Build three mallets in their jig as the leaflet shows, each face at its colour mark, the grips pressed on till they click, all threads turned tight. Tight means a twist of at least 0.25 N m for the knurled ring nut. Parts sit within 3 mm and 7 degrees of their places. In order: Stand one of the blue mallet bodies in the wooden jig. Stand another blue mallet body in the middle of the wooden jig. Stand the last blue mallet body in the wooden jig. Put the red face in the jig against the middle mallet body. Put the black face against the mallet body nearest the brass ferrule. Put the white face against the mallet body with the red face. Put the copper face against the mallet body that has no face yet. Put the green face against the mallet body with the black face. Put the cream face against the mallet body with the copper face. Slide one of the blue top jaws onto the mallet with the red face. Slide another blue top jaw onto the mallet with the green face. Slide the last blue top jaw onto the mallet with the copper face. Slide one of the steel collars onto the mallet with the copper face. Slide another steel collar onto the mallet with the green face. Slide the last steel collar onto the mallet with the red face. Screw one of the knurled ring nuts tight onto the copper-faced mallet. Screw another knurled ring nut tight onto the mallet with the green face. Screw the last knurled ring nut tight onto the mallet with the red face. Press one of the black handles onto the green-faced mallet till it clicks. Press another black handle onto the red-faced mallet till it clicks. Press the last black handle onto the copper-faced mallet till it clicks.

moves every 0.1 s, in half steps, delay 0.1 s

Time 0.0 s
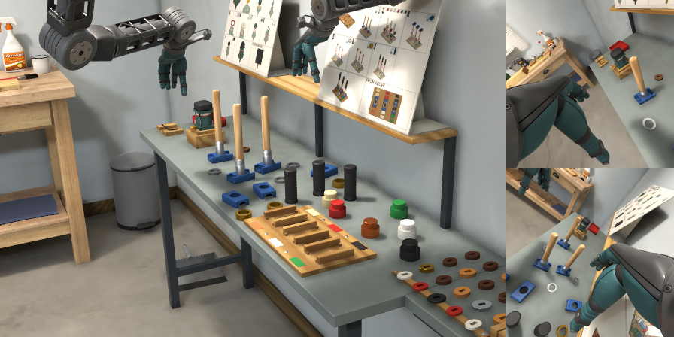C520 R531596693500600500459500591096t515488623i521606624m504606625r487607622e585521596 L440606719501600500540500408096t515512623i521394624m504394625r487393622e393556625

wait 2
Ri501500500r500489501
Ri502500500m501500500r500458494
Rm502500500r502437467
Rm502500500r503452448
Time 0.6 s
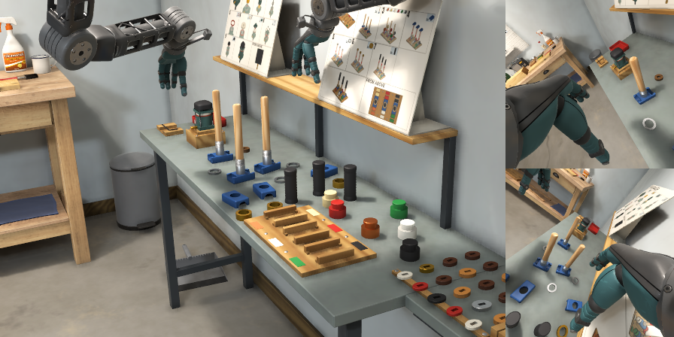C520 R531596693500600500459500591096t515488623i523605624m505606625r488560612e585521596 L440606719501600500540500408096t515512623i521394624m504394625r487393622e393556625

Ri501500500r502481459
Rr501497481
Rr500499493
Rr500500495
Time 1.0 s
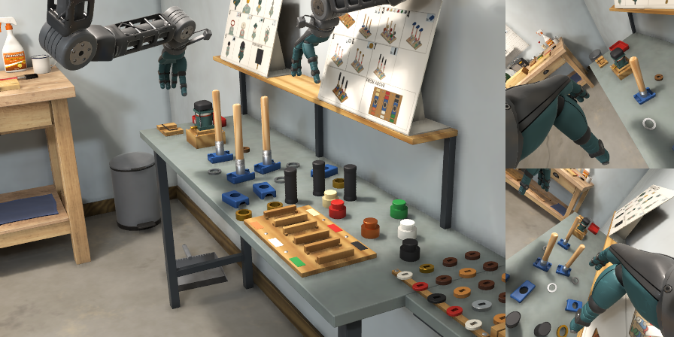C520 R531596693500600500459500591096t515488623i524605624m506606625r490539569e585521596 L440606719501600500540500408096t515512623i521394624m504394625r487393622e393556625

L496500486501504497500
L491502463502510495500
L480506432504518490500
L476506408507524486500
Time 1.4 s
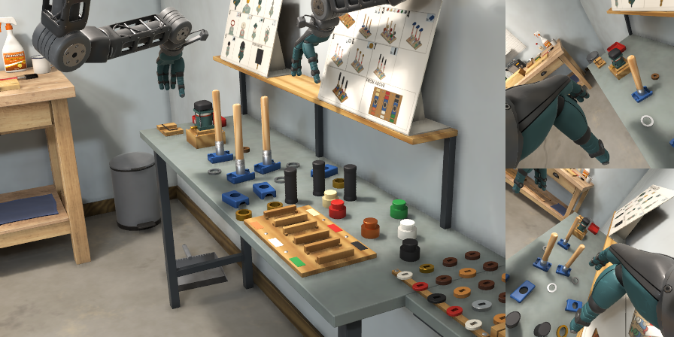C520 R531596693500600500459500591096t515488623i524605624m506606625r490540566e585521596 L439607713504600502534500406096t515512623i521394624m504394625r487393622e386556617

L472506392508530483500
L470506382507532482500e403454389
L469506381507534480500
L468506379507534480500
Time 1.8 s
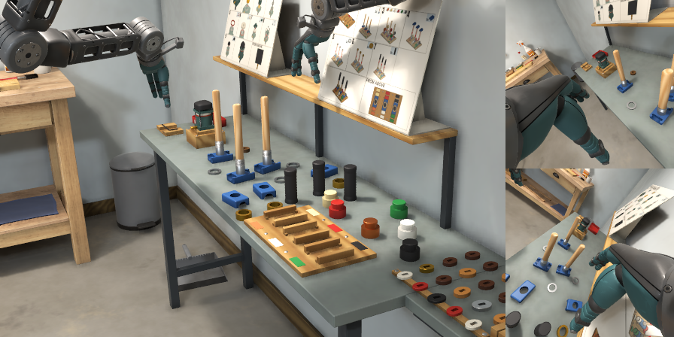C520 R531596693499600500459500591096t515488623i524605624m506606625r490540566e586521597 L433608690517598505513503401096t515512623i521394624m504394625r487393622e367548595

L468508379507534480500
L468508379507534482500
L469508381509534481500
L469508381508534479500
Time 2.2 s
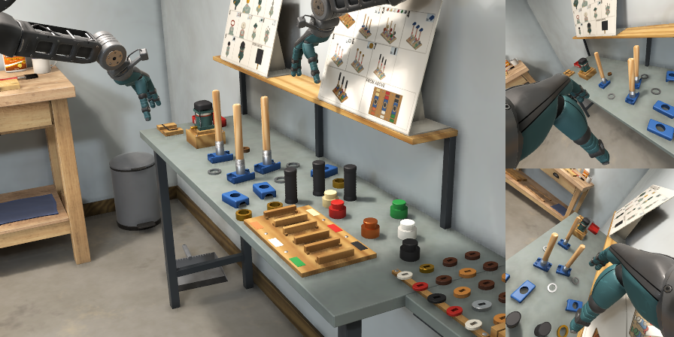C520 R531596693499600500459500591096t515488623i524605624m506606625r490540566e586521597 L427609665531595505489509401096t515512623i521394624m504394625r487393622e353529576

L469508381507534480500
L467506381507534480500
L469508381508534479500
L469508381508534479500
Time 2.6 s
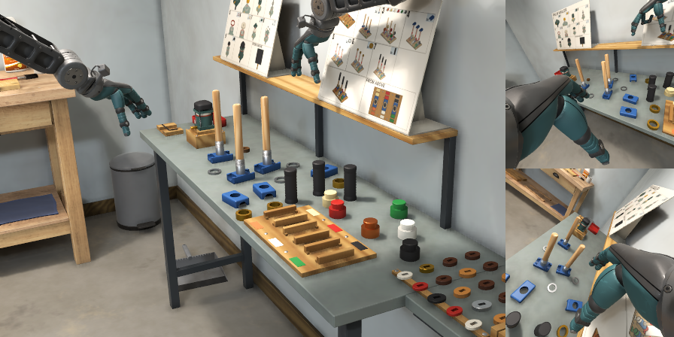C520 R531596693500600500459500591096t515488623i524605624m506606625r490540566e586521596 L420610641544590501467517407096t515512623i521394624m504394625r487393622e346511568

L471508380507534480500
L472506382507534482500
L472508382507534482500
L472508382507534480500
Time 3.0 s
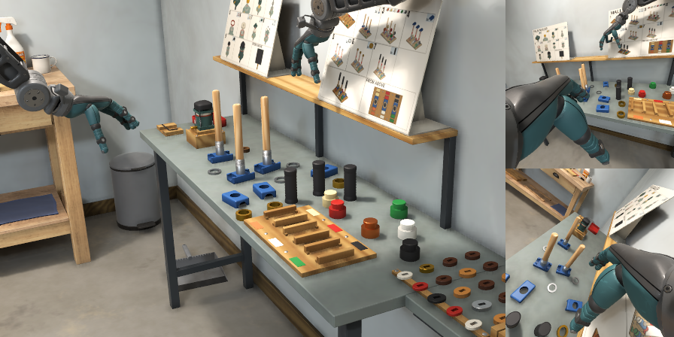C520 R531596693500600500459500591096t515488623i524605624m506606625r490540566e585521596 L414611616555583495449528418096t515512623i521394624m504394625r487393622e344503566

L471508386507534480500
L473506390507532482500
L478506407506528484500
L482504427503522488500
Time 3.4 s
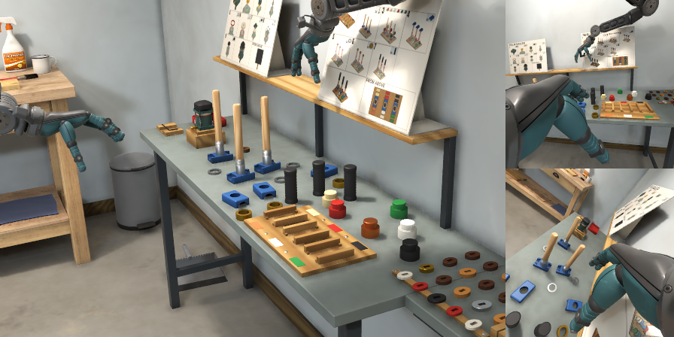C520 R531596693500600500459500591096t515488623i524605624m506606625r490540566e585521596 L408612594563576486437540433096t515512623i521394624m504394625r487393622e345503565

L489504455501514493500
hold
hold
L501500502
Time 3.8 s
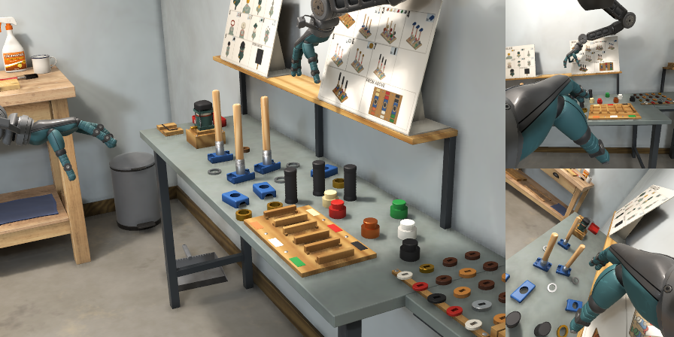C520 R531596693500600500459500591096t515488623i524605624m506606625r490540566e585521596 L407613588565574482435542437096t515512623i521394624m504394625r487393622e345504565

hold
R497500499
R491504499500500504500
R480508498500500511500
R465514495501502519500
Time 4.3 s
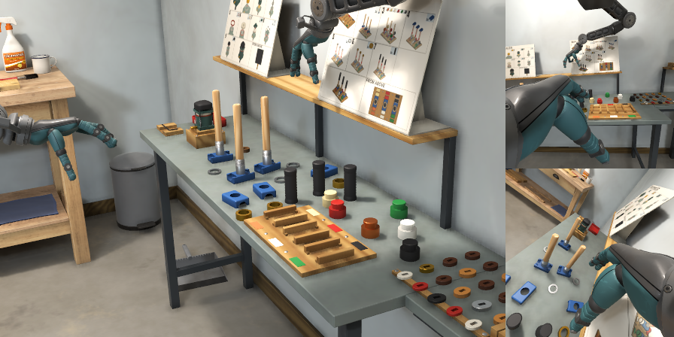C520 R529597692496600500459498591096t515488623i524605624m506606625r490540566e585522597 L407613588565574482435542437096t515512623i521394624m504394625r487393622e345504565

R450518491502502525500
R436520488501504532500e499512507
R428520485501504539500
R421518482502508545500
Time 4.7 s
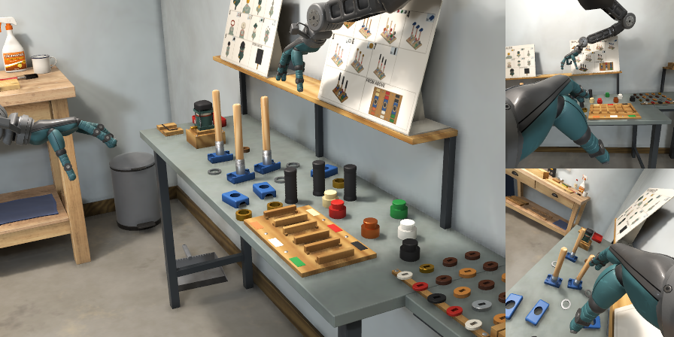C520 R516600690475597502463489592096t515488623i524605624m506606625r490540566e584524598 L407613588565574482435542437096t515512623i521394624m504394625r487393622e345504565

R414516478500510550500
R412514472498514553500
R417510468498516553500
R422508464497520555500
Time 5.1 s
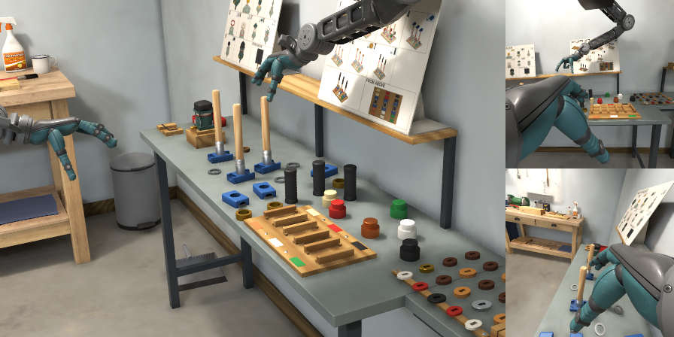C520 R497603685443582506478478595096t515488623i524605624m506606625r490540566e582529599 L407613588565574482435542437096t515512623i521394624m504394625r487393622e345504565

R429506461495522554500
R441504458494526552500
R453504455493528551500e493520514
R464508452492530547500e494522518
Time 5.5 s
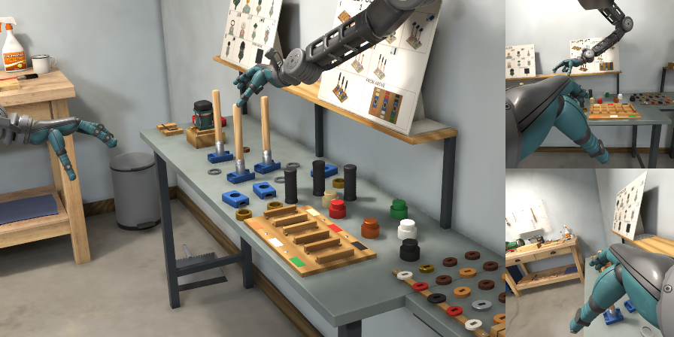C520 R483603677418555516505478597096t515488623i524605624m506606625r490540566e581533601 L407613588564574482434542437096t515512623i521394624m504394625r487393622e345504565

R479510450492530543500e495520519
R491512447491530536500e493518514
R502514447492530532500e493518514
R510516448492530527500e493518514 L500500500
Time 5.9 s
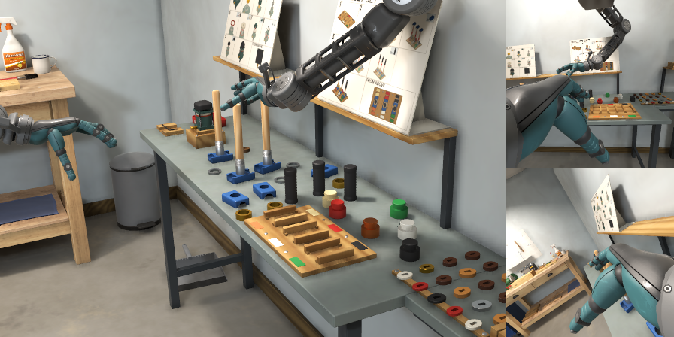C520 R480604667412534533531488595096t515488623i524605624m506606625r490540566e579537605 L407613588565574482435542437096t515512623i521394624m504394625r487393622e345504565

R517516447494528522500e492514512
R522514449494526516500e494512511
R525512452497522512500e495512509
R526512459498518510500e497510508
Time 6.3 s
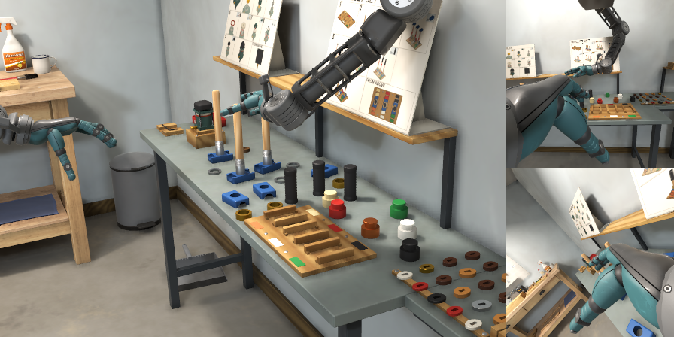C520 R485607657416524548549497587096t515488623i524605624m506606625r490540566e578539607 L407613588565574482435542437096t515512623i521394624m504394625r487393622e345504565

R524510464499516507500e497508508
R521506472498512505500e496506506
R515504479499510503500e498504505
R510504487
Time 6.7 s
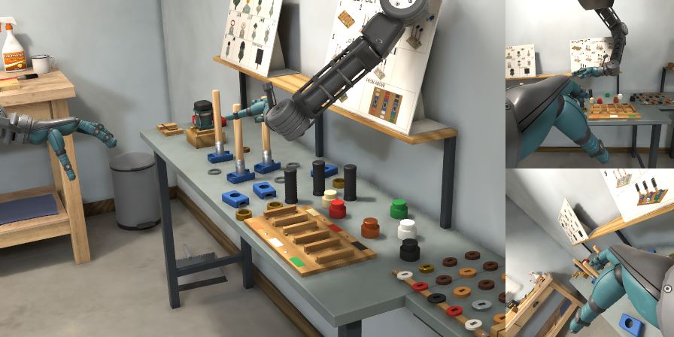C520 R489608651420521555557500582096t515488623i524605624m506606625r490540566e578541608 L407613588565574482435542437096t515512623i521394624m504394625r487393622e345504565

R504502494
R501500497501500502500
hold
hold
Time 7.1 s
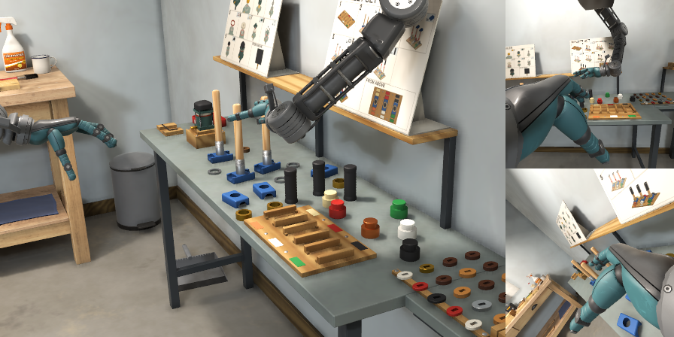C520 R490608650420520556558500582096t515488623i524605624m506606625r490540566e577541608 L407613588565574482435542437096t515512623i521394624m504394625r487393622e345504565

hold
B501500498
B503500493
B506500486
B509500479
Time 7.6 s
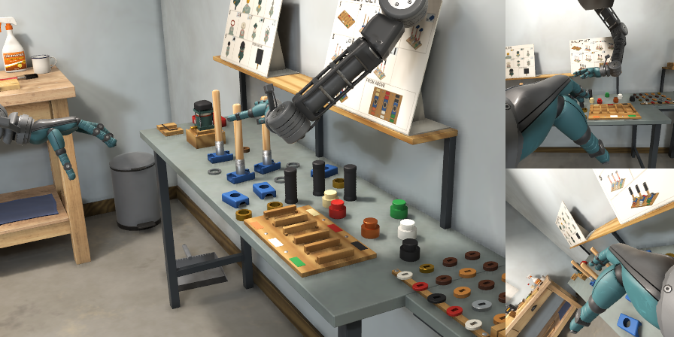C520 R490608651421521558559500581096t515488623i524605624m506606625r490540566e577541607 L406613590564574481433542438096t515512623i521394624m504394625r487393622e344504569

B512500472
B515501465
B518501458
B521501451
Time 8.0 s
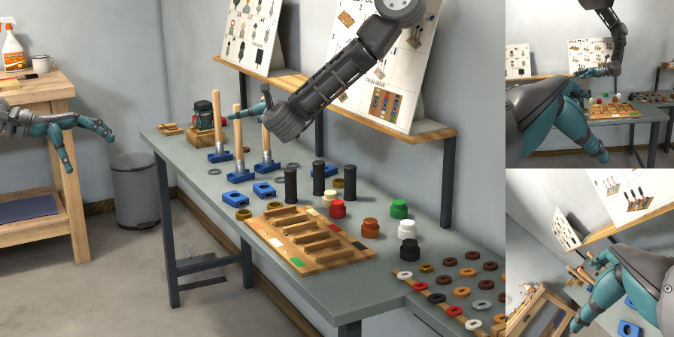C520 R491608655427520565566500575096t515488623i524605624m506606625r490540566e574541603 L402613602562574475428542445096t515512623i521394624m504394625r487393622e338504587

B525503445
B528505440
B532506435
B534508430
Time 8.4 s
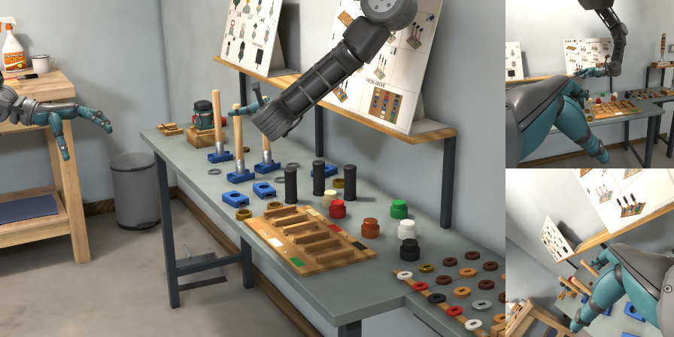C520 R493608663439520576578500562096t515488623i524605624m506606625r490540566e565541598 L396613625557574465420542458096t515512623i521394624m504394625r487393622e330504621

R501500502 B537511425
B539513422
B541516418
B541520416
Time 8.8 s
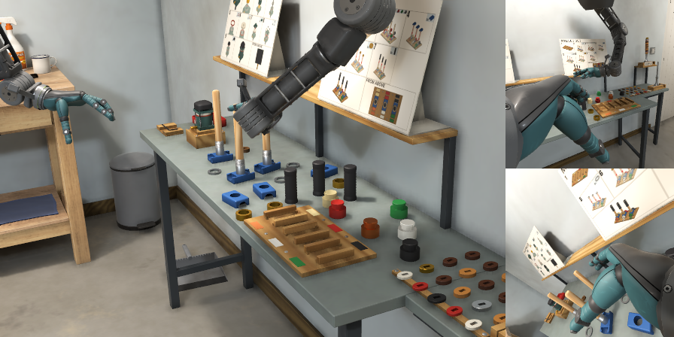C520 R494608673457520588590500544096t515488623i524605624m506606625r490540566e550541593 L391613658548574453412542477096t515512623i521394624m504394625r487393622e325504668

B542524413
B542526412
B541529411
B538532411
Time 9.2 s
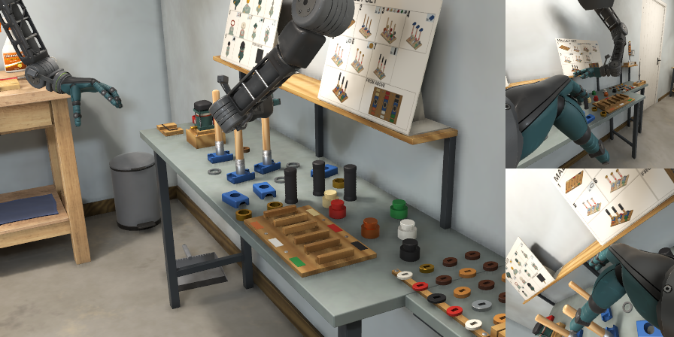C520 R492608683481520596598500520096t515488623i524605624m506606625r490540566e527541592 L389613694535574443409542499096t515512623i521394624m504394625r487393622e328504720

B536535410
B534537411
B531538413
B528538415
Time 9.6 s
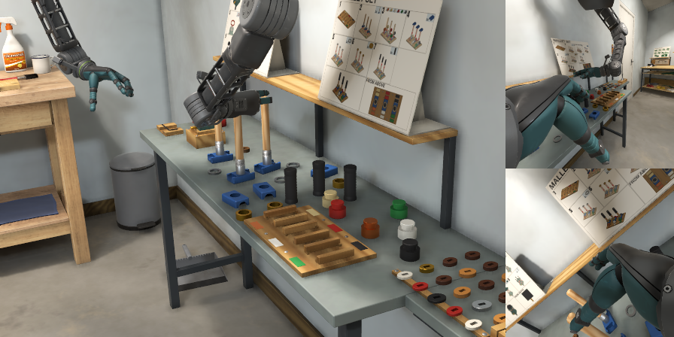C520 R488608692505520598600500495096t515488623i524605624m506606625r490540566e498541595 L391613729519574436412542522096t515512623i521394624m504394625r487393622e338504770

B524537417
B520537420
B516535424
B513533428
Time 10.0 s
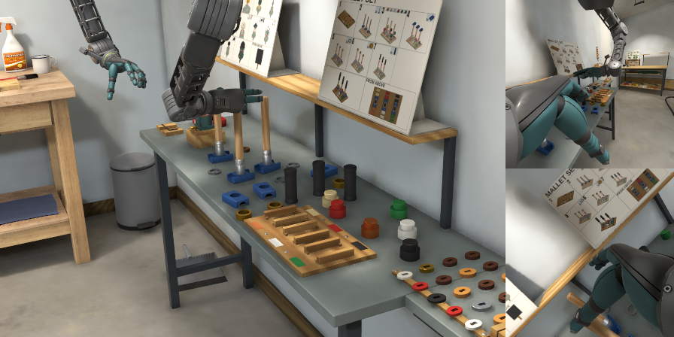C520 R482608699528521594596500472096t515488623i524605624m506606625r490540566e471541602 L396613757504574433419542542096t515512623i521394624m504394625r487393622e355504809

B511531433
B508529438
B506526444
B504522450
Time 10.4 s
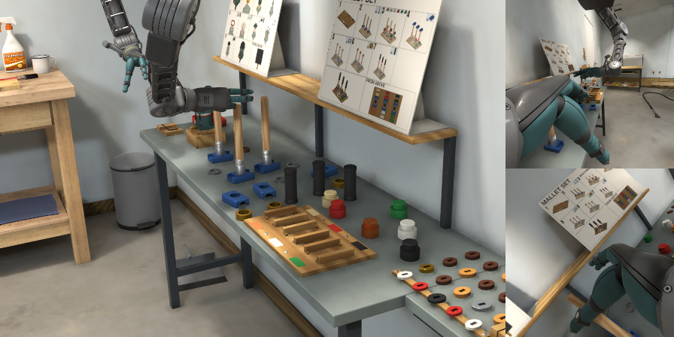C520 R477608703544520587589500455096t515488623i524605624m506606625r490540566e448541610 L403613776492574434428542556096t515512623i521394624m504394625r487393622e372504834

B503519456
B502516462
B501512469
B500505476
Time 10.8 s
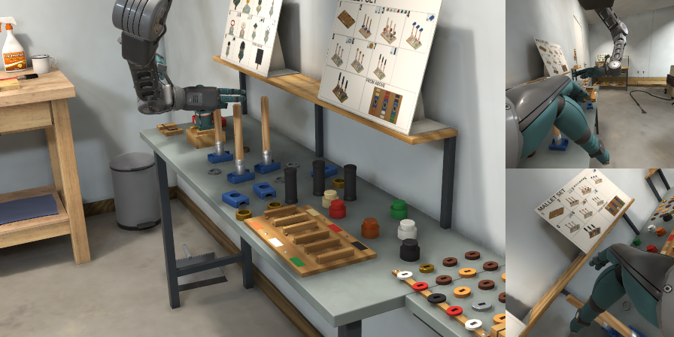C520 R474608705554520582584500445096t515488623i524605624m506606625r490540566e434541616 L408613786484574435435542563096t515512623i521394624m504394625r487393622e384504847

B500501483
B500499491
hold
hold
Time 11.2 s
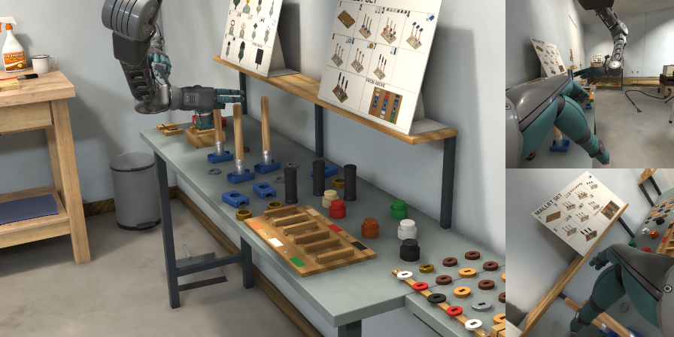C520 R473608704556520580582500442096t515488623i524605624m506606625r490540566e431541616 L410613786482574435437542566096t515512623i521394624m504394625r487393622e388504848

hold
hold
hold
R500506500 L500506500
R500516500e500516500 L500516500e500516500
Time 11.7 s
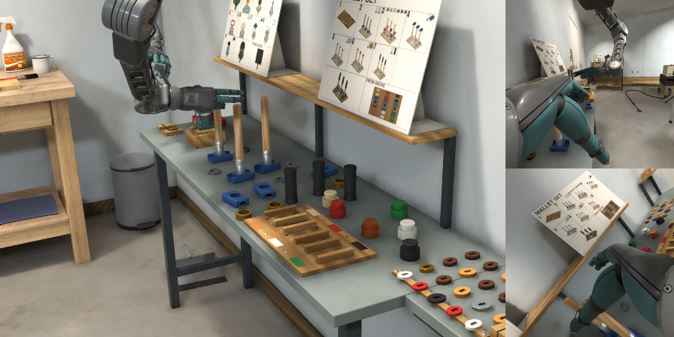C520 R473609704556521580582500442096t515488623i524605624m506606625r490540566e431541616 L410613786482574436437542565096t515512623i521394624m504394625r487393622e388504848

R500528500e499530498 L500528500e500530500
R500540500e499542498 L499540498e500540500
R500548500e501546502 L500548500e502548499
R500556500e500550506 L500556500e501556497
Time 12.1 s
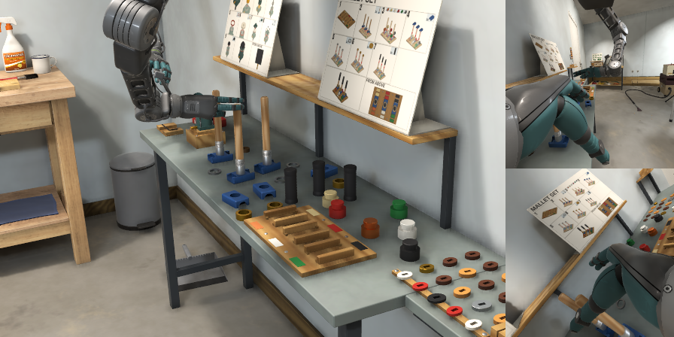C520 R473617704556521580582500442096t515488623i524605624m506606625r490540566e431549616 L410621786482574435437542565096t515512623i521394624m504394625r487393622e388512848

R500552500e502548504 L502552499e501552497
R500546500e501544502 L499546498e500546500
R500542500e500542500 L501542502e500542500
R500540500e499542498 L501540502e500540500
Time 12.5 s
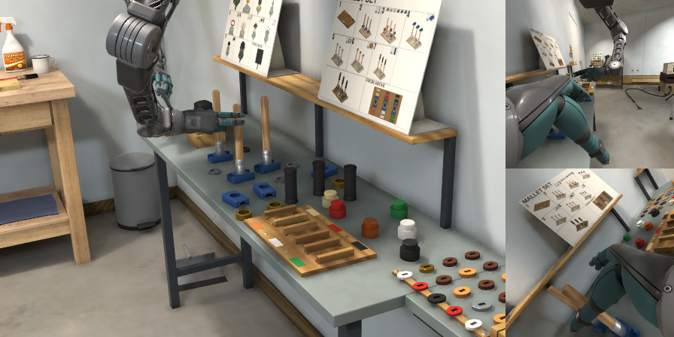C520 R473627704556520580582500442096t515488623i524605624m506606625r490540566e431558617 L410631786482574435437542565096t515512623i521394624m504394625r487393622e388522848

R500542500e499542498 L500542500e500542500
R500544500e500544500 L500544500e500542500
R500544500e500544500 L500544500e500544500
R500542500e500544500 L500542500e500542500
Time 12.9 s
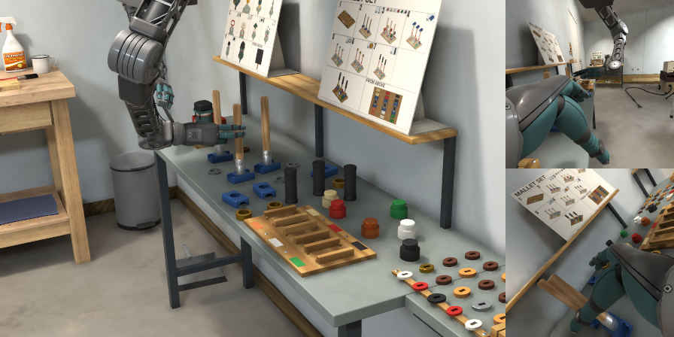C520 R473636704556520580582500442096t515488623i524605624m506606625r490540566e431567617 L410640786482574435437542565096t515512623i521394624m504394625r487393622e388531848

R500542500e499542498 L500542500e500542500
R500542500e500544500 L498542501e500542500
R500542500e500544500 L500542500e500542500
R500544500e500544500 L500544500e500544500
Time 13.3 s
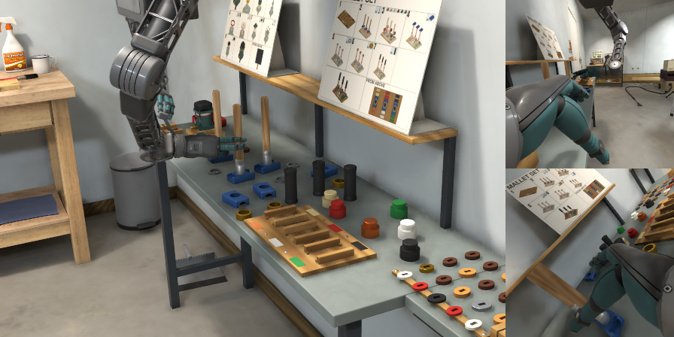C520 R473644704556520580582500442096t515488623i524605624m506606625r490540566e431576617 L410649786482574435437542565096t515512623i521394624m504394625r487393622e388540848

R502544499e500544500 L500544500e500544500
R500536500e500540496 L500536500e498536501
R500524500e499532492 L500524500e497524503
R500512500 L500512500
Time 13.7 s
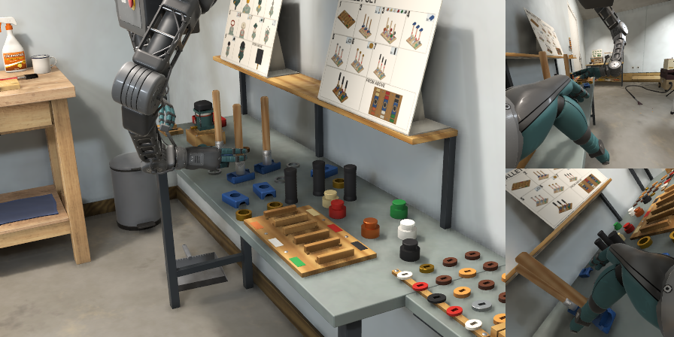C520 R473652704556520580582500442096t515488623i524605624m506606625r490540566e431584616 L410656786482574436437542565096t515512623i521394624m504394625r487393622e388547848

R500504500
hold
hold
hold
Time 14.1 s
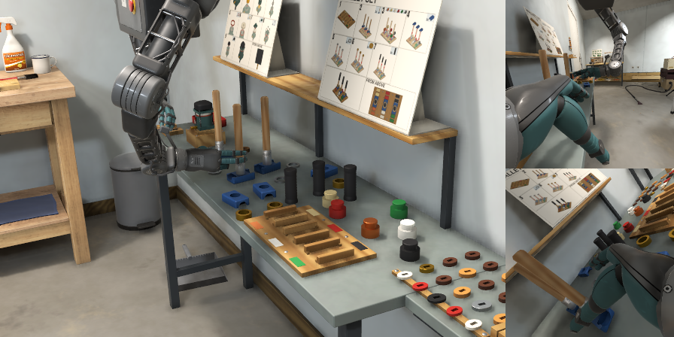C520 R473652704556520580582500442096t515488623i524605624m506606625r490540566e431585616 L410656786482574435437542565096t515512623i521394624m504394625r487393622e388547848

R500518504t500503501i500496501m500496500
R499534509t500512501i500485501m500488500
R503542512i500486501m500488500
R507542510t500512500i500489500m500488500
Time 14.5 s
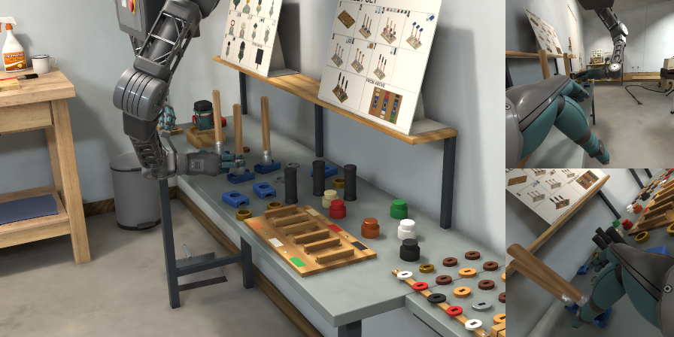C520 R473658705556520580582500442081t515498625i524592626m506596625r490540566e431588620 L410656786482574435437542565096t515512623i521394624m504394625r487393622e388547848

R508534509t500511500i500490500m500488500
R509524511t500513500i500489500m500488500
R506512508t500512500i500491500m500489500
Rt500509500i500497500m500496500r500500499
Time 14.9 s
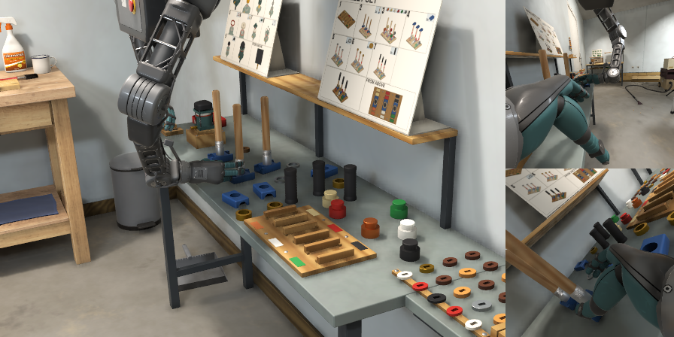C520 R475663707556520580582500442053t515513624i524579626m506581625r490540566e432591624 L410656786482574435437542565096t515512623i521394624m504394625r487393622e388547848

Rt500502500i500498500m500496500r500500499
Rt500505499i500495499m500496499
R501502502t500499500i500499500m500499500r500500501
R509506511498502501500t500499500m501500500
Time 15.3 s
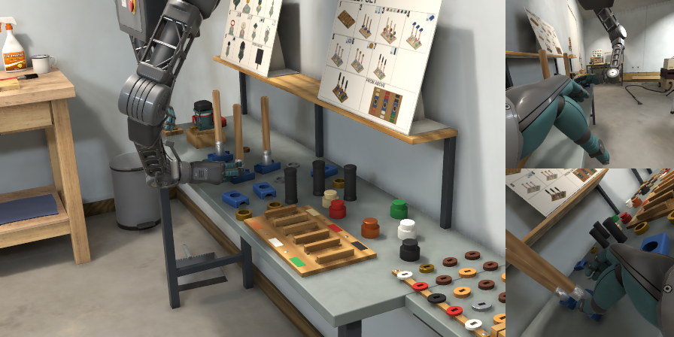C520 R475663707556520580582500442043t515518624i524576625m506577625r490540566e432591624 L410657786482574435437542565096t515512623i521394624m504394625r487393622e388547848

R519510525m500501500
R525512533
R527512532
R521510524
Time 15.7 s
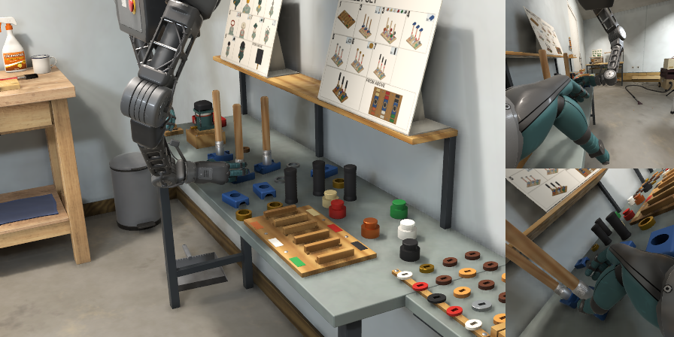C520 R479665713557521579581500442047t515516624i524577626m506578625r490540566e433594629 L410657786482574435437542565096t515512623i521394624m504394625r487393622e388548848

R513508516
R506504508
hold
hold
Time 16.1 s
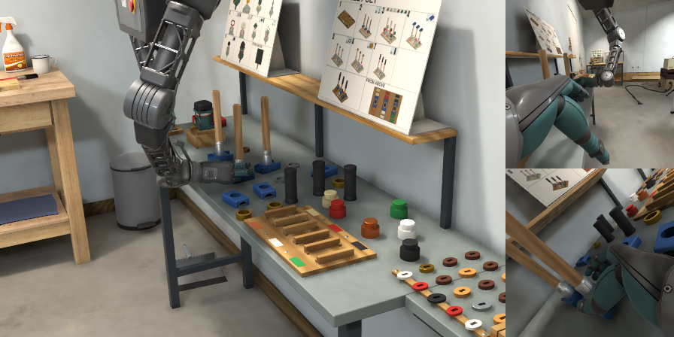C520 R481666715557521579581500442047t515516624i524577626m506578625r490540566e434595630 L410657786482574435437542565096t515512623i521394624m504394625r487393622e388548848

Rt500505500i500494499m500496500
hold
Rt500505500i500495500m500496500
Rt500504500i500496500m500496500
Rt500504500i500496500m500496500
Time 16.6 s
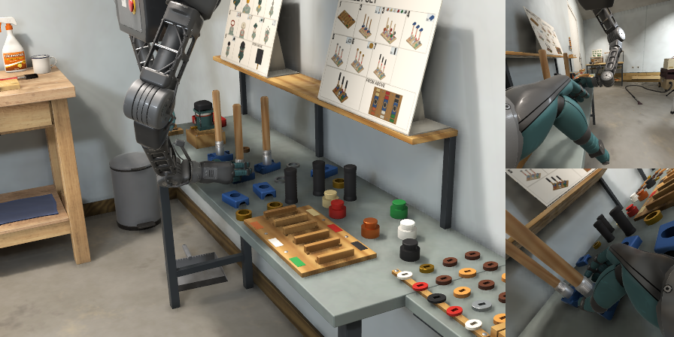C520 R481666715557521579581500442036t515521624i524571625m506573625r490540566e434595630 L410657786482574435437542565096t515512623i521394624m504394625r487393622e388548848

Rt500504500i500496500m500496500
Rt500504500i500496500m500496500
Rt500504500i500496500m500496500
Rt500499500i500496500m500496500
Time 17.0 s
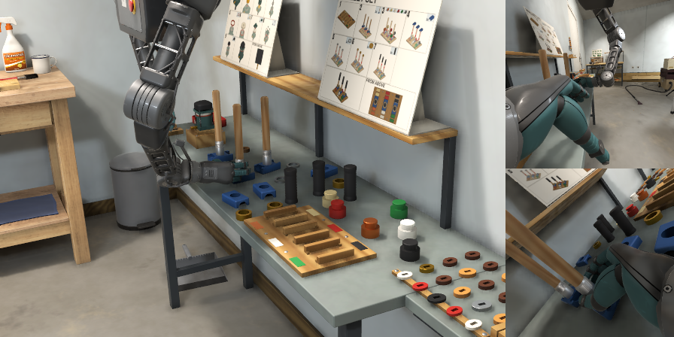C520 R481666715557521579581500442027t515525624i524566625m506568625r490540566e434595630 L410657786482574435437542565096t515512623i521394624m504394625r487393622e388548848

Ri500501500m500496500
Ri500501500m500498500
Rt501513497i499494498m500496498r500500499
Rt502525493i498488497m500491496r500500497
Rt503532489i498485495m500486494
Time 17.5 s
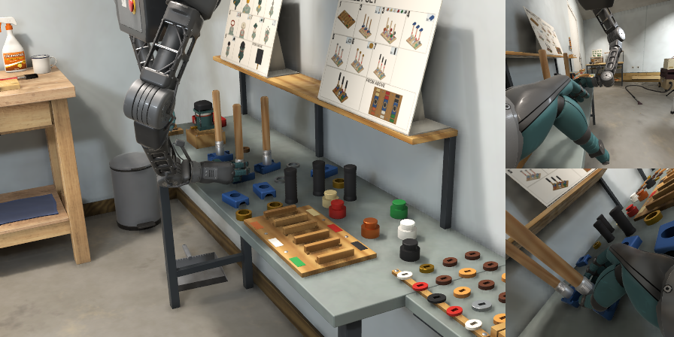C520 R481666715557521579581500442024t515526624i524564625m506565625r490540566e434595630 L410657786482574435437542565096t515512623i521394624m504394625r487393622e388548848

Rt502527491i498487496m499488495r500500497
R500496500t502520494i499490497m499491496r500500497
R502490499r500500497
R502480499r500500497
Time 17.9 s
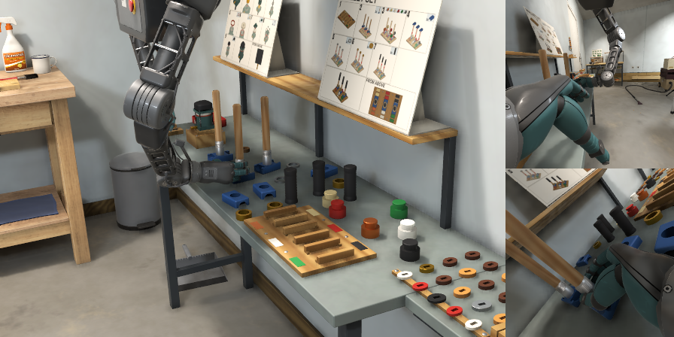C520 R481666715557521579581500442022t515527624i523564625m506565625r490540562e434595630 L410657786482574435437542565096t515512623i521394624m504394625r487393622e388548848

R500470500t503524492i499488496m500489496r500501497
R500466500t505526491i498487496m500487495r500501497
R500466500t506529489i498485495m500486494
Ri498486495r500501498
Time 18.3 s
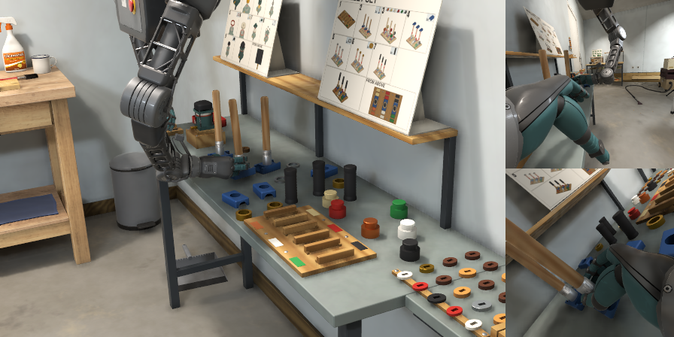C520 R481661715557522579581500442022t513528624i523564625m506565625r490541558e432593627 L410657786482574435437542565096t515512623i521394624m504394625r487393622e388547848

R500490500
Rt507529489r500501499
hold
R500496496
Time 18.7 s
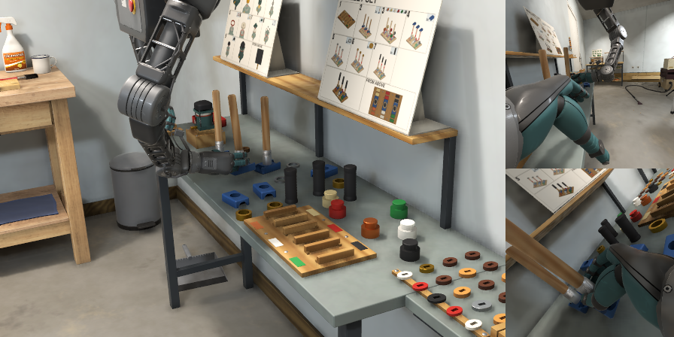C520 R481659715557521579581500442022t513528624i524564625m507565625r490542556e432592626 L410657786482574435437542565096t515512623i521394624m504394625r487393622e388548848

R501492478502498499500
R504488453500492500500
R508486421500486500500e538466421
R514484399500480500500
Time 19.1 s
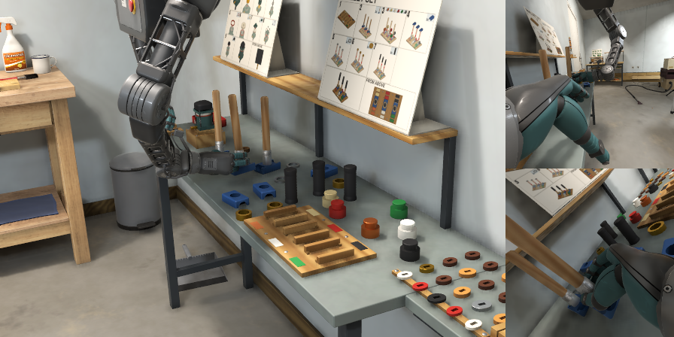C520 R482657709554521581583500445022t514528624i524564625m507565625r490543556e435588617 L410656787482574435437542565096t515512623i521394624m504394625r487393622e388548848

R523484386500476500500
R533486382500472500500
R543490382502472499500
R548494382502474499500t508529489r500501500
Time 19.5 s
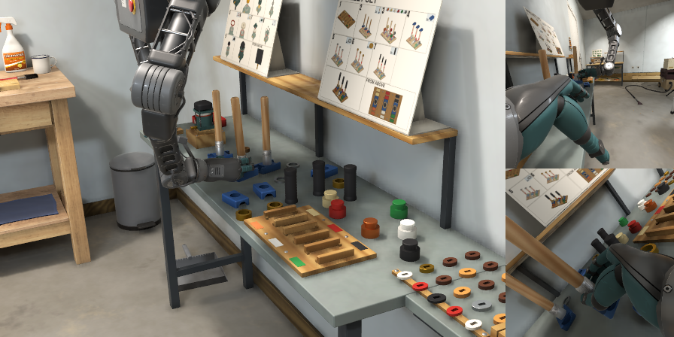C520 R485655686538522590592500461022t514528624i524564625m507565625r490543556e451576597 L410657786482574435437542565096t515512623i521394624m504394625r487393622e388548848

R551496385500478500500
R554498386500484500500
R555498388500490500500
R555498390
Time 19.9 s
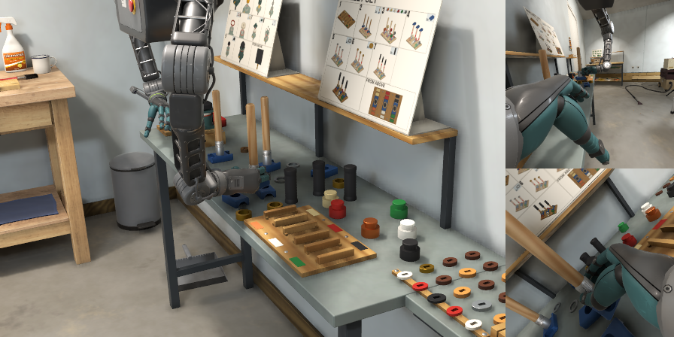C520 R495655662525521595597501474022t516527624i524564625m507564625r490543556e466565589 L410657786482574435437542565096t515512623i521394624m504394625r487393622e388548848

R555498390500502500500
R555496390502506499500
R554494390501510497500
R554492390499514498500
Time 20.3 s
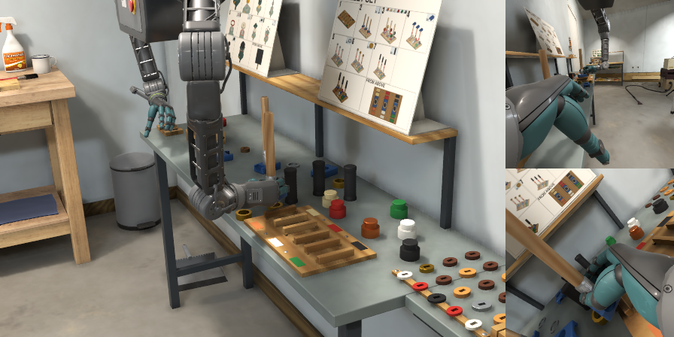C520 R506654639526521594596501474022t516527624i524564625m507564625r490544556e472560587 L410657786482574435437542565096t515512623i521394624m504394625r487393622e388548848

R554492390500518500500
R552492391500520500500e514492498
R552492391500522500500
R552490391500524500500
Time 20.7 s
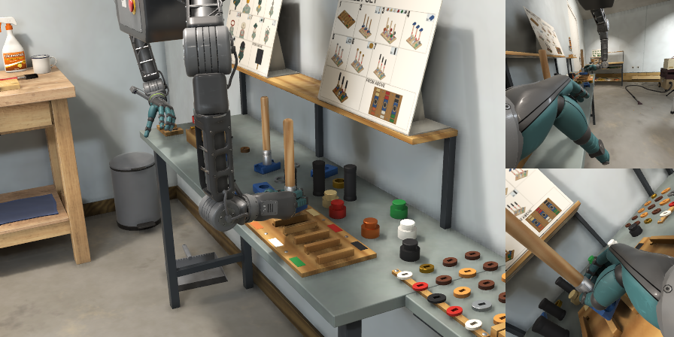C520 R517653617537521591593500462022t516527624i524564625m507564624r490544556e475558586 L410657786482574435437542565096t515512623i521394624m504394625r487393622e388547848

R554492390500528500500
R551492394500532500500
R545498407500532500500
R536506422500532500500
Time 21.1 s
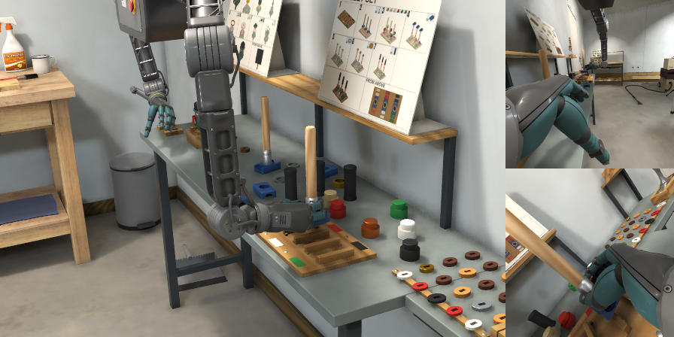C520 R527652594554521582584501445022t516527624i524564625m507564624r490544556e474559587 L410657786482574435437542565096t515512623i521394624m504394625r487393622e388548848

R527512445500526500500
R516514467500518500500
R509510485
R502504495498504501500
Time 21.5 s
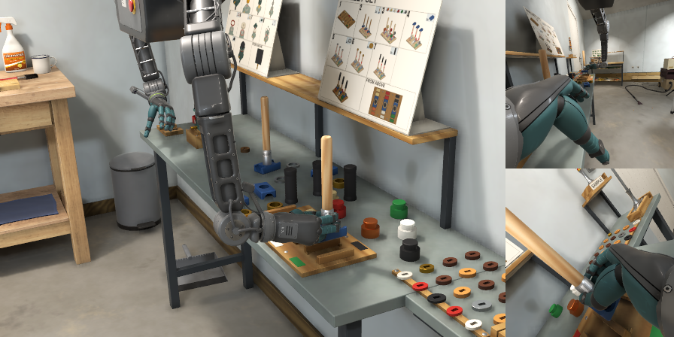C520 R533654584565520573574501433022t516527624i524564625m507564624r490544556e472563588 L410657786482574435437542565096t515512623i521394624m504394625r487393622e388548848

Rt505530488i498485495m499487495
R499498498
hold
hold
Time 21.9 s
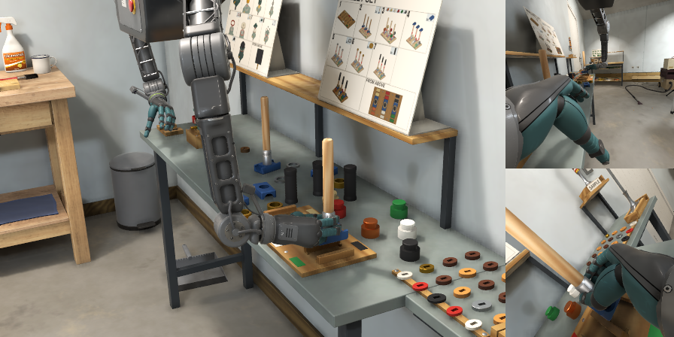C520 R533655584566521572574500432022t516528624i524564625m506565625r490544556e472563588 L410657786482574435437542565096t515512623i521394624m504394625r487393622e388548848

R501496497
R503496497
hold
hold
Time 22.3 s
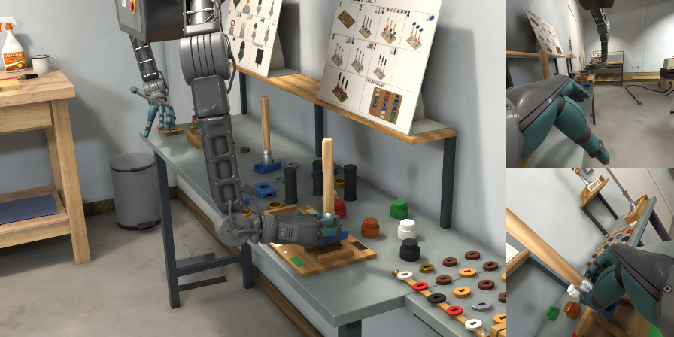C520 R533655583566521572574500432022t516528624i524564625m506565625r490544556e472563588 L410657786482574435437542565096t515512623i521394624m504394625r487393622e388548848

hold
hold
R499502498505500502500
R498508496509498505500
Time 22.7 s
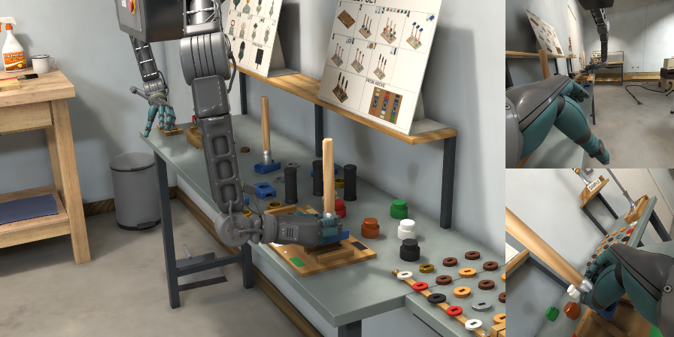C520 R533655583566521572574501432022t516528624i524564625m506565625r490544556e472563588 L410657786482574435437542565096t515512623i521394624m504394625r487393622e388548848

R498510494511498506500
R500508494511498506500
R500508494511498506500
R500510494511498506500
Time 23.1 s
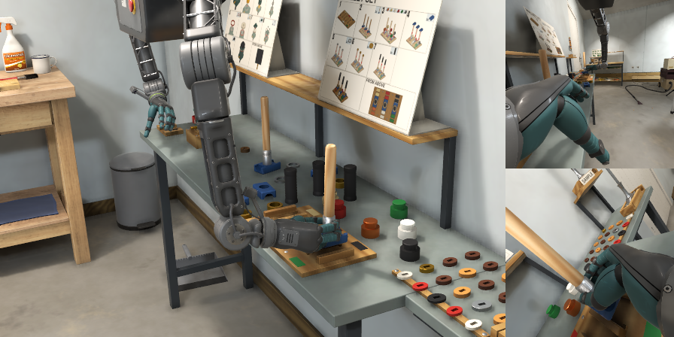C520 R532657583564518575575510434022t515528624i524564625m506565625r490544556e472566589 L410657786482574435437542565096t515512623i521394624m504394625r487393622e388548848

R500510494509498507500
R498510496506500504500
R500508496
R500504496500500500500
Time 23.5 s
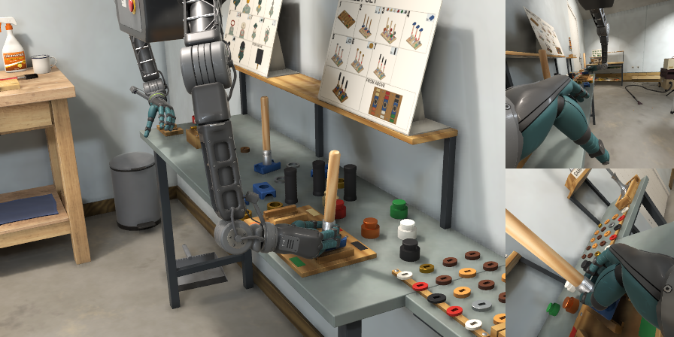C520 R532660582563516576574515435022t515528624i524564625m506565625r490544556e472569591 L410657786482574435437542565096t515512623i521394624m504394625r487393622e388548848

R503500492497500499500
R505498491495500498500
R504498494492500497500
R502498499487500495500
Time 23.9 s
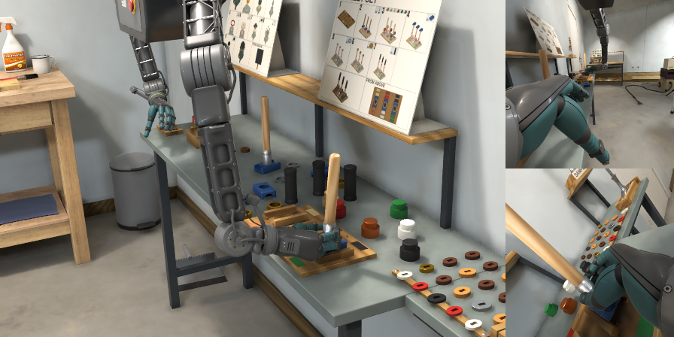C520 R533660581563518576575512435022t516528624i524564625m506564625r490544556e472570592 L410657787482574436437542565096t515512623i521394624m504394625r487393622e388548848

R499500503484500494500
R500500506483500496500t503529489m499488495
R501500508483500501500
R503500507485500506500
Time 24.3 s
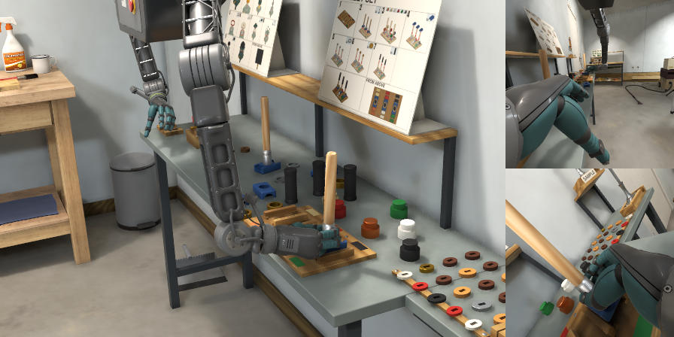C520 R532661583563525573575503434022t516528624i524564625m506564625r490544556e471568591 L410657787482574435437542565096t515512623i521394624m504394625r487393622e388548848

R504502505489500511500
R506502504
R506502504
R506500504
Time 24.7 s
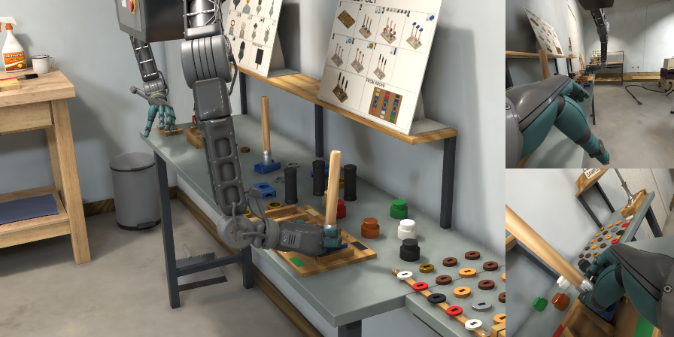C520 R533662584562532572575504434022t515528624i524564625m506565625r490544556e472565589 L410657786482574435437542565096t515512623i521394624m504394625r487393622e388548848

R505500502501500497500
R506500498502500495500
R501502497503500492500
R499504498504500490500
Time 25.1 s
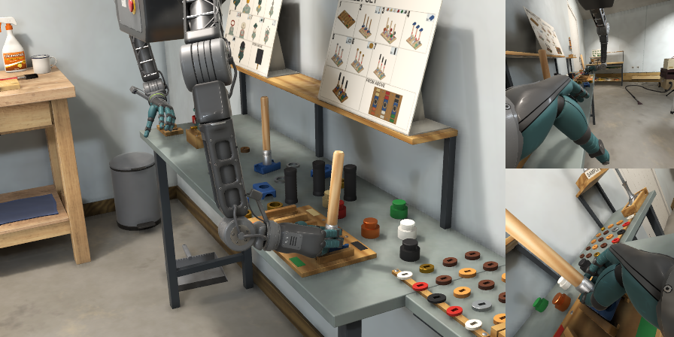C520 R534663584563529572575502434022t515528624i523564625m506564625r490544556e472568590 L410657786482574435437542565096t515512623i521394624m504394625r487393622e388548848

R497506499506500489500
R497504499505500491500
R500502500
hold
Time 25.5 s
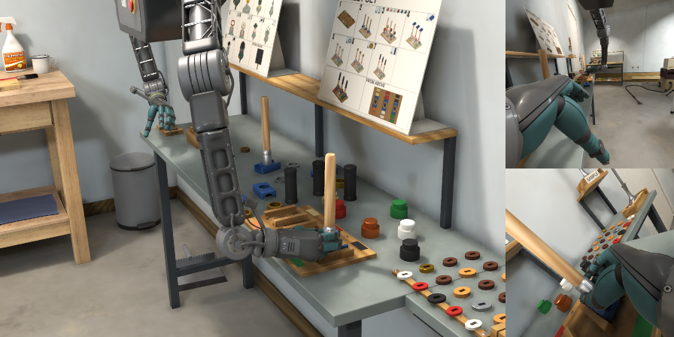C520 R533663584564523573575500434022t515528624i523564625m506564625r490544556e470573594 L410657786482574435437542565096t515512623i521394624m504394625r487393622e388548848

hold
R503502501t503521493i499489496m500491496
Rt501506498i500497499m500497499
Rt500499500i500502500m500501500
hold
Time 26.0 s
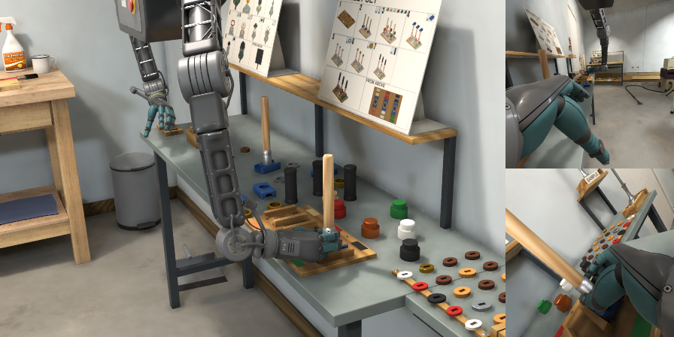C520 R533664583564523573575500434024t515525624i524565625m506565625r490544556e470574594 L410657786482574435437542565096t515512623i521394624m504394625r487393622e388548848

R503498503t500499500i500503500m500503500
R499496498t501496500i500506500m500506500r500499501
R490492487t501491499i500509500m500510500r500498504
R478486474t500493500r500497506
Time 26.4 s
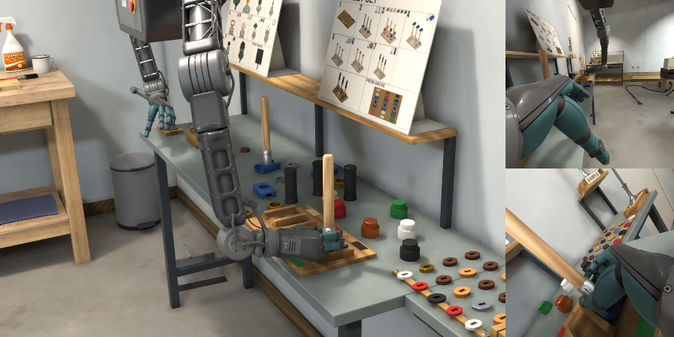C520 R533663583564523573575500434036t515520624i524571625m506572625r490542558e470573593 L410657786482574435437542565096t515512623i521394624m504394625r487393622e388548848

R467482464t500497500i500504500r500498507
R462478457r500499505
R466480460t500501500r500500503
R473484468r500500502
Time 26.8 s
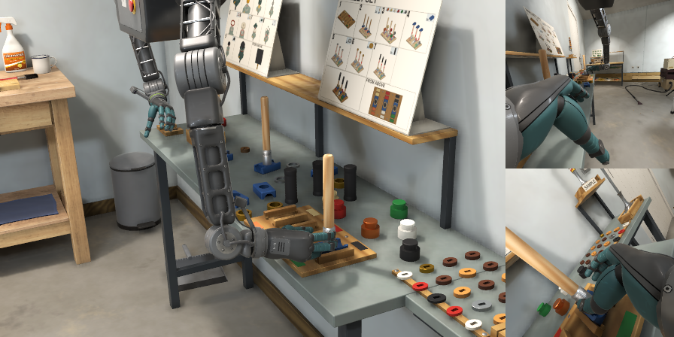C520 R526659575564523573575500434043t515517624i524575625m506576625r490540565e468571592 L410657786482574435437542565096t515512623i521394624m504394625r487393622e388548848

R484492483
hold
hold
R500500500
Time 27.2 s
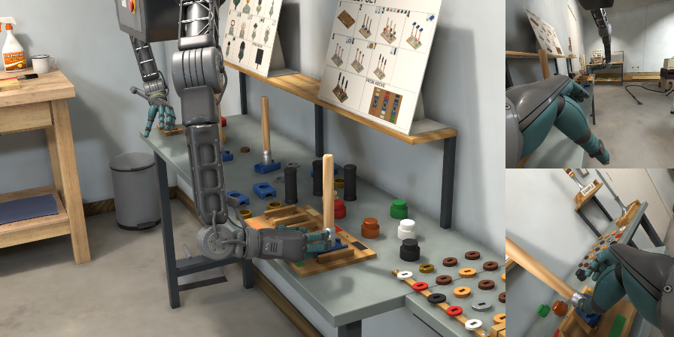C520 R524658573564523573575500434043t515517624i524575625m506576625r490540566e467571592 L410657786482574435437542565096t515512623i521394624m504394625r487393622e388548848

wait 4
R498500501
hold
hold
hold
R488504518498496496500 L490480496500496500500
R474508541499490492500 L478456490501492497500
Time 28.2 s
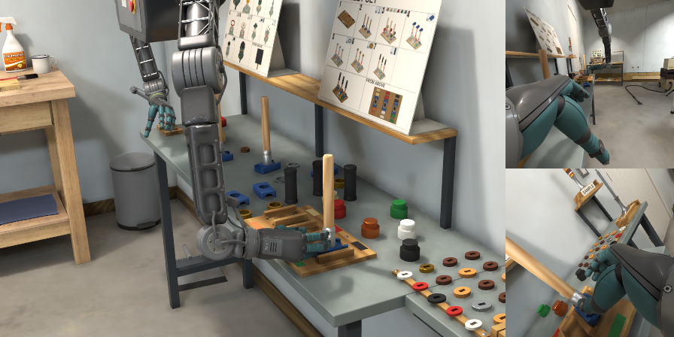C520 R523658574564523574576499435043t515517624i524575625m506576625r490540566e467571592 L410655786483574435437542565096t515512623i521394624m504394625r487393622e387546849

R459512567500486489500 L466430486501492497500
R453512583502484488500e490510507 L460412482498492496500
R452512596502484488500 L459404480497498499500
R454510606504486490500 L460406482497504499500
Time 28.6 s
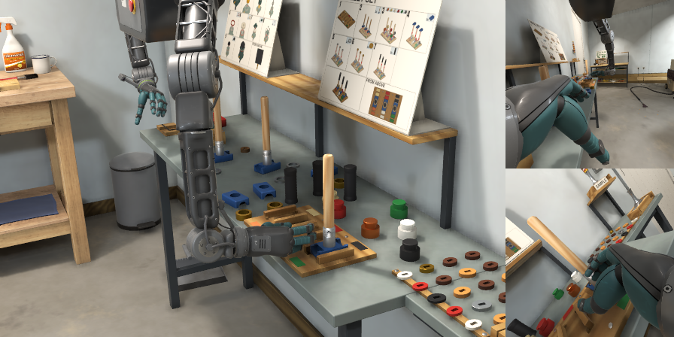C520 R514660590557518580582493443043t515517624i524575625m506576625r490540566e464573594 L402639783487575435434543562096t515512623i521394624m504394625r487393622e385529850

R455508615507488491500 L468420485499508503500
R460504615508490492500i500501500 L476440489499508503500
R466502614507494495500 L489468494499506503500
R469500615505496496500t500499500i500502500m501501500
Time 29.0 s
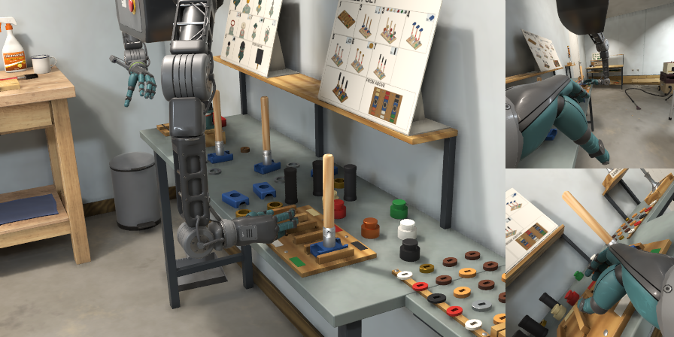C520 R506661614553511584585491448043t515517624i524576625m506576625r490540566e460573594 L397626781483575436437542565096t515512623i521394624m504394625r487393622e386517850

R471498616504498498500i500501500
R474494618504498498500e490506507
R477492620e489510509 L499500498
R480492622503500501500e486514513
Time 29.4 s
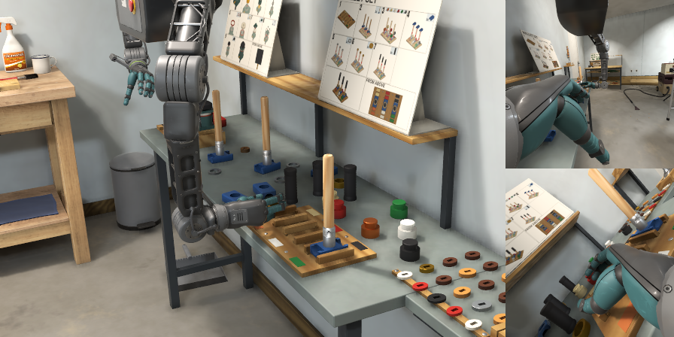C520 R501659639553509584585491448045t515517624i524577625m507577625r490540566e457575596 L397626780483574435437542565096t515512623i521394624m504394625r487393622e386517850

R480494622502502504500e480516515
R482492621500502504500
R488492620498502505500
R490494619497500508500
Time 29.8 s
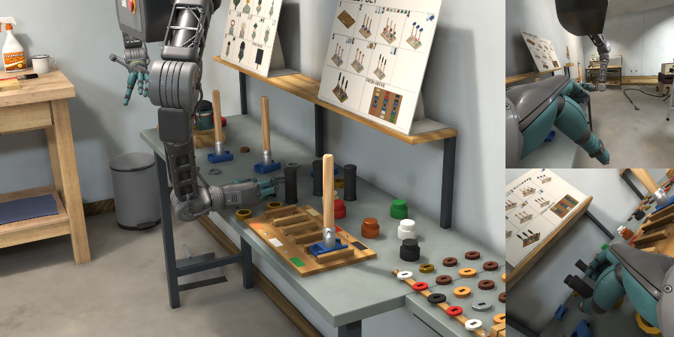C520 R498658664554510583584494446045t515517624i524577625m507577625r490540566e452578599 L397626780483574435437542565096t515512623i521394624m504394625r487393622e386517850

R492496621496498510500
R495498622496498510500
R498500623495496509500
R498504623495494509500e485540546
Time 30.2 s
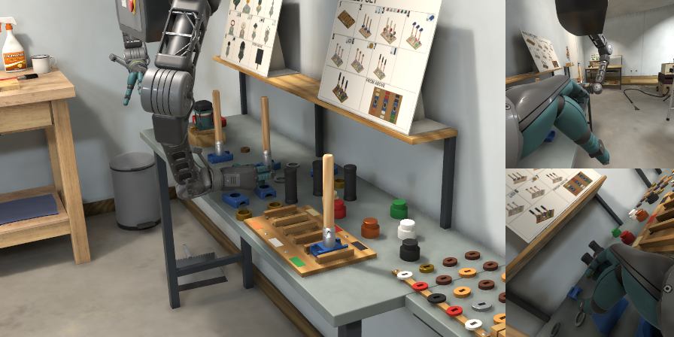C520 R497658689552516584585498447045t515517624i524577625m507577625r490540566e447585607 L397626780483574435437542565096t515512623i521394624m504394625r487393622e386517850

R498512618495492509500e490542552
R496518614497492508500e493544560
R497520606497492503500
R498522592498492501500
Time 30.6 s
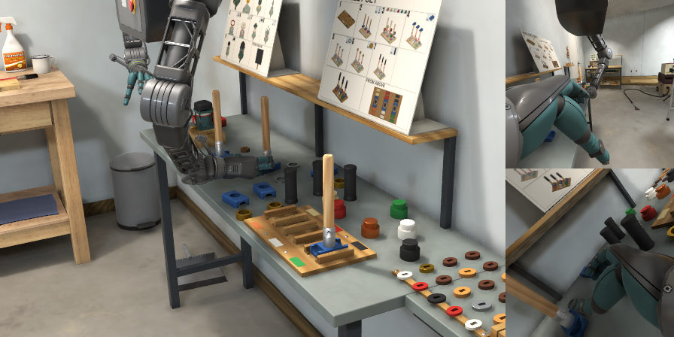C520 R496661713547520586587501452045t515517624i524577625m507577625r490540566e445594619 L397626780483574435437542565096t515512623i521394624m504394625r487393622e386517850

R501518569498492501500
R502514545 L500500500
R500508522
R500502506500498500500
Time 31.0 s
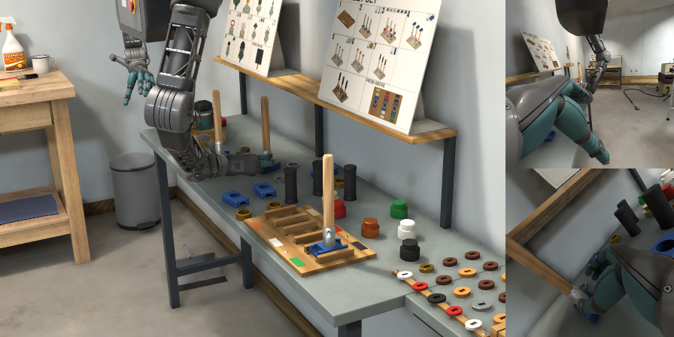C520 R497664724544521587589500455045t515517624i524577625m507577625r490540566e446598627 L397626780483574435437542565096t515512623i521394624m504394625r487393622e386517850

R500500500
hold
R501500502
R507502510
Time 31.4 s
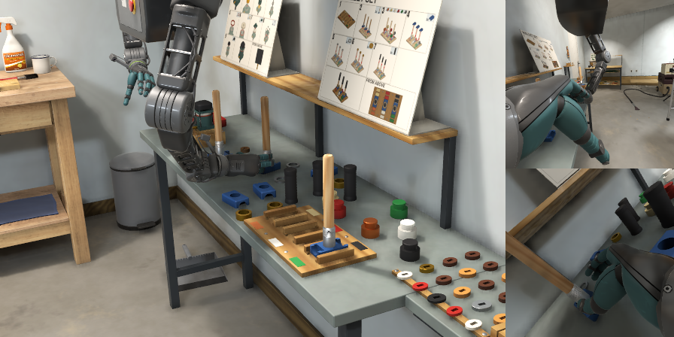C520 R497664724544521588589500455045t515517624i524577625m507577625r490540566e446598627 L397626780483574435437542565096t515512623i521394624m504394625r487393622e386517850

R512504519
R516508528
R516508532
R515506531
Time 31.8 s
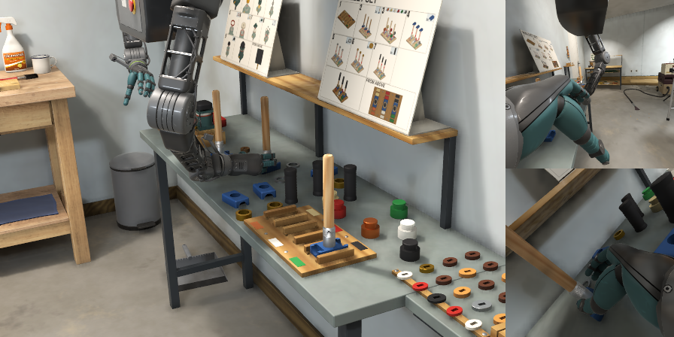C520 R500665729544521588589500455045t515517624i524577625m507577625r490540566e447601631 L397626780483574435437542565096t515512623i521394624m504394625r487393622e386517850

R513506525
R508504518
R505504513
R503502507
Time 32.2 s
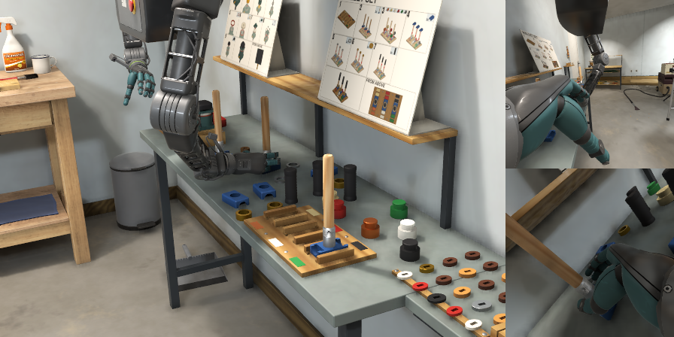C520 R502666733544521588589500455045t515517624i524577625m507577625r490540566e448602635 L397626780483574435437542565096t515512623i521394624m504394625r487393622e386517850

hold
hold
Rt500505500i500496500m500496500
hold
Ri500496500m500496500
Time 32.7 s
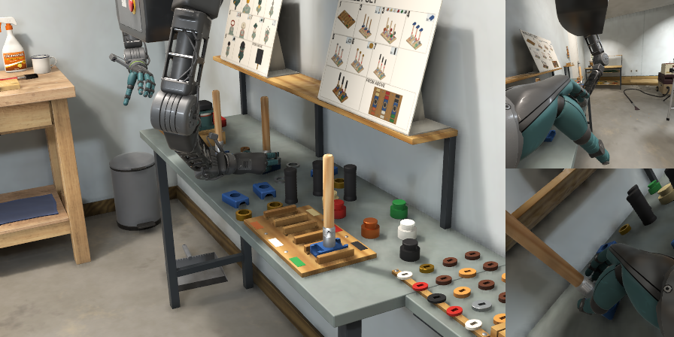C520 R502666734544521588589500455041t515519624i524575625m507575625r490540566e448603635 L397626780483574435437542565096t515512623i521394624m504394625r487393622e386517850

Rt500504500i500496500m500496500
Ri500496500m500496500
Rt500503500i500496500m500496500
Rt500503500i500496500m500496500
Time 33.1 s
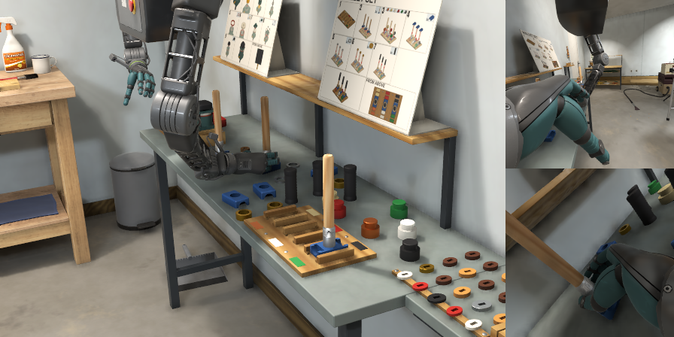C520 R502666734544521588589500455031t515523624i524570625m507570625r490540566e448603635 L397626780483574435437542565096t515512623i521394624m504394625r487393622e386517850

Rt500503500i500496500m500496500
Rt499504500i500496500m500496500
Rt499499500i500496500m499500500
Rt500505499i500498499m499498499
Rt501517495i499494498m499493497r500500498
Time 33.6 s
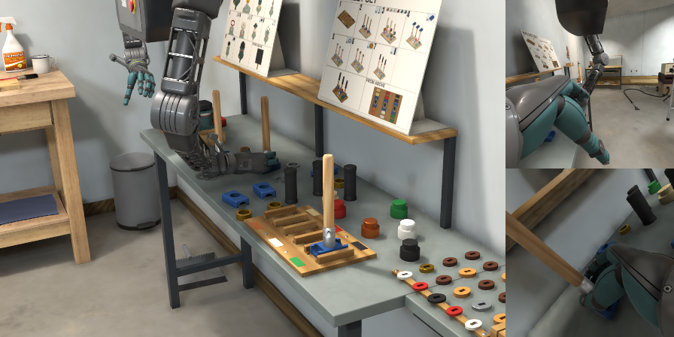C520 R502666734544521588589500455026t515525624i524565625m506566625r490540566e448603635 L397626780483574435437542565096t515512623i521394624m504394625r487393622e386517850

Rt503528490i498488496m500487495r500500497
Rt503530489i498486496m500486495r500500497
Ri498485495m500486494r500500497
R499496498r500500497
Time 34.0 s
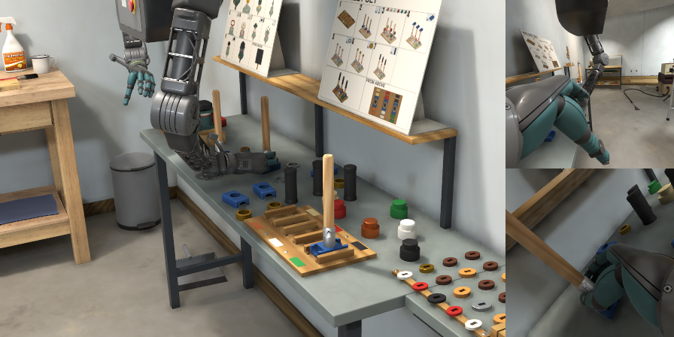C520 R502666734544521588589500455022t515528624i524564625m507565625r490540562e448603635 L397626780483574435437542565096t515512623i521394624m504394625r487393622e386517850

R500490500i498486495r500500497
R500480500r500501497
R503468501
R503464501t506529489i498487496r500501497
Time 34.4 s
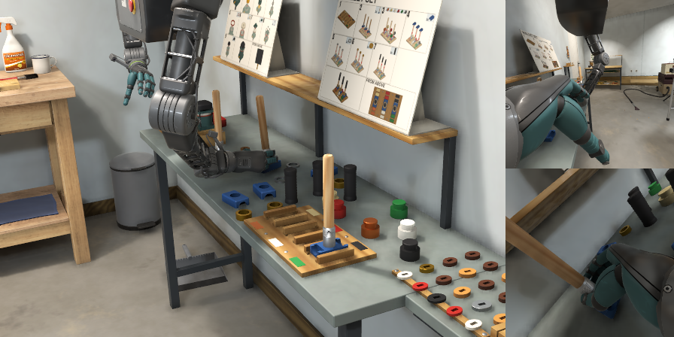C520 R502663734544521587589500455022t513528624i524563625m507565625r490541559e447602633 L397626780483574435437542565096t515512623i521394624m504394625r487393622e386517850

R502466499
R499478498
Rr500501499
hold
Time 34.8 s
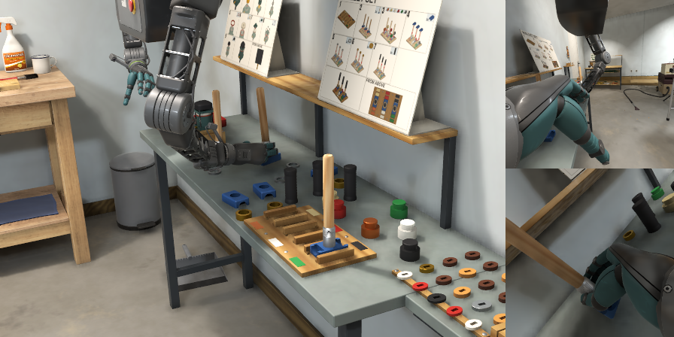C520 R502659733544521587589500455022t513528624i524564625m507565625r490542556e445600631 L397626780483574435437542565096t515512623i521394624m504394625r487393622e386517850

hold
hold
R511490480500488500500t507530489r500501500
R521480458500476500500
R533466425500462500500e582454387
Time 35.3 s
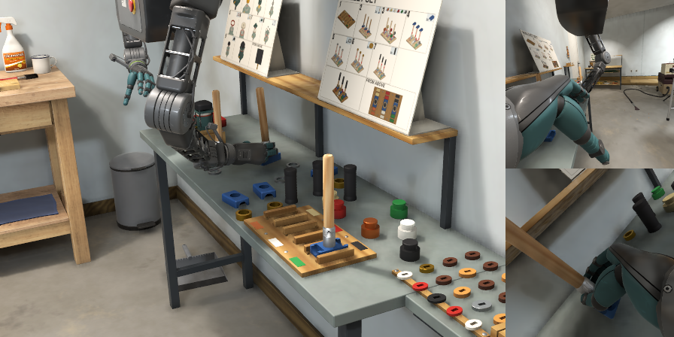C520 R503658732539521590592500460022t514527624i524564625m507565625r490543556e449598625 L397626781483574435437542565096t515512623i521394624m504394625r487393622e386517850

R535456407500452500500
R533448393502450499500
R526446387502454499500
R518448384500460500500
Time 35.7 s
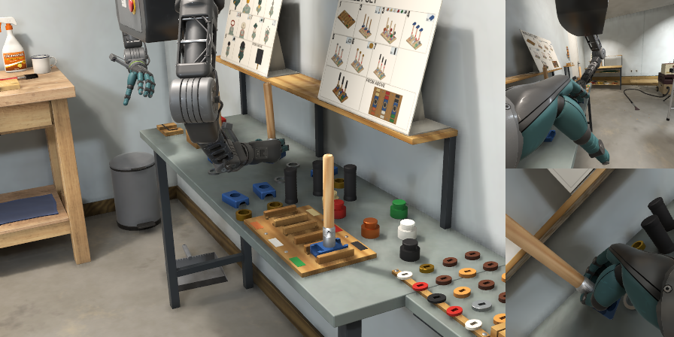C520 R507649712509521597600501491022t514528624i524564625m507565625r490543556e472580599 L397626780483574435437542565096t515512623i521394624m504394625r487393622e386517850

R513452382500468500500
R509456379502480499500
R509462377502488499500
R511468376502498499500t507530488
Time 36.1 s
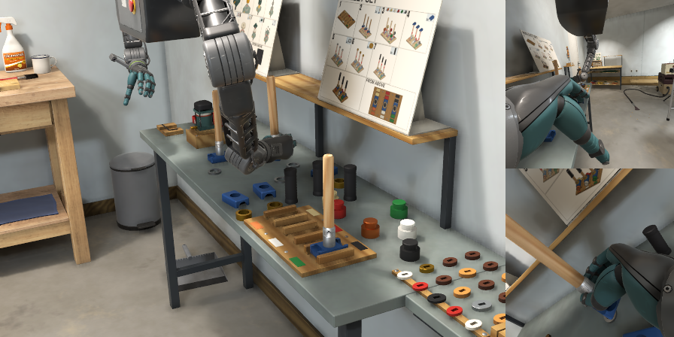C520 R508640688489521597599501511022t514528624i524564625m507565625r490543556e488556588 L397626780483574435437542565096t515512623i521394624m504394625r487393622e386517850

R517474376502508499500
R521482376500520500500
R523490375500528500500
R528498375502538499500
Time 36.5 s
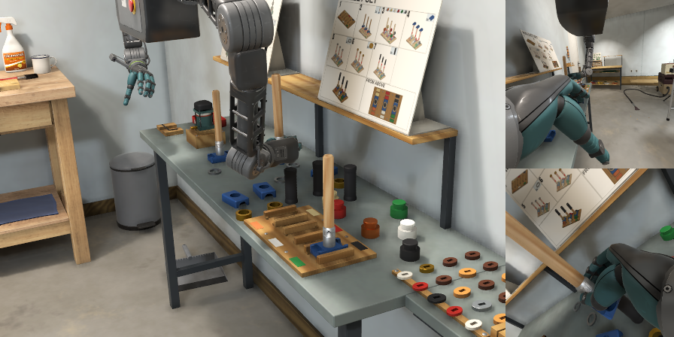C520 R512635662496521598600501504022t515528624i524564625m507565625r490543556e495543586 L397626780483574435437542565096t515512623i521394624m504394625r487393622e386517850

R528508377502544499500
R527520378499550498500
R523530380499554498500
R515542383500556500500
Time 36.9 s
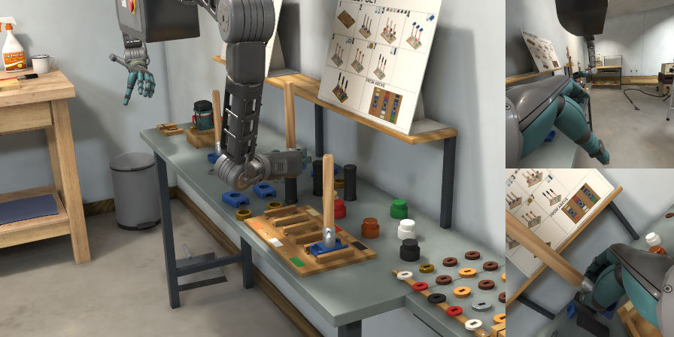C520 R518637637526521594596501473022t516528624i524564625m507565625r490543556e491545585 L397626780483574435437542565096t515512623i521394624m504394625r487393622e386517850

R512552389500556500500
R506558402500550500500
R502560417497542499500
R499552442497530499500
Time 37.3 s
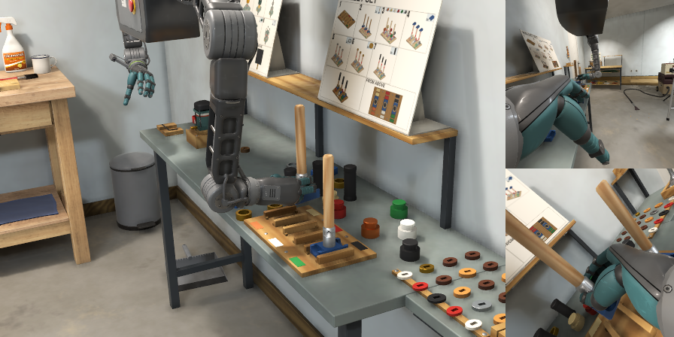C520 R521648616557520580581501442022t516528624i524564625m507565625r490543556e481555586 L397626780483574435437542565096t515512623i521394624m504394625r487393622e386517850

R499540461498520501500
R500522480
hold
R499500498500502500500t506529489i498485495m498486495
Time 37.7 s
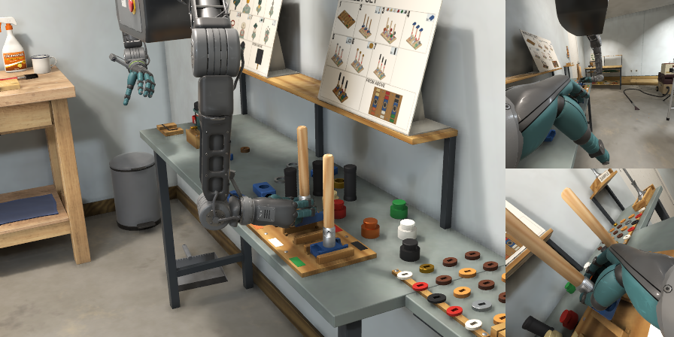C520 R521655609565521573574501433022t516528624i524564625m507565625r490543556e477560587 L397626781483574435437542565096t515512623i521394624m504394625r487393622e386517850

hold
hold
R500502496505500502500
R500508494511498506500
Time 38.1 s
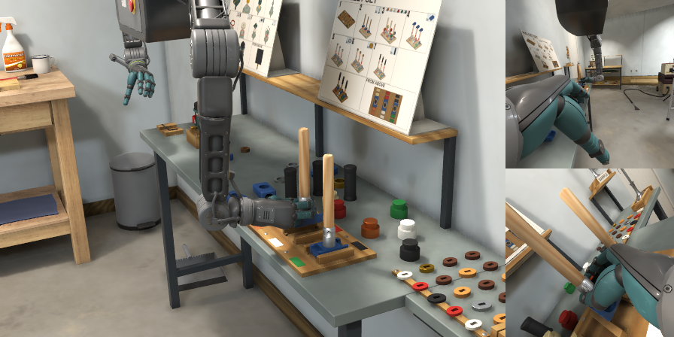C520 R521655609566521572574501433022t516528624i524564625m505564625r490543556e477560587 L397626781483574435437542565096t515512623i521394624m504394625r487393622e386517850

R500510494514498507500
R500510494514498507500
R500510494516498506500
R500510494513498505500
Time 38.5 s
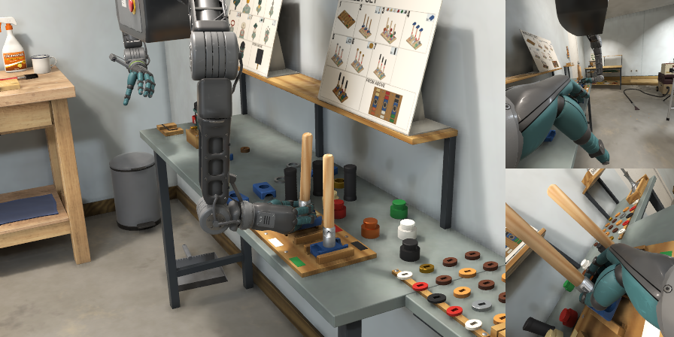C520 R521657608564516575575511434022t516528624i524564625m505564625r490543556e476562588 L397626781483574435437542565096t515512623i521394624m504394625r487393622e386517850

R500510496508498503500
R501508497
R503504497498500501500
R504500494496500500500t504529489
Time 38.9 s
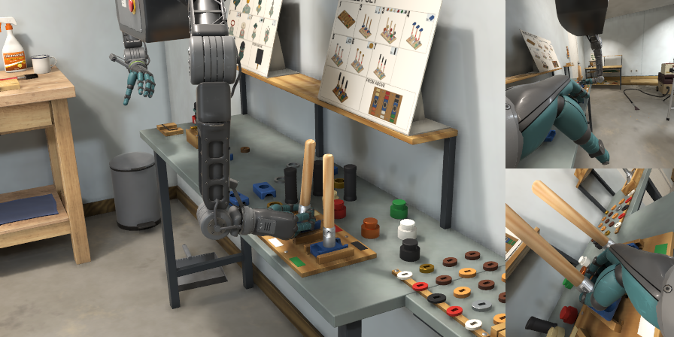C520 R521659607562514577575516436022t516528624i524564625m505564625r490543556e475564589 L397626781483574435437542565096t515512623i521394624m504394625r487393622e386517850

R505498491495500498500
R503498492494500496500
R500498500489502494500
R498500505484500494500
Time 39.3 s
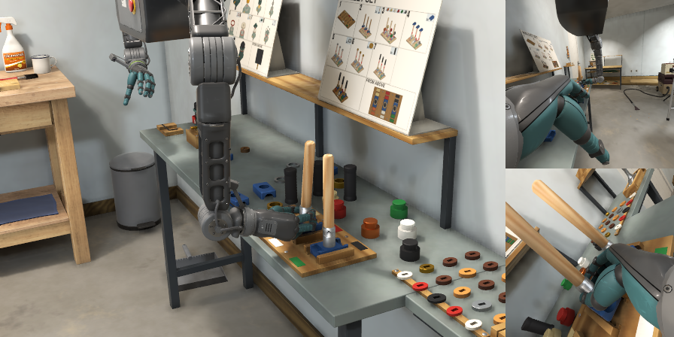C520 R521660606563516576575512435022t516528624i524564625m505564625r490543556e475564589 L397626781483574435437542565096t515512623i521394624m504394625r487393622e386517850

R499500507481500497500
R501500508483500501500
R503502507485500506500
R503504507491498510500
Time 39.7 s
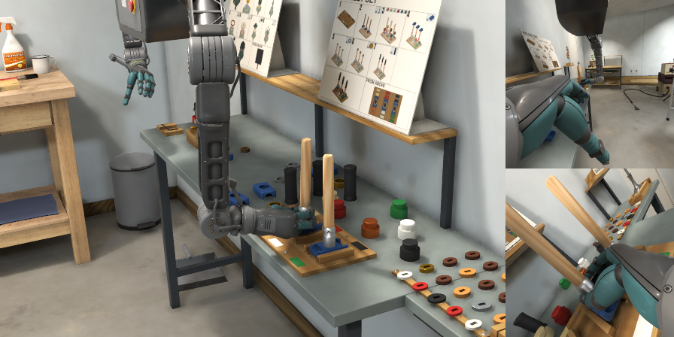C520 R521661608563525573575503434022t516528624i524564625m505564625r490543556e476563588 L397626780483574435437542565096t515512623i521394624m504394625r487393622e386517850

R504502505495498509500
R506500504
R506500504502500499500
R506500504503500497500
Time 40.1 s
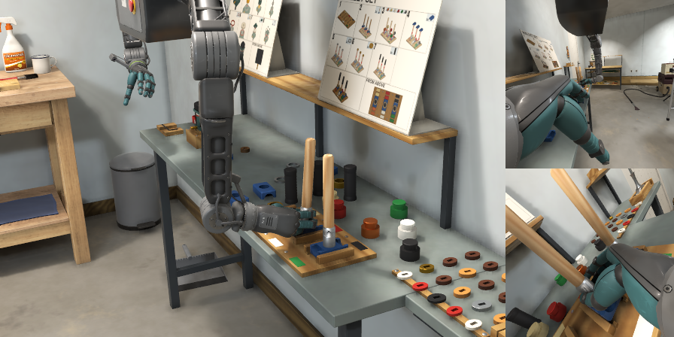C520 R522662609561530573575504435022t515528624i524564625m505564625r490543556e477562588 L397626780483574435437542565096t515512623i521394624m504394625r487393622e386517850

R503502501502500495500
R499504498503500492500
R497506499504500490500e492526512
R497504499504500490500
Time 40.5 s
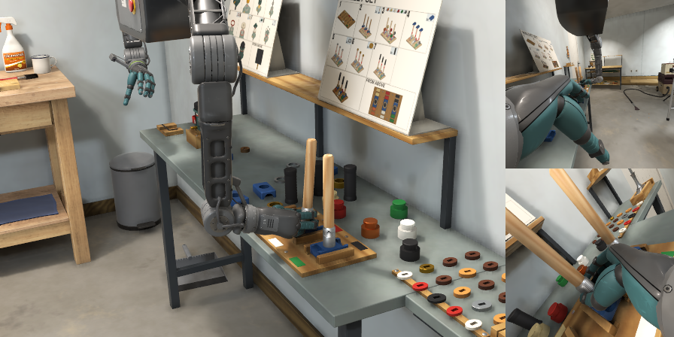C520 R522663609563526573576502435022t515528624i524564625m505564625r490543556e475566590 L397626780483574435437542565096t515512623i521394624m504394625r487393622e386517850

R499502498503500492500
R499502498503500497500
hold
hold
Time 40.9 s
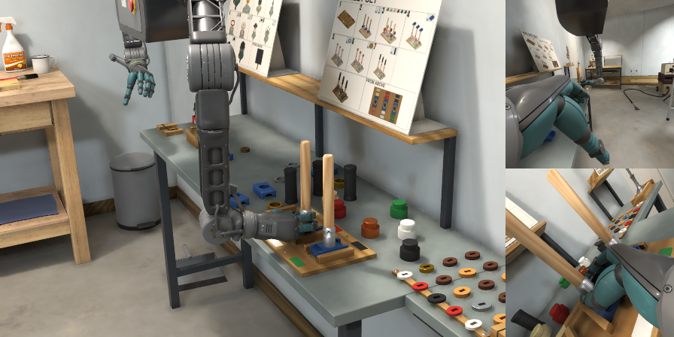C520 R522663609564521574576500435022t515528624i524564625m505564625r490543556e474568591 L397626780483574435437542565096t515512623i521394624m504394625r487393622e386517850

Rt503528490m500488494
R503500501t501514497i499493498m500494498
R503502501t501500500i500501500m500500501
R503500501t501498500i500503500m500502501
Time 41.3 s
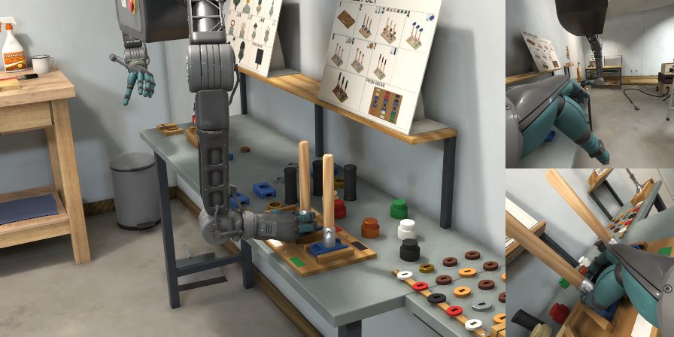C520 R522663609564521574576500435023t515526624i524564625m505564625r490543556e474568591 L397626780483574435437542565096t515512623i521394624m504394625r487393622e386517850

Rt500501499i500501500m500501500
R502498499t500499499i500502500m500502499
R498496496t500496500i500505500m500505500
R490490487t500491500i500509500m500509500r500498504
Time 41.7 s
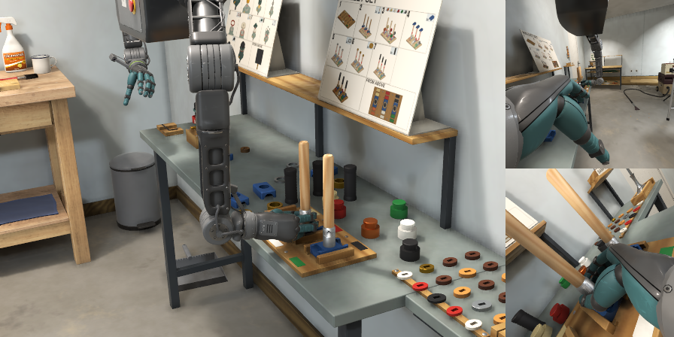C520 R522663609564521574576500435028t515524624i524567625m505567625r490543556e474568591 L397626780483574435437542565096t515512623i521394624m504394625r487393622e386517850

R478486474t500493500i500508500m501508500r500499505
R467482464t500497500r500499505
R463482459r500499505
R466482460r500499505
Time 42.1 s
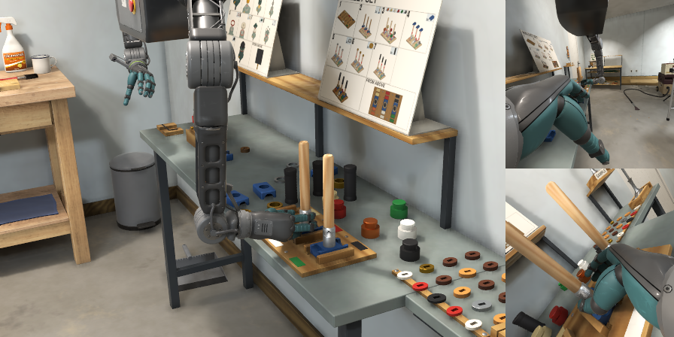C520 R517660604564522574576500435044t515517624i524575625m506576625r490542561e473565589 L397626780483574435437542565096t515512623i521394624m504394625r487393622e386517850

R473484466t500501500r500499504
R483490481
hold
hold
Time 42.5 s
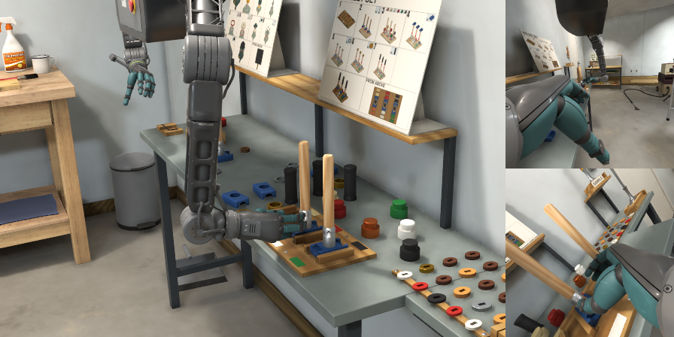C520 R512657598564522574576500435043t515518624i524576625m506576625r490540566e472564588 L397626780483574435437542565096t515512623i521394624m504394625r487393622e386517850

hold
R488500518500494500500
R473500540498484501500
R456502566496476502500
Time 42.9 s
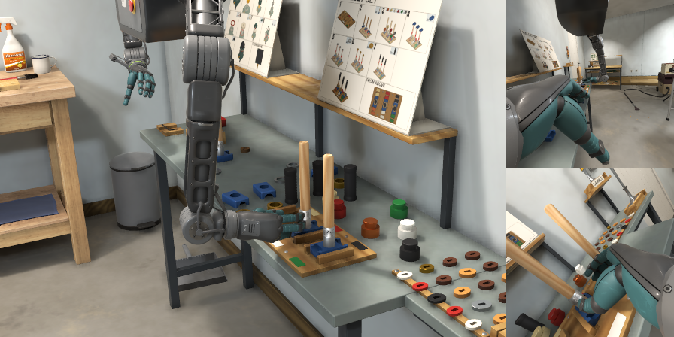C520 R511658600562522576577500437043t515518624i524576625m506576625r490540566e472564588 L397626780483574435437542565096t515512623i521394624m504394625r487393622e386517850

R446502584496468502500
R438500596496464502500
R439498602499460503500
R442498605499458503500
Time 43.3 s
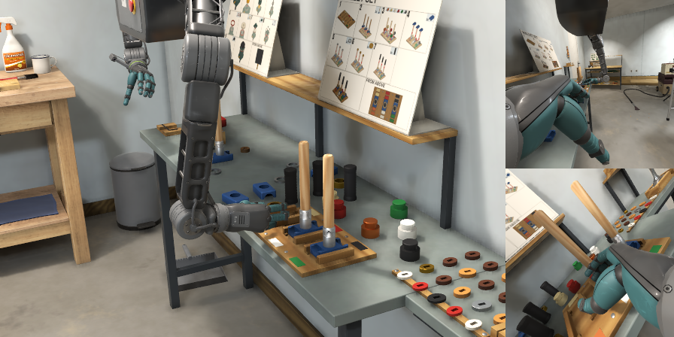C520 R499658618543524587589500455043t515518624i524576625m506576625r490540566e472563588 L397626780483574435437542565096t515512623i521394624m504394625r487393622e386517850

R446498608500456504500
R446498610500454504500e525500502
R450498612502454504500t500499500i500501500m500501500
R455498615502452504500
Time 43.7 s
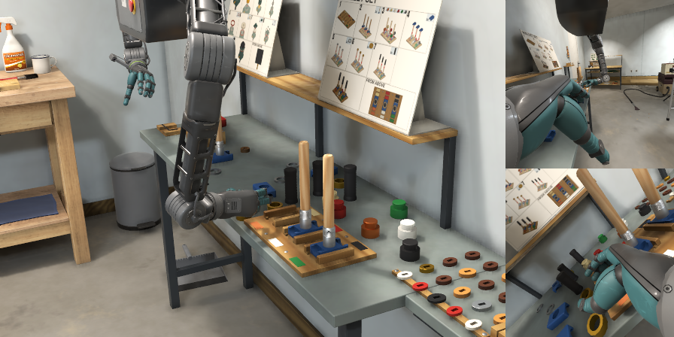C520 R487657641514525596599502484043t515518624i524576625m506576625r490540566e476563588 L397626780483574435437542565096t515512623i521394624m504394625r487393622e386517850

R459500617502452506500i500501500m500501500
R464502620504450505500
R469504622503450503500
R472506625503450501500
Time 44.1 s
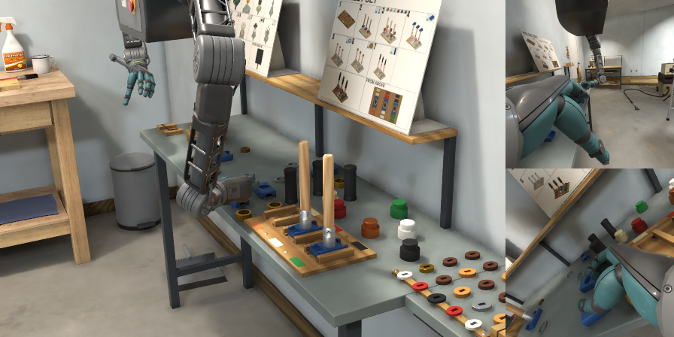C520 R478657666481522596598505518045t515517624i524577625m506577625r490540566e480566591 L397626780483574435437542565096t515512623i521394624m504394625r487393622e386517850

R477506625503452501500
R482506627503452501500
R486508630504452500500
R490508630504452498500
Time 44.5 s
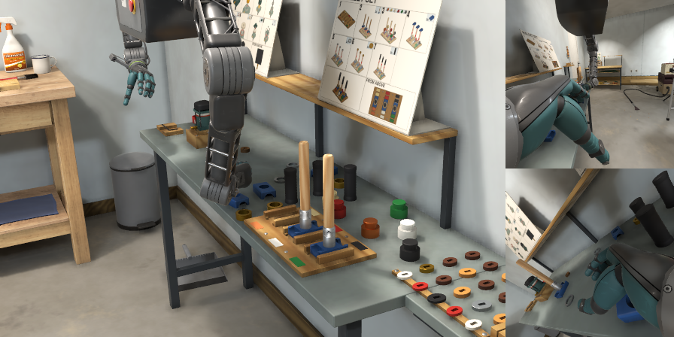C520 R472658691450520585587504550045t515517624i524577625m506577625r490540566e485575597 L397626780483574435437542565096t515512623i521394624m504394625r487393622e386517850

R494508630503452497500
R502508632501452497500
R509510633501454497500
R514510635501456497500
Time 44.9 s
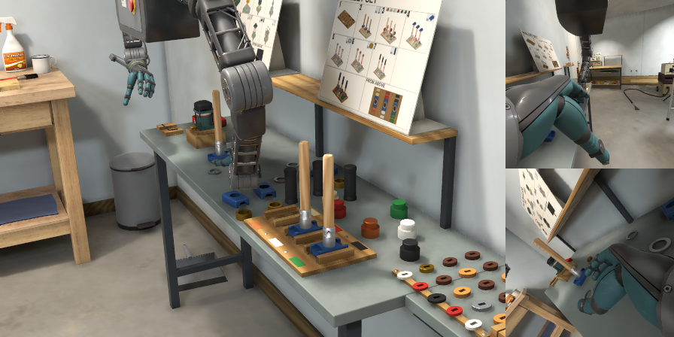C520 R470659717425518564565501576045t515517624i524577625m506577625r490540566e498586613 L397626780483574435437542565096t515512623i521394624m504394625r487393622e386517850

R518508634500458496500
R525508631498458496500
R530510626498460496500
R526510613499466498500
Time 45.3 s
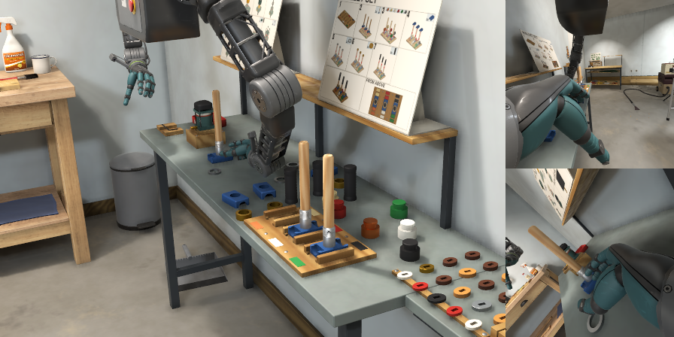C520 R474662742410519539540500592045t515517624i524577625m506577625r490540566e514593642 L397626780483574435437542565096t515512623i521394624m504394625r487393622e386517850

R516510595499474498500
R503510564497482499500
R497508538497490499500
R496504517499496498500
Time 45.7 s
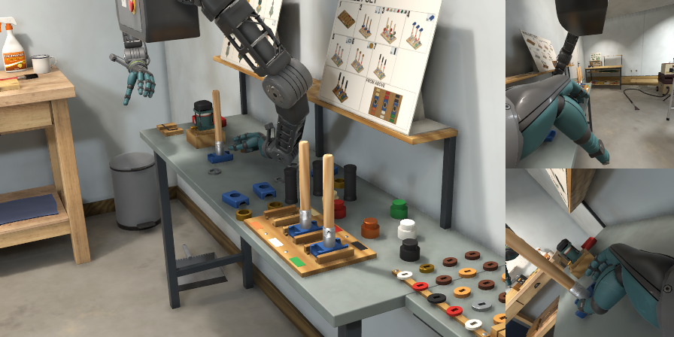C520 R476664759405520523523500597045t515517624i524577625m506577625r490540566e517593662 L397626781483574435437542565096t515512623i521394624m504394625r487393622e386517850

hold
R498500501
hold
hold
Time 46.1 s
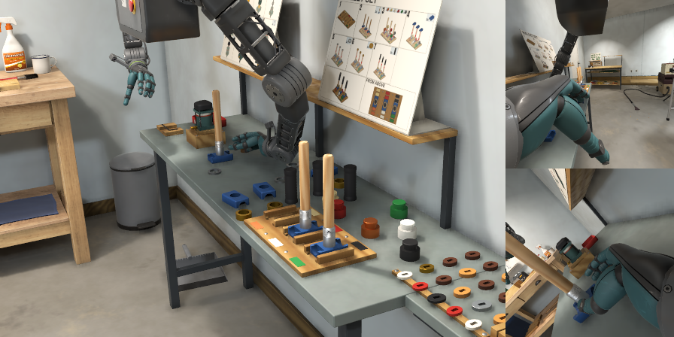C520 R476664760405521522522500597045t515517624i524577625m506577625r490540566e517593663 L397626780483574435437542565096t515512623i521394624m504394625r487393622e386517850

hold
R488502503
R476504506
R465506509
R463506509
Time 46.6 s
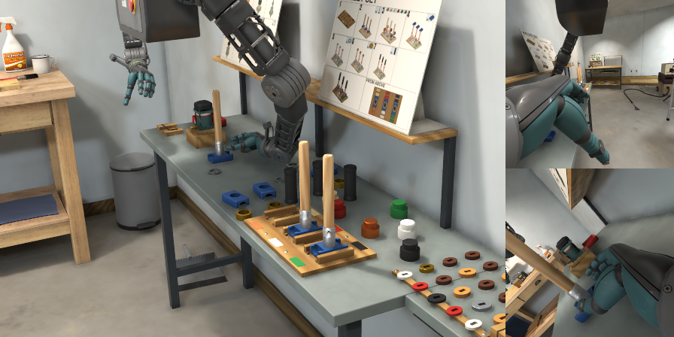C520 R473664761405521522522500597045t515517624i524577625m506577625r490540566e515595664 L397626780483574435437542565096t515512623i521394624m504394625r487393622e386517850

R466506508
R472506505
R480504504
R486502504
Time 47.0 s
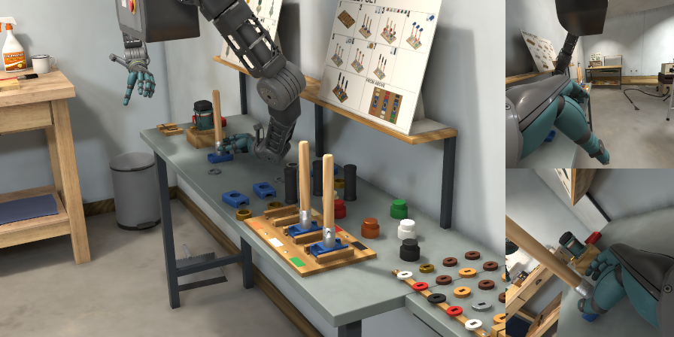C520 R466666763405521522522500597045t515517624i524577625m506577625r490540566e512596665 L397626780483574435437542565096t515512623i521394624m504394625r487393622e386517850

hold
hold
Rt500505500i500495500m500495500
hold
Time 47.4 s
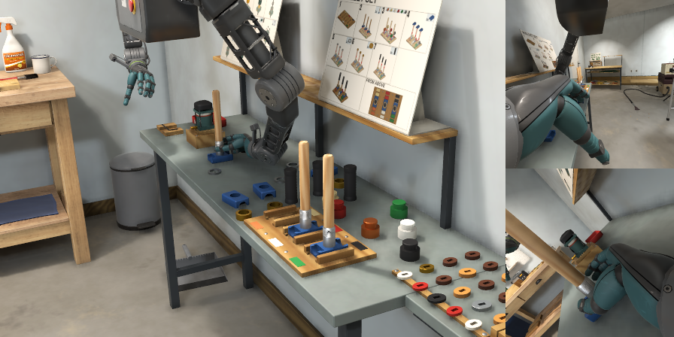C520 R465666763405521522522500597045t515517624i524577625m506577625r490540566e512597665 L397626780483574435437542565096t515512623i521394624m504394625r487393622e386517850

Ri500495500m500495500
Rt500504500i500495500m500495500
Ri500495500m500495500
Rt500503500i500495500m500495500
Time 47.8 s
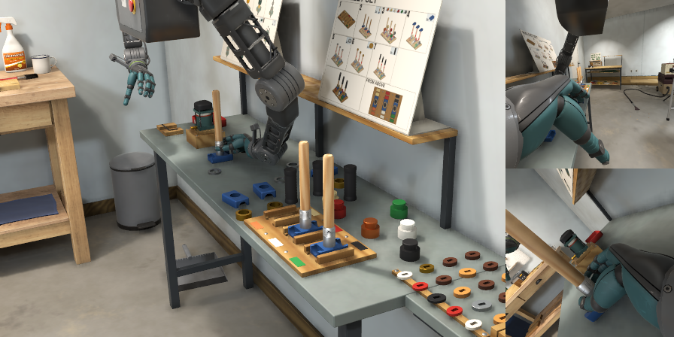C520 R465666763405521522522500597032t515523624i524569625m506570625r490540566e512597665 L397626780483574435437542565096t515512623i521394624m504394625r487393622e386517850

Rt500503500i500495500m500495500
Rt500503500i499500500m501500500
Rt500504500i500501500m500501500
Rt500504500
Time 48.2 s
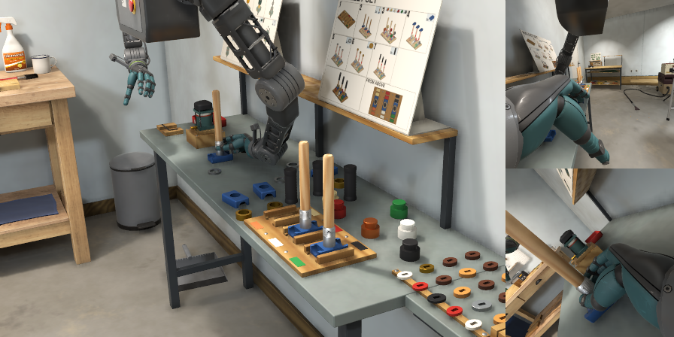C520 R465666763405521522523500597026t515526624i524567626m507567626r490540566e512596665 L397626781483574435437542565096t515512623i521394624m504394625r487393622e386517850

Rt501509498i499493499m499493498r500500499
Rt502519494i498486496m499486495r500500497
Rt503528489i498482494m499483493
R499498498r500500497
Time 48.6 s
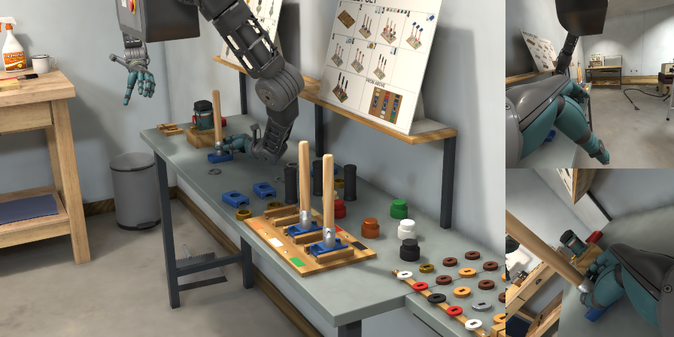C520 R465666763405521522523500597022t515529624i524565625m506565625r490540564e512597665 L397626781483574435437542565096t515512623i521394624m504394625r487393622e386517850

R499492498t503529489m500484494r500500497
R499480498t503528489m500484493
R501468502r500500497
R502464504
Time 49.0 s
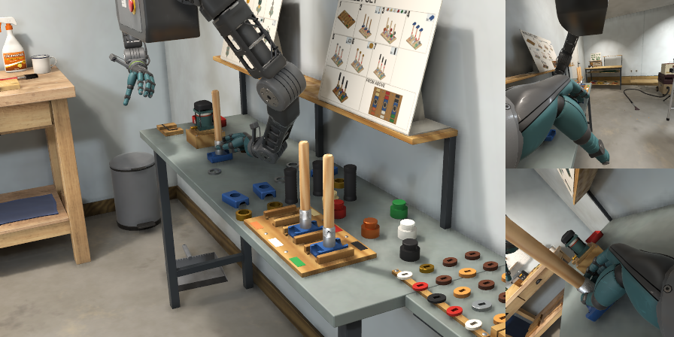C520 R465663763405521522523500597021t513528624i524564625m506565625r490541560e514595663 L397626780483574435437542565096t515512623i521394624m504394625r487393622e386517850

R501464502t506529488r500501497
R500476500501500502500
hold
Rr500501498
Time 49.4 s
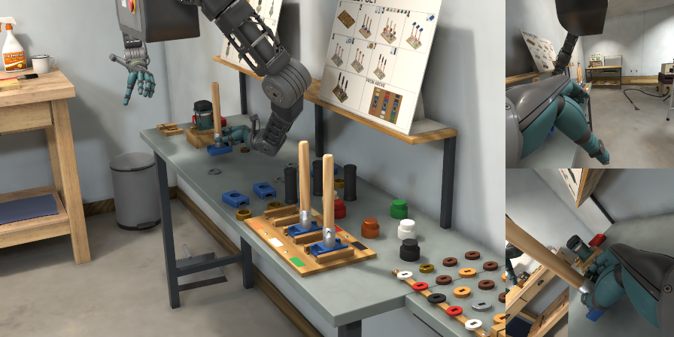C520 R465658763405521522523500597021t513528624i524564625m506565625r490541557e516594661 L397626780483574435437542565096t515512623i521394624m504394625r487393622e386517850

hold
hold
hold
R499496477500506500500
R495496448500514500500t507530489r500501500
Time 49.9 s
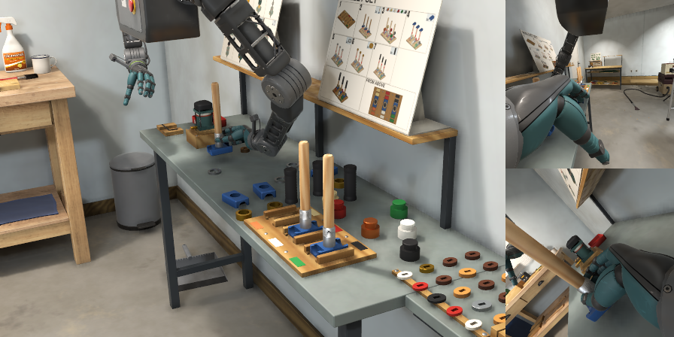C520 R465658763405520522523500597021t513528624i524564625m506565625r490542556e516594659 L397626780483574435437542565096t515512623i521394624m504394625r487393622e386517850

R495496411500522500500
R497494390500528500500
R503492379501534502500
R509492372501540502500
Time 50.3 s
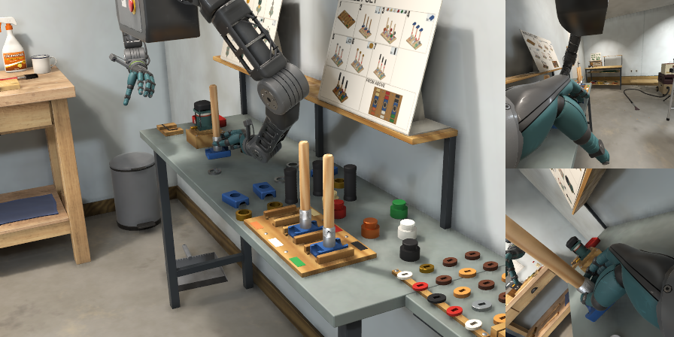C520 R464657745410521538539500592022t514528624i524564625m506565625r490543556e509592633 L397626780483574435437542565096t515512623i521394624m504394625r487393622e386517850

R514490370501544502500
R519488370501548502500
R526488376501552502500
R529488379500556500500
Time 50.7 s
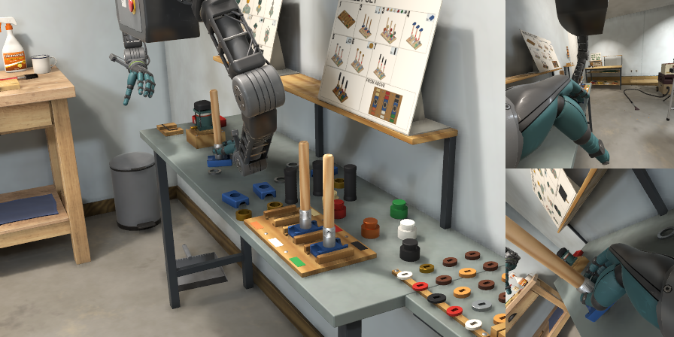C520 R468655720427520565566500575022t514528624i524564625m506565625r490543556e491583606 L397626780483574435437542565096t515512623i521394624m504394625r487393622e386517850

R532488386500560500500
R534488395503562501500
R535490403503564501500
R535492409502564499500e447470472
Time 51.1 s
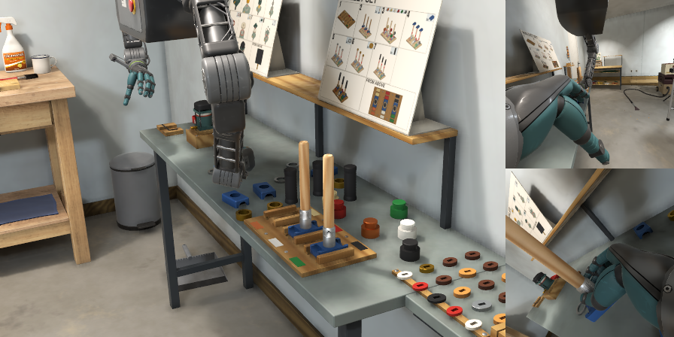C520 R476653698460521589591500541022t514528624i524564625m506565625r490543556e477572594 L397626780483574435437542565096t515512623i521394624m504394625r487393622e386517850

R535492413500564500500
R536494420500564500500
R534494427503564501500
R534496431502564499500
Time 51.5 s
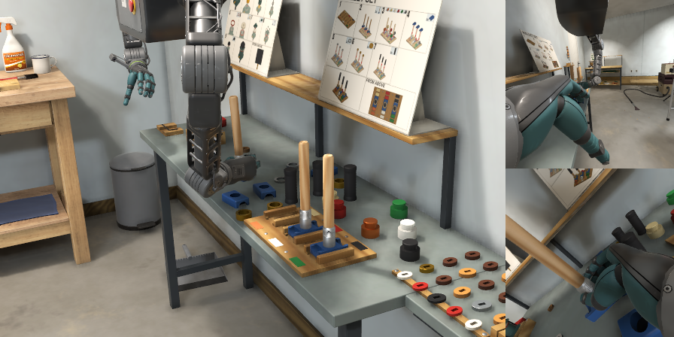C520 R485652680502521598600500498022t514528624i524564625m506565625r490543556e467568591 L397626780483574435437542565096t515512623i521394624m504394625r487393622e386517850

R535498435502564499500t507531488m499485494
R536500437500564500500
R534500438501564502500
R533500440502564499500
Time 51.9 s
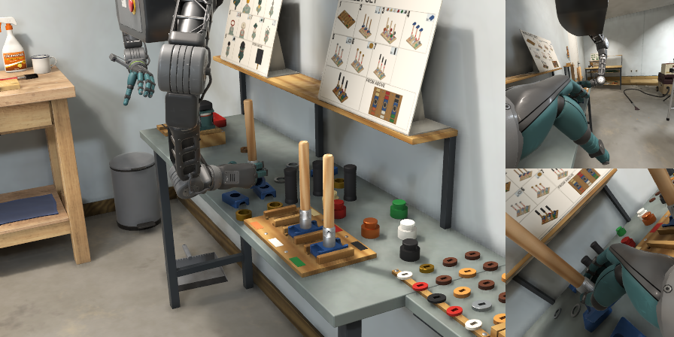C520 R494652666544522587589500455022t515528624i524564625m506564625r490543556e455568592 L397626780483574435437542565096t515512623i521394624m504394625r487393622e386517850

R533502445502564499500
R532504447502564499500
R531504450502564499500
R529504451500564500500e452530540
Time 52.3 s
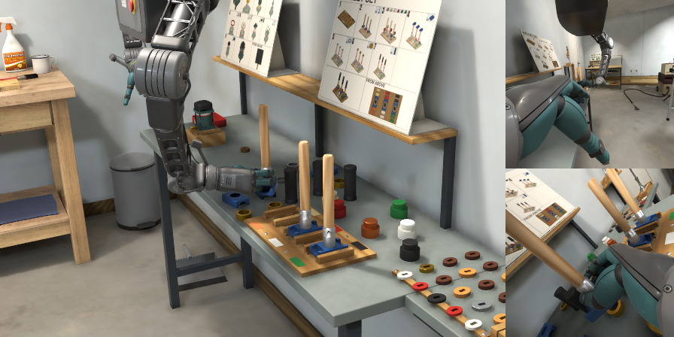C520 R502652653577521560562500421022t516528624i524564625m506564625r490543556e444572597 L397626780483574435437542565096t515512623i521394624m504394625r487393622e386517850

R526502454500564500500e454534545
R526500459500564500500e456536549
R519498464502564499500e456540555
R515496468501562497500e462540559
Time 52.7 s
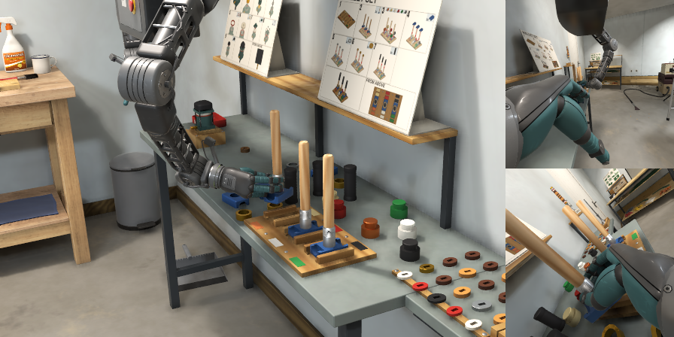C520 R508653642595522521522500402022t516528624i524564625m506564625r490543556e435579606 L397626780483574435437542565096t515512623i521394624m504394625r487393622e386517850

R509498475499556498500e471540560
R507500482500548500500
R504504490500534500500
R502508495500520500500
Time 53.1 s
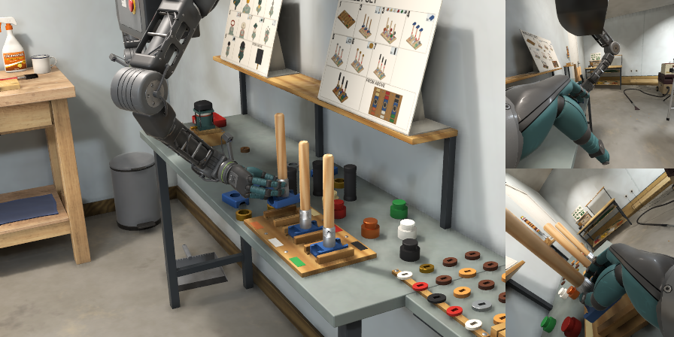C520 R510653636596522485484500401022t516528624i524564625m506564625r490543556e431586617 L397626781483574435437542565096t515512623i521394624m504394625r487393622e386517850

hold
R499500498
hold
hold
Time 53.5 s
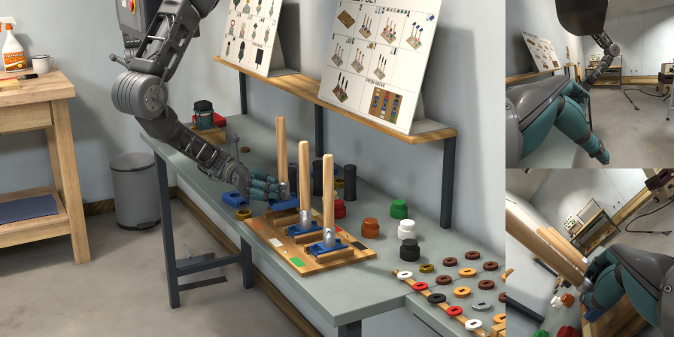C520 R510654635595522479479500402022t516528624i524564625m506564625r490543556e431587619 L397626780483574435437542565096t515512623i521394624m504394625r487393622e386517850

R500498500502502499500
R501502497505500502500
R500506496511498506500t504531488m500486494
R500506494515498509500
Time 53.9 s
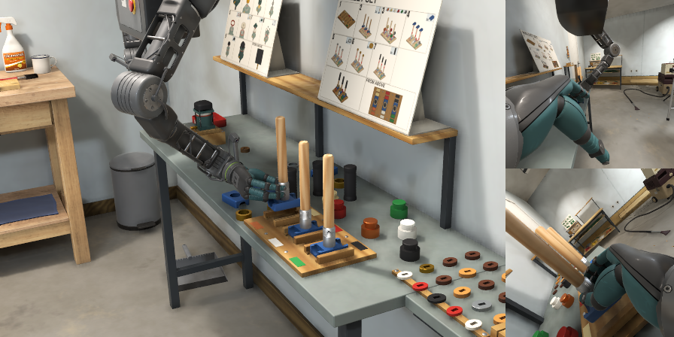C520 R510655635595523480479502402022t516528624i524564625m506564625r490543556e430586618 L397626781483574435437542565096t515512623i521394624m504394625r487393622e386517850

R500506494515498509500
R500506496514498507500
R500508494514496507500
R500508496
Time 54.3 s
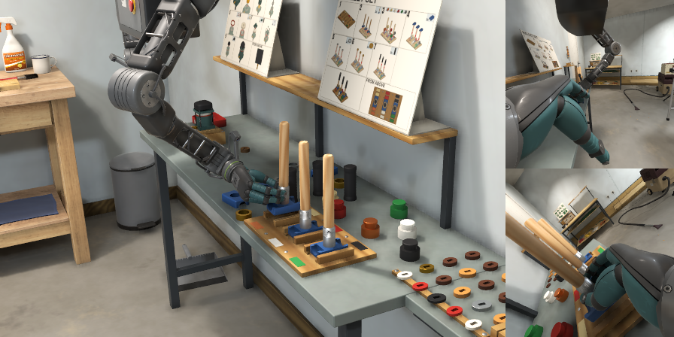C520 R509657634594531484480511403021t515528624i524564625m507565625r490543556e429583615 L397626781483574435437542565096t515512623i521394624m504394625r487393622e386517850

R500508496
R501506497497500499500
R502502495
R504498494495500498500
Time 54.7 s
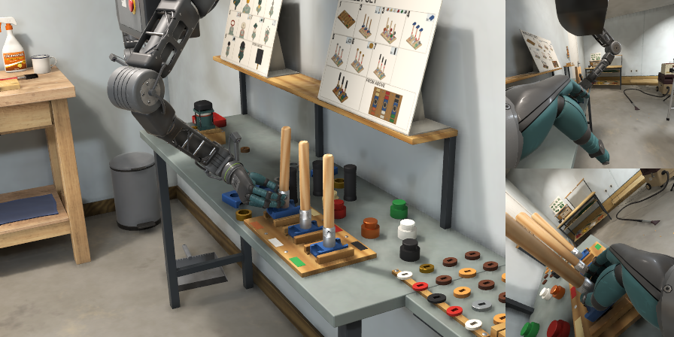C520 R510659633594532486481513403021t515528624i524564625m507565625r490543556e430583615 L397626781483574435437542565096t515512623i521394624m504394625r487393622e386517850

R504500494493502499500
R502502499489500494500
R499502503484500494500
R498502505481500497500
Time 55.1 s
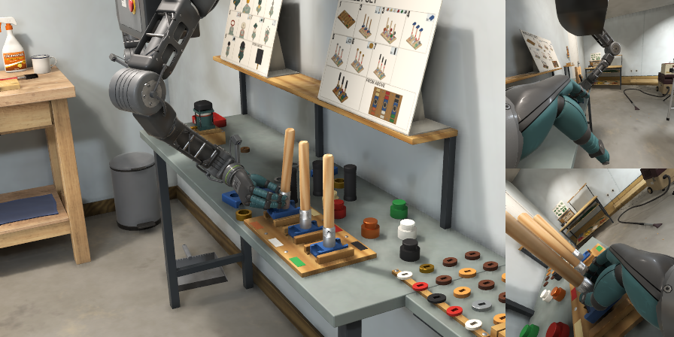C520 R510660633595528484481508402021t516527624i524564625m507564625r490543556e431586617 L397626781483574435437542565096t515512623i521394624m504394625r487393622e386517850

R501504508483500501500e513518514
R503504507484500504500
R505504507489500509500
R505504507493500509500
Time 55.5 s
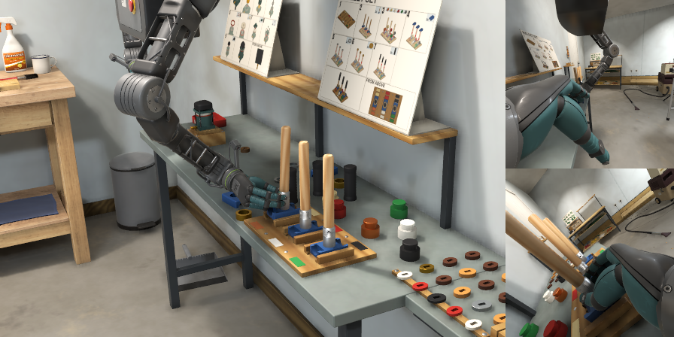C520 R510661635594528481481496402021t516527624i524564625m507564625r490543556e432589620 L397626781483574435437542565096t515512623i521394624m504394625r487393622e386517850

R506502504
R507500501499500498500
R507498501
R505500502502500495500
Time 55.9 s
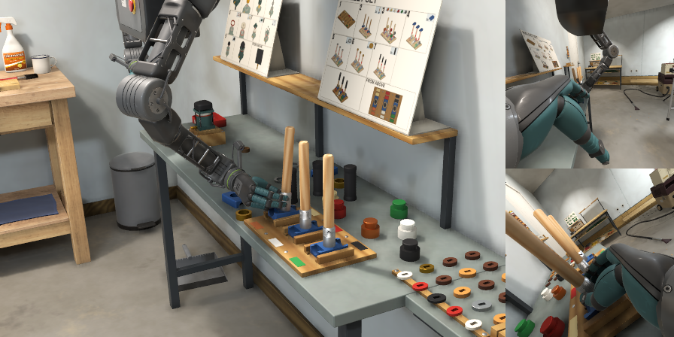C520 R511662636593530480481494402021t515528624i524564625m507564625r490543556e433590621 L397626780483574435437542565096t515512623i521394624m504394625r487393622e386517850

R500502500503500492500
R497506499505500491500
R497506497504500490500
R497504499505500491500
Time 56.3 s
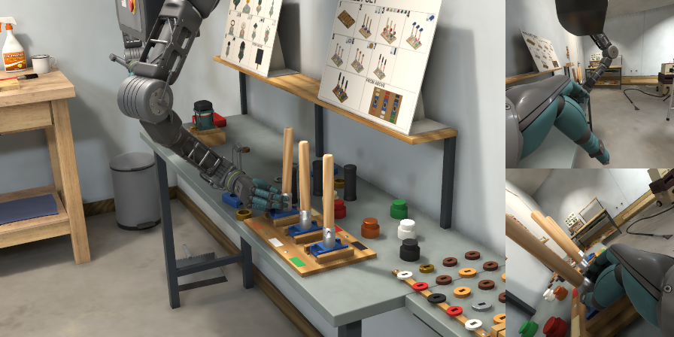C520 R511663635595526481481497402021t516528624i524564625m507564625r490543556e433590622 L397626780483574435437542565096t515512623i521394624m504394625r487393622e386517850

hold
hold
hold
R503502501t503518495i498492498m499492497
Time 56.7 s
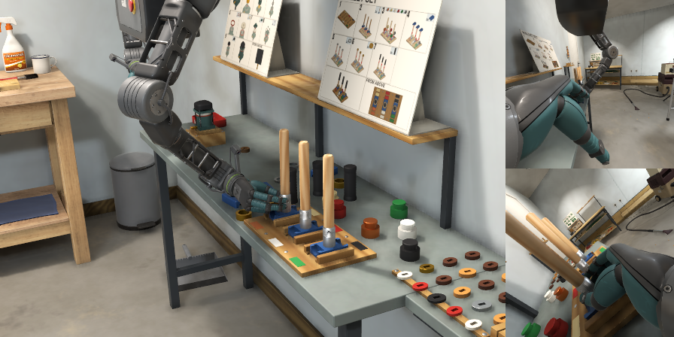C520 R510663635595523481481499402021t516528624i524564625m507564625r490543556e433590622 L397626780483574435437542565096t515512623i521394624m504394625r487393622e386517850

R503504501t500502500i500499500m500499500
R503502501t500498500i500502500m500502500
Rt500499500i500500499m500501500
R503498501t500498500i500502500m500502500
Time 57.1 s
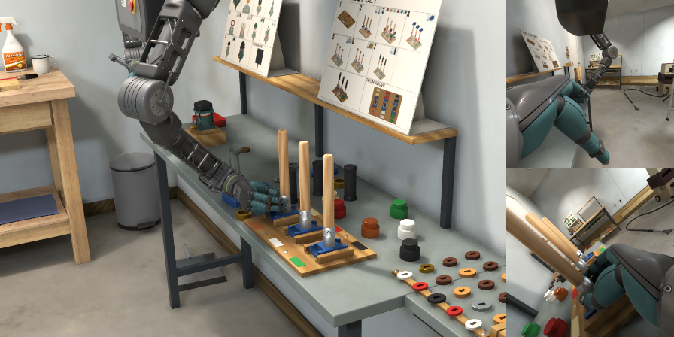C520 R511663635595523481481499402026t516526624i524567625m507567625r490543556e433591622 L397626780483574435437542565096t515512623i521394624m504394625r487393622e386517850

R498496501t500496500i500503500m500503500
R484490504t499491500i500510500m500510499r500498504
R467486505t499493500i500508500m500508500r500499505
R451482508r500499505
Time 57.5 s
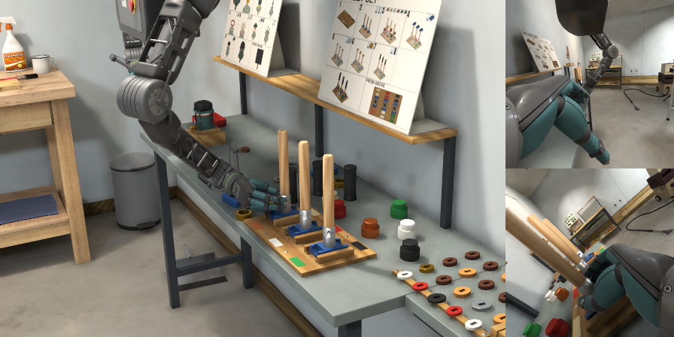C520 R508661636595523481481499402041t515519624i524575625m507575625r490542559e431589622 L397626780483574435437542565096t515512623i521394624m504394625r487393622e386517850

R446480510t500499500m499501500r500499505
R447482509r500499505
R457484507r500499504e484484494
R476490504
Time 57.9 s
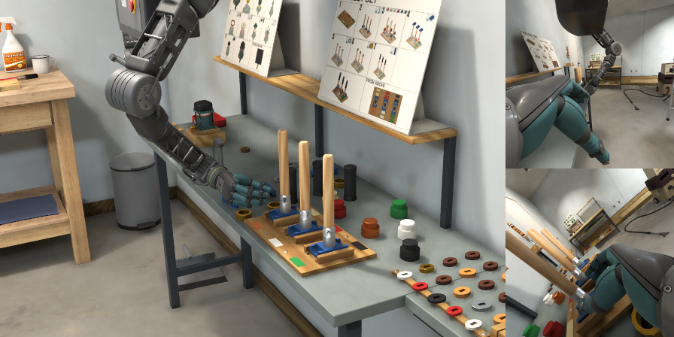C520 R497658638595523481481499402044t515517624i524576625m506576625r490541565e426585621 L397626780483574435437542565096t515512623i521394624m504394625r487393622e386517850

hold
hold
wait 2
Rt500497501i499504501m500496498
Rt500488502i497514502m499480487
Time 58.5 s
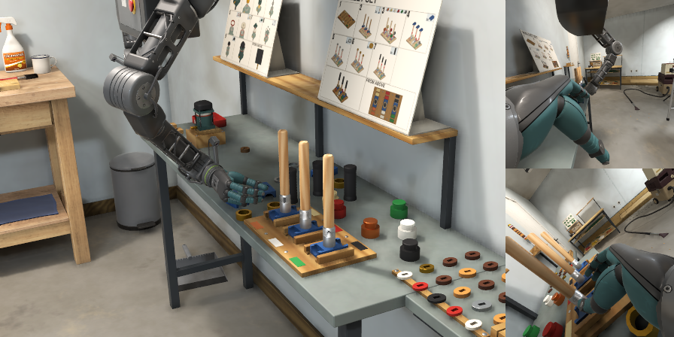C520 R496657638595523481481499402044t515517625i524577625m506575624r490540566e426585621 L397626780483574435437542565096t515512623i521394624m504394625r487393622e386517850

Rt500478500i494522500m499473471
Rt500476498i493520498m500475457
Rt500483497i494515497m501488469
hold
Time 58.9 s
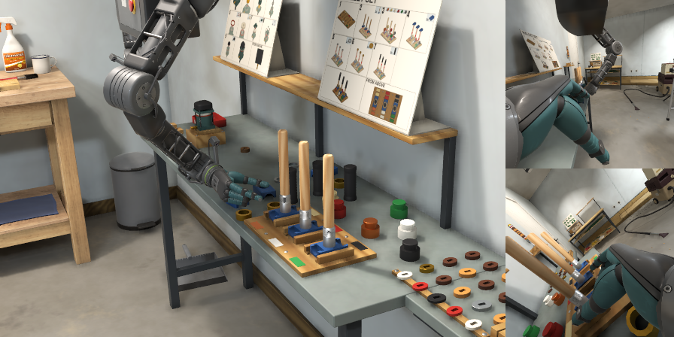C520 R496657638595523481481499402067t515490624i516602625m506544581r490540566e426585621 L397626780483574435437542565096t515512623i521394624m504394625r487393622e386517850

Rm501499494
Rm500500495
hold
hold
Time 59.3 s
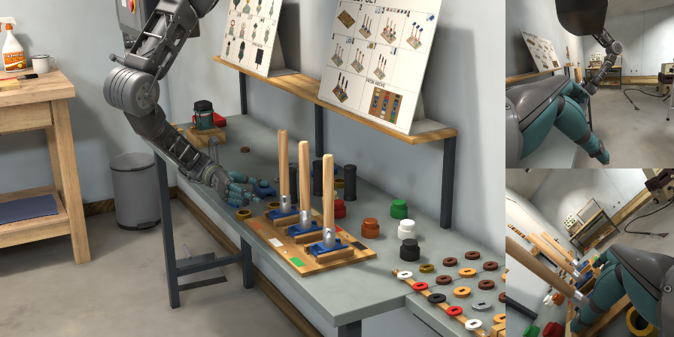C520 R496657638595523481481499402072t515488623i515606624m506543574r490540566e426585621 L397626780483574435437542565096t515512623i521394624m504394625r487393622e386517850

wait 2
R506488519493492494500t500515502i500485502
R515472539485484491500t500509503i500491503
R523456564477476486500t500517503i500484503m500500498r500500498
R528444577471470482500t500507499i500492499m500500501r500500501
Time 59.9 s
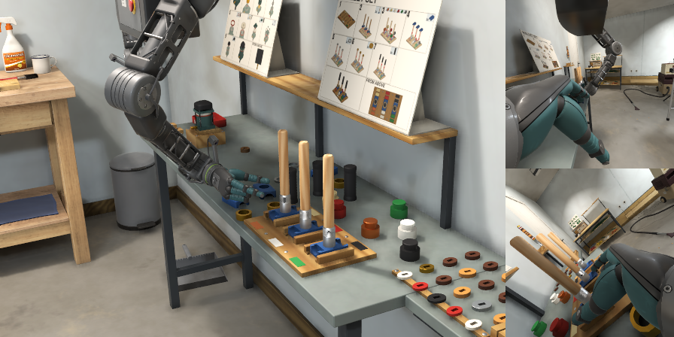C520 R499653644597518486487493401057t515498625i515596626m506543574r490540566e427586621 L397626780483574435437542565096t515512623i521394624m504394625r487393622e386517850

R533436588466466477500i500496498m500500501r500500501e511516511
R535432592466464475500t500502498i500502497r500500501e508514509
R532432595464462476500t500507499i500495499
R532430595464460476500t500512500i501488500m500500498r500500498
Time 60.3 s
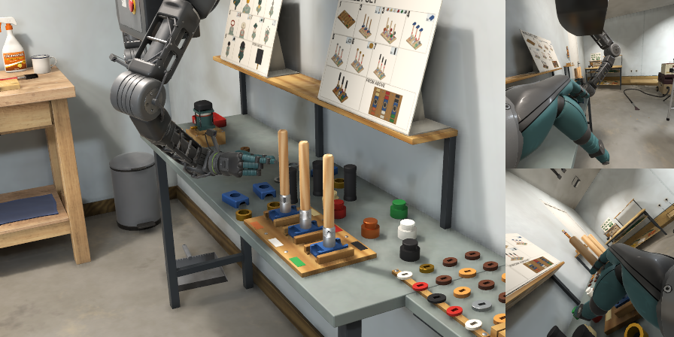C520 R506639662600503508508470405044t515507624i515589625m506543574r490540566e430589623 L397626780483574435437542565096t515512623i521394624m504394625r487393622e386517850

R533430594461460475500t500504500i500496500m501500500r500500499
R532428595461460475500t500508500i500493500m500500499
R530428596460460473500t500498500i500501500m500500501r500500501
R527428595460460473500
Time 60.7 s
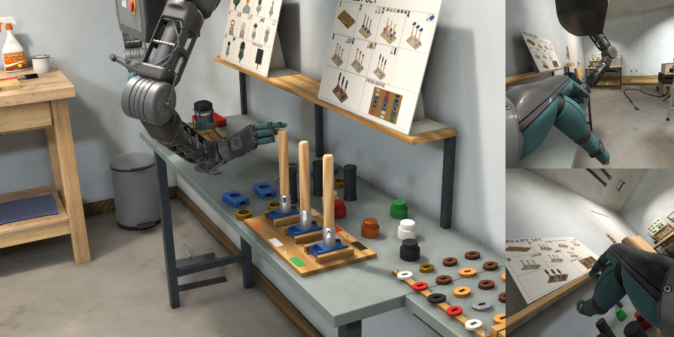C520 R512624683593493535525444421029t515516624i515578625m506543573r490540565e439591619 L397626780483574435437542565096t515512623i521394624m504394625r487393622e386517850

R526432591459460474500i500503500
R522434588458460472500
R518438584456460473500
R516442578456460473500
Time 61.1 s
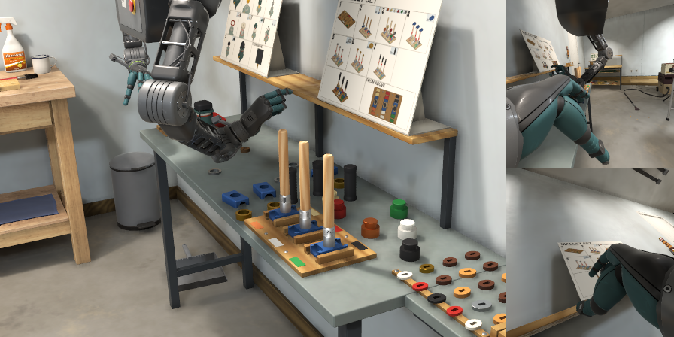C520 R517610702579491561530419450034t515513624i515581625m506543574r490540566e450590612 L397626780483574435437542565096t515512623i521394624m504394625r487393622e386517850

R512448569455462471500
R509456561457462470500
R507466552457462470500e589466458
R505474542457462470500
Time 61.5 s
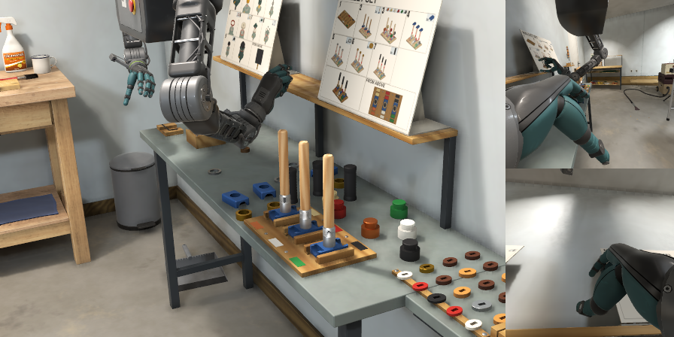C520 R518601717559500581521403484035t515513624i515581625m506543574r490540566e465586604 L397626780483574435437542565096t515512623i521394624m504394625r487393622e386517850

R505486528457462470500
R506498515459462470500
R506512500460462467500
R507522486461462464500
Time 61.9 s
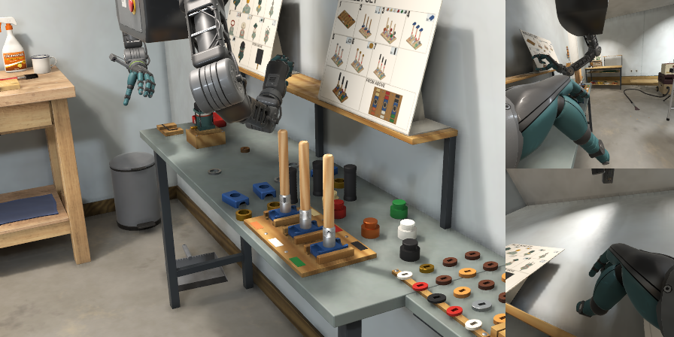C520 R518599723537515592499401517035t515513624i515581625m506543574r490540566e483575597 L397626780483574435437542565096t515512623i521394624m504394625r487393622e386517850

R511536469463464464500
R515550454465464463500
R520562439467464462500
R524570429469464463500
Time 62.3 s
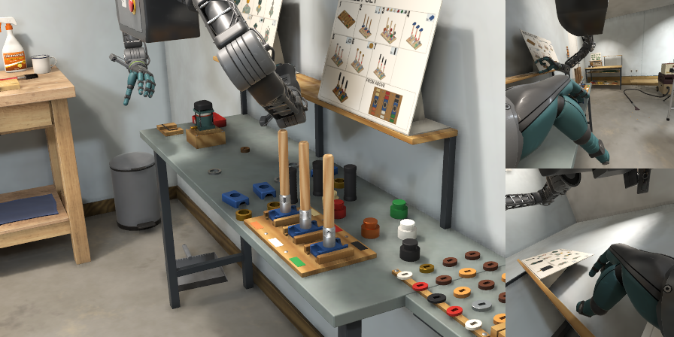C520 R520608715519533593467413537035t515513624i515581625m506543574r490540566e497561593 L397626780483574435437542565096t515512623i521394624m504394625r487393622e386517850

R528576418473466462500
R532578411475468463500
R532578406478470464500
R532576406481472467500
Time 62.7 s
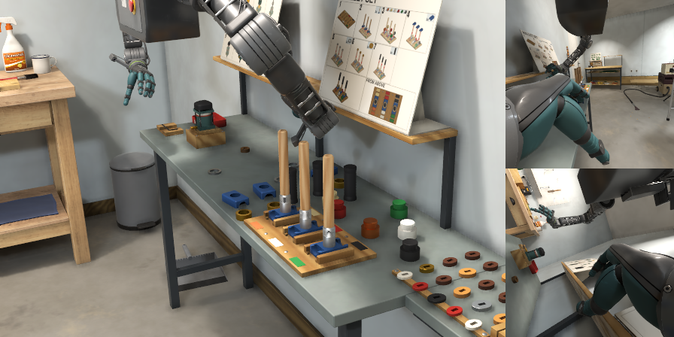C520 R525624698509546588437434541035t515513624i515581625m506543574r490540566e502557593 L397626780483574435437542565096t515512623i521394624m504394625r487393622e386517850

R532574406482474468500
R533572404484476468500
R534570401484478468500
R533566399485480469500
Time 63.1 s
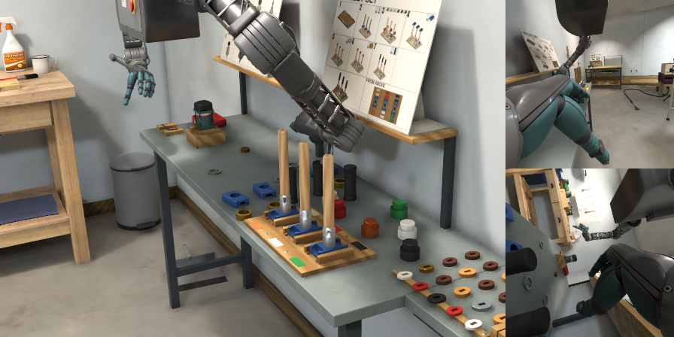C520 R531640678505555583417456534035t515513624i515581625m506543574r490540566e503558595 L397626780483574435437542565096t515512623i521394624m504394625r487393622e386517850

R531564398485480469500
R532560397485482469500
R532558395484482472500
R529554394482484473500
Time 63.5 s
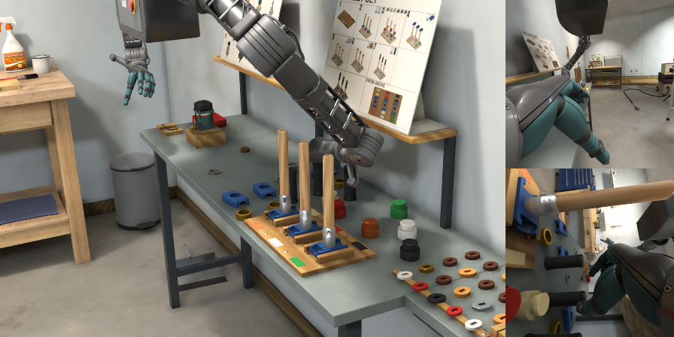C520 R538653656507562578406478526035t515513624i515581625m506543574r490540566e504560596 L397626780483574435437542565096t515512623i521394624m504394625r487393622e386517850

R525548405483486475500
R521544422484488478500
R516536450489492485500
R511528476494496492500
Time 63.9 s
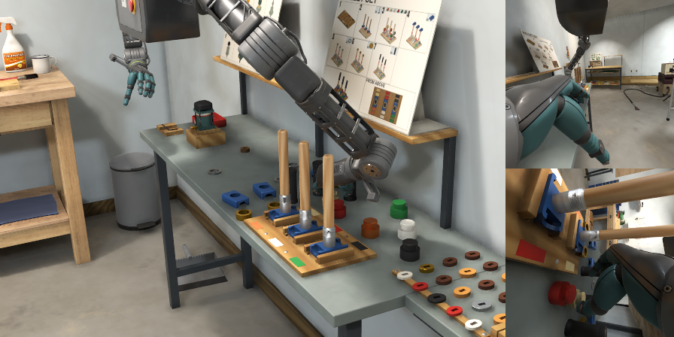C520 R543663637510569571402497517035t515513624i515581625m506543574r490540566e505562598 L397626780483574435437542565096t515512623i521394624m504394625r487393622e386517850

R505516491
R501506497497500499500
hold
hold
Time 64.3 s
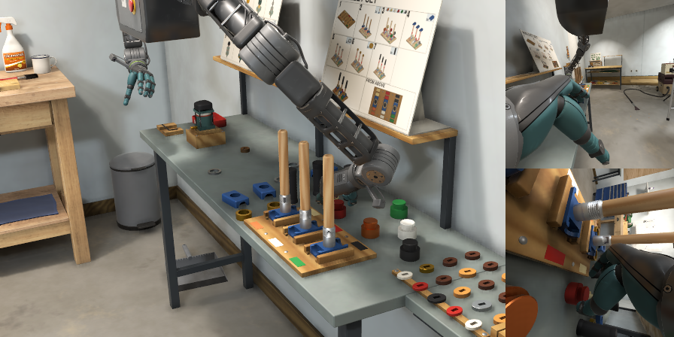C520 R544666635511570570401499516035t515513624i515581625m506543574r490540566e505564598 L397626780483574435437542565096t515512623i521394624m504394625r487393622e386517850

R500512511
R501524519
R503532527
R504532524
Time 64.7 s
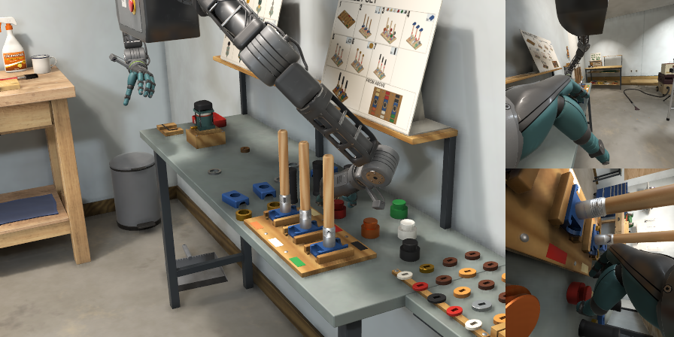C520 R544669637511571570401499516035t515513624i515581625m506543574r490540566e505567601 L397626780483574435437542565096t515512623i521394624m504394625r487393622e386517850

R504526520
R503518512
R502508506
hold
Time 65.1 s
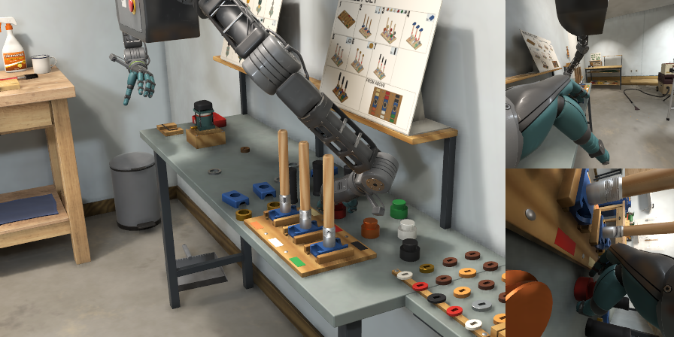C520 R545674641511571570401499516035t515513624i515581625m506543574r490540566e506571604 L397626780483574435437542565096t515512623i521394624m504394625r487393622e386517850

hold
Rt500506500i500495500
hold
Rt500505500i500495500
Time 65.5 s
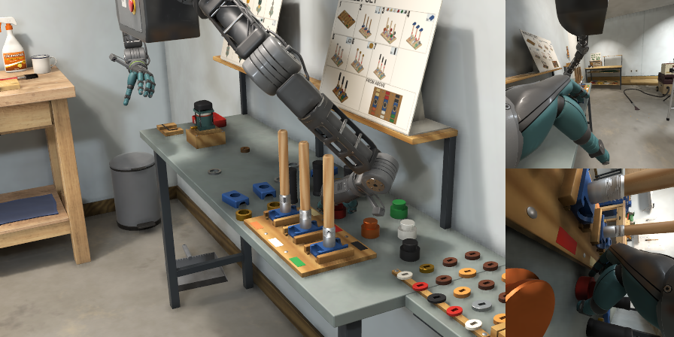C520 R545674641511571570401499516029t515517624i515577625m506543574r490540566e506571604 L397626780483574435437542565096t515512623i521394624m504394625r487393622e386517850

Rt500504500i500495500
Rt500504500i500495500
Rt500499500i500499500
Rt500504499i500495499m500500499r500500499
Rt501509498i501491498m500500497r500500497
Rt501512498i501489498
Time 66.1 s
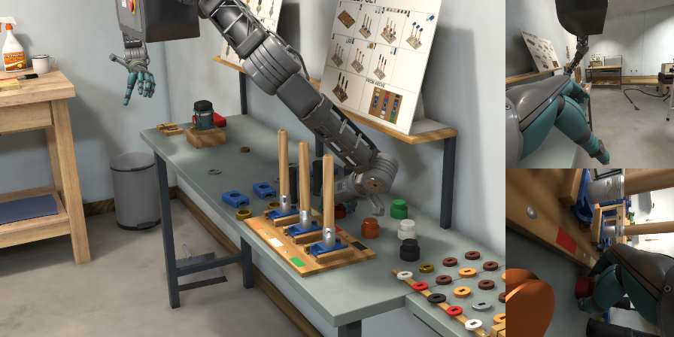C520 R545674641511571570401499516024t515519624i515573625m506543573r490540565e506571604 L397626780483574435437542565096t515512623i521394624m504394625r487393622e386517850

R500496500m500500497r500500497
R500490500t500512498i501489498m500500497r500500497
R500480500m500500497
R499472498m500500497r500500497
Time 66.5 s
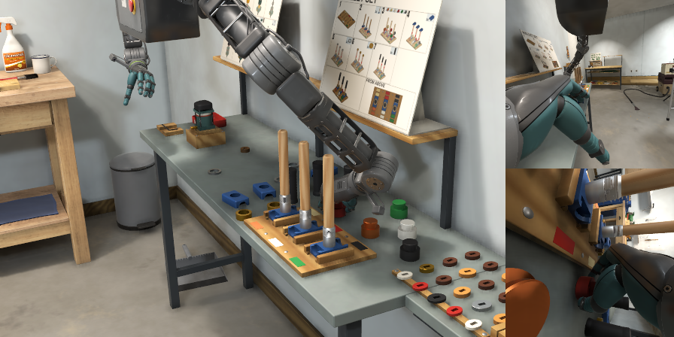C520 R545672641511571570401499516024t515520624i515573625m506543569r490540561e506569603 L397626780483574435437542565096t515512623i521394624m504394625r487393622e386517850

R501468497
R502470499502500499500m500500497r500501497
R501482502
Rm500500497r500501498
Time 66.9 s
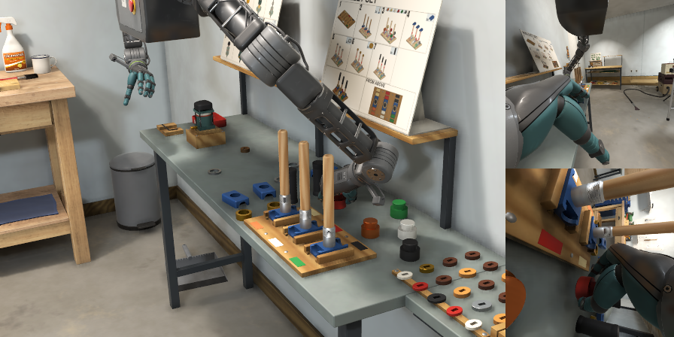C520 R545666641512570570401500516024t515520624i515573625m506544565r490541558e505565599 L397626780483574435437542565096t515512623i521394624m504394625r487393622e386517850

hold
hold
R500480500m500501499r500501499
R500460500
R501450497
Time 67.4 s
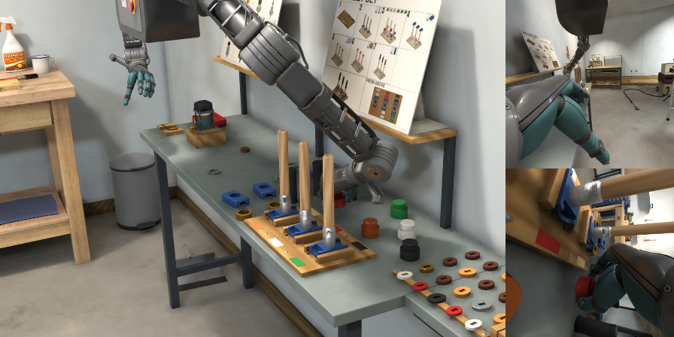C520 R544664641512570570401500516024t515520624i515573625m506544563r490542556e505561597 L397626781483574435437542565096t515512623i521394624m504394625r487393622e386517850

R499454498
R498470501
hold
hold
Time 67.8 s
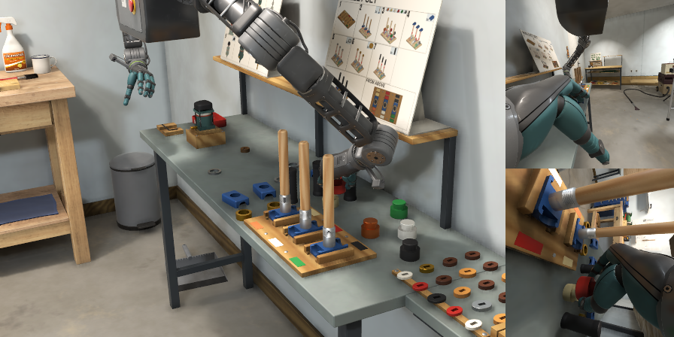C520 R544656641512570570401500516024t515520624i515573625m506544563r490543556e505555594 L397626780483574435437542565096t515512623i521394624m504394625r487393622e386517850

hold
B500496500
B500486500
B500471500
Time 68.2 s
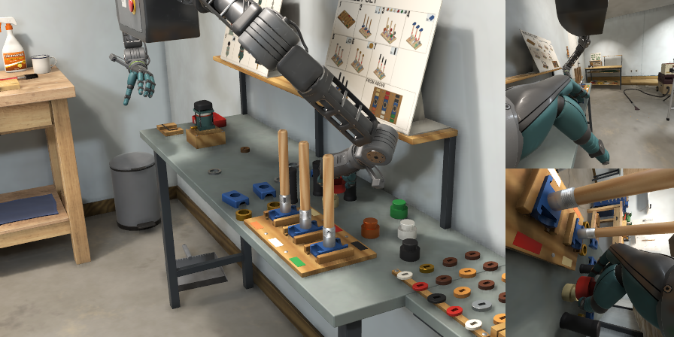C520 R545656641511570570401500516024t515520624i515573625m506544563r490543556e506556593 L397626780483574435437542565096t515512623i521394624m504394625r487393622e387517848

B500456500
B500445499
B500439499
B500439499
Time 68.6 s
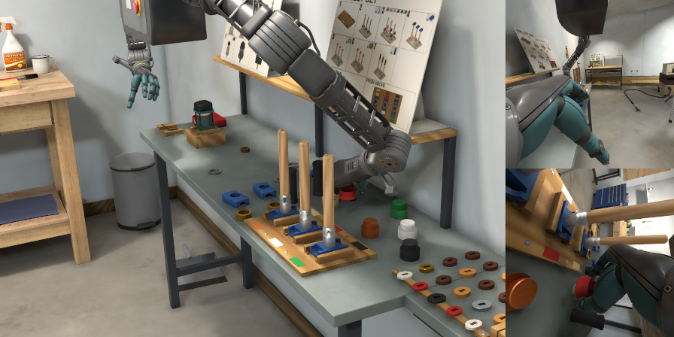C520 R552656623512570570401500517024t515520624i515573625m506544563r490543556e514556574 L405626763483574435437542565096t515512623i521394624m504394625r487393622e396517829

B500444500
B500453500
B500466500
B500482499
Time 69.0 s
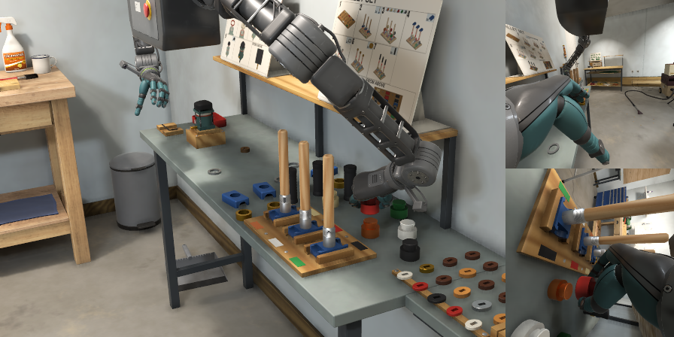C520 R561656602512570570401500517024t515520624i515573625m506544563r490543556e522556555 L414626742483574435437542565096t515512623i521394624m504394625r487393622e404517810

hold
hold
hold
hold
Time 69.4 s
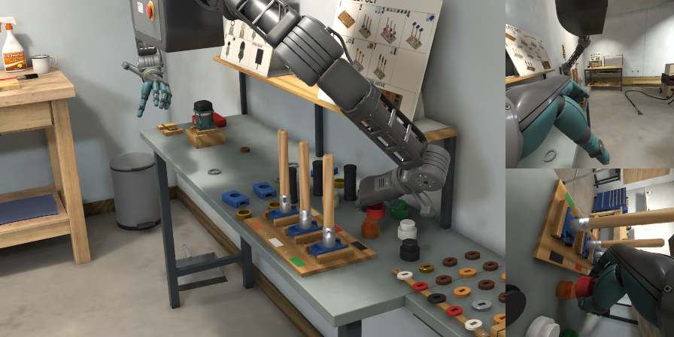C520 R562656601512570570401500517024t515520624i515573625m506544563r490543556e522556554 L415626741482574436437542566096t515512623i521394624m504394625r487393622e404517810

hold
hold
R499500498
R497502482493492499500
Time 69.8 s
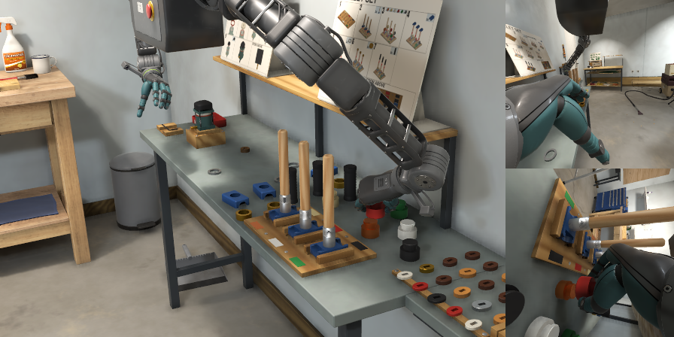C520 R562656600512570570401500517024t515520624i515573625m506544563r490543556e522556554 L415626740482574435437542566096t515512623i521394624m504394625r487393622e404517809

R493504462483484496500
R487506438475476493500
R480508422471472493500
R473512410466468491500
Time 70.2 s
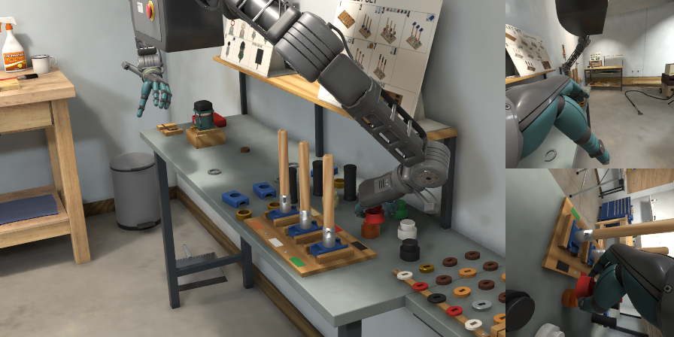C520 R559658591506578562400504504024t515520624i515573625m506544563r490543556e523551552 L415626740482574435437542566096t515512623i521394624m504394625r487393622e405517809

R472514403461464490500
R470514400459462491500
R470514400459462491500
R466516399459462491500
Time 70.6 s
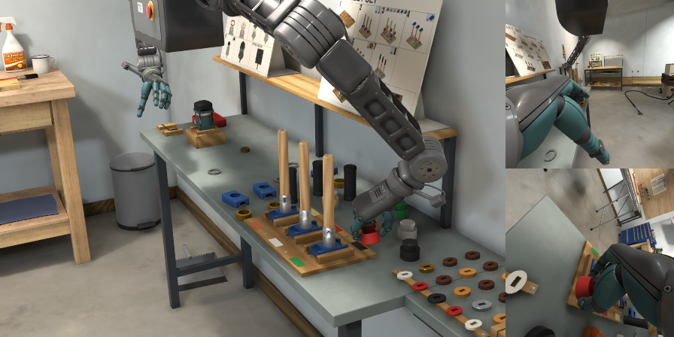C520 R553661570498592540403508477024t515520624i515573625m506544563r490543556e522544550 L415626740482574435437542566096t515512623i521394624m504394625r487393622e405517809

R467516401461464490500
R469514407464466491500
R473512416466468493500
R477510431471474493500
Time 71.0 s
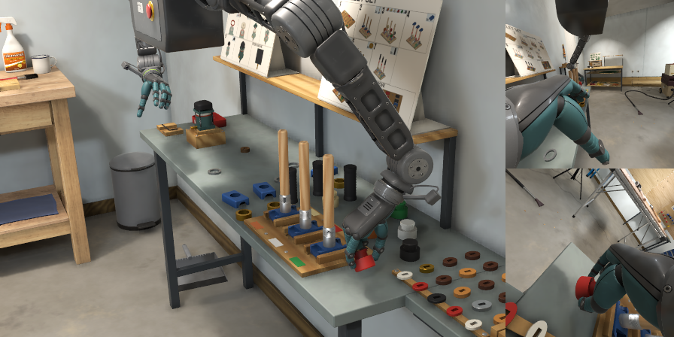C520 R546665549497599514413504452024t515520624i515573625m506544563r490543556e521540549 L415626740482574435437542566096t515512623i521394624m504394625r487393622e405517809

R484510448478480494500
R494516466
R504522479
R508522488
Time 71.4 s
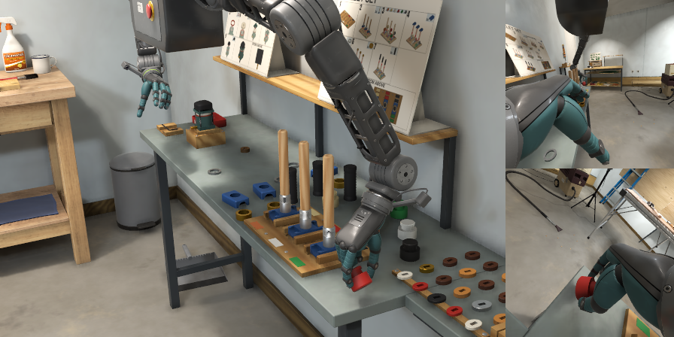C520 R543668539499600501419500441024t515520624i515573625m506544563r490543556e520542549 L415626740482574435437542566096t515512623i521394624m504394625r487393622e405517809

R507518495
R499512503
R493506509
R489506515
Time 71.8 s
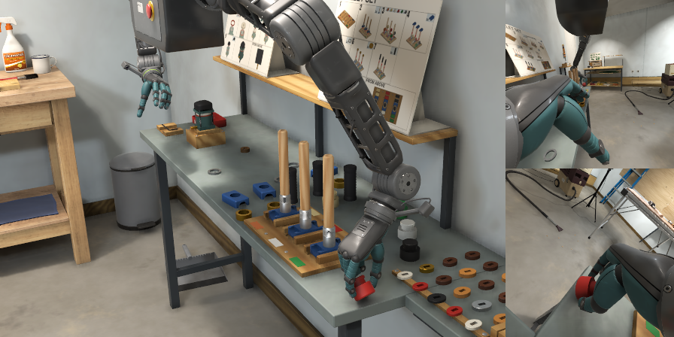C520 R544670538500600501419500442024t515520624i515573625m506544563r490543556e520545550 L415626740482574435437542566096t515512623i521394624m504394625r487393622e405517809

R486508519500500500500
R486510519
R489512515t501508499i501491499
R493510509t500503500i500497500
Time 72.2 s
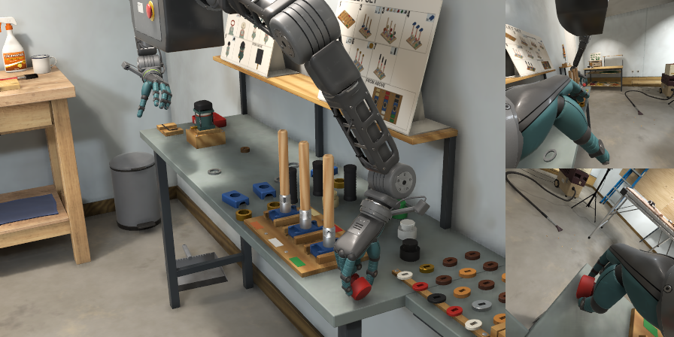C520 R542671541500600500419500442024t515520624i515573625m506544563r490543556e520545549 L415626740482574435437542566096t515512623i521394624m504394625r487393622e405517809

R496504506t500499500i500501500
Rt500497500i500503500
R498498501t500501500i500500499
Rt500499500i500501500
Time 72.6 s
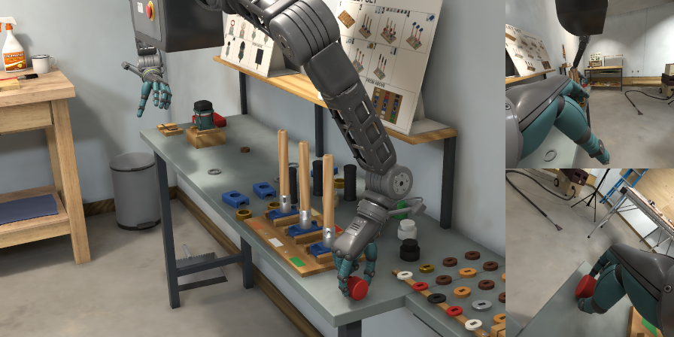C520 R542672542500600501419500442028t515517624i515576625m506544563r490543556e520545550 L415626740482574435437542566096t515512623i521394624m504394625r487393622e405517809

R501500497501500502500t500497500i500503500
R504502494510500509500
R508502492522500517500i500503500m500499504r500499503
R509500490528500521500m500499507r500498506
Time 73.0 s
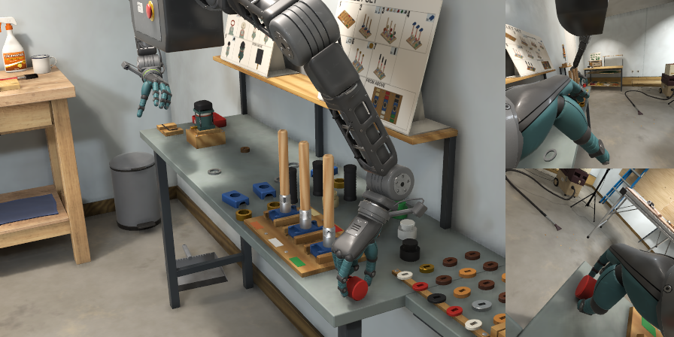C520 R542672541496600505419500442031t515515624i515578625m506544563r490543556e520547550 L415626740482574435437542566096t515512623i521394624m504394625r487393622e405517809

R507500491528500521500t500499500m500499507r500498507
R503502497519500514500m500500506r500499506
hold
R500500500r500500502
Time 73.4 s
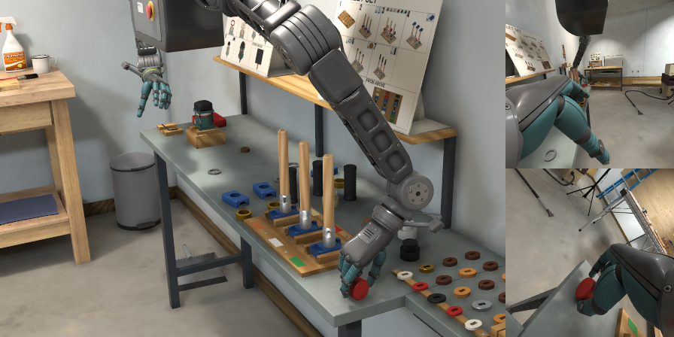C520 R543672540484596522419500442032t515514624i515579625m506543572r490540564e521550551 L415626740482574435437542566096t515512623i521394624m504394625r487393622e405517809

Rm500500501
Rm500500501r500500501
R501500502m500500501
Rt500505500i500495500
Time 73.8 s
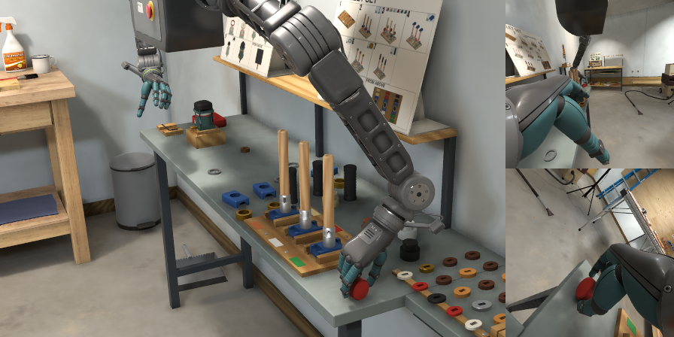C520 R543672540484596521419500442032t515514624i515579625m506543574r490540566e521550551 L415626740482574435437542566096t515512623i521394624m504394625r487393622e405517809

R503502501
Rt500505500i500495500
R500500500t500504500i500495500
Rt501500500i500499500
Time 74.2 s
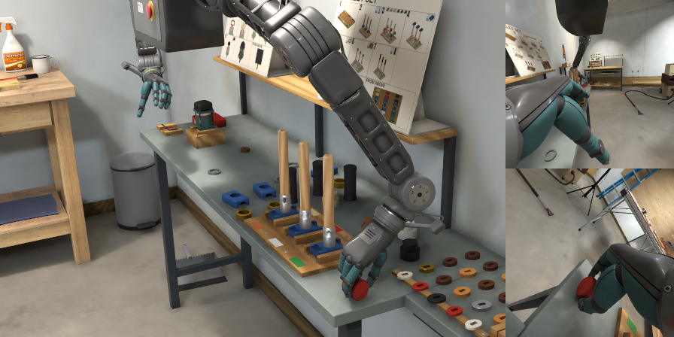C520 R543672540484596521419500442026t515518624i515575625m506543574r490540566e521551551 L415626740482574435437542566096t515512623i521394624m504394625r487393622e405517809

Rt501507499i501493499m500500499r500500499
Rt501515497i502486497m500500497r500500497
Rt501520496i502481496
Rm500500497r500500497
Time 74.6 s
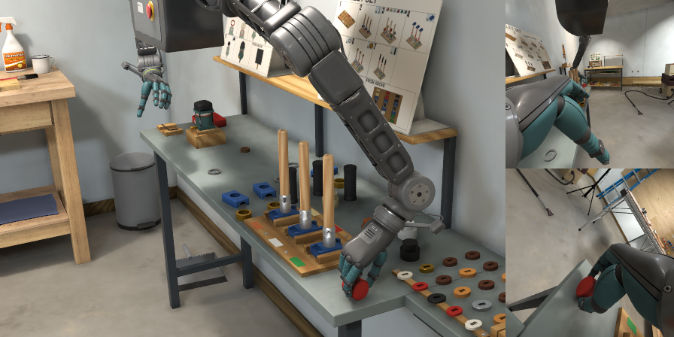C520 R543672540484596521419500442023t515520624i515573625m506543571r490540563e521551551 L415626740482574435437542566096t515512623i521394624m504394625r487393622e405517809

R500494500t501520495i502480495m500500497r500500497
R500486500m500500497
R500474500m500500497r500500497
R500470500
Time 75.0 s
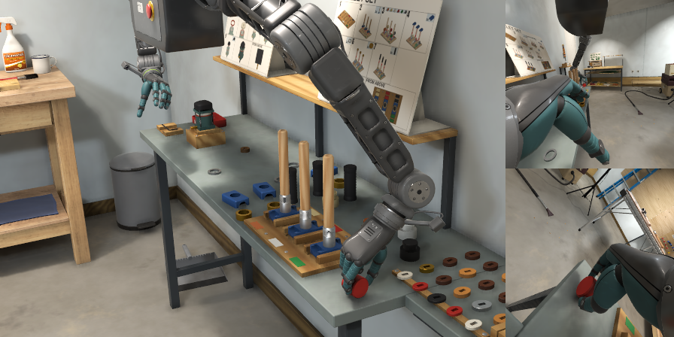C520 R543669541484596521419500442023t515520624i515573625m506543568r490540560e521548550 L415626740482574435437542566096t515512623i521394624m504394625r487393622e405517809

R502476499t501520496m500500497r500501497
hold
hold
Rm500501498r500501499
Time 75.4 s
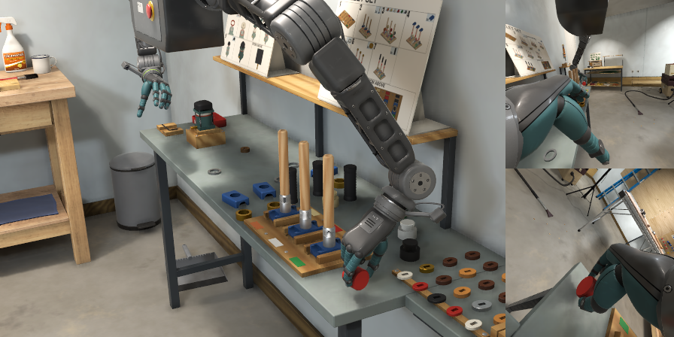C520 R543666541484596521419500442023t515520624i515573625m506543565r490541557e521545550 L415626740482574435437542566096t515512623i521394624m504394625r487393622e405517809

hold
hold
R516488497498488501500
R535476496494476500500
R551464498492462501500m500501499r500501499
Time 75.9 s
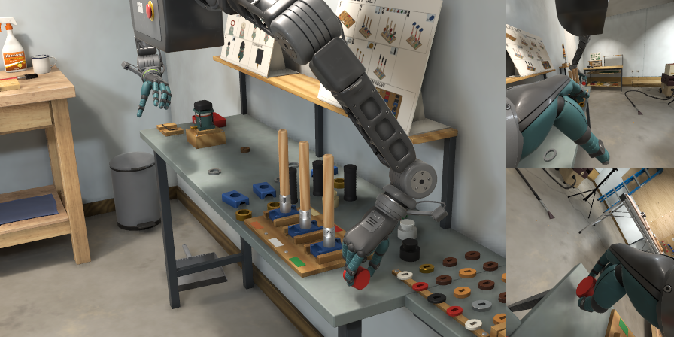C520 R546664540483597518424498435023t515520624i515573625m506544563r490542556e521544550 L415626740482574435437542566096t515512623i521394624m504394625r487393622e405517809

R554458505493452503500
R547454519494446502500
R536456533496442502500
R518462549499440503500
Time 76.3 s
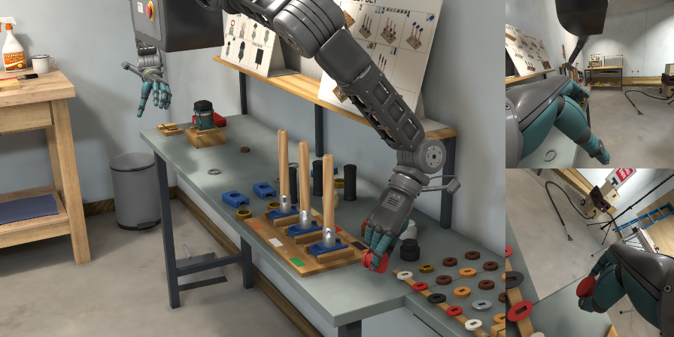C520 R555655543476597507452495412024t515520624i515573625m506545562r490543555e522540550 L415626740482574435437542566096t515512623i521394624m504394625r487393622e405517809

R504468561502440504500
R492472577503440503500
R485476589503440503500
R480484602502442504500
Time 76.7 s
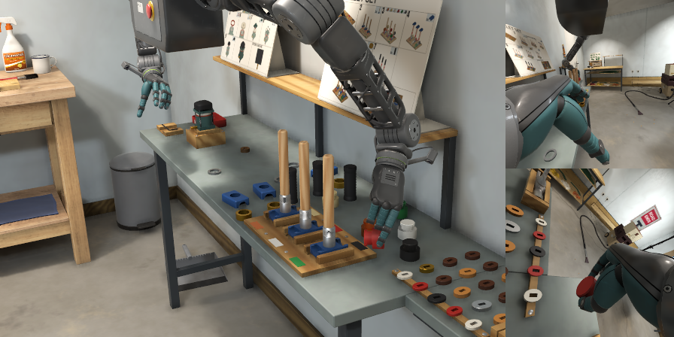C520 R555649557474596497494495400024t515520624i515573625m506545562r490543555e522535549 L415626740482574435437542566096t515512623i521394624m504394625r487393622e405517809

R478492612500446506500
R476504619500452506500
R475514621498458505500
R472524618500468504500
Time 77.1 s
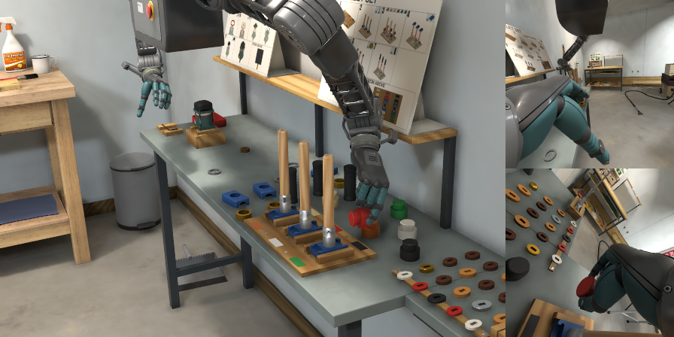C520 R551649580473595487529496405024t515520624i515573625m506545562r490543555e523545551 L415626740482574435437542566096t515512623i521394624m504394625r487393622e405517809

R466530614500478504500
R456532607503486501500
R448532602504492500500
R447532590508496499500e499568539
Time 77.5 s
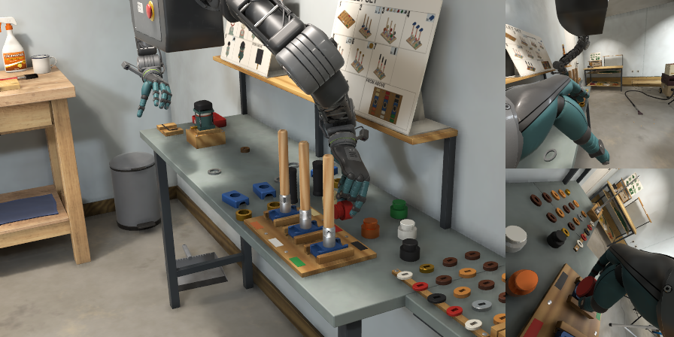C520 R542655603473595485541498409024t515520624i515573625m506545562r490543555e523564558 L415626740482574435437542566096t515512623i521394624m504394625r487393622e405517809

R451530573507500497500e509548537
R464526548506502498500e515528531
R478522529504502498500e514516522
R490514513e509506511
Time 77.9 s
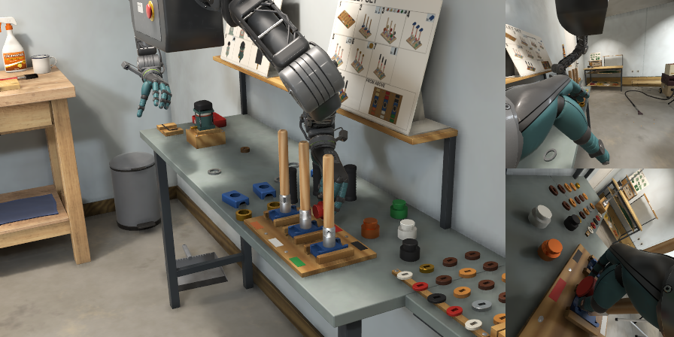C520 R535661615475596489541500409024t515520624i515573625m506545562r490543555e525572565 L415626740482574435437542566096t515512623i521394624m504394625r487393622e405517809

hold
hold
hold
R502504499503500492500
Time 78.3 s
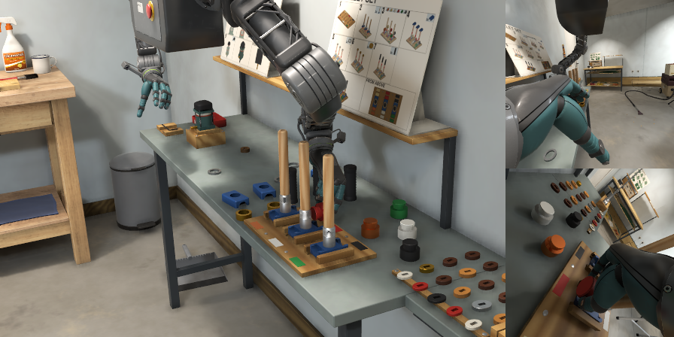C520 R534661615475596490540501409024t515520624i515573625m506545562r490543555e525572565 L415626740482574435437542566096t515512623i521394624m504394625r487393622e405517809

R504510500505500487500
R503514501506498489500
R503516501504500494500
R500516500501500497500
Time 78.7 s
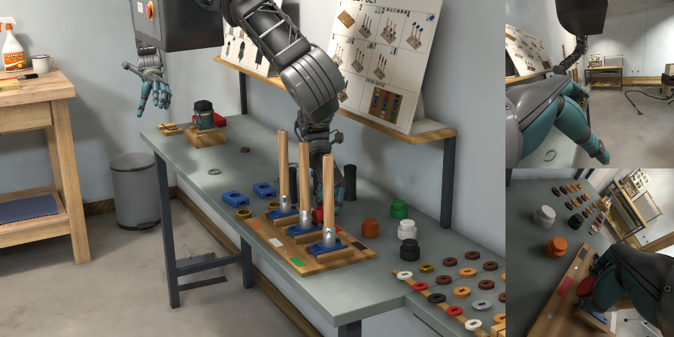C520 R535664616481598493541501409024t515520624i515573625m506545562r490543555e525572565 L415626740482574435437542566096t515512623i521394624m504394625r487393622e405517809

R497514499
R495508498
R492504497
R494502496
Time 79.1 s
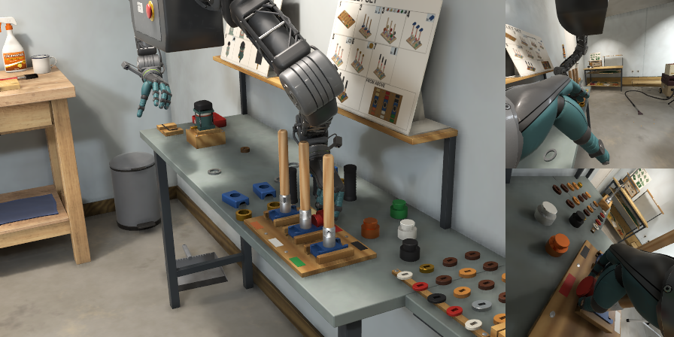C520 R534666615482598493541501409024t515520624i515573625m506545562r490543555e524573565 L415626740482574435437542566096t515512623i521394624m504394625r487393622e405517809

R494504496
R495508498
R497510499
R501512502498500505500
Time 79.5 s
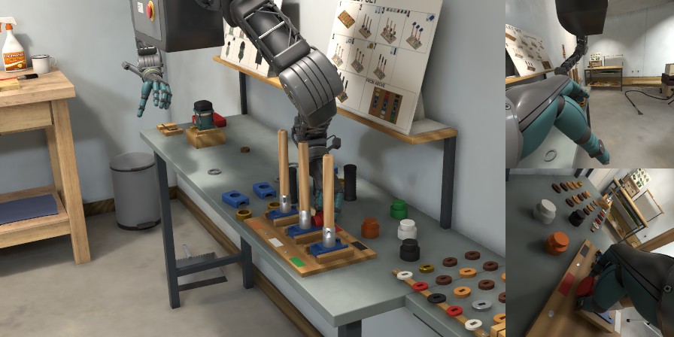C520 R534667615482598493541501409024t515520624i515573625m506545562r490543555e524573565 L415626740482574435437542566096t515512623i521394624m504394625r487393622e404517809

R503510501t500515497i502485497
R503508501498500505500t500505499i501495499
Rt500499500i500501500
Rt500497500i500503500
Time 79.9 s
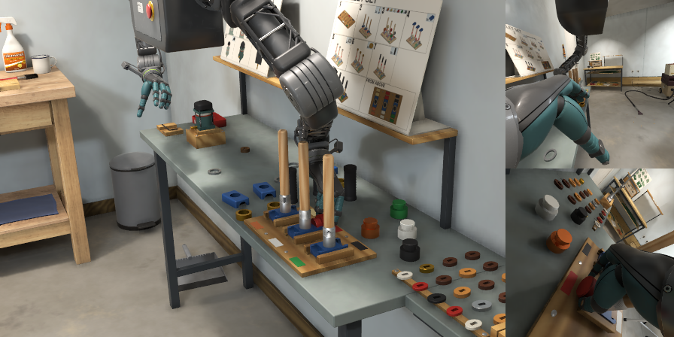C520 R534669615479597491541501409026t515519624i515574625m506545562r490543555e524574567 L415626740482574435437542566096t515512623i521394624m504394625r487393622e405517809

Rt500499500i500501500
R500498500t500498500i500502500
R500496500t500494500i500506500m500499503r500499503
Rm500498507r500498506
Rm500498507r500497507
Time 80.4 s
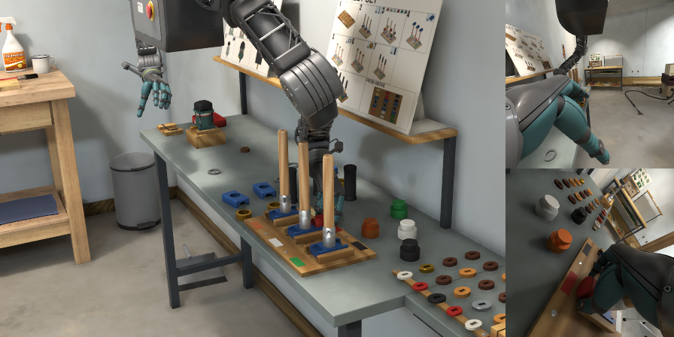C520 R534668615479597491541501409033t515514624i515579625m506545564r490542557e524574566 L415626740482574435437542566096t515512623i521394624m504394625r487393622e405517809

Rm500499507r500499506
Rm500500505r500500504
Rr500500503
Rm500501502
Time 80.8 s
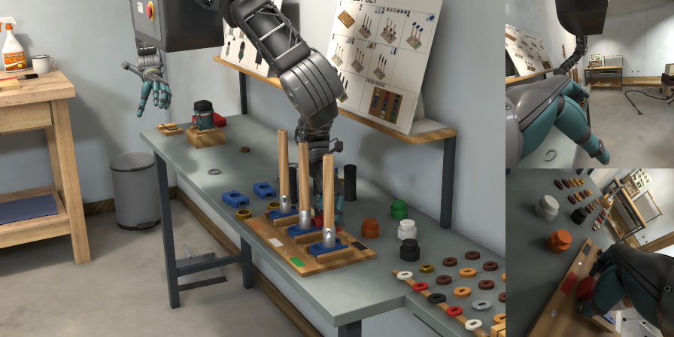C520 R534668615479597491541501409036t514512624i515581625m506543573r490541565e524574566 L415626740482574435437542566096t515512623i521394624m504394625r487393622e405517809

hold
hold
R499500503
hold
R500500500
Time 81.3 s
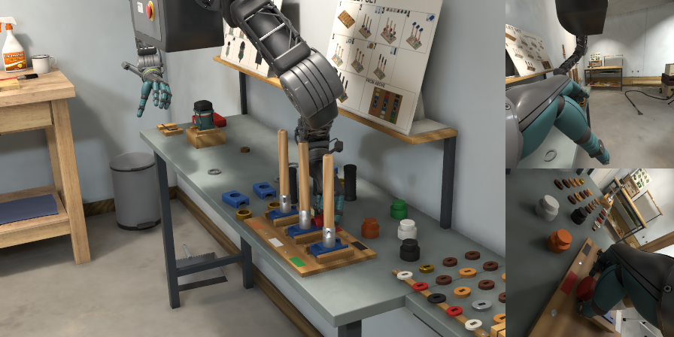C520 R534668616479597491541501409036t514511624i515581625m506544574r490540566e524574567 L415626740482574435437542566096t515512623i521394624m504394625r487393622e405517809

hold
R500492500
R500480500
R500468500
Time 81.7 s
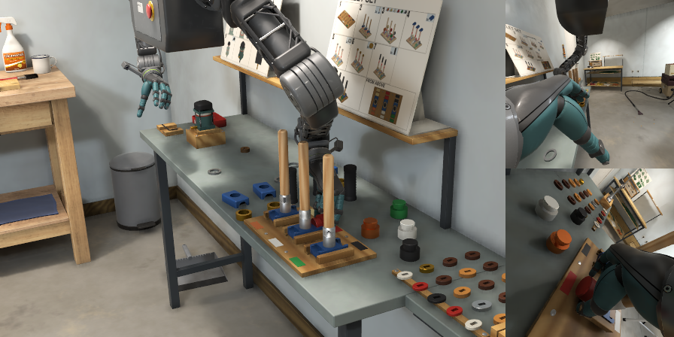C520 R534667615479597491541501409036t514511624i515581625m506544574r490540566e524574566 L415626740482574435437542566096t515512623i521394624m504394625r487393622e405517809

R500458500
R500458500
R500464500
R506466493501506497500
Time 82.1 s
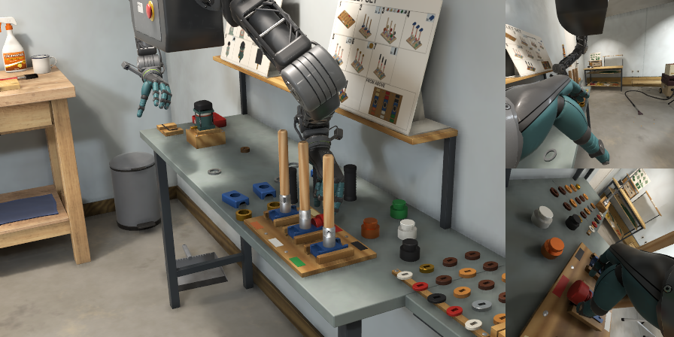C520 R534658615479597491541501409036t514511624i515581625m506544574r490540566e525570564 L415626740482574435437542566096t515512623i521394624m504394625r487393622e405517809

R515462485501514491500
R530448472503526486500
R540432461503538481500
R550416453503546477500
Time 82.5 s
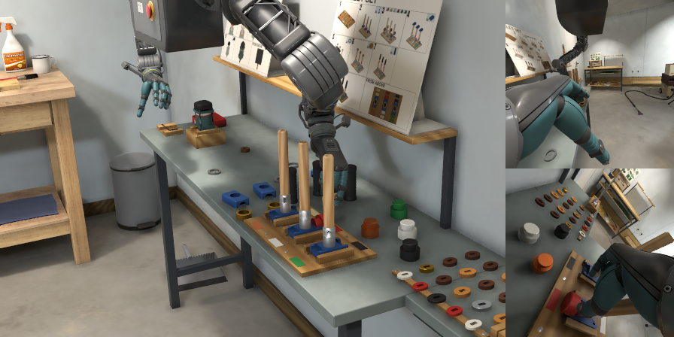C520 R540648610487599496524499403036t514511624i515581625m506544574r490540566e526561558 L415626740482574435437542566096t515512623i521394624m504394625r487393622e405517809

R550408448503550477500
R547404447502554480500
R546402444501554482500
R543404443501556487500
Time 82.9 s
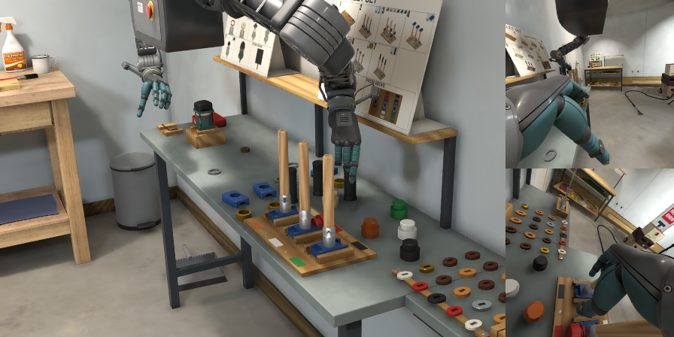C520 R550629600502600499487499401036t514511624i515581625m506544574r490540566e525541551 L415626740482574435437542566096t515512623i521394624m504394625r487393622e404517809

R540412440501556493500
R539428438502558499500
R539450438503558503500
R536476441506560508500
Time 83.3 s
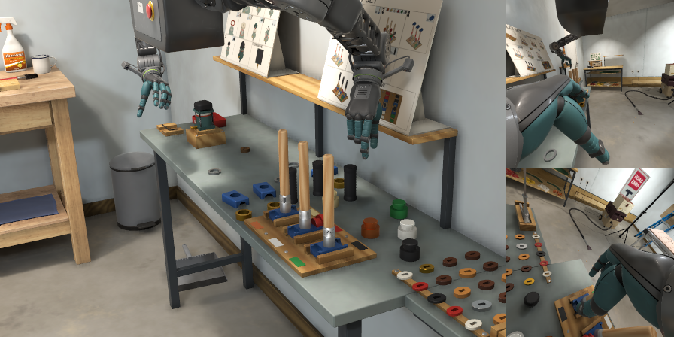C520 R558614587504600499448501414036t514511624i515581625m506544574r490540566e521524548 L415626740482574435437542566096t515512623i521394624m504394625r487393622e404517809

R532500447509558511500
R528524458512558512500
R525542468513558510500
R521558478515558509500
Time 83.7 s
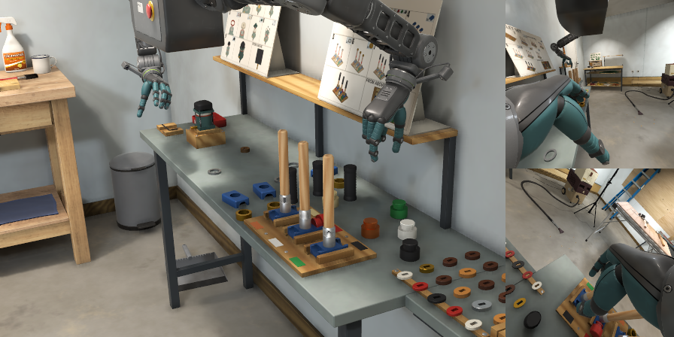C520 R564617578497600507418501443036t514511624i515581625m506544574r490540566e521525548 L415626740482574435437542566096t515512623i521394624m504394625r487393622e404517809

R517570489514558507500
R516580497509558505500
R520590507504556505500
R525598513499552503500
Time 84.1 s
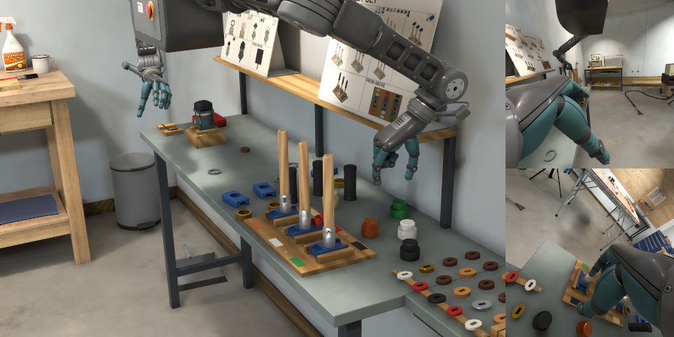C520 R568633577497599515402500482036t514511624i515581625m506544574r490540566e525537551 L415626740482574435437542566096t515512623i521394624m504394625r487393622e405517809

R532606519490548502500
R534604518485540500500
R536598517482530499500
R531580511484520498500
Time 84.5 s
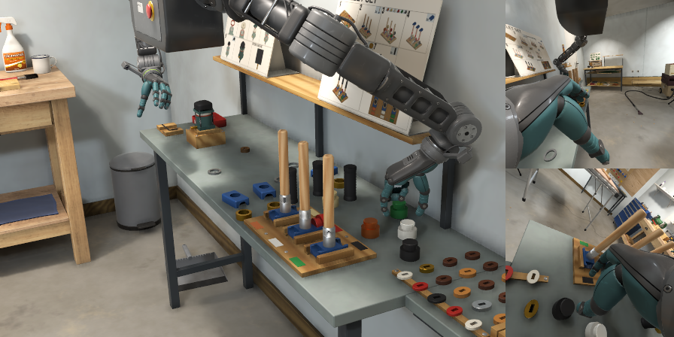C520 R575654580499600507401498511036t514511624i515581625m506544574r490540566e530557560 L415626740482574436437542566096t515512623i521394624m504394625r487393622e405517809

R522558510487512499500
R512534503
R504516500
R501504497
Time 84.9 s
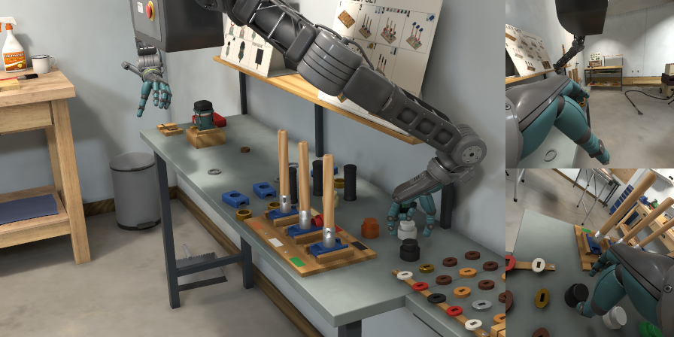C520 R578663581499600501401499517036t514511624i515581625m506544574r490540566e533564566 L415626740482574435437542566096t515512623i521394624m504394625r487393622e405517809

hold
R500498500499500498500
R500500500
hold
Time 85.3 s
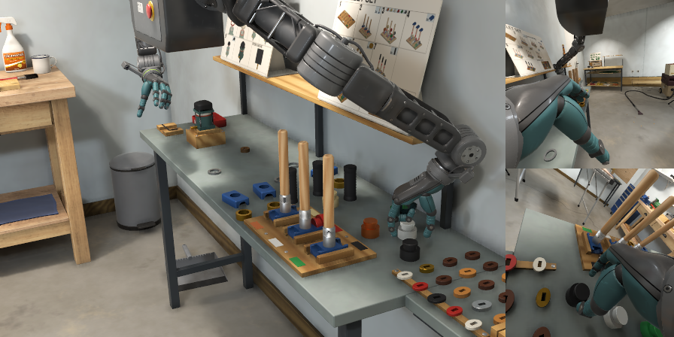C520 R578663581500600501401500516036t514511624i515581625m506544574r490540566e533564566 L415626740482574435437542566096t515512623i521394624m504394625r487393622e405517809

R500508500
R500524500
R500538500
R499542503
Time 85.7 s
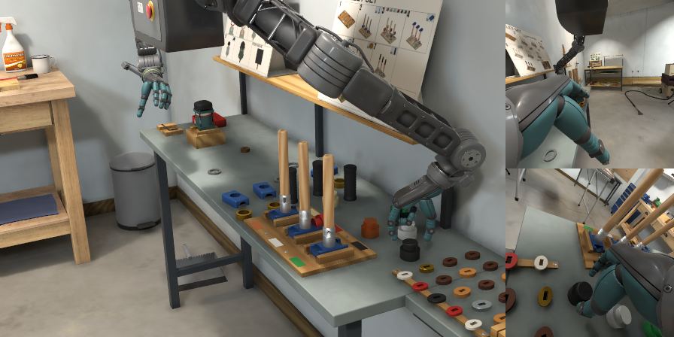C520 R578667581500600501401500516036t514511624i515581625m506544574r490540566e534567568 L415626740482574435437542566096t515512623i521394624m504394625r487393622e405517809

R501536502
R500528500
R500516500
R500508500
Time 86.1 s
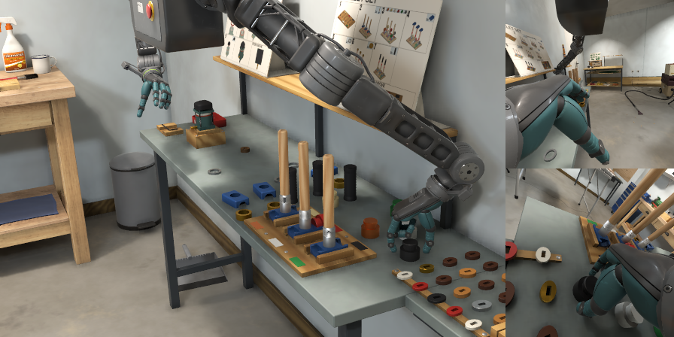C520 R578673581500600501401500516036t514511624i515581625m506544574r490540566e535571572 L415626740482574435437542566096t515512623i521394624m504394625r487393622e405517809

hold
hold
Rt500505500i500495500
hold
Rt500505500i500495500
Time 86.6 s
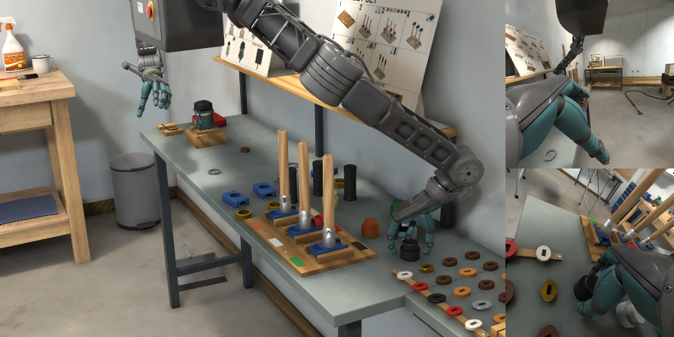C520 R578673581500600501401500516032t515514624i515579625m506544574r490540566e535571572 L415626740482574435437542566096t515512623i521394624m504394625r487393622e405517809

Rt500504500i500495500
Rt500504500i500495500
Rt500504500i500496500
Rt500502500i500498500
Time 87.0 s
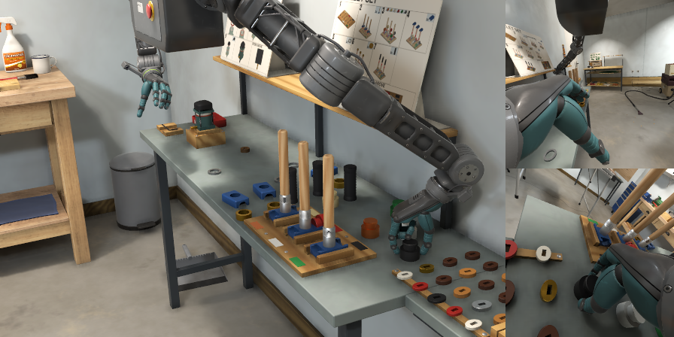C520 R578673581500600501401500516025t515518624i515574625m506544574r490540566e535571572 L415626740482574435437542566096t515512623i521394624m504394625r487393622e405517809

Rt501506499i501494499m500500498r500500499
Rt501510498i501490498m500500497r500500497
Rt501511498i501489498m500500497
R500498500t501512498i501488498m500500497r500500497
R500492500m500500497r500500497
R500484500m500500497
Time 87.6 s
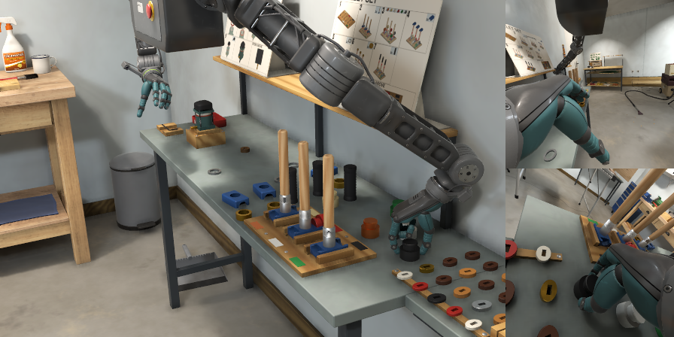C520 R578673581500600501401500516024t515519624i515573625m506544569r490540562e535570572 L415626740482574435437542566096t515512623i521394624m504394625r487393622e405517809

R500476500m500500497r500500497
R500470500
R500468500m500500497r500501497
R500476500
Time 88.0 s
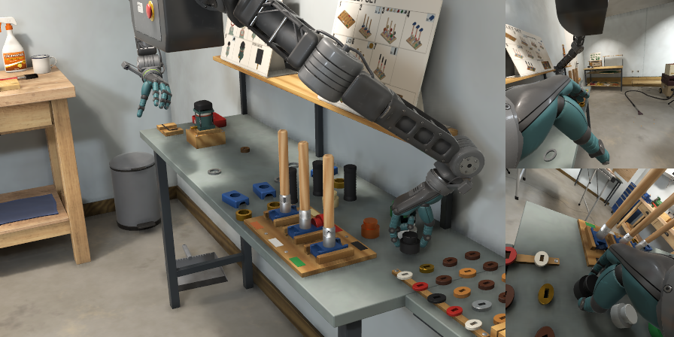C520 R578667581500600501401500516024t515519624i515573625m506544566r490541558e534567568 L415626740482574435437542566096t515512623i521394624m504394625r487393622e405517809

R500488500m500500497r500501498
hold
hold
Rt500511498m500501499r500502499
R500500500504504498500
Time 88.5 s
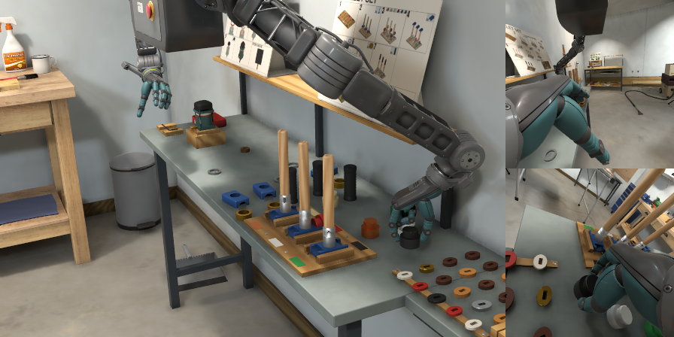C520 R578666581500600501401500516024t515519624i515573625m506544563r490542556e533566567 L415626740482574435437542566096t515512623i521394624m504394625r487393622e405517809

R501500502508510494500
R498500501515518489500
R497502503524526485500
R496502506530532483500
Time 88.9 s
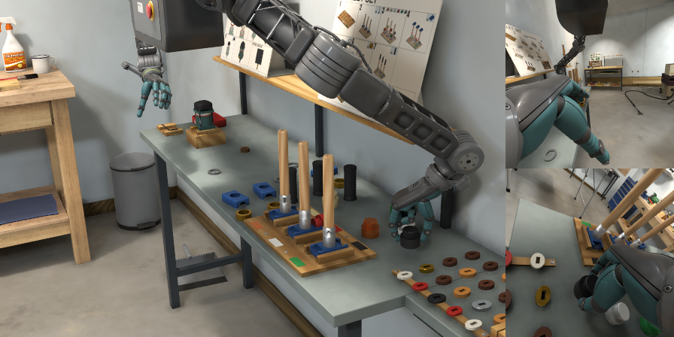C520 R578666582505600508403503525025t515519624i515573625m506545562r490543555e530564563 L415626740482574435437542566096t515512623i521394624m504394625r487393622e405517809

R495502509533536480500
R495502509534538479500
R494502507536538478500
R495502509536538478500
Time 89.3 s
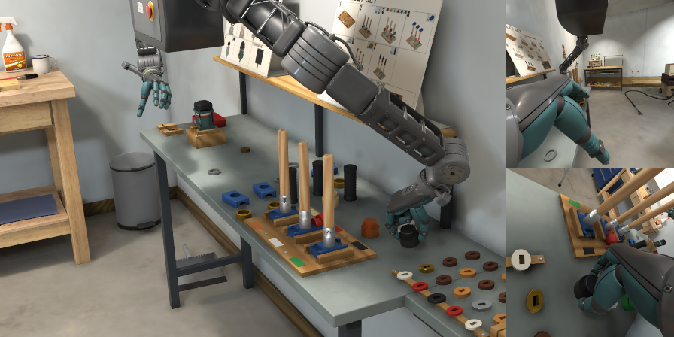C520 R577666585524594526414507551025t515519624i515573625m506545562r490543555e523559556 L415626740482574435437542566096t515512623i521394624m504394625r487393622e405517809

R495504509534538477500
R495504509534536479500
R495504509533534480500
R497504508527530482500
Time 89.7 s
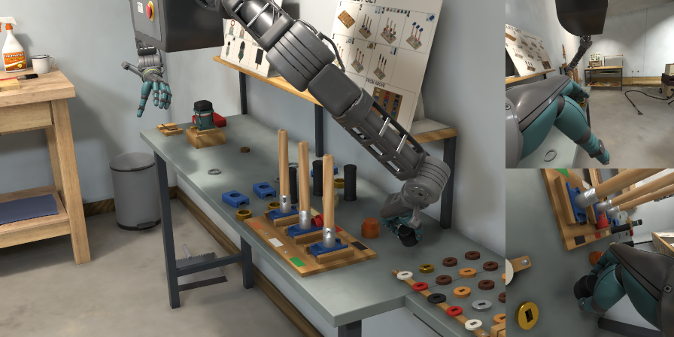C520 R577666587545580538431504573025t515519624i515573625m506545562r490543555e516558552 L415626740482574435437542566096t515512623i521394624m504394625r487393622e405517809

R496504506521524487500
R501508508513516490500
R508516509
R513520510
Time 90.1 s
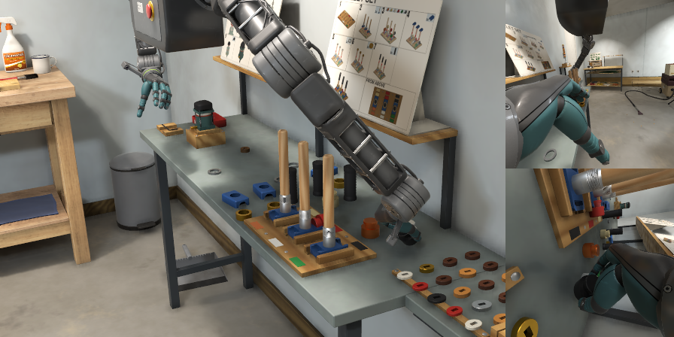C520 R578667589558571540444500583025t515519624i515573625m506545562r490543555e511562552 L415626740482574435437542566096t515512623i521394624m504394625r487393622e405517809

R511520506502500499500
R502516499
R491510495
R487502490
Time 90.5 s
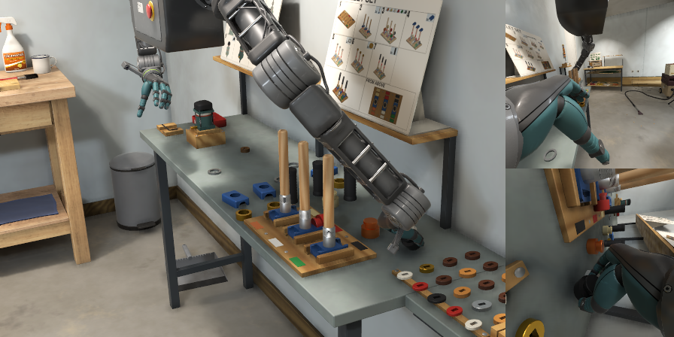C520 R579671589559570540444500583025t515519624i515573625m506545562r490543555e511566554 L415626740482574435437542566096t515512623i521394624m504394625r487393622e405517809

R485502489
R485504491
R486506493
R491506493t502506499i501494499
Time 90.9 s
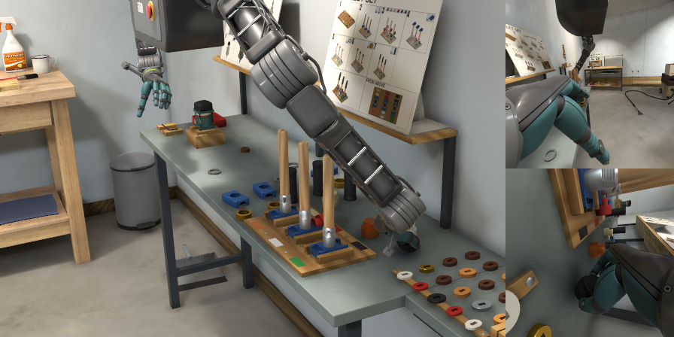C520 R577671588559570540444500583025t513519624i515573625m506545562r490543555e510565553 L415626740482574435437542566096t515512623i521394624m504394625r487393622e404517809

R494504496t501500500i501500500
Rt501498500i500502500
R498500501t501496500i500504500
Rt501498500i500502500
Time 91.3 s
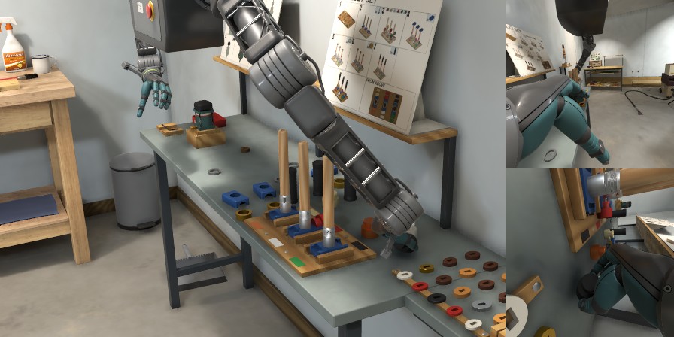C520 R575672587559570540444500583028t514517624i515575625m506545562r490543555e510565553 L415626740482574435437542566096t515512623i521394624m504394625r487393622e405517809

Rt500497500i500504500m500500501r500499501
R503500501494500507500t500498500m500499505r500498505
R506500504488500518500t501498500m500498507r500497506
R509496505480500530500m500498508r500498506
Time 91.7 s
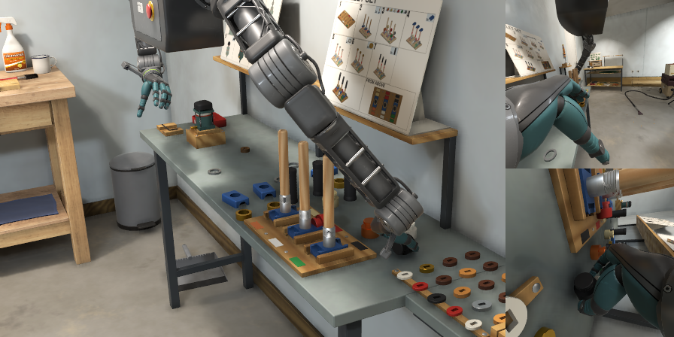C520 R575672587556573538444500583032t514514624i515579625m506544566r490542559e512564553 L415626740482574435437542566096t515512623i521394624m504394625r487393622e405517809

R509494507473500540500m500500506r500499505
R509494507469500544500m500501504r500500504
R509496507469500546500
R509498507467500546500
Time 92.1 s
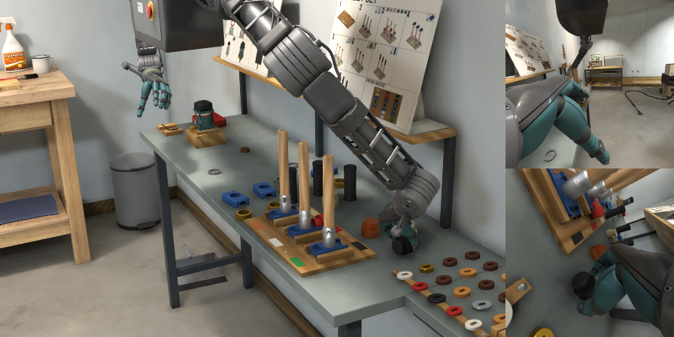C520 R576672588533591523444500583033t515514624i515579625m506544573r490540565e520560555 L415626740482574435437542566096t515512623i521394624m504394625r487393622e404517809

R509498507467500546500m500500501
R512498508467500546500
R512500508467500546500
R510500509470500543500
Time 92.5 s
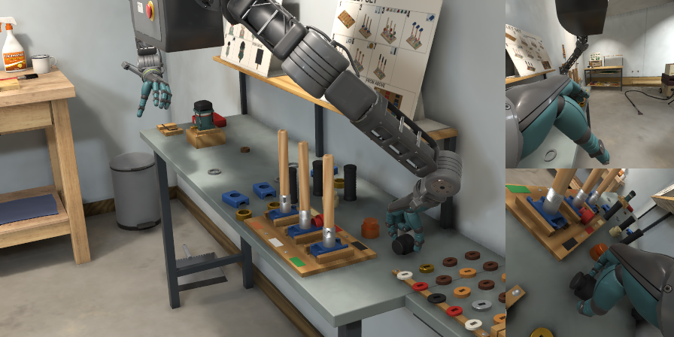C520 R577672588501600502443499582033t515514624i515579625m506544574r490540566e530566564 L415626740482574435437542566096t515512623i521394624m504394625r487393622e405517809

R508500508474500537500
R504500505480500526500
hold
R500500500497500503500
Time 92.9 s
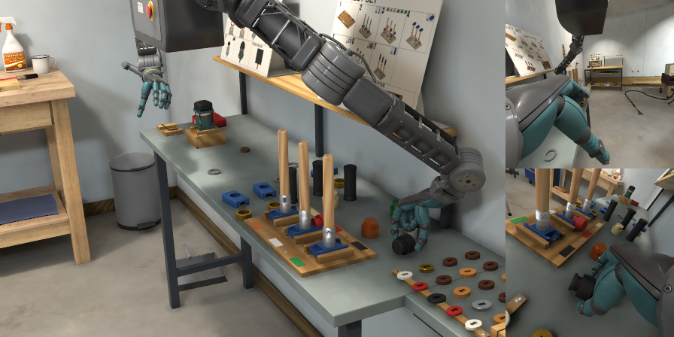C520 R578672589479597486443500582033t515514624i515579625m506544574r490540566e537571575 L415626740482574435437542566096t515512623i521394624m504394625r487393622e404517809

hold
hold
R500502500
R497502497t500505500i500495500
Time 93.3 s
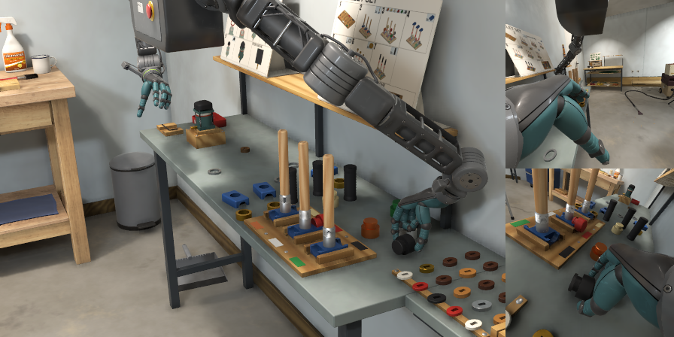C520 R578672589478597486443499582033t515514624i515579625m506544574r490540566e537571575 L415626740482574435437542566096t515512623i521394624m504394625r487393622e405517809

hold
Rt500505500i500495500
Rt500504500i500495500
Rt500499500i500499500
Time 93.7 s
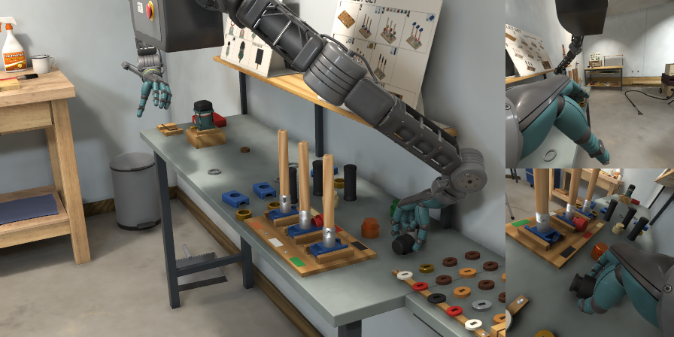C520 R578672588479597486443499582026t515518624i515574626m506544574r490540566e537571575 L415626740482574435437542566096t515512623i521394624m504394625r487393622e405517809

Rt500506499i501493499m500500499
Rt501514498i502486497m500500497r500500497
Rt501520496i502481495
R500498500m500500497r500500497
R500492500t501521495i502480495m500500497r500500497
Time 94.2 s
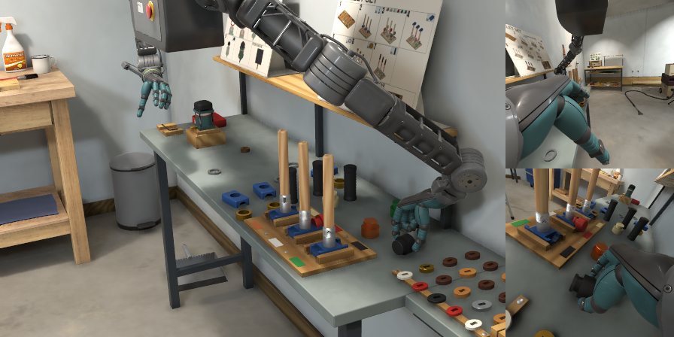C520 R578672588479597486443499582024t515519624i515572625m507544572r490540563e537571575 L415626740482574435437542566096t515512623i521394624m504394625r487393622e405517809

R500486500t502521496m500500497
R500476500m500500497r500500497
R500470500
R501478497m500500497r500501497
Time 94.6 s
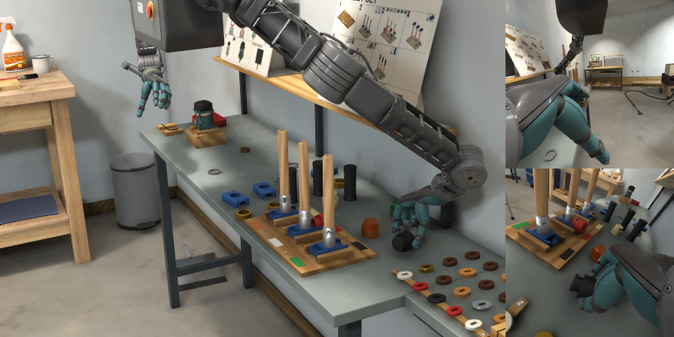C520 R578668588479597486443500582023t515520624i514572625m507544568r490540559e536568571 L415626740482574435437542566096t515512623i521394624m504394625r487393622e405517809

R501490497
Rm500500497r500501498
hold
R498500501m500501498r500501499
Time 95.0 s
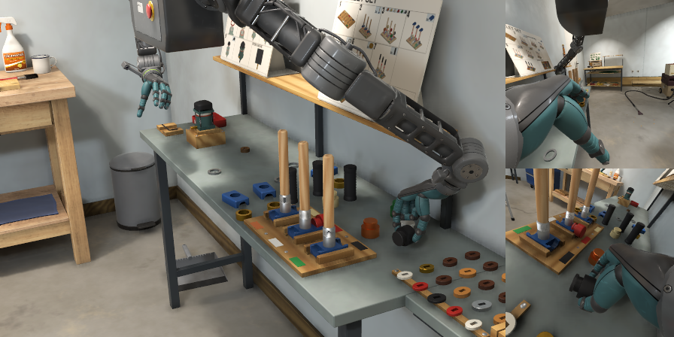C520 R578666588479597486443499582023t515520624i514572625m507544564r490542557e535567570 L415626740482574435437542566096t515512623i521394624m504394625r487393622e405517809

R481496501500502500500
R461490501500506500500
R439484500500510500500
R424480504500514500500
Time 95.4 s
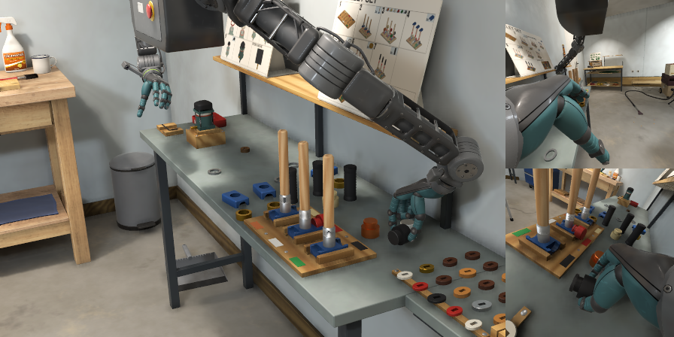C520 R572665588478597486446500584024t515520624i514572625m507545563r490542556e531563563 L415626740482574435437542566096t515512623i521394624m504394625r487393622e405517809

R409478506501516502500
R405478506501516502500
R415484504501514502500
R432492503501512502500
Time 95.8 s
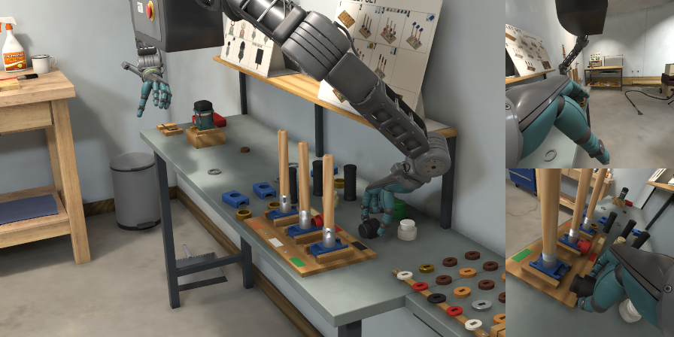C520 R554661590476596488455500589024t515520624i514572625m507545563r490542556e524549552 L415626740482574435437542566096t515512623i521394624m504394625r487393622e405517809

R454502504501508502500
R473506503
R487506501500502500500
Rt500520495r500501500
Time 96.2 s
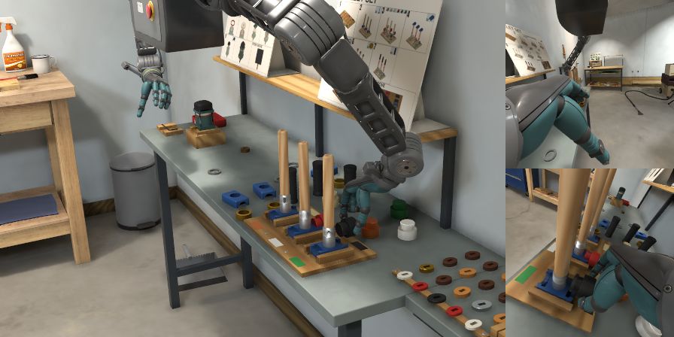C520 R545661591475596489459500591024t515520624i514572625m507545563r490542556e522545551 L415626740482574435437542566096t515512623i521394624m504394625r487393622e404517809

hold
hold
R503504501504500494500
R503510501507500486500
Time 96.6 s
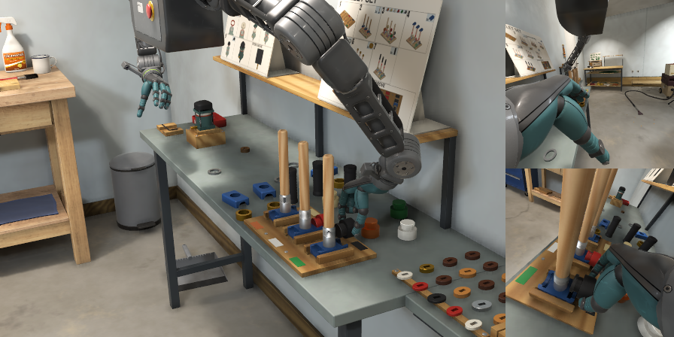C520 R545661591476596490459500591024t514520624i514572625m507545563r490543556e522545551 L415626740482574435437542566096t515512623i521394624m504394625r487393622e404517809

R502514499505500487500
R500516500503500492500
R499516503
R498514501
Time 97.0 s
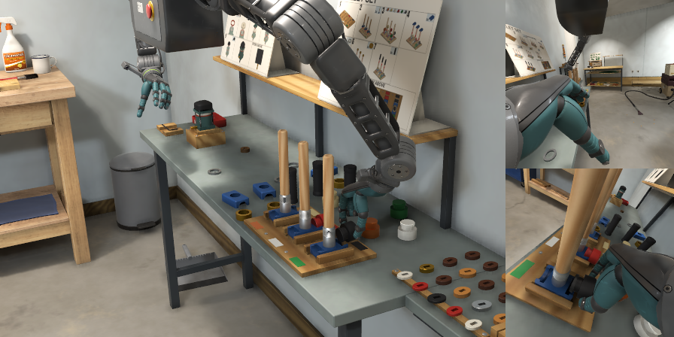C520 R546664591483598493459500591024t514520624i514572625m507545563r490543556e522545550 L415626740482574435437542566096t515512623i521394624m504394625r487393622e405517809

R495508498
R494504496
R492502497
R495502498
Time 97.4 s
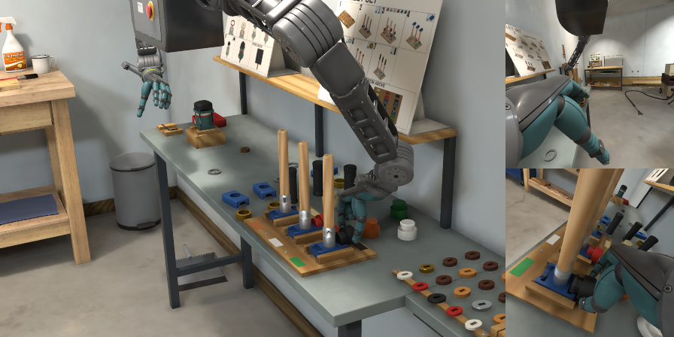C520 R545666590483598493459500591024t514520624i514572625m507545563r490543556e522546551 L415626740482574435437542566096t515512623i521394624m504394625r487393622e405517809

R497506499
R500510500t503520495
R501512502498500505500
R503510501t502515497i503485497
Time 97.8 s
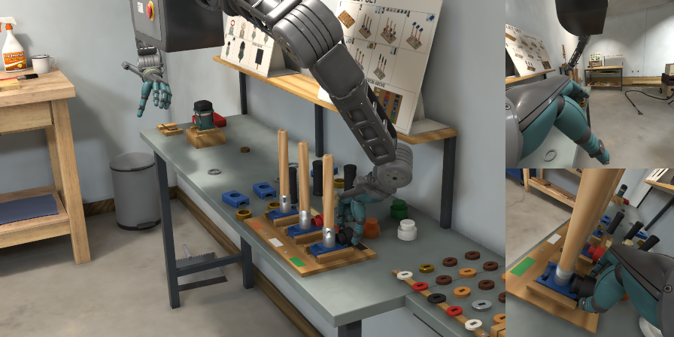C520 R544667590483598493460500591024t514520624i514572625m507545563r490543556e522548551 L415626740482574435437542566096t515512623i521394624m504394625r487393622e405517809

R503508501497500503500t500505499i501495499
Rt499499500i499501500
Rt499497500i499503500
R500498500t500499500i500501500
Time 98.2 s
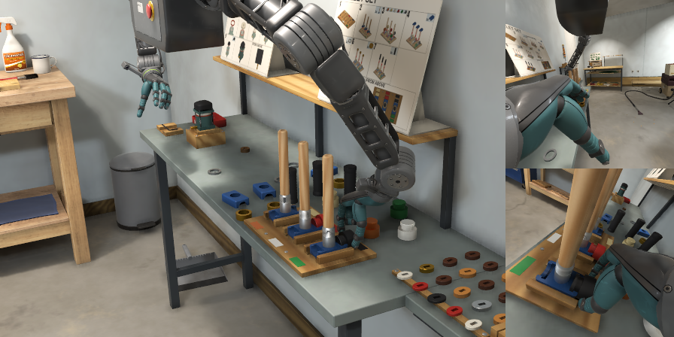C520 R545669591480598491460500591027t514518624i514574625m507545563r490543556e522550552 L415626740482574435437542566096t515512623i521394624m504394625r487393622e405517809

Rt500498500i500503500
R500496500t500494500i500506500m500499503r500499502
Rt501495500m500499506r500498506
Ri501504500m500500506r500497507
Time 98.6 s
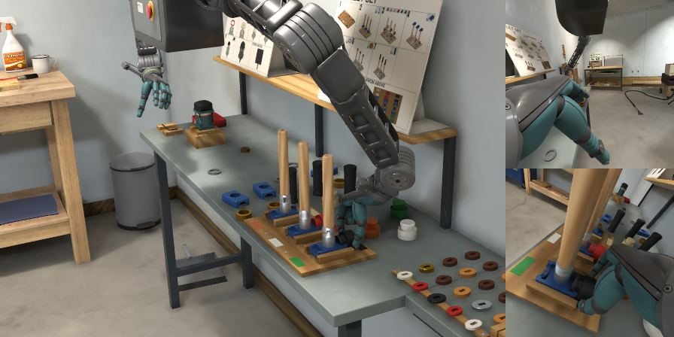C520 R545668591480598491460500591033t514514624i514579625m507544565r490543557e522549551 L415626740482574435437542566096t515512623i521394624m504394625r487393622e405517809

Rm500500506r500498506
Rm500500505r500499504
R500498500
R500488500m500500502
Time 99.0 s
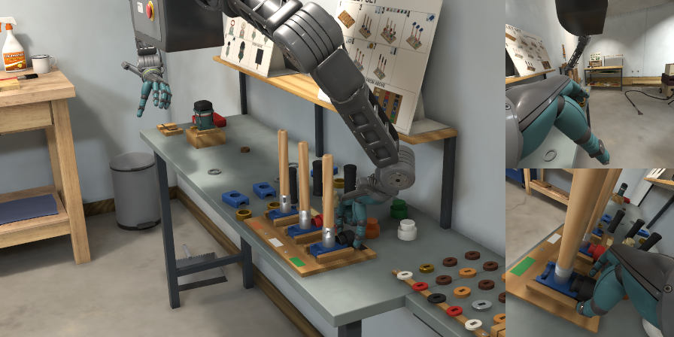C520 R545668591480598491460500591036t514512624i515582625m507544573r490540565e522549551 L415626740482574435437542566096t515512623i521394624m504394625r487393622e405517809

R502474499r500500501
R502462499
R500456500
R498460501
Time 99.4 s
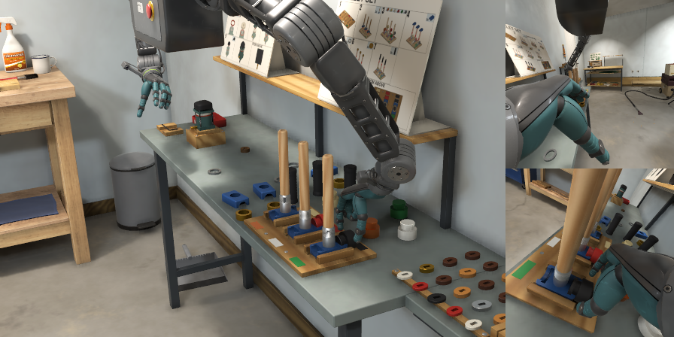C520 R545662590481598491460500591036t515512624i515582625m507544574r490540566e522543550 L415626740482574435437542566096t515512623i521394624m504394625r487393622e405517809

R503470501501502502500
R515484505502510504500
R532496508501520508500
R549504514502532510500
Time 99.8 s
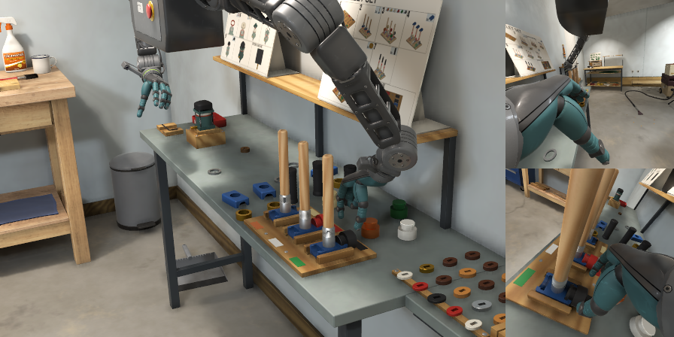C520 R547657591479597493464499593036t515512624i515582625m507544574r490540566e522541550 L415626740482574435437542566096t515512623i521394624m504394625r487393622e405517809

R565508520502542514500
R575508523503550516500
R579510523501554517500
R583508521500554515500
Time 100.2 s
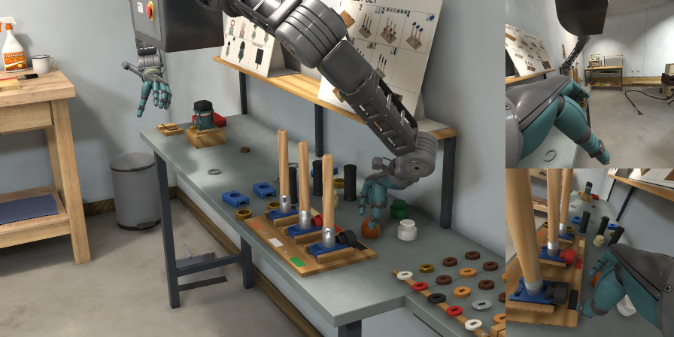C520 R560658595468595502494495600036t515512624i515582625m507544574r490540566e524551553 L415626740482574435437542566096t515512623i521394624m504394625r487393622e405517809

R581510522501554517500
R581510522501554517500
R577510522500554515500
R568512521501546513500
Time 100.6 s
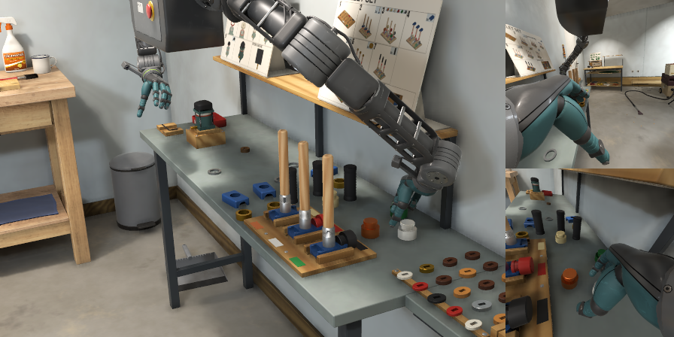C520 R576660600459590517533497595036t515512624i515582625m507544574r490540566e527560559 L415626740482574435437542566096t515512623i521394624m504394625r487393622e404517809

R551516518502538510500
R532518515500526506500
R517516508500516504500
R506510504499508503500
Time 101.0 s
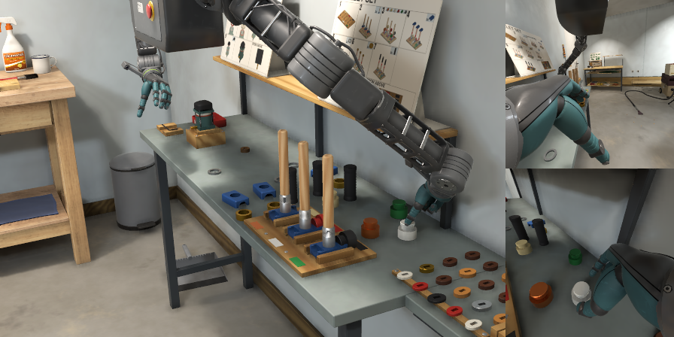C520 R586663604458587528554499584036t515512624i515582625m507544574r490540566e529565563 L415626740482574435437542566096t515512623i521394624m504394625r487393622e405517809

hold
R500500500499500498500
hold
R498502501
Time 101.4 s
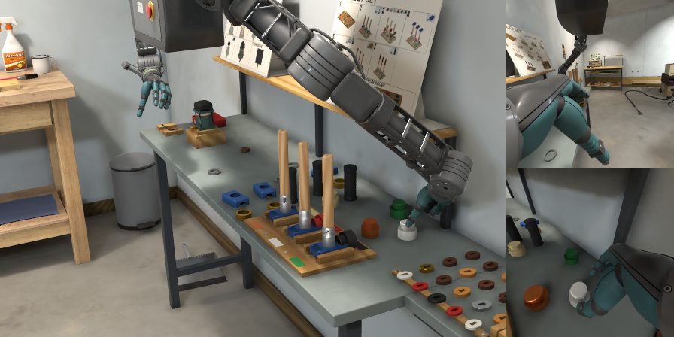C520 R586664604459586528556500583036t515512624i515582625m507544574r490540566e529565563 L415626740482574435437542566096t515512623i521394624m504394625r487393622e405517809

R495516504
R490528507
R485536511
R485536511
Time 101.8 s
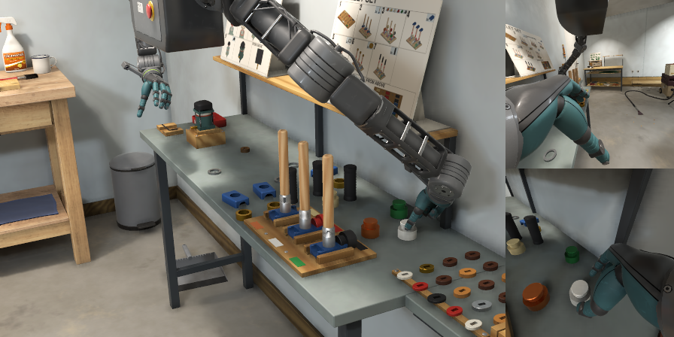C520 R585668605459587528556500583036t515512624i515582625m507544574r490540566e528568565 L415626740482574435437542566096t515512623i521394624m504394625r487393622e405517809

R489530509
R493520505
R496510502
hold
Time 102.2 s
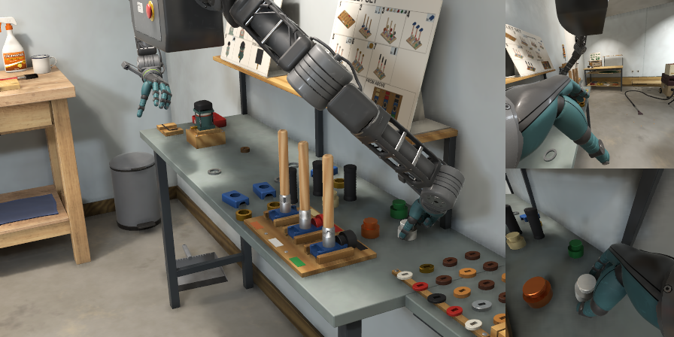C520 R583673607459586528556500583036t515512624i515582625m507544574r490540566e528571567 L415626740482574435437542566096t515512623i521394624m504394625r487393622e405517809

hold
Rt500505500i500495500
hold
Rt500505500i500495500
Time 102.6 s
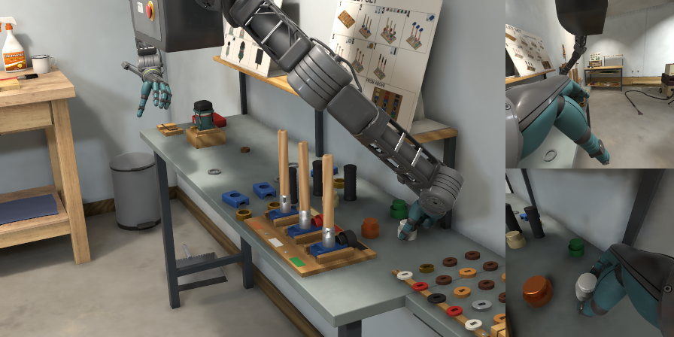C520 R583673607459587528556500583031t515515624i515578625m507544574r490540566e528571567 L415626740482574435437542566096t515512623i521394624m504394625r487393622e405517809

Rt500504500i500495500
Rt500504500
Ri500496500
Rt500501500i500498500
Rt501506499i501494499m500500499r500501498
Rt501510498i501490498m500500497r500500497
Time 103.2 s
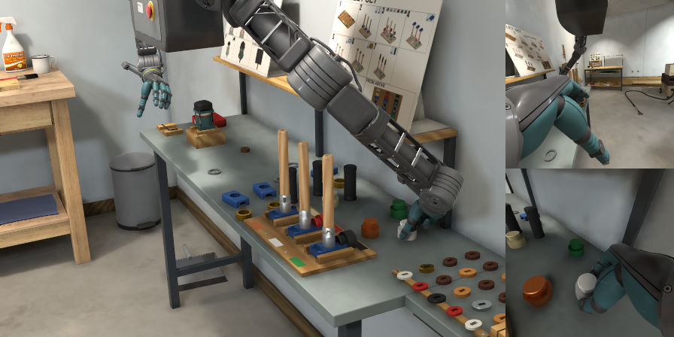C520 R583673607459587528556500583026t515518624i515574625m507544574r490540566e528571567 L415626740482574435437542566096t515512623i521394624m504394625r487393622e405517809

Rt501511498i501489498r500500497
Rt501511498i501488498m500500497r500500497
R500496500m500500497r500500497
R500490500m500500497r500500497
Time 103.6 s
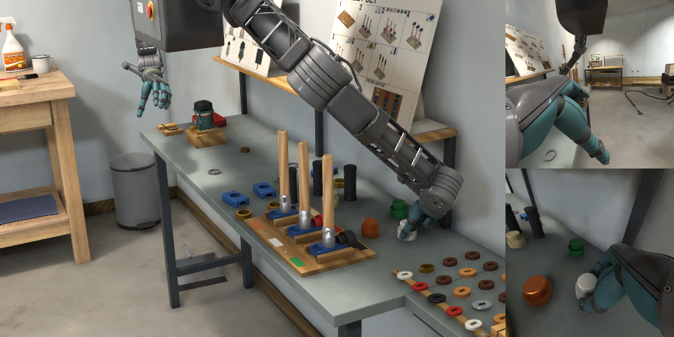C520 R583673607459587528556500583024t515519624i515573625m507544569r490540561e528571567 L415626740482574435437542566096t515512623i521394624m504394625r487393622e405517809

R502480499m500500497r500500497
R502472499
R500468500m500500497r500501497
R500472500
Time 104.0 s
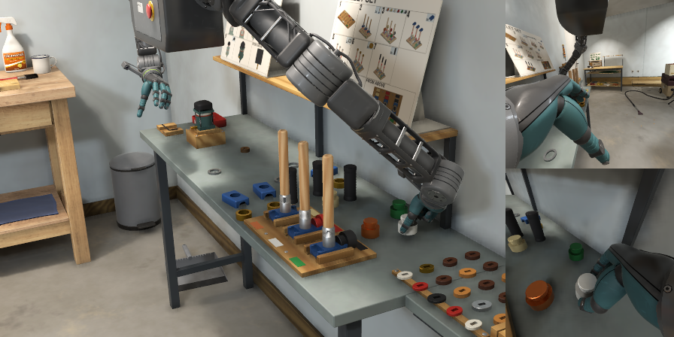C520 R583668607459587528556500583024t515519624i515573625m507544566r490541558e528567563 L415626740482574435437542566096t515512623i521394624m504394625r487393622e405517809

R498482501t500511498m500500497
Rm500501498r500501499
hold
R502500499
hold
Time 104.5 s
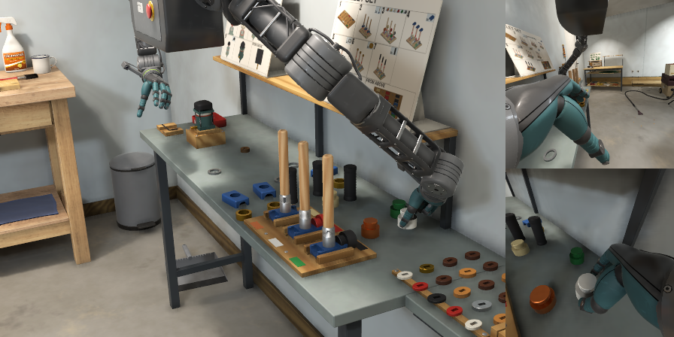C520 R583666607459587528556500583025t515519624i515573625m507545563r490542556e527565562 L415626740482574435437542566096t515512623i521394624m504394625r487393622e405517809

R500498500496496491500
R498498501489492479500
R498498501483488466500
R497498503479484457500
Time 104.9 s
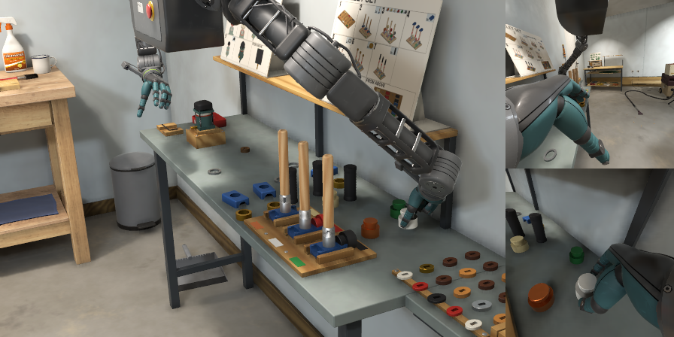C520 R583666607466591522553499585025t515519624i515573625m507545563r490542556e526561558 L415626740482574435437542566096t515512623i521394624m504394625r487393622e405517809

R497498503477482451500
R495500504476482449500
R496500502476482449500
R496500502476482454500
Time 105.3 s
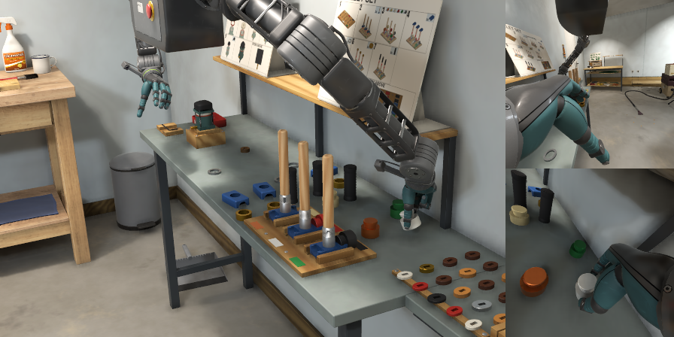C520 R583666607498600504541497591025t515519624i515573625m507545563r490542556e523553553 L415626740482574435437542566096t515512623i521394624m504394625r487393622e405517809

R496500502481486460500
R499502503486490471500
R506512498493494483500
R514518496498498494500
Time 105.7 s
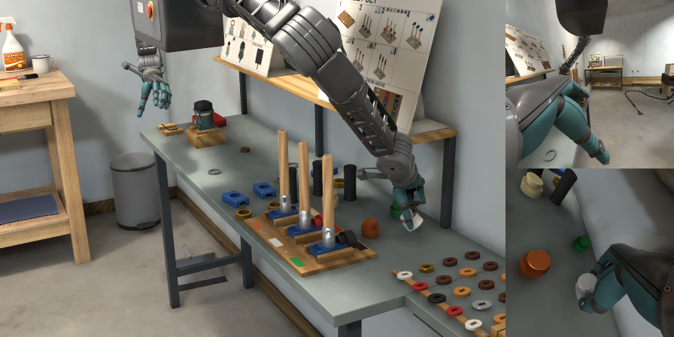C520 R584666606523597492532500595025t515519624i515573625m507545563r490542556e521551552 L415626740482574435437542566096t515512623i521394624m504394625r487393622e404517809

R511522495
R506518500
R496512502
R486506504
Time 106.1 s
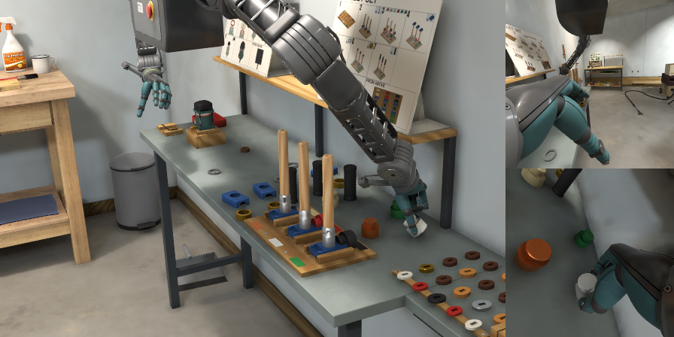C520 R586671606524597492532500595025t515519624i515573625m507545563r490542556e521555553 L415626740482574435437542566096t515512623i521394624m504394625r487393622e405517809

R483504505
R483506505
R483508505
R484510504t501508499i501492499r500501500
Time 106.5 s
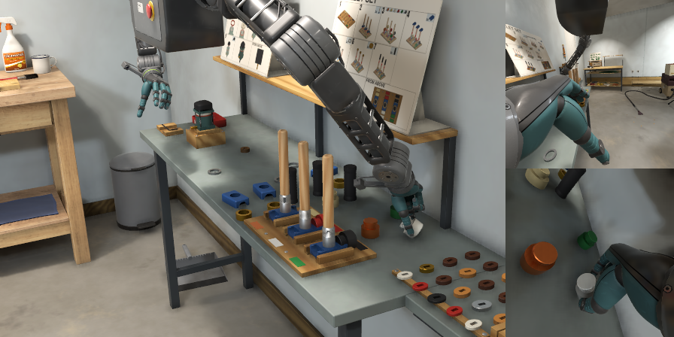C520 R583671607525597492532500595025t514519624i514573625m507545563r490542556e520555553 L415626740482574435437542566096t515512623i521394624m504394625r487393622e405517809

R488508503t501503500i501497500
R496504502t500499500i500501500r500499500
R500500500t500497500i500503500r500499500
R502498499t500499500i500501500
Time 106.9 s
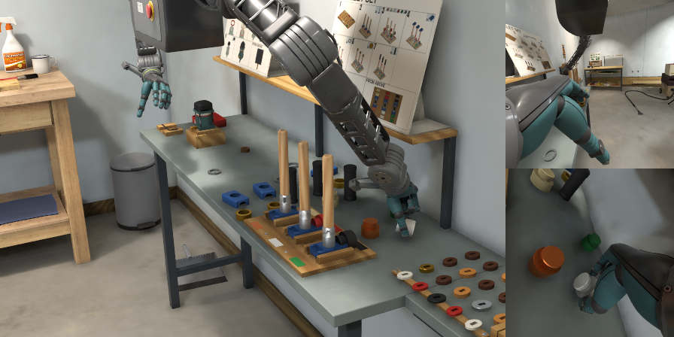C520 R581672607524597492532500595027t514518624i515574625m507545563r490542556e520555553 L415626740482574435437542566096t515512623i521394624m504394625r487393622e404517809

Rt500498500i500502500
R500500500501500502500t500497500i500504500m500499503r500499502
R503502501505500511500t501497500m500499506r500499505
R506502500508500525500m500500506r500499507
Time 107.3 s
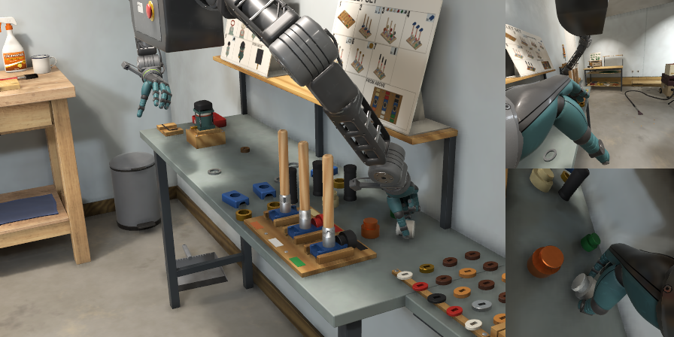C520 R581672607523597492532500595031t514515624i515578625m507544565r490541557e520555553 L415626740482574435437542566096t515512623i521394624m504394625r487393622e405517809

R512500497511500537500m500500506r500499506
R515498494514500544500m500500505r500500505
R513500495517500549500r500500503
R511500495517500549500m500500502
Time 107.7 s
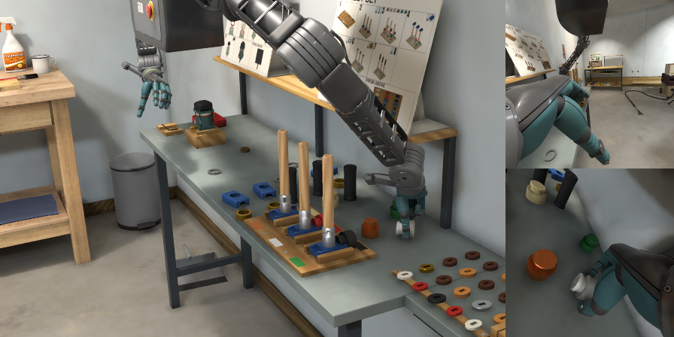C520 R583672607497600501532500595033t515514624i515579625m507544573r490540565e525560557 L415626740482574435437542566096t515512623i521394624m504394625r487393622e405517809

R514502496517500549500
R514502496514500548500
R510502498513500542500
R506502500510500535500
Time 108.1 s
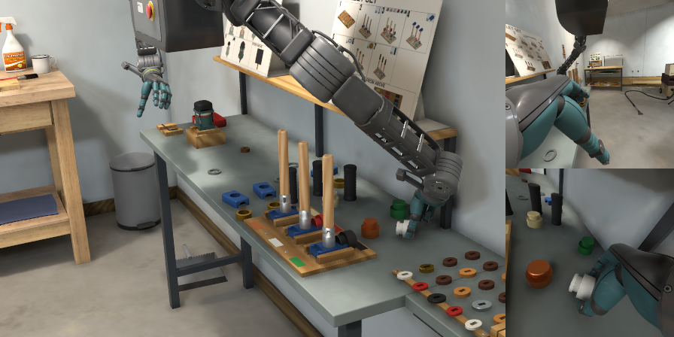C520 R584672606464592513532500595033t515514624i515579625m507544574r490540566e533570570 L415626740482574435437542566096t515512623i521394624m504394625r487393622e404517809

R501502497507500521500
hold
hold
hold
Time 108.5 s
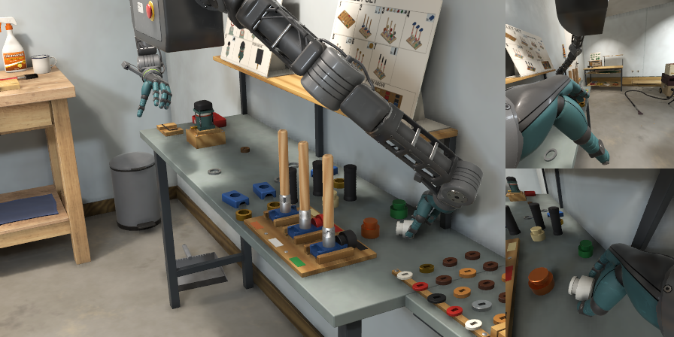C520 R584672606453586517532499595033t515514624i515579625m507544574r490540566e536574576 L415626740482574435437542566096t515512623i521394624m504394625r487393622e405517809

R500500500500496500500
R498500501500492500500t500505500i500495500
hold
Rt500505500i500495500
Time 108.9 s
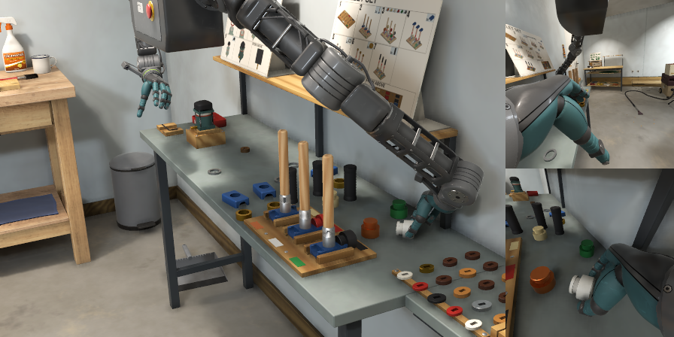C520 R584672606452586515529499596029t515516624i515577625m507544574r490540566e536574577 L415626740482574435437542566096t515512623i521394624m504394625r487393622e404517809

Rt500504500i500495500
Rt500499500i500499500
Rt501507499i501492499m500500499r500500499
Rt501515498i502485497m500500497r500500497
Rt502520496i503481495
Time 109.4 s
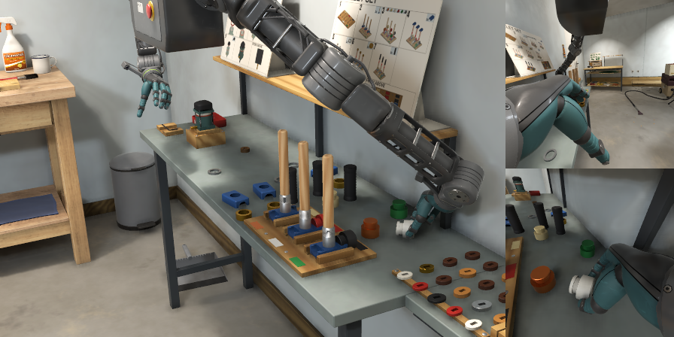C520 R584672606452586515529499596025t515519624i515573625m507544573r490540565e536574577 L415626740482574435437542566096t515512623i521394624m504394625r487393622e405517809

Rm500500497r500500497
R498494501t501521495i502480495m500500497r500500497
R498486501t502521495m500500497r500500497
R500474500m500500497r500500497
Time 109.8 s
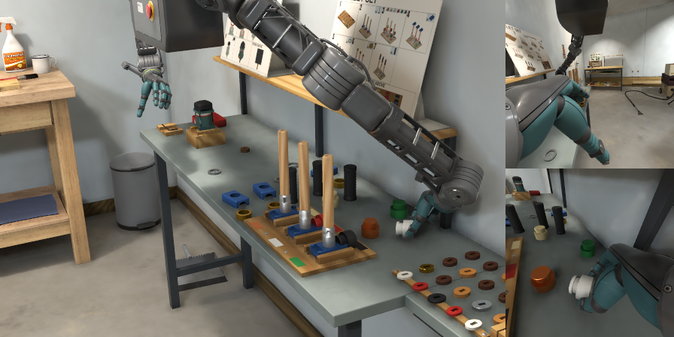C520 R584671606452586515529499596023t515520624i515572625m507544569r490540561e536573576 L415626740482574435437542566096t515512623i521394624m504394625r487393622e405517809

R502470499
R502478499m500500497r500501497
hold
Rm500500497
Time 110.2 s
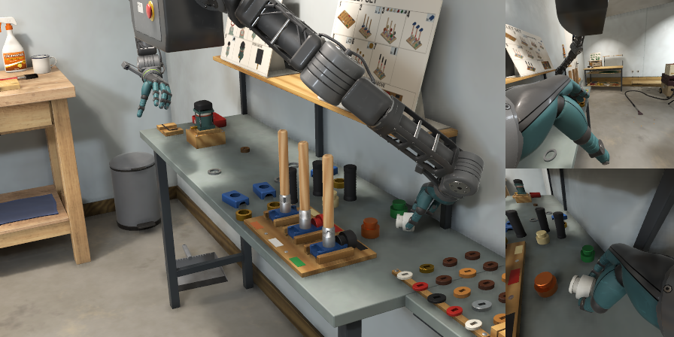C520 R584666606452587515529499596023t515520624i514572625m507544565r490541557e535570572 L415626740482574435437542566096t515512623i521394624m504394625r487393622e405517809

Rm500501498r500501499
R498498496
R485492480504508500500
R469484459509518501500
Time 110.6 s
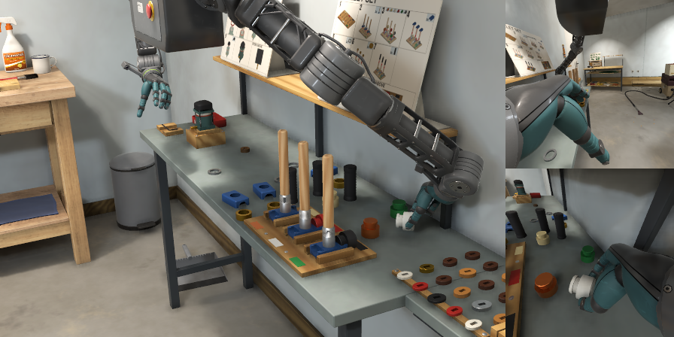C520 R584666606452586516529499596024t515520624i514572625m507545563r490542556e534569570 L415626740482574435437542566096t515512623i521394624m504394625r487393622e404517809

R449478430513528501500
R436470414518538501500
R425466406520546502500
R420464404521552504500
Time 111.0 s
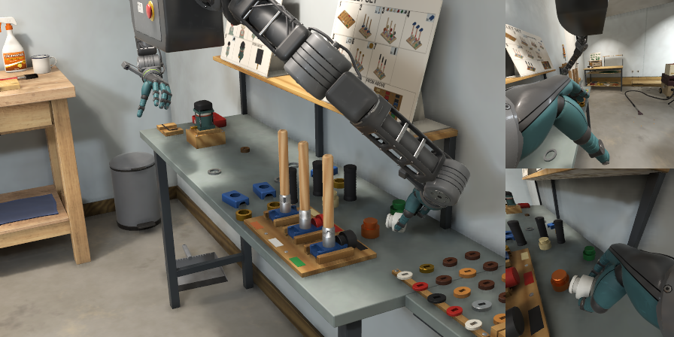C520 R573661593457584534550490586024t515520624i514572625m507545563r490542556e522558555 L415626740482574435437542566096t515512623i521394624m504394625r487393622e405517809

R421466410519556505500
R422468418518558506500
R423472431514560507500
R425478441511562506500
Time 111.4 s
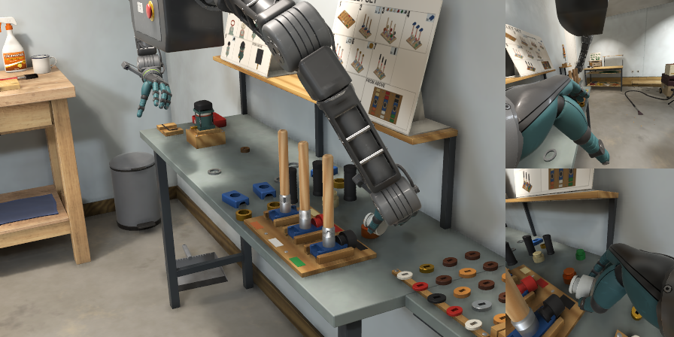C520 R557654576474577559579483558024t515520624i514572625m507545563r490542556e516542547 L415626740482574435437542566096t515512623i521394624m504394625r487393622e405517809

R426482453507564506500
R426486464502564506500
R425490477500564506500
R422494490498562505500
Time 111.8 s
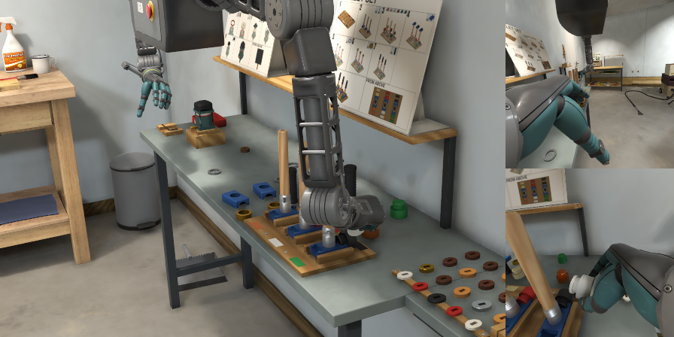C520 R542650567499574567597485517024t515520624i514572625m507545563r490542556e519534547 L415626740482574435437542566096t515512623i521394624m504394625r487393622e404517809

R415498505496562506500t500520495r499501499
R412502518494562507500
R411508536494564507500
R413512552495562509500
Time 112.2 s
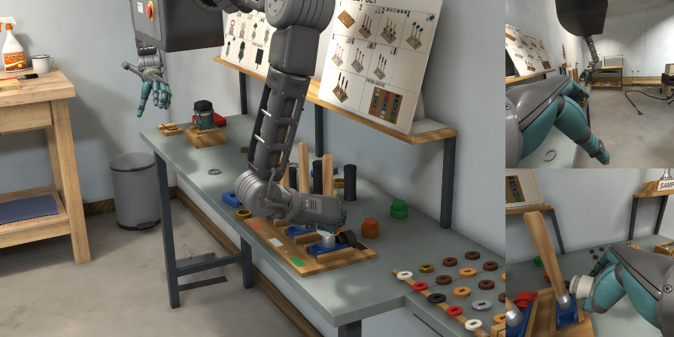C520 R526650569525577559596489474024t514520624i514572625m507545563r489543555e516535546 L415626740482574435437542566096t515512623i521394624m504394625r487393622e405517809

R421516570498562512500
R436520584500562511500t503520496
R452522596502562510500e440576497
R467524601502560510500
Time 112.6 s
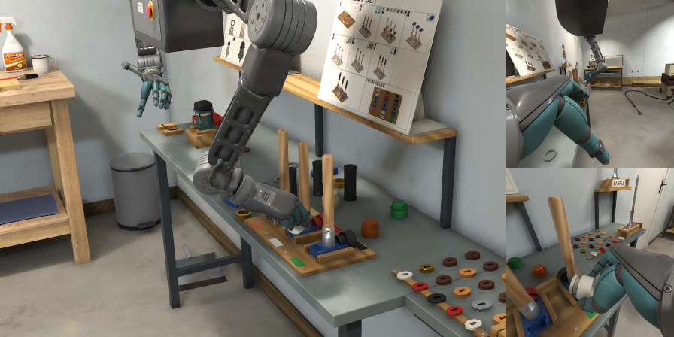C520 R512653583542580542575495435024t514520624i514572625m507545563r489543555e505547544 L415626740482574435437542566096t515512623i521394624m504394625r487393622e405517809

R484526596504554509500
R493528581503546507500
R500526556502532504500
R501522534501520502500
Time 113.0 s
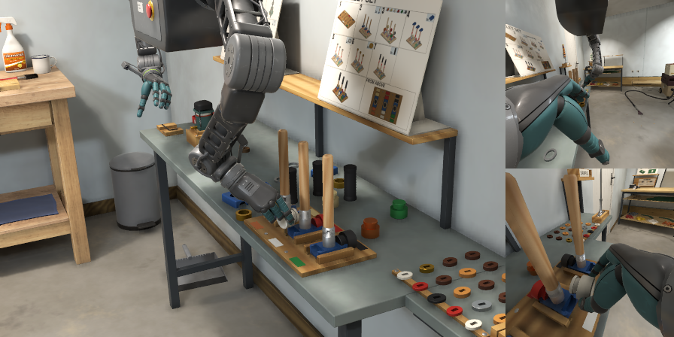C520 R509659601550582527547500412024t514520624i514572625m507545563r489543555e493564548 L415626740482574435437542566096t515512623i521394624m504394625r487393622e404517809

R502512514
hold
hold
hold
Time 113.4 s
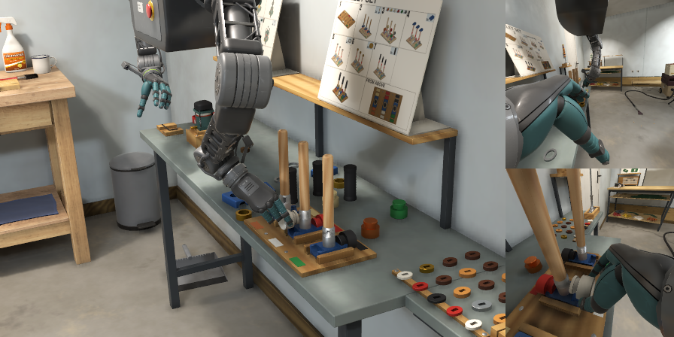C520 R509661604551583524542500409024t514520624i514572625m507545563r489543555e491567550 L415626740482574435437542566096t515512623i521394624m504394625r487393622e404517809

R500500500
R500502500498502505500
R500506500492502517500
R501510502490502522500
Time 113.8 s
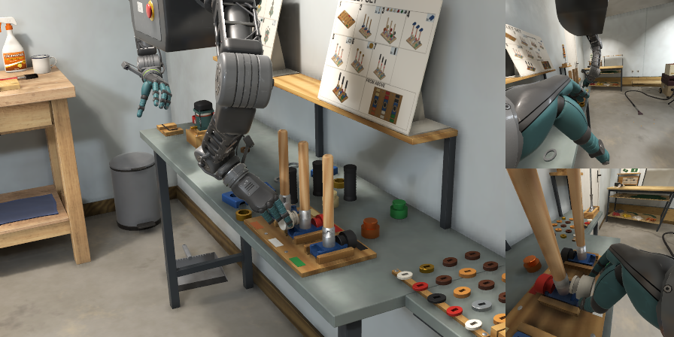C520 R509662604547586522541501409024t514520624i514572625m507545563r489543555e492567550 L415626740482574435437542566096t515512623i521394624m504394625r487393622e404517809

R501514502493502518500
R500516500496502510500
R500516500
R503512501
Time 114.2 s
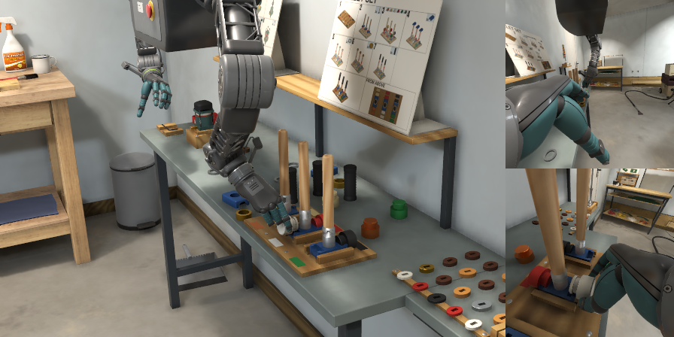C520 R509665604539590518540501409024t515520624i514572625m507545563r489543555e492568550 L415626740482574435437542566096t515512623i521394624m504394625r487393622e404517809

R506506504
R508502503
R508502503
R505504502
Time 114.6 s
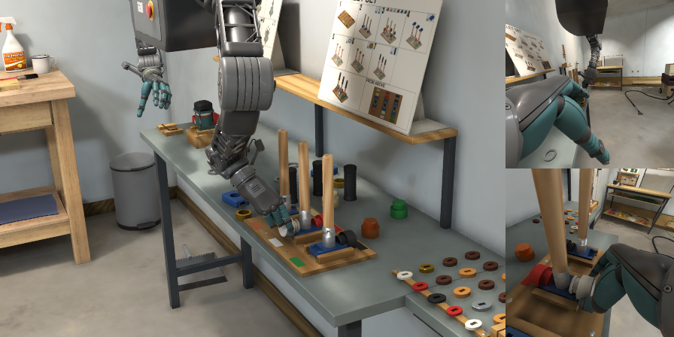C520 R510666605539590518540501409024t514520624i514572625m507545563r489543555e492569551 L415626740482574435437542566096t515512623i521394624m504394625r487393622e404517809

R503508501
R500510500501500497500
R497512499502500495500
R497510499502500495500t501511498i502490498
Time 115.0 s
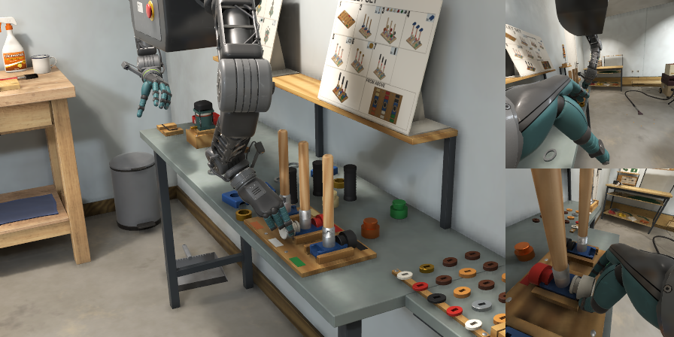C520 R510668604541589519540501409024t514520624i514572625m507545563r489543555e491570551 L415626740482574435437542566096t515512623i521394624m504394625r487393622e404517809

R497506499t499500500i500499500
Rt500498500i500502500
Rt500496500i500504500
R500498500t500499500i500501500
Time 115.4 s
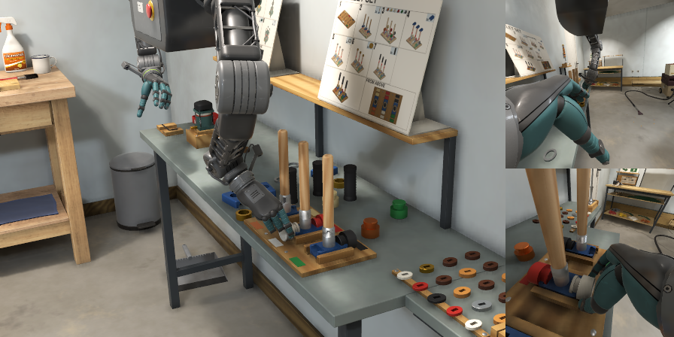C520 R509668604542589519540501409028t514517624i514575625m507545563r489543555e491570552 L415626740482574435437542566096t515512623i521394624m504394625r487393622e404517809

Rt500497500i500503500
R500498500t501495500i500505500m500499505r500498504
Rm500498507r501497506
Rm500499507r501497507
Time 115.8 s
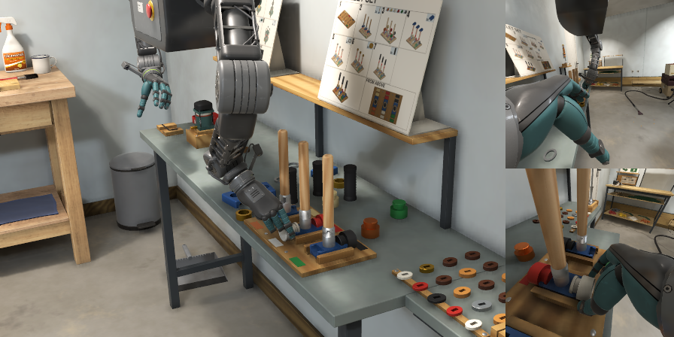C520 R509668604542589519540500409034t515512624i514580625m507543568r490541559e491570552 L415626740482574435437542566096t515512623i521394624m504394625r487393622e404517809

Ri500502500m500500506r500499506
Rr500500504
R500492500r500501503
R500480500
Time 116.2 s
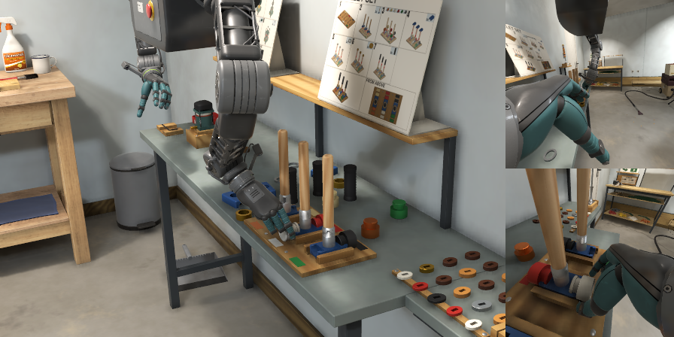C520 R509668604542589519540501409036t515511624i514582625m507543573r490540565e491570551 L415626740482574435437542566096t515512623i521394624m504394625r487393622e404517809

R500466500m499500501r500500501
R502458499
R500458500i501500500
R500464500
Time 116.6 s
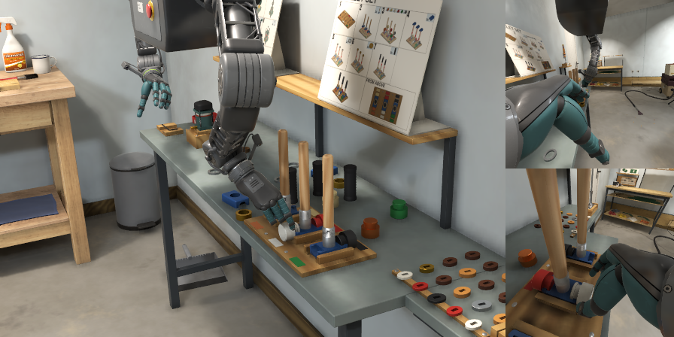C520 R509660604542589519540501409036t515511624i515582625m506543574r490540566e493565549 L415626740482574435437542566096t515512623i521394624m504394625r487393622e404517809

R505474487503496497500t500501500
R513484464507488491500
R524488438510476483500
R536486415513464479500
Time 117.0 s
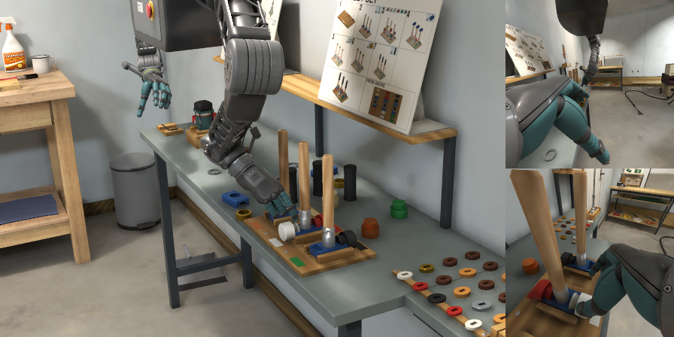C520 R512656598546585526548501412036t515512624i515582625m506543574r490540566e499557546 L415626740482574435437542566096t515512623i521394624m504394625r487393622e404517809

R546484404513454479500
R555480403511448480500
R563480417509444485500
R569482432503440492500
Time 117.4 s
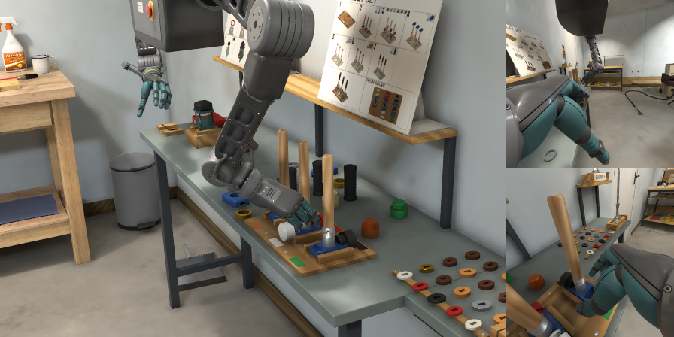C520 R522652580543576549576499435036t515512624i515582625m506543574r490540566e512539545 L415626740482574435437542566096t515512623i521394624m504394625r487393622e405517809

R581486446498440494500
R592494461492440497500
R601506481490440498500
R607516500492440497500
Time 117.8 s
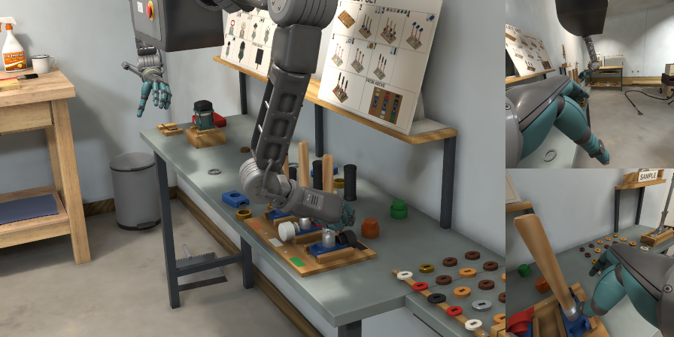C520 R539651572521577560596496473036t515512624i515582625m506543574r490540566e521530548 L415626740482574435437542566096t515512623i521394624m504394625r487393622e404517809

R603526524494440496500
R593532550499442498500
R576534572503448501500
R557534589507456506500
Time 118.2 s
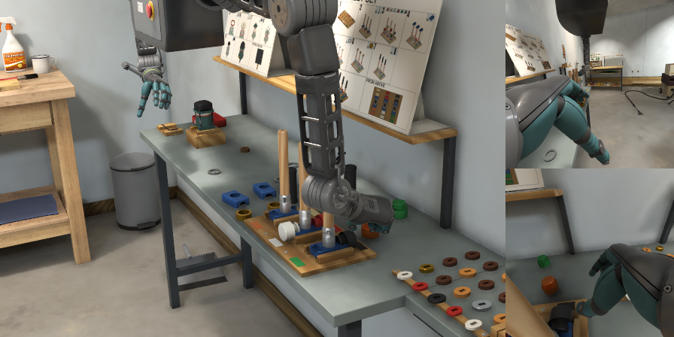C520 R558657581496577564599494513036t515512624i515582625m506543574r490540566e518537547 L415626740482574435437542566096t515512623i521394624m504394625r487393622e404517809

R539532597508462508500
R526532598508468509500
R514530585507474510500
R506526565506484508500
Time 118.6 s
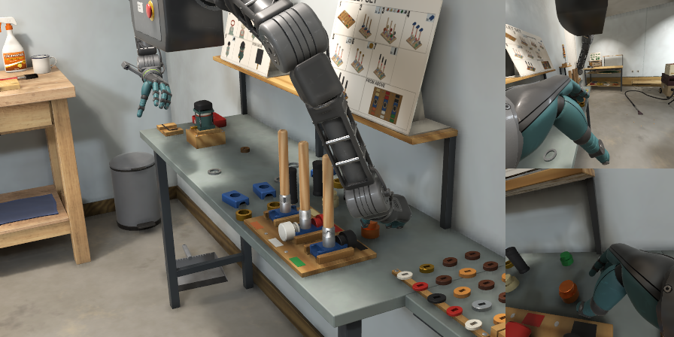C520 R564663600476572565593499536036t515512624i515582625m506543574r490540566e515551549 L415626740482574435437542566096t515512623i521394624m504394625r487393622e404517809

R499518539502490506500
R496510517
R500502504
hold
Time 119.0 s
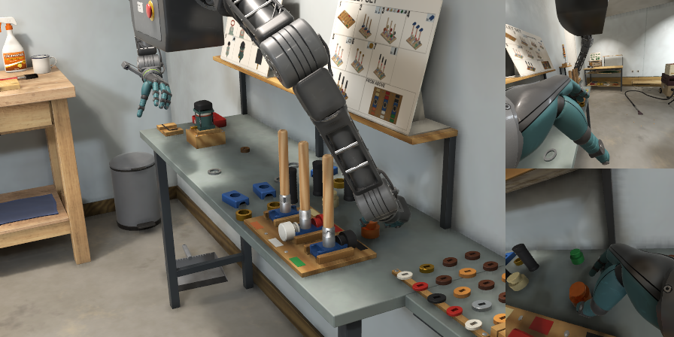C520 R564666605471571565592500540036t515512624i515582625m506543574r490540566e515556551 L415626740482574435437542566096t515512623i521394624m504394625r487393622e405517809

hold
R497512508
R492524517
R488532523
R490532522
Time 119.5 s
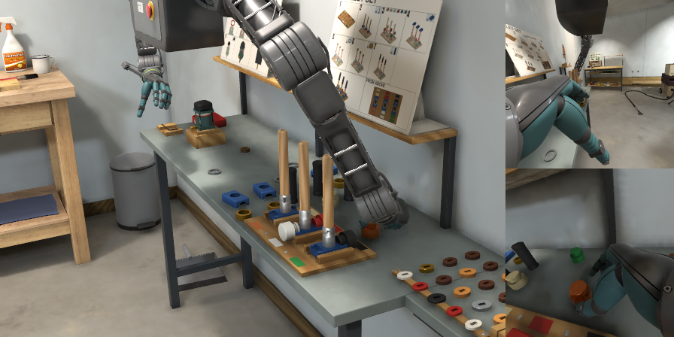C520 R563669607471571565592500540036t515512624i515582625m506543574r490540566e515559552 L415626740482574435437542566096t515512623i521394624m504394625r487393622e404517809

R493526518
R497518512
hold
hold
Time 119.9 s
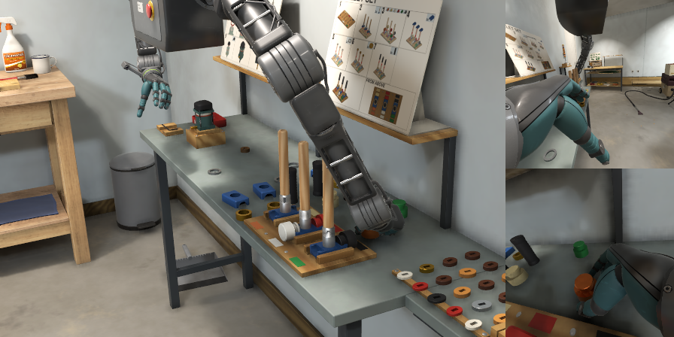C520 R562673611472571565592500540036t515512624i515582625m506543574r490540566e514563554 L415626740482574435437542566096t515512623i521394624m504394625r487393622e404517809

R500500500
Rt500505500i500495500
hold
Ri500495500
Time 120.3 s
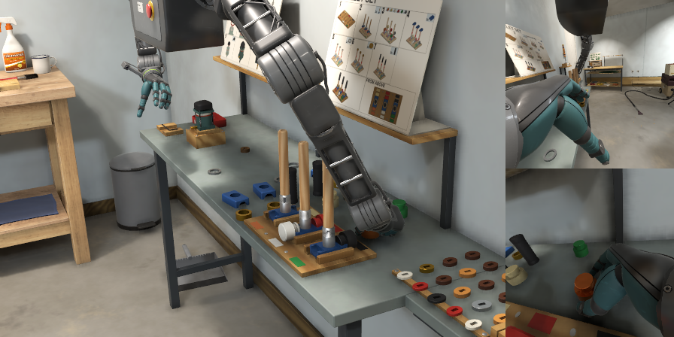C520 R562674611472571565592500540030t515515624i515578625m506543574r490540566e514563554 L415626740482574435437542566096t515512623i521394624m504394625r487393622e404517809

Rt500504500i500495500
hold
Rt500504500i500496500
Rt500501500i500499500
Rt500505499i500495499m500500499r500500499
Rt501509498i501490498m501500497r500500497
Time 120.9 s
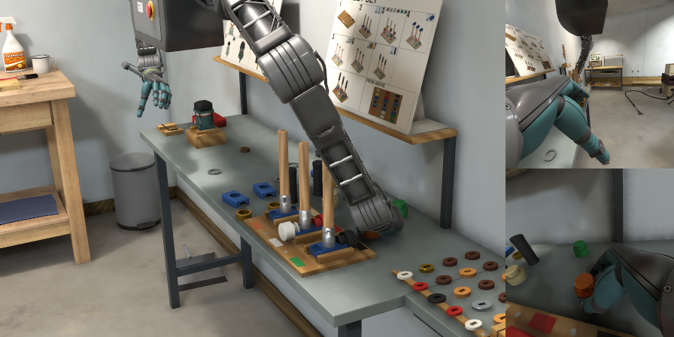C520 R562674611472571565592500540025t515518624i515574625m506543574r490540566e514563554 L415626740482574435437542566096t515512623i521394624m504394625r487393622e404517809

Rt501511498i501489498
R500498500t501511498i501489498m500500497r500500497
R500494500m500500497r500500497
R500486500m500500497r500500497
R500474500i501489498m500500497r500500497
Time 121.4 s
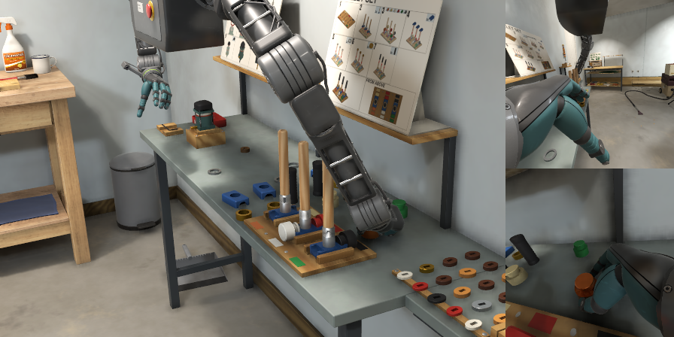C520 R561673611471571565592500540024t514519624i515573625m506543569r490540561e514562553 L415626740482574435437542566096t515512623i521394624m504394625r487393622e404517809

R504466498
R504466498m500500497r500501497
R501472497
R499484498m500500497r500501498
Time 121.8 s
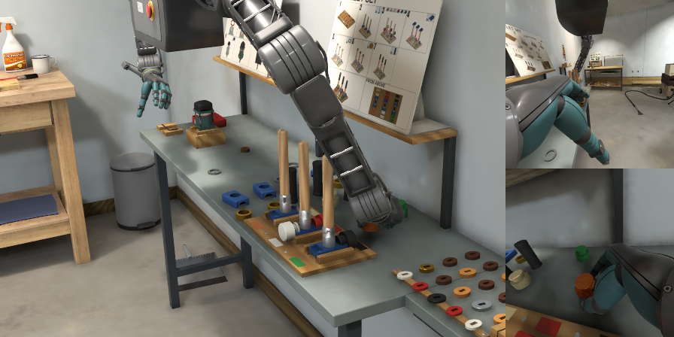C520 R562667611472571565592500540024t514519624i515573625m506544566r490541558e515556551 L415626740482574435437542566096t515512623i521394624m504394625r487393622e404517809

hold
Rm500501498r500501499
hold
R505498496497498497500
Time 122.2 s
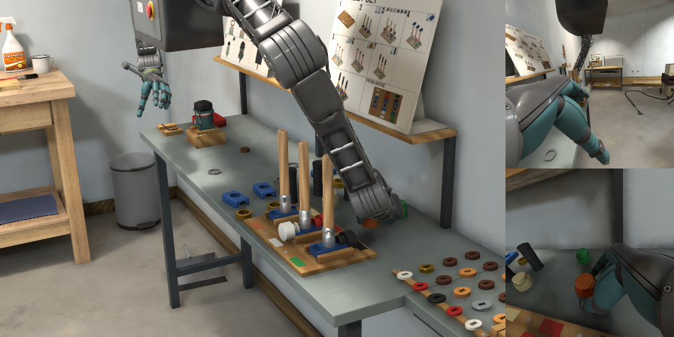C520 R561666611472571565592500540025t514519624i515573625m506544563r490542556e515556551 L415626740482574435437542566096t515512623i521394624m504394625r487393622e404517809

R511496491490492491500
R521494482483486485500
R528494475475480478500
R533494471469474474500
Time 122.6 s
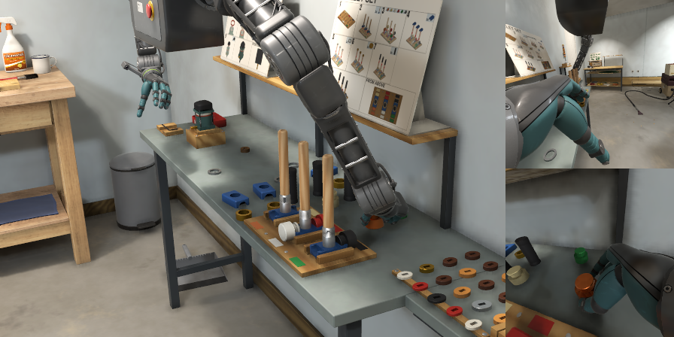C520 R565666607473580554588497548025t514519624i515573625m506545563r490542556e516553550 L415626740482574435437542566096t515512623i521394624m504394625r487393622e404517809

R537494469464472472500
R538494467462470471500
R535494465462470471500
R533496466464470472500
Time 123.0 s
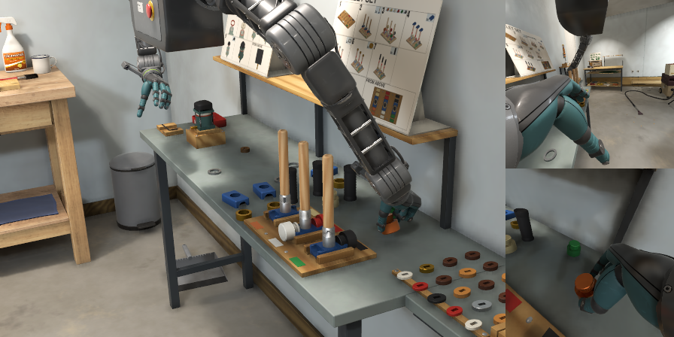C520 R572666599483595526574495567025t514519624i515573625m506545563r490542556e519548550 L415626740482574435437542566096t515512623i521394624m504394625r487393622e404517809

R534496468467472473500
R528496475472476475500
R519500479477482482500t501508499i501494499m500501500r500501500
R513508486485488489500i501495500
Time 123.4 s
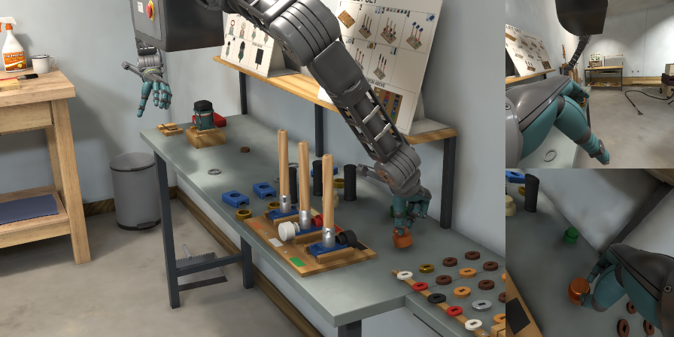C520 R579666593497600504561499579010t516529622i516563623m506545563r490543556e520545550 L415626740482574435437542566096t515512623i521394624m504394625r487393622e404517809

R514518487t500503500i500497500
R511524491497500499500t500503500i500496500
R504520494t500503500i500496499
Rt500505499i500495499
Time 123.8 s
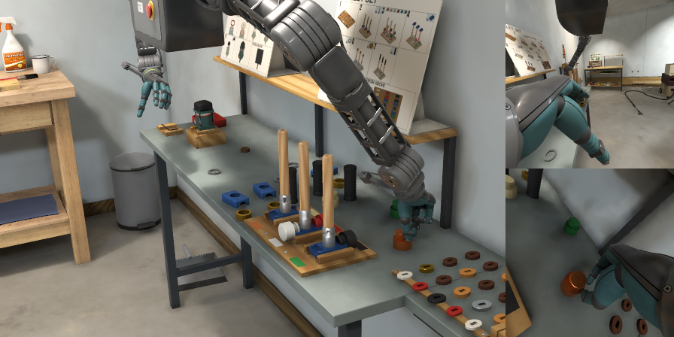C520 R581670591499600500560500580003t516534622i516558623m506545563r490543556e521549551 L415626740482574435437542566096t515512623i521394624m504394625r487393622e404517809

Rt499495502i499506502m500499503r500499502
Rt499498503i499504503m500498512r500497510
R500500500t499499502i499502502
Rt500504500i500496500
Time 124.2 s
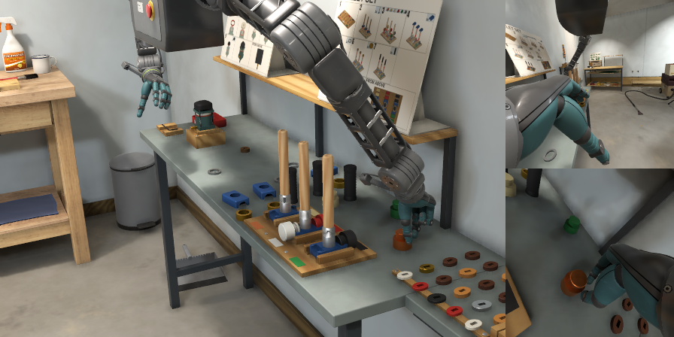C520 R581670591499600500560500580005t515532625i515561626m507543573r490540564e521549551 L415626740482574435437542566096t515512623i521394624m504394625r487393622e404517809

Rt500502500i500499500
Rt500485500i500515500
Rt500478500i500522500
hold
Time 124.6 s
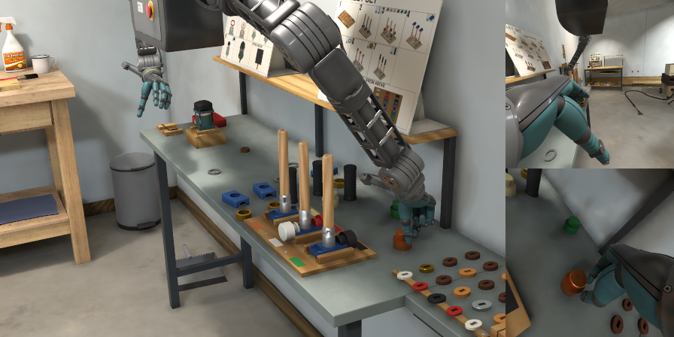C520 R581670591499600500560500580022t515522625i516573626m506543575r490540566e521549551 L415626740482574435437542566096t515512623i521394624m504394625r487393622e404517809

hold
hold
hold
hold
hold
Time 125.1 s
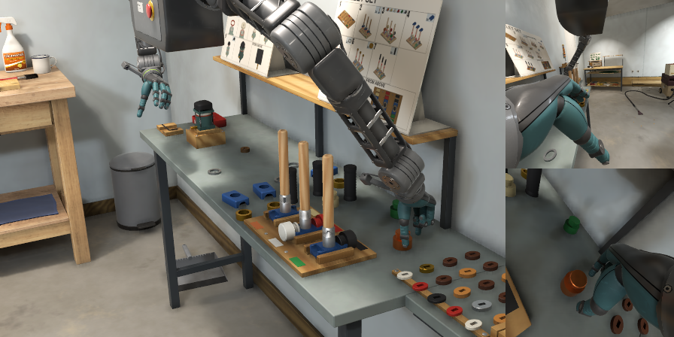C520 R581670591499600500560500580035t515512624i516581625m506543575r490540566e521549551 L415626740482574435437542566096t515512623i521394624m504394625r487393622e404517809

hold
R501484491501492493500
R499466483505482487500
R494450474507474480500
R487444475511468474500
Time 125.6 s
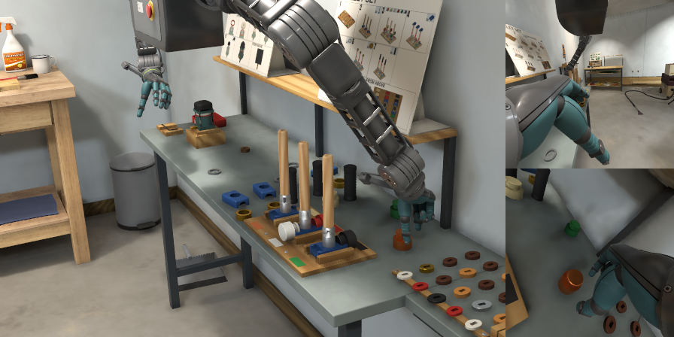C520 R581664588507600503551494586035t515512624i516581625m506543575r490540566e519544549 L415626740482574435437542566096t515512623i521394624m504394625r487393622e405517809

R478448483508466468500
R468456492503464466500
R461476506493464464500
R459500522483466464500
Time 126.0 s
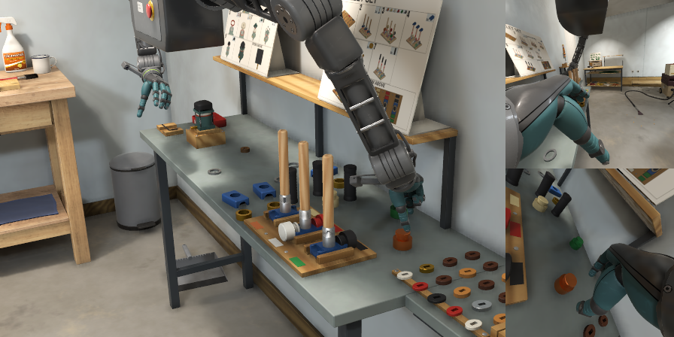C520 R576655586529595509525484595035t515512624i516581625m506543575r490540566e522532549 L415626740482574435437542566096t515512623i521394624m504394625r487393622e404517809

R465524535477472466500
R475540539475476472500
R487542531478482479500
R497536523485488485500
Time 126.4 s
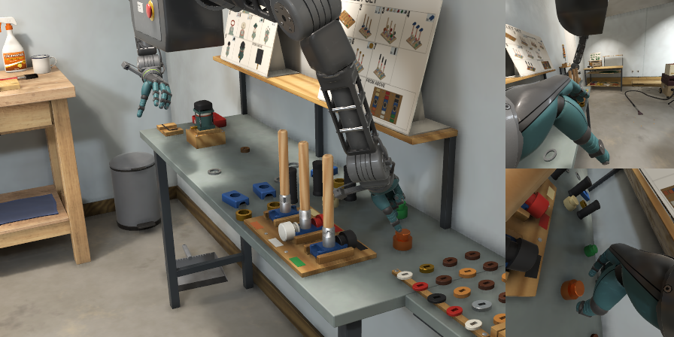C520 R571661593547589500506497600035t515512624i516581625m506543575r490540566e520536548 L415626740482574435437542566096t515512623i521394624m504394625r487393622e404517809

R501522513492494492500
R500510506
hold
hold
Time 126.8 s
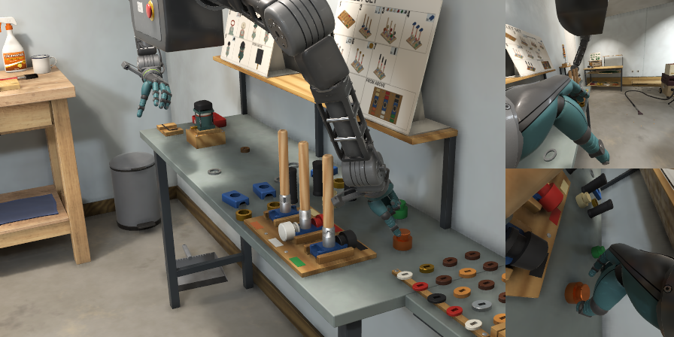C520 R571664595549587498504500600035t515512624i516581625m506543575r490540566e518540548 L415626740482574435437542566096t515512623i521394624m504394625r487393622e404517809

hold
hold
hold
R501500497
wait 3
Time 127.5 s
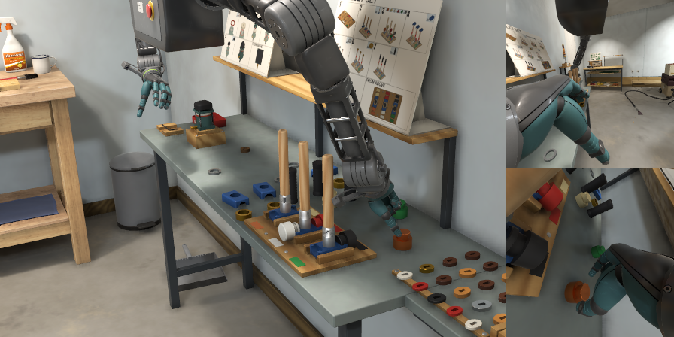C520 R571664594549587498504500600035t515512624i516581625m506543575r490540566e518540548 L415626740482574435437542566096t515512623i521394624m504394625r487393622e404517809

R506514500
R513528501
R516538502
R515536500
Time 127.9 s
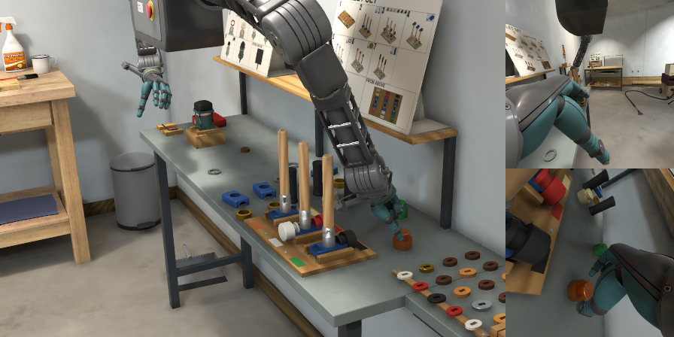C520 R574669594549587499504500600035t515512624i516581625m506543575r490540566e516547548 L415626740482574435437542566096t515512623i521394624m504394625r487393622e404517809

R513530499
R509520501
R505510502
hold
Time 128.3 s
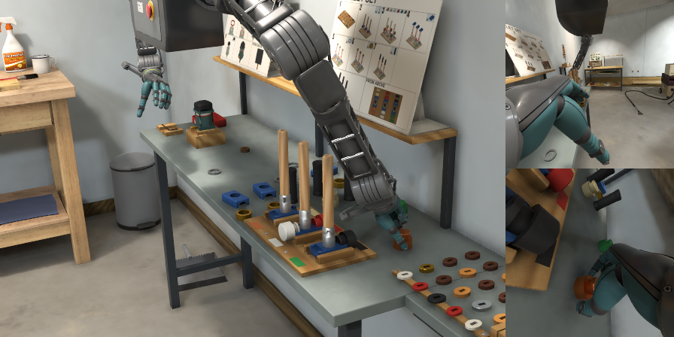C520 R576673595549587499504500600035t515512624i516581625m506543575r490540566e516552549 L415626740482574435437542566096t515512623i521394624m504394625r487393622e404517809

hold
Rt500506500i500495500
hold
Rt500505500i500495500
Rt500504500i500495500
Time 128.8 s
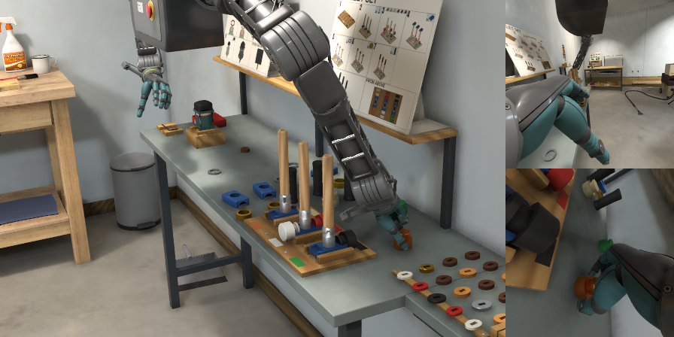C520 R576673595549587499504500600028t515517624i516577625m506543575r490540566e516552550 L415626740482574435437542566096t515512623i521394624m504394625r487393622e404517809

Ri499500500
Rt499504500
Rt500502500i500496500m500500499
Rt500506499i501490499m500500497r500500498
Rt501509498i502486498r500500497
Rt501510498m500500497r500500497
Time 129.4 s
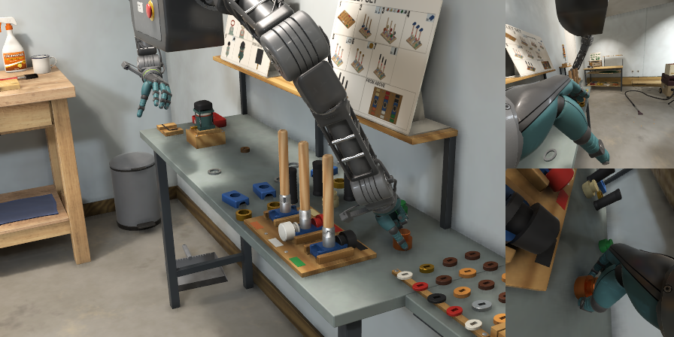C520 R576673595549587499504500600024t515520624i515575626m506543572r490540564e516552550 L415626740482574435437542566096t515512623i521394624m504394625r487393622e404517809

Rt500512498i501487498m500500497r500500497
R499496498m500500497r500500497
R499490498m500500497r500500497
R499480498m500500497r500501497
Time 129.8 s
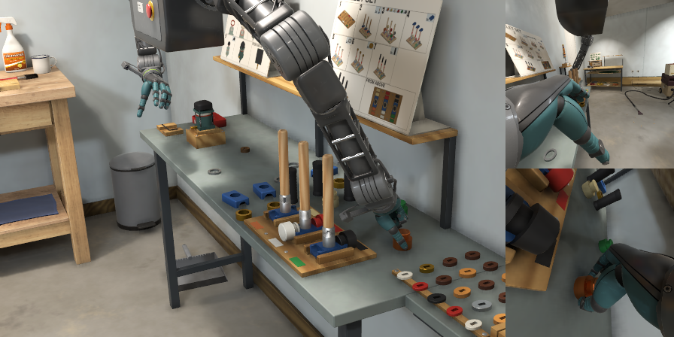C520 R575673594549587498504500600024t515520624i515574626m506544568r490540560e516551549 L415626740482574435437542566096t515512623i521394624m504394625r487393622e405517809

R503470501
R503466501m500500497r500501497
R502466499
R499476498
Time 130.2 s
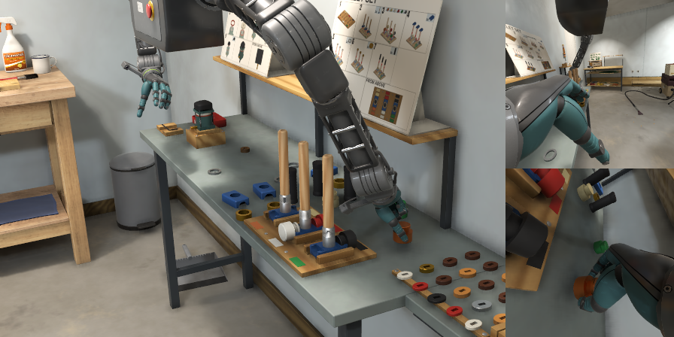C520 R575667594549587498504500600024t515520624i515574626m506544565r490542557e517545548 L415626740482574435437542566096t515512623i521394624m504394625r487393622e404517809

Rm500501498r500501499
hold
hold
hold
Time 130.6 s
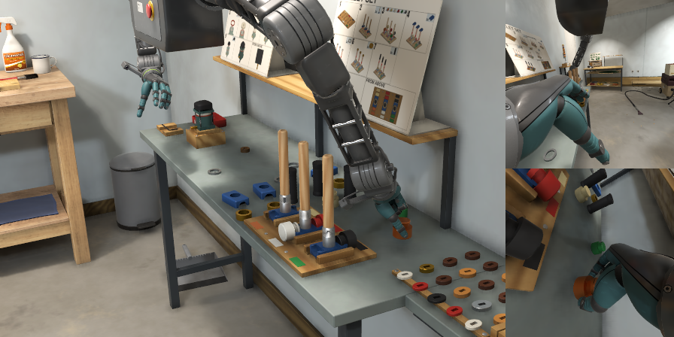C520 R575666594549587498504500600024t515520624i515574626m506545563r490543556e517544548 L415626740482574435437542566096t515512623i521394624m504394625r487393622e404517809

hold
R503498501
hold
R502498499
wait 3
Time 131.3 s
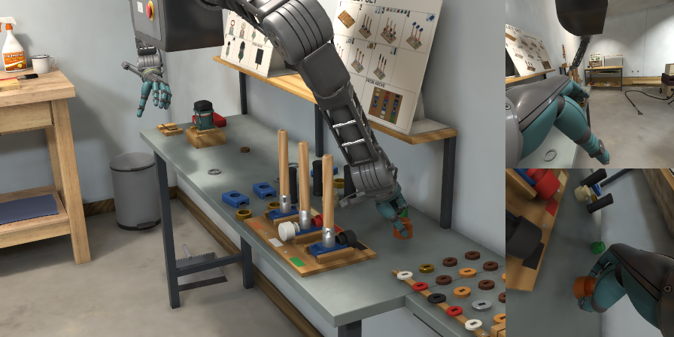C520 R576666594549587499504500600024t515520624i515574626m506545563r490543556e517544548 L415626740482574435437542566096t515512623i521394624m504394625r487393622e404517809

R503498501500496511500
R503496501499492522500
R506494500496490528500
R505496496495490530500
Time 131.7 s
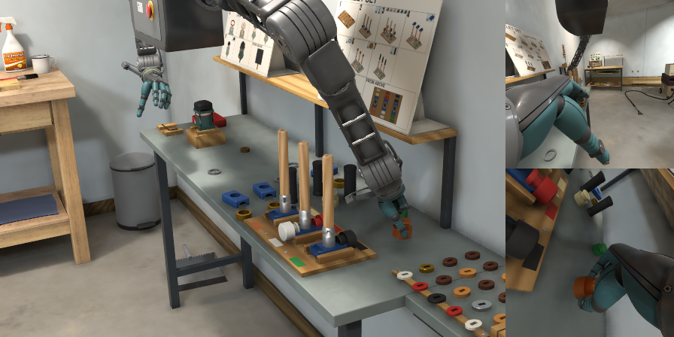C520 R576666595539592500499500600024t515520624i515574626m506545563r490543556e520543549 L415626740482574435437542566096t515512623i521394624m504394625r487393622e404517809

R503498497495490535500
R504496498496488543500
R504498498494484552500
R506500498493482555500
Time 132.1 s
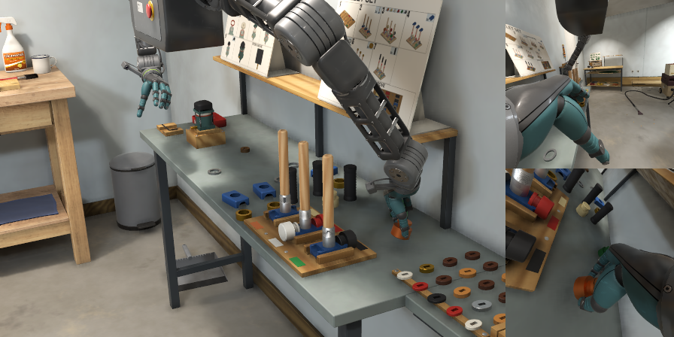C520 R575666594511599500489501599024t515520624i515574626m506545563r490543556e524548552 L415626740482574435437542566096t515512623i521394624m504394625r487393622e405517809

R504500498492482553500
R504498498493486546500
R502500499494490537500
R496506500497494523500
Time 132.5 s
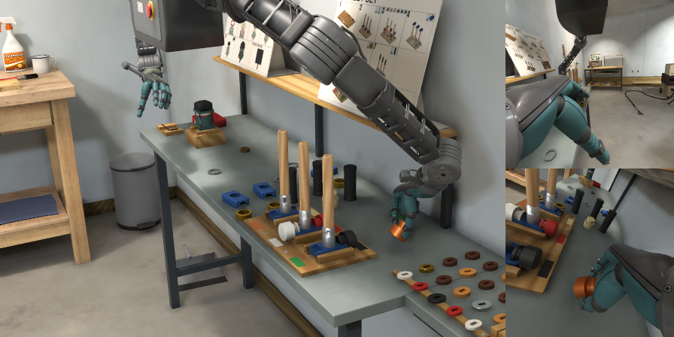C520 R575666594478598495478500598024t514520624i515574626m506545563r490543556e531559561 L415626740482574435437542566096t515512623i521394624m504394625r487393622e404517809

R488516498
R488518497
R493518499
R505510502
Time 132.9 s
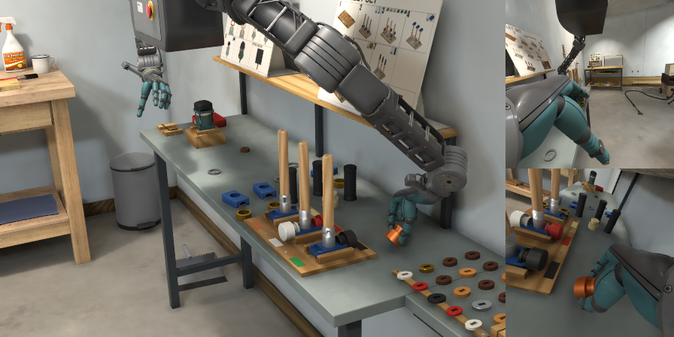C520 R573670593474596495477499597024t514520624i515574626m506545563r490543556e532562564 L415626740482574435437542566096t515512623i521394624m504394625r487393622e405517809

R514504503
R519502503
R518504506
R515506505
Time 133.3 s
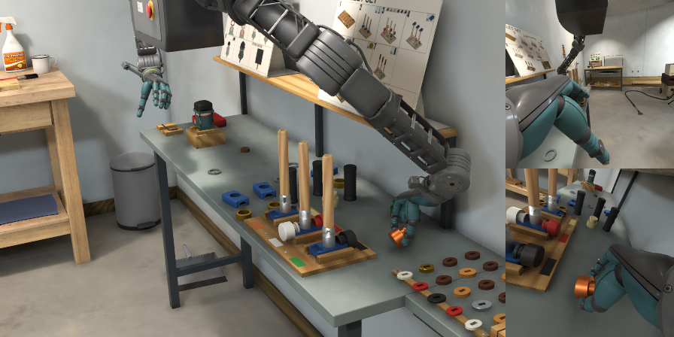C520 R576671594474597495477499597024t514520624i515574626m506545563r490543556e534564567 L415626740482574435437542566096t515512623i521394624m504394625r487393622e404517809

R512510503t501510498i501490498
Rt501504499i501496499
R500502500t500499500i500501500
R499498498t500498500i500503500
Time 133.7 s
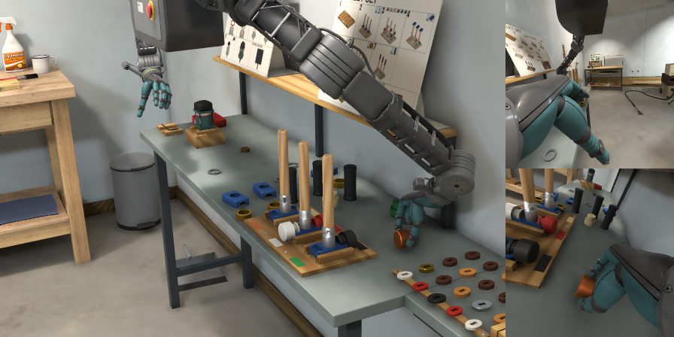C520 R578672594475597495477499597026t515519624i515575625m506545563r490543556e535566569 L415626740482574435437542566096t515512623i521394624m504394625r487393622e404517809

R500496500t500499500
R500498500t500497500i500503500
R500500500t500495500i500504500m500499503r500499502
R497502499502500488500t500496500m500500506r500499505
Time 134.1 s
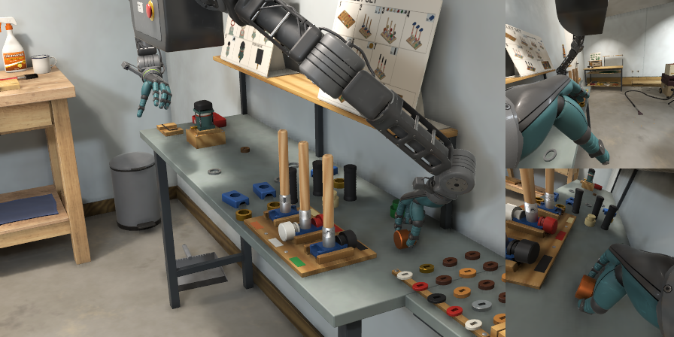C520 R578671594475597495477499597031t514515624i515578625m506544564r490542556e535566568 L415626740482574435437542566096t515512623i521394624m504394625r487393622e404517809

R493502499506500474500m500500506r500498507
R490500496510500461500t501500500m500500506r500498506
R488500497513500453500m500499505r500499505
R487500499514500446500
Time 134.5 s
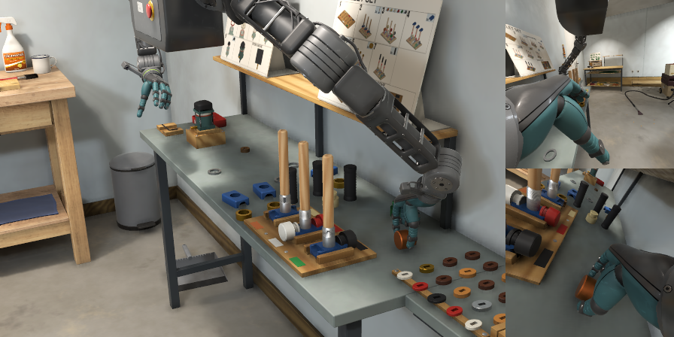C520 R577672594499600500477500597033t515514624i515580625m506544572r490540564e528559559 L415626740482574435437542566096t515512623i521394624m504394625r487393622e405517809

R486500497516500445500m500500502
R485502495514500446500
R488504497514500446500e466480475
R486506497514500446500e464494481
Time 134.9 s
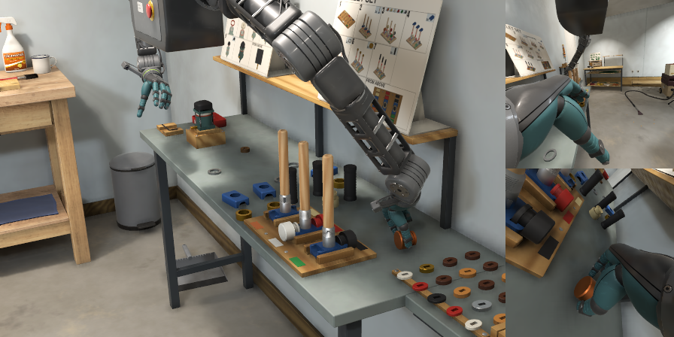C520 R575672594536593509477499597033t515514624i515580625m506544574r490540566e520552551 L415626740482574435437542566096t515512623i521394624m504394625r487393622e404517809

R488506497513500444500
R490506496511500450500
R492504497509500459500
R497502497506500474500
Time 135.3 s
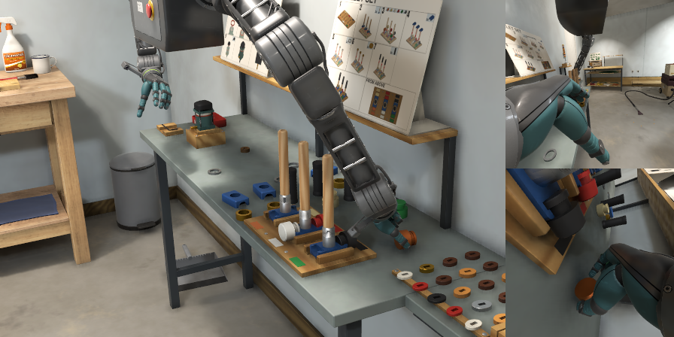C520 R574672594565575516477499597033t515514624i515580625m506544574r490540566e511556549 L415626740482574435437542566096t515512623i521394624m504394625r487393622e404517809

hold
hold
hold
R503500497500496500500
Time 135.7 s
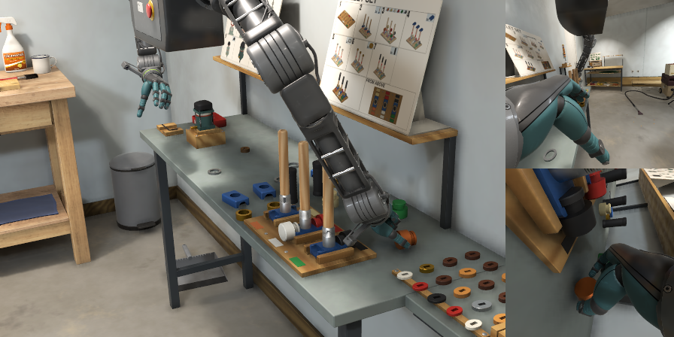C520 R574672594569571517477499597033t515514624i515580625m506544574r490540566e509557549 L415626740482574435437542566096t515512623i521394624m504394625r487393622e404517809

R506500493500494500500t500505500i500495500
R506500493
Rt500505500i500495500
Rt500504500i500500499
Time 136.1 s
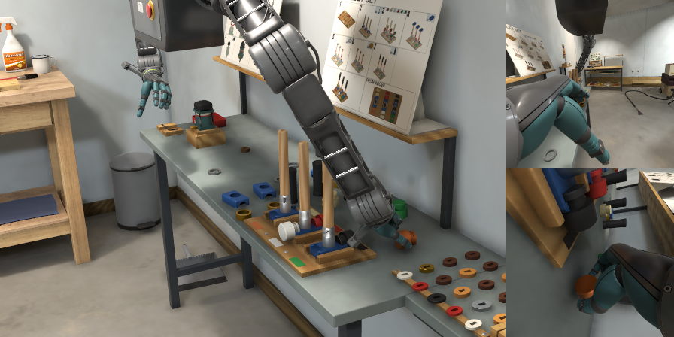C520 R575672593568571518475499597027t515518624i515576626m506544574r490540566e510558549 L415626740482574435437542566096t515512623i521394624m504394625r487393622e404517809

Rt500504500i500501500
Rt500504500
Rt500502500i500497500
R500500500t500509498i501489498m500500498r500500498
Rt501516496i502482497m500500497r500500497
Rt501519495i502481496m500500497r500500497
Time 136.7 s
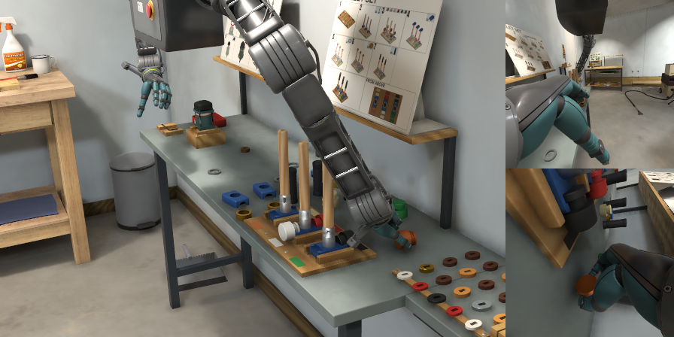C520 R575672593568571518475499597023t515522624i515576625m506544573r490540565e510558549 L415626740482574435437542566096t515512623i521394624m504394625r487393622e404517809

Rt501520495i502480496m500500497r500500497
R500494500m500500497r500500497
R500486500m500500497r500500497
R500474500m500500497r500501497
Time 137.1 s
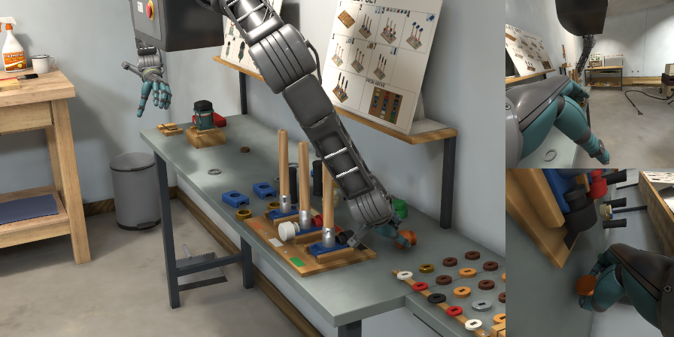C520 R575672593568571518475499597022t516522624i515575625m506544569r490540560e510557549 L415626740482574435437542566096t515512623i521394624m504394625r487393622e404517809

R503466501
R503474501m500500497r500501498
R502486499
R498496501
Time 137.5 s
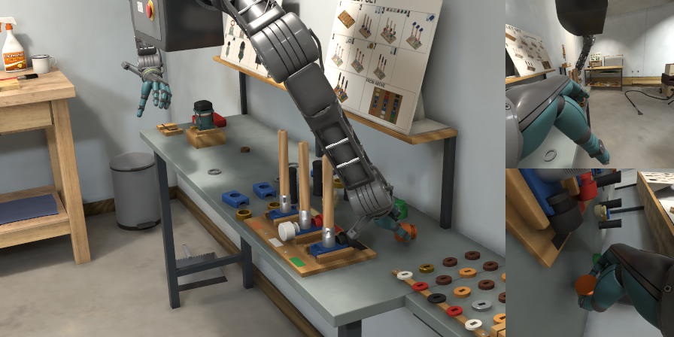C520 R575667593568571518475499597022t516522624i515575625m507544565r490541557e511552548 L415626740482574435437542566096t515512623i521394624m504394625r487393622e404517809

Rm500501498r500501499
R500496496
R495480483498498501500
R486460467499498503500
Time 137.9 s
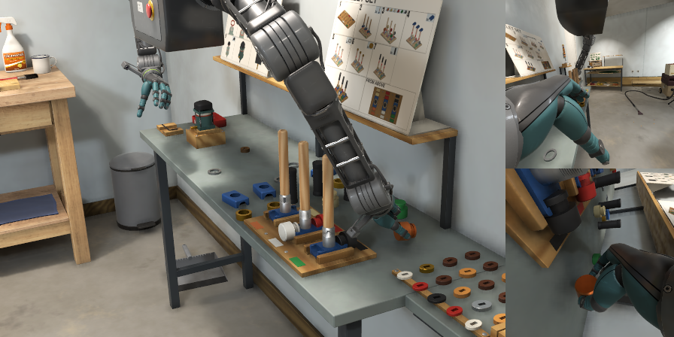C520 R575666592568571518475499597023t516522624i515575625m507545563r490542556e512550547 L415626740482574435437542566096t515512623i521394624m504394625r487393622e404517809

R476436449498496505500
R467422438499496507500
R459412435499494507500e597372546 Le500500500
R455408434497496508500e579386553
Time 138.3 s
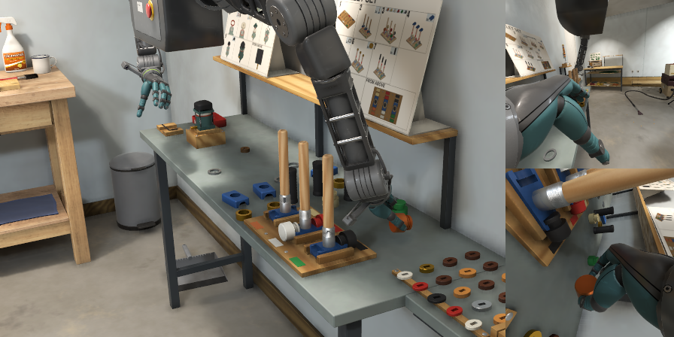C520 R568653582564574519472500596023t516522624i515575625m507545563r490542556e527526551 L415626740482574435437542566096t515512623i521394624m504394625r487393622e404517809

R444406435497496508500e554398551
R434408441497494508500e540416548
R421416453499494507500e526432541
R411424464500494504500e516448532
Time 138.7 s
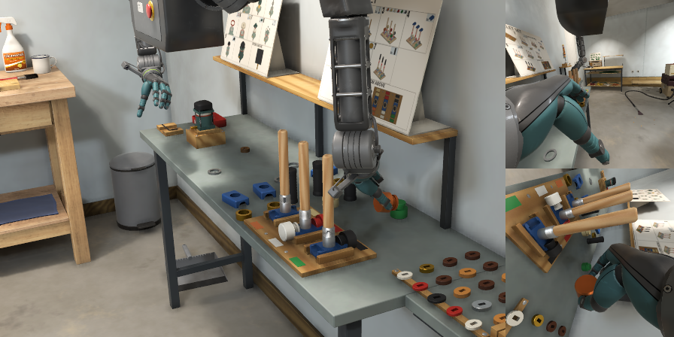C520 R556634569559578519469500595023t516522624i515575625m507545563r490542556e536508561 L415626740482574435437542566096t515512623i521394624m504394625r487393622e404517809

R397436476501494502500e507462521
R389448490500492500500e501474513
R387466509500494496500e496490500
R388482528501494491500e488504488
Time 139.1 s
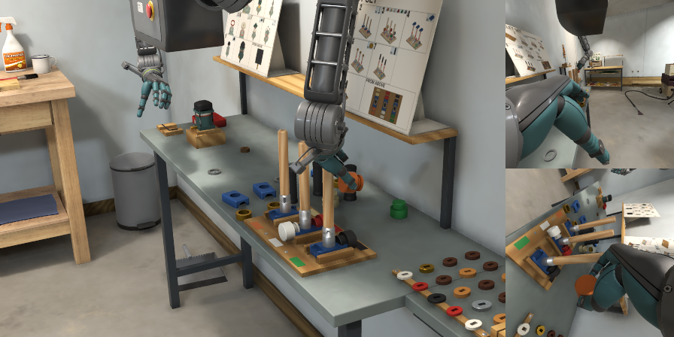C520 R534622566558579521465500594023t516522624i515575625m507545563r490542556e537501564 L415626740482574435437542566096t515512623i521394624m504394625r487393622e404517809

R393502550500496489500e481518475
R404518567500496489500t499520495r500501499e479530470
R423534585502496490500e476542464
R438546594503496492500e470554460
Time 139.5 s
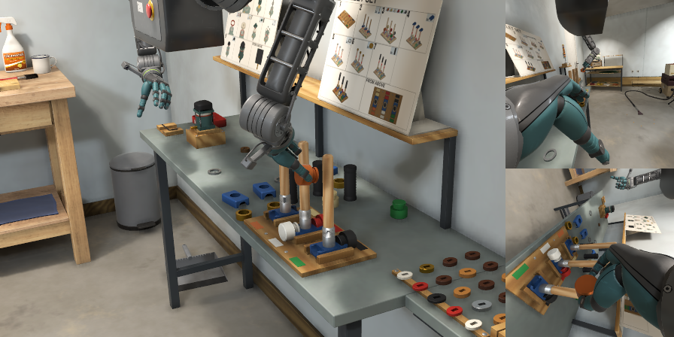C520 R514623577563574523463503593023t516522624i515575625m507545563r490543556e533507558 L415626740482574435437542566096t515512623i521394624m504394625r487393622e404517809

R452554601503496492500
R460560601
R468566603503498497500
R471570601504498498500
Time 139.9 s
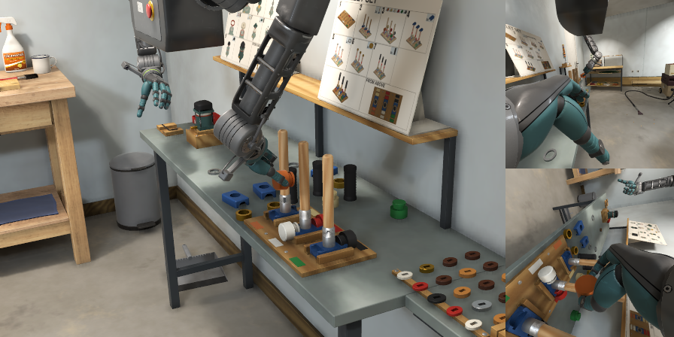C520 R505635598566570525461504592023t516522624i515575625m507545563r490543555e524522550 L415626740482574435437542566096t515512623i521394624m504394625r487393622e404517809

R474572598504498500500
R477572594504498500500
R480570587504498500500
R484564574504498498500
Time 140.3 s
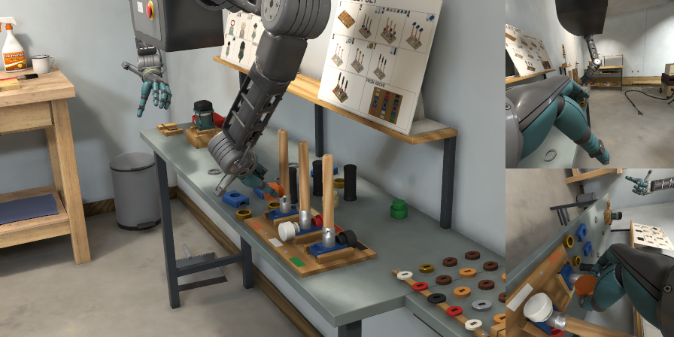C520 R500650619567569528460501592023t516522624i515575625m507545563r490543555e512543545 L415626740482574435437542566096t515512623i521394624m504394625r487393622e405517809

R489552550
R493538529
R497518512501500502500
hold
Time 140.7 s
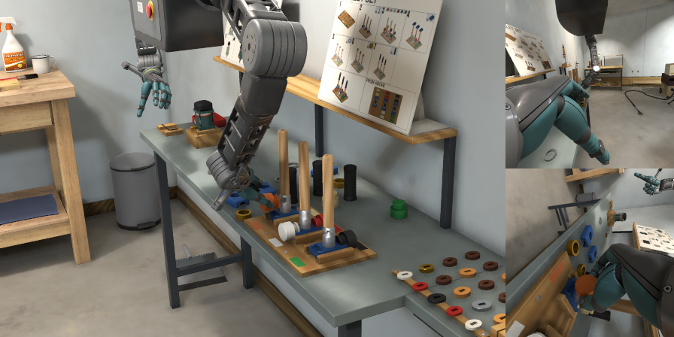C520 R498661628567568530459500591023t516522624i515575625m507545563r490543555e505554546 L415626740482574435437542566096t515512623i521394624m504394625r487393622e405517809

hold
hold
hold
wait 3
R497502499497500508500
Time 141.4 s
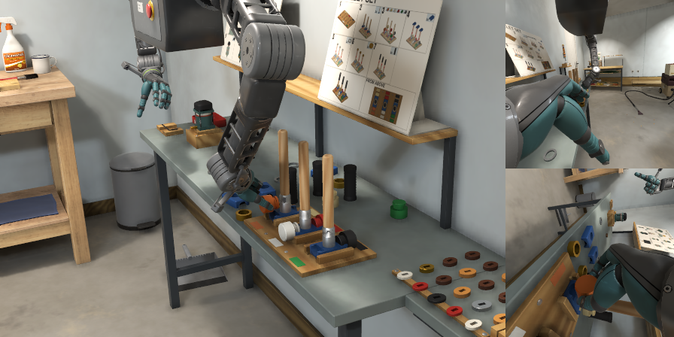C520 R498661629567568530459500591023t516522624i515575625m507545563r490543555e505554546 L415626740482574435437542566096t515512623i521394624m504394625r487393622e404517809

R495508498495500513500
R497512499494500511500
R498514501497500508500
R500512500
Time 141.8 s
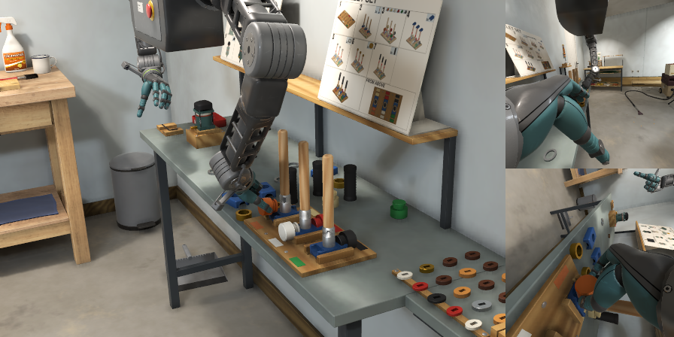C520 R497663628562574527459500591023t516522624i515575625m507545563r490543555e506554547 L415626740482574435437542566096t515512623i521394624m504394625r487393622e404517809

R500512500
R504506500
R508502503
R508500503
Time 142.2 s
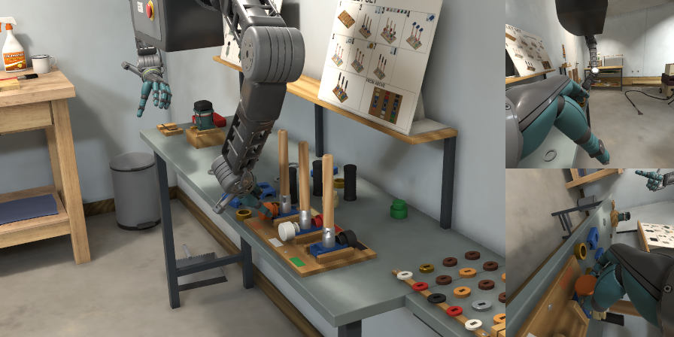C520 R498665629561574528459499591023t516522624i515575625m507545563r490543555e505555547 L415626740482574435437542566096t515512623i521394624m504394625r487393622e404517809

R506502504
R503506501
R499508498501500497500
R495508498502500495500
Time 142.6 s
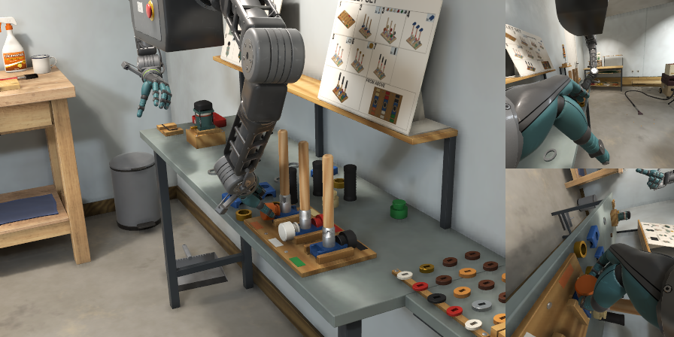C520 R499666629561574528459499591023t515522624i515575625m507545563r490543555e505556547 L415626740482574435437542566096t515512623i521394624m504394625r487393622e404517809

R495510498502500495500t499515496i502485497
R497508499t500505499i501495499
R499504498t501499500i500501500
Rt500497500i499503500
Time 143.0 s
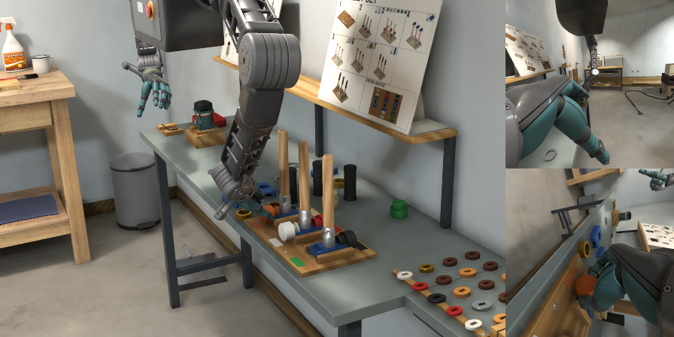C520 R498668629563572528459499591024t515521624i515576625m507545563r490543555e504558548 L415626740482574435437542566096t515512623i521394624m504394625r487393622e404517809

Rt500499500i499501500
R500496500t500498500i500502500
Rt500493500i500506500m500499503r500499502
Ri500504500m500499506r500499505
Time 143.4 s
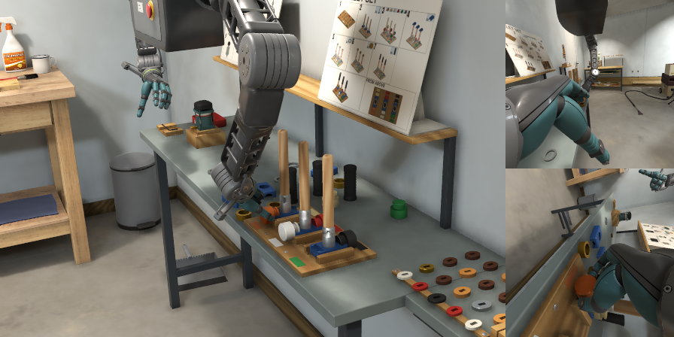C520 R498668629563572529459499591028t515519624i515578625m507545563r490543555e504558548 L415626740482574435437542566096t515512623i521394624m504394625r487393622e404517809

Rm500500506r500499505
Rm500500506r500499505
Rt500499500m500500505r500499505
R500498500m500500504r500499504
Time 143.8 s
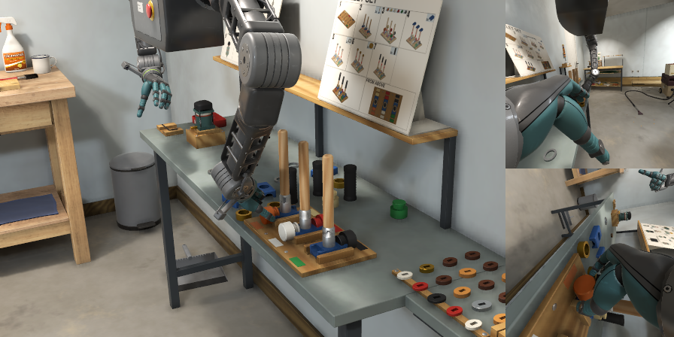C520 R498668629563572528459499591035t515513624i515582625m507544571r490541562e504558548 L415626740482574435437542566096t515512623i521394624m504394625r487393622e404517809

R500486500r500499503
R500472500
R500462500m500500501
R500458500
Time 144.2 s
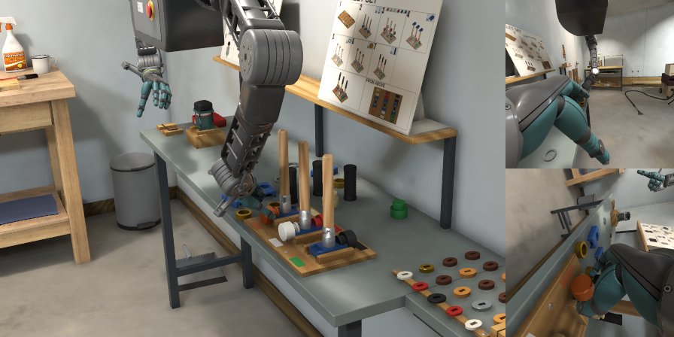C520 R498664629563572528459500591036t515512624i515582625m507544574r490540566e506554547 L415626740482574435437542566096t515512623i521394624m504394625r487393622e404517809

R500460500
R500468500
R500482500
hold
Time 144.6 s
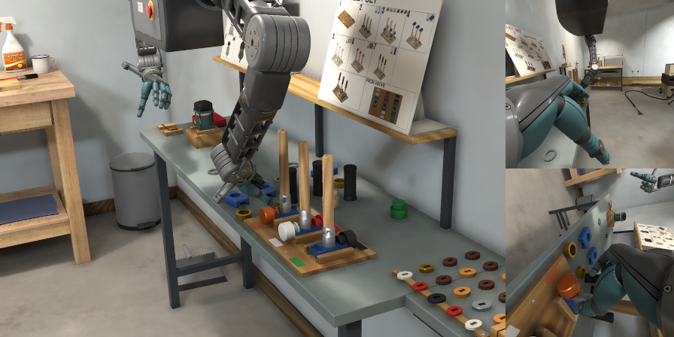C520 R498657629563572528459500591036t515512624i515582625m506544574r490540566e508549546 L415626740482574435437542566096t515512623i521394624m504394625r487393622e404517809

hold
hold
B500498500
B500491500
B500482500
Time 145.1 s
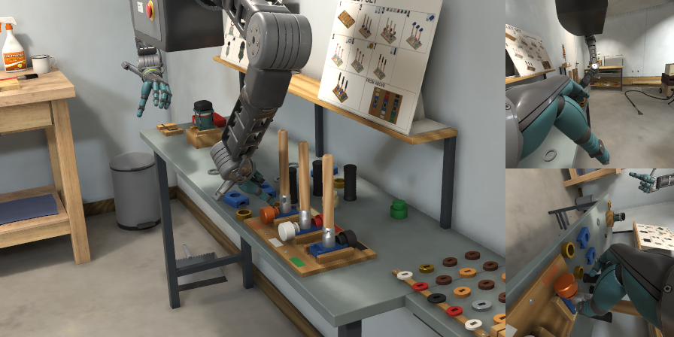C520 R498657628563572528459499591036t515512624i515582625m506544574r490540566e509549545 L415626740482574436437542566096t515512623i521394624m504394625r487393622e405517808

B500471500
B500462500
B500453500
B500446500
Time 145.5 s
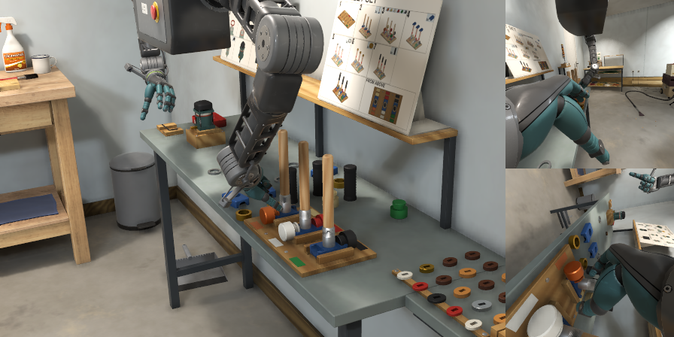C520 R504657615563572528459499591036t515512624i515582625m506544574r490540566e514549531 L421626726482574435437542566096t515512623i521394624m504394625r487393622e411517795

B500439500
B500434500
B500430500
B500428500
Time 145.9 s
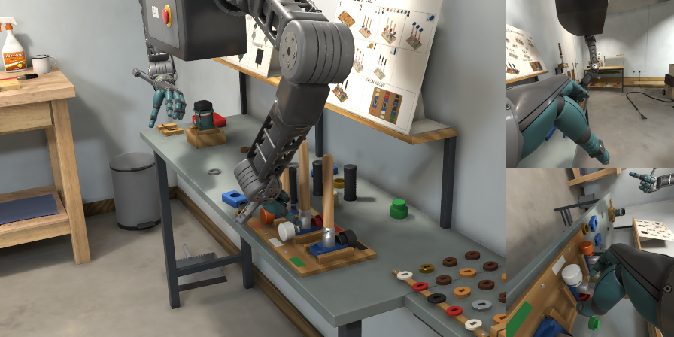C520 R515656590563572528459500591036t515512624i515582625m506544574r490540566e525549507 L432626702482574435437542566096t515512623i521394624m504394625r487393622e421517771

B501428500
B501428500
B500430500
B499433500
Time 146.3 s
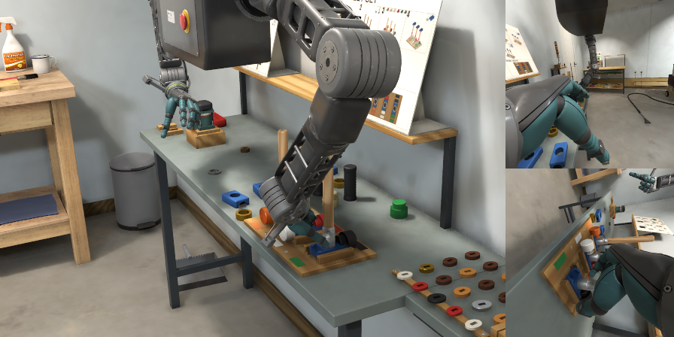C520 R527656563563572528459500591036t515512624i515582625m506544574r490540566e537549480 L444626674482574435437542566096t515512623i521394624m504394625r487393622e433517743

B500438500
B501444500
B500451500
B500460500
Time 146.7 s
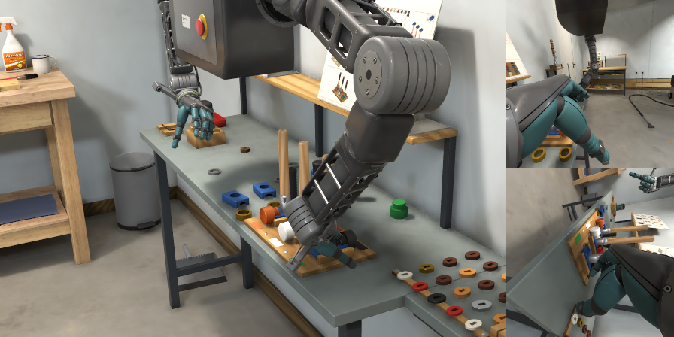C520 R537656541563572528459500591036t515512624i515582625m506544574r490540566e546549458 L454626652483574435437542566096t515512623i521394624m504394625r487393622e443517722

B500469500
B500478500
B500488500
hold
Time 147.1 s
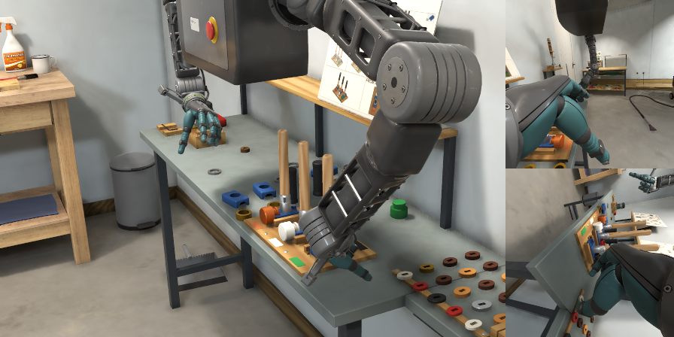C520 R541656531563572528459500591036t515512624i515582625m506544574r490540566e550549449 L457626643482574435437542566096t515512623i521394624m504394625r487393622e447517713

hold
hold
hold
hold
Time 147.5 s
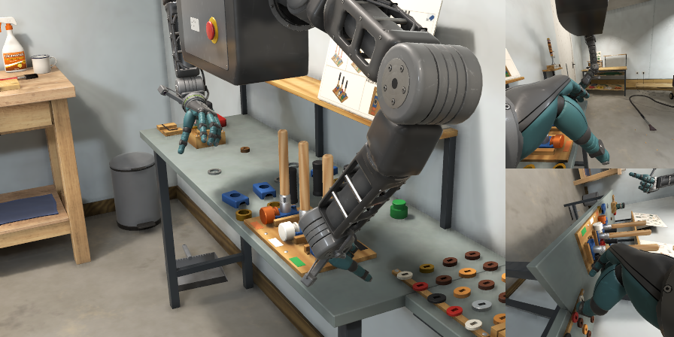C520 R540656532563572528459499591036t515512624i515582625m506544574r490540566e550549449 L457626644482574435437542566096t515512623i521394624m504394625r487393622e447517713

hold
hold
R518496512501500508500
R535490526505498517500
R550482552512496523500
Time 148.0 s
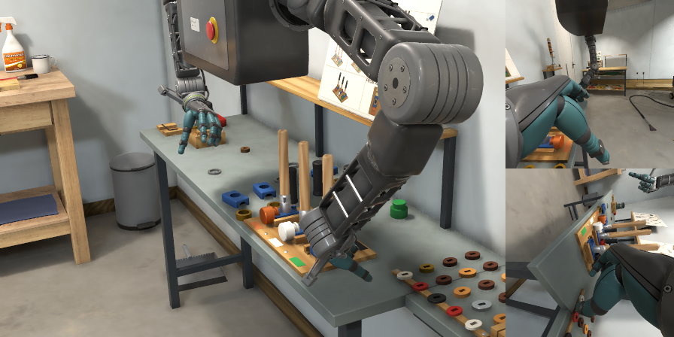C520 R542656534560574529459497591036t515512624i515582625m506544574r490540566e552548449 L457626643482574435437542566096t515512623i521394624m504394625r487393622e447517713

R553474573518492527500
R551466589527490528500
R551462596534490525500
R550468598536490517500
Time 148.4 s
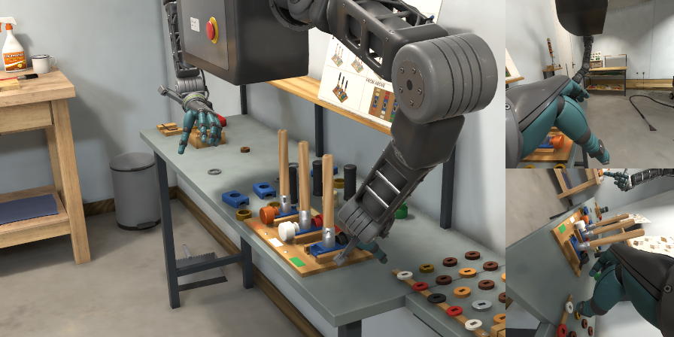C520 R553650549544578544456476587036t515512624i515582625m506544574r490540566e556549451 L457626643482574435437542566096t515512623i521394624m504394625r487393622e447517713

R547476602533490512500
R547486606524492505500
R548498608515494500500
R546510609504496494500
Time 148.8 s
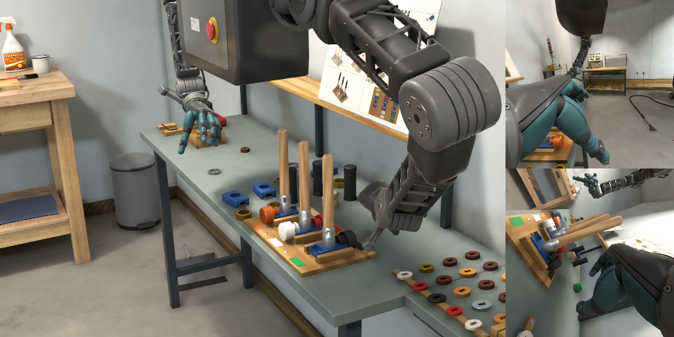C520 R563646571536570562453457577036t515512624i515582625m506544574r490540566e560563458 L457626643482574435437542566096t515512623i521394624m504394625r487393622e447517713

R540518611493496490500
R533524614484496487500
R527528615478498483500
R519532616475502482500
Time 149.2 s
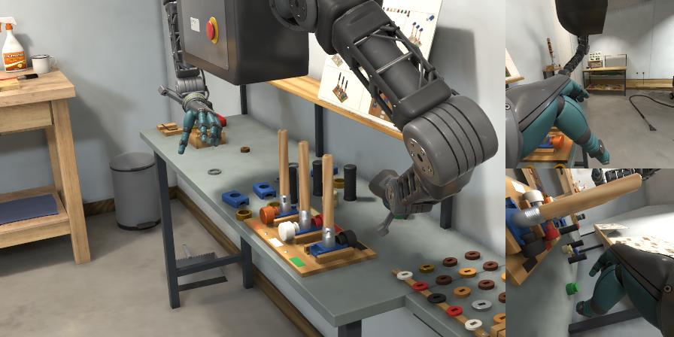C520 R571650594540571559448465578036t515512624i515582625m506544574r490540566e564579473 L457626643482574435437542566096t515512623i521394624m504394625r487393622e447517713

R511534617474506480500
R504536618474512480500e427606609
R503536614476518480500e405598619
R502536601481520482500e403580619
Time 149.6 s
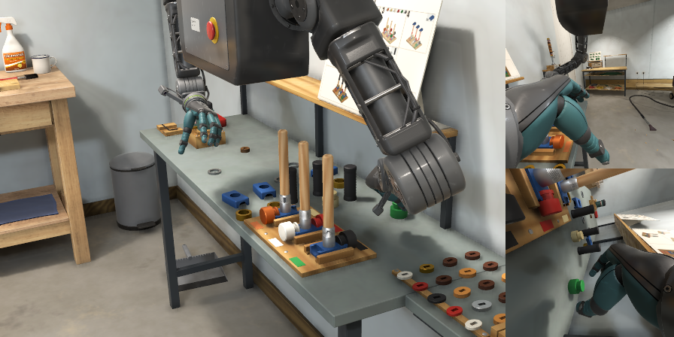C520 R574657618552573543449487585036t515512624i515582625m506544574r490540566e552600495 L457626643482574435437542566096t515512623i521394624m504394625r487393622e447517713

R506534586487520484500e414556610
R509532561491516489500e434534585
R506524539495510493500
R503514516
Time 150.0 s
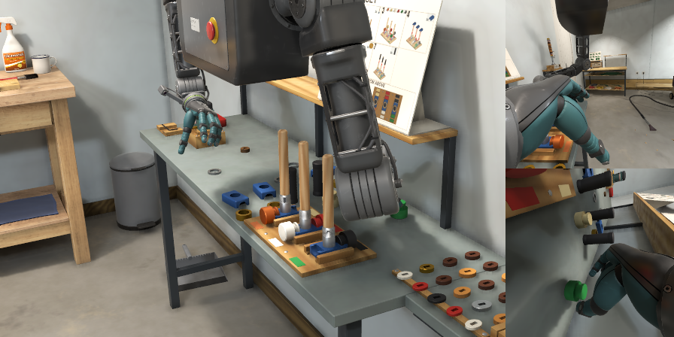C520 R576664634564571530459499591036t515512624i515582625m506544574r490540566e539608513 L457626644482574435437542566096t515512623i521394624m504394625r487393622e447517713

R502504504499502498500
hold
hold
R500500500
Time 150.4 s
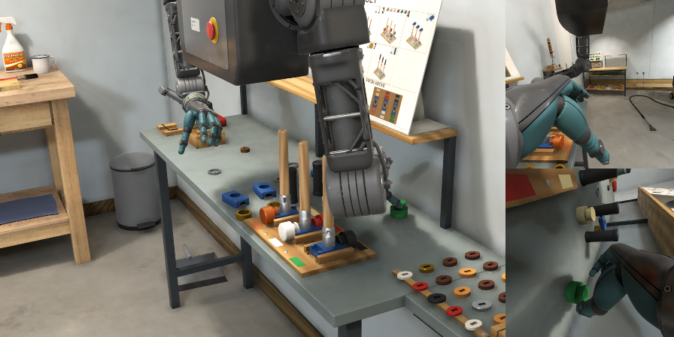C520 R577665635565571528460500592036t515512624i515582625m506544574r490540566e538608515 L457626643482574435437542566096t515512623i521394624m504394625r487393622e447517713

hold
hold
R503502501
hold
hold
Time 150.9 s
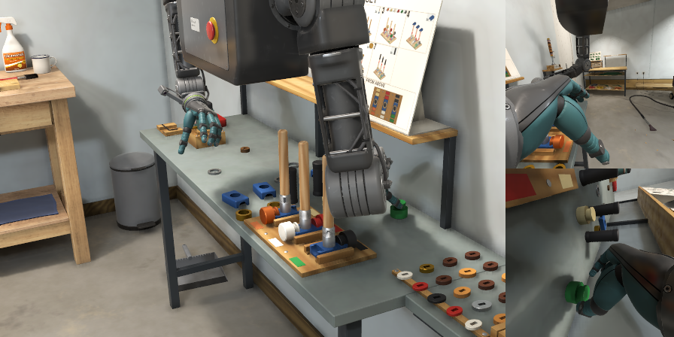C520 R577665635565571528460500592036t515512624i515582625m506544574r490540566e538608515 L457626643482574435437542566096t515512623i521394624m504394625r487393622e447517713

hold
R506510504
R517524508
R522532510
R522532510
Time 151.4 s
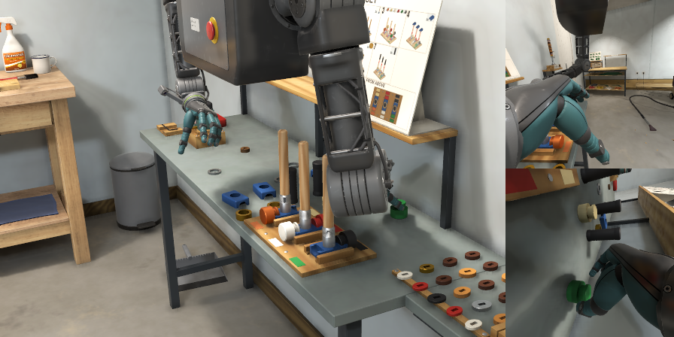C520 R579668636565571528460500592036t515512624i515582625m506544574r490540566e540608517 L457626643482574435437542566096t515512623i521394624m504394625r487393622e447517713

R517526508
R511516506
R505508502
hold
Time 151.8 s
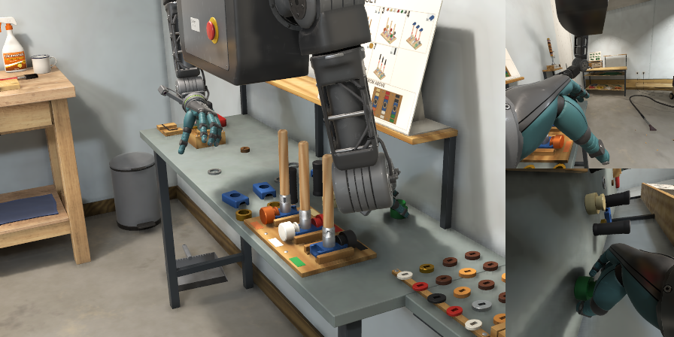C520 R582673638565571528460500592036t515512624i515582625m506544574r490540566e542608520 L457626644482574435437542566096t515512623i521394624m504394625r487393622e447517713

hold
Rt499505500i500495500
hold
Rt500505500i500495500
Rt500504500i500495500
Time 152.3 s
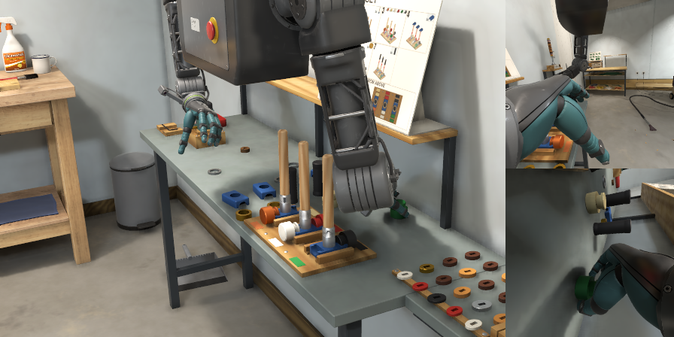C520 R582673638565571528460500592029t515516624i515577625m506544574r490540566e542608520 L457626644482574435437542566096t515512623i521394624m504394625r487393622e447517713

Rt500504500i500495500
Rt500504500i500495500
Rt501502500i501497500
Rt501506499i501493499m500500498r500500498
Rt501510498i502489498m500500497r500500497
Rt500509498i501491498m500500497r500500497
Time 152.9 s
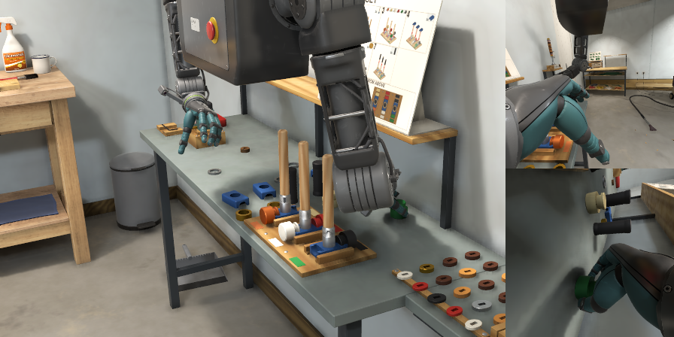C520 R582673638565571528460500592024t515519624i515574625m507544572r490540564e542608520 L457626644482574435437542566096t515512623i521394624m504394625r487393622e447517713

Rt500504499i500495499m500500497r500500497
R500496500t500503500i500496500m500500497r500500497
R500490500t501505500i501495500m500500497r500500497
R500480500t501507499i501494499m500500497r500501498
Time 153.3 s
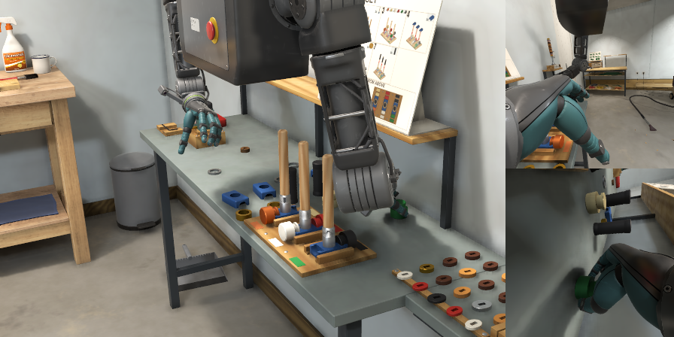C520 R582672637565571528460500592025t515519624i515574626m507544569r490540560e542608520 L457626643482574435437542566096t515512623i521394624m504394625r487393622e447517713

R500472500t500506499i500495499m500500497r500501498
R500468500t500504499i500496499r500501499
R500470500
R500482500m500500501
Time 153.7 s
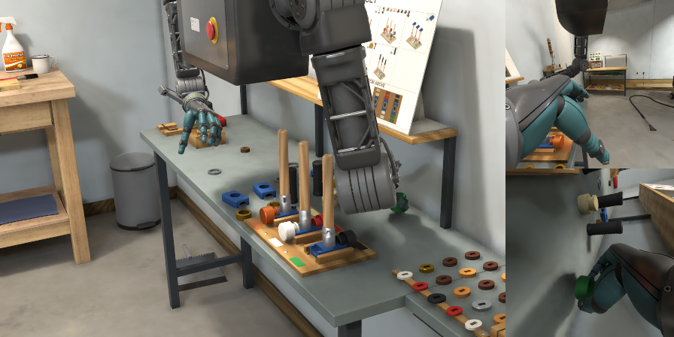C520 R582666637565571528460500592025t515518624i515574625m507544566r490542558e543608518 L457626643482574435437542566096t515512623i521394624m504394625r487393622e447517713

R500494500t500506499i501495499
Rt500507499i501494499m500501500
Rt500508499i501493499m500501498r500501499
R501500497501500502500t501510499i501491499r500501498
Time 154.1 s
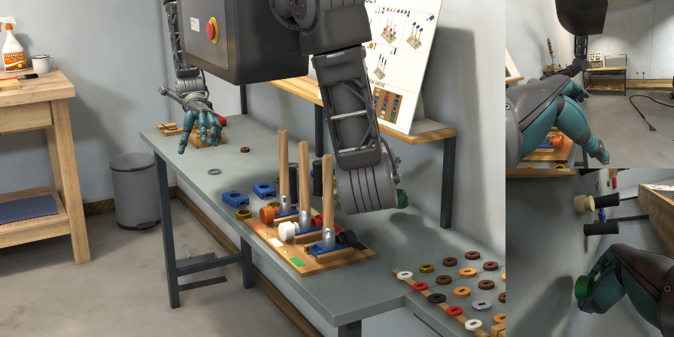C520 R582666637565571528460500592025t515519624i515573625m507545566r490542558e543608517 L457626643482574435437542566096t515512623i521394624m504394625r487393622e447517713

R499498481496502510500t501511498i501490498m500500498
R494498459490502522500m500500498
R490496435484500533500t501512498i501488498r500501499
R487496419481500543500
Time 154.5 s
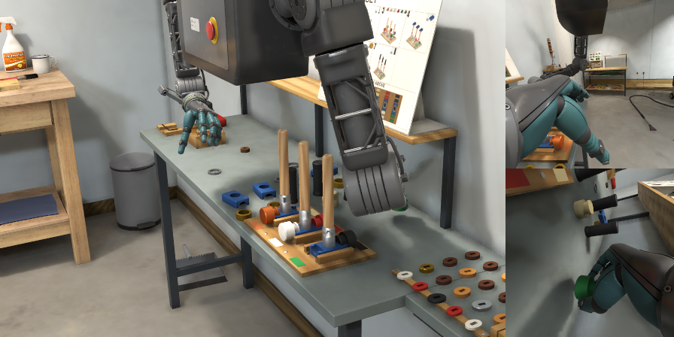C520 R580666630555581523461500592025t515520624i515573625m507545563r490543556e549606511 L457626644482574435437542566096t515512623i521394624m504394625r487393622e447517713

R486494406477500549500
R484496400477498553500
R487498401477498553500
R489498407478500551500e534466453
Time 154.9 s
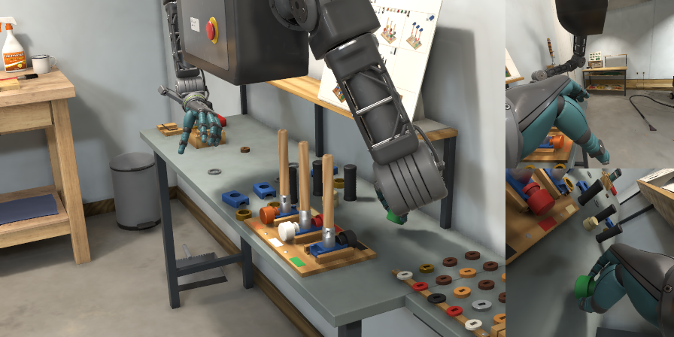C520 R576666609523597510460500592025t515520624i515573625m507545563r490543556e561598498 L457626643482574435437542566096t515512623i521394624m504394625r487393622e447517713

R490500424483500542500
R489502444487500531500
R488510466493500518500t500510499i501490499
R487518484t500509499i500491499
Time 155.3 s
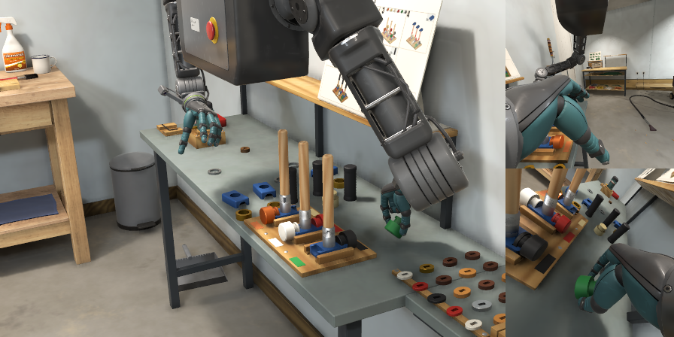C520 R573666597500600501460499592025t515519624i515573625m507545563r490543556e563594492 L457626643482574435437542566096t515512623i521394624m504394625r487393622e447517713

R489524494t500505499i500495499m500500501r500499501
R493520499m500500502r500499502
R503512503m500499503r500499502
R510506504r500499502
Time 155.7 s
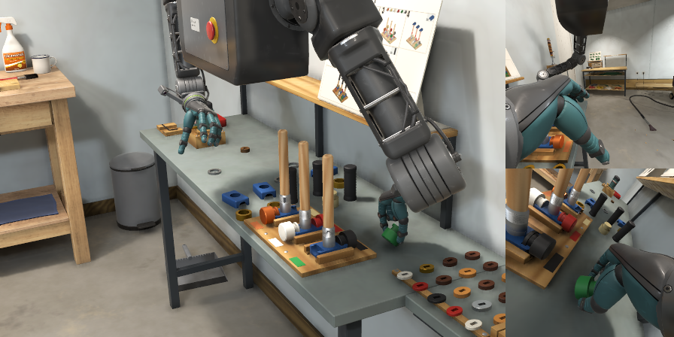C520 R571670596499600501460499592025t515519624i515573625m507544565r490542558e562595493 L457626643482574435437542566096t515512623i521394624m504394625r487393622e447517713

R516504506
R516506506t501508499i501493499
R516508506t500509499i501492499m500501499r500501499
R511508506t501507499i501494499
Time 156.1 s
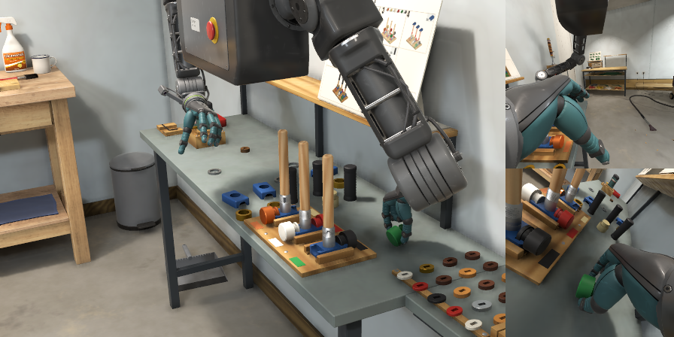C520 R574671597500600501460499592025t515519624i515573625m507544566r490542558e563595495 L457626643482574435437542566096t515512623i521394624m504394625r487393622e447517713

R506504504t500502500i500498500m500500499r500500499
Rt500499500i500501500m500499501r500499501
R500498500t500497500i500503500
Rt500499500i500500499
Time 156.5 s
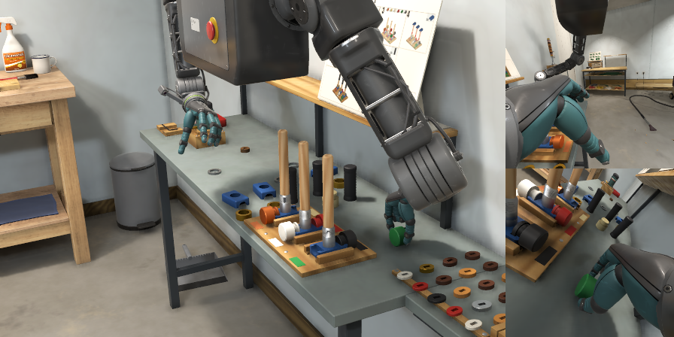C520 R575671598500600500460499592027t515517624i515575625m507544566r490542558e564595496 L457626643482574435437542566096t515512623i521394624m504394625r487393622e447517713

Rt500498500i500502500
R499502498501500497500t500497500i500504500m500500503r500499503
R494502496505500487500m500500504r500499504
R489502494511500474500m500500505r500499505
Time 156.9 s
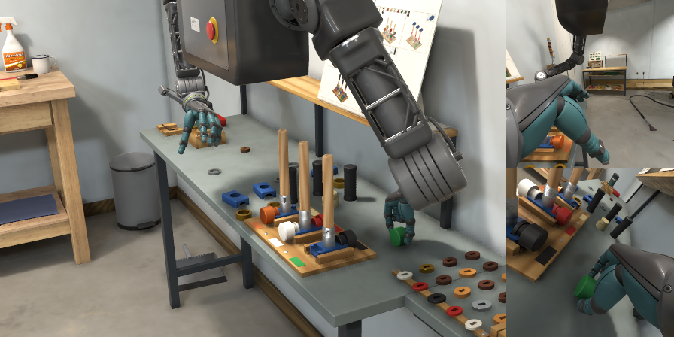C520 R575672598503600502460500592032t515514624i515579625m507544569r490541561e563595494 L457626644482574435437542566096t515512623i521394624m504394625r487393622e447517713

R486500493515500468500m500500504r500500504
R487500495515500468500m500500503
R492500497508500479500m500500502
Rr500500501
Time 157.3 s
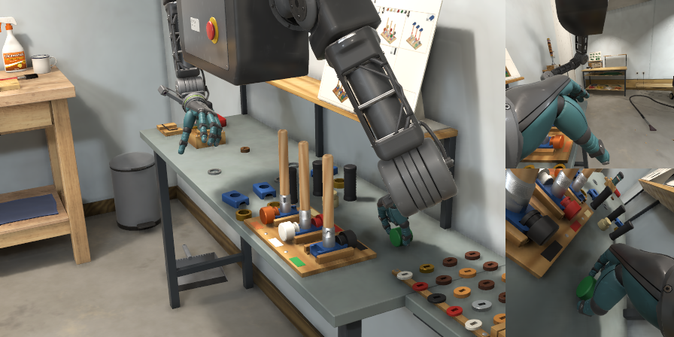C520 R573671597523597510460500592032t515514624i515579625m507543573r490541565e557595488 L457626643482574435437542566096t515512623i521394624m504394625r487393622e447517713

R503498501502500499500
hold
R500500500m500500501
hold
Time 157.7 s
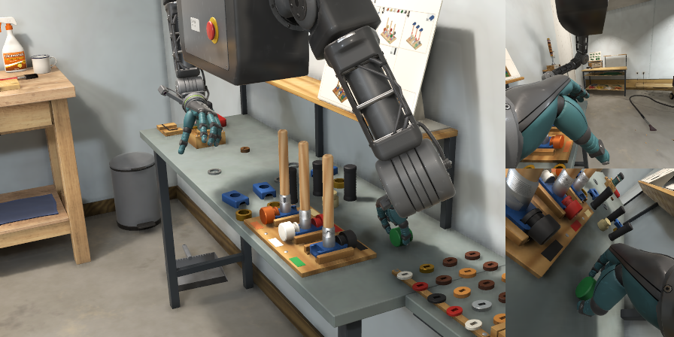C520 R574671597523597511460499592032t515514624i515579625m507543574r490541566e557595488 L457626643482574435437542566096t515512623i521394624m504394625r487393622e447517713

hold
hold
R498500501
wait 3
R501500497
R501502497500502500500t500505500i500495500
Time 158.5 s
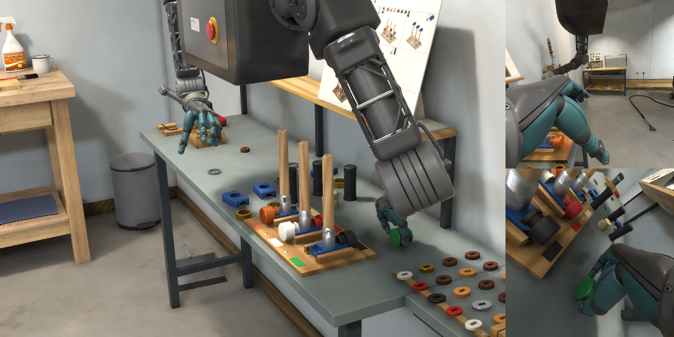C520 R573671597523597511460499592033t515514624i515579625m507543574r490541566e557595488 L457626643482574435437542566096t515512623i521394624m504394625r487393622e447517713

hold
R500500500500502500500t500505500i500495500
Rt500504500i500496500
Rt500499500i500500501
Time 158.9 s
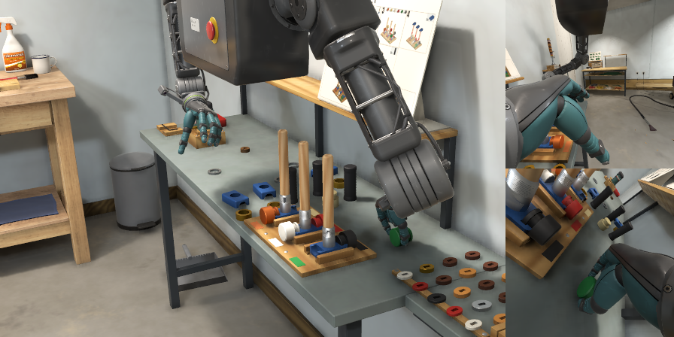C520 R573671597523597511461499592026t515518624i515575625m507543574r490541566e556595488 L457626643482574435437542566096t515512623i521394624m504394625r487393622e447517713

Rt500507499i501493499m500500499r500500499
Rt501515497i502485497m500500497r500500497
Rt501520496i502481495
Rm500500497r500500497
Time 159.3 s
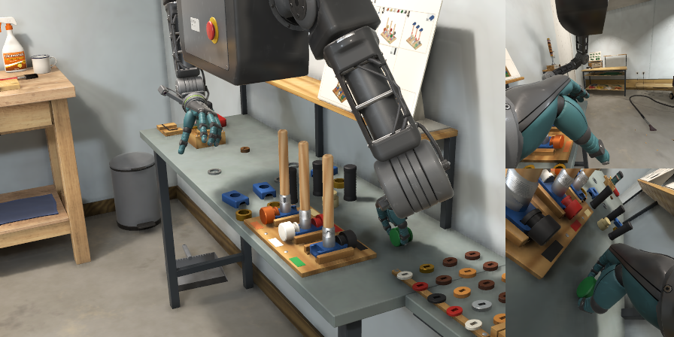C520 R573671597523597511461499592024t515519624i515573625m507544572r490541564e556595488 L457626643482574435437542566096t515512623i521394624m504394625r487393622e447517713

R500494500t501520496i502480495m500500497r500500497
R500486500t502520496m500500497
R502474499m500500497r500500497
R502470499
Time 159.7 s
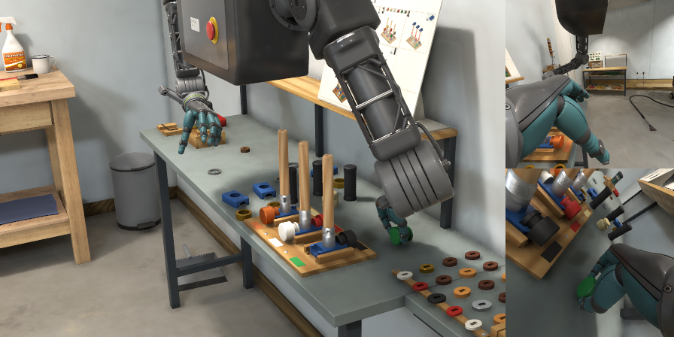C520 R573670597523597511461499592023t515520624i515572625m507544569r490541561e556594487 L457626643482574435437542566096t515512623i521394624m504394625r487393622e447517713

R502478499m500500497r500501497
hold
R498498501m500500497r500501498
hold
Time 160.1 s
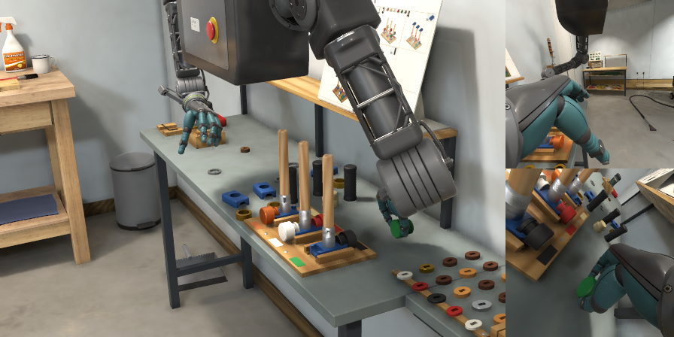C520 R574666597523597511461499592023t515520624i514572625m507544565r490542557e557594486 L457626643482574435437542566096t515512623i521394624m504394625r487393622e447517713

B500501500
Rt501520495m500501499r500501499 B500510500
B500525501
B500541501
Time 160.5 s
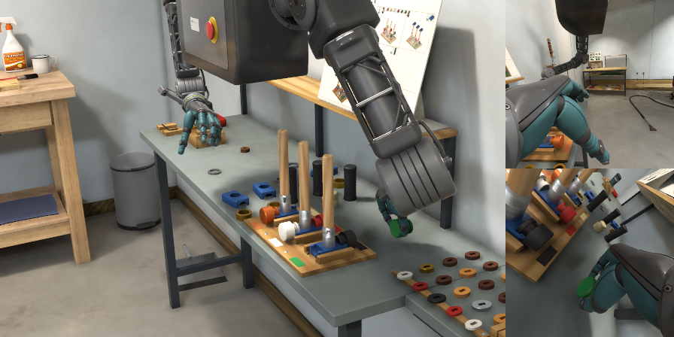C520 R572666599524597510461500592024t515520624i514573625m507544563r490543556e555594490 L456626646483574435437542565096t515512623i521394624m504394625r487393622e445517716

B500550501
B500552501
B500546502
B500534501
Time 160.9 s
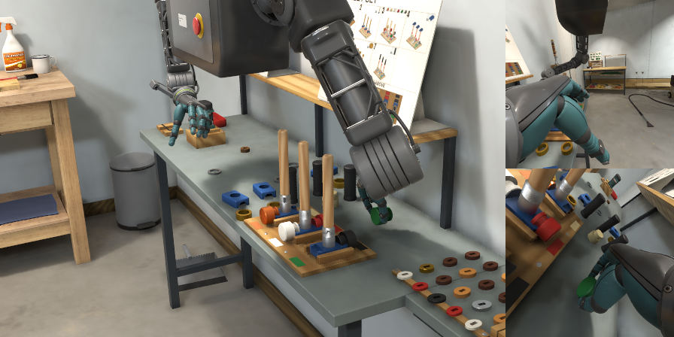C520 R563666620523597511461499592024t515520624i514573625m507545563r490543556e548594509 L447626666483574435437542565096t515512623i521394624m504394625r487393622e436517735

B500516500
hold
hold
hold
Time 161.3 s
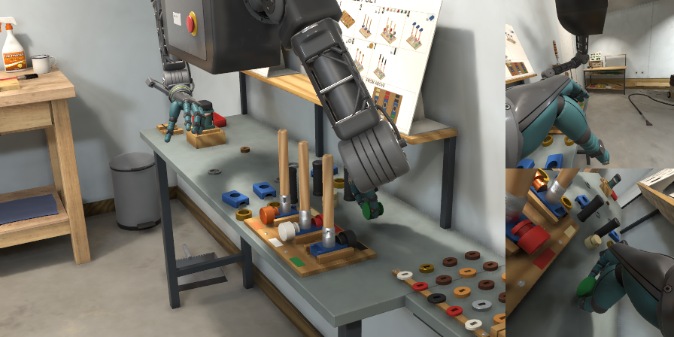C520 R562666623523597510461500592024t515520624i514573625m507545563r490543556e546594513 L446626669483574435437542565096t515512623i521394624m504394625r487393622e435517739

hold
hold
hold
R502492473507498495500
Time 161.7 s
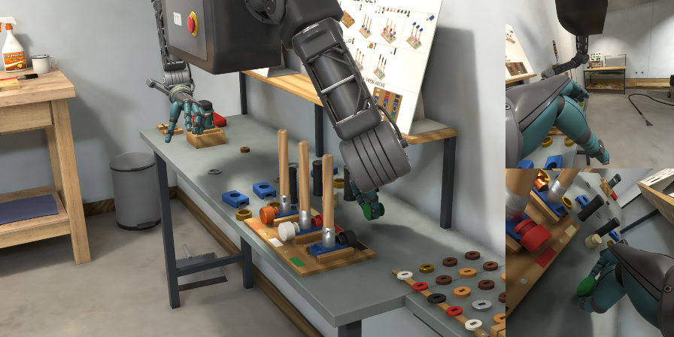C520 R562666623523597511461499592024t515520624i514573625m507545563r490543556e546594512 L446626669483574435437542565096t515512623i521394624m504394625r487393622e435517738

R503482446517496489500
R502474412525492483500t500520495
R501468404530490483500
R500472422524492485500
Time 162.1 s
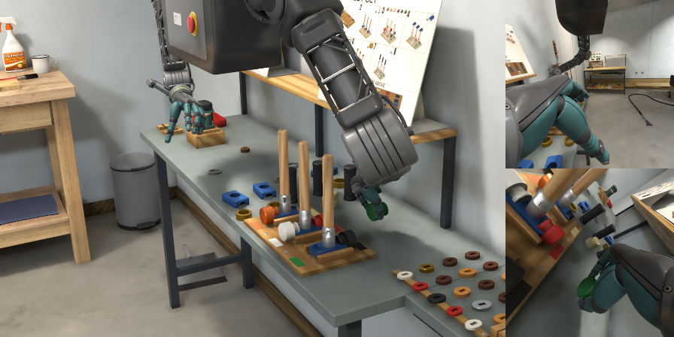C520 R562661609532591527456489589024t515520624i514573625m507545563r490543556e547580496 L445626669483574435437542565096t515512623i521394624m504394625r487393622e435517738

R501478445518496490500
R495484463515496494500
R496484465513496495500
R499484461512498493500
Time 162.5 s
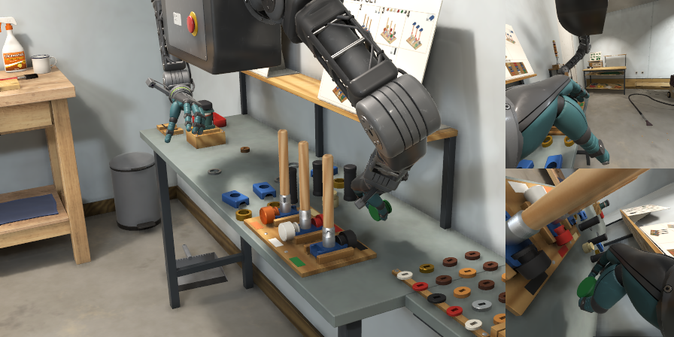C520 R562657600536585538452482586024t514520624i514573625m507545563r490543556e552567489 L445626669483574435437542565096t515512623i521394624m504394625r487393622e435517739

R498482455513498495500
R491472432516498496500
R480458406516498497500
R456460395511502506500
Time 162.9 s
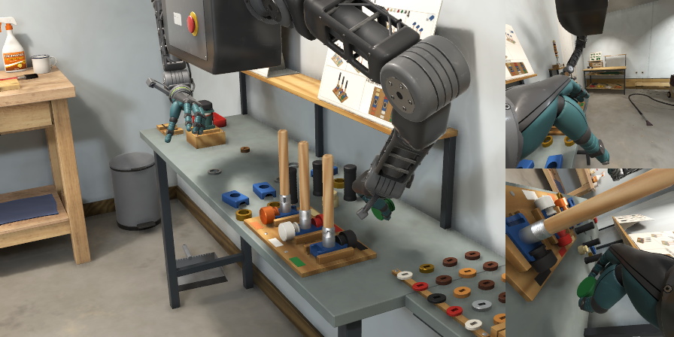C520 R560650587539579546451476584024t514520624i514573625m507545563r490543556e558550484 L446626670483574435437542565096t515512623i521394624m504394625r487393622e435517738

R439472402501506513500
R430488412487512516500
R424502417477514516500
R419520428472516516500
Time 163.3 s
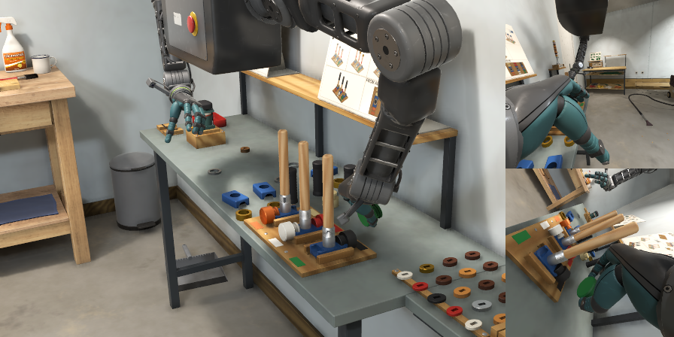C520 R547647568535586538460477589024t514520624i514573625m507545563r490543556e551537477 L445626669483574435437542565096t515512623i521394624m504394625r487393622e435517738

R420530440469516513500
R427534466471512508500
R434534489474506505500
R440532512477500503500
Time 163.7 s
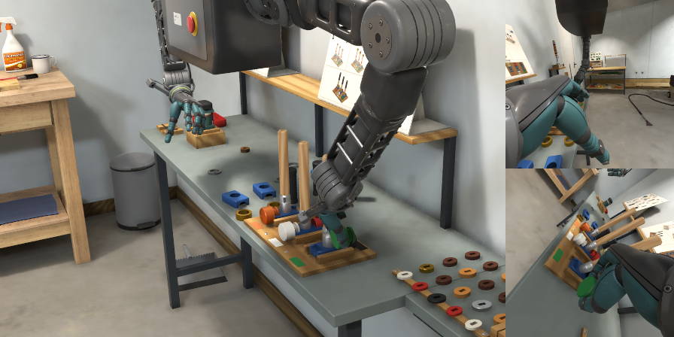C520 R531654559531593517469492595024t514520624i514573625m507545563r490543556e550539477 L445626669483574435437542565096t515512623i521394624m504394625r487393622e435517738

R445526545482494503500
R452520572488490503500e528580536
R465514582493488505500e535578546
R479512574498488505500
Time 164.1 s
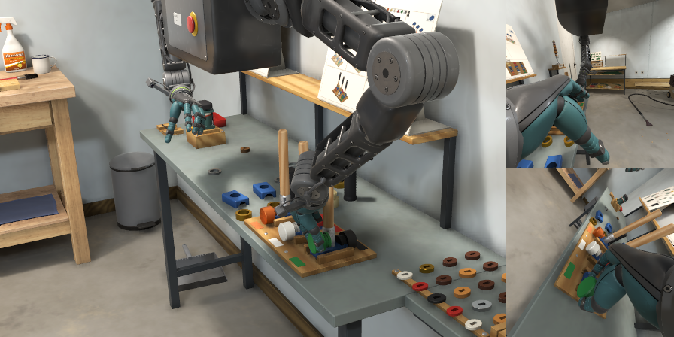C520 R521659571528596511464500593024t514520624i514573625m507545563r490543556e555555484 L445626669483574435437542565096t515512623i521394624m504394625r487393622e435517738

R488512553500492504500
R492512532499494503500
R497506514
R502502504
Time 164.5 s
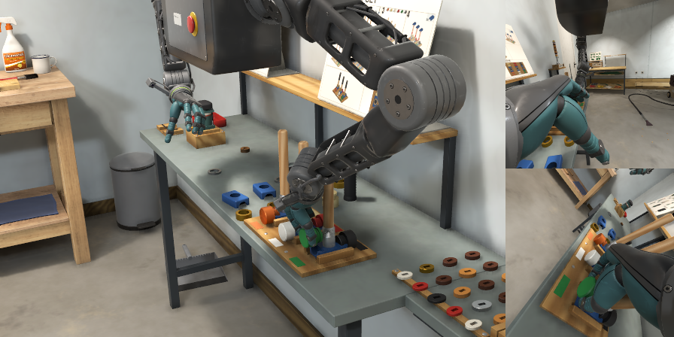C520 R520661579525596511460500591024t514520624i514573625m507545563r490543556e559562490 L445626669483574435437542565096t515512623i521394624m504394625r487393622e435517738

hold
hold
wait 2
R501500497
hold
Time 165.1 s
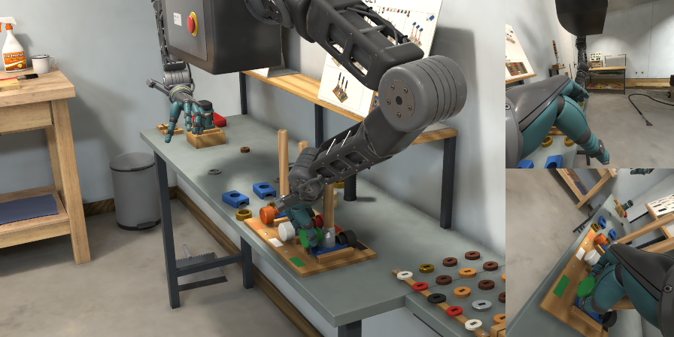C520 R520661579525596511460500591024t514520624i514573625m507545563r490543556e559562490 L445626669483574435437542565096t515512623i521394624m504394625r487393622e435517738

R502498499
hold
hold
R497506499497500508500
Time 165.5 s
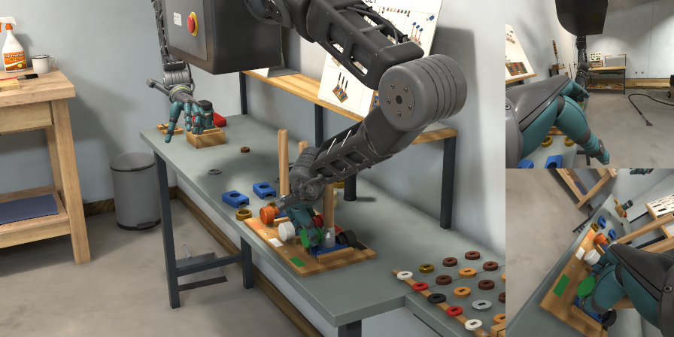C520 R520661579525596511460500591024t514520624i514573625m507545563r490543556e559561489 L445626669483574435437542565096t515512623i521394624m504394625r487393622e435517738

R497510497495500513500
R497514499495500513500
R499516498
R500516500
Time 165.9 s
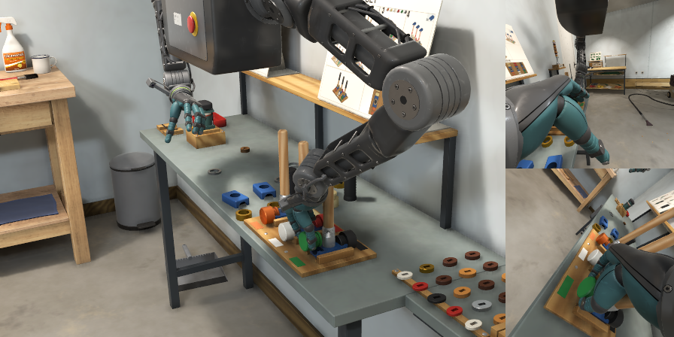C520 R519663578518598508460500591024t514520624i514573625m507545563r490543556e561562491 L445626669483574435437542565096t515512623i521394624m504394625r487393622e435517738

R503514501t502520496
R505508502
R508504503
R508502503e511500511
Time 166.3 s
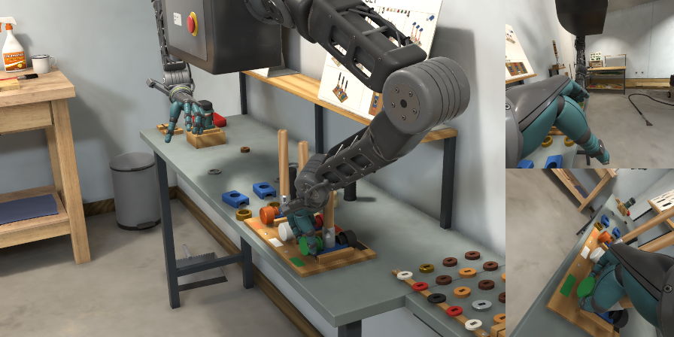C520 R520665579518598508460500592024t514520624i514573625m507545563r490543556e561563492 L445626669483574435437542565096t515512623i521394624m504394625r487393622e435517738

R506504504e514500513
R503506501
R500510500
R497512499501502497500
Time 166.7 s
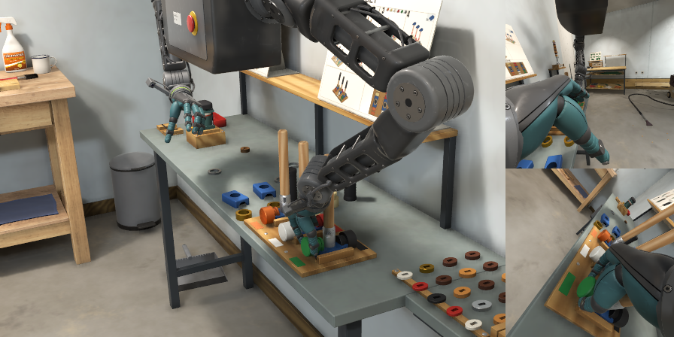C520 R520667579518598508460500591024t515520624i515573625m507545563r490543556e563563494 L445626669483574435437542565096t515512623i521394624m504394625r487393622e435517739

R495510498502502495500t501515497i502485497
R497508497502500495500t501505499i501495499
Rt500499500i500501500
Rt500497500i500503500
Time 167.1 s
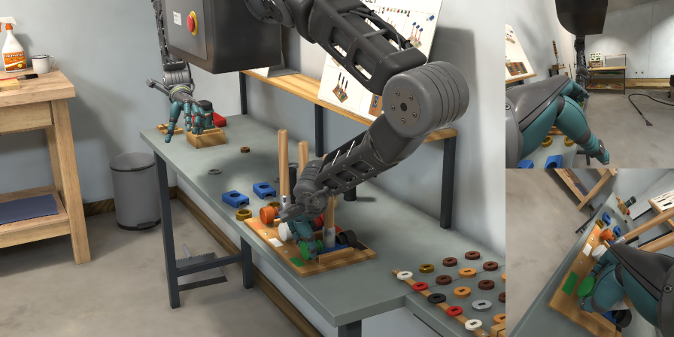C520 R520668579521597509460500592025t515519624i515574625m507545563r490543556e561565494 L445626669483574435437542565096t515512623i521394624m504394625r487393622e435517739

R500498500t500499500i500501500
R500496500t500497500i500502500
Rt500493500i500506500m500499503r500499502
Rt500494500i500505500m500500506r500499505
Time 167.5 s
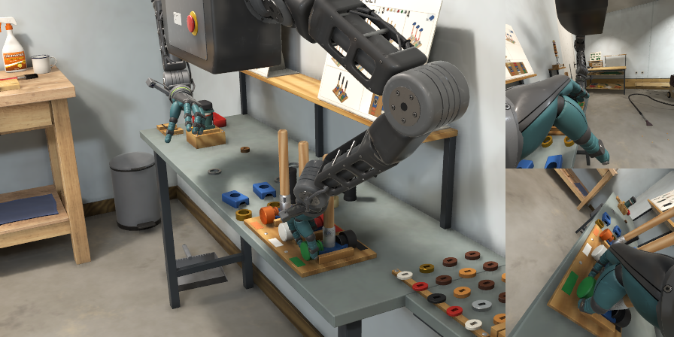C520 R520668579521597509460500592031t515515624i515578625m507544564r490543556e561565493 L445626669483574435437542565096t515512623i521394624m504394625r487393622e435517739

Rm500499507r500499506
Ri500501500m500500506r500499506
Rm500500505r500499505
R500498500
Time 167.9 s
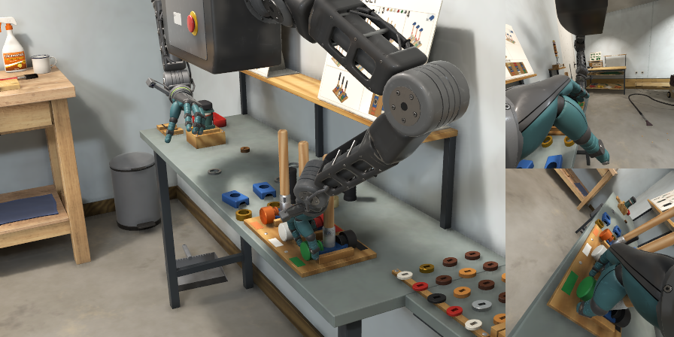C520 R520668579521597509460500592036t515511624i515581625m507544572r490541564e561565493 L445626669483574435437542565096t515512623i521394624m504394625r487393622e435517739

R500486500r500499502
R500472500
R500462500r500500501
R500458500
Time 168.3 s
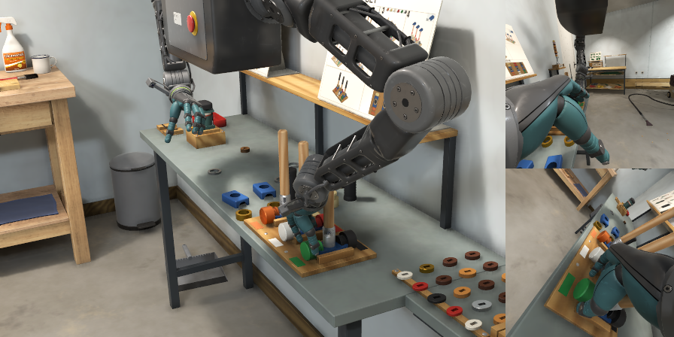C520 R520663579520597509460500592036t515511624i515581625m507544574r490540566e562562492 L445626669483574435437542565096t515512623i521394624m504394625r487393622e435517739

R500460500
R500468496t500501500
R505474476507500495500
R509476455515500489500
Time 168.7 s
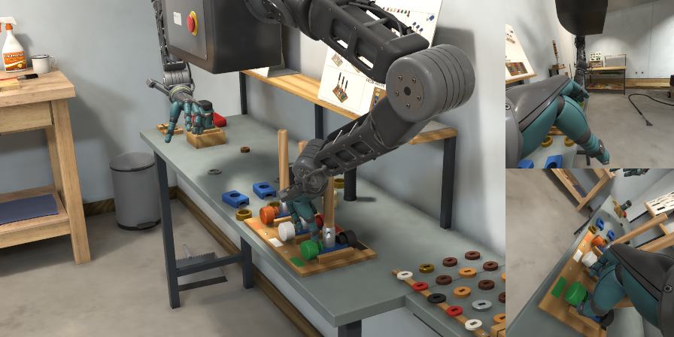C520 R521656577522597511460499592036t515512624i515581625m507544574r490540566e560556488 L446626670483574435437542565096t515512623i521394624m504394625r487393622e435517738

R512476445517498489500
R514478451515496489500
R516480456515494489500
R514480455515494489500
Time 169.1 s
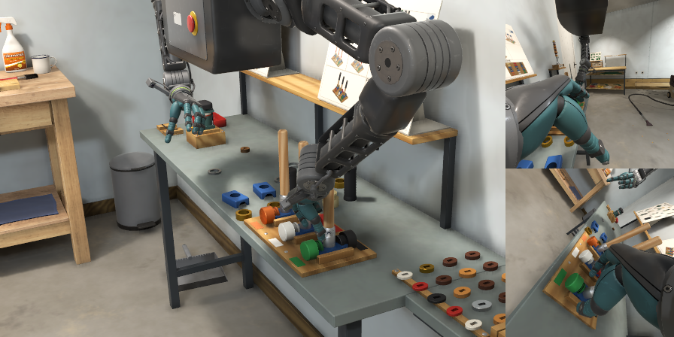C520 R524651567529593522458492590036t515512624i515581625m507544574r490540566e552544479 L445626669483574435437542565096t515512623i521394624m504394625r487393622e435517739

R518476455515494489500
R527472460514490487500
R532472463514486487500
R535470464514486487500
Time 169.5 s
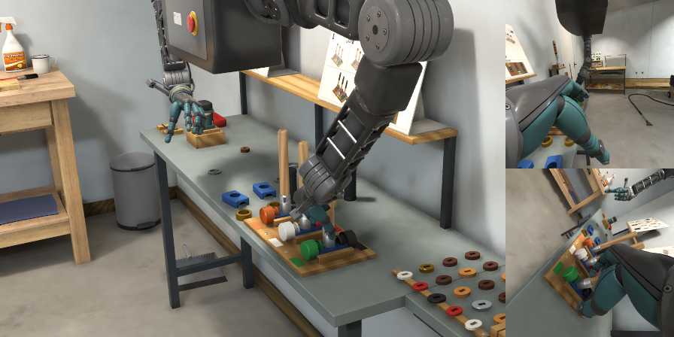C520 R529645559535588533451487586036t515512624i515581625m507544574r490540566e548532476 L445626669483574435437542565096t515512623i521394624m504394625r487393622e435517739

R546468470516480487500e497448497 Le500498500
R565464483515470485500e509452507
R582470504513460484500
R589486536509456485500
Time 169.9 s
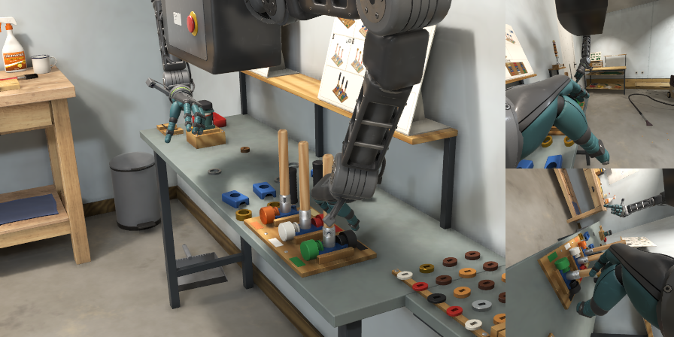C520 R541638556536580549434485573036t515512624i515581625m507544574r490540566e548522476 L445626669483574435437542565096t515512623i521394624m504394625r487393622e435517738

R583508563507456486500
R569528586506458489500
R553544599509462490500
R537552608511466489500
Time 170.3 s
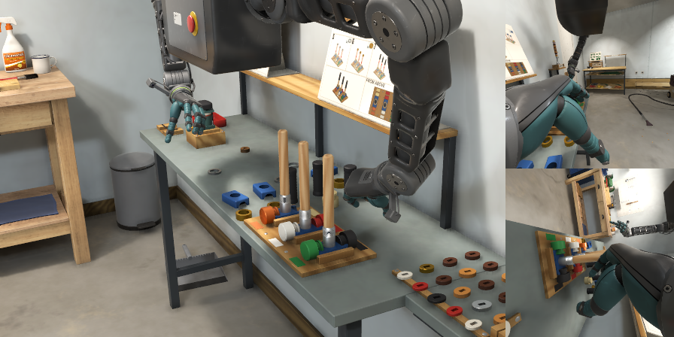C520 R555643572525574563414488549036t515512624i515581625m507544574r490540566e552538478 L446626669483574435437542565096t515512623i521394624m504394625r487393622e435517738

R522556614511470491500
R510554615513472490500
R499550616514472492500
R488546616514472492500
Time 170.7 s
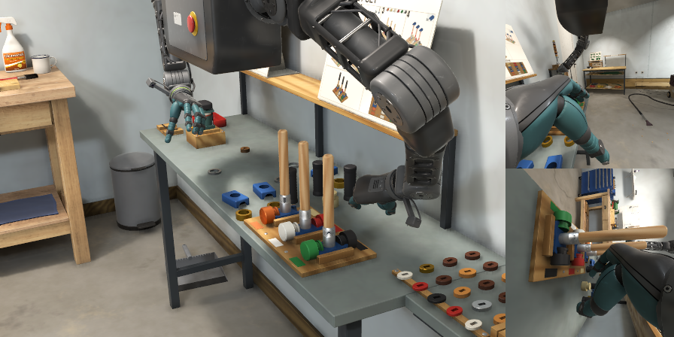C520 R558654596516565574405490529036t515512624i515581625m507544574r490540566e556565490 L445626669483574435437542565096t515512623i521394624m504394625r487393622e435517738

R481542619514472492500e526590591
R475536621514472492500e526580598
R471530621514474492500
R466526619512474493500
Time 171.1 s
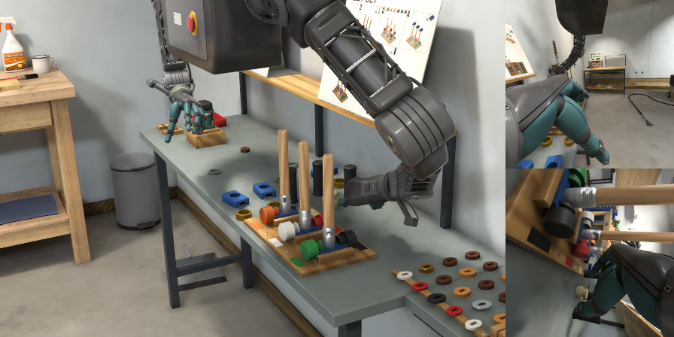C520 R553661621503556582401494508036t515512624i515581625m507544574r490540566e561583510 L445626669483574435437542565096t515512623i521394624m504394625r487393622e435517738

R460524617510476493500
R464520609508478494500
R466520595508482494500
R474518572505486496500
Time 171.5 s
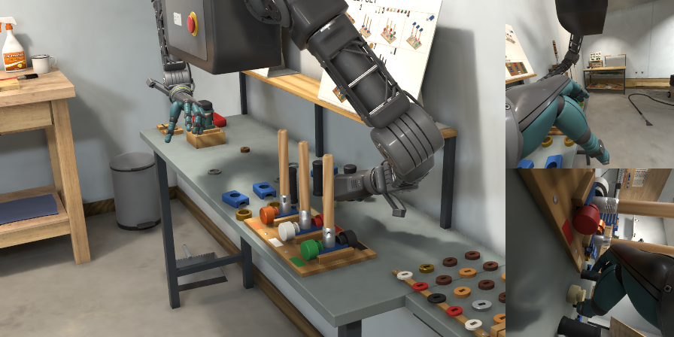C520 R546665644492550586400498492036t515512624i515581625m507544574r490540566e562593531 L445626669483574435437542565096t515512623i521394624m504394625r487393622e435517738

R484514548503492497500
R494508522
hold
hold
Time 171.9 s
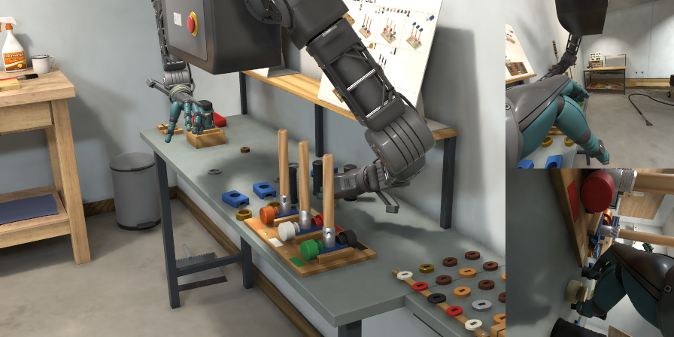C520 R543667650490549586401500488036t515512624i515581625m507544574r490540566e562595538 L445626669483574435437542565096t515512623i521394624m504394625r487393622e435517738

hold
R497508512
R494518526
R491524536
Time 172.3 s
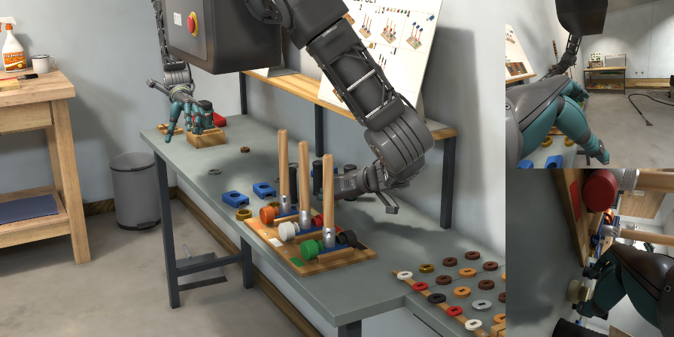C520 R543669652490549586401500488036t515512624i515581625m507544574r490540566e561596541 L445626669483574435437542565096t515512623i521394624m504394625r487393622e435517738

R493524534
R495520524
R496514517
hold
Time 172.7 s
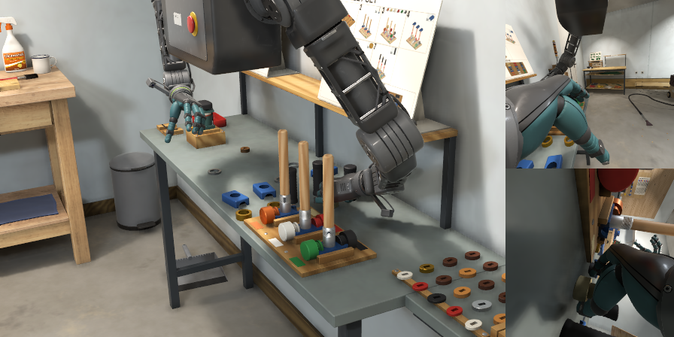C520 R542673658490549586401500488036t515512624i515581625m507544574r490540566e559598548 L445626669483574435437542565096t515512623i521394624m504394625r487393622e435517738

R500502504
hold
Rt500505500i500495500
hold
Rt500505500i500495500
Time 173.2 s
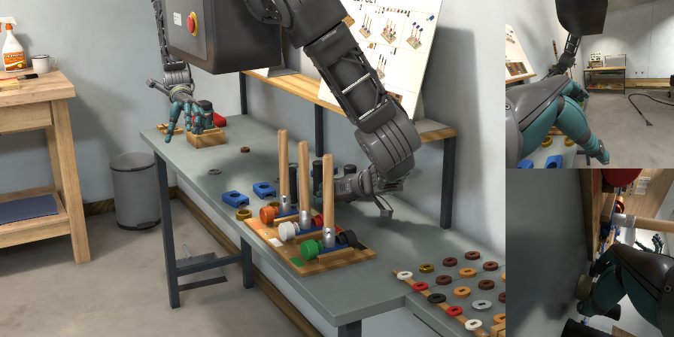C520 R542673659490549586401500488030t515515624i515577625m507544574r490540566e558598549 L445626669483574435437542565096t515512623i521394624m504394625r487393622e435517738

Rt500504500i500495500
Rt500504500i500495500
Rt500504500i500495500
Rt501502500i501497500
Rt501507499i501493499m500500498r500500498
Rt501511498i502489498m500500497r500500497
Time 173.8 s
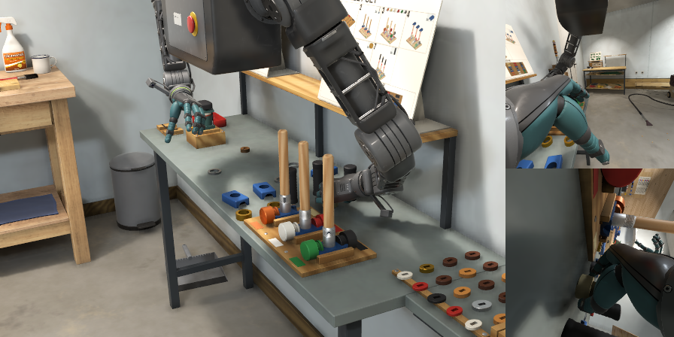C520 R542673659490549586401500488025t515518624i515574625m507544573r490540566e558598549 L445626669483574435437542565096t515512623i521394624m504394625r487393622e435517738

Rm500500497r500500497
Rt500512498i501488498m500500497r500500497
R500496500m500500497r500500497
R500490500m500500497r500500497
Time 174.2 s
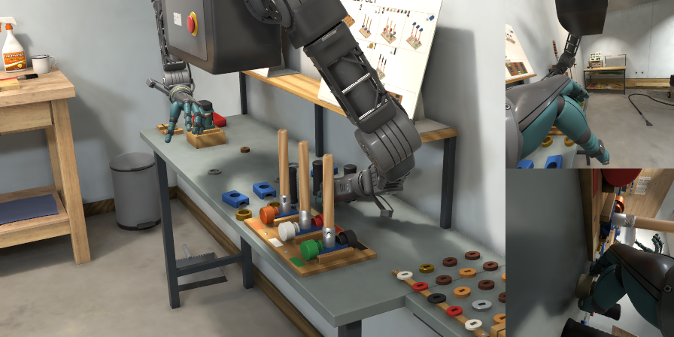C520 R542673659490549586401500488024t515519624i515573625m507544569r490540562e559598549 L445626669483574435437542565096t515512623i521394624m504394625r487393622e435517738

R500480500t501512498m500500497r500500497
R500472500
R502468499m500500497r500501497
R500470500
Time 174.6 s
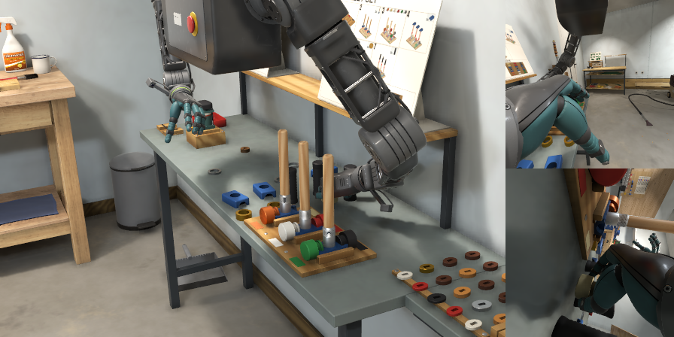C520 R542668659490549586401500488024t515519624i515573625m507544566r490541558e561596546 L445626669483574435437542565096t515512623i521394624m504394625r487393622e435517738

R499482498
Rm500501498r500501499
hold
hold
R504498483494510500500
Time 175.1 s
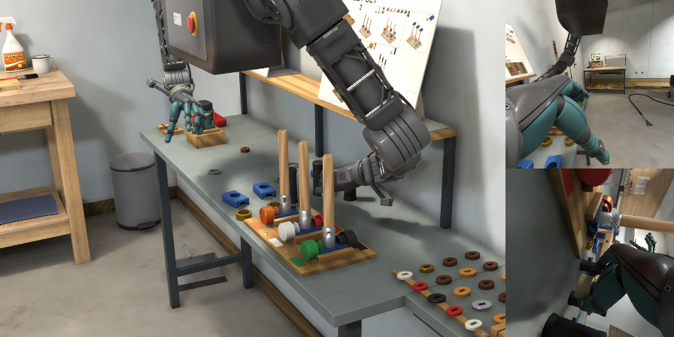C520 R542666658490549586401500488025t515519624i515573625m507545563r490542556e562596545 L445626669483574435437542565096t515512623i521394624m504394625r487393622e435517738

R508496462485520500500
R512494436478532500500
R517488423475540502500
R522488413473546507500
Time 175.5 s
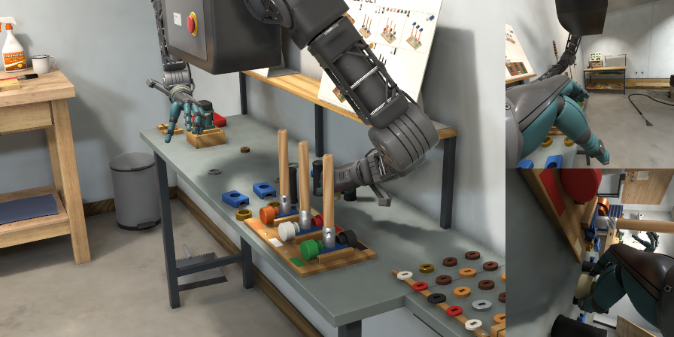C520 R544665649504559581400499505025t515519624i515573625m507545563r490542556e565591531 L445626669483574435437542565096t515512623i521394624m504394625r487393622e435517738

R527488410472548512500
R532488411474550515500
R536488411475552519500
R540490409476552521500
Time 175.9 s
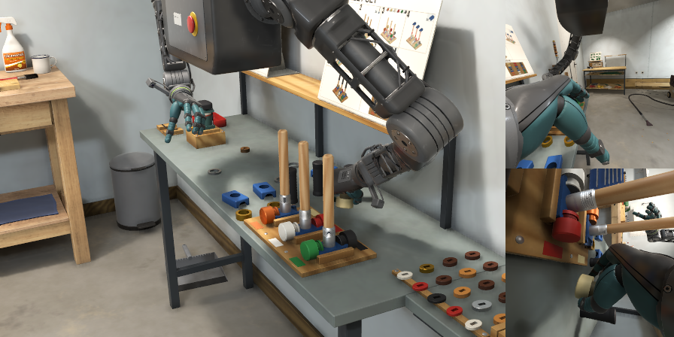C520 R550663630523574563408495539025t515519624i515573625m507545563r490542556e569578515 L445626669483574435437542565096t515512623i521394624m504394625r487393622e435517738

R544492410477552523500
R547492411478552525500
R549492410479552526500
R551494409479550528500e477456440
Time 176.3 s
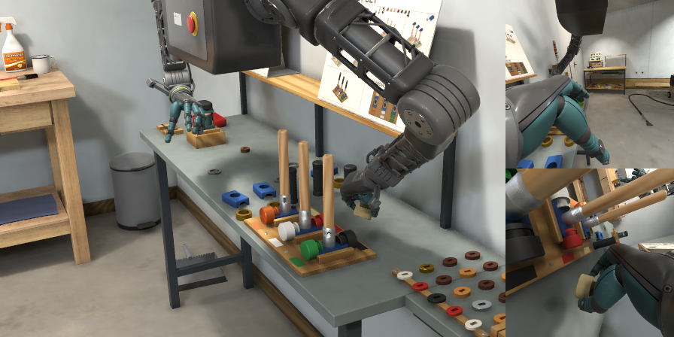C520 R559662610529587540430491571025t515519624i515573625m507545563r490542556e567568501 L445626669483574435437542565096t515512623i521394624m504394625r487393622e435517738

R556494411478548531500e484454452
R560496416478548531500e488456462
R557500419476546532500e491460469
R550510424478544531500e495468478
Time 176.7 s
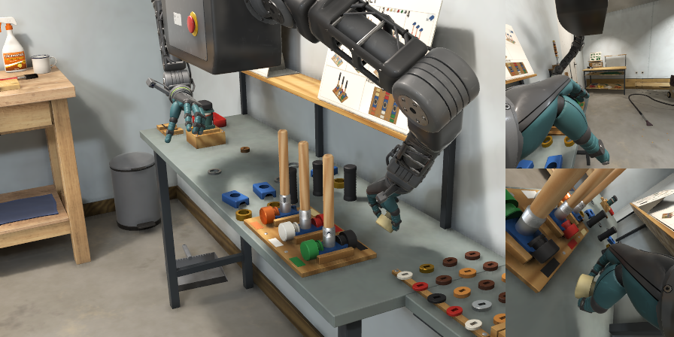C520 R570662591518597517461491591025t515519624i515573625m507545563r490542556e564559492 L445626669483574435437542565096t515512623i521394624m504394625r487393622e435517738

R547514432481540527500
R535518444485534521500
R523518458487526516500
R512512477493514509500
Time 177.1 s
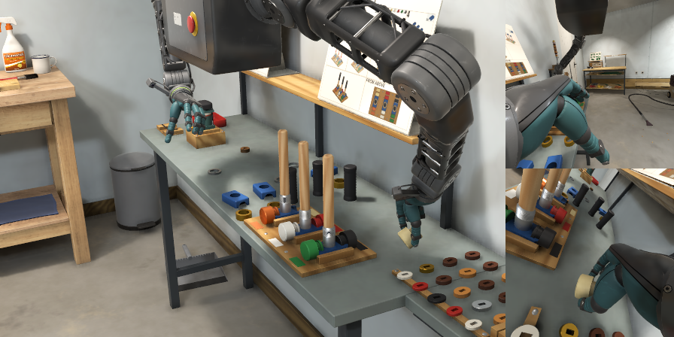C520 R578665578502600502487498599025t515519624i515573625m507545563r490542556e563556490 L445626669483574435437542565096t515512623i521394624m504394625r487393622e435517738

R506504493
hold
hold
hold
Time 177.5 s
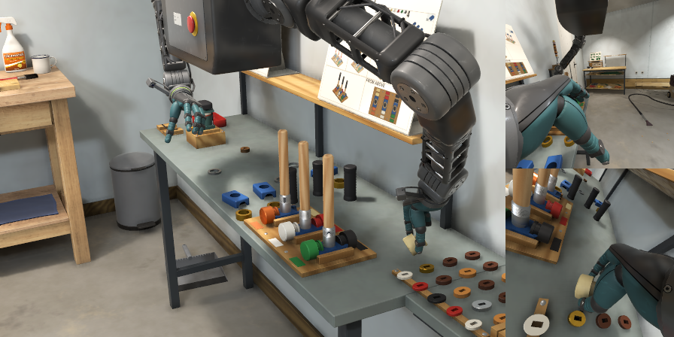C520 R579666576500600500491500600025t515519624i515573625m507545563r490542556e563556490 L445626669483574435437542565096t515512623i521394624m504394625r487393622e435517738

B500506500
B500516500
R499500503500502500500 B500529500
B500541501
R497500503500500500500 B500551501
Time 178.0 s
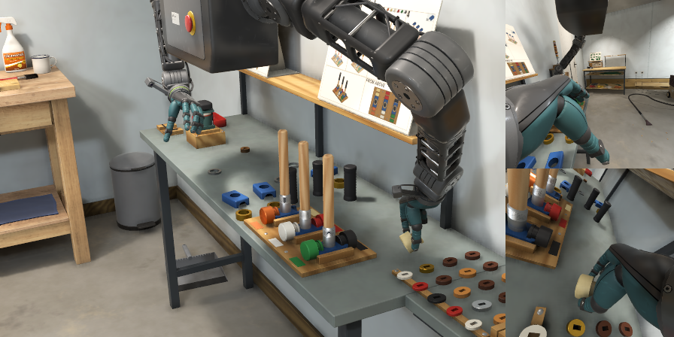C520 R576666583500600500492500600025t515519624i515573625m507545563r490542556e559556500 L442626676483574435437542565096t515512623i521394624m504394625r487393622e431517748

B500559501
B500565500
B500569500
B501570501
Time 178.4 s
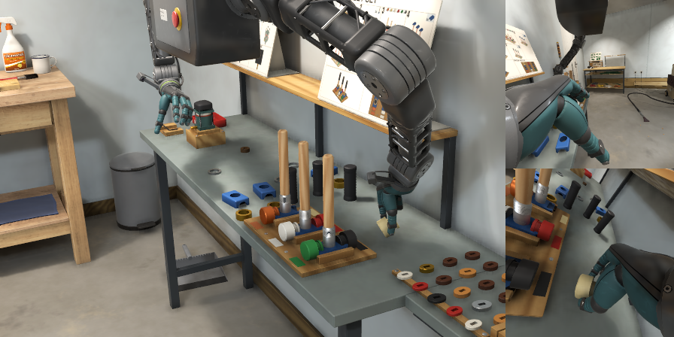C520 R565666606500600500491500600025t515519624i515573625m507545563r490542556e549556523 L432626699483574435437542565096t515512623i521394624m504394625r487393622e420517772

B501568501
B500564501
B500558500
B500551500
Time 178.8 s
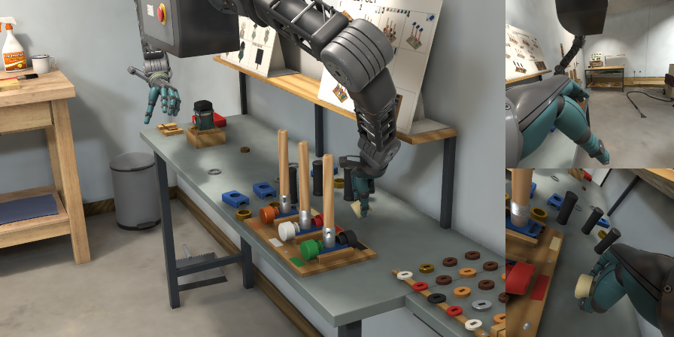C520 R554666632500600500491500600025t515519624i515573625m507545563r490542556e539556548 L421626724483574435437542565096t515512623i521394624m504394625r487393622e409517796

B500541500
B500530501
B501517501
hold
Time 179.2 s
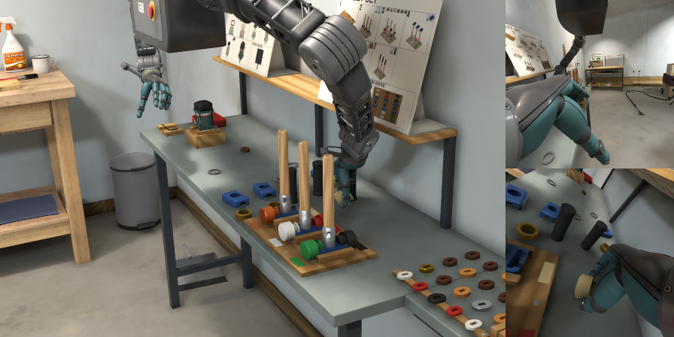C520 R548666646500600500491500600025t515519624i515573625m507545563r490542556e533556561 L414626739483574435437542565096t515512623i521394624m504394625r487393622e403517808

hold
hold
hold
hold
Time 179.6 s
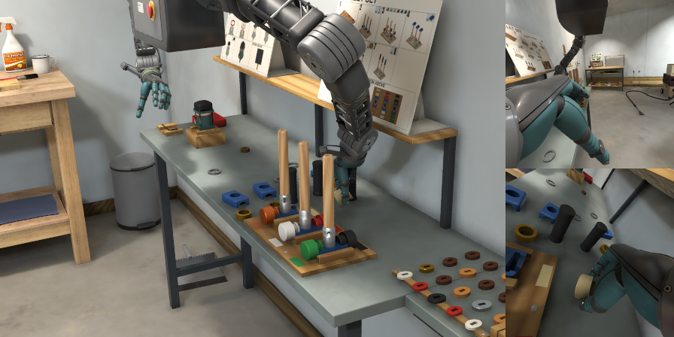C520 R548666646500600500491500600025t515519624i515573625m507545563r490542556e534556561 L414626739483574435437542565096t515512623i521394624m504394625r487393622e403517808

hold
hold
R498500501
R494500502500502500500
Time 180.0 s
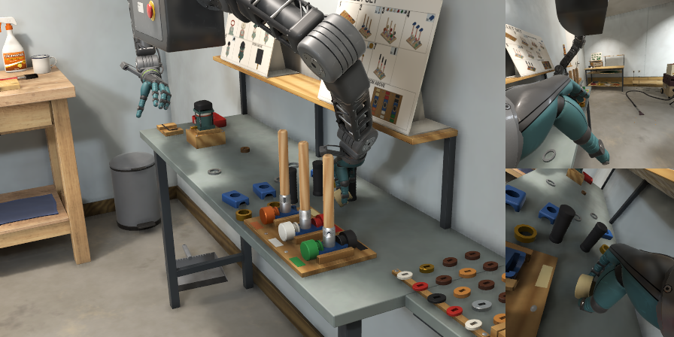C520 R548666646500600500491500600025t515519624i515573625m507545563r490542556e533556561 L414626739483574435437542565096t515512623i521394624m504394625r487393622e403517808

hold
R497502499
R502510499
R502520499
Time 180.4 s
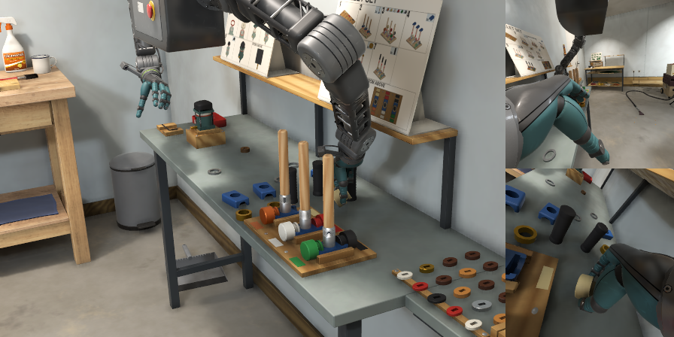C520 R548667646500600500492500600025t515519624i515573625m507545563r490542556e533556561 L414626739483574435437542565096t515512623i521394624m504394625r487393622e403517808

R504522500
R504520500
R509514501
R510510502
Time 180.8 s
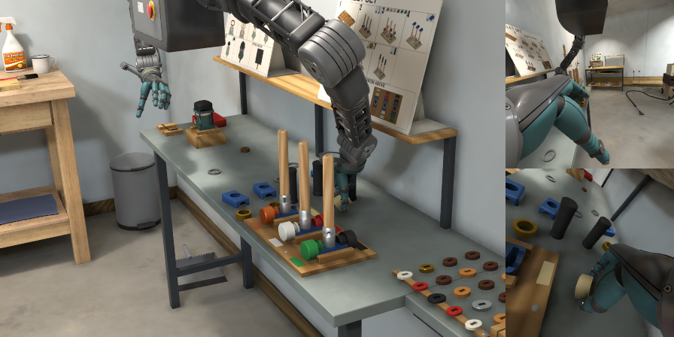C520 R549671647500600500492500600025t515519624i515573625m507545563r490542556e534559563 L414626739483574435437542565096t515512623i521394624m504394625r487393622e403517808

R512508502
R509508501t500509499i501491499r500501500
R504506500t500503500i500497500
R500502500t500499500i500501500r500499500
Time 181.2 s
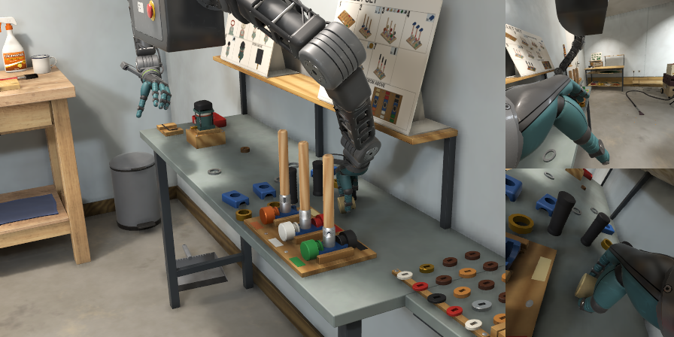C520 R551672647500600500492500600025t515519624i515573626m507545563r490543556e534560563 L415626739483574435437542565096t515512623i521394624m504394625r487393622e403517808

Rt500497500i500503500r500499500
R500498500t500501500i500500499
Rt500499500i500501500
R500500500t500496500i500505500m500499504r500499503
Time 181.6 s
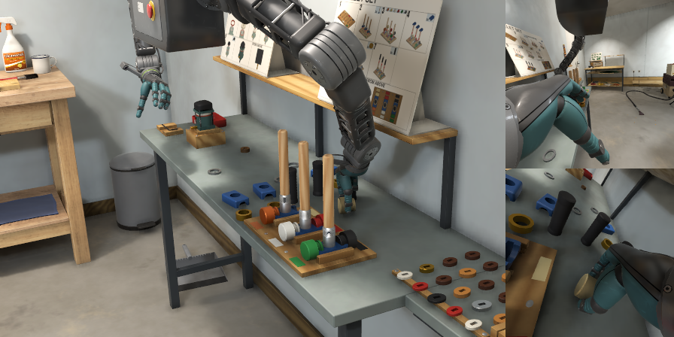C520 R550672647500600500492500600028t515517624i515575625m507545563r490542556e534560563 L414626739483574435437542565096t515512623i521394624m504394625r487393622e403517808

R495502498500500494500m500498507r500499505
R490502498501500487500t500498500m500498507r500499507
R488498498501500482500m500500506r500499506
R487498499502500484500m499501504
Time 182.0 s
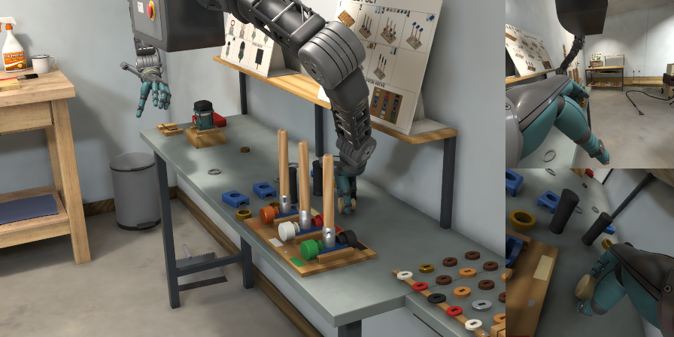C520 R549672646507600500492500600033t515514624i515580625m507543571r490540563e533559562 L414626739483574435437542565096t515512623i521394624m504394625r487393622e403517808

R492498501502500490500m499501503r500500502
R496500500m500500502
Rr500500501
hold
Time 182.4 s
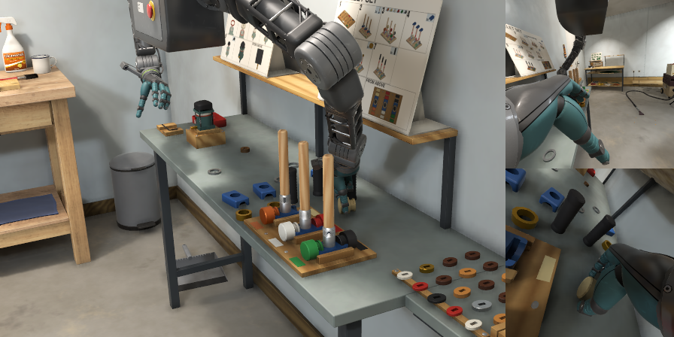C520 R548672647512599501492500600033t515514624i515580625m506543574r490540566e532559561 L414626739483574435437542565096t515512623i521394624m504394625r487393622e403517808

hold
R502500499500498500500
R504500498t500505500i500495500
hold
Rt500505500i500495500
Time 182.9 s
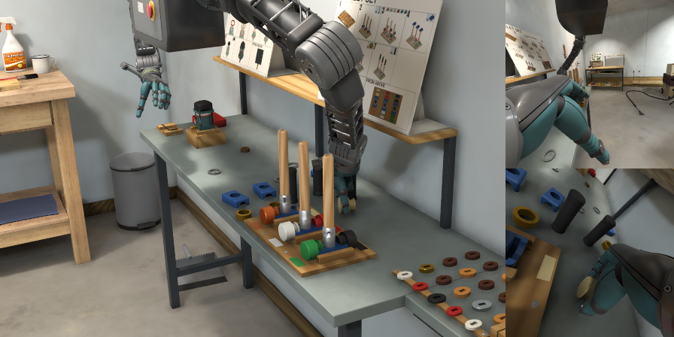C520 R549672646512599501491500600029t515516625i515577625m506543574r490540566e532559561 L415626739483574435437542565096t515512623i521394624m504394625r487393622e403517808

Rt500504500i500495500
Rt500499500i500495500
Rt501506499i501493499m500500499
Rt501515497i502487497m500500497r500500497
Rt502522495i503482495m500500497
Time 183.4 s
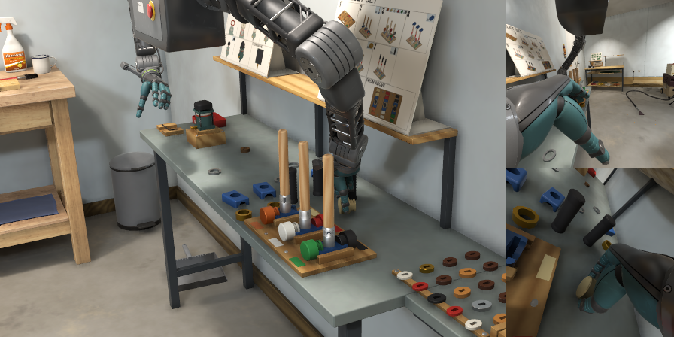C520 R549672646512599501491500600024t515519624i515573625m507543573r490540565e532559561 L414626739483574435437542565096t515512623i521394624m504394625r487393622e403517808

R500498500m500500497r500500497
R500494500t502522495i502480495m500500497r500500497
R500486500t502521495m500500497r500500497
R500476500500498500500m500500497r500500497
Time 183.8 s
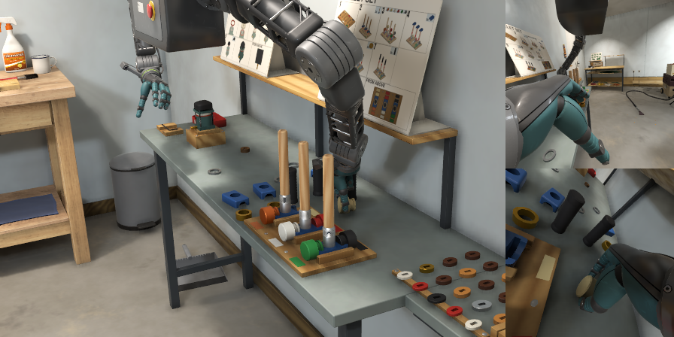C520 R549670646512599501491500600023t515520624i515572625m507543569r490540561e532558561 L414626739483574435437542565096t515512623i521394624m504394625r487393622e403517808

R500468500
R500476500m500500497r500501497
hold
Rm500500497
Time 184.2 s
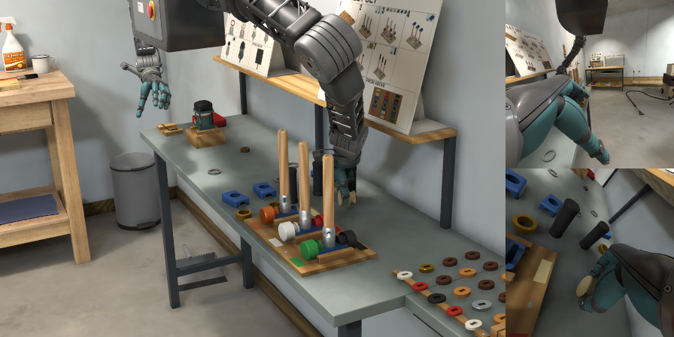C520 R549666646512599501490500600023t515520624i515573625m507543565r490541557e532556559 L414626739483574435437542565096t515512623i521394624m504394625r487393622e403517808

Rm500501498r500501499
R500496500
R500480500
R500462500m500501499r499501499
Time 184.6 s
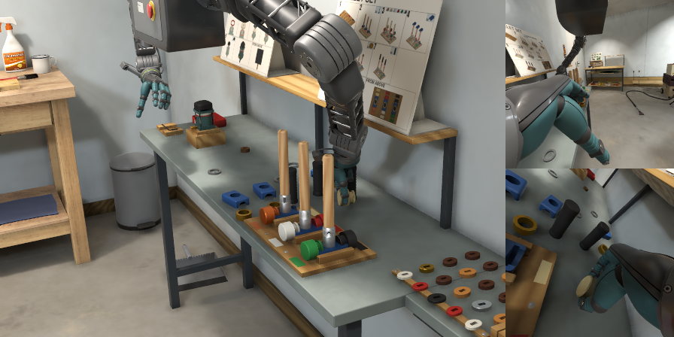C520 R548665646511599501490500600024t515520624i515573625m507544563r490542556e531555559 L414626739483574435437542565096t515512623i521394624m504394625r487393622e403517808

R502454499
R502454499
R500470500
hold
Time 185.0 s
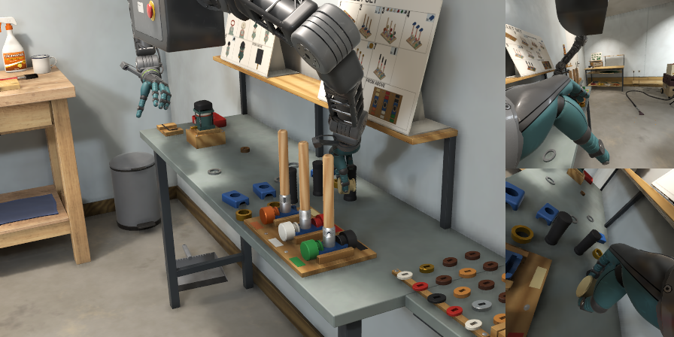C520 R549656646512599501490500600024t515520624i515573625m507545562r489543556e530550556 L414626739483574435437542565096t515512623i521394624m504394625r487393622e403517808

hold
hold
B500504500
B500516499
B500529497
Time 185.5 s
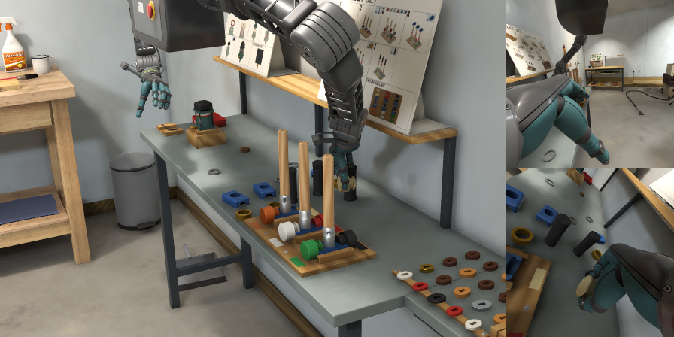C520 R548656646512599501490500600024t515520624i515573625m507545562r489543556e529550558 L414626740483574435437542565096t515512623i521394624m504394625r487393622e403517810

B500536497
B500529498
hold
hold
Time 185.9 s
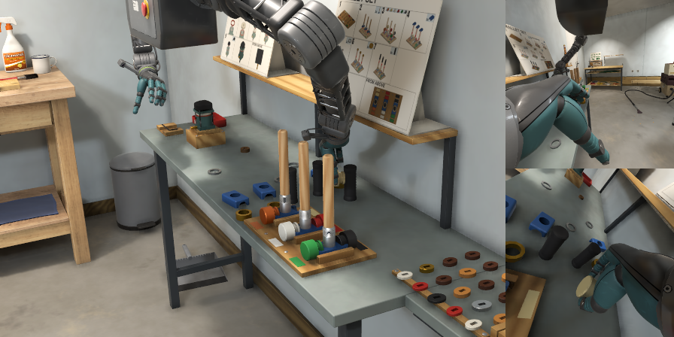C520 R542656659511599502491499600024t515520624i515573625m507545562r489543556e524550568 L409626753483574436437542565096t515512623i521394624m504394625r487393622e399517821

hold
hold
hold
hold
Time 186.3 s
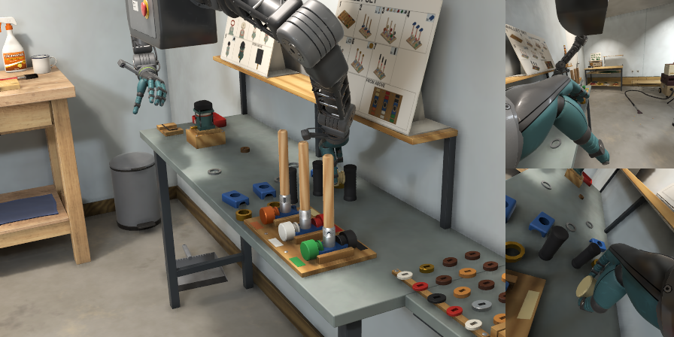C520 R543656657511599501491500600024t515520624i515573625m507545562r489543556e524550567 L410626751483574435437542565096t515512623i521394624m504394625r487393622e399517820

hold
hold
R506496498500490494500
R511492495497478488500
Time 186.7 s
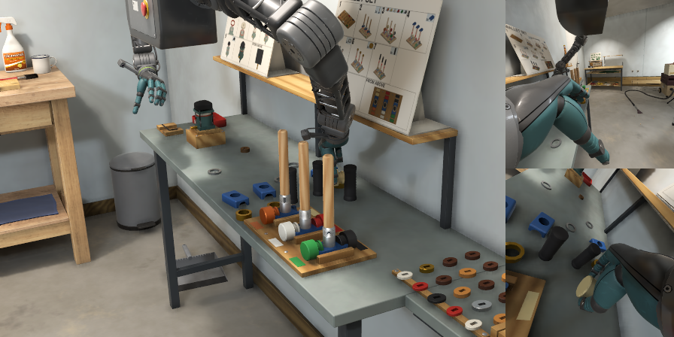C520 R543656657512599501490500600024t515520624i515573625m507545562r489543556e524549567 L410626751483574435437542565096t515512623i521394624m504394625r487393622e399517820

R517486489497466484500
R517484484496456480500
R517482478495448478500
R515480479497444477500
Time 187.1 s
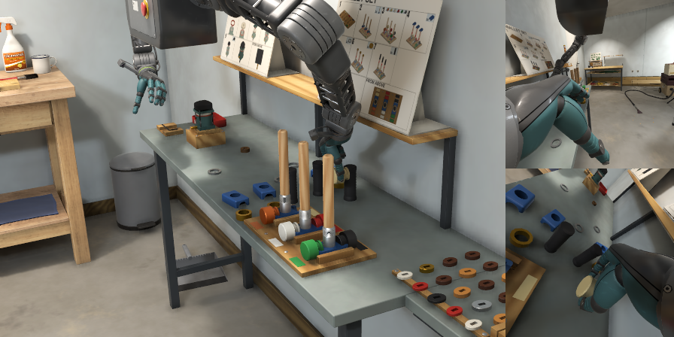C520 R547653655524597504465505594024t515520624i515573625m507545562r489543556e524546566 L410626751483574435437542565096t515512623i521394624m504394625r487393622e399517820

R510480478498442479500
R505480476499440481500
R502480475497440482500
R501480478497440482500
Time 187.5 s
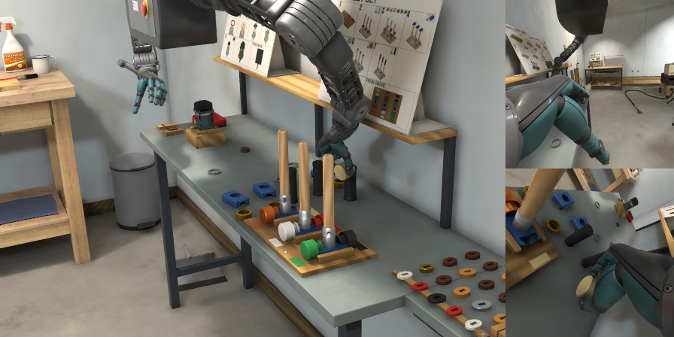C520 R549649650534593515432514572024t515520624i515573625m507545562r489543556e523543565 L410626751483574435437542565096t515512623i521394624m504394625r487393622e399517820

R498482479495440483500
R496482480493440483500
R494482481491440484500
R494482481490442487500
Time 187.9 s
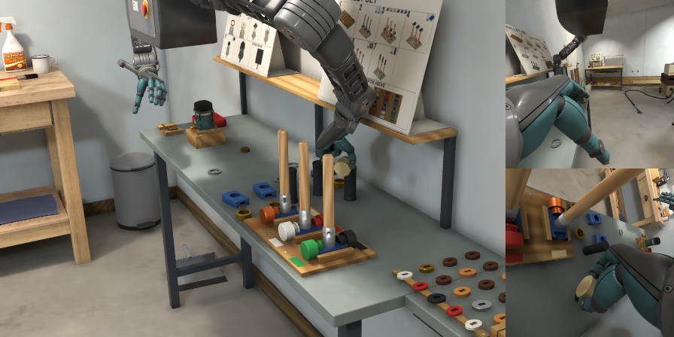C520 R548645646536589526411526536024t515520624i515573625m507545562r489543556e523541564 L410626751483574435437542565096t515512623i521394624m504394625r487393622e399517820

R491484484488442488500
R490484487487442486500t501521495
R489486489487442486500
R489486489486442487500
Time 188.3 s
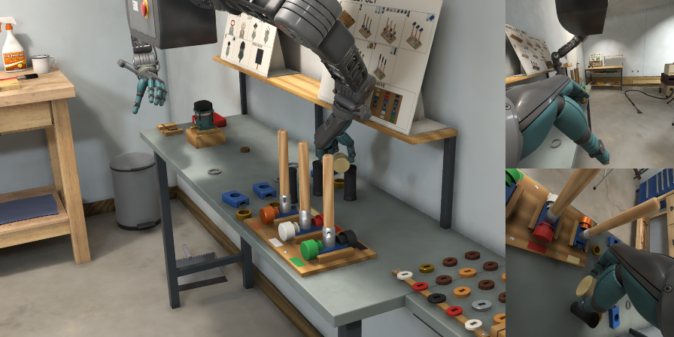C520 R546641644532588534407536495024t515520624i515573625m507545562r489543556e523540564 L410626751483574435437542565096t515512623i521394624m504394625r487393622e399517820

R487488495482442488500
R488490497482442488500
R487494501480442489500
R485496500478444490500
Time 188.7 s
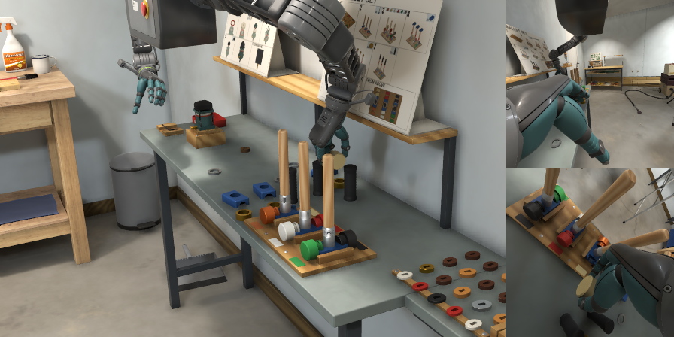C520 R543639642525590536421541454024t515520624i515573625m507545562r489543556e526543566 L410626751483574435437542565096t515512623i521394624m504394625r487393622e399517820

R484498504479444492500e526522526
R483502505478444494500e527526528
R483506505478444494500
R478512505477444497500
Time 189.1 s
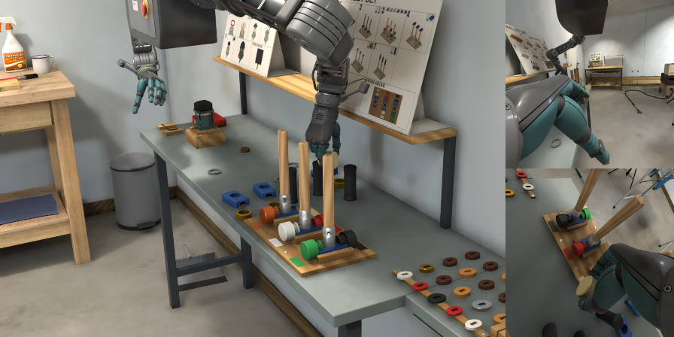C520 R540639643517594531450535421024t515520624i515573625m507545562r489543556e531549572 L410626751483574435437542565096t515512623i521394624m504394625r487393622e399517820

R476518506476444499500
R476522506475444502500
R474528505476444504500
R470534500476444506500
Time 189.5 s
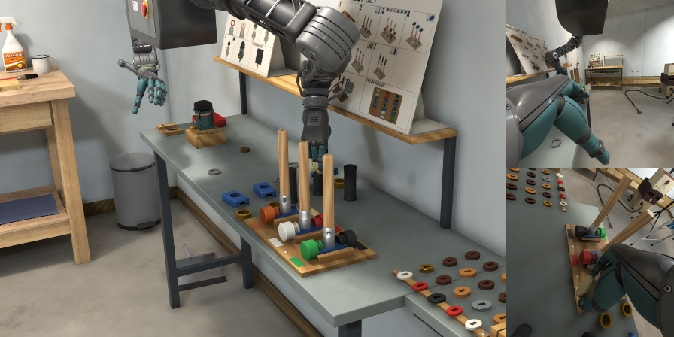C520 R535643643506598519486520403024t515520624i515573625m507545562r489543556e535557580 L410626751483574435437542565096t515512623i521394624m504394625r487393622e399517820

R466542497476444510500
R465548493478446514500
R467552490480454515500
R471550488483462516500
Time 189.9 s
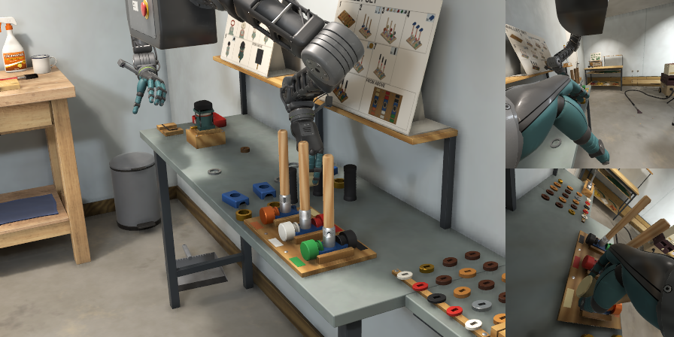C520 R527652642493600503524505403024t515520624i515573625m507545562r489543556e537565587 L410626751483574435437542565096t515512623i521394624m504394625r487393622e399517820

R477544492488472512500
R485534495494482507500
R492518497497492503500
R499506498
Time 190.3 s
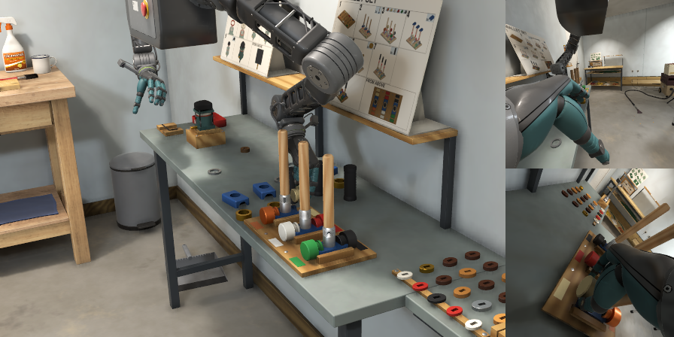C520 R523661640486599494541500409024t515520624i515573625m507545562r489543556e537569591 L410626751483574435437542565096t515512623i521394624m504394625r487393622e399517820

hold
hold
R503504501505500491500
R503512503507500486500
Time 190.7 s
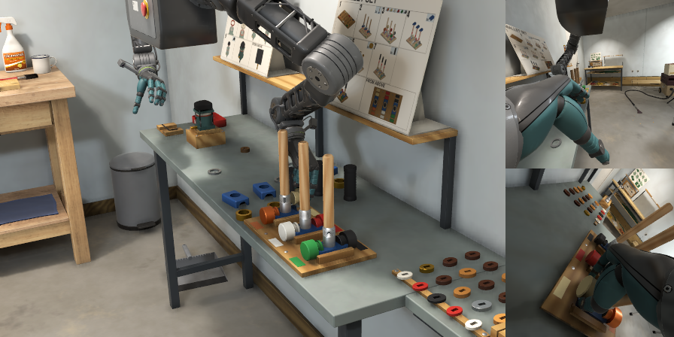C520 R523661640486599494541500409024t515520624i515573625m507545562r489543556e537570591 L410626751483574435437542565096t515512623i521394624m504394625r487393622e399517820

R501516502505502487500
R501516502503502492500
R500516500
R499514498
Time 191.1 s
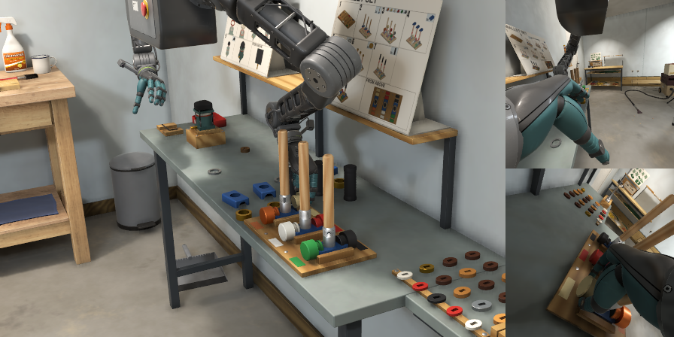C520 R524664641494600498540500408024t515520624i515573625m507545562r489543556e536571592 L410626751483574435437542565096t515512623i521394624m504394625r487393622e399517820

R495508498
R492504497
R492502497
R494504496
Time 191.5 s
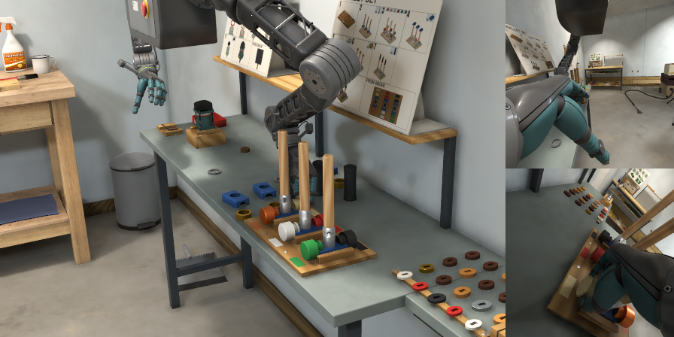C520 R523666640494600498540500408024t515520624i515573625m507545562r489543556e536572592 L410626751483574435437542565096t515512623i521394624m504394625r487393622e399517820

R497506497
R499510498
R503512501500500504500e507500510
R503510501498500505500t501516497i502485497
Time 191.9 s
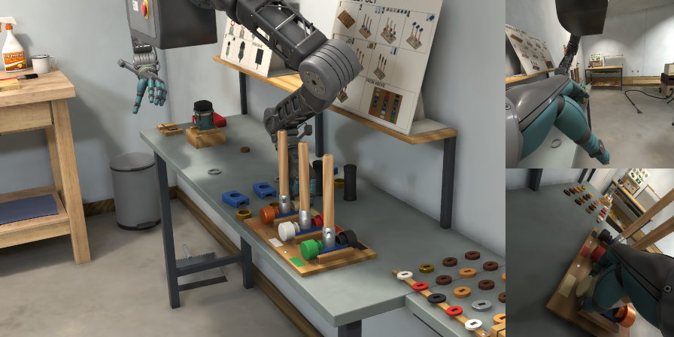C520 R523667640494600498540500408024t515520624i515573625m507545562r489543556e536572593 L410626751483574435437542565096t515512623i521394624m504394625r487393622e399517820

R503506501498500505500t500505499i500495499
R500504500t500499500i500501500
Rt500497500i500503500
R500498500t500499500i501500500
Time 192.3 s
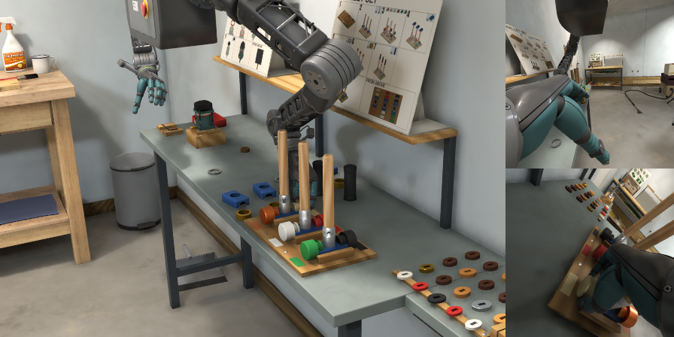C520 R523669640491600497540500408026t514519624i515575625m507545562r489543556e537572593 L410626751483574435437542565096t515512623i521394624m504394625r487393622e399517820

Rt500498500i500502500
Rt500494500i500506500m500499503r500499502
R500498500m500499506r501498506
Rr501497507
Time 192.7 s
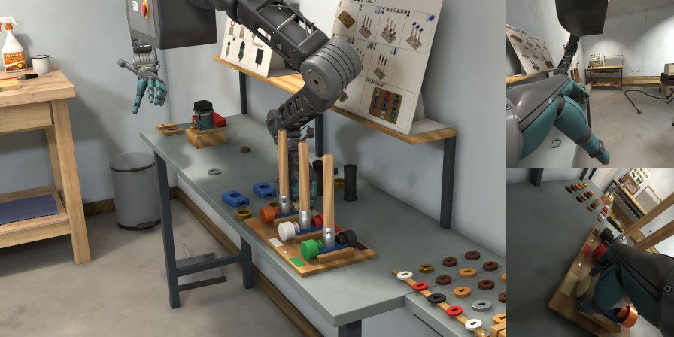C520 R523668640491600497540501408033t514514624i515579625m507544564r489542557e537572593 L410626751483574435437542565096t515512623i521394624m504394625r487393622e399517820

Rm500500506r500499506
Rm500500506r500500504
Rt501500500m500499505r500500503
Li499500500m500507500r500502500
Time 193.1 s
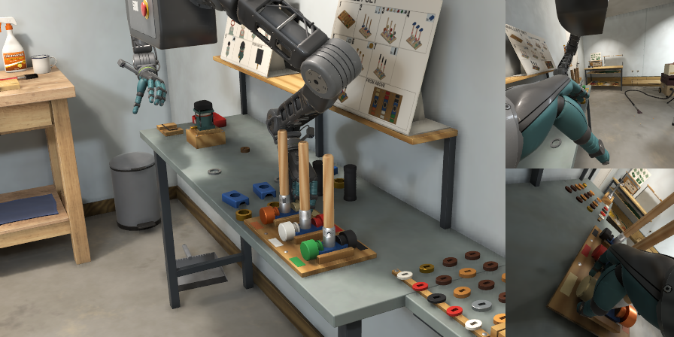C520 R523668640491600497540500408036t514512624i515581625m507544572r490540565e537572593 L410626751483574435437542565096t515512623i521394624m504394625r487393622e399517820

Li497500500m500533494r500520501
Li495500500m501555473r501552487
Lm502549457r502561457
Li497500500m502525462r502539448
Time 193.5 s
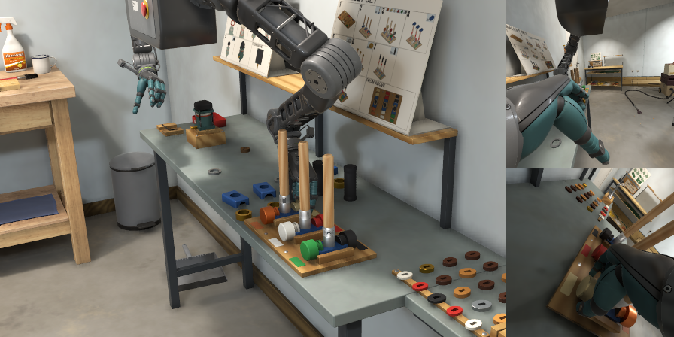C520 R523668640491600497540500408035t515512624i515581625m507543574r490540566e537572593 L410626751483574435437542565078t515512623i517395624m505442607r488435615e399517820

Lm501507480r502512463
Lm500502493r501501488
Lm500500495r500500495
R500498500 L501502497499500498500t500495501i500509501m500500496
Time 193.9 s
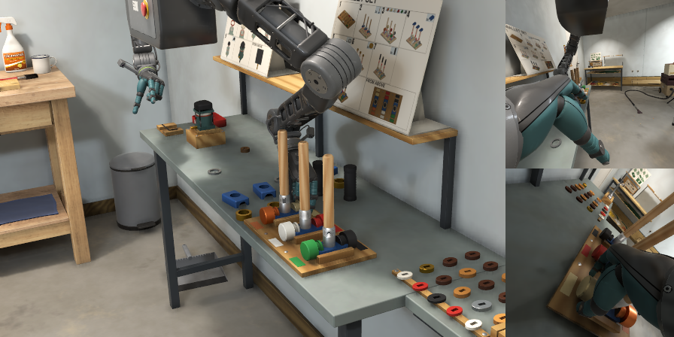C520 R523668640491600497540500408035t515512624i515581625m507543574r490540566e537572593 L410626751483574435437542565071t515512623i515395624m506457578r490460569e399517820

R500486500 L512508486500506489500t500488501i500515501
R500474500 L525516472502512480500t500486501i500515501
R502462499 L541526454504518468500t500487500i500513500
R502456499 L551534441504522457500t500488500i500506500
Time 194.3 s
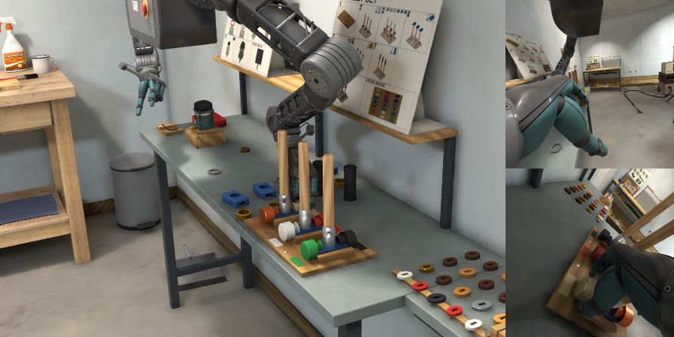C520 R523665640491600497540500408035t515512624i515581625m507543574r490540566e537570592 L413628747486576437445547569050t515499624i515411625m506457574r490460566e399522821

R500460500 L561538433505524450500t500494500i500504500
R501466497 L563540428506526448500t500495500
R505462491502510504500 L563540428505528446500t500495500i500507500
R509450481503522507500 L563542428503528446500t500498500i500501500
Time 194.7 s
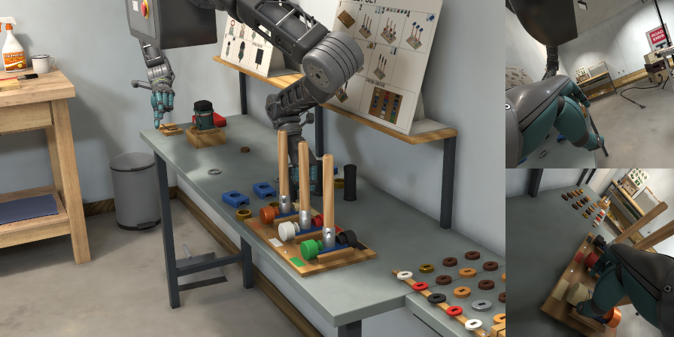C520 R523657640491600497540501408035t515512624i515581625m507543574r490540566e537566588 L426636733503580440478559577038t515490624i515417625m506457574r490460566e399539820

R514432470504536514500 L564544430505528446500
R513416469503546518500 L564544430505528446500
R512408471502552521500 L564542430506528448500
R507408475499556524500 L564544430506528448500
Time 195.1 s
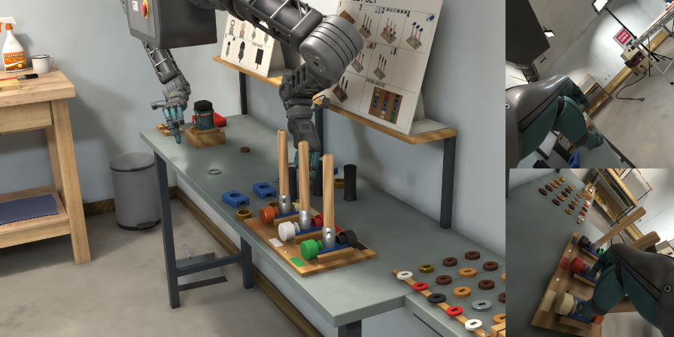C520 R525642634481598503513506401035t515512624i515581625m507543574r490540566e534553577 L439645718522576439517559579036t515488624i515418625m506457574r490460566e403559816

R502414484498558527500 L564544430506528448500
R496420491496556528500 L564544430504528448500
R491430495492556527500 L564544431503528446500
R490440498489556526500 L564546430505528446500e560574457
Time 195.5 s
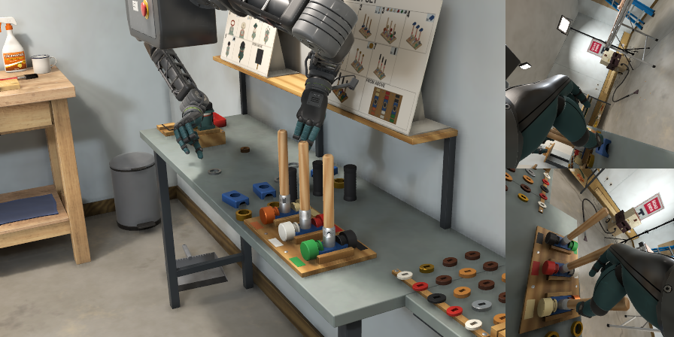C520 R524624632467594512473503404035t515512624i515581625m507543574r490540566e530544570 L453654703536567435552543574036t515488624i515418625m506457574r490460566e412578808

R487448499487556525500 L564546430506526448500
R484456498485554526500 L564544431506526448500
R481464497483554527500 L558542436505524455500
R481472495482554525500 L550538444503520462500
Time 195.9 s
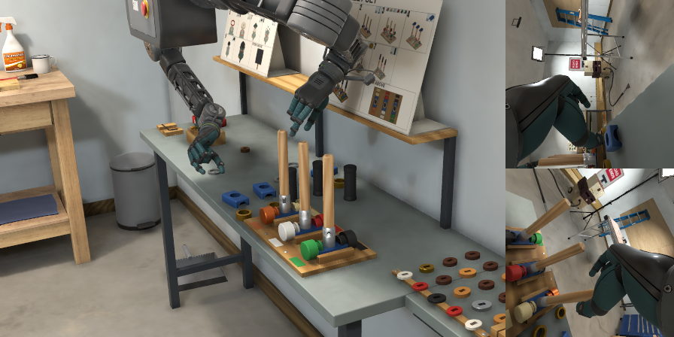C520 R521613631457588518439486422035t515512624i515581625m507543574r490540566e528540567 L466663688547552429577516562036t515488624i515418625m506457574r490460566e424591797

R476478490481556521500 L540532457504514472500
R475484487481556521500 L526524469504510483500
R473492483480554519500 L513512484
R472498479478554520500 L505504496501500497500
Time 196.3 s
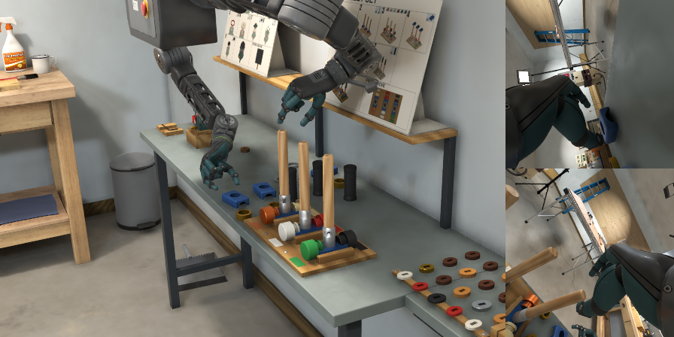C520 R516609630452584525418466454035t515512624i515581625m507543574r490540566e522535563 L473668680548545425584501554036t515488624i515418625m506457574r490460566e430596790

R466502475477556518500
R463506470478556516500 L496500502500500500500
R461510464479556513500
R459516461479556513500e445452478 L500500500
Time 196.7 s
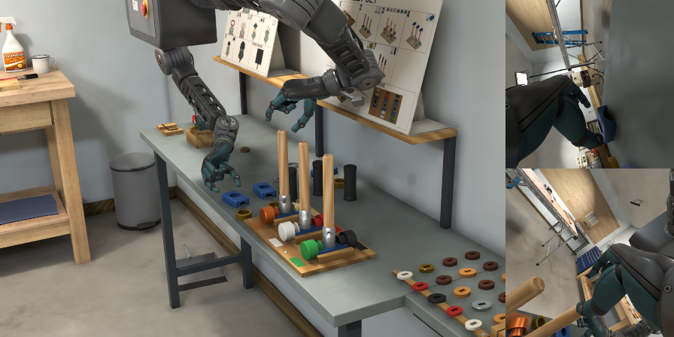C520 R509609625452583530413452495035t515512624i515581625m507543574r490540566e512526557 L474668680548545425584500554036t515488624i515418625m506457574r490460566e430596791

R457522460479556513500e441456479
R454526459481556512500e446458486
R453530455481558512500
R452536453481558510500
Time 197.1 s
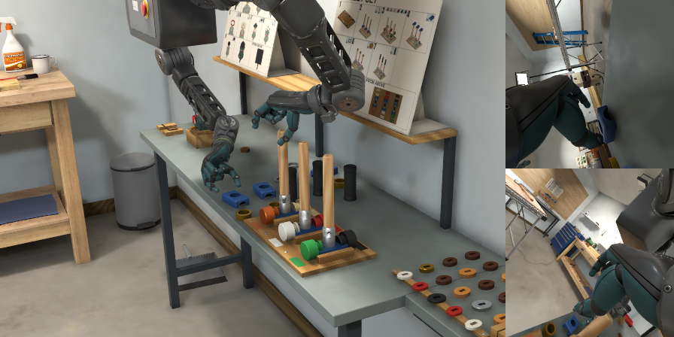C520 R500614617458583537424446536035t515512624i515581625m507543574r490540566e501517555 L474668680548545425584500554036t515488624i515418625m506457574r490460566e430597791

R452542453482558510500
R453546455483558507500
R461552460485558506500
R472558464484560504500
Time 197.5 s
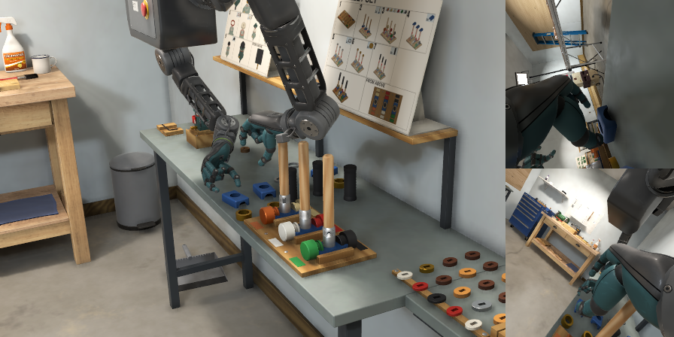C520 R491623608469586541451448570035t515512624i515581625m507543574r490540566e496512554 L474668680548545425584500554036t515488624i515418625m506457574r490460566e430597791

R486564471486558504500
R499564477487554501500
R511556485491544499500
R514542492493532499500e522526501
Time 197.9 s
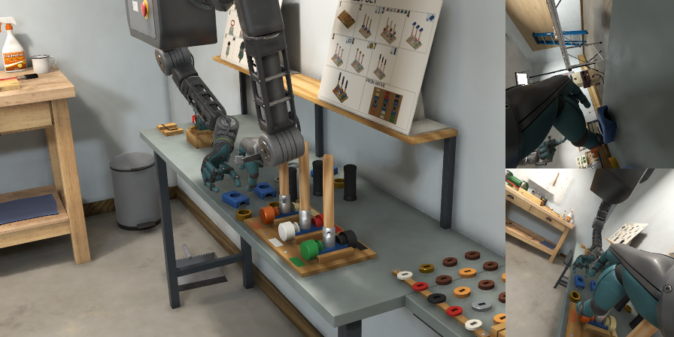C520 R489636602483589543484455588035t515512624i515581625m507543574r490540566e497518553 L474668680548545425584500554036t515488624i515418625m506457574r490460566e430597791

R512524497496518500500
hold
hold
hold
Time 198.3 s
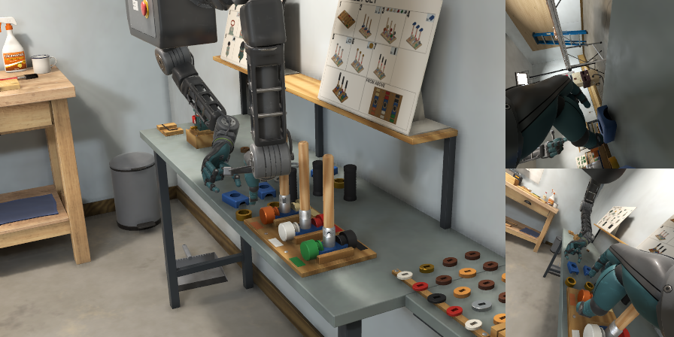C520 R491640602488590542495457590035t515512624i515581625m507543574r490540566e500520554 L474668680548545425584500554036t515488624i515418625m506457574r490460566e430596790

L508508492
L516518482
R500500500 L521522474
L519520473
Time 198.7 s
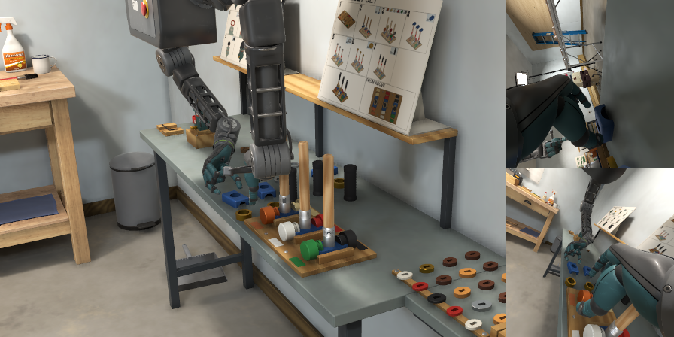C520 R491640602488590542494457590035t515512624i515581625m507543574r490540566e500520554 L476671677548545425584500554036t515488624i515418625m506457574r490460566e432599787

L516516480
L510512487
L506506493
L501502497
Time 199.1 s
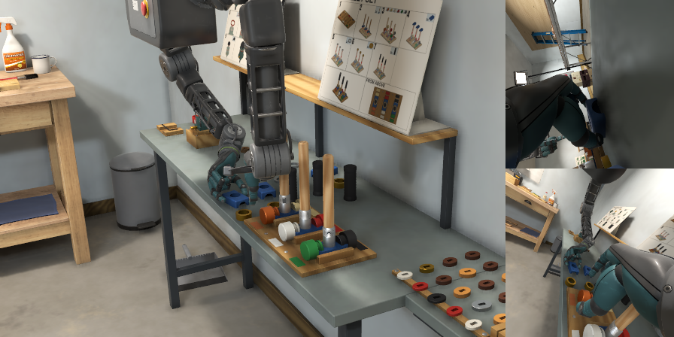C520 R491640602488590542494457590035t515512624i515581625m507543574r490540566e500520554 L478674674548545425584500554036t515488624i515418625m506457574r490460566e434601783

hold
Lt500496500i500505500
hold
Lt500496500i500505500
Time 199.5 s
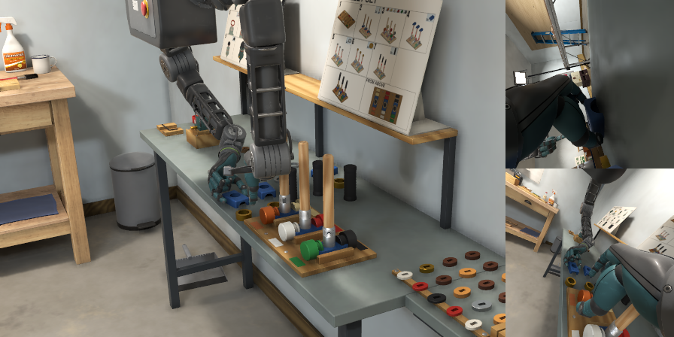C520 R491640602488590542494457590035t515512624i515581625m507543574r490540566e500520554 L478674673548545425584500554031t515486624i515422625m506457574r490460566e434601783

Lt500496500i500505500
Lt500496500i500505500
L500500500t500501500i500505500
Lt500496499
Lt501486498i501512498m500500498r500499498
Lt501477496i502520495m500500497r500500497
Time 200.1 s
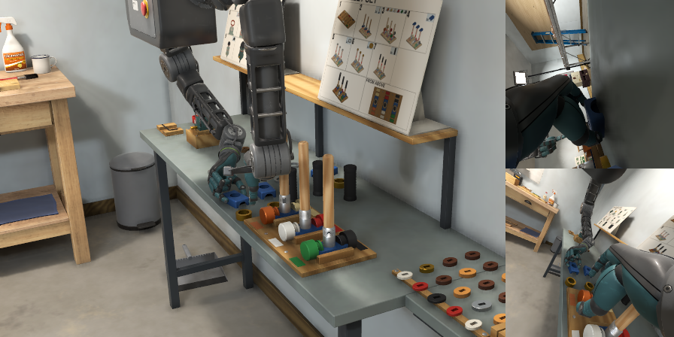C520 R491640602488590542494457590035t515512624i515581625m507543574r490540566e500520554 L478674673548545425584500554027t515484624i515426626m506457574r490460566e434600783

Lt502477495i503522494m500500497r500500497
Lt502476494i503524493m500500497r500500497
L500496500m500500497r500500497
L500490500m500500497r500500497
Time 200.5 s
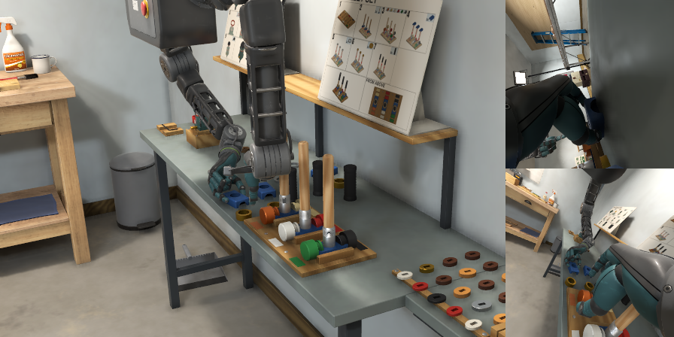C520 R491640602488590542494457590035t515512624i515581625m507543574r490540566e500520554 L479674673548545425584500554025t515482624i515427625m506457570r490460562e434600783

L500480500m500500497r500499497
L500470500
L500468500t500476495m500500497r500499497
L498470501
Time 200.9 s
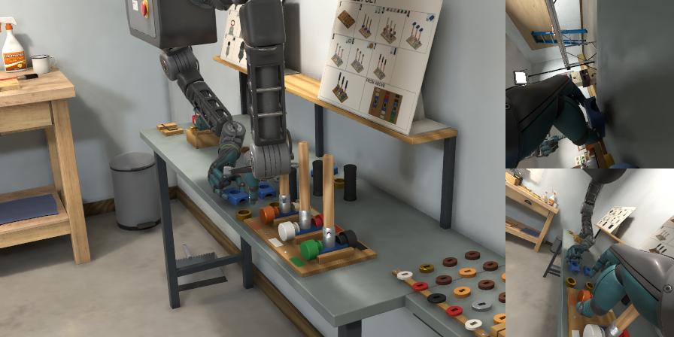C520 R491640602488590542494457590035t515512624i515581625m507543574r490540566e500520554 L478670673548545425584500554025t517482624i515427625m506457566r490459558e435599786

L500480500
Lt499476494m500499498r500499499
hold
L500498500
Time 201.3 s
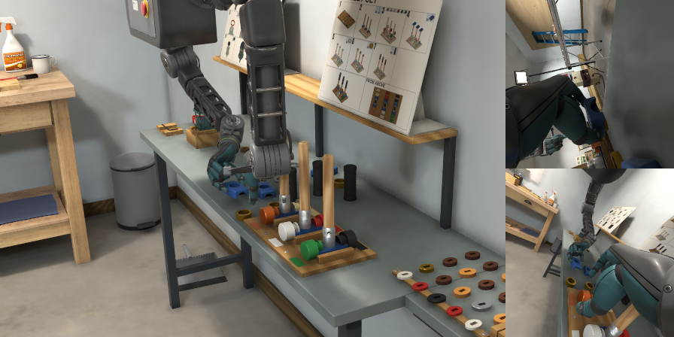C520 R491640602488590542494457590035t515512624i515581625m507543574r490540566e500520554 L478666674548545425584500554025t516482624i515427625m506456563r490458556e435598787

L497496499
L482492493499498498500
L463486483
L437480475
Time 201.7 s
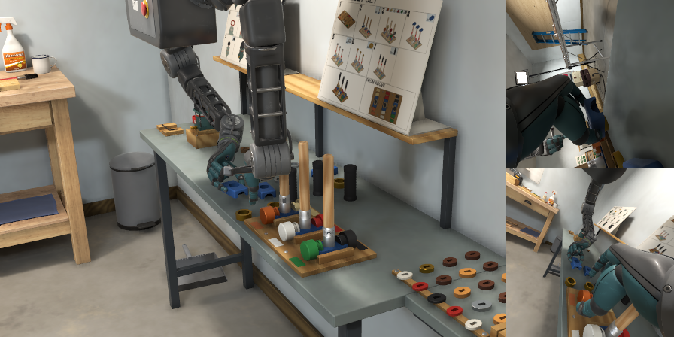C520 R491640602488590542494457590035t515512624i515581625m507543574r490540566e500520554 L476665673549545425584500555026t516482624i515427625m506456563r490457556e433598788

L423474467
L410468462
L406466457
L408466457
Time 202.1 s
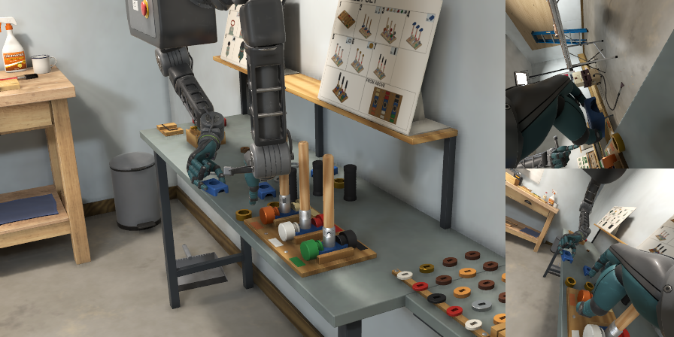C520 R491640602488590542494457590035t515512624i515581625m507543574r490540566e500520554 L460660666549545425583500555026t516482624i515427625m506456563r490457556e427597789

L416470460
L432476468
L449482476
L475490487500502500500
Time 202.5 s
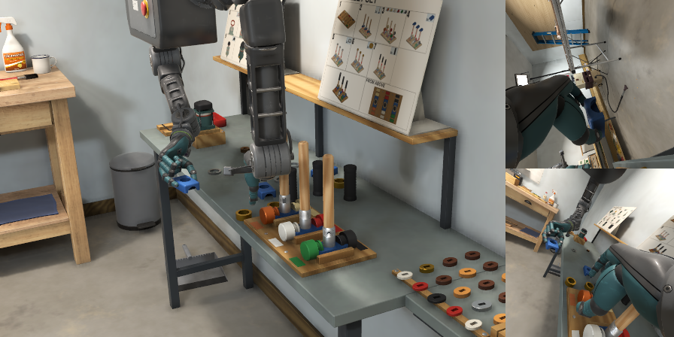C520 R491640602488590542494457590035t515512624i515581625m507543574r490540566e500520554 L444655659549545425583500555025t516482624i515427625m506456563r490457556e421598787

L491494495
hold
hold
hold
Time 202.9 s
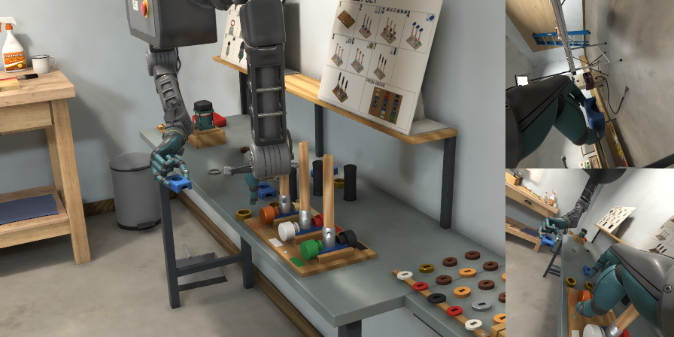C520 R491640602488590542494457590035t515512624i515581625m507543574r490540566e500520554 L442654657549545425584500554025t516482624i515427625m506456563r490457556e421598787

B500497500
B500492500
B500485500
B500479500
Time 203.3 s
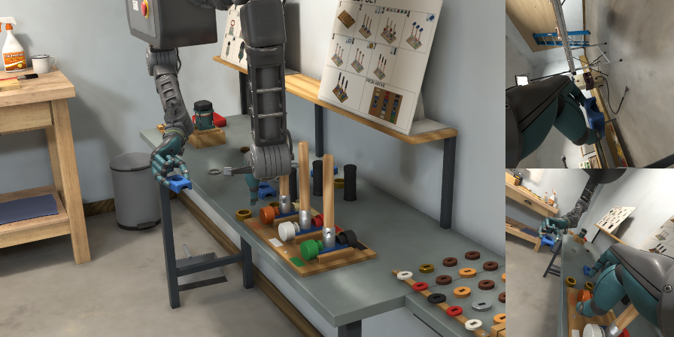C520 R492641600488590542494457590035t515512624i515581625m507543574r490540566e501520551 L442654656549545425584500554025t516482624i515427625m506456563r490457556e422598784

Lt498476494m500499500 B500474500
B500468500
B500462500
B500457500
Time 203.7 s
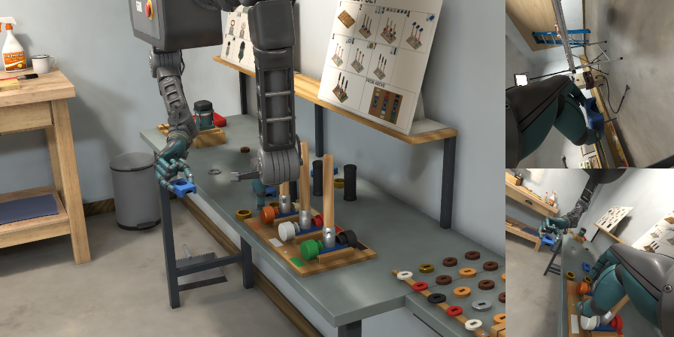C520 R496641590488590542494457590035t515512624i515581625m507543574r490540566e506520539 L447654646549545425584500554026t514482624i515427625m506455563r490457556e427598773

B500453500
B500448499
Lt501476494 B500443499
B500439500
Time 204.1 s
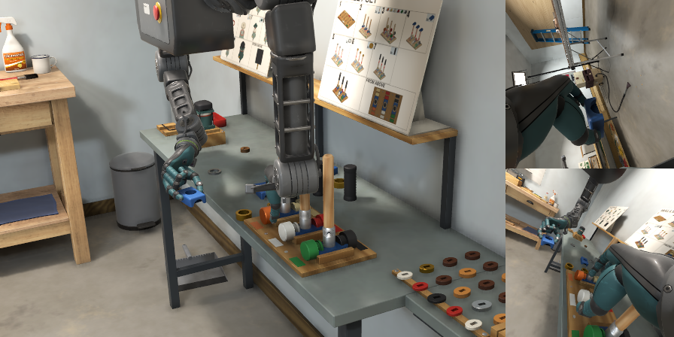C520 R504641571488590542494457590035t515512624i515581625m507543574r490540566e514520520 L455654627549545425584500554026t514482624i515427625m506455563r490457556e436598754

B500435500
B500432500
B500429500
B500427500
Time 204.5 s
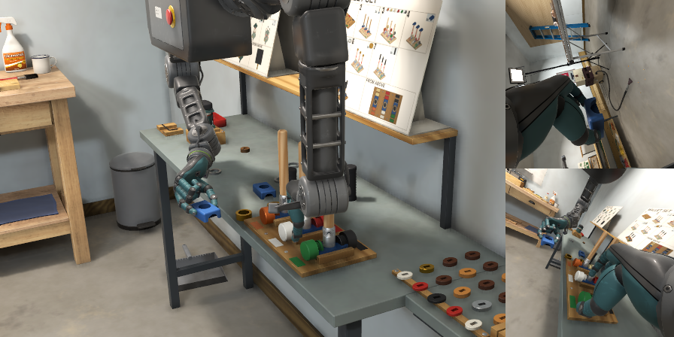C520 R515641546488590542494457590035t515512624i515581625m507543574r490540566e525520495 L466654602549545425584500554026t514482624i515427625m506455563r490457556e447598728

B500425499
B500424499
Lt502476495 B500423500
B500422500
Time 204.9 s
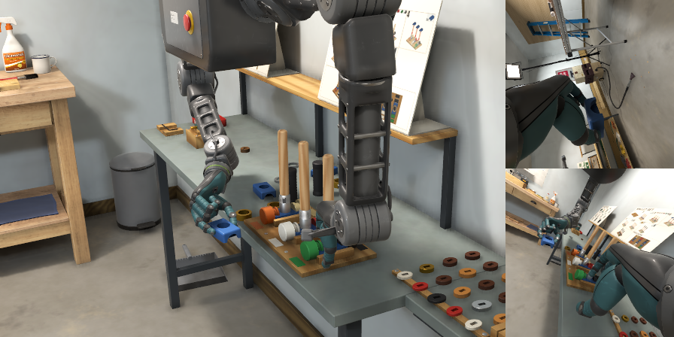C520 R528640518488590542495457590035t515512624i515581625m507543574r490540566e538520466 L478654574548545425584500554026t514482624i515427625m506455563r490457556e459598700

B500421500
B500422499
B500423500
B500425500
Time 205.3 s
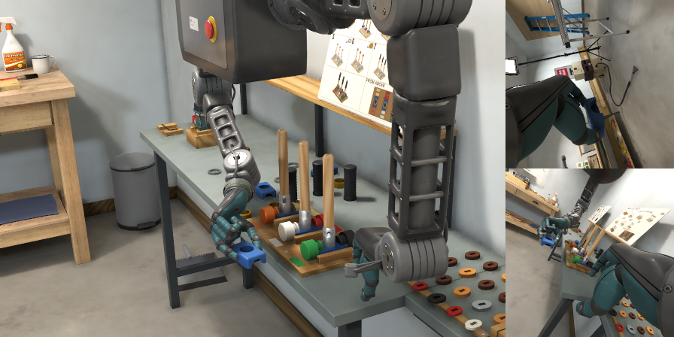C520 R540640488488590542495457590035t515512624i515581625m507543574r490540566e550520436 L491654544548545425584500554026t515482624i515427625m506455563r490457556e472598670

B500426500
B500428499
B500431499
B500435500
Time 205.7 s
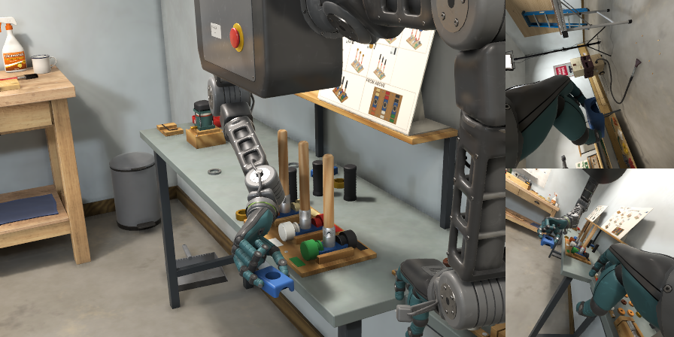C520 R552640460488590542495457590035t515512624i515581625m507543574r490540566e562520409 L503654516548545425584500554026t515482624i515427625m506455563r490457556e484598643

B501438500
B501442500
B500446500
B500451500
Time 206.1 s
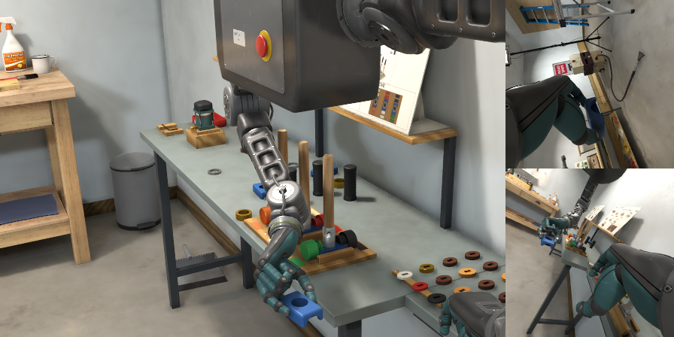C520 R563640437489590542495457590035t515512624i515581625m507543574r490540566e572520387 L514654493548545425584500554026t515482624i515427625m506455563r490457556e494598620

B500455500
B500461500
B500466500
B500472499
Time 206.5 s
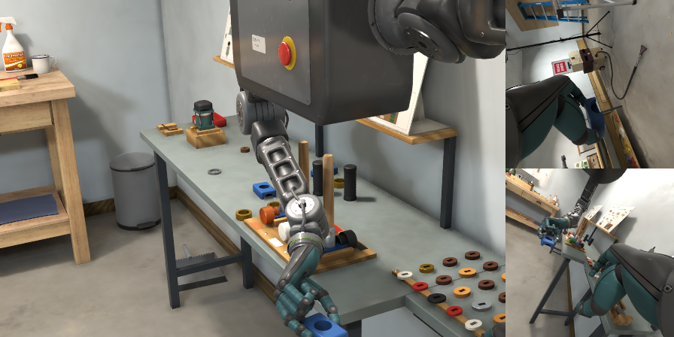C520 R570640421488590542495457590035t515512624i515581625m507543574r490540566e579520371 L521654477548545425584500554026t515482624i515427625m506455563r490457556e501598605

B500478499
B500484500
B500490500
hold
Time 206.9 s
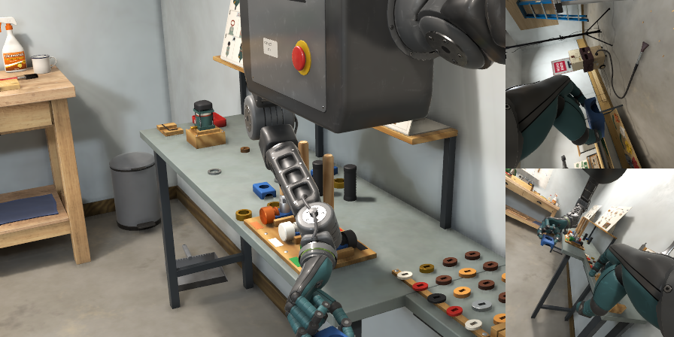C520 R573640413489590542495457590035t515512624i515581625m507543574r490540566e581520365 L524654469548545425584500554026t515482624i515427625m506455563r490457556e504598598

hold
hold
hold
hold
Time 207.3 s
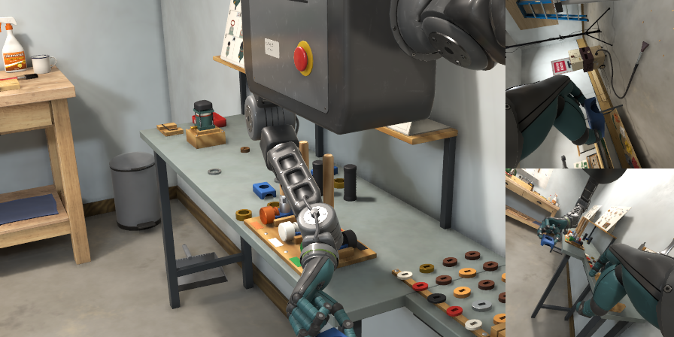C520 R573640413489590542495457590035t515512624i515581625m507543574r490540566e581520365 L524654469548545425584500554026t515482624i515427625m506455563r490457556e504598599

L504488516498494501500
L509474537494488500500
L509460568491484499500
L508452590488480498500
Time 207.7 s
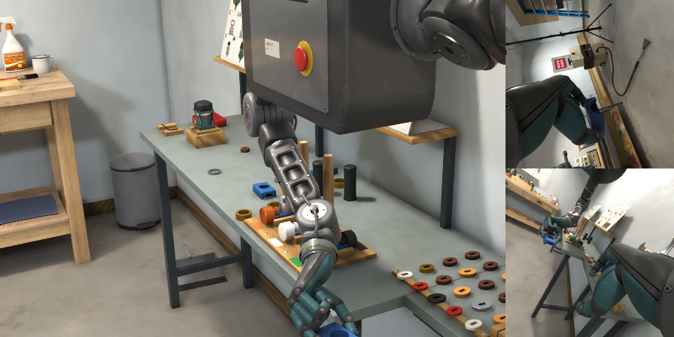C520 R573640413489590542495457590035t515512624i515581625m507543574r490540566e581520365 L525651474552543426581502558026t515482624i515427625m506455563r490457556e502593605

L504448607488478498500
L503448614488476497500
L502450617487476495500
L500452617489474494500
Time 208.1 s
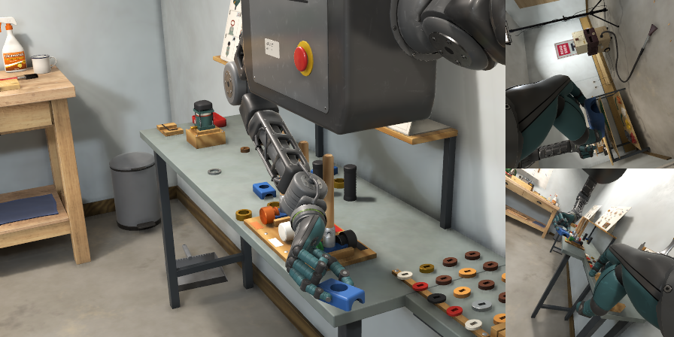C520 R573640413489590542495457590035t515512624i515581625m507543574r490540566e581520365 L527640496564537432571506570026t515482624i515427625m506455563r490457556e485574618

L501454619491472493500
L496456619492472492500
L494458620492472492500
L492458619494470492500
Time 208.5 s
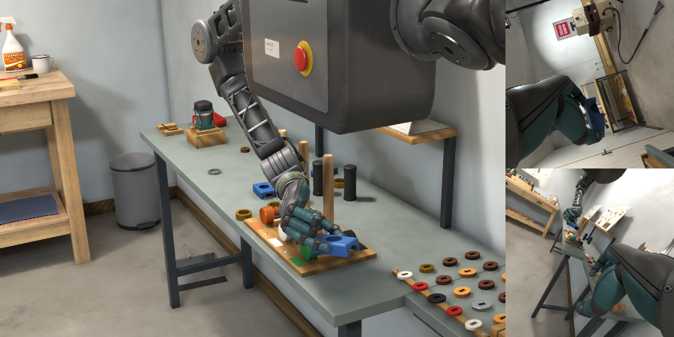C520 R573640413489590542495457590035t515512624i515581625m507543574r490540566e581520365 L527631521576531443557508581026t515482625i515427625m506455563r490457556e476550626

L489456618496466491500
L486454617499464492500
L486452615500462494500
L487448614500462496500
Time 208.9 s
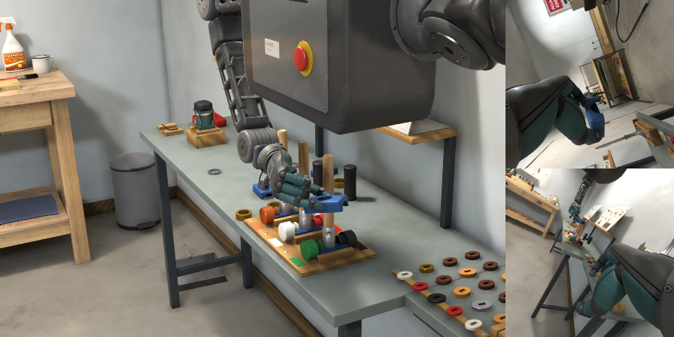C520 R573640413489590542495457590035t515512624i515581625m507543574r490540566e581520365 L526622546589526462538507592026t515482625i515427625m506455563r490457556e485529634

L487446612501460497500
L487446614501456502500
L488450616500454504500
L488456616501452508500
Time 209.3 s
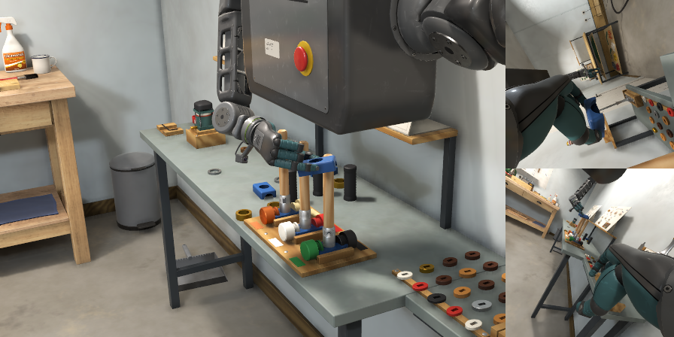C520 R573640413489590542495457590035t515512624i515581625m507543574r490540566e581520365 L524611570595527488510506599026t515482625i515427625m506455563r490457556e495514636

L491468617503452512500
L492478619503452516500
L492492610503456516500
L492504595504462516500
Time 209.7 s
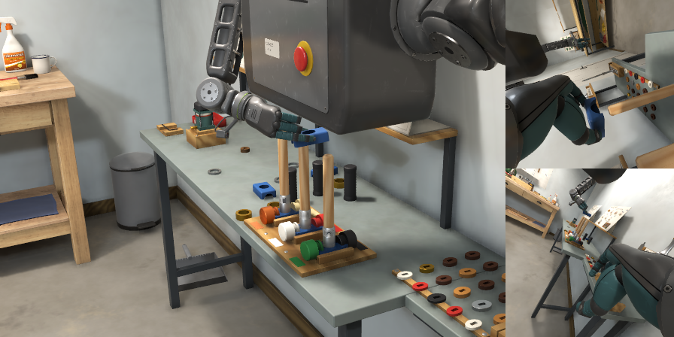C520 R573640413489590542495457590035t515512624i515581625m507543574r490540566e581520365 L523606595591537520477503597026t515482625i515427625m506455563r490457556e501503634

L495514565503472512500
L496518541501482508500
L497512519
L498504505501496502500
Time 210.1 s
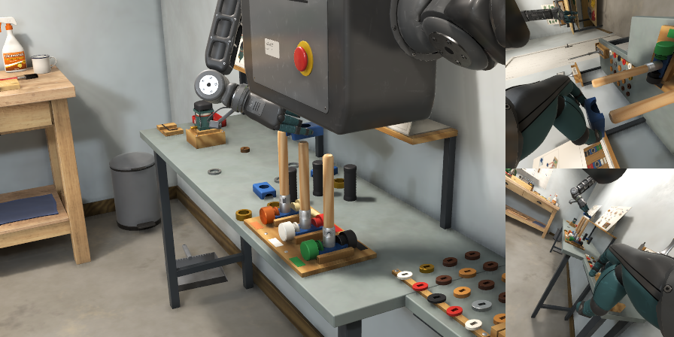C520 R573640413489590542495457590035t515512624i515581625m507543574r490540566e581520365 L522609608583543536461499592026t515482625i515427625m506455563r490457556e500502634

hold
hold
L498502501
L500506500497498499500
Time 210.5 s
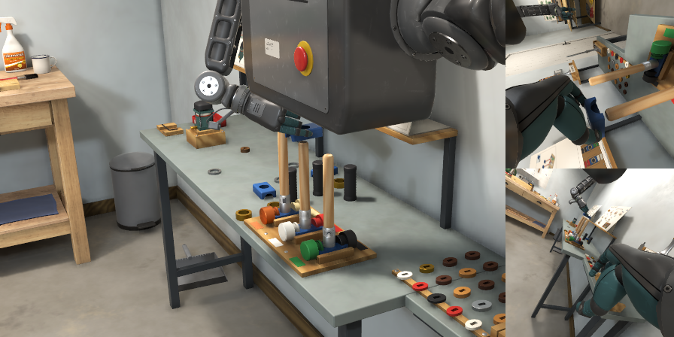C520 R573640413489590542495457590035t515512624i515581625m507543574r490540566e581520365 L522609608582543537460498592026t515482625i515427625m506455563r490457556e500503634

L500512500
L499514498498498501500
L498516501
L500516500
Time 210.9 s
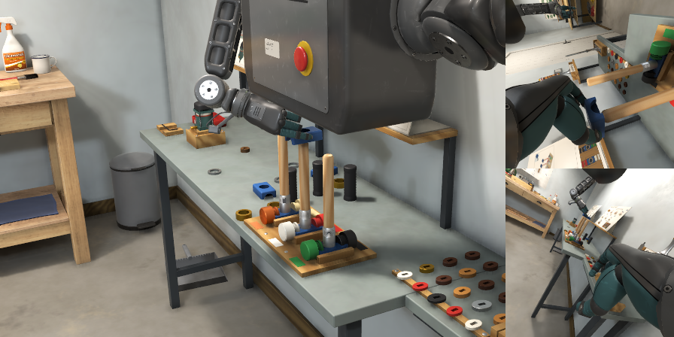C520 R573640413489590542495457590035t515512624i515581625m507543574r490540566e581520365 L522612608582544537459499591026t515482625i515427625m506455563r490457556e498505634

L500522500
L500528500
L500544500
L500560500
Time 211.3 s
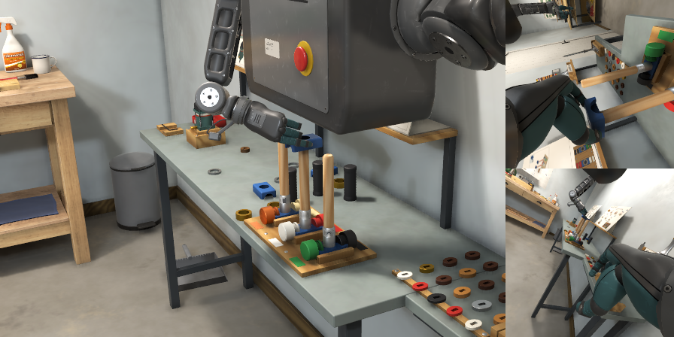C520 R573640413489590542495457590035t515512624i515581625m507543574r490540566e581520365 L522617608582544537459500591026t515482625i515427625m506455563r490457556e494511635

L499576498
L500582500
L500586500
L500586500
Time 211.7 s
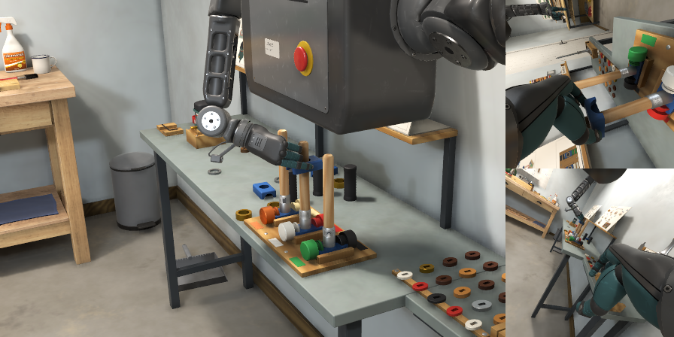C520 R573640413489590542495457590035t515512624i515581625m507543574r490540566e581520365 L522633608582543537459500591026t515482625i515427625m506455563r490457556e485525634

L500586500
L500582500
L500576500500498500500
L500570500
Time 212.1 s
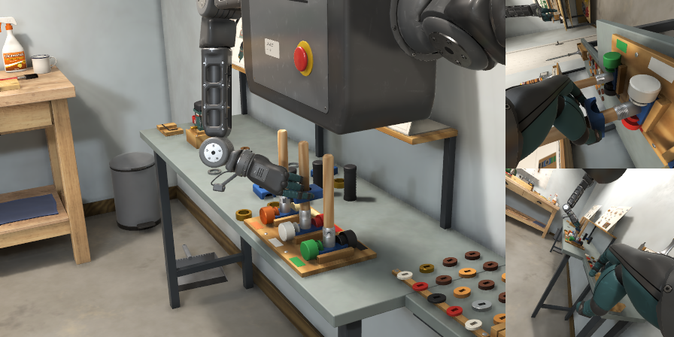C520 R573640413489590542495457590035t515512624i515581625m507543574r490540566e581520365 L522651608582543537459500591026t515482625i515427625m506455563r490457556e478541630

L500556500
L500542500499502503500
L500526500
L500516500500498500500
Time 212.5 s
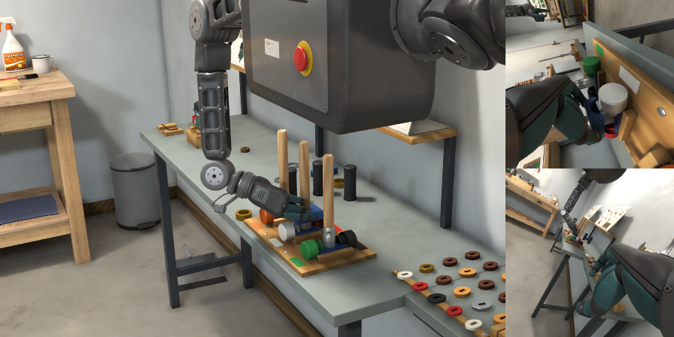C520 R573640413489590542495457590035t515512624i515581625m507543574r490540566e581520365 L522662608582544537459500591026t515483625i515428625m506455563r490457556e475550626

L502512499500498500500
L503516501
L503518501
L502518499t507475494i504523494
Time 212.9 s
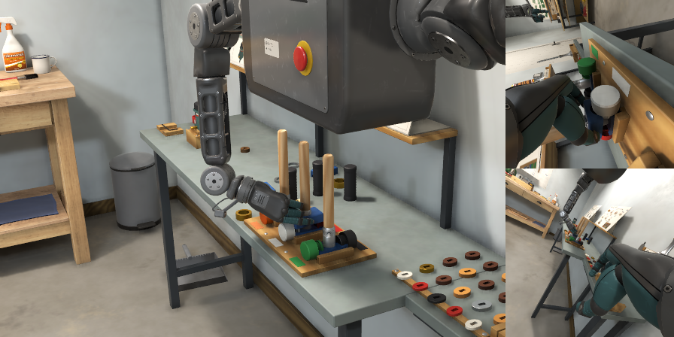C520 R573641413488590542495457590035t515512624i515581625m507543574r490540566e581520365 L522664609582543537458500591026t509482624i514427625m506455563r490457556e475552625

L502514499
Lt511475495
hold
hold
L502504499
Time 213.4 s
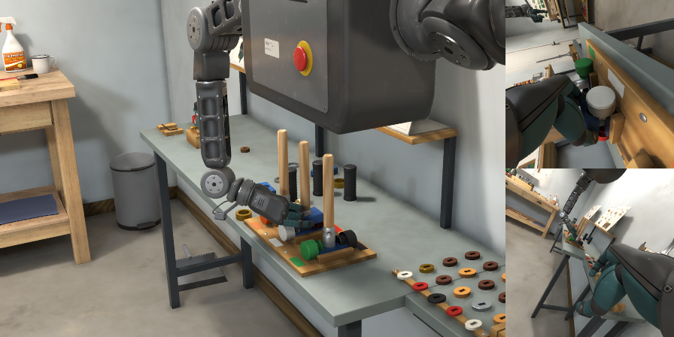C520 R573641413489590542495457590035t515512624i515581625m507543574r490540566e581520365 L522665609582543537458500591026t509482624i514428625m506455563r490457556e475553625

L502498499t512475494i504522494
L502490499
L502484499
L499478498
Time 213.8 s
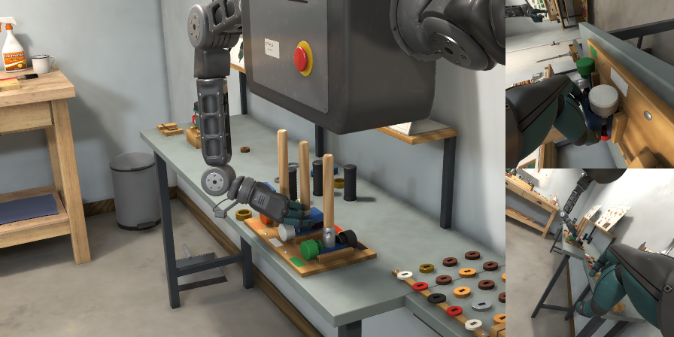C520 R573640413489590542495457590035t515512624i515581625m507543574r490540566e581520365 L522663609582544537458500591026t517483624i516428625m506455563r490457556e475551626

L499476498t502475494
L499478498
L499484498
L499490498
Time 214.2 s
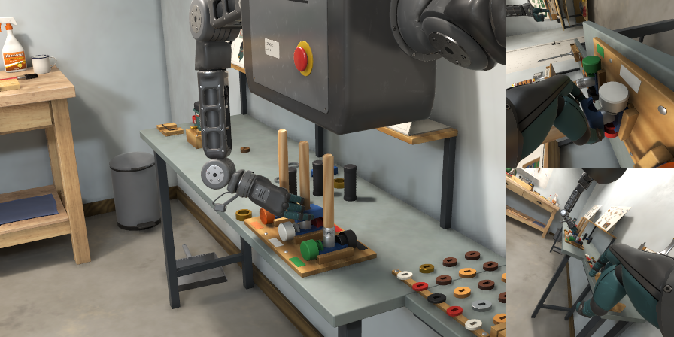C520 R573640413489590542495457590035t515512624i515581625m507543574r490540566e581520365 L522659609582544538458500591026t519482624i516428625m506455563r490457556e476547627

hold
Lt498475494
hold
L499500498
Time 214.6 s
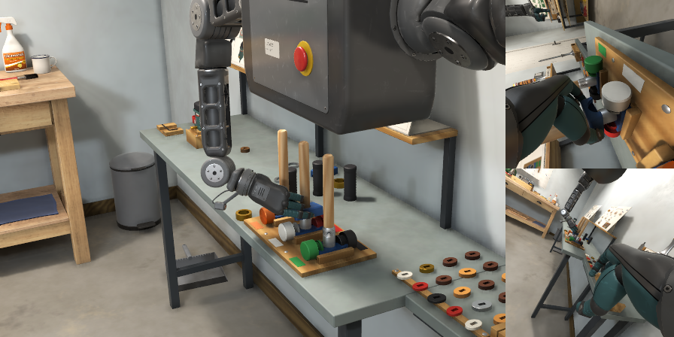C520 R573640413489590542495457590035t515512624i515581625m507543574r490540566e581520365 L522659609582544538458500591026t518482624i516427625m506455563r490457556e476547628

L499506498504500500500
L499512498507500501500
L499516498510500502500
L500516500508502503500
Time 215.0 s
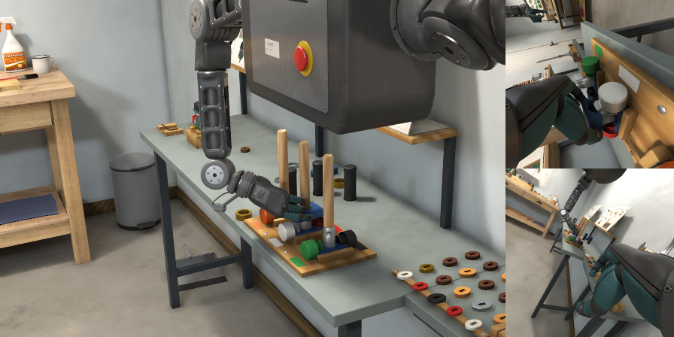C520 R573640413489590542495457590035t515512624i515581625m507543574r490540566e581520365 L522661608581543539458496591026t517482624i516427625m506455563r490457556e476548627

L501512502505506502500
L502508504503508501500
L501506502
L499506498500496500500
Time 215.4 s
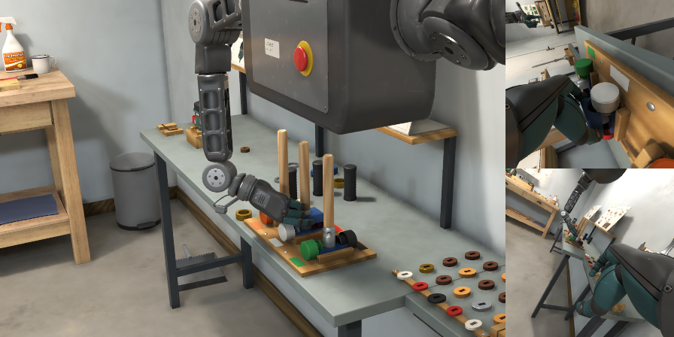C520 R573640413489590542495457590035t515512624i515581625m507543574r490540566e581520365 L522663609582543537462493592026t517482624i516427625m506455563r490457556e476550626

L500506496
L501506497
L500508500500502500500
L501510502500504500500
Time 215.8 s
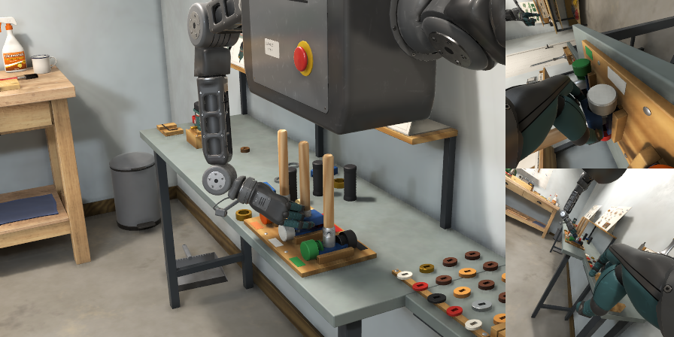C520 R573640413489590542495457590035t515512624i515581625m507543574r490540566e581520365 L522665608582543539460493591026t517482624i516427625m506455563r490457556e475551626

L501510502
L500510500500500500500
hold
hold
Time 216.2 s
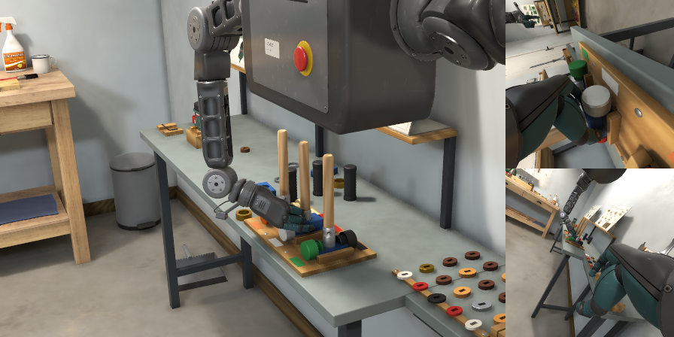C520 R573640413489590542495457590035t515512624i515581625m507543574r490540566e581520365 L522667608582543538461493592026t517482624i516427625m506455563r490457556e475553625

hold
Lt499487498i501512498
L500498500t499500500i500501500
L501496502t500502500i500498500
L501496502t500500499i500499500
L500496500t500502500i500498500
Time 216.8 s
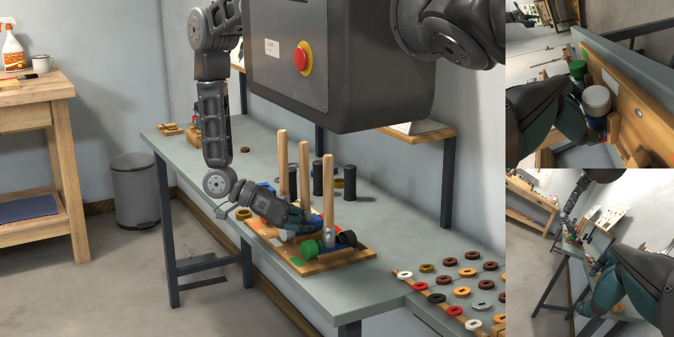C520 R573640413489590542495457590035t515512624i515581625m507543574r490540566e581520365 L522666609582542538461493592030t517484624i516425625m506455563r490457556e475553625

L497496499t500504500i500496500m500500501
L489486494t499506500i500493500m500501505r500502505
L476476490t499503500m500500506r500503506
L463468485t499501500m500500506r500502506
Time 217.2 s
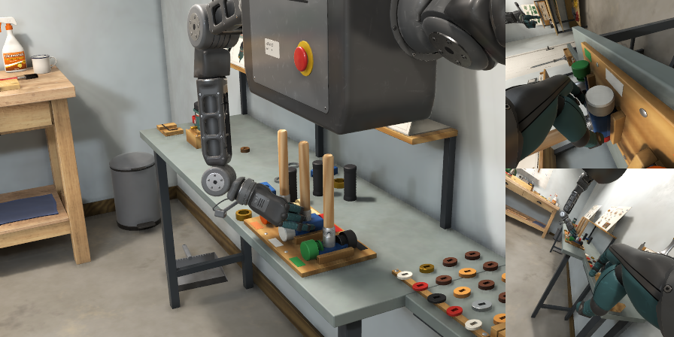C520 R573640413489590542495457590035t515512624i515581625m507543574r490540566e581520365 L520663607582543538461493592037t516489624i516419625m506455567r490460560e475550626

L457466481m500501505r500500505
L458470479i499500500m500501504
L464476483m500501503r500500503
L478486490t499500500
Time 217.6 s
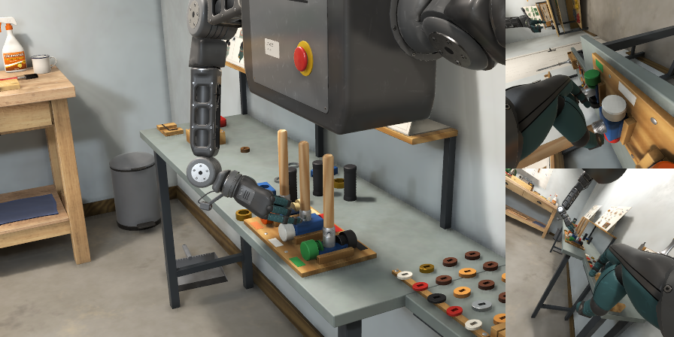C520 R573640413489590542495457590035t515512624i515581625m507543574r490540566e581520365 L512657604582543538461493592037t516489624i515418625m506456573r490460565e475545627

Lm500500501
hold
hold
B500502500
B500508500
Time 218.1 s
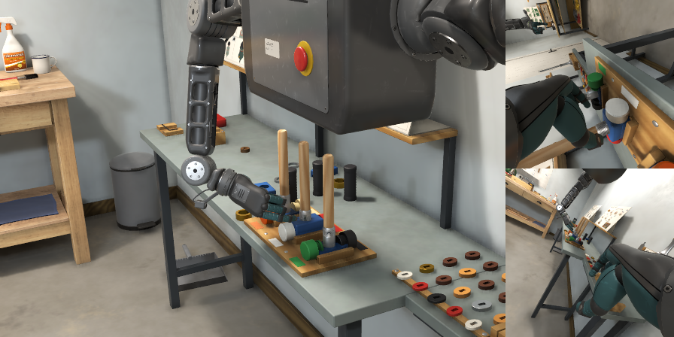C520 R573640413489590542495457590035t515512624i515581625m507543574r490540566e581520365 L511657603582543538461493592037t515489624i515418625m506456574r490460566e475545627

B500517500
B500527500
B500536501
B500544501
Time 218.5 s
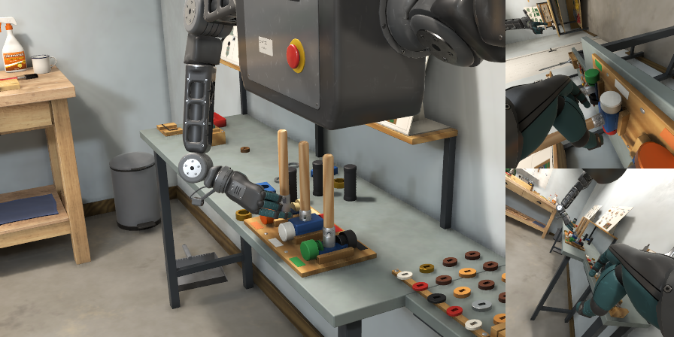C520 R569640422489590542495457590035t515512624i515581625m507543574r490540566e577520374 L507657612582543538461493592037t515489624i515418625m506456574r490460566e471545636

B500551501
B500557500
B499563500
B499567501
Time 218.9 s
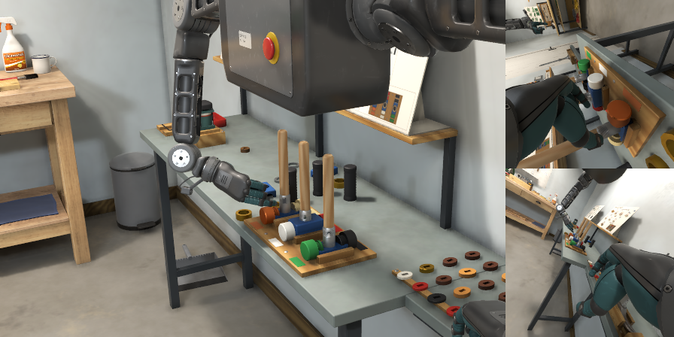C520 R560640443489590542495457590035t515512624i515581625m507543574r490540566e568520395 L498657633582542538461493592037t515489624i515418625m506456574r490460566e461545657

L498500501 B500571501
B501573501
B500574501
B499573501
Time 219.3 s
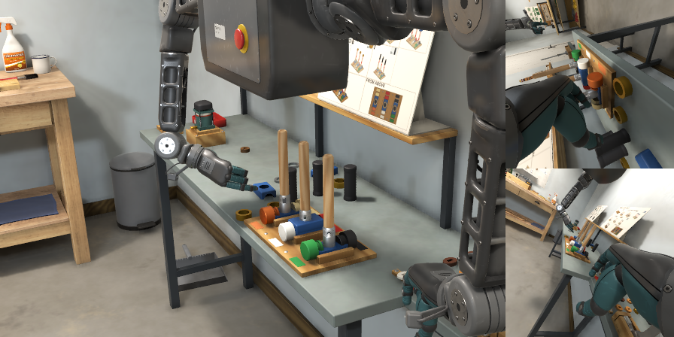C520 R549640471488590542494457590035t515512624i515581625m507543574r490540566e557520422 L486657661582542539460493592037t515489624i515418625m506456574r490460566e449545684

B500572501
B501570501
B500566501
B499561501
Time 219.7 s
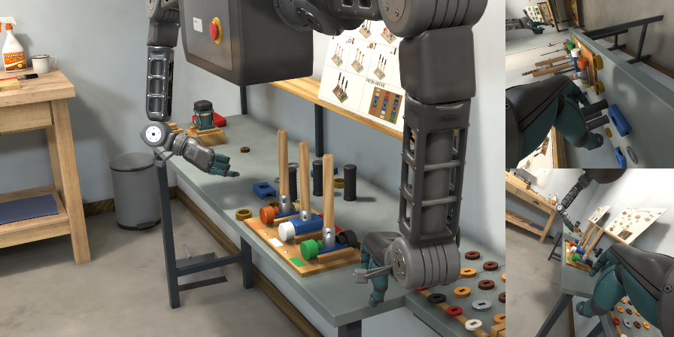C520 R537641497488590542494457590035t515512624i515581625m507543574r490540566e546520449 L474657688582542539460493591037t515489624i515418625m506456574r490460566e437545711

B500555500
B501549500
B500541500
B500533501
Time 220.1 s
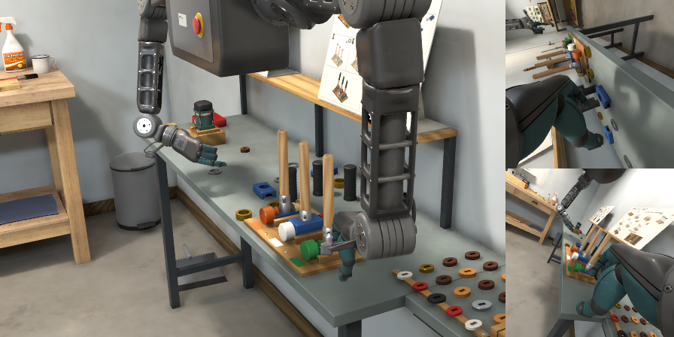C520 R529641517488590542494457590035t515512624i515581625m507543574r490540566e537520468 L465657707582542539460493591037t515489624i515418625m506456574r490460566e429545730

B500524501
B500515500
hold
hold
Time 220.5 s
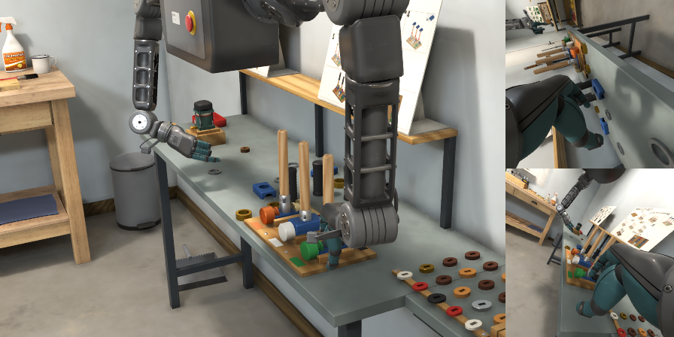C520 R526641523488590542494457590035t515512624i515581625m507543574r490540566e535520475 L462657713582543539460493591037t515489624i515418625m506456574r490460566e426545736

hold
hold
hold
hold
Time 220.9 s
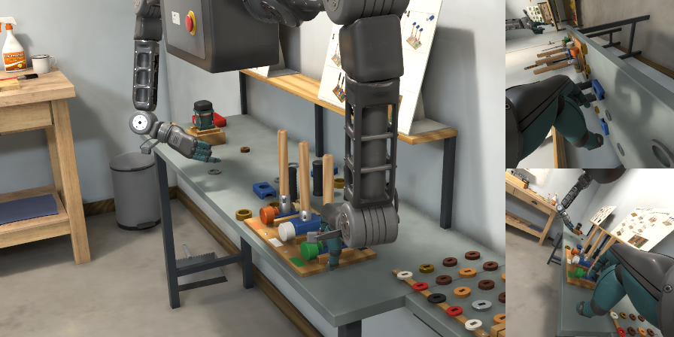C520 R526640522488590542494457590035t515512624i515581625m507543574r490540566e535520474 L462657712582543539460493591037t515489624i515418625m506456574r490460566e426545736

hold
L520504507500498500500
L545506514498496501500
L574510510497492499500
L592512502497490499500
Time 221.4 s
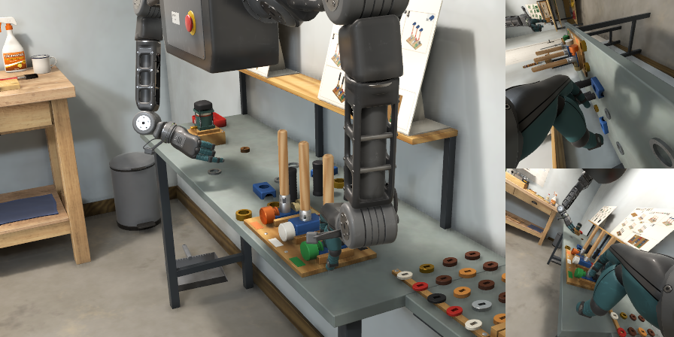C520 R526640522488590542494457590035t515512624i515581625m507543574r490540566e535520474 L468658714581543540458494591037t515489624i515418625m506456574r490460566e427546736

L608514493497488499500
L615514495496488500500
L618514496496486500500
L618514496496486500500
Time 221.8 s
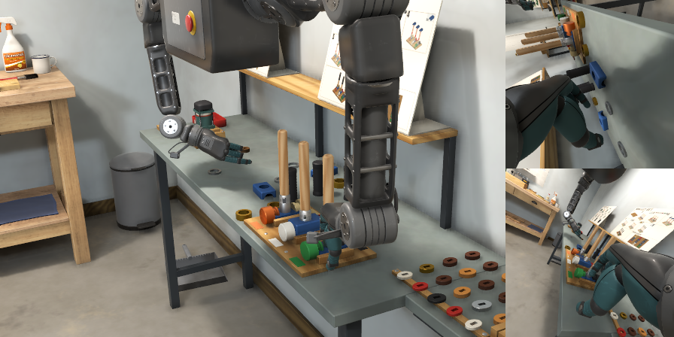C520 R526640522488590542494457590035t515512624i515581625m507543574r490540566e535520474 L490661713578543546451496587037t515489624i515418625m506456574r490460566e427551735

L617514494497488499500
L617514494497488499500
L618516496496488502500
L616516497496488502500
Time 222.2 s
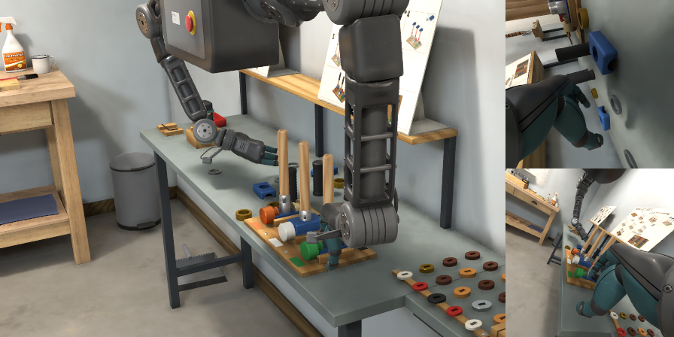C520 R526640522488590542494457590035t515512624i515581625m507543574r490540566e535520474 L514664712573544552443499582037t515489624i515418625m506456574r490460566e429563731

L606516499497488499500e525562476
L589516499497490499500
L564514503498494501500
L542512506498496501500
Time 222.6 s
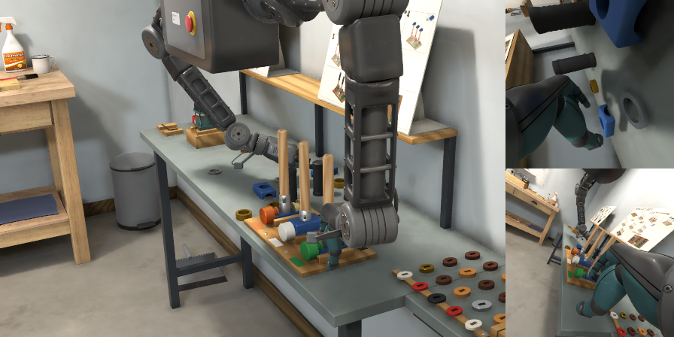C520 R526640522488590542494457590035t515512624i515581625m507543574r490540566e535520474 L535667712569545556437500577037t515489624i515418625m506456574r490460566e434574726

L520508507
hold
hold
hold
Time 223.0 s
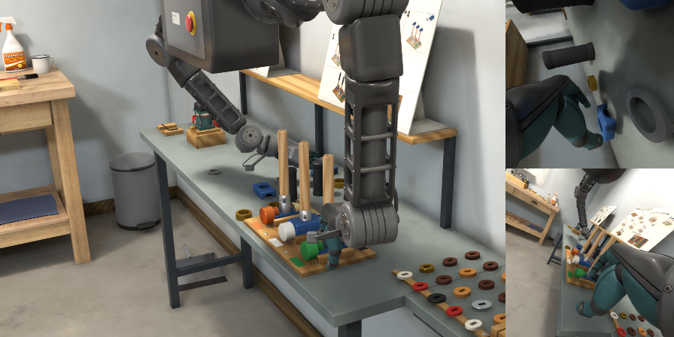C520 R526640522488590542494457590035t515512624i515581625m507543574r490540566e535520474 L539668713568545557436501577037t515489624i515418625m506456574r490460566e435576725

L509508507
L519518514
L525522518
L520524517
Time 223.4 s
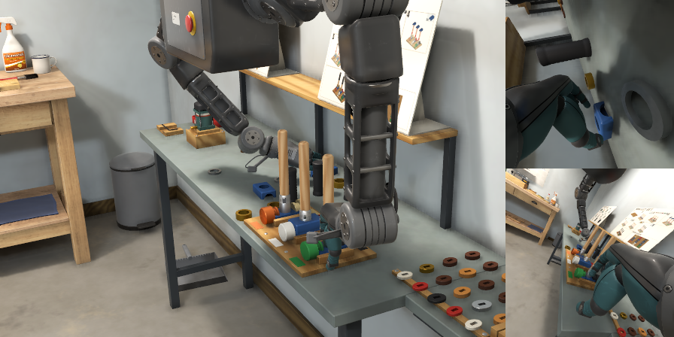C520 R526640522488590542494457590035t515512624i515581625m507543574r490540566e535520474 L542671715569545557436501577037t515489624i515418625m506456574r490460566e438579725

L516518517
L514512512
L507506506
hold
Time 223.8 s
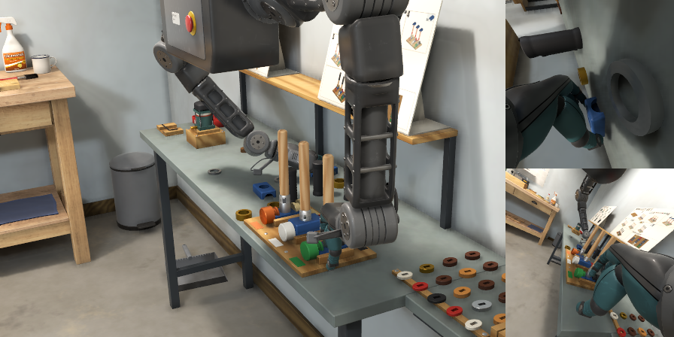C520 R526640522488590542494457590035t515512624i515581625m507543574r490540566e535520474 L545674717569545557436501577037t515489624i515418625m506456574r490460566e441581724

hold
Lt500495500i500505500
hold
Lt500495500i500505500
Lt500496500i500505500
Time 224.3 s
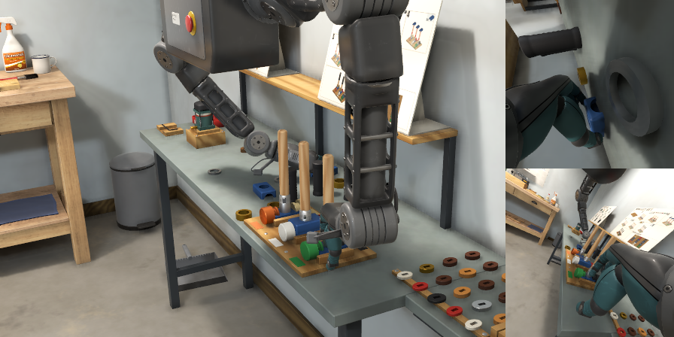C520 R526640522488590542494457590035t515512624i515581625m507543574r490540566e535520474 L545674717569545557436501577031t515485624i515422625m506456574r490460566e441581724

Lt500496500i500505500
Lt500496500i500502500
Lt501493499i501508498r500500499
Lt501485497i502517496m500500497r500500497
Lt502478495i503524494
L500496500m500500497r500500497
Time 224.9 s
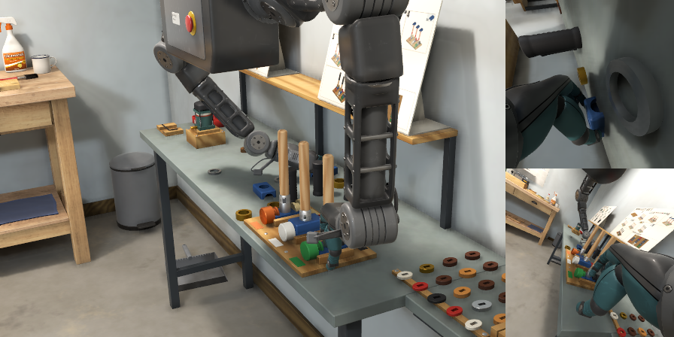C520 R526640522488590542494457590035t515512624i515581625m507543574r490540566e535520474 L545674717569545557436501577025t515482624i515426625m506456572r490460564e441581724

L499492498t502477495m500500497r500500497
L500480500t501477495m500500497
L500470500m500500497r500500497
L501466502
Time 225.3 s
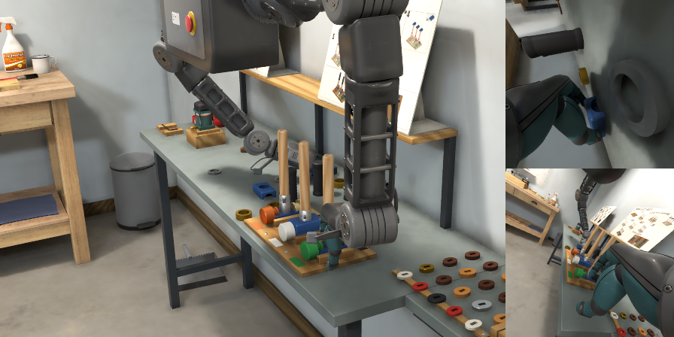C520 R526640522488590542494457590035t515512624i515581625m507543574r490540566e535520474 L544672717568546557436501577025t516482624i515427625m506456568r490460561e439579725

L500468500m500500497r500499497
L502478499
Lm500500497r500499498
hold
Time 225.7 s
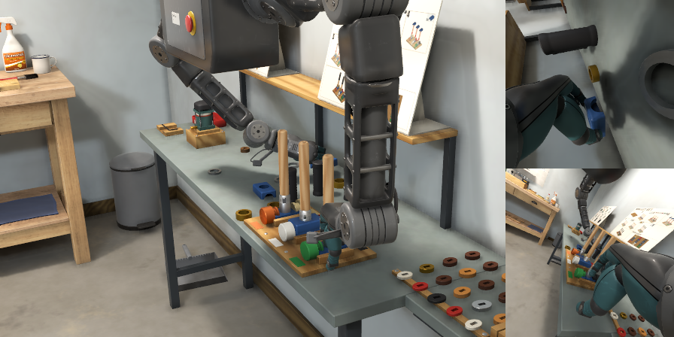C520 R526640522488590542494457590035t515512624i515581625m507543574r490540566e535520474 L544667717568546557436500577025t516482624i515427625m506456565r490459558e437576726

hold
L484480498491506499500m500499499r500499499
L466460493478514500500
L449436487466522501500
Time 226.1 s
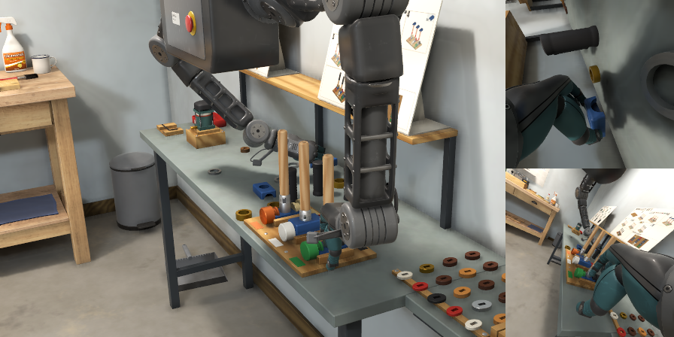C520 R526640522488590542494457590035t515512624i515581625m507543574r490540566e535520474 L543664716570548553438504578026t516482624i515427625m506456563r490458556e437571730

L440422476458526503500
L436410462453532502500
L440408450455536502500
L450408439460540502500
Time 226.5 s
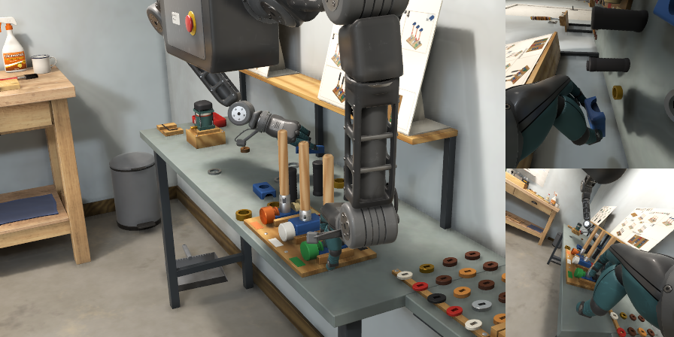C520 R526640522488590542494457590035t515512624i515581625m507543574r490540566e535520474 L531649709576560523454527585026t516482624i515427625m506455563r490458556e436548740

L464412426465540500500
L479418414471540497500
L492426404479540496500t499476494r500499500
L504436396485540495500
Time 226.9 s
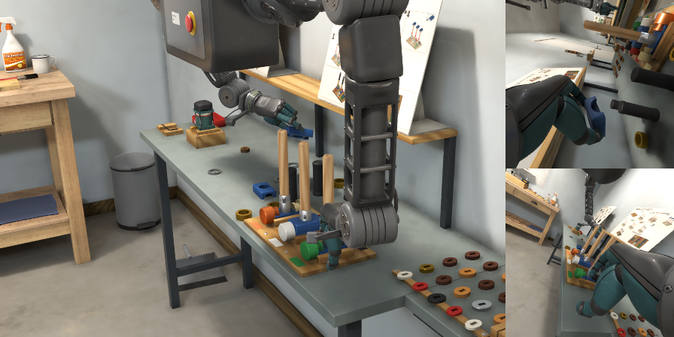C520 R526640522488590542494457590035t515512624i515581625m507543574r490540566e535520474 L524631692578562487478546586026t516482624i515427625m506455563r490458556e436538742

L516444393489536494500
L526454387493532494500
L531462385496526495500
L536470385498520494500
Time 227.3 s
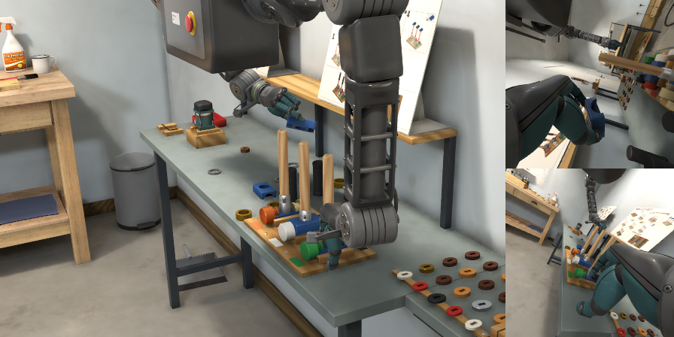C520 R526640522488590542494457590035t515512624i515581625m507543574r490540566e535520474 L527621669574558465500551586026t515482624i515427625m506455563r490457556e438545742

L538476384498514494500e537576489
L539480381498506494500e539580485
L537482378498498494500
L530484376500488496500
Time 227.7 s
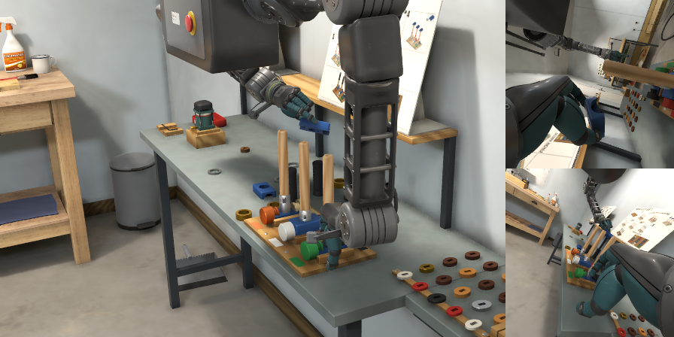C520 R526640522488590542494457590035t515512624i515581625m507543574r490540566e535520474 L534616644573554459509552585026t515482624i515427625m506455563r490457556e445562738

L524484372505482496500
L515484372513476495500
L510482370521470493500
L497480371529466492500
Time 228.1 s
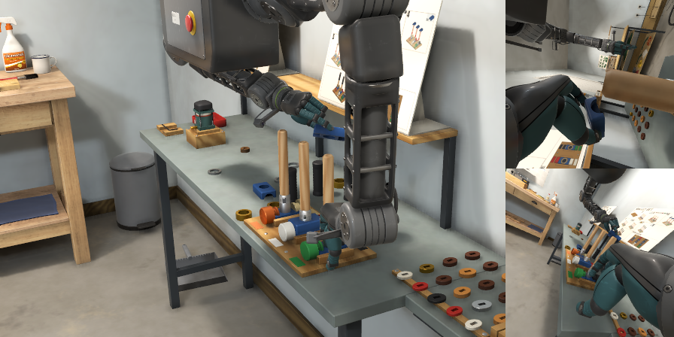C520 R526640523488590542494457590035t515512624i515581625m507543574r490540566e535520474 L539613619580553472499547588026t515482624i515427625m506455563r490457556e445587719

L491478376536462493500
L482478386543460495500e430562282
L476480397546462496500e433526285
L475486415547468498500e442496318
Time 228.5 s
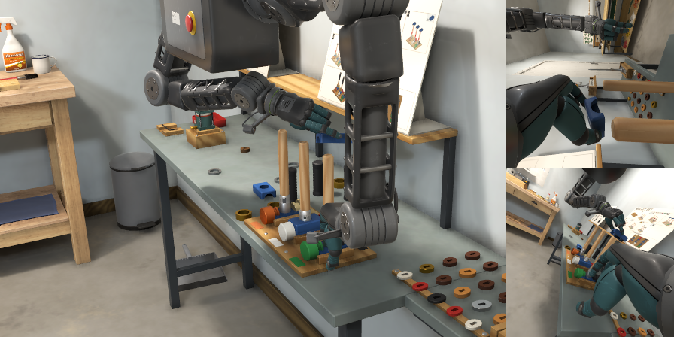C520 R526640522488590542494457590035t515512624i515581625m507543574r490540566e535520474 L537609596585552509476524594026t515482624i515427625m506455563r490457556e431601677

L476494432540474498500
L483500455528482499500
L488508472517490499500
L493506490509496501500
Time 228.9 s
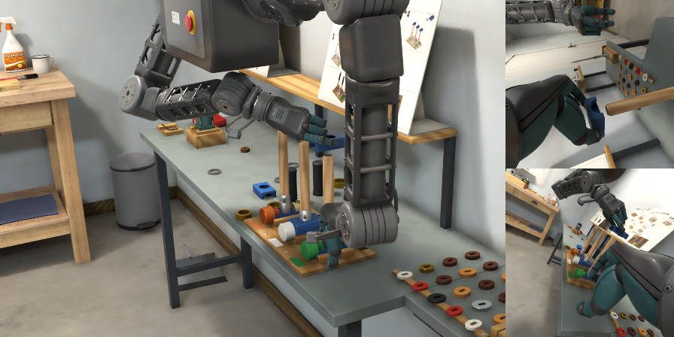C520 R526640522488590542494457590035t515512624i515581625m507543574r490540566e535520474 L533608585582545535460501592026t515482624i515427625m506455563r490457556e425598656

hold
hold
Lt502477494
hold
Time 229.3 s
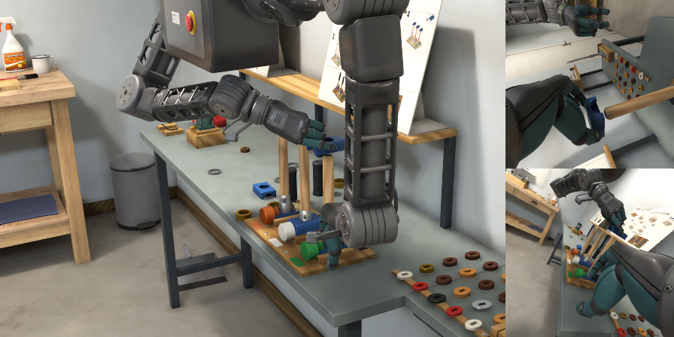C520 R526640522488590542494457590035t515512624i515581625m507543574r490540566e535520474 L532609584582544537459499591026t515482624i515427625m506455563r490457556e425598655

L500502500
L499506498497500499500
L499512498496500500500
L500514500
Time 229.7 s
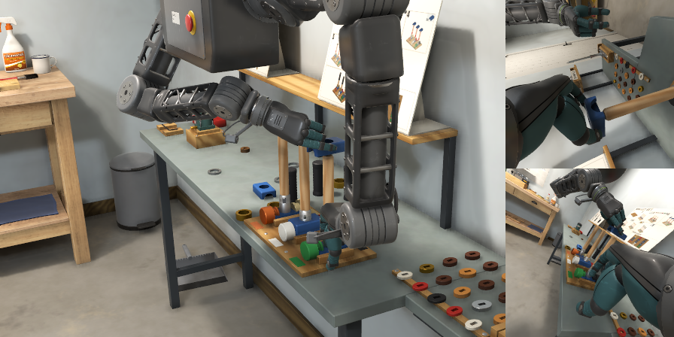C520 R526640522488590542494457590035t515512624i515581625m507543574r490540566e535520474 L532610584582545536459500591026t516482624i515427625m506455563r490457556e425598656

L500516500498500501500
L500516500
L499522498
L500528500
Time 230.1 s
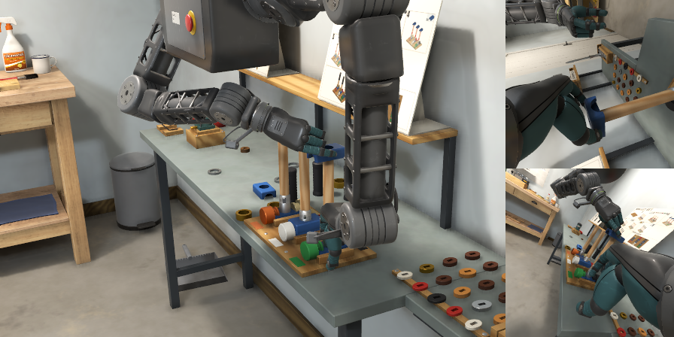C520 R526640522488590542494457590035t515512624i515581625m507543574r490540566e535520474 L532614584582545536459501591026t516482624i515427625m506455563r490457556e425598657

L500544500
L500560500
L500574500
L500582500t499477495
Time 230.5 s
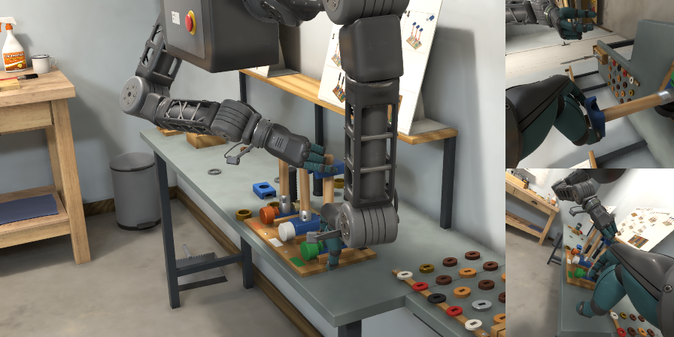C520 R526640522488590542494457590035t515512624i515581625m507543574r490540566e535520474 L532626584582545536459501591026t516482624i515427625m506455563r490457556e427599659

L500588500
L500588500
L500584500
L500580500
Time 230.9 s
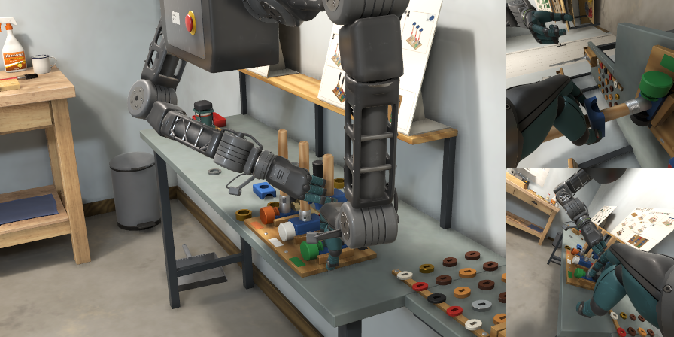C520 R526640522488590542494457590035t515512624i515581625m507543574r490540566e535520474 L533644584582545536459501591026t515482624i515427625m506455563r490457556e432602660

L499576498
L499572498
L500558500
L501544502
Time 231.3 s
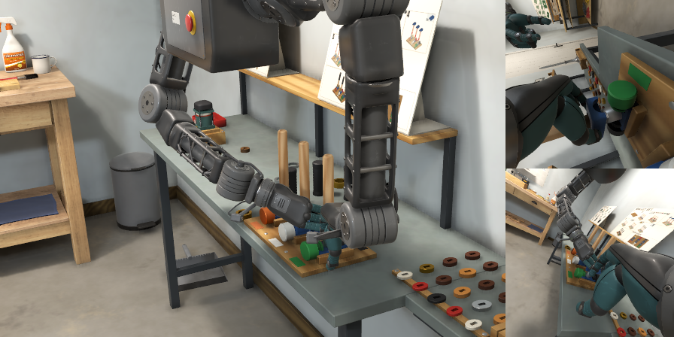C520 R526640522488590542494457590035t515512624i515581625m507543574r490540566e535520474 L533659584582545536459501591026t515482624i515427625m506455563r490457556e439604661

L498526501
L497516499
L498512501
L500512500
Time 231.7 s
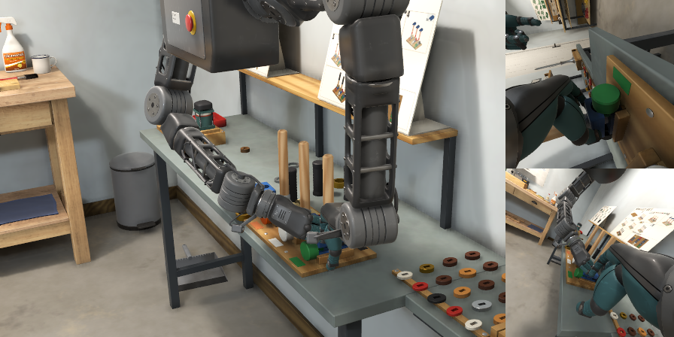C520 R526640522488590542494457590035t515512624i515581625m507543574r490540566e535520474 L533663584582545536459501591026t515482624i515427625m506455563r490457556e441605661

L500512500
L498512501
hold
L498502501
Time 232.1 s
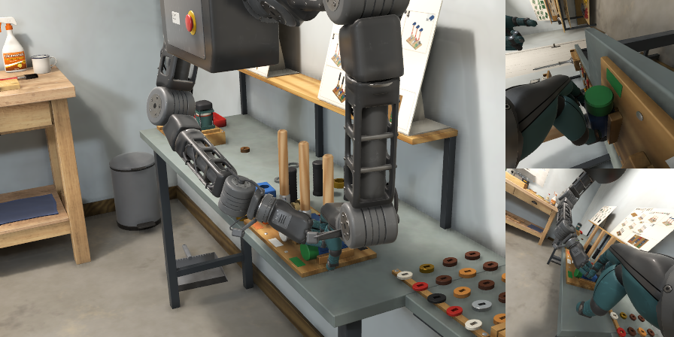C520 R526640522488590542494457590035t515512624i515581625m507543574r490540566e535520474 L533666584582545536459501591026t515482624i515427625m506455563r490457556e442606660

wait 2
L500500500t501482496i502517496
Lt501494499i501506499
L500498500t500501500i500499500
Lt500501500i500499500
L500496500t500503500i500497500
L497494499t500506500i500495500m500500501r500501501
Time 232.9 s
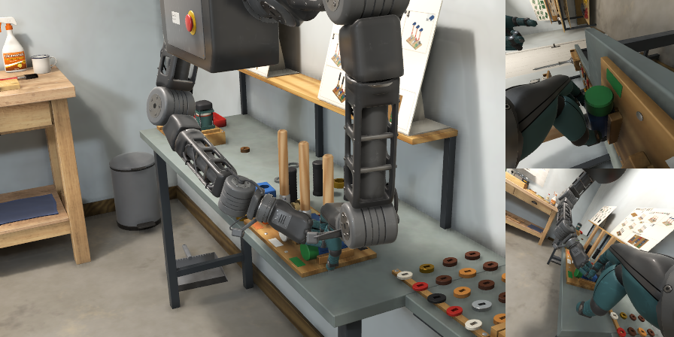C520 R526640522488590542494457590035t515512624i515581625m507543574r490540566e535520474 L533665584582545536459501591029t515484624i515424625m506455563r490457556e442606660

L489486494t500506500i500493500m500501505r500502505
L478476490t500503500i500496500m500502507r500501505
L465468484i500498500m500501507r500501505
L455466482m500500506r500501505
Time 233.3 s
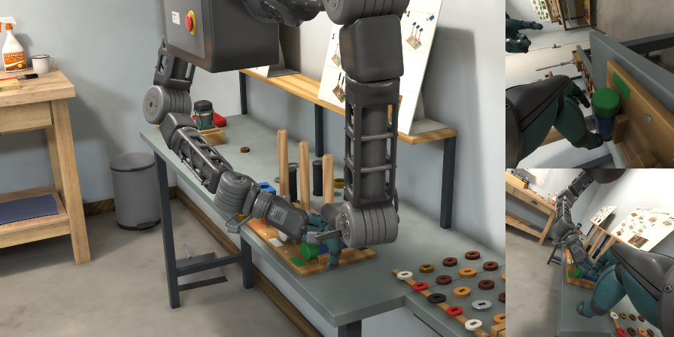C520 R526640522488590542494457590035t515512624i515581625m507543574r490540566e535520474 L529661582581545536459501591036t515489624i515418625m506457570r490459561e438604660

L456470479r500501504
L464476483
L478486490m500500501r500500501
Lr500500501
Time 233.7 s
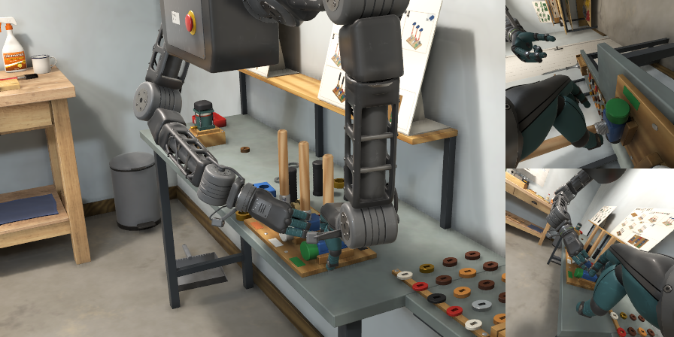C520 R526640522488590542494457590035t515512624i515581625m507543574r490540566e535520474 L521656579581545536459501591037t515489624i515418625m506457574r490460565e433602660

hold
hold
B500503500
B500514500
B500530500
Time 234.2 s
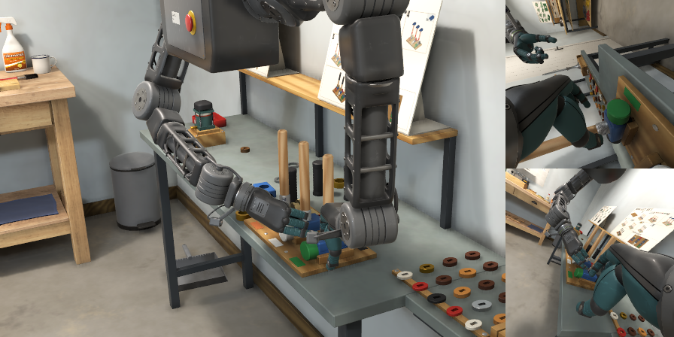C520 R526640523488590542494457590035t515512624i515581625m507543574r490540566e534520476 L521656579582545536459501591037t515489624i515418625m506457574r490460566e432602661

B500546499
B500556499
B501560499
B501557500
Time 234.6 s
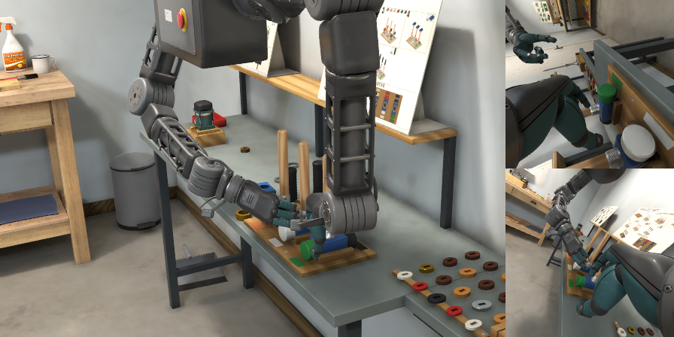C520 R518640540488590542494457590035t515512624i515581625m507543574r490540566e525520495 L513656597581545536459501591037t515489624i515418625m506457574r490460566e424602681

B500550500
B499538499
B500522499
hold
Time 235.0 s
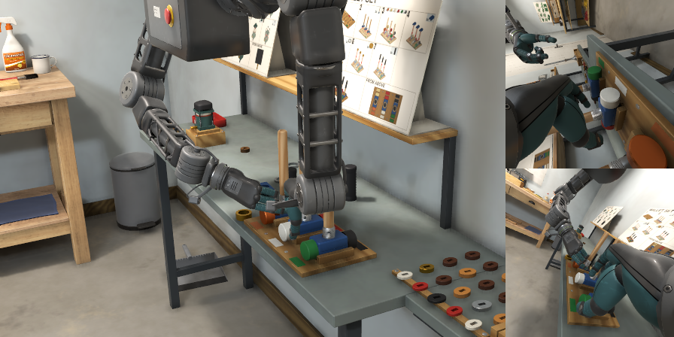C520 R510641559488590542494457590035t515512624i515581625m507543574r490540566e518520510 L505656615582545536460500591037t515489624i515418625m506457574r490460566e417602696

hold
hold
hold
hold
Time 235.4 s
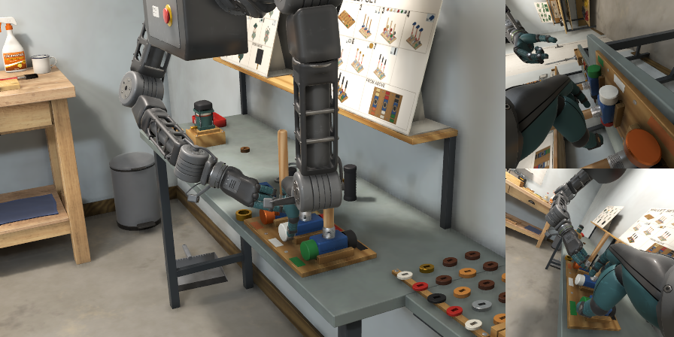C520 R510640558488590542494457590035t515512624i515581625m507543574r490540566e519520510 L505656614582545536460501591037t515489624i515418625m506457574r490460566e418602696

hold
hold
hold
hold
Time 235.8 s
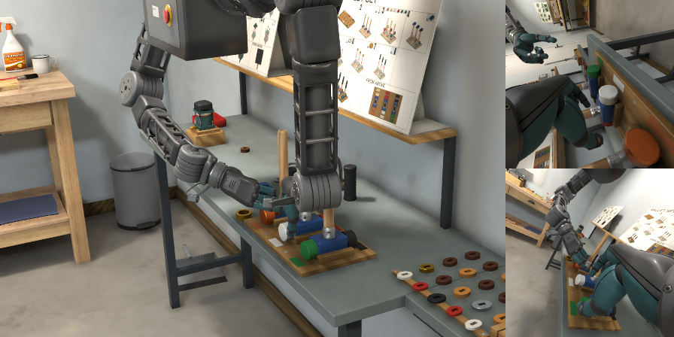C520 R510640558488590542494457590035t515512624i515581625m507543574r490540566e519520510 L505656615582545536459501591037t515489624i515418625m506457574r490460566e418602696

hold
L491492515502512499500
L483486531504526498500
L473482559506542500500
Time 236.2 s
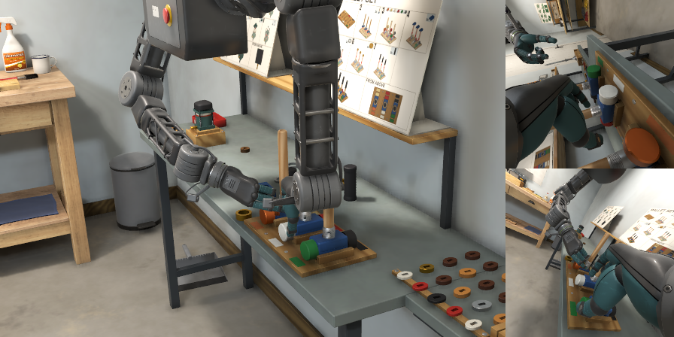C520 R510640558488590542494457590035t515512624i515581625m507543574r490540566e519520510 L504655616584545532464500593037t515489624i515418625m506457574r490460566e416602702

L469482576506552500500
L471484597504558498500
L475490610504562498500
L482494623502562499500
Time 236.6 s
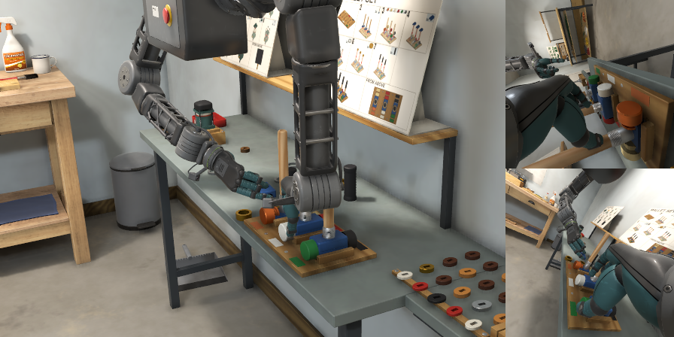C520 R510640558488590542494457590035t515512624i515581625m507543574r490540566e519520510 L499652631590544501501497600037t515489624i515418625m506457574r490460566e415595733

L490500630502562499500
L496506634501562502500
L500514634501564502500
L506522632499564503500
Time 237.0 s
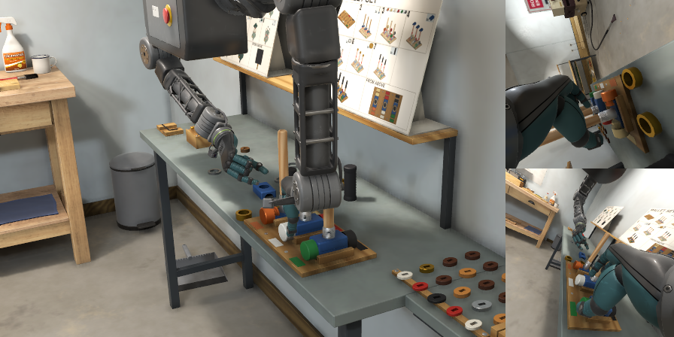C520 R510640558488590542494457590035t515512624i515581625m507543574r490540566e519520510 L496651656582544462544496590037t515489624i515418625m506457574r490460566e428579762

L507530630500564504500
L509538624500562504500
L509548618500562504500
L506554597498558505500
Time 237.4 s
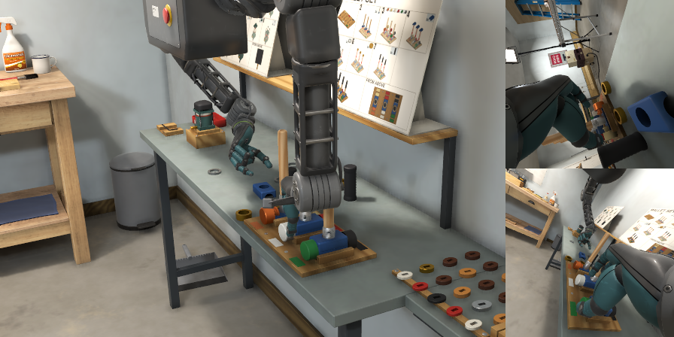C520 R510640558488590542494457590035t515512624i515581625m507543574r490540566e519520510 L497657681556545431578497562037t515489624i515418625m506457574r490460566e437574768

L506554576500550504500
L504548546502536504500
L501538523502522504500
L500524506501510502500
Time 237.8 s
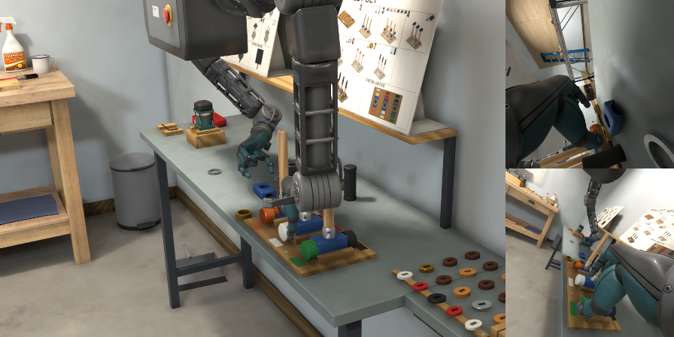C520 R510640558488590542494457590035t515512624i515581625m507543574r490540566e519520510 L497666694531545416594499535037t515489624i515418625m506457574r490460566e448580765

hold
hold
hold
L504510490
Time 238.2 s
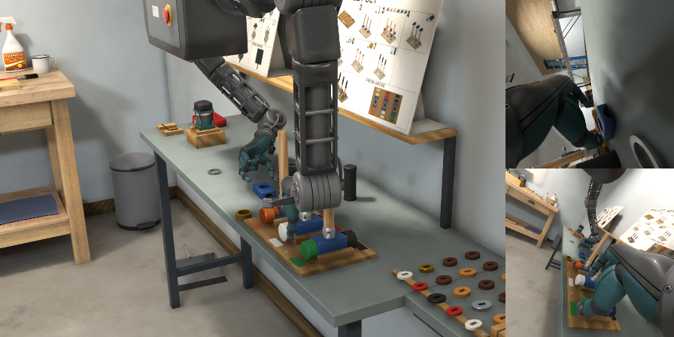C520 R510640558488590542494457590035t515512624i515581625m507543574r490540566e519520510 L497668694529545415595500532037t515489624i515418625m506457574r490460566e449581765

L506518478
L509524470
L509524470
L508518477
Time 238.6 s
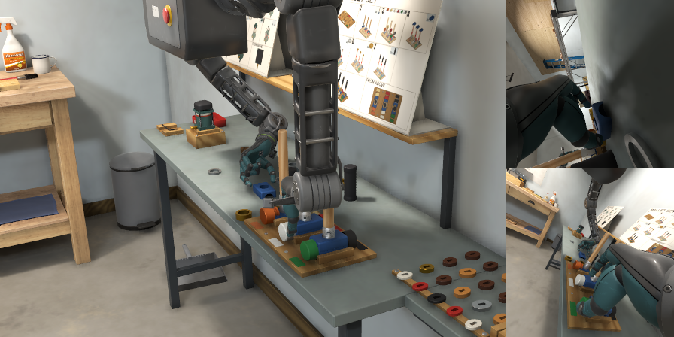C520 R510640558488590542494457590035t515512624i515581625m507543574r490540566e519520510 L498672690529545415595500532037t515489624i515418625m506457574r490460566e452585761

L505512485
L503506492
hold
hold
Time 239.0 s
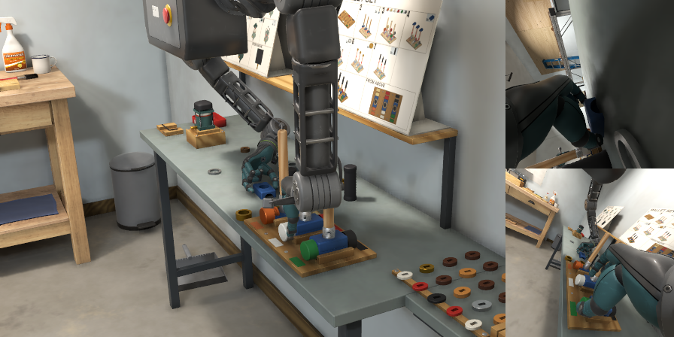C520 R510640558488590542494457590035t515512624i515581625m507543574r490540566e519520510 L499674687529545415595500532037t515489624i515418625m506457574r490460566e453586760

Lt500495500i500505500
hold
Lt500495500i500505500
Lt500496500i500505500
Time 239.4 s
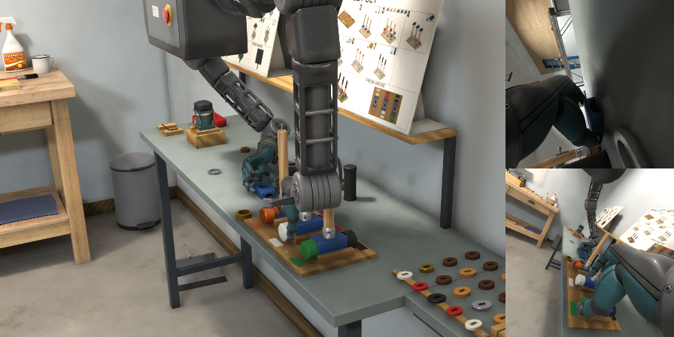C520 R510640558488590542494457590035t515512624i515581625m507543574r490540566e519520510 L499674687529545416595500532030t515484624i515423625m506457574r490460566e453586760

Li500505500
Lt500501500i500505500
Lt501493499i501507499m500500499r500500499
Lt502484497i502515497m500500497r500500497
Lt502476495i503521494m500500497
L501496502m500500497r500500497
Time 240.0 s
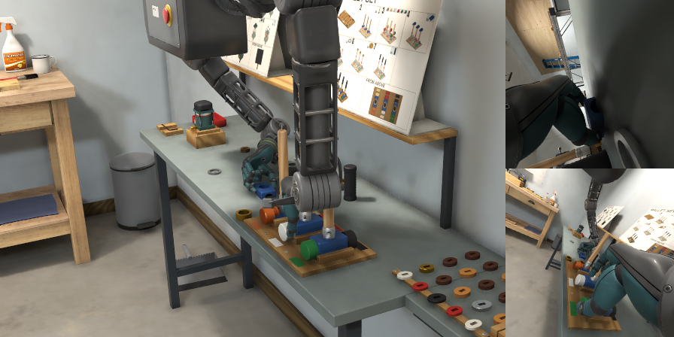C520 R510640558488590542494457590035t515512624i515581625m507543574r490540566e519520510 L499674687529545416595500532026t515482624i515426625m506457572r490460564e453586760

L501490502t502476495i503523494m500500497r500500497
L501480502m500500497
L500472500m500500497r500500497
L500468500
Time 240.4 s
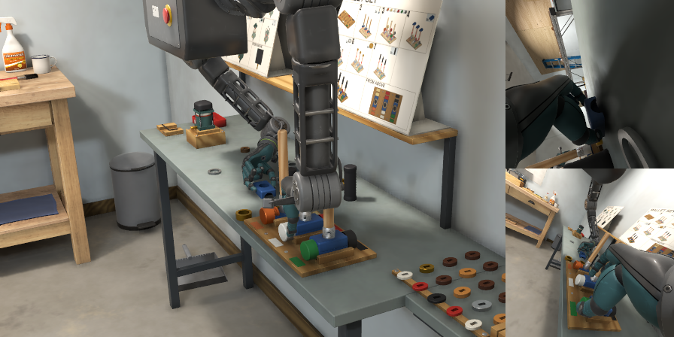C520 R510640558488590542494457590035t515512624i515581625m507543574r490540566e519520510 L499671687529545416595500533025t516482624i517427625m506457568r490460561e452584761

L500468500i501522494m500500497r500499497
L500478500
hold
Lm500499498r500499499
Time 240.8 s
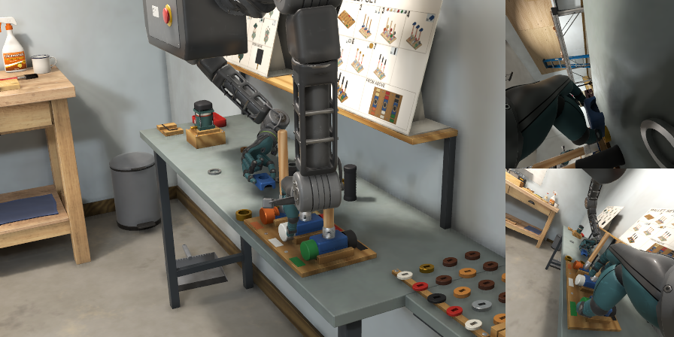C520 R510640558488590542494457590035t515512624i515581625m507543574r490540566e519520510 L499666687529545416595500533025t516482624i515427625m506457565r490459557e451582763

hold
L498498496
L492492477497498497500
L486484452493496494500
L476474423487492490500
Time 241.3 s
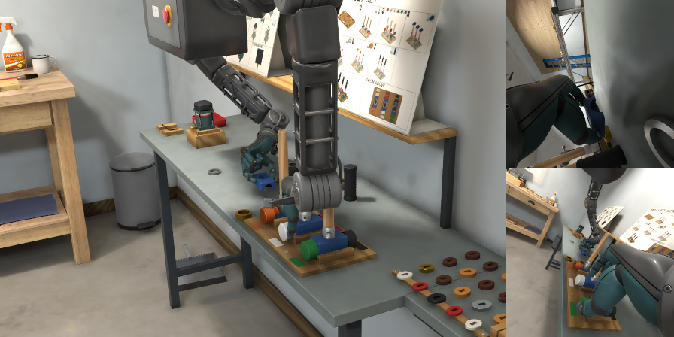C520 R510640558488590542494457590035t515512624i515581625m507543574r490540566e519520510 L498666684530543415594499533025t516482624i515427625m506456563r490458557e449583763

L469468402485490489500t499476494m500499499r500499499
L464464389485486489500
L463460383485482489500
L463456381485476491500
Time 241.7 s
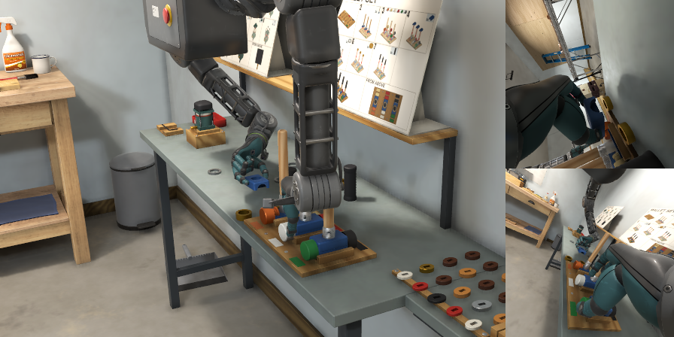C520 R510640558488590542494457590035t515512624i515581625m507543574r490540566e519520510 L492659664540532414591496541026t516482624i515427625m506455562r490457556e442585760

L463450381488472492500
L468442383489466494500
L477436388490462496500
L490426394488456498500
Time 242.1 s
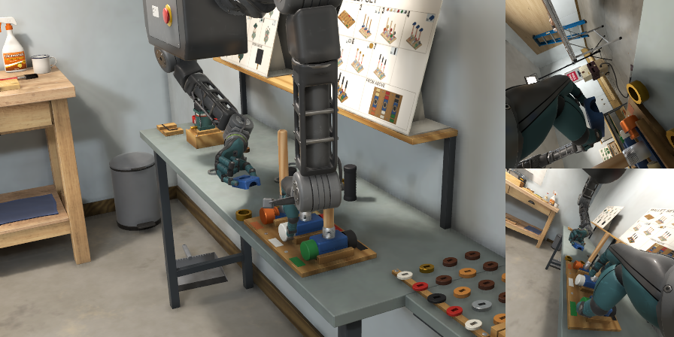C520 R510640558488590542494457590035t515512624i515581625m507543574r490540566e519520510 L486648640559523423580496560026t516481624i515427625m506455562r490457556e431589754

L502416402489450500500
L516406415492444501500
L532402432493440505500
L547400458492438508500
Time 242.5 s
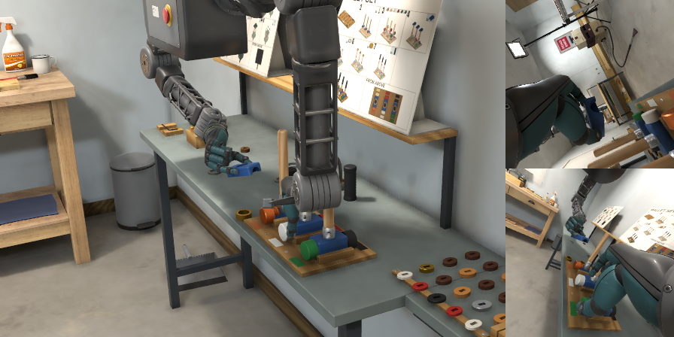C520 R510640558488590542494457590035t515512624i515581625m507543574r490540566e519520510 L488631622583520447553501585026t516481624i515427625m506455562r490457556e424593744

L557406480495436509500
L559418501497436512500
L560430518499438513500
L555446533501440517500
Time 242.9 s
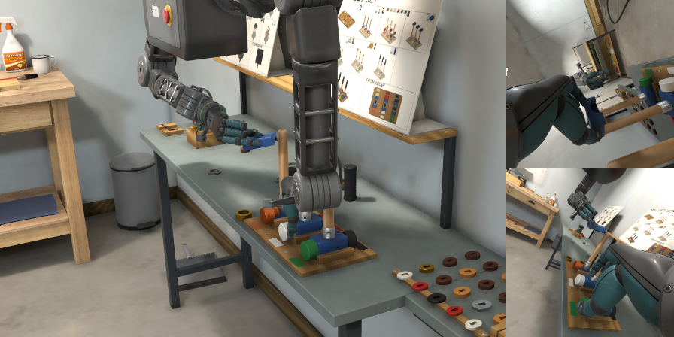C520 R510640558488590542494457590035t515512624i515581625m507543574r490540566e519520510 L500613621596526487511507599026t516482624i515427625m506455562r490457556e420598732

L548460542504440520500
L538478543505446522500
L529492538504454520500
L521504528504468516500
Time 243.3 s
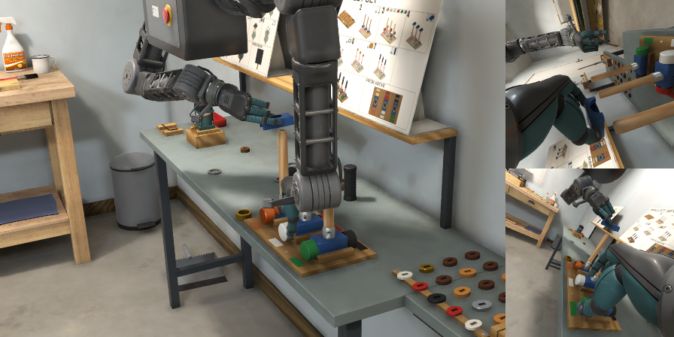C520 R510640558488590542494457590035t515512624i515581625m507543574r490540566e519520510 L508607630588540525472503596026t516482624i515427625m506455562r490457556e413599717

L511510517502480510500
L506510508
L501504502501498502500
hold
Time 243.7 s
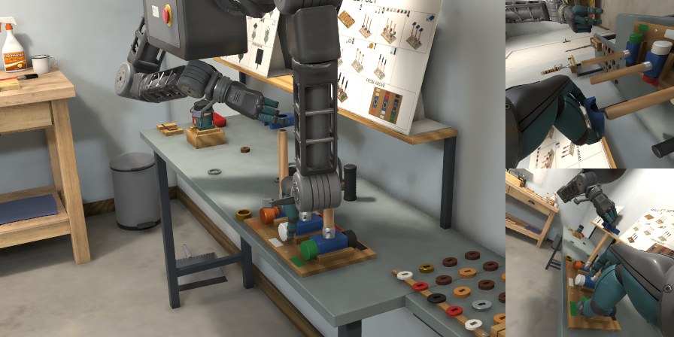C520 R510640558488590542494457590035t515512624i515581625m507543574r490540566e519520510 L511609634582544536460500592026t516481624i515427625m506455562r490457556e412599713

hold
L500498500t499477494i503523494
hold
hold
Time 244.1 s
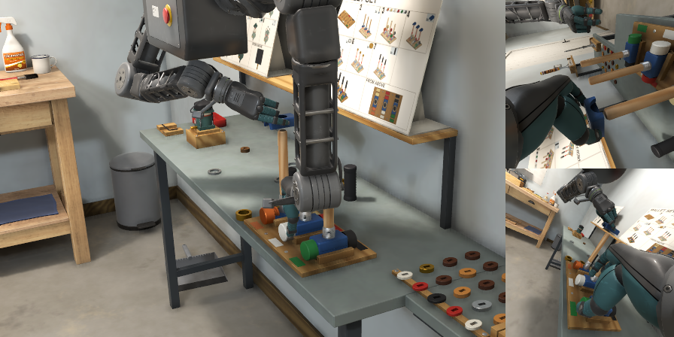C520 R510640558488590542494457590035t515512624i515581625m507543574r490540566e519520510 L510609634582545536460499592026t515482624i516427625m506455562r490457556e412599712

L502498499
hold
hold
hold
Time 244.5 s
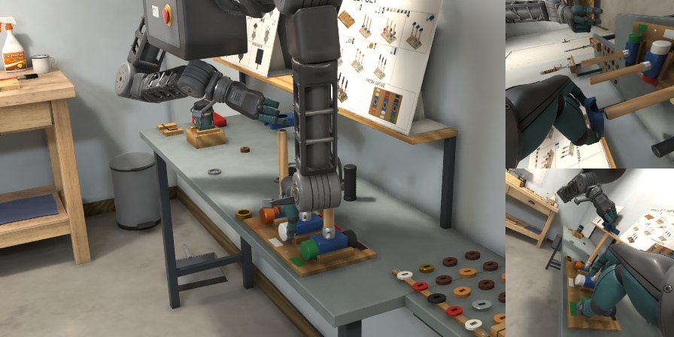C520 R510640558488590542494457590035t515512624i515581625m507543574r490540566e519520510 L511609634582545536460499592026t514482624i516427625m506455562r490457556e412599712

L500502500499498498500
L500506500499496498500
L500512500497496499500
L500512500497496499500
L500516500497498499500t501477495
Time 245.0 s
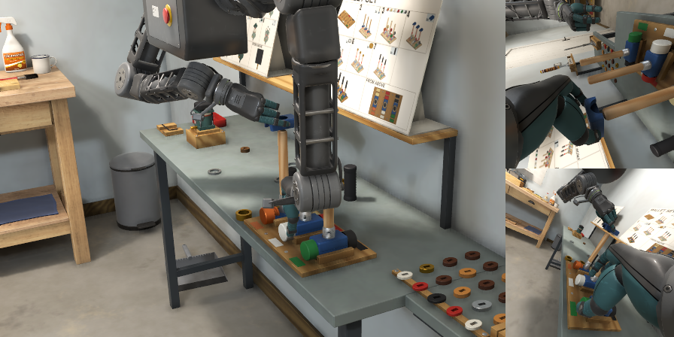C520 R510640558488590542494457590035t515512624i515581625m507543574r490540566e519520510 L511611634581544538458500591026t514482624i516427625m506455562r490457556e412599712

L500518500
L500522500
L500528500
L500544500
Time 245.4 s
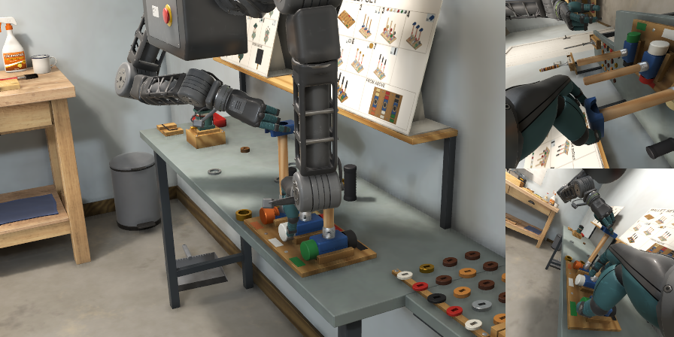C520 R510640558488590542494457590035t515512624i515581625m507543574r490540566e519520510 L511615634581544538457501590026t514482624i516427625m506455562r490457556e412599713

L500560500
L500576500
L500584500t502476494i502522494
L500586500
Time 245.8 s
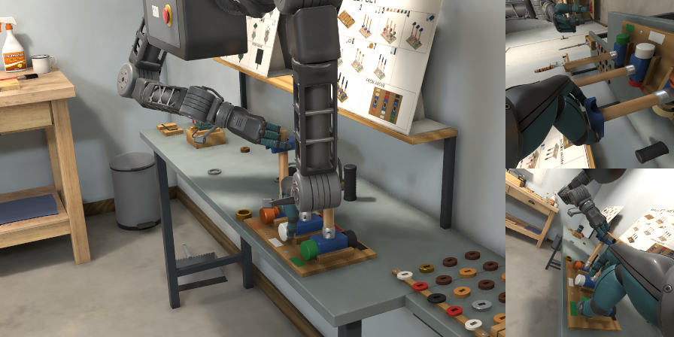C520 R510640558488590542494457590035t515512624i515581625m507543574r490540566e519520510 L511629634581544538457501590026t514482624i516427625m506455562r490457556e414600714

L500586500
L500584500
L500582500
L499576498500498500500
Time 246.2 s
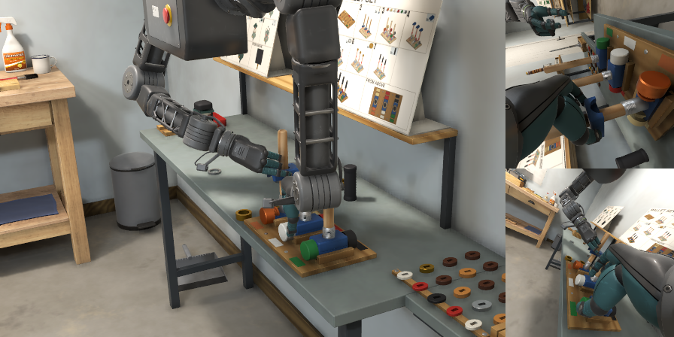C520 R510640558488590542494457590035t515512624i515581625m507543574r490540566e519520510 L511646634581544538457501590026t515481624i516427625m506455562r490457556e418602714

L499570498
L500558500
L501544502500502500500
L501526502
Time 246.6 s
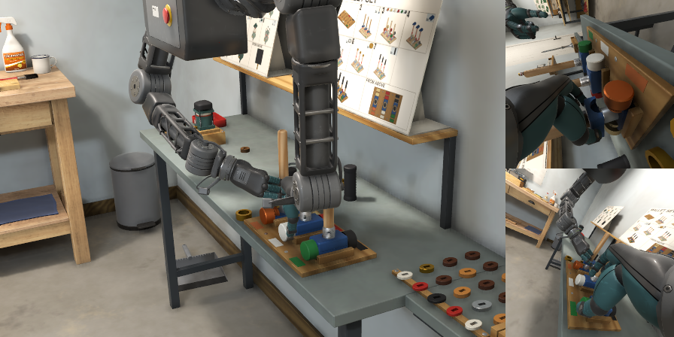C520 R510640558488590542494457590035t515512624i515581625m507543574r490540566e519520510 L511660634581544539456502590026t515481624i516427625m506455562r490457556e423604712

L500516500500500500500
L501512502
L502516504501500502500
L502518504t504477495
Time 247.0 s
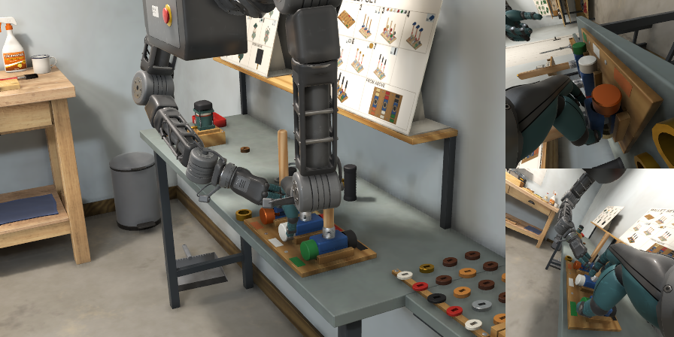C520 R510640558488590542494457590035t515512624i515581625m507543574r490540566e519520510 L511663634581543538456502590026t513481624i515427625m506455562r490457556e424604712

L502520504
L502518504t508477495
hold
hold
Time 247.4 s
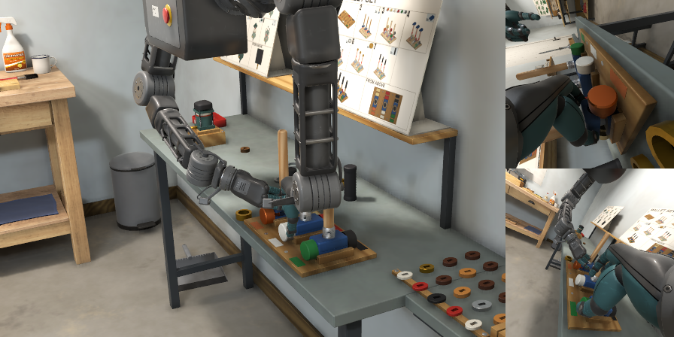C520 R510641558488590542494457590035t515512624i515581625m507543574r490540566e519520510 L511664634581543538456502590026t510482624i514427625m506455562r490457556e424605711

L502506504
L500500504t510476495
L500492504
L502486504
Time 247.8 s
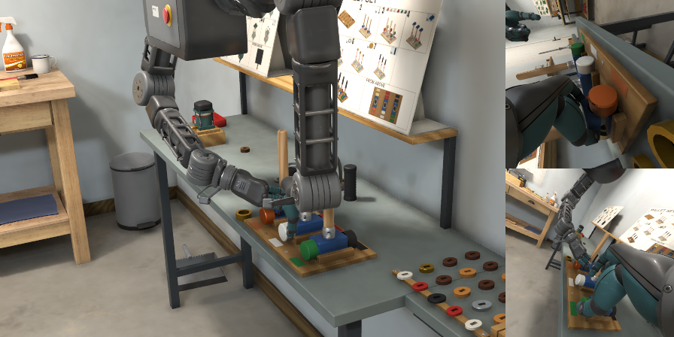C520 R510640558488590542494457590035t515512624i515581625m507543574r490540566e519520510 L511663634581544538457501590026t514482624i516427625m506455562r490457556e424604712

L501480502
L499476503
L498478501t500477494
L500482500
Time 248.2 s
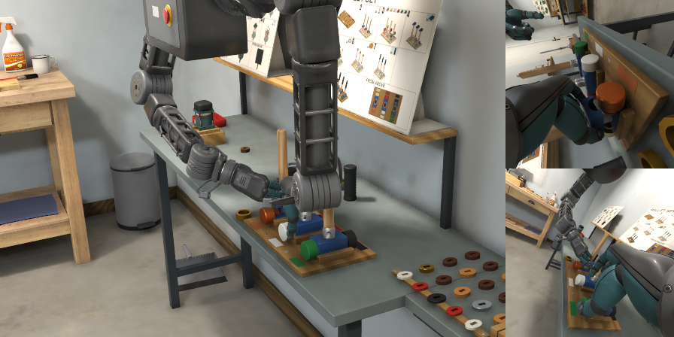C520 R510640558488590542494457590035t515512624i515581625m507543574r490540566e519520510 L511660634581544538457501590026t519481624i516426625m506455562r490457556e422604712

Le504500505
Lt498477495
hold
hold
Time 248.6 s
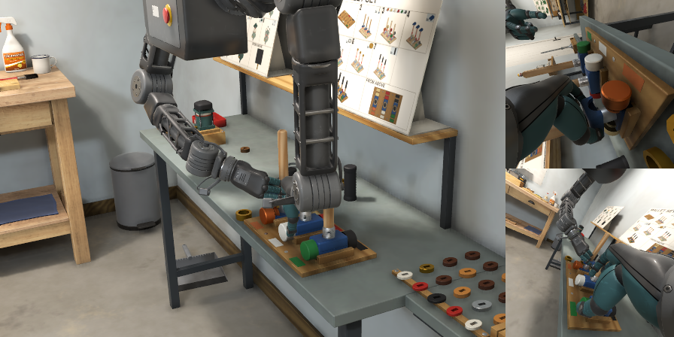C520 R510640558488590542494457590035t515512624i515581625m507543574r490540566e519520510 L511659634581544538457501590026t518482624i516427625m506455562r490457556e422604713

L500504500503500501500
L500512500506500504500
L502516499509502505500
L502516499510504504500
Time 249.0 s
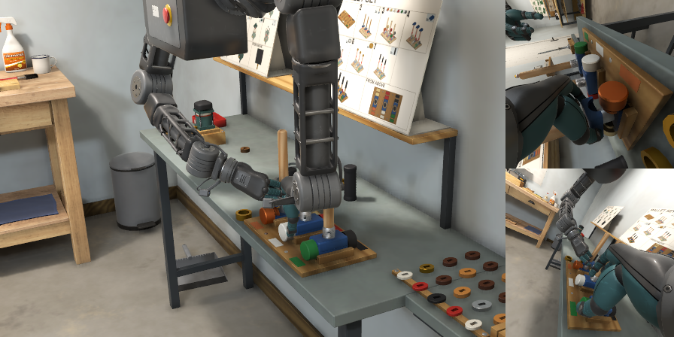C520 R510640558488590542494457590035t515512624i515581625m507543574r490540566e519520510 L511661634580544540457497590026t518482624i516427625m506455562r490457556e422604712

L503512501508508503500
L502508504503508501500
L501504502500504500500t498476494
L502506499500496500500
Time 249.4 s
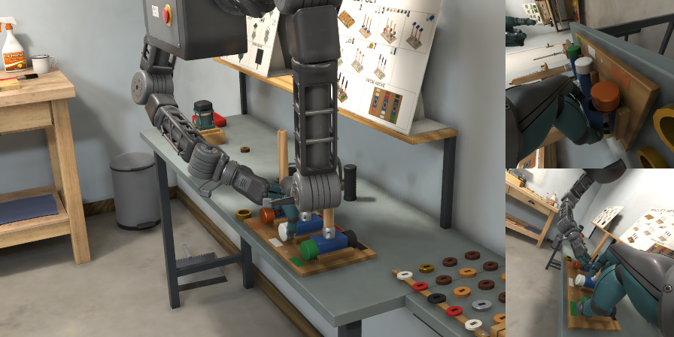C520 R510640558488590542494457590035t515512624i515581625m507543574r490540566e519520510 L511663634582544538461494592026t517481624i516426625m506455562r490457556e423604713

L503506497
L501506497
L503508501500502500500
L503510501500504500500
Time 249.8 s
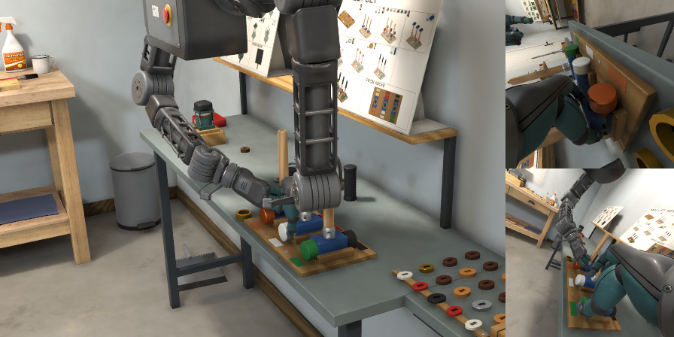C520 R510640558488590542494457590035t515512624i515581625m507543574r490540566e519520510 L511664634581544539460493591026t516481624i516427625m506455562r490457556e424604711

L501510502
L500510500500500500500
hold
hold
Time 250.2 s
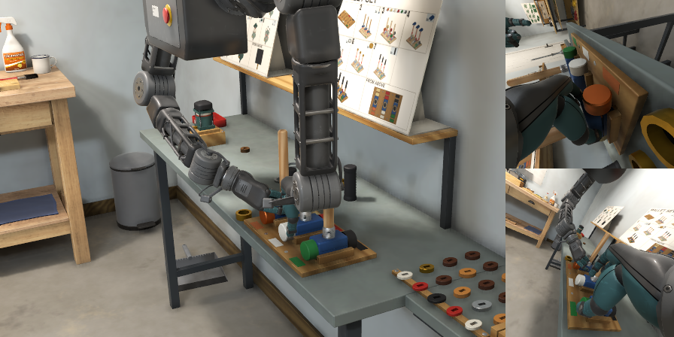C520 R510640558488590542494457590035t515512624i515581625m507543574r490540566e519520510 L511666634581544538460493592026t515481624i516427625m506455562r490457556e425605711

hold
Lt500488498i501512498
Lt500501500i500501500
L503498501t500502500i500498500
L501496502i500499500
L500496500t499502500i500498500
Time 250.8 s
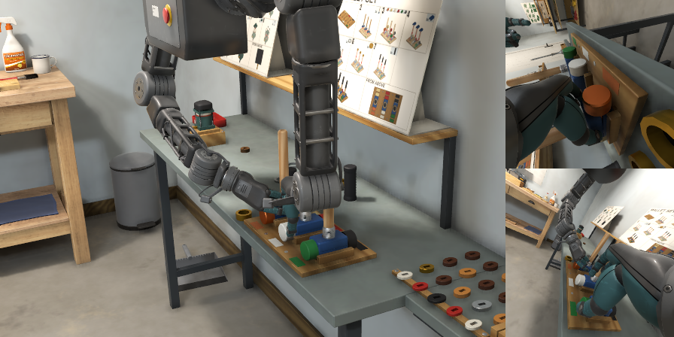C520 R510640558488590542494457590035t515512624i515581625m507543574r490540566e519520510 L512666634581544538460493592029t516484624i516424625m506455562r490457556e424605711

L497496499t500504500i500496500m500500501
L489486494t500505500i500493500m500501505r500502505
L478476490i500495500m500502507r500501505
L464470483m500502508r500501505
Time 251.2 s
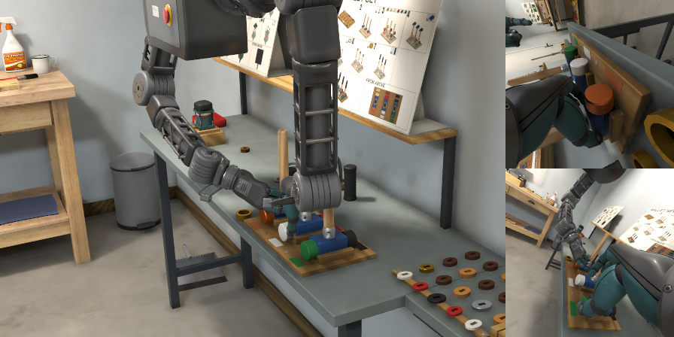C520 R510640558488590542494457590035t515512624i515581625m507543574r490540566e519520510 L510664634581544538460493592036t515488624i516419625m506456566r490458558e422604711

L456468479m500500506r500501505
L456470479m500500504r500501505
L464476483r500501504
L478486490m500500501
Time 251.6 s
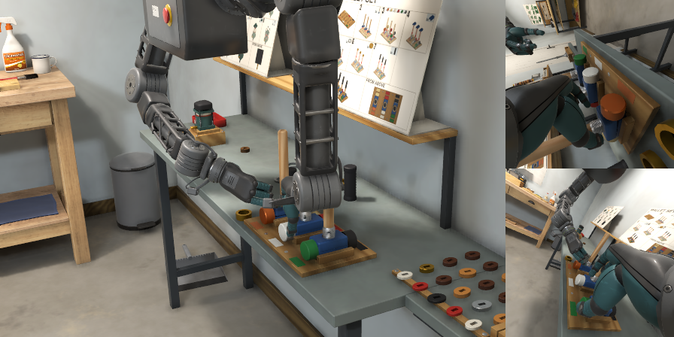C520 R510640558488590542494457590035t515512624i515581625m507543574r490540566e519520510 L502658630581544538460493592037t515489624i516418625m506457573r490459565e417602711

Lm500500501
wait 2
Li500499500
Lt499505501i499493501
Lt499513501i499485501
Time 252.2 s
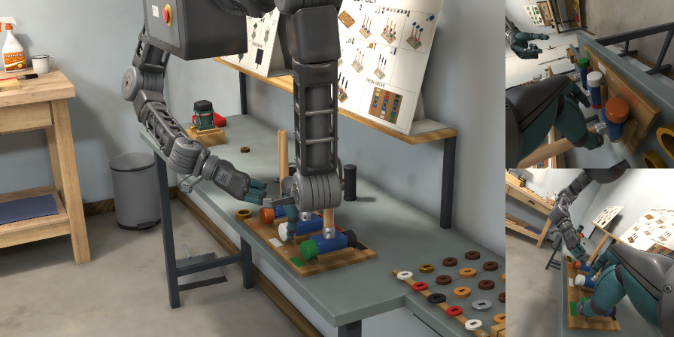C520 R510640558488590542494457590035t515512624i515581625m507543574r490540566e519520510 L500657629581544538460493592038t515490624i515417625m506457574r490460566e416602711

Lt500519499i500481498
Lt501517498i501486497
hold
Lt500504499
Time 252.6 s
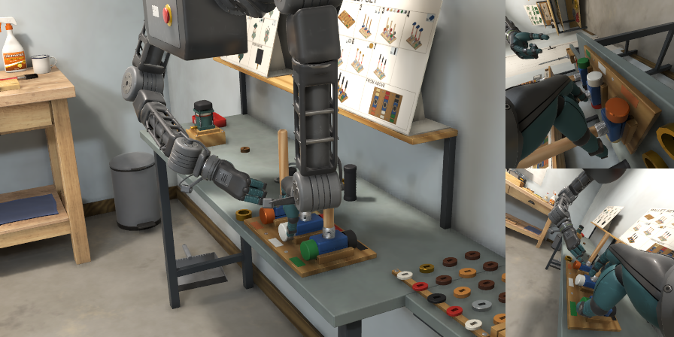C520 R510640558488590542494457590035t515512624i515581625m507543574r490540566e519520510 L500657629581544538460493592068t515510624i515399625m506457574r490460566e417602711

hold
hold
L492494512489494505500t500488502i500512501
L483488527478488509500
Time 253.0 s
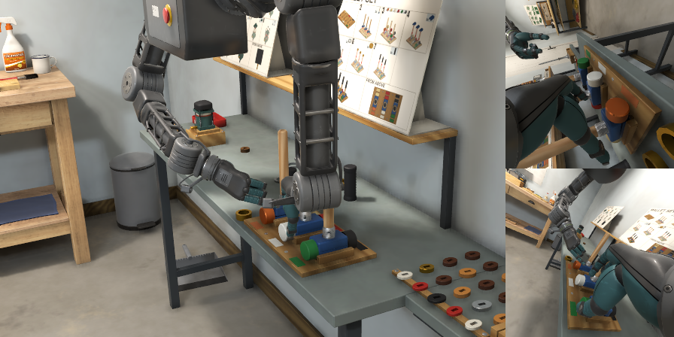C520 R510640558488590542494457590035t515512624i515581625m507543574r490540566e519520510 L500656629580546538459495591066t515509624i515400626m506457574r490460566e416601711

L475484548467480514500t500488500i500511498
L475482563458476518500t500491496i500509489
L482484575453472522500t500490490i500511483
L491488582451470523500t500489484i499504491
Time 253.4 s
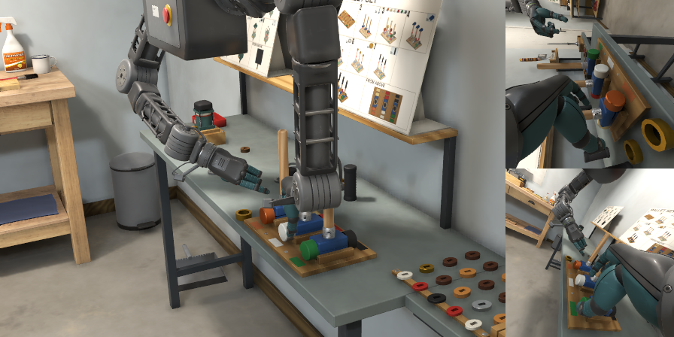C520 R510640558488590542494457590035t515512624i515581625m507543574r490540566e519520510 L494654641567566534445513582040t515493621i516419615m506457574r490460566e410596722

L503490584449468524500t500493488i500502493
L511494587451466523500t499497499i500504498m500500499r500500499
L517498591451466523500t500500499i501502497m500499500r501500500
L519502592451466523500t500497498i500502500r500500499
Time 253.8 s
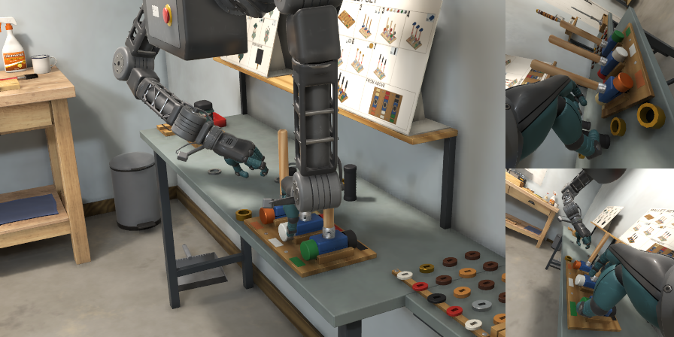C520 R510640558488590542494457590035t515512624i515581625m507543574r490540566e519520510 L495653659547586520424527559031t515486612i516423609m506457574r490460566e407589736

L525504596451466523500t500493497i500505500m500500497r500500497
L530506596451466523500t500501501i500500499m500501500r499500500e514460570
L531508600451466523500t501502499i500497499m500500501
L534512605450466521500m500500502r500500502
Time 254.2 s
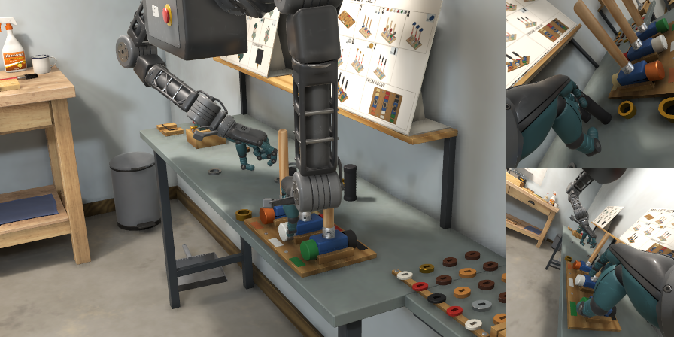C520 R510640558488590542494457590035t515512624i515581625m507543574r490540566e519520510 L501655677529596497409529528029t516484610i516423608m506457573r490460565e410580750

L532518606450466521500t500501498
L531522609450466521500
L531528609450466521500
L528534603450468521500
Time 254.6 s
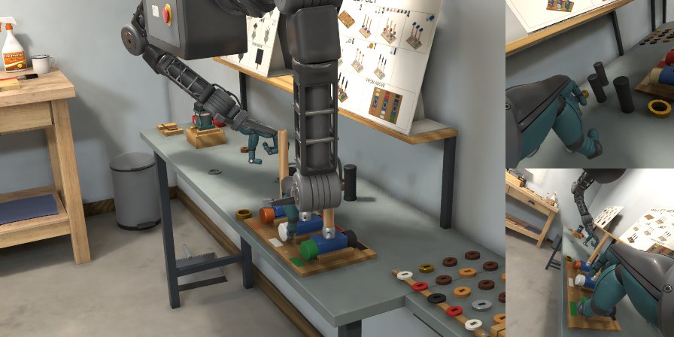C520 R510640558488590542494457590035t515512624i515581625m507543574r490540566e519520510 L507659698518593468402518497031t516485608i516421608m506457574r490460566e412572760

L525542589456470519500
L520544574463474516500
L513540547474482511500
L508530525483490507500
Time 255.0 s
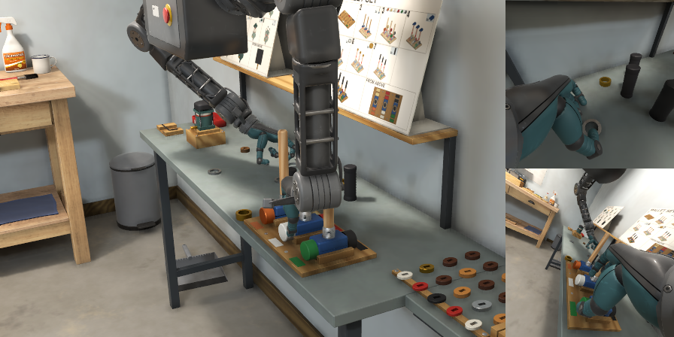C520 R510640558488590542494457590035t515512624i515581625m507543574r490540566e519520510 L511667713516583447403503476031t516485608i516421608m506457574r490460566e417571763

L506518508
L501508502499498503500
hold
hold
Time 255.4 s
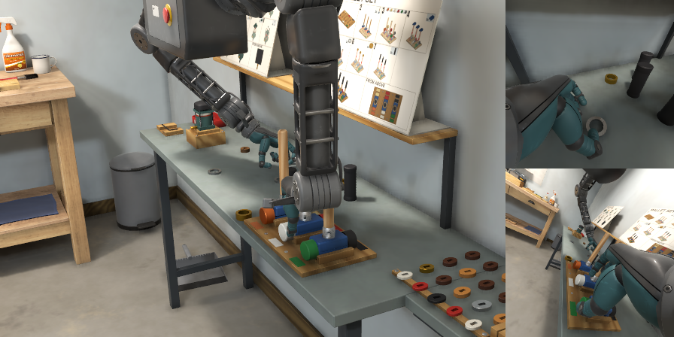C520 R510640558488590542494457590035t515512624i515581625m507543574r490540566e519520510 L512669714515582444403500474031t516485608i516421608m506457574r490460566e418572763

hold
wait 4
L501514493
L503528488
L507536482
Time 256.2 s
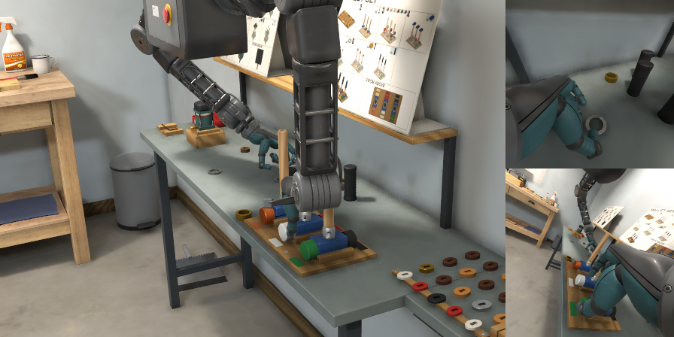C520 R510640558488590542494457590035t515512624i515581625m507543574r490540566e519520510 L512672713515582445403500474031t516485608i516421608m506457574r490460566e419575761

L507536482
L505530487
L503520492
L503510497
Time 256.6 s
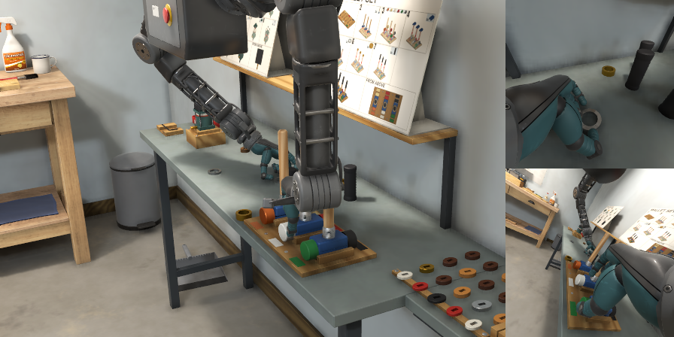C520 R510640558488590542494457590035t515512624i515581625m507543574r490540566e519520510 L513678710515582444403500474031t516485608i516421608m506457574r490460566e420580758

hold
hold
Lt500497499i500505500
Lt501496499
Li501505500
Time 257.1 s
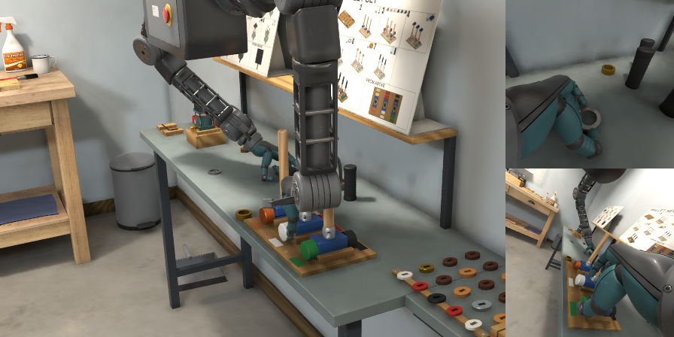C520 R510640558488590542494457590035t515512624i515581625m507543574r490540566e519520510 L514678709515582445403500474028t516483607i516424608m506457574r490460566e420581757

Lt501495500i501505500
Li501505500
Lt500501499i500501499
Lt499498498i500503498m500500499r500500499
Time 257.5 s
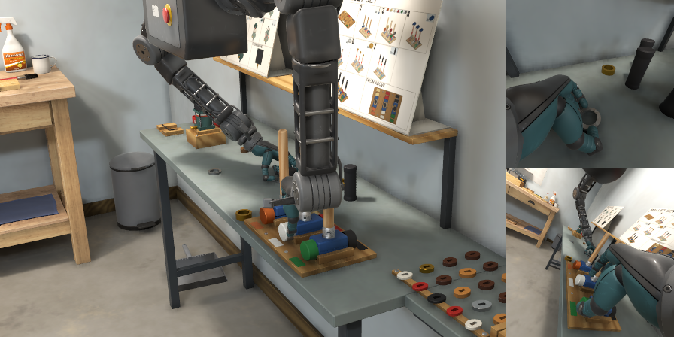C520 R510640558488590542494457590035t515512624i515581625m507543574r490540566e519520510 L514678710515582445403500474023t517481607i517428608m506457574r490460566e420580757

Lt499496498i500504498m500500497r500500497
hold
Lt500495499i501505499m500500497r500500497
L500500500i501506499m500500497r500500497
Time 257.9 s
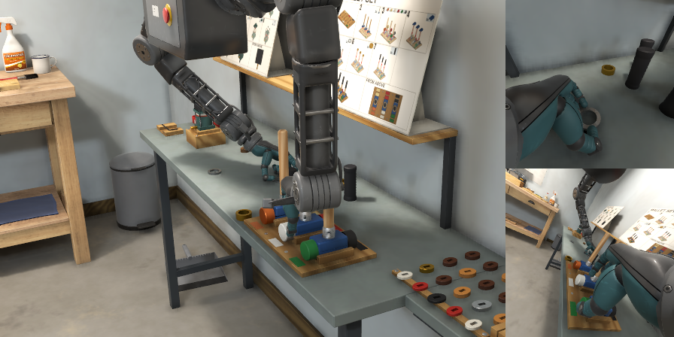C520 R510640558488590542494457590035t515512624i515581625m507543574r490540566e519520510 L514678709515582445403500474023t517480607i517428607m506456571r490460563e420580757

L500496500t500495498i501507498m500500497
L500492500t500497499i501504499m500500497r500500497
L500480500m500500497
L500472500i500504499m500500497r500499498
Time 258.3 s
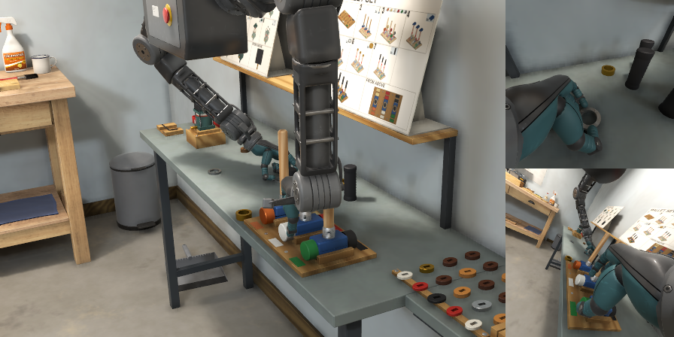C520 R510640558488590542494457590035t515512624i515581625m507543574r490540566e519520510 L513677709515582445403500474023t517480607i517428608m506456568r490460559e420579758

L500468500t500498499m500499498
L500472500r500498499
L500482500
hold
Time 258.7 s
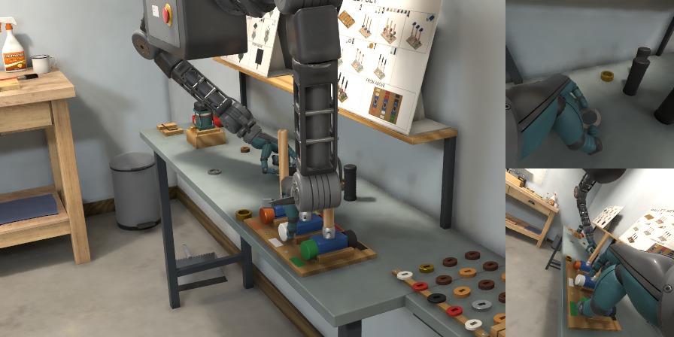C520 R510640558488590542494457590035t515512624i515581625m507543574r490540566e519520510 L513671709515582445403500474023t517480607i517428608m506456565r490458558e419576761

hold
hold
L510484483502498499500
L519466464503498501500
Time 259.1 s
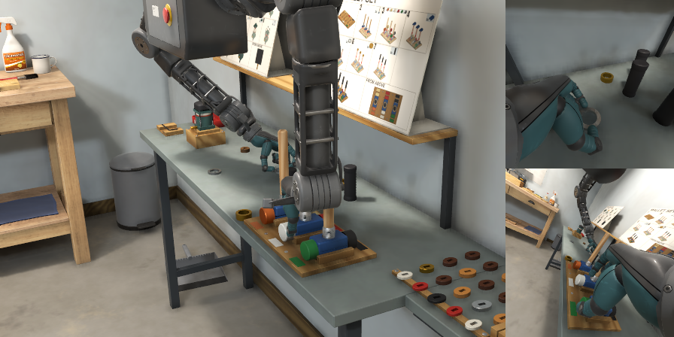C520 R510640558488590542494457590035t515512624i515581625m507543574r490540566e519520510 L514670709515582445404500473024t517480607i517428608m506455565r490457558e419576761

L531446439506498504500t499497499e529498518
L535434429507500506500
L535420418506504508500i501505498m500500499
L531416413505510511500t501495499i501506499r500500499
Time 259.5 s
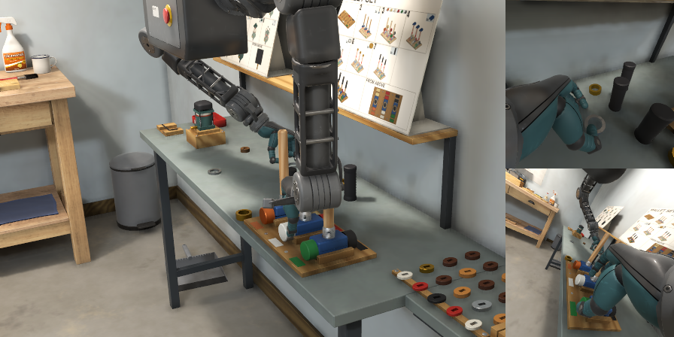C520 R510640558488590542494457590035t515512624i515581625m507543574r490540566e519520510 L520657695512585448404497473019t516478606i517431607m506455565r490457558e426576764

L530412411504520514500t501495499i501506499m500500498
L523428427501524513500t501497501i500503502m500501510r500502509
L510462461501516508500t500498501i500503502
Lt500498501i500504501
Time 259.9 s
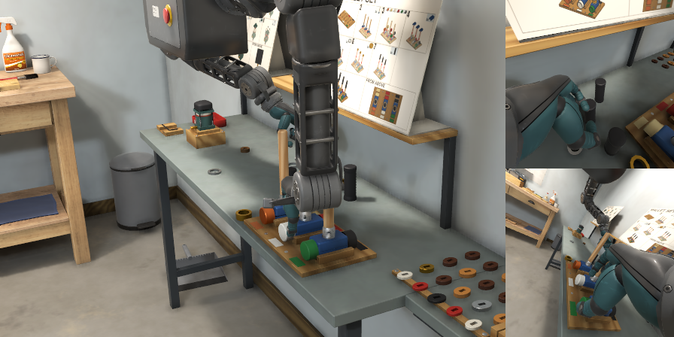C520 R510640558488590542494457590035t515512624i515581625m507543574r490540566e519520510 L524643680499586450401490486011t517473606i518437608m506457572r490460564e438578765

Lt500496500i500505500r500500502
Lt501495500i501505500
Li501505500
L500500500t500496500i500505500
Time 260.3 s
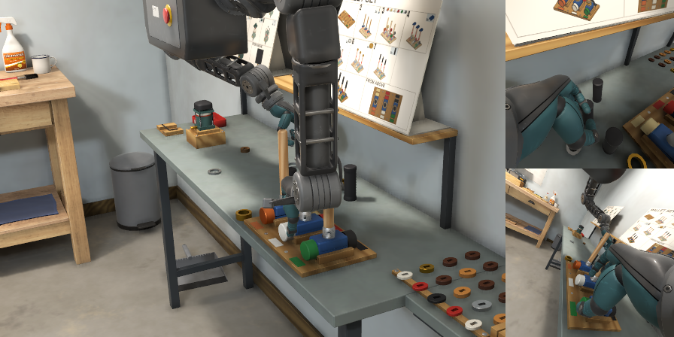C520 R510640558488590542494457590035t515512624i515581625m507543574r490540566e519520510 L524643680498586450401490486003t518468607i519443608m506457574r490460566e438578766

Lt500497500i501505500
Lt500499500i500502500
Lt499512500i498483499
Lt498518502i497478500
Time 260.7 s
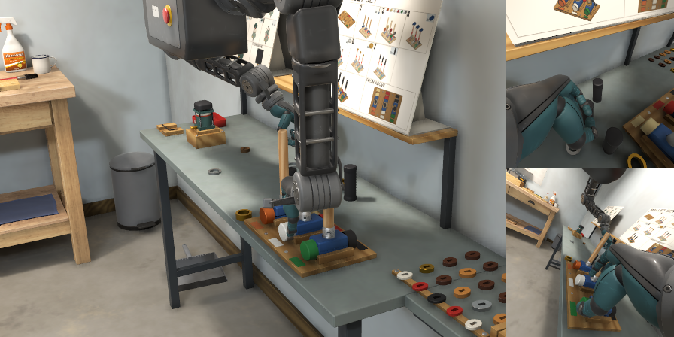C520 R510640558488590542494457590035t515512624i515581625m507543574r490540566e519520510 L524643680498586450401490486004t517468607i518442608m506456574r490460566e438578766

Li497481500
Lt499509500i499489500
Lt499504499
Lt500502499i500498500
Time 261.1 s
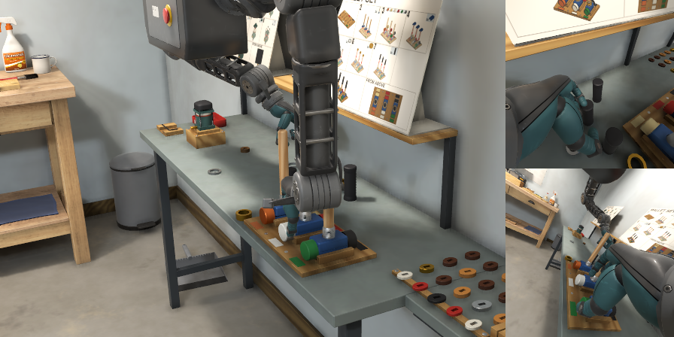C520 R510640558488590542494457590035t515512624i515581625m507543574r490540566e519520510 L524643680498586450401490486030t516484608i516421608m506456574r490460566e438578766

hold
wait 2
L495518513499492498500
L491540530498482494500
L483566546495470489500
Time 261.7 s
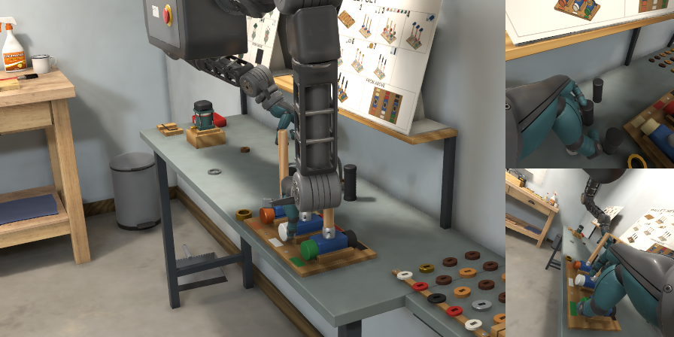C520 R510640558488590542494457590035t515512624i515581625m507543574r490540566e519520510 L523646682501586449402491482031t516485607i516421608m506456574r490460566e434579765

L482580555495464487500
L481586553495462487500
L485580546495466489500
L488564529497476493500
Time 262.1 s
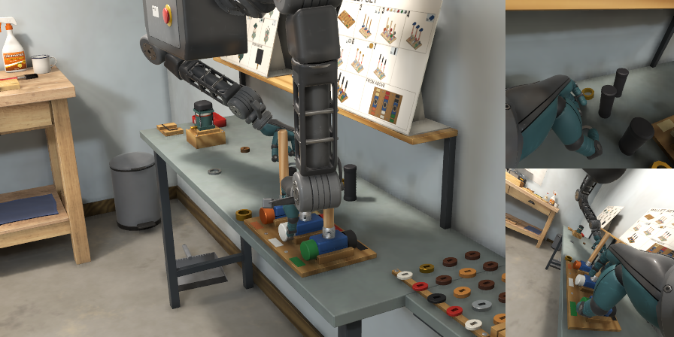C520 R510640558488590542494457590035t515512624i515581625m507543574r490540566e519520510 L521661693521583448409498459031t516485607i516421608m506456574r490460566e420583755

L495546515498484494500e475522456
L501524508e490514476
hold
hold
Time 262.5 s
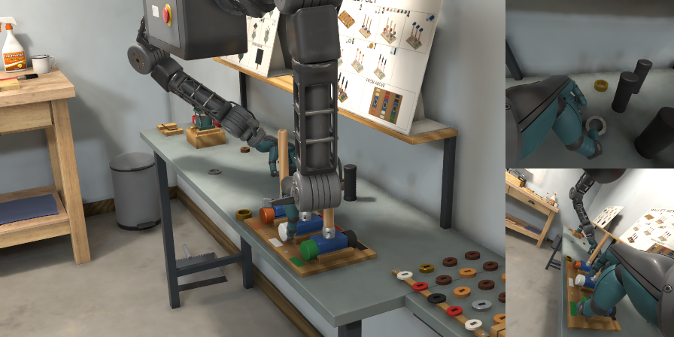C520 R510640558488590542494457590035t515512624i515581625m507543574r490540566e519520510 L520669696528581449413500451031t516485607i516421608m506456574r490460566e417586749

hold
L504512494
L508528488
L512536482
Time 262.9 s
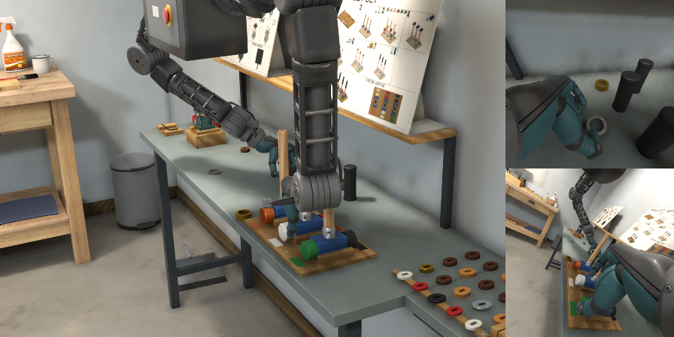C520 R510640558488590542494457590035t515512624i515581625m507543574r490540566e519520510 L521671696528582450413500451031t516485607i516421608m506456574r490460566e417588747

L513534484
L508528488
L504520494
L501510497
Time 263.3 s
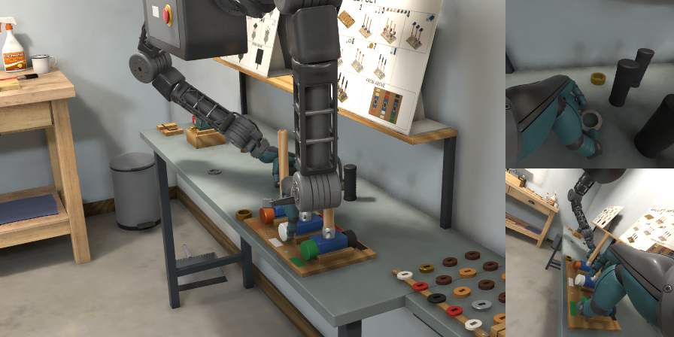C520 R510640558488590542494457590035t515512624i515581625m507543574r490540566e519520510 L523678693528582449413500451031t516485607i516421608m506456574r490460566e419592742

hold
L500500500
Lt500495499i500505499
hold
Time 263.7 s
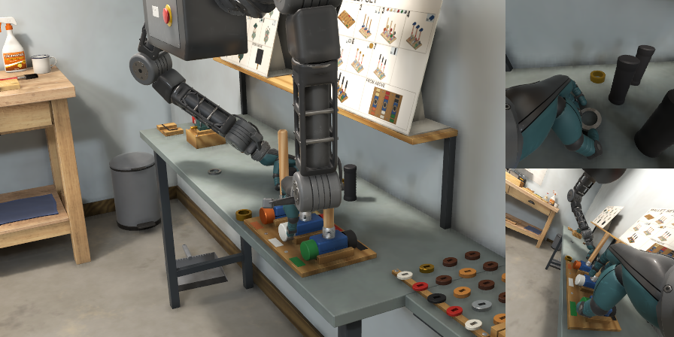C520 R510640558488590542494457590035t515512624i515581625m507543574r490540566e519520510 L523678692528582450413500451029t516484607i516423608m506456574r490460566e419593741

Lt501495499i501505499
Lt501496500i501505500
Li501505500
Lt500502500i499500500
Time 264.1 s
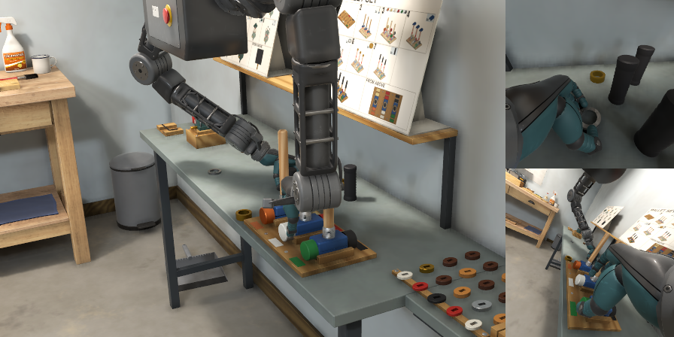C520 R510640558488590542494457590035t515512624i515581625m507543574r490540566e519520510 L523678692528582450413500451023t517480607i517428608m506456574r490460566e419593741

Lt499498499i500503499m500500499r500500499
Lt500495498i501505498m500500497r500500497
Lt500496499
Lt500494498i501507498m500500497r500500497
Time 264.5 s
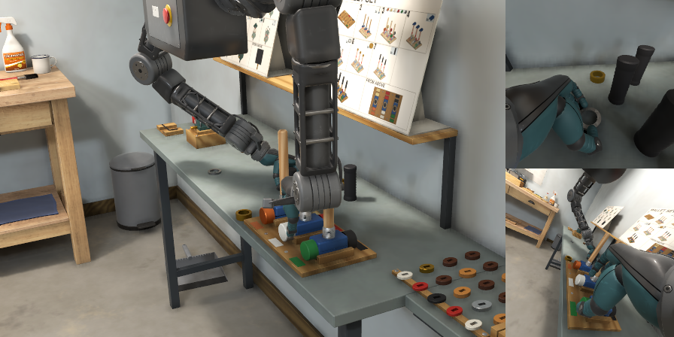C520 R510640558488590542494457590035t515512624i515581625m507543574r490540566e519520510 L523678692528582450413500451023t517480607i517428607m506456571r490459563e419593741

Lm500500497r500500497
Lm500500497r500500497
L500498500m500500497r500500497
L500494500
L500486500m500500497r500499497
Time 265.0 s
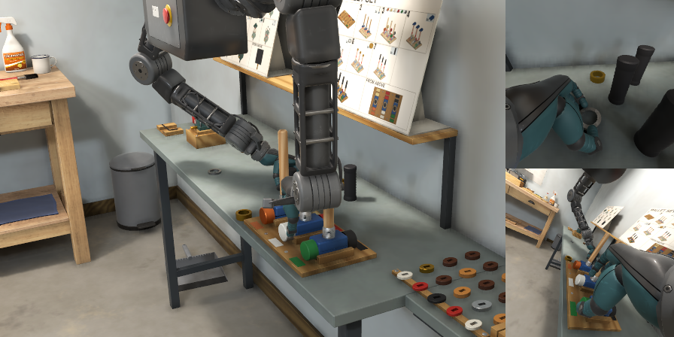C520 R510640558488590542494457590035t515512624i515581625m507543574r490540566e519520510 L523678692528582450413500451023t517480607i517428608m506456567r490459560e419592742

L502476499
L502470499m500500497r500499498
L501468502e501486523
L500476500m500499498r500499499e501488519
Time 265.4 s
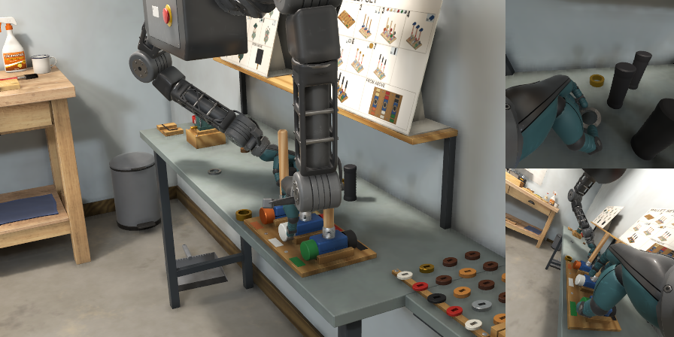C520 R510640558488590542494457590035t515512624i515581625m507543574r490540566e519520510 L523673692528582450413500451023t517480607i517428608m506456564r490458557e419590745

L500488500
hold
hold
hold
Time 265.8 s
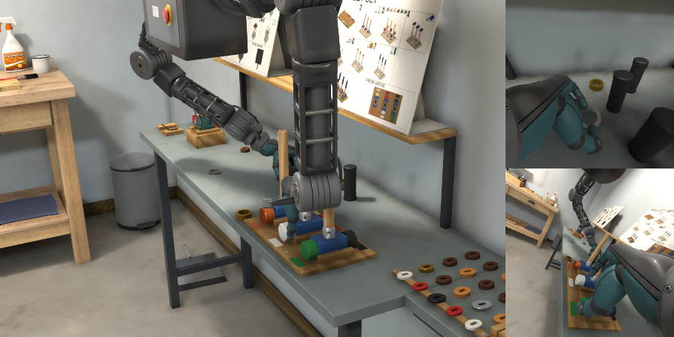C520 R510640558488590542494457590035t515512624i515581625m507543574r490540566e519520510 L523671692528582450413500451023t517480607i517428608m506455563r490457556e419590746

L504476498503506501500
L508450494505512502500
L515424489508518503500
L518410477509522507500t500493498i501508497
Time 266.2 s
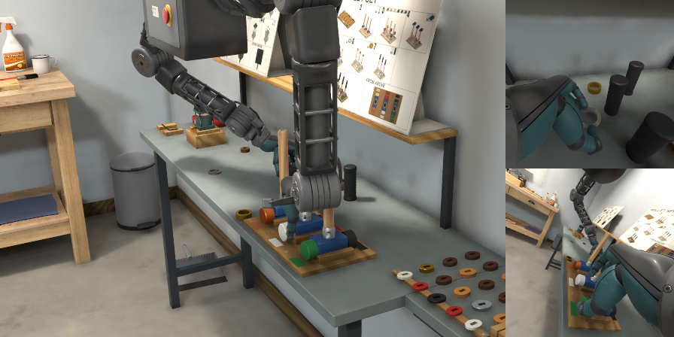C520 R510640558488590542494457590035t515512624i515581625m507543574r490540566e519520510 L524664691525583450410500456023t517480607i517428608m506455563r490457556e422586753

L526402459511528511500i501509497
L530404442512534512500t500492498e585488542
L530412427511542515500
L523420416508548518500
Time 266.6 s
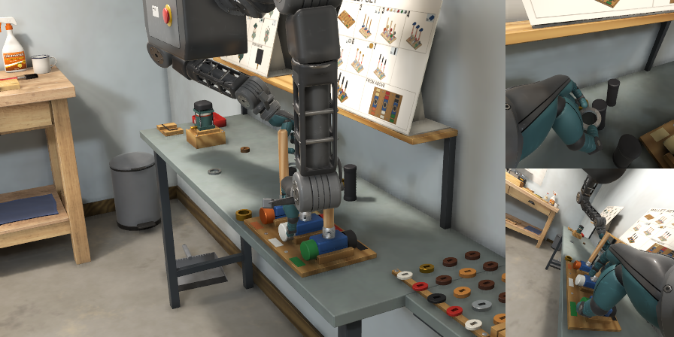C520 R510640558488590542494457590035t515512624i515581625m507543574r490540566e519520510 L528645682509588454403497475023t517480607i517428608m506455563r490457556e438583761

L513426412504552520500
L502430412500556520500
L490432415496558517500
L483432418493558514500
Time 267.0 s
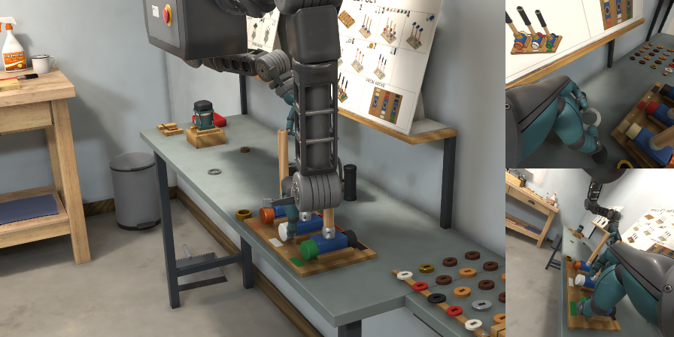C520 R510640558488590542494457590035t515512624i515581625m507543574r490540566e519520510 L528630664480589458402484512023t517480607i517428608m506455563r490457556e460584760

L474432422489558511500
L466434425487558505500
L459440424483556501500
L457450425479552496500
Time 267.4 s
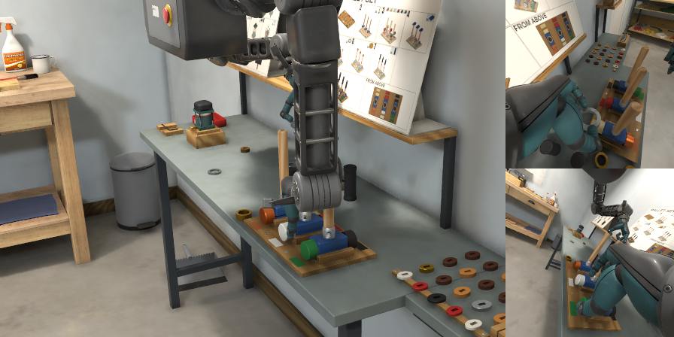C520 R510640558488590542494457590035t515512624i515581625m507543574r490540566e519520510 L521617649459585466417481552023t517480607i517428608m506455563r490457556e475584756

L460470432477546492500
L467488442478536490500
L477504460483524492500
L485512474489514494500
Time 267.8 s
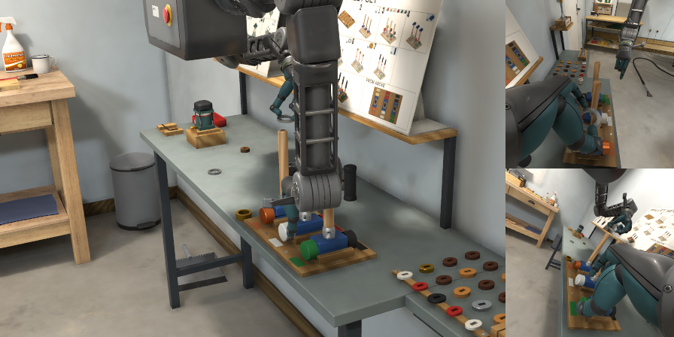C520 R510640558488590542494457590035t515512624i515581625m507543574r490540566e519520510 L512611636454582467435495576023t517480607i517428608m506455563r490457556e479586751

L495512487
hold
hold
hold
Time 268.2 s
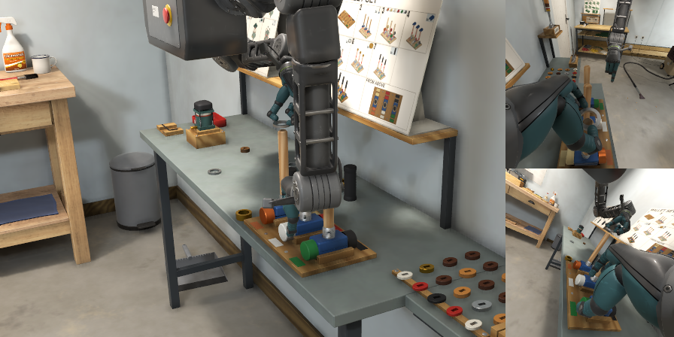C520 R510640558488590542494457590035t515512624i515581625m507543574r490540566e519520510 L511613634454582466439498579023t517480607i517428608m506455563r490457556e479587750

L500502500
L500506500
L500512500
L500514500499500498500
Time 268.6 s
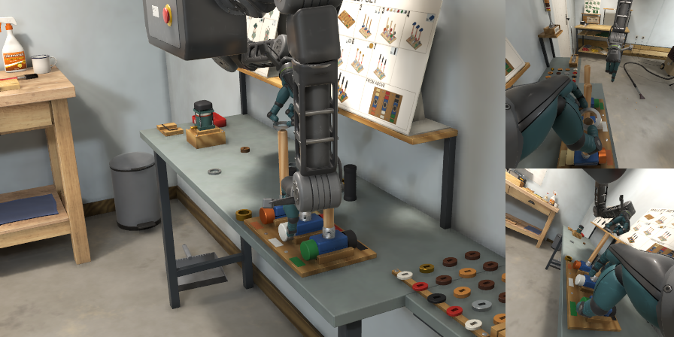C520 R510640558488590542494457590035t515512624i515581625m507543574r490540566e519520510 L511614634454582466438498579023t517480607i517428608m506455563r490457556e478587750

L499516498
L500518500
L502522499
L502530499
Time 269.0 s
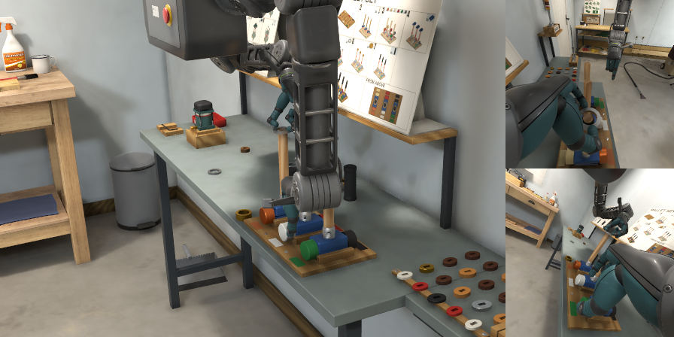C520 R510640558488590542494457590035t515512624i515581625m507543574r490540566e519520510 L511618634455582466438499579023t517480607i517428608m506455563r490457556e477588750

L500546500
L500562500
L498576501e489510494
L500584500
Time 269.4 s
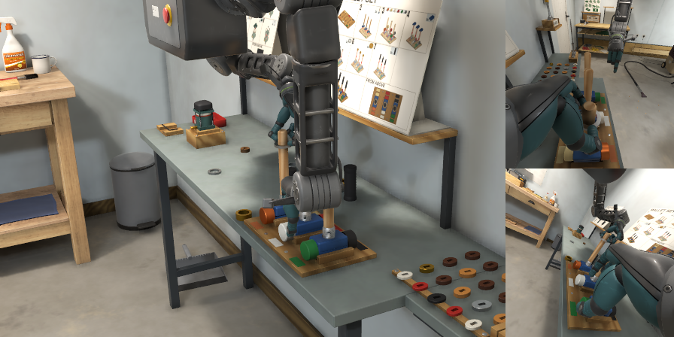C520 R510640558488590542494457590035t515512624i515581625m507543574r490540566e519520510 L511630634455582465438499579023t517480607i517428608m506455563r490457556e475590749

L500588500
L500588500
L500586500
L500580500502498499500
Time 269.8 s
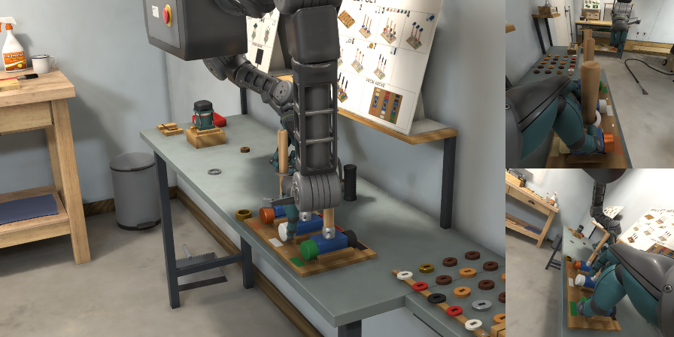C520 R510640558488590542494457590035t515512624i515581625m507543574r490540566e519520510 L511648634455582465438499579023t517480607i517428608m506455563r490457556e472593746

L500562500
L500544500
L501528502
L501522502
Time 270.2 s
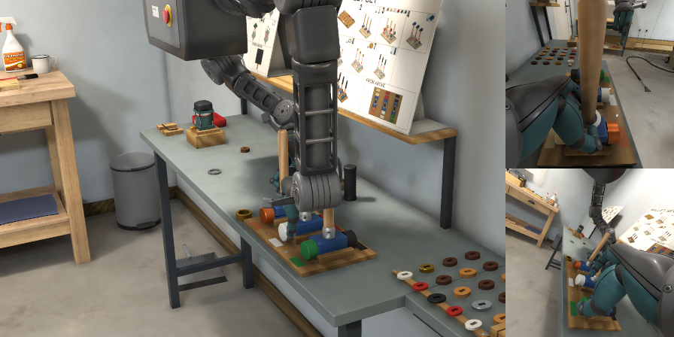C520 R510640558488590542494457590035t515512624i515581625m507543574r490540566e519520510 L512658634455582466438499578023t517480607i517428608m506455563r490457556e472595743

L500520500
L500520500
L500518500
L500516500
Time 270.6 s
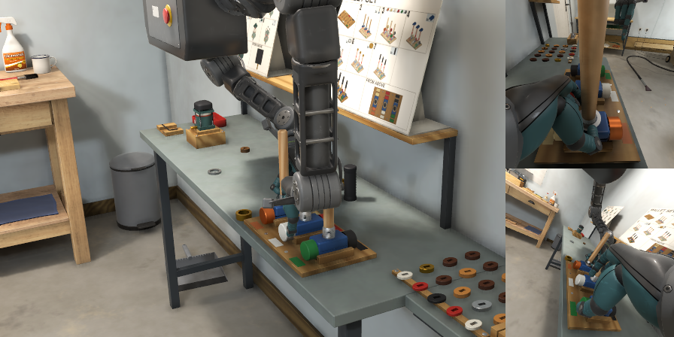C520 R510640558488590542494457590035t515512624i515581625m507543574r490540566e519520510 L512662634455583466438499578023t517480607i517428608m506455563r490457556e471596742

hold
hold
hold
L500502500t500496499i501505499
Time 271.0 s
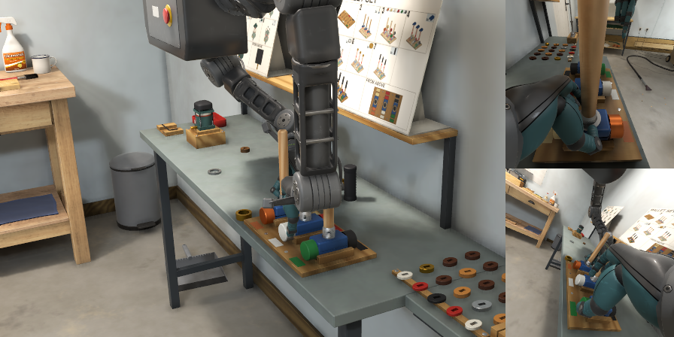C520 R510640558488590542494457590035t515512624i515581625m507543574r490540566e519520510 L512663634455583466438499578023t517480607i517428608m506455563r490457556e471596741

L500504500t500501500i500501500
L500502500t500502500i500498500
Lt500501500i500499500
L500498500t499503500i499497500
L501494502t499506503i499492503m500501504r500501503
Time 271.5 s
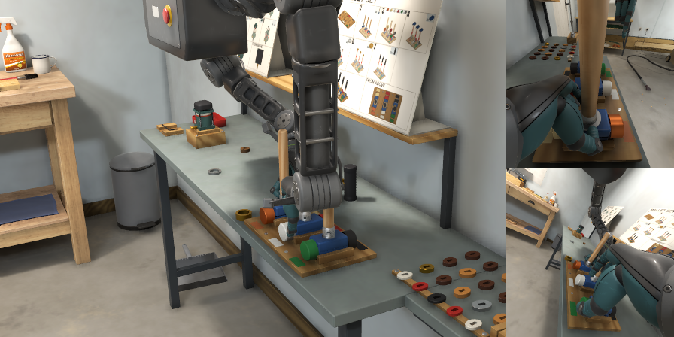C520 R510640558488590542494457590035t515512624i515581625m507543574r490540566e519520510 L512664634455583466438499578025t517481607i517427608m506455563r490457556e471596741

L509482507i499493503m500501506r500502506
L520472516t499503502m500500506r500502506
L532464524m500500506r500501506
L537464530m500500505
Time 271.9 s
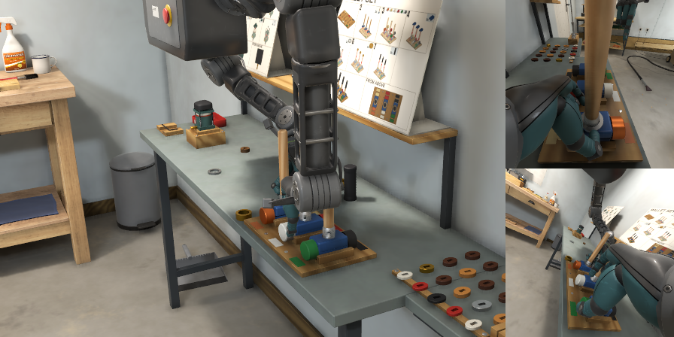C520 R510640558488590542494457590035t515512624i515581625m507543574r490540566e519520510 L514660636455583466438499578034t515487610i516420611m506456569r490460562e473594744

L536468528m500500504
L530476529r500500501
L512482538498490501500t500497500i500503500m500501500
L495484554498476501500t500499499i500500499m500500501r500500501e454478550
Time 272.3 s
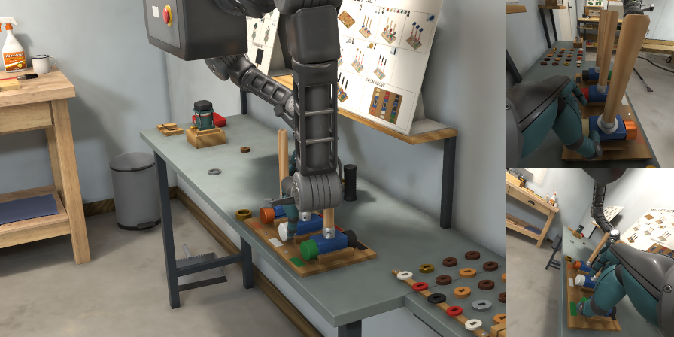C520 R510640558488590542494457590035t515512624i515581625m507543574r490540566e519520510 L521654642456583465437499578034t515487610i516420611m506456574r490460565e473591748

L480484580496462502500t500497500i500502499m500500499r500500499
L477484599496452502500t500495500i500505499m500500497r500500497
L477488616499446503500t501492499i501508498
L481492623501446502500m500500497r500500497
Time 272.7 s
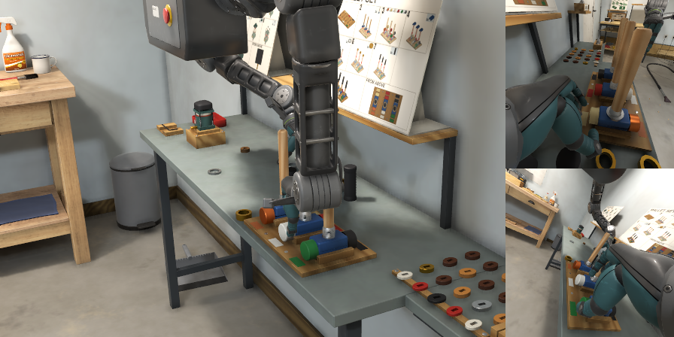C520 R510640558488590542494457590035t515512624i515581625m507543574r490540566e519520510 L518650658467581452418500557026t515482610i516425609m506457572r490460564e454584762

L486500625501448502500t500504498i499495499m500500503r500500503
L490506626502452499500i499493500
L494512624502456499500
L497516625502458499500
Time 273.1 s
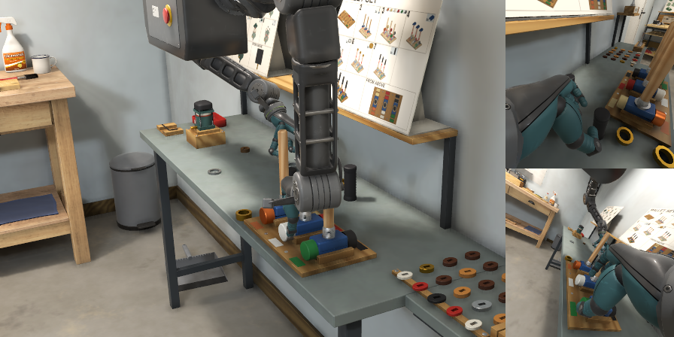C520 R510640558488590542494457590035t515512624i515581625m507543574r490540566e519520510 L517650684485582445403499524029t516483608i516422608m506457574r490460566e436571770

L501522626502458499500
L503526625502458499500
L506530621502460499500
L509532620500460500500
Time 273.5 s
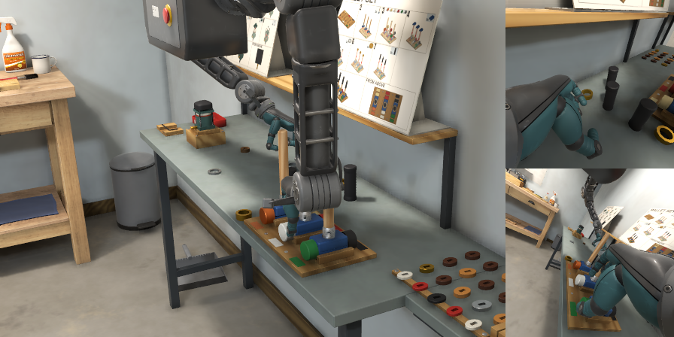C520 R510640558488590542494457590035t515512624i515581625m507543574r490540566e519520510 L518655710502582443400499494030t516484607i516421608m506457574r490460566e427564772

L511536619500460500500
L510540615500460500500
L506542602500464500500
L503542584499468498500
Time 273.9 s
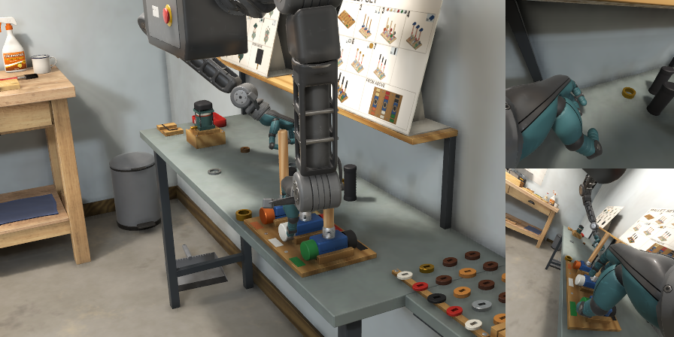C520 R510640558488590542494457590035t515512624i515581625m507543574r490540566e519520510 L521662734518582446406499467030t516484607i516421608m506457574r490460566e422566769

L502538556501478497500
L502530530501486497500
L503516512
hold
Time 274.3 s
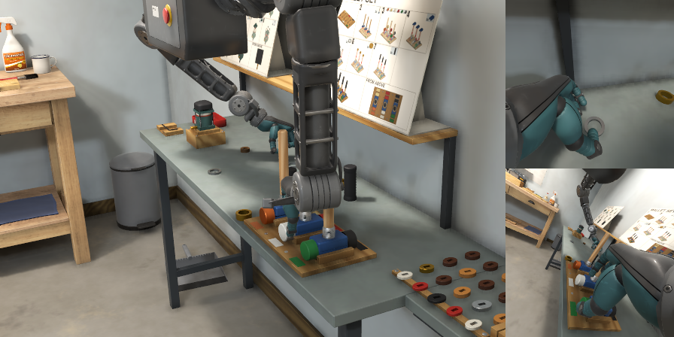C520 R510640558488590542494457590035t515512624i515581625m507543574r490540566e519520510 L522669744527581449411500454030t516484607i516421608m506457574r490460566e421570766

hold
hold
L504514494
L508528488
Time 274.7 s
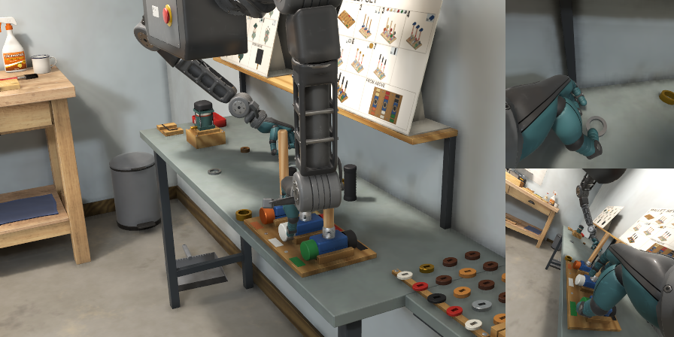C520 R510640558488590542494457590035t515512624i515581625m507543574r490540566e519520510 L522670744527582449411500454030t516484607i516421608m506457574r490460566e421571765

L511536485
L511536485
L508528488
L505518491
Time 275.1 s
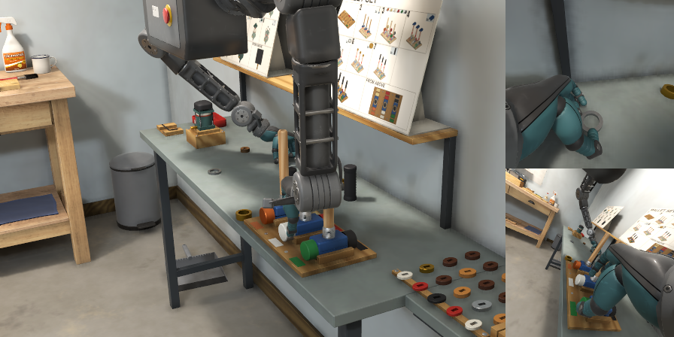C520 R510640558488590542494457590035t515512624i515581625m507543574r490540566e519520510 L524677741527582449411500454030t516484607i516421608m506457574r490460566e424577763

L500510496
hold
hold
Lt501497499i501505499
Lt501496499
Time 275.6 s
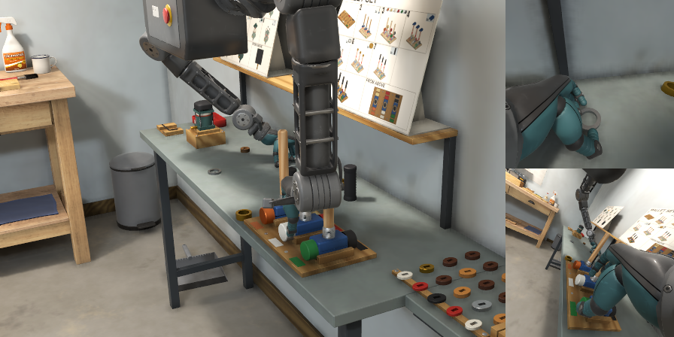C520 R510640558488590542494457590035t515512624i515581625m507543574r490540566e519520510 L524678741527582449411500454030t516484607i516422608m506457574r490460566e425578762

Li501505499
Lt500495500i500505500
Lt500496500
Lt500498500i500502501
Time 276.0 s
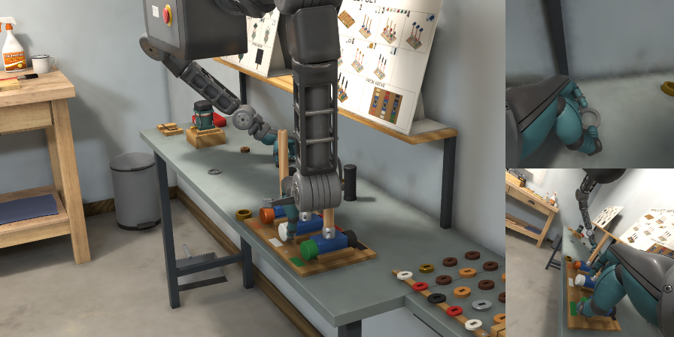C520 R510640558488590542494457590035t515512624i515581625m507543574r490540566e519520510 L524678741527582449411500454022t516480607i517428608m506457574r490460566e425578762

Lt500499499i500502499m500500499r500500499
Lt500496498i501505498m500500497r500500497
Lt500493498i501508497
Lm500500497r500500497
Lt500492498i501509497m500500497r500500497
L500496500m500500497r500500497
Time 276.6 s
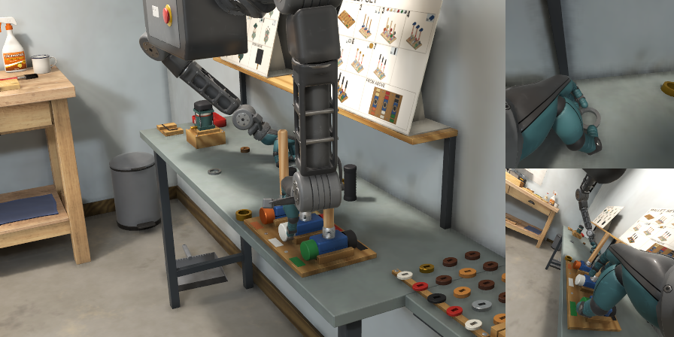C520 R510640558488590542494457590035t515512624i515581625m507543574r490540566e519520510 L524678741527582449411500454022t516480607i517428608m506457571r490460562e425578762

L500492500m500500497r500500497
L500480500
L500472500m500500497r500499497
L501468502
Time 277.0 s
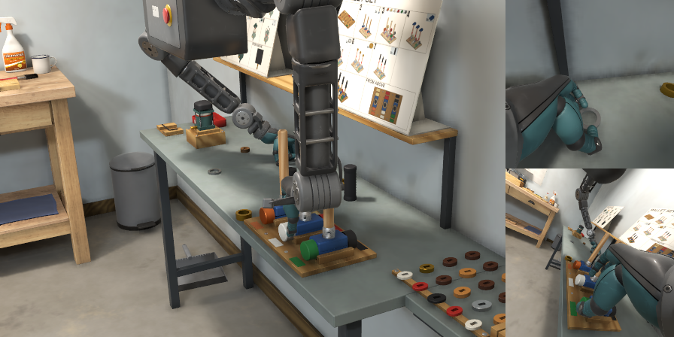C520 R510640558488590542494457590035t515512624i515581625m507543574r490540566e519520510 L524675741527582449411500454022t516480607i517428608m506456567r490460559e422577762

L501472502m500500497r500499498
L502480499
Lm500499498r500499499
hold
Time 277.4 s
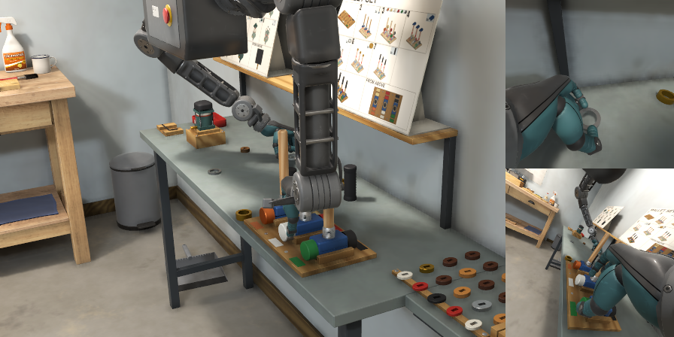C520 R510640558488590542494457590035t515512624i515581625m507543574r490540566e519520510 L524671741527582449411500454022t516480607i517428608m506456564r490458557e420575762

hold
L486488488498508496500
L468474476499520492500
L448460465499534487500e522418562
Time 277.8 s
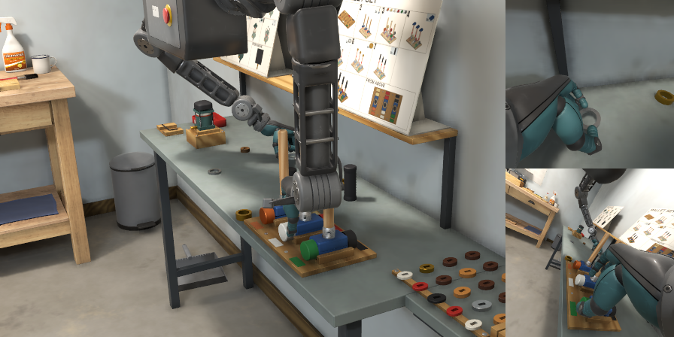C520 R510640558488590542494457590035t515512624i515581625m507543574r490540566e519520510 L523669739526581447410501457023t516480607i517428608m506455563r490458556e421570766

L440450456496544486500e528412560
L436444447496552486500e526418550
L436442442496558486500
L444442444499560487500
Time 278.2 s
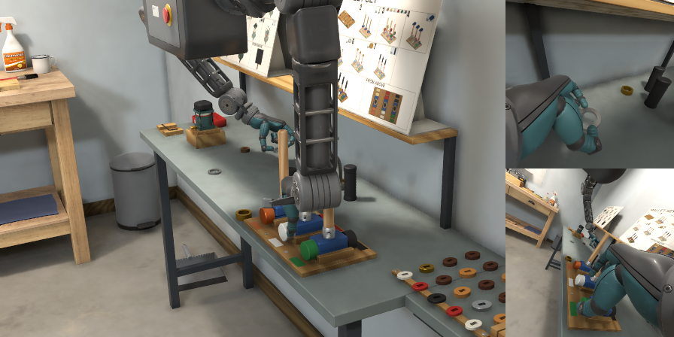C520 R510641558488590542494457590035t515512624i515581625m507543574r490540566e519520510 L510659729516578440401511487023t516480607i517429608m506455563r490458556e426554776

L451444445501562491500
L460448447502562495500
L468450450503562497500
L475450452505562496500
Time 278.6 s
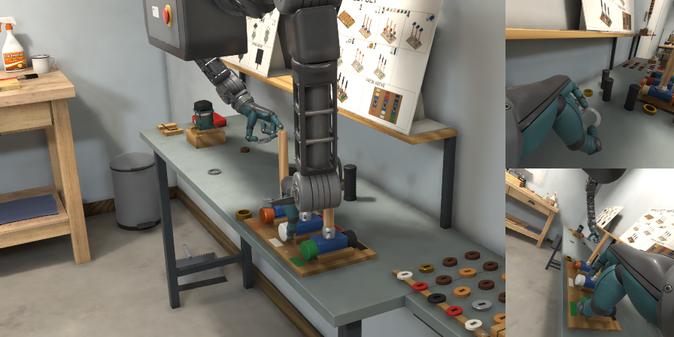C520 R510640558488590542494457590035t515512624i515581625m507543574r490540566e518520510 L500648718495579439406517529023t516480607i517429608m506455563r490458556e428546779

L479452455505562496500
L482452458506562498500
L485452459504562498500
L490452461504562498500
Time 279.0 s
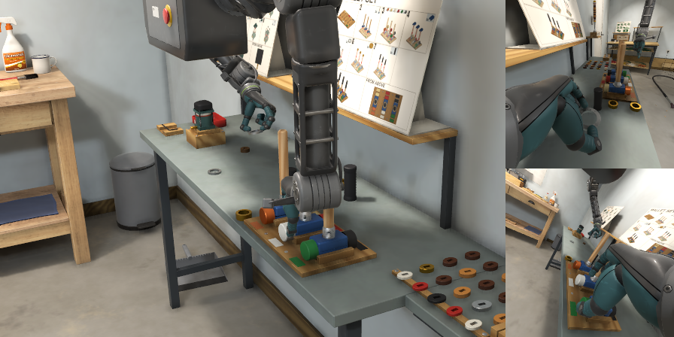C520 R510640558488590542494457590035t515512624i515581625m507543574r490540566e518520510 L494638710472581449427517567023t516480607i517429608m506455563r490458556e433545781

L492452460504562500500
L493452464506560500500
L493452464504560498500
L495452463504560498500
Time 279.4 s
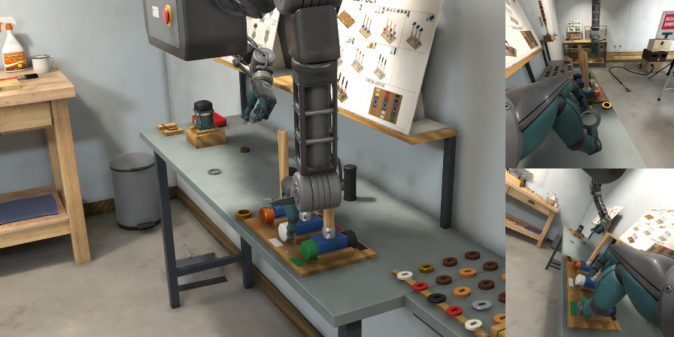C520 R510640558488590542494457590035t515512624i515581625m507543574r490540566e518520510 L491628703455583468462515591023t516480607i517429608m506455563r490458556e443548781

L497454462504562500500e584518499
L497456462506560500500e595516493
L497458462508560499500
L496462460509560501500
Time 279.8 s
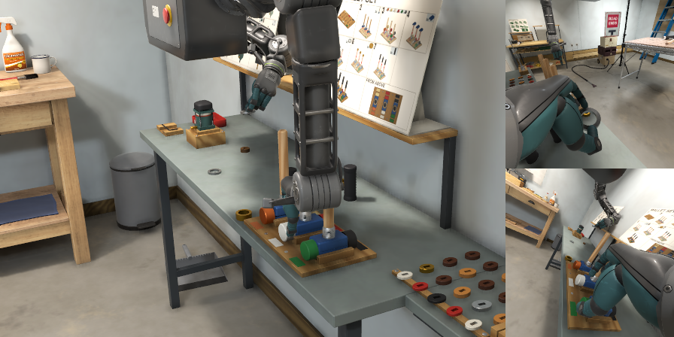C520 R510640558488590542494457590035t515512624i515581625m507543574r490540566e519520510 L490619696447584493504511599023t516480607i517429608m506455563r490458556e461552780

L498466460512558502500
L500470459513556501500
L501476461513552501500
L499482466513542501500
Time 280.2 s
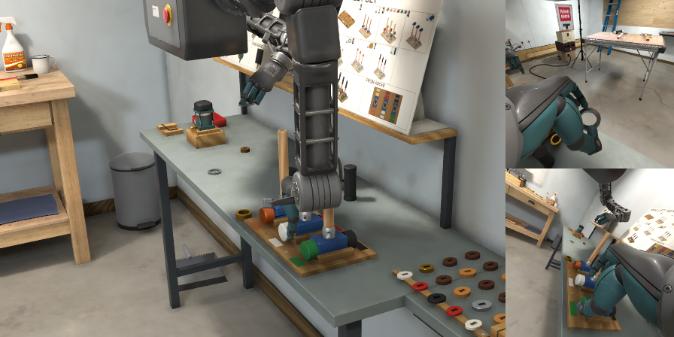C520 R510640558488590542494457590035t515512624i515581625m507543574r490540566e519520510 L489612689450584522544503590023t516480607i517429608m506455563r490458556e484555771

L498488475512530502500
L499494487
L500498496
L500500500500500500500
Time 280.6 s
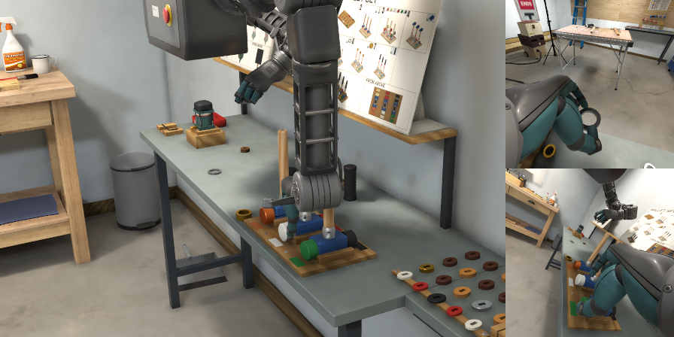C520 R510640558488590542494457590035t515512624i515581625m507543574r490540566e519520510 L489610685455581536559498580023t516480607i517429608m506455563r490458556e492556766

hold
L500500500
B500495500
B500487500
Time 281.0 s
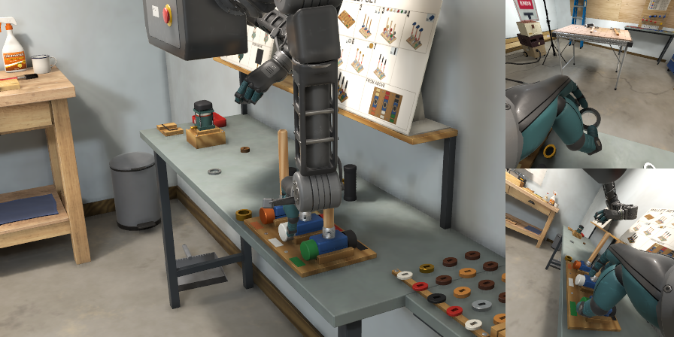C520 R510640558488590542494457590035t515512624i515581625m507543574r490540566e519520510 L489610685455581536560498580023t516480607i517428608m506455563r490458556e493556765

B500477500
B500467500
B500458500
B500450500
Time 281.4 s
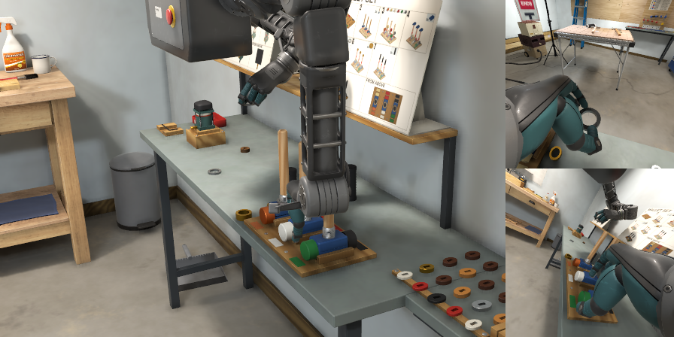C520 R514641549488590542494457590035t515512624i515581625m507543574r490540566e524520498 L493610676455582536559498580023t516480607i517428608m506455563r490458556e498556754

B500444500
B500438500
B500433500
B500429501
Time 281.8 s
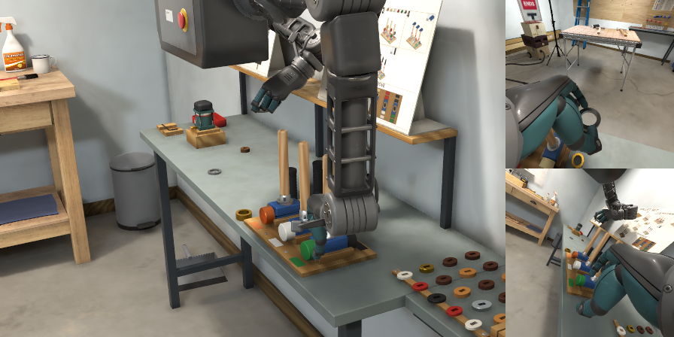C520 R524641527488590542494457590035t515512624i515581625m507543574r490540566e534520476 L502610654455582536559498580023t516480607i517428608m506455563r490458556e508556731

B500427501
B500427500
B500427500
B500429500
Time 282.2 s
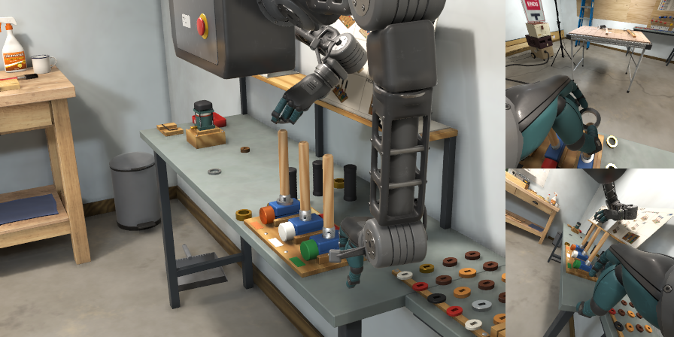C520 R536640500488590542494457590035t515512624i515581625m507543574r490540566e546520448 L515610627455582536559498580023t516480607i517428608m506455563r490458556e520556704

B500433500
B499438500
B499443500
B500449500
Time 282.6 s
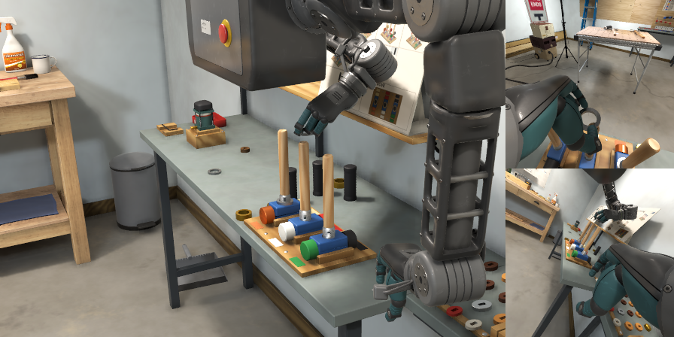C520 R547640475488590542494457590035t515512624i515581625m507543574r490540566e556520424 L525610601455582536559498580023t516480607i517428608m506455563r490458556e530556680

B501457500
B500467500
B500476500
B500486500
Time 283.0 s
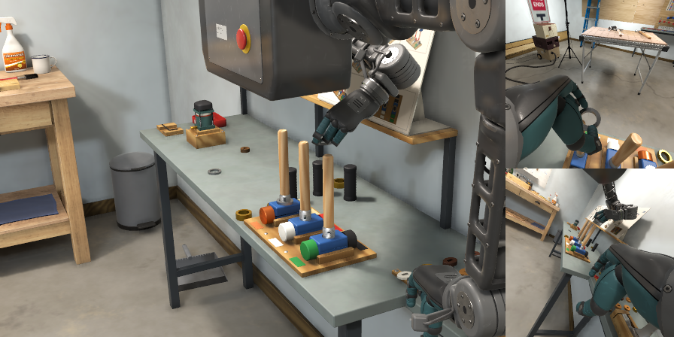C520 R554640459488590542494457590035t515512624i515581625m507543574r490540566e562520410 L532610586455582536559498580023t516480607i517428608m506455563r490458556e536556666

hold
hold
hold
hold
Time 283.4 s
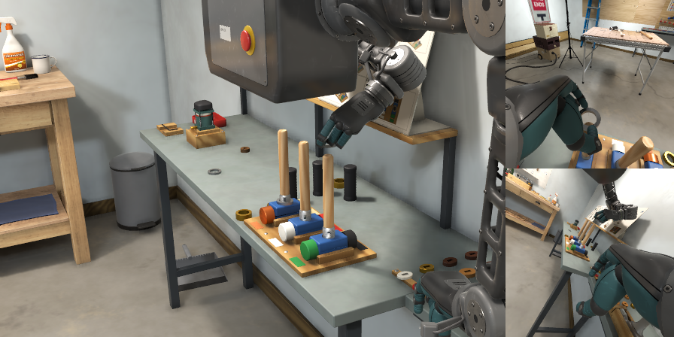C520 R554641458488590542494457590035t515512624i515581625m507543574r490540566e563520409 L533610585454581536559498580023t516480607i517428608m506455563r490458556e536556665

hold
hold
hold
L500506500
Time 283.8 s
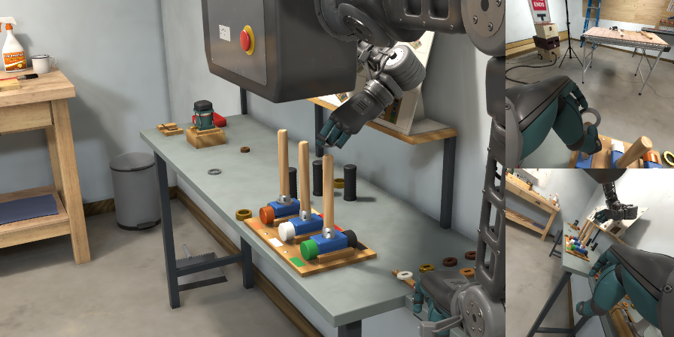C520 R554640457488590542494457590035t515512624i515581625m507543574r490540566e563520409 L533610584455582536559498580023t516480607i517428608m506455563r490458556e536556665

L499512503
L499514503
L500514500
L500508500500502500500
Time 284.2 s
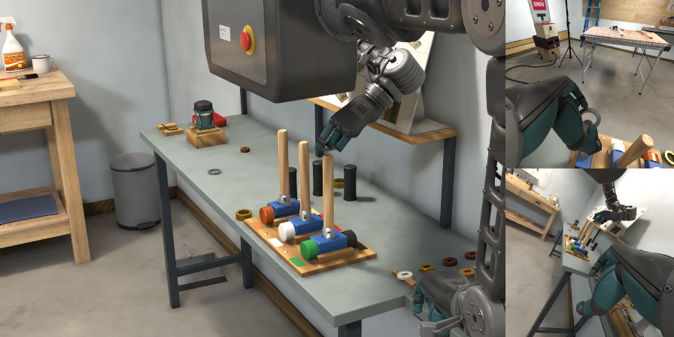C520 R554640457488590542494457590035t515512624i515581625m507543574r490540566e563520409 L533613585454581536559498580023t516480607i517428608m506455563r490458556e536557665

hold
hold
hold
L501504497
L501508497
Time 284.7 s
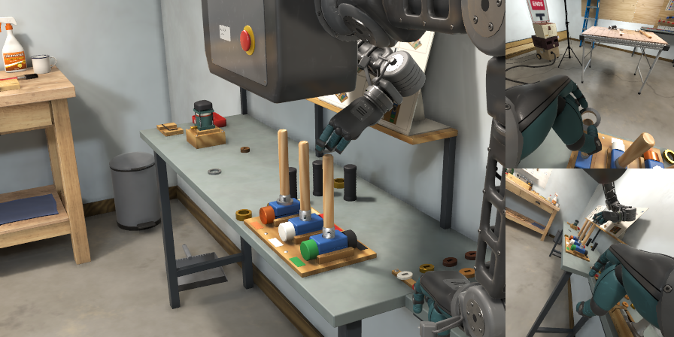C520 R554640457488590542494457590035t515512624i515581625m507543574r490540566e563520409 L533613585455582536560498580023t516480607i517428608m506455563r490458556e536558664

L499512498
L499512498
L499514498
L500518500
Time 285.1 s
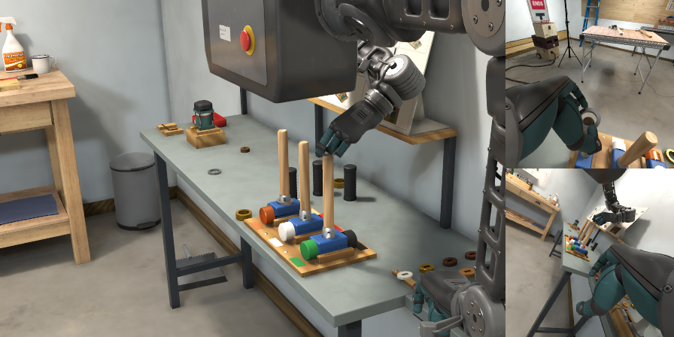C520 R554640457488590542494457590035t515512624i515581625m507543574r490540566e563520409 L533615584455582536560498580023t516480607i517428608m506455563r490458556e536559664

L500524500
L500530500
L500544500
L500560500
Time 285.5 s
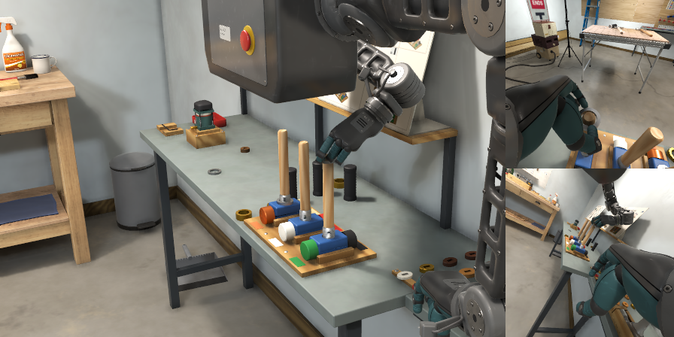C520 R554640457488590542494457590035t515512624i515581625m507543574r490540566e563520409 L533621584455581536560498580023t516480607i517428608m506455563r490458556e536561663

L500576500
L500586500
L500590500
L500588500
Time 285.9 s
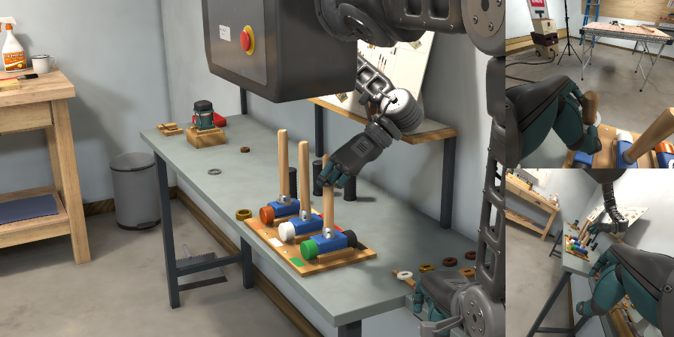C520 R554640457488590542494457590035t515512624i515581625m507543574r490540566e563520409 L533637584454581536560498580023t516480607i517428608m506455563r490458556e536568659

L500584500
L500578500
L500562500
L500544500
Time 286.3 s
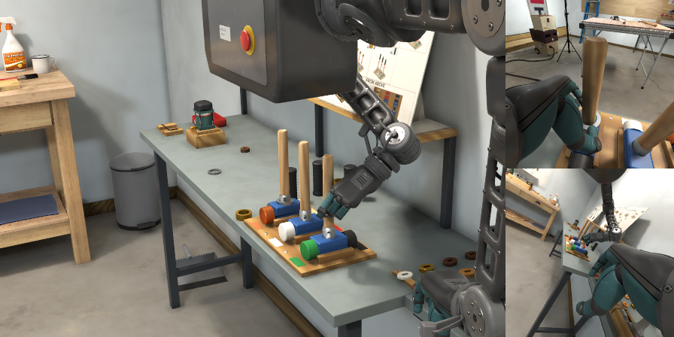C520 R554640457488590542494457590035t515512624i515581625m507543574r490540566e563520409 L533654584454581536560498580023t516480607i517428608m506455563r490458556e535575653

L500528500
L500522500
L500520500
L500522500
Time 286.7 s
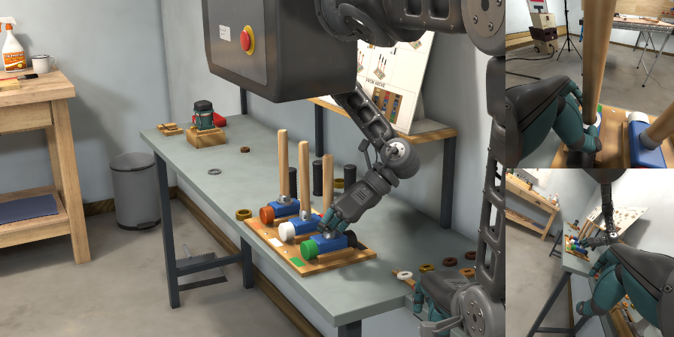C520 R554640457488590542494457590035t515512624i515581625m507543574r490540566e563520409 L533660584455581536560498580023t516480607i517429608m506455563r490458556e535577651

L500518500
L500514500
L500508500
hold
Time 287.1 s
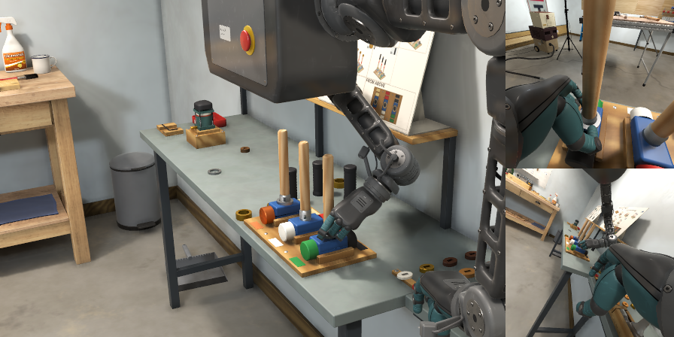C520 R554640457488590542494457590035t515512624i515581625m507543574r490540566e563520409 L533663584455582536560498580023t516480607i517429608m506455563r490458556e535578650

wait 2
Rt500499500i500502500
Rt500494501i500507501
Rt500486501i500516500
Rt500480500i500519499
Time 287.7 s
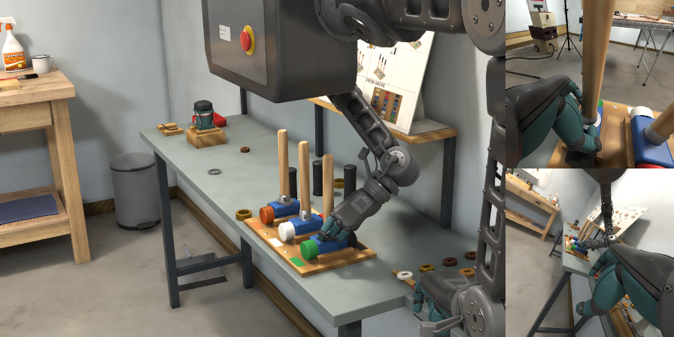C520 R554640457488590542494457590042t515508625i515587626m507543574r490540566e563520409 L533664584455582536560498580023t516480607i517429608m506455563r490458556e535578650

Rt500483498i500515498
hold
hold
hold
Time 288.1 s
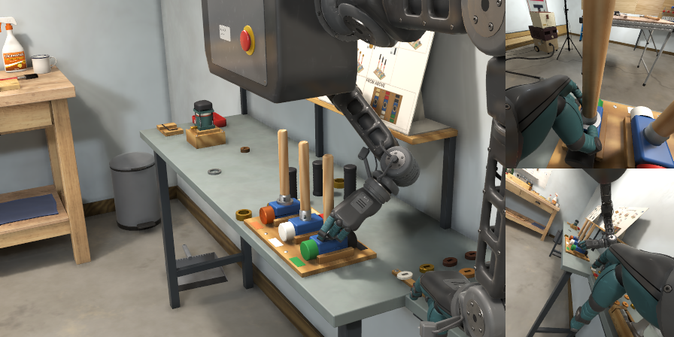C520 R554640457488590542494457590070t515489623i515605624m507543574r490540566e563520409 L533664584455582536560498580023t516480607i517429608m506455563r490458556e535578650

hold
L500502500t500495498i501504499
Lt499500500i500501500
Lt500502500i500498500
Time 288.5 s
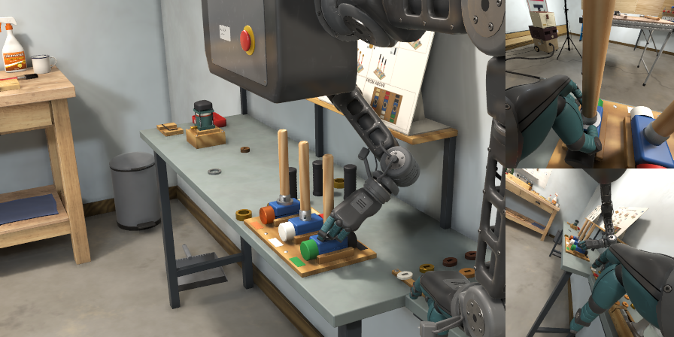C520 R554640457488590542494457590071t515488623i515605624m507543574r490540566e563520409 L533664584455582536560498580023t516480607i517428608m506455563r490458556e535578650

L500498500t500501500i500499500
Lt500504500i499495500m500500501r500500501
L502494499t499506503i498492503m500501505r500501505
L509484492m500502507r500502506
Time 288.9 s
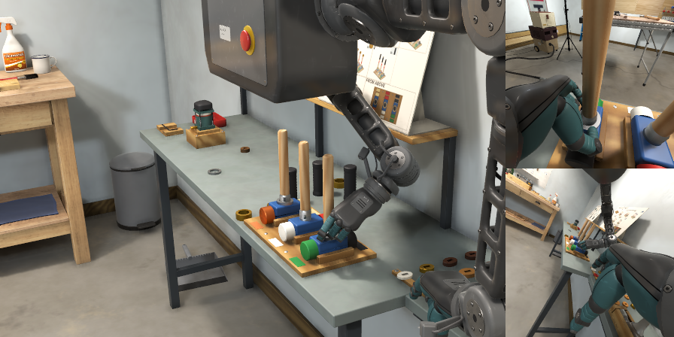C520 R554640457488590542494457590071t515488623i515605624m507543574r490540566e563520409 L533663584455582536560498580030t516484608i516423609m506456565r490458558e535578650

L520472485m500501507r500502506
L531466476t500501500m500500506r500501505
L538464471m500499504
L538468471r500500502
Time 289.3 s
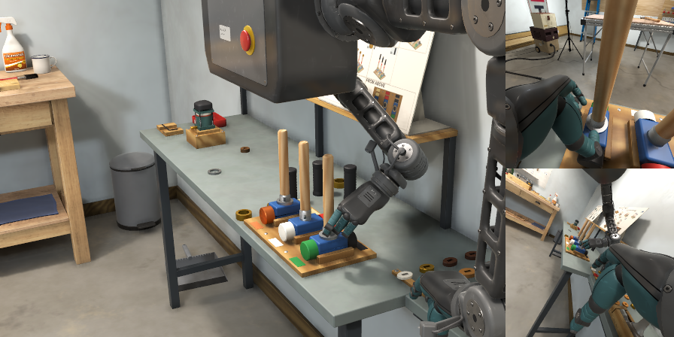C520 R554640457488590542494457590071t515488623i515605624m507543574r490540566e563520409 L539657580455582536560498580034t515487610i515419611m506457573r490460565e539577648

R499500503t500505501i500491501 L530474472
R490504522495496509500t500511502i500484500e512502503 L504474468499500503500
R476510545490492517500t500514501i500485496e522506506 L477468462495502504500
R461518573484488524500t500512497i500486486e532520508 L454456448491504504500
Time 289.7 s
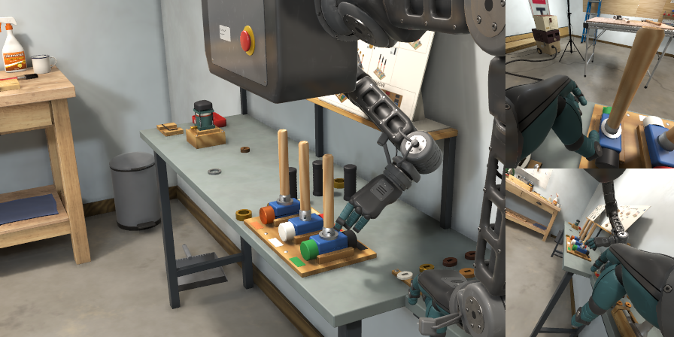C520 R552641461482590539494460591052t515499625i515589623m507543574r490540566e565521410 L540651573454581535560500580034t515487610i515419611m506456574r490460566e542577645

R452522592479486526500t500510492i501490485 L437446433489504505500
R447524605478484525500t500511485i500497492 L426440423487504505500
R446524610479486522500t501509491i500501501 L420442423485502506500
R446524614482492519500t500505500i501494497m500500499r500500499 L412444426484498509500
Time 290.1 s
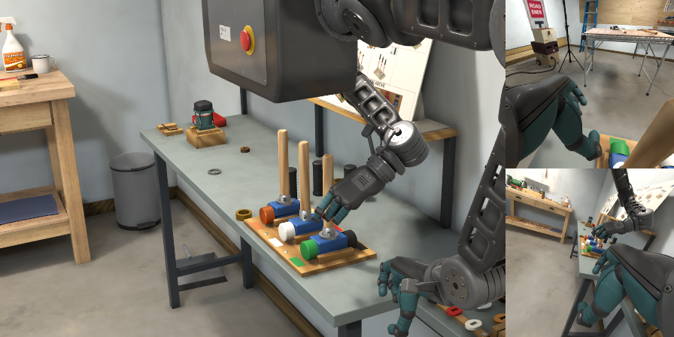C520 R541646481463590523490472596033t516514612i515581611m507543574r490540566e574530412 L525639558452583530563509578034t515487610i515419611m506456574r490460566e542579643

R445524617482498514500t500501497i500498497m500501500r500500501 L409448428482494510500
R445522617483504511500t500501497i500499500r500501500 L404456432479488513500
R446520614485510511500t500499495i500503500m500500501r500500501 L398462439478482514500
R448518613489516511500t500500497i500501499 L392474450477474518500
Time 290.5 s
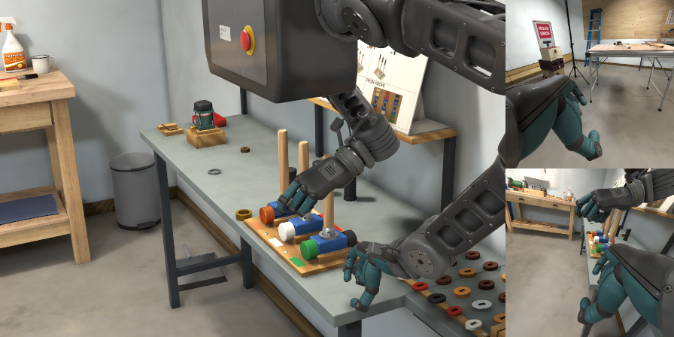C520 R530651505454588513494483598031t516515610i516578610m507544574r490540566e583549420 L505630544444581515555524580034t515487610i515419611m506456574r490460566e536585642

R446516614491522510500 L389484464476466521500
R444514613491528510500t500500499 L391498483475458524500
R444512615491532510500 L395512503474454526500
R446510614493538509500 L405526527477450527500
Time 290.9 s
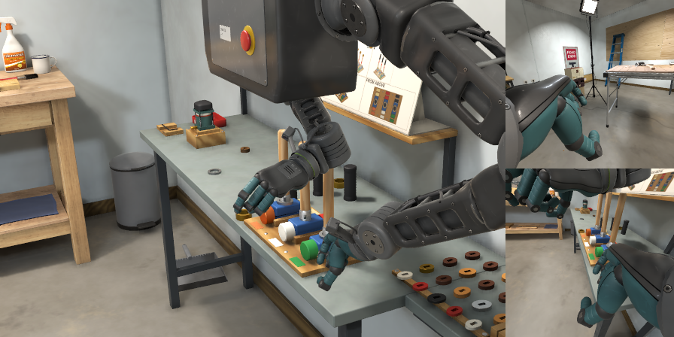C520 R519654528450585516513490599031t516515608i516579608m507543575r490540566e579571429 L483628539431571484527545585034t515487610i515419611m506456574r490460566e512589652

R447508611493544509500e401598533 L416538548479446526500
R446508603493548509500e384586534 L426544572482446525500
R450508597493548509500e374572536 L437544592486448523500
R458508576494544507500e382552530 L451536610491450519500
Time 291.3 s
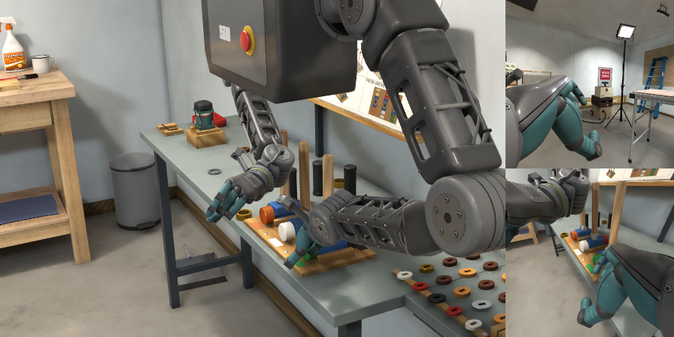C520 R508655551450582527544497590031t516515608i516579608m507543575r490540566e557589436 L468636551432554450485557581034t515487610i515419611m506456574r490460566e480577666

R471508556495534504500e407532526 L462526620497452512500
R486504528498518501500 L479510626506456504500
R496500510500506500500 L493494627513460499500
L508476622518462492500
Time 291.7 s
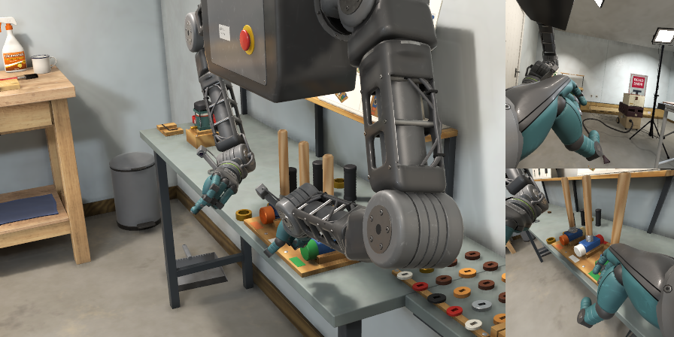C520 R504656559453582533558500582031t516515608i516579608m507543575r490540566e544593440 L464638576449553432457553573034t515487610i515419611m506456574r490460566e465554673

R500500500500500500500 L518462619522462491500
L525454611525462487500
L530452600527464486500
L529458579523470488500
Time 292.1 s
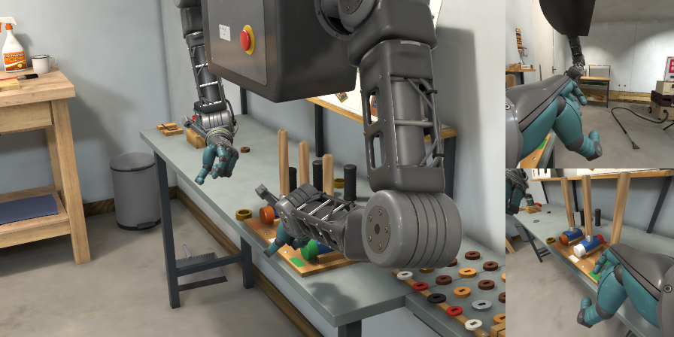C520 R504656559453582533558500582031t516515608i516579608m507543575r490540566e544593440 L470630599473568432443545568034t515487610i515419611m506456574r490460566e460527676

L523468555518478490500
L514482529508486494500
hold
hold
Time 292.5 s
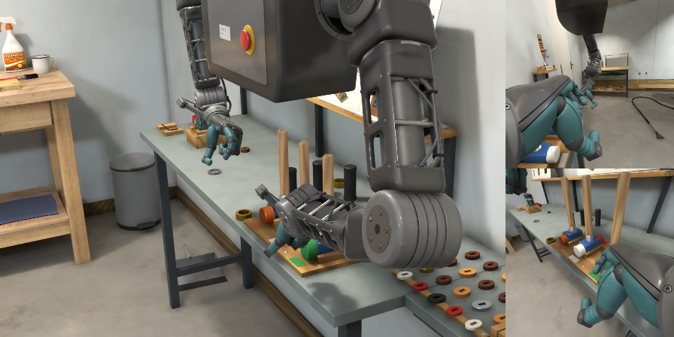C520 R504656559453582533558500582031t516515608i516579608m507543575r490540566e544593440 L473626607483575436437542565034t515487610i515419611m506456574r490460566e459516675

hold
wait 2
R498500501
R499500503
hold
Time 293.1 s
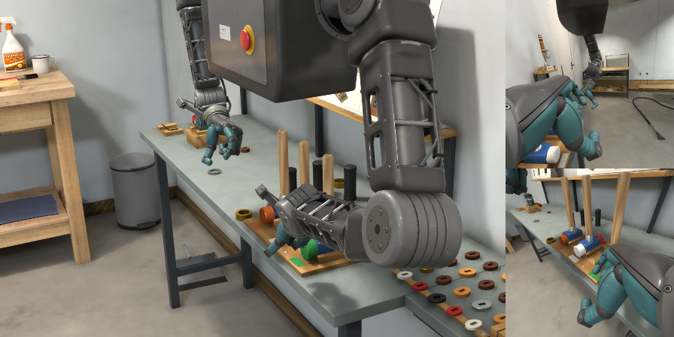C520 R504656559453582533558500582031t516515608i516579608m507543575r490540566e544593440 L473626607483574435437542565034t515487610i515419611m506456574r490460566e459517675

hold
hold
B500502499
B500506498
B500511496
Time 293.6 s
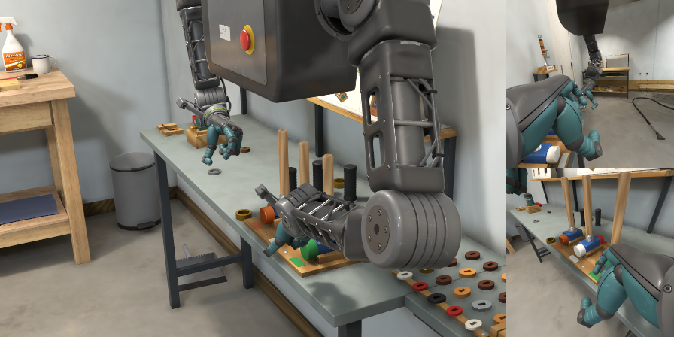C520 R504656560453582533558500581031t516515608i516579608m507543575r490540566e544594441 L473626608483574435437542565034t515487610i515419611m506456574r490460566e459517676

B500518493
B500524491
B500530488
B499536486
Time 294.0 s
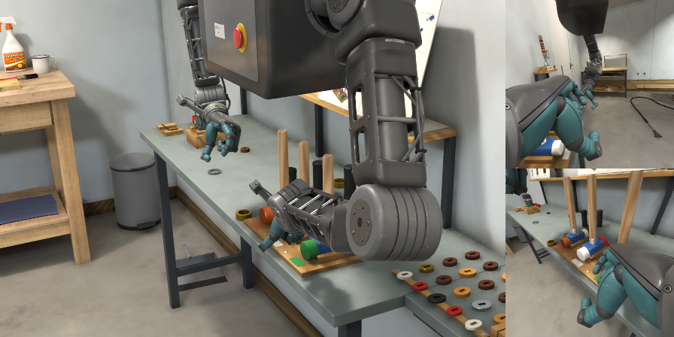C520 R501656568454582535560500580031t516515608i516579608m507543575r490540566e538594449 L471626617481574436439542567034t515487610i515419611m506456574r490460566e459517685

B499542484
B498547482
B497551480
B497556479
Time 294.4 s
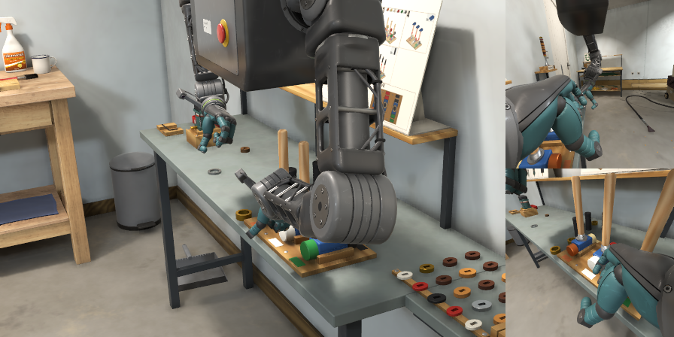C520 R494656586456582537564500577031t516515608i516579608m507543575r490540566e525594464 L467626636478574437442542570034t515487610i515419611m506456574r490460566e458517704

B496561477
B494565475
R496500502 B492568474
B491570473
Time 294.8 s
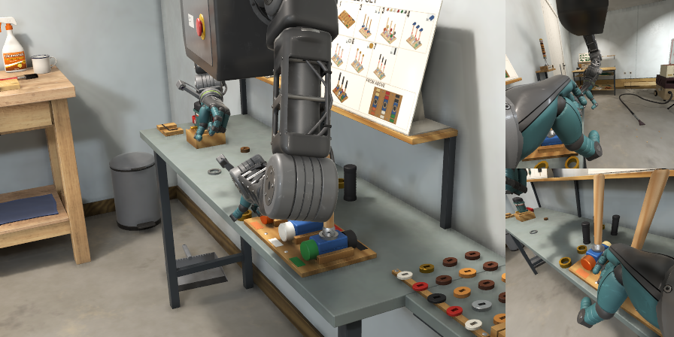C520 R485656610458582540569500572031t516515608i516579608m507543575r490540566e507594487 L461626662474574438447542574034t515487610i515419611m506456574r490460566e457517731

B490572472
B488574471
B485576471
B484576471
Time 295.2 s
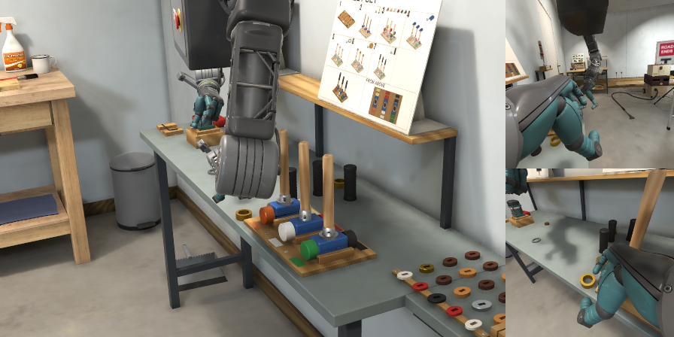C520 R474656638462582543575500566031t516515608i516579608m507543575r490540566e486594514 L455626692469574441454542578034t515487610i515419611m506456574r490460566e456517761

B483576471
B481575471
B479574471
B478572471
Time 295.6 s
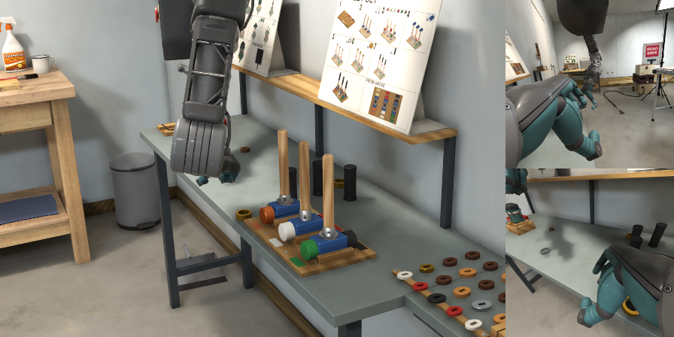C520 R463656668465582546580500560031t516515608i516579608m507543575r490540566e464594543 L448626723464574444460542581034t515487610i515419611m506456574r490460566e455517792

B478570472
B477567473
B477564475
B477560476
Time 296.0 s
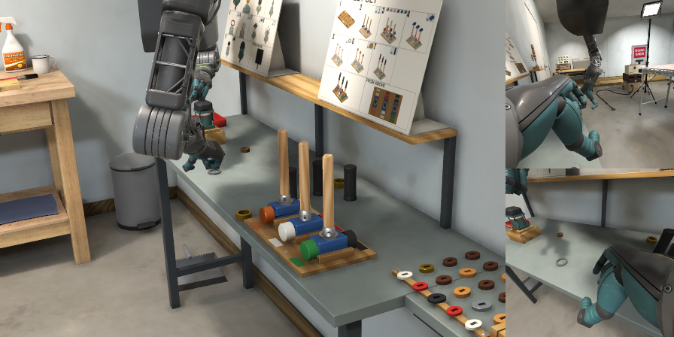C520 R452656695469582549585500553031t516515608i516579608m507543575r490540566e444594570 L442626751460574447467542584034t515487610i515419611m506456574r490460566e455517819

B477555477
B478551478
B479547480
B480542483
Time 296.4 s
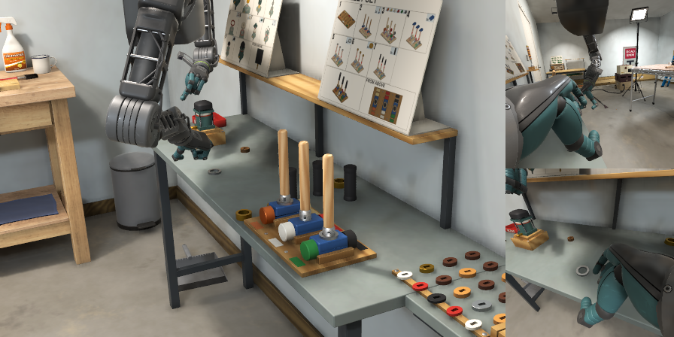C520 R444656716472582551588500548031t516515608i516579608m507543575r490540566e428594592 L438626773456574449472542586034t515487610i515419611m506456574r490460566e454517840

B482536485
B485531487
B487526488
B489520491
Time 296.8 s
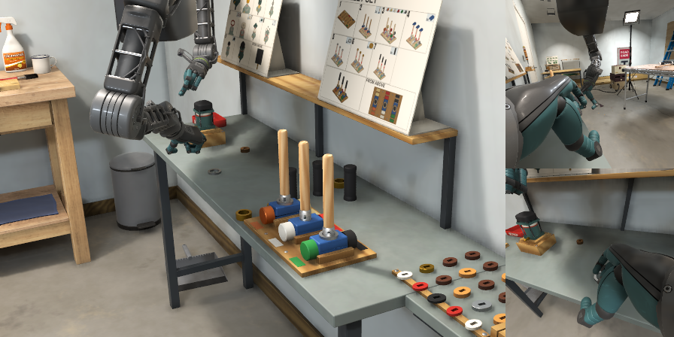C520 R439656730474582552590500544031t516515608i516579608m507543575r490540566e418594606 L435626787455574451475542587034t515487610i515419611m506456574r490460566e454517853

B493513493
hold
B500501498
hold
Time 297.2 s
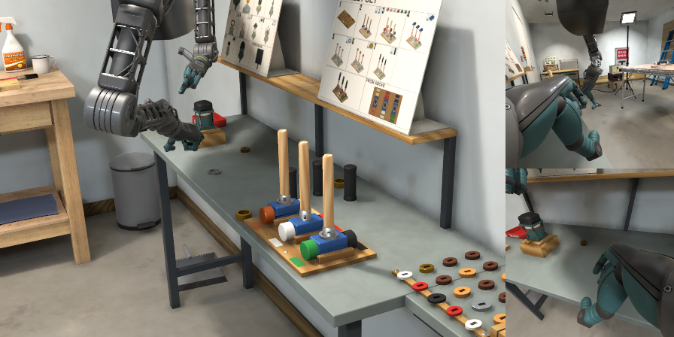C520 R438656733475582552590500543031t516515608i516579608m507543575r490540566e415594610 L434626790454574452477542587034t515487610i515419611m506456574r490460566e454517856

hold
hold
hold
hold
R520508500500502500500
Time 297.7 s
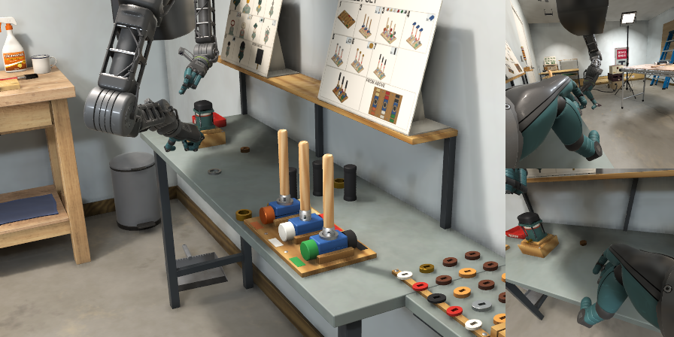C520 R438656733475582552590500543031t516515608i516579608m507543575r490540566e415594610 L434626790454574452477542588034t515487610i515419611m506456574r490460566e454517856

R543518499500504500500
R569528495
R583536491
R586540492
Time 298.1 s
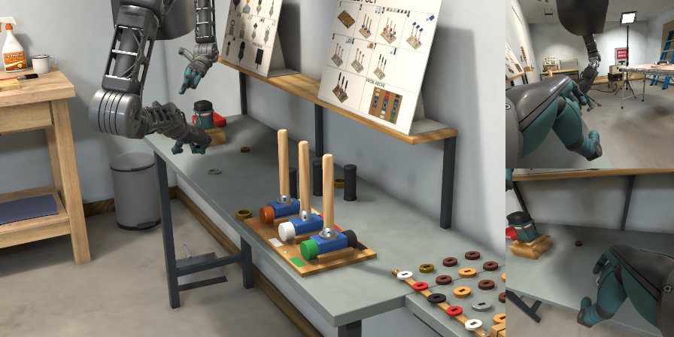C520 R448661732476582552591500542031t516515608i516579608m507543575r490540566e422596611 L434626790454574452477542588034t515487610i515419611m506456574r490460566e454517856

R575538497e560514509
R550532500
R529526503
R512516502
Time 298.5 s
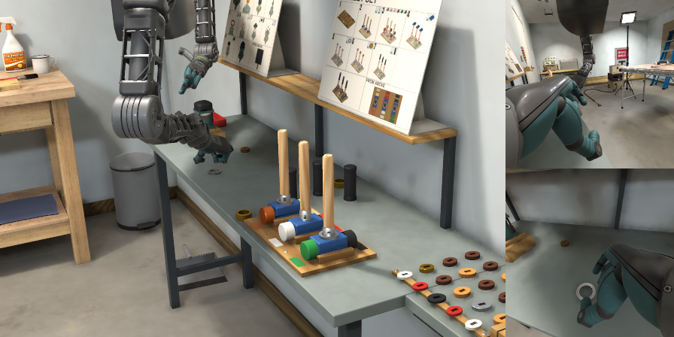C520 R461668732476582552591500542031t516515608i516579608m507543575r490540566e431598613 L434626790454574452477542588034t515487610i515419611m506456574r490460566e454517856

hold
hold
hold
hold
hold
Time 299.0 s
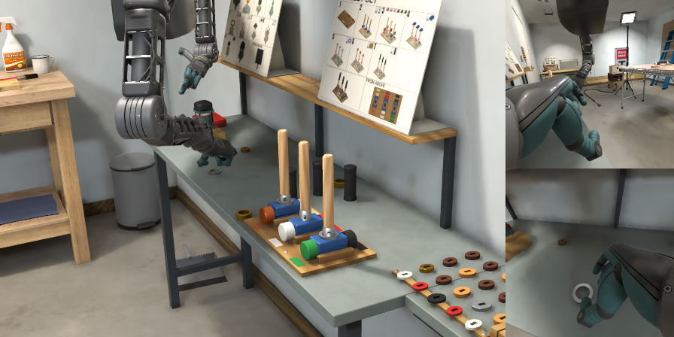C520 R462669732476582552591500542031t516515608i516579608m507543575r490540566e431599613 L434626790454574452477542588034t515487610i515419611m506456574r490460566e454517856

hold
R499500498
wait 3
R499514507
R495528513
R493534518
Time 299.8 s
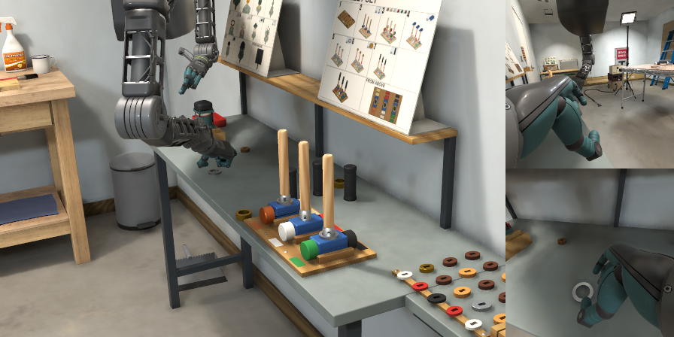C520 R461672733476582552591500542031t516515608i516579608m507543575r490540566e431600615 L434626790454574452477542588034t515487610i515419611m506456574r490460566e454517856

R492534517
R495528513
R498520510
R500510504
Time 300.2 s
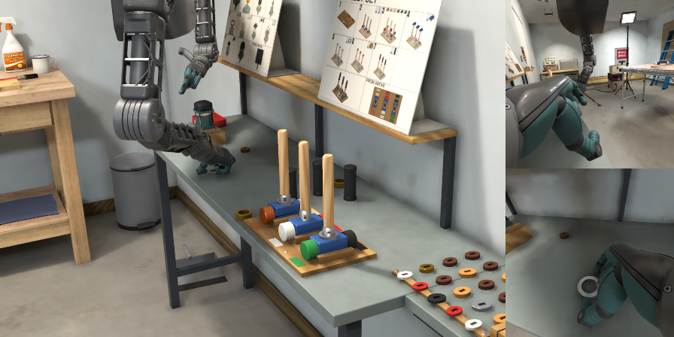C520 R460678736476582552591500542031t516515608i516579608m507543575r490540566e429602620 L434626790454574452477542588034t515487610i515419611m506456574r490460566e454517856

hold
hold
Rt500503499i500495500
Rt501504498i501495499
hold
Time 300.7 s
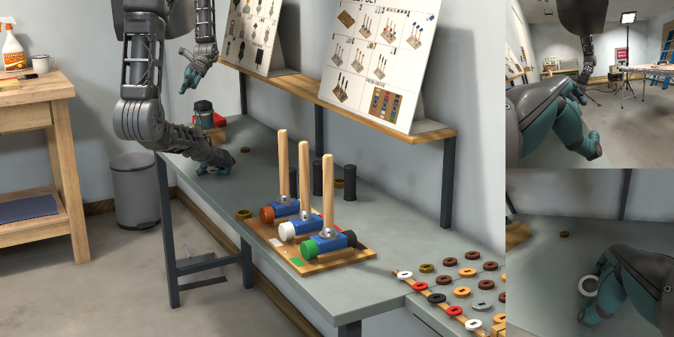C520 R460678736476582552591500542028t516517607i516576608m507543575r490540566e429602620 L434626790454574452477542588034t515487610i515419611m506456574r490460566e454517856

Rt501505500i501495500
Rt500504500
Rt500502500i500498500
Ri500498499m500500499r500500499
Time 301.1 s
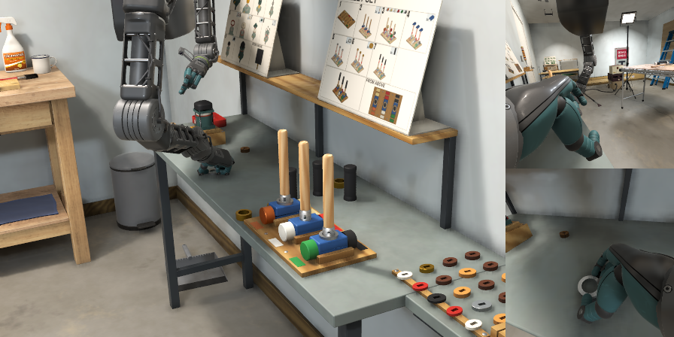C520 R460678736476582552591500542023t517520607i517572608m507543574r490540566e429602620 L434626790454574452477542588034t515487610i515419611m506456574r490460566e454517856

Rt499503499i500496499m500500497r500500497
Rt500503499i501495499
Rt500505499i501494499m500500497r500500497
Rt500506498i501494498m500500497r500500497
R500498500i501493498m500500497r500500497
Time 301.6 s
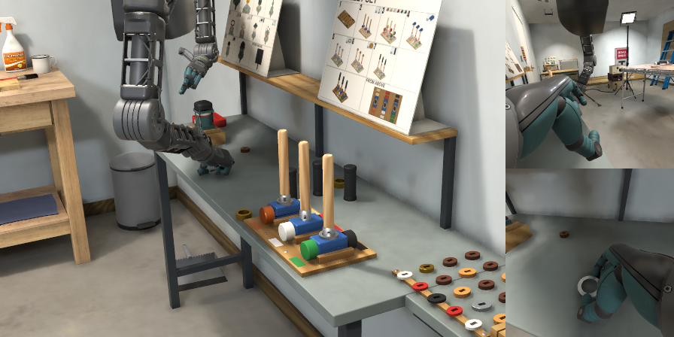C520 R460678736476582552591500542023t517520607i517572608m507544570r490540562e429602620 L434626790454574452477542588034t515487610i515419611m506456574r490460566e454517856

R500492500
R500480500t500508497i501492497m500500497r500501498
R500472500
R500468500i501491497m500500497r500501497
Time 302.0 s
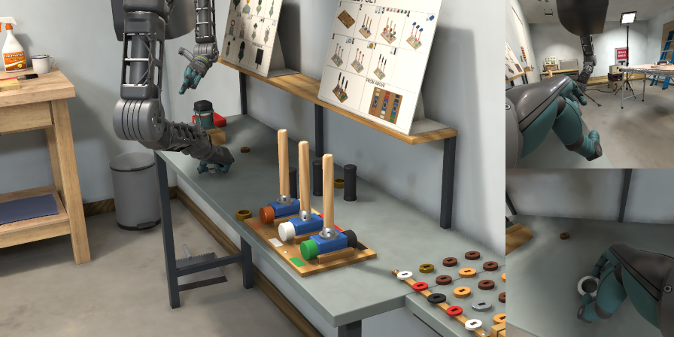C520 R460674736476582552591500542023t517520607i517572608m507544567r490541559e429601619 L434626790454574452477542588034t515487610i515419611m506456574r490460566e454517856

R500470500
Rt500509498m500501498r500501498e509498492
R498494501
hold
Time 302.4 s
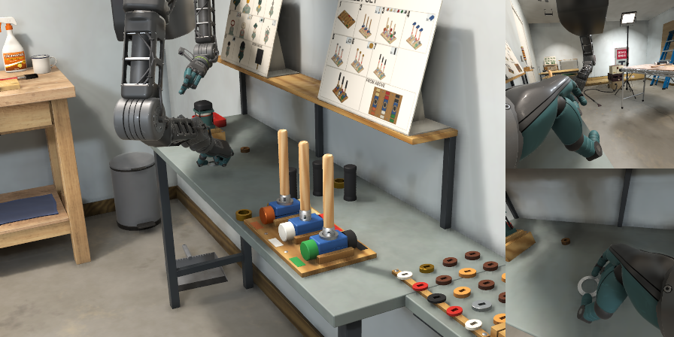C520 R460671736476582552591500542023t517520607i517572608m507544564r490542557e430601617 L434626790454574452477542588034t515487610i515419611m506456574r490460566e454517856

Rm500501498r500501499
R498498496
R490492481504496498500
R477484462507490495500
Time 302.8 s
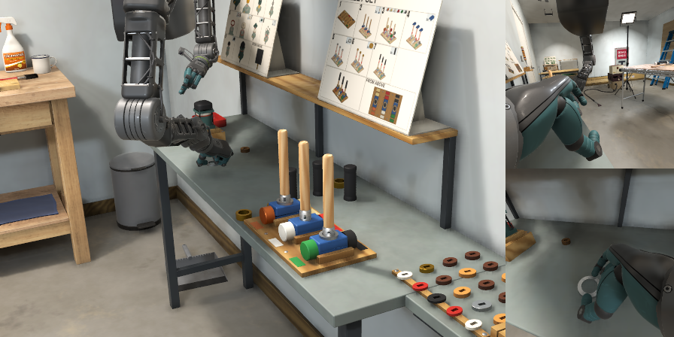C520 R459670735476581553590499543024t517520607i517572608m507545562r490543556e430600615 L434626790454574452477542588034t515487610i515419611m506456574r490460566e454517856

R464476435508486492500
R458468416510482493500
R458464401513480495500
R464462394514478496500
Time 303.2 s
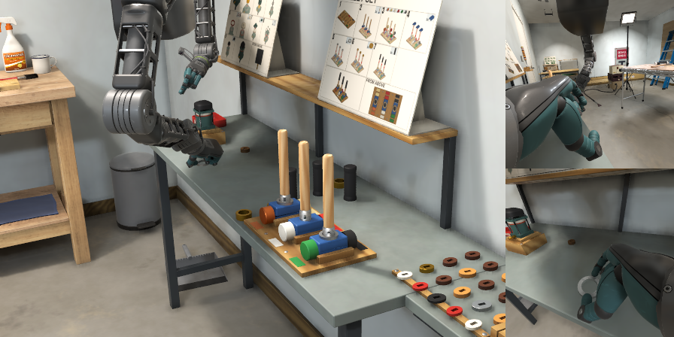C520 R451664719473579555585492553024t517520607i517572608m507545562r490543556e426589599 L434626790454574452477542587034t515487610i515419611m506456574r490460566e454517856

R471460391513480501500
R483458388514482507500
R493458386512488512500
R503460384511494515500
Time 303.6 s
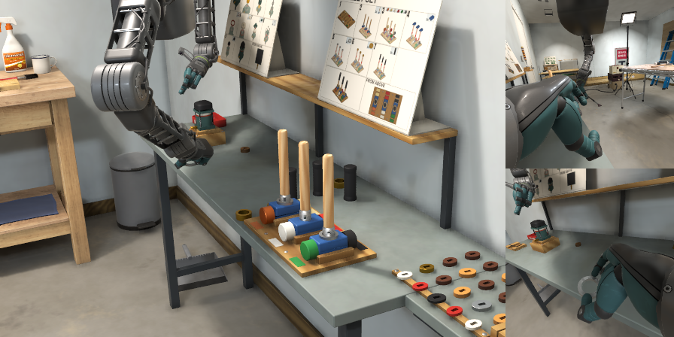C520 R446655696464573558578489562024t517520607i517572608m507545562r490543556e428570583 L434626790454574452477542587034t515487610i515419611m506456574r490460566e454517856

R508460386510502518500
R515458387506508519500
R524456388503518523500
R531456389501526523500
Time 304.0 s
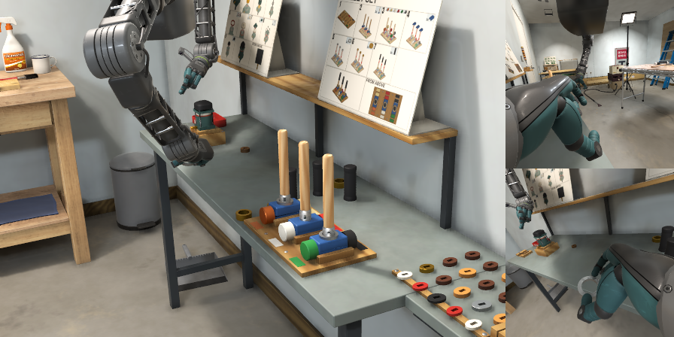C520 R449646673458565564582497557024t517520607i517572608m507545562r490543556e429549574 L434626790454574452477542587034t515487610i515419611m506456574r490460566e454517856

R537454393498532520500
R544452399495538519500
R553450404493540518500
R559448408489542515500
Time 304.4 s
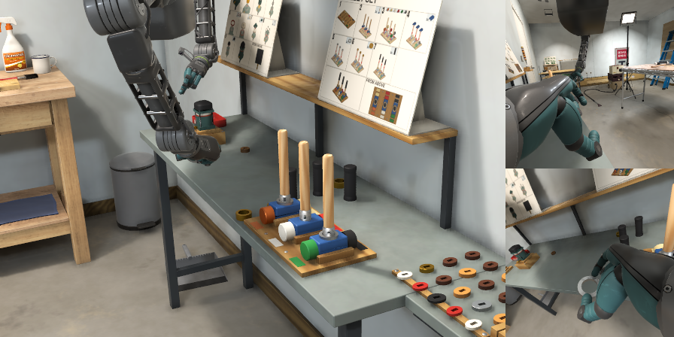C520 R458636652466561571593512534024t517520607i517572608m507545562r490543556e434527570 L434626790454574452477542587034t515487610i515419611m506456574r490460566e454517856

R566446415486544513500
R572448419485544511500
R578448428485540506500
R582450433484538503500
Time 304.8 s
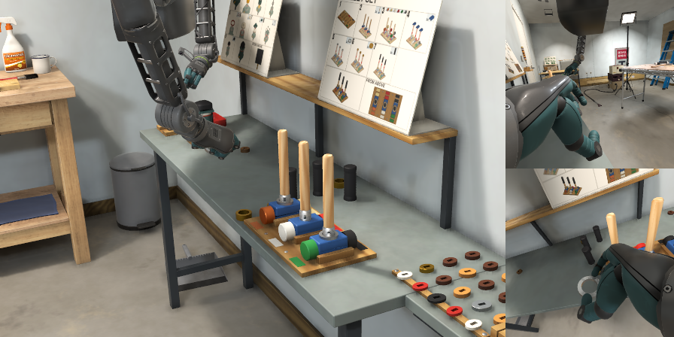C520 R473625635483567572598521504024t517520607i517572608m507545562r490543556e436507573 L434626790454574452477542587034t515487610i515419611m506456574r490460566e454517856

R589452438483536501500
R590456445482534499500
R581464455486530497500
R569472464488524497500e460504504
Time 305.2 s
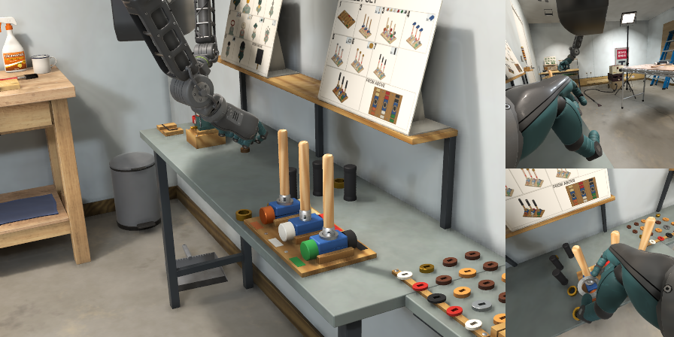C520 R491617623499575566596520478024t517520607i517572608m507545562r490543556e430498576 L434626790454574452477542587034t515487610i515419611m506456574r490460566e454517856

R563478469489520494500e454520498
R555482477491516493500e462524497
R545486483493514494500e492512497
R537490484494512496500e526492500
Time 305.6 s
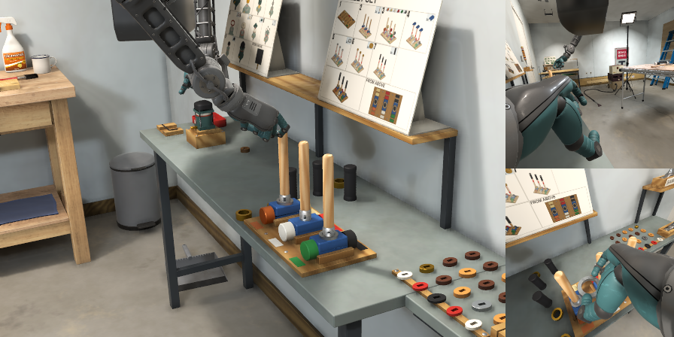C520 R503613618510579560593515466024t517520607i517572608m507545562r490543556e424502576 L434626790454574452477542588034t515487610i515419611m506456574r490460566e454517856

R537492484494512496500
R537494484494512496500
R539494485493512494500
R551496483492514491500
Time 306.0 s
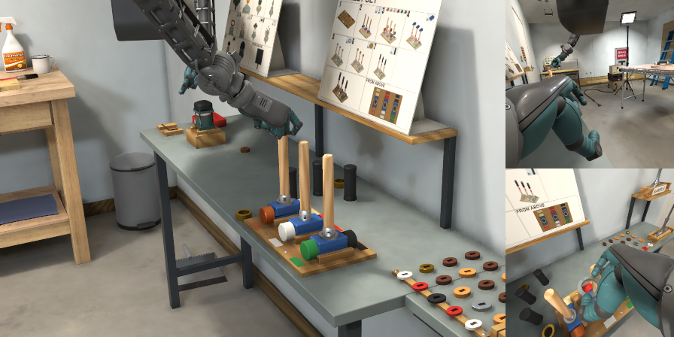C520 R511612614517581556590511458024t517520607i517572608m507545562r490543556e433498576 L434626790454574452477542588034t515487610i515419611m506456574r490460566e454517856

R563500480491518489500t499506497i501494498
R556506483493518490500t499504498i501496499m500500501
R537512489497512493500i501495499m500499501r500500501
R517510493498506496500
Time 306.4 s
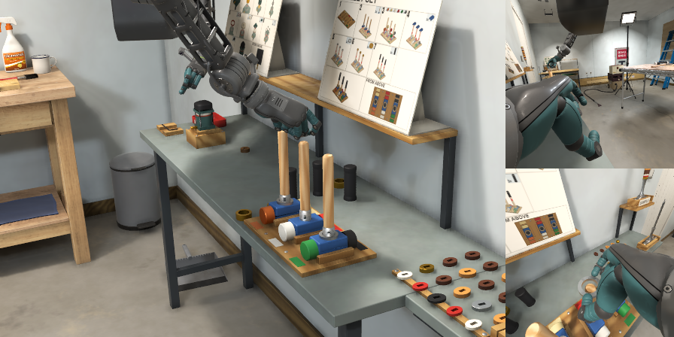C520 R522613610528582550585503448023t516521607i517572609m507545563r490543556e440501575 L434626790454574452477542588034t515487610i515419611m506456574r490460566e454517856

Rm500499501
Rm500500501r500499501
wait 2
R500502500
R501508502499500498500
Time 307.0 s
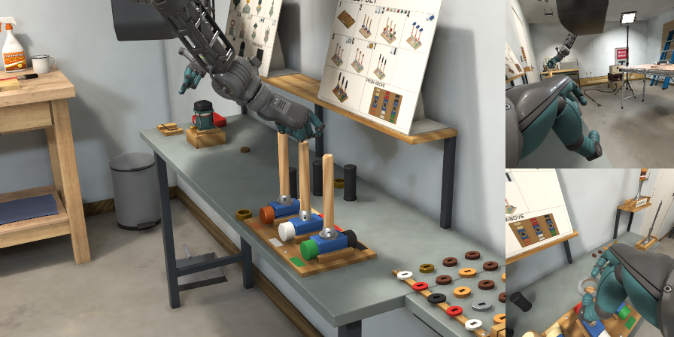C520 R522614610528582549585502447023t516521607i517572609m507545564r490542557e441502574 L434626790454574452477542588034t515487610i515419611m506456574r490460566e454517856

R501512502
R501514502501500497500
R500516500
R498518501
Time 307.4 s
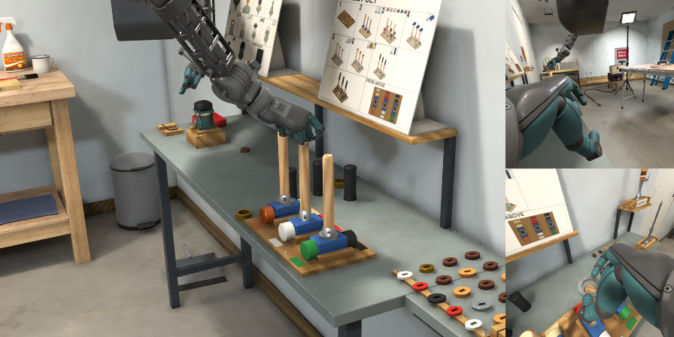C520 R523616610530582549585501447023t516521607i517572609m507545564r490542557e440506573 L434626790454574452477542588034t515487610i515419611m506456574r490460566e454517856

R498522501
R500530500
R500544500
R500560500
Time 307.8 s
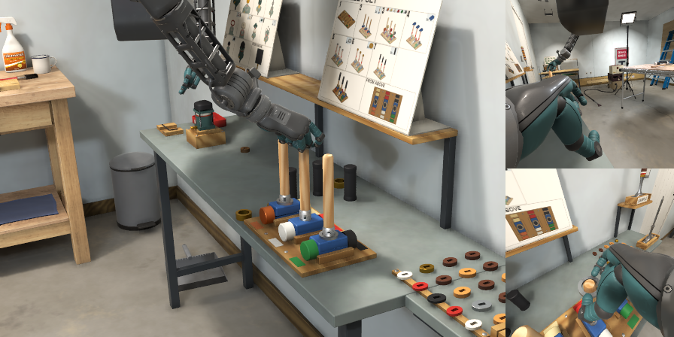C520 R522621610530582549585501447023t516521607i517572609m507545564r490542557e440513572 L434626790454574452477542588034t515487610i515419611m506456574r490460566e454517856

R500576500
R500584500
R500588500t501504499i501494498m500500501
R499588498i501493497
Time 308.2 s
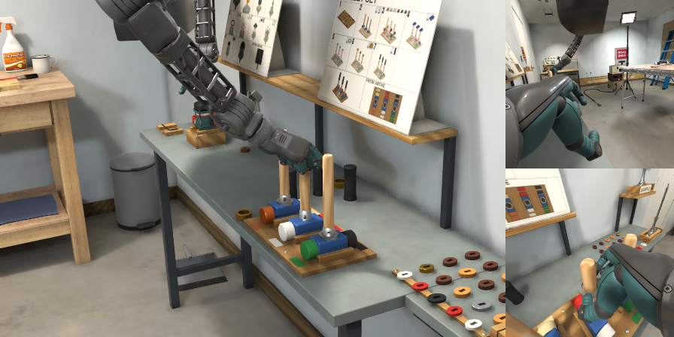C520 R522637610530582549585501447023t516521607i517572609m507545564r490542557e435534571 L434626790454574452477542588034t515487610i515419611m506456574r490460566e454517856

R500586500t501506498m500500499r500501499
R500580500i501492497
R500562500t500508498
R499544498i502491496m500500499r500500499
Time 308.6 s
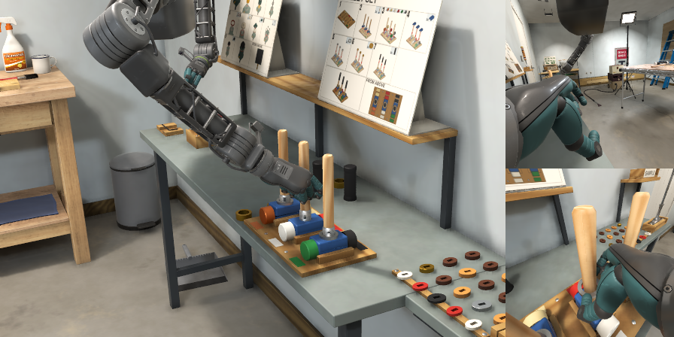C520 R523654610530582550585501447023t517520607i517572608m507545564r490543557e430552575 L434626790454574452477542588034t515487610i515419611m506456574r490460566e454517856

R499530498t499507498i501492497
R500524500t500505498i501494498
R498520501t499504498i500495498
R500520500i501495498m500500501r500500501
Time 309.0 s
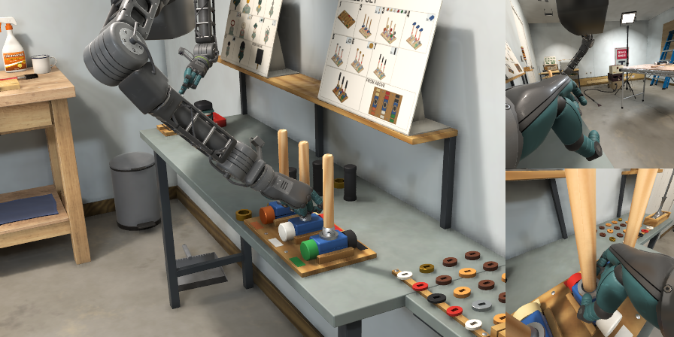C520 R523661610530582549585501447023t517520607i517572608m507545563r490543556e429558577 L434626790454574452477542588034t515487610i515419611m506456574r490460566e454517856

R500518500m500500502
R500516500r500500502
hold
R499504498
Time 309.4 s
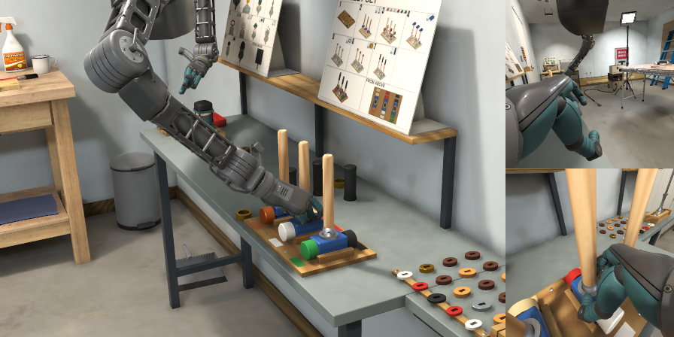C520 R522664611530582549585501447023t517520607i517572608m507545565r490543557e428561578 L434626790454574452477542588034t515487610i515419611m506456574r490460566e454517856

hold
hold
Rt500503499i501496498
R500502500t500501500i500498500
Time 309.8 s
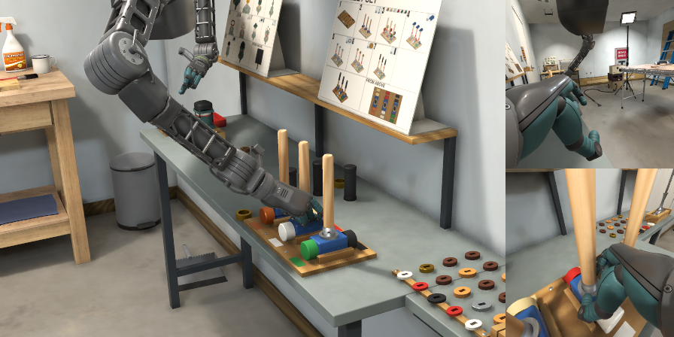C520 R522664610530582549585501447023t517520607i517572608m507545565r490543558e428561578 L434626790454574452477542588034t515487610i515419611m506456574r490460566e454517856

Rt500499500i500501500
R500498500
Rt498497500i499504500
R499494498t499493503i499508503m500500502r500499502
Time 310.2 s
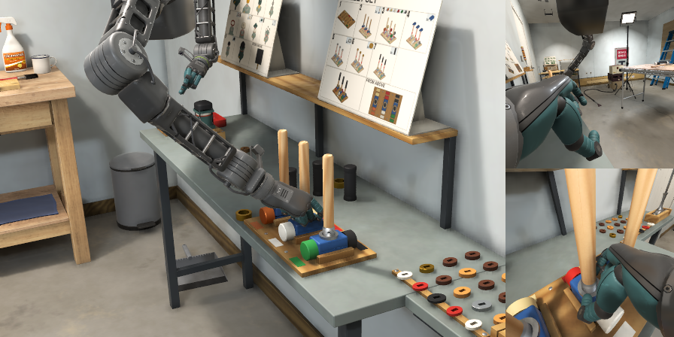C520 R522664610530582549585501447025t517519607i517573608m507545565r490543558e428561578 L434626790454574452477542588034t515487610i515419611m506456574r490460566e454517856

R495484489m500499505r500498504
R489472479m500500506r500499505
R480466467t500499500m500500505r500499505
R475464461m500500504
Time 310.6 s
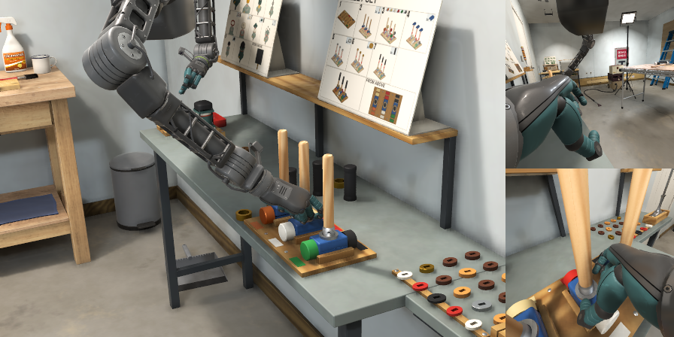C520 R521660607530582549585501447035t516513610i516581611m507544570r490541563e427555576 L434626790454574452477542588034t515487610i515419611m506456574r490460566e454517856

R475468461r500499502
R478474468
R473474492499500509500m500500501r500500501
R461468515497500519500
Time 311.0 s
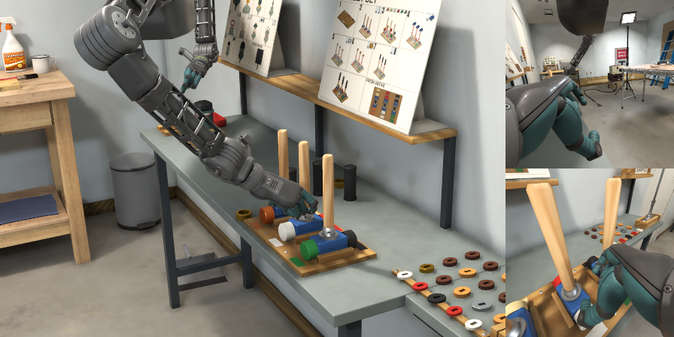C520 R515654600530582549585501447034t516513609i516581611m507544573r490540565e428543572 L434626790454574452477542587034t515487610i515419611m506456574r490460566e455517856

R439458526494500526500
R415454530492502527500
R394456526490502524500
R381462518491504515500
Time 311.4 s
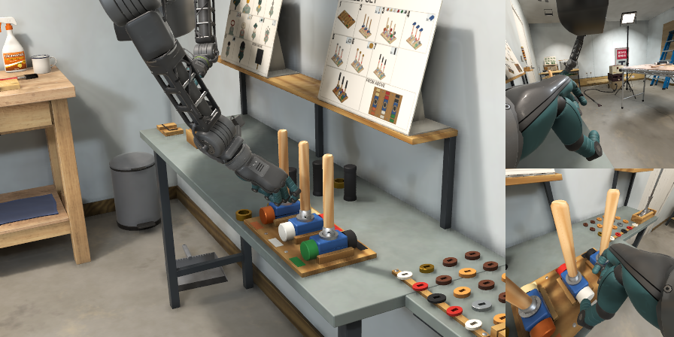C520 R501646605515588545583513446034t516513609i516581611m507544574r490540566e446518571 L434626790454574452477542587034t515487610i515419611m506456574r490460566e454517856

R373472508492506501500
R368482506493508490500
R366492507495508478500
R366498511498508468500
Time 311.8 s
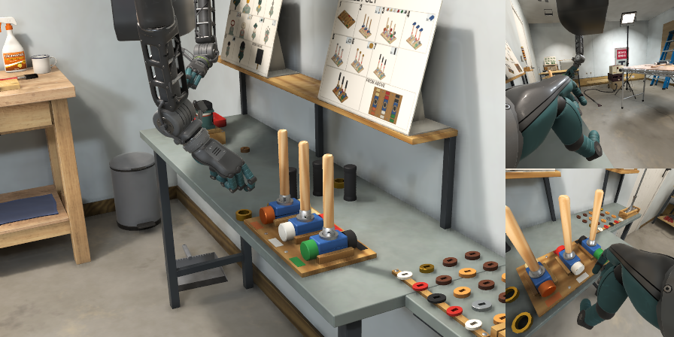C520 R475640607518590539580509441034t516513609i516581611m507544574r490540566e446513572 L434626790454574452477542587034t515487610i515419611m506456574r490460566e454517856

R363504521496508460500
R363506530493508457500
R369508540488504455500
R381506546483502455500
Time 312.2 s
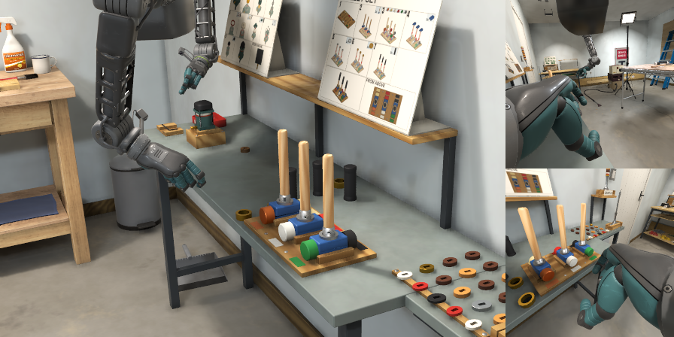C520 R449640611544584532576485437034t516513609i516581611m507544574r490540566e429533571 L434626790454574452477542588034t515487610i515419611m506456574r490460566e454517856

R404506545482500462500
R429506537482500473500
R464504522489500485500
R486502508495500493500
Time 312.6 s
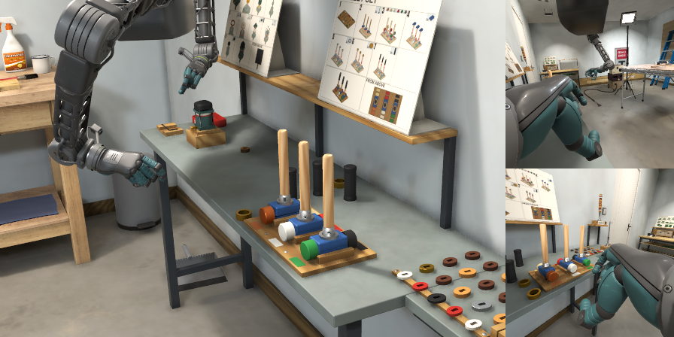C520 R432641619562575522569459441034t516513609i516581611m507544574r490540566e413547577 L434626790454574452477542588034t515487610i515419611m506456574r490460566e454517856

hold
hold
hold
Rt500499504i499503504
Rt501493510i498511511
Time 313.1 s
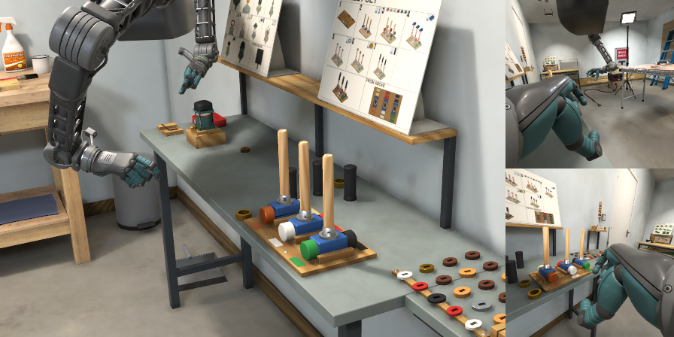C520 R432641619563574521569458441035t516513609i516581611m507544574r490540566e413548577 L434626790454574452477542588034t515487610i515419611m506456574r490460566e454517856

Rt501484513i499519512
Rt500480509i501516507
Rt500485504i502511502
Rt500491500i501505500
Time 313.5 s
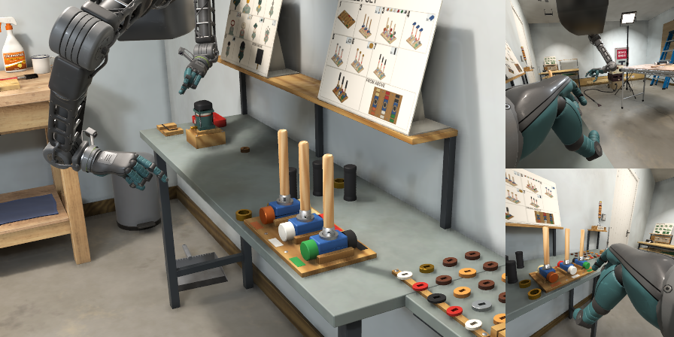C520 R432641619563574521569458441064t516494623i515602624m507544574r490540566e413548577 L434626790454574452477542588034t515487610i515419611m506456574r490460566e454517856

Rt499496500
hold
hold
R515510515503508497500t500508502i500494502
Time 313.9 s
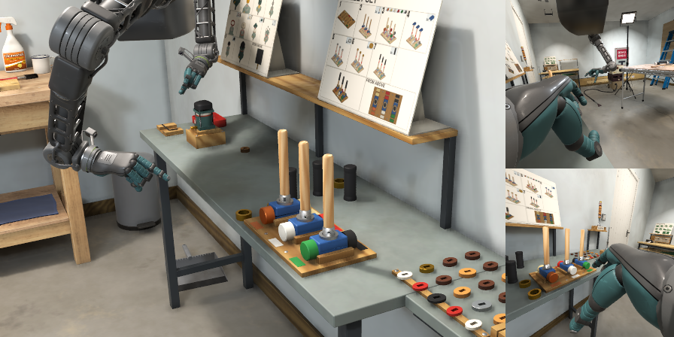C520 R432641619563574521569458441073t515487623i515606624m507544574r490540566e413548577 L434626790454574452477542588034t515487610i515419611m506456574r490460566e454517856

R532520534505518491500t500516502i500489502
R554532555508530488500i500489501
R569538564511540485500i500489500
R583542569515548485500t500504500i500490500
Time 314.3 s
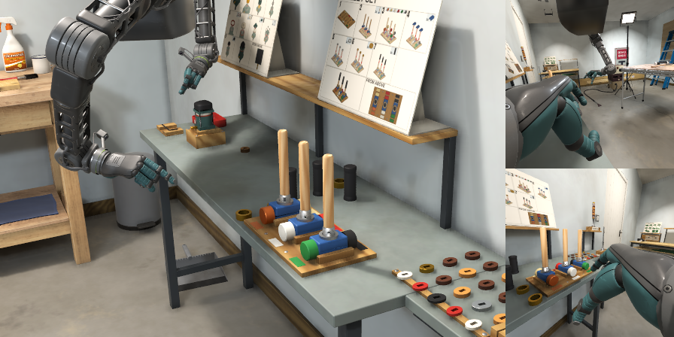C520 R440645626571569514556457430052t515502625i515593626m507544574r490540566e406559584 L434626790454574452477542588034t515487610i515419611m506456574r490460566e454517856

R591542570517552484500t500500498i500489500
R597540570519552488500t500501498i500496500
R599540569521552489500t500508499i500496499
R602538566525554492500t500503500i500496500
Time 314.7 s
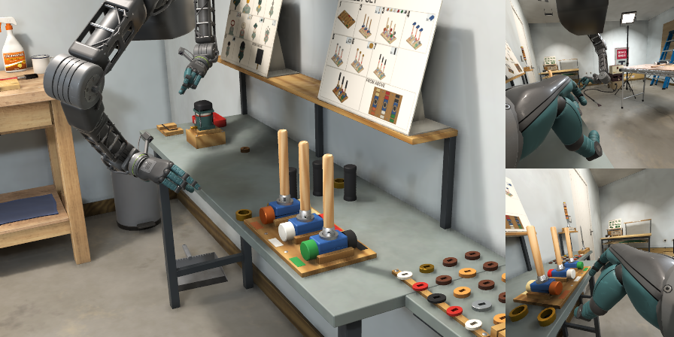C520 R459653640579561494522462410043t515506625i516583626m507544574r490540566e400580602 L434626790454574452477542588034t515487610i515419611m506456574r490460566e454517856

R602538566527554493500t500503500i500498500
R603536563531552496500t500503500i500497500
R602532561533548497500t500509499i500492499m500500498r500500498
R596530553532542498500t500501500i500499500m499500500r500499500
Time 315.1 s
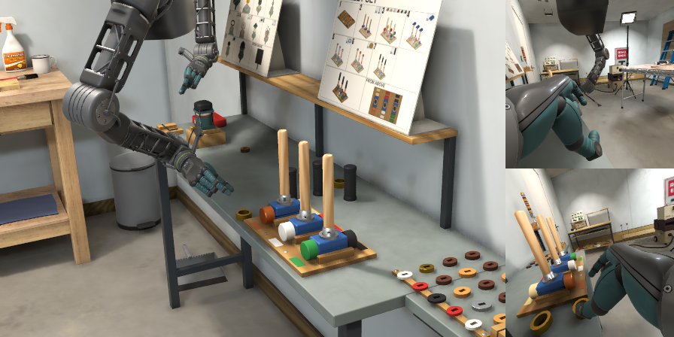C520 R481661652577560476484481403035t515511624i516579625m507544574r490540566e405598627 L434626790454574452477542588034t515487610i515419611m506456574r490460566e454517856

R585528542529534496500t500499500i500504500m500500501r500500501e551544580
R563524525521522498500t500498500r500500501
R542518513513512499500
R519510505507506501500
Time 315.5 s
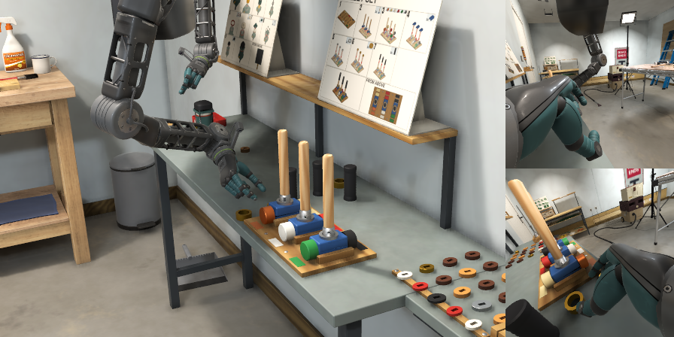C520 R496667659572563470463498407035t515513624i515580625m506544574r490540566e414604640 L434626790454574452477542588034t515487610i515419611m506456574r490460566e454517856

hold
R500500500
hold
R500502500
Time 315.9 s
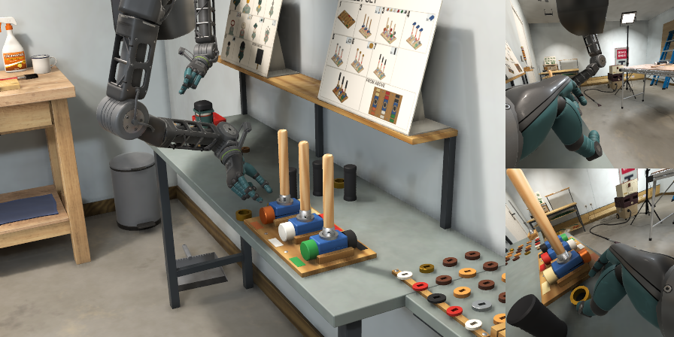C520 R498667659571564470462500408035t515513624i515581625m507544575r490540566e415605641 L434626790454574452477542588034t515487610i515419611m506456574r490460566e454517856

R509510496
R518522492
R524528490
R524528490
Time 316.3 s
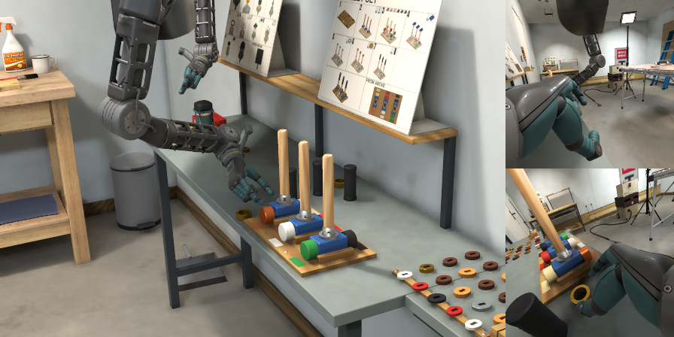C520 R500671658571563470462500408035t515513624i515581625m507544575r490540566e417606641 L434626790454574452477542588034t515487610i515419611m506456574r490460566e454517856

R518524492
R513516495
R507508497
hold
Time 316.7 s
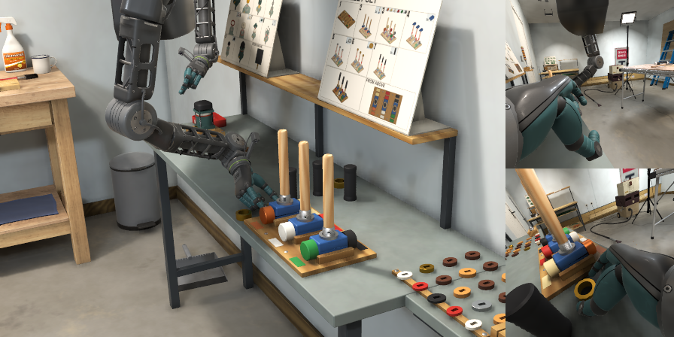C520 R504675657571563470462500408035t515513624i515581625m507544575r490540566e420606642 L434626790454574452477542588034t515487610i515419611m506456574r490460566e454517856

hold
Rt500506500i500495500
hold
Rt500505500i500495500
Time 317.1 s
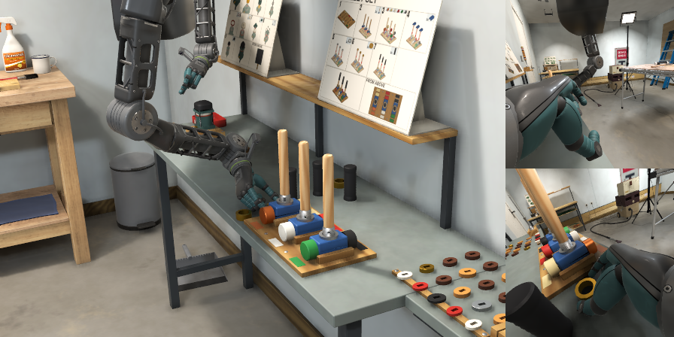C520 R504675657571564471462500408029t515517624i515577625m507544575r490540566e420606642 L434626790454574452477542588034t515487610i515419611m506456574r490460566e454517856

Rt500499500i500496500
Ri500496500
Ri500496500
Ri500496500
Rt500503500i500499500
Rt500509499i500494499m500500498r500500498
Rt501515498i501488497m500500497r500500497
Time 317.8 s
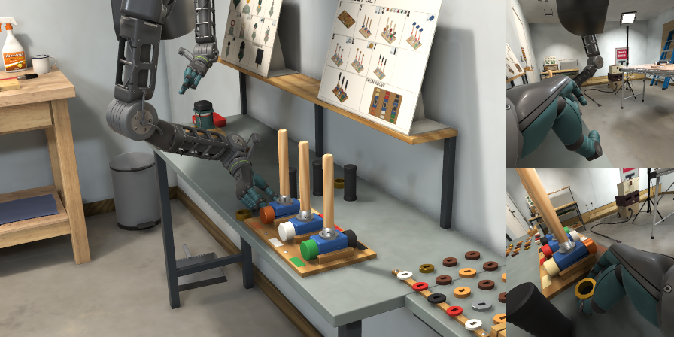C520 R504675657571564471462500408026t515516624i515572625m507544574r490540566e420606642 L434626790454574452477542588034t515487610i515419611m506456574r490460566e454517856

Rt501517497i502484496m500500497r500500497
R500496500m500500497r500500497
R500490500t501517497i502483496m500500497r500500497
R500480500m500500497r500500497
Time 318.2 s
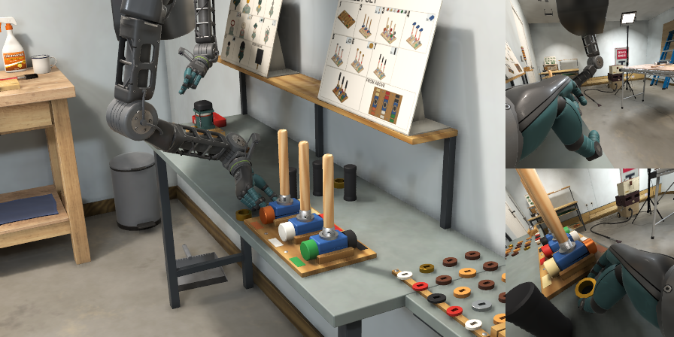C520 R504674657571564471462500408024t515519624i516570625m507544570r490540562e420606642 L434626790454574452477542588034t515487610i515419611m506456574r490460566e454517856

R499472498m500500497r500500497e494498485
R500468500e496498484
R500470500t502518497i502484496m500500497r500501498
R500482500
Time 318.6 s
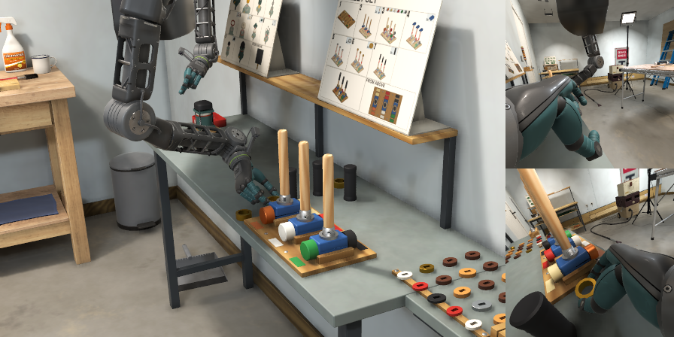C520 R504669657571564471462500408024t515518624i515570625m507544567r490540558e418606640 L434626790454574452477542588034t515487610i515419611m506456574r490460566e454517856

Rm500500497r500501498
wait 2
Rm500501499r500502499
hold
R500496500 L500498500
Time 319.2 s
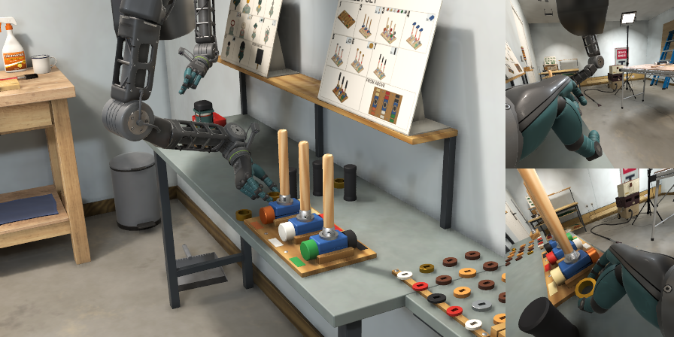C520 R504667657571564471462500408024t515519624i515570625m507545563r490543556e418606640 L434626790454574452477542588034t515487610i515419611m506456574r490460566e454517856

R500488500e500488500 L500490500e500490500
R500476500e500474500 L500476500e500476500
R500464500e500462500 L500464500e500464500
R500454500e497458499 L500454500e500454500
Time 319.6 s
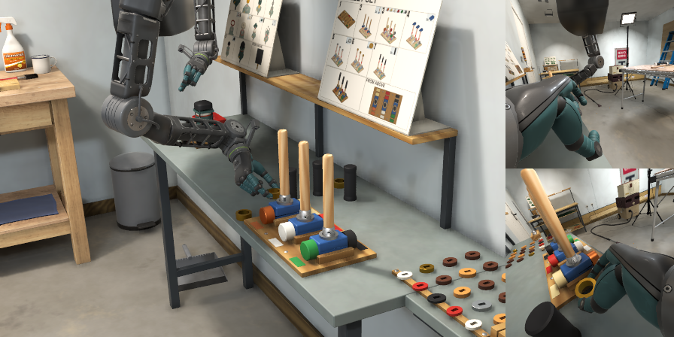C520 R504663657571564471462500408024t515519624i515570625m507545563r490543555e418601640 L434622790454574452477542588034t515487610i515419611m506456574r490460566e454512856

R500444500e497456497 L500444500e499444498
R500448500e497456497 L500448500e499448498
R500456500e499456498 L500456500e500456500
R500458500e500456500 L500460500e500460500
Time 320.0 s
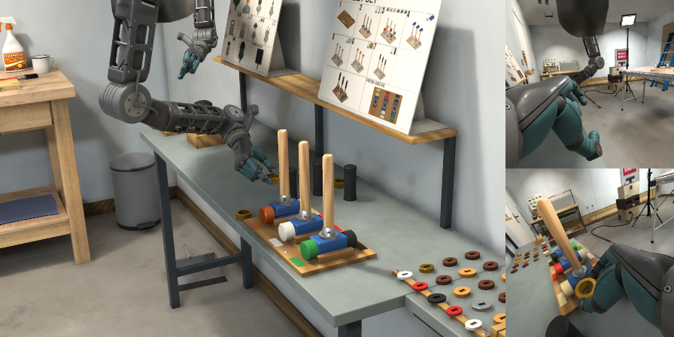C520 R504652657571564471462500408024t515519624i515570625m507545563r490543555e418592639 L434611790454574452477542588034t515487610i515419611m506456574r490460566e454502856

R500456500e500456500 L500456500e500458500
R501454502e498456501 L500456500e500456500
R500458500e500456500 L500458500e500458500
R500458500e500456500 L500458500e500460500
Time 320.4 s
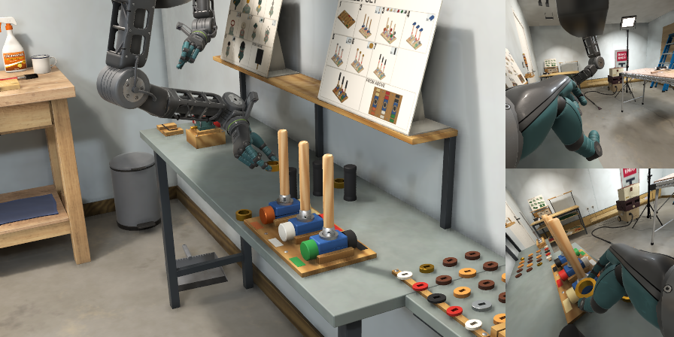C520 R504643657571564471462500408024t515519624i515570625m507545563r490543555e418583639 L434602790454574452477542588034t515487610i515419611m506456574r490460566e454493856

R500458500e500456500 L500458500e500458500
R500456500e500456500 L500458500e500458500
R500456500e500456500 L500456500e500456500
R500456500e500456500 L500456500e500456500
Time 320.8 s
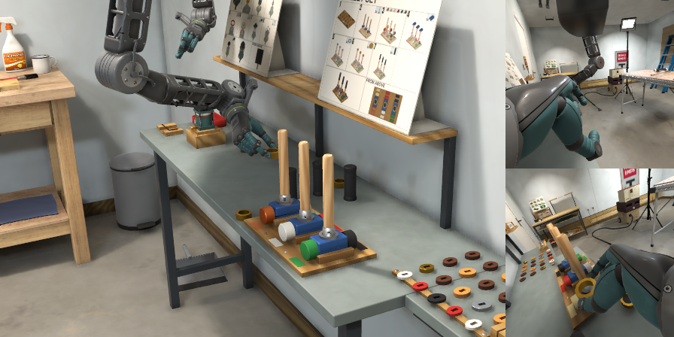C520 R504635657571564471462500408024t515519624i515570625m507545563r490543555e418574639 L434593790454574452477542588034t515487610i515419611m506456574r490460566e454484856

R500456500e500456500 L500456500e500456500
R500456500e500456500 L500458500e500458500
R500460500e500456500 L500460500e501462502
R500470500e503458503 L500470500e503470501
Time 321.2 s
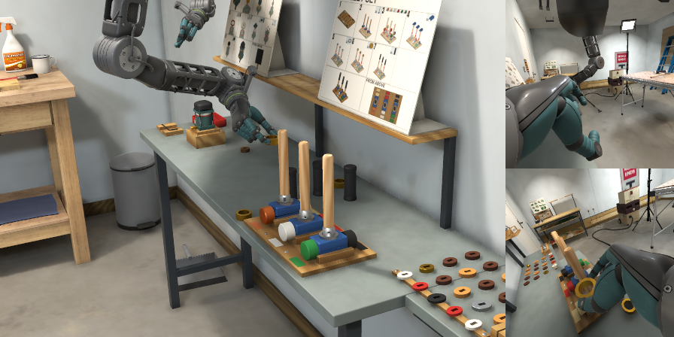C520 R504626657571564471462500408024t515519624i515570625m507545563r490543555e418565639 L434584790454574452477542588034t515487610i515419611m506456574r490460566e454475856

R500482500e503472503 L500482500
hold
hold
hold
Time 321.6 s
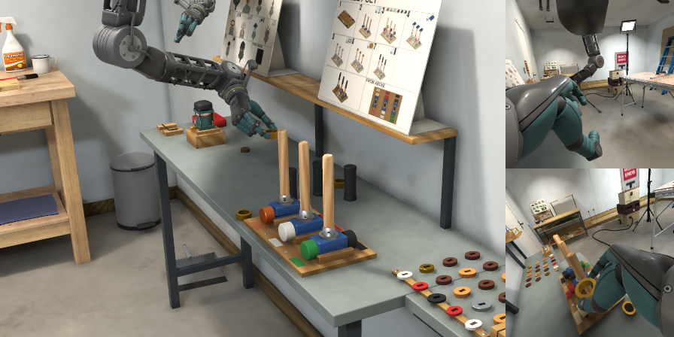C520 R504624657571564471462500408024t515519624i515570625m507545563r490543555e418562640 L434582790454574452477542588034t515487610i515419611m506456574r490460566e455473856

hold
hold
R500492511497490493500
R499486524493478488500
R497480534489466485500
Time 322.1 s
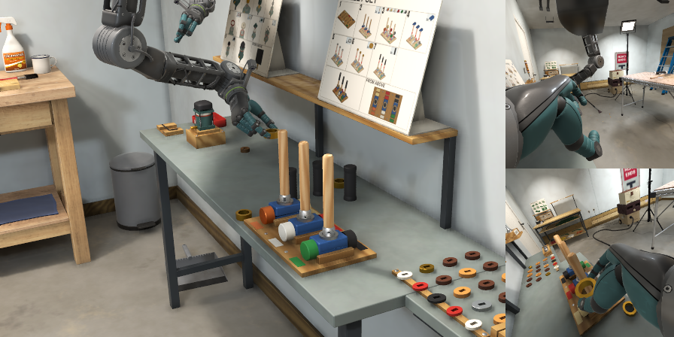C520 R504623658575561473466500406024t515519624i515570625m507545563r490543555e418561638 L434582790454574452477542588034t515487610i515419611m506456574r490460566e455473856

R499476538487458484500
R497474534483450485500
R495476528482446488500e502482434
R492480521483442490500e507478423
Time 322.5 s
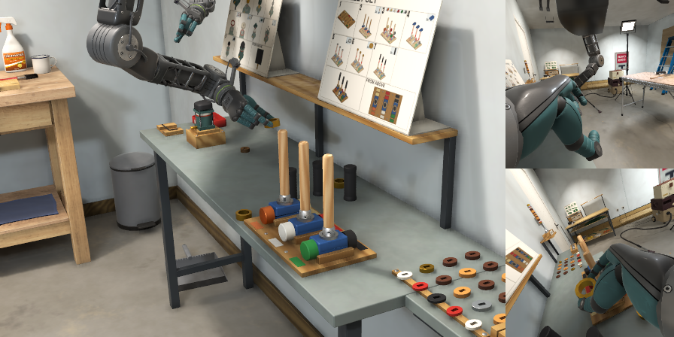C520 R504617666586551492496492400024t515519624i515570625m507545563r490543555e417559629 L434582790454574452477542588034t515487610i515419611m506456574r490460566e455473856

R493482514485442489500e509472418
R494484500487442490500e513464412
R501484487493442490500e520454404
R509484466499442492500e529438394
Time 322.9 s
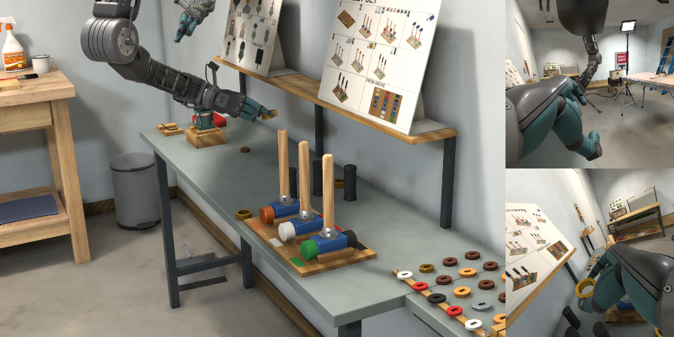C520 R503614669586546523535480408024t515519624i515570625m507545563r490543555e419552611 L434582790454574452477542588034t515487610i515419611m506456574r490460566e455473856

R517482447500442496500
R524478424502442504500
R529478410501444513500
R535478398497448523500
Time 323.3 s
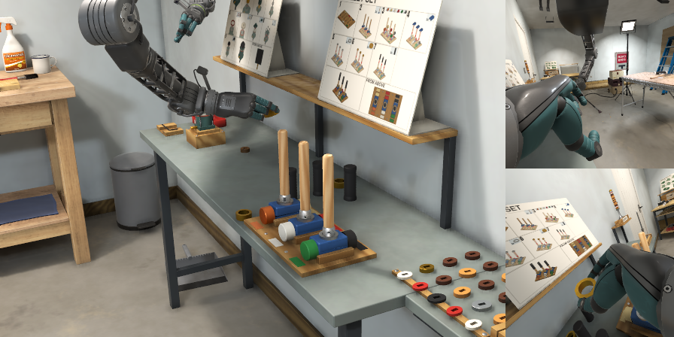C520 R505610659570545556568481430024t515519624i515570625m507545563r490543555e427533588 L434582790454574452477542588034t515487610i515419611m506456574r490460566e455473856

R535482398494452531500t500518496
R530490407492458532500
R522500423493468529500
R512508447494478522500
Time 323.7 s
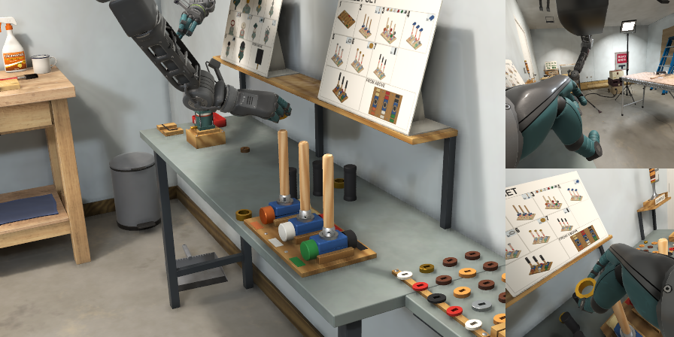C520 R510608640538559571590495456024t514519624i515570625m507545563r490543555e433511575 L434582790454574452477542587034t515487610i515419611m506456574r490460566e455473856

R508512468495488513500
R505510485496494506500
Rt503517497
R500500500500500500500
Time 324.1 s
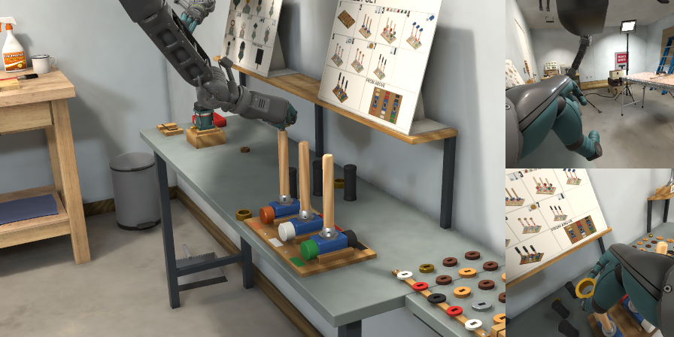C520 R511610634527563572593502464024t514519624i515570625m507545563r490543555e434509574 L434582790454574452477542588034t515487610i515419611m506456574r490460566e455473856

hold
hold
R500502500
R500506500
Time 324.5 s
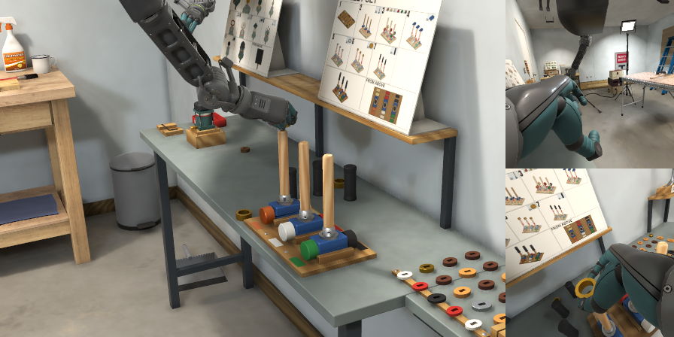C520 R511610634527563572593502464024t515519624i515570625m507545563r490543555e434509575 L434582790454574452477542588034t515487610i515419611m506456574r490460566e455473856

R502510499503500501500
R502512499
R502514499
R500518500
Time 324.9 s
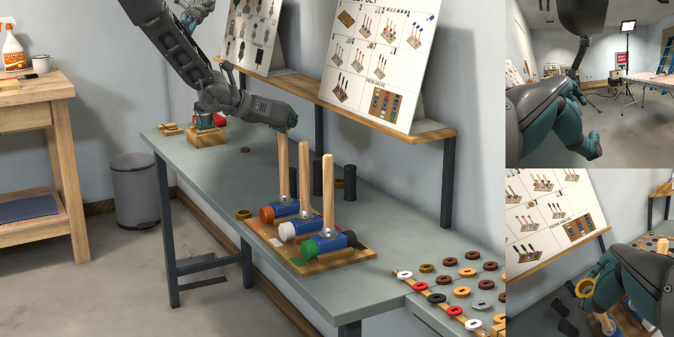C520 R511613634527563573593502464024t515519624i515570625m507545563r490543555e435511575 L434582790454574452477542588034t515487610i515419611m506456574r490460566e455473856

R500522500
R498526501
R500540500
R500556500
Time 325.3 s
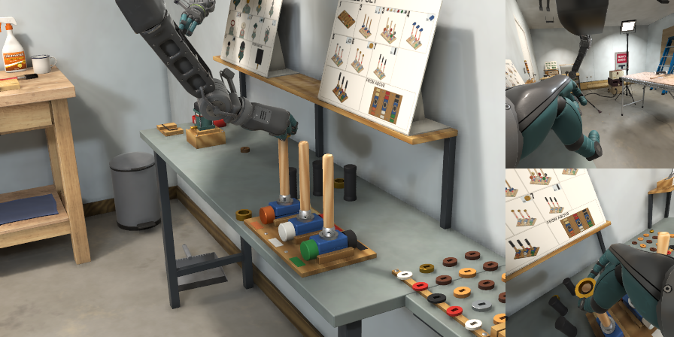C520 R511619634527563573593502464024t515519624i515570625m507545563r490543555e435516577 L434582790454574452477542588034t515487610i515419611m506456574r490460566e455473856

R501572502
R500582500
R502586499
R499586498
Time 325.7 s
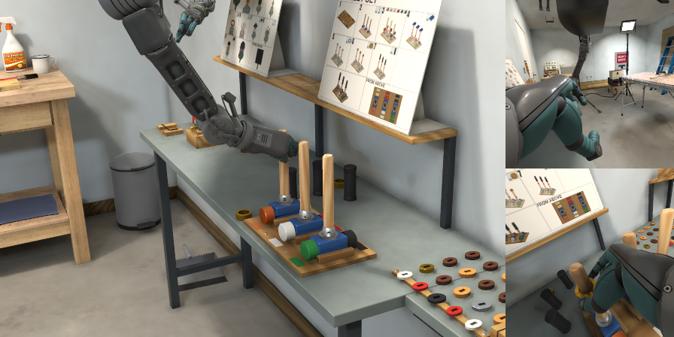C520 R511635634527562574593502464024t515519624i515570625m507545563r490543555e438529584 L434582790454574452477542588034t515487610i515419611m506456574r490460566e455473856

R500584500e530560546
R500582500
R502566499
R497548499
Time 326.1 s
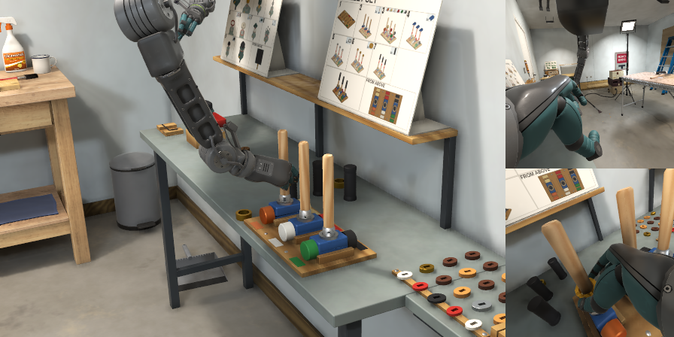C520 R512651634527562574593502464024t515519624i515570625m507545563r490543555e444541594 L434582790454574452477542588034t515487610i515419611m506456574r490460566e455473856

R499532498
R502524499
R502518499
R500516500
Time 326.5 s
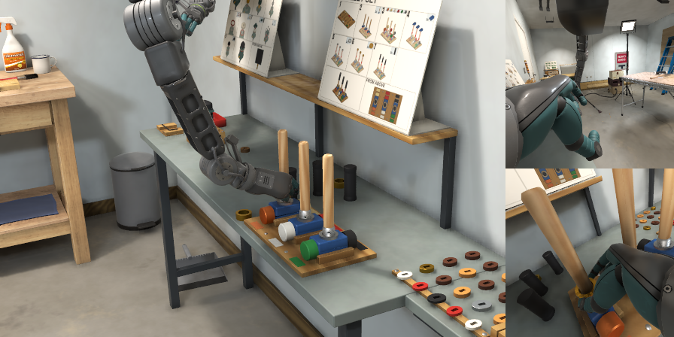C520 R512657634527562573593502464024t515519624i515570625m507545563r490543555e446545599 L434582790454574452477542588034t515487610i515419611m506456574r490460566e455473856

hold
hold
hold
R496502500499502498500i502486497
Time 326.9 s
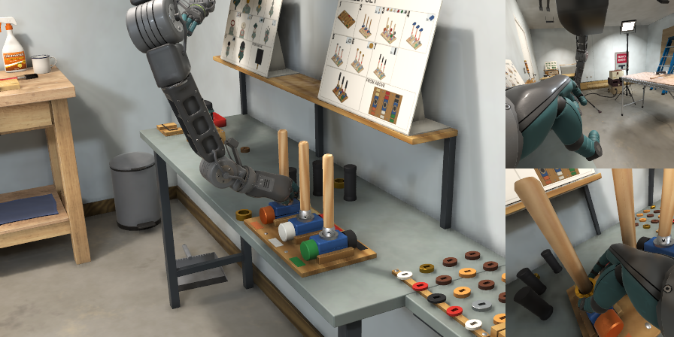C520 R512658634527563573593502464024t515519624i515570625m507545563r490543555e447546600 L434582790454574452477542588034t515487610i515419611m506456574r490460566e455473856

R493500499498506496500t501516497i502487497
R492500501499520498500t501515497
R493500503499538498500t500513497i501487497
R490500507499562498500i501487497
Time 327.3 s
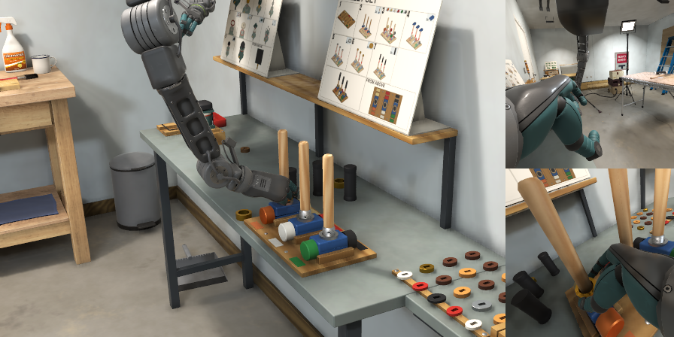C520 R511658634538562568587500451024t515520624i516571625m507545563r490543555e441547601 L434582790454574452477542588034t515487610i515419611m506456574r490460566e455473856

R489500509500582500500e414534549
R489500511500594500500t502514497i502484496e420542573
R491502510500598500500t502515497i502482496e439548593
R492502512500598500500t503516497e462550611
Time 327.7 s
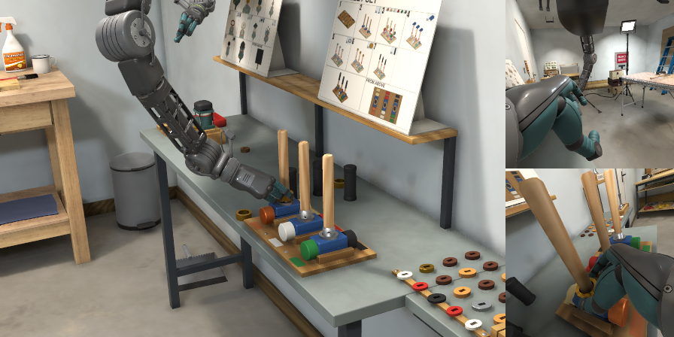C520 R511658635570562534544500410024t514520624i516571625m507545563r490543555e426555614 L434582790454574452477542588034t515487610i515419611m506456574r490460566e455473856

R495500513500596500500e489548624
R497502514498596501500i501484496e515544633
R499502513498596501500t502516497i501485496e543536632
R501500513500582500500
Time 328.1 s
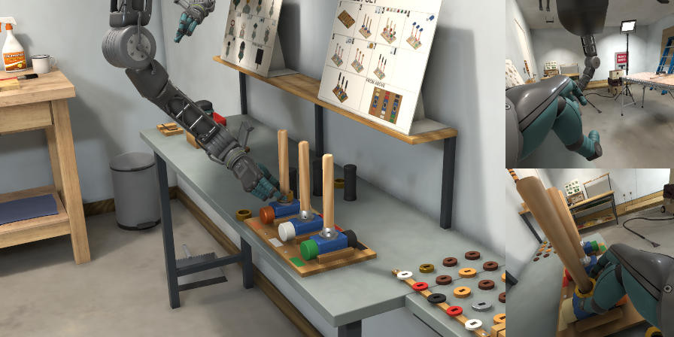C520 R510658635576563483479500402024t515519624i515570625m507545563r490543555e427564639 L434582790454574452477542588034t515487610i515419611m506456574r490460566e455473856

R502500510500564500500t501511498i501490498
R500502506501540502500t501504500i501497500
Rt500499500i500501500
R499500498500490500500t500497500i500503500
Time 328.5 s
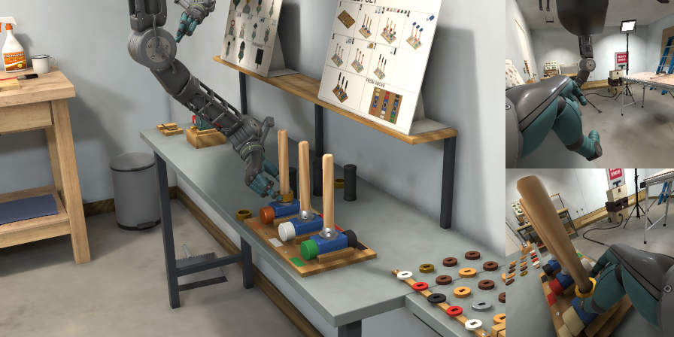C520 R510658636567563461450500414026t516518624i516572626m507545563r490543555e436565651 L434582790454574452477542588034t515487610i515419611m506456574r490460566e455473856

R500500494500466500500t500496500i500504500
R497500488500436500500i500503500
R500498485499412498500t500499500i500503500m500499503r500499502e442474379
R499498483499400498500t500501500m500499507r500499505e460462359
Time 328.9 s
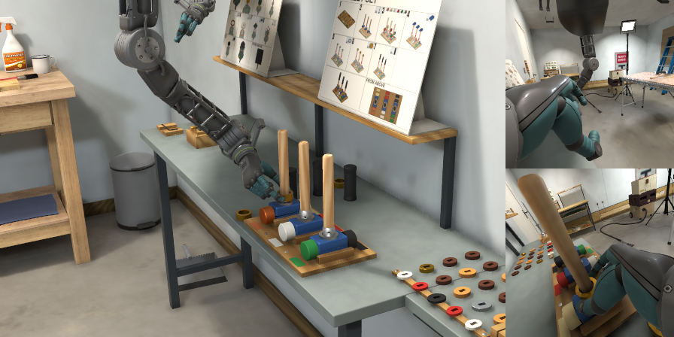C520 R511658635577563490487500401031t515514624i515576626m507545564r490543556e426563636 L434582790454574452477542588034t515487610i515419611m506456574r490460566e455473856

R503498486500398500500i500502500m500498507r500499505e488454359
R504500490500398500500m500500506r500499505e515450372
R506500489502396499500m500500504r500499505e545448385
R508500488503396501500m500500503r500499504e574450403
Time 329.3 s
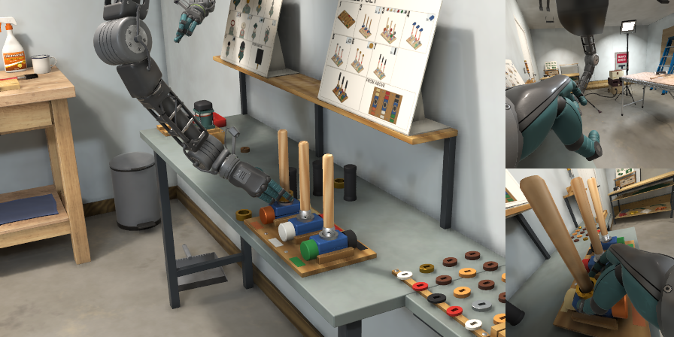C520 R511658635566562543555499417030t516515624i515578626m507544572r490541563e428553611 L434582790454574452477542588034t515487610i515419611m506456574r490460566e455473856

R510500487501400502500t500505500i500495500r500499503e593456428
R509500490499420503500m500500501e588468456
R505500491499444503500t500505500i500495500
R500500496501472502500t500502500
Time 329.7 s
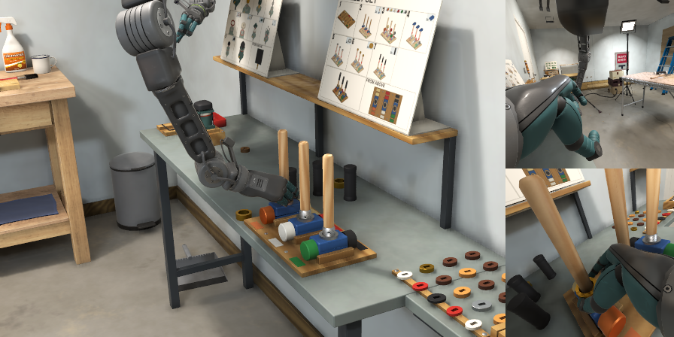C520 R511658634532563571591500459025t516519624i515574626m507543574r490540566e444547601 L434582790454574452477542588034t515487610i515419611m506456574r490460566e454473856

R500500500501494502500t500507499i501492498m500500499r500500499
R497500503500516500500t500514497i501486496m500500497r500500497
R495500504500536500500t501516496i502484496 L500500500
R492500508502562499500t501517496i502483496m500500497r500500497
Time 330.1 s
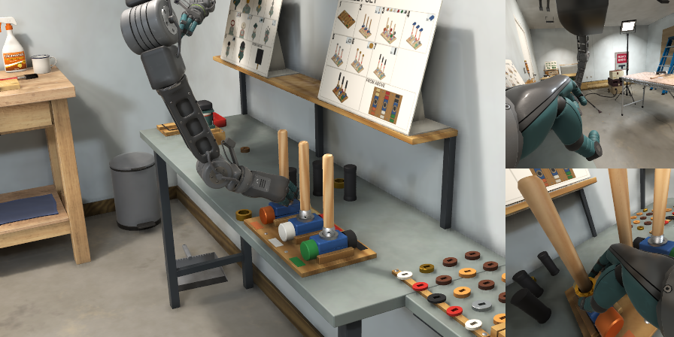C520 R511658634538563568587500452022t515521624i515572625m507543571r490540563e441547601 L434582790454574452477542588034t515487610i515419611m506456574r490460566e455473856

R491498508501584497500m500500497r500500497e411534551
R491500510499594498500t502517497m500500497e417542576
R494500511500596500500t503516497m500500497r500500497e437546596
R496500510500596500500e461548614
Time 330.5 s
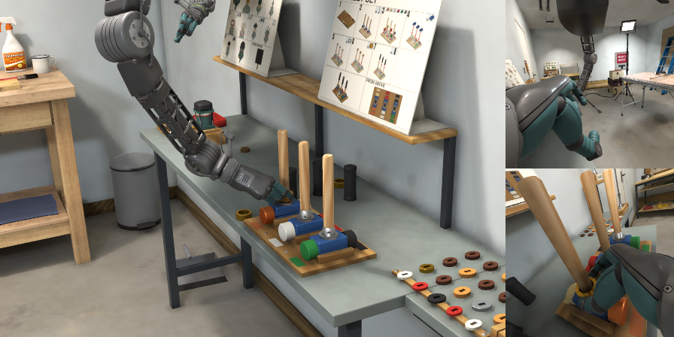C520 R510658635570562535544501410022t514521624i515572625m507543568r490540560e425555615 L434582790454574452477542588034t515487610i515419611m506456574r490460566e455473856

R497500512498598501500m500500497r500501497e488548627
R499500513498598501500e518544634
R501500513498594501500e545536631
R502500510500580500500m500501498r500501499e559524610
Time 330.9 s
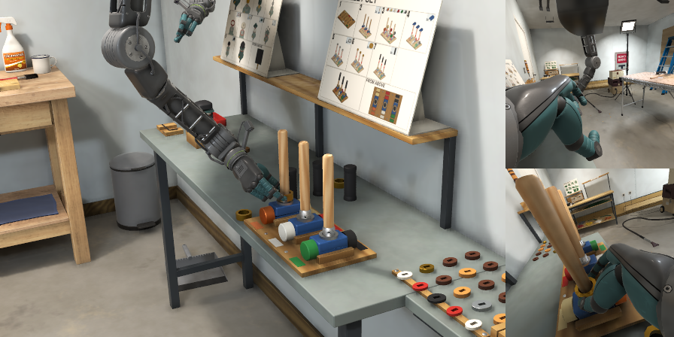C520 R510658635576563484479501402022t515520624i515571625m507543565r490541557e427564640 L434582790454574452477542588034t515487610i515419611m506456574r490460566e455473856

R503500507500564500500t501514498i501489498m500501499
R502500506498540501500t500505499i500496499
R501500502498518501500t500499500i500501500m500499501r500499501
R498500496500492500500t500497500i500503500
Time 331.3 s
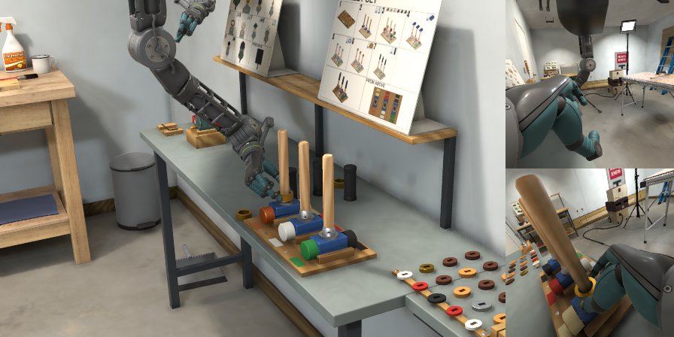C520 R510658636567563461450500413024t515519624i515572625m507544564r490542557e436565652 L434582790454574452477542588034t515487610i515419611m506456574r490460566e455473856

R499500492500466500500t500496500i500504500
R499500487500436500500
R500498485500412500500e440476378
R500498485500400500500t500501500i500501500m500500503r500500502e457464357
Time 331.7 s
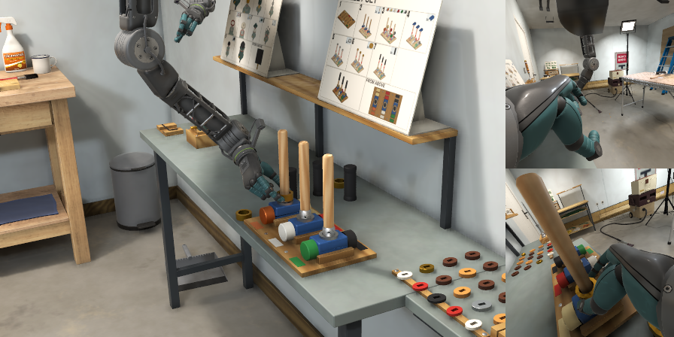C520 R511658635577563490487500401030t515515624i515576625m507543564r490541557e426563637 L434582790454574452477542588034t515487610i515419611m506456574r490460566e455473856

R501498487499396498500t500501500i500501500m500500505r500499504e486454358
R504498490502396499500m500500505r500499504e514450370
R507498491502396499500e546448383
R509500490500398500500m500500503r500500503e576450403
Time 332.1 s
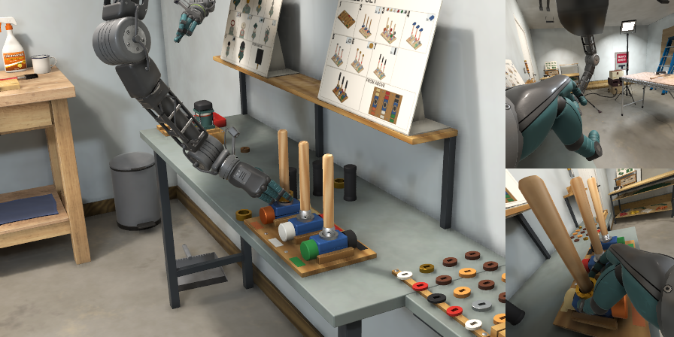C520 R511658635566562543555500417029t515516624i515577625m507543570r490540562e427553611 L434582790454574452477542588034t515487610i515419611m506456574r490460566e455473856

R509502490501402502500t500505500i500496500m499500504r500500504
R508502488500420504500
R505500491499442503500t500505500i500496500r500500502
R501500497501468502500t500501500i500499500
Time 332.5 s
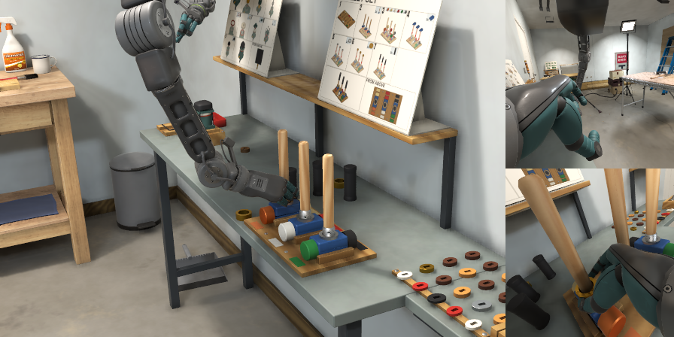C520 R511658634532563571591500459024t515519624i515574625m506543574r490540566e443547601 L434582790454574452477542588034t515487610i515419611m506456574r490460566e455473856

Rt500507499i501493499m500501499r500500499
R500500500t500513497i501487497m501500497r500500497
Rt501516497i502484497
Rt501517496i502483496m500500497r500500497
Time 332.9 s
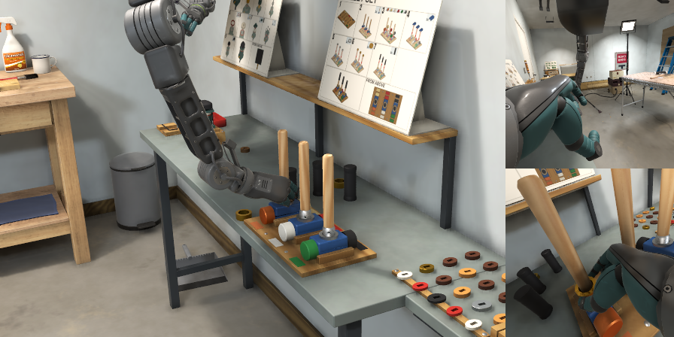C520 R511658634528562573593500464022t516521624i515573625m507543571r490540563e445547601 L434582790454574452477542588034t515487610i515419611m506456574r490460566e455473856

R500500500500502500500m500500497r500500497
R500500500500506500500m500500497r500500497
R498500501500520500500m500500497r500500497
R495500504500538500500
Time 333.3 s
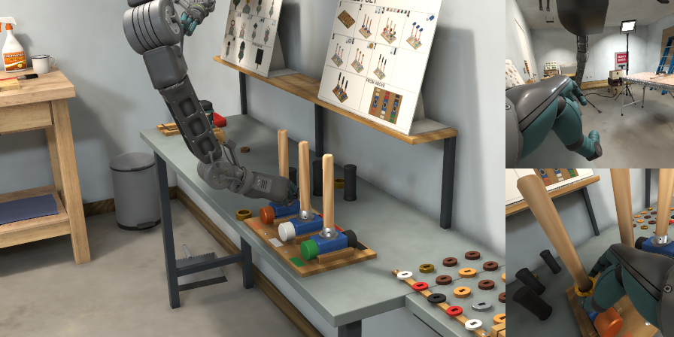C520 R511658634532562571591500458022t515521624i516572625m506543567r490540560e443547601 L434582790454574452477542588034t515487610i515419611m506456574r490460566e455473856

R492500508499562498500m500500497r500501497
R491498510499582498500e411534551
R491500510500592500500
R494500511500596500500m500501498r500501499
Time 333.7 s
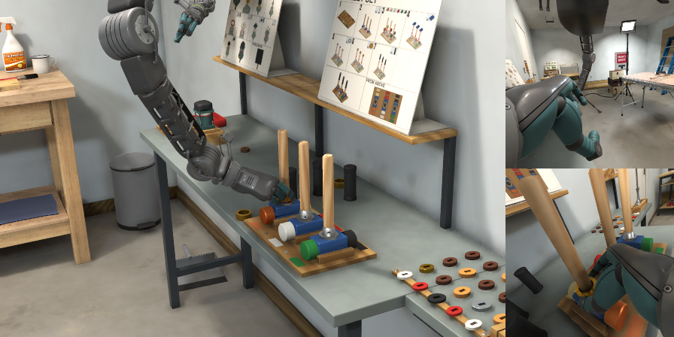C520 R510658635563562546558501419022t514521624i515572625m506543565r490541557e427553610 L434582790454574452477542588034t515487610i515419611m506456574r490460566e455473856

R496500510500598500500
R498500512499598498500
R500500511497596499500t503517497m500501499r500501499e523542631
R501500513498594501500e551532626
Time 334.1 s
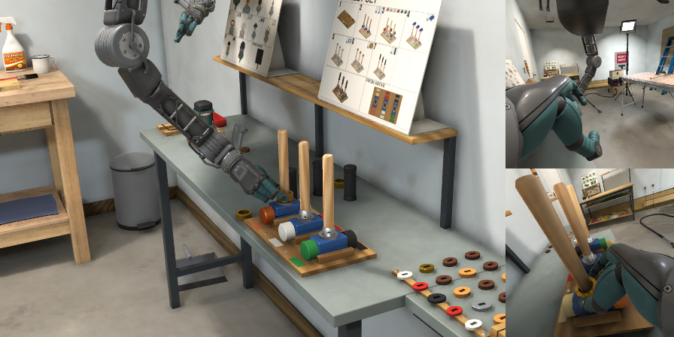C520 R510658635578562496494501400023t515520624i516571625m506545563r490542556e424562635 L434582790454574452477542588034t515487610i515419611m506456574r490460566e455473856

R502500510498580501500
R503500507500562500500t501514498i501489498
R502500504500540500500t500505499i500496499
Rt500499500i500501500
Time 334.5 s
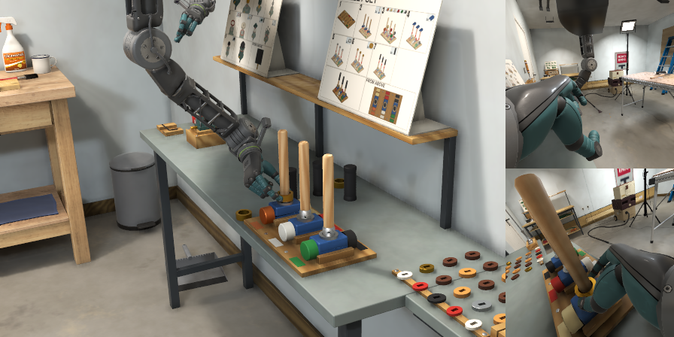C520 R510658636568563463451501413024t515519624i516571625m506545562r490543555e434565652 L434582790454574452477542588034t515487610i515419611m506456574r490460566e455473856

R498500496498490501500t500497500i500503500
R499500492498466501500t500497500i500503500
R499500487500436500500
R501498487500412500500e438478379
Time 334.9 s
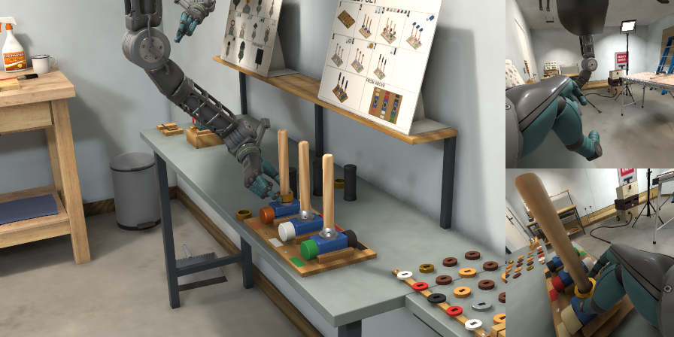C520 R511658635574563477470500405029t516515624i515575625m506545562r490543555e429564645 L434582790454574452477542588034t515487610i515419611m506456574r490460566e455473856

R498498486500400500500i500501500m500499503r500499502e454464356
R502498488502396499500i500502500m500499505r500498505e485456357
R504498490502396499500e516450367
R506500489502396499500m500499504r500499503e545450381
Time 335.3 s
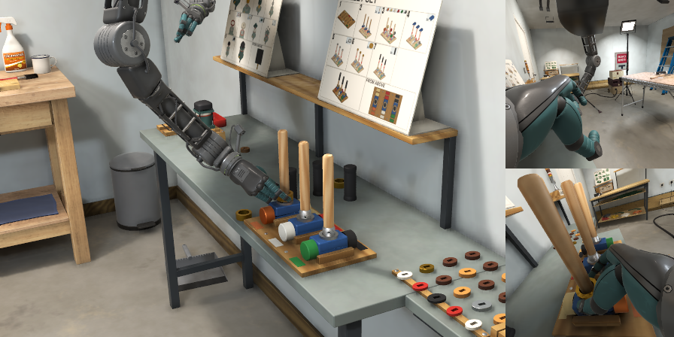C520 R511658635572562531539500408030t515515624i515576625m506544567r490541559e424556618 L434582790454574452477542588034t515487610i515419611m506456574r490460566e455473856

R509500490500396500500m500499505r500500504e577452400
R509500490501400502500t500505500i500496500m500500507r500499506e598456424
R506500489501420502500e591466453
R505500491499444503500t500505500
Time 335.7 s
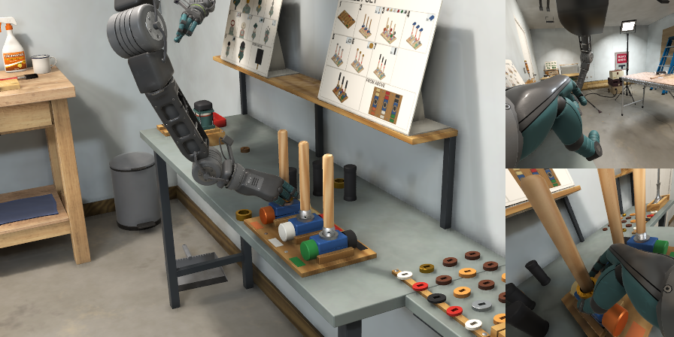C520 R511658634539562568587499451026t516518624i515574625m506544574r490540565e440548602 L434582790454574452477542587034t515487610i515419611m506456574r490460566e455473856

R501502497499470503500t499500500i500500501
R499500498501494502500t499506499i500495500m500500499r500501499
R497500503503518501500t500513498i501488498m500500497r500500497
R494500507500538500500t501518496i501484496
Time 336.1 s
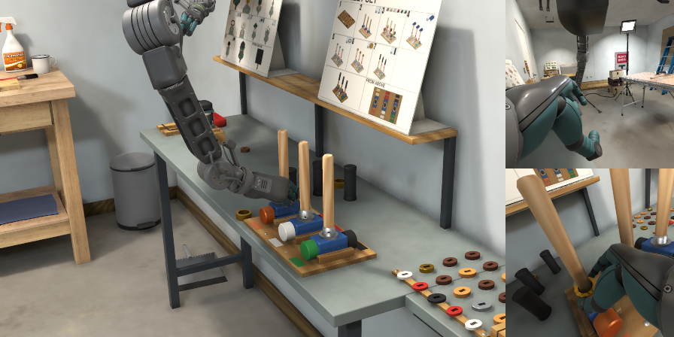C520 R511658634533562571591500458024t514520624i515573625m506544573r490540565e443547601 L434582790454574452477542588034t515487610i515419611m506456574r490460566e454473856

R493500509500562500500t502514497i501488497m500500497r500500497
R491500510499582498500t503515497i502486497m500500497r500500497e410534555
R492500512499592498500t503516497m500500497r500500497
R494500511500596500500t503515497m500500497r500500497
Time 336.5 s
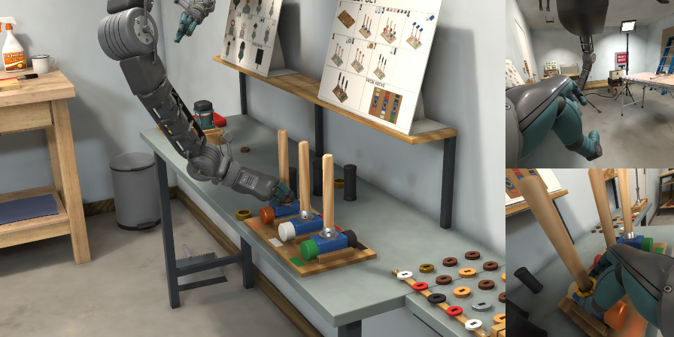C520 R510658635564562546558500419023t514521624i515573625m506544569r490540561e427553611 L434582790454574452477542588034t515487610i515419611m506456574r490460566e455473856

R497500512500598500500m500500497r500501497
R498500512500598500500
R500500511498598501500m500500497r500501498e524540633
R502500510498594501500e552532628
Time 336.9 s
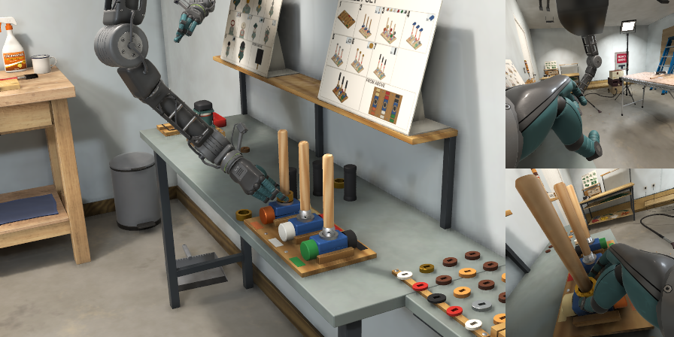C520 R510658635578563496495501400023t514520624i516572625m507544566r490541558e423562636 L434582790454574452477542588034t515487610i515419611m506456574r490460566e455473856

R504500509498580501500e566522609
R503500507498564501500t503513498i501490498m500501499r500501499e564512584
R502500504500540500500t500504499i500497499m500501500r500501500
R503500501500518500500t500499500i500501500m500500501r500500501
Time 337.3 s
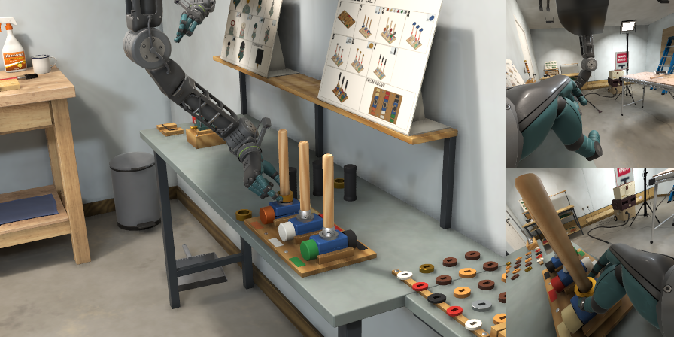C520 R510658636568563463452501413024t515520624i516572625m507545564r490542556e434565653 L434582790454574452477542588034t515487610i515419611m506456574r490460566e454473856

R500500496500492500500t500497500i500503500r500499501
R499500492498468501500t500497500i500504500
R496500486500436500500
R498500486499412498500e436478379
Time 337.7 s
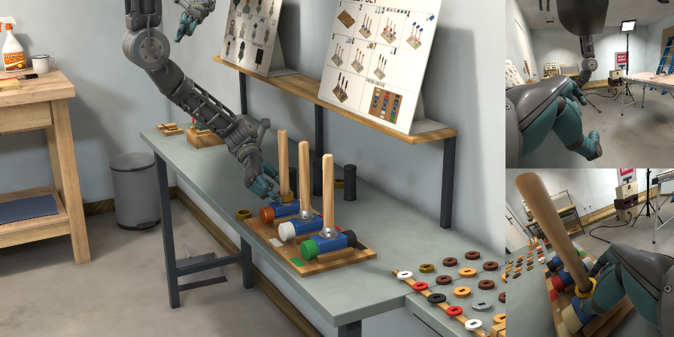C520 R511659635574563477470500405030t515515624i516576625m507544565r490541557e428564646 L434582790454574452477542588034t515487610i515419611m506456574r490460566e455473856

R498498486499400498500t500501500i500501500m500499502r500500502e453464357
R503498488500396500500t500501500m500499505r500499505e483456357
R506498489500396500500e515450366
R506500489500396500500m500500503e546448378
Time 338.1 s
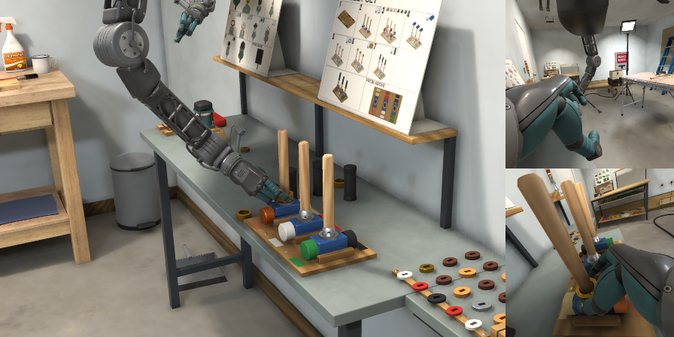C520 R511658635572562530539499408029t515516624i516577625m507543569r490540562e423556619 L434582790454574452477542588034t515487610i515419611m506456574r490460566e455473856

R509500490501396502500i499501500m500500503r500500503e577450396
R509502490501400502500t500505500i499496500m500500504r500500504e599456421
R506500489501420502500
R503500492501444502500i500496500
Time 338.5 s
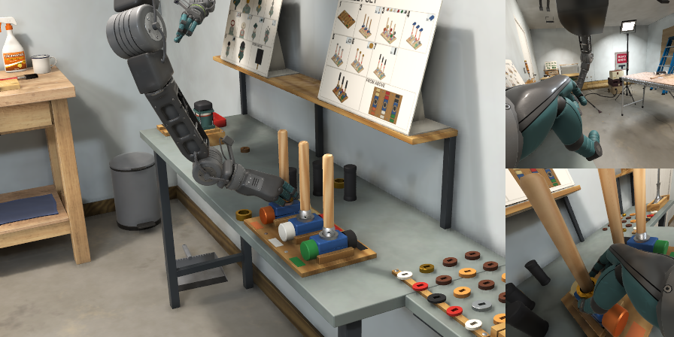C520 R511658634539562568587499451025t515518624i515574625m507543573r490540566e440548602 L434582790454574452477542587034t515487610i515419611m506456574r490460566e454473856

R500500496501468502500t500501500i500499500
R501500497t500507499i501493499m500500499r500500499
Rt501514498i502486498m500500497r500500497
Rt501517497i502484497
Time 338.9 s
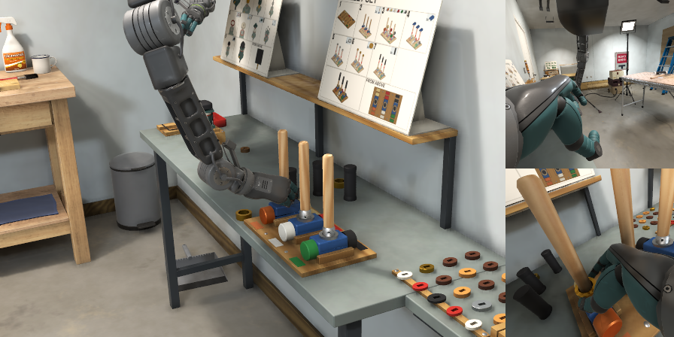C520 R511658634528562573593500464023t515520624i515573625m507543572r490540565e445547601 L434582790454574452477542588034t515487610i515419611m506456574r490460566e455473856

Rt501512498i502487498m500500497r500500497
R501500502500502500500t501507499i501492499m500500497r500500497
R499500503500506500500m500500497r500500497
R497500503500520500500m500500497r500500497
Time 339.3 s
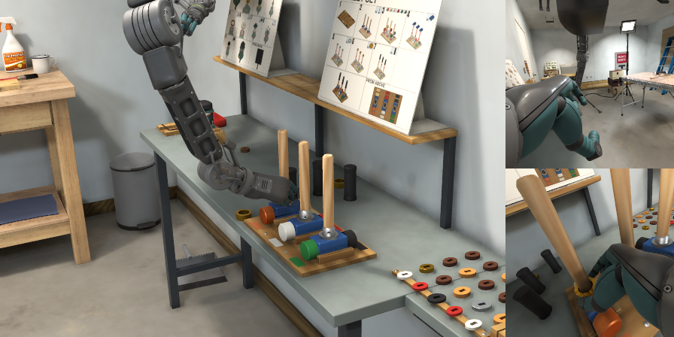C520 R511658634530562572593500462023t515520624i515573626m507543568r490540561e444547601 L434582790454574452477542588034t515487610i515419611m506456574r490460566e455473856

R496502506500538500500m500500497r500501497
R493502509500562500500
R492500512500582500500t502509498i501491498m500501498r500501498e407534557
R491500515500594500500t502511498i501490498m500501498r500501498e414542584
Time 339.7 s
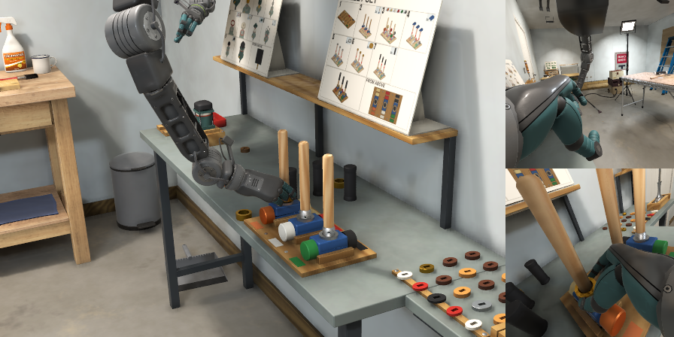C520 R510658634555562556571500430023t514520624i515573626m507544565r490541558e430551607 L434582790454574452477542588034t515487610i515419611m506456574r490460566e455473856

R495500513500596500500t502513498i501488497e436548605
R497502512500598500500t503514498i502485497m500501498r499501499e460548621
R498502512500598500500t503516497i502484496e491546632
R501502513498598501500t503518496i502484496e522542638
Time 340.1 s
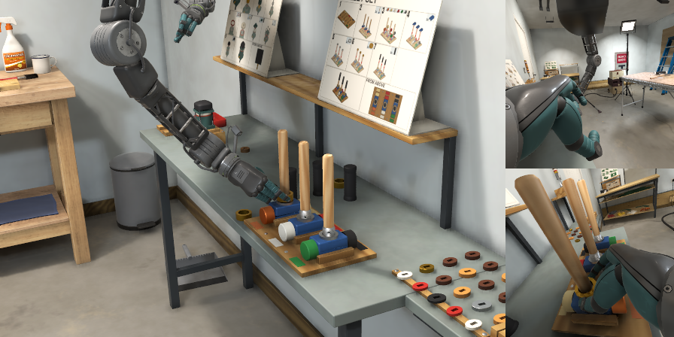C520 R510658635577562510512501401023t514520624i515571625m507545563r489543556e421560630 L434582790454574452477542588034t515487610i515419611m506456574r490460566e455473856

R504502514498594501500e552532634
R505500511498582501500e566522611
R504500509498564501500t502514498i502489498
R504500505500540500500t501504499i501496499
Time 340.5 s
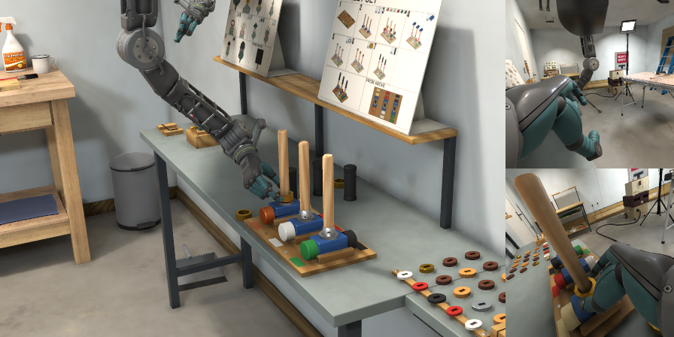C520 R510658636570563467457500410023t515520624i515571625m507545562r489543556e432565652 L434582790454574452477542588034t515487610i515419611m506456574r490460566e454473856

R503500501500518500500t500499500i500501500
R500500496500492500500t500496500i500502500
R501500491498466501500t500496500i499503500
R498500486500436500500i500502500
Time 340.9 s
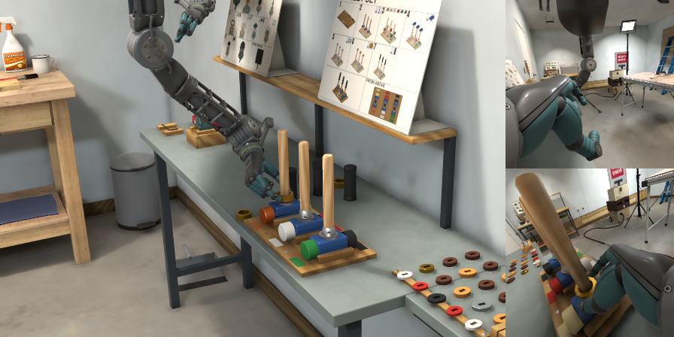C520 R511659635571563468459500409028t515516624i515574625m507545562r489543556e431565651 L434582790454574452477542588034t515487610i515419611m506456574r490460566e454473856

R498500486499414498500t500499500i500502500m500499502r500499502
R497500484499400498500i500502500m500499505r500499505e452466360
R502498488500396500500m500498507r501498506e483456353
R505498487500396500500m500499507r501499505e516450359
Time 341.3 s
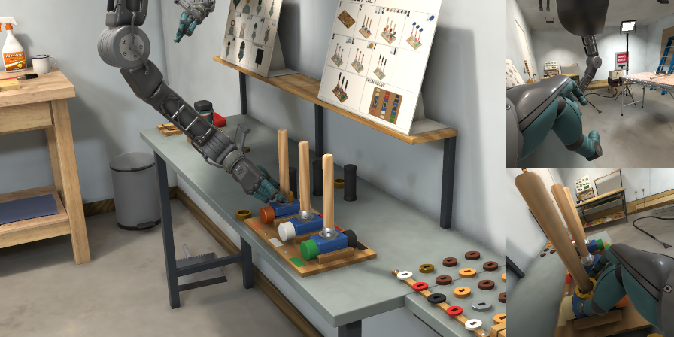C520 R511658635576562517523500403030t515515624i515577625m507543567r490541561e421559626 L434582790454574452477542588034t515487610i515419611m506456574r490460566e455473856

R506500489502398499500i500501500m500500506r500499504e549450375
R508502488501398502500r500500503e578452393
R508500488501402502500t500505500i500496500m500501503r500500503e600456418
R508500488501420502500
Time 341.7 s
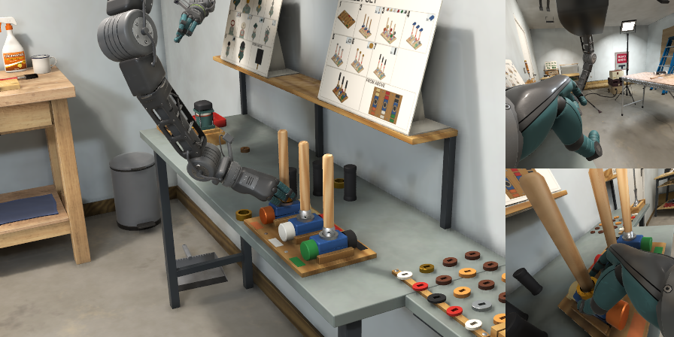C520 R511659635547562563580499440029t515516624i515577625m507544574r490540565e435550604 L434582790454574452477542587034t515487610i515419611m506456574r490460566e454473856

R505500491501442502500t500505500i500496500
R503500497501470502500t500501500i500499500
R500500500501494502500t501506499i501493499m500500498r500500499
R497500503500518500500t501513498i501487498m500500497r500500497
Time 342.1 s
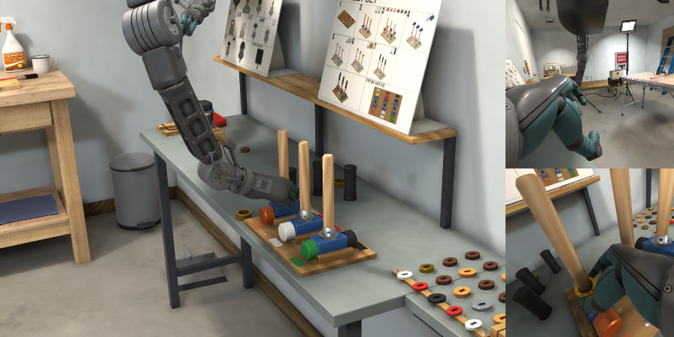C520 R511659634529562573593500462024t515520624i515574625m507544574r490540566e444547601 L434582790454574452477542588034t515487610i515419611m506456574r490460566e455473856

R495500504500538500500t501516497i502484497m500500497
R492500508500562500500m500500497r500500497
R491500510500582500500t502518496i502483496m500500497r500500497e405534558
R492500512499594498500m500500497e411544588
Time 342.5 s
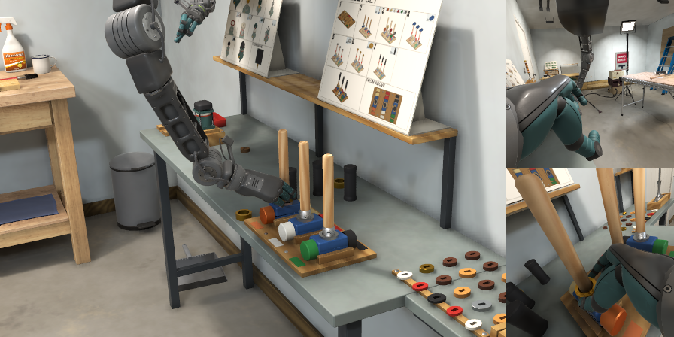C520 R511658634555562556571501429022t514521624i515572625m507544570r490541562e430551607 L434582790454574452477542588034t515487610i515419611m506456574r490460566e455473856

R495500513499596498500m500500497r500500497e433548609
R495500513500598500500m500500497e459548624
R498500512500598500500m500500497r500501497e492544634
R501502513498598501500e524540638
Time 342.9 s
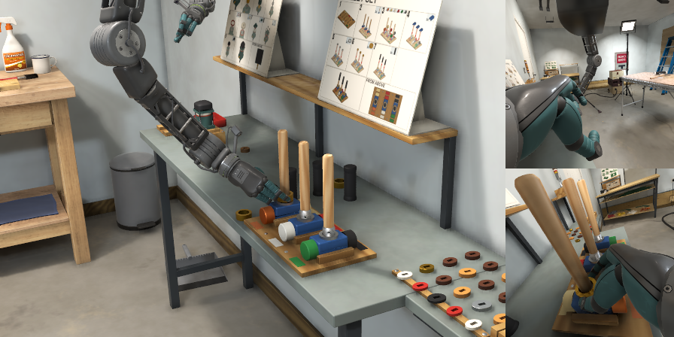C520 R510658635578562510512501401023t514521624i515572625m507544566r490541559e421560631 L434582790454574452477542588034t515487610i515419611m506456574r490460566e455473856

R503502512498594501500t503517496m500500497r500501498e552532634
R502500510498582501500e566520611
R503500507498564501500t502514498i501488498r500501499
R502500506500540500500t500505499i500496499m500500501r500500501
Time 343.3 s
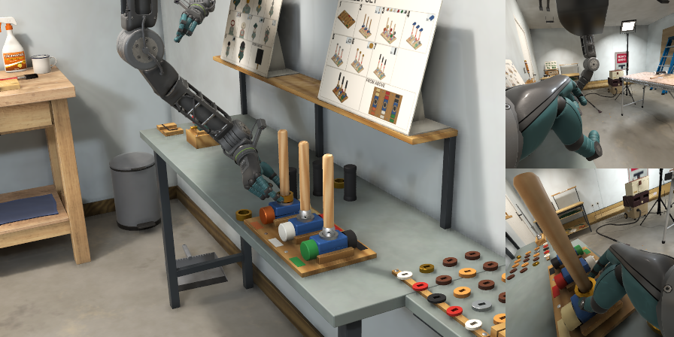C520 R510659636570563466457500410023t515520624i515571625m507544563r490542557e432565653 L434582790454574452477542588034t515487610i515419611m506456574r490460566e454473856

R501500502500518500500t500499500i500502500m500500502
R500500496500492500500t500497500i500503500
R499500492500466500500t500497500i500504500
R496500486498436501500
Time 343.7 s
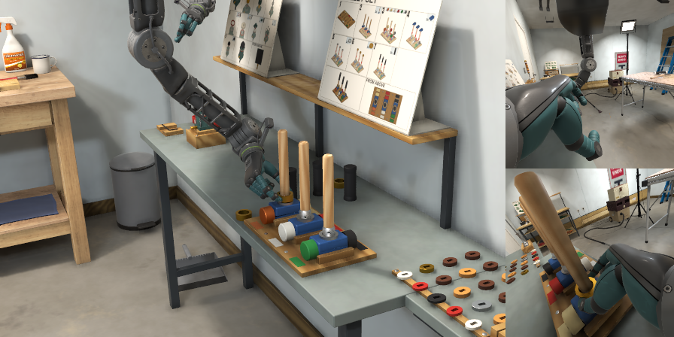C520 R511659635571563468459501409028t515517624i515575625m507544565r490542558e431565652 L434582790454574452477542588034t515487610i515419611m506456574r490460566e454473856

R498500486498412501500
R501498487500400500500e451468358
R503498486502398499500e481458352
R505498487502396499500m500500502r500499501e514452359
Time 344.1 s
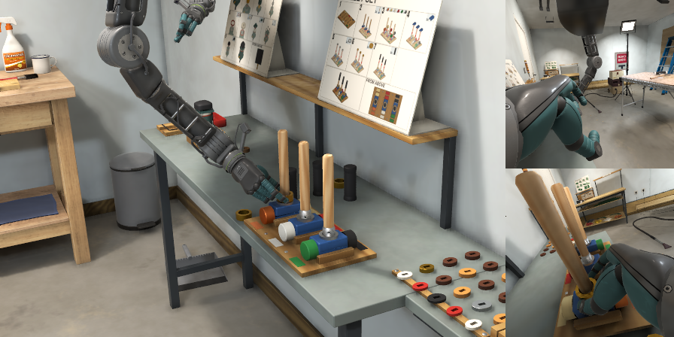C520 R511659635576562517522500402030t515515624i515577625m507544565r490542558e421559627 L434582790454574452477542587034t515487610i515419611m506456574r490460566e455473856

R507500491500396500500i500501500m500499505r500499505e548450373
R507500491500396500500m500500506r500499505e581450390
R509500490501402502500t500505500i500496500m500500507r500499507e603456415
R506500489501420502500
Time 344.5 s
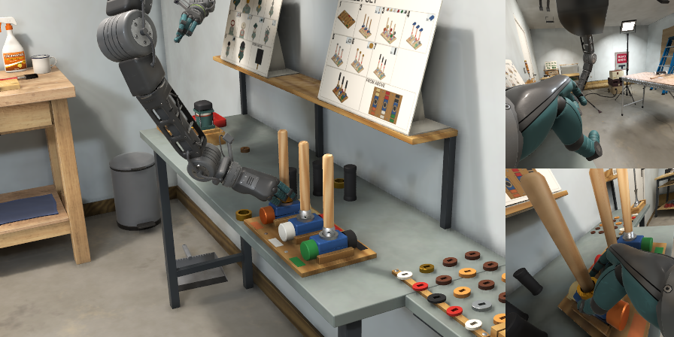C520 R511659635547562563580499440028t515517624i515576625m507544572r490540564e435550605 L434582790454574452477542587034t515487610i515419611m506456574r490460566e455473856

R505500491501442502500t500505500i500496500
R501500497501468502500t500501500i500499500
R501500497t501506499i501493499m500500499r500501498
Rt501513498i502487498m500500497r500500497
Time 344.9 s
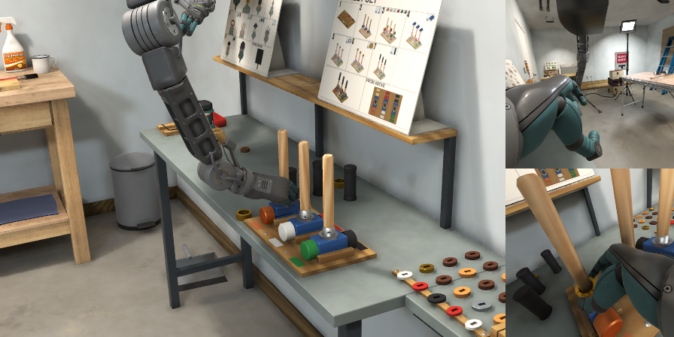C520 R511659634528562573593500464024t515520624i515574625m507544574r490540566e444548602 L434582790454574452477542588034t515487610i515419611m506456574r490460566e455473856

Rt501516497i502484497r500500497
Rm500500497r500500497
R500500500500502500500t501517496i502483496m500500497r500500497
R498500501500506500500m500500497r500500497
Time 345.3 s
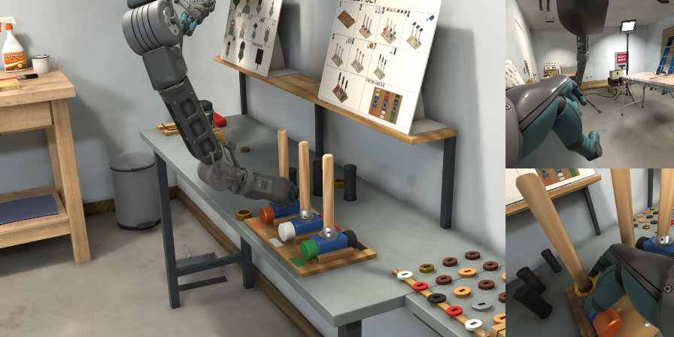C520 R511659634529562573593500463022t515521624i516572625m507544570r490540562e444548602 L434582790454574452477542588034t515487610i515419611m506456574r490460566e455473856

R497500503500520500500m500500497r500500497
R495500504500538500500
R492500508500562500500m500500497r500501497
R491500510500582500500e404534560
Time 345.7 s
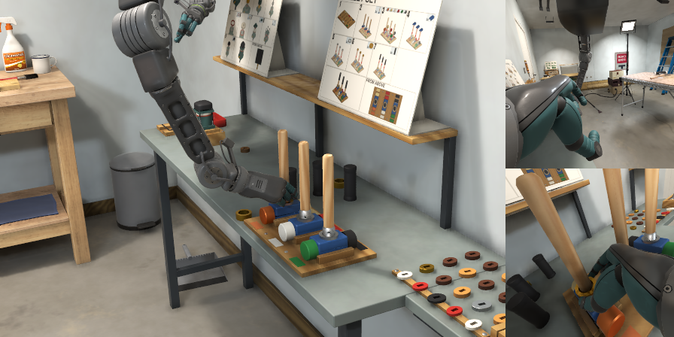C520 R511659634546562563581500441022t514521624i516572625m507544566r490541558e434550604 L434582790454574452477542588034t515487610i515419611m506456574r490460566e455473856

R492500512500594500500m500500497e410544590
R494500511499596498500m500501498r500501499e432548611
R497500512499596498500e460548626
R498502512498598501500e492544636
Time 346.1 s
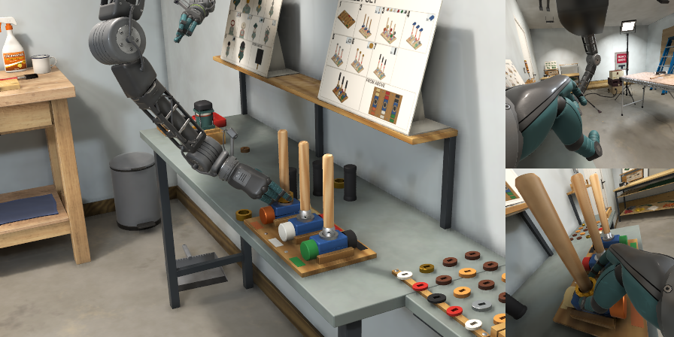C520 R510659635575562523528501404022t514521624i516572625m507545563r490542556e420558625 L434582790454574452477542588034t515487610i515419611m506456574r490460566e455473856

R500502511498598501500e526538639
R503500512498594501500e554530633
R502500510498580501500e568518610
R503500507498564501500t502514498i501489498m500500499r500501500e569510581
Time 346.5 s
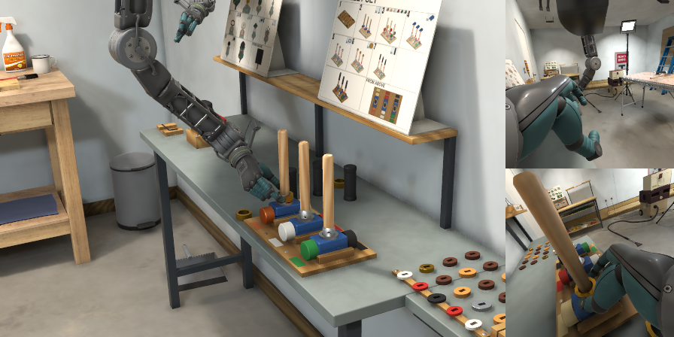C520 R510659636573563474466501406023t515520624i516571625m507545563r490542556e428564650 L434582790454574452477542588034t515487610i515419611m506456574r490460566e454473856

R502500506498540501500t501505499i500496499m500500499
R501500502500520500500t500499500i500501500m500500501r500499500
R500500496500492500500t500497500i500503500m500500501r500499500
R499500492500466500500t500497500i500504500
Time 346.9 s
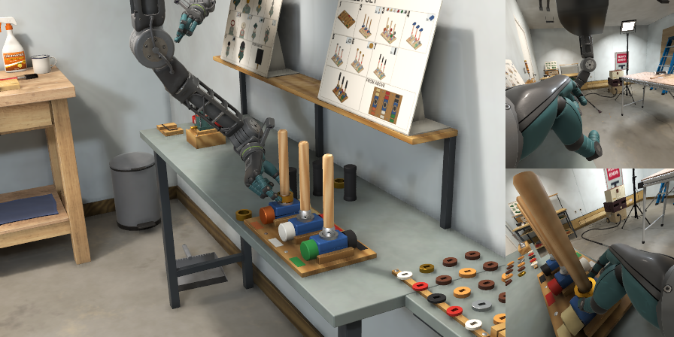C520 R511659636568563463452501412026t515518624i516573625m507545564r490542556e433565655 L434582790454574452477542588034t515487610i515419611m506456574r490460566e454473856

R499500487500434500500
R498500486499412498500i500501500
R500498485499400498500e449468359
R502498488500398500500e481458352
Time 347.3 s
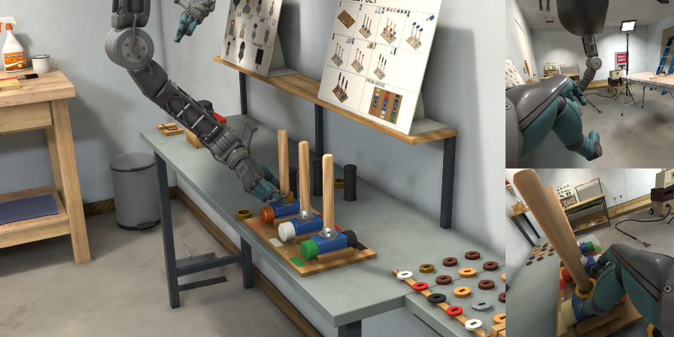C520 R511659635578562503504500400030t515515624i516576625m507545564r490542556e421562635 L434582790454574452477542588034t515487610i515419611m506456574r490460566e455473856

R506498489500396500500e515452357
R507500491502396499500i500501500m500500501r500500502e549450369
R509500490501396502500m500499504r500499504e582452385
R509500490501400502500t500505500i499496500m499499510r500498509e604456412
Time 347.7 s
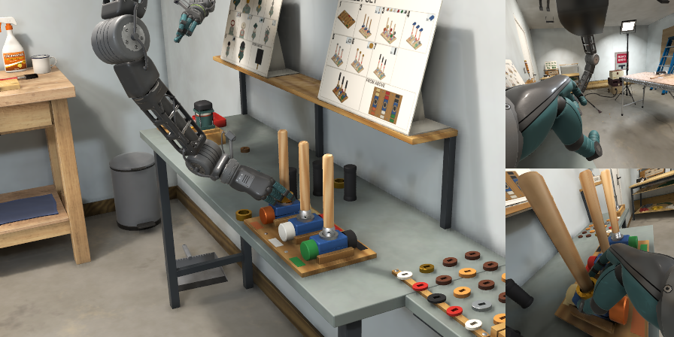C520 R511659635557562554569499428030t515516624i516576625m507544565r490541558e429552609 L434582790454574452477542588034t515487610i515419611m506456574r490460566e455473856

R506500489501420502500i499496500e597466448
R503500492501444502500t500505500i500496500r500500505
R501500497501470502500t500502500m500500502
R499502498501494502500t500508499i501491499m500500499r500500499
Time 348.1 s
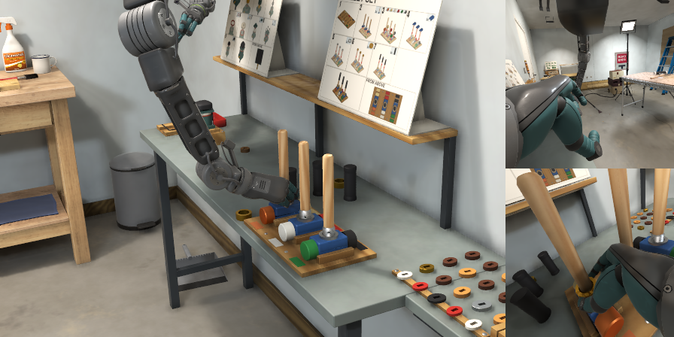C520 R511659634530562572593500462024t516519624i515573625m506543574r490540566e443548602 L434582790454574452477542588034t515487610i515419611m506456574r490460566e455473856

R496502502500518500500t500514497i501485497m501500497r500500497
R493500505500538500500t500517496i501484496
R492500508500562500500t501518497i502483496m500500497r500500497
R491500510500582500500m500500497r500500497
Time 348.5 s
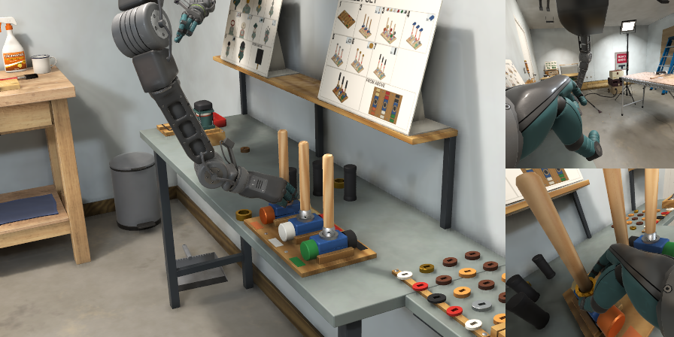C520 R511659634546562563581500441022t515520624i515572625m507543570r490540563e434550605 L434582790454574452477542588034t515487610i515419611m506456574r490460566e455473856

R491500510500592500500m500500497e408542591
R494500511500596500500t502516496m500500497r500500497e434544611
R497500512500596500500t502515497i501484496m500500497e464546626
R497502512498598501500t502514497i501486497m500500497r500501497e495544637
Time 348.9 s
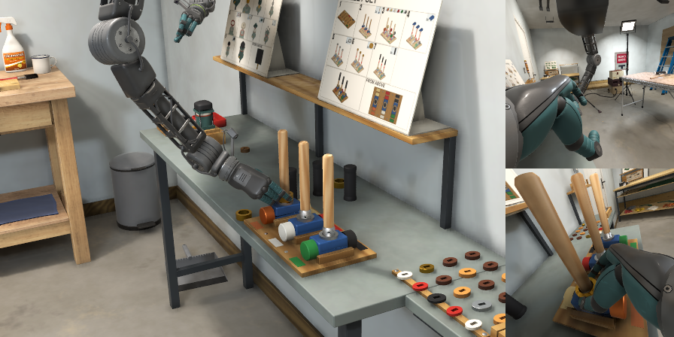C520 R510659635575562523528501404022t515520624i515571625m507543566r490540559e420559626 L434582790454574452477542588034t515487610i515419611m506456574r490460566e455473856

R498502512498598501500i501487497m500500497
R501502513498594501500t502514497m500501498r500501498
R503502512498580501500i501489498r500501499
R502500510498562501500t501511498i501492498
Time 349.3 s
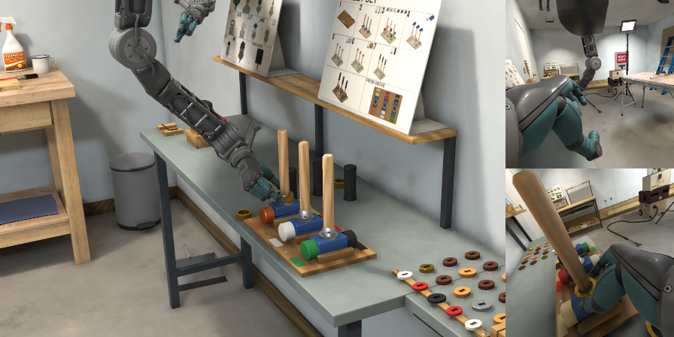C520 R510659635573563474466501406023t516519624i515571625m507544563r490542556e428564651 L434582790454574452477542588034t515487610i515419611m506456574r490460566e455473856

R502500506500540500500t500504500i500497500e552504541
Rt500499500i500501500m500499501r500499501
R498500496500492500500t500497500i500503500e498500475
R500500494499466498500t500496500i500504500e467498447
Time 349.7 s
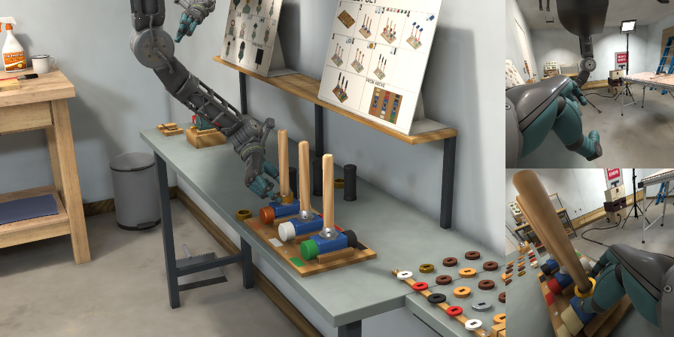C520 R510659636568563463452501412026t516517624i515573625m507544564r490541557e434565655 L434582790454574452477542588034t515487610i515419611m506456574r490460566e455473856

R498500486499436498500
R498500486500412500500
R500498485500400500500t499500500i500502500m500500503r500500503
R505496487499396498500t500501500m500500505r500499505
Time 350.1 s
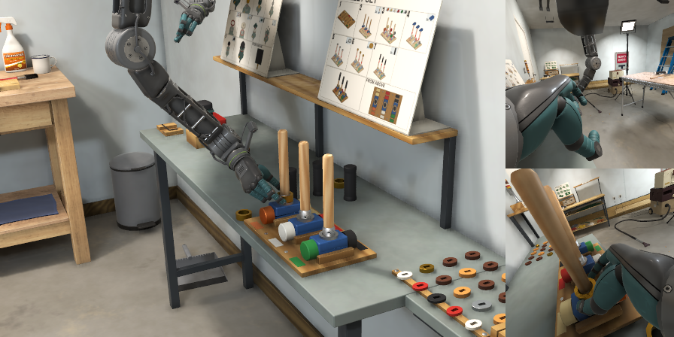C520 R510659634578563503504500400030t515514624i515576625m507543565r490541558e422561634 L434582790454574452477542588034t515487610i515419611m506456574r490460566e455473856

R507496491499396498500t500501500m500500506r500499506
R507498491500396500500i500501500m500500505
R509500492501396502500m500500504r500500503
R511502489501400502500t500505500i500495500m500500504r500500503
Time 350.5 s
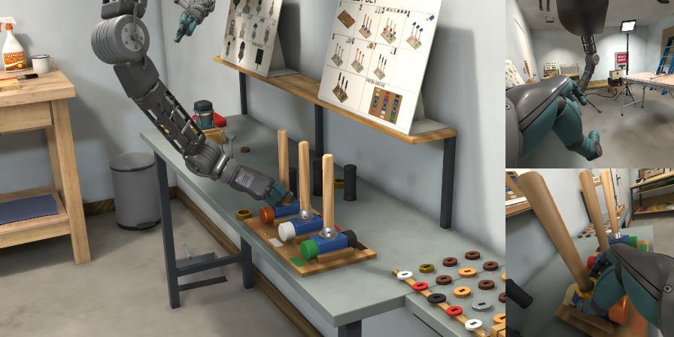C520 R511659635557562554569499428030t515515624i515577625m507543572r490540564e429553609 L434582790454574452477542587034t515487610i515419611m506456574r490460566e455473856

R508500488501420502500i500495500r500500502
R505498491501442502500t500505500i500495500
R501500497501468502500t499502500i500499500
Rt500507499i501492499m500500498r500500498
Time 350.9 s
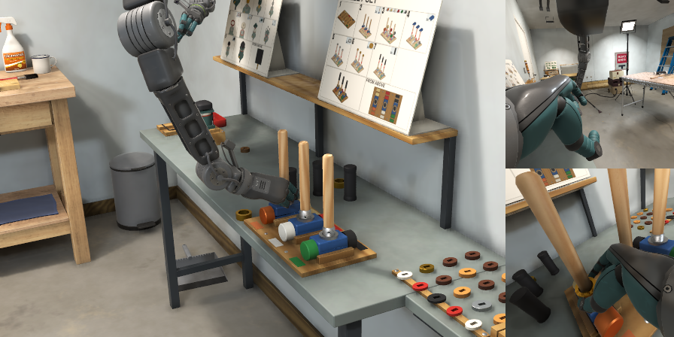C520 R511659634529562572593500463025t516518625i515573625m507543575r490540566e443548602 L434582790454574452477542588034t515487610i515419611m506456574r490460566e454473856

Rt500514497i502486497m500500497r500500497
Rt501517496i502483496m500500497r500500497
Rt501518496i502482495m500500497r500500497
R501500502500502500500i502482496m500500497r500500497
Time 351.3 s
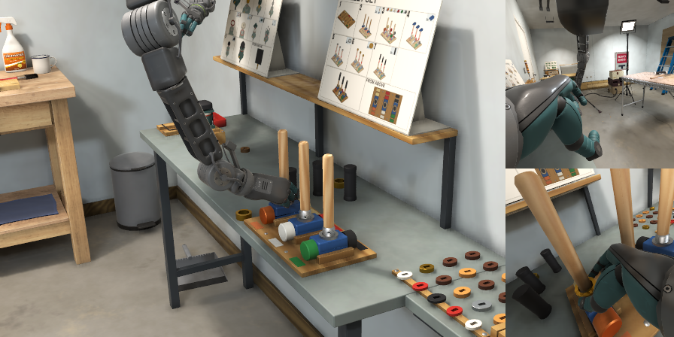C520 R511659634528562573593500464022t516520624i515572625m507543571r490540562e444548602 L434582790454574452477542588034t515487610i515419611m506456574r490460566e455473856

R499500503500506500500m500500497r500500497
R497500503500520500500m500500497r500500497
R495500504500538500500e456508508
R492500508500562500500i502483496m500500497r500501498
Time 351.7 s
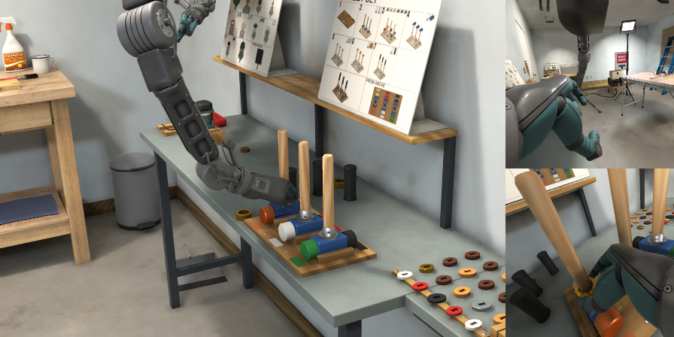C520 R511659634538562568587500451022t515520624i515572625m507543567r490540559e439549603 L434582790454574452477542588034t515487610i515419611m506456574r490460566e455473856

R492500512500582500500t502516497i502484496m500500497r500501498
R492500512500594500500t502516497
R492500512500596500500t502515498i502486497m500501498r500501499e431546614
R495502513499596498500e464546626
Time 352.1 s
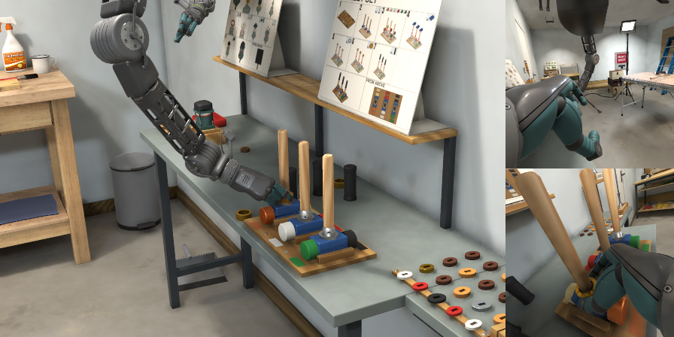C520 R510659635570562534544501410023t514520624i514572625m507544564r490541557e421556619 L434582790454574452477542588034t515487610i515419611m506456574r490460566e455473856

R497502512499596498500t503514497m500501499r500501499e496544634
R499502513498598501500t503514497i502487497m500501499r500501499e524538640
R503502512499596503500t502513498i502488498e556528633
R503500512500582500500t502514498
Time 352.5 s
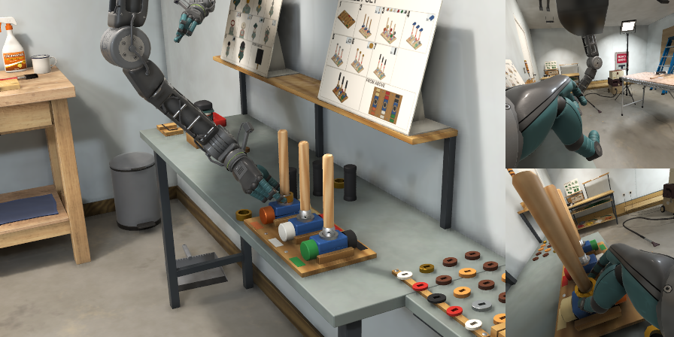C520 R510659635576563484478501402024t515519624i515571625m507545563r490543556e425564646 L434582790454574452477542588034t515487610i515419611m506456574r490460566e454473856

R504500509500564500500t501512498i501491498
R502500506498540501500t500504499i500497499
Rt500499500i500501500
R498500496500490500500t500496500i500502500
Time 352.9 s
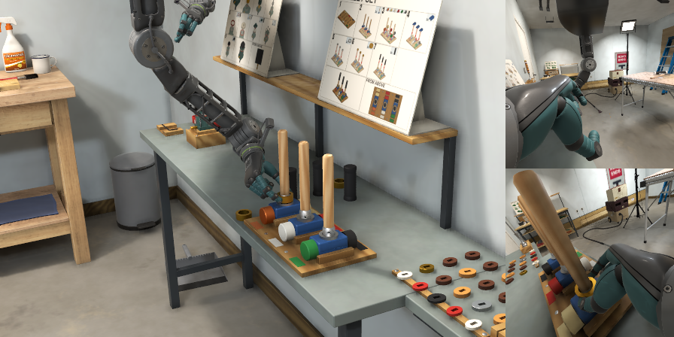C520 R510659636567563461450500413025t515518624i515573625m507545562r490543556e435565657 L434582790454574452477542588034t515487610i515419611m506456574r490460566e454473856

R499500492500466500500t500496500i500504500
R498500486500436500500
R500500485499414498500e430482382
R498498486500400500500t500501500i500502500m500499504r500499503e446470358
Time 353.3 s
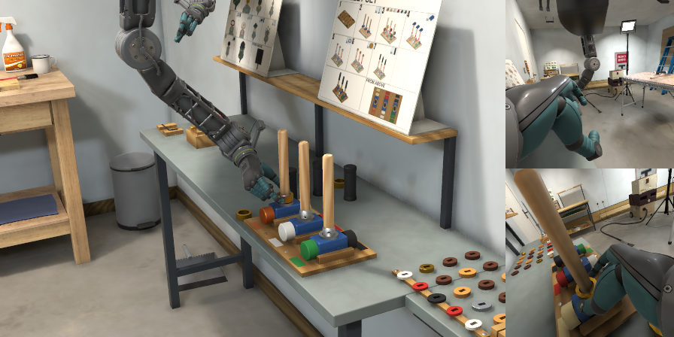C520 R511659635577562490487500401031t515515624i515576625m507545562r490543556e423563643 L434582790454574452477542588034t515487610i515419611m506456574r490460566e455473856

R502498488500396500500t500501500m500499506r500499505e477460353
R506498489500396500500m500500506r500499505e512454360
R506500489502398499500m500500506r500499506e549452369
R509500490502400499500m500499505r500499505e582452385
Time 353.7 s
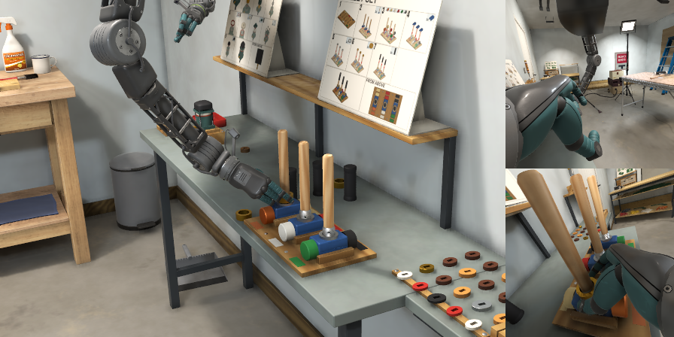C520 R511659635566562543555499417030t515516624i515578625m507544570r490541562e424555615 L434582790454574452477542588034t515487610i515419611m506456574r490460566e455473856

R509500490501404502500t500505500i500495500m500499504r500499504e604456412
R508500488499420503500e597466446
R506500489499442503500t500505500i500495500
R503500497501468502500t500501500i500499500
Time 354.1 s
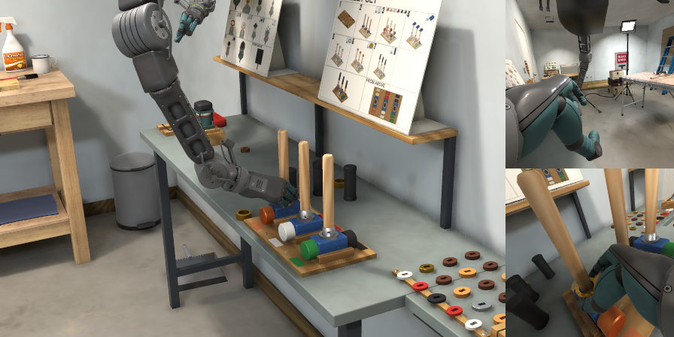C520 R511659634533563571591500458025t515519624i515574625m507543574r490540566e442548603 L434582790454574452477542588034t515487610i515419611m506456574r490460566e455473856

R500500500501492502500t500506499i501493499m500500499r500500499
R497500503500516500500t501513497i502487497m500500497r500500497
R495500504502534499500t501509498i501491498
R492500508502560499500t501507499i501493499m500500497r500500497
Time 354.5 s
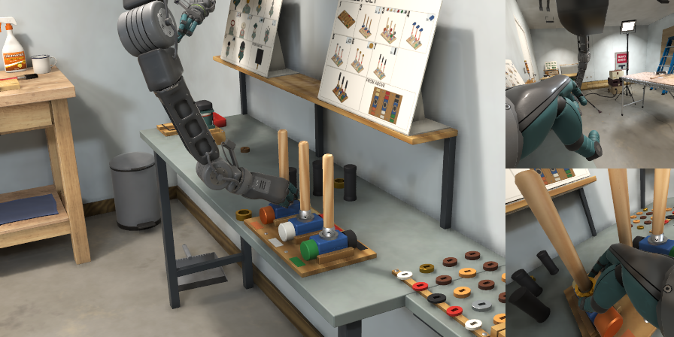C520 R511659634537562569588500452023t515520624i516573625m507543571r490540563e439549603 L434582790454574452477542588034t515487610i515419611m506456574r490460566e455473856

R494500511500580500500t502508499i501490498m500500497r500500497
R490500513500592500500t502508499i501493499m500500497r500500497e404542591
R494500511499596498500t502509499i500491498m500500497r500500497e430546612
R497500512499598498500t503511499i501489498m500500497r500501497e459546628
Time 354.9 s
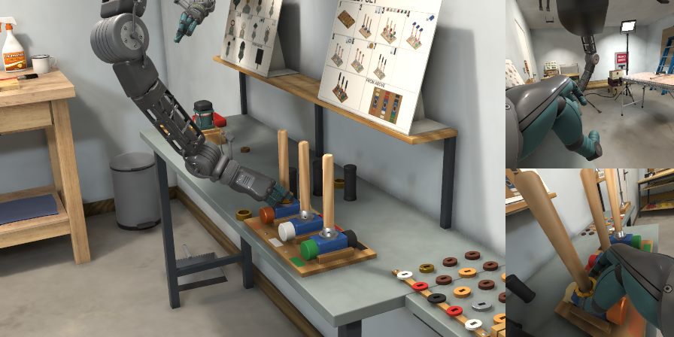C520 R510659635570562536546501411023t514520624i515573625m507543567r490540560e421556619 L434582790454574452477542588034t515487610i515419611m506456574r490460566e455473856

R497500512500598500500t503513498i501488497m500500497e490542637
R499500513500598500500t503515497i502487497m500500497r500501498e524536640
R503500512498596501500t502517497i502485497m500501498r500501498e555530635
R503500512498582501500i502486497
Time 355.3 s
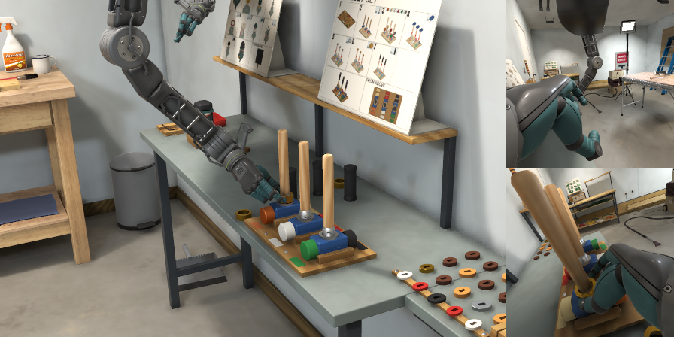C520 R510659635577562485480501402023t515519624i515571625m507544564r490542557e424564646 L434582790454574452477542588034t515487610i515419611m506456574r490460566e454473856

R504500509498566501500t502514498i501489498m500501499
R504500505500544500500t500505499i500496499m500499500
R503500501500522500500t500499500i500501500r500500501e534502514
R500500496500494500500t500497500i500503500
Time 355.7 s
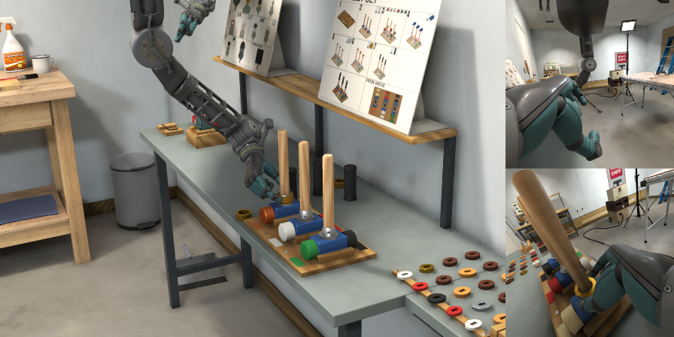C520 R510659636568563461449501414025t515518624i515572625m507543563r490542556e435565657 L434582790454574452477542588034t515487610i515419611m506456574r490460566e454473856

R501500491498468501500t500497500i500503500e468500450
R499500487498438501500e440492415
R498500486500414500500e428482387
R498498486500400500500i500501500m500500504r500499503
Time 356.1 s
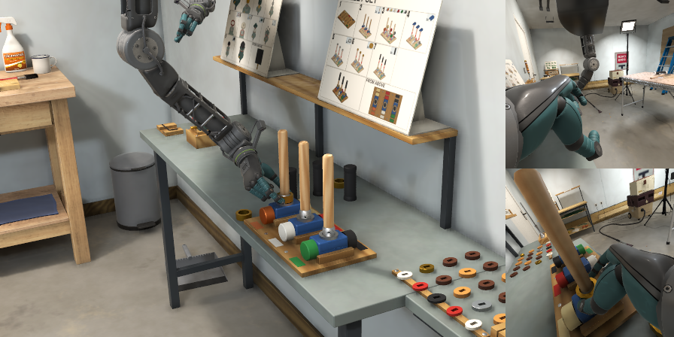C520 R511659635577562488485500401029t515515624i515575625m507543563r490542557e425563642 L434582790454574452477542588034t515487610i515419611m506456574r490460566e455473856

R502498488500398500500i500501500m500500505r500499504
R506498489502396499500r500499503
R507500491502396499500i500501500m500500504r500499503
R508500488500396500500i500501500m500500504r500499504
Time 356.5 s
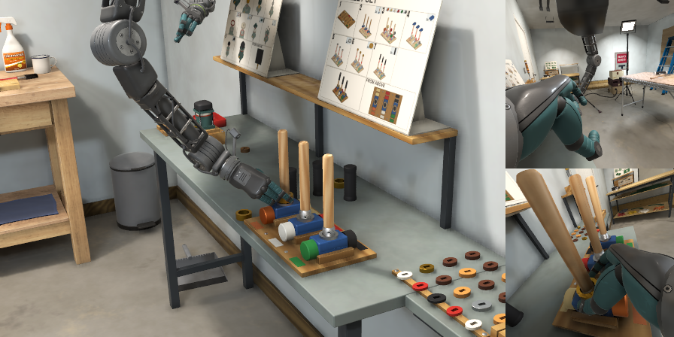C520 R511659635566562542554500416029t515515624i515576625m507543569r490540561e424555616 L434582790454574452477542588034t515487610i515419611m506456574r490460566e455473856

R509500490501400502500t500505500i500496500m499501505r500500505
R508500488499418503500
R505500491501440502500t500505500i500496500
R501500497501466502500t500502500i500499500m500500501
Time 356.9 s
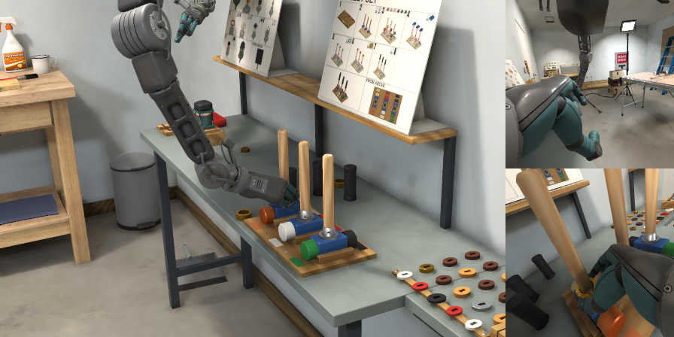C520 R511659634533562571591499458025t515519624i515574625m506544574r490540566e441549603 L434582790454574452477542587034t515487610i515419611m506456574r490460566e454473856

Rt501508499i501492499m500500499r500500499
Rt501514497i502485497m500500497r500500497
Rt501516497i502483497
R500500500t501516497i502482496m500500497r500500497
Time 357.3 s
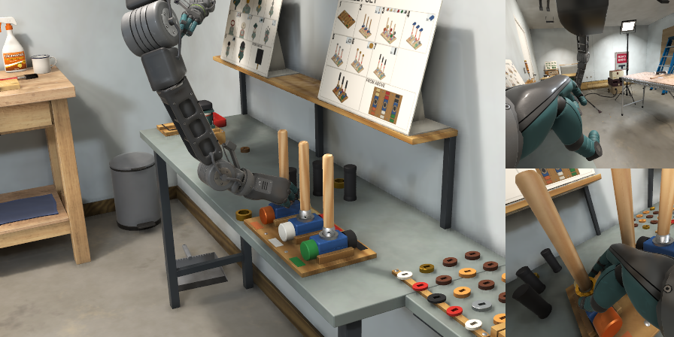C520 R511659634528562573593500464022t515521624i516573625m506544571r490540563e444548602 L434582790454574452477542588034t515487610i515419611m506456574r490460566e455473856

R500500500500502500500m500500497r500500497
R498502501500506500500m500500497r500500497
R496502502500518500500m501500497r500500497
R495500504500536500500e457508507
R492500508500560500500t501517496m500500497r500501497
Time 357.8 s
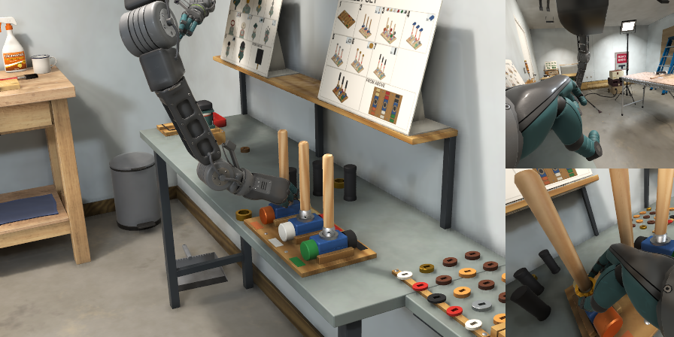C520 R511659634534562570590500456022t515521624i516572625m506544567r490541559e439549603 L434582790454574452477542588034t515487610i515419611m506456574r490460566e455473856

R491500510500580500500
R490500513502592499500i501484496m500500497
R492500512499596498500t502516497m500501498r500501499e428546613
R495502513499598498500e461546627
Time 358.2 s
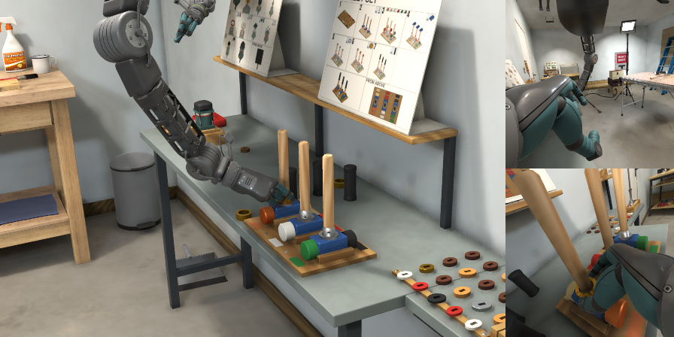C520 R511659635566562542553501415022t514521624i515572625m506544564r490542557e421556619 L434582790454574452477542588034t515487610i515419611m506456574r490460566e455473856

R497502512498598501500e492542636
R498502512498598501500
R501502513500596500500
R501502513500582500500i502486497r499501499
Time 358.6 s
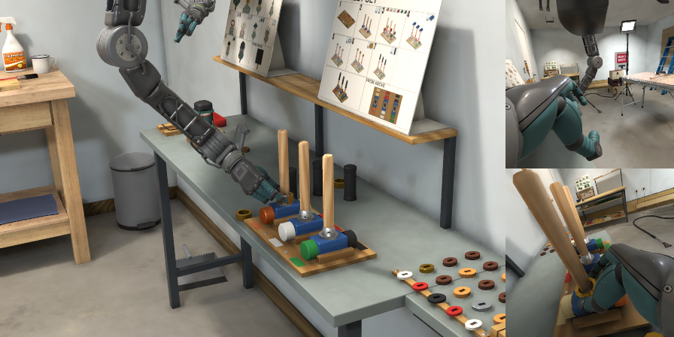C520 R510659635578562491488500401023t515520625i515571625m506545563r490542556e424564646 L434582790454574452477542588034t515487610i515419611m506456574r490460566e455473856

R502500510501566502500t501513497i502489498
R502500506499542503500t500505499i500496499r501500500e556504546
R501500502498522501500t500499500i499501500r501499501
R498500496500494500500t500497500i499502500e501502478
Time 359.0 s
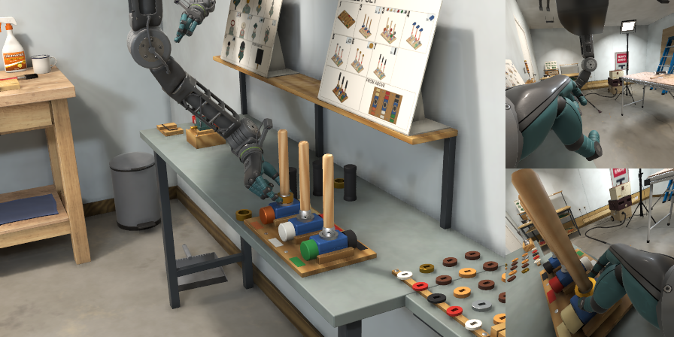C520 R511659636568563462451500413024t515519624i515572625m506545563r490543556e435565657 L434582790454574452477542588034t515487610i515419611m506456574r490460566e455473856

R500502494500470500500t500496500i500504500e467500449
R498500486500438500500
R499500487500414500500
R496498486499400498500i500501500m500499504r500499503
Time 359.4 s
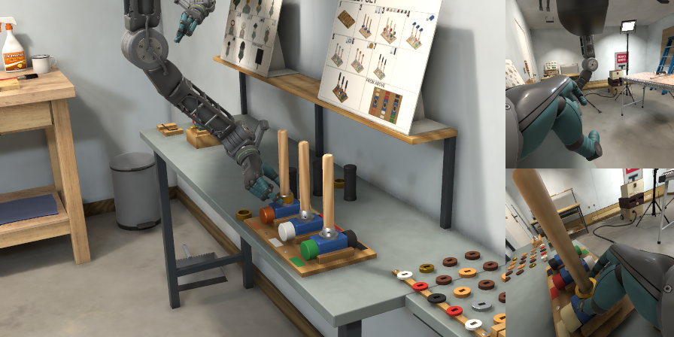C520 R511659635576563482477500403031t515515624i515576625m506545563r490542556e424564642 L434582790454574452477542588034t515487610i515419611m506456574r490460566e454473856

R503498488499398498500t500501500i500501500m500500506r500499505
R506498489502398499500m500500506r500498506
R508498488502396499500i500501500m500500506r500499506
R509498490500396500500m500499505
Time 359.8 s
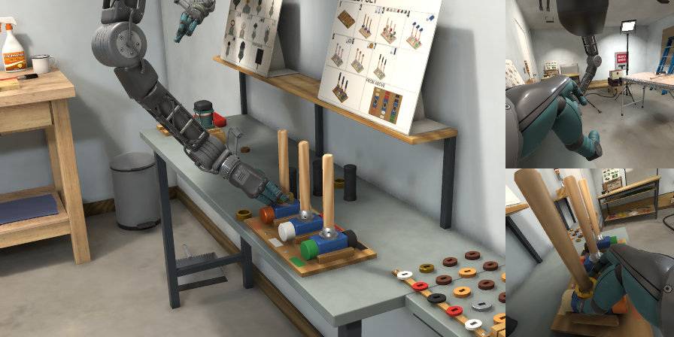C520 R511659635570562536546500411030t515515624i515577625m506544569r491540562e424555615 L434582790454574452477542588034t515487610i515419611m506456574r490460566e454473856

R511500489501400502500t500505500i500496500m500499504r500500503
R509500490501418502500m500500502
R506500489501440502500t500505500i500496500
R501500497501468502500t500501500i501500500
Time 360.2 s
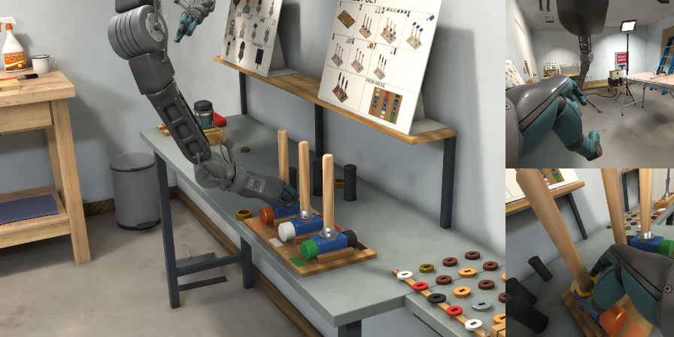C520 R511659634536562570589500455025t515519624i515574625m506543574r491540566e441549603 L434582790454574452477542587034t515487610i515419611m506456574r490460566e454473856

R502500499501492502500t500507499i501494499m500500499r500500499
R497500503500516500500t501513497i502488498m500500497r500500497
R495500504500536500500t501516496i502484497e458508509
R492500508500560500500m500500497r500500497
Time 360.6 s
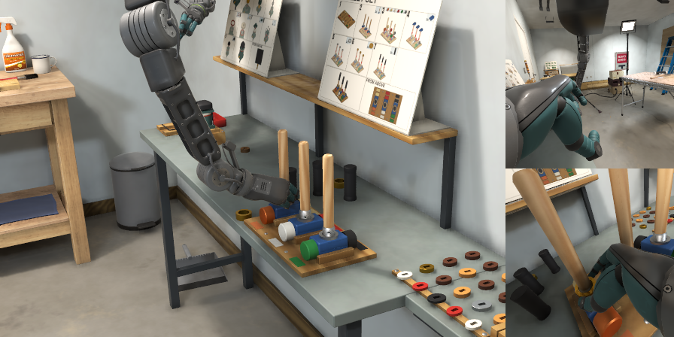C520 R511659634535562570590500456022t515521624i516573625m506544572r491540564e439549603 L434582790454574452477542588034t515487610i515419611m506456574r490460566e454473856

R494500511500580500500t502516497i501483497m500500497r500500497
R492500512499592498500m500500497
R494500511499596498500m500500497r500500497e429546610
R497500512500598500500i502484496m500500497e461544623
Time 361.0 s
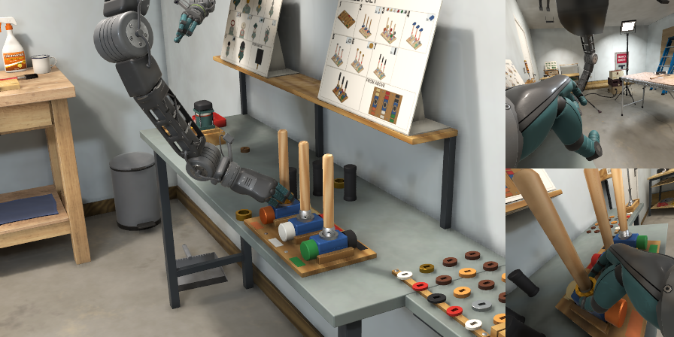C520 R510659635567562541553500415022t514521624i515572625m506544568r491540561e422556619 L434582790454574452477542588034t515487610i515419611m506456574r490460566e455473856

R498500512500598500500t503515497i502485496m500500497r500501497
R500500511498598501500t503515497i501487497m500500497
R503500512498594501500t503515497i501488497r499501498
R502500510498582501500t502516497i501488497m500501498r499501499
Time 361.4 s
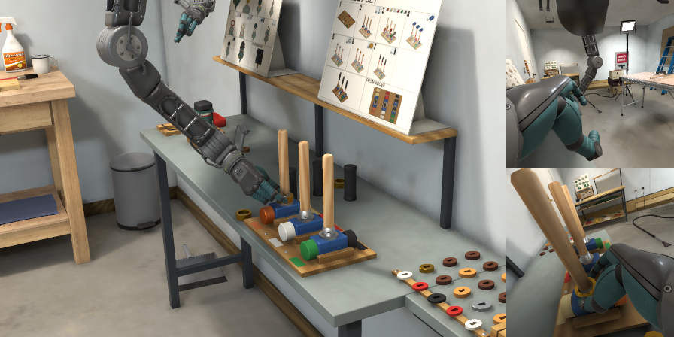C520 R510659635577563491488501401022t515520624i515571625m506544565r490541557e424564646 L434582790454574452477542588034t515487610i515419611m506456574r490460566e454473856

R503500507498566501500t502514497i501490498
R502500506498542501500t500505499i500496499m500500501r501500500e558504545
R501500502500522500500t500499500i500501500m500499501r501499501
R500500496500494500500t500497500i500502500e501500476
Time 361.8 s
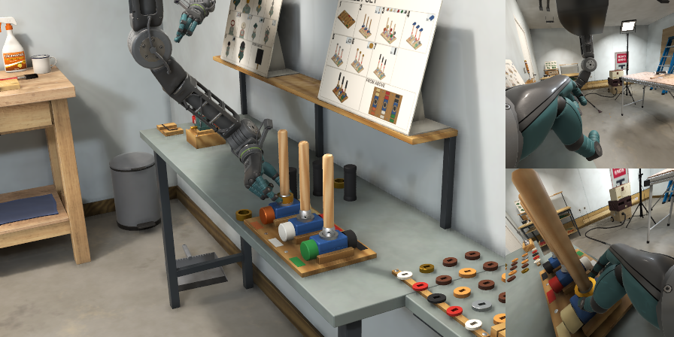C520 R510659636568563462451500413024t515519624i515572625m506544564r490542557e435565657 L434582790454574452477542588034t515487610i515419611m506456574r490460566e454473856

R500500494500470500500t500496500i500504500e470498450
R498500486500438500500t500497500
R498500486499414498500
R498498486499400498500i500501500m500500503r500500502
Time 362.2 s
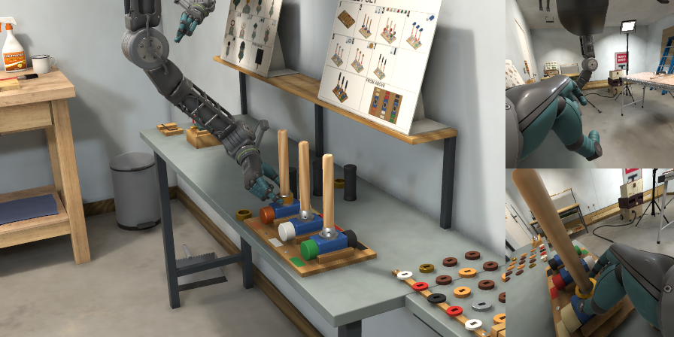C520 R511660635576563482476500403030t515515624i515576625m506544564r491541558e425563641 L434582790454574452477542588034t515487610i515419611m506456574r490460566e455473856

R502498488500396500500m500500504r500500503
R507498491500396500500
R507500491500396500500t500501500i500501500m500500504r500499504
R509500490502398499500m500500505r500499504
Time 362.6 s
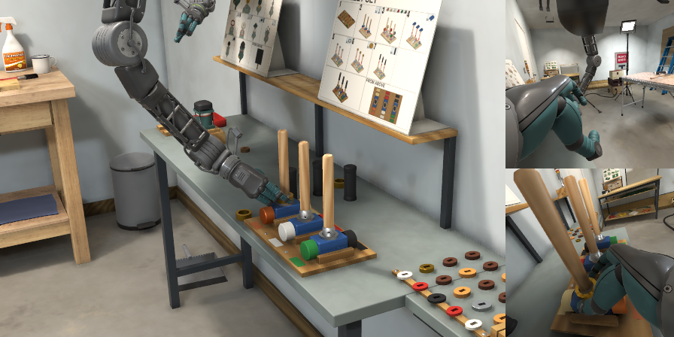C520 R511659635570562535546499411030t515515624i515576625m506544568r491541561e425555615 L434582790454574452477542588034t515487610i515419611m506456574r490460566e455473856

R508500488501400502500t500505500i500496500m500500506r499500505
R508500488501418502500t500505500
R507500491499440503500t500505500
R502500499501466502500t500501500i500501500
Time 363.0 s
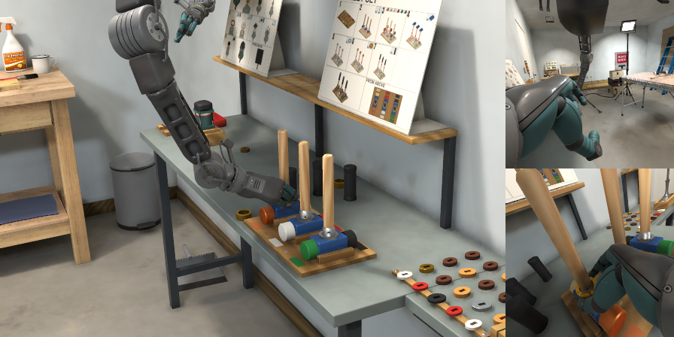C520 R511659634536562569589499454025t515519624i515574625m506543574r490540566e442549603 L434582790454574452477542587034t515487610i515419611m506456574r490460566e454473856

R502500499501486502500t500506499i500495499m500500499r500500499
Rt501512498i502488498m500500497r500500497
Rt501516497i502483497
Rm500500497r500500497
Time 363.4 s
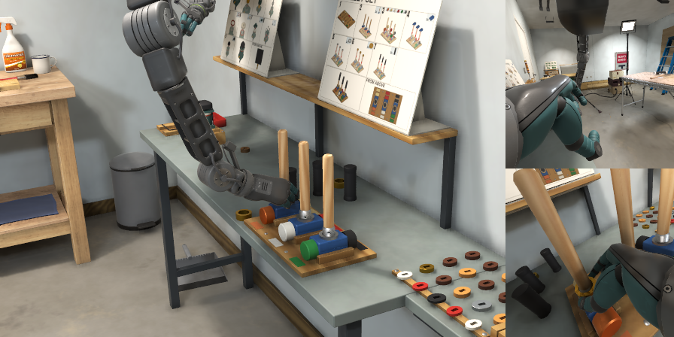C520 R511660634528562573593500464023t515521624i515573625m506543573r490540564e444548603 L434582790454574452477542588034t515487610i515419611m506456574r490460566e455473856

Rt501517496i502483496m500500497r500500497
R499500503500504500500m500500497
R497500503500518500500m500500497r500501497
R495500504500536500500m500500497
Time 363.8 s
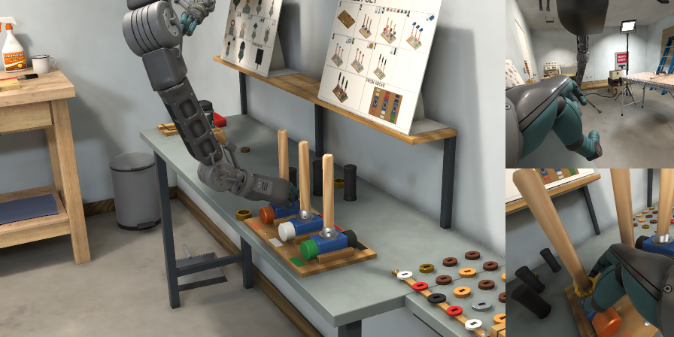C520 R511660634530562572592500461022t515521624i515572625m506544569r490541561e442549603 L434582790454574452477542588034t515487610i515419611m506456574r490460566e455473856

R493500509500560500500m500500497r500501497e427520527
R492500512500582500500e408532554
R492500512499592498500m500500497r500501498
R494500511499596498500
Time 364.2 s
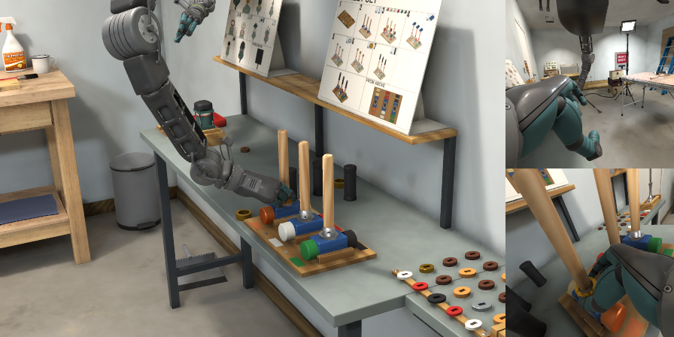C520 R510659634559562552566501425022t514521624i515572625m506544565r490542557e426554613 L434582790454574452477542588034t515487610i515419611m506456574r490460566e455473856

R497500512500596500500
R498500512500598500500m500501499r500501499
R500500511498598501500e525538635
R501500513498596501500e557530630
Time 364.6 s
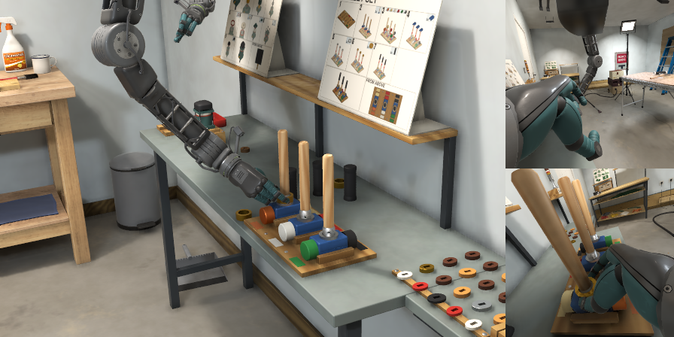C520 R510659635578562504505501400022t514520624i516571625m506544563r490543556e422562639 L434582790454574452477542588034t515487610i515419611m506456574r490460566e454473856

R502500510498582501500
R503500507498566501500t502514498i501488498
R502500506498542501500t501506499i500496499
R501500502498520501500t500499500i500501500
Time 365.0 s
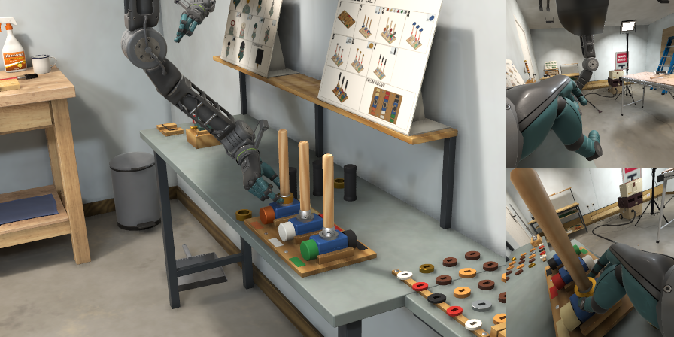C520 R510660636569563464454501411023t515520624i516571625m506545563r490543556e434565656 L434582790454574452477542588034t515487610i515419611m506456574r490460566e454473856

R500500496500494500500t500497500i500503500
R499500492500470500500t500497500i500503500
R497500488499438498500
R498500486499414498500e427484383
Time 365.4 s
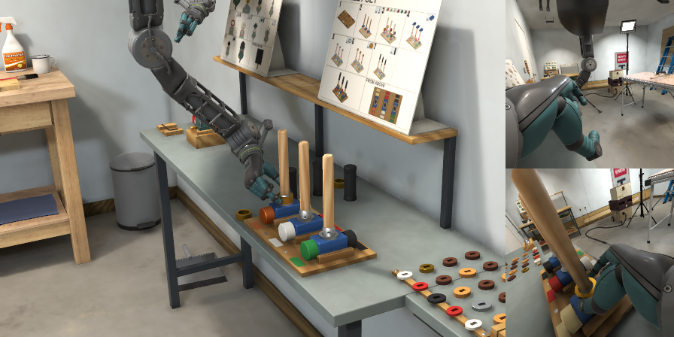C520 R511660635572563471462500407029t515516624i516575625m506545563r490543556e428564650 L434582790454574452477542588034t515487610i515419611m506456574r490460566e455473856

R498498486500400500500i500501500m500500502r500499502e444472357
R503496488500396500500i500501500m500499504r500498503e474460352
R504498490500396500500r500499503e510454359
R506500489500396500500e544452368
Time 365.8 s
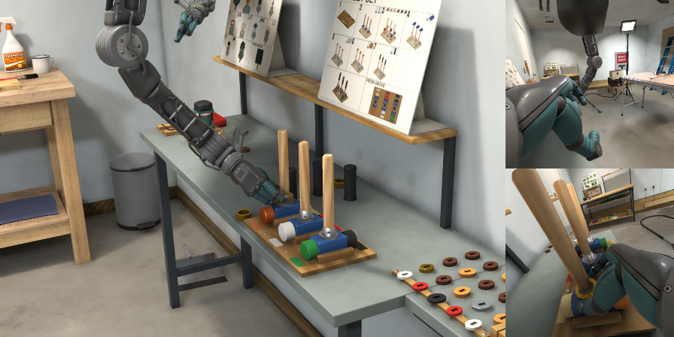C520 R511659635575562523529500404029t515516624i516576625m506544566r490542558e422558622 L434582790454574452477542588034t515487610i515419611m506456574r490460566e455473856

R509500490500396500500i500501500m500500503r500499503e579454384
R509502490501400502500t500505500i499496500m500500508r500498507e603456411
R506502489502418504500
R505500491502440504500t500505500i500496500
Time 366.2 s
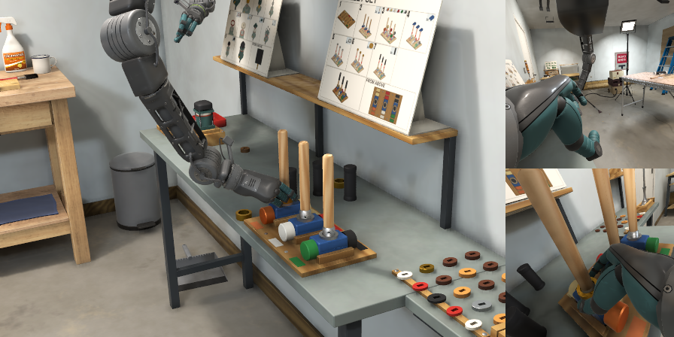C520 R511660635543562565584499445026t515518624i515574625m506543572r490540564e439550604 L434582790454574452477542587034t515487610i515419611m506456574r490460566e454473856

R501500497501466502500t500501500i501500500
Rt500507499i501493499m500500499r500500499
Rt501513498i502487498m500500497r501500497
Rt501516497i502483497
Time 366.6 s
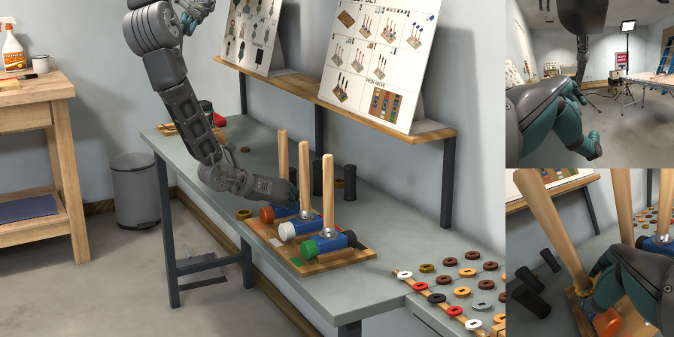C520 R511660634529562573593500463024t515520624i515573625m507543574r490540565e444548603 L434582790454574452477542588034t515487610i515419611m506456574r490460566e455473856

R500500500t501518496i502481495m500500497r500500497
Rt502527493i503473492m500500497r500500497
Rt502528492i503473491m500500497r500500497
R496500502500514500500t502530491i504471490m500500497r500500497
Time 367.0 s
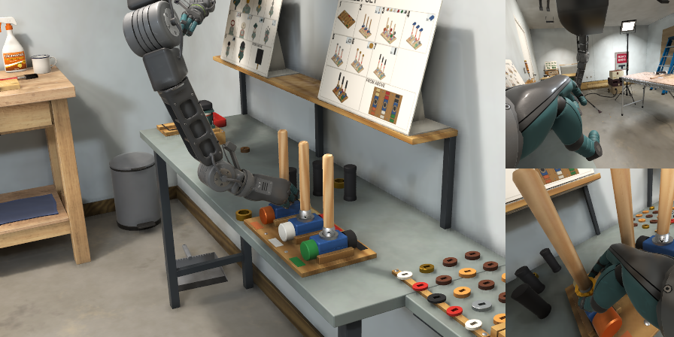C520 R511660634529562573593500463022t515521624i515572625m507544569r490540561e444548603 L434582790454574452477542588034t515487610i515419611m506456574r490460566e455473856

R494500502500528500500m500500497r500501497
R493502503500538500500t503530491m500500497
R494502502500540500500
R493502503500542500500m500500497r500501498
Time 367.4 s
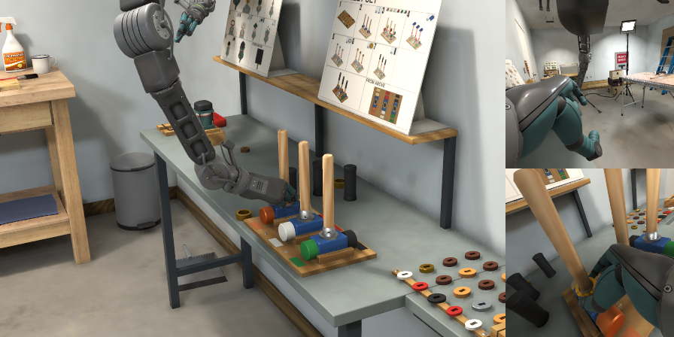C520 R511660634542562566584500446022t515521624i514571625m507544566r490541558e435550605 L434582790454574452477542588034t515487610i515419611m506456574r490460566e455473856

R495500504500540500500
R494500502500532500500
R496502502500520500500m500502499r500502499
R498502501500514500500
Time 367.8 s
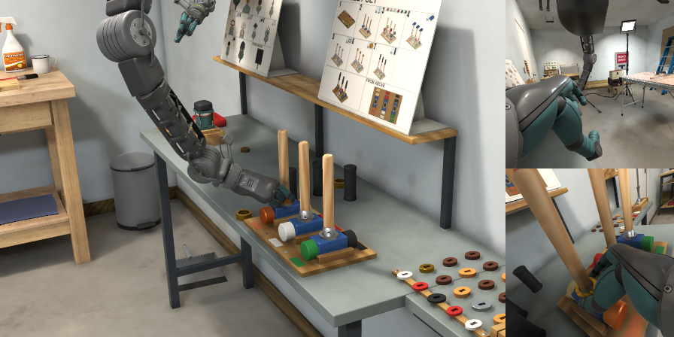C520 R511660634557562554568500427022t515521624i514571625m507544563r490542556e427553610 L434582790454574452477542588034t515487610i515419611m506456574r490460566e455473856

R498500501500514500500
R498500501500514500500
R498500501500516500500e490506513
R496500502500524500500
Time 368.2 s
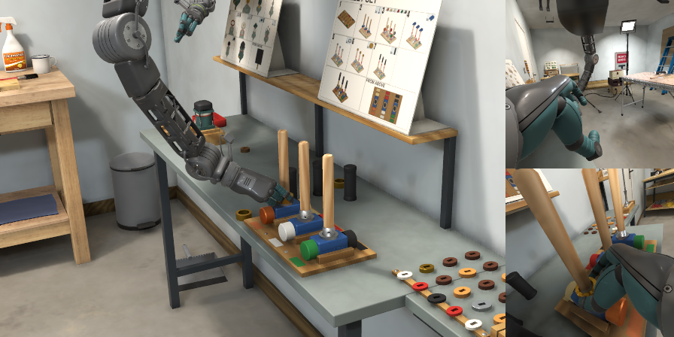C520 R511660634562562548561500421023t515521624i514571625m507546563r490544555e425554613 L434582790454574452477542588034t515487610i515419611m506456574r490460566e455473856

R497500503500532500500
R495502504500538500500
R495502504498540501500
R496502506498542501500
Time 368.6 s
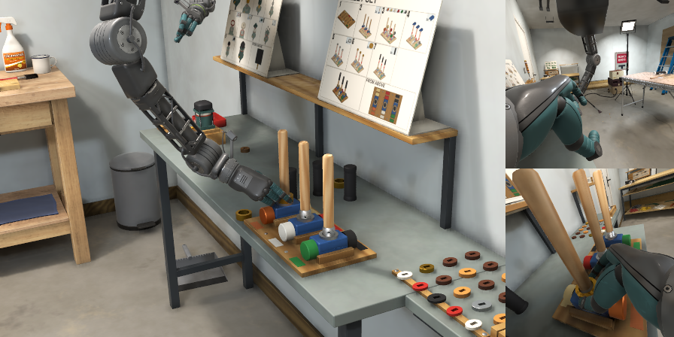C520 R510660635571562533542501409023t514521624i514571625m507546563r490544555e421558622 L434582790454574452477542588034t515487610i515419611m506456574r490460566e455473856

R495502504500540500500
R497502503500532500500
R498502501500522500500
R498502501500516500500
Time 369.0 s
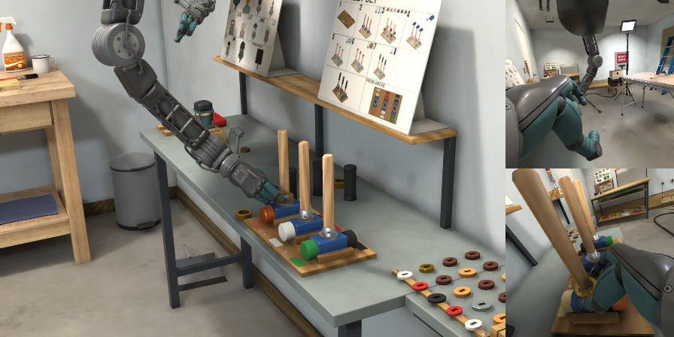C520 R510660635577563515519500402022t514521624i515571625m507546563r490544555e419560631 L434582790454574452477542588034t515487610i515419611m506456574r490460566e454473856

R498502501500516500500
R500500500500498500500
R499500498
hold
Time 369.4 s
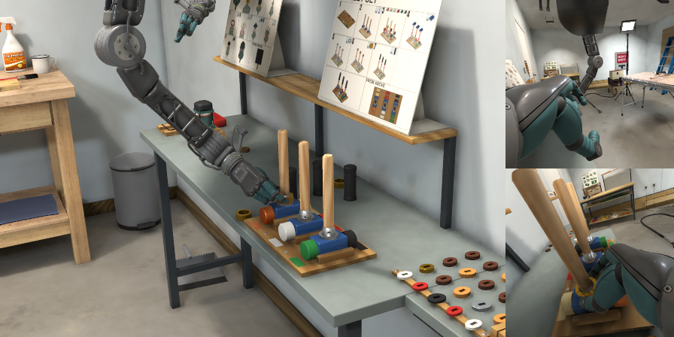C520 R510659635577563513516501401022t514521624i515572625m507546563r490544555e419560632 L434582790454574452477542588034t515487610i515419611m506456574r490460566e455473856

hold
hold
R500502500498516501500
R498502501498532501500
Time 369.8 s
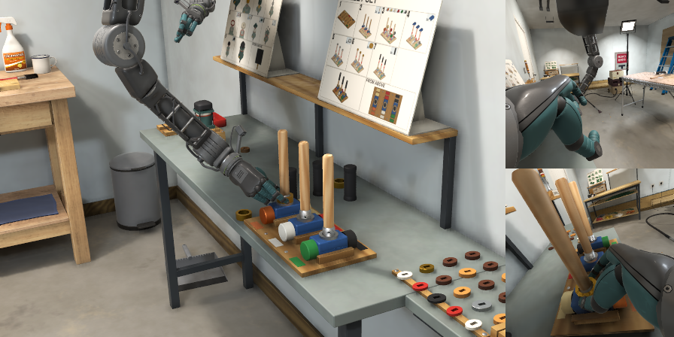C520 R510659635577563513516501401022t514521624i514571625m507546563r490544555e419561634 L434582790454574452477542588034t515487610i515419611m506456574r490460566e455473856

R499502503498540501500
R499502503498538501500
R498502501500528500500
Rt507530491
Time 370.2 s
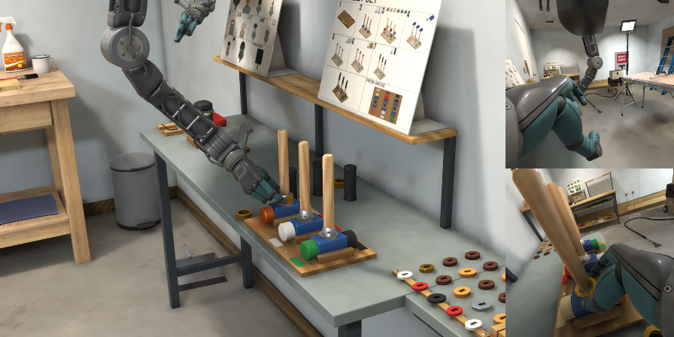C520 R510659635577563494491500400022t512522624i515571625m507546563r490544555e422563643 L434582790454574452477542588034t515487610i515419611m506456574r490460566e454473856

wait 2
R498500496t504515497i502485497
Rt499500500i500499500
Rt500498500i500502500
R501502497498502501500t500497500i500504500
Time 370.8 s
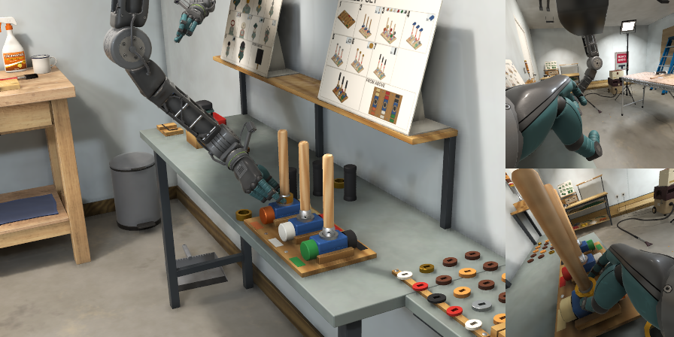C520 R510659635577563492489501401025t512519624i515572625m507546563r490544555e422563644 L434582790454574452477542588034t515487610i515419611m506456574r490460566e455473856

R502502499t501494500i500508500m500499503r500499503
Rt502495500i500505500m500499506r500497506
Rm500500506r500497506
Rt502500500m500500506r500498506
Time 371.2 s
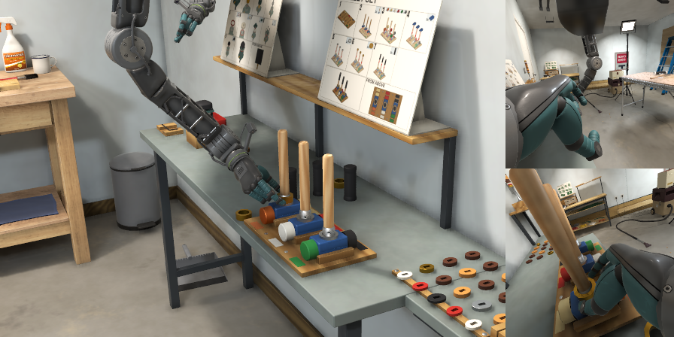C520 R510660635577563491488500401033t513513624i515579625m507544567r490541560e422563644 L434582790454574452477542588034t515487610i515419611m506456574r490460566e455473856

Rm500499505r500500505
Rm500499504
R494492500t500499500i499502500r500500502
R484476503i500502500
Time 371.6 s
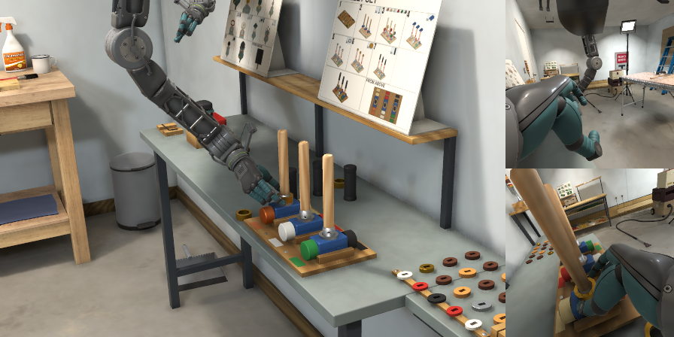C520 R510660635577563491488500401033t515514624i515579625m507544573r490541565e422563644 L434582790454574452477542588034t515487610i515419611m506456574r490460566e454473856

R467466503m500500501
R454464504e446482480
R451468503
R456472503
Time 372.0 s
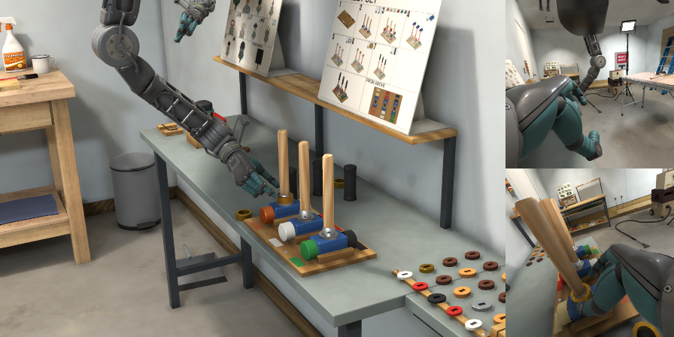C520 R503653636577563491488500401034t515513624i515581625m507544574r490540566e411560641 L434582790454574452477542588034t515487610i515419611m506456574r490460566e455473856

R467482503500494500500
R479496502499482503500
R486508497495468504500
R485514495494454507500
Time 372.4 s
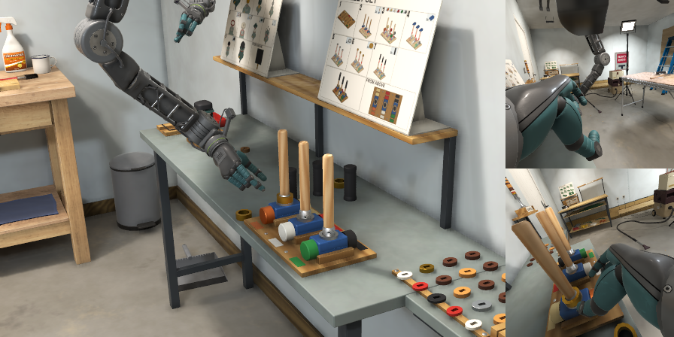C520 R497650637577564497496500400034t515513624i515581625m507544574r490540566e406556635 L434582790454574452477542588034t515487610i515419611m506456574r490460566e455473856

R481518495493444509500
R479518496493440509500
R478520499493438509500
R480520500494438511500e525472420
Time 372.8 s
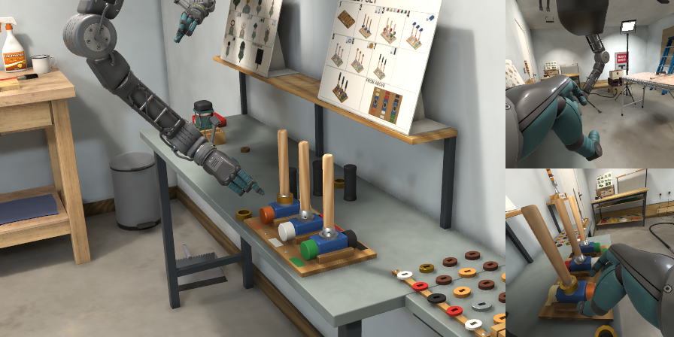C520 R493654637569569522535495406034t515513624i515581625m507544574r490540566e405552621 L434582790454574452477542588034t515487610i515419611m506456574r490460566e455473856

R482518499494436511500
R484518498493436509500
R480520500493438509500
R484520503494438511500
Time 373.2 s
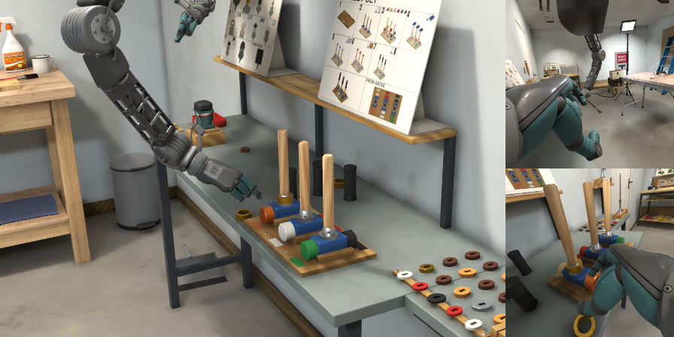C520 R488658638548575545572495431035t515513624i515581625m507544574r490540566e413547607 L434582790454574452477542588034t515487610i515419611m506456574r490460566e455473856

R486520502494442511500
R488522503493448509500
R490522507497460508500
R495520509498472505500
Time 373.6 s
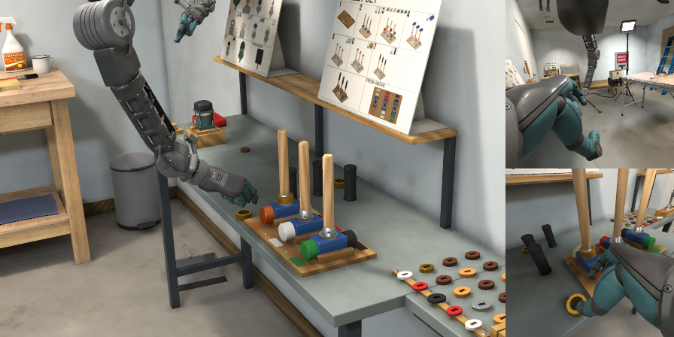C520 R483663639523580555593498464035t515513624i515581625m507544574r490540566e423544600 L434582790454574452477542588034t515487610i515419611m506456574r490460566e455473856

R499516507499484503500
R500508504
hold
hold
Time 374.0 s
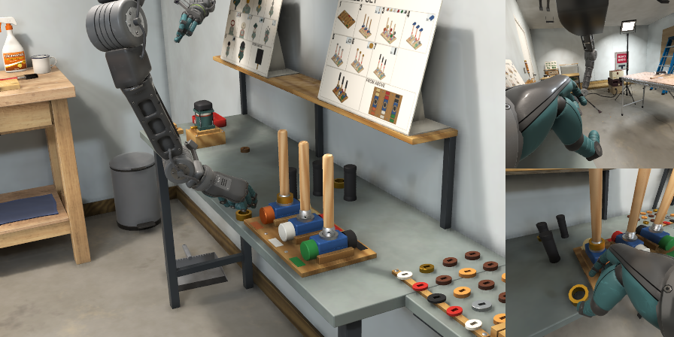C520 R483666641516581557596500474035t515513624i515581625m507544574r490540566e426545600 L434582790454574452477542588034t515487610i515419611m506456574r490460566e455473856

hold
R503514507
R504528516
R508534523
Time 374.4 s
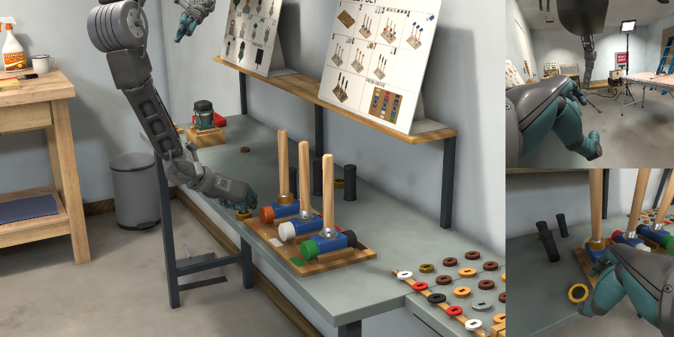C520 R483668642516581557596500473035t515513624i515581625m507544574r490540566e428548602 L434582790454574452477542588034t515487610i515419611m506456574r490460566e455473856

R506534519
R504528514
R502520510
R502510506
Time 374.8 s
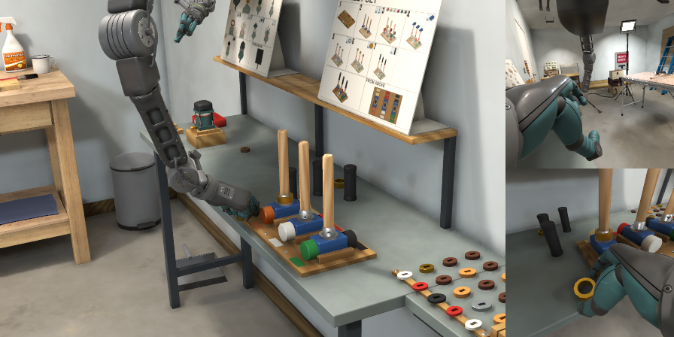C520 R484674645516581557596500474035t515513624i515581625m507544574r490540566e431552609 L434582790454574452477542588034t515487610i515419611m506456574r490460566e455473856

hold
hold
Rt501505500i500495500
hold
Rt500505500i500495500
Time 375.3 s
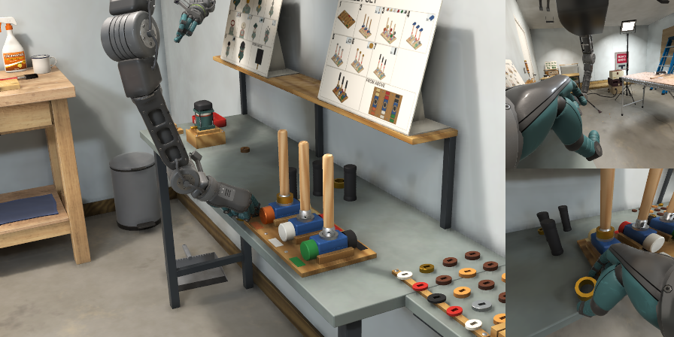C520 R484675646516581557596500473031t515515624i515578625m507544574r490540566e431553609 L434582790454574452477542588034t515487610i515419611m506456574r490460566e455473856

Rt500504500i500495500
Ri500495500
Rt500503500i500495500
Ri500496499
Rt501509499i501491498m500500498r500500498
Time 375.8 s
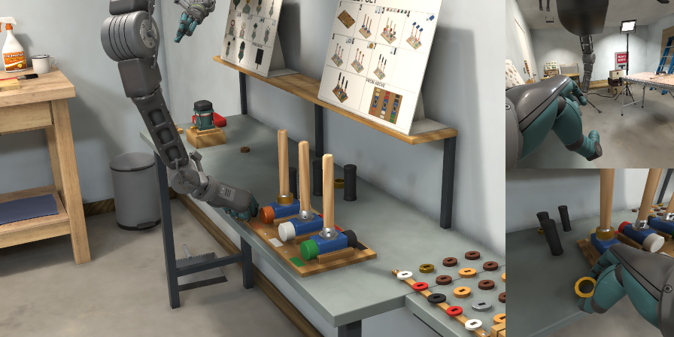C520 R484675645516581557596500473025t515519624i515573626m507544574r490540566e431553609 L434582790454574452477542588034t515487610i515419611m506456574r490460566e455473856

Rt501516497i502485496m500500497r500500497
Rt501517496i502484496m500500497r500500497
Rt501518496i502483496m500500497r500500497
R500496500m500500497r500500497
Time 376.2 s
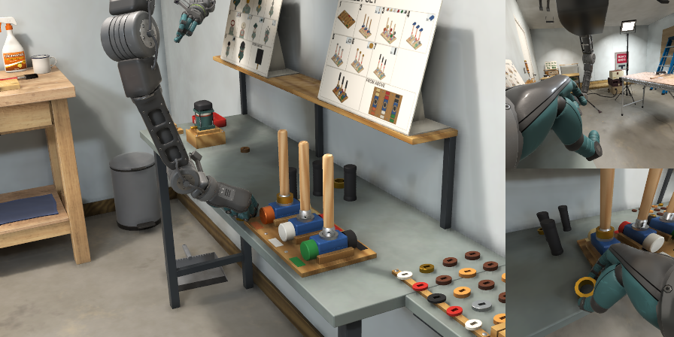C520 R484675645516581557596500473022t515520624i515572625m507544571r490540563e431553609 L434582790454574452477542588034t515487610i515419611m506456574r490460566e455473856

R500490500m500500497r500500497
R499480498m500500497r500500497
R500472500
R502468499m500500497r500501498
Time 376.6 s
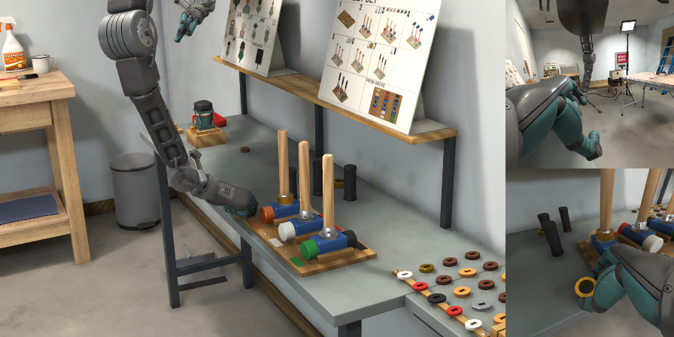C520 R484672645516581557596500473022t515520624i515572625m507544567r490540559e428550606 L434582790454574452477542588034t515487610i515419611m506456574r490460566e455473856

R500470500
R500480500m500500497r500501498
hold
hold
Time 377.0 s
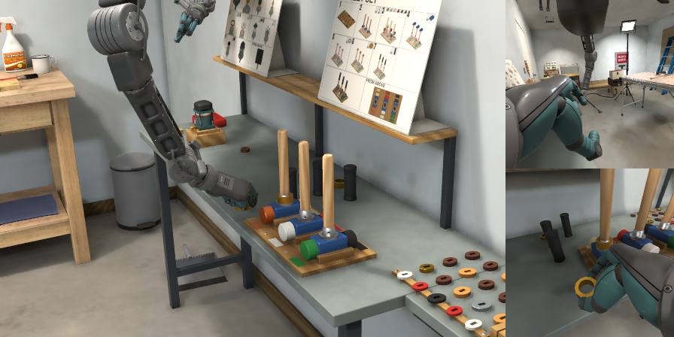C520 R484667645516581557596500473022t515520624i515572625m507544564r490541557e426547603 L434582790454574452477542588034t515487610i515419611m506456574r490460566e455473856

Rm500501499r499502499
R499496498498498501500
R495478493493492503500
R491454489485482506500
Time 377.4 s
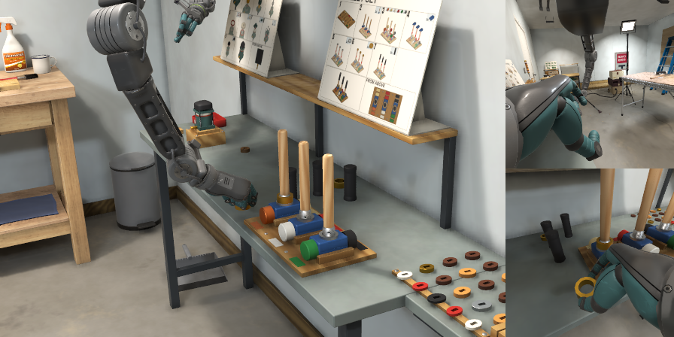C520 R484667645515581556597500474023t515520624i515572625m507545563r489543556e425546601 L434582790454574452477542588034t515487610i515419611m506456574r490460566e455473856

R483430481479468511500e473434436
R481414480476458515500e462424436
R481406480477450518500e455426450
R480408483482444519500e466432460
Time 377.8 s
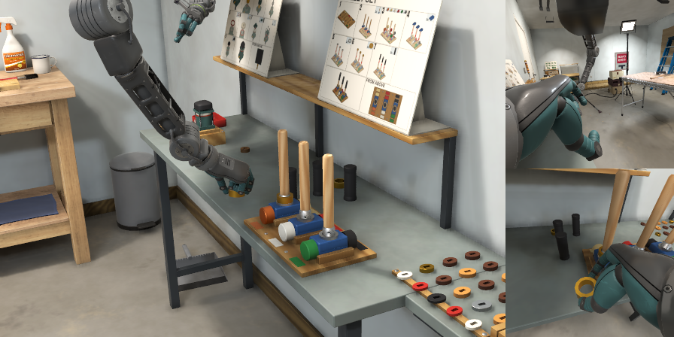C520 R480652641496589545600506497023t515520624i515572625m507545563r489543555e416532590 L434582790454574452477542587034t515487610i515419611m506456574r490460566e455473856

R487416479484442520500e517428447
R488420481491440519500e558422436
R489426479495440519500
R485432480501440519500
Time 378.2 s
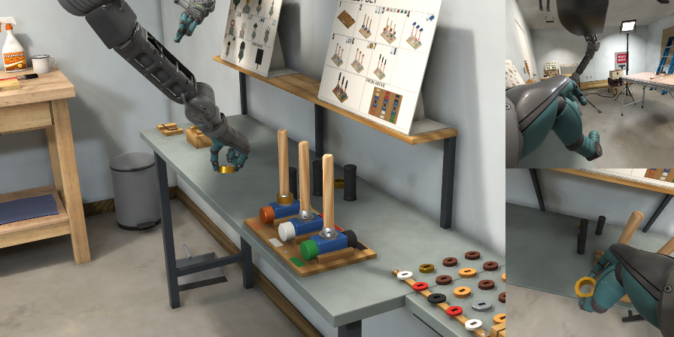C520 R475635637468591528591521536023t515520624i515572625m507545563r489543555e422517579 L434582790454574452477542587034t515487610i515419611m506456574r490460566e454473856

R486436482505440517500
R486440482508438514500
R487442479514438512500
R489444479517440510500
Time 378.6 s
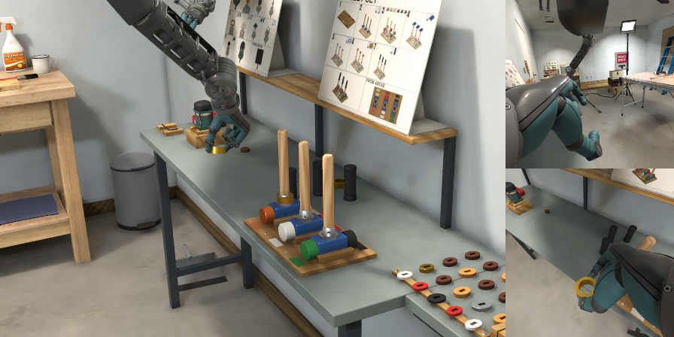C520 R471622632450586513564527572023t515520624i515572625m507545563r489543555e429510575 L434582790454574452477542587034t515487610i515419611m506456574r490460566e455473856

R487450475519442509500
R486454473523442508500
R484460472525446507500
R484466472525450507500
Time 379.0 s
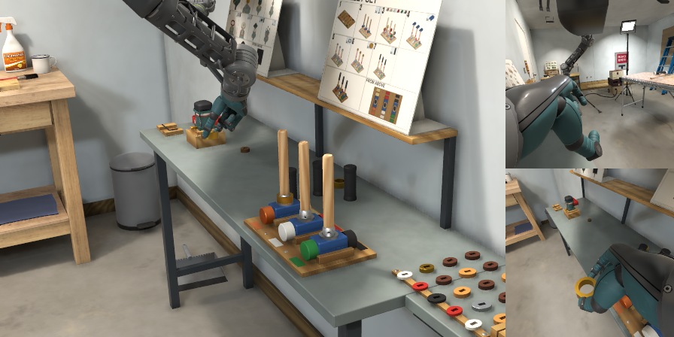C520 R468611627443582503527516595023t515520624i515572625m507545563r489543555e432510575 L434582790454574452477542588034t515487610i515419611m506456574r490460566e455473856

R485476474522458506500
R490484481517470504500
R493494490510484502500
R498498496
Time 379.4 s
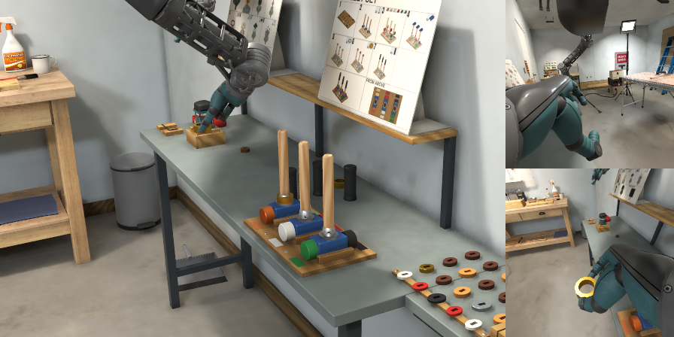C520 R465607622441580499501503600023t515520624i515572625m507545563r489543555e433512576 L434582790454574452477542588034t515487610i515419611m506456574r490460566e455473856

hold
hold
B500499501
B503494507
B508485518
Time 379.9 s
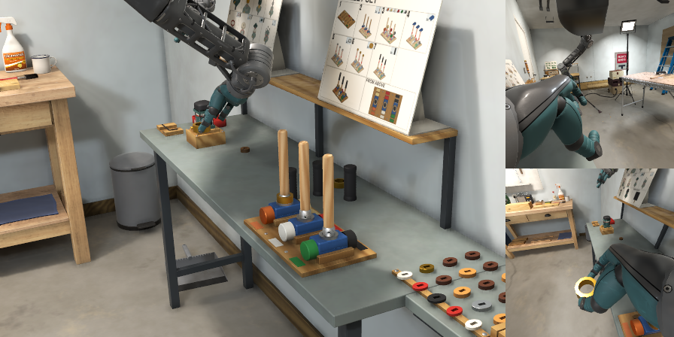C520 R465607622440580499500502600023t515520624i515572625m507545563r489543555e434513575 L434582790454574452477542587034t515487610i515419611m506456574r490460566e454473855

B514474531
B520463544
B523453554
B525445562
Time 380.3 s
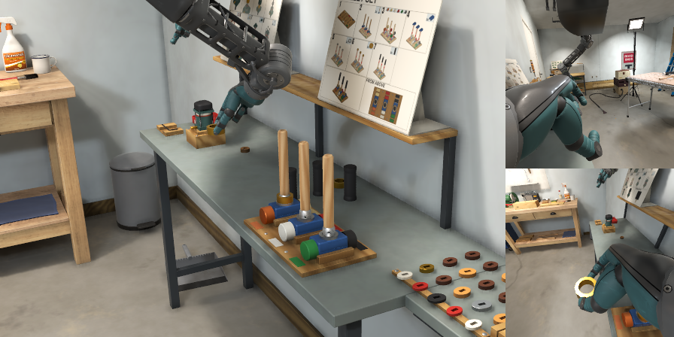C520 R479607614441580493490502600023t515520624i515572625m507545563r489543555e456513562 L432582778459574447468542585034t515487610i515419611m506456574r490460566e444473842

B525439568
B523436571
B519435571
B515437567
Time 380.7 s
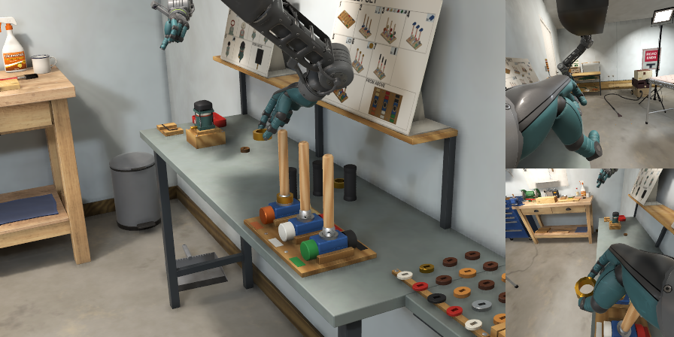C520 R507607598443580481471502596023t515520624i515572625m507545563r489543555e494513542 L429582750470574440452542577034t515487610i515419611m506456574r490460566e427473815

B511442562
B507450553
B503460543
B501472531
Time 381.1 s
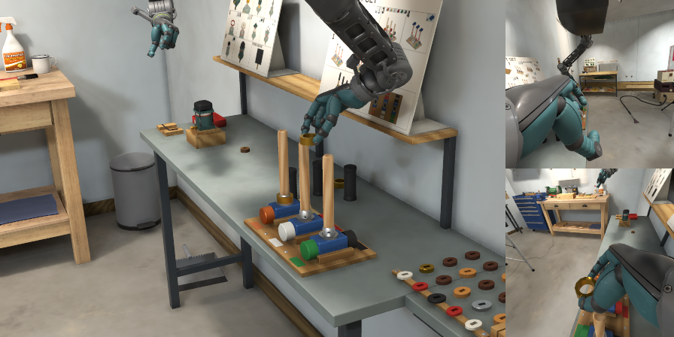C520 R529607587447580472456502590023t515520624i515572625m507545563r489543555e523513531 L426582723481574436440542568034t515487610i515419611m506456574r490460566e413473789

B501484518
hold
hold
hold
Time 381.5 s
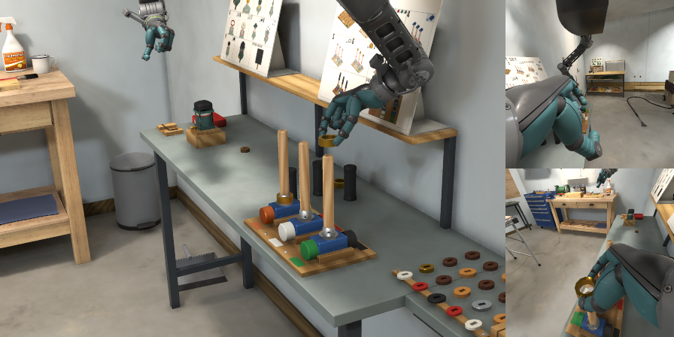C520 R534607585448580470452502587023t515520624i515572625m507545563r489543555e528513529 L425582717483574435437542565034t515487610i515419611m506456574r490460566e411473784

hold
hold
Rt503517496i502484496
hold
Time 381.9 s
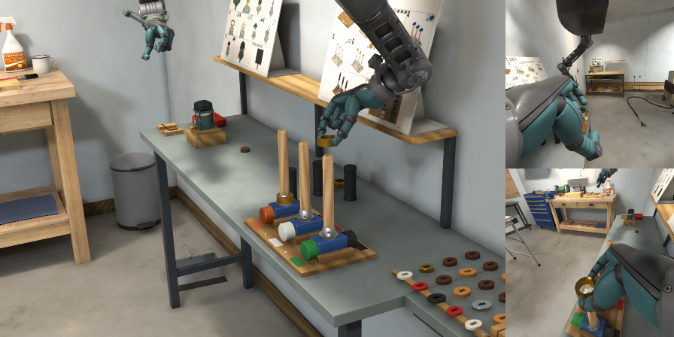C520 R534607585448580470452502588023t515520624i515572625m507545563r489543555e528513529 L425582717483574435437542565034t515487610i515419611m506456574r490460566e411473784

hold
R498506501
R496512502
R498514501
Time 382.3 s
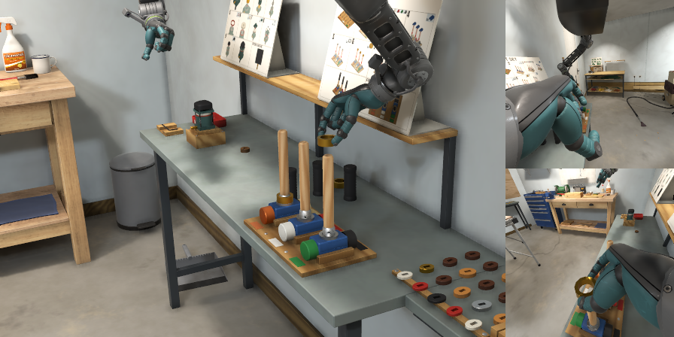C520 R534608585448580470452502588023t517521624i516572625m507545563r489543555e528514529 L425582717483574435437542565034t515487610i515419611m506456574r490460566e411473784

R500512500
R501508502
Rt500517496
hold
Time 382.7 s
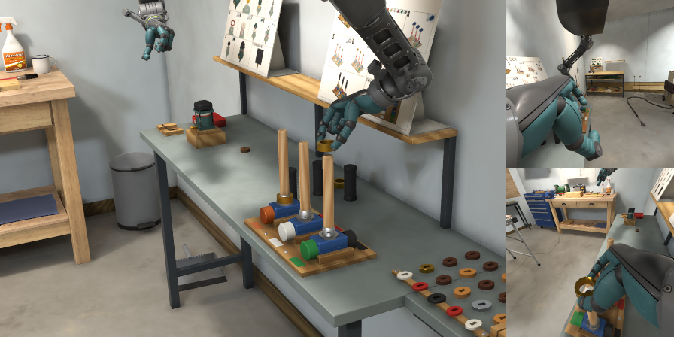C520 R534610585448580470452502588023t517521624i516572625m507545563r489543555e528515530 L425582717483574435437542565034t515487610i515419611m506456574r490460566e411473784

hold
R502504499
R502508499
R502512499503502501500
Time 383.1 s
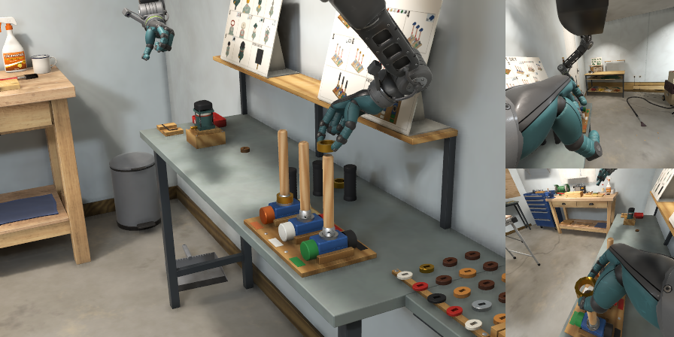C520 R534610585448580470452502588023t516521624i516572625m507545563r489543555e528516530 L425582717483574435437542565034t515487610i515419611m506456574r490460566e411473784

R503512501505502502500
R503514501
R501518502
R500522500
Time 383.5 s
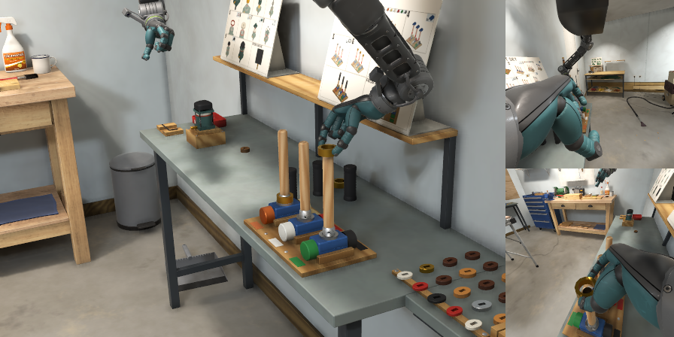C520 R534613586447580472453500588023t516521624i516572625m507545563r489543555e527519531 L425582717483574435437542565034t515487610i515419611m506456574r490460566e411473784

R500528500
R500540500
R500556500
R500572500
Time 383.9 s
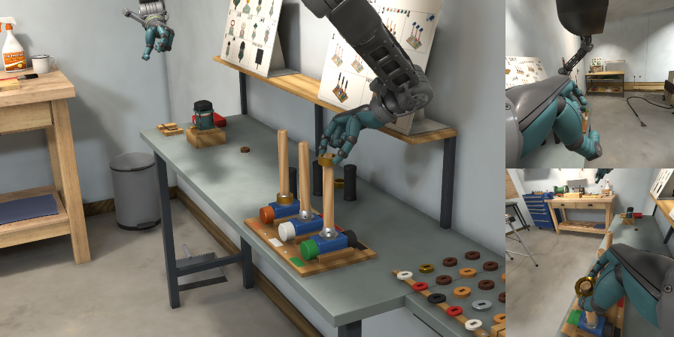C520 R534620586447580472453500588023t516521624i516572625m507545563r489543555e526526535 L425582717483574435437542565034t515487610i515419611m506456574r490460566e411473784

R500582500
R498586501
R500586500
R500584500499500498500
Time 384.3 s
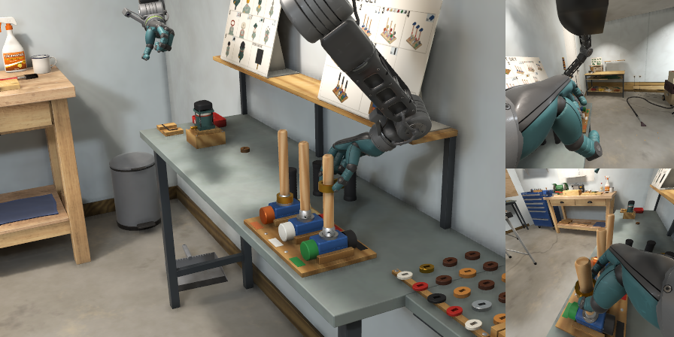C520 R534637586447580472453499588023t516521624i516572625m507545563r489543555e525538545 L425582717483574435437542565034t515487610i515419611m506456574r490460566e411473784

R502580499
R500566500
R501548502
R502532499
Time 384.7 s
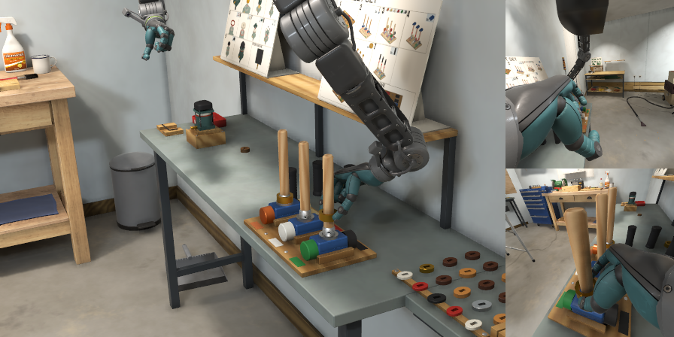C520 R534652586447580472453500588023t516521624i516572625m507545563r489543555e525547556 L425582717483574435437542565034t515487610i515419611m506456574r490460566e411473784

R502524499
R500518500
R500514500
R500508500
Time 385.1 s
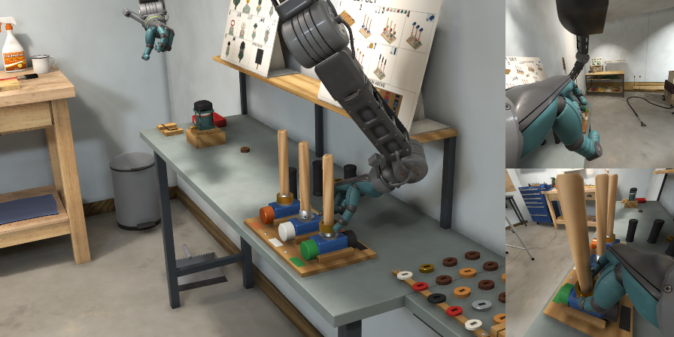C520 R534657586448580472453500588023t515521624i516572625m507545563r489543555e526549560 L425582717483574435437542565034t515487610i515419611m506456574r490460566e411473784

hold
hold
R498500496502502499500
R498500494501506497500
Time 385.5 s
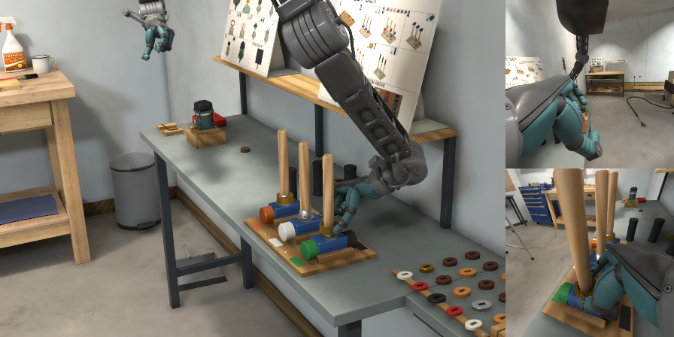C520 R534658586448581473453500588023t516521624i516572625m507545563r489543555e526549560 L425582717483574435437542565034t515487610i515419611m506456574r490460566e411473784

R498500494501520497500
R499500492500538500500
R500500489500566500500
R499500487500588500500
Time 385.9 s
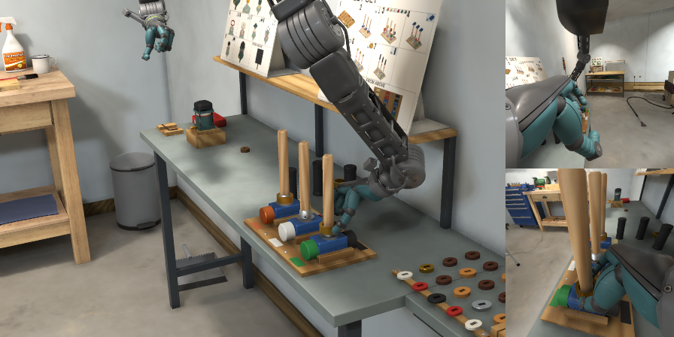C520 R535658585443581487477500597023t515521624i516572625m507545563r489543555e521548555 L425582717483574435437542565034t515487610i515419611m506456574r490460566e411473784

R496500486500600500500e428484443
R497502488500604500500e416482446
R495502489502604499500e401484455
R493500490502602499500e390488466
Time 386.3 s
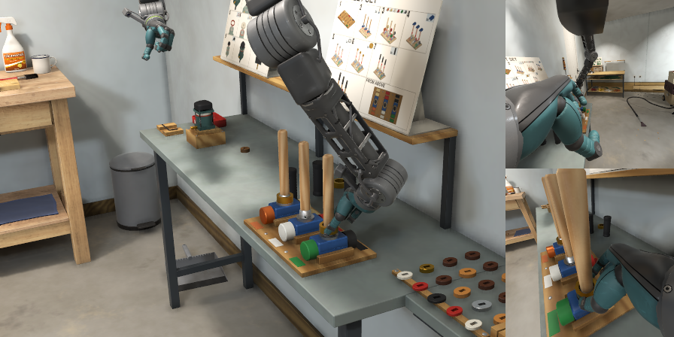C520 R534658585448581527546500589023t515521624i516572625m507545563r489543555e505545545 L425582717483574435437542565034t515487610i515419611m506456574r490460566e411473784

R492500491502586499500e398490480
R493500494500566500500t502513498i501487498
R496500495500540500500t501504500i500495500
R497500497500518500500t500499500i500501500
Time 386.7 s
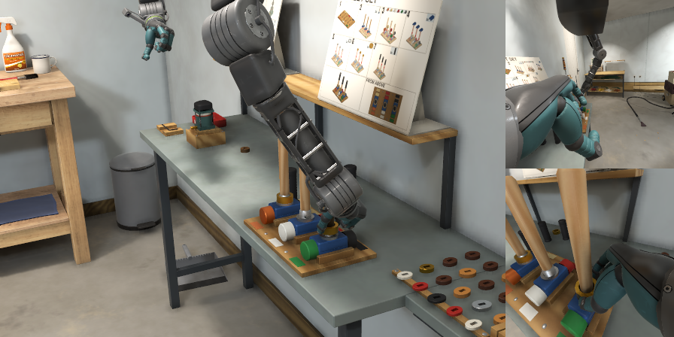C520 R534658584466581548582500558023t515521624i516573626m507545563r489543555e488543543 L425582717483574435437542565034t515487610i515419611m506456574r490460566e411473784

R501502502500492500500t500496500i500502500
R502502504500466500500i500502500
R506500508502432499500
R508498509500406500500
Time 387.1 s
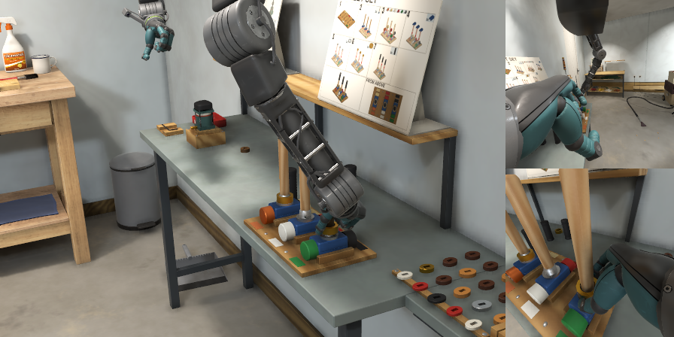C520 R533658584457581540567499574028t514518624i516576626m507545563r489543555e496544544 L425582717483574435437542565034t515487610i515419611m506456574r490460566e411473784

R509498511500392500500t500499500m500500501r500499501
R505500511498390501500m500499505r500498504
R500500511498390501500i500501499m500499506r500499505e600512557
R500498511498392501500t500505501i499495500m500499510r501498509e585510557
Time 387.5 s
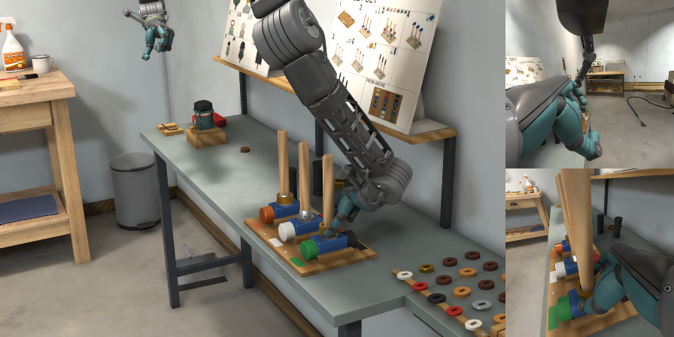C520 R534658585442581499497499600028t514517624i516576625m507544567r489542559e517548552 L425582717483574435437542565034t515487610i515419611m506456574r490460566e411473784

R501496508498414501500
R499498507499442503500
R496500502501472502500t501504499i501497499
R500500500500494500500t501510498i502490498m500500498r500500498
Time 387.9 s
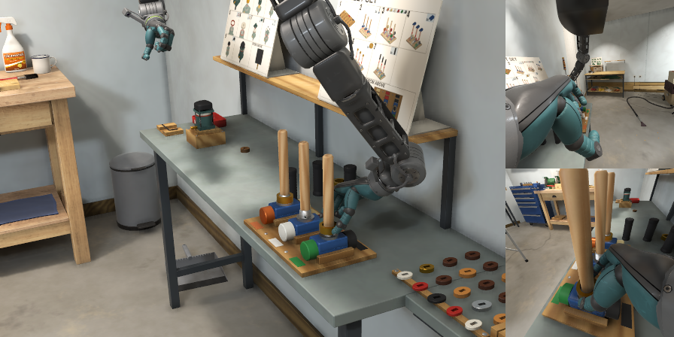C520 R534658585448581474454499589024t515520625i515574626m507543574r490540566e526549559 L425582717483574435437542565034t515487610i515419611m506456574r490460566e411473784

R501500497500518500500t500513497i502486497m500500497r500500497
R502500495500538500500t500515496i502484496m500500497r500500497
R501500493500566500500t501516496i502484496m500500497r500500497
R502500490500588500500t502517496i502482496m500500497r500500497
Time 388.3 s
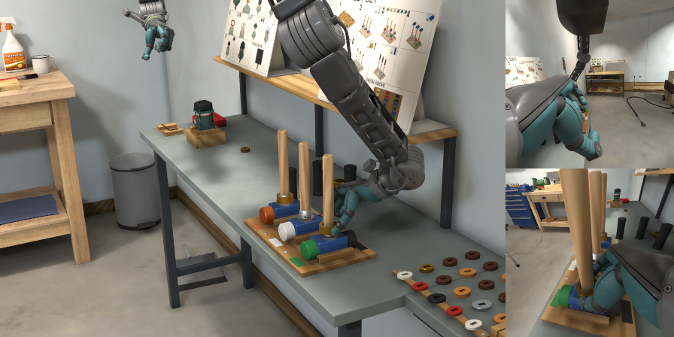C520 R534658585443581488478499598022t514521624i515572625m507543570r490540562e522548555 L425582717483574435437542565034t515487610i515419611m506456574r490460566e411473784

R502500488500600500500m500500497r500500497
R500500489500602500500m500500497r500500497e414482445
R498500490502602499500e404482452
R495500489502598499500m500500497r500501498e395484466
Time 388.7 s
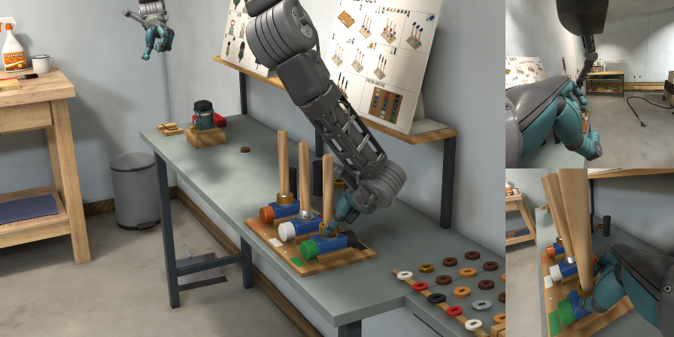C520 R534658585448581528547500588022t514521624i515572625m507543567r490540559e505545545 L425582717483574435437542565034t515487610i515419611m506456574r490460566e411473784

R496500491500584500500e401488481
R497500493499564498500t502513497i501487497e419492493
R498498494499540498500t501504499i500495499m500500501
Rt500499500i500501500m500500502r500499501
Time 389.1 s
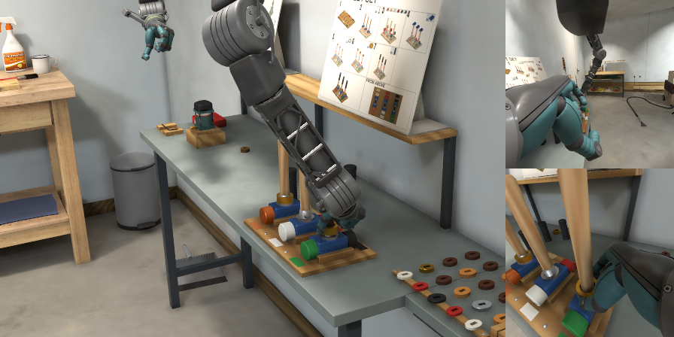C520 R534658584466581548582500557022t514521624i515574625m507543565r490541557e488543543 L425582717483574435437542565034t515487610i515419611m506456574r490460566e411473784

R504500498500490500500t500496500i500502500
R505500502500464500500t500496500i500503500
R506500508500432500500
R505500513500406500500m500500501r500500501
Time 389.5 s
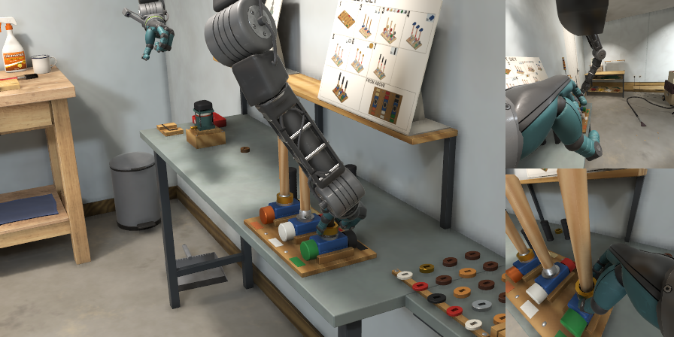C520 R534658584457581540567499574028t514517624i515577625m507543567r490540558e496544544 L425582717483574435437542565034t515487610i515419611m506456574r490460566e411473784

R507498512500392500500m500500504r500500504
R505498511500390500500m500500505r500500505
R499500509499390503500t501499501m500500505r500500505e600512557
R498500512499392503500t501505501i500495500m499500504r500500504e584510560
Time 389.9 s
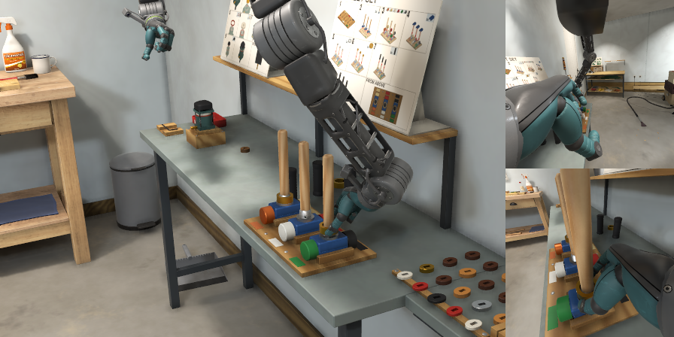C520 R534658585442581500498499600029t514516624i515577625m507543572r490540563e518548552 L425582717483574435437542565034t515487610i515419611m506456574r490460566e411473784

R501498508498414501500t501505500e558508549
R496498506498440501500t500505500i500495500
R496500502498470501500t500504499i500496499
R501500502500494500500t501510498i501490498m500500498r500500498
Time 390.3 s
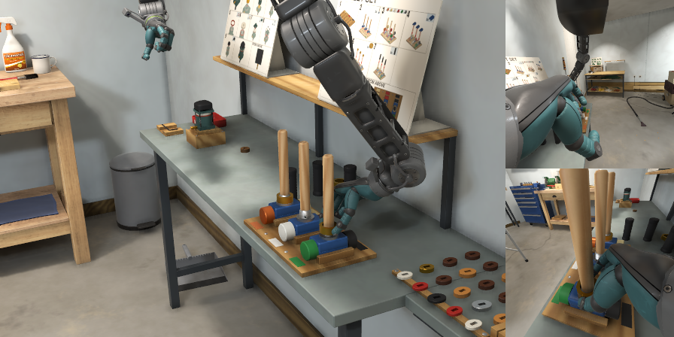C520 R534658585448581473454500589023t515520625i515574626m506543574r490540566e526549559 L425582717483574435437542565034t515487610i515419611m506456574r490460566e411473784

R502500499500518500500t501516496i502484496m501500497r500500497
R503500497500538500500i502484496m501500497r500500497
R501500493500566500500t501517496i502483496m500500497r500500497
R502500490500588500500m500500497r500500497
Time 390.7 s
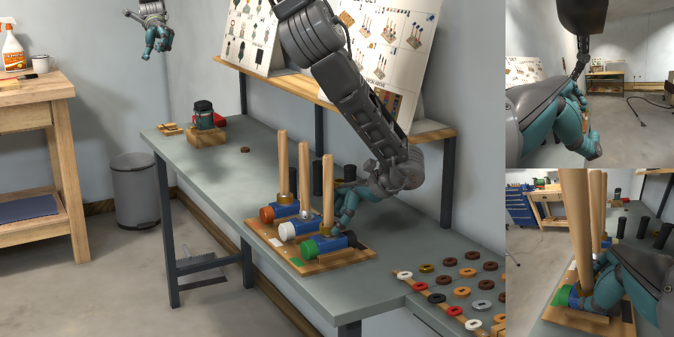C520 R534658585443581487478500598022t515521624i516572625m507543570r490540562e522548556 L425582717483574435437542565034t515487610i515419611m506456574r490460566e411473784

R502500488500600500500m500500497r500500497
R500500489502602499500m500500497r500500497e414482445
R497500488502602499500
R496500491502600499500t502517497m500500497r500501498
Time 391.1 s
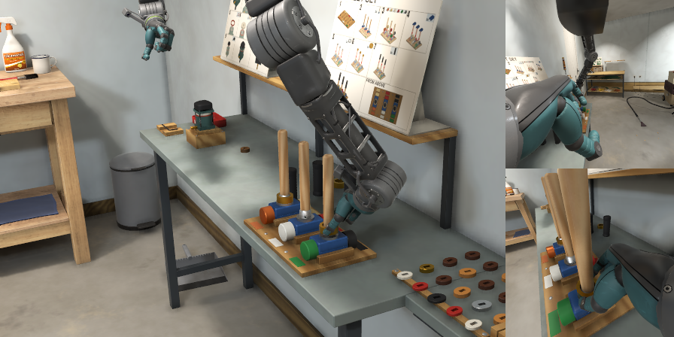C520 R534658585448581528547500588022t515521624i516572625m506543566r490540558e505545545 L425582717483574435437542565034t515487610i515419611m506456574r490460566e411473784

R496500491500584500500
R497498493499564498500t502513498i501488498
R498498494499538498500t500504499i500495499m500500501
Rt499499500i500501500m500500502r500499501
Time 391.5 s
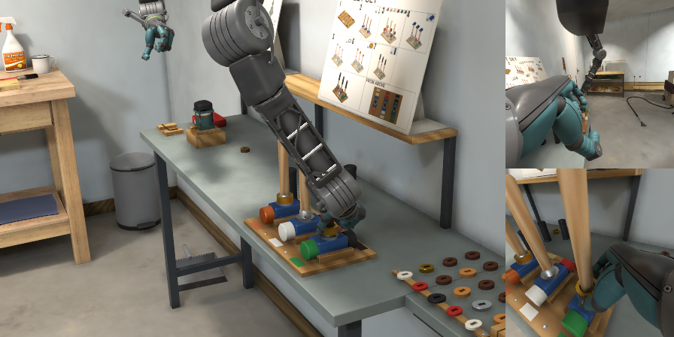C520 R534658584466581548582500557022t515521624i516573625m507543565r490541557e488544543 L425582717483574435437542565034t515487610i515419611m506456574r490460566e411473784

R502500499500490500500t500496500i500502500
R503500503500466500500i500502500e549502499
R506500508500432500500
R507500512500404500500
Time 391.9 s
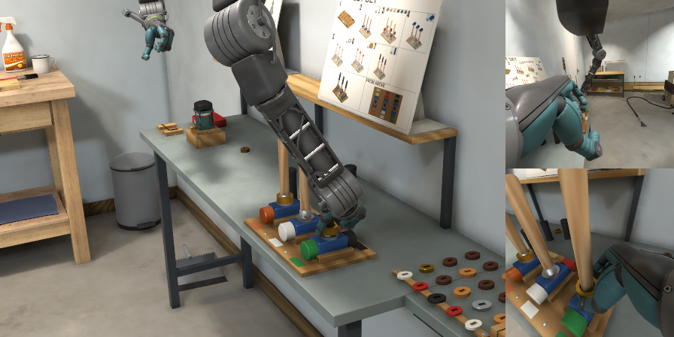C520 R534658584457581540567500574027t515518624i516576625m506543566r490540558e496544543 L425582717483574435437542565034t515487610i515419611m506456574r490460566e411473784

R507500512500392500500t500499500m500500501r500500501
R503500512500388500500t500499500m500500503r500500503
R499498509499388503500t500499500
R500498511499392503500t500505500i499495500m500500507r500500507
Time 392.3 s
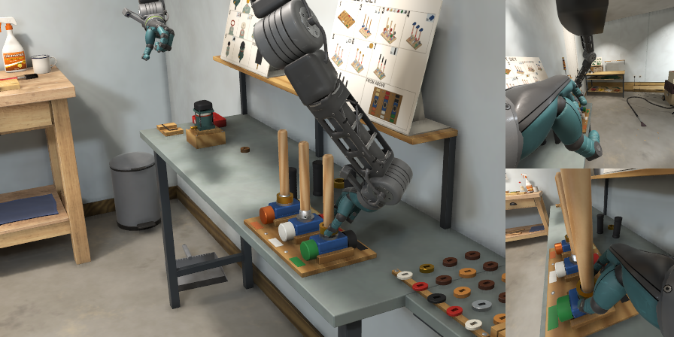C520 R534658585442581499497499600028t515517624i516576625m506543569r490540561e518548553 L425582717483574435437542565034t515487610i515419611m506456574r490460566e411473784

R499498509498414501500e561506546
R498498505498440501500
R498498501498468501500t500504499i501497499m500501500
Rt500510498i502489498m500500498r500500497
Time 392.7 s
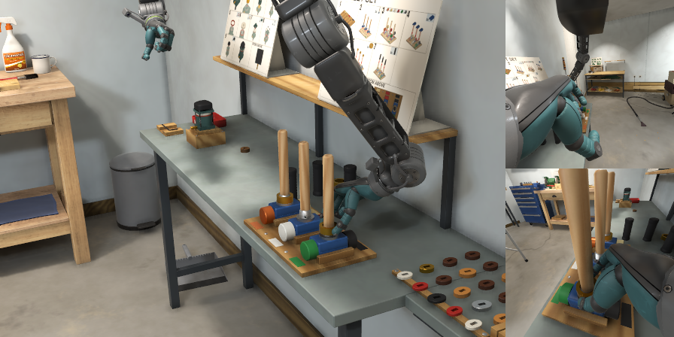C520 R534658585448581473454500589024t515520624i515574626m507543574r490540566e526549559 L425582717483574435437542565034t515487610i515419611m506456574r490460566e411473784

Rt500514497i502484496m500500497
Rt500511498i501488498m500500497r500500497
Rt501512498i502486497m500500497r500500497
Rt501513498i502486497m500500497r500500497
Rm500500497r500500497
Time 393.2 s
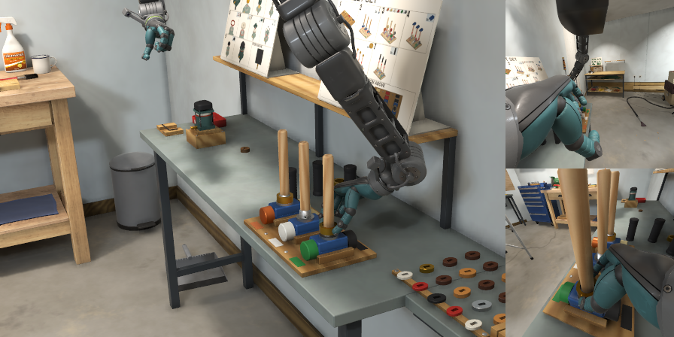C520 R534658585448581472453500588023t515521624i515573625m507543570r490540562e526549560 L425582717483574435437542565034t515487610i515419611m506456574r490460566e411473784

Rt501515497i502484497m500500497r500500497
R498500501i502483497m500500497
Ri502483496m500500497r500501498
Rt501516497m500500497
hold
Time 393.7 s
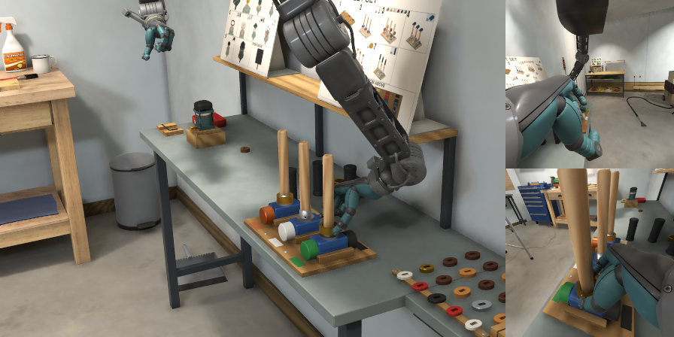C520 R534658585448581472453500588022t515520624i515572625m507543564r490541557e526549560 L425582717483574435437542565034t515487610i515419611m506456574r490460566e411473784

Rt501515497i502485497m500501499r499501499
R500500500502502499500
R502500499502512499500
R501500497500528500500m500501499r500501499
R502500495500552500500
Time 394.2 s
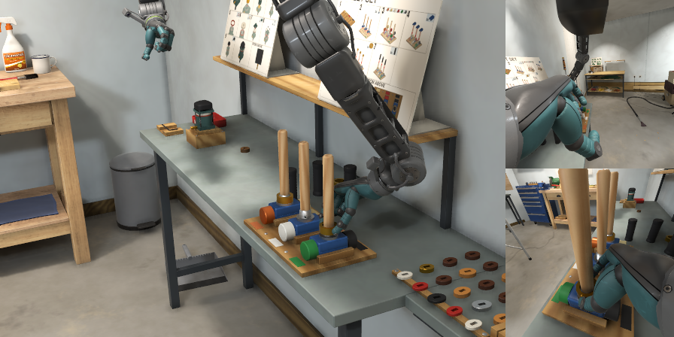C520 R534658585447581476458499591023t515520624i515572625m507544563r489542557e525548558 L425582717483574435437542565034t515487610i515419611m506456574r490460566e411473784

R501500491500578500500
R500500489500596500500t501514497i502487497
R500500489500602500500
R497502488502602499500
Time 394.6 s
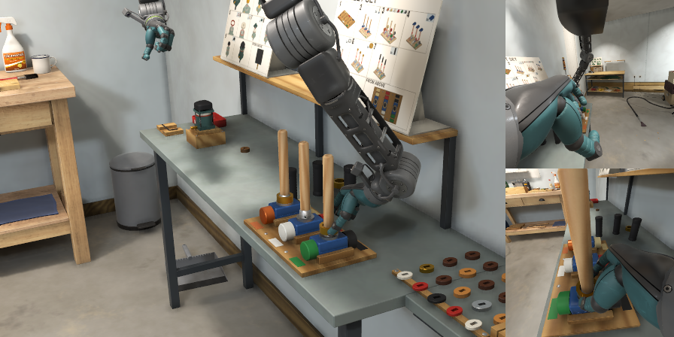C520 R534658585442581507513500599023t514520624i516572625m507545562r490543556e512546549 L425582717483574435437542565034t515487610i515419611m506456574r490460566e411473784

R495500489502602499500e398484459
R494500492502592499500t502516497i501485496e401484470
R495500493500574500500i501484496
R496500495499552498500t502508499i501491499
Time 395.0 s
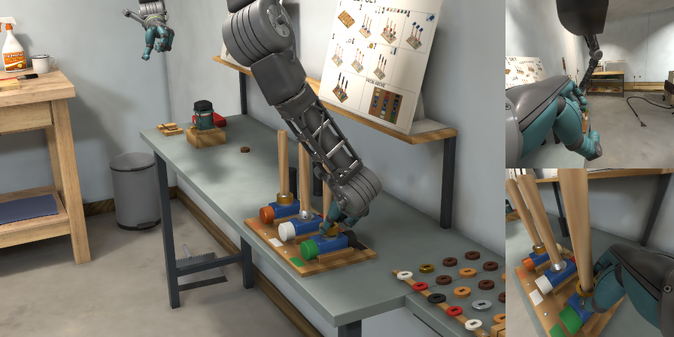C520 R534658584459581542572500570023t514521624i515573625m507545562r490543556e493544543 L425582717483574435437542565034t515487610i515419611m506456574r490460566e411473784

R498500496499530498500t500499500i501500500
R499500498502504499500t500497500i501502500
R503500501502478499500t500495500i500503500
R505500507500448500500i500502500
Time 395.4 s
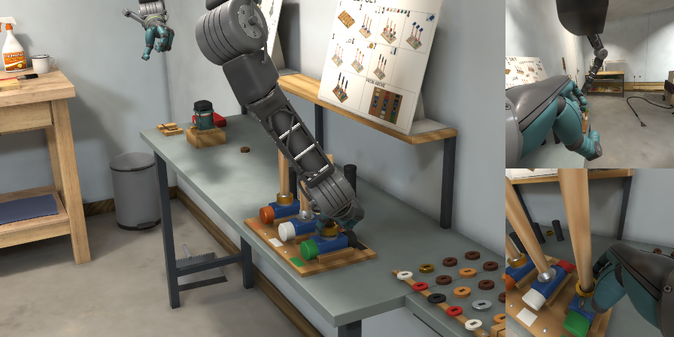C520 R534658584466581548581500558026t514519624i516575626m507545562r490543556e490544543 L425582717483574435437542565034t515487610i515419611m506456574r490460566e411473784

R507500510500418500500t500498500
R507500512500398500500m500499503r500499503
R505500511500390500500i499501500m500498507r500499505e618514543
R502498510498388501500m500498508r500499505
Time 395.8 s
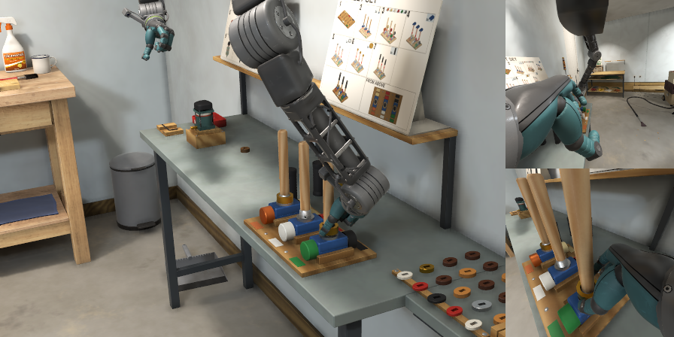C520 R534658585446581522536499593030t514516624i516577626m507544564r490542558e511546548 L425582717483574435437542565034t515487610i515419611m506456574r490460566e411473784

R502498510498388501500t501500501m500500506r500499505
R499498509498402501500t501505501i500494500m500501505r500498506
R499498507498426501500t501505500
R497498503498456501500t501506500i500495500
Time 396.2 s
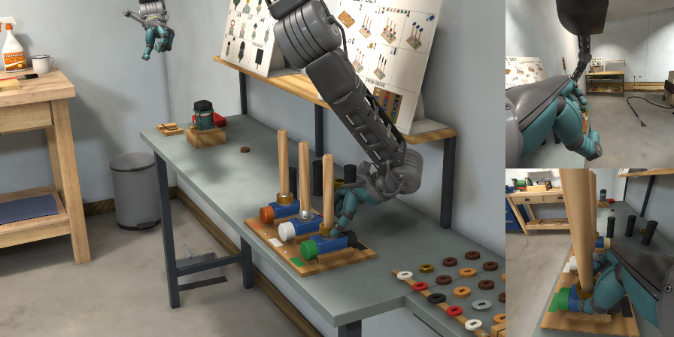C520 R534658585445581480465499594026t515518625i515574626m507544573r490540565e525549558 L425582717483574435437542565034t515487610i515419611m506456574r490460566e411473784

R499500503t500505499i500496499
R500500500501508502500t500510498i501489498m500500498r500501498
R501500497501528502500t501516496i502484496m500500497r501500497
R502500495500552500500m500500497
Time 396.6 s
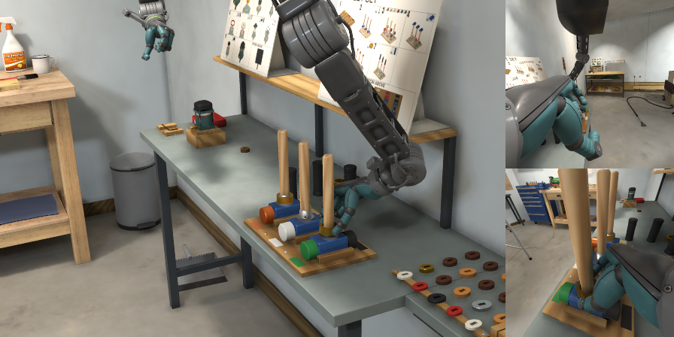C520 R534658585446581476458499591023t515520624i515572626m507544573r490540565e525549558 L425582717483574435437542565034t515487610i515419611m506456574r490460566e411473784

R501500493500578500500t502517497i502483496m500500497r500500497
R502500488500596500500i502484496m500500497r500500497e437484444
R499500487500602500500m500500497r500500497
R497500488500602500500m500500497r500500497
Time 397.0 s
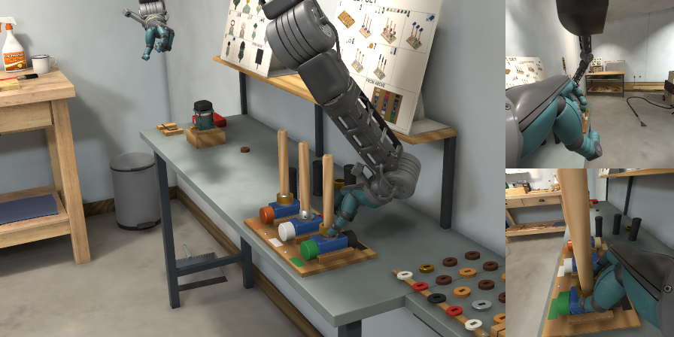C520 R534658585441581508513500599022t515521624i516572625m507544568r490540561e513546549 L425582717483574435437542565034t515487610i515419611m506456574r490460566e411473784

R495500489501602497500t501516497i501486497m500500497
R494500492501592497500t502514497m500500497r500501497
R494500492500574500500i501487497m500500497
R496500495500552500500t501506499i501493499m500500499r500500499e439492495
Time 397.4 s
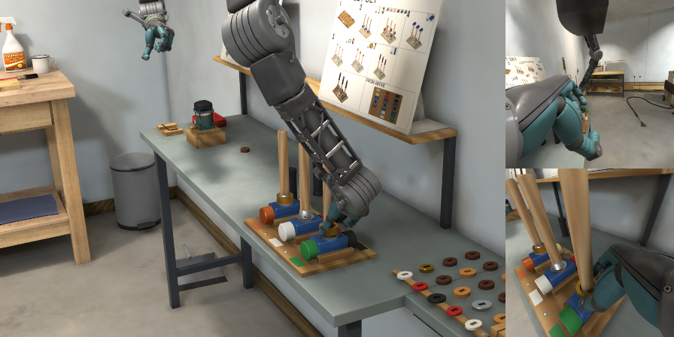C520 R534658584459581542572500570022t515521624i515572625m507544565r490541558e493544543 L425582717483574435437542565034t515487610i515419611m506456574r490460566e411473784

R498500496500530500500t500499500i500499500m500500502r500499502
R499500498499504498500t500497500i500502500
R503500501499478498500t500495500i500503500
R504500505500448500500t500496500i500503500
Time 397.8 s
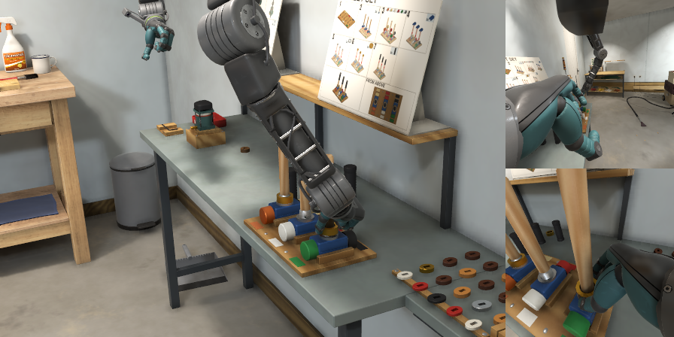C520 R534658584466581548581500558026t515519624i515575626m507544566r490540559e491543543 L425582717483574435437542565034t515487610i515419611m506456574r490460566e411473784

R507500510500418500500t500497500
R507500512500398500500
R505500511500390500500m500499504r500500503
R502500510499388503500i500501500m500500506r500500505
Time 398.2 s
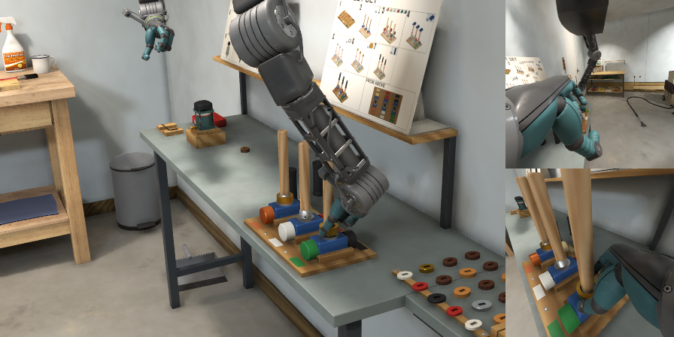C520 R534658585446581521535499594030t514515624i515577626m507544566r490540559e511546548 L425582717483574435437542565034t515487610i515419611m506456574r490460566e411473784

R500498511499388503500t501500500m500500506r500500505e593514561
R500498511498402501500t501506500i500494500m500500505r500500504e573508554
R499498507498426501500i499495500e547506539
R497498503498456501500t500505500i500495500
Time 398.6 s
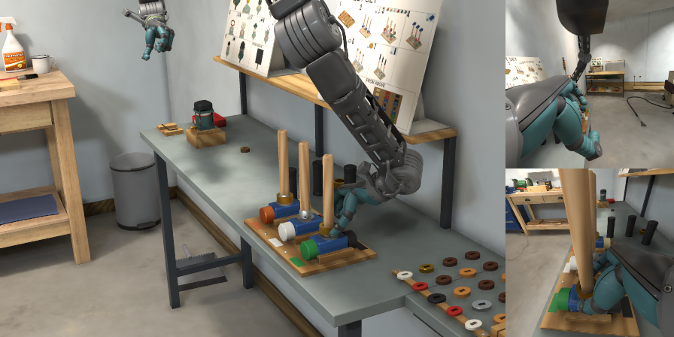C520 R534658585445581480465500594026t515518624i515574626m507543574r490540565e525548558 L425582717483574435437542565034t515487610i515419611m506456574r490460566e411473784

Ri500496499
R500500500501508502500t499509499i501489498m500500498r500501498
R502500499501528502500t500515497i502483496m500500497r500500497
R502500495500552500500t500518496i502483496m500500497r500500497
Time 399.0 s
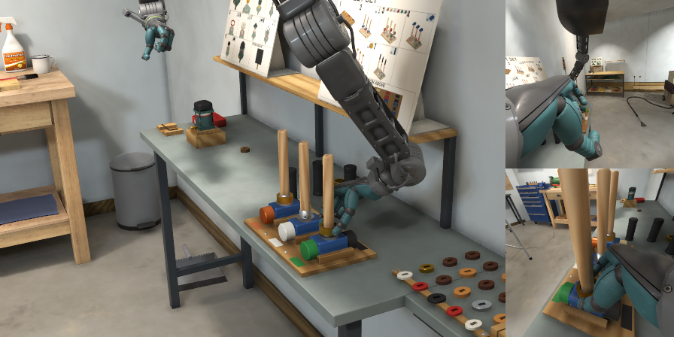C520 R534658585446581476458499591024t515519625i515572625m507543573r490540565e525549559 L425582717483574435437542565034t515487610i515419611m506456574r490460566e411473784

R503500492499578498500t501519496i502482496m500500497r500500497
R502500488502596499500t501518496i502483496m500500497r500500497
R502500488502602499500t501517496i502484496m500500497r500500497
R500500489500602500500t502515497i502485496m500500497r500500497e409482449
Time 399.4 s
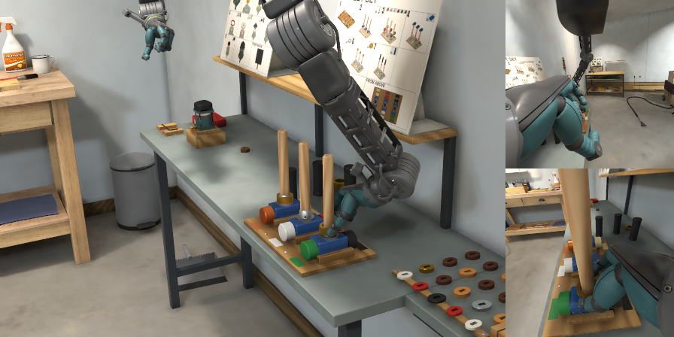C520 R534658585441581508513499599022t515520624i515572626m507543569r490540561e512547549 L425582717483574435437542565034t515487610i515419611m506456574r490460566e411473784

R498500490500602500500i501485497m500500497r500501497e399482456
R495500489499592498500t501514498i501486497m500500497e399486471
R496500491499574498500m500500497r500501498e409490486
R497500493499550498500t501507499i501492499m500500499r500500499e436494497
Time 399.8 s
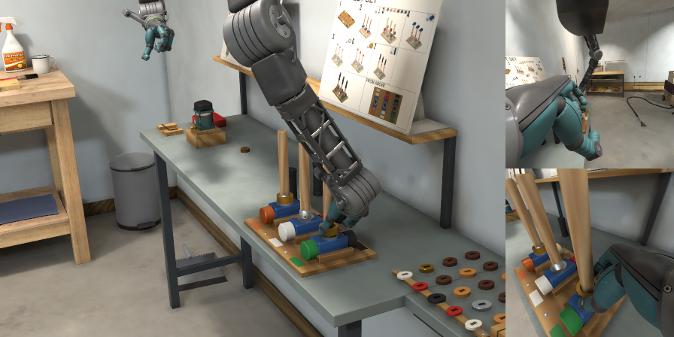C520 R534658585459581543572500569023t515520624i515572626m507543565r490541557e493543543 L425582717483574435437542565034t515487610i515419611m506456574r490460566e411473784

R498500494500528500500t500499500i500499500m500500502r500499501
R501500497500504500500t500497500i500501500
R503500501500478500500t500495500i500503500
R504500505499446498500
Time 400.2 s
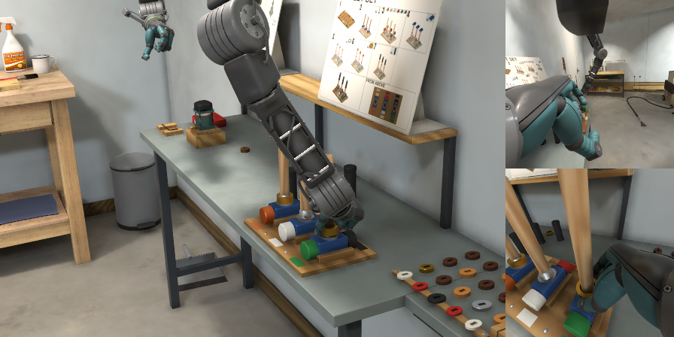C520 R534658584466581548582500558026t515518625i515574626m507543567r490540558e491543543 L425582717483574435437542565034t515487610i515419611m506456574r490460566e411473784

R505500511502416499500t500498500i500502500
R507500512500396500500i500502500m500500501r500500501
R505500511500390500500m500500504r500500504
R502500510498388501500t500501500m500500505r500500505
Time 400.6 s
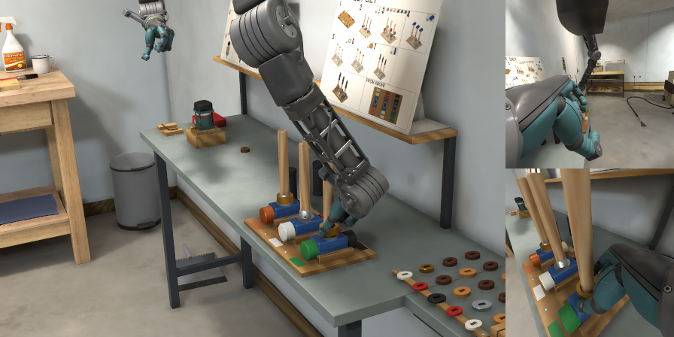C520 R534658585446581521535499593030t515515625i515577626m507543568r490540559e511546548 L425582717483574435437542565034t515487610i515419611m506456574r490460566e411473784

R498500512499388503500m500500505r500500505e594512562
R500498511499400503500t500506500i500493499m499500504r500500505
R499496507498426501500r500500503
R496498502498454501500t500505500
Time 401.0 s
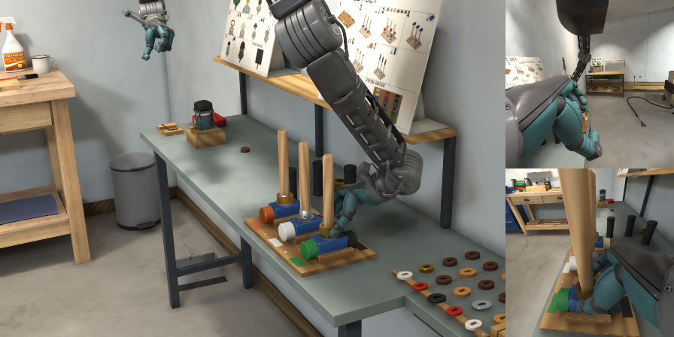C520 R534658585445581481465499594025t515518625i515574625m506543574r490540565e525548558 L425582717483574435437542565034t515487610i515419611m506456574r490460566e411473784

Rt500503499
Rt500509498i501490498m500500498r500500498
R500500500500498500500t501516497i502484497m500500497r500500497
Rt501516497i502483496m500500497r500500497
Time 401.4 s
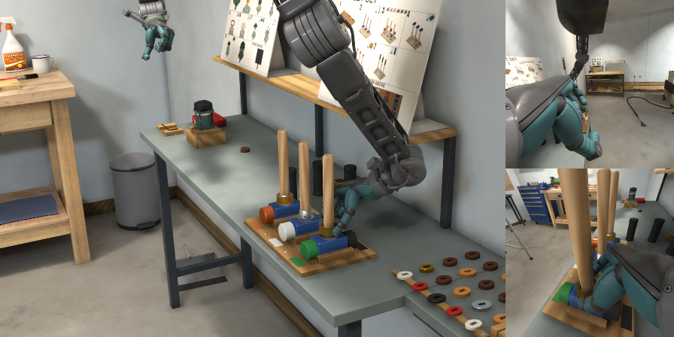C520 R534658585448581473453500588023t515520624i515573625m506543573r490540565e527549560 L425582717483574435437542565034t515487610i515419611m506456574r490460566e411473784

Rt501517497i502482496m500500497r500500497
R500500500500502500500m500500497r500500497
R500500500500504500500m500500497r500500497
R501500497500512500500i502484496m501500497r500500497
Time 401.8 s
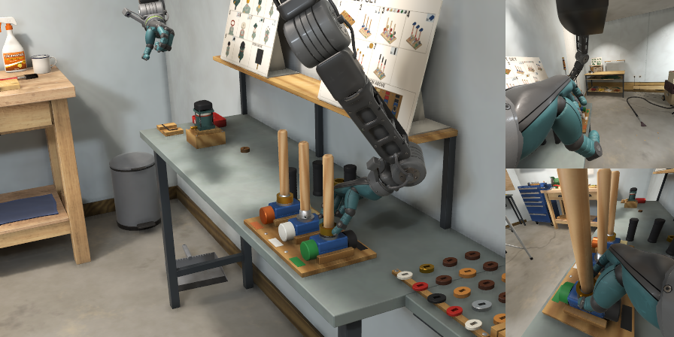C520 R534658585448581473454499589022t515520624i515571625m506543568r490540560e527549560 L425582717483574435437542565034t515487610i515419611m506456574r490460566e411473784

R503500497500528500500
R502500495500552500500t501515497i501485497m500500497r500501498
R501500491500578500500t501514497i501486497m500500497r500501498
R500500489500594500500
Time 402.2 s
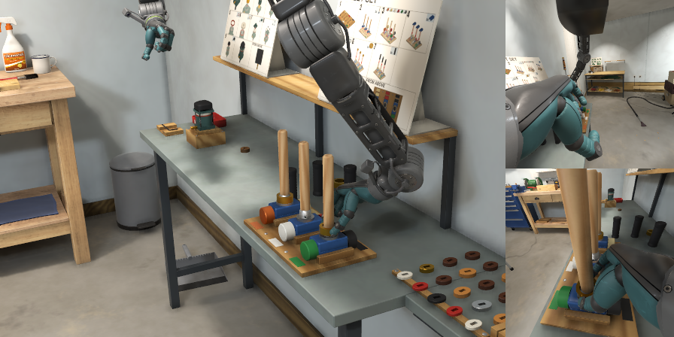C520 R534658585442581492486500599022t515520624i515572625m506543565r490541557e521548554 L425582717483574435437542565034t515487610i515419611m506456574r490460566e411473784

R499502487500600500500t501513497i501487497m500501498r500501499
R497502488502602499500t502513498e411482449
R495500489501602497500m500501499r499501499
R495500489500592500500t502514498i502486497r499501499
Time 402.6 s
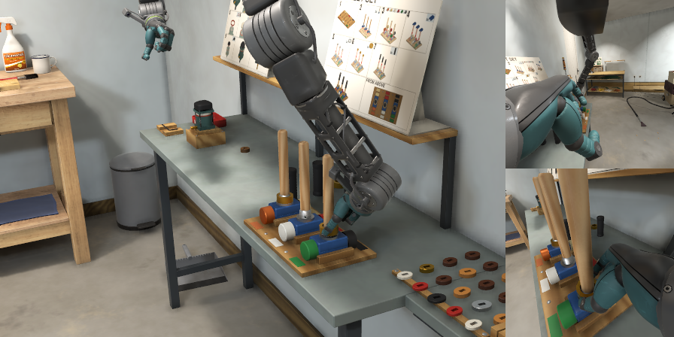C520 R534658585451581532554499584023t515520624i515572625m507544563r490542556e503544544 L425582717483574435437542565034t515487610i515419611m506456574r490460566e411473784

R494500492500576500500
R495500493500552500500t501507499i501492499
R496500495499530498500t500499500i499500500r501499501
R499502498499504498500t500497500i499501500
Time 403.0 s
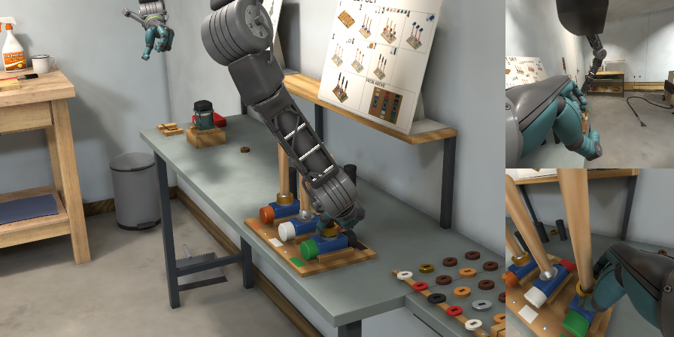C520 R534658584467581549583500556024t515520624i515573626m507545563r490543556e489543543 L425582717483574435437542565034t515487610i515419611m506456574r490460566e411473784

R503502501500478500500t500495500i500503500
R505500507500448500500i500502500
R507500510500418500500e603508513
R505500513500398500500i500501500m500500501e621512529
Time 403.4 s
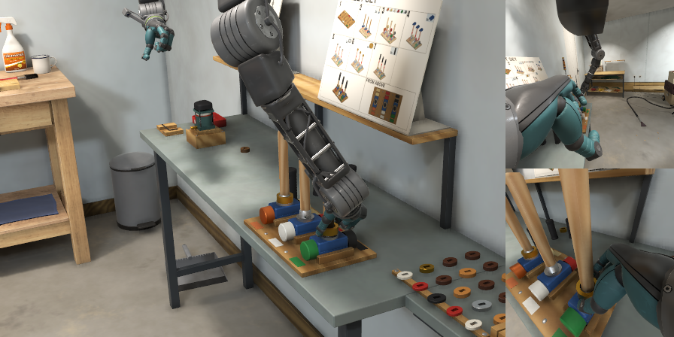C520 R533659585454581536560499580030t515516624i515576626m507545563r490542556e500545544 L425582717483574435437542565034t515487610i515419611m506456574r490460566e411473784

R507498510500390500500m500499505r500499504
R502498510498388501500m500498507r500499505
R500500511498388501500m500499507r500499506
R500498511499402503500t500506500i500494500m500500507r500499506
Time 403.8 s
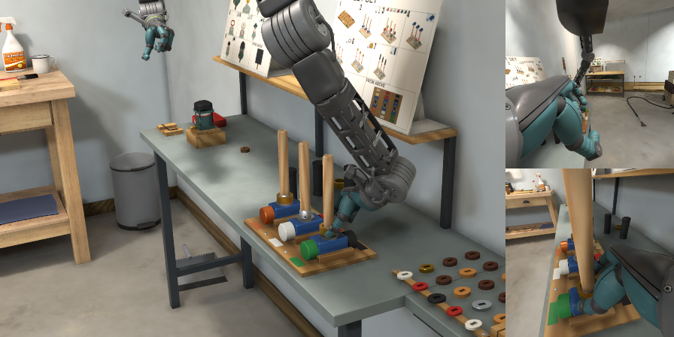C520 R534659585442581493488499599030t515515624i515577626m507543570r490541562e521548554 L425582717483574435437542565034t515487610i515419611m506456574r490460566e411473784

R498498510499426503500
R497498503498456501500t500505500
R499500503i500495499
R500500500500506500500t500509498i501489497m500500498r500501498
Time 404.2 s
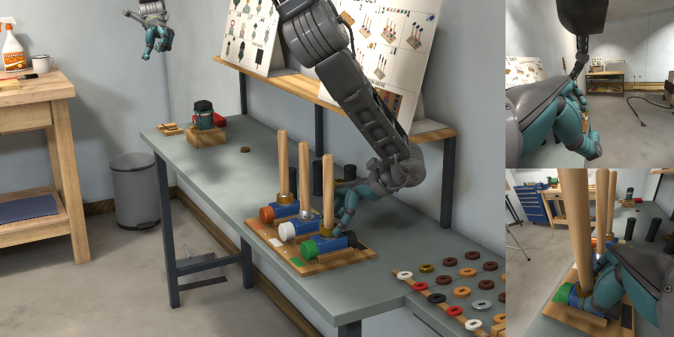C520 R534658585448581473454500589024t515519625i515573626m507543574r490540566e526549560 L425582717483574435437542565034t515487610i515419611m506456574r490460566e411473784

R501500497500528500500t501515497i502483496m500500497r500500497
R501500493500552500500t501516497m500500497r500500497
R502500490500578500500t501517496i502484496m500500497r500500497e457488455
R502500488500594500500m500500497r500500497e440486445
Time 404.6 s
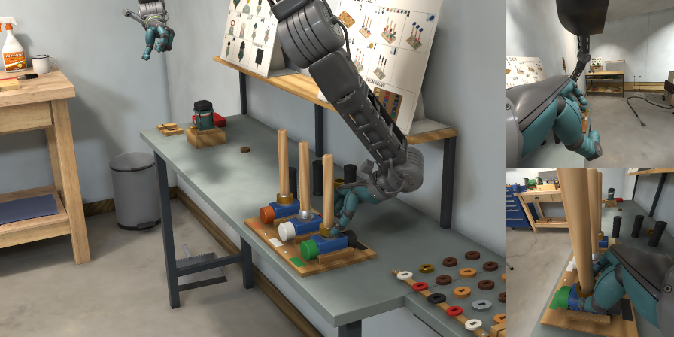C520 R534658585442581492486500599022t514520624i515571625m507543571r490540562e521548555 L425582717483574435437542565034t515487610i515419611m506456574r490460566e411473784

R499500487502602499500t502515497i502485497m500500497r500500497e421484442
R497500488502604499500m500500497r500500497e406484447
R495500489500604500500e394484456
R496500491500592500500t502513498i501486497m500500497r500501498e396488470
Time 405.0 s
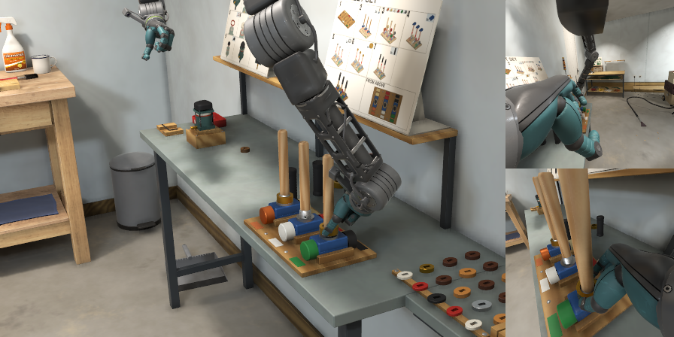C520 R534658585450581532555500584022t514520624i515571626m507543567r490540558e503544544 L425582717483574435437542565034t515487610i515419611m506456574r490460566e411473784

R494500492500574500500t502512498i501487497m500500497e409492484
R495500493499552498500t501506499i501493499m500500499e433494496
R498500494499530498500t499500500i501500500m500500502r500499501e459496500
R499500498500504500500t500498500i500502500
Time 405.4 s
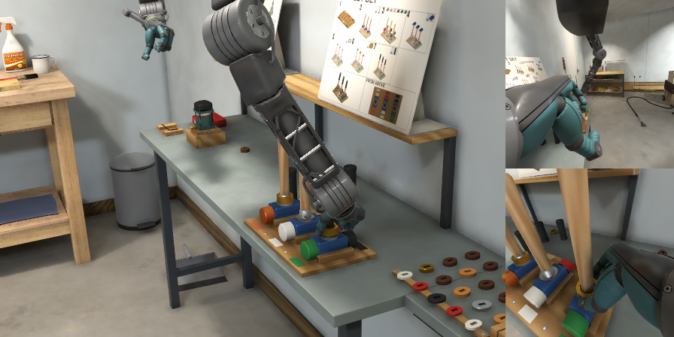C520 R534658584467581549582500557023t514520624i515573626m507543565r490541557e489543543 L425582717483574435437542565034t515487610i515419611m506456574r490460566e411473784

R503500501500480500500t500495500i500503500
R504500505500448500500t500495500i500503500
R507500510502418499500t500498500
R509500511500398500500i500502500m500500502r500500502
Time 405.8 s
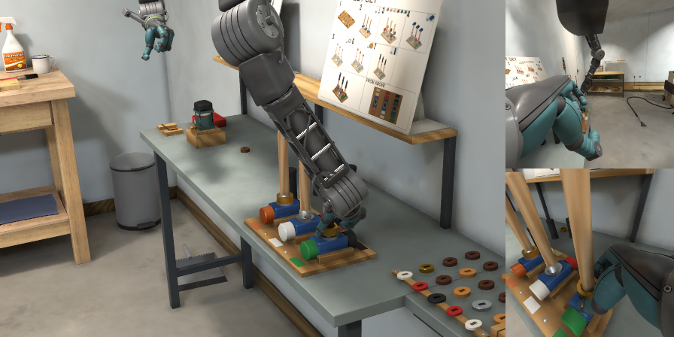C520 R534659585453581536560499580030t514515624i515577626m507543567r490540558e500545544 L425582717483574435437542565034t515487610i515419611m506456574r490460566e411473784

R505500513500390500500t501500500m500500504r500500504e617514546
R500498511498388501500m500500505r500500505
R502498510498388501500m500500505r500500505
R499498509498402501500t501505500i500494499r500500504
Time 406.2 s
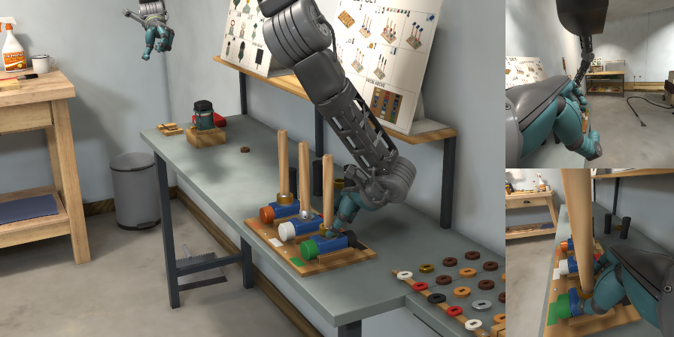C520 R534659585442581493487499599030t515516624i515578626m507543572r490540564e521547554 L425582717483574435437542565034t515487610i515419611m506456574r490460566e411473784

R499498509499426503500
R497498503499456503500i500494500
R499500503500484500500t500502500i500498500
R500500500500508500500t500508499i501491499m500500499r500501498
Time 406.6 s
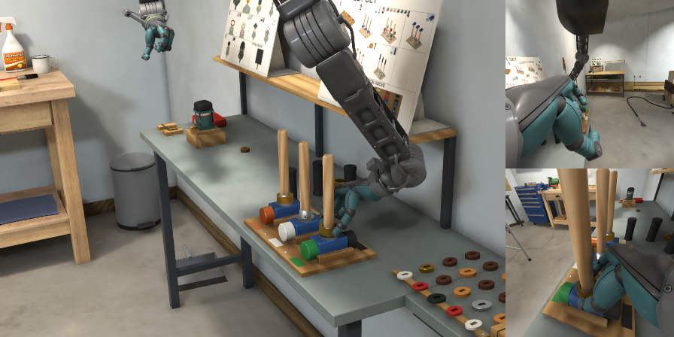C520 R534658585448581473454499589025t516519624i515574626m507543574r490540566e527549560 L425582717483574435437542565034t515487610i515419611m506456574r490460566e411473784

R501500497500528500500t500515497i502485497m500500497r500500497
R502500495500552500500t500517496i502484496r500500497
R503500492500578500500t501518496i502482495m500500497r500500497
R502500490500594500500i501483496m500500497r500500497e440486445
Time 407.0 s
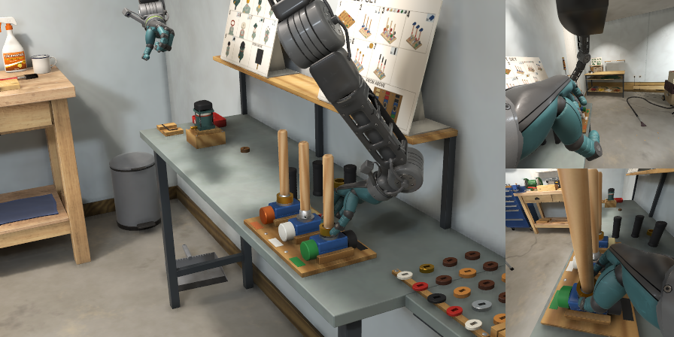C520 R534658585441581492486500599022t515520624i516572625m507543570r490540562e521548555 L425582717483574435437542565034t515487610i515419611m506456574r490460566e411473784

R502500488502600499500m500500497r500500497e424482443
R500500489501602497500m500500497r500500497e408482448
R497500488499604498500e394484456
R495500489500592500500m500500497r500501497e396486470
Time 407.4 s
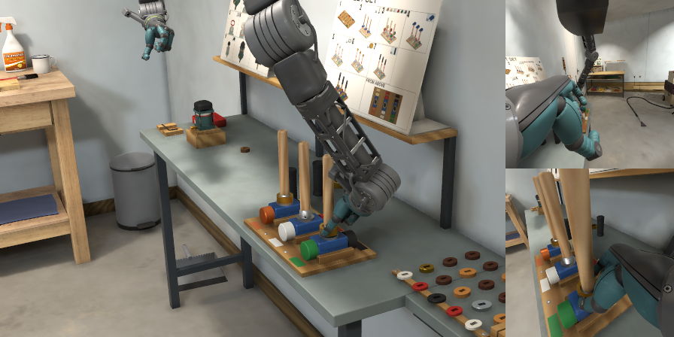C520 R534658585451581532555500584022t515520624i515572625m507543567r490540559e503544544 L425582717483574435437542565034t515487610i515419611m506456574r490460566e411473784

R496500491500574500500e411492485
R497500493499550498500t501509499i501491499m500500499r500500499e435496495
R500500494499530498500t500499500i500499500m500500502r500499502
R501500497500504500500t500497500i500501500
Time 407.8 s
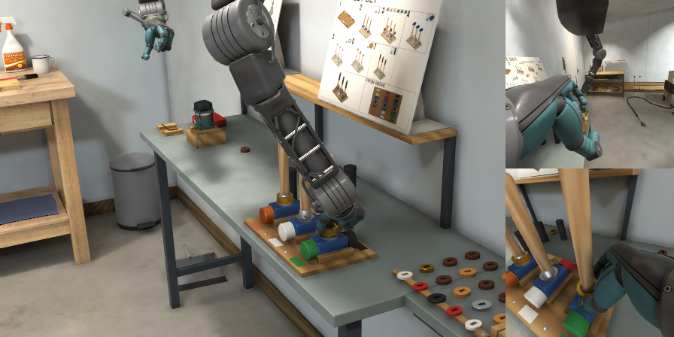C520 R534658584467581549583500556023t515520624i515574626m507543565r490541557e489543543 L425582717483574435437542565034t515487610i515419611m506456574r490460566e411473784

R503500501500478500500t500495500i500503500
R505500507500446500500
R505502511500416500500t500499500
R507500512500398500500i500501500m500500501r500500501
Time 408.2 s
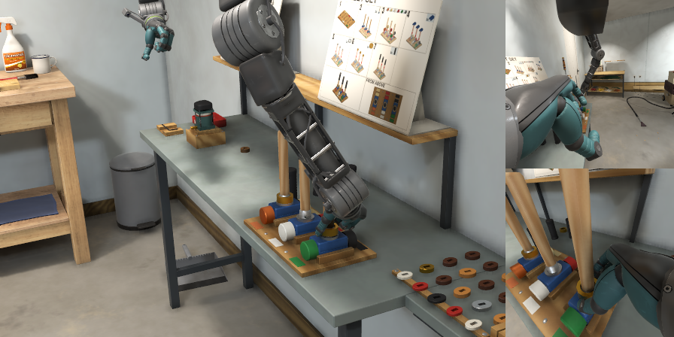C520 R534659585453581536560499580029t515516624i515576626m507543567r490540559e501545544 L425582717483574435437542565034t515487610i515419611m506456574r490460566e411473784

R505498511500390500500m500500504r500500504e615514547
R500500511500388500500m500500505r500500505e606514555
R500500511498388501500t500499500m499500505r500500505
R499498509498402501500t500505500i500494499m499500504r500500504
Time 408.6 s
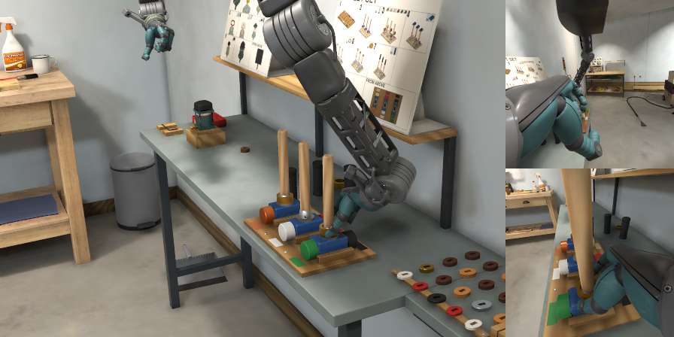C520 R534659585442581494488499599029t515516624i515577626m506543572r490540564e521548554 L425582717483574435437542565034t515487610i515419611m506456574r490460566e411473784

R499498507498426501500
R497498503499454503500i500495500
Rt500501500i500498500
R501500502500494500500t500508499i501492499m500501498r500500498
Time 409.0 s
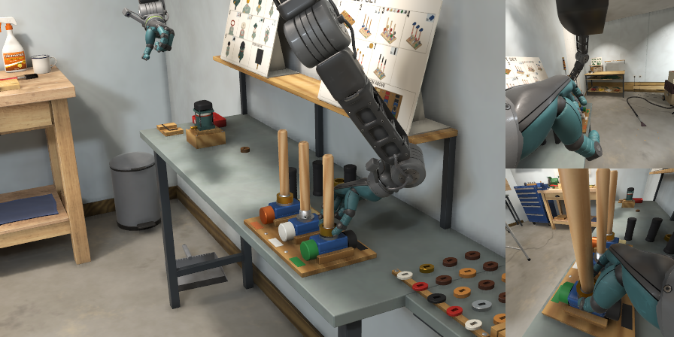C520 R534659585448581473453499588024t516519624i515574626m506543574r490540566e527549560 L425582717483574435437542565034t515487610i515419611m506456574r490460566e411473784

R500500500t501515497i502485496m500500497r500500497
Rt500516497i502483496m500500497r500500497
Rt500517496i502482496m500500497r500500497
R500500500500502500500i502483496m500500497r500500497
R502500499500512500500m500500497r500500497
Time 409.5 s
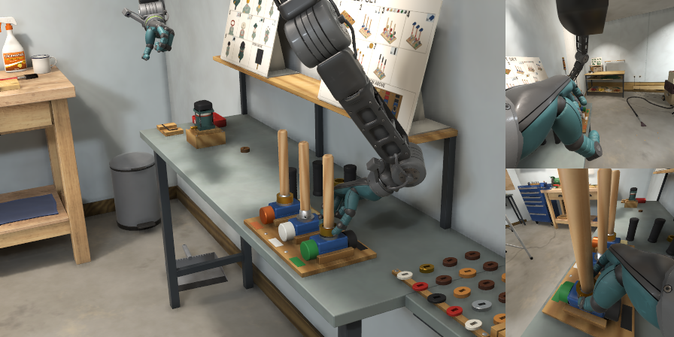C520 R534659585448581473453499588022t516521624i515572625m506543570r490540562e527549560 L425582717483574435437542565034t515487610i515419611m506456574r490460566e411473784

R501500497500528500500m501500497r500500497
R502500495500552500500
R503500492500578500500m500500497r500501497
R502500490500596500500
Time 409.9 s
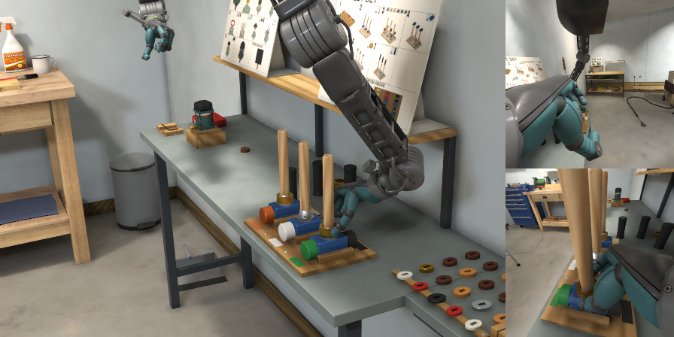C520 R534659585443581487478500597022t515521624i516572625m507543566r490540559e521548555 L425582717483574435437542565034t515487610i515419611m506456574r490460566e411473784

R500500489502602499500e424484443
R498500490502602499500t502517497m500501498r499501499
R496500491500602500500
R496500491500592500500
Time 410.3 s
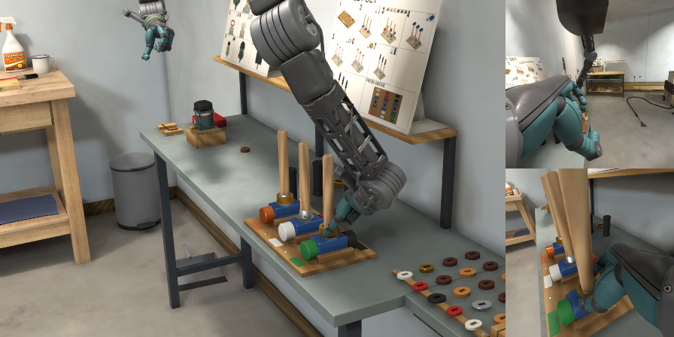C520 R534659585448581528547500588022t515521624i516572625m506544563r490542556e504544544 L425582717483574435437542565034t515487610i515419611m506456574r490460566e411473784

R494500492499574498500
R497500493501550497500t501508499i500491499
R498500494501530497500t500499500i500499500
R499500498500504500500t500497500i500501500
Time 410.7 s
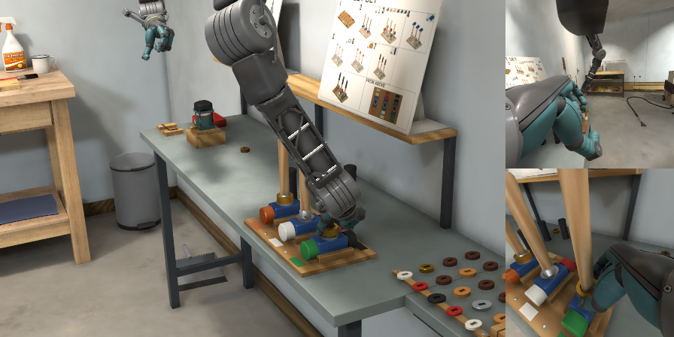C520 R534659584466581549582500558023t515521624i515573626m506544563r489542556e489543543 L425582717483574435437542565034t515487610i515419611m506456574r490460566e411473784

R503500501500478500500t499495500i500503500e533500497
R505502507500446500500
R505500511500418500500
R507500512500398500500t500499500
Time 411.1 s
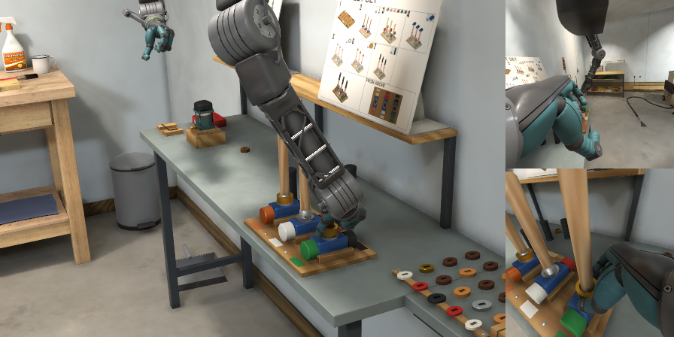C520 R534659584457581540567499574029t514516624i515576626m506544563r489542556e501545544 L425582717483574435437542565034t515487610i515419611m506456574r490460566e411473784

R507498510500390500500i500501500m500499505r500499504
R503498512498388501500m500500506r501498506
R498500512498388501500m500500506r501498506e592512563
R499500509498402501500t501506500i500494500m500500507r500499506
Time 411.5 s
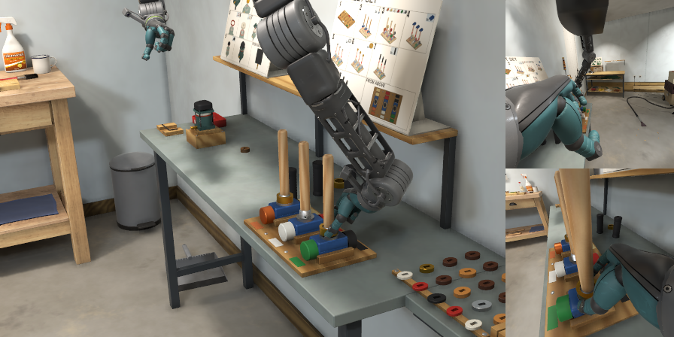C520 R534659585442581499497499600030t514515624i515577626m506544568r490540561e521548554 L425582717483574435437542565034t515487610i515419611m506456574r490460566e411473784

R500498506498426501500r500500504
R497498503499456503500
Ri500495499
R500500500500506500500t500509499i501489498m500500498r500501499
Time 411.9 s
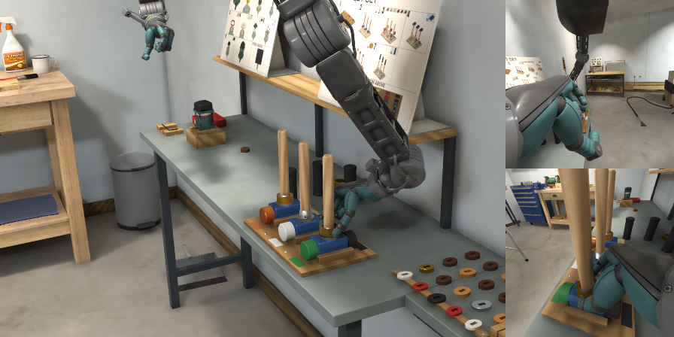C520 R534659585448581473454499589024t515519625i515573626m506544574r490540566e527549560 L425582717483574435437542565034t515487610i515419611m506456574r490460566e411473784

R501500497500528500500t501515497i502483496m500500497r500500497
R502500495500552500500t501518496i502483496m500500497r500500497
R503500492500578500500i502483496m500500497r500500497
R502500488500596500500t501515497i501485496m500500497r500500497
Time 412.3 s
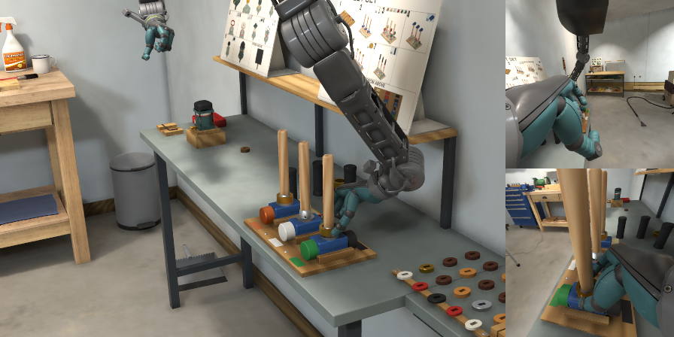C520 R534659585443581487478500597022t515520624i516571626m506544571r490540563e522548555 L425582717483574435437542565034t515487610i515419611m506456574r490460566e411473784

R499500487502602499500t501514497m500500497r500500497e422484440
R497500488502602499500t501513498i501486497m500500497r500500497
R495500489500602500500i502487498m500500497r500501497
R494500492500592500500t502512498m500500497
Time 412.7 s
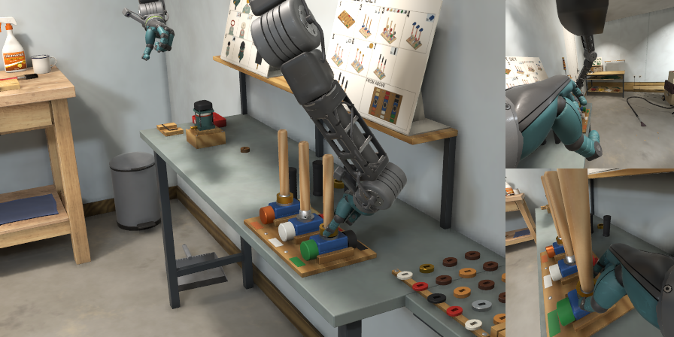C520 R534659585448580528547500588023t514520624i515572625m506544567r490540559e504545544 L425582717483574435437542565034t515487610i515419611m506456574r490460566e411473784

R494500492499574498500i502488497m500500497r500501498
R496500495499552498500t501505499i500493498m500500499r500500499
R498500496499530498500t500499500i500499500m500500502r500499501
R499500498500504500500t500497500i500501500
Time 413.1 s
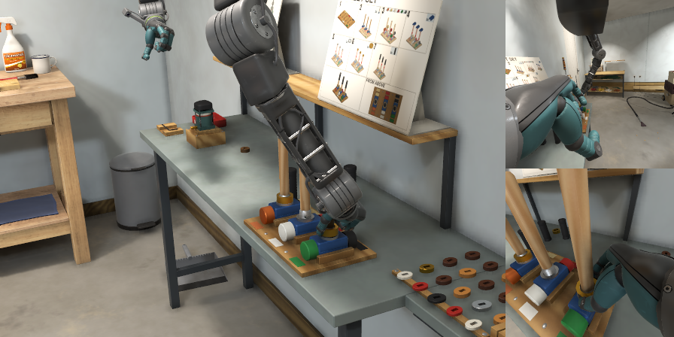C520 R534659584466581548582500557023t514520624i515573626m506544564r490541557e489543543 L425582717483574435437542565034t515487610i515419611m506456574r490460566e411473784

R503500501500478500500t500495500i500503500e534500499
R504500505500448500500t500495500i500505500m500500502r500500502
R507500510502418499500t500498500m500500505r500500505
R507500512500398500500i500502500m500500506r500499506
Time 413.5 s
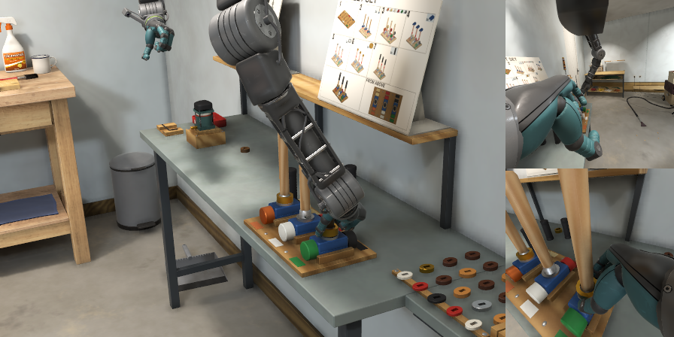C520 R534659584457581540567500574030t514515624i515578626m506544567r490540559e501544544 L425582717483574435437542565034t515487610i515419611m506456574r490460566e411473784

R505498513500390500500m500500505r500500505
R502498510498388501500t501500500i500499499m500500503r500500503
R500500511498388501500e592512563
R500500511498402501500t501505500i500495500m500500501r500500501
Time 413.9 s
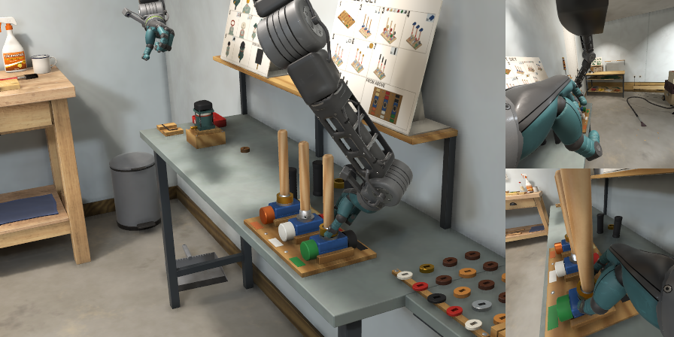C520 R534659585442581499497499600030t515515624i515578625m506543573r490540565e521548554 L425582717483574435437542565034t515487610i515419611m506456574r490460566e411473784

R499498507499426503500t500505500
R495498504499456503500t500505500i500496500
Rt500501500i500499500
R501500502500508500500t500507499i500493499m500500499r500500499
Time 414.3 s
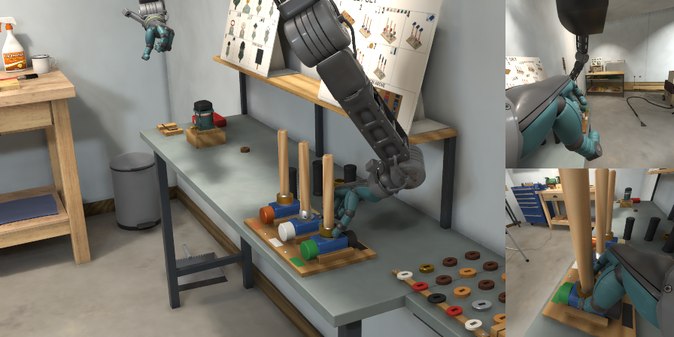C520 R534659585448581473454499589025t515519625i515574626m506543574r490540566e527549560 L425582717483574435437542565034t515487610i515419611m506456574r490460566e411473784

R502500499500528500500t500513497i501486497m500500497r500500497
R502500495500552500500t501517496i502483496
R503500492500578500500m500500497r500500497
R502500490500596500500t502518496i502484496m500500497r500500497
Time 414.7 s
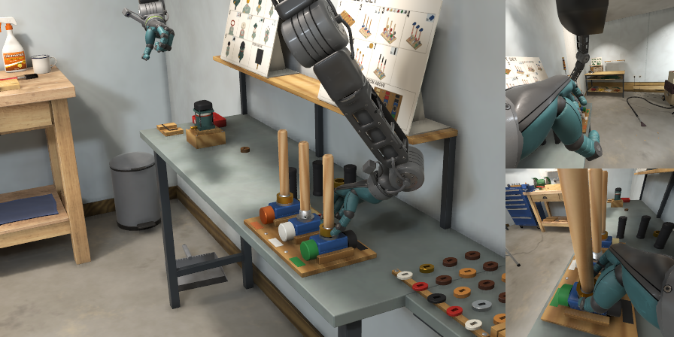C520 R534659585442581487478500598023t515520624i516572625m506543571r490540563e522548555 L425582717483574435437542565034t515487610i515419611m506456574r490460566e411473784

R502500488502602499500m500500497r500500497e422484440
R500500489501602497500m500500497r500500497e411482444
R498500490499602498500e398482454
R496500491500592500500m500500497r500501497e398486469
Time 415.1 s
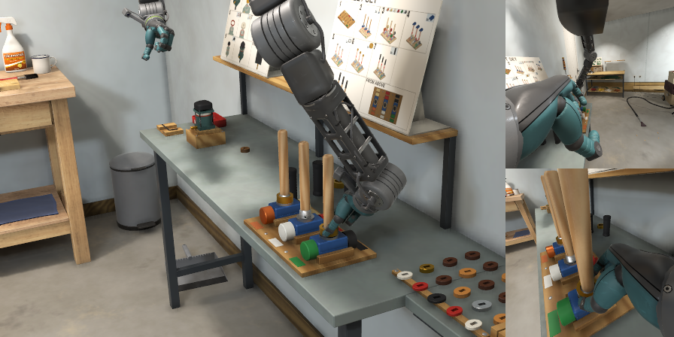C520 R534659585448581528547500588022t515520624i516572625m506544567r490540559e504544544 L425582717483574435437542565034t515487610i515419611m506456574r490460566e411473784

R496500491500574500500
R497500493499550498500t501509499i501491499m500500499r500500499
R498500494499528498500t500499500i500499500m500500502r500499502
R501500497500504500500t500497500i500501500
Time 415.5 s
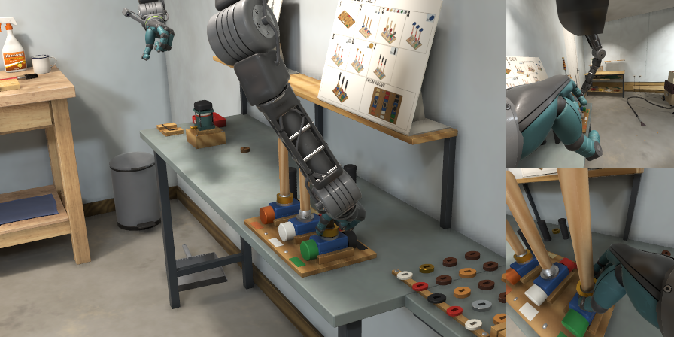C520 R534659584466581548582500558023t515520624i516573626m507544565r490541557e490543543 L425582717483574435437542565034t515487610i515419611m506456574r490460566e411473784

R503500501500478500500t500496500i500502500
R504500505500448500500
R505500511502418499500
R507500512500398500500e618512533
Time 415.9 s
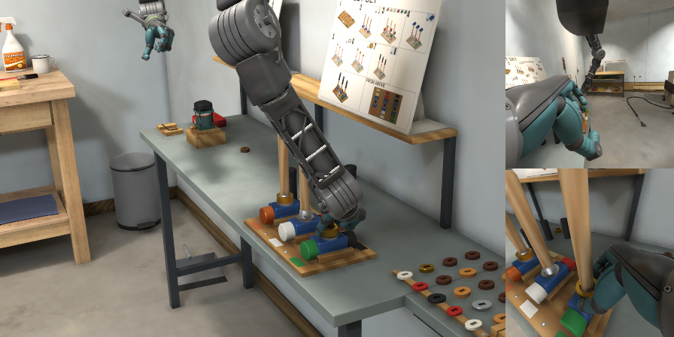C520 R534659584457581540567500574028t515517624i516576626m506544567r490540559e501545544 L425582717483574435437542565034t515487610i515419611m506456574r490460566e411473784

R507498510500388500500i499501500m500500503r500500503
R503498507498388501500m500500505r500500505
R498498512499388503500i499502499
R498498512498402501500t500505500i500494499m500500504r500500504
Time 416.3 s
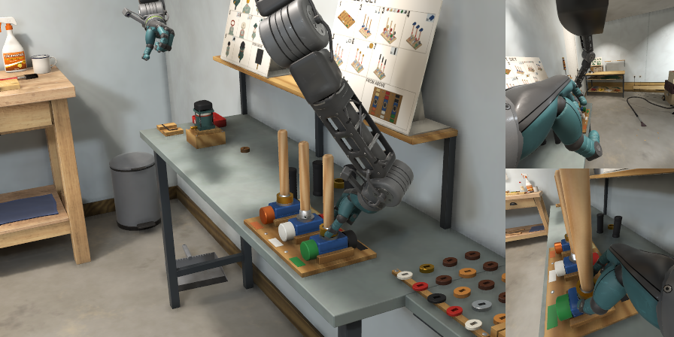C520 R534659585442581499498499600029t515516624i515576626m506543571r490540563e521548554 L425582717483574435437542565034t515487610i515419611m506456574r490460566e411473784

R499498509498426501500i500495500
R497500503498454501500t500505500
Rt500502500
R500500500500494500500t500508499i501492499m500500498r500501498
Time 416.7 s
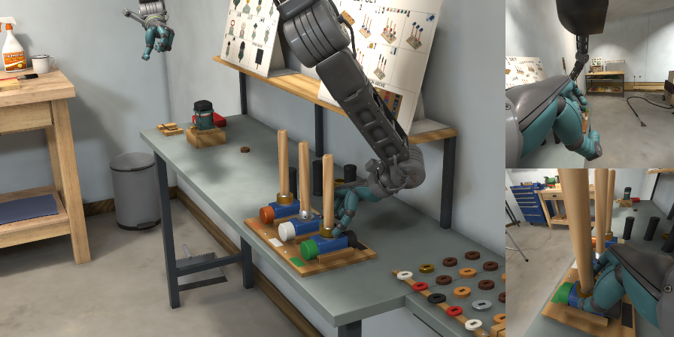C520 R534659585448581473454500589024t516520624i515574626m506543574r490540566e527549560 L425582717483574435437542565034t515487610i515419611m506456574r490460566e411473784

Rt500514497i501485496m500500497r500500497
Rt500516497i502483496m500500497r500500497
Rt500517497i502482496m500500497r500500497
R500500500500504500500t500517496m500500497r500500497
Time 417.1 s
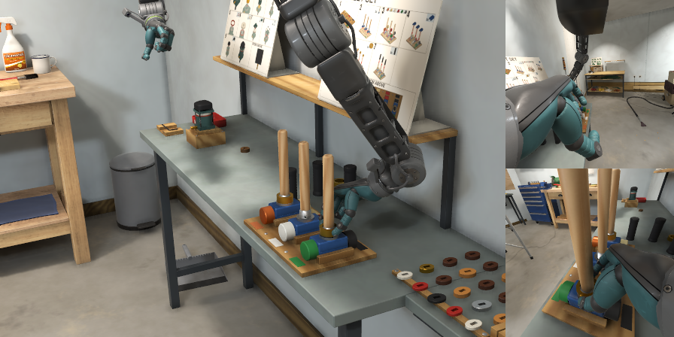C520 R534659585448581473453500588022t516521624i515572625m507543570r490540562e527549560 L425582717483574435437542565034t515487610i515419611m506456574r490460566e411473784

R500500500500514500500m500500497r500500497
R501500497500528500500i502484496m500500497r500501497
R502500495500550500500t501516497m500500497r500501497
R503500492502578499500t502515497i502485497m500500497e460490456
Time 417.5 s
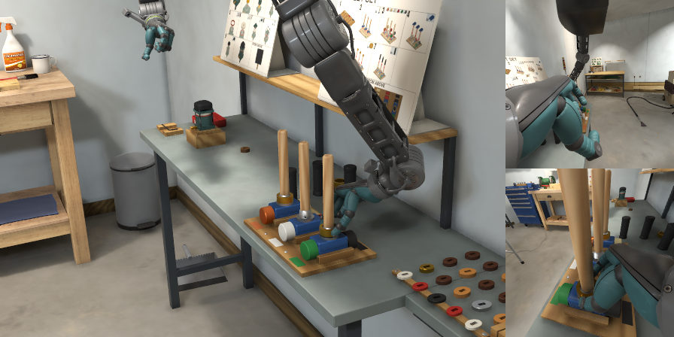C520 R534659585444581483471500596022t515521624i515572625m507544566r490541558e524548557 L425582717483574435437542565034t515487610i515419611m506456574r490460566e411473784

R502500488502596499500r500501498
R500500489500602500500m500501498
R498502490500602500500i501486497r500501499
R496500491502602499500t501514498i501487497m500501499r500501499e398484454
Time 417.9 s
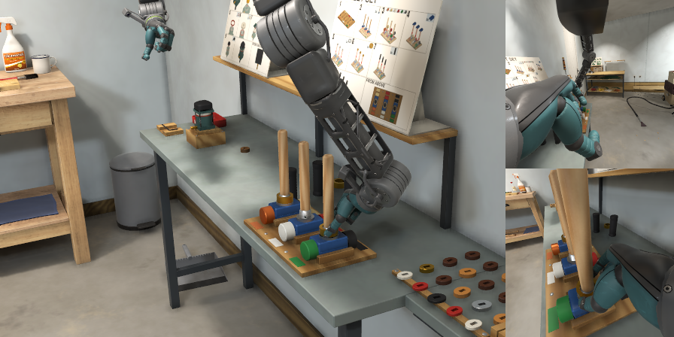C520 R534659585446581523539500592023t515520624i515572625m507544563r490542556e509545547 L425582717483574435437542565034t515487610i515419611m506456574r490460566e411473784

R493500490502592499500t501513498e401486466
R494500492500574500500
R496500495499552498500t501506499i501493499
R498500496499530498500t500499500i500499500
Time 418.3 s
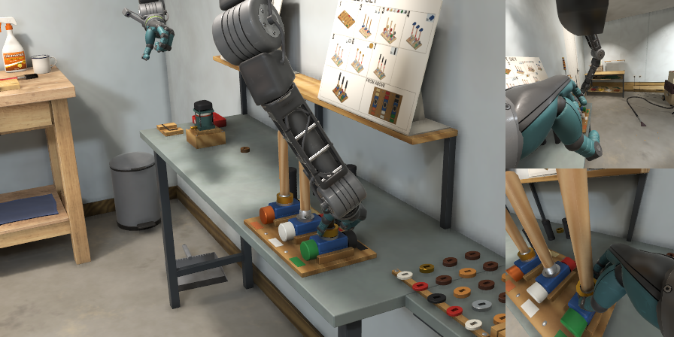C520 R534659584465581547580500560023t515521624i515573626m507545563r490543555e492543542 L425582717483574435437542565034t515487610i515419611m506456574r490460566e411473784

R499500498500504500500t500497500i500501500e484506509
R503500501500478500500t500495500i500503500e517508510
R505502507502448499500t500495500i500503500
R507500510502418499500t500497500
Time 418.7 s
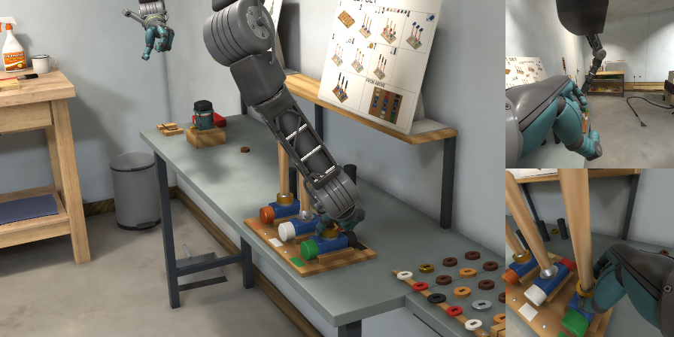C520 R534659584459581543572500569029t515516624i515576626m507545563r490543555e495545544 L425582717483574435437542565034t515487610i515419611m506456574r490460566e411473784

R507500512500398500500i500502500m500500501r500499501
R505500511498390501500m500499505r500498505
R502500510498388501500t500501500m500498507r500499506
R500498511498388501500m500499507r500499505e592510559
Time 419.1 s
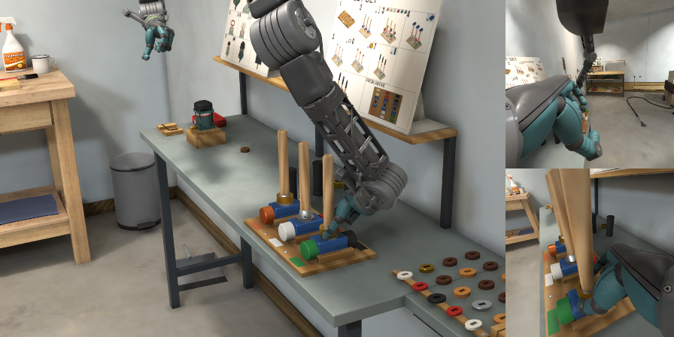C520 R534659585442581505507499600031t515515624i515578626m507543568r490541560e516548553 L425582717483574435437542565034t515487610i515419611m506456574r490460566e411473784

R499498509498402501500t500505500i500494500m500500507r500499506e572508552
R500498504498426501500t500505500
R497498503501456502500t500505500i500494500
Rt500501500i500498500
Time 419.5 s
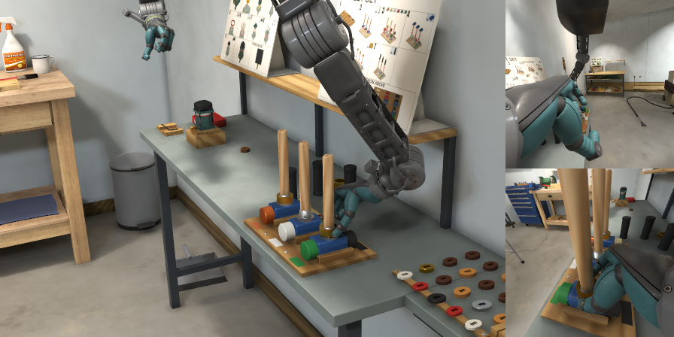C520 R534659585447581474455499589025t515519625i515573626m507543574r490540566e527549560 L425582717483574435437542565034t515487610i515419611m506456574r490460566e411473784

R500500500500508500500t501506499i501492498m500500499
R501500497498528501500t501513498i502487497m500500497r500500497
R501500493500552500500t501518496i502483496
R502500490500578500500m500500497r500500497
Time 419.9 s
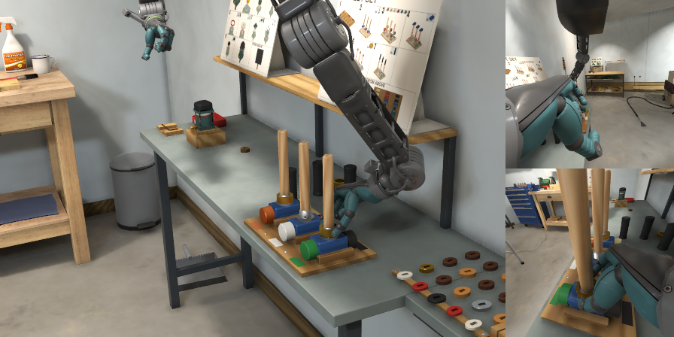C520 R534659585443581483471499596023t514520624i516571625m507543572r490540563e524549558 L425582717483574435437542565034t515487610i515419611m506456574r490460566e411473784

R502500488500594500500t502519496i501483496m500500497r500500497
R500500489500600500500t502517497m500500497
R498500490501602497500t503516497i502484496m500500497r500500497e407482444
R495500489501604497500t502515497i502485497m500500497r500501497e397482452
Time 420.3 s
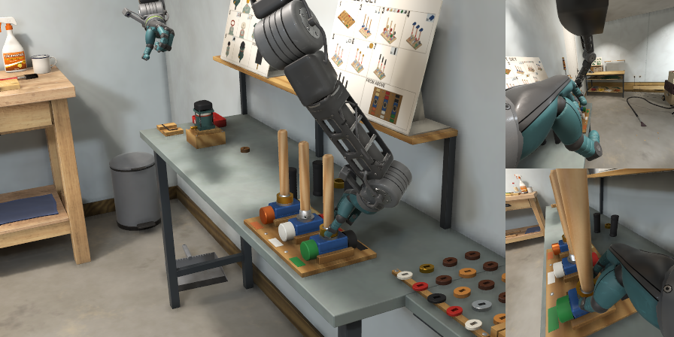C520 R534659585446581523538500592022t514520624i515571625m507543568r490540560e508546547 L425582717483574435437542565034t515487610i515419611m506456574r490460566e411473784

R495500489500594500500t502513497i502487497m500500497
R494500492500576500500t502512498i501488498m500500497r500501498
R495500493500552500500t501506499i500493499m500500499r500500499
R498500494500530500500t500499500i500499500m500500502r500499501
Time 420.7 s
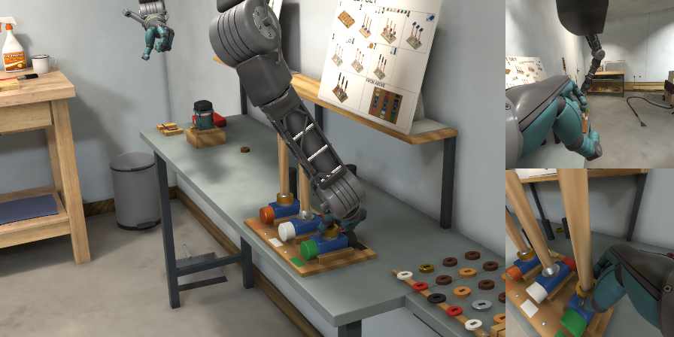C520 R534659584465581548580500560023t514520624i515573626m507543565r490541557e491544544 L425582717483574435437542565034t515487610i515419611m506456574r490460566e411473784

R499500498500504500500t500497500i500501500
R503500501499478498500t500495500i500503499
R504500505499448498500i500503499
R507500510500418500500i500502500
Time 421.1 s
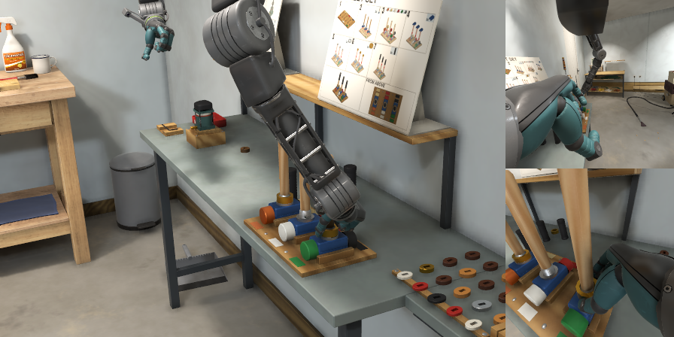C520 R534659584460581543572499569029t514516624i515576625m507544567r490540559e495545544 L425582717483574435437542565034t515487610i515419611m506456574r490460566e411473784

R507500512500398500500e620512532
R507500512500390500500i500501500m500500503r500500503e619514545
R502498510498388501500t501500500m500500505r500500505
R498498512499388503500m500500505r500500505
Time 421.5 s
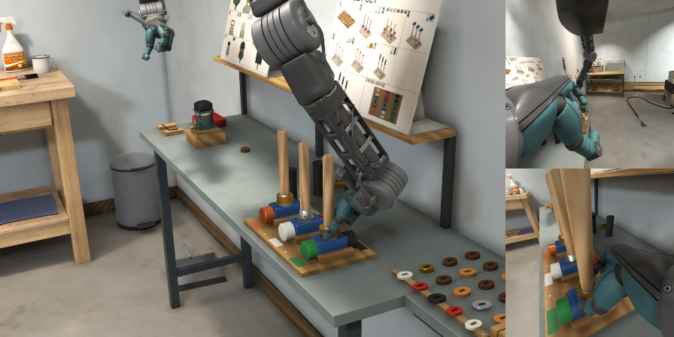C520 R534659585442581505507499600030t514515624i515577625m507543570r490540561e517547552 L425582717483574435437542565034t515487610i515419611m506456574r490460566e411473784

R499498509499402503500t501505500i500495500m500500504r500500505
R499500509498426501500i500495500r500500503
R497500503498456501500t500505500i500495500
Rt499500500i501500500
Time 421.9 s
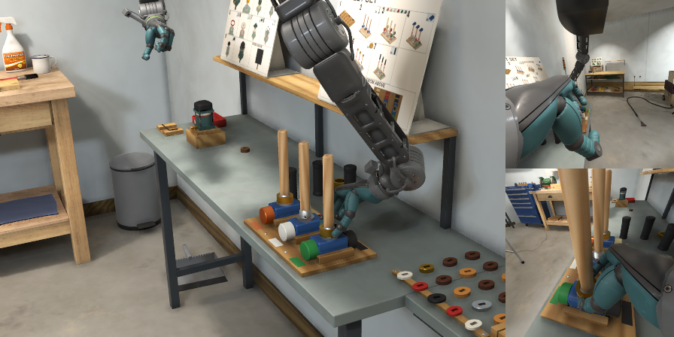C520 R534659585448581474455500589025t516519624i515574625m507543574r490540566e526549560 L425582717483574435437542565034t515487610i515419611m506456574r490460566e411473784

R500500500500506500500t500505499i501494499r500500499
R504500498500528500500t500512498i501488498m500500497r500500497
R502500495500552500500t501518496i502483496
R503500492500578500500t501517497m500500497r500500497
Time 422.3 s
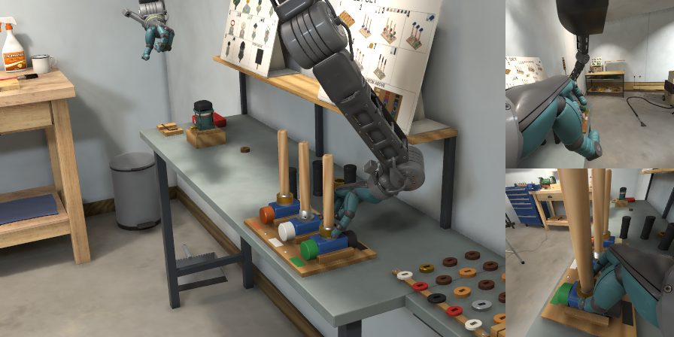C520 R534659585444581483471500596023t515520624i516572625m507543572r490540564e524549558 L425582717483574435437542565034t515487610i515419611m506456574r490460566e411473784

R502500488500596500500t502518496i502483496m500500497r500500497e438484441
R502500488502602499500i501484496m500500497r500500497
R500500489502602499500m500500497r500500497
R496500491499602498500t502517497m500500497r500501497
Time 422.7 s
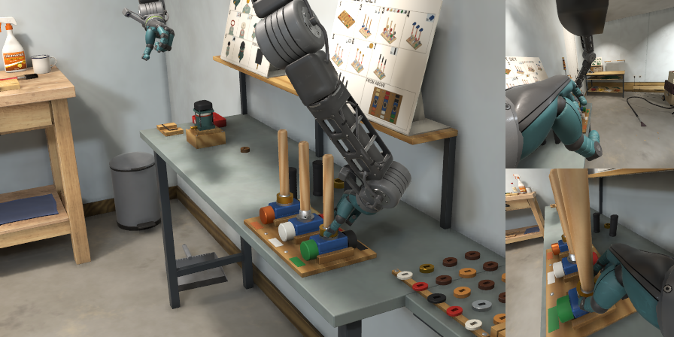C520 R534659585445580523539500592022t515520624i516572625m507543568r490540560e509546547 L425582717483574435437542565034t515487610i515419611m506456574r490460566e411473784

R496500491499592498500
R496498491500574500500m500500497r500501498
R497500493500550500500t501508499i501491499m500500499r500500499
R498500494499528498500t500499500i500499500m500500501r500499501e467494499
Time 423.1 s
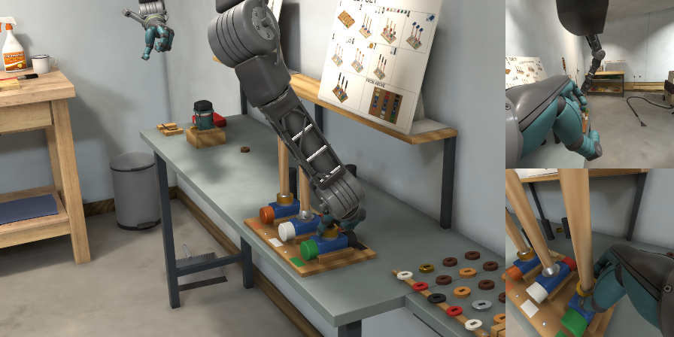C520 R534659585465581548580500559023t515521624i516573625m507543565r490541557e490544544 L425582717483574435437542565034t515487610i515419611m506456574r490460566e411473784

R501500497499504498500t500497500i500501500m500500502
R503500501500478500500t500496500i500503500
R505500507500446500500
R505500511502416499500
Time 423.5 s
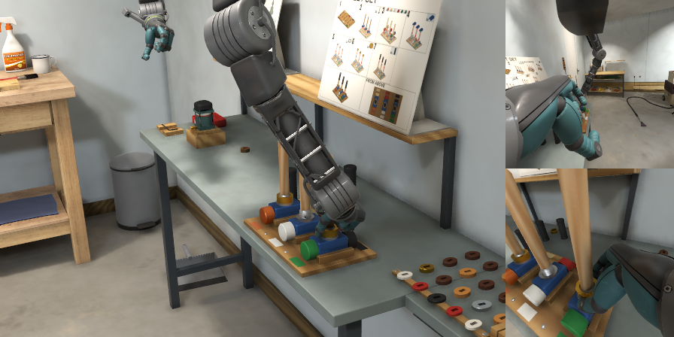C520 R534659584460581543572500569028t515517624i516576626m507543567r490540558e495544544 L425582717483574435437542565034t515487610i515419611m506456574r490460566e411473784

R507500512500396500500m500500502r500500502
R505500511500390500500m500500504r500500504
R502498510498388501500i500501500m500500505r500500505
R498498512499388503500i499501500m500500505r500500505e591512561
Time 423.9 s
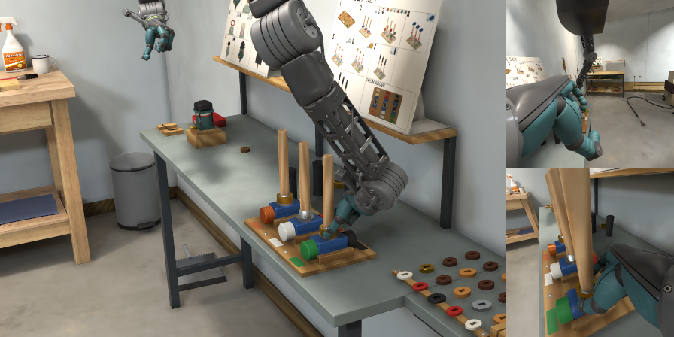C520 R534659585442581505507499600029t515516624i516577626m507543571r490540562e516548552 L425582717483574435437542565034t515487610i515419611m506456574r490460566e411473784

R500498511498402501500t499505500i499495500r500500504e573508554
R500498506498426501500t500505500
R496498502498454501500t500505500i500495500
Ri501496499
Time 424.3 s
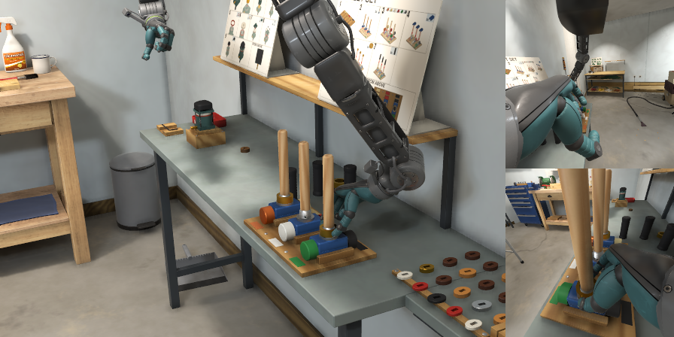C520 R534659585448581474455500589024t515519625i515573626m507543574r490540566e527549560 L425582717483574435437542565034t515487610i515419611m506456574r490460566e411473784

R500500500501494502500t500509499i502490498m500500498r500500498
Rt500515497i502484496m500500497r500500497
Rt500517496i502483496m500500497r500500497
Rt500518496i502482496m500500497r500500497
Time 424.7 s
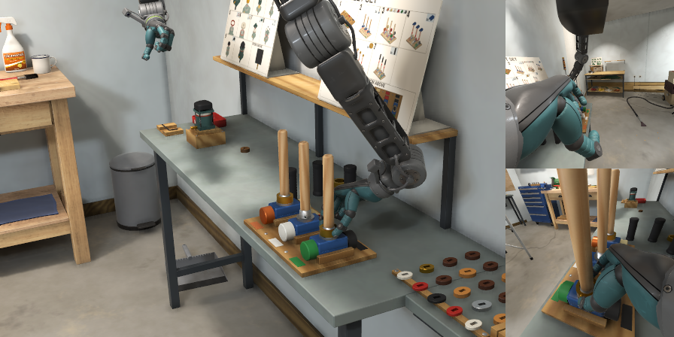C520 R534659585448581473453499588022t516521624i515572625m507543571r490540563e527549562 L425582717483574435437542565034t515487610i515419611m506456574r490460566e411473784

Rm500500497r500500497
R500500500500502500500m500500497r500500497
R500500500500514500500t500516496i502483496m500500497r500500497
R501500497500528500500t500515497i502484497m500500497r500501497
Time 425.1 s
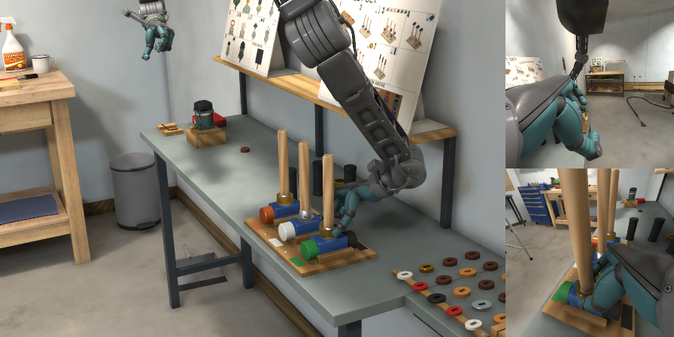C520 R534659585447581475456499590022t515521624i515572625m507543567r490540560e527549561 L425582717483574435437542565034t515487610i515419611m506456574r490460566e411473784

R502500495500546500500t501514497i502485497m500500497r500501497
R502500495500560500500i502486497
R501500493500568500500t501512498i501487497m500501498r500501498
R501500491500570500500i501488497
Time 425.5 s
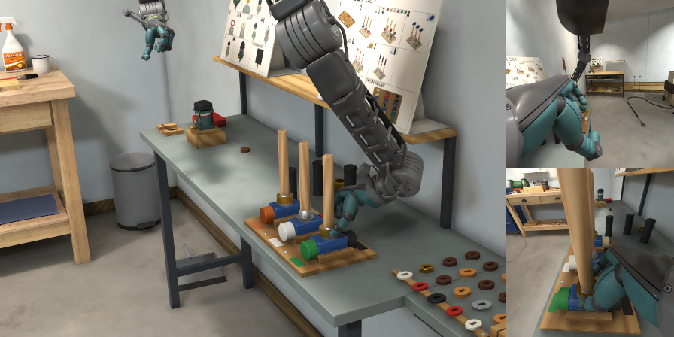C520 R534659585441581496493499600022t514520624i515572626m507544564r490542556e520548555 L425582717483574435437542565034t515487610i515419611m506456574r490460566e411473784

R501500491499566498500t501511498m500501499r500502499
R499500492499560498500i502489498
R500500494502546499500t501505499i501494499r499500500e460490473
R500502496502528499500t500499500i499500500r500499500
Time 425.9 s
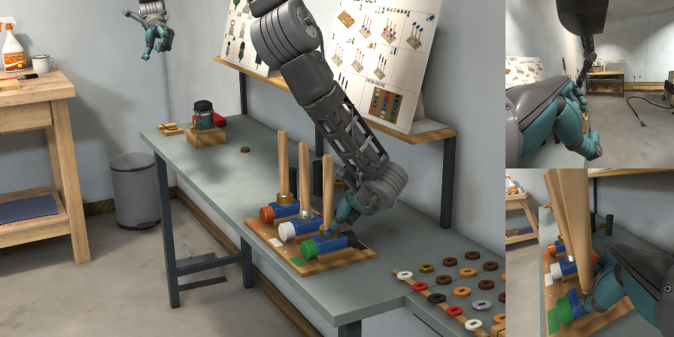C520 R534659585445581521534500594023t514521624i515573626m507545563r490543555e510546548 L425582717483574435437542565034t515487610i515419611m506456574r490460566e411473784

R502502499500504500500t500497500i499502500
R501500502500478500500t500496500i500503500
R500500506500454500500t500496500i500503500
R501500508500434500500
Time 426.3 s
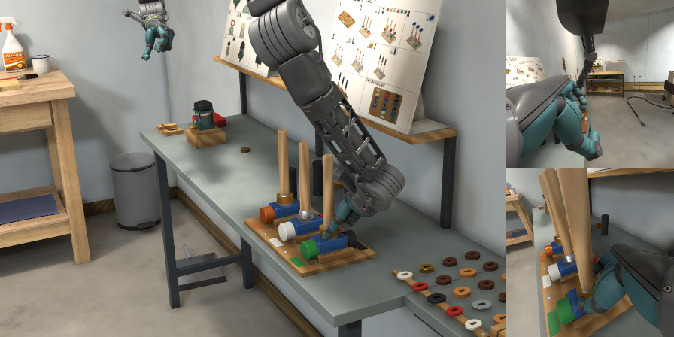C520 R534659585443581514524499597029t514517624i515576626m507545563r490542555e513547549 L425582717483574435437542565034t515487610i515419611m506456574r490460566e411473784

R500500511500422500500i500502500m500499504r500499503
R500500511500416500500m500499506r500498506
R498498510500424500500t500506500i500494500m499499510r500498510
R499498507498438501500i500494500
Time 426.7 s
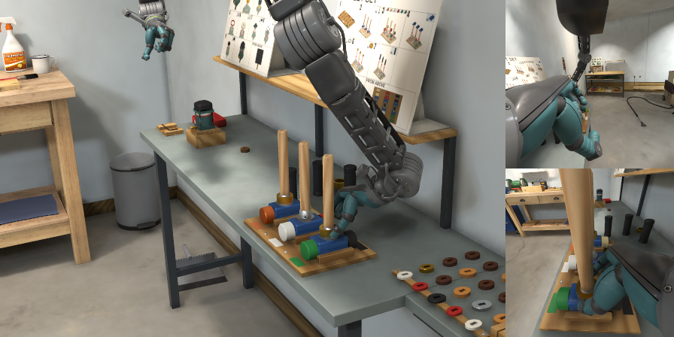C520 R534659585444581483470499595028t514516624i515576626m506543570r490540562e524549558 L425582717483574435437542565034t515487610i515419611m506456574r490460566e411473784

R497498503498460501500i500495500
R499500503500482500500t501503500i501495499
Rt501510499i501489498m500501498r500501498
Rt501516497i502484496m500500497r500500497
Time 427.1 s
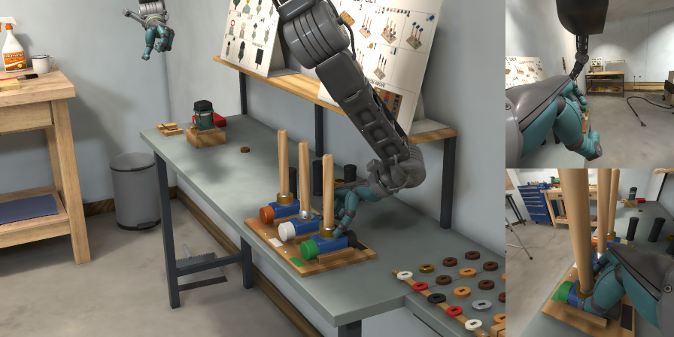C520 R534659585448581473453499588024t515519625i515572625m506543573r490540566e527549561 L425582717483574435437542565034t515487610i515419611m506456574r490460566e411473784

Rt501517496i502483496m500500497r500500497
Rt502525493i503476493m500500497r500500497
Rt503528492i504473491m500500497r500500497
R500500500500508500500t503530491i504470490m500500497r500500497
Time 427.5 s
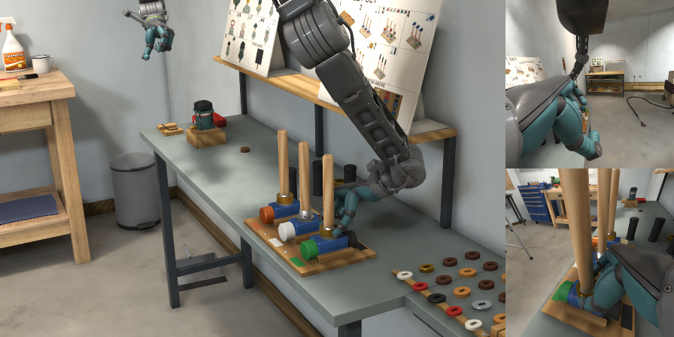C520 R534659585448581473453499588022t515521624i515572625m506543569r490541561e527550561 L425582717483574435437542565034t515487610i515419611m506456574r490460566e411473784

R502500499500522500500m500500497r500500497
R503500497500532500500m500500497r500501497
R503500497500536500500
R503500497500536500500m500501498r500501498e486492478
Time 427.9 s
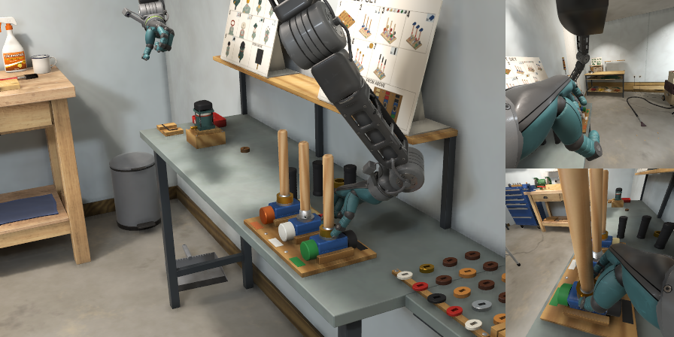C520 R534659585444581483471499596022t515521624i514571625m506543565r490541558e524549558 L425582717483574435437542565034t515487610i515419611m506456574r490460566e411473784

R502500495500538500500
R502500495500538500500
R502500495500538500500m500501499r500501499
R500500496500536500500
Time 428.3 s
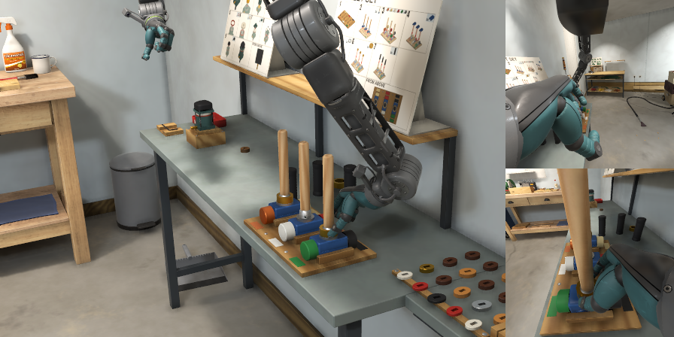C520 R534659585441581499497499600022t515521624i514571625m506545563r490542556e520548554 L425582717483574435437542565034t515487610i515419611m506456574r490460566e411473784

R500500496500536500500
R500500496499536498500
R500500496499536498500
R500500494500536500500
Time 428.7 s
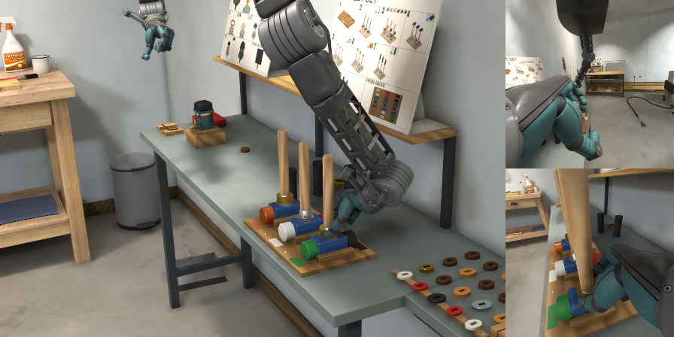C520 R534659585443581513522500597023t515521624i514571625m506545563r490543556e513547549 L425582717483574435437542565034t515487610i515419611m506456574r490460566e411473784

R500500494500538500500
R500500494500538500500
R500500494500536500500
R500500496500536500500
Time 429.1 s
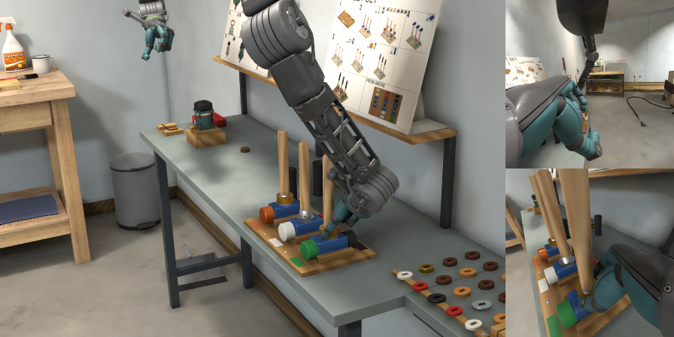C520 R534659585448581528547499588022t514521624i514571625m506545563r490543556e506546546 L425582717483574435437542565034t515487610i515419611m506456574r490460566e411473784

R498500494500538500500e463492485
R498500494500538500500
R498500494500538500500
R500500496499530498500
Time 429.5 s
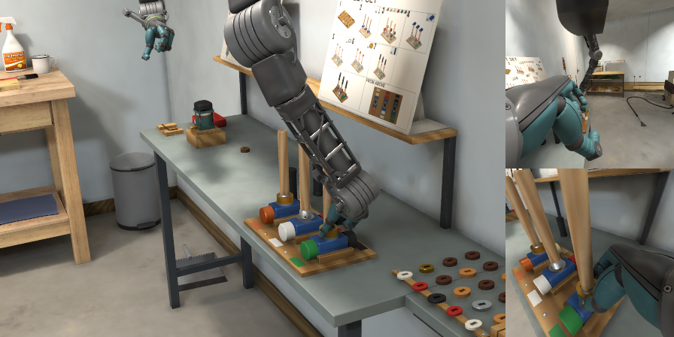C520 R534659585457580541568500573022t513521624i514572625m506545563r490543556e498545544 L425582717483574435437542565034t515487610i515419611m506456574r490460566e411473784

R500500496
hold
hold
R502500499500500500500
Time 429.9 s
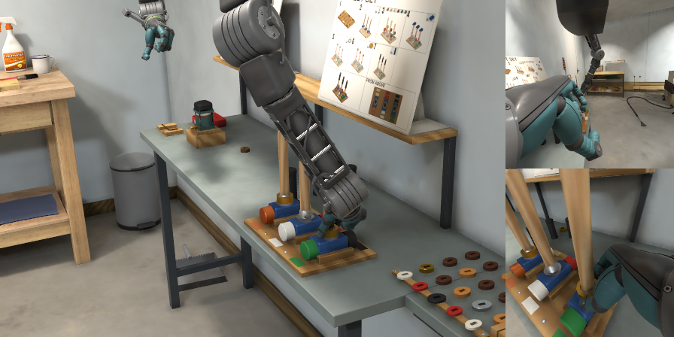C520 R534659585460581543573499569022t513521624i514572625m506545563r490543556e495544543 L425582717483574435437542565034t515487610i515419611m506456574r490460566e411473784

hold
hold
hold
R501500497500506500500t503518496i503481495
R500500496500508500500t500503500i500497500
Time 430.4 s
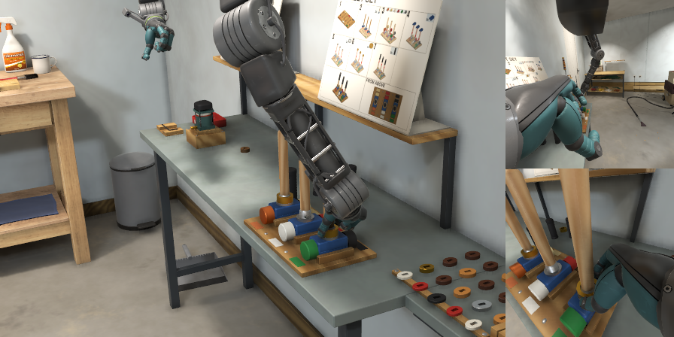C520 R534659585460581543573500568023t513521624i515572625m506545563r490543556e495544543 L425582717483574435437542565034t515487610i515419611m506456574r490460566e411473784

R501500497500504500500t500498500i500502500
R502500499500494500500t500496500i499503500
R503500501500478500500t501494500i500505500m500499502r500499502
R502500506500460500500t502495500i500504499m500499505r500499505
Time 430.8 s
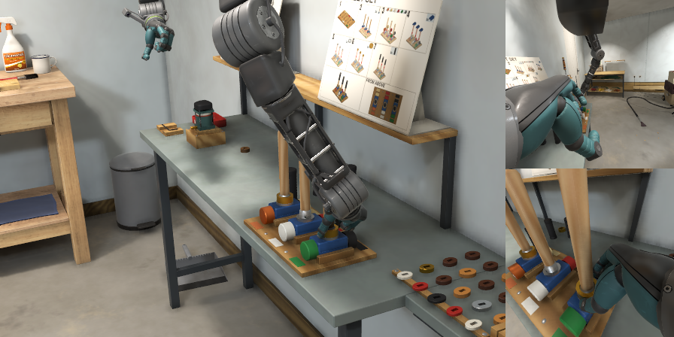C520 R534659584458581541570500571029t513517624i514577626m506545563r490542556e497544544 L425582717483574435437542565034t515487610i515419611m506456574r490460566e411473784

R504502509500438500500t502498500i501502499m500498507r500499505
R505500511500418500500m500499507r500499506
R505500511500408500500t501501500i500499500m500500505r500499505
R502500510500406500500m500500504r500499504
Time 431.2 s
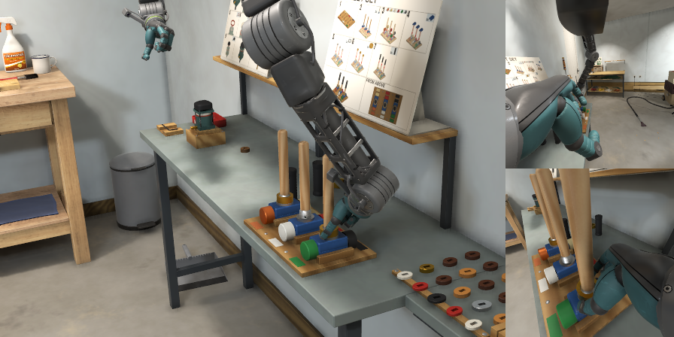C520 R534659585444581515525499597031t515515624i515578625m506543572r490541564e512547549 L425582717483574435437542565034t515487610i515419611m506456574r490460566e411473784

R500500511500406500500m500500502
R499498509498408501500e568508552
R499498507498424501500e553504543
R498498505499446503500
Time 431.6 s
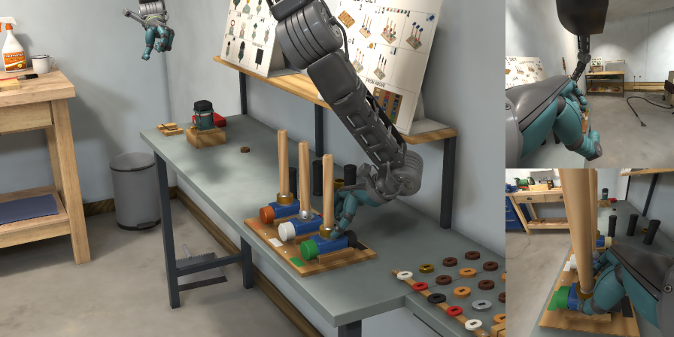C520 R534659585446581480465500594030t515516624i515578625m506543574r490540566e525549559 L425582717483574435437542565034t515487610i515419611m506456574r490460566e411473784

R495500504501470502500
R499500503500488500500
hold
hold
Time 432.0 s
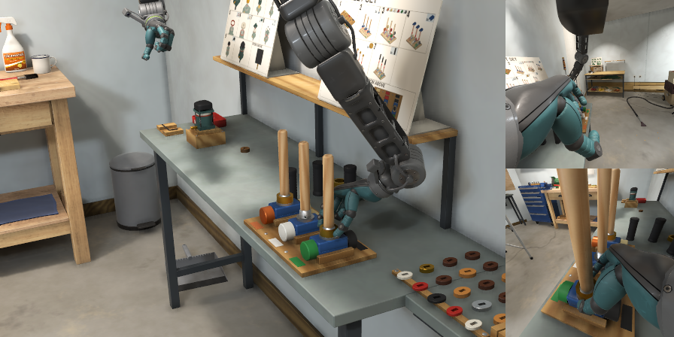C520 R534659585448581473453499588030t515516624i515578625m506543574r490540566e527549561 L425582717483574435437542565034t515487610i515419611m506456574r490460566e411473784

Rt500505500i500496500
hold
Ri500496500
Rt500499500i500496500
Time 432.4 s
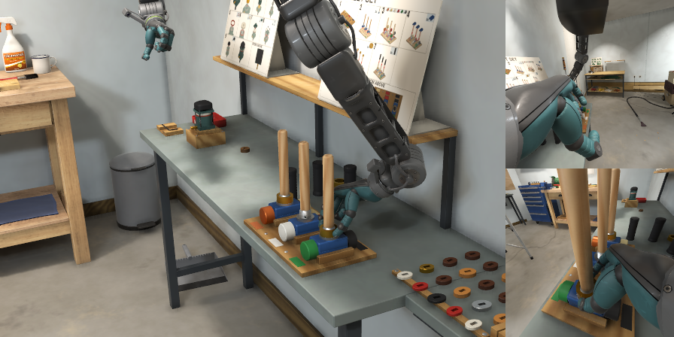C520 R534659585448581473453500588025t515519624i515574625m506543574r490540566e527549561 L425582717483574435437542565034t515487610i515419611m506456574r490460566e411473784

hold
Rt500505500i500496500
Rt501517497i502485497m500500498r500500498
Rt502528493i503475493m500500497r500500497
R500500500500502500500t503529492i504472491m500500497r500500497
R500500500500514500500t502530491i504471490m500500497r500500497
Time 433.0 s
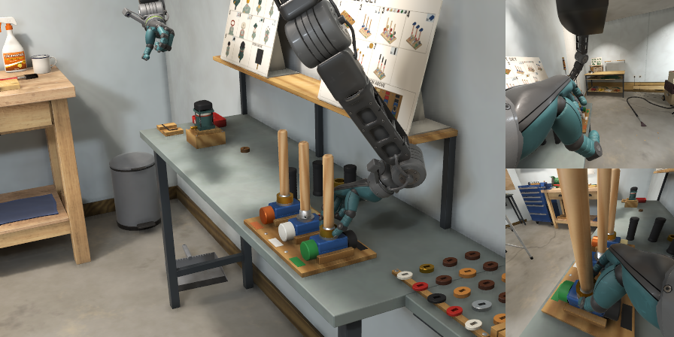C520 R534659585448581473453499588021t515521624i515571625m506543571r490540563e527549561 L425582717483574435437542565034t515487610i515419611m506456574r490460566e411473784

R501500497500528500500m500500497r500500497
R500500496500536500500t503531490m500500497r500500497
R503502497500538500500t506530491m500500497r500501497
R503502497500538500500
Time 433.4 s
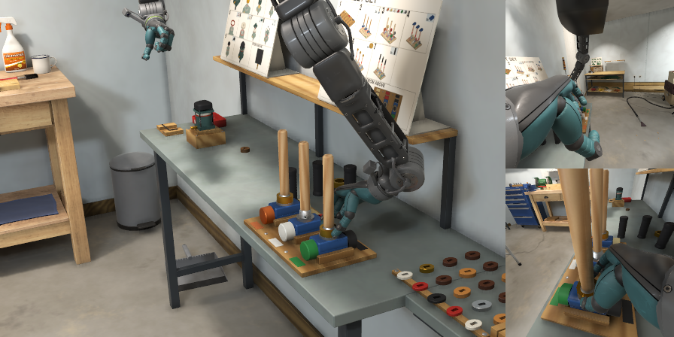C520 R534659585444581482470500595021t511522624i515572625m506543568r490540559e524549558 L425582717483574435437542565034t515487610i515419611m506456574r490460566e411473784

R503502497502538499500m500500497r500501498
R501500502500492500500
hold
Rt509528492m500501499r500501499
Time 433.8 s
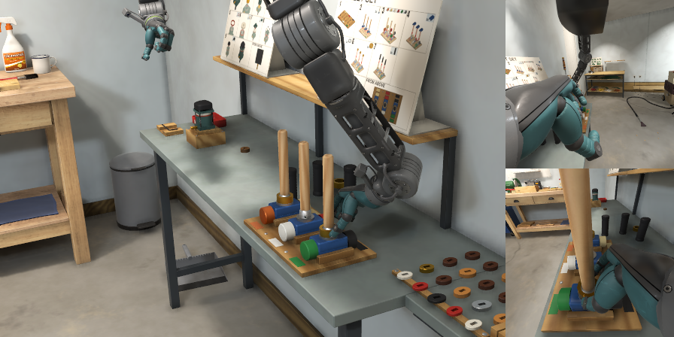C520 R534659585443581486476500597021t513522624i514572625m506543564r490541557e523549557 L425582717483574435437542565034t515487610i515419611m506456574r490460566e411473784

hold
hold
R502502499502516499500
R501502497502532499500
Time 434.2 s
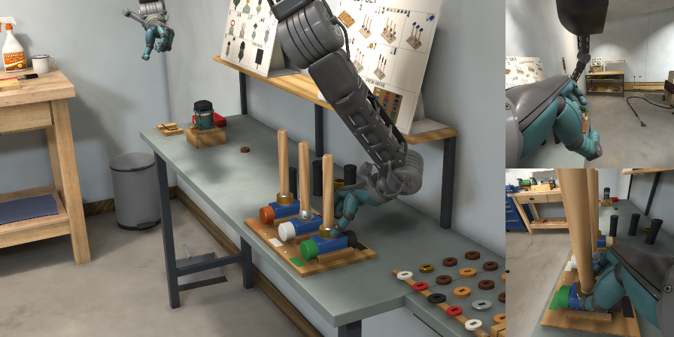C520 R534659585443581486476500597021t513522624i514572625m506544564r490542556e523549557 L425582717483574435437542565034t515487610i515419611m506456574r490460566e411473784

R502502495502540499500
R503502497500538500500
R503502497500526500500
Rt510529491m500501499r499501499
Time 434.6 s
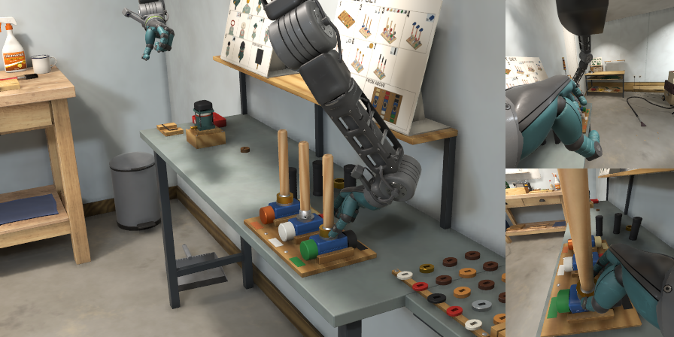C520 R534659585441581500500500600021t510522624i516572625m506544563r490542556e518548554 L425582717483574435437542565034t515487610i515419611m506456574r490460566e411473784

hold
hold
Rt506515497i501484496
R502500499t500499500i500499500m500499501r501499501
Rt500498500i500502500
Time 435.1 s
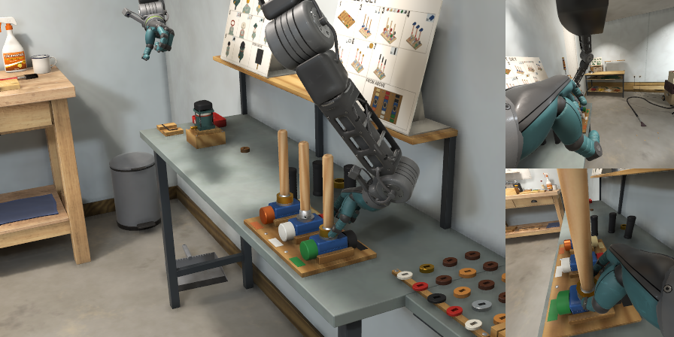C520 R534659585441581501501500600022t510522623i516574626m506545563r490543556e518548553 L425582717483574435437542565034t515487610i515419611m506456574r490460566e411473784

R500502500502504499500t500496500i500503500
R500502500t502492500i500506499m500500503r500499502
R498502501500502500500t503493501i499506500m500500506r500499505
R500500500t503496501i499502500m500499507r500499505
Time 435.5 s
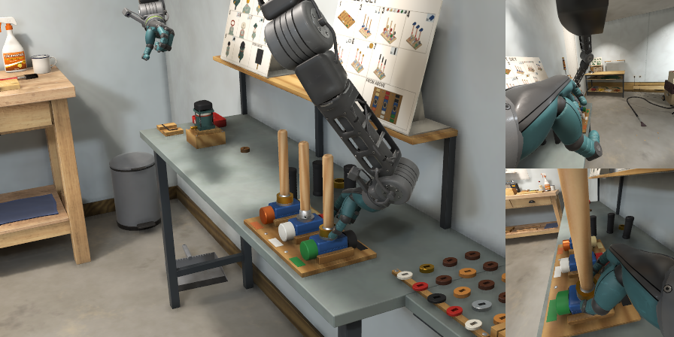C520 R534660585441581503503499600033t512514624i516580625m506544567r490541559e518548553 L425582717483574435437542565034t515487610i515419611m506456574r490460566e411473784

Rt502500500m500500506r500499506
Rt502501500m500500504r500499505
Rm500500503
Lt500500501i500499502
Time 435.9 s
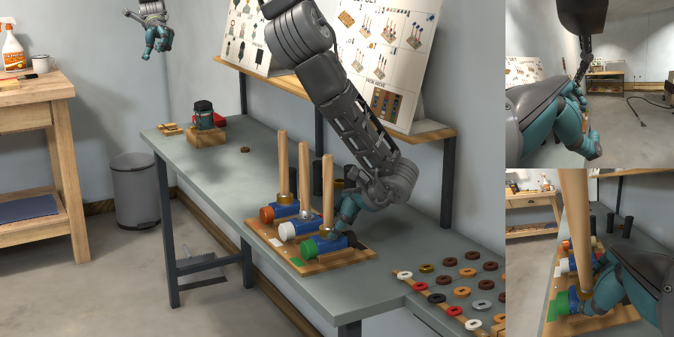C520 R534659585441581503503499600032t514514624i515579626m506544573r490540565e518548553 L425582717483574435437542565034t515487610i515419611m506456574r490460566e411473784

Lt501504507i499494508
Lt501512513i499485513
Lt500519512i500480510
Lt498519506i502485504
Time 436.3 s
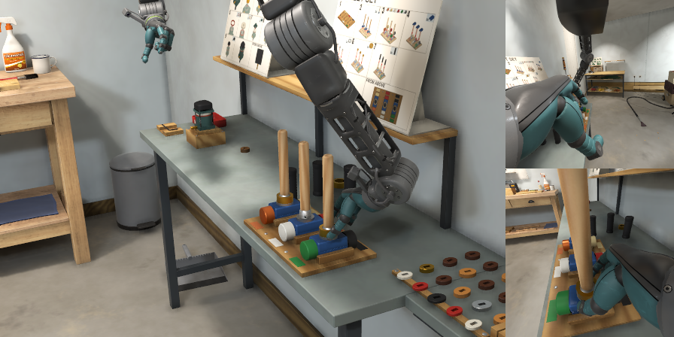C520 R534659585441581503503499600032t515514624i515579626m506543574r490540566e518548553 L425582717483574435437542565056t516500623i514402624m506456574r490460566e411473784

Lt500512500i502493499
Lt500505499
hold
hold
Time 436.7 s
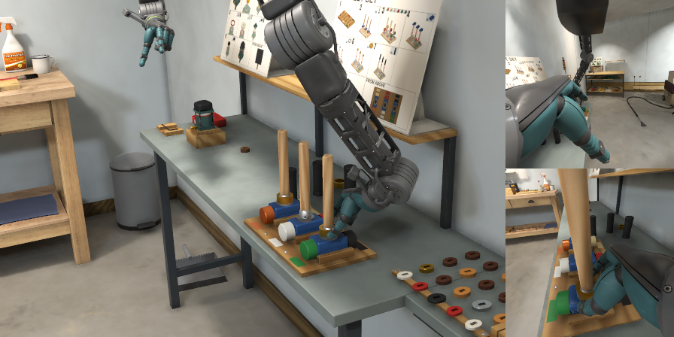C520 R534659585441581503503499600032t515514624i515579626m506543574r490540566e518548553 L425582717483574435437542565069t515512623i516399625m506456574r490460566e411473784

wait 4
R512484502t500498500i500501500 L521512498499492503500t500490501i500505500
R524470501 L545526494496482506500t500484501i500511500
R542462497 L573540487495472509500t499486501i499509500
R549464497 L587550485493466509500t499488500i499505498
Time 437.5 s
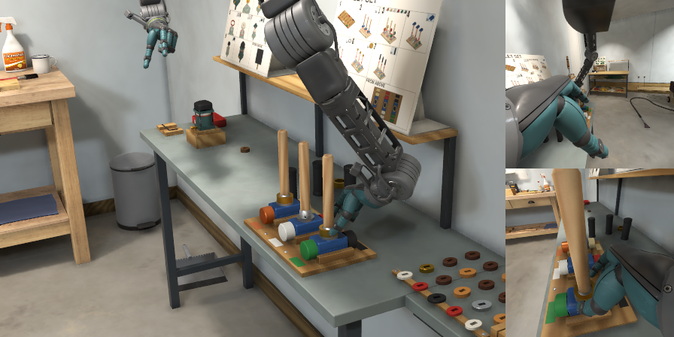C520 R537656585441581502503500600034t515513624i515580625m506543574r490540566e519546550 L431585716486573433431542559052t515499624i516409627m506456574r490460566e411479785

R548468501 L600556484492460512500t500494500i500508499
R540474498500502500500 L604560484492458512500t500495500i500509500
R524484494496510495500 L606562483493456514500t500496500i500505500
R509490490490520491500e485472459 L608562483493456514500t500496500i500502500
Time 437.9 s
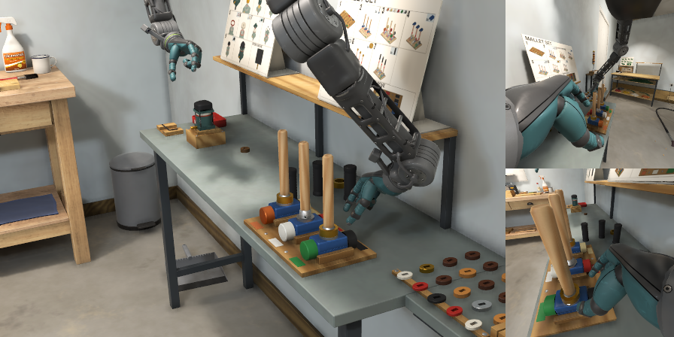C520 R546650584442581503504500600034t515513624i515580625m506543574r490540566e521543549 L452597712500568427414538535039t515491624i515418626m506456574r490460566e414496786

R499490481486530487500 L607560481492456512500t500498500i500503500
R500486474481540482500 L607560481492456512500t501494500i501509500m500500498r500499498
R499484466476546480500 L607562481493456514500t500499500i500503500m500500501r500499500
R496482460474548480500 L607562481493456514500i500497500m500500501r500500501
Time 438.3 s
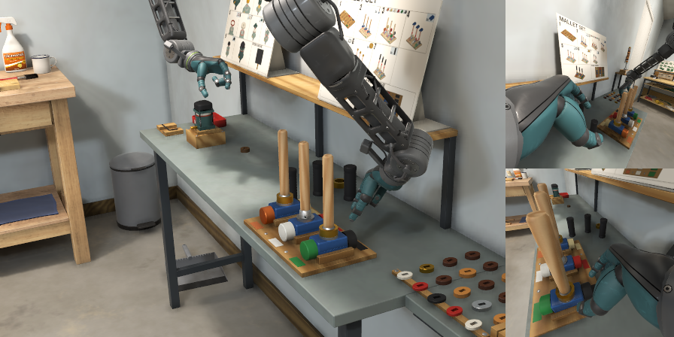C520 R547647580451587505528510596034t515513624i515580625m506543574r490540566e514532535 L475609708516564425405530504030t515486625i515424626m506456573r490459565e419514782

R490480450471548482500 L607560481493456514500
R484482446469544483500 L599558482495458513500
R483486459477532488500 L571542487497470508500
R487492479488516492500 L541522494498482505500
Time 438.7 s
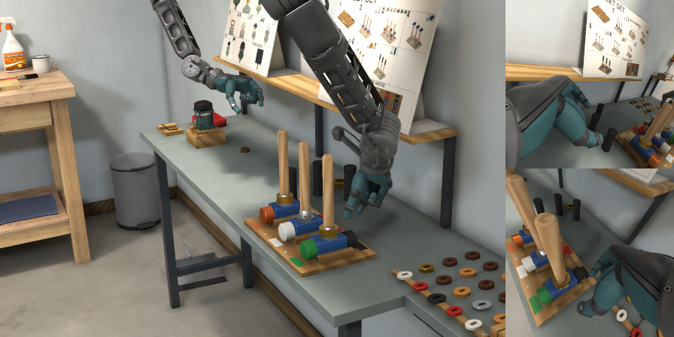C520 R545644570463593500558524578034t515513624i515580625m506543574r490540566e512517525 L497621703532562428405520475034t515487624i515419626m506456574r490460566e422530774

R485496491494508496500 L522512500499490503500
R485496491493506499500 L518512497499492503500
R488494488493506499500 L520512496501492502500
R491494489494506496500 L521512498501490502500e506514489
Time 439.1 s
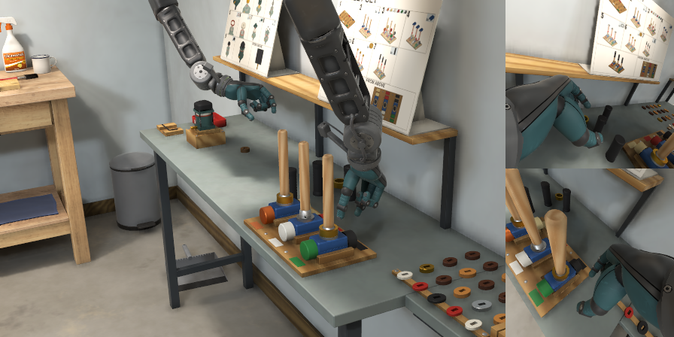C520 R542643567465594497564526572034t515513624i515580625m506543574r490540566e514512524 L502624703536561430407517468034t515487624i515419626m506456574r490460566e422533771

R485496491494508496500e528474499 L520510496499490503500e509516490
R486496493495506498500e538474503 L520510496499492503500e506516489
R491496499495506498500e549478508 L523512497499492503500
R487496495495506498500e547474513 L520512496499492503500
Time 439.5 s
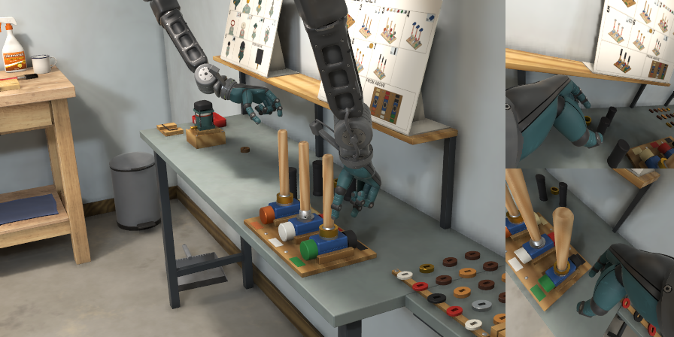C520 R540642566467594495568528568034t515513624i515580625m506543574r490540566e521507524 L506626702539562432409515462034t515487624i515419626m506456574r490460566e423537769

R476488484491508495500e544468507 L531518496498488505500
R453482481488512492500e529464503 L550528490496480506500
R433478481485514491500 L565536485495474509500
R414474493491512489500 L575542483493468509500
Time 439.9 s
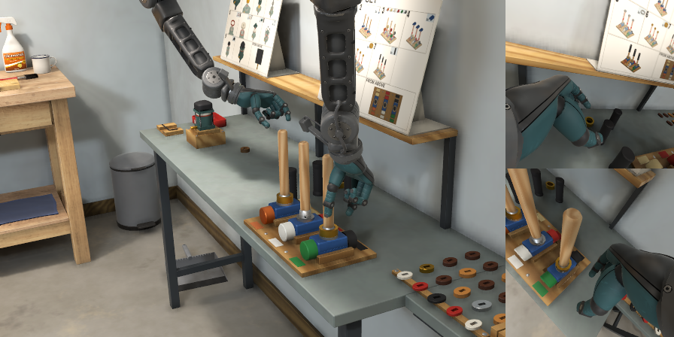C520 R533639563471595491574529561034t515513624i515580625m506543574r490540566e527500525 L515631700544561435413511452034t515487624i515419626m506456574r490460566e425544762

R401468513499508483500 L587548485494464511500
R399462534514506477500 L584548484494466511500
R405460547527504476500 L570540486496472510500
R417458555539502475500 L546526491498480505500
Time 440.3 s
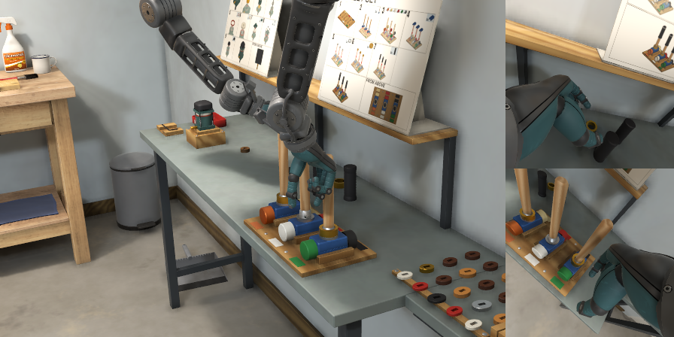C520 R515632567483598495581517557034t515513624i515580625m506543574r490540566e524499523 L532640697554562443426502433034t515487624i515419626m506456574r490460566e432556746

R431458557548502475500 L520512496499490503500
R446460551554504479500
R460462543558504484500 L499500503
R471462530560504488500
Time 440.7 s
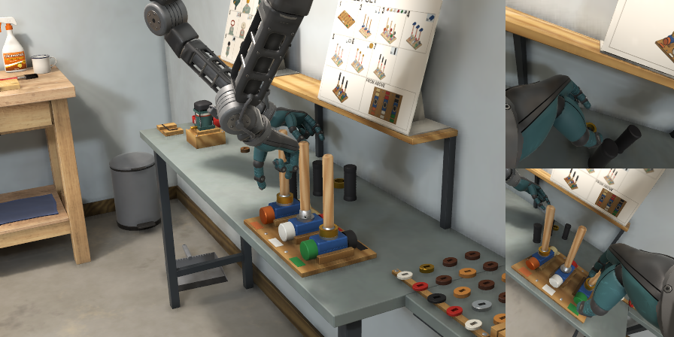C520 R502623579500596528583485554034t515513624i515580625m506543574r490540566e518505523 L536643696556563446430500428034t515487624i515419626m506456574r490460566e433557743

R478462520557506491500
R482468514550506494500
R488474507540506498500
R494484502526504500500
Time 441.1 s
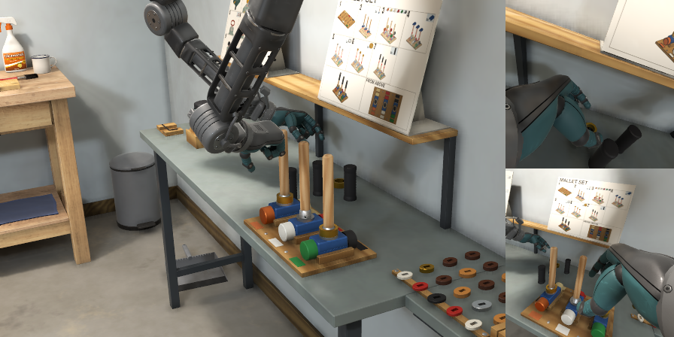C520 R499615584508579560583461540034t515513624i515580625m506543574r490540566e514511524 L536643696556563446430500428034t515487624i515419626m506456574r490460566e433557743

hold
R500500500
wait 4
R502502499
hold
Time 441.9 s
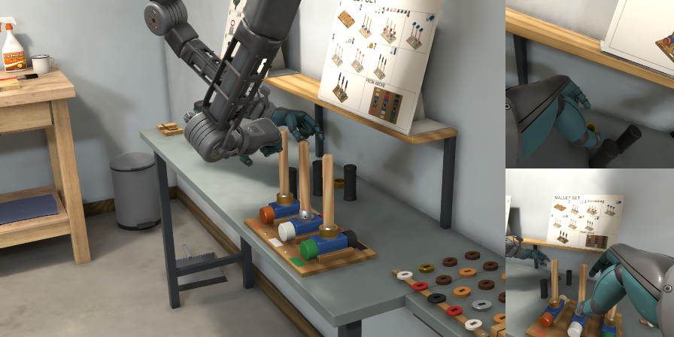C520 R498613585508574566583458536034t515513624i515580625m506543574r490540566e513512524 L536643696556563446430500428034t515487624i515419626m506456574r490460566e433557743

hold
hold
R501504502 L500504500
R501516502e501520502 L500516500e504516505
R500534500e501536502 L500534500e504534505
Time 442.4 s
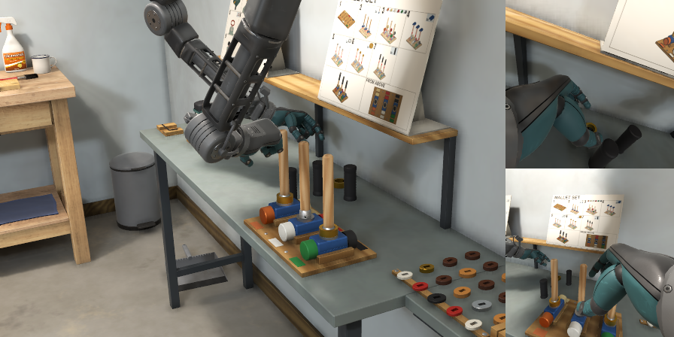C520 R498614585508574566583458536034t515513624i515580625m506543574r490540566e513514524 L536643696556563446430500428034t515487624i515419626m506456574r490460566e434558743

R500548500e498550501 L500548500e503546501
R499554498e494552502 L500554500e505546496
R500548500e496548502 L500548500e504544498
R500540500e500542500 L501540502e499542503
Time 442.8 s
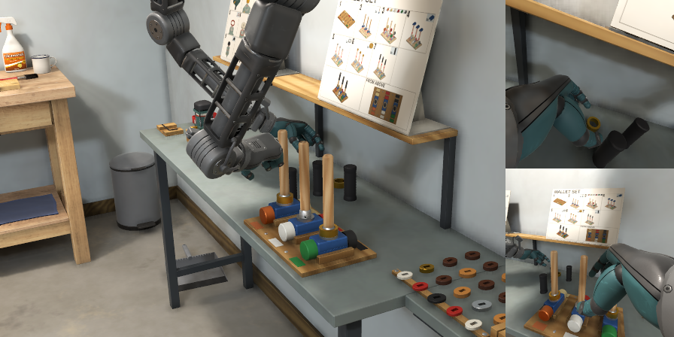C520 R498624585509574566583458536034t515513624i515580625m506543574r490540566e513524524 L536653696556563446430500428034t515487624i515419626m506456574r490460566e435568743

R500528500e506532498 L500528500e492538508
hold
hold
hold
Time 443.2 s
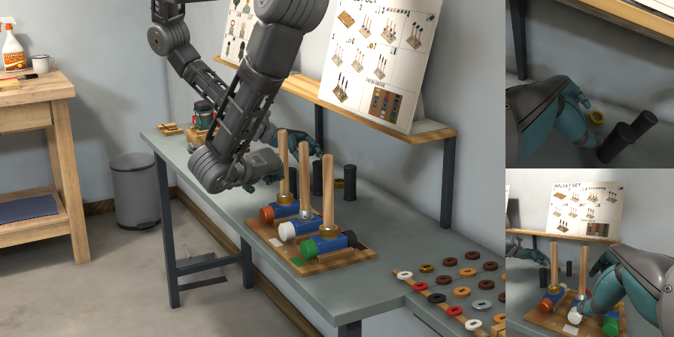C520 R498628585509574566583458536034t515513624i515580625m506543574r490540566e514528524 L536658696556563446430500428034t515487624i515419626m506456574r490460566e434573744

R500502500
hold
L505504502
L522514510
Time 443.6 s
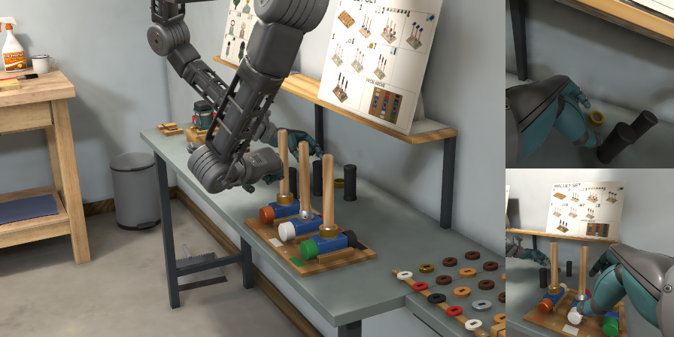C520 R498629585508574566583458536034t515513624i515580625m506543574r490540566e513528524 L536658696556563446430500428034t515487624i515419626m506456574r490460566e434573744

L537526517
L550534520
L550536516
L541532509
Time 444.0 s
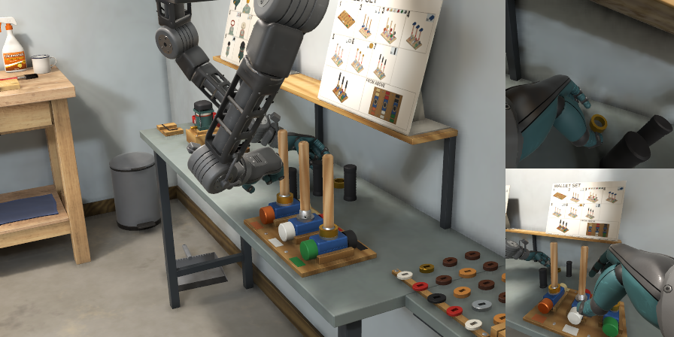C520 R498629585509574566583458536034t515513624i515580625m506543574r490540566e513528524 L545664700556562446430500428034t515487624i515419626m506456574r490460566e443575740

L528524504
L513514501
hold
hold
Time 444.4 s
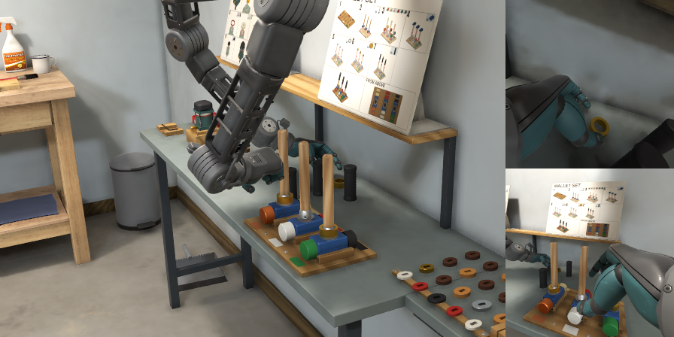C520 R498629585509574566583458536034t515513624i515580625m506543574r490540566e513528524 L549667700556563446430500428034t515487624i515419626m506456574r490460566e448576738

hold
L506512493
L514524487
L520530481
L520528481
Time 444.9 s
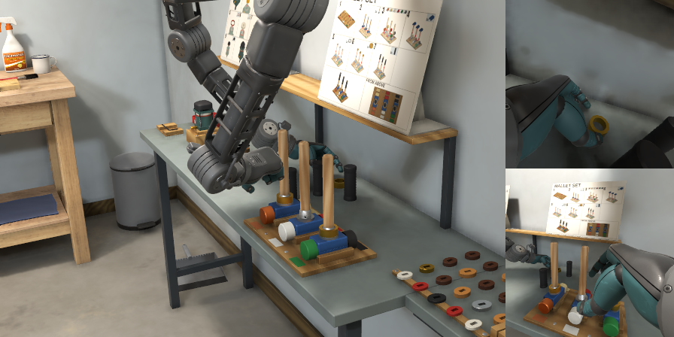C520 R498629585509574566583458536034t515513624i515580625m506543574r490540566e513528524 L551670698556562446430500428034t515487624i515419626m506456574r490460566e453577734

L515524485
L511516491
hold
hold
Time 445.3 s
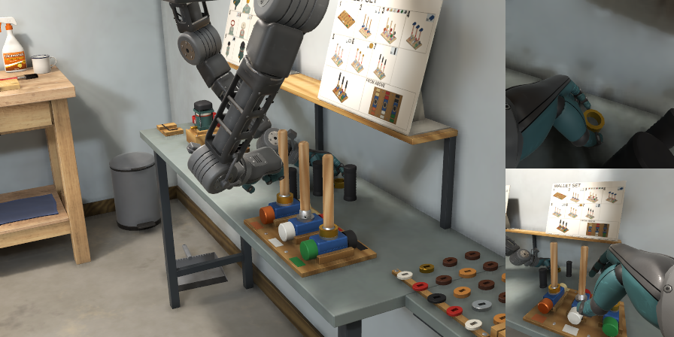C520 R499629585509574566583458536034t515513624i515580625m506543574r490540566e513528524 L554675696556562446430500428034t515487624i515419626m506456574r490460566e458577729

hold
Lt500495500i500505500
hold
Lt500495500i500505500
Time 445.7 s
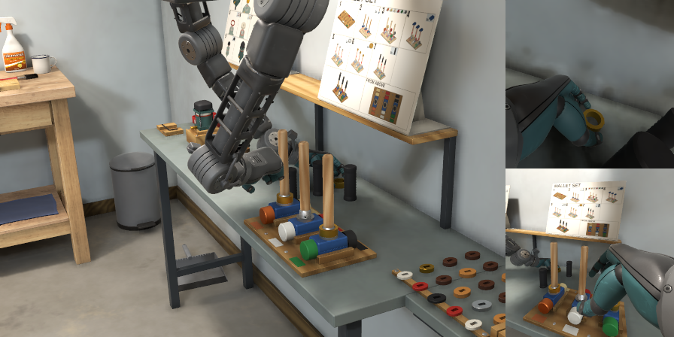C520 R498629585508574566583458536034t515513624i515580625m506543574r490540566e513528524 L554675696556563446430500428029t515484625i515423626m506456574r490460566e458577729

Lt500496500i500505500
Lt500500499i500505500
Lt500501500i500505500
Lt500496499i500504499
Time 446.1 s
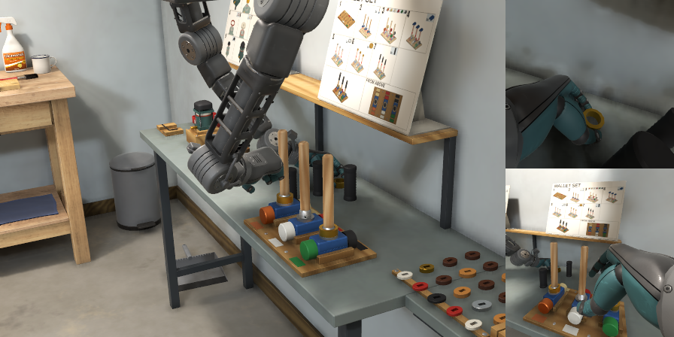C520 R499629585508574566583458536034t515513624i515580625m506543574r490540566e513528524 L554675696556563446430500428026t515483624i515427626m506456574r490460566e458577729

Lt501488499i501509498m500500498r500500498
Lt502481497i502514497m500500497r500500497
Lt502481496i502516496m500500497r500500497
Li502517496m500500497r500500497
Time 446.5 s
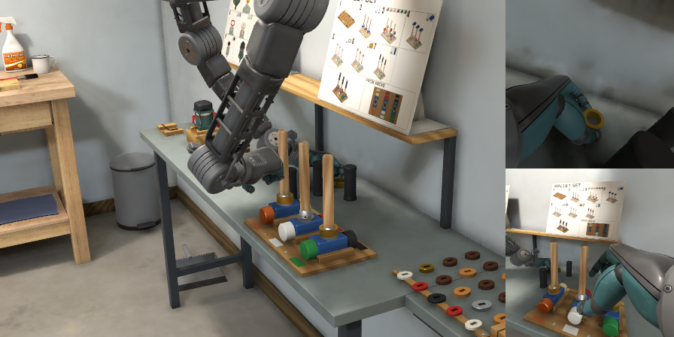C520 R498629585508574566583458536034t515513624i515580625m506543574r490540566e513528524 L554675696556563446430500428023t515480624i516428625m506456571r490460563e458577729

L500496500m500500497r500500497
L500492500m500500497r500500497
L500482500m500500497r500500497
L500472500
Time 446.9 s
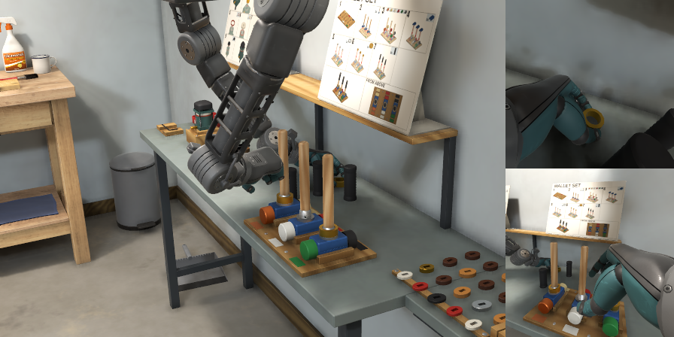C520 R498629585508574566583458536034t515513624i515580625m506543574r490540566e513528524 L554673696556563446430500428022t515480624i516428625m506456568r490460559e456577730

L500468500i501518496m500500497r500499497
L500470500
L500480500m500500497
Lm500499498r500499499
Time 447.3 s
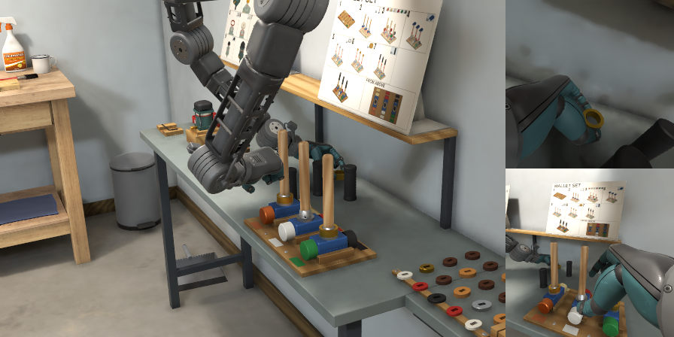C520 R498629585508574566583458536034t515513624i515580625m506543574r490540566e513528524 L554667696556563446430500428022t515479624i514428625m506456564r490459557e451577733

hold
hold
L481486506e479494522
L459468511
L429454513497500499500
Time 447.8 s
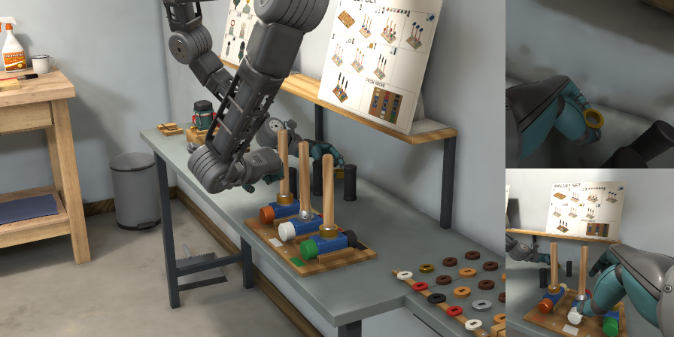C520 R499629585509574566583458536034t515513624i515580625m506543574r490540566e513528524 L551665696556563446430500428023t515479624i514428625m506455563r490458556e446576737

L415446505497500497500
L401448486t500483497r500499500
L395454468498500496500e418472528
L389466449e429476513
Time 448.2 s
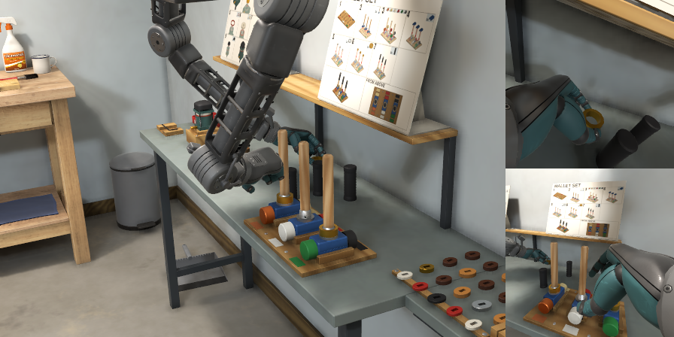C520 R499629585508574566583458536034t515513624i515580625m506543574r490540566e513528524 L533655696556562445430500428023t514480624i514428625m506455563r490457556e428571745

L392476439e437480501
L389484434501502497500e441484490
L389488434e447486488
L387490437e452486484
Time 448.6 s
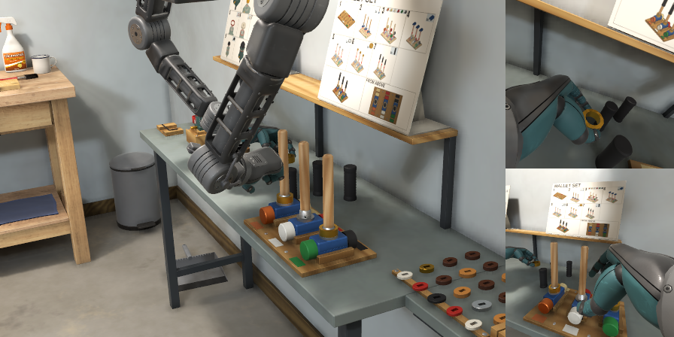C520 R499629585508574566583458536034t515513624i515580625m506543574r490540566e513528524 L510650684557561445430501429023t513480624i514428625m506455563r490457556e416567744

L388492441e455486482
L397492437501500502500e459488476
L410494436e466494471
L436492440502500504500e476498469
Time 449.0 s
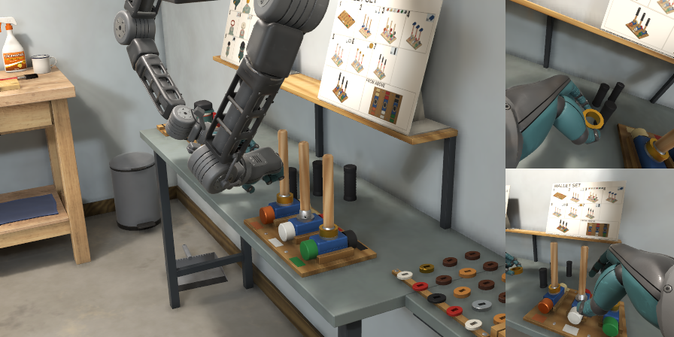C520 R498629585508574566583458536034t515513624i515580625m506543574r490540566e513528524 L488649672557562446430501428023t513480624i514428625m506455563r490457556e407565740

L459492450500500504500
L483494470
hold
hold
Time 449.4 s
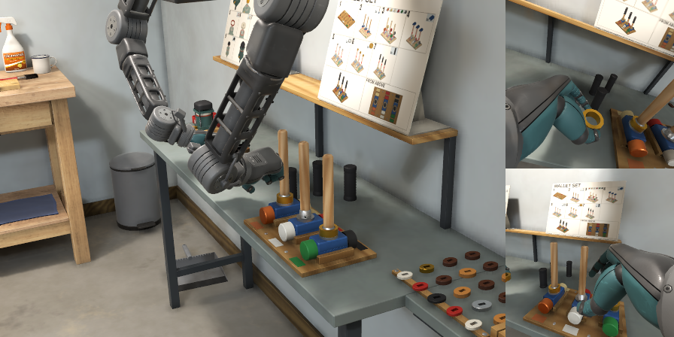C520 R498629585508574566583458536034t515513624i515580625m506543574r490540566e513528524 L480648663556563446430500428023t513480624i514428625m506455563r490457556e405565736

hold
hold
L500500500 B500495500
B500487500
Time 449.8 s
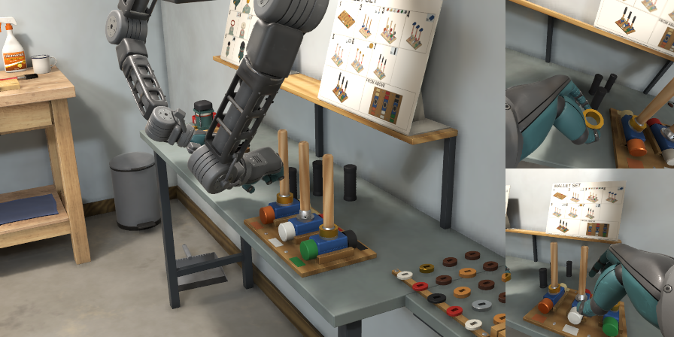C520 R499629585508574566583458536034t515513624i515580625m506543574r490540566e514528523 L480648664555563446430500428023t513480624i514428625m506455563r490457556e405565736

B500476500
B500466501
B500457501
L501500497 B499449501
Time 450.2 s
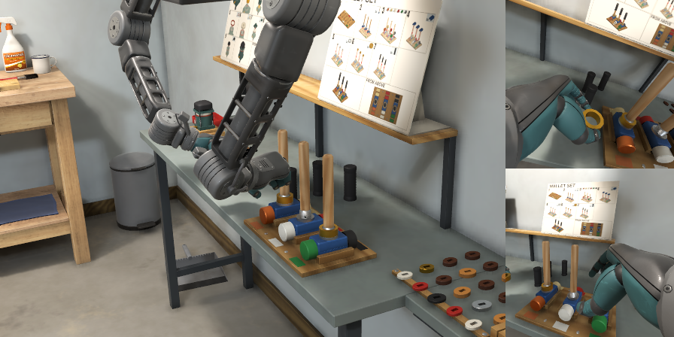C520 R504629573508574566583458536034t515513624i515580625m506543574r490540566e519528512 L485648652555563446430500428023t513480624i514428625m506455563r490457556e410565724

B499442500
B500436500
B500432501
Lt503482496i503518495 B500429501
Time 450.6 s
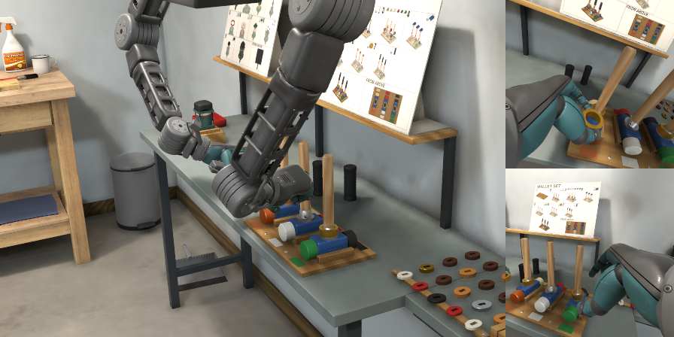C520 R514629550508574566583458536034t515513624i515580625m506543574r490540566e529528488 L496648628556563446430500428023t513480624i514428625m506455563r490457556e420565700

B499428501
B499428501
B500429501
B500431501
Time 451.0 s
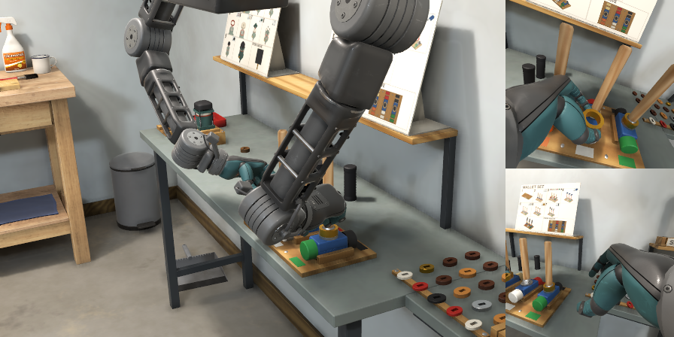C520 R526629522508574566583458537034t515513624i515580625m506543574r490540566e542528461 L507648601556563446430500428023t514480624i514429625m506455563r490457556e432565673

B499435501
B499441501
B499448500
B500456500
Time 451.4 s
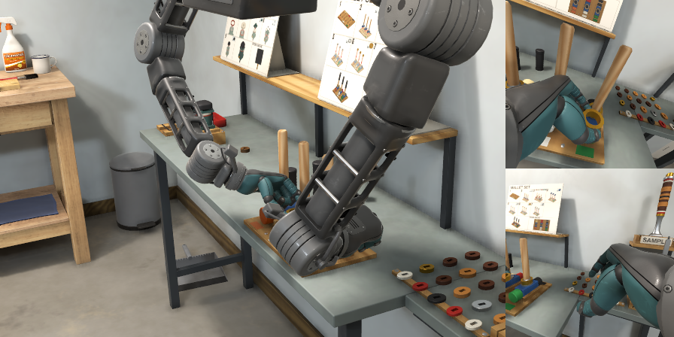C520 R536629499508574566583458537034t515513624i515580625m506543574r490540566e552528439 L518648578556563446431500428023t514480624i514429625m506455563r490457556e441565650

B500465500
B499474501
B499484500
hold
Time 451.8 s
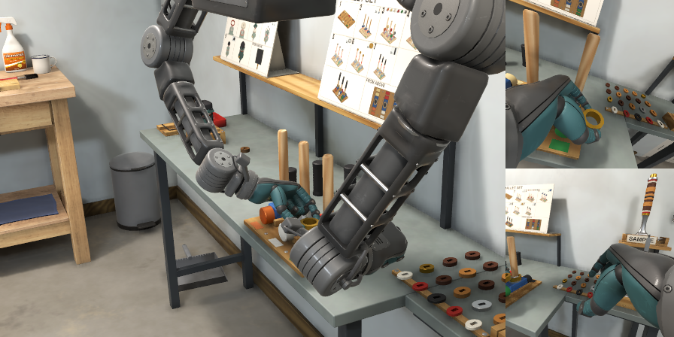C520 R541629488508574566583458537034t515513624i515580625m506543574r490540566e556528428 L522648567556563446431500428023t514480624i514429625m506455563r490457556e446565639

hold
hold
hold
hold
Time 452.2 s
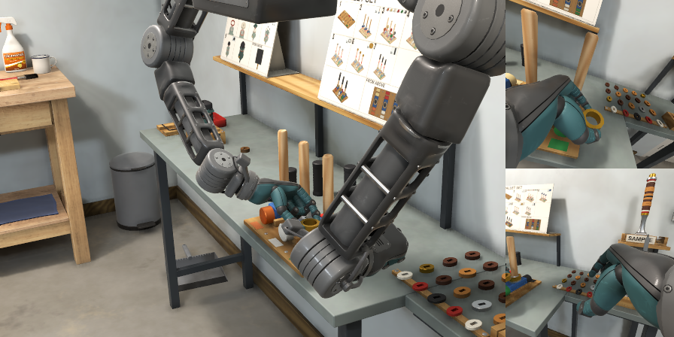C520 R541629489508574566583458537034t515513624i515580625m506543574r490540566e556528428 L522648568556563446431500428023t514480624i514429625m506455563r490457556e446565639

hold
L500496500500498500500
L501480502500488500500
L498462505499476498500
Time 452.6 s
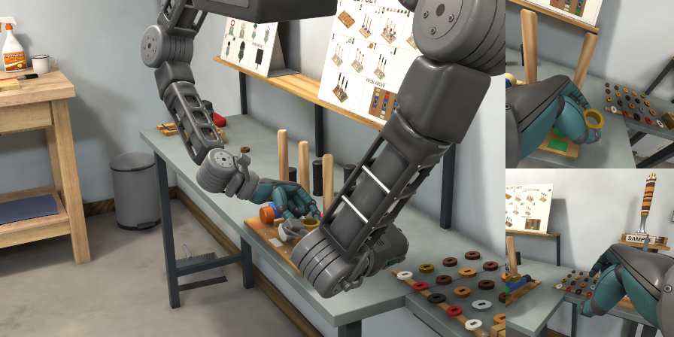C520 R541629489508574566583458537034t515513624i515580625m506543574r490540566e556528428 L522646568558563448433500426023t514480624i514429625m506455563r490457556e445564639

L490442517499460498500
L483430531500448500500
L480422541500440500500
L480424545502436499500
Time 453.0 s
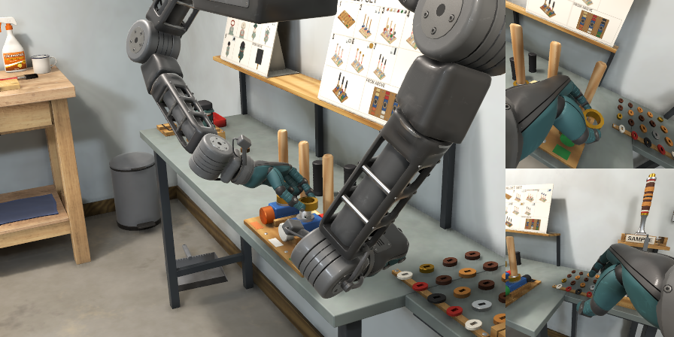C520 R541629489508574566583458537034t515513624i515580625m506543574r490540566e556528428 L520633574571563469461499408023t514480624i514429625m506455563r490457556e436560633

L485426547502434499500e468482450
L492430549502434499500e476488449
L501434554502434499500
L504440557502434499500
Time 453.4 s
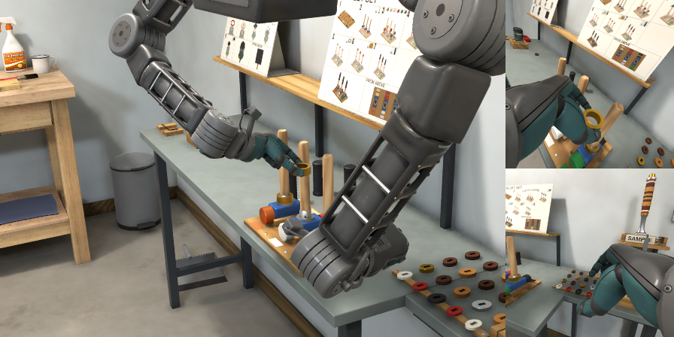C520 R541629489508574566583458537034t515513624i515580625m506543574r490540566e556528428 L518619586577563504505500400023t514480624i514429625m506455563r490457556e430557622

L509448563502434499500
L514456570501436497500
L517470571501442497500
L515484567502450499500
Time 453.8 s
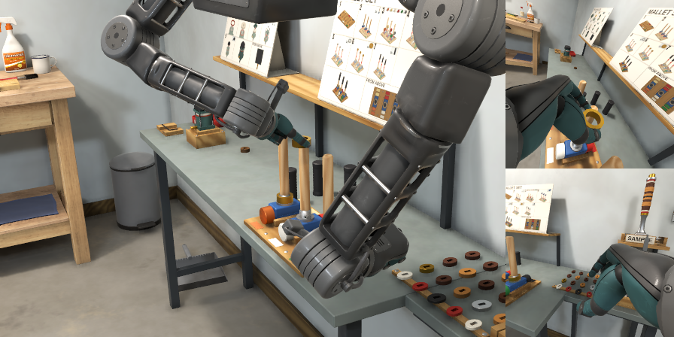C520 R541629489508574566583458537034t515513624i515580625m506543574r490540566e556528428 L520610601569562537548500412023t514480624i515429625m506455563r490457556e430557611

L512498549500464500500
L507506532500478500500
L503506516e505502485
hold
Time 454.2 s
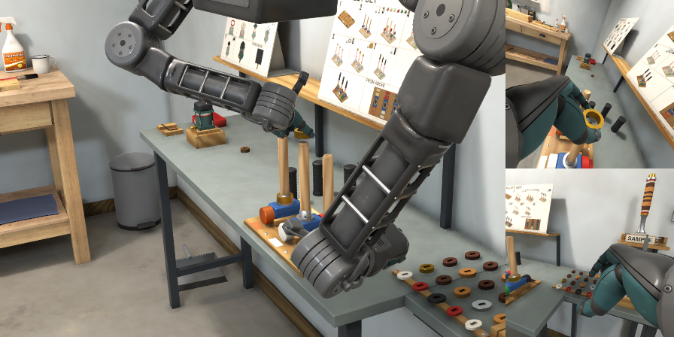C520 R541629489508574566583458537034t515513624i515580625m506543574r490540566e556528428 L522610609561562549563501422023t514480624i515429625m506455563r490457556e433559606

L500500500500500500500
hold
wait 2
L499504498
L497508499499500498500
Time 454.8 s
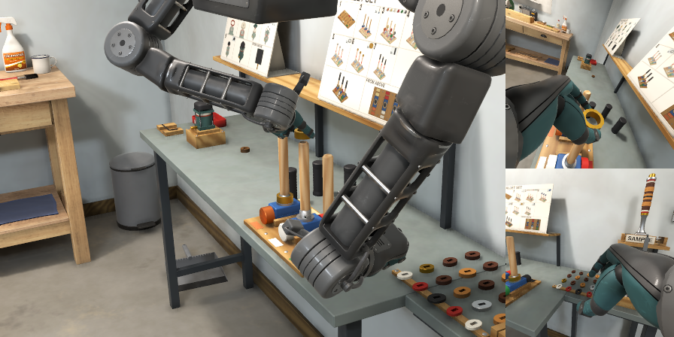C520 R541629489508574566583458537034t515513624i515580625m506543574r490540566e556528428 L522610609561562549563501422023t514480624i515429625m506455563r490457556e433559605

L498512501
L496512502498500496500
L498514501
L498518501
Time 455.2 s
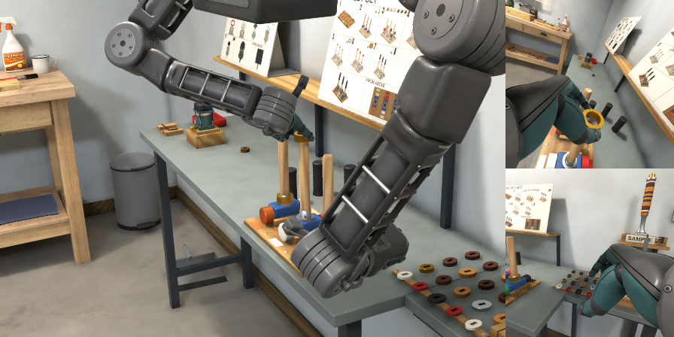C520 R541629489508574566583458537034t515513624i515580625m506543574r490540566e556528428 L521613609562562549563499422023t514480624i515429625m506455563r490457556e433559606

L500522500498500501500
L500528500
L499540498
L500556500
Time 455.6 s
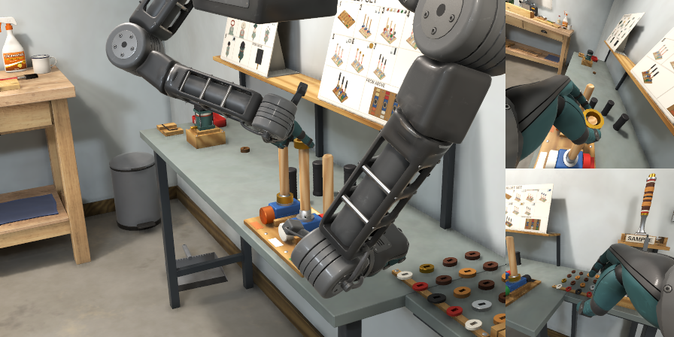C520 R541629489508574566583458537034t515513624i515580625m506543574r490540566e556528428 L521618609562562549563498422023t514480624i515429625m506455563r490457556e434560605

L500570500
L500580500e532524498
L499586498
L500586500
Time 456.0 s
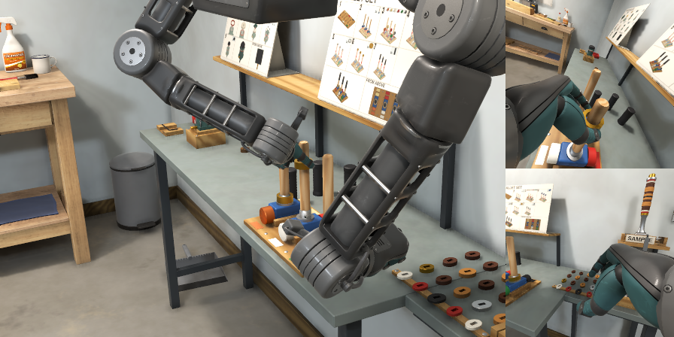C520 R541629489508574566583458537034t515513624i515580625m506543574r490540566e556528428 L521633609562562549563498422023t514480624i515429625m506455563r490457556e440565604

L500586500
L500582500
L500566500
L500546500
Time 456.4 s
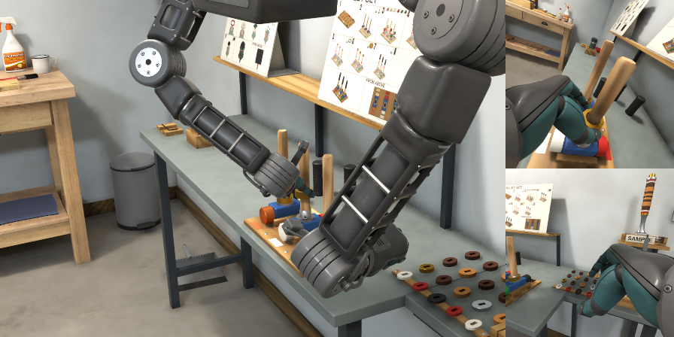C520 R541629489508574566583458537034t515513624i515580625m506543574r490540566e556528428 L521650609562562549563498422023t514480624i515429625m506455563r490457556e448569601

L498532501
L500524500
L502518499e514508503
L500514500
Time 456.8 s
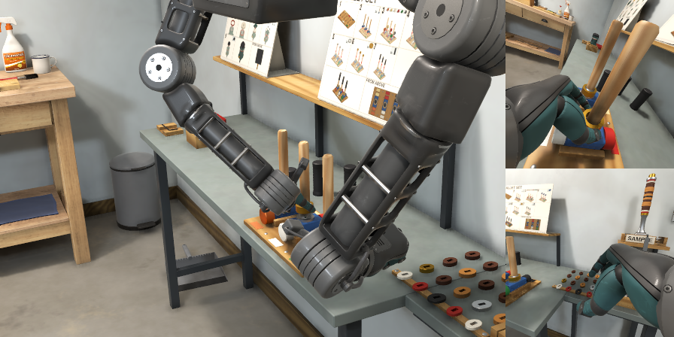C520 R541629489508574566583458537034t515513624i515580625m506543574r490540566e556528428 L521657609562562549563498422023t515480624i515429625m506455563r490457556e452571601

L498508501
hold
Lt500482496i502516496
hold
L500500500
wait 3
L500500500501502502500
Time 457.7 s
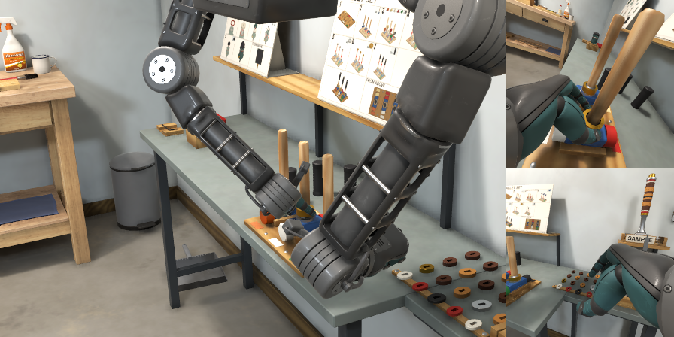C520 R541629489508574566583458537034t515513624i515580625m506543574r490540566e556528428 L522658609562562549563498422023t514481624i515429625m506455563r490457556e452571601

L498502501500506504500
L497502503500520504500t500483497i502515497
L496502506501538502500t500484497
L496502510500562500500i502514497
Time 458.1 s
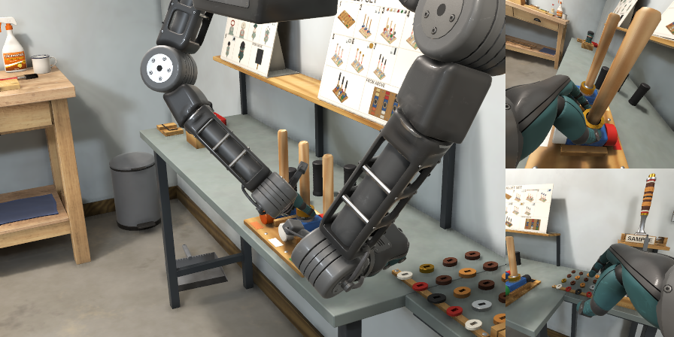C520 R541629489508574566583458537034t515513624i515580625m506543574r490540566e556528428 L522658609566563540552500415023t515481624i515429625m506455563r490457556e449570605

L495502513500580500500
L496502517500592500500t500485497i502514497e463470637
L500502515500590500500t500486497i502513497e480468643
L502500514500578500500
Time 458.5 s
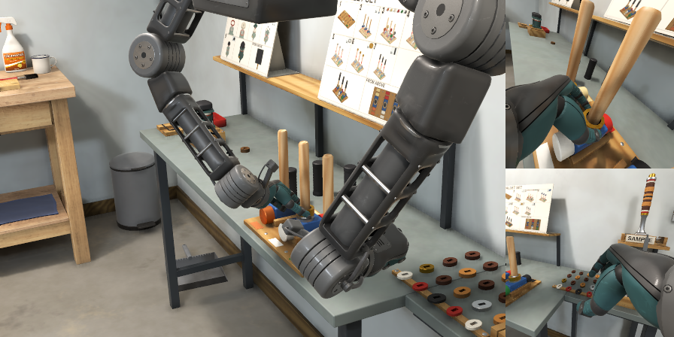C520 R541629489508574566583458537034t515513624i515580625m506543574r490540566e556528428 L522658610578563497496500400024t515481624i515429625m506455563r490457556e442565630

L502502510500562500500t499489498i501509498
L500502506500540500500t500496500i500503500
L499500503500520500500t500501500i500499500
L499500498500492500500t500502500i500496500
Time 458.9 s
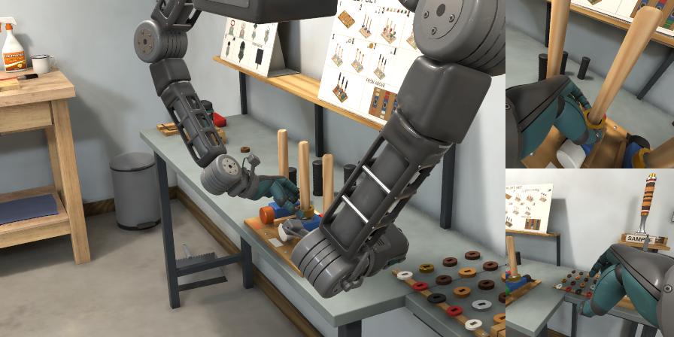C520 R541629489508574566583458537034t515513624i515580625m506543574r490540566e556528428 L522658611573563474466500406026t516483625i515428625m506455563r490457556e442561643

L498500494500466500500t499504500i500495500
L499502487500434500500
L500500485500412500500t500501500m500500502r500501501
L503500481500400500500t500499500i500499500m500501505r500501505e535540351
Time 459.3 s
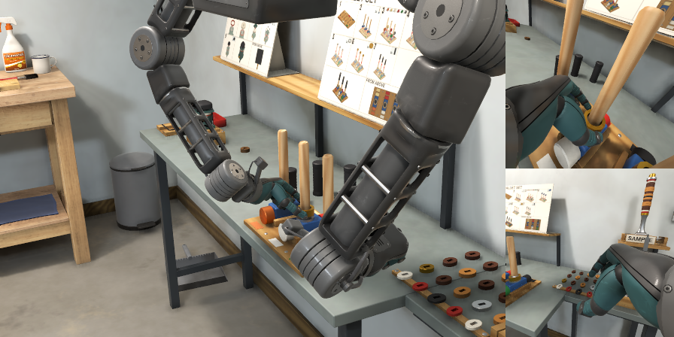C520 R541629489508574566583458537034t515513624i515580625m506543574r490540566e556528428 L522658610578563504506500400032t515486625i515424625m506455564r490457556e442566625

L504500483500400500500t500493500i500505500m500501511r500503510e555534357
L508500488502418499500e558526386
L505500491501442502500i500505500e548516423
L501500497501470502500t500497499m500500501r500500501
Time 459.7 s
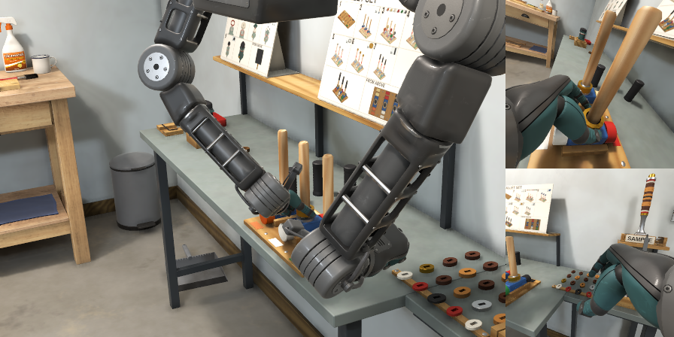C520 R541629488508574566583458537034t515513624i515580625m506543574r490540566e556528428 L522658609563563546559500419025t515481625i515426626m506456574r490460566e451571602

L499500503500494500500t501490498i501510498m500500497r500499498
L498500505500518500500t501484497i501516496r500500497
L496500506500538500500t501483497m500500497r500500497
L496500510500562500500t502481496i502516496m500500497r500500497
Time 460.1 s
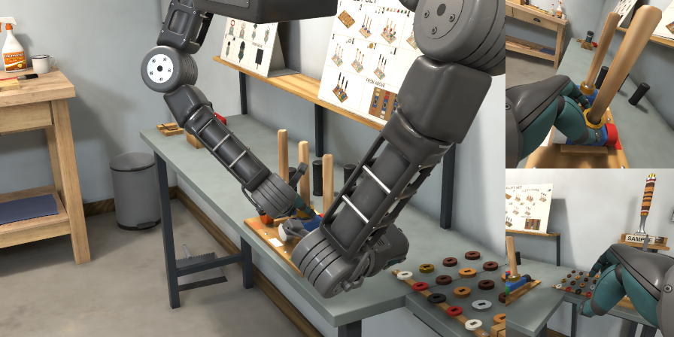C520 R541629489508574566583458537034t515513624i515580625m506543574r490540566e556528428 L522658609566563540552500415023t515481624i515429625m506456571r490460563e449570605

L495500513500580500500t501481496m500500497r500500497
L495500515500590500500m500500497r500500497e460470636
L500500515500590500500m500500497r500500497e479466641
L501498513500578500500e495468622
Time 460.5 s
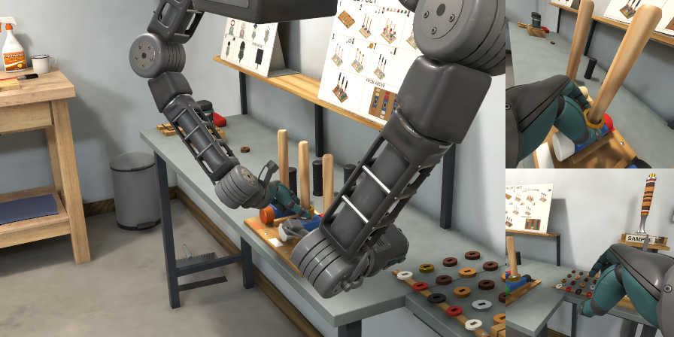C520 R541629489508574566583458537034t515513624i515580625m506543574r490540566e556528428 L522658610577563497496500400023t516481624i515429625m507456567r490460559e442565630

L500498511500562500500t500486498i501512498m500500498
L500500506499540498500t500495499i500504499m500500501r500500501
Lt500501500i500499500
L499500498500490500500t500503500i500497500
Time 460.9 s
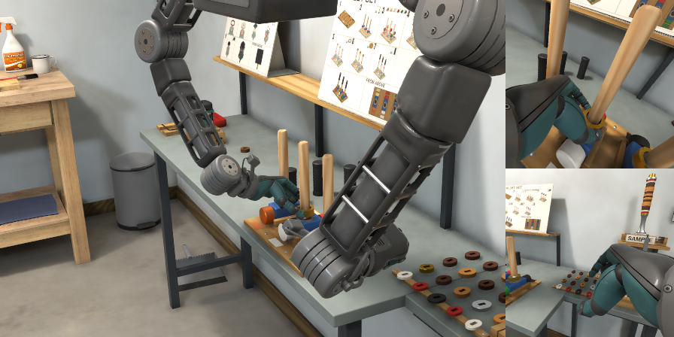C520 R541629489508574566583458537034t515513624i515580625m506543574r490540566e556528428 L522658610573563474466500406025t516482625i515428625m507456567r490460559e443561643

L498500494500466500500t500503500i501496500
L499500487500434500500
L502500484500410500500i500498500m500500501
L503500481500398500500m500500502r500500502e532540350
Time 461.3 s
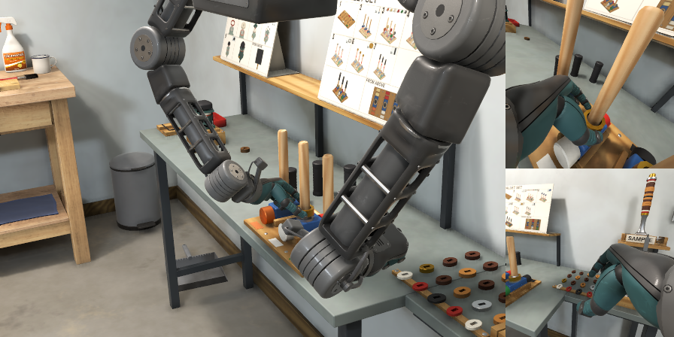C520 R541629489508574566583458537034t515513624i515580625m506543574r490540566e556528428 L522658610578563505506500400030t516485625i516424625m507456567r490460559e442566625

L505500485500400500500t499494500i499504501m500500507r500500507e554534360
L506500489500418500500r500500506
L505500491501442502500t499495500i500505500
L501500497501472502500t500496499i501504499
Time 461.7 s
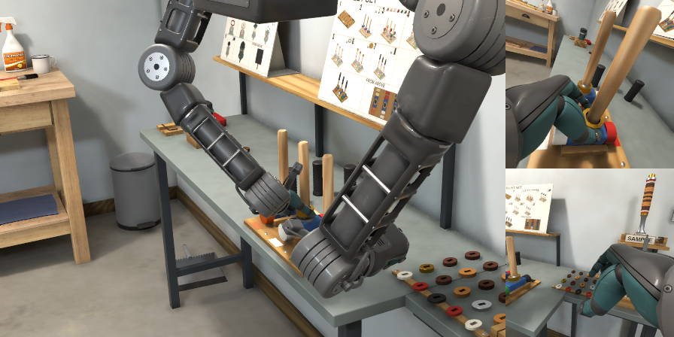C520 R541629488508574566583458537034t515513624i515580625m506543574r490540566e556528428 L522658609563563546559500419024t515481625i515426626m507456574r490460566e451571602

L501500502500496500500t501490498i501510497m500500497r500500498
L498500505500518500500t502485497i502516496r500500497
L496500506500536500500t502484496i502516496m500500497r500500497
L495500509500560500500t502482496i502516496m500500497r500500497
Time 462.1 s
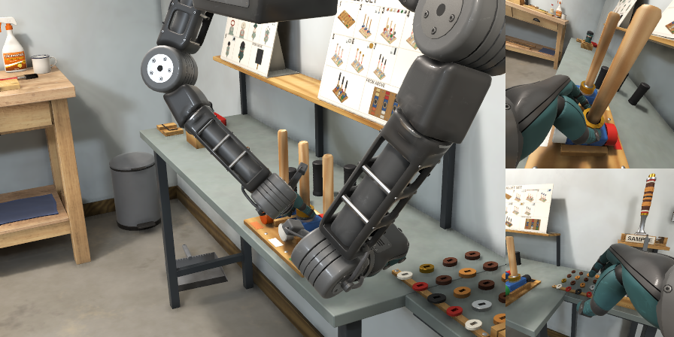C520 R541629489508574566583458537034t515513624i515580625m506543574r490540566e556528428 L522658609566563540552500415022t515480624i515428625m507456571r490460563e449570605

L495500513500580500500m500500497r500500497e450476619
L496498517500590500500m500500497r500500497e460470641
L500498515500590500500
L501498513500578500500m500500497r500499497
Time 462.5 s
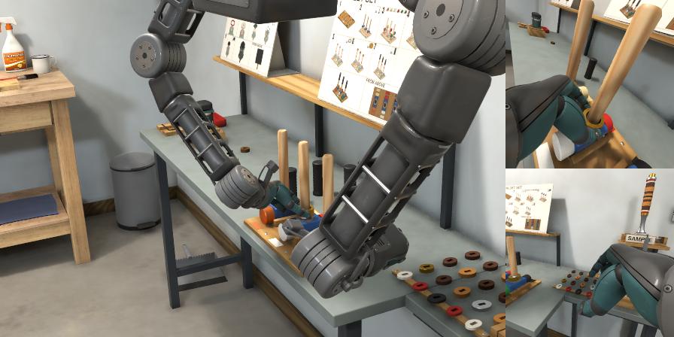C520 R541629489508574566583458537034t515513624i515580625m506543574r490540566e556528428 L522659610577563497496500400022t516480624i515429625m507456567r490460560e442565630

L502500510500562500500t501486498i502512498m500500498
L500500506499540498500t500495499i500504499m500500501r500500501
Lt500501500i500499500r500501502
L499500498500492500500t500503500i500497500
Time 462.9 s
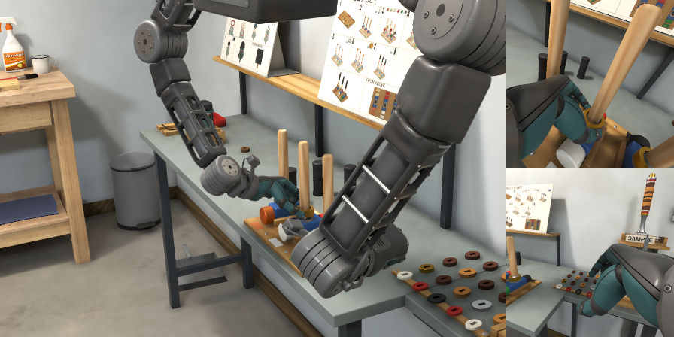C520 R541629489508574566583458537034t515513624i515580625m506543574r490540566e556528428 L522658610573563474466500406024t516481624i515428625m507456567r490459559e442561642

L498498494500466500500t500503500i500496500
L498500490500434500500
L500500485500410500500e513538371
L503500481500398500500m500500501r500500502
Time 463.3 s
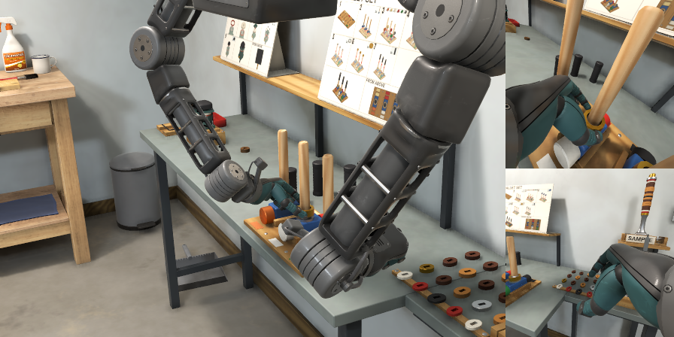C520 R541629489508574566583458537034t515513624i515580625m506543574r490540566e556528428 L521658610578563505506500400029t516485624i515424625m507456568r490460560e442566626

L506500484500400500500t499494500i500504501m500500507r500500507
L503500488500418500500r500500506
L503500492501442502500t500495500i501504500
L502500499501472502500i501504499m500500501
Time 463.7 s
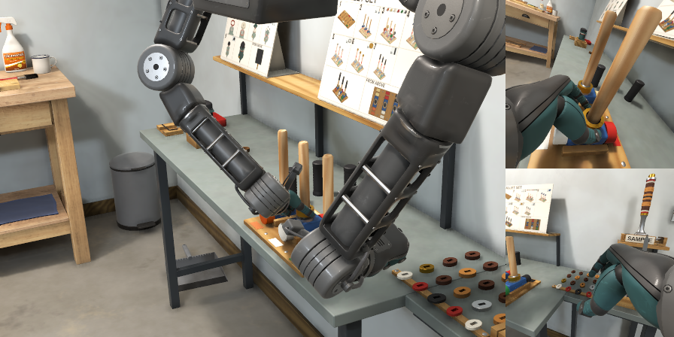C520 R541629488508574566583458537034t515513624i515580625m506543574r490540566e556528428 L521658609563563546559500419024t515481625i515427626m507456574r490460566e451571602

L501500502500496500500t501490498i501510498m500500497r500500498
L497500503500518500500t502484496i502516496r500500497
L496500506500536500500t502483496m500500497r500500497e472492551
L496500510500562500500t502482496i502516496m500500497r500500497
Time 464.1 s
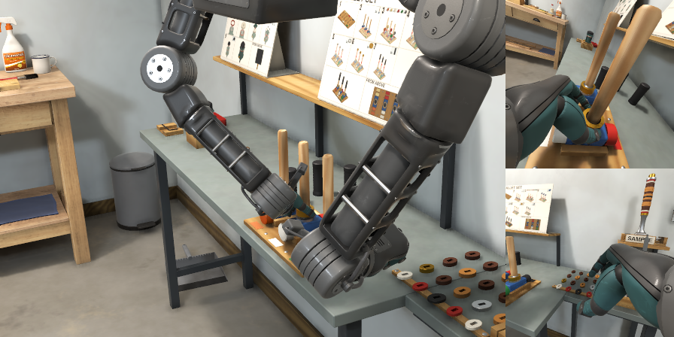C520 R541629489508574566583458537034t515513624i515580625m506543574r490540566e556528428 L522658609566563540552500415022t515480624i515428625m507456571r490460563e449570605

L495500515500580500500m500500497r500500497
L495500515500590500500m500500497r500500497
L500500515500590500500m500500497r500500497e476468638
L501500513500578500500e494470624
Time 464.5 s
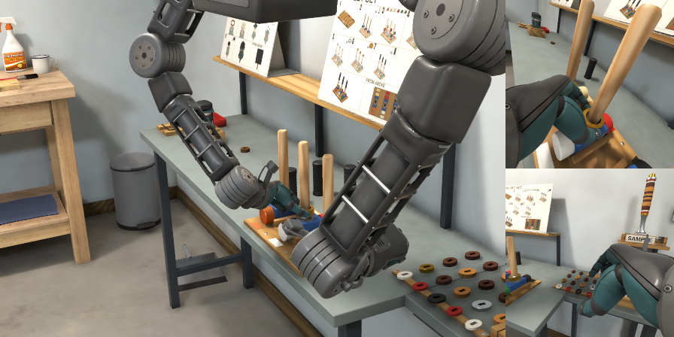C520 R541629489508574566583458537034t515513624i515580625m506543574r490540566e556528428 L522659610578563497496500400022t516480624i515429625m507456567r490460559e442565630

L502500510500562500500t501486498i502512498m500500498
L500500506500540500500t500495499i500504499m500500501r500500501
Lt500501500i500499500
L499500498498490501500t500503500i500497500
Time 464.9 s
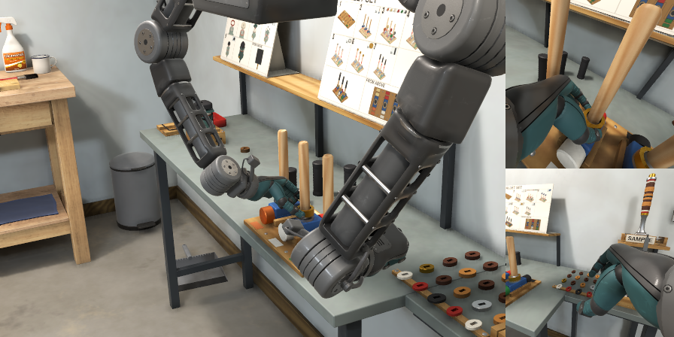C520 R541629489508574566583458537034t515513624i515580625m506543574r490540566e556528428 L522659610573563474466500406024t516481624i515428625m507456567r490460559e443561643

L498498494499466498500t500503500i500496500
L500500489499436498500i500497500
L502500484500412500500t500501500m500500501r500500501
L503500481500398500500i500499500m500500503r500500502e534538349
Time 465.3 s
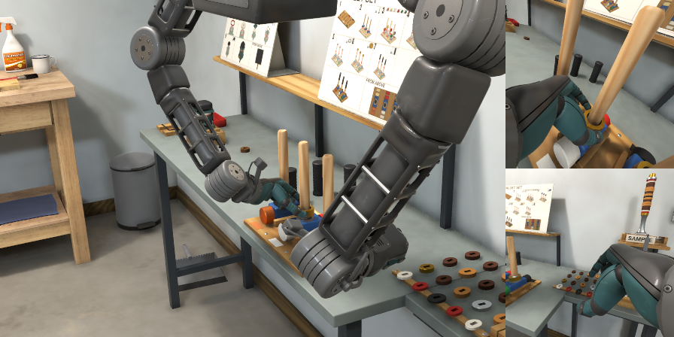C520 R541629489508574566583458537034t515513624i515580625m506543574r490540566e556528428 L522658610578563504505500400029t516485624i515424625m507456568r490460560e442566626

L504500483501398502500t499494500i500504501m499500507r500500506e554534356
L506500489501418502500e557524389
L503500492500442500500t499495500i500504500m500500503
L501500497500470500500i500505499
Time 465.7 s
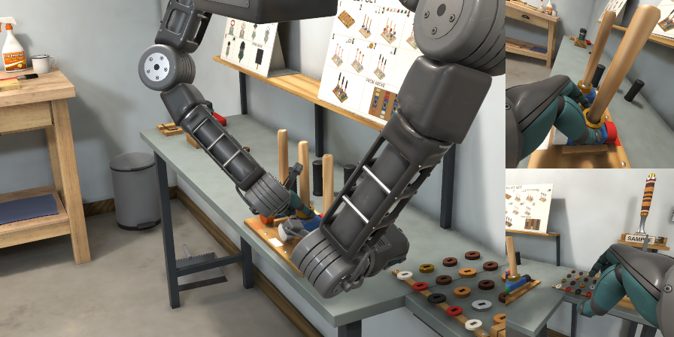C520 R541629488508574566583458537034t515513624i515580625m506543574r490540566e556528428 L521658609563563546559500419025t515481625i515426626m506457574r490460565e451571603

L500500500500488500500t501490498i501510498m500500497r500500498
Lt502483496i502515496r500500497
Li502515496m500500497r500500497
Lt502481496i501516496m500500497r500500497
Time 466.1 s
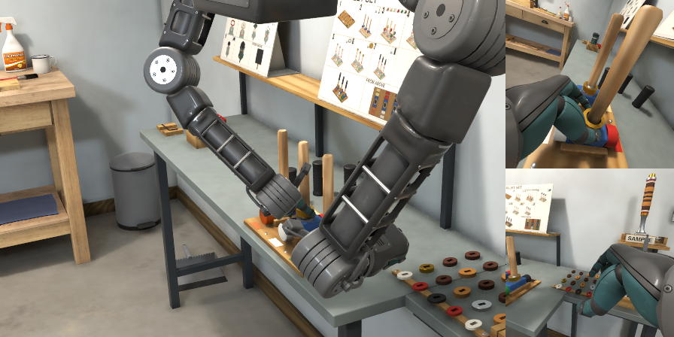C520 R541629489508574566583458537034t515513624i515580625m506543574r490540566e556528428 L521658609560563549563500422022t515480624i516429625m506456571r490460562e453571601

L501500502500502500500m500500497r500500497
L499500503500506500500m500500497r500500497
L497500503500520500500t503481496m500500497r500499497
L496500506500538500500
L496500510500562500500i503516497m500500497r500499498
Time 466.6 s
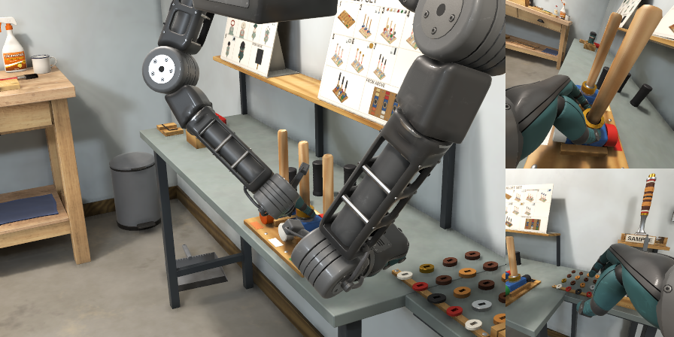C520 R541629489508574566583458537034t515513624i515580625m506543574r490540566e556528428 L522658609565563543556500417022t515480624i514429625m506456566r490459558e449570605

L497500512500580500500e451476616
L498500516500590500500e462470636
L501500517500590500500t502483496i502516496m500499498r500499499e478466638
L502500514500578500500t501483497i501515497e492468619
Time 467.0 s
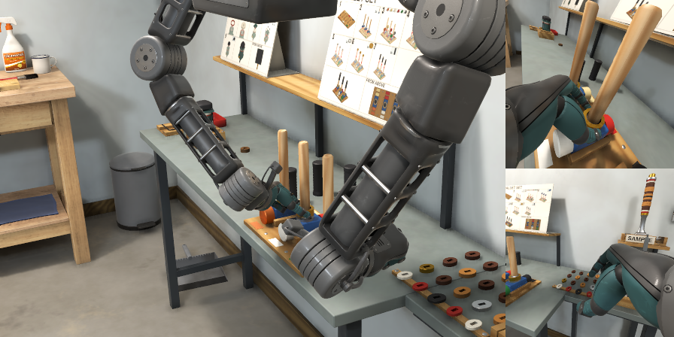C520 R541629489508574566583458537034t515513624i515580625m506543574r490540566e556528428 L521659610577563503503500400022t515480624i515429625m506456564r490458557e442565630

L503500512500562500500t501488498i501511498m500499499e503474594
L502500506499538498500t500495499i500503499m500500501
L502500504499518498500t500501500i501499500m500501501r500501501
L499500498498492501500t500502500i501496500m500501501
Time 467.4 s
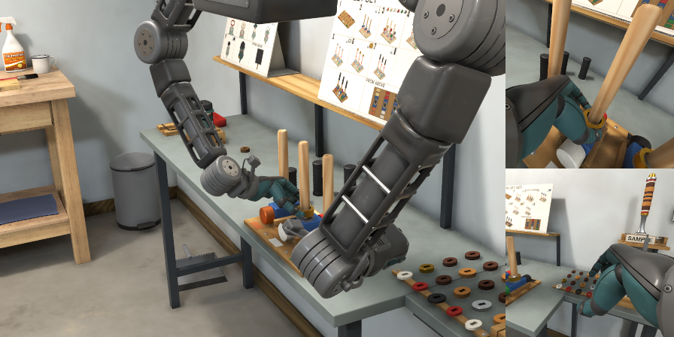C520 R541629489508574566583458537034t515513624i515580625m506543574r490540566e556528428 L522659610573563475467501406024t515481624i515428625m506455563r490457556e443561643

L500500494500466500500t500504500i501496500
L499500487500434500500i500496500
L502500484500410500500t500501500m500500501
L501500482500398500500m500500505r500501504e532538350
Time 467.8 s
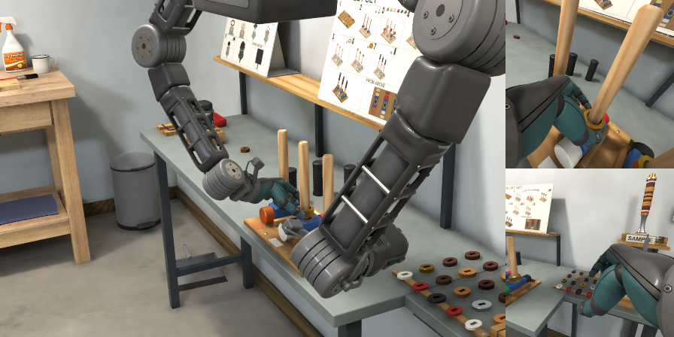C520 R541629489508574566583458537034t515513624i515580625m506543574r490540566e556528428 L522658610578563498497500400030t515485624i516424625m506456564r490458557e442566625

L504500483500400500500t499494500i499504500m500500510r500501509e555534357
L505500487500418500500r500501508e557524389
L505500491501442502500t500495500i500504500
L501500497501470502500
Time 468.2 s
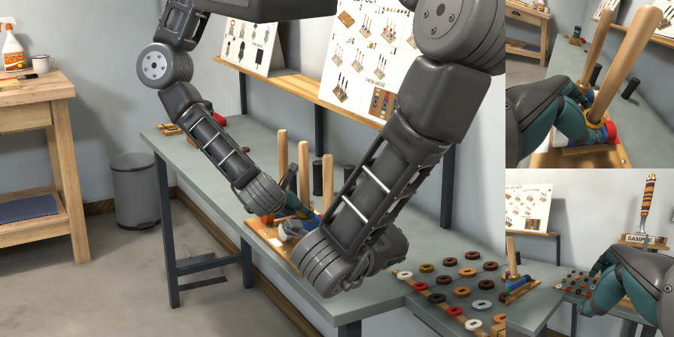C520 R541629488508574566583458537034t515513624i515580625m506543574r490540566e556528428 L522659609565563543556499417025t515481625i515426625m506457573r490460566e452571602

L501500502500494500500t501491499i501509499m500500499r500500498
L498500505500518500500t502485497i502515497m500500497r500500497
L497500508500538500500t502483496i502516496r500500497
L497500512500562500500t502481496i502517496m500500497r500500497
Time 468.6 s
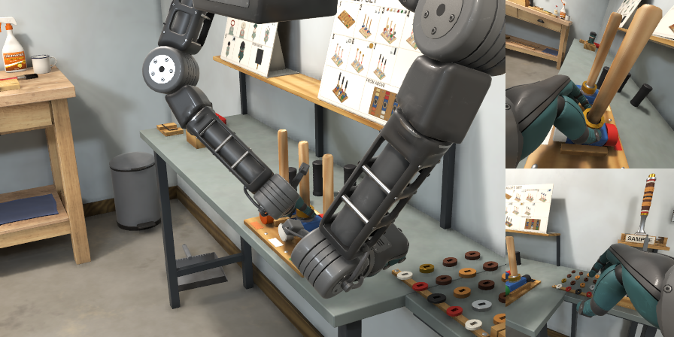C520 R541629489508574566583458537034t515513624i515580625m506543574r490540566e556528428 L521659609564563543556500417023t515480624i515428625m506456572r490460564e449570605

L497500514500580500500m500500497r500500497e451476616
L498500516500590500500m500500497r500500497e463470637
L501500517500590500500m500500497r500500497e479468639
L502500514500578500500
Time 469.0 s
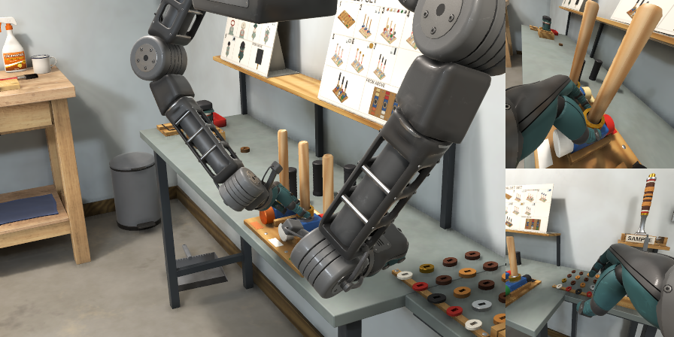C520 R541629489508574566583458537034t515513624i515580625m506543574r490540566e556528428 L521659610577563503504500400023t515480624i515428625m506456568r490460560e442565630

L503500512500562500500t501486497i501512497m500500498
L502500506499540498500t500495499i500504499m500500501r500500501
Lt500501500i500499500
L499500498500492500500t500502500i501496500
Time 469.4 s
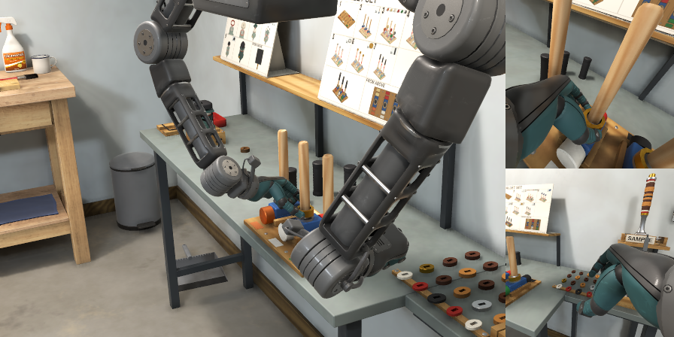C520 R541629489508574566583458537034t515513624i515580625m506543574r490540566e556528428 L522659611573563474467500406024t515482624i515428625m506456567r490460559e443561643

L500500494500466500500t500503500i501496500
L500500489500434500500
L502500484500412500500
L503500481500400500500i500499500m500500502r500500502e533538352
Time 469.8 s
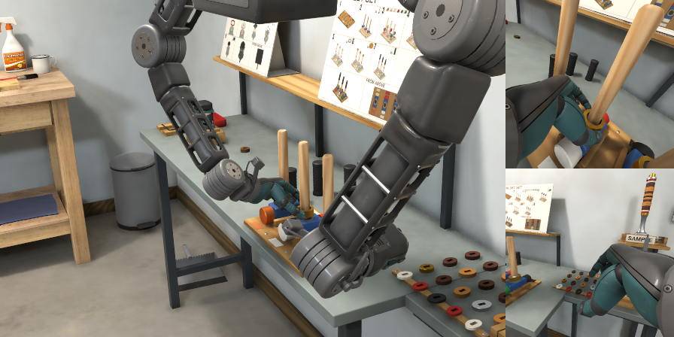C520 R541629489508574566583458537034t515513624i515580625m506543574r490540566e556528428 L522659610578563498497500400030t515485624i516424625m506456568r490460560e442566625

L504500483500400500500t500493500i500504501m500500507r500500506e555534359
L505500487500418500500t499494500i499504501r500500506e557524389
L502500490501442502500t499495500i499504500e546514424
L499500498501470502500t500497499i500503499
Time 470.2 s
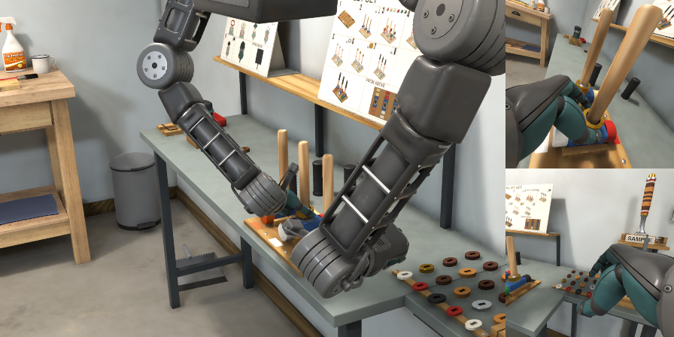C520 R541629488508574566583458537034t515513624i515580625m506543574r490540566e556528428 L522659609565563543556499417024t515481625i515426626m506457574r490460565e452571603

L501500502500494500500t501490498i501510498m500500498r500500498
L500500504500518500500t502484497i502516497m500500497r500500497
L497500508500538500500t501488498i501511498m500500497r500500497
L497500512500562500500t501487498i501512498m500500497r500500497
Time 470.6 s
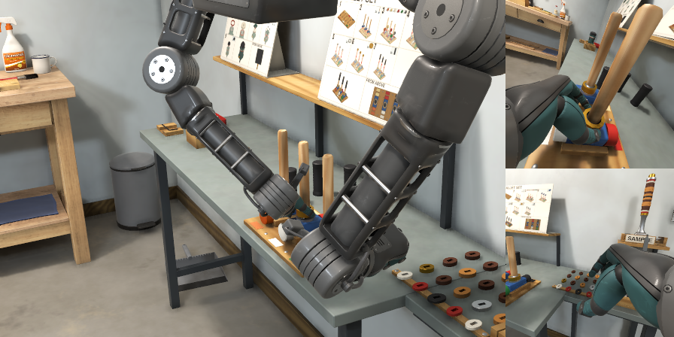C520 R541629489508574566583458537034t515513624i515580625m506543574r490540566e556528428 L521659609564563543556500417023t515480624i515428625m506456572r490460564e449570605

L497500514500580500500t502485497i502513497m500500497r500500497
L498500516500590500500t501483496i502515496m500500497r500500497e462470636
L502500514500590500500m500500497r500500497e479468641
L504500514500578500500m500500497r500499497
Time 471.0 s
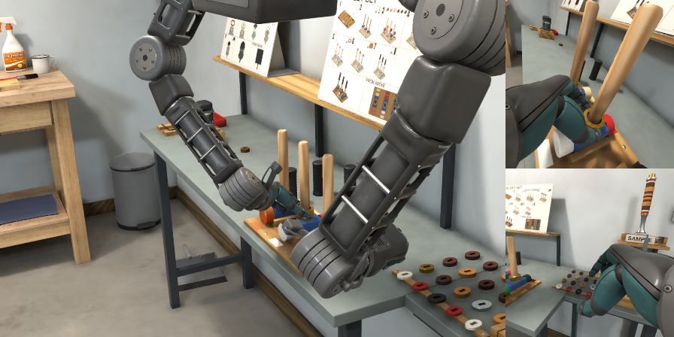C520 R541629489508574566583458537034t515513624i515580625m506543574r490540566e556528428 L521659610577563503504500400023t515480624i515428625m506456568r490460560e442565630

L502500510500562500500t501487497i502511498
L502500506499540498500t500495500i501503500m500500501r500500501
Lt500501500i500499500m500500502r500501502
L499500498500490500500t500503500i500497500
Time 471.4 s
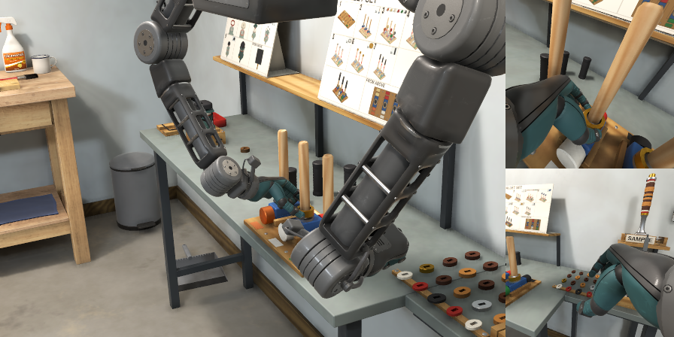C520 R541629489508574566583458537034t515513624i515580625m506543574r490540566e556528428 L522659611573563474466500406024t515481624i515428625m506456567r490459558e443561643

L500500494500466500500t500503500i500497500
L499500487500436500500
L500500485500412500500e512536369
L501500482500398500500i500499500m500500502r500500502e533538352
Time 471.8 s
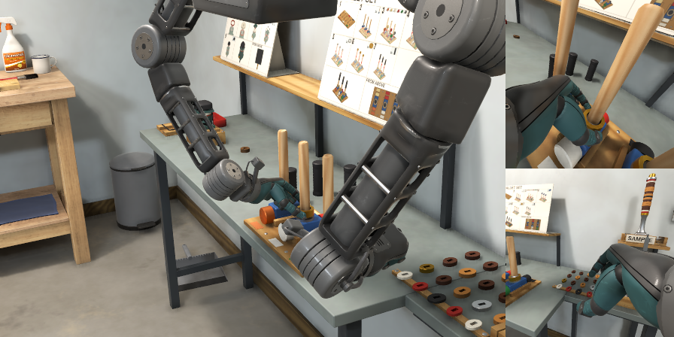C520 R541629489508574566583458537034t515513624i515580625m506543574r490540566e556528428 L522659610578563497497500400029t515485624i515425625m506456568r490460559e442566626

L505500485500398500500t500494500i500504501m500500506r500500507e554534356
L505500487500418500500m500500506r500500506
L502500490501442502500t500494500i500504500
Lt500496499i500505499
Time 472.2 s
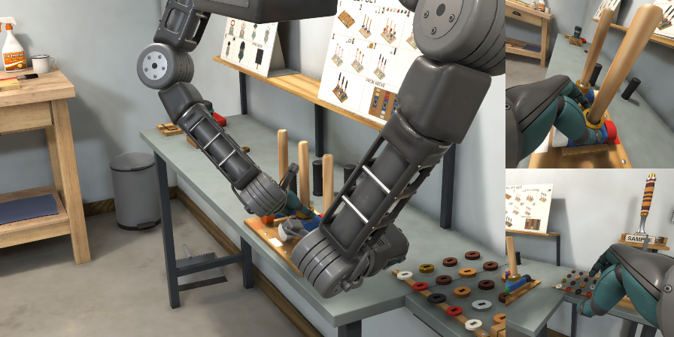C520 R541629488508574566583458537034t515513624i515580625m506543574r490540566e556528428 L522659609565563543556500417024t515481625i515426626m506457574r490460566e452571602

L501500502500494500500t500489498i501511498m500500498r500500498
L498500505500518500500t501483497i502517496m500500497r500500497
L496500506500538500500t502482496m500500497r500500497
L496500510500562500500i502517496m500500497r500500497
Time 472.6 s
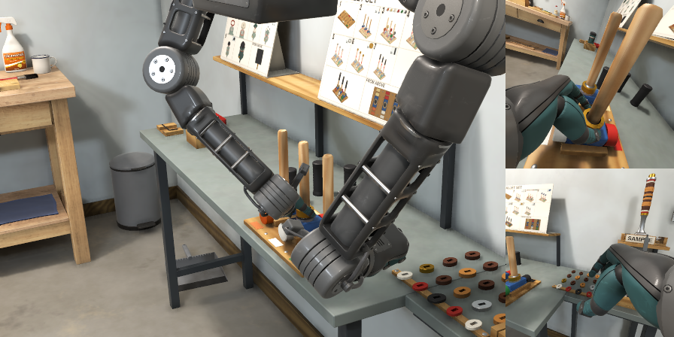C520 R541629489508574566583458537034t515513624i515580625m506543574r490540566e556528428 L521659609565563543555500417022t515480624i515428625m507456572r490460563e449570605

L497500514500580500500t501483496i502516496m500500497r500500497e451478616
L498500516500590500500t501485497i502515497m500500497r500500497e463472637
L500500515500590500500i502514497m500500497r500500497e479466639
L501500513500578500500i502513497m500500497r500499497
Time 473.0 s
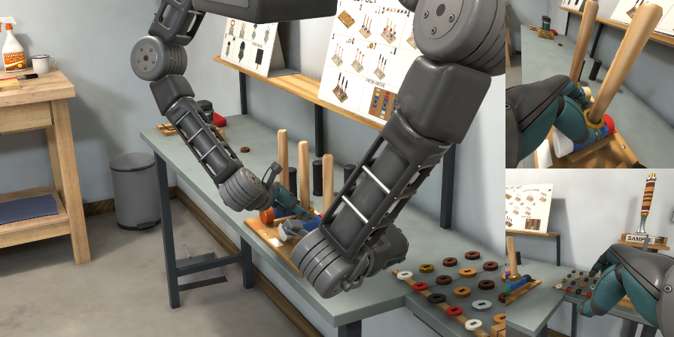C520 R541629489508574566583458537034t515513624i515580625m506543574r490540566e556528428 L521659610577563503503500400022t516480624i515429625m507456568r490460560e442565630

L502500510500562500500t500489498i501510498
L502500506500540500500t500496500i500503500m500500501r500500501
Lt500501500i500499500m500500502r500501502
L499500498498490501500t500503500i500497500
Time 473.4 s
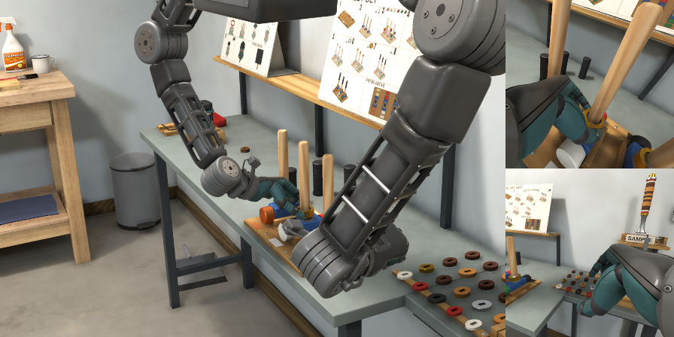C520 R541629489508574566583458537034t515513624i515580625m506543574r490540566e556528428 L522659611573563474466501406024t516481625i515428625m507456567r490459558e443561643

L500500494499466498500t499504500i500495500
L500500489499434498500t500503500i500496500
L500500485500410500500t500501500i500497500m500500501r500500501e512538369
L500500480500398500500m500500503r500500503e533538352
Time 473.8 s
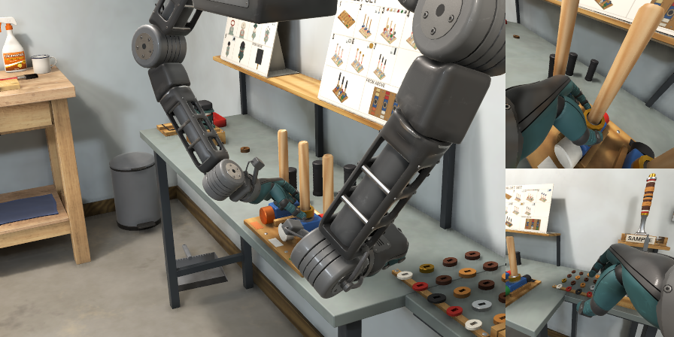C520 R541629489508574566583458537034t515513624i515580625m506543574r490540566e556528428 L522659610578563498497500400030t516485625i515423625m507456568r490460559e442566626

L504500483500400500500t499493500i500505500m500500506r500500506e552534356
L505500487501418502500t499494500
L505500491501442502500t499495500i500505500
L501500497501470502500t501496499i501504499
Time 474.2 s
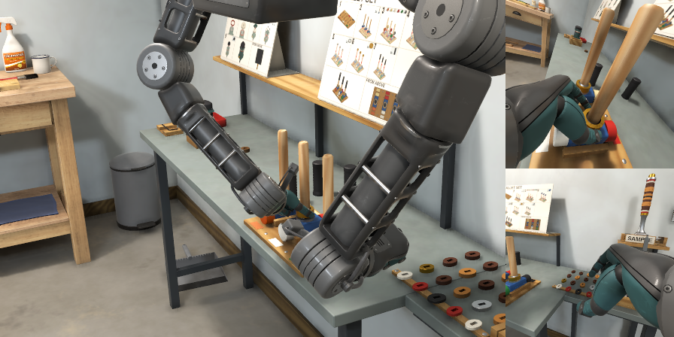C520 R541629488508574566583458537034t515513624i515580625m506543574r490540566e556528428 L522659609564563544556500417024t515481625i515426626m507456573r490460565e452571602

Lt501490498i501510498m500500498r500499498
L499500503500498500500t502484496i502516496m500500497r500500497
Lt502483496m500500497r500500497
Lt502482496i502516496m500500497r500500497
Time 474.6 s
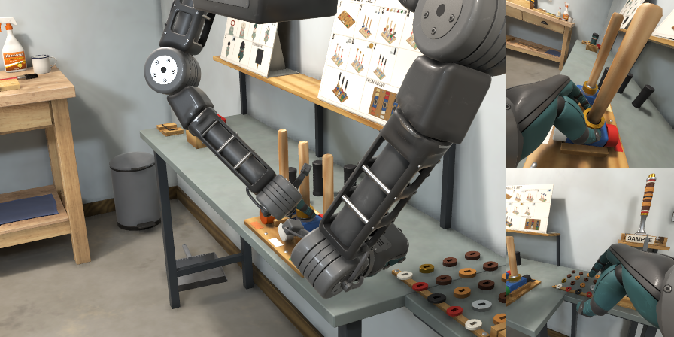C520 R541629489508574566583458537034t515513624i515580625m506543574r490540566e556528428 L522659609560563549563500422022t515480624i515429625m507456571r490460563e453571600

L500500500500502500500m500500497r500500497
L499500503500506500500m500500497r500500497
L497500503500520500500m500500497r500499497
L496500506500538500500
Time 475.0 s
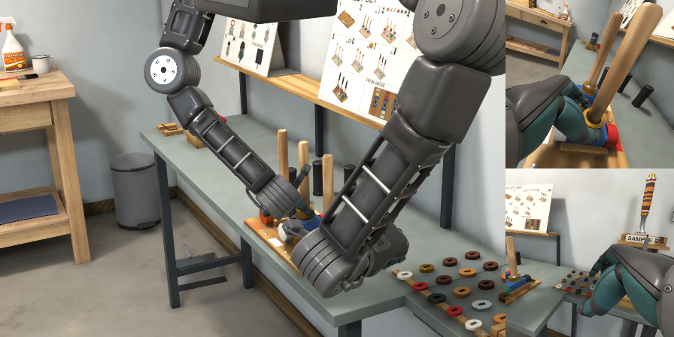C520 R541629489508574566583458537034t515513624i515580625m506543574r490540566e556528428 L522659609562563547561500421022t515480624i515429625m507456567r490459559e452571602

L496500510500562500500m500500497r500499498e454484587
L497500514500580500500e452478618
L498500516500590500500e459470635
L500500515500590500500m500499498r500499499e476466634
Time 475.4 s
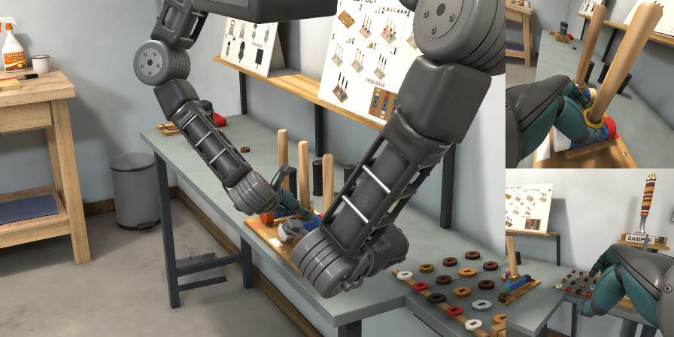C520 R541629489508574566583458537034t515513624i515580625m506543574r490540566e556528428 L521659610576563515519500402022t515480624i515429625m507456564r490458557e443567623

L502500514500578500500e492468619
L502500510499560498500t501486498i501512498m500499499e502472592
L502500506499538498500t500495499i500504499m500500501
L502500504500518500500t500501500i500499500m500501501r500501501
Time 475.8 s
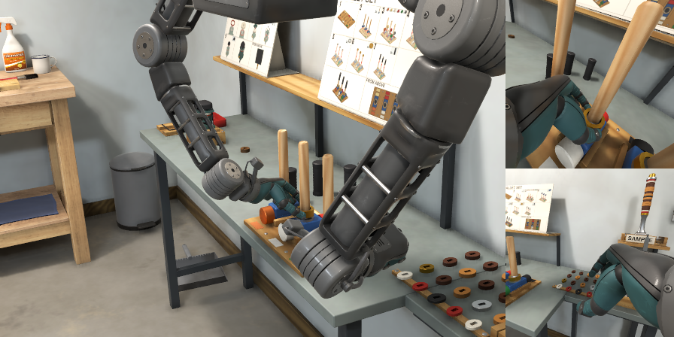C520 R541629489508574566583458537034t515513624i515580625m506543574r490540566e556528428 L522659610574563477470500405023t516480624i515429625m507455563r490457556e443562642

L499500498498492501500t500503500i500497500m500501501
L498500494498466501500t500503500i501496500
L500500489500434500500i500497500
L502500484500410500500
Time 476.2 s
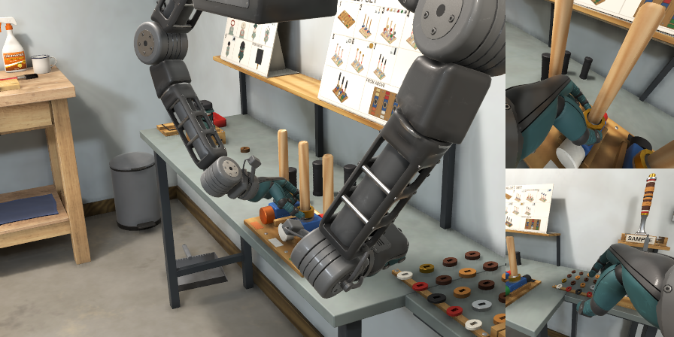C520 R541629489508574566583458537034t515513624i515580625m506543574r490540566e556528428 L521659611576563485481500402028t515484624i515425625m507456564r490458557e442564633

L503500481500398500500i500499500m500500503r500501502e534538349
L504500483500400500500t500494500i500504501m499500511r500502509e555534357
L503498488501418502500e557524389
L503500492501442502500i500504500m500500506
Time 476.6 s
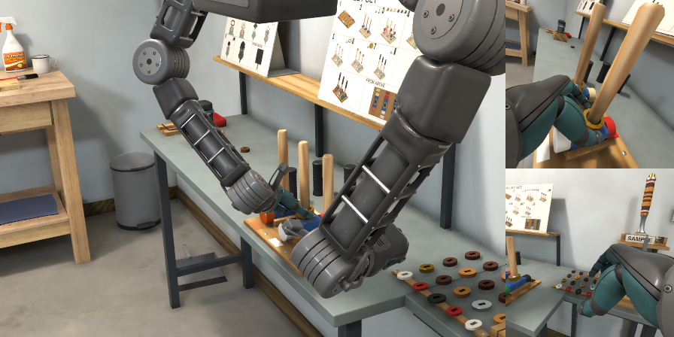C520 R541629489508574566583458537034t515513624i515580625m506543574r490540566e556528428 L522659609569563536547499412026t515482624i515426626m506457571r490460563e450570606

L502500499501470502500i500504499m500500501r500499501
L501500502500494500500t501490498i501510498m500500497r500499498
L497500503500518500500t502483496i502515496r500500497
L496500506502538499500m500500497r500500497
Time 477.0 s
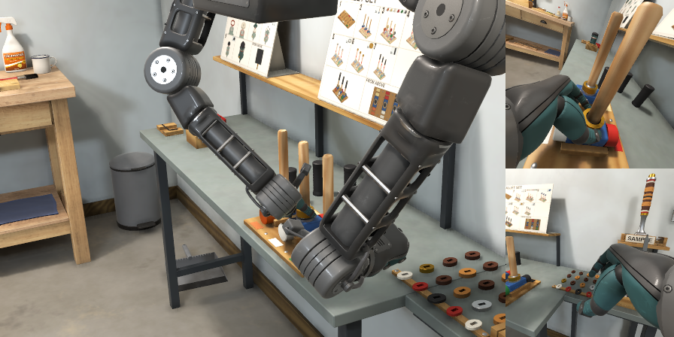C520 R541629489508574566583458537034t515513624i515580625m506543574r490540566e556528428 L522659609562563547561500421023t515480624i515428625m506457572r490459564e452571603

L496500510500562500500t501482496i502516496m500500497r500500497
L497500512500580500500m500500497r500500497
L498498516500590500500m500500497r500500497e460470636
L500498515500590500500m500500497r500500497e478468642
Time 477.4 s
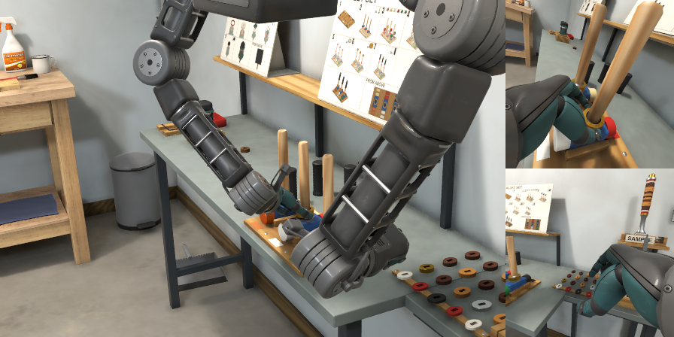C520 R541629489508574566583458537034t515513624i515580625m506543574r490540566e556528428 L522659610576563515520500402022t515480624i515428625m506456568r490460560e443567623

L502498514500578500500
L502500510499562498500t501486498i501512498m500500498
L500500506499540498500t500495499i500504499m500500501r500500501
Lt500501500i500499500
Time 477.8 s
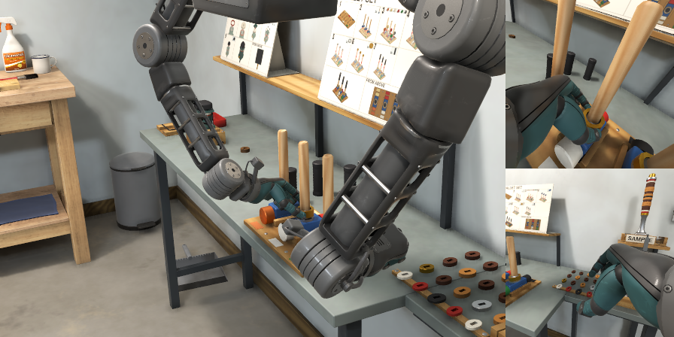C520 R541629489508574566583458537034t515513624i515580625m506543574r490540566e556528428 L522659610574563477470500405023t515480624i515428625m506456566r490460558e443562642

L499500498500490500500t500503500i501497500
L498500494500466500500i501497500
L500500489500436500500t500501500
L500500485500412500500i500499500e512536369
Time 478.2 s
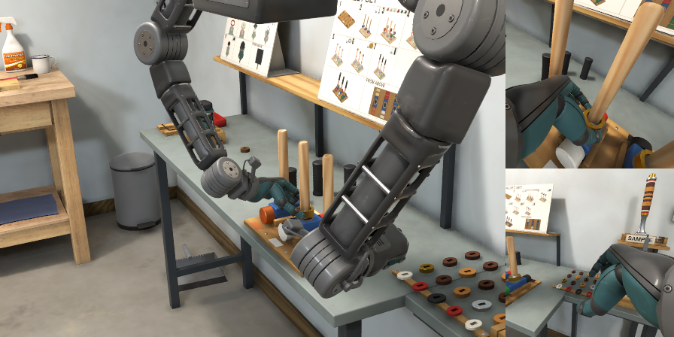C520 R541629489508574566583458537034t515513624i515580625m506543574r490540566e556528428 L521659610576563486481500402027t515483624i516425625m506456567r490460559e442564633

L503500481500398500500i499499500m500500502r500500502e533538352
L504500483500398500500t500494500i499504500m500500507r500500507e554534356
L505500487500418500500
L505498491501444502500t500499500
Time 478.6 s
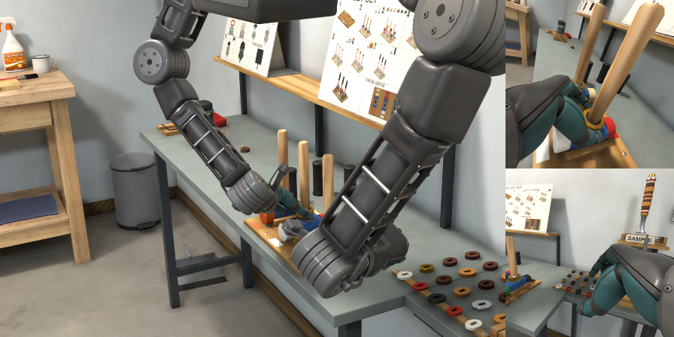C520 R541629489508574566583458537034t515513624i515580625m506543574r490540566e556528428 L521659609569563536547499412025t515482624i515426625m506457572r490460564e450571606

L502500499501472502500t501497500i501504500
L501500502500494500500t501490498i501510498m500500498r500500498
L497500503500518500500t502483497i502515497m500500497r500500497
L497500508500538500500t502482496i502515496m500500497r500500497
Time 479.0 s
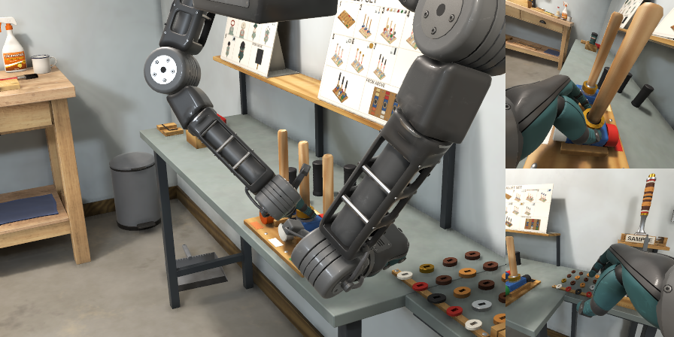C520 R541629489508574566583458537034t515513624i515580625m506543574r490540566e556528428 L521659609562563547560500420023t515480624i515428625m506457573r490460565e452571603

L496500510500560500500t501482496i502516496m500500497r500500497
L497500514500580500500m500500497r500500497e451478616
L498500516500590500500m500500497r500500497e461472638
L500500515500590500500m500500497r500500497
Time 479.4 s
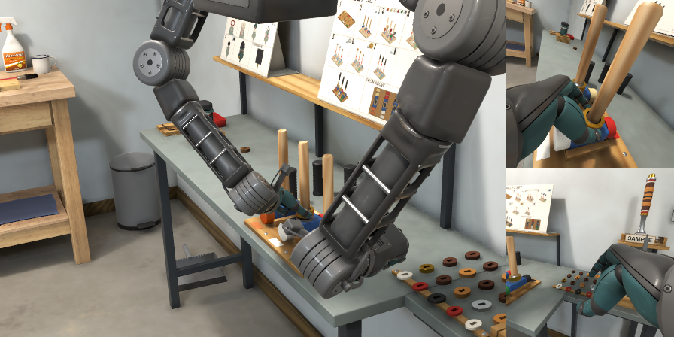C520 R541629489508574566583458537034t515513624i515580625m506543574r490540566e556528428 L521659610576563515519500402022t515480624i515428625m506457569r490460561e443567623

L502500514500578500500
L503500512500562500500t501486498i501512498m500500498
L500500506500540500500t500495499i500504499m500500501r500500501
L502500504t500501500i500499500
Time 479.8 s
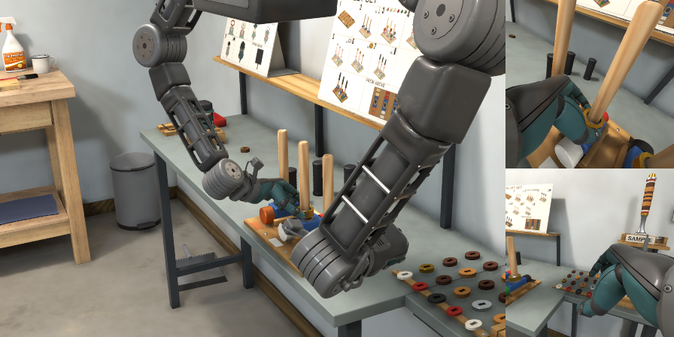C520 R541629489508574566583458537034t515513624i515580625m506543574r490540566e556528428 L522659610574563477470500405023t515481624i515428625m506456566r490460558e443562642

L499500498500492500500t500502500i501496500
L498500494499466498500t500502500
L500500489499436498500i500498500
L502500484500412500500e514538370
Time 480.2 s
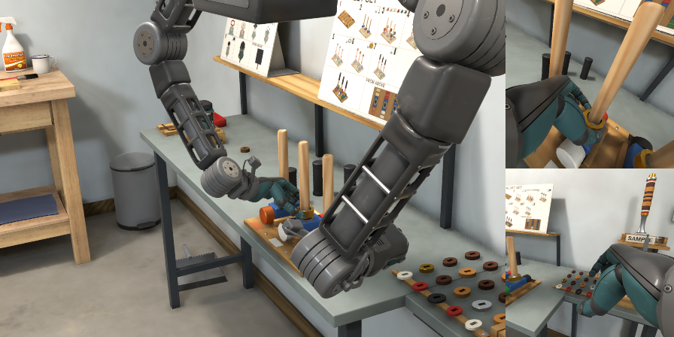C520 R541629489508574566583458537034t515513624i515580625m506543574r490540566e556528428 L521659611577563486481500402028t515484624i516425625m506456567r490459560e442564633

L503500481500398500500m500500501r500500501e535538353
L504500483500398500500t500494500i500503501m500500507r500500507e554534356
L503500488500418500500r500500506
L505500491501444502500i500504500
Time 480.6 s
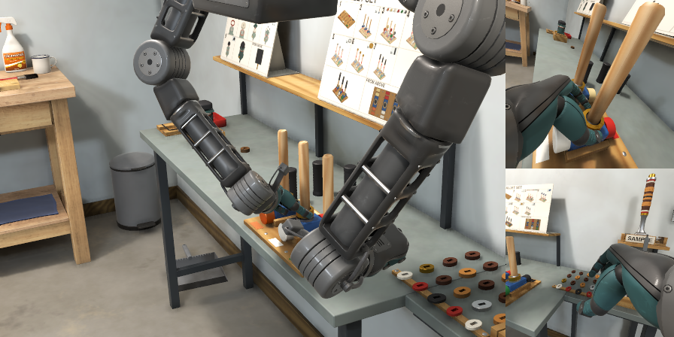C520 R541629489508574566583458537034t515513624i515580625m506543574r490540566e556528428 L521659609569563537547499412025t515481624i515426625m506457572r490460564e450571606

L502500499501472502500i500504499
L501500502500494500500t501490498i501510498m500500497r500500498
L497500503500518500500t502483496i502516496r500500497
L496500506500538500500m500500497r500500497
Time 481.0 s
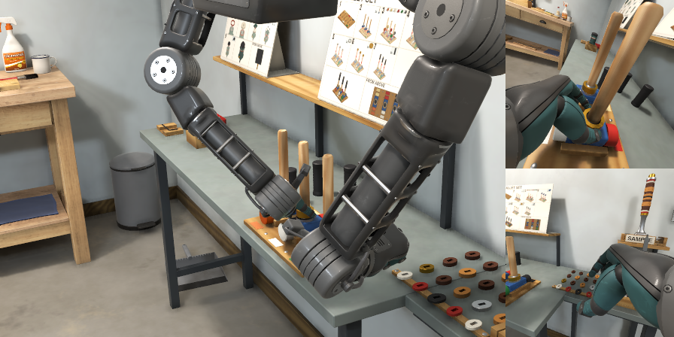C520 R541629489508574566583458537034t515513624i515580625m506543574r490540566e556528428 L522659609562563547560500420023t515480624i515427625m506457572r490459564e452571603

L496500510500560500500t501482496i502517496m500500497r500500497
L497500512500580500500m500500497r500500497e451476616
L498498516500590500500m500500497r500500497e461470638
L500498515500590500500m500500497r500500497e476466638
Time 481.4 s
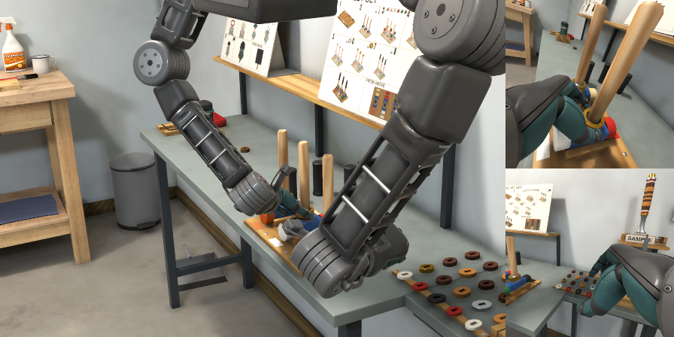C520 R541629489508574566583458537034t515513624i515580625m506543574r490540566e556528428 L521659610576563515519500402022t516480624i515428625m506457568r490459560e443567623

L501500513500578500500e493468618
L502500510500562500500t500486498i501512498m500500498
L502500506500540500500t500495499i500504499m500500501r500500501
Lt500501500i500499500
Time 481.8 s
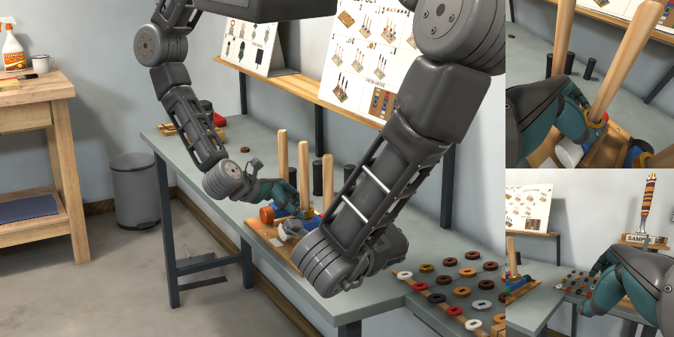C520 R541629489508574566583458537034t515513624i515580625m506543574r490540566e556528428 L522659610574563477470500405023t516480624i515428625m506456566r490459558e443562642

L499500498500490500500t500503500i501497500
L498500494499466498500t500503500i501496500
L500500489499434498500i500497500
L500500485500410500500i500499500
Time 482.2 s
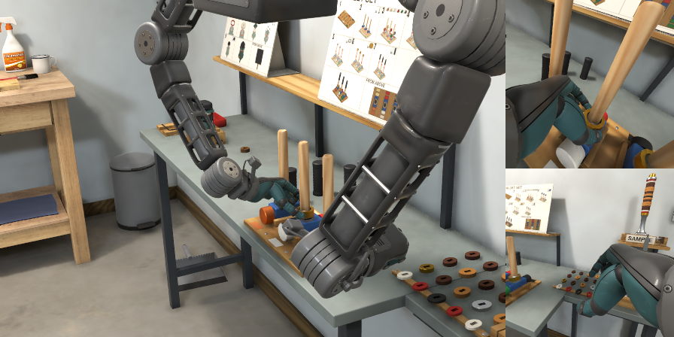C520 R541629489508574566583458537034t515513624i515580625m506543574r490540566e556528428 L521659611577563485481500402028t516484625i516425625m506456567r490459559e442564633

L503500481498398501500m500500501r500500501e531538352
L504500483500400500500t499494500i499504501m500500507r500500507e554534360
L506500489501418502500
L504500490501442502500i500504500
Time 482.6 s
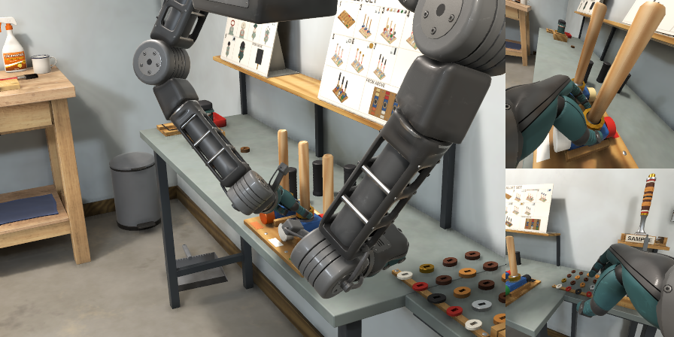C520 R541629489508574566583458537034t515513624i515580625m506543574r490540566e556528428 L522659609569563536547500412025t515482625i515426626m506457572r490460564e450571606

L501500497500470500500t501497499i501504499r500500501
L501498502500488500500t501491498i501511497m500500498r500500497
Lt502484497i502516496m500500497
L500500500t502483497m500500497r500500497
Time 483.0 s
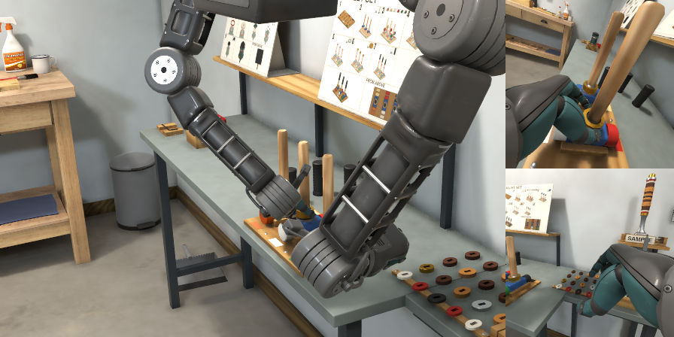C520 R541629489508574566583458537034t515513624i515580625m506543574r490540566e556528428 L521659609560563549563500423023t514480624i515428625m506457573r490459564e453571601

Lt503482497i502515497m500500497r500500497
Lm500500497
Li501516496m500500497r500500497
L501500502500502500500t502483496m500500497r500500497
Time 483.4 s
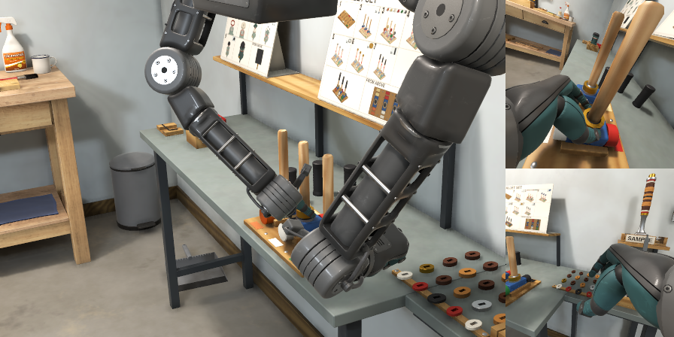C520 R541629489508574566583458537034t515513624i515580625m506543574r490540566e556528428 L521659609560563549563500423022t515479624i516428625m506456569r490459561e453571600

L499500503500506500500
L497500503500520500500t502485497i502514497m500500497r500499498
L496500506500538500500m500500497
L496500510500562500500i502513498m500499498r500499498e454486587
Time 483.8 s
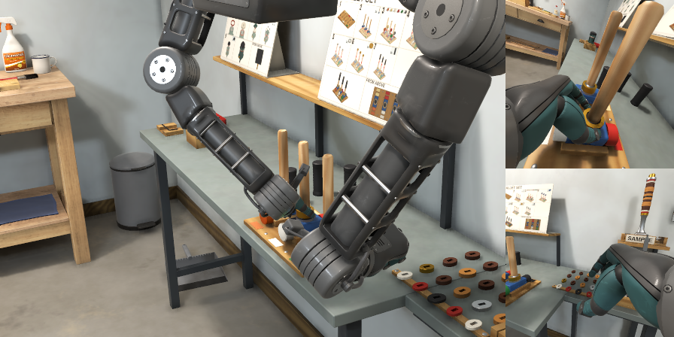C520 R541629489508574566583458537034t515513624i515580625m506543574r490540566e556528428 L521659609564563543556500417022t515480624i515428625m506456565r490459558e450570605

L497500512500580500500t501485497m500499498r499499499e452478618
L498500516500590500500m500499499
L500500515499590498500
L502500514499578498500t501487498i502511498r500499499
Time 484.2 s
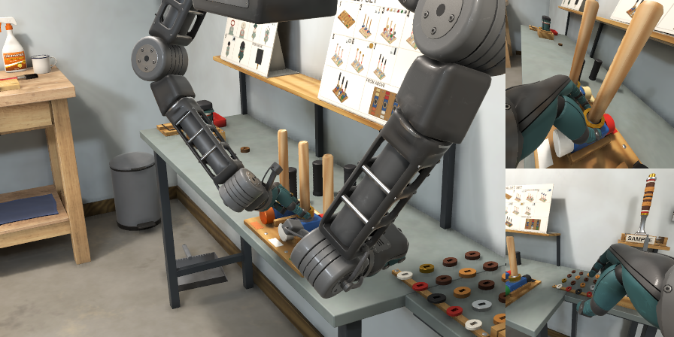C520 R541629489508574566583458537034t515513624i515580625m506543574r490540566e556528428 L521659610577563503503500400023t515480624i515428625m506455563r489458556e442565630

L502500510500560500500t501491498i501508498
L502500506500538500500t500496500i500502500r501500500
Lt500501500i500499500r500501501
L499500498498492501500t500503500i500497500
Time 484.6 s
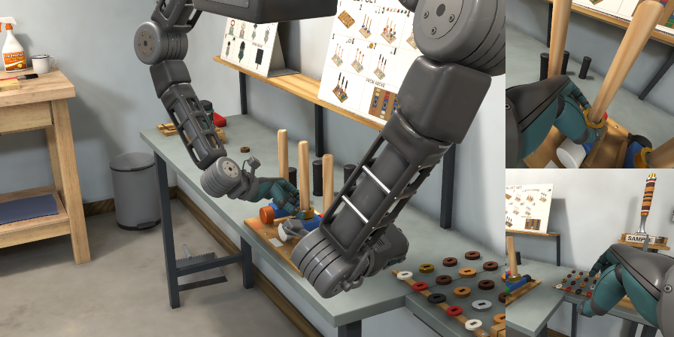C520 R541629489508574566583458537034t515513624i515580625m506543574r490540566e556528428 L522659611573563474467500406024t516481625i515428625m506455563r490457556e443561642

L500500494500466500500t500504500i500495500
L500500489500434500500e502530408
L502500484500410500500i500497500m500500501r500500501
L503500481500398500500m500501504r500501503
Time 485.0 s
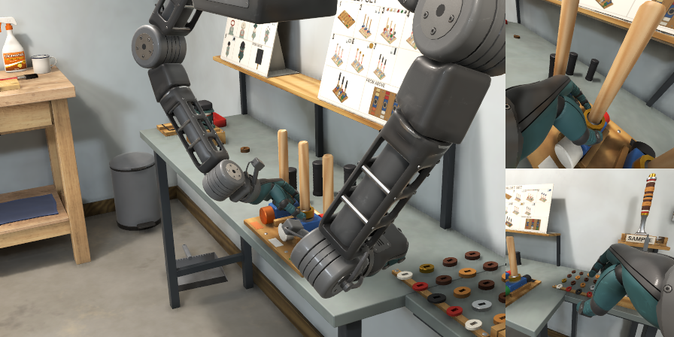C520 R541629489508574566583458537034t515513624i515580625m506543574r490540566e556528428 L522659610578563498497500400031t516485625i515423625m506455563r489458556e443566626

L504500483500400500500t499493500i500505500m500501511r501502509
L503500488500418500500t499494500i500505500
L503500492501442502500t500494500i500505500e548516430
L501500497501470502500t501496499
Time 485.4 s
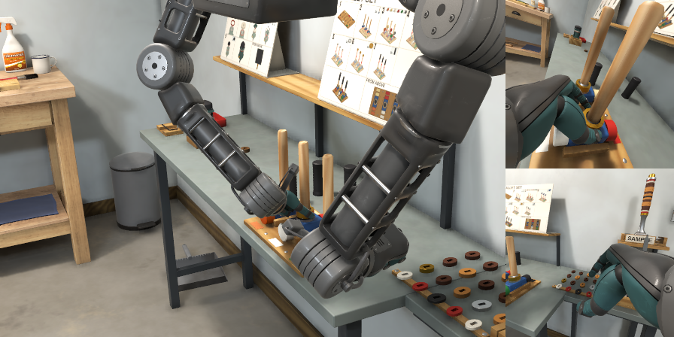C520 R541629488508574566583458537034t515513624i515580625m506543574r490540566e556528428 L522659609565563543556499417025t515481625i515426626m506456573r490460565e452571602

L501500502500494500500t501490498i501510498m500500498r500500498
L498500505500518500500t502484496i502516496m500500497r500500497
L497500508500538500500t502483496m500500497
L496500510500562500500t501482496i502517496m500500497r500500497
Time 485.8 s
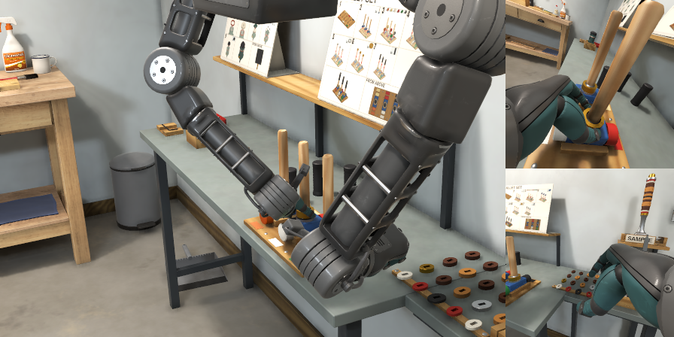C520 R541629489508574566583458537034t515513624i515580625m506543574r490540566e556528428 L522659609564563543556500417022t515479624i515428625m506456571r490460563e450571606

L495500513500580500500m500500497r500500497
L496498517500590500500m500500497e461470634
L500498515500590500500m500500497r500500497e479466639
L502500514500578500500e495468622
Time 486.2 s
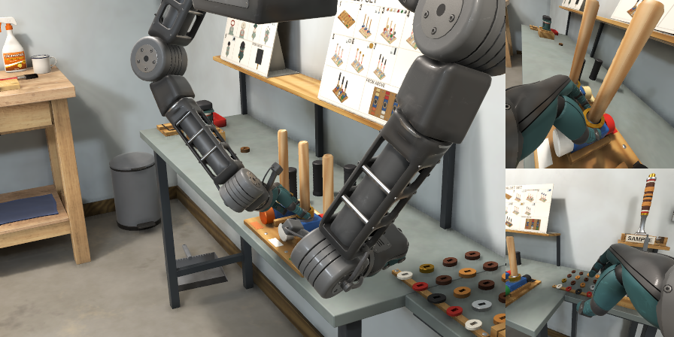C520 R541629489508574566583458537034t515513624i515580625m506543574r490540566e556528428 L522659610577563503504500400022t515480624i515429625m506456567r490460560e443565630

L502500510499562498500t501486498i502512498m500500498
L500500506499540498500t500495499i500504499m500500501r500500501
Lt500501500i500499500r500500502
L499500498500492500500t500503500i500497500
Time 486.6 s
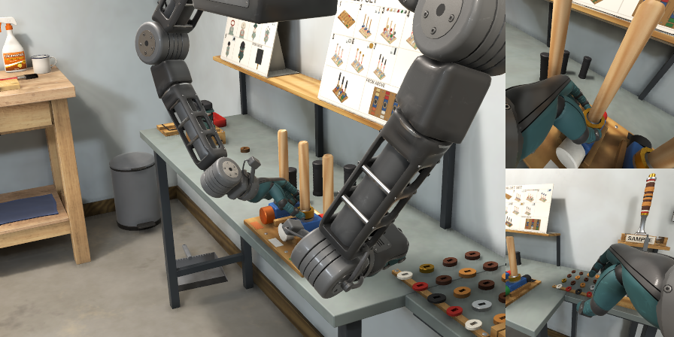C520 R541629489508574566583458537034t515513624i515580625m506543574r490540566e556528428 L522659610573563474467500406024t515481625i515428625m507456566r491460559e443561643

L498500494500466500500t499503500i500496500
L500500489500434500500t500502500
L502500484500410500500
L503500481500398500500m500500501e533538352
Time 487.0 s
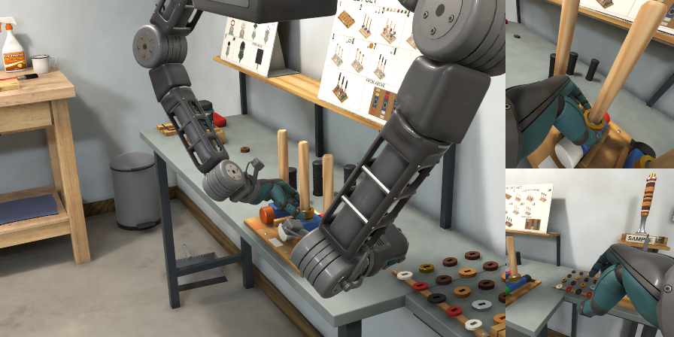C520 R541629489508574566583458537034t515513624i515580625m506543574r490540566e556528428 L522659610578563498497500400029t515484625i515424625m506456567r490460560e443566625

L504500483500400500500t500494500i500504501m500500507r500500506e554534360
L504500490501420502500
L503500492501442502500t500494500i501505500
L501500497t501496499i501505499
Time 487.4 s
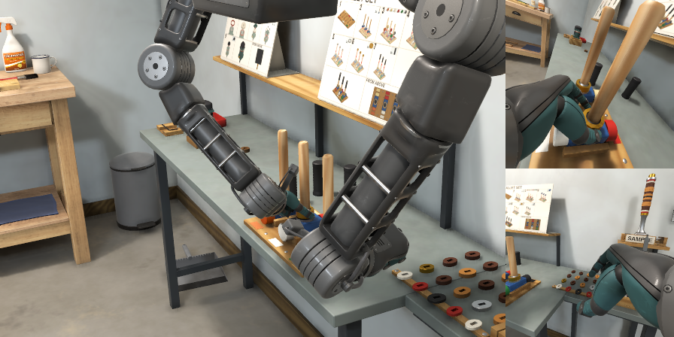C520 R541629488508574566583458537034t515513624i515580625m506543574r490540566e556528428 L521659609564563543556500417025t515481625i515426626m507456573r490460565e452571603

L503500501500494500500t501489498i501510498m500500498r500500498
L498500505500518500500t502483496i502516496m500500497r500500497
L497500508500538500500m500500497
L496500510500562500500t502482496i502517496m500500497r500500497
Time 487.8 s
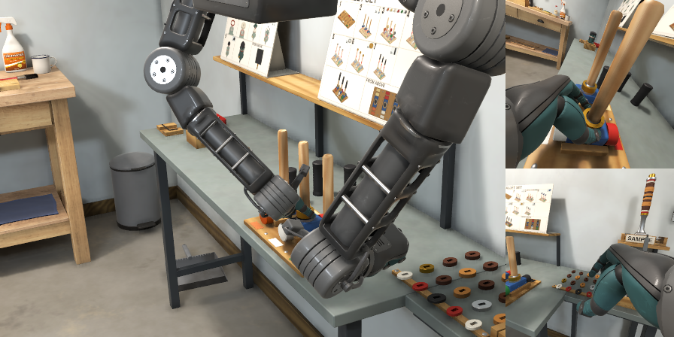C520 R541629488508574566583458537034t515513624i515580625m506543574r490540566e556528428 L521659609564563543555500417022t515480624i515428625m507456571r490460563e450571605

L497498514500580500500m500500497r500500497e451478616
L498498516500590500500m500500497e460472636
L500498515499590498500m500500497r500500497e478466638
L501500513499578498500e493468618
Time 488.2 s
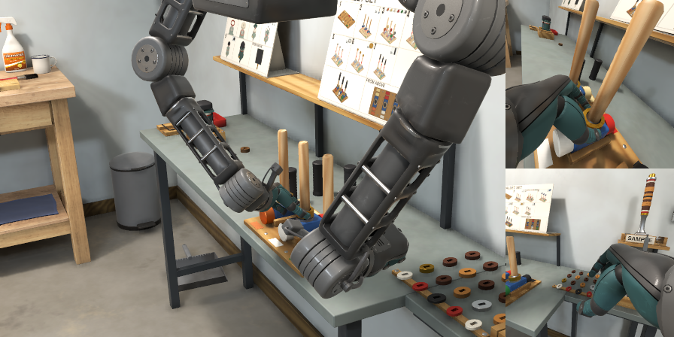C520 R541629489508574566583458537034t515513624i515580625m506543574r490540566e556528428 L521659610577563503503500400022t515480624i515429625m507456568r491460560e443565630

L502500510500562500500t501486498i502512498m500500498
L503500507500540500500t500495499i500504499m500500501r500500501
L502498504t500501500i500499500r500500502
L499500498500490500500t500503500i500497500
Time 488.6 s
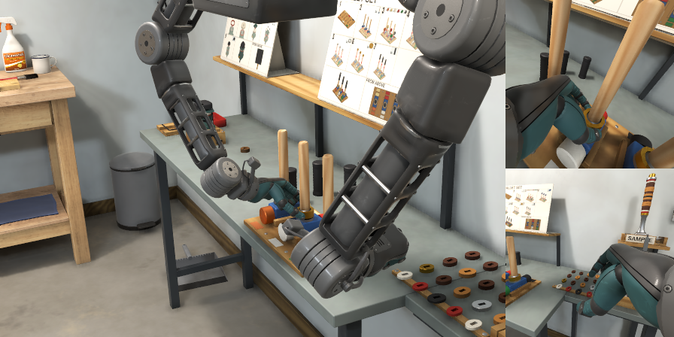C520 R541629489508574566583458537034t515513624i515580625m506543574r490540566e556528428 L522659611573563474466500406024t515481624i515428625m507456567r491460559e443561643

L498500494500466500500t500503500i500496500
L499500487500436500500
L502500484500412500500i500497500m500500501
L503500481500398500500m500500503r500500502e533538352
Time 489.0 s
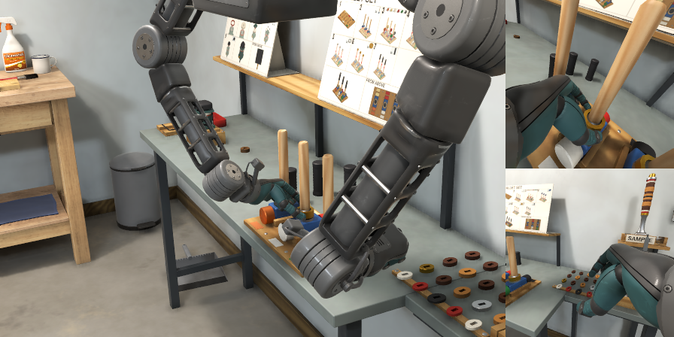C520 R541629489508574566583458537034t515513624i515580625m506543574r490540566e556528428 L522659610578563498497500400029t515485624i515424625m507456567r490460560e443566626

L504500483500398500500t500494500i500505500m500500507r500500506e555534357
L503500488500418500500i500505500e557524389
L502500490500442500500t500495500i500505500
hold
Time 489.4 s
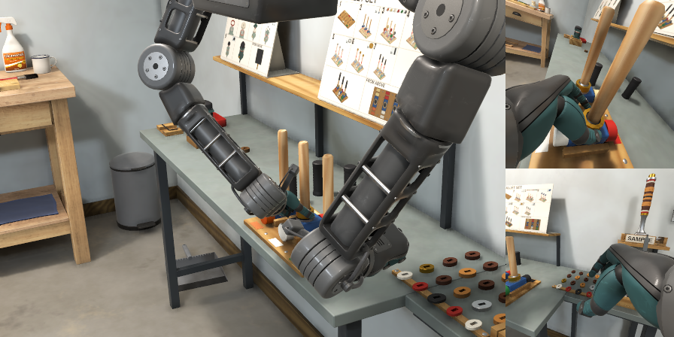C520 R541629488508574566583458537034t515513624i515580625m506543574r490540566e556528428 L521659609565563543556500417025t515481625i515426625m507456574r490460566e452571603

L503500501500494500500t501490498i501509498m500500497r500500498
L500500506500518500500t502488498i502511498r500500497
L499500507500538500500t501490498i501508498m500500497
L497500512500562500500t501490498i501510498m500500497r500500497
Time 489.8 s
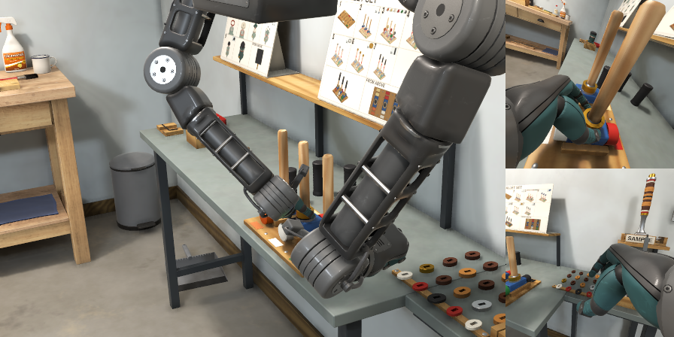C520 R541629488508574566583458537034t515513624i515580625m506543574r490540566e556528428 L521659609565563543555500417023t515480624i515427625m507456572r490460564e450571606

L498500516500580500500t501487498i501512498m500500497r500500497e451478616
L499500518500590500500t502486497i502514497m500500497e462472636
L503500516500590500500t502484497i503514497m500500497r500500497e478468638
L505500513500578500500t501483496m500500497e493468618
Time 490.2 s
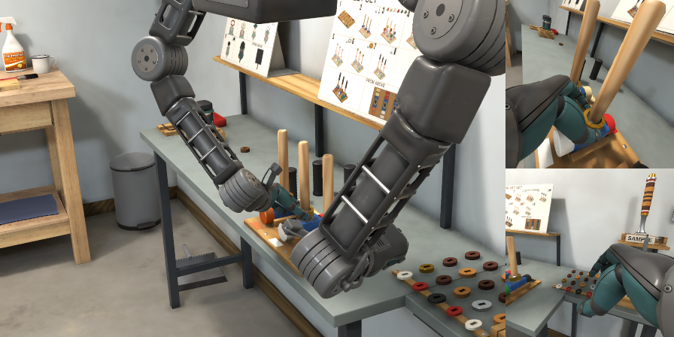C520 R541629489508574566583458537034t515513624i515580625m506543574r490540566e556528428 L521659610577563503504500400023t515481624i515429625m507456568r491460561e443565630

L505498511500562500500t501487498i502510498
L505498507499540498500t500496499i500503499m500500501r500500501
Lt500501500i499499500m500500502r500500502
L501500497500492500500t500503500i499497500
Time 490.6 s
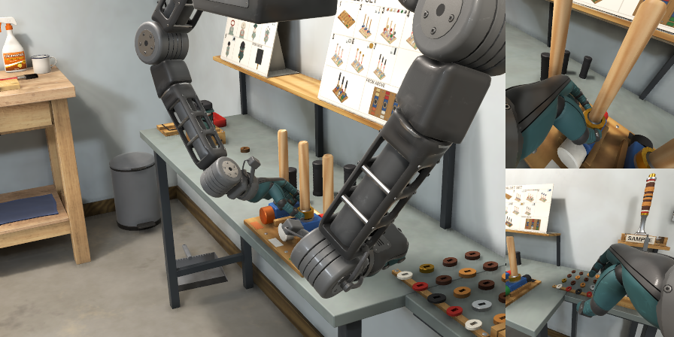C520 R541629489508574566583458537034t515513624i515580625m506543574r490540566e556528428 L522659611573563474467500406024t515482624i515428625m507456566r491460559e443561643

L500500494500466500500t500503500i500496500
L499500487500436500500i500497500
L499500483500412500500
L503500481500398500500i500499500m500500502r500500502e535540351
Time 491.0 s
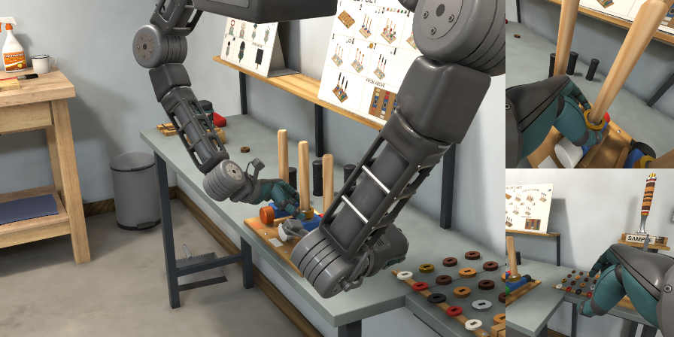C520 R541629489508574566583458537034t515513624i515580625m506543574r490540566e556528428 L522659610578563497497500400029t515485624i515424625m507456568r490460561e443566626

L504500483500398500500t500494500i500504501m499500507r500500506e555536357
L505500487500418500500i500504501
L502500490501444502500t500495500i500504500m500500504
L501500497501470502500t500499500i500502500
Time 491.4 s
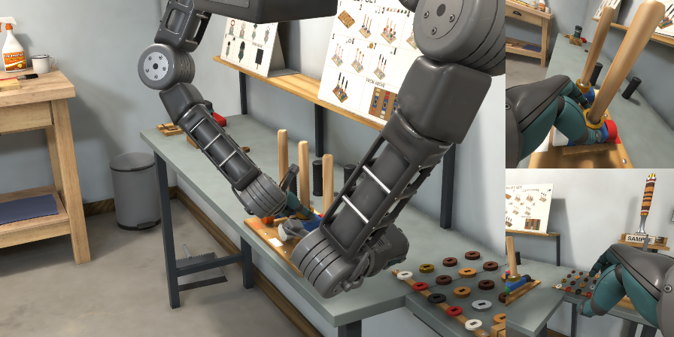C520 R541629488508574566583458537034t515513624i515580625m506543574r490540566e556528428 L522659609565563543556499417024t515481624i515426626m506457574r491460566e452571603

Lt501493499i501508498m500500499r500500499
Lt502487498i502515497m500500497r500500497
Lt502488498i502513498
Lt501492499i501507499m500500497r500500497
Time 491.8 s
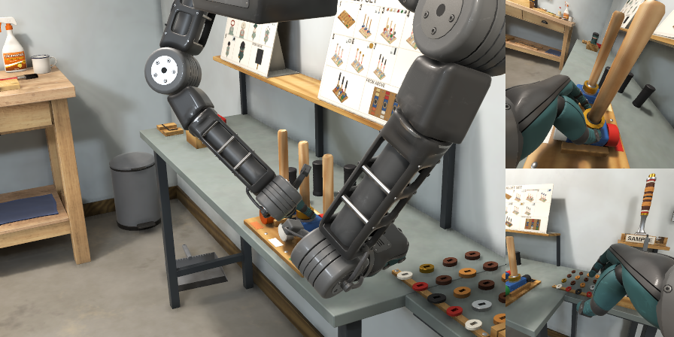C520 R541629489508574566583458537034t515513624i515580625m506543574r490540566e556528428 L521659609560563549563500422023t515481624i515428625m506457571r490460564e453572601

Lm500500497r500500497
Lm500500497
L501500502500502500500m500500497r500500497
L502500504500512500500
L498500505500528500500m500500497r500500497
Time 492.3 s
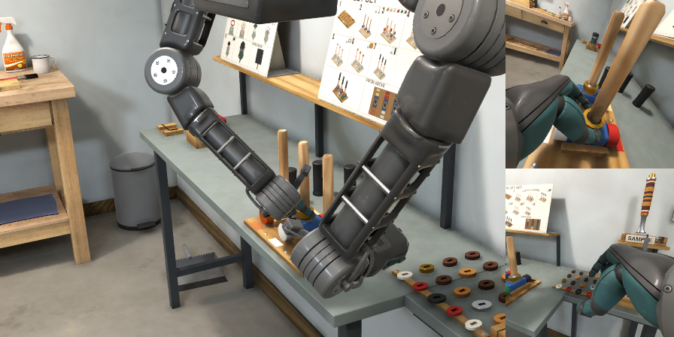C520 R541629489508574566583458537034t515513624i515580625m506543574r490540566e556528428 L521659609561563548562500421024t515481624i515428625m506456567r491460560e452571602

L498500510500550500500i501508499m500500497r499499498
L497500512500572500500t501490498i501510498e454482602
L497500514500586500500t501488498i501512498m500499498r500499499e459474628
L500500515500590500500t501486497i501513497r500499499e471468636
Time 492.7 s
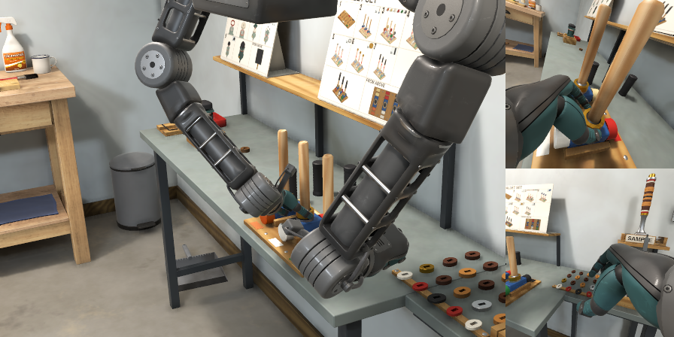C520 R541629489508574566583458537034t515513624i515580625m506543574r490540566e556528428 L521659610574563521527500404023t515480624i515428625m506456564r490459558e444568620

L502500514499584498500t501484497i502514497m500499499
L503500512499570498500t502483496i503516496r500499499
L501500508500550500500t501491499i501508499
L502500504500530500500t499500500i499500500r500501500
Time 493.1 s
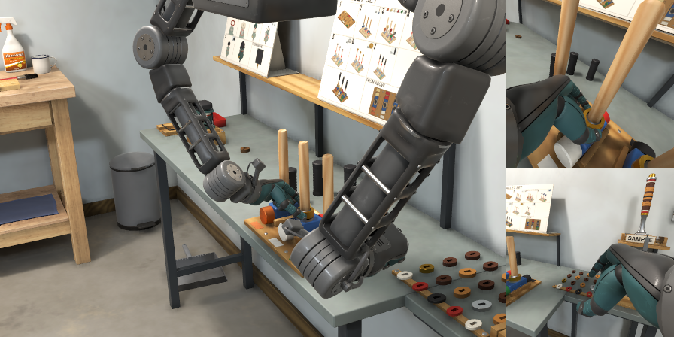C520 R541629489508574566583458537034t515513624i515580625m506543574r490540566e556528428 L522659610575563479473500404023t516480624i515429625m506455563r490457556e443562641

L500500500500504500500t499502500i499497500r500501501
L498500496500478500500t500504500i500496500
L498500490499448498500t500503500i500496500
L501500487499422498500e504534387
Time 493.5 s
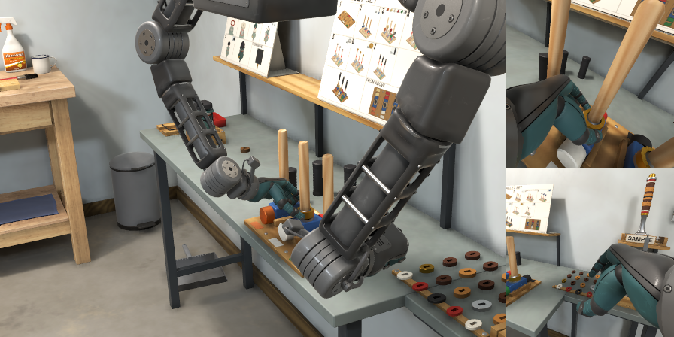C520 R541629489508574566583458537034t515513624i515580625m506543574r490540566e556528428 L522659611575563482476500403029t515484625i514425625m506455563r490458557e442563636

L501500482500404500500t500500499i500498500m500501503r500501502e523540360
L504500483500396500500t500499500m500501507r500501505e543538349
L505500485500406500500t500494500i501505500m500501511r500501508e555528368
L504500490501428502500i501505500m500500508
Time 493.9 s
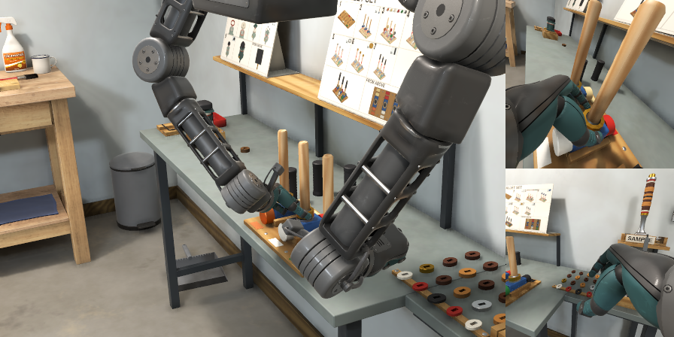C520 R541629489508574566583458537034t515513624i515580625m506543574r490540566e556528428 L522659609572563531540500408030t516484624i514423625m506456568r490459561e449570608

L502500495501458502500i501505500r500500504
Lt499500500i500501500
L497500503500506500500t500494499i500507499m500500499r500500499
L498500505500526500500t501487497i501513497m500500497r500500497
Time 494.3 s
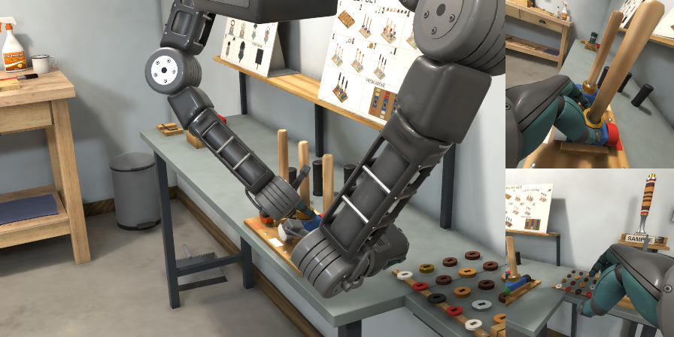C520 R541629489508574566583458537034t515513624i515580625m506543574r490540566e556528428 L522659609561563548562500421025t515481624i515426625m506456574r490460566e453571602

L495500509500550500500t501483496i502517496
L496500510500572500500i502515497m500500497r500500497
L495500515500586500500t501483497i502516497m500500497r500500497e454474628
L498500516500592500500m500500497e469468641
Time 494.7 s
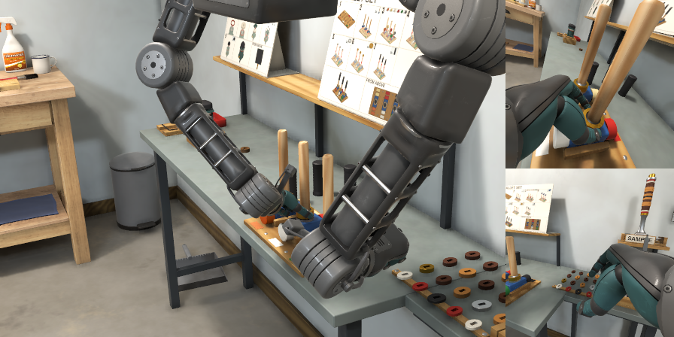C520 R541629489508574566583458537034t515513624i515580625m506543574r490540566e556528428 L522659609575563521527500404022t515479624i515428625m506456570r490460562e444568620

L500500515500584500500m500500497r500500497e486466630
L503500512500570500500m500500497e499470605
L501500508500550500500t500491499i501507499m500500499r500500499
L500500504500530500500t499500500i500499500m500500502r500500502
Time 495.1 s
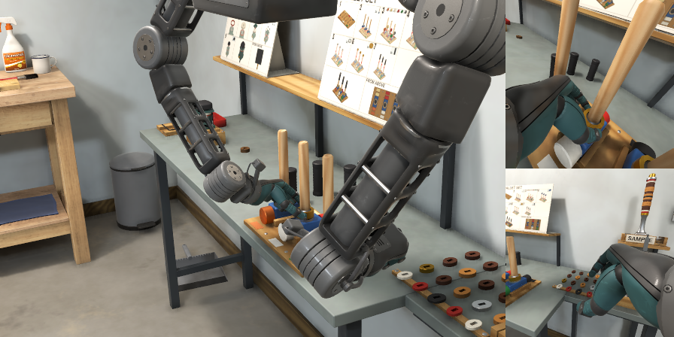C520 R541629489508574566583458537034t515513624i515580625m506543574r490540566e556528428 L522659610575563480473501404022t516480624i515429625m506456567r490460559e443562641

L500500500498504501500t500502500i500498500
L498500496498480501500t500503500i500496500
L499500492499450498500t500503500i500496500
L501500487501422497500
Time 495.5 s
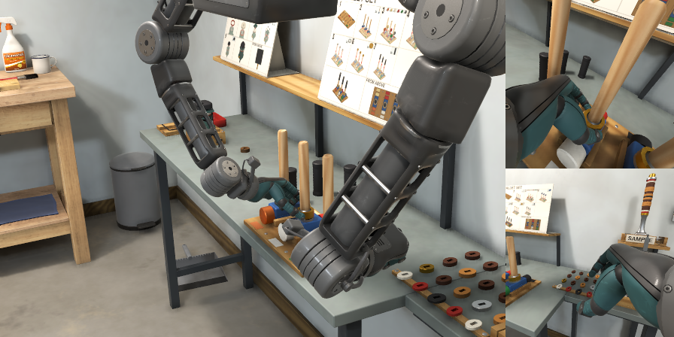C520 R541629489508574566583458537034t515513624i515580625m506543574r490540566e556528428 L521659611575563481475500403027t516483625i515426625m506456569r490460561e442563636

L503500481500402500500i500498500m500500501r500500501e523540355
L503500481500396500500m500500502e545538351
L505500487501408502500t499493500i500505500m500500505r500500505e556530370
L504500490501430502500t499494500i500505500e553518404
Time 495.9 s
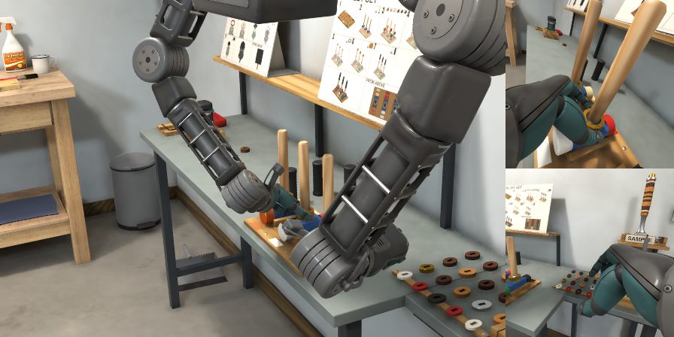C520 R541629489508574566583458537034t515513624i515580625m506543574r490540566e556528428 L521659609572563531540500408030t516485625i515423625m506456570r490460562e449570608

L502500495501456502500t499494500i500505500e538510445
L502500499500482500500t500496499
L499500503500506500500t501490498i501510498m500500498r500500498
L496500506500528500500t502484496i502516496m500500497r500500497
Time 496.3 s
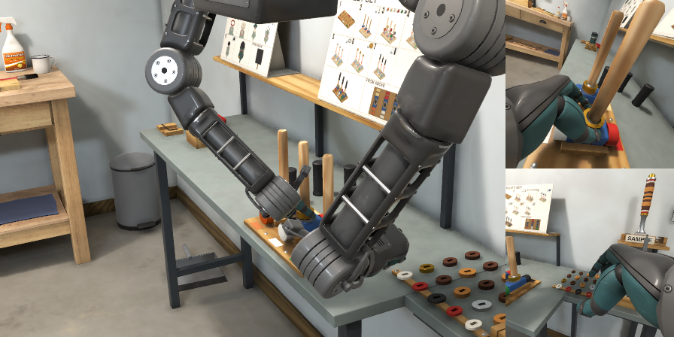C520 R541629489508574566583458537034t515513624i515580625m506543574r490540566e556528428 L522660609561563548562500421023t515480625i515427626m506456574r490460566e453572602

L495500509500550500500t502484496i502516496m500500497r500500497
L497500512500572500500t502482496i502517496m500500497r500500497
L495500515500586500500m500500497r500500497e455472625
L498500516500592500500m500500497r500500497e470468639
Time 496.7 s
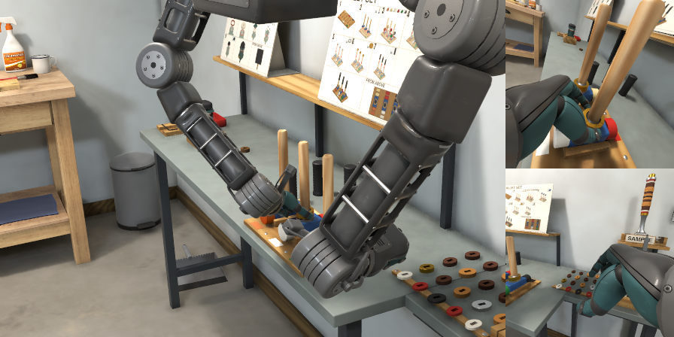C520 R541629489508574566583458537034t515513624i515580625m506543574r490540566e556528428 L522660609575563521527500404022t515480624i515428625m507456570r490460562e444568620

L502500514500584500500m500500497r500499497e486468630
L503500512500570500500
L501500508500550500500t500491499i501508499
L500498506499530498500t499500500i500499500m500500502r500501502
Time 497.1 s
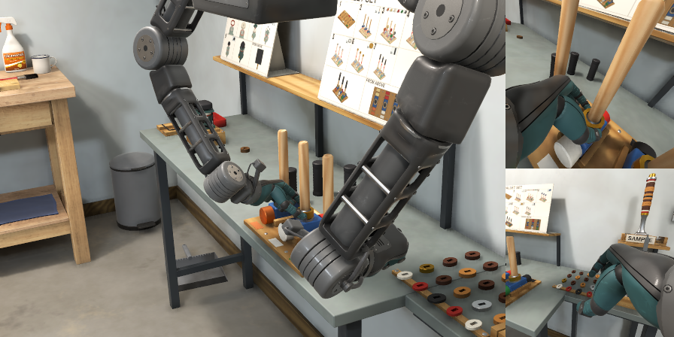C520 R541629489508574566583458537034t515513624i515580625m506543574r490540566e556528428 L522660610575563480474501404022t516480624i515429625m507456566r490459559e443562641

L500500500497506499500t500502500i500498500m500500502r500501502
L498500496498480501500t500503500i500496500
L499500492500450500500i500496500
L501500487500422500500t500502500
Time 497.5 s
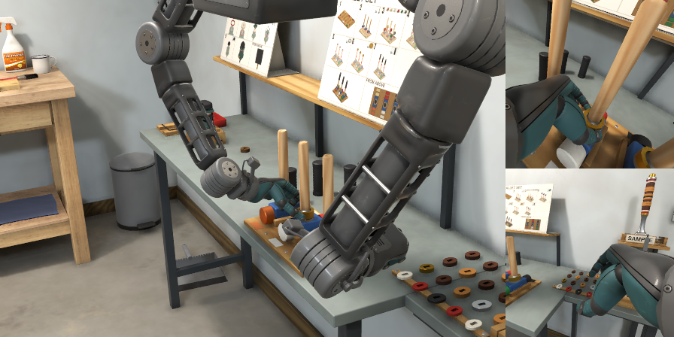C520 R541629489508574566583458537034t515513624i515580625m506543574r490540566e556528428 L522660611575563481476500403028t516484625i515426625m507456568r490460560e442564636

L501500482500404500500e523538355
L503500481500396500500m500500501r500500501e547536350
L505500485500406500500t499494500i500504501m500500506r500500506e558530369
L506500489501430502500e553520404
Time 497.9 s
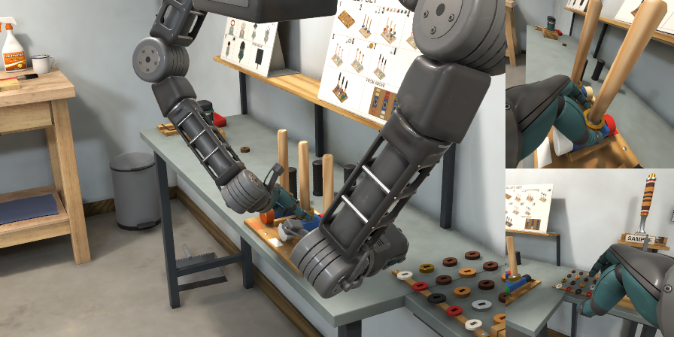C520 R541629489508574566583458537034t515513624i515580625m506543574r490540566e556528428 L521660609571563531540499408030t516485625i515424625m507456569r490460561e449570608

L502498495501458502500i500505500e536510446
Lt501497499i501505499
L499500503500506500500t502491498i502511497m500500498r500500498
L498502505500528500500t502484496i502516496m500500497r500500497
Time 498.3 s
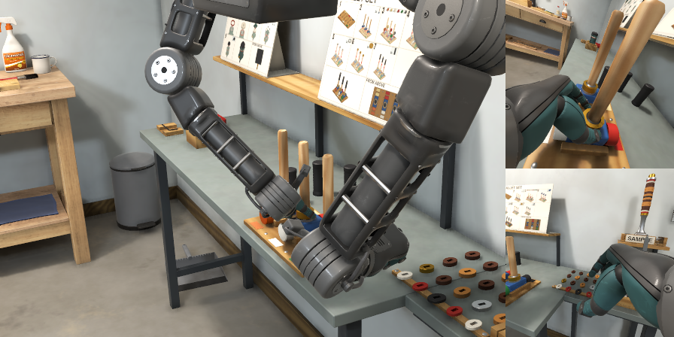C520 R541629489508574566583458537034t515513624i515580625m506543574r490540566e556528428 L522660609561563548562500421024t514481624i515427626m507456574r490460566e453571602

L497500508500550500500t502482496i502517496m500500497r500500497
L497500512500572500500m500500497r500500497
L495500515500586500500m500500497r500500497e453474626
L498500516500590500500m500500497r500500497e470470639
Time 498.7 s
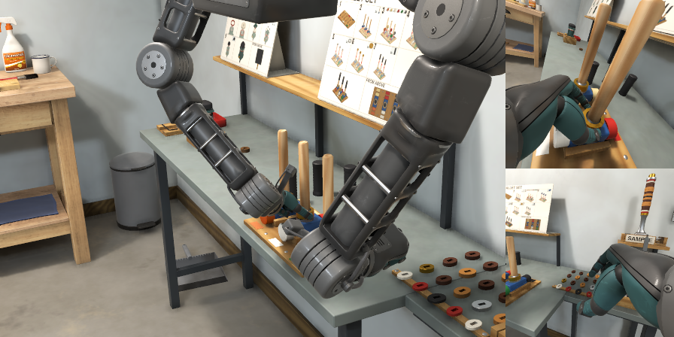C520 R541629488508574566583458537034t515513624i515580625m506543574r490540566e556528428 L521660609575563521527500404022t515480624i515428625m507456570r490459562e444568620

L502500514500584500500m500500497r500500497
L503498512499570498500
L501500508499550498500t501491499i501508499
L502500506500530500500t500499500i500499500m500500502r500500502
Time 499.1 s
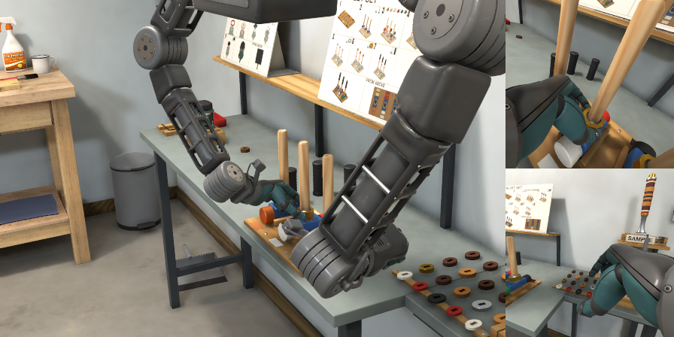C520 R541629489508574566583458537034t515513624i515580625m506543574r490540566e556528428 L522660610575563479473500404023t515480624i515428625m507456566r490459559e443562641

L501500502500504500500t500502500i500498500m500500502r500500502
L498498496500478500500t500503500i500496500
L499500492500450500500i500497500
L501500487500422500500e504534387
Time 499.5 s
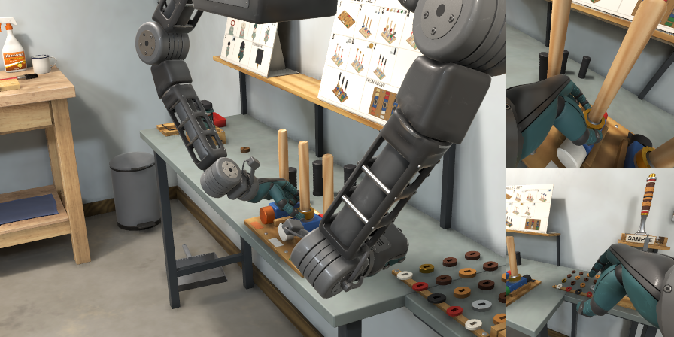C520 R541629489508574566583458537034t515513624i515580625m506543574r490540566e556528428 L522660611575563482476500403028t516483624i515425625m507456568r490459561e442564636

L502500484499404498500i500499500m500500501r500500501e523540360
L503500481500396500500i500499500m500500502r500500502e545536349
L503500486501406502500t499494500i500504500m500500506r500500505e557528367
L503500488501428502500
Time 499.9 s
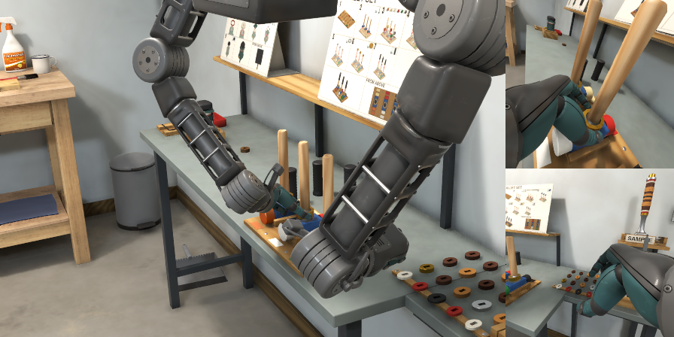C520 R541629489508574566583458537034t515513624i515580625m506543574r490540566e556528428 L521660609571563531540500408029t516484624i515424625m507456570r490460562e449570608

L502500495500456500500i500504500
L502500499500480500500t501497500
Lt502490498i501510498m500500497r500500498
Lt503483497i502515497r500500497
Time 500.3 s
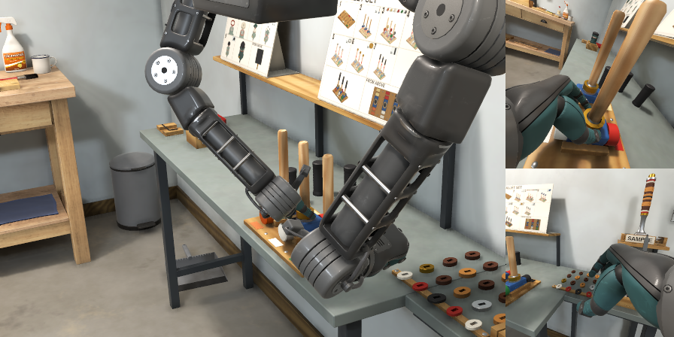C520 R541629489508574566583458537034t515513624i515580625m506543574r490540566e556528428 L521660609560563549563500422024t514481625i515427625m507456574r490459566e454572601

Lt503483496i502515496m500500497r500500497
L501500502500502500500t503481496i502516496m500500497r500500497
Lm500500497r500500497
L500500504500512500500m500500497r500500497
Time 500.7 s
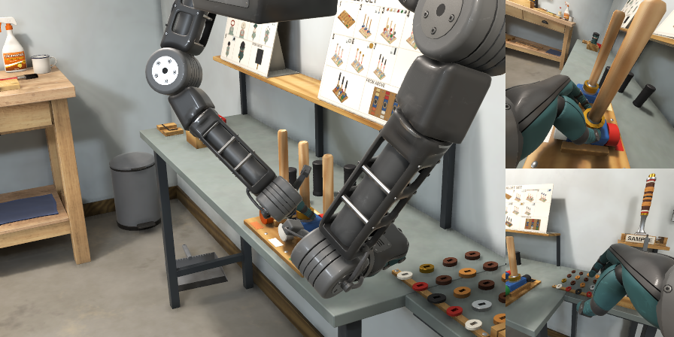C520 R541629489508574566583458537034t515513624i515580625m506543574r490540566e556528428 L521660609560563548563500422023t515480624i515428625m507456570r490459561e454572601

L499500507500528500500m500500497r500499497
L498500510500550500500
L497500514500572500500t502482496m500500497r500499498
L498500516500588500500e455474630
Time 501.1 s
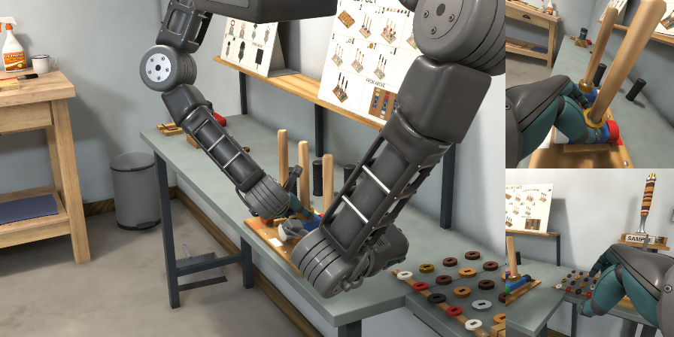C520 R541629488508574566583458537034t515513624i515580625m506543574r490540566e556528428 L521660609570563532542500409022t515480624i515428625m507456566r490458558e446569613

L501500517499592498500m500499498r500499498e471470642
L504500516499584498500
L505500513500572500500
L506500508500552500500t501491499i501508499
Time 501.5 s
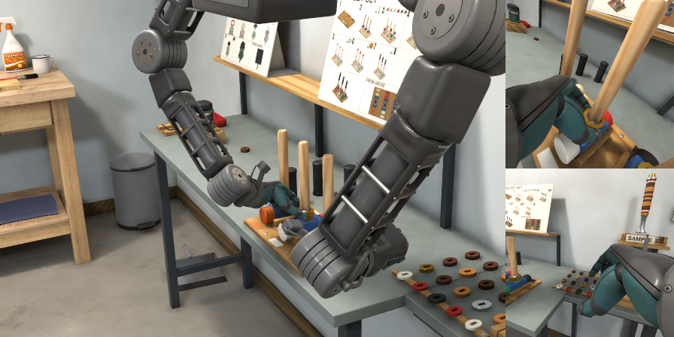C520 R541629489508574566583458537034t515513624i515580625m506543574r490540566e556528428 L521660610576563487484500401023t515480624i515429625m507455564r490457556e443563638

L504500505500530500500t500499500i500499500m500501500r500500501
L502500499499504498500t500502500i500497500
L500500496499480498500t500503500i500496500
L501500491500450500500
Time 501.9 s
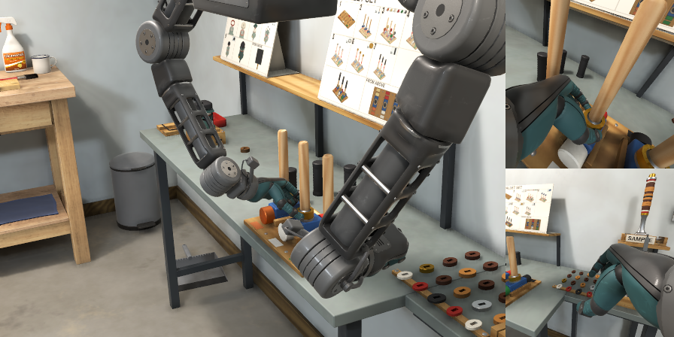C520 R541629489508574566583458537034t515513624i515580625m506543574r490540566e556528428 L522660611574563476469500405026t515483625i515426625m507456564r490457557e443562640

L501500487500422500500e504534387
L501500482500404500500e523540360
L503500481500396500500i500499501m500500505r500502504e545536349
L503500486501406502500t500493500i500504501m499500511r500502509e555528368
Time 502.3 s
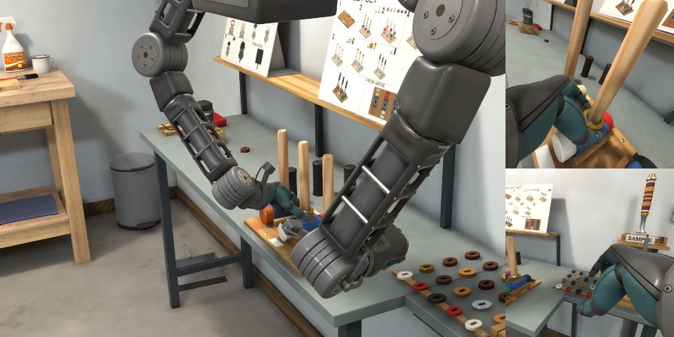C520 R541629489508574566583458537034t515513624i515580625m506543574r490540566e556528428 L522660610576563518523500403029t515484625i515424625m507456564r490458557e446569615

L503500488501430502500
L502500495501458502500i500505500m500500505
L500500500t500496499i500506499
L497500503500506500500t501490498i501512497m500500497r500500498
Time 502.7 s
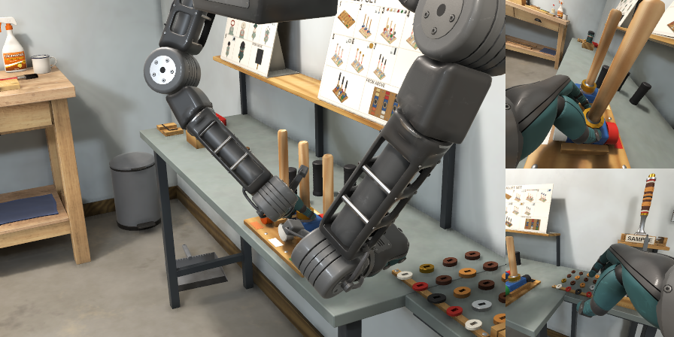C520 R541629489508574566583458537034t515513624i515580625m506543574r490540566e556528428 L522660609561563548562500422024t515480625i515426626m506457574r490459566e454572601

L496500506500528500500t502484497i502516496r500500497
L495500509500550500500t502484497m500500497r500500497
L496500510500572500500t501482496m500500497r500500497
L497500514500586500500m500500497r500500497e456474627
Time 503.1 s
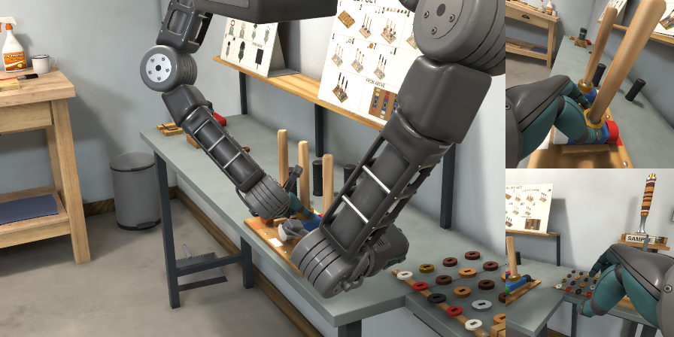C520 R541629488508574566583458537034t515513624i515580625m506543574r490540566e556528428 L521660609571563532541500409022t516480625i515429625m506457571r490459562e446569613

L498500516500592500500t501484496m500500497r500500497e471468641
L500500515500584500500e486466630
L501500513500570500500t500484497m500500497r500499497
L501500508500550500500t500492499i501507499m500500499r500500499
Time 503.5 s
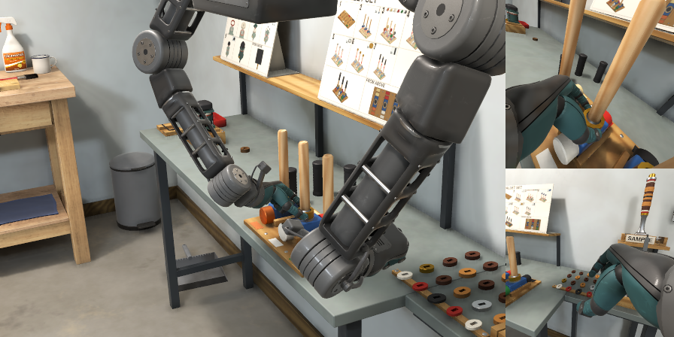C520 R541629489508574566583458537034t515513624i515580625m506543574r490540566e556528428 L522660610576563487483500401022t516480624i515429625m506457567r490459559e443563638

L500500504500530500500t500499500i500499500m500500501r500500501
L500500500497504499500t500502500i500497500m500500502
L498500496497480499500t499503500i500496500
L499500492500450500500i500497500
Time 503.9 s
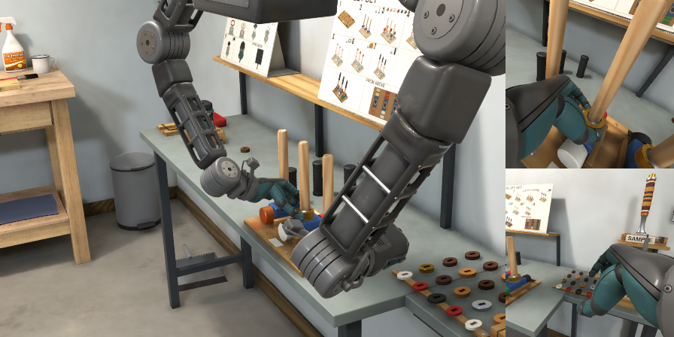C520 R541629489508574566583458537034t515513624i515580625m506543574r490540566e556528428 L522660611574563476469500405026t516483625i515426625m506457568r490459559e443562640

L501498487500422500500t500502500i500498500
L501500482500402500500i500498500m500500502r500501502e522540358
L503500481500396500500i500499500e547538350
L505500485501408502500t499494500i500504500m500500506r500500506e558530369
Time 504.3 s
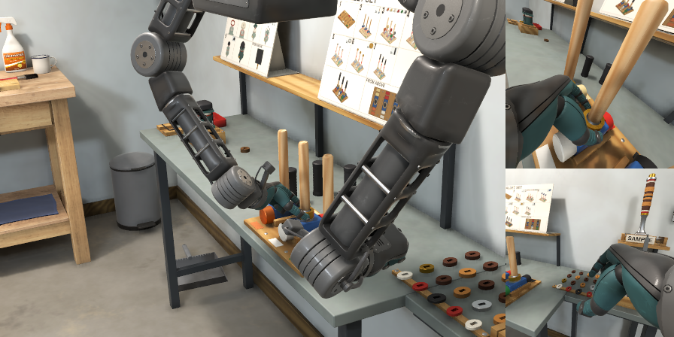C520 R541629489508574566583458537034t515513624i515580625m506543574r490540566e556528428 L521660610576563518524499403030t516485625i515423625m506457569r490460561e446569615

L504500490501430502500r500500505e553518404
L503500497501456502500i500504500e538512445
L502500499500482500500
L499500503500506500500t501491498i501508498m500500498r500500498
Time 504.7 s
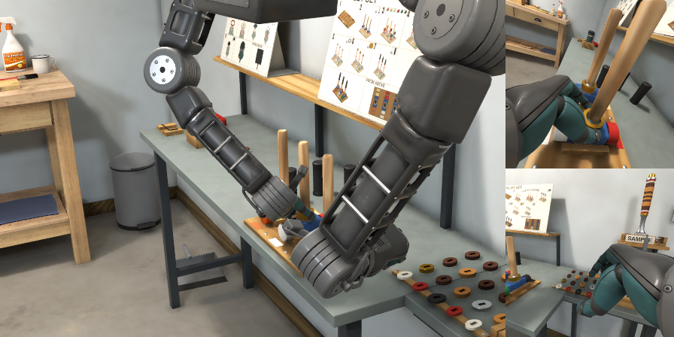C520 R541629489508574566583458537034t515513624i515580625m506543574r490540566e556528428 L522660609561563548562500422024t514481625i515427625m506457574r490460566e454572601

L498500505500528500500t502484497i502515497m500500497r500500497
L495500509500552500500t502483496i502515496m500500497r500500497
L495500513502576499500t501482496i501516497m500500497r500500497
L495498515502582499500m500500497r500500497e457474620
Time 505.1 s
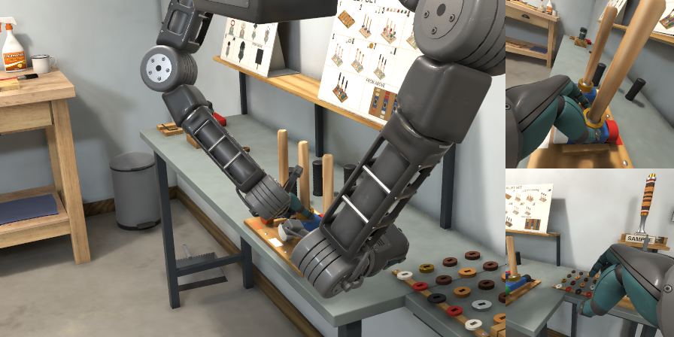C520 R541629488508574566583458537034t515513624i515580625m506543574r490540566e556528428 L522660609571563531541500409022t515479624i516428625m506457571r490460563e446569613

L497498512500572500500m500500497r500500497
L499500509498552501500t500491498i501508498m500500499r500500499
L500500504500530500500t500499500i501500500m500500502r500500502
L498500501500504500500t500502500i500497500
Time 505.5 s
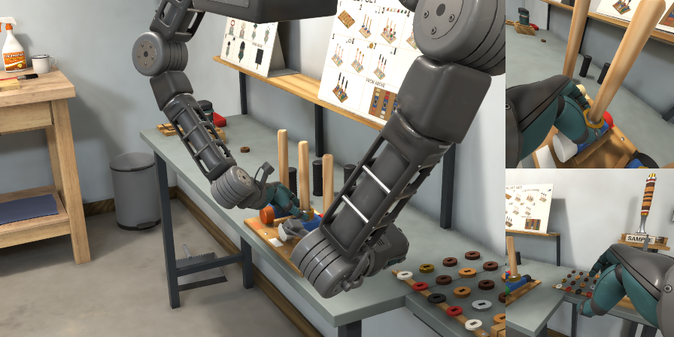C520 R541629489508574566583458537034t515513624i515580625m506543574r490540566e556528428 L522660610577563498497500400023t515481624i515429625m506457568r490460560e443565630

L498500496500478500500t500503500i500496500
L500500494499458498500
L502500490499446498500
L504500490500440500500m500500501r500500501
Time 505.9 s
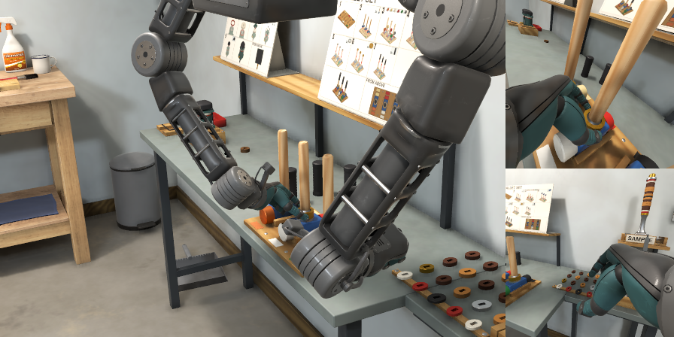C520 R541629489508574566583458537034t515513624i515580625m506543574r490540566e556528428 L521660610577563511514500401028t515484624i515425625m506457570r490460562e444568620

L504500490501440502500i500499500m500500502r500500502e538520416
L502500490500442500500t500494500i500504501m500500504r500500504e543518427
L504500494500448500500
L505500496500462500500t500495500i500504500
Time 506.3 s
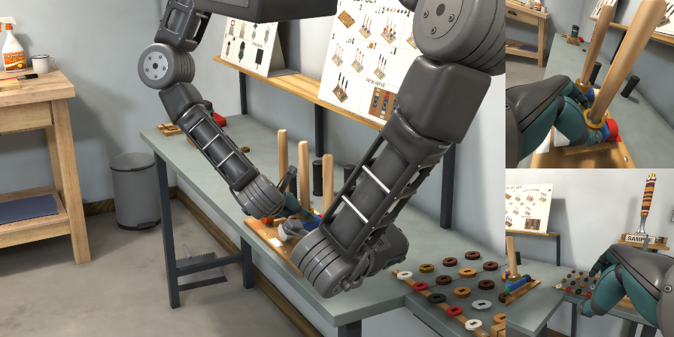C520 R541629489508574566583458537034t515513624i515580625m506543574r490540566e556528428 L521660609566563541553500415025t515482624i515426626m506457573r490460565e452571604

L502500499i501504499
Lt502490498i502511497m500500497r500500497
Lt502484496i502517496
Lt502482496m500500497r500500497
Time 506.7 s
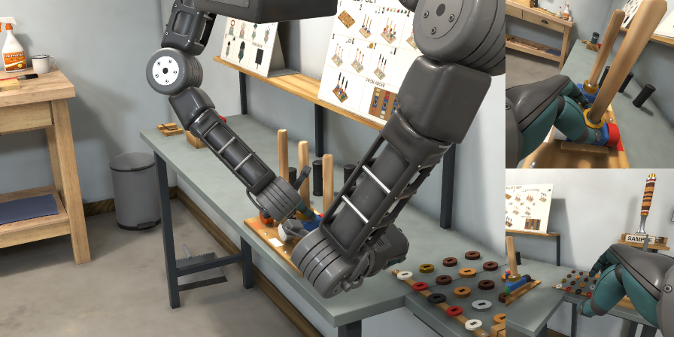C520 R541629489508574566583458537034t515513624i515580625m506543574r490540566e556528428 L521660609560563549563500422023t514480624i516428625m506457573r490460564e454572601

Lt503475493i503523493m500500497r500500497
Lt503471492i503526492m500500497
L499500503500506500500t504470491i504528491m500500497r500500497
L497500503500520500500t504470491m500500497r500499497
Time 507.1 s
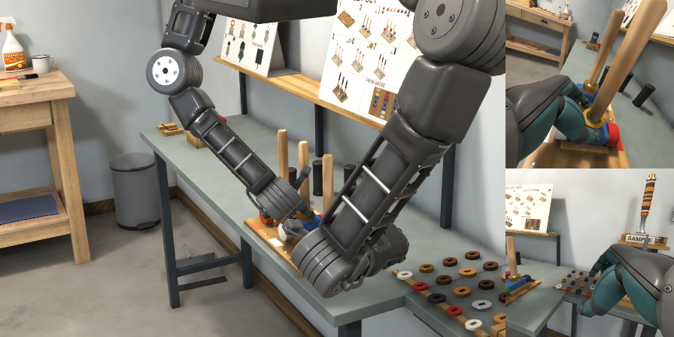C520 R541629489508574566583458537034t515513624i515580625m506543574r490540566e556528428 L522660609561563548563500422022t514479624i516429625m506457569r490460561e454572602

L498498505500530500500i503528491m500500497
L499498507500534500500m500500497r500499497
L498498505500536500500
L498498505500536500500m500499498r500499498
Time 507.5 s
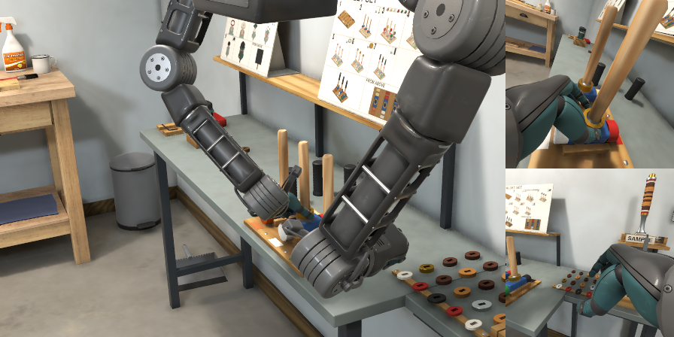C520 R541629489508574566583458537034t515513624i515580625m506543574r490540566e556528428 L521660609569563535545499411022t515479624i515429625m506457565r490458557e448570610

L498500505500536500500
L498500505500536500500e484490555
L498500505500536500500
L499500507500534500500
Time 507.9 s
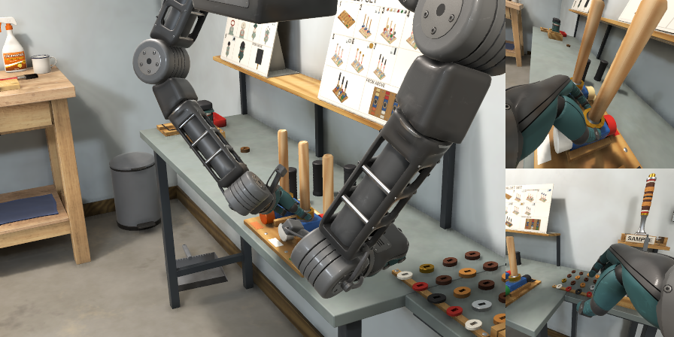C520 R541629489508574566583458537034t515513624i515580625m506543574r490540566e556528428 L521660610576563516521500402022t515479624i515429625m506456563r490458556e445568620

L500500504500530500500
L500498504500522500500
L499500503500514500500
L499500503500512500500
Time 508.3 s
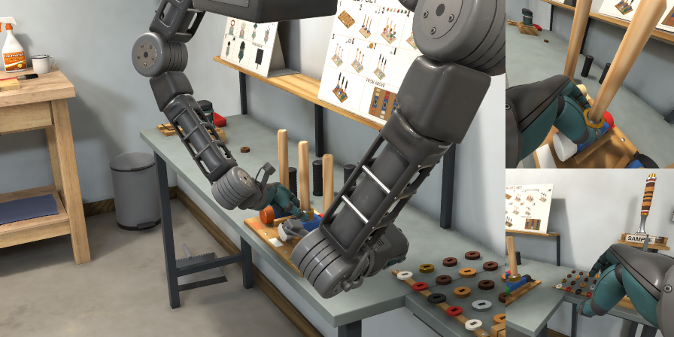C520 R541629489508574566583458537034t515513624i515580625m506543574r490540566e556528428 L521660610577563502503500400022t515480624i515429625m506456563r490458556e443566627

L499500503500512500500
L499500503500512500500
L499500503500516500500
L500498504500526500500
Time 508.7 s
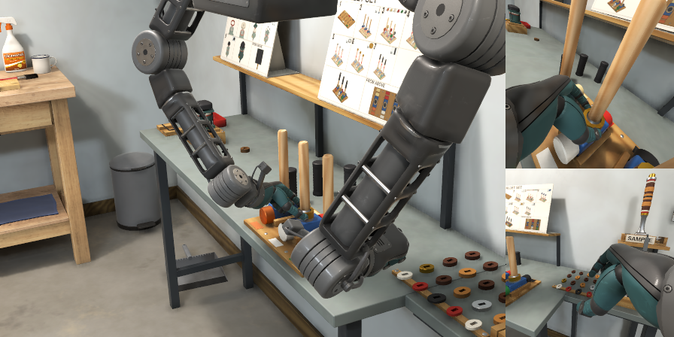C520 R541629489508574566583458537034t515513624i515580625m506543574r490540566e556528428 L521660610577563496494500400022t515479624i515429625m506456563r490458556e443565631

L500498504500526500500
hold
hold
L500500500499504498500t502476494i503521494r500499500
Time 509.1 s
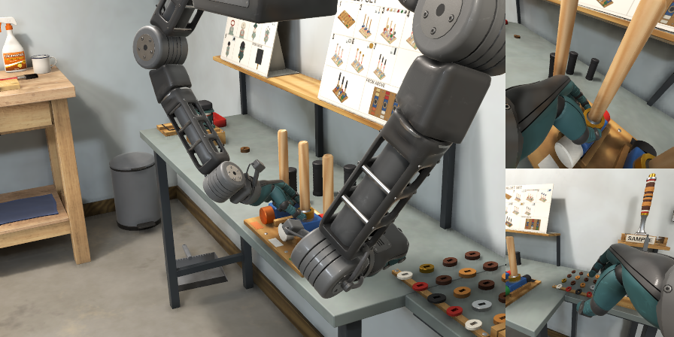C520 R541629489508574566583458537034t515513624i515580625m506543574r490540566e556528428 L522660610576563486481500402022t515479624i515429625m506456563r490458556e443564636

L501500502499506498500t501492499i501507499r500499500
L501500502498502501500t500501500i500499500r500501500
L500498500498494501500t500503500i500497500r500501500
L500500496500478500500t500504500i500495500e502510475
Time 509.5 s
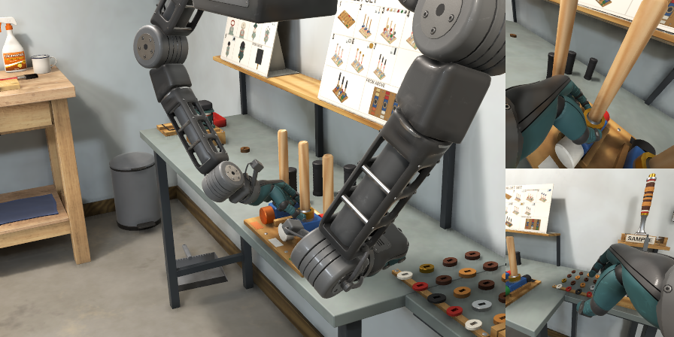C520 R541629489508574566583458537034t515513624i515580625m506543574r490540566e556528428 L522660610576563484480500402025t515482625i515428625m506456563r490458556e443563636

L500500494500462500500t500504500i500494500m500501505r500501504
L502500488500444500500i500497500m500501507r500501505
L502500488500430500500t500500499m500501507r500501505
L503500486500422500500t500499500m500500505r500501506
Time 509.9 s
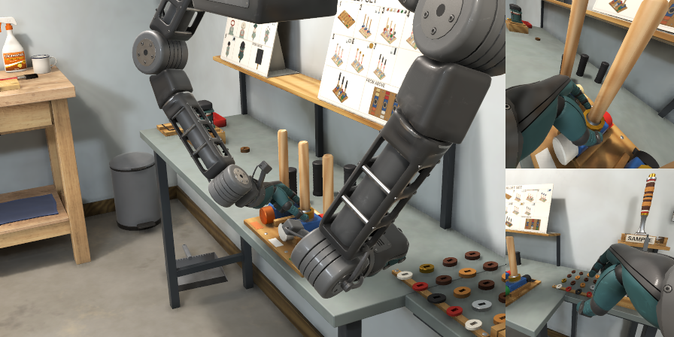C520 R541629489508574566583458537034t515513624i515580625m506543574r490540566e556528428 L522660610577563508510500400031t515486625i515422625m506457569r490459560e444568621

L503500488500422500500m500500504
L502500490501434502500r500500503e550520414
L503500492501450502500
L503500497500472500500r500500501
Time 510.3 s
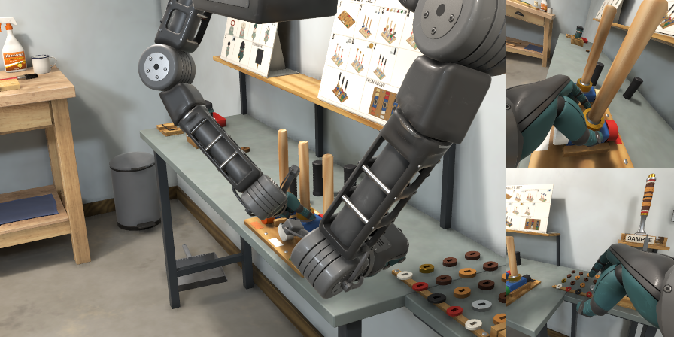C520 R541629488508574566583458537034t515513624i515580625m506543574r490540566e556528428 L521660609564563543556500417030t515485625i515422625m506457574r490460565e453572603

L499500498500488500500
L498500501
hold
hold
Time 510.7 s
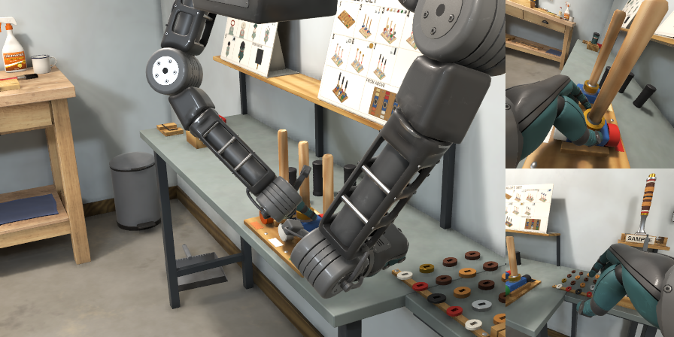C520 R541629489508574566583458537034t515513624i515580625m506543574r490540566e556528428 L521660609560563549563500423030t515485625i515422625m506457574r490460566e454572601

hold
Lt500495500i500504500
hold
Lt500495500i500504500
Lt499500500i500504500
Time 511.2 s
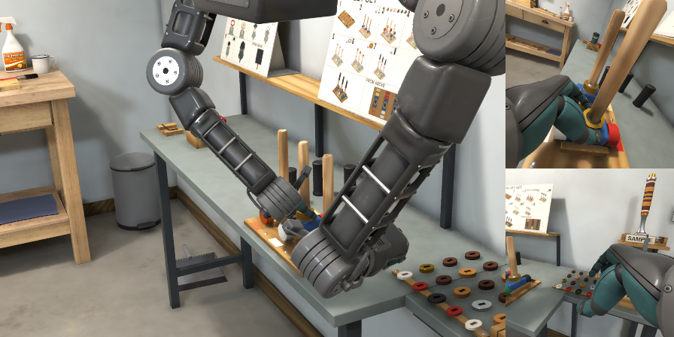C520 R541629489508574566583458537034t515513624i515580625m506543574r490540566e556528428 L522660609560563549563500423025t515481625i515426625m506457574r490460566e454572601

Li500504500
Lt500493499i500505499
Lt502480496i502515497m500500498r500500497
Lt502470491i503525492m500500497
L499500503500508500500t503470491i504527491m500500497r500500497
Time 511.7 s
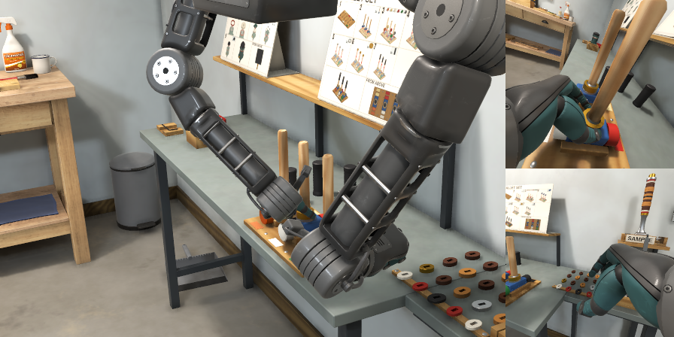C520 R541629489508574566583458537034t515513624i515580625m506543574r490540566e556528428 L522660609560563549563500423021t515479624i515428625m506457572r490460564e454572601

L497500503500522500500t503469490i504529490m500500497r500500497
L496500506500532500500t503470491m500500497
L496500506500534500500m500500497r500500497
L496500506500534500500m500500497r500499497
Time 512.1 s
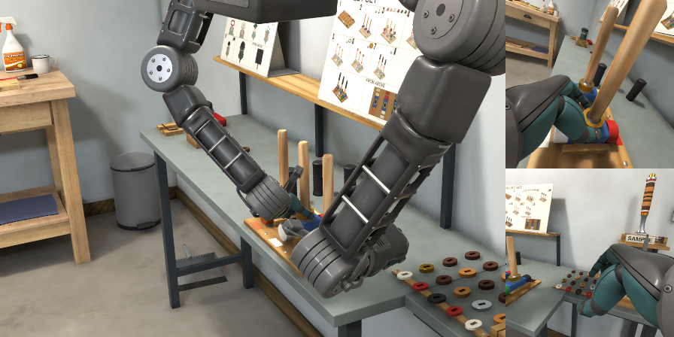C520 R541629489508574566583458537034t515513624i515580625m506543574r490540566e556528428 L521660609568563537548500412021t516479624i516429625m506457568r490460560e450571607

L497500508500536500500
L499500507500536500500m500500497r500499498
L499498507500536500500e483490557
L498498505500530500500m500499498r500499498
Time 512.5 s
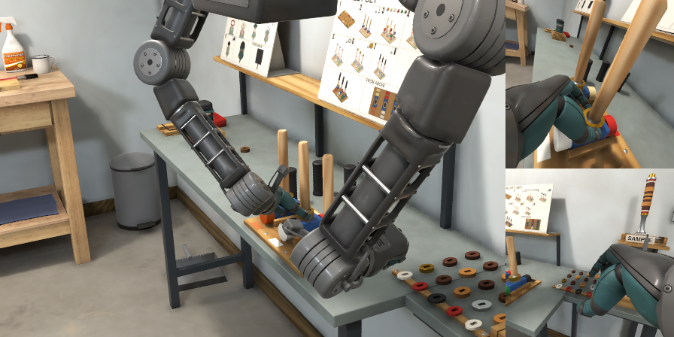C520 R541629489508574566583458537034t515513624i515580625m506543574r490540566e556528428 L521660609575563519525500403021t516479624i516429625m507457565r490458557e445568617

L500500504500522500500
L499500503500516500500
L499500503500514500500i503528491m500499499r500499499
L499500503500512500500
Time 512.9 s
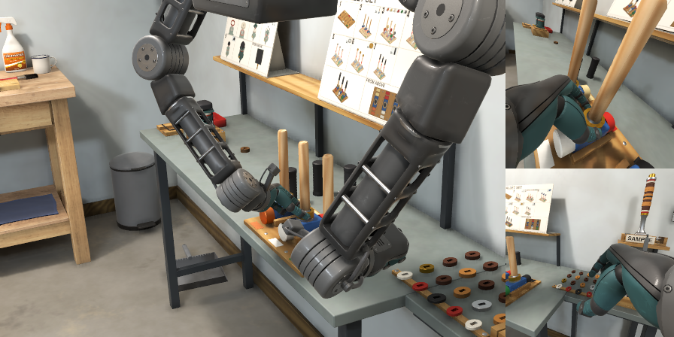C520 R541629489508574566583458537034t515513624i515580625m506543574r490540566e556528428 L521660610577563509512500401022t517479625i515429625m506455564r490457556e444567623

L499500503500512500500
L499500503500512500500
L499500503499512498500
L499500503499512498500
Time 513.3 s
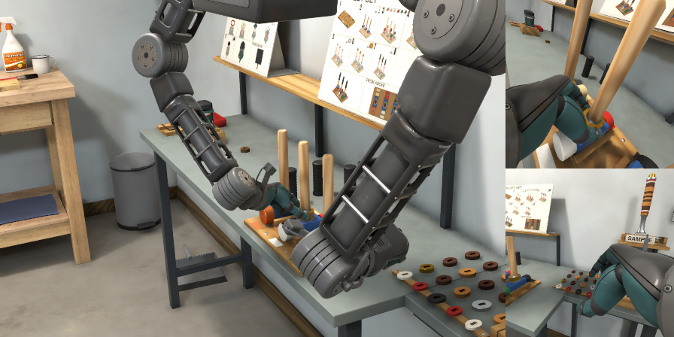C520 R541629489508574566583458537034t515513624i515580625m506543574r490540566e556528428 L522660610578563504505500400022t517479625i514429625m506455563r490457555e443566626

L499500503500514500500t500469490
L499500503498514501500
L499500503498514501500
L499500503498512501500
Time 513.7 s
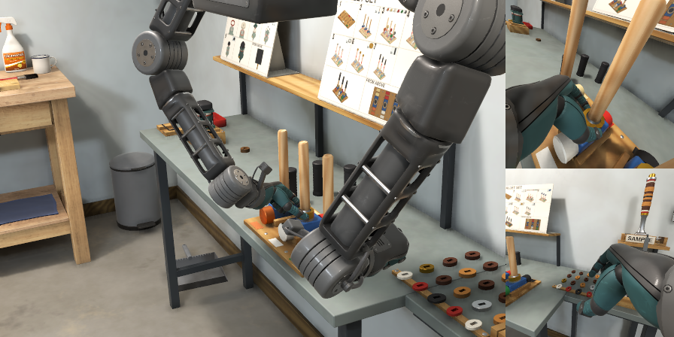C520 R541629489508574566583458537034t515513624i515580625m506543574r490540566e556528428 L522660610578563497496500400022t517479625i514429625m506455563r490457555e443565630

L499500503500512500500
L500500500500500500500
hold
hold
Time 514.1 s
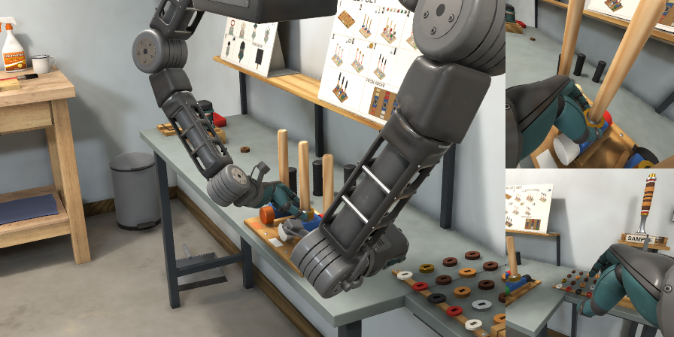C520 R541629489508574566583458537034t515513624i515580625m506543574r490540566e556528428 L522660610577563497495501400022t516479625i514429625m506455563r490457555e443565630

hold
hold
L499500503500516500500t499469490
L500500506497532499500
L501500508497540499500
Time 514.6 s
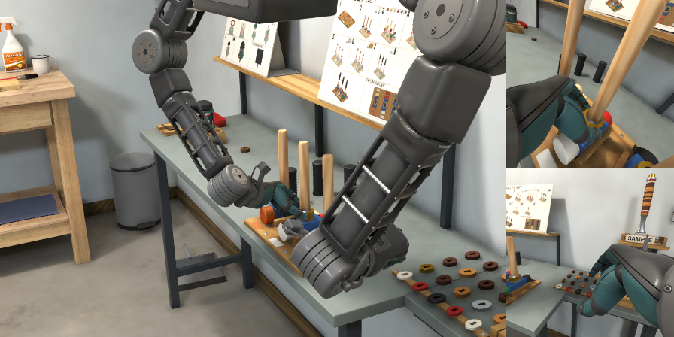C520 R541629489508574566583458537034t515513624i515580625m506543574r490540566e556528428 L522660610577563492489501401022t516480625i514429625m506455563r490457555e443564634

L500500506498538501500
L502500504500526500500
hold
Lt497468490
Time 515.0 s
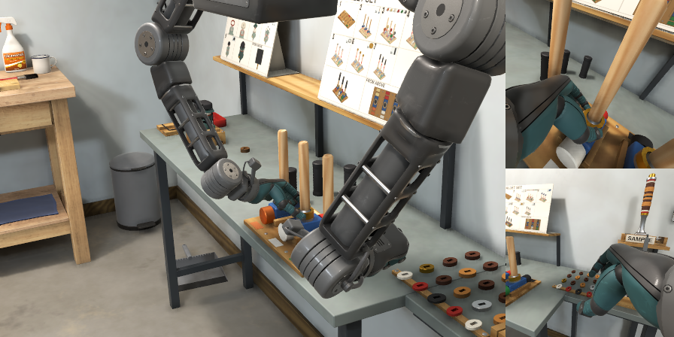C520 R541629489508574566583458537034t515513624i515580625m506543574r490540566e556528428 L522660610574563476469500405023t517480625i514430625m506455563r490457555e443562641

hold
Lt497476493i504521494
L500498500t498491499i501507499
Lt500501500i500499500
Lt500503499i500497500
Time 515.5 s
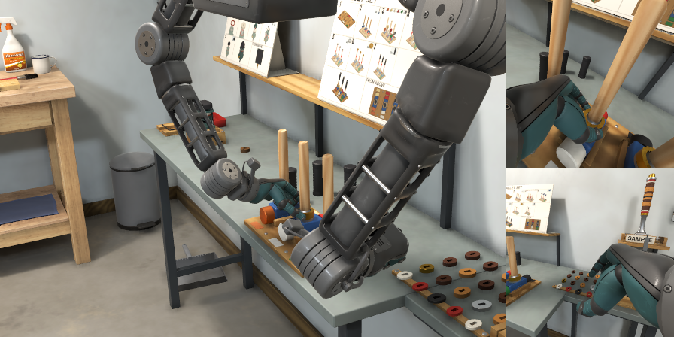C520 R541629489508574566583458537034t515513624i515580625m506543574r490540566e556528428 L522660611574563476469500405025t517482625i514429625m506455563r490457555e443562641

L500500500t500504499i500495500
Lt499507499i501491500m500501505r500502504
Lt498504500i500493501m500500506r500503506
Lt498501500i500498500m500500506r500503507
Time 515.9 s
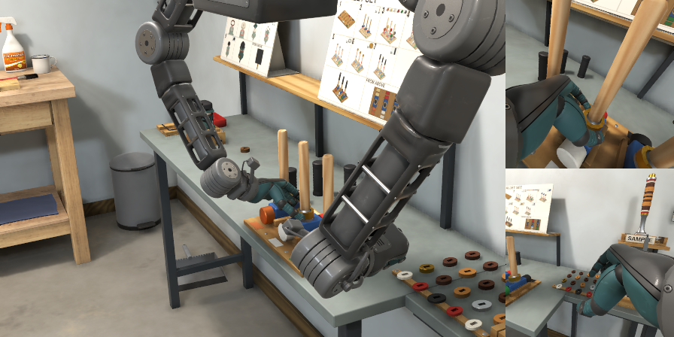C520 R541629489508574566583458537034t515513624i515580625m506543574r490540566e556528428 L522660610574563475468500405035t516488624i515420625m506456567r490459559e443562642

Lt499498500m500500505r500501506
L498498501t499500500i501500500m500501505r500500504
L491486504
L477470508r500500501
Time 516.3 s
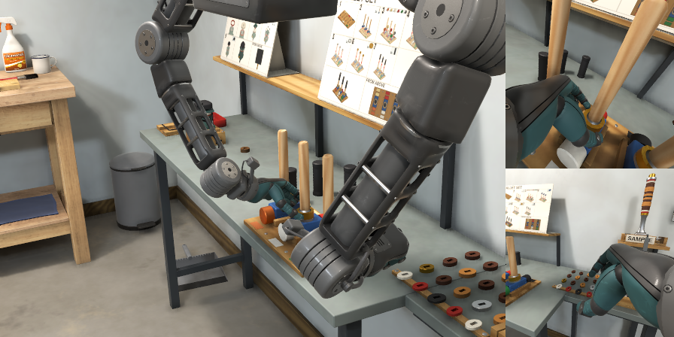C520 R541629489508574566583458537034t515513624i515580625m506543574r490540566e556528428 L521659611574563475468500405034t515487624i515420625m506456573r490460565e442561642

L462464512r500500501
L454464515
L456470514
L460474513500502500500
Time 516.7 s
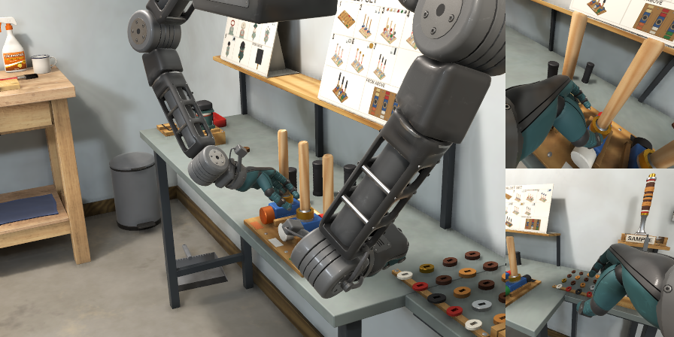C520 R541629489508574566583458537034t515513624i515580625m506543574r490540566e556528428 L513652614573563475468500405035t515488624i515420625m506456574r490460566e437554648

L464476513502504504500e490470533
L461472515503506507500
L452464520505508511500
L438454524506512515500
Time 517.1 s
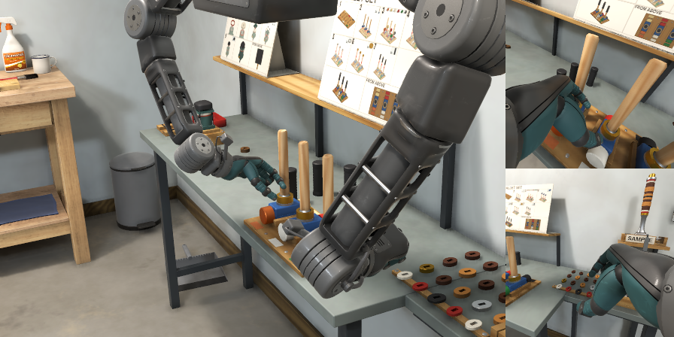C520 R541629489508574566583458537034t515513624i515580625m506543574r490540566e556528428 L504646617569567473464500407035t515488624i515420625m506456574r490460566e435546655

L429446528510514518500
L424442532510516518500
L427444529508514518500
L433450526507514517500
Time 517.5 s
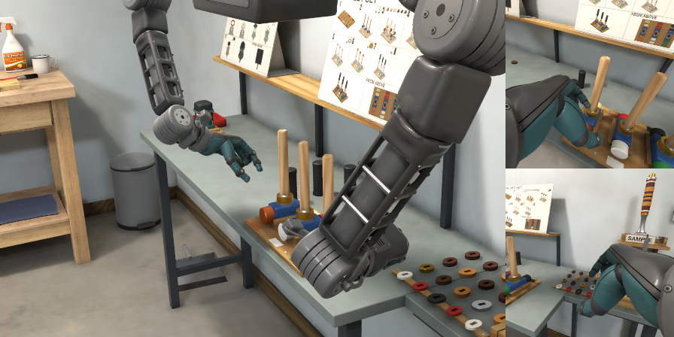C520 R541629489508574566583458537034t515513624i515580625m506543574r490540566e556528428 L489635623557577471454500411035t515488624i515420625m506456574r490460566e434530668

L446460521505510513500
L461470515504508509500
L479482507
hold
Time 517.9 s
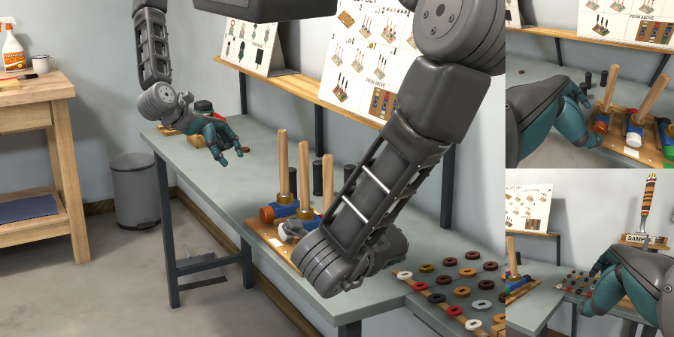C520 R541629489508574566583458537034t515513624i515580625m506543574r490540566e556528428 L480628626549582471449500414035t515488624i515420625m506456574r490460566e437522675

L499500498500500500500
hold
hold
Lt500502501i500496501m499500505
Lt500510501i503488501m499498521
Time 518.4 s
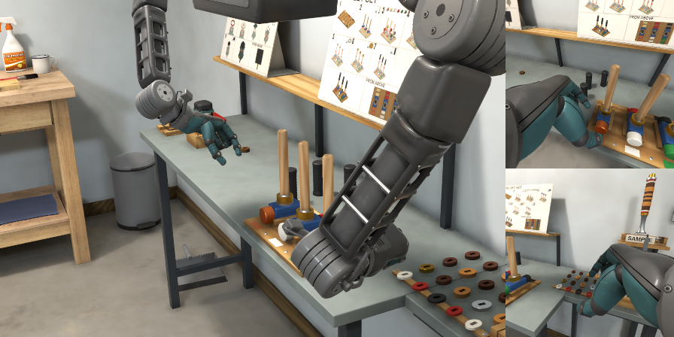C520 R541629489508574566583458537034t515513624i515580625m506543574r490540566e556528428 L480628626549582471449500414036t515488624i515418626m506457575r490460566e437522675

Lt500518500i505482500m499477542
Lt500520498i506483499m500445543
Lt500514498i505490499m501448526
Li504494498m501464506
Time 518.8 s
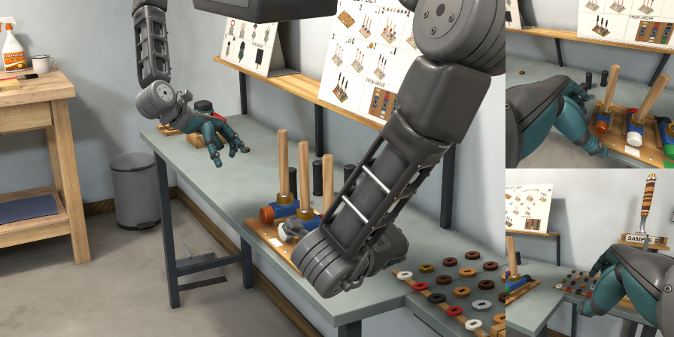C520 R541629489508574566583458537034t515513624i515580625m506543574r490540566e556528428 L480628626549582471449500414091t515510624i522397625m505409626r490460566e437522675

Li502497499m501484500
hold
L502502504499500498500t500495501i500504500m500507500
L508514518499494492500t500484501i500511500m500511499
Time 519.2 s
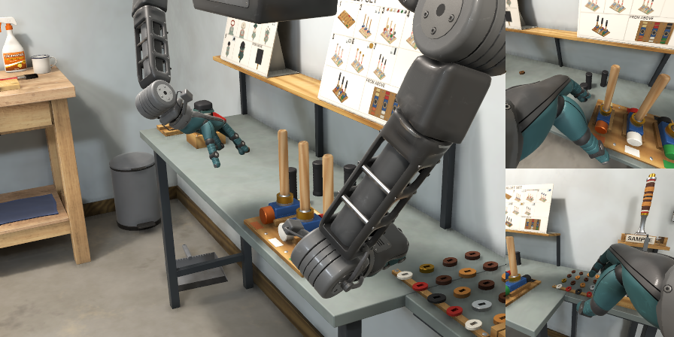C520 R541629489508574566583458537034t515513624i515580625m506543574r490540566e556528428 L480628626550582471449500414096t515510623i524398626m506397626r490460566e437522675

L518528538497486482500m500511500
L532544560493478473500t500488500i500506498m500512500
L542554578491472465500t500488500i500509499m500512500
L548562588492466460500t500488500i500513500m500512500
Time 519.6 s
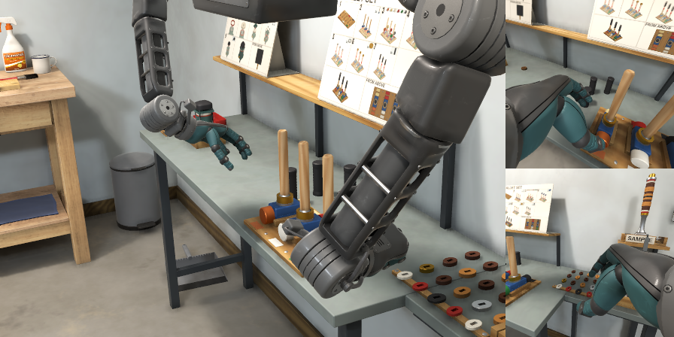C520 R541629489508574566583458537034t515513624i515580625m506543574r490540566e556528428 L486636638567570475462504408065t515492624i523411625m506413625r490460566e435529670

L550568592490464456500t500495500i500512500m500505500
L552570593490464456500t500497500i500505500m500505500
L553568590488464457500m500502500
L552564582491468463500t501489499i500504500m500506499r500500498e546592446
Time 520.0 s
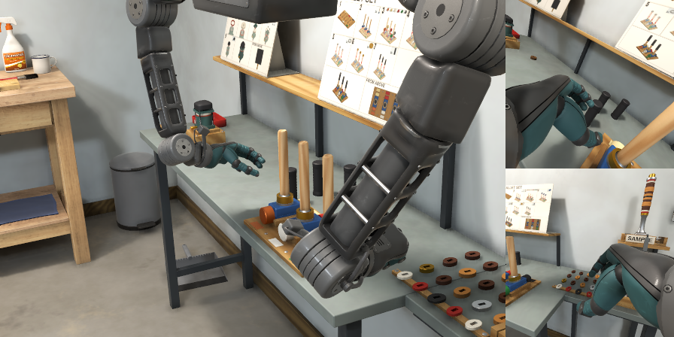C520 R541629489508574566583458537034t515513624i515580625m506543574r490540566e556528428 L498649657590543491488504401049t515485624i523422625m506421625r490460566e438547658

L549558570493472468500t500497500i500502500m500502500r500499500e557584450
L542544552494480476500t501489498i500507499m500507499r500499498
L528530531495486487500t500504500i500499500m500499500r500500501
L513516516498492494500
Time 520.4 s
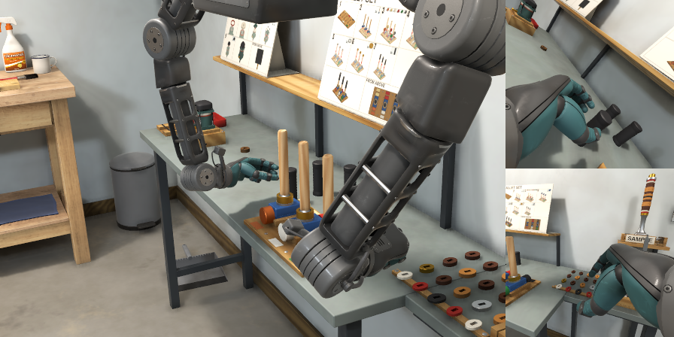C520 R541629489508574566583458537034t515513624i515580625m506543574r490540566e556528428 L507658668597526503503500400036t516477623i523427625m506426625r490459565e448562649

hold
hold
hold
hold
hold
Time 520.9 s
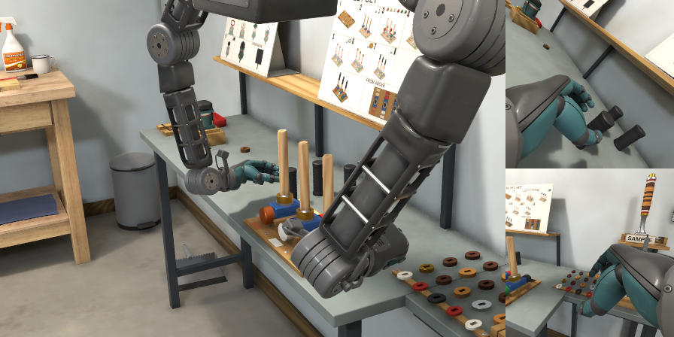C520 R541629489508574566583458537034t515513624i515580625m506543574r490540566e556528428 L508658669597525504504500400045t515483624i523423625m506423625r490460566e449562648

L513506501501498502500
L525512502501496502500
L536516502500496500500
L533518501500496500500
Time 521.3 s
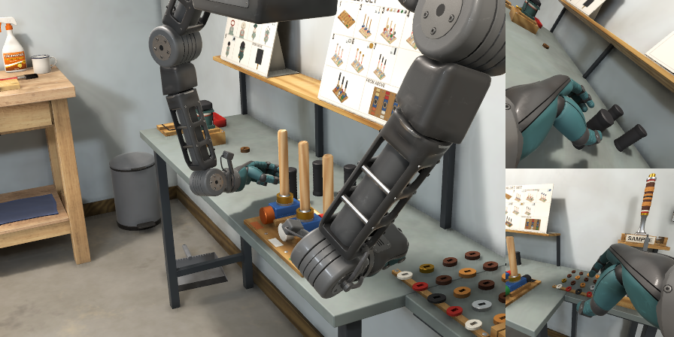C520 R541629489508574566583458537034t515513624i515580625m506543574r490540566e556528428 L512660670596526506506500400045t515483624i523423625m506423625r490460566e451565647

L526514500
L517510499
L507504501
L503502501
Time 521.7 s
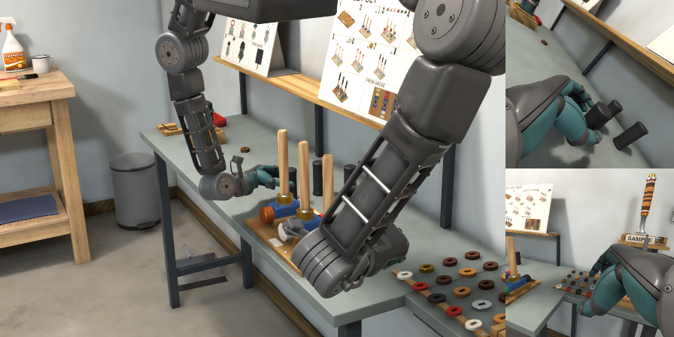C520 R541629489508574566583458537034t515513624i515580625m506543574r490540566e556528428 L516663670596526507507500400045t515483624i523423625m506423625r490460566e454567645

hold
Lt500495500i500504500m500504500
hold
Li500504500m500504500
Lt500496500i500504500m500504500
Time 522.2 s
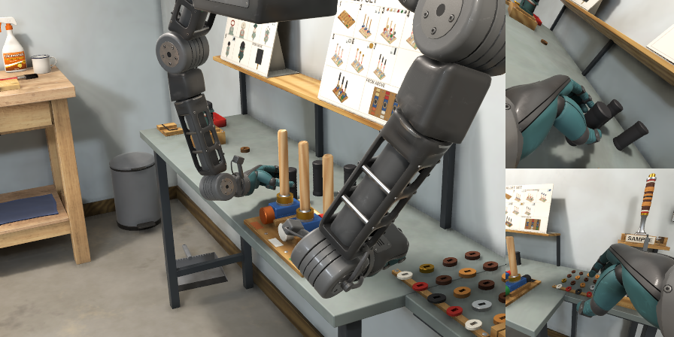C520 R541629489508574566583458537034t515513624i515580625m506543574r490540566e556528428 L516663670596526507507500400038t515479624i523427625m506426625r490460566e454567645

Li500504500m500504500
Lt500497500i500504500m500504500
Lt499500500i500504500m500504500
Lt500501500i500499500m500504500
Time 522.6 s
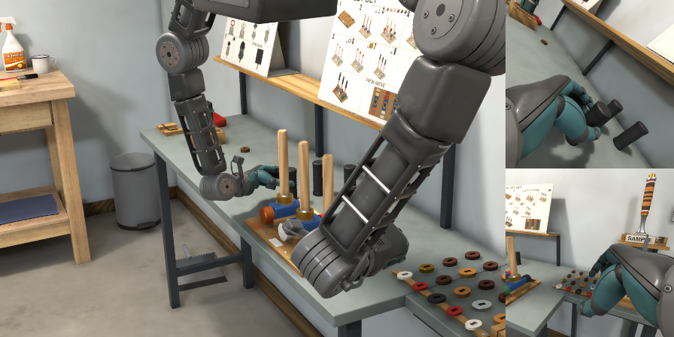C520 R541629489508574566583458537034t515513624i515580625m506543574r490540566e556528428 L516663670596526507507500400031t515477624i524431625m506431625r490460566e454567645

Lt501487498i499505499m500504499r500500499
Lt502472492i499512497m500509496r500500497
Lt504463486i498517495m499515494
Lt503466486m499516493r500500497
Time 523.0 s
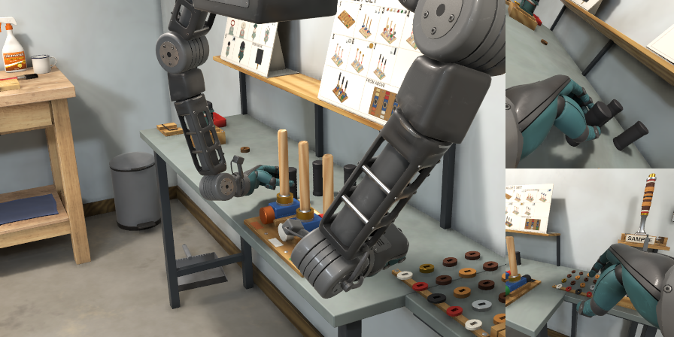C520 R541629489508574566583458537034t515513624i515580625m506543574r490540566e556528428 L516663670596526507507500400028t515474624i524432625m506432625r490460564e454567645

L500498500t504465486i498520494m499518493r500500497
L500494500
L500486500r500500497
L501476502
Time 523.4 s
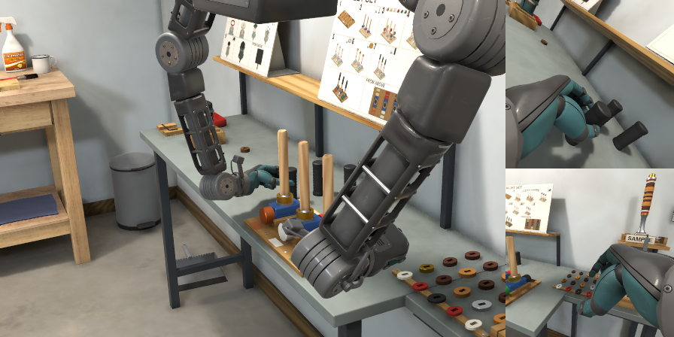C520 R541629489508574566583458537034t515513624i515580625m506543574r490540566e556528428 L516662670596526507507500400027t515474624i524432625m506432625r490460560e453566646

L501470502r500499497
L498468501
L500474500
Lr500499499
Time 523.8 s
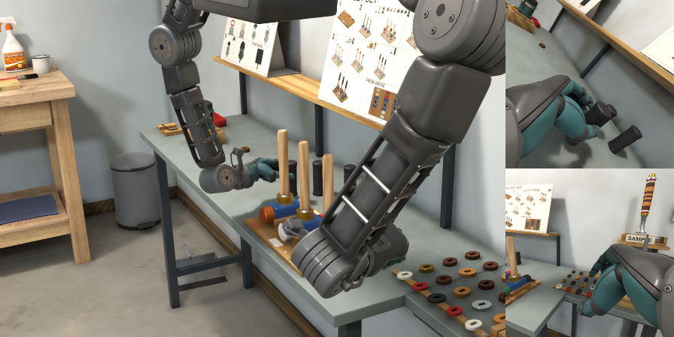C520 R541629489508574566583458537034t515513624i515580625m506543574r490540566e556528428 L516656670596526507507500400027t515474624i524432625m506432625r490459557e448561650

L502498499499500498500
L500500500
Lr500499499
L504488498
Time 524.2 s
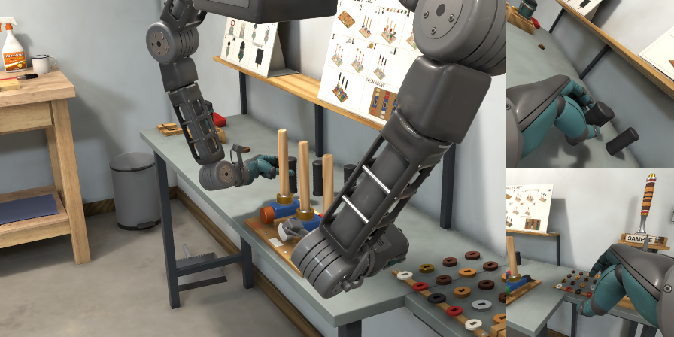C520 R541629489508574566583458537034t515513624i515580625m506543574r490540566e556528428 L516655670596526507507500400027t515474624i524432625m506432625r490458556e448561650

L511466495501502497500
L520440491503506497500e481464536
L528416488505508496500e477450549
L532402478503508497500
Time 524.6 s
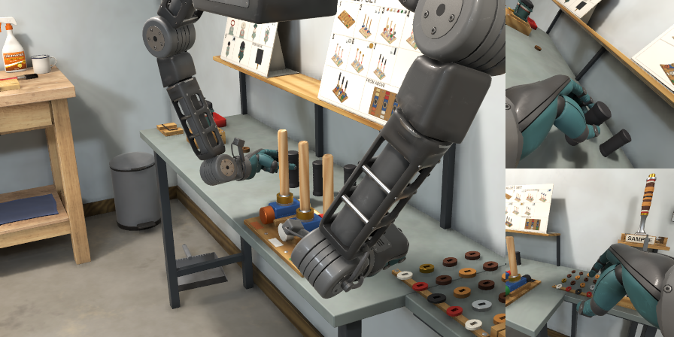C520 R541629489508574566583458537034t515513624i515580625m506543574r490540566e556528428 L519647668597524505505501400027t515474624i524432625m506432625r490457556e445554656

L530394463503510497500
L526394450503510497500
L522398439503510497500
L518406425502510499500
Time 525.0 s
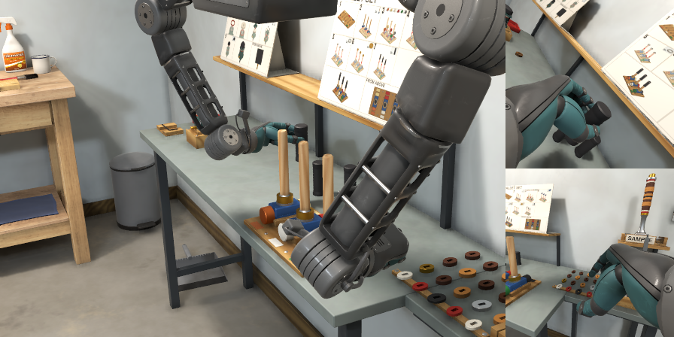C520 R541629489508574566583458537034t515513624i515580625m506543574r490540566e556528428 L525625660597523500499503400027t515474624i524432625m506432625r490457556e440542665

L514414414500508500500
L512422406498506501500e492482506
L514430399496506502500
L516440393496506500500
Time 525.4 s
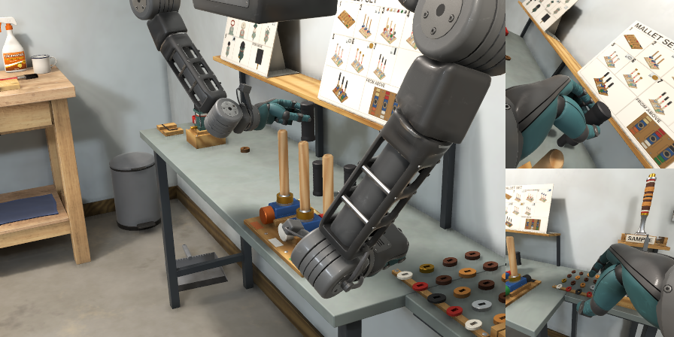C520 R541629489508574566583458537034t515513624i515580625m506543574r490540566e556528428 L527608642597525495494502400027t515474624i524432625m506432625r490457556e437538666

L514450390496508500500
L515458387496510500500
L516464385497512499500
L515474383497514499500
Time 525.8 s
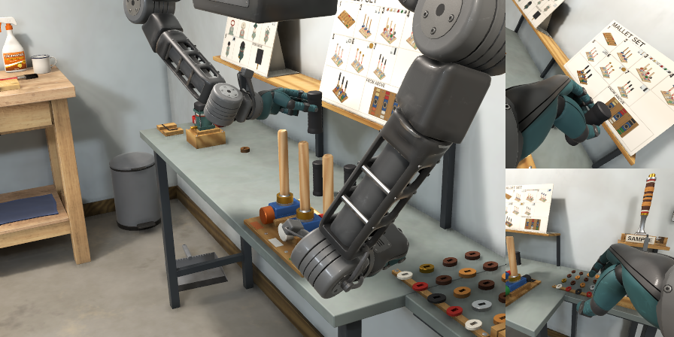C520 R541629489508574566583458537034t515513624i515580625m506543574r490540566e556528428 L530598619596525489488499401027t515474624i524432625m506432625r490457556e434543657

L512482380499516498500
L509492388502516499500
L508504401503516501500e505536450
L505514424501512502500
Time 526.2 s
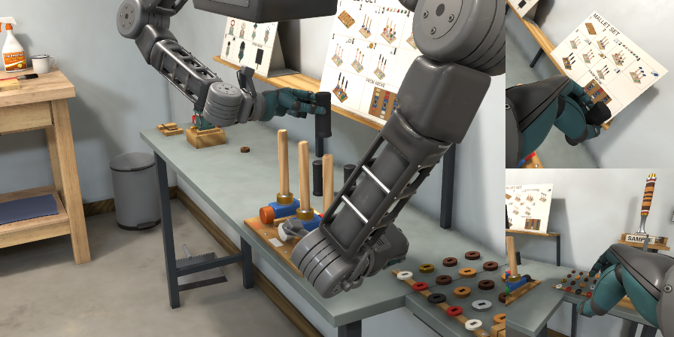C520 R541629489508574566583458537034t515513624i515580625m506543574r490540566e556528428 L532595595595525479479500402027t515474624i524432625m506432625r490457556e432551644

L503516451501508502500
L500514474
L501508491500504500500
hold
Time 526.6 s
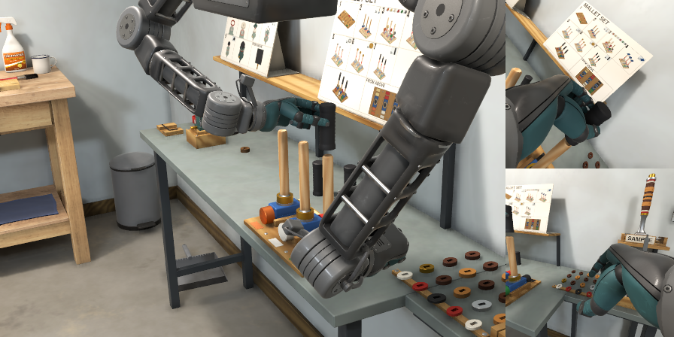C520 R541629489508574566583458537034t515513624i515580625m506543574r490540566e556528428 L533598585593526475474500403027t515474624i524432625m506432625r490457556e433554640

hold
hold
L497504499502500499500
L497508499
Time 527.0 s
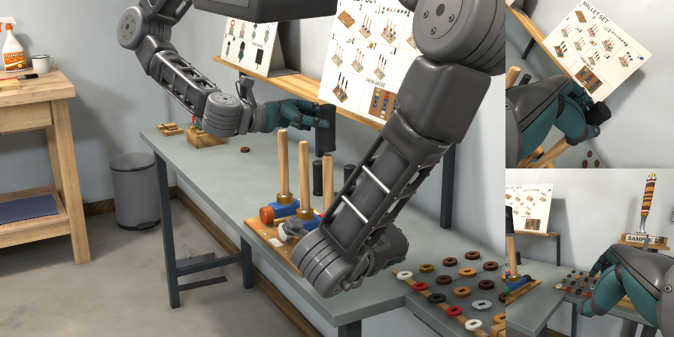C520 R541629489508574566583458537034t515513624i515580625m506543574r490540566e556528428 L533598585593526474473500404027t515474624i524432625m506432625r490457556e433554640

L500512500
L502514499501500497500
L500516500
L500518500
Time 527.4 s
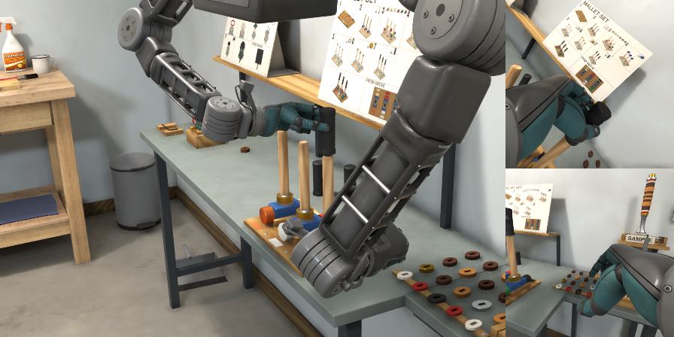C520 R541629489508574566583458537034t515513624i515580625m506543574r490540566e556528428 L533600585593525474473501404027t515474624i524432625m506432625r490457556e434556639

L501520502
L501526502
L500538500
L500554500
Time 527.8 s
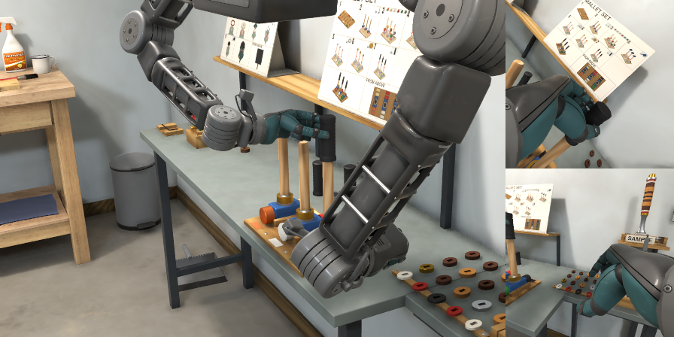C520 R541629489508574566583458537034t515513624i515580625m506543574r490540566e556528428 L533605585593525474473501404027t515474624i524432625m506432625r490457556e436557638

L500566500
L500570500
L500560500
L500544500
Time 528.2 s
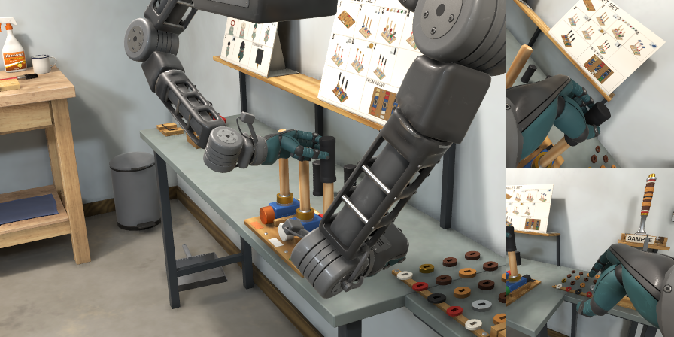C520 R541629489508574566583458537034t515513624i515580625m506543574r490540566e556528428 L533618585594524474473502404027t515474624i524432625m506432625r490457556e439562634

L498530501
L498522501t505465486i497520493
L500518500
L499520498e510508502
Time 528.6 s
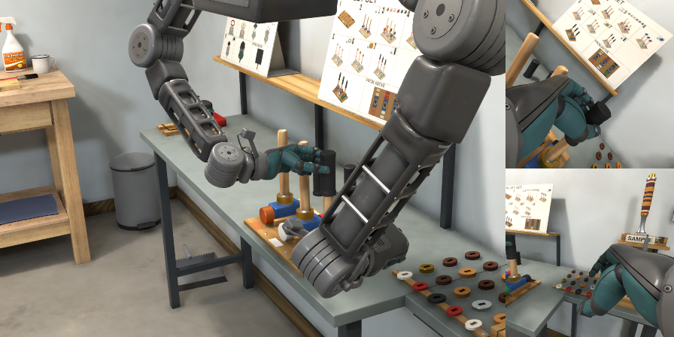C520 R541629489508574566583458537034t515513624i515580625m506543574r490540566e556528428 L533624585594524474473502404027t518474624i525432625m506432625r490457556e441563632

Le510506502
Lt501465485i496518494
L499514498
hold
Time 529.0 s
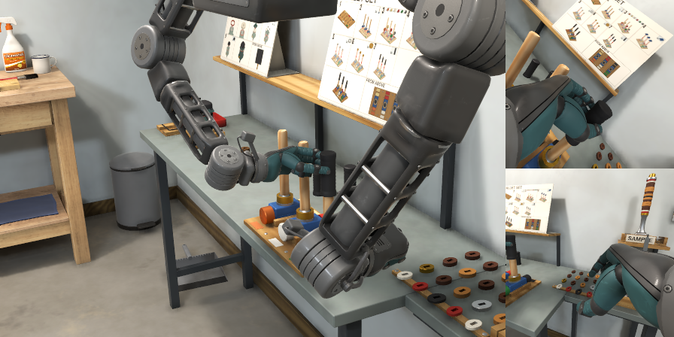C520 R541629489508574566583458537034t515513624i515580625m506543574r490540566e556528428 L533624585594523474473502404027t519474624i525432625m506432625r490457556e442564632

Lt500473491i498514496m499513495
Lt500491498i499505499m500505499
L498512501t500501500i500499500m500499500
L500508500t498503500i500497500m500497500
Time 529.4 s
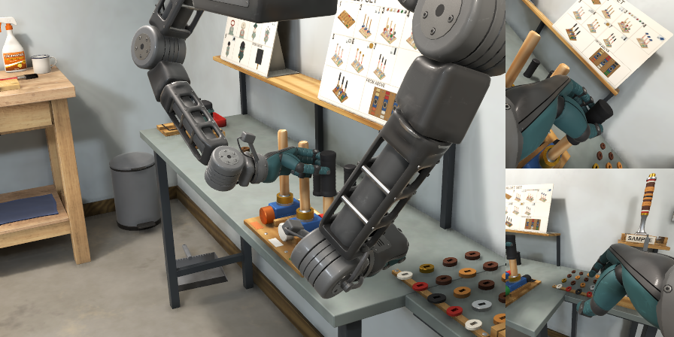C520 R541629489508574566583458537034t515513624i515580625m506543574r490540566e556528428 L533625585594524474473502404029t522475624i525431626m507431625r490457556e442564632

L500502500t497501500i500499500m500499500
Lt498502500i500498500m500498500
L498496501t498510500i500491500m500491500r500501502
L490494502t497510500i499491500r500502506
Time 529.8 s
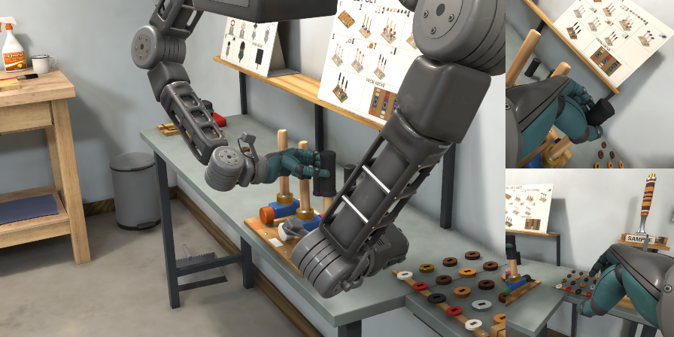C520 R541629489508574566583458537034t515513624i515580625m506543574r490540566e556528428 L533625585593525474473502404038t519480624i525426626m507427625r490457556e442564633

L480492504t497506500r500503507
L468488507r500502506
L463484509t498500500r500500504
L465484510r500500503
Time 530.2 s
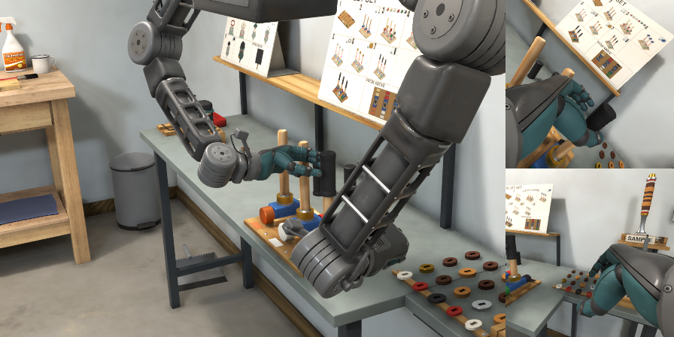C520 R541629489508574566583458537034t515513624i515580625m506543574r490540566e556528428 L527623587593525474473501404051t516486624i524420626m507421625r490460564e439561635

L469488509t499498500i500501500
L468498516t500494500i500503500m500502500
L456510525500498500500t500499500i500501500m499500500
L438526544501494502500t500495500i500503500m500503500
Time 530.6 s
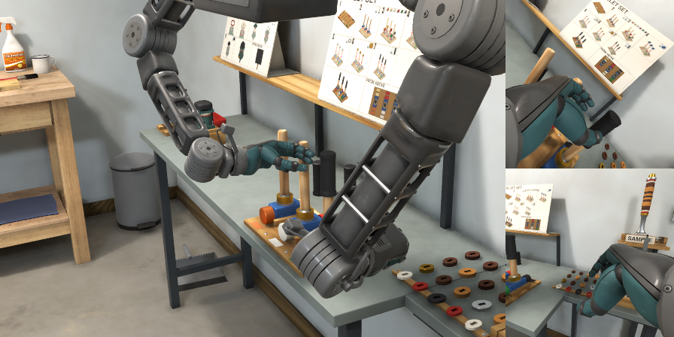C520 R541629489508574566583458537034t515513624i515580625m506543574r490540566e556528428 L519622590593525475473501404046t515483624i524422626m506422625r490460566e436557638

L426534557501492502500t500501500i500501500m500501500
L424542571501492502500
L430548580501492502500
L441554590500490500500e505496522
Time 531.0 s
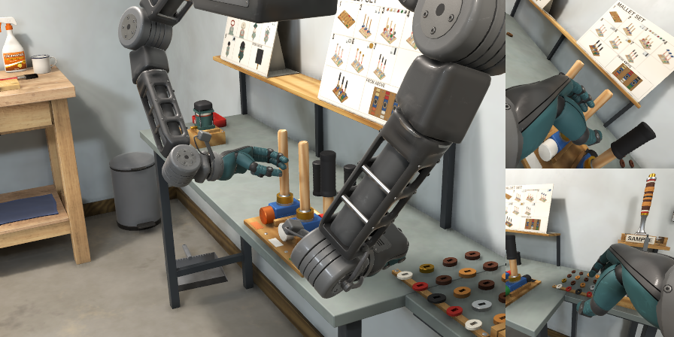C520 R541629489508574566583458537034t515513624i515580625m506543574r490540566e556528428 L505631604594526480479502402045t515483624i524423626m506423625r490460566e434554642

L454554597500490500500
L470552604500490500500
L483548609500490500500
L497546612500492500500
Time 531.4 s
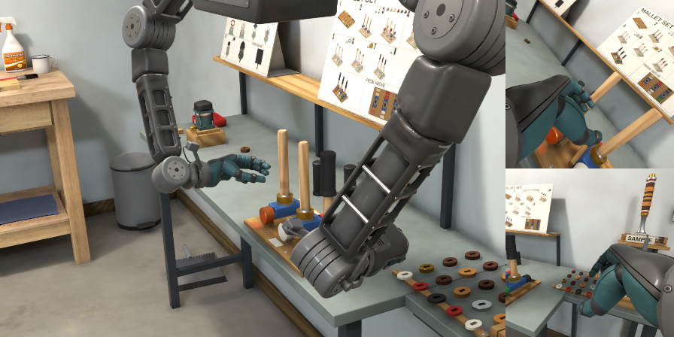C520 R541629489508574566583458537034t515513624i515580625m506543574r490540566e556528428 L498641626596526486485502401045t515484624i524423626m506423625r490460566e436554646

L513540614500492500500
L528534612499492503500
L540528609499492503500
L552526608500492500500e536510528
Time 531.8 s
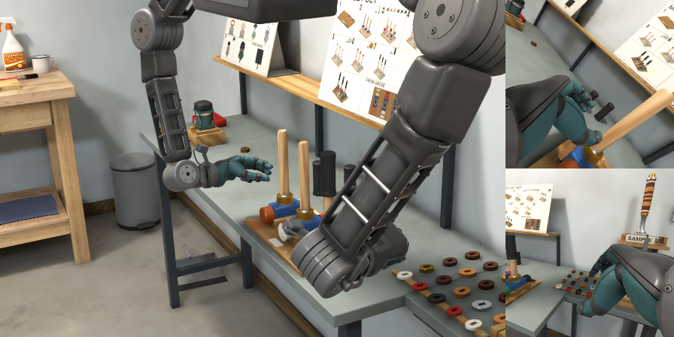C520 R541629489508574566583458537034t515513624i515580625m506543574r490540566e556528428 L503649649596526491490501400045t515484624i524423626m506423625r490460566e441555651

L562524604500492500500
L568524599498492501500
L568524595499492503500
L566526585499494503500
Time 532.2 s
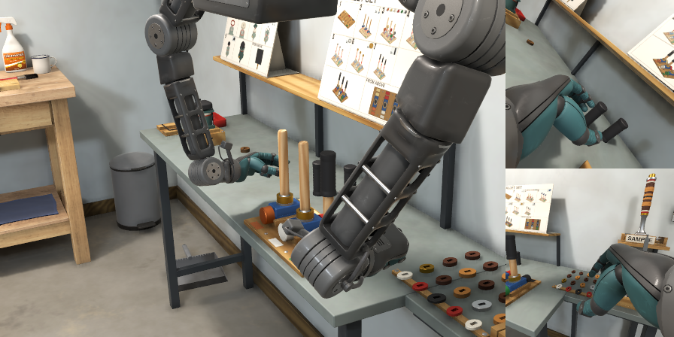C520 R541629489508574566583458537034t515513624i515580625m506543574r490540566e556528428 L517654670597525496495500400045t515484624i524423626m506423625r490460566e449559655

L563526571
L550522551500496500500
L535516531
L519510514
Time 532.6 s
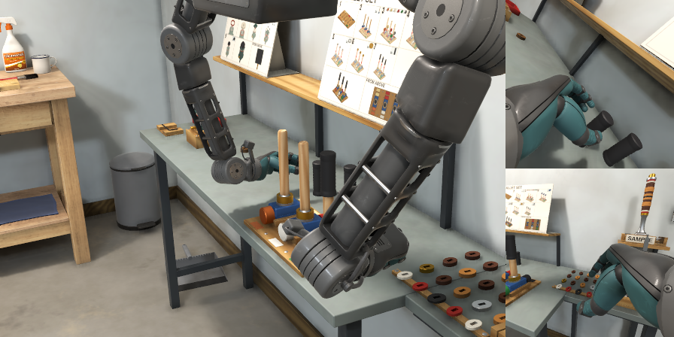C520 R541629489508574566583458537034t515513624i515580625m506543574r490540566e556528428 L527658681597525498498500400045t515484624i524423626m506423625r490460566e457564654

hold
L500500500
hold
L502500499
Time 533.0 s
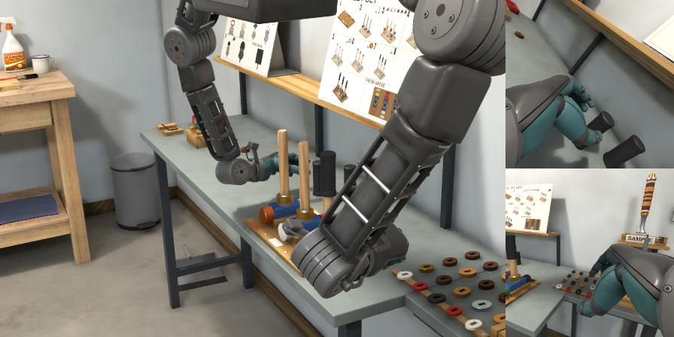C520 R541629489508574566583458537034t515513624i515580625m506543574r490540566e556528428 L528658681597525498498500400045t515484624i524423626m506423625r490460566e458564654

L512506502
L524512501
L532516499
L534518499
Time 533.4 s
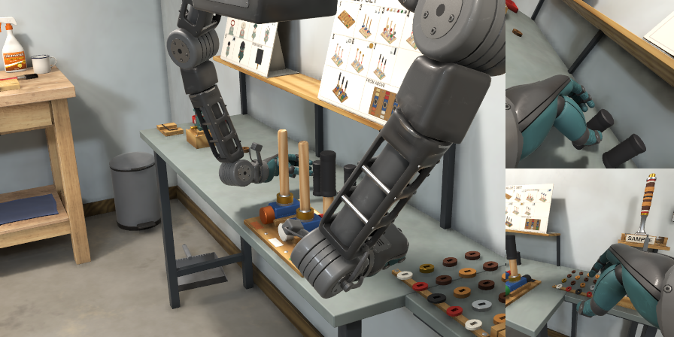C520 R541629489508574566583458537034t515513624i515580625m506543574r490540566e556528428 L532660682597525498498500400045t515484624i524423626m506423625r490460566e461566653

L526514500
L517510499
L508506499
hold
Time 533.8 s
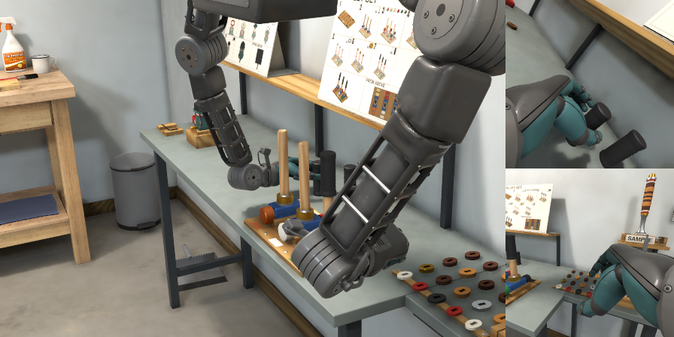C520 R541629489508574566583458537034t515513624i515580625m506543574r490540566e556528428 L536663681597525498498500400045t515484624i524423626m506423625r490460566e465569651

hold
Lt500495500i500506500m500505500
hold
Lt500495500i500506500m500505500
Lt500496500i500506500m500505500
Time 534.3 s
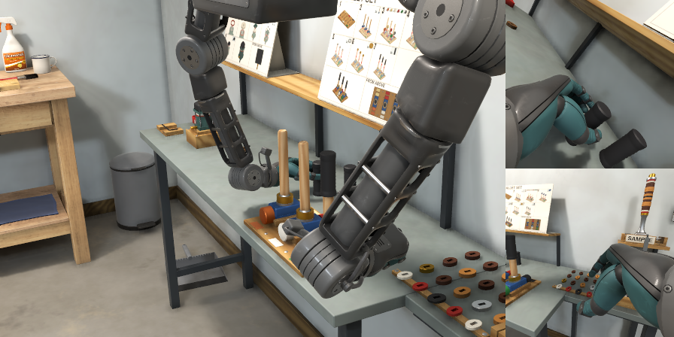C520 R541629489508574566583458537034t515513624i515580625m506543574r490540566e556528428 L537663681597525498498500400037t515479624i524429626m506427625r490460566e465569651

Lt500496500i500506500m500505500
Lt500496500i500506500m500505500
Lt500501500i500501500m500505500
Lt501486497i499508498m500505498r500499499
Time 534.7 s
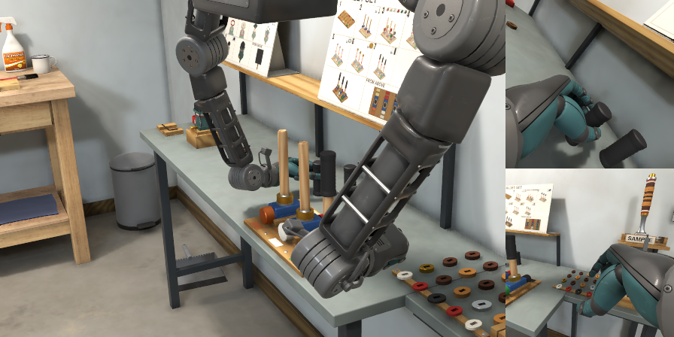C520 R541629489508574566583458537034t515513624i515580625m506543574r490540566e556528428 L537663681597525498498500400030t515478625i524433626m506432626r490460566e465569651

L500500500t502472491i498514495m499510495r500500497
Lt504461485i497519493m499515493r500500497
Lr500500497
L500496500i497520493m499516493r500500497
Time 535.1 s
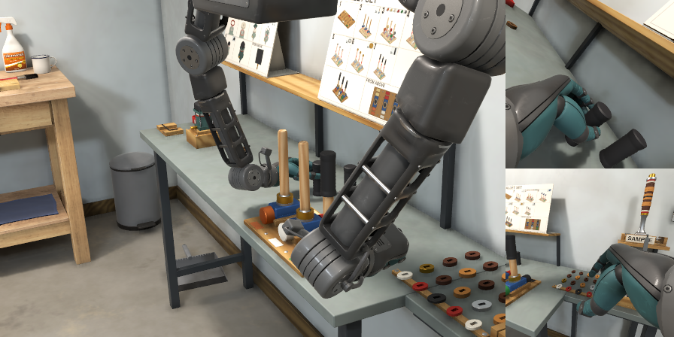C520 R541629489508574566583458537034t515513624i515580625m506543574r490540566e556528428 L537663681597525498498500400027t515476624i524434626m506433625r490460563e465569651

L500490500r500500497
L498480501r500500497e483482522
L498472501
L500468500r500499498
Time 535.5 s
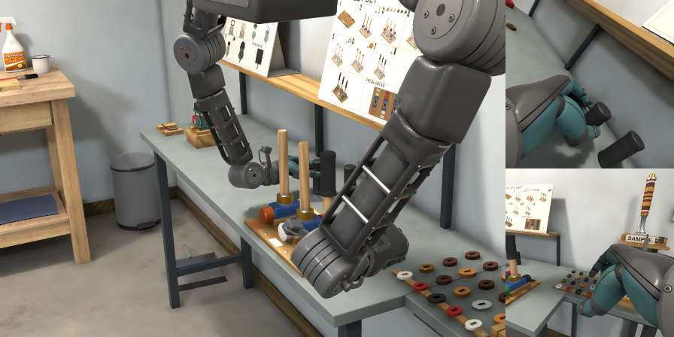C520 R541629489508574566583458537034t515513624i515580625m506543574r490540566e556528428 L536660681597526498498500400027t515476624i523434626m505433625r490460559e462566654

L500472500
L502482499
L500492500m500516494r500499498
hold
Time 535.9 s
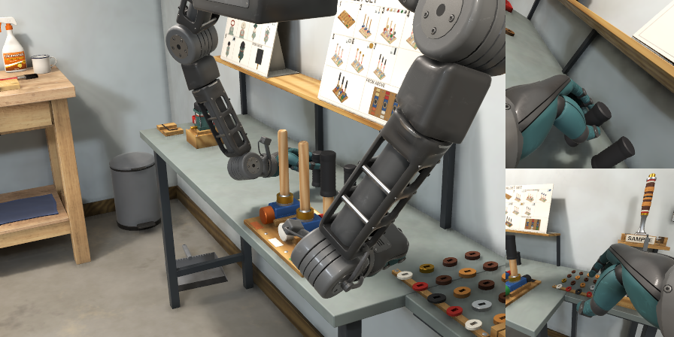C520 R541629489508574566583458537034t515513624i515580625m506543574r490540566e556528428 L536655681597526498498500400027t515476624i523434626m505433625r490459557e459563657

hold
L500478489502508499500
L502454473506518500500
L497430458511524500500
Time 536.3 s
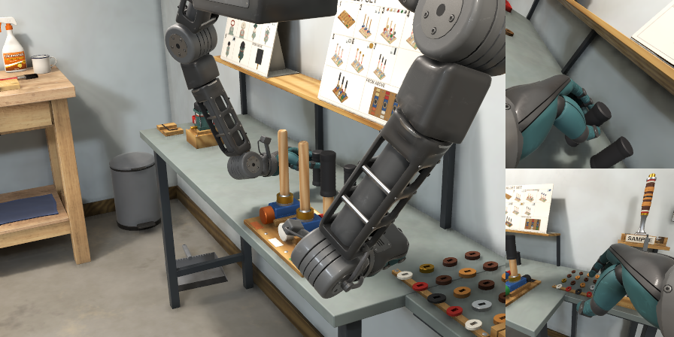C520 R541629488508574566583458537034t515513624i515580625m506543574r490540566e556528428 L537652680597525495494501400027t515476624i523434626m505433625r490458556e456559660

L496414443511524500500
L492404430509522501500
L489402422509518501500
L485402417506512500500e474434537
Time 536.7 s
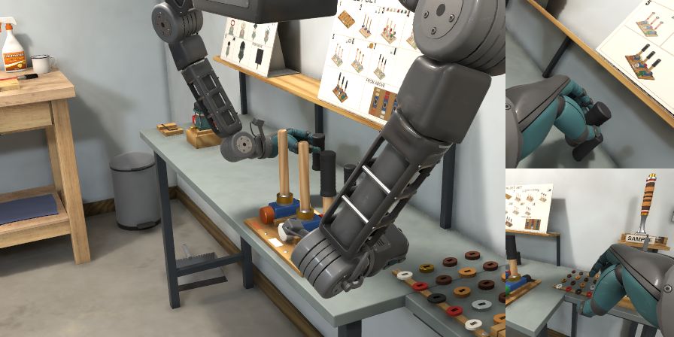C520 R541629489508574566583458537034t515513624i515580625m506543574r490540566e556528428 L535635667594527482479508403027t515476624i523434626m505434625r490458556e447546669

L482406412503508501500
L480408411500506500500t503464485r500499500
L476412408
L477414405499504498500
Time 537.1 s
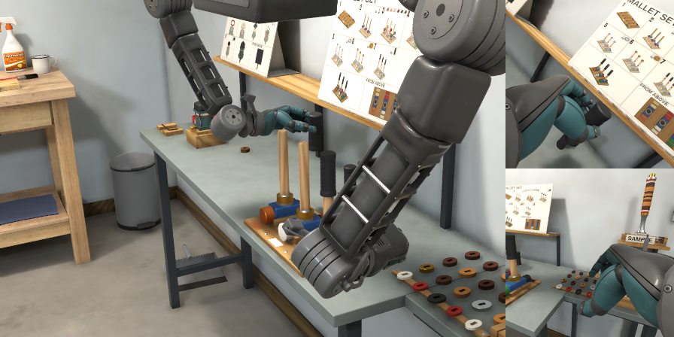C520 R541629489508574566583458537034t515513624i515580625m506543574r490540566e556528428 L531615649593529477474510404027t514476624i523434626m505433625r490457556e443534674

L478420401498504496500
L478430396497504497500
L476444393492504497500
L479464398488504498500
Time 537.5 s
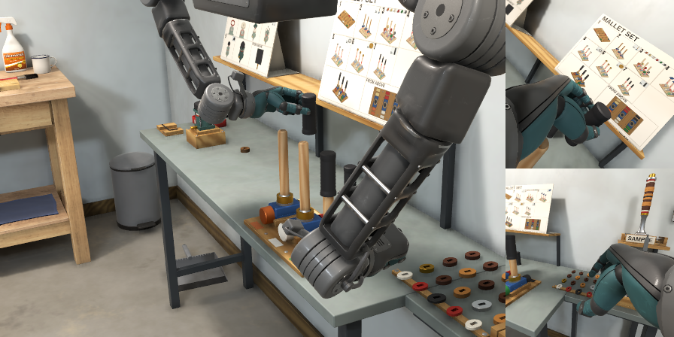C520 R541629489508574566583458537034t515513624i515580625m506543574r490540566e556528428 L526600628593528475472508404027t514475624i523434626m505433625r490457556e439532672

L481482410488506498500
L485500435491506499500
L490510461494504500500
L497510482496502500500
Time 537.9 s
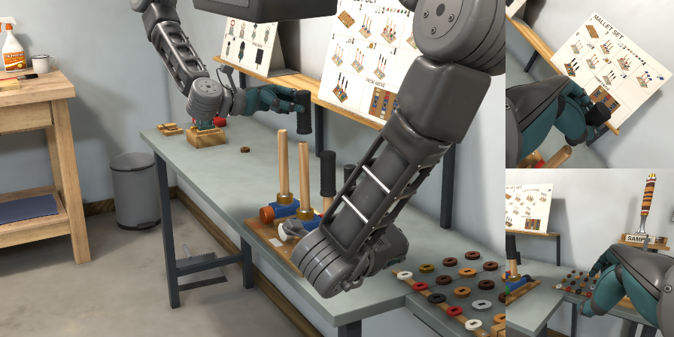C520 R541629489508574566583458537034t515513624i515580625m506543574r490540566e556528428 L522597612592526470469502405027t514475624i523434626m505433625r490457556e436537665

L500504494
hold
hold
hold
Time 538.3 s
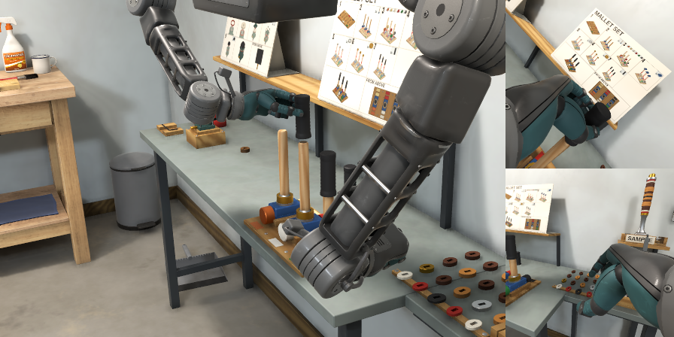C520 R541629489508574566583458537034t515513624i515580625m506543574r490540566e556528428 L522598610592526469468500405027t514475624i523434626m505433625r490457556e436537665

L501504502501502502500
L501506502
L503510501499504503500
L503512501
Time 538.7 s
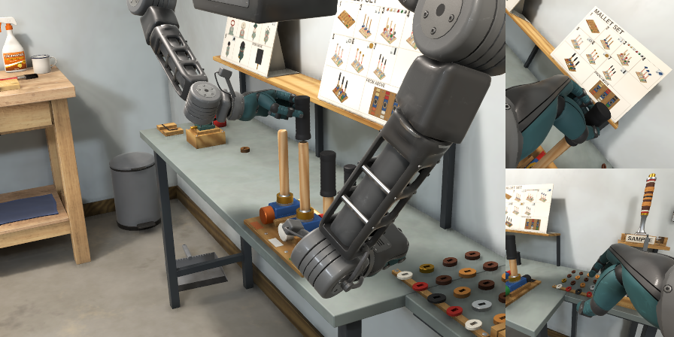C520 R541629489508574566583458537034t515513624i515580625m506543574r490540566e556528428 L522599610591527468467500406027t514475624i523434626m505433625r490457556e436537665

L501514502
L500516500
L500522500
L500528500
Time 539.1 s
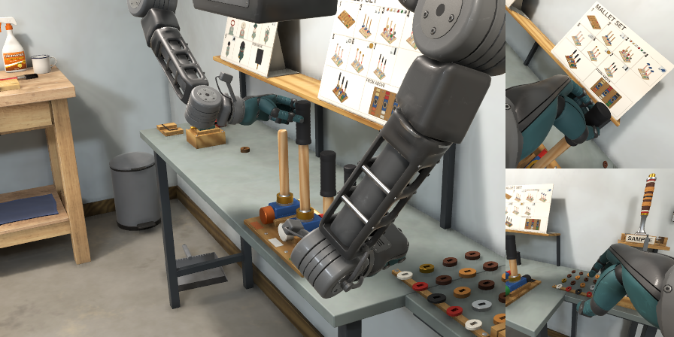C520 R541629489508574566583458537034t515513624i515580625m506543574r490540566e556528428 L522603611591527467466499406027t514475624i523434626m505433625r490457556e436539664

L500538500
L500552500
L500566500e510536478
L500572500501500502500
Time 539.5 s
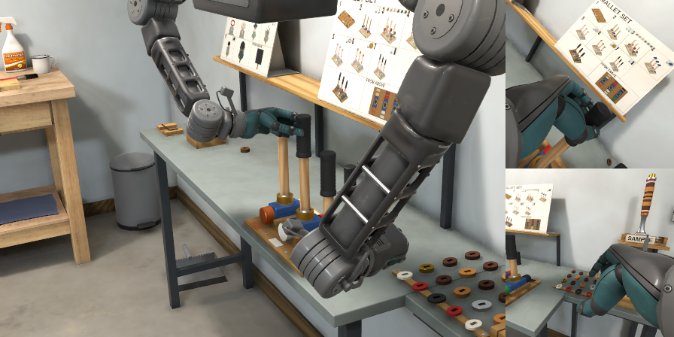C520 R541629489508574566583458537034t515513624i515580625m506543574r490540566e556528428 L522613610591527467466499406027t514475624i523434626m505433625r490457556e437544660

L501560502
L500544500
L500530500
L502522499
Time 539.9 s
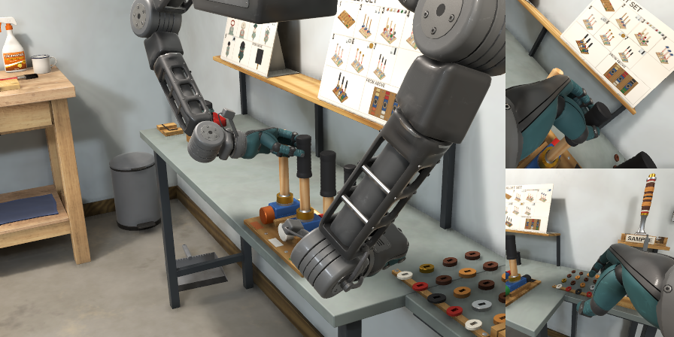C520 R541629489508574566583458537034t515513624i515580625m506543574r490540566e556528428 L522623611591527467466500406027t514476624i523434626m505433625r490457556e439550656

L500518500
L500518500
hold
L502514499
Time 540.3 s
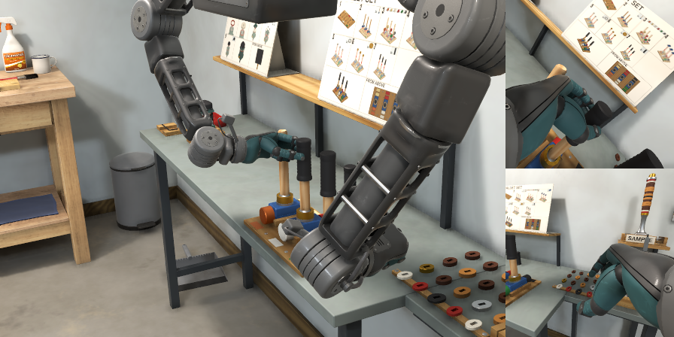C520 R541629489508574566583458537034t515513624i515580625m506543574r490540566e556528428 L522624611591526467466500406027t517476624i524434626m506433625r490457556e439551655

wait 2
Lt501472491i498515495m500512495
L502510499t500490498i499505499m500504499
Lt500501500i500499500m500499500
L502506499
L502502499t498502500i499498500m499498500
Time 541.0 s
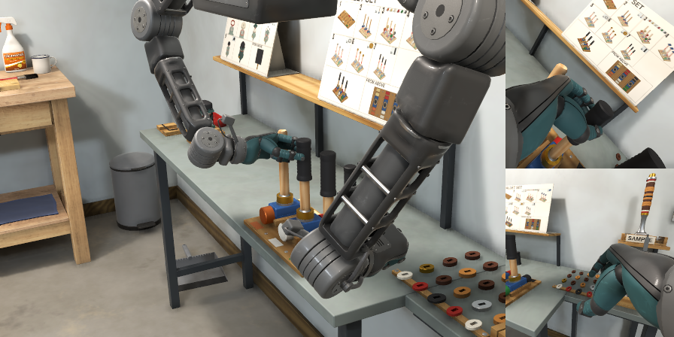C520 R541629489508574566583458537034t515513624i515580625m506543574r490540566e556528428 L522625611591527467466500406031t519478624i525432626m507432625r490457556e439551655

L500496500t498504500i499495500m499496500
L493494503t497511500i499487500m500487500r500502505
L482492508t498508500i500490500m500490500r500501505
L468488511t498504500m500495500r500501505
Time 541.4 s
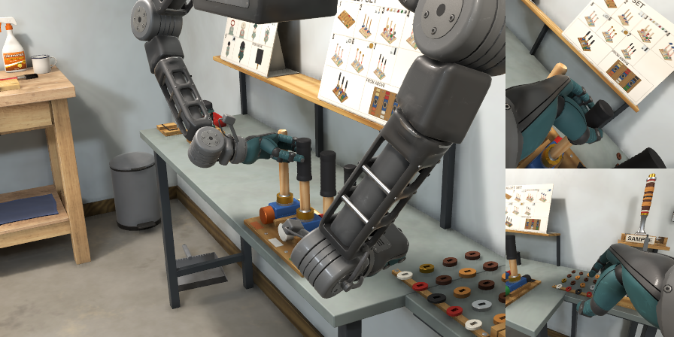C520 R541629489508574566583458537034t515513624i515580625m506543574r490540566e556528428 L521624611590527467466500406047t516485624i523423626m506423625r490458559e438550656

L462484512t499500500r500501505
L465482510t499499500r500501505
L472484510499502498500t500497500i500501500
L463488509503506497500t500493499i500503499m500502499r500500501
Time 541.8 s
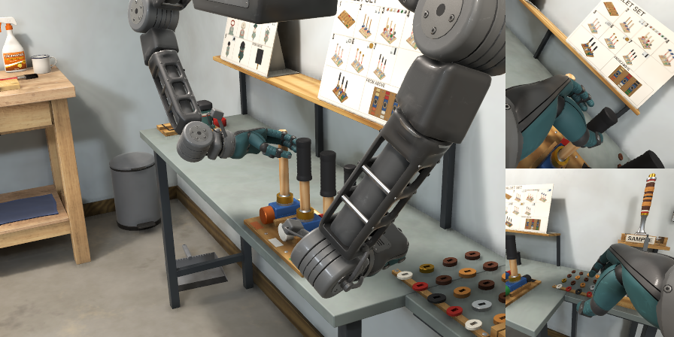C520 R541629489508574566583458537034t515513624i515580625m506543574r490540566e556528428 L514621613590528467466499406051t515486624i524420626m506421625r490460565e437545659

L449492513505510496500t500499500i500501500m501500500r500500501
L436496527506512493500t500496500i500503500m500503500r500501500
L431502547508512492500t500501500i500501500m500501500
L443514572506508493500t500501500m500501500
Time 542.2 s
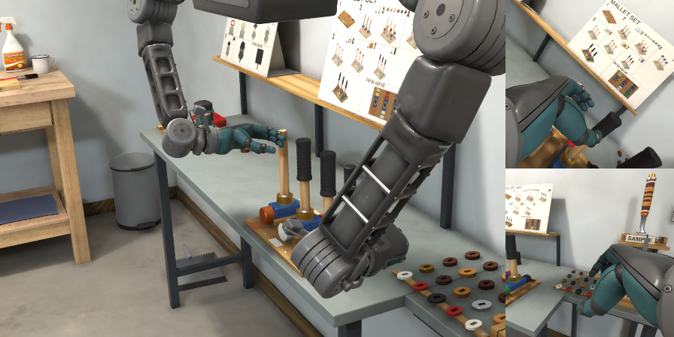C520 R541629489508574566583458537034t515513624i515580625m506543574r490540566e556528428 L503620618589525462460504409044t515482624i524423626m506423625r490460566e436539664

L467524590505502496500i500499500
L500534602504496498500r500499501
L524542607504492500500
L546550602503490503500
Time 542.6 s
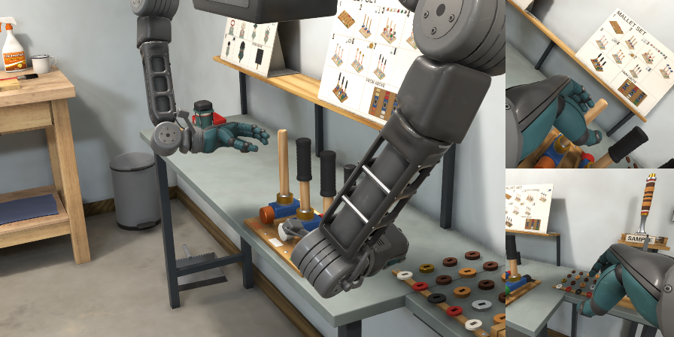C520 R541629489508574566583458537034t515513624i515580625m506543574r490540566e556528428 L498625636589525462459508409045t515483624i524423626m506423625r490460566e439538667

L559554592502490504500e528526505
L570556583499490503500
L578558576497492503500
L586560566495492504500
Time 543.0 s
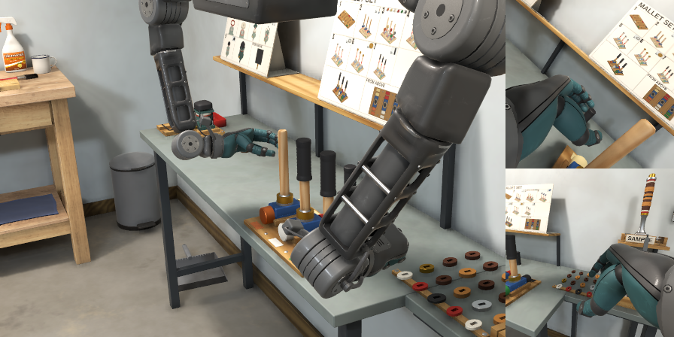C520 R541629489508574566583458537034t515513624i515580625m506543574r490540566e556528428 L511636655591525468465508407045t515483624i524423626m506423625r490459567e445545667

L592560559494492502500
L596560553494492502500
L598558547494492502500
L594554538495494504500
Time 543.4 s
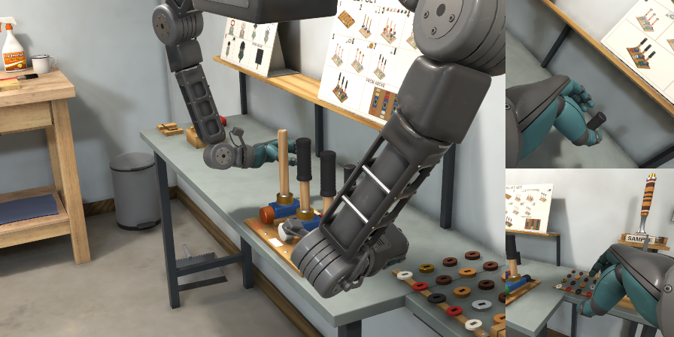C520 R541629489508574566583458537034t515513624i515580625m506543574r490540566e556528428 L531649667592525471469504405045t515483624i524423626m506423625r490459567e455557662

L586548529495494504500e568546480
L566536518
L548524510498498501500
L521514504
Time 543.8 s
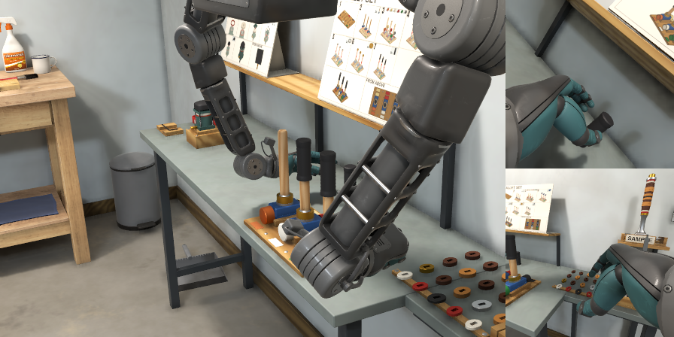C520 R541629489508574566583458537034t515513624i515580625m506543574r490540566e556528428 L547657672593525473472501404045t515483624i524423626m506423625r490459567e467565658

L507506501
hold
hold
L512506497
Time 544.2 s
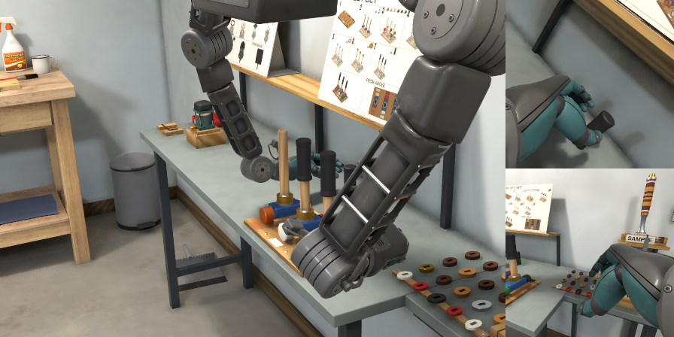C520 R541629489508574566583458537034t515513624i515580625m506543574r490540566e556528428 L549658672593525473472500404045t515483624i524423626m506423625r490459567e468566657

L524512494
L533516490
L533516490
L524514494
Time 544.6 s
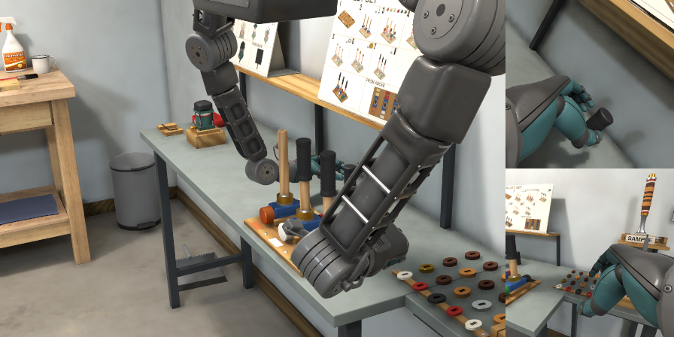C520 R541629489508574566583458537034t515513624i515580625m506543574r490540566e556528428 L554661671593525473472500404045t515483624i524423626m506423625r490459567e473569654

L518510497
hold
hold
L500500500
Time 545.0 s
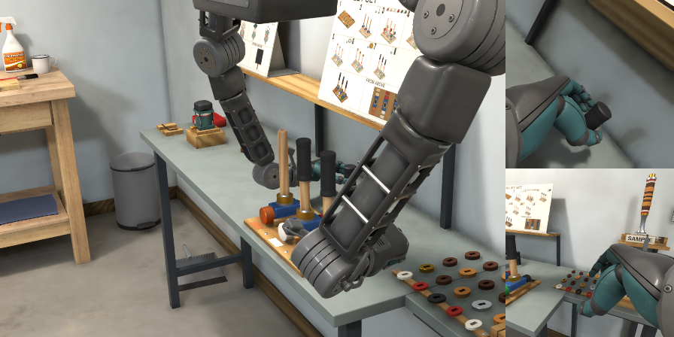C520 R541629489508574566583458537034t515513624i515580625m506543574r490540566e556528428 L557663670593525473472500404045t515483624i524423626m506423625r490459567e476570652

Lt500495500i500505500m500505500
hold
Li500505500m500505500
Lt500496500i500506500m500505500
Li500506500m500505500
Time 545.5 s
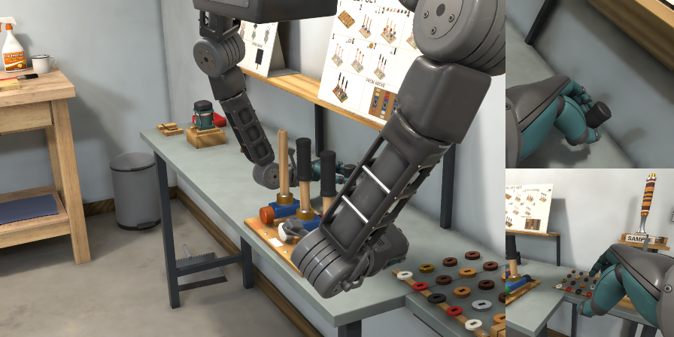C520 R541629489508574566583458537034t515513624i515580625m506543574r490540566e556528428 L557663670593526473472500404035t515479624i524428626m506429625r490459567e476570652

Lt500497500i500506500m500505500
Lt500501500i500501500m499500500
Lt501486497i499506498m500505498r500500498
Lt502472492i498513496m500511496r500500497
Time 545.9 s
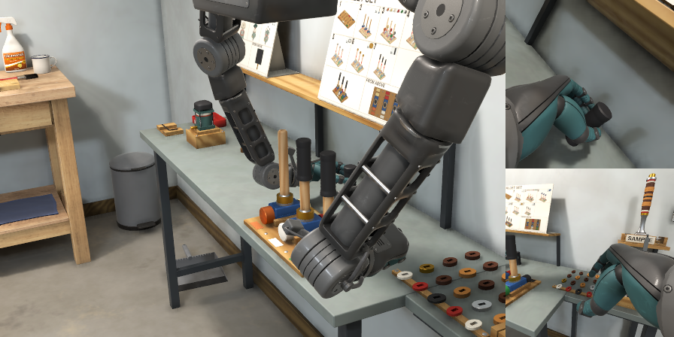C520 R541629489508574566583458537034t515513624i515580625m506543574r490540566e556528428 L557662670593525473472500404031t515478624i524432626m506432625r490459566e476570652

Lt504464486i498518494m499516493r500500497
L500498500m499516493r500500497
L500494500t504465487i498520494m499518493r500500497
L500484500i497520493r500500497
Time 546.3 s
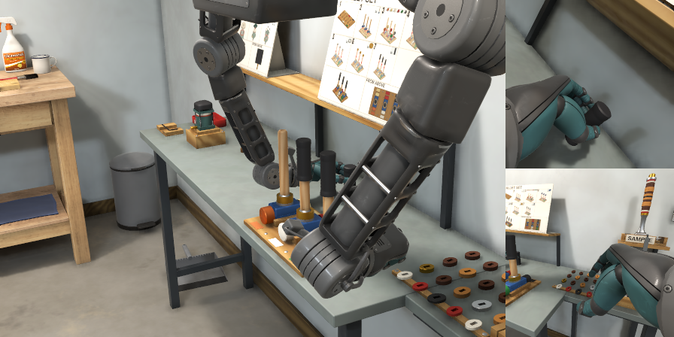C520 R541629489508574566583458537034t515513624i515580625m506543574r490540566e556528428 L557662670593526473472500404027t515475624i524433625m506432625r490459562e475570653

L500476500r500500497
L498470501
L499468503500502500500t504465486r500499497
L500476500
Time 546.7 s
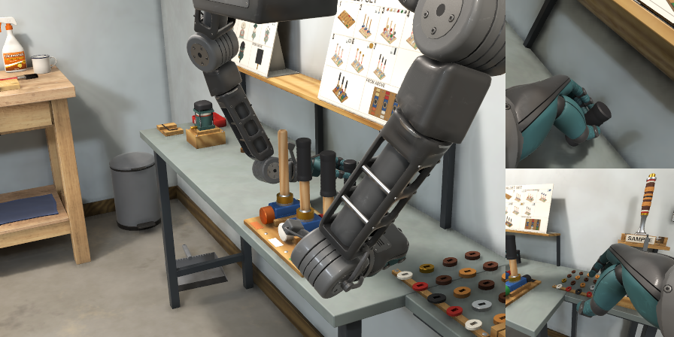C520 R541629489508574566583458537034t515513624i515580625m506543574r490540566e556528428 L557657670593526473472500404027t515475624i523433625m506433625r490459559e469566657

L500488500
Lm500517493r500499499
hold
hold
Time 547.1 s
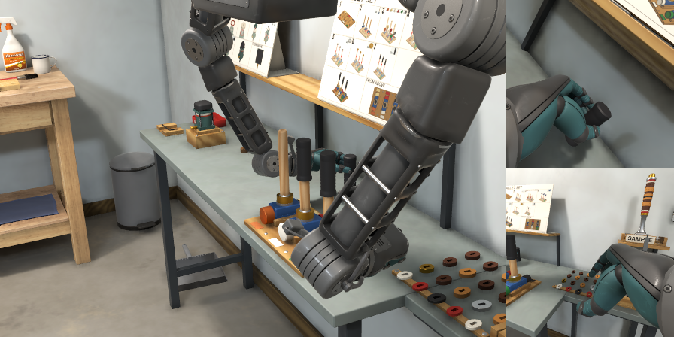C520 R541629489508574566583458537034t515513624i515580625m506543574r490540566e556528428 L557655670593526472471500404027t515475624i523433625m507433625r490458557e468565658

L489482494501512497500
L476464484502524495500
L459442476504538494500
L453428466504550494500
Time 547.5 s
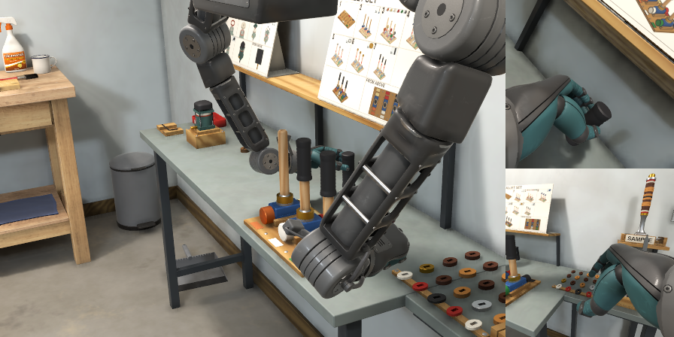C520 R541629489508574566583458537034t515513624i515580625m506543574r490540566e556528428 L553650668590524463461502408027t515475624i523433625m507433625r490458556e464559665

L449414463503558497500
L449406463503562497500
L449400463502564499500
L448400465502564499500
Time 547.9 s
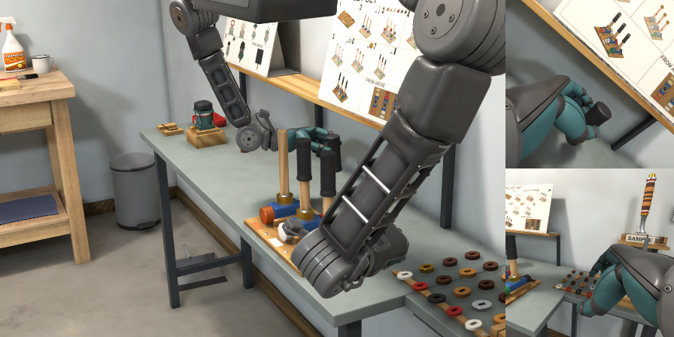C520 R541629489508574566583458537034t515513624i515580625m506543574r490540566e556528428 L542633659569524431428506431027t515475624i523433625m507433625r490458556e459540679

L448398470500564500500
L445396473500564500500
L444398476498564501500
L442406475496564500500
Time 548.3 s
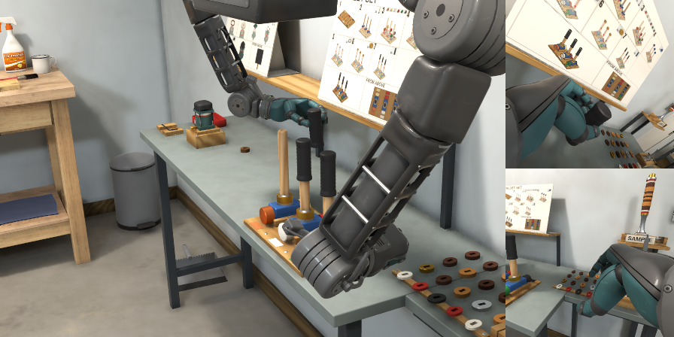C520 R541629489508574566583458537034t515513624i515580625m506543574r490540566e556528428 L530612652532525409405506468027t515475624i523433625m507433625r490458556e458520688

L444420465496564502500
L446436455497562503500
L459460450500556504500
L471484447502548506500
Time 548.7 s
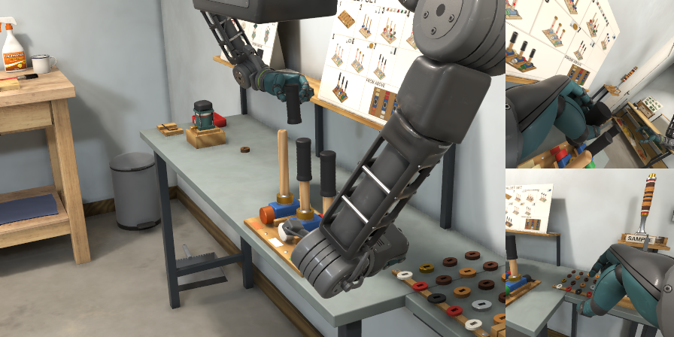C520 R541629489508574566583458537034t515513624i515580625m506543574r490540566e556528428 L517597644491524403401504510027t515475624i523433625m507433625r490458556e458510690

L483502455504534505500
L491510469503520503500
L498510486502510499500
hold
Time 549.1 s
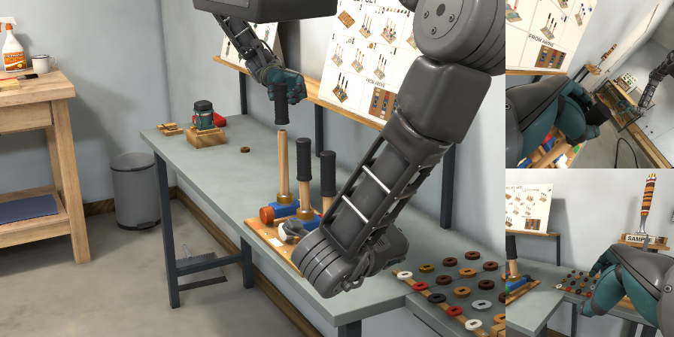C520 R541629489508574566583458537034t515513624i515580625m506543574r490540566e556528428 L513597636470526408405500531027t515475624i523433625m507433625r490458556e459512690

hold
hold
L500504500
L499508498503498501500
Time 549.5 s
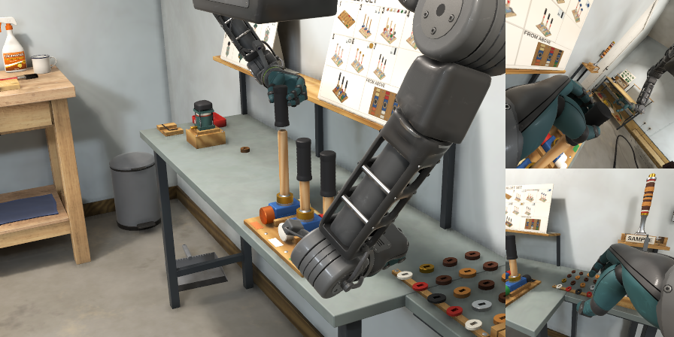C520 R541629489508574566583458537034t515513624i515580625m506543574r490540566e556528428 L513598636469526408405501532027t515475624i523433625m507433625r490458556e459513690

L501512497
L501512497
L501514497502500499500
L499518498
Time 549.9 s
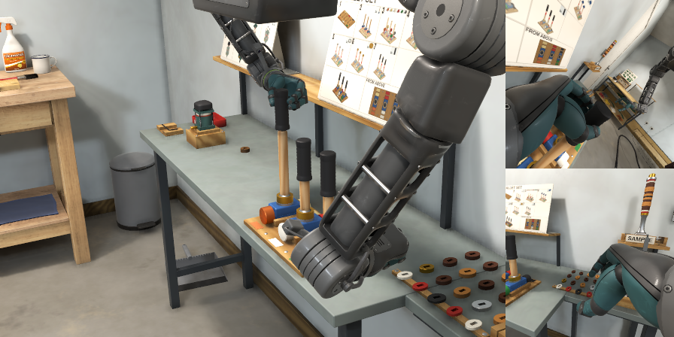C520 R541629489508574566583458537034t515513624i515580625m506543574r490540566e556528428 L513600635470527409405500531027t515475624i523433625m507433625r490458556e459514690

L500522500
L500526500
L500538500
L500554500
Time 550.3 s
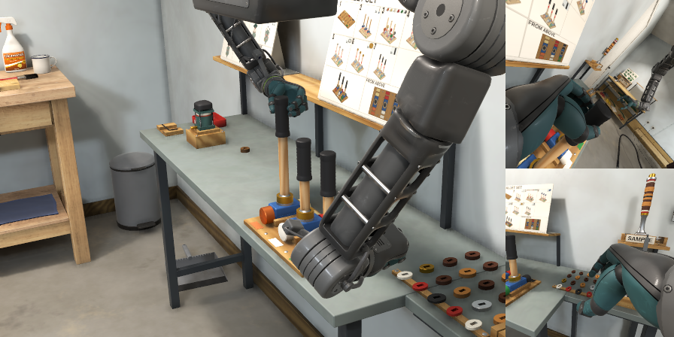C520 R541629489508574566583458537034t515513624i515580625m506543574r490540566e556528428 L513606636470528409405500531027t515475624i523433625m507433625r490458556e460519689

L499568498i498518494r500499499
L499572498e525560487
L500560500
L500542500
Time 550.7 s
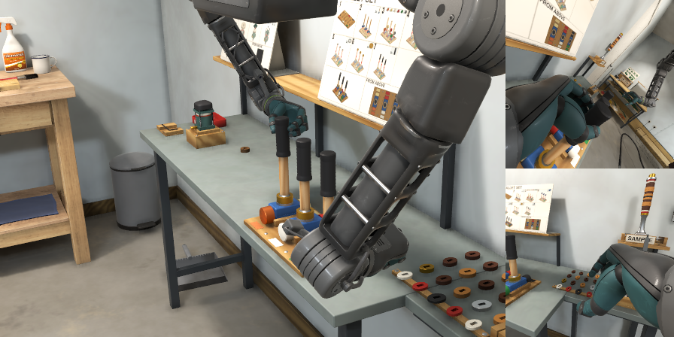C520 R541629489508574566583458537034t515513624i515580625m506543574r490540566e556528428 L513619636470527409405500531027t515475624i524433625m507433625r490457556e465530687

L499530498
L499524498
L499518498
L497518499
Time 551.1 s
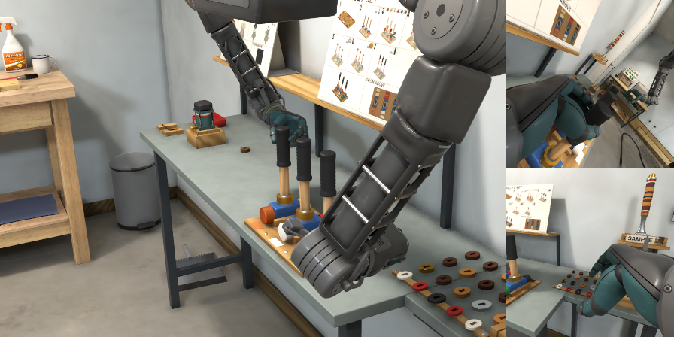C520 R541629489508574566583458537034t515513624i515580625m506543574r490540566e556528428 L513624636470527408405501531027t517475624i525433625m508433625r490457555e466534685

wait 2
L498512496
hold
Lt500473491i497514496m498513495
Lt500490498i499505499m499504499
L498510496t500501500i500499500m500499500
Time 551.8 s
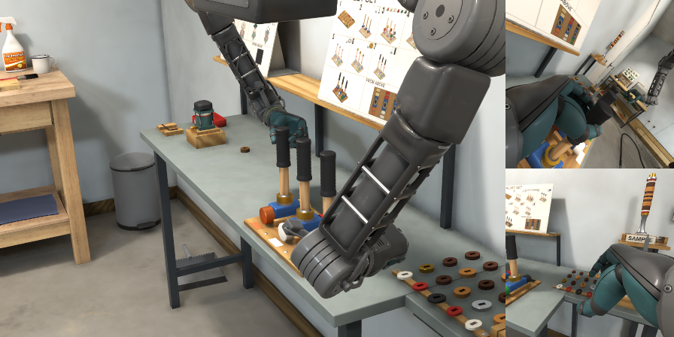C520 R541629489508574566583458537034t515513624i515580625m506543574r490540566e556528428 L513624636470527408405501531027t519475624i525433625m508433625r490457555e466535685

L498506496t499503500i500497500m500497500
Lt498501500i500499500m500499500
L499498498t499502500i500498500m500498500
L501496502t498508500i500491500m500491500r500501502
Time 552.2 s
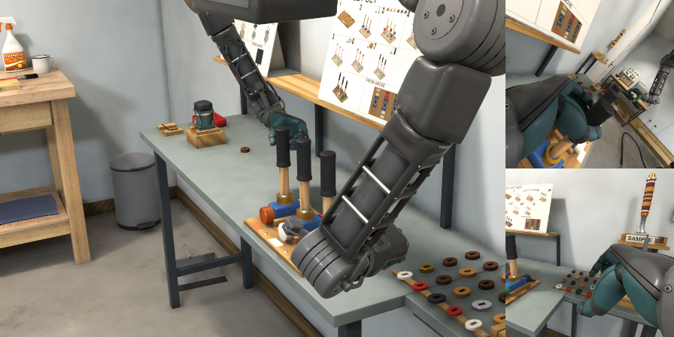C520 R541629489508574566583458537034t515513624i515580625m506543574r490540566e556528428 L513625635470528409405500531033t519478624i525431626m508431625r490457555e466535685

L502494510t497508500i499490500m499490500r500501505
L507492521r500501505
L511486532t498502500r500501505
L513482536r500501505
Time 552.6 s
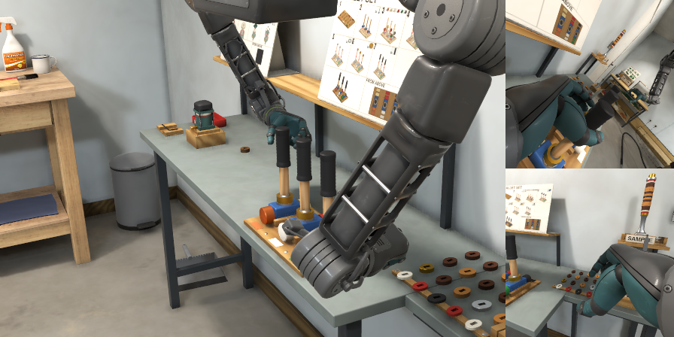C520 R541629489508574566583458537034t515513624i515580625m506543574r490540566e556528428 L514624638470528409405500531050t517486624i524421626m507421625r490458560e467534685

L510482535t499500500m499500500r500501504
L505486528500498500500r500501503
L489486524502490495500
L468486522506480489500
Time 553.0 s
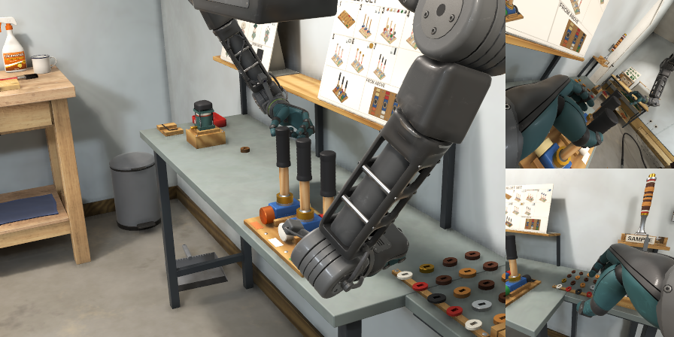C520 R541629489508574566583458537034t515513624i515580625m506543574r490540566e556528428 L516621645471528408405501530051t516486624i524421626m506421625r490459566e466531687

L442486522509468481500
L424488521513458475500
L403494513517456469500
L387502500522456469500
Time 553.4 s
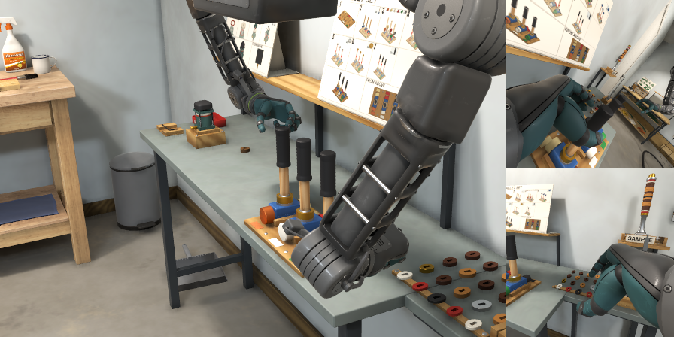C520 R541629489508574566583458537034t515513624i515580625m506543574r490540566e556528428 L505618650499538407401514507051t515486624i524420626m506421625r490460566e456521687

L381510485528456473500
L378516473533458480500
L384522467537458489500
L391526464540458496500
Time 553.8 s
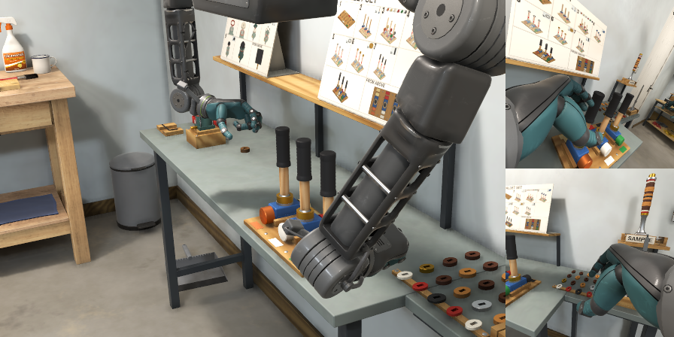C520 R541629489508574566583458537034t515513624i515580625m506543574r490540566e556528428 L481621647533553422407532482051t515486624i524420626m506421625r490460566e450519684

L401526461542458502500
L414524460540460503500
L432520463533468501500
L453516472526478500500
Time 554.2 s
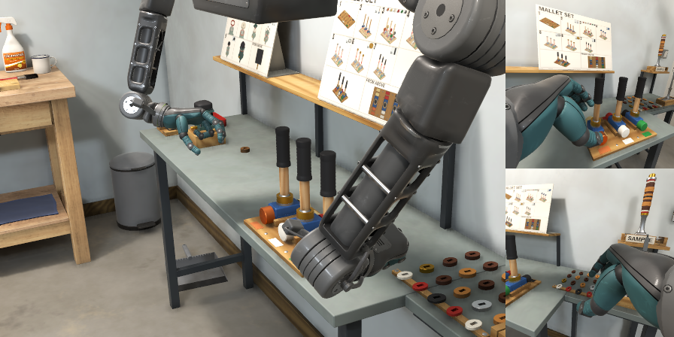C520 R541629489508574566583458537034t515513624i515580625m506543574r490540566e556528428 L462627641552571452415539465051t515486624i524420626m506421625r490460566e442524678

L477510486515488500500
L493504494
hold
hold
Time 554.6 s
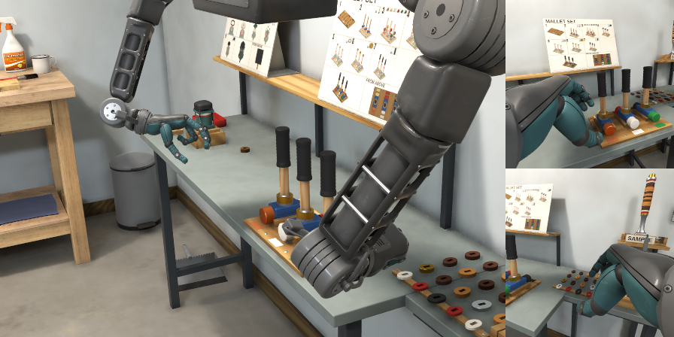C520 R541629489508574566583458537034t515513624i515580625m506543574r490540566e556528428 L458629639555575463417542463051t515486624i524420626m506421625r490460566e440527675

hold
hold
hold
hold
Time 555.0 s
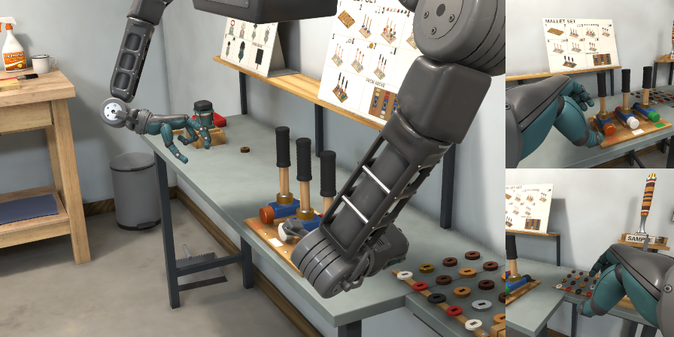C520 R541629489508574566583458537034t515513624i515580625m506543574r490540566e556528428 L458629639555575462417542463051t515486624i524420626m506421625r490460566e440527676

hold
hold
hold
hold
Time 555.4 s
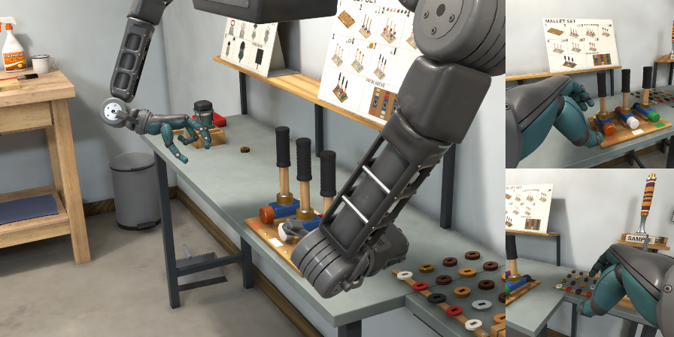C520 R541629489508574566583458537034t515513624i515580625m506543574r490540566e556528428 L458629639555575462417542463051t515486624i524420626m506421625r490460566e440527676

done
